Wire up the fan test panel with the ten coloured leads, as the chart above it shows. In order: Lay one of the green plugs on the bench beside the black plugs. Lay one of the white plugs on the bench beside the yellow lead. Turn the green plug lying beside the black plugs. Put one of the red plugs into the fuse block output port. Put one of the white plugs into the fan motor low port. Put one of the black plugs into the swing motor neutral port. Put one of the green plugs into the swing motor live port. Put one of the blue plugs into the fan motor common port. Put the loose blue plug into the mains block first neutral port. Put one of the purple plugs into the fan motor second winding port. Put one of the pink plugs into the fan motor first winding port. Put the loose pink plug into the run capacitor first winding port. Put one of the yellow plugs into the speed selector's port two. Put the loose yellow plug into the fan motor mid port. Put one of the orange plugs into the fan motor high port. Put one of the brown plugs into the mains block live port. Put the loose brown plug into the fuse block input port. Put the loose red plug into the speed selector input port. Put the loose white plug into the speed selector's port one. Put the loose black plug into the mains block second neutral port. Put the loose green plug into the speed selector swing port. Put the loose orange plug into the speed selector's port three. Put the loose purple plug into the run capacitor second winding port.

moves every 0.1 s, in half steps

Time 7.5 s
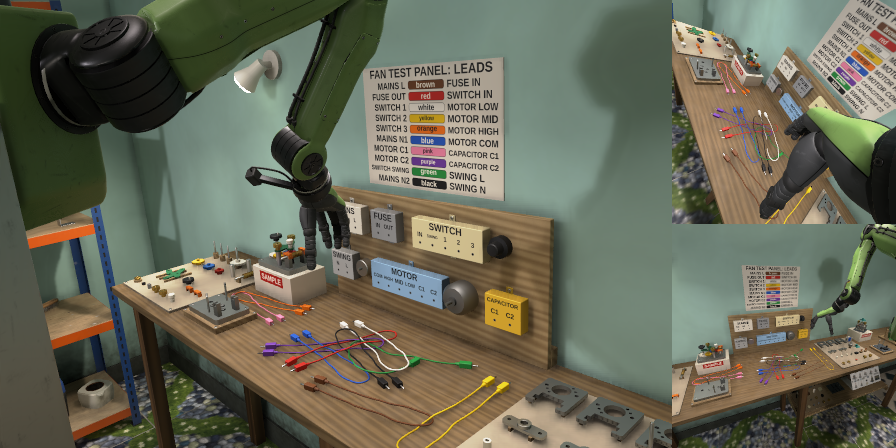C515 R486579489500600500530500596096t515488623i521606624m504606625r487607622e512467449

hold
Rm500498500
Ri498500500m500481499r500489501
Ri496500500m500456485r500458494
Ri495500500m502445462r502437467
Rm502460457r503450448
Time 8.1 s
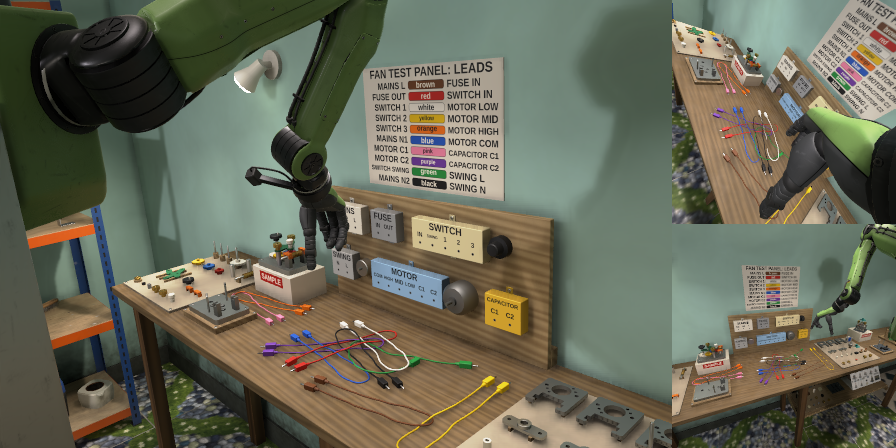C515 R486579489500600500530500596076t515488623i517605624m505552599r488549602e512467449

Ri498500500m502483470r502479458
Rr501497480
Rm500499494r500499493
Rt500501500i500499500m500500495r500500495
R505506496499502502500t500509501i500491501
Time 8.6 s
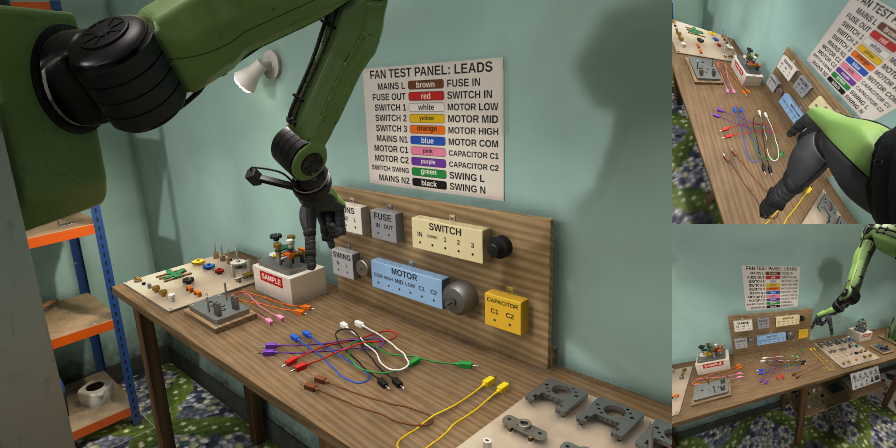C515 R486580489499600500530500596070t515489623i515604624m506543575r490540567e512467449

R512514490500506504500t500514501i500488501
R517520484499510506500t500515501i500485501
R519524481499510506500t500513500i500486500
R514518487498508504500t500513500i500487500
R505508496499504502500t500513500i500488500
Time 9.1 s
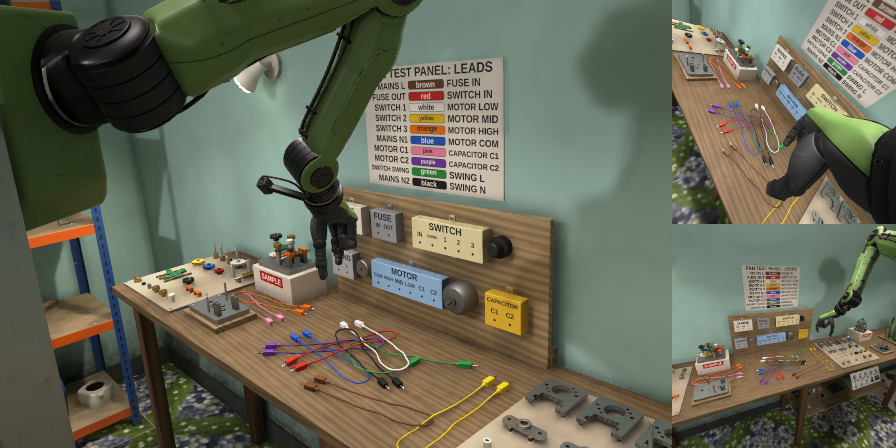C515 R490584486495600499537503593036t515511624i515581625m506543574r490540566e516473443

Rt500512500i500488500
R497500501t500510500i500488500
Rt500509500i500495500
Rt500507500i500496500
Rt500503500i499497500 B500500502
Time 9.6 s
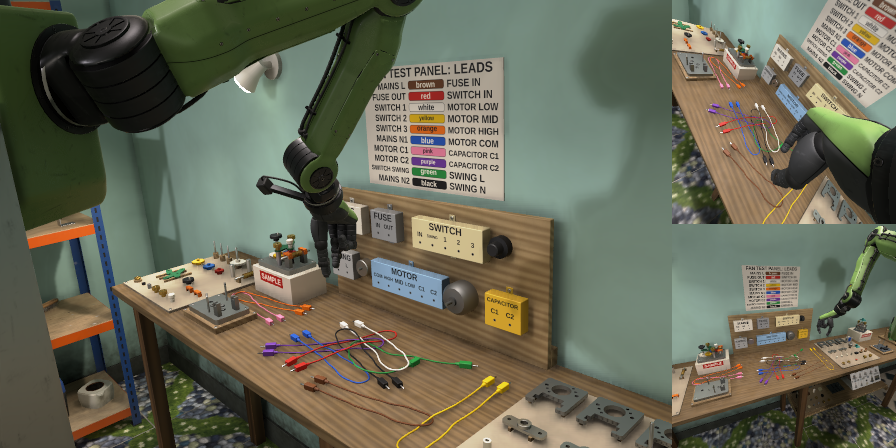C515 R490584486495600499537503593016t515525624i516569625m506543574r490540566e517473443

Ri500497499 B500500509
Rt501513496i502486496m500500498r500501498 B500500521
Rt500503499i500497499m500501500r500500499 B500500535
R498498504t501511497i501490498m500500499r500500498 B500500547
Rt501517495i502485495m500500497r500500497 B500500557
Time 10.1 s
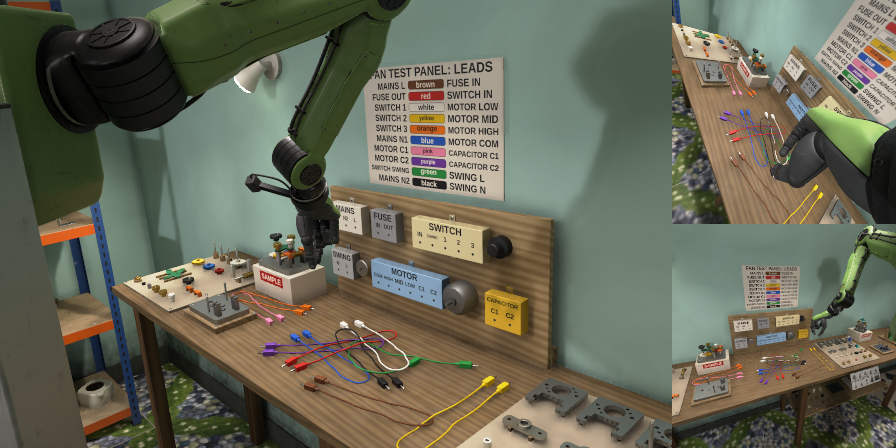C515 R480584496495600499526503597000t516535622i517558623m506543573r490540564e513473454

Rt499494502i499506502m500500501r500500501 B500500565
R497500501 B500500571
B500500575
Rt500495501 B500500578
B500500579
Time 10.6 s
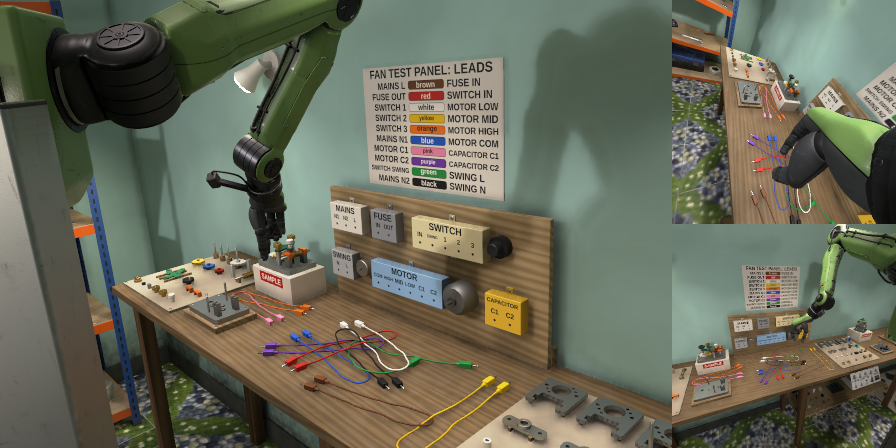C515 R454584516495600497499503600013t515527624i515566625m506544574r490540566e497473484

B500500576
B500500572
B500500565
B500500557
B500500547
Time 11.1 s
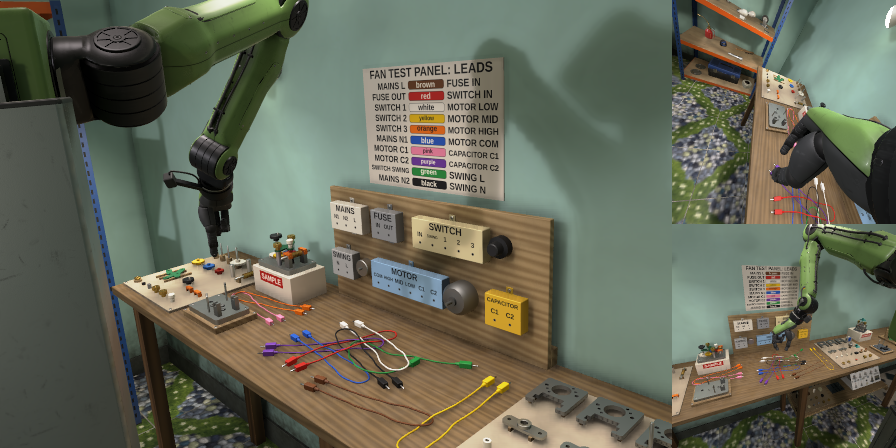C515 R426584528497600496474503597013t515527625i515566625m506544574r490540566e475473508

B500500536
B500500524
R503500499 B500500511
hold
hold
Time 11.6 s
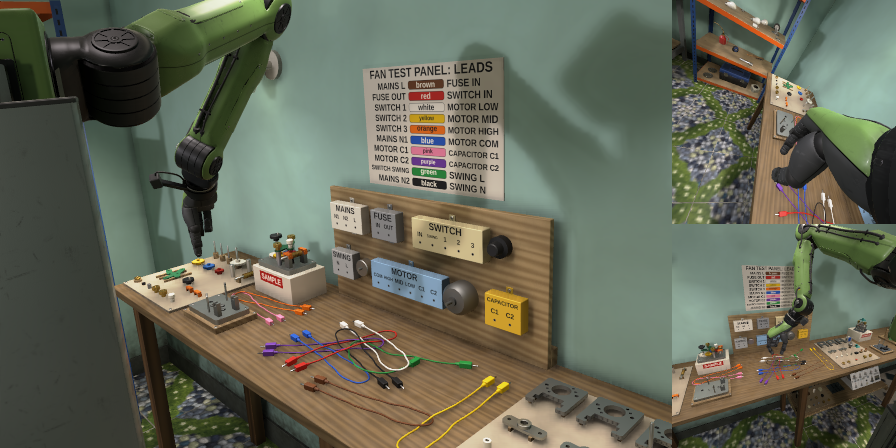C515 R420584529497600496469503595013t515527625i515566625m506544574r490540566e468473514

hold
hold
hold
R498502499
R500512500e500512500
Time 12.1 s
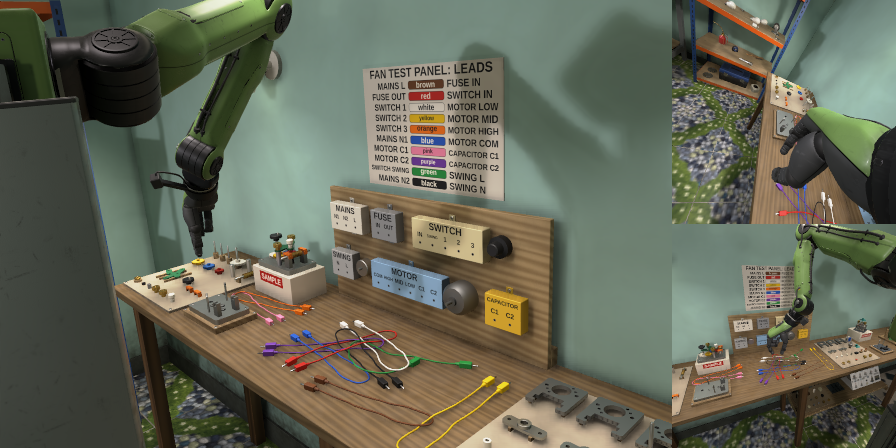C515 R420585529497600496469503595013t515527625i515566625m506544574r490540566e468473514

R500528500e503530499
R500544500e496542503
R500554500e486544509
R497558501e481546510
R498554499e490544506
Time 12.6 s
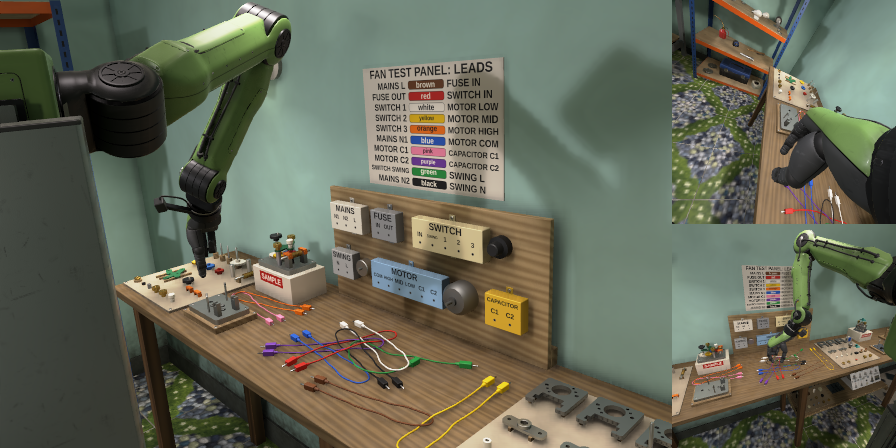C515 R420597530498600495469504595013t515527625i515566625m506544574r490540566e466484515

R498550499e497546501
R498546499e503544499
R500544500e504544497
R498536499e515544492
R498522499e514530491
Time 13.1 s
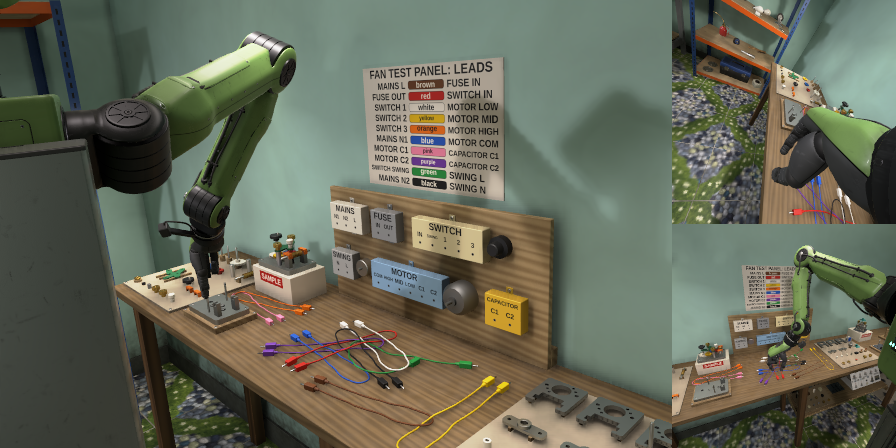C515 R420608529497600496469503595013t515527625i515566625m506544574r490540566e467496514

hold
hold
hold
hold
hold
R522510527504496497500
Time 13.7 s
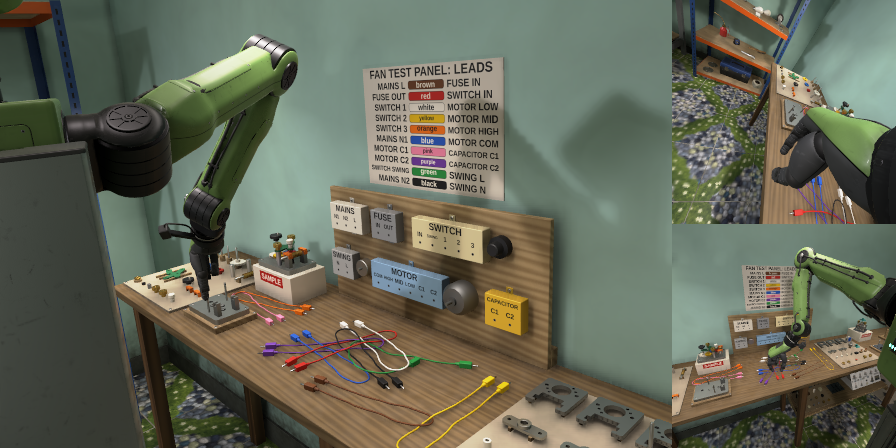C515 R420608529497600496469503595013t515527625i515566625m506544574r490540566e468497514

R545518556506490492500
R568524572508486489500
R585526575508484489500
R596526571509484487500
R601526561509486487500
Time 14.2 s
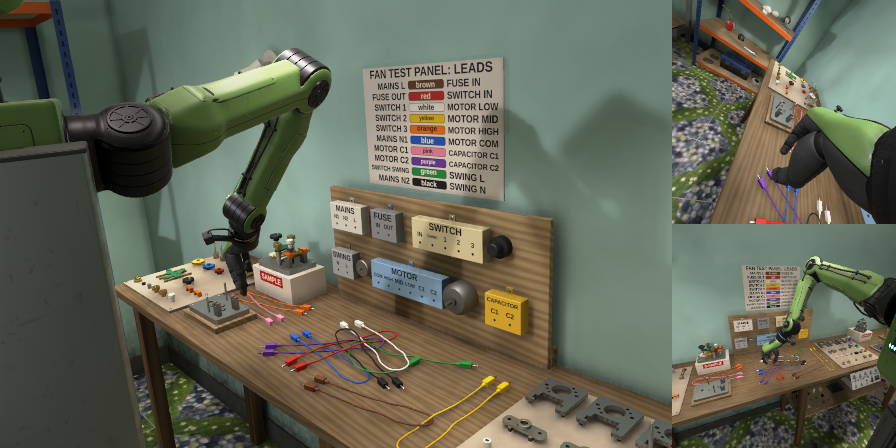C515 R439615547506600503457499590013t515527625i515566625m506544574r490540566e484506505

R607526550509486487500
R612526541509486487500
R616526530508486486500
R618528520508486486500
R619530507508486486500
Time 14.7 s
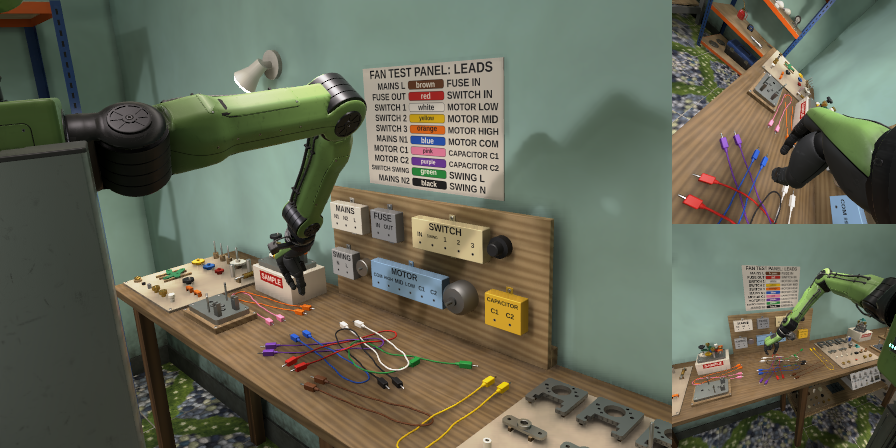C515 R469622558516598512446499584013t515527625i515566625m506544574r490540566e497518492

R620532496508488486500
R617534485508488486500
R613536474506488485500
R611538462506488485500
R607538453505488487500
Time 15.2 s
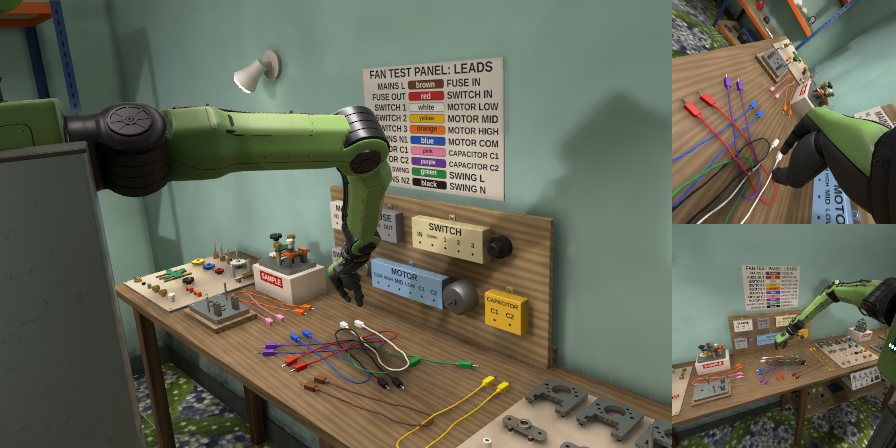C515 R501631553526594521436501577013t515527625i515566625m506544574r490540566e505531477

R603540444505488487500
R597542436503488486500
R586546432505490487500
R572546434508492486500
R547546450509496487500
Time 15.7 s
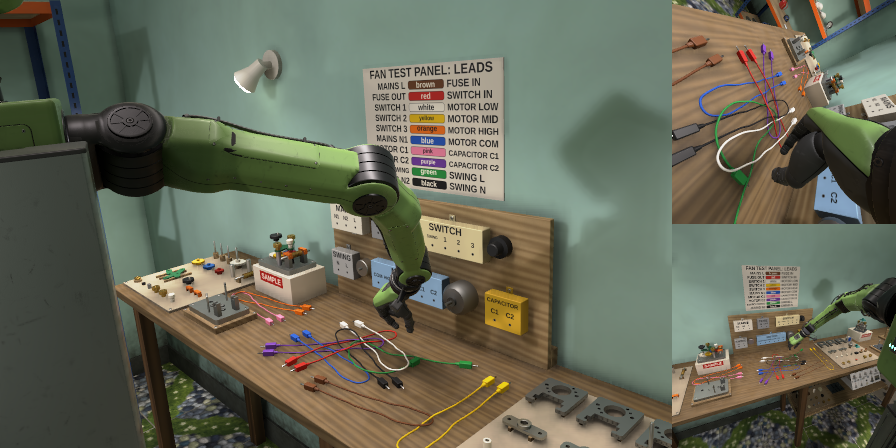C515 R526643537535589528429505570013t515527625i515566625m506544574r490540566e507545463

R523542469510502490500
R508528486506504492500
hold
hold
R500498500500500500500
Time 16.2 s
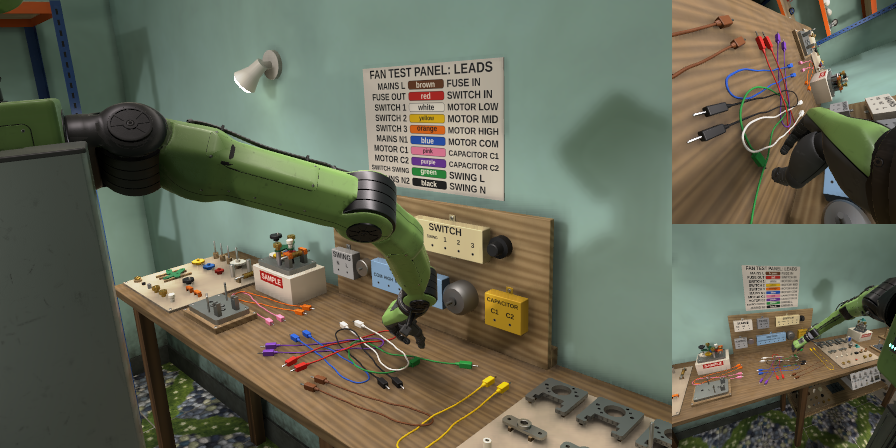C515 R529649533540586532430506571013t515527625i515566625m506544574r490540566e505552457

hold
R498500499
hold
hold
hold
hold
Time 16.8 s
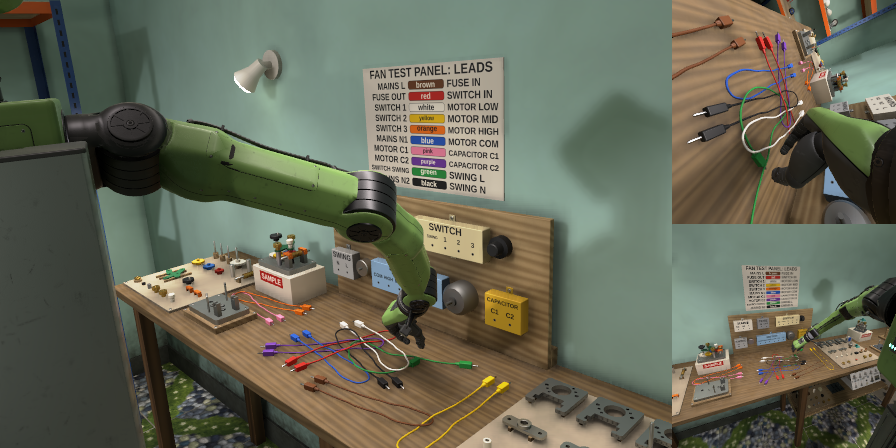C515 R529649533540586532430506571013t515527625i515566625m506544574r490540566e505552457

R506516501508502498500t500504499i500497499
R510536503514506494500t501512497i501490497m500500498r500500498
R506544501515508492500t500505499i500496499m500500499r501500500
R500542500513506493500t501511497i501490497m500500498r500500498
R496534500509504496500t502517494i503484494m500500497r500500497
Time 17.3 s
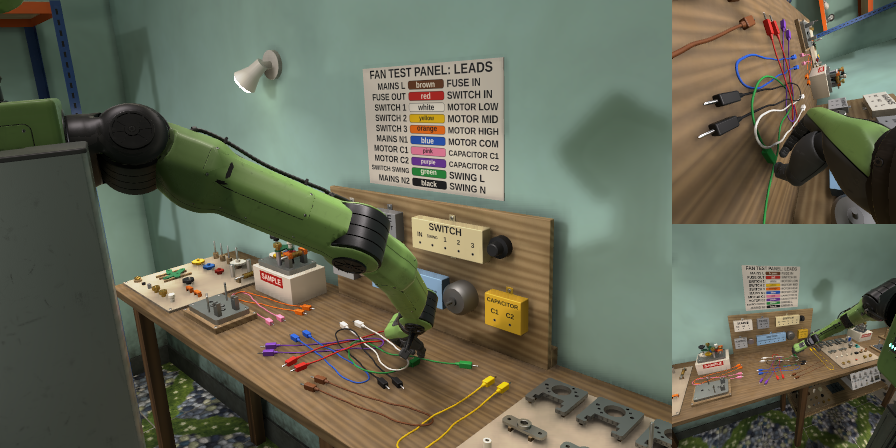C515 R531656533545580539433501575000t516536623i516558623m506544573r490540565e500565454

R496526500506502497500t499497502i499504502m500500502r500500501
R496518498i498511504
R498518499500502500500t501502499i500499500m500500501r500500502
R504512502t504511497i502487496m500500497r500501498
Rt506511497i502485495r500500497
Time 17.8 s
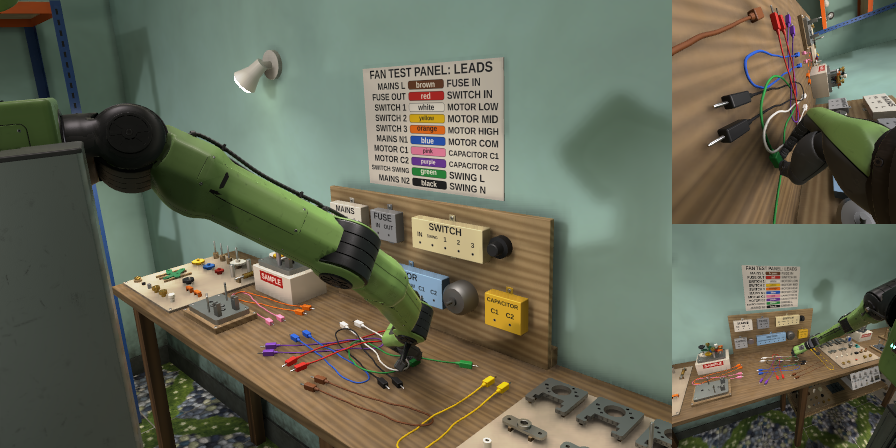C515 R530659534547578541434500576000t510540621i516557624m506544573r490540565e497569454

Rt506511497i502487495m500500497r500500497
Rt507513496i503485494m500500497r500500497
Rt507514495i503484493m500500497
Rt507515494i503484493m500500497r500501498
Rt507516494i502483493
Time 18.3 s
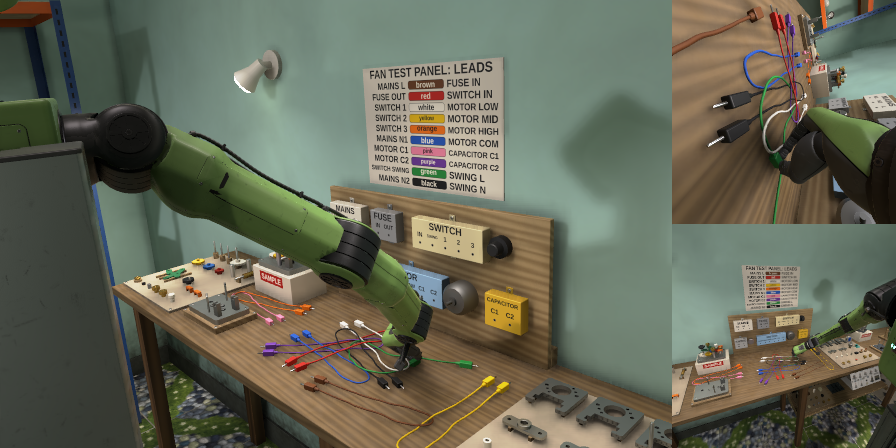C515 R530659534548578541435500576000t510541622i517556624m506544568r490541560e497569454

R504504502t507509497i502490496m500500501r500500501
R504500505t506496501i500501500m500499503r500499504
R504500505t506488503i499510502m500498504r500499505
R504500502500498500500t505487503i498512502m500499504r500499505
Rt505486503
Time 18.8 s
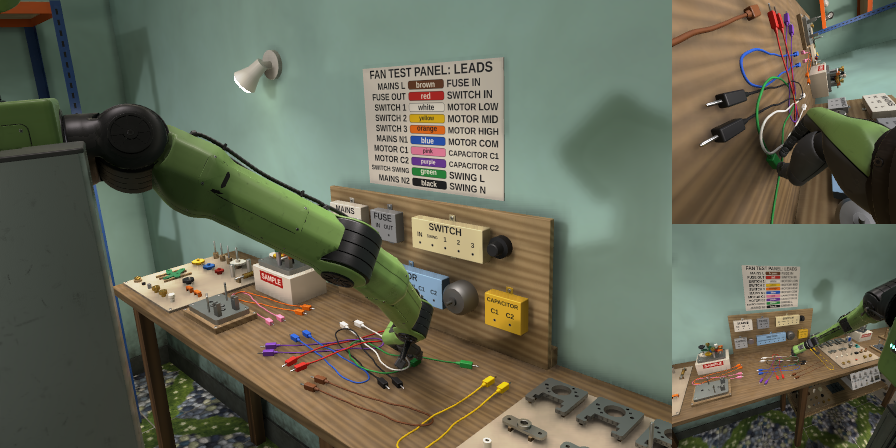C515 R530658535547578541434500575002t512535623i516563625m507542571r490540565e497569455

R505500498t505487502i499503500m500501502r500500501
R507488499496498503500t506490502
R506470501493496505500m500501502
R504452500488494505500t500502500
R501446498486494506500t498505499
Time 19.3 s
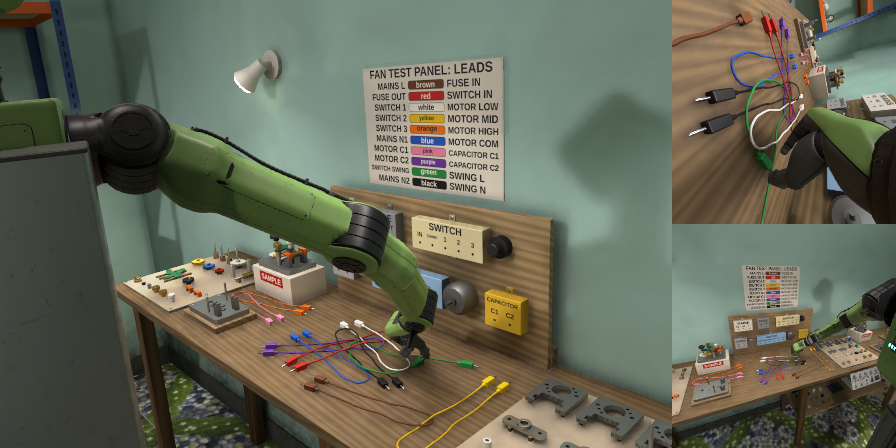C515 R531653535545581538432502574018t518521625i515566625m507543574r490540566e502561455

R496456498485494508500t497506499
R492472498487494507500
R490492497494498503500
R490508497500500500500
R495510497
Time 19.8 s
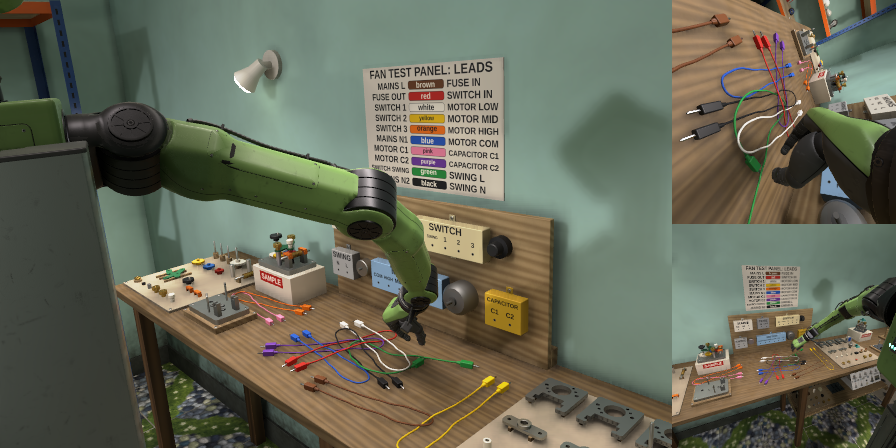C515 R529648534540585533430506571013t515527624i515566625m507544574r490540566e505552458

hold
hold
hold
hold
R520500506506502497500
R534504509514502494500
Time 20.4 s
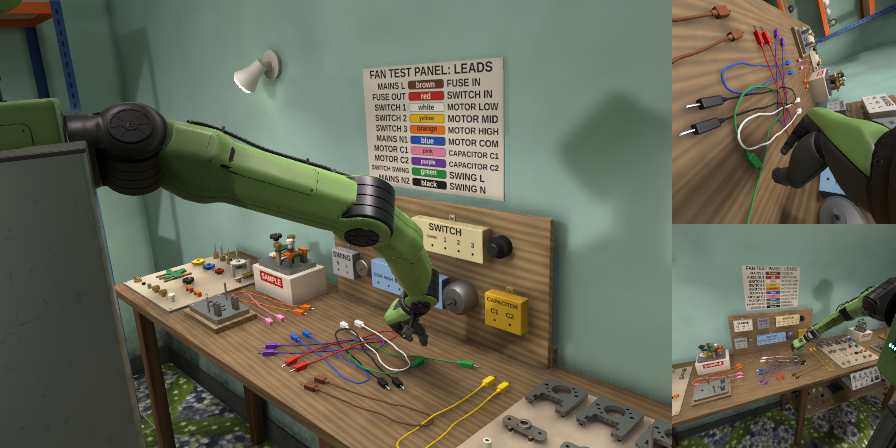C515 R532648534542583536431504572013t515527624i515566625m507544575r490540566e505554457

R526520502514504494500
R509538496513504493500
R496546491510504494500
R487544491506504497500
R489534492504504497500
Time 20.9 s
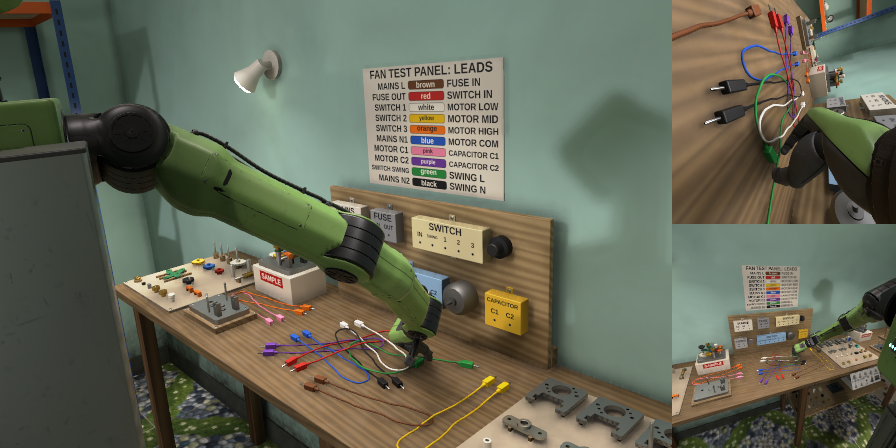C515 R533658533547578542433500574013t515527624i515566625m507544575r490540566e498567455

R491524495502502496500
R495514497501500498500
hold
Rt501500500
Rt501504500i501497500
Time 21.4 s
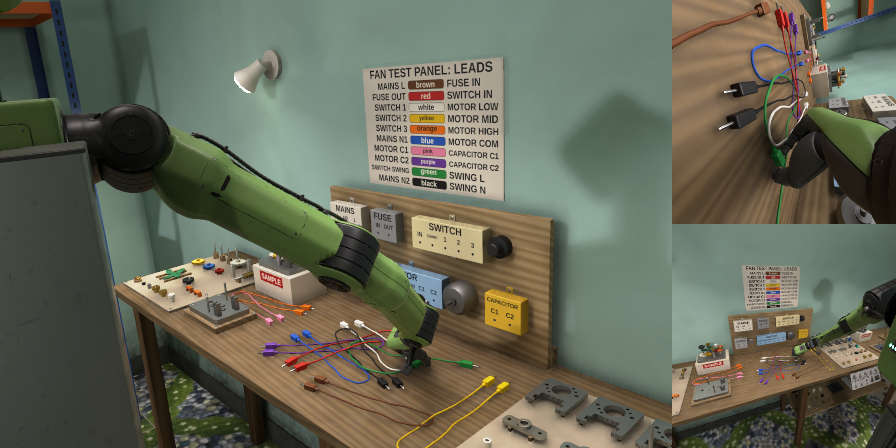C515 R532660533548577543434500575012t514527624i515566625m507544575r490540566e496571455

Rt501505500i501496500
Rt501505500
Rt501505500i501495500
Rt500505500i500495500
Rt501505500i501494500
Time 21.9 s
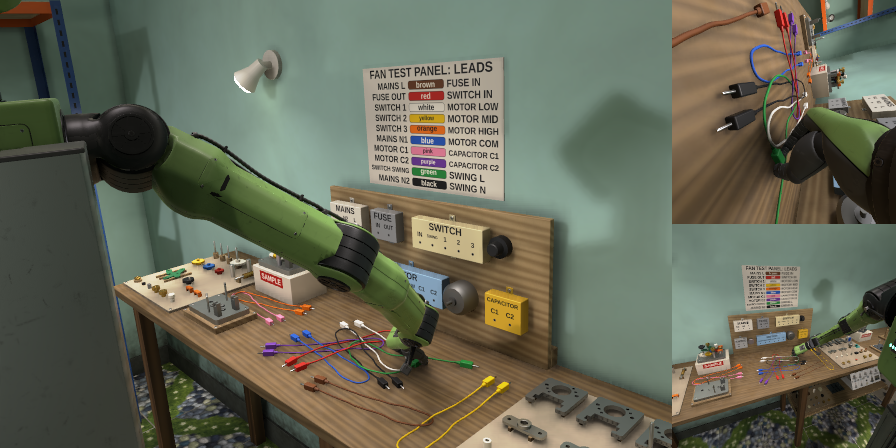C515 R532660533548577543433500575004t515534625i515563626m507544575r490540566e496571455

Rt500505500i501493500
Rt500505500i501492499
Rt500502499i501494498
Rt502514495i503483494m500500498r500500498
Rt503526488i505471487m500500497r500500497
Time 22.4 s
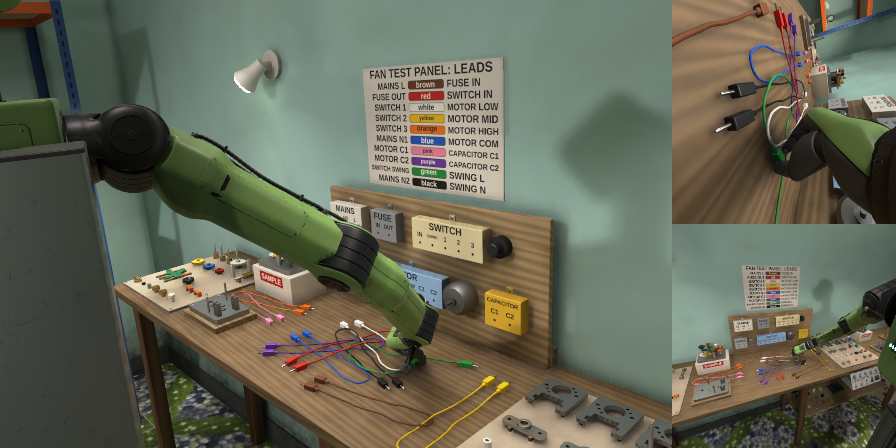C515 R532660533548577543433500574000t515537624i515560626m507544574r490540565e496571455

R503504495t505534483i508464481m500500497r500500497
Ri507464480m500500497r500500497
Rt504531484m500500497r500500497
Rt504532484m500500497r500500497
Rm500500497r500500497
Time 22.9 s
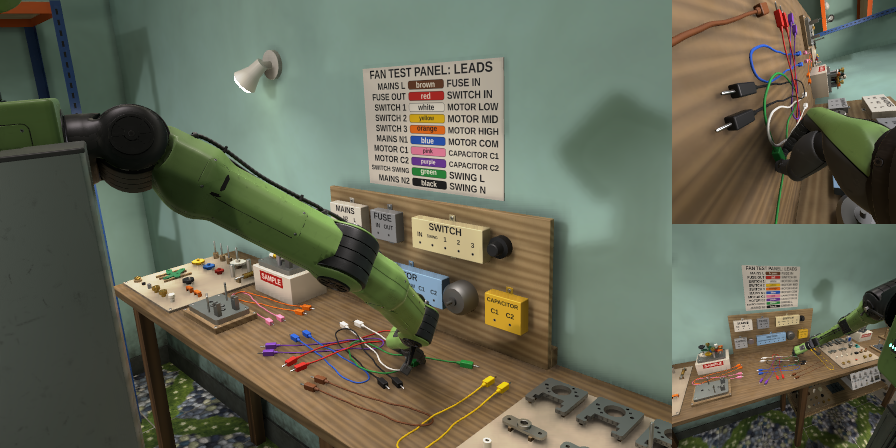C515 R532660533548576543433500575000t515539624i516560626m507544569r490540560e496571455

hold
Rt505532483m500500497r500501497
hold
R504504493m500500497
R508500489497500501500m500500497r499501499
R512494482496498503500
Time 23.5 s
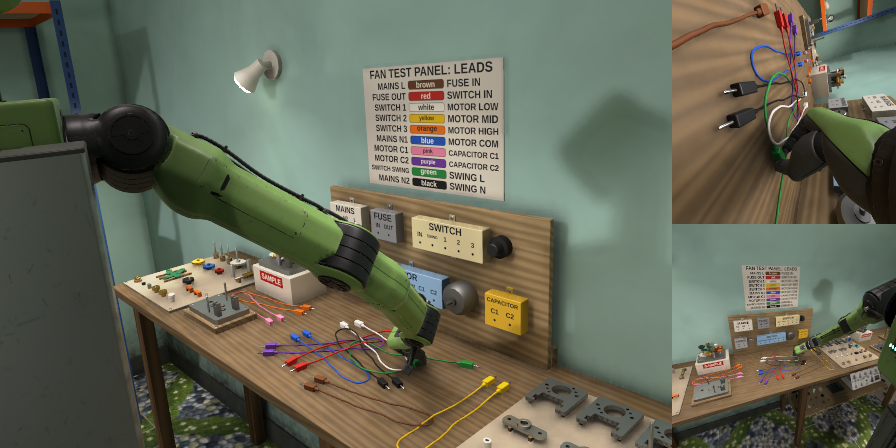C515 R533660532547577543433500574000t515539624i516560626m507544564r490542556e496571455

R515490472495496504500
R516486466493494505500t504529486i506466483m500501499r500501499
R513482459492490507500t503521491i505474489
R510478456492488511500t502514495i503481493m500501499r500501499
R508470455492484516500
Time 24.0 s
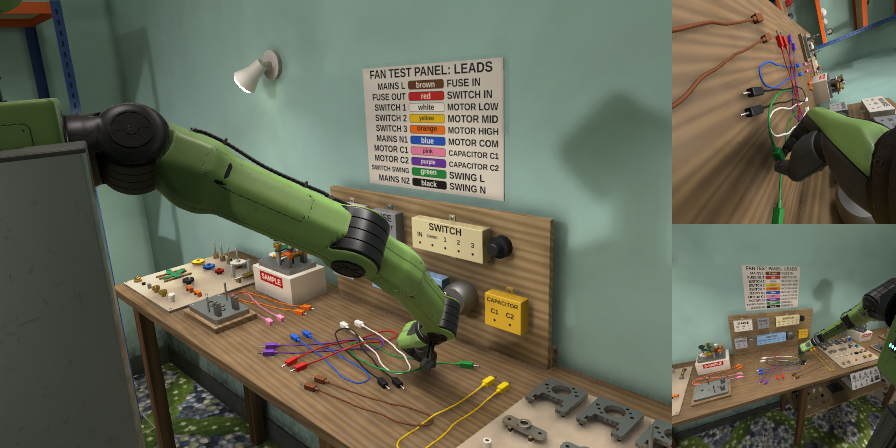C515 R536655522538583541427499569000t515538624i516560626m507545562r489543555e501564452

R503460456490482519500
R494452460488480523500t502517493i503479492
R488452467485482524500t502521491i503476490r500500501
R488472480484496517500t503524490i504473488
R490496497482510508500t502522491i503474489
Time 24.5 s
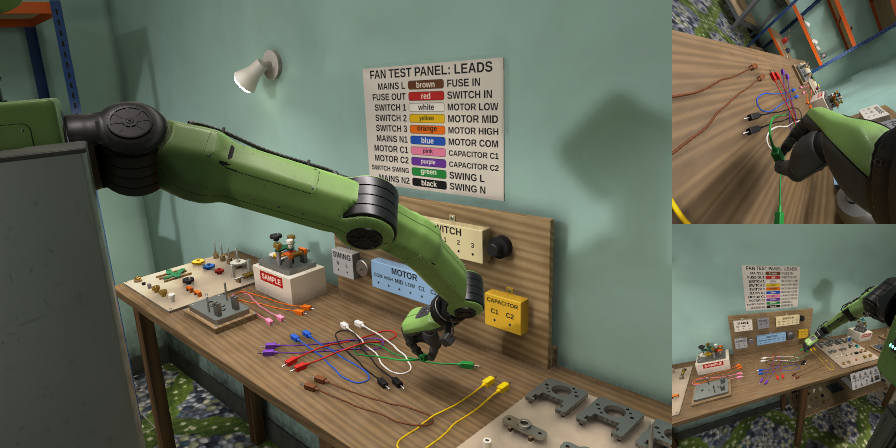C515 R534647514518593533421494561000t515538624i517560626m507545562r489543556e505554453

R493516510480524499500t502515495i501481493
R492526514480532491500
R492528514482538488500t503518493i502480492
R490524510484540487500t503522491i504477490
R488520505487540486500t504525489i505474488m500500501
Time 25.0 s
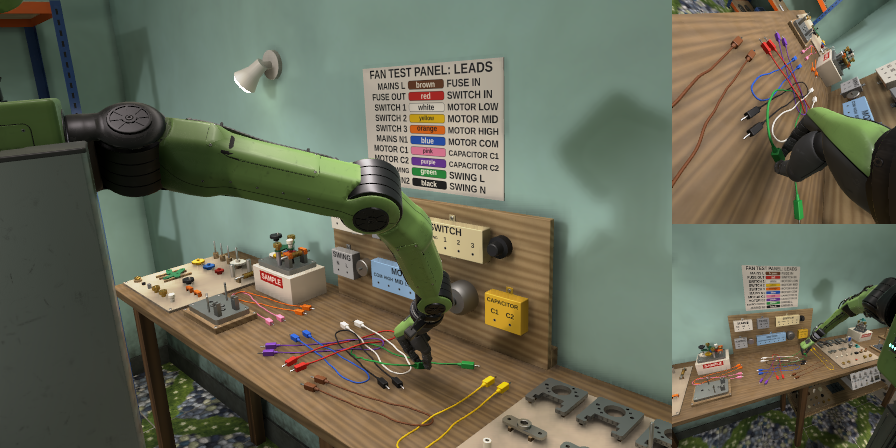C515 R532653516533594509445511582000t515537624i517559626m507545562r489543556e507548455

R486516501490540485500t504528487i505471486
R484512496492540485500t503521492i503478491r500500499
R482504491495540484500i503477491
R482498488498538483500t504525489i503474488
R479492484500538482500t506528487i500471485
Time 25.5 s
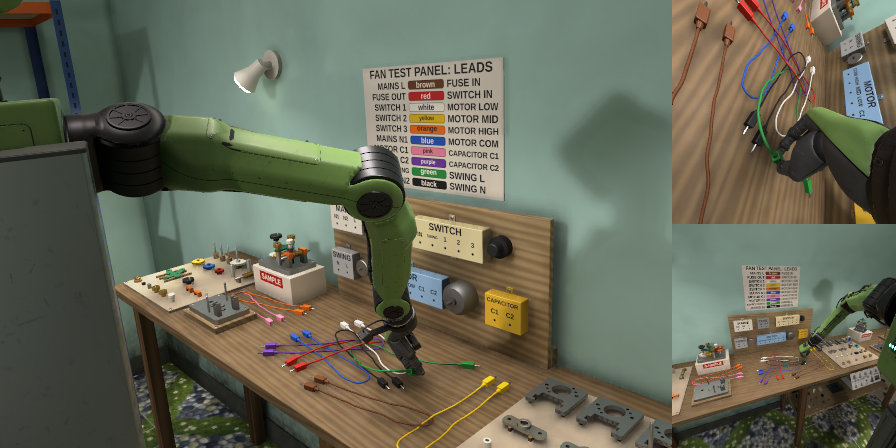C515 R528654513546588490480521596000t511538624i519559626m507545563r489543555e508544457

R480488482505540482500t509530485i500468483r500500501
R484486480508542484500t511534483i506466482
R485484481514546482500
R487482482518550483500
R484480480520552484500t510534482
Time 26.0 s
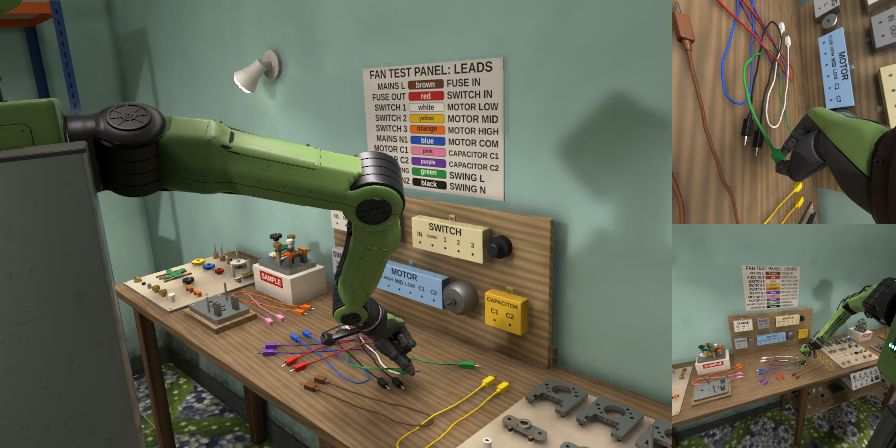C515 R523650508552583480524509597000t513538624i516559626m507545563r489543556e508545455

R481478476519552485500t509528487i505473487m500500499r500500499
R480480474519550485500i505472487
R483486473516546488500t506531484i506469484
R492508477507534495500t503530486i506471486
R501532480502524501500t501527488i505474488
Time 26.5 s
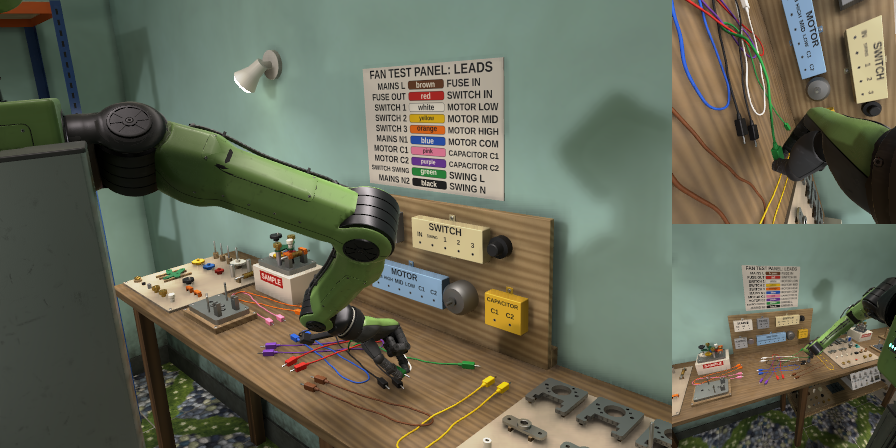C515 R519649501549582470559494580000t519538624i516559626m507545562r489543555e505557448

R510546485497514505500t499519493i503481493
R513550489496506507500t499516494i503483494
R509544491496502507500
R506534492497502505500
R504518497498500504500
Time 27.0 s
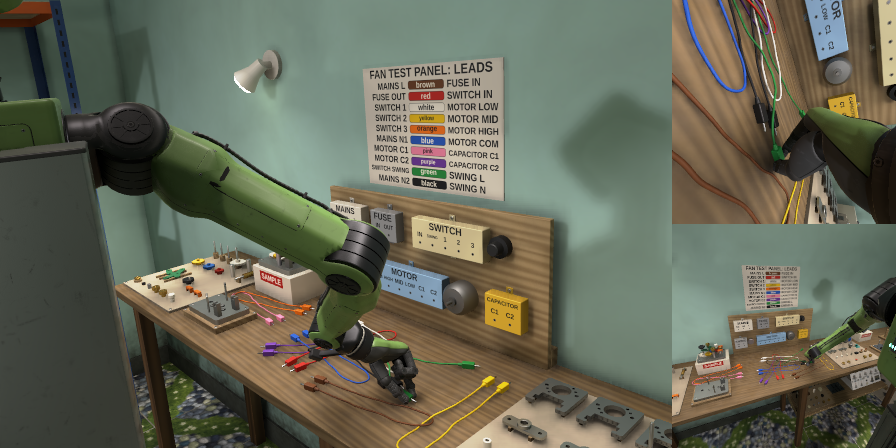C515 R522660498543583465564500577000t516537624i515559626m507545562r489543555e499568444

Rr500500501
Rt502520492i504478491m500500501
Rt502523490i505475489
R501502498t503528487i506470486
R498486499501500498500t504531485i507468484
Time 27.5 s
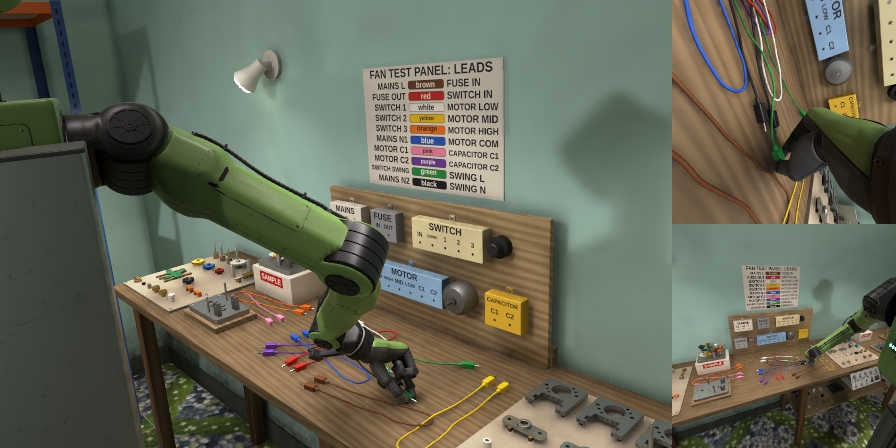C515 R522659498543583465564500577000t516538624i516559626m507545563r489543556e499568444

R494468499503500495500t504534483i507465481
R486456497504498493500t503531485i507468484
R475456491503498495500t502523490i505475489m500500499r500500499
R462466491t500516494i503482493
R452480492
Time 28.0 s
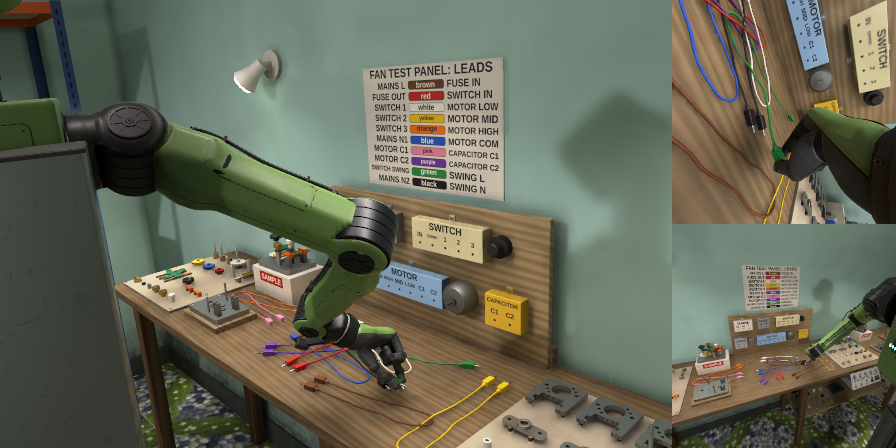C515 R515650497547582467563495578000t516537624i515560626m507545562r489543555e503560445

R450492500497504501500
R456500510497510501500
R473510529498518499500
R492516545497526496500m499500501r500500501
R497524548496530498500
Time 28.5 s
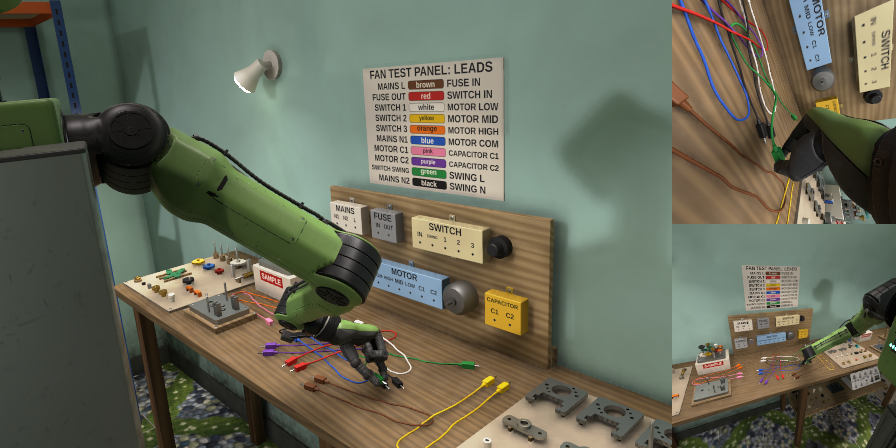C515 R508651503541581459574496567000t516537624i515559626m506545562r489543555e496573446

R496528541495528502500
R501530519496518503500
R507528499498508504500
R510526485
R510522485
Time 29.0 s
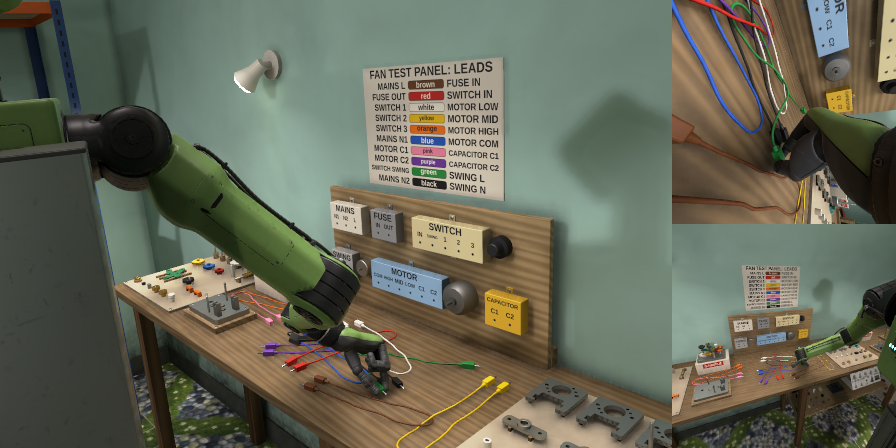C515 R509659505534581452582500557000t516537624i515559626m506545563r489543556e487582451

R508512489500500500500
hold
R501504498t501521492i504479492
Rt501524490i504476490
R500500500t502527488i505473488
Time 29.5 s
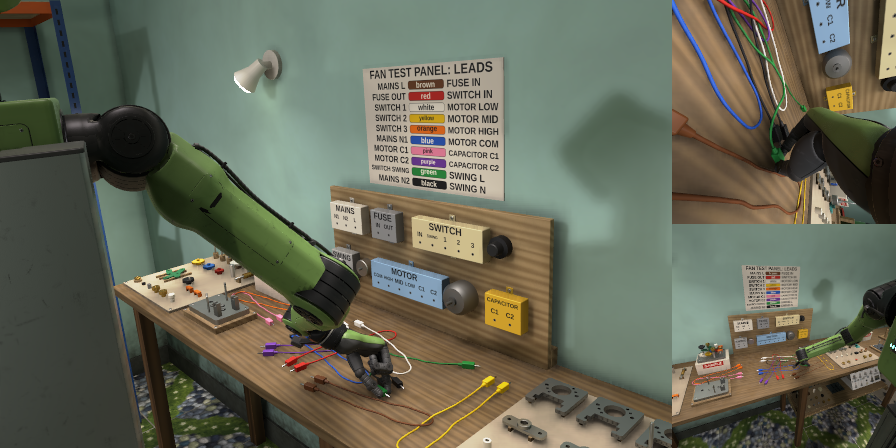C515 R509659504534581452582500557000t513538624i518559626m506545563r489543556e487582451

R499504502i503472487
Rt506526489
Rt508526488
hold
Rt505518493i502482493
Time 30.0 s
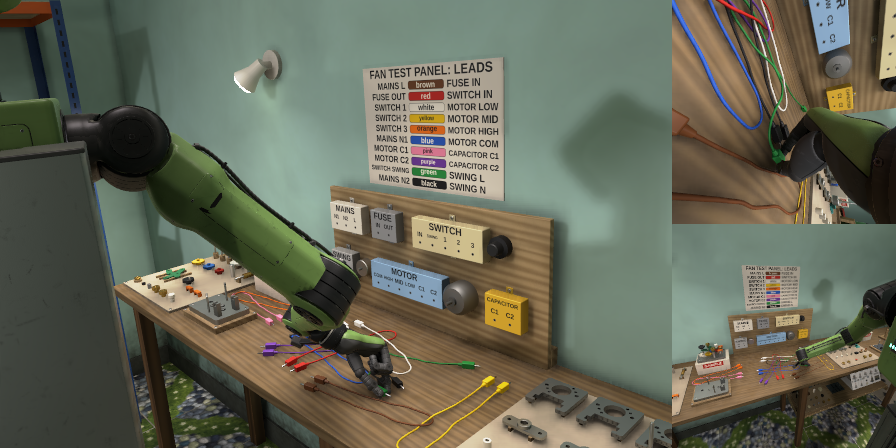C515 R509659504534581452582500557000t512538624i517559626m506545563r489543556e487582451

R500504500t500504499i500495499
Rt499499500i500501500
R500504500t500498500i501503500
Rt500498500i500504500
Rt501496500i500506500m500500501r500499501
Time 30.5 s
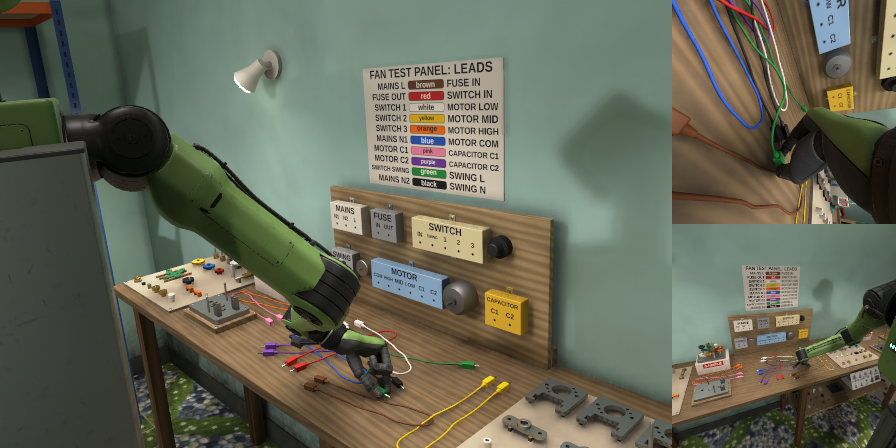C515 R509660504534581452582500557004t511533624i516560625m506545563r489543556e487582451

Rt503492500i499510500m500498504r500498505
Rt503494500i498511500m500497505r500499505
Ri498510500m500500505r500499505
Rt502499500m500500504r501499505
Rt503499500r501499504
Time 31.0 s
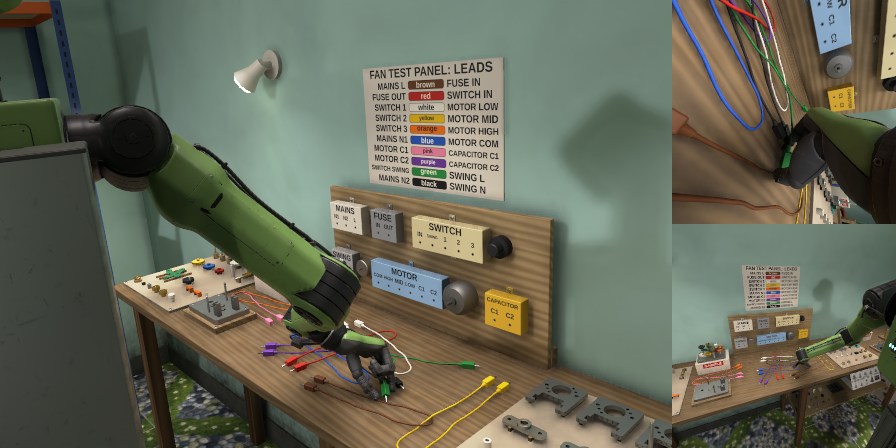C515 R509660504534581452582500557015t513528624i515571625m506544570r490541564e487582451

Rm500500502r500499503
Ri500499501m500500502
R500500500t504499501i500498501m500500502
R500494500i500497501m500500502
R496474503502500496500i500497500m500500502
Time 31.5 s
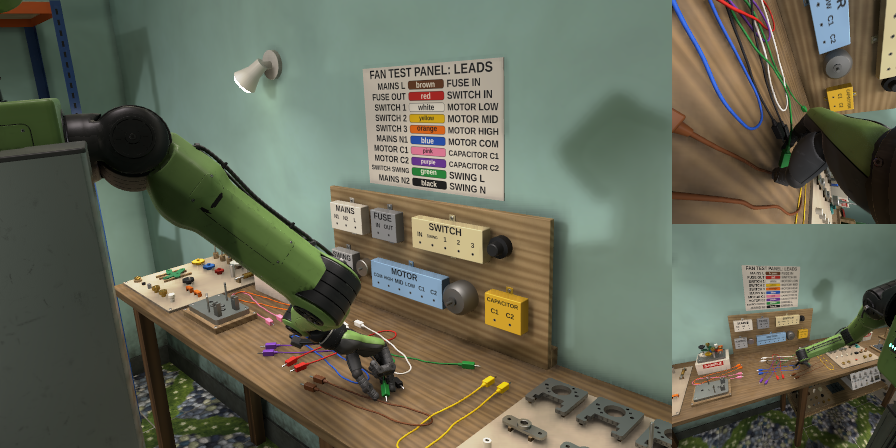C515 R509659504534581452582500558015t516527625i515570626m506543572r490540566e487582451

R488452510504498493500t503499500i500496499m500500502
R473436522506496494500t500500499
R453430534508496498500t498501500
R432432550512494502500i500499500m500501501
R416442560515494510500
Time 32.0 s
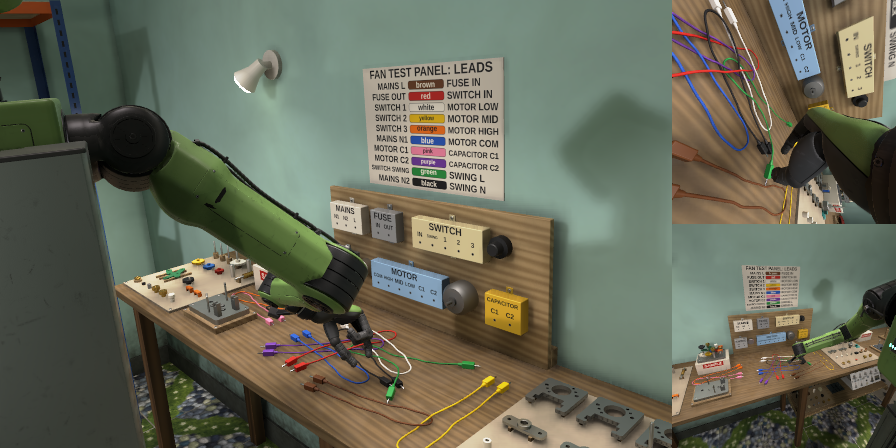C515 R497642514538584461579493561013t515527625i515567625m506543574r490540566e490578453

R408460566517494518500
R402470570519494524500
R400470569519492524500
R402460565519490524500
R407446559521490520500
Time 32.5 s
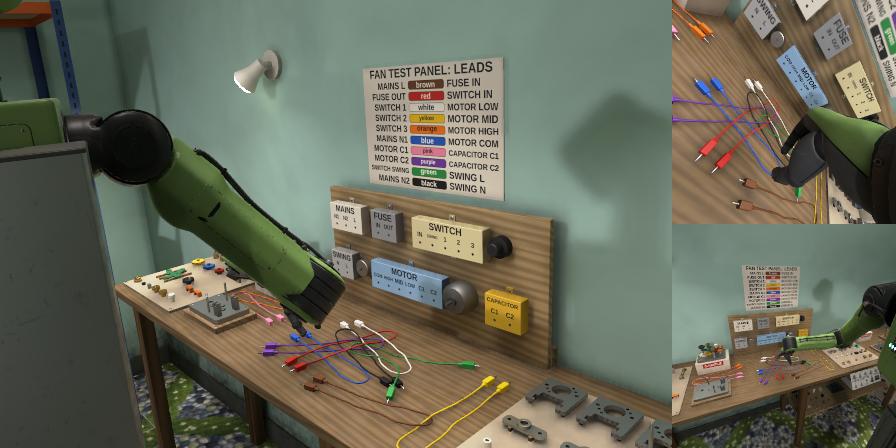C515 R471633532522595478575498566013t515528625i515567625m506544574r490540566e481586461

R413434553522492518500
R425434544518492517500
R441444530514494512500
R469470515508496506500
R491492504
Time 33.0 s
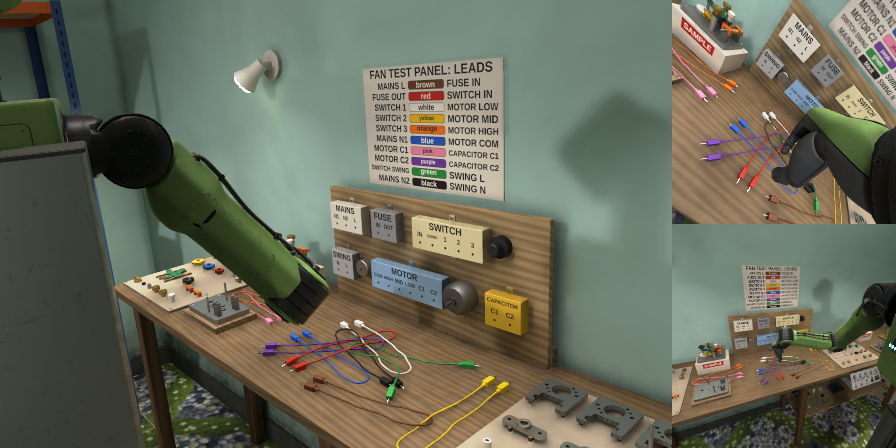C515 R456620541512599492572497569013t515528625i515567625m506544574r490540566e475588468

R500500500502500501500
hold
hold
B500500499
B503500493
B506500483
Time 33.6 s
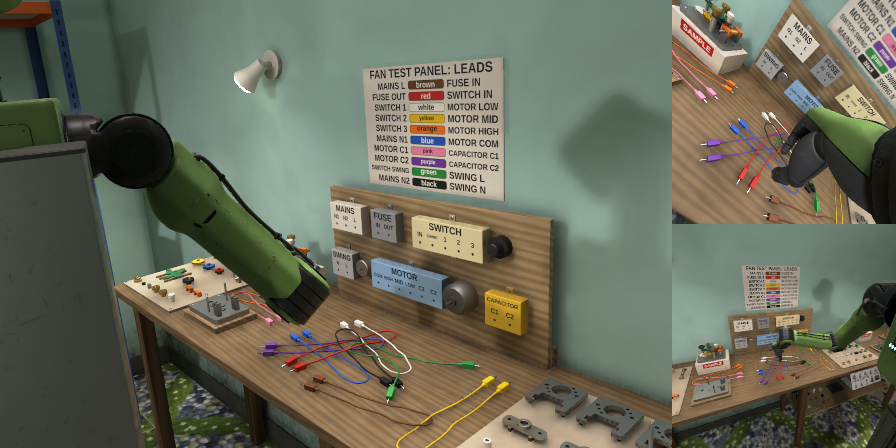C515 R457619541512599493573496569013t515528625i515567625m506544574r490540566e475588468

B511500470
B514499460
B518499450
R500502500 B521499443
B523499436
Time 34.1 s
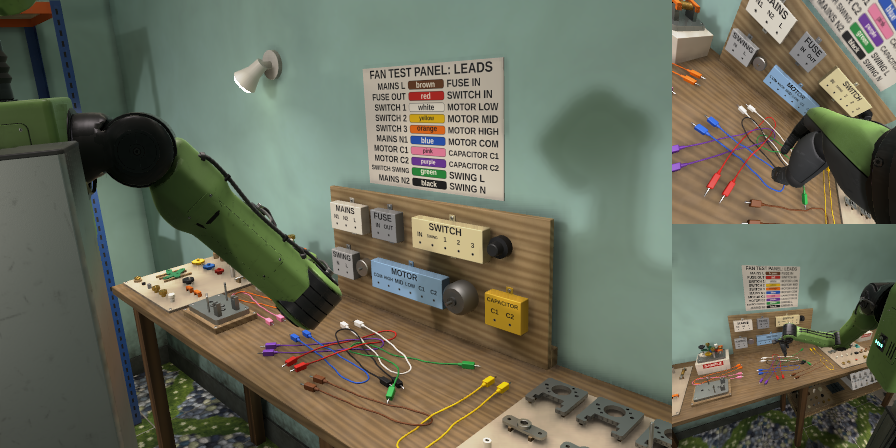C515 R474620538511599491582496556013t515528625i515567625m506544574r490540566e480588462

B525498429
R501500498 B527498424
B529498421
B529498421
B529498420
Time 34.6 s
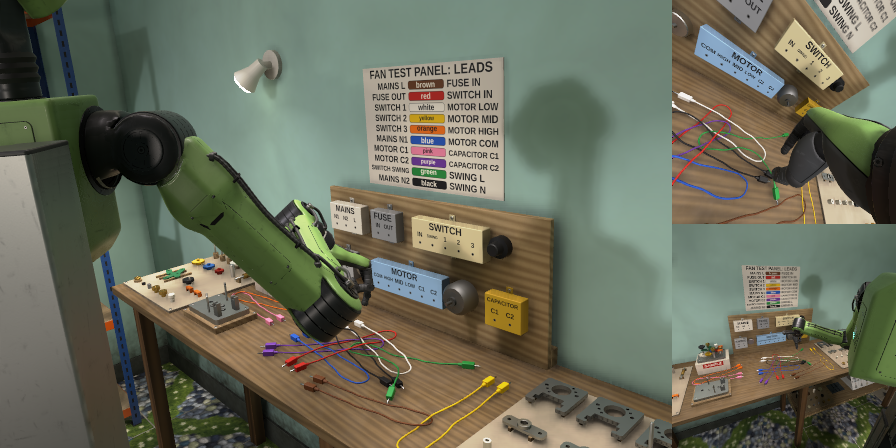C515 R502620524508599488595496531013t515528625i515567625m506544574r490540566e488588450

B528498422
B527498425
B526498429
B523498436
B521499443
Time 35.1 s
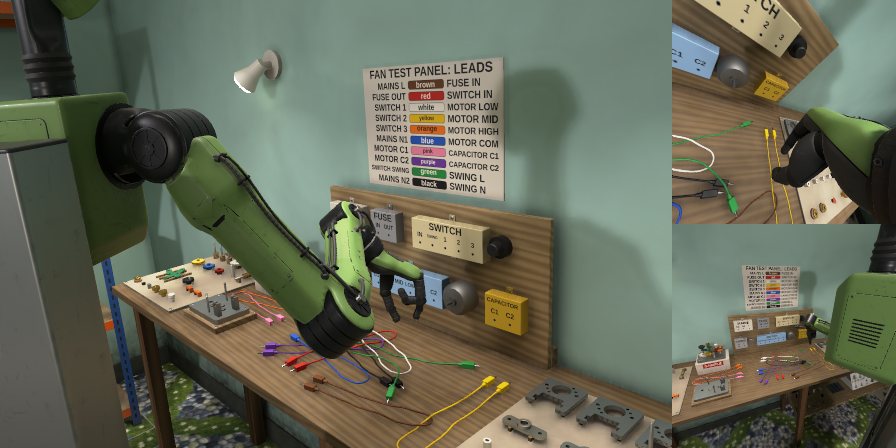C515 R525620504504599486600496504013t515528625i515567625m506544574r490540566e491588437

R500498500 B517499453
B514499462
B510499472
B506499482
R499498502
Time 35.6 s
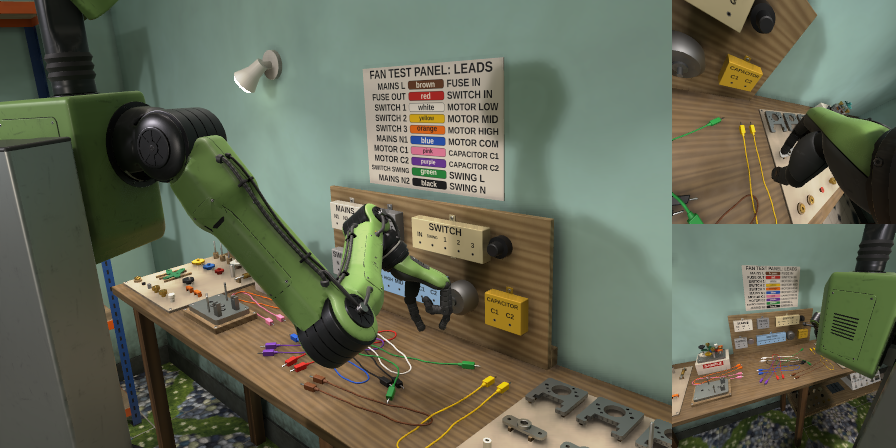C515 R534620493502599486600497491013t515528625i515567625m506544574r490540566e491588431

hold
hold
hold
hold
R503518529504494505500 B500500500
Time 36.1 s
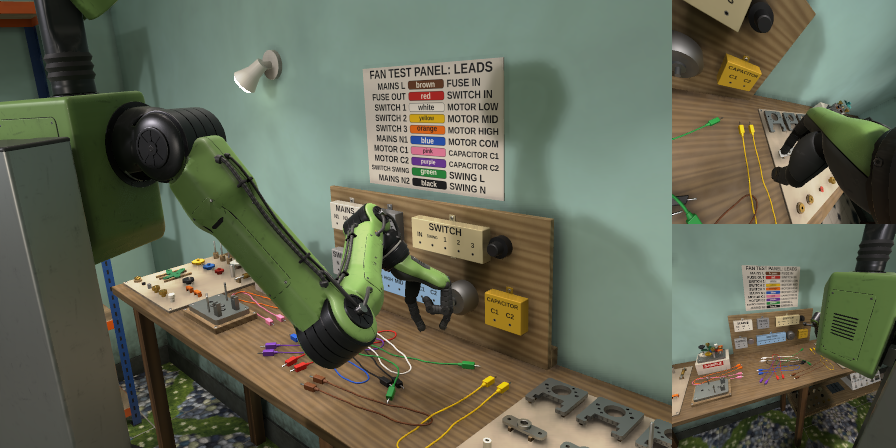C515 R534620493502599486600497491013t515528625i515567625m506544574r490540566e491588431

R505538559510486510500
R501550582514480512500
R498552597517478511500
R492550604519476510500
R486544608520474509500
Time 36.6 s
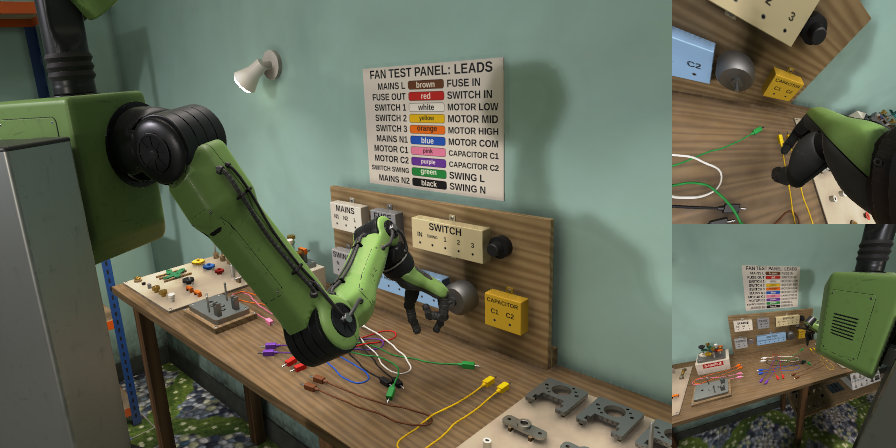C515 R534632515493600498599507509013t515528625i515567625m506544574r490540566e484596446

R478536609519474508500
R472528612520474506500
R467518614520474504500
R462508614519476503500
R457502611520476501500
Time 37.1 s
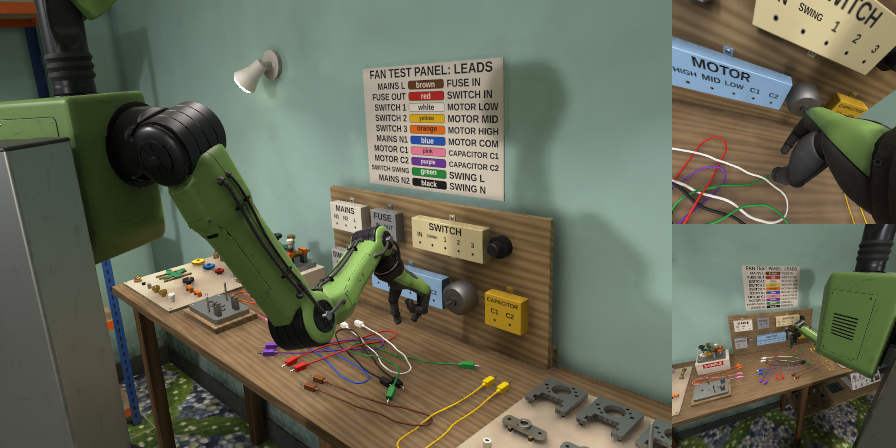C515 R526638545487598512594509533013t515528625i515567625m506544574r490540566e476599465

R453504609521476500500
R451510605519476499500
R450514602516478500500
R453524593516480500500
R460534579514484499500
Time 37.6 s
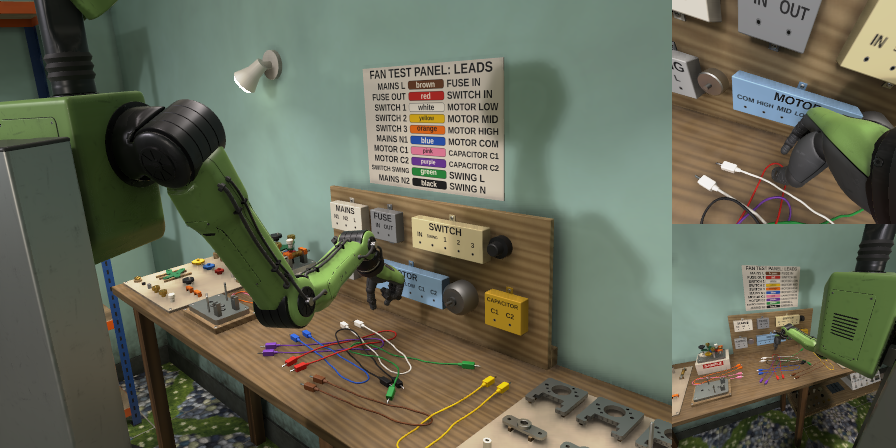C515 R514642573483595524585502553013t515528625i515567625m506544574r490540566e468597482

R475538555510490498500
R491534534505494498500
R500522516
hold
hold
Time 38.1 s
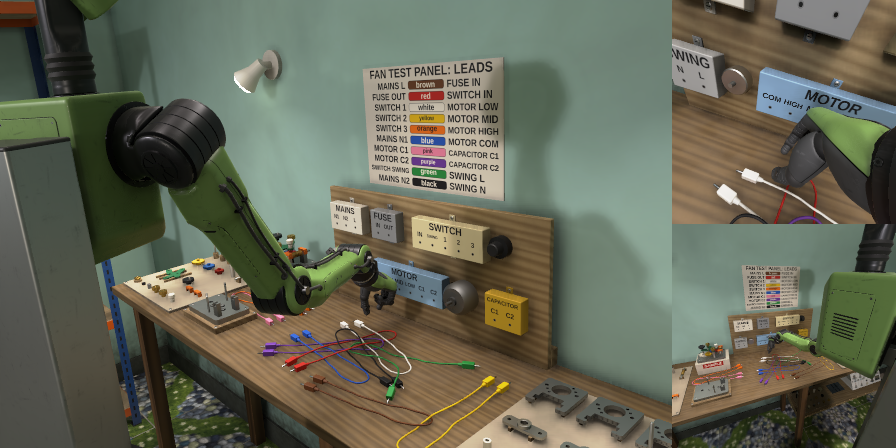C515 R511649582482594528582498557013t515528625i515567625m506544574r490540566e466595488

hold
hold
hold
R488512505502500501500
R475524509503498504500
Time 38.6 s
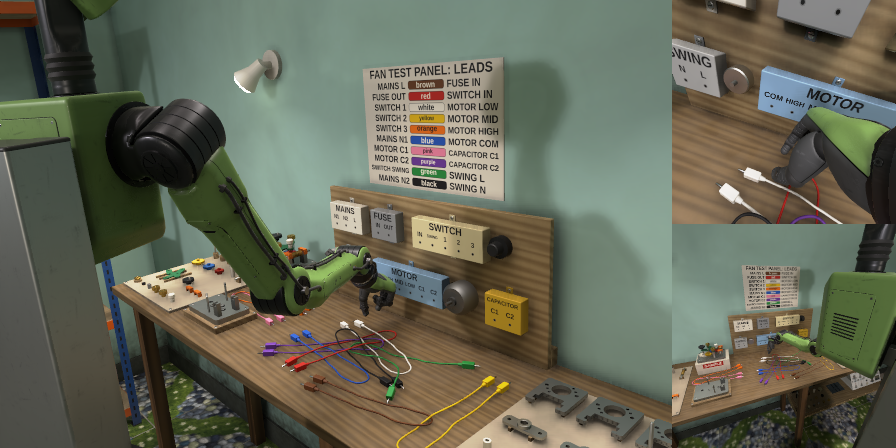C515 R509650582482594529582498558013t515528625i515567625m506544574r490540566e466595488

R466530513503498504500
R467530514503496504500
R476528512
R486526509501498503500
R492522507
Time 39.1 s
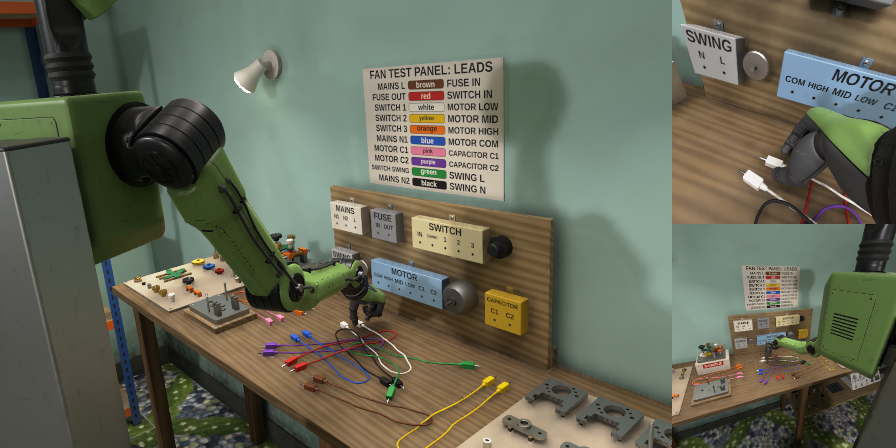C515 R503658585478593529580500559013t515528625i515567625m506544574r490540566e463594492

R494518506
R498510504
R500504500
hold
Rt500505499i501496500
Rt500506499
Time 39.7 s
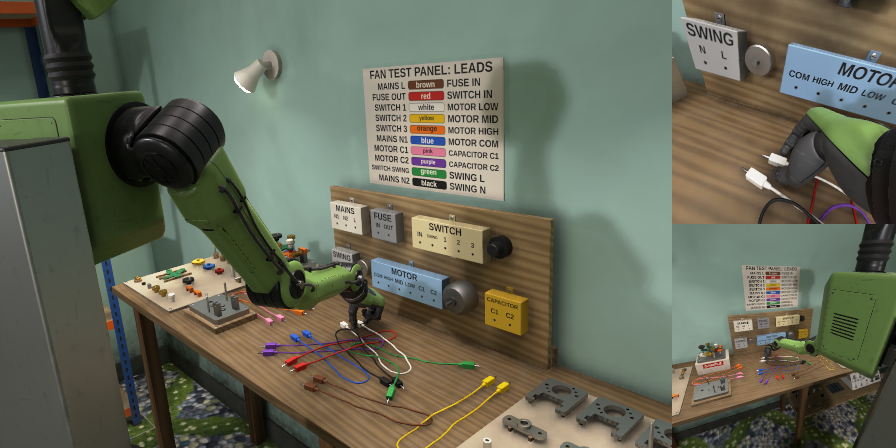C515 R502660586478593530580500560010t515530624i515565625m506544574r490540566e463593493

Ri500495500
Rt500503500i500496500
Rt500502500i500495500
Rt500503500i501495500
Ri500497500
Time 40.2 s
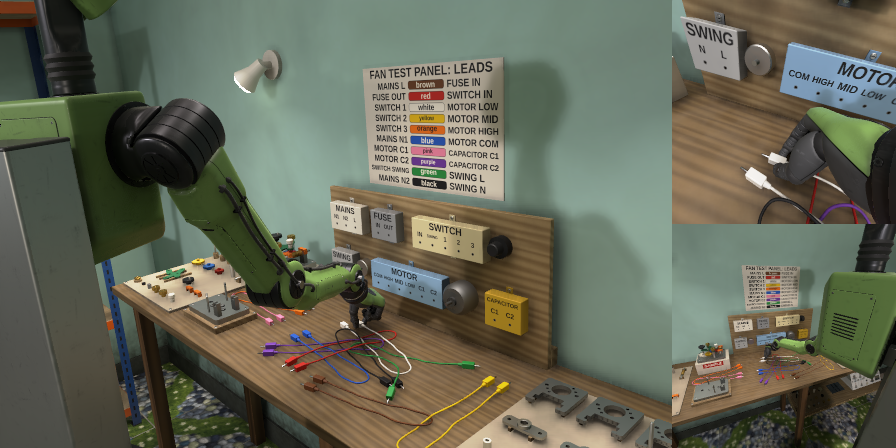C515 R502660586478593530580500560003t515534624i516559626m506544575r490540566e463593493

Rt501511497i502489496m500500498r500500499
Rt502523490i504477489m500500497r500500497
Rt504533484i507468482m500500497
Rm500500497r500500497
Rm500500497r500500497
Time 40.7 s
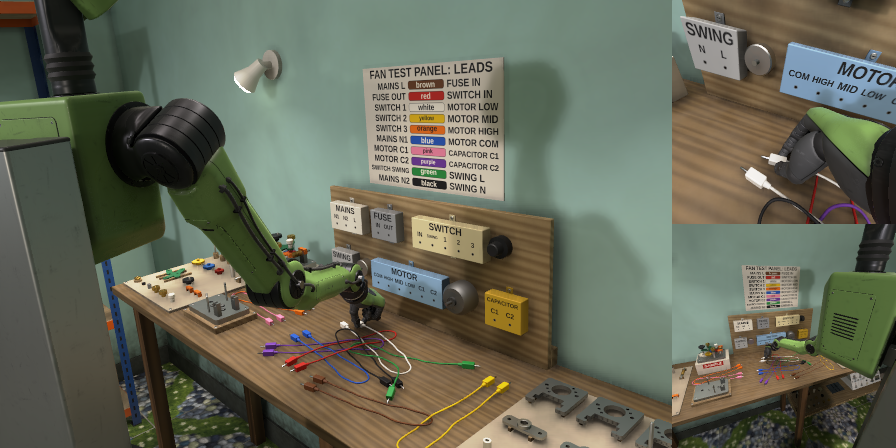C515 R502660586478593530580500560000t514536624i516557625m506544570r490540562e463593493

Ri506469483m500500497
Rm500500497r500501497
hold
Rm500500497r500501497
hold
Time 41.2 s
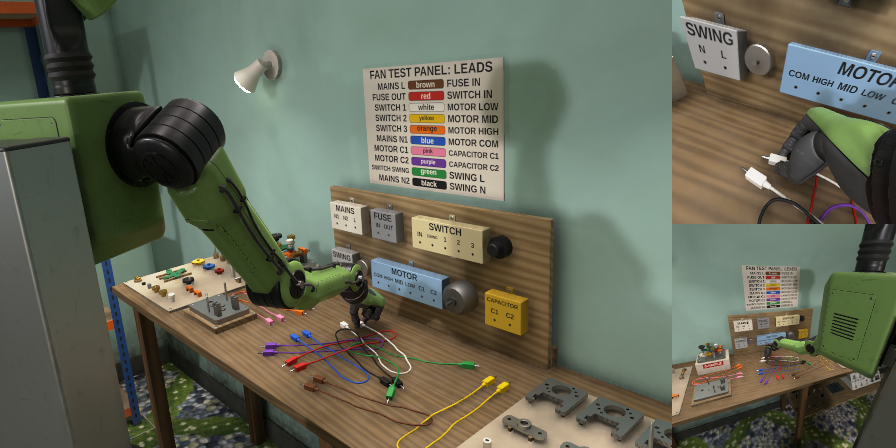C515 R502660586478593530580500560000t514536624i516557625m507544566r490541558e463593493

R500496500t506532484m500500497r500501498
R503482495
R506464489500504500500
R511446479503508504500m500501498r500501499
R517436468504516505500
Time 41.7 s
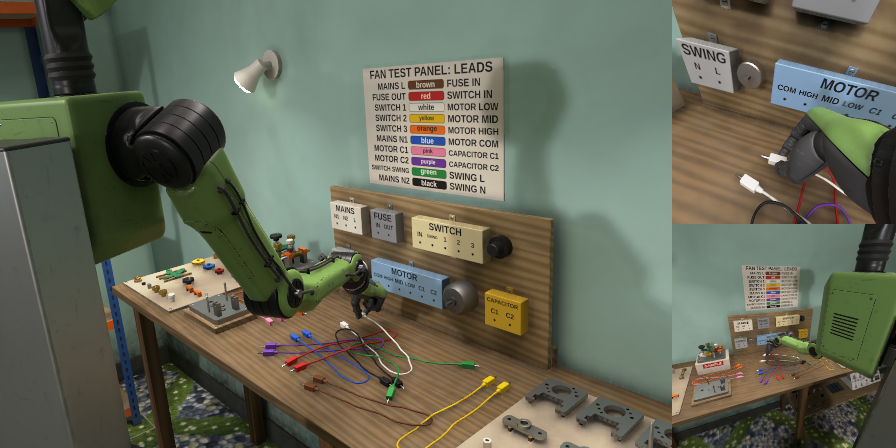C515 R504651583478592532583500556000t515536624i516557625m507545563r490543556e463596489

R522432450508526511500
R527432437508536518500
R532436427507544522500
R534442423505550525500
R534454423501554528500
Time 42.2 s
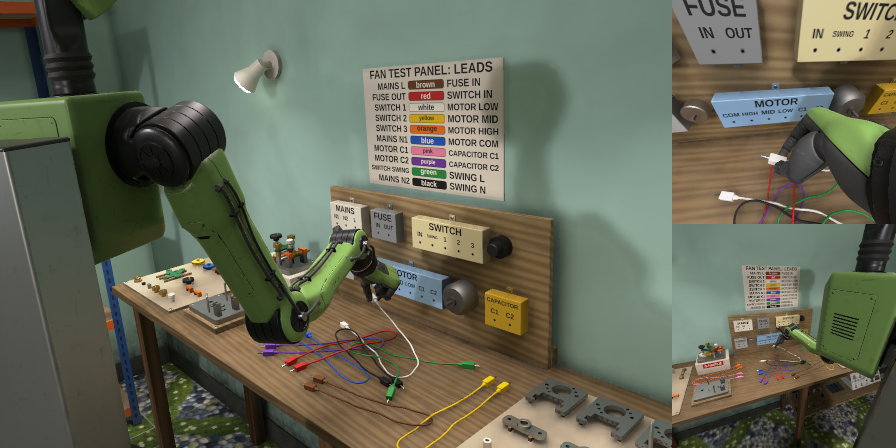C515 R512634565477586546597514521000t515536624i516557625m507545562r490543556e465601473

R532464427496558529500
R529474436488558530500
R527482444484558530500
R525490452482558529500
R523494458481558526500
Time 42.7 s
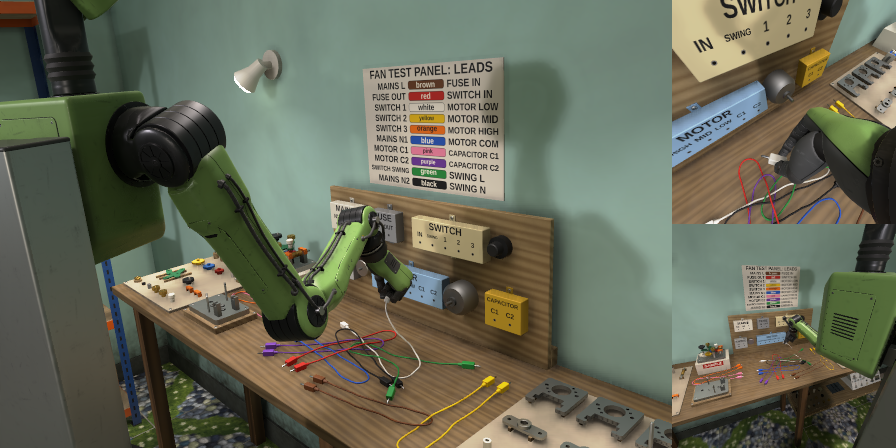C515 R519628550480586548586538467000t515536624i516557625m507545562r490543556e473599470

R522498462480558525500
R522500464479560523500t507531484
R520498463482560517500
R520498458484560512500
R523504449489562503500
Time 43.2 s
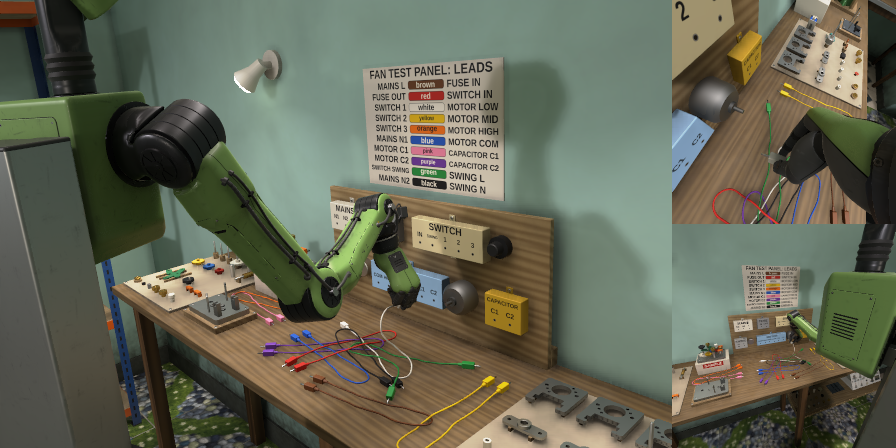C515 R525628539491590543548541423000t517536623i516557625m507545562r490543556e480594477

R527512444494564494500
R528520443496564491500
R530524444497564489500
R530532448494566490500
R530534452490564493500
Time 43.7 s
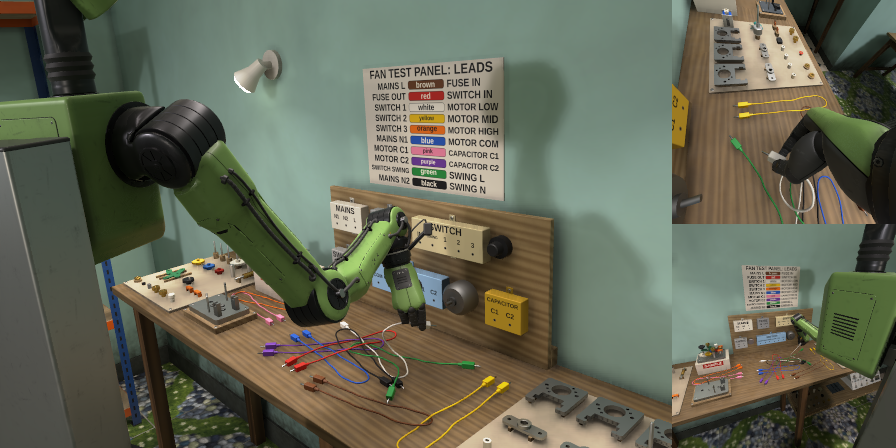C515 R534635524522591534498535406000t519536623i516557625m507545562r490543556e483594472

R531536455487562495500t502531485
R531540460483558498500
R528544465483546502500
R526544468484534505500
R522542471484524509500
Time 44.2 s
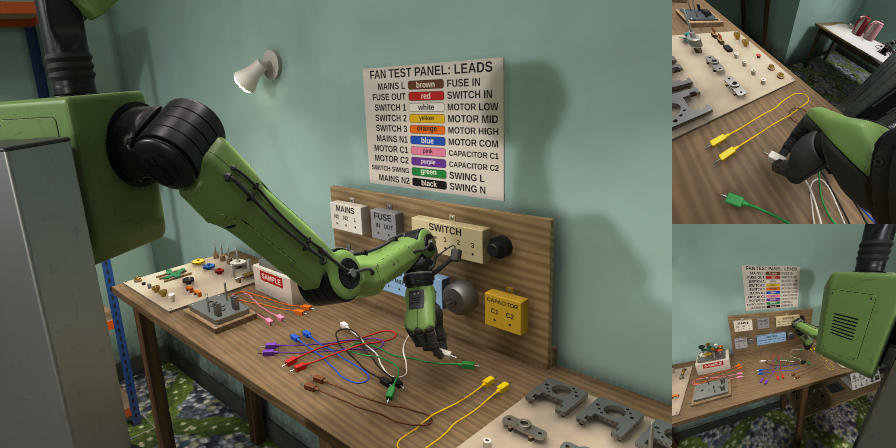C515 R542647513531595508458521412000t519536623i516557625m507545562r490543556e488587479

R518542471487516511500
R511542474493510510500
R507540479t500531485
R504536484500502500500
R504530488
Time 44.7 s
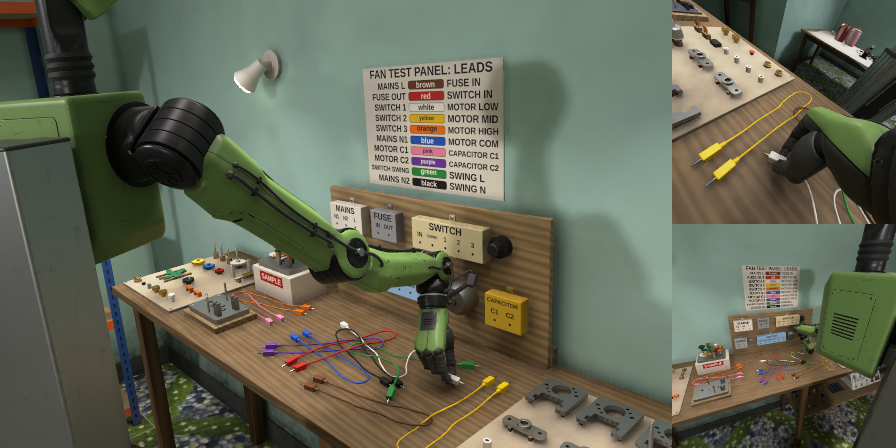C515 R544657507526596501451515414000t518536623i516557625m507545562r490543556e493581486

R501518494503500499500
hold
hold
R499498502500500500500
Rt501524490i505475489
Rt500508497i501491497
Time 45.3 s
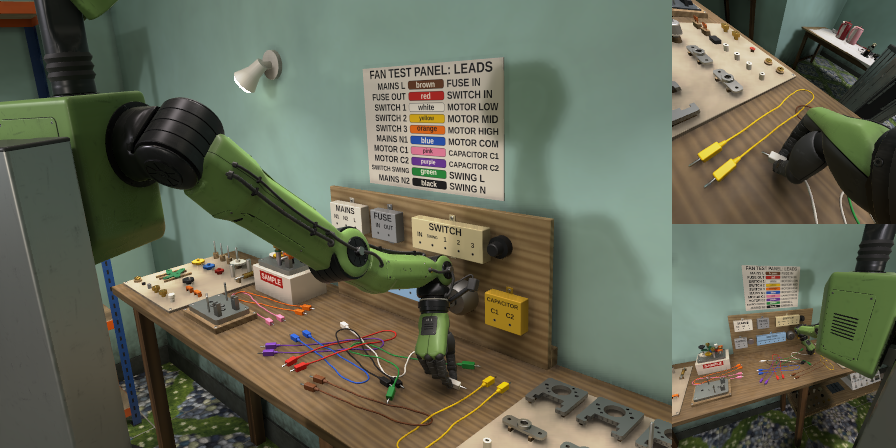C515 R544658507527596502451515414000t518536623i516558625m507545562r490543556e493580486

Rt500499500i500501500
Rt500498500i500502500
Rt500497500i500503500
Rt500496500i500503500
Rt499493500i500506499m500499505r500498504
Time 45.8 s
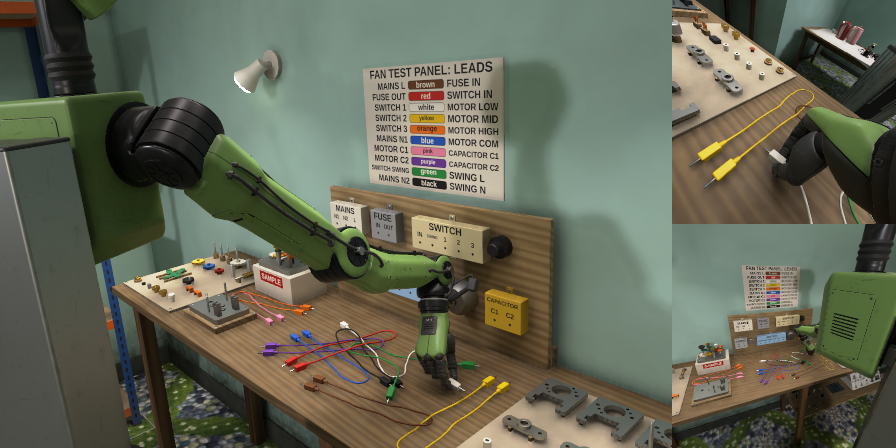C515 R544658507527596502451515414007t518532624i516562626m507545562r490543556e493580486

Rt498495501i499505500m500499504r500497506
Rm500499508r500498508
Rm500500505
Rt499500500r500500504
Ri500499500m500500502
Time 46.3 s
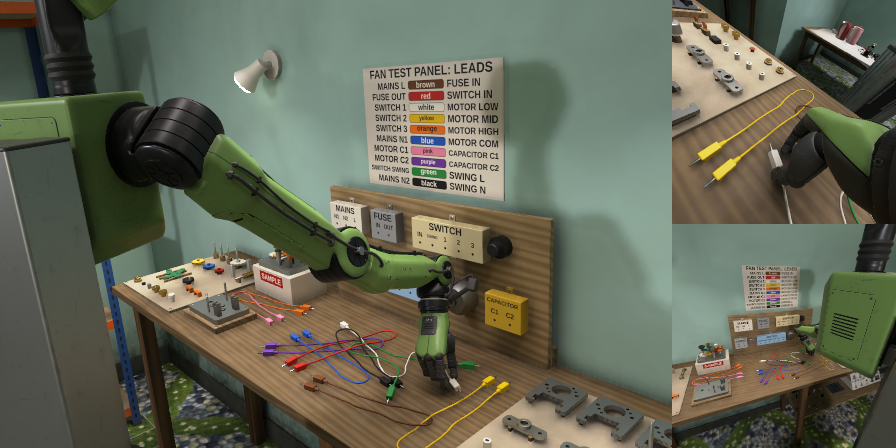C515 R544658507527596502451515414014t516527625i515567626m507544571r490540565e493580486

Rm499500502
Rm499500502
R500496500m500500502
R503482499498498499500m500500502
R505466496496496498500
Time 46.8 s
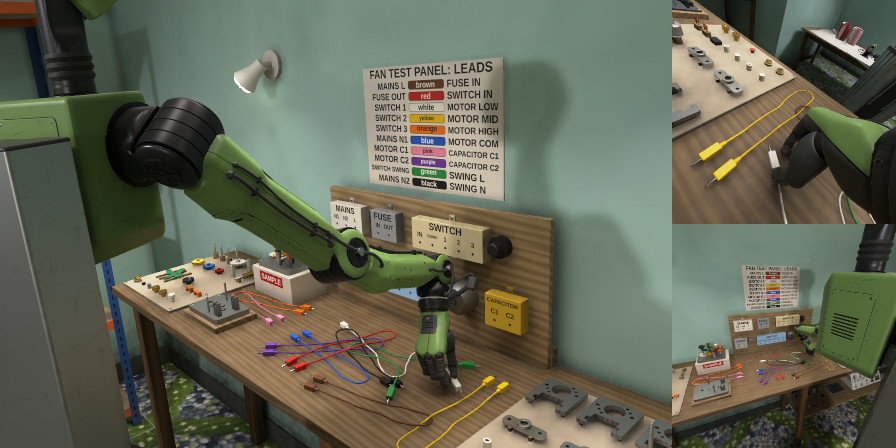C515 R545657507527596502452515414013t515527625i515567626m506543573r490540566e493581485

R510458485497492496500
R515458472498486495500
R519464456498476492500
R518468444498468492500
R514466440496462491500
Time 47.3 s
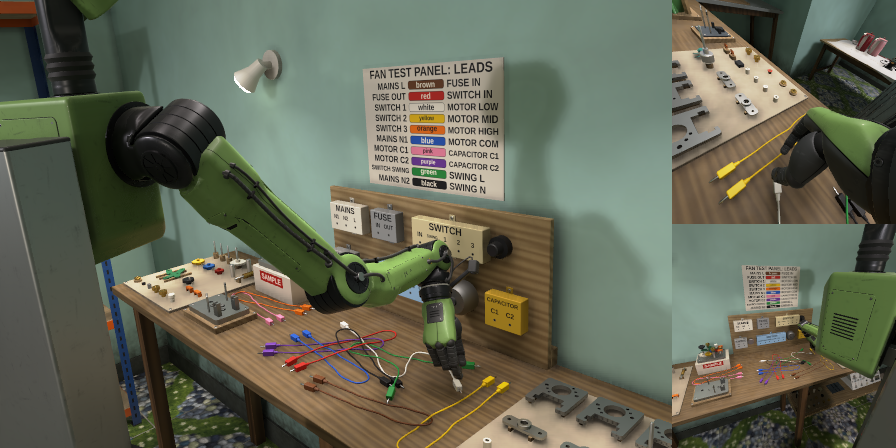C515 R549647499531595505468515406013t515527625i515566626m506544574r490540566e492589469

R508462443496458491500
R494462447493454492500
R483464450492450494500
R473470454491448495500
R463476460490444497500
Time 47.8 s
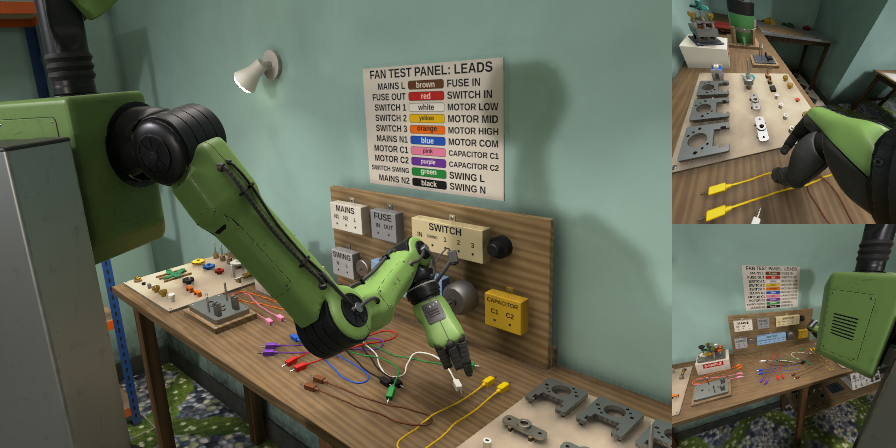C515 R547637485534593513512510401013t515527625i515566626m506544574r490540566e489592442

R451480465489442499500
R444482468490444502500
R445482475489450503500
R452484484491458504500
R470490493496476503500
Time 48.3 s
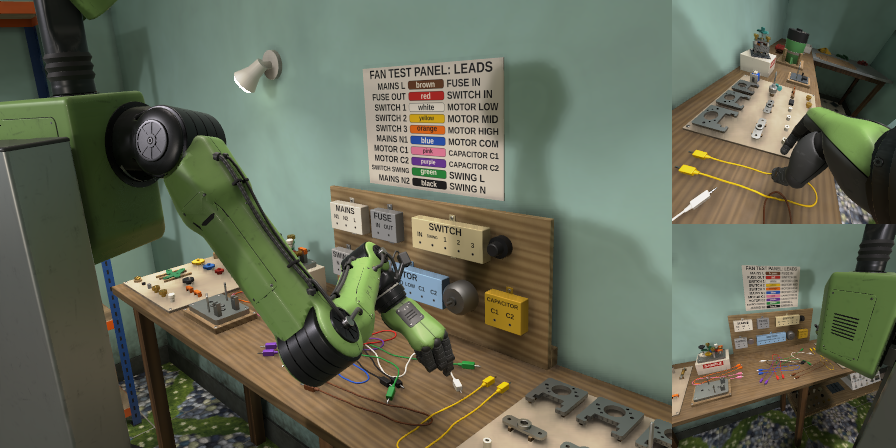C515 R533632477524595519557502418013t515527625i515566626m506544574r490540566e486588419

hold
hold
hold
hold
hold
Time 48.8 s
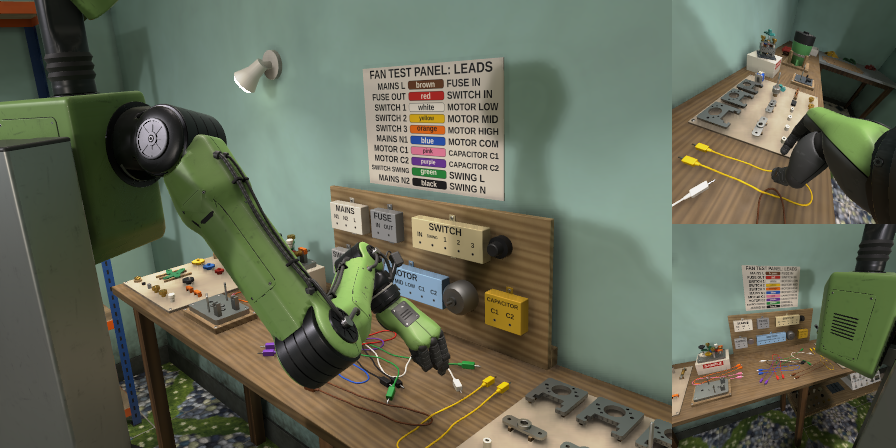C515 R531632477523595520559502419013t515527625i515566626m506544574r490540566e485587417

B499500504
B496500515
B493500531
B489500547
R497498501 B486499559
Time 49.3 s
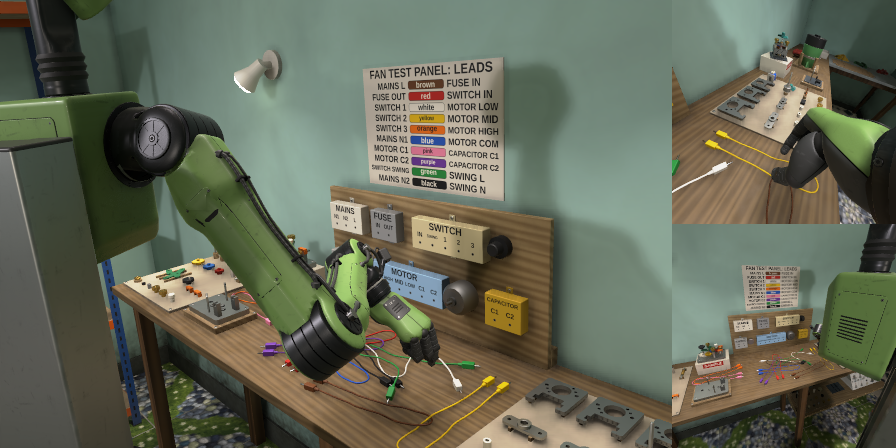C515 R527632488521595522567502426013t515527625i515566626m506544574r490540566e487587422

B484499567
R499500502 B483499571
B483499570
B484499565
B486499557
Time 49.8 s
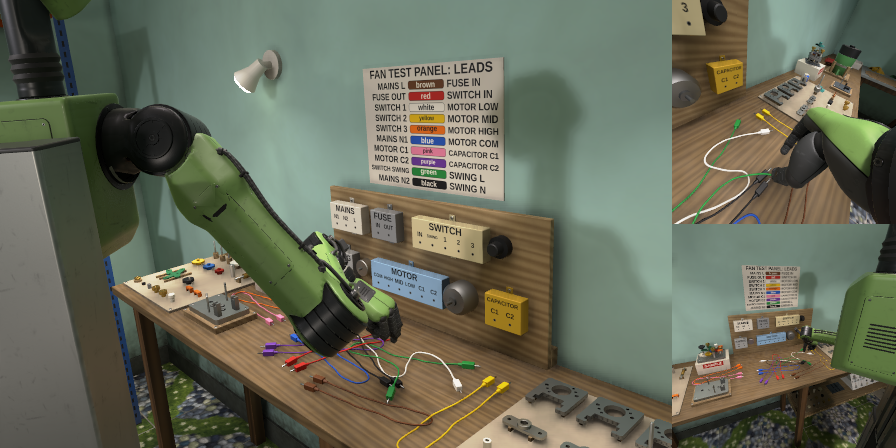C515 R511632512515595527583502445013t515527625i515566626m506544574r490540566e489588438

B489499545
R500500500 B492500530
R501500498 B496500514
hold
hold
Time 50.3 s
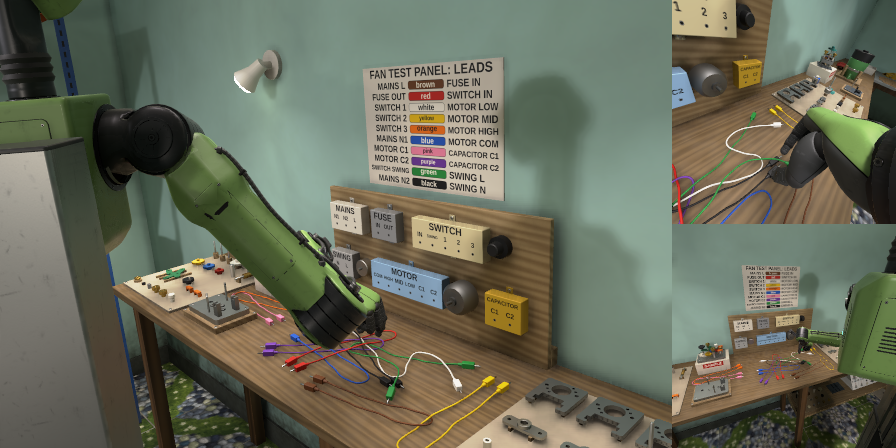C515 R505632517513595528587502451013t515527625i515566626m506544574r490540566e489587444

hold
hold
hold
R508520468492494498500
R519542435481488497500
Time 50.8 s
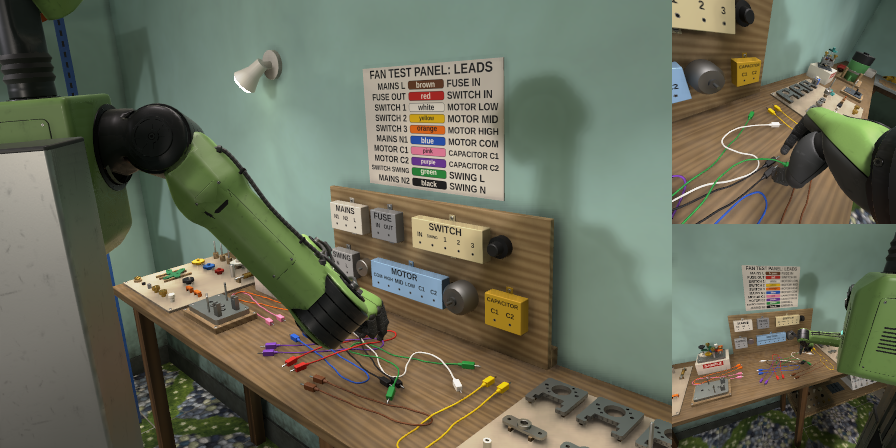C515 R507635513513596524589499454013t515527625i515566626m506544574r490540566e489587442

R525556416477484497500
R522560416478484499500
R516560436485490503500
R509552462491494504500
R504532484495498504500
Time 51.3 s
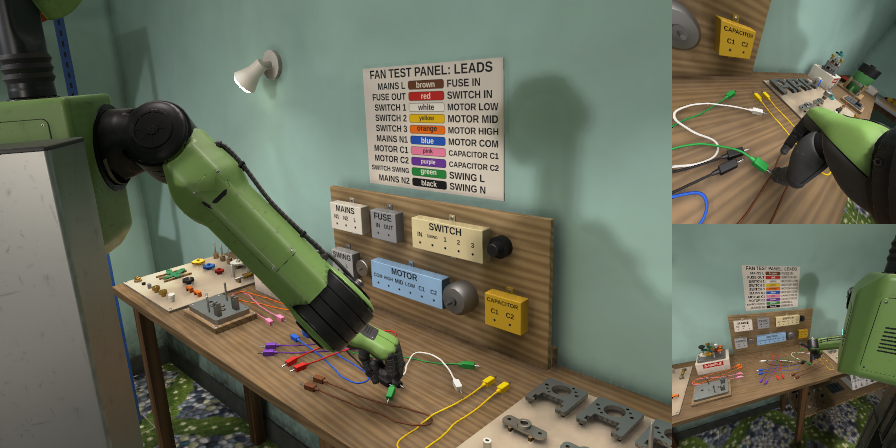C515 R511650496510599511593495464013t515527625i515566626m506544574r490540566e491581430

hold
hold
hold
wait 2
R507510517
R514522533501502503500
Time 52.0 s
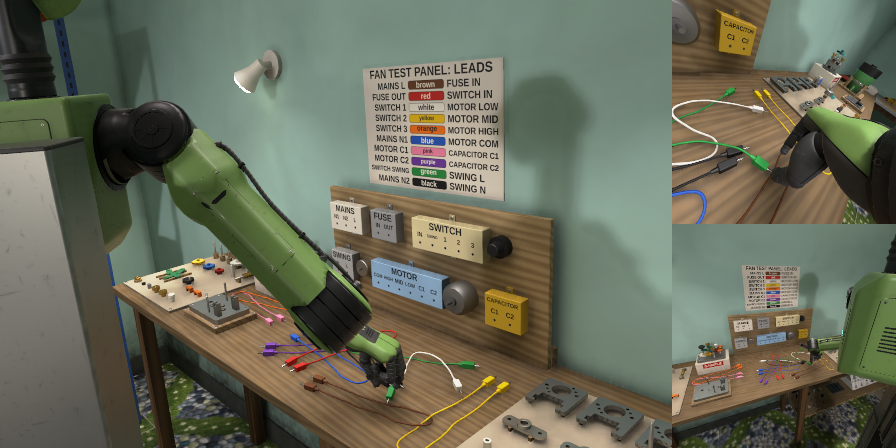C515 R512651497509599511593495463013t515527625i515566626m506544574r490540566e490583431

R514530533502504505500
R509532525502502505500
R505528512
R503522504501500503500
R500512500
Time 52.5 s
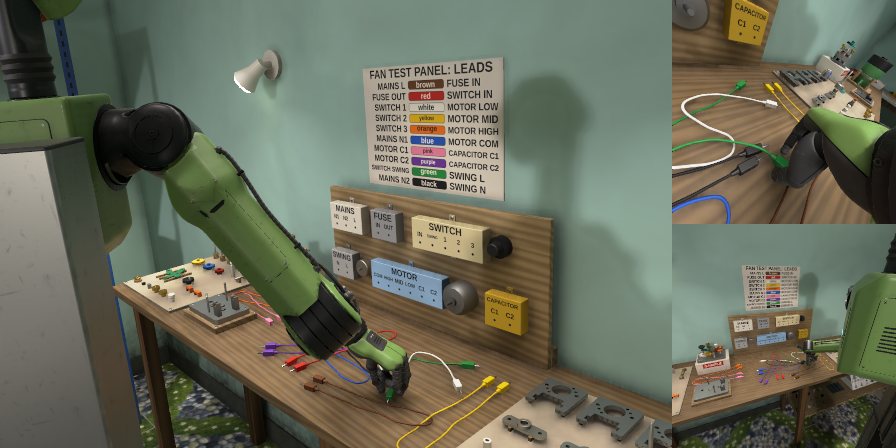C515 R514659503505599512592500462013t515527625i515566626m506544574r490540566e486588436

hold
hold
R500500500t500505500i500495500
hold
Rt500505500i501494500
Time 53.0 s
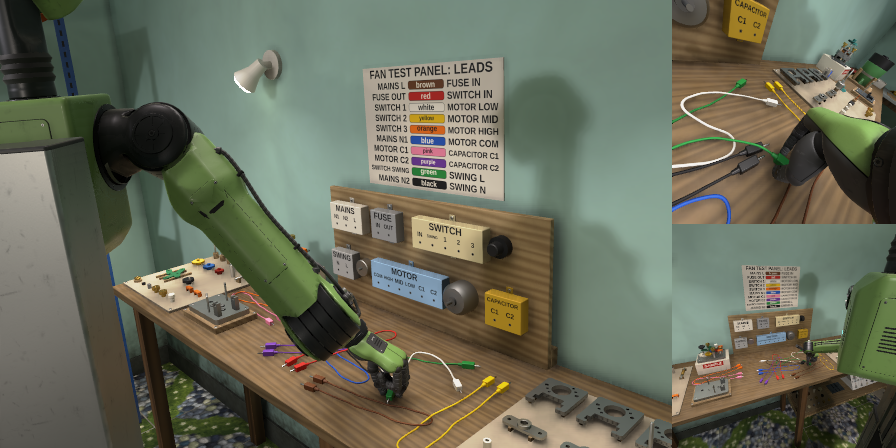C515 R514659503505599512592500462007t515531625i515562626m506544574r490540566e486588436

Rt500505500i501494500
R500500500500500500500t500505500i501494500
Rt500505500i501494500
Rt501512496i502487495m500500499r500500499
Rt502524489i504475488m500500497r500500497
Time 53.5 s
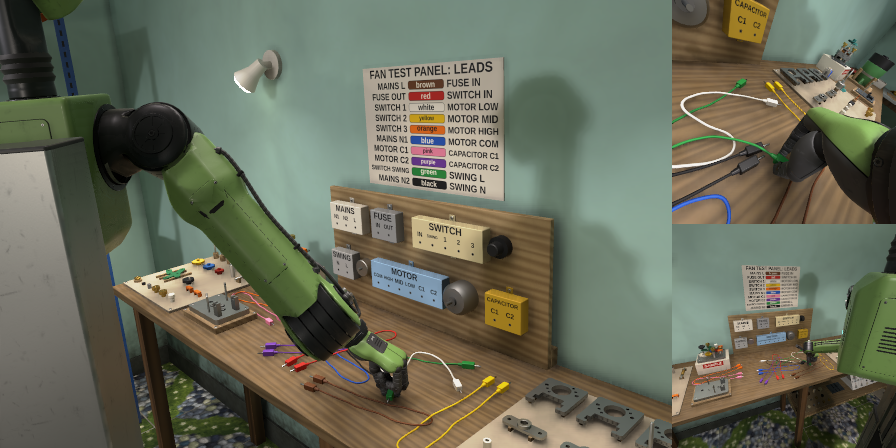C515 R514659503505599512592500462001t515534625i516557626m506544574r490540565e486588436

Rt504534482i506467480
Ri506468482m500500497r500500497
Rt505534484i505468482m500500497r500500497
Rt506533484m500500497
Rm500500497r500501497
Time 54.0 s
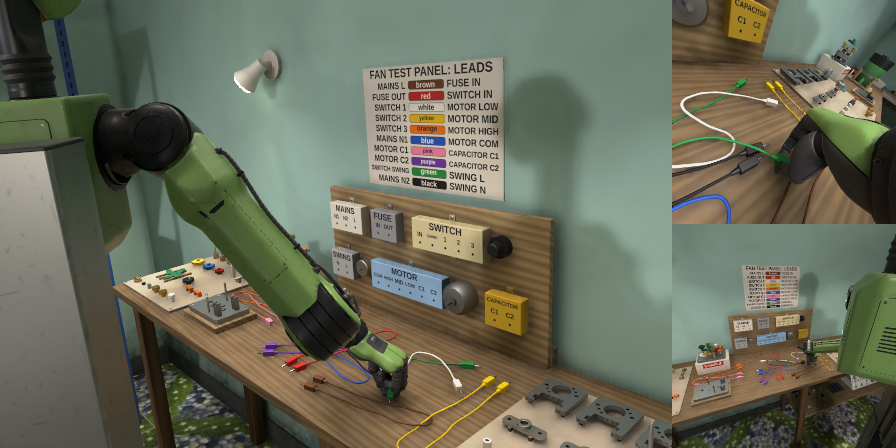C515 R514659503505599512592500462000t514535624i517556625m506544569r490540560e486588436

hold
Ri506468482m500500497r500501497
R500498500497500501500
R501494503484500500500t507534483m500500497r500501498
R503486504467496503500
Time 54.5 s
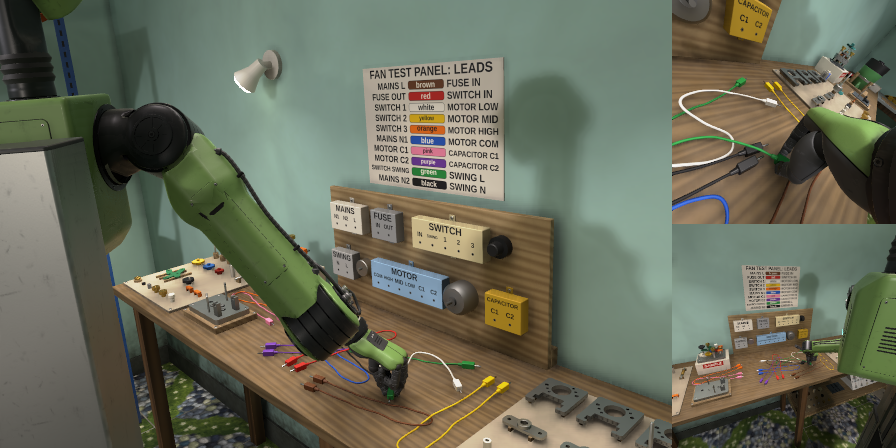C515 R514658502505600504593497462000t514535624i516556625m506544565r490542556e486589438

R500478504463486505500
R497472501468474505500m500501498r500501499
R496470491479458505500
R496472486490444502500
R494478486496438503500
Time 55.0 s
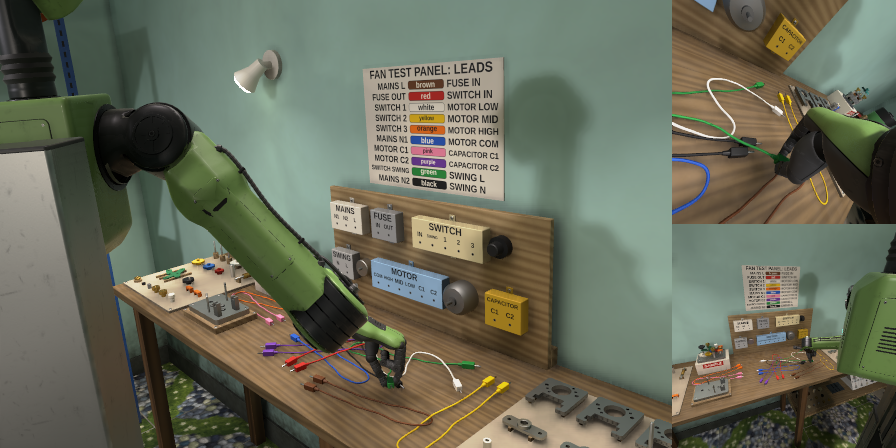C515 R513651500505599484600495498000t514535624i516556625m506545562r490543555e489586438

R493482487499436502500
R490486488498436504500t508534484
R490490490496436503500
R491494491494438503500
R493496492492438502500
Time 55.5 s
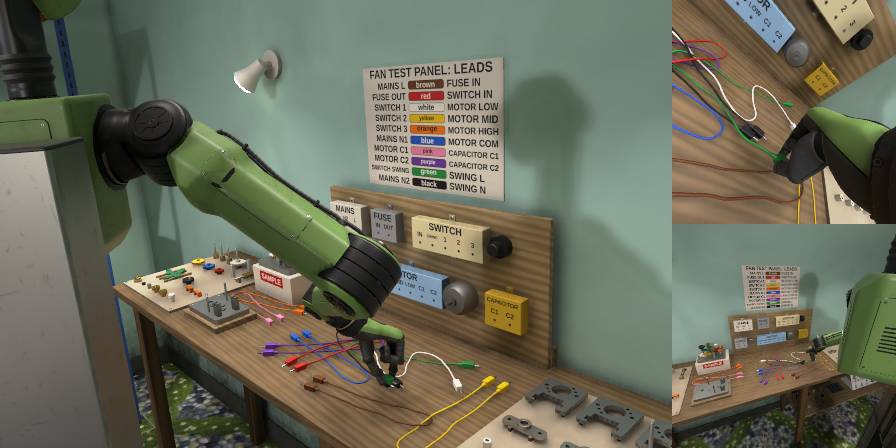C515 R512648497512598485584498555000t516535624i516556625m506545562r490543555e500568427

R498500495489438503500
R502502496489436503500
R507504499489438503500
R508506502490438506500
R510510503491440509500
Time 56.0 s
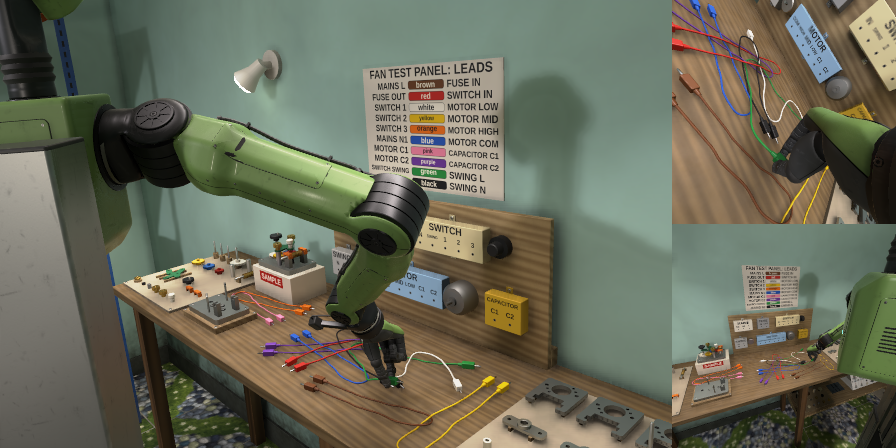C515 R513649497517597484540508592000t518535624i516556625m506545562r490543555e512550431

R512512504493442510500
R512514504496444512500
R510512503501446512500t502534483
R509512500507452513500
R510514498513458509500
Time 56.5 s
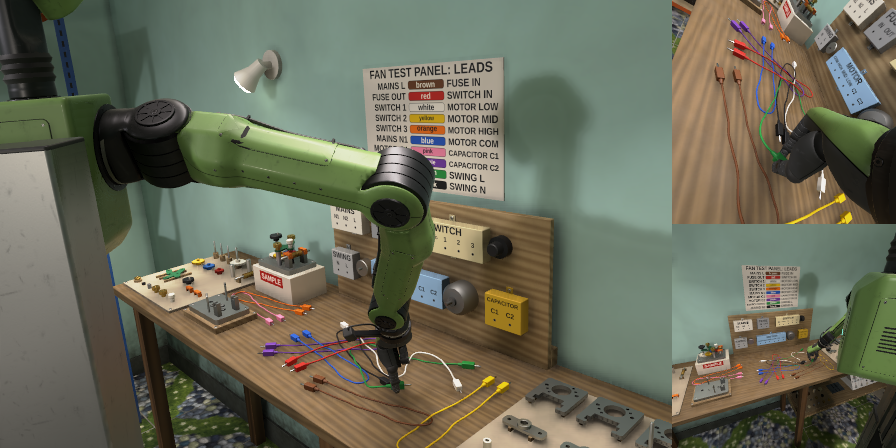C515 R516653498514599492491509599000t518535624i516556625m506545562r490543555e516542437

R511518497518466505500
R511522497522476501500
R506528497522490498500
R503530499518498496500
R500520500511500497500
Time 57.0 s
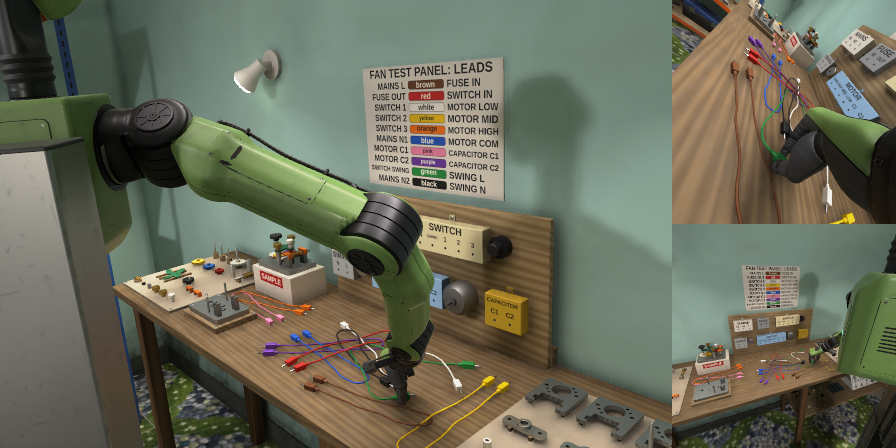C515 R518659498515598512477492597000t518535624i516557625m506545562r490543555e508555427

Rt501534483
R500504500500502500500
hold
hold
hold
R502502501500500500500
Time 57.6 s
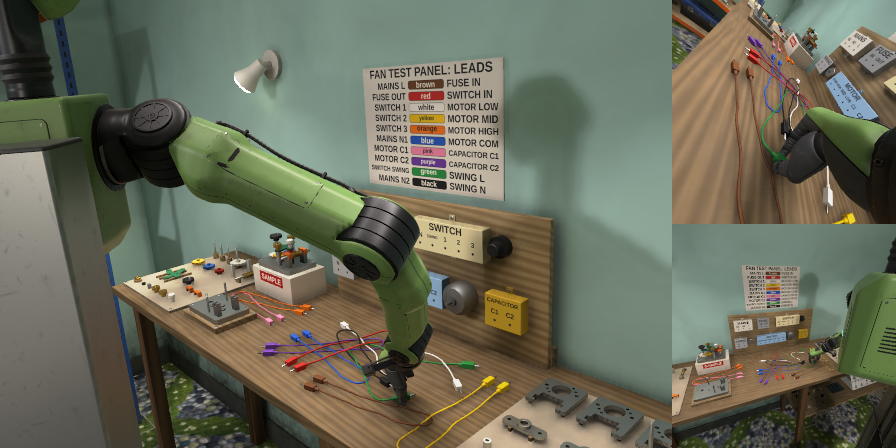C515 R518659498515598512477492597000t517536624i516557625m506545562r490543555e507556427

hold
hold
hold
R500500500
hold
hold
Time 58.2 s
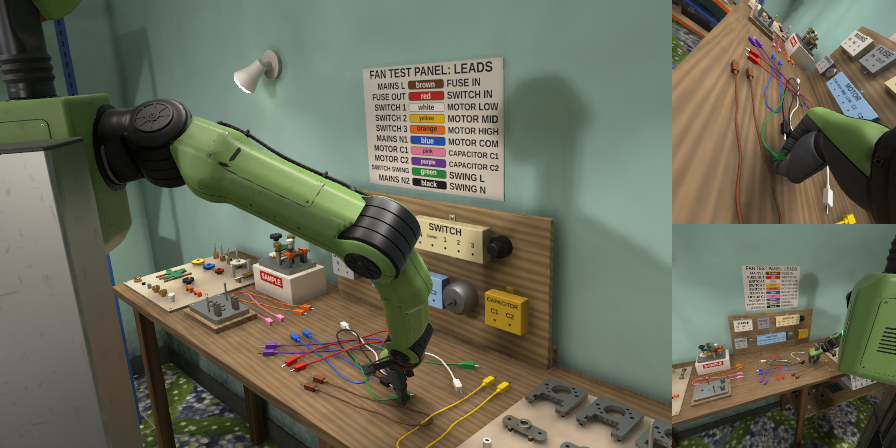C515 R518659498515598512477492597000t517536624i516557625m506545562r490543555e508556427

hold
R500500500500500500500
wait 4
Rt501519493i503481492
R500502500t500502500i500498500
R501504498t500499500i500501500
Rt500497500i500502500
Rt500496500i500502499
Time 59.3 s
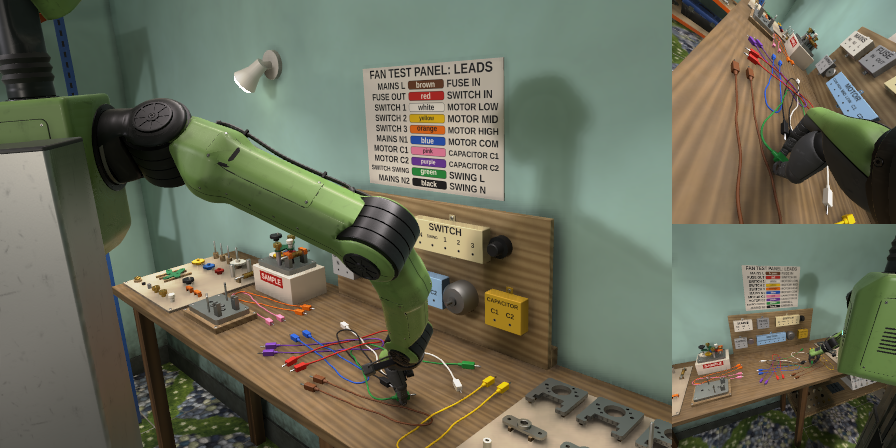C515 R518659498515598512477492597003t517535624i515560626m506545562r490543555e507556427

Rt500492500i500505499m500500502r500499502
Rt499490501i499506499m500499505r500499505
Rt498489501m500497506r500499506
Rt498490501m500500505r500499505
Rt498490501m500500504r500499505
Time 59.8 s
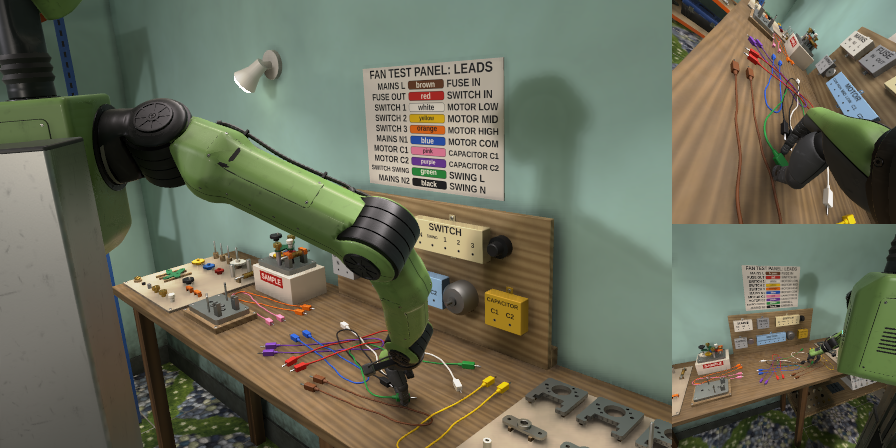C515 R518659498515598512477492597011t515529623i515567625m506543568r490541562e507556427

Ri500499500m500501504r500499504
Rt499493502m500501503
Rm500500502
Rm500500502r500500501
R504496497498500504500
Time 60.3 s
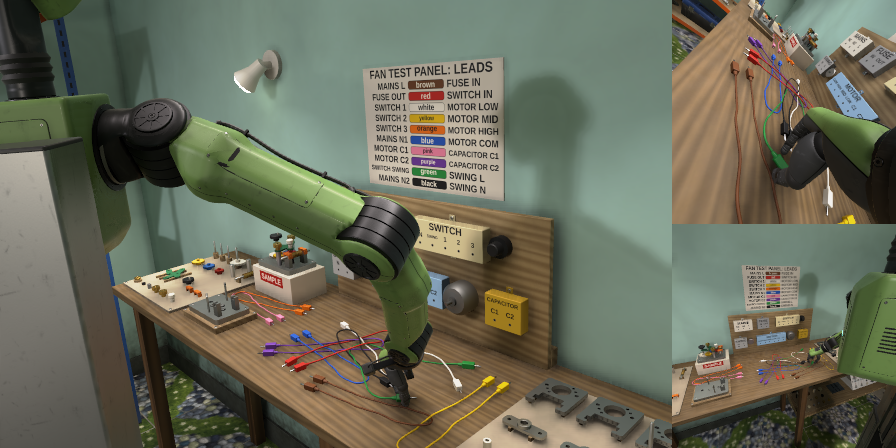C515 R518659498515598512477492597013t514527624i515566625m507544573r490540566e508556427

R510478498494496508500m500500502
R511460506490492515500t501500500
R507450513487494525500t501505499
R506446519487500534500
R509442525490504540500
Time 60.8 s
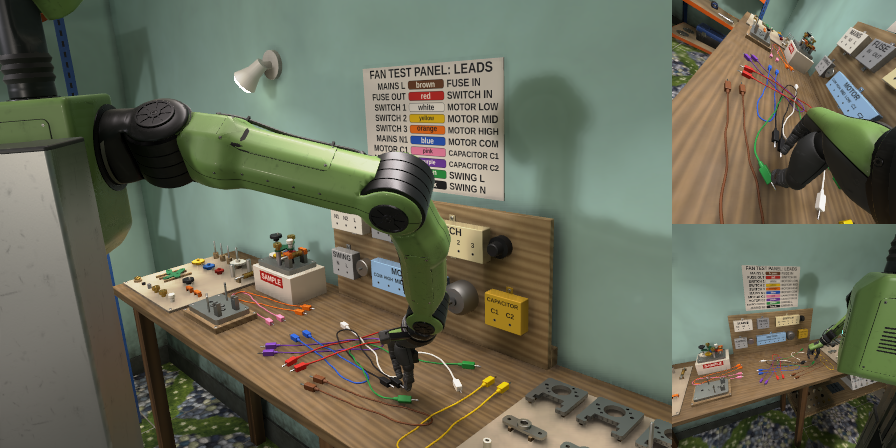C515 R520649500497600503475496597014t515525624i515566625m507543574r490540566e516542438

R513438527492508545500t500502500
R515432524491510547500
R514426521486512547500
R514418521484510546500
R511418517482508542500
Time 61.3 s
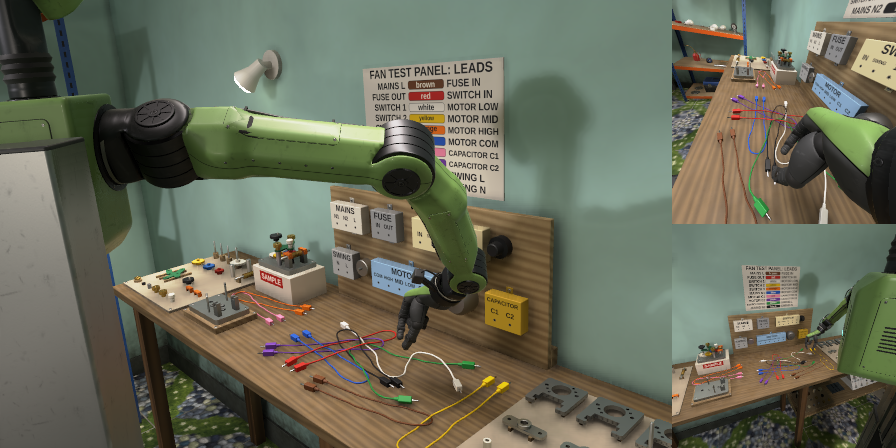C515 R522630506456590495485498599013t515527624i515566625m507543574r490540566e519534450

R509424514480506537500
R505442507483504527500
R501470503492502514500
hold
hold
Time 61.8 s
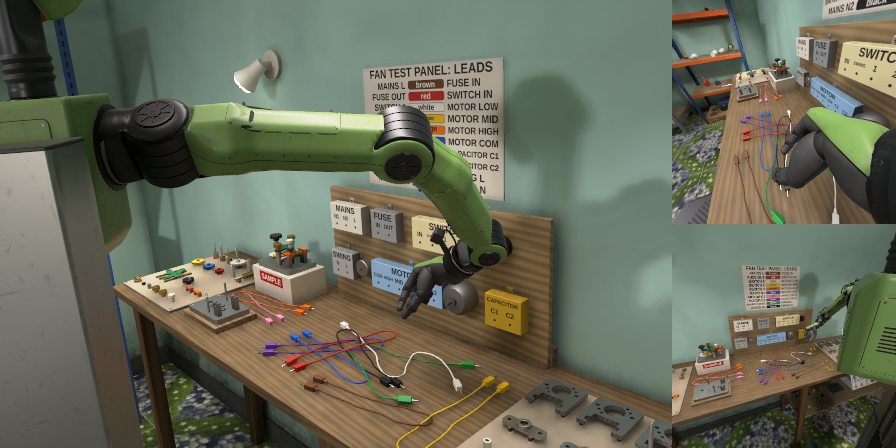C515 R523617508439578487487506599013t515527624i515566625m507543574r490540566e520530456

hold
hold
hold
B499500507
B496500519
B493500535
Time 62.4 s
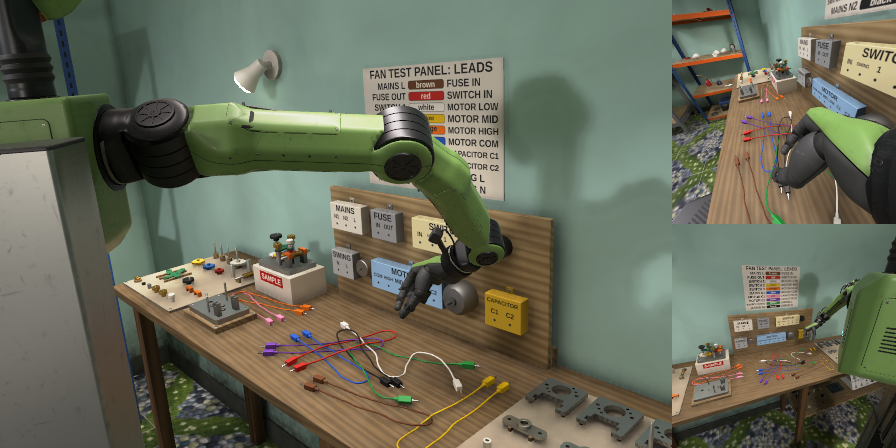C515 R521618510439578486485506599013t515527624i515566625m507543574r490540566e519530458

B490500548
R496500503 B489499560
B487499568
B486499573
R499498502 B485499573
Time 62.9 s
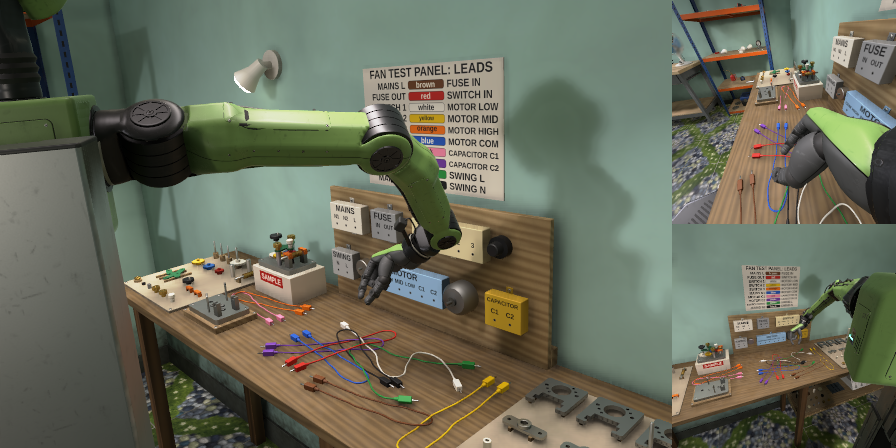C515 R503618531444578473464506593013t515527624i515566625m507543574r490540566e513530479

B485499573
B486499569
B488499561
B490499550
R501502498 B493500537
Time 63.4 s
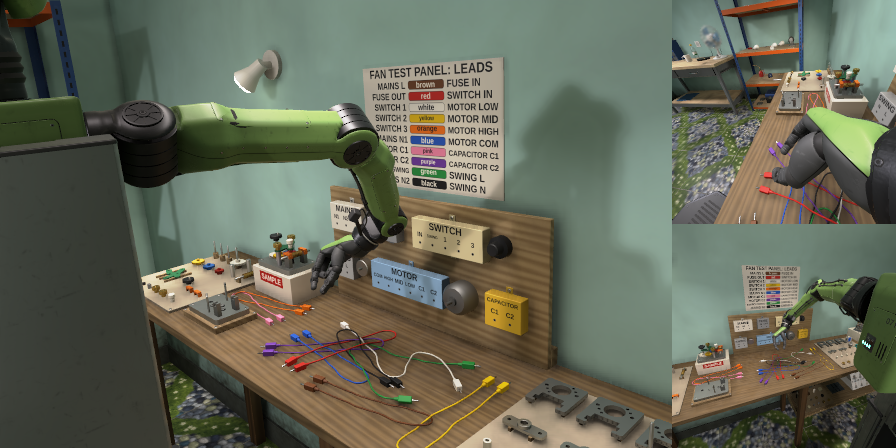C515 R478617548452578461443506582012t515527624i515566625m507543574r490540566e500530500

B496500523
R503500499
R503500499
hold
hold
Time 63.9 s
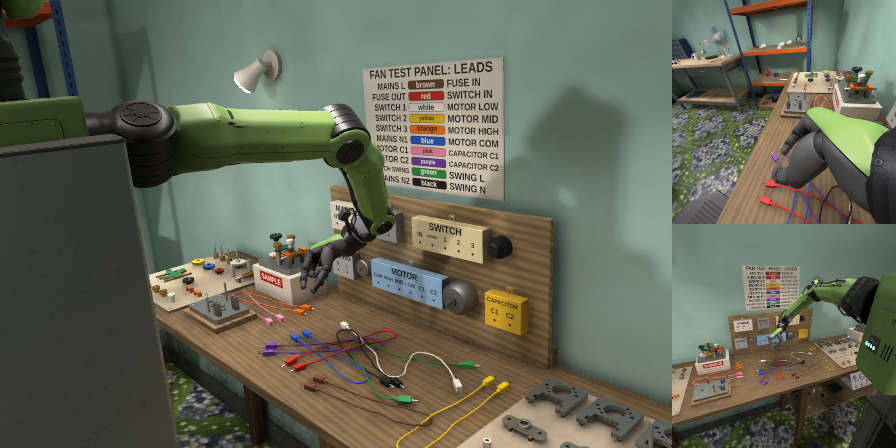C515 R474618550454578459440506579012t515527624i515566625m507543574r490540566e498530503

hold
hold
hold
R500508500e500508500
R500522500e500522500
R500536500e500536500
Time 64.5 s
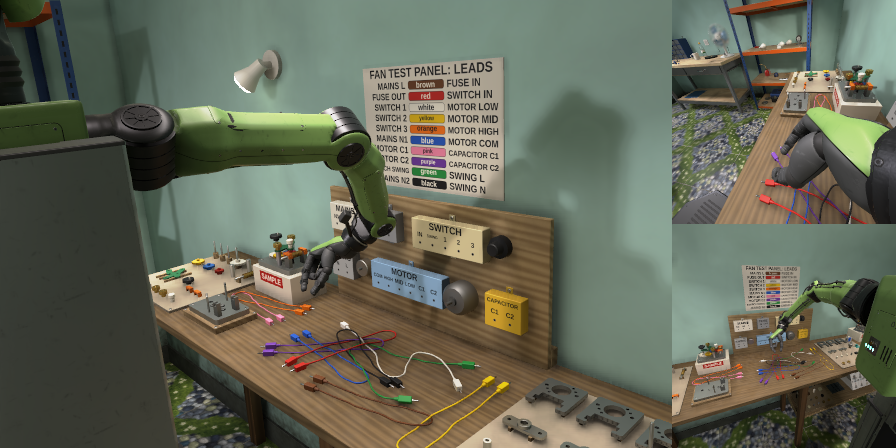C515 R474620549454578459440506579012t515527624i515566625m507543574r490540566e498532503

R500546500e500544500
R499556502e501546498
R499556502e501548498
R502554501e501546498
R502548501e500544500
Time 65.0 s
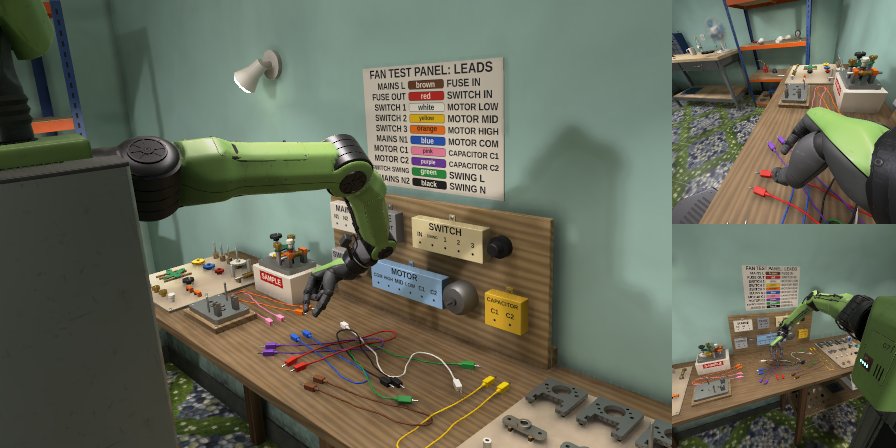C515 R474633549454579460440506580012t515527624i515566625m507543574r490540566e498545502

R501546503e500544500
R500548504e500544500
R501546503e500544500
R499548502e500544500
R499548502e500544500
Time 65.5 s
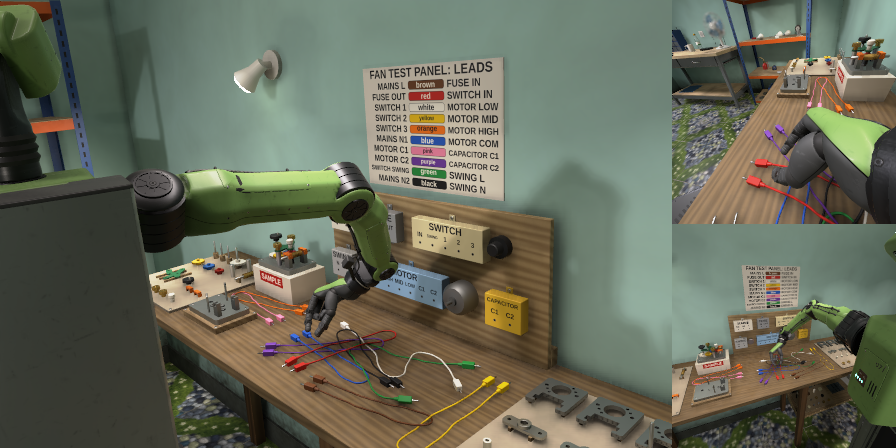C515 R474646549454579460440506580012t515527624i515566625m507543574r490540566e498557503

R501542503e499544502
R501530503e498538504
R499516502
hold
R499498497
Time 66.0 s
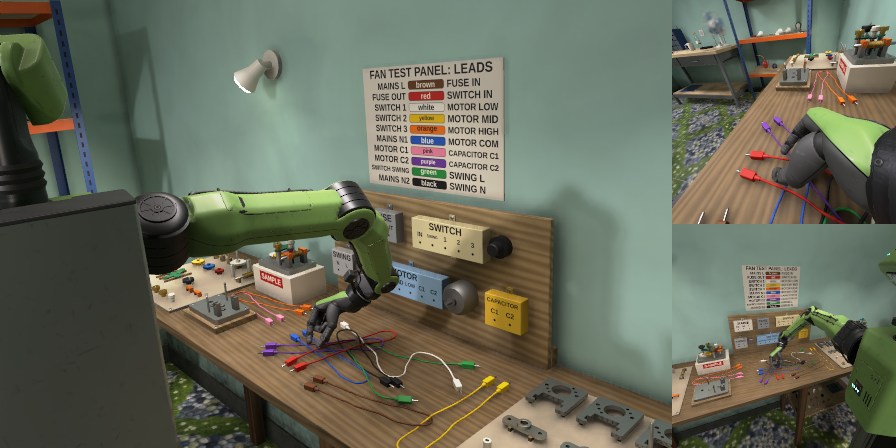C515 R474652550454578459440506580012t515527624i515566625m507543574r490540566e498564503

hold
hold
R508488502500506509500
R517476502498510517500
R516486500501512514500
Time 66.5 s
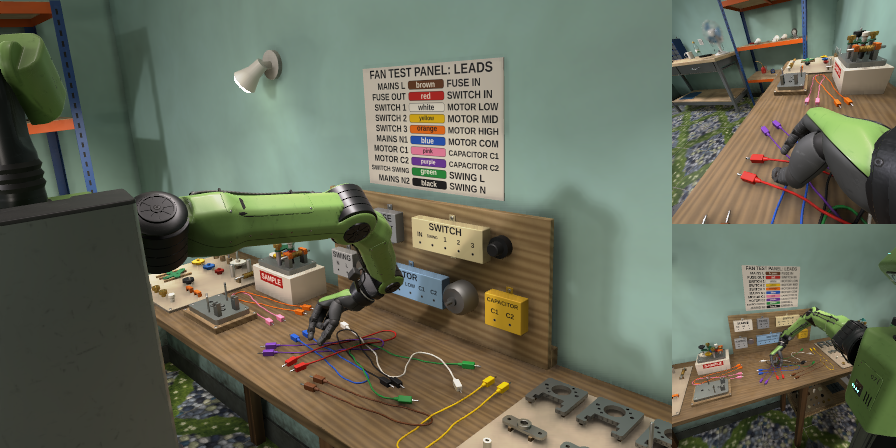C515 R476649550448575460443503582012t515527624i515566625m507543574r490540566e499566501

R510504498503510506500
hold
R500504500500502500500
hold
hold
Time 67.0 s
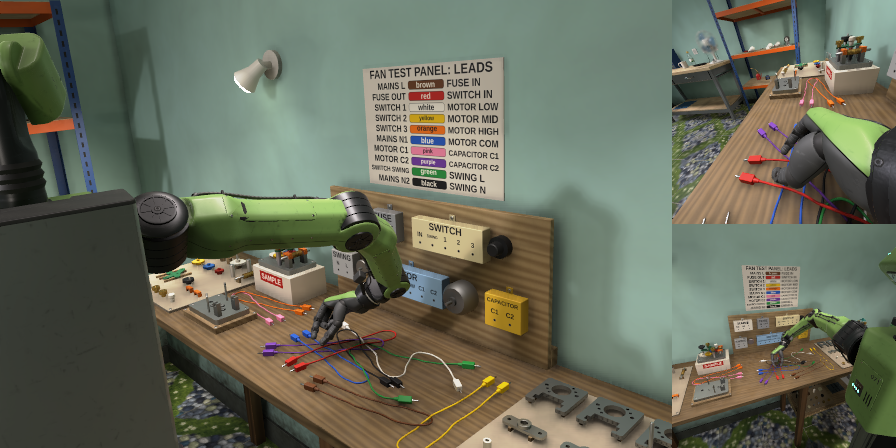C515 R477650550444574464446500584012t515527624i515566625m507543574r490540566e500569498

hold
R488508484498498504500
R474518468497496505500
R466524457496494507500
R465524454496494507500
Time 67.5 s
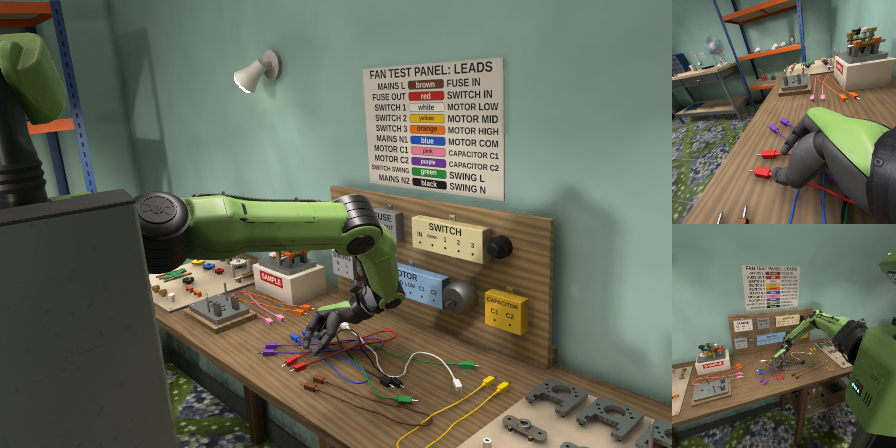C515 R472654543442571461444500583012t515527624i515566625m507543574r490540566e500570496

R471524464
R477524474
R486524484501502498500
R491520491502504496500
R495512497
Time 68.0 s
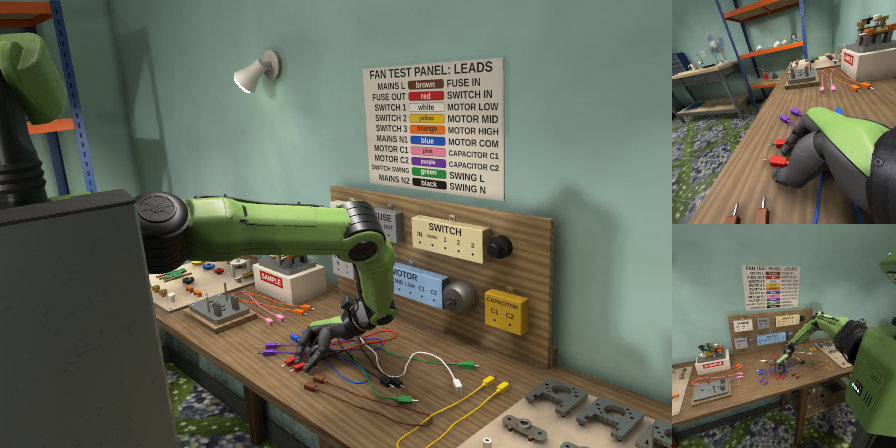C515 R467660538442571461445500583012t516527624i515566625m507543574r490540566e501572493

hold
R500502500
Rt499503500i500497500
Rt499504500
Rt499505500i500496500
Rt499505500i501496500
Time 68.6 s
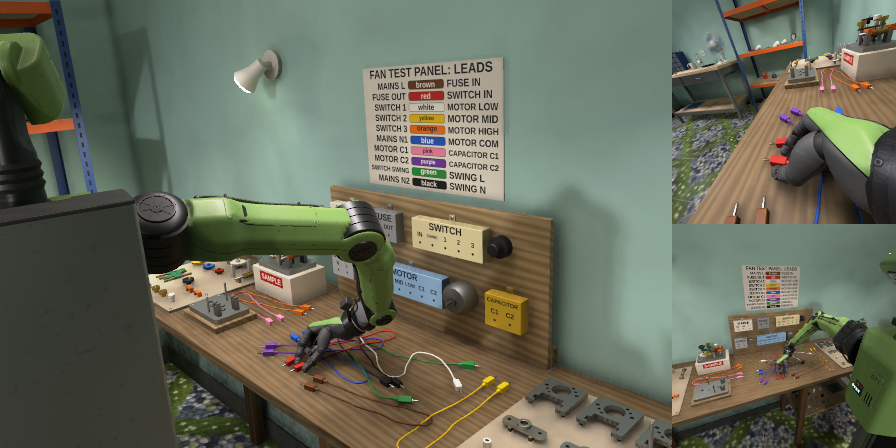C515 R467660538442572462445500583009t516530625i515564625m507543574r490540566e501572493

Rt498505500i500496500
Rt498505500i500495500
Rt498505499i500496500
Rt498506499i500495500
Rt499508498i501493498m500500499
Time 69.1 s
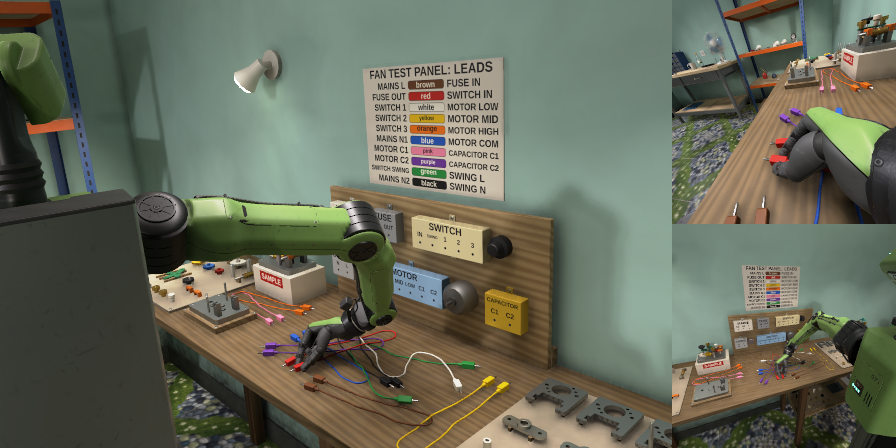C515 R467660538442572462445500583002t516534625i516559626m507544575r490540566e501572493

Rt501520492i504481492m500500497r500500497
Rt503532485i506470484
Rt503534482i506468482m500500497r500500497
Rt503534483i505468482m500500497r500500497
Rm500500497
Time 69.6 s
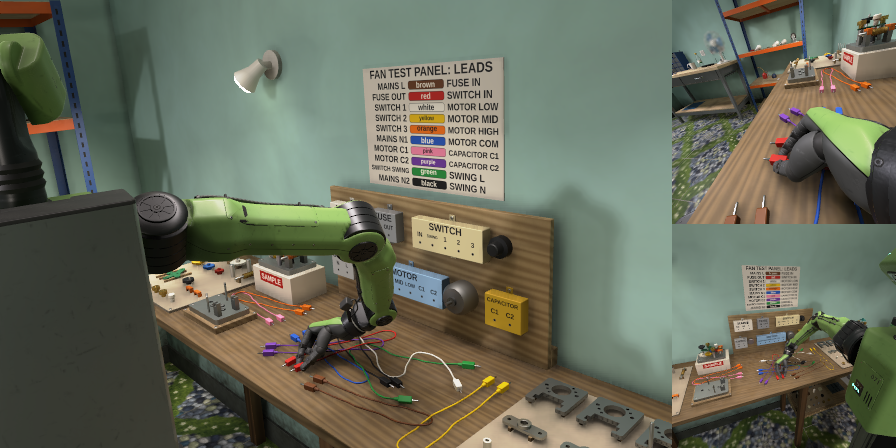C515 R467660538442572462445500583000t517537624i516558625m507544570r490540562e502572493

Rt502530486i505471485m500500497r500500497
Rt502529486i505472486m500500497r500501497
Rt501521491i503480491m500500497
Rt500516494i502485494m500500497r500501497
Rt501518494i503483494m500500497
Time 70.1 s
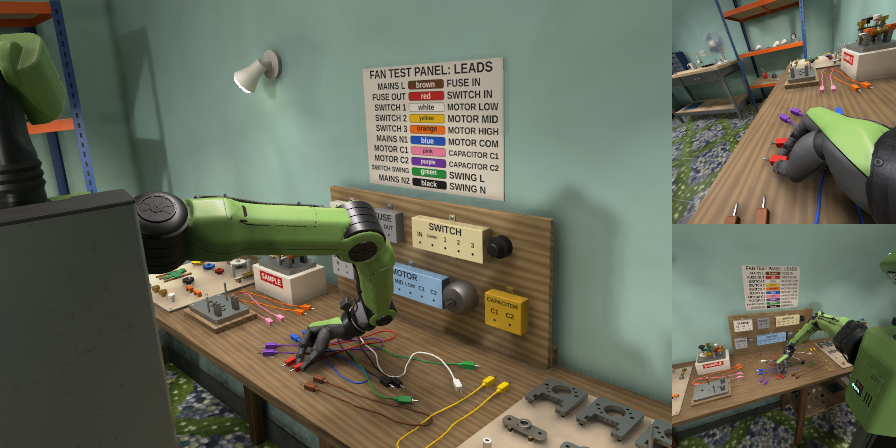C515 R467660538442572462445500583000t517536624i516558625m507544566r490542558e501572493

R500498500t501516494i503485494m500500497r500501498
R499480502496494507500t501520492i503481492m500501498
R497460505493490512500t501518494i503482493r500501499
R498446508490488515500t501516494i503484494
R499446511490490515500
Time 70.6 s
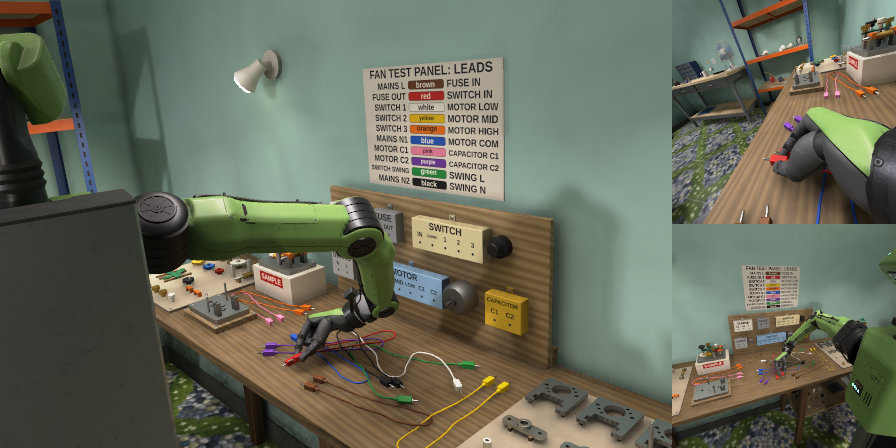C515 R467653539439566455440499580001t517536624i516558625m507545563r490543556e501570496

R500464521494500511500
R503488533500514504500
R506516548506530497500
R506536560509540491500
R506542557507542490500t502518494i503482493
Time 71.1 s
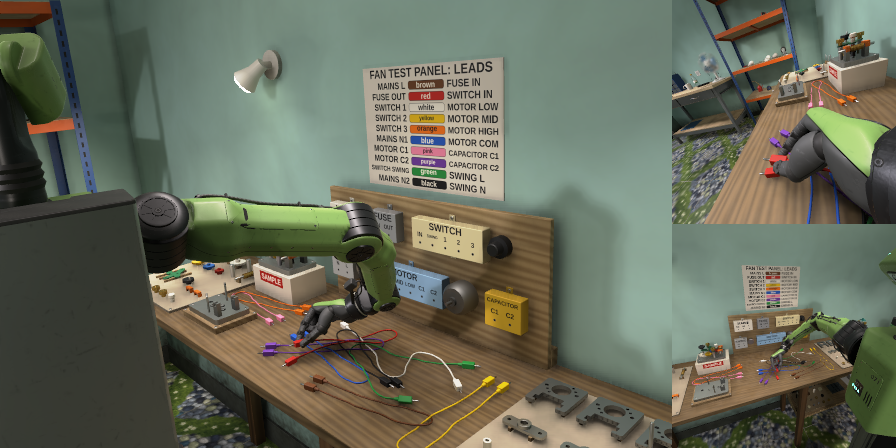C515 R468651549432565467455497589001t517536624i516559625m507545563r490543556e501574494

R506536548506538492500t502521492i503479491
R505522530505524496500t503524490i504476489
R502508513t503528488i505473487
R501502503t503526489i505475488
Rt501518493i503482493m500501499
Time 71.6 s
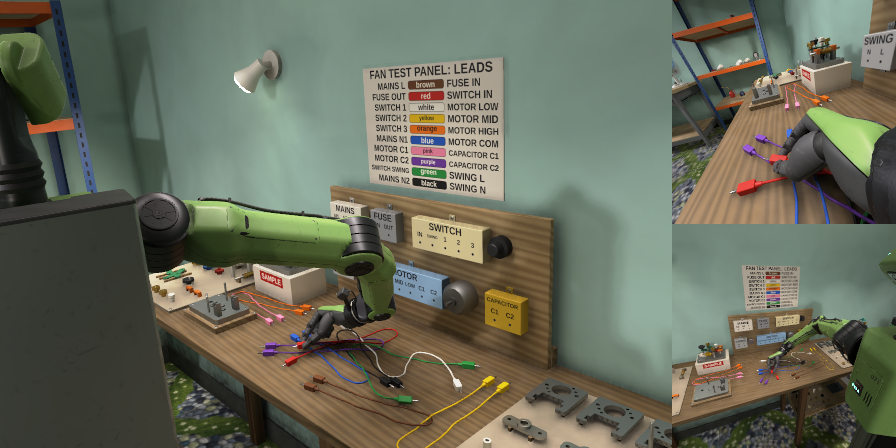C515 R468656557429568482471496596000t517537624i516558625m507545563r490543556e501578491

Rt501515495i502484494
R500494500
R500484500e500484500
R500470500e500470500
R498458499e499460502
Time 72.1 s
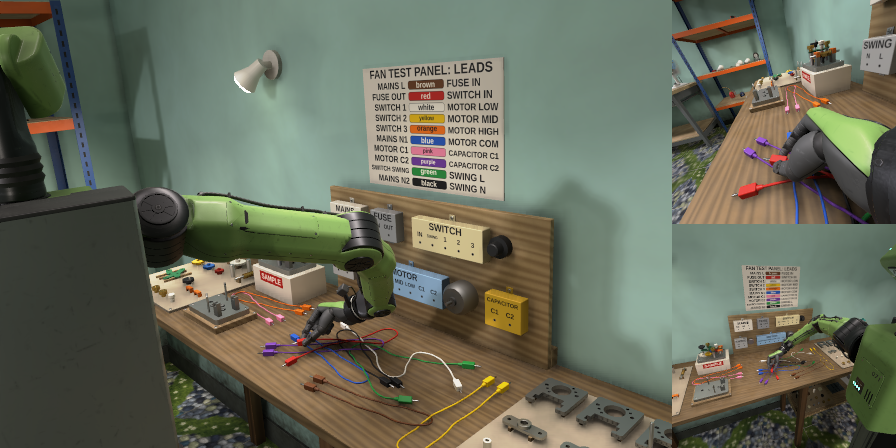C515 R469653557429568482471496596001t517536625i516558625m507546562r490543556e501575491

R499450497e501452503
R499442497e500450504
R499444497e500450504
R499450497e499454502
R497452496e500454500
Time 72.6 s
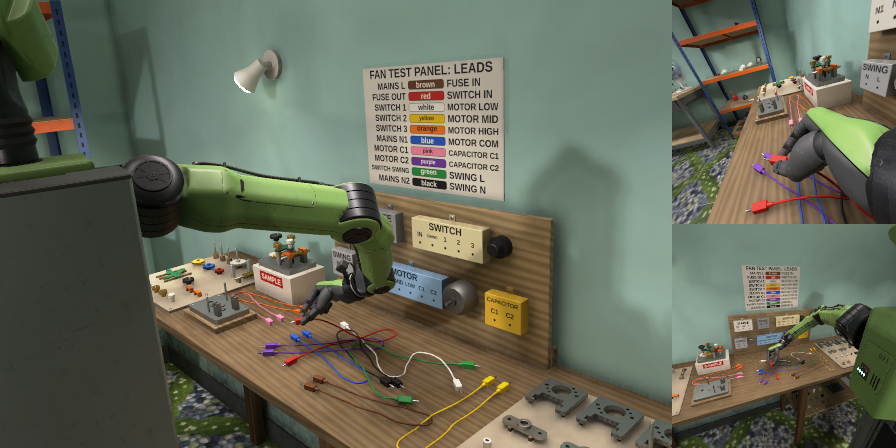C515 R469640557429568481470496595001t517536625i516558625m507546562r490543556e501562492

R497452496e500454500
R499450497e499454502
R499452497e500454500
R499450497e499454502
R499450497e499454502
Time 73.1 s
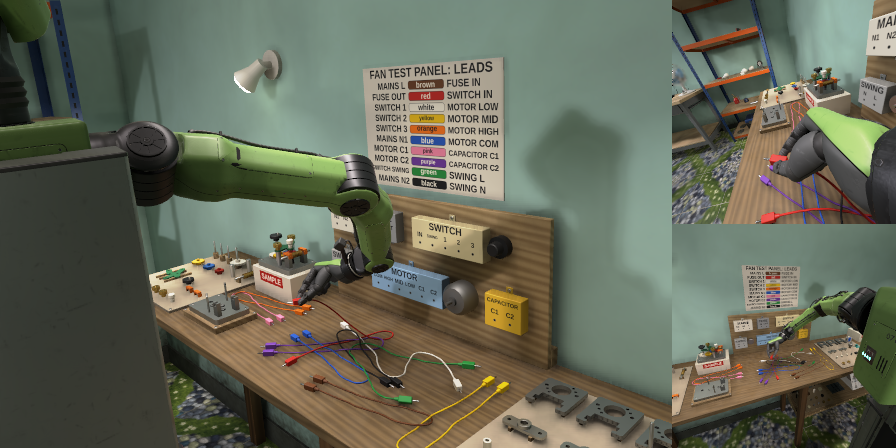C515 R469627557429568481470496595001t517536625i516558625m507546562r490543556e501549492

R499452497e500454500
R497452496e500454500
R497450496e499454502
R499454497e500454500
R499462497e500458496
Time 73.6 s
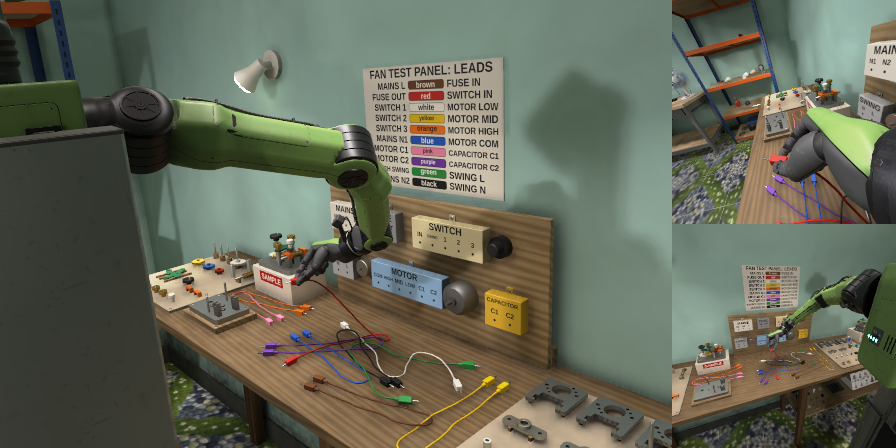C515 R469615557429568481470496595001t517536625i516558625m507546562r490543556e501537492

R499474497e500470496
R499488497
R500498500
hold
hold
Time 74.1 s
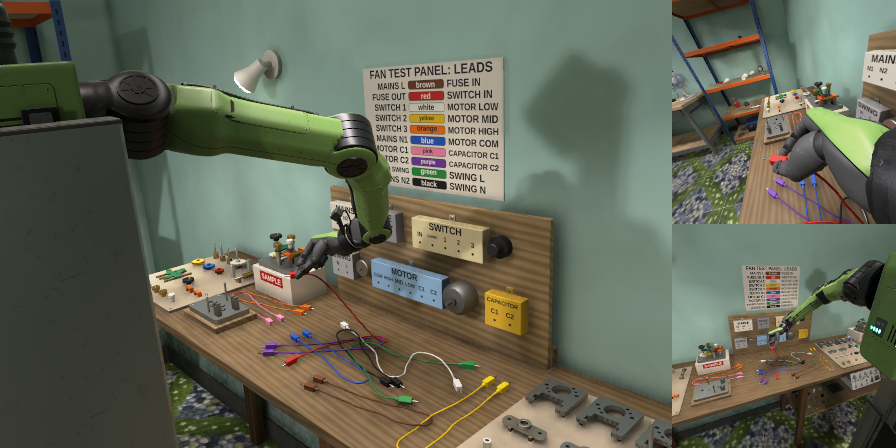C515 R469612557429568482471496596001t517536625i516558625m507546562r490543556e501533491

hold
R506506531501518494500
R514514562503536490500
R524516583503550490500t502518493i503483493m500499501
R532514589503558490500t503521491i504479491
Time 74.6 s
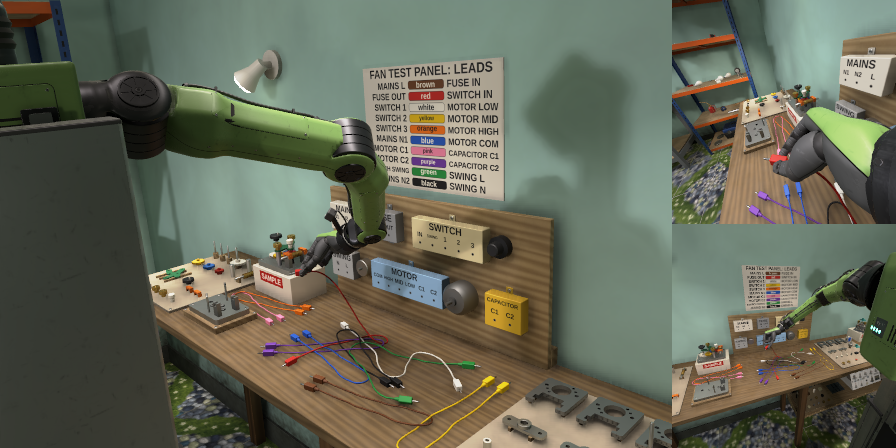C515 R472614568431572498492495600001t517536624i516558625m507546562r490543556e500536491

R537510588503562490500t503525490i505476489
R542506583504564493500t503527488i505473487
R545502576505564496500t503530486i506470485
R549500569504564497500t504533483i507468482
R551496561504564500500
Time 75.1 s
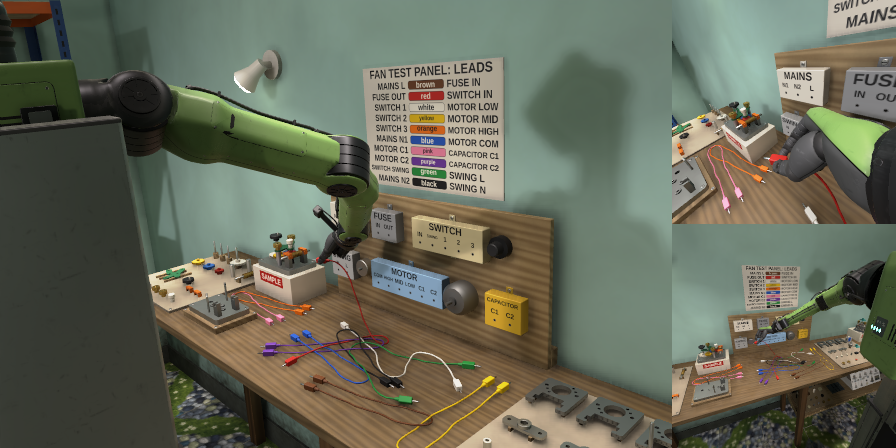C515 R484615591445575536547492588000t518537624i516558625m507545563r490543556e498542491

R552492551506566501500t503533484
R554488540505566503500e484528505
R551488527504564505500
R547488518504564505500
R544484512506564506500
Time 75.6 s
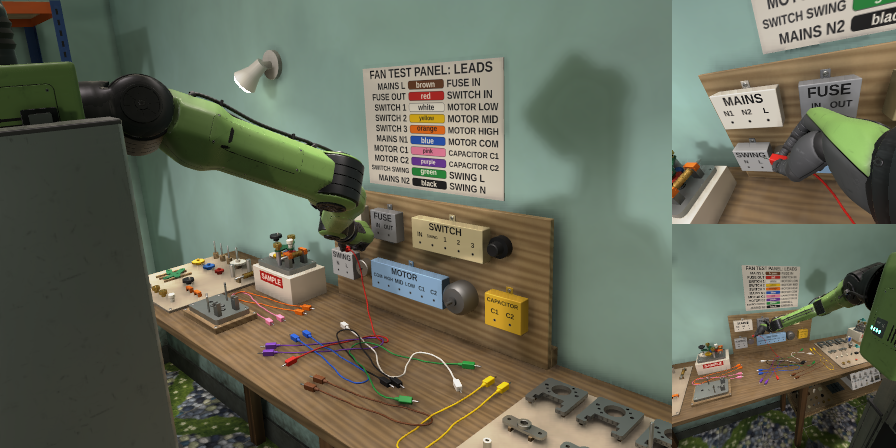C515 R499613601473571564588492546000t518537624i516558625m507545563r490543556e494549493

R540486501505564507500t502530486i506470485
R538484493505564507500t501526488i505473487
R530482482503562506500t502530486i506470485
R524482472503562506500t503533484i507467482
R517482464503564506500t502533484
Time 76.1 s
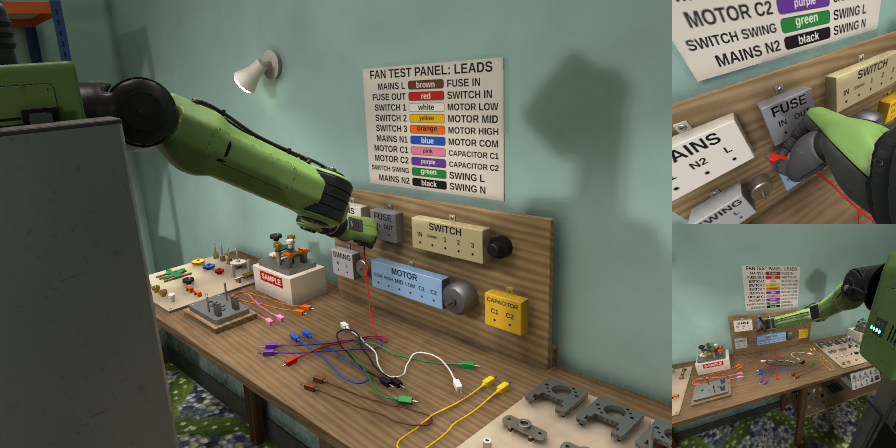C515 R509609599509568573599498490000t518537624i516558625m507545563r490543556e488556497

R509482457502564508500
R499480452502562505500t502532484
R490478447500560504500
R484474446500560504500
R482472449497556505500
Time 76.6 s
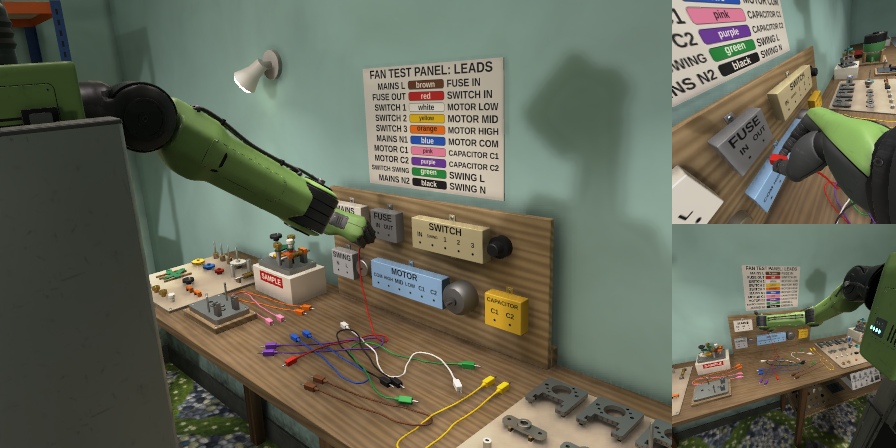C515 R509604586543568559578504438000t518537624i516558625m507545563r490543556e480561502

R490466472497544505500
R503468495497530505500
R519482510500516504500t501529486i506470484
R528502515500506504500t500522491i504477489m500501499
R527520512501500503500t500514495i503484494r500501499
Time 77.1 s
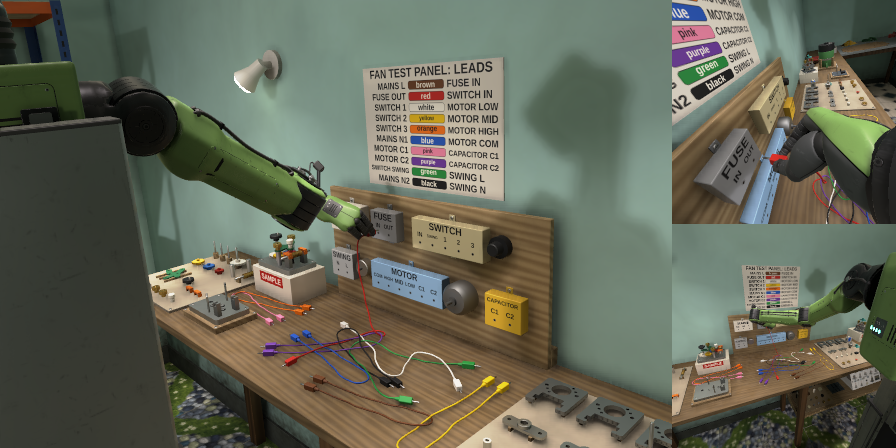C515 R511599584553571546560506421000t517537624i517558625m507545563r490543555e475560510

R520528506501498503500r500501500
R509520500
hold
hold
R500500500
hold
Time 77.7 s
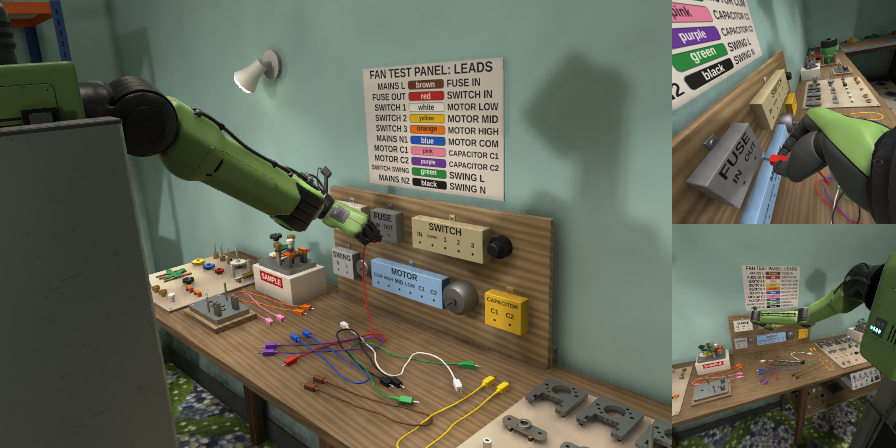C515 R514603584552572547561507421001t517536624i517558625m507546562r490544555e474560510

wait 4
R497498501
hold
hold
Rt502516495m500499501r500499500
hold
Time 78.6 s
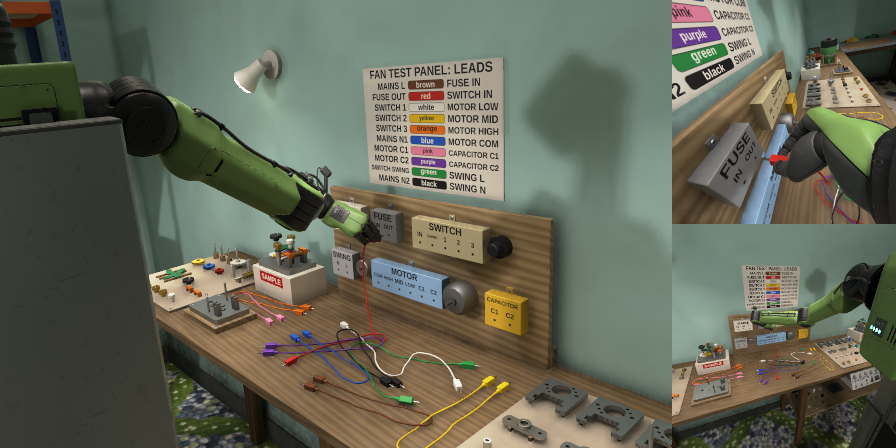C515 R514603584552572547561507421001t517536624i517558625m507546562r490544555e474560510

R500500500
R507500504499500502500
R513500509498500504500
R517500511498500504500
R512500511501500503500
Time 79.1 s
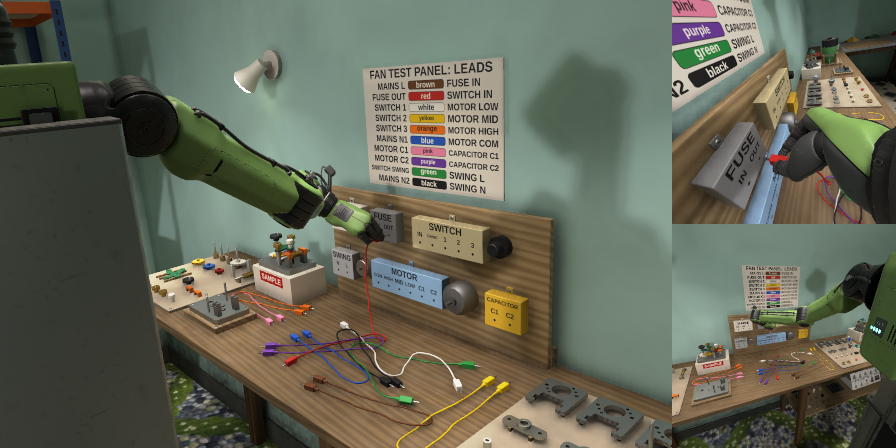C515 R516603586550573546561508421001t517536625i517558625m507545563r490543555e473559512

R510498507
R508498506502500501500
hold
hold
R502500501500500500500
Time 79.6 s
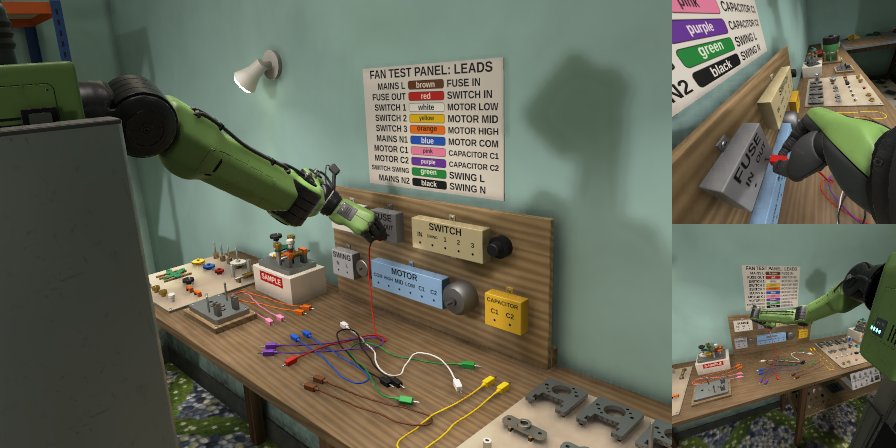C515 R518603587549573547561509421001t517536625i516558625m507545563r490543555e473558513

Rt503516495
hold
Rt504519493i503481492
Rt504525489i504475488
R503500504502500501500t504529487i505472486
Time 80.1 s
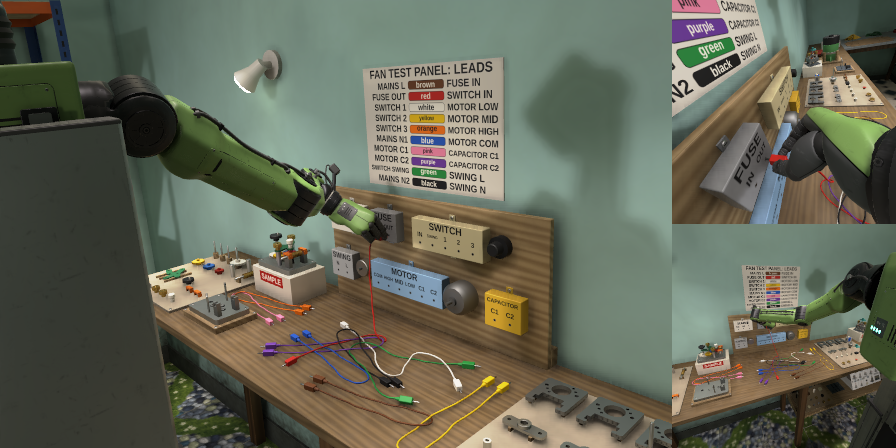C515 R518603587549573547561509421000t517536625i517558625m507545563r490543555e473558513

R505500507t504531485i505469484
R508500511503500504500t505534483i507466481
R510500515504500505500
R511500517504500505500
R512502520507500504500t505533483
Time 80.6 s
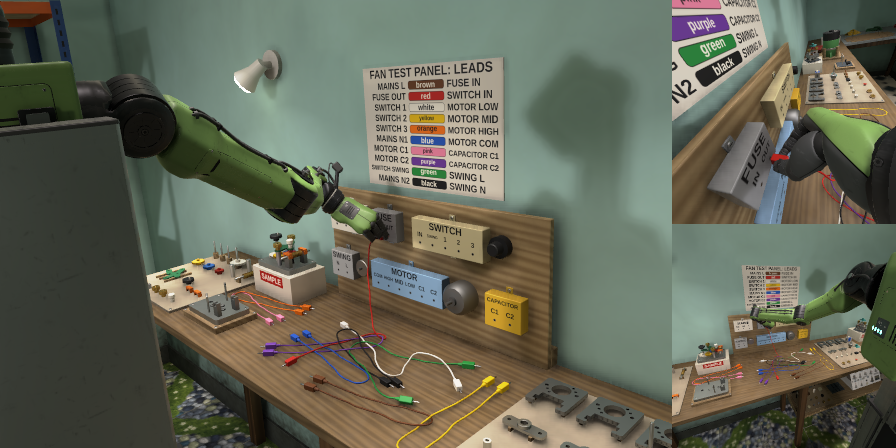C515 R519603589548574548560513421000t517538624i516559625m507545563r490543555e471557515

R513502523507498504500
R514504525505498503500t504533482i507465481
R514504525505498503500
hold
Rt507529485
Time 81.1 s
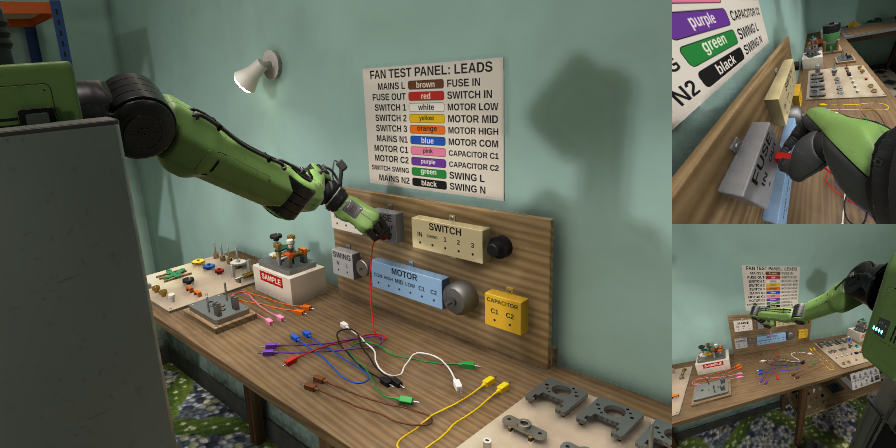C515 R520603591546573550559517421000t512543622i515564626m507545563r490543555e470556517

R505504516
hold
R505504516502496501500
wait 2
R503504504499498497500
R500504496496498495500
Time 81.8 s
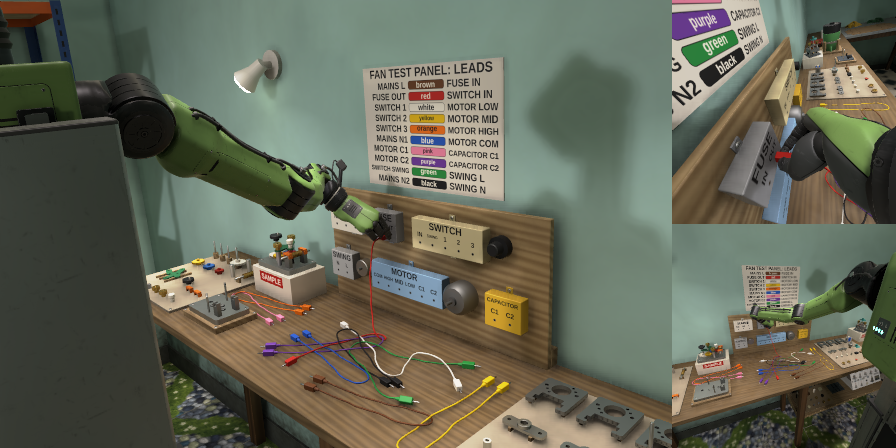C515 R520602591547573550559516421000t513543622i515564626m507545563r490543555e471556517

R498502490494498494500
R498500487494498494500t504522489i505469487
R497500489t500508497i501490497
Rt499501499i499503500
Rt499500499i499504500
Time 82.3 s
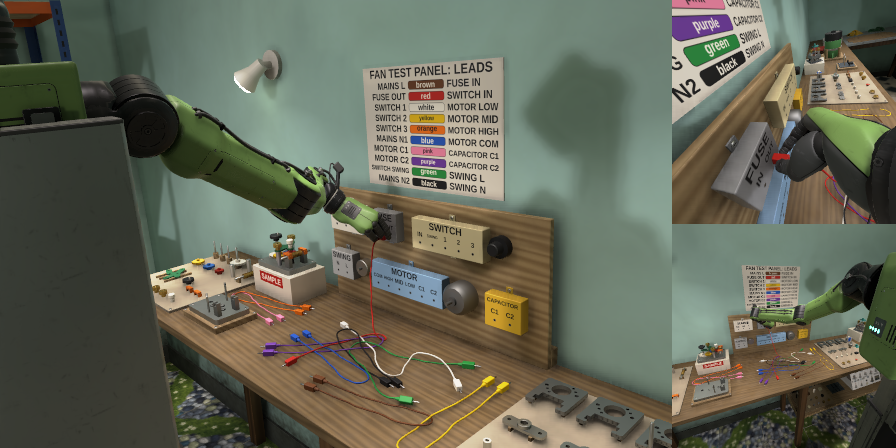C515 R520603590548573548561512422000t514539623i516563626m507545563r490543555e472557515

Rt499500499i499505500
Rt499499499i499505500
Rt500491501i500503500m500499505r500498504
Rt501489501i500500499m500499506r500499505
Rt501490501i500498499m499500506r500500506
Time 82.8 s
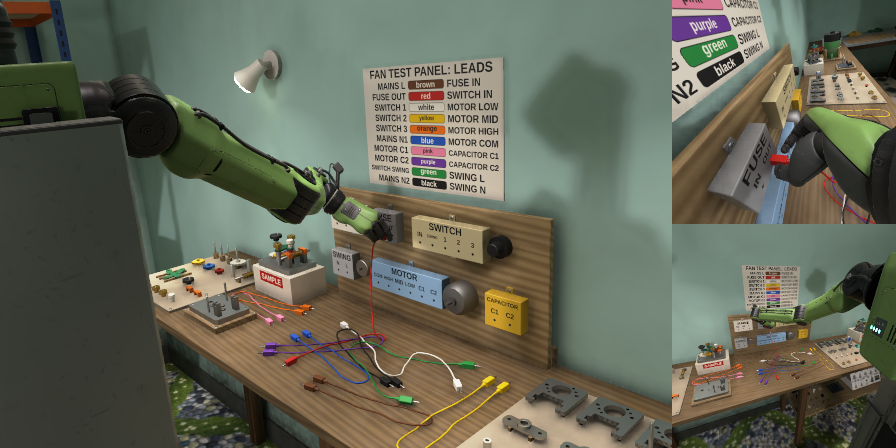C515 R520603589548573548561511421010t514531624i515569626m507544567r490542559e472557514

Rt501496501m499500506r500499506
Rm500500505
Ri500499500m500499503r500499503
Rt500501500m500500502
Rr500500501
R496498498
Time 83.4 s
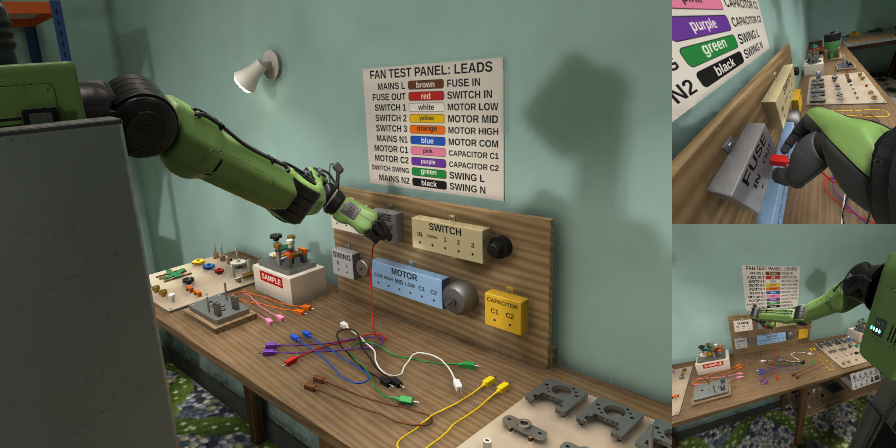C515 R520603589548573548561511421013t515527625i515567625m506543574r490541565e472557514

R488490489497502496500
R475484480497504494500
R458478468496504491500
R443478458495500488500t500505500i500496500
R433488460493490492500
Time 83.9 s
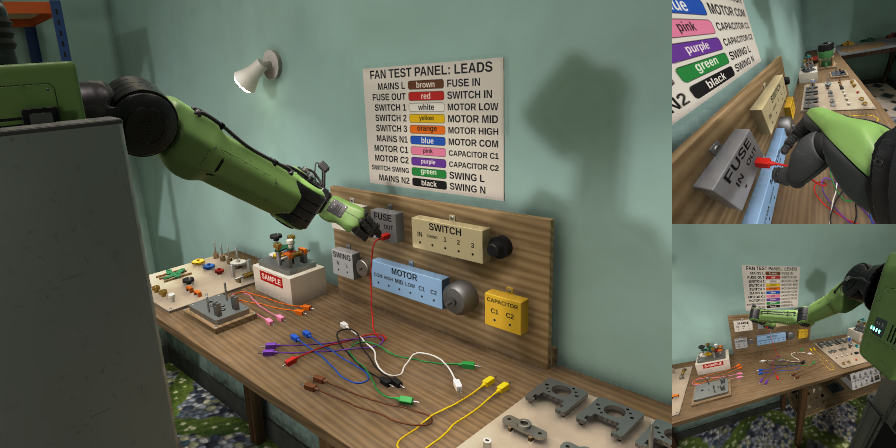C515 R511599583554571545560505420012t515528625i515566625m506543574r490541566e475560509

R427506470490478497500t500505500i500495500
R422530488484462505500t500505500i500495500
R417550503481448510500t500505500i500495500
R414558508479442514500t500504500i501495500
R409558506479438514500t501508497i502492497
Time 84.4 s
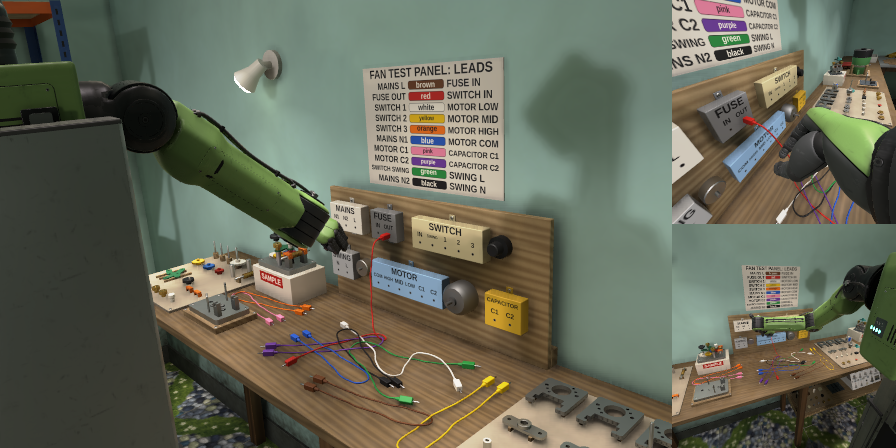C515 R490607580532580551585499447000t515536625i516558626m506544574r490541566e476567500

R404554501480436512500t500501500i500498500
R400552492483436511500t501508497i501492497m500500499r500500499
R397546486484436509500t501516494i502485494m500500497r500500497
R393542479486436509500t500497501i500503501m500500501r500500501
R392534472489436508500t500499501i500501501m500500499r501500500
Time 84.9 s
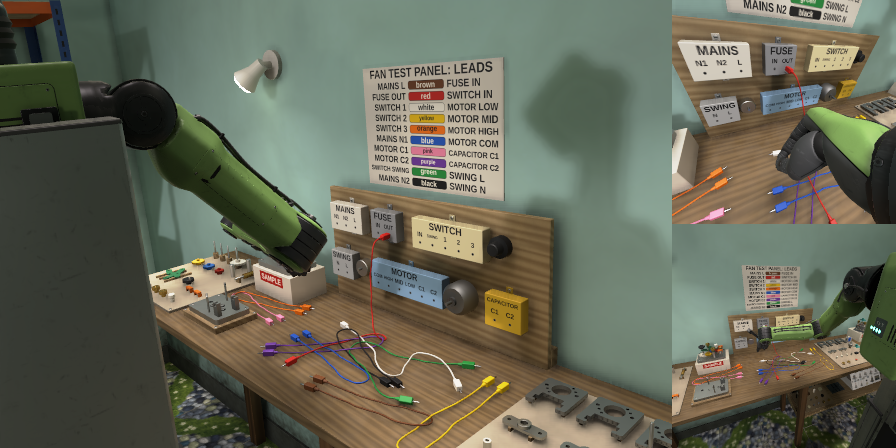C515 R462621577496589545600503504000t515542623i517553624m506544572r490541564e474574490

R390530464492436507500t500496501i500504501m500500502r500500502
R387522458494434508500
R388514451497434505500
R389504445502434505500i499501501
R393496441504436505500
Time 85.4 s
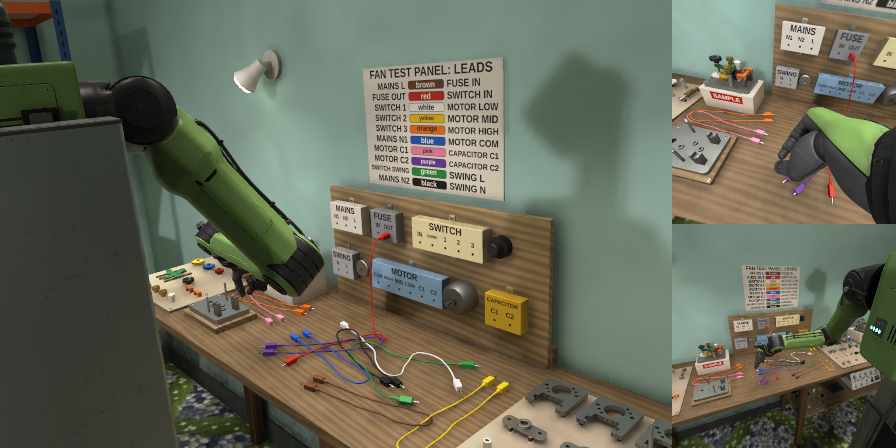C515 R432625565468590529580509560000t515538624i516557625m506544574r490541566e473580476

R406488443507444504500
R423486450507454504500
R453492468505472503500
hold
hold
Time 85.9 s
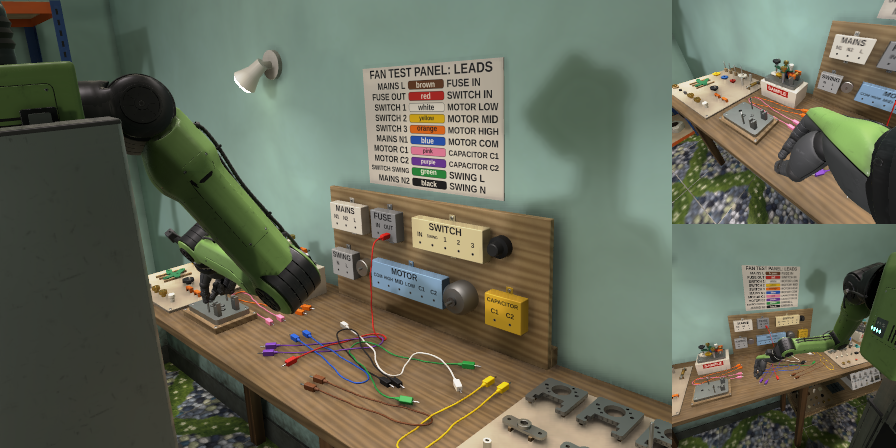C515 R416622554458588521555506583000t515538624i516557626m506544574r490541566e471583467

hold
hold
hold
hold
hold
R500502500
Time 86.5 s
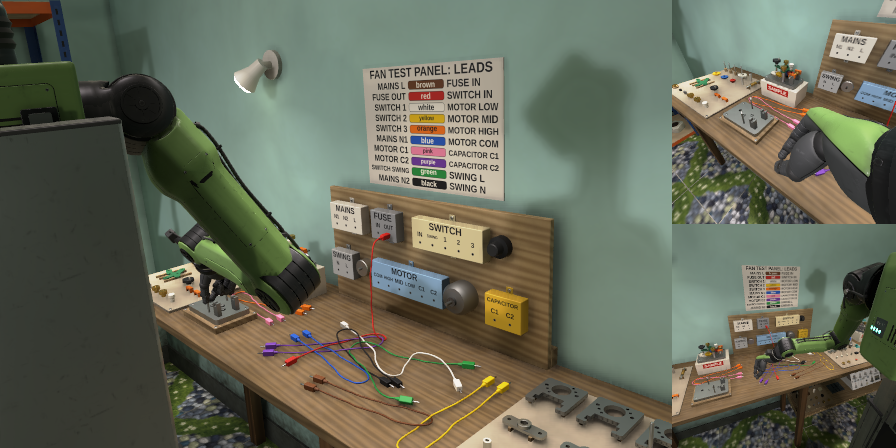C515 R416622554458588521555507583000t515538624i516557626m506544574r490541566e471583467

hold
hold
hold
B501500497
B505500489
B510500477
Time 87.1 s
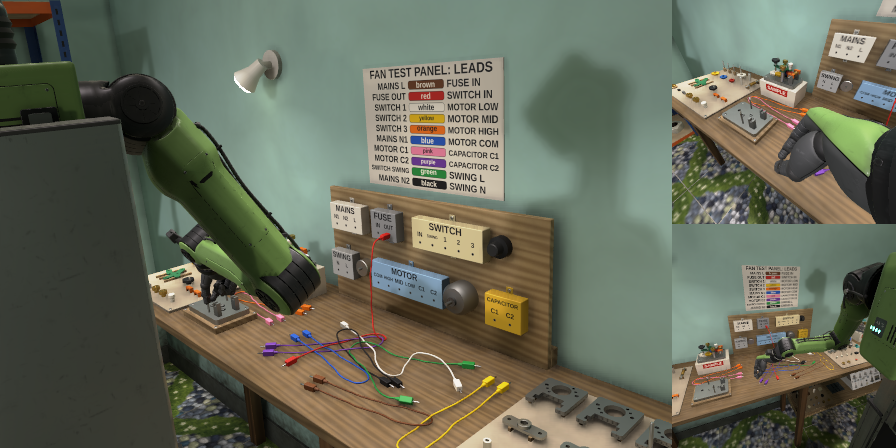C515 R417623555458588522556507582000t515538624i516557626m506544574r490541566e471583467

B515500464
R501500503 B519499453
R502500501 B524499443
B527498435
B530498428
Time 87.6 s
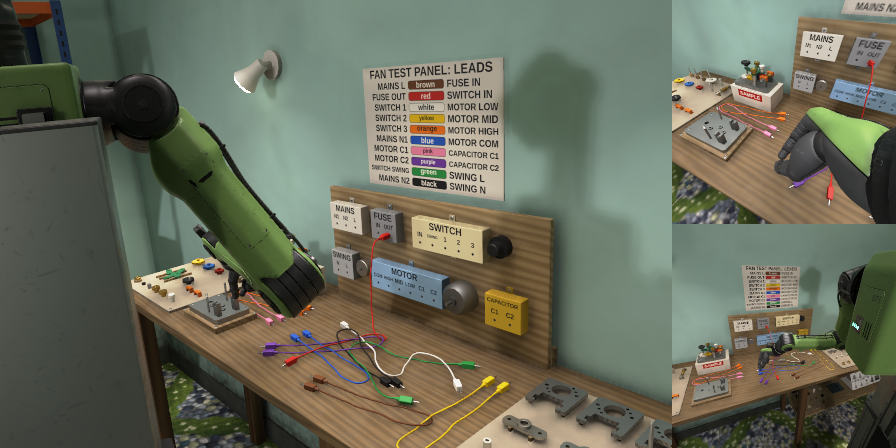C515 R435622559463588529570507571000t515538624i516557626m506544574r490541566e473583463

R500500500 B532498423
B534497422
R503500499 B534497419
B533497422
B532497426
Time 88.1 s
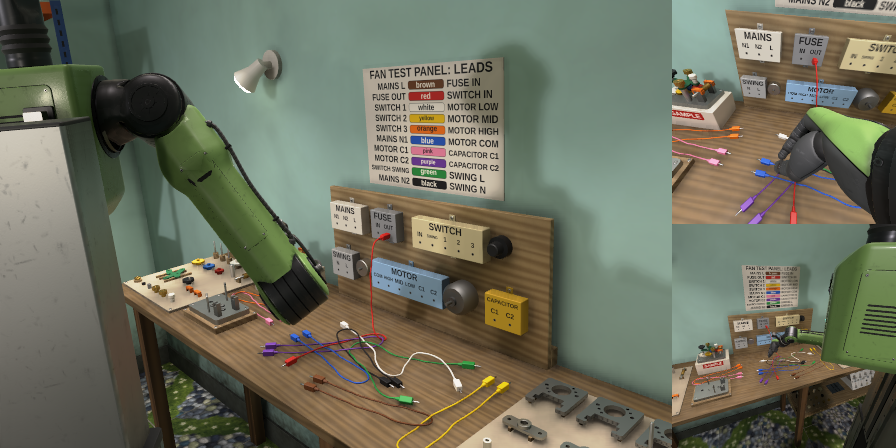C515 R466623558473588538588507548000t515538624i516557626m506544574r490541566e475582455

B531498430
B527498437
R499500502 B524498444
B520499454
B515499466
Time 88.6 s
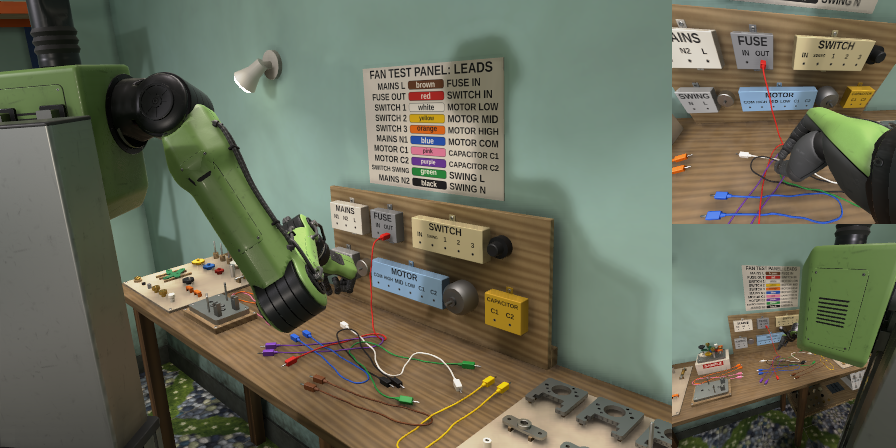C515 R489623552482588543596507527000t515538624i516557626m506544574r490541566e474583449

R500498500 B510499477
B505499488
R497498501
hold
hold
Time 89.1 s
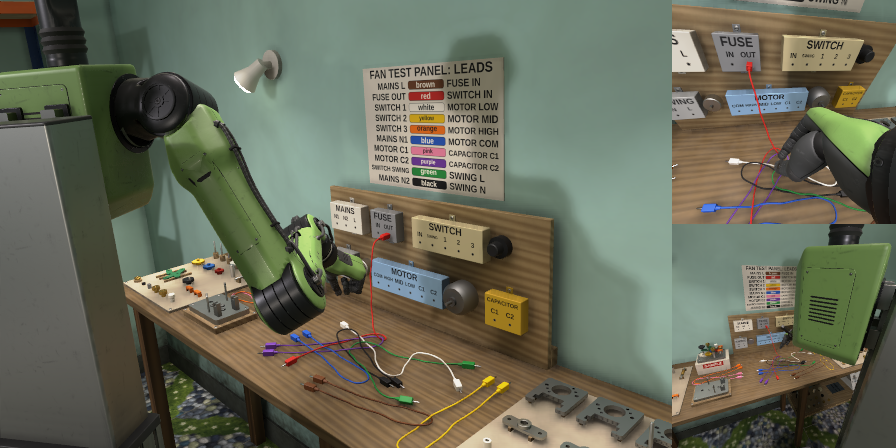C515 R493623550483588544597507523000t515538624i516557626m506544574r490541566e474583449

hold
hold
R515512515508496498500 B500500500
R529524527515492497500
R539532532521488495500
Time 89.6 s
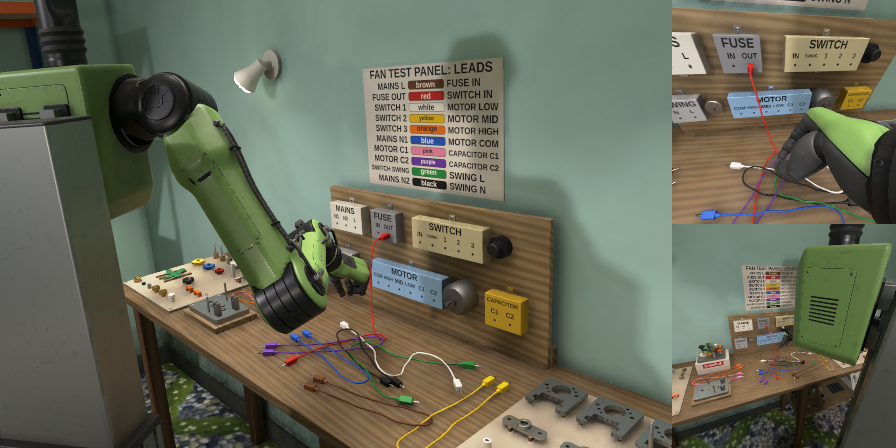C515 R496625553483586548596504526000t515538624i516557626m506544574r490541566e475583449

R545534535522486493500
R542536532521488495500
R534538530518492496500
R519544533510496498500
R507550538503498499500
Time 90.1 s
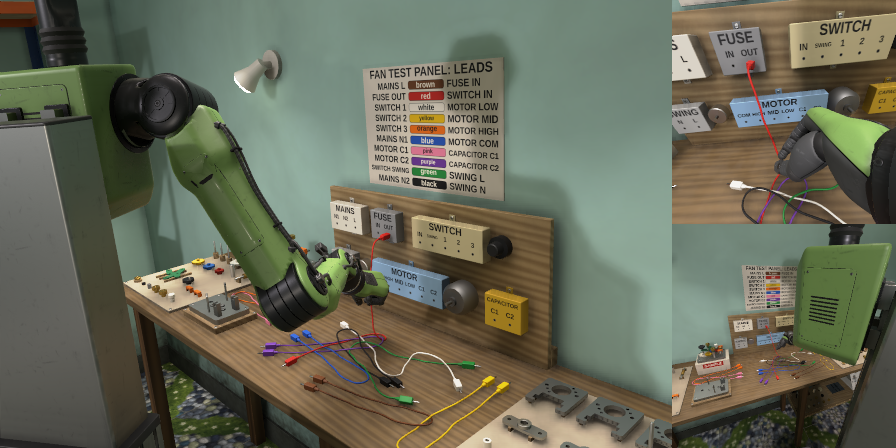C515 R504635562481578560594496535000t515538624i516557626m506544574r490541566e474585454

R494552542500498500500
R486550543
R482544538499498502500
R481534531499498502500
R486518518
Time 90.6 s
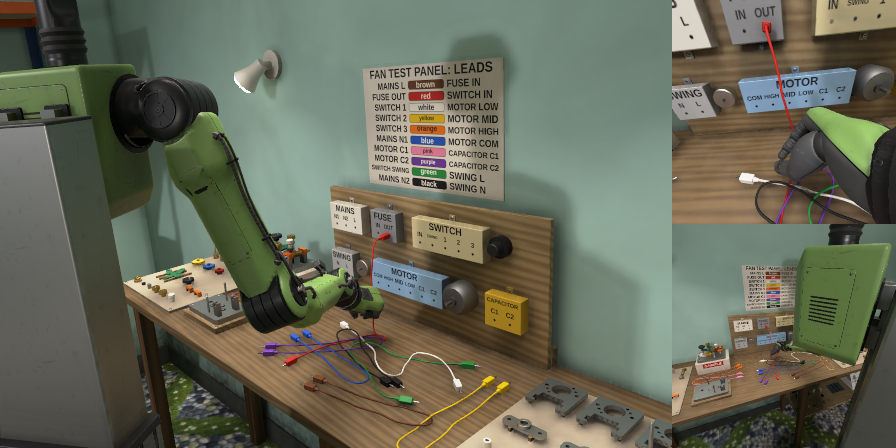C515 R501648572479578559593497537000t515538624i516557626m506544574r490541566e465591467

R494506506
hold
hold
hold
hold
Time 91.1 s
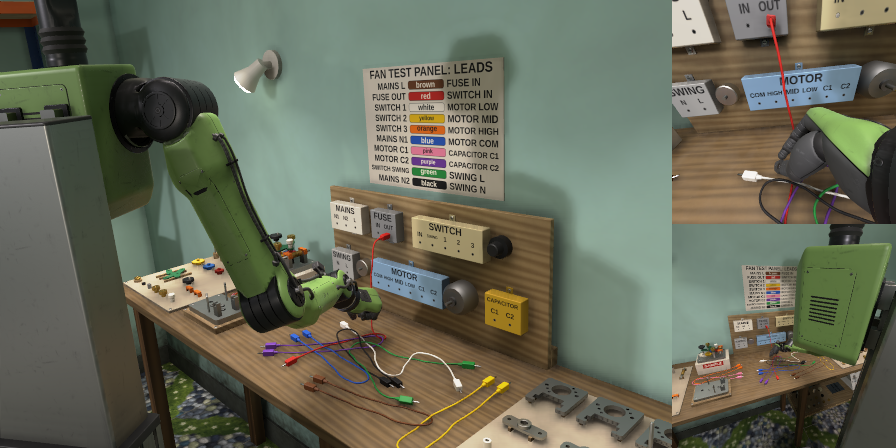C515 R500649573479578559593497537000t515538624i516557626m506544574r490541566e464592468

R496506507498498499500t500495501i500504500
R492512516496498498500t500489500i499509499
R488514523494498499500
R486514526494496499500t500494500i499506500
R483514527494496499500
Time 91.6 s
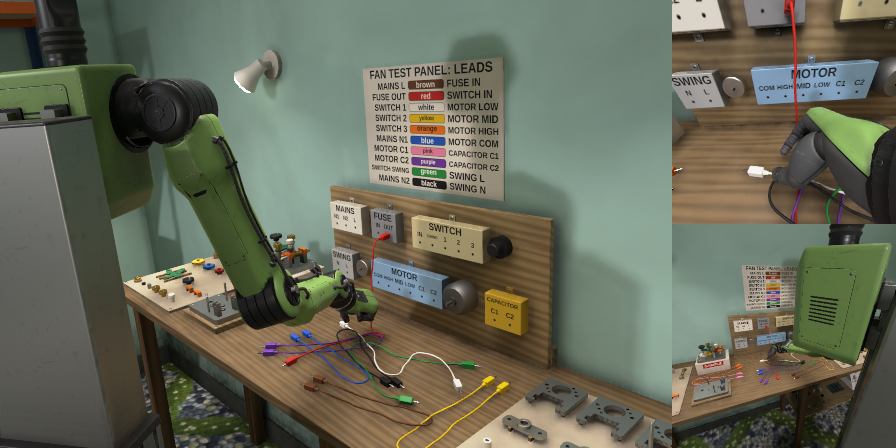C515 R498652578478581555592498539012t515527624i515566625m506544574r490541566e462593474

R481514526494496499500
R482514525494494499500
R483514523494494499500
R487516520496496500500
R491520513
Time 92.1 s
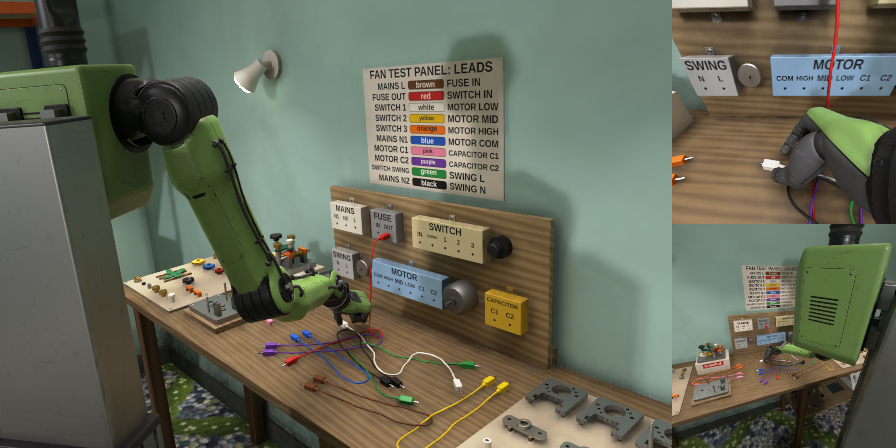C515 R494656584477583550590499543013t515527624i515566626m506544574r490541566e459594482

R493522510
R494520506499498502500
R497512505
R499504502500500500500
R500500500
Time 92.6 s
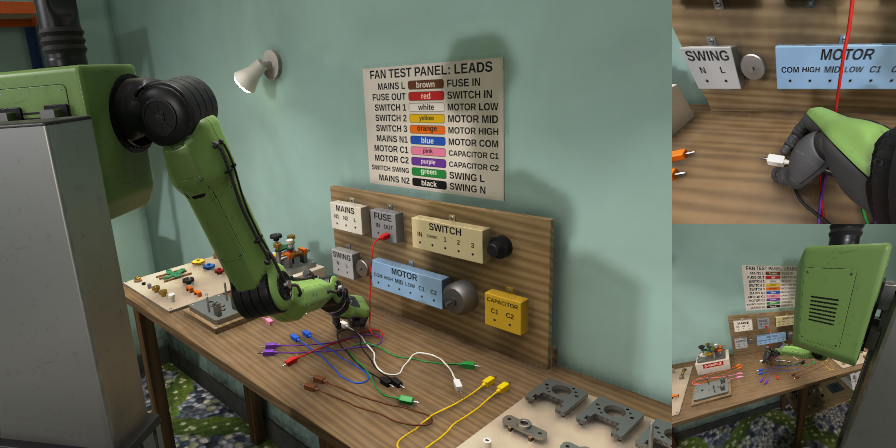C515 R492660585476583550590500544012t516528624i515566626m506544574r490541566e458594486

Rt499505500i500495500
Rt499505500
Rt500505500i501494500
Rt500505500i501494500
Rt500505500i501494500
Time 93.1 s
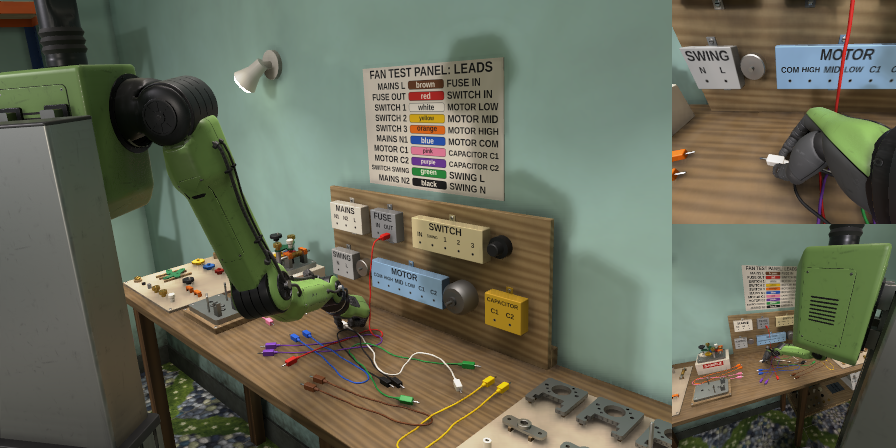C515 R492660585476583550590500544003t516533625i516559626m506544574r490541566e458594486

Rt499505500
Rt500513496i502486495m500500499r500500499
Rt502525490i504475489m500500497r500500497
Rt501519493i503480492
Ri503481493m500500497r500500497
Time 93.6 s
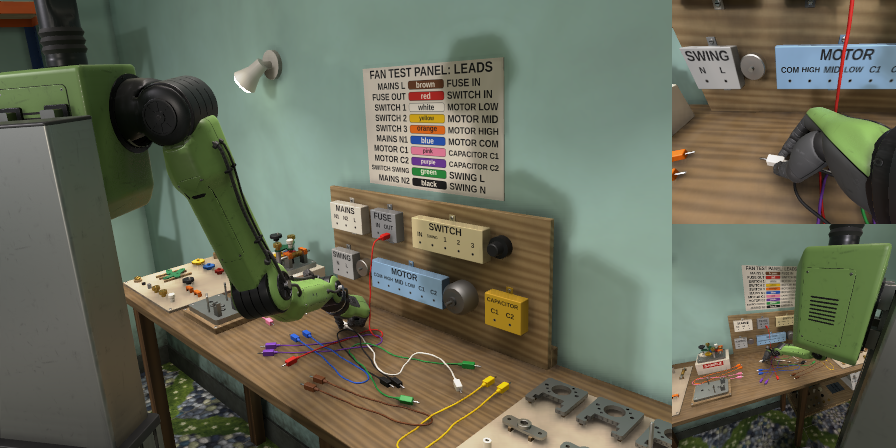C515 R492660585476583550590500544000t515535625i516557626m506544572r490541563e458594486

Rm500500497r500500497
Rm500500497
Rm500500497r500500497
hold
Rm500500497r500501497
hold
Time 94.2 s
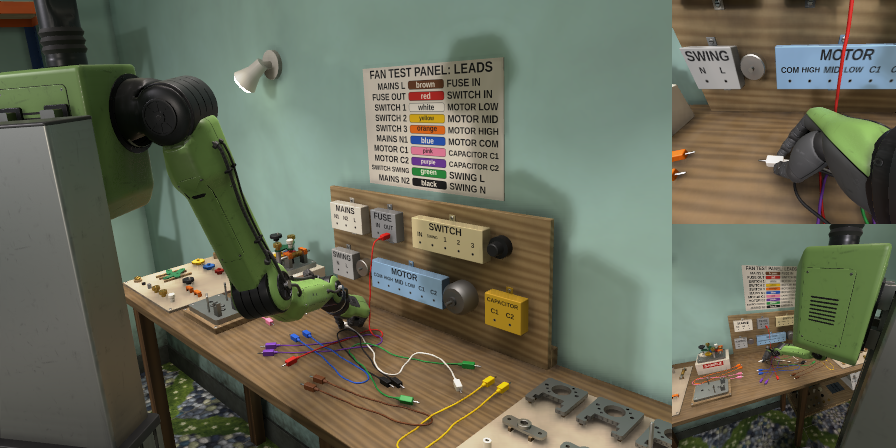C515 R492659585476583550590500544000t515535625i518557626m506544566r490541558e458594486

Rm500500497r500501498
hold
R503502499
Rm500501498r500501499
Rt502520493i502479491
Rt502523491i502476489
Rt503526489i505473487
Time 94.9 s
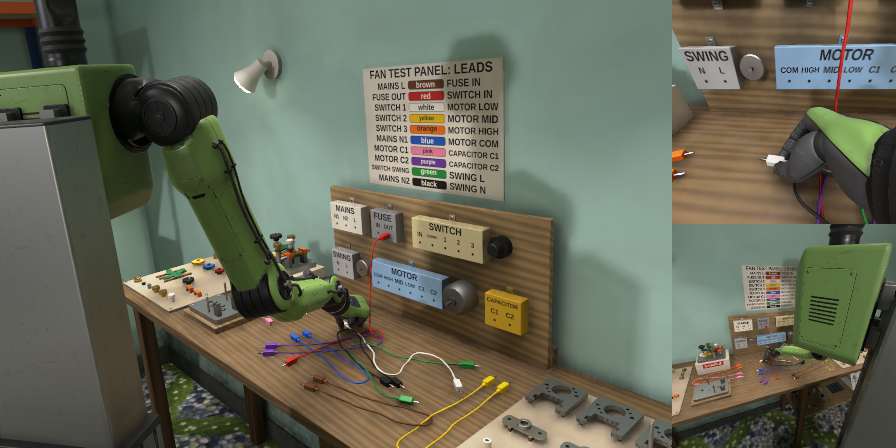C515 R493660585476583550590500544001t515535625i516557626m506545562r490543556e458594486

Rt503530487i506470485
R497498510t504534483i507466481
R494490524500502504500t504536482i507465480
R489478537500506509500t504533485i507467483
R486468540499508511500t503525490i505474488r500501499
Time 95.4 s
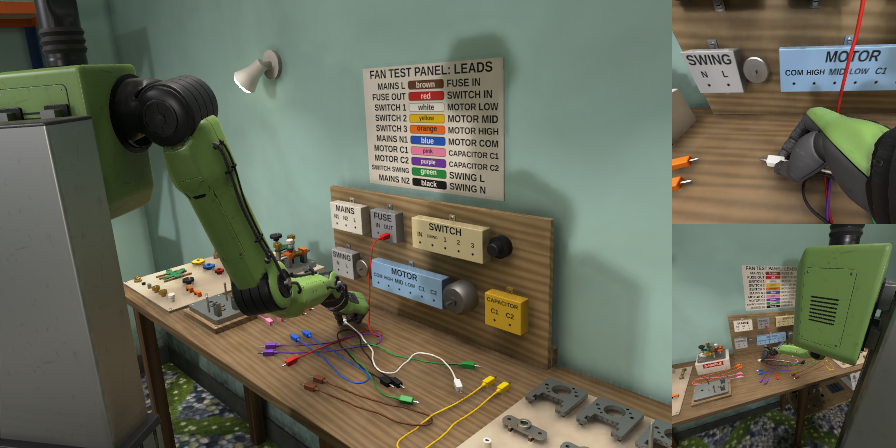C515 R492658589475583550591503542000t515536624i516557626m506545562r490543556e457593489

R485458524499514515500t502518494i503481493m500501499
R489446494498524521500m500501500
R492438464498532526500t503520493i504479492
R493434442498540529500t503524491i505475489m500500501r500500501
R495442425498544529500t503527489i505472487
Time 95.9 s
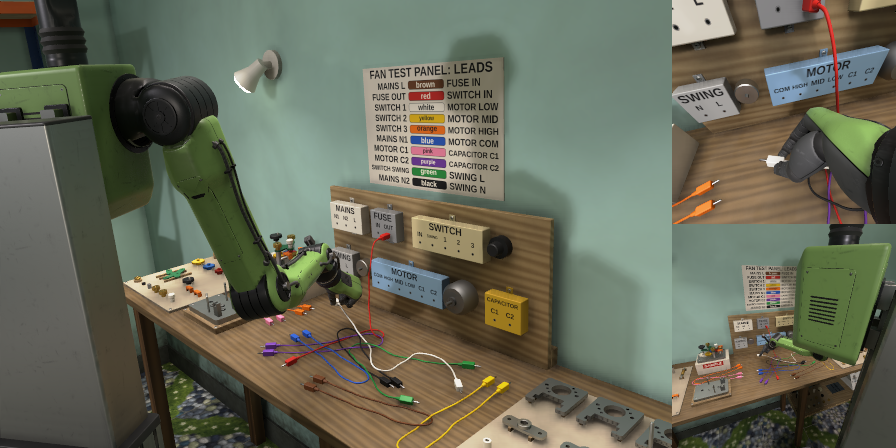C515 R489643586471578556596522519001t514535625i516557626m507546562r490544555e457594483

R500456414498548526500t504530487i506469485
R506468408496550525500t505533484i507467482
R513474407498552521500t505536482i507464479
R529484416500554518500
R549494429500558513500t506536482
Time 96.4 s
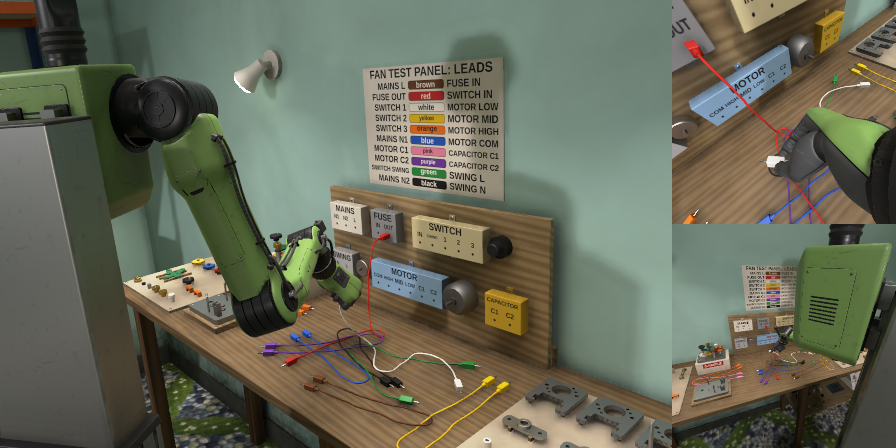C515 R493634563484573566587542475000t514535625i516556626m507546563r490544556e463592465

R568500450499560511500
R581506471501562507500t506533484i507467482
R587510499502560508500t506534483i507466481
R582512528502556508500t506536482i507464480
R569512548502546508500
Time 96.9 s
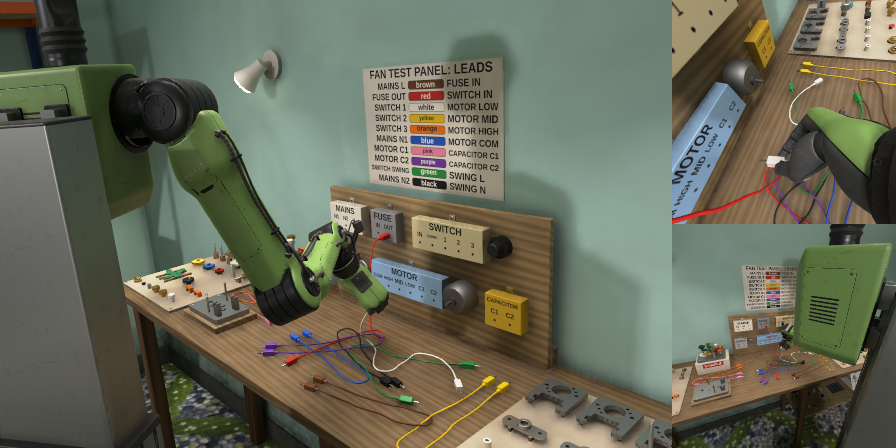C515 R514636558514572568558549435000t514536624i516556626m507546563r490544556e472589472

R555510554502534508500
R541508551502522508500
R531506544502514505500
R518504530
R509502514502502501500t506533485i506467482
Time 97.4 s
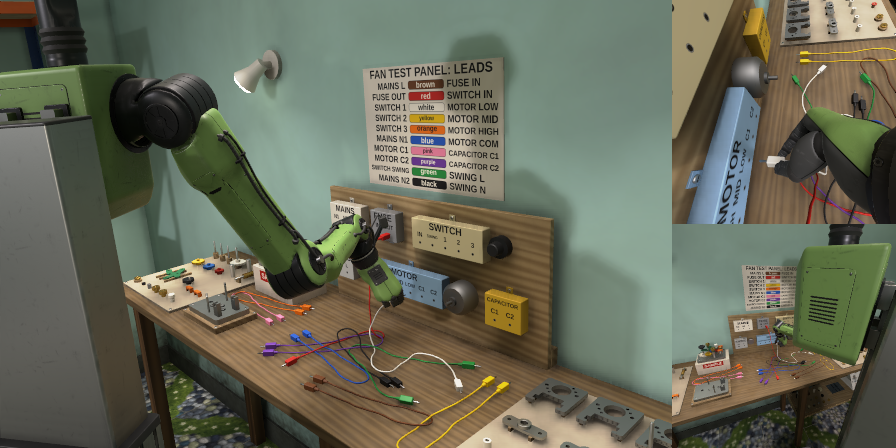C515 R525638570523572565541554426000t514536624i516556626m507546563r490544556e474587491

Rt505525490i504474488m500500499r500500499
R499500497500500500500t504518494i503481493
hold
Ri502481492
hold
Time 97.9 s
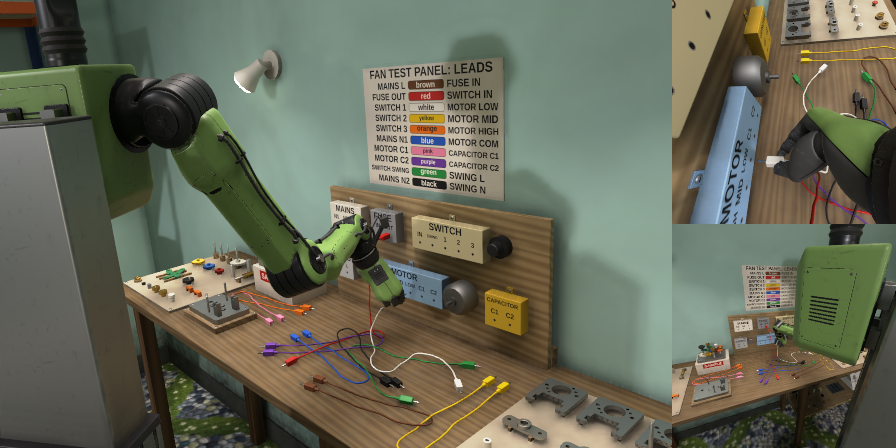C515 R525638571523572565541554426001t515535625i518557627m507546562r490544555e474586491

hold
hold
R506498506497502501500
R512498511494504503500
R511498513
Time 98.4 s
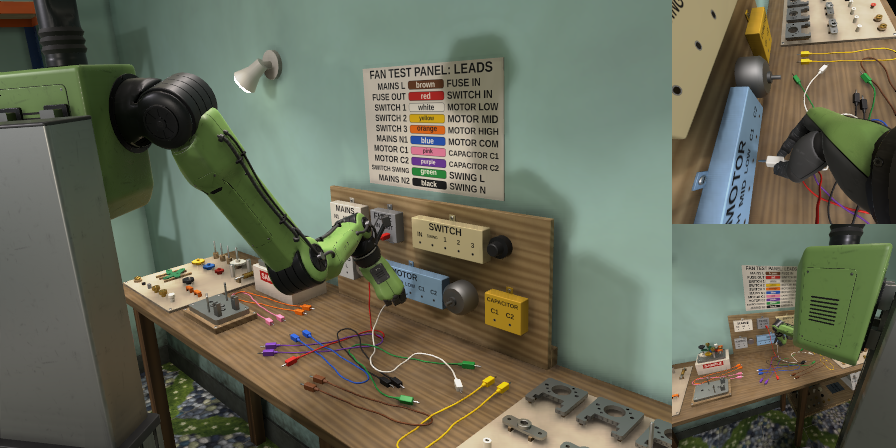C515 R526638572523574564539553425002t515535625i518557626m507546562r490544555e474585494

R510498510
R510498507500502500500t505519493m500500501r500500501
R507498504
R504500502
hold
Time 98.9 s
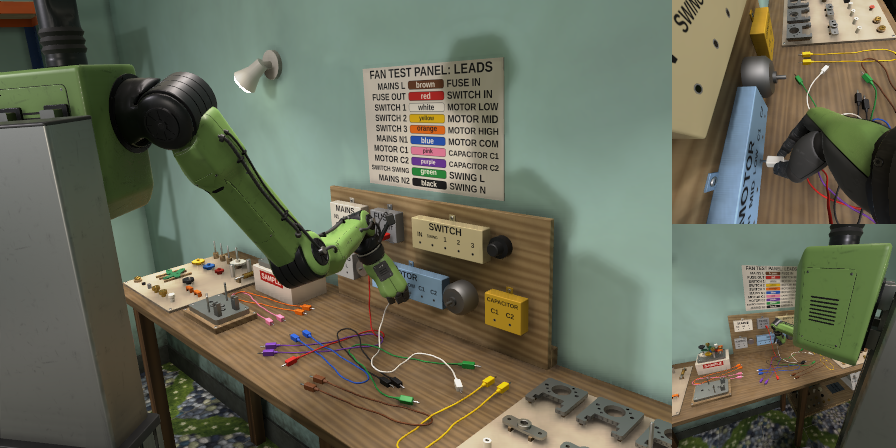C515 R528638573523574563538553424001t515535625i518557626m507546563r490544556e475584497

hold
R504498505t505521492i502479491
R507498508t505525490i503476489
R509498514t506528488i503472486
R509498516t506531486i503468484
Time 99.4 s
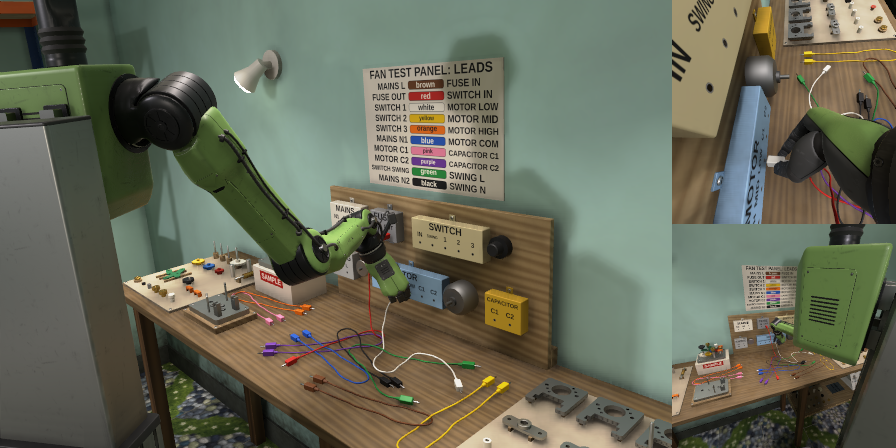C515 R529638575523574563537553424001t514535624i516557626m507546563r490544556e475584499

R511498517502500501500t507534484i506466482
R512496520t508537481i508463479
R513496523i508462478
R514496525t509535482
R514496525
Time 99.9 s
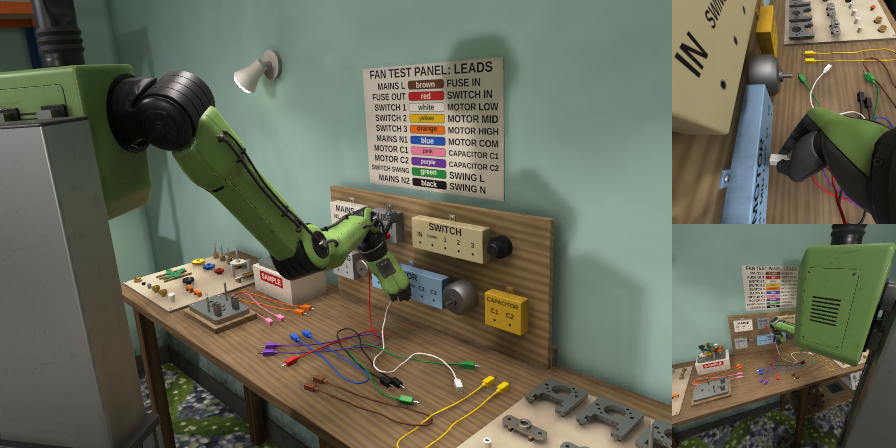C515 R530637576523575562537553423000t513540623i515561627m507546563r490544556e476582502

R512496524t507533483
Rt506530484
R507496517
Rt507527486
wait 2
R503500506
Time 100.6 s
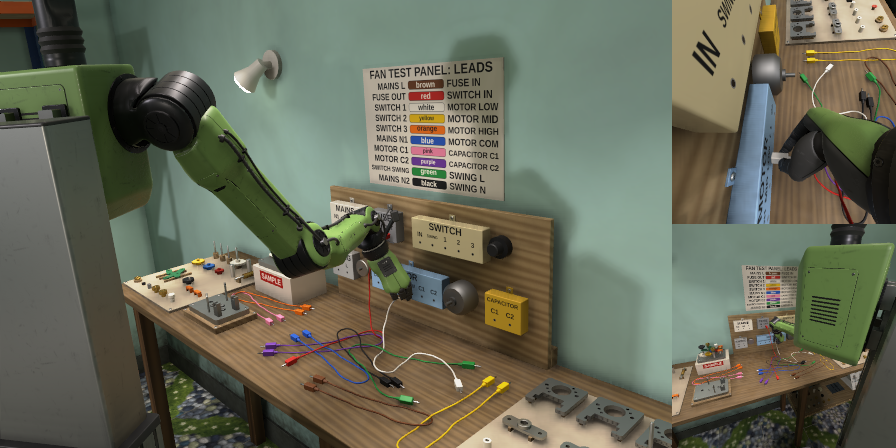C515 R530637577522575562536553423000t512543622i515563627m507546563r490544556e476582503

R500502496502498496500
R498504490
R498504487t505522490i506465485
Rt501508497i501488497
Rt499501499i499503500
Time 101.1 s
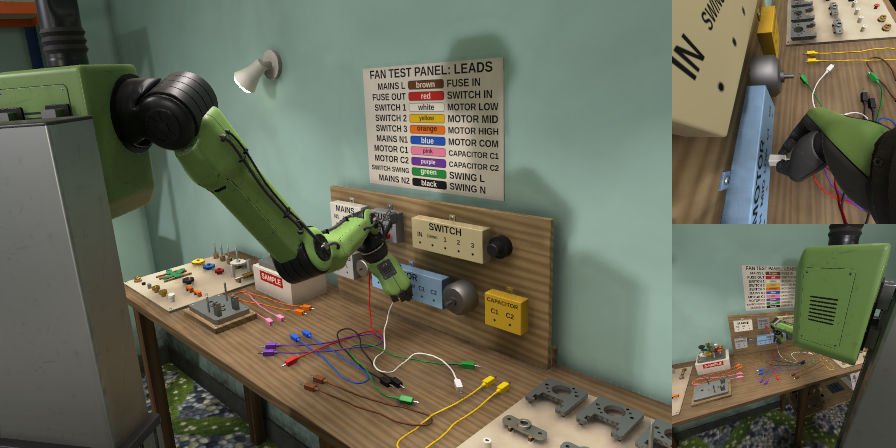C515 R530638576523574563538553424000t513538623i516561627m507546563r490544556e476583500

Rt500501499i499505500
R497502494t499500499i499505500
R498502495t499499499i499505500
R501500498t501491500i499506499m500498504r500498504
R500500500t502490501i500502499m500497505r500497506
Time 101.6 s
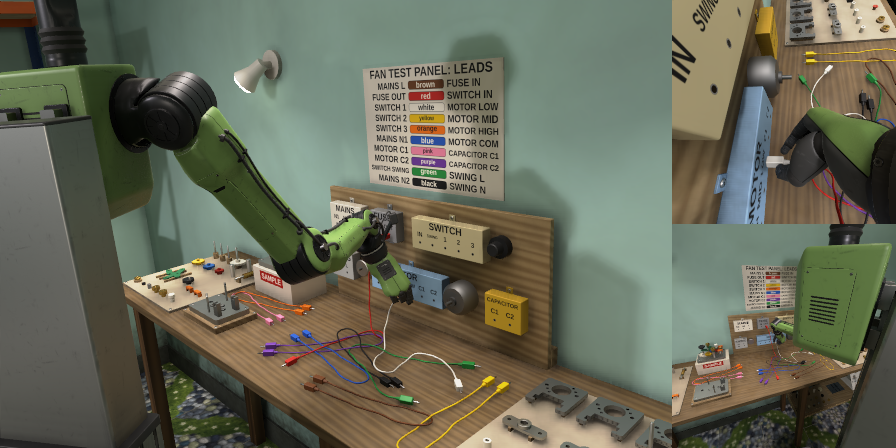C515 R530638575523574563538553424010t512532623i514569627m507544565r490542558e476583499

R499500502500500500500t503490501i500500499m500499505r500497507
Rt502497501i501498499m500500503r500499505
Ri500498499m500500502r500500504
Rt500502500m500500502
Rm500500502
R500498500m500500502
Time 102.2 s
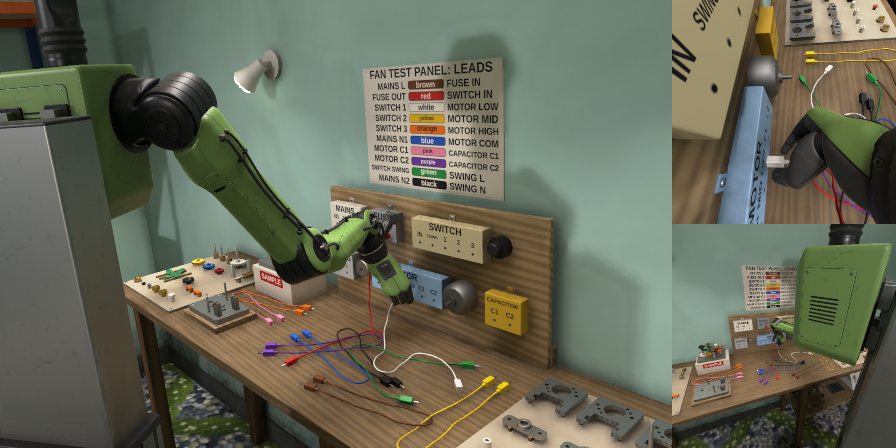C515 R530638575523574563538553424013t515527624i515567625m507543570r490541566e476583499

R498498499m500500502
R490492488m499500502
R480484474499500497500m499500502
R469478456497500496500m500500502
R460476443495500497500
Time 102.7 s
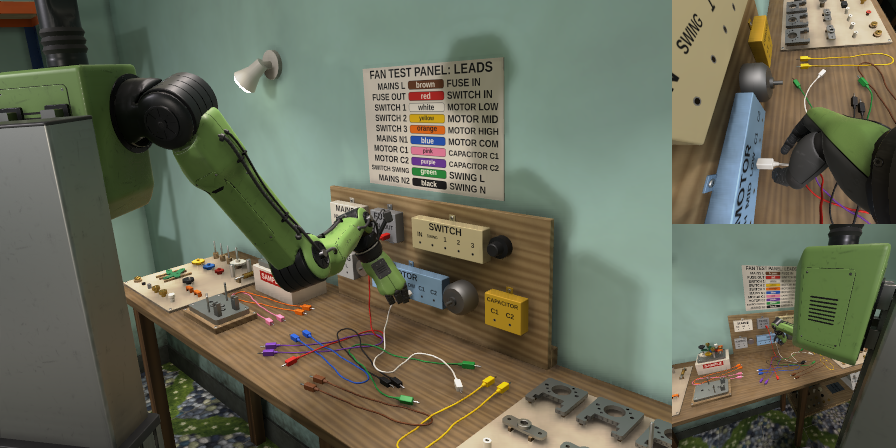C515 R526635570524574562539551423013t515527624i515567625m506543573r490541566e475586492

R463484426488494496500m500501502
R469494413480486494500
R483510400469474495500
R497522392459466496500
R504524386452464497500
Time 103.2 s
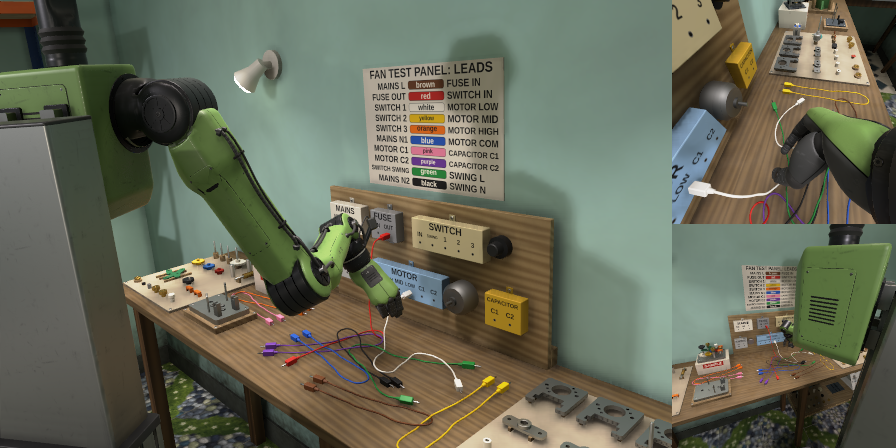C515 R519635545519586548554532422013t515527624i515567625m506543574r490541566e476587471

R505520385451462499500
R504514386450462500500
R502508386449462502500
R501500387448462504500
R499494391447462506500
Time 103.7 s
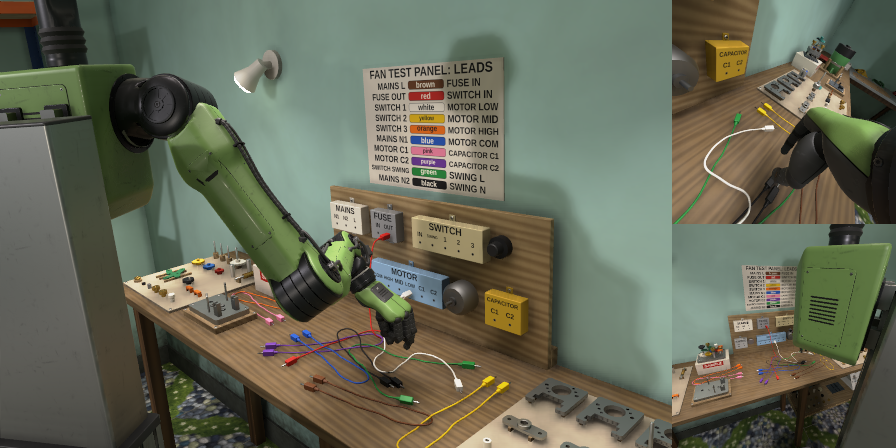C515 R520639513507599508580499439013t515527624i515567625m506544574r490541566e481580452

R499492395448462508500
R498490397447462510500
R497486399446464512500
R496482401448466513500
R495476407449466516500
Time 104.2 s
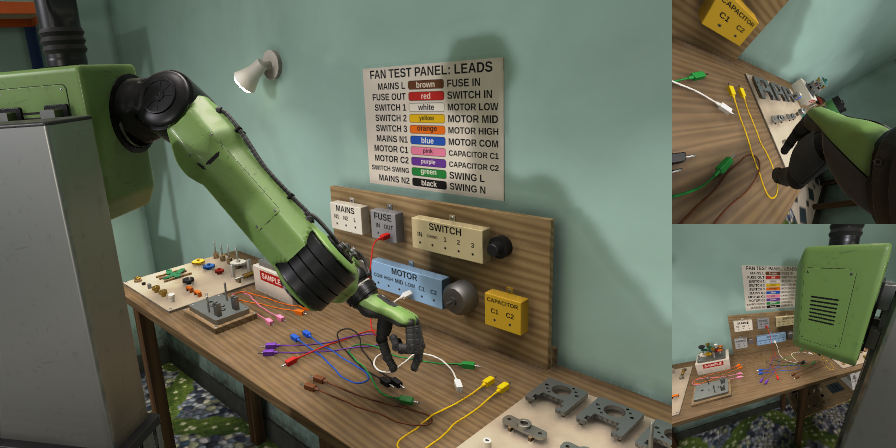C515 R519635483503593462596487474013t515527624i515567625m506544574r490541566e486569438

R495472411449468516500
R497472426454472514500
R497474442461476513500
R497484467477486508500
R499494488492496502500
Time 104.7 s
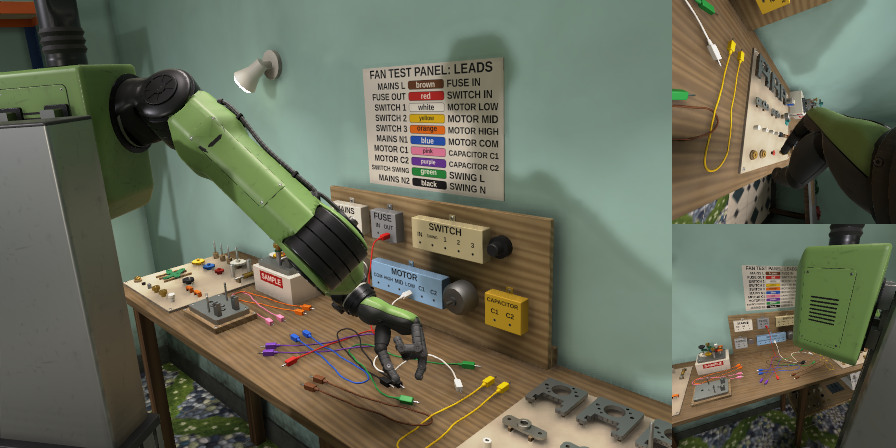C515 R518628464506573432600494502013t515527624i515567625m506544574r490541566e490559431

hold
hold
hold
hold
B500500503
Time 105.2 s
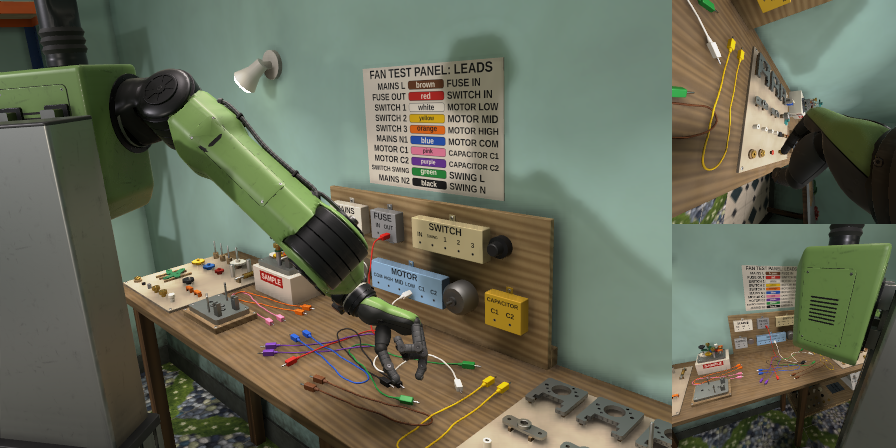C515 R518628464506573432600494502013t515527624i515567625m506544574r490541566e490559431

B500500511
B500500523
B500500535
R498498504 B500500546
B500500556
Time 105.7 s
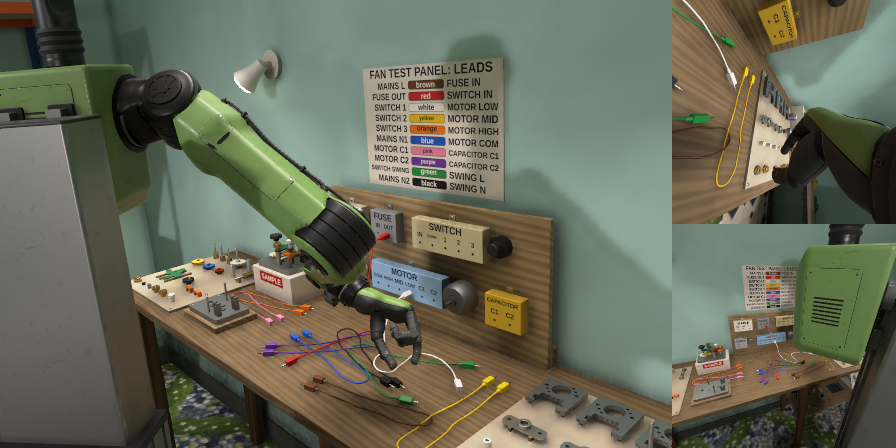C515 R518628479513573433599494513013t515527624i515567625m506544574r490541566e493559441

B500500565
B500500571
R499500502 B500500575
B500500577
B500500579
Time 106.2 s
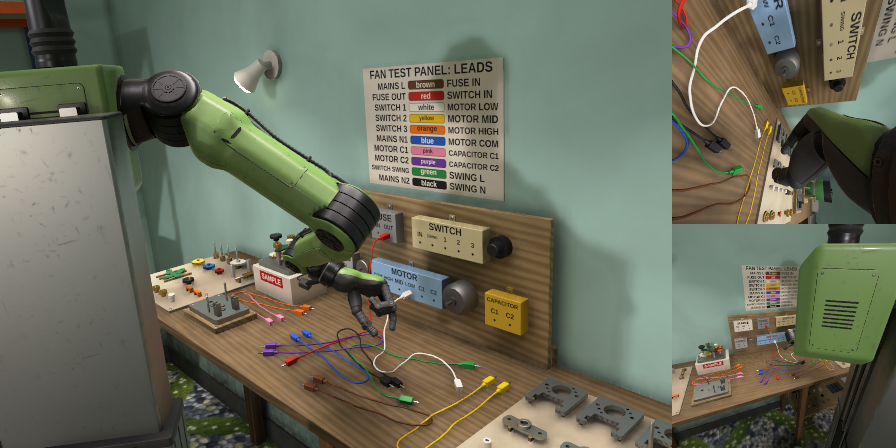C515 R511628514531573439592494539013t515527624i515567625m506544574r490541566e497559469

B500500579
B500500576
B500500570
B500500563
B500500556
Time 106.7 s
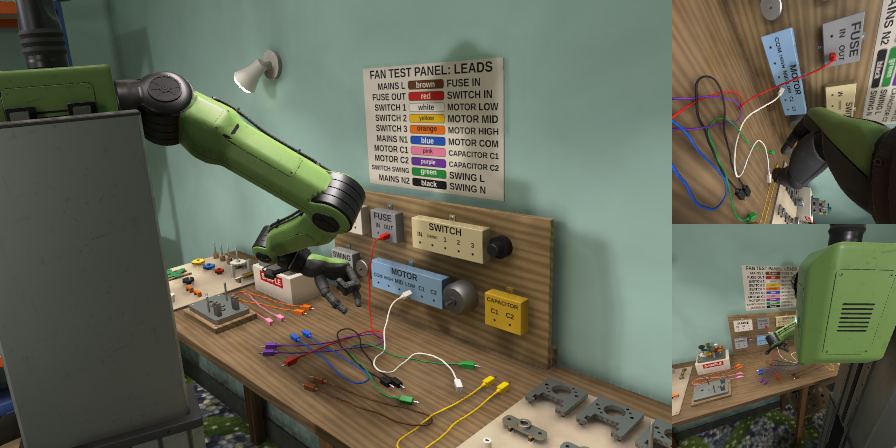C515 R495628544546573449578494562013t515527624i515567625m506544574r490541566e493559498

R501500498 B500500546
B500500535
B500500523
R501500498 B500500512
R502500496
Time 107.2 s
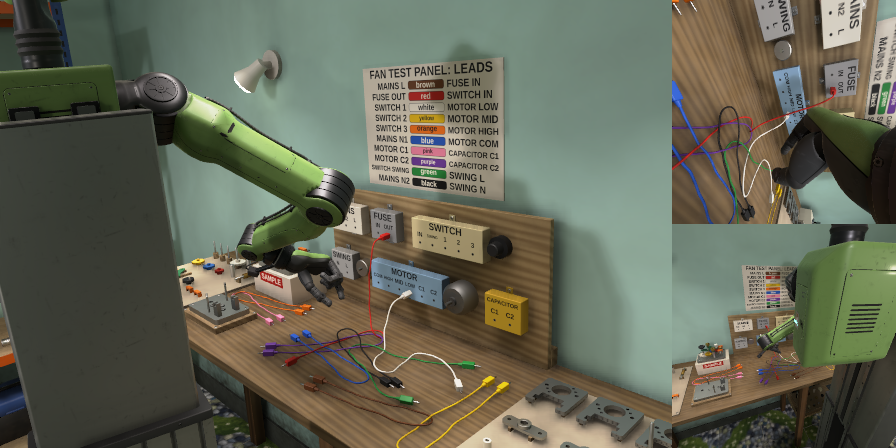C515 R487628554551573454572494569013t515527624i515567625m506544574r490541566e489559510

hold
hold
hold
R520516479498504499500
R544534456497508496500
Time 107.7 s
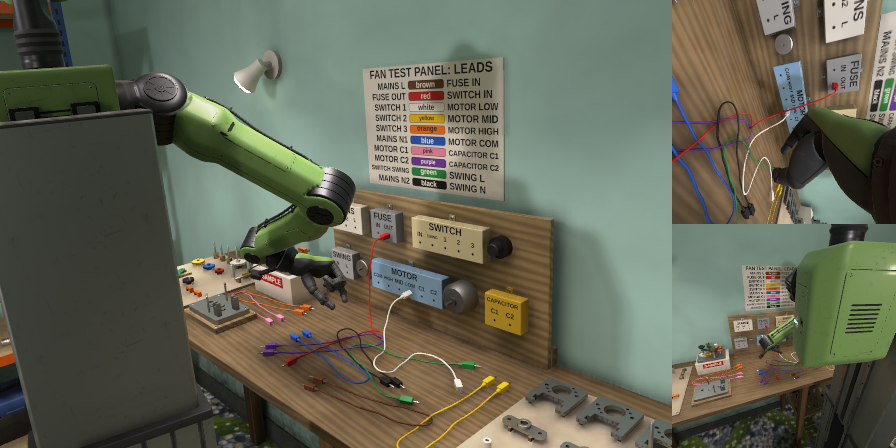C515 R490630550550572452573494568013t515527624i515567625m506544574r490541566e490559509

R563542434497512494500
R571540422495512493500
R575536415495512493500
R573532414495512493500
R567532420497512494500
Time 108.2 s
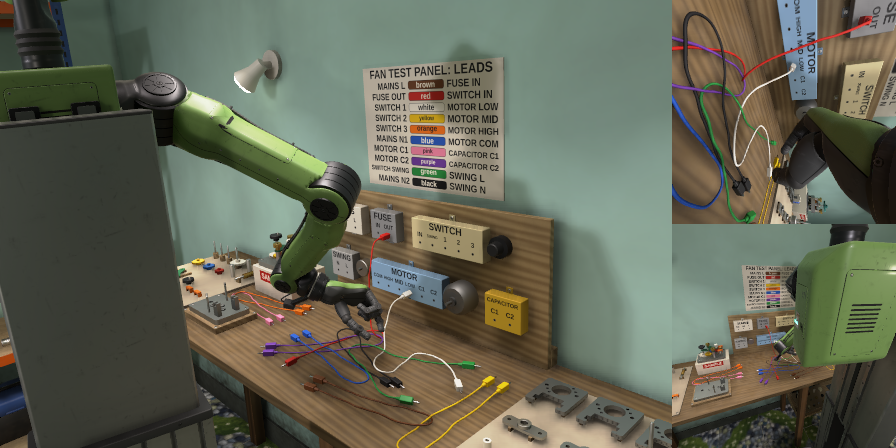C515 R509640529549567444580491560013t515527624i515567625m506544574r490541566e492555500

R558536429497512496500
R542540450497510501500
R525538470496508503500
R508522489
R499508497
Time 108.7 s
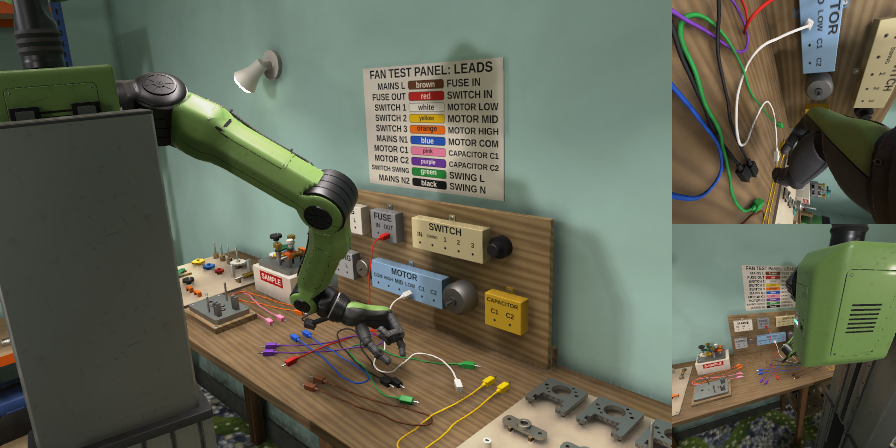C515 R517648519544565439584493554013t515527624i515567625m506544574r490541566e490557494

hold
hold
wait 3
R499498502
hold
hold
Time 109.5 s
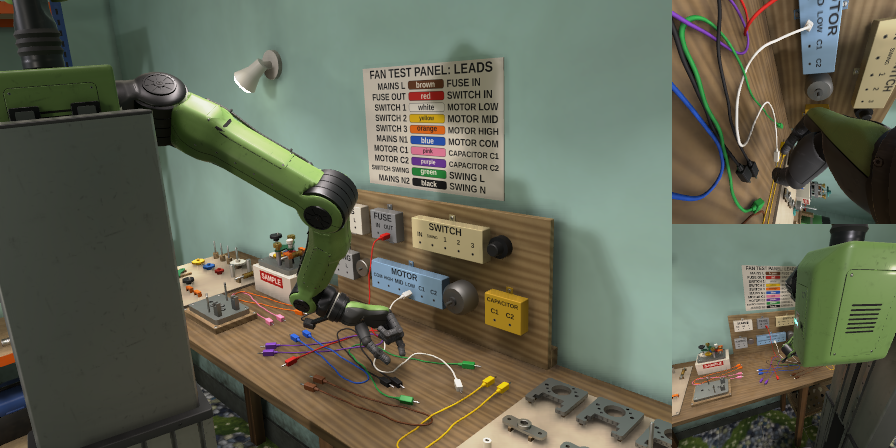C515 R517648519545565439584493554013t515527624i515567625m506544574r490541566e490557494

hold
R509514482499502502500i500499500
R516526466499504506500t501509498i501491498m500500498r500500499
R518532458499504506500t500502500i500497500m500500499r500499500
R518534462499504506500t501507498i501493498
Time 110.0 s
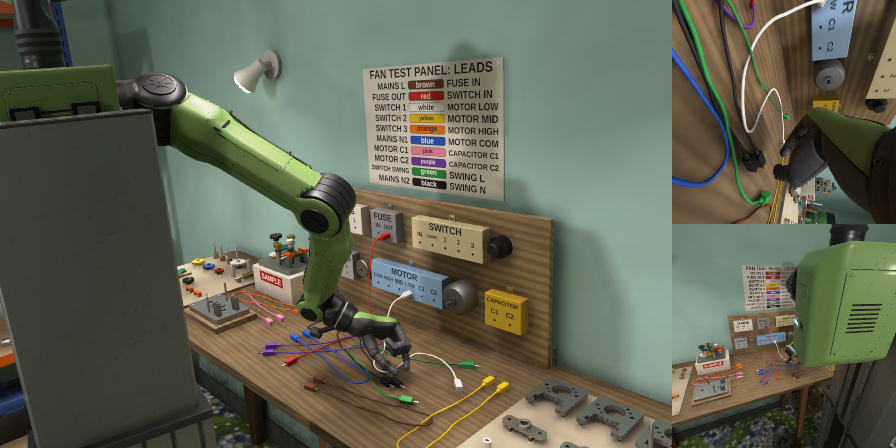C515 R520654512541566437586497552006t515532623i515562625m506543573r490540565e489558492

R510534476499504506500t502517494i503483494m500500498r500500498
R504528493500504504500t500501500i500498500m500500501r500501500
R497520505499502502500t500508498i501492498m500500499r500501499
R493512512499500502500t499492503i499508503m500500502r500500501
R489506517t501491503i499508502r500499501
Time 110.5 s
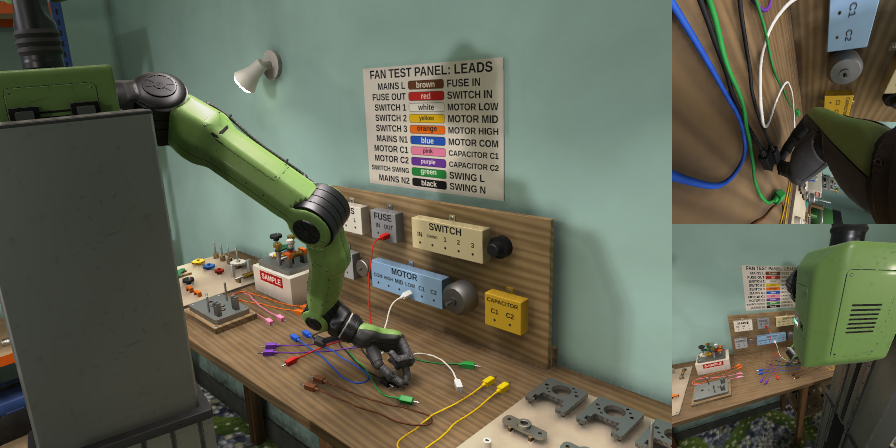C515 R521659511537567436587500550000t512538622i516556624m506543573r490541565e486563491

R487502520t502488504
R489502521t504491503i499504501r500500501
R491502518t504499501i500498501
R493500510t503504500
R493500501t503505499i500495500
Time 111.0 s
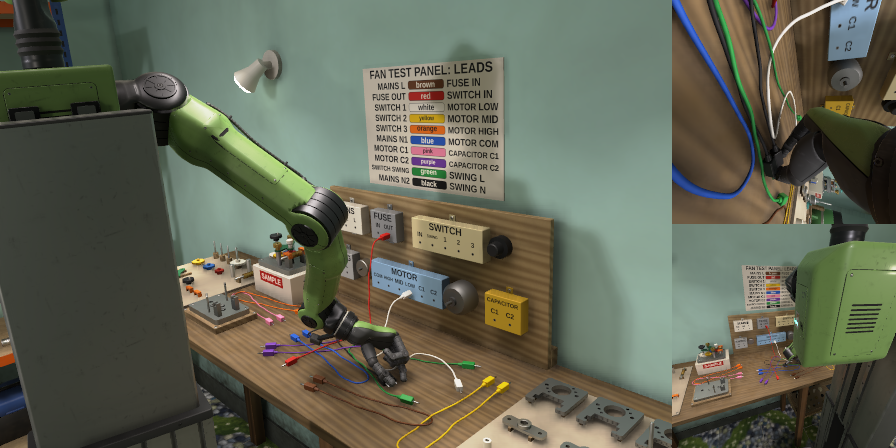C515 R518660515537567436587500550007t512530625i516560626m506544574r490540566e485564493

Ri501494500
R497500501500500500500i501494500
Ri501494500
Rt503505499i501495498
Rt504518494i503483492m500500498r500500498
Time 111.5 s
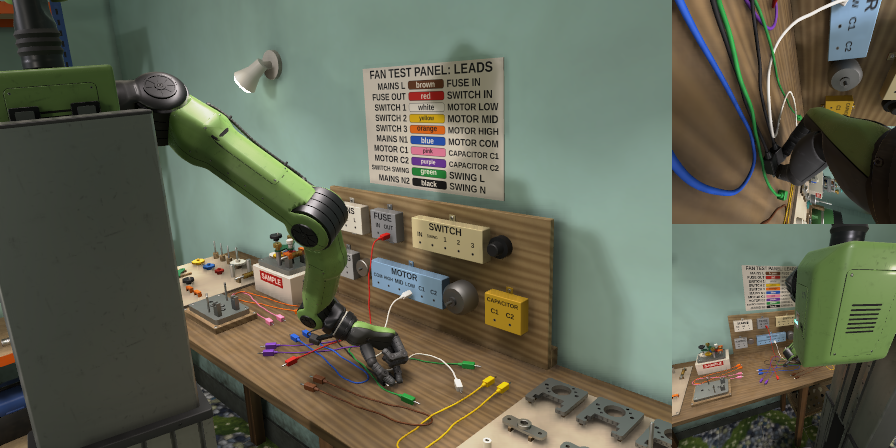C515 R518660515537567436587500550000t513534624i517551625m506544574r490540566e485565493

Rt505530488i505473485m500500497r500500497
Rt505528488i505476486m500500497r500500497
Rt505517493i502486492m500500497r500500497
Rt507510496i501493496m500500499r500500499
Rt507496501i498509502m500500501r500500501
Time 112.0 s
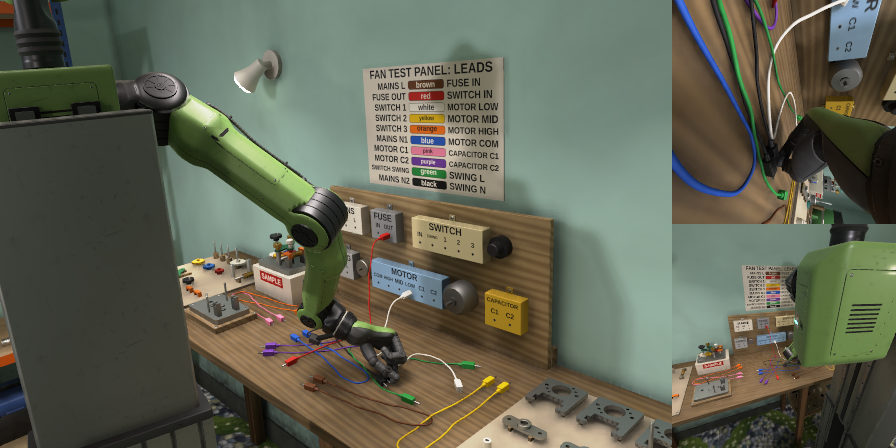C515 R517660515537567436587500550000t509545620i519542621m506544570r490540562e485565493

Rt506485504i496521504m500500504r500500504
Rt506482504i496523504
hold
R500498500
R500484500501498498500t501496501
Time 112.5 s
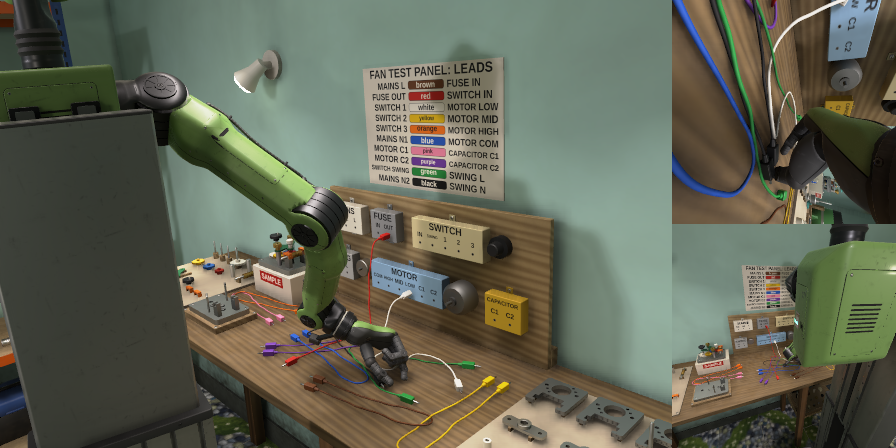C515 R518659515537567436587500550012t514528624i515565625m506544574r490540566e485564493

R499464502503496495500t502497501
R500448509502494492500t501499500
R500442516501492489500t500501500
R500460516500494491500
R500486513
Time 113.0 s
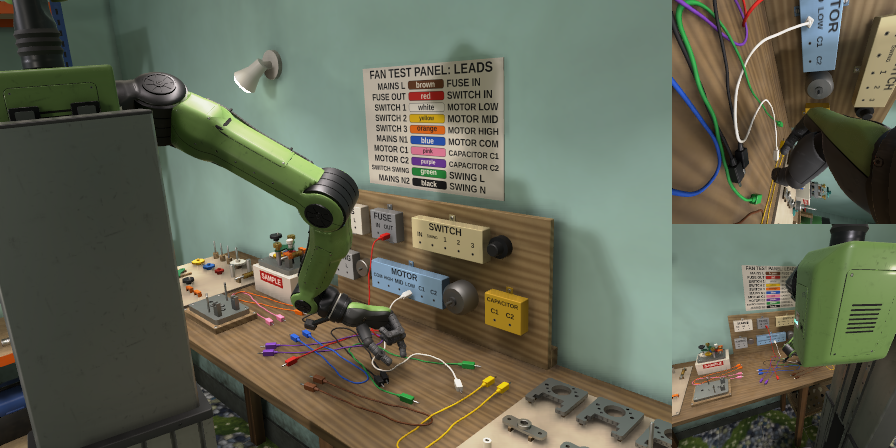C515 R518648518545565439584494555013t515527624i515566625m506544574r490540566e490556494

R500502509
hold
hold
R500500500500500500500
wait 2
R486486526496504491500
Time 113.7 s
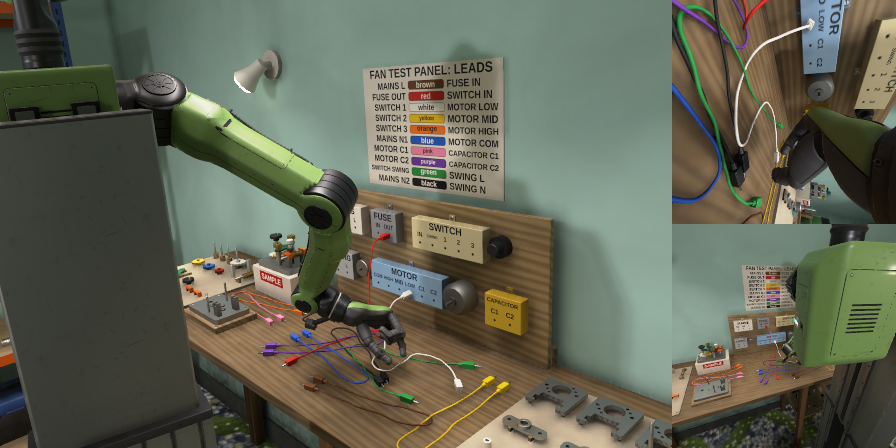C515 R518648519545565438584493554013t515527624i515566625m506544574r490540566e490557494

R472470553491510484500
R462460566487514482500
R464458560488514484500
R477472535491508491500
R493488510
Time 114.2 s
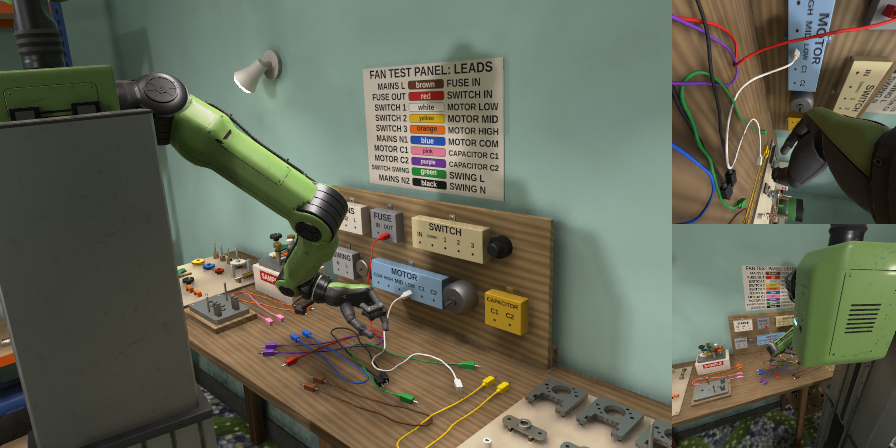C515 R510639532546553429587487547013t515527624i515566625m506544574r490540566e485565504

hold
hold
hold
hold
B500500496
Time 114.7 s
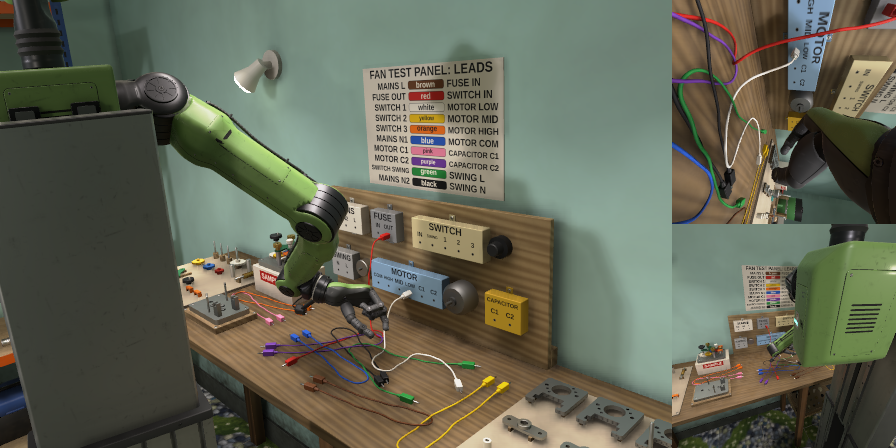C515 R510639532546553429587487547013t515527624i515566625m506544574r490540566e485565504

B500500482
B500500462
R502502496500502500500 B500500447
B500500442
R499500497 B500500447
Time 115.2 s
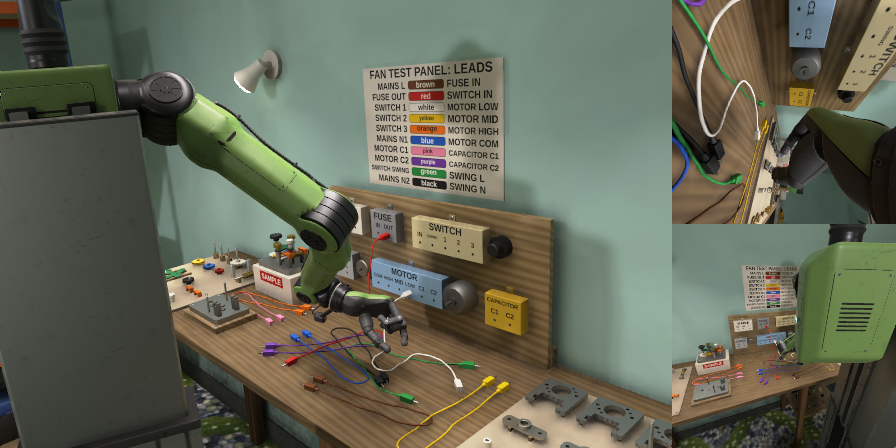C515 R519640512534553422594487532013t515527624i515566625m506544574r490540566e489565491

B500500460
B500500480
R498498504
hold
hold
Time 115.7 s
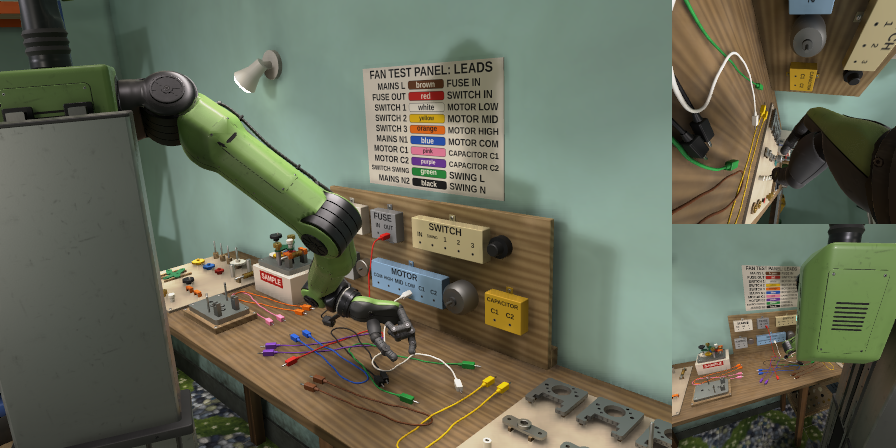C515 R521639505530553420595487527013t515527624i515566625m506544574r490540566e490565483

hold
R500500500
hold
hold
R488506532505500503500
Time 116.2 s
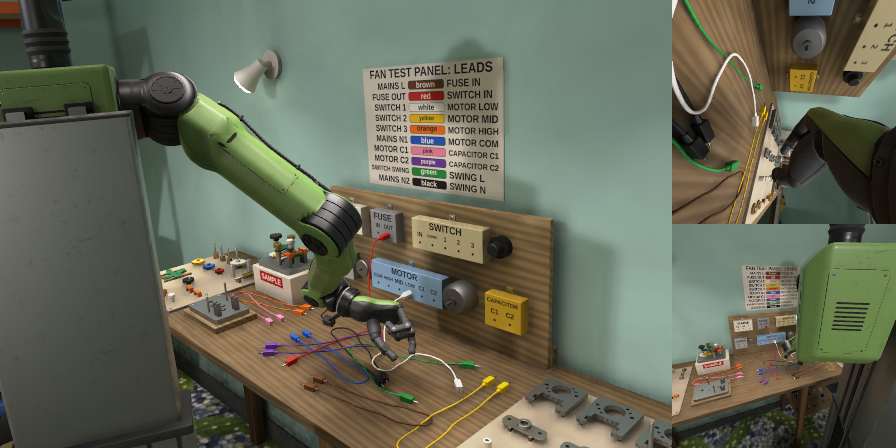C515 R520640506529553421595487527013t515527624i515566625m506544574r490540566e490566484

R478514563512502507500
R473520581515502510500
R472524578515502510500
R481528558512504511500
R487532534509504509500
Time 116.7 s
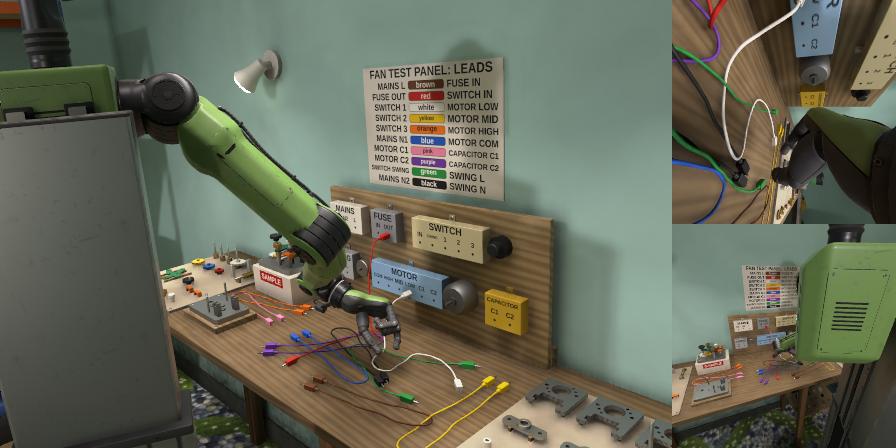C515 R514646524522564427597493523013t515527624i515566625m506544574r490540566e485573493

R493522512
R498506504
hold
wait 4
R501500498
hold
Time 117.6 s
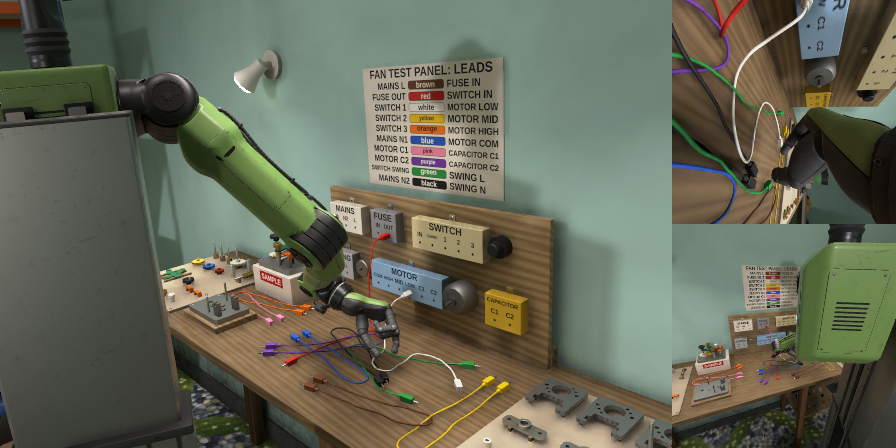C515 R514648525521566428597494522013t515527624i515566625m506544574r490540566e484574494

hold
hold
R493522501502502505500t500505500i500497501
R488544501504502509500
R490546502504502509500t500501500i500498500
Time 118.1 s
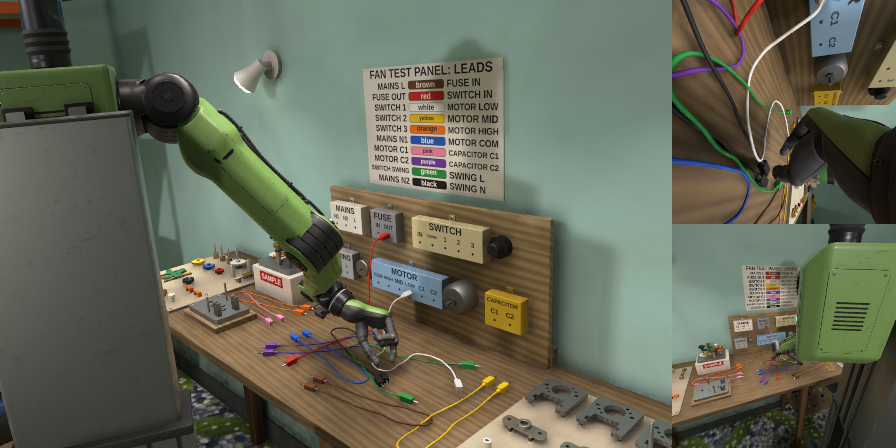C515 R512654525517568429598498521008t515531624i515564626m506544574r490540566e482576494

R497534501503502506500t501508498i501492498m500500499r500500499
R500528500502502505500t500501500i500499500m499500500r501500500
R500524500502502505500
Rm500500501r500500501
hold
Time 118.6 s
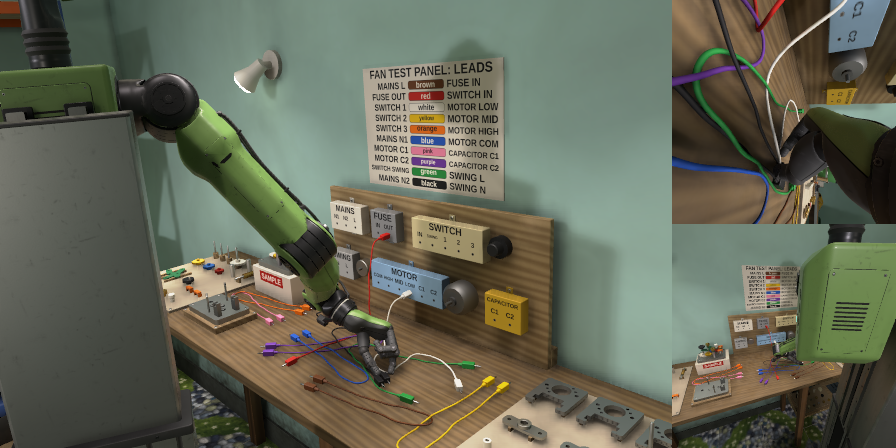C515 R512660525513569429598501520005t515532624i516562626m506544574r490540566e478579496

R500500500t500499500
hold
hold
Rt500496500i499504499
Rt500488500i499514499
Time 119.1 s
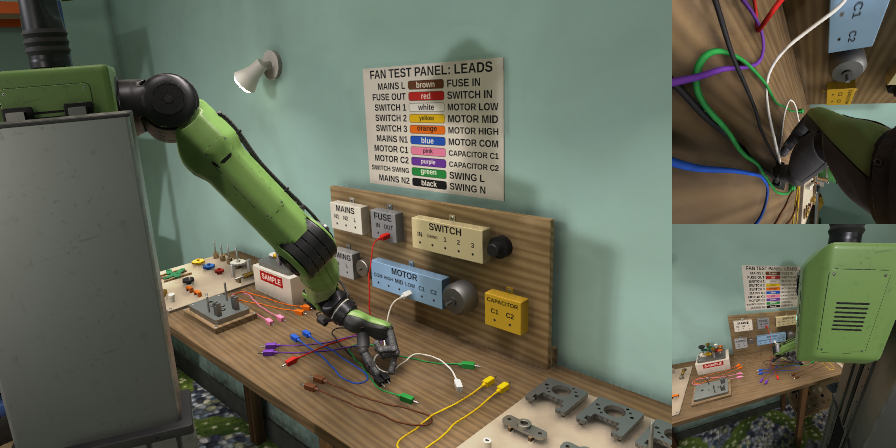C515 R512660525514569429598501520009t515530624i515564625m506544575r490540566e478579496

Rt500480500i499525499
R498500499500500500500t500477500i500524500
Rt500484500i500514500
hold
Ri500500501
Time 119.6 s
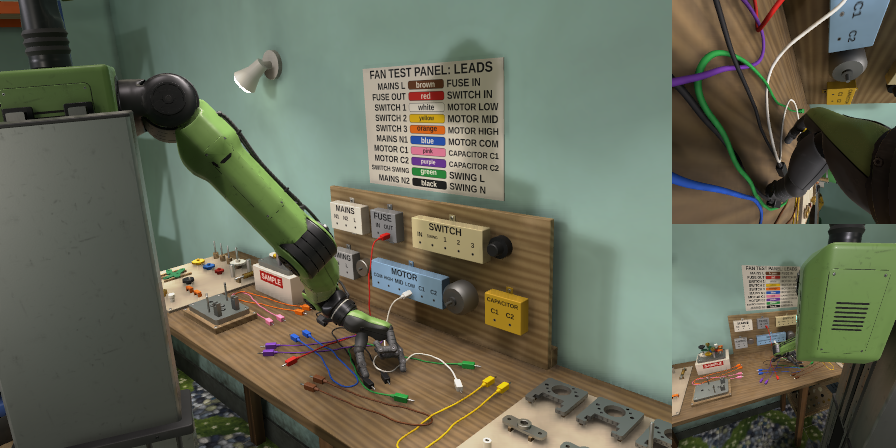C515 R512660525513569429598501520046t515506625i515589625m506544575r490540566e478579496

hold
Ri500499500
hold
hold
hold
R502486501499498497500
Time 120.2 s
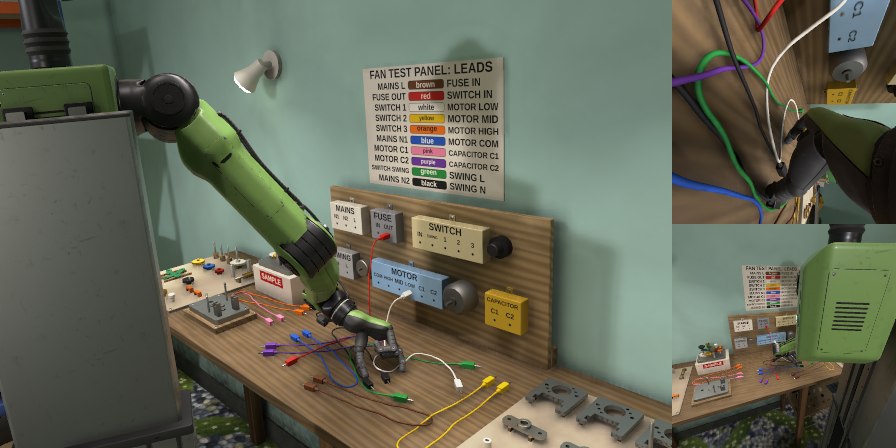C515 R512660525514569429598501520046t515505624i515588625m506544575r490540566e478579496

R502474501498498495500
R502464501499498493500
R504460500498496492500
R505460498498496492500
R506464497497496494500
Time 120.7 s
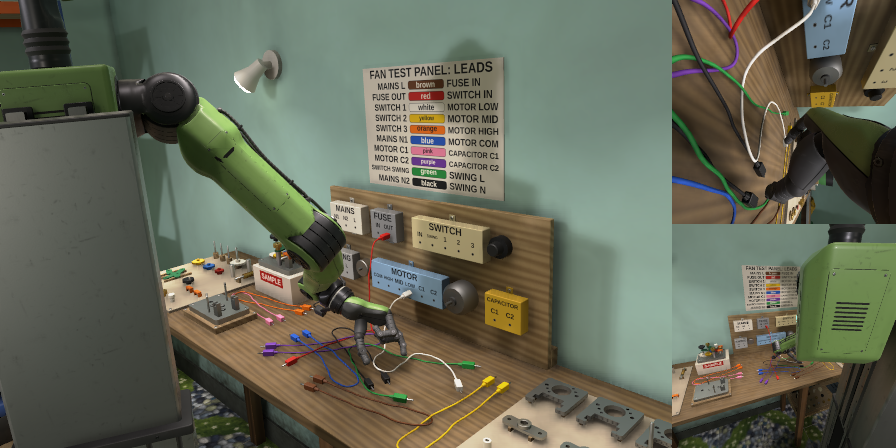C515 R513650525520567429597495523046t515505624i515588625m506544575r490540566e483575494

R504478497497498496500
R501492498
hold
hold
hold
Rt500503500i500495500
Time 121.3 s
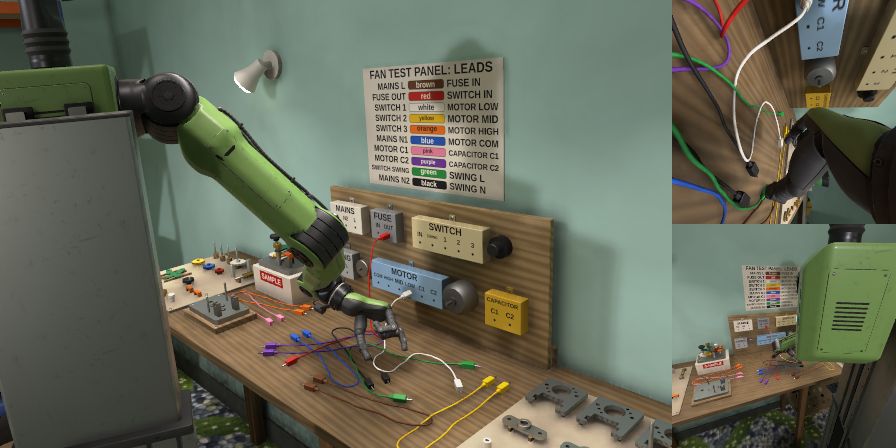C515 R514648525522566428597494524046t515505624i515588625m506544575r490540566e484574493

Rt500511500i500488500
Rt500511500i500488500
Rt500510500i500488500
Rt500509500i500488500
Rt500509500i500495500
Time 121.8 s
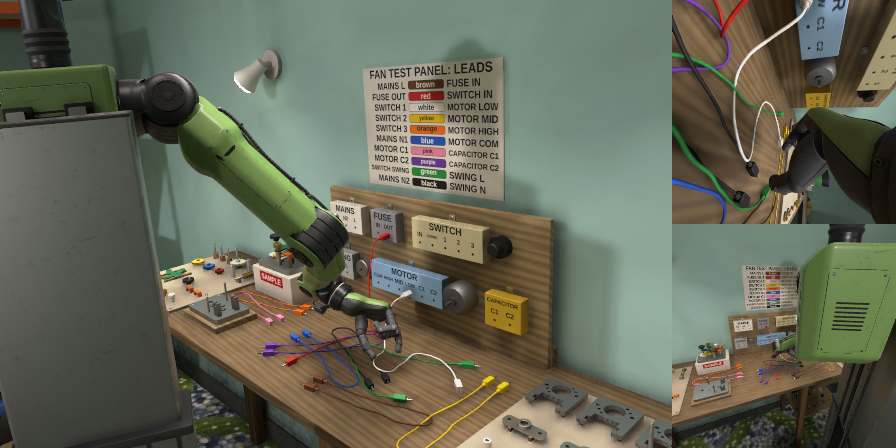C515 R514648525522566428597494524024t515518625i515571625m506544575r490540566e484574493

Rt500509500i500495500
Rt500506498i501491498m500500499r500500499
Rt500502500i500497500
Rt501507498i501493498
Rt502518495i503485495m500500497r500500497
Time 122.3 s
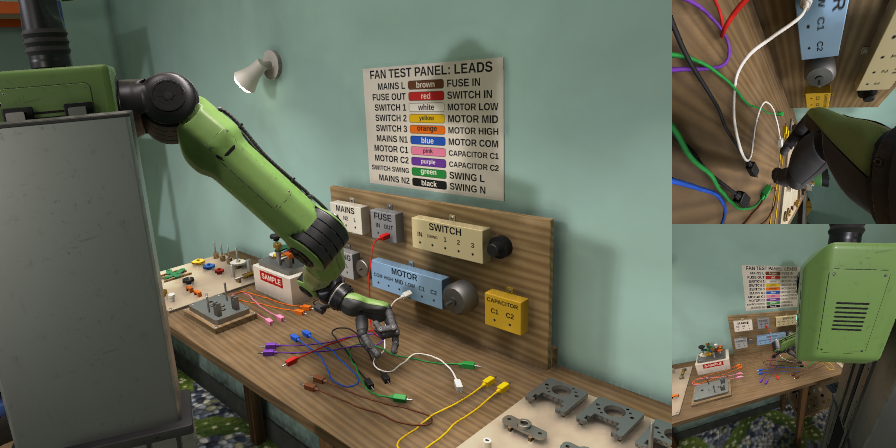C515 R514648525522566428597494524011t515528624i516564625m506544574r490540566e484574493

Rt500501500i500499500m500500501r500500501
Rt499493502i498508502r500500501
hold
Ri499506501
hold
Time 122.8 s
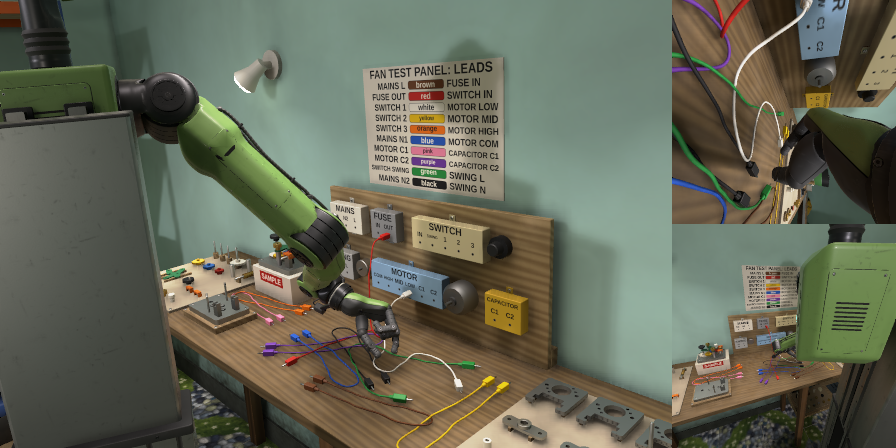C515 R514648525522566428597494524012t515527624i515566625m506544575r490540566e484574493

hold
hold
hold
R497516489503498504500
R493534478506498506500
R494542477507498508500
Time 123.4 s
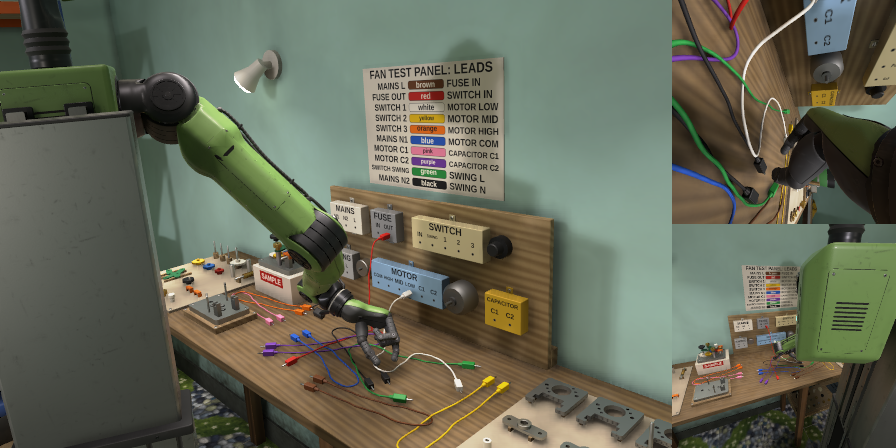C515 R513653522520569430597496524013t515527624i515566625m506544575r490540566e483574491

R495540484505500507500
R498532492503502506500
R498524499
R500514500501500503500
hold
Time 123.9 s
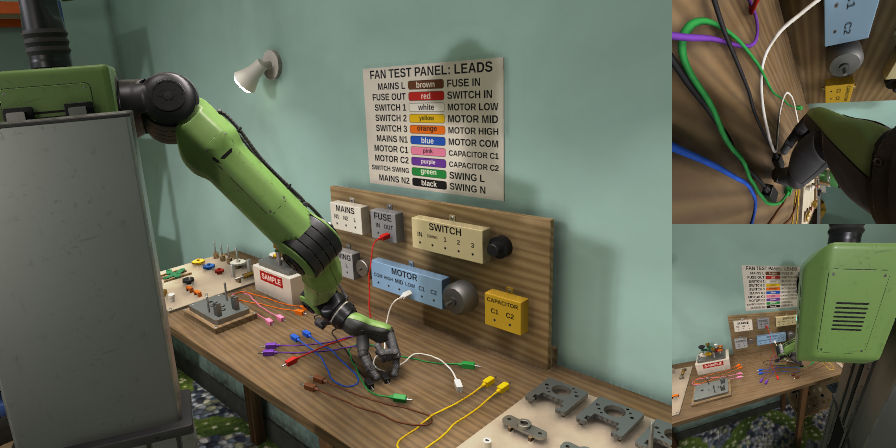C515 R512660520517571431597500524013t515527624i515566625m506544575r490540566e481576491

hold
Rt500504500i500497500
Rt500505500
Rt500505500i500496500
Rt500504500i500496500
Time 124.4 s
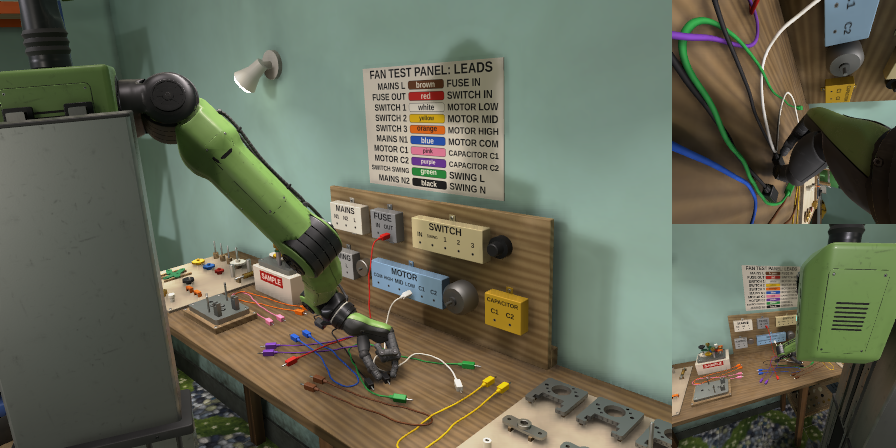C515 R512660520517571432597500524006t515532624i515563625m506544575r490540566e481576490

Rt500504500i500496500
Rt500504500i500496500
Rt500504500i501496500
Rt501505498i501495498m500500499
Rt502518493i503482493m500500497r500500498
Rt503530486i505472486r500500497
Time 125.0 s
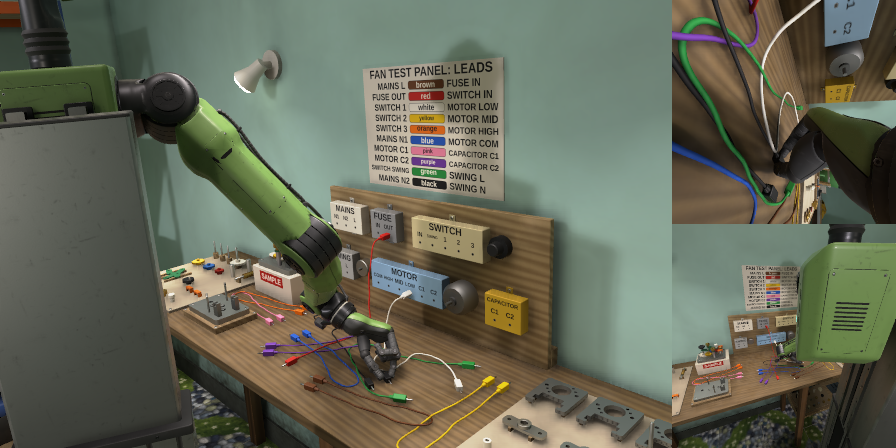C515 R512659520517571432597500524001t515536624i516559625m506544573r490540565e481576490

Rt504532484i506469484m500500497r500500497
Rm500500497r500500497
Ri506469483m500500497r500500497
Rm500500497r500500497
Rm500500497r500501497
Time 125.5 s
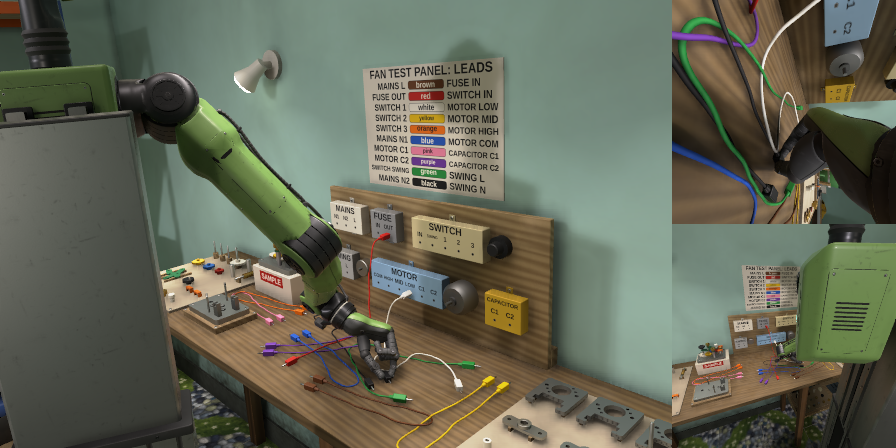C515 R512659520517571432597500524000t515537623i516558625m507544569r490540560e481576490

hold
Rm500500497r500501497
R499498497
R497488485500496500500m500500497r500501498
R494478469499494497500
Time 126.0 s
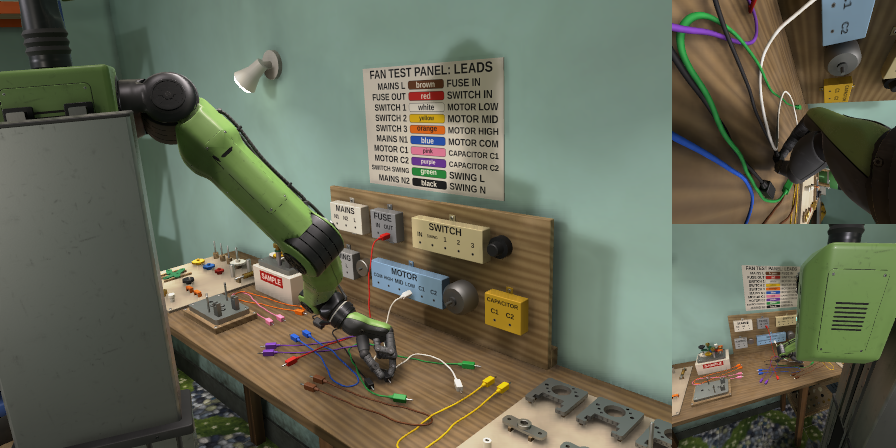C515 R512658518518571432597500526000t515537623i516559625m507544564r490542556e482575489

R489466460496490498500
R481456463496484500500m500501499r500501500
R467442480494476506500
R454432498493470510500
R442426515491464513500
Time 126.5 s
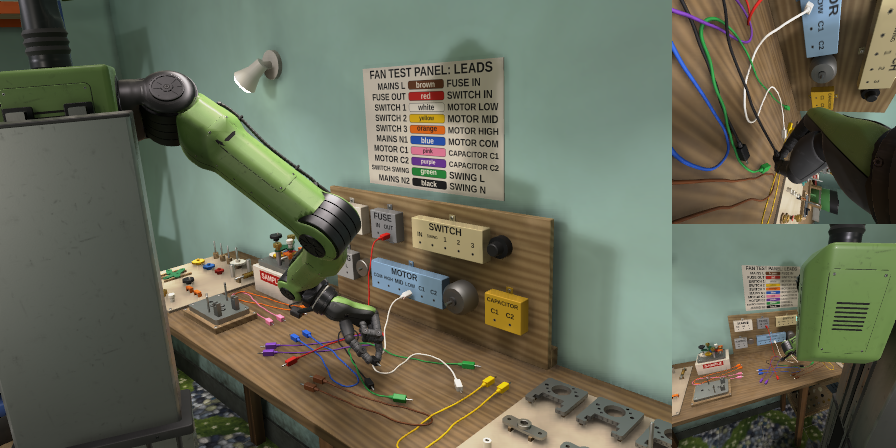C515 R504643513530569434589505545000t515537623i516559625m507545563r490543556e490565479

R434428526489462517500
R434440547488462518500
R439454567486462518500
R443460581487462516500
R444460588490462515500
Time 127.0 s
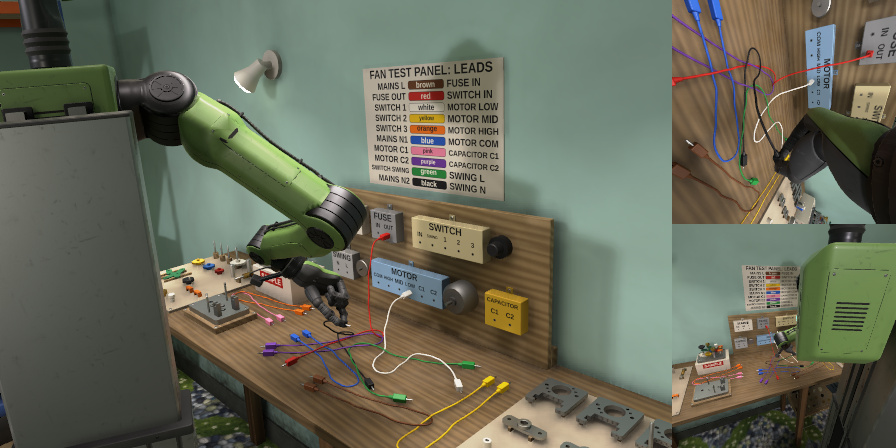C515 R489629529542567440565524572000t515537623i516559625m507545563r490543556e492562483

R447454587491460513500
R448452585492458511500
R454454582493458510500
R460462583493456510500
R469484588493454510500
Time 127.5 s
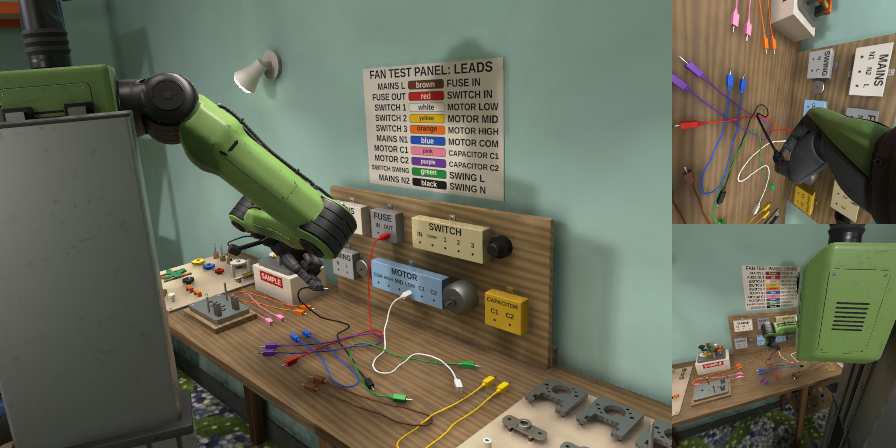C515 R477617553557568454530534589000t515537623i516559625m507545563r490543556e488570494

R475508593493454510500
R477522599495454509500
R478526601498452508500
R478524601500452504500
R477520603502452501500
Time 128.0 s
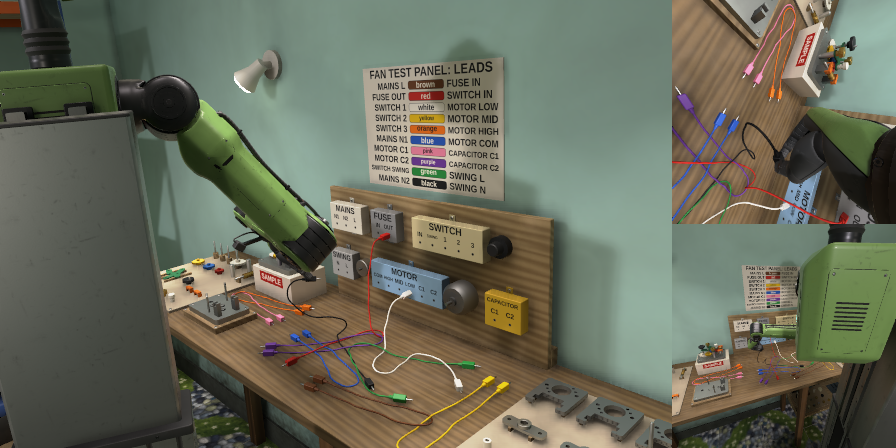C515 R472623581568571479488539592000t515537623i516559625m507545563r490543556e478579504

R479518602504452500500
R483522600506452497500
R495528599506452492500
R507534597508456489500
R516532588509462487500
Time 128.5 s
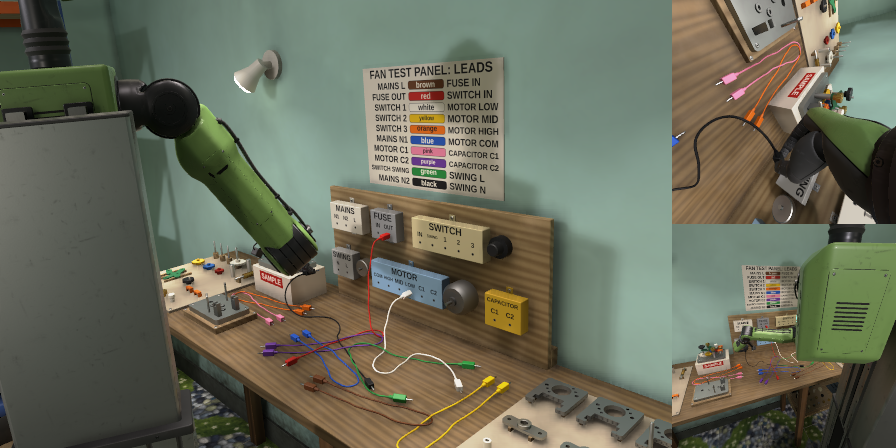C515 R470629609574566512455536581000t515537623i516559625m507545563r490543556e469583515

R522526578509468487500
R526516566508480489500
R531506557507488490500
R529500547506494492500
R526498536504496493500
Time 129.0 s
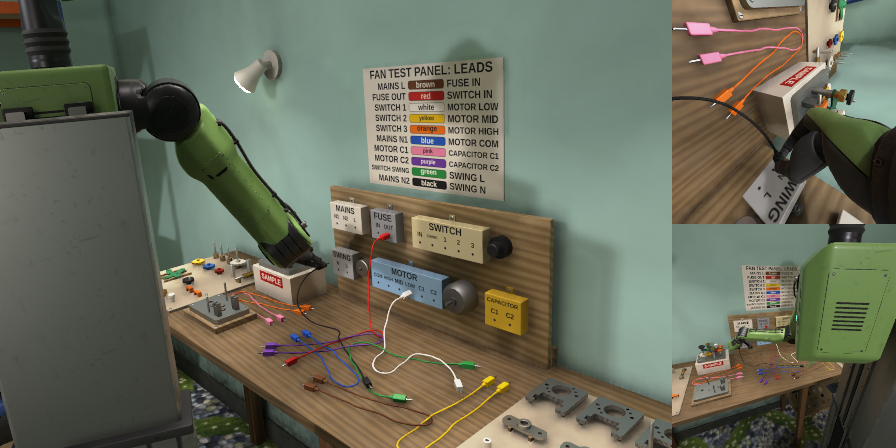C515 R478631626577558527446536576000t515537623i516559625m507545563r490543556e465583524

R516498520502498496500t505530486i507468483
R506498506
R500498500
hold
hold
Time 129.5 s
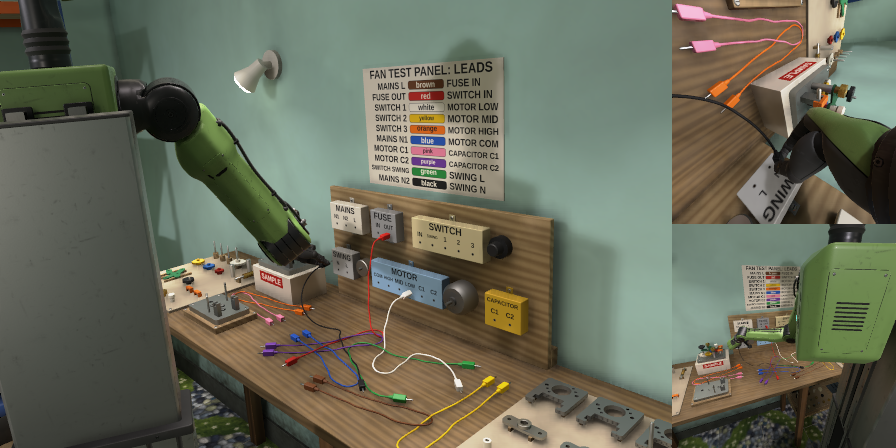C515 R479631627578557527446537576000t516537624i516558625m507545563r490543556e465582526

R503512499488502496500
R507522499475502491500
R503528499467502489500
R498526499466500491500
R499518502472500494500
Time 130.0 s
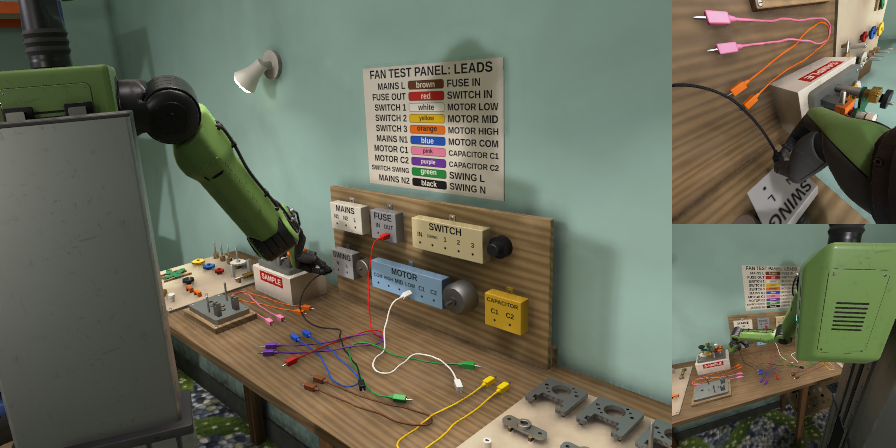C515 R480637627582556513450557565000t516537624i516558625m507545563r490543556e459582534

R507510508481500497500
R510504510490500497500
R512502511
R512500511498500499500
R510498510498500499500
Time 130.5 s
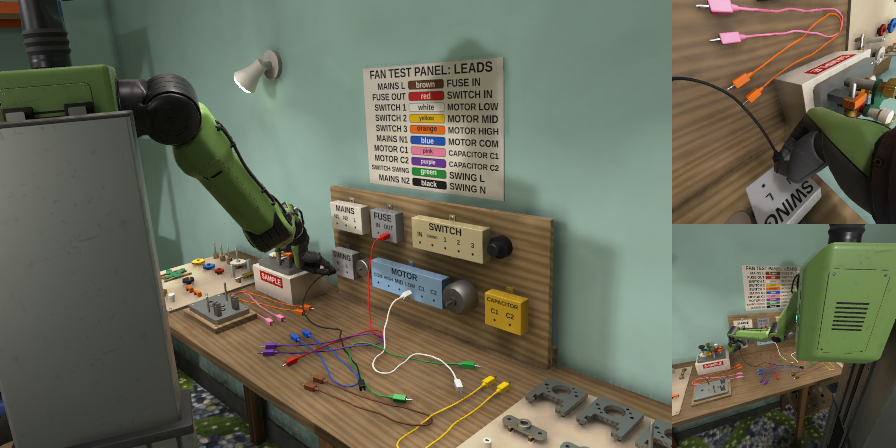C515 R483638629583555509452563561000t516537624i516558625m507545563r490543556e455579542

hold
hold
hold
R505500503
R509500505498500499500t504532484i507468482
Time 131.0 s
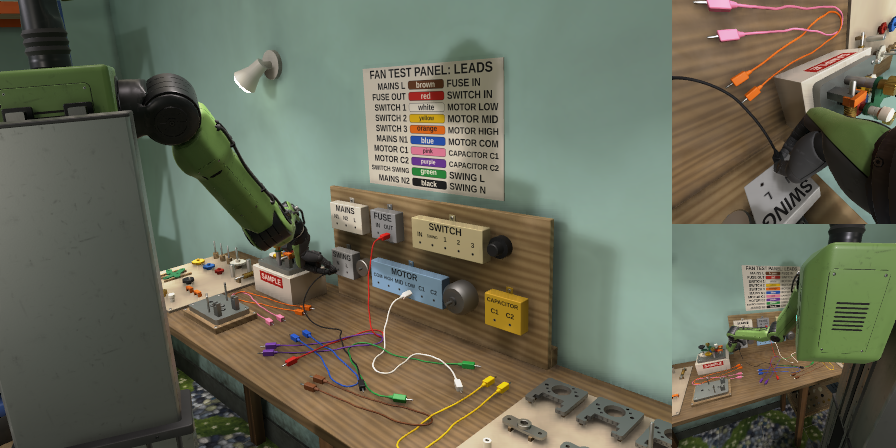C515 R483638630583555509452563561000t516537624i516558625m507545563r490543556e455578543

R512498507
R517498507499500497500
R520496509499500497500
R520496506497500496500
R522496505
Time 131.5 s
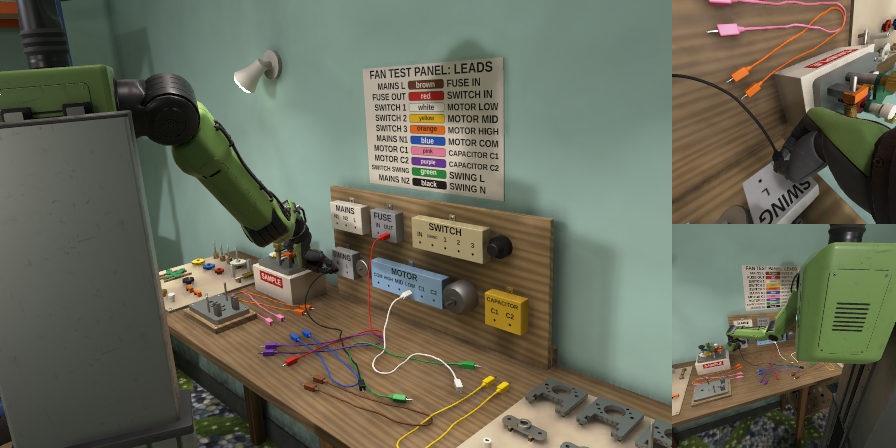C515 R485637631584554508452565559000t517537624i516558625m507545563r490543556e455577545

R524496506499500497500
R524496506
R527496505499500497500
hold
R527496505
hold
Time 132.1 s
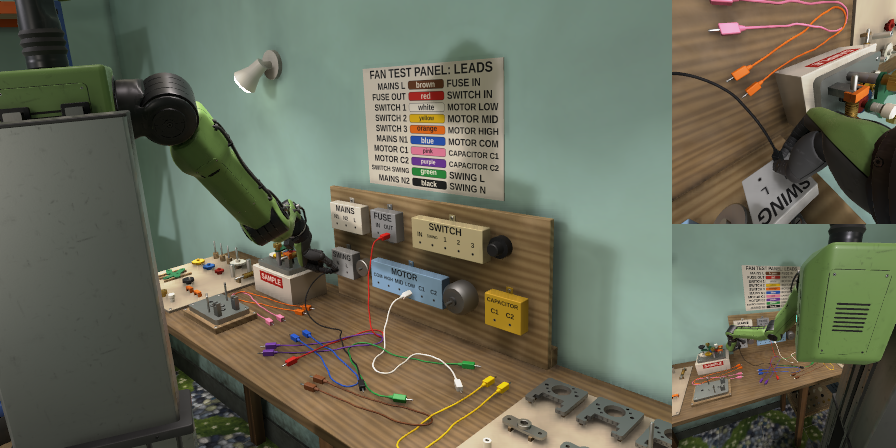C515 R485637631584554508453566558000t518537623i516559625m507545563r490543556e455577546

hold
R527498505
R528500506
R528502506
hold
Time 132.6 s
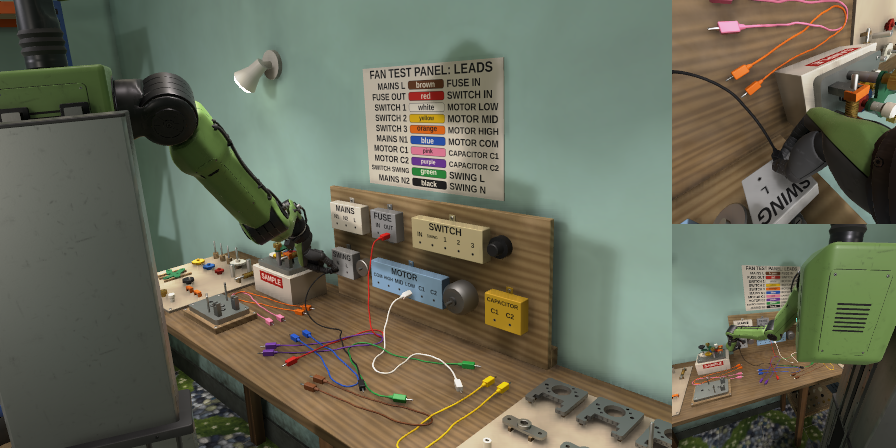C515 R485637631584554508453566558000t519537623i516558625m507545563r490543556e454576546

hold
R528504506
R531506505
hold
hold
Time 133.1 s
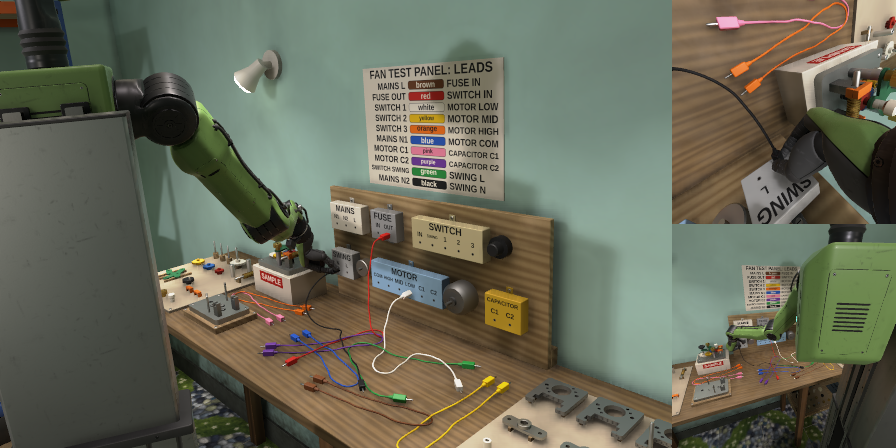C515 R486638632584553508453566559000t519537623i516558625m507545563r490543556e454576547

hold
R515502501503502499500
R505502498504502502500
R499502497504500502500
R497500496502500501500t501525489i505475489
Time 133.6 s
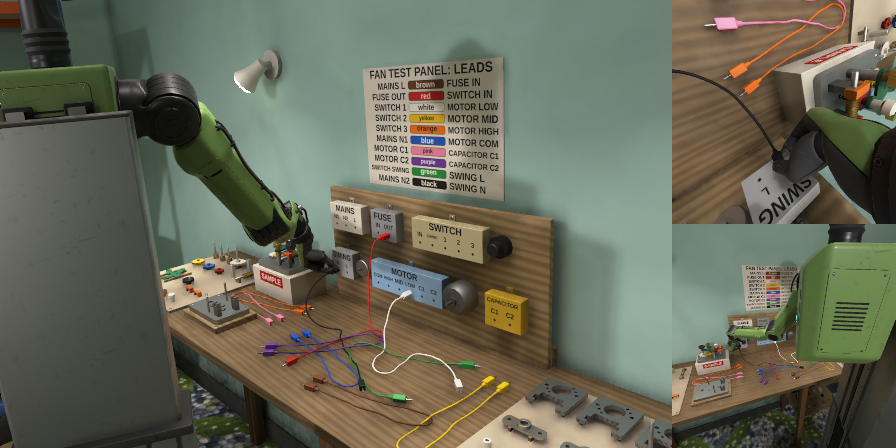C515 R486638631584554509452564560000t518537624i516558625m507545563r490543556e455577545

R495500497t500509497i501491497
Rt501499500i500501500
Rt501498500i500502500
Rt501498500i500503500
Rt501497500i500503500
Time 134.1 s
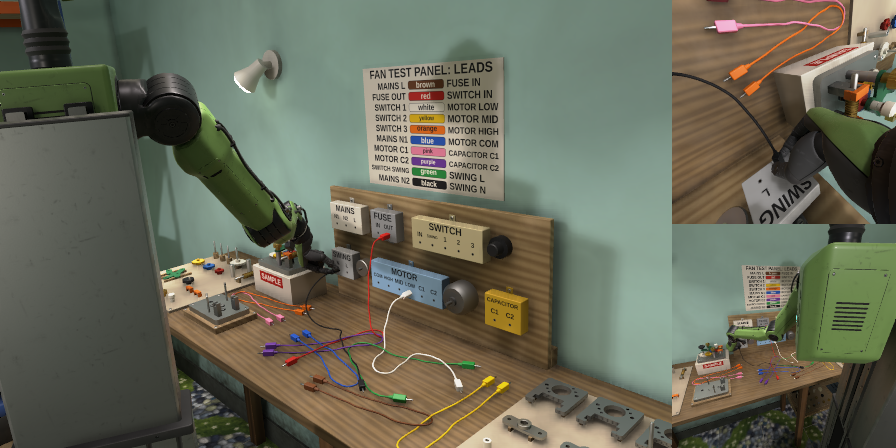C515 R485638631583554509452564560005t518533624i516562625m507545563r490543556e455577545

Rt499493500i500505500m500498503r500498504
Rt497494500i499503500m500498505r500499505
Ri499502500m500499508r500499505
R501500498m499500507r500499505
Ri500501500r500499505
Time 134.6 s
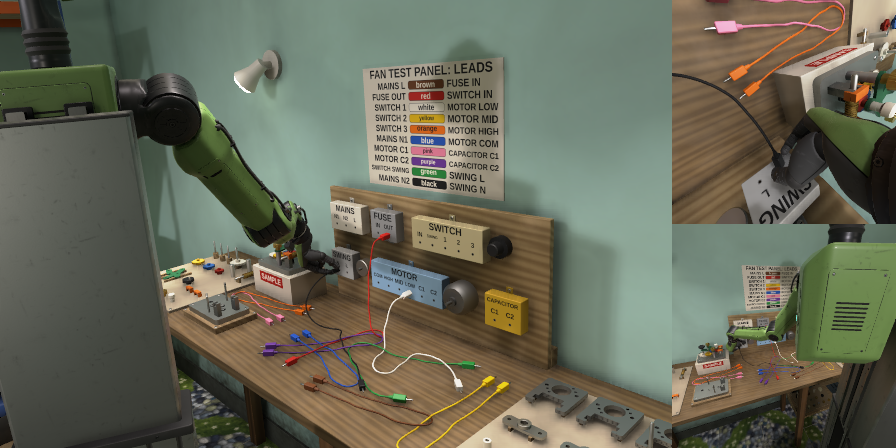C515 R485638631583554509452564560012t516527624i515566625m506543571r490541563e455577545

Rm500500502r500499504
R500498500t499500500m500500502
Rm500501502
R498498499
R490496497
R480492491
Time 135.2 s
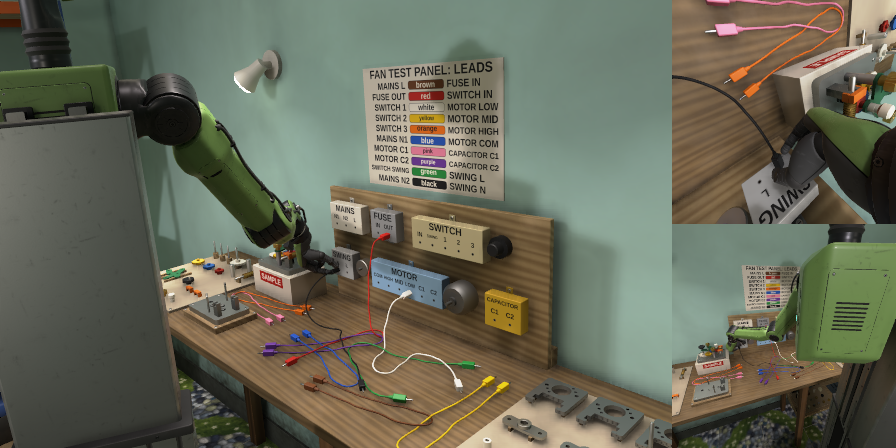C515 R484637631583555509452564560013t515527624i515567625m506544574r490540566e455578544

R470490488501500503500
R466488487
R466488484499498502500
R464488483499498502500
R465488481500500504500
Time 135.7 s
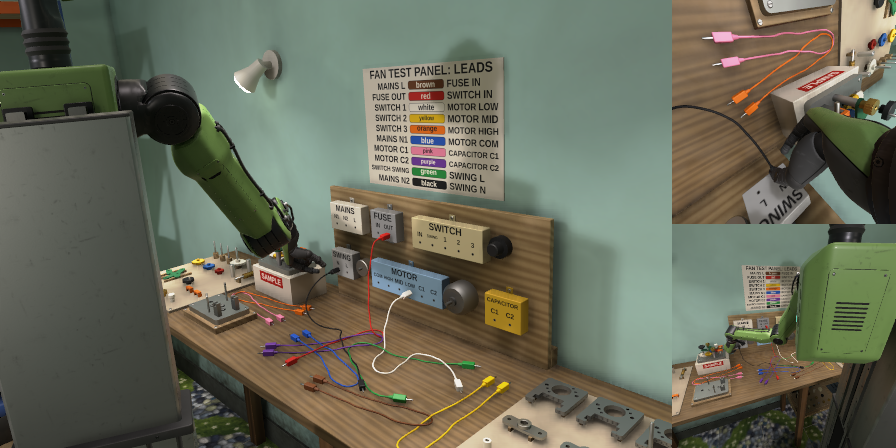C515 R475634627582557510450562560013t515527624i515567625m506544574r490540566e454581539

R467486480
R476474478505502503500
R485458476512506502500
R499436472523512503500
R508416468531516505500
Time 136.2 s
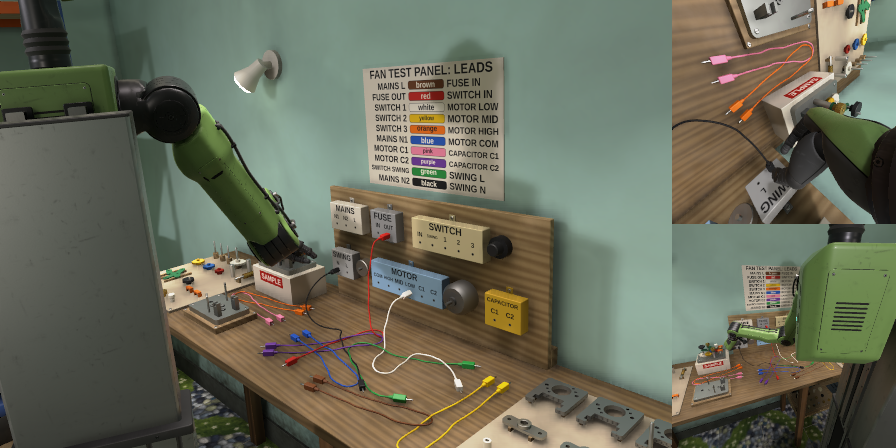C515 R470623620581558512452552570013t515527624i515567625m506544574r490540566e459583531

R505404462536514505500
R494400456536510508500
R479408455533506511500
R472424458526504511500
R482456474514502508500
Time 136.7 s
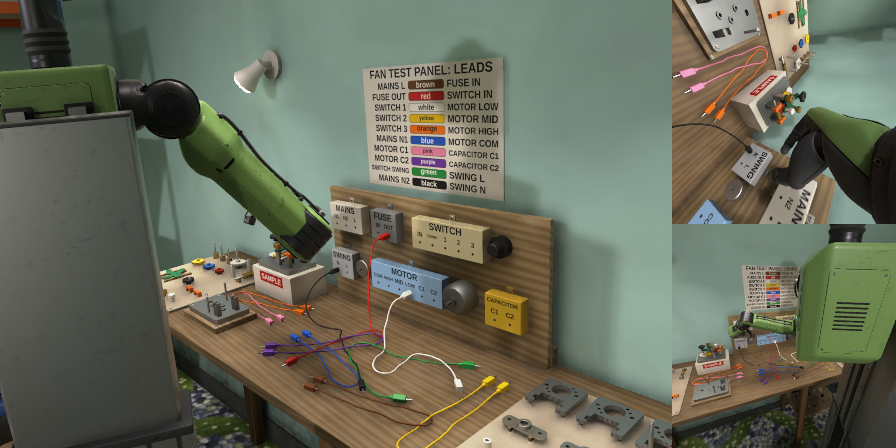C515 R466600610577560524453526585013t515527624i515567625m506544574r490540566e476578518

hold
R502498501500500500500
hold
R500500500
B500500494
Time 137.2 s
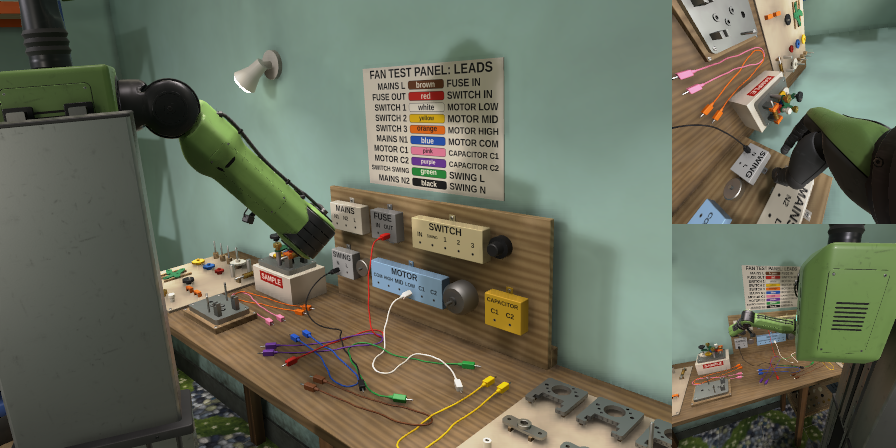C515 R466599609576560524454525585013t515527624i515567625m506544574r490540566e478577517

B500500484
B500500471
R503500499 B500500460
B500500450
B500500441
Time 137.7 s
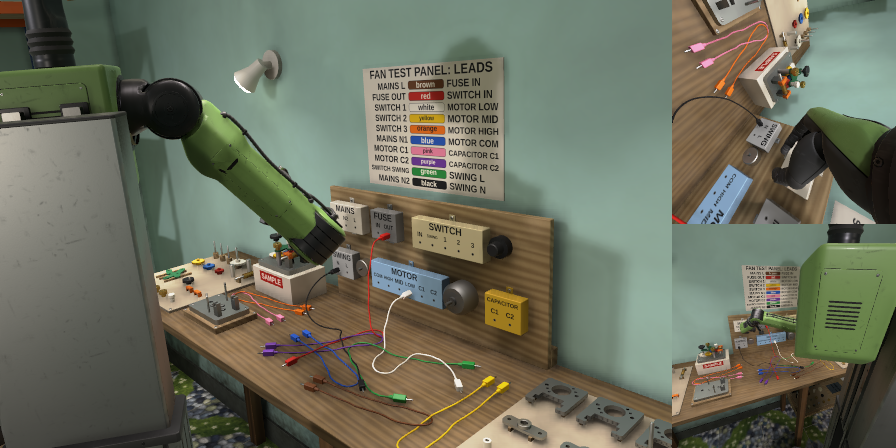C515 R485599598579560513466525590013t515527624i515567625m506544574r490540566e483576507

R501500498 B500500434
R501500498500500500500 B500500428
B500500424
B500500421
B500500420
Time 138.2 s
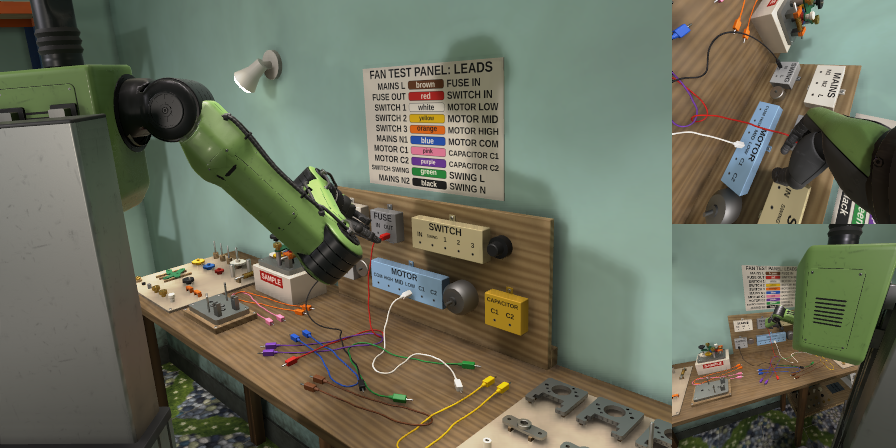C515 R516600567580560491492525596013t515527624i515567625m506544574r490540566e490576481

B500500421
R498498499 B500500424
B500500429
B500500434
B500500442
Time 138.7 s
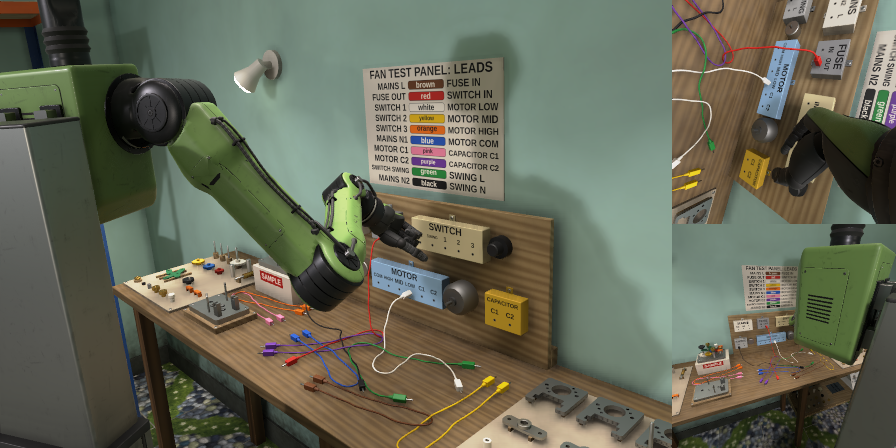C515 R537599529575560470518525595013t515527624i515567625m506544574r490540566e489576453

B500500452
R499500502 B500500462
B500500472
B500500484
R500498504
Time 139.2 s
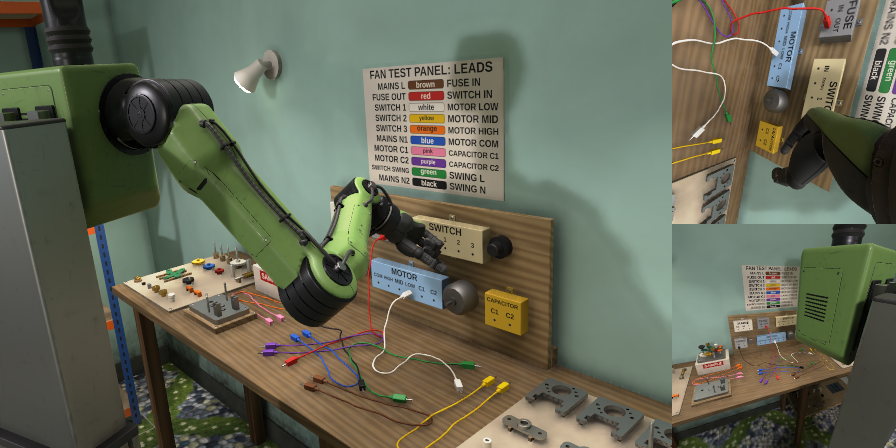C515 R543600513571560462528525593013t515527624i515567625m506544574r490540566e486576440

hold
hold
hold
hold
hold
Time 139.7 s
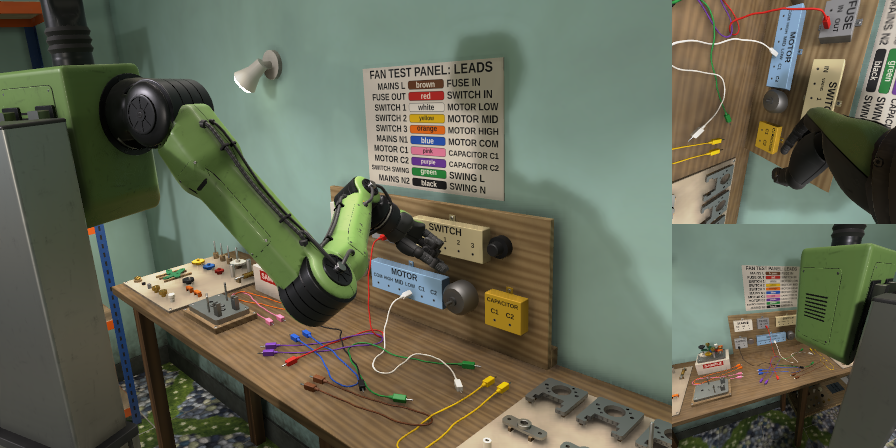C515 R543599514571560462528525593013t515527624i515567625m506544574r490540566e486577441

R500504500
R499512502e500512500
R499524502e500526500
R500534500e500536500
R500542500e500540500
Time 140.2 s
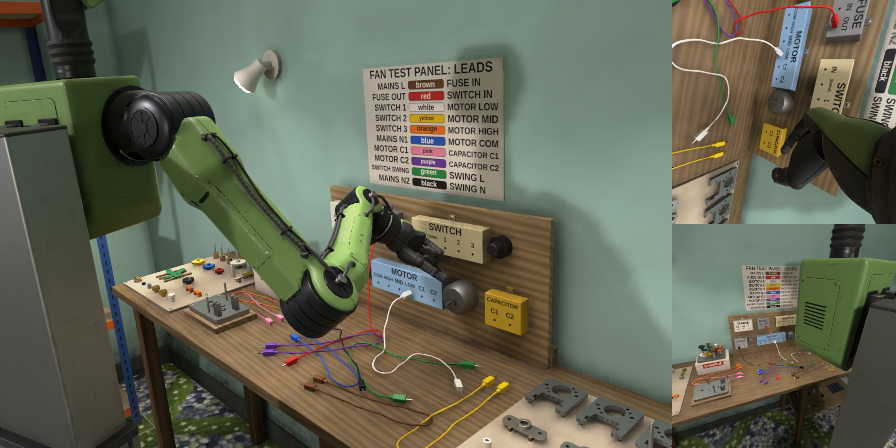C515 R543605514571560463528525593013t515527624i515567625m506544574r490540566e486581441

R498550499e498546499
R497556501e496548500
R499552502e497548501
R499550502e497546501
R499546502e500544500
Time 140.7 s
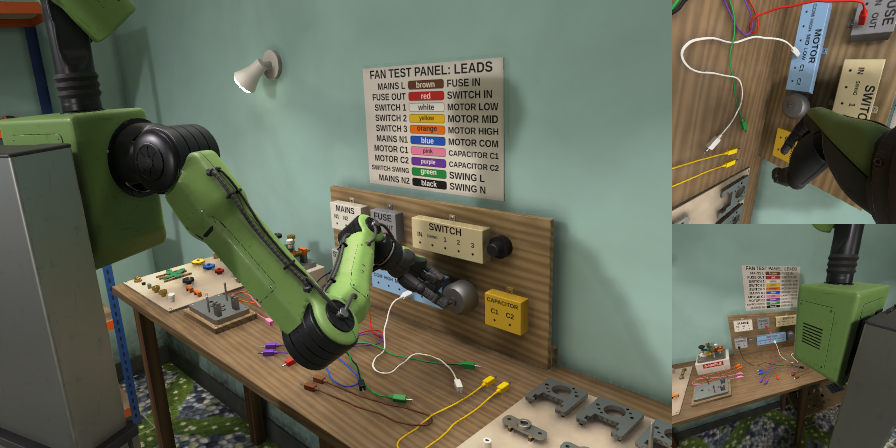C515 R543619514571560463527525593013t515527624i515567625m506544574r490540566e485594441

R498544499e500544500
R500546500e500544500
R499548502e499546502
R499546502e499546502
R499544502e500544500
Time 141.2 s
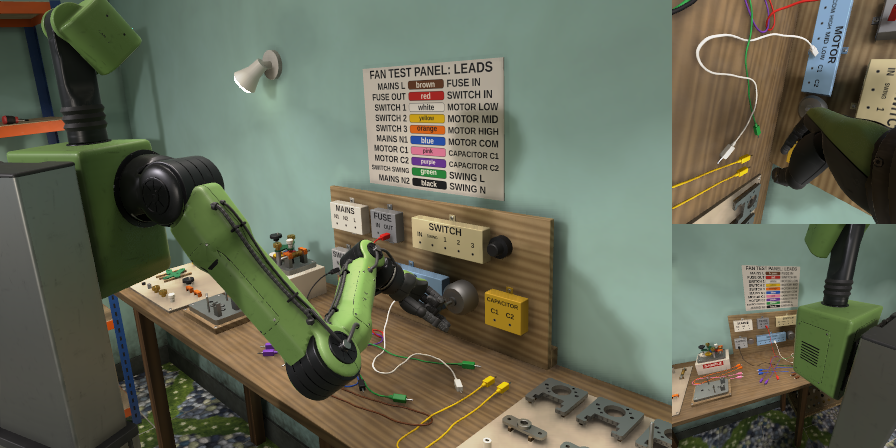C515 R543632514571560463527525593013t515527624i515567625m506544574r490540566e485607441

R500546500e500544500
R498548499e498546499
R497546501e498546499
R499546502e499546502
R499546502e499546502
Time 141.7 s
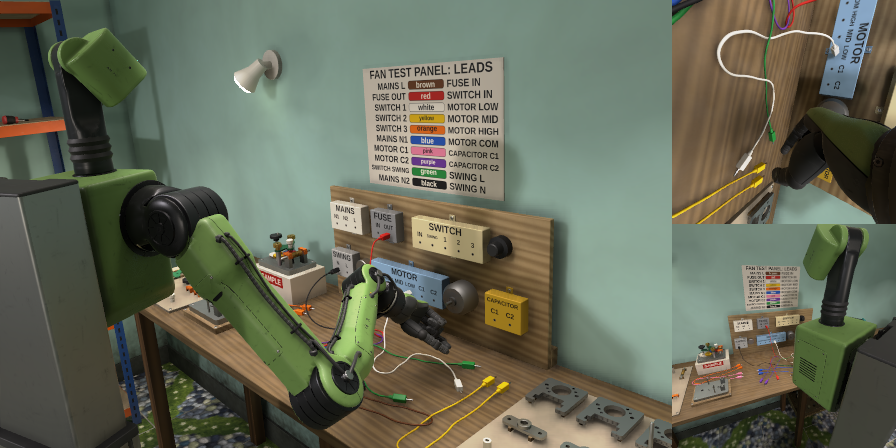C515 R543644514571560463527525593013t515527624i515567625m506544574r490540566e485619441

R499546502e500544500
R499542502e500544500
R500534500e504542502
R498524499e504530502
R499512502
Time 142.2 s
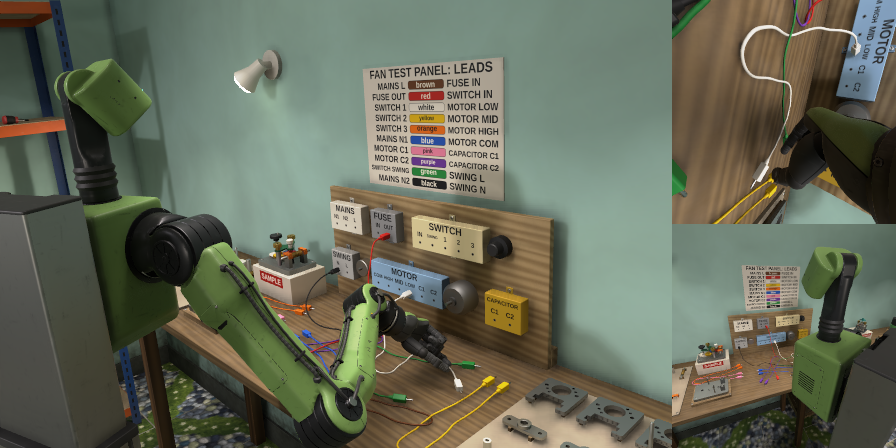C515 R543653514571560462528525593013t515527624i515567625m506544574r490540566e486630441

hold
R500500500
hold
hold
hold
R504482518514500496500
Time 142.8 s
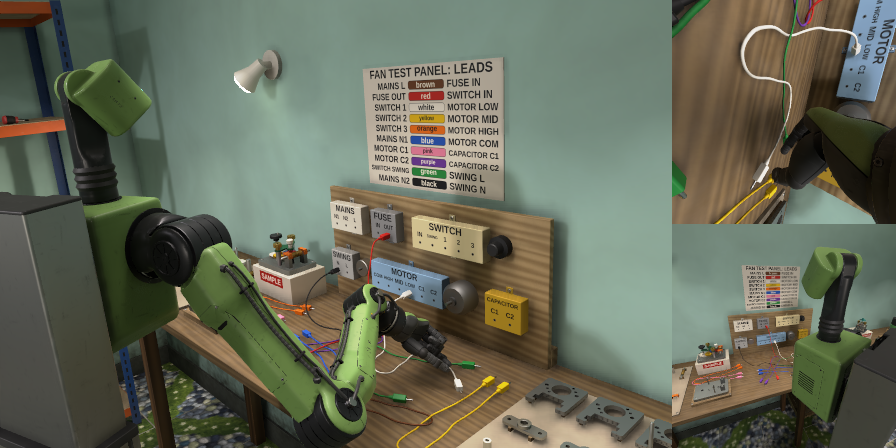C515 R543653514571560463528524593013t515527624i515567625m506544574r490540566e486630441

R511464535528500494500
R513462543532500495500
R516474542529498497500
R516492534519498499500
R515508524512498499500
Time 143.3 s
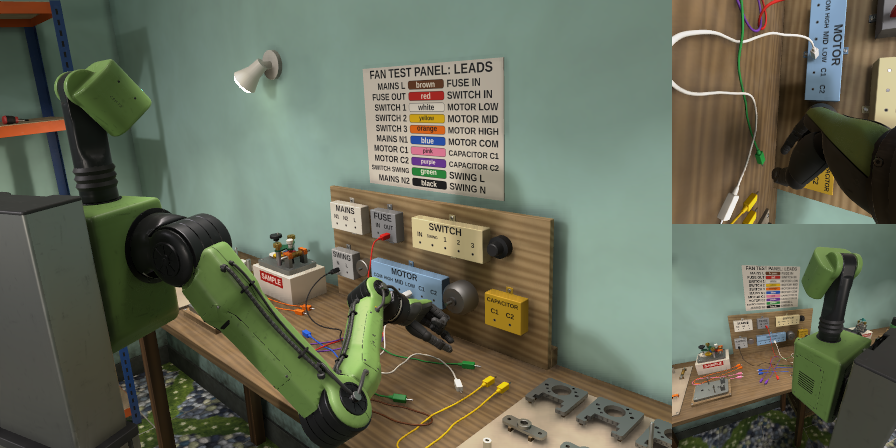C515 R547647525573565478527501596013t515527624i515567625m506544574r490540566e488629443

R510510512
hold
R500500500500500500500
hold
hold
R515514501
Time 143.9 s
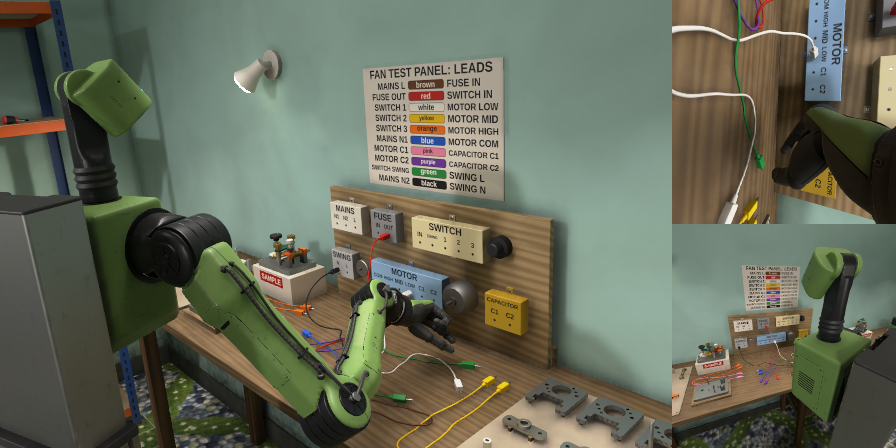C515 R548648526573565480527500596013t515527624i515567625m506544574r490540566e487630444

R530526503
R537532504501498498500
R532532504
R522530501500498500500
R513526500
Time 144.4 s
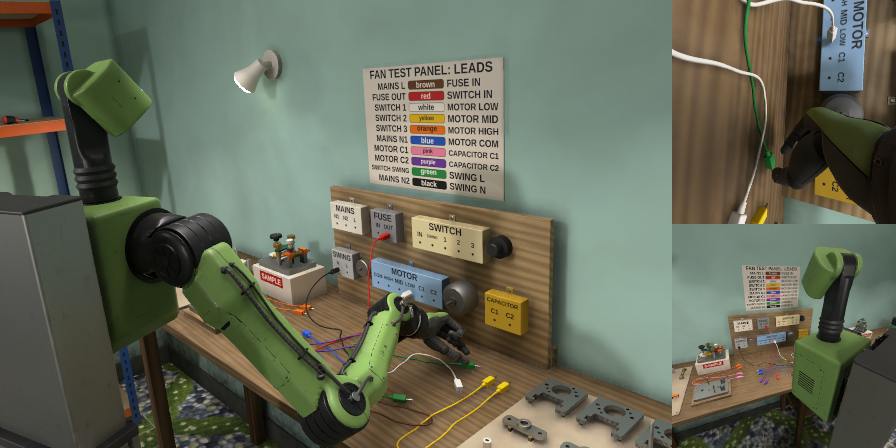C515 R556656526573565480526500597013t515527624i515567625m506544574r490540566e487631446

R504524500499498502500
R500520500
R500512500
hold
hold
Rt500503500i500497500
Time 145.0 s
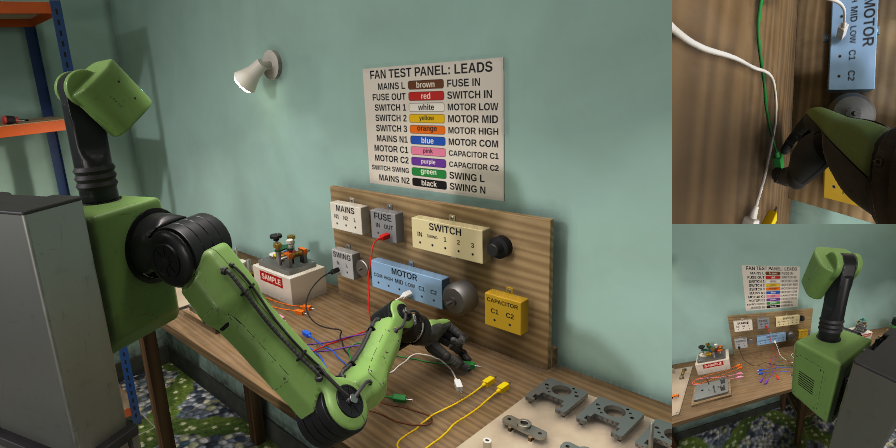C515 R556660526573565481525500597013t515527624i515567625m506544574r490540566e486632446

Rt500504500i500496500
Ri500496500
Rt500503500i500496500
Rt500503500i500496500
Rt500503500i501496500
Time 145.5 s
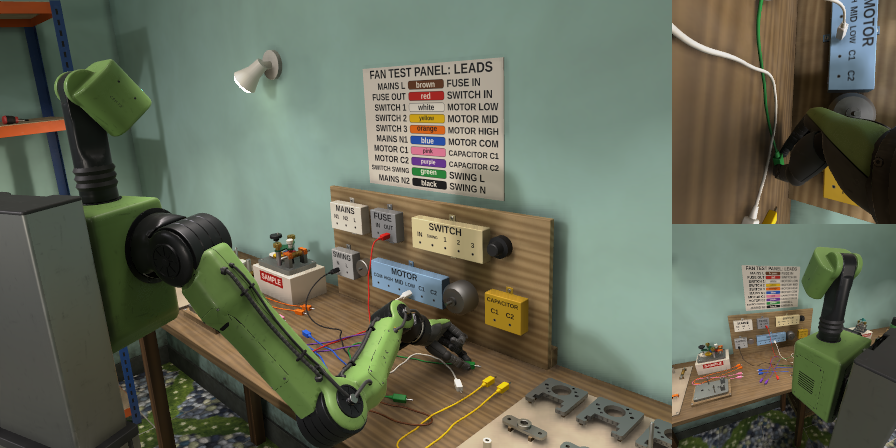C515 R556660526573565481525500597005t515533624i516560625m506544574r490540566e486632446

Rt500503500i501496500
Rt500504500i501495500
Rt500505498i500494498
Rt502518493i503482492m500500497r500500497
Rt504530486i506471485
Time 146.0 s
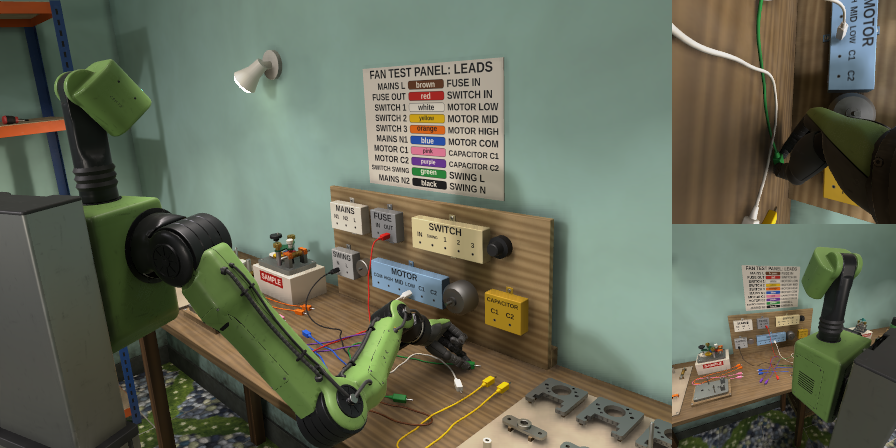C515 R556660526573565481525500597001t515535624i516557625m506544573r490540564e486632446

Rt504532484i506470483m500500497r500500497
Rt504532485m500500497r500500497
Rm500500497
Ri506470483m500500497r500500497
Ri506470484m500500497r500500497
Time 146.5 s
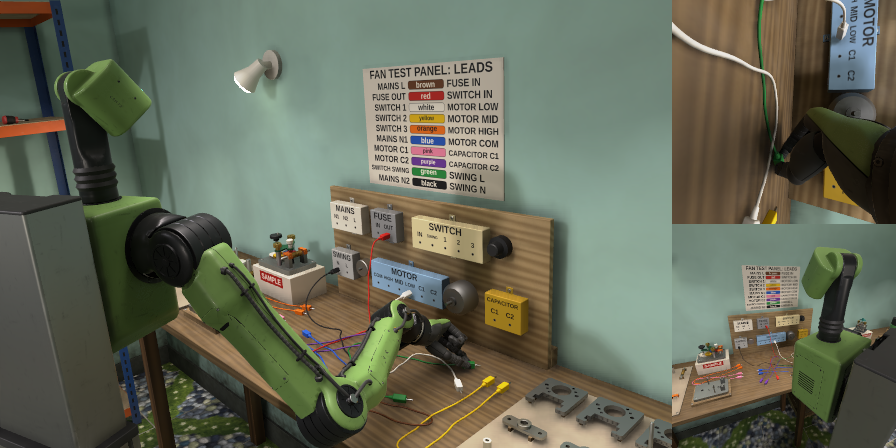C515 R556660526573565481525500597000t514535623i516556625m506544568r490540560e486632446

hold
Rt506532485m500500497r500501497
hold
R498496499m500500497
R496482498501500498500t507532485r500501499
R495466497502502496500
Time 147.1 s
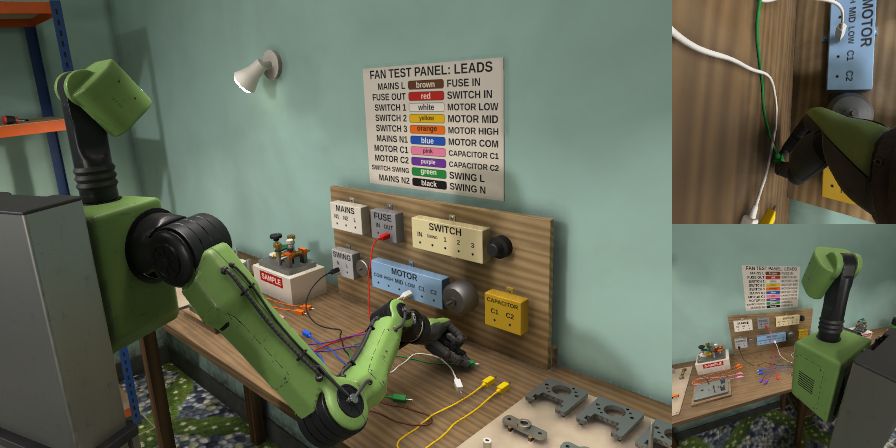C515 R556658526573565481525500597000t514535624i516557625m506544564r490542556e487631445

R490454497500502496500
R487448495500504496500
R478446490
R466446484502502496500
R447446476502500496500
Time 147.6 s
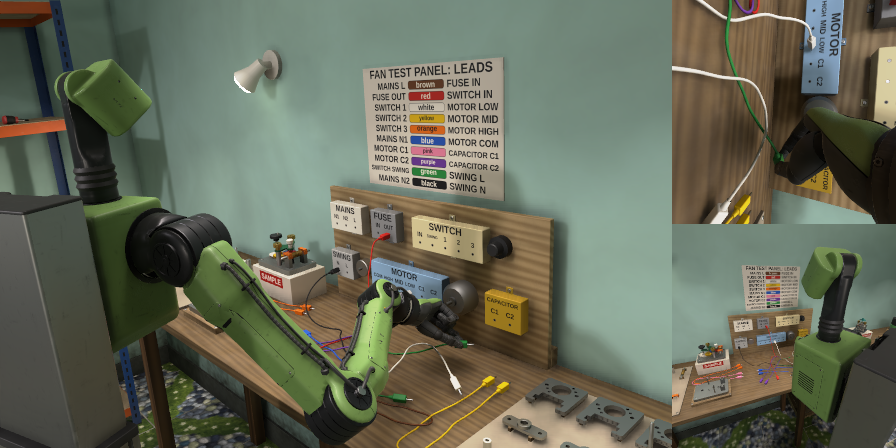C515 R551645524575563480527498596000t514535624i516557625m506544563r490542556e490627441

R431450472503500499500
R419464468502498501500
R415478464502498505500
R420490464501498507500
R430498470501498507500
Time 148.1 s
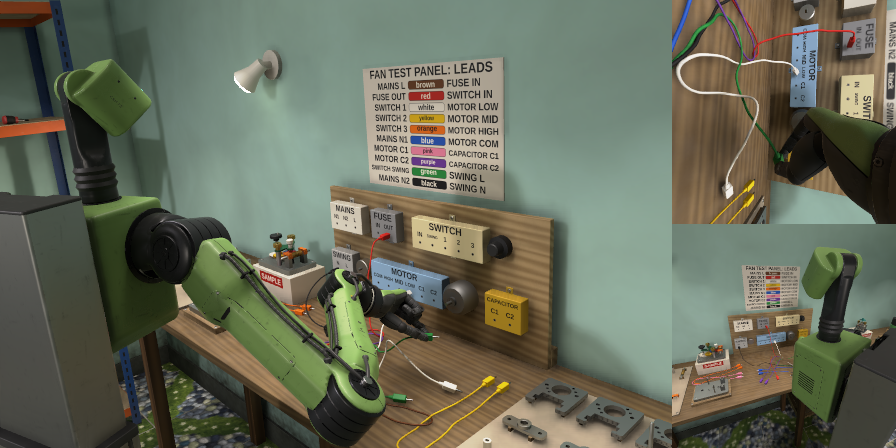C515 R531636516574565483526496597000t514535624i516557625m506544563r490542556e493618429

R458500482500498504500
R485502494
hold
hold
hold
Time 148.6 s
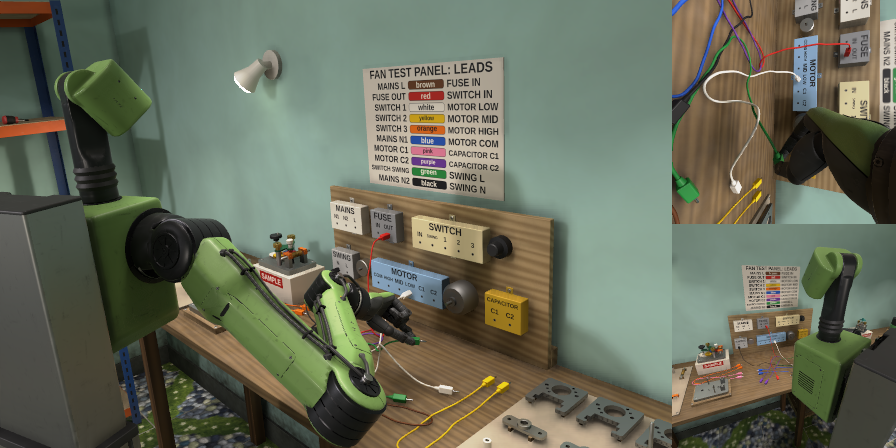C515 R526636513573567484525497597000t514535624i516557625m506544563r490542556e493616426

hold
hold
B500500501
B500500508
B500500519
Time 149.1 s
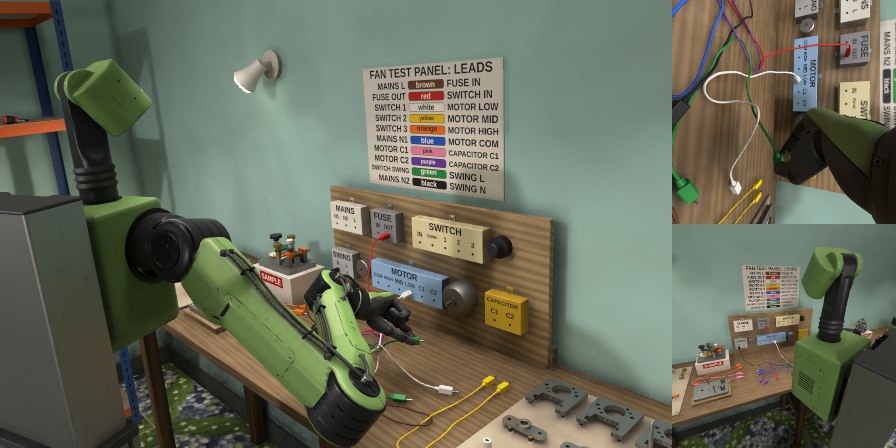C515 R525636514573567484524497597000t514535624i516557625m506544563r490542556e493616427

R499500502t507532484m500501499r500501500 B500500533
R498500504 B500500544
B500500554
B500500562
R499500502 B500500570
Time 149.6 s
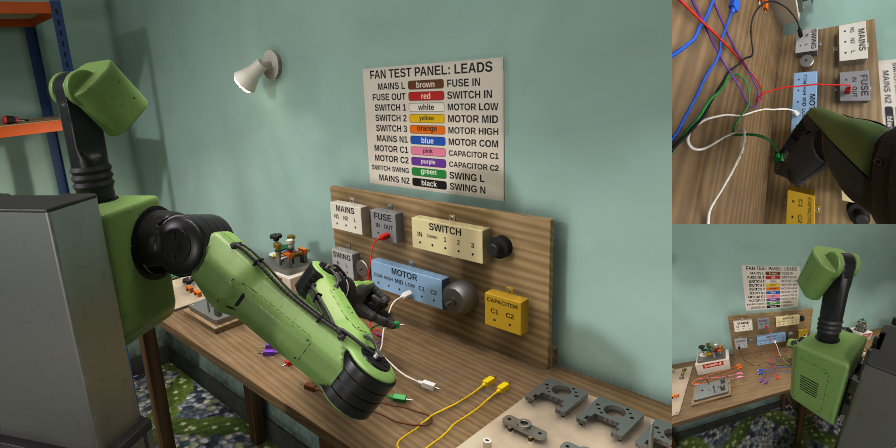C515 R516636537574567497507497600000t515536623i516557625m506545563r490543556e498616445

B500500574
B500500578
B500500578
B500500578
B500500574
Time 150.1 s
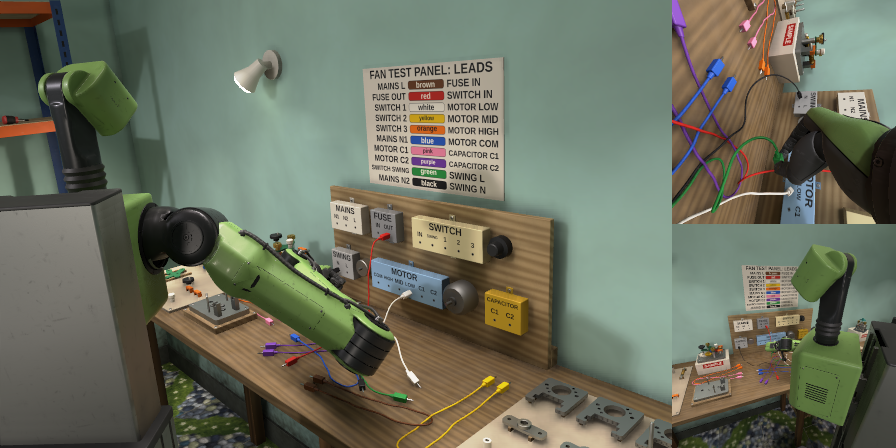C515 R492636570572567518479497598000t515536623i516557625m506545563r490543556e500617477

B500500569
B500500562
B500500554
B500500544
B500500532
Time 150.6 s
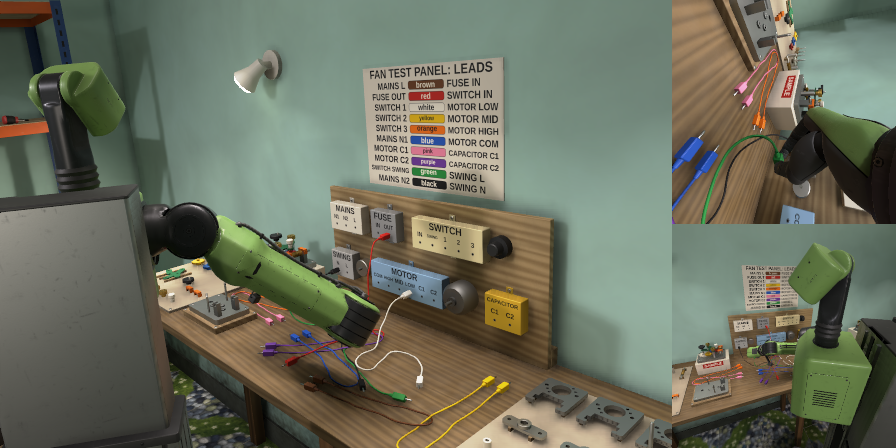C515 R467636590567567533458497591000t515536623i516557625m506545563r490543556e496617501

R501500498 B500500520
hold
R502500496
R501500498500500500500
hold
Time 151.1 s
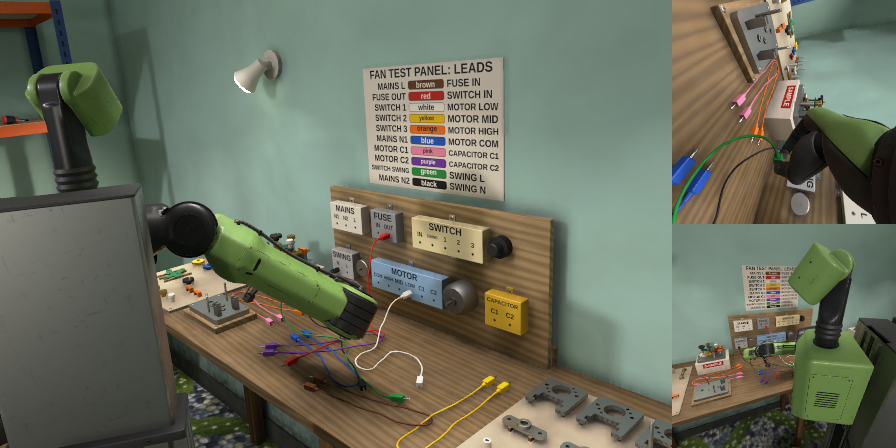C515 R463636592566567536455497589000t515536623i516557625m506545563r490543556e496616505

hold
R518496514504498497500
R534490530509494496500
R542486540511488497500
R538484548508486498500
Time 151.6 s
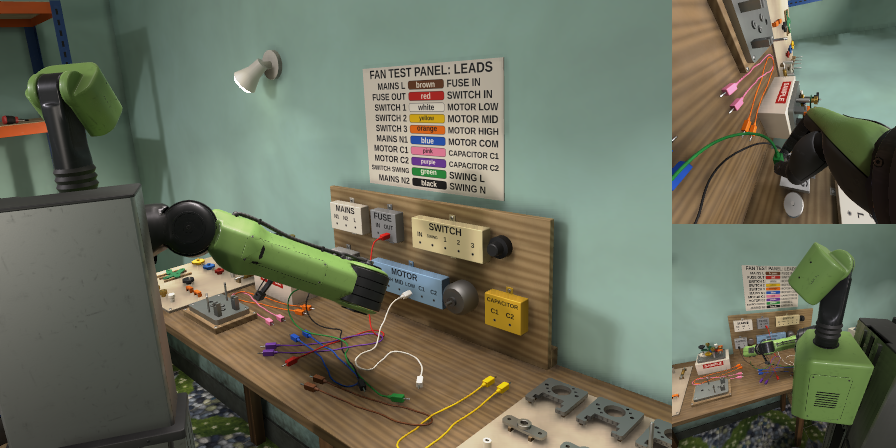C515 R469634597565563541451494587000t515536623i516557625m506545563r490543556e505600508

R534488547505486498500
R530492546502488501500
R534496543
R539498541500496500500
R542498540
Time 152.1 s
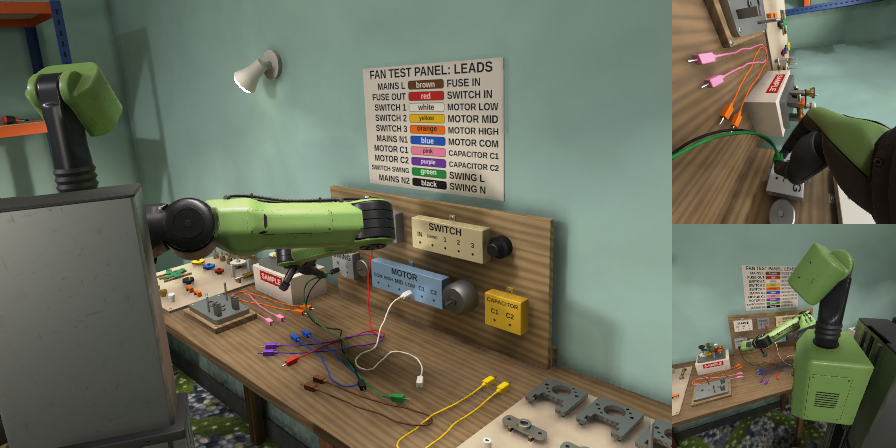C515 R479633610562562548444493582000t515536623i516557625m506545563r490543556e509574517

R539496537502498501500
R535494532
R531492528
R517494516
hold
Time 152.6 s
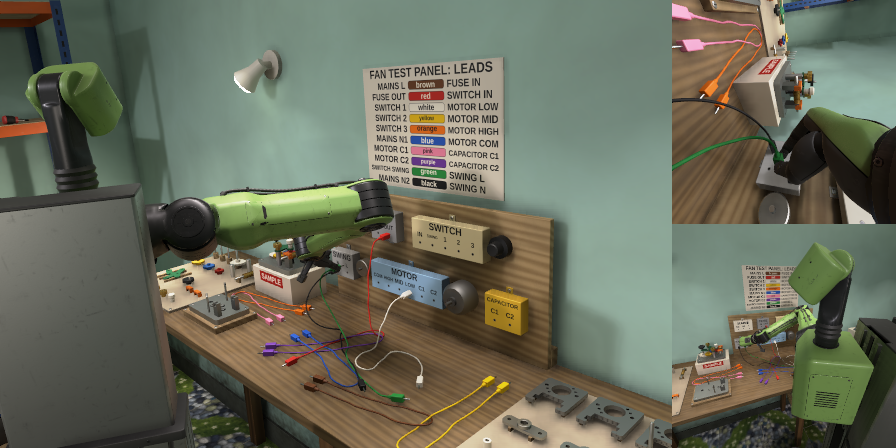C515 R487631618561562549443492582000t515536623i516557625m506545563r490543556e509567521

R500500500
hold
Rt507532484i506470484
hold
hold
hold
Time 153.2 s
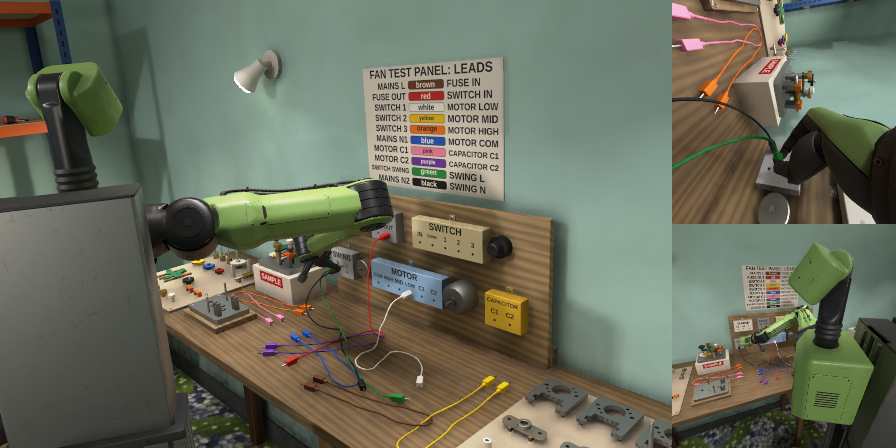C515 R487631618561562549443492582000t516536623i516557625m506545563r490543556e509567521

R496518498499492502500
R494534499500486504500
R503532504502488505500
R509518509502492505500
R511508513503496504500
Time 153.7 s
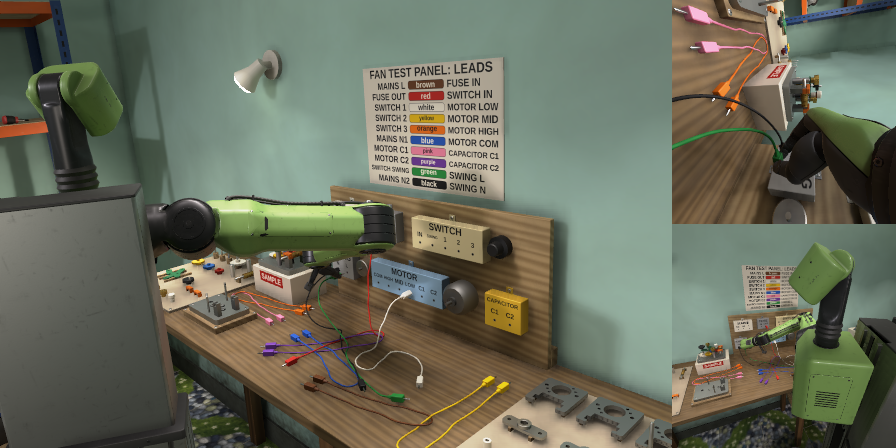C515 R487637619555564554437489577000t517536623i516557625m506545563r490543556e509578516

R511502513503498504500
R510500510503500504500
R510500507504500502500
R506500506
hold
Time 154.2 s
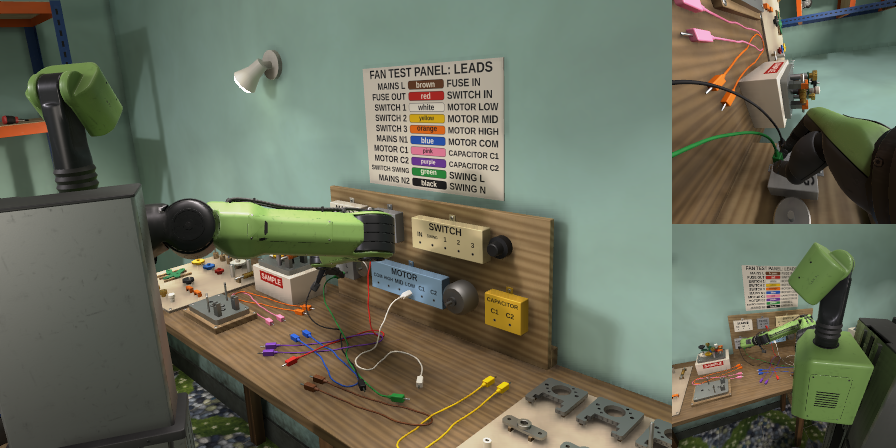C515 R490638621553564556436486576000t517536623i516557625m506545563r490543556e509581515

hold
hold
R506500501i506469483
R510500503
R512500504
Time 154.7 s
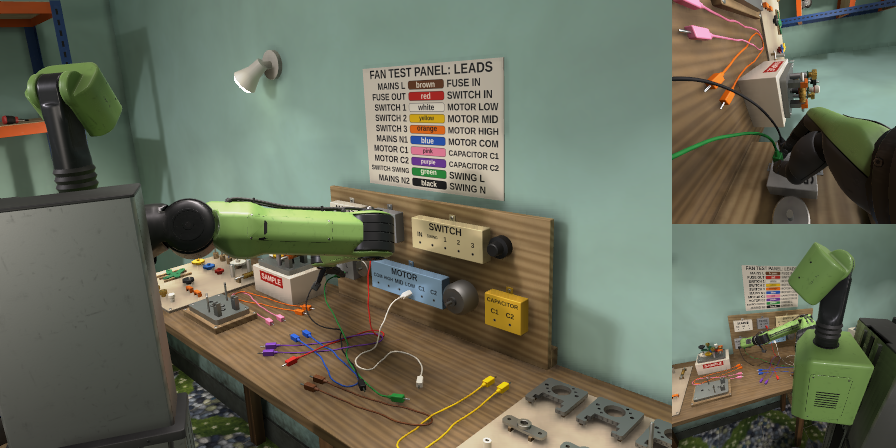C515 R490637621553564556436486576000t517536623i516557625m506545563r490543556e509581515

R515502506
R518504505
R518504505
R520504504
R522504505498502499500
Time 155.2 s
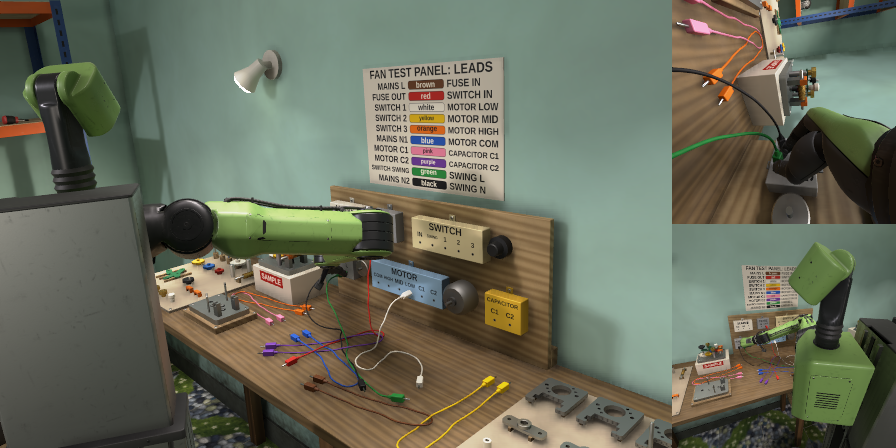C515 R492637622552564557436486575000t518536623i516557625m506545563r490543556e509580515

R523504503
hold
R518504500t503532484i506468482
hold
hold
R509504500
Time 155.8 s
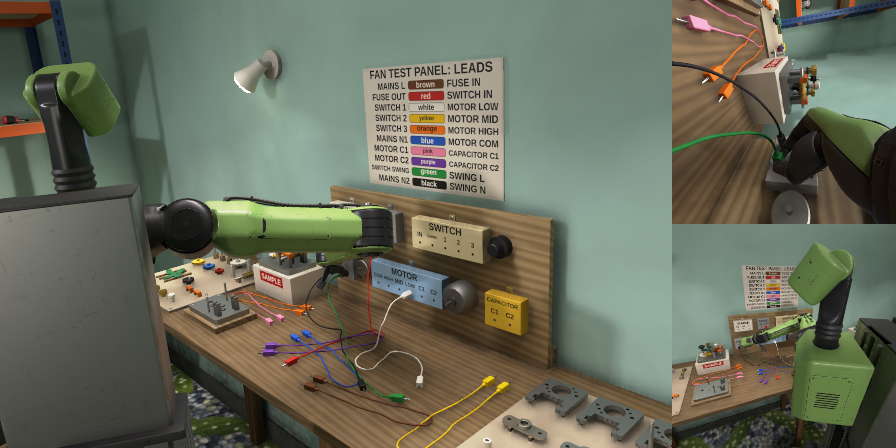C515 R493637623552564556435486575000t518536623i517557625m506545563r490543556e509579515

R500502500502504501500
R497500501504502502500
R496500500t503525489i504475488
Rt501509497i501491497
R496498500t501499500i500501500
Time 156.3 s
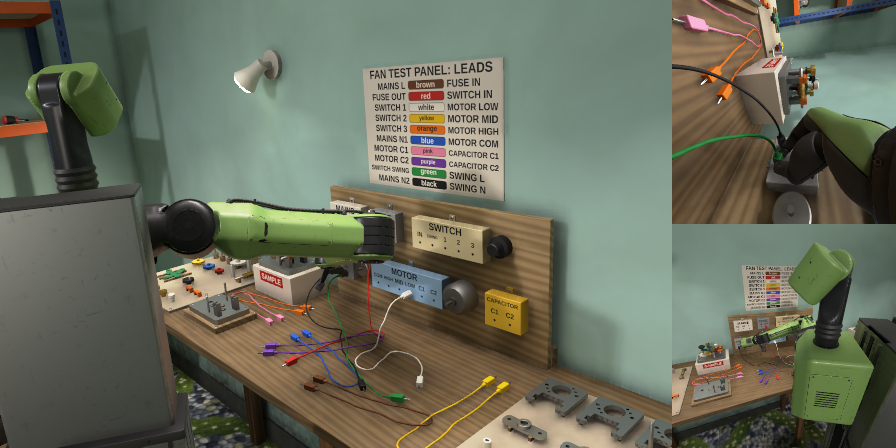C515 R492638623552564557436484576001t516535624i517557625m506545563r490543556e509582514

Rt501498500i500502500
Rt501498500i500503500
Rt501497500i500504500
Rt499494500i499506500m500498504r500498504
R498500499m500499504r500499505
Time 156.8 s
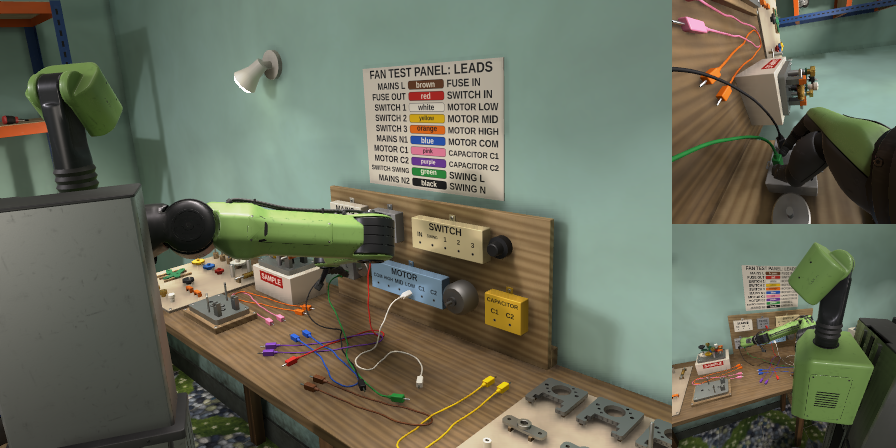C515 R492637623552564557436484575009t517530624i516563625m506545563r490543557e509582514

Rt499497500i499503500m500499507r500499505
Rm500500504r500499505
R500500500r500499505
Rm500500502r500499504
hold
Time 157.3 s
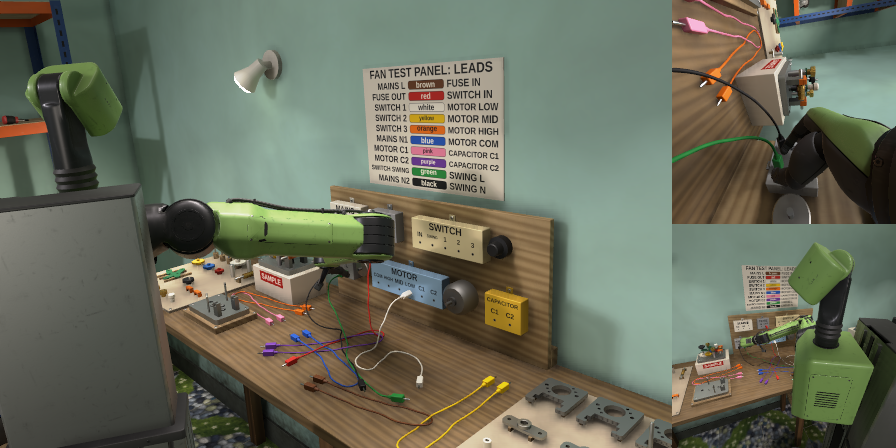C515 R491637623552564557436484575013t516527624i515566625m507544570r490540566e509582514

Rm500500502
R498498499500502500500m500500502
R487492491498504499500m500500502
R473486479496508495500m500500502
R455482465494510494500m500500502
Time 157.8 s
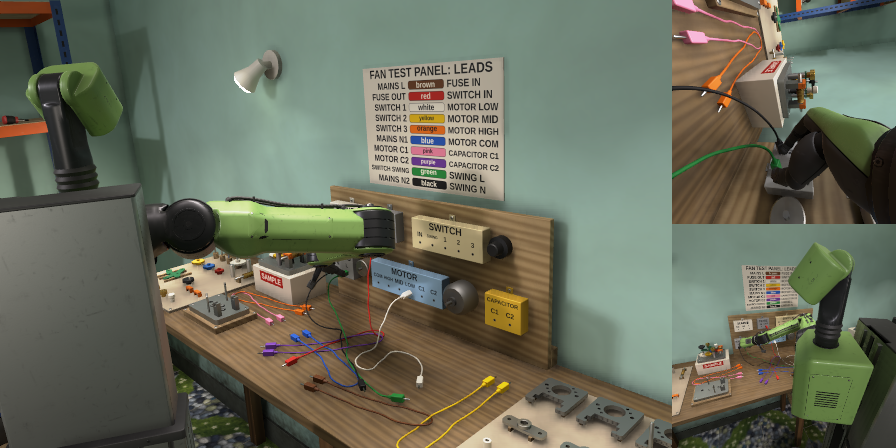C515 R488636620556564553439487578013t516527624i515566625m507543573r490540566e509579515

R443478454496512495500
R448482449496518503500
R462488452498522512500
R480498465501528523500
R496506478504532534500
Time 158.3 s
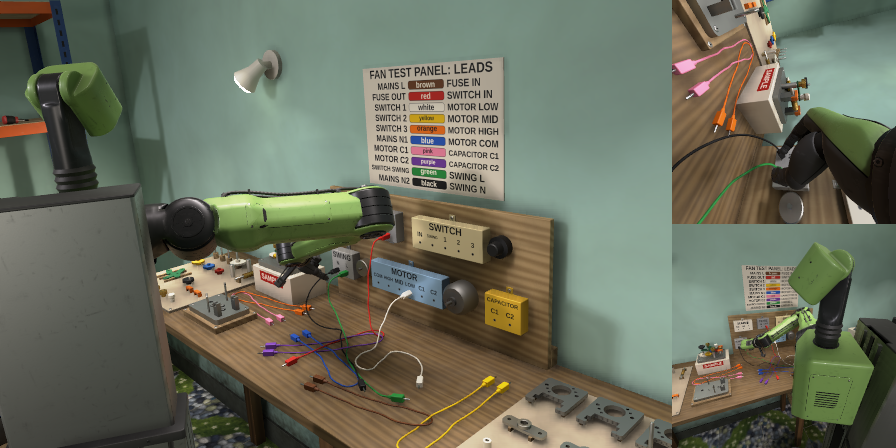C515 R478633608557571541458482589013t516527624i515566625m507543574r490540566e509570519

R505512487507534538500
R507512490508534540500
R506508492511536540500
R504506493513536539500
R503506495513534539500e490472522
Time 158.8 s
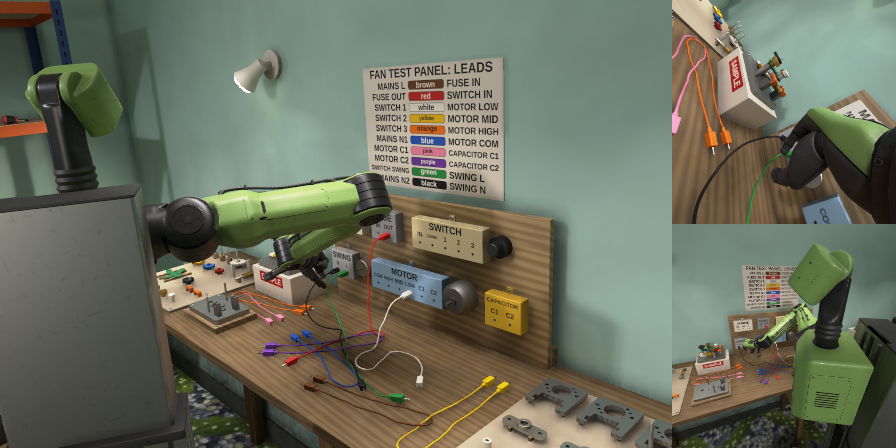C515 R479636605540585533498465594013t516527624i515566625m507543574r490540566e508564523

R505504496515534540500
R504502497516534538500
R504502497517532536500
R501500498517530532500
R503500499515526526500
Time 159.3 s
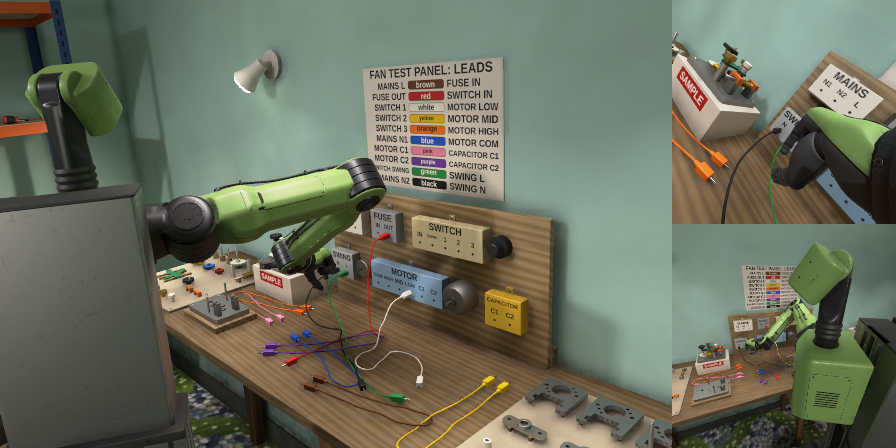C515 R479636605521590538536457582013t516527624i515566625m507543574r490540566e505558529

R500500500509514516500
hold
hold
hold
B499500501
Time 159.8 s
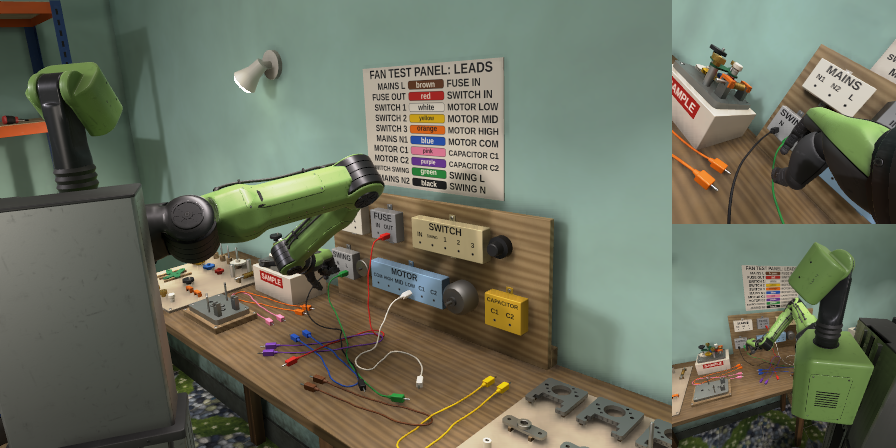C515 R479636605518590539542456580013t516527624i515566625m507543574r490540566e504557531

B492500507
B479500517
B464499529
R499494493 B452498538
R497496496 B444498544
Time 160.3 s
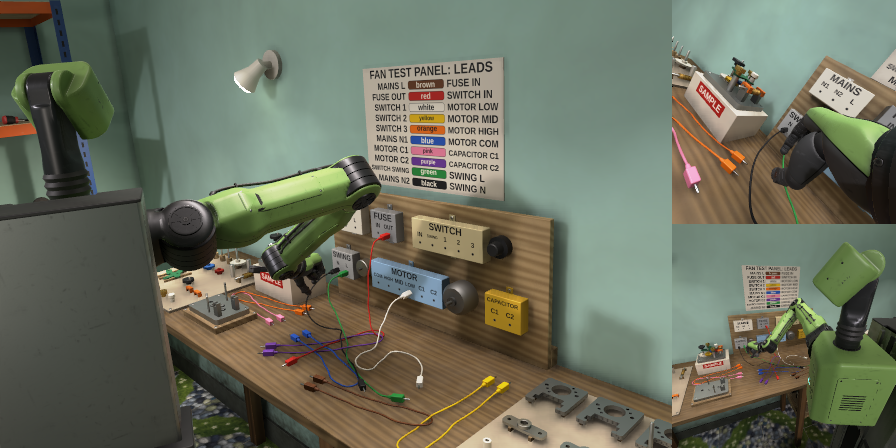C515 R470636597515590541534456583013t516527624i515566625m507543574r490540566e503557526

R498498499 B441498545
B442498545
B448498541
B459498533
B472499522
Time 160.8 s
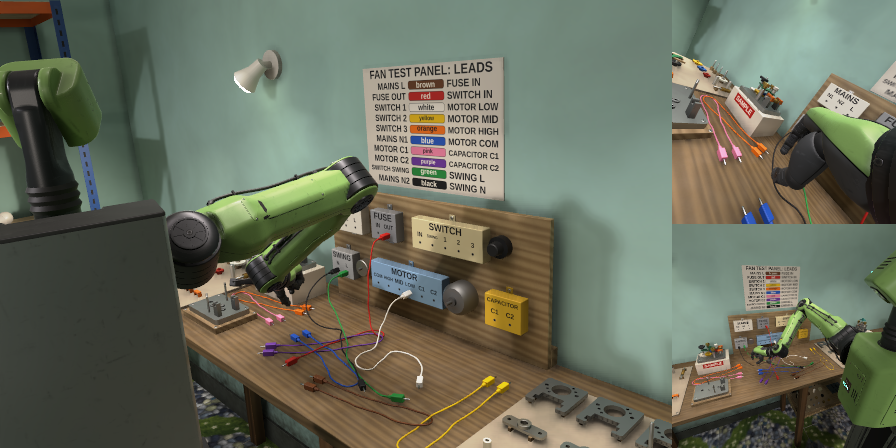C515 R458636581508590543521456587013t516527624i515566625m507543574r490540566e500556517

R499504506 B486500510
R503504504
R501502503
hold
hold
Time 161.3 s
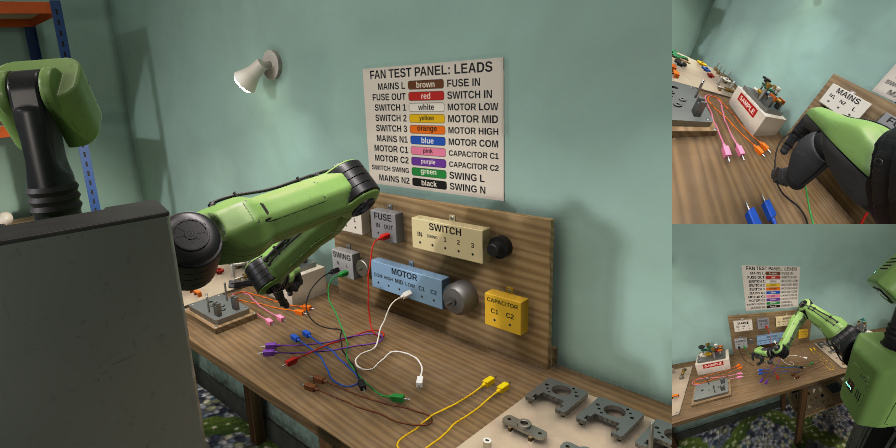C515 R457637580508590543521457588013t516527624i515566625m507543574r490540566e501557514

hold
hold
hold
hold
R500492500e500494500
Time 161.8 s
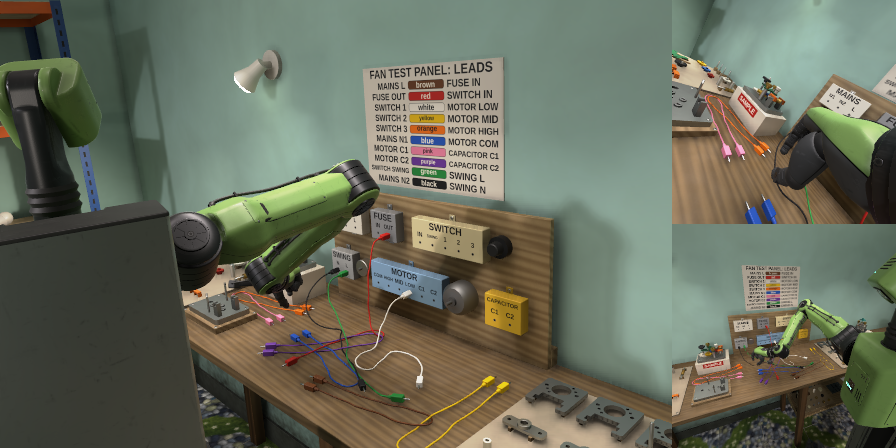C515 R457636580508590543521456588013t516527624i515566625m507543574r490540566e501557514

R500478500e500478500
R500462500e505468496
R498450499e516474483
R498444499e522482476
R500446500e513474484
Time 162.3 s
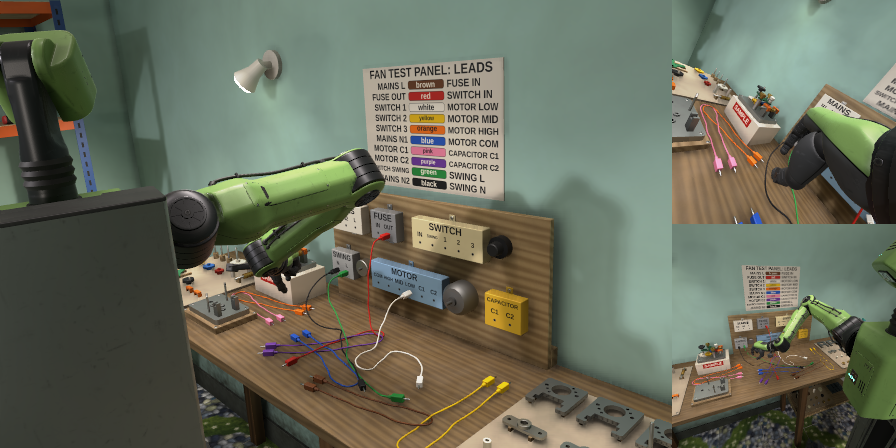C515 R458625580508590543520456587013t516527624i515566625m507543574r490540566e504551511

R500452500e501458498
R497454501e495448504
R497460501e482432520
R500476500e476436528
R500492500
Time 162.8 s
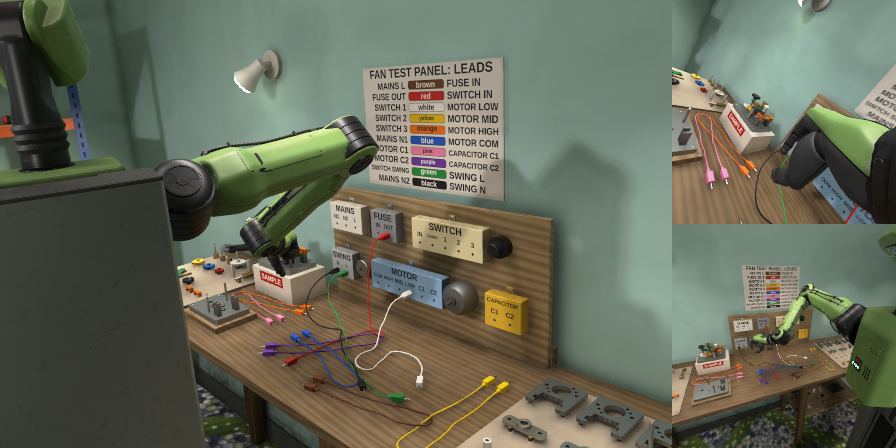C515 R457615580508590543521456588013t516527624i515566625m507543574r490540566e501536514

hold
hold
hold
hold
R514516494499512515500
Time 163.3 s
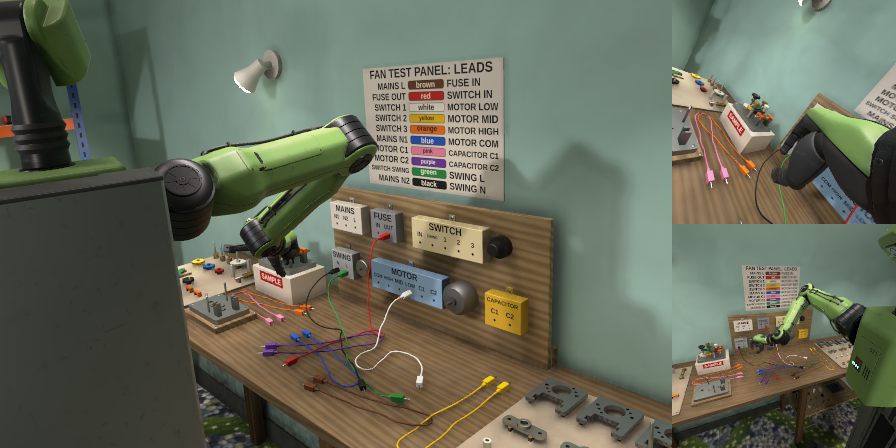C515 R458616580508590543522457587013t516527624i515566625m507543574r490540566e501536514

R531536489499526531500
R543552482500538543500
R546558477500542547500e534570448
R545564472500544550500e540588429
R544566464501546548500e528580435
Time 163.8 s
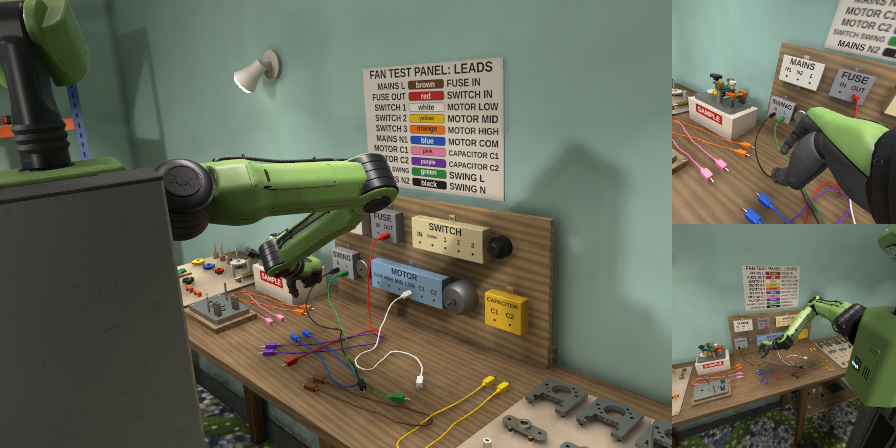C515 R468631574485589544566476571013t516527624i515566625m507543574r490540566e509552502

R541566465500544543500e520574438
R535566469500538538500e513582432
R521558477498526526500e504586437
R509548487497516514500
R501528494497506505500
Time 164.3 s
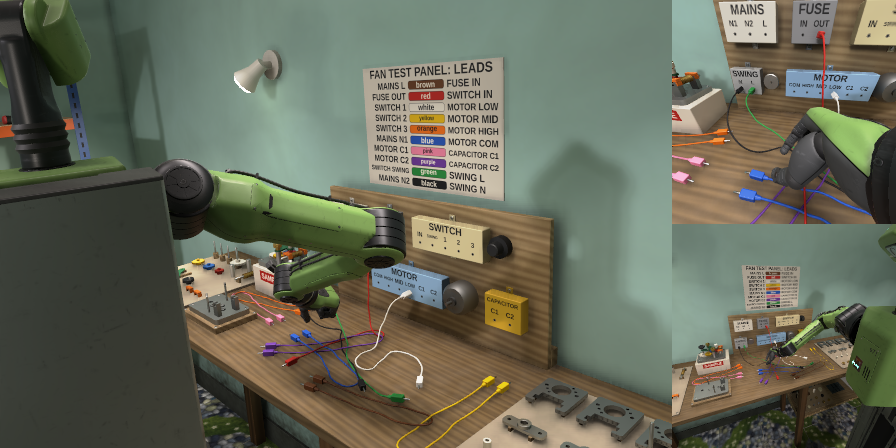C515 R474646568475584548586496551013t516527624i515566625m507543574r490540566e511573486

R498510499
hold
hold
hold
R498510512
R493524526498502499500
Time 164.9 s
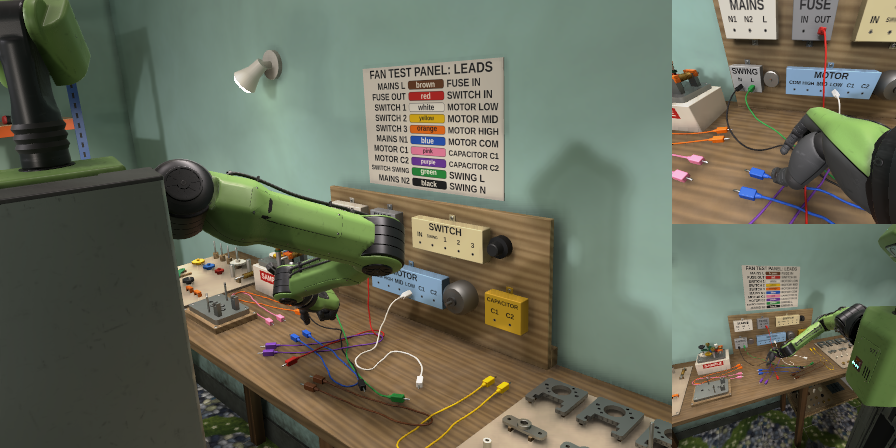C515 R474647569475584548586496552013t516527624i515566625m507543574r490540566e510578483

R483534532496500500500
R474536532496498500500
R475534525495498502500
R482530517496498503500
R490524510
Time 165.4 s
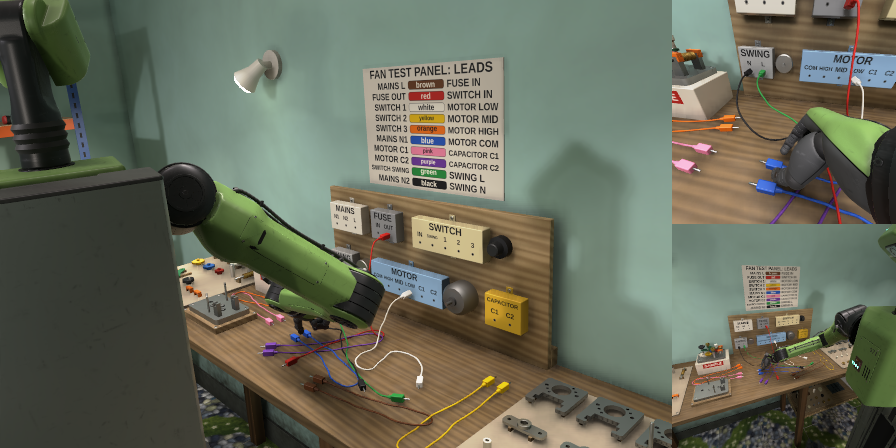C515 R469657576474586544585499552013t516527624i515566625m507543574r490540566e498599480

R494518506497498501500
R498510504
hold
R500500500
Rt499503500i500497500
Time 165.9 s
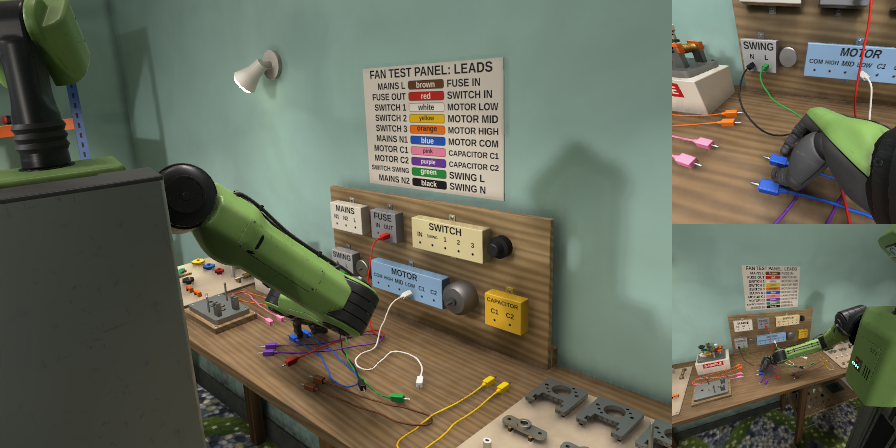C515 R468659577474586543585500553013t516527624i515566625m507543574r490540566e495602480

Ri500496500
Rt500503500i500496500
Rt500503500i500496500
Ri500496500
Rt500503500i500496500
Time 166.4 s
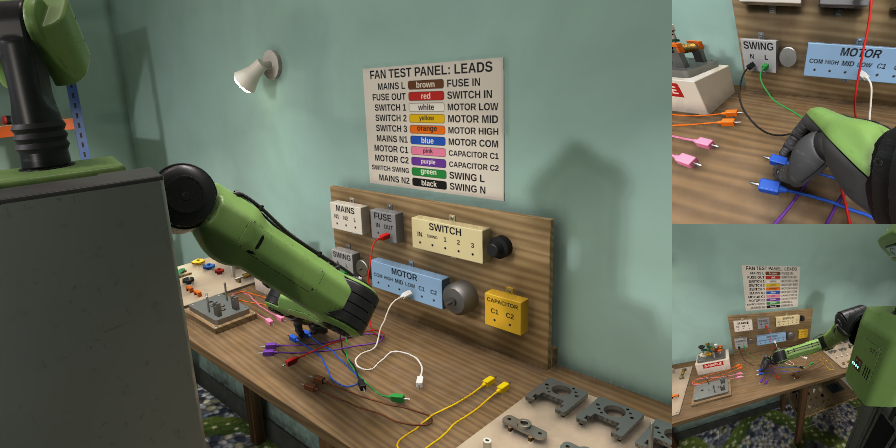C515 R468659577474586543585500553005t515531624i516560625m507543574r490540566e495602480

Rt500503500i501495500
Ri501495500
Rt500504499i501494498
Rt502518494i503482492m500500497r500500498
Rt503530487i505472485r500500497
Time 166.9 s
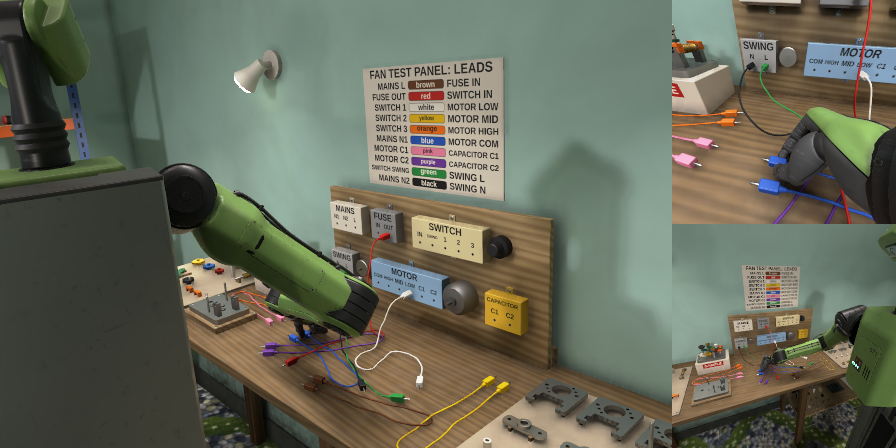C515 R468659577474586543585500553002t515533624i516556625m507543574r490540566e495602480

Rt504533484i506470483m500500497r500500497
Rt504533484i506470483m500500497r500500497
Ri506469483m500500497r500500497
Rt505532485m500500497r500500497
Rm500500497r500500497
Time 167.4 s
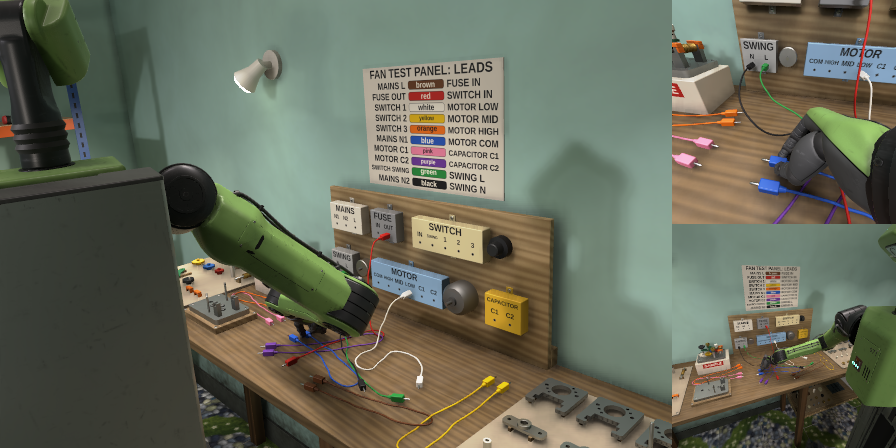C515 R468659577474586543585500553000t514535623i516556625m507544568r490540560e495602480

hold
Rm500500497r500501497
hold
R500496500t506532485m500500497
R500478500503502499500m500501498r500501499
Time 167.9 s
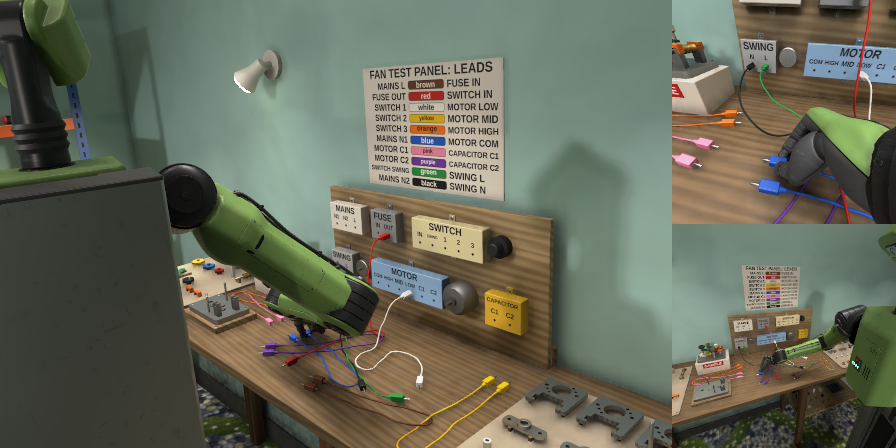C515 R468659577474586543585499553000t515535624i516556625m507544564r490541557e495602480

R500458500505504498500
R495446497506506497500
R488440493505508498500
R479440489506514501500
R472442485504520505500
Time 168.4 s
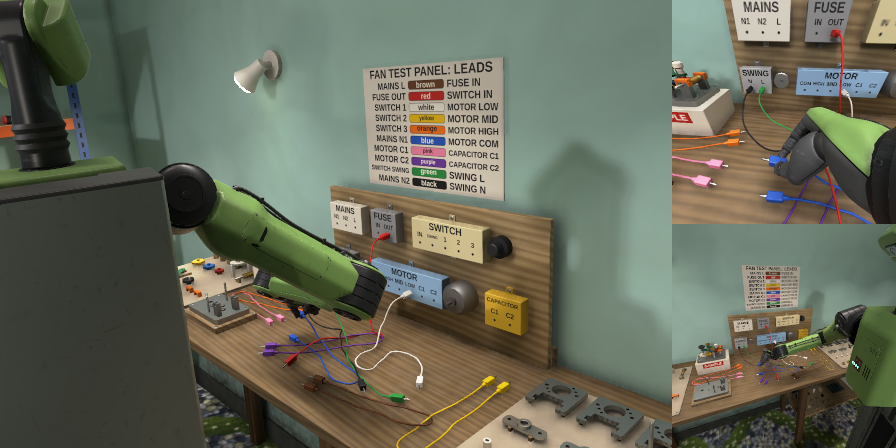C515 R465644575478584550589496545001t515535624i516556625m507545563r490542556e500596483

R473448483503520504500
R477460483501518503500
R486478488501512503500
R494492494
R500498500500500500500
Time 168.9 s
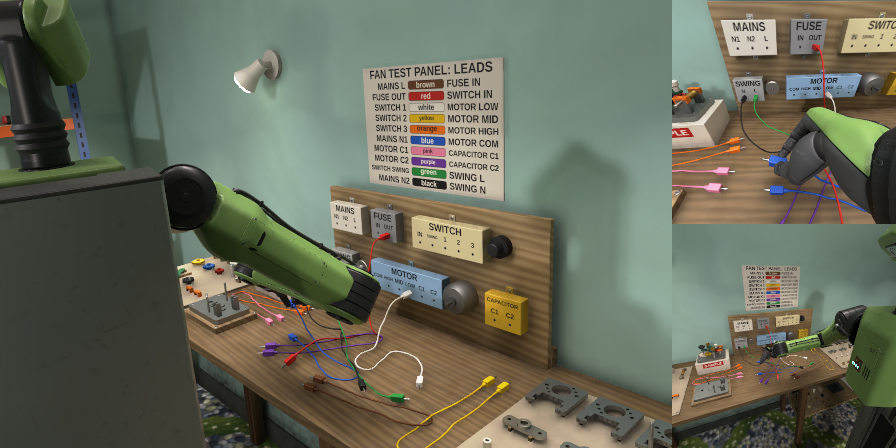C515 R461636573482583553594499535001t515535624i516556625m507545563r490542556e497598484

R500500500
B501500499
B507500489
B517500471
R501502503 B527499453
B532498445
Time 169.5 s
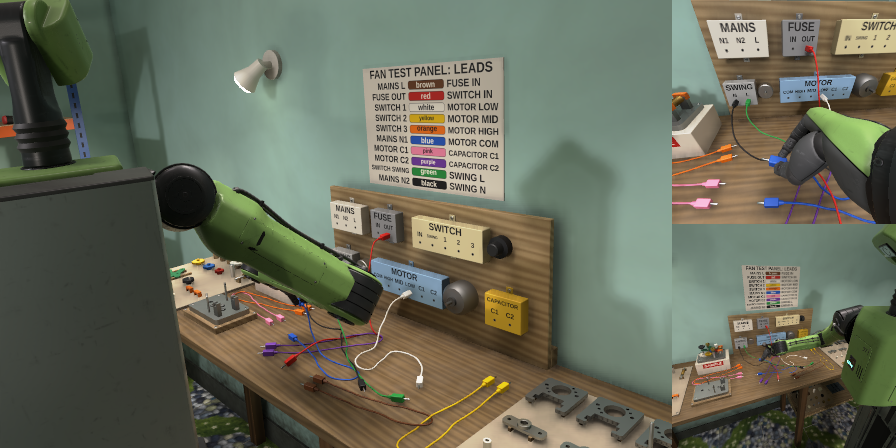C515 R469636574486583554596498528001t515535624i516556625m507545563r490542556e498598484

B529499451
R501500498 B520499468
R500498496
R498496495
hold
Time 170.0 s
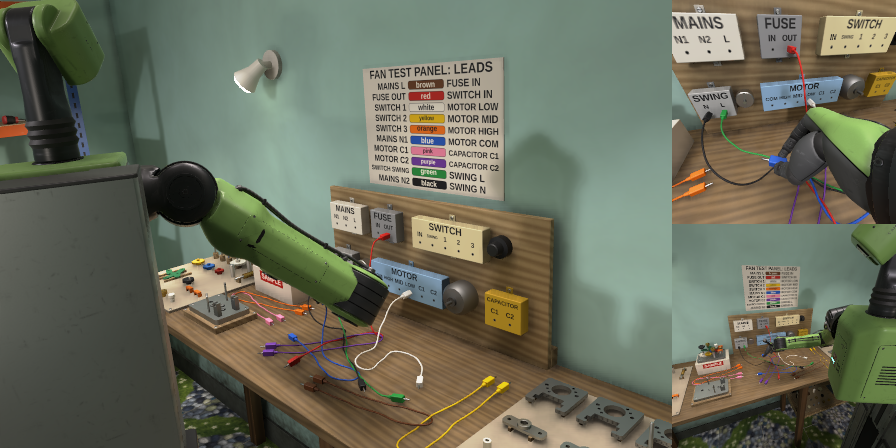C515 R480637575491583555598499518001t515535624i516556625m507545563r490542556e500598481

hold
hold
hold
hold
hold
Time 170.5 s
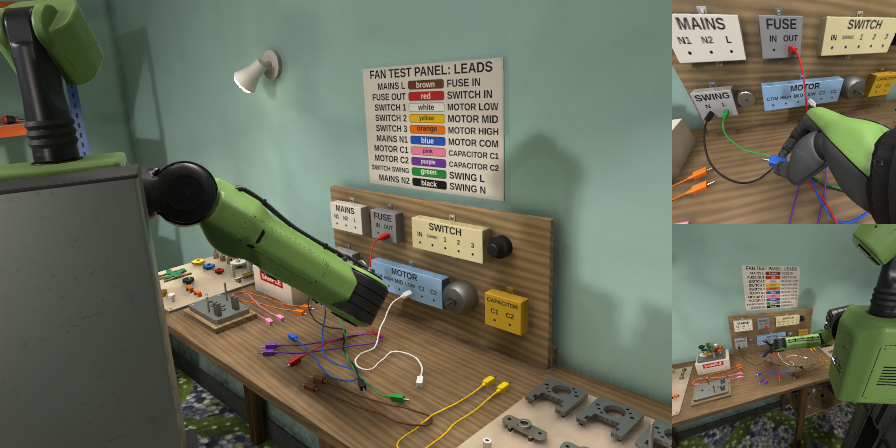C515 R480637575491583555598499519001t515535624i516556625m507545563r490542556e500598482

R518498512503518504500
R539498525507538508500
R551498532510552512500t507532484r500501500
R554498531510558515500
R549496526509562516500
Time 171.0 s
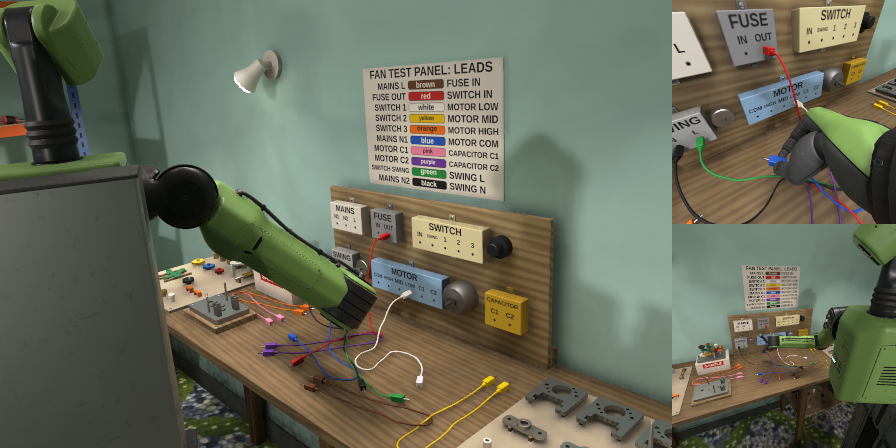C515 R490636581504579561599507485000t517535623i516556625m507545563r490543556e494603489

R543496521509562516500
R532496517508562515500
R525496513505562516500t503531485
R518496514503558515500
R514496516501552514500
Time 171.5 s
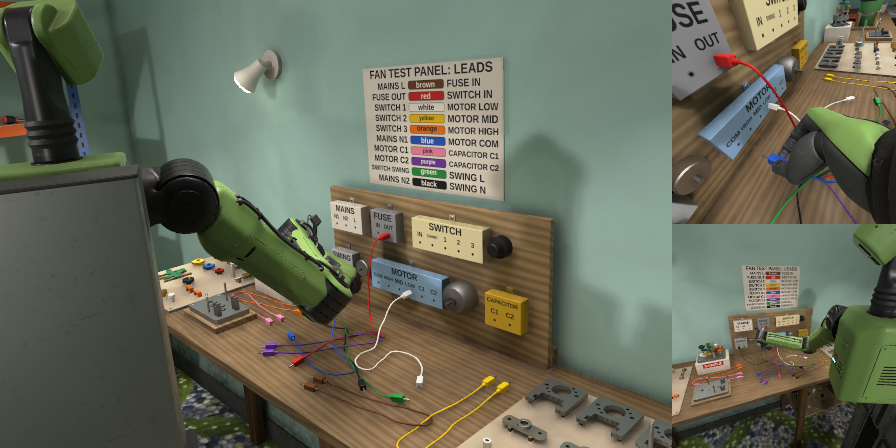C515 R499635586526578557573523435000t519535623i516556625m507545563r490543556e483605505

R521500525499538511500
R531504530495524509500t502531485
R536508530494514508500
R532508526494506508500
R518504514495502504500
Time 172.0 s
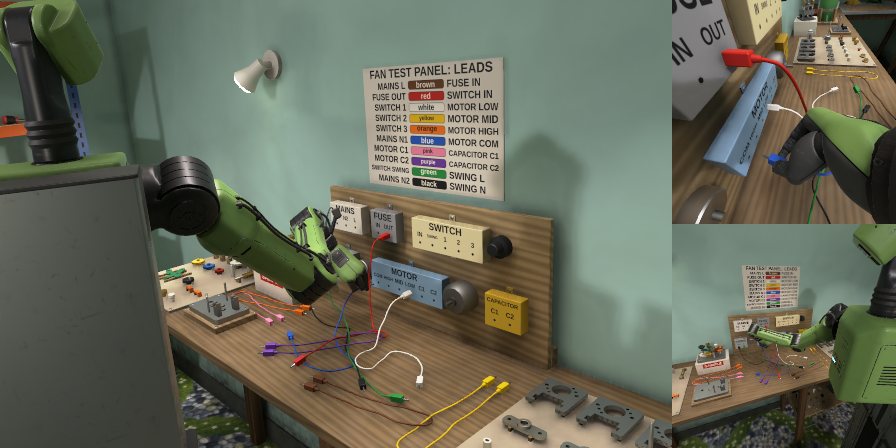C515 R506637593530583547555525420000t518535623i516556625m507545563r490543556e476600519

hold
R500498500t501531485i507468482
hold
hold
hold
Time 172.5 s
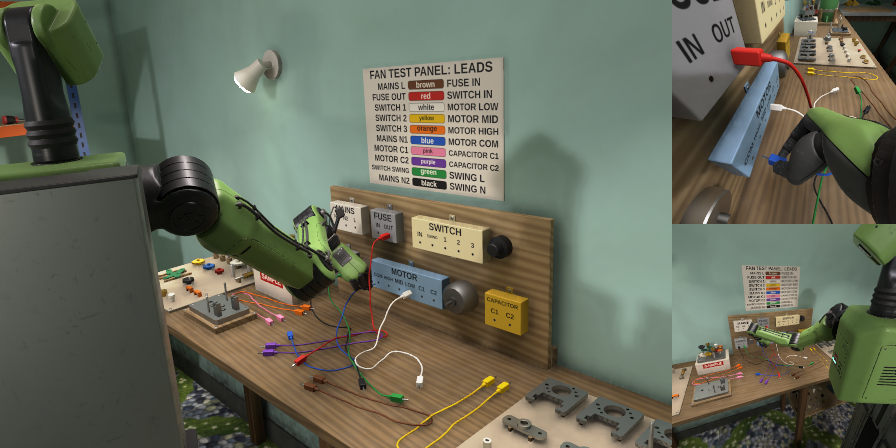C515 R507637593530584546554525420000t517535623i516557625m507545563r490543556e476600520

hold
hold
hold
R504500505498488499500
R507502508496480498500
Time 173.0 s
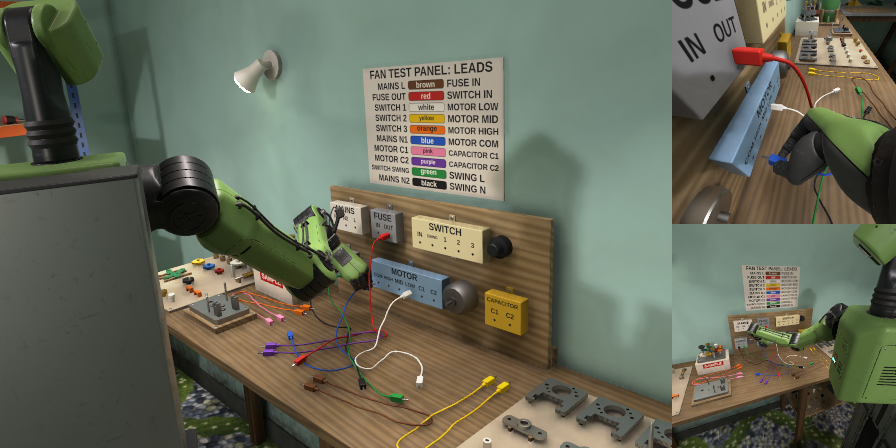C515 R507637594529584547557524421000t517535623i516557625m507545563r490543556e477600519

R506502506496484498500
hold
hold
hold
Rt501530486
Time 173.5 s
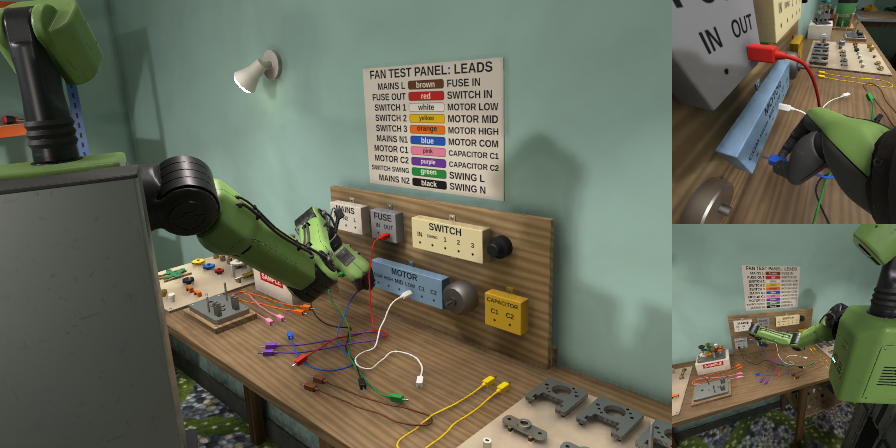C515 R508638595526584547562523425000t517535623i516557625m507545563r490543556e477600518

hold
hold
hold
hold
hold
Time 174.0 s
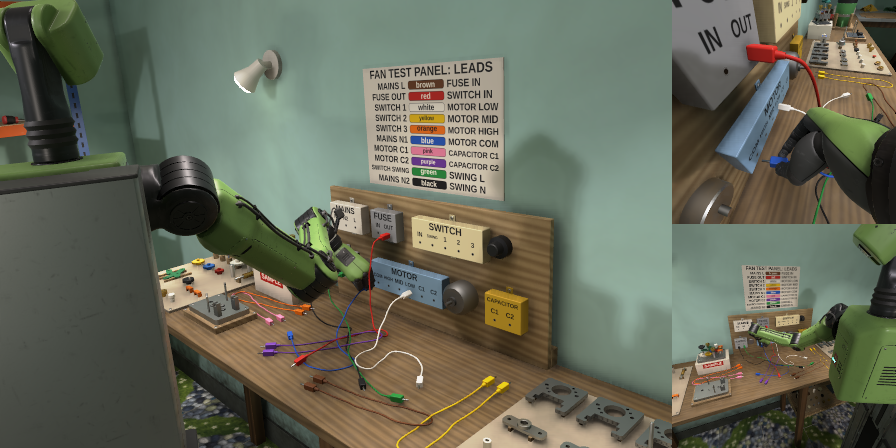C515 R508638594526584547562523425000t513536623i516556625m507545563r490543556e477600518

Rt506530486
R502498501500498500500
R507498504498496499500
R512500507501494498500
R513500509
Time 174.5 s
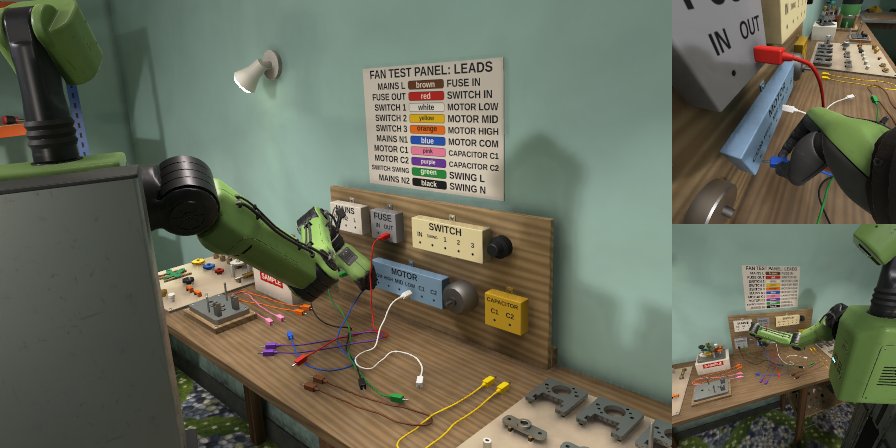C515 R510638595525584548565522427000t513536623i516556625m507545563r490543556e478599518

R510500507t506532485i507467482
hold
R501500503500500500500
R500500500
hold
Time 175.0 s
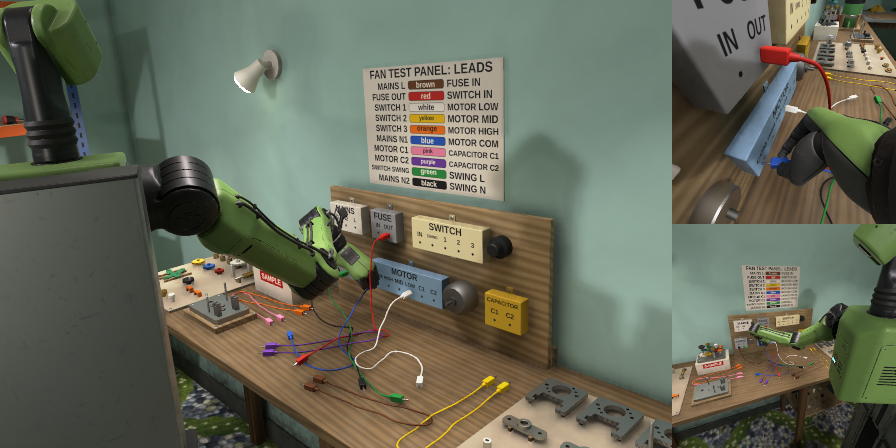C515 R511638596525584548565522427000t511536623i516556625m507545563r490543556e478599519

hold
R494498494
R487498491
R484500487498500499500
R486500488
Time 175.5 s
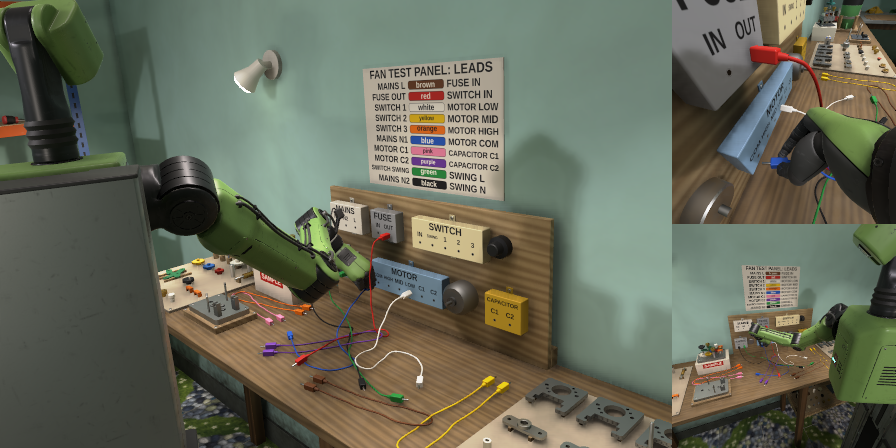C515 R508637594526584548565522427000t511536623i516556625m507545563r490543556e478600518

R492500494
hold
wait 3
Rt507528488i506470484
Rt507525490i505473487
Rt507523491i505475488
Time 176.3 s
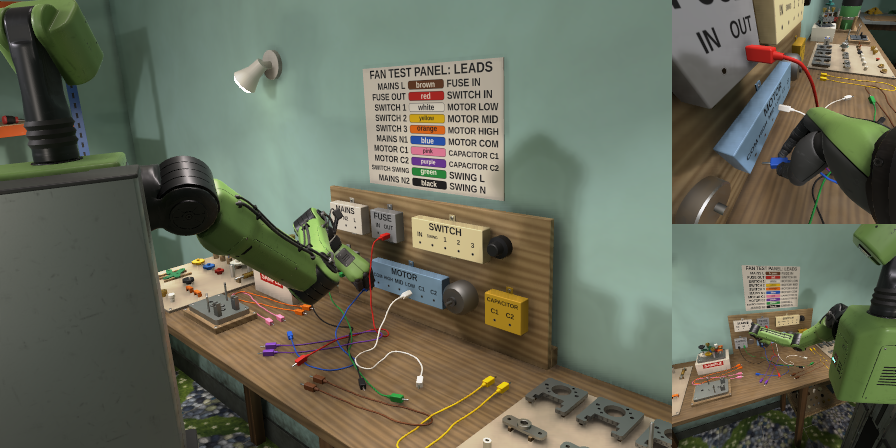C515 R508637594526584548565521427000t511535623i516556625m507545563r490543556e478600517

Rt506522492i504477489
Rt505521493i504478491
Rt505521493i504479491
Rt505520493
Ri504480491
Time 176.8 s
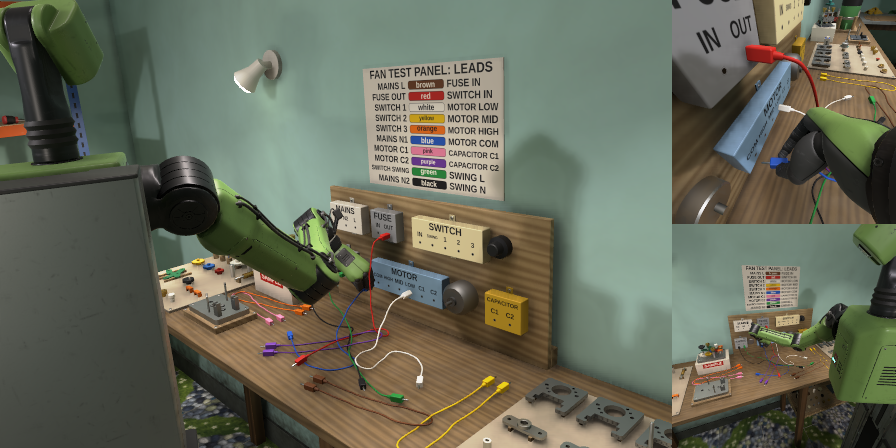C515 R508637594526584548565521427001t512535624i516556626m507545563r490543556e478600517

R500500500500502500500t505521492i504479491
R503500499502510501500t505523492i504477490
R506500501503518504500
R507500504504522505500
R507500504504522505500
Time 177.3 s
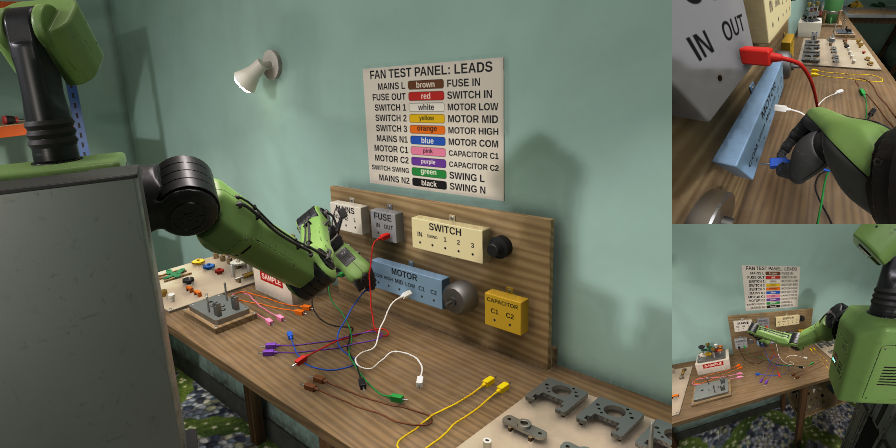C515 R509638594530584546554525420000t511535624i518556626m507545563r490543556e477599520

R504498500504514502500
R501498498
hold
hold
hold
R501498503500514504500
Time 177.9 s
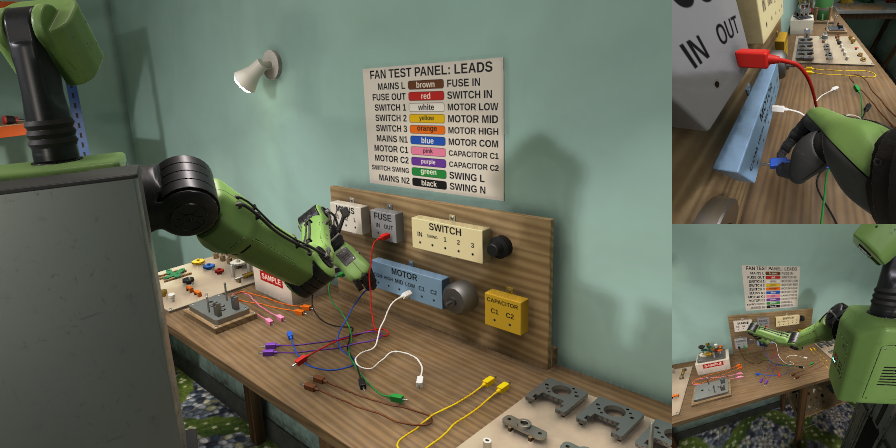C515 R510638594531583545551526418000t511535624i518556626m507545563r490543556e476598521

R502498505498524508500
R501498507498522508500
R502500505500512504500
R504498505501504503500
R504498505
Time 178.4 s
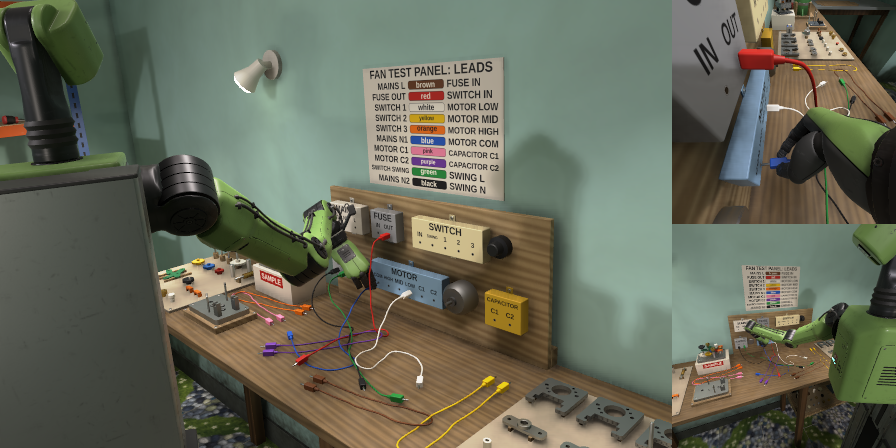C515 R511637595533585540537528411000t511535624i518556626m507545563r490543556e473594527

R503498504i502476489
R502500501
hold
hold
hold
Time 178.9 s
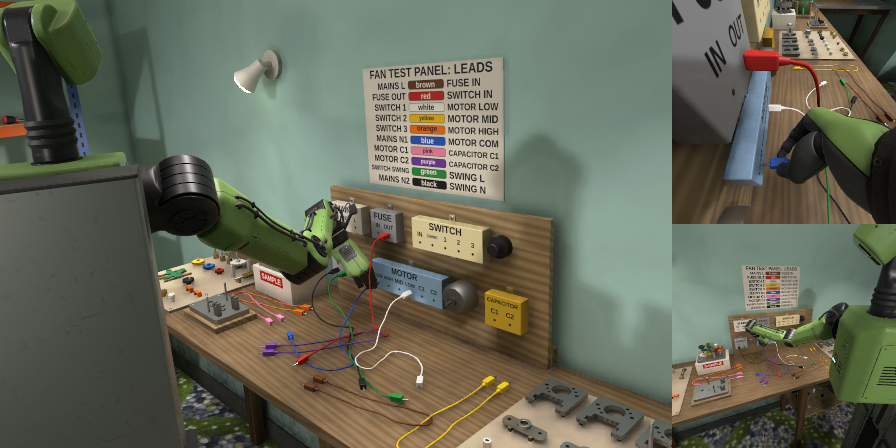C515 R511637596533585540537528411000t511535624i518556626m507545563r490543556e473594528

R499500502502502501500
R500500504502504501500
R499500506503500499500
R500500504504494497500
R501500503503488495500
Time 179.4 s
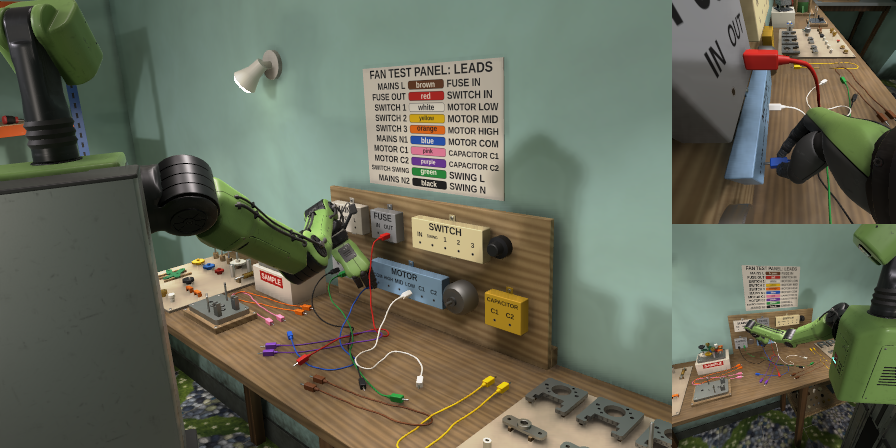C515 R511637596533585542537529412000t511536624i518556626m507545563r490543556e473594528

R501500503504482493500
R501500503502478492500
R502500501502478492500
R502500501502480492500
R501500503501482494500
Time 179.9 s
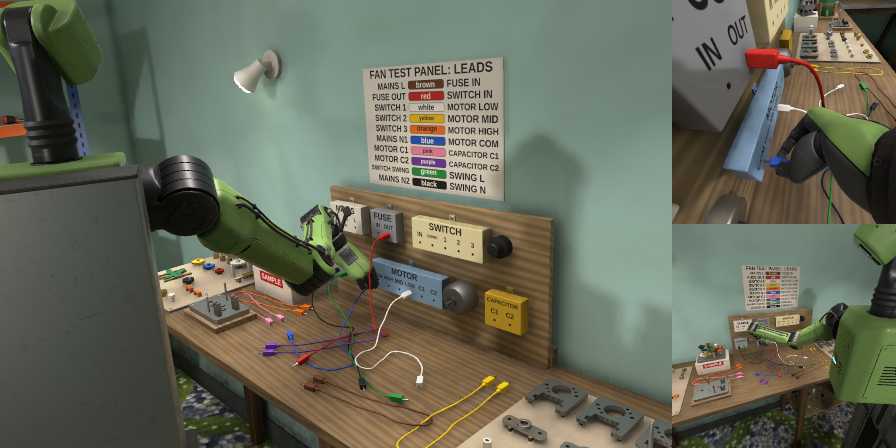C515 R511637596530582549554528420000t512535624i517557626m507545563r490543556e477598521

hold
R498498504501496498500
hold
hold
hold
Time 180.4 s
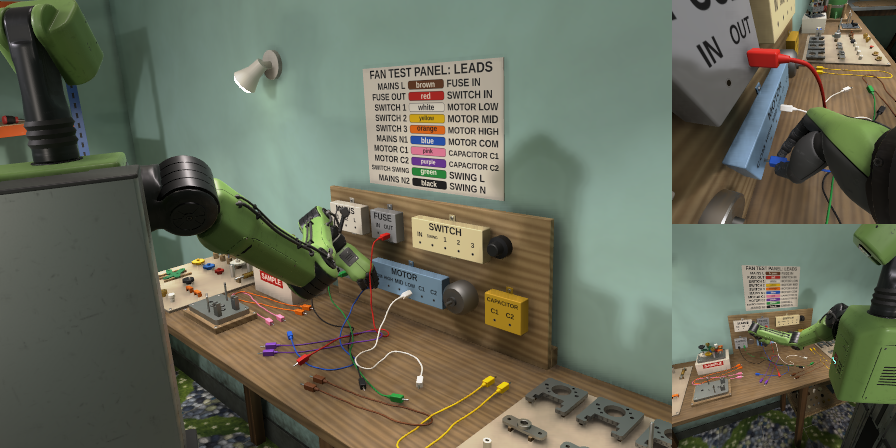C515 R511637596529581550557527423001t513535624i517557626m507545563r490543556e477599520

R500498504t505532485i505466482
R499500506502498501500t506535483i506464479
Ri506463479
Ri507463479
R498498504t506535482
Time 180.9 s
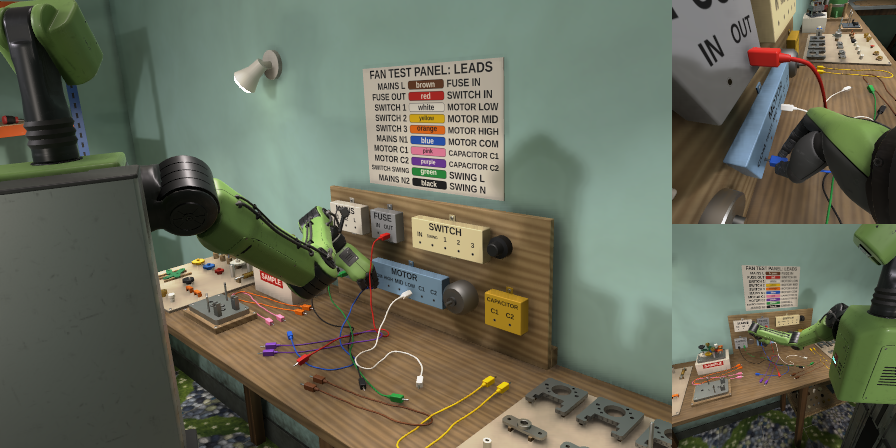C515 R511637596529581550558527423000t513536624i516557626m507545563r490543556e477599520

hold
hold
R501498507
R505498512
R508500515504498502500
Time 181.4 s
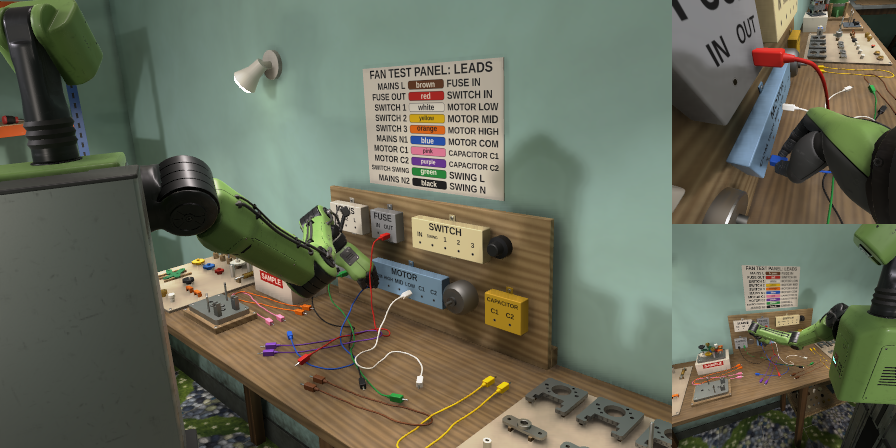C515 R512637597529581551558528423000t514537624i516558626m507545563r490543556e477598521

R508500518
R509498521504500502500
R510498524505500503500t505532484i508461478
R509500525
R507500524506498501500
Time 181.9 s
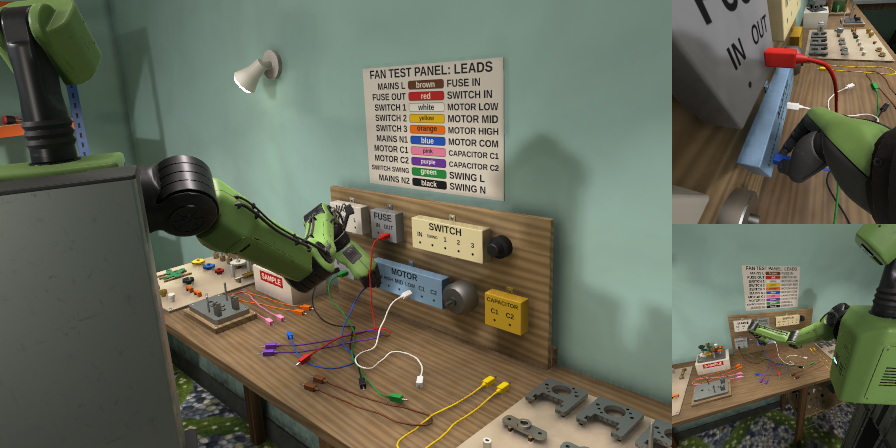C515 R513637600528581552556530423000t511541622i515562627m507545563r490543556e476596523

R508500523
R507500522504496500500
hold
hold
hold
R503502506501498498500
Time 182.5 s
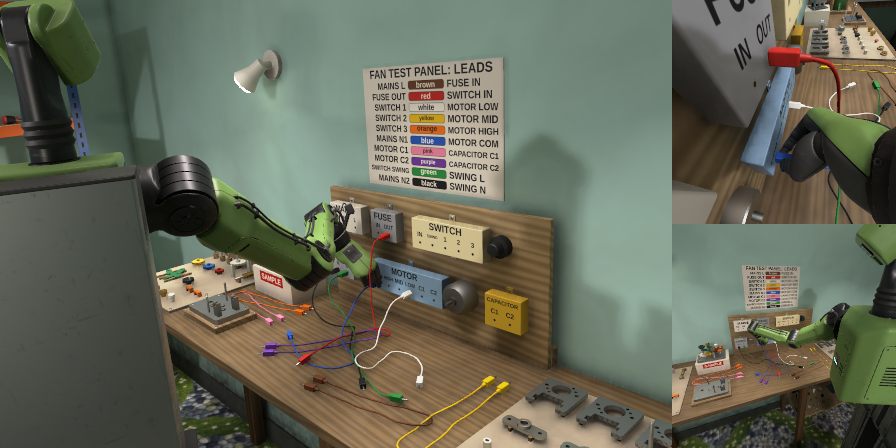C515 R513637600527581552556531423000t510544621i515564627m507545563r490543556e476596524

R501502498499498497500
R499504493497498496500
R498502490t506521490i506465485
R498502492499498497500t501508497i501488497
Rt498501499i499503500
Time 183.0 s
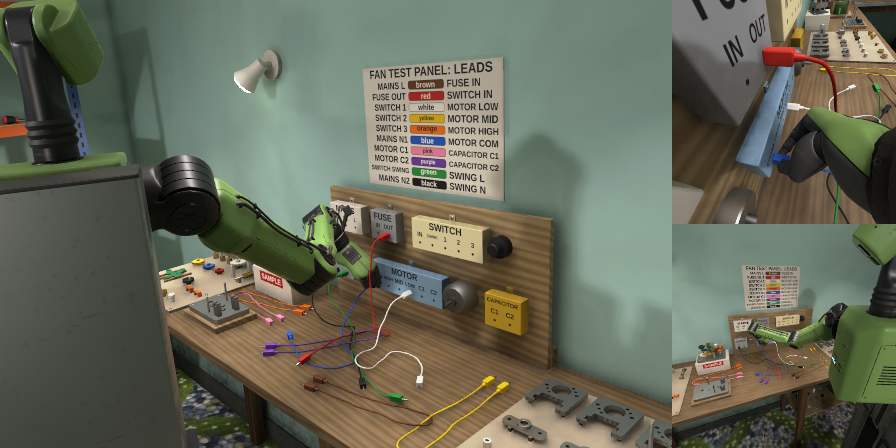C515 R513637599528581552558528424000t512540623i516562627m507545563r490543556e477597522

R498500495t499500499i499504500
Rt499499499i499505500
Rt499499499i499505499
Rt501491501i499505499m500500502r500498504
Rt503489502i500502499m500499507r500499505
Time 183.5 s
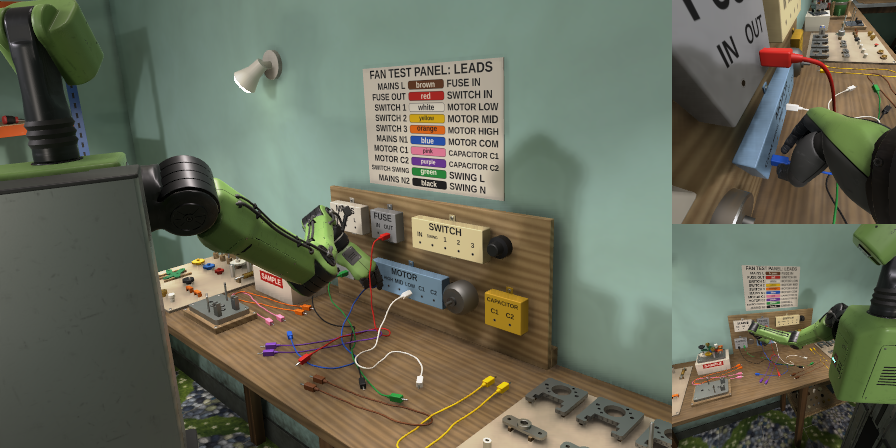C515 R513637598529581551558528423009t512533623i514569626m507545564r490542558e477598521

Rt504489502i500499499m500499505r500499505
R497500501t503496501i501497499r500499505
Rt501500500m499499504r500499505
R499498502r500499504
Rt500501500
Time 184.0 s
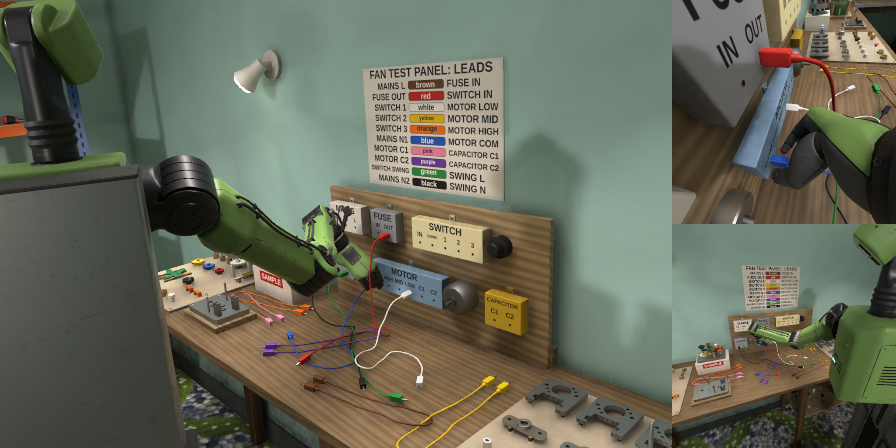C515 R513637598529581551558528424013t515527624i515567625m506542572r490540566e477598521

Rm500500502
R496498498m500501502
R490492490499500497500
R480484478500500496500
R469476465502500492500
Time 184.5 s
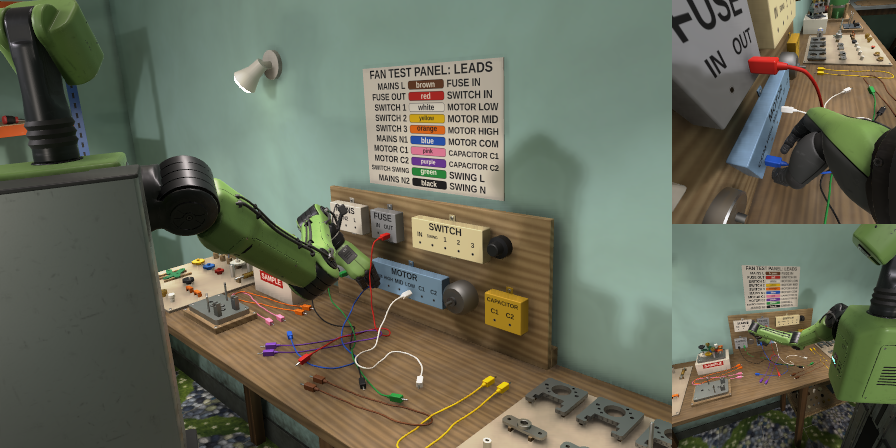C515 R510635595530580551559527424013t515527624i515567625m506543574r490540566e478599519

R461472459506496489500
R460470465511486488500
R460470477514476487500
R466468504516462488500
R471464532516450488500
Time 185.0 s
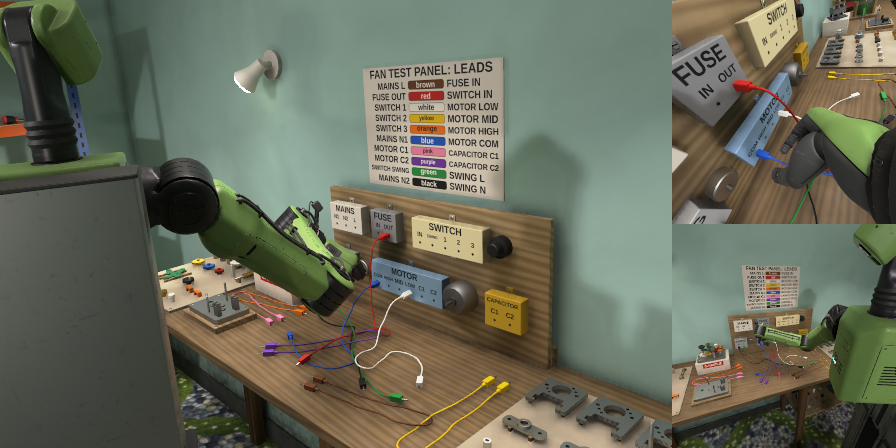C515 R500626592525570567577528442013t515527624i515567625m506543574r490540566e485603507

R470462548516442486500
R464458551517440484500
R453456545517438482500
R444454541516438479500
R436454531516440479500
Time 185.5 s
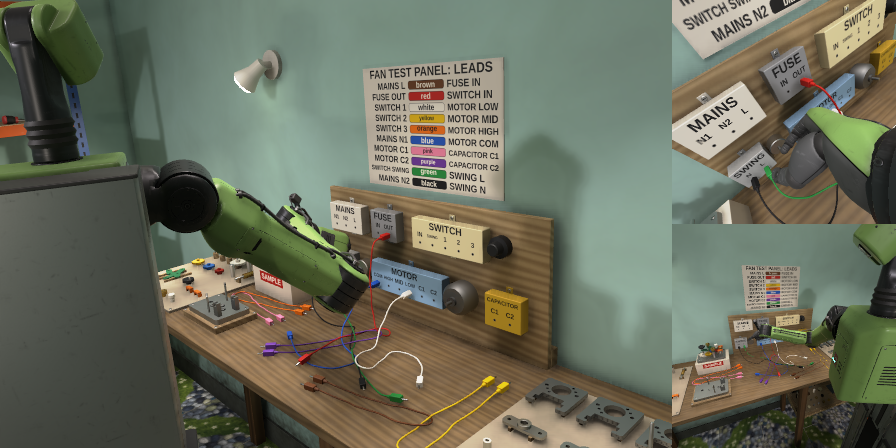C515 R487614604493557582599517496013t515527624i515567625m506543574r490540566e492599500

R428452525517440477500
R420454514517440477500
R413456506517440477500
R410458495517442477500
R409460488518444475500
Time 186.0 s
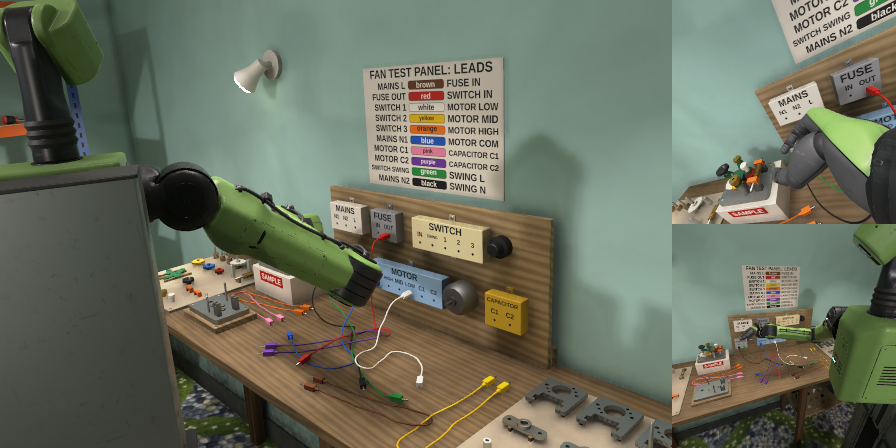C515 R463601606461550577587492549013t515527624i515567625m506543574r490540566e498595496

R416466480516448479500
R428474478514458482500
R457484486509474491500
R484494496
hold
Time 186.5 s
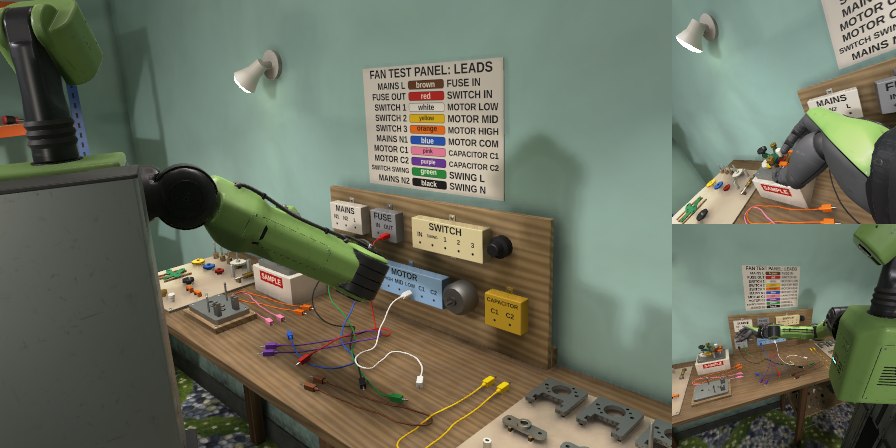C515 R450596602447549569570479568013t515527624i515567625m506543574r490540566e502591493

hold
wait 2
B500500496
B500500485
B500500475
R504500497 B500500475
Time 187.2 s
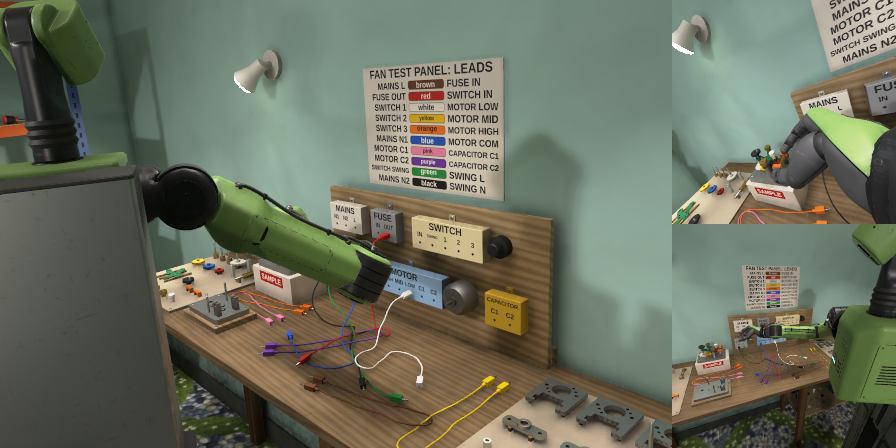C515 R456597600450549571573479565013t515527624i515567625m506543574r490540566e504592489

hold
R497500501
hold
hold
hold
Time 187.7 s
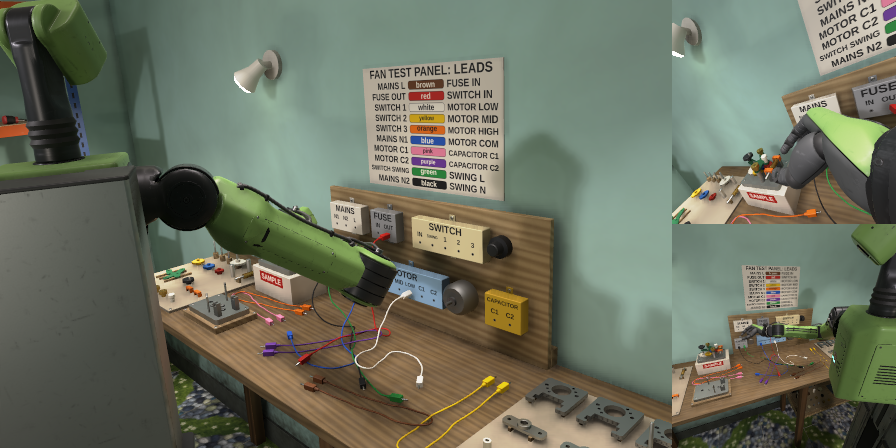C515 R459597599451549572574479564013t515527624i515567625m506543574r490540566e505592487

hold
hold
R497508501e500508500
R500518500e500518500
R500530500e500530500
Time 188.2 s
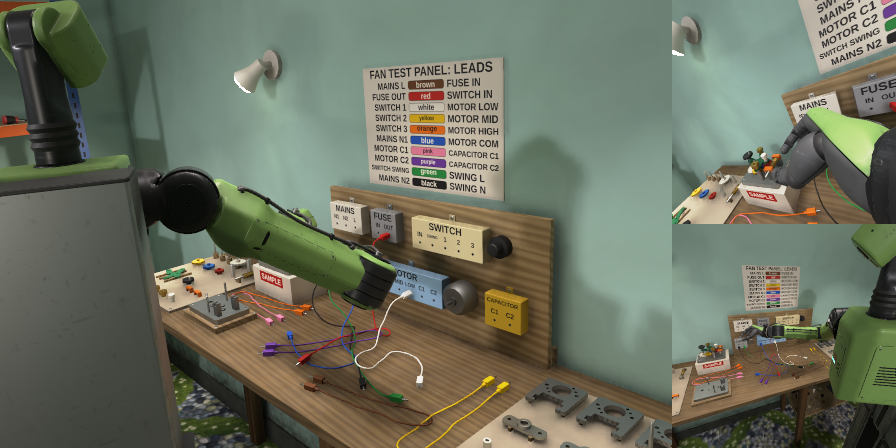C515 R459599599451549572574479564013t515527624i515567625m506543574r490540566e504594487

R500540500e500538500
R500550500e498546499
R500556500e497550496
R498554499e497550496
R499546497e500544500
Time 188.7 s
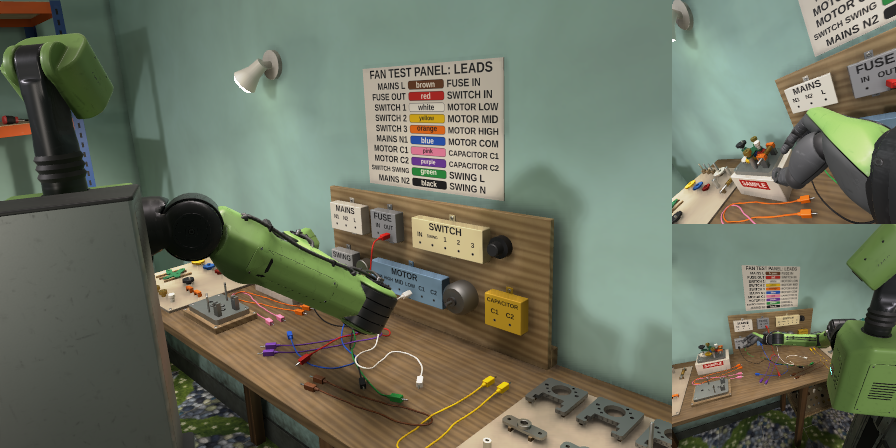C515 R460612599451549572574480564013t515527624i515567625m506543574r490540566e504606487

R499546497e500544500
R500546500e500544500
R500548500e498546499
R498544499e500544500
R499546497e500544500
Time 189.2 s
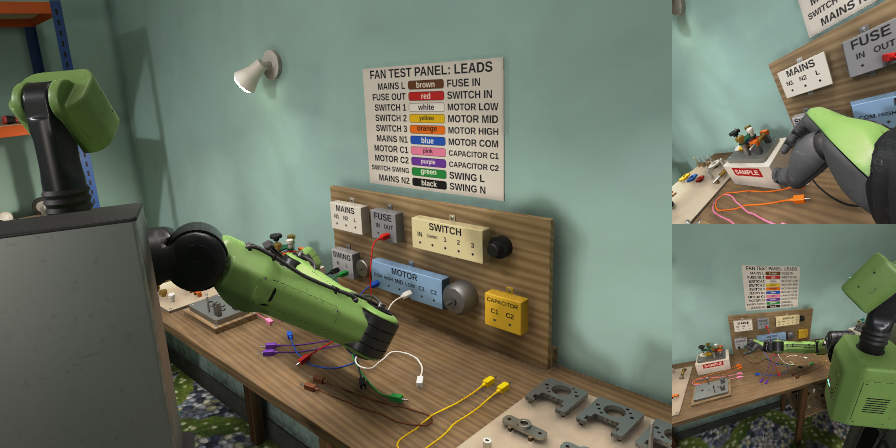C515 R460624599451549572574480564013t515527624i515567625m506543574r490540566e504619487

R501546498e500544500
R500546500e500544500
R500544500e500544500
R498544499e500544500
R498538499e502540501
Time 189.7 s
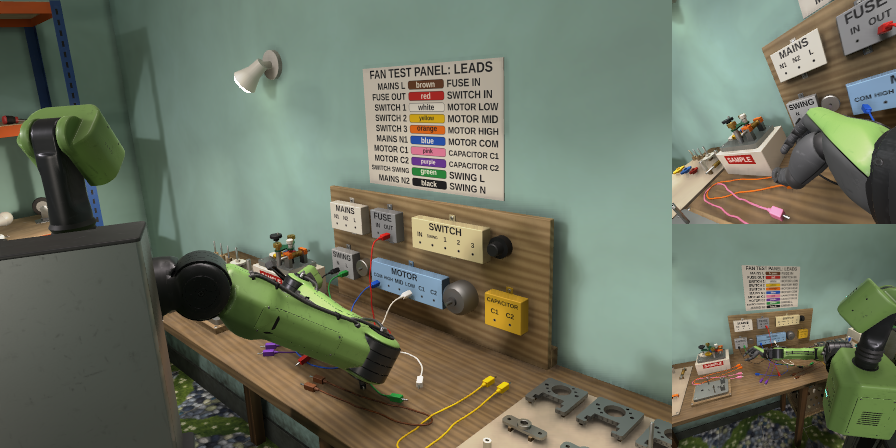C515 R460636599451549572574480564013t515527624i515567625m506543574r490540566e504631487

R500530500e504532502
R500518500e504518502
hold
hold
R500500500
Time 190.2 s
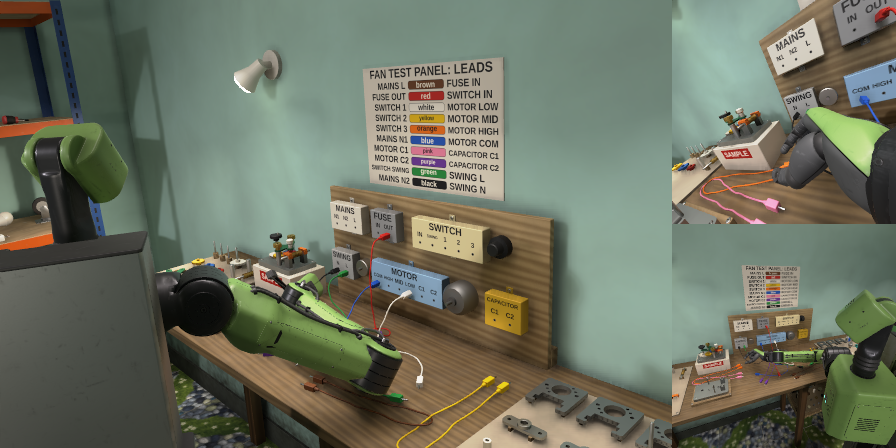C515 R459640599451549572574479564013t515527624i515567625m506543574r490540566e505635487

hold
hold
R500500500502488483500
R501500503504476466500
R501500503506468455500
R500500500508464450500
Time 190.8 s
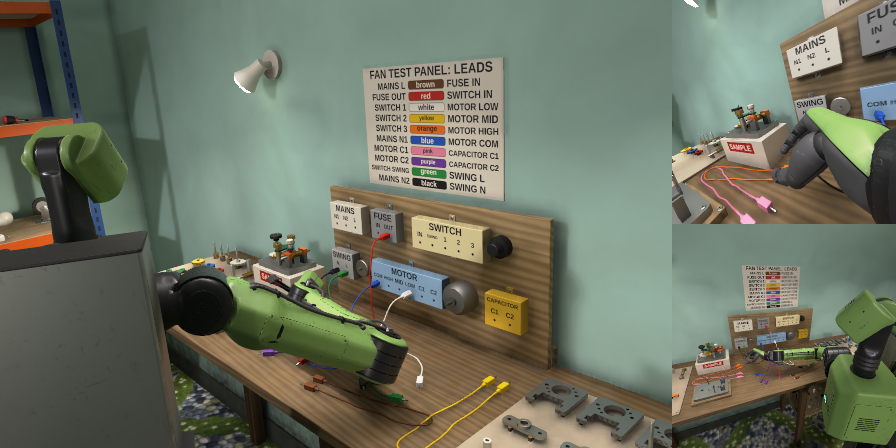C515 R460641599452557567558463573013t515527624i515567625m506543574r490540566e509629487

R498502499509460446500
R497502496510460447500
R497502494509458448500
R497504489509458448500
R495504488511456449500
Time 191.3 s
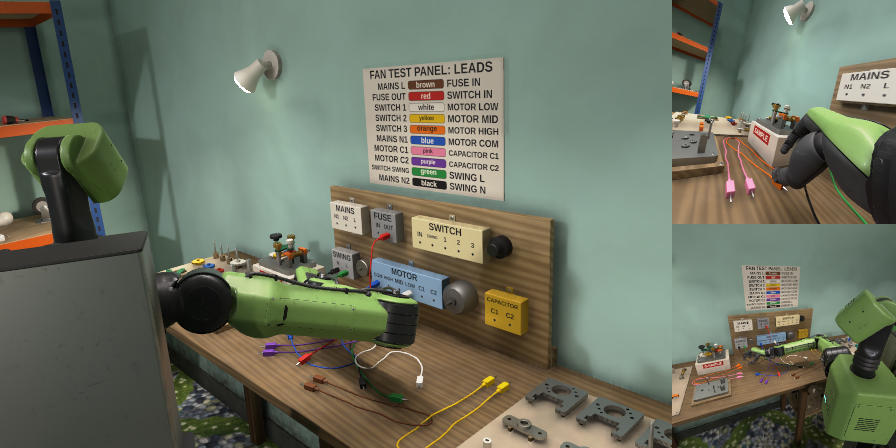C515 R460642597461573556504440580013t515527624i515567625m506543574r490540566e515612488

R496504486510456451500
R495506484512454452500
R494506481511452454500
R493504478512452456500
R493502476512450456500
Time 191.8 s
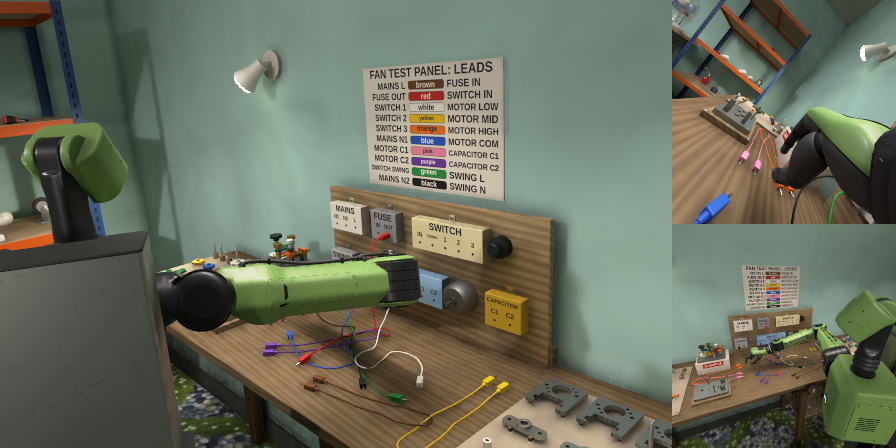C515 R459644592472582551446443562013t515527624i515567625m506543574r490540566e517595493

R494502474513448459500
R494502474512446461500
R494502472513444464500
R493498471512442465500
R492496468512442470500
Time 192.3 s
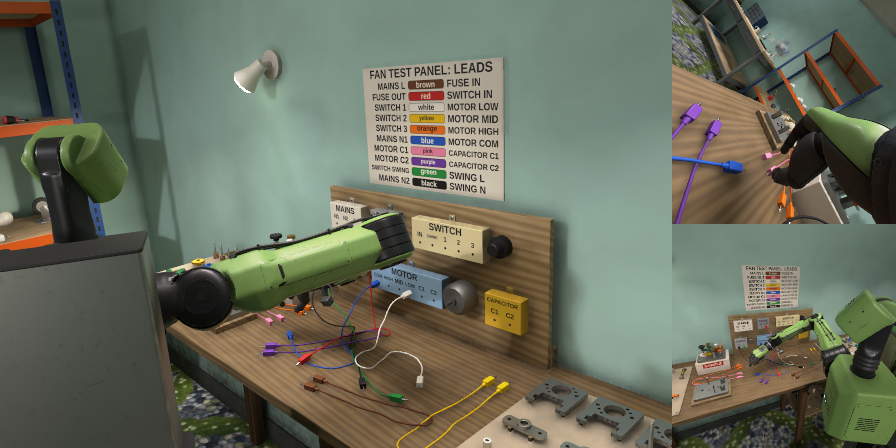C515 R457644585477584548408465517013t515527624i515567625m506543574r490540566e514578500

R491496466510442473500
R493498467510444476500
R494504469509448480500
R494516477507464483500
R496524486506482489500
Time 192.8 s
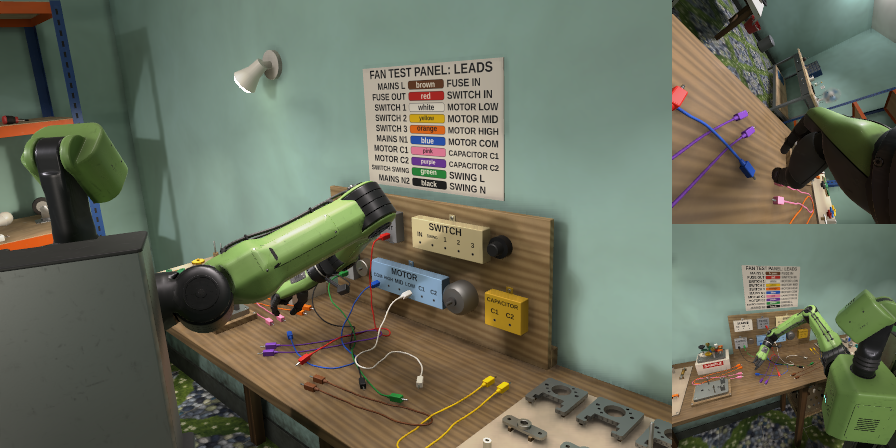C515 R455645577472585544406485470013t515527624i515567625m506543574r490540566e507566509

R498518492503494495500
hold
hold
hold
hold
R503518504501506494500
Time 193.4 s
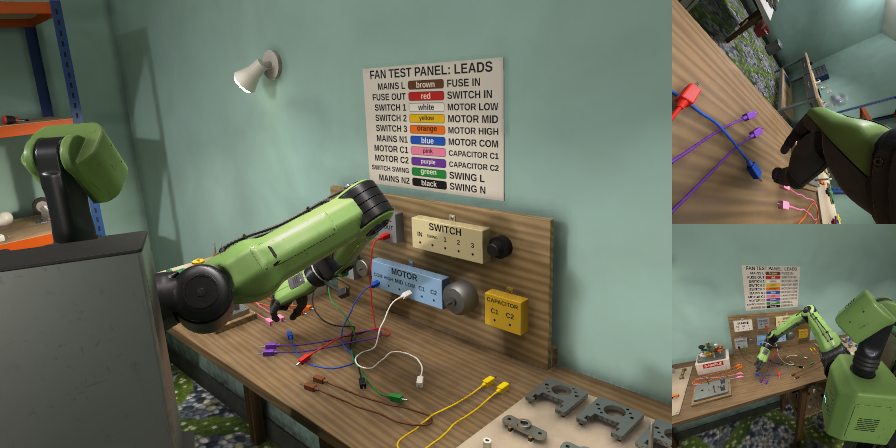C515 R455648576474585545406488468013t515527624i515567625m506543574r490540566e506566510

R506538506499510488500
R505544503500512487500
R505540503504510488500
R503532499505508491500
R499524497504506493500
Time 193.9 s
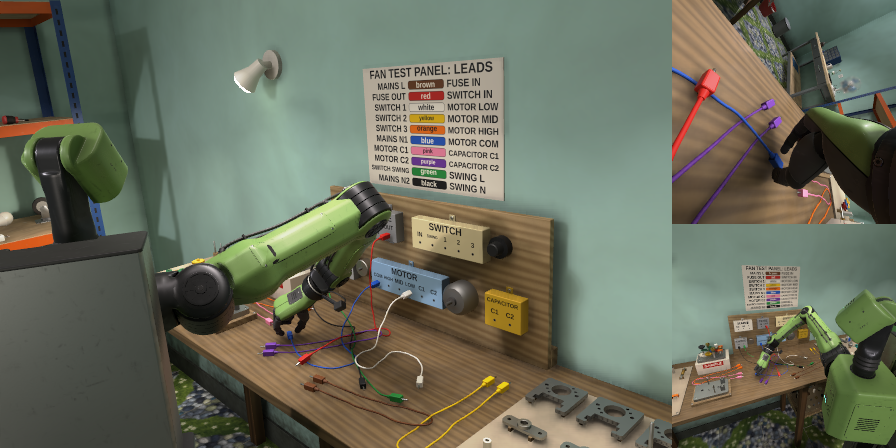C515 R457658577487586549403498476013t515527624i515567625m506543574r490540566e506567512

R499514497
hold
hold
Rt500503500i500496500
Rt500504500i500495500
Rt500504500i500495500
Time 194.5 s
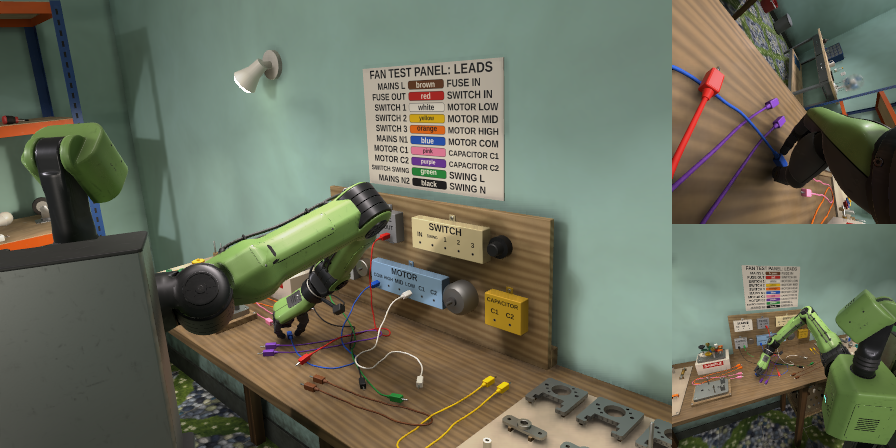C515 R457659576488586549403500477009t515529624i516564626m506543574r490540566e505568512

Rt500504500i500495500
Rt500503500i500495500
Rt500503500i500495500
Rt500504500i501494500
Rt500505499i501494498
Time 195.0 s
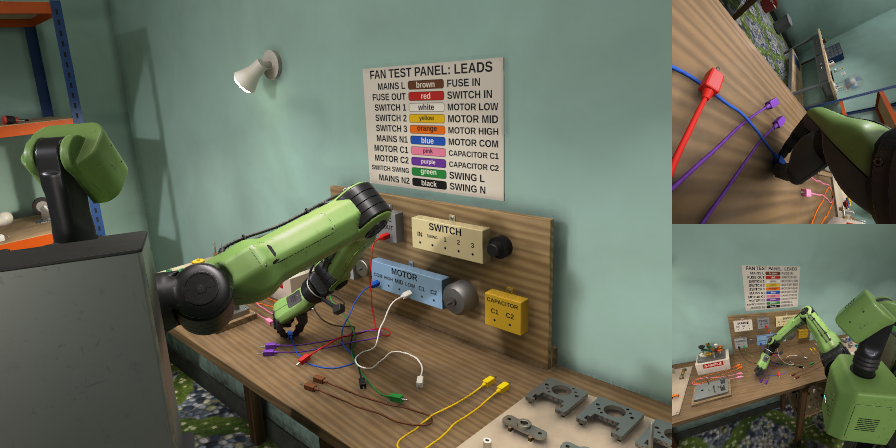C515 R457659576488586549403500477003t515533625i516558626m506543574r490540566e505568512

Rt502518493i504482492m500500498r500500498
Rt504530486i506471484m500500497r500500497
Rt504533484i505469482m500500497r500500497
Ri505468482m500500497r500500497
Rm500500497r500500497
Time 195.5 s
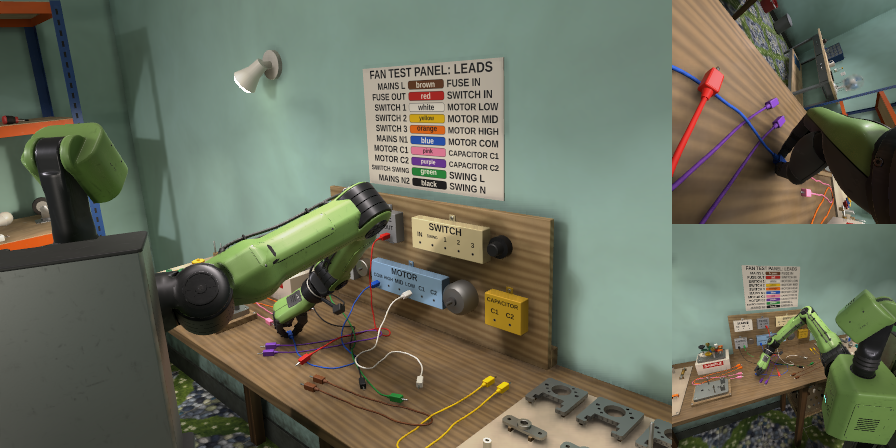C515 R457659576488586549403500477000t514535624i517556625m506543570r490540563e505568512

Rt506532485m500500497r500500497
Rm500500497r500500497
hold
Rt507532484m500500497r500501497
R499496502
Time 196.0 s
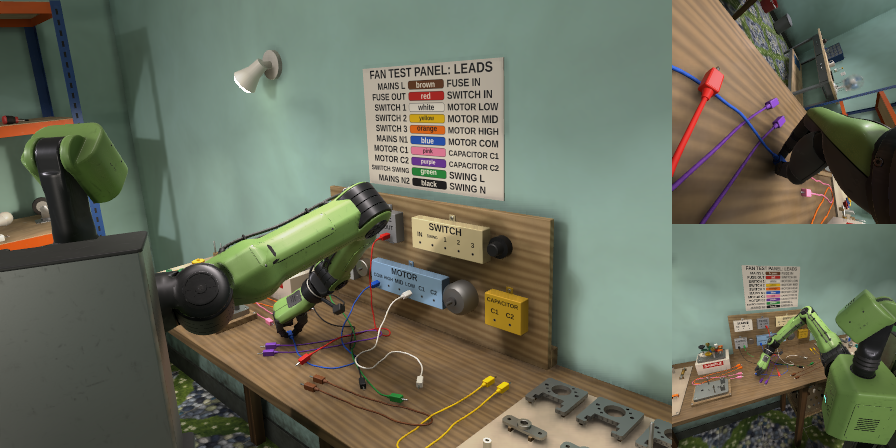C515 R457659576488586549403500477000t514535624i516556625m506544566r490541557e505568512

R497480510499502502500i506469483m500500497
R493462521499506502500m500501498r500501499
R491448529499510502500
R492438532498514504500
R495434538501522507500
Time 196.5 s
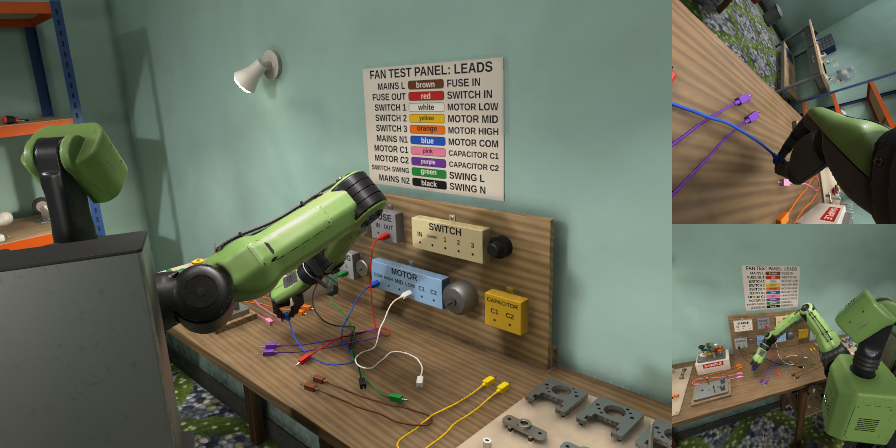C515 R455647583490587549401497486000t514536623i517557625m506545563r490542556e504562512

R501432546502530510500
R504428548504538514500
R506426548505542516500
R506422544506542519500
R505422541507540522500
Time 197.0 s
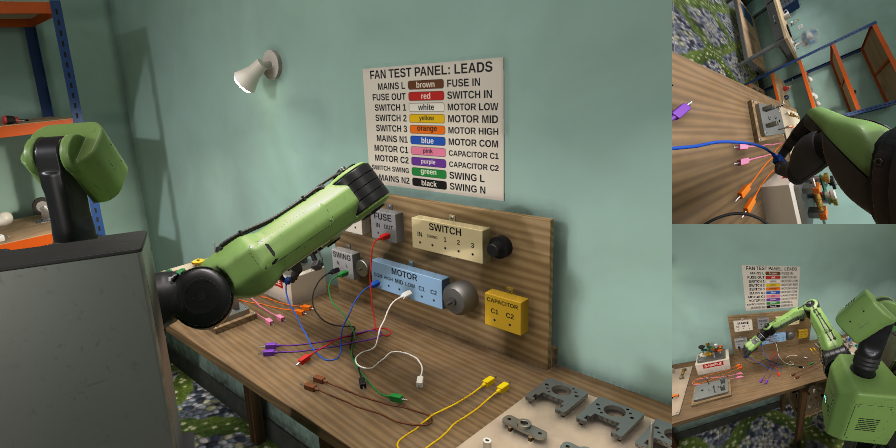C515 R457627596496584554404483521000t514536623i517557625m506545563r490542556e505557507

R506420540506538523500
R508420536506538526500t508532485i506468483m500500499r499501499
R510420532508536527500
R514422530508534527500
R521436529507530522500
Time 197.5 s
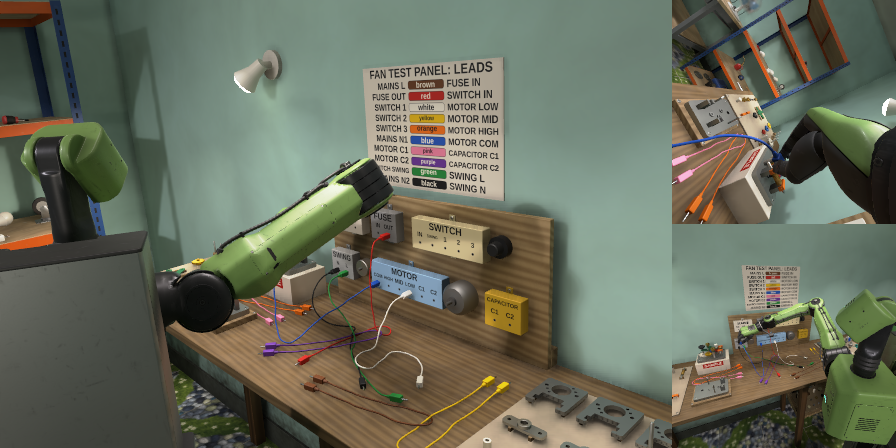C515 R460606605496580560422460549000t518536624i516557625m506545563r489543555e506554502

R530454529505526516500
R539474532502522508500
R548486533501522503500t502531484
R550492534502520501500
R550492534503520499500
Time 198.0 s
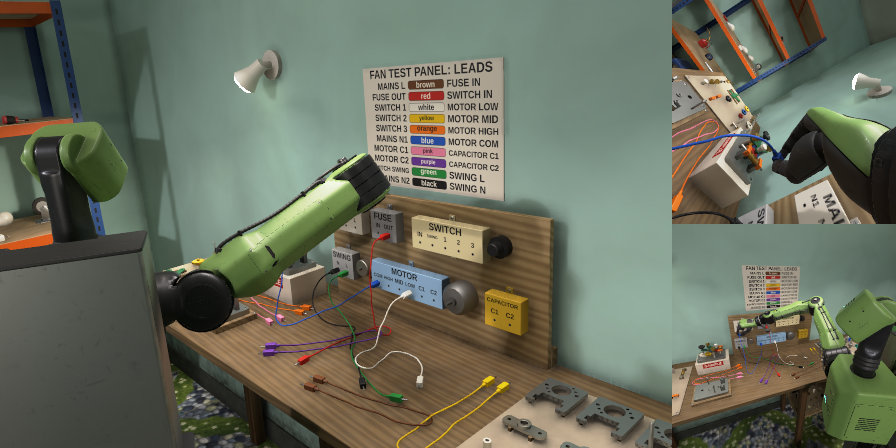C515 R472601614504579562436454562000t518536624i516557625m506545563r489543555e505552502

R551492532501520498500
R549488531501520498500
R543490525503518499500
R536492522503514499500
R520494513501508498500t501531485i507467482
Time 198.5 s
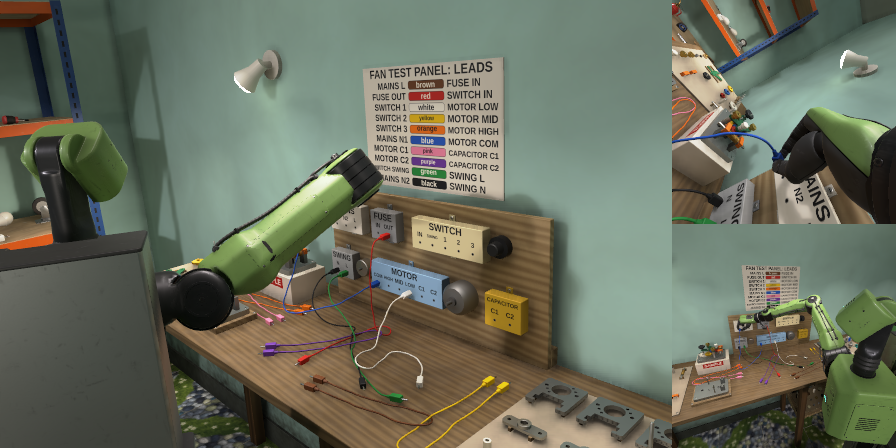C515 R484598621514578561446454571000t518536623i516557625m506545563r489543555e502550506

hold
R500498500
hold
hold
hold
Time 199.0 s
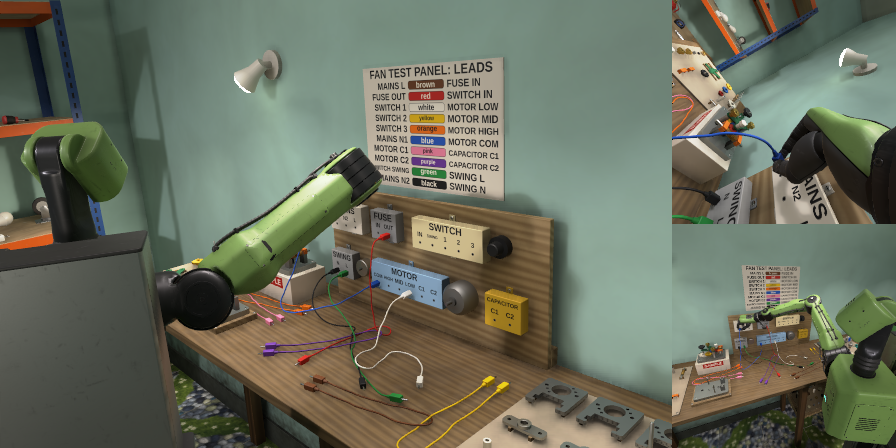C515 R484598621515578561446454571000t518536624i516557625m506545563r489543555e502550506

hold
hold
Rt501530485i507467481
hold
hold
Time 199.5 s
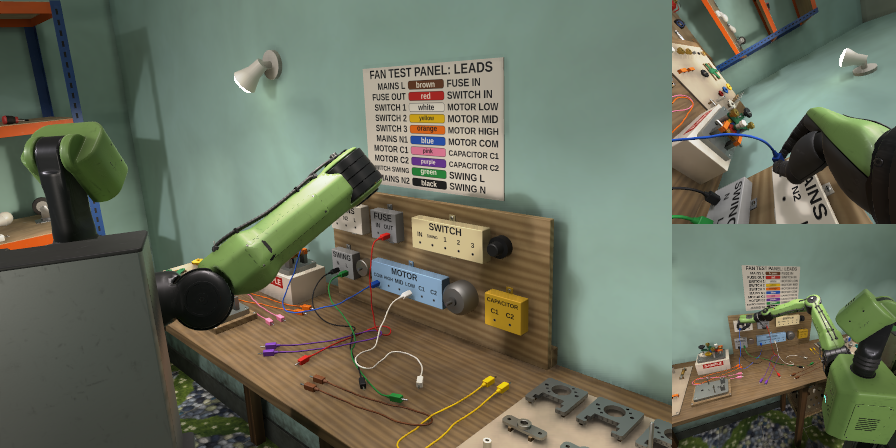C515 R484598621515578561446454571000t517536624i516557625m506545563r489543555e502550506

hold
hold
hold
R500506504496496495500
R500510509489492487500
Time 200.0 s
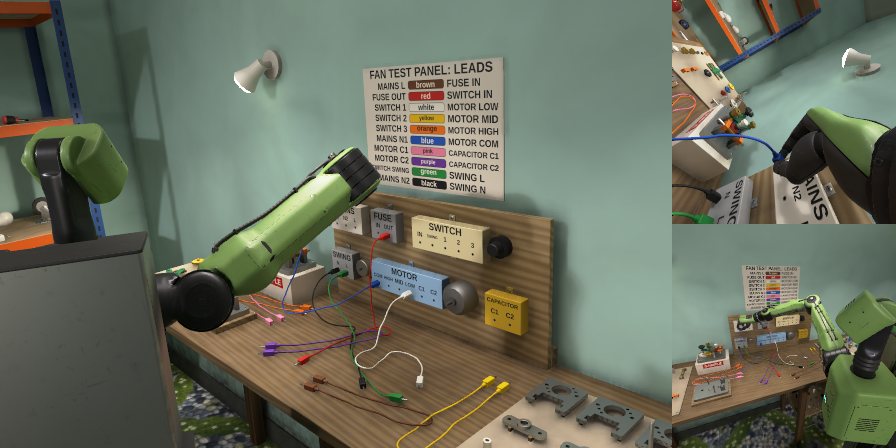C515 R484599621516579560444457571000t517536624i516557625m506545563r489543555e501550507

R497514514485490481500
R494514515484488480500
R493516512484488483500
R493510512488490484500t501531485
R494506506493494492500
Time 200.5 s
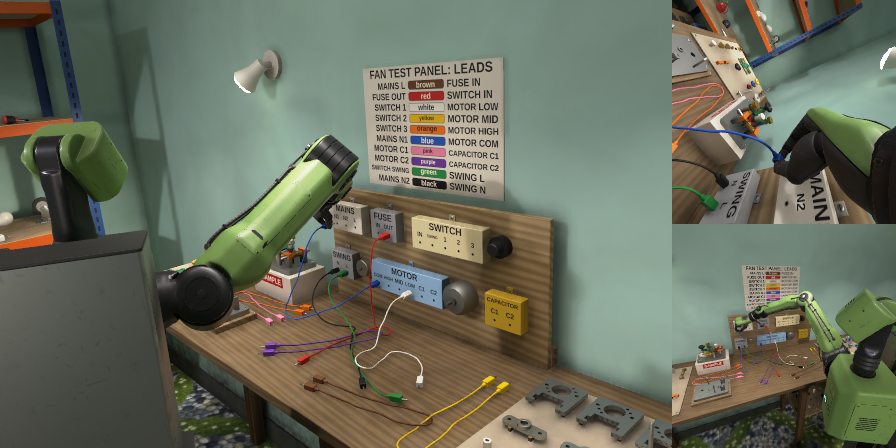C515 R483602624524583551432477569000t515536623i516557625m506545563r489543555e492545515

hold
R500500500500500500500
hold
Rt508530486
hold
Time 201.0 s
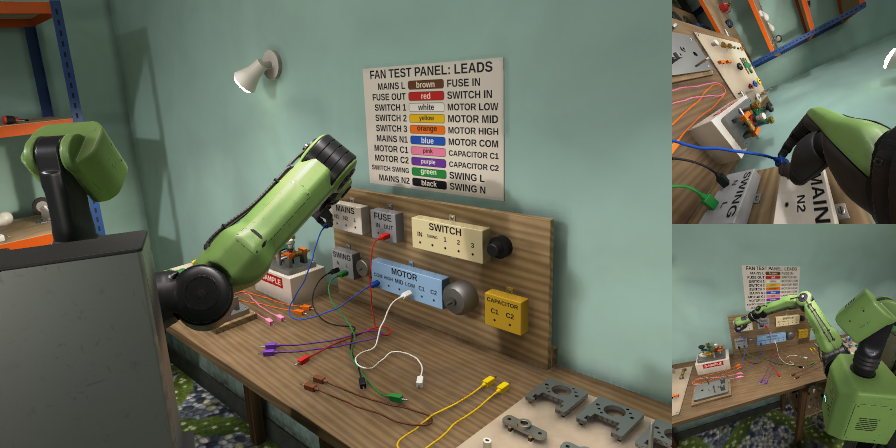C515 R483602625524583551432477569000t509537623i517556625m506545563r489543555e491544516

Rt512530486
R498500499501500503500
R502502496506510510500e514508487
R504502493512520520500
R504500488516524525500t512530486i506468482
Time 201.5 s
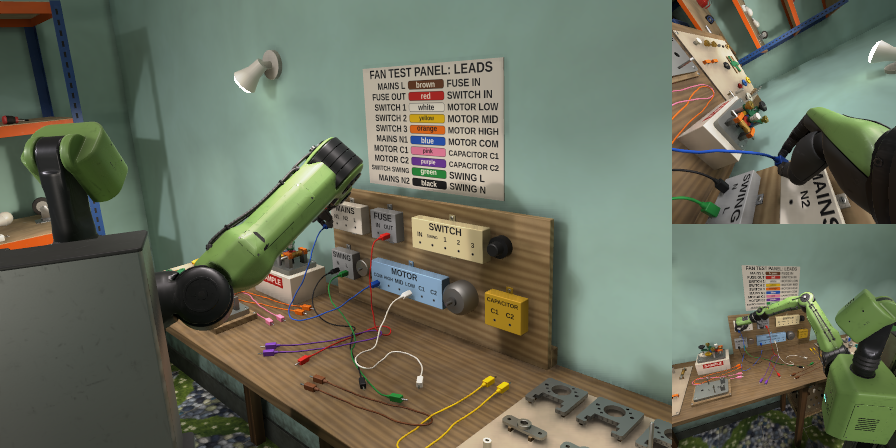C515 R484603624520582553441467574000t510537623i517556625m506545563r489543555e494546513

R500504487515522524500
R499502493510514515500
Rt512531485
hold
hold
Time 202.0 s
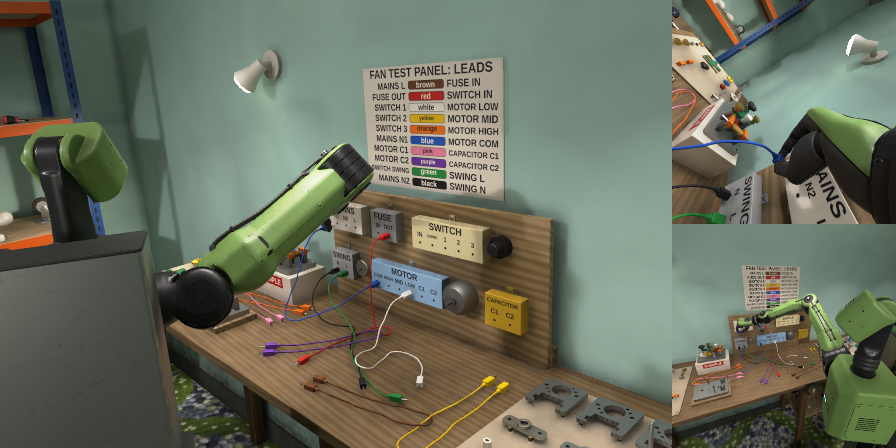C515 R483603623518580557451457576000t517535624i517557625m506545563r489543555e498548510

hold
hold
Rt503532485
hold
hold
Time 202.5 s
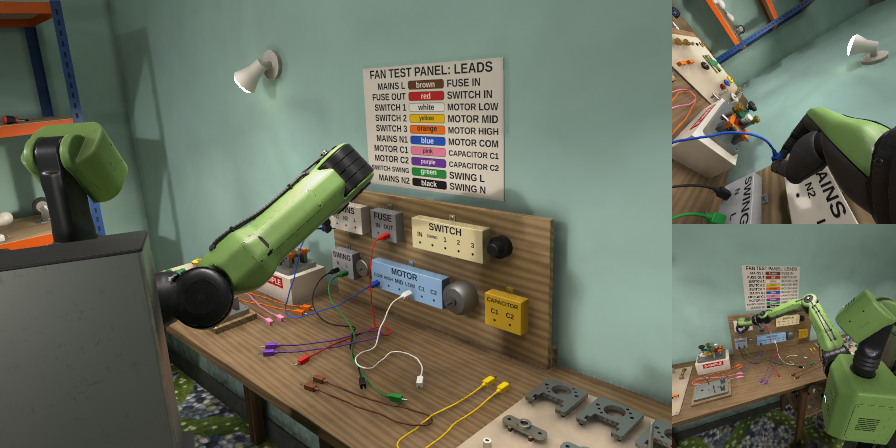C515 R484603623518580557451458576000t520535624i516556625m506545562r489543555e498548510

R500498504497494494500t501532485
R498494508491488486500
R497494510491486484500
R500494509490488485500
R504496509492492489500t500532485
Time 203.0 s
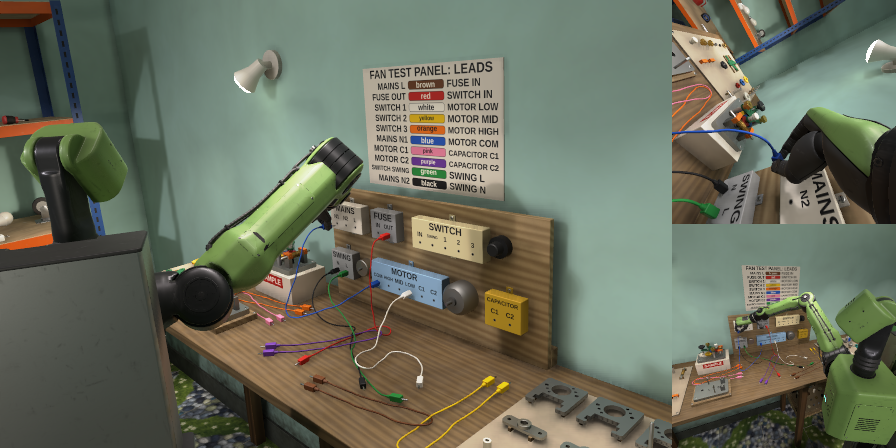C515 R484602624522582553439469573000t519535624i516556625m506545562r489543555e494546513

R508498511495496493500
R509500509496500495500
R509498509496500498500
R506498506496500498500
hold
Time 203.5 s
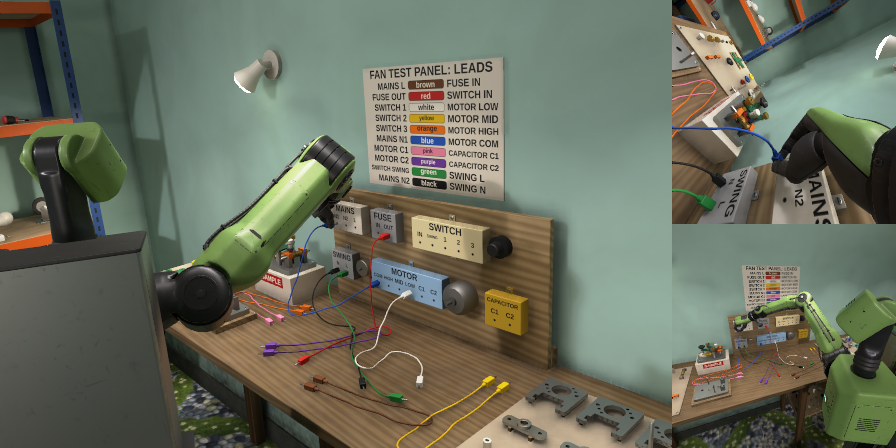C515 R485602626524583550438474574000t519535624i516556625m506545562r489543555e490545517

hold
hold
Rt499531485
hold
R502502501
R499502497504500502500
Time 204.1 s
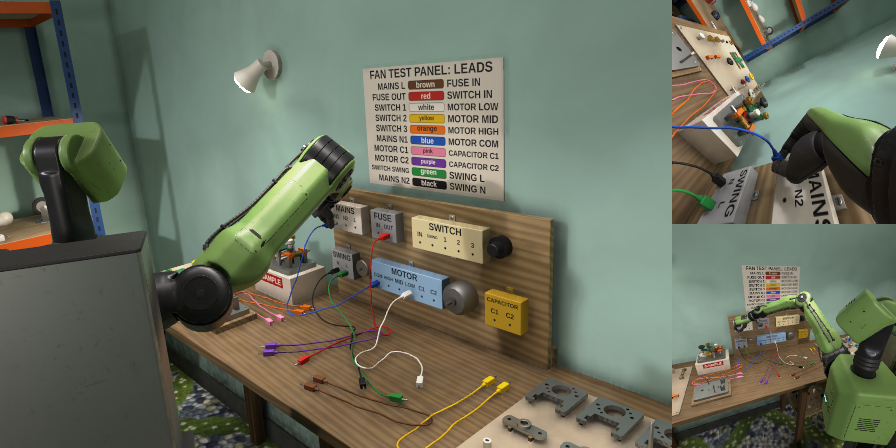C515 R485602626524583550438474574000t519535624i516556625m506545562r489543555e490545517

R497500494505500503500
R495500493504500505500
R492500494503500504500
R493498496
R496500498
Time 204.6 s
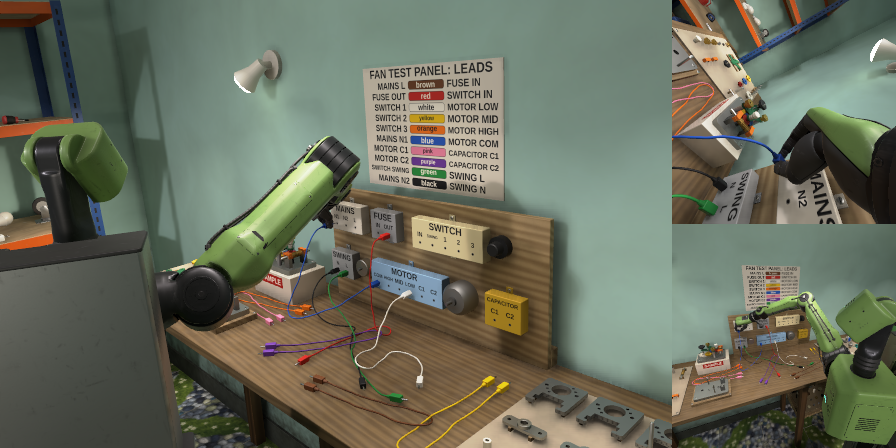C515 R484602625522583552439470573000t515536624i516557625m506545562r489543555e492545514

hold
hold
hold
hold
hold
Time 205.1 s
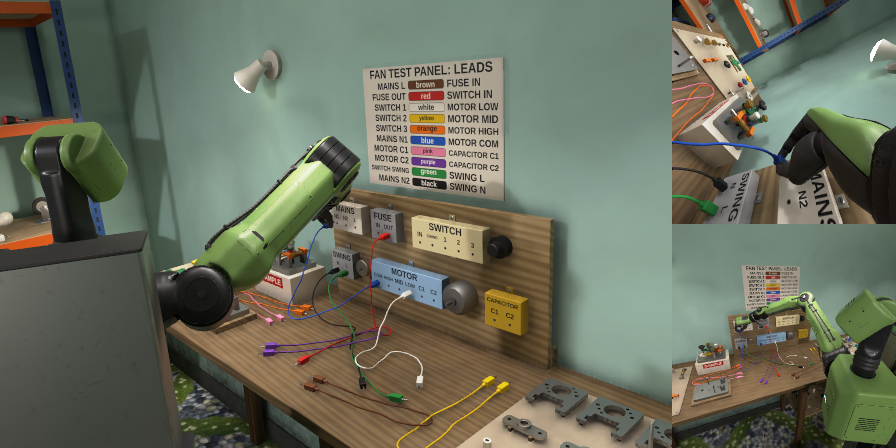C515 R484602625522583552439470573000t512536623i516557625m506545562r489543555e493545514

hold
hold
Rt509531486
hold
R500500500502502501500
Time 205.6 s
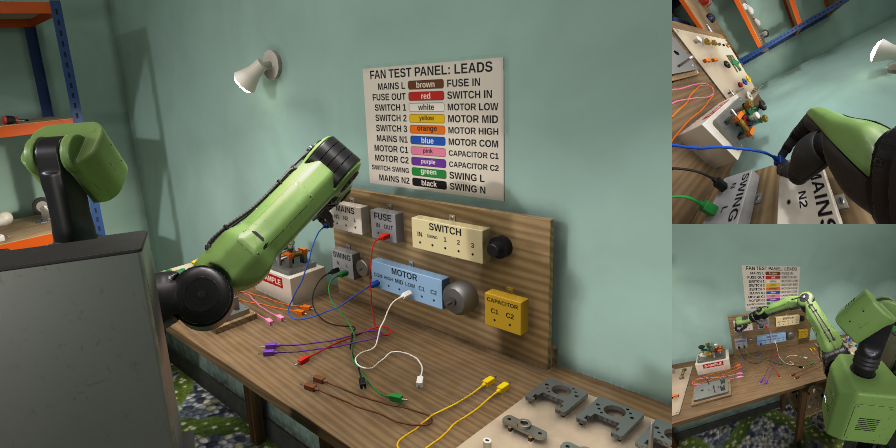C515 R484602625522583552439470573000t511536623i517556625m506545562r489543555e493545514

R500502496505508507500
R499502493509512514500t510531485
R504502497506510510500
R509500505501506503500
R509500509498502499500
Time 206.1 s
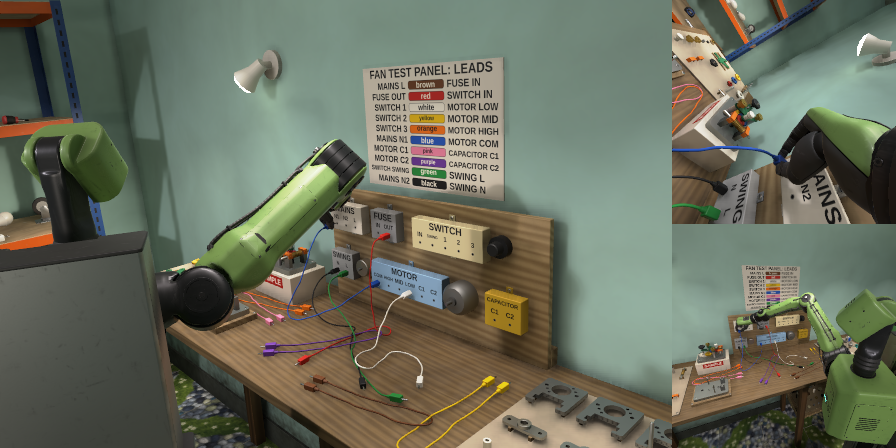C515 R485603625521582554446464576000t513535624i517556625m506545562r489543555e495546513

R507500508496500498500
R504500505
hold
hold
Rt509532484
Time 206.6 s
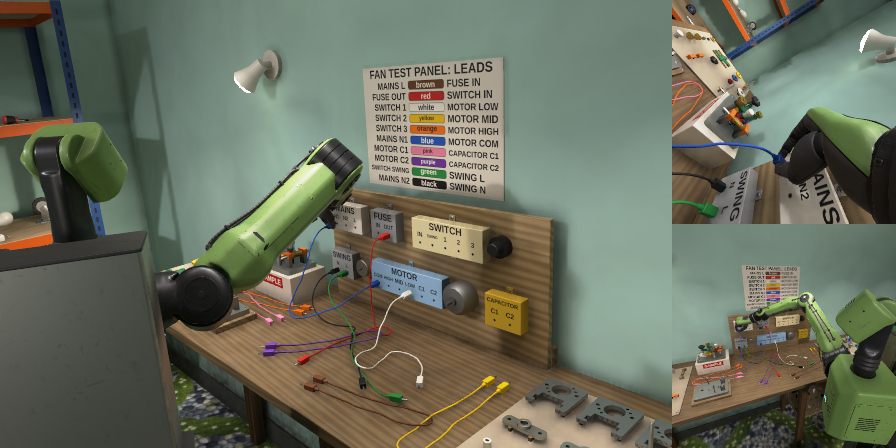C515 R486603625522582552446465577000t514535624i517556625m506545562r489543555e494546514

hold
hold
R502500501500500500500
hold
R505500503498500499500
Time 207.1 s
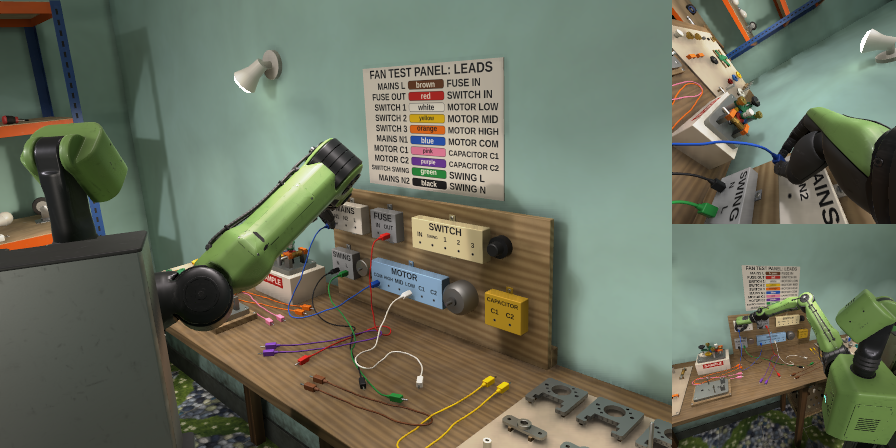C515 R486603626522582552446465577000t515535624i517557625m506545562r489543555e493546514

R509502505
R512502507497500496500
R516504508
R518504509496502498500
R519506508
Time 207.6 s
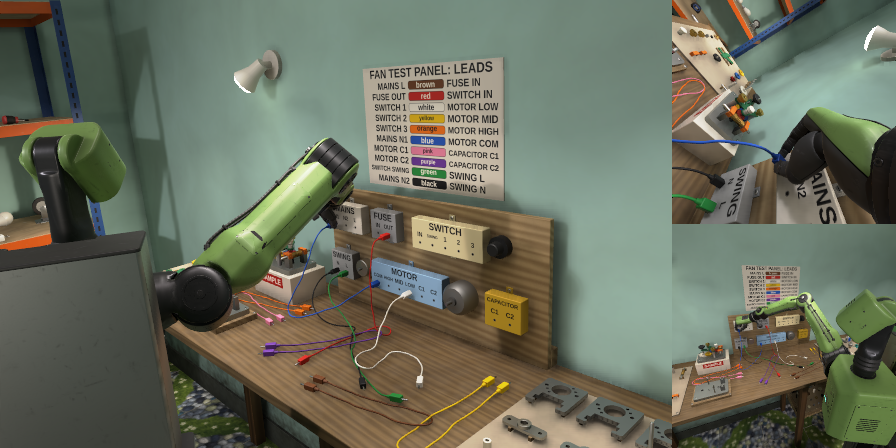C515 R487603627523583550445469577000t516536624i517557625m506545562r489543555e492546516

R520506506499502497500
R524508506
R526508507t507533484i506467481
R526508507500502500500
Rt502532484
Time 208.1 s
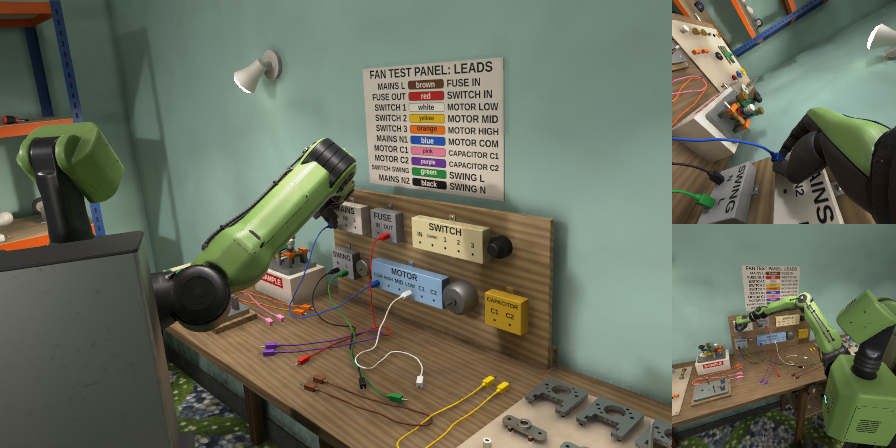C515 R488603627524584549444470577000t518536624i517558625m506545562r489543555e492547517

hold
hold
R522508510498504499500
R520506513
hold
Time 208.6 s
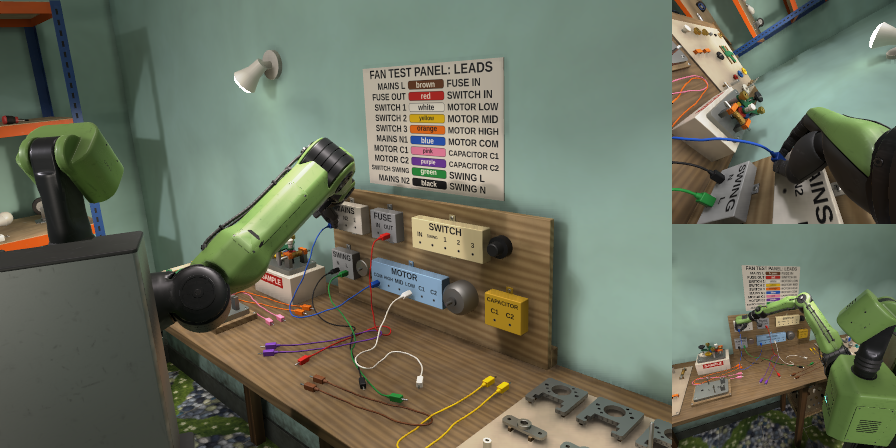C515 R488602627524584548444472578000t517536623i517558625m506545562r489543555e491546517

hold
R519508510500502500500
R519508508
hold
R518506505
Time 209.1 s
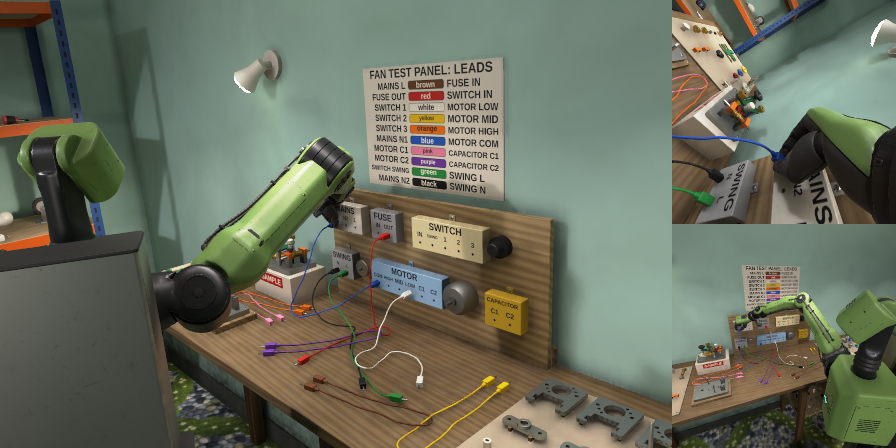C515 R489603628525584548444472578000t517537623i517558626m506545562r489543555e490546518

R516506504
R510504503502502501500
R503502499504502502500
R499502497505502503500
R496500498t503525489i505473487
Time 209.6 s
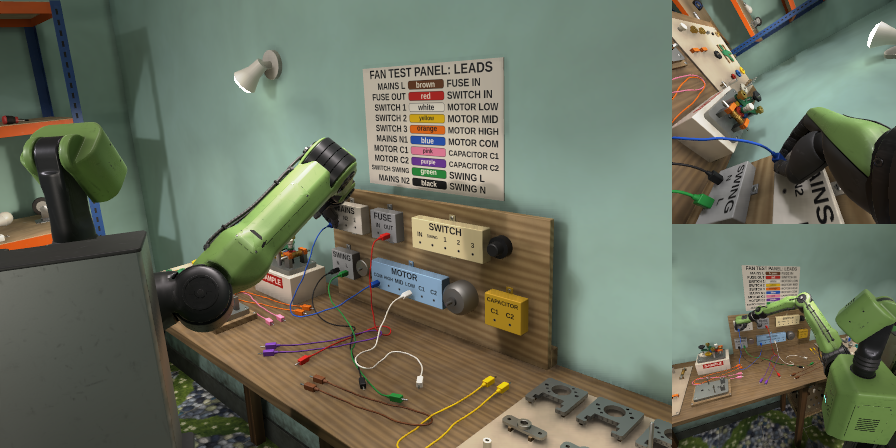C515 R488603627524583550445470578000t516537623i516558625m506545562r489543555e491546517

R496500498501500503500t501509497i501490497
Rt501499500i500501500
R496500498t501498500i500502500
Rt501497500i500502500
Rt501496500i500503500
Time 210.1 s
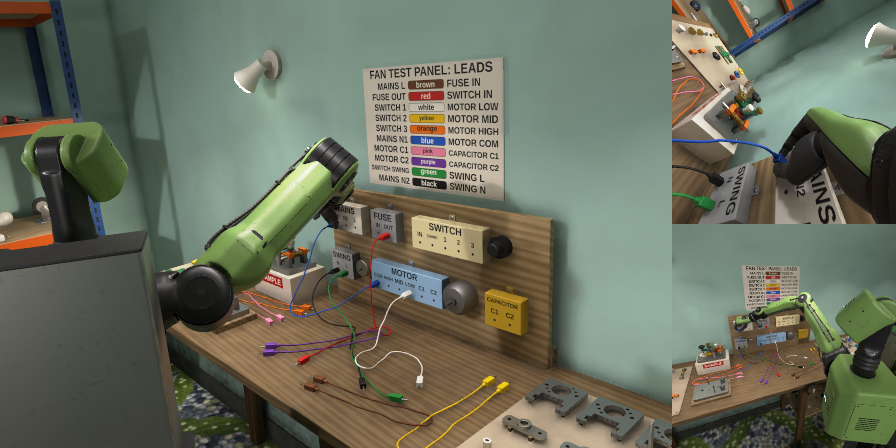C515 R488603627523583550445469578004t516534624i516561626m506545562r489543555e491546516

Rt500493500i500506499m500499505r500498505
Rt499495500m500499504r501498507
R502500501t499497501i499503500m500499507r501498508
Rm500500504r500499505
Rm500500503r500500504
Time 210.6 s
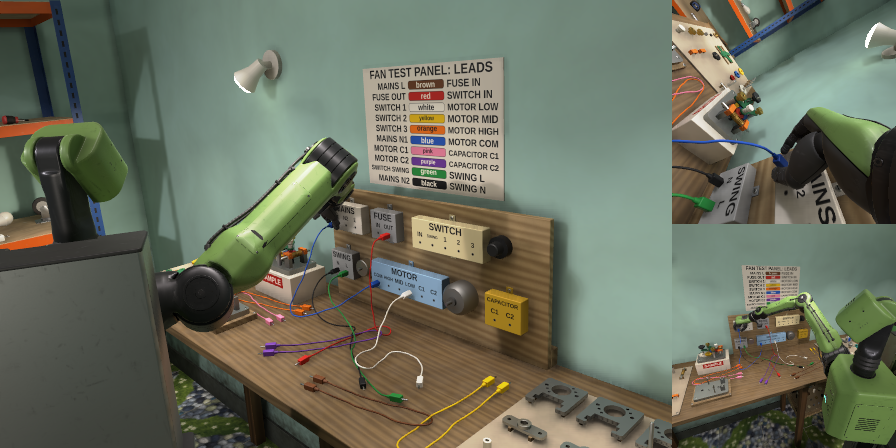C515 R488603627523583550445469578013t515527624i515567626m506543569r490540564e491546516

Rm500500502r500500502
Rm500500502
R500498500m500500502
R499496497m500500502
R491490486503496504500m500500502
R482484474505490507500m500500502
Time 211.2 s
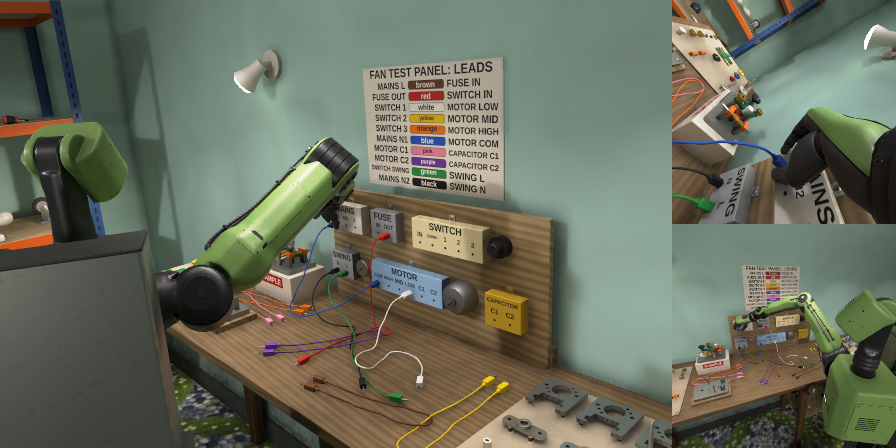C515 R487602626522583551445468577013t515527625i515567626m507543573r490540566e493546515

R472476458505482512500m500501502
R462472448506472514500
R455482444504462509500
R456498447501456498500e533524468
R461516450501450485500
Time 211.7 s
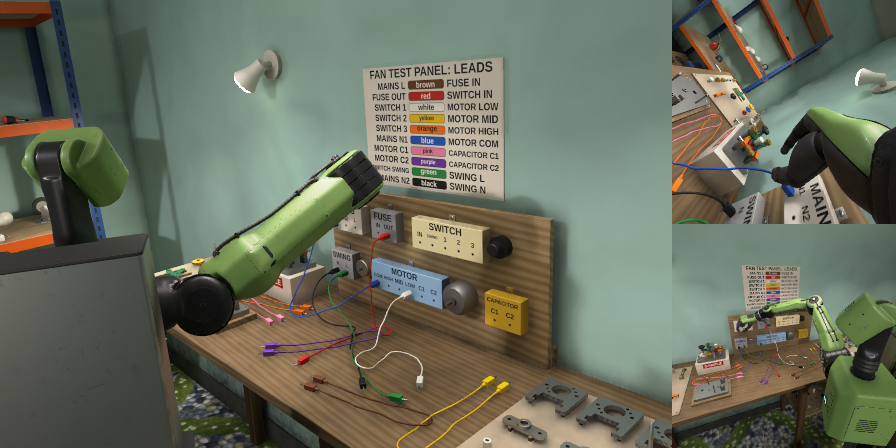C515 R477597614501582557428461558013t515527625i515567626m507544574r490540566e503551504

R467526451502446476500
R472536451504444475500
R476532451506442476500
R479528450510442478500
R481524451510442481500
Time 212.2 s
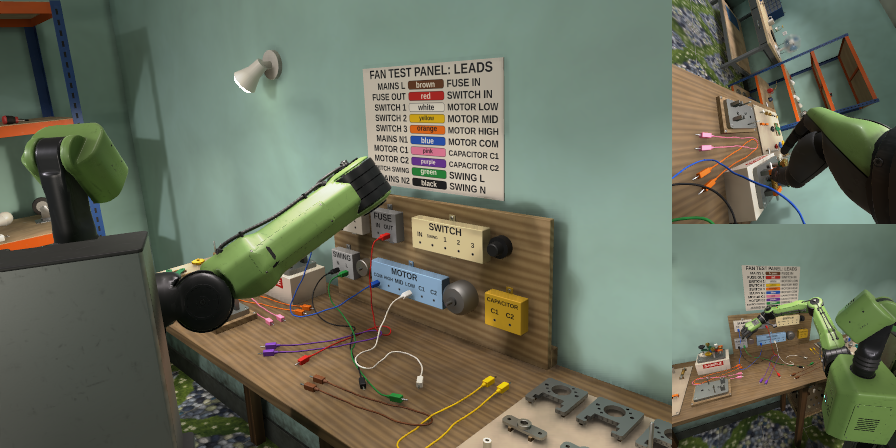C515 R469605601488580559403478511013t515527625i515567626m507544574r490540566e505554503

R482520454512448486500
R487514461510456490500
R493508476506474494500
hold
hold
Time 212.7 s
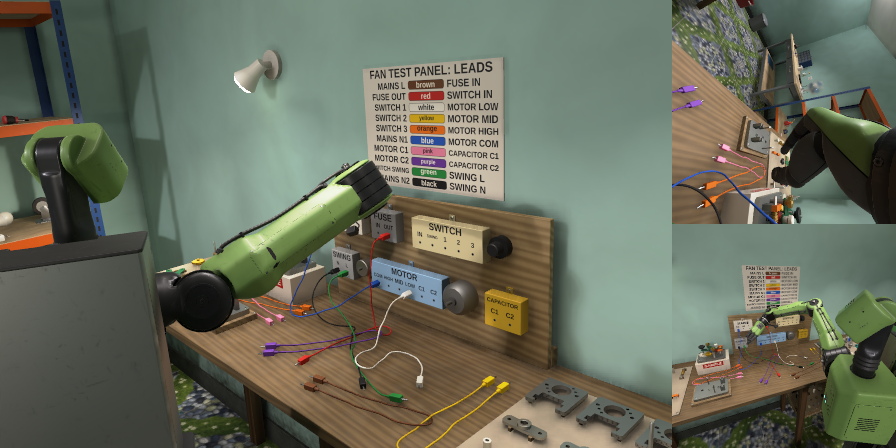C515 R465608593476577559403486478013t515527625i515567626m507544575r490540566e506555504

hold
B500500501
B500500509
B500500521
R497500501 B500500527
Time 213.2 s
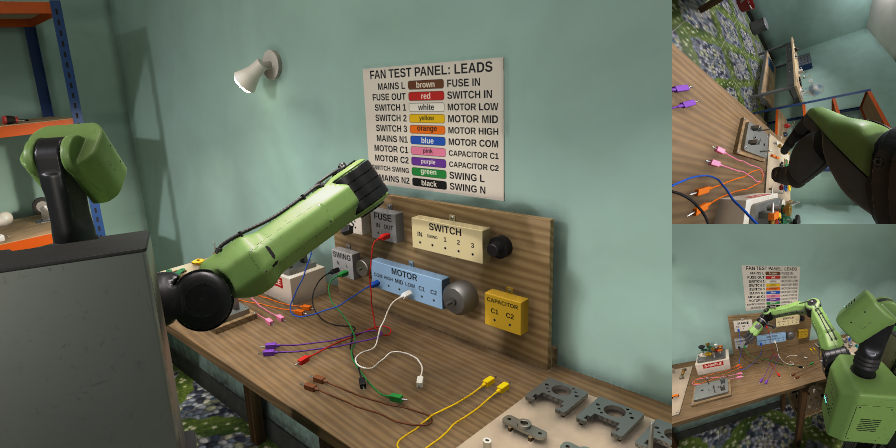C515 R460608595473577558404486475013t515527625i515567626m507544575r490540566e504555506

B500500520
hold
hold
B500500500
R500506500
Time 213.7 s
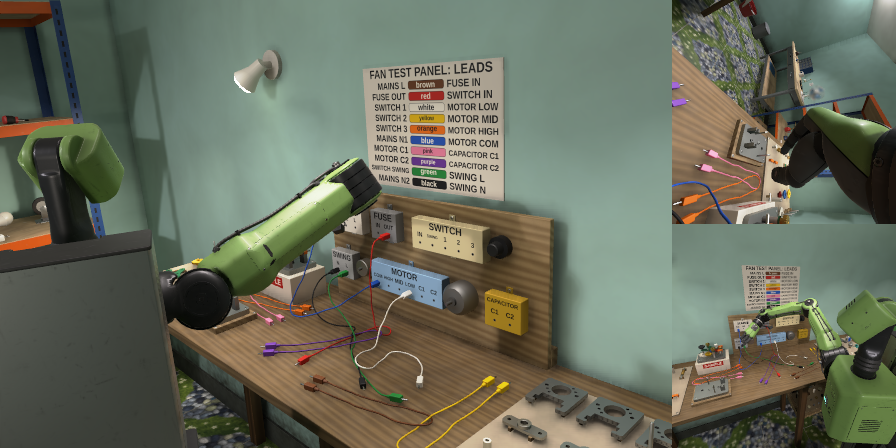C515 R455608597472577557405486472013t515527625i515567626m507544575r490540566e501555510

R497520501e500518500
R498532499e500534500
R500536500e498540499
R502528501e498530499
hold
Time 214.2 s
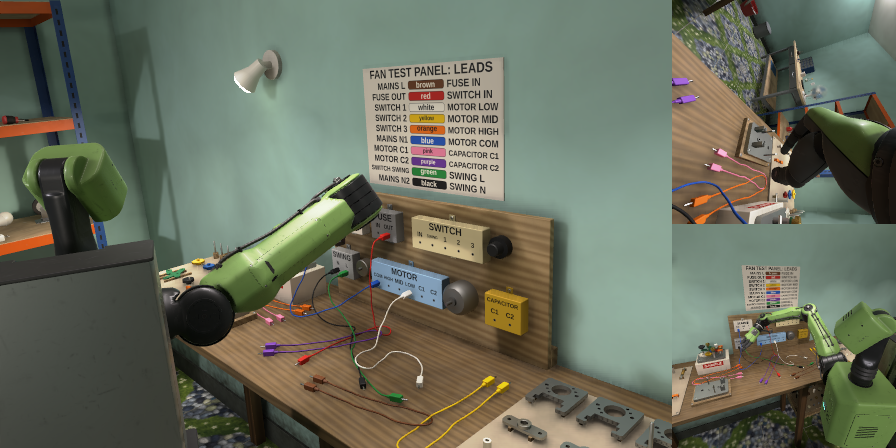C515 R455616597472577557405486472013t515527625i515567626m507544575r490540566e501563510

hold
hold
hold
hold
R494520486503484495500
R491542470504466488500
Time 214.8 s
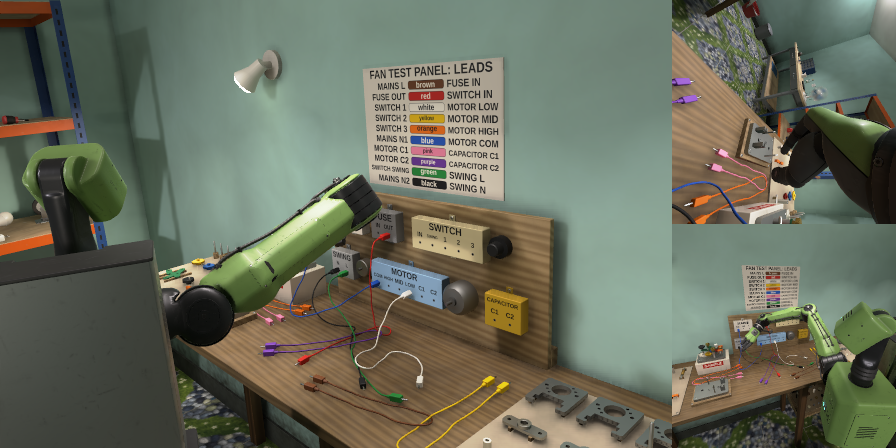C515 R455617596471577557406488468013t515527625i515567626m507544575r490540566e501563511

R490554459506452485500
R490558451507444488500
R491556445506440492500
R491554441506438497500
R492548439505440503500
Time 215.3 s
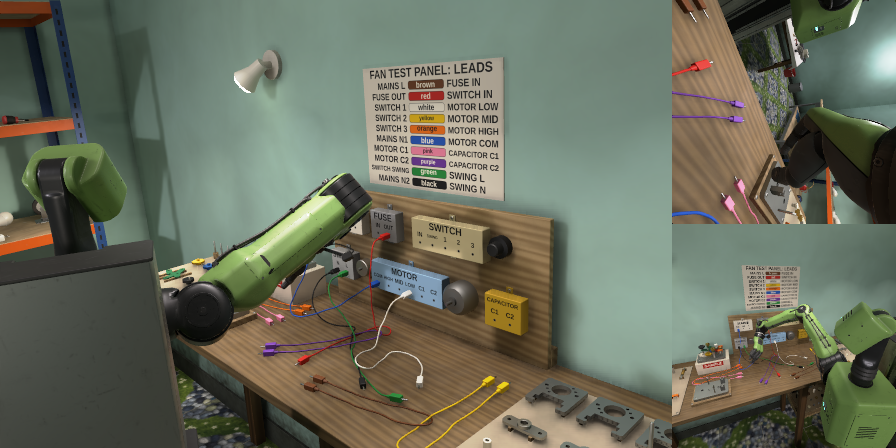C515 R452632582452577542433498426013t515527625i515567626m507544575r490540566e496564518

R493542437502440508500
R495536434501440514500
R495532434500442518500
R496530439499448522500
R498528449499456522500
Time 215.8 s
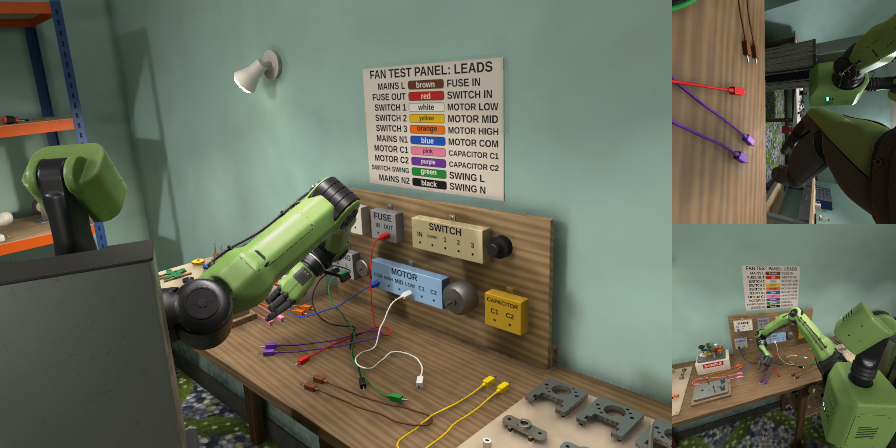C515 R449641564427567511480494402013t515527625i515567626m507544575r490540566e491567526

R498530465499470515500
R500532479500484509500
R498520490
R499506497500498500500
hold
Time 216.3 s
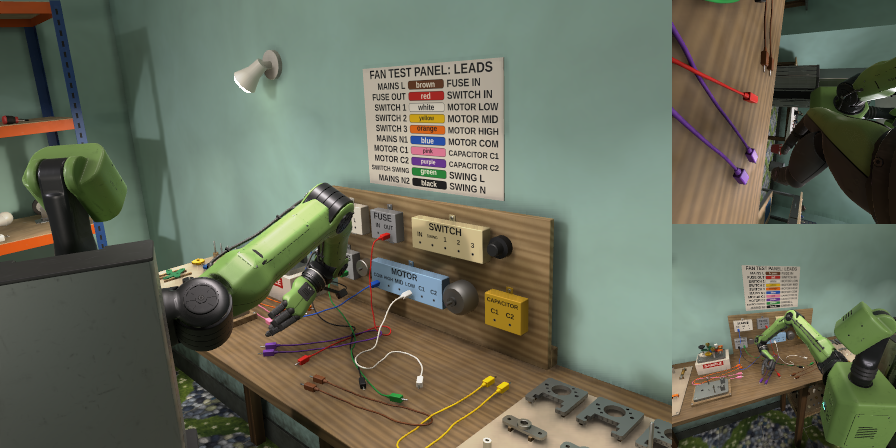C515 R449647558421561499495493400013t515527625i515567626m507544575r490540566e488570530

hold
hold
hold
R496522495504496500500
R492544494508492502500
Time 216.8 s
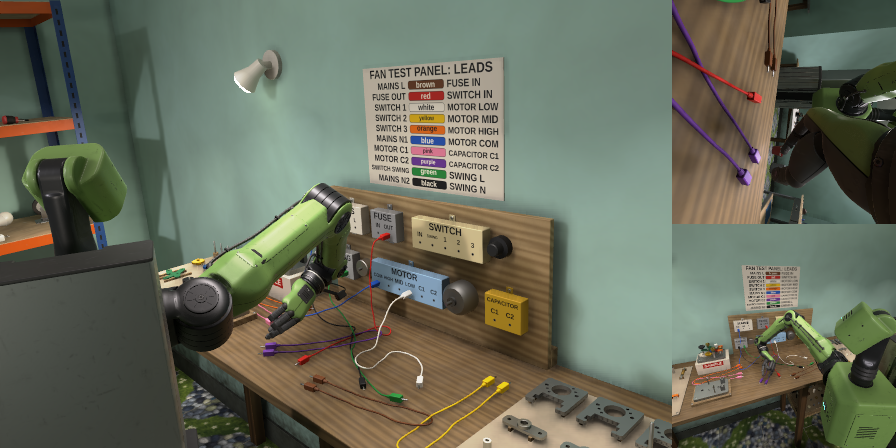C515 R448650558421561499498494400013t515527625i515567626m507544575r490540566e487570531

R492550494509492500500
R496544495507494499500
R497534496505496498500
R498526499504498497500
hold
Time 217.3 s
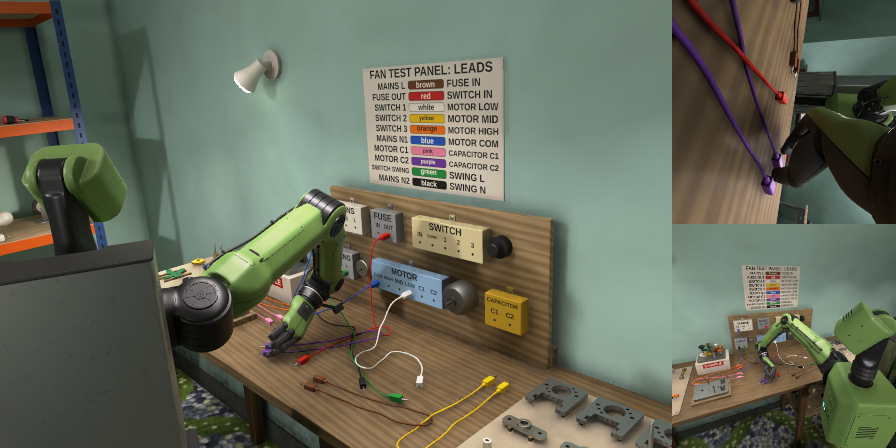C515 R448659557421562498502500400013t515528625i515567626m507544575r490540566e484574535

R499506502501500498500
hold
Rt500506500i501494500
hold
Rt500505500i501493500
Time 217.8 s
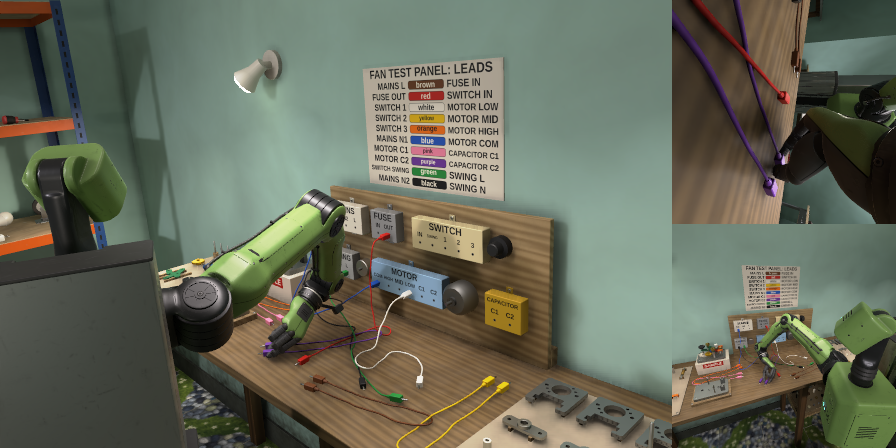C515 R448660557422562499502500400005t515532625i516562626m507544575r490540566e484574535

Rt500505500i501494500
Rt499505500i500494500
Rt500502499i500497499
Rt501514495i502485494m500500498r500500499
Rt503526488i505474487m500500497r500500497
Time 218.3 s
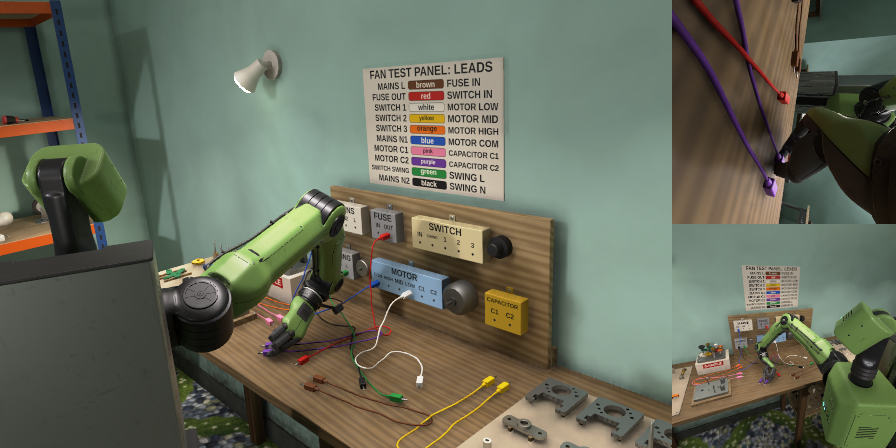C515 R448660557422562499502500400001t515535624i516557625m507544573r490540565e484574535

Rt505534483i507467482m500500497
Rm500500497r500500497
Rt505533484m500500497r500500497
Rm500500497
Rm500500497r500500497
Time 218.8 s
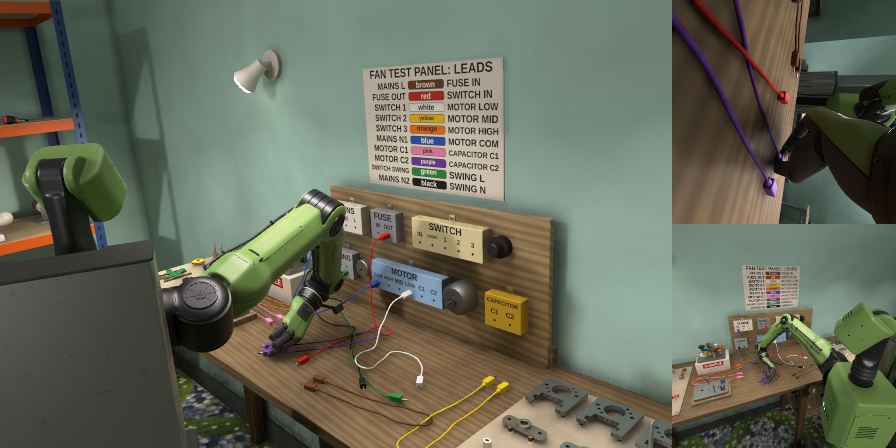C515 R448660557422562499502500400000t515536624i516557625m507544569r490540560e484574535

hold
Rm500500497r500501497
hold
Rm500500497r500501498
R496490498497502501500
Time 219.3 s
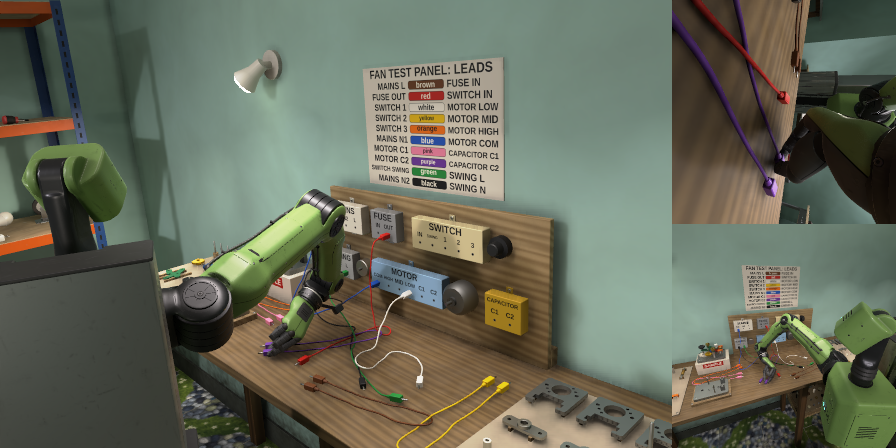C515 R447660557422562499502500400000t515536624i516557625m507544565r490542557e484574535

R490476493495502502500m500501498r500501499
R485464485489504503500
R483456477486506506500
R484454466479508505500
R487456452470508505500
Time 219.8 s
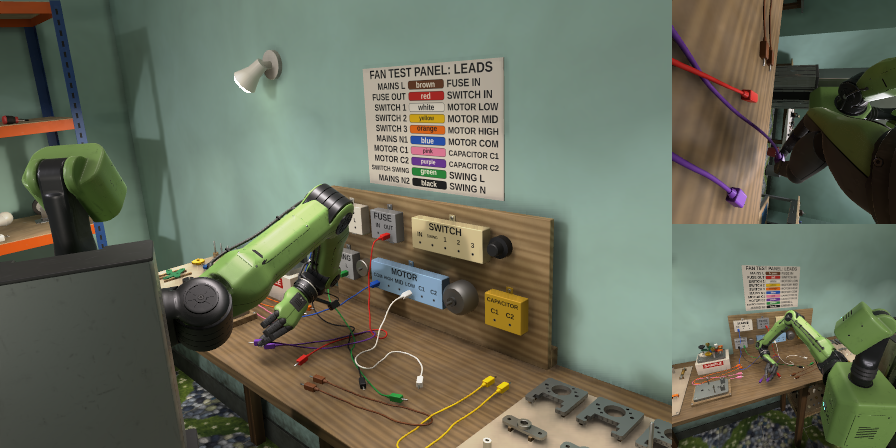C515 R444649551420559495496486401000t515536624i516557625m507545563r490542556e488571531

R488462446466508504500
R491468445466506504500
R495478459476504503500
R497490480487502502500
hold
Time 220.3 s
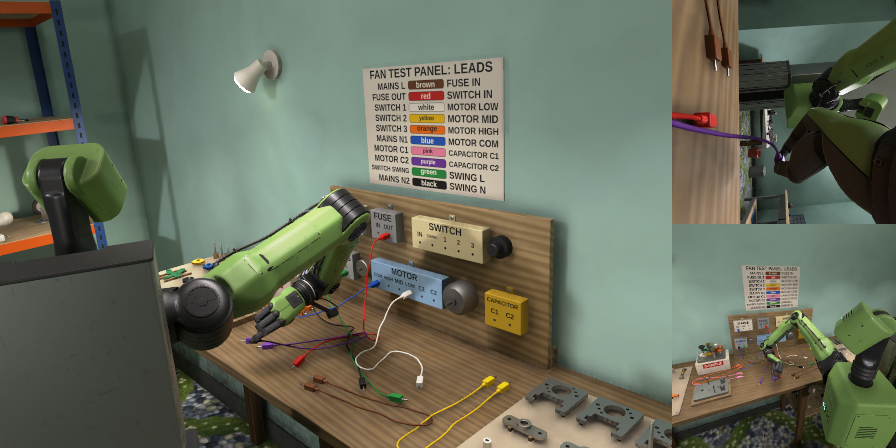C515 R442643540418555486493466406000t515536624i516557625m507545563r490542556e496572524

hold
hold
hold
B500500498
B500500491
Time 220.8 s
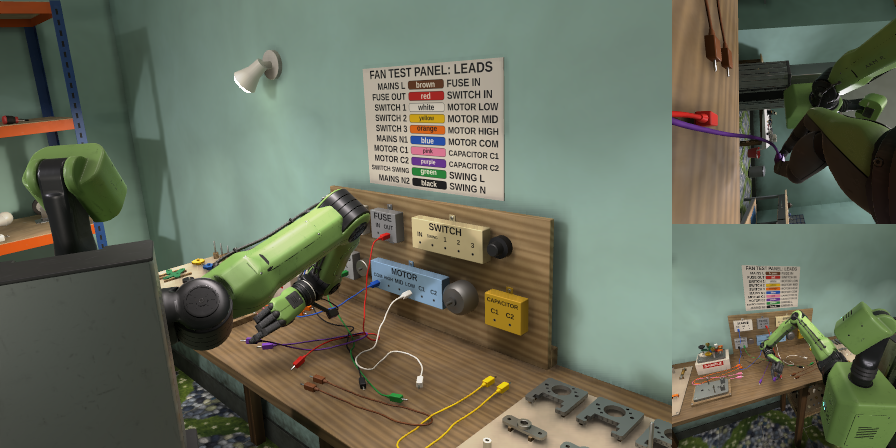C515 R442643540418555486493466406000t515536624i516557625m507545563r490542556e496573524

B500500477
B500500462
B500500449
R503500499 B500500440
B500500432
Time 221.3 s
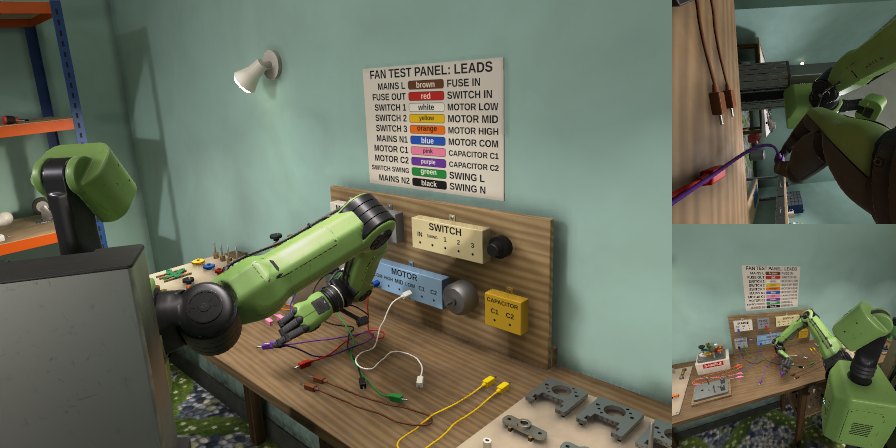C515 R459643532416555500477465409000t515536624i516557625m507545563r490542556e507573509

B500500427
B500500425
B500500426
B500500430
B500500437
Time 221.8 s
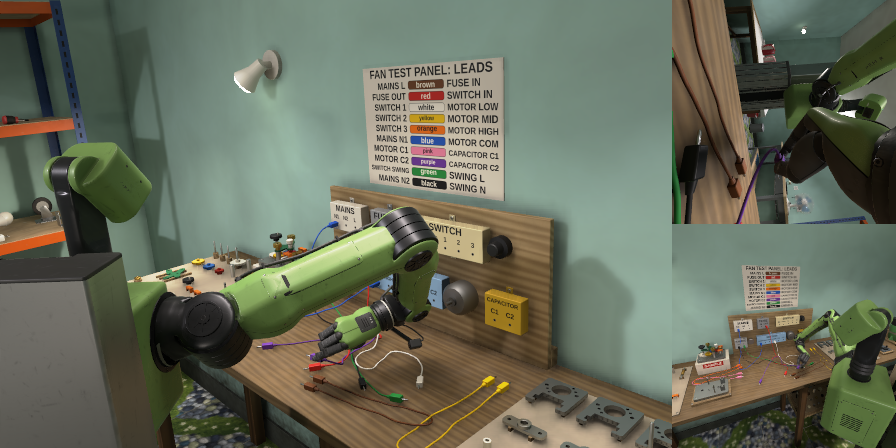C515 R481643512419555523454465418000t515536624i516557625m507545563r490542556e521573477

B500500447
B500500458
B500500472
B500500487
R496500503
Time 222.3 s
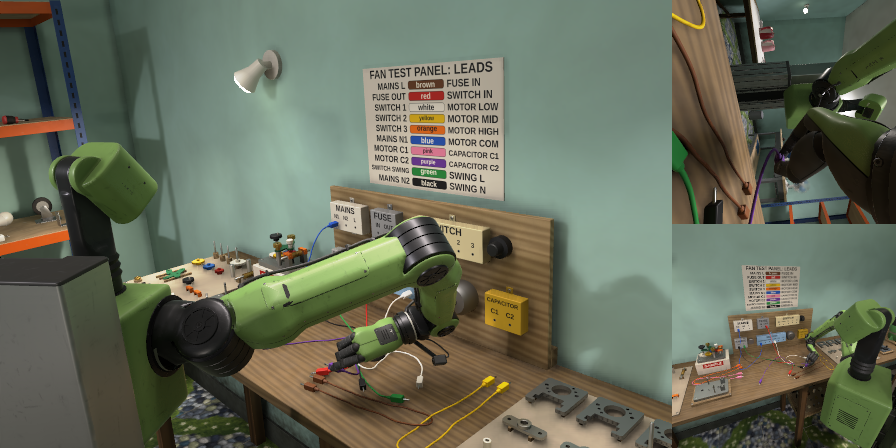C515 R488643502423555532444466424000t515536624i516557625m507545563r490542556e525573460

hold
hold
hold
hold
hold
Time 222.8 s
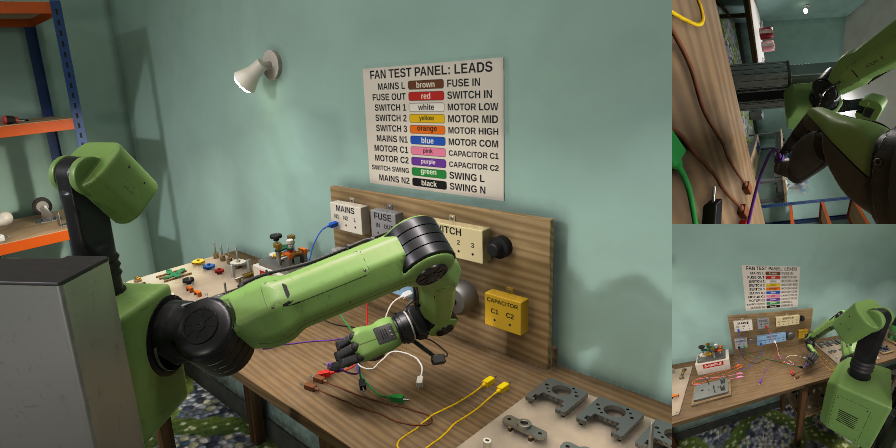C515 R488643503423555532445466424000t515536624i516557625m507545563r490542556e525573461

R493516517500512491500
R488532535500524479500
R486538547501532473500
R489540555502538471500
R493538560502544471500
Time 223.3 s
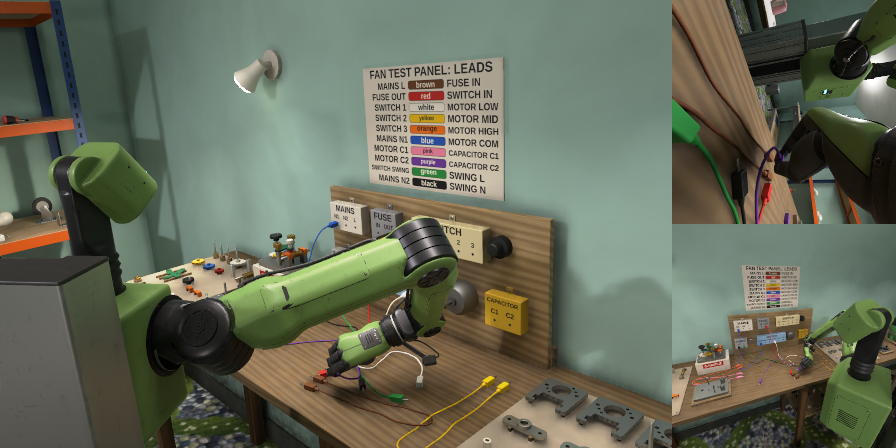C515 R486653514446568549422480441000t515536624i516557625m507545563r490542556e526572458

R498532560501546473500
R503524558502548476500
R507520558502550479500
R511514556503550481500
R516506551505550482500t507533483m500500499r500501500
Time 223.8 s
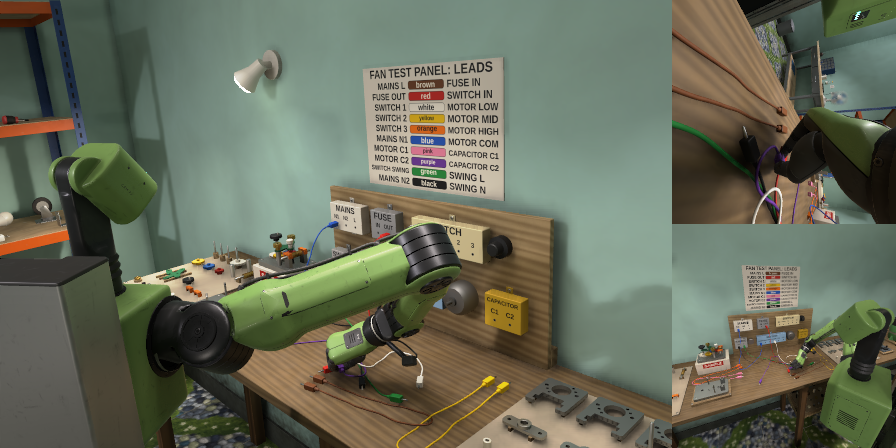C515 R489659530486575565402498481000t515536624i516557625m507545563r490543556e526573453

R519498549508552486500
R522492544508552489500
R525488538510554490500t503533484i507466482
R526482532509554491500
R529476527510554494500
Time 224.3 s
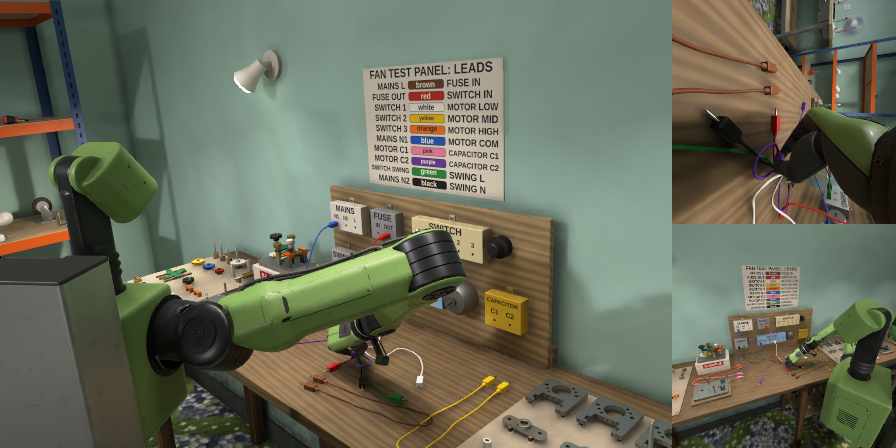C515 R497655540527570567405507530000t516536624i516558626m507545563r490543556e527574448

R530470520514552496500t503534484i507465481
R533466515515552497500
R535462507517554498500
R534458500519554499500
R533454493520552501500
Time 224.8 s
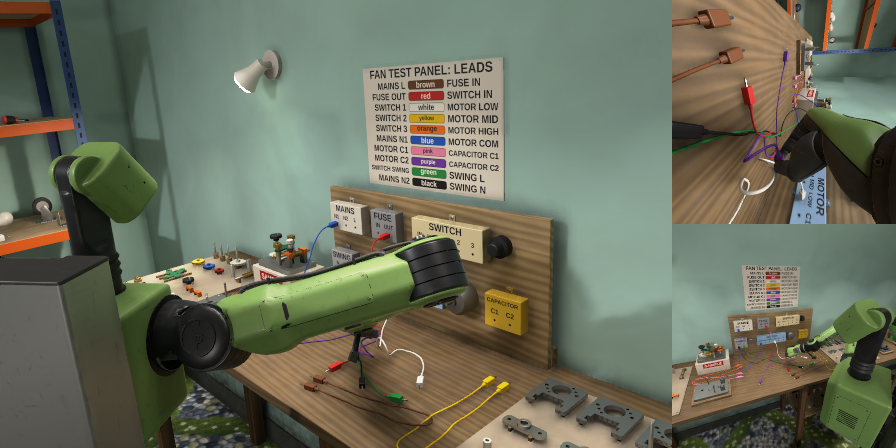C515 R507645542558560555431501572000t516537624i516558626m507545562r490543556e527575444

R534452484521552502500
R534452479523550503500
R534456479521542502500
R534464487516532500500
R535480507506514497500
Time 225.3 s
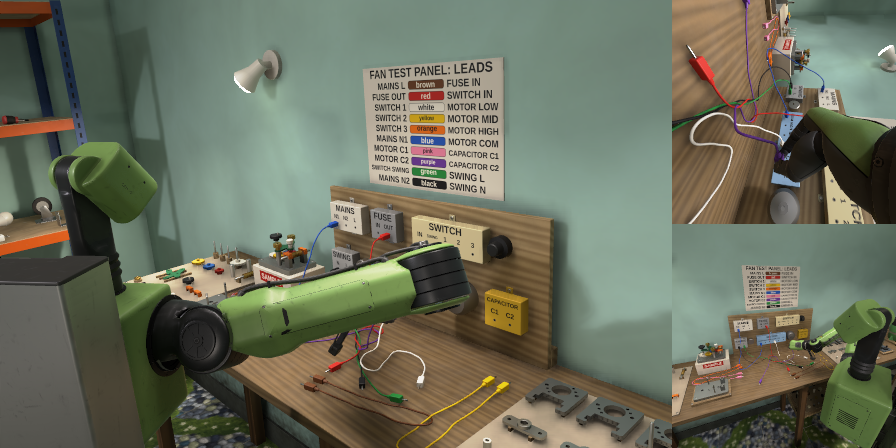C515 R517634537574553540461485591000t516537624i516558626m507545562r490543556e527577441

R535494528497498496500
R537504540489488494500
R539504546486482492500
R540502548483478493500
R541498547483478493500
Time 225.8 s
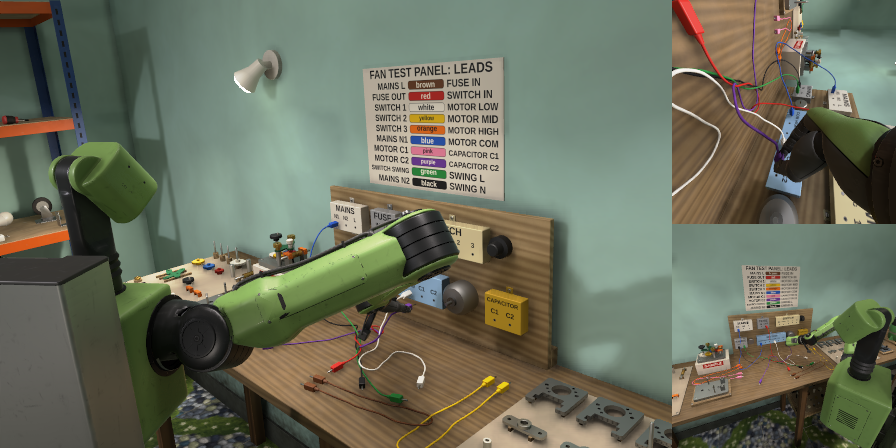C515 R527634549572554544449497586000t516537624i516558626m507545562r490543556e524566448

R540494544482478495500
R539490541482478495500
R535486537482478495500
R527484530484482496500
R514488516490490497500
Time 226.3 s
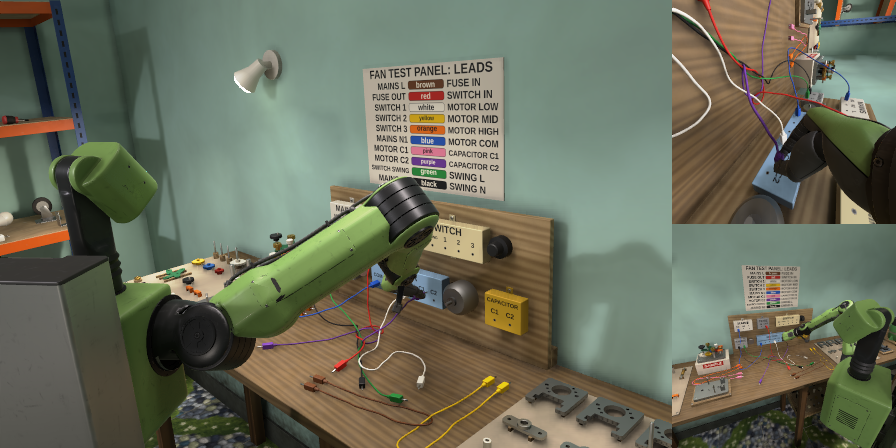C515 R536631558566558548434513574000t516537624i516558626m507545562r490543556e519556458

R504496505
hold
hold
hold
hold
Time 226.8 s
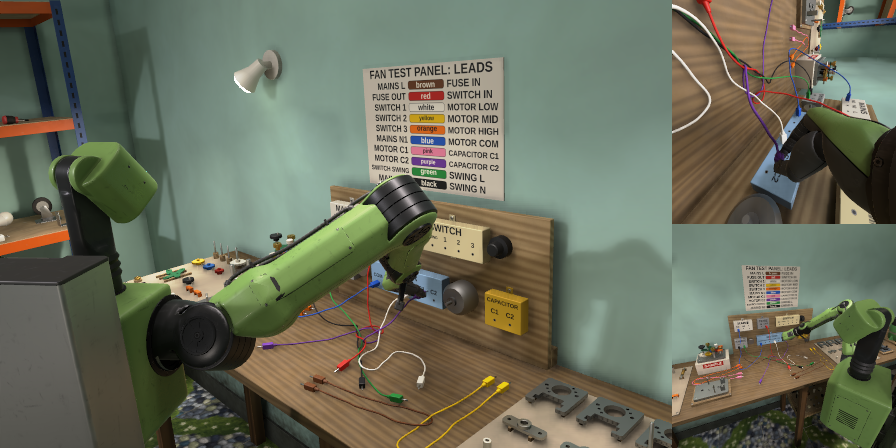C515 R536631559566558548434513574000t516537624i516558626m507545562r490543556e518556459

R500520496493496501500
R502538492488494501500
R507534499488496498500
R513520509489498494500
R513508514489498494500
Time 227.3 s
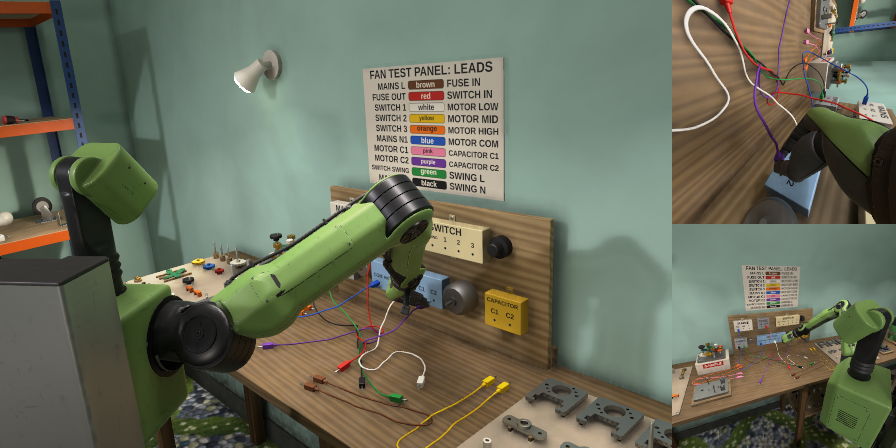C515 R538638559565561545432521570000t516537624i516558626m507545562r490543556e518556464

R511502513491500495500
R510500510494500494500
R510500507
R506500506498500499500
hold
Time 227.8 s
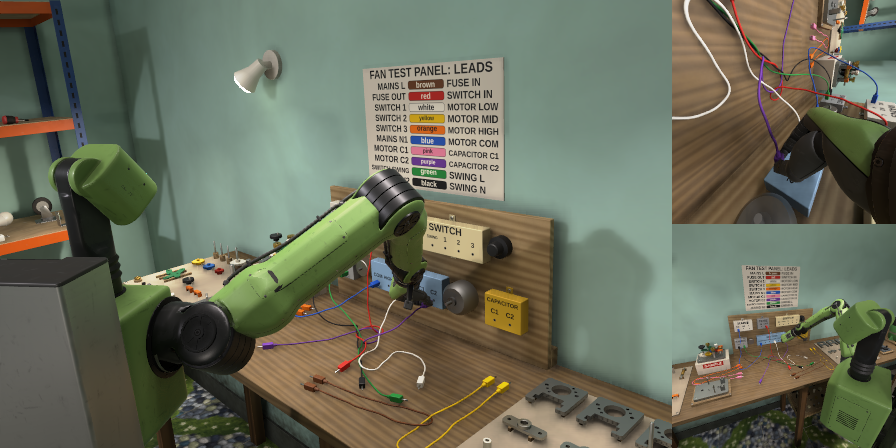C515 R540638561567561543432526569000t516537624i516558626m507545562r490543556e515555469

hold
hold
hold
R506500501t503535482i507464480
R512500504499500497500
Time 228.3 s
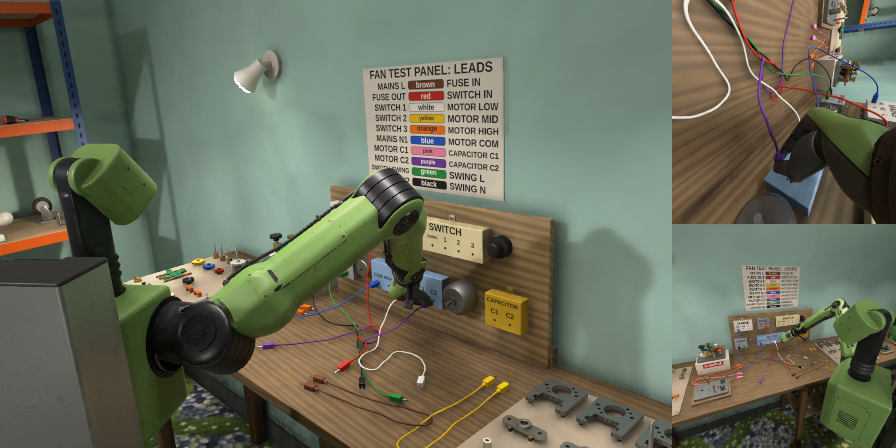C515 R541638561567561542432526569000t516537624i516558626m507545562r490543556e515555470

R514498508497500496500
R516498508
R517498507498502499500
R520498504499502497500
R524498506
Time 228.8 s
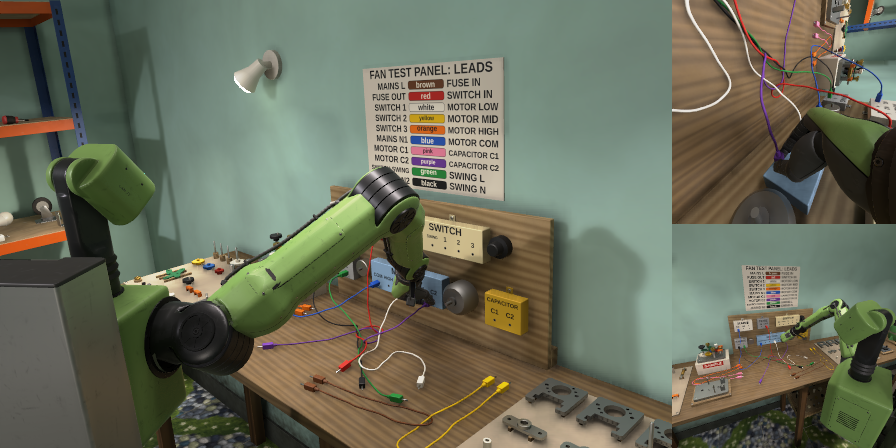C515 R542638561567561541432528568000t516537624i516558626m507545562r490543556e514555472

R524498506499502497500
R526496507
R525500504
R522498501t503534483i507462479
hold
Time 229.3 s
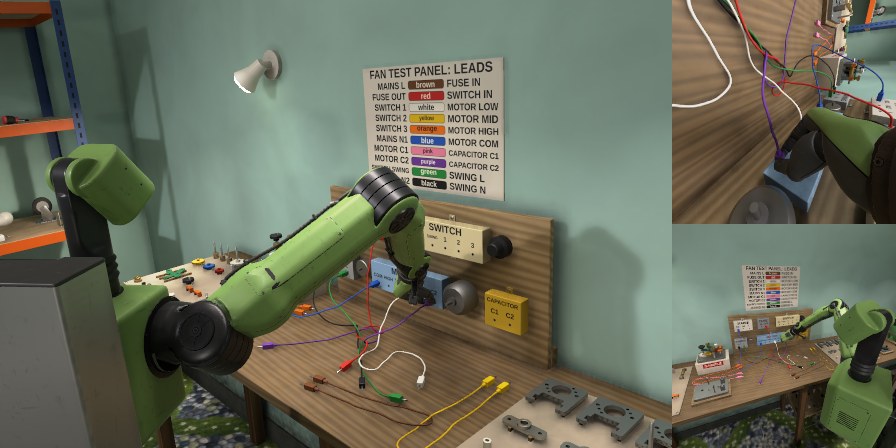C515 R543638562567561541432529568000t517539623i516560627m507545562r490543556e514555472

hold
hold
hold
R512500504
R503502504
R498502504
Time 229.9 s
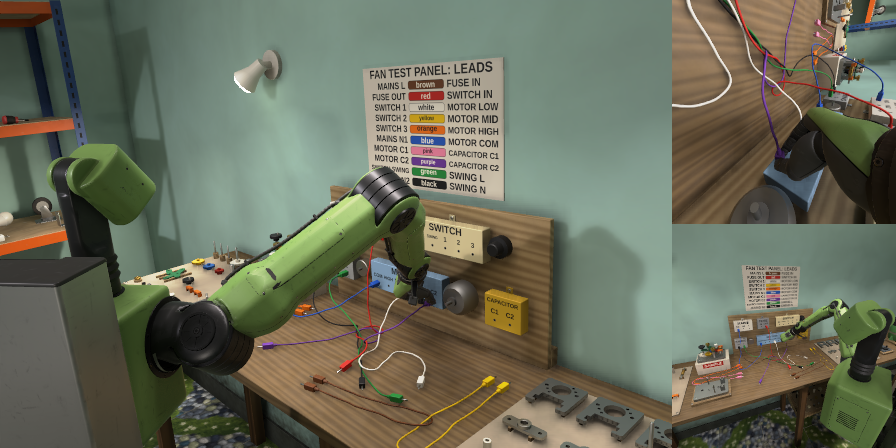C515 R543638562568561541433529568000t516540623i516560627m507545562r490543556e514555472

R496500503t502525488i505469485
R496500503t501509497i502489497
R497500501502500501500t501500500i500501500
Rt500499499i499503500
R500502500t500498499i499504500
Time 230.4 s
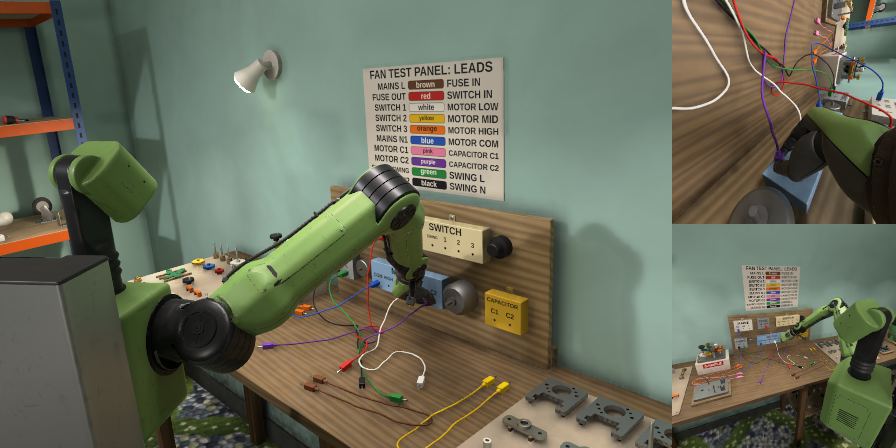C515 R542638562568561541433529569002t516536624i516562627m507545562r490543556e514553473

Rt500498500i499504500
Rt500492500i500506499m500499505r500498504
Rt499491501i499503499m500499504r500497506
Rt499494500i500501499m500499507r500497507
Rm499500504r500499506
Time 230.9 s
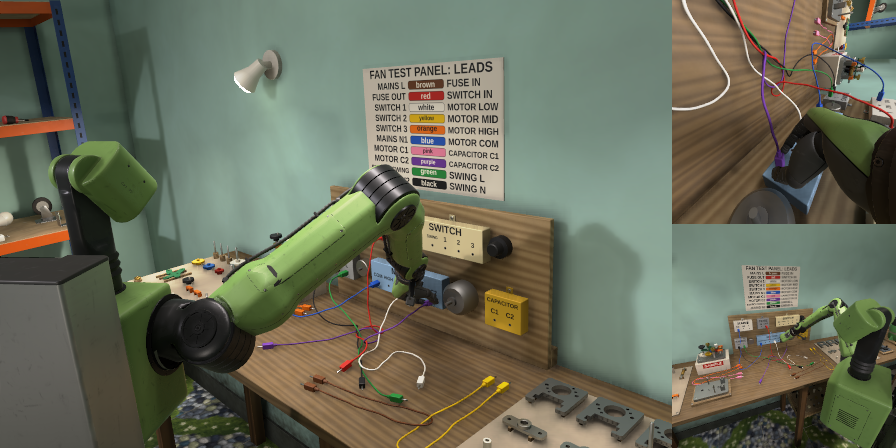C515 R542638562568561541433529569013t515527624i515567626m507544567r490540562e514554473

Ri500499500m499501504
Rm500500502
Rm500500502r500500501
Rm500500502
R498498499m500500502
R488494489506498501500m500500502
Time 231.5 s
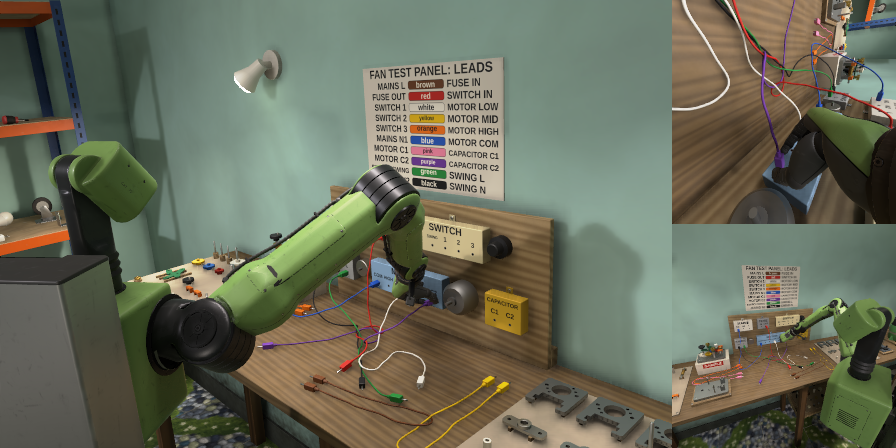C515 R542638562568560541433528569013t515527624i515567626m506544573r490540566e514554472

R477490479513496500500
R464490470519496499500
R454490467523500494500
R451486465526506494500
R455480460529512493500
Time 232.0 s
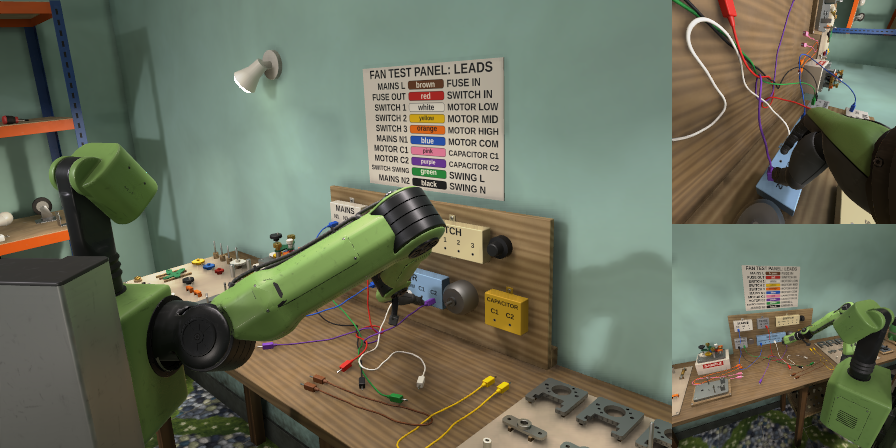C515 R532634554571549551435516574013t515527624i515567626m506544574r490540566e521559456

R474476459531522501500
R500474462533532511500
R521478466534540521500
R528482465536544526500
R529488463536544530500
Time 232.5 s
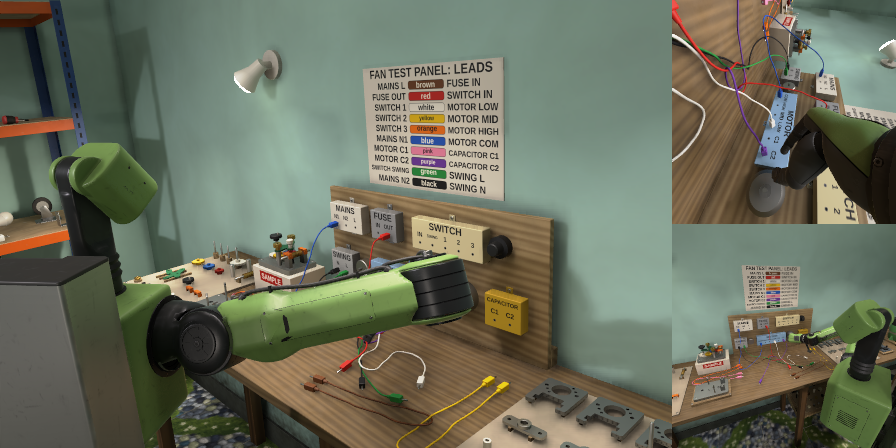C515 R534628544579545540464482591013t515527624i515567626m506544574r490540566e528580438

R522494462537544533500
R516500461536544535500
R509506462533542536500
R500514466531540539500
R490518468530540541500
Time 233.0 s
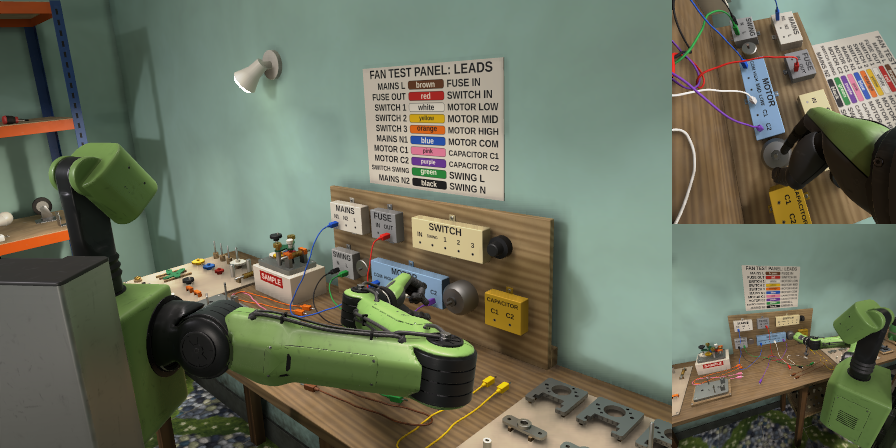C515 R536631533574562527512449585013t515527624i515567626m506544574r490540566e527608431

R485518474526534536500
R483516482520528531500
R489508492512516520500
R495502497
hold
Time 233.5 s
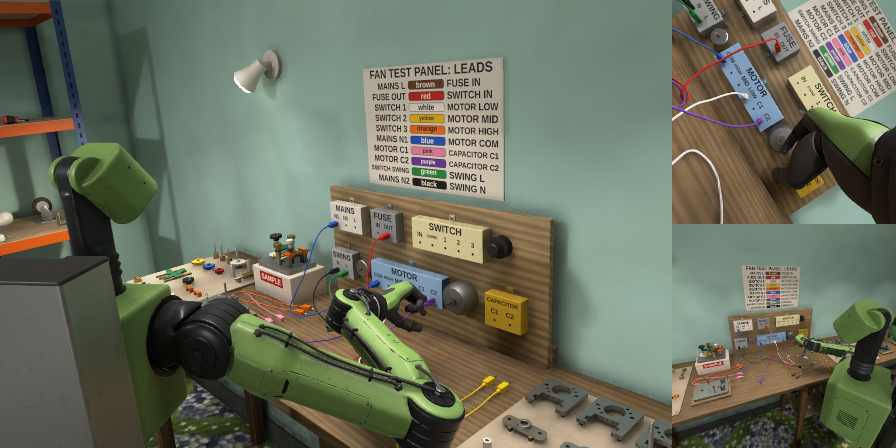C515 R533634530565573524536444574013t515527624i515567626m506544574r490540566e522629433

hold
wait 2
R500498500
R500492500e500490500
R500482500e500482500
R500474500e500472500
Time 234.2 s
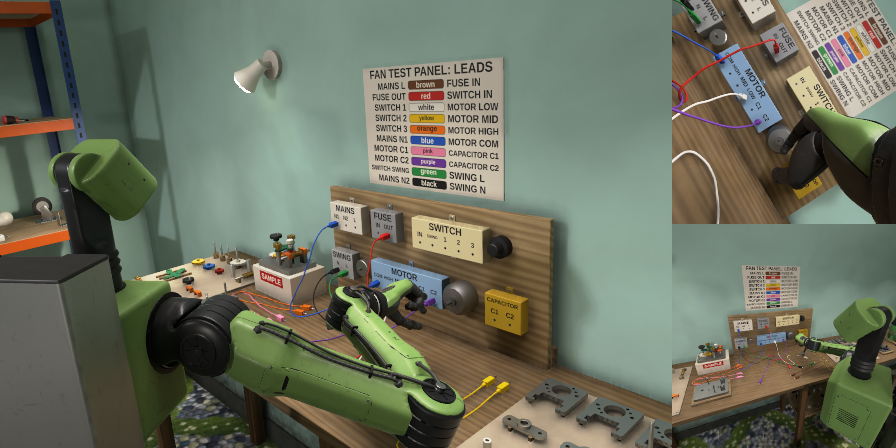C515 R533632530565572524536444575013t515527624i515567626m506544574r490540566e522627433

R500466500e500466500
R500458500e500458500
R500450500e502454501
R500444500e501454503
R500442500e500456504
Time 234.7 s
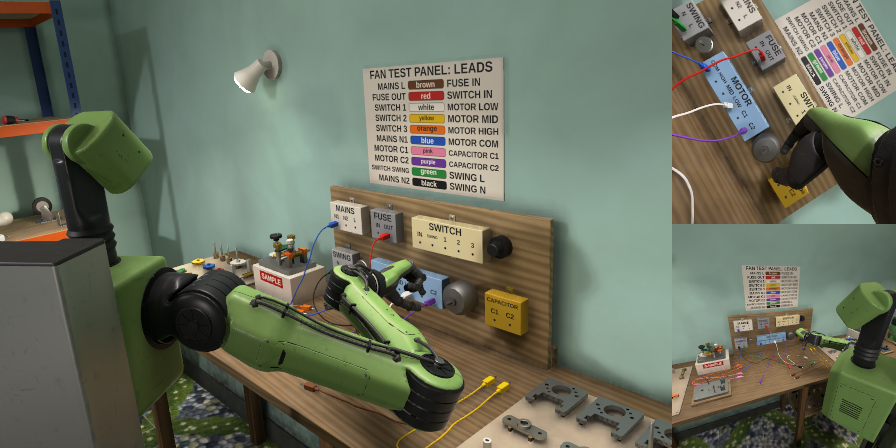C515 R533621530565572524536443574013t515527624i515567626m506544574r490540566e522616434

R501448498e501454503
R501452498e500452500
R501454498e501452498
R500450500e500454500
R500450500e500454500
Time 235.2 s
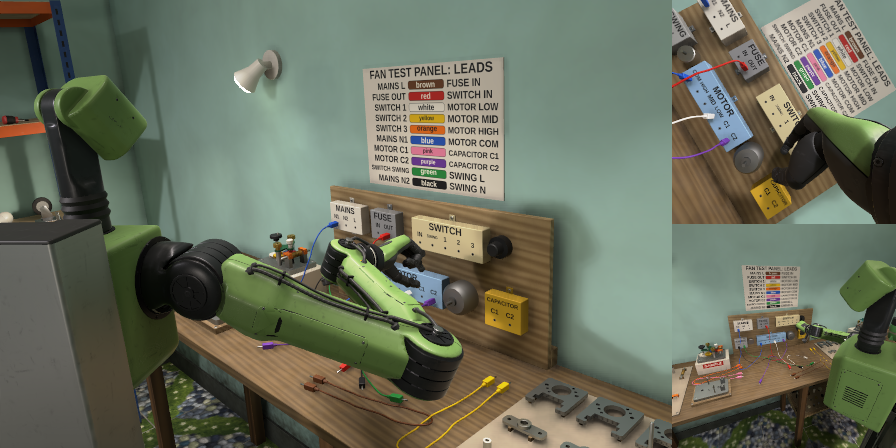C515 R533607530565572524536443574013t515527624i515567626m506544574r490540566e522604434

R500452500e500454500
R501454498e500454500
R501452498e500454500
R501452498e500454500
R500452500e500454500
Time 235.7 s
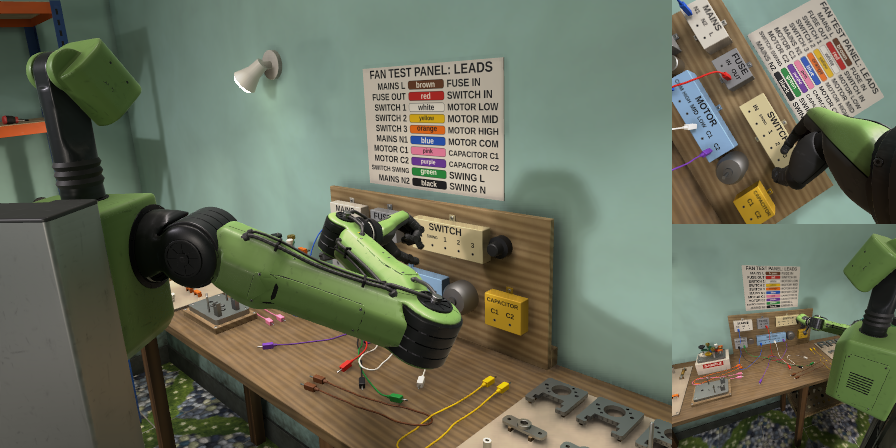C515 R533595530565572523536443574013t515527624i515567626m506544574r490540566e522592434

R500452500e500452500
R501454498e501452498
R501452498e500454500
R500452500e500454500
R500454500e500454500
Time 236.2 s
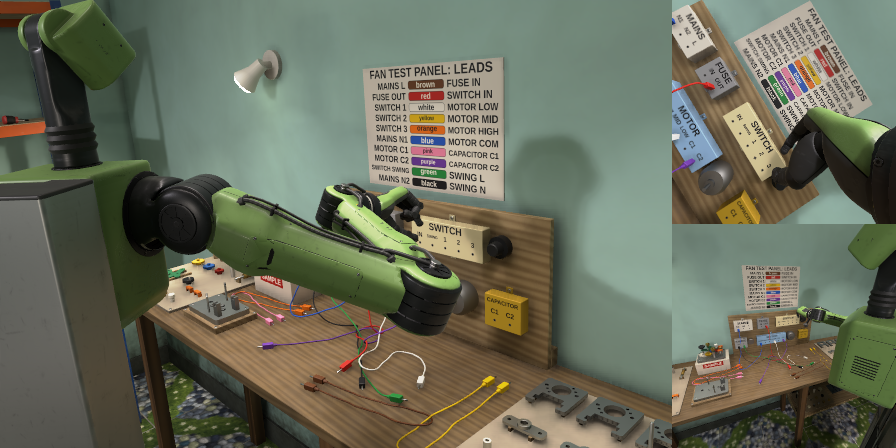C515 R533582530565572524536443574013t515527624i515567626m506544574r490540566e522579434

R500454500e501454498
R501452498e500454500
R501452498e500454500
R500452500e500454500
R500454500e501454498
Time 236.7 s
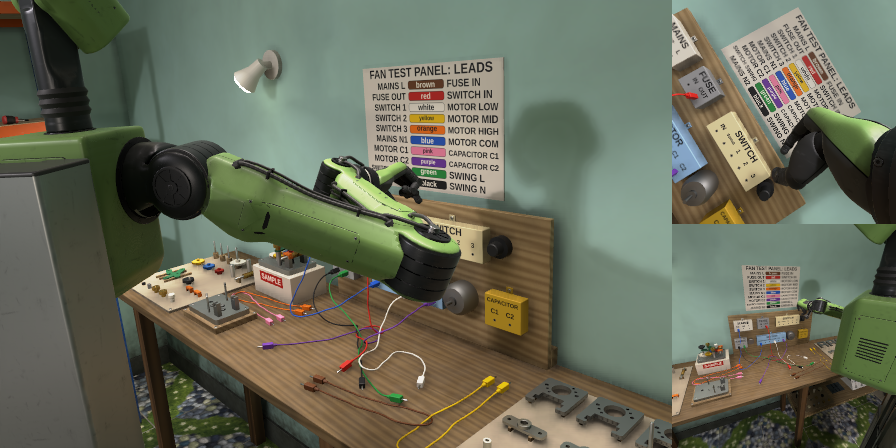C515 R533570530565572524536443574013t515527624i515567626m506544574r490540566e522567434

R500460500e502452496
R501468498e501454494
R501476498e502468496
R500486500e500486500
Re499500502
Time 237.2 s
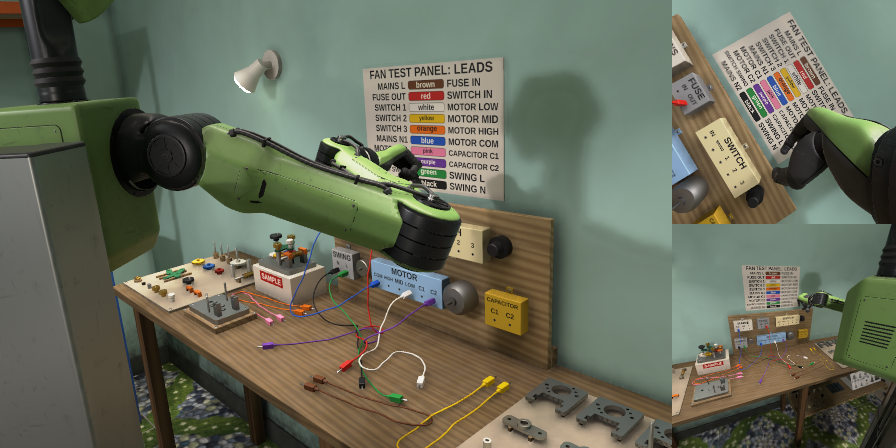C515 R533562530565572523536444575013t515527624i515567626m506544574r490540566e522557433

hold
hold
hold
hold
B501500506
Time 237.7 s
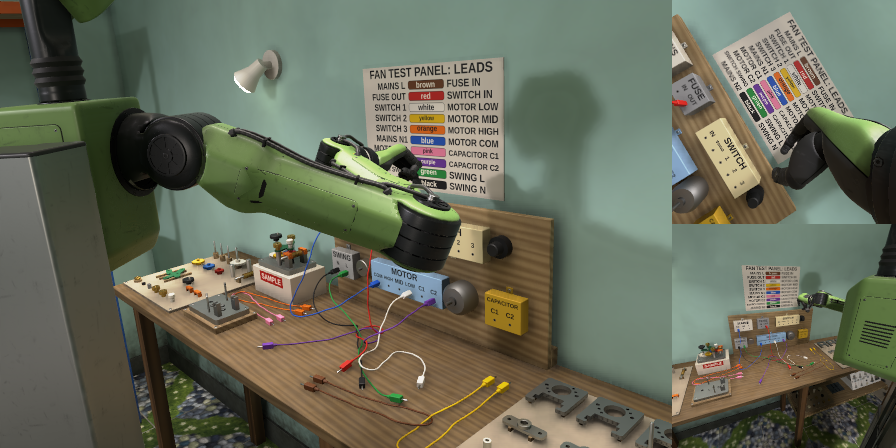C515 R533562530565572524536444575013t515527624i515567626m506544574r490540566e522557433

B501500514
B502500525
R498500504 B503500534
B505500543
R498500504 B505500550
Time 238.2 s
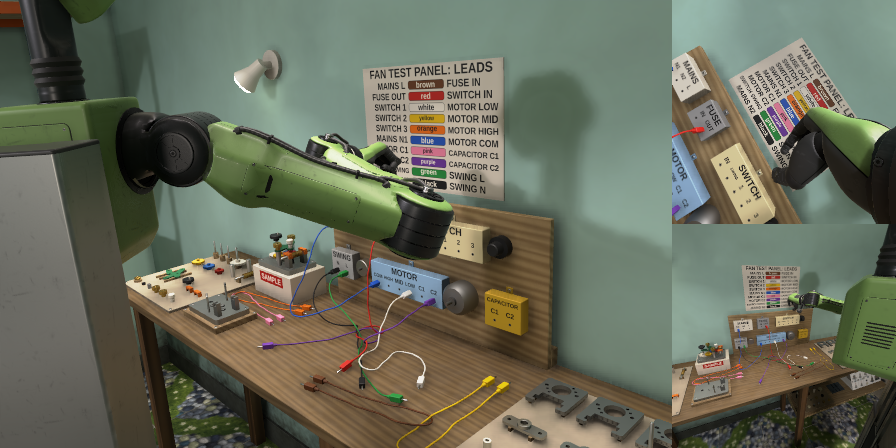C515 R522562547561573531527444578013t515527624i515567626m506544574r490540566e522557447

B505500557
B506500564
R497498501 B507500570
B507500574
B508501578
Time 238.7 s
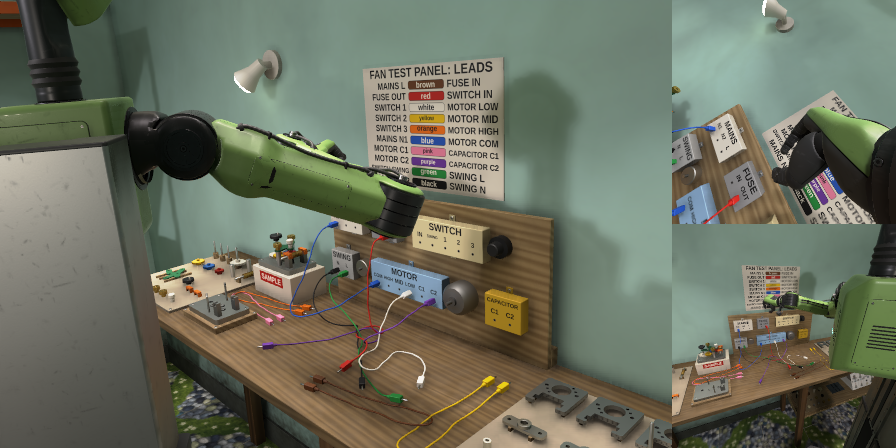C515 R492562578552573545506444583013t515527624i515567626m506544574r490540566e517559480

B508501580
B508501582
B508501583
B508501583
B508501581
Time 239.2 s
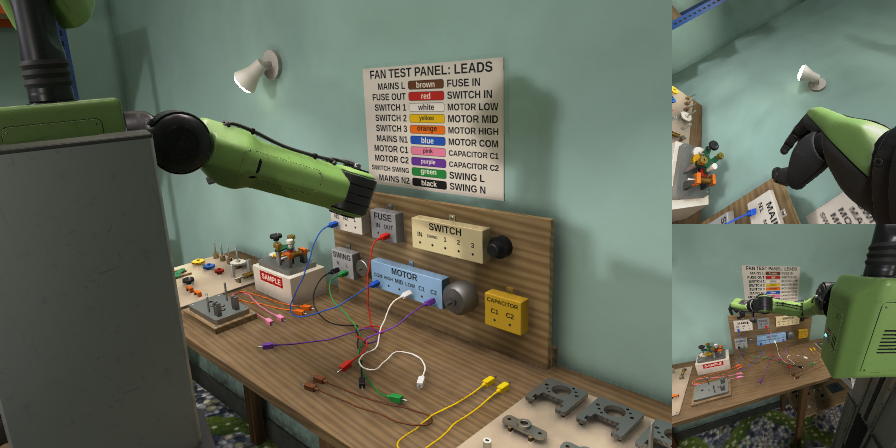C515 R446562604535573559481444581013t515527624i515567626m506544574r490540566e500559518

B508501577
B507501575
B507501571
B506501565
B506500557
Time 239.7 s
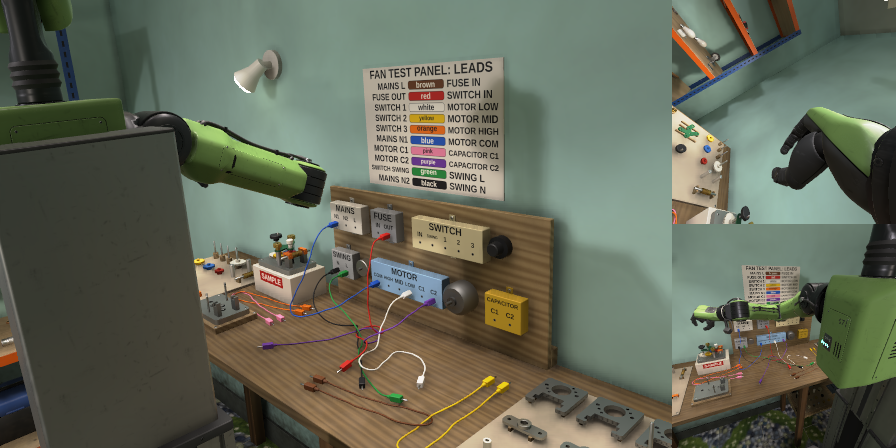C515 R402562614519573566461444573013t515527624i515567626m506544574r490540566e476559546

R501500498 B505500550
B504500543
B503500535
B502500525
B501500516
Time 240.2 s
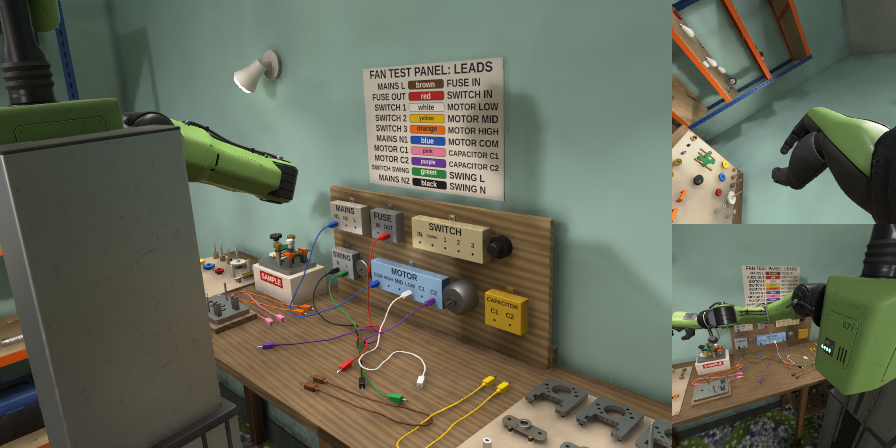C515 R380563615510573568451444567013t515527624i515567626m506544574r490540566e460558559

R504500500
hold
hold
hold
R498500499
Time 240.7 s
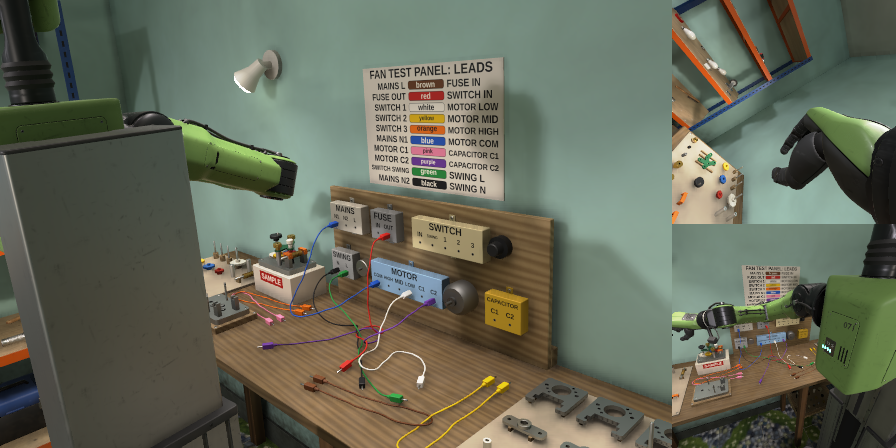C515 R379562615510572568451444567013t515527624i515567626m506544574r490540566e460556560

hold
hold
R521518520494514503500
R542540545487530507500
R558558558482540508500
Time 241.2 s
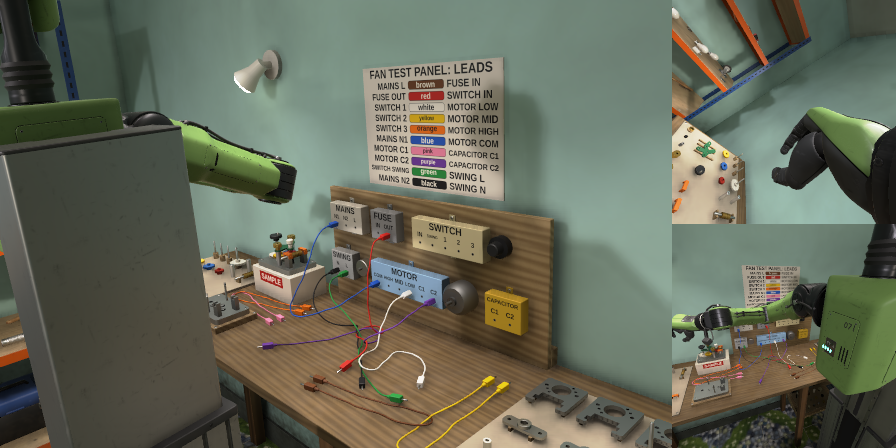C515 R386568620516577562463447576013t515527624i515567626m506544574r490540566e459558559

R566568558481546510500
R575574551479548509500
R579578542480550508500
R580582529480550508500
R578586519478550507500
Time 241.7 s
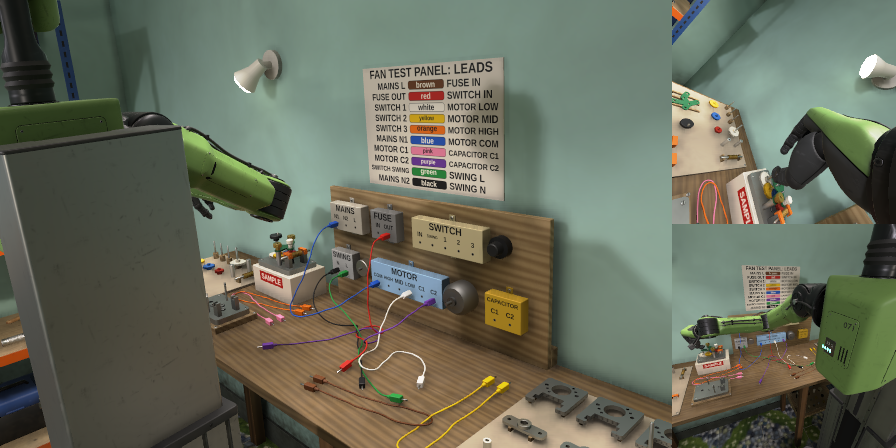C515 R406590631532588534506462592013t515527624i515567626m506544574r490540566e455567556

R578590510479550505500
R577590500478550502500
R575592488478550502500
R570592476479550500500
R566592465479550498500
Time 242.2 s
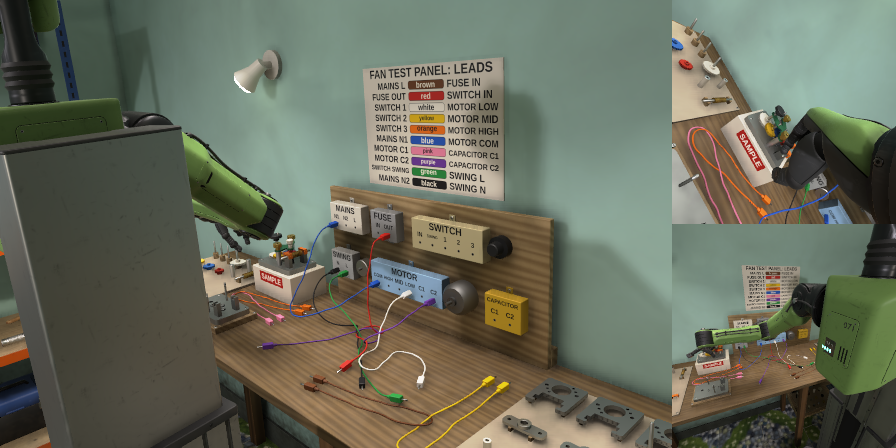C515 R426616627538593499549481585013t515527624i515567626m506544574r490540566e449576553

R562592456477548497500
R558588447478548495500
R554586438479546493500
R544578435479542493500
R536574437480536494500
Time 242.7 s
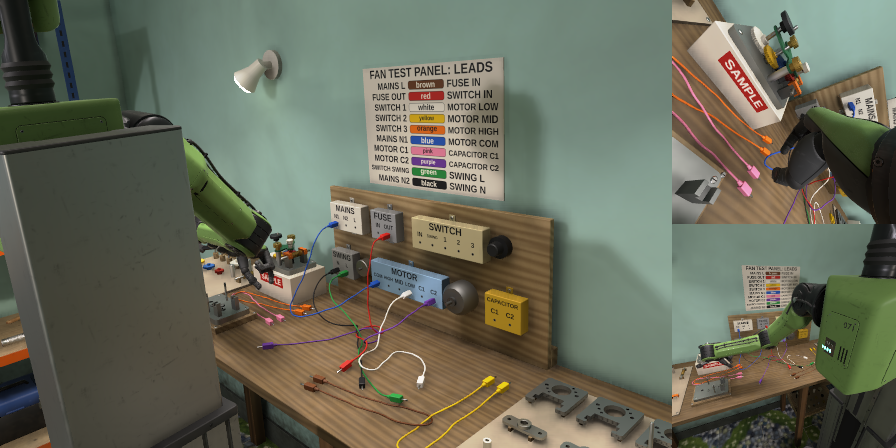C515 R440639610535587465580492560013t515527624i515567626m506544574r490540566e442584550

R524564456486526497500
R512550473491514500500
R505528487497506501500
hold
hold
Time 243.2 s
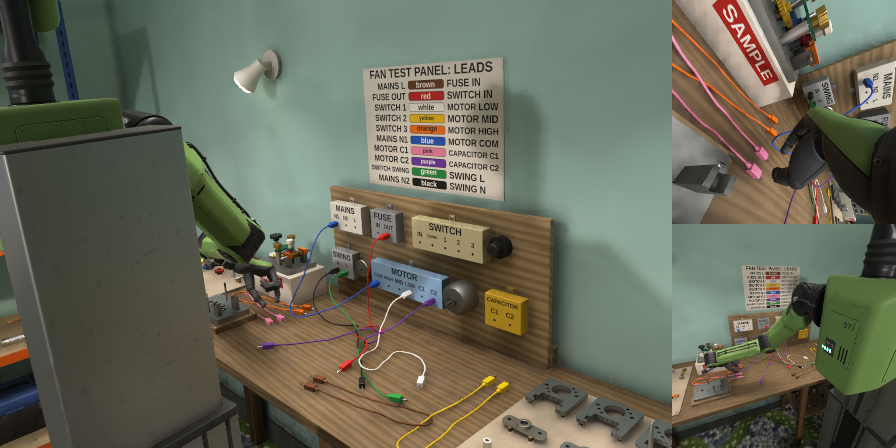C515 R442648605531585457585495552013t515527624i515567626m506544574r490540566e438587548

hold
hold
R496518495498498504500
R491538491499498506500
R490544490499498506500
R492538494499500506500
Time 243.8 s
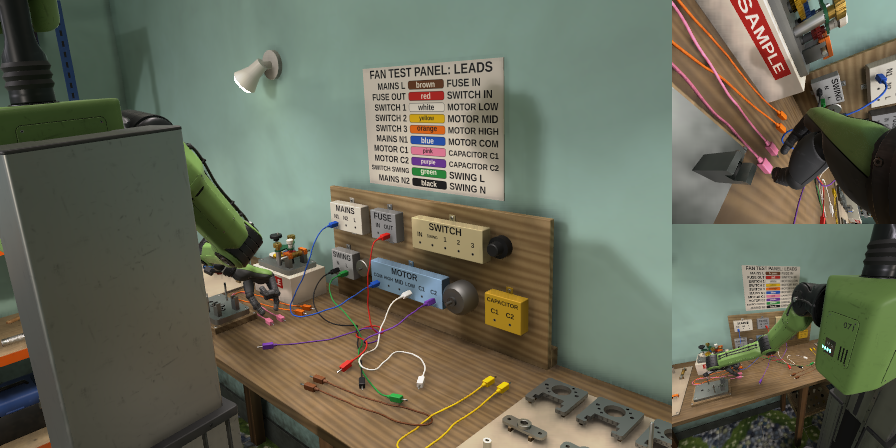C515 R441654603529585457585498553013t515527624i515567626m506544574r490540566e436589547

R496532495500500504500
R498524499501500503500
R500514500501500503500
hold
hold
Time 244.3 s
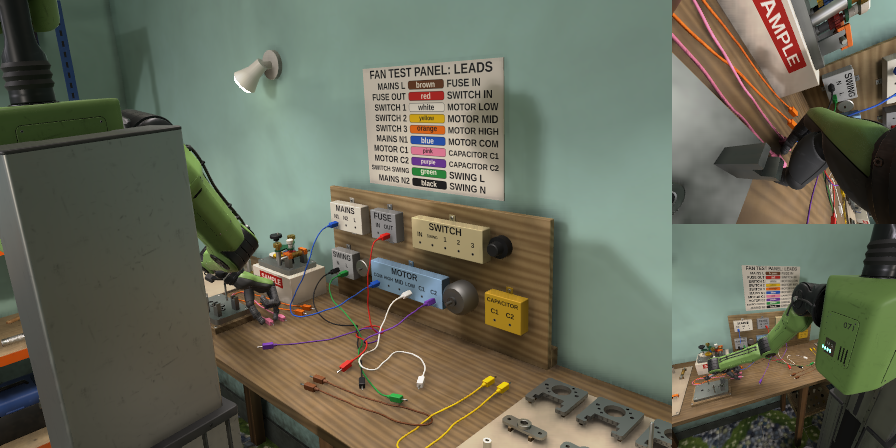C515 R440659603527586457585500553013t515527624i515566626m506544574r490540566e434590547

Rt500502501i500495500
Rt500503501i500494500
Rt500504500i501493499
Rt500505500i501493500
Rt500505500
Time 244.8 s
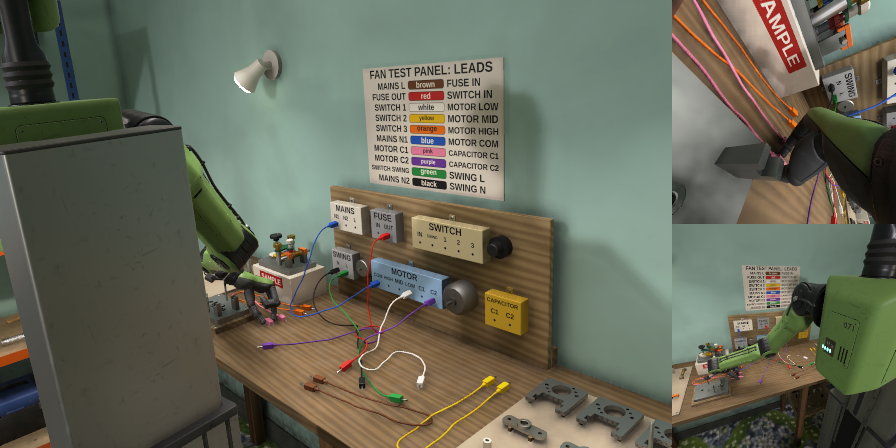C515 R440659603526586457585500553005t515531624i516559625m506544574r490540566e434590547

Rt499505500i500495500
Rt500506498i501493497
Rt502519492i504480491m500499498r500500498
Rt504531486i506470484m500500497r500500497
Rt505534484i505468482m500500497r500500497
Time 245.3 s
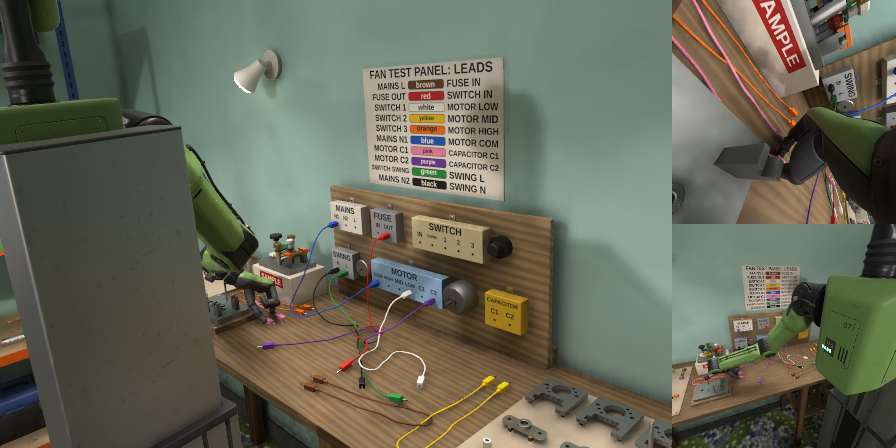C515 R440659603527586457585500553000t514535624i520556625m506544572r490540564e434590547

Rm500500497r500500497
Rt508532485m500500497r500500497
Rm500500497r500500497
Rt509533484m500500497r500501497
hold
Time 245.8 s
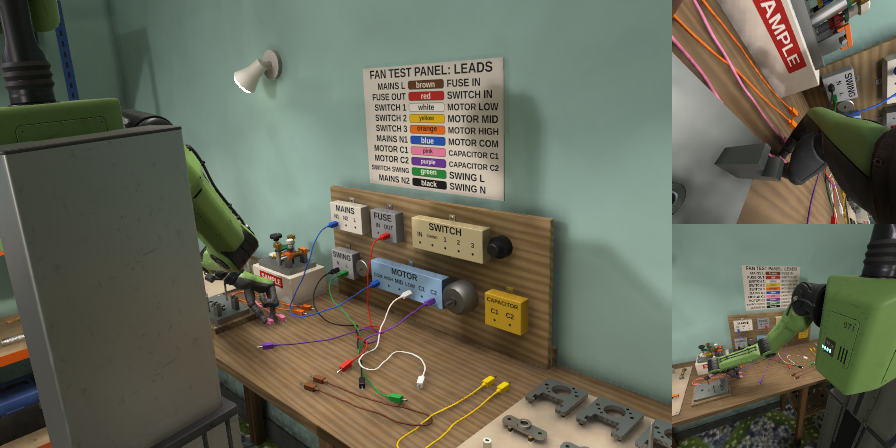C515 R440659603526586457585500553000t513535624i516556625m506544567r490541559e434590547

Rm500500497r500501498
hold
R501498498m500500497r500501498
R504484497502498496500
R507468495503496495500
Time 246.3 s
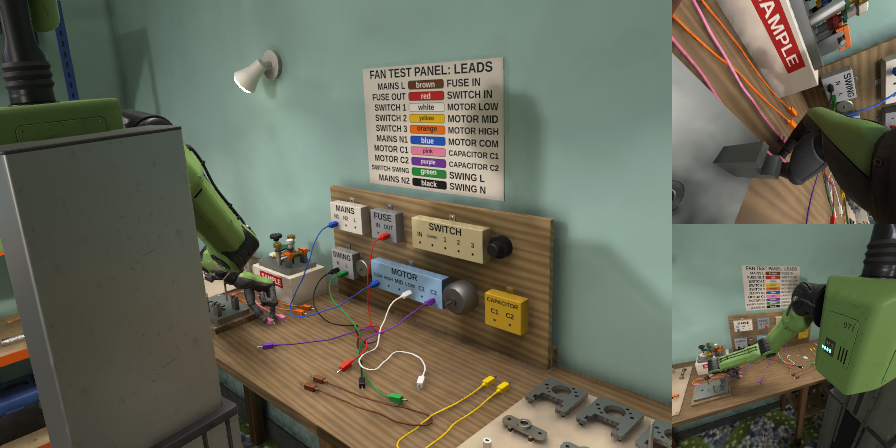C515 R440658603528586458584499554000t513535624i516556625m507544564r490542556e435590546

R512454490505494491500
R516444488507494488500
R518440483509490487500t509532484m500501499r500501499
R521438477514484487500
R518438466516476488500
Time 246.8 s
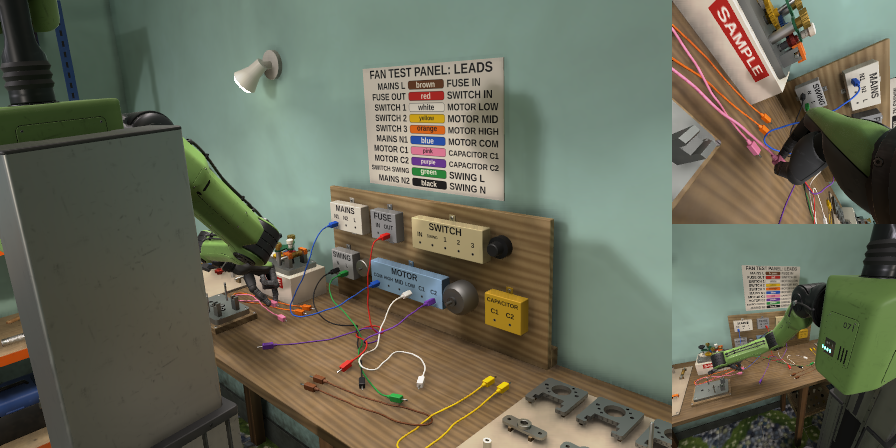C515 R445644600540586468578486560001t515535624i516556625m507545563r490543555e449586542

R513442459515472490500
R506450455513474493500
R497460460509478496500
R495476475504486497500
Rt502532485
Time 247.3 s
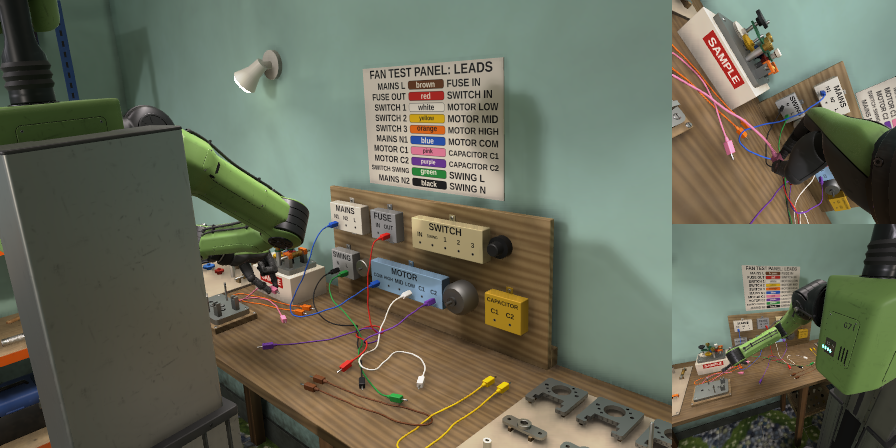C515 R447632590550586487563475574000t519535624i516556625m507545562r490543555e466577537

hold
hold
hold
hold
hold
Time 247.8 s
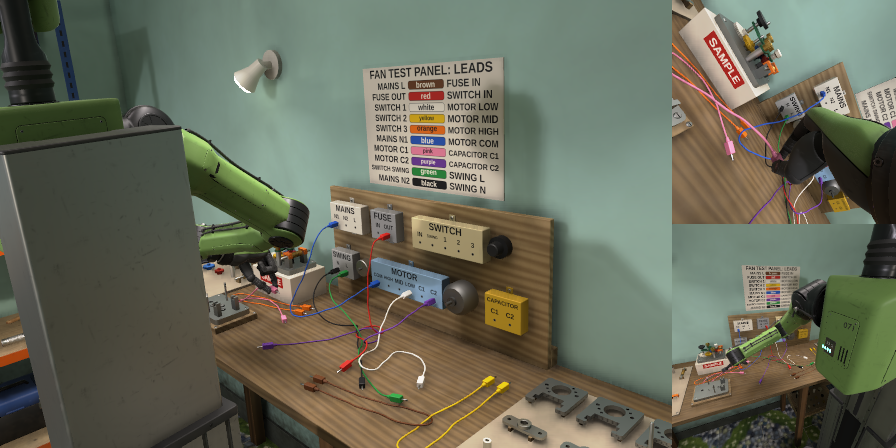C515 R447632590550586486563475574001t519535624i516556625m507545562r490543555e466577537

Rt501532485 B498500500
B490500499
B480500497
B469500495
B459500494
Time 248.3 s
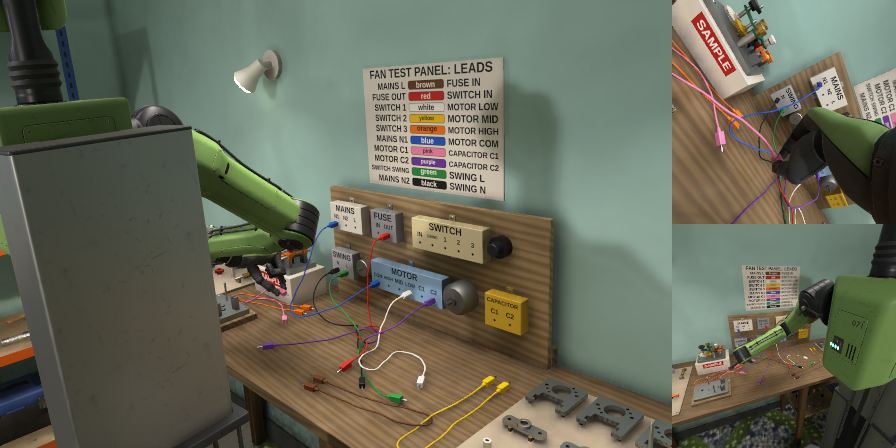C515 R455632584550586486563475573001t518535624i516556625m507545562r490543555e472577531

Rt500532485i507467481 B451500493
B444500492
B438501491
B433501490
B432501491
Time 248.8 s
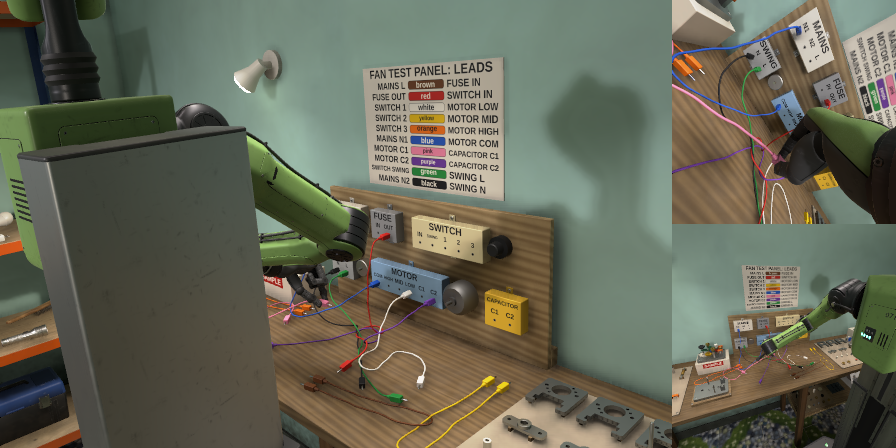C515 R483632559549586484566475571001t514535624i516556625m507545562r490543555e496577508

B432500492
B433500492
B435501491
Rt507532485 B441501491
B447500493
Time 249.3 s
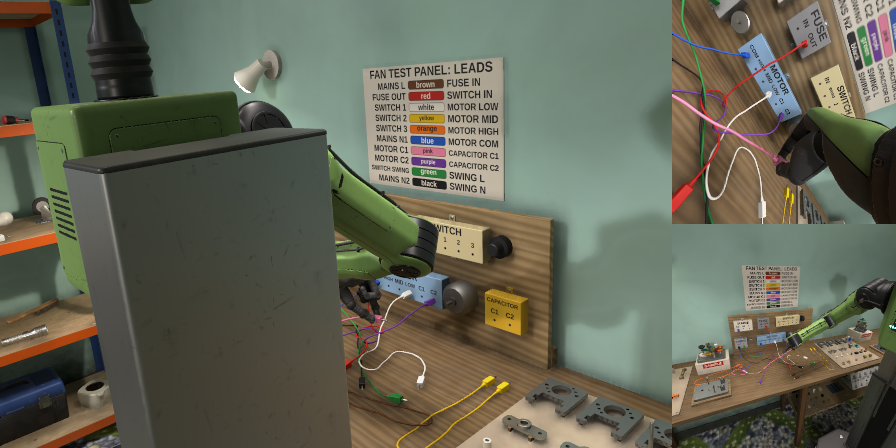C515 R511632532548586483568475569000t512535623i516556625m507545562r490543555e523577480

B455500496
B464500495
B474500495
Rt509532485 B485500497
hold
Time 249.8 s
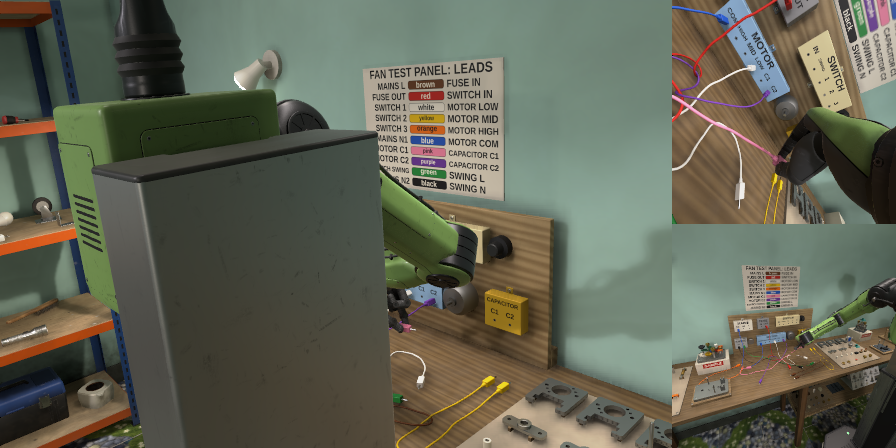C515 R523632520548586482569475568000t513535624i516556625m507545562r490543555e536577466

hold
hold
hold
hold
hold
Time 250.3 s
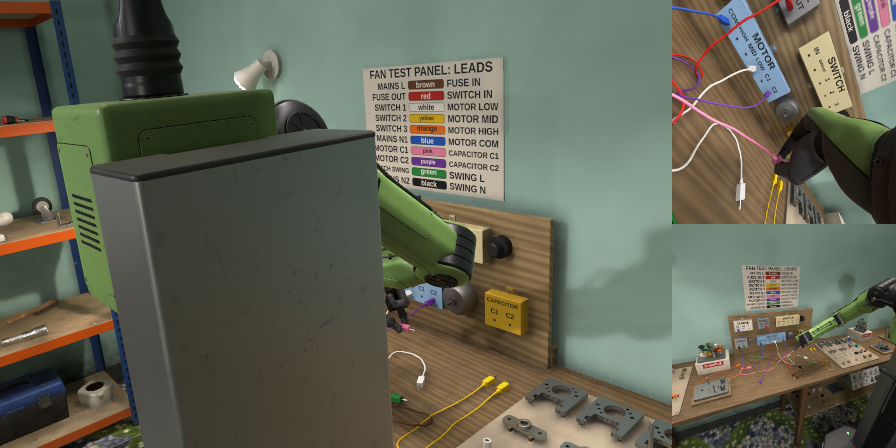C515 R522632521548586482569475568001t514535624i516556625m507545562r490543555e536577466

hold
R516492525500484496500
R534482547498464490500
R540476562499450486500
R534474568495444484500
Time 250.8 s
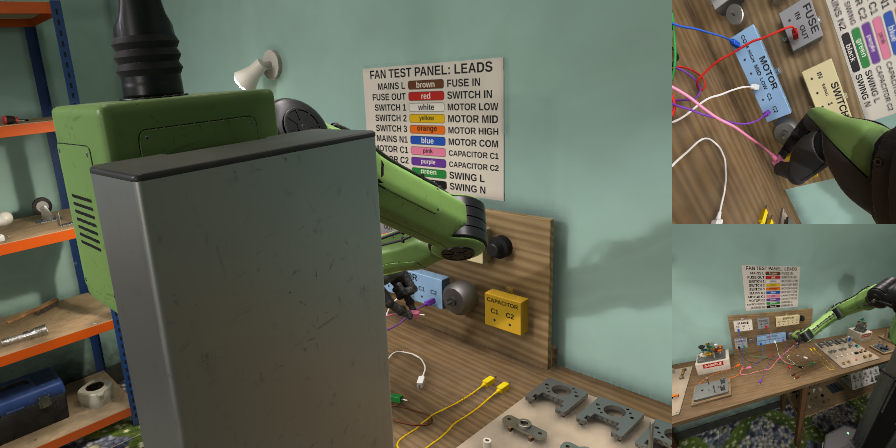C515 R529628532558581496546472584001t515535624i516556625m507545562r490543555e542567469

R518476568491440484500
R501480562486438484500
R486488552483438484500
R476494544481440485500
R466504534477442488500
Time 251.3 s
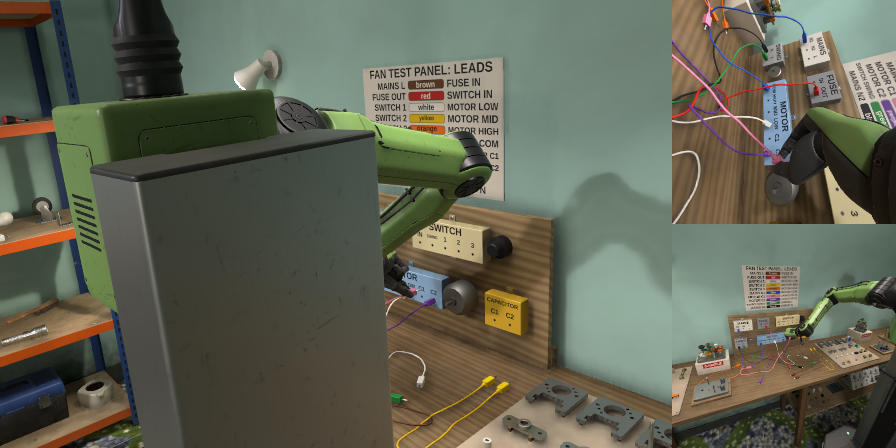C515 R528624547565573519489484598001t515535624i516556625m507545562r490543555e545543481

R462512525474444489500
R466520521475450491500
R476524524477458497500e474460536
R498526533480470503500e478470529
R519524542485478508500t508532485i507468482
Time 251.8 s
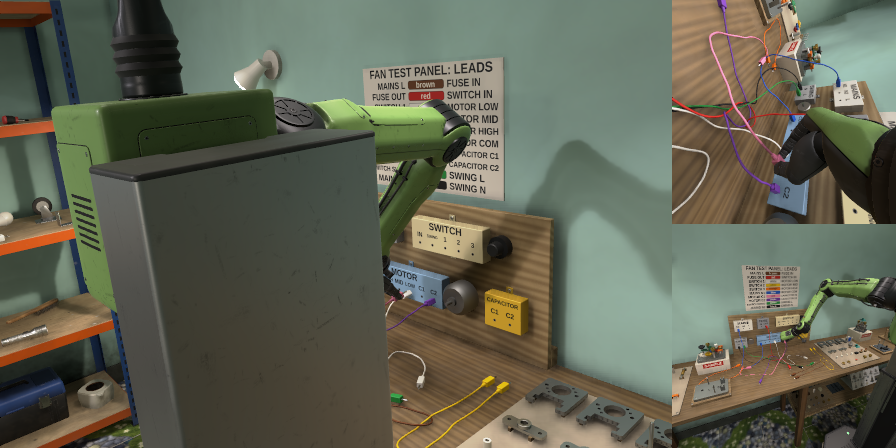C515 R523629555558576528452504588001t515535624i516556625m507545562r490543555e539531491

R530520546487484511500
R537514545488486514500
R537506538489486512500
R531502528491488509500t502532485
R517500516494492506500
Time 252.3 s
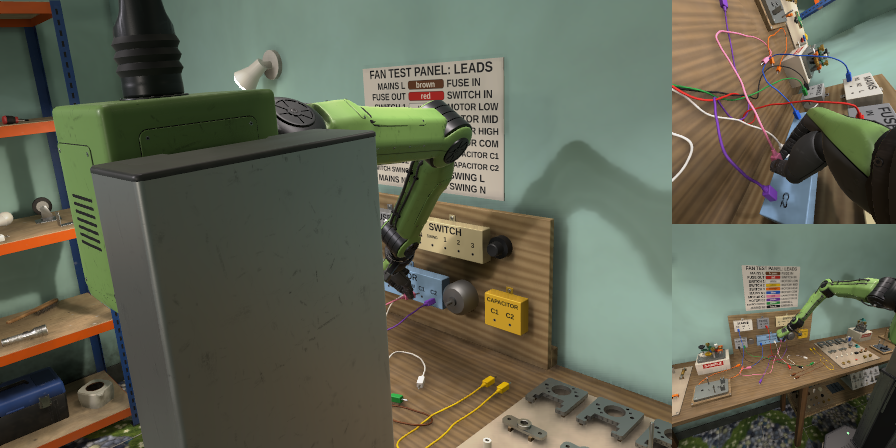C515 R531632565547584527441507581000t521535624i516556625m507545562r490543555e539531491

Rt499531485
hold
hold
hold
R505502503503494499500
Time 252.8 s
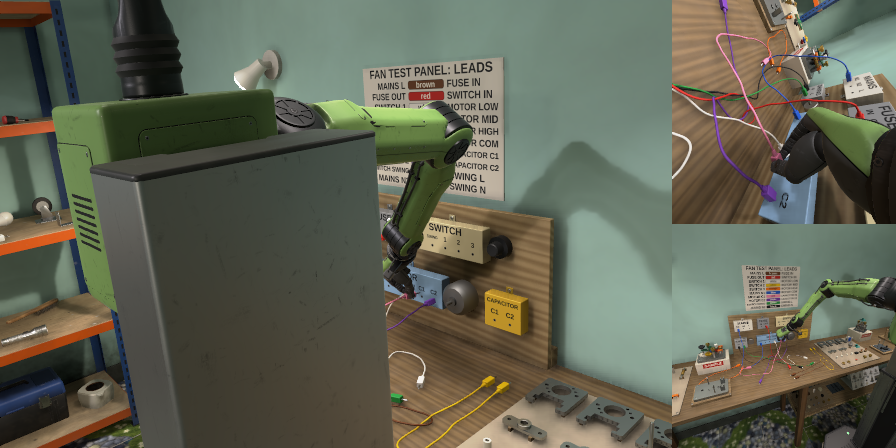C515 R531632565546584527440507580001t520535624i516556625m507545562r490543555e540531490

R511506506504488500500t499531485i507467481
R511512506506484501500
R504516505508482502500
R497518505508482502500t498531485
R494516503506486501500
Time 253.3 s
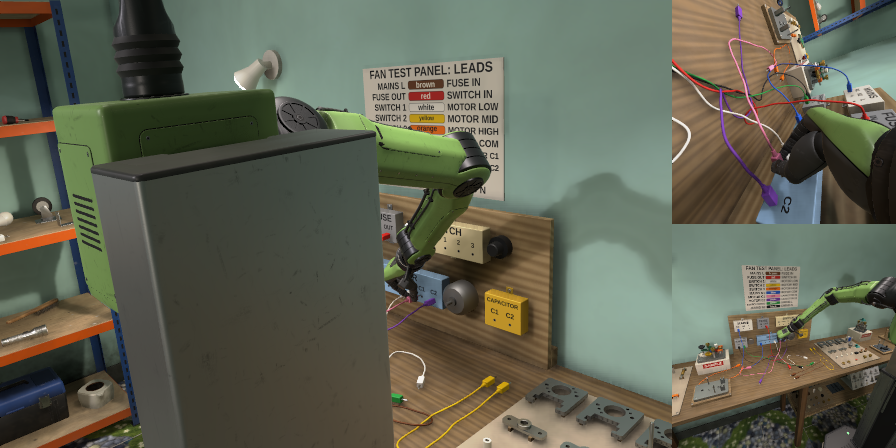C515 R533636567540583539429502570001t519535624i516556625m507545562r490543555e545543482

R495510502504492500500
hold
hold
hold
hold
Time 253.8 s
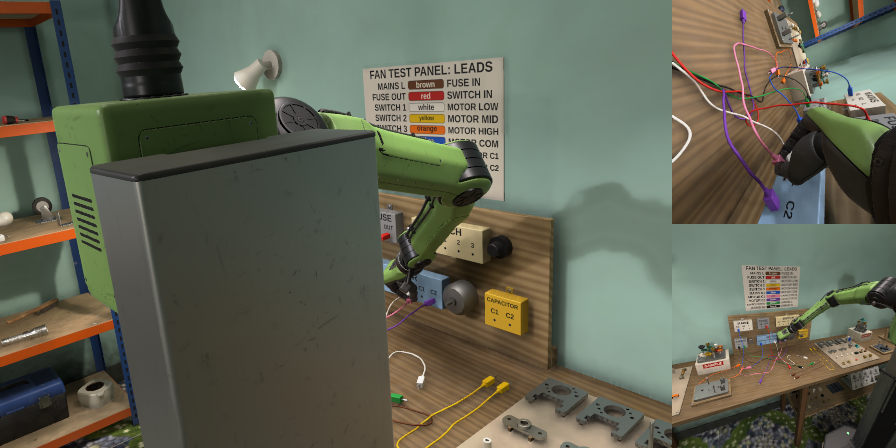C515 R532637567540582541428501569001t514535624i516556625m507545562r490543555e545547480

hold
hold
hold
Rt508531486
hold
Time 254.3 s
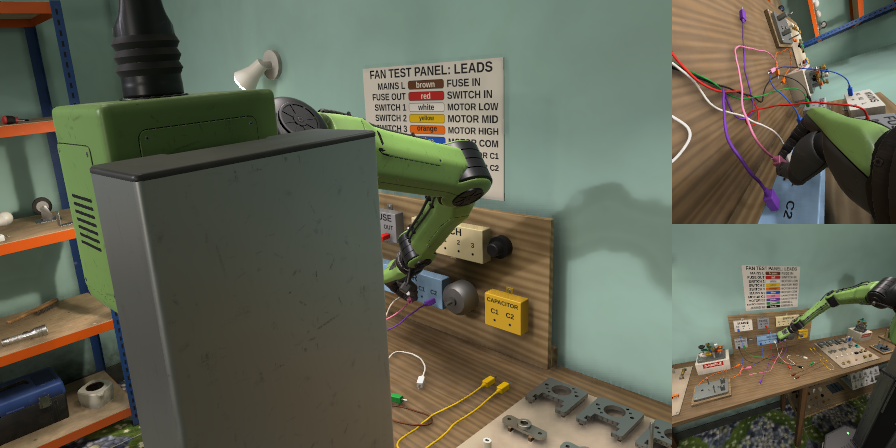C515 R532637567540582541428501569000t512535623i516556625m507545562r490543555e545547480

hold
R501500498499506506500
R503500495496514512500
R504500493494520515500
R502500492496522516500
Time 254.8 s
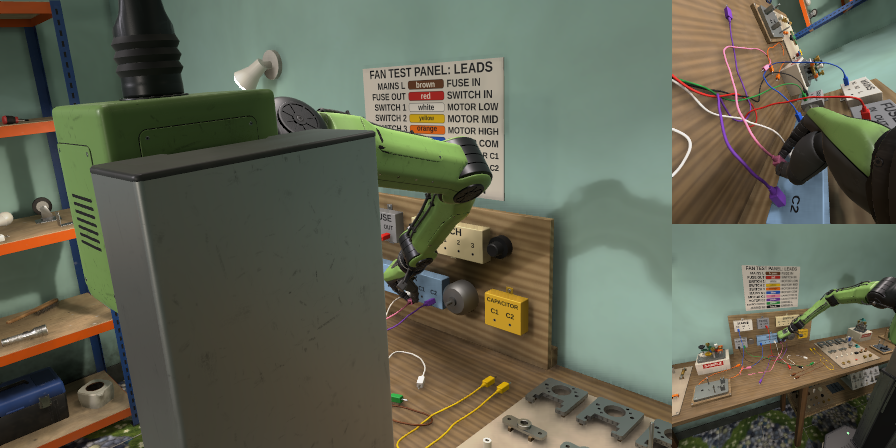C515 R533637566536587534436497576000t512535624i516556625m507545562r490543555e545546480

R501500494496516512500t509532485
hold
hold
hold
hold
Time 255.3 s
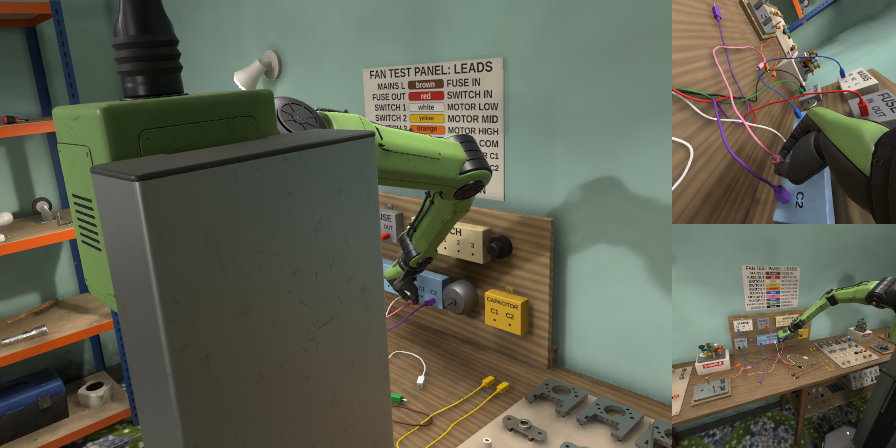C515 R533637565535588531440496580001t514535624i516556625m507545562r490543555e545544481

R498500504504508502500
R500500509507514504500
R504500509504512505500
R507500508504506502500
R508500506504502502500
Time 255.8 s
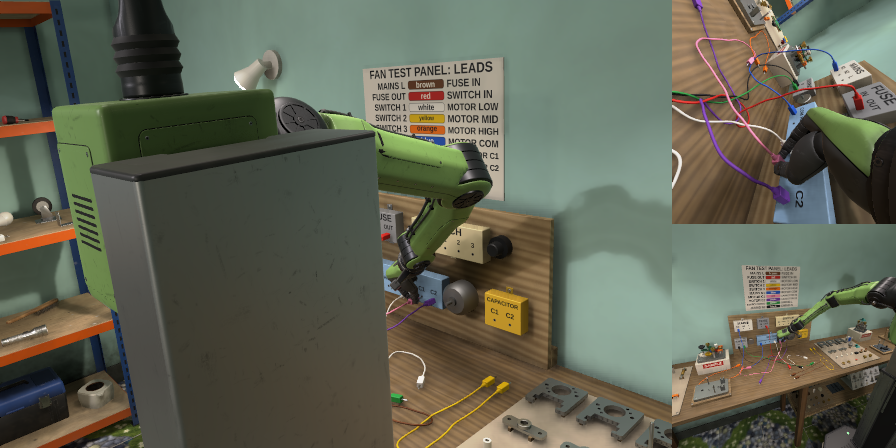C515 R534637567535588532446491584001t515535624i516556625m507545562r490543555e545548479

R508500506
R504500505
R504500502
hold
hold
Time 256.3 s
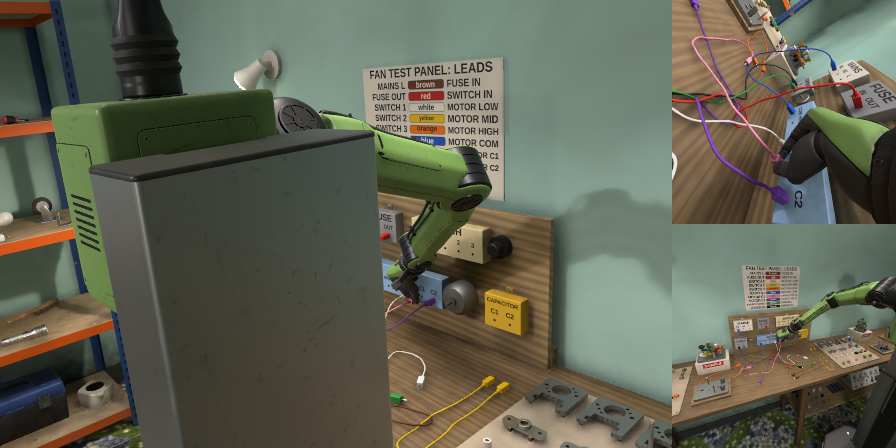C515 R534637568534588533446490584001t516535624i516556625m507545562r490543555e545549479

R501500498
R496500495498500499500
R492500494
R490500493498500499500
hold
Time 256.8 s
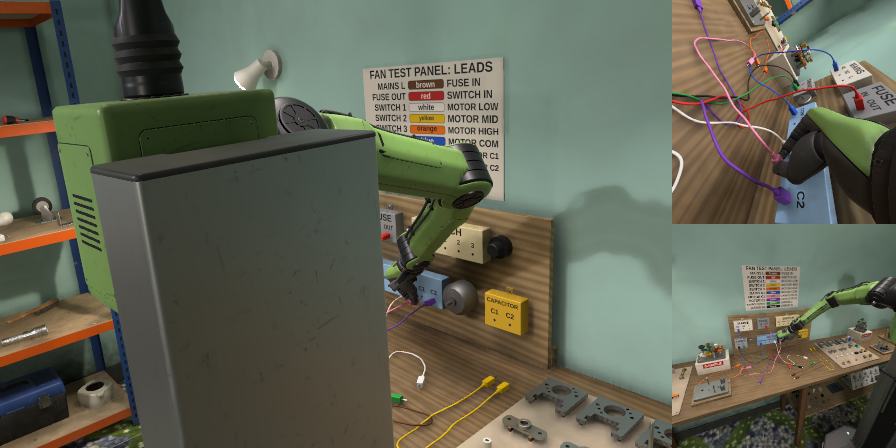C515 R533637567535588531446491584001t517534624i516556625m507545562r490543555e545548479

hold
hold
R496500498499490497500
R496498500498480495500
R501498503499484497500
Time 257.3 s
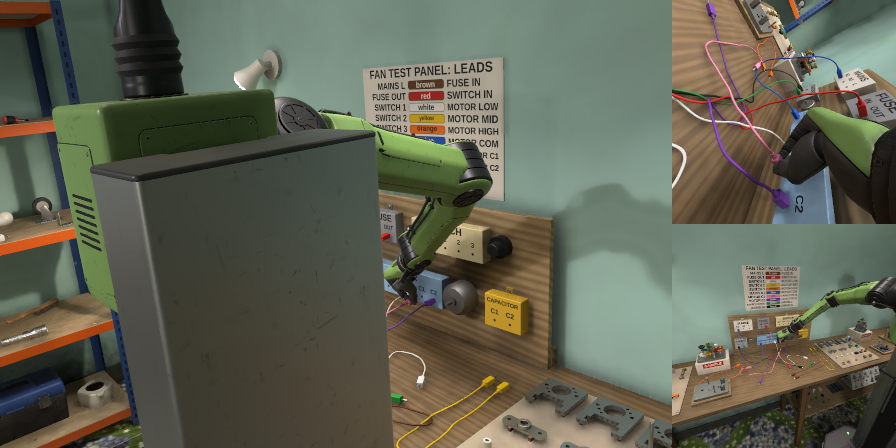C515 R532637567534588534439493579001t517534624i516556625m507545562r490543555e545547479

R506498506502492501500
R510500507
R510500507504498502500
hold
hold
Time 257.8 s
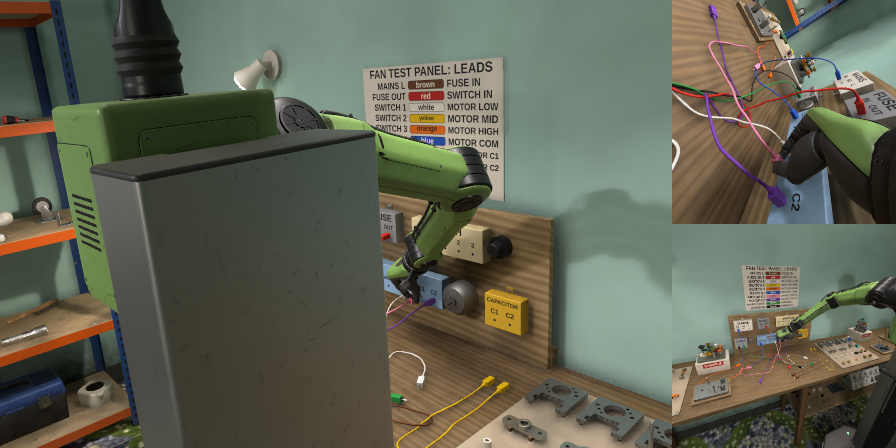C515 R534637568532588536437491577001t517534624i516556625m507545562r490543555e545549479

hold
hold
R505500503
R509500505
R512500504502500501500t503533484
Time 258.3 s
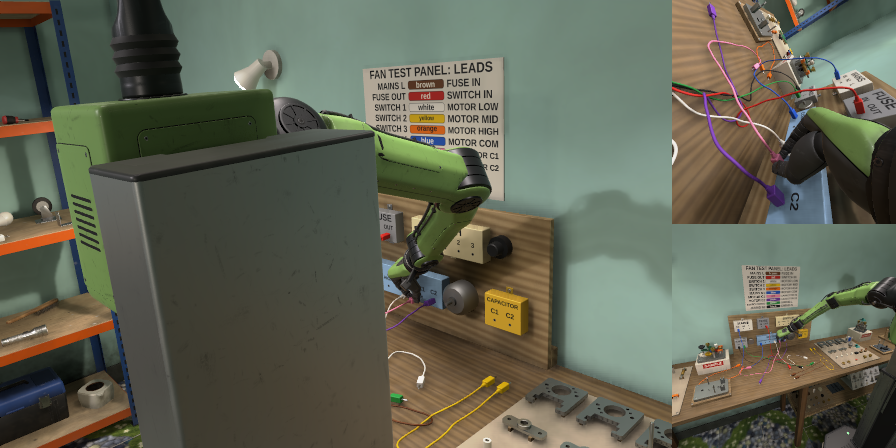C515 R535637569532587537437491577001t518534624i516556625m507545562r490543555e545549479

R515502506
R520504506502502501500
R522504505
R520504504
R525504504
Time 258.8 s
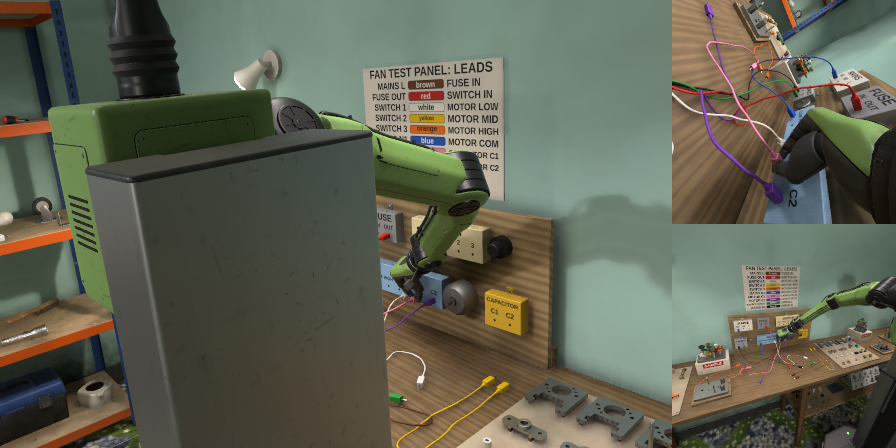C515 R536637570530588538437489577001t518535624i517556625m507545562r490543555e545551478

R526506502500502500500t501533484i507466480
R523506503
hold
R520504501
Rt499532485
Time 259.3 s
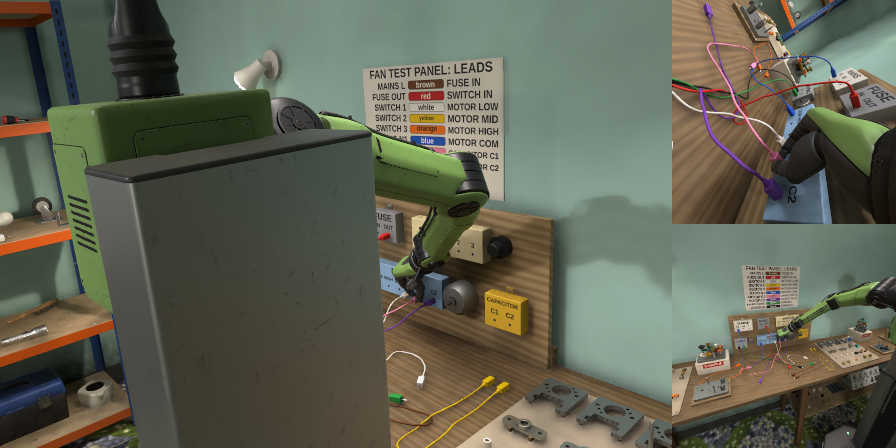C515 R537637570529588538437488577001t520535624i516556625m507545562r490543555e545551478

hold
hold
R523504503
R525502504t498532485
hold
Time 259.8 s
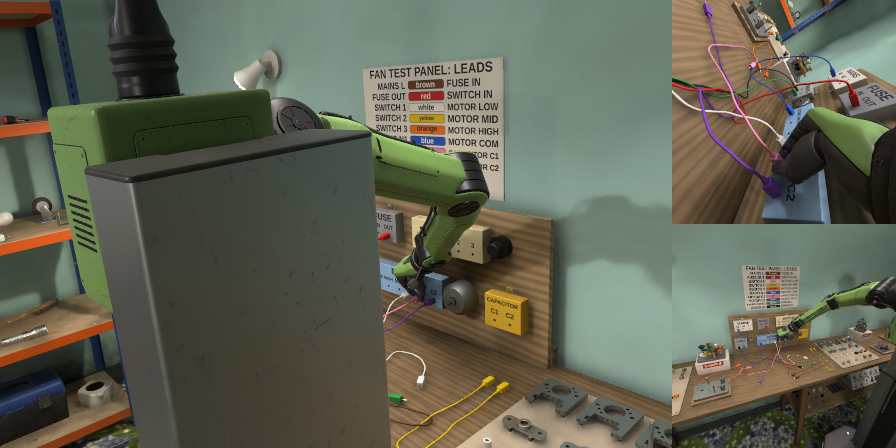C515 R538637570529588538437488577001t518535624i516556625m507545562r490543555e545551478

hold
hold
R510504503
R499504502
R495502502
R493502501t499525489i505473486
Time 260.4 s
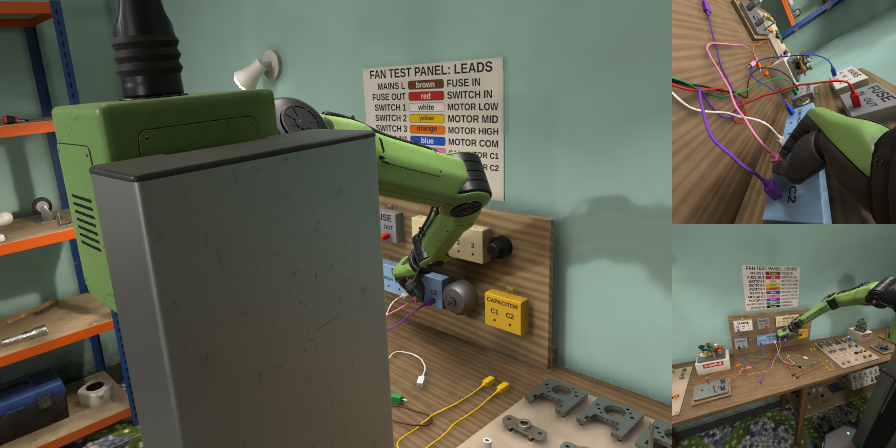C515 R537637570531587537438489578001t517534624i516556625m507545562r490543555e545551478

R494500499t500509497i502490496
R494500499t501499500i500501500
R494500499t501498500i500502500
Rt501498500i500503500
Rt501498500i499504500
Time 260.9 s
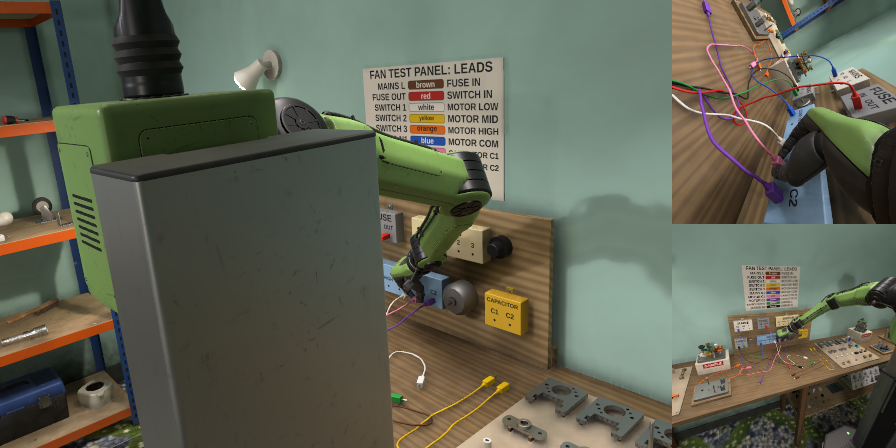C515 R536637570531588537438489578007t517530624i516558625m507545562r490543555e545551478

Rt500495500i499508500m500499505r500498504
R502500501t499495500m500499504r500497506
Rt498497500m500499508r500497507
Rt498501500m500500505r500499506
Rt499502500m500501504r500500505
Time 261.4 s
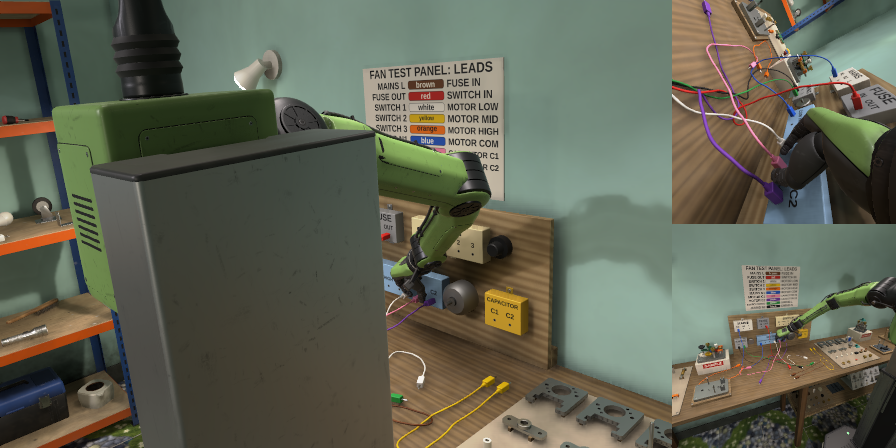C515 R536637570531587537438489577014t515526624i515565625m507544570r490540564e545551478

Ri500501500m500500502
Ri499501500m499500502
R498498499
R498496499498500499500m500500502
R494488494496502495500
R485482490490504493500
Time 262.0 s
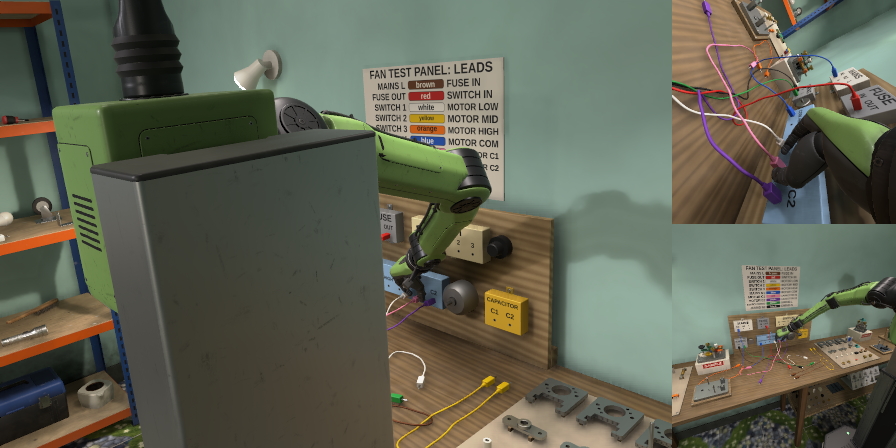C515 R536636570532588536438491578013t515527624i515567625m506544573r490540566e545548479

R473480483490508490500
R464484478493512487500
R459486476499514481500
R461484470504516480500t500504500i501496500
R465486463508518484500t500505500
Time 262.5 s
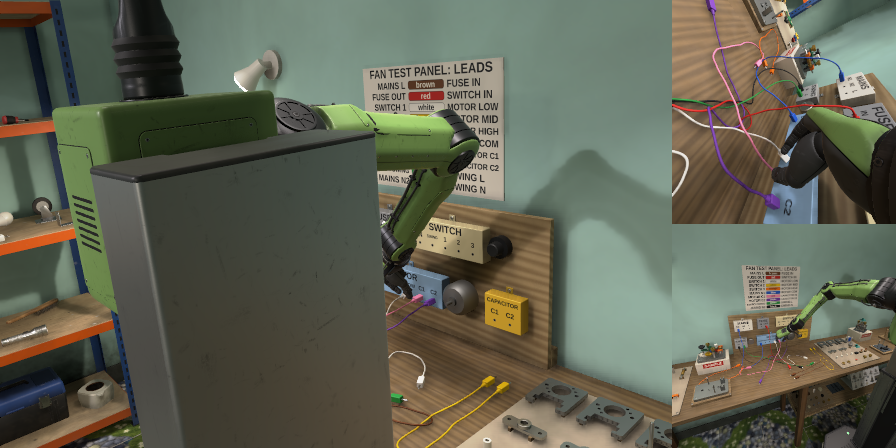C515 R527632564547583529447501585012t515528624i515566625m507544574r490540566e541534488

R469486456511524492500t500505500i501496500
R474494447513534505500t500505500i500496500
R470506441515542519500t500504500i500496500
R455518435512548529500t500504500i500496500
R437522435507546533500t500501500i500499500
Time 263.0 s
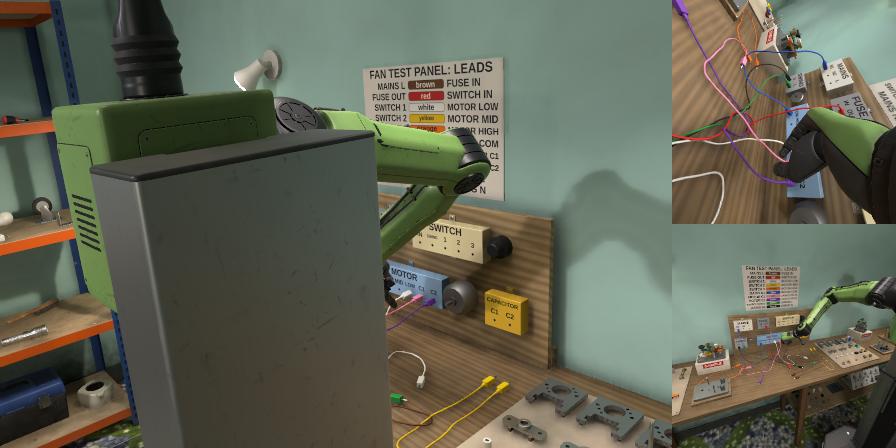C515 R518632549548585522478488597001t515535624i516559625m507544574r490540566e546546479

R426518443504540531500t500509497i501491497m500500499r500500499
R427512454500532525500t499501500i500498500m500500501r500500501
R452506475499518515500t500508497i501492497m500500499r500500499
Rt502517493i503484493m500500497r500500497
R501502498t500497501i500502501m500500501r500501500
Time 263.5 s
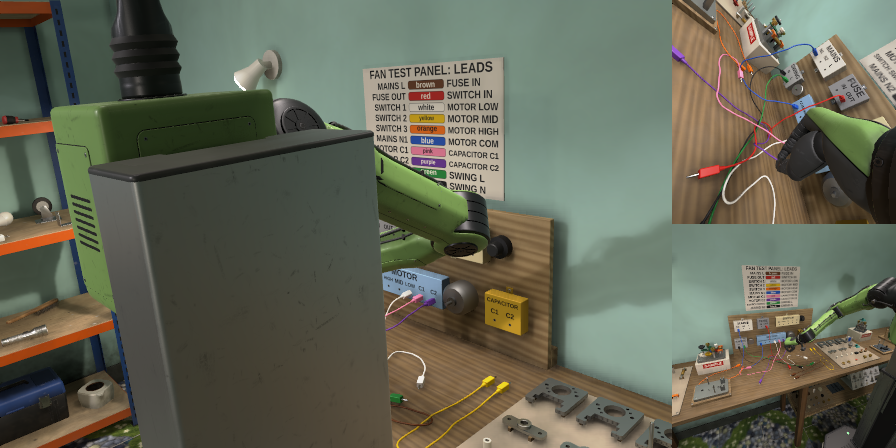C515 R503635539536593513503485599000t515542622i517552623m507544573r490540565e543565469

Rt500498501i499502501m499500500r500501500
Rt500499501m500500499r500500499
Rt500498501i499503501m500500501r500499501
Ri500502501 B503500500
Rr500500502 B513500502
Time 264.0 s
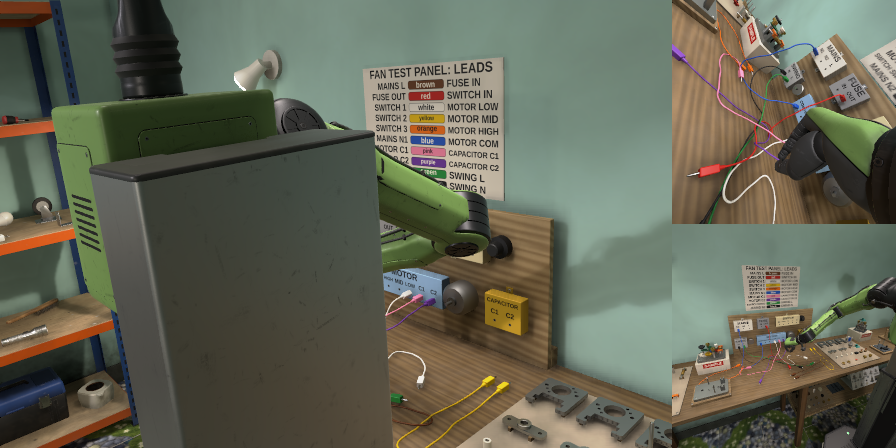C515 R504635539535593513503485599000t515539624i516556625m506544574r490540565e543565469

Rt500499500 B526500505
Rt500499500 B539500509
B549501511
B557501513
B562501512
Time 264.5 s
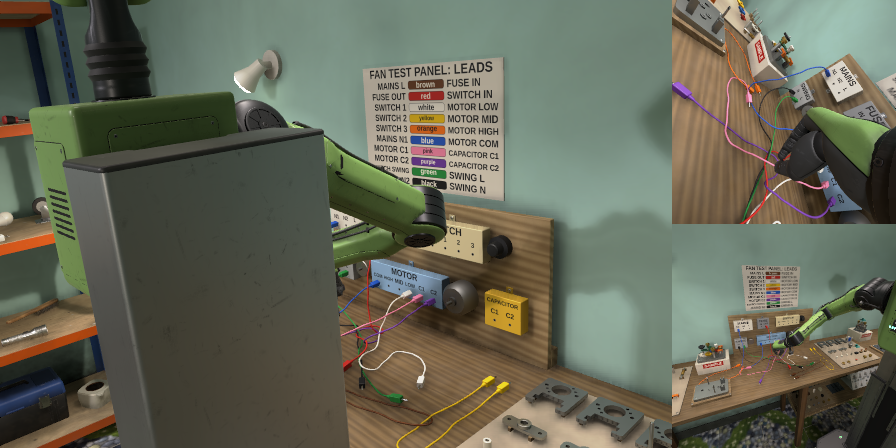C515 R484635556535593514500485599000t515537624i516556625m506544574r490540566e526565488

B564501511
B561501511
B556501510
B547500509
B537500507
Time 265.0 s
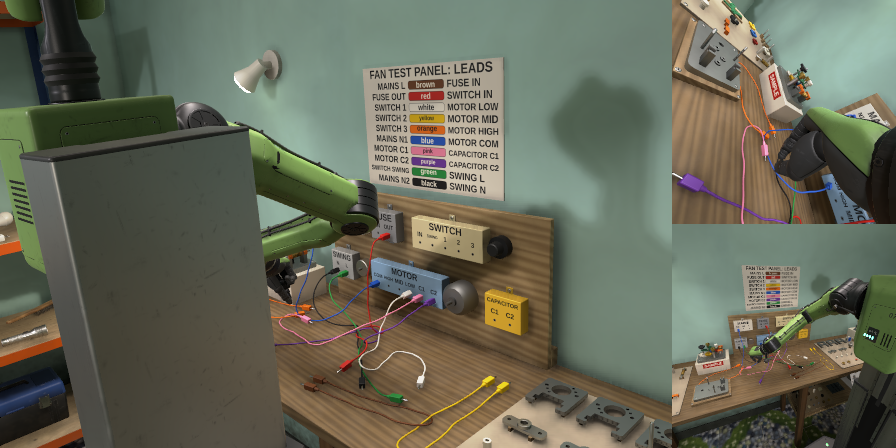C515 R456636580535593515496486599000t515537624i516556625m506544574r490540566e501565513

B524500505
B511500503
hold
hold
hold
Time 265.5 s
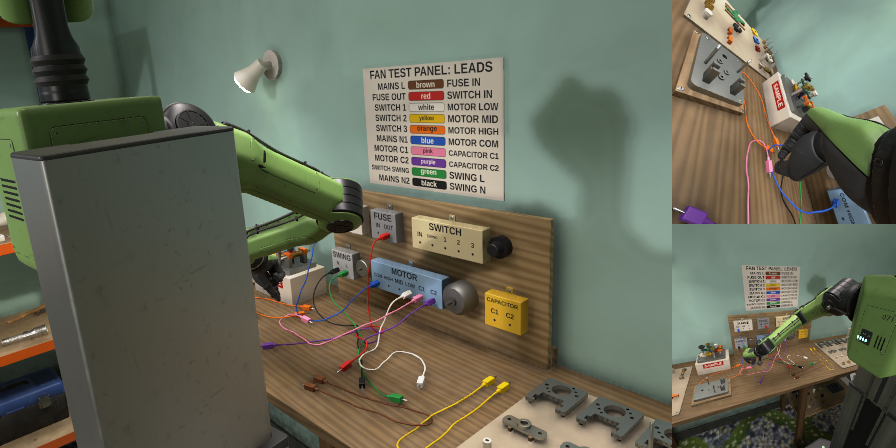C515 R450635584534593515495485599000t515537624i516556625m506544574r490540566e495565518

hold
hold
R521502529504516497500
R545502556507534495500
R556504569507548495500
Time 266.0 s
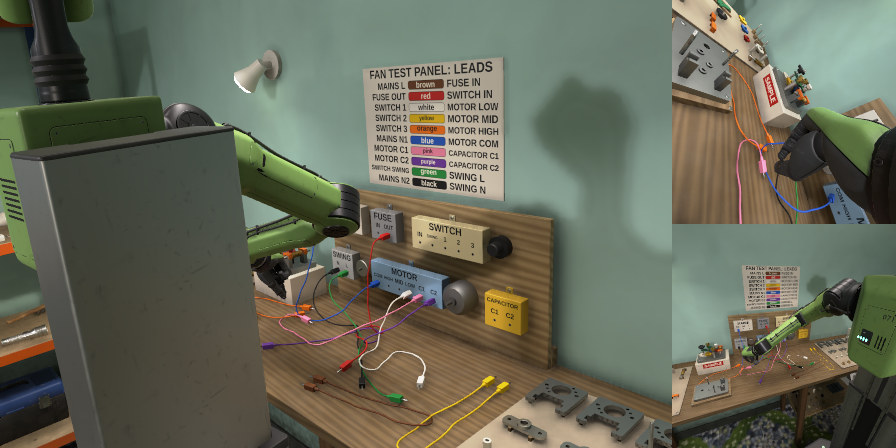C515 R455636590538592513507483598000t515537624i516556625m506544574r490540566e492569518

R559508568503554495500
R556514557497558496500
R547518539494558499500
R530524520489554503500
R515530506486546504500
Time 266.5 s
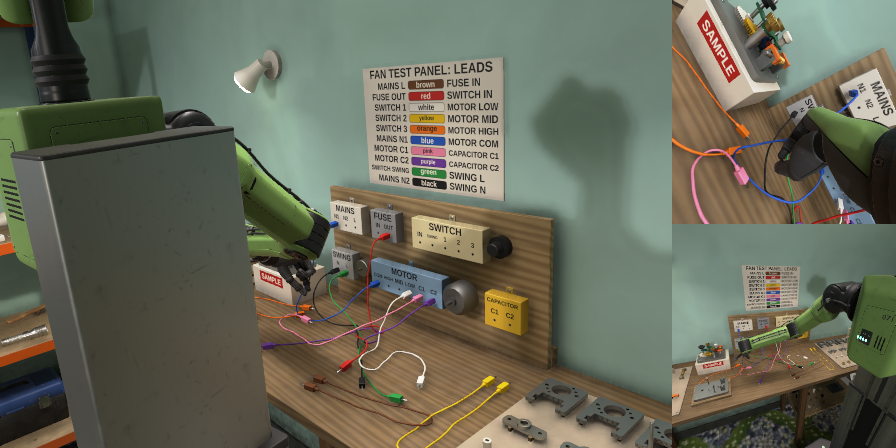C515 R468641602540591489554486583000t515537624i516556625m506544574r490540566e474581525

R504536497488530505500
R499534497493516505500
R499522497
R499506497499502502500
hold
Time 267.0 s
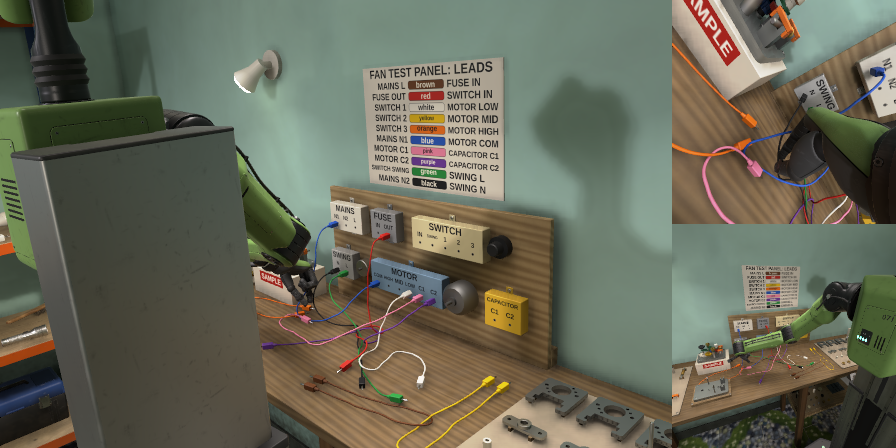C515 R468648601534591477567494574000t515537624i516556625m506544574r490540566e465584528

hold
R500500500
hold
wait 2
R485486494494504499500
R469470486486508497500
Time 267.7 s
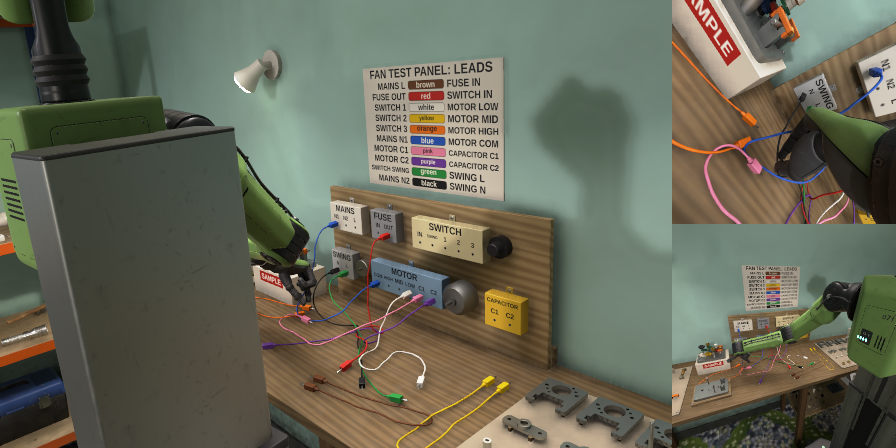C515 R466646600534590474568496573000t515537624i516556625m506544574r490540566e464584528

R458458480481510497500
R456454476479512498500
R456456476478512499500
R462460478480508499500
R476476485488504501500
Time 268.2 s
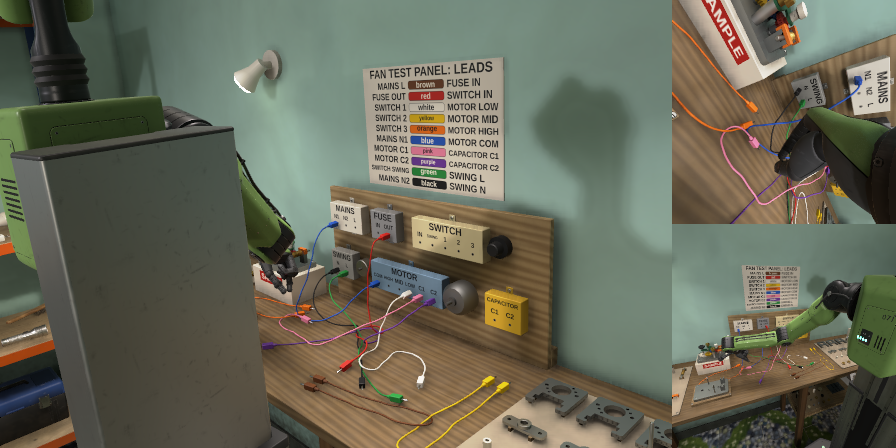C515 R455635593532584456574507567000t515537624i516556625m506544574r490540566e456583533

R492490494496502500500
hold
R502500501
hold
R500510500e500510500
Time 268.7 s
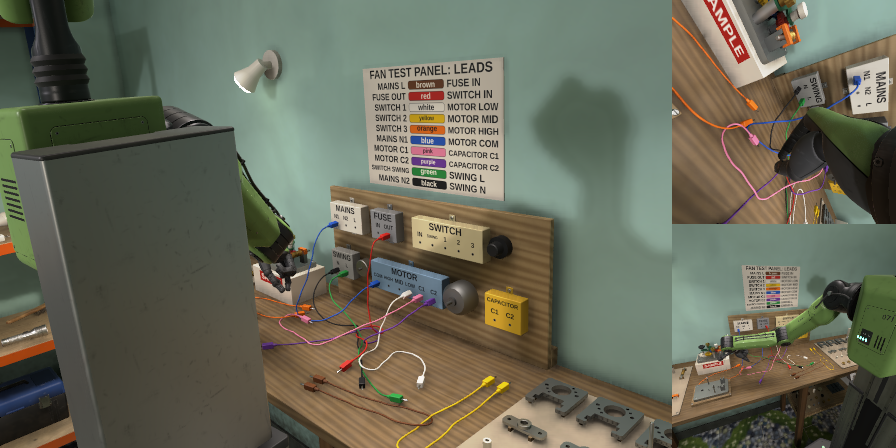C515 R455634593532583455574508566000t515537624i516556625m506544574r490540566e455583533

R500526500e500526500
R500542500e500540500
R500552500e498546499
R500554500e498546499
R498550499e498546499
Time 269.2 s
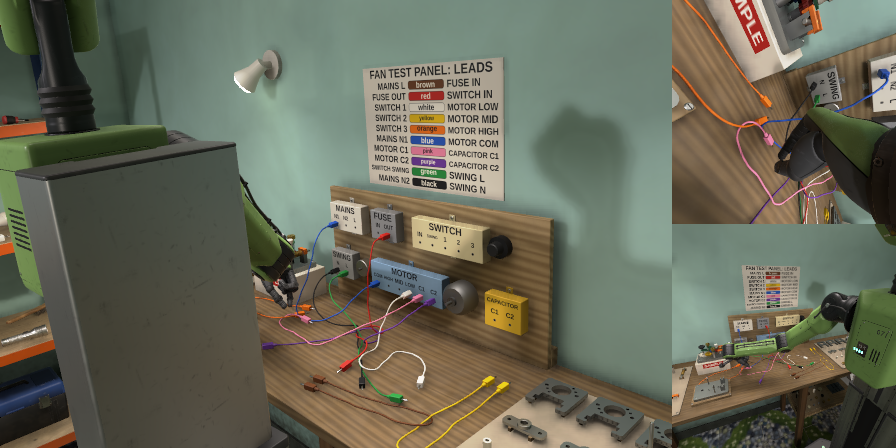C515 R455647593531583454574508566000t515537624i516556625m506544574r490540566e455593533

R498544499e500544500
R499536502e502542501
R499520502e504530502
hold
hold
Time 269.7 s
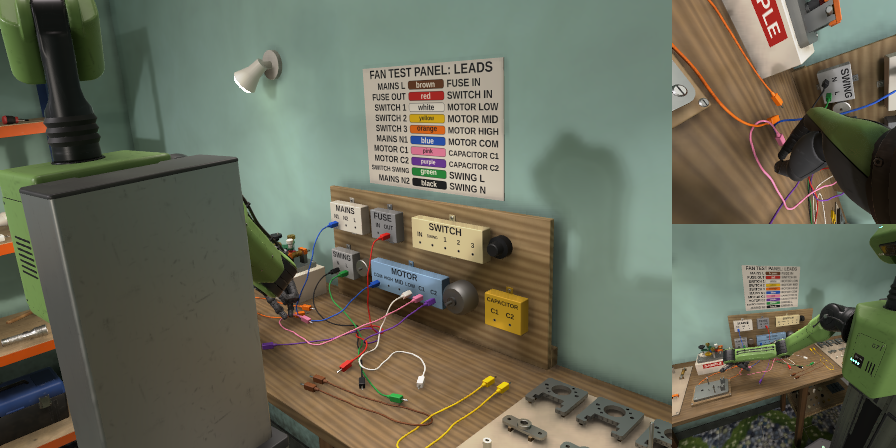C515 R454653593532583455574508566000t515537624i516556625m506544574r490540566e455602533

hold
hold
R504500502
R522486514505498496500
R542470527508496493500
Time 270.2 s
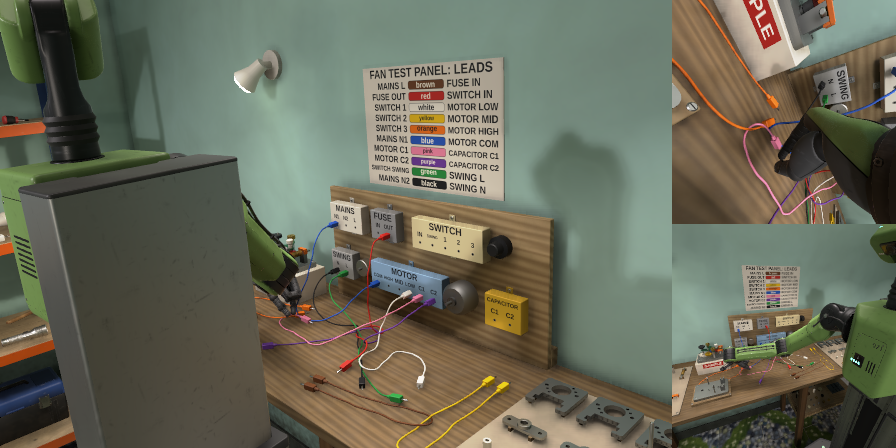C515 R458651595534584457574505567000t515537624i516556625m506544574r490540566e457601534

R551466532511494492500
R549472531511492492500
R535490523509494496500
R520506513505496498500
R509508505
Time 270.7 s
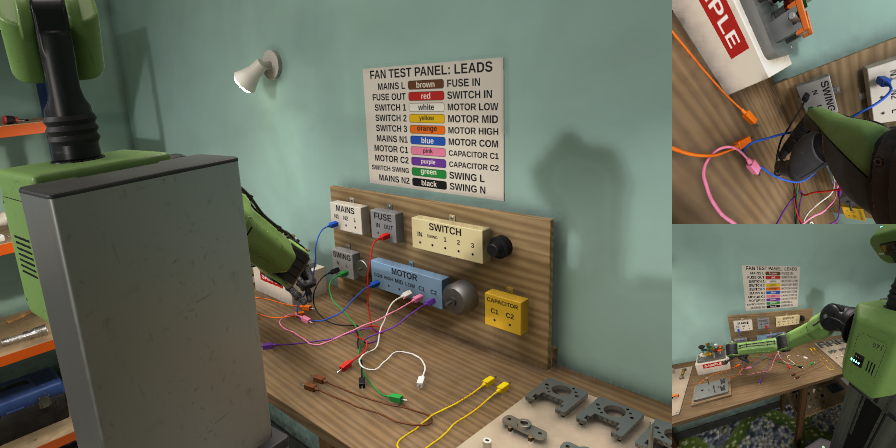C515 R467647602539585464571497571000t515537624i516556625m506544574r490540566e463597535

R504504500
hold
hold
hold
R493514496501498503500
R488526493503496504500
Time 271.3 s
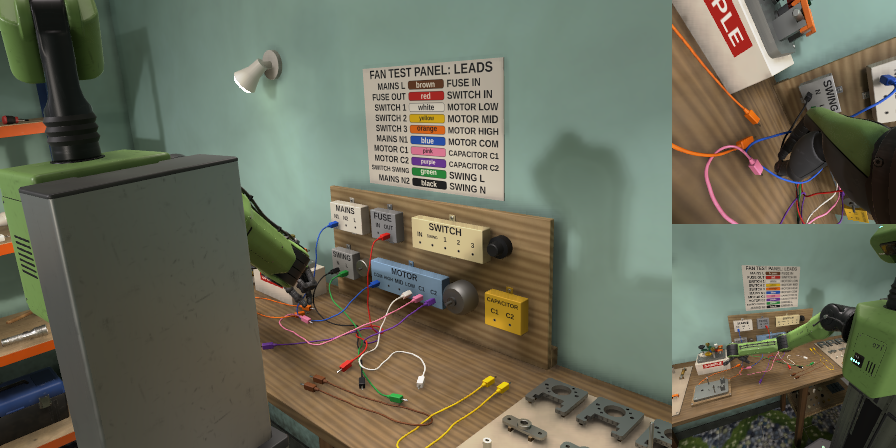C515 R467650601539585465570497571000t515537624i516556625m506544574r490540566e463597534

R484534492502496505500
R486530492502496505500t500495500i499505500
R491520495t501492500i499507500
R496506498t500493500
Ri499504500
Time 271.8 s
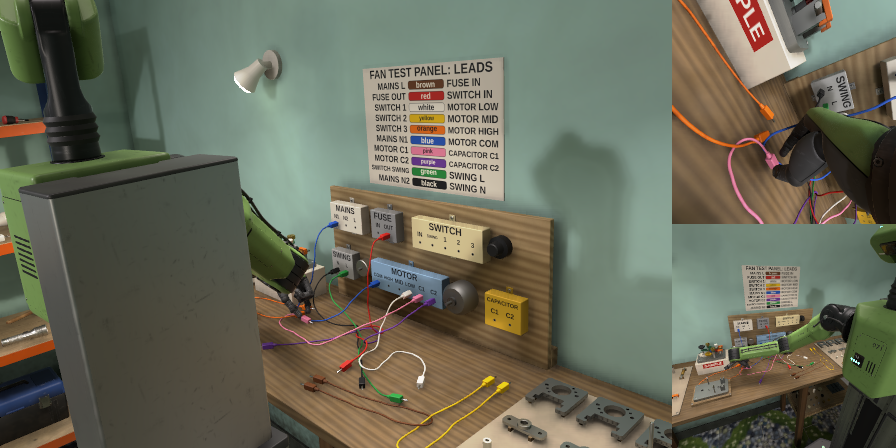C515 R464655600537587467568498573008t515530624i516562625m506544574r490540566e462600532

Rt500499500
hold
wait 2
R500508500499500502500
R500516500
R500520500501500503500
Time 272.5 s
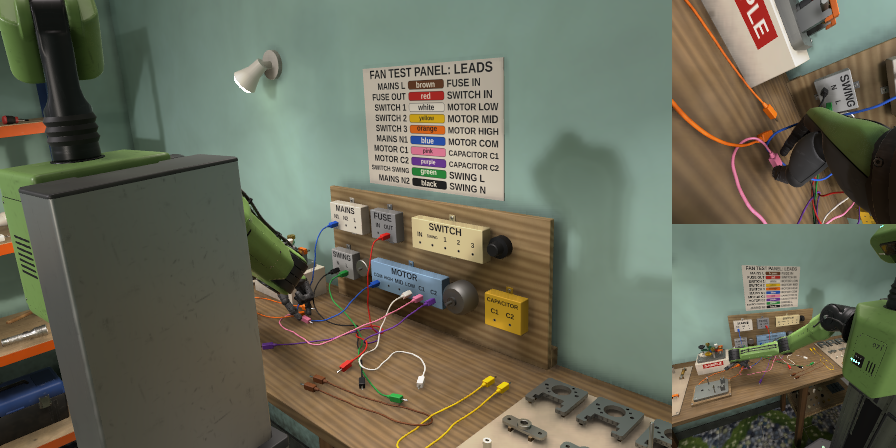C515 R464657600536587467568499573009t515530624i515564625m506544574r490540566e461600532

R500520500501500503500t500504500i500496500
R502512501t500505500
R504504502t500505500i501495500
Rt500504500i501495500
Rt500501500i500499500
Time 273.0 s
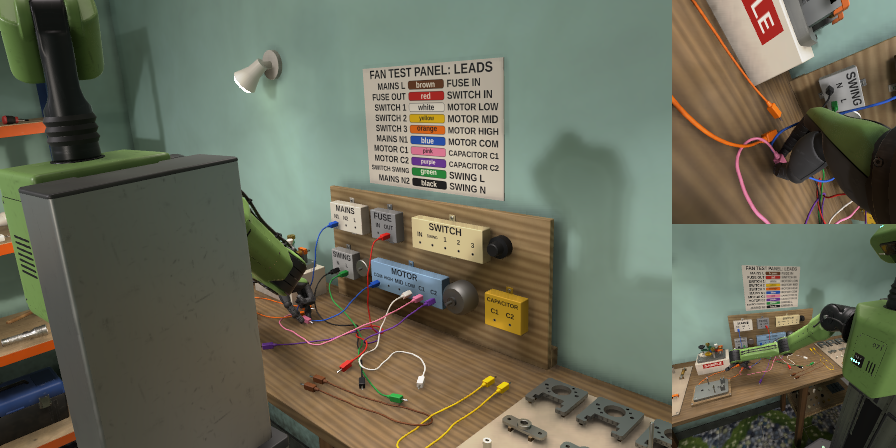C515 R465659601536587467568500573003t515534625i516559626m506544574r490540566e461601532

Rt501514495i502486495m500500498r500500498
Rt503528489i505474488m500500497r500500497
Rt504535483i507466482m500500497r500500497
Rm500500497r500500497
R498496499m500500497r500500497
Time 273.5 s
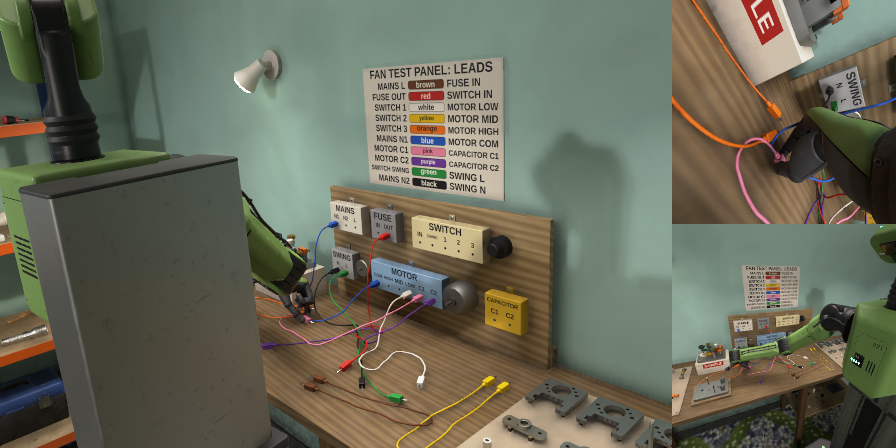C515 R465659601536587467568500573000t514536624i516558625m506544570r490540562e461601532

R498478495499500497500m500500497r500500497
R498458490501498494500t505534483m500500497r500500497
R495444484503494490500
R492438477506490489500m500500497r500501497
R486436470508484489500
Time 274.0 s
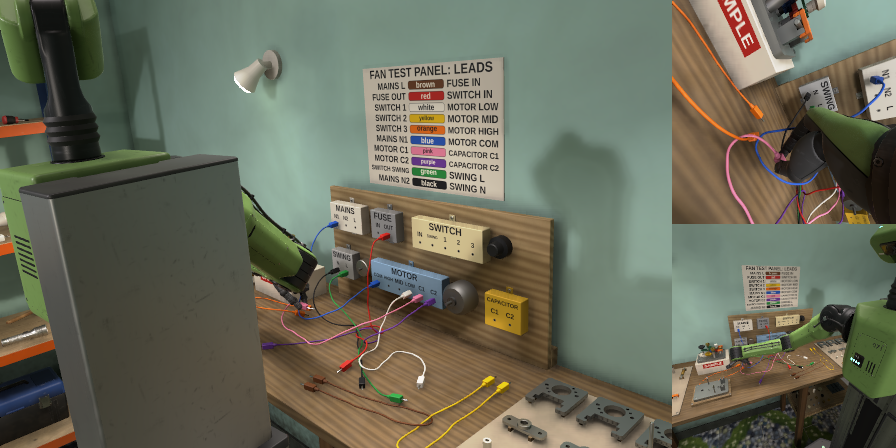C515 R464647597544585472564492577000t514537624i516558625m507544566r490541558e467599530

R480438462512478490500m500500497
R472446451514472491500m500500497r500501499
R466452441513468493500
R466458436509468496500
R470466441505474498500
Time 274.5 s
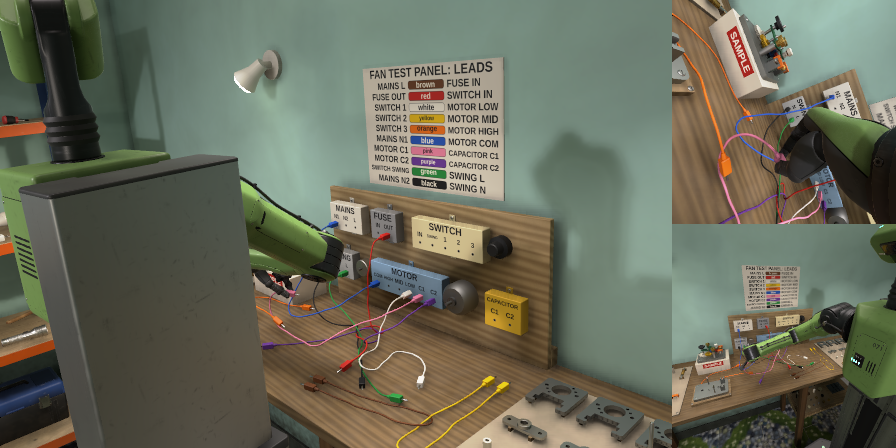C515 R456633583554584495540479589000t514537624i516558625m507544563r490542556e482593525

R481482463503486499500
hold
hold
R497502501497500501500
R498500499
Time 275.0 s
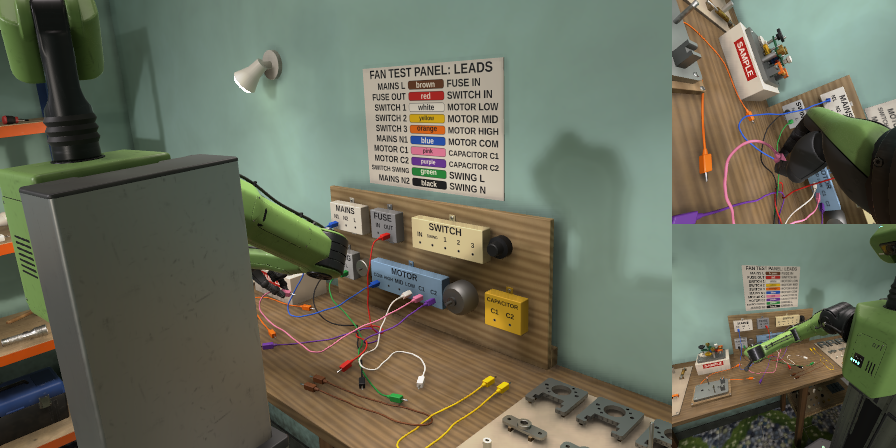C515 R455632581554584498536479591000t514537624i516558625m507544563r490542556e485591524

hold
R500498500500500500500
hold
hold
R500500500
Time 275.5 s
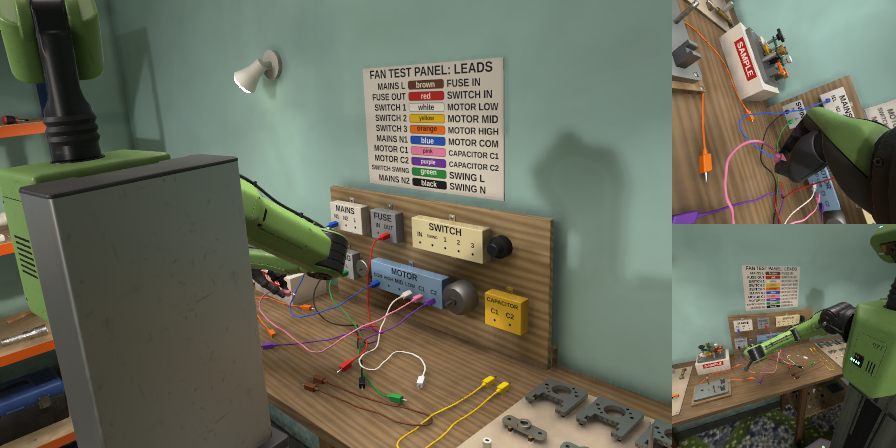C515 R455632581554584498536479591000t514537624i516558625m507544563r490542556e485591524

hold
hold
B496500499
B487500495
B477500491
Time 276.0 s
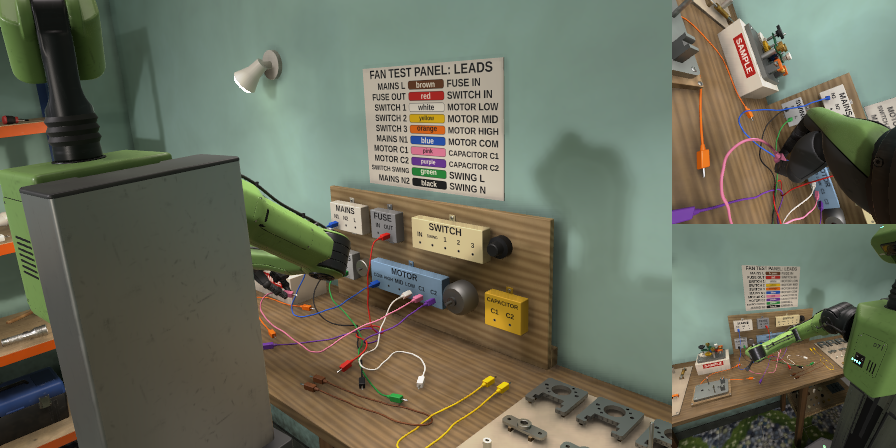C515 R458632579554584497537479591000t514537624i516558625m507544563r490542556e487591522

B468500487
B460501483
B452501480
B445501479
B439501478
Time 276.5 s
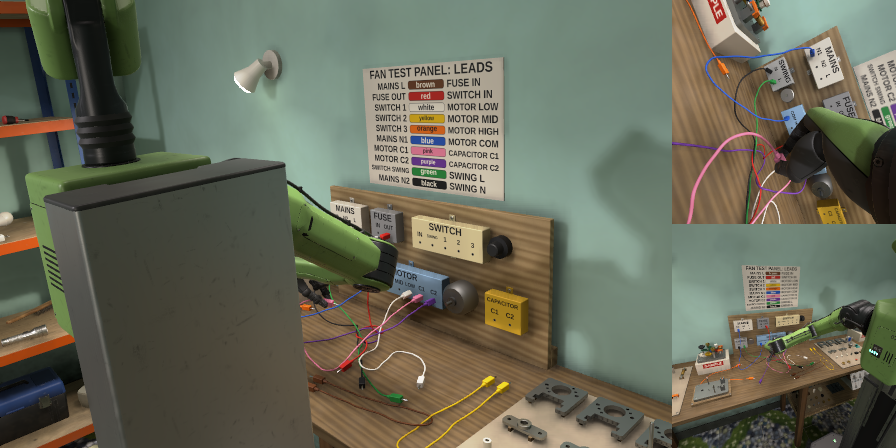C515 R485632558554584493543479588000t514537624i516558625m507544563r490542556e508591502

R502498496 B434502474
B432502473
B430502474
B430502475
B431502474
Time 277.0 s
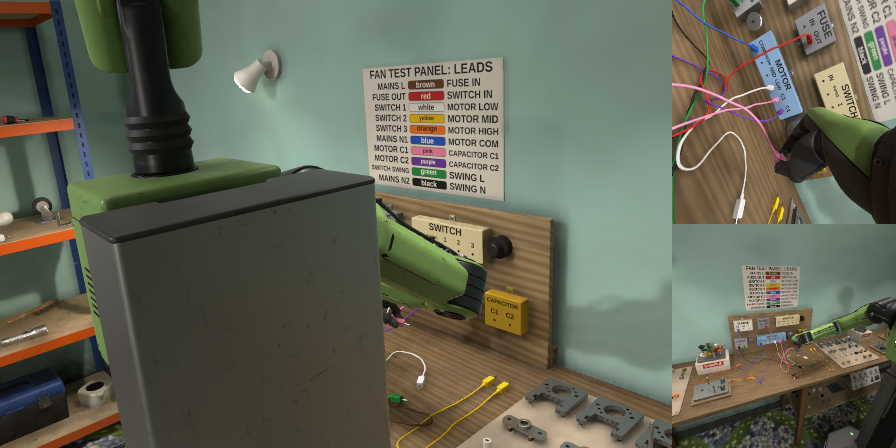C515 R523632523553584488552479583000t514537624i516558625m507544563r490542556e540591466

B435502475
B439502477
B444501480
B450501483
R496500503 B458501484
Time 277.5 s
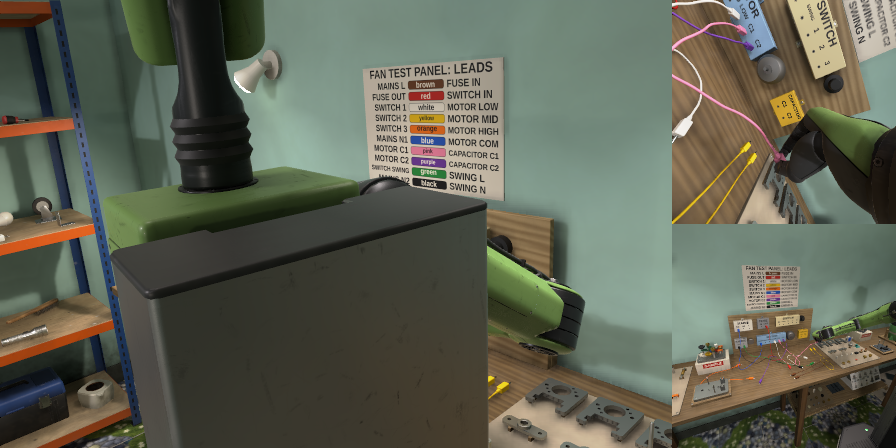C515 R552632493552584484558479579000t514537624i516558625m507544563r490542556e565591433

B466501486
B475501491
B485500495
hold
hold
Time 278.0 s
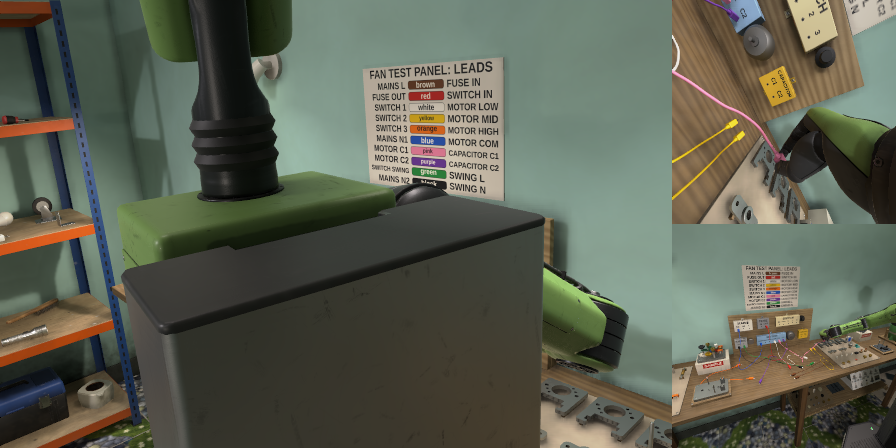C515 R560632483551584483560479577000t514537624i516558625m507544563r490542556e573591420

hold
hold
hold
B500500500
R499500502
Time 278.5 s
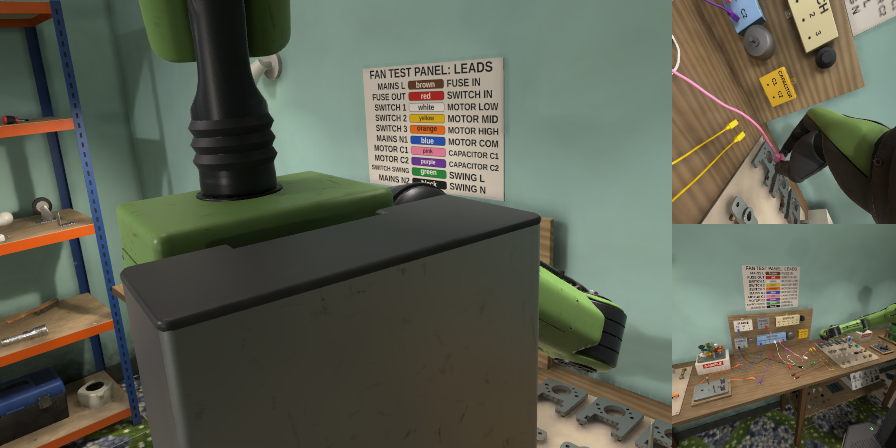C515 R560632483551584483560479577000t514537624i516558625m507544563r490542556e573591420

R498502521498486499500
R496502546496468498500
R495500565496452495500
R491500577497442494500
R484498580498436492500
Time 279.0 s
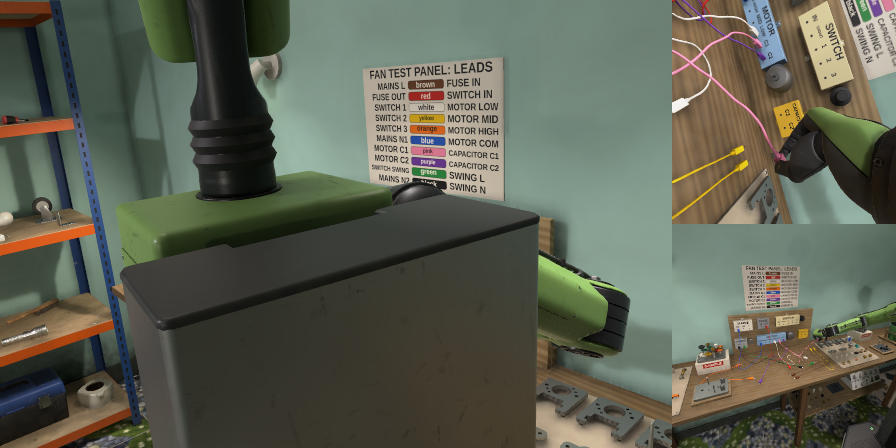C515 R558632499557582500527481594000t514537624i516558625m507544563r490542556e575587422

R479496577497434489500
R487496568499440488500
R501496557500448487500
R520498547502454488500
R535502541501460489500
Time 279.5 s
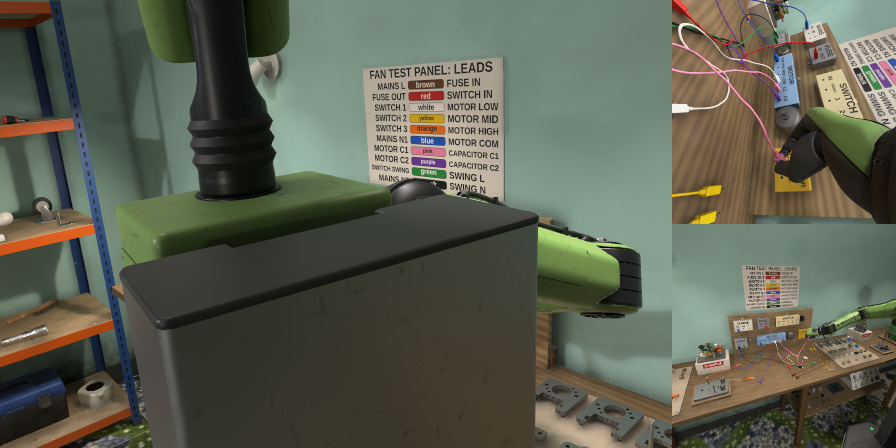C515 R559631516560575529477482596000t514537624i516558625m507544563r490542556e580575424

R542502536496462491500
R537504533490462493500
R521506529485462494500
R508508523484466496500
R501506512488478498500
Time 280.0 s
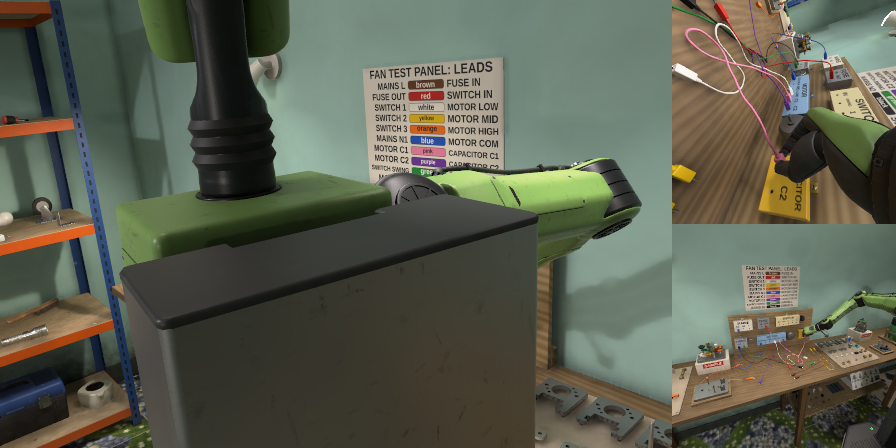C515 R566632524553575540446493584000t514537624i516558625m507544563r490542556e581550434

hold
R500500500
R500500500500500500500
R500500500
hold
hold
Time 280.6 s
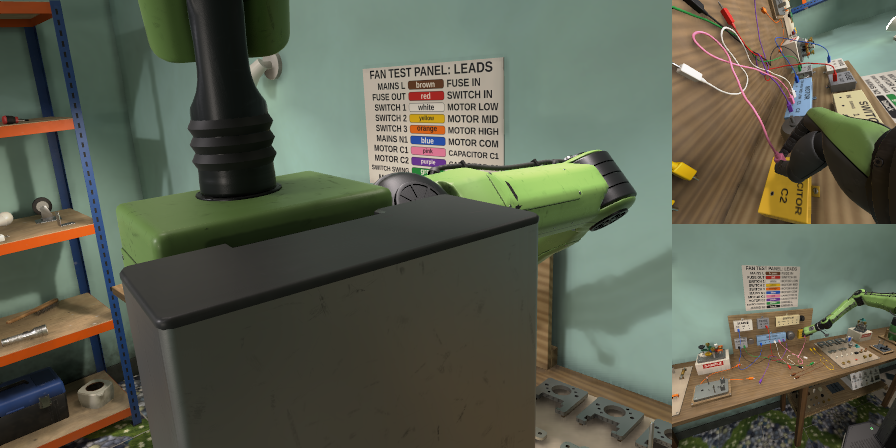C515 R566633524552576539445495583000t514537624i516558625m507544563r490542556e580548436

R501508498500496504500
R501518498502492510500
R497522501502490513500
R496522503505490512500
R501516507504492509500
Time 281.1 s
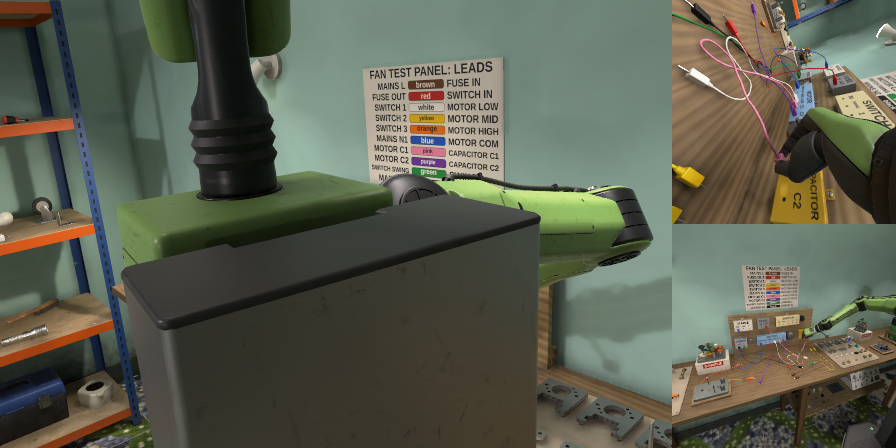C515 R565638524543579544440488579000t514537624i516558625m507544563r490542556e583558429

R508506511503496506500
R511500513504500505500
R512500511504500502500
R511500508504500502500
R510500507
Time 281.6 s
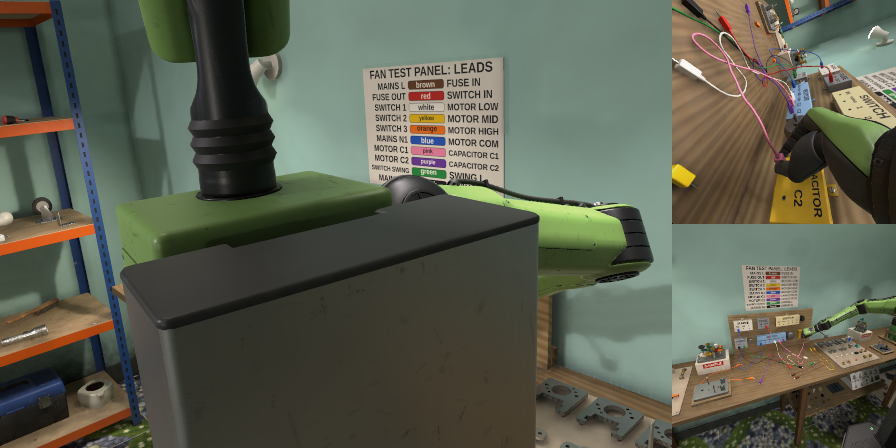C515 R568638527540579547440484578000t514537624i516558625m507544563r490542556e583564427

R503500504502500501500
hold
hold
R505500503t505535483i507465481m500501500r500501499
R509500505502500501500
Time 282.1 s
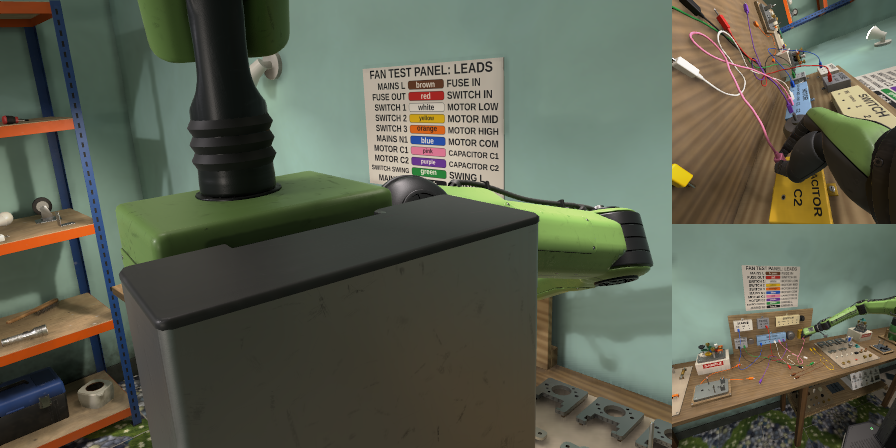C515 R569638528539579548440483578000t515537624i516558626m507545563r490543556e583565427

R513500505
R515502506
R516502504502500501500
R518502505
R520504504
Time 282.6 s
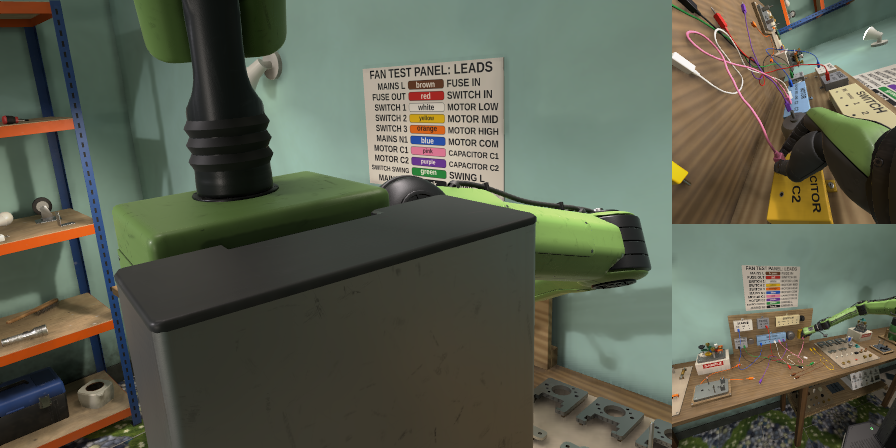C515 R570638529538579549439481577000t515537624i516558626m507545563r490543555e583566427

R522504505
R520504504
hold
R518504500
hold
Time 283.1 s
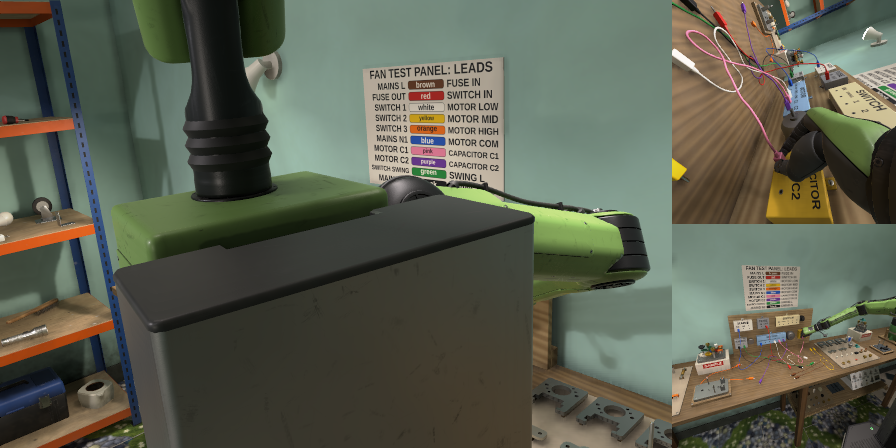C515 R571638529537579549439481577000t515538624i517559626m507545563r490543555e583566427

hold
R510504503
R502502501
R497500501
R497500501500502500500t503526488i505472486
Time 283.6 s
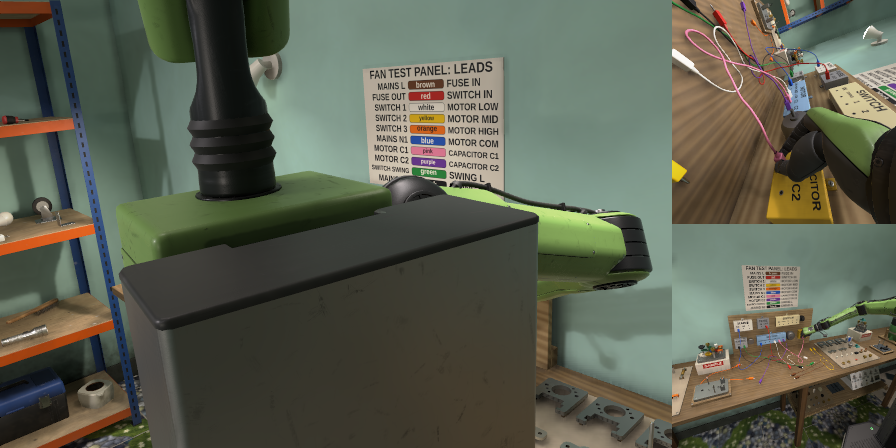C515 R571638529538579549440481578000t514537624i516558626m507545563r490543555e583566427

R497500501t501509497i501490497
R497498501t500499500i500501500
Rt501498500i501502500
R498500499t501498500i500503500
Rt501497500i500504500
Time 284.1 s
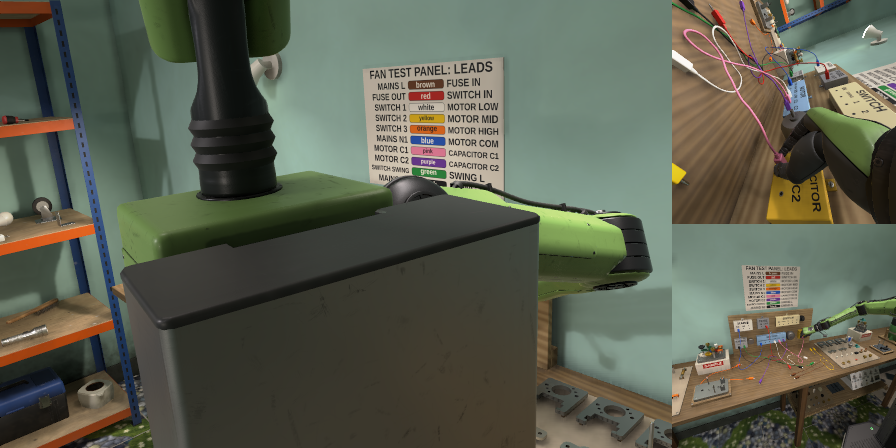C515 R570638529538578549440481578005t515533624i516561626m507545563r490543555e583566427

Rt501492500i499507500m500498503r500498505
Rt500494500i499505500m500499503r500497506
Rt500496500i499502499m500499507r500497507
R502500501m500500505r500499506
hold
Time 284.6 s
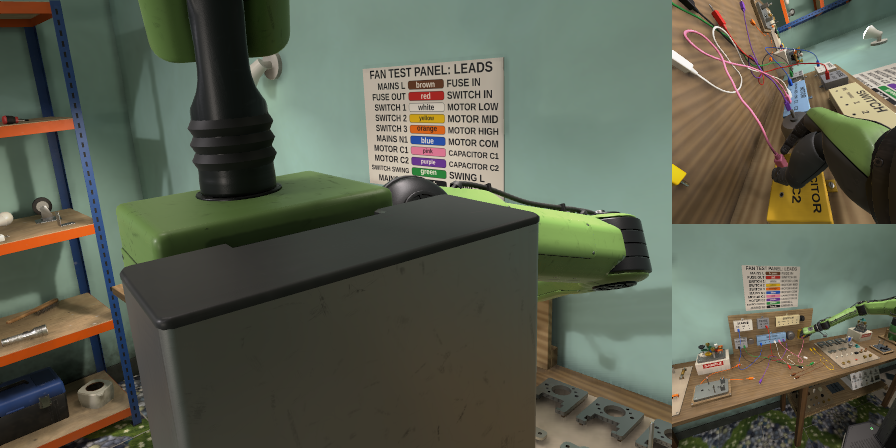C515 R570638529538578549440481578013t515527624i515566625m507543570r490540564e583566427

Rm500500502
Rm499500502r500500501
Rm499500502
R498498499m500500502
R490490493495504497500m500500502
R481482485492508494500m500500502
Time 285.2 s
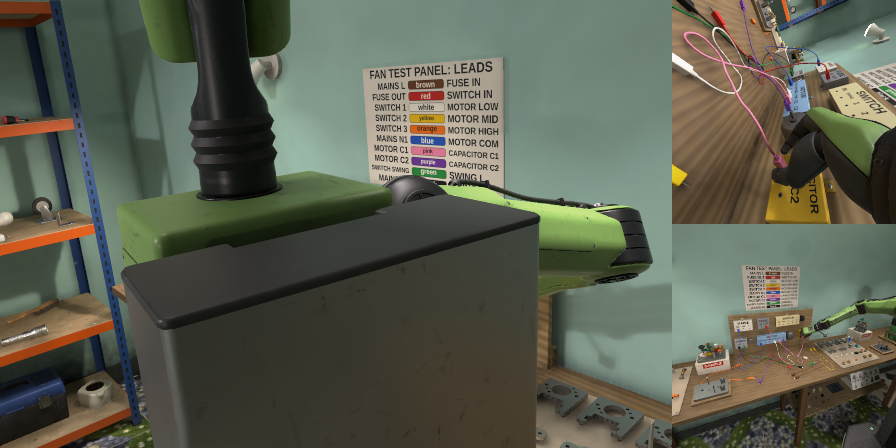C515 R569637528540579546441484579013t515527624i515567625m506543573r490540566e583564427

R468480476492512489500
R455480469493512487500t500505500i500497500
R452482463498512487500i500496500
R452484458500510487500t500505500i500496500
R458492460499502486500t500505500i500496500
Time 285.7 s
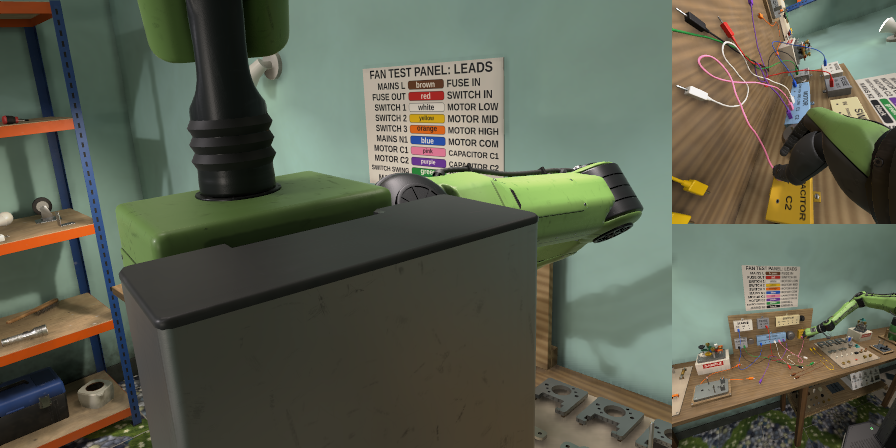C515 R558632519554575539448492585006t515532624i515563625m506543574r490540566e582551434

R462500461499492486500t500504500i500496500
R460510469498484487500t500504500i501496500
R459514476497476489500t500503500i501495500
R457514484497474489500t500508497i501492497m500500499
R458510489500478491500t500501500i500498500m500500501
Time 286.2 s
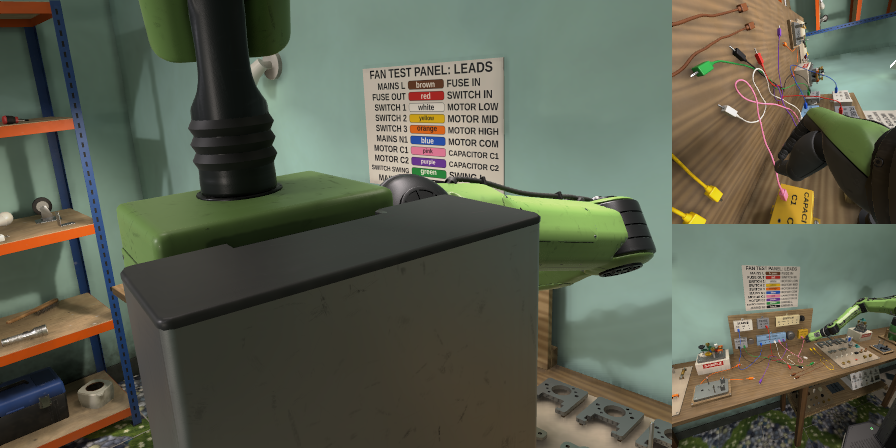C515 R547634513554569547434501575000t515540623i517554624m506543574r490540566e583562428

R473506495500488496500t501508498i501493498m500500499r500501499
Rt502515494i503486494m500500497r500500497
R499500502500498500500t500498501i500503501m500501500r500500501
Rt499495501m500500502
Ri498503501
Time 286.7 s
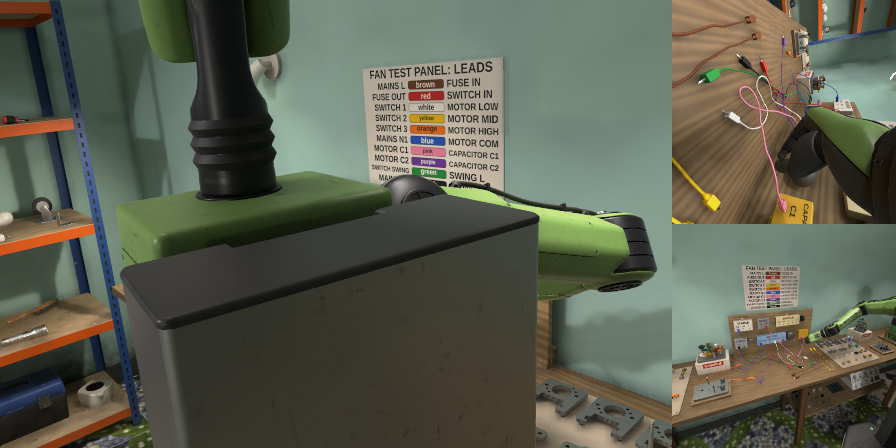C515 R545635512553569550431501572000t515539624i517556625m506543574r490540566e583566425

Rm500500501 B500500499
B500500489
B500500471
R501500498 B500500456
R504500497 B500500453
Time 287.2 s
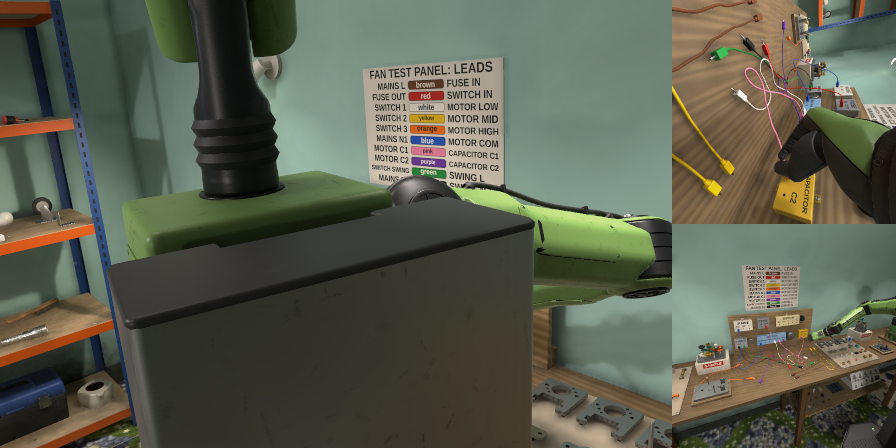C515 R559635506557569545438502578000t515537624i516556625m506543574r490540566e588566418

B500500463
B500500481
R495498502
hold
hold
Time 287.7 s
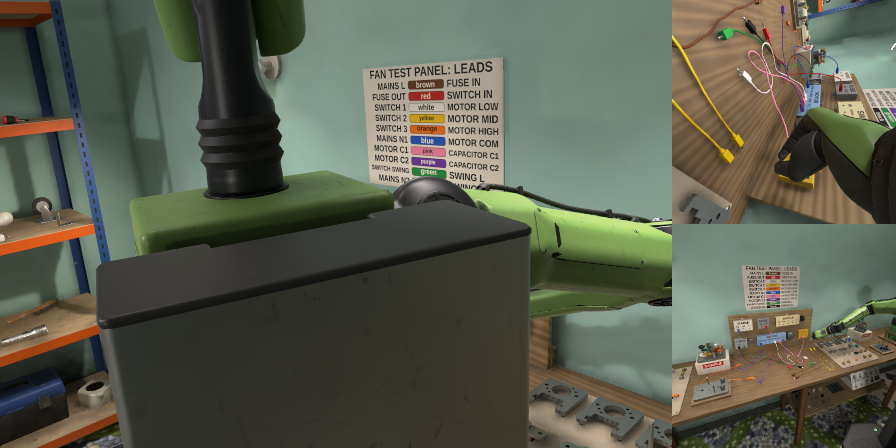C515 R567635502560569542442501581000t515537624i516556625m506543574r490540566e593566411

hold
hold
hold
R496528495498494504500
R491554491496488507500
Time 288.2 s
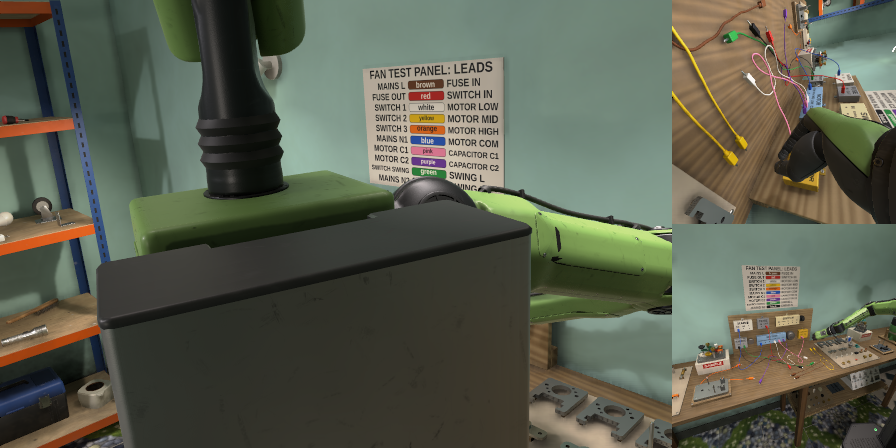C515 R566639501557570543439501579000t515537624i516556625m506544574r490540566e592568409

R491564491499488506500
R491554495500492504500
R492532498
R496510500
hold
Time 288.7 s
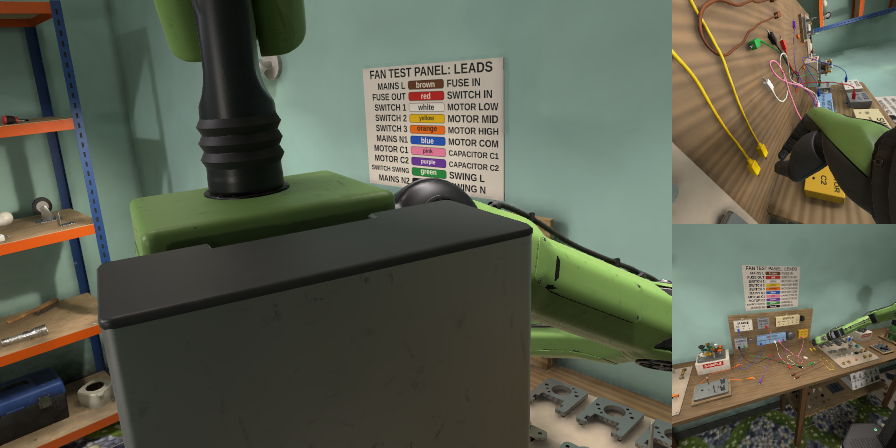C515 R565648500553572545435500576000t515537624i516556625m506544574r490540566e589582402

hold
hold
R504508500t500491500i499509500
R510520498t500490500i499510500
R514526499
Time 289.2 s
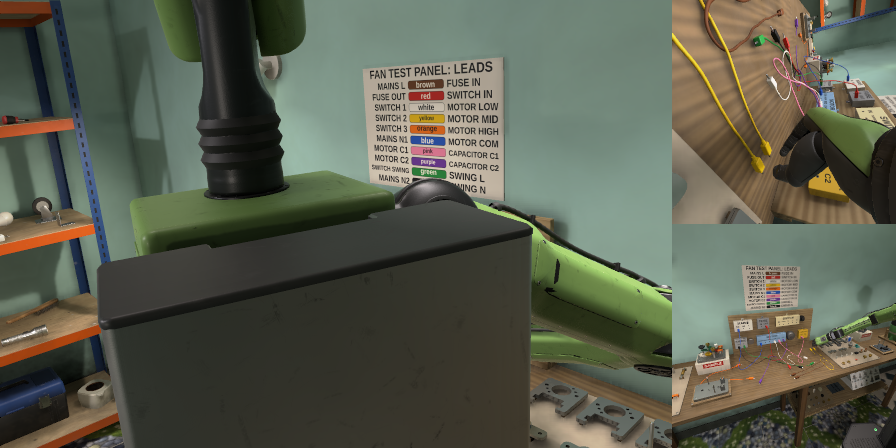C515 R566651500553572545435500576010t515529624i515564625m506544575r490540566e588584402

R514528499
R512530499500500500500
R507530499
R503526499
R500522500
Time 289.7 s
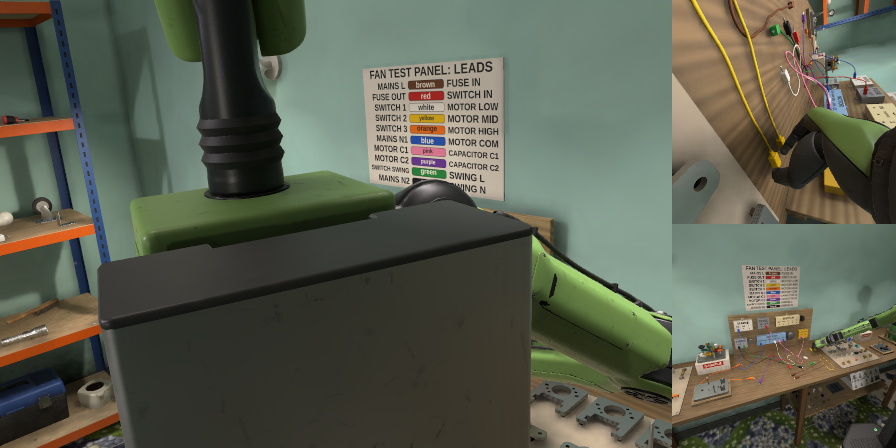C515 R569658500553572545435500576012t515527624i515566625m506544575r490540566e584590399

R498514499
hold
hold
Rt500504500i500497500
Ri500496500
Rt500504500i500496500
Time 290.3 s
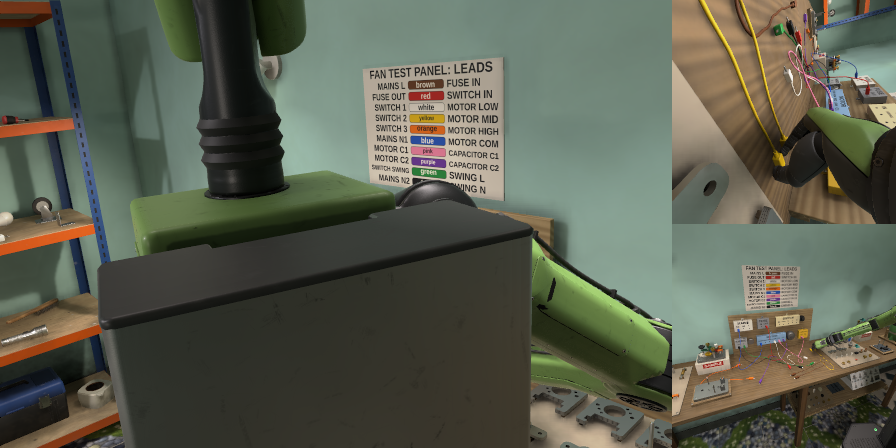C515 R568659500553572545435500576008t515531624i515563625m506544575r490540566e583592399

Rt500504500i500496500
Ri500496500
Rt500503500i500496500
Rt500504500i501495500
Rt501505498i501494498
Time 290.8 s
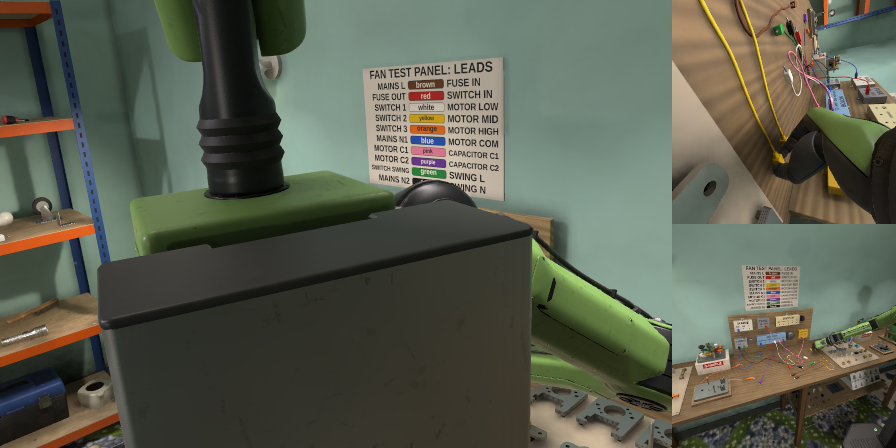C515 R568659500553572545435500576002t515534625i516559626m506544575r490540566e583592399

Rt502518493i503482492m500500497r500500497
Rt504529486i506471485
Rt504532484i506470483m500500497r500500497
Rt504532485i506470484m500500497r500500497
Rt504531485i506469483m500500497r500500497
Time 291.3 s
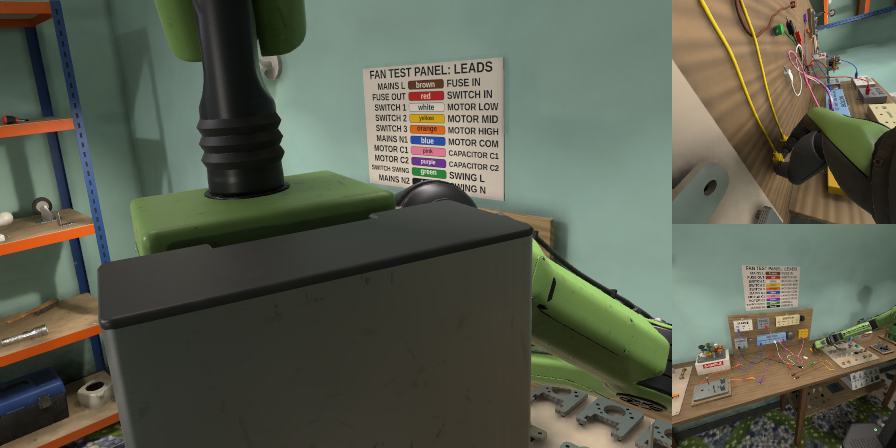C515 R568659500553572545435500576000t515536623i516557625m506544570r490540562e583592399

Rm500500497r500500497
Rm500500497r500500497
hold
Rm500500497r500501498
R498496499
R494480499m500500497r500501498
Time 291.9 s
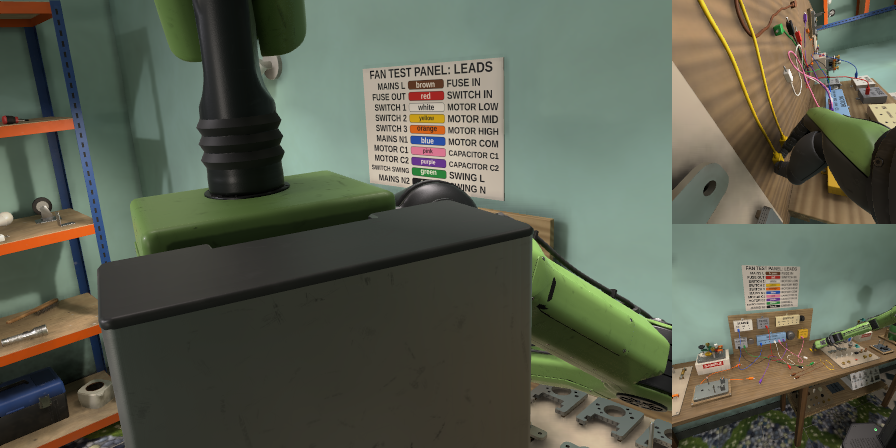C515 R568659500553572545435500576000t515536623i517557625m506544565r490541558e583592399

R488458496
R480440494499502497500
R473428495500502496500m500501499r500502499
R471412498502504492500
R473400504505506487500
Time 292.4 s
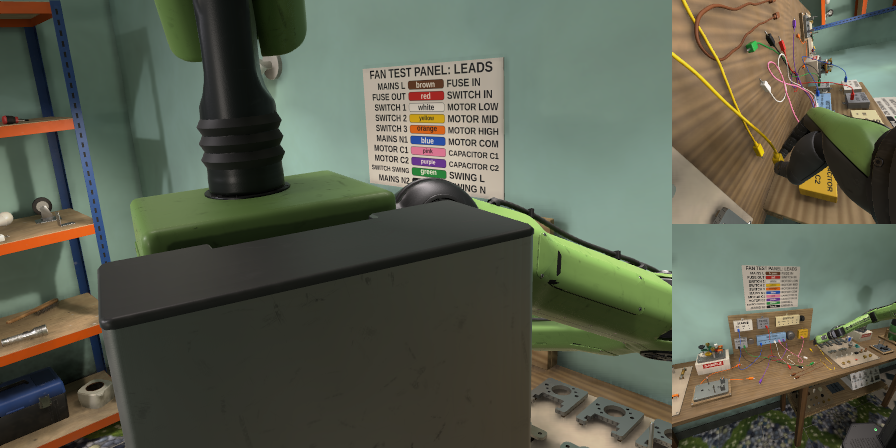C515 R563642499556570544437502577000t515536623i517557625m506545563r490543556e590578405

R473392504508506481500
R471388498510506481500
R468388492513506480500
R467388489516506479500
R471388496518504480500e489418546
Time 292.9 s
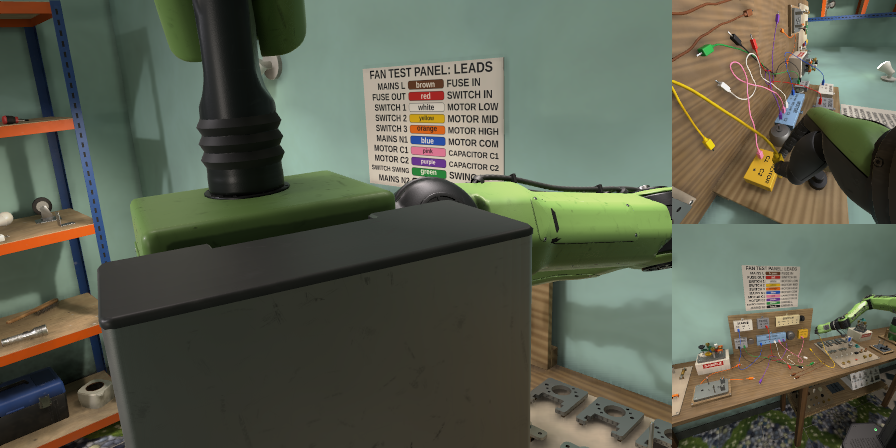C515 R555612499570554547442504581000t515536623i517557625m507545563r490543556e592555418

R478388504520500479500e489430537
R481388510521500477500e495470513
R486386513521500477500e499492502
R493384510519500476500e498486504
R493380505519500476500t506531485e497474505
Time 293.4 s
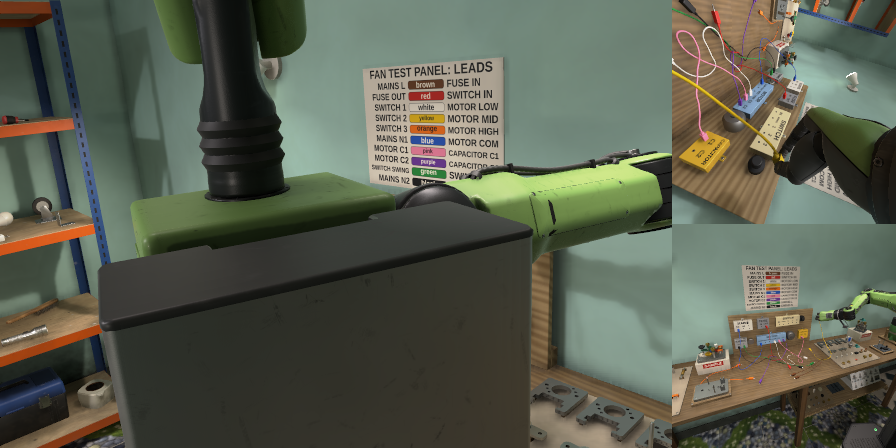C515 R551582501578530555442501581000t515536623i517557625m507545563r490543556e591546423

R492382502519500476500e496466507
R495384502520500475500e497462505
R495386504520498475500e496458503
R494388506519498474500e497454501
R495390504518496475500e496450498
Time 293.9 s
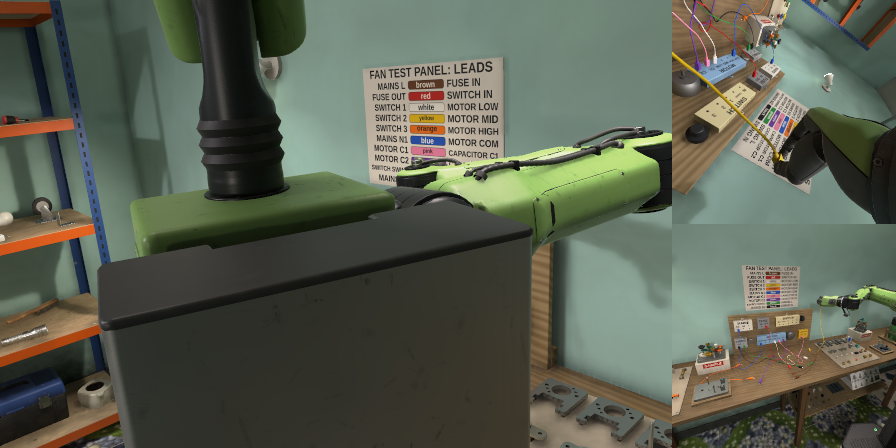C515 R550550502581502559441500581000t516536623i517557625m507545563r490543556e590539423

R494392503518496475500e498452495
R495396502518496475500e499460493
R496402500517496477500e501470489
R496406498516496479500
R497410496515496481500
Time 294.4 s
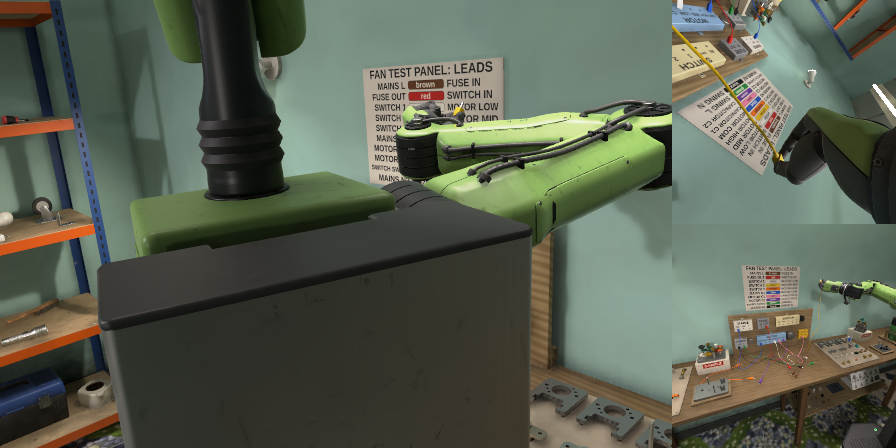C515 R548523503577477560438500579000t516536623i517557625m507545563r490543556e591532421

R498418495514498482500
R498432495512498486500
R497458494507498490500
R497484496
R500496500
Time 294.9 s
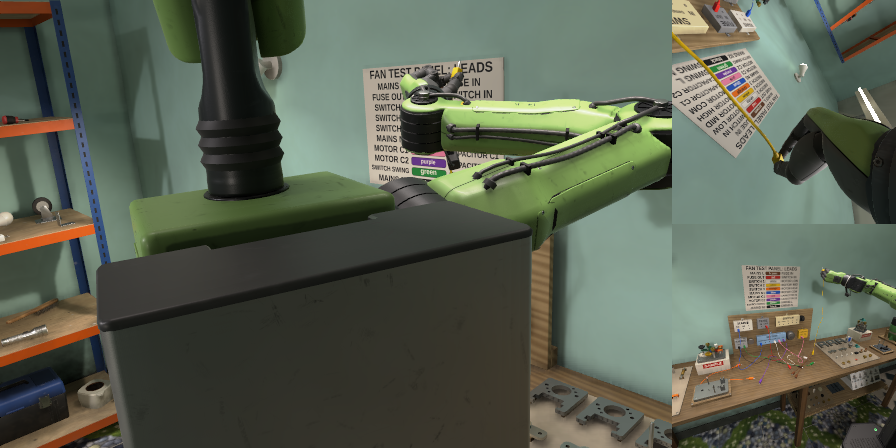C515 R548509502572464559437500578000t516536623i517557625m507545563r490543556e591531420

hold
hold
hold
hold
hold
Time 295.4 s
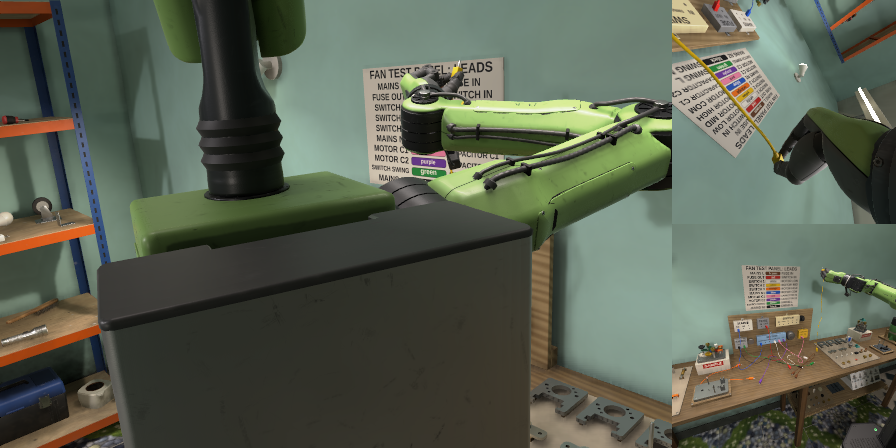C515 R548509502572464559437500578000t516536623i517557625m507545563r490543556e591531420

hold
hold
hold
hold
hold
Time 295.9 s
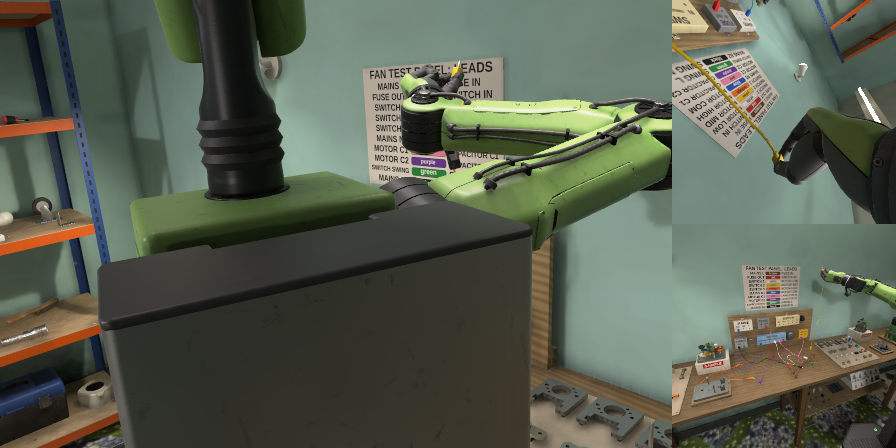C515 R548509502572464559437500578000t516536623i517557625m507545563r490543556e591531420

hold
hold
hold
hold
hold
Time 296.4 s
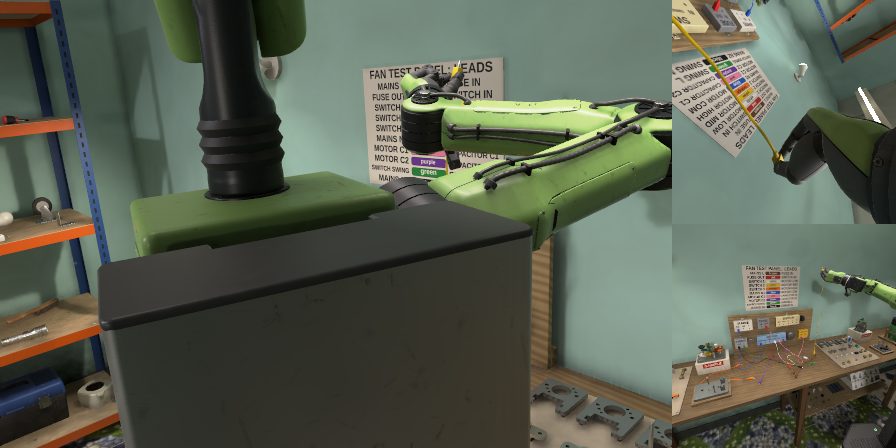C515 R548509502572464559437500578000t516536623i517557625m507545563r490543556e591531420

hold
hold
hold
hold
hold
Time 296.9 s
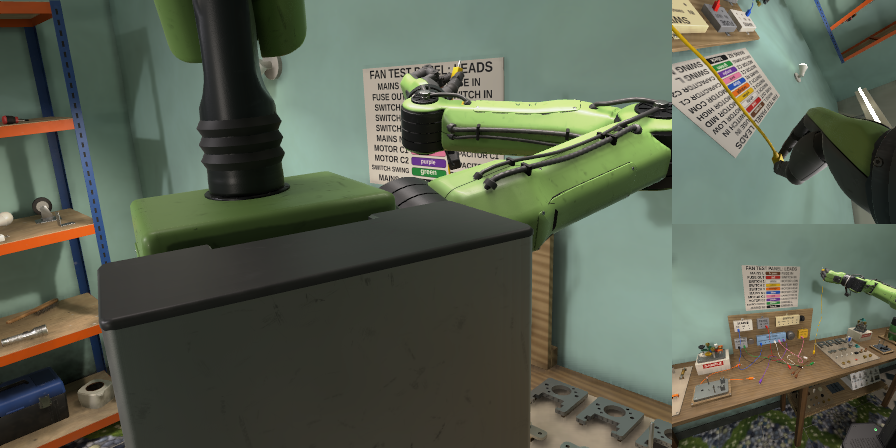C515 R548509502572464559437500578000t516536623i517557625m507545563r490543556e591531420

hold
hold
hold
hold
hold
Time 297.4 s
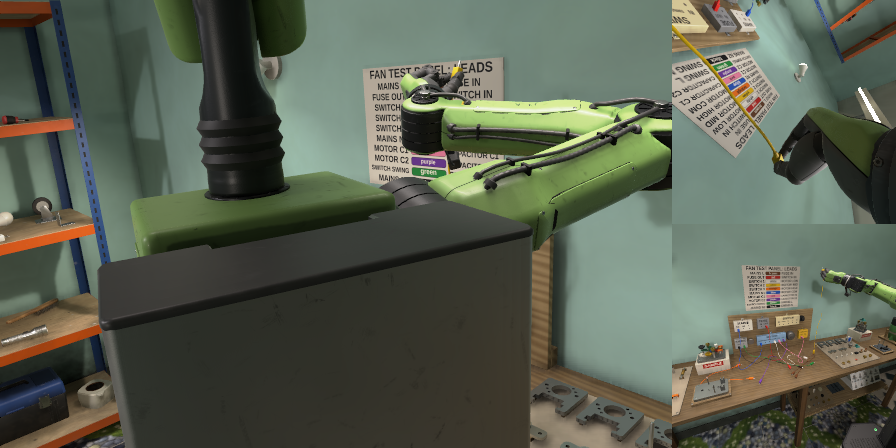C515 R548509502572464559437500578000t516536623i517557625m507545563r490543556e591531420

hold
hold
hold
hold
hold
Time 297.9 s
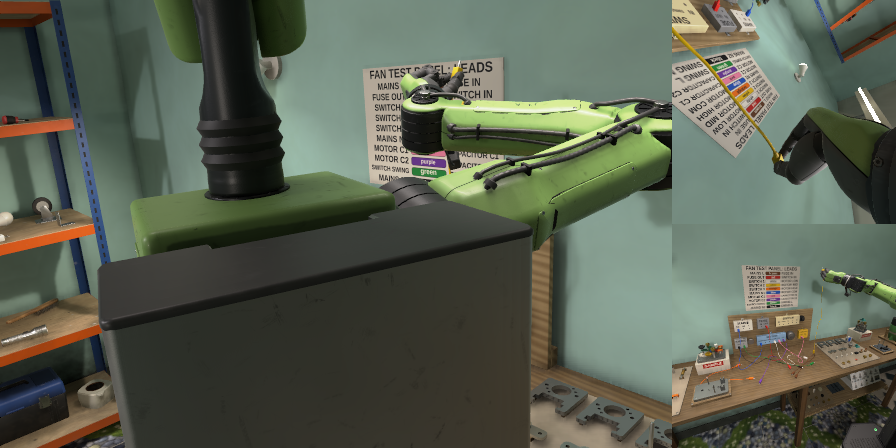C515 R548509502572464559437500578000t516536623i517557625m507545563r490543556e591531420

hold
hold
hold
hold
hold
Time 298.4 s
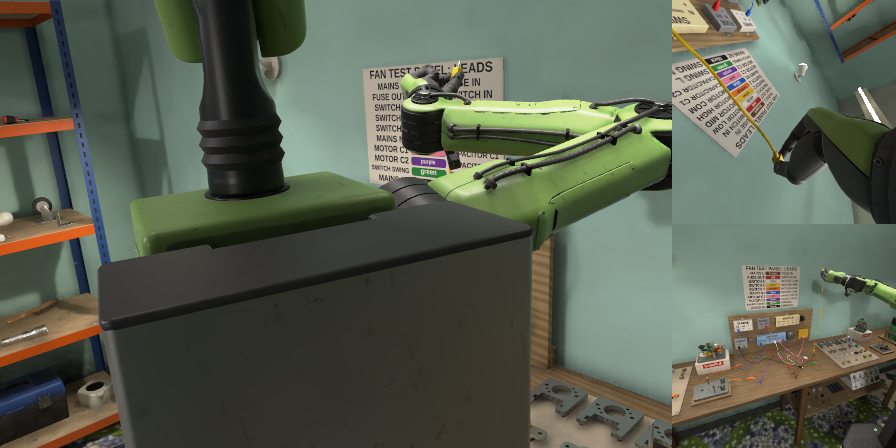C515 R548509502572464559437500578000t516536623i517557625m507545563r490543556e591531420

hold
R506498501499502502500
R512498504499506502500
R517500507499506502500
R518498505499508502500
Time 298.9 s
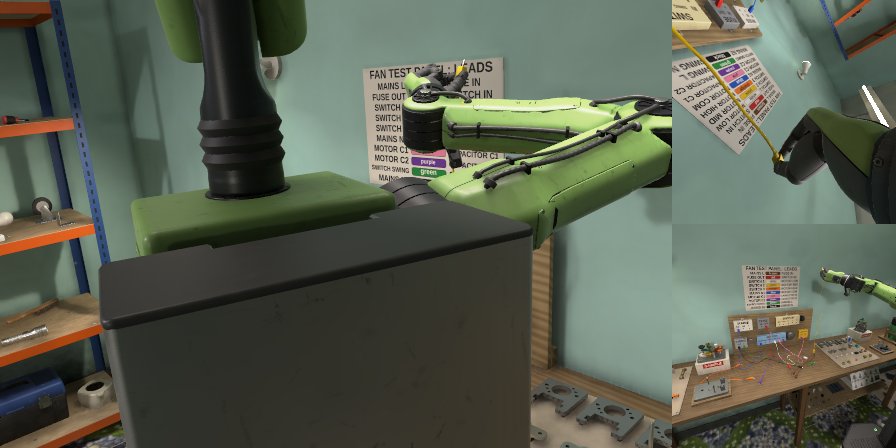C515 R550508502574464557439500580000t516536623i517557625m507545563r490543556e591532420

R520500506500508504500
R522498505499508502500
R520498504499508502500
R520500506498508504500
R520500506499508502500e499506502
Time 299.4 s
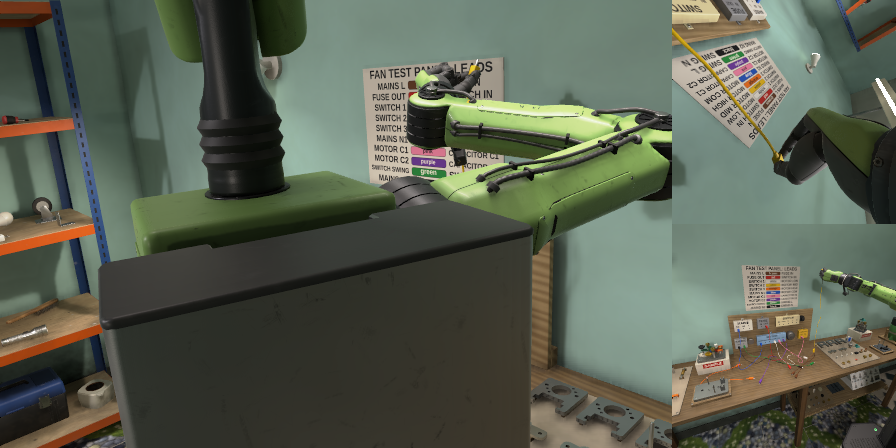C515 R556509504579467551445499584000t516536623i517557625m507545563r490543556e591534421

R520500504499508502500e500520504
R520502504498508504500
R522502505500508504500
R520502506498508504500
R519500503499508502500
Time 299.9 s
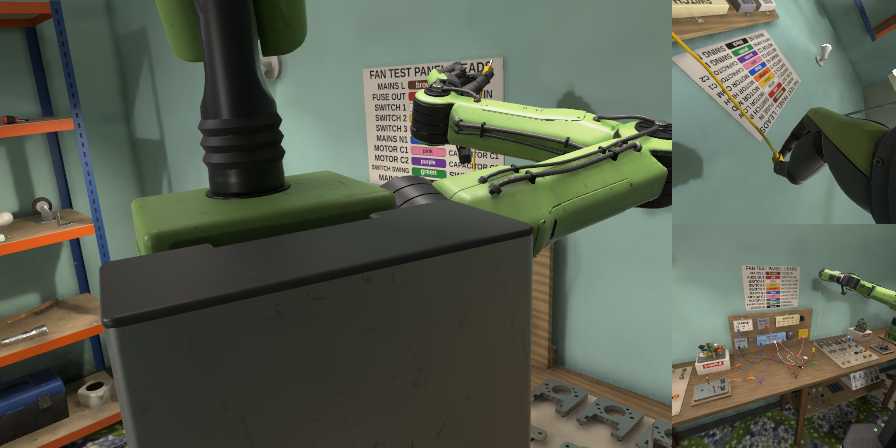C515 R562509505584470546452499587000t516536623i517557625m507545563r490543556e591538422

R516504504498506504500
R514508503498506504500
R509516500497504505500
R504518497496504503500
R497522494497502505500
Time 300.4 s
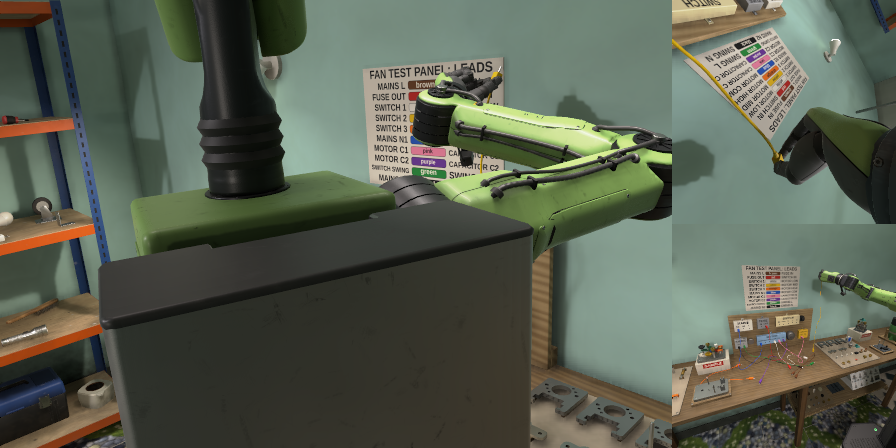C515 R566512505587474542456499590000t516536623i517557625m507545563r490543556e591541423

R495524493497502505500
R494526494497502505500
R494526494497502505500
R490530490496500507500
R482536486495498509500
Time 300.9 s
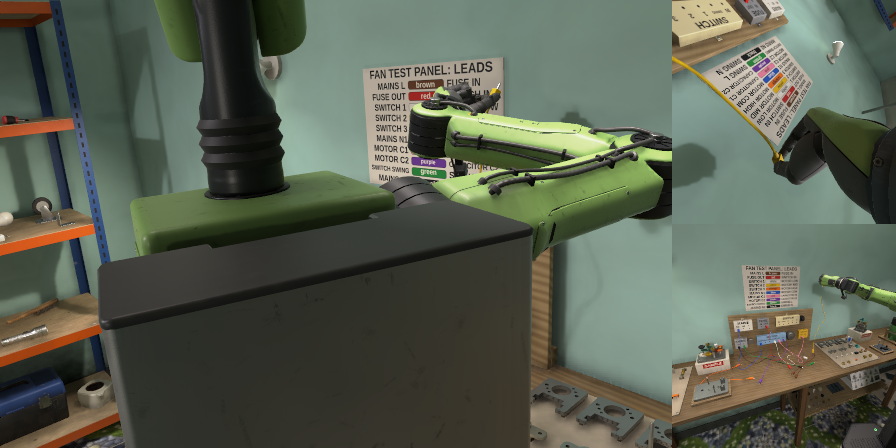C515 R564520503588479542457499590000t516536623i517557625m507545563r490543556e591542423

R477542483495498509500
R475546480494496508500
R473548474494496508500
R473550474494496511500
R479548475494498511500
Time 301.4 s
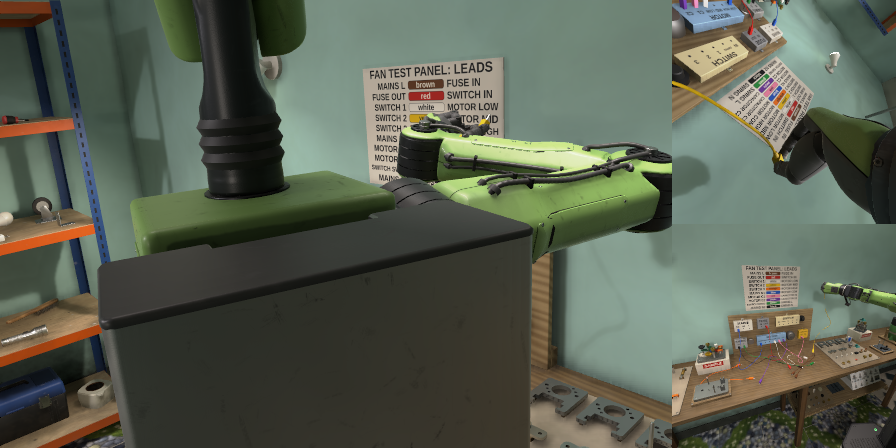C515 R557532498588489546453500589000t516536623i517557625m507545563r490543556e590546424

R487548482495500509500
R497548494496502507500
R502548505499502506500
R503548515
R499548520500500504500
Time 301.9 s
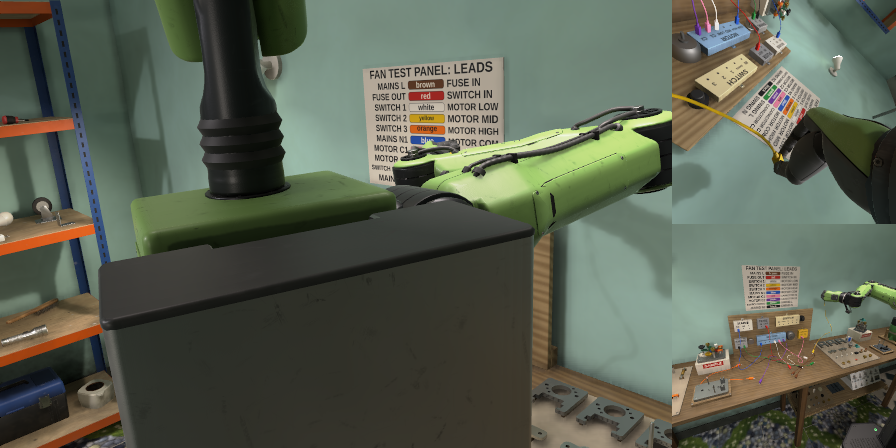C515 R556545497589494546454499589000t516536623i517557625m507545563r490543556e589530424

R490552524501496507500
R481554526502492508500
R474558527501490507500
R467564528499486511500
R463570535494484515500
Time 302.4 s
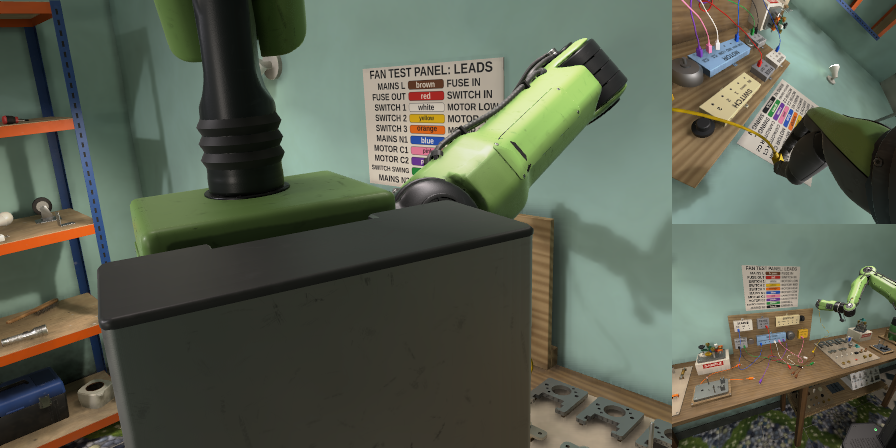C515 R550561504585499552448496585000t516536623i517557625m507545563r490543556e573511437

R466572543491482520500
R475568555486482526500t507531485
R487562563480482533500
R495556565478484536500
R497552562478484538500
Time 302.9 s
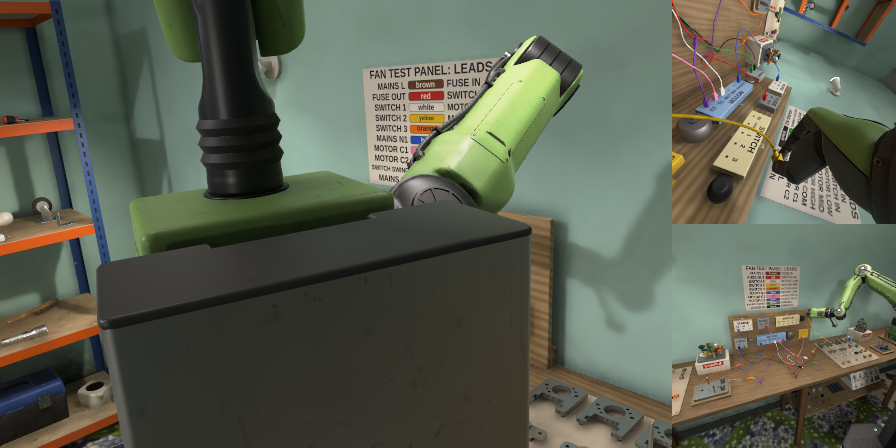C515 R545579519573527563436492577000t519536624i517557625m507545563r490543556e565510444

R497546557478486538500t503531485
R499540549477488535500
R503534545476490532500
R510530541478492529500t501531485
R518524543482496522500
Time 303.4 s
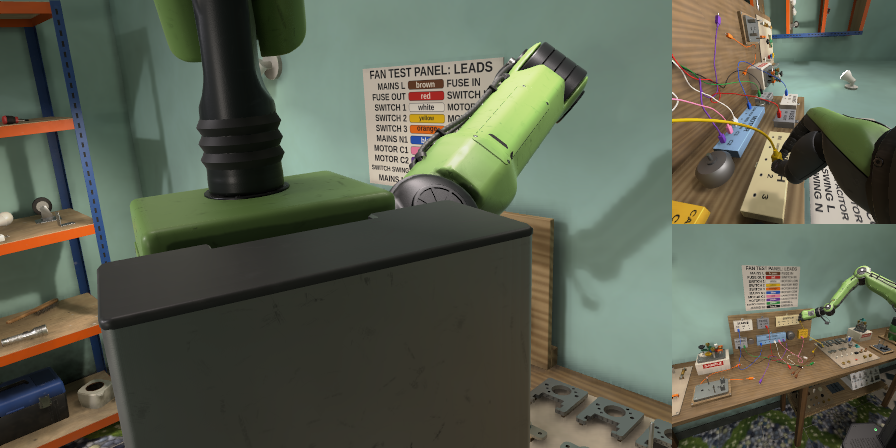C515 R545592533553559560433487573000t520536624i517557625m507545563r490543556e566513444

R524518544484498514500
R525514543485500510500
R521510536489502508500
R511504522494502503500t501530485i506469483
hold
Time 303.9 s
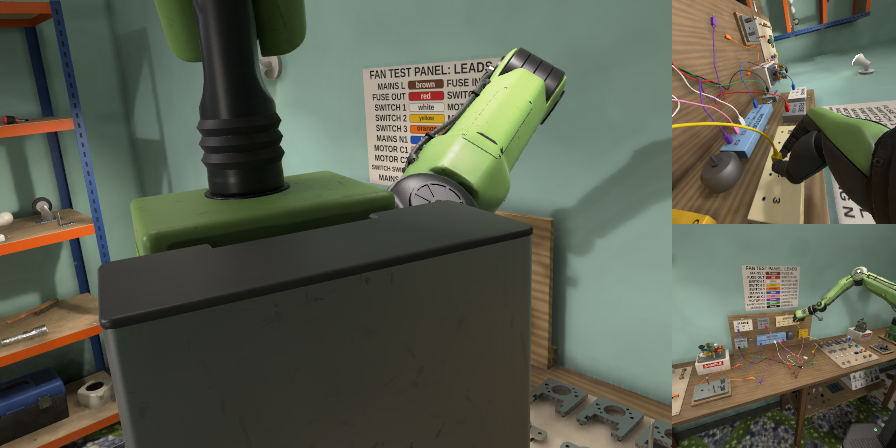C515 R550596542547571553434489574000t519536624i516557625m507545563r490543556e561513448

hold
hold
Rt500530486
hold
hold
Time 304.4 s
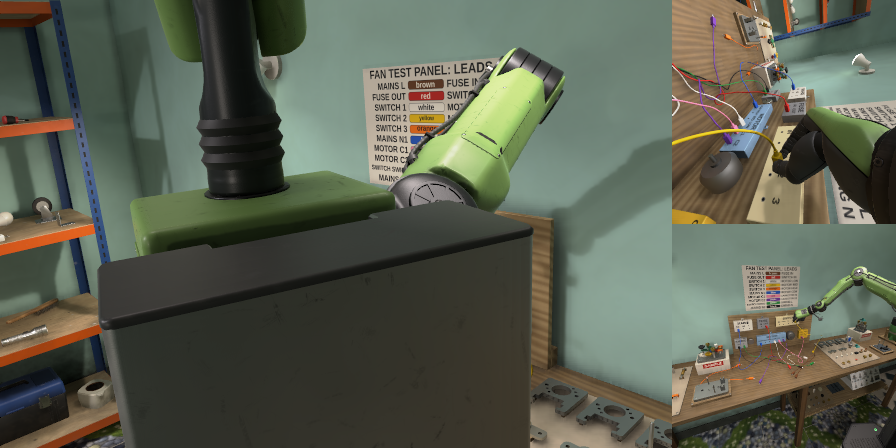C515 R550596542548570553434489574000t518536623i516557625m507545563r490543556e561513449

hold
hold
hold
hold
hold
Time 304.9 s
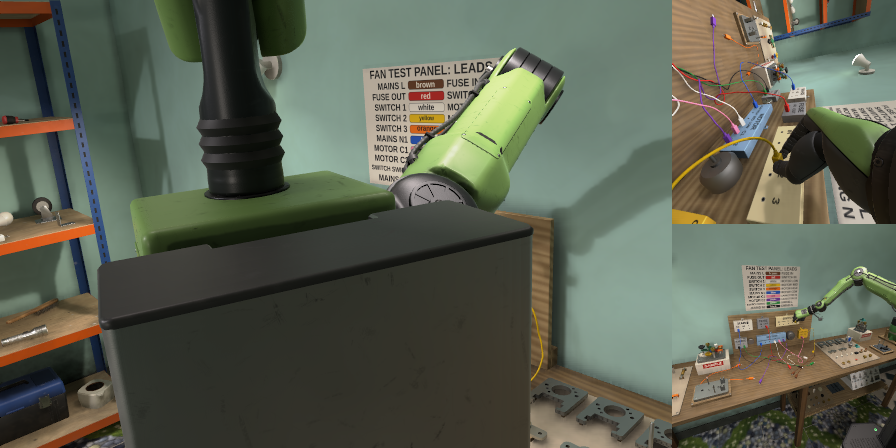C515 R550596542548570553434489574000t517536624i516557625m507545563r490543556e561513449

hold
hold
hold
hold
R497518501492494494500
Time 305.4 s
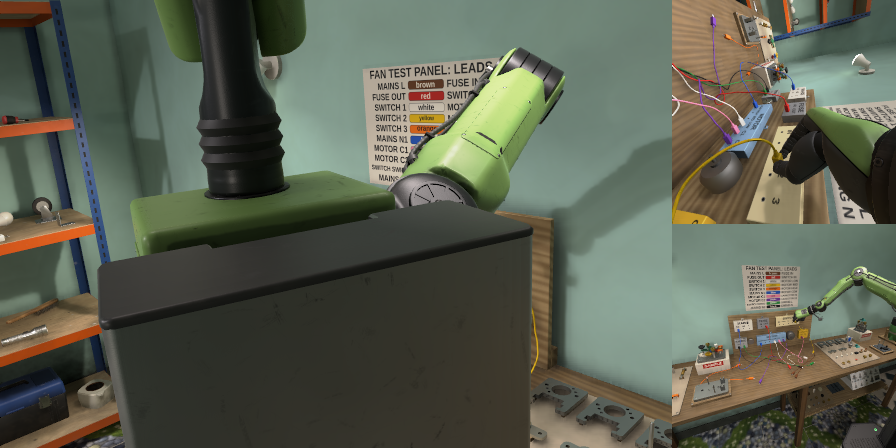C515 R550596542548571553434490574000t517536624i516557625m507545563r490543556e561513448

R496536503485488485500
R501534507485488485500t501530485
R508520511490492490500
R514508512
R514500512497500496500
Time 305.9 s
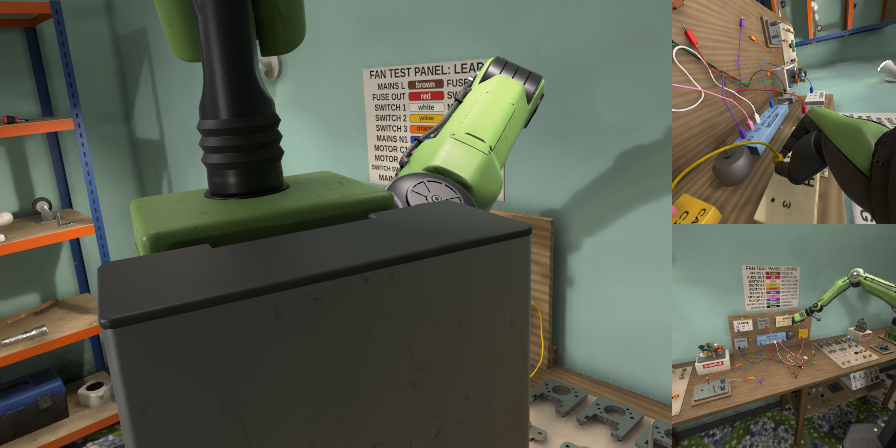C515 R552602545551571549428503569000t514536623i516557625m507545563r490543556e556515453

R510498510
R509500509498500499500
hold
hold
hold
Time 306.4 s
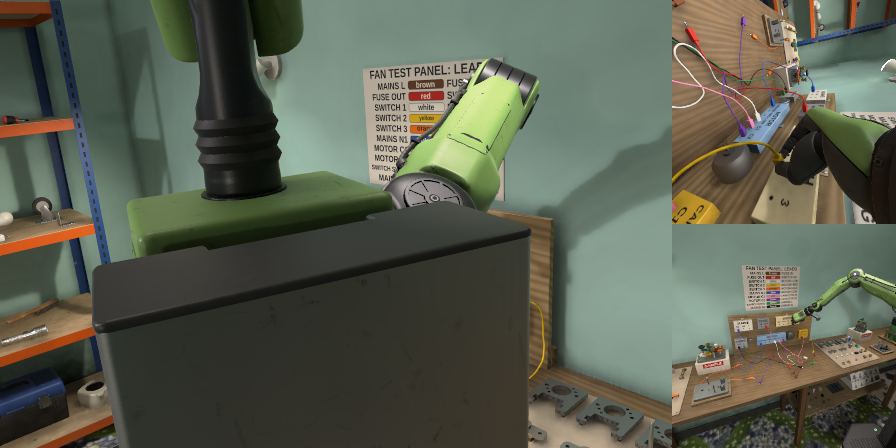C515 R553602545551571548428505569000t514536623i516557625m507545563r490543556e555516454

hold
hold
hold
R504500502
R500500500t505530486
R497500496502500501500
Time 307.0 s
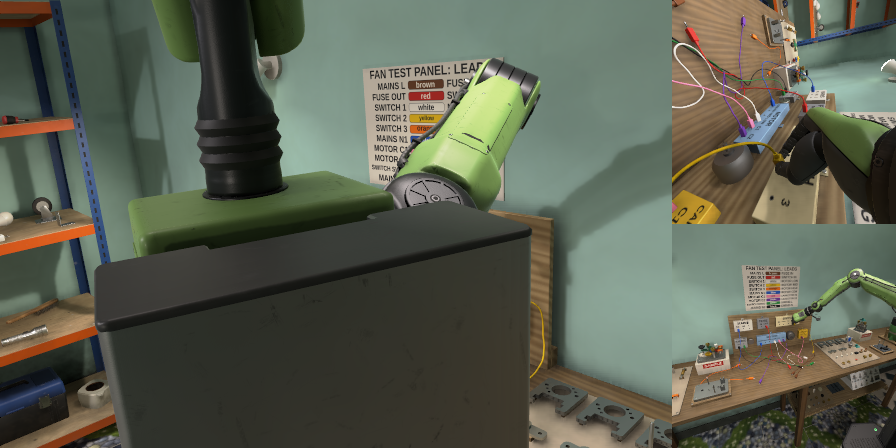C515 R553602545551571549428505569000t514536623i516557625m507545563r490543556e555516453

R494498494
R494498494502502501500
hold
R498498499500500500500
R500500500
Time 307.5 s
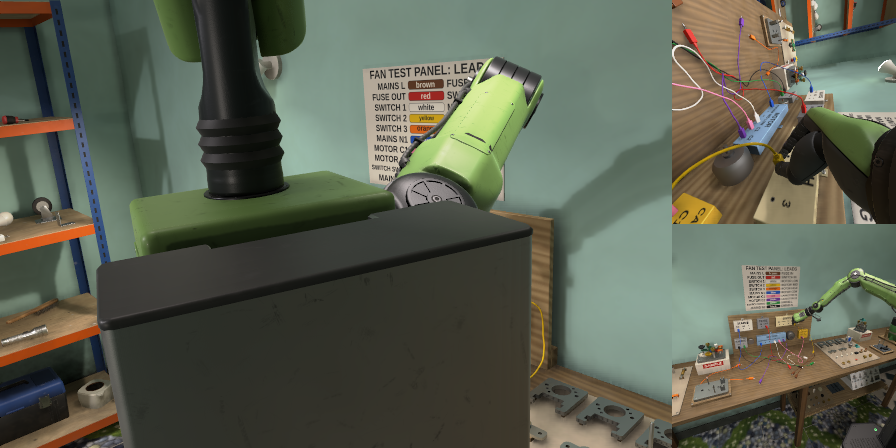C515 R552602544551571549428503569000t514536623i516557625m507545563r490543556e556516453

hold
hold
R497500496504510509500t507530486
R497500494508516515500
R501500498506514514500
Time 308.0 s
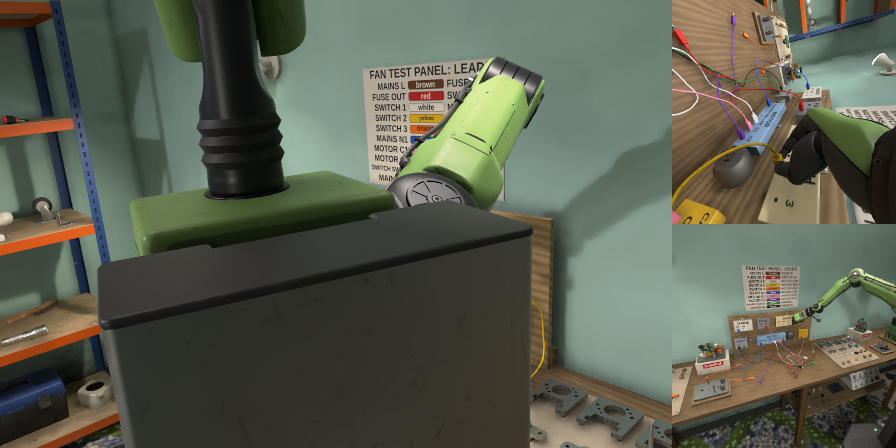C515 R551602544550572548432497574000t514536623i516557625m507545563r490543556e556516453

R507500504502508508500
R510500507499504502500
R510500507
R506500506
hold
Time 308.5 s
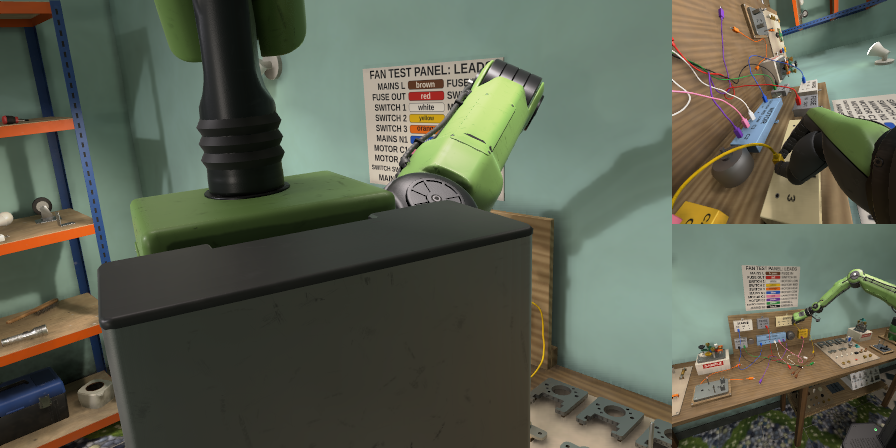C515 R553603545549574546435495576000t514536623i516557625m507545563r490543556e556516453

hold
R505500503
R509500505498500499500t507532485i507468482
R512500507
R514500508499500497500
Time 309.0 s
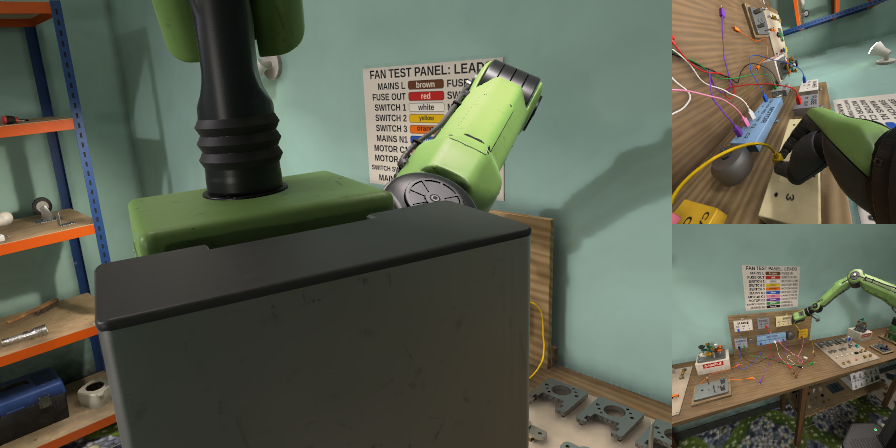C515 R554602546549574546435496576000t515536623i516557625m507545563r490543556e556517453

R517502507
R520504506
R520502504498502499500
R522504505
R525506504
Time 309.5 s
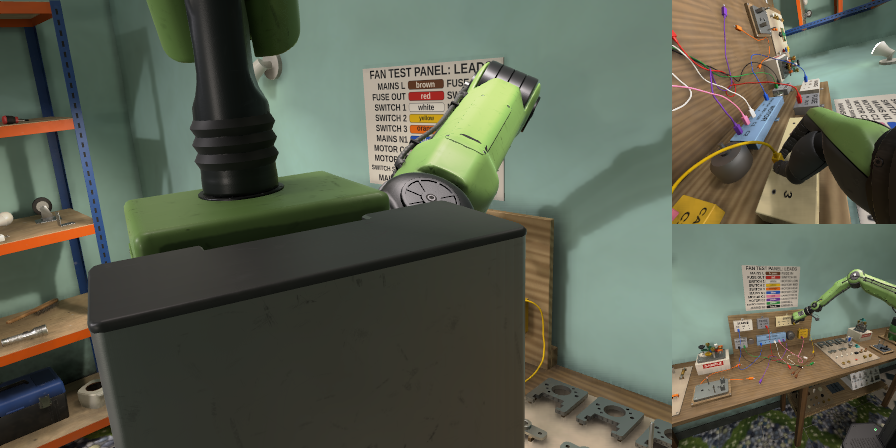C515 R555602546550574545434498576000t517536623i516557625m507545563r490543556e556517453

R526506502
R525506504t503532484
hold
hold
R523508508501502498500
R523508512499502497500
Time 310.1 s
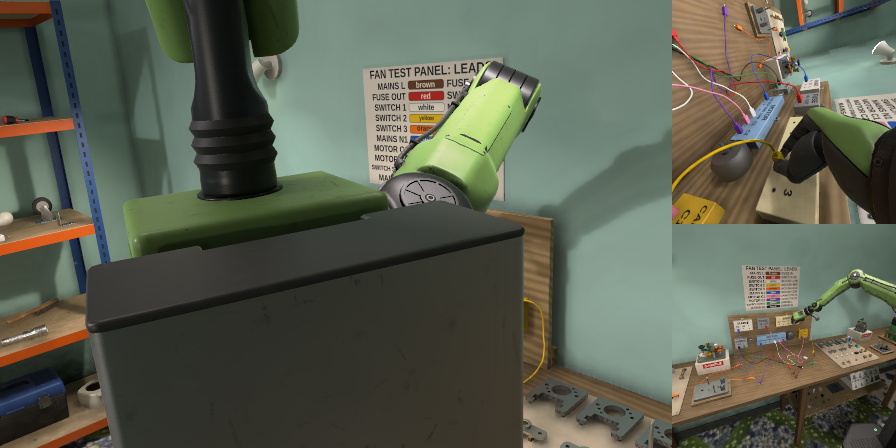C515 R556602546550574545434498575000t517537623i516559625m507545563r490543556e556517453

R523508512
hold
R521508511
hold
R520506509
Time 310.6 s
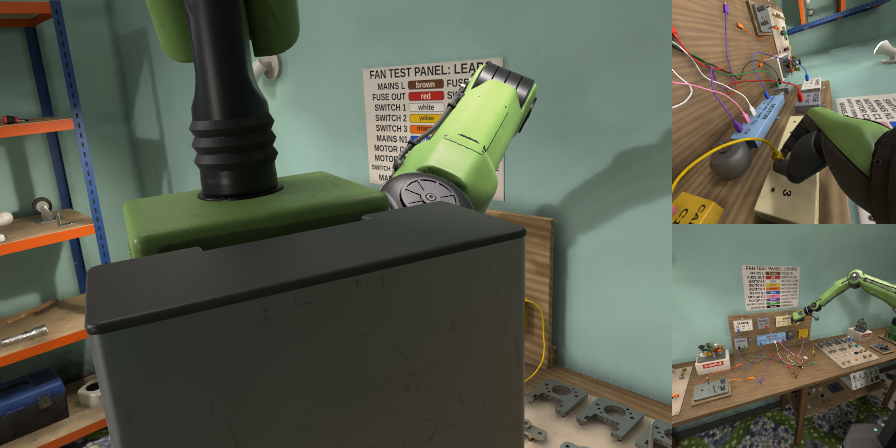C515 R556602547551574545435499576000t518538623i516559625m507545563r490543556e555518454

hold
hold
R509504500502502501500
R503504499
R499502497503502504500
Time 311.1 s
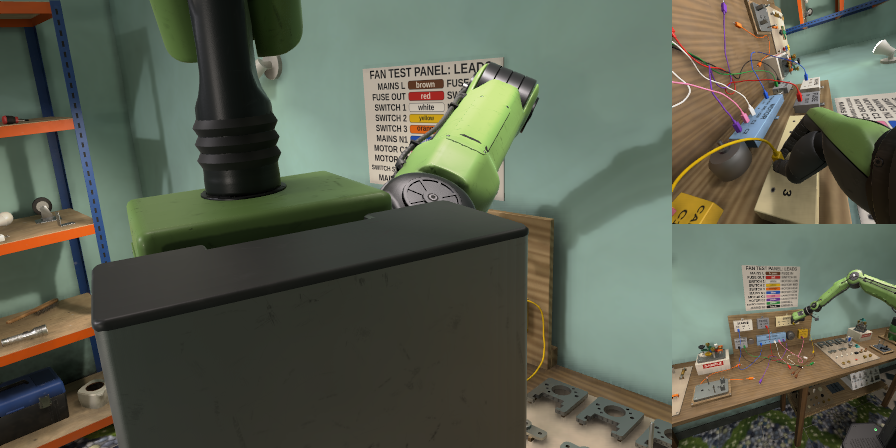C515 R556602547551573545435498576000t518537623i516559625m507545563r490543556e555517454

R496500495t501524489i505474488
R495500497t501508497i502491497
R495500497t501499500i500501500
Rt501498500i500502500
Rt501497500i500503500
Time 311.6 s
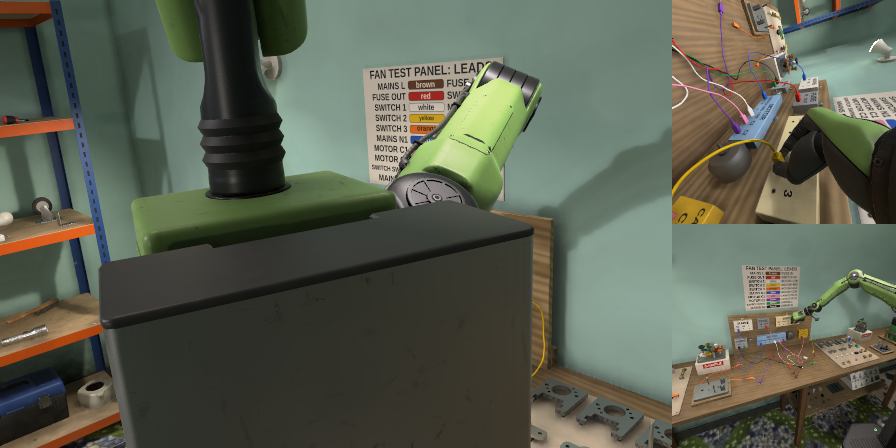C515 R556602547550574546435496576003t517535624i516561626m507545563r490543556e556517454

R496502498t500497500i499503500
Rt499493501i499505500m500498503r500498504
R500500500t498495501m500499504r500497506
R503498499i500502500m500499508r500498508
hold
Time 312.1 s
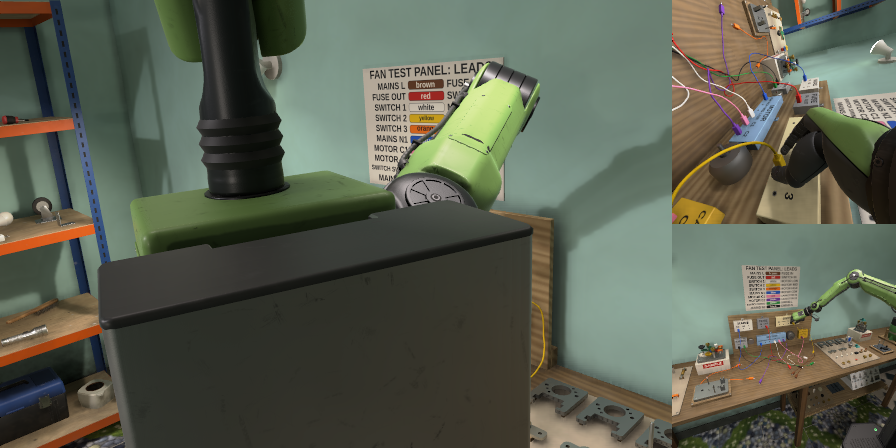C515 R555602547550574546435497576012t516528624i515566626m507543568r490540562e555517454

Rt499499500m500500503r500500504
Rm500500502
Rm500500502
Rr500500501
R497498496m500500502
R488492489502498501500
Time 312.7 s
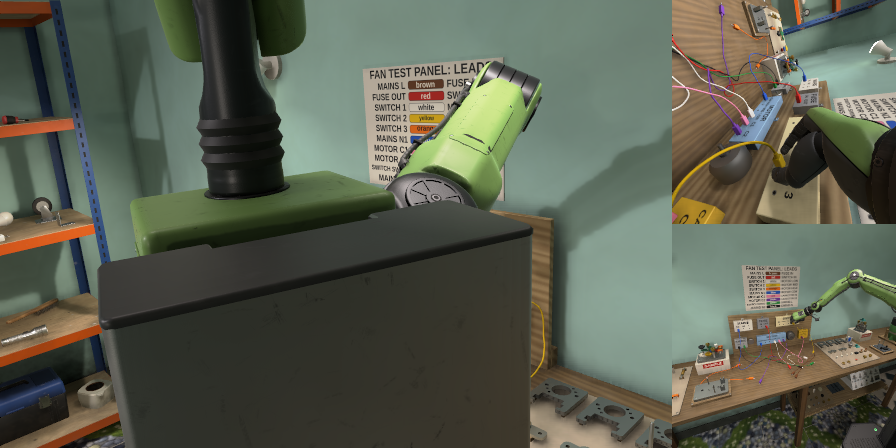C515 R555602546549574546435496576012t515527624i515566626m507543573r490540566e556517453

R477486479505496503500
R463480462507494504500
R452480450508492506500t500504500i500495500
R448492440500492513500t500505500
R451514435491490520500t500505500i500494500
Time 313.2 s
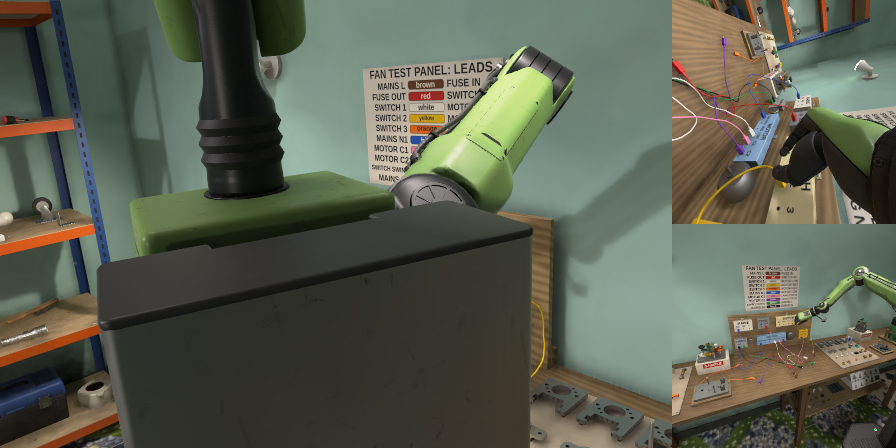C515 R543599534540576551431489572006t515531624i515562626m507543574r490540566e564513447

R460542431478490529500t500505500i501494500
R468564428464488538500t500504500i501495500
R471568423457488543500t500501500i500498500
R470564416456488544500t500509497i501491497m500500499r500500499
R467552410455486546500t500502500i500499500m499501500r500499500
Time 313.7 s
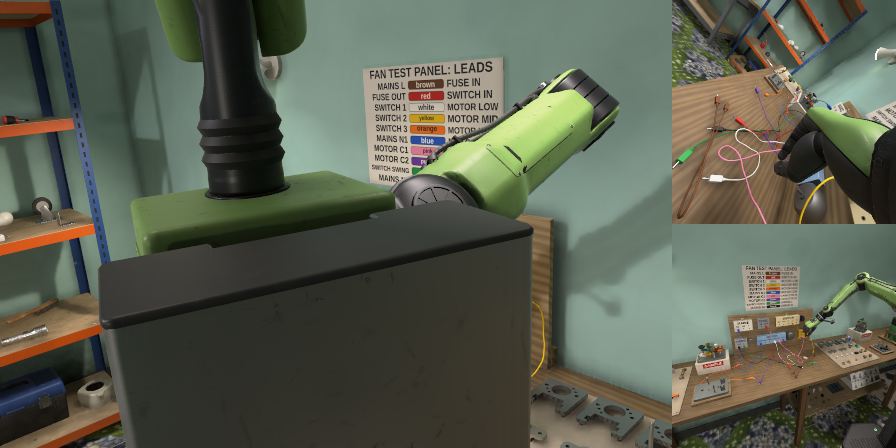C515 R533616512505597524428487568000t515539623i517553624m507543573r490540566e575522440

R467540405455486546500t500506498i501493498m500500499r500500499
R467528405455486546500t501511496i502489495m500500497r500500497
R467518401457486547500t500498501i500503501m500500501r500500501
R470506400457484547500r500500501
R472494399458482548500r500500502
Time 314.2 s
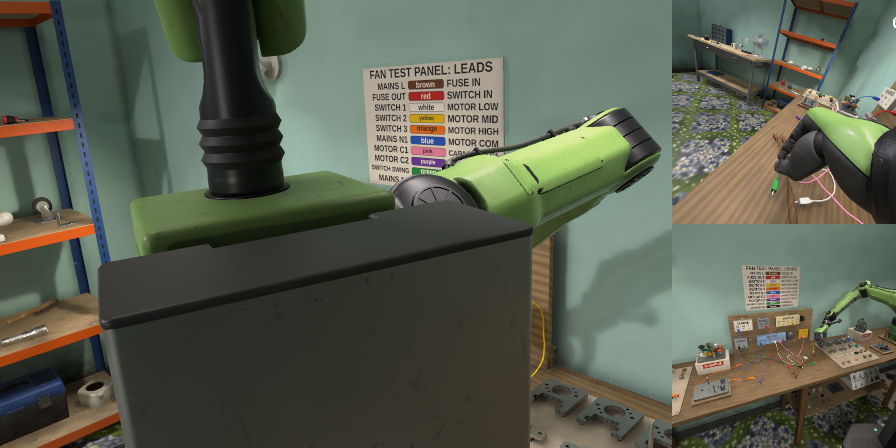C515 R523621485462591483426481564000t515538624i517555626m506543574r490540566e585534432

R478484402459482546500
R483476405462482546500
R490472413467482541500
R496472427472484535500
R498482456484490521500
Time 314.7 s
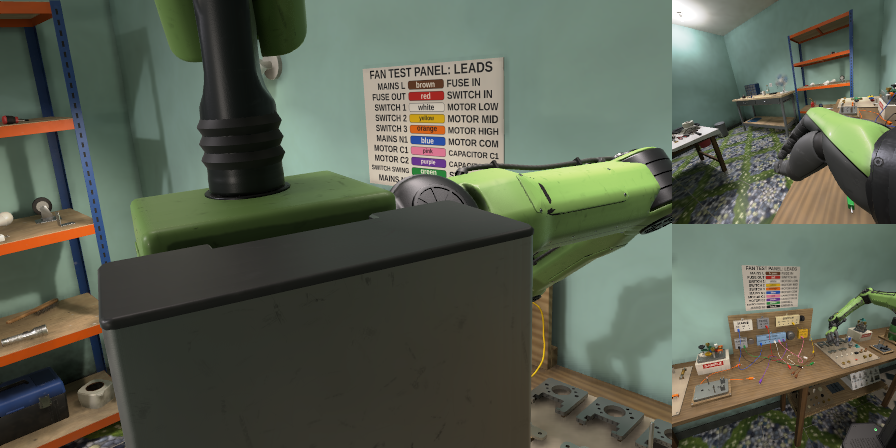C515 R518614462438562452425472560000t515537624i516556626m506543574r490540566e591546423

hold
hold
hold
B504500505
B515500518
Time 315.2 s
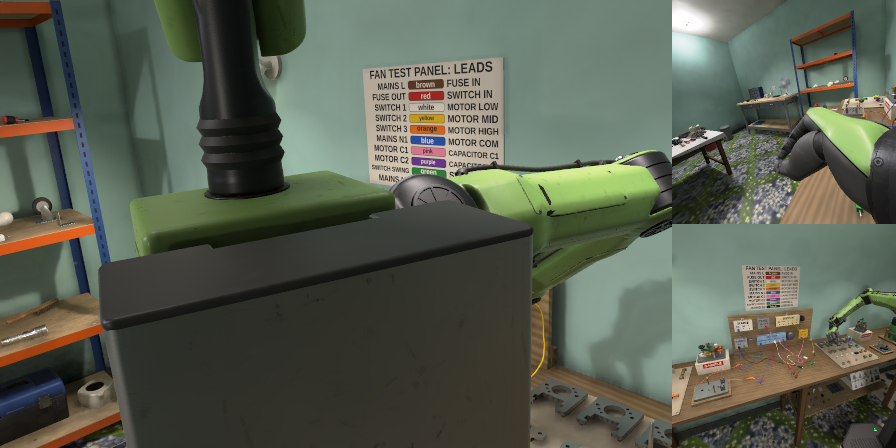C515 R517613462438561451424471559000t515537624i516556626m506543574r490540566e590547423

B530501537
R494502508 B543502553
B550503561
R493500505 B549503559
B543502550
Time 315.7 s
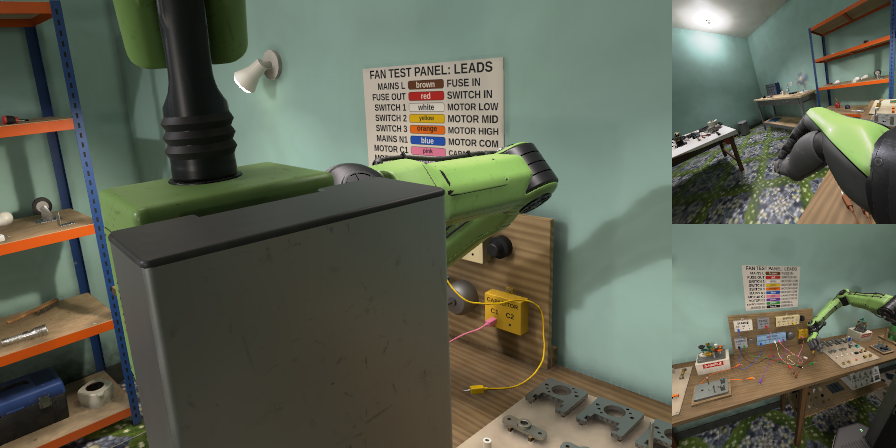C515 R482613488450561439414472543000t515537624i516556626m506544574r490540566e565547461

B530501535
R506496492500500500500 B515500517
R507498495
hold
hold
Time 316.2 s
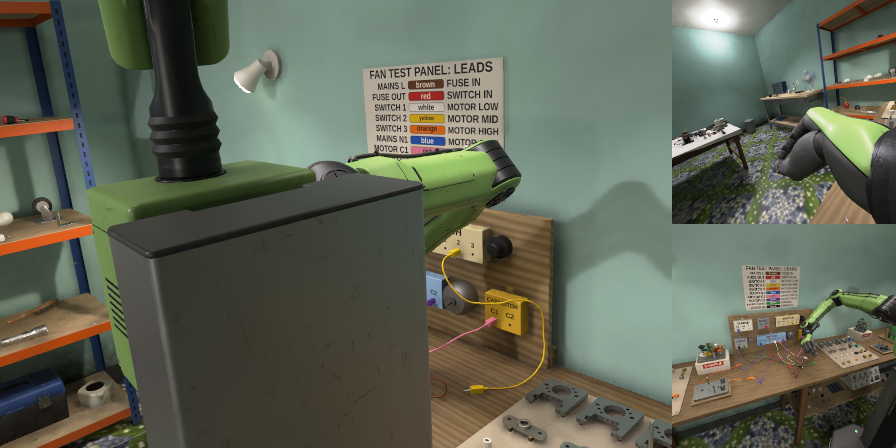C515 R475613492452561436412472539000t515537624i516556626m506544574r490540566e554547474

hold
hold
R499498502
R501486498e500486500
R501468498e500468500
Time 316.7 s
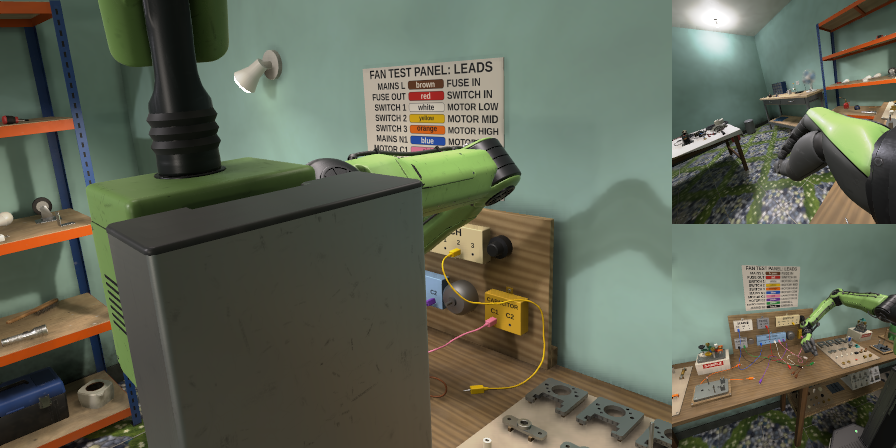C515 R475611493452561436412472539000t515537624i516556626m506544574r490540566e554546474

R499454497e500456500
R499446497e499452502
R501444498e499452502
R501448498e499454502
R501456498e500456500
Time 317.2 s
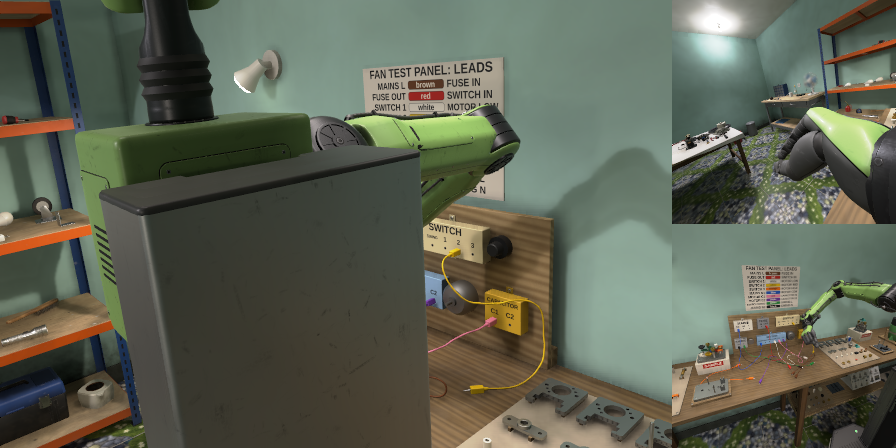C515 R474597493453560436412471538000t515537624i516556626m506544574r490540566e554533474

R501470498e501464498
hold
hold
hold
hold
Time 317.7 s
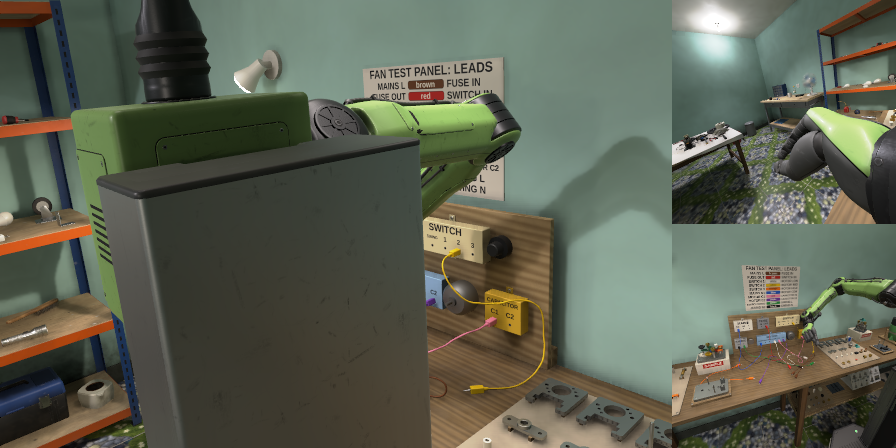C515 R475595492452561436412472539000t515537624i516556626m506544574r490540566e554529474

hold
R523520521499512497500
R550542542498524495500
R576560552498534492500
R590568552498538492500
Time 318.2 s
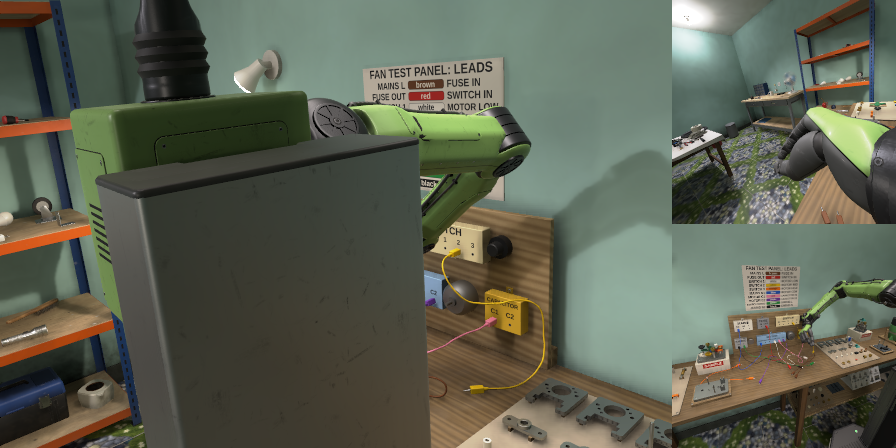C515 R486604502444562445420476555000t515537624i516556626m506544574r490540566e557534470

R596572545497538489500
R600572533495536488500
R605572524495536488500
R605570515495536488500
R600562504495532488500
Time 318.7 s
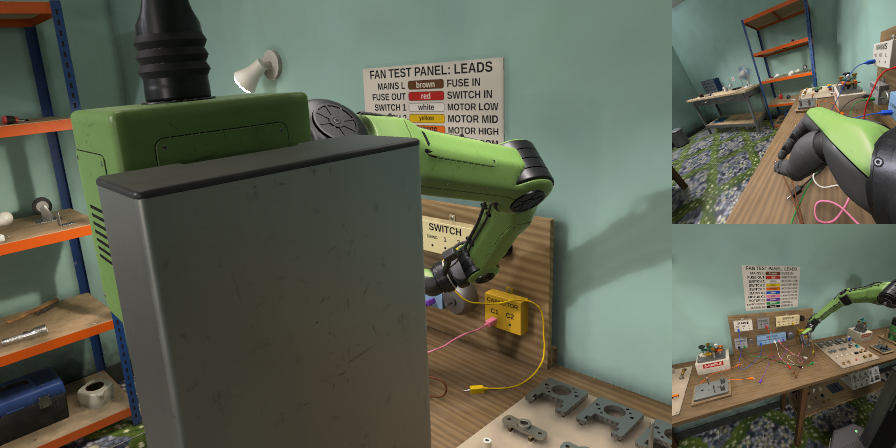C515 R513623509435566463441486580000t515537624i516556626m506544574r490540566e562546459

R590554493495528488500
R575544490495522488500
R563536488496520491500
R554530488498516492500
R547526489497514494500
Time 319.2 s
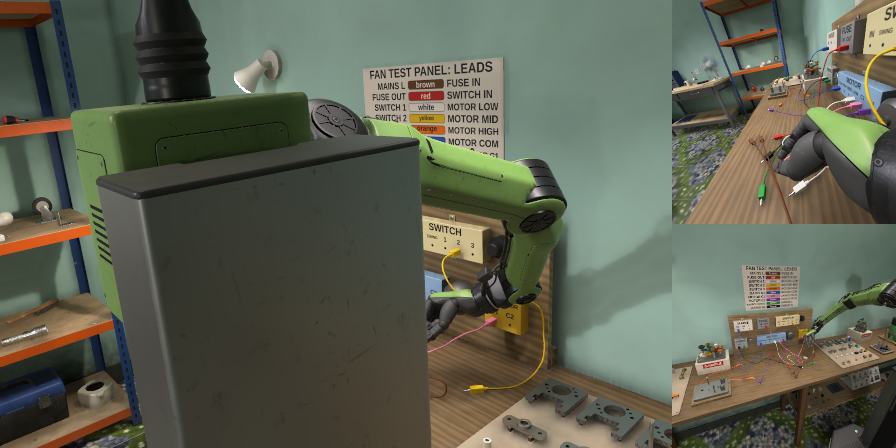C515 R532634507434570473456494590000t515537624i516556626m506544574r490540566e564552451

R541522488497512494500
R536520488497510494500
R534518487498510495500
R532516487497510496500
R531516485497510496500
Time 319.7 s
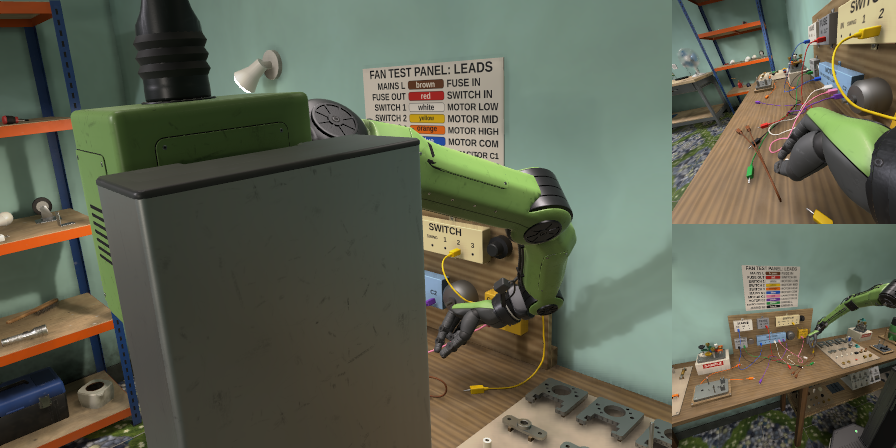C515 R541639504434572477465498594000t515537624i516556626m506544574r490540566e565555448

R531516485497508494500
R531516485497508494500
R531514485497510496500
R531514485497510496500
R532514483497508496500
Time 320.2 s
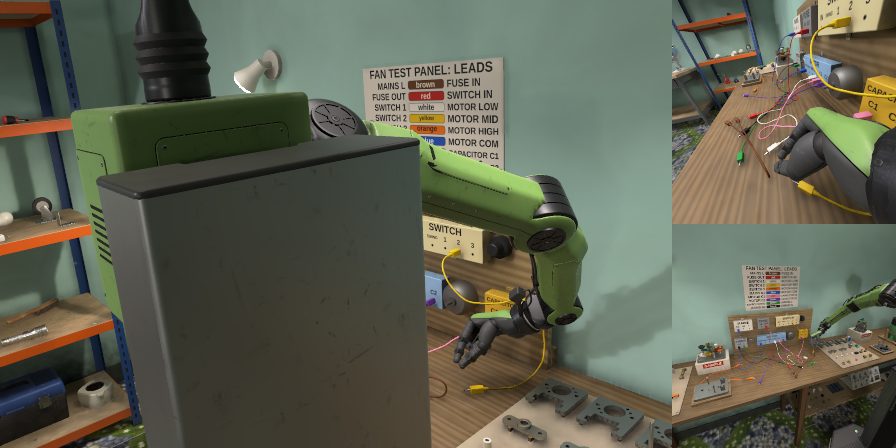C515 R550643500436574480473502596000t515537624i516556626m506544574r490540566e565557444

R530514482498508495500
R528514481498508495500
R530514482496510495500
R531514480496510495500
R531514480498508495500
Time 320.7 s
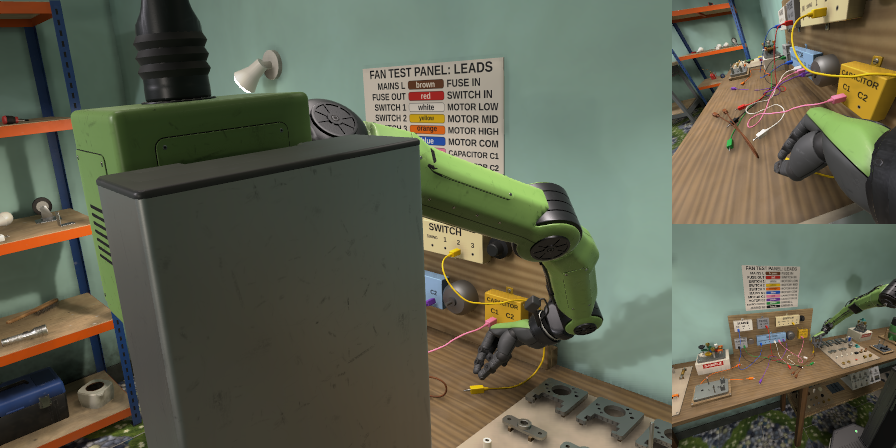C515 R558648495437576483481506598000t515537624i516556626m506544574r490540566e566559441

R529514484499508493500
R526518494502510492500
R525520504505512491500
R524522510506512489500
R520520513506512489500
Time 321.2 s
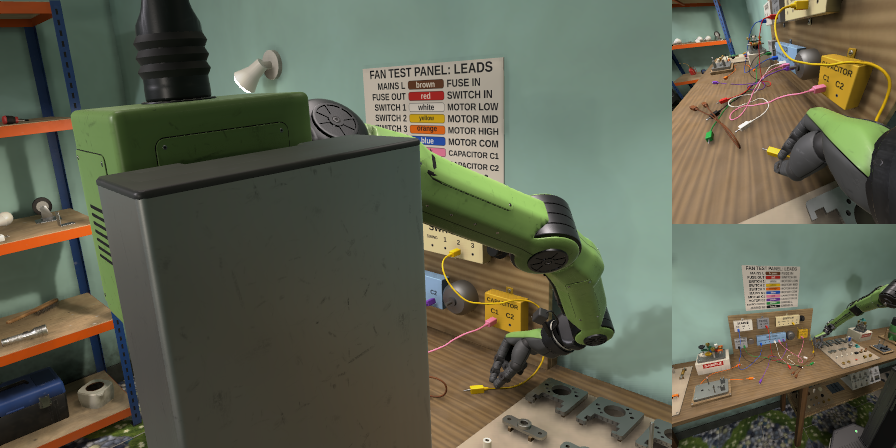C515 R566653495442581492491504600000t515537624i516556626m506544574r490540566e565562438

R511512508504508493500
R503504504
hold
hold
hold
R491500509501500498500t500492500i499508500
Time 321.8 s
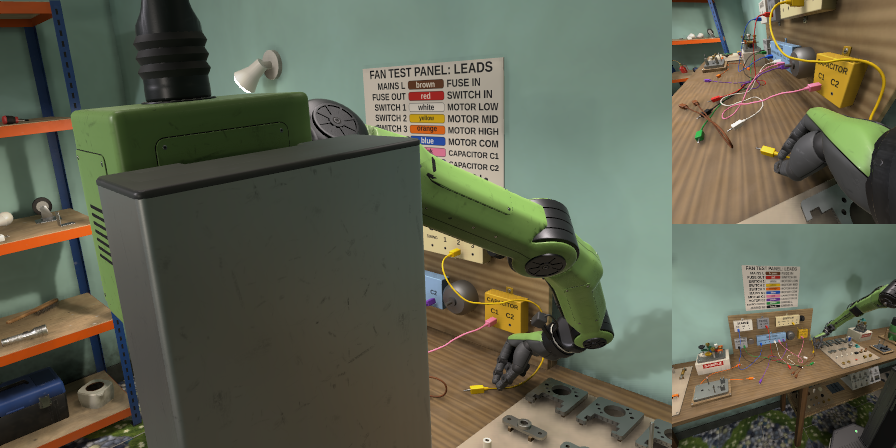C515 R567654496444583494493503600000t515537624i516556626m506544574r490540566e564564438

R482502517t500490500i499510500
R476502524501500498500
R476504524501502498500
R477510517502504496500
R481516510505504496500
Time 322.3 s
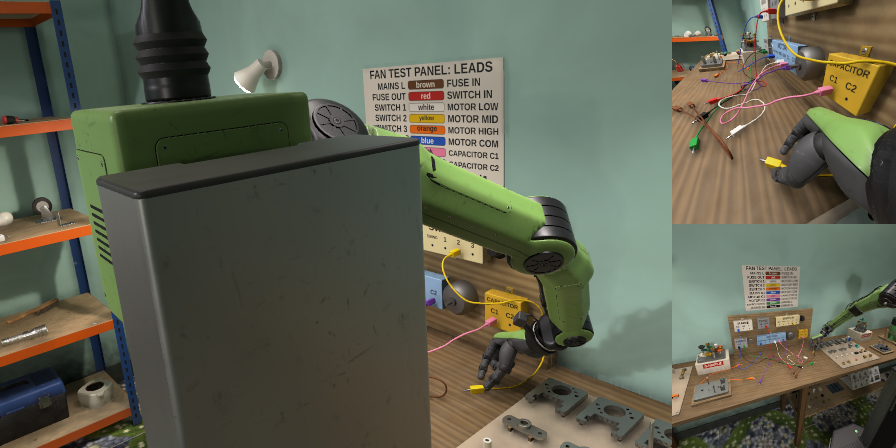C515 R561656501446584496495502600012t515527624i516566626m506544574r490540566e564563439

R485520503505504496500
R488520501504504497500
R494514499501502498500
hold
R500502500
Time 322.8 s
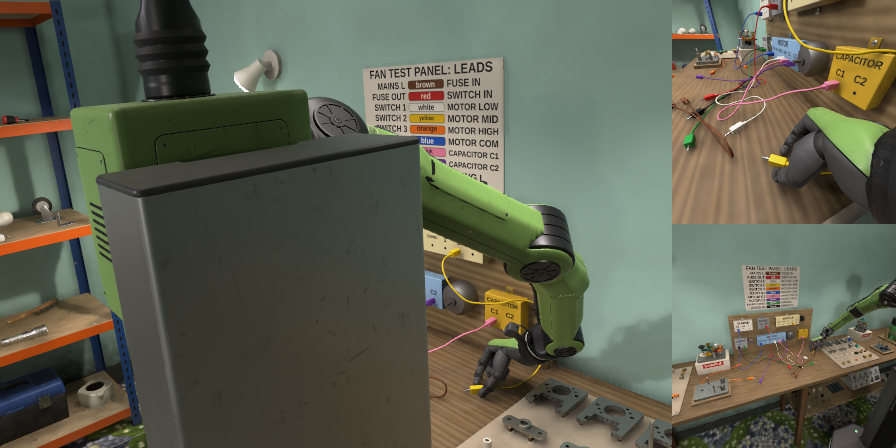C515 R559659502447585499497500600013t515527624i516566626m506544574r490540566e563566438

Rt500505500i500495500
Ri500494500
Rt499506500i500493500
Rt499505500i500493500
Rt499505500i501493500
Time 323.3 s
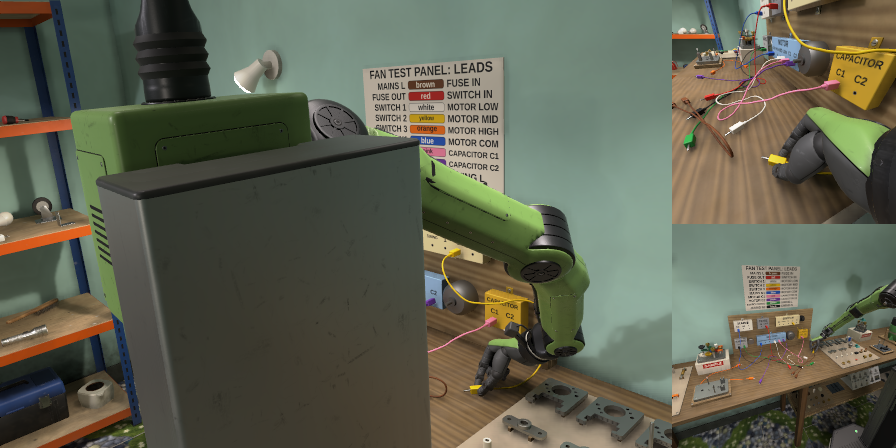C515 R559659502447585498497500600004t516533625i516559626m506544574r490540566e563566438

Rt499506500i501495500
Rt500513495i502485494m500500499r500500499
Rt502525489i505473487m500500497r500500497
Rt504535482i508465479
Rt502529487i505474486m500500497r500500497
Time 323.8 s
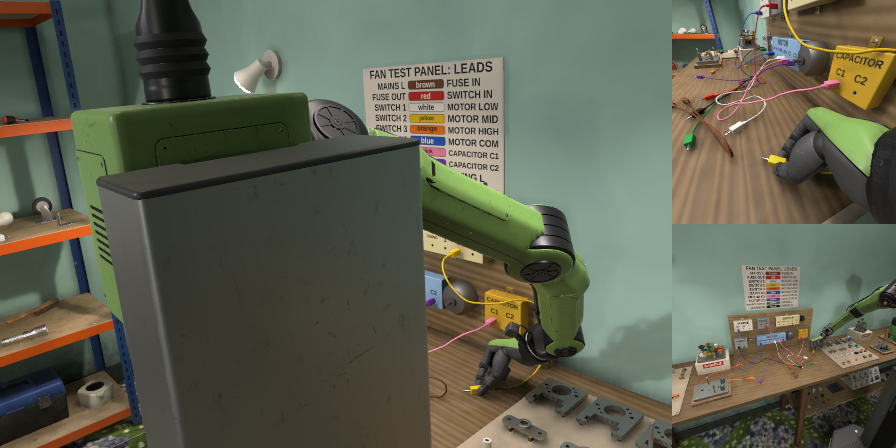C515 R559659502447585498497500600000t516534624i516555626m506544572r490540563e563566438

Rt501520493i503482492m500500497r500500497
Rt501516495i503484494m500500497r500500497
Rm500500497r500500497
Ri503483493m500500497r500501497
hold
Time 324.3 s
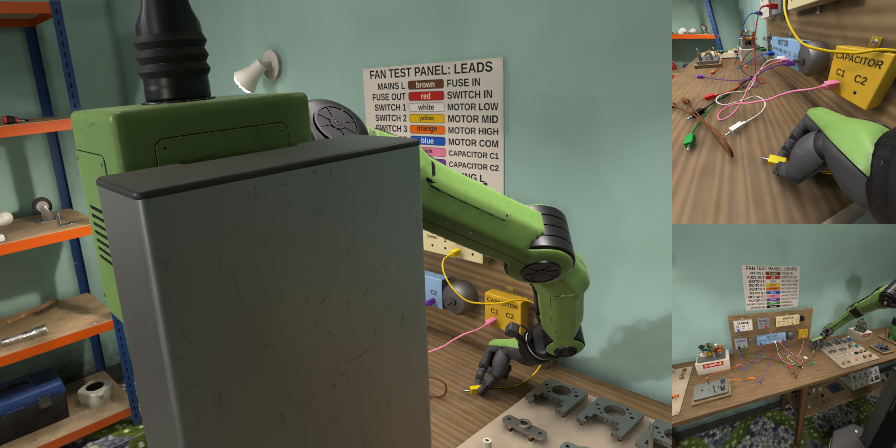C515 R559659502447585498497500600001t516534624i516556626m506544567r490541559e563566438

R498496499m500500497r500501498
R491482500495496504500
R479468500490492510500m500500497r500501498
R470458500485488515500
R466456500481488515500
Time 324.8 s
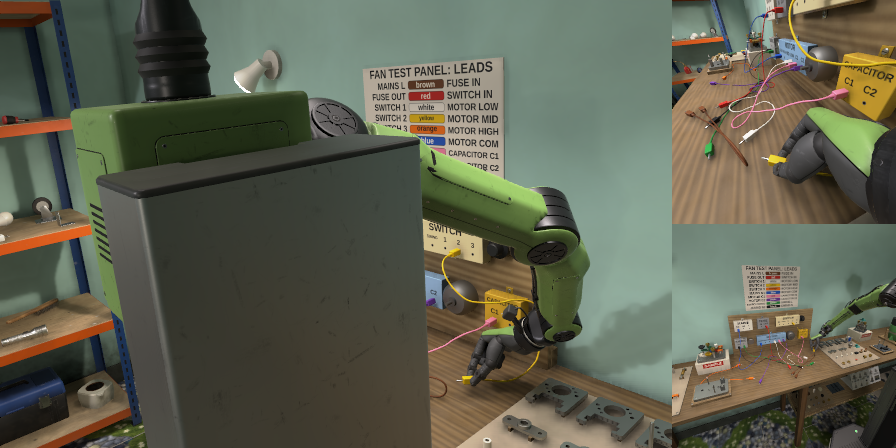C515 R554652501441580488491508599001t516534625i516556626m506544564r490542556e565560440

R466468504480496508500t502519493i503482493m500501499r500501499
R467486512482504500500t502517494i503484494
R468504522487514491500
R473514529491522484500i503483493
R474516532492526480500
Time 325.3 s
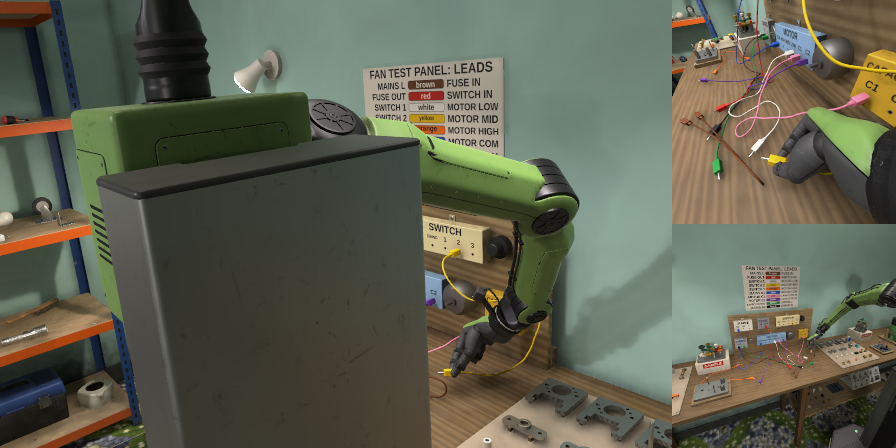C515 R546652506444581483502521598002t516534624i516556626m506545563r490543555e566551447

R475514530495528479500t502518493i503481492
R474510527498528478500t502516494i503483493
R476506519499528477500
R478500516501528478500
R478494511502528479500t502518494i503482493
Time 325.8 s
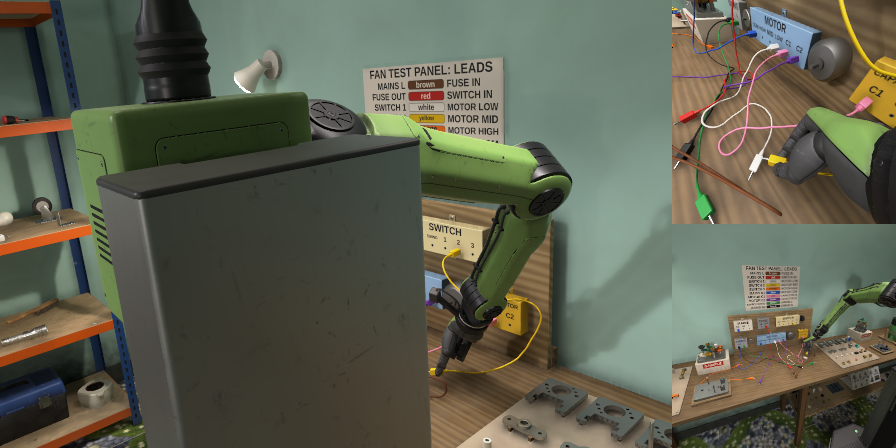C515 R540654512458591494531520593002t516534624i516556626m506545563r490543555e566546452

R479490505504528480500t502517495i503484494
R481484501507528479500t502519494i503482493
R483478498509528480500t502517494i503483493
R483470493510528481500t502516494
R483466489512526482500
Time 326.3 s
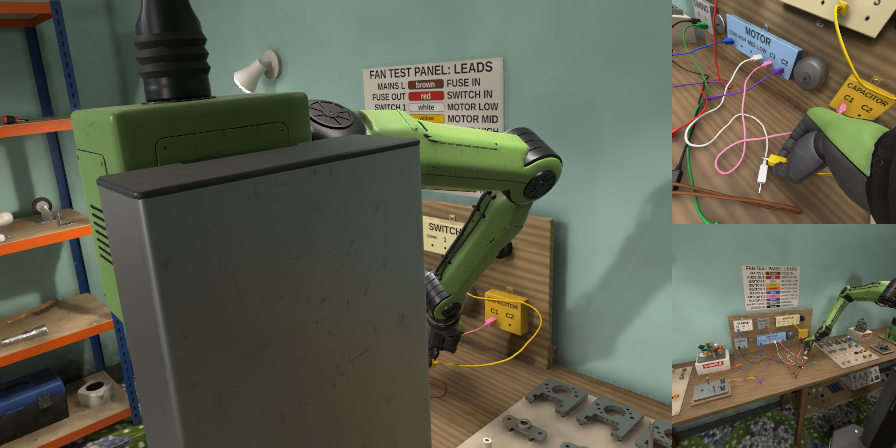C515 R536648513476597510556506582002t516534624i516556626m506545563r490543555e564541457

R485460485514526482500t502518494i503482493
R488454480516524483500t502522492i504479491
R490448476516524483500t503525490i505476489
R491440475518522483500t503528488i505472486
R492434473520522484500t504531486i507469484
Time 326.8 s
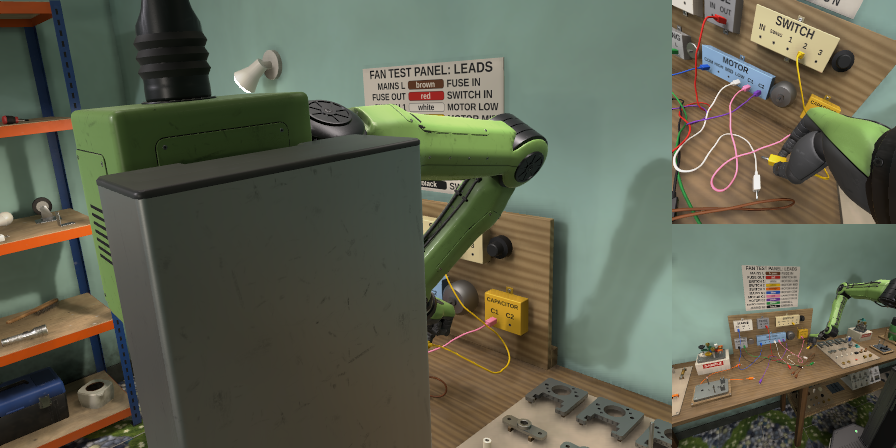C515 R533635508495596528572484567001t516535624i516556626m506545563r490543555e561536464

R494430469522520484500t504534484i507467481
R495428468522520484500
R495428470521516486500
R498438474519512490500
R499462486510506494500
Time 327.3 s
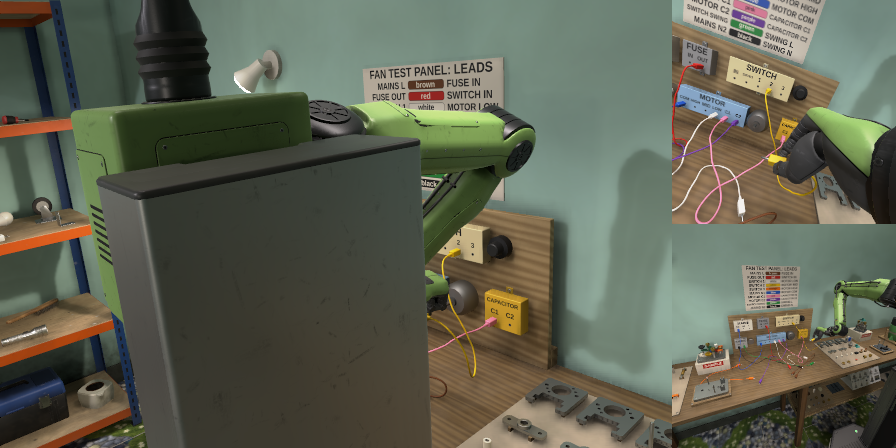C515 R532617501510589545578464552001t516535624i516556626m506545563r490543555e558533469

hold
hold
hold
Rt503527488i505473487
Rt502519493i503481492m500500499
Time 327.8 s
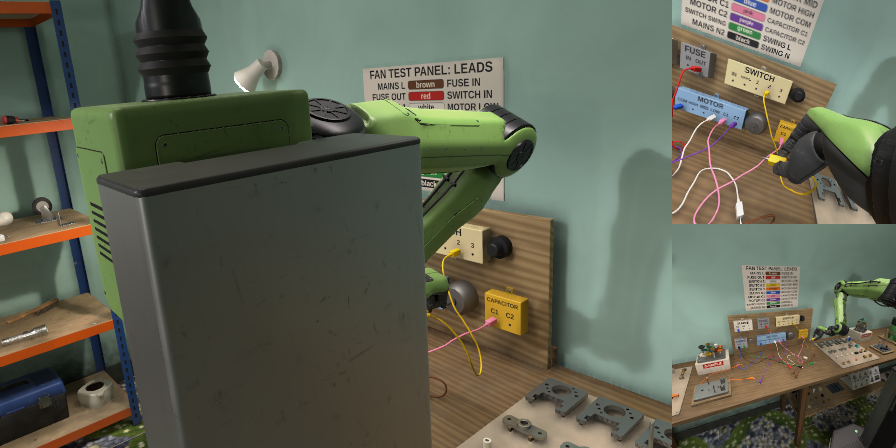C515 R532617501511589545578464551001t516535624i516556626m506545563r490543555e558533468

Rt502516495i503484494
B501500500
B509500500
B521500500
B535500501
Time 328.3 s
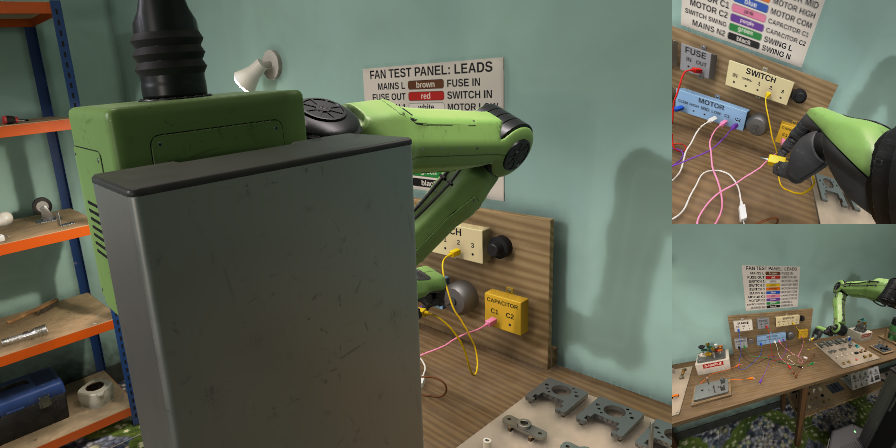C515 R530616504511589545579464551002t516534624i518557626m506545562r490543555e557533471

B546500503
B555500503
B561501503
B564501502
B564501500
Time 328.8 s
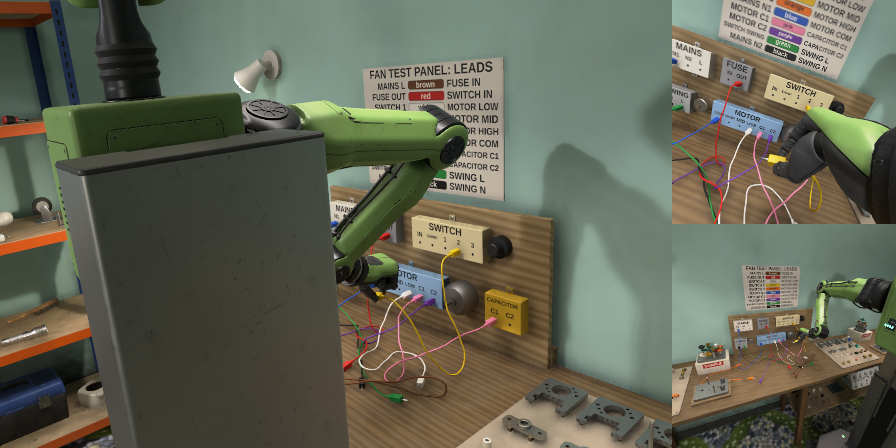C515 R510617530511589545578464551002t516534624i518557626m506545562r490543555e538533495

B560500499
Rt503516494i501483493m500500501 B553500499
B543500499
B533500500
R503498495502500501500 B520500500
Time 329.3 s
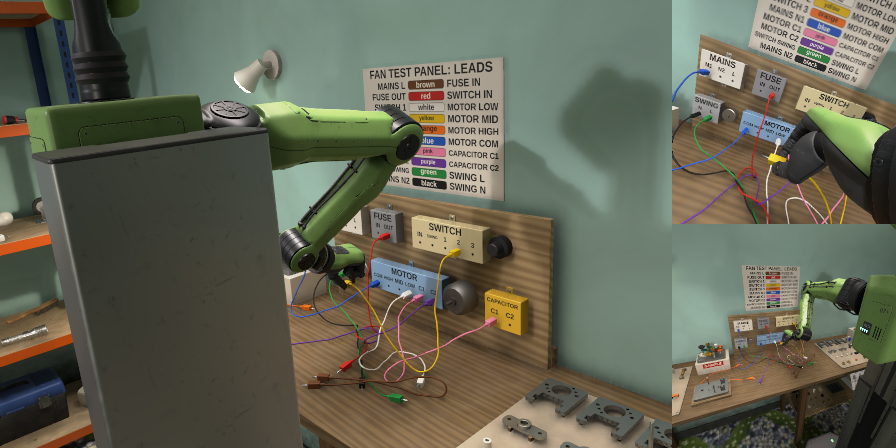C515 R496617549511589545578464551002t518534624i516556626m506545563r490543555e523533515

hold
hold
hold
hold
hold
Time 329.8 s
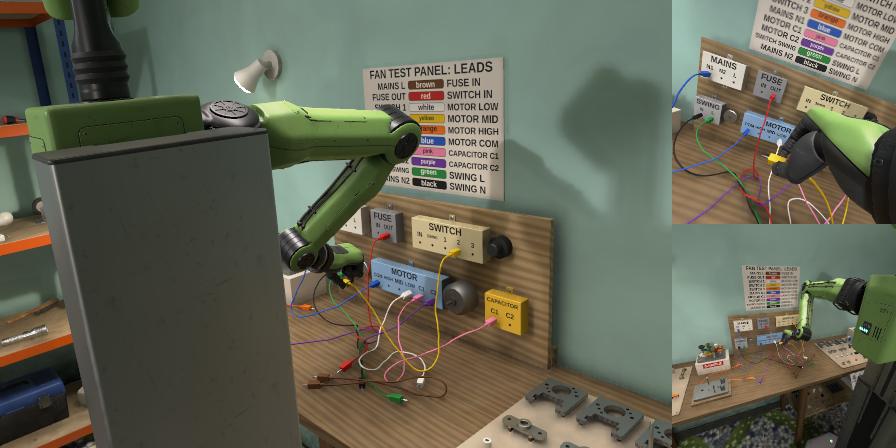C515 R496617549511589545578464551002t518534624i516556626m506545563r490543555e521533517

hold
hold
hold
hold
hold
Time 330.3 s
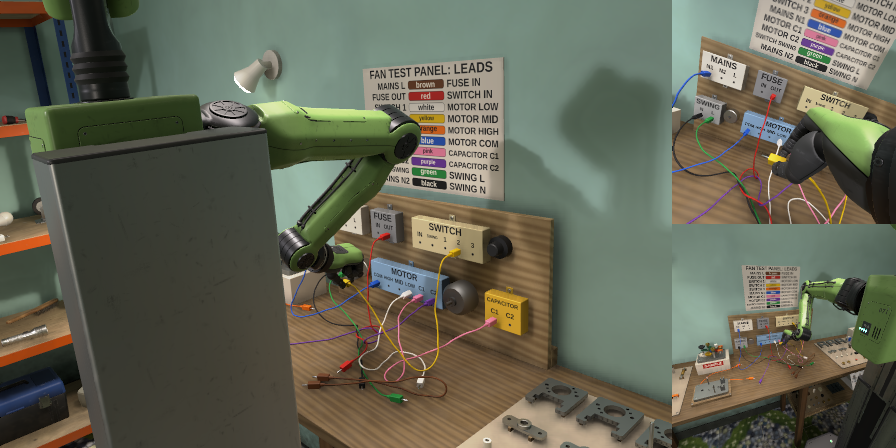C515 R496617549511589545578464551002t518534624i516556626m506545563r490543555e522533517

Rt500516495
hold
R509494509509512505500
R520488522519526510500
R529488527526540514500
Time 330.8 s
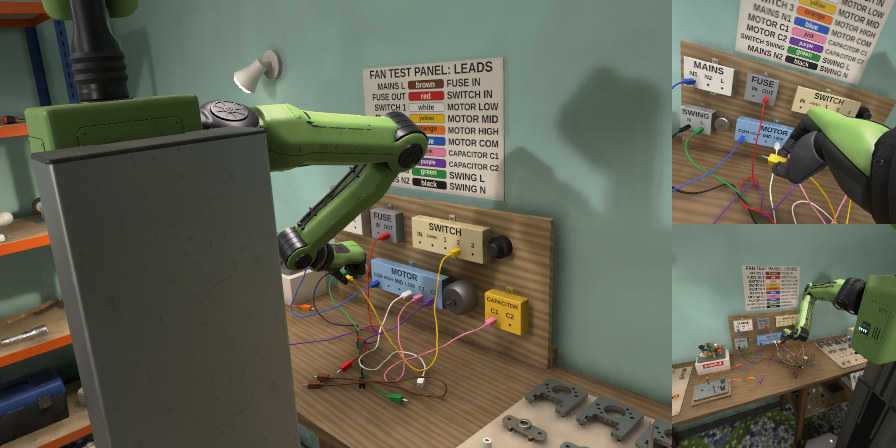C515 R498615553513585551586464537002t517534624i516556626m506545563r490543555e524536513

R530494525528548520500
R520504518528552524500t501520493i504481492
R509516514524552527500i504480492
R496528512520552526500t501519493i501480491
R490538515515552526500t505522491i495476488
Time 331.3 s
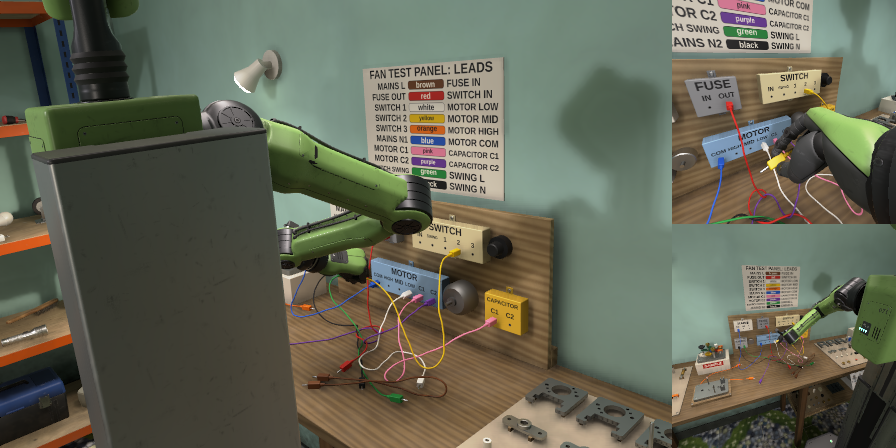C515 R502619557522577560597483486000t511537623i526554626m506545563r490543555e525562496

R498542529514550521500t510524490i494474486
R514544546510550512500t513524490
R528544554505550507500t514526489i503475487
R534544552500548504500t510524490i503479490
R535538548496542503500t505527488i505476488
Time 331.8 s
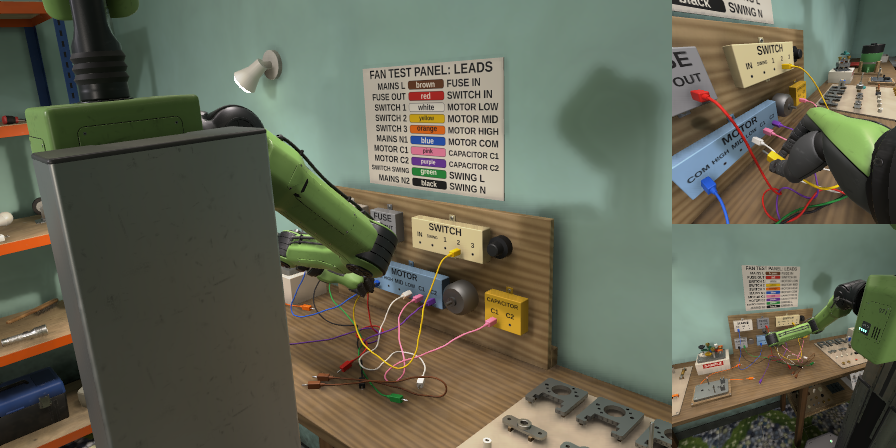C515 R508631569541577549582493443001t523535624i517556626m506545563r490543555e507582499

R536530544494534503500t500529487i505472486
R536524542491530504500t499531485i506468483
R537518540488526505500t497533484i507466481
R533514531488522505500
R527512521489518508500
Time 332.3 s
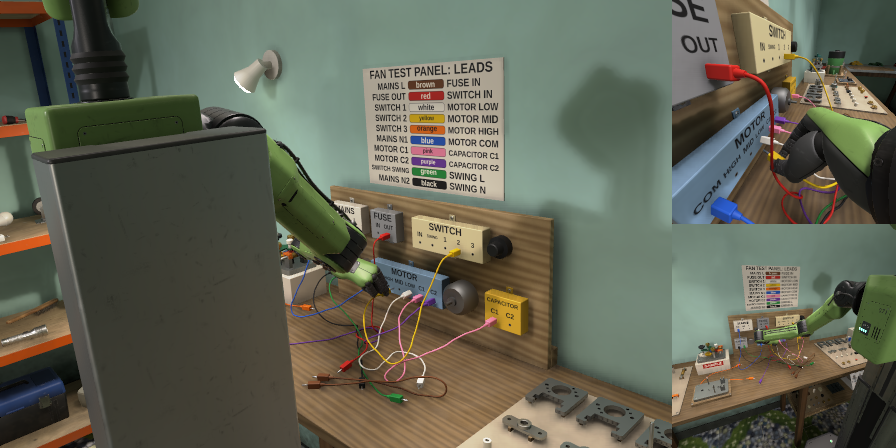C515 R517637579548582530565490425000t522535624i516556626m506545563r490543555e493584513

R517506511493512505500t498532485i507466482
Rt497525490i505473488m500500499
Rt496517494i504481492
Ri503481493
Ri500480492
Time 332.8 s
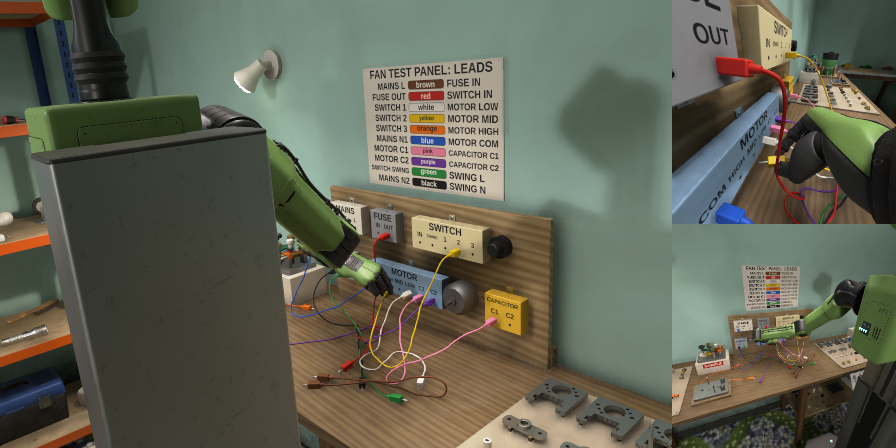C515 R519637579547584527563489423001t513535624i518557627m506545562r490543555e490583517

R500500500
hold
hold
hold
hold
hold
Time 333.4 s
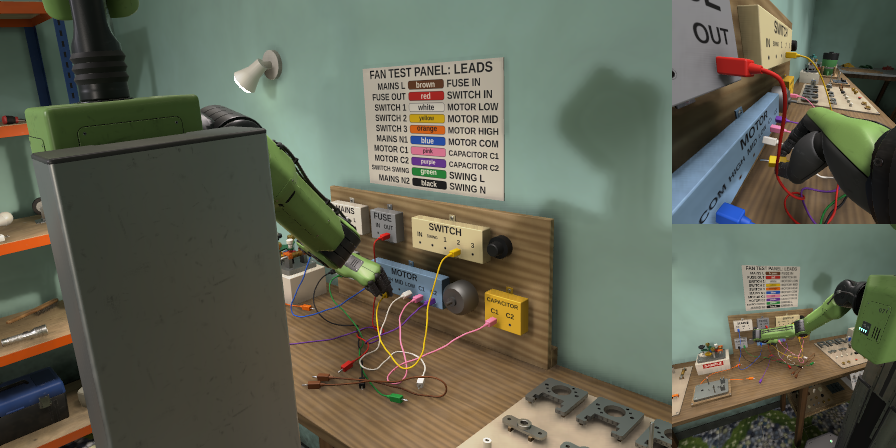C515 R519637579547584527563489423001t514535624i517557627m506545562r490543555e490583517

R505500503499504502500
R509500505496510503500
R509500505496512503500
R508500502498512504500
R506500501499508502500
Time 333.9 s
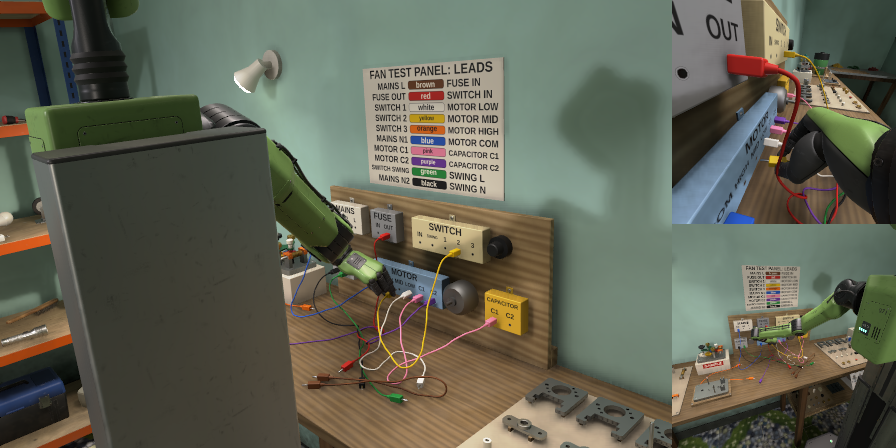C515 R521638580548585521556489418001t514535624i517557627m506545562r490543555e487581521

hold
hold
hold
hold
R504500502
R507500504502502501500
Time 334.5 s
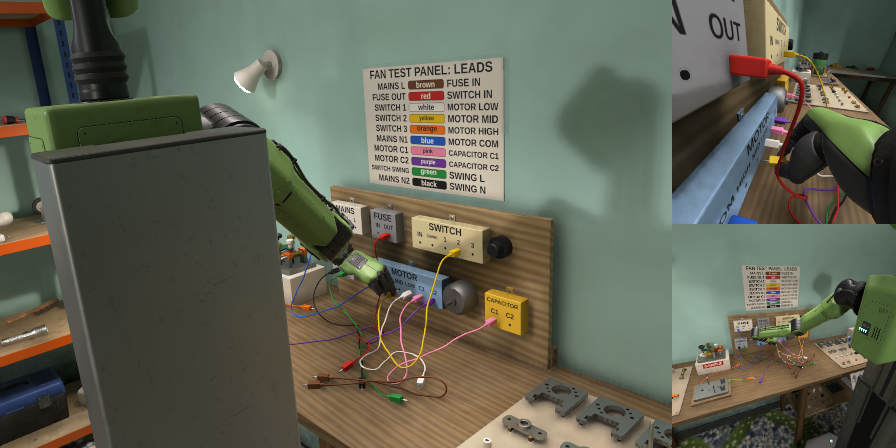C515 R522638580548586521556489418001t514535624i517557627m506545562r490543555e486580522

R511500506
R509500505
R504500505
hold
R500500500500500500500
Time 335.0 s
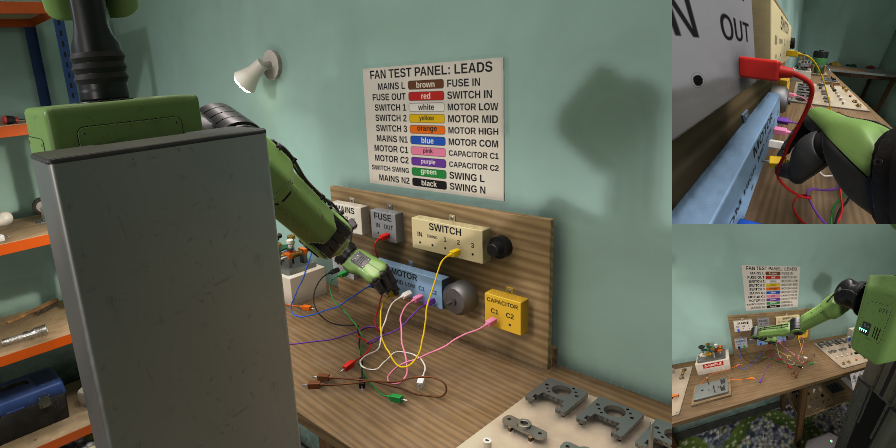C515 R523638581547586521555490417001t513535624i517557627m506545562r490543555e486579523

hold
hold
R501498503500494500500
R500498504501490498500
R500498504501488498500
R499498506501488498500t504521493i503477490m500500501
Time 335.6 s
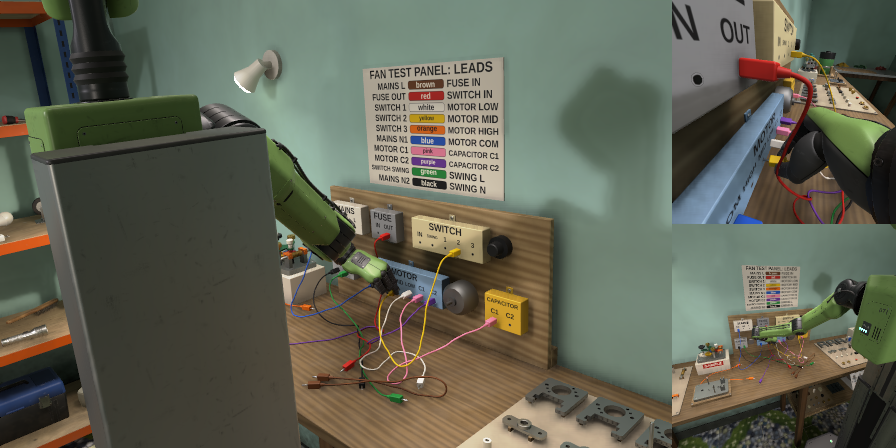C515 R523637582546585524560490421001t514535624i517557627m506545562r490543555e488580521

R499498506500490500500t504524491i504473488
R500498504500496500500t504527489i505470486
Rt505531486i507467483
Rt505533484i508464480
Rt505535483i508463479
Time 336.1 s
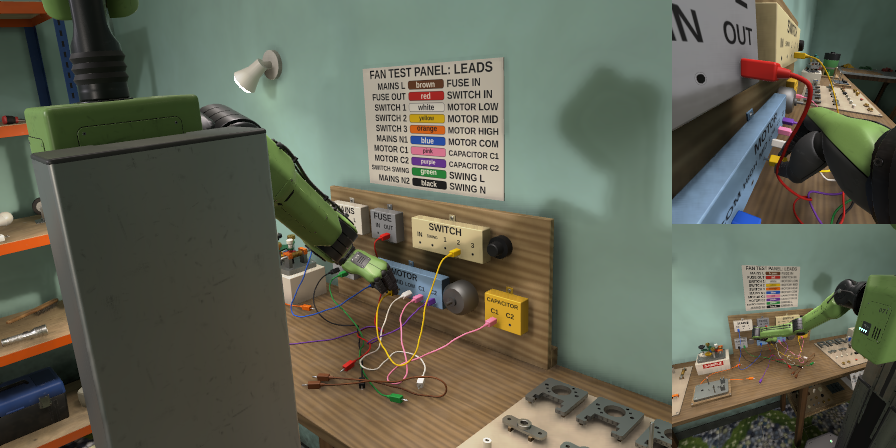C515 R523637582546585525562489423000t514536624i516557626m507545563r490543555e489580520

hold
Rt505535482i508462478
R502500508
R505500512504500502500t506536482i508461478
R508500515
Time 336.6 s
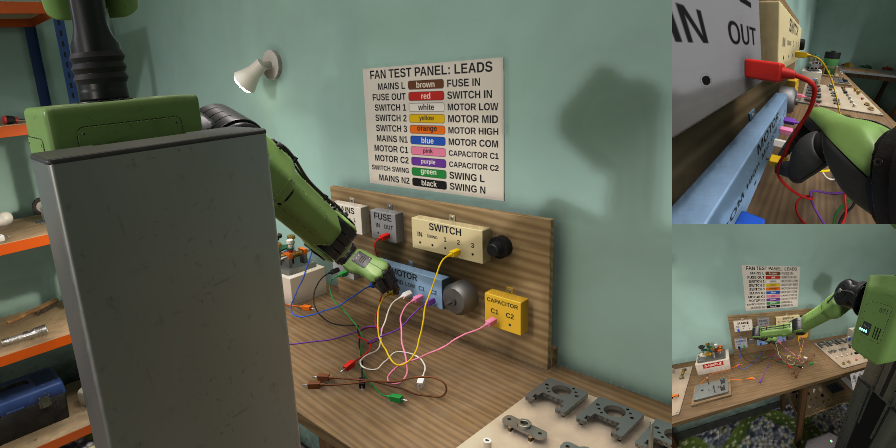C515 R523637583545585526562491422000t514536624i516557627m507545563r490543555e489580521

R509500516504498502500
R510500519505498503500
R511502522505498503500
R510502524504498505500
R510502524505498503500
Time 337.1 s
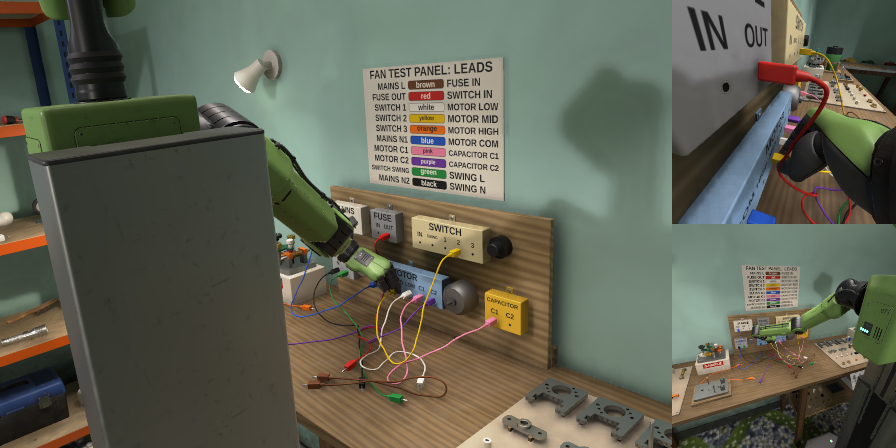C515 R525637585543586528562494422000t512540623i515561627m507545563r490543555e487579523

R510504524505498503500i509456476
hold
R508504518504498502500
hold
R509504516
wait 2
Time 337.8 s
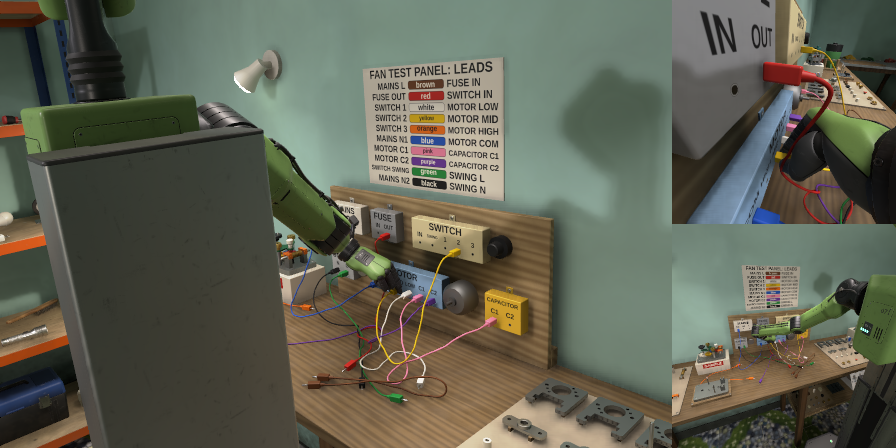C515 R525638586543586529562495421000t510543622i515564628m507545563r490543555e486578524

R506502506499496497500
R503500495496496495500
R502500492496498495500
R501498489496500495500t507529485i509454476
R501496489t506520491i506465484m500500502r500499503
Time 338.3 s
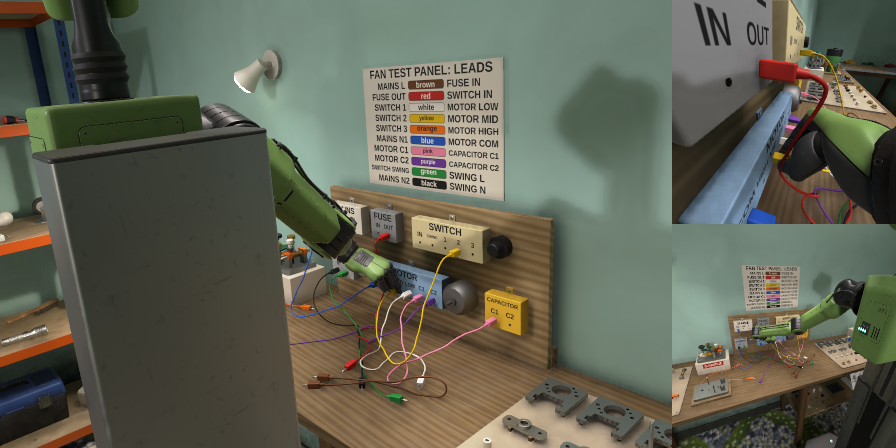C515 R524638585545585527563492423000t512541623i516562628m507545563r490543555e488579522

Rt504502498i502487494m500499503r500497506
R498498495t503490501i499504498m500499509r500498506
Rt503490501i498509499r500499506
Rt502491501i498510500r500500506
Rt501495500i499505500m500500503
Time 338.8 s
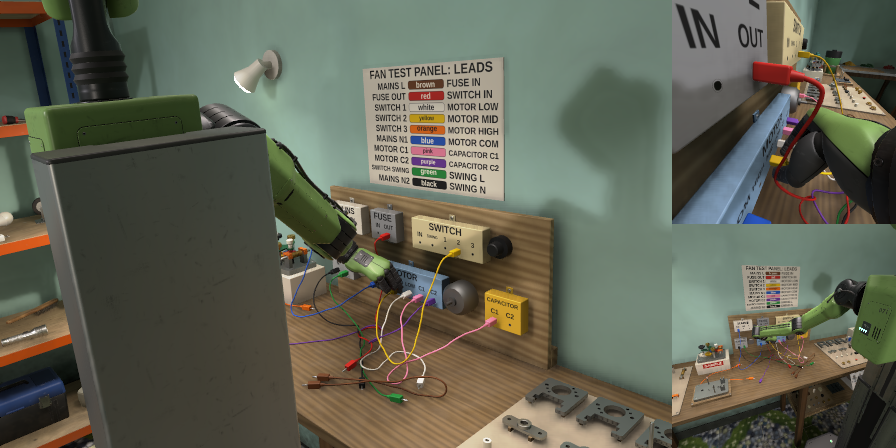C515 R525637584545585526562491422012t515528624i515566625m507544572r490540564e489579521

Rt500499500i500501500r500500502
Rt500501500i500499500
hold
R500498500t500501500
hold
R498498499
R489492494499500497500
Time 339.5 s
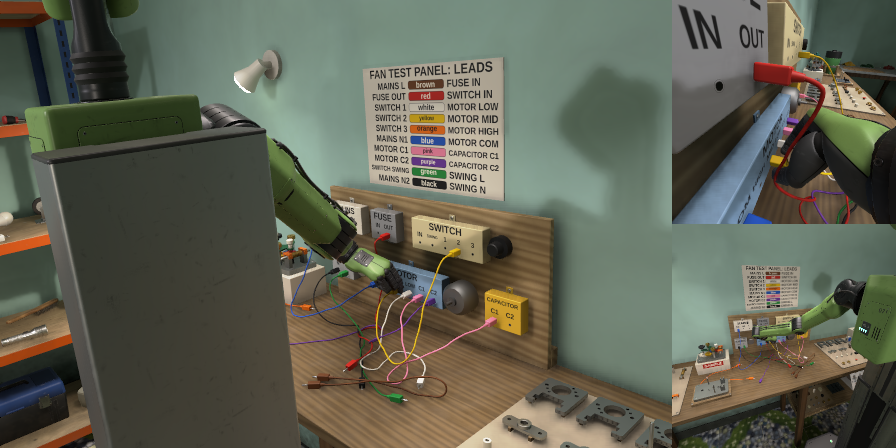C515 R525637584545585526562491422013t515527624i515567625m507544574r490540566e489579521

R482486488500498496500
R474480484504494493500
R472478480507490490500
R468480474512484490500
R466482470514480491500
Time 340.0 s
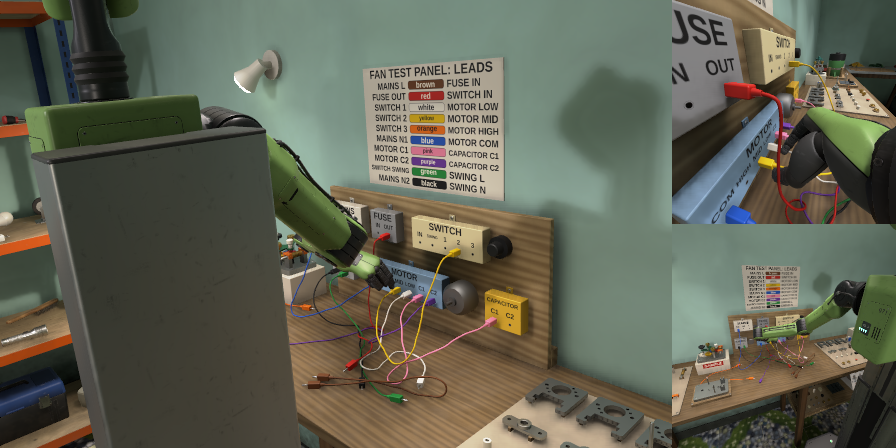C515 R518632580549580534568490427013t515527624i515567625m507544574r490540566e495582514

R461488463512474495500
R455494460507468499500
R448502457496462503500
R445510455486456506500
R440516450480452508500
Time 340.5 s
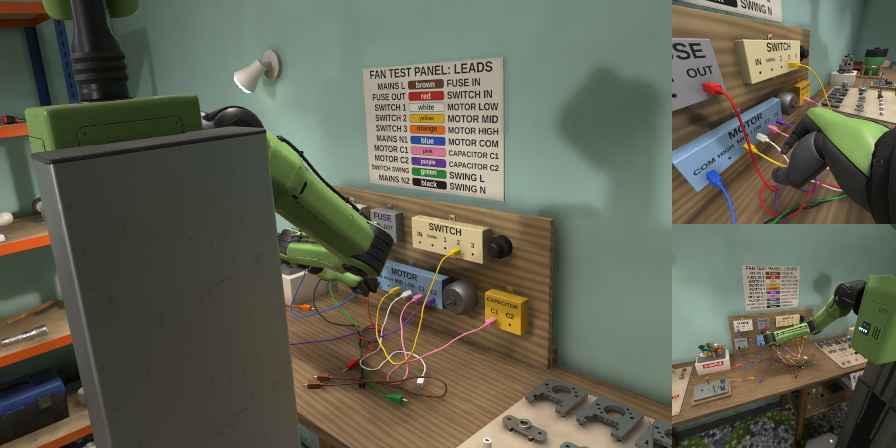C515 R505631570535580549587491452013t515527624i515567625m507544574r490540566e506583500

R441516448477450508500
R445512450478454507500
R454508455481462506500
R471504473489478503500
R490502490
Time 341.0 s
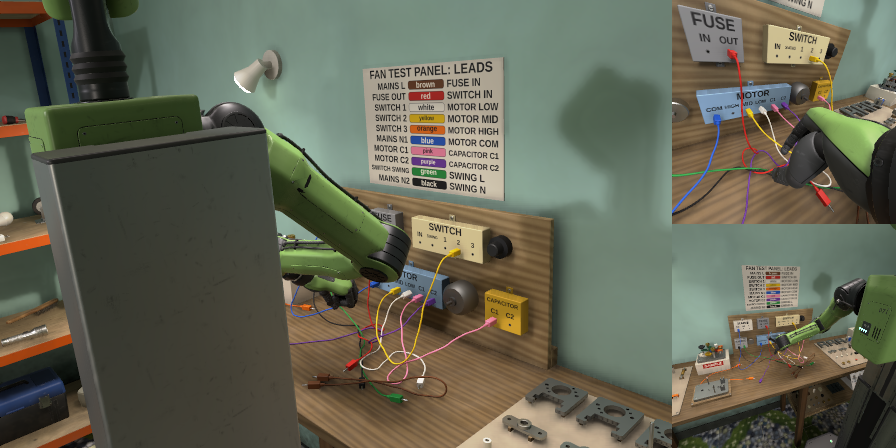C515 R492634558513589544599491488013t515527624i515567625m507544574r490540566e512582491

hold
R499502502
B500500501
B503500510
B508500525
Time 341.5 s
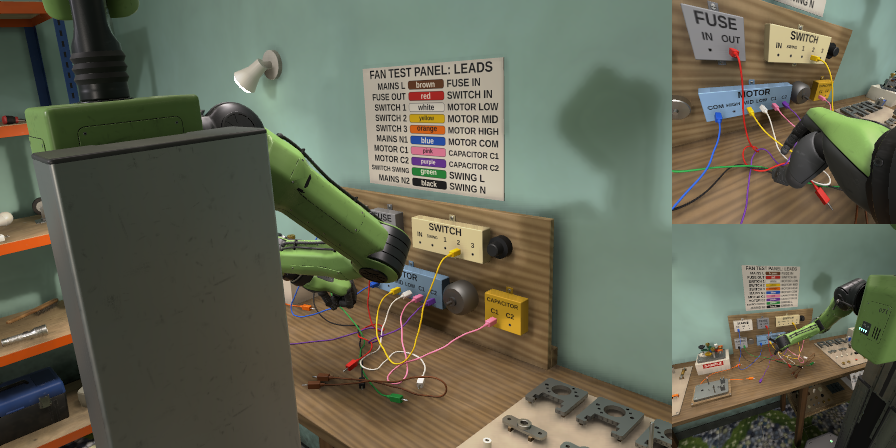C515 R491634558513589543599492489013t515527624i515567625m507544574r490540566e511582491

R496500503 B514501543
R493500505498500499500 B518501557
B520501565
B521501566
B520501563
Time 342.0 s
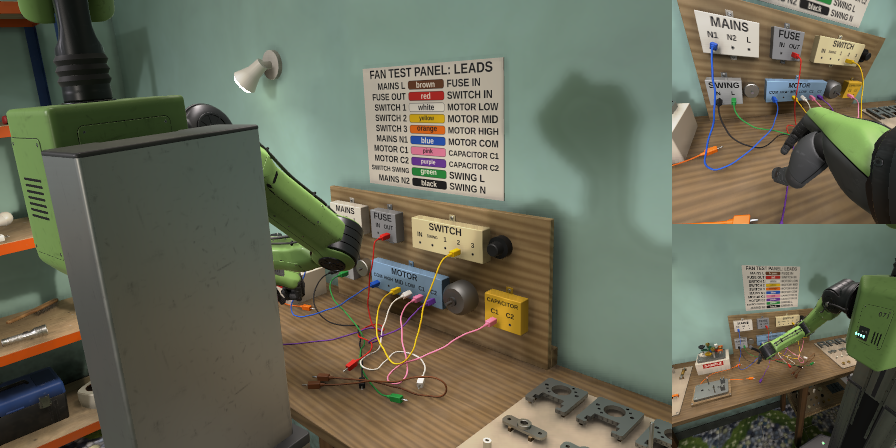C515 R455634575504589545599491509013t515527624i515567625m507544574r490540566e490582513

B517501553
R501500498 B512501539
B507500521
hold
R506500497
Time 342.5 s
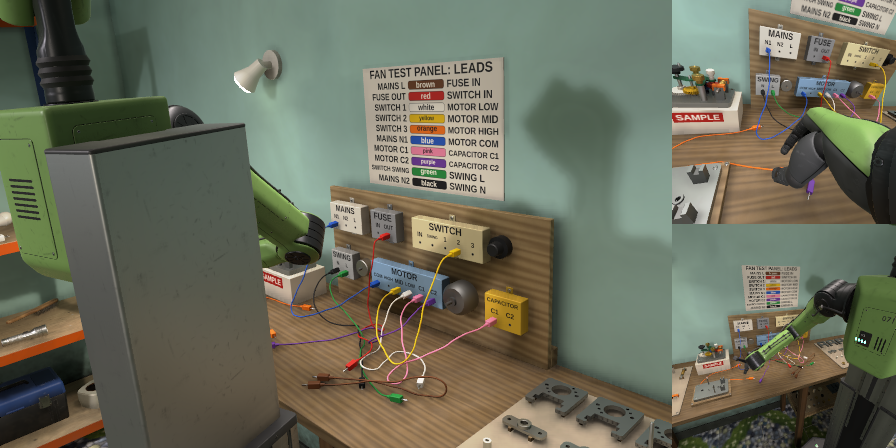C515 R433634581498589545597491521013t515527624i515567625m507544574r490540566e475582524

hold
hold
hold
hold
R501490498e500490500
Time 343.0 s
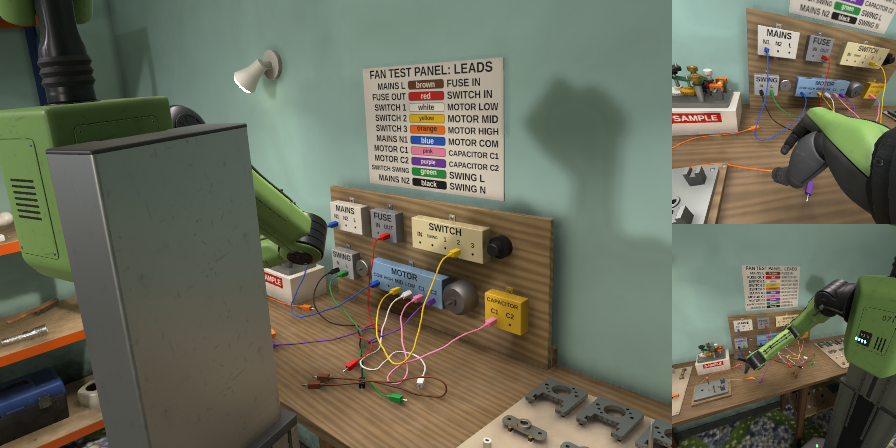C515 R434634581498589545597491521013t515527624i515567625m507544574r490540566e475582524

R501474498e500474500
R500462500e500462500
R500464500e500462500
R500476500e500474500
hold
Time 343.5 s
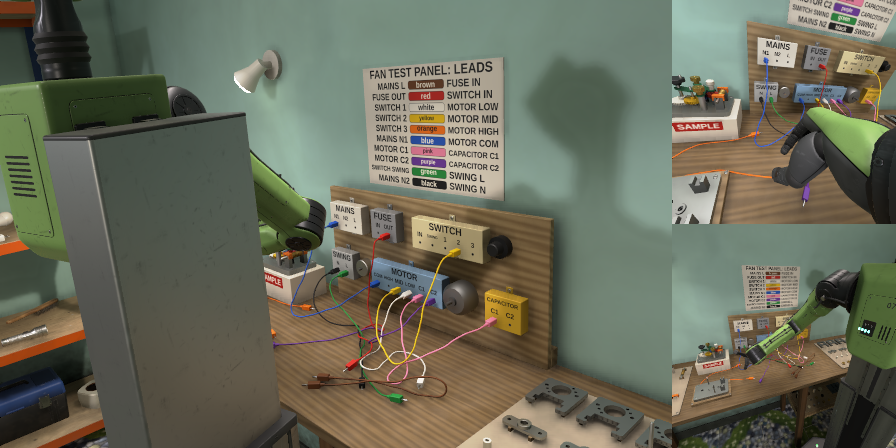C515 R434627581498589545597491521013t515527624i515567625m507544574r490540566e475574524

hold
hold
hold
R507510513490498490500
R514520525480494478500
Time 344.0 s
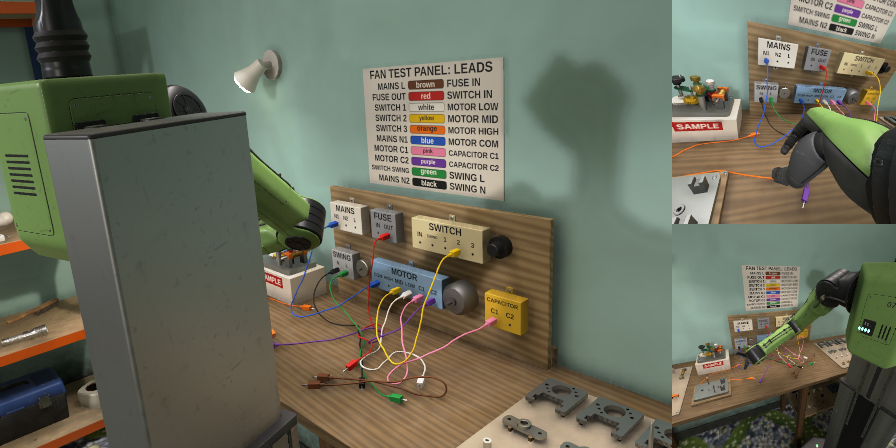C515 R435627581501591542597489522013t515527624i515567625m507544574r490540566e474575524

R519528533469492472500
R522530532463492471500
R522532527459492471500
R523528521457492475500
R521526516453492477500
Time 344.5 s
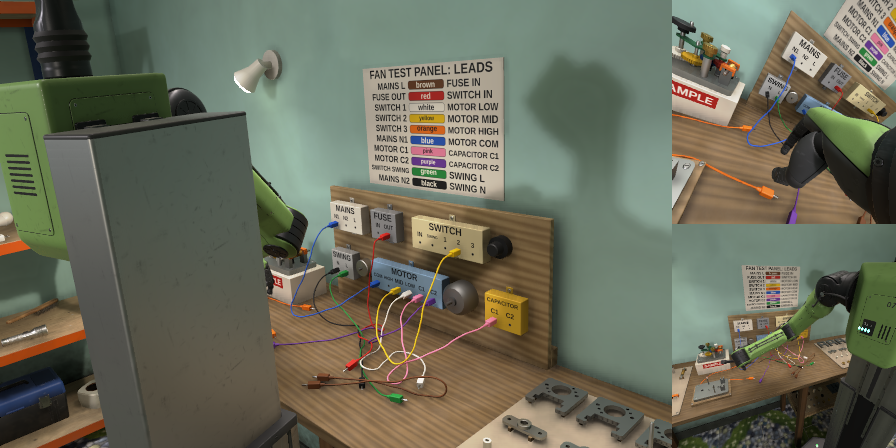C515 R441636588523597511590475535013t515527624i515567625m507544574r490540566e463579528

R518526509450490480500
R514524503448490483500
R513522498448490488500
R507522495450492492500
R505524491454492496500
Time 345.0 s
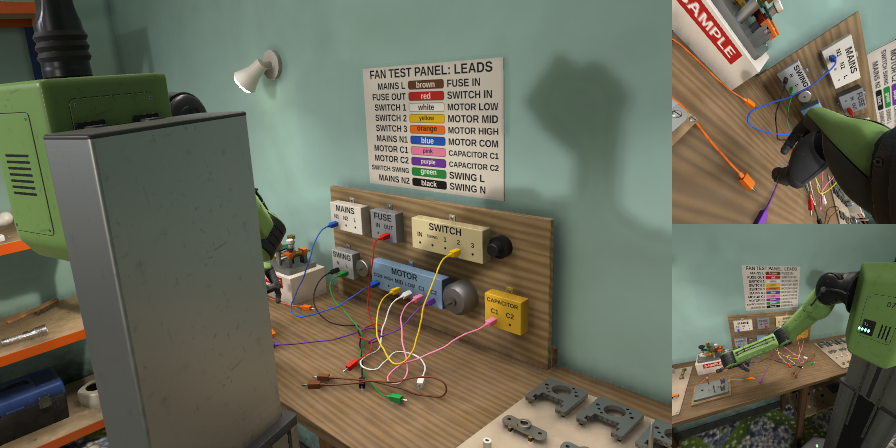C515 R446642587536588468584485553013t515527624i515567625m507544574r490540566e451581533

R502528492469494499500
R501530494483498502500
R501520498
R500506500499500502500
hold
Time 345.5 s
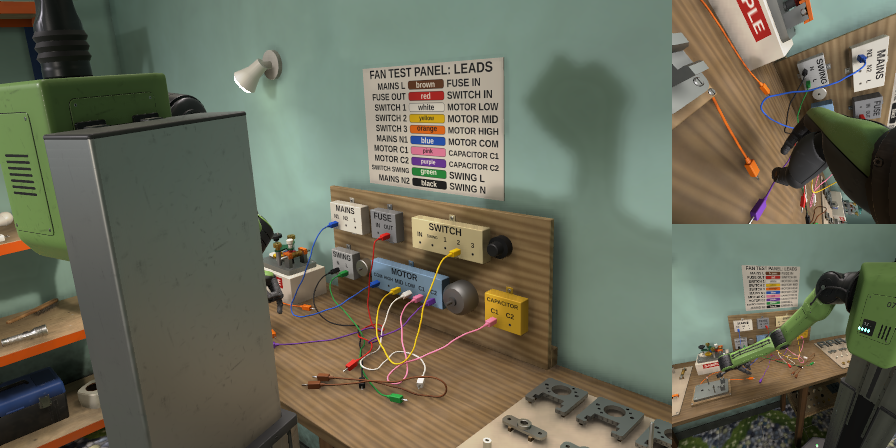C515 R446647585536582455582494556013t515527624i515567625m507544574r490540566e445582534

hold
hold
R497518496501500503500
R492538494501500507500
R490544493500502509500
R493540496501502507500
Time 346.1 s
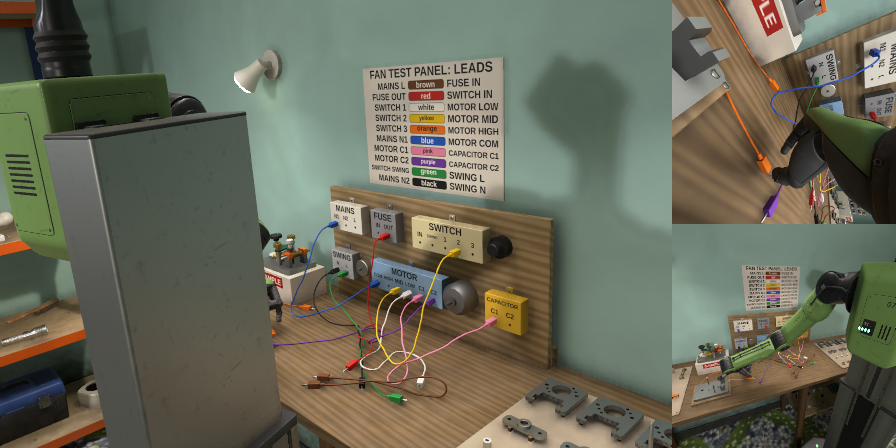C515 R445654584533583455583497556013t515527624i515567625m507544574r490540566e442583533

R496532498
R498524499500500504500
R500514500
R500504500
hold
Rt500504500i500496500
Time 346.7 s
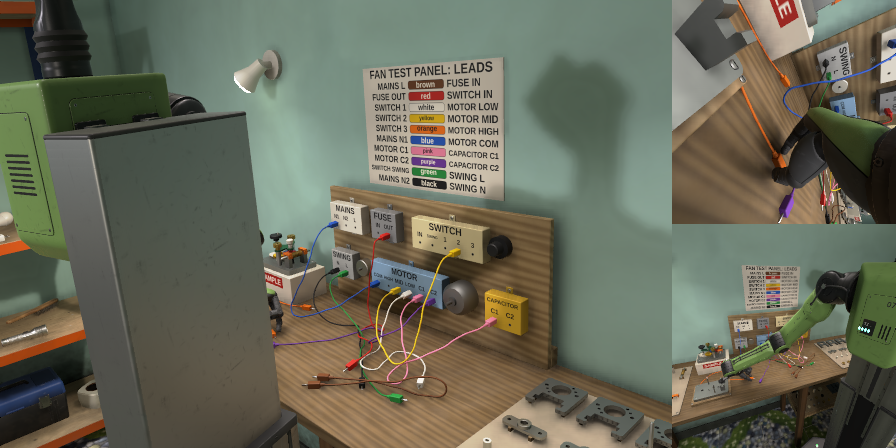C515 R444659584530584455583500556013t515527624i515567625m507544574r490540566e440584533

Rt500505500i500495500
Rt500505500i501495500
Rt500505500i501495500
Rt500504500i501495500
Rt500505500i500495500
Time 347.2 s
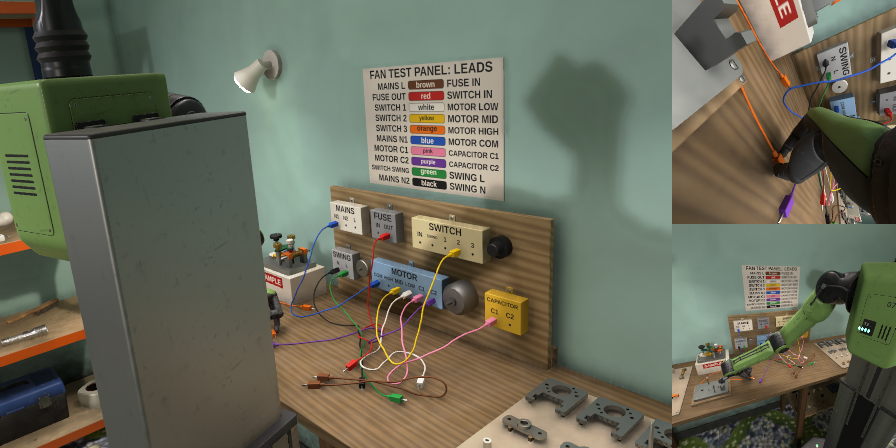C515 R444659584530584455583500556003t515534625i516560626m507544574r490540566e440584533

Rt501506498i501493498
Rt502519493i503481492m500500498r500500497
Rt504531485i506470484m500500497
Rt504534483i506469483m500500497r500500497
Rt505534483i507468483m500500497r500500497
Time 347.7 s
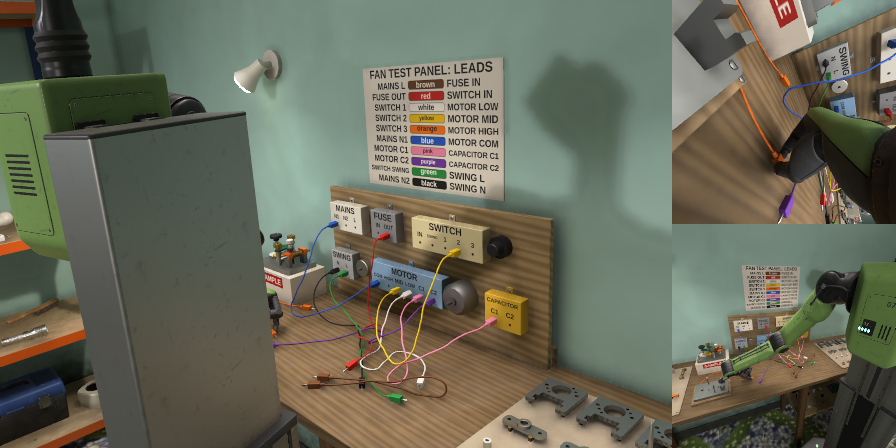C515 R444659584530584455583500556000t515536624i516557625m507544571r490540563e440584533

Rm500500497r500500497
Rm500500497r500500497
Ri507468482m500500497r500500497
hold
Rm500500497r500501497
hold
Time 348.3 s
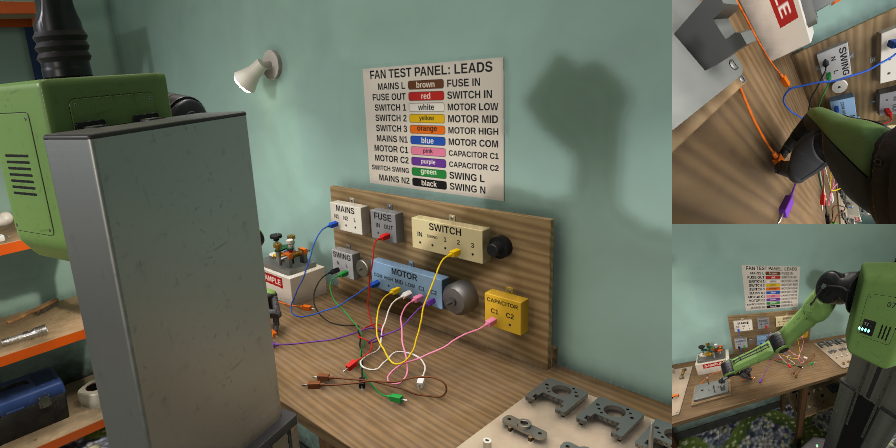C515 R444659584530584455583500556000t514536624i516558625m507544566r490541557e440584533

R500498500m500500497
R498484499499500497500m500501498r500501499
R498466499500498496500
R496452498501498494500
R497444496500496491500
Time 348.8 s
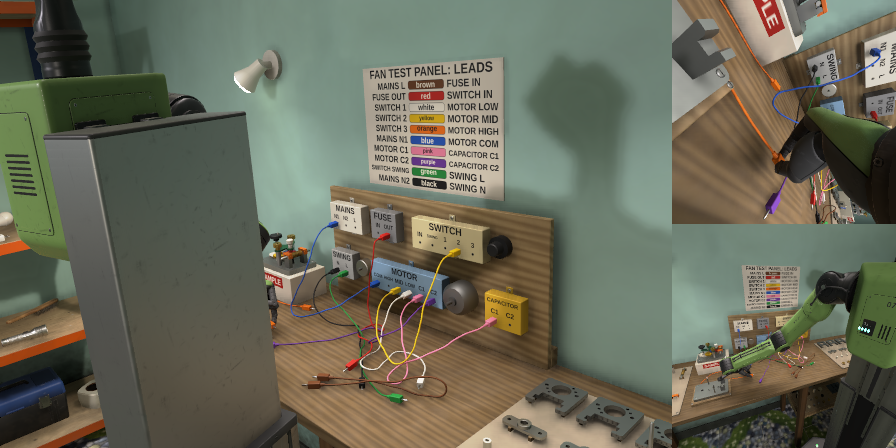C515 R444652584534583456582496557000t514536624i516558625m507545563r490542556e443584533

R497436501501488494500
R496430507505478496500
R491424513505464498500
R484420517504452500500
R474418511503444499500
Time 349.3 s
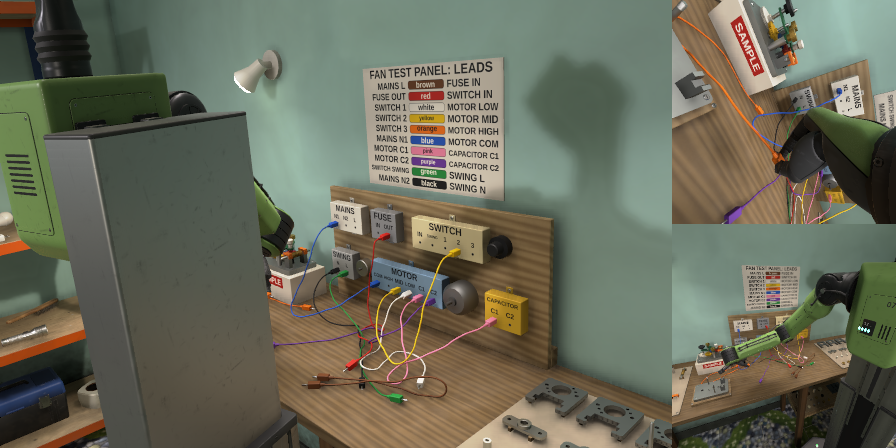C515 R442632588547584472561492579000t514536624i516558625m507545563r490542556e457579533

R468416501501440498500
R463414494500438496500
R462414491498438492500
R464414492494440486500
R464414495493440478500
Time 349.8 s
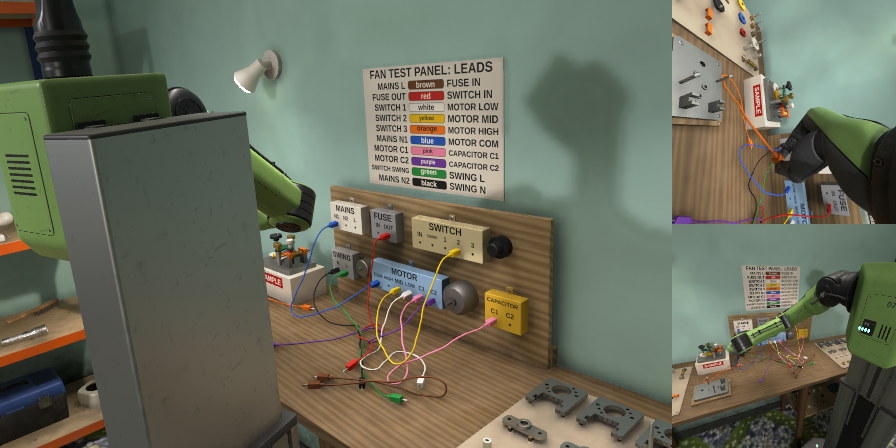C515 R433608587562578502507491599000t514536624i516558625m507545563r490542556e470568536

R465416493494442474500
R465418488494444472500
R466420487497448471500
R467420489500450470500t507533484r500501500
R469418499504456471500
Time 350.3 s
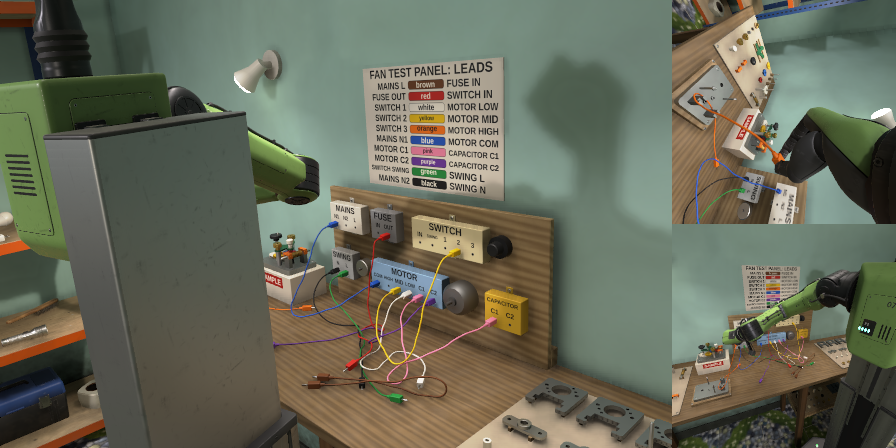C515 R424586586571561535457499590000t514536624i516557625m507545563r490543556e474556543

R468412508507460470500
R470408514510464469500
R472406514512468470500
R476406512514472469500
R477406508516474470500
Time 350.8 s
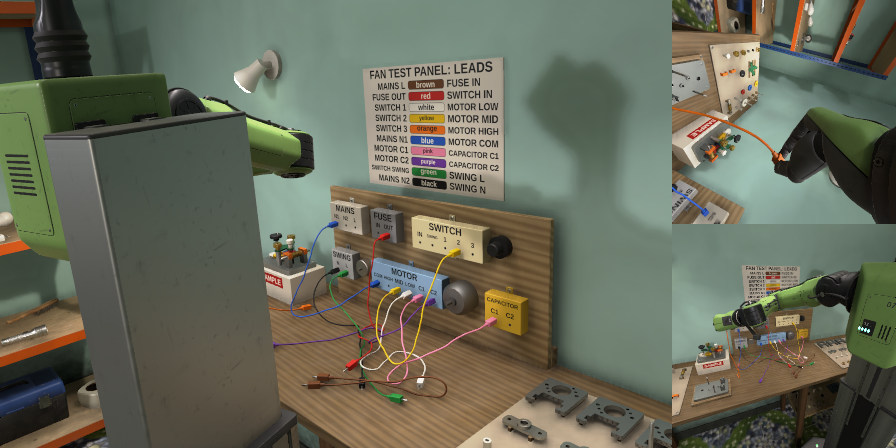C515 R417560590570535562432506573000t515536624i516557625m507545563r490543556e472543551

R481412510516480474500
R483420511514484478500
R487428511513490484500
R492434511513494489500
R495442509514496491500
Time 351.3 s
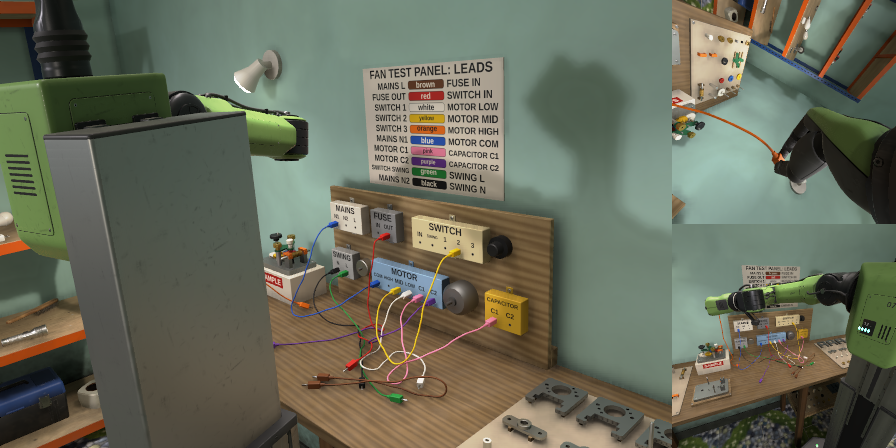C515 R413539594567516573426509566000t515536624i516557625m507545563r490543556e469535554

R498450508511498492500
R498472504
R499490502503500499500
hold
hold
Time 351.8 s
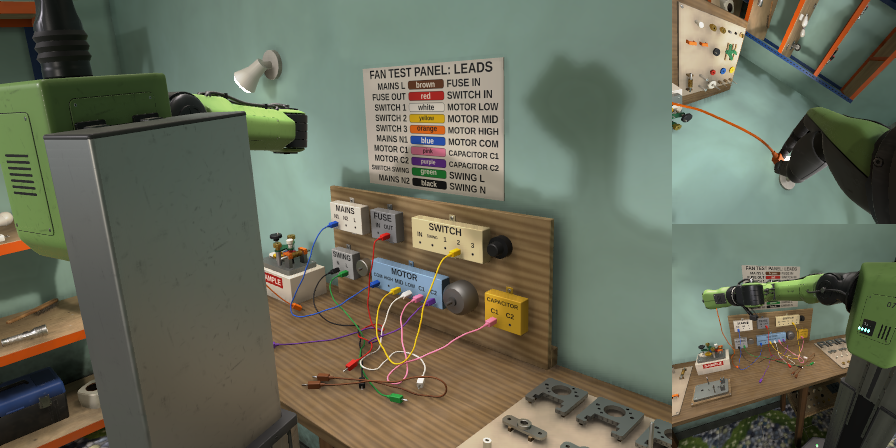C515 R413534595567511574425508566000t515536624i516557625m507545563r490543556e469531555

hold
hold
hold
hold
hold
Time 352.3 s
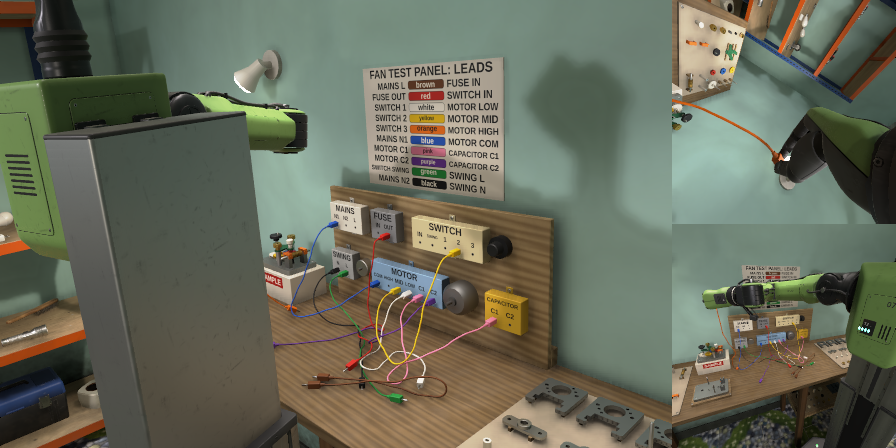C515 R413534595567511574425508566000t515536624i516557625m507545563r490543556e469531555

hold
hold
hold
hold
hold
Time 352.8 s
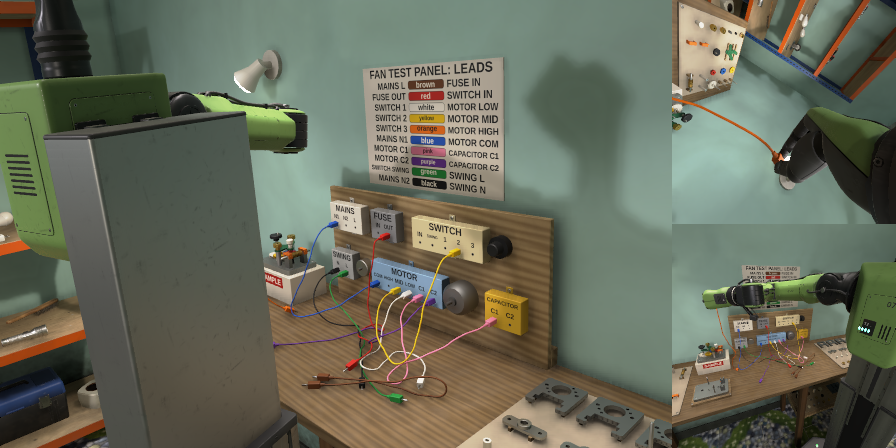C515 R413534595567511574425508566000t515536624i516557625m507545563r490543556e469531555

hold
hold
hold
R497486501503500504500
R495472502505500507500t508533484i507468483
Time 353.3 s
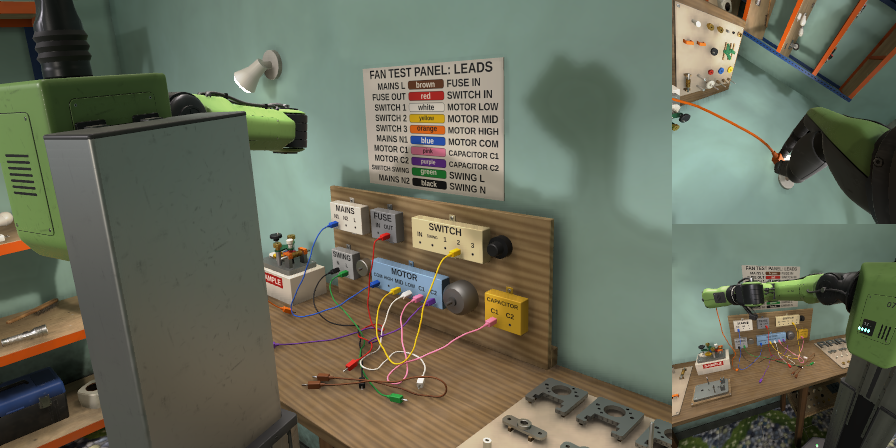C515 R412532595566512574425506566000t515536624i516557625m507545563r490543556e469531555

R495466502506500510500
R497470501506500510500
R497480501
R500492500504500502500
Rt504533483
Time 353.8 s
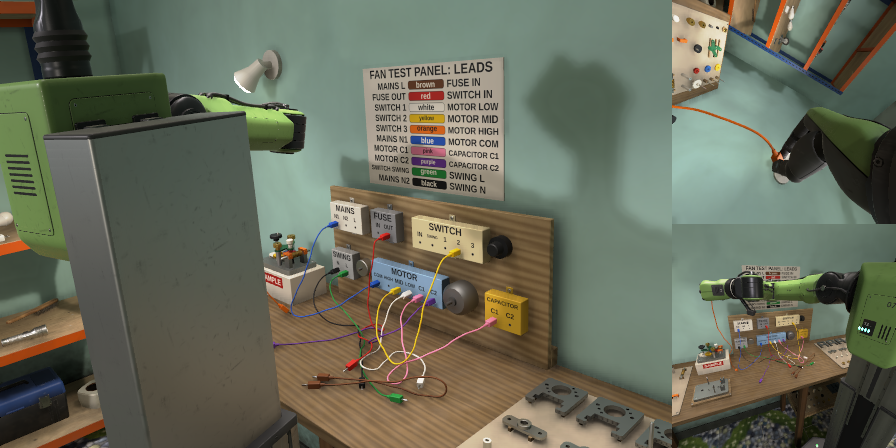C515 R412527595566512574425499566000t518536624i516557625m507545563r490543556e468530556

hold
hold
hold
Rt502533484
hold
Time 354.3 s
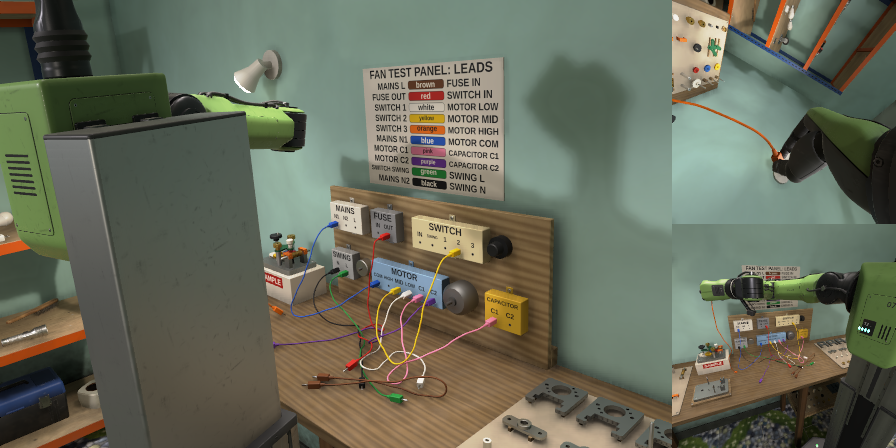C515 R412527595566512574425499566000t518536624i516558625m507545563r490543556e468530556

B496500499
B485500494
B469500488
R508496493 B455501481
B447501477
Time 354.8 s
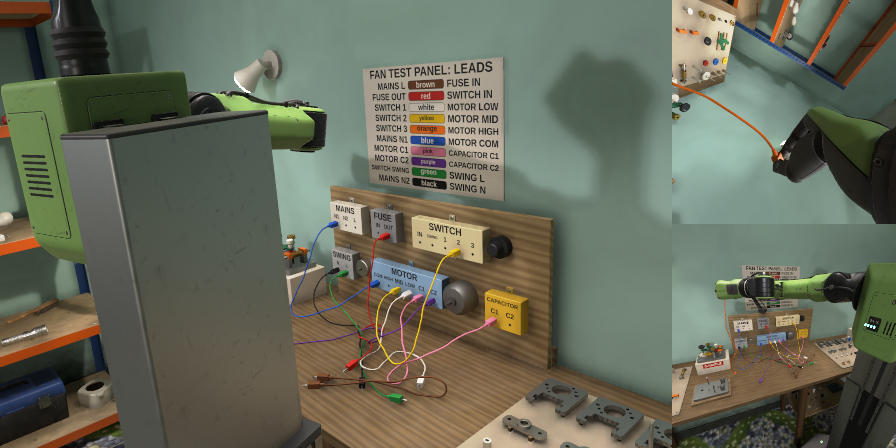C515 R428527588568512572428500569000t517536624i516558625m507545563r490543556e481530548

B444502477
B447501479
B456501484
B470501489
B486501494
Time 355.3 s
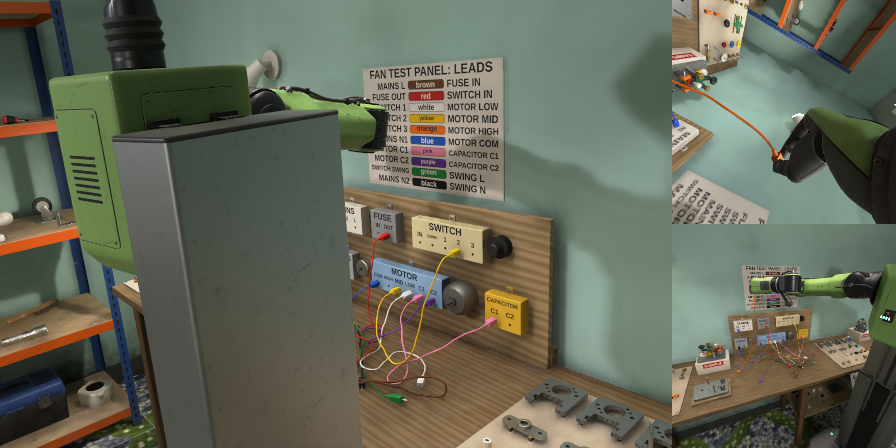C515 R458527572573512568432499573000t517536624i516558625m507545563r490543556e509530529

Rt502533484i507467482
hold
hold
hold
hold
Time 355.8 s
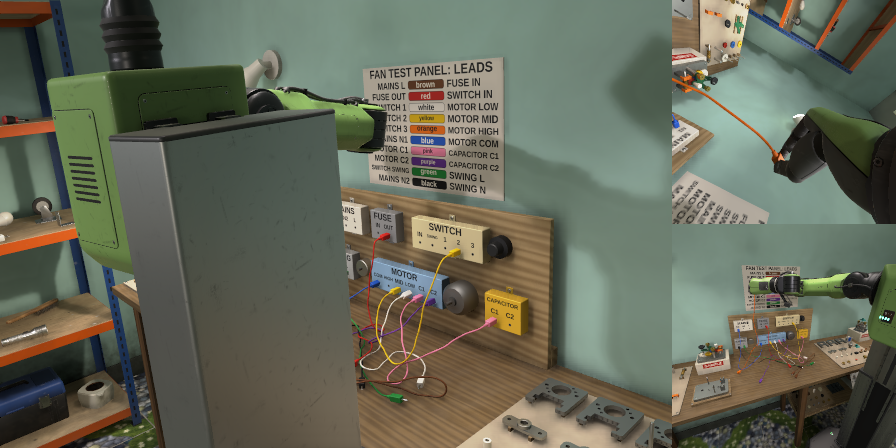C515 R457527573573512568432499573000t515536624i516558625m507545563r490543556e509530529

hold
hold
hold
hold
B500500500
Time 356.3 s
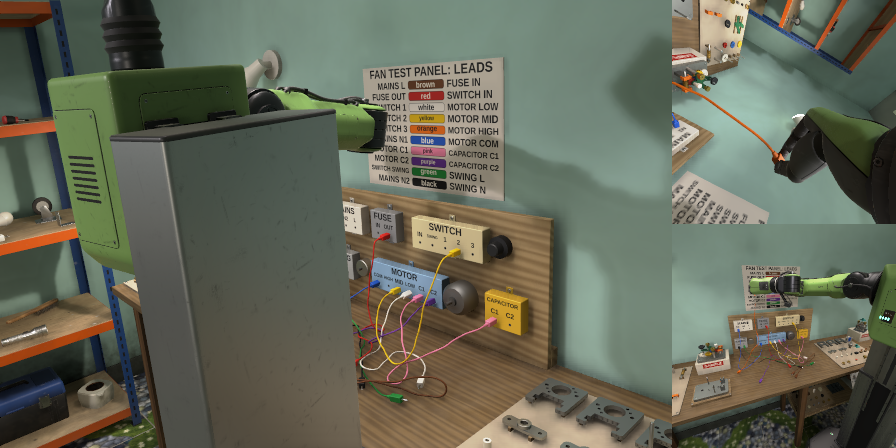C515 R457527574572512568432499573000t515536624i516557625m507545563r490543556e509530529

hold
hold
hold
hold
R498500499499500502500
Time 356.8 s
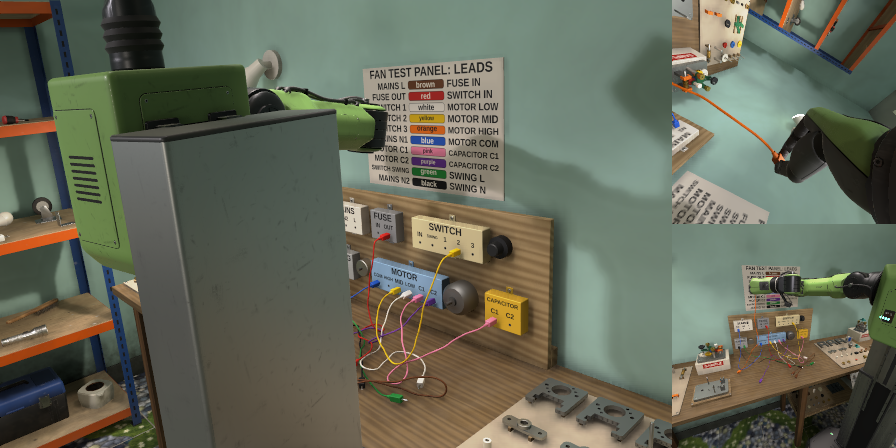C515 R457527573572512568432499573000t514536624i516557625m507545563r490543556e509530529

R486502497498498517500
R471506496496496534500
R454506493493492544500
R443502492492490548500
R436492488493488546500
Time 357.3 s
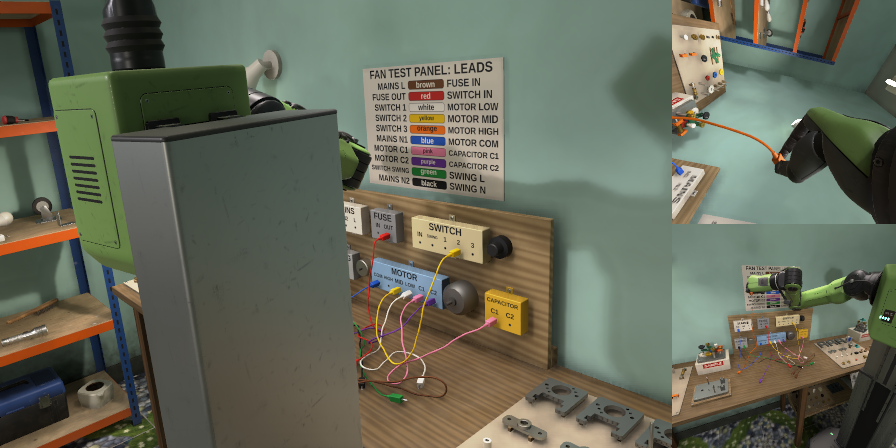C515 R446529572559540570431480569000t514536624i516557625m507545563r490543556e499547530

R437486487496486541500
R438480485496486537500
R442478485496486532500
R448478486499488527500
R458480489499490522500
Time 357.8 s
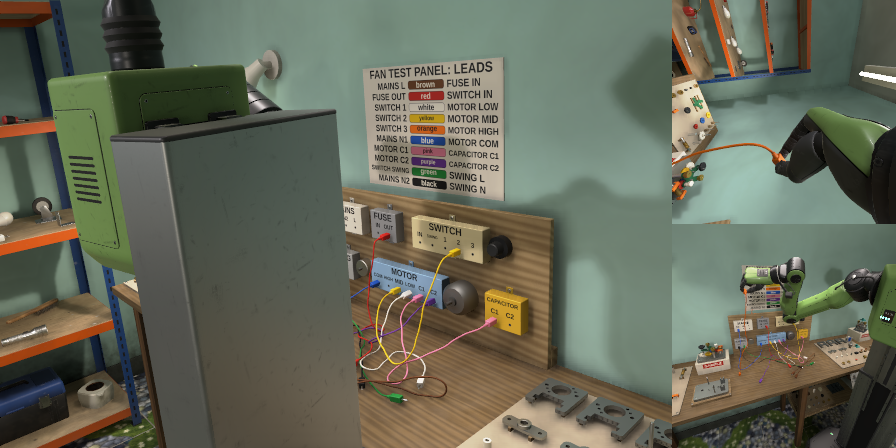C515 R429524569535556575432460562000t513536624i516557625m507545563r490543556e477559531

R477486492500494513500
Rt507532484
hold
hold
hold
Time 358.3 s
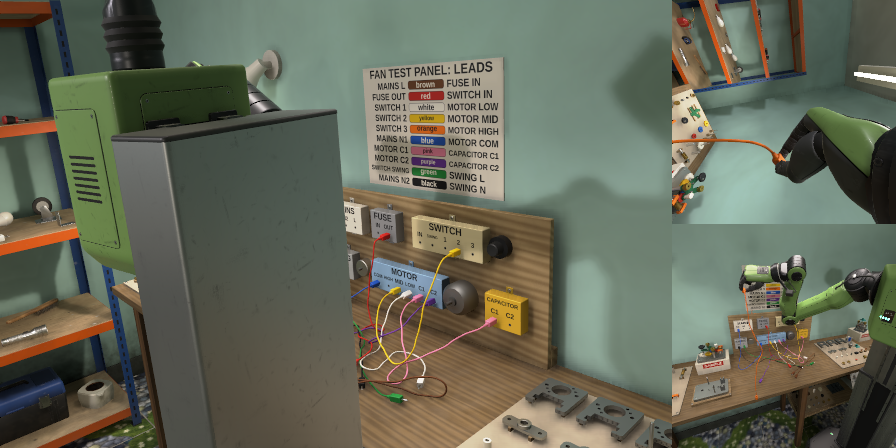C515 R428523568532558575433458561000t513536624i516557625m507545563r490543556e473560532

R498500499
hold
hold
Rt508533484
hold
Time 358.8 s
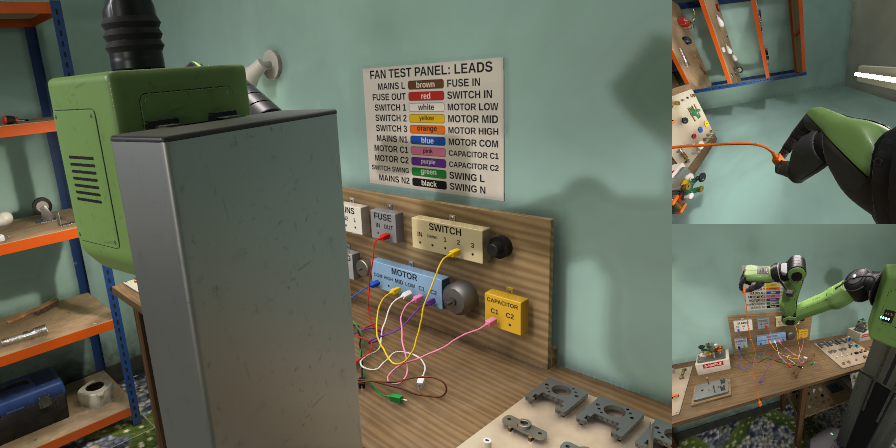C515 R428523568532558575432458561000t514536624i516557625m507545563r490543556e473560532

hold
hold
hold
hold
hold
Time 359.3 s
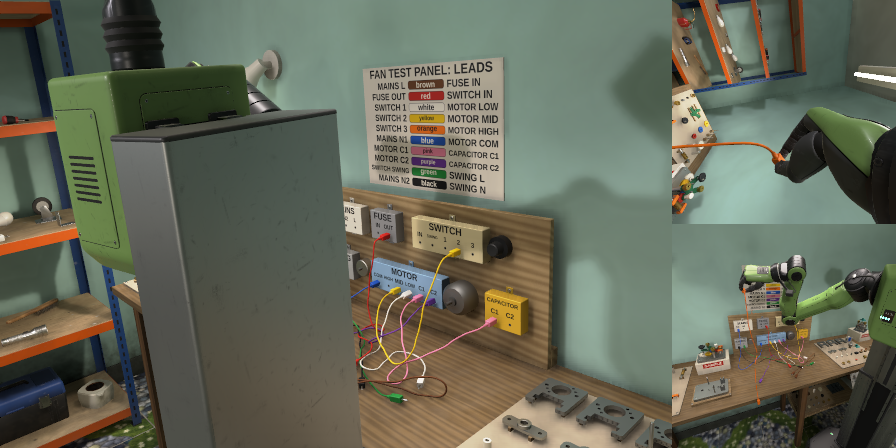C515 R428523568532558575432458561000t514536624i516557625m507545563r490543556e473560532

hold
hold
hold
hold
hold
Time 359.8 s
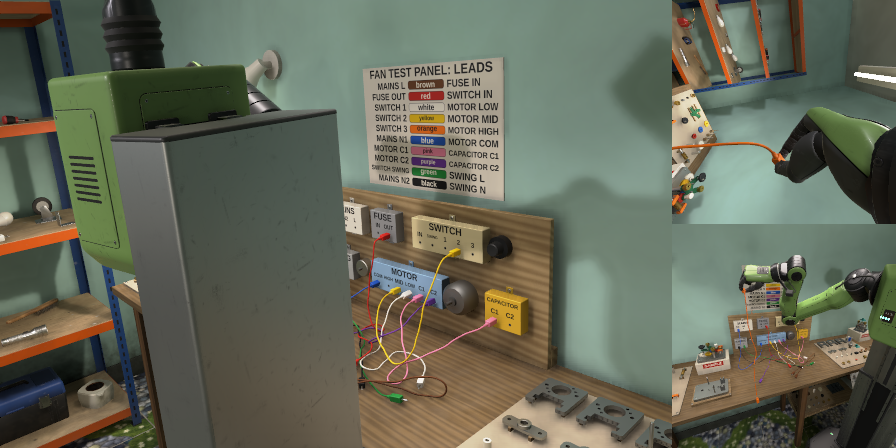C515 R428523568532558575432458561000t514536624i516557625m507545563r490543556e473560532

hold
hold
hold
hold
Rt509533484i507468482
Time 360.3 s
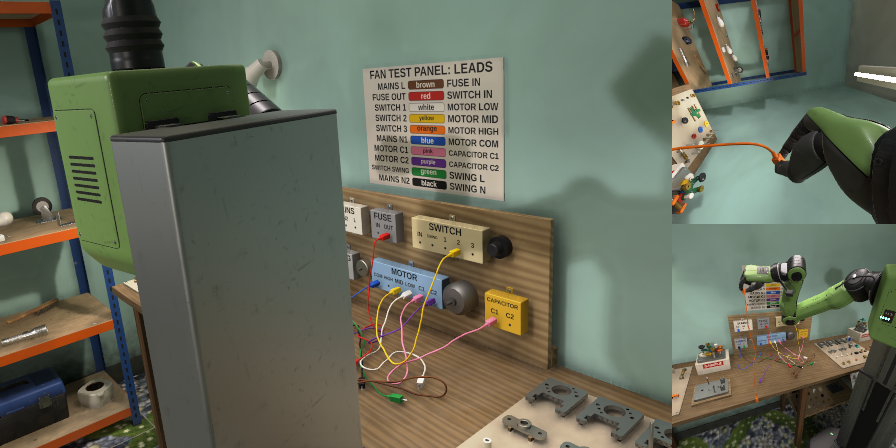C515 R428523568532558575432458561000t514536624i516557625m507545563r490543556e473560532

hold
hold
hold
Rt504533484
hold
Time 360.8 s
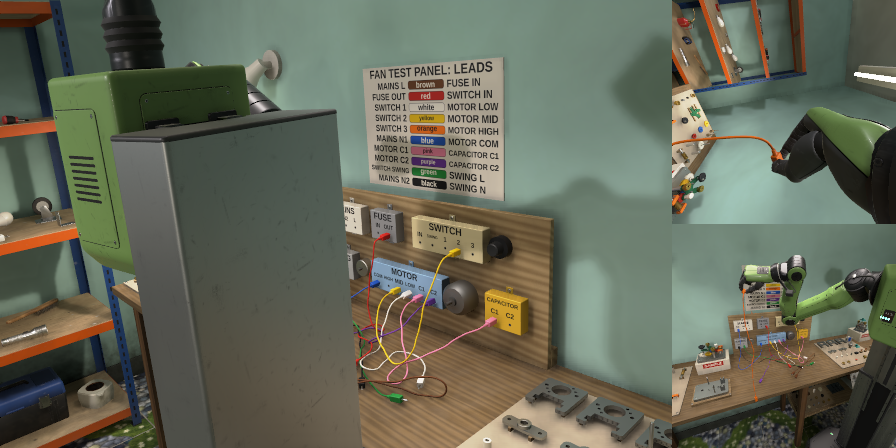C515 R428523568532558575432458561000t519536624i516557625m507545563r490543556e473560532

hold
hold
hold
Rt502533484
hold
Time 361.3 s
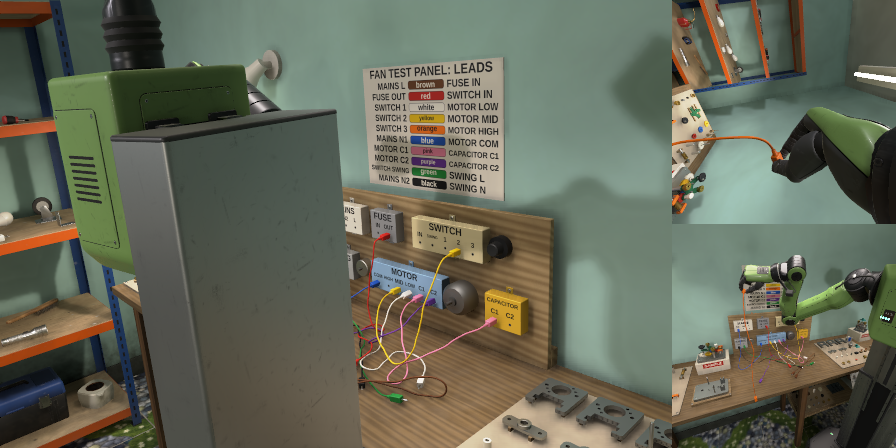C515 R428523568532558575432458561000t518536624i516557625m507545563r490543556e473560532

hold
hold
hold
R505498516497506501500t502533483
R512496533495512502500
R518496543493514501500
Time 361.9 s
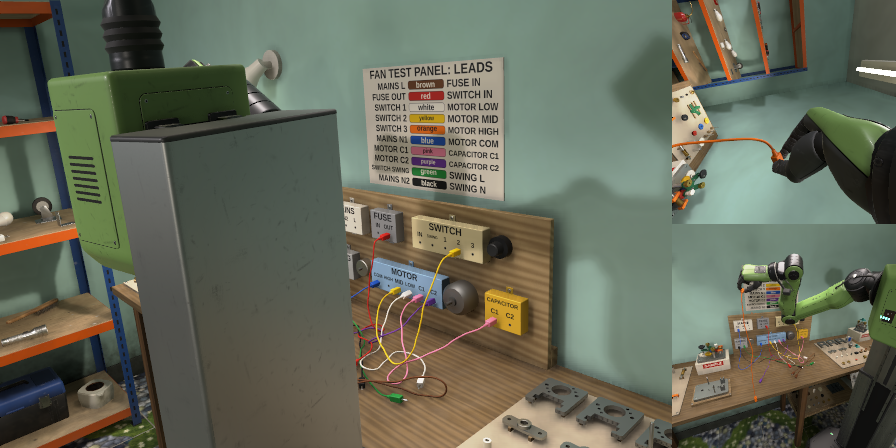C515 R429523571534560573435459564000t518536624i516557625m507545563r490543556e473558532

R520496547490516502500
R524494549490518502500
R526494550490518502500t501533484i507468482
R528494549491518504500
R530496546491518504500
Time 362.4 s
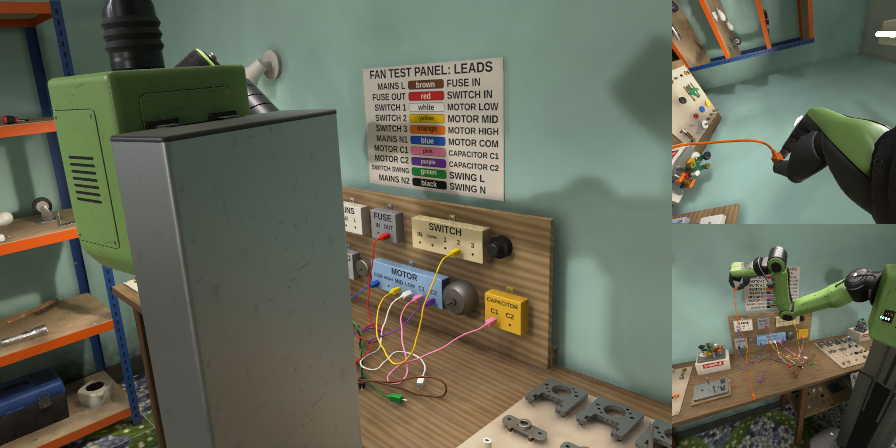C515 R436522584544567560448465577000t516536624i516557625m507545563r490543556e474553535

R530502541492518502500
R529510536492516502500
R524524524494512499500
R520538513495510497500
R517548507497508496500t509533484
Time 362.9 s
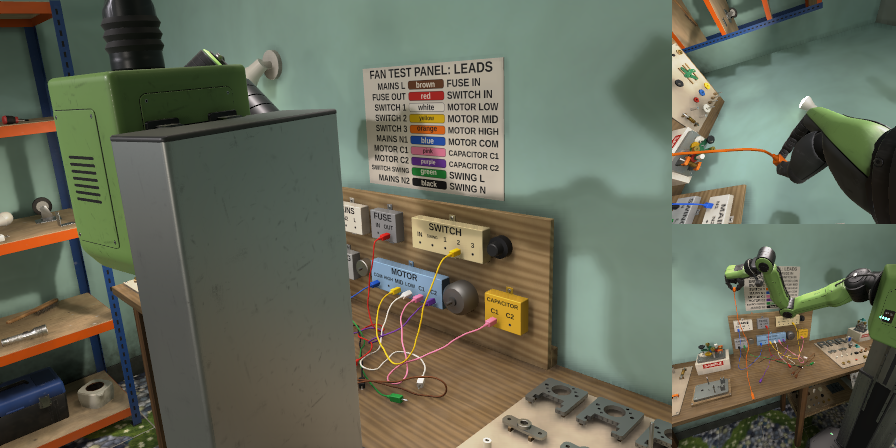C515 R443527592551571549459470586000t511537624i516557625m507545563r490543556e478551535

R517554502499508497500
R519564499500508496500
R523574494499506493500
R528586490500506491500
R532596483502506492500t511533484
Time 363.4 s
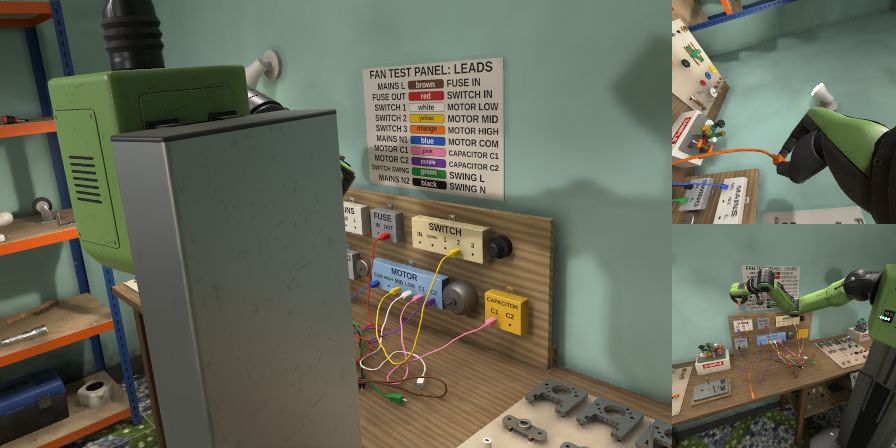C515 R449546591558568545463473589000t511537624i516557625m507545563r490543556e492554529

R533600477502502492500
R535602473498500492500
R535602473496498491500
R537602477493496492500
R541600479491496491500
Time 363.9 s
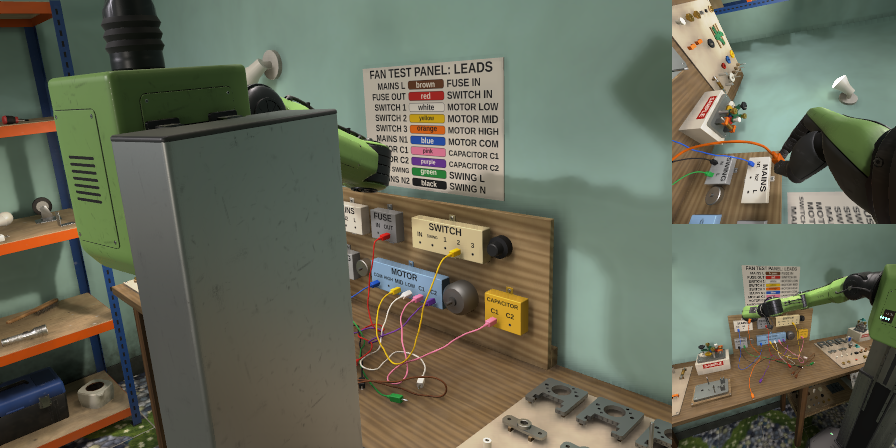C515 R460572585563563545460477589000t515536624i516557625m507545563r490543556e511547522

R544600478489496492500
R547598475488494493500
R550594474488494493500
R552594480485492494500
R554594488484492496500
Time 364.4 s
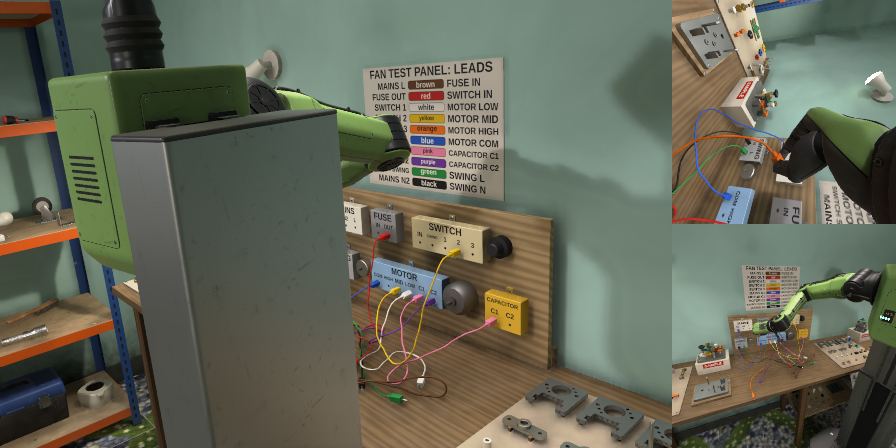C515 R473598579565564542454489588000t517536624i516557625m507545563r490543556e518536521

R556592496482490500500
R560590502481490501500
R562582506478490502500
R563572509480492503500t504533484
R561558517482492504500e481472519
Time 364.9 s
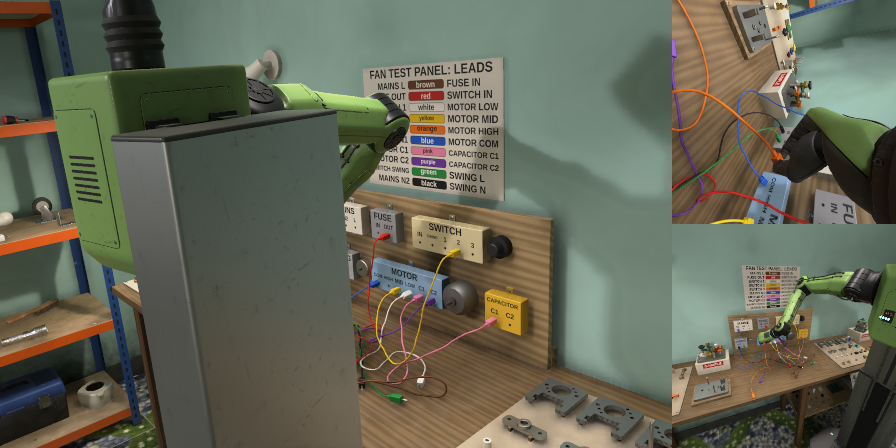C515 R489620580561570536446504584000t517536624i516557625m507545563r490543556e517527523

R558548522482494504500e490484510
R555538525485494503500e494492506
R556532523485496503500e499498502
R552522521487496502500e495496504
R550516517487496502500e496496503
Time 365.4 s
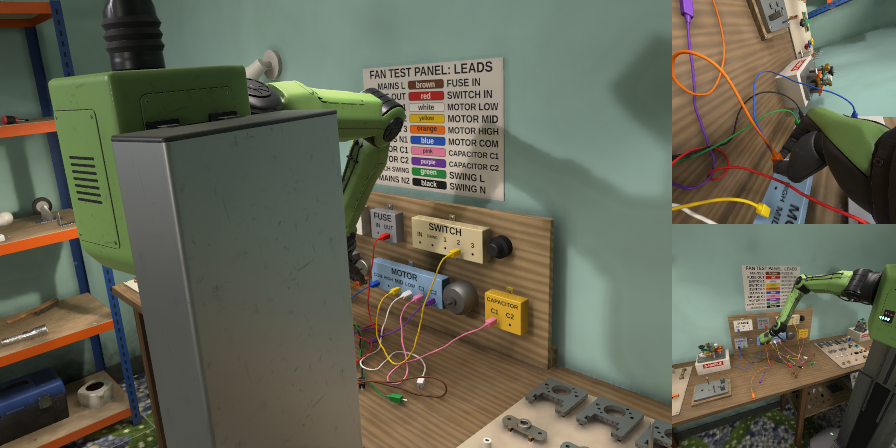C515 R505630586557577529442514580000t517536624i516557625m507545563r490543556e516525525

R544512515488496501500
R537508511491496500500t503535483i507467482
R522504505496498500500
hold
hold
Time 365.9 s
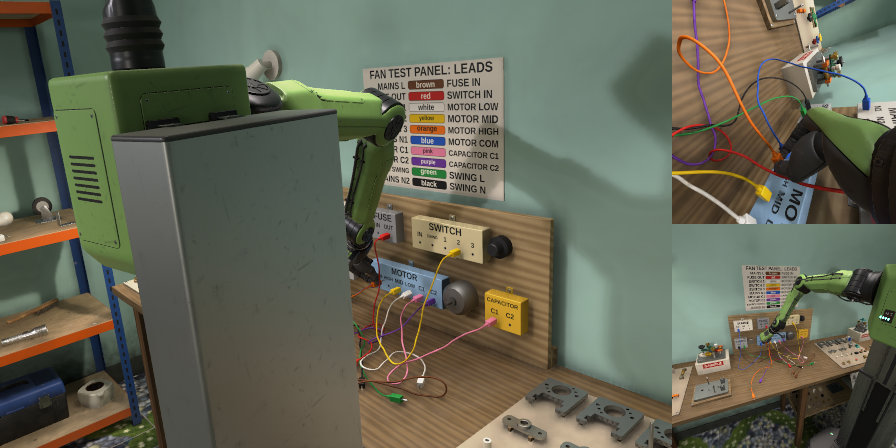C515 R513632588556579525439519577000t516536624i516557625m507545563r490543556e516525525

hold
hold
hold
R503504499498498504500
R504512497498494508500
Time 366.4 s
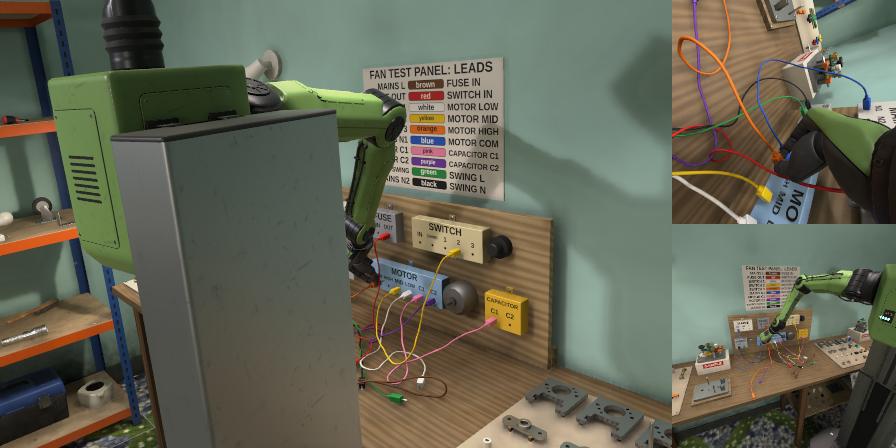C515 R513633588555580525438518577000t515536624i516557625m507545563r490543556e516525524

R503518495498492512500
R500520496498492512500
R505514503500494509500
R510508510502496505500
R511504513503498504500
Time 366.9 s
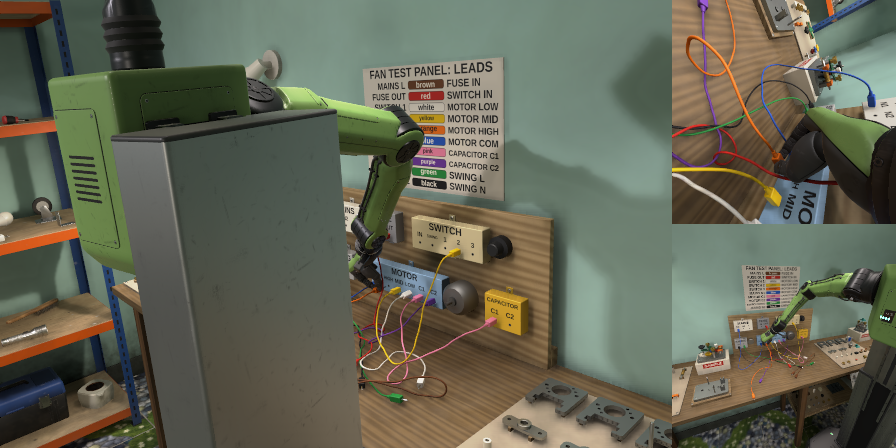C515 R514637588546584527433513573000t515536624i516557625m507545563r490543556e523534517

R510502510
R511500508502500501500
R510500507502500501500
hold
hold
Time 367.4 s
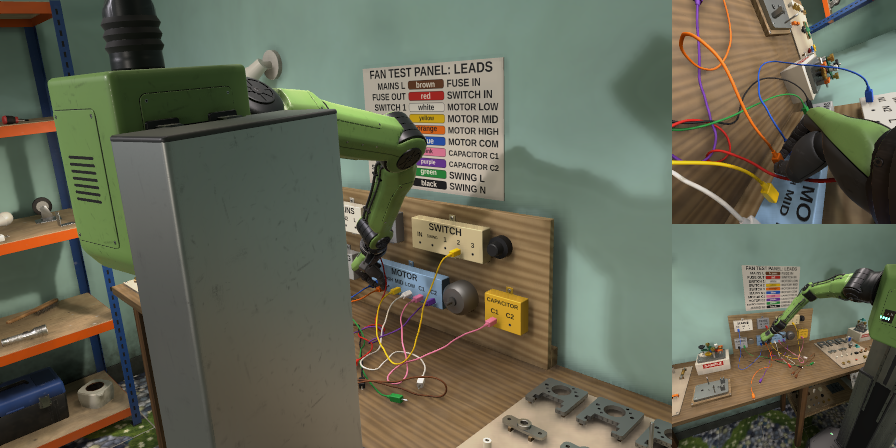C515 R516637590545584529433512573000t515536624i516557625m507545563r490543556e524536515

R502500501
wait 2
R505500503
R509500505t504536482i507465481
R512500507
R517500507
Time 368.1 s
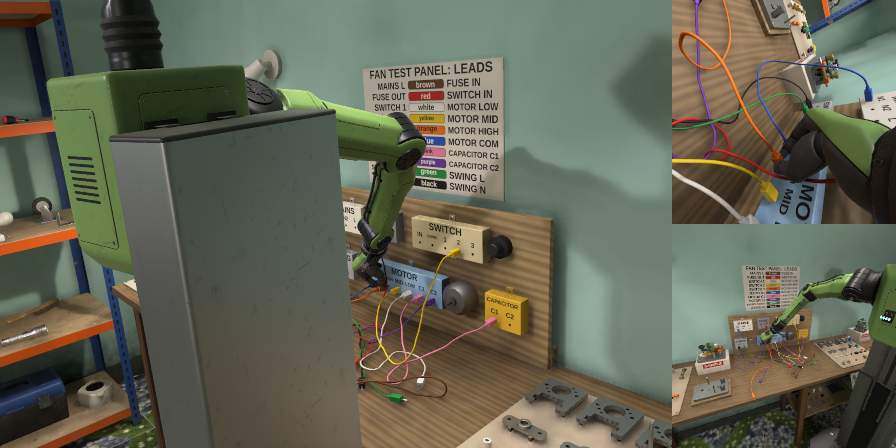C515 R517637590545585529433511573000t516536624i516557626m507545563r490543556e524537515

R520500509
R521500507502500501500
R522500505
R525500504
R524502506498502499500
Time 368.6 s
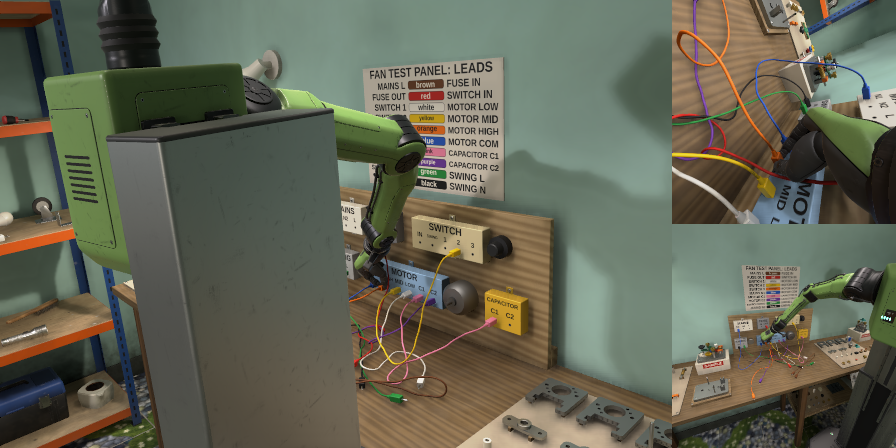C515 R518636591544584530432510573000t516537624i517558626m507545563r490543556e524538514

R527504505
hold
hold
Ri507463479
R515500501
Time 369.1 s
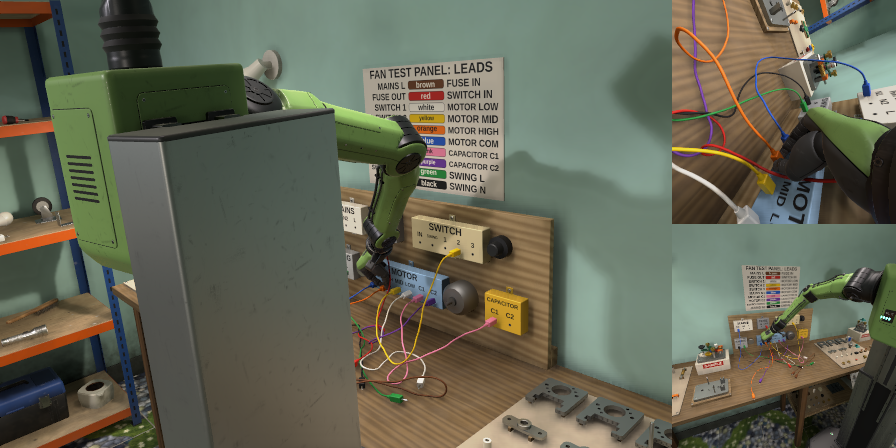C515 R519637592545585530432510573000t518538624i516559626m507545563r490543556e524538514

R515500501
hold
hold
R508502502
R500502500500502500500
R496500500
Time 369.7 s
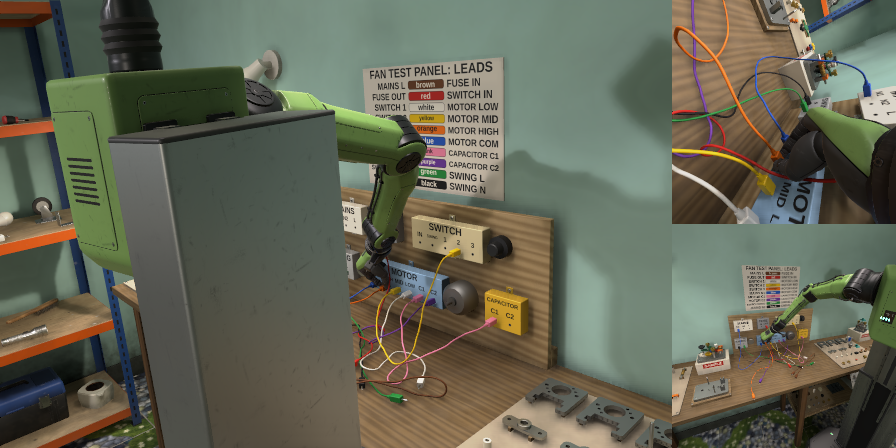C515 R519637592545584530433510573000t517538624i516559626m507545563r490543556e524538514

R496500500
R496500500t501525489i505472487m500500502r500499502
R494498499t499505497i501492496m499500504r500499505
Rt498491500i499506499m499499506r500497509
Rt498490500i499508499m500499508
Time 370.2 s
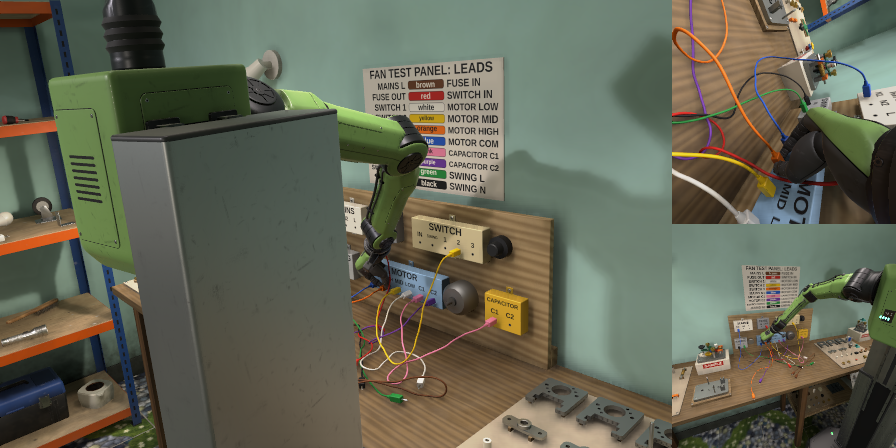C515 R518637592545584530433510574003t516534624i516559625m506545567r490541561e524538514

Rt499491500i499509500m500499506r500499505
Rt500495500i500505500m500499504
R503500499t500499500m500500502
Ri500501501m500500501
hold
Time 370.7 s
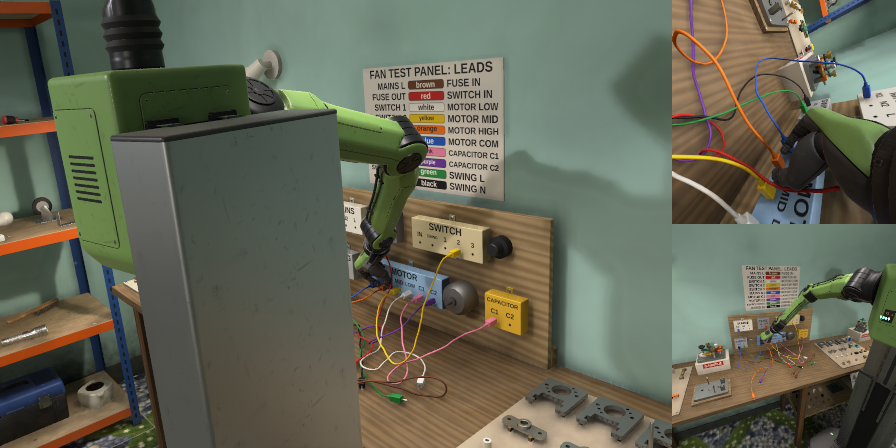C515 R518637592545584530433510573013t515527624i515566625m506544574r490540566e524538514

R500498500
Rt500501500
R500498500i499501500
R495490497497502496500
R484482492495506493500
R470480484497508489500
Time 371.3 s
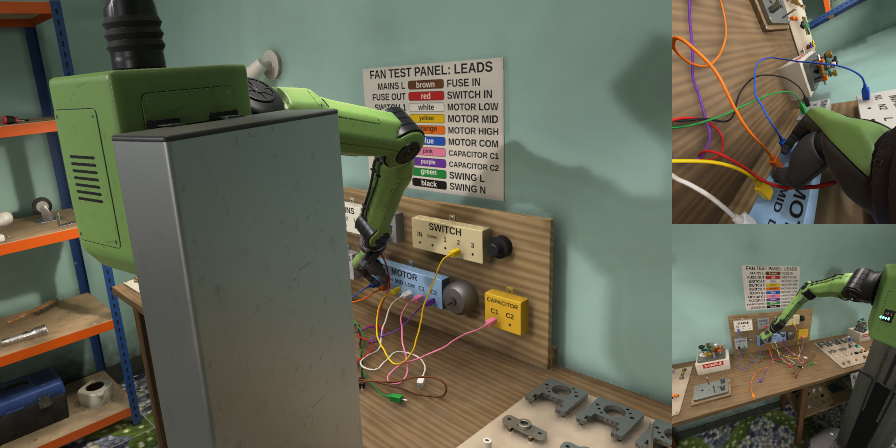C515 R516635591548583527435513575013t515528624i515567626m506544574r490540566e523534517

R458482477498508487500
R453486468504508484500i500499500
R452486463508508484500
R449492455506504489500
R442502447498498499500
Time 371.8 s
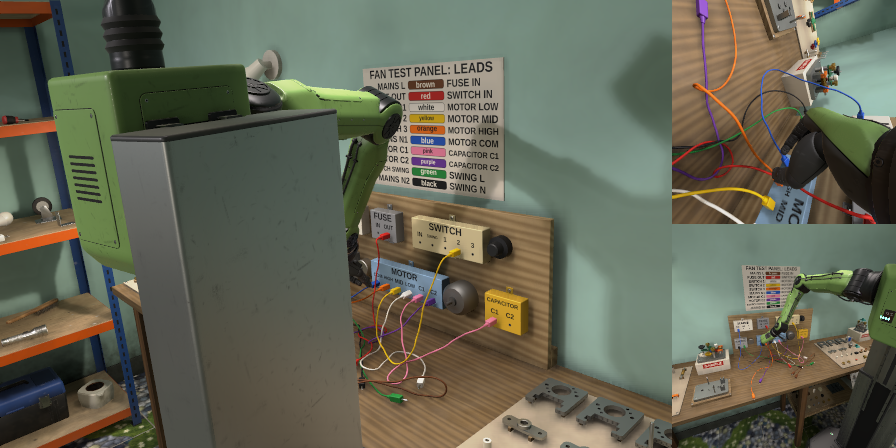C515 R503631581559576527441517579012t515528624i515566626m506544574r490540566e515524526

R431516438485488510500
R421526431476482519500
R415526425471478525500
R411522421468476526500
R410514418468476526500
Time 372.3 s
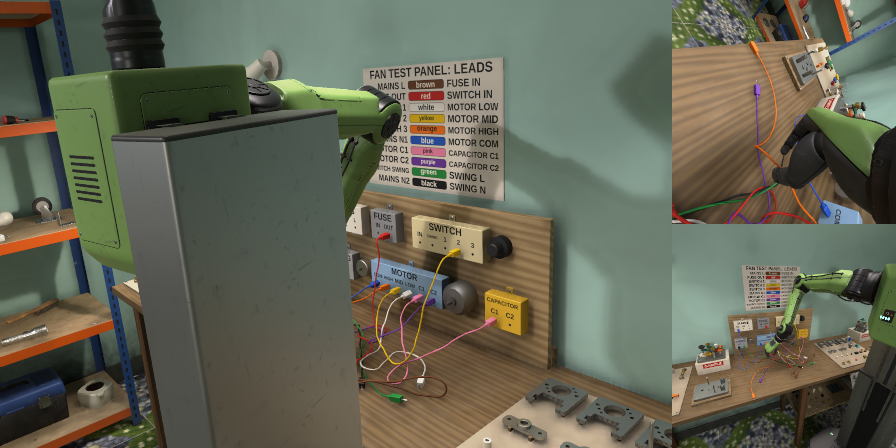C515 R481638561539591517424521562012t515528624i515566626m506544574r490540566e514524526

R414506415468478526500
R417502413469476529500
R422496413470474531500
R433490421471476532500
R444486434477480531500
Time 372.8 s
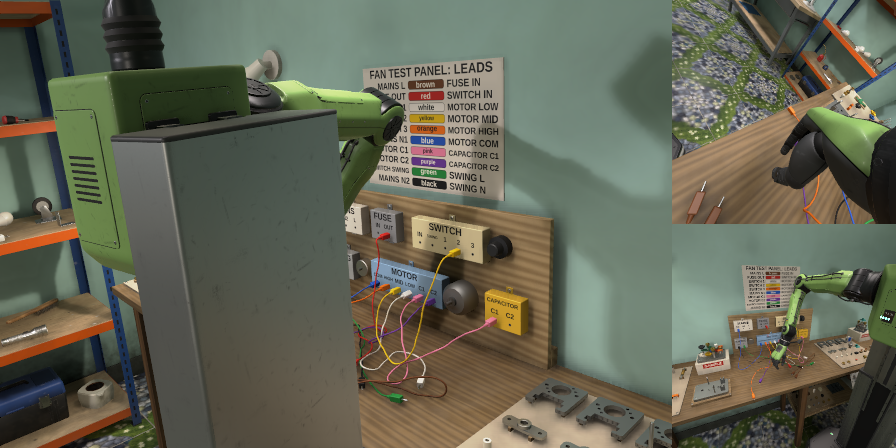C515 R459637538511599496409512539012t515528624i515566626m506544574r490540566e515525525

R468490462488488518500
R489496487
R498498499499500502500
R500500500
hold
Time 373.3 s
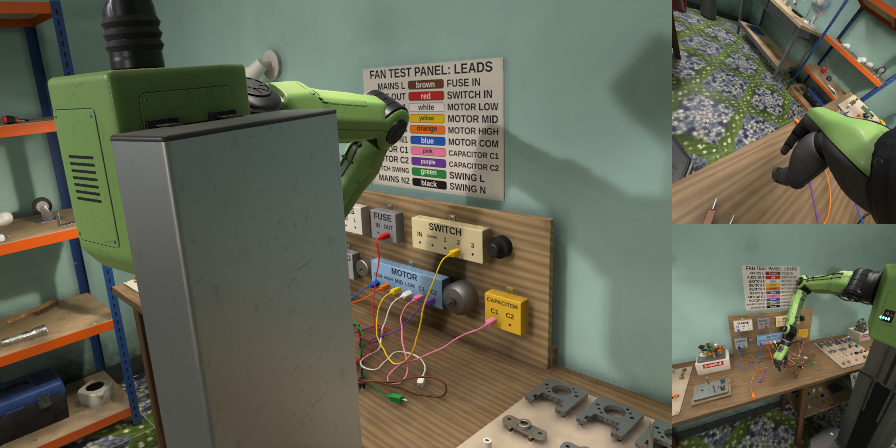C515 R456636535506600493407508535012t515528624i515566626m506544574r490540566e517526523

hold
B506500504
B518500510
B531500518
B542501524
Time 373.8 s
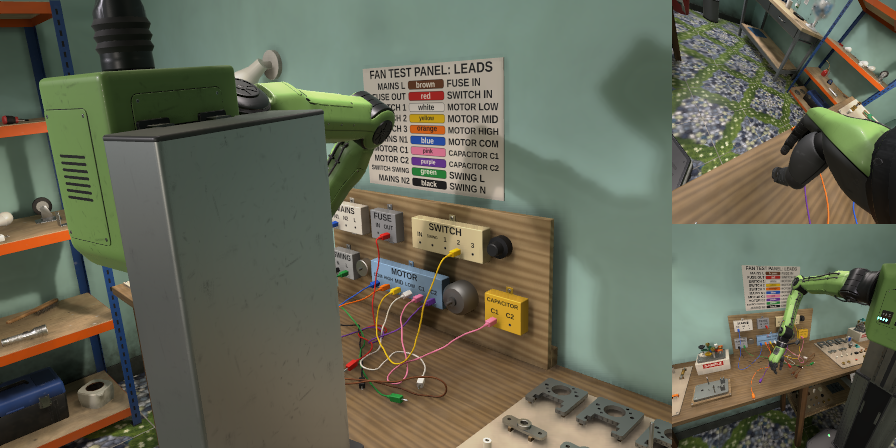C515 R446636540506600494406507532012t515528624i515566626m506544574r490540566e510526529

R490502506 B552501530
B559502533
B563502535
B564502536
B564502535
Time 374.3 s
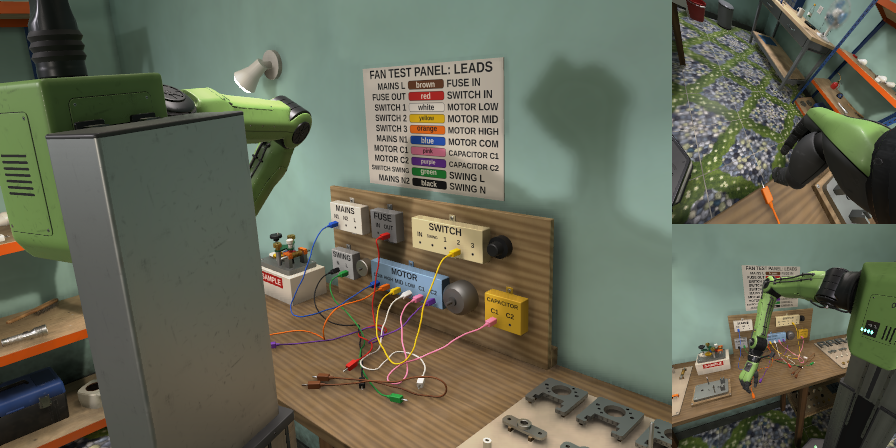C515 R403636558507600494402508520012t515528624i515566626m506544574r490540566e469526554

B560502534
B554502530
B545501524
B535501518
R506500497 B523501512
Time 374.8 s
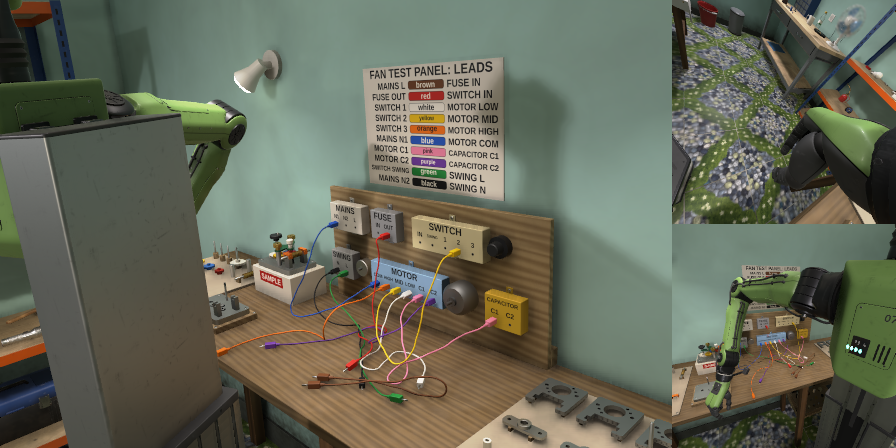C515 R369636568508600495401508510012t515528624i515566626m506544574r490540566e433526571

B510500505
B502500495
B499500485
B499500473
B500500462
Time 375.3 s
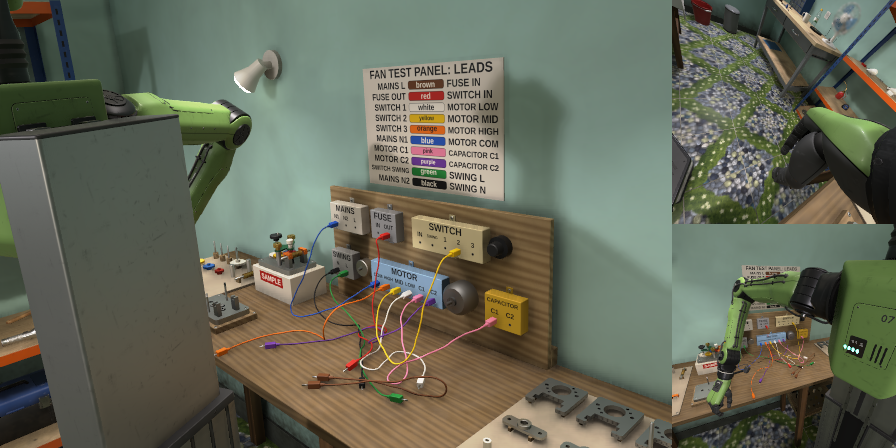C515 R375636569507600495402508515012t515528624i515566626m506544574r490540566e435526571

R499500502 B500500451
B500500442
R503500499 B500500435
B500500429
B500500423
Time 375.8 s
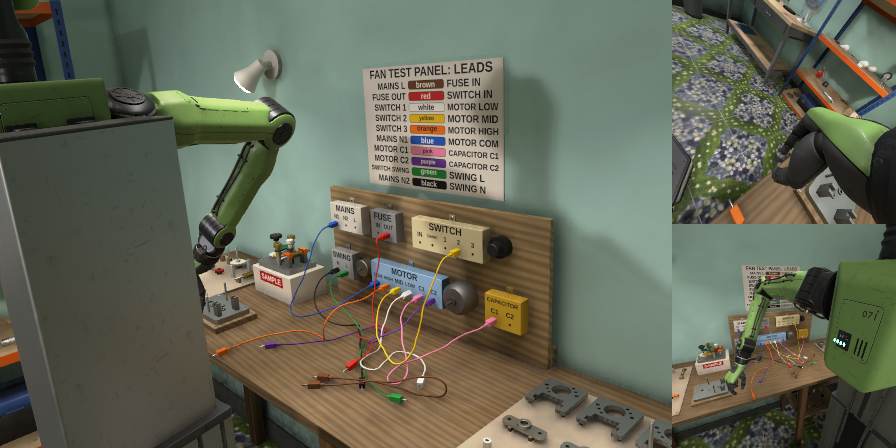C515 R403636570506600493408508538012t515528624i515566626m506544574r490540566e460526559

B500500421
R500500500 B500500420
B500500422
B500500423
B500500428
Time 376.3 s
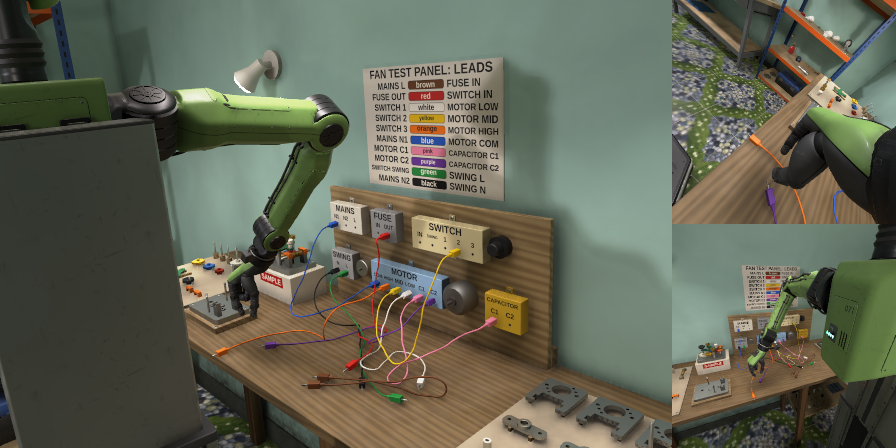C515 R437636562503600492423508563012t515528624i515566626m506544574r490540566e489526535

R498500499 B500500434
B500500443
B500500452
B500500461
R497500501 B500500472
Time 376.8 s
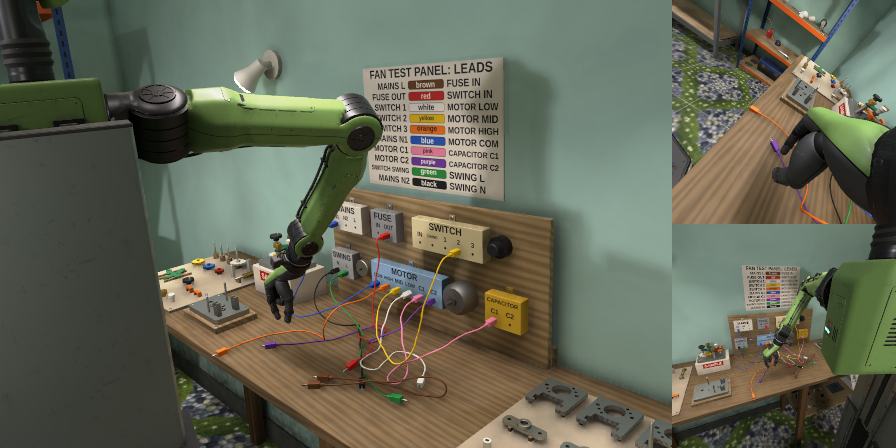C515 R458636552502600491436508576012t515528624i515566626m506544574r490540566e504526513

B500500484
R496498503
hold
hold
hold
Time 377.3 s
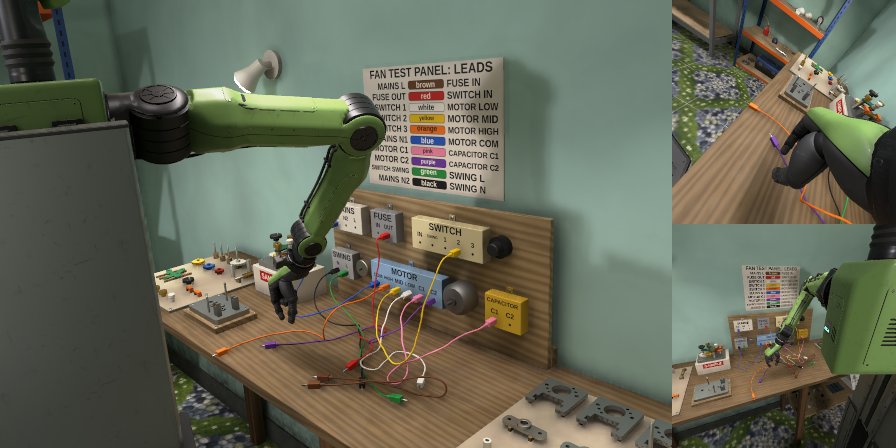C515 R459636551502600491437508577012t515528624i515566626m506544574r490540566e506526510

hold
hold
R500492500e500492500
R500476500e500478500
R500462500e500462500
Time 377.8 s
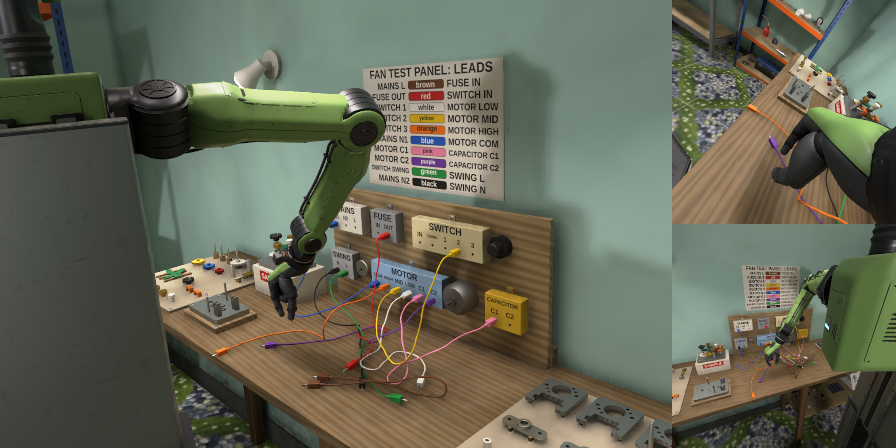C515 R459633551502600491437508577012t515528624i515566626m506544574r490540566e506524511

R498458499e500458500
R498464499e500466500
R500480500e501480498
hold
hold
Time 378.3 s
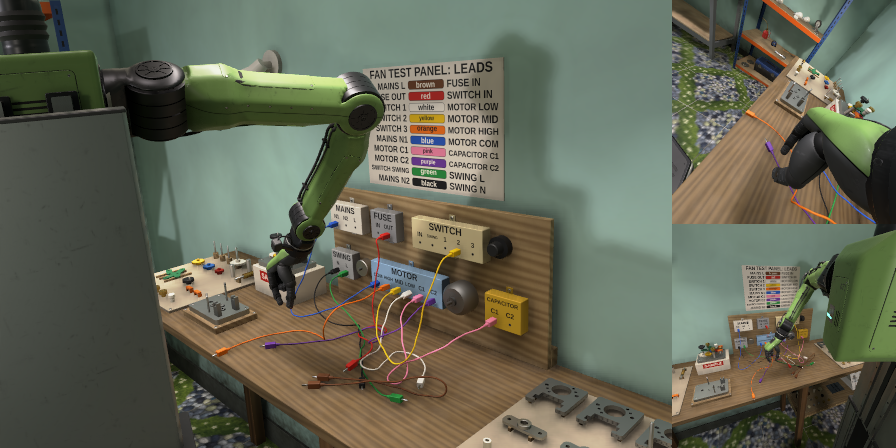C515 R459627551502600491437508577012t515528624i515566626m506544574r490540566e506517510

hold
hold
R525516491494514511500
R555532477488530523500
R576542459484540534500
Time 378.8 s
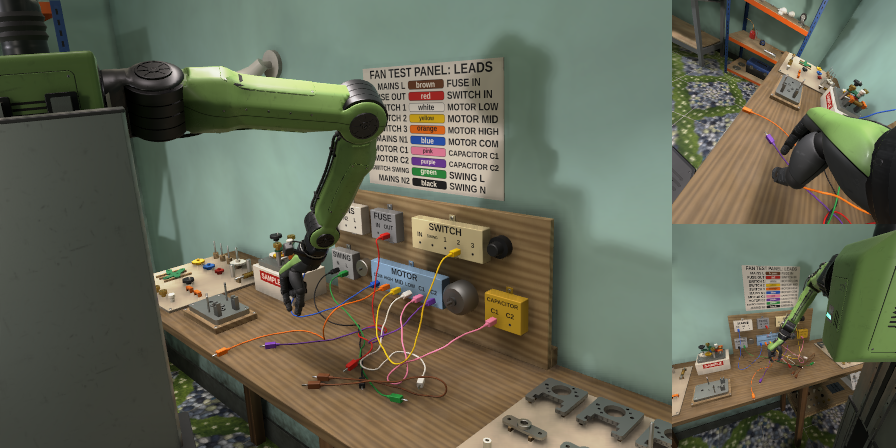C515 R466631548489598486448506585012t515528624i515566626m506544574r490540566e507520505

R585542443482544538500
R587538426481546540500
R580532414481546540500
R567530404486544535500
R554532407489540528500
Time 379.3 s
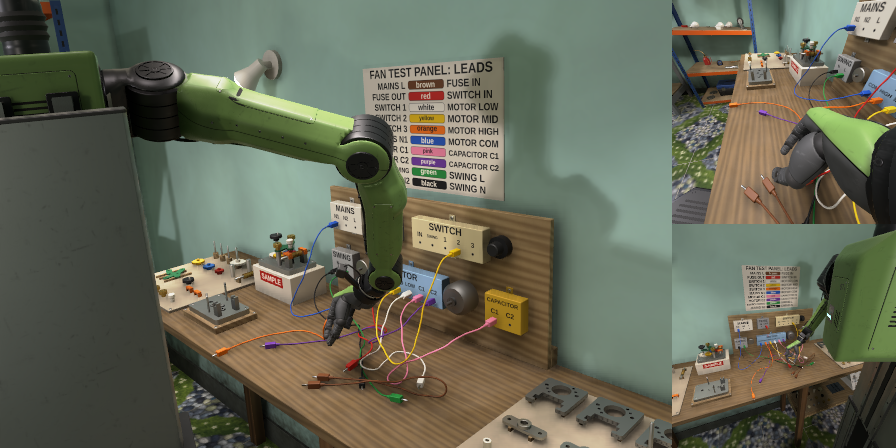C515 R485640526449585485484508598012t515528624i515566626m506544574r490540566e507534481

R532534431497530514500
R516534457503522504500
R503522481
R500508496
R499500502498500499500
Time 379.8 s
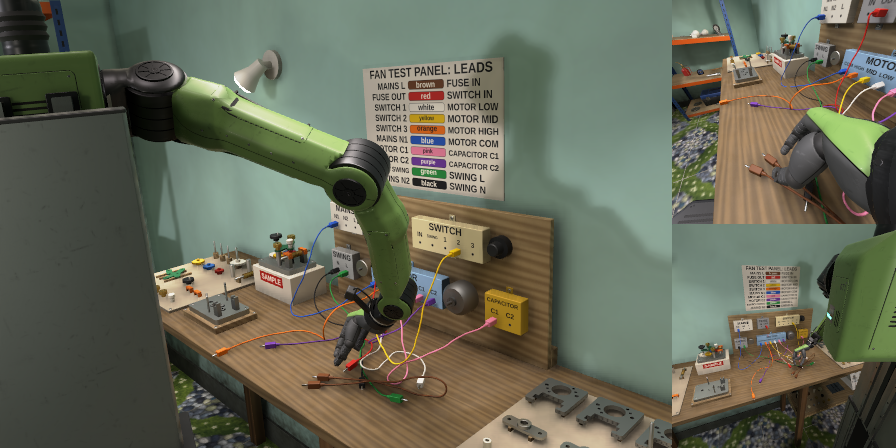C515 R488646518444583492497507600012t515528624i515566626m506544574r490540566e503542469

hold
hold
hold
R484514496502504496500
R468528492506506494500
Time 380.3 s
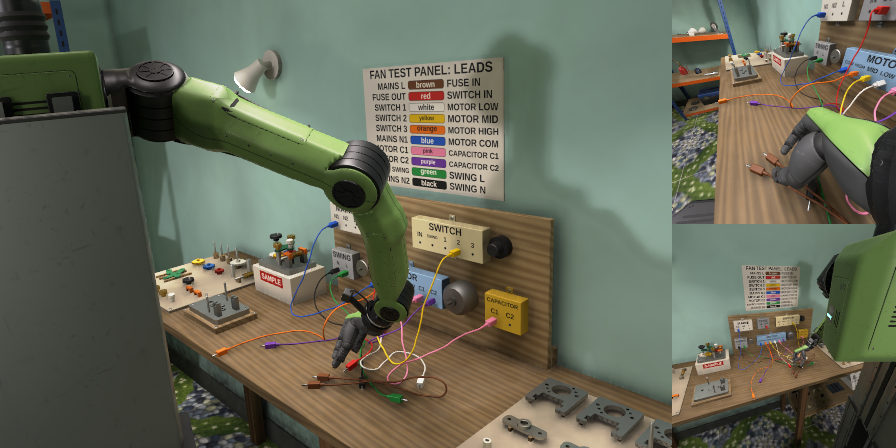C515 R486648518446584494499507600012t515528624i515566626m506544574r490540566e503542468

R457536491506508492500
R456538493506510492500
R463536494506508494500
R474530498506506494500
R483526498503506495500
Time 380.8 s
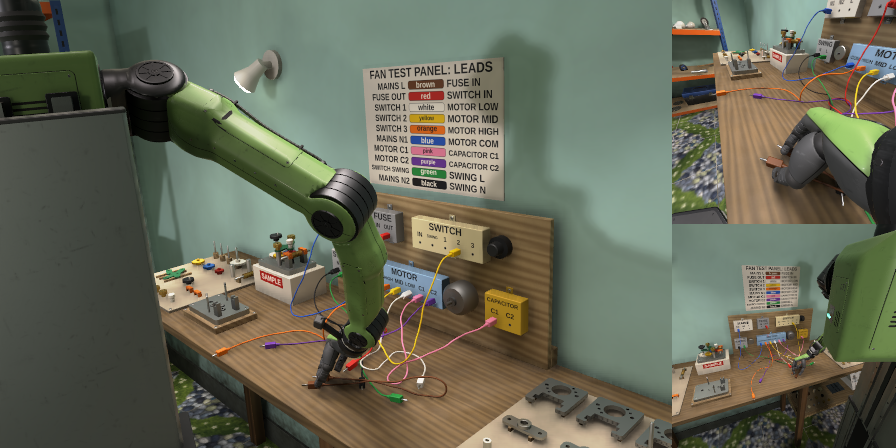C515 R477657517450587502506501600012t515528624i515566626m506544574r490540566e496552460

R489520499502504496500
R494512499
R498504499501500498500i500501500
R500500500500500500500
Rt500503500i501496500
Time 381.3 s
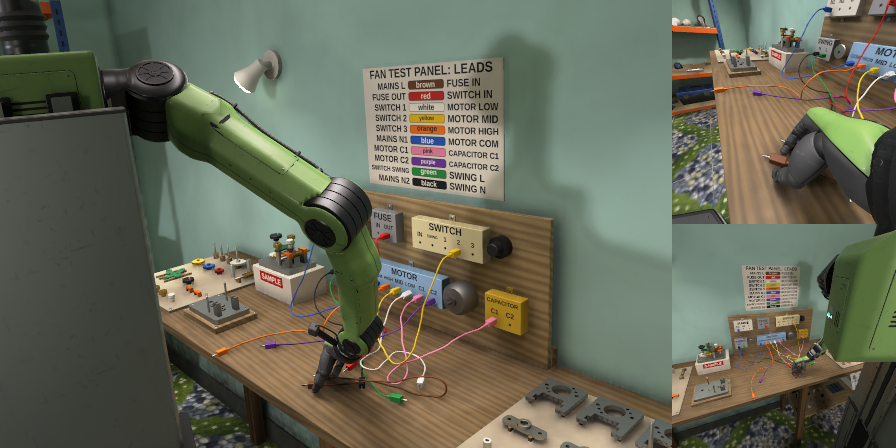C515 R476659516452587504508500600012t515528624i515566625m506544574r490540566e494554458

Ri500495500
Rt500504500i500495500
R500500500t499504500i500494500
Ri501494500
Rt500503500i501493499
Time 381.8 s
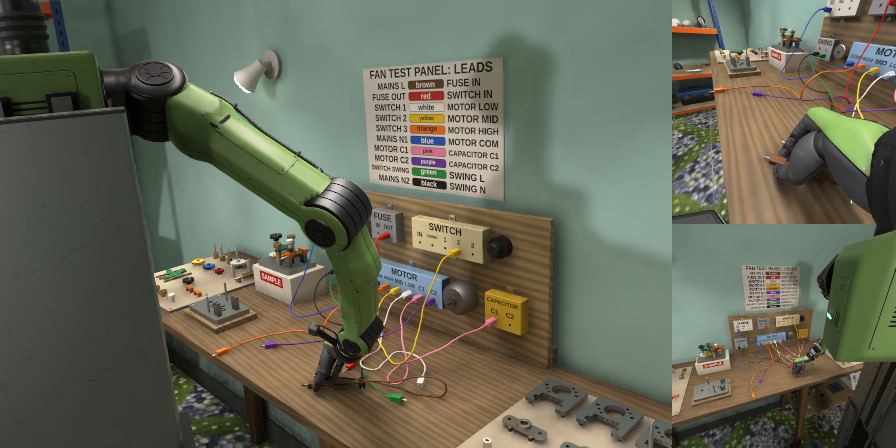C515 R476659517452587504508500600004t515532624i516559626m506544574r490540566e494555458

Rt500504500i501493499
Rt500506498i501492497
Rt501518493i503480491m500500497r500500497
Rt503530486i506469483
Rt502525489i505475488m500500497r500500497
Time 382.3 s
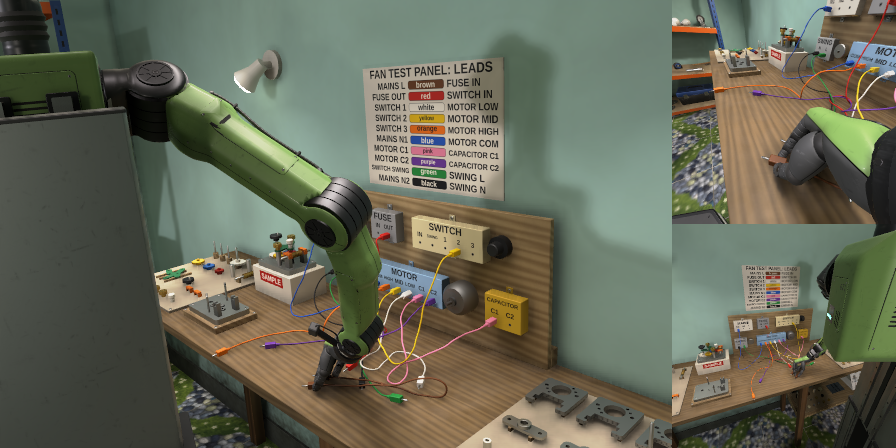C515 R476659516452587504508500600001t515534624i516556625m506544572r490540563e494555458

Rt501517494i503484493m500500497r500500497
Rt501514495i502485494m500500497r500500497
Rm500500497r500500497
Ri503485494m500500497r500500497
hold
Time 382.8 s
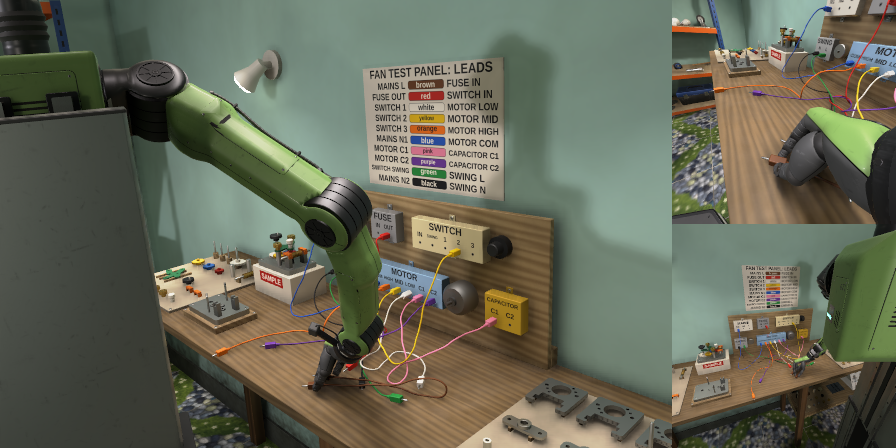C515 R476659516452587504508500600001t515534623i516556625m507544567r490540559e494555458

Rm500500497r500501497
hold
Rm500500497
Rt502514496m500501498r500501499
R504490502499500502500
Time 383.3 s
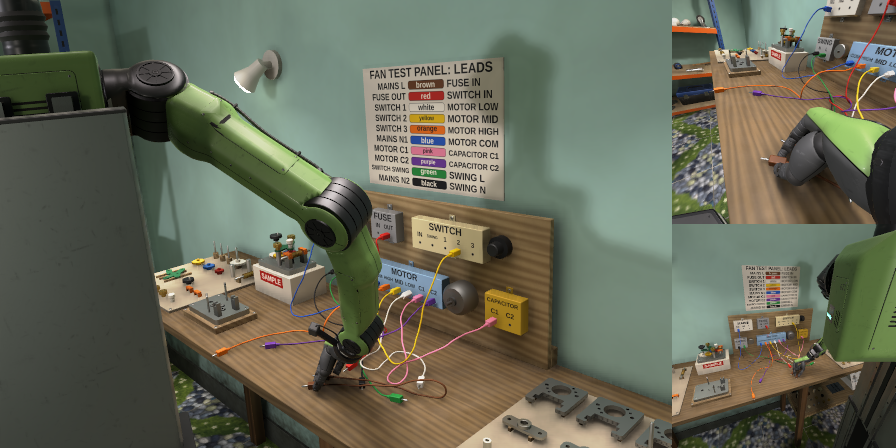C515 R476659516451587503508500600002t515534624i517556625m507545563r490542556e494555458

R511472506494496506500
R512454507488494510500
R511444506483492511500
R505450507479496509500
R501468512477504501500t503518493i502482492r500501500
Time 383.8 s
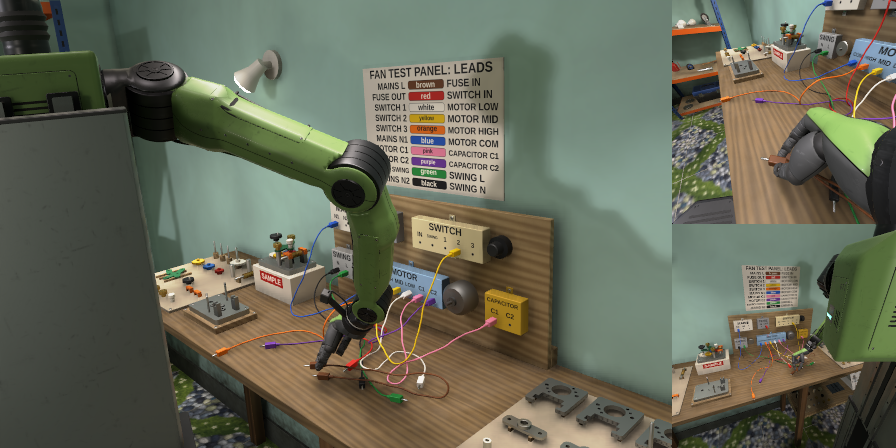C515 R479648518445583490504515599002t515534624i517556625m507545563r490542556e503542466

R498488517478514490500t503515495i501485494m500500499
R499502520481520481500
R502508517484526475500
R505506516486528472500
R506500514488528471500
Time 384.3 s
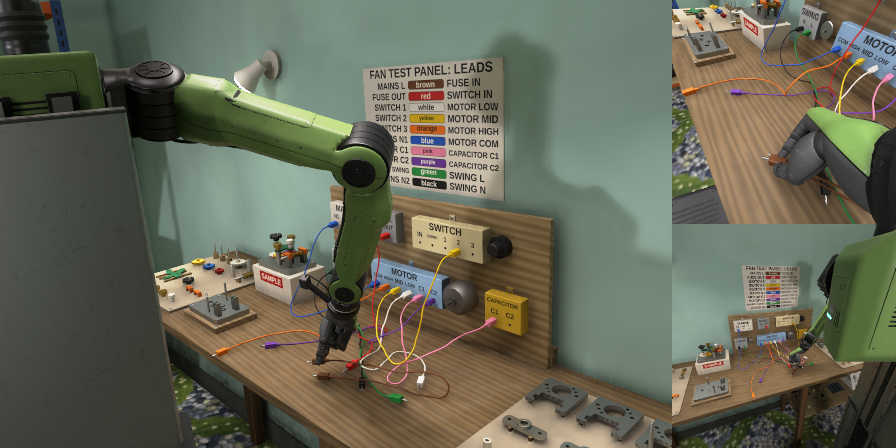C515 R479648522459590485529528592002t516534624i516556625m507545562r490543556e506536473

R508494511488528471500t502517494i503484493
R512486507491530470500t502516495i503485494
R512480504494530469500t502517494i503484493
R513474500495530470500t503520493i504480492
R514466499496528469500t502516494i502484493
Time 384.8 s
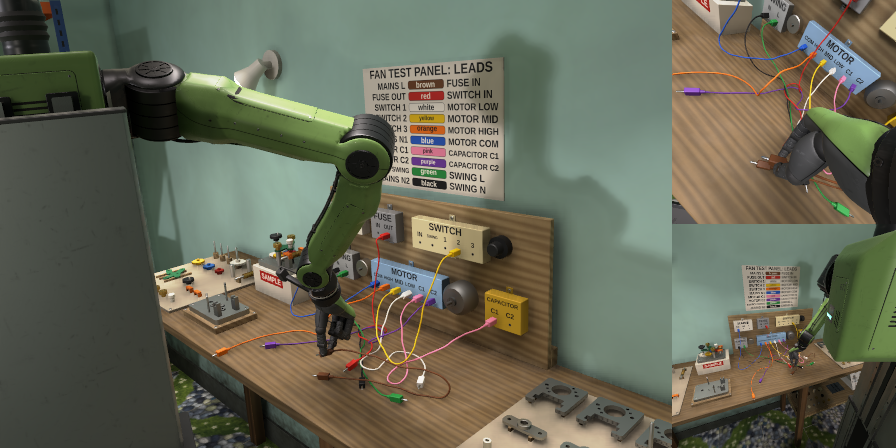C515 R483644524481597487559522578002t516534624i516556625m507545562r490543556e507533477

R514458494498528470500t503520493i504481492
R515452492501528469500t503523491i504477490
R517446489502528467500t504526489i503474487
R516440486504528468500t507528487i499471484
R516434488506526467500t509531485i503468481
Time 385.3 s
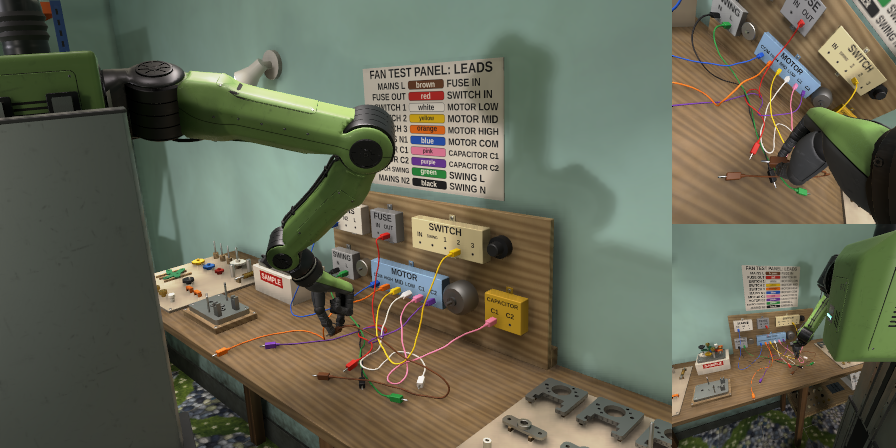C515 R488630522506599490580501559001t513535623i516556625m507545562r490543556e509530482

R516428491511526467500i506468483
R519424503518526471500i506469483
R523424526528526474500
R523424546537526477500
R519424558546522482500
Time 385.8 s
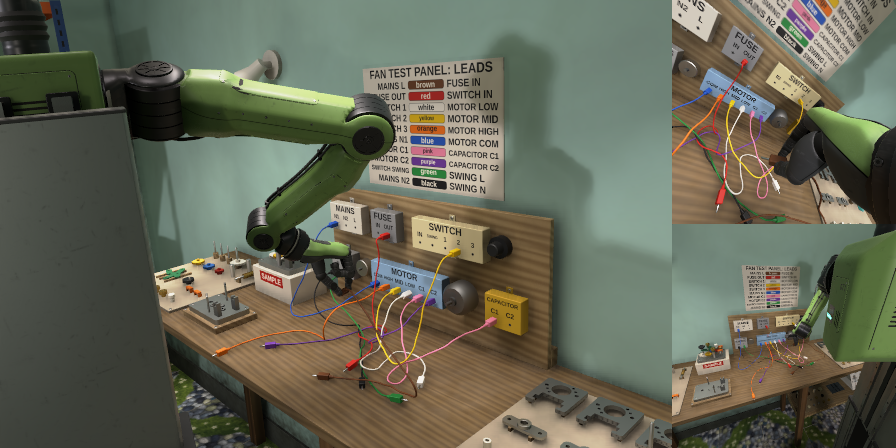C515 R494610528529595510589469535000t515535623i516556626m507545562r490543556e509526491

R516424563551520484500
R514426567552520487500
R513436568552522492500
R518452573553528499500
R519470578550534508500
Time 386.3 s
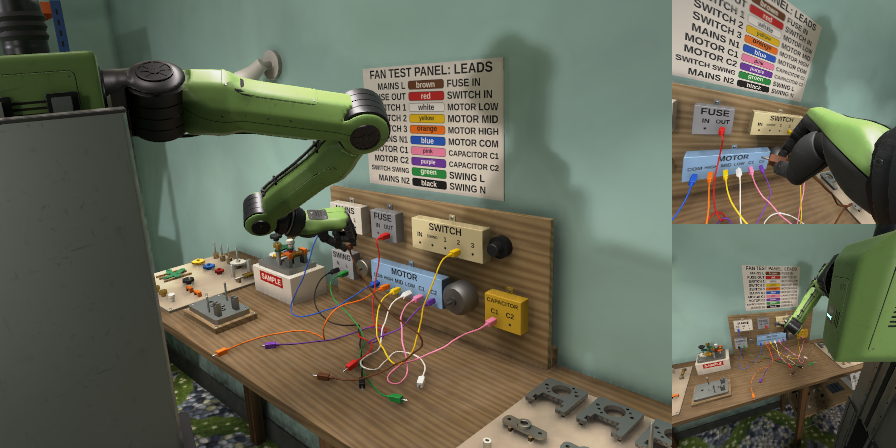C515 R499593548542580544590456495000t516535623i516556626m507545562r490543556e508524500

R516484581546538516500
R506494582544538524500
R495500586541538529500
R482502588538536531500
R469504588534530534500
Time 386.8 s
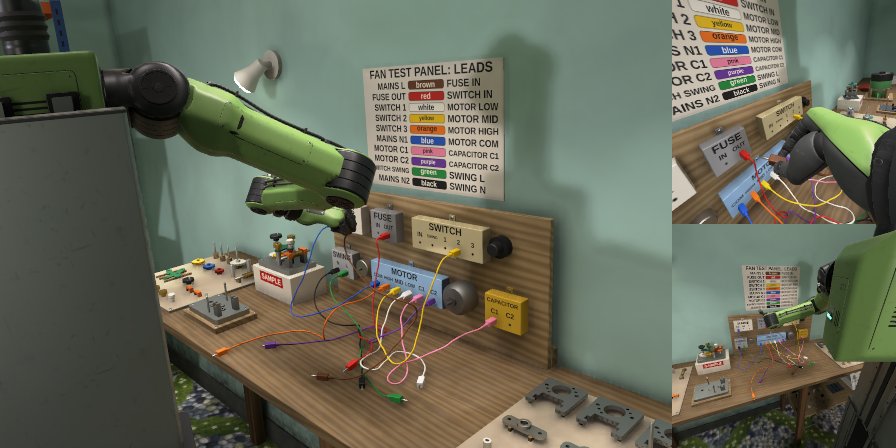C515 R498592571542571557587488452000t516535623i516556626m507545562r490543556e499549498

R463506587530526534500
R466506581522522532500
R478508575514520525500
R499512565504518518500
R515516558499516515500
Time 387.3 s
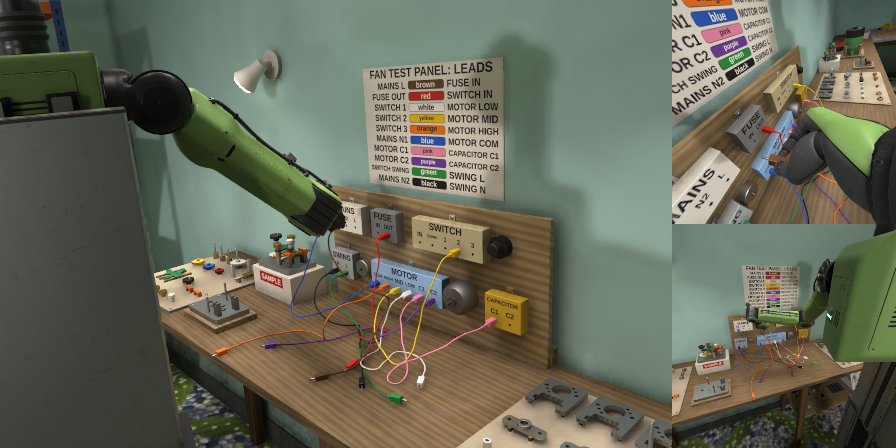C515 R493594592537572558574514435000t516535623i516556626m507545562r490543556e483564512

R521520554494518515500
R521522554493518517500
R511524556491516520500
R502524551489514521500
R493520544491512520500
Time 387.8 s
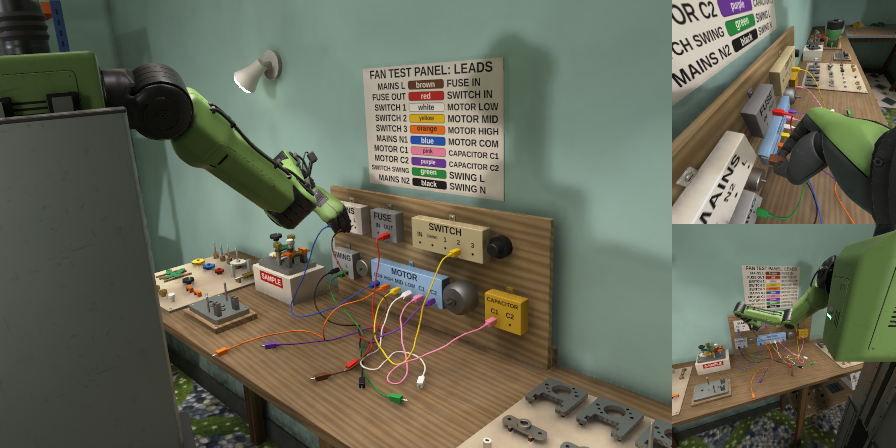C515 R496601605532583546560520423000t516535623i516556626m507545562r490543556e470564529

R490516531494508515500
R495506513496502507500
R497500501t505525489i505473487
R501500498500500500500t504517494i503481492r499501499
R500500500t504513495i502485494
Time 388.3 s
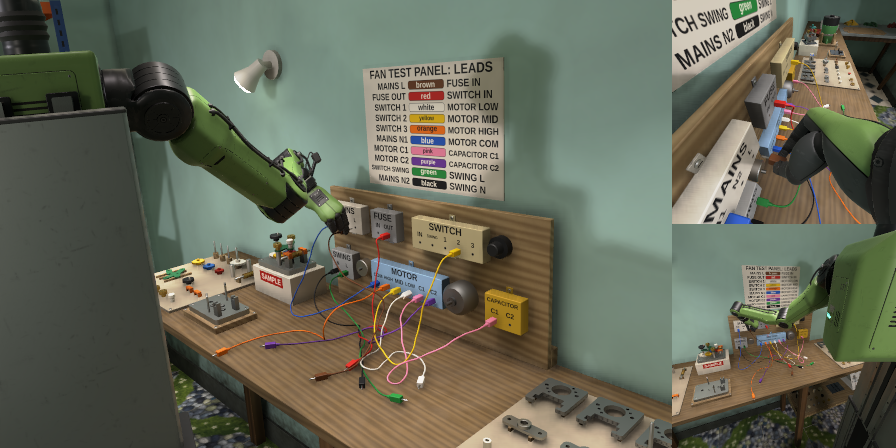C515 R495603608528585544558521421001t517535624i516557626m507545562r490544555e465562535

hold
Rt502514495r500499500
hold
hold
hold
R504500502496488498500t500514495
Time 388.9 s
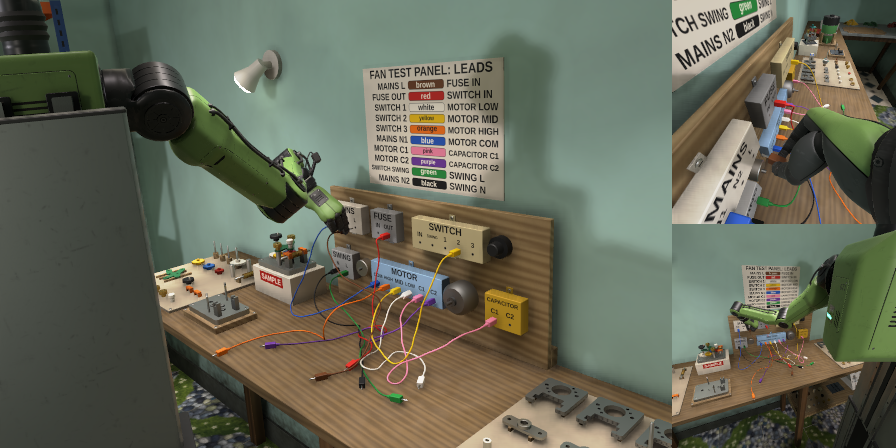C515 R495603608528585544558521421002t518534624i516556626m507545562r489543555e465562535

R506500506494478499500
R504500505496484500500
hold
R498500499500498500500
hold
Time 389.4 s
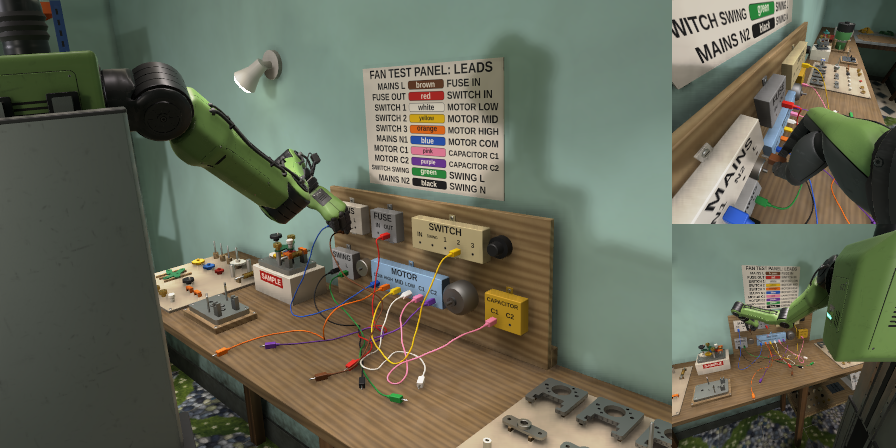C515 R496603609524587544566518427002t517534623i516556626m507545562r489543555e466562534

hold
hold
R505500503500498500500
R511500508501494498500t500514496
R513498509
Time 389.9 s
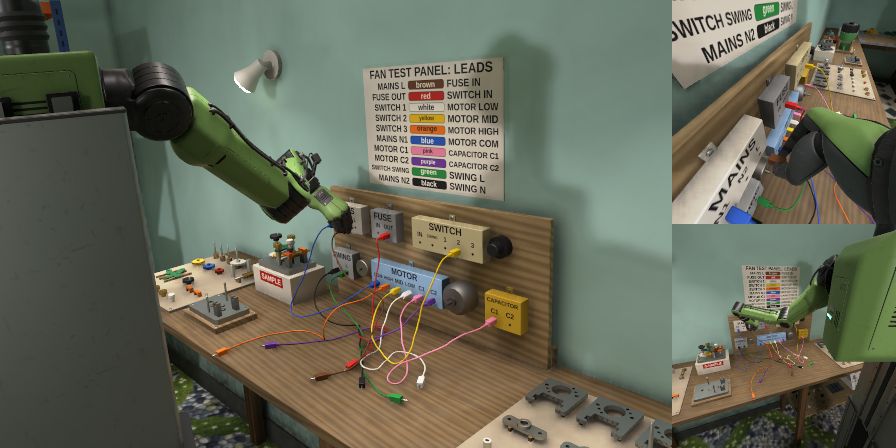C515 R497603610524586545568518429002t517534624i516556625m507545562r489543555e467562534

R511500508500498500500
hold
hold
Rt500516494i503483493r500500501
Rt500514495i503484494
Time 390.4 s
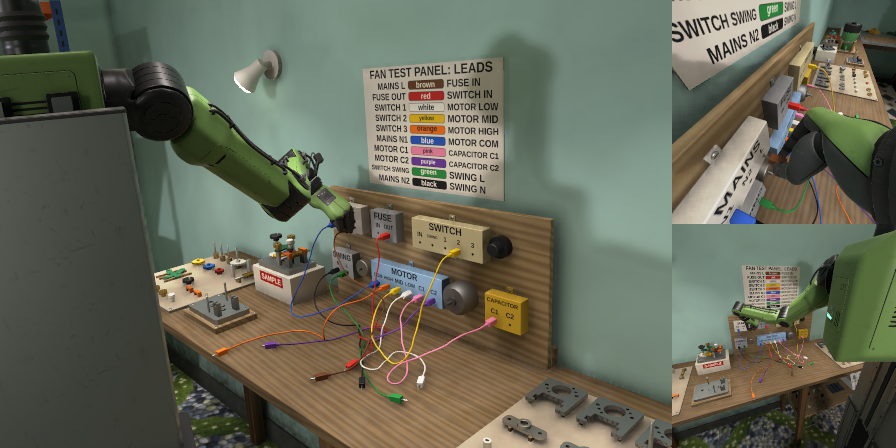C515 R498603611523586545568519429002t516534624i516557626m507545562r489543556e467561534

hold
hold
R502498505502500501500t500516494i503482492
R506498510t500514495i502483493
R509500514t501516494i504482492
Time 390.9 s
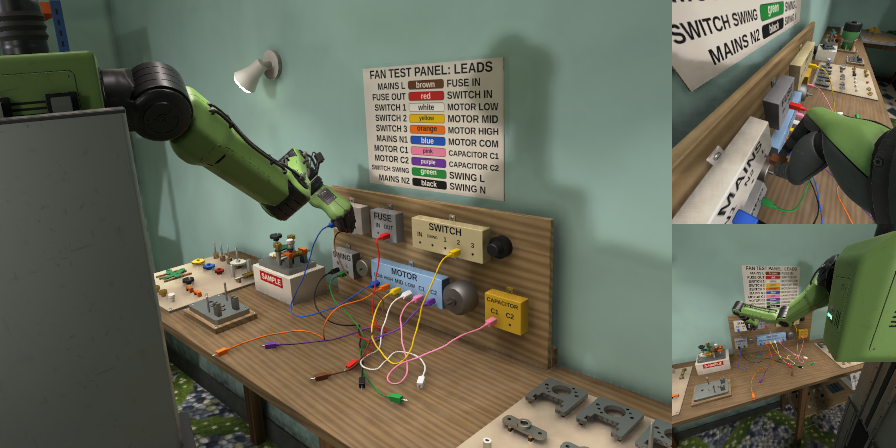C515 R499603611523586545568519429001t515535624i516557626m507545562r489543556e467560535

R509500516504498502500t501519493i504478490
R512502520t503523491i505474488
R509502521504500502500t504526489i502471485
R507500522505500503500t506529487i505468483
R507500524t508531485i507465480
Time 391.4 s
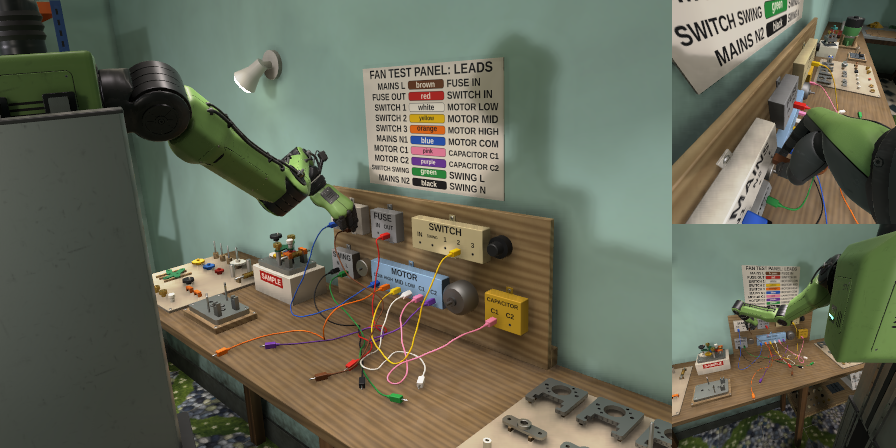C515 R500603613521586547567522429000t512536623i516558626m507545562r489543556e466559537

R507502524504498502500t507531485
R509502525
hold
R508504523504496500500
hold
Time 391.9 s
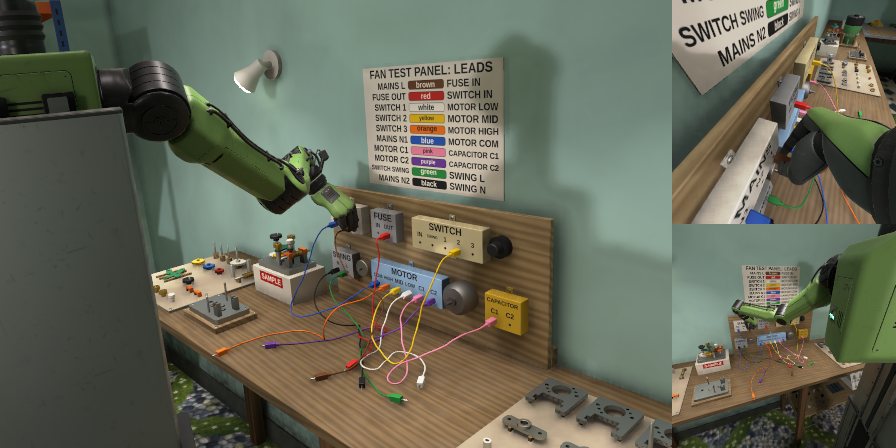C515 R500602614521586547567523429000t511538622i515560626m507545562r489543556e465558538

hold
R512504520
R515506519
hold
R507504517502498501500
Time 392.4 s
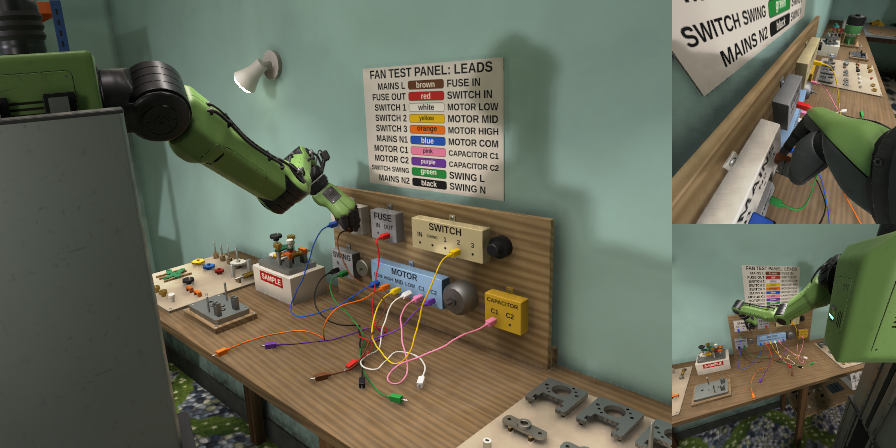C515 R501603615521586547567523429000t510539622i515560626m507545562r489543556e465558538

hold
hold
hold
R501504507501496498500
R496502495497496496500
R495502493497498496500
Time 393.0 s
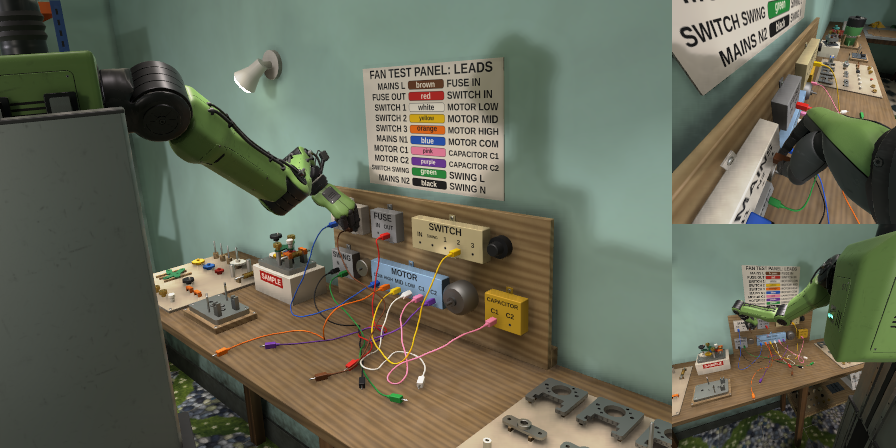C515 R501603614522586547568521430000t512538622i516560626m507545562r489543556e466559537

R492502489497500496500t504522490i505471486
R492500489t501508497i501490497
Rt498500500i499501500
Rt498499499i499503500
Rt498499499i500504500
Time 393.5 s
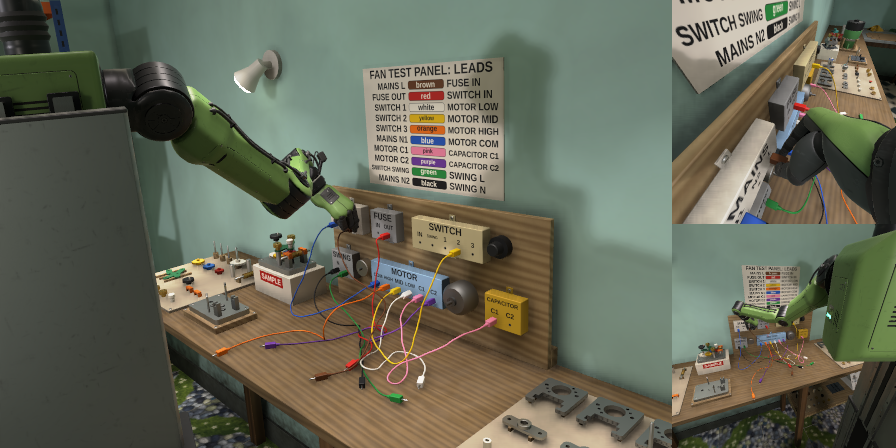C515 R500603613523586546568520430003t513535623i516561626m507545562r489543556e467560535

R499500497t499498500i500505500
Rt501493501i500506500m500499505r500498504
Rt502492501i499503499m500499504r500499505
Rt502495501m500499508r500499505
Rm500500507r501499505
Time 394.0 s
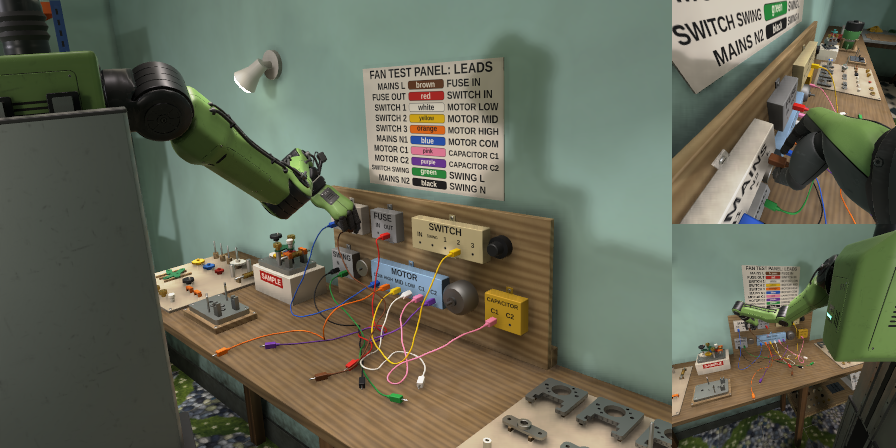C515 R500603612523586546568519429013t514527624i515567625m507544567r489542561e467560535

Rr501499505
hold
Rm500500502
hold
R496498498
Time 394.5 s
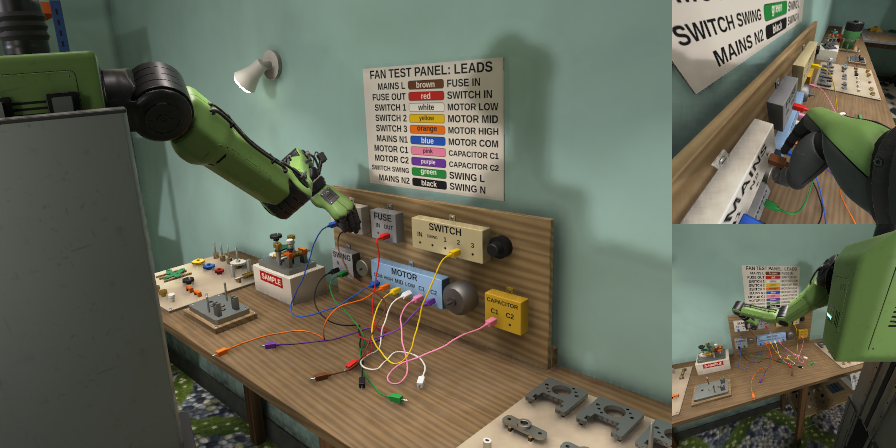C515 R500603612523586546568519429013t514527624i515567625m507544574r490541566e467560535

R489490492499500497500
R481482481500500496500
R471474469502498492500
R466470462506494489500
R475470462508488486500
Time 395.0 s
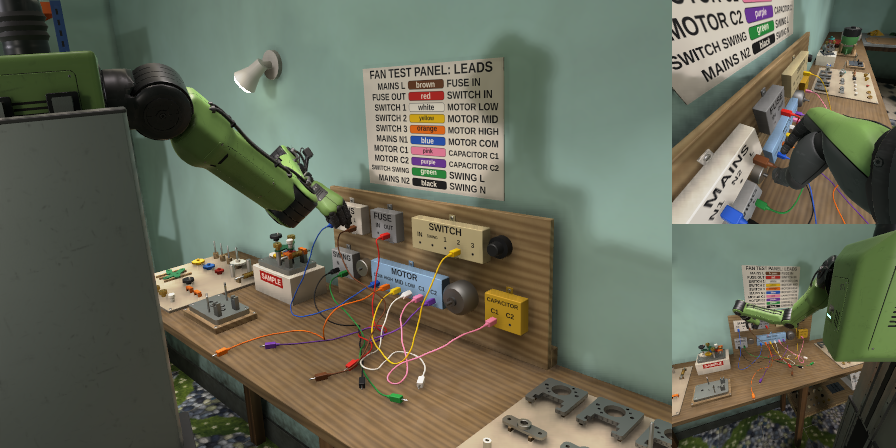C515 R494597606527583549572516432013t514527624i515567625m507544574r490541566e470563529

R492470468509480482500
R521470491510468476500
R545468513510456473500
R552464530505448469500
R544460537503444470500
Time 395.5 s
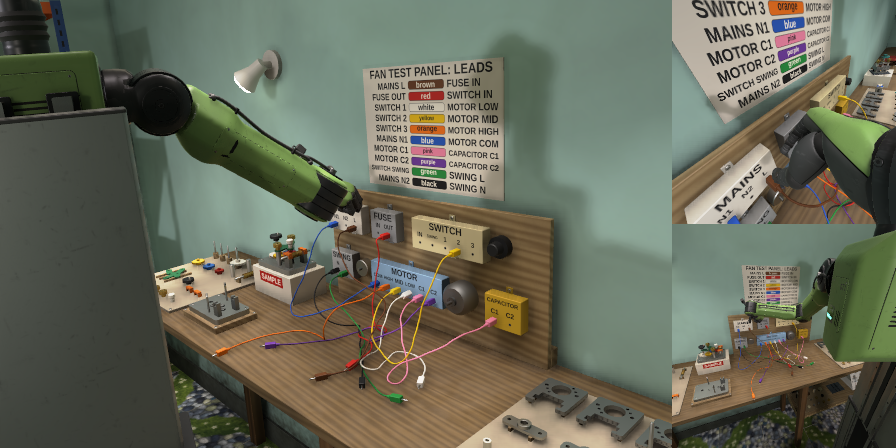C515 R502587608524572565593501464013t514527624i515567625m507544574r490541566e485558516

R526460536501444469500
R511460535496444469500
R494464533494444469500
R481470531493444471500
R467478528490442472500
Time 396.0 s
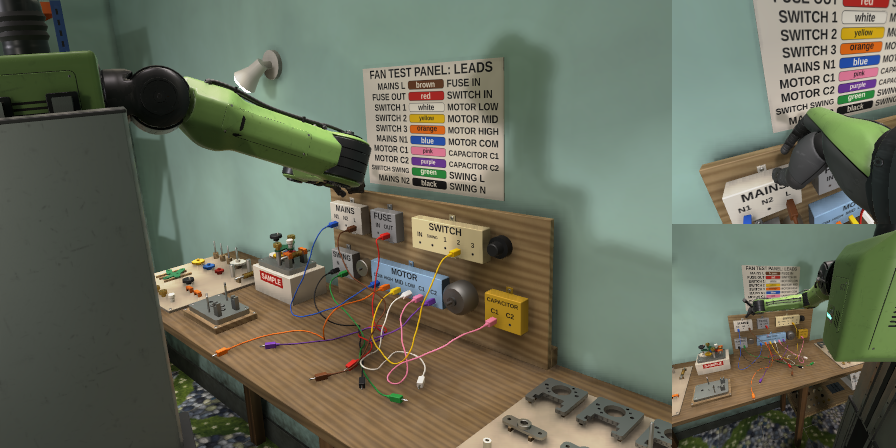C515 R501578617508571570595473516013t514527624i515567625m507544574r490541566e498542511

R458486523489442474500
R448494517488442476500
R440500511485442476500
R433506503483442477500
R428514495482442479500
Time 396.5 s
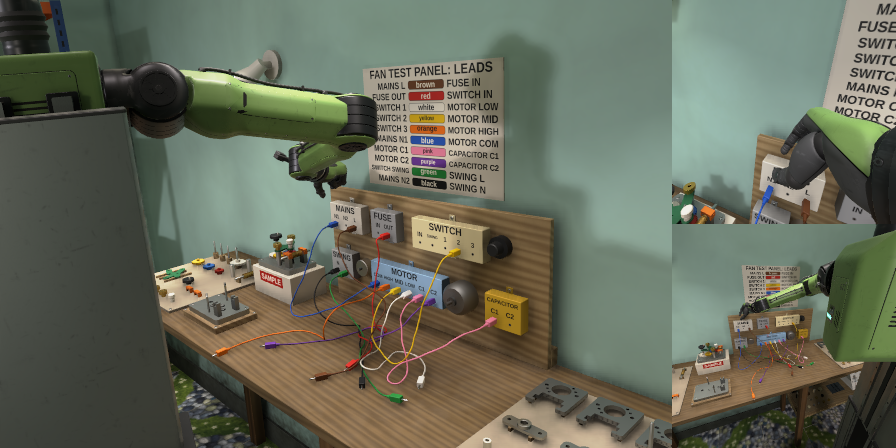C515 R485578619490580559565460565013t514527624i515567625m507544574r490541566e504525512

R423522486481442481500
R421526478480442482500
R419530468479442484500
R420534459476442485500
R422538451475442487500
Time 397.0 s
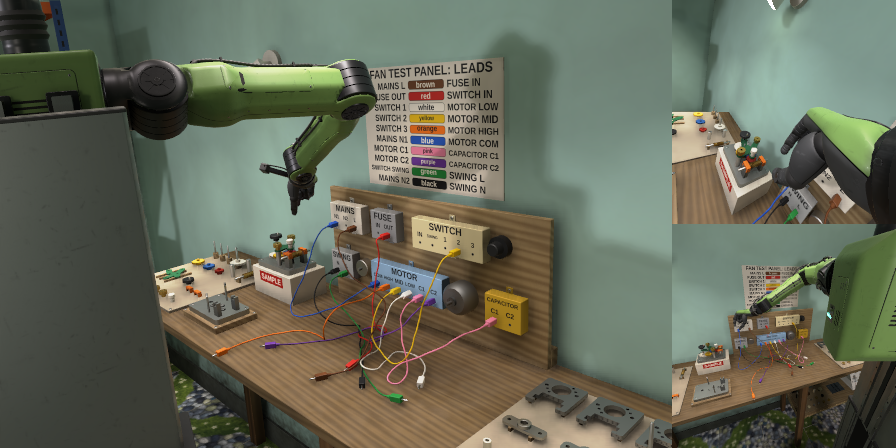C515 R463586610479592533514470594013t514527624i515567625m507544574r490541566e503511518

R424540443474444489500
R435538443478450490500
R449532448480458494500
R470518468488476498500
hold
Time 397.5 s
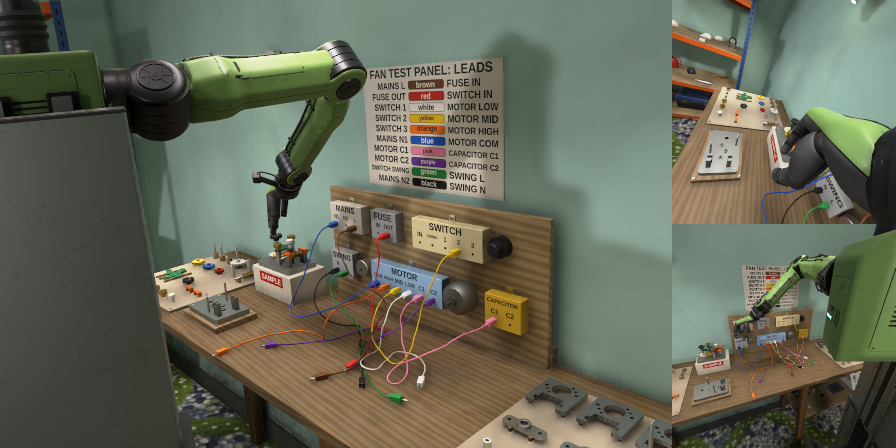C515 R450594597477597509479486597013t514527624i515567625m507544574r490541566e499502525

hold
hold
hold
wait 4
B499500504
B496500515
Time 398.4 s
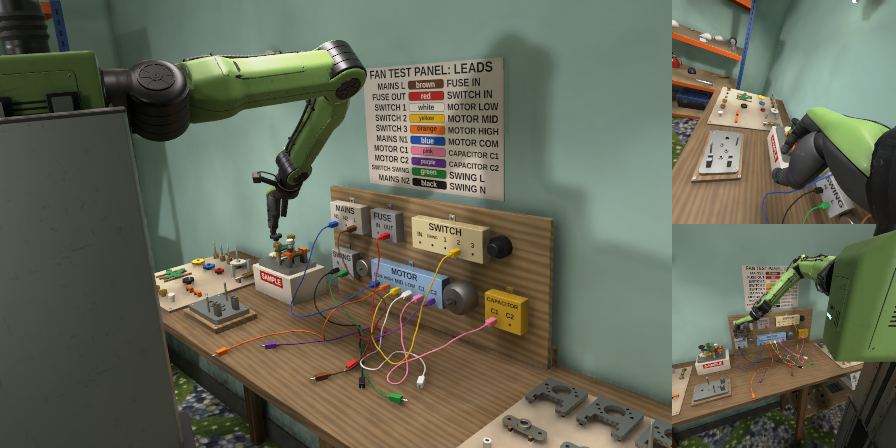C515 R450594597477597509479486597013t514527624i515567625m507544574r490541566e499502526

B492500532
R498498499 B489500548
R496496500 B486499560
R496498500 B484499567
B483499570
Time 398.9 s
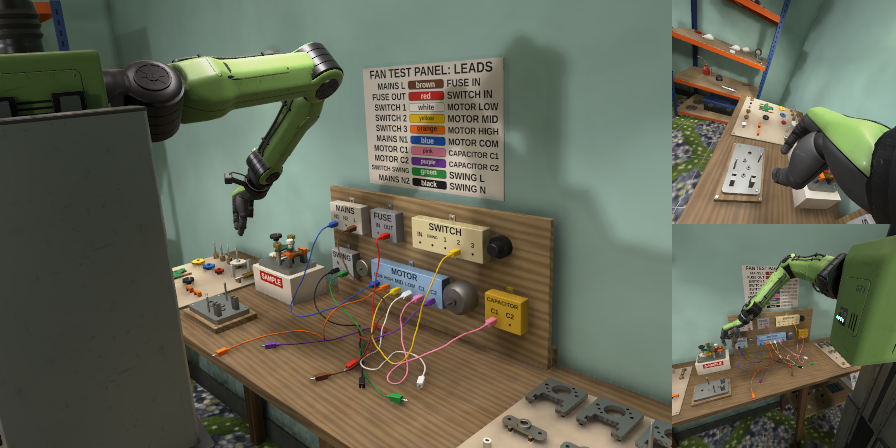C515 R425594600475597505462486591013t514527624i515567625m507544574r490541566e486502538

R499500497 B483499568
B484499564
B487499553
B490500540
R501502503 B494500524
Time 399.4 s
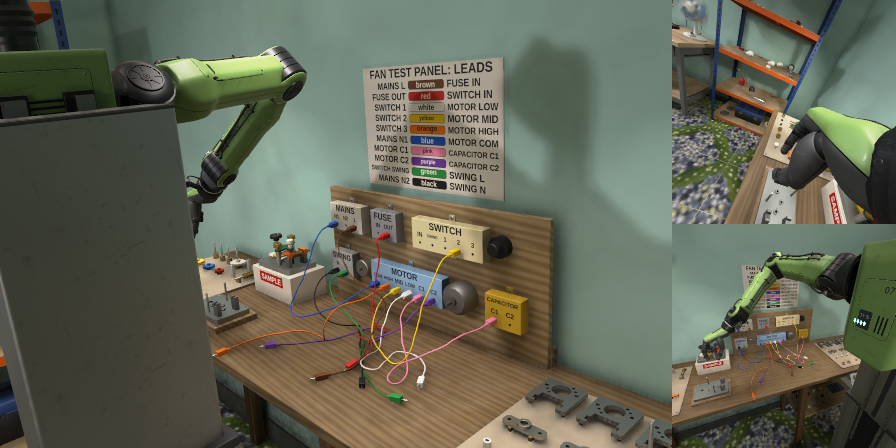C515 R395594596475597500443486581013t514527624i515567625m507544574r490541566e468502549

hold
R504502502
hold
hold
hold
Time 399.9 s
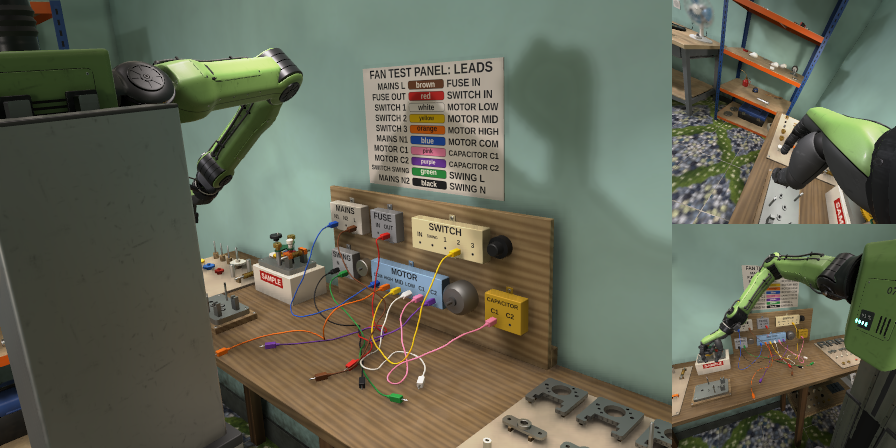C515 R394594596475597499442486580013t514527624i515567625m507544574r490541566e467502550

R530522507495502502500
R563546513491504504500
R591562512487504507500
R605566506486506509500
R612568494486506509500
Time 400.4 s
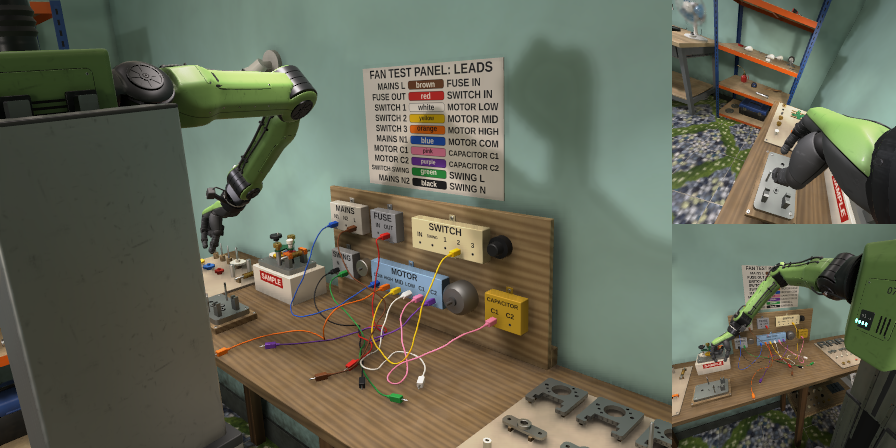C515 R411606598470595492445490583013t514527624i515567625m507544574r490541566e475513543

R611568482486506509500
R608564472489506508500
R609560461489506508500
R610556452489506508500
R607554444490508506500
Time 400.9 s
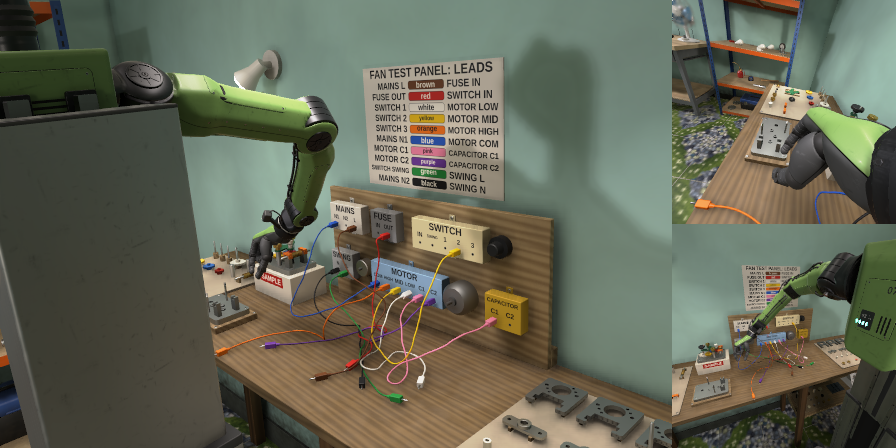C515 R440622589462591483450495587013t514527624i515567625m507544574r490541566e484528530

R602552436490508506500
R598546427492506507500
R592542420492506507500
R589538414492506507500
R586530407491506509500
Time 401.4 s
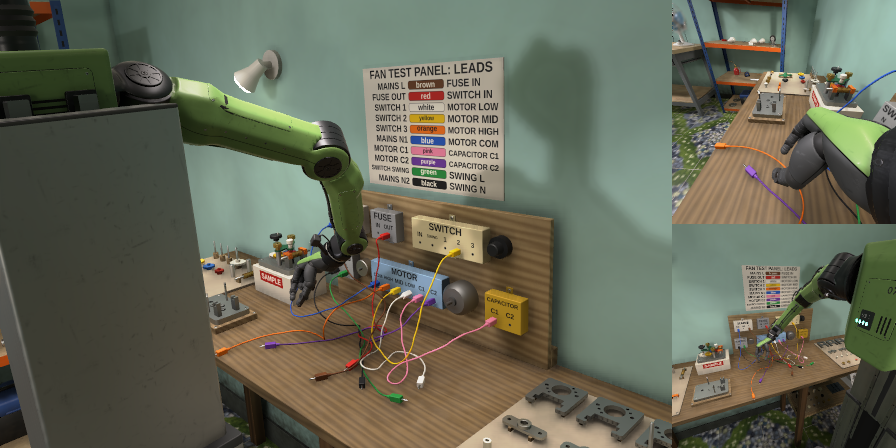C515 R466635569455587479456499590013t514527624i515567625m507544574r490541566e490539515

R582522401491506509500
R576518396491506509500
R571516393494506508500
R562520397495508504500
R551526405497510501500
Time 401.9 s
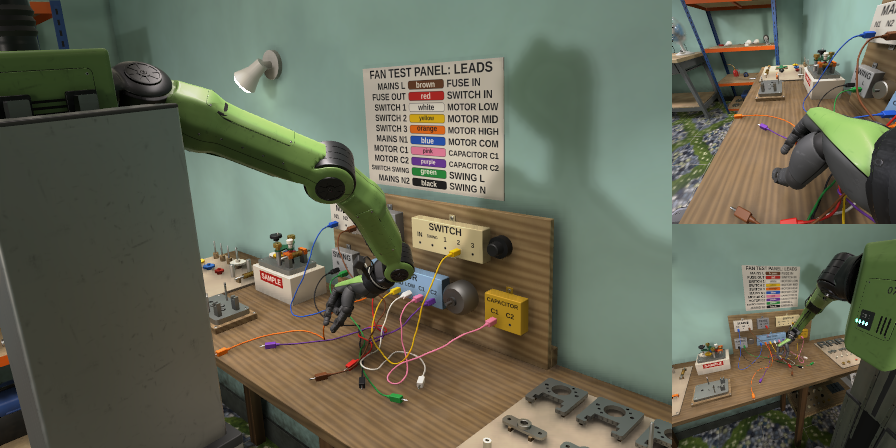C515 R486640542447582477462502593013t514527624i515567625m507544574r490541566e492546500

R531532428501510498500
R515534456503508495500
R505522482
R502508496499502497500
hold
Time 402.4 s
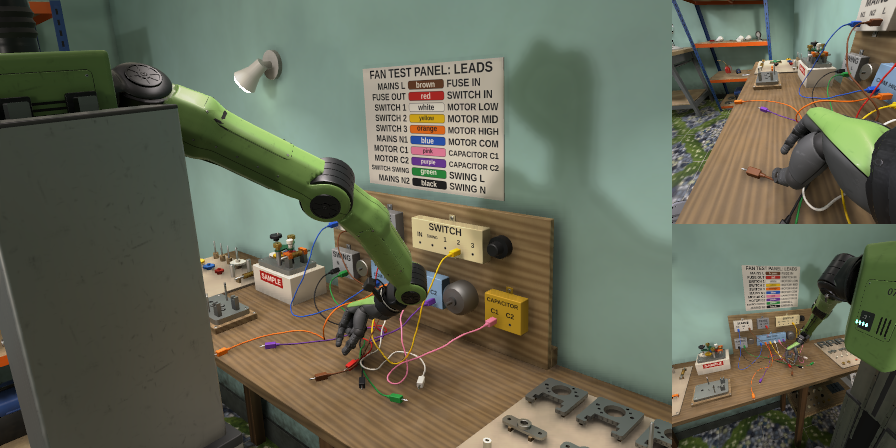C515 R491647531448583481468502595013t514527624i515567625m507544574r490541566e491552493

hold
hold
R484512492501500498500
R470526484502500496500
R461534479503500495500
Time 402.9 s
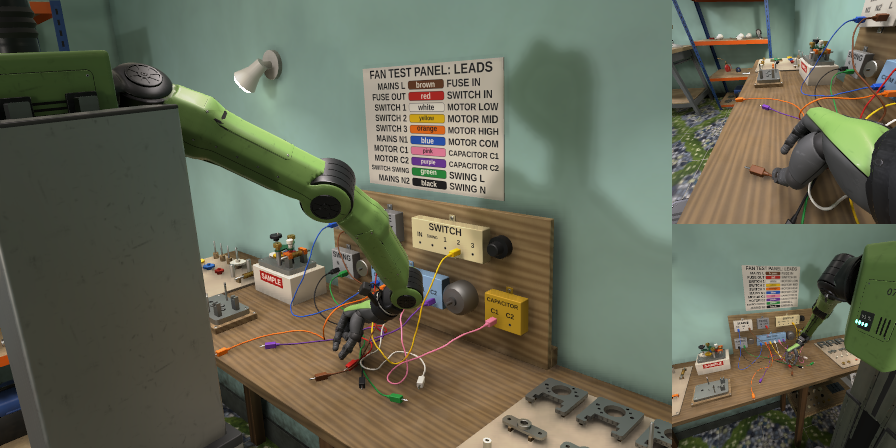C515 R488649529448583481468502595013t514527624i515567625m507544574r490541566e491552491

R459534478504500493500
R465532481
R475530487505502496500
R485526494505504496500
R488520496
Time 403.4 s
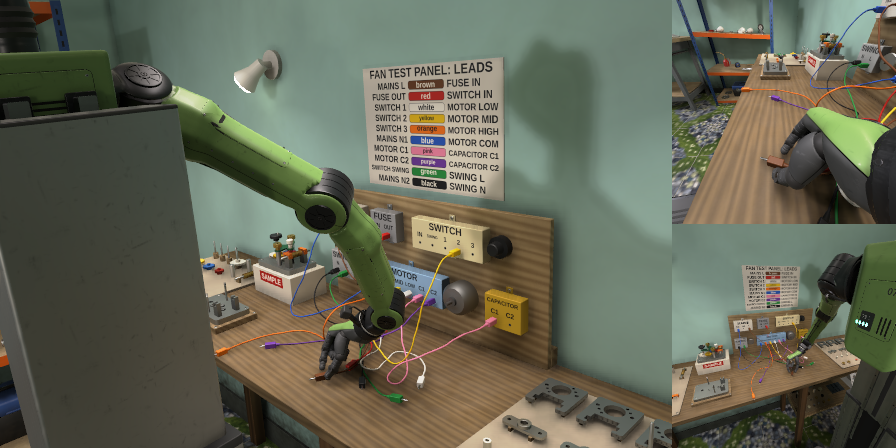C515 R480658526452586485469500595013t514527624i515567625m507544574r490541566e489556486

R495510497501502498500
R498504499
Rt500503500i500497500
Rt500504500i500496500
Ri500496500
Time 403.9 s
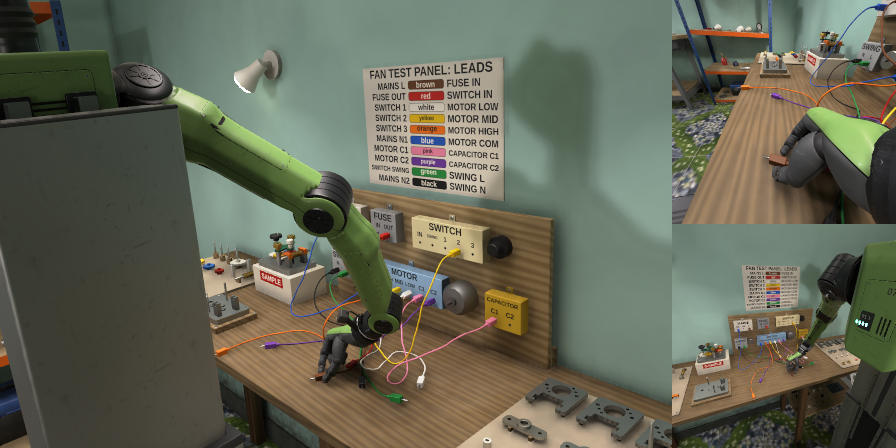C515 R480659525452587485470500595009t515530624i515564625m507544574r490541566e489557486

Rt500503500i501496500
Rt500503500i501496500
Rt499503500i500496500
Rt500503500i500496500
Rt500504500i500496500
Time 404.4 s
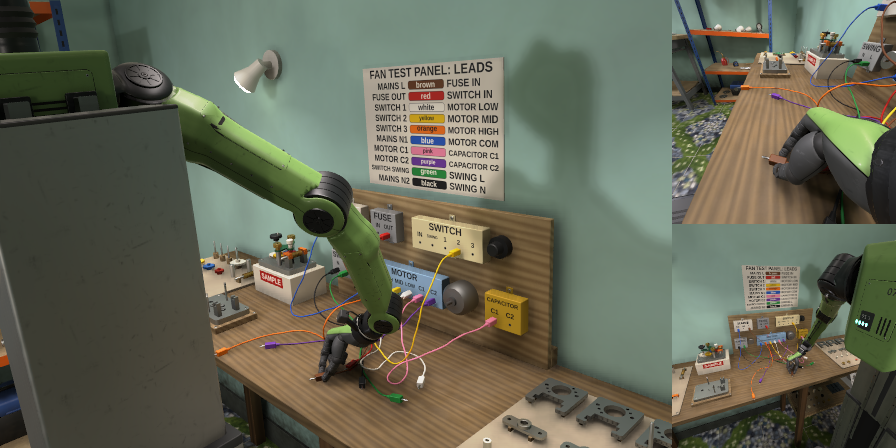C515 R480659525452587485470500595003t515533624i516559626m507544574r490541566e489557486

Rt500501500i500499500
Rt501513496i502487495m500500499r500500499
Rt503525489i505475488m500500497r500500497
Rt503528487i506473486
Rt502520492i504480491m500500497r500500497
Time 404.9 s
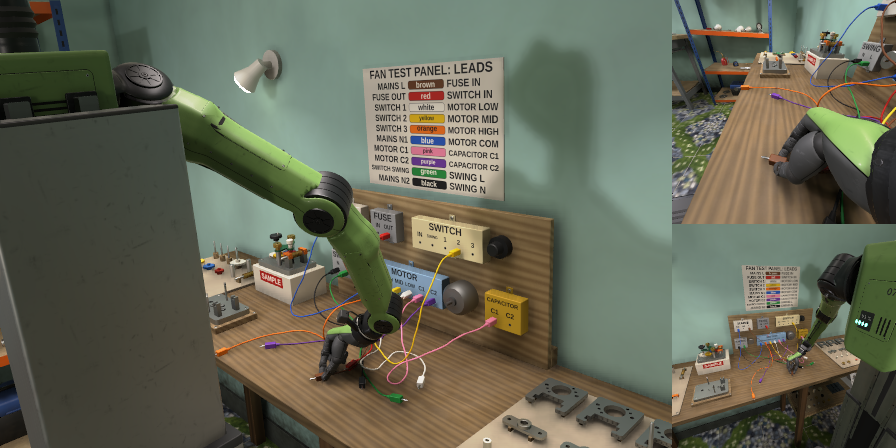C515 R480659525452587485470500595000t516535624i516557625m507544571r490541563e489557486

Rt501513496i503486495m500500497r500500497
Rm500500497
Rt501514495m500500497r500500497
Rm500500497
Ri501486494m500500497r500501497
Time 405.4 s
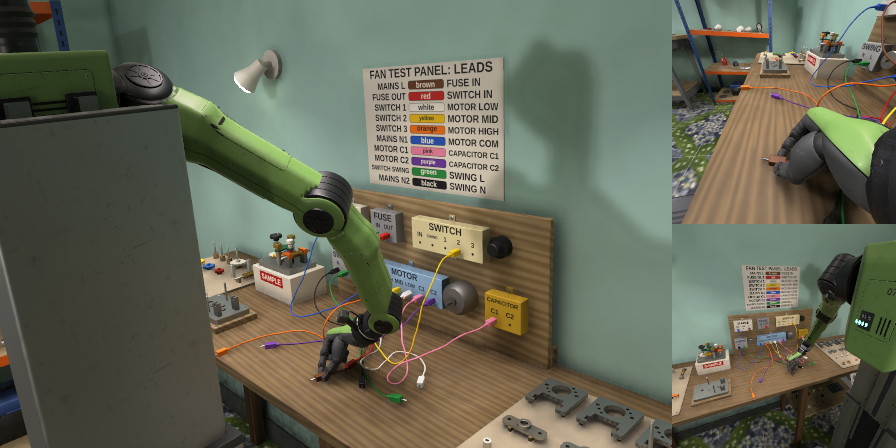C515 R480659525452587485470500595001t515535624i518557625m507544566r490541559e489557486

hold
Rt502514495m500500497
Rm500501498r499501499
hold
hold
hold
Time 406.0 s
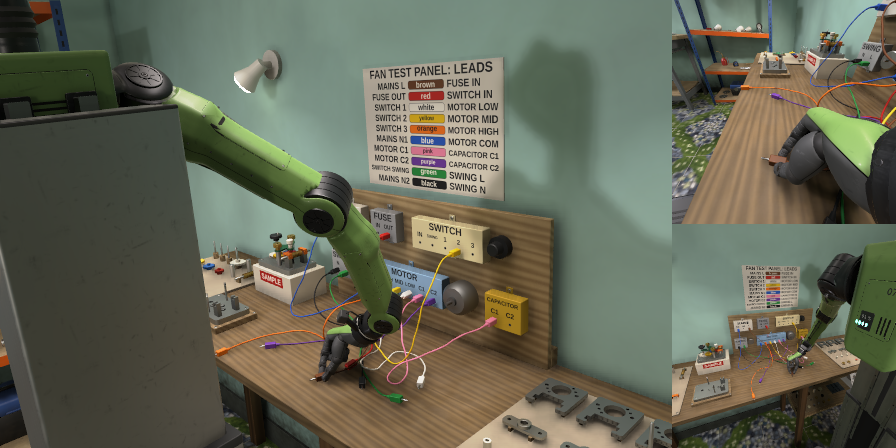C515 R480659525452587485470500595001t515535624i516557625m507545563r489543556e489557486

R501480507496498503500
R501460514492494507500
R497448519486494509500
R488448523483494507500
R479464532483500502500
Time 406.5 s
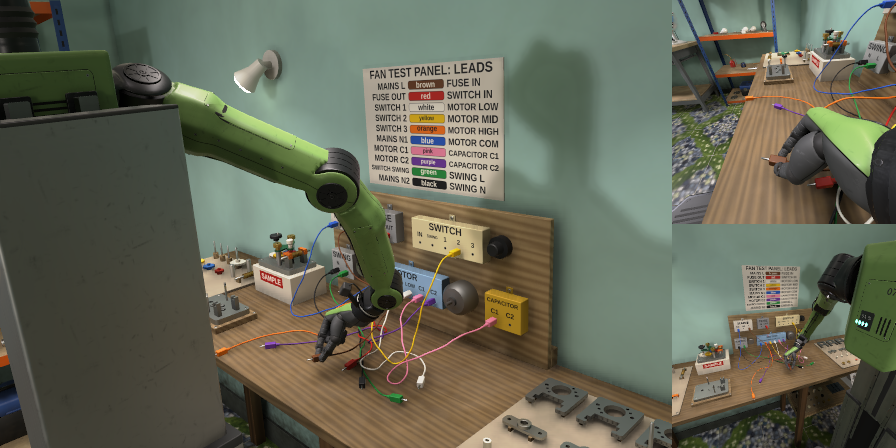C515 R478649530449582473465509593001t515535624i516557625m507545563r489543556e493548491

R470486543484510496500
R461506556488520489500
R459518564492526482500t503514495i502487495m500500499r500501499
R457520568494528481500t503516494i502485494
R457518568495530479500t504519493i503482492
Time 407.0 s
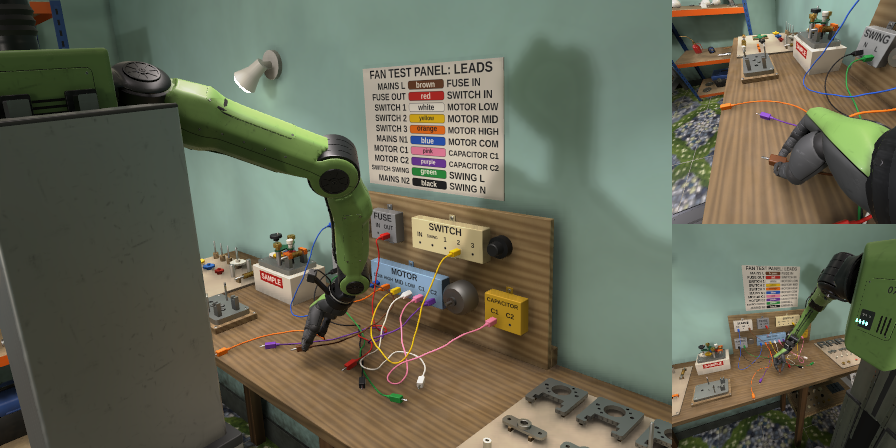C515 R468651546454585475487521597001t516535624i516557625m507545563r489544556e494543499

R458510566497532480500t504522491i504478490
R462502563499534481500t504525489i505475488
R464496560502534483500t503518493i503482492
R464488555505534482500t502513496i501487495
R466480550505536482500
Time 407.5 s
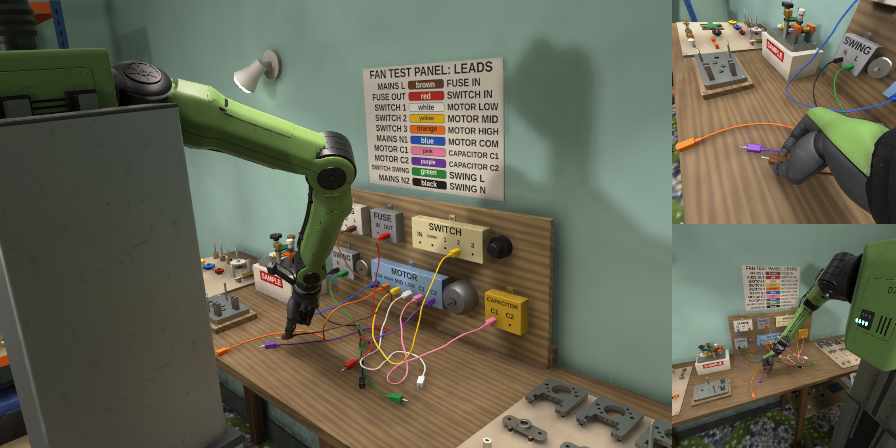C515 R458650562463592489521520596001t516535624i516557625m507545562r489544555e492542506

R468472547507536483500t502515495i502485494
R472466544509536487500t502519493i503482493
R474458540511536488500t503523491i504479490
R476450532514536487500t503526489i505475488
R479446527516536488500t502518493i503482492
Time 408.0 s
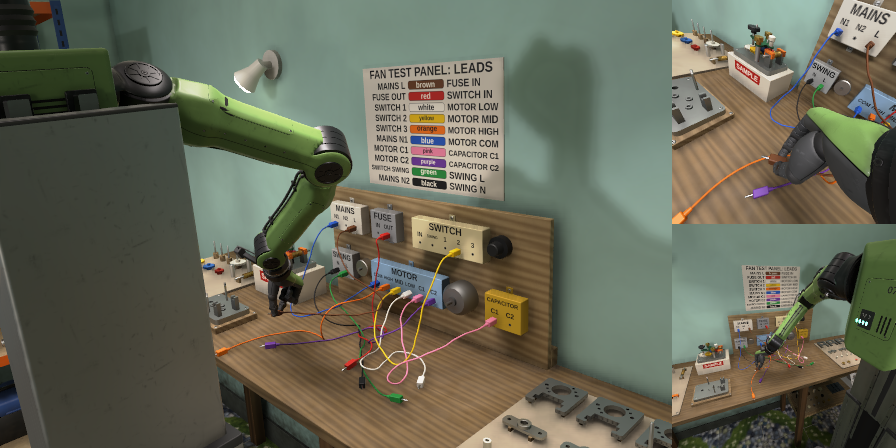C515 R451640573474596509553506584001t516535624i516557625m507545562r489544555e490540513

R482440522517536489500t501515495i502485494
R483432518520536488500t501514495i502487495
R486426513522536489500t502517494i503483493
R489422508524536490500t503520492i504480491
R494416503525534491500t503523490i505476489
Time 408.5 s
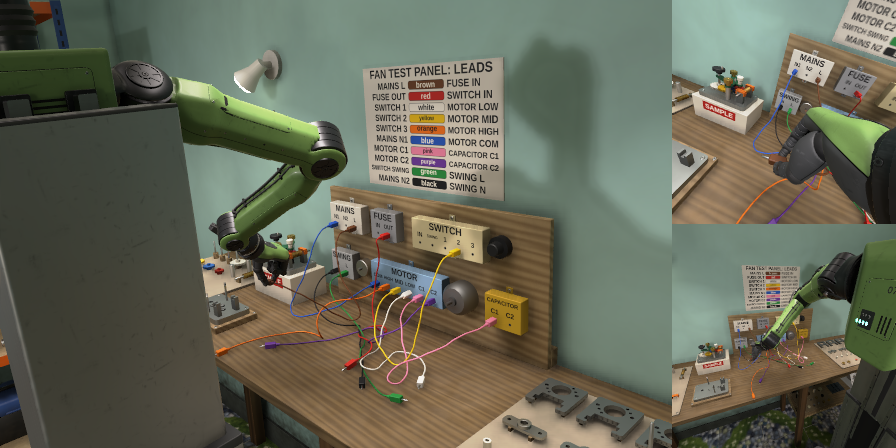C515 R448620578490594533578487562001t516535624i517557625m507545562r489544555e488538519

R497414496525534491500t503527488i505474487
R499420493524530493500t504529486i506471484
R500432491521524495500t503531485i506469483
R501460494514514496500
R501486498
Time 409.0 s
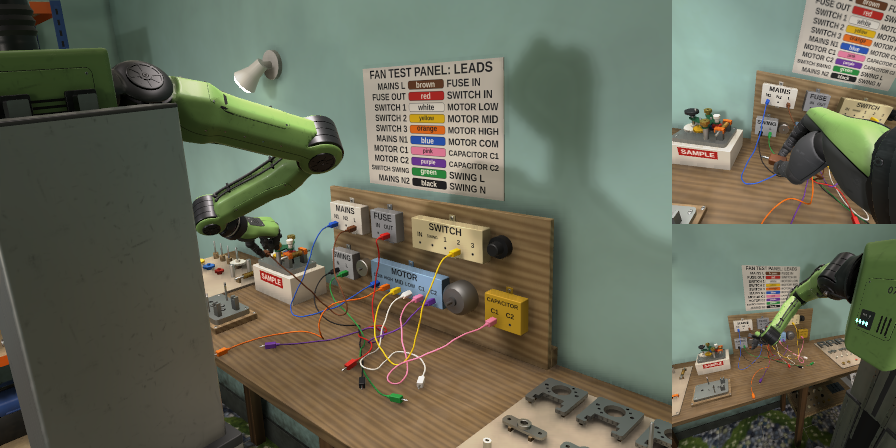C515 R448604577502587549588474541000t516536623i517557625m507545562r489544555e486536523

Rt503527488i505472486
Rt502520492i503479491
R500500500t502512496i502486495 B500500499
B500500490
Ri500485494 B500500474
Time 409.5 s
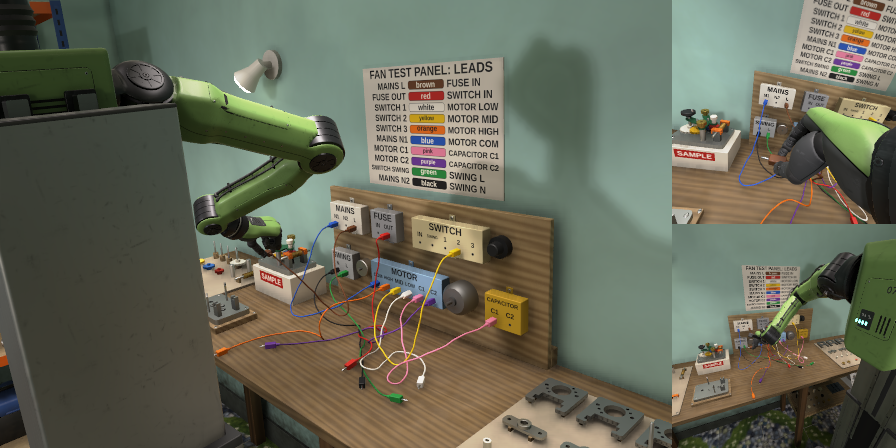C515 R451604576504587549588474539001t516535624i517558625m507545562r489544555e487536523

R502500496 B500500455
B500500443
R504500497 B500500438
R503500499500502500500 B500500440
B500500450
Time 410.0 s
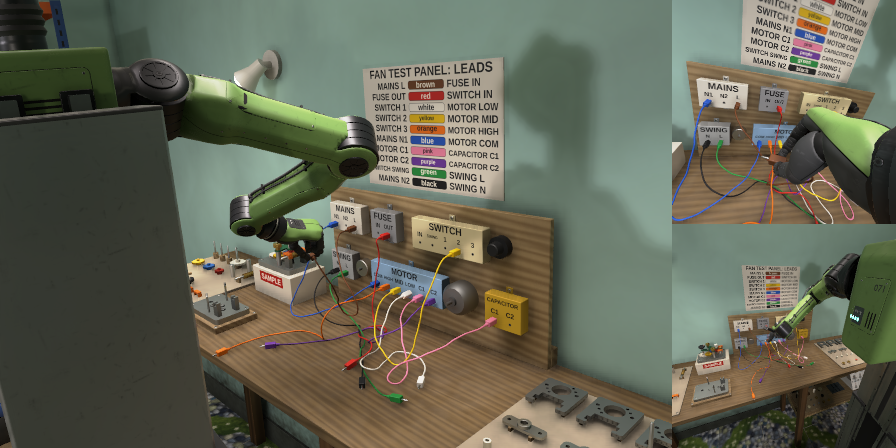C515 R479604562514587547595474519001t516535624i516558625m507545562r489544555e502536504

R497500501 B500500466
B500500485
R496500503
R496498503
hold
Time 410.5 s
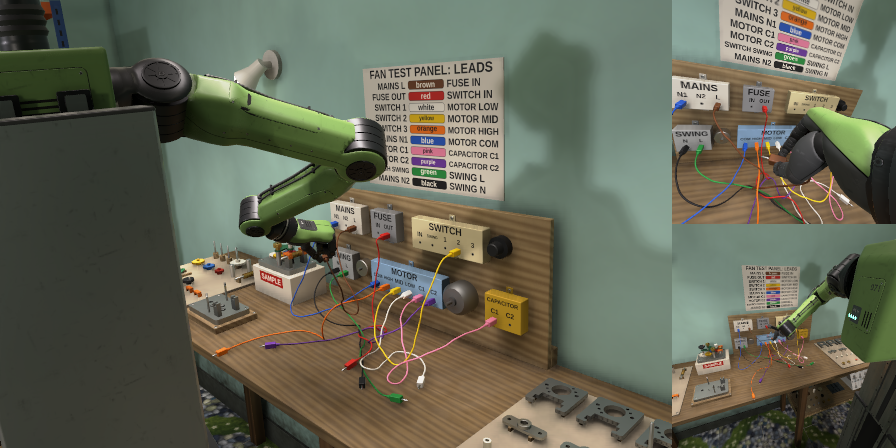C515 R484604559516587547595474515001t516535624i516558625m507545562r489544555e506536497

hold
R500500500500498500500
hold
hold
R498500499
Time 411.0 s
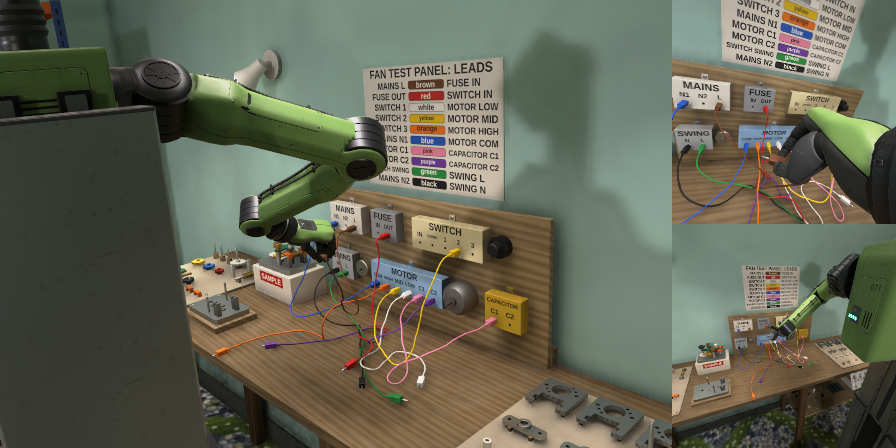C515 R484604559516587547595474516001t516535624i516558625m507545562r489544555e506536497

hold
R502498501502502501500
R513494518509514500500
R522486539519526503500
R530484550527538505500
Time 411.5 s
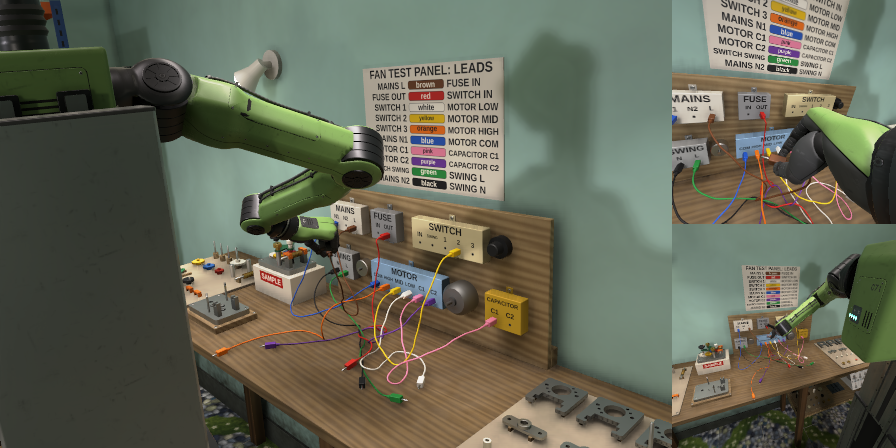C515 R487602565521583552597475501001t516535624i516558625m507545562r489544555e505539497

R534482555530546507500
R531484553529552509500
R525486547527552512500t503517494i503483493
R518490543525550513500t503520492i504479491
R512494541518548512500t503524490i504476489
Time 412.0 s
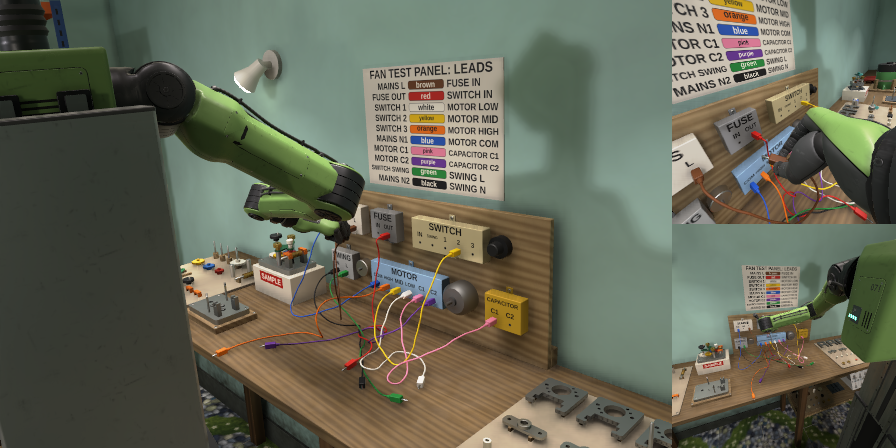C515 R495599578539572557587490452001t516535624i516557625m507545562r489544555e494555502

R518498539510542510500t502517494i503483493
R527500539502532508500
R536504539496528507500t502516494i503484493
R540504540493526510500t502515495i503485494
R540506535490526510500
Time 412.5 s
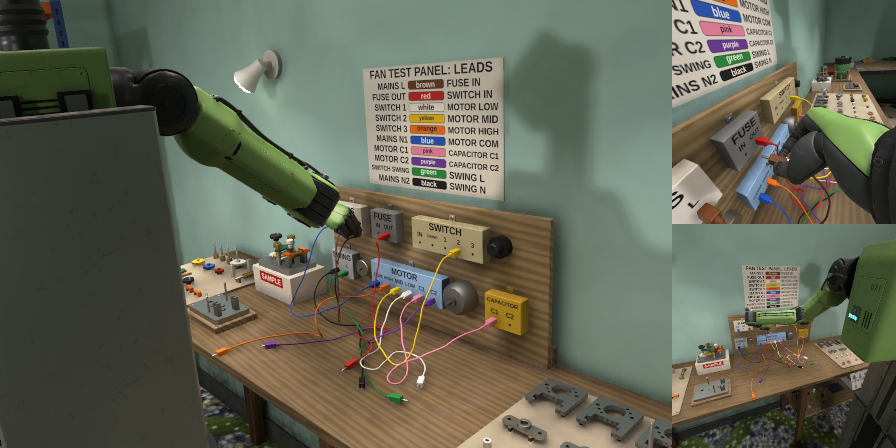C515 R503600588548577542570495429001t516535624i516557625m507545562r489544555e482561515

R536508530486526513500t502519493i503481492
R527510521486524518500t502522491i503478490
R518510514487520516500t503525489i505475488
R508506506493510510500t503528487i505472486
Rt502521491i502478489
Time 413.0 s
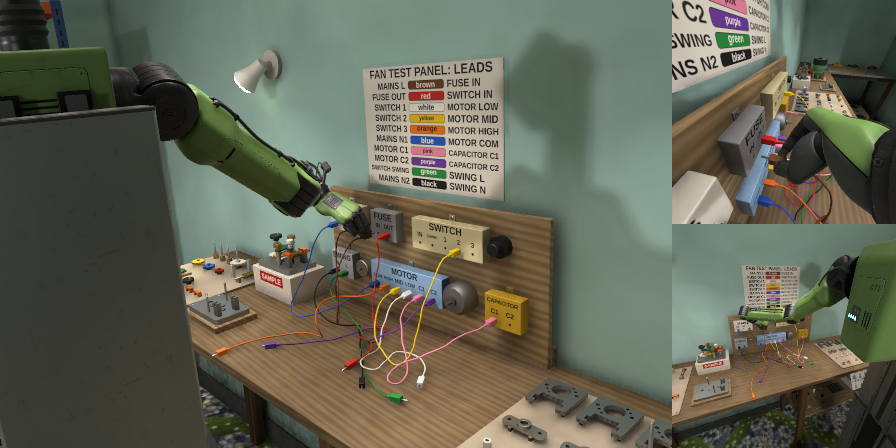C515 R509602592544586526558495418000t516536623i517557625m507545562r489544555e472557528

Rt501513495i502485494
Rt501512496i500486494
Rt502513496
Rt503514496
hold
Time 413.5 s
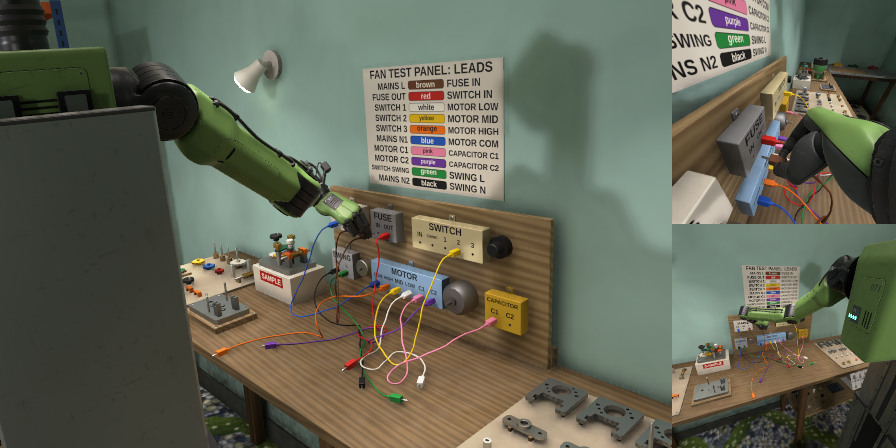C515 R509602592544586527558495419002t516534624i516557625m507545562r489544555e472557527

hold
hold
R505500503497496501500
R511502508496492503500
R515502510
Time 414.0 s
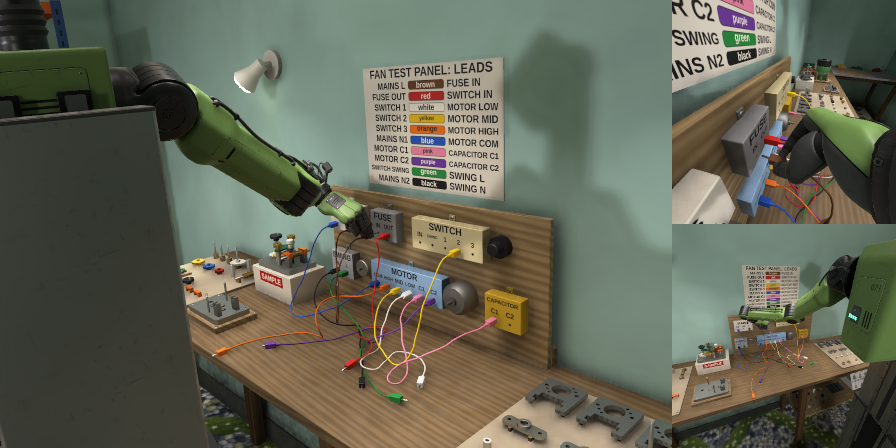C515 R510603593543587527561495421002t517534624i516557625m507545562r489544555e473557528

R513500509501498503500
R510498507
R506498506
Rt502516494i503485494
R504500505t502520493i503482493
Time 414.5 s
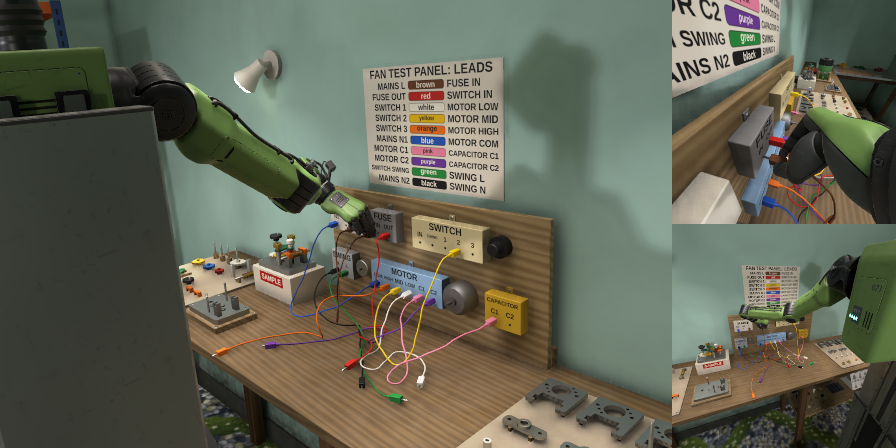C515 R512602594541587527561496421001t516535624i516557625m507545562r489544555e472556529

Rt503523491i504479491
Rt504526489i505475489
Rt505528487i506472486
Rt505530485i507469483
R504502502
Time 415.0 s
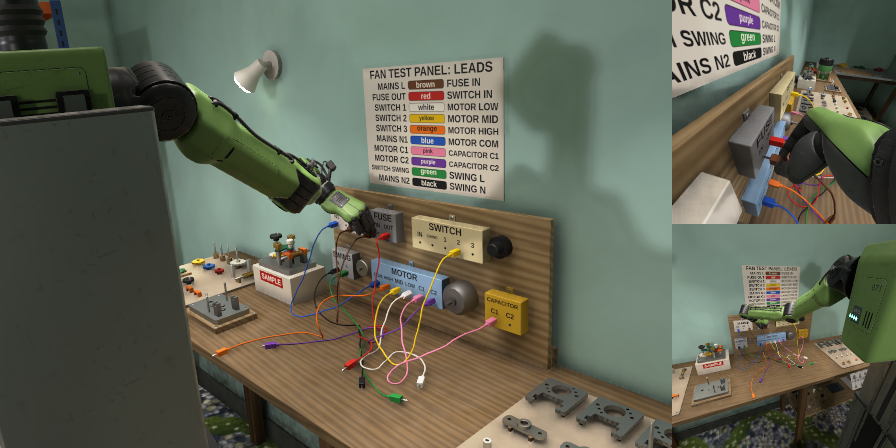C515 R512602594541587527561496421000t515536623i516558625m507545562r489544555e472556529

R500502500
R496502498
R494502494499500497500
R491500491t503523490i505475488
R492498494498500499500t502515494i503483493m500501499r500500499
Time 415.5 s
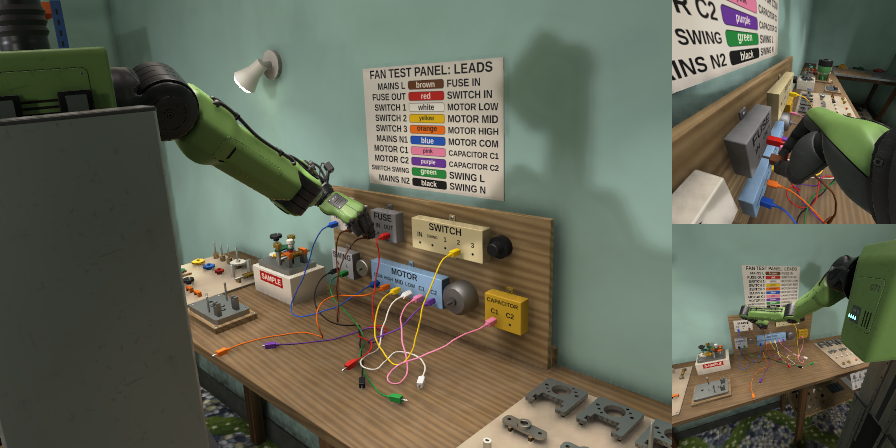C515 R511603593543586527561495421000t516536623i516558625m507545562r489544555e473557528

Rt502512496i503486495
Rm499500500
Ri502486495r500500501
hold
hold
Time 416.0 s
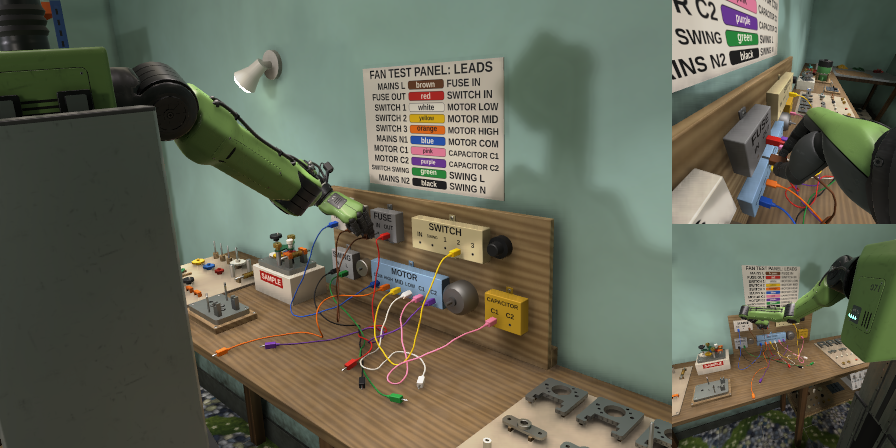C515 R510603593542587526561494421002t516534624i516557625m506545562r489544556e473557528

hold
R503500504503498499500
R506500506505498498500
R508500506
R508500506503500499500
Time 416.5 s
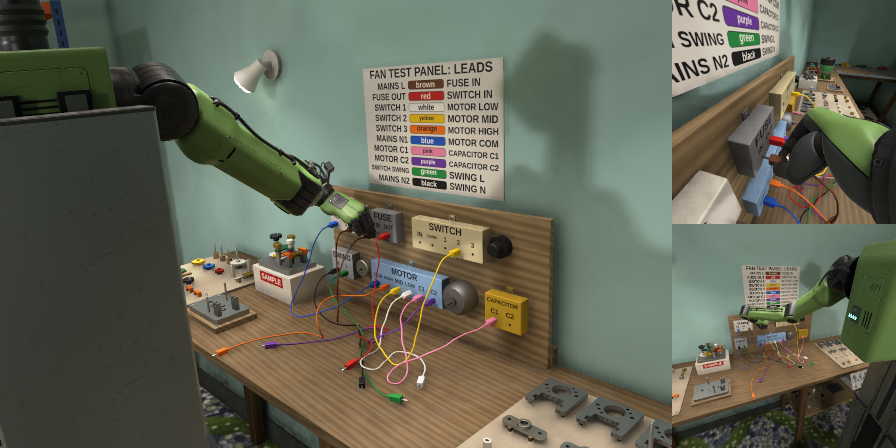C515 R512603594543586529562496421002t516534624i516557625m506545562r489544556e473557528

R504498505502500501500
hold
hold
hold
R504500505502500501500t502515495
R507500508
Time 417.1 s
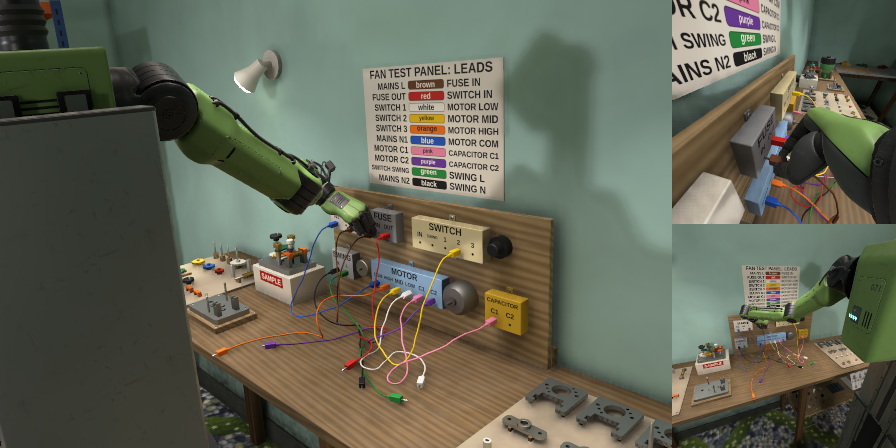C515 R512602595542586530562497421002t516535624i516557625m506545562r489544556e473556528

R508502511504500502500t502517494i503484493
R510502515504500502500t503520493i504480492
R509504516504500505500t503523491i504477490
R510502519504500505500t505525489i503473486
R509504521505498503500t508527487i500468482
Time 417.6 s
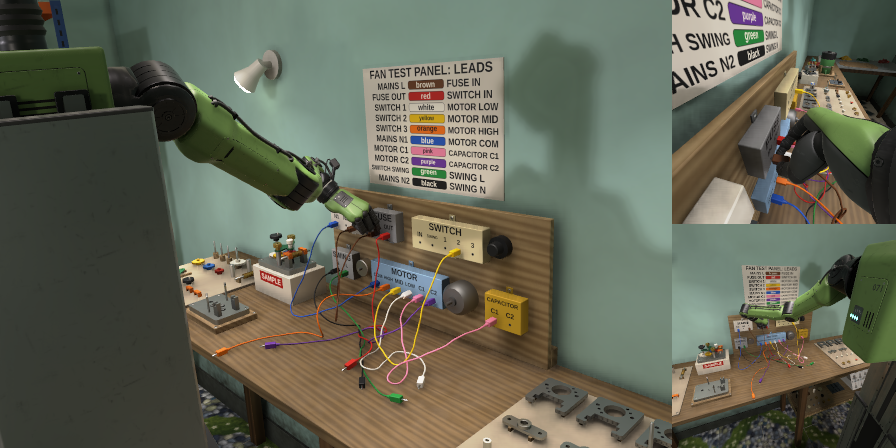C515 R514602597540586532561501420000t512537623i518559626m506545562r489544556e472554531

R508506520505498503500t510529485i504465480
R507506522t512529486i507466482
R505506521503498504500t512528486
R504506518t508528486i507465481
R502506517
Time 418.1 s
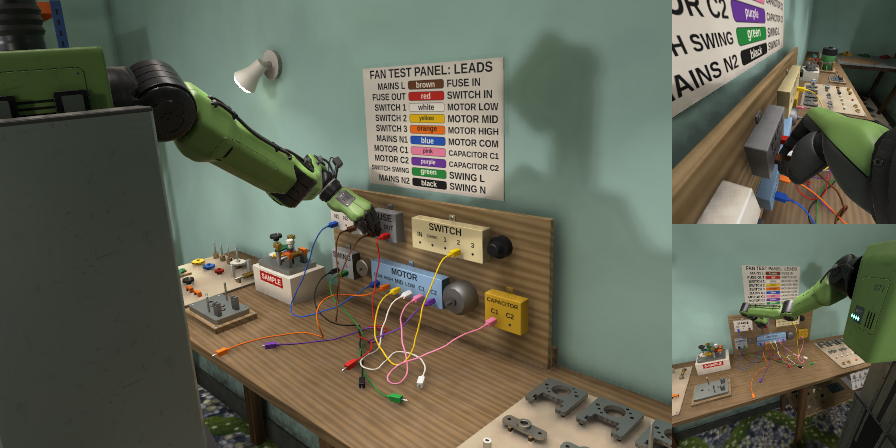C515 R515602598539586533560503420000t511540622i515561626m506545562r489544556e471553532

hold
R500506516
hold
R501506514
hold
R497504505499496497500
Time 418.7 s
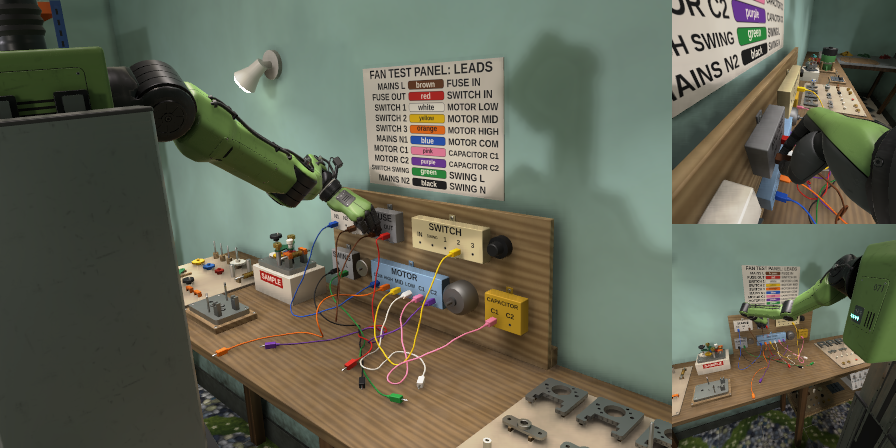C515 R515602598539586533560503420000t510540622i515561626m506545562r489544556e471553532

R496504495496496495500
R494502490494498494500
R493500487t506521490i505472487
R492500489496500498500t501508497i501490497
Rt499500499i499502500
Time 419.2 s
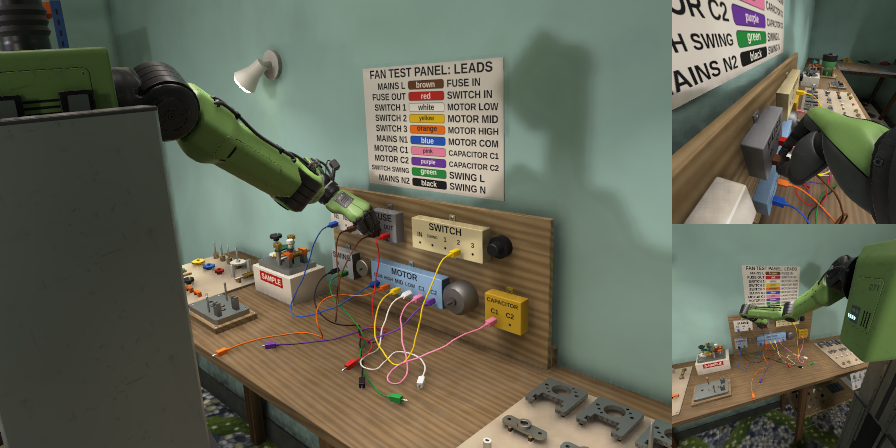C515 R514603597542585531561499421001t513537623i516560626m506545562r489544556e473555529

Rt499500499i499504500
Rt498499499i499505500
Rt498498500i499505500
Rt501493501m500499505r500498504
Rt503492502m500499504r501497506
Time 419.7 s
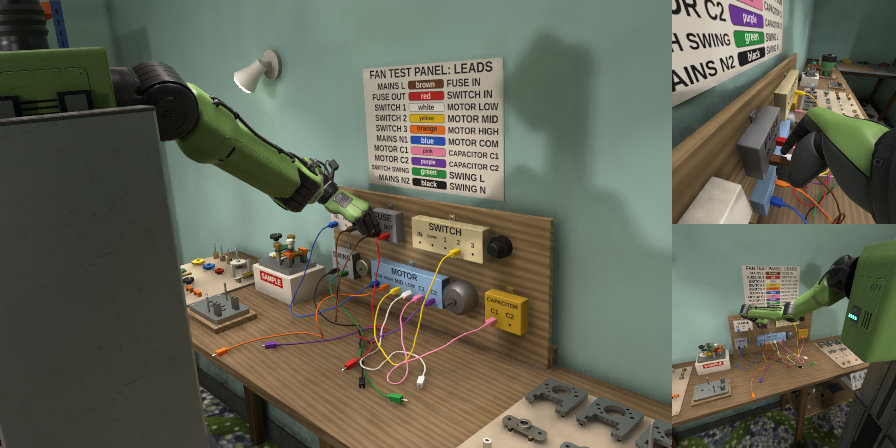C515 R514603596542586530561498421009t512532623i515567626m506544564r489542558e473555529

Rt503494502m500499507r501497507
Rm500500504r500499505
Rr500500504
Rt501500500m500500502
R498498499m500500502
R489490492499500497500m500500502r500500501
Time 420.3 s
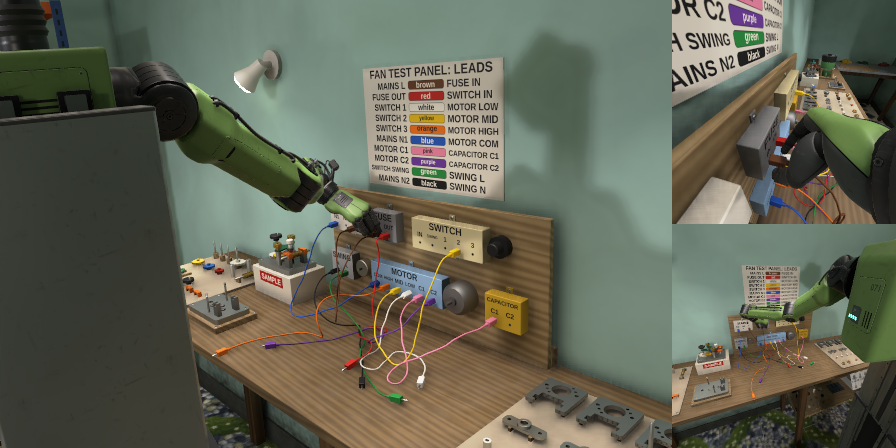C515 R514602596542586530561498421013t515527624i515567626m506543570r490540565e473555529

R479482484499498493500m500500502
R476476478505494487500m500500502
R473474474510488481500m500500502
R469476470516480479500m500500502
R466480470519474481500m500500502
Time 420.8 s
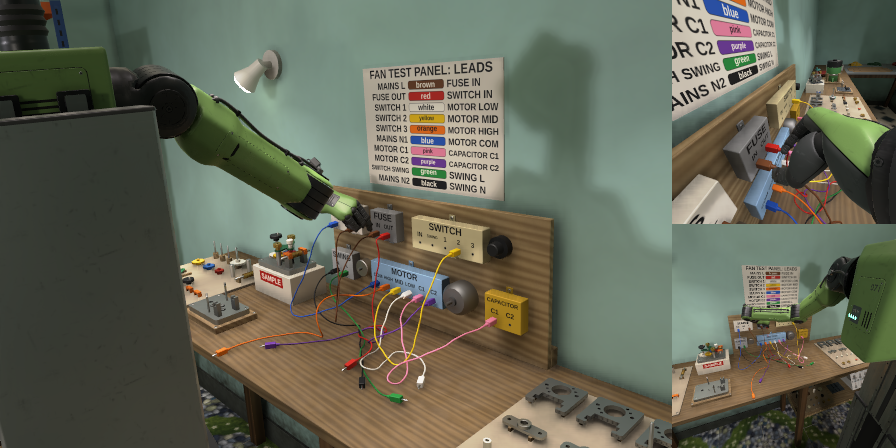C515 R507596591550577540568495427013t515527624i515567626m506543573r490540566e480558519

R475480491517464484500
R487478520513454489500m500501501
R496472554508444489500
R502468578506438489500
R497464587502434488500
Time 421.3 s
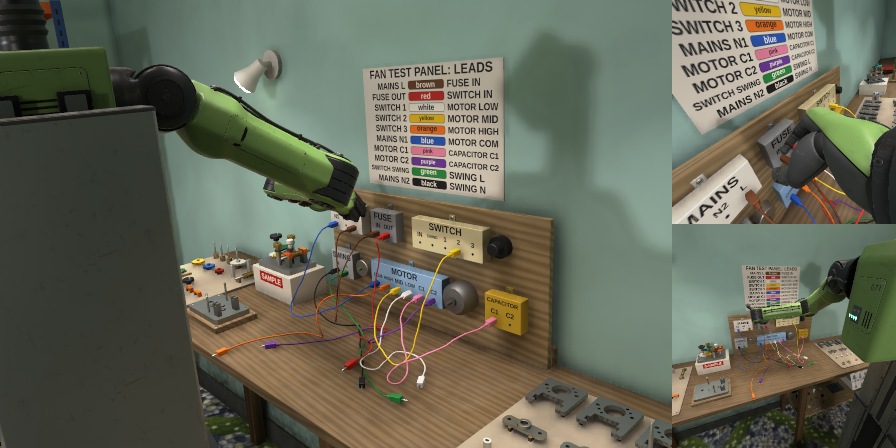C515 R503589600533566567592492462013t515527624i515567626m506544574r490540566e493550511

R486462586500434487500
R475462577499434486500
R463464569498434483500
R453466559496434482500
R444470550494434481500
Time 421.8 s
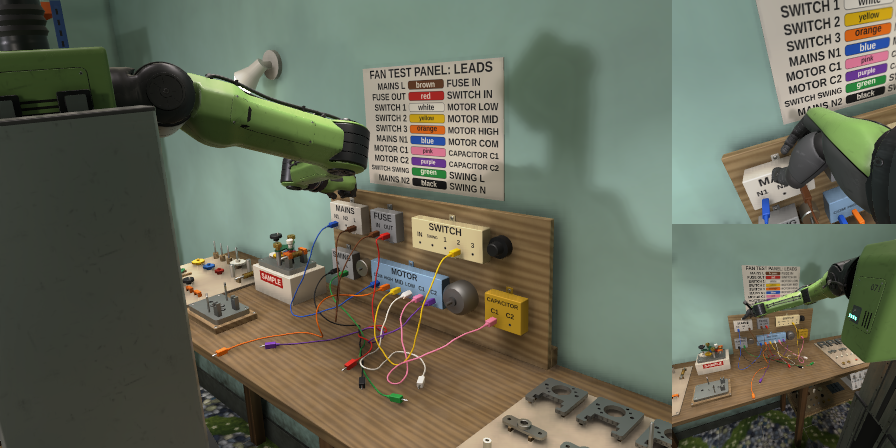C515 R494580619498565576595478521013t515527624i515567626m506544574r490540566e500535513

R437474541493436483500
R431478531492436482500
R425482521492436482500
R422486510492436482500
R419492500492436482500
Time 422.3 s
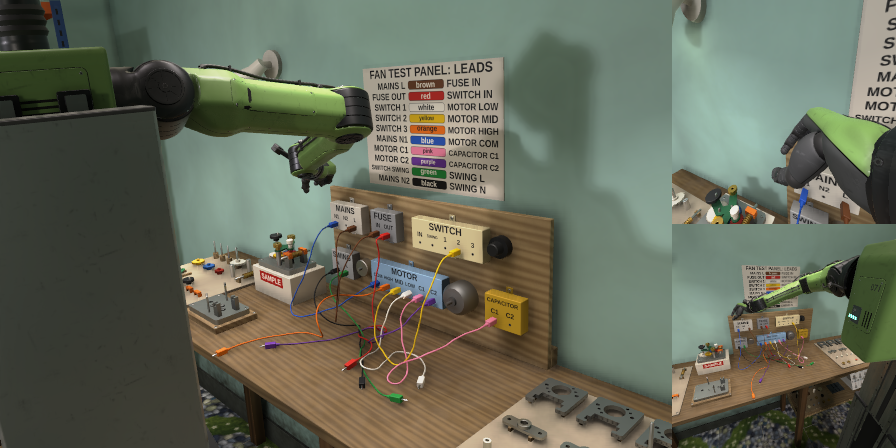C515 R474575626469574560562468572013t515527624i515567626m506544574r490540566e501521517

R417496490489434483500
R418498479488434484500
R419500468488436484500
R423504457490436485500
R426506447487434486500
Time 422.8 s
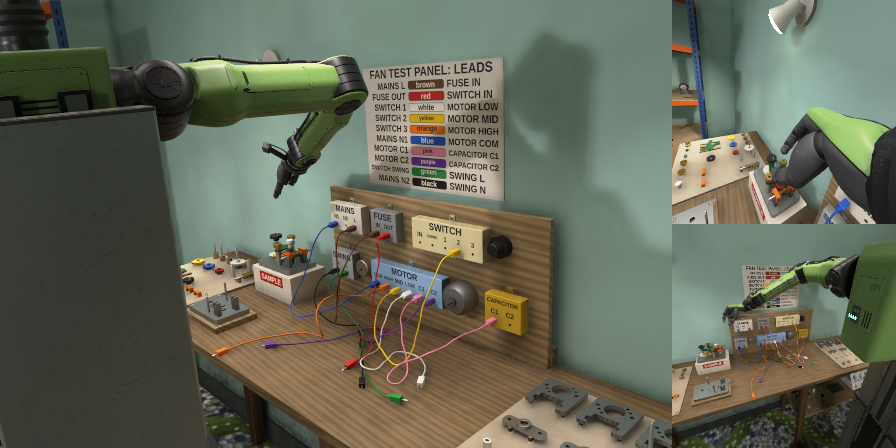C515 R452575618454584528505471596013t515527624i515567626m506544574r490540566e499508522

R431506438485434490500
R435506431485436490500
R440504425484436492500
R448502418481434492500
R458500412480436496500
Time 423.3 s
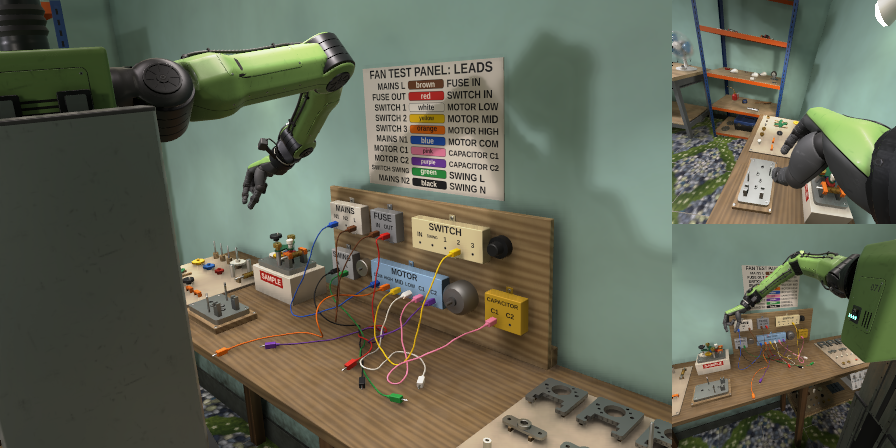C515 R436577597458590488447487584013t515527624i515567626m506544574r490540566e493497529

R464496410479438498500
R472494417480444499500
R482492432484454500500
R492494460490472502500
R497496485496490500500
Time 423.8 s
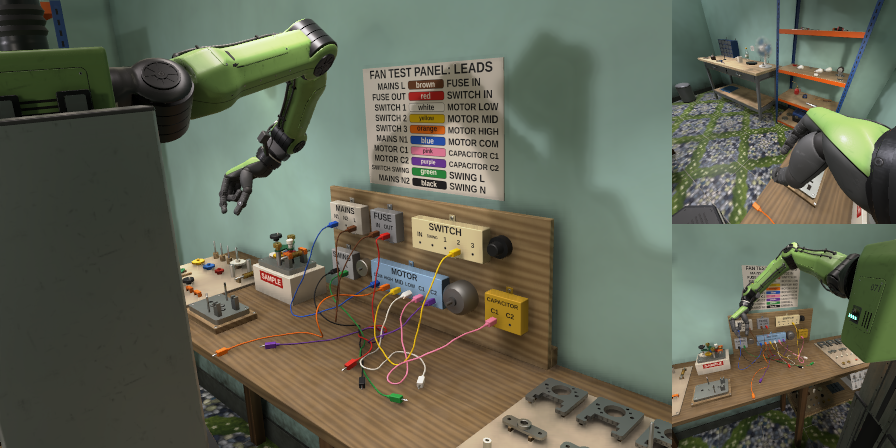C515 R430576578471586458416497554013t515527624i515567626m506544574r490540566e486491535

hold
hold
hold
R500500500 B500500492
B500500479
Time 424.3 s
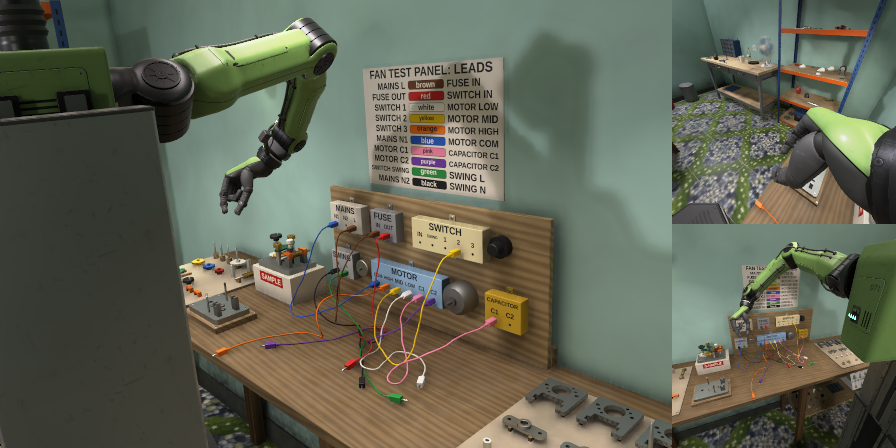C515 R432576577471586458416498554013t515527624i515567626m506544574r490540566e486491535

R503500499 B500500463
B500500450
R505500498 B500500439
B500500432
B500500427
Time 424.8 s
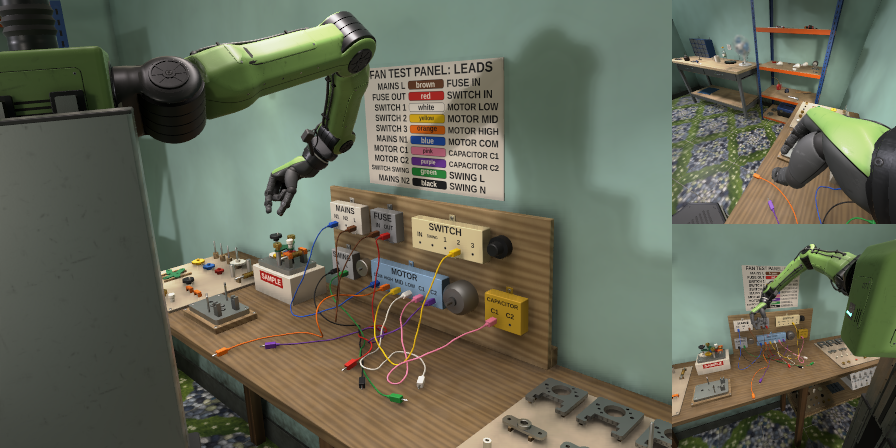C515 R461576567462586465429498571013t515527624i515567626m506544574r490540566e503491516

B500500427
B500500429
B500500434
B500500443
B500500455
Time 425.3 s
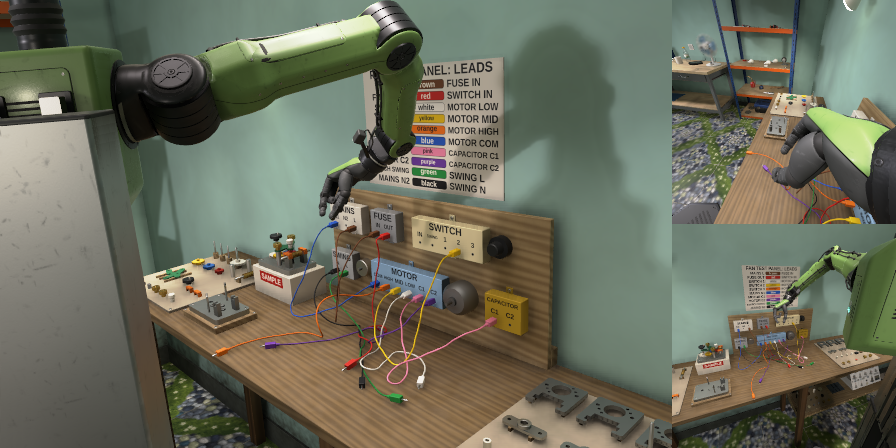C515 R490576549455586475449498586013t515527624i515567626m506544574r490540566e519491488

B500500469
R496498503 B500500484
R495498502
hold
hold
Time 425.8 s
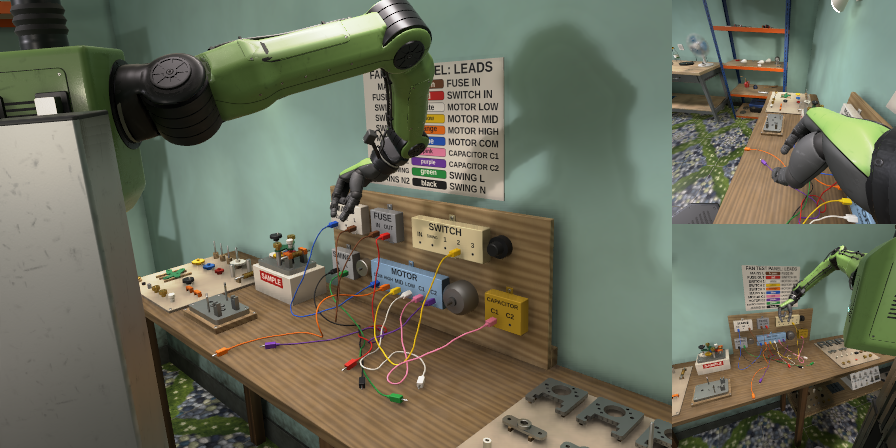C515 R494576545454586477452498588013t515527624i515567626m506544574r490540566e522491481

R500500500
hold
hold
hold
hold
R500504500
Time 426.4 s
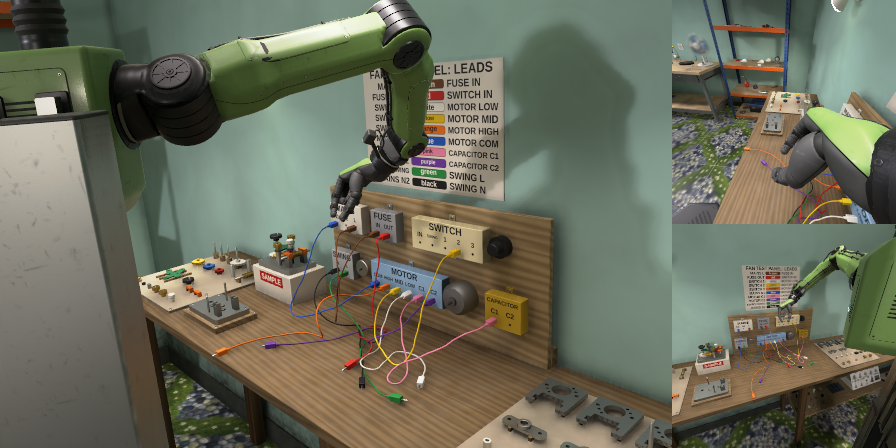C515 R494576545454586477452498588013t515527624i515567626m506544574r490540566e522491481

R500512500e500512500
R498520499e500522500
R499528502e500530500
R499534502e500536500
R499542502e500542500
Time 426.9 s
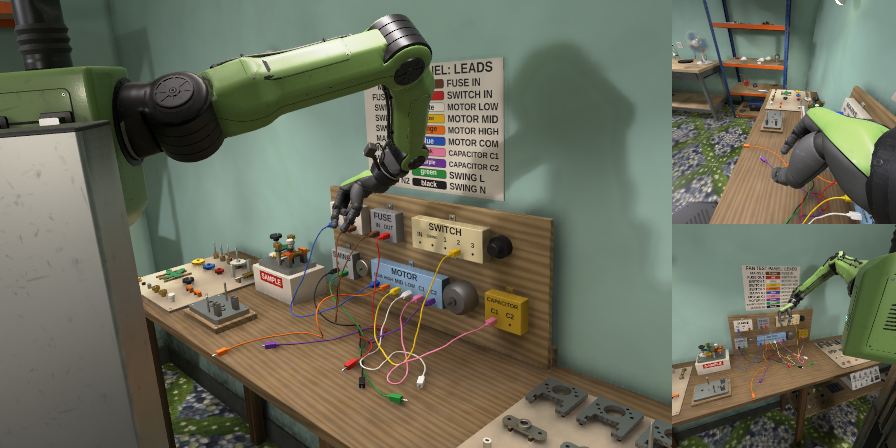C515 R494583545454586477452498588013t515527624i515567626m506544574r490540566e522497481

R500548500e500546500
R500556500e500548500
R500554500e500548500
R499548502e500544500
R500548504e500544500
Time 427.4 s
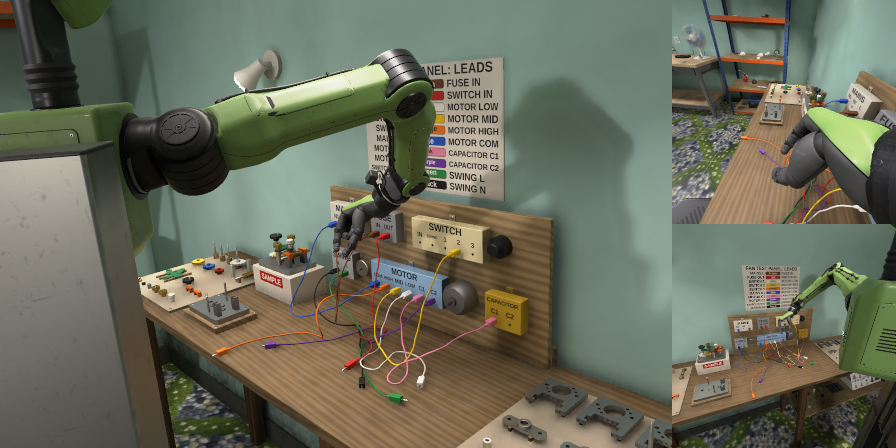C515 R494597545455586477453498588013t515527624i515567626m506544574r490540566e522510481

R500546504e500544500
R499544502e500544500
R499548502e500546500
R499550502e500546500
R499550502e500546500
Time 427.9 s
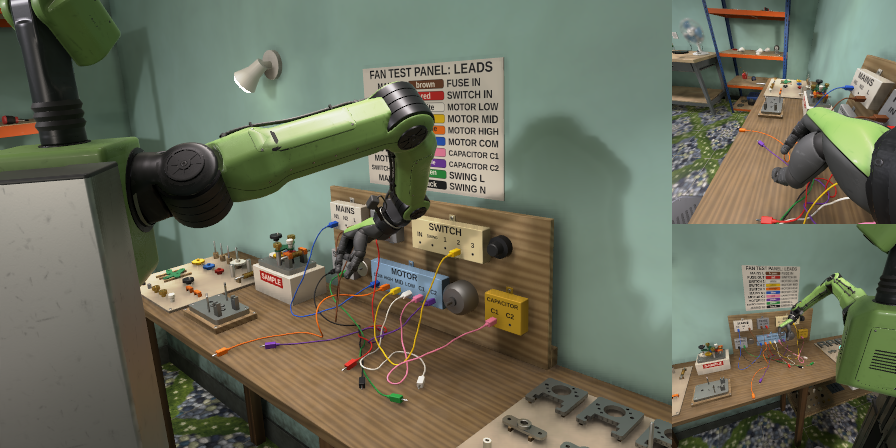C515 R494610545455586477453498588013t515527624i515567626m506544574r490540566e522522481

R501544503e500544500
R501544503e500544500
R499546502e500544500
R499546502e500544500
R499546502e500544500
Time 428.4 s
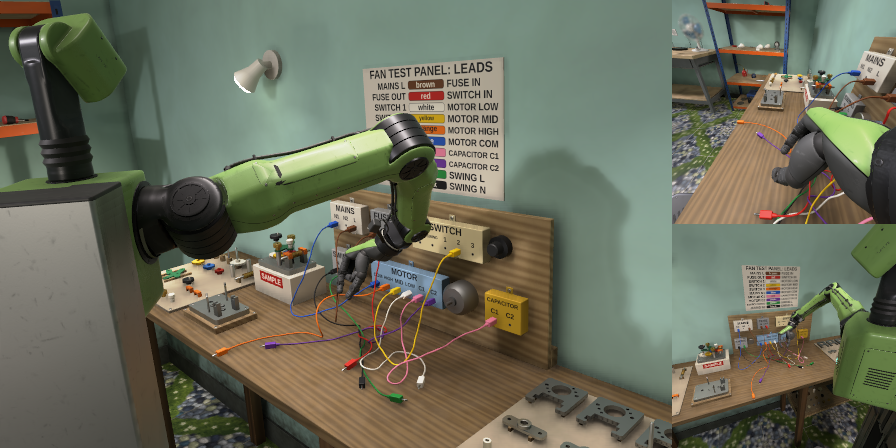C515 R494622545455586477453498588013t515527624i515567626m506544574r490540566e522534481

R501546503e500544500
R499550502e500546500
R499548502e500546500
R499548502e500546500
R501548503e500544500
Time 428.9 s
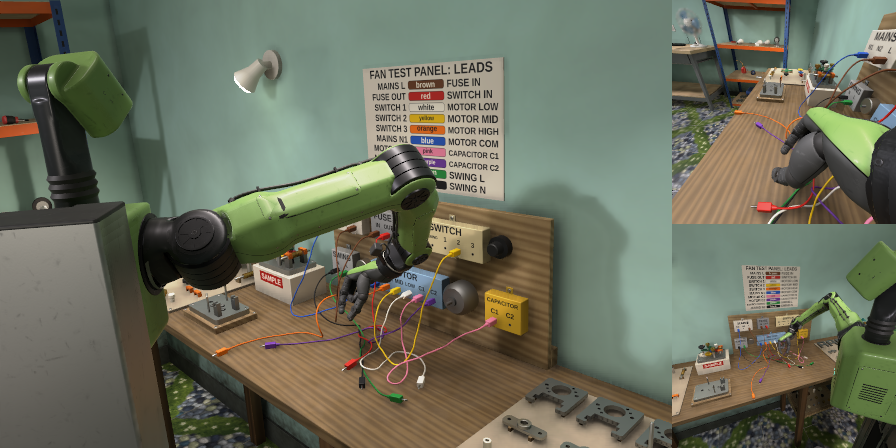C515 R494634545455586477453498588013t515527624i515567626m506544574r490540566e522547481

R501548503e500544500
R499546502e500544500
R499546502e500544500
R499546502e500544500
R501544503e500544500
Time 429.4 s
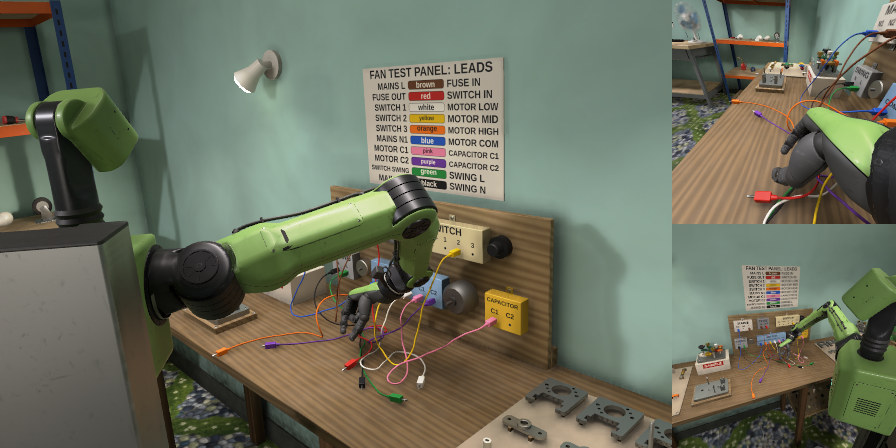C515 R494647545455586477453498588013t515527624i515567626m506544574r490540566e522560481

R501540503e500542500
R499534502e500540500
R499526502e500530500
R500516500e500518500
R498508499e500508500
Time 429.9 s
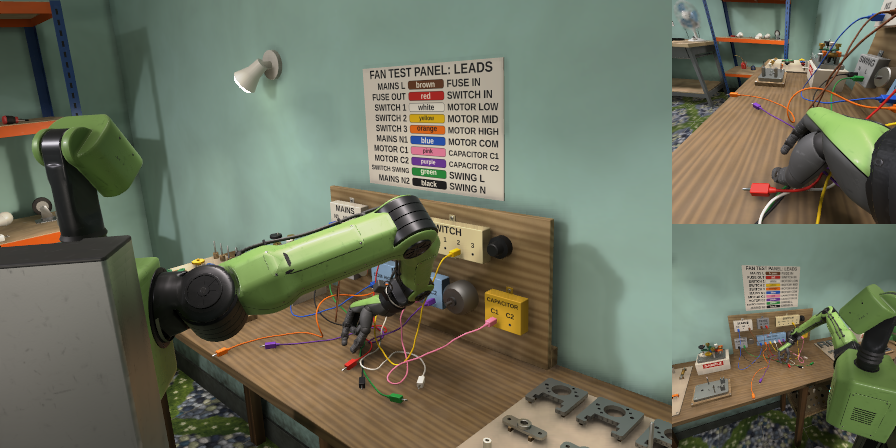C515 R494654545454586477452498588013t515527624i515567626m506544574r490540566e522568481

hold
hold
R501500498500498500500
R502490496502486496500
R502478496504472493500
R502470496505462491500
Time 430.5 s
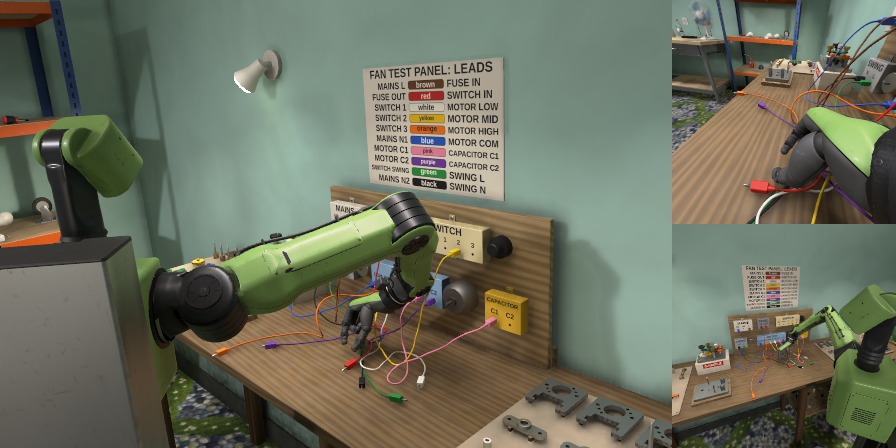C515 R495652545459587474443498582013t515527624i515567626m506544574r490540566e521566484

R503468495505458491500
R505474498505462491500
R508486502503470490500
R511502508504482488500
R513512509506492489500
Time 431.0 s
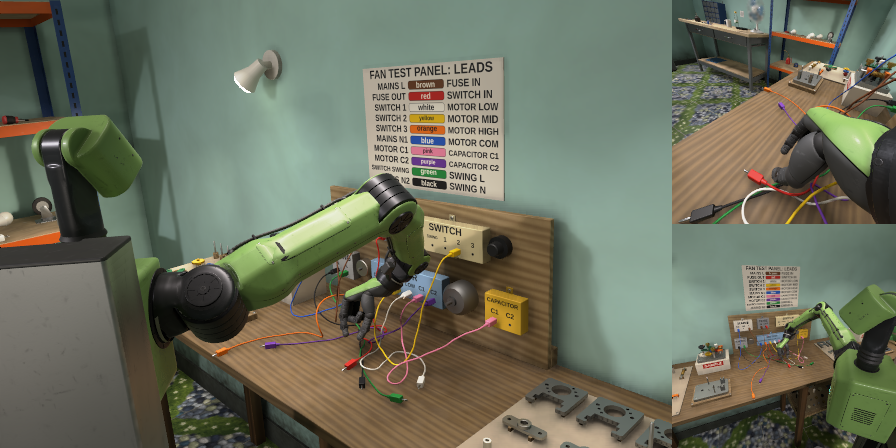C515 R497647545476591467422501562013t515527624i515567626m506544574r490540566e515561493

R508510506
R502504501
hold
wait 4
R500502500
hold
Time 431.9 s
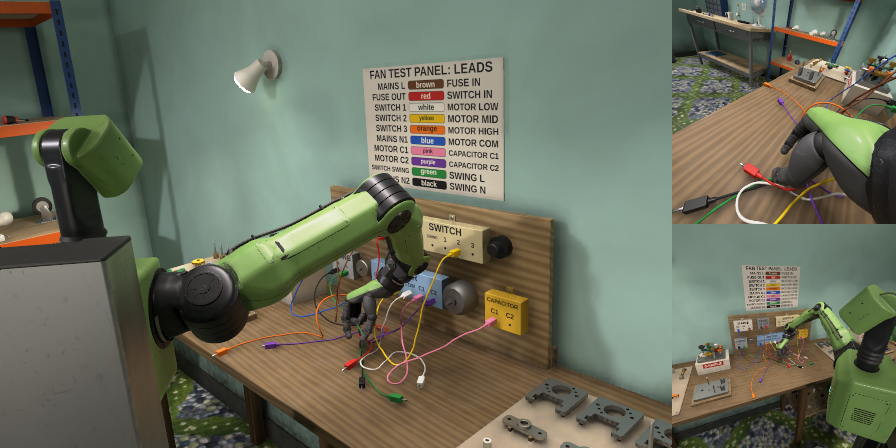C515 R499649546478592469421502561013t515527624i515567626m506544574r490540566e515561494

hold
hold
R497510485494510506500t500503499i501495499
R494522469488518514500t501512497i502487496m500500498r500500498
R491528461486524518500t500504499i500495499m499500500r500500499
R490530463486524518500t501511497i501489497m500500498r500500498
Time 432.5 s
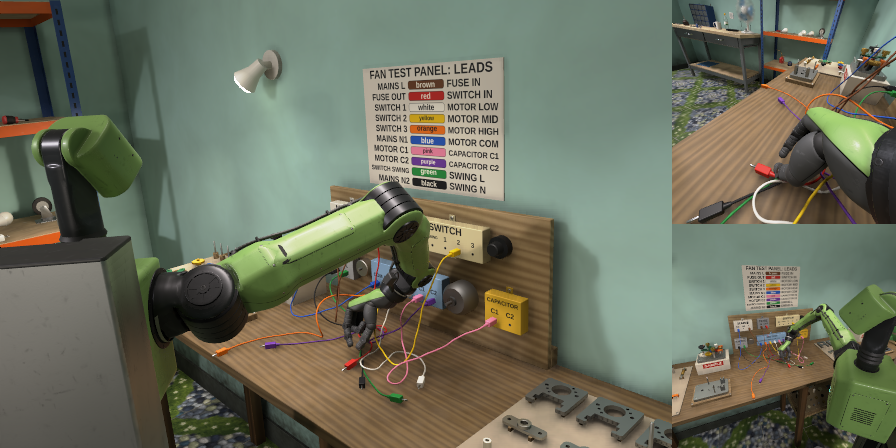C515 R497652540467588466428500570001t516535623i516558623m506544573r490540565e518565489

R492530473492518511500t502518494i503483494m500500497r500500497
R494526486495512504500t500497501i500502501m500500501r500500501
R497522494498506499500t499489503i498512503
R499520497502504496500t499495503i499506503r500500503
R500518496t497495503
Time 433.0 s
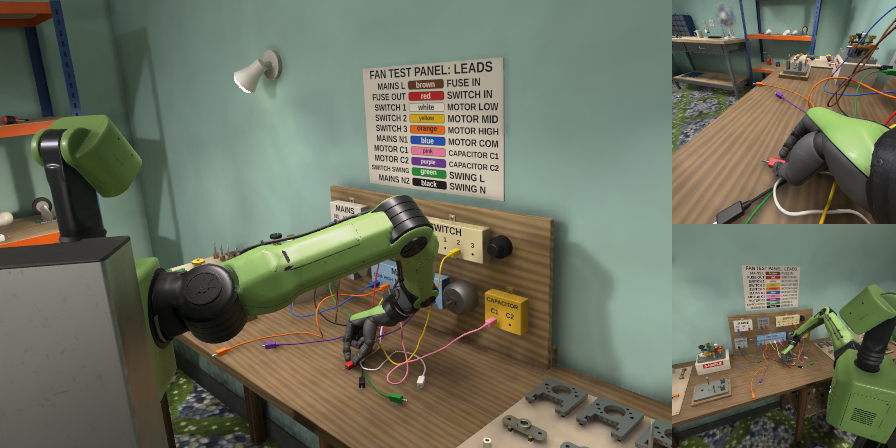C515 R495658536460585466436500577003t518534623i516561625m506544574r490540566e521570485

R502508496500500500500t497497501
Ri500496500
R498506499t498502500i500499500
Rt500511497i501493497m500500499r500500499
Rt500513497i501492497m500500497r500500497
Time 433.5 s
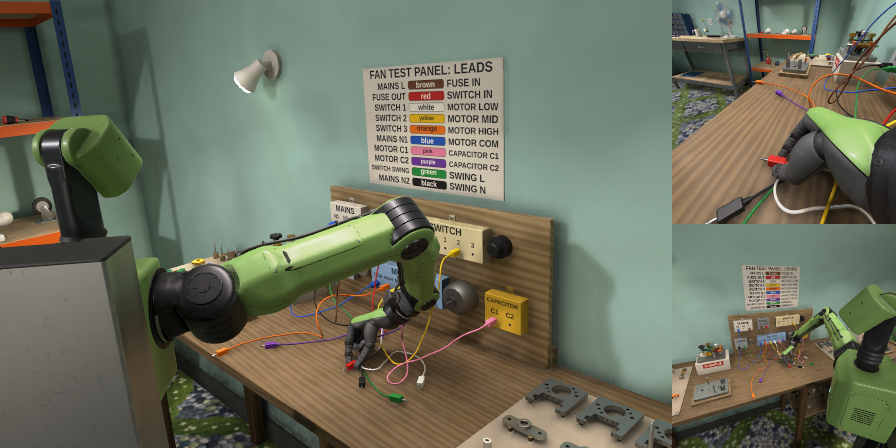C515 R496659536460585466436501577003t516532625i516557625m506544574r490540566e521570485

Rt500512497i501491497
Rt500512497i501490497m500500497r500500497
Rt500513496i502489496m500500497r500500497
Rt500515495i502487495m500500497
R500496500t501516495i503486495m500500497r500500497
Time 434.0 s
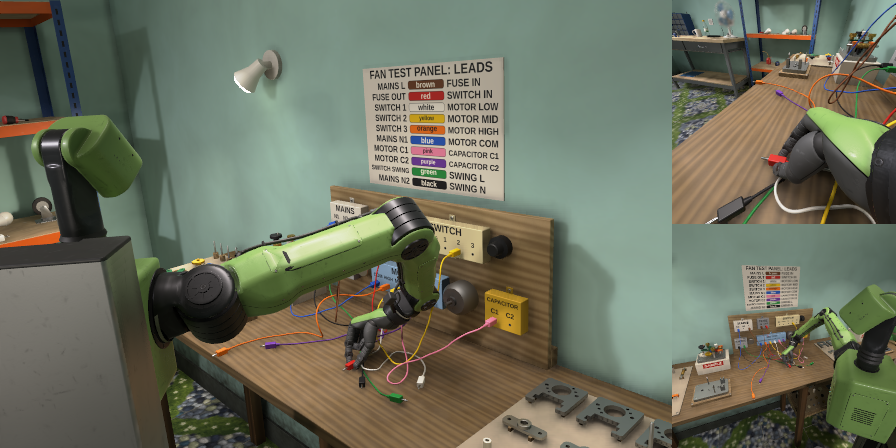C515 R496659536460585466436501577002t516534624i516557625m506544569r490540561e521570485

R500488500t501517494i503485494m500500497e500488500
R500478500m500500497r500501497e500478500
R498470499m500500497e500470500
R498464499e500464500
R498456499m500501498r500501498e500458500
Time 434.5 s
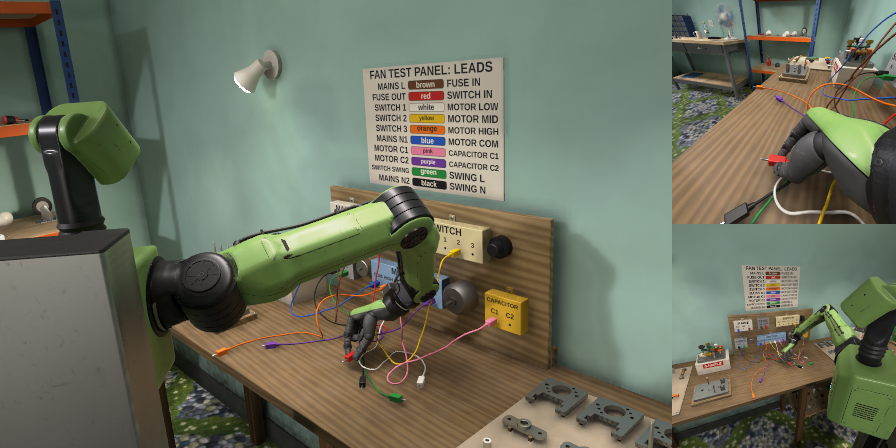C515 R496653536460585466436500577001t515534624i517557625m506544565r490541558e521564485

R501450498e500454500
R499442497e500452500
R498446499e500452500
R499450497e499454502
R499454497e500456500
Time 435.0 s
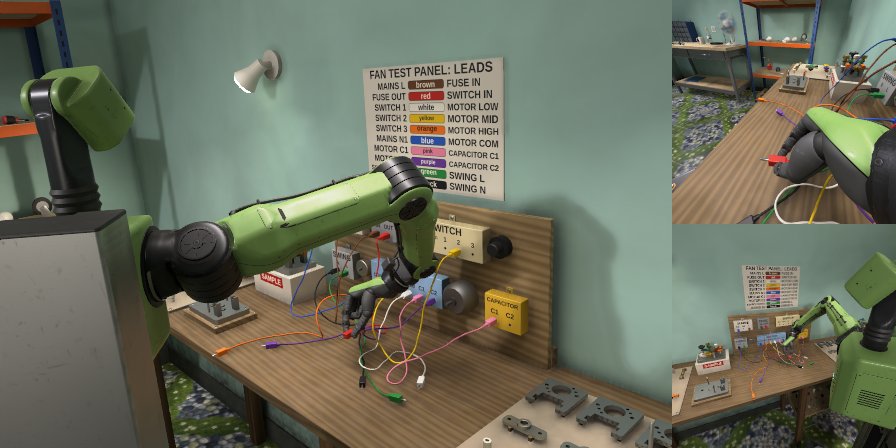C515 R496639536459585466436500577002t515535624i517557625m506545564r490542556e521551485

R499452497e500456500
R499452497e500454500
R499452497e500454500
R499452497e500456500
R499452497e500454500
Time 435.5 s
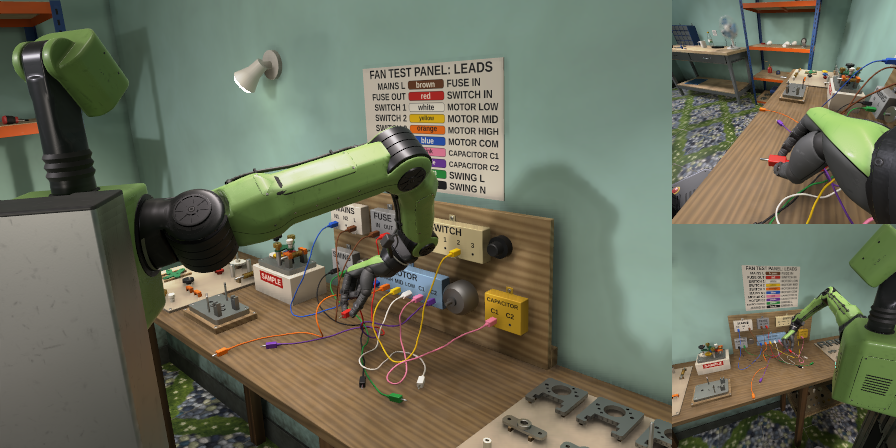C515 R496627536459585466436500577002t515535624i517557625m506545564r490542556e521539485

R499452497e500454500
R499452497e500454500
R499452497e500454500
R499452497e500454500
R499452497e500456500
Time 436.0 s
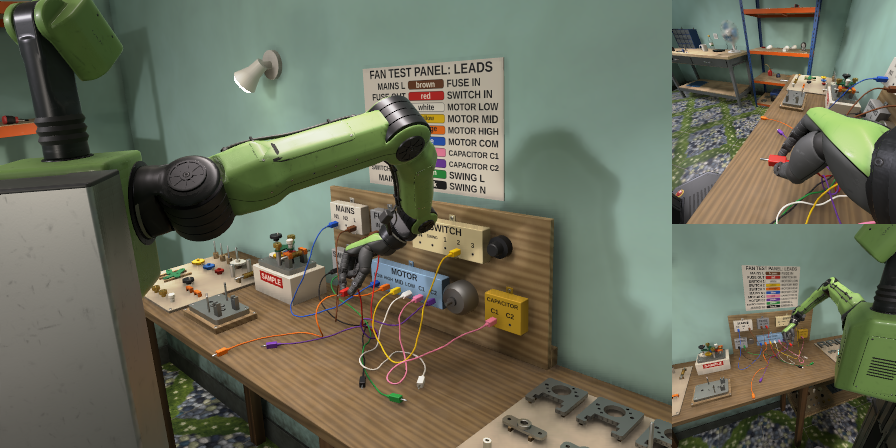C515 R496615536459585466436500577002t515535624i517557625m506545564r490542556e521526485

R499454497e500456500
R499452497e500454500
R499452497e500454500
R499452497e499454502
R499450497e499454502
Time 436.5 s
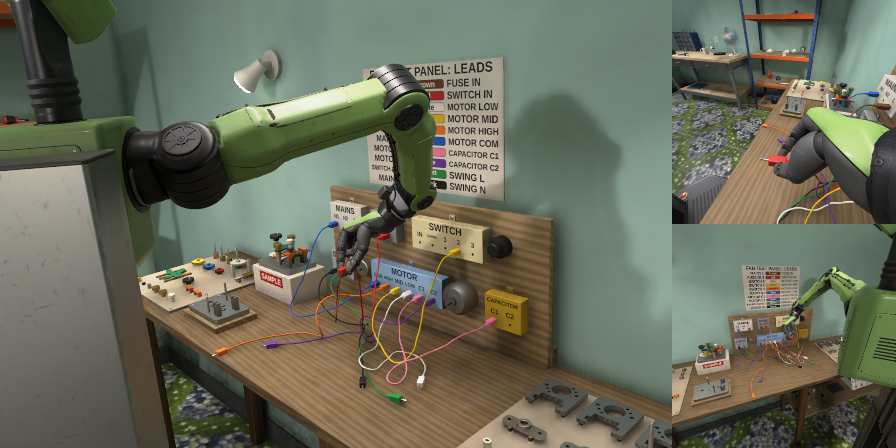C515 R496602536459585466436500577002t515535624i517557625m506545564r490542556e521514485

R499450497e499454502
R498452499e500454500
R499452497e500454500
R499454497e500456500
R499460497e500456500
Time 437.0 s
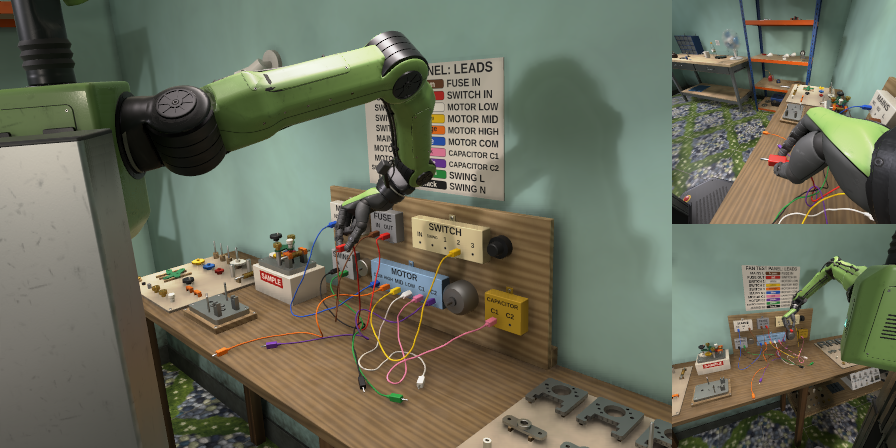C515 R496590536459585466436500577002t515535624i517557625m506545564r490542556e521501485

R499468497e500462500
R498476499e500472500
R500486500e499486502
hold
hold
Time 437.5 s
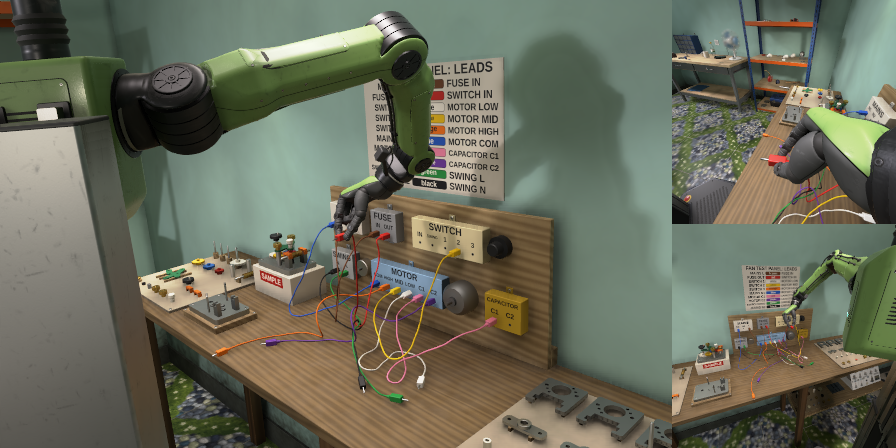C515 R496585536460585466436500577002t515535624i517557625m506545564r490542556e521495485

hold
hold
hold
hold
hold
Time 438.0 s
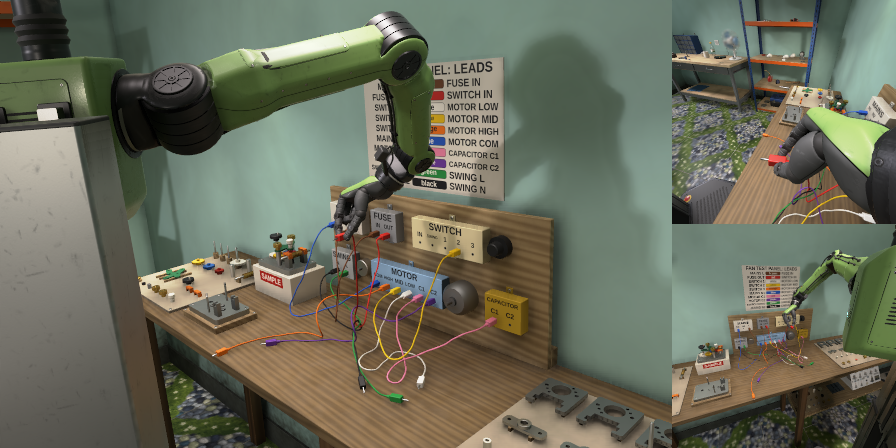C515 R496585536460585466436500577002t515535624i517557625m506545564r490542556e521495485

hold
hold
hold
R502514510508514498500
R507528522516532495500
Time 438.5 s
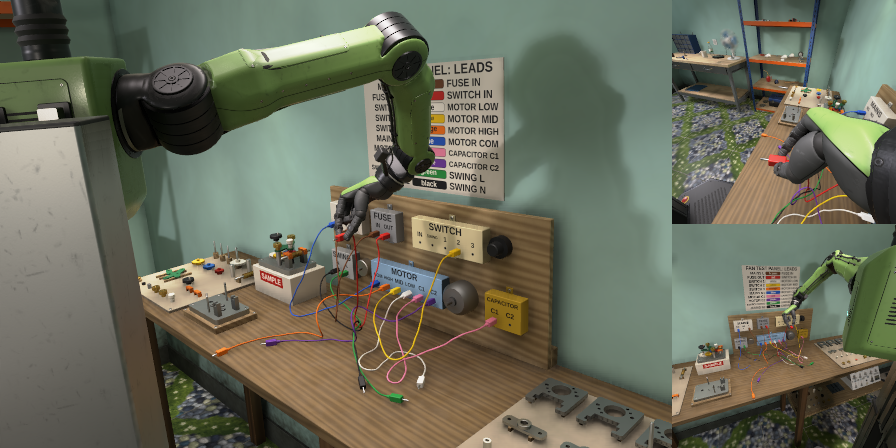C515 R496586537459586470439499579002t515535624i517557625m506545564r490542556e522496483

R511534526520544497500t503518494i502483494m500500499r500501500
R515532526519552503500t503522492i502480492
R517528523517556511500t504525490i503477489
R517524523515558519500t504528488i505474487
R514522525512558520500t504527489i505475488
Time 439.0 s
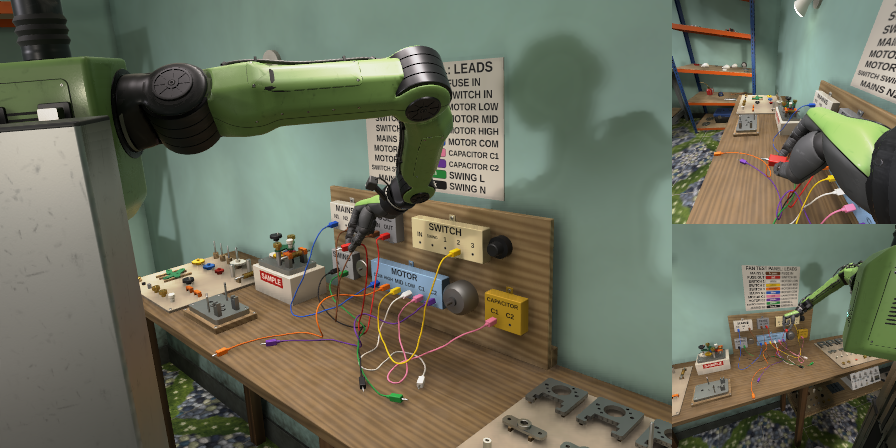C515 R500594545448585505483484597001t515535624i516556625m506545563r490543556e528512464

R510522528509556516500t503519493i503484493m500500499r500500499
R506520531506552510500t503520493i503483493
R505518530503550504500t503524491i503479491
R504512527501550498500t504522491i502480491
R507508522499550497500t503518494i501483493
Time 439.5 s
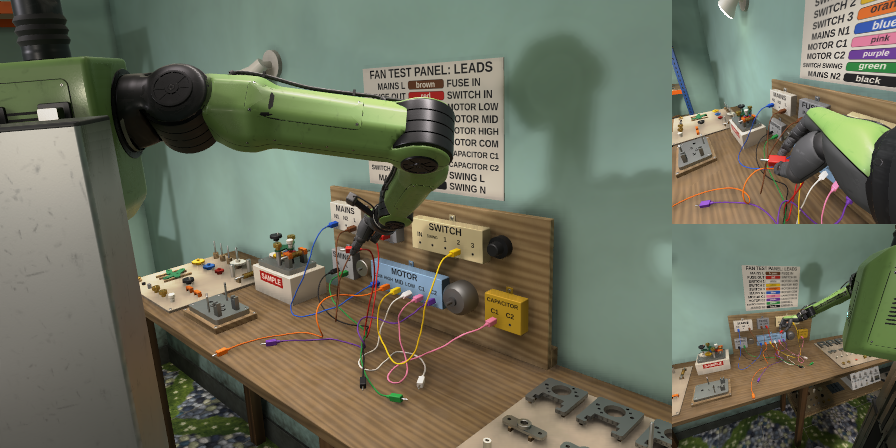C515 R502598553451580534531479593001t515535624i517557625m506545562r490543555e526528452

R509504514499550497500t503516495i501485494
R508502506498548499500i503485494m500500501r500500501
R508498498497548501500t503517494
R509494491496548500500
R508492484496550500500
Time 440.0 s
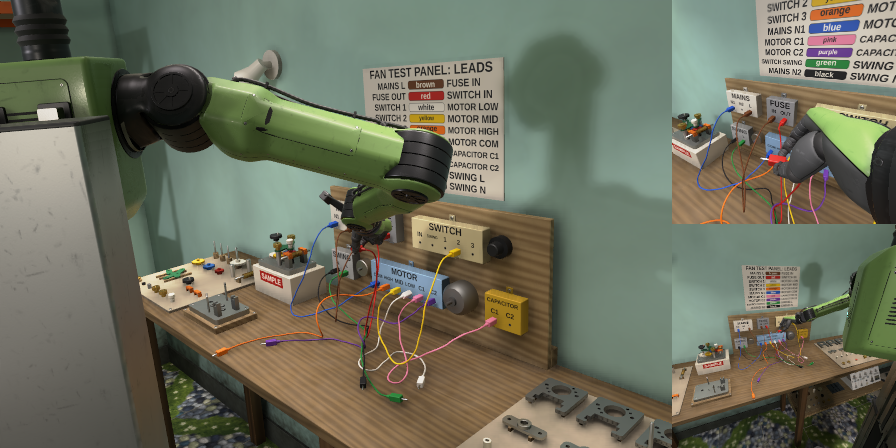C515 R505598555471582550569481570002t515535625i517557625m506545563r490543556e524538448

R510492481496550503500t502517494
R517490484501552507500
R528490490503554511500
R538494497506556514500
R543496505510558519500
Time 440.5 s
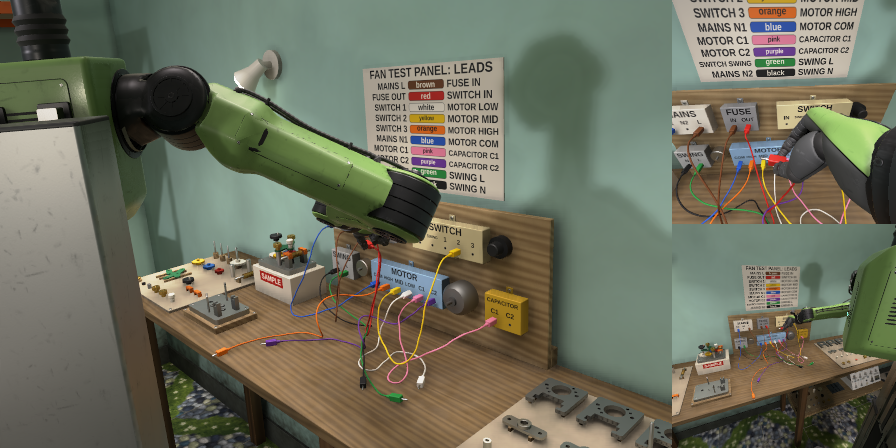C515 R511596552491579560595488529002t515535624i517557625m506545563r490543556e517552447

R539500507513560523500
R531504505512560524500
R520508504510558528500
R509508505510558528500
R501510507507554529500
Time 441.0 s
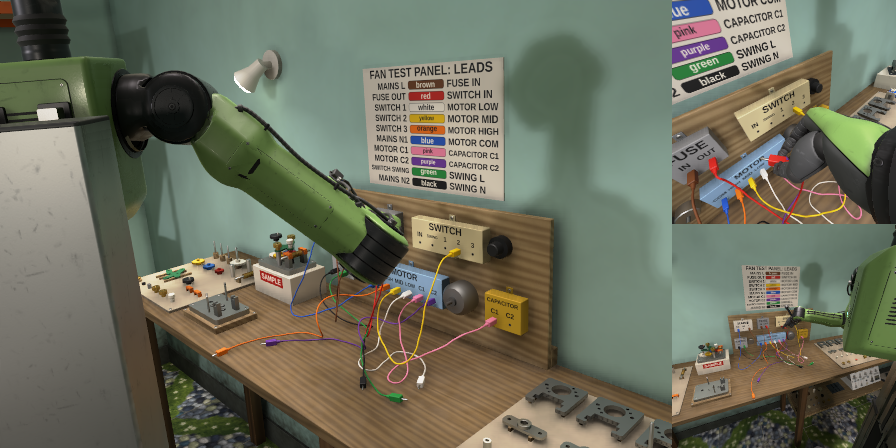C515 R519598554508573568596512475002t515535624i517557625m506545563r490543556e505569456

R501512512504552527500
R513512518502546522500
R529512522498540517500
R542512527495536513500
R549512531492534514500
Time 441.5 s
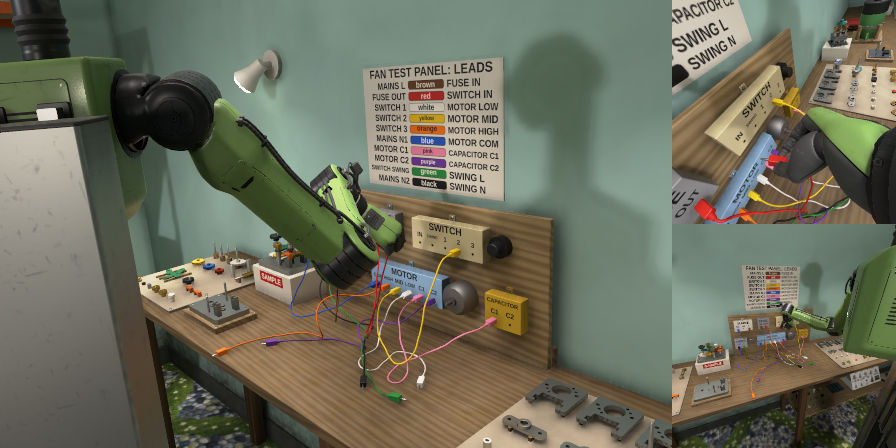C515 R525601559522575562574529440002t515535624i517557625m506545563r490543556e495575474

R545508531492534514500t502518493i502483493
R534506525492530514500t503522491i503480491
R518502514495518509500t503520492i503481492
Rt502516494i502485494
Ri501485494
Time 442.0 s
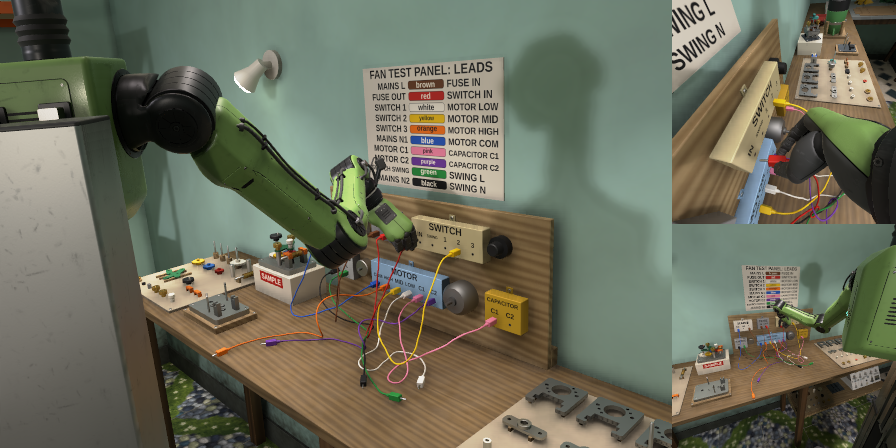C515 R532603565526580553557532424001t515535624i519557625m506545563r490543556e493572488

Rt503516495
hold
R500500500
hold
hold
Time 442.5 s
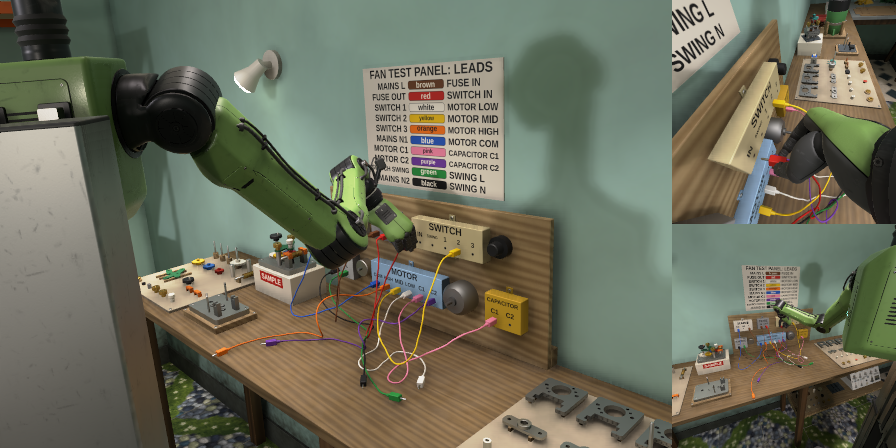C515 R532603564526580554557532424002t515534624i516557625m506545563r490543556e493572487

R505500503498504504500
R511500508497508505500
R512498511497508505500
R510498510
R509498509
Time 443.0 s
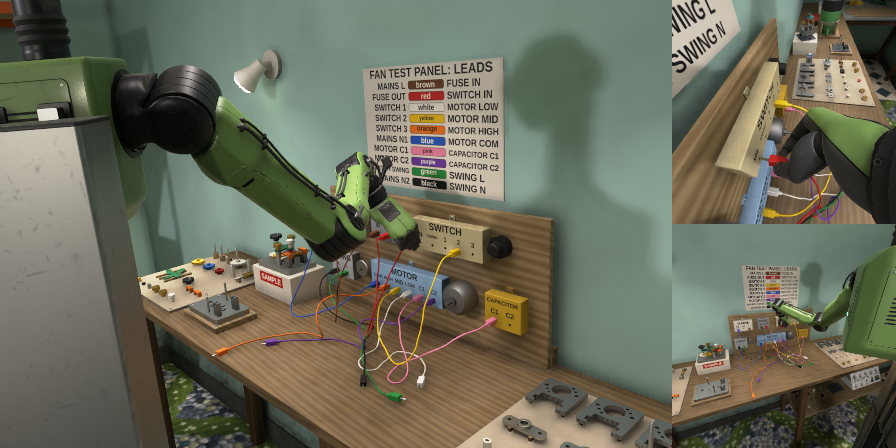C515 R535603566526582551553532421002t515534624i516557625m506545563r490543556e492570492

R508500506
hold
hold
Rt503520492i503482492
R502500501t503518493i503483493
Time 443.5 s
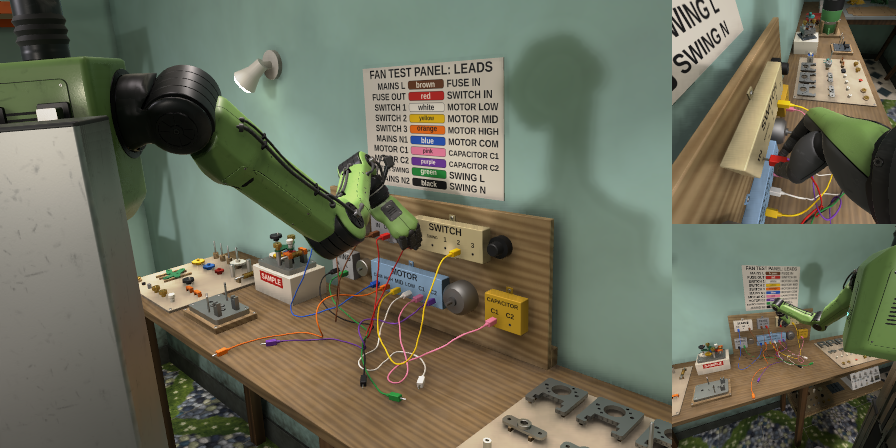C515 R535603567526582551553532421001t514535624i516557625m506545563r490543556e492569493

Rt503521492i504480491
Rt504524490i505476489
Rt505530487i506471486
R504500505500500500500t505533484i506468482
R507500508502500501500t506534483i507467481
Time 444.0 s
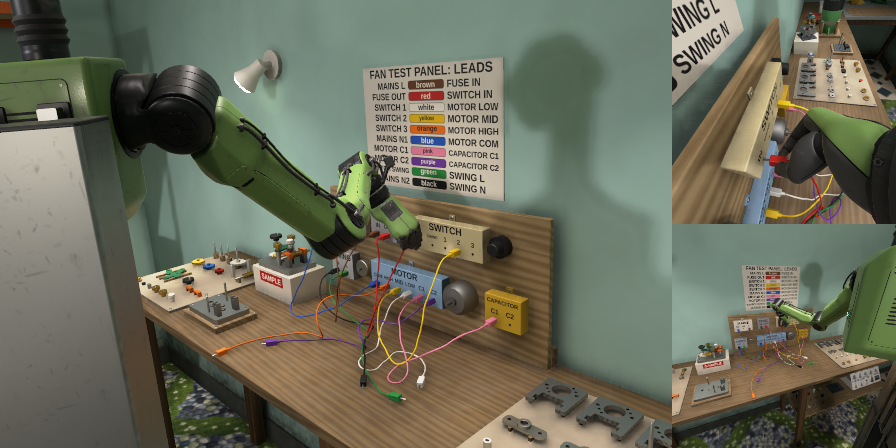C515 R536603567526582551553532421000t513536624i516557625m506545563r490543556e492569493

R509498514
R510498519504500502500
R511500522
R510500524504500502500
R509500521
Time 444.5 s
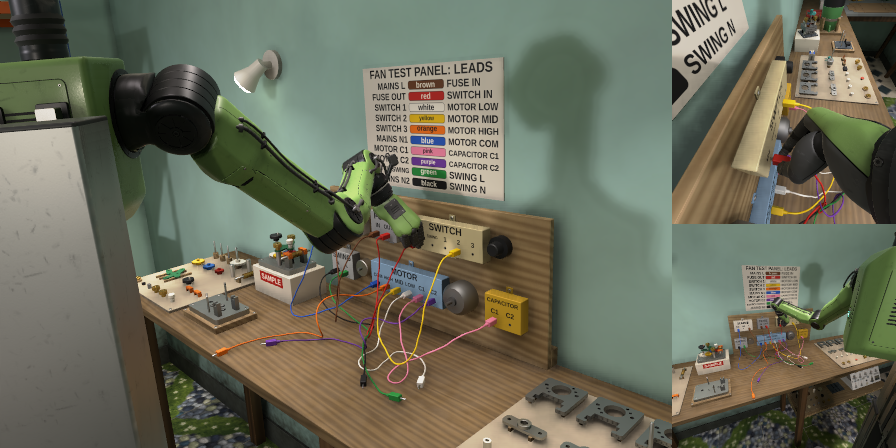C515 R537603569525582552551534421000t510538623i516558625m506545563r490543556e492568496

R509498521504498500500t510531485
R508498520
R505498521t511529486
hold
R504500518503498499500t509530485
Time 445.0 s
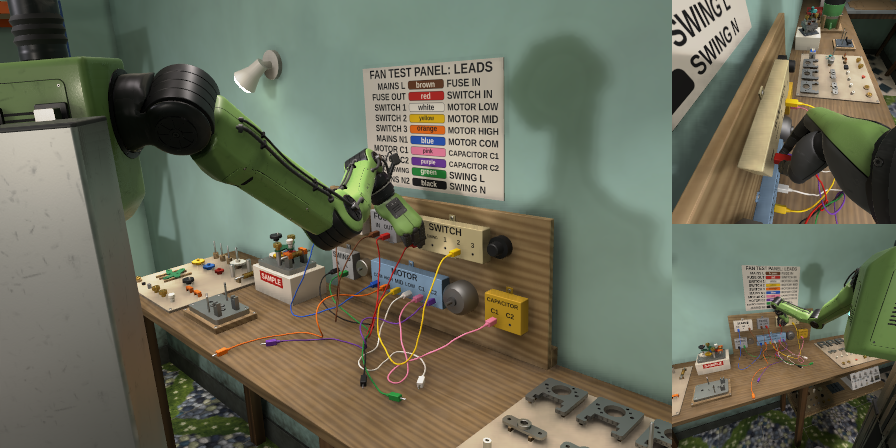C515 R538603570524582552551535422000t510540622i515560626m506545563r490543556e492567497

hold
hold
R502500505501498498500
R500502496499498497500
R498502490497498496500
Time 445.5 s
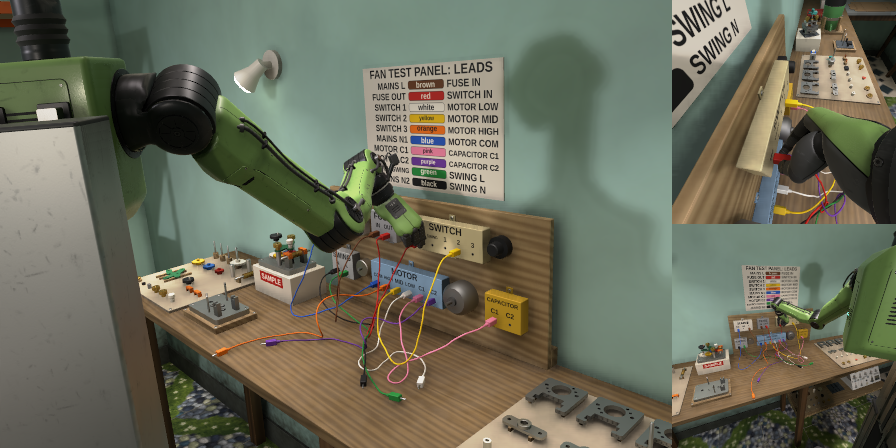C515 R538603570525582552552534422000t511540622i516560626m506545563r490543556e492567496

R495502488t506523490i505471487
Rt501509497i501490497
Rt499501499i499502500
R497500494t499500499i499504500
Rt499499499i499504500
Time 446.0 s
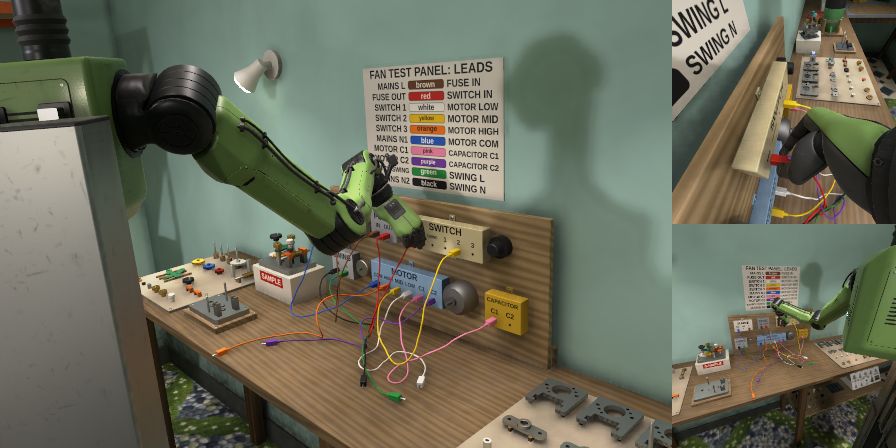C515 R537603569525582552553533422003t511535623i516562626m506545563r490543556e492568494

R500500496500502500500t499498499i499505500
R501502498t502493500i500504500m500498503r500498504
R500500500500500500500t504492501m500497505r500499505
R497500501t505493502i500501500m500500506r500499505
Rt502498501m500500504r500499505
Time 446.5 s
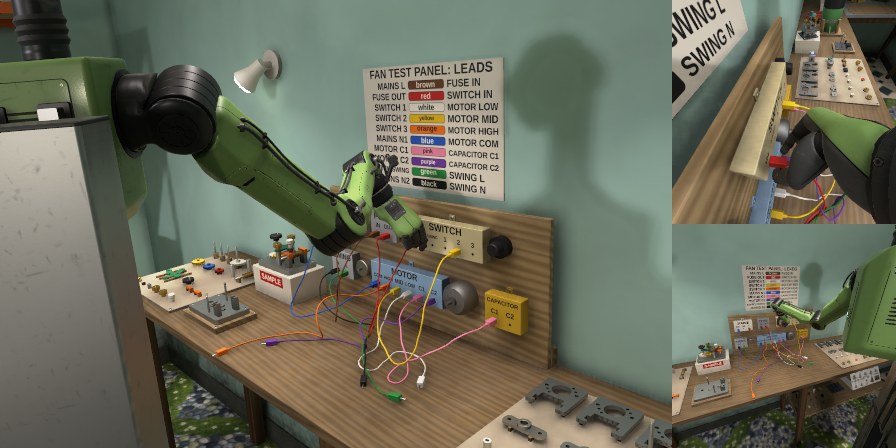C515 R538603568526582552552533421014t515526624i515567626m506543568r490542561e493568494

Rr500499505
Rm500500502r500499504
Rt500501500m500500502
Rm500500502
R498496499m500500502
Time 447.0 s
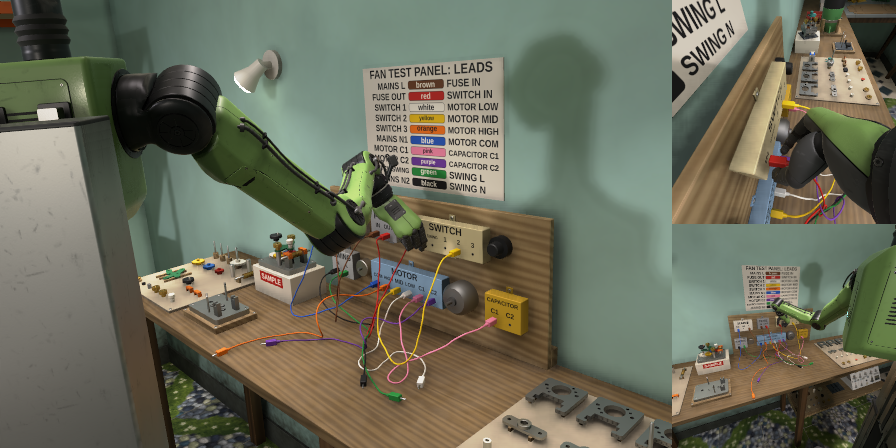C515 R537603568526582552552533421013t515527624i515567626m506543571r490540566e493568494

R490490490499500497500m500500502
R480482478m500500502
R468476462499500493500m500500502
R458474451500496491500t500504500i500494500m500501502
R453486443496488491500t500505500
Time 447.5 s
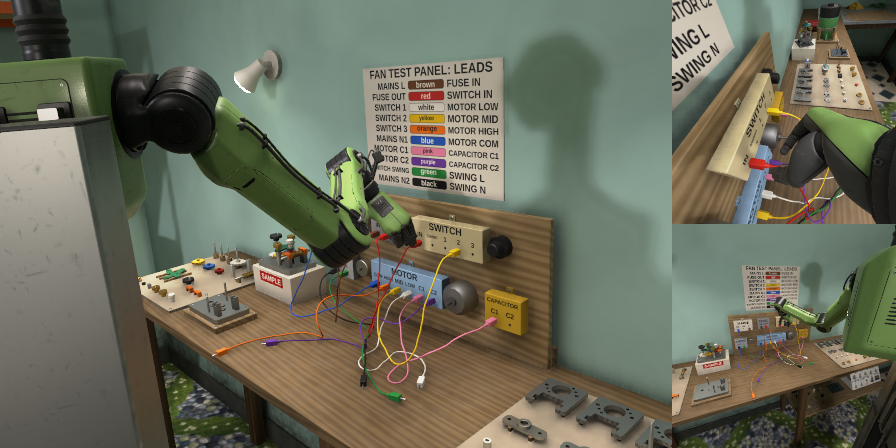C515 R530598560529580552556530423009t515529624i515564626m507543574r490540566e494572486

R455500440489480492500i500493499
R460522438478468495500t500504500i501494500
R466540441468456496500t500504500
R471548439461452497500t500504500
R472548438460450499500t500503499i500495498
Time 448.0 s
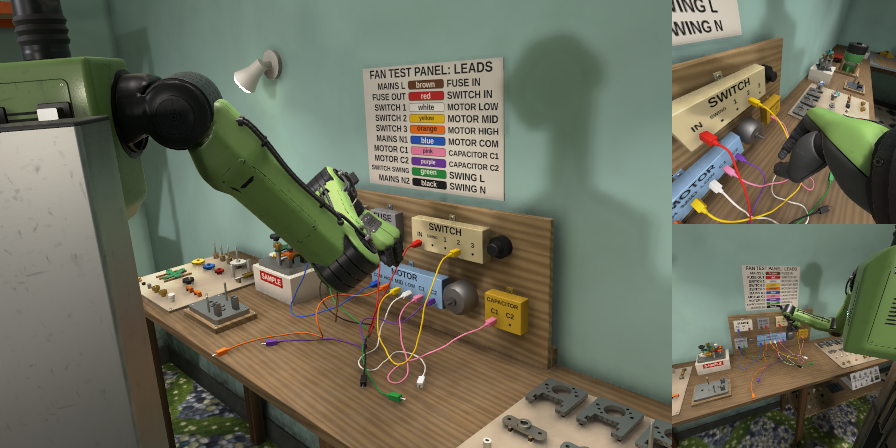C515 R520606543517591538581509442000t515536624i516557626m507544575r490540566e496576469

R471546435460450499500t501509497i502490496m500500497r500500498
R470544432459450501500t500501500i500501500m499500500r500500501
R470540429459450501500r500500501
R470538429459452501500m500500501r500500501
R474530434462458503500
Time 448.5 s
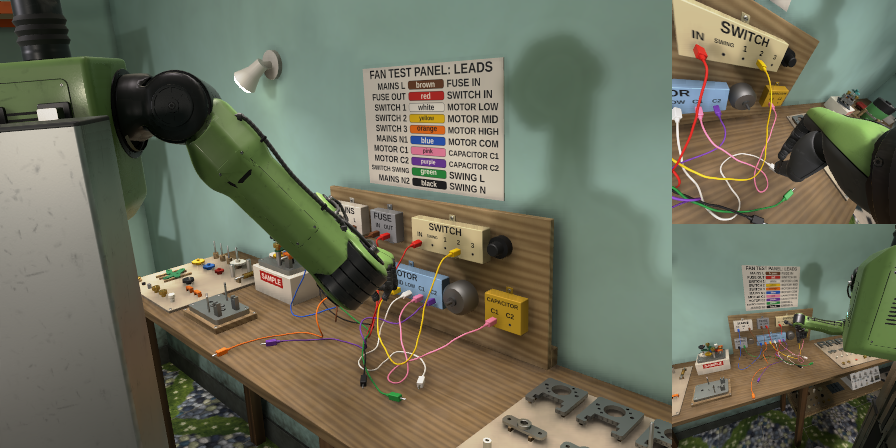C515 R512617523506600507599495484000t515537624i516556625m506544574r490540566e498576452

R477524445470464502500
R486514470483480502500
R494504490
hold
R499500502500500500500
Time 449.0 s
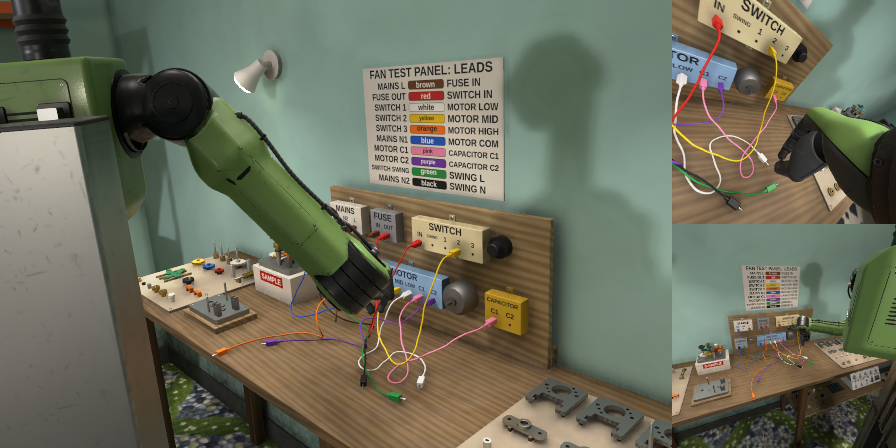C515 R510620517505600497600495497000t515537624i516556625m506544574r490540566e498575446

B501500501
B510500508
B524500521
B534501531
B535501532
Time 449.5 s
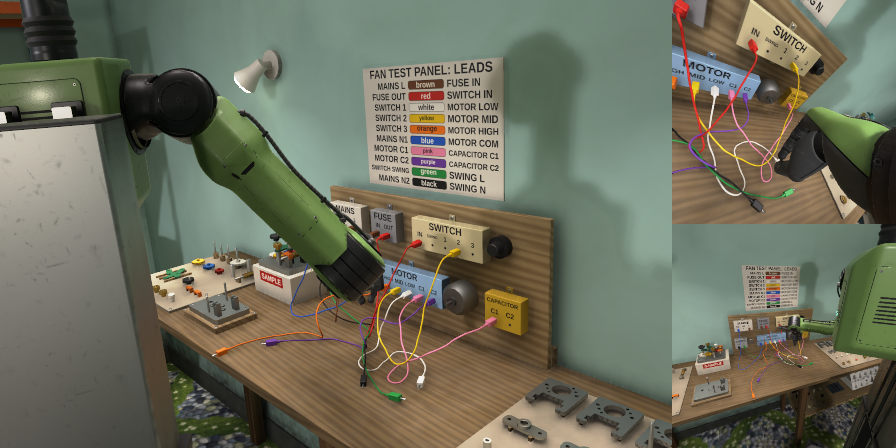C515 R504620534505600497600495503000t515537624i516556625m506544574r490540566e497575460

B524501521
hold
hold
hold
hold
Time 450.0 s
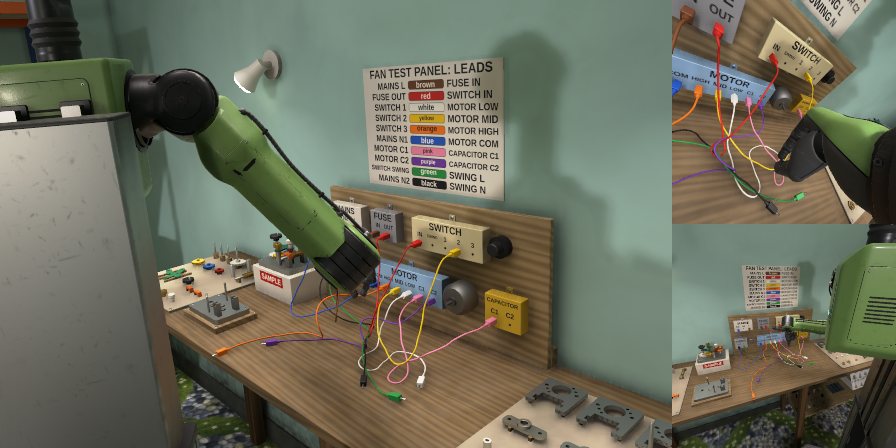C515 R502619539505600498600495506000t515537624i516556625m506544574r490540566e496576469

hold
hold
hold
hold
hold
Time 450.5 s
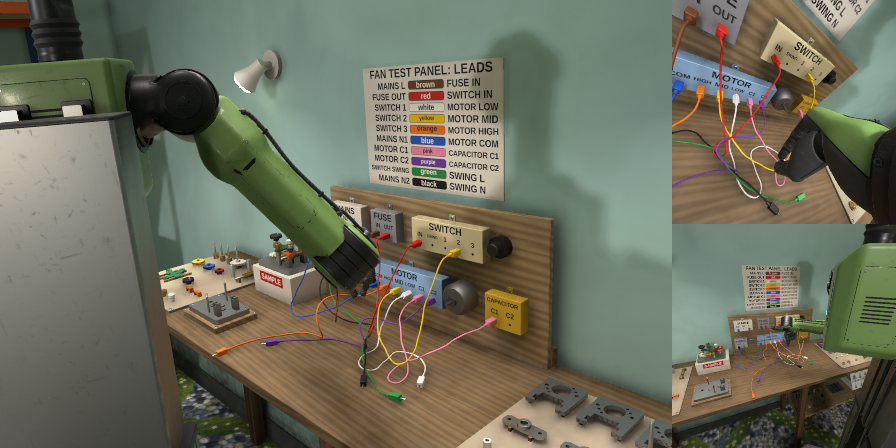C515 R502620540505600497600495506000t515537624i516556625m506544574r490540566e496576469

hold
R512518477488502498500
R526536446475506496500
R536546420467508494500
R541548406464508492500
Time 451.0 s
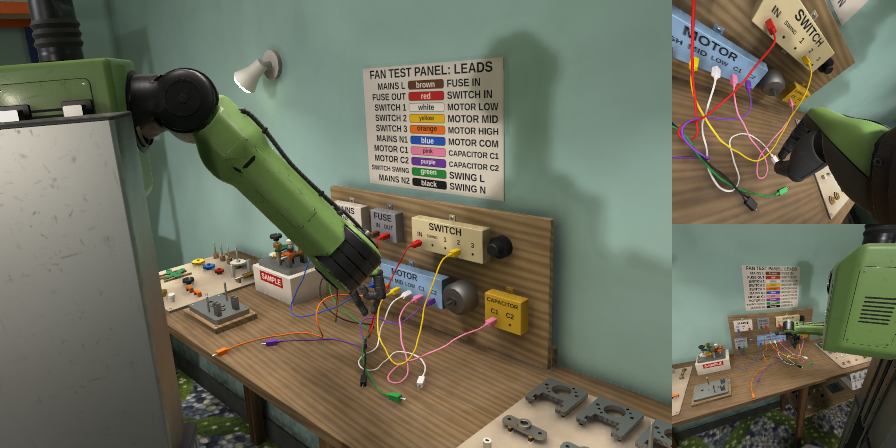C515 R508627527508597478600492503000t515537624i516556625m506544574r490540566e497575466

R544544401461508493500
R545540404461510493500
R547536421464512495500
R550534445469512495500
R552536483476516498500
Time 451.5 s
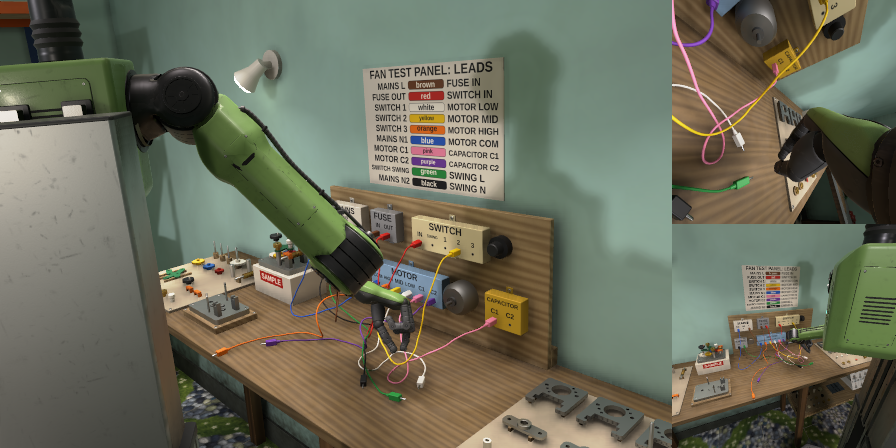C515 R520637505509585448599487496000t515537624i516556625m506544574r490540566e497574461

R552538517482518504500
R547536534487518507500
R542534536494516508500
R538530531498510508500
R532524524502504505500
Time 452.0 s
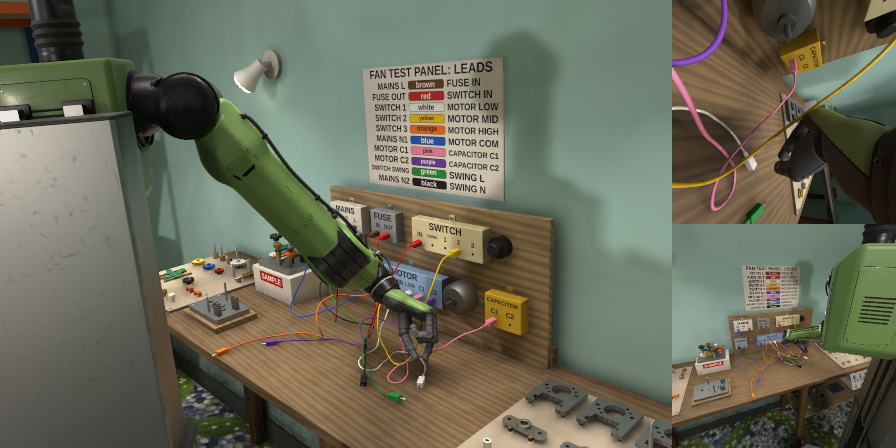C515 R531647513496580440598493483000t515537624i516556625m506544574r490540566e493578479

R519512515503502504500
hold
hold
R499500497
hold
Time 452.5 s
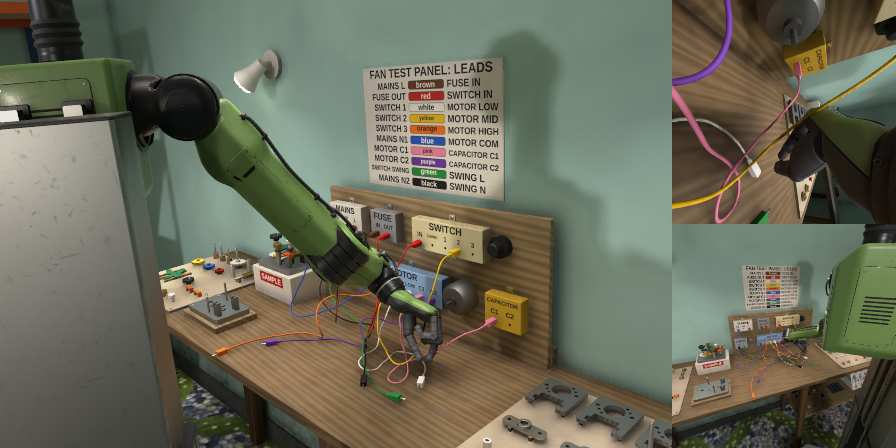C515 R533648514495581441598494483000t515537624i516556625m506544574r490540566e493578482

hold
hold
R497508501502500501500t500495500i499505500
R494520499503500504500t500490500i499510500
R492528498503500504500
R492530498503502504500
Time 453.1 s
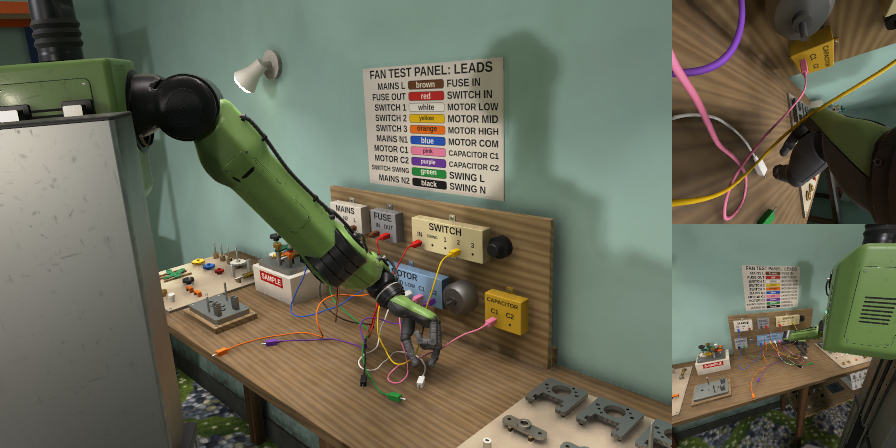C515 R532651514493581442598496483010t515529624i515564625m506544574r490540566e491579483

R494530499503502504500
R496528500503500504500
R497526501503500504500
R498522499504500502500
R498512499
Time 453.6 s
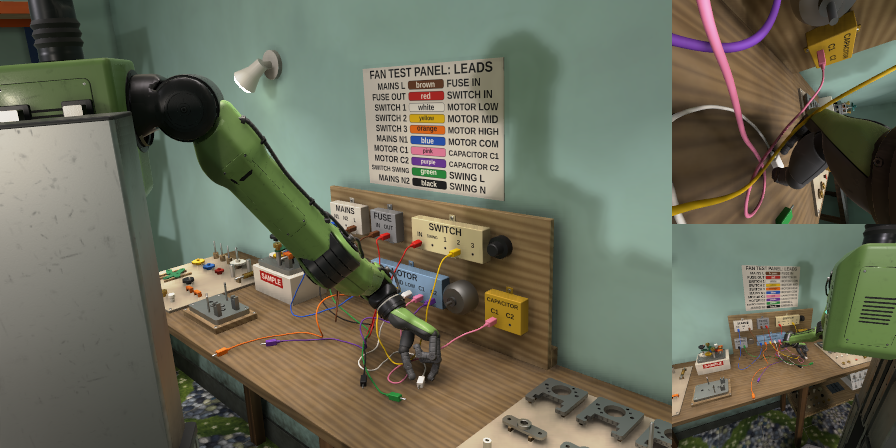C515 R531659514490583444598500481013t515527624i515566625m506544574r490540566e489580485

hold
R500500500500500500500
Rt500505500i500495500
hold
R500500500i500495500
Rt500504500i501495500
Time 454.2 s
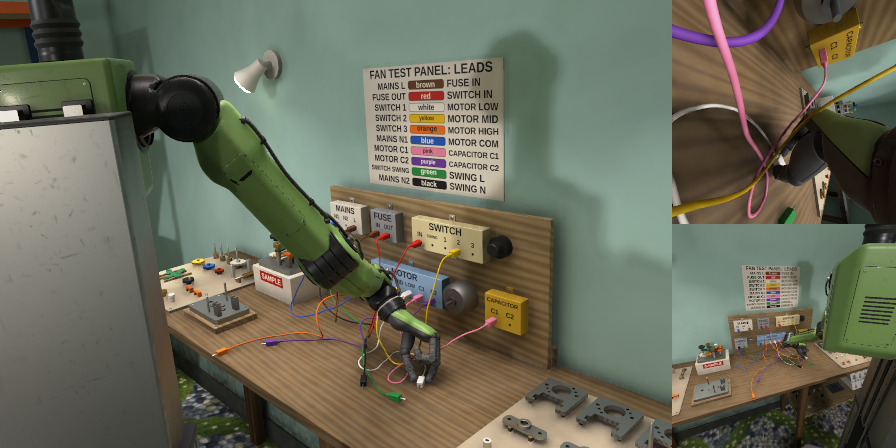C515 R531659514490583445598500481006t515532624i515561626m506544574r490540566e489580485

Ri501495500
Rt500503500i501494500
Rt500505499i500493498
Rt502518493i503481492m500500497r500500497
Rt504531486i506471484
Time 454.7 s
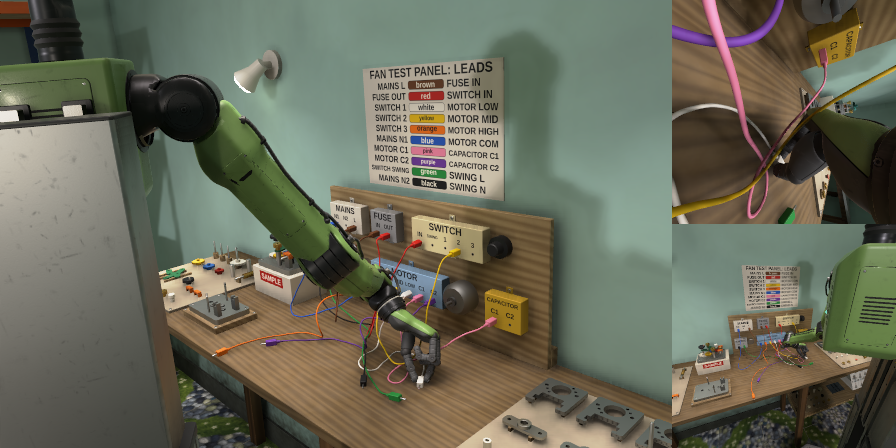C515 R531659514490583445598500481002t515534624i516557625m506544573r490540565e489580485

Rt504534483i506469482m500500497r500500497
Ri506469483m500500497r500500497
Rt505533484m500500497r500500497
Rm500500497r500500497
Rt508532484i506468482m500500497r500500497
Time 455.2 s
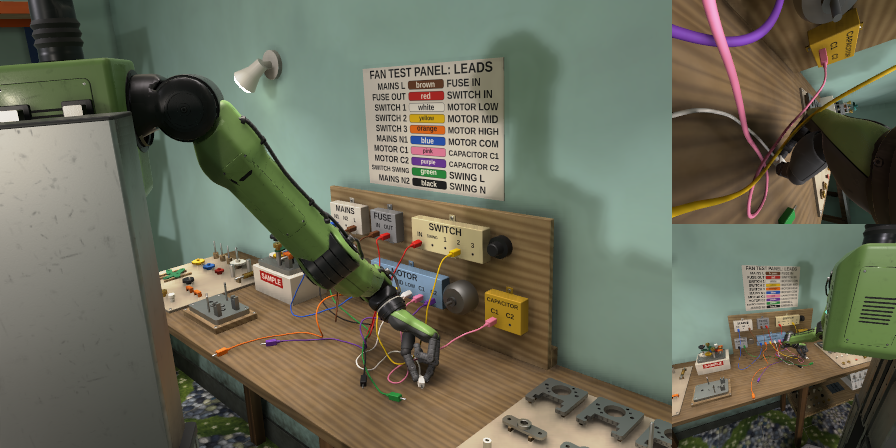C515 R531659514490583445598500481000t512536623i517556625m506544568r490540560e489580485

hold
Rt509532484m500500497r500501498
hold
Rm500500497r500501498
Rt505517494i503483493m500500499r500500499
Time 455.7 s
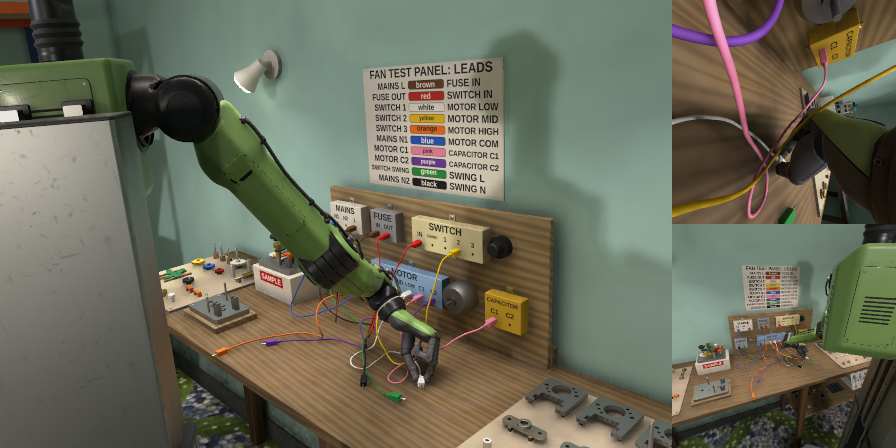C515 R531659514490583445598500481000t512536623i517556625m506544564r490541557e489580485

Rt499500500i500499500m500500502r500499501
Rt499499500i499501500m500500502
Rt500498500i499503500
Rt500497499i499503499
Rt501495500i499506500m500500502r500500502
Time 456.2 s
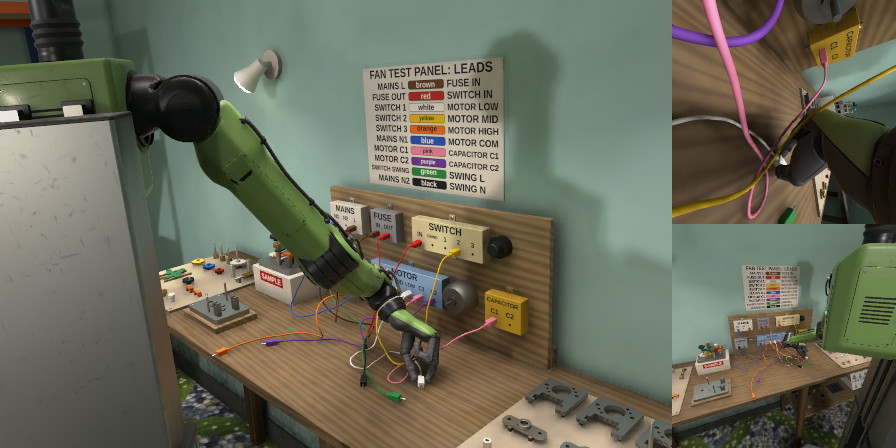C515 R531659514490583445598500481005t512532624i517560625m506544566r490540558e489580485

Rt502496501i499505500m500499505r500500505
Rt503498501m500499505r500500505
Rm500500505r500500505
Rm500500502
Rm500500502r500500502
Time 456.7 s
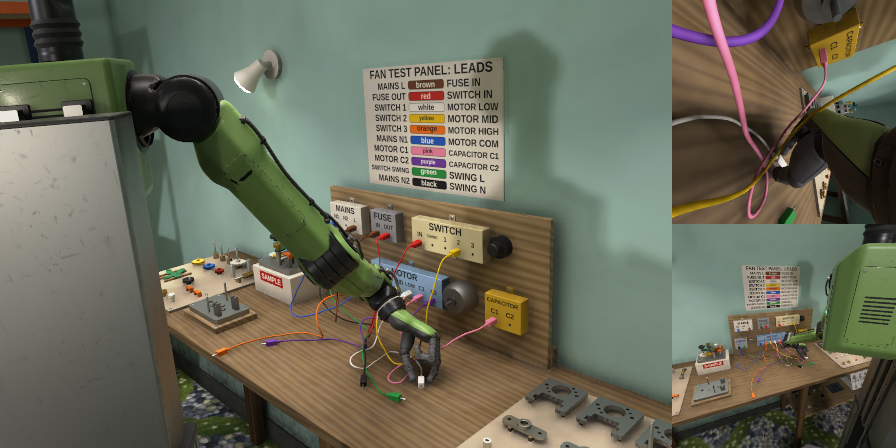C515 R531659514490583445598500481010t515529624i516565625m507543572r490540565e489580485

Rm500500502
Rt501505500i500495500r500500501
hold
Rt500505500i500495500
Rt500504500i500495500
Rt500504500i501495500
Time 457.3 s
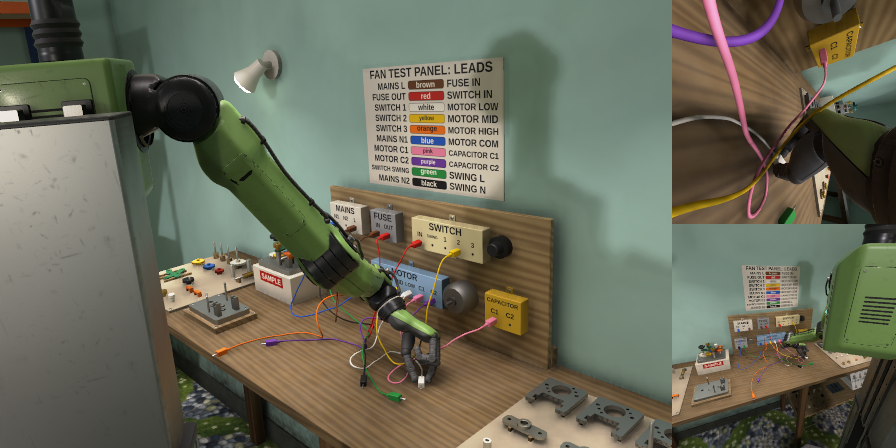C515 R531659514490583445598500481003t515534625i516560626m507543574r490540566e489580485

Rt500506498i501493498
Rt502519493i503481492m500500497r500500497
Rt504530486i506470484
Rt505533483i507469482m500500497r500500497
Rt505534483i507468482m500500497r500500497
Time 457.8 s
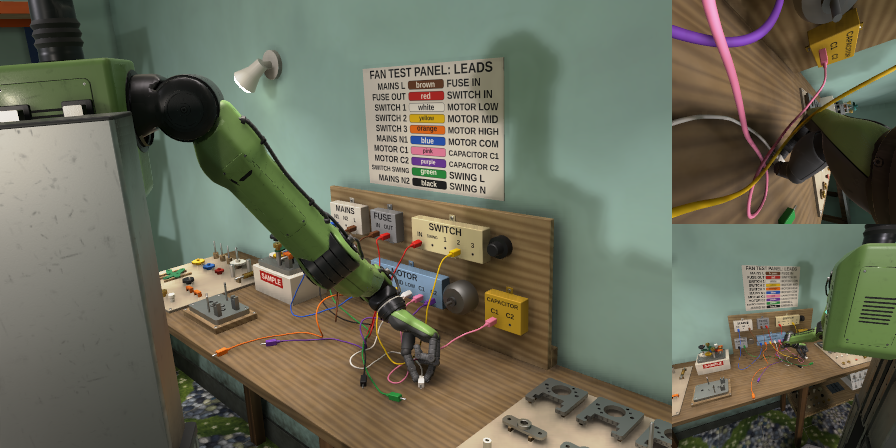C515 R531659514490583445598500481000t515536624i516557625m507544571r490540563e489580485

Rt504533484m500500497r500500497
Rm500500497r500500497
Rm500500497r500500497
hold
Rt505533484m500500497r500501498
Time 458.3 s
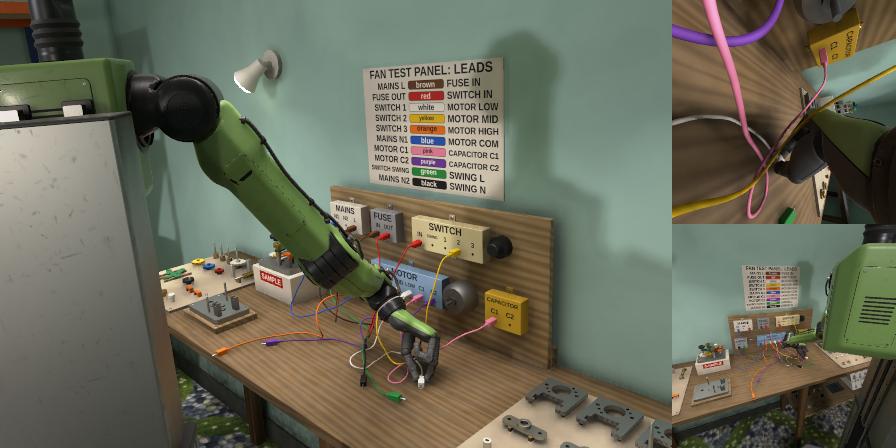C515 R531659514490583445598500481000t515536624i516557625m507544566r490540558e489580485

R496494495501498498500
R490482488500494496500m500500497r500501498
R484472478502490492500
R480464474505486491500
R483460473509478491500m500501499r500502499
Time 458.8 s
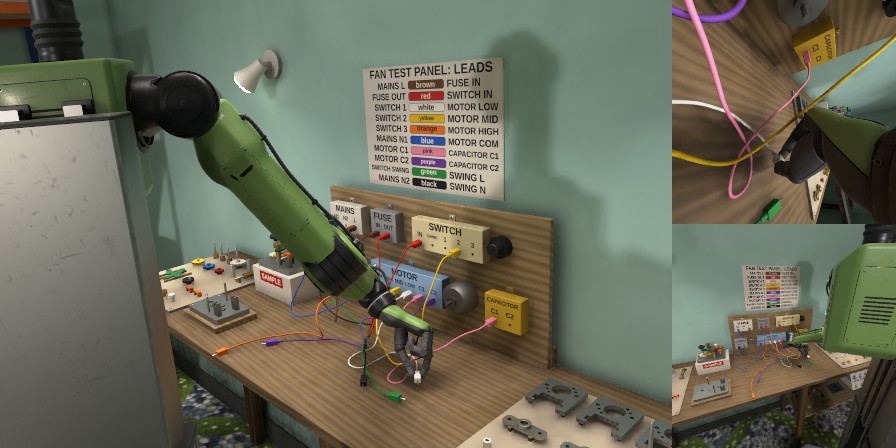C515 R528653510500585447599494490000t515536624i516557625m507544563r490542556e491579474

R493454476515470490500
R490450481520464492500
R475446487522458498500
R464444492519454503500
R459440496515454506500
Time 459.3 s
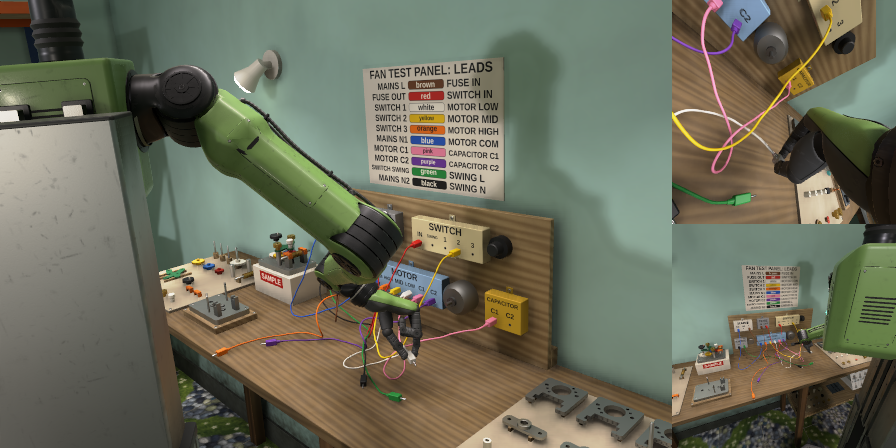C515 R523639506519592466596490526000t515536624i516557625m507545563r490543555e504564453

R470436509510458503500
R494426524503460495500
R509420539498456487500
R508416554493452483500
R489420560490446485500
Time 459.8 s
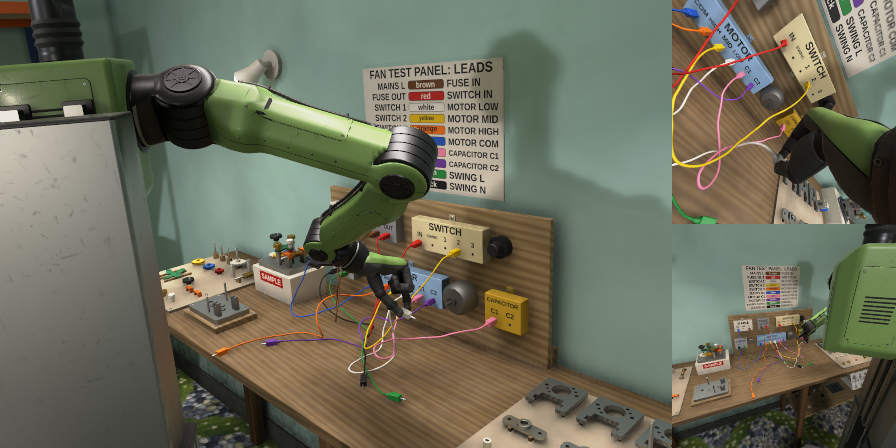C515 R523618516538590478576484563000t515536624i516557625m507545563r490544555e520538460

R463428557488442489500
R442444549486444492500
R435462538484450496500
R448480522486462497500
R476494507
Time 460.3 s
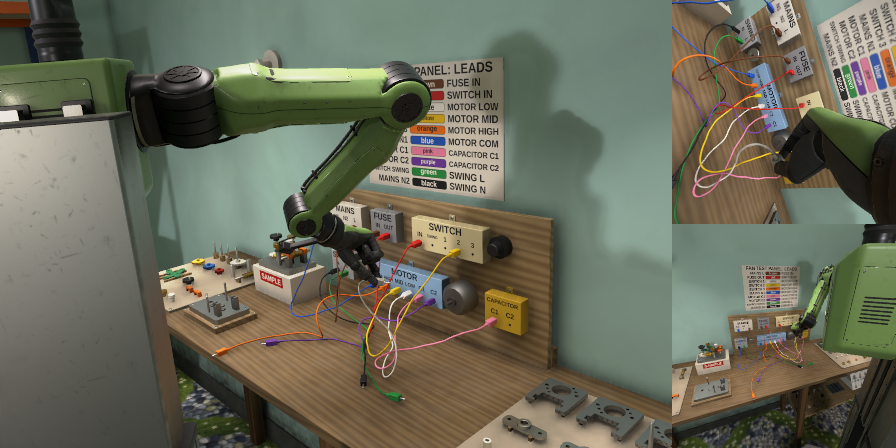C515 R510607526551585487541490591000t515536624i516557625m507545563r490544555e524514492

hold
R501500498
hold
hold
B500500497
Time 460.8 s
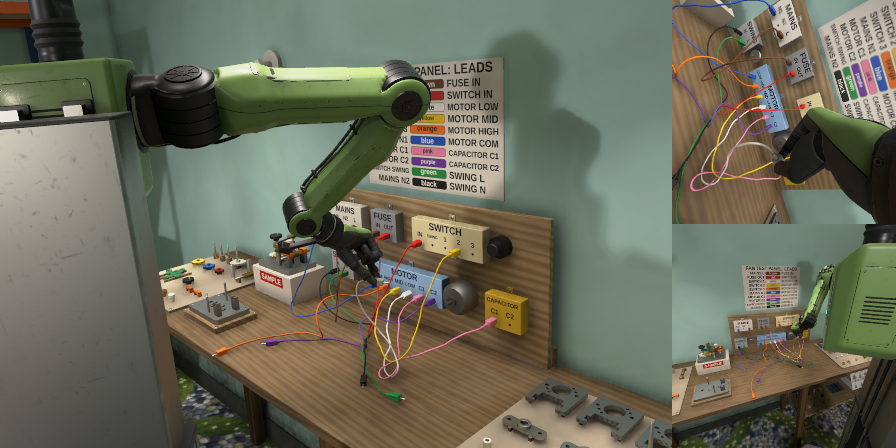C515 R510607526550585487541490591000t515536624i516557625m507545563r490544555e523513493

B500500484
B500500466
R502500496 B500500449
R501500494 B500500443
B500500446
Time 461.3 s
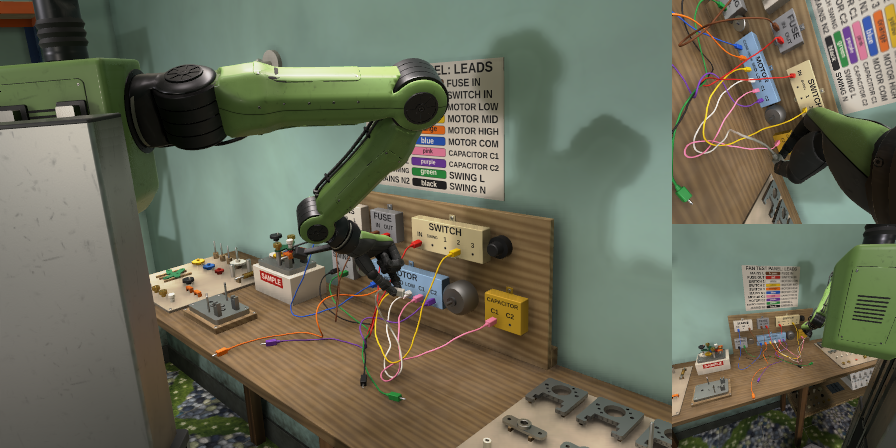C515 R520607507548585479554490583000t515536624i516557625m507545563r490544555e528513476

B500500459
B501500478
R498498504
R500500504
hold
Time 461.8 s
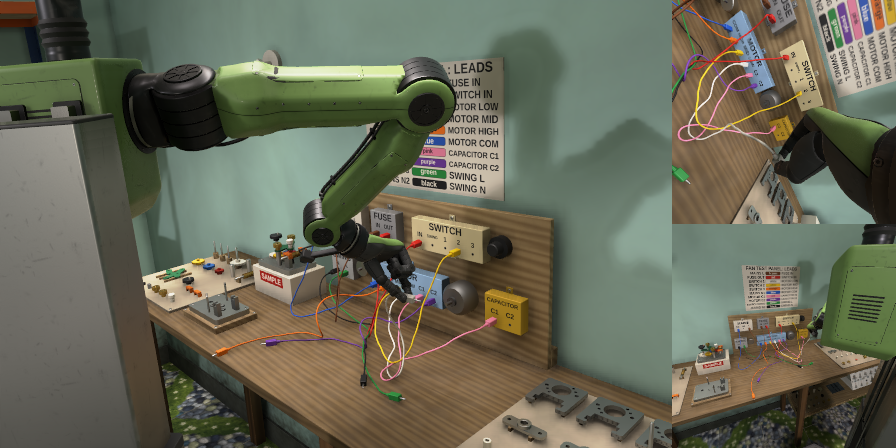C515 R523607501546585476559490580000t515536624i516557625m507545563r490544555e529513466

R500500500
hold
hold
hold
B500500498
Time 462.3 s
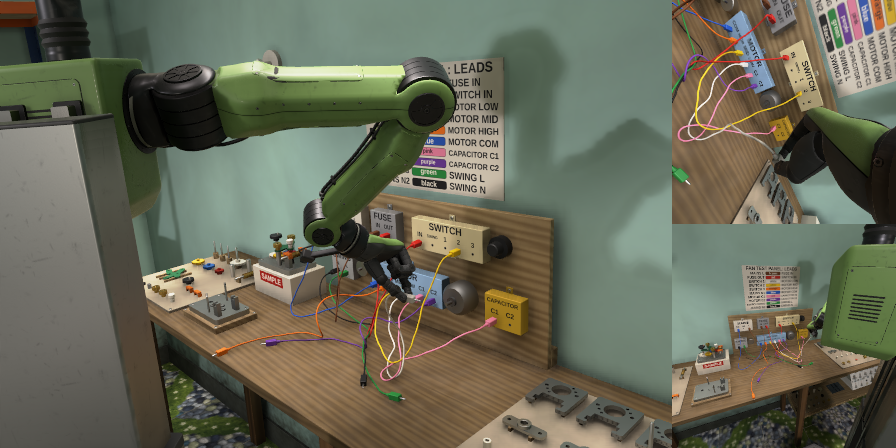C515 R523607501546585476559490580000t515536624i516557625m507545563r490544555e529513466

B500500489
Rt506533484 B500500476
B500500470
B500500479
hold
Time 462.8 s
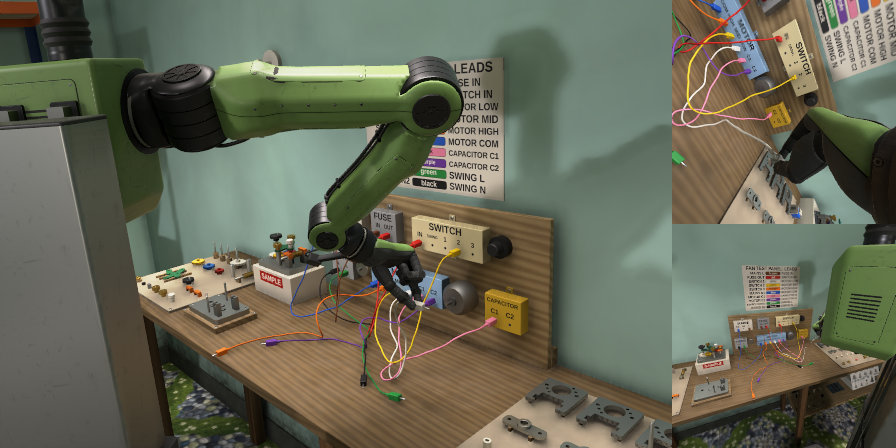C515 R526607492544585473565490576000t516536624i516557625m507545563r490544555e530513457

hold
B500500500
hold
hold
R500494530500488500500
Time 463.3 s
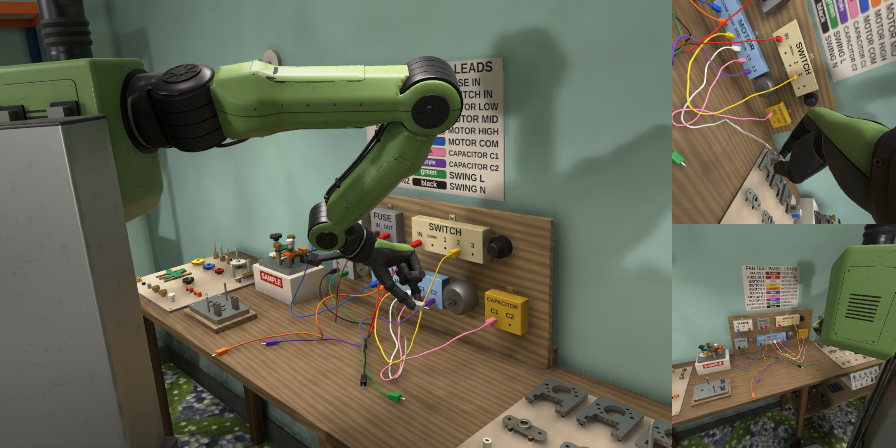C515 R526607493545585473564490576000t516536624i516557625m507545563r490544555e530513457

R497488564499474502500
R496482588497464501500
R497480596494458499500
R500484586486452497500
R502490573480448494500
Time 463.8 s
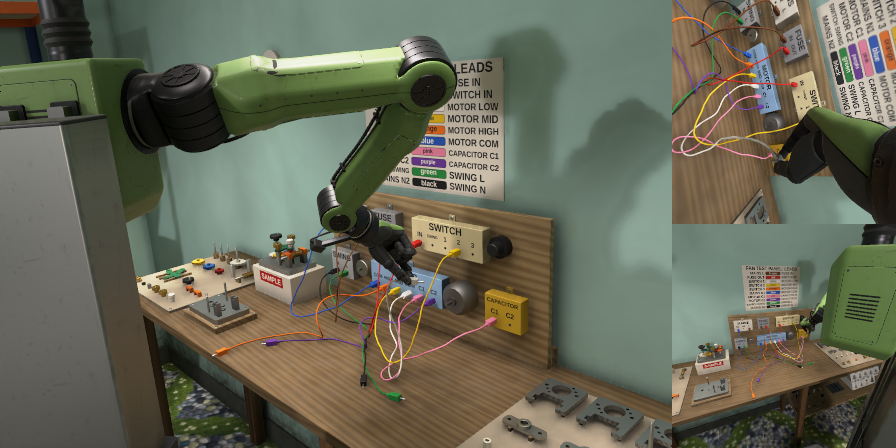C515 R526603515553583485532497595000t516536624i516557625m507545563r490544555e530506468

R505490566477444492500
R509490564476440490500
R511488560478440486500
R512486558479440484500
R516484556483442484500
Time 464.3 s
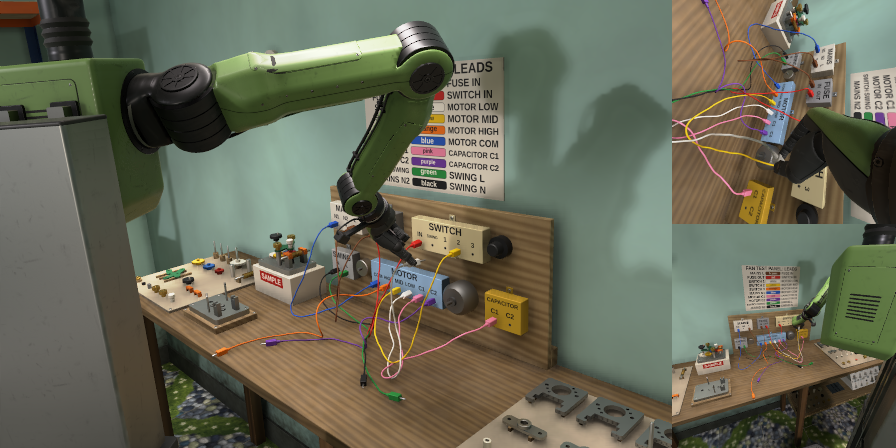C515 R529600532567574502479517596000t516536624i516557625m507545563r490544555e529501470

R518486555487446486500
R527494551488456493500
R534500550487466500500
R537502549485472503500
R534500550484476505500
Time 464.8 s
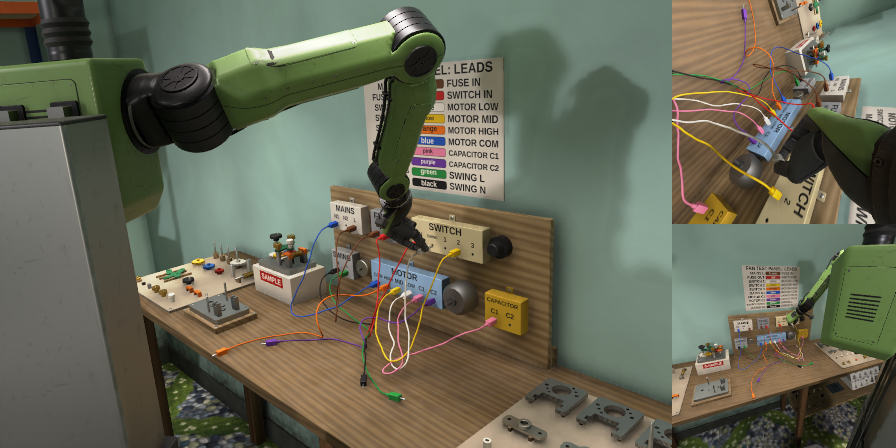C515 R538599546566573516448529580000t516536624i516557625m507545563r490544555e527495478

R529496547483480507500
R522492539485484508500
R511494522491490504500
R503496506
hold
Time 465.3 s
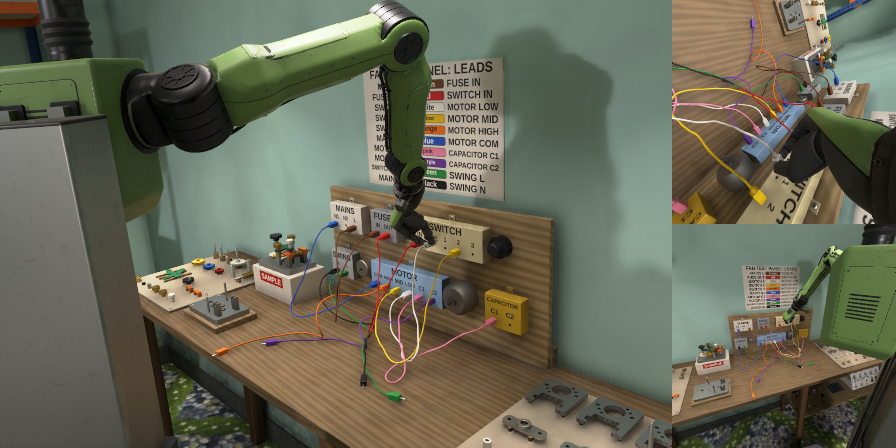C515 R542598553561577516439534572000t516536624i516557625m507545563r490544555e523490489

hold
hold
hold
R501516494495500497500
R505530487490500497500
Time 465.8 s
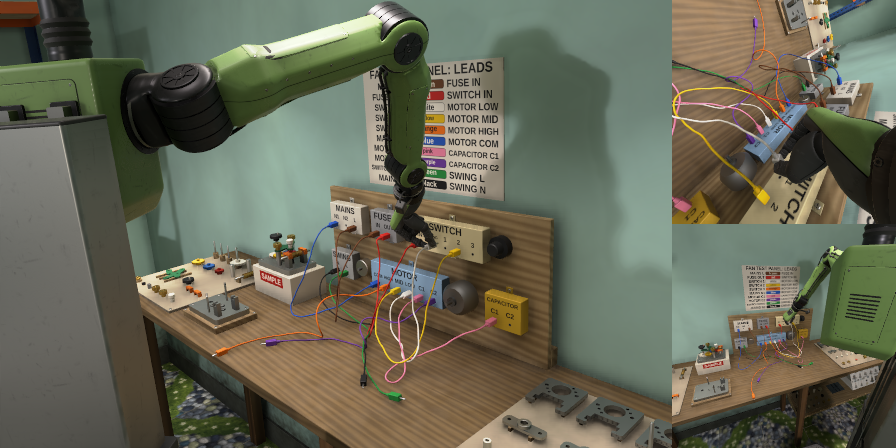C515 R542600552562577514439536571000t516536624i516557625m507545563r490544555e522491490

R510526494490502497500
R512514507493502496500
R514506512495500497500
R512502511496500498500
R510500510497500496500
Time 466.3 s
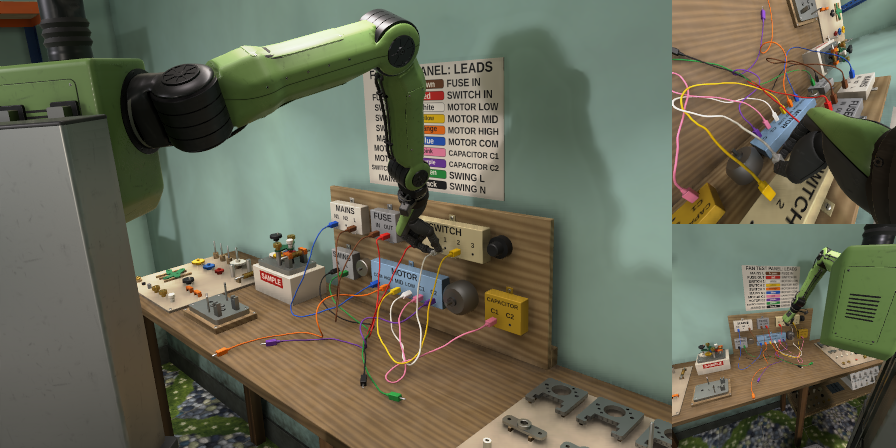C515 R546603553564576510441541569000t516536624i516557625m507545563r490544555e520492497

R507500508
hold
hold
R502500501
hold
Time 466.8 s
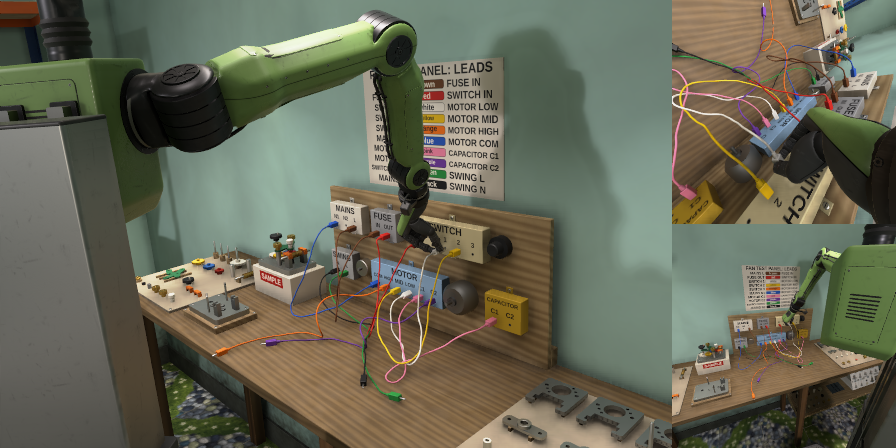C515 R546603554565575509441542569000t516536624i516557625m507545563r490544555e519492499

hold
R505500503
R509498505498500499500t504534483i507467482
R512498507
R514500508
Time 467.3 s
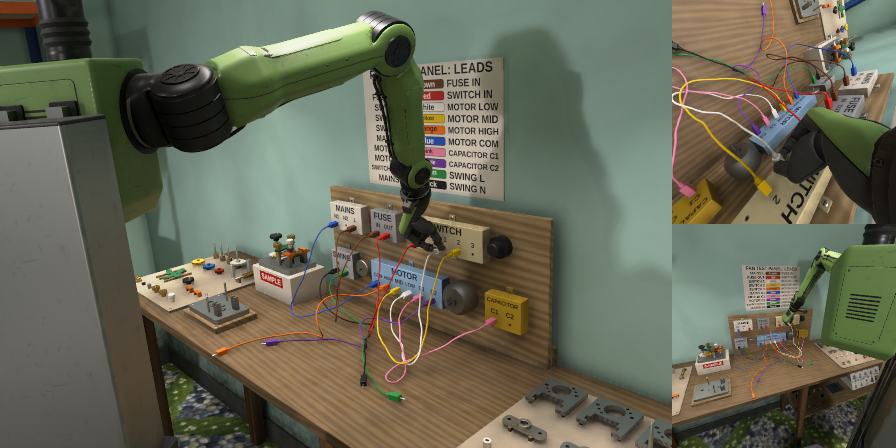C515 R548602554565575509441543568000t516536624i516557625m507545563r490544555e519493499

R515500506499500497500
R520498506499500497500
R521496507
R523496508
R522498505
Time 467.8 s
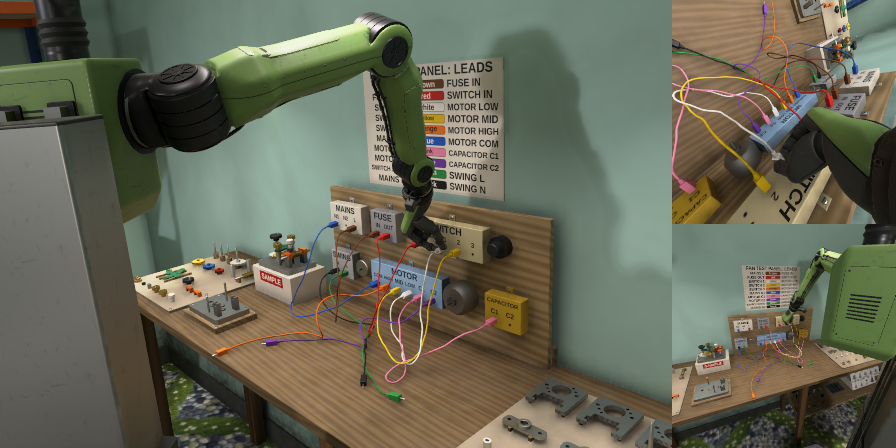C515 R549602555565576508441544568000t516537623i516558626m507545563r490544555e518493500

R522498505
hold
hold
Rt503531484i507465480
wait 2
R513500505
R504502505
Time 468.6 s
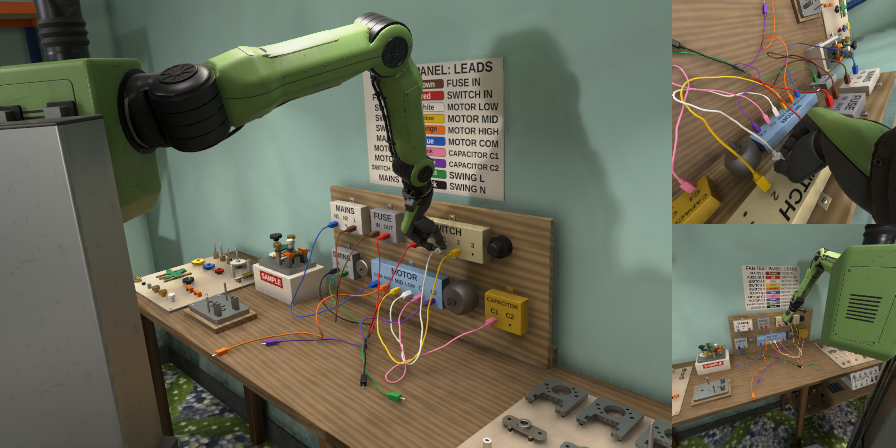C515 R549602555565575508441544568000t516538623i516559626m507545563r490544555e518493500

R500502504
R498502504t502524490i505472487
Rt501509497i502490497
Rt501500500i500501500
R499500502t500499500i500503500
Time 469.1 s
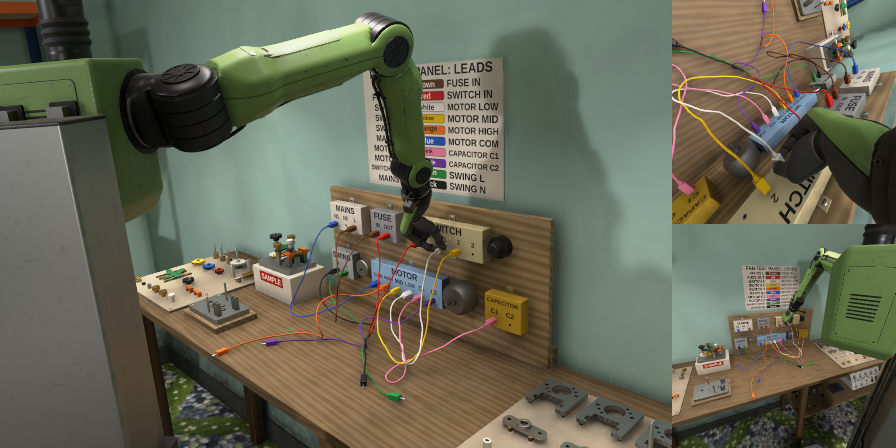C515 R548602555566575508442544568002t516535624i516560626m507545563r490544555e518493501

Rt500498500i499504500
Rt500497499i500504500
Rt499493500i499505500m500499505r500498504
R500498500t499493500m500499504r500497506
Rt499496501m500498506r500498507
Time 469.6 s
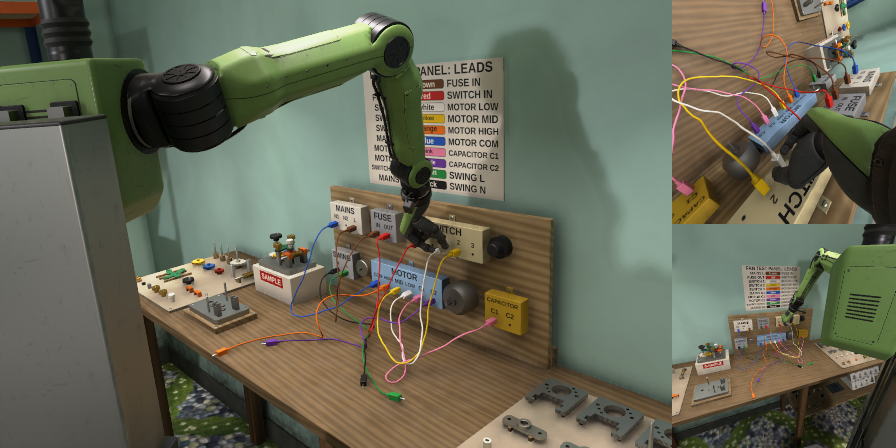C515 R548603556566575508442544568012t515527624i515566626m507544566r490541560e518493501

Rm500498505r500499506
Rr500500504
Rm499500502r500500503
R498500499500500500500m499500502
hold
R498498499m500501502
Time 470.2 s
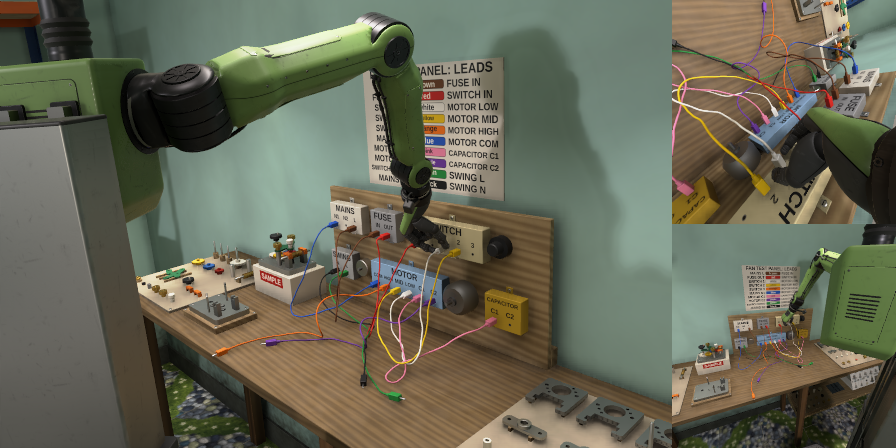C515 R548603555566575508442544568012t515527625i515566626m506542572r490541566e518493501

R489492492504498500500
R475486482511498501500
R460482472516498500500m500501501
R455478465521498495500m500501501
R459476462524506493500
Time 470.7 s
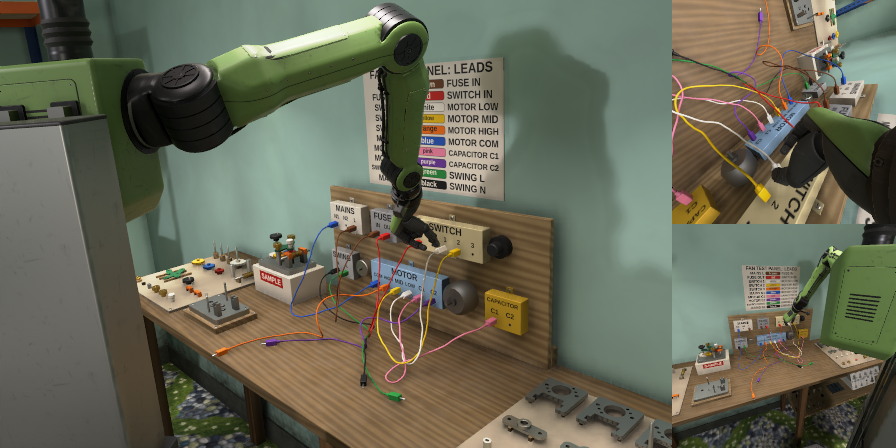C515 R541599551567573518441537572013t515527625i515566626m506543574r490541566e523491488

R474474464525516491500
R510480464526530494500
R545486463525544495500
R567496454524554497500
R572502446523558499500
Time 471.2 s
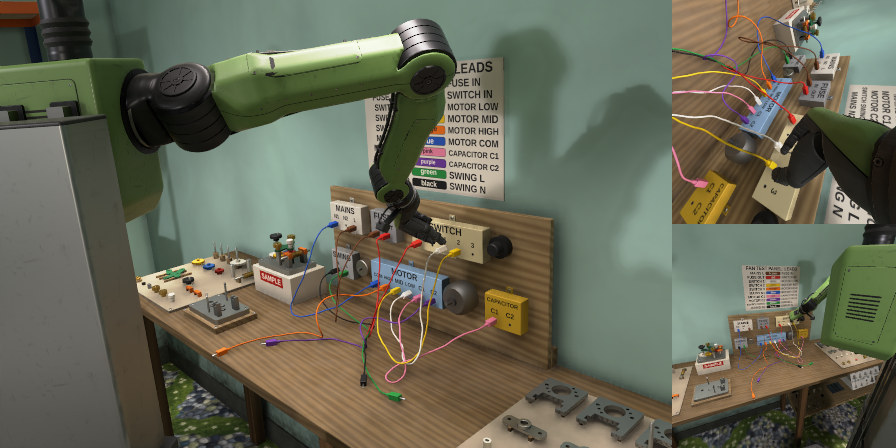C515 R547594540575565511469520593013t515527625i515566626m506543574r490541566e530502465

R567508438522558501500
R560512430522560501500
R550520423522560501500
R541528420520560501500
R526536417516560504500
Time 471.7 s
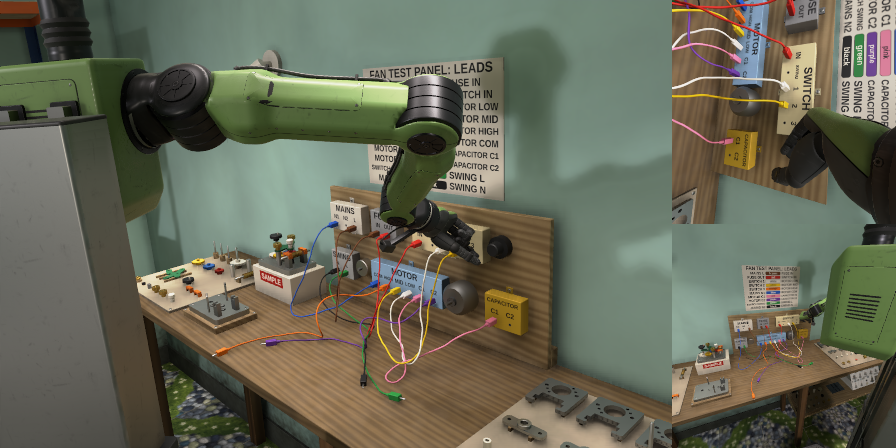C515 R562599520572567482524500597013t515527625i515566626m506543574r490541566e528522445

R515542413515562506500
R500548411515562506500
R487554414512562507500
R471560414509560509500
R457562418506560510500
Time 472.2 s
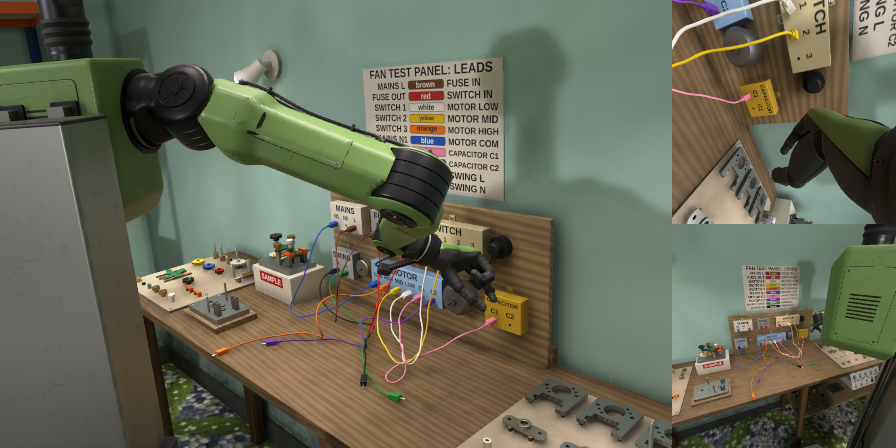C515 R559614495549575455573493568013t515527625i515566626m506543574r490541566e519544434

R443564424503558511500
R429564433502556513500
R420560442501552512500
R415556450498548512500
R420546462496542512500
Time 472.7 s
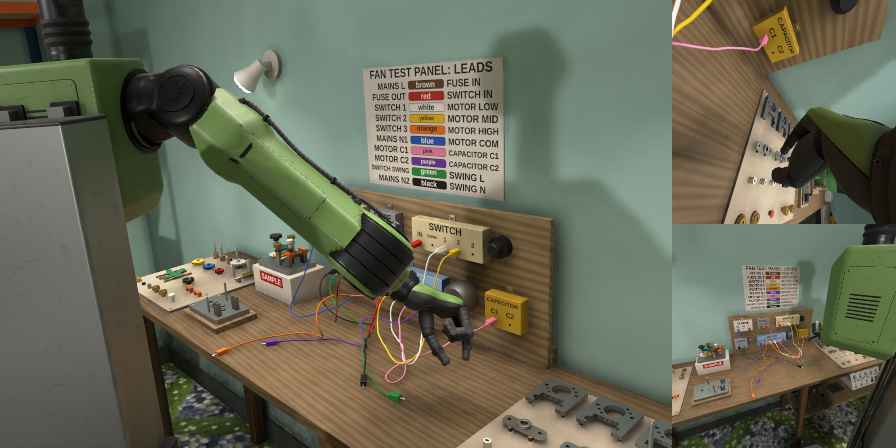C515 R539630477514579440597502525013t515527625i515566626m506543574r490541566e504565430

R428538473496534512500
R456522488498520508500
hold
R500500500500500500500
hold
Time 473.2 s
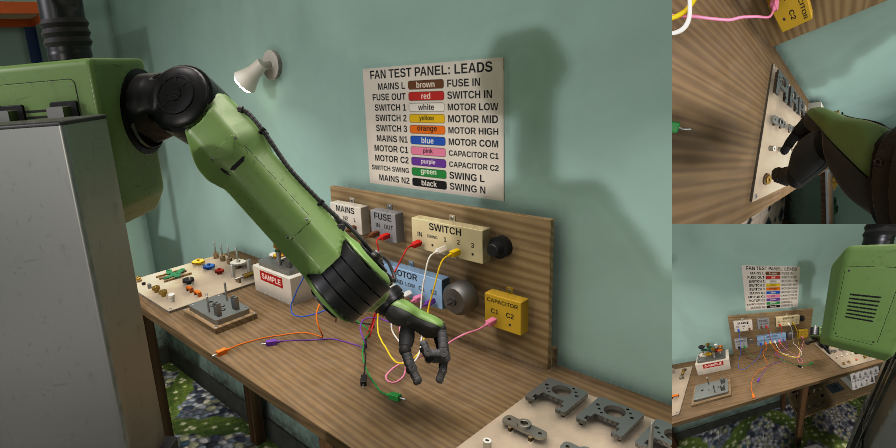C515 R529636474500578438599507508013t515527625i515566626m506543574r490541566e497571431

B500500501
B500500508
B500500522
B500500539
R500498504 B500500553
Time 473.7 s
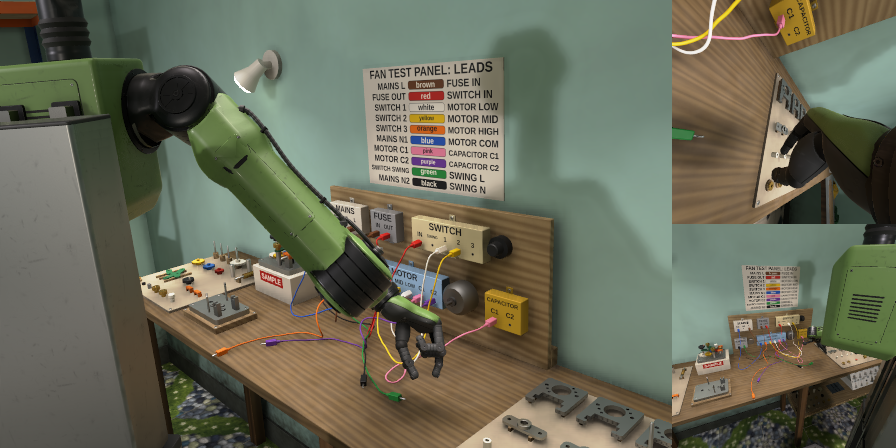C515 R528636481504579438599507514013t515527625i515566626m506543574r490541566e498571437

B500500563
B500500569
R497500501 B500500572
B500500570
B500500565
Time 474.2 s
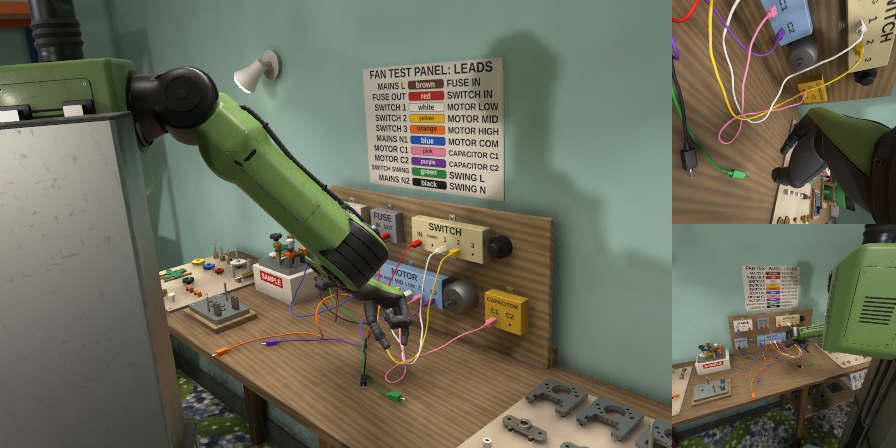C515 R516635512519579441592507539013t515527625i515566626m506543574r490541566e499571462

B500500557
B500500544
R501500498 B500500530
B500500514
R502500496
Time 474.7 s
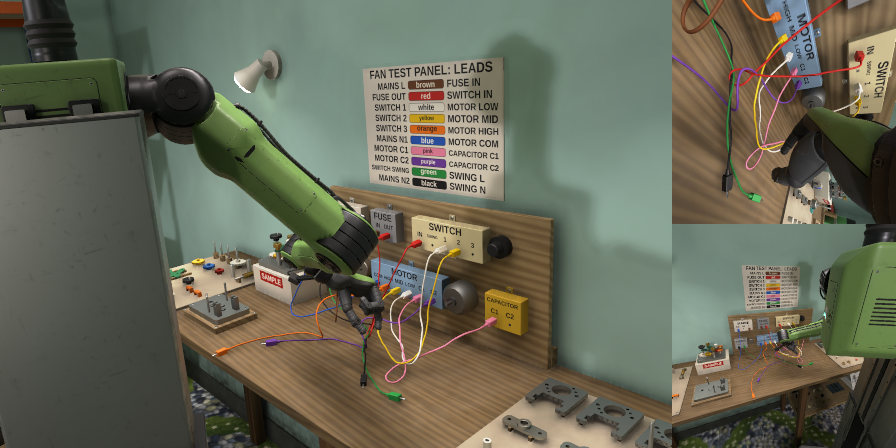C515 R506635529527578444585507552013t515527625i515566626m506543574r490541566e496571476

hold
hold
hold
hold
R500496500
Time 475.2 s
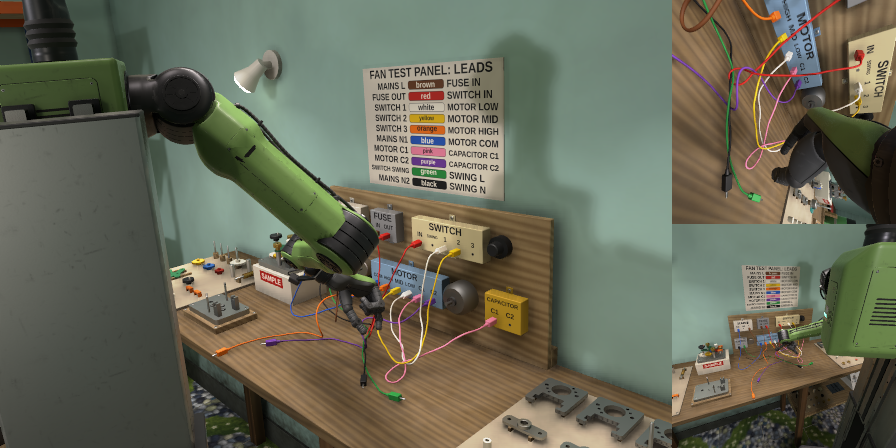C515 R506635528527578444585507551013t515527625i515566626m506543574r490541566e497571476

R500486500e500486500
R500472500e500470500
R500464500e500464500
R500472500e500470500
R500486500
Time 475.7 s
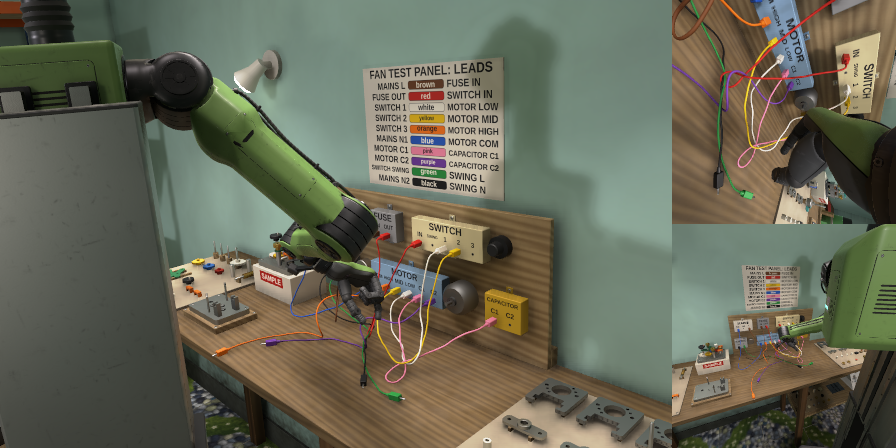C515 R506629528527579444585507551013t515527625i515566626m506543574r490541566e497565476

hold
hold
hold
R498500499
R499502497500504500500
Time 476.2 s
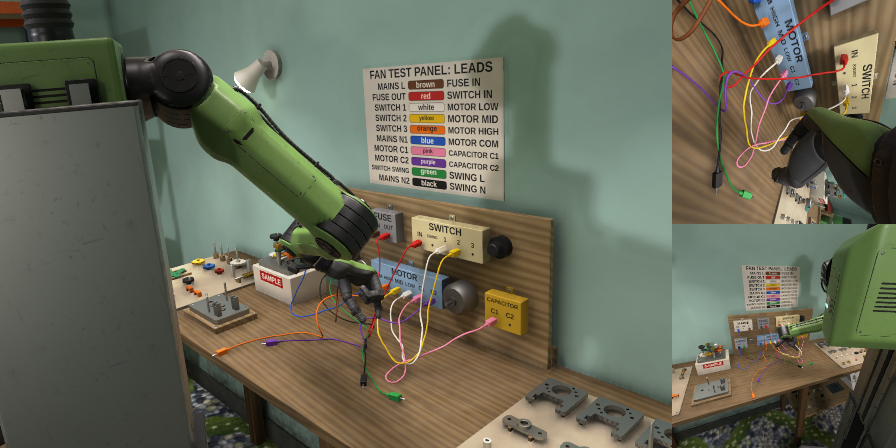C515 R506629528527578444585507551013t515527625i515566626m506543574r490541566e497565476

R502514492504520497500
R504528484506536494500
R501540478506548492500
R495546475506554489500
R489548474504554488500
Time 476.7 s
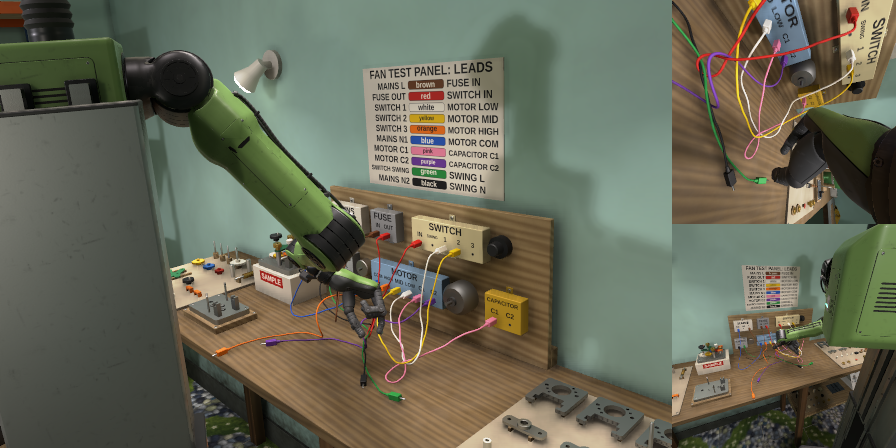C515 R506637524513580441598499520013t515527625i515566626m506543574r490541566e490571479

R485546476504546488500
R489544483501532494500
R494540490501518498500
R497524496
hold
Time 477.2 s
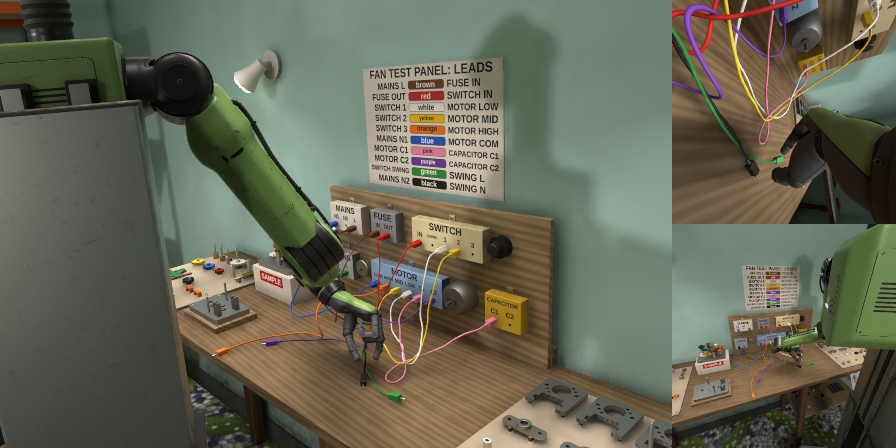C515 R503648520501580440600494494013t515527625i515566626m506543574r490541566e482576484

R498500499500500500500
hold
hold
hold
hold
R496518500501502503500t500502499i500498499
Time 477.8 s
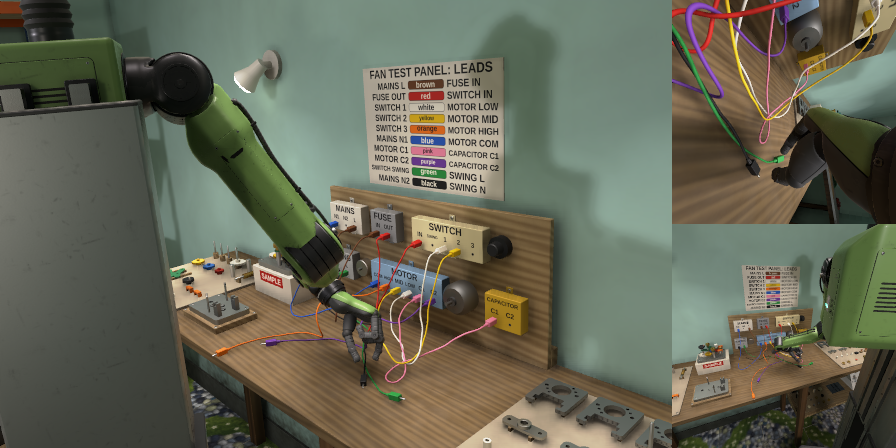C515 R503648520501580440600494494013t515527625i515566626m506543574r490541566e482576484

R489538499502506505500t501508498i501492498m500500499r500500499
R488544498502506505500t500502500i500498500m500500501r500499500
R491538500502506505500t501507498i501493498m500500499r500500499
R496532500t501516495i502485495m500500497r500500497
R500524500501502503500t500501500i500498500m499500500r499500500
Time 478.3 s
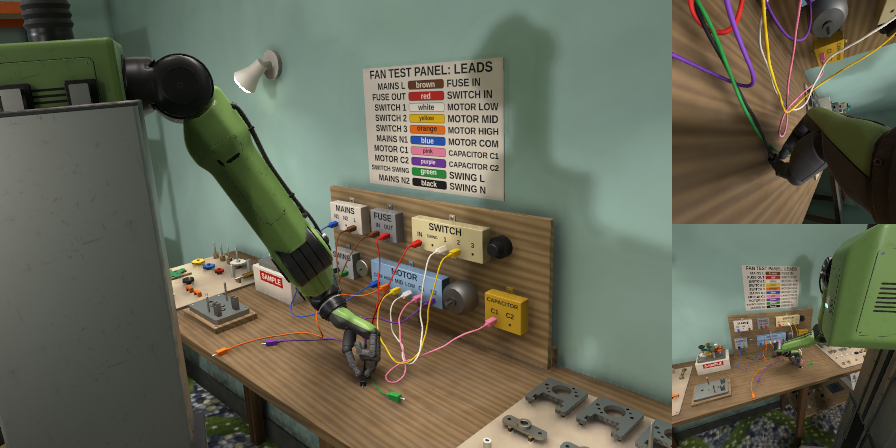C515 R501658519494580441599499489000t516540621i517554622m506543572r490540564e477579487

R503514499t500507498i501494498m500500499r500500499
R503510499t503516493i503484493m500500497r500501498
Rt505524489i505477488r500500497
Rt504523489m500500497r500500497
Rm500500497r500500497
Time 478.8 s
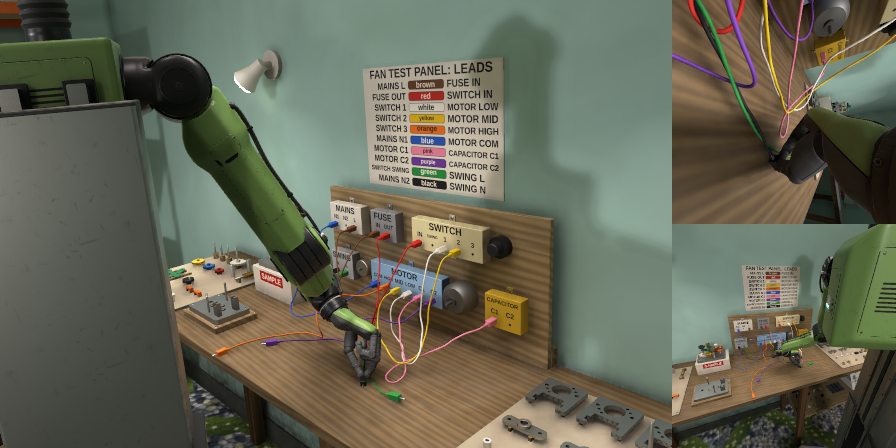C515 R501658519494580441599499489000t514541621i517553622m506544569r490541561e476579488

Rm500500497
Rm500500497r500501497
Rm500500497
Rt504522489r500500498
R504504502t503515493i503486493m500500501r500499501
R504500505500500500500t502499500i500501500m500498504r500499505
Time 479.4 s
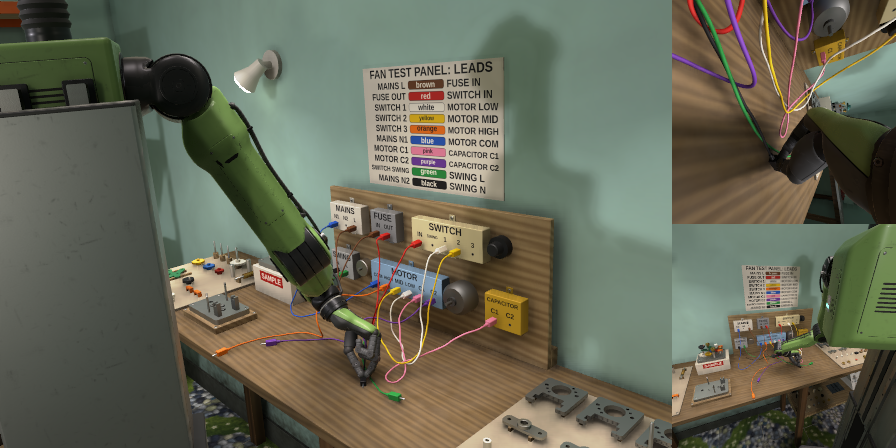C515 R501658519494580441599499489000t514541621i518553622m506544565r490541558e477579488

R504500505t501488503i498512503m500500507r500500507
Rt500486503i496515503m500500506r500499506
Rt500486503i497514503m500501505r500500504
R499496497t502490502i499505501
R501480498499498497500t503494501
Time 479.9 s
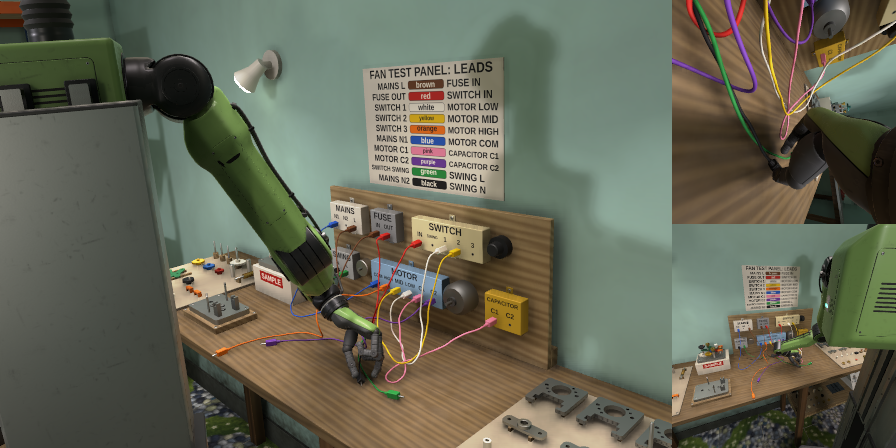C515 R501658520494580441599499489015t514526625i515568626m507543573r490540566e477579489

R504460500498496495500t501499500i500499500
R508448502497496494500t500502500
R511448501497496494500t499503500
R509470500
R507494499
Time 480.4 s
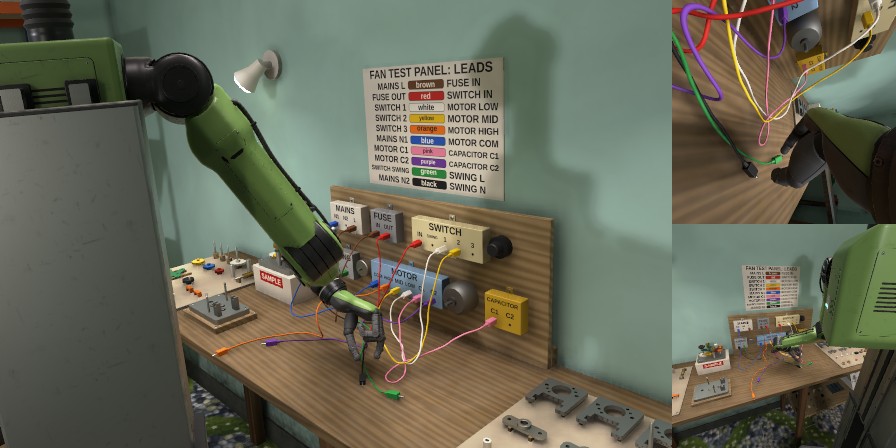C515 R504647520501580439599493492014t515526625i515567626m507543574r490540566e482576485

hold
R502502501500500500500
hold
hold
hold
R486500488504496500500
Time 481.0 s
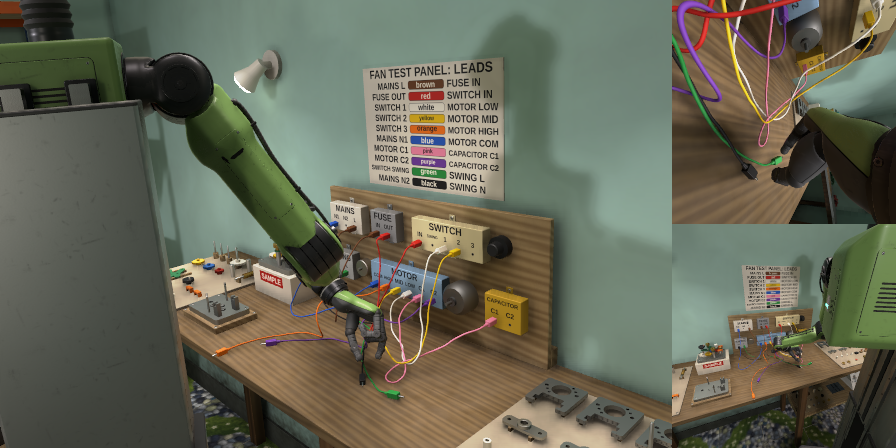C515 R504648520501580440599493492014t515527625i515567626m507543574r490540566e482576486

R476502478510492503500
R479518484511494506500
R489536499508500506500
R496544512503502506500
R499542515503502506500
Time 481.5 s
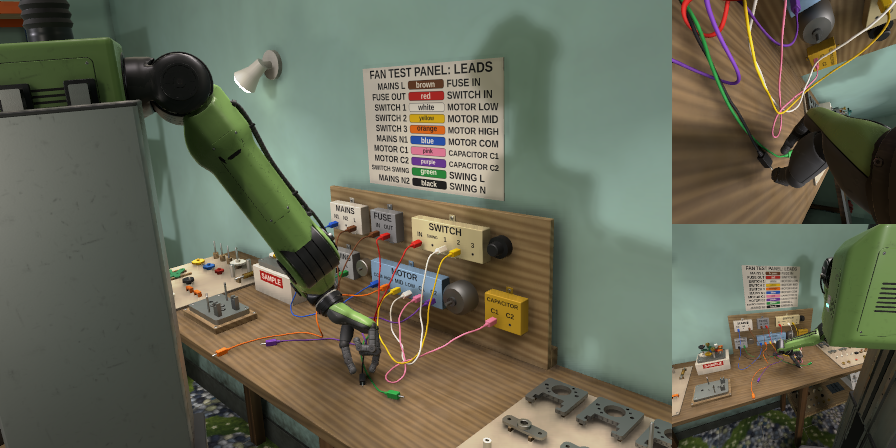C515 R500655519498583445600499494014t515527625i515567626m507543574r490540566e480578482

R500532513502502505500
R501524507501502503500
R500512504
hold
hold
R500500500500500500500t500506500i500494500
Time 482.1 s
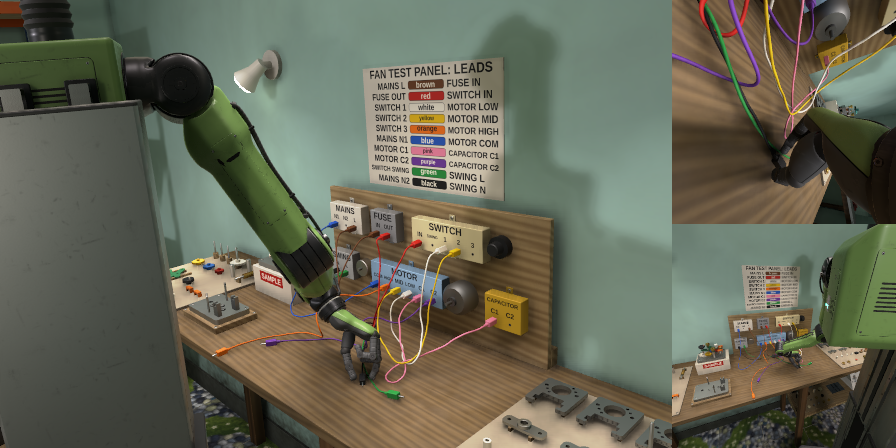C515 R500659521495584446600501493014t515527625i515567626m507543574r490540566e477579485

hold
Rt500506500i501493500
Rt500506500i501493500
Rt500506500i501493500
Rt500501499
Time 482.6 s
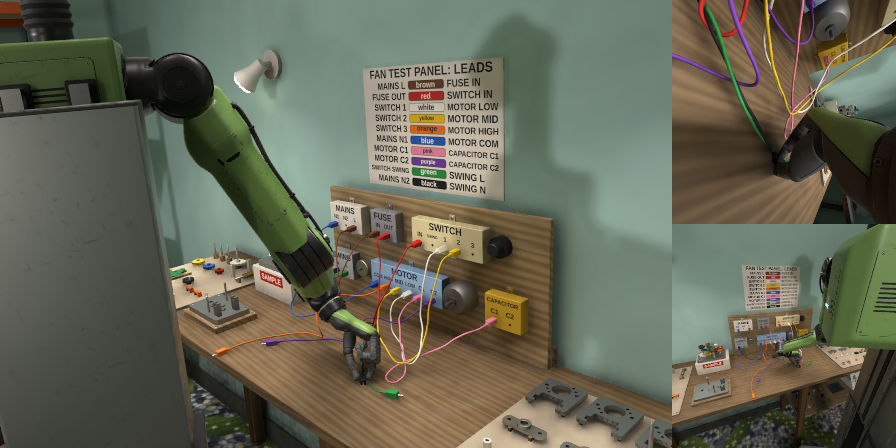C515 R501659521495584446600501493002t515534625i516559627m506543574r490540566e477579485

Rt502516495i503483494m500500499r500500499
Rt503530488i505471487m500500497r500500497
Rt505539481i508463479
Ri507464479m500500497r500500497
Rm500500497r500500497
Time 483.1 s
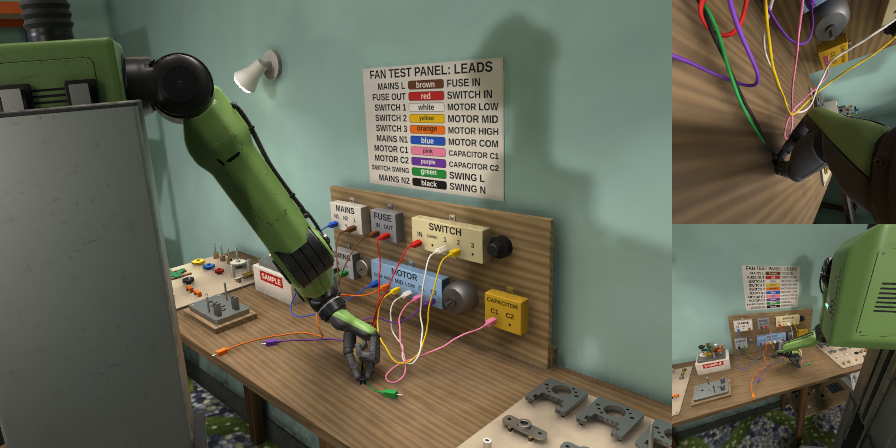C515 R501659521495584446600501493000t514536625i516557626m507544571r490541563e477579485

R498500499m500500497
Rm500500497r500500497
hold
Rm500500497r500501497
Rt506537482i508464480
Rt504527488i505473487m500500501r500500501
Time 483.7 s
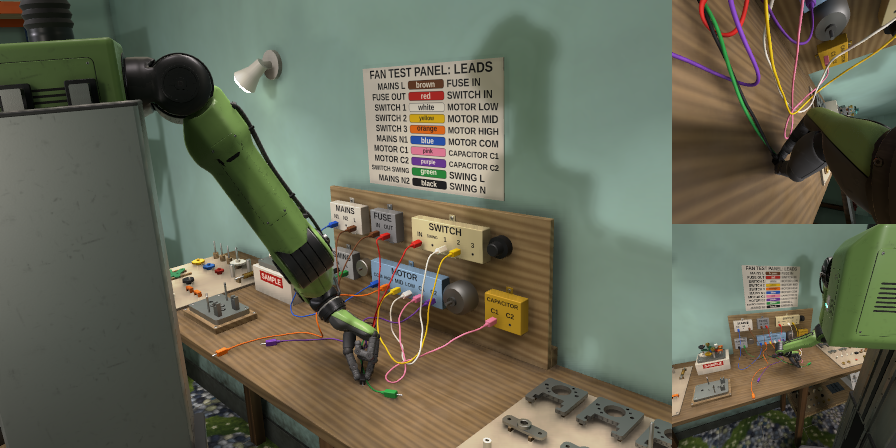C515 R500659521495584446600501493000t514536625i516557626m507544565r490541558e477579485

Rt502509496i501492496m500501504r500499505
Rt501495499i499506499m500500504r500499506
Rt501493500i499508499r500499506
Rt501493500i499508499m500498504r500500504
hold
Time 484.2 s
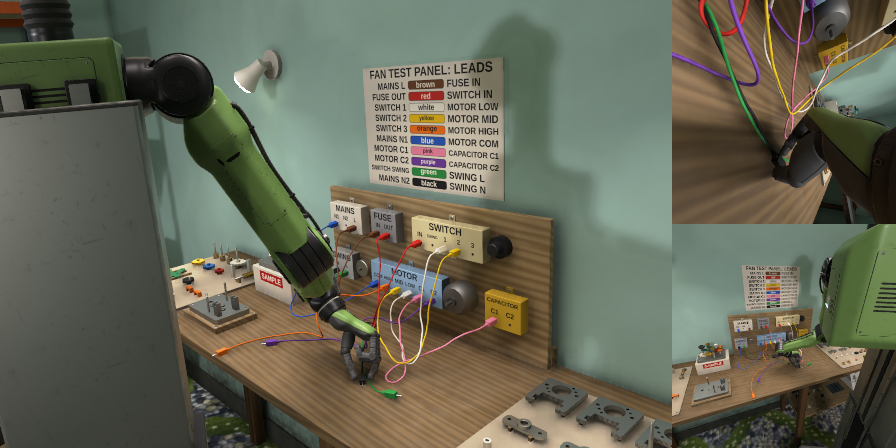C515 R500659520495584446600501493010t515529624i515565625m507543572r490540566e477579485

Rt500499500i500501500m500500503
hold
Rm499501501
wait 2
Rt500504500i500497500m500500501
R500500500
Rt500504500i500496500
Rt500504500i500496500
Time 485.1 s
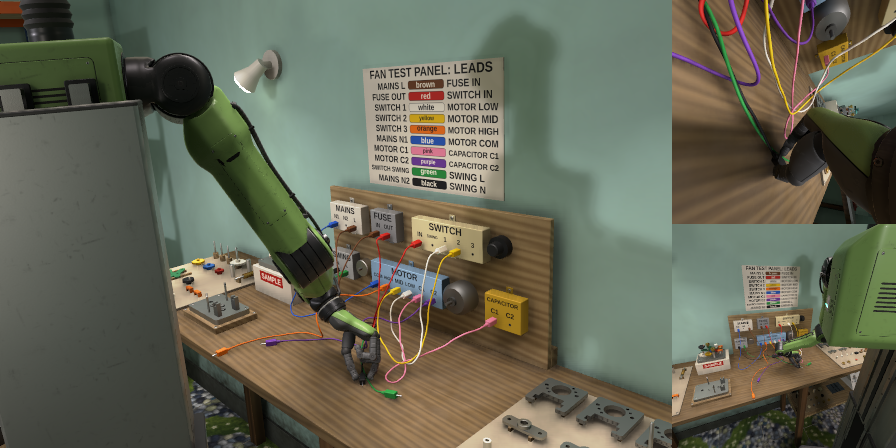C515 R500659520495584446600501493006t515532624i515563625m506543574r490540566e477579485

Rt500504500i500496500
Rt500504500i500496500
Rt500499500i500499500
Rt501513496i502487496m500500498r500500499
Rt503526489i505475489m500500497r500500497
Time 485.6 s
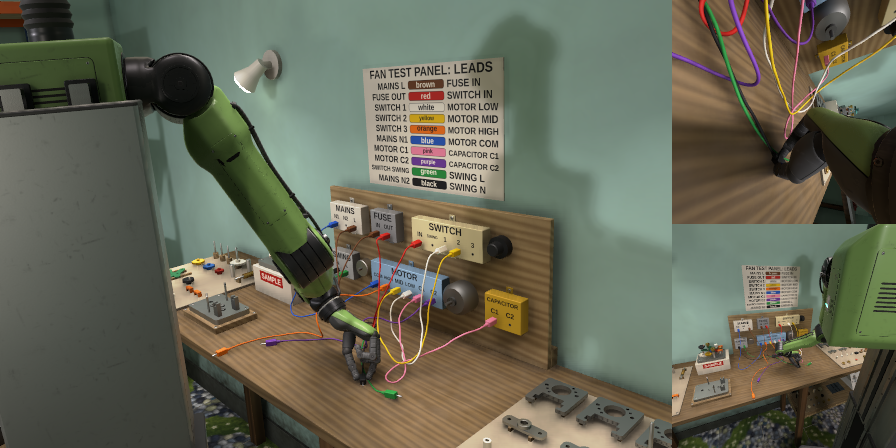C515 R500659521495584446600501493002t515535624i516559625m506543574r490540566e477579485

Rt505535483i507467482m500500497
Rm500500497r500500497
Rt504533484m500500497r500500497
Rm500500497
Rm500500497r500500497
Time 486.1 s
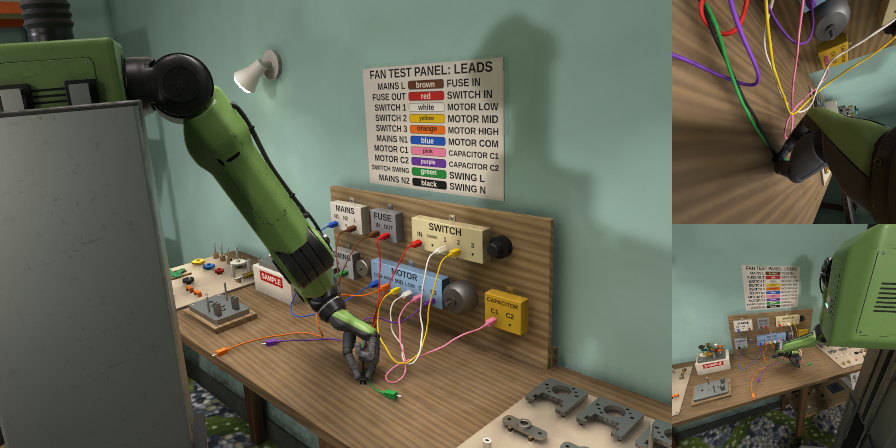C515 R500659521495584446600501493000t515537624i516558625m506544569r490540561e477579485

hold
Rm500500497r500501497
hold
R500496500m500500497r500501498
R498480499501498498500
R497462501503494495500
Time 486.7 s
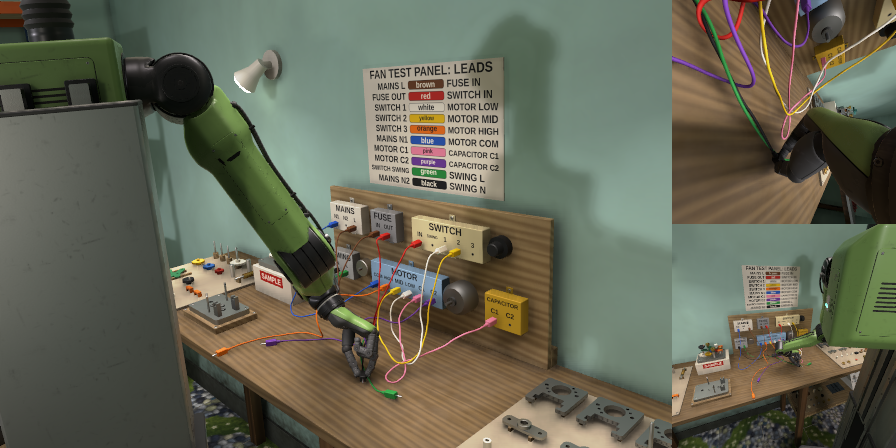C515 R500656521497584446600500494000t515537624i516558625m506544564r490542557e478579484

R496448503505492496500m500501498r500501499
R495440509507488495500
R496432525511480497500
R498428542513472500500
R495424556517466502500
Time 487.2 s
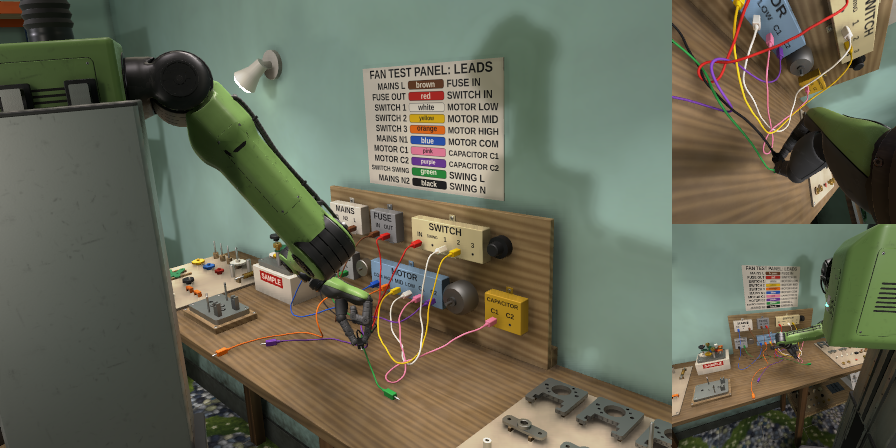C515 R500639528508589455599497513000t515537624i516558625m506545563r490543556e487573478

R491420563517460502500
R480414562517456502500
R472412557517454502500
R461412547517452502500
R453412541515452501500
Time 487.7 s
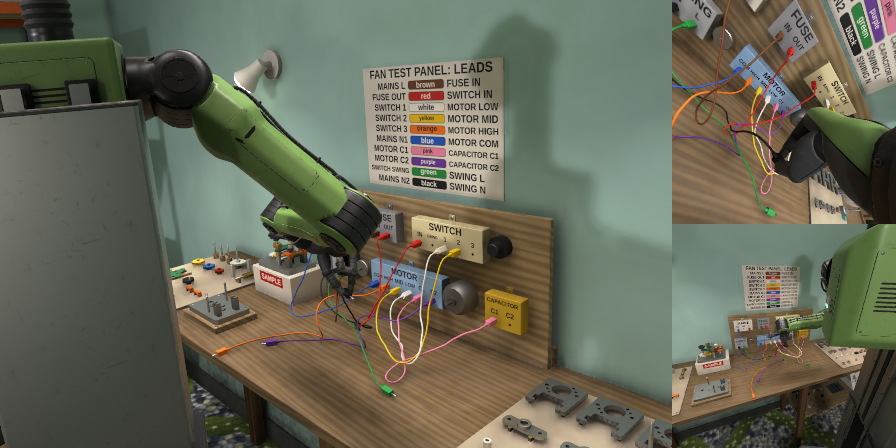C515 R493616543521595476585494552000t515537624i516558625m506545563r490543556e498563478

R446414530512450502500
R442416524511452501500
R443426513509456500500
R450440505506462501500
R469466499504478500500
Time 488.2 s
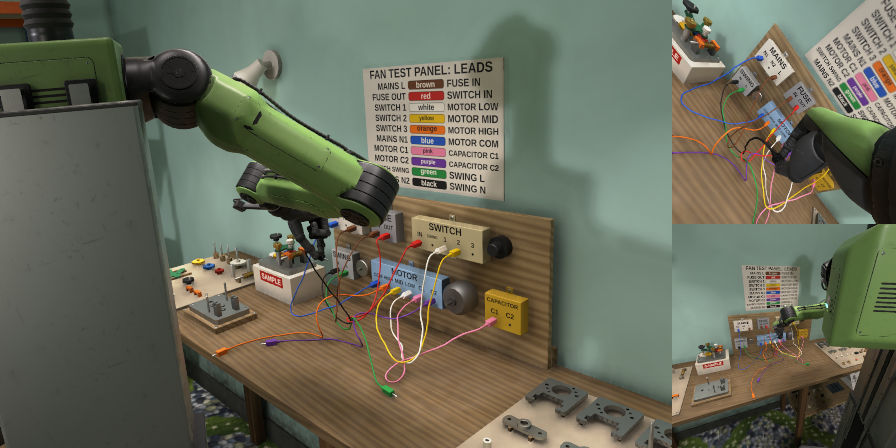C515 R480597548527596494559489580000t515537624i516558625m506545563r490543556e507552480

hold
hold
R499502502
R499500502500500500500
hold
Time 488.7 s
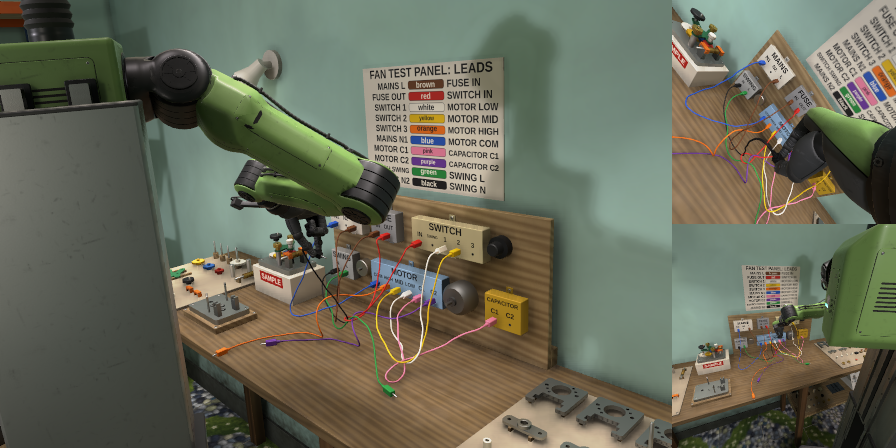C515 R479596549526596495558489581000t515537624i516558625m506545563r490543556e507552481

hold
R498506499
R500518500e498518499
R500532500e500534500
R498544499e500546500
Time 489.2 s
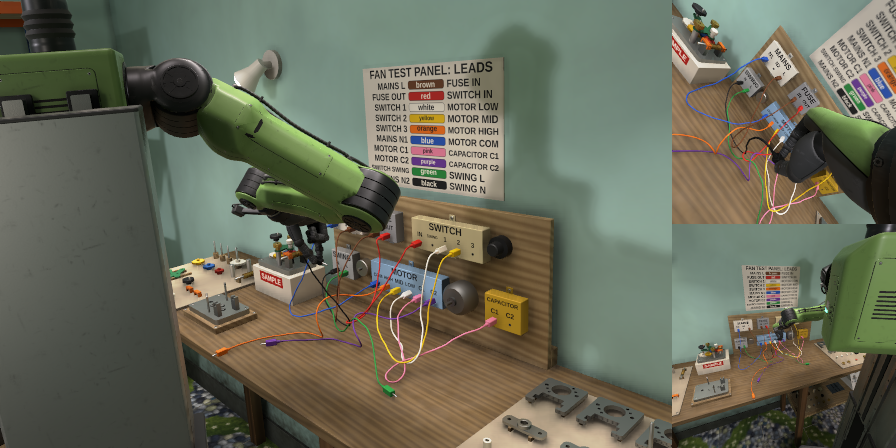C515 R479601548526596495558489580000t515537624i516558625m506545563r490543556e507555480

R497552501e497548496
R498556499e497550496
R498550499e497548496
R498548499e498546499
R497548501e498546499
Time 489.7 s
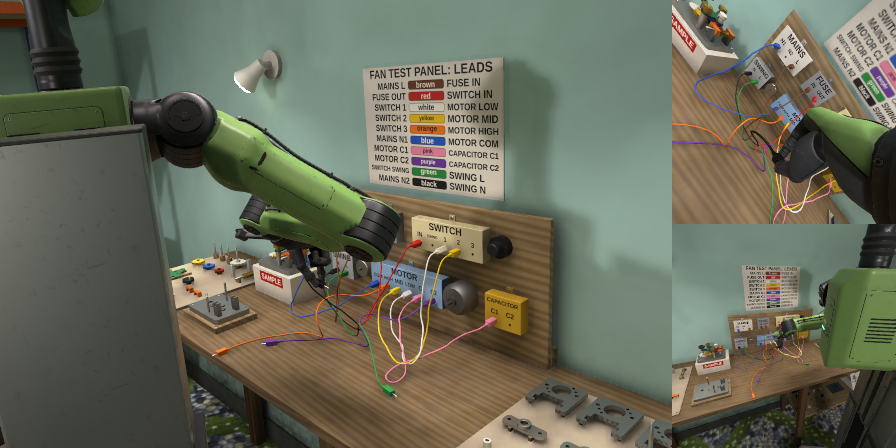C515 R479615548526597494558489581000t515537624i516558625m506545563r490543556e507568480

R497548501e498546499
R498546499e498546499
R498542499e499544502
R498532499e500544504
R497518501e500528504
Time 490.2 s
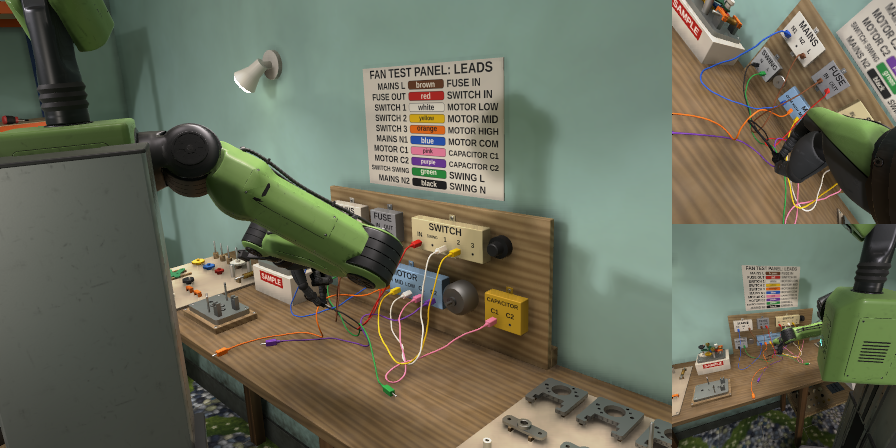C515 R479626548526596495558489580000t515537624i516558625m506545563r490543556e507580480

hold
hold
hold
hold
hold
R495488527501494498500
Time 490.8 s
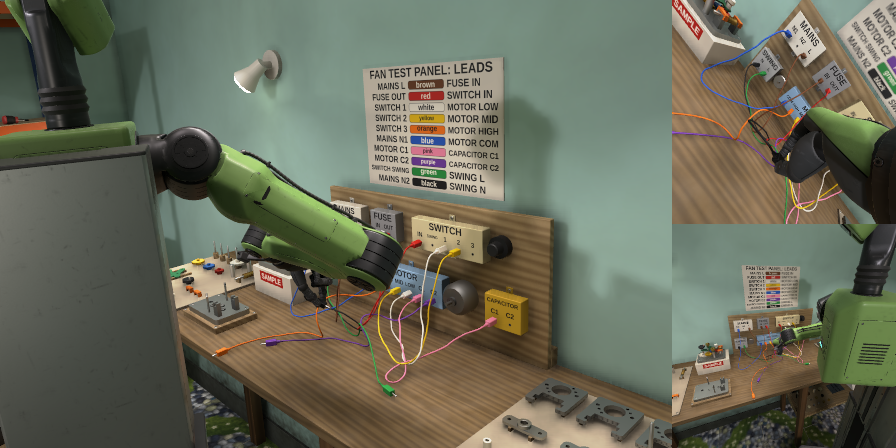C515 R479626548526596495558489580000t515537624i516558625m506545563r490543556e507582481

R488474557505486496500
R484462577506480494500
R484454585506478492500
R493448585508476489500
R505448580510474485500
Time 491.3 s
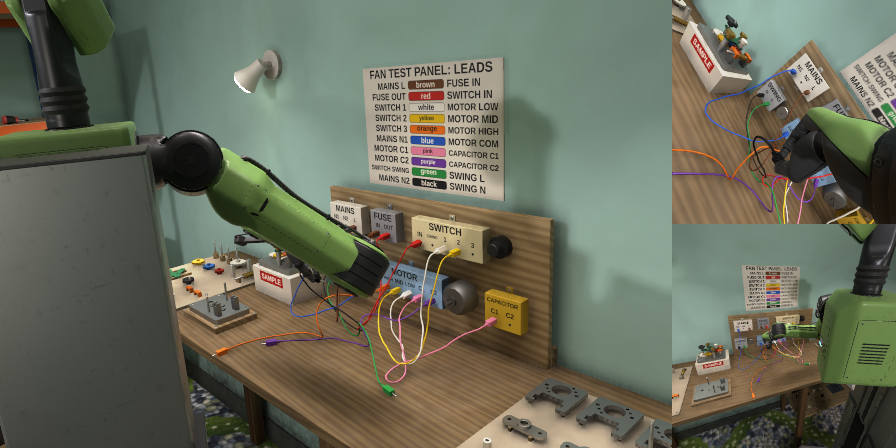C515 R476616568532594504543481589000t515537624i516558625m506545563r490543556e501588491

R526450575514470478500
R544454571517466473500
R545456569515460472500
R534458568511454472500
R514462564505448473500
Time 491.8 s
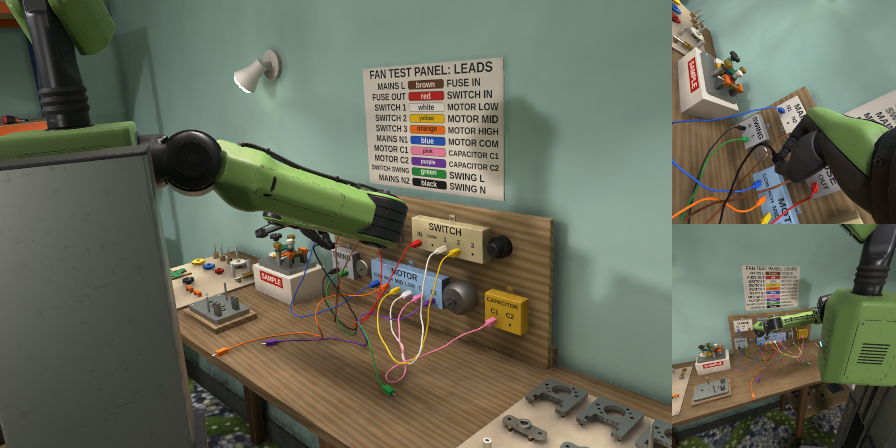C515 R486603588548583529505465593000t514537624i516558625m506545563r490543556e514564498

R496468559499446477500
R478476554492446480500
R467486553487446482500
R475496548485454485500
R493500546487464491500
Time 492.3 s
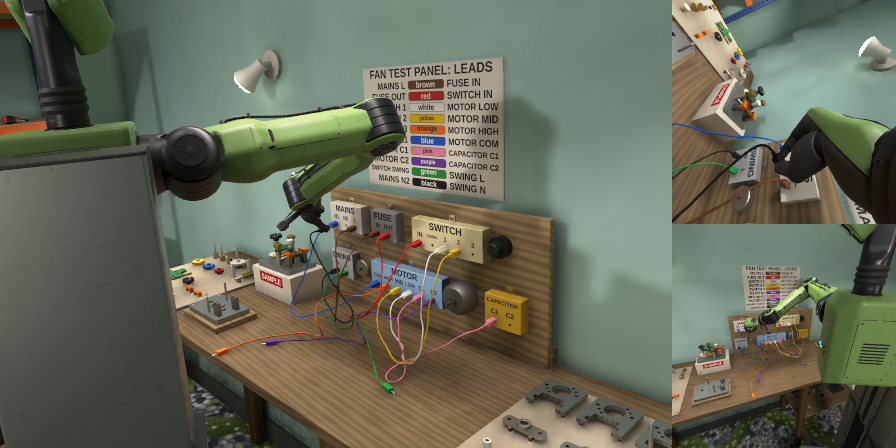C515 R482598603545577546455475586000t514537624i516558625m506545563r490543556e514526515

R514500546489474494500
R530498546491480495500
R536494539493484496500
R532492533494486499500
R521492520
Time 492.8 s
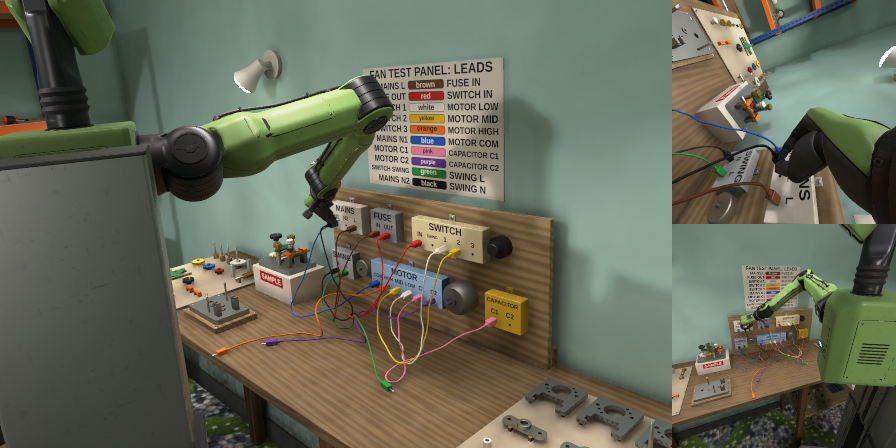C515 R488598614539579548439484577000t514537624i516558625m506545563r490543556e510518520

hold
hold
hold
hold
hold
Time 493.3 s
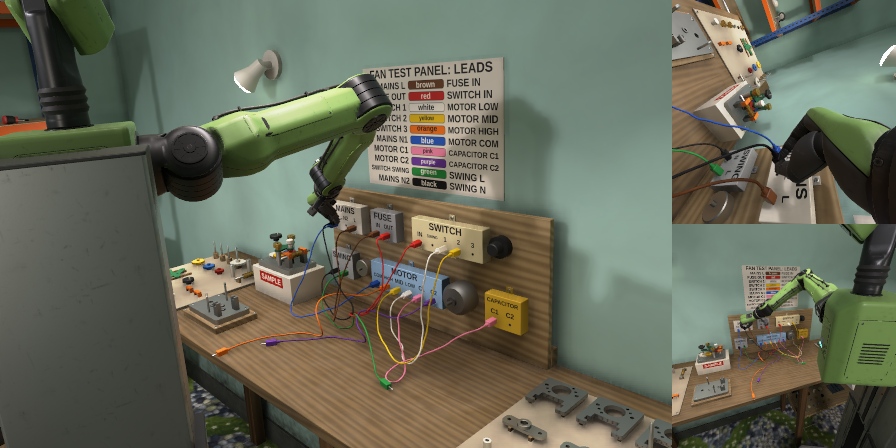C515 R489597615539579548438484577000t514537624i516558625m506545563r490543556e510518521

R496512500492500502500
R495524502484500505500
R499524506482500504500
R505516512486500501500
R511508513489500499500
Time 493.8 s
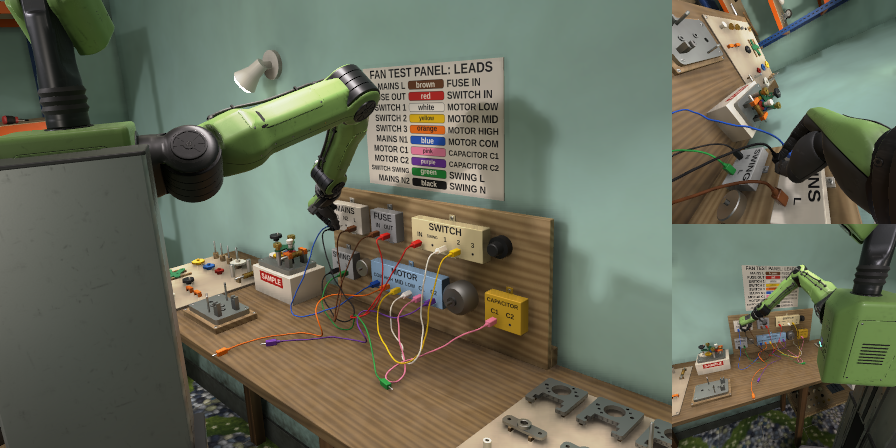C515 R489602616537585539438491578000t514537624i516558625m506545563r490543556e504513528

R514502512493500496500t506533484r500501500
R512500511
R509498509496500498500
R506500506498500499500
hold
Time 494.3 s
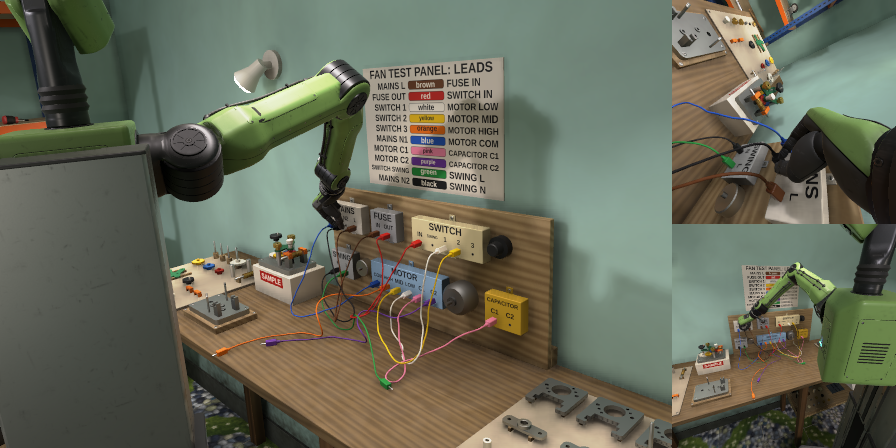C515 R492602619538586535438496579000t515537624i516558625m506545563r490543556e500511532

hold
R505500503500500500500t505534483i507467482
R509500505
R512500507499500497500
R516502508
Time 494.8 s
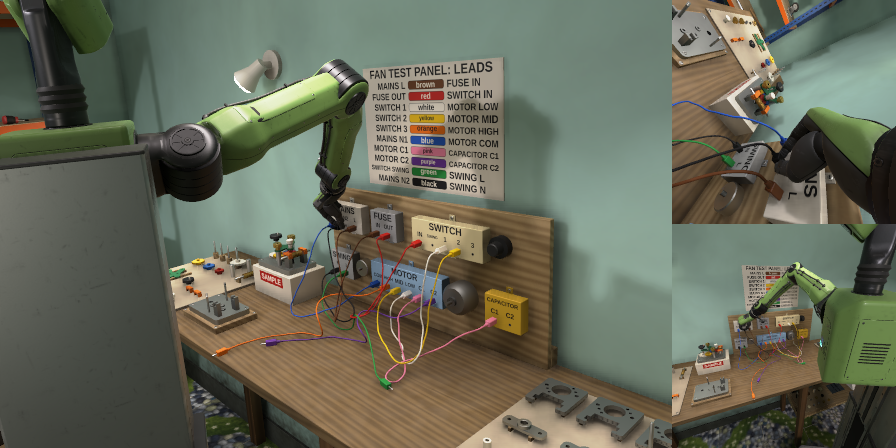C515 R493602619539585534438497578000t515537624i516558625m506545563r490543556e500511532

R519502508
R520504509498502499500
R521502507
R522502505
R524502506501502498500
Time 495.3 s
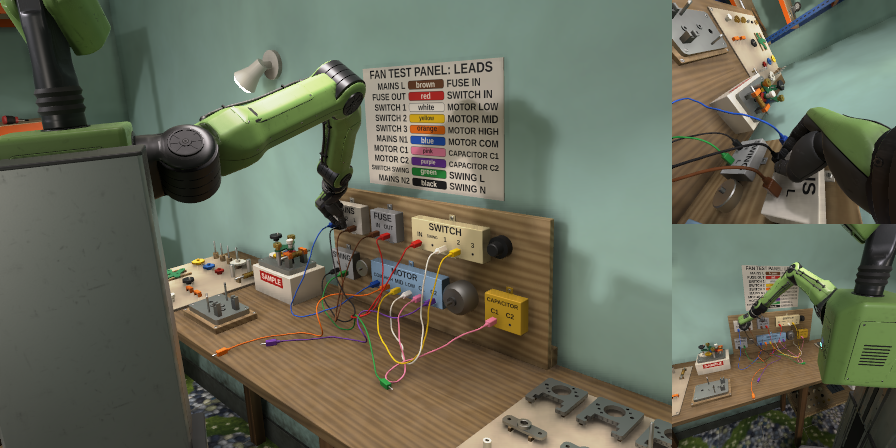C515 R494602620539586534437498578000t515537624i516558625m506545563r490543556e499511533

R526504507
hold
hold
hold
R524504510499502497500
R522506514497502496500
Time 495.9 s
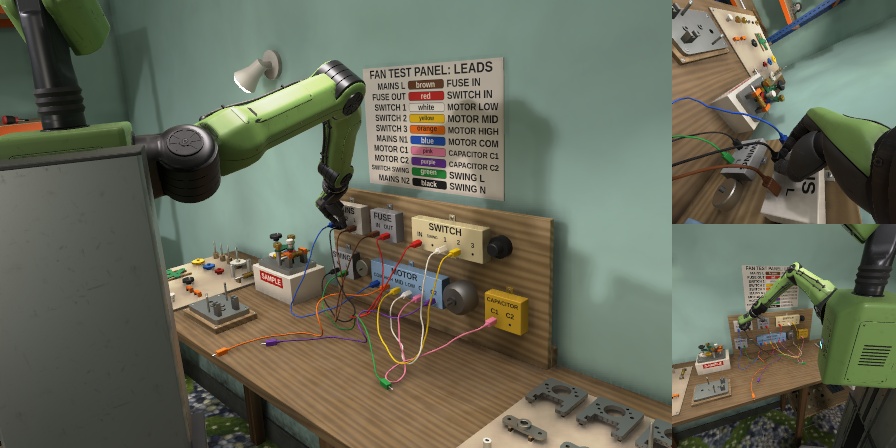C515 R494602620539586533437499578000t516538624i516559625m506545562r490543556e499511533

R522506514498504495500
hold
R524506510501504498500
hold
hold
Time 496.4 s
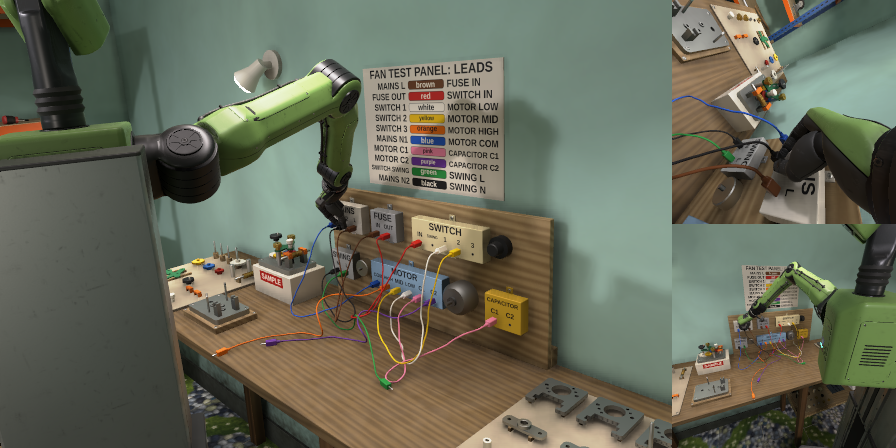C515 R494602620540586532437500578000t517538624i516559625m506545562r490543556e497511535

R525504513499502497500
R525504518
hold
hold
hold
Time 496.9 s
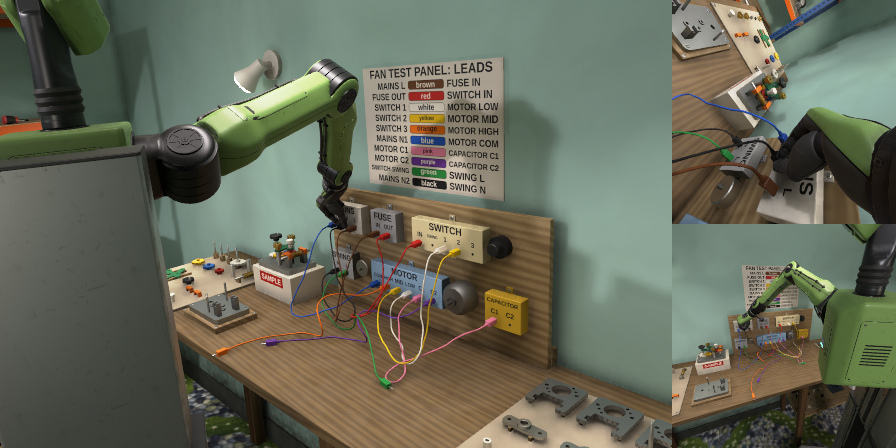C515 R495602621541586531437502578000t518537624i516558625m506545562r490543556e496511536

R512504504
R504502500505502503500
R499502497
R497500494504502502500t502526488i505473487
R496498495502502501500t501509497i501490497
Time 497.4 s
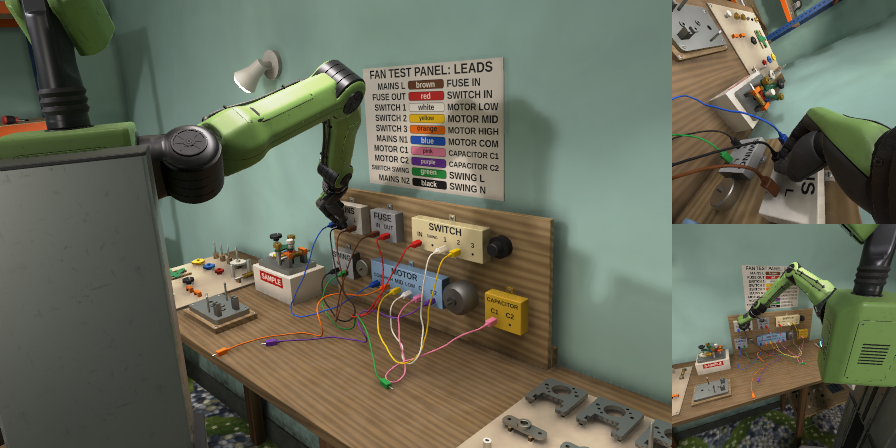C515 R494602621540585533438498579000t516538624i516559625m506545562r490543556e498510534

Rt501499500i501500500
Rt501498500i500502500
Rt501497500i500503500
Rt501496500i500503499
R497500501t500493500i500506499m500499505r500498504
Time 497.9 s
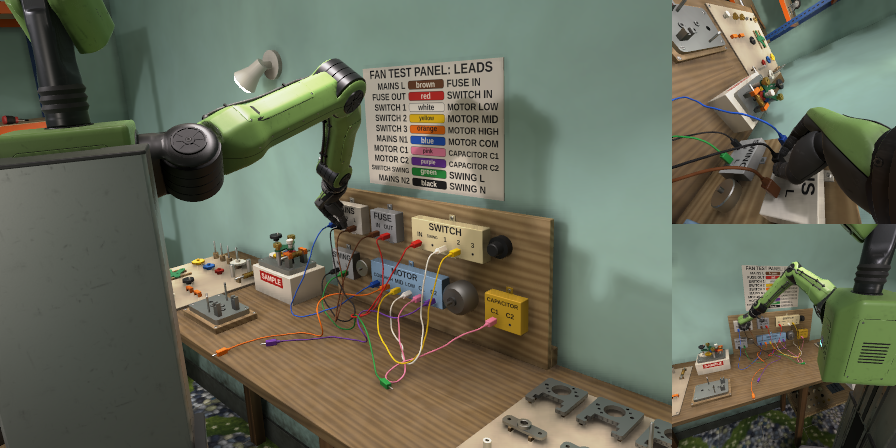C515 R494602620540585533438498579006t517533624i516563625m506545562r490543556e498510534

Rt499494500i499504500r500497506
R501500498m500499509r500497507
Rm500498504r500499505
R500500500i500499500m500499504r500500504
Rt499500500m500500502
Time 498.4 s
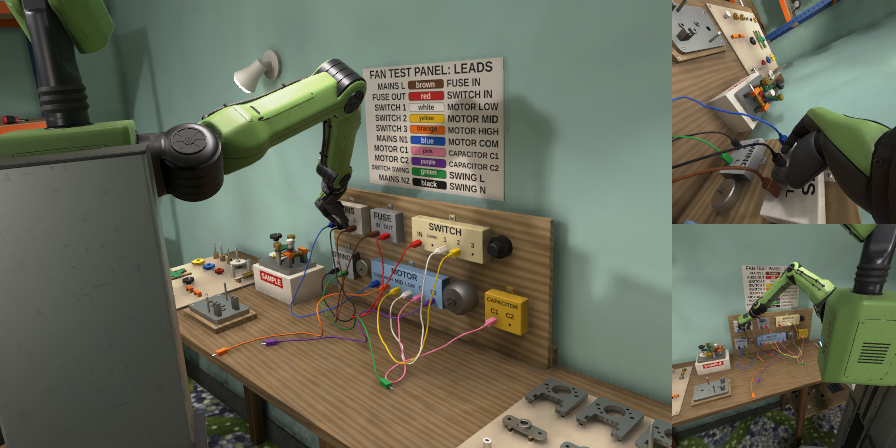C515 R494602620540585534438498579012t516527624i515567626m507542571r490540564e498510534

hold
Rm500501502
R499498497502500501500
R492492489508498502500
R482486479514496503500
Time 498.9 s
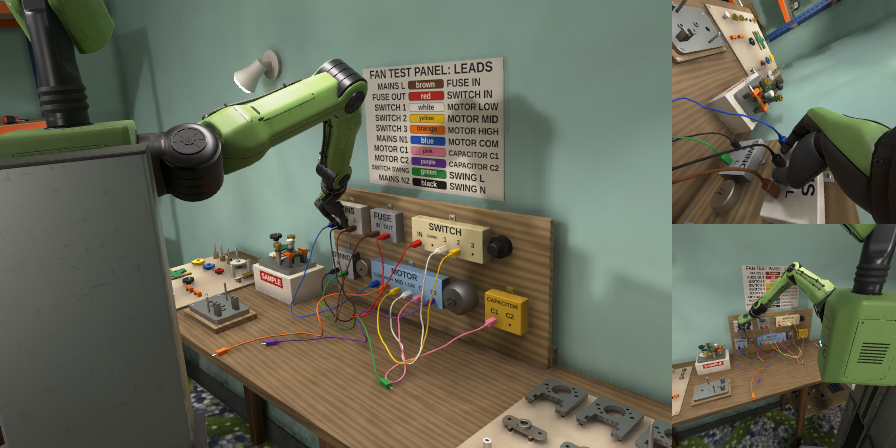C515 R493601620540585535438496578012t515527624i515567625m507543573r490540566e500511532

R466482470522498501500
R457480466523504499500
R455482458522512498500
R459488449521518500500
R474510434515530510500
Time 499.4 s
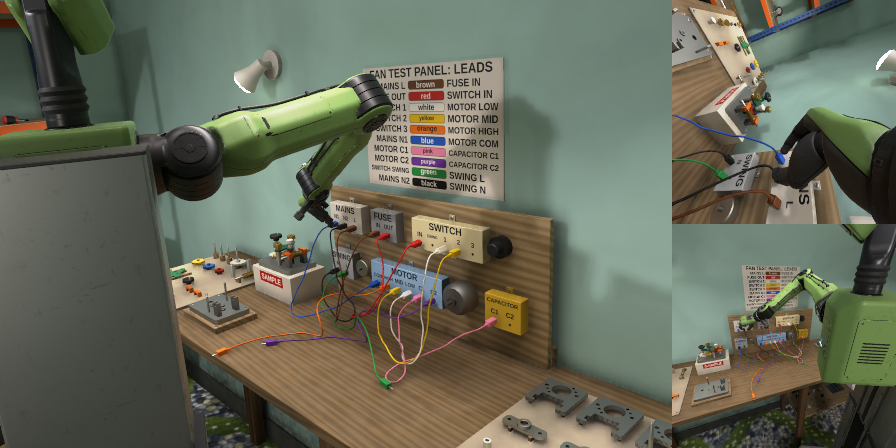C515 R483597610543576548443481580012t515527624i515567625m507543574r490540566e511520519

R490530422509540521500
R495546411505548530500
R490552404502552535500
R481552399499554536500
R478550397496554534500
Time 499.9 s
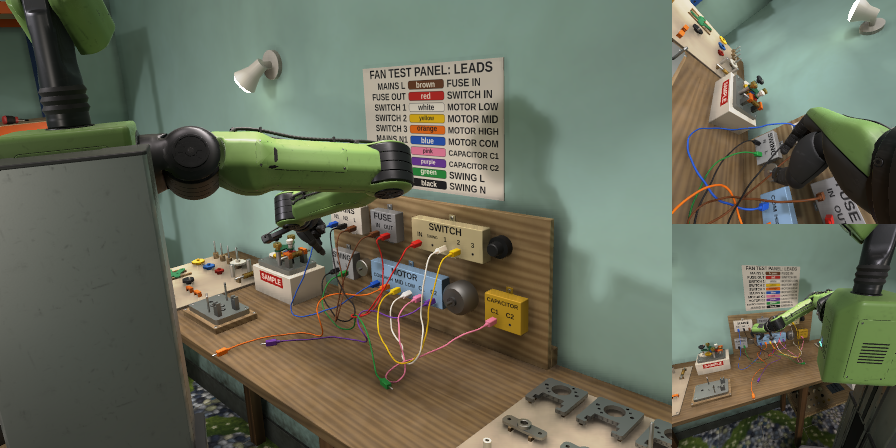C515 R479608586539586533489468594012t515527624i515567625m507543574r490540566e517551501

R485550401491552529500
R500552407488550523500
R528558418484548509500
R555564427480546499500
R570566428478544490500
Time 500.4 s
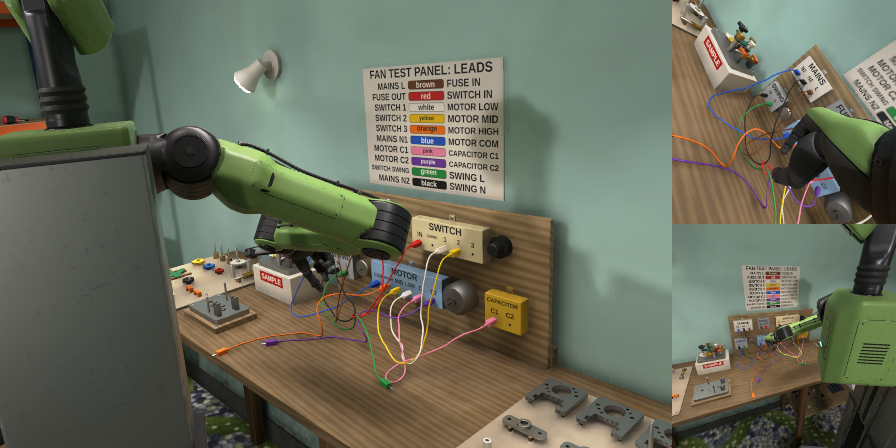C515 R483623561534594506537480591012t515527624i515567625m507543574r490540566e513571487

R574564424477542488500
R573556419478540486500
R571546413478540482500
R568536407479540480500
R565530403479538480500
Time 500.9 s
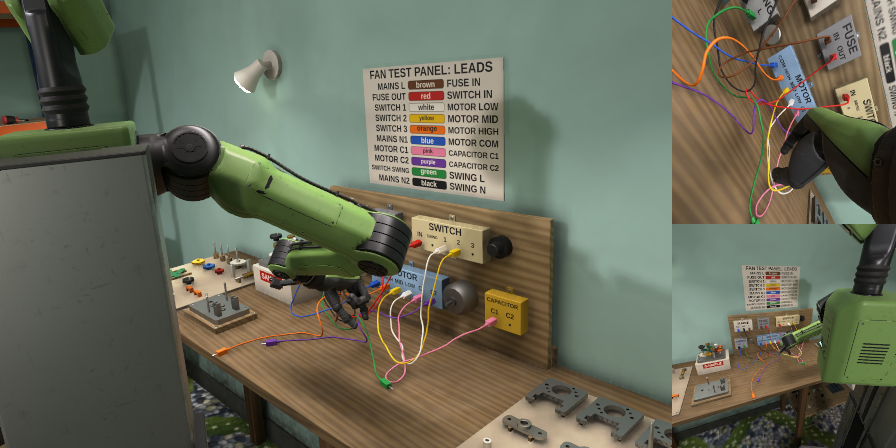C515 R502637538543586473567490574012t515527624i515567625m507543574r490540566e511574478

R558532408481534481500
R549538417482532486500
R534540441486524492500
R519538465491514500500
R508524486
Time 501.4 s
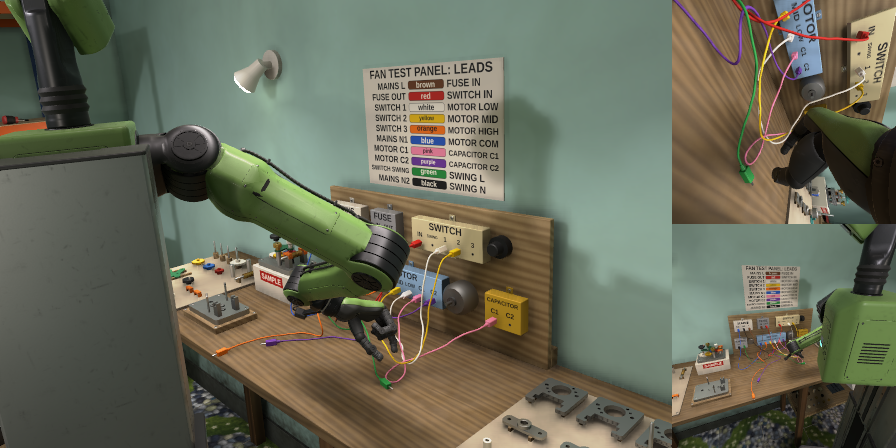C515 R513646518541577451582492556012t515527624i515567625m507543574r490540566e509578471

hold
R498500499500500500500
hold
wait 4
R499500502
hold
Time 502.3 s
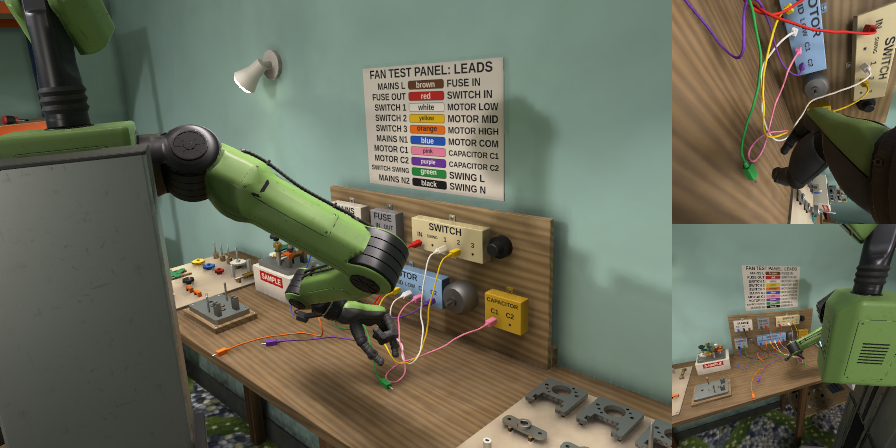C515 R514648517541577451582492556012t515527624i515567625m507543574r490540566e508579470

R499500502
hold
hold
R497518485502502505500t500502500i500497500
R493536471502502510500t501507498i501492498
R494544469502502510500t500502500i500498500
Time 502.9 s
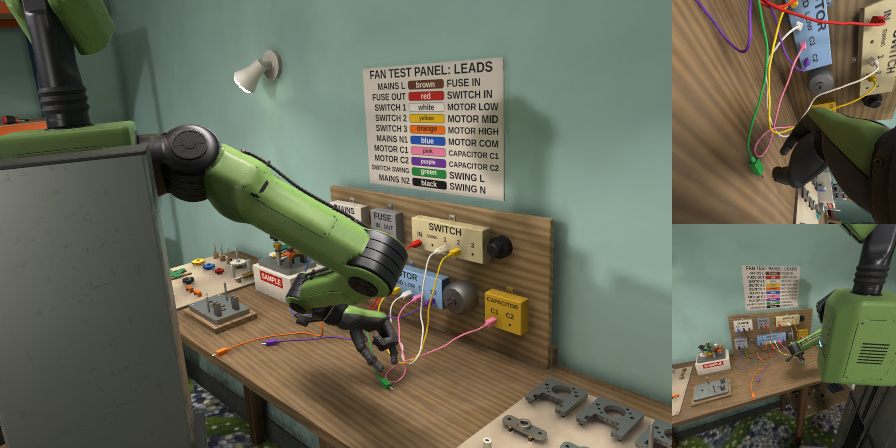C515 R513651515538579451583495555008t515530624i515563625m507543574r490540566e508579468

R495540479502502510500t501508498i501492498r500500499
R495534493501504507500t499498501i499502501r500500501
R494524506501502507500t500505499i501494498m500500499r500500499
R493514512t499496501i499505501m500500501r500500501
R492504514t500500501i500499501
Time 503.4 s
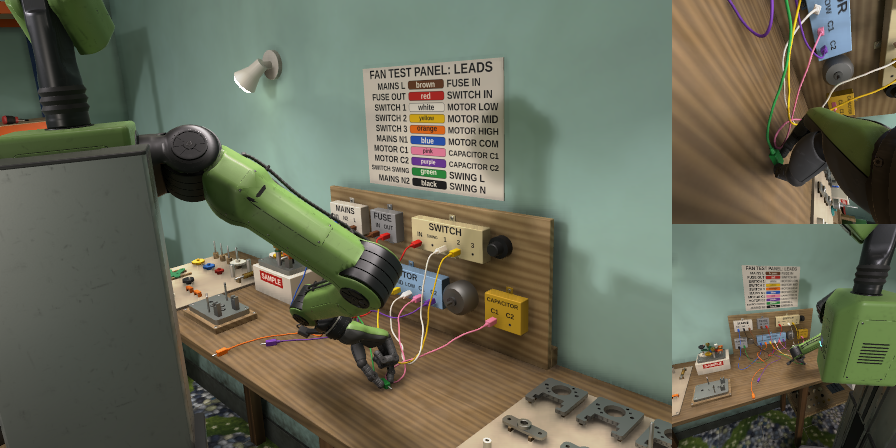C515 R511659513531581451584500554003t515533623i516560624m507543573r490540565e504583465

R496500512t501509498i501492498m499500500r500500499
R502500505t503523492i504477491m500500497r500500497
Rt504533485i506469484
Rt504531485m500500497r500500497
Rt504531485m500500497r500500497
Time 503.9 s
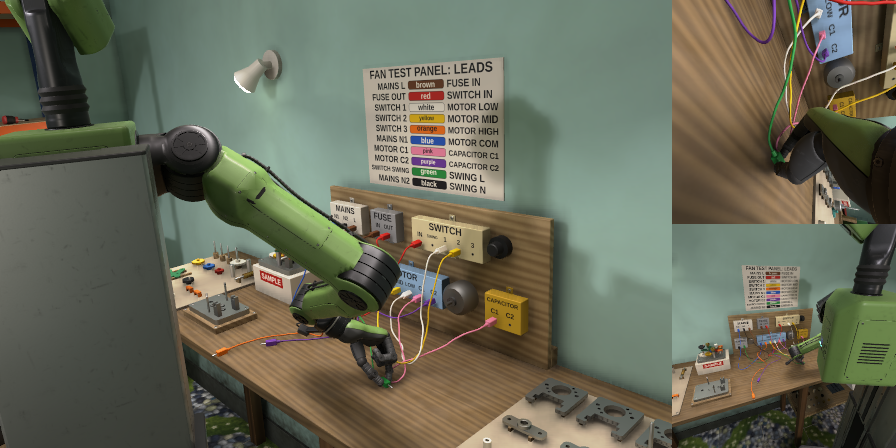C515 R511659515531581451584500554000t515536623i516557624m506543571r490540563e504584466

Rm500500497
Ri506470484m500500497r500500497
Rm500500497
R500498500m500500497r500501497
R499484502501498498500
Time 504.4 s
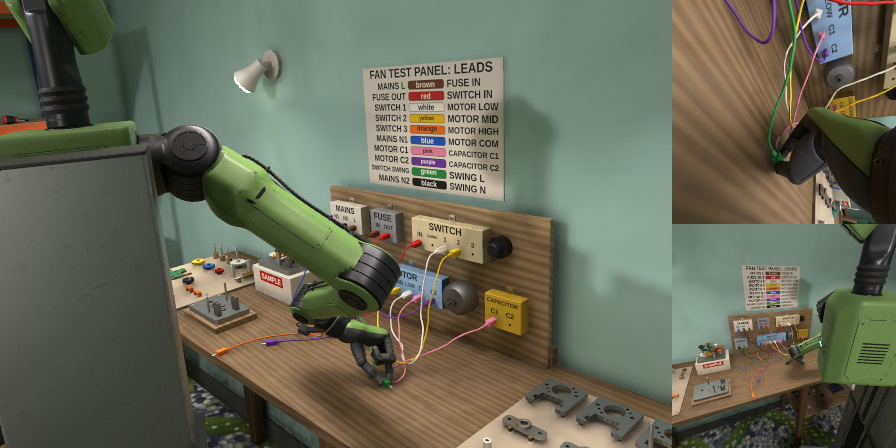C515 R511659515531581451584500554000t515536623i516558625m507544567r490541558e504584466

R497468505503496495500m500500497r500501498
R494456511503492495500
R492450519505486496500
R491444538509478496500m500501499r500502499
R486442556510472498500
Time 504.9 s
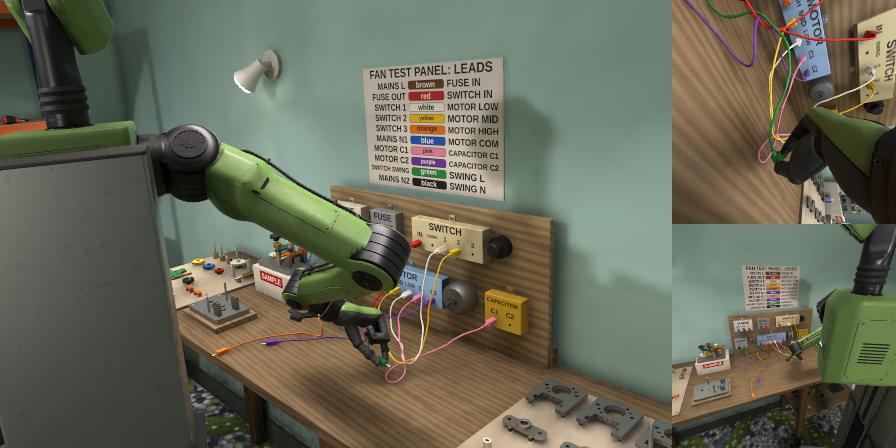C515 R510648520540582459578494563000t515536623i516558625m507544564r490542556e510576470

R478442570511464501500
R471442575511460501500
R463444578510456503500
R459446578508456502500
R460452579506456501500
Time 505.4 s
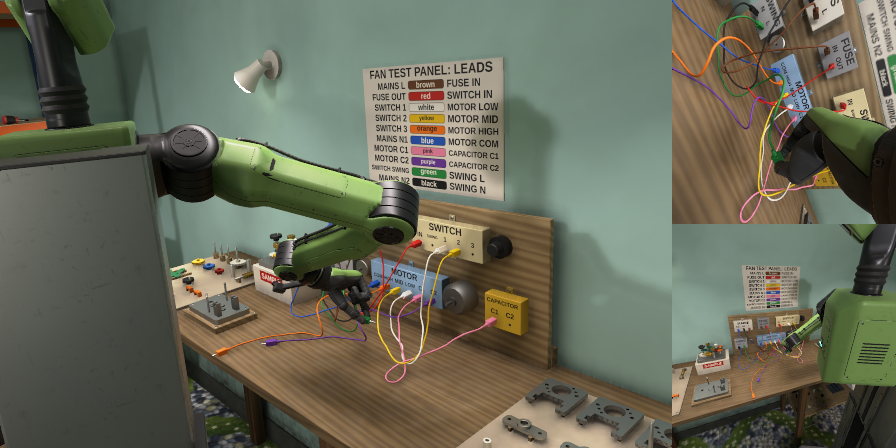C515 R502633541549585483550488586000t515536623i516558625m507545563r490544556e517561484

R466458586507456499500
R467460587505456498500
R468460585505458496500
R467462575505460496500
R471466559504468497500
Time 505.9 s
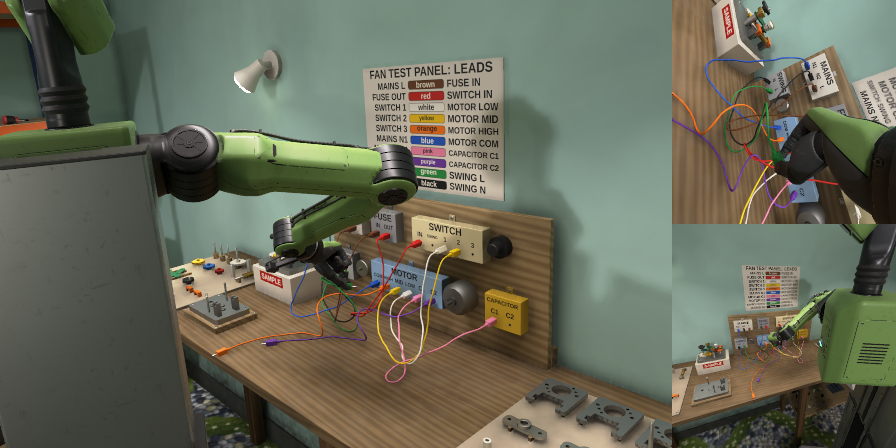C515 R494622564553584507513484598000t515536623i516558625m507545563r490544556e518546500

R481480535501480498500
hold
hold
hold
B497500496
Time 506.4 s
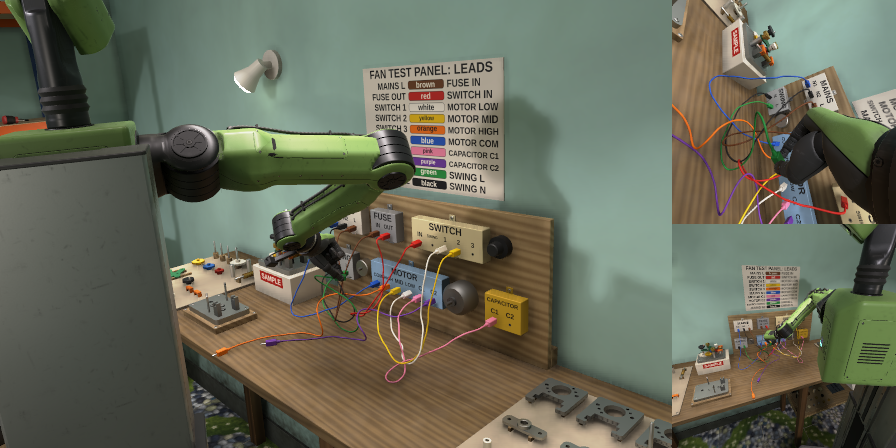C515 R491619568553584512504483598000t515536623i516558625m507545563r490544556e518542504

R500498500500500500500 B489500483
B477501464
B467502447
R504496488 B462502439
R502498492502500501500 B461502439
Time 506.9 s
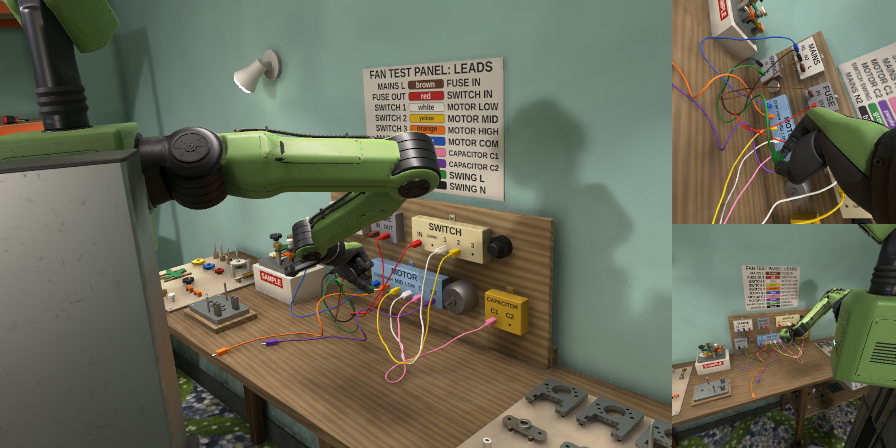C515 R509619542554584505518483597000t515536623i516558625m507545563r490544556e526541475

Re499498502 B464502444
Re501506494 B472501456
Re499512488 B483501473
R500500504e499516486
R498500508e498524478
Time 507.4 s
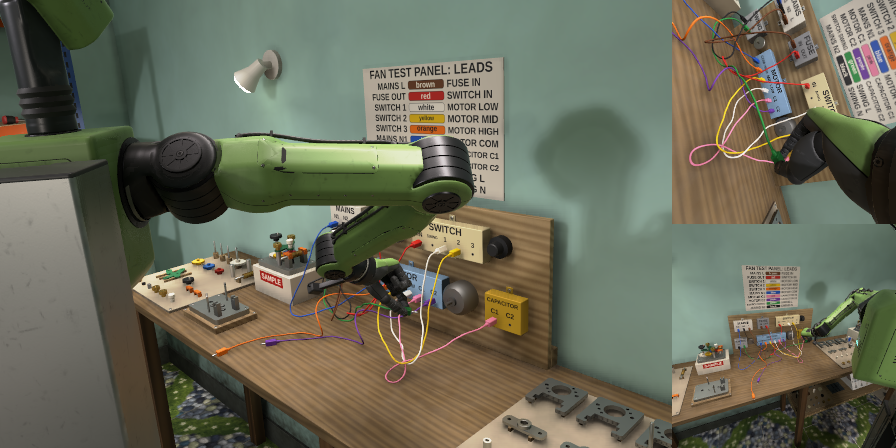C515 R523619513554584498531482593000t515536623i516558625m507545563r490544556e531541446

R498502508498500499500
hold
hold
hold
hold
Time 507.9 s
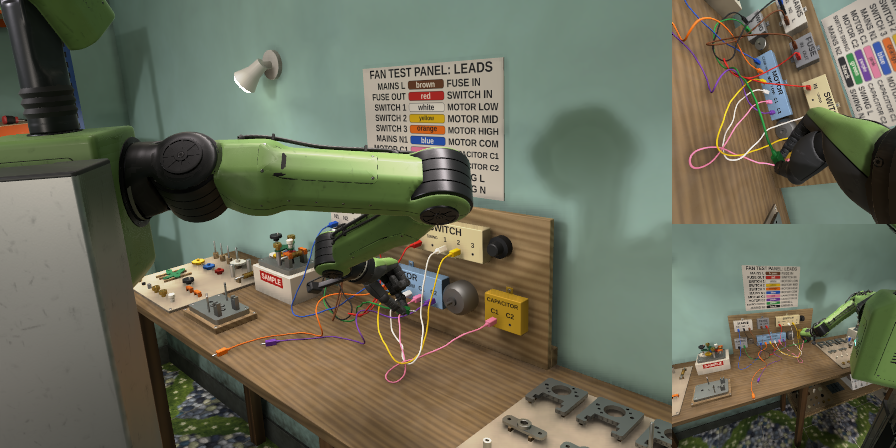C515 R523619514555584497531483594000t515536623i516558625m507545563r490544556e530544444

hold
hold
R498488524499488497500
R496476550499474493500e501496507
R496468571496460486500e501486514
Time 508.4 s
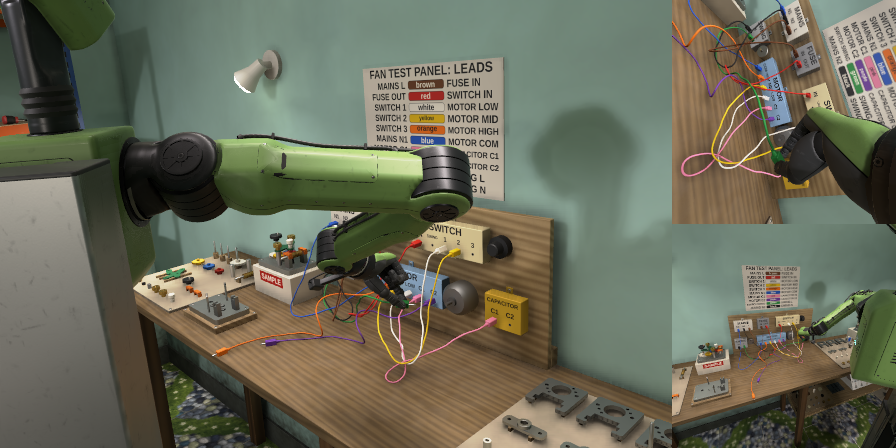C515 R522617520557582502522483596000t515536623i516558625m507545563r490544556e530543445

R497464578493452483500e502462530
R500468577493450483500
R501480571493454487500
R504498561496460500500
R506510553498464512500
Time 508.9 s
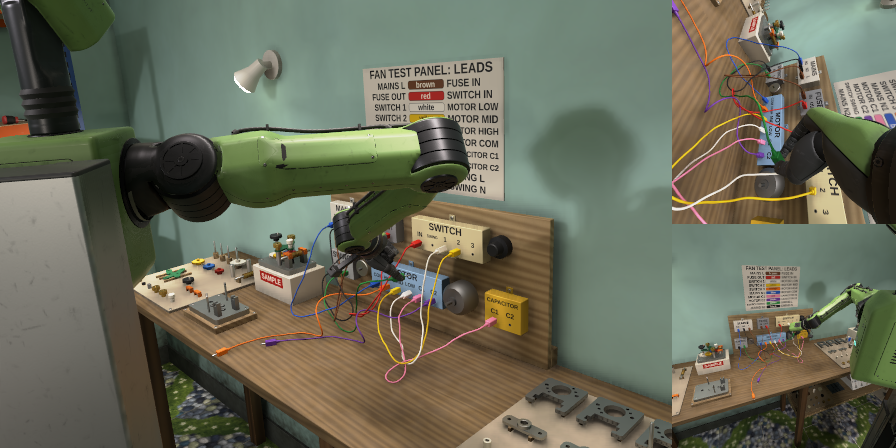C515 R523611539561577522479489597000t515536623i516558625m507545563r490544556e530533453

R506514544499466520500
R506512535498468521500
R506508528498468521500
R505504521496470520500
R506498514496470520500
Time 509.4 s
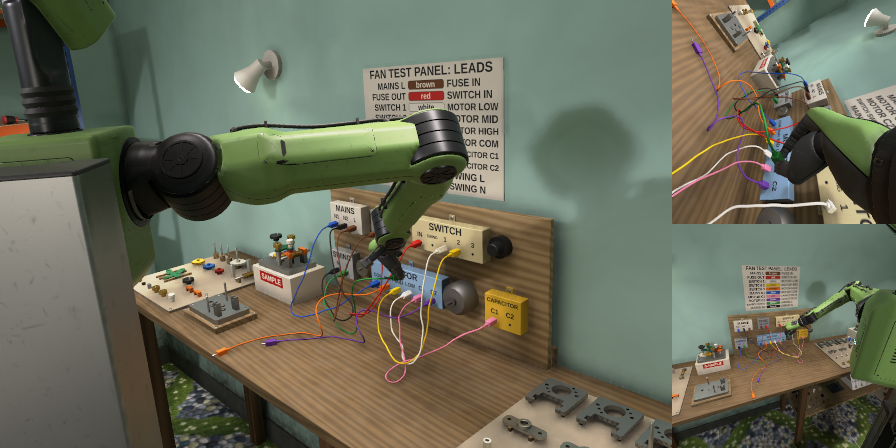C515 R524614548537586534454485588000t515536623i516558625m507545563r490544556e530531454

R507492508495468522500
R507486499495468522500
R508480493493470521500
R508474486491470520500
R509468482492470519500
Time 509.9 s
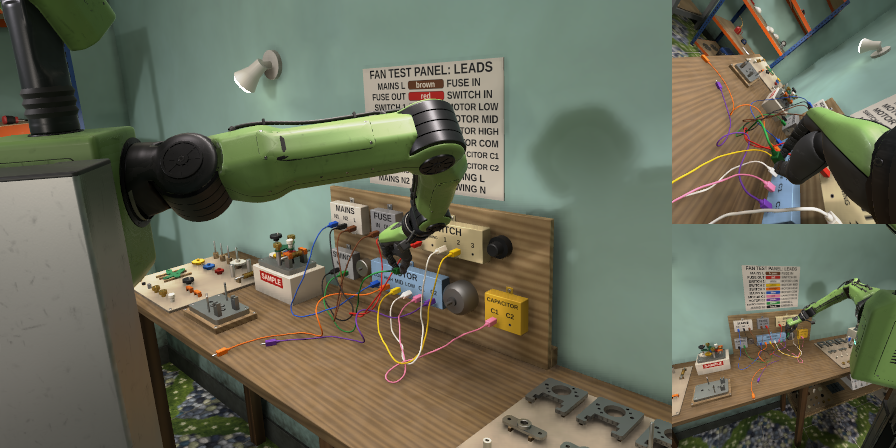C515 R525610548510593536435479573000t515536623i516558625m507545563r490544556e530528457

R513468484494476511500
R516468495496482503500
R520474513503492490500
R527478530507502479500
R532478542509508471500
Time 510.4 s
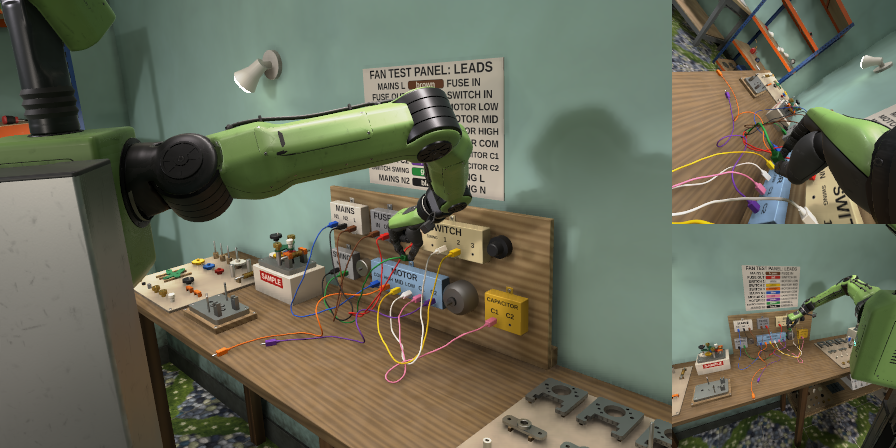C515 R531602549508593536426481564000t515536623i516558625m507545563r490544556e529523460

R532476542511510467500
R528476537512510470500
R525478529510508476500
R514488516505504487500
hold
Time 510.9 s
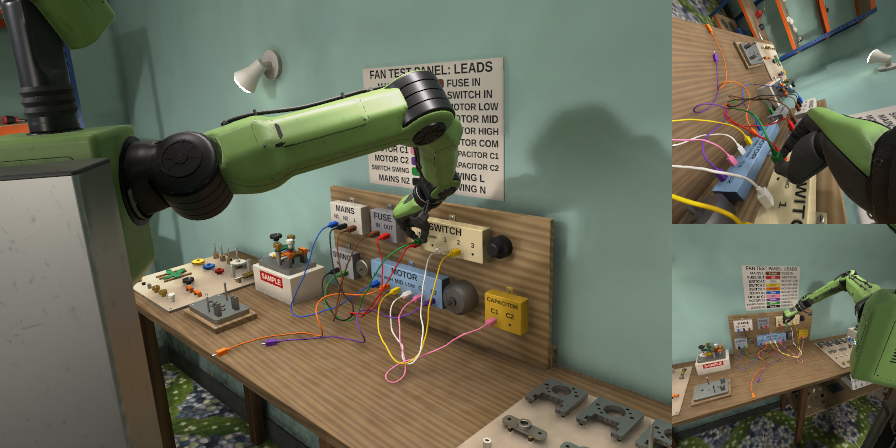C515 R539597558531585542428493569000t515536623i516558625m507545563r490544556e527518464

R501500503501500498500
R500500500
hold
hold
R496512495501504498500
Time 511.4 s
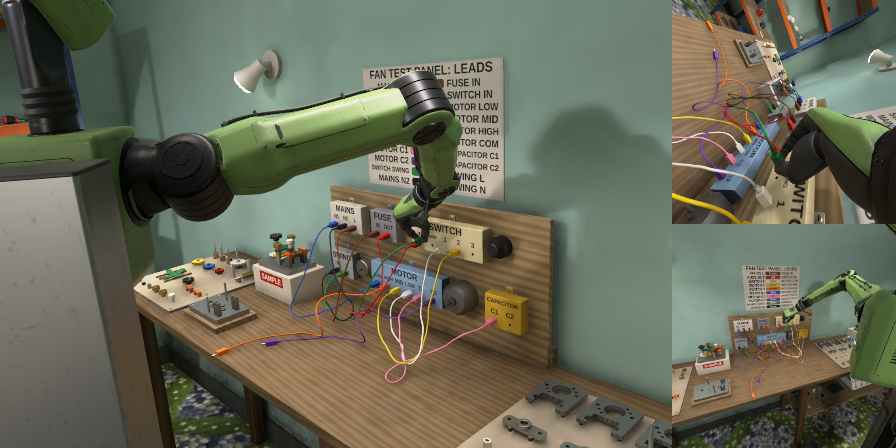C515 R539597558532585542428493569000t515536623i516558625m507545563r490544556e527518464

R494524494501508494500
R496526495498508490500
R500520500495506488500
R506510506489504487500
R510502512488502489500
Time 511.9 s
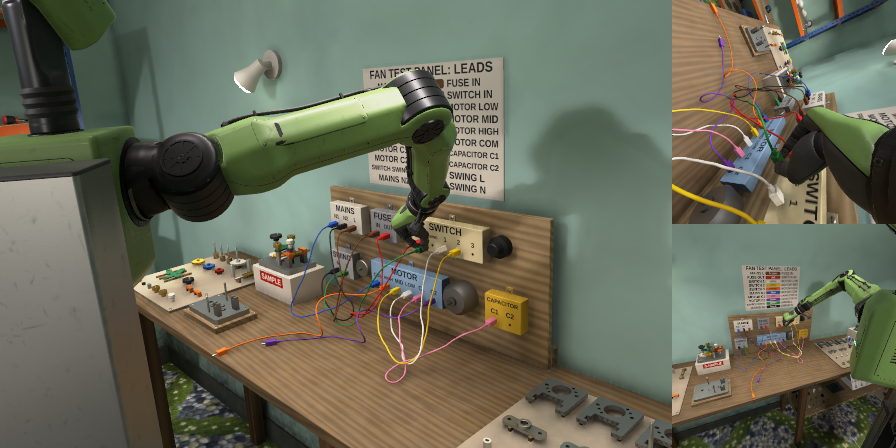C515 R539602558541583537431501573000t515536623i516558625m507545563r490544556e526517467

R509500514488500489500
R509500514490500493500
R508498511492500494500
R507500508494500494500
hold
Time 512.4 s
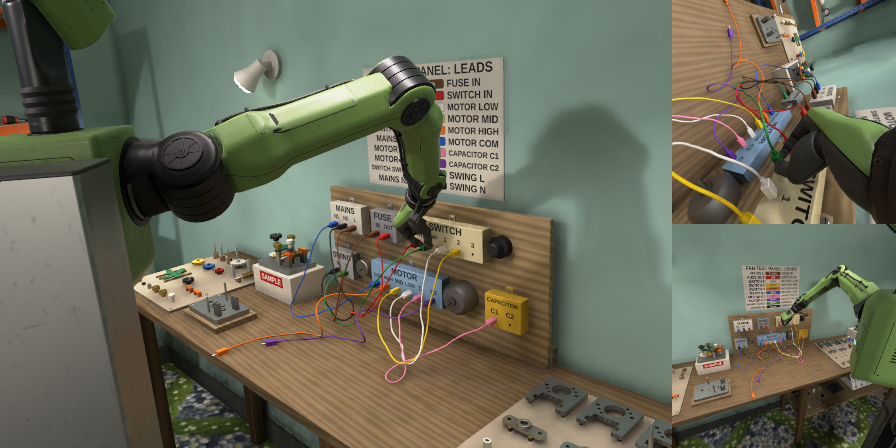C515 R542602561547583530432513572000t515536623i516558625m507545563r490544556e522512476

R501500503498500499500
hold
hold
R505500503498500499500
R509500505497500496500t505531484i506469483
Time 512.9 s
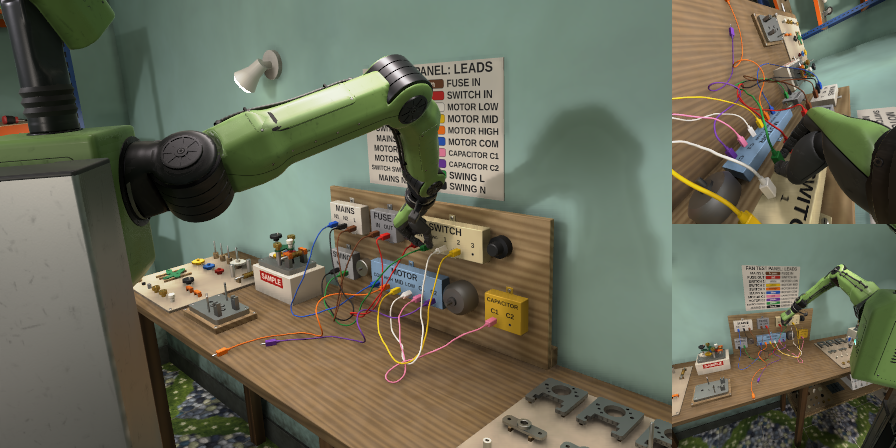C515 R542602561548583529432514572000t515537623i516558625m507545563r490544556e521512477

R512500507497500496500
R516500508497500496500
R519500508496500495500
R520502506
R520500504497502496500
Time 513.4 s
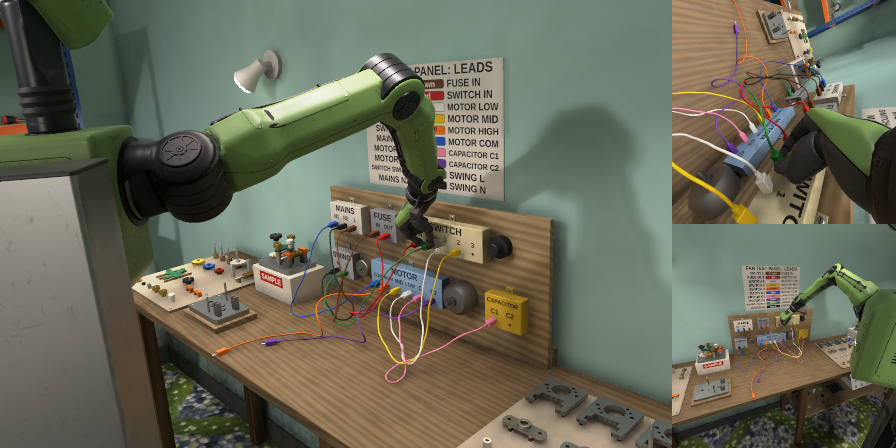C515 R543602562550583526432519571000t517537623i517558625m507545563r490544556e519511481

R523500503
R525500504499502497500t503529486
R525502504500502496500
hold
hold
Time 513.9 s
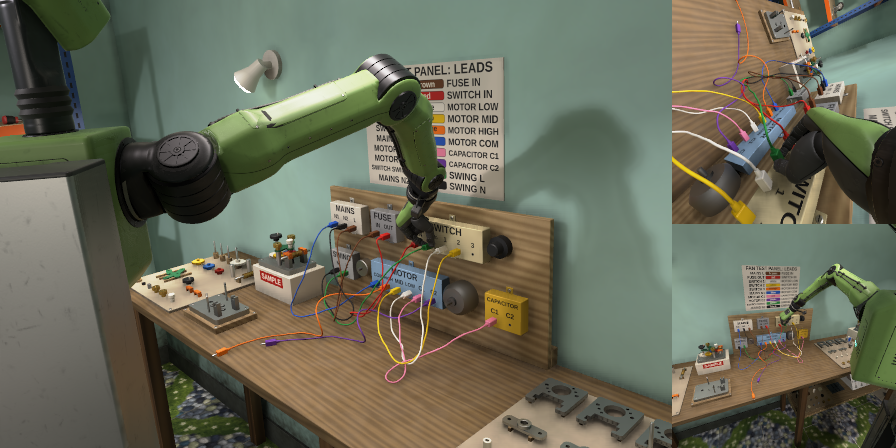C515 R544602562551582526432520570000t518539622i517560625m507545563r490544556e519512482

R522502505
hold
hold
R521504507499502497500
R522506510498502495500
R522506510498502495500
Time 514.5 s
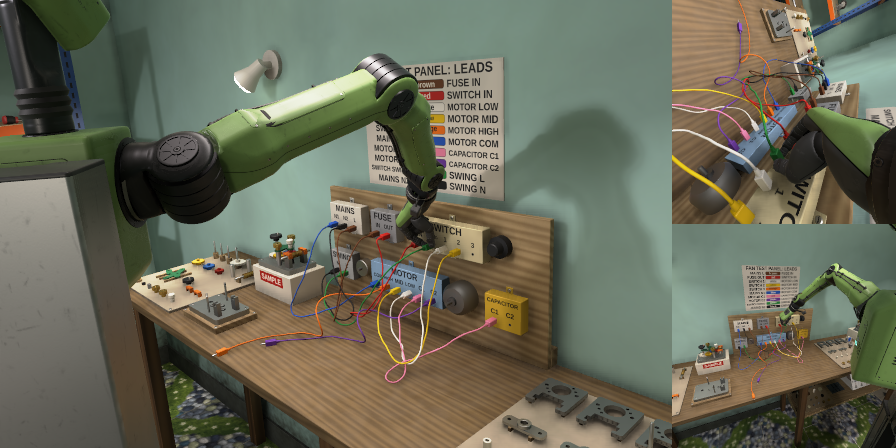C515 R544602562552582524432522570000t518539622i517560625m507545563r490544556e518511484

hold
hold
R522504510499502497500
R521506511498502495500
R521506511
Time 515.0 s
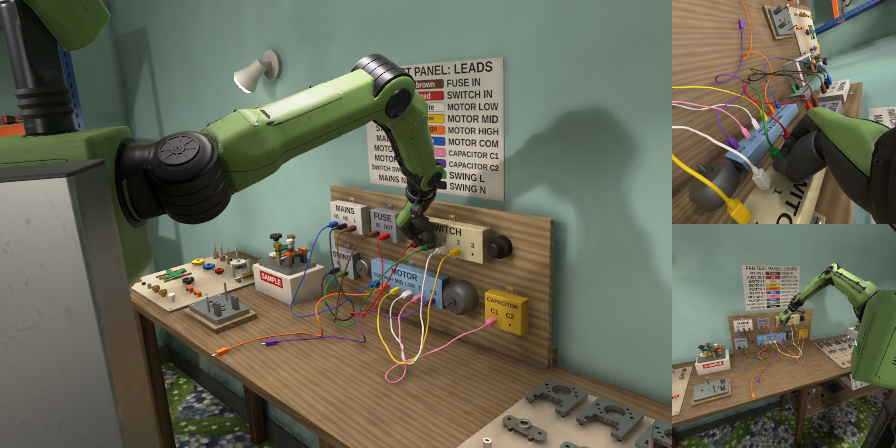C515 R545602563553581523432524569000t519539622i517559625m507545563r490543555e517511486

hold
hold
R511502501504504502500
R504502497506504506500
R498500495508502506500
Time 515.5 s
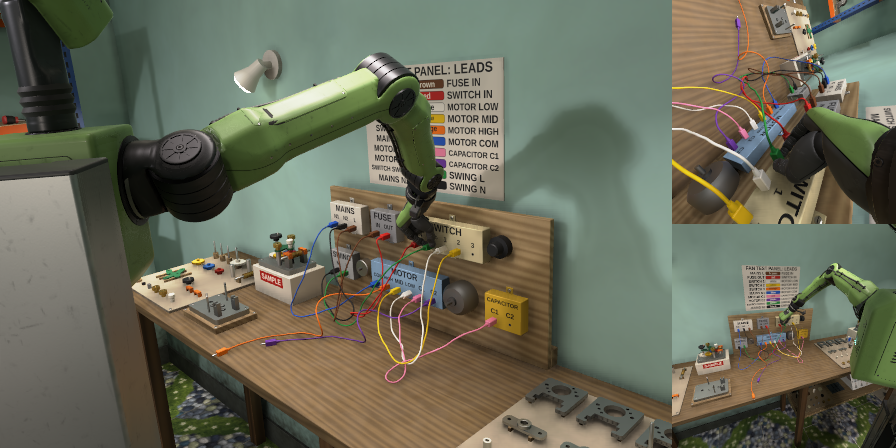C515 R545602563552582525433521571000t518538623i517559625m507545563r490544556e518511484

R494500494506500506500t501523490i504474488
R494498494t501508497i501491497
R495498497501500503500t501499500i500501500
Rt501498500i500502500
R495500497t501497500i500502500
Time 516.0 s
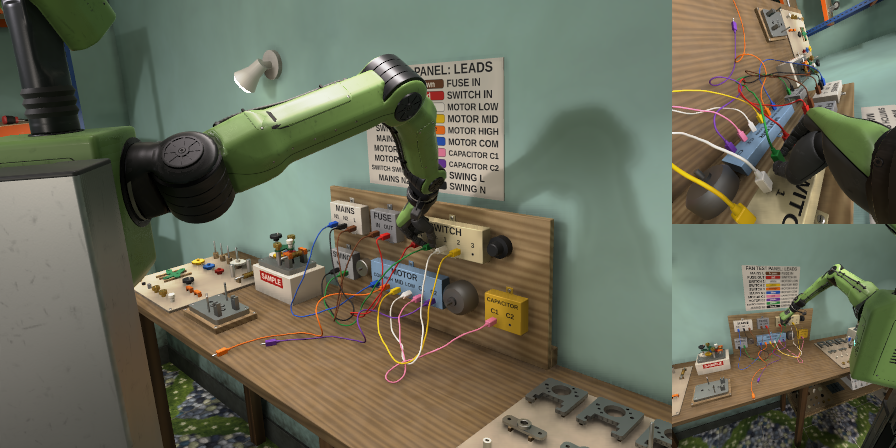C515 R544602563550582527432518571003t518536623i516562625m507545563r490544556e519511481

Rt501497500i500503500
R497500501t499493501i500504500m500500502r500498504
R499500502t498494501m500499507r500497506
R500500500t497495501i499501500m500498508r500497507
Ri499501500m500499507r500499506
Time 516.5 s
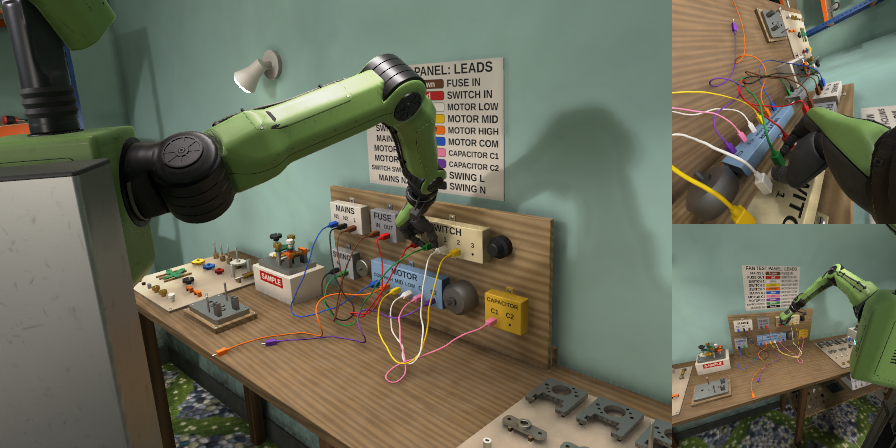C515 R544602562550582527432518571011t516528624i516566625m507543570r490540562e519511481

Ri499501500m499500505r500500504
Rm500500502
R498498499m500501502r500500501
R491490491502494508500
R480484482503488520500r500500501
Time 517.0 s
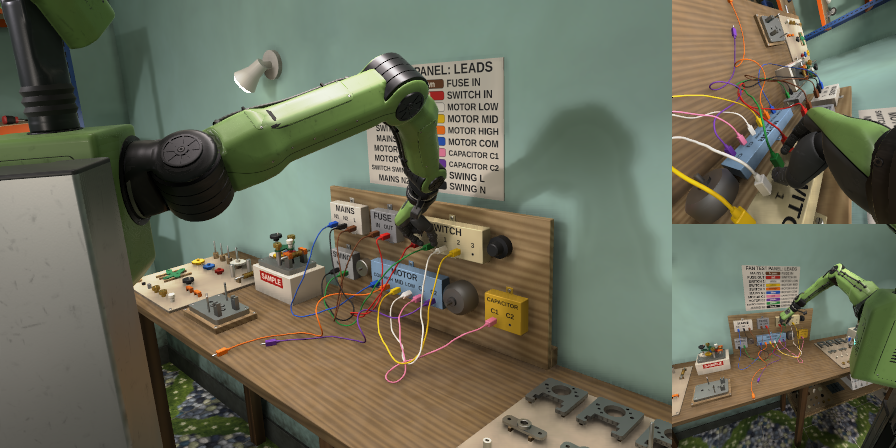C515 R542601561546584529430514570012t515528624i515566625m507544574r490540566e520511479

R470478475503484529500
R466474470500482534500
R461472468496482537500
R456472468493486539500
R457472475486502540500
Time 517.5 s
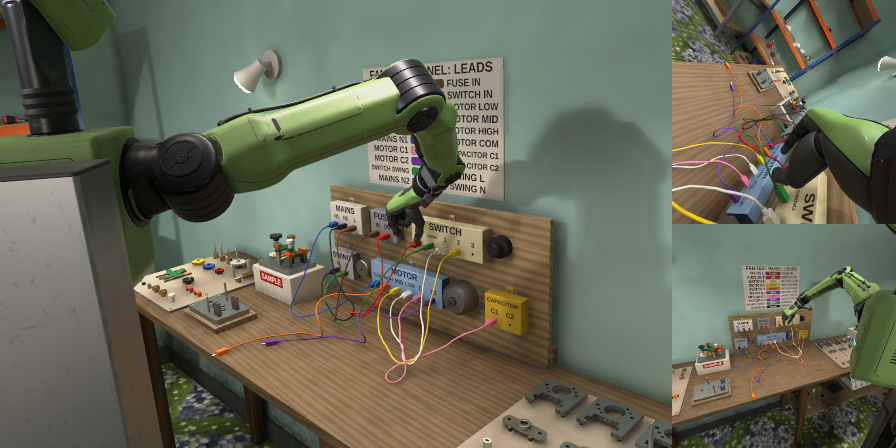C515 R531594554512594531420491559012t515528624i515566625m507544574r490540566e525514469

R464474483481516540500
R466478491477528540500
R468478496475534539500
R469478499473536538500
R470478502473538538500
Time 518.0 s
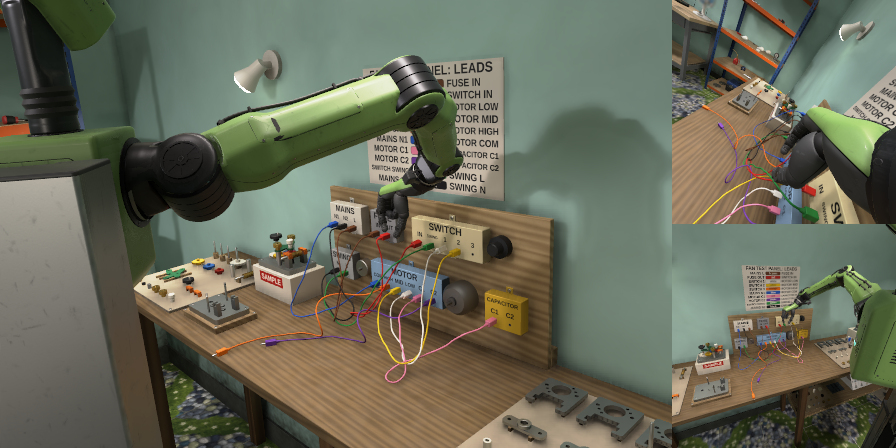C515 R521588551482598510446482582012t515528624i515566625m507544574r490540566e525513468

R470476502473538538500
R470474502473536538500
R471474503471536537500
R473474504471536537500
R478476504474532532500
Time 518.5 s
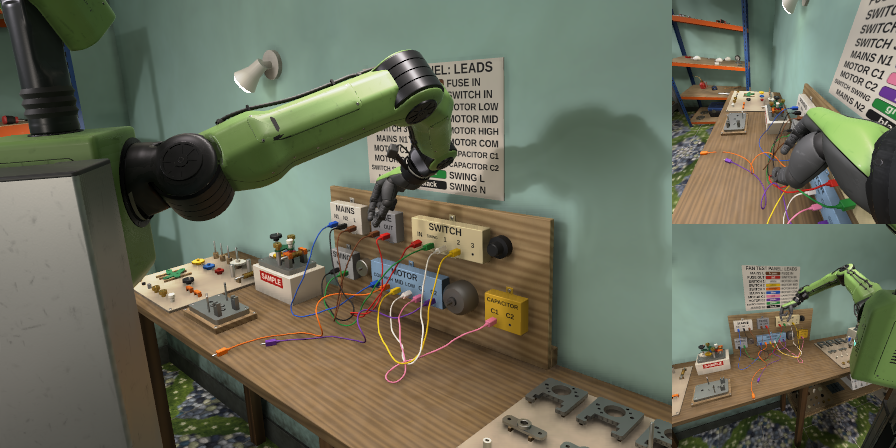C515 R512581552451587497481493598012t515528624i515566625m507544574r490540566e524511468

R482480504479526527500
R488488501487514516500
R496496500
hold
hold
R500500500500500500500 B499500503
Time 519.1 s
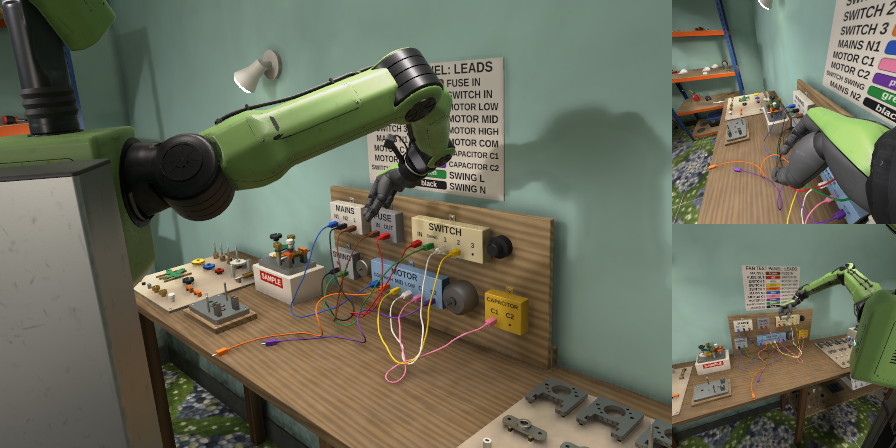C515 R510579552443582494490500599012t515528624i515566625m507544574r490540566e524510468

B498500513
B495500527
R497500501 B493500542
R495500502 B490499556
B489499567
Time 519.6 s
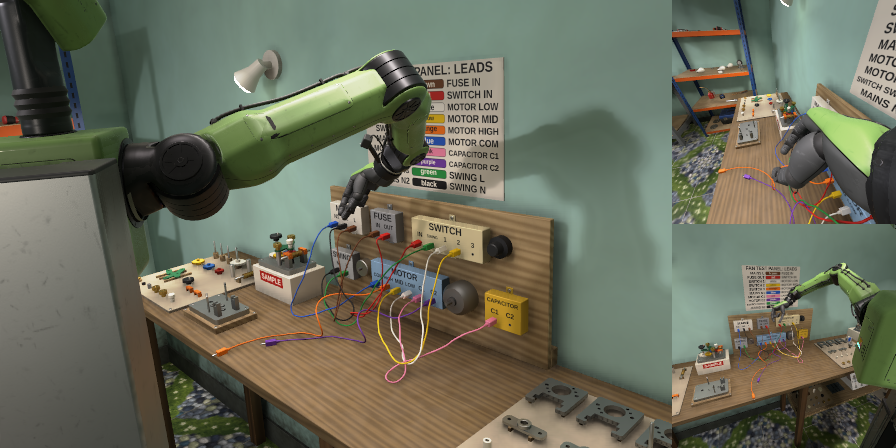C515 R494579561444582487478500597012t515528624i515566625m507544574r490540566e519510478

B487499574
R497498501 B486499579
B486499582
B486499583
B486499579
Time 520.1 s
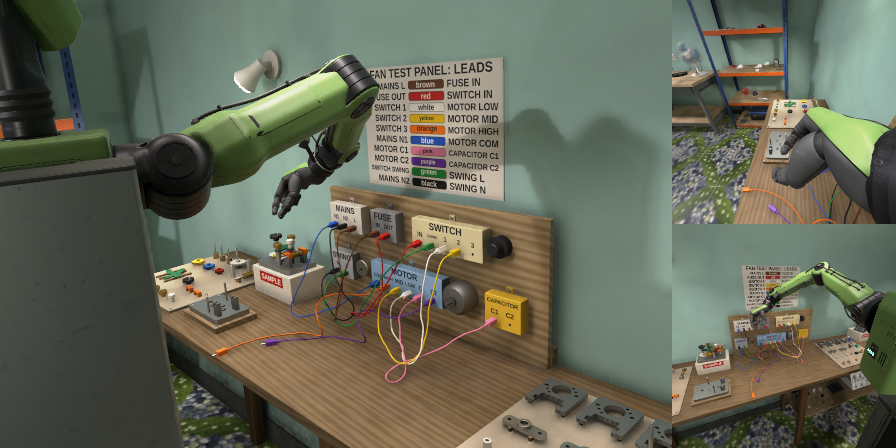C515 R455579574450582473452500588012t515528624i515566625m507544574r490540566e502510500

B487499572
R501500498 B489499563
B491499551
B493499537
R502500501 B496500521
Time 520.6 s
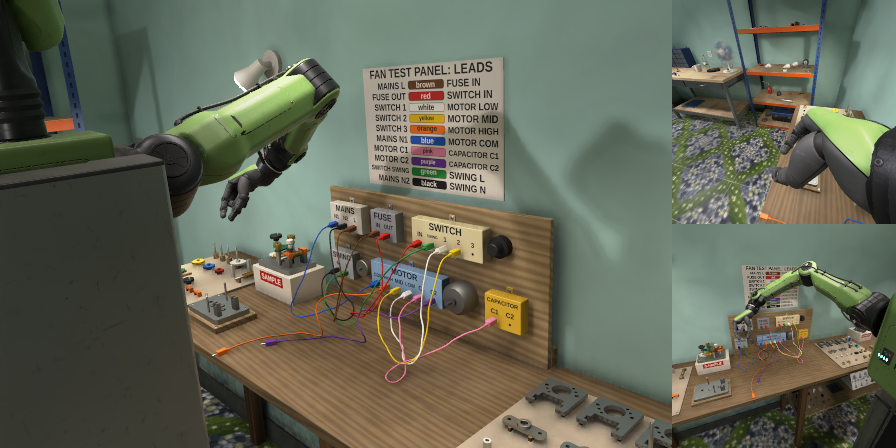C515 R427579576456582464437500577012t515528624i515566625m507544574r490540566e485510514

hold
R504500500
hold
hold
hold
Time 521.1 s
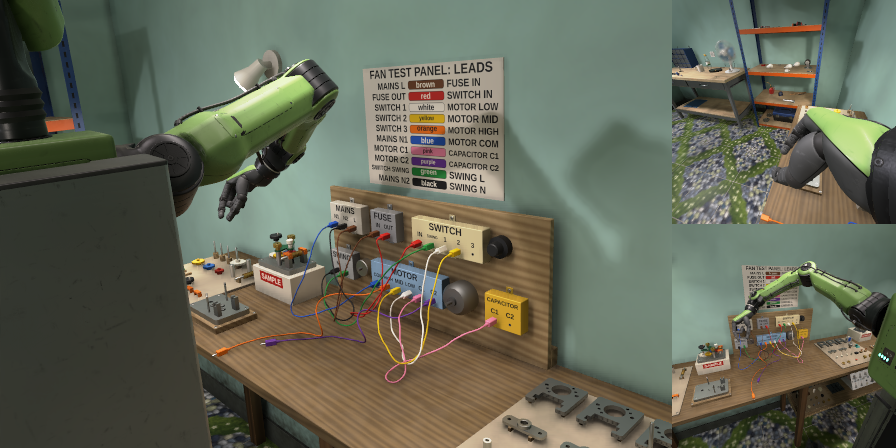C515 R427579576456582463436500577012t515528624i515566625m507544574r490540566e485510514

hold
hold
R500502500
R500506500e500506500
R500516500e500516500
R498526499e500528500
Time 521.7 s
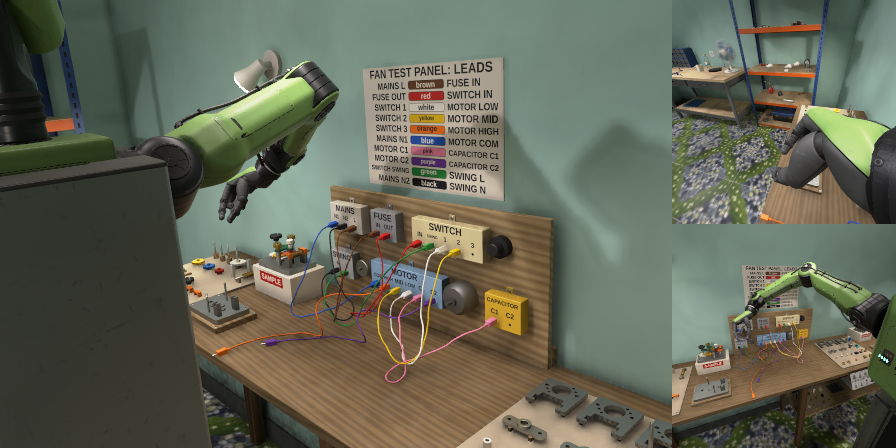C515 R427581576456582464436500577012t515528624i515566625m507544574r490540566e485511514

R500534500e500536500
R500542500e500540500
R500550500e500544500
R498554499e500548500
R497552501e500548500
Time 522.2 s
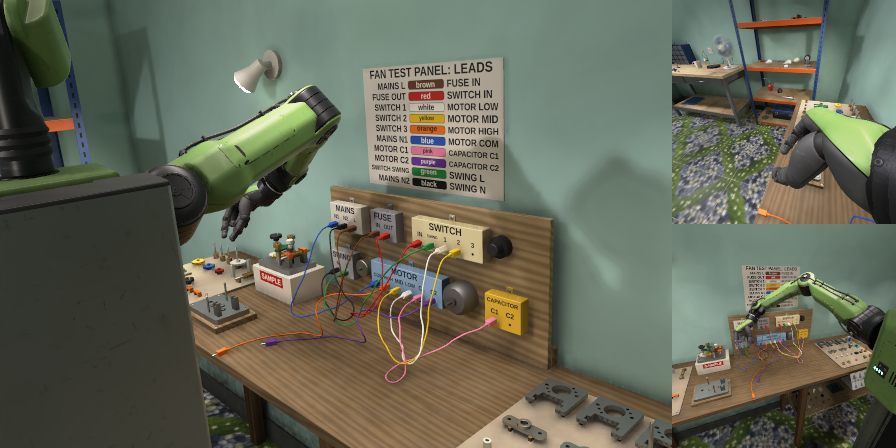C515 R427593576456582464437500577012t515528624i515566625m507544574r490540566e485523514

R499544502e500544500
R499544502e500544500
R499544502e500544500
R499546502e500544500
R499544502e500544500
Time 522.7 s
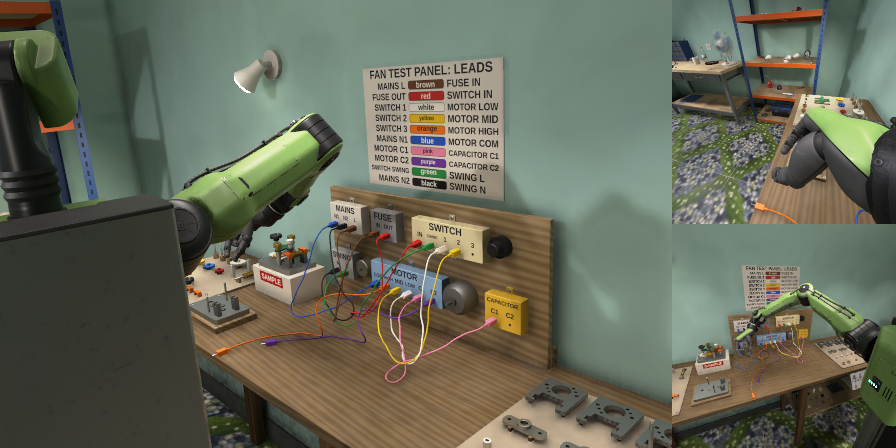C515 R427605576456582464437500577012t515528624i515566625m507544574r490540566e485535514

R500546500e500544500
R500546500e500546500
R499546502e500544500
R497548501e500546500
R497546501e500544500
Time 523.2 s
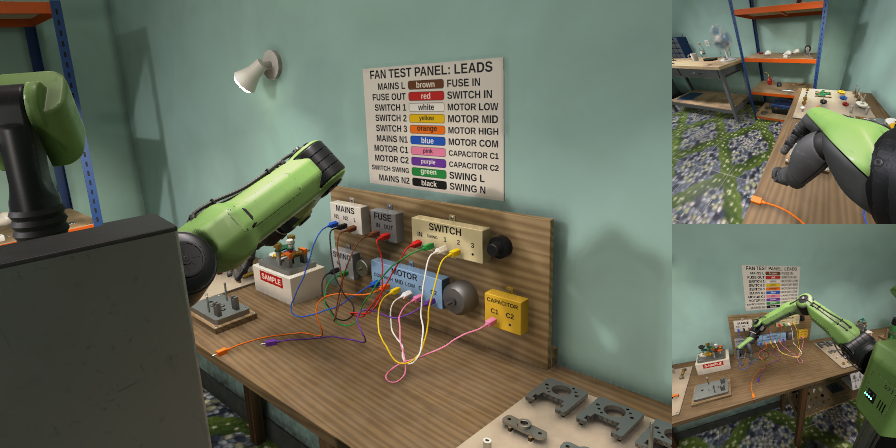C515 R427618576456582464437500577012t515528624i515566625m507544574r490540566e485548514

R500544500e500544500
R499544502e500544500
R499546502e500544500
R500548500e500546500
R500546500e500546500
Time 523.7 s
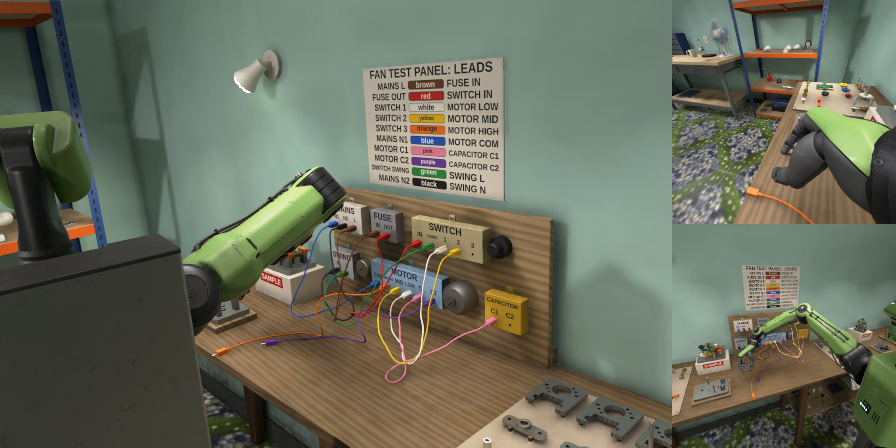C515 R427630576456582464437500577012t515528624i515566625m507544574r490540566e485560514

R499546502e500546500
R499544502e500544500
R497538501e500542500
R498530499e498536499
R500520500e500524500
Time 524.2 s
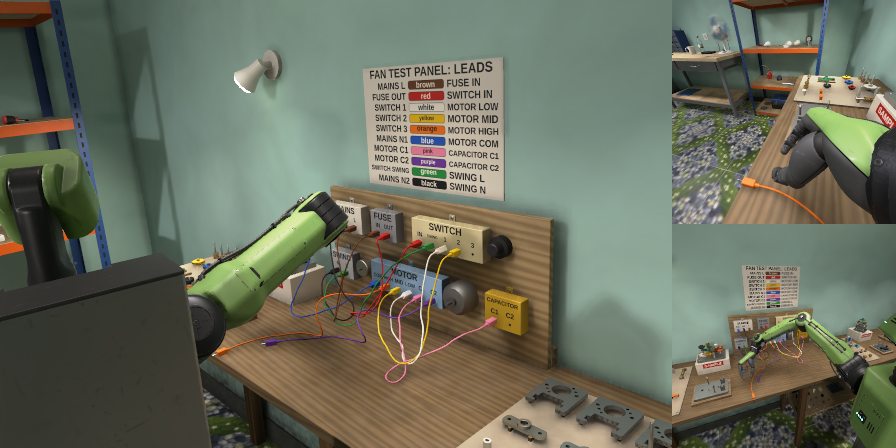C515 R427641576456582464436500577012t515528624i515566625m507544574r490540566e485572514

hold
hold
hold
hold
R493512496501500498500
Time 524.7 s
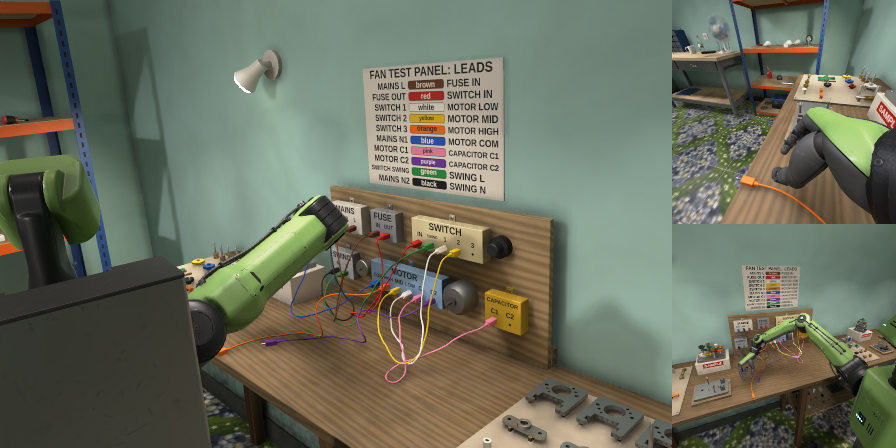C515 R427642576456582464436500577012t515528624i515566625m507544574r490540566e485573514

R487520495502500496500
R487524495503502495500
R492524498
R496516498
R500506500501500498500
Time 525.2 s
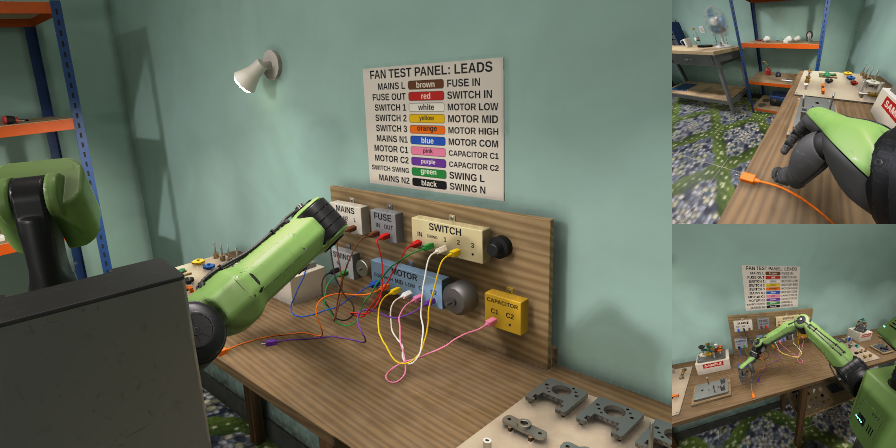C515 R425647575458584465437500578012t515528624i515566625m507544574r490540566e484574515

hold
hold
hold
R501500498
hold
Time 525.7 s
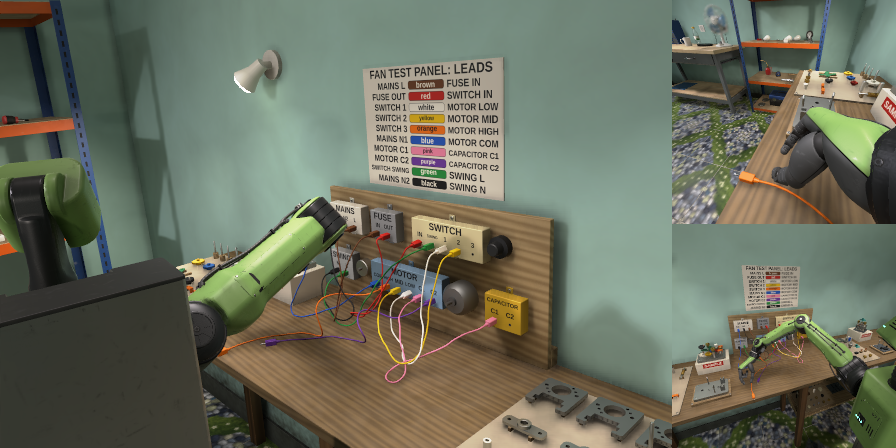C515 R425647576458584466437500578012t515528624i515566625m507544574r490540566e484573515

hold
hold
hold
R490512485499498502500
R480524469498496504500
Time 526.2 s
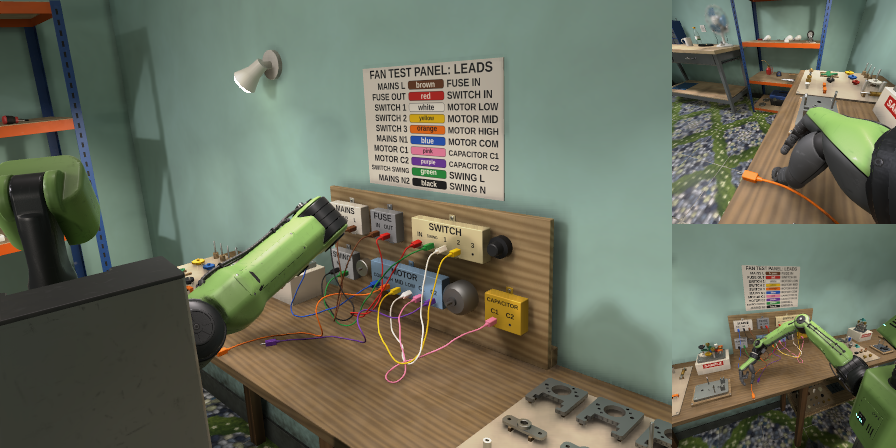C515 R423649573458584465436500577012t515528624i515566625m507544574r490540566e484573515

R475532457497494505500
R476534456497496505500
R479532464499498502500
R484528475
R489524483503502499500
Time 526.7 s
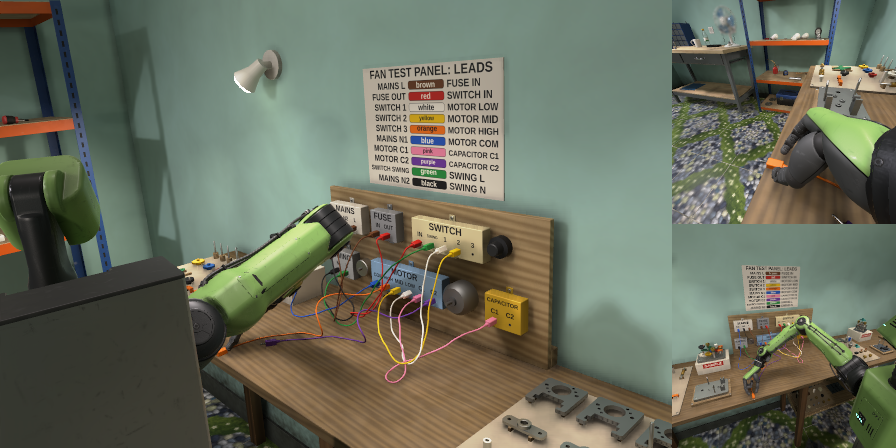C515 R418657564457582463435500576012t515528624i515566625m507544574r490540566e487577514

R492520489504502497500
R497512496
hold
hold
R500500500t500504500i500496500
hold
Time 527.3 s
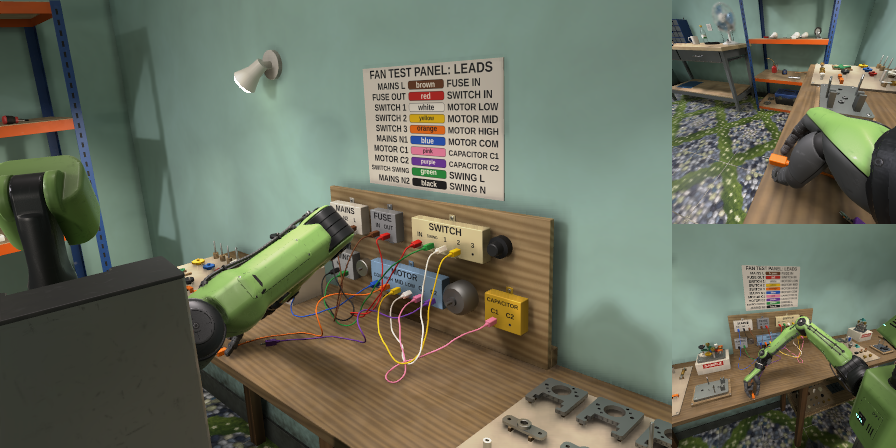C515 R418659563458584465435499576011t515528624i515566625m507544574r490540566e487578514

Rt500504500i501495500
Rt500504500i501495500
Rt500504500i501495500
Rt499504500i500495500
Rt499500500i500499500
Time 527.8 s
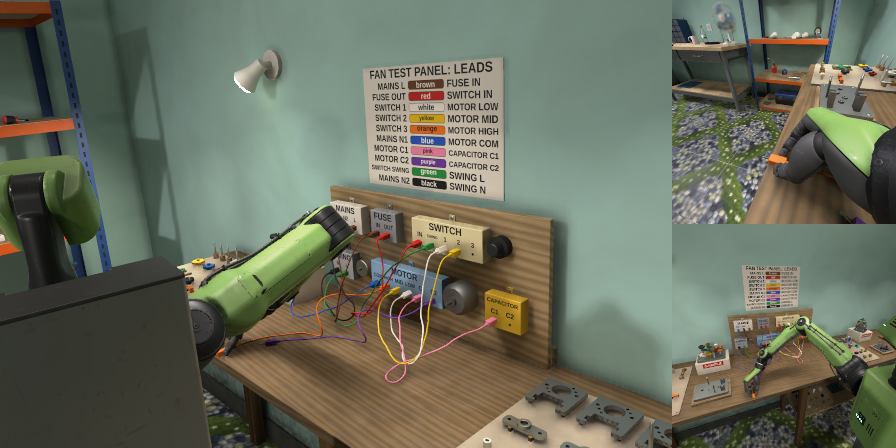C515 R418659563458584465435499576003t515534625i516559626m507544574r490540566e487578514

Rt501512496i502487495m500500498r500500498
Rt503525489i505475488m500500497r500500497
Rt504533484i506468483m500500497r500500497
Ri506470483m500500497r500500497
Rt504532484i506469483m500500497r500500497
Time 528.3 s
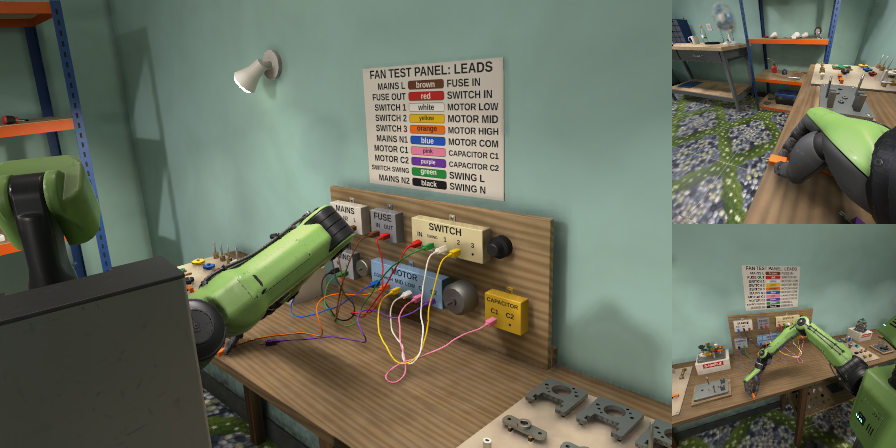C515 R418659563458584465435499576000t515536624i516557625m507544571r490541563e487578514

Rt504529486i505471485m500500497r500500497
Rt503521492i503478491m500500497r500500497
Rt503514495i502485494m500500497r500501497
Rm500500497r500501497
Rm500500497
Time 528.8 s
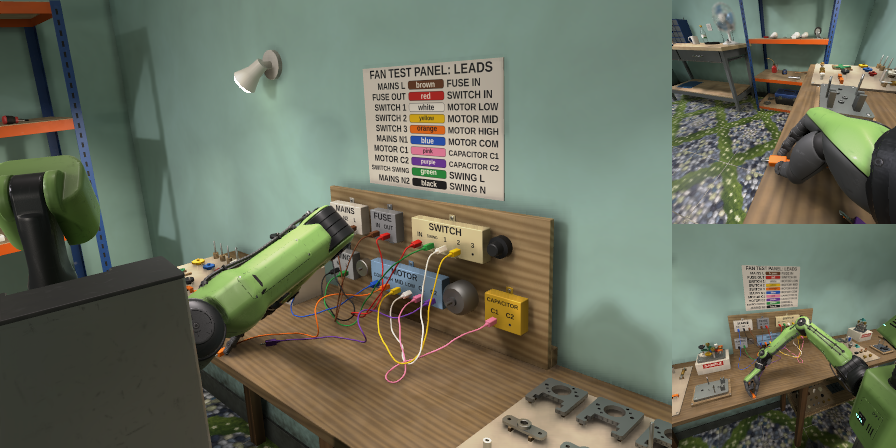C515 R418659563458584465435499576000t514536624i517558625m507544566r490541558e487578514

Rm500500497r500501498
hold
Rt503513496i501486495m500501499r500501499
Rt501506498i500494498
Rt499500500i501500500m500500501r500499501
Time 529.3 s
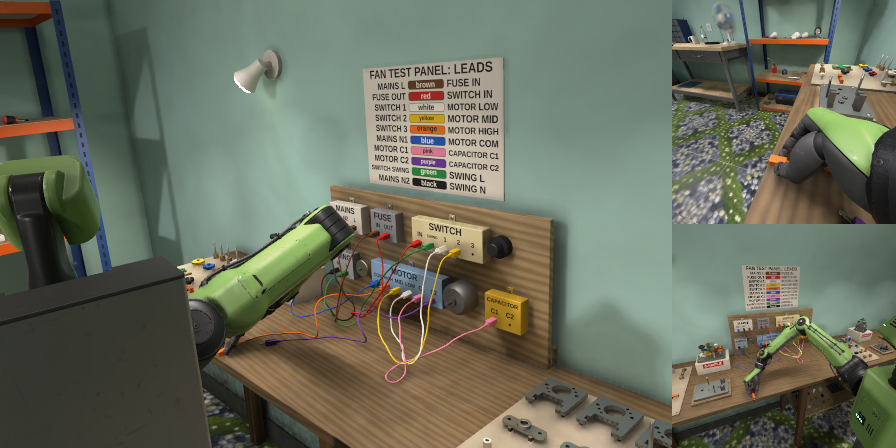C515 R418659563458584465435499576001t515535624i516558625m507545563r490543556e487578514

Rt500499500i501502500
Rt500497500i500503500
Rt500496500i500503500
Rt500496500i500503500
Ri500502500
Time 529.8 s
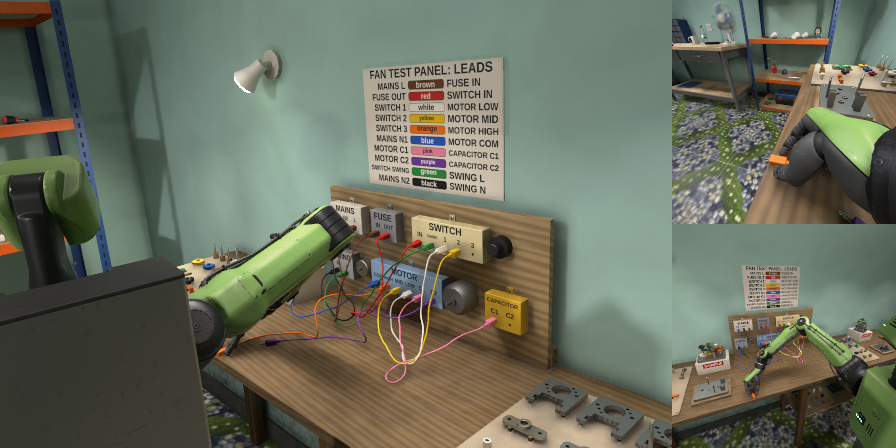C515 R418659563458584465435499576008t515531624i516562626m507544564r490541557e487578514

Rt500499500
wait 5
Rt500501501i499498500m500499506r500499505
Rt500504501i499495500m499499510r500499509
Ri500495500r500499508
Rt500506500i500494500
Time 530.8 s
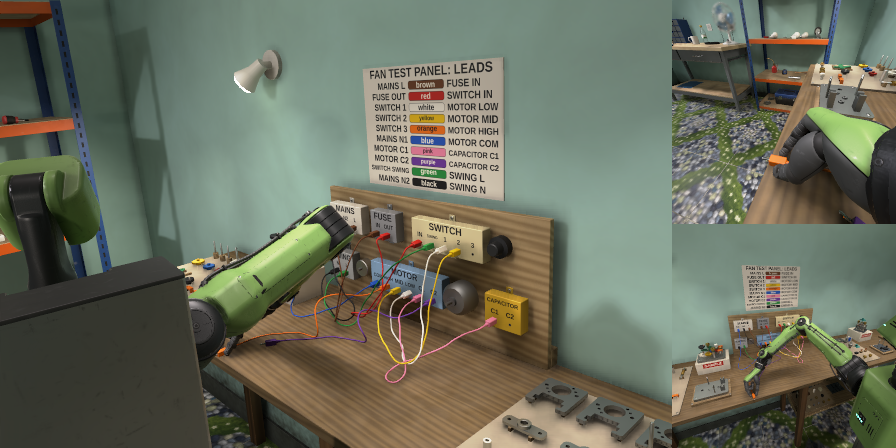C515 R418659563458584465435499576004t515532625i516560626m506543573r490540565e487578514

Rt500507500i501494500
Rt500505499i500496499
Rt501518493i503483493m500500498r500500498
Rt503530486i505472485m501500497r500500497
Rt503530486r500500497
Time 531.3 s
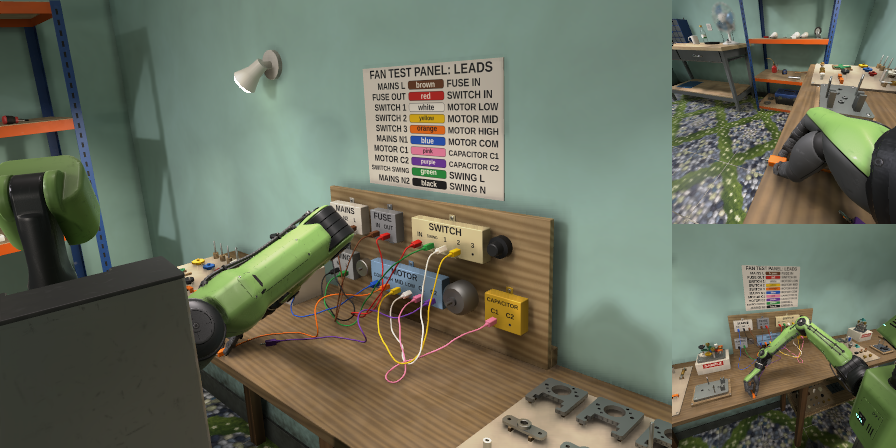C515 R418659563458584465435499576000t515535625i516557626m506544572r490540564e487578514

Rt502521491i503481491m500500497r500500497
Rt502515495i502484494m500500497r500500497
Rt502515495m500500497r500500497
Rm500500497r500501497
Rm500500497r500501497
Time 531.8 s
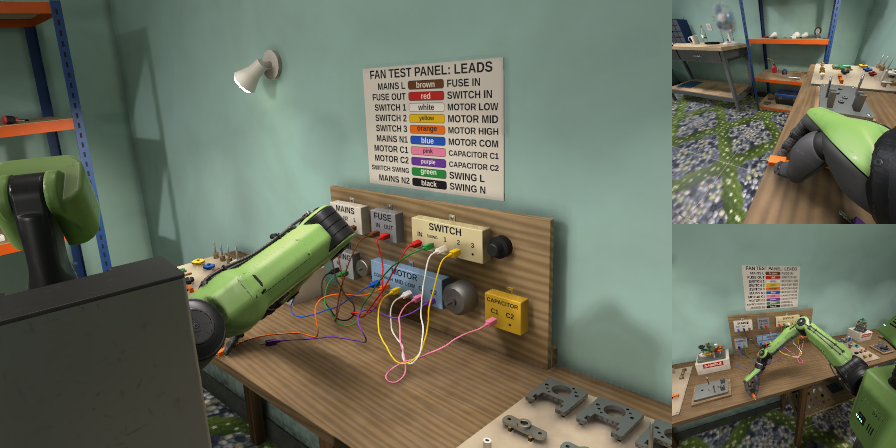C515 R418659563458584465435499576000t515535624i518558626m506544568r490540559e487578514

hold
Rm500500497r500501498
R504492502496500503500
R512482504492498507500
R525474509488498510500t503516494m500501498r500501499
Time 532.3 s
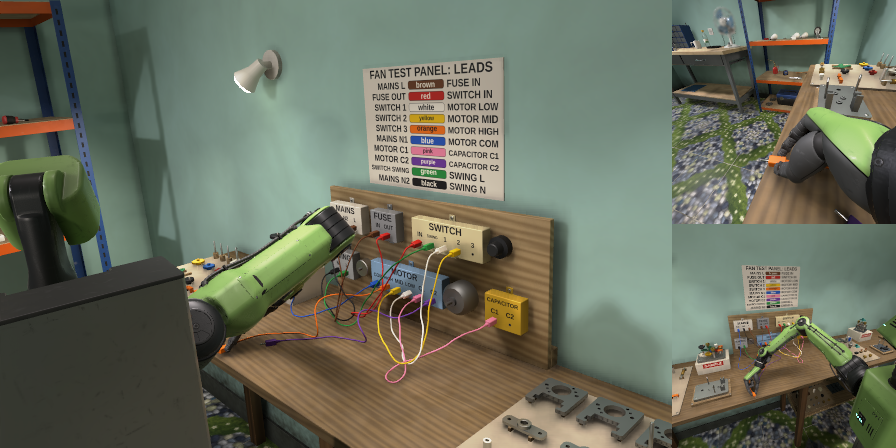C515 R419657564455581461435500576001t515535624i518557626m506544564r490542556e487578514

R537474511487498511500
R551478511484502512500
R560484511482504513500
R562488508483506511500
R556490505484504509500
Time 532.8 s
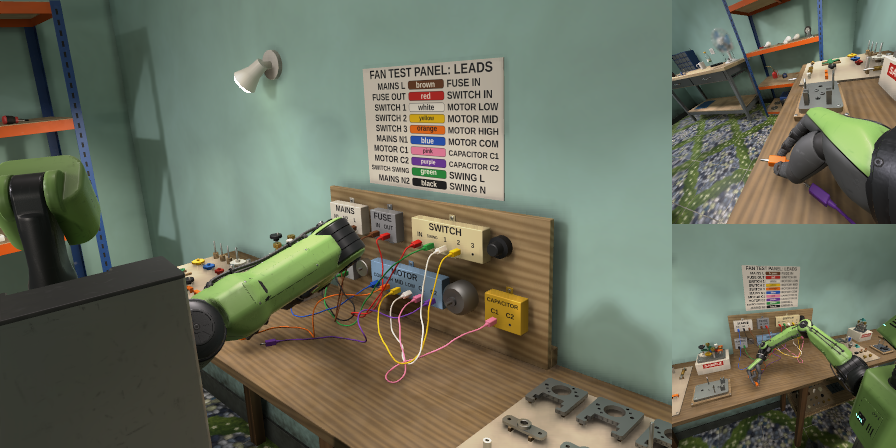C515 R433652566446569452437504577001t515535624i518557626m506545562r490543556e492583511

R536494501490504506500
R514498499
hold
hold
Rt504516495i501484493
R500498500
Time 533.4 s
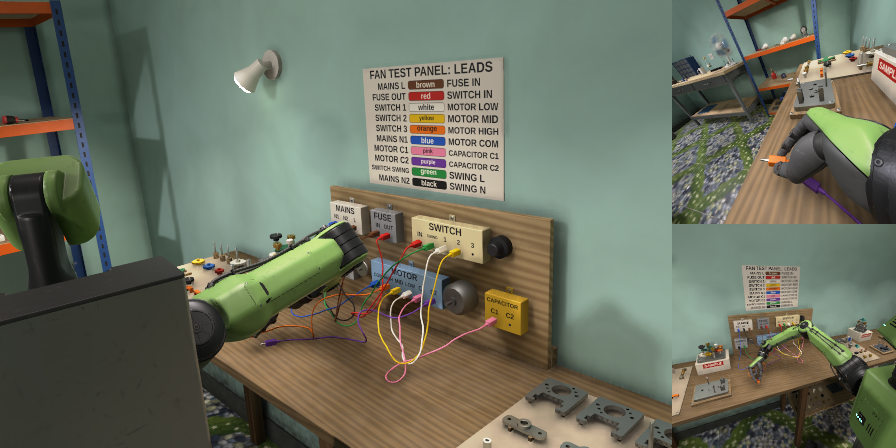C515 R436651566444566450437506578001t516535624i517557626m506545562r490543556e493585510

R500492500e499490502
R498482499e499482502
R499474497e500474500
R499468497e500468500
R500460500e499462502
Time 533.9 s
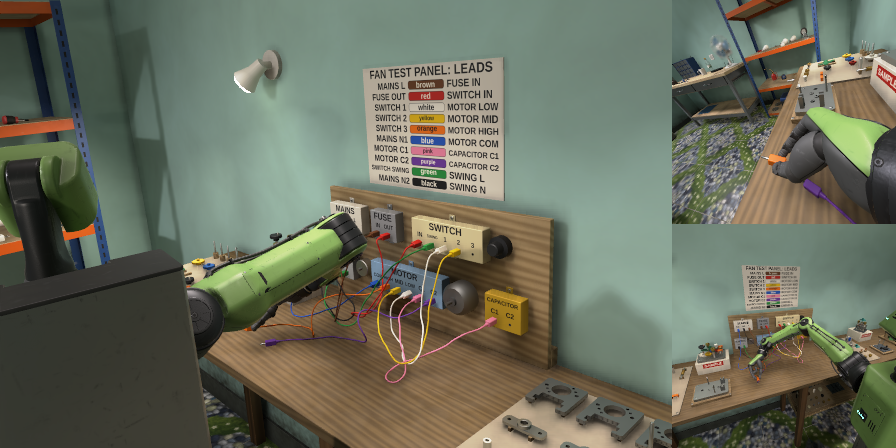C515 R436646566444566450438505578001t517534625i516557625m507545562r490543556e493580510

R500454500e499456502
R500448500e497452501
R499440497e497450501
R499444497500500500500e497452501
R499450497e499454502
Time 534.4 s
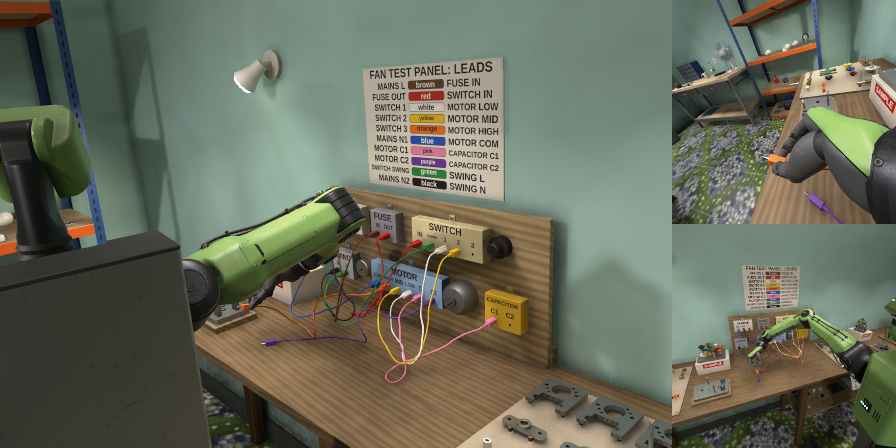C515 R436632567444566450437506577001t517534625i516557625m507545562r490543556e493567510

R501454498t501517494i502485494e500456500
R501456498e500456500
R501452498e500454500
R499452497e499454502
R499452497e499454502
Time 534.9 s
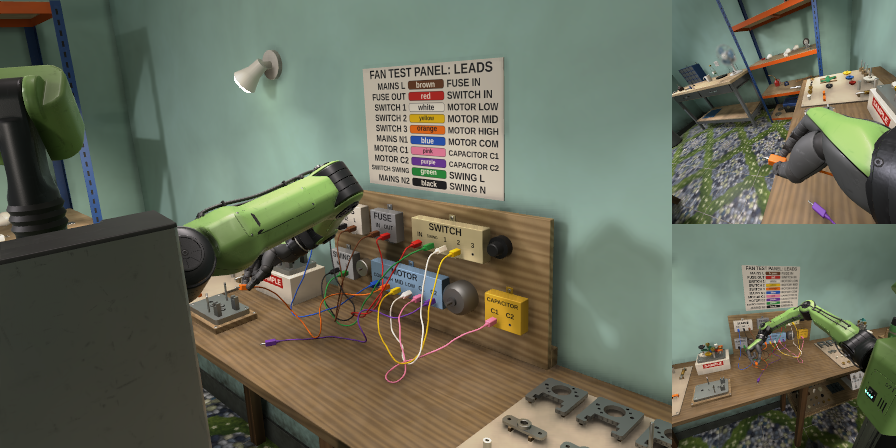C515 R436619567444566450437506577001t517534624i516557625m507545562r490543556e493555510

R499452497e500454500
R501456498e500456500
R501456498e500456500
R499454497e500456500
R499452497e499454502
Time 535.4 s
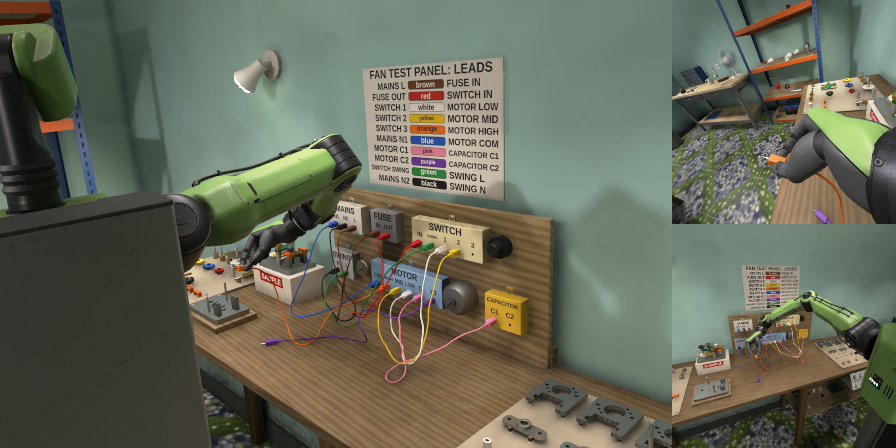C515 R436607567444566450437506578001t517534624i516557625m507545562r490543556e493542510

R499452497t500516494e499454502
R501450498e499454502
R501452498e499454502
R499454497e500454500
R499454497e500454500
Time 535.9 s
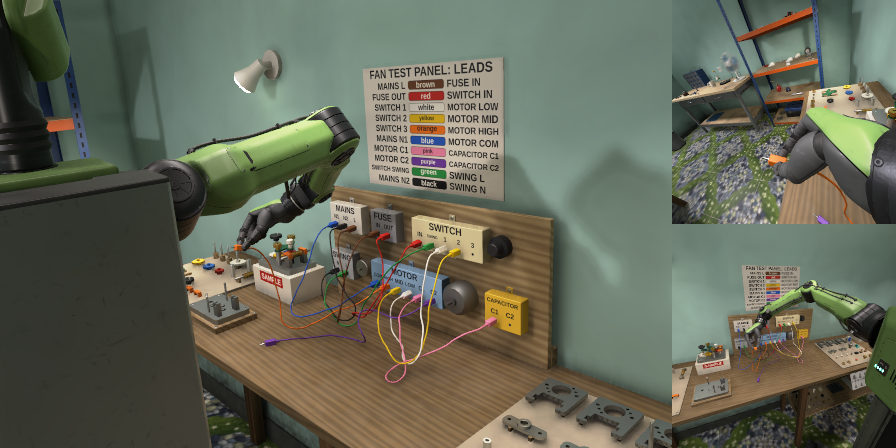C515 R436594567444566450437506577001t516534624i516557625m507545562r490543556e493530510

R499452497e500454500
R501452498e500454500
R501452498e500454500
R499454497e500454500
R499452497e500454500
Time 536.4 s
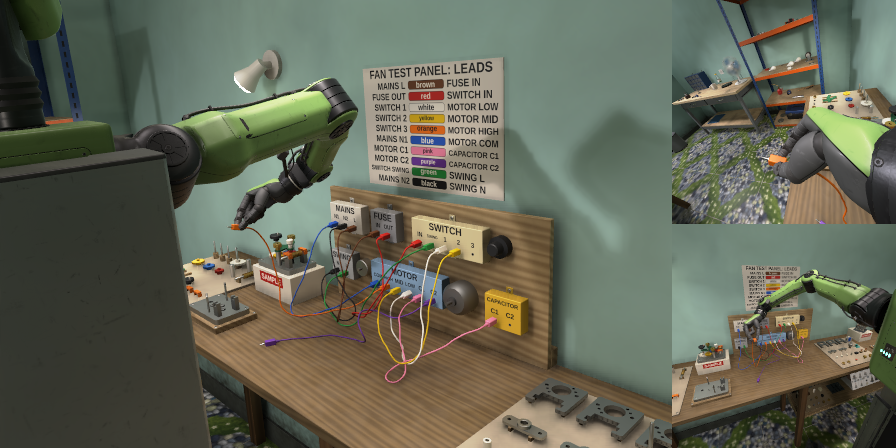C515 R436582567444566450437506577001t516534624i516557625m507545562r490543556e493517510

R499454497e500454500
R501458498e500456500
R499466497e500460500
R499476497e500470500
R500484500e500482500
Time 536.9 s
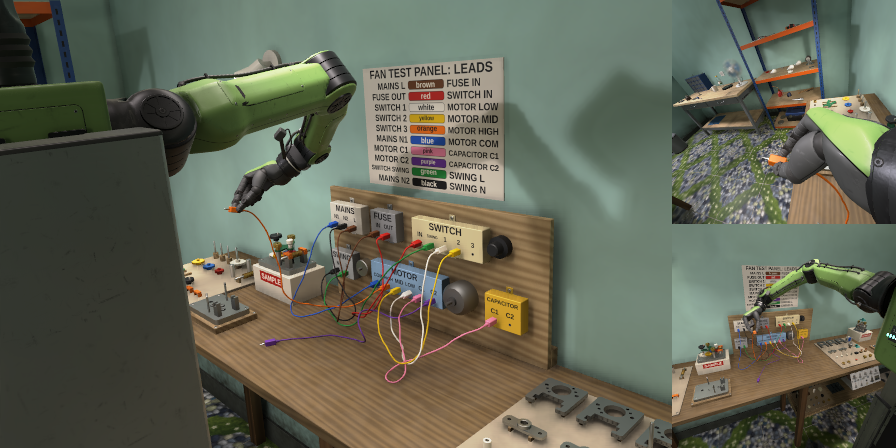C515 R436572566444566450437506578001t516534624i516557625m507545562r490543556e493506510

R499490502
hold
hold
R500498500
hold
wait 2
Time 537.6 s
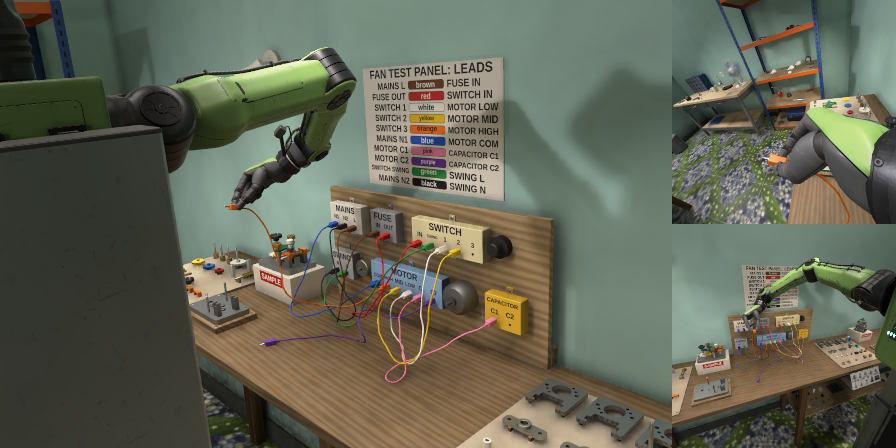C515 R437571566444566450437506578001t516534624i516557625m507545562r490543556e493506510

B500500498
B500500488
B500500471
B500500454
R506500497 B500500442
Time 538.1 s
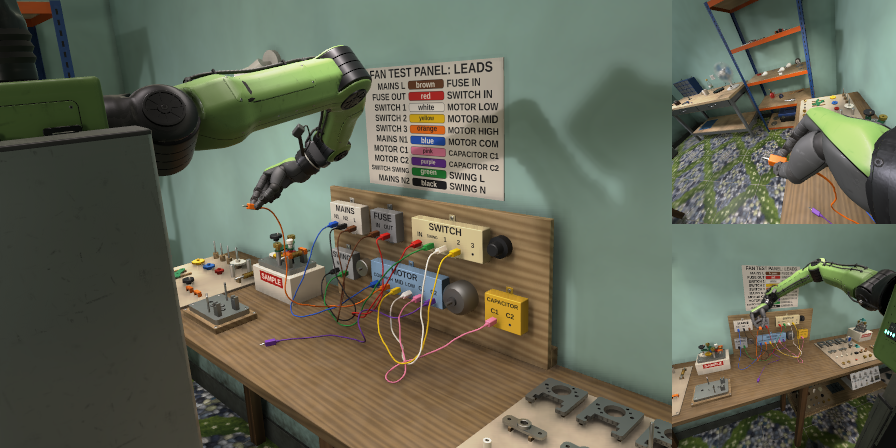C515 R451571563440566456445506583001t516534624i516557625m507545562r490543556e500506504

B500500434
B500500430
R500498500 B500500431
B500500437
B500500447
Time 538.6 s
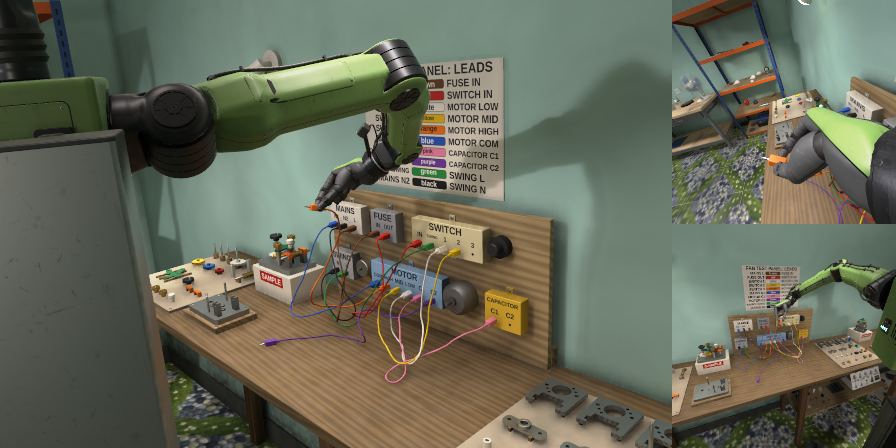C515 R487571547430566472467505594001t516535624i516557625m507545562r490543556e520506478

R497498501 B500500461
R495498502 B500500477
hold
R494500503
hold
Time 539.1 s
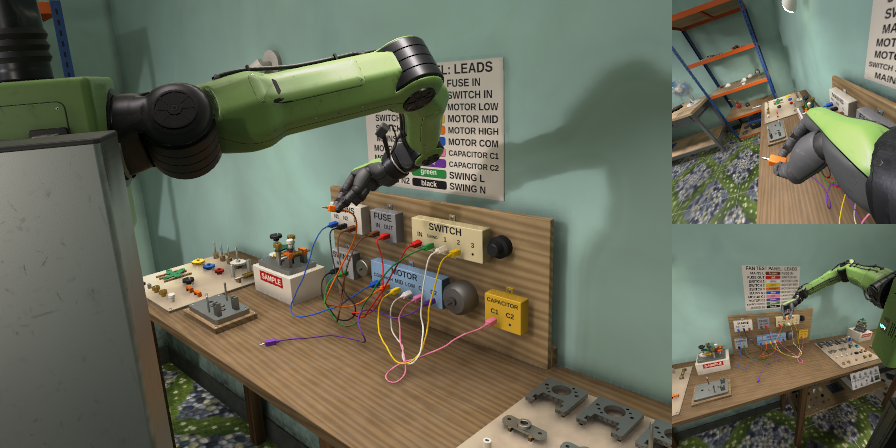C515 R494571543429566476473506596001t516535624i516557625m507545562r490543556e524506469

hold
hold
R508516502505514507500t500516495i503484494
R515536510509530514500
R517552518509538509500
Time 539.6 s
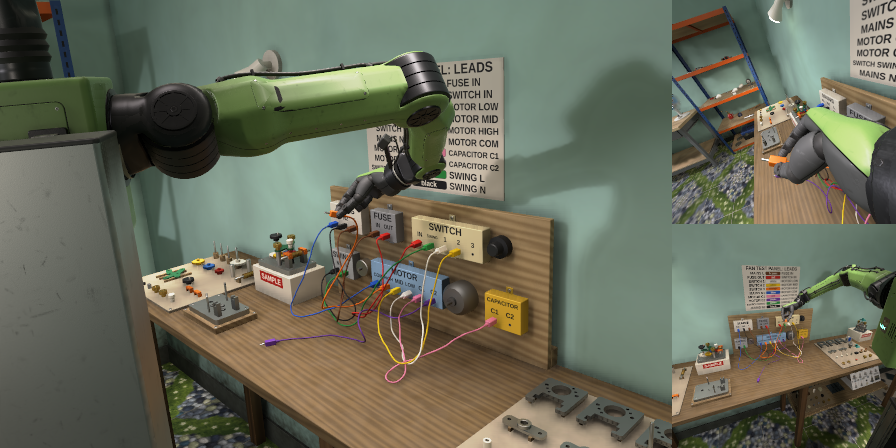C515 R496576545423563489486501599001t514535624i517557625m507545562r490543556e526511465

R515558526505540496500
R502556535502536483500t502518494i502482493
R489546537502532474500t503521492i503479491
R488538535502532474500t504525490i505476488
R498532526505536478500t505528488i505473486
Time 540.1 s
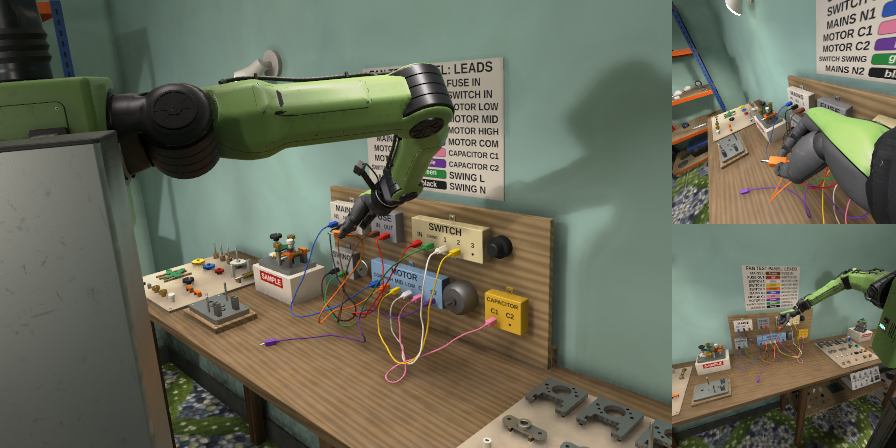C515 R496589554435575514518497598001t513535624i517556625m507545562r490543556e527515462

R509528521508540484500t506531486i505471484
R515522515511544488500t505524491i504478490m500501500r500501500
R516518508509544487500t504516495i502485494m500501499r500501499
R513514500505540482500
R513516489500536475500
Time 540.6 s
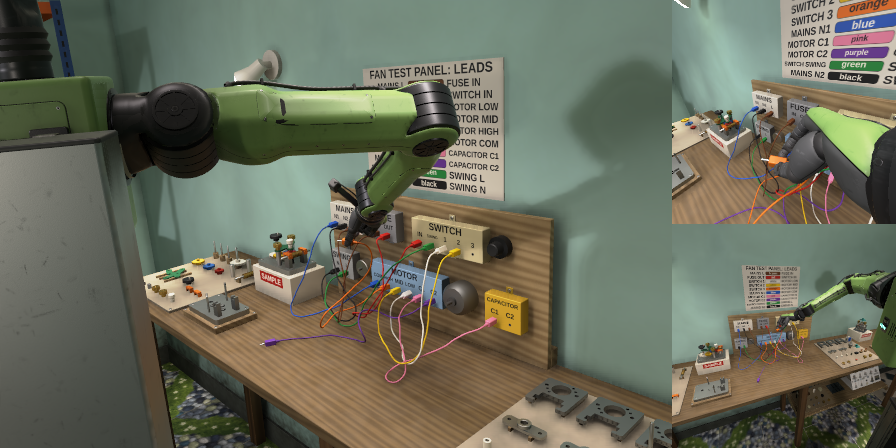C515 R500595557457581540552486584002t514534625i516556625m507546562r490544555e528522458

R518516478497534471500m500500501r500500501
R534514470496534469500t503519493i503484493
R549510463496538469500t504523491i504481491
R559510457498542474500t503517494i503485494
R566508453500542475500t503520493i503482493
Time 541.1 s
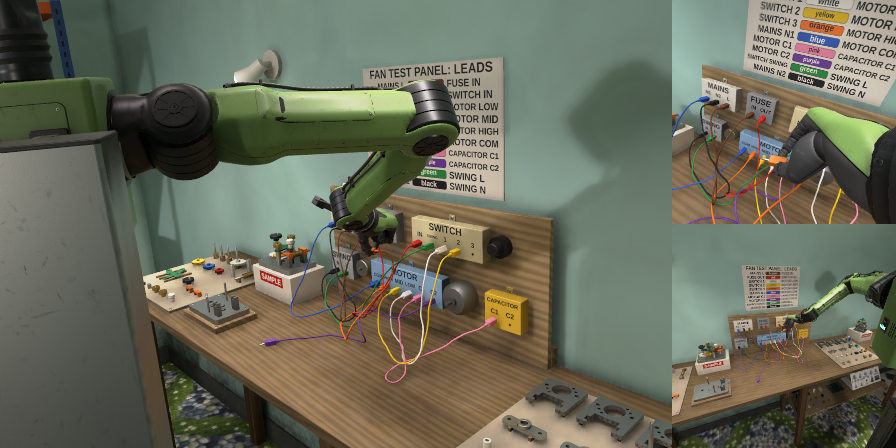C515 R513599548495588546572471563002t515535624i516557625m507546562r490544556e528521458

R568504453495536468500t504523491i504478490e499498502
R569498451491530461500t504526489i505475488e497476519
R572492454495530468500t505529487i506472486e497488510
R576490459503536477500t505532485i506469483e504516484
R573492464514544494500t505531486i506471484
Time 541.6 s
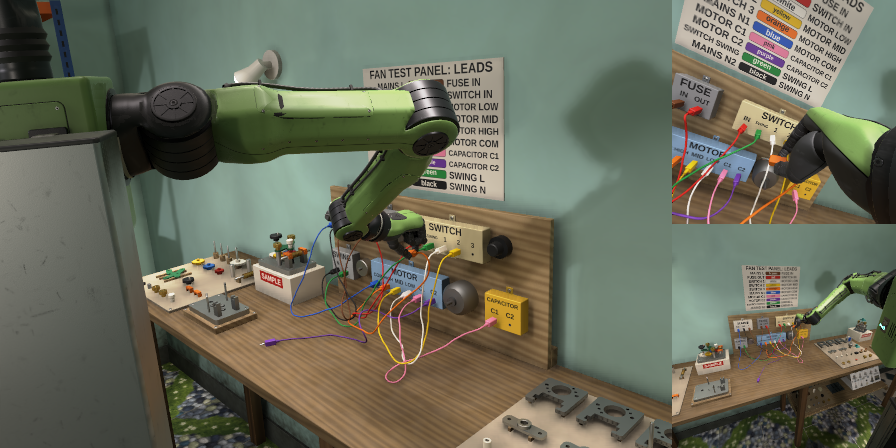C515 R533597537531586541579453539001t515535624i516557625m507546562r490544556e528521458

R565496471525548509500t504526489i505475488
R553502481531552519500t504522491i504478490
R545506488532554521500t503516495i503485494r500500499
R540508494530556520500t503518494i503483493
R539506498526556519500t502516495i502485494
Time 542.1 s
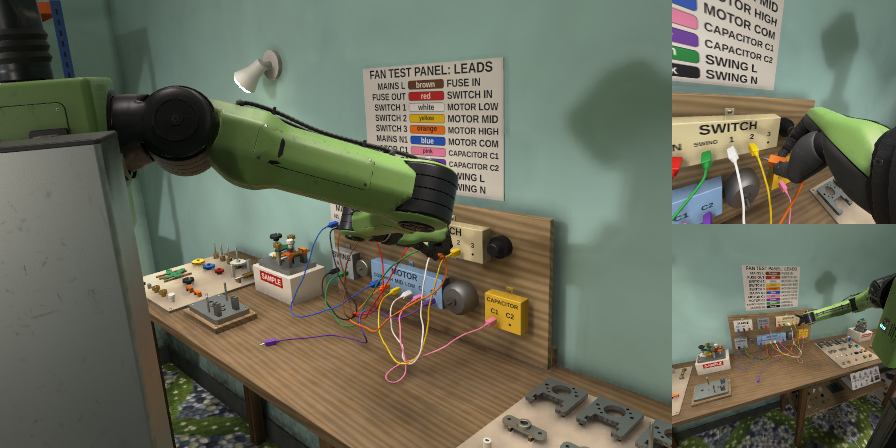C515 R547599533539580546592465484002t516534625i516557625m507546563r490544555e525547447

R538506500523558517500t502518493i502483493
R538506502520558518500t502517494i503485494r500500501
R536506505515558519500
R532506508512558520500
R518508509509552521500t502518494i502483493
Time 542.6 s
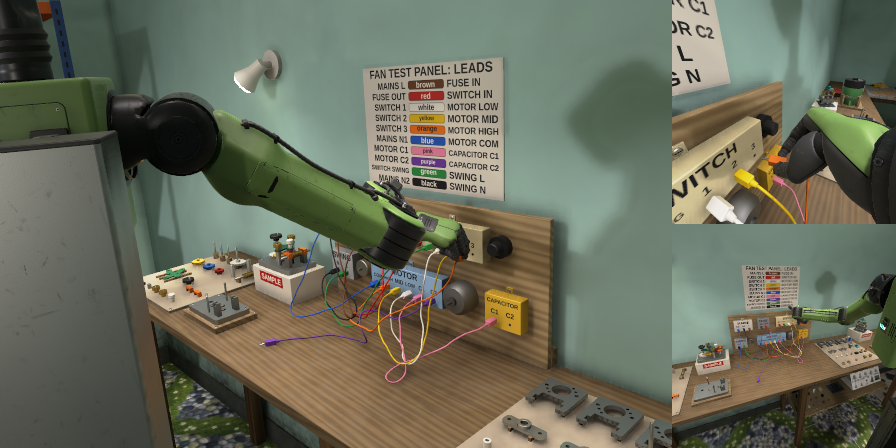C515 R557601534546582534574486434002t516534624i517557625m507546563r490544556e514564459

R502508508505542521500t503522492i503480491
R497504505502526513500t503525490i504477489
Rt504528488i505474487
Rt503521492i504481492r500500499
Rt502516494i502485494
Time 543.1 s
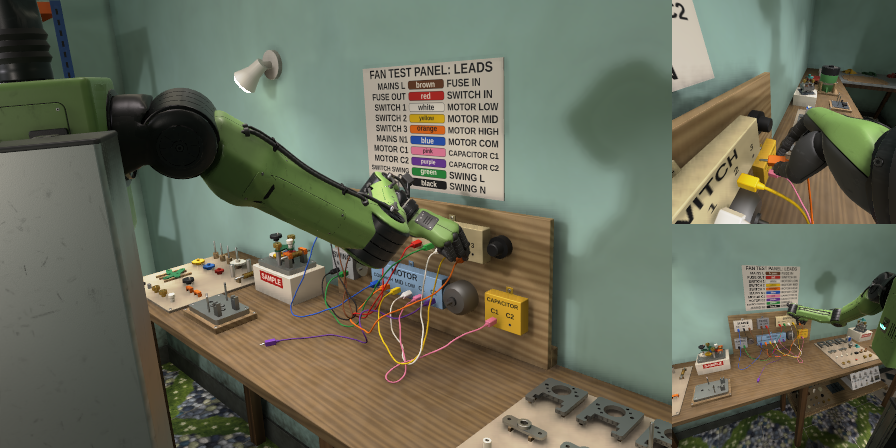C515 R556602535545585529563493423000t515536624i524556625m507546563r490544555e509566468

Rt502516495
R499500502500500500500t505515496i495484493
Rt506515495i500484493r500500501
hold
Rt503517494i503485494
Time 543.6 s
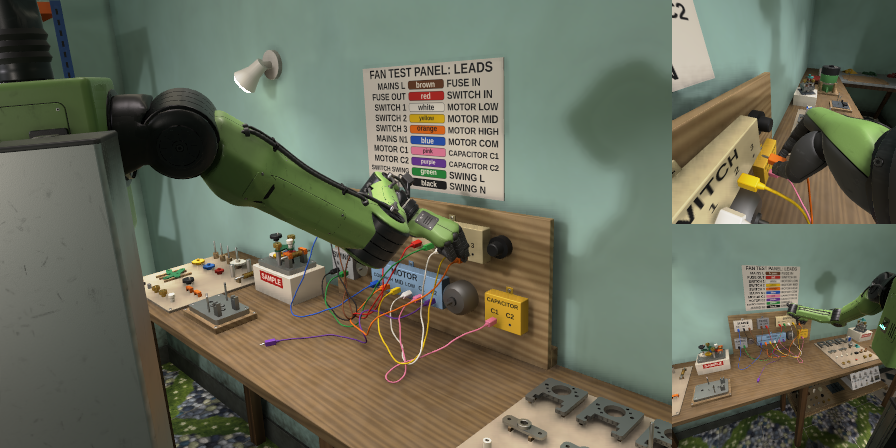C515 R556602535544585529563493423002t517534625i516557625m507546563r490544556e509566468

hold
hold
hold
hold
R503498504495494502500t500517494
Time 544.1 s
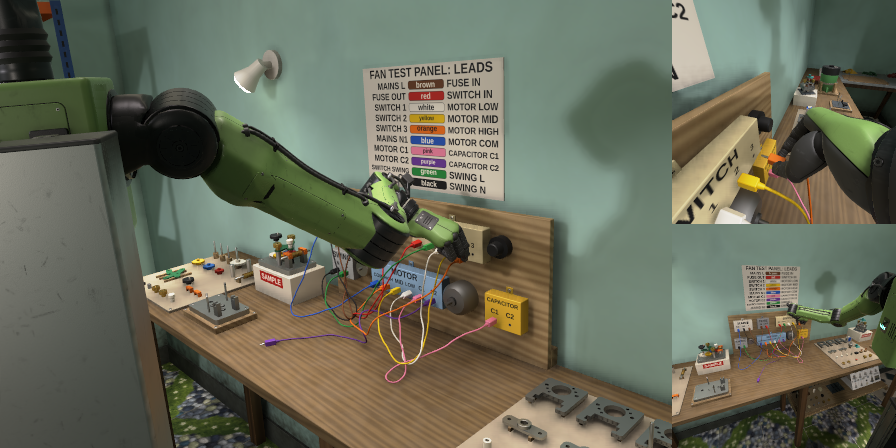C515 R556602535544585529563493423002t517534625i517557625m507546563r490544556e509566468

R507498508491488504500
R510498510493490505500
R512500511
R510500510501498503500
R508500506
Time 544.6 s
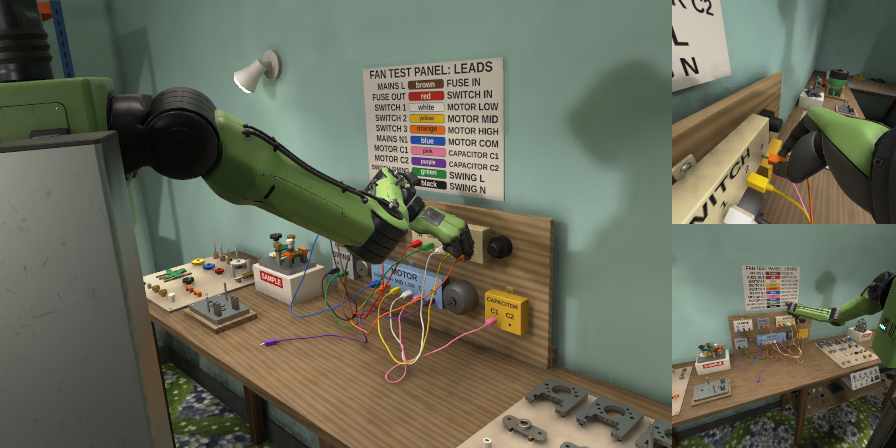C515 R559602538540588527568492427002t516534625i517557625m507546563r490544556e508565470

R505500503
hold
Rt501518493i502483493
Rt502522492i503480491
Rt502520493i503481493
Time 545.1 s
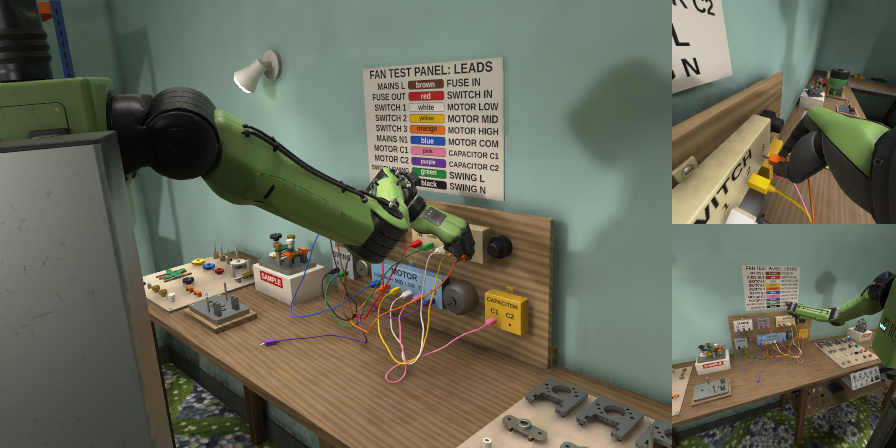C515 R559602538540588528568492427001t516535624i516557625m507546563r490544556e508565471

Rt502518494i503483494
Rt502523491i504478490
R503500504502500501500t502516494i503483493
R506500510
R509502514503500504500t502520493i503480491
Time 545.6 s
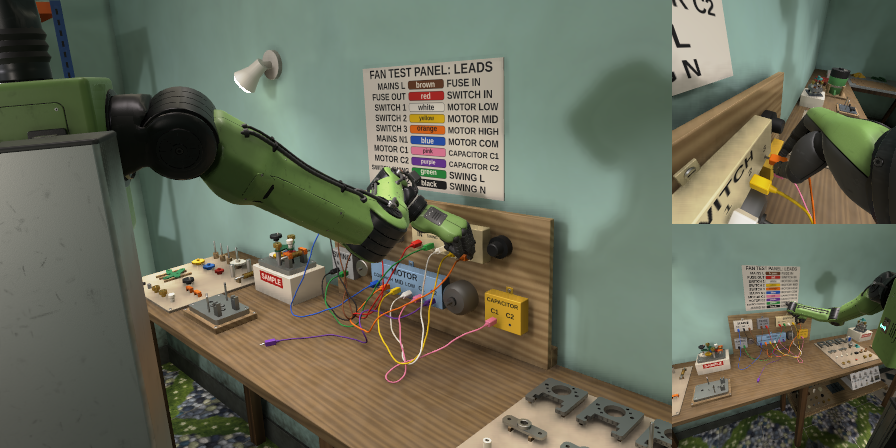C515 R560602539539588528568493427001t516535624i516557625m507546563r490544556e508565471

R509502516504500505500t503523491i504477489
R510504519t503527489i505473487
R511504522505498503500t504529487i506470485
R509504521505498503500t505532485i506467482
R508504523505498503500t508533484i508465480
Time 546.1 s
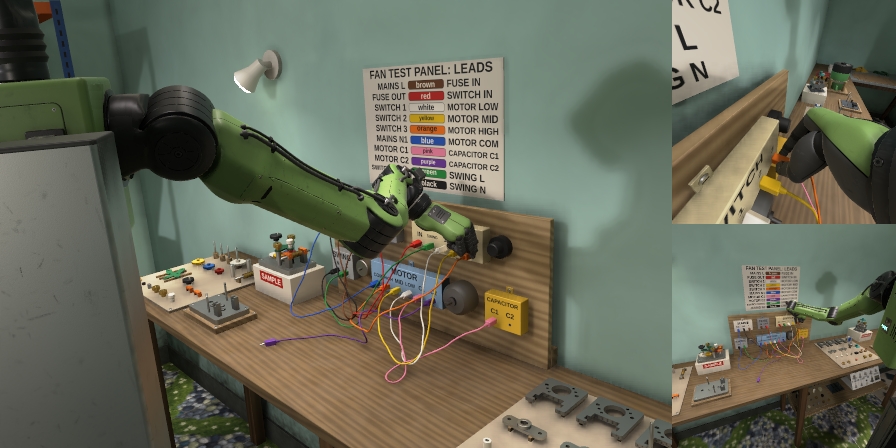C515 R562602541537588531568498426000t513537624i516559626m507546563r490544556e507564474

R508506520
R505504521504498502500t508531485
Rt507532483
hold
hold
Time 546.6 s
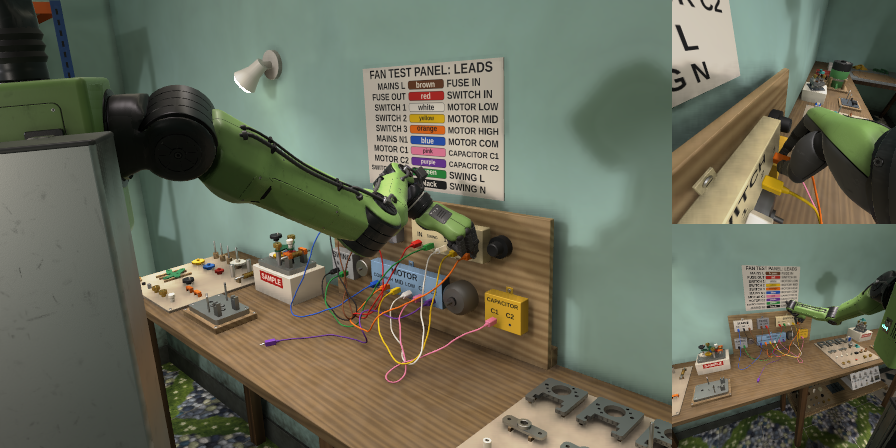C515 R562602541536588531567499426000t512539623i515561626m507546563r490544556e506564476

R502504508499496497500
R499502497496496495500
R498500492496498495500
R496500491497500496500t504524489i506471487
R495500493t501509497i502490497
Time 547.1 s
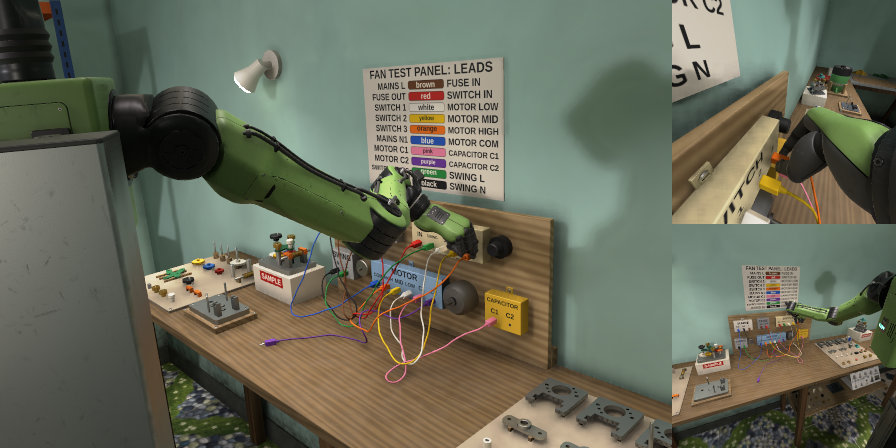C515 R562603541539587530568495427000t514538623i515560626m507546563r490544556e508564473

R498498492498500499500t499500500i500501500
Rt499499500i500503500
Rt498498499i499504500
Rt498498499i499505500
Rt499493500i499505500m500498504r500498504
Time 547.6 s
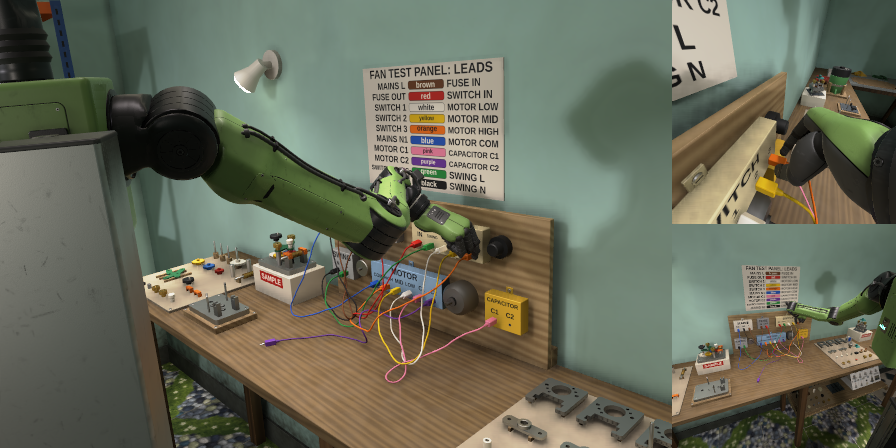C515 R562602540539587529568494427008t513533623i515565626m507545563r490544556e508564473

Rt501493500i500503499m500497505r500497506
R497500501t502494500i500501499m500499505r500497507
Rt501498501m500500503r500499505
Rt501500501m500500502r500500504
Ri500499500m500500502
Rm500500502
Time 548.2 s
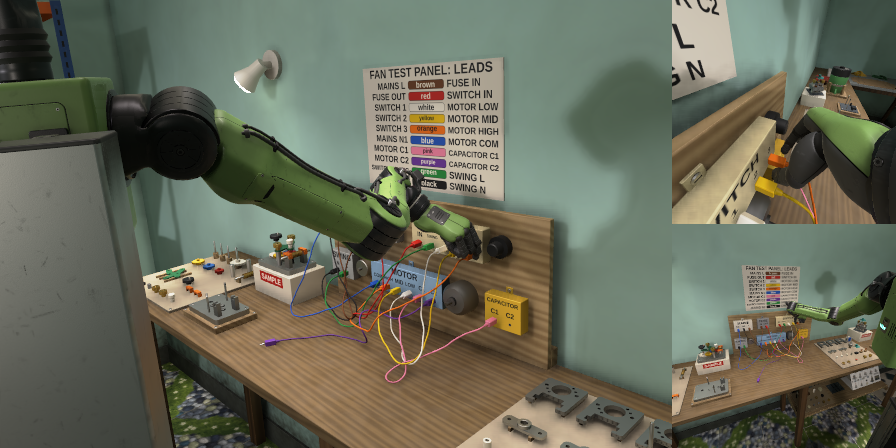C515 R561602539539588529568494427013t515527625i515567625m507543570r490541566e508564472

Rm500500502
R496498498m500500502
R489490492497500496500m500500502
R477480483497500494500m499500502
R467474473498500487500m499500502
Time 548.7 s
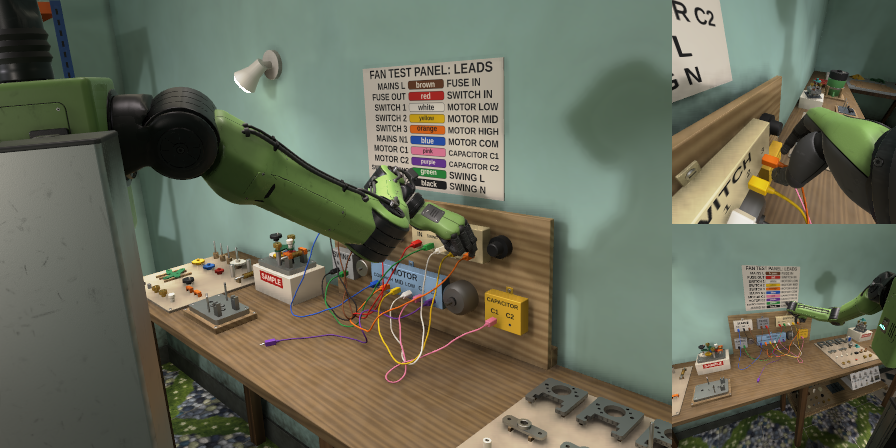C515 R558600537542587528568491427013t515527625i515567625m506543572r490541566e509565471

R460470465500496484500
R458474460498486478500m500501502
R463480460496476478500m500501501
R472492467491464479500
R481504476483454482500
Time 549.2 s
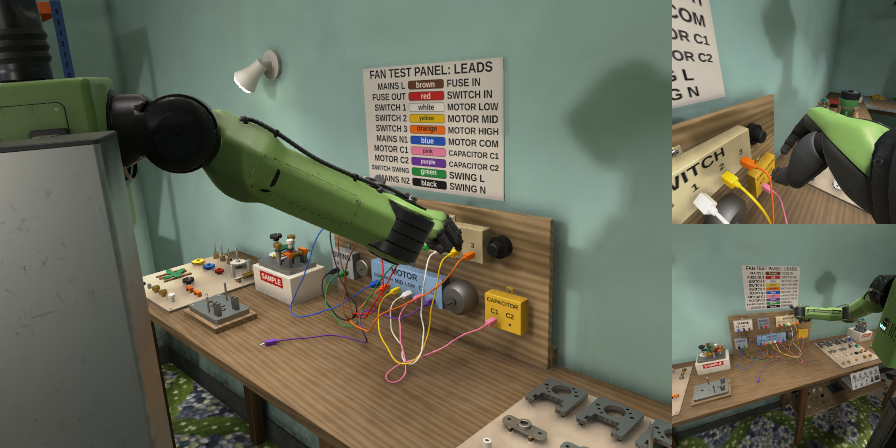C515 R549595528551579534579474444013t515527625i515567625m506544574r490541566e517562455

R479516484476448485500
R473524488473444488500
R461532488470444493500
R451538485470444497500
R448544488472444501500
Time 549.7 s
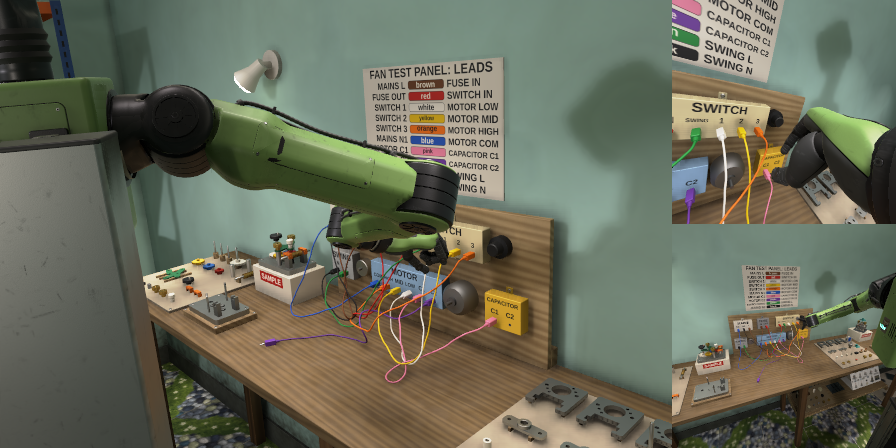C515 R539603524539585537591459498013t515527625i515567625m506544574r490541566e525547444

R448546495475446505500
R456548510477448508500
R462550525482448513500
R466548530484450517500
R465544527486450518500
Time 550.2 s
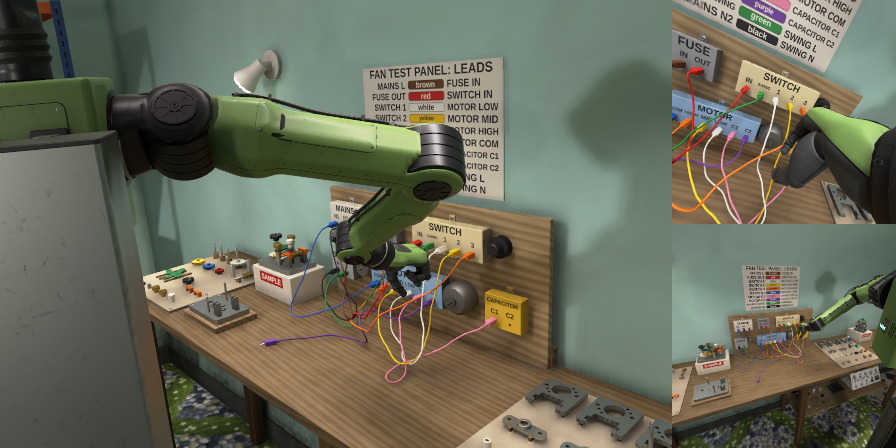C515 R528615528512593533583472548013t515527625i515567625m506544574r490541566e529536446

R463542519486450518500
R459540512486450518500
R457538504485448519500
R455534494484448521500
R458528489484452521500
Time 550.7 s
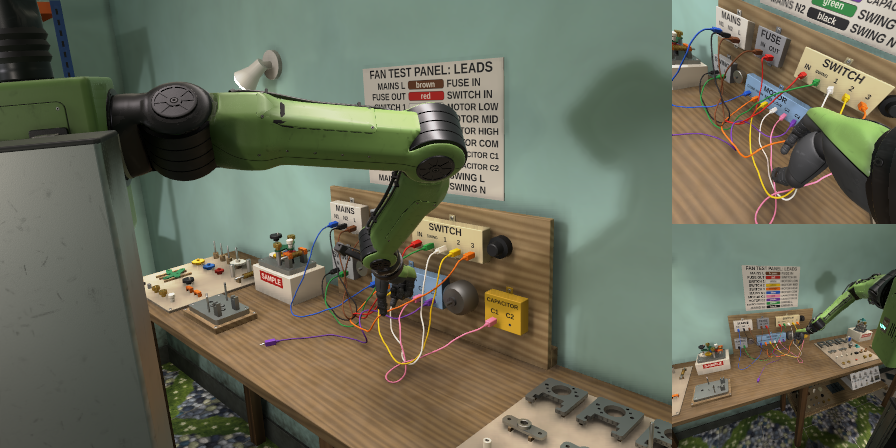C515 R516625529483597519555493583013t515527625i515567625m506544574r490541566e529529450

R464524483486456522500
R479520480490462522500
R496512478492466523500
R510506476494470524500
R518500475496474525500
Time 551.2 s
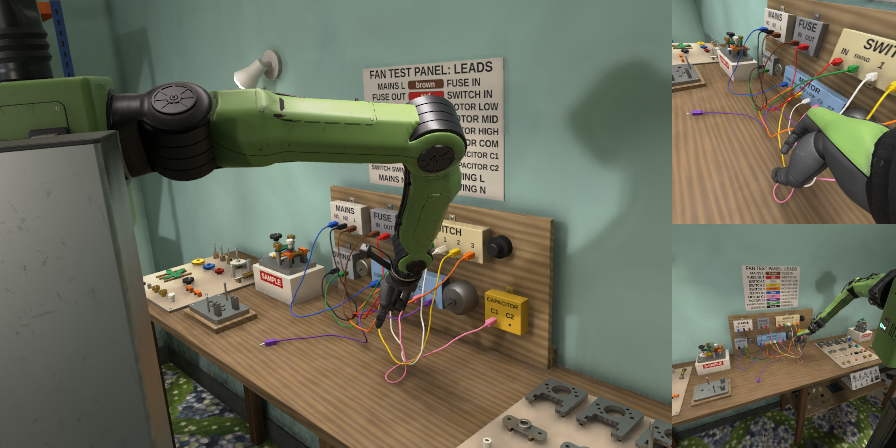C515 R513629522460592502525509596013t515527625i515567625m506544574r490541566e529527452

R520496472498476524500
R521488466498476524500
R522482462498476524500
R523478458499478522500
R520476458500480521500
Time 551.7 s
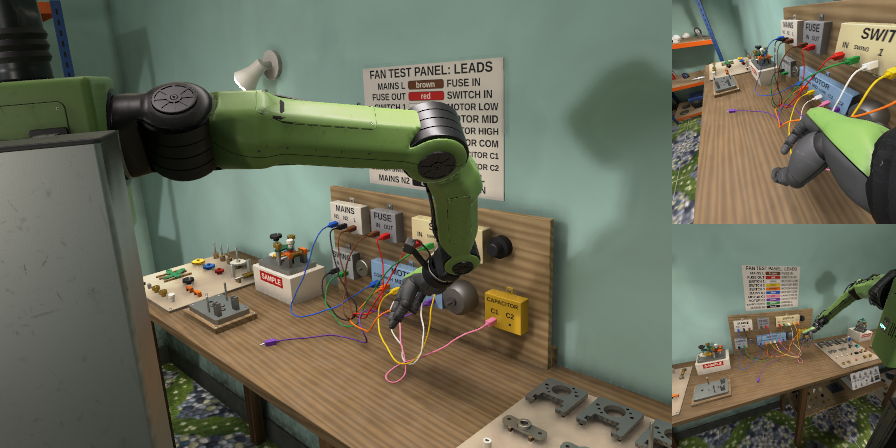C515 R518625512443581491502512599013t515527625i515567625m506544574r490541566e529529449

R517476464500484518500
R510484478501490512500
hold
R498498499
hold
hold
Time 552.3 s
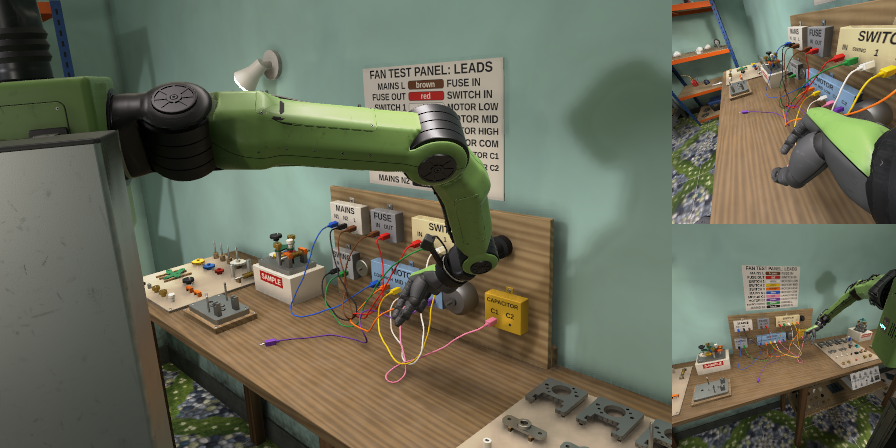C515 R520622508438577488495512599013t515527625i515567625m506544574r490541566e530530448

B502500507
B506500518
B511500532
R494500506 B515501545
R494500508 B518501556
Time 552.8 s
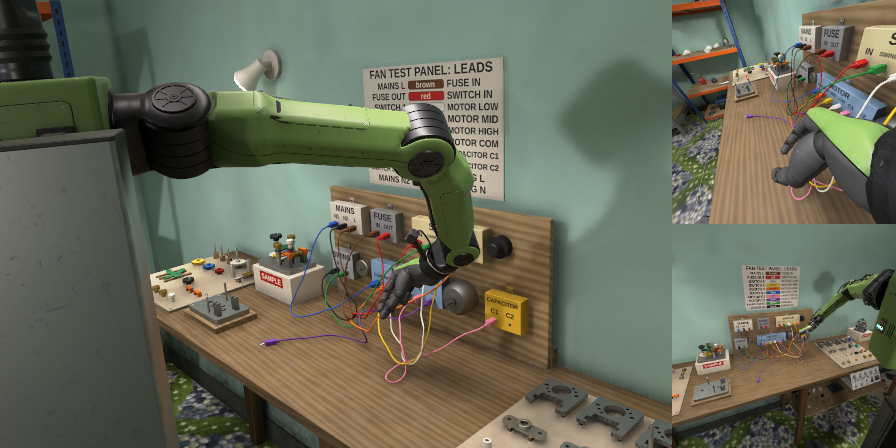C515 R511622521439577483487511599013t515527625i515567625m506544574r490541566e525530462

B520501564
B523501570
B525502575
B525502577
B525502577
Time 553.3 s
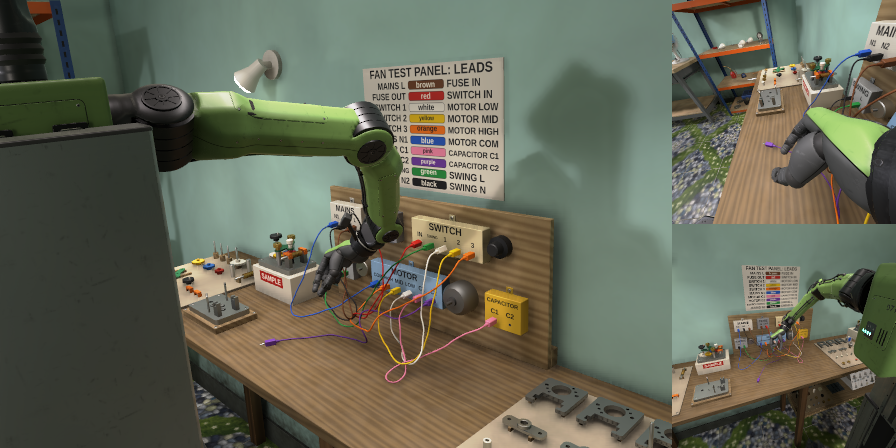C515 R475622557446577467462512592013t515527625i515567625m506544574r490541566e505530503

B524502573
R499498497 B523502568
B520501560
B517501551
R501500498500500500500 B513501541
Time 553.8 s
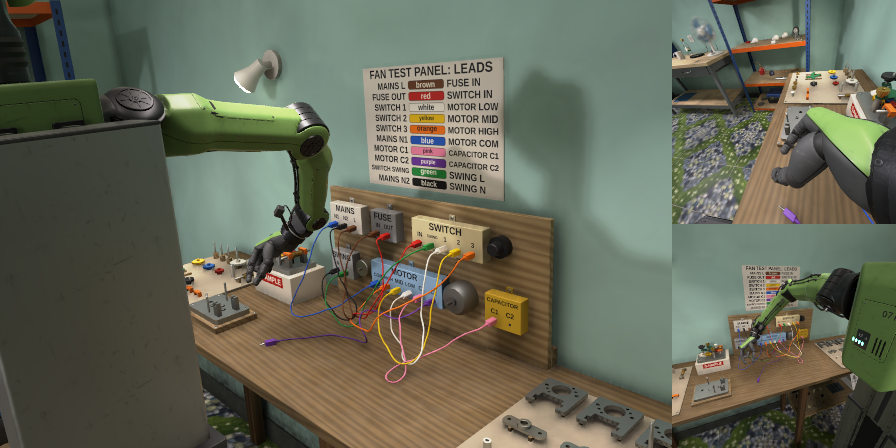C515 R435622580455577455441512580013t515527625i515567625m506544574r490541566e477529535

R504500497 B509501530
B505501515
R506498497
hold
R503500499
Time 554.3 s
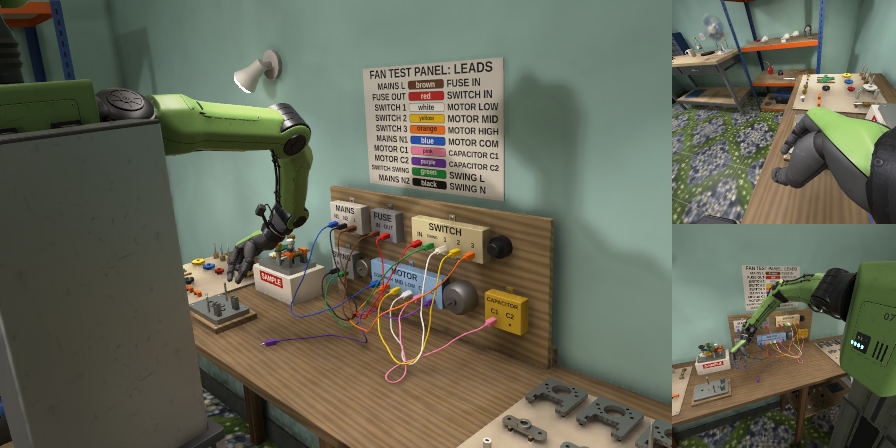C515 R426621583458577453436512576013t515527625i515567625m506544574r490541566e469529541

hold
hold
B500500500
R500510500e500510500
R501526498e500526500
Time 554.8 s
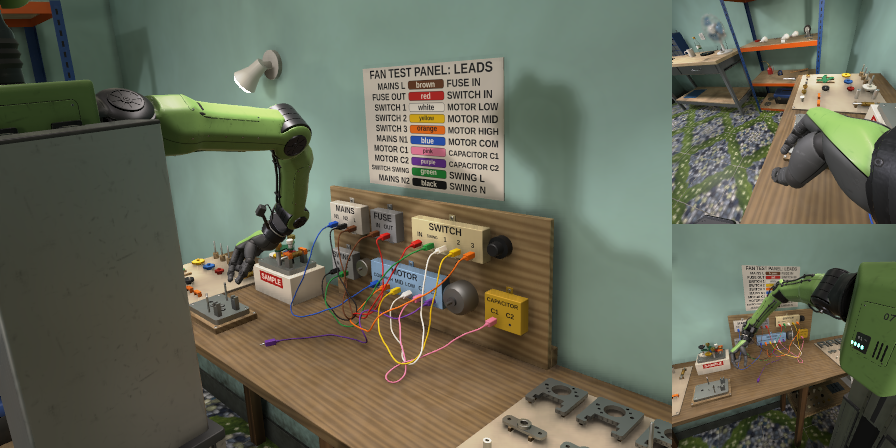C515 R426622583458577453437512576013t515527625i515567625m506544574r490541566e470530541

R500540500e500540500
R499544502e500544500
R499538502e500538500
R500522500e500522500
hold
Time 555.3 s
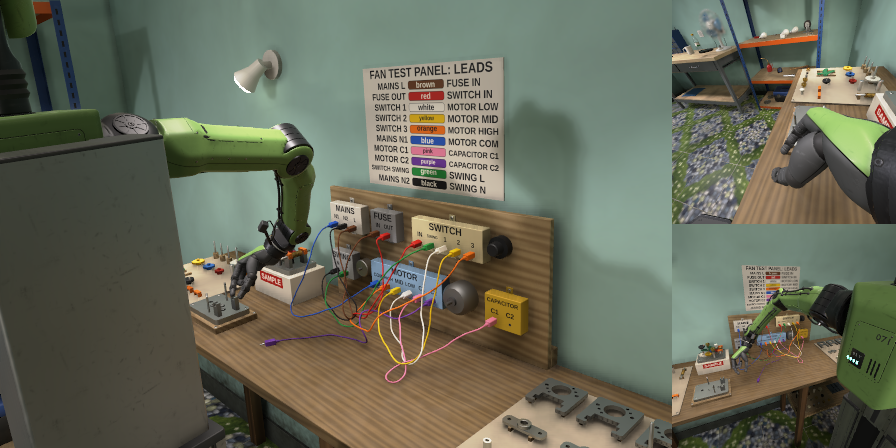C515 R426632583458577453437512576013t515527625i515567625m506544574r490541566e470540541

hold
hold
hold
R504502500500502500500
R523506503501506503500
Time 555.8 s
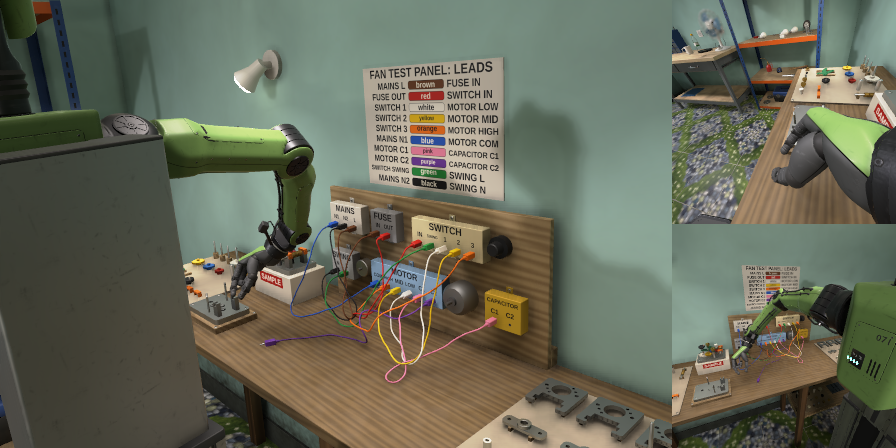C515 R427632583457577453437512577013t515527625i515567625m506544574r490541566e470540541

R546512504503512504500
R564520498503518506500
R574528492504522509500
R576532484502522508500
R576534477502522508500
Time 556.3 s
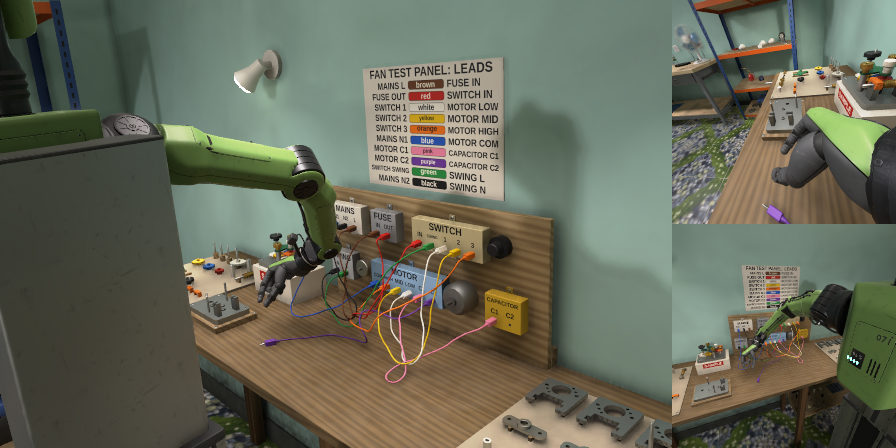C515 R444638582445575464451506587013t515527625i515567625m506544574r490541566e475550531

R571536470501520507500
R562536465502520505500
R553534465500518504500
R542530468500514504500
R523518478501508503500
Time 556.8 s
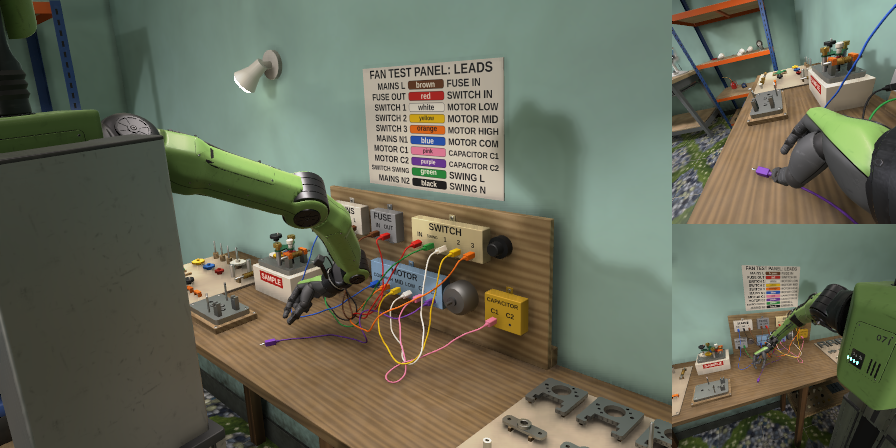C515 R458647574436572474466503594013t515527625i515567625m506544574r490541566e478562520

R506506492
hold
hold
hold
hold
R485512499500500496500
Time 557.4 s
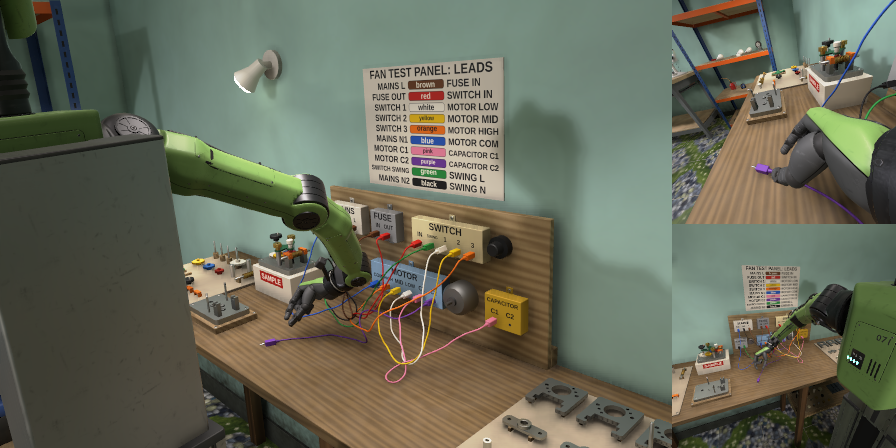C515 R459647574436572475466503594013t515527625i515567625m506544574r490541566e478563519

R468524496502498492500
R456530493506498489500
R456532490506498489500
R465530488505500491500
R478530490506502494500
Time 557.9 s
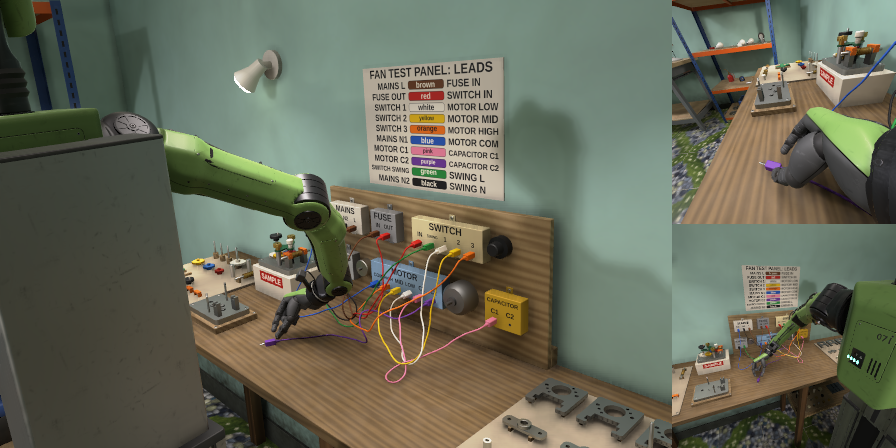C515 R449655572442578477465502594013t515527625i515567625m506544574r490541566e478562517

R487526495505504496500
R490520497504504497500
R494510499
hold
R500500500
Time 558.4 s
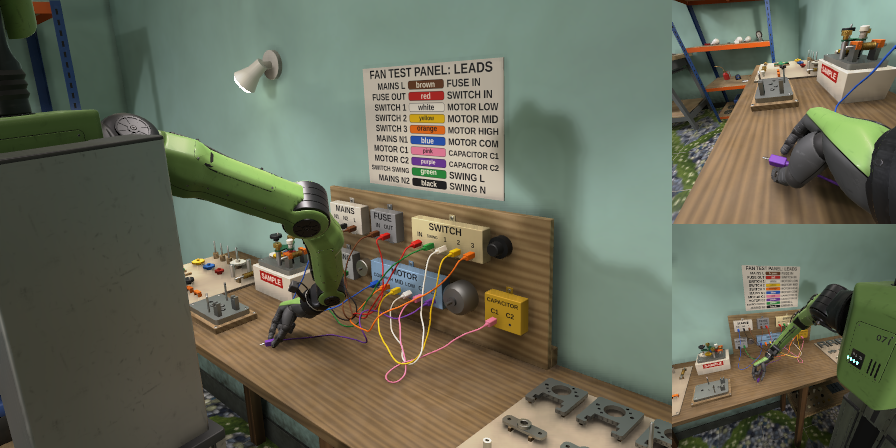C515 R447659571443580480467500595013t515527625i515567625m506544574r490541566e478565515

Rt500505500i500497500
Ri500496500
Rt499506500i500496500
Rt499505500i500496500
Rt499505500i500496500
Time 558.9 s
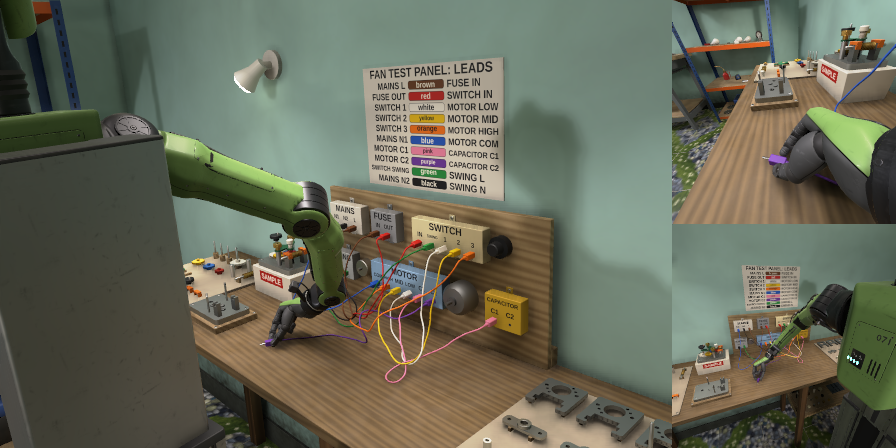C515 R447659571443580481468500595004t516533625i515562625m506544574r490541566e478565515

Rt499506499i500495500
Rt499506499i500495500
Rt500508498i501493498
Rt502520492i504481492m500500497r500500498
R498500499t503530486i506472486r500500497
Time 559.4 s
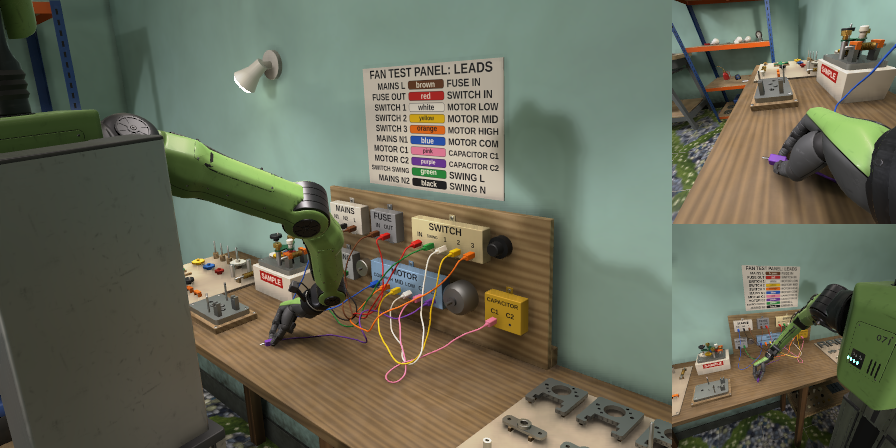C515 R447659571444580481468500595000t516537624i517559626m506544572r490541565e478565515

Rt502522491i503479491m500500497
Rt501515494i501485494m500500497r500500497
Rm500500497r500500497
Rm500500497
Rm500500497r500501497
hold
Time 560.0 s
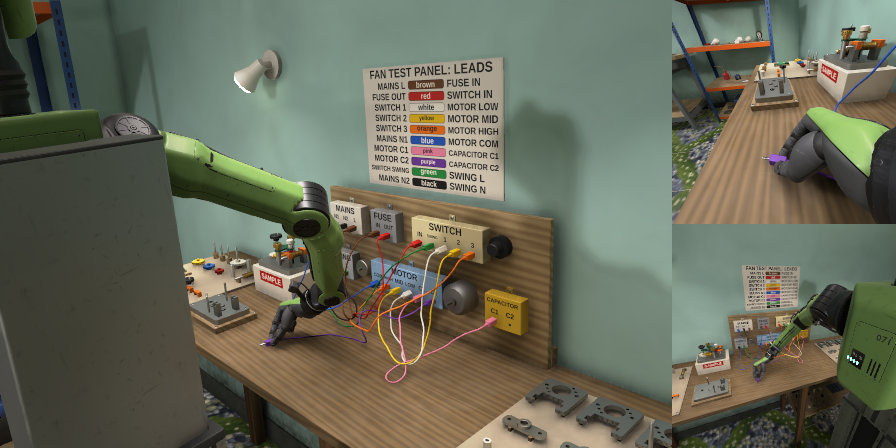C515 R447659571443580480467500595000t515536624i516559625m506544567r490541559e478565515

Rt502515495m500500497r500501497
R500498500
R496486503497496501500m500500497r500501498
R492472507494492503500
R484458514490490506500
R474450518487488507500
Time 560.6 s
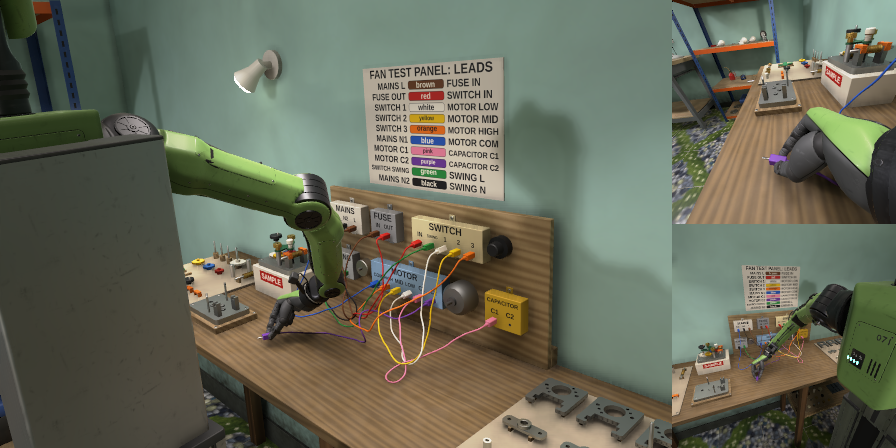C515 R445654572443578475463503593000t515536624i516559625m506544563r490543556e479561519

R462446520485488503500
R453444520481488501500
R446444516478486502500
R444448511478486502500t503519493i503483493m500501499
R447456506479488500500t504523491i504479491
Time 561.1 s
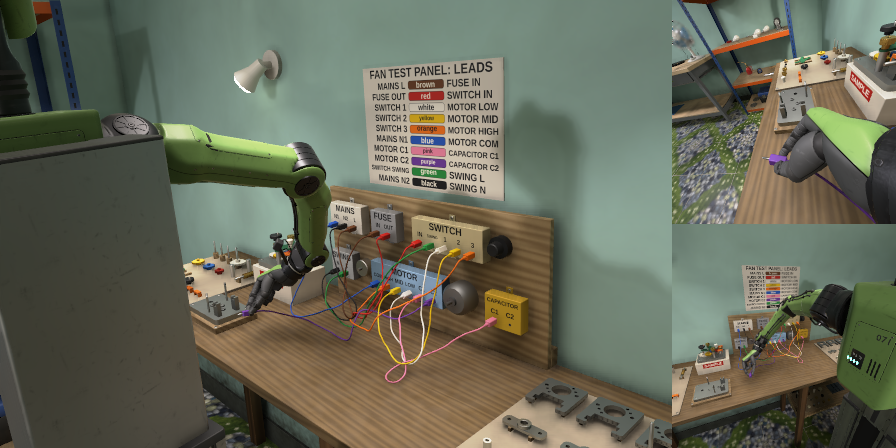C515 R433640576445570455452518586000t515536624i516559625m506545563r490543556e475547532

R453466502482490500500t504526489i505476489
R471480498t503518493i503483493r500501499
Rt502515495i502486495
R501498498500500500500
hold
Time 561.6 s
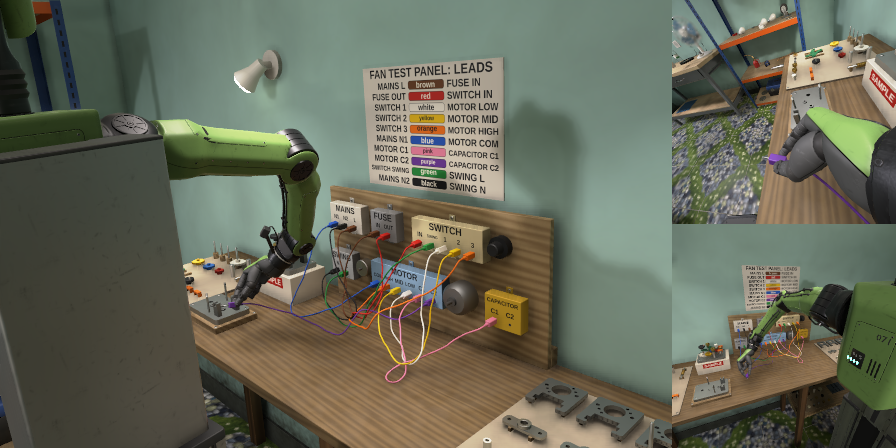C515 R427635576448567447448525582001t516536624i516559625m506545562r490544555e472542538

hold
R499500502
B500500495
B500500486
B500500474
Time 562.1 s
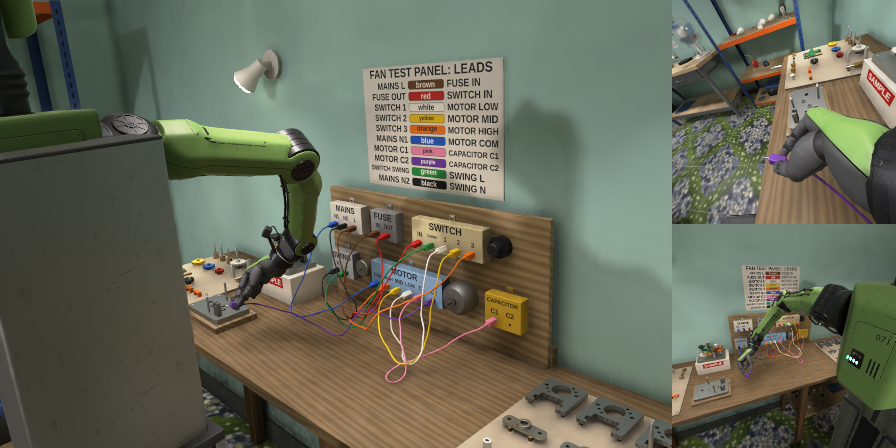C515 R429635576447567448450525583001t516536624i516559625m506545562r490544555e474542536

R503500499 B500500464
B500500455
B500500447
R501500498 B500500440
B500500434
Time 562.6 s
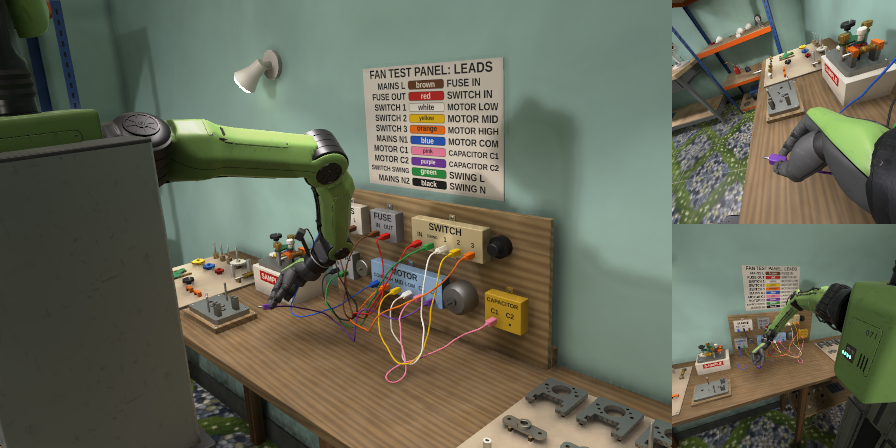C515 R452635567439567458465525590001t516536624i516559625m506545562r490544555e489542521

B500500427
R503500499 B500500423
B500500420
B500500419
B500500419
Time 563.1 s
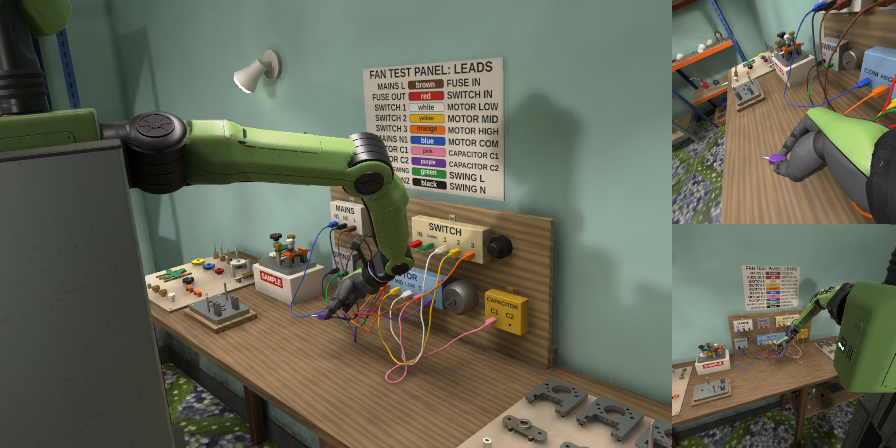C515 R487635545429567477492525596001t516536624i516559625m506545562r490544555e509542490

B500500420
B500500422
B500500426
B500500430
R497500501 B500500437
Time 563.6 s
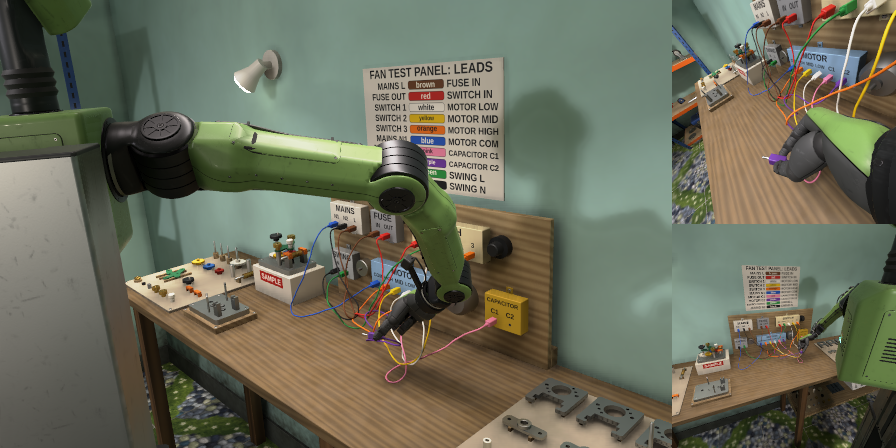C515 R512635514426567498519525595001t516536624i516559625m506545562r490544555e518542455

B500500445
B500500453
R499500502 B500500462
B500500472
R498500504 B500500482
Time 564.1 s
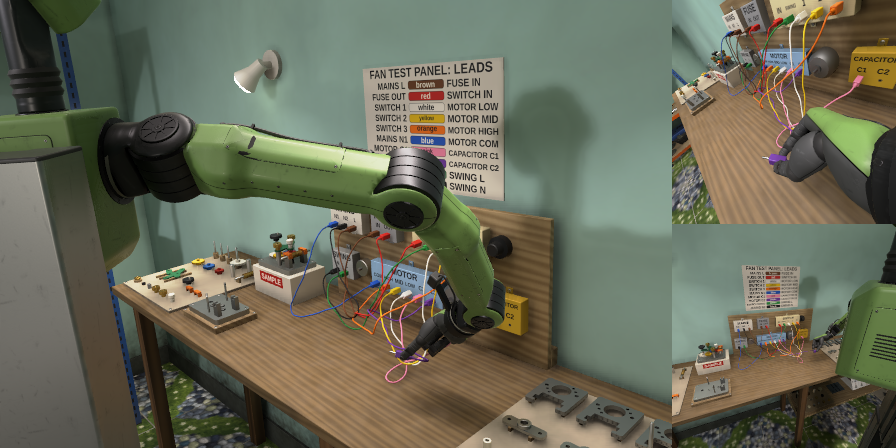C515 R523635494426567510535525590001t516536624i516559625m506545562r490544555e519542435

hold
hold
hold
B500500500
hold
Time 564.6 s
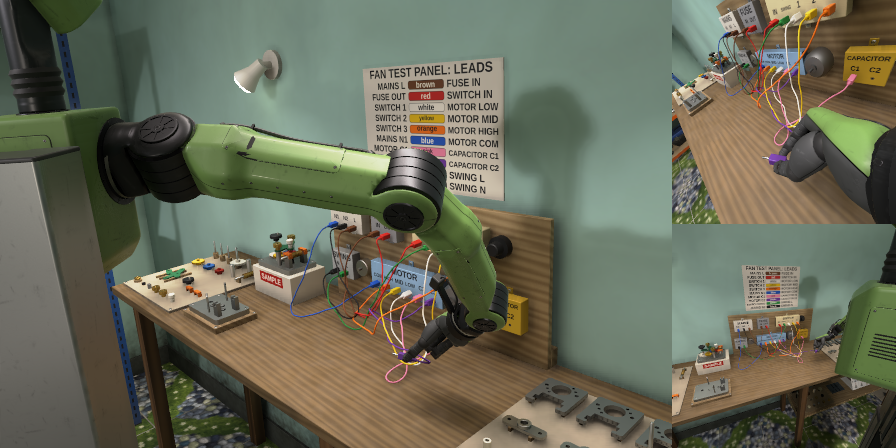C515 R523635493426567511536525590001t516536624i516559625m506545562r490544555e519542433

hold
hold
hold
hold
R524492515486502492500
R549486531474504484500
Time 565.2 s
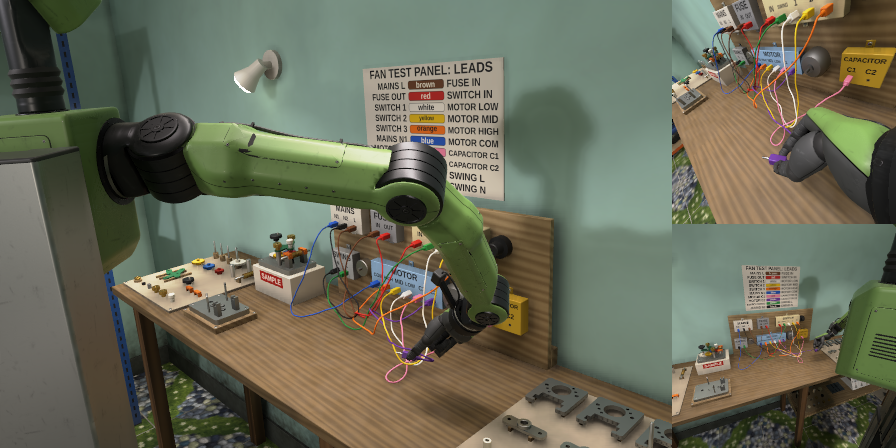C515 R527634494429570507538529588001t516536624i516559625m506545562r490544555e520540435

R567486545471510478500t502516494i503483493
R574492548476520473500t502515495i502485494
R575500542486532470500
R571510533498540470500t502518493i503482492
R564514525509546471500t503522491i504479490
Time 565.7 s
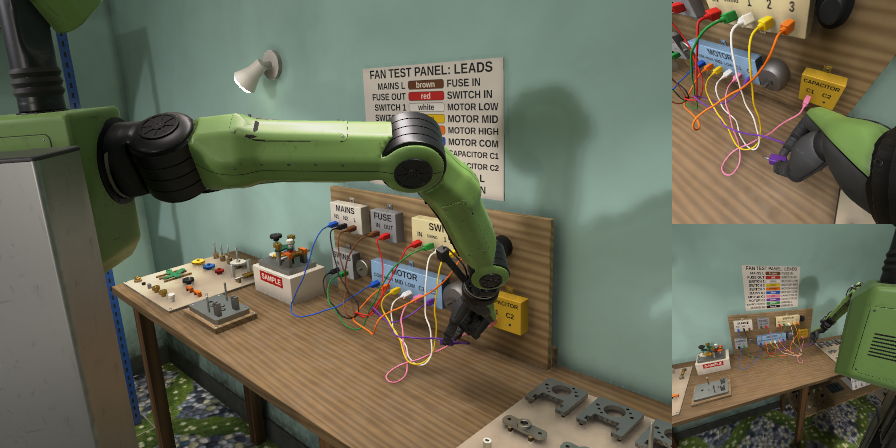C515 R547634505450586512566528570000t516536624i516559625m506545562r490544555e522532448

R555516520515550472500t504525490i505476489
R546514516519554474500t504528487i506473487
R541510513520554475500t504531485i506470485
R536506510521556477500t504532484i506469484
R531504510521558482500i507469483
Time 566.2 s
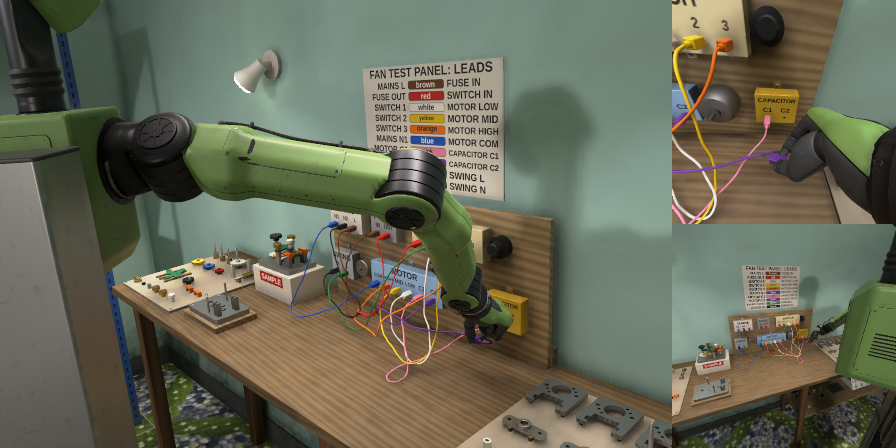C515 R560637510484588544595501531000t516537624i516559625m506545562r490544555e520542436

R531502510521560486500t503533483
R533500511520562488500t503530486i506471486
R527500512518562492500t502523490i504478490
R525502513516564495500t501516495i503485495m500500499
R522502514514564499500
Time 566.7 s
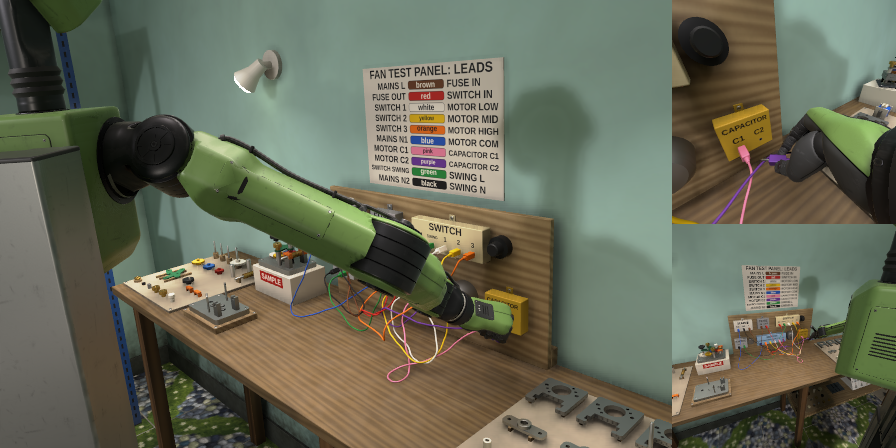C515 R569638514521580557596493474000t514537624i518559625m506545562r490544555e511564432

R523498512511564501500
R518496512509564505500i501483494m500500501
R509496514506562510500
R493498517502556513500
R484500517501546514500
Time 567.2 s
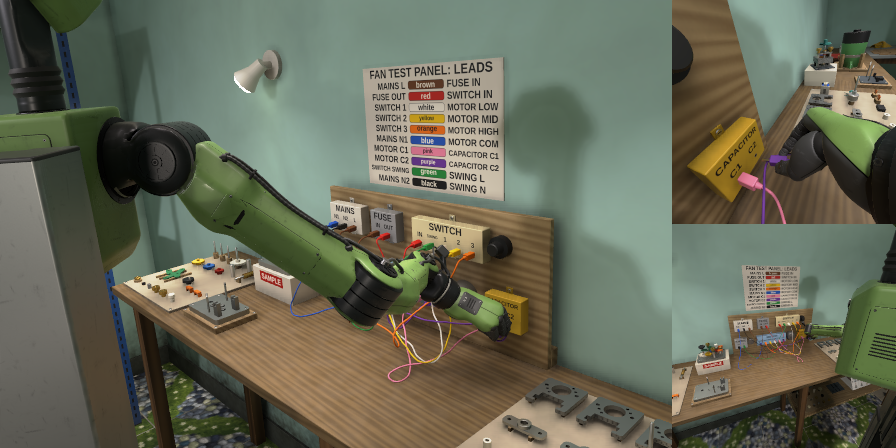C515 R571638517543580543569503427000t513537624i516559626m506545562r490544555e503582449

R487500511502526510500
R496498503501510503500
hold
R501498498
hold
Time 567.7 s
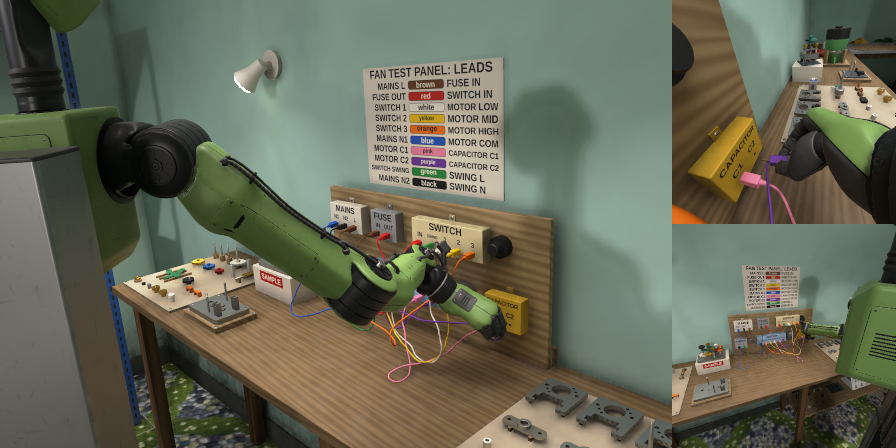C515 R570638518544580540562505422000t513537624i516559626m506545562r490544555e501584454

hold
hold
hold
hold
hold
hold
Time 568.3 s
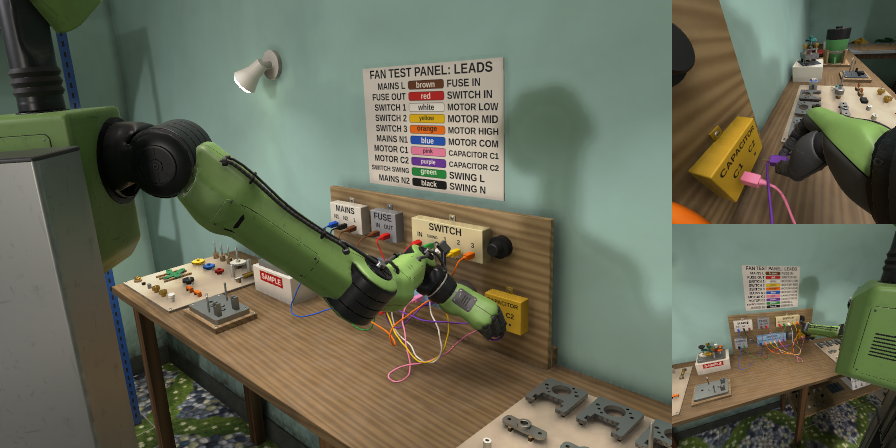C515 R570638518544580540562505422000t513537624i516559626m506545562r490544555e501584454

R492484502498500499500
R485468503497502496500
R477456501496502495500
R472454501496502495500
R470450502496502495500t503519493i503481493
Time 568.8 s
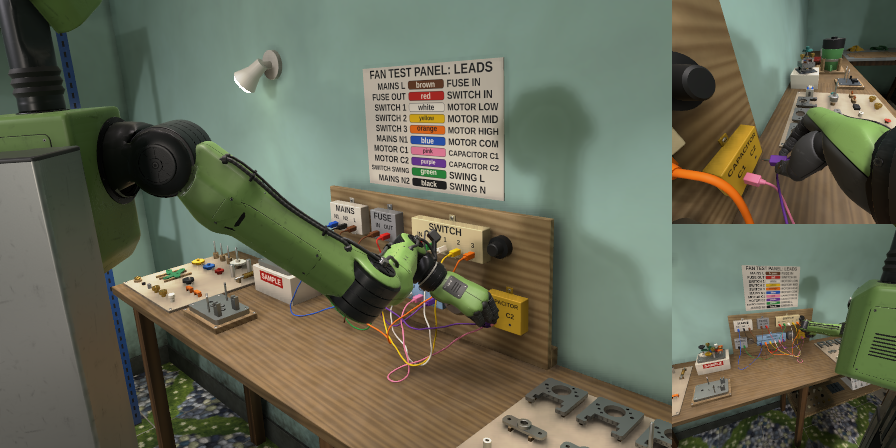C515 R566629518547580538562501421000t513537624i516559626m506545562r490544555e502582452

R470450500496502495500t503518494i503483494
R473458499496502495500t503519493i503481493
R477468497t504523491i504478491
R486480497t503517494i503483494
R496492500498500499500
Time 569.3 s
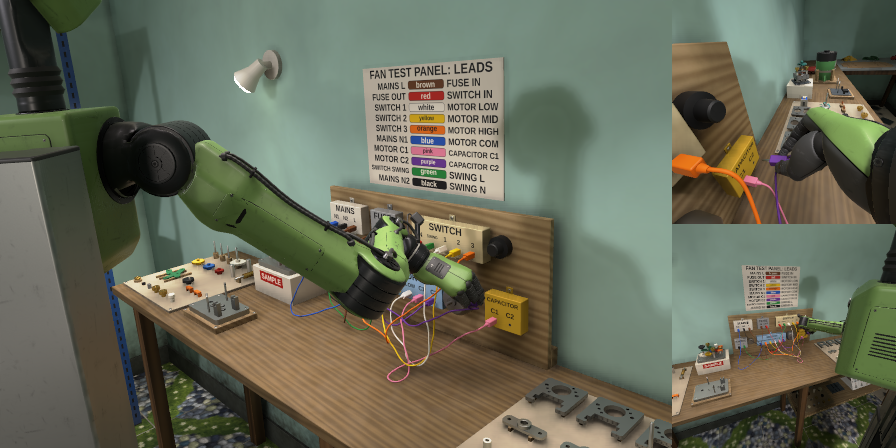C515 R559620518550580535561497420000t513537624i516559626m506545562r490544555e504580450

hold
hold
hold
hold
R509518496504504500500
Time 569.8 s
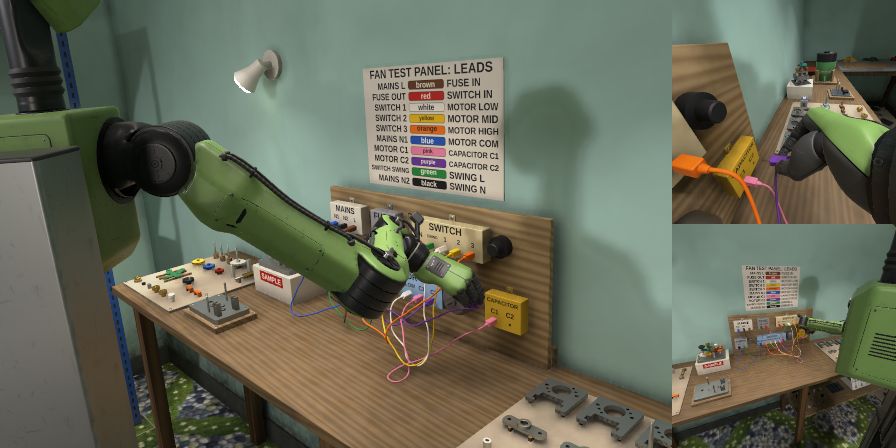C515 R560620518550580535561497421000t513537624i516559626m506545563r490544555e504580450

R520540492508510502500
R526554489509512505500
R528558490511512506500
R528554494509510505500t504519493i503481493
R529542502509508505500t505522491i504478490
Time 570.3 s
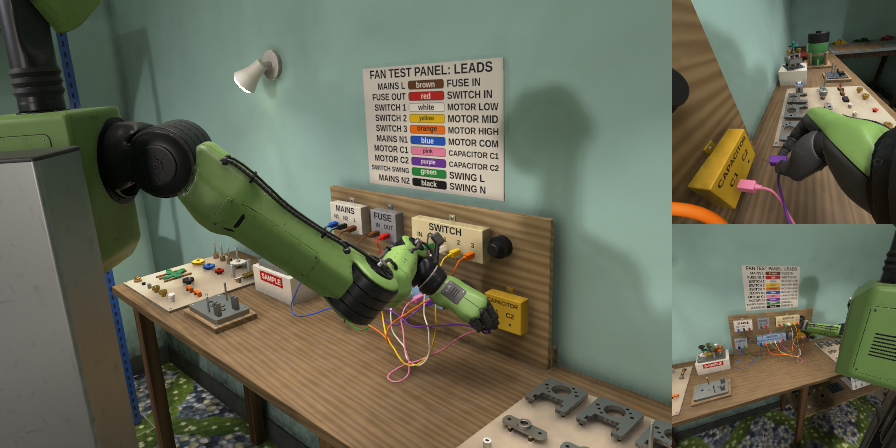C515 R567634516550579536552506415000t514537624i516559626m506545563r490544555e501583453

R525530509506504506500t505526489i504475488
R520520513t505529487i504472486
R513510509501500503500t505527488i503474488
Rt504519493i501482493m500500499
Rt504517494i502484494
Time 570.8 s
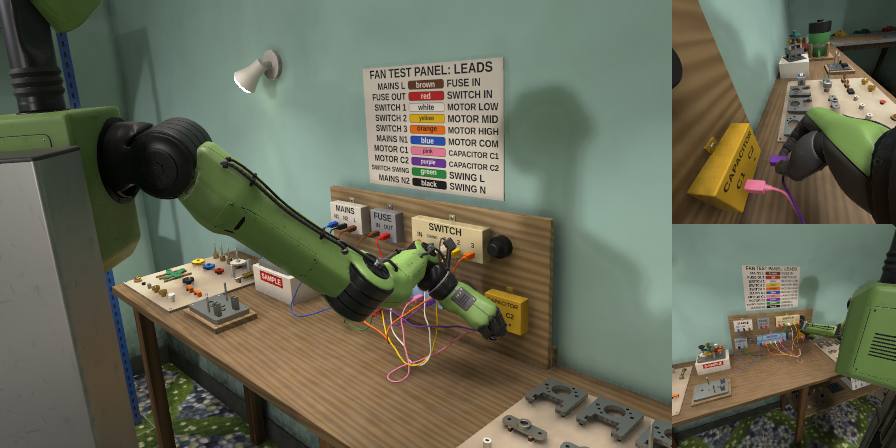C515 R571637518548579538551510415000t514537624i516559626m506545562r490544555e500584458

hold
Rm500500501
hold
hold
R504500505501496498500
R511500508501492498500
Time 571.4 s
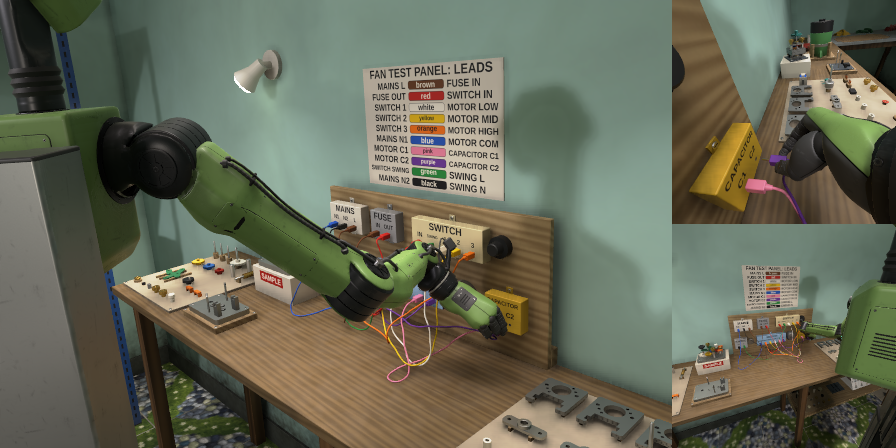C515 R572637519547579539553510416000t514537625i516559626m506545563r490544555e500584458

R513498509
R511498508502498501500
R510500507
R507500508
hold
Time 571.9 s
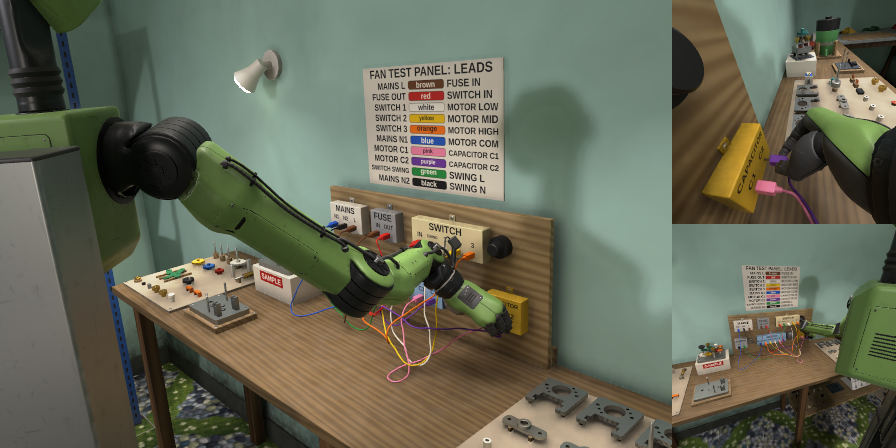C515 R574637521546579540554511417000t514537624i516559626m506545563r490544555e501583461

hold
hold
R503500504i503482494
R505500507502500501500i503482493
R509500514t504519493i503480492
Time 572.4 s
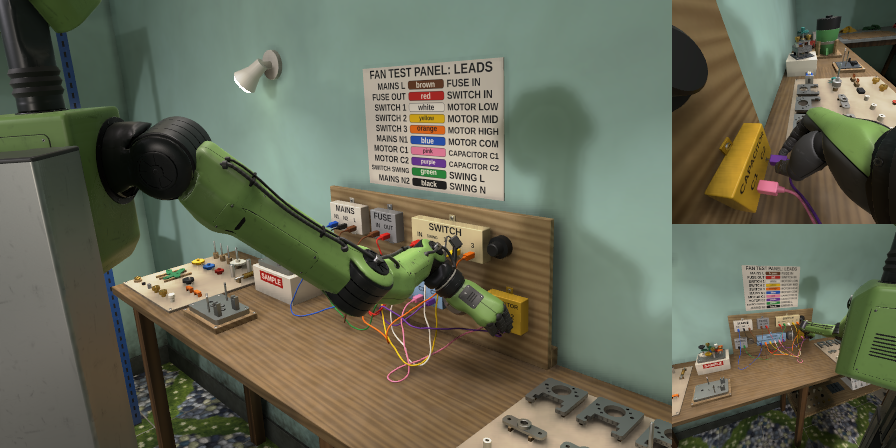C515 R575637521546579541554512417000t514537624i516559626m506545563r490544555e500583462

R509500516504500502500t504523491i504477490
R508500518504500502500t505526489i505474488
R509500521504498502500t506529487i506470486
R510500524504498502500t507531485i507466483
R510500524504498502500t507533483i508463480
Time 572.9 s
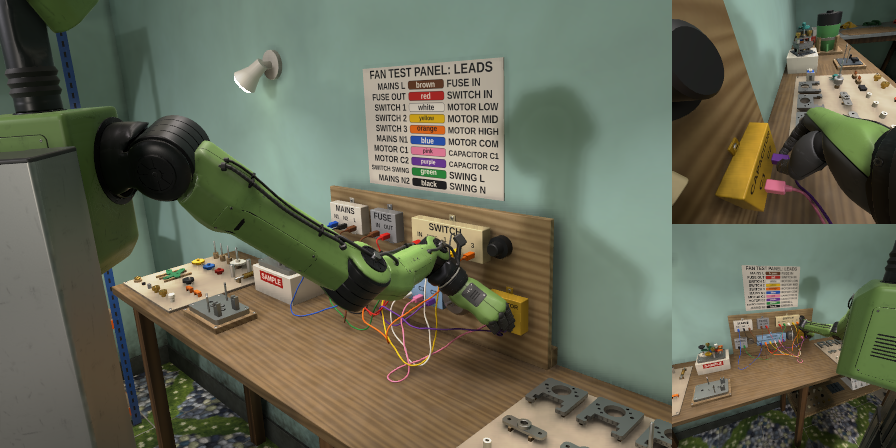C515 R576637523544579542553514416000t512540624i515561626m506545563r490544555e500583466

R507500524504498500500t508532483
R507502522504498500500t508532483
R507502522
hold
hold
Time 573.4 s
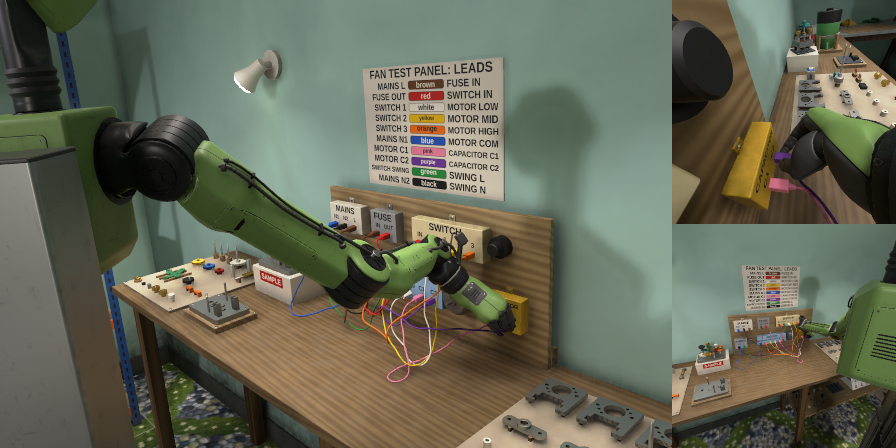C515 R576637524544579542552515416000t510544622i515564626m506545563r490544555e500583467

hold
R503500506501496498500
R499500497497496496500
R498502492497498496500
R497500489497498496500t506523489i506469487
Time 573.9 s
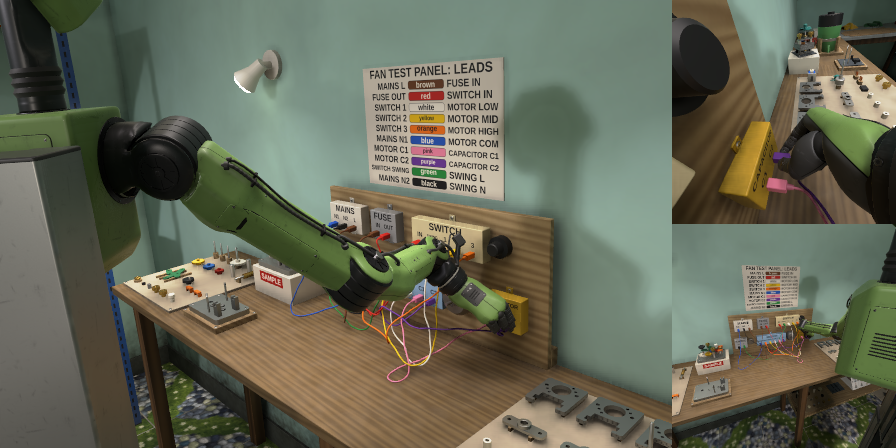C515 R576637524545579542554513417000t512543623i515564626m506545563r490544555e500583465

R498500490t501508497i501489497
R499500493t499500499i500502500
Rt499500499i499504500
R498500495500502500500t499499499i499505500
Rt499499499i499505500
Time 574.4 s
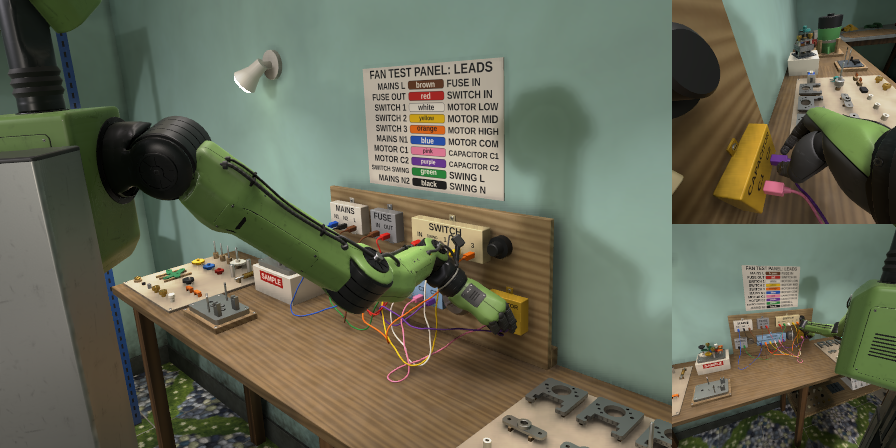C515 R576637522546579542554512417004t511537623i514568626m506545563r490544555e501583463

Rt502491500i500503499m500498503r500498504
Rt503489501i500499499m500499503r500499505
Rt504489501m500499507r500497507
R498500504t502496501i500498500m500500505r500498507
Rr500499505
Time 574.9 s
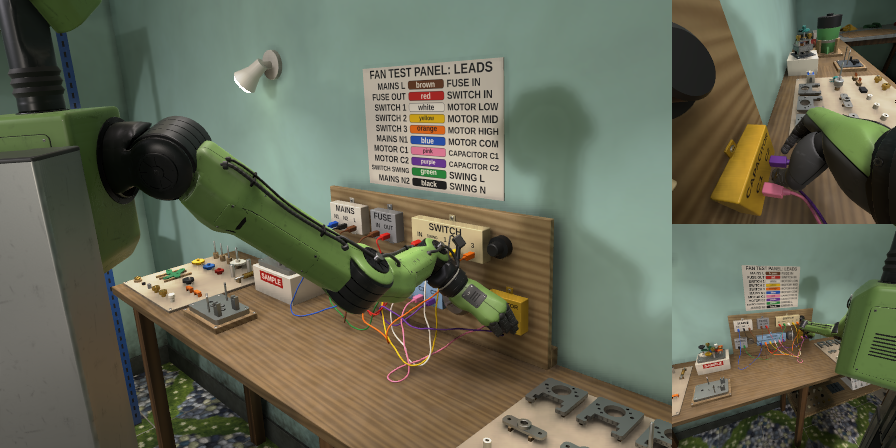C515 R576637522546579541554513417015t515526624i515568626m507543569r490540564e501583463

Rt500502500m500500502r500500503
Rm500500502
R498498499m500500502
R496496498m500500502
R489492492497500496500m500500502
R480486482497502494500i500499500m500500502
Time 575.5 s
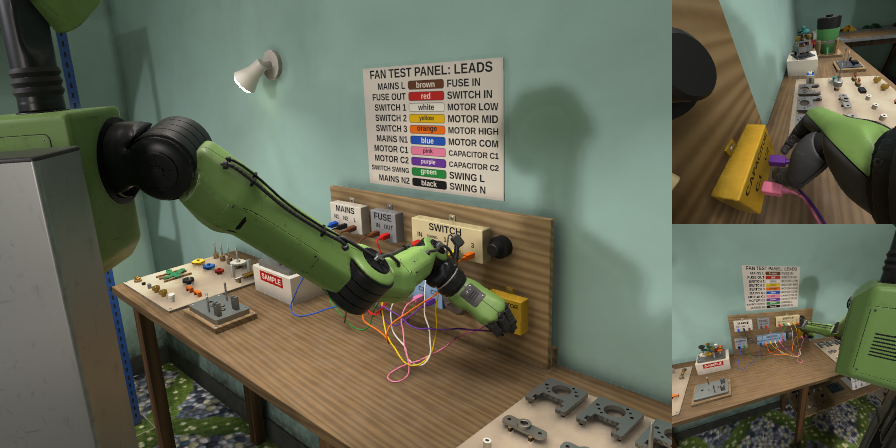C515 R575637522546579541554512417013t515527624i515567626m507543572r490540566e501583462

R466478470496502491500
R455472460494502490500
R446470448490500488500
R439470440486496488500t500496501i500504500
R436472434482488488500t500487501i500512500
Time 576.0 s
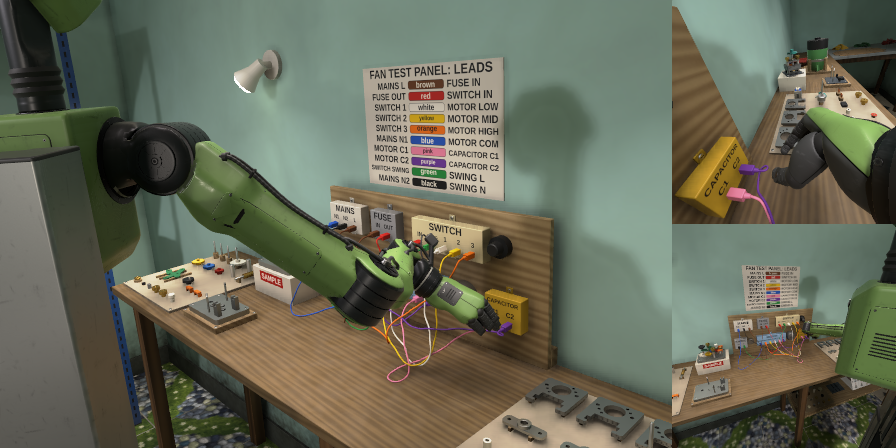C515 R563629510554576535555500416014t515527624i515568626m507543574r490540566e503580445

R435476431476482490500t500488500i500512500
R433478430471476491500
R430480436469474495500
R426482438470474497500
R424484439470474500500
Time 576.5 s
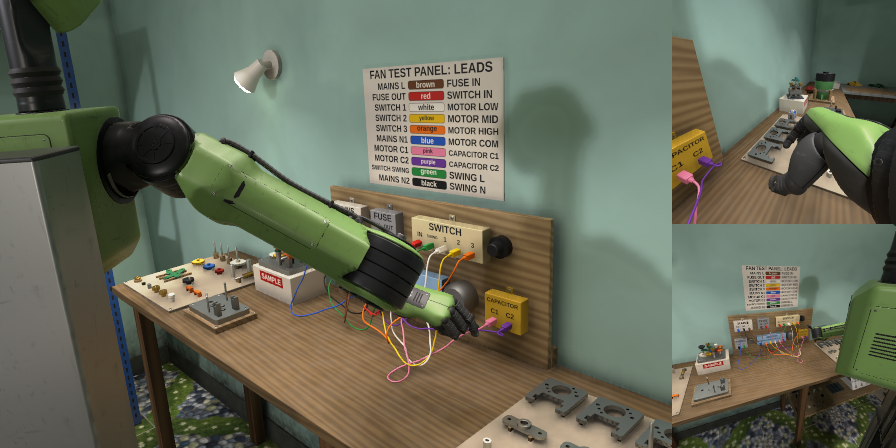C515 R545624492552581528570477433031t515515624i515579626m507543574r490540566e509566428

R425486442471476503500t500499500
R425486444473478504500
R433486451477480506500
R445488459481482506500
R467494478489490503500
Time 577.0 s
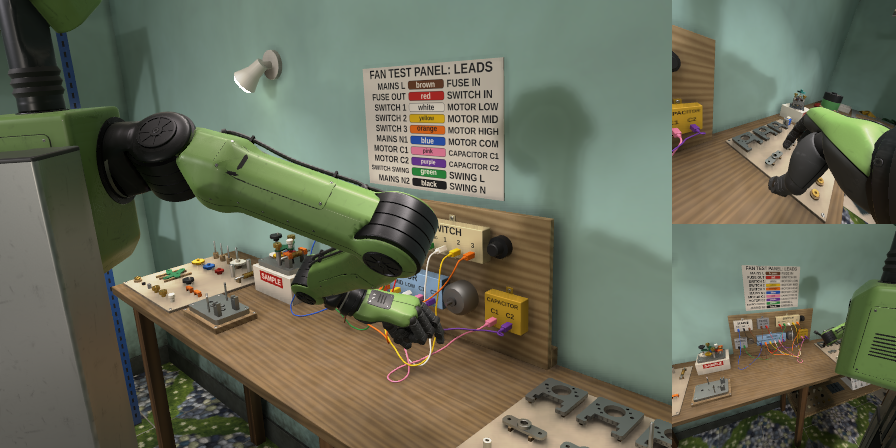C515 R526620478545587519583467455032t515514624i515579626m507543574r490540566e513553423

R488500493495498502500
hold
hold
R500500500
hold
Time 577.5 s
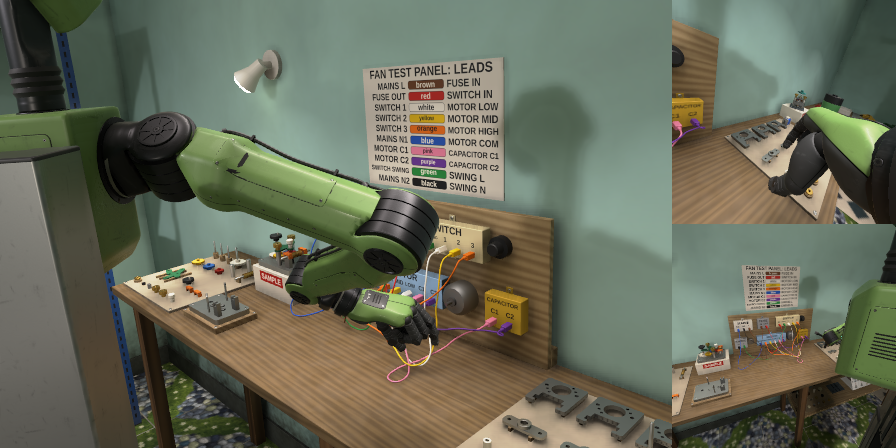C515 R525620477544588518584467456032t515514624i515579626m507543574r490540566e513553423

hold
hold
hold
hold
hold
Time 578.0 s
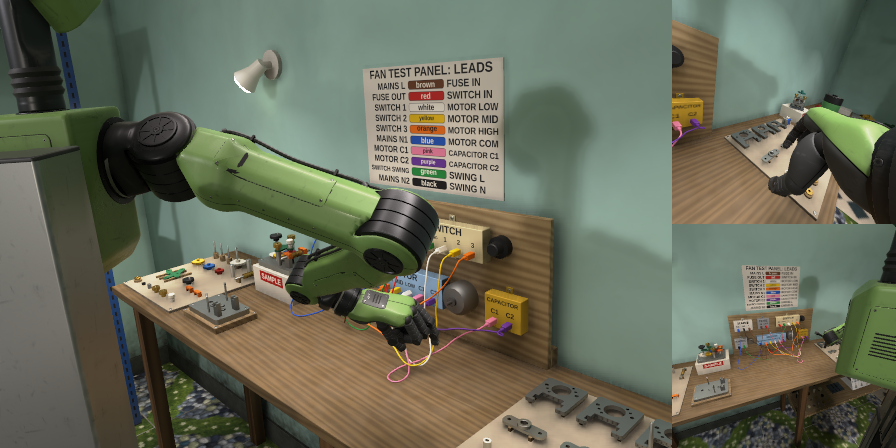C515 R525620477544588518584467456032t515514624i515579626m507543574r490540566e513553423

done
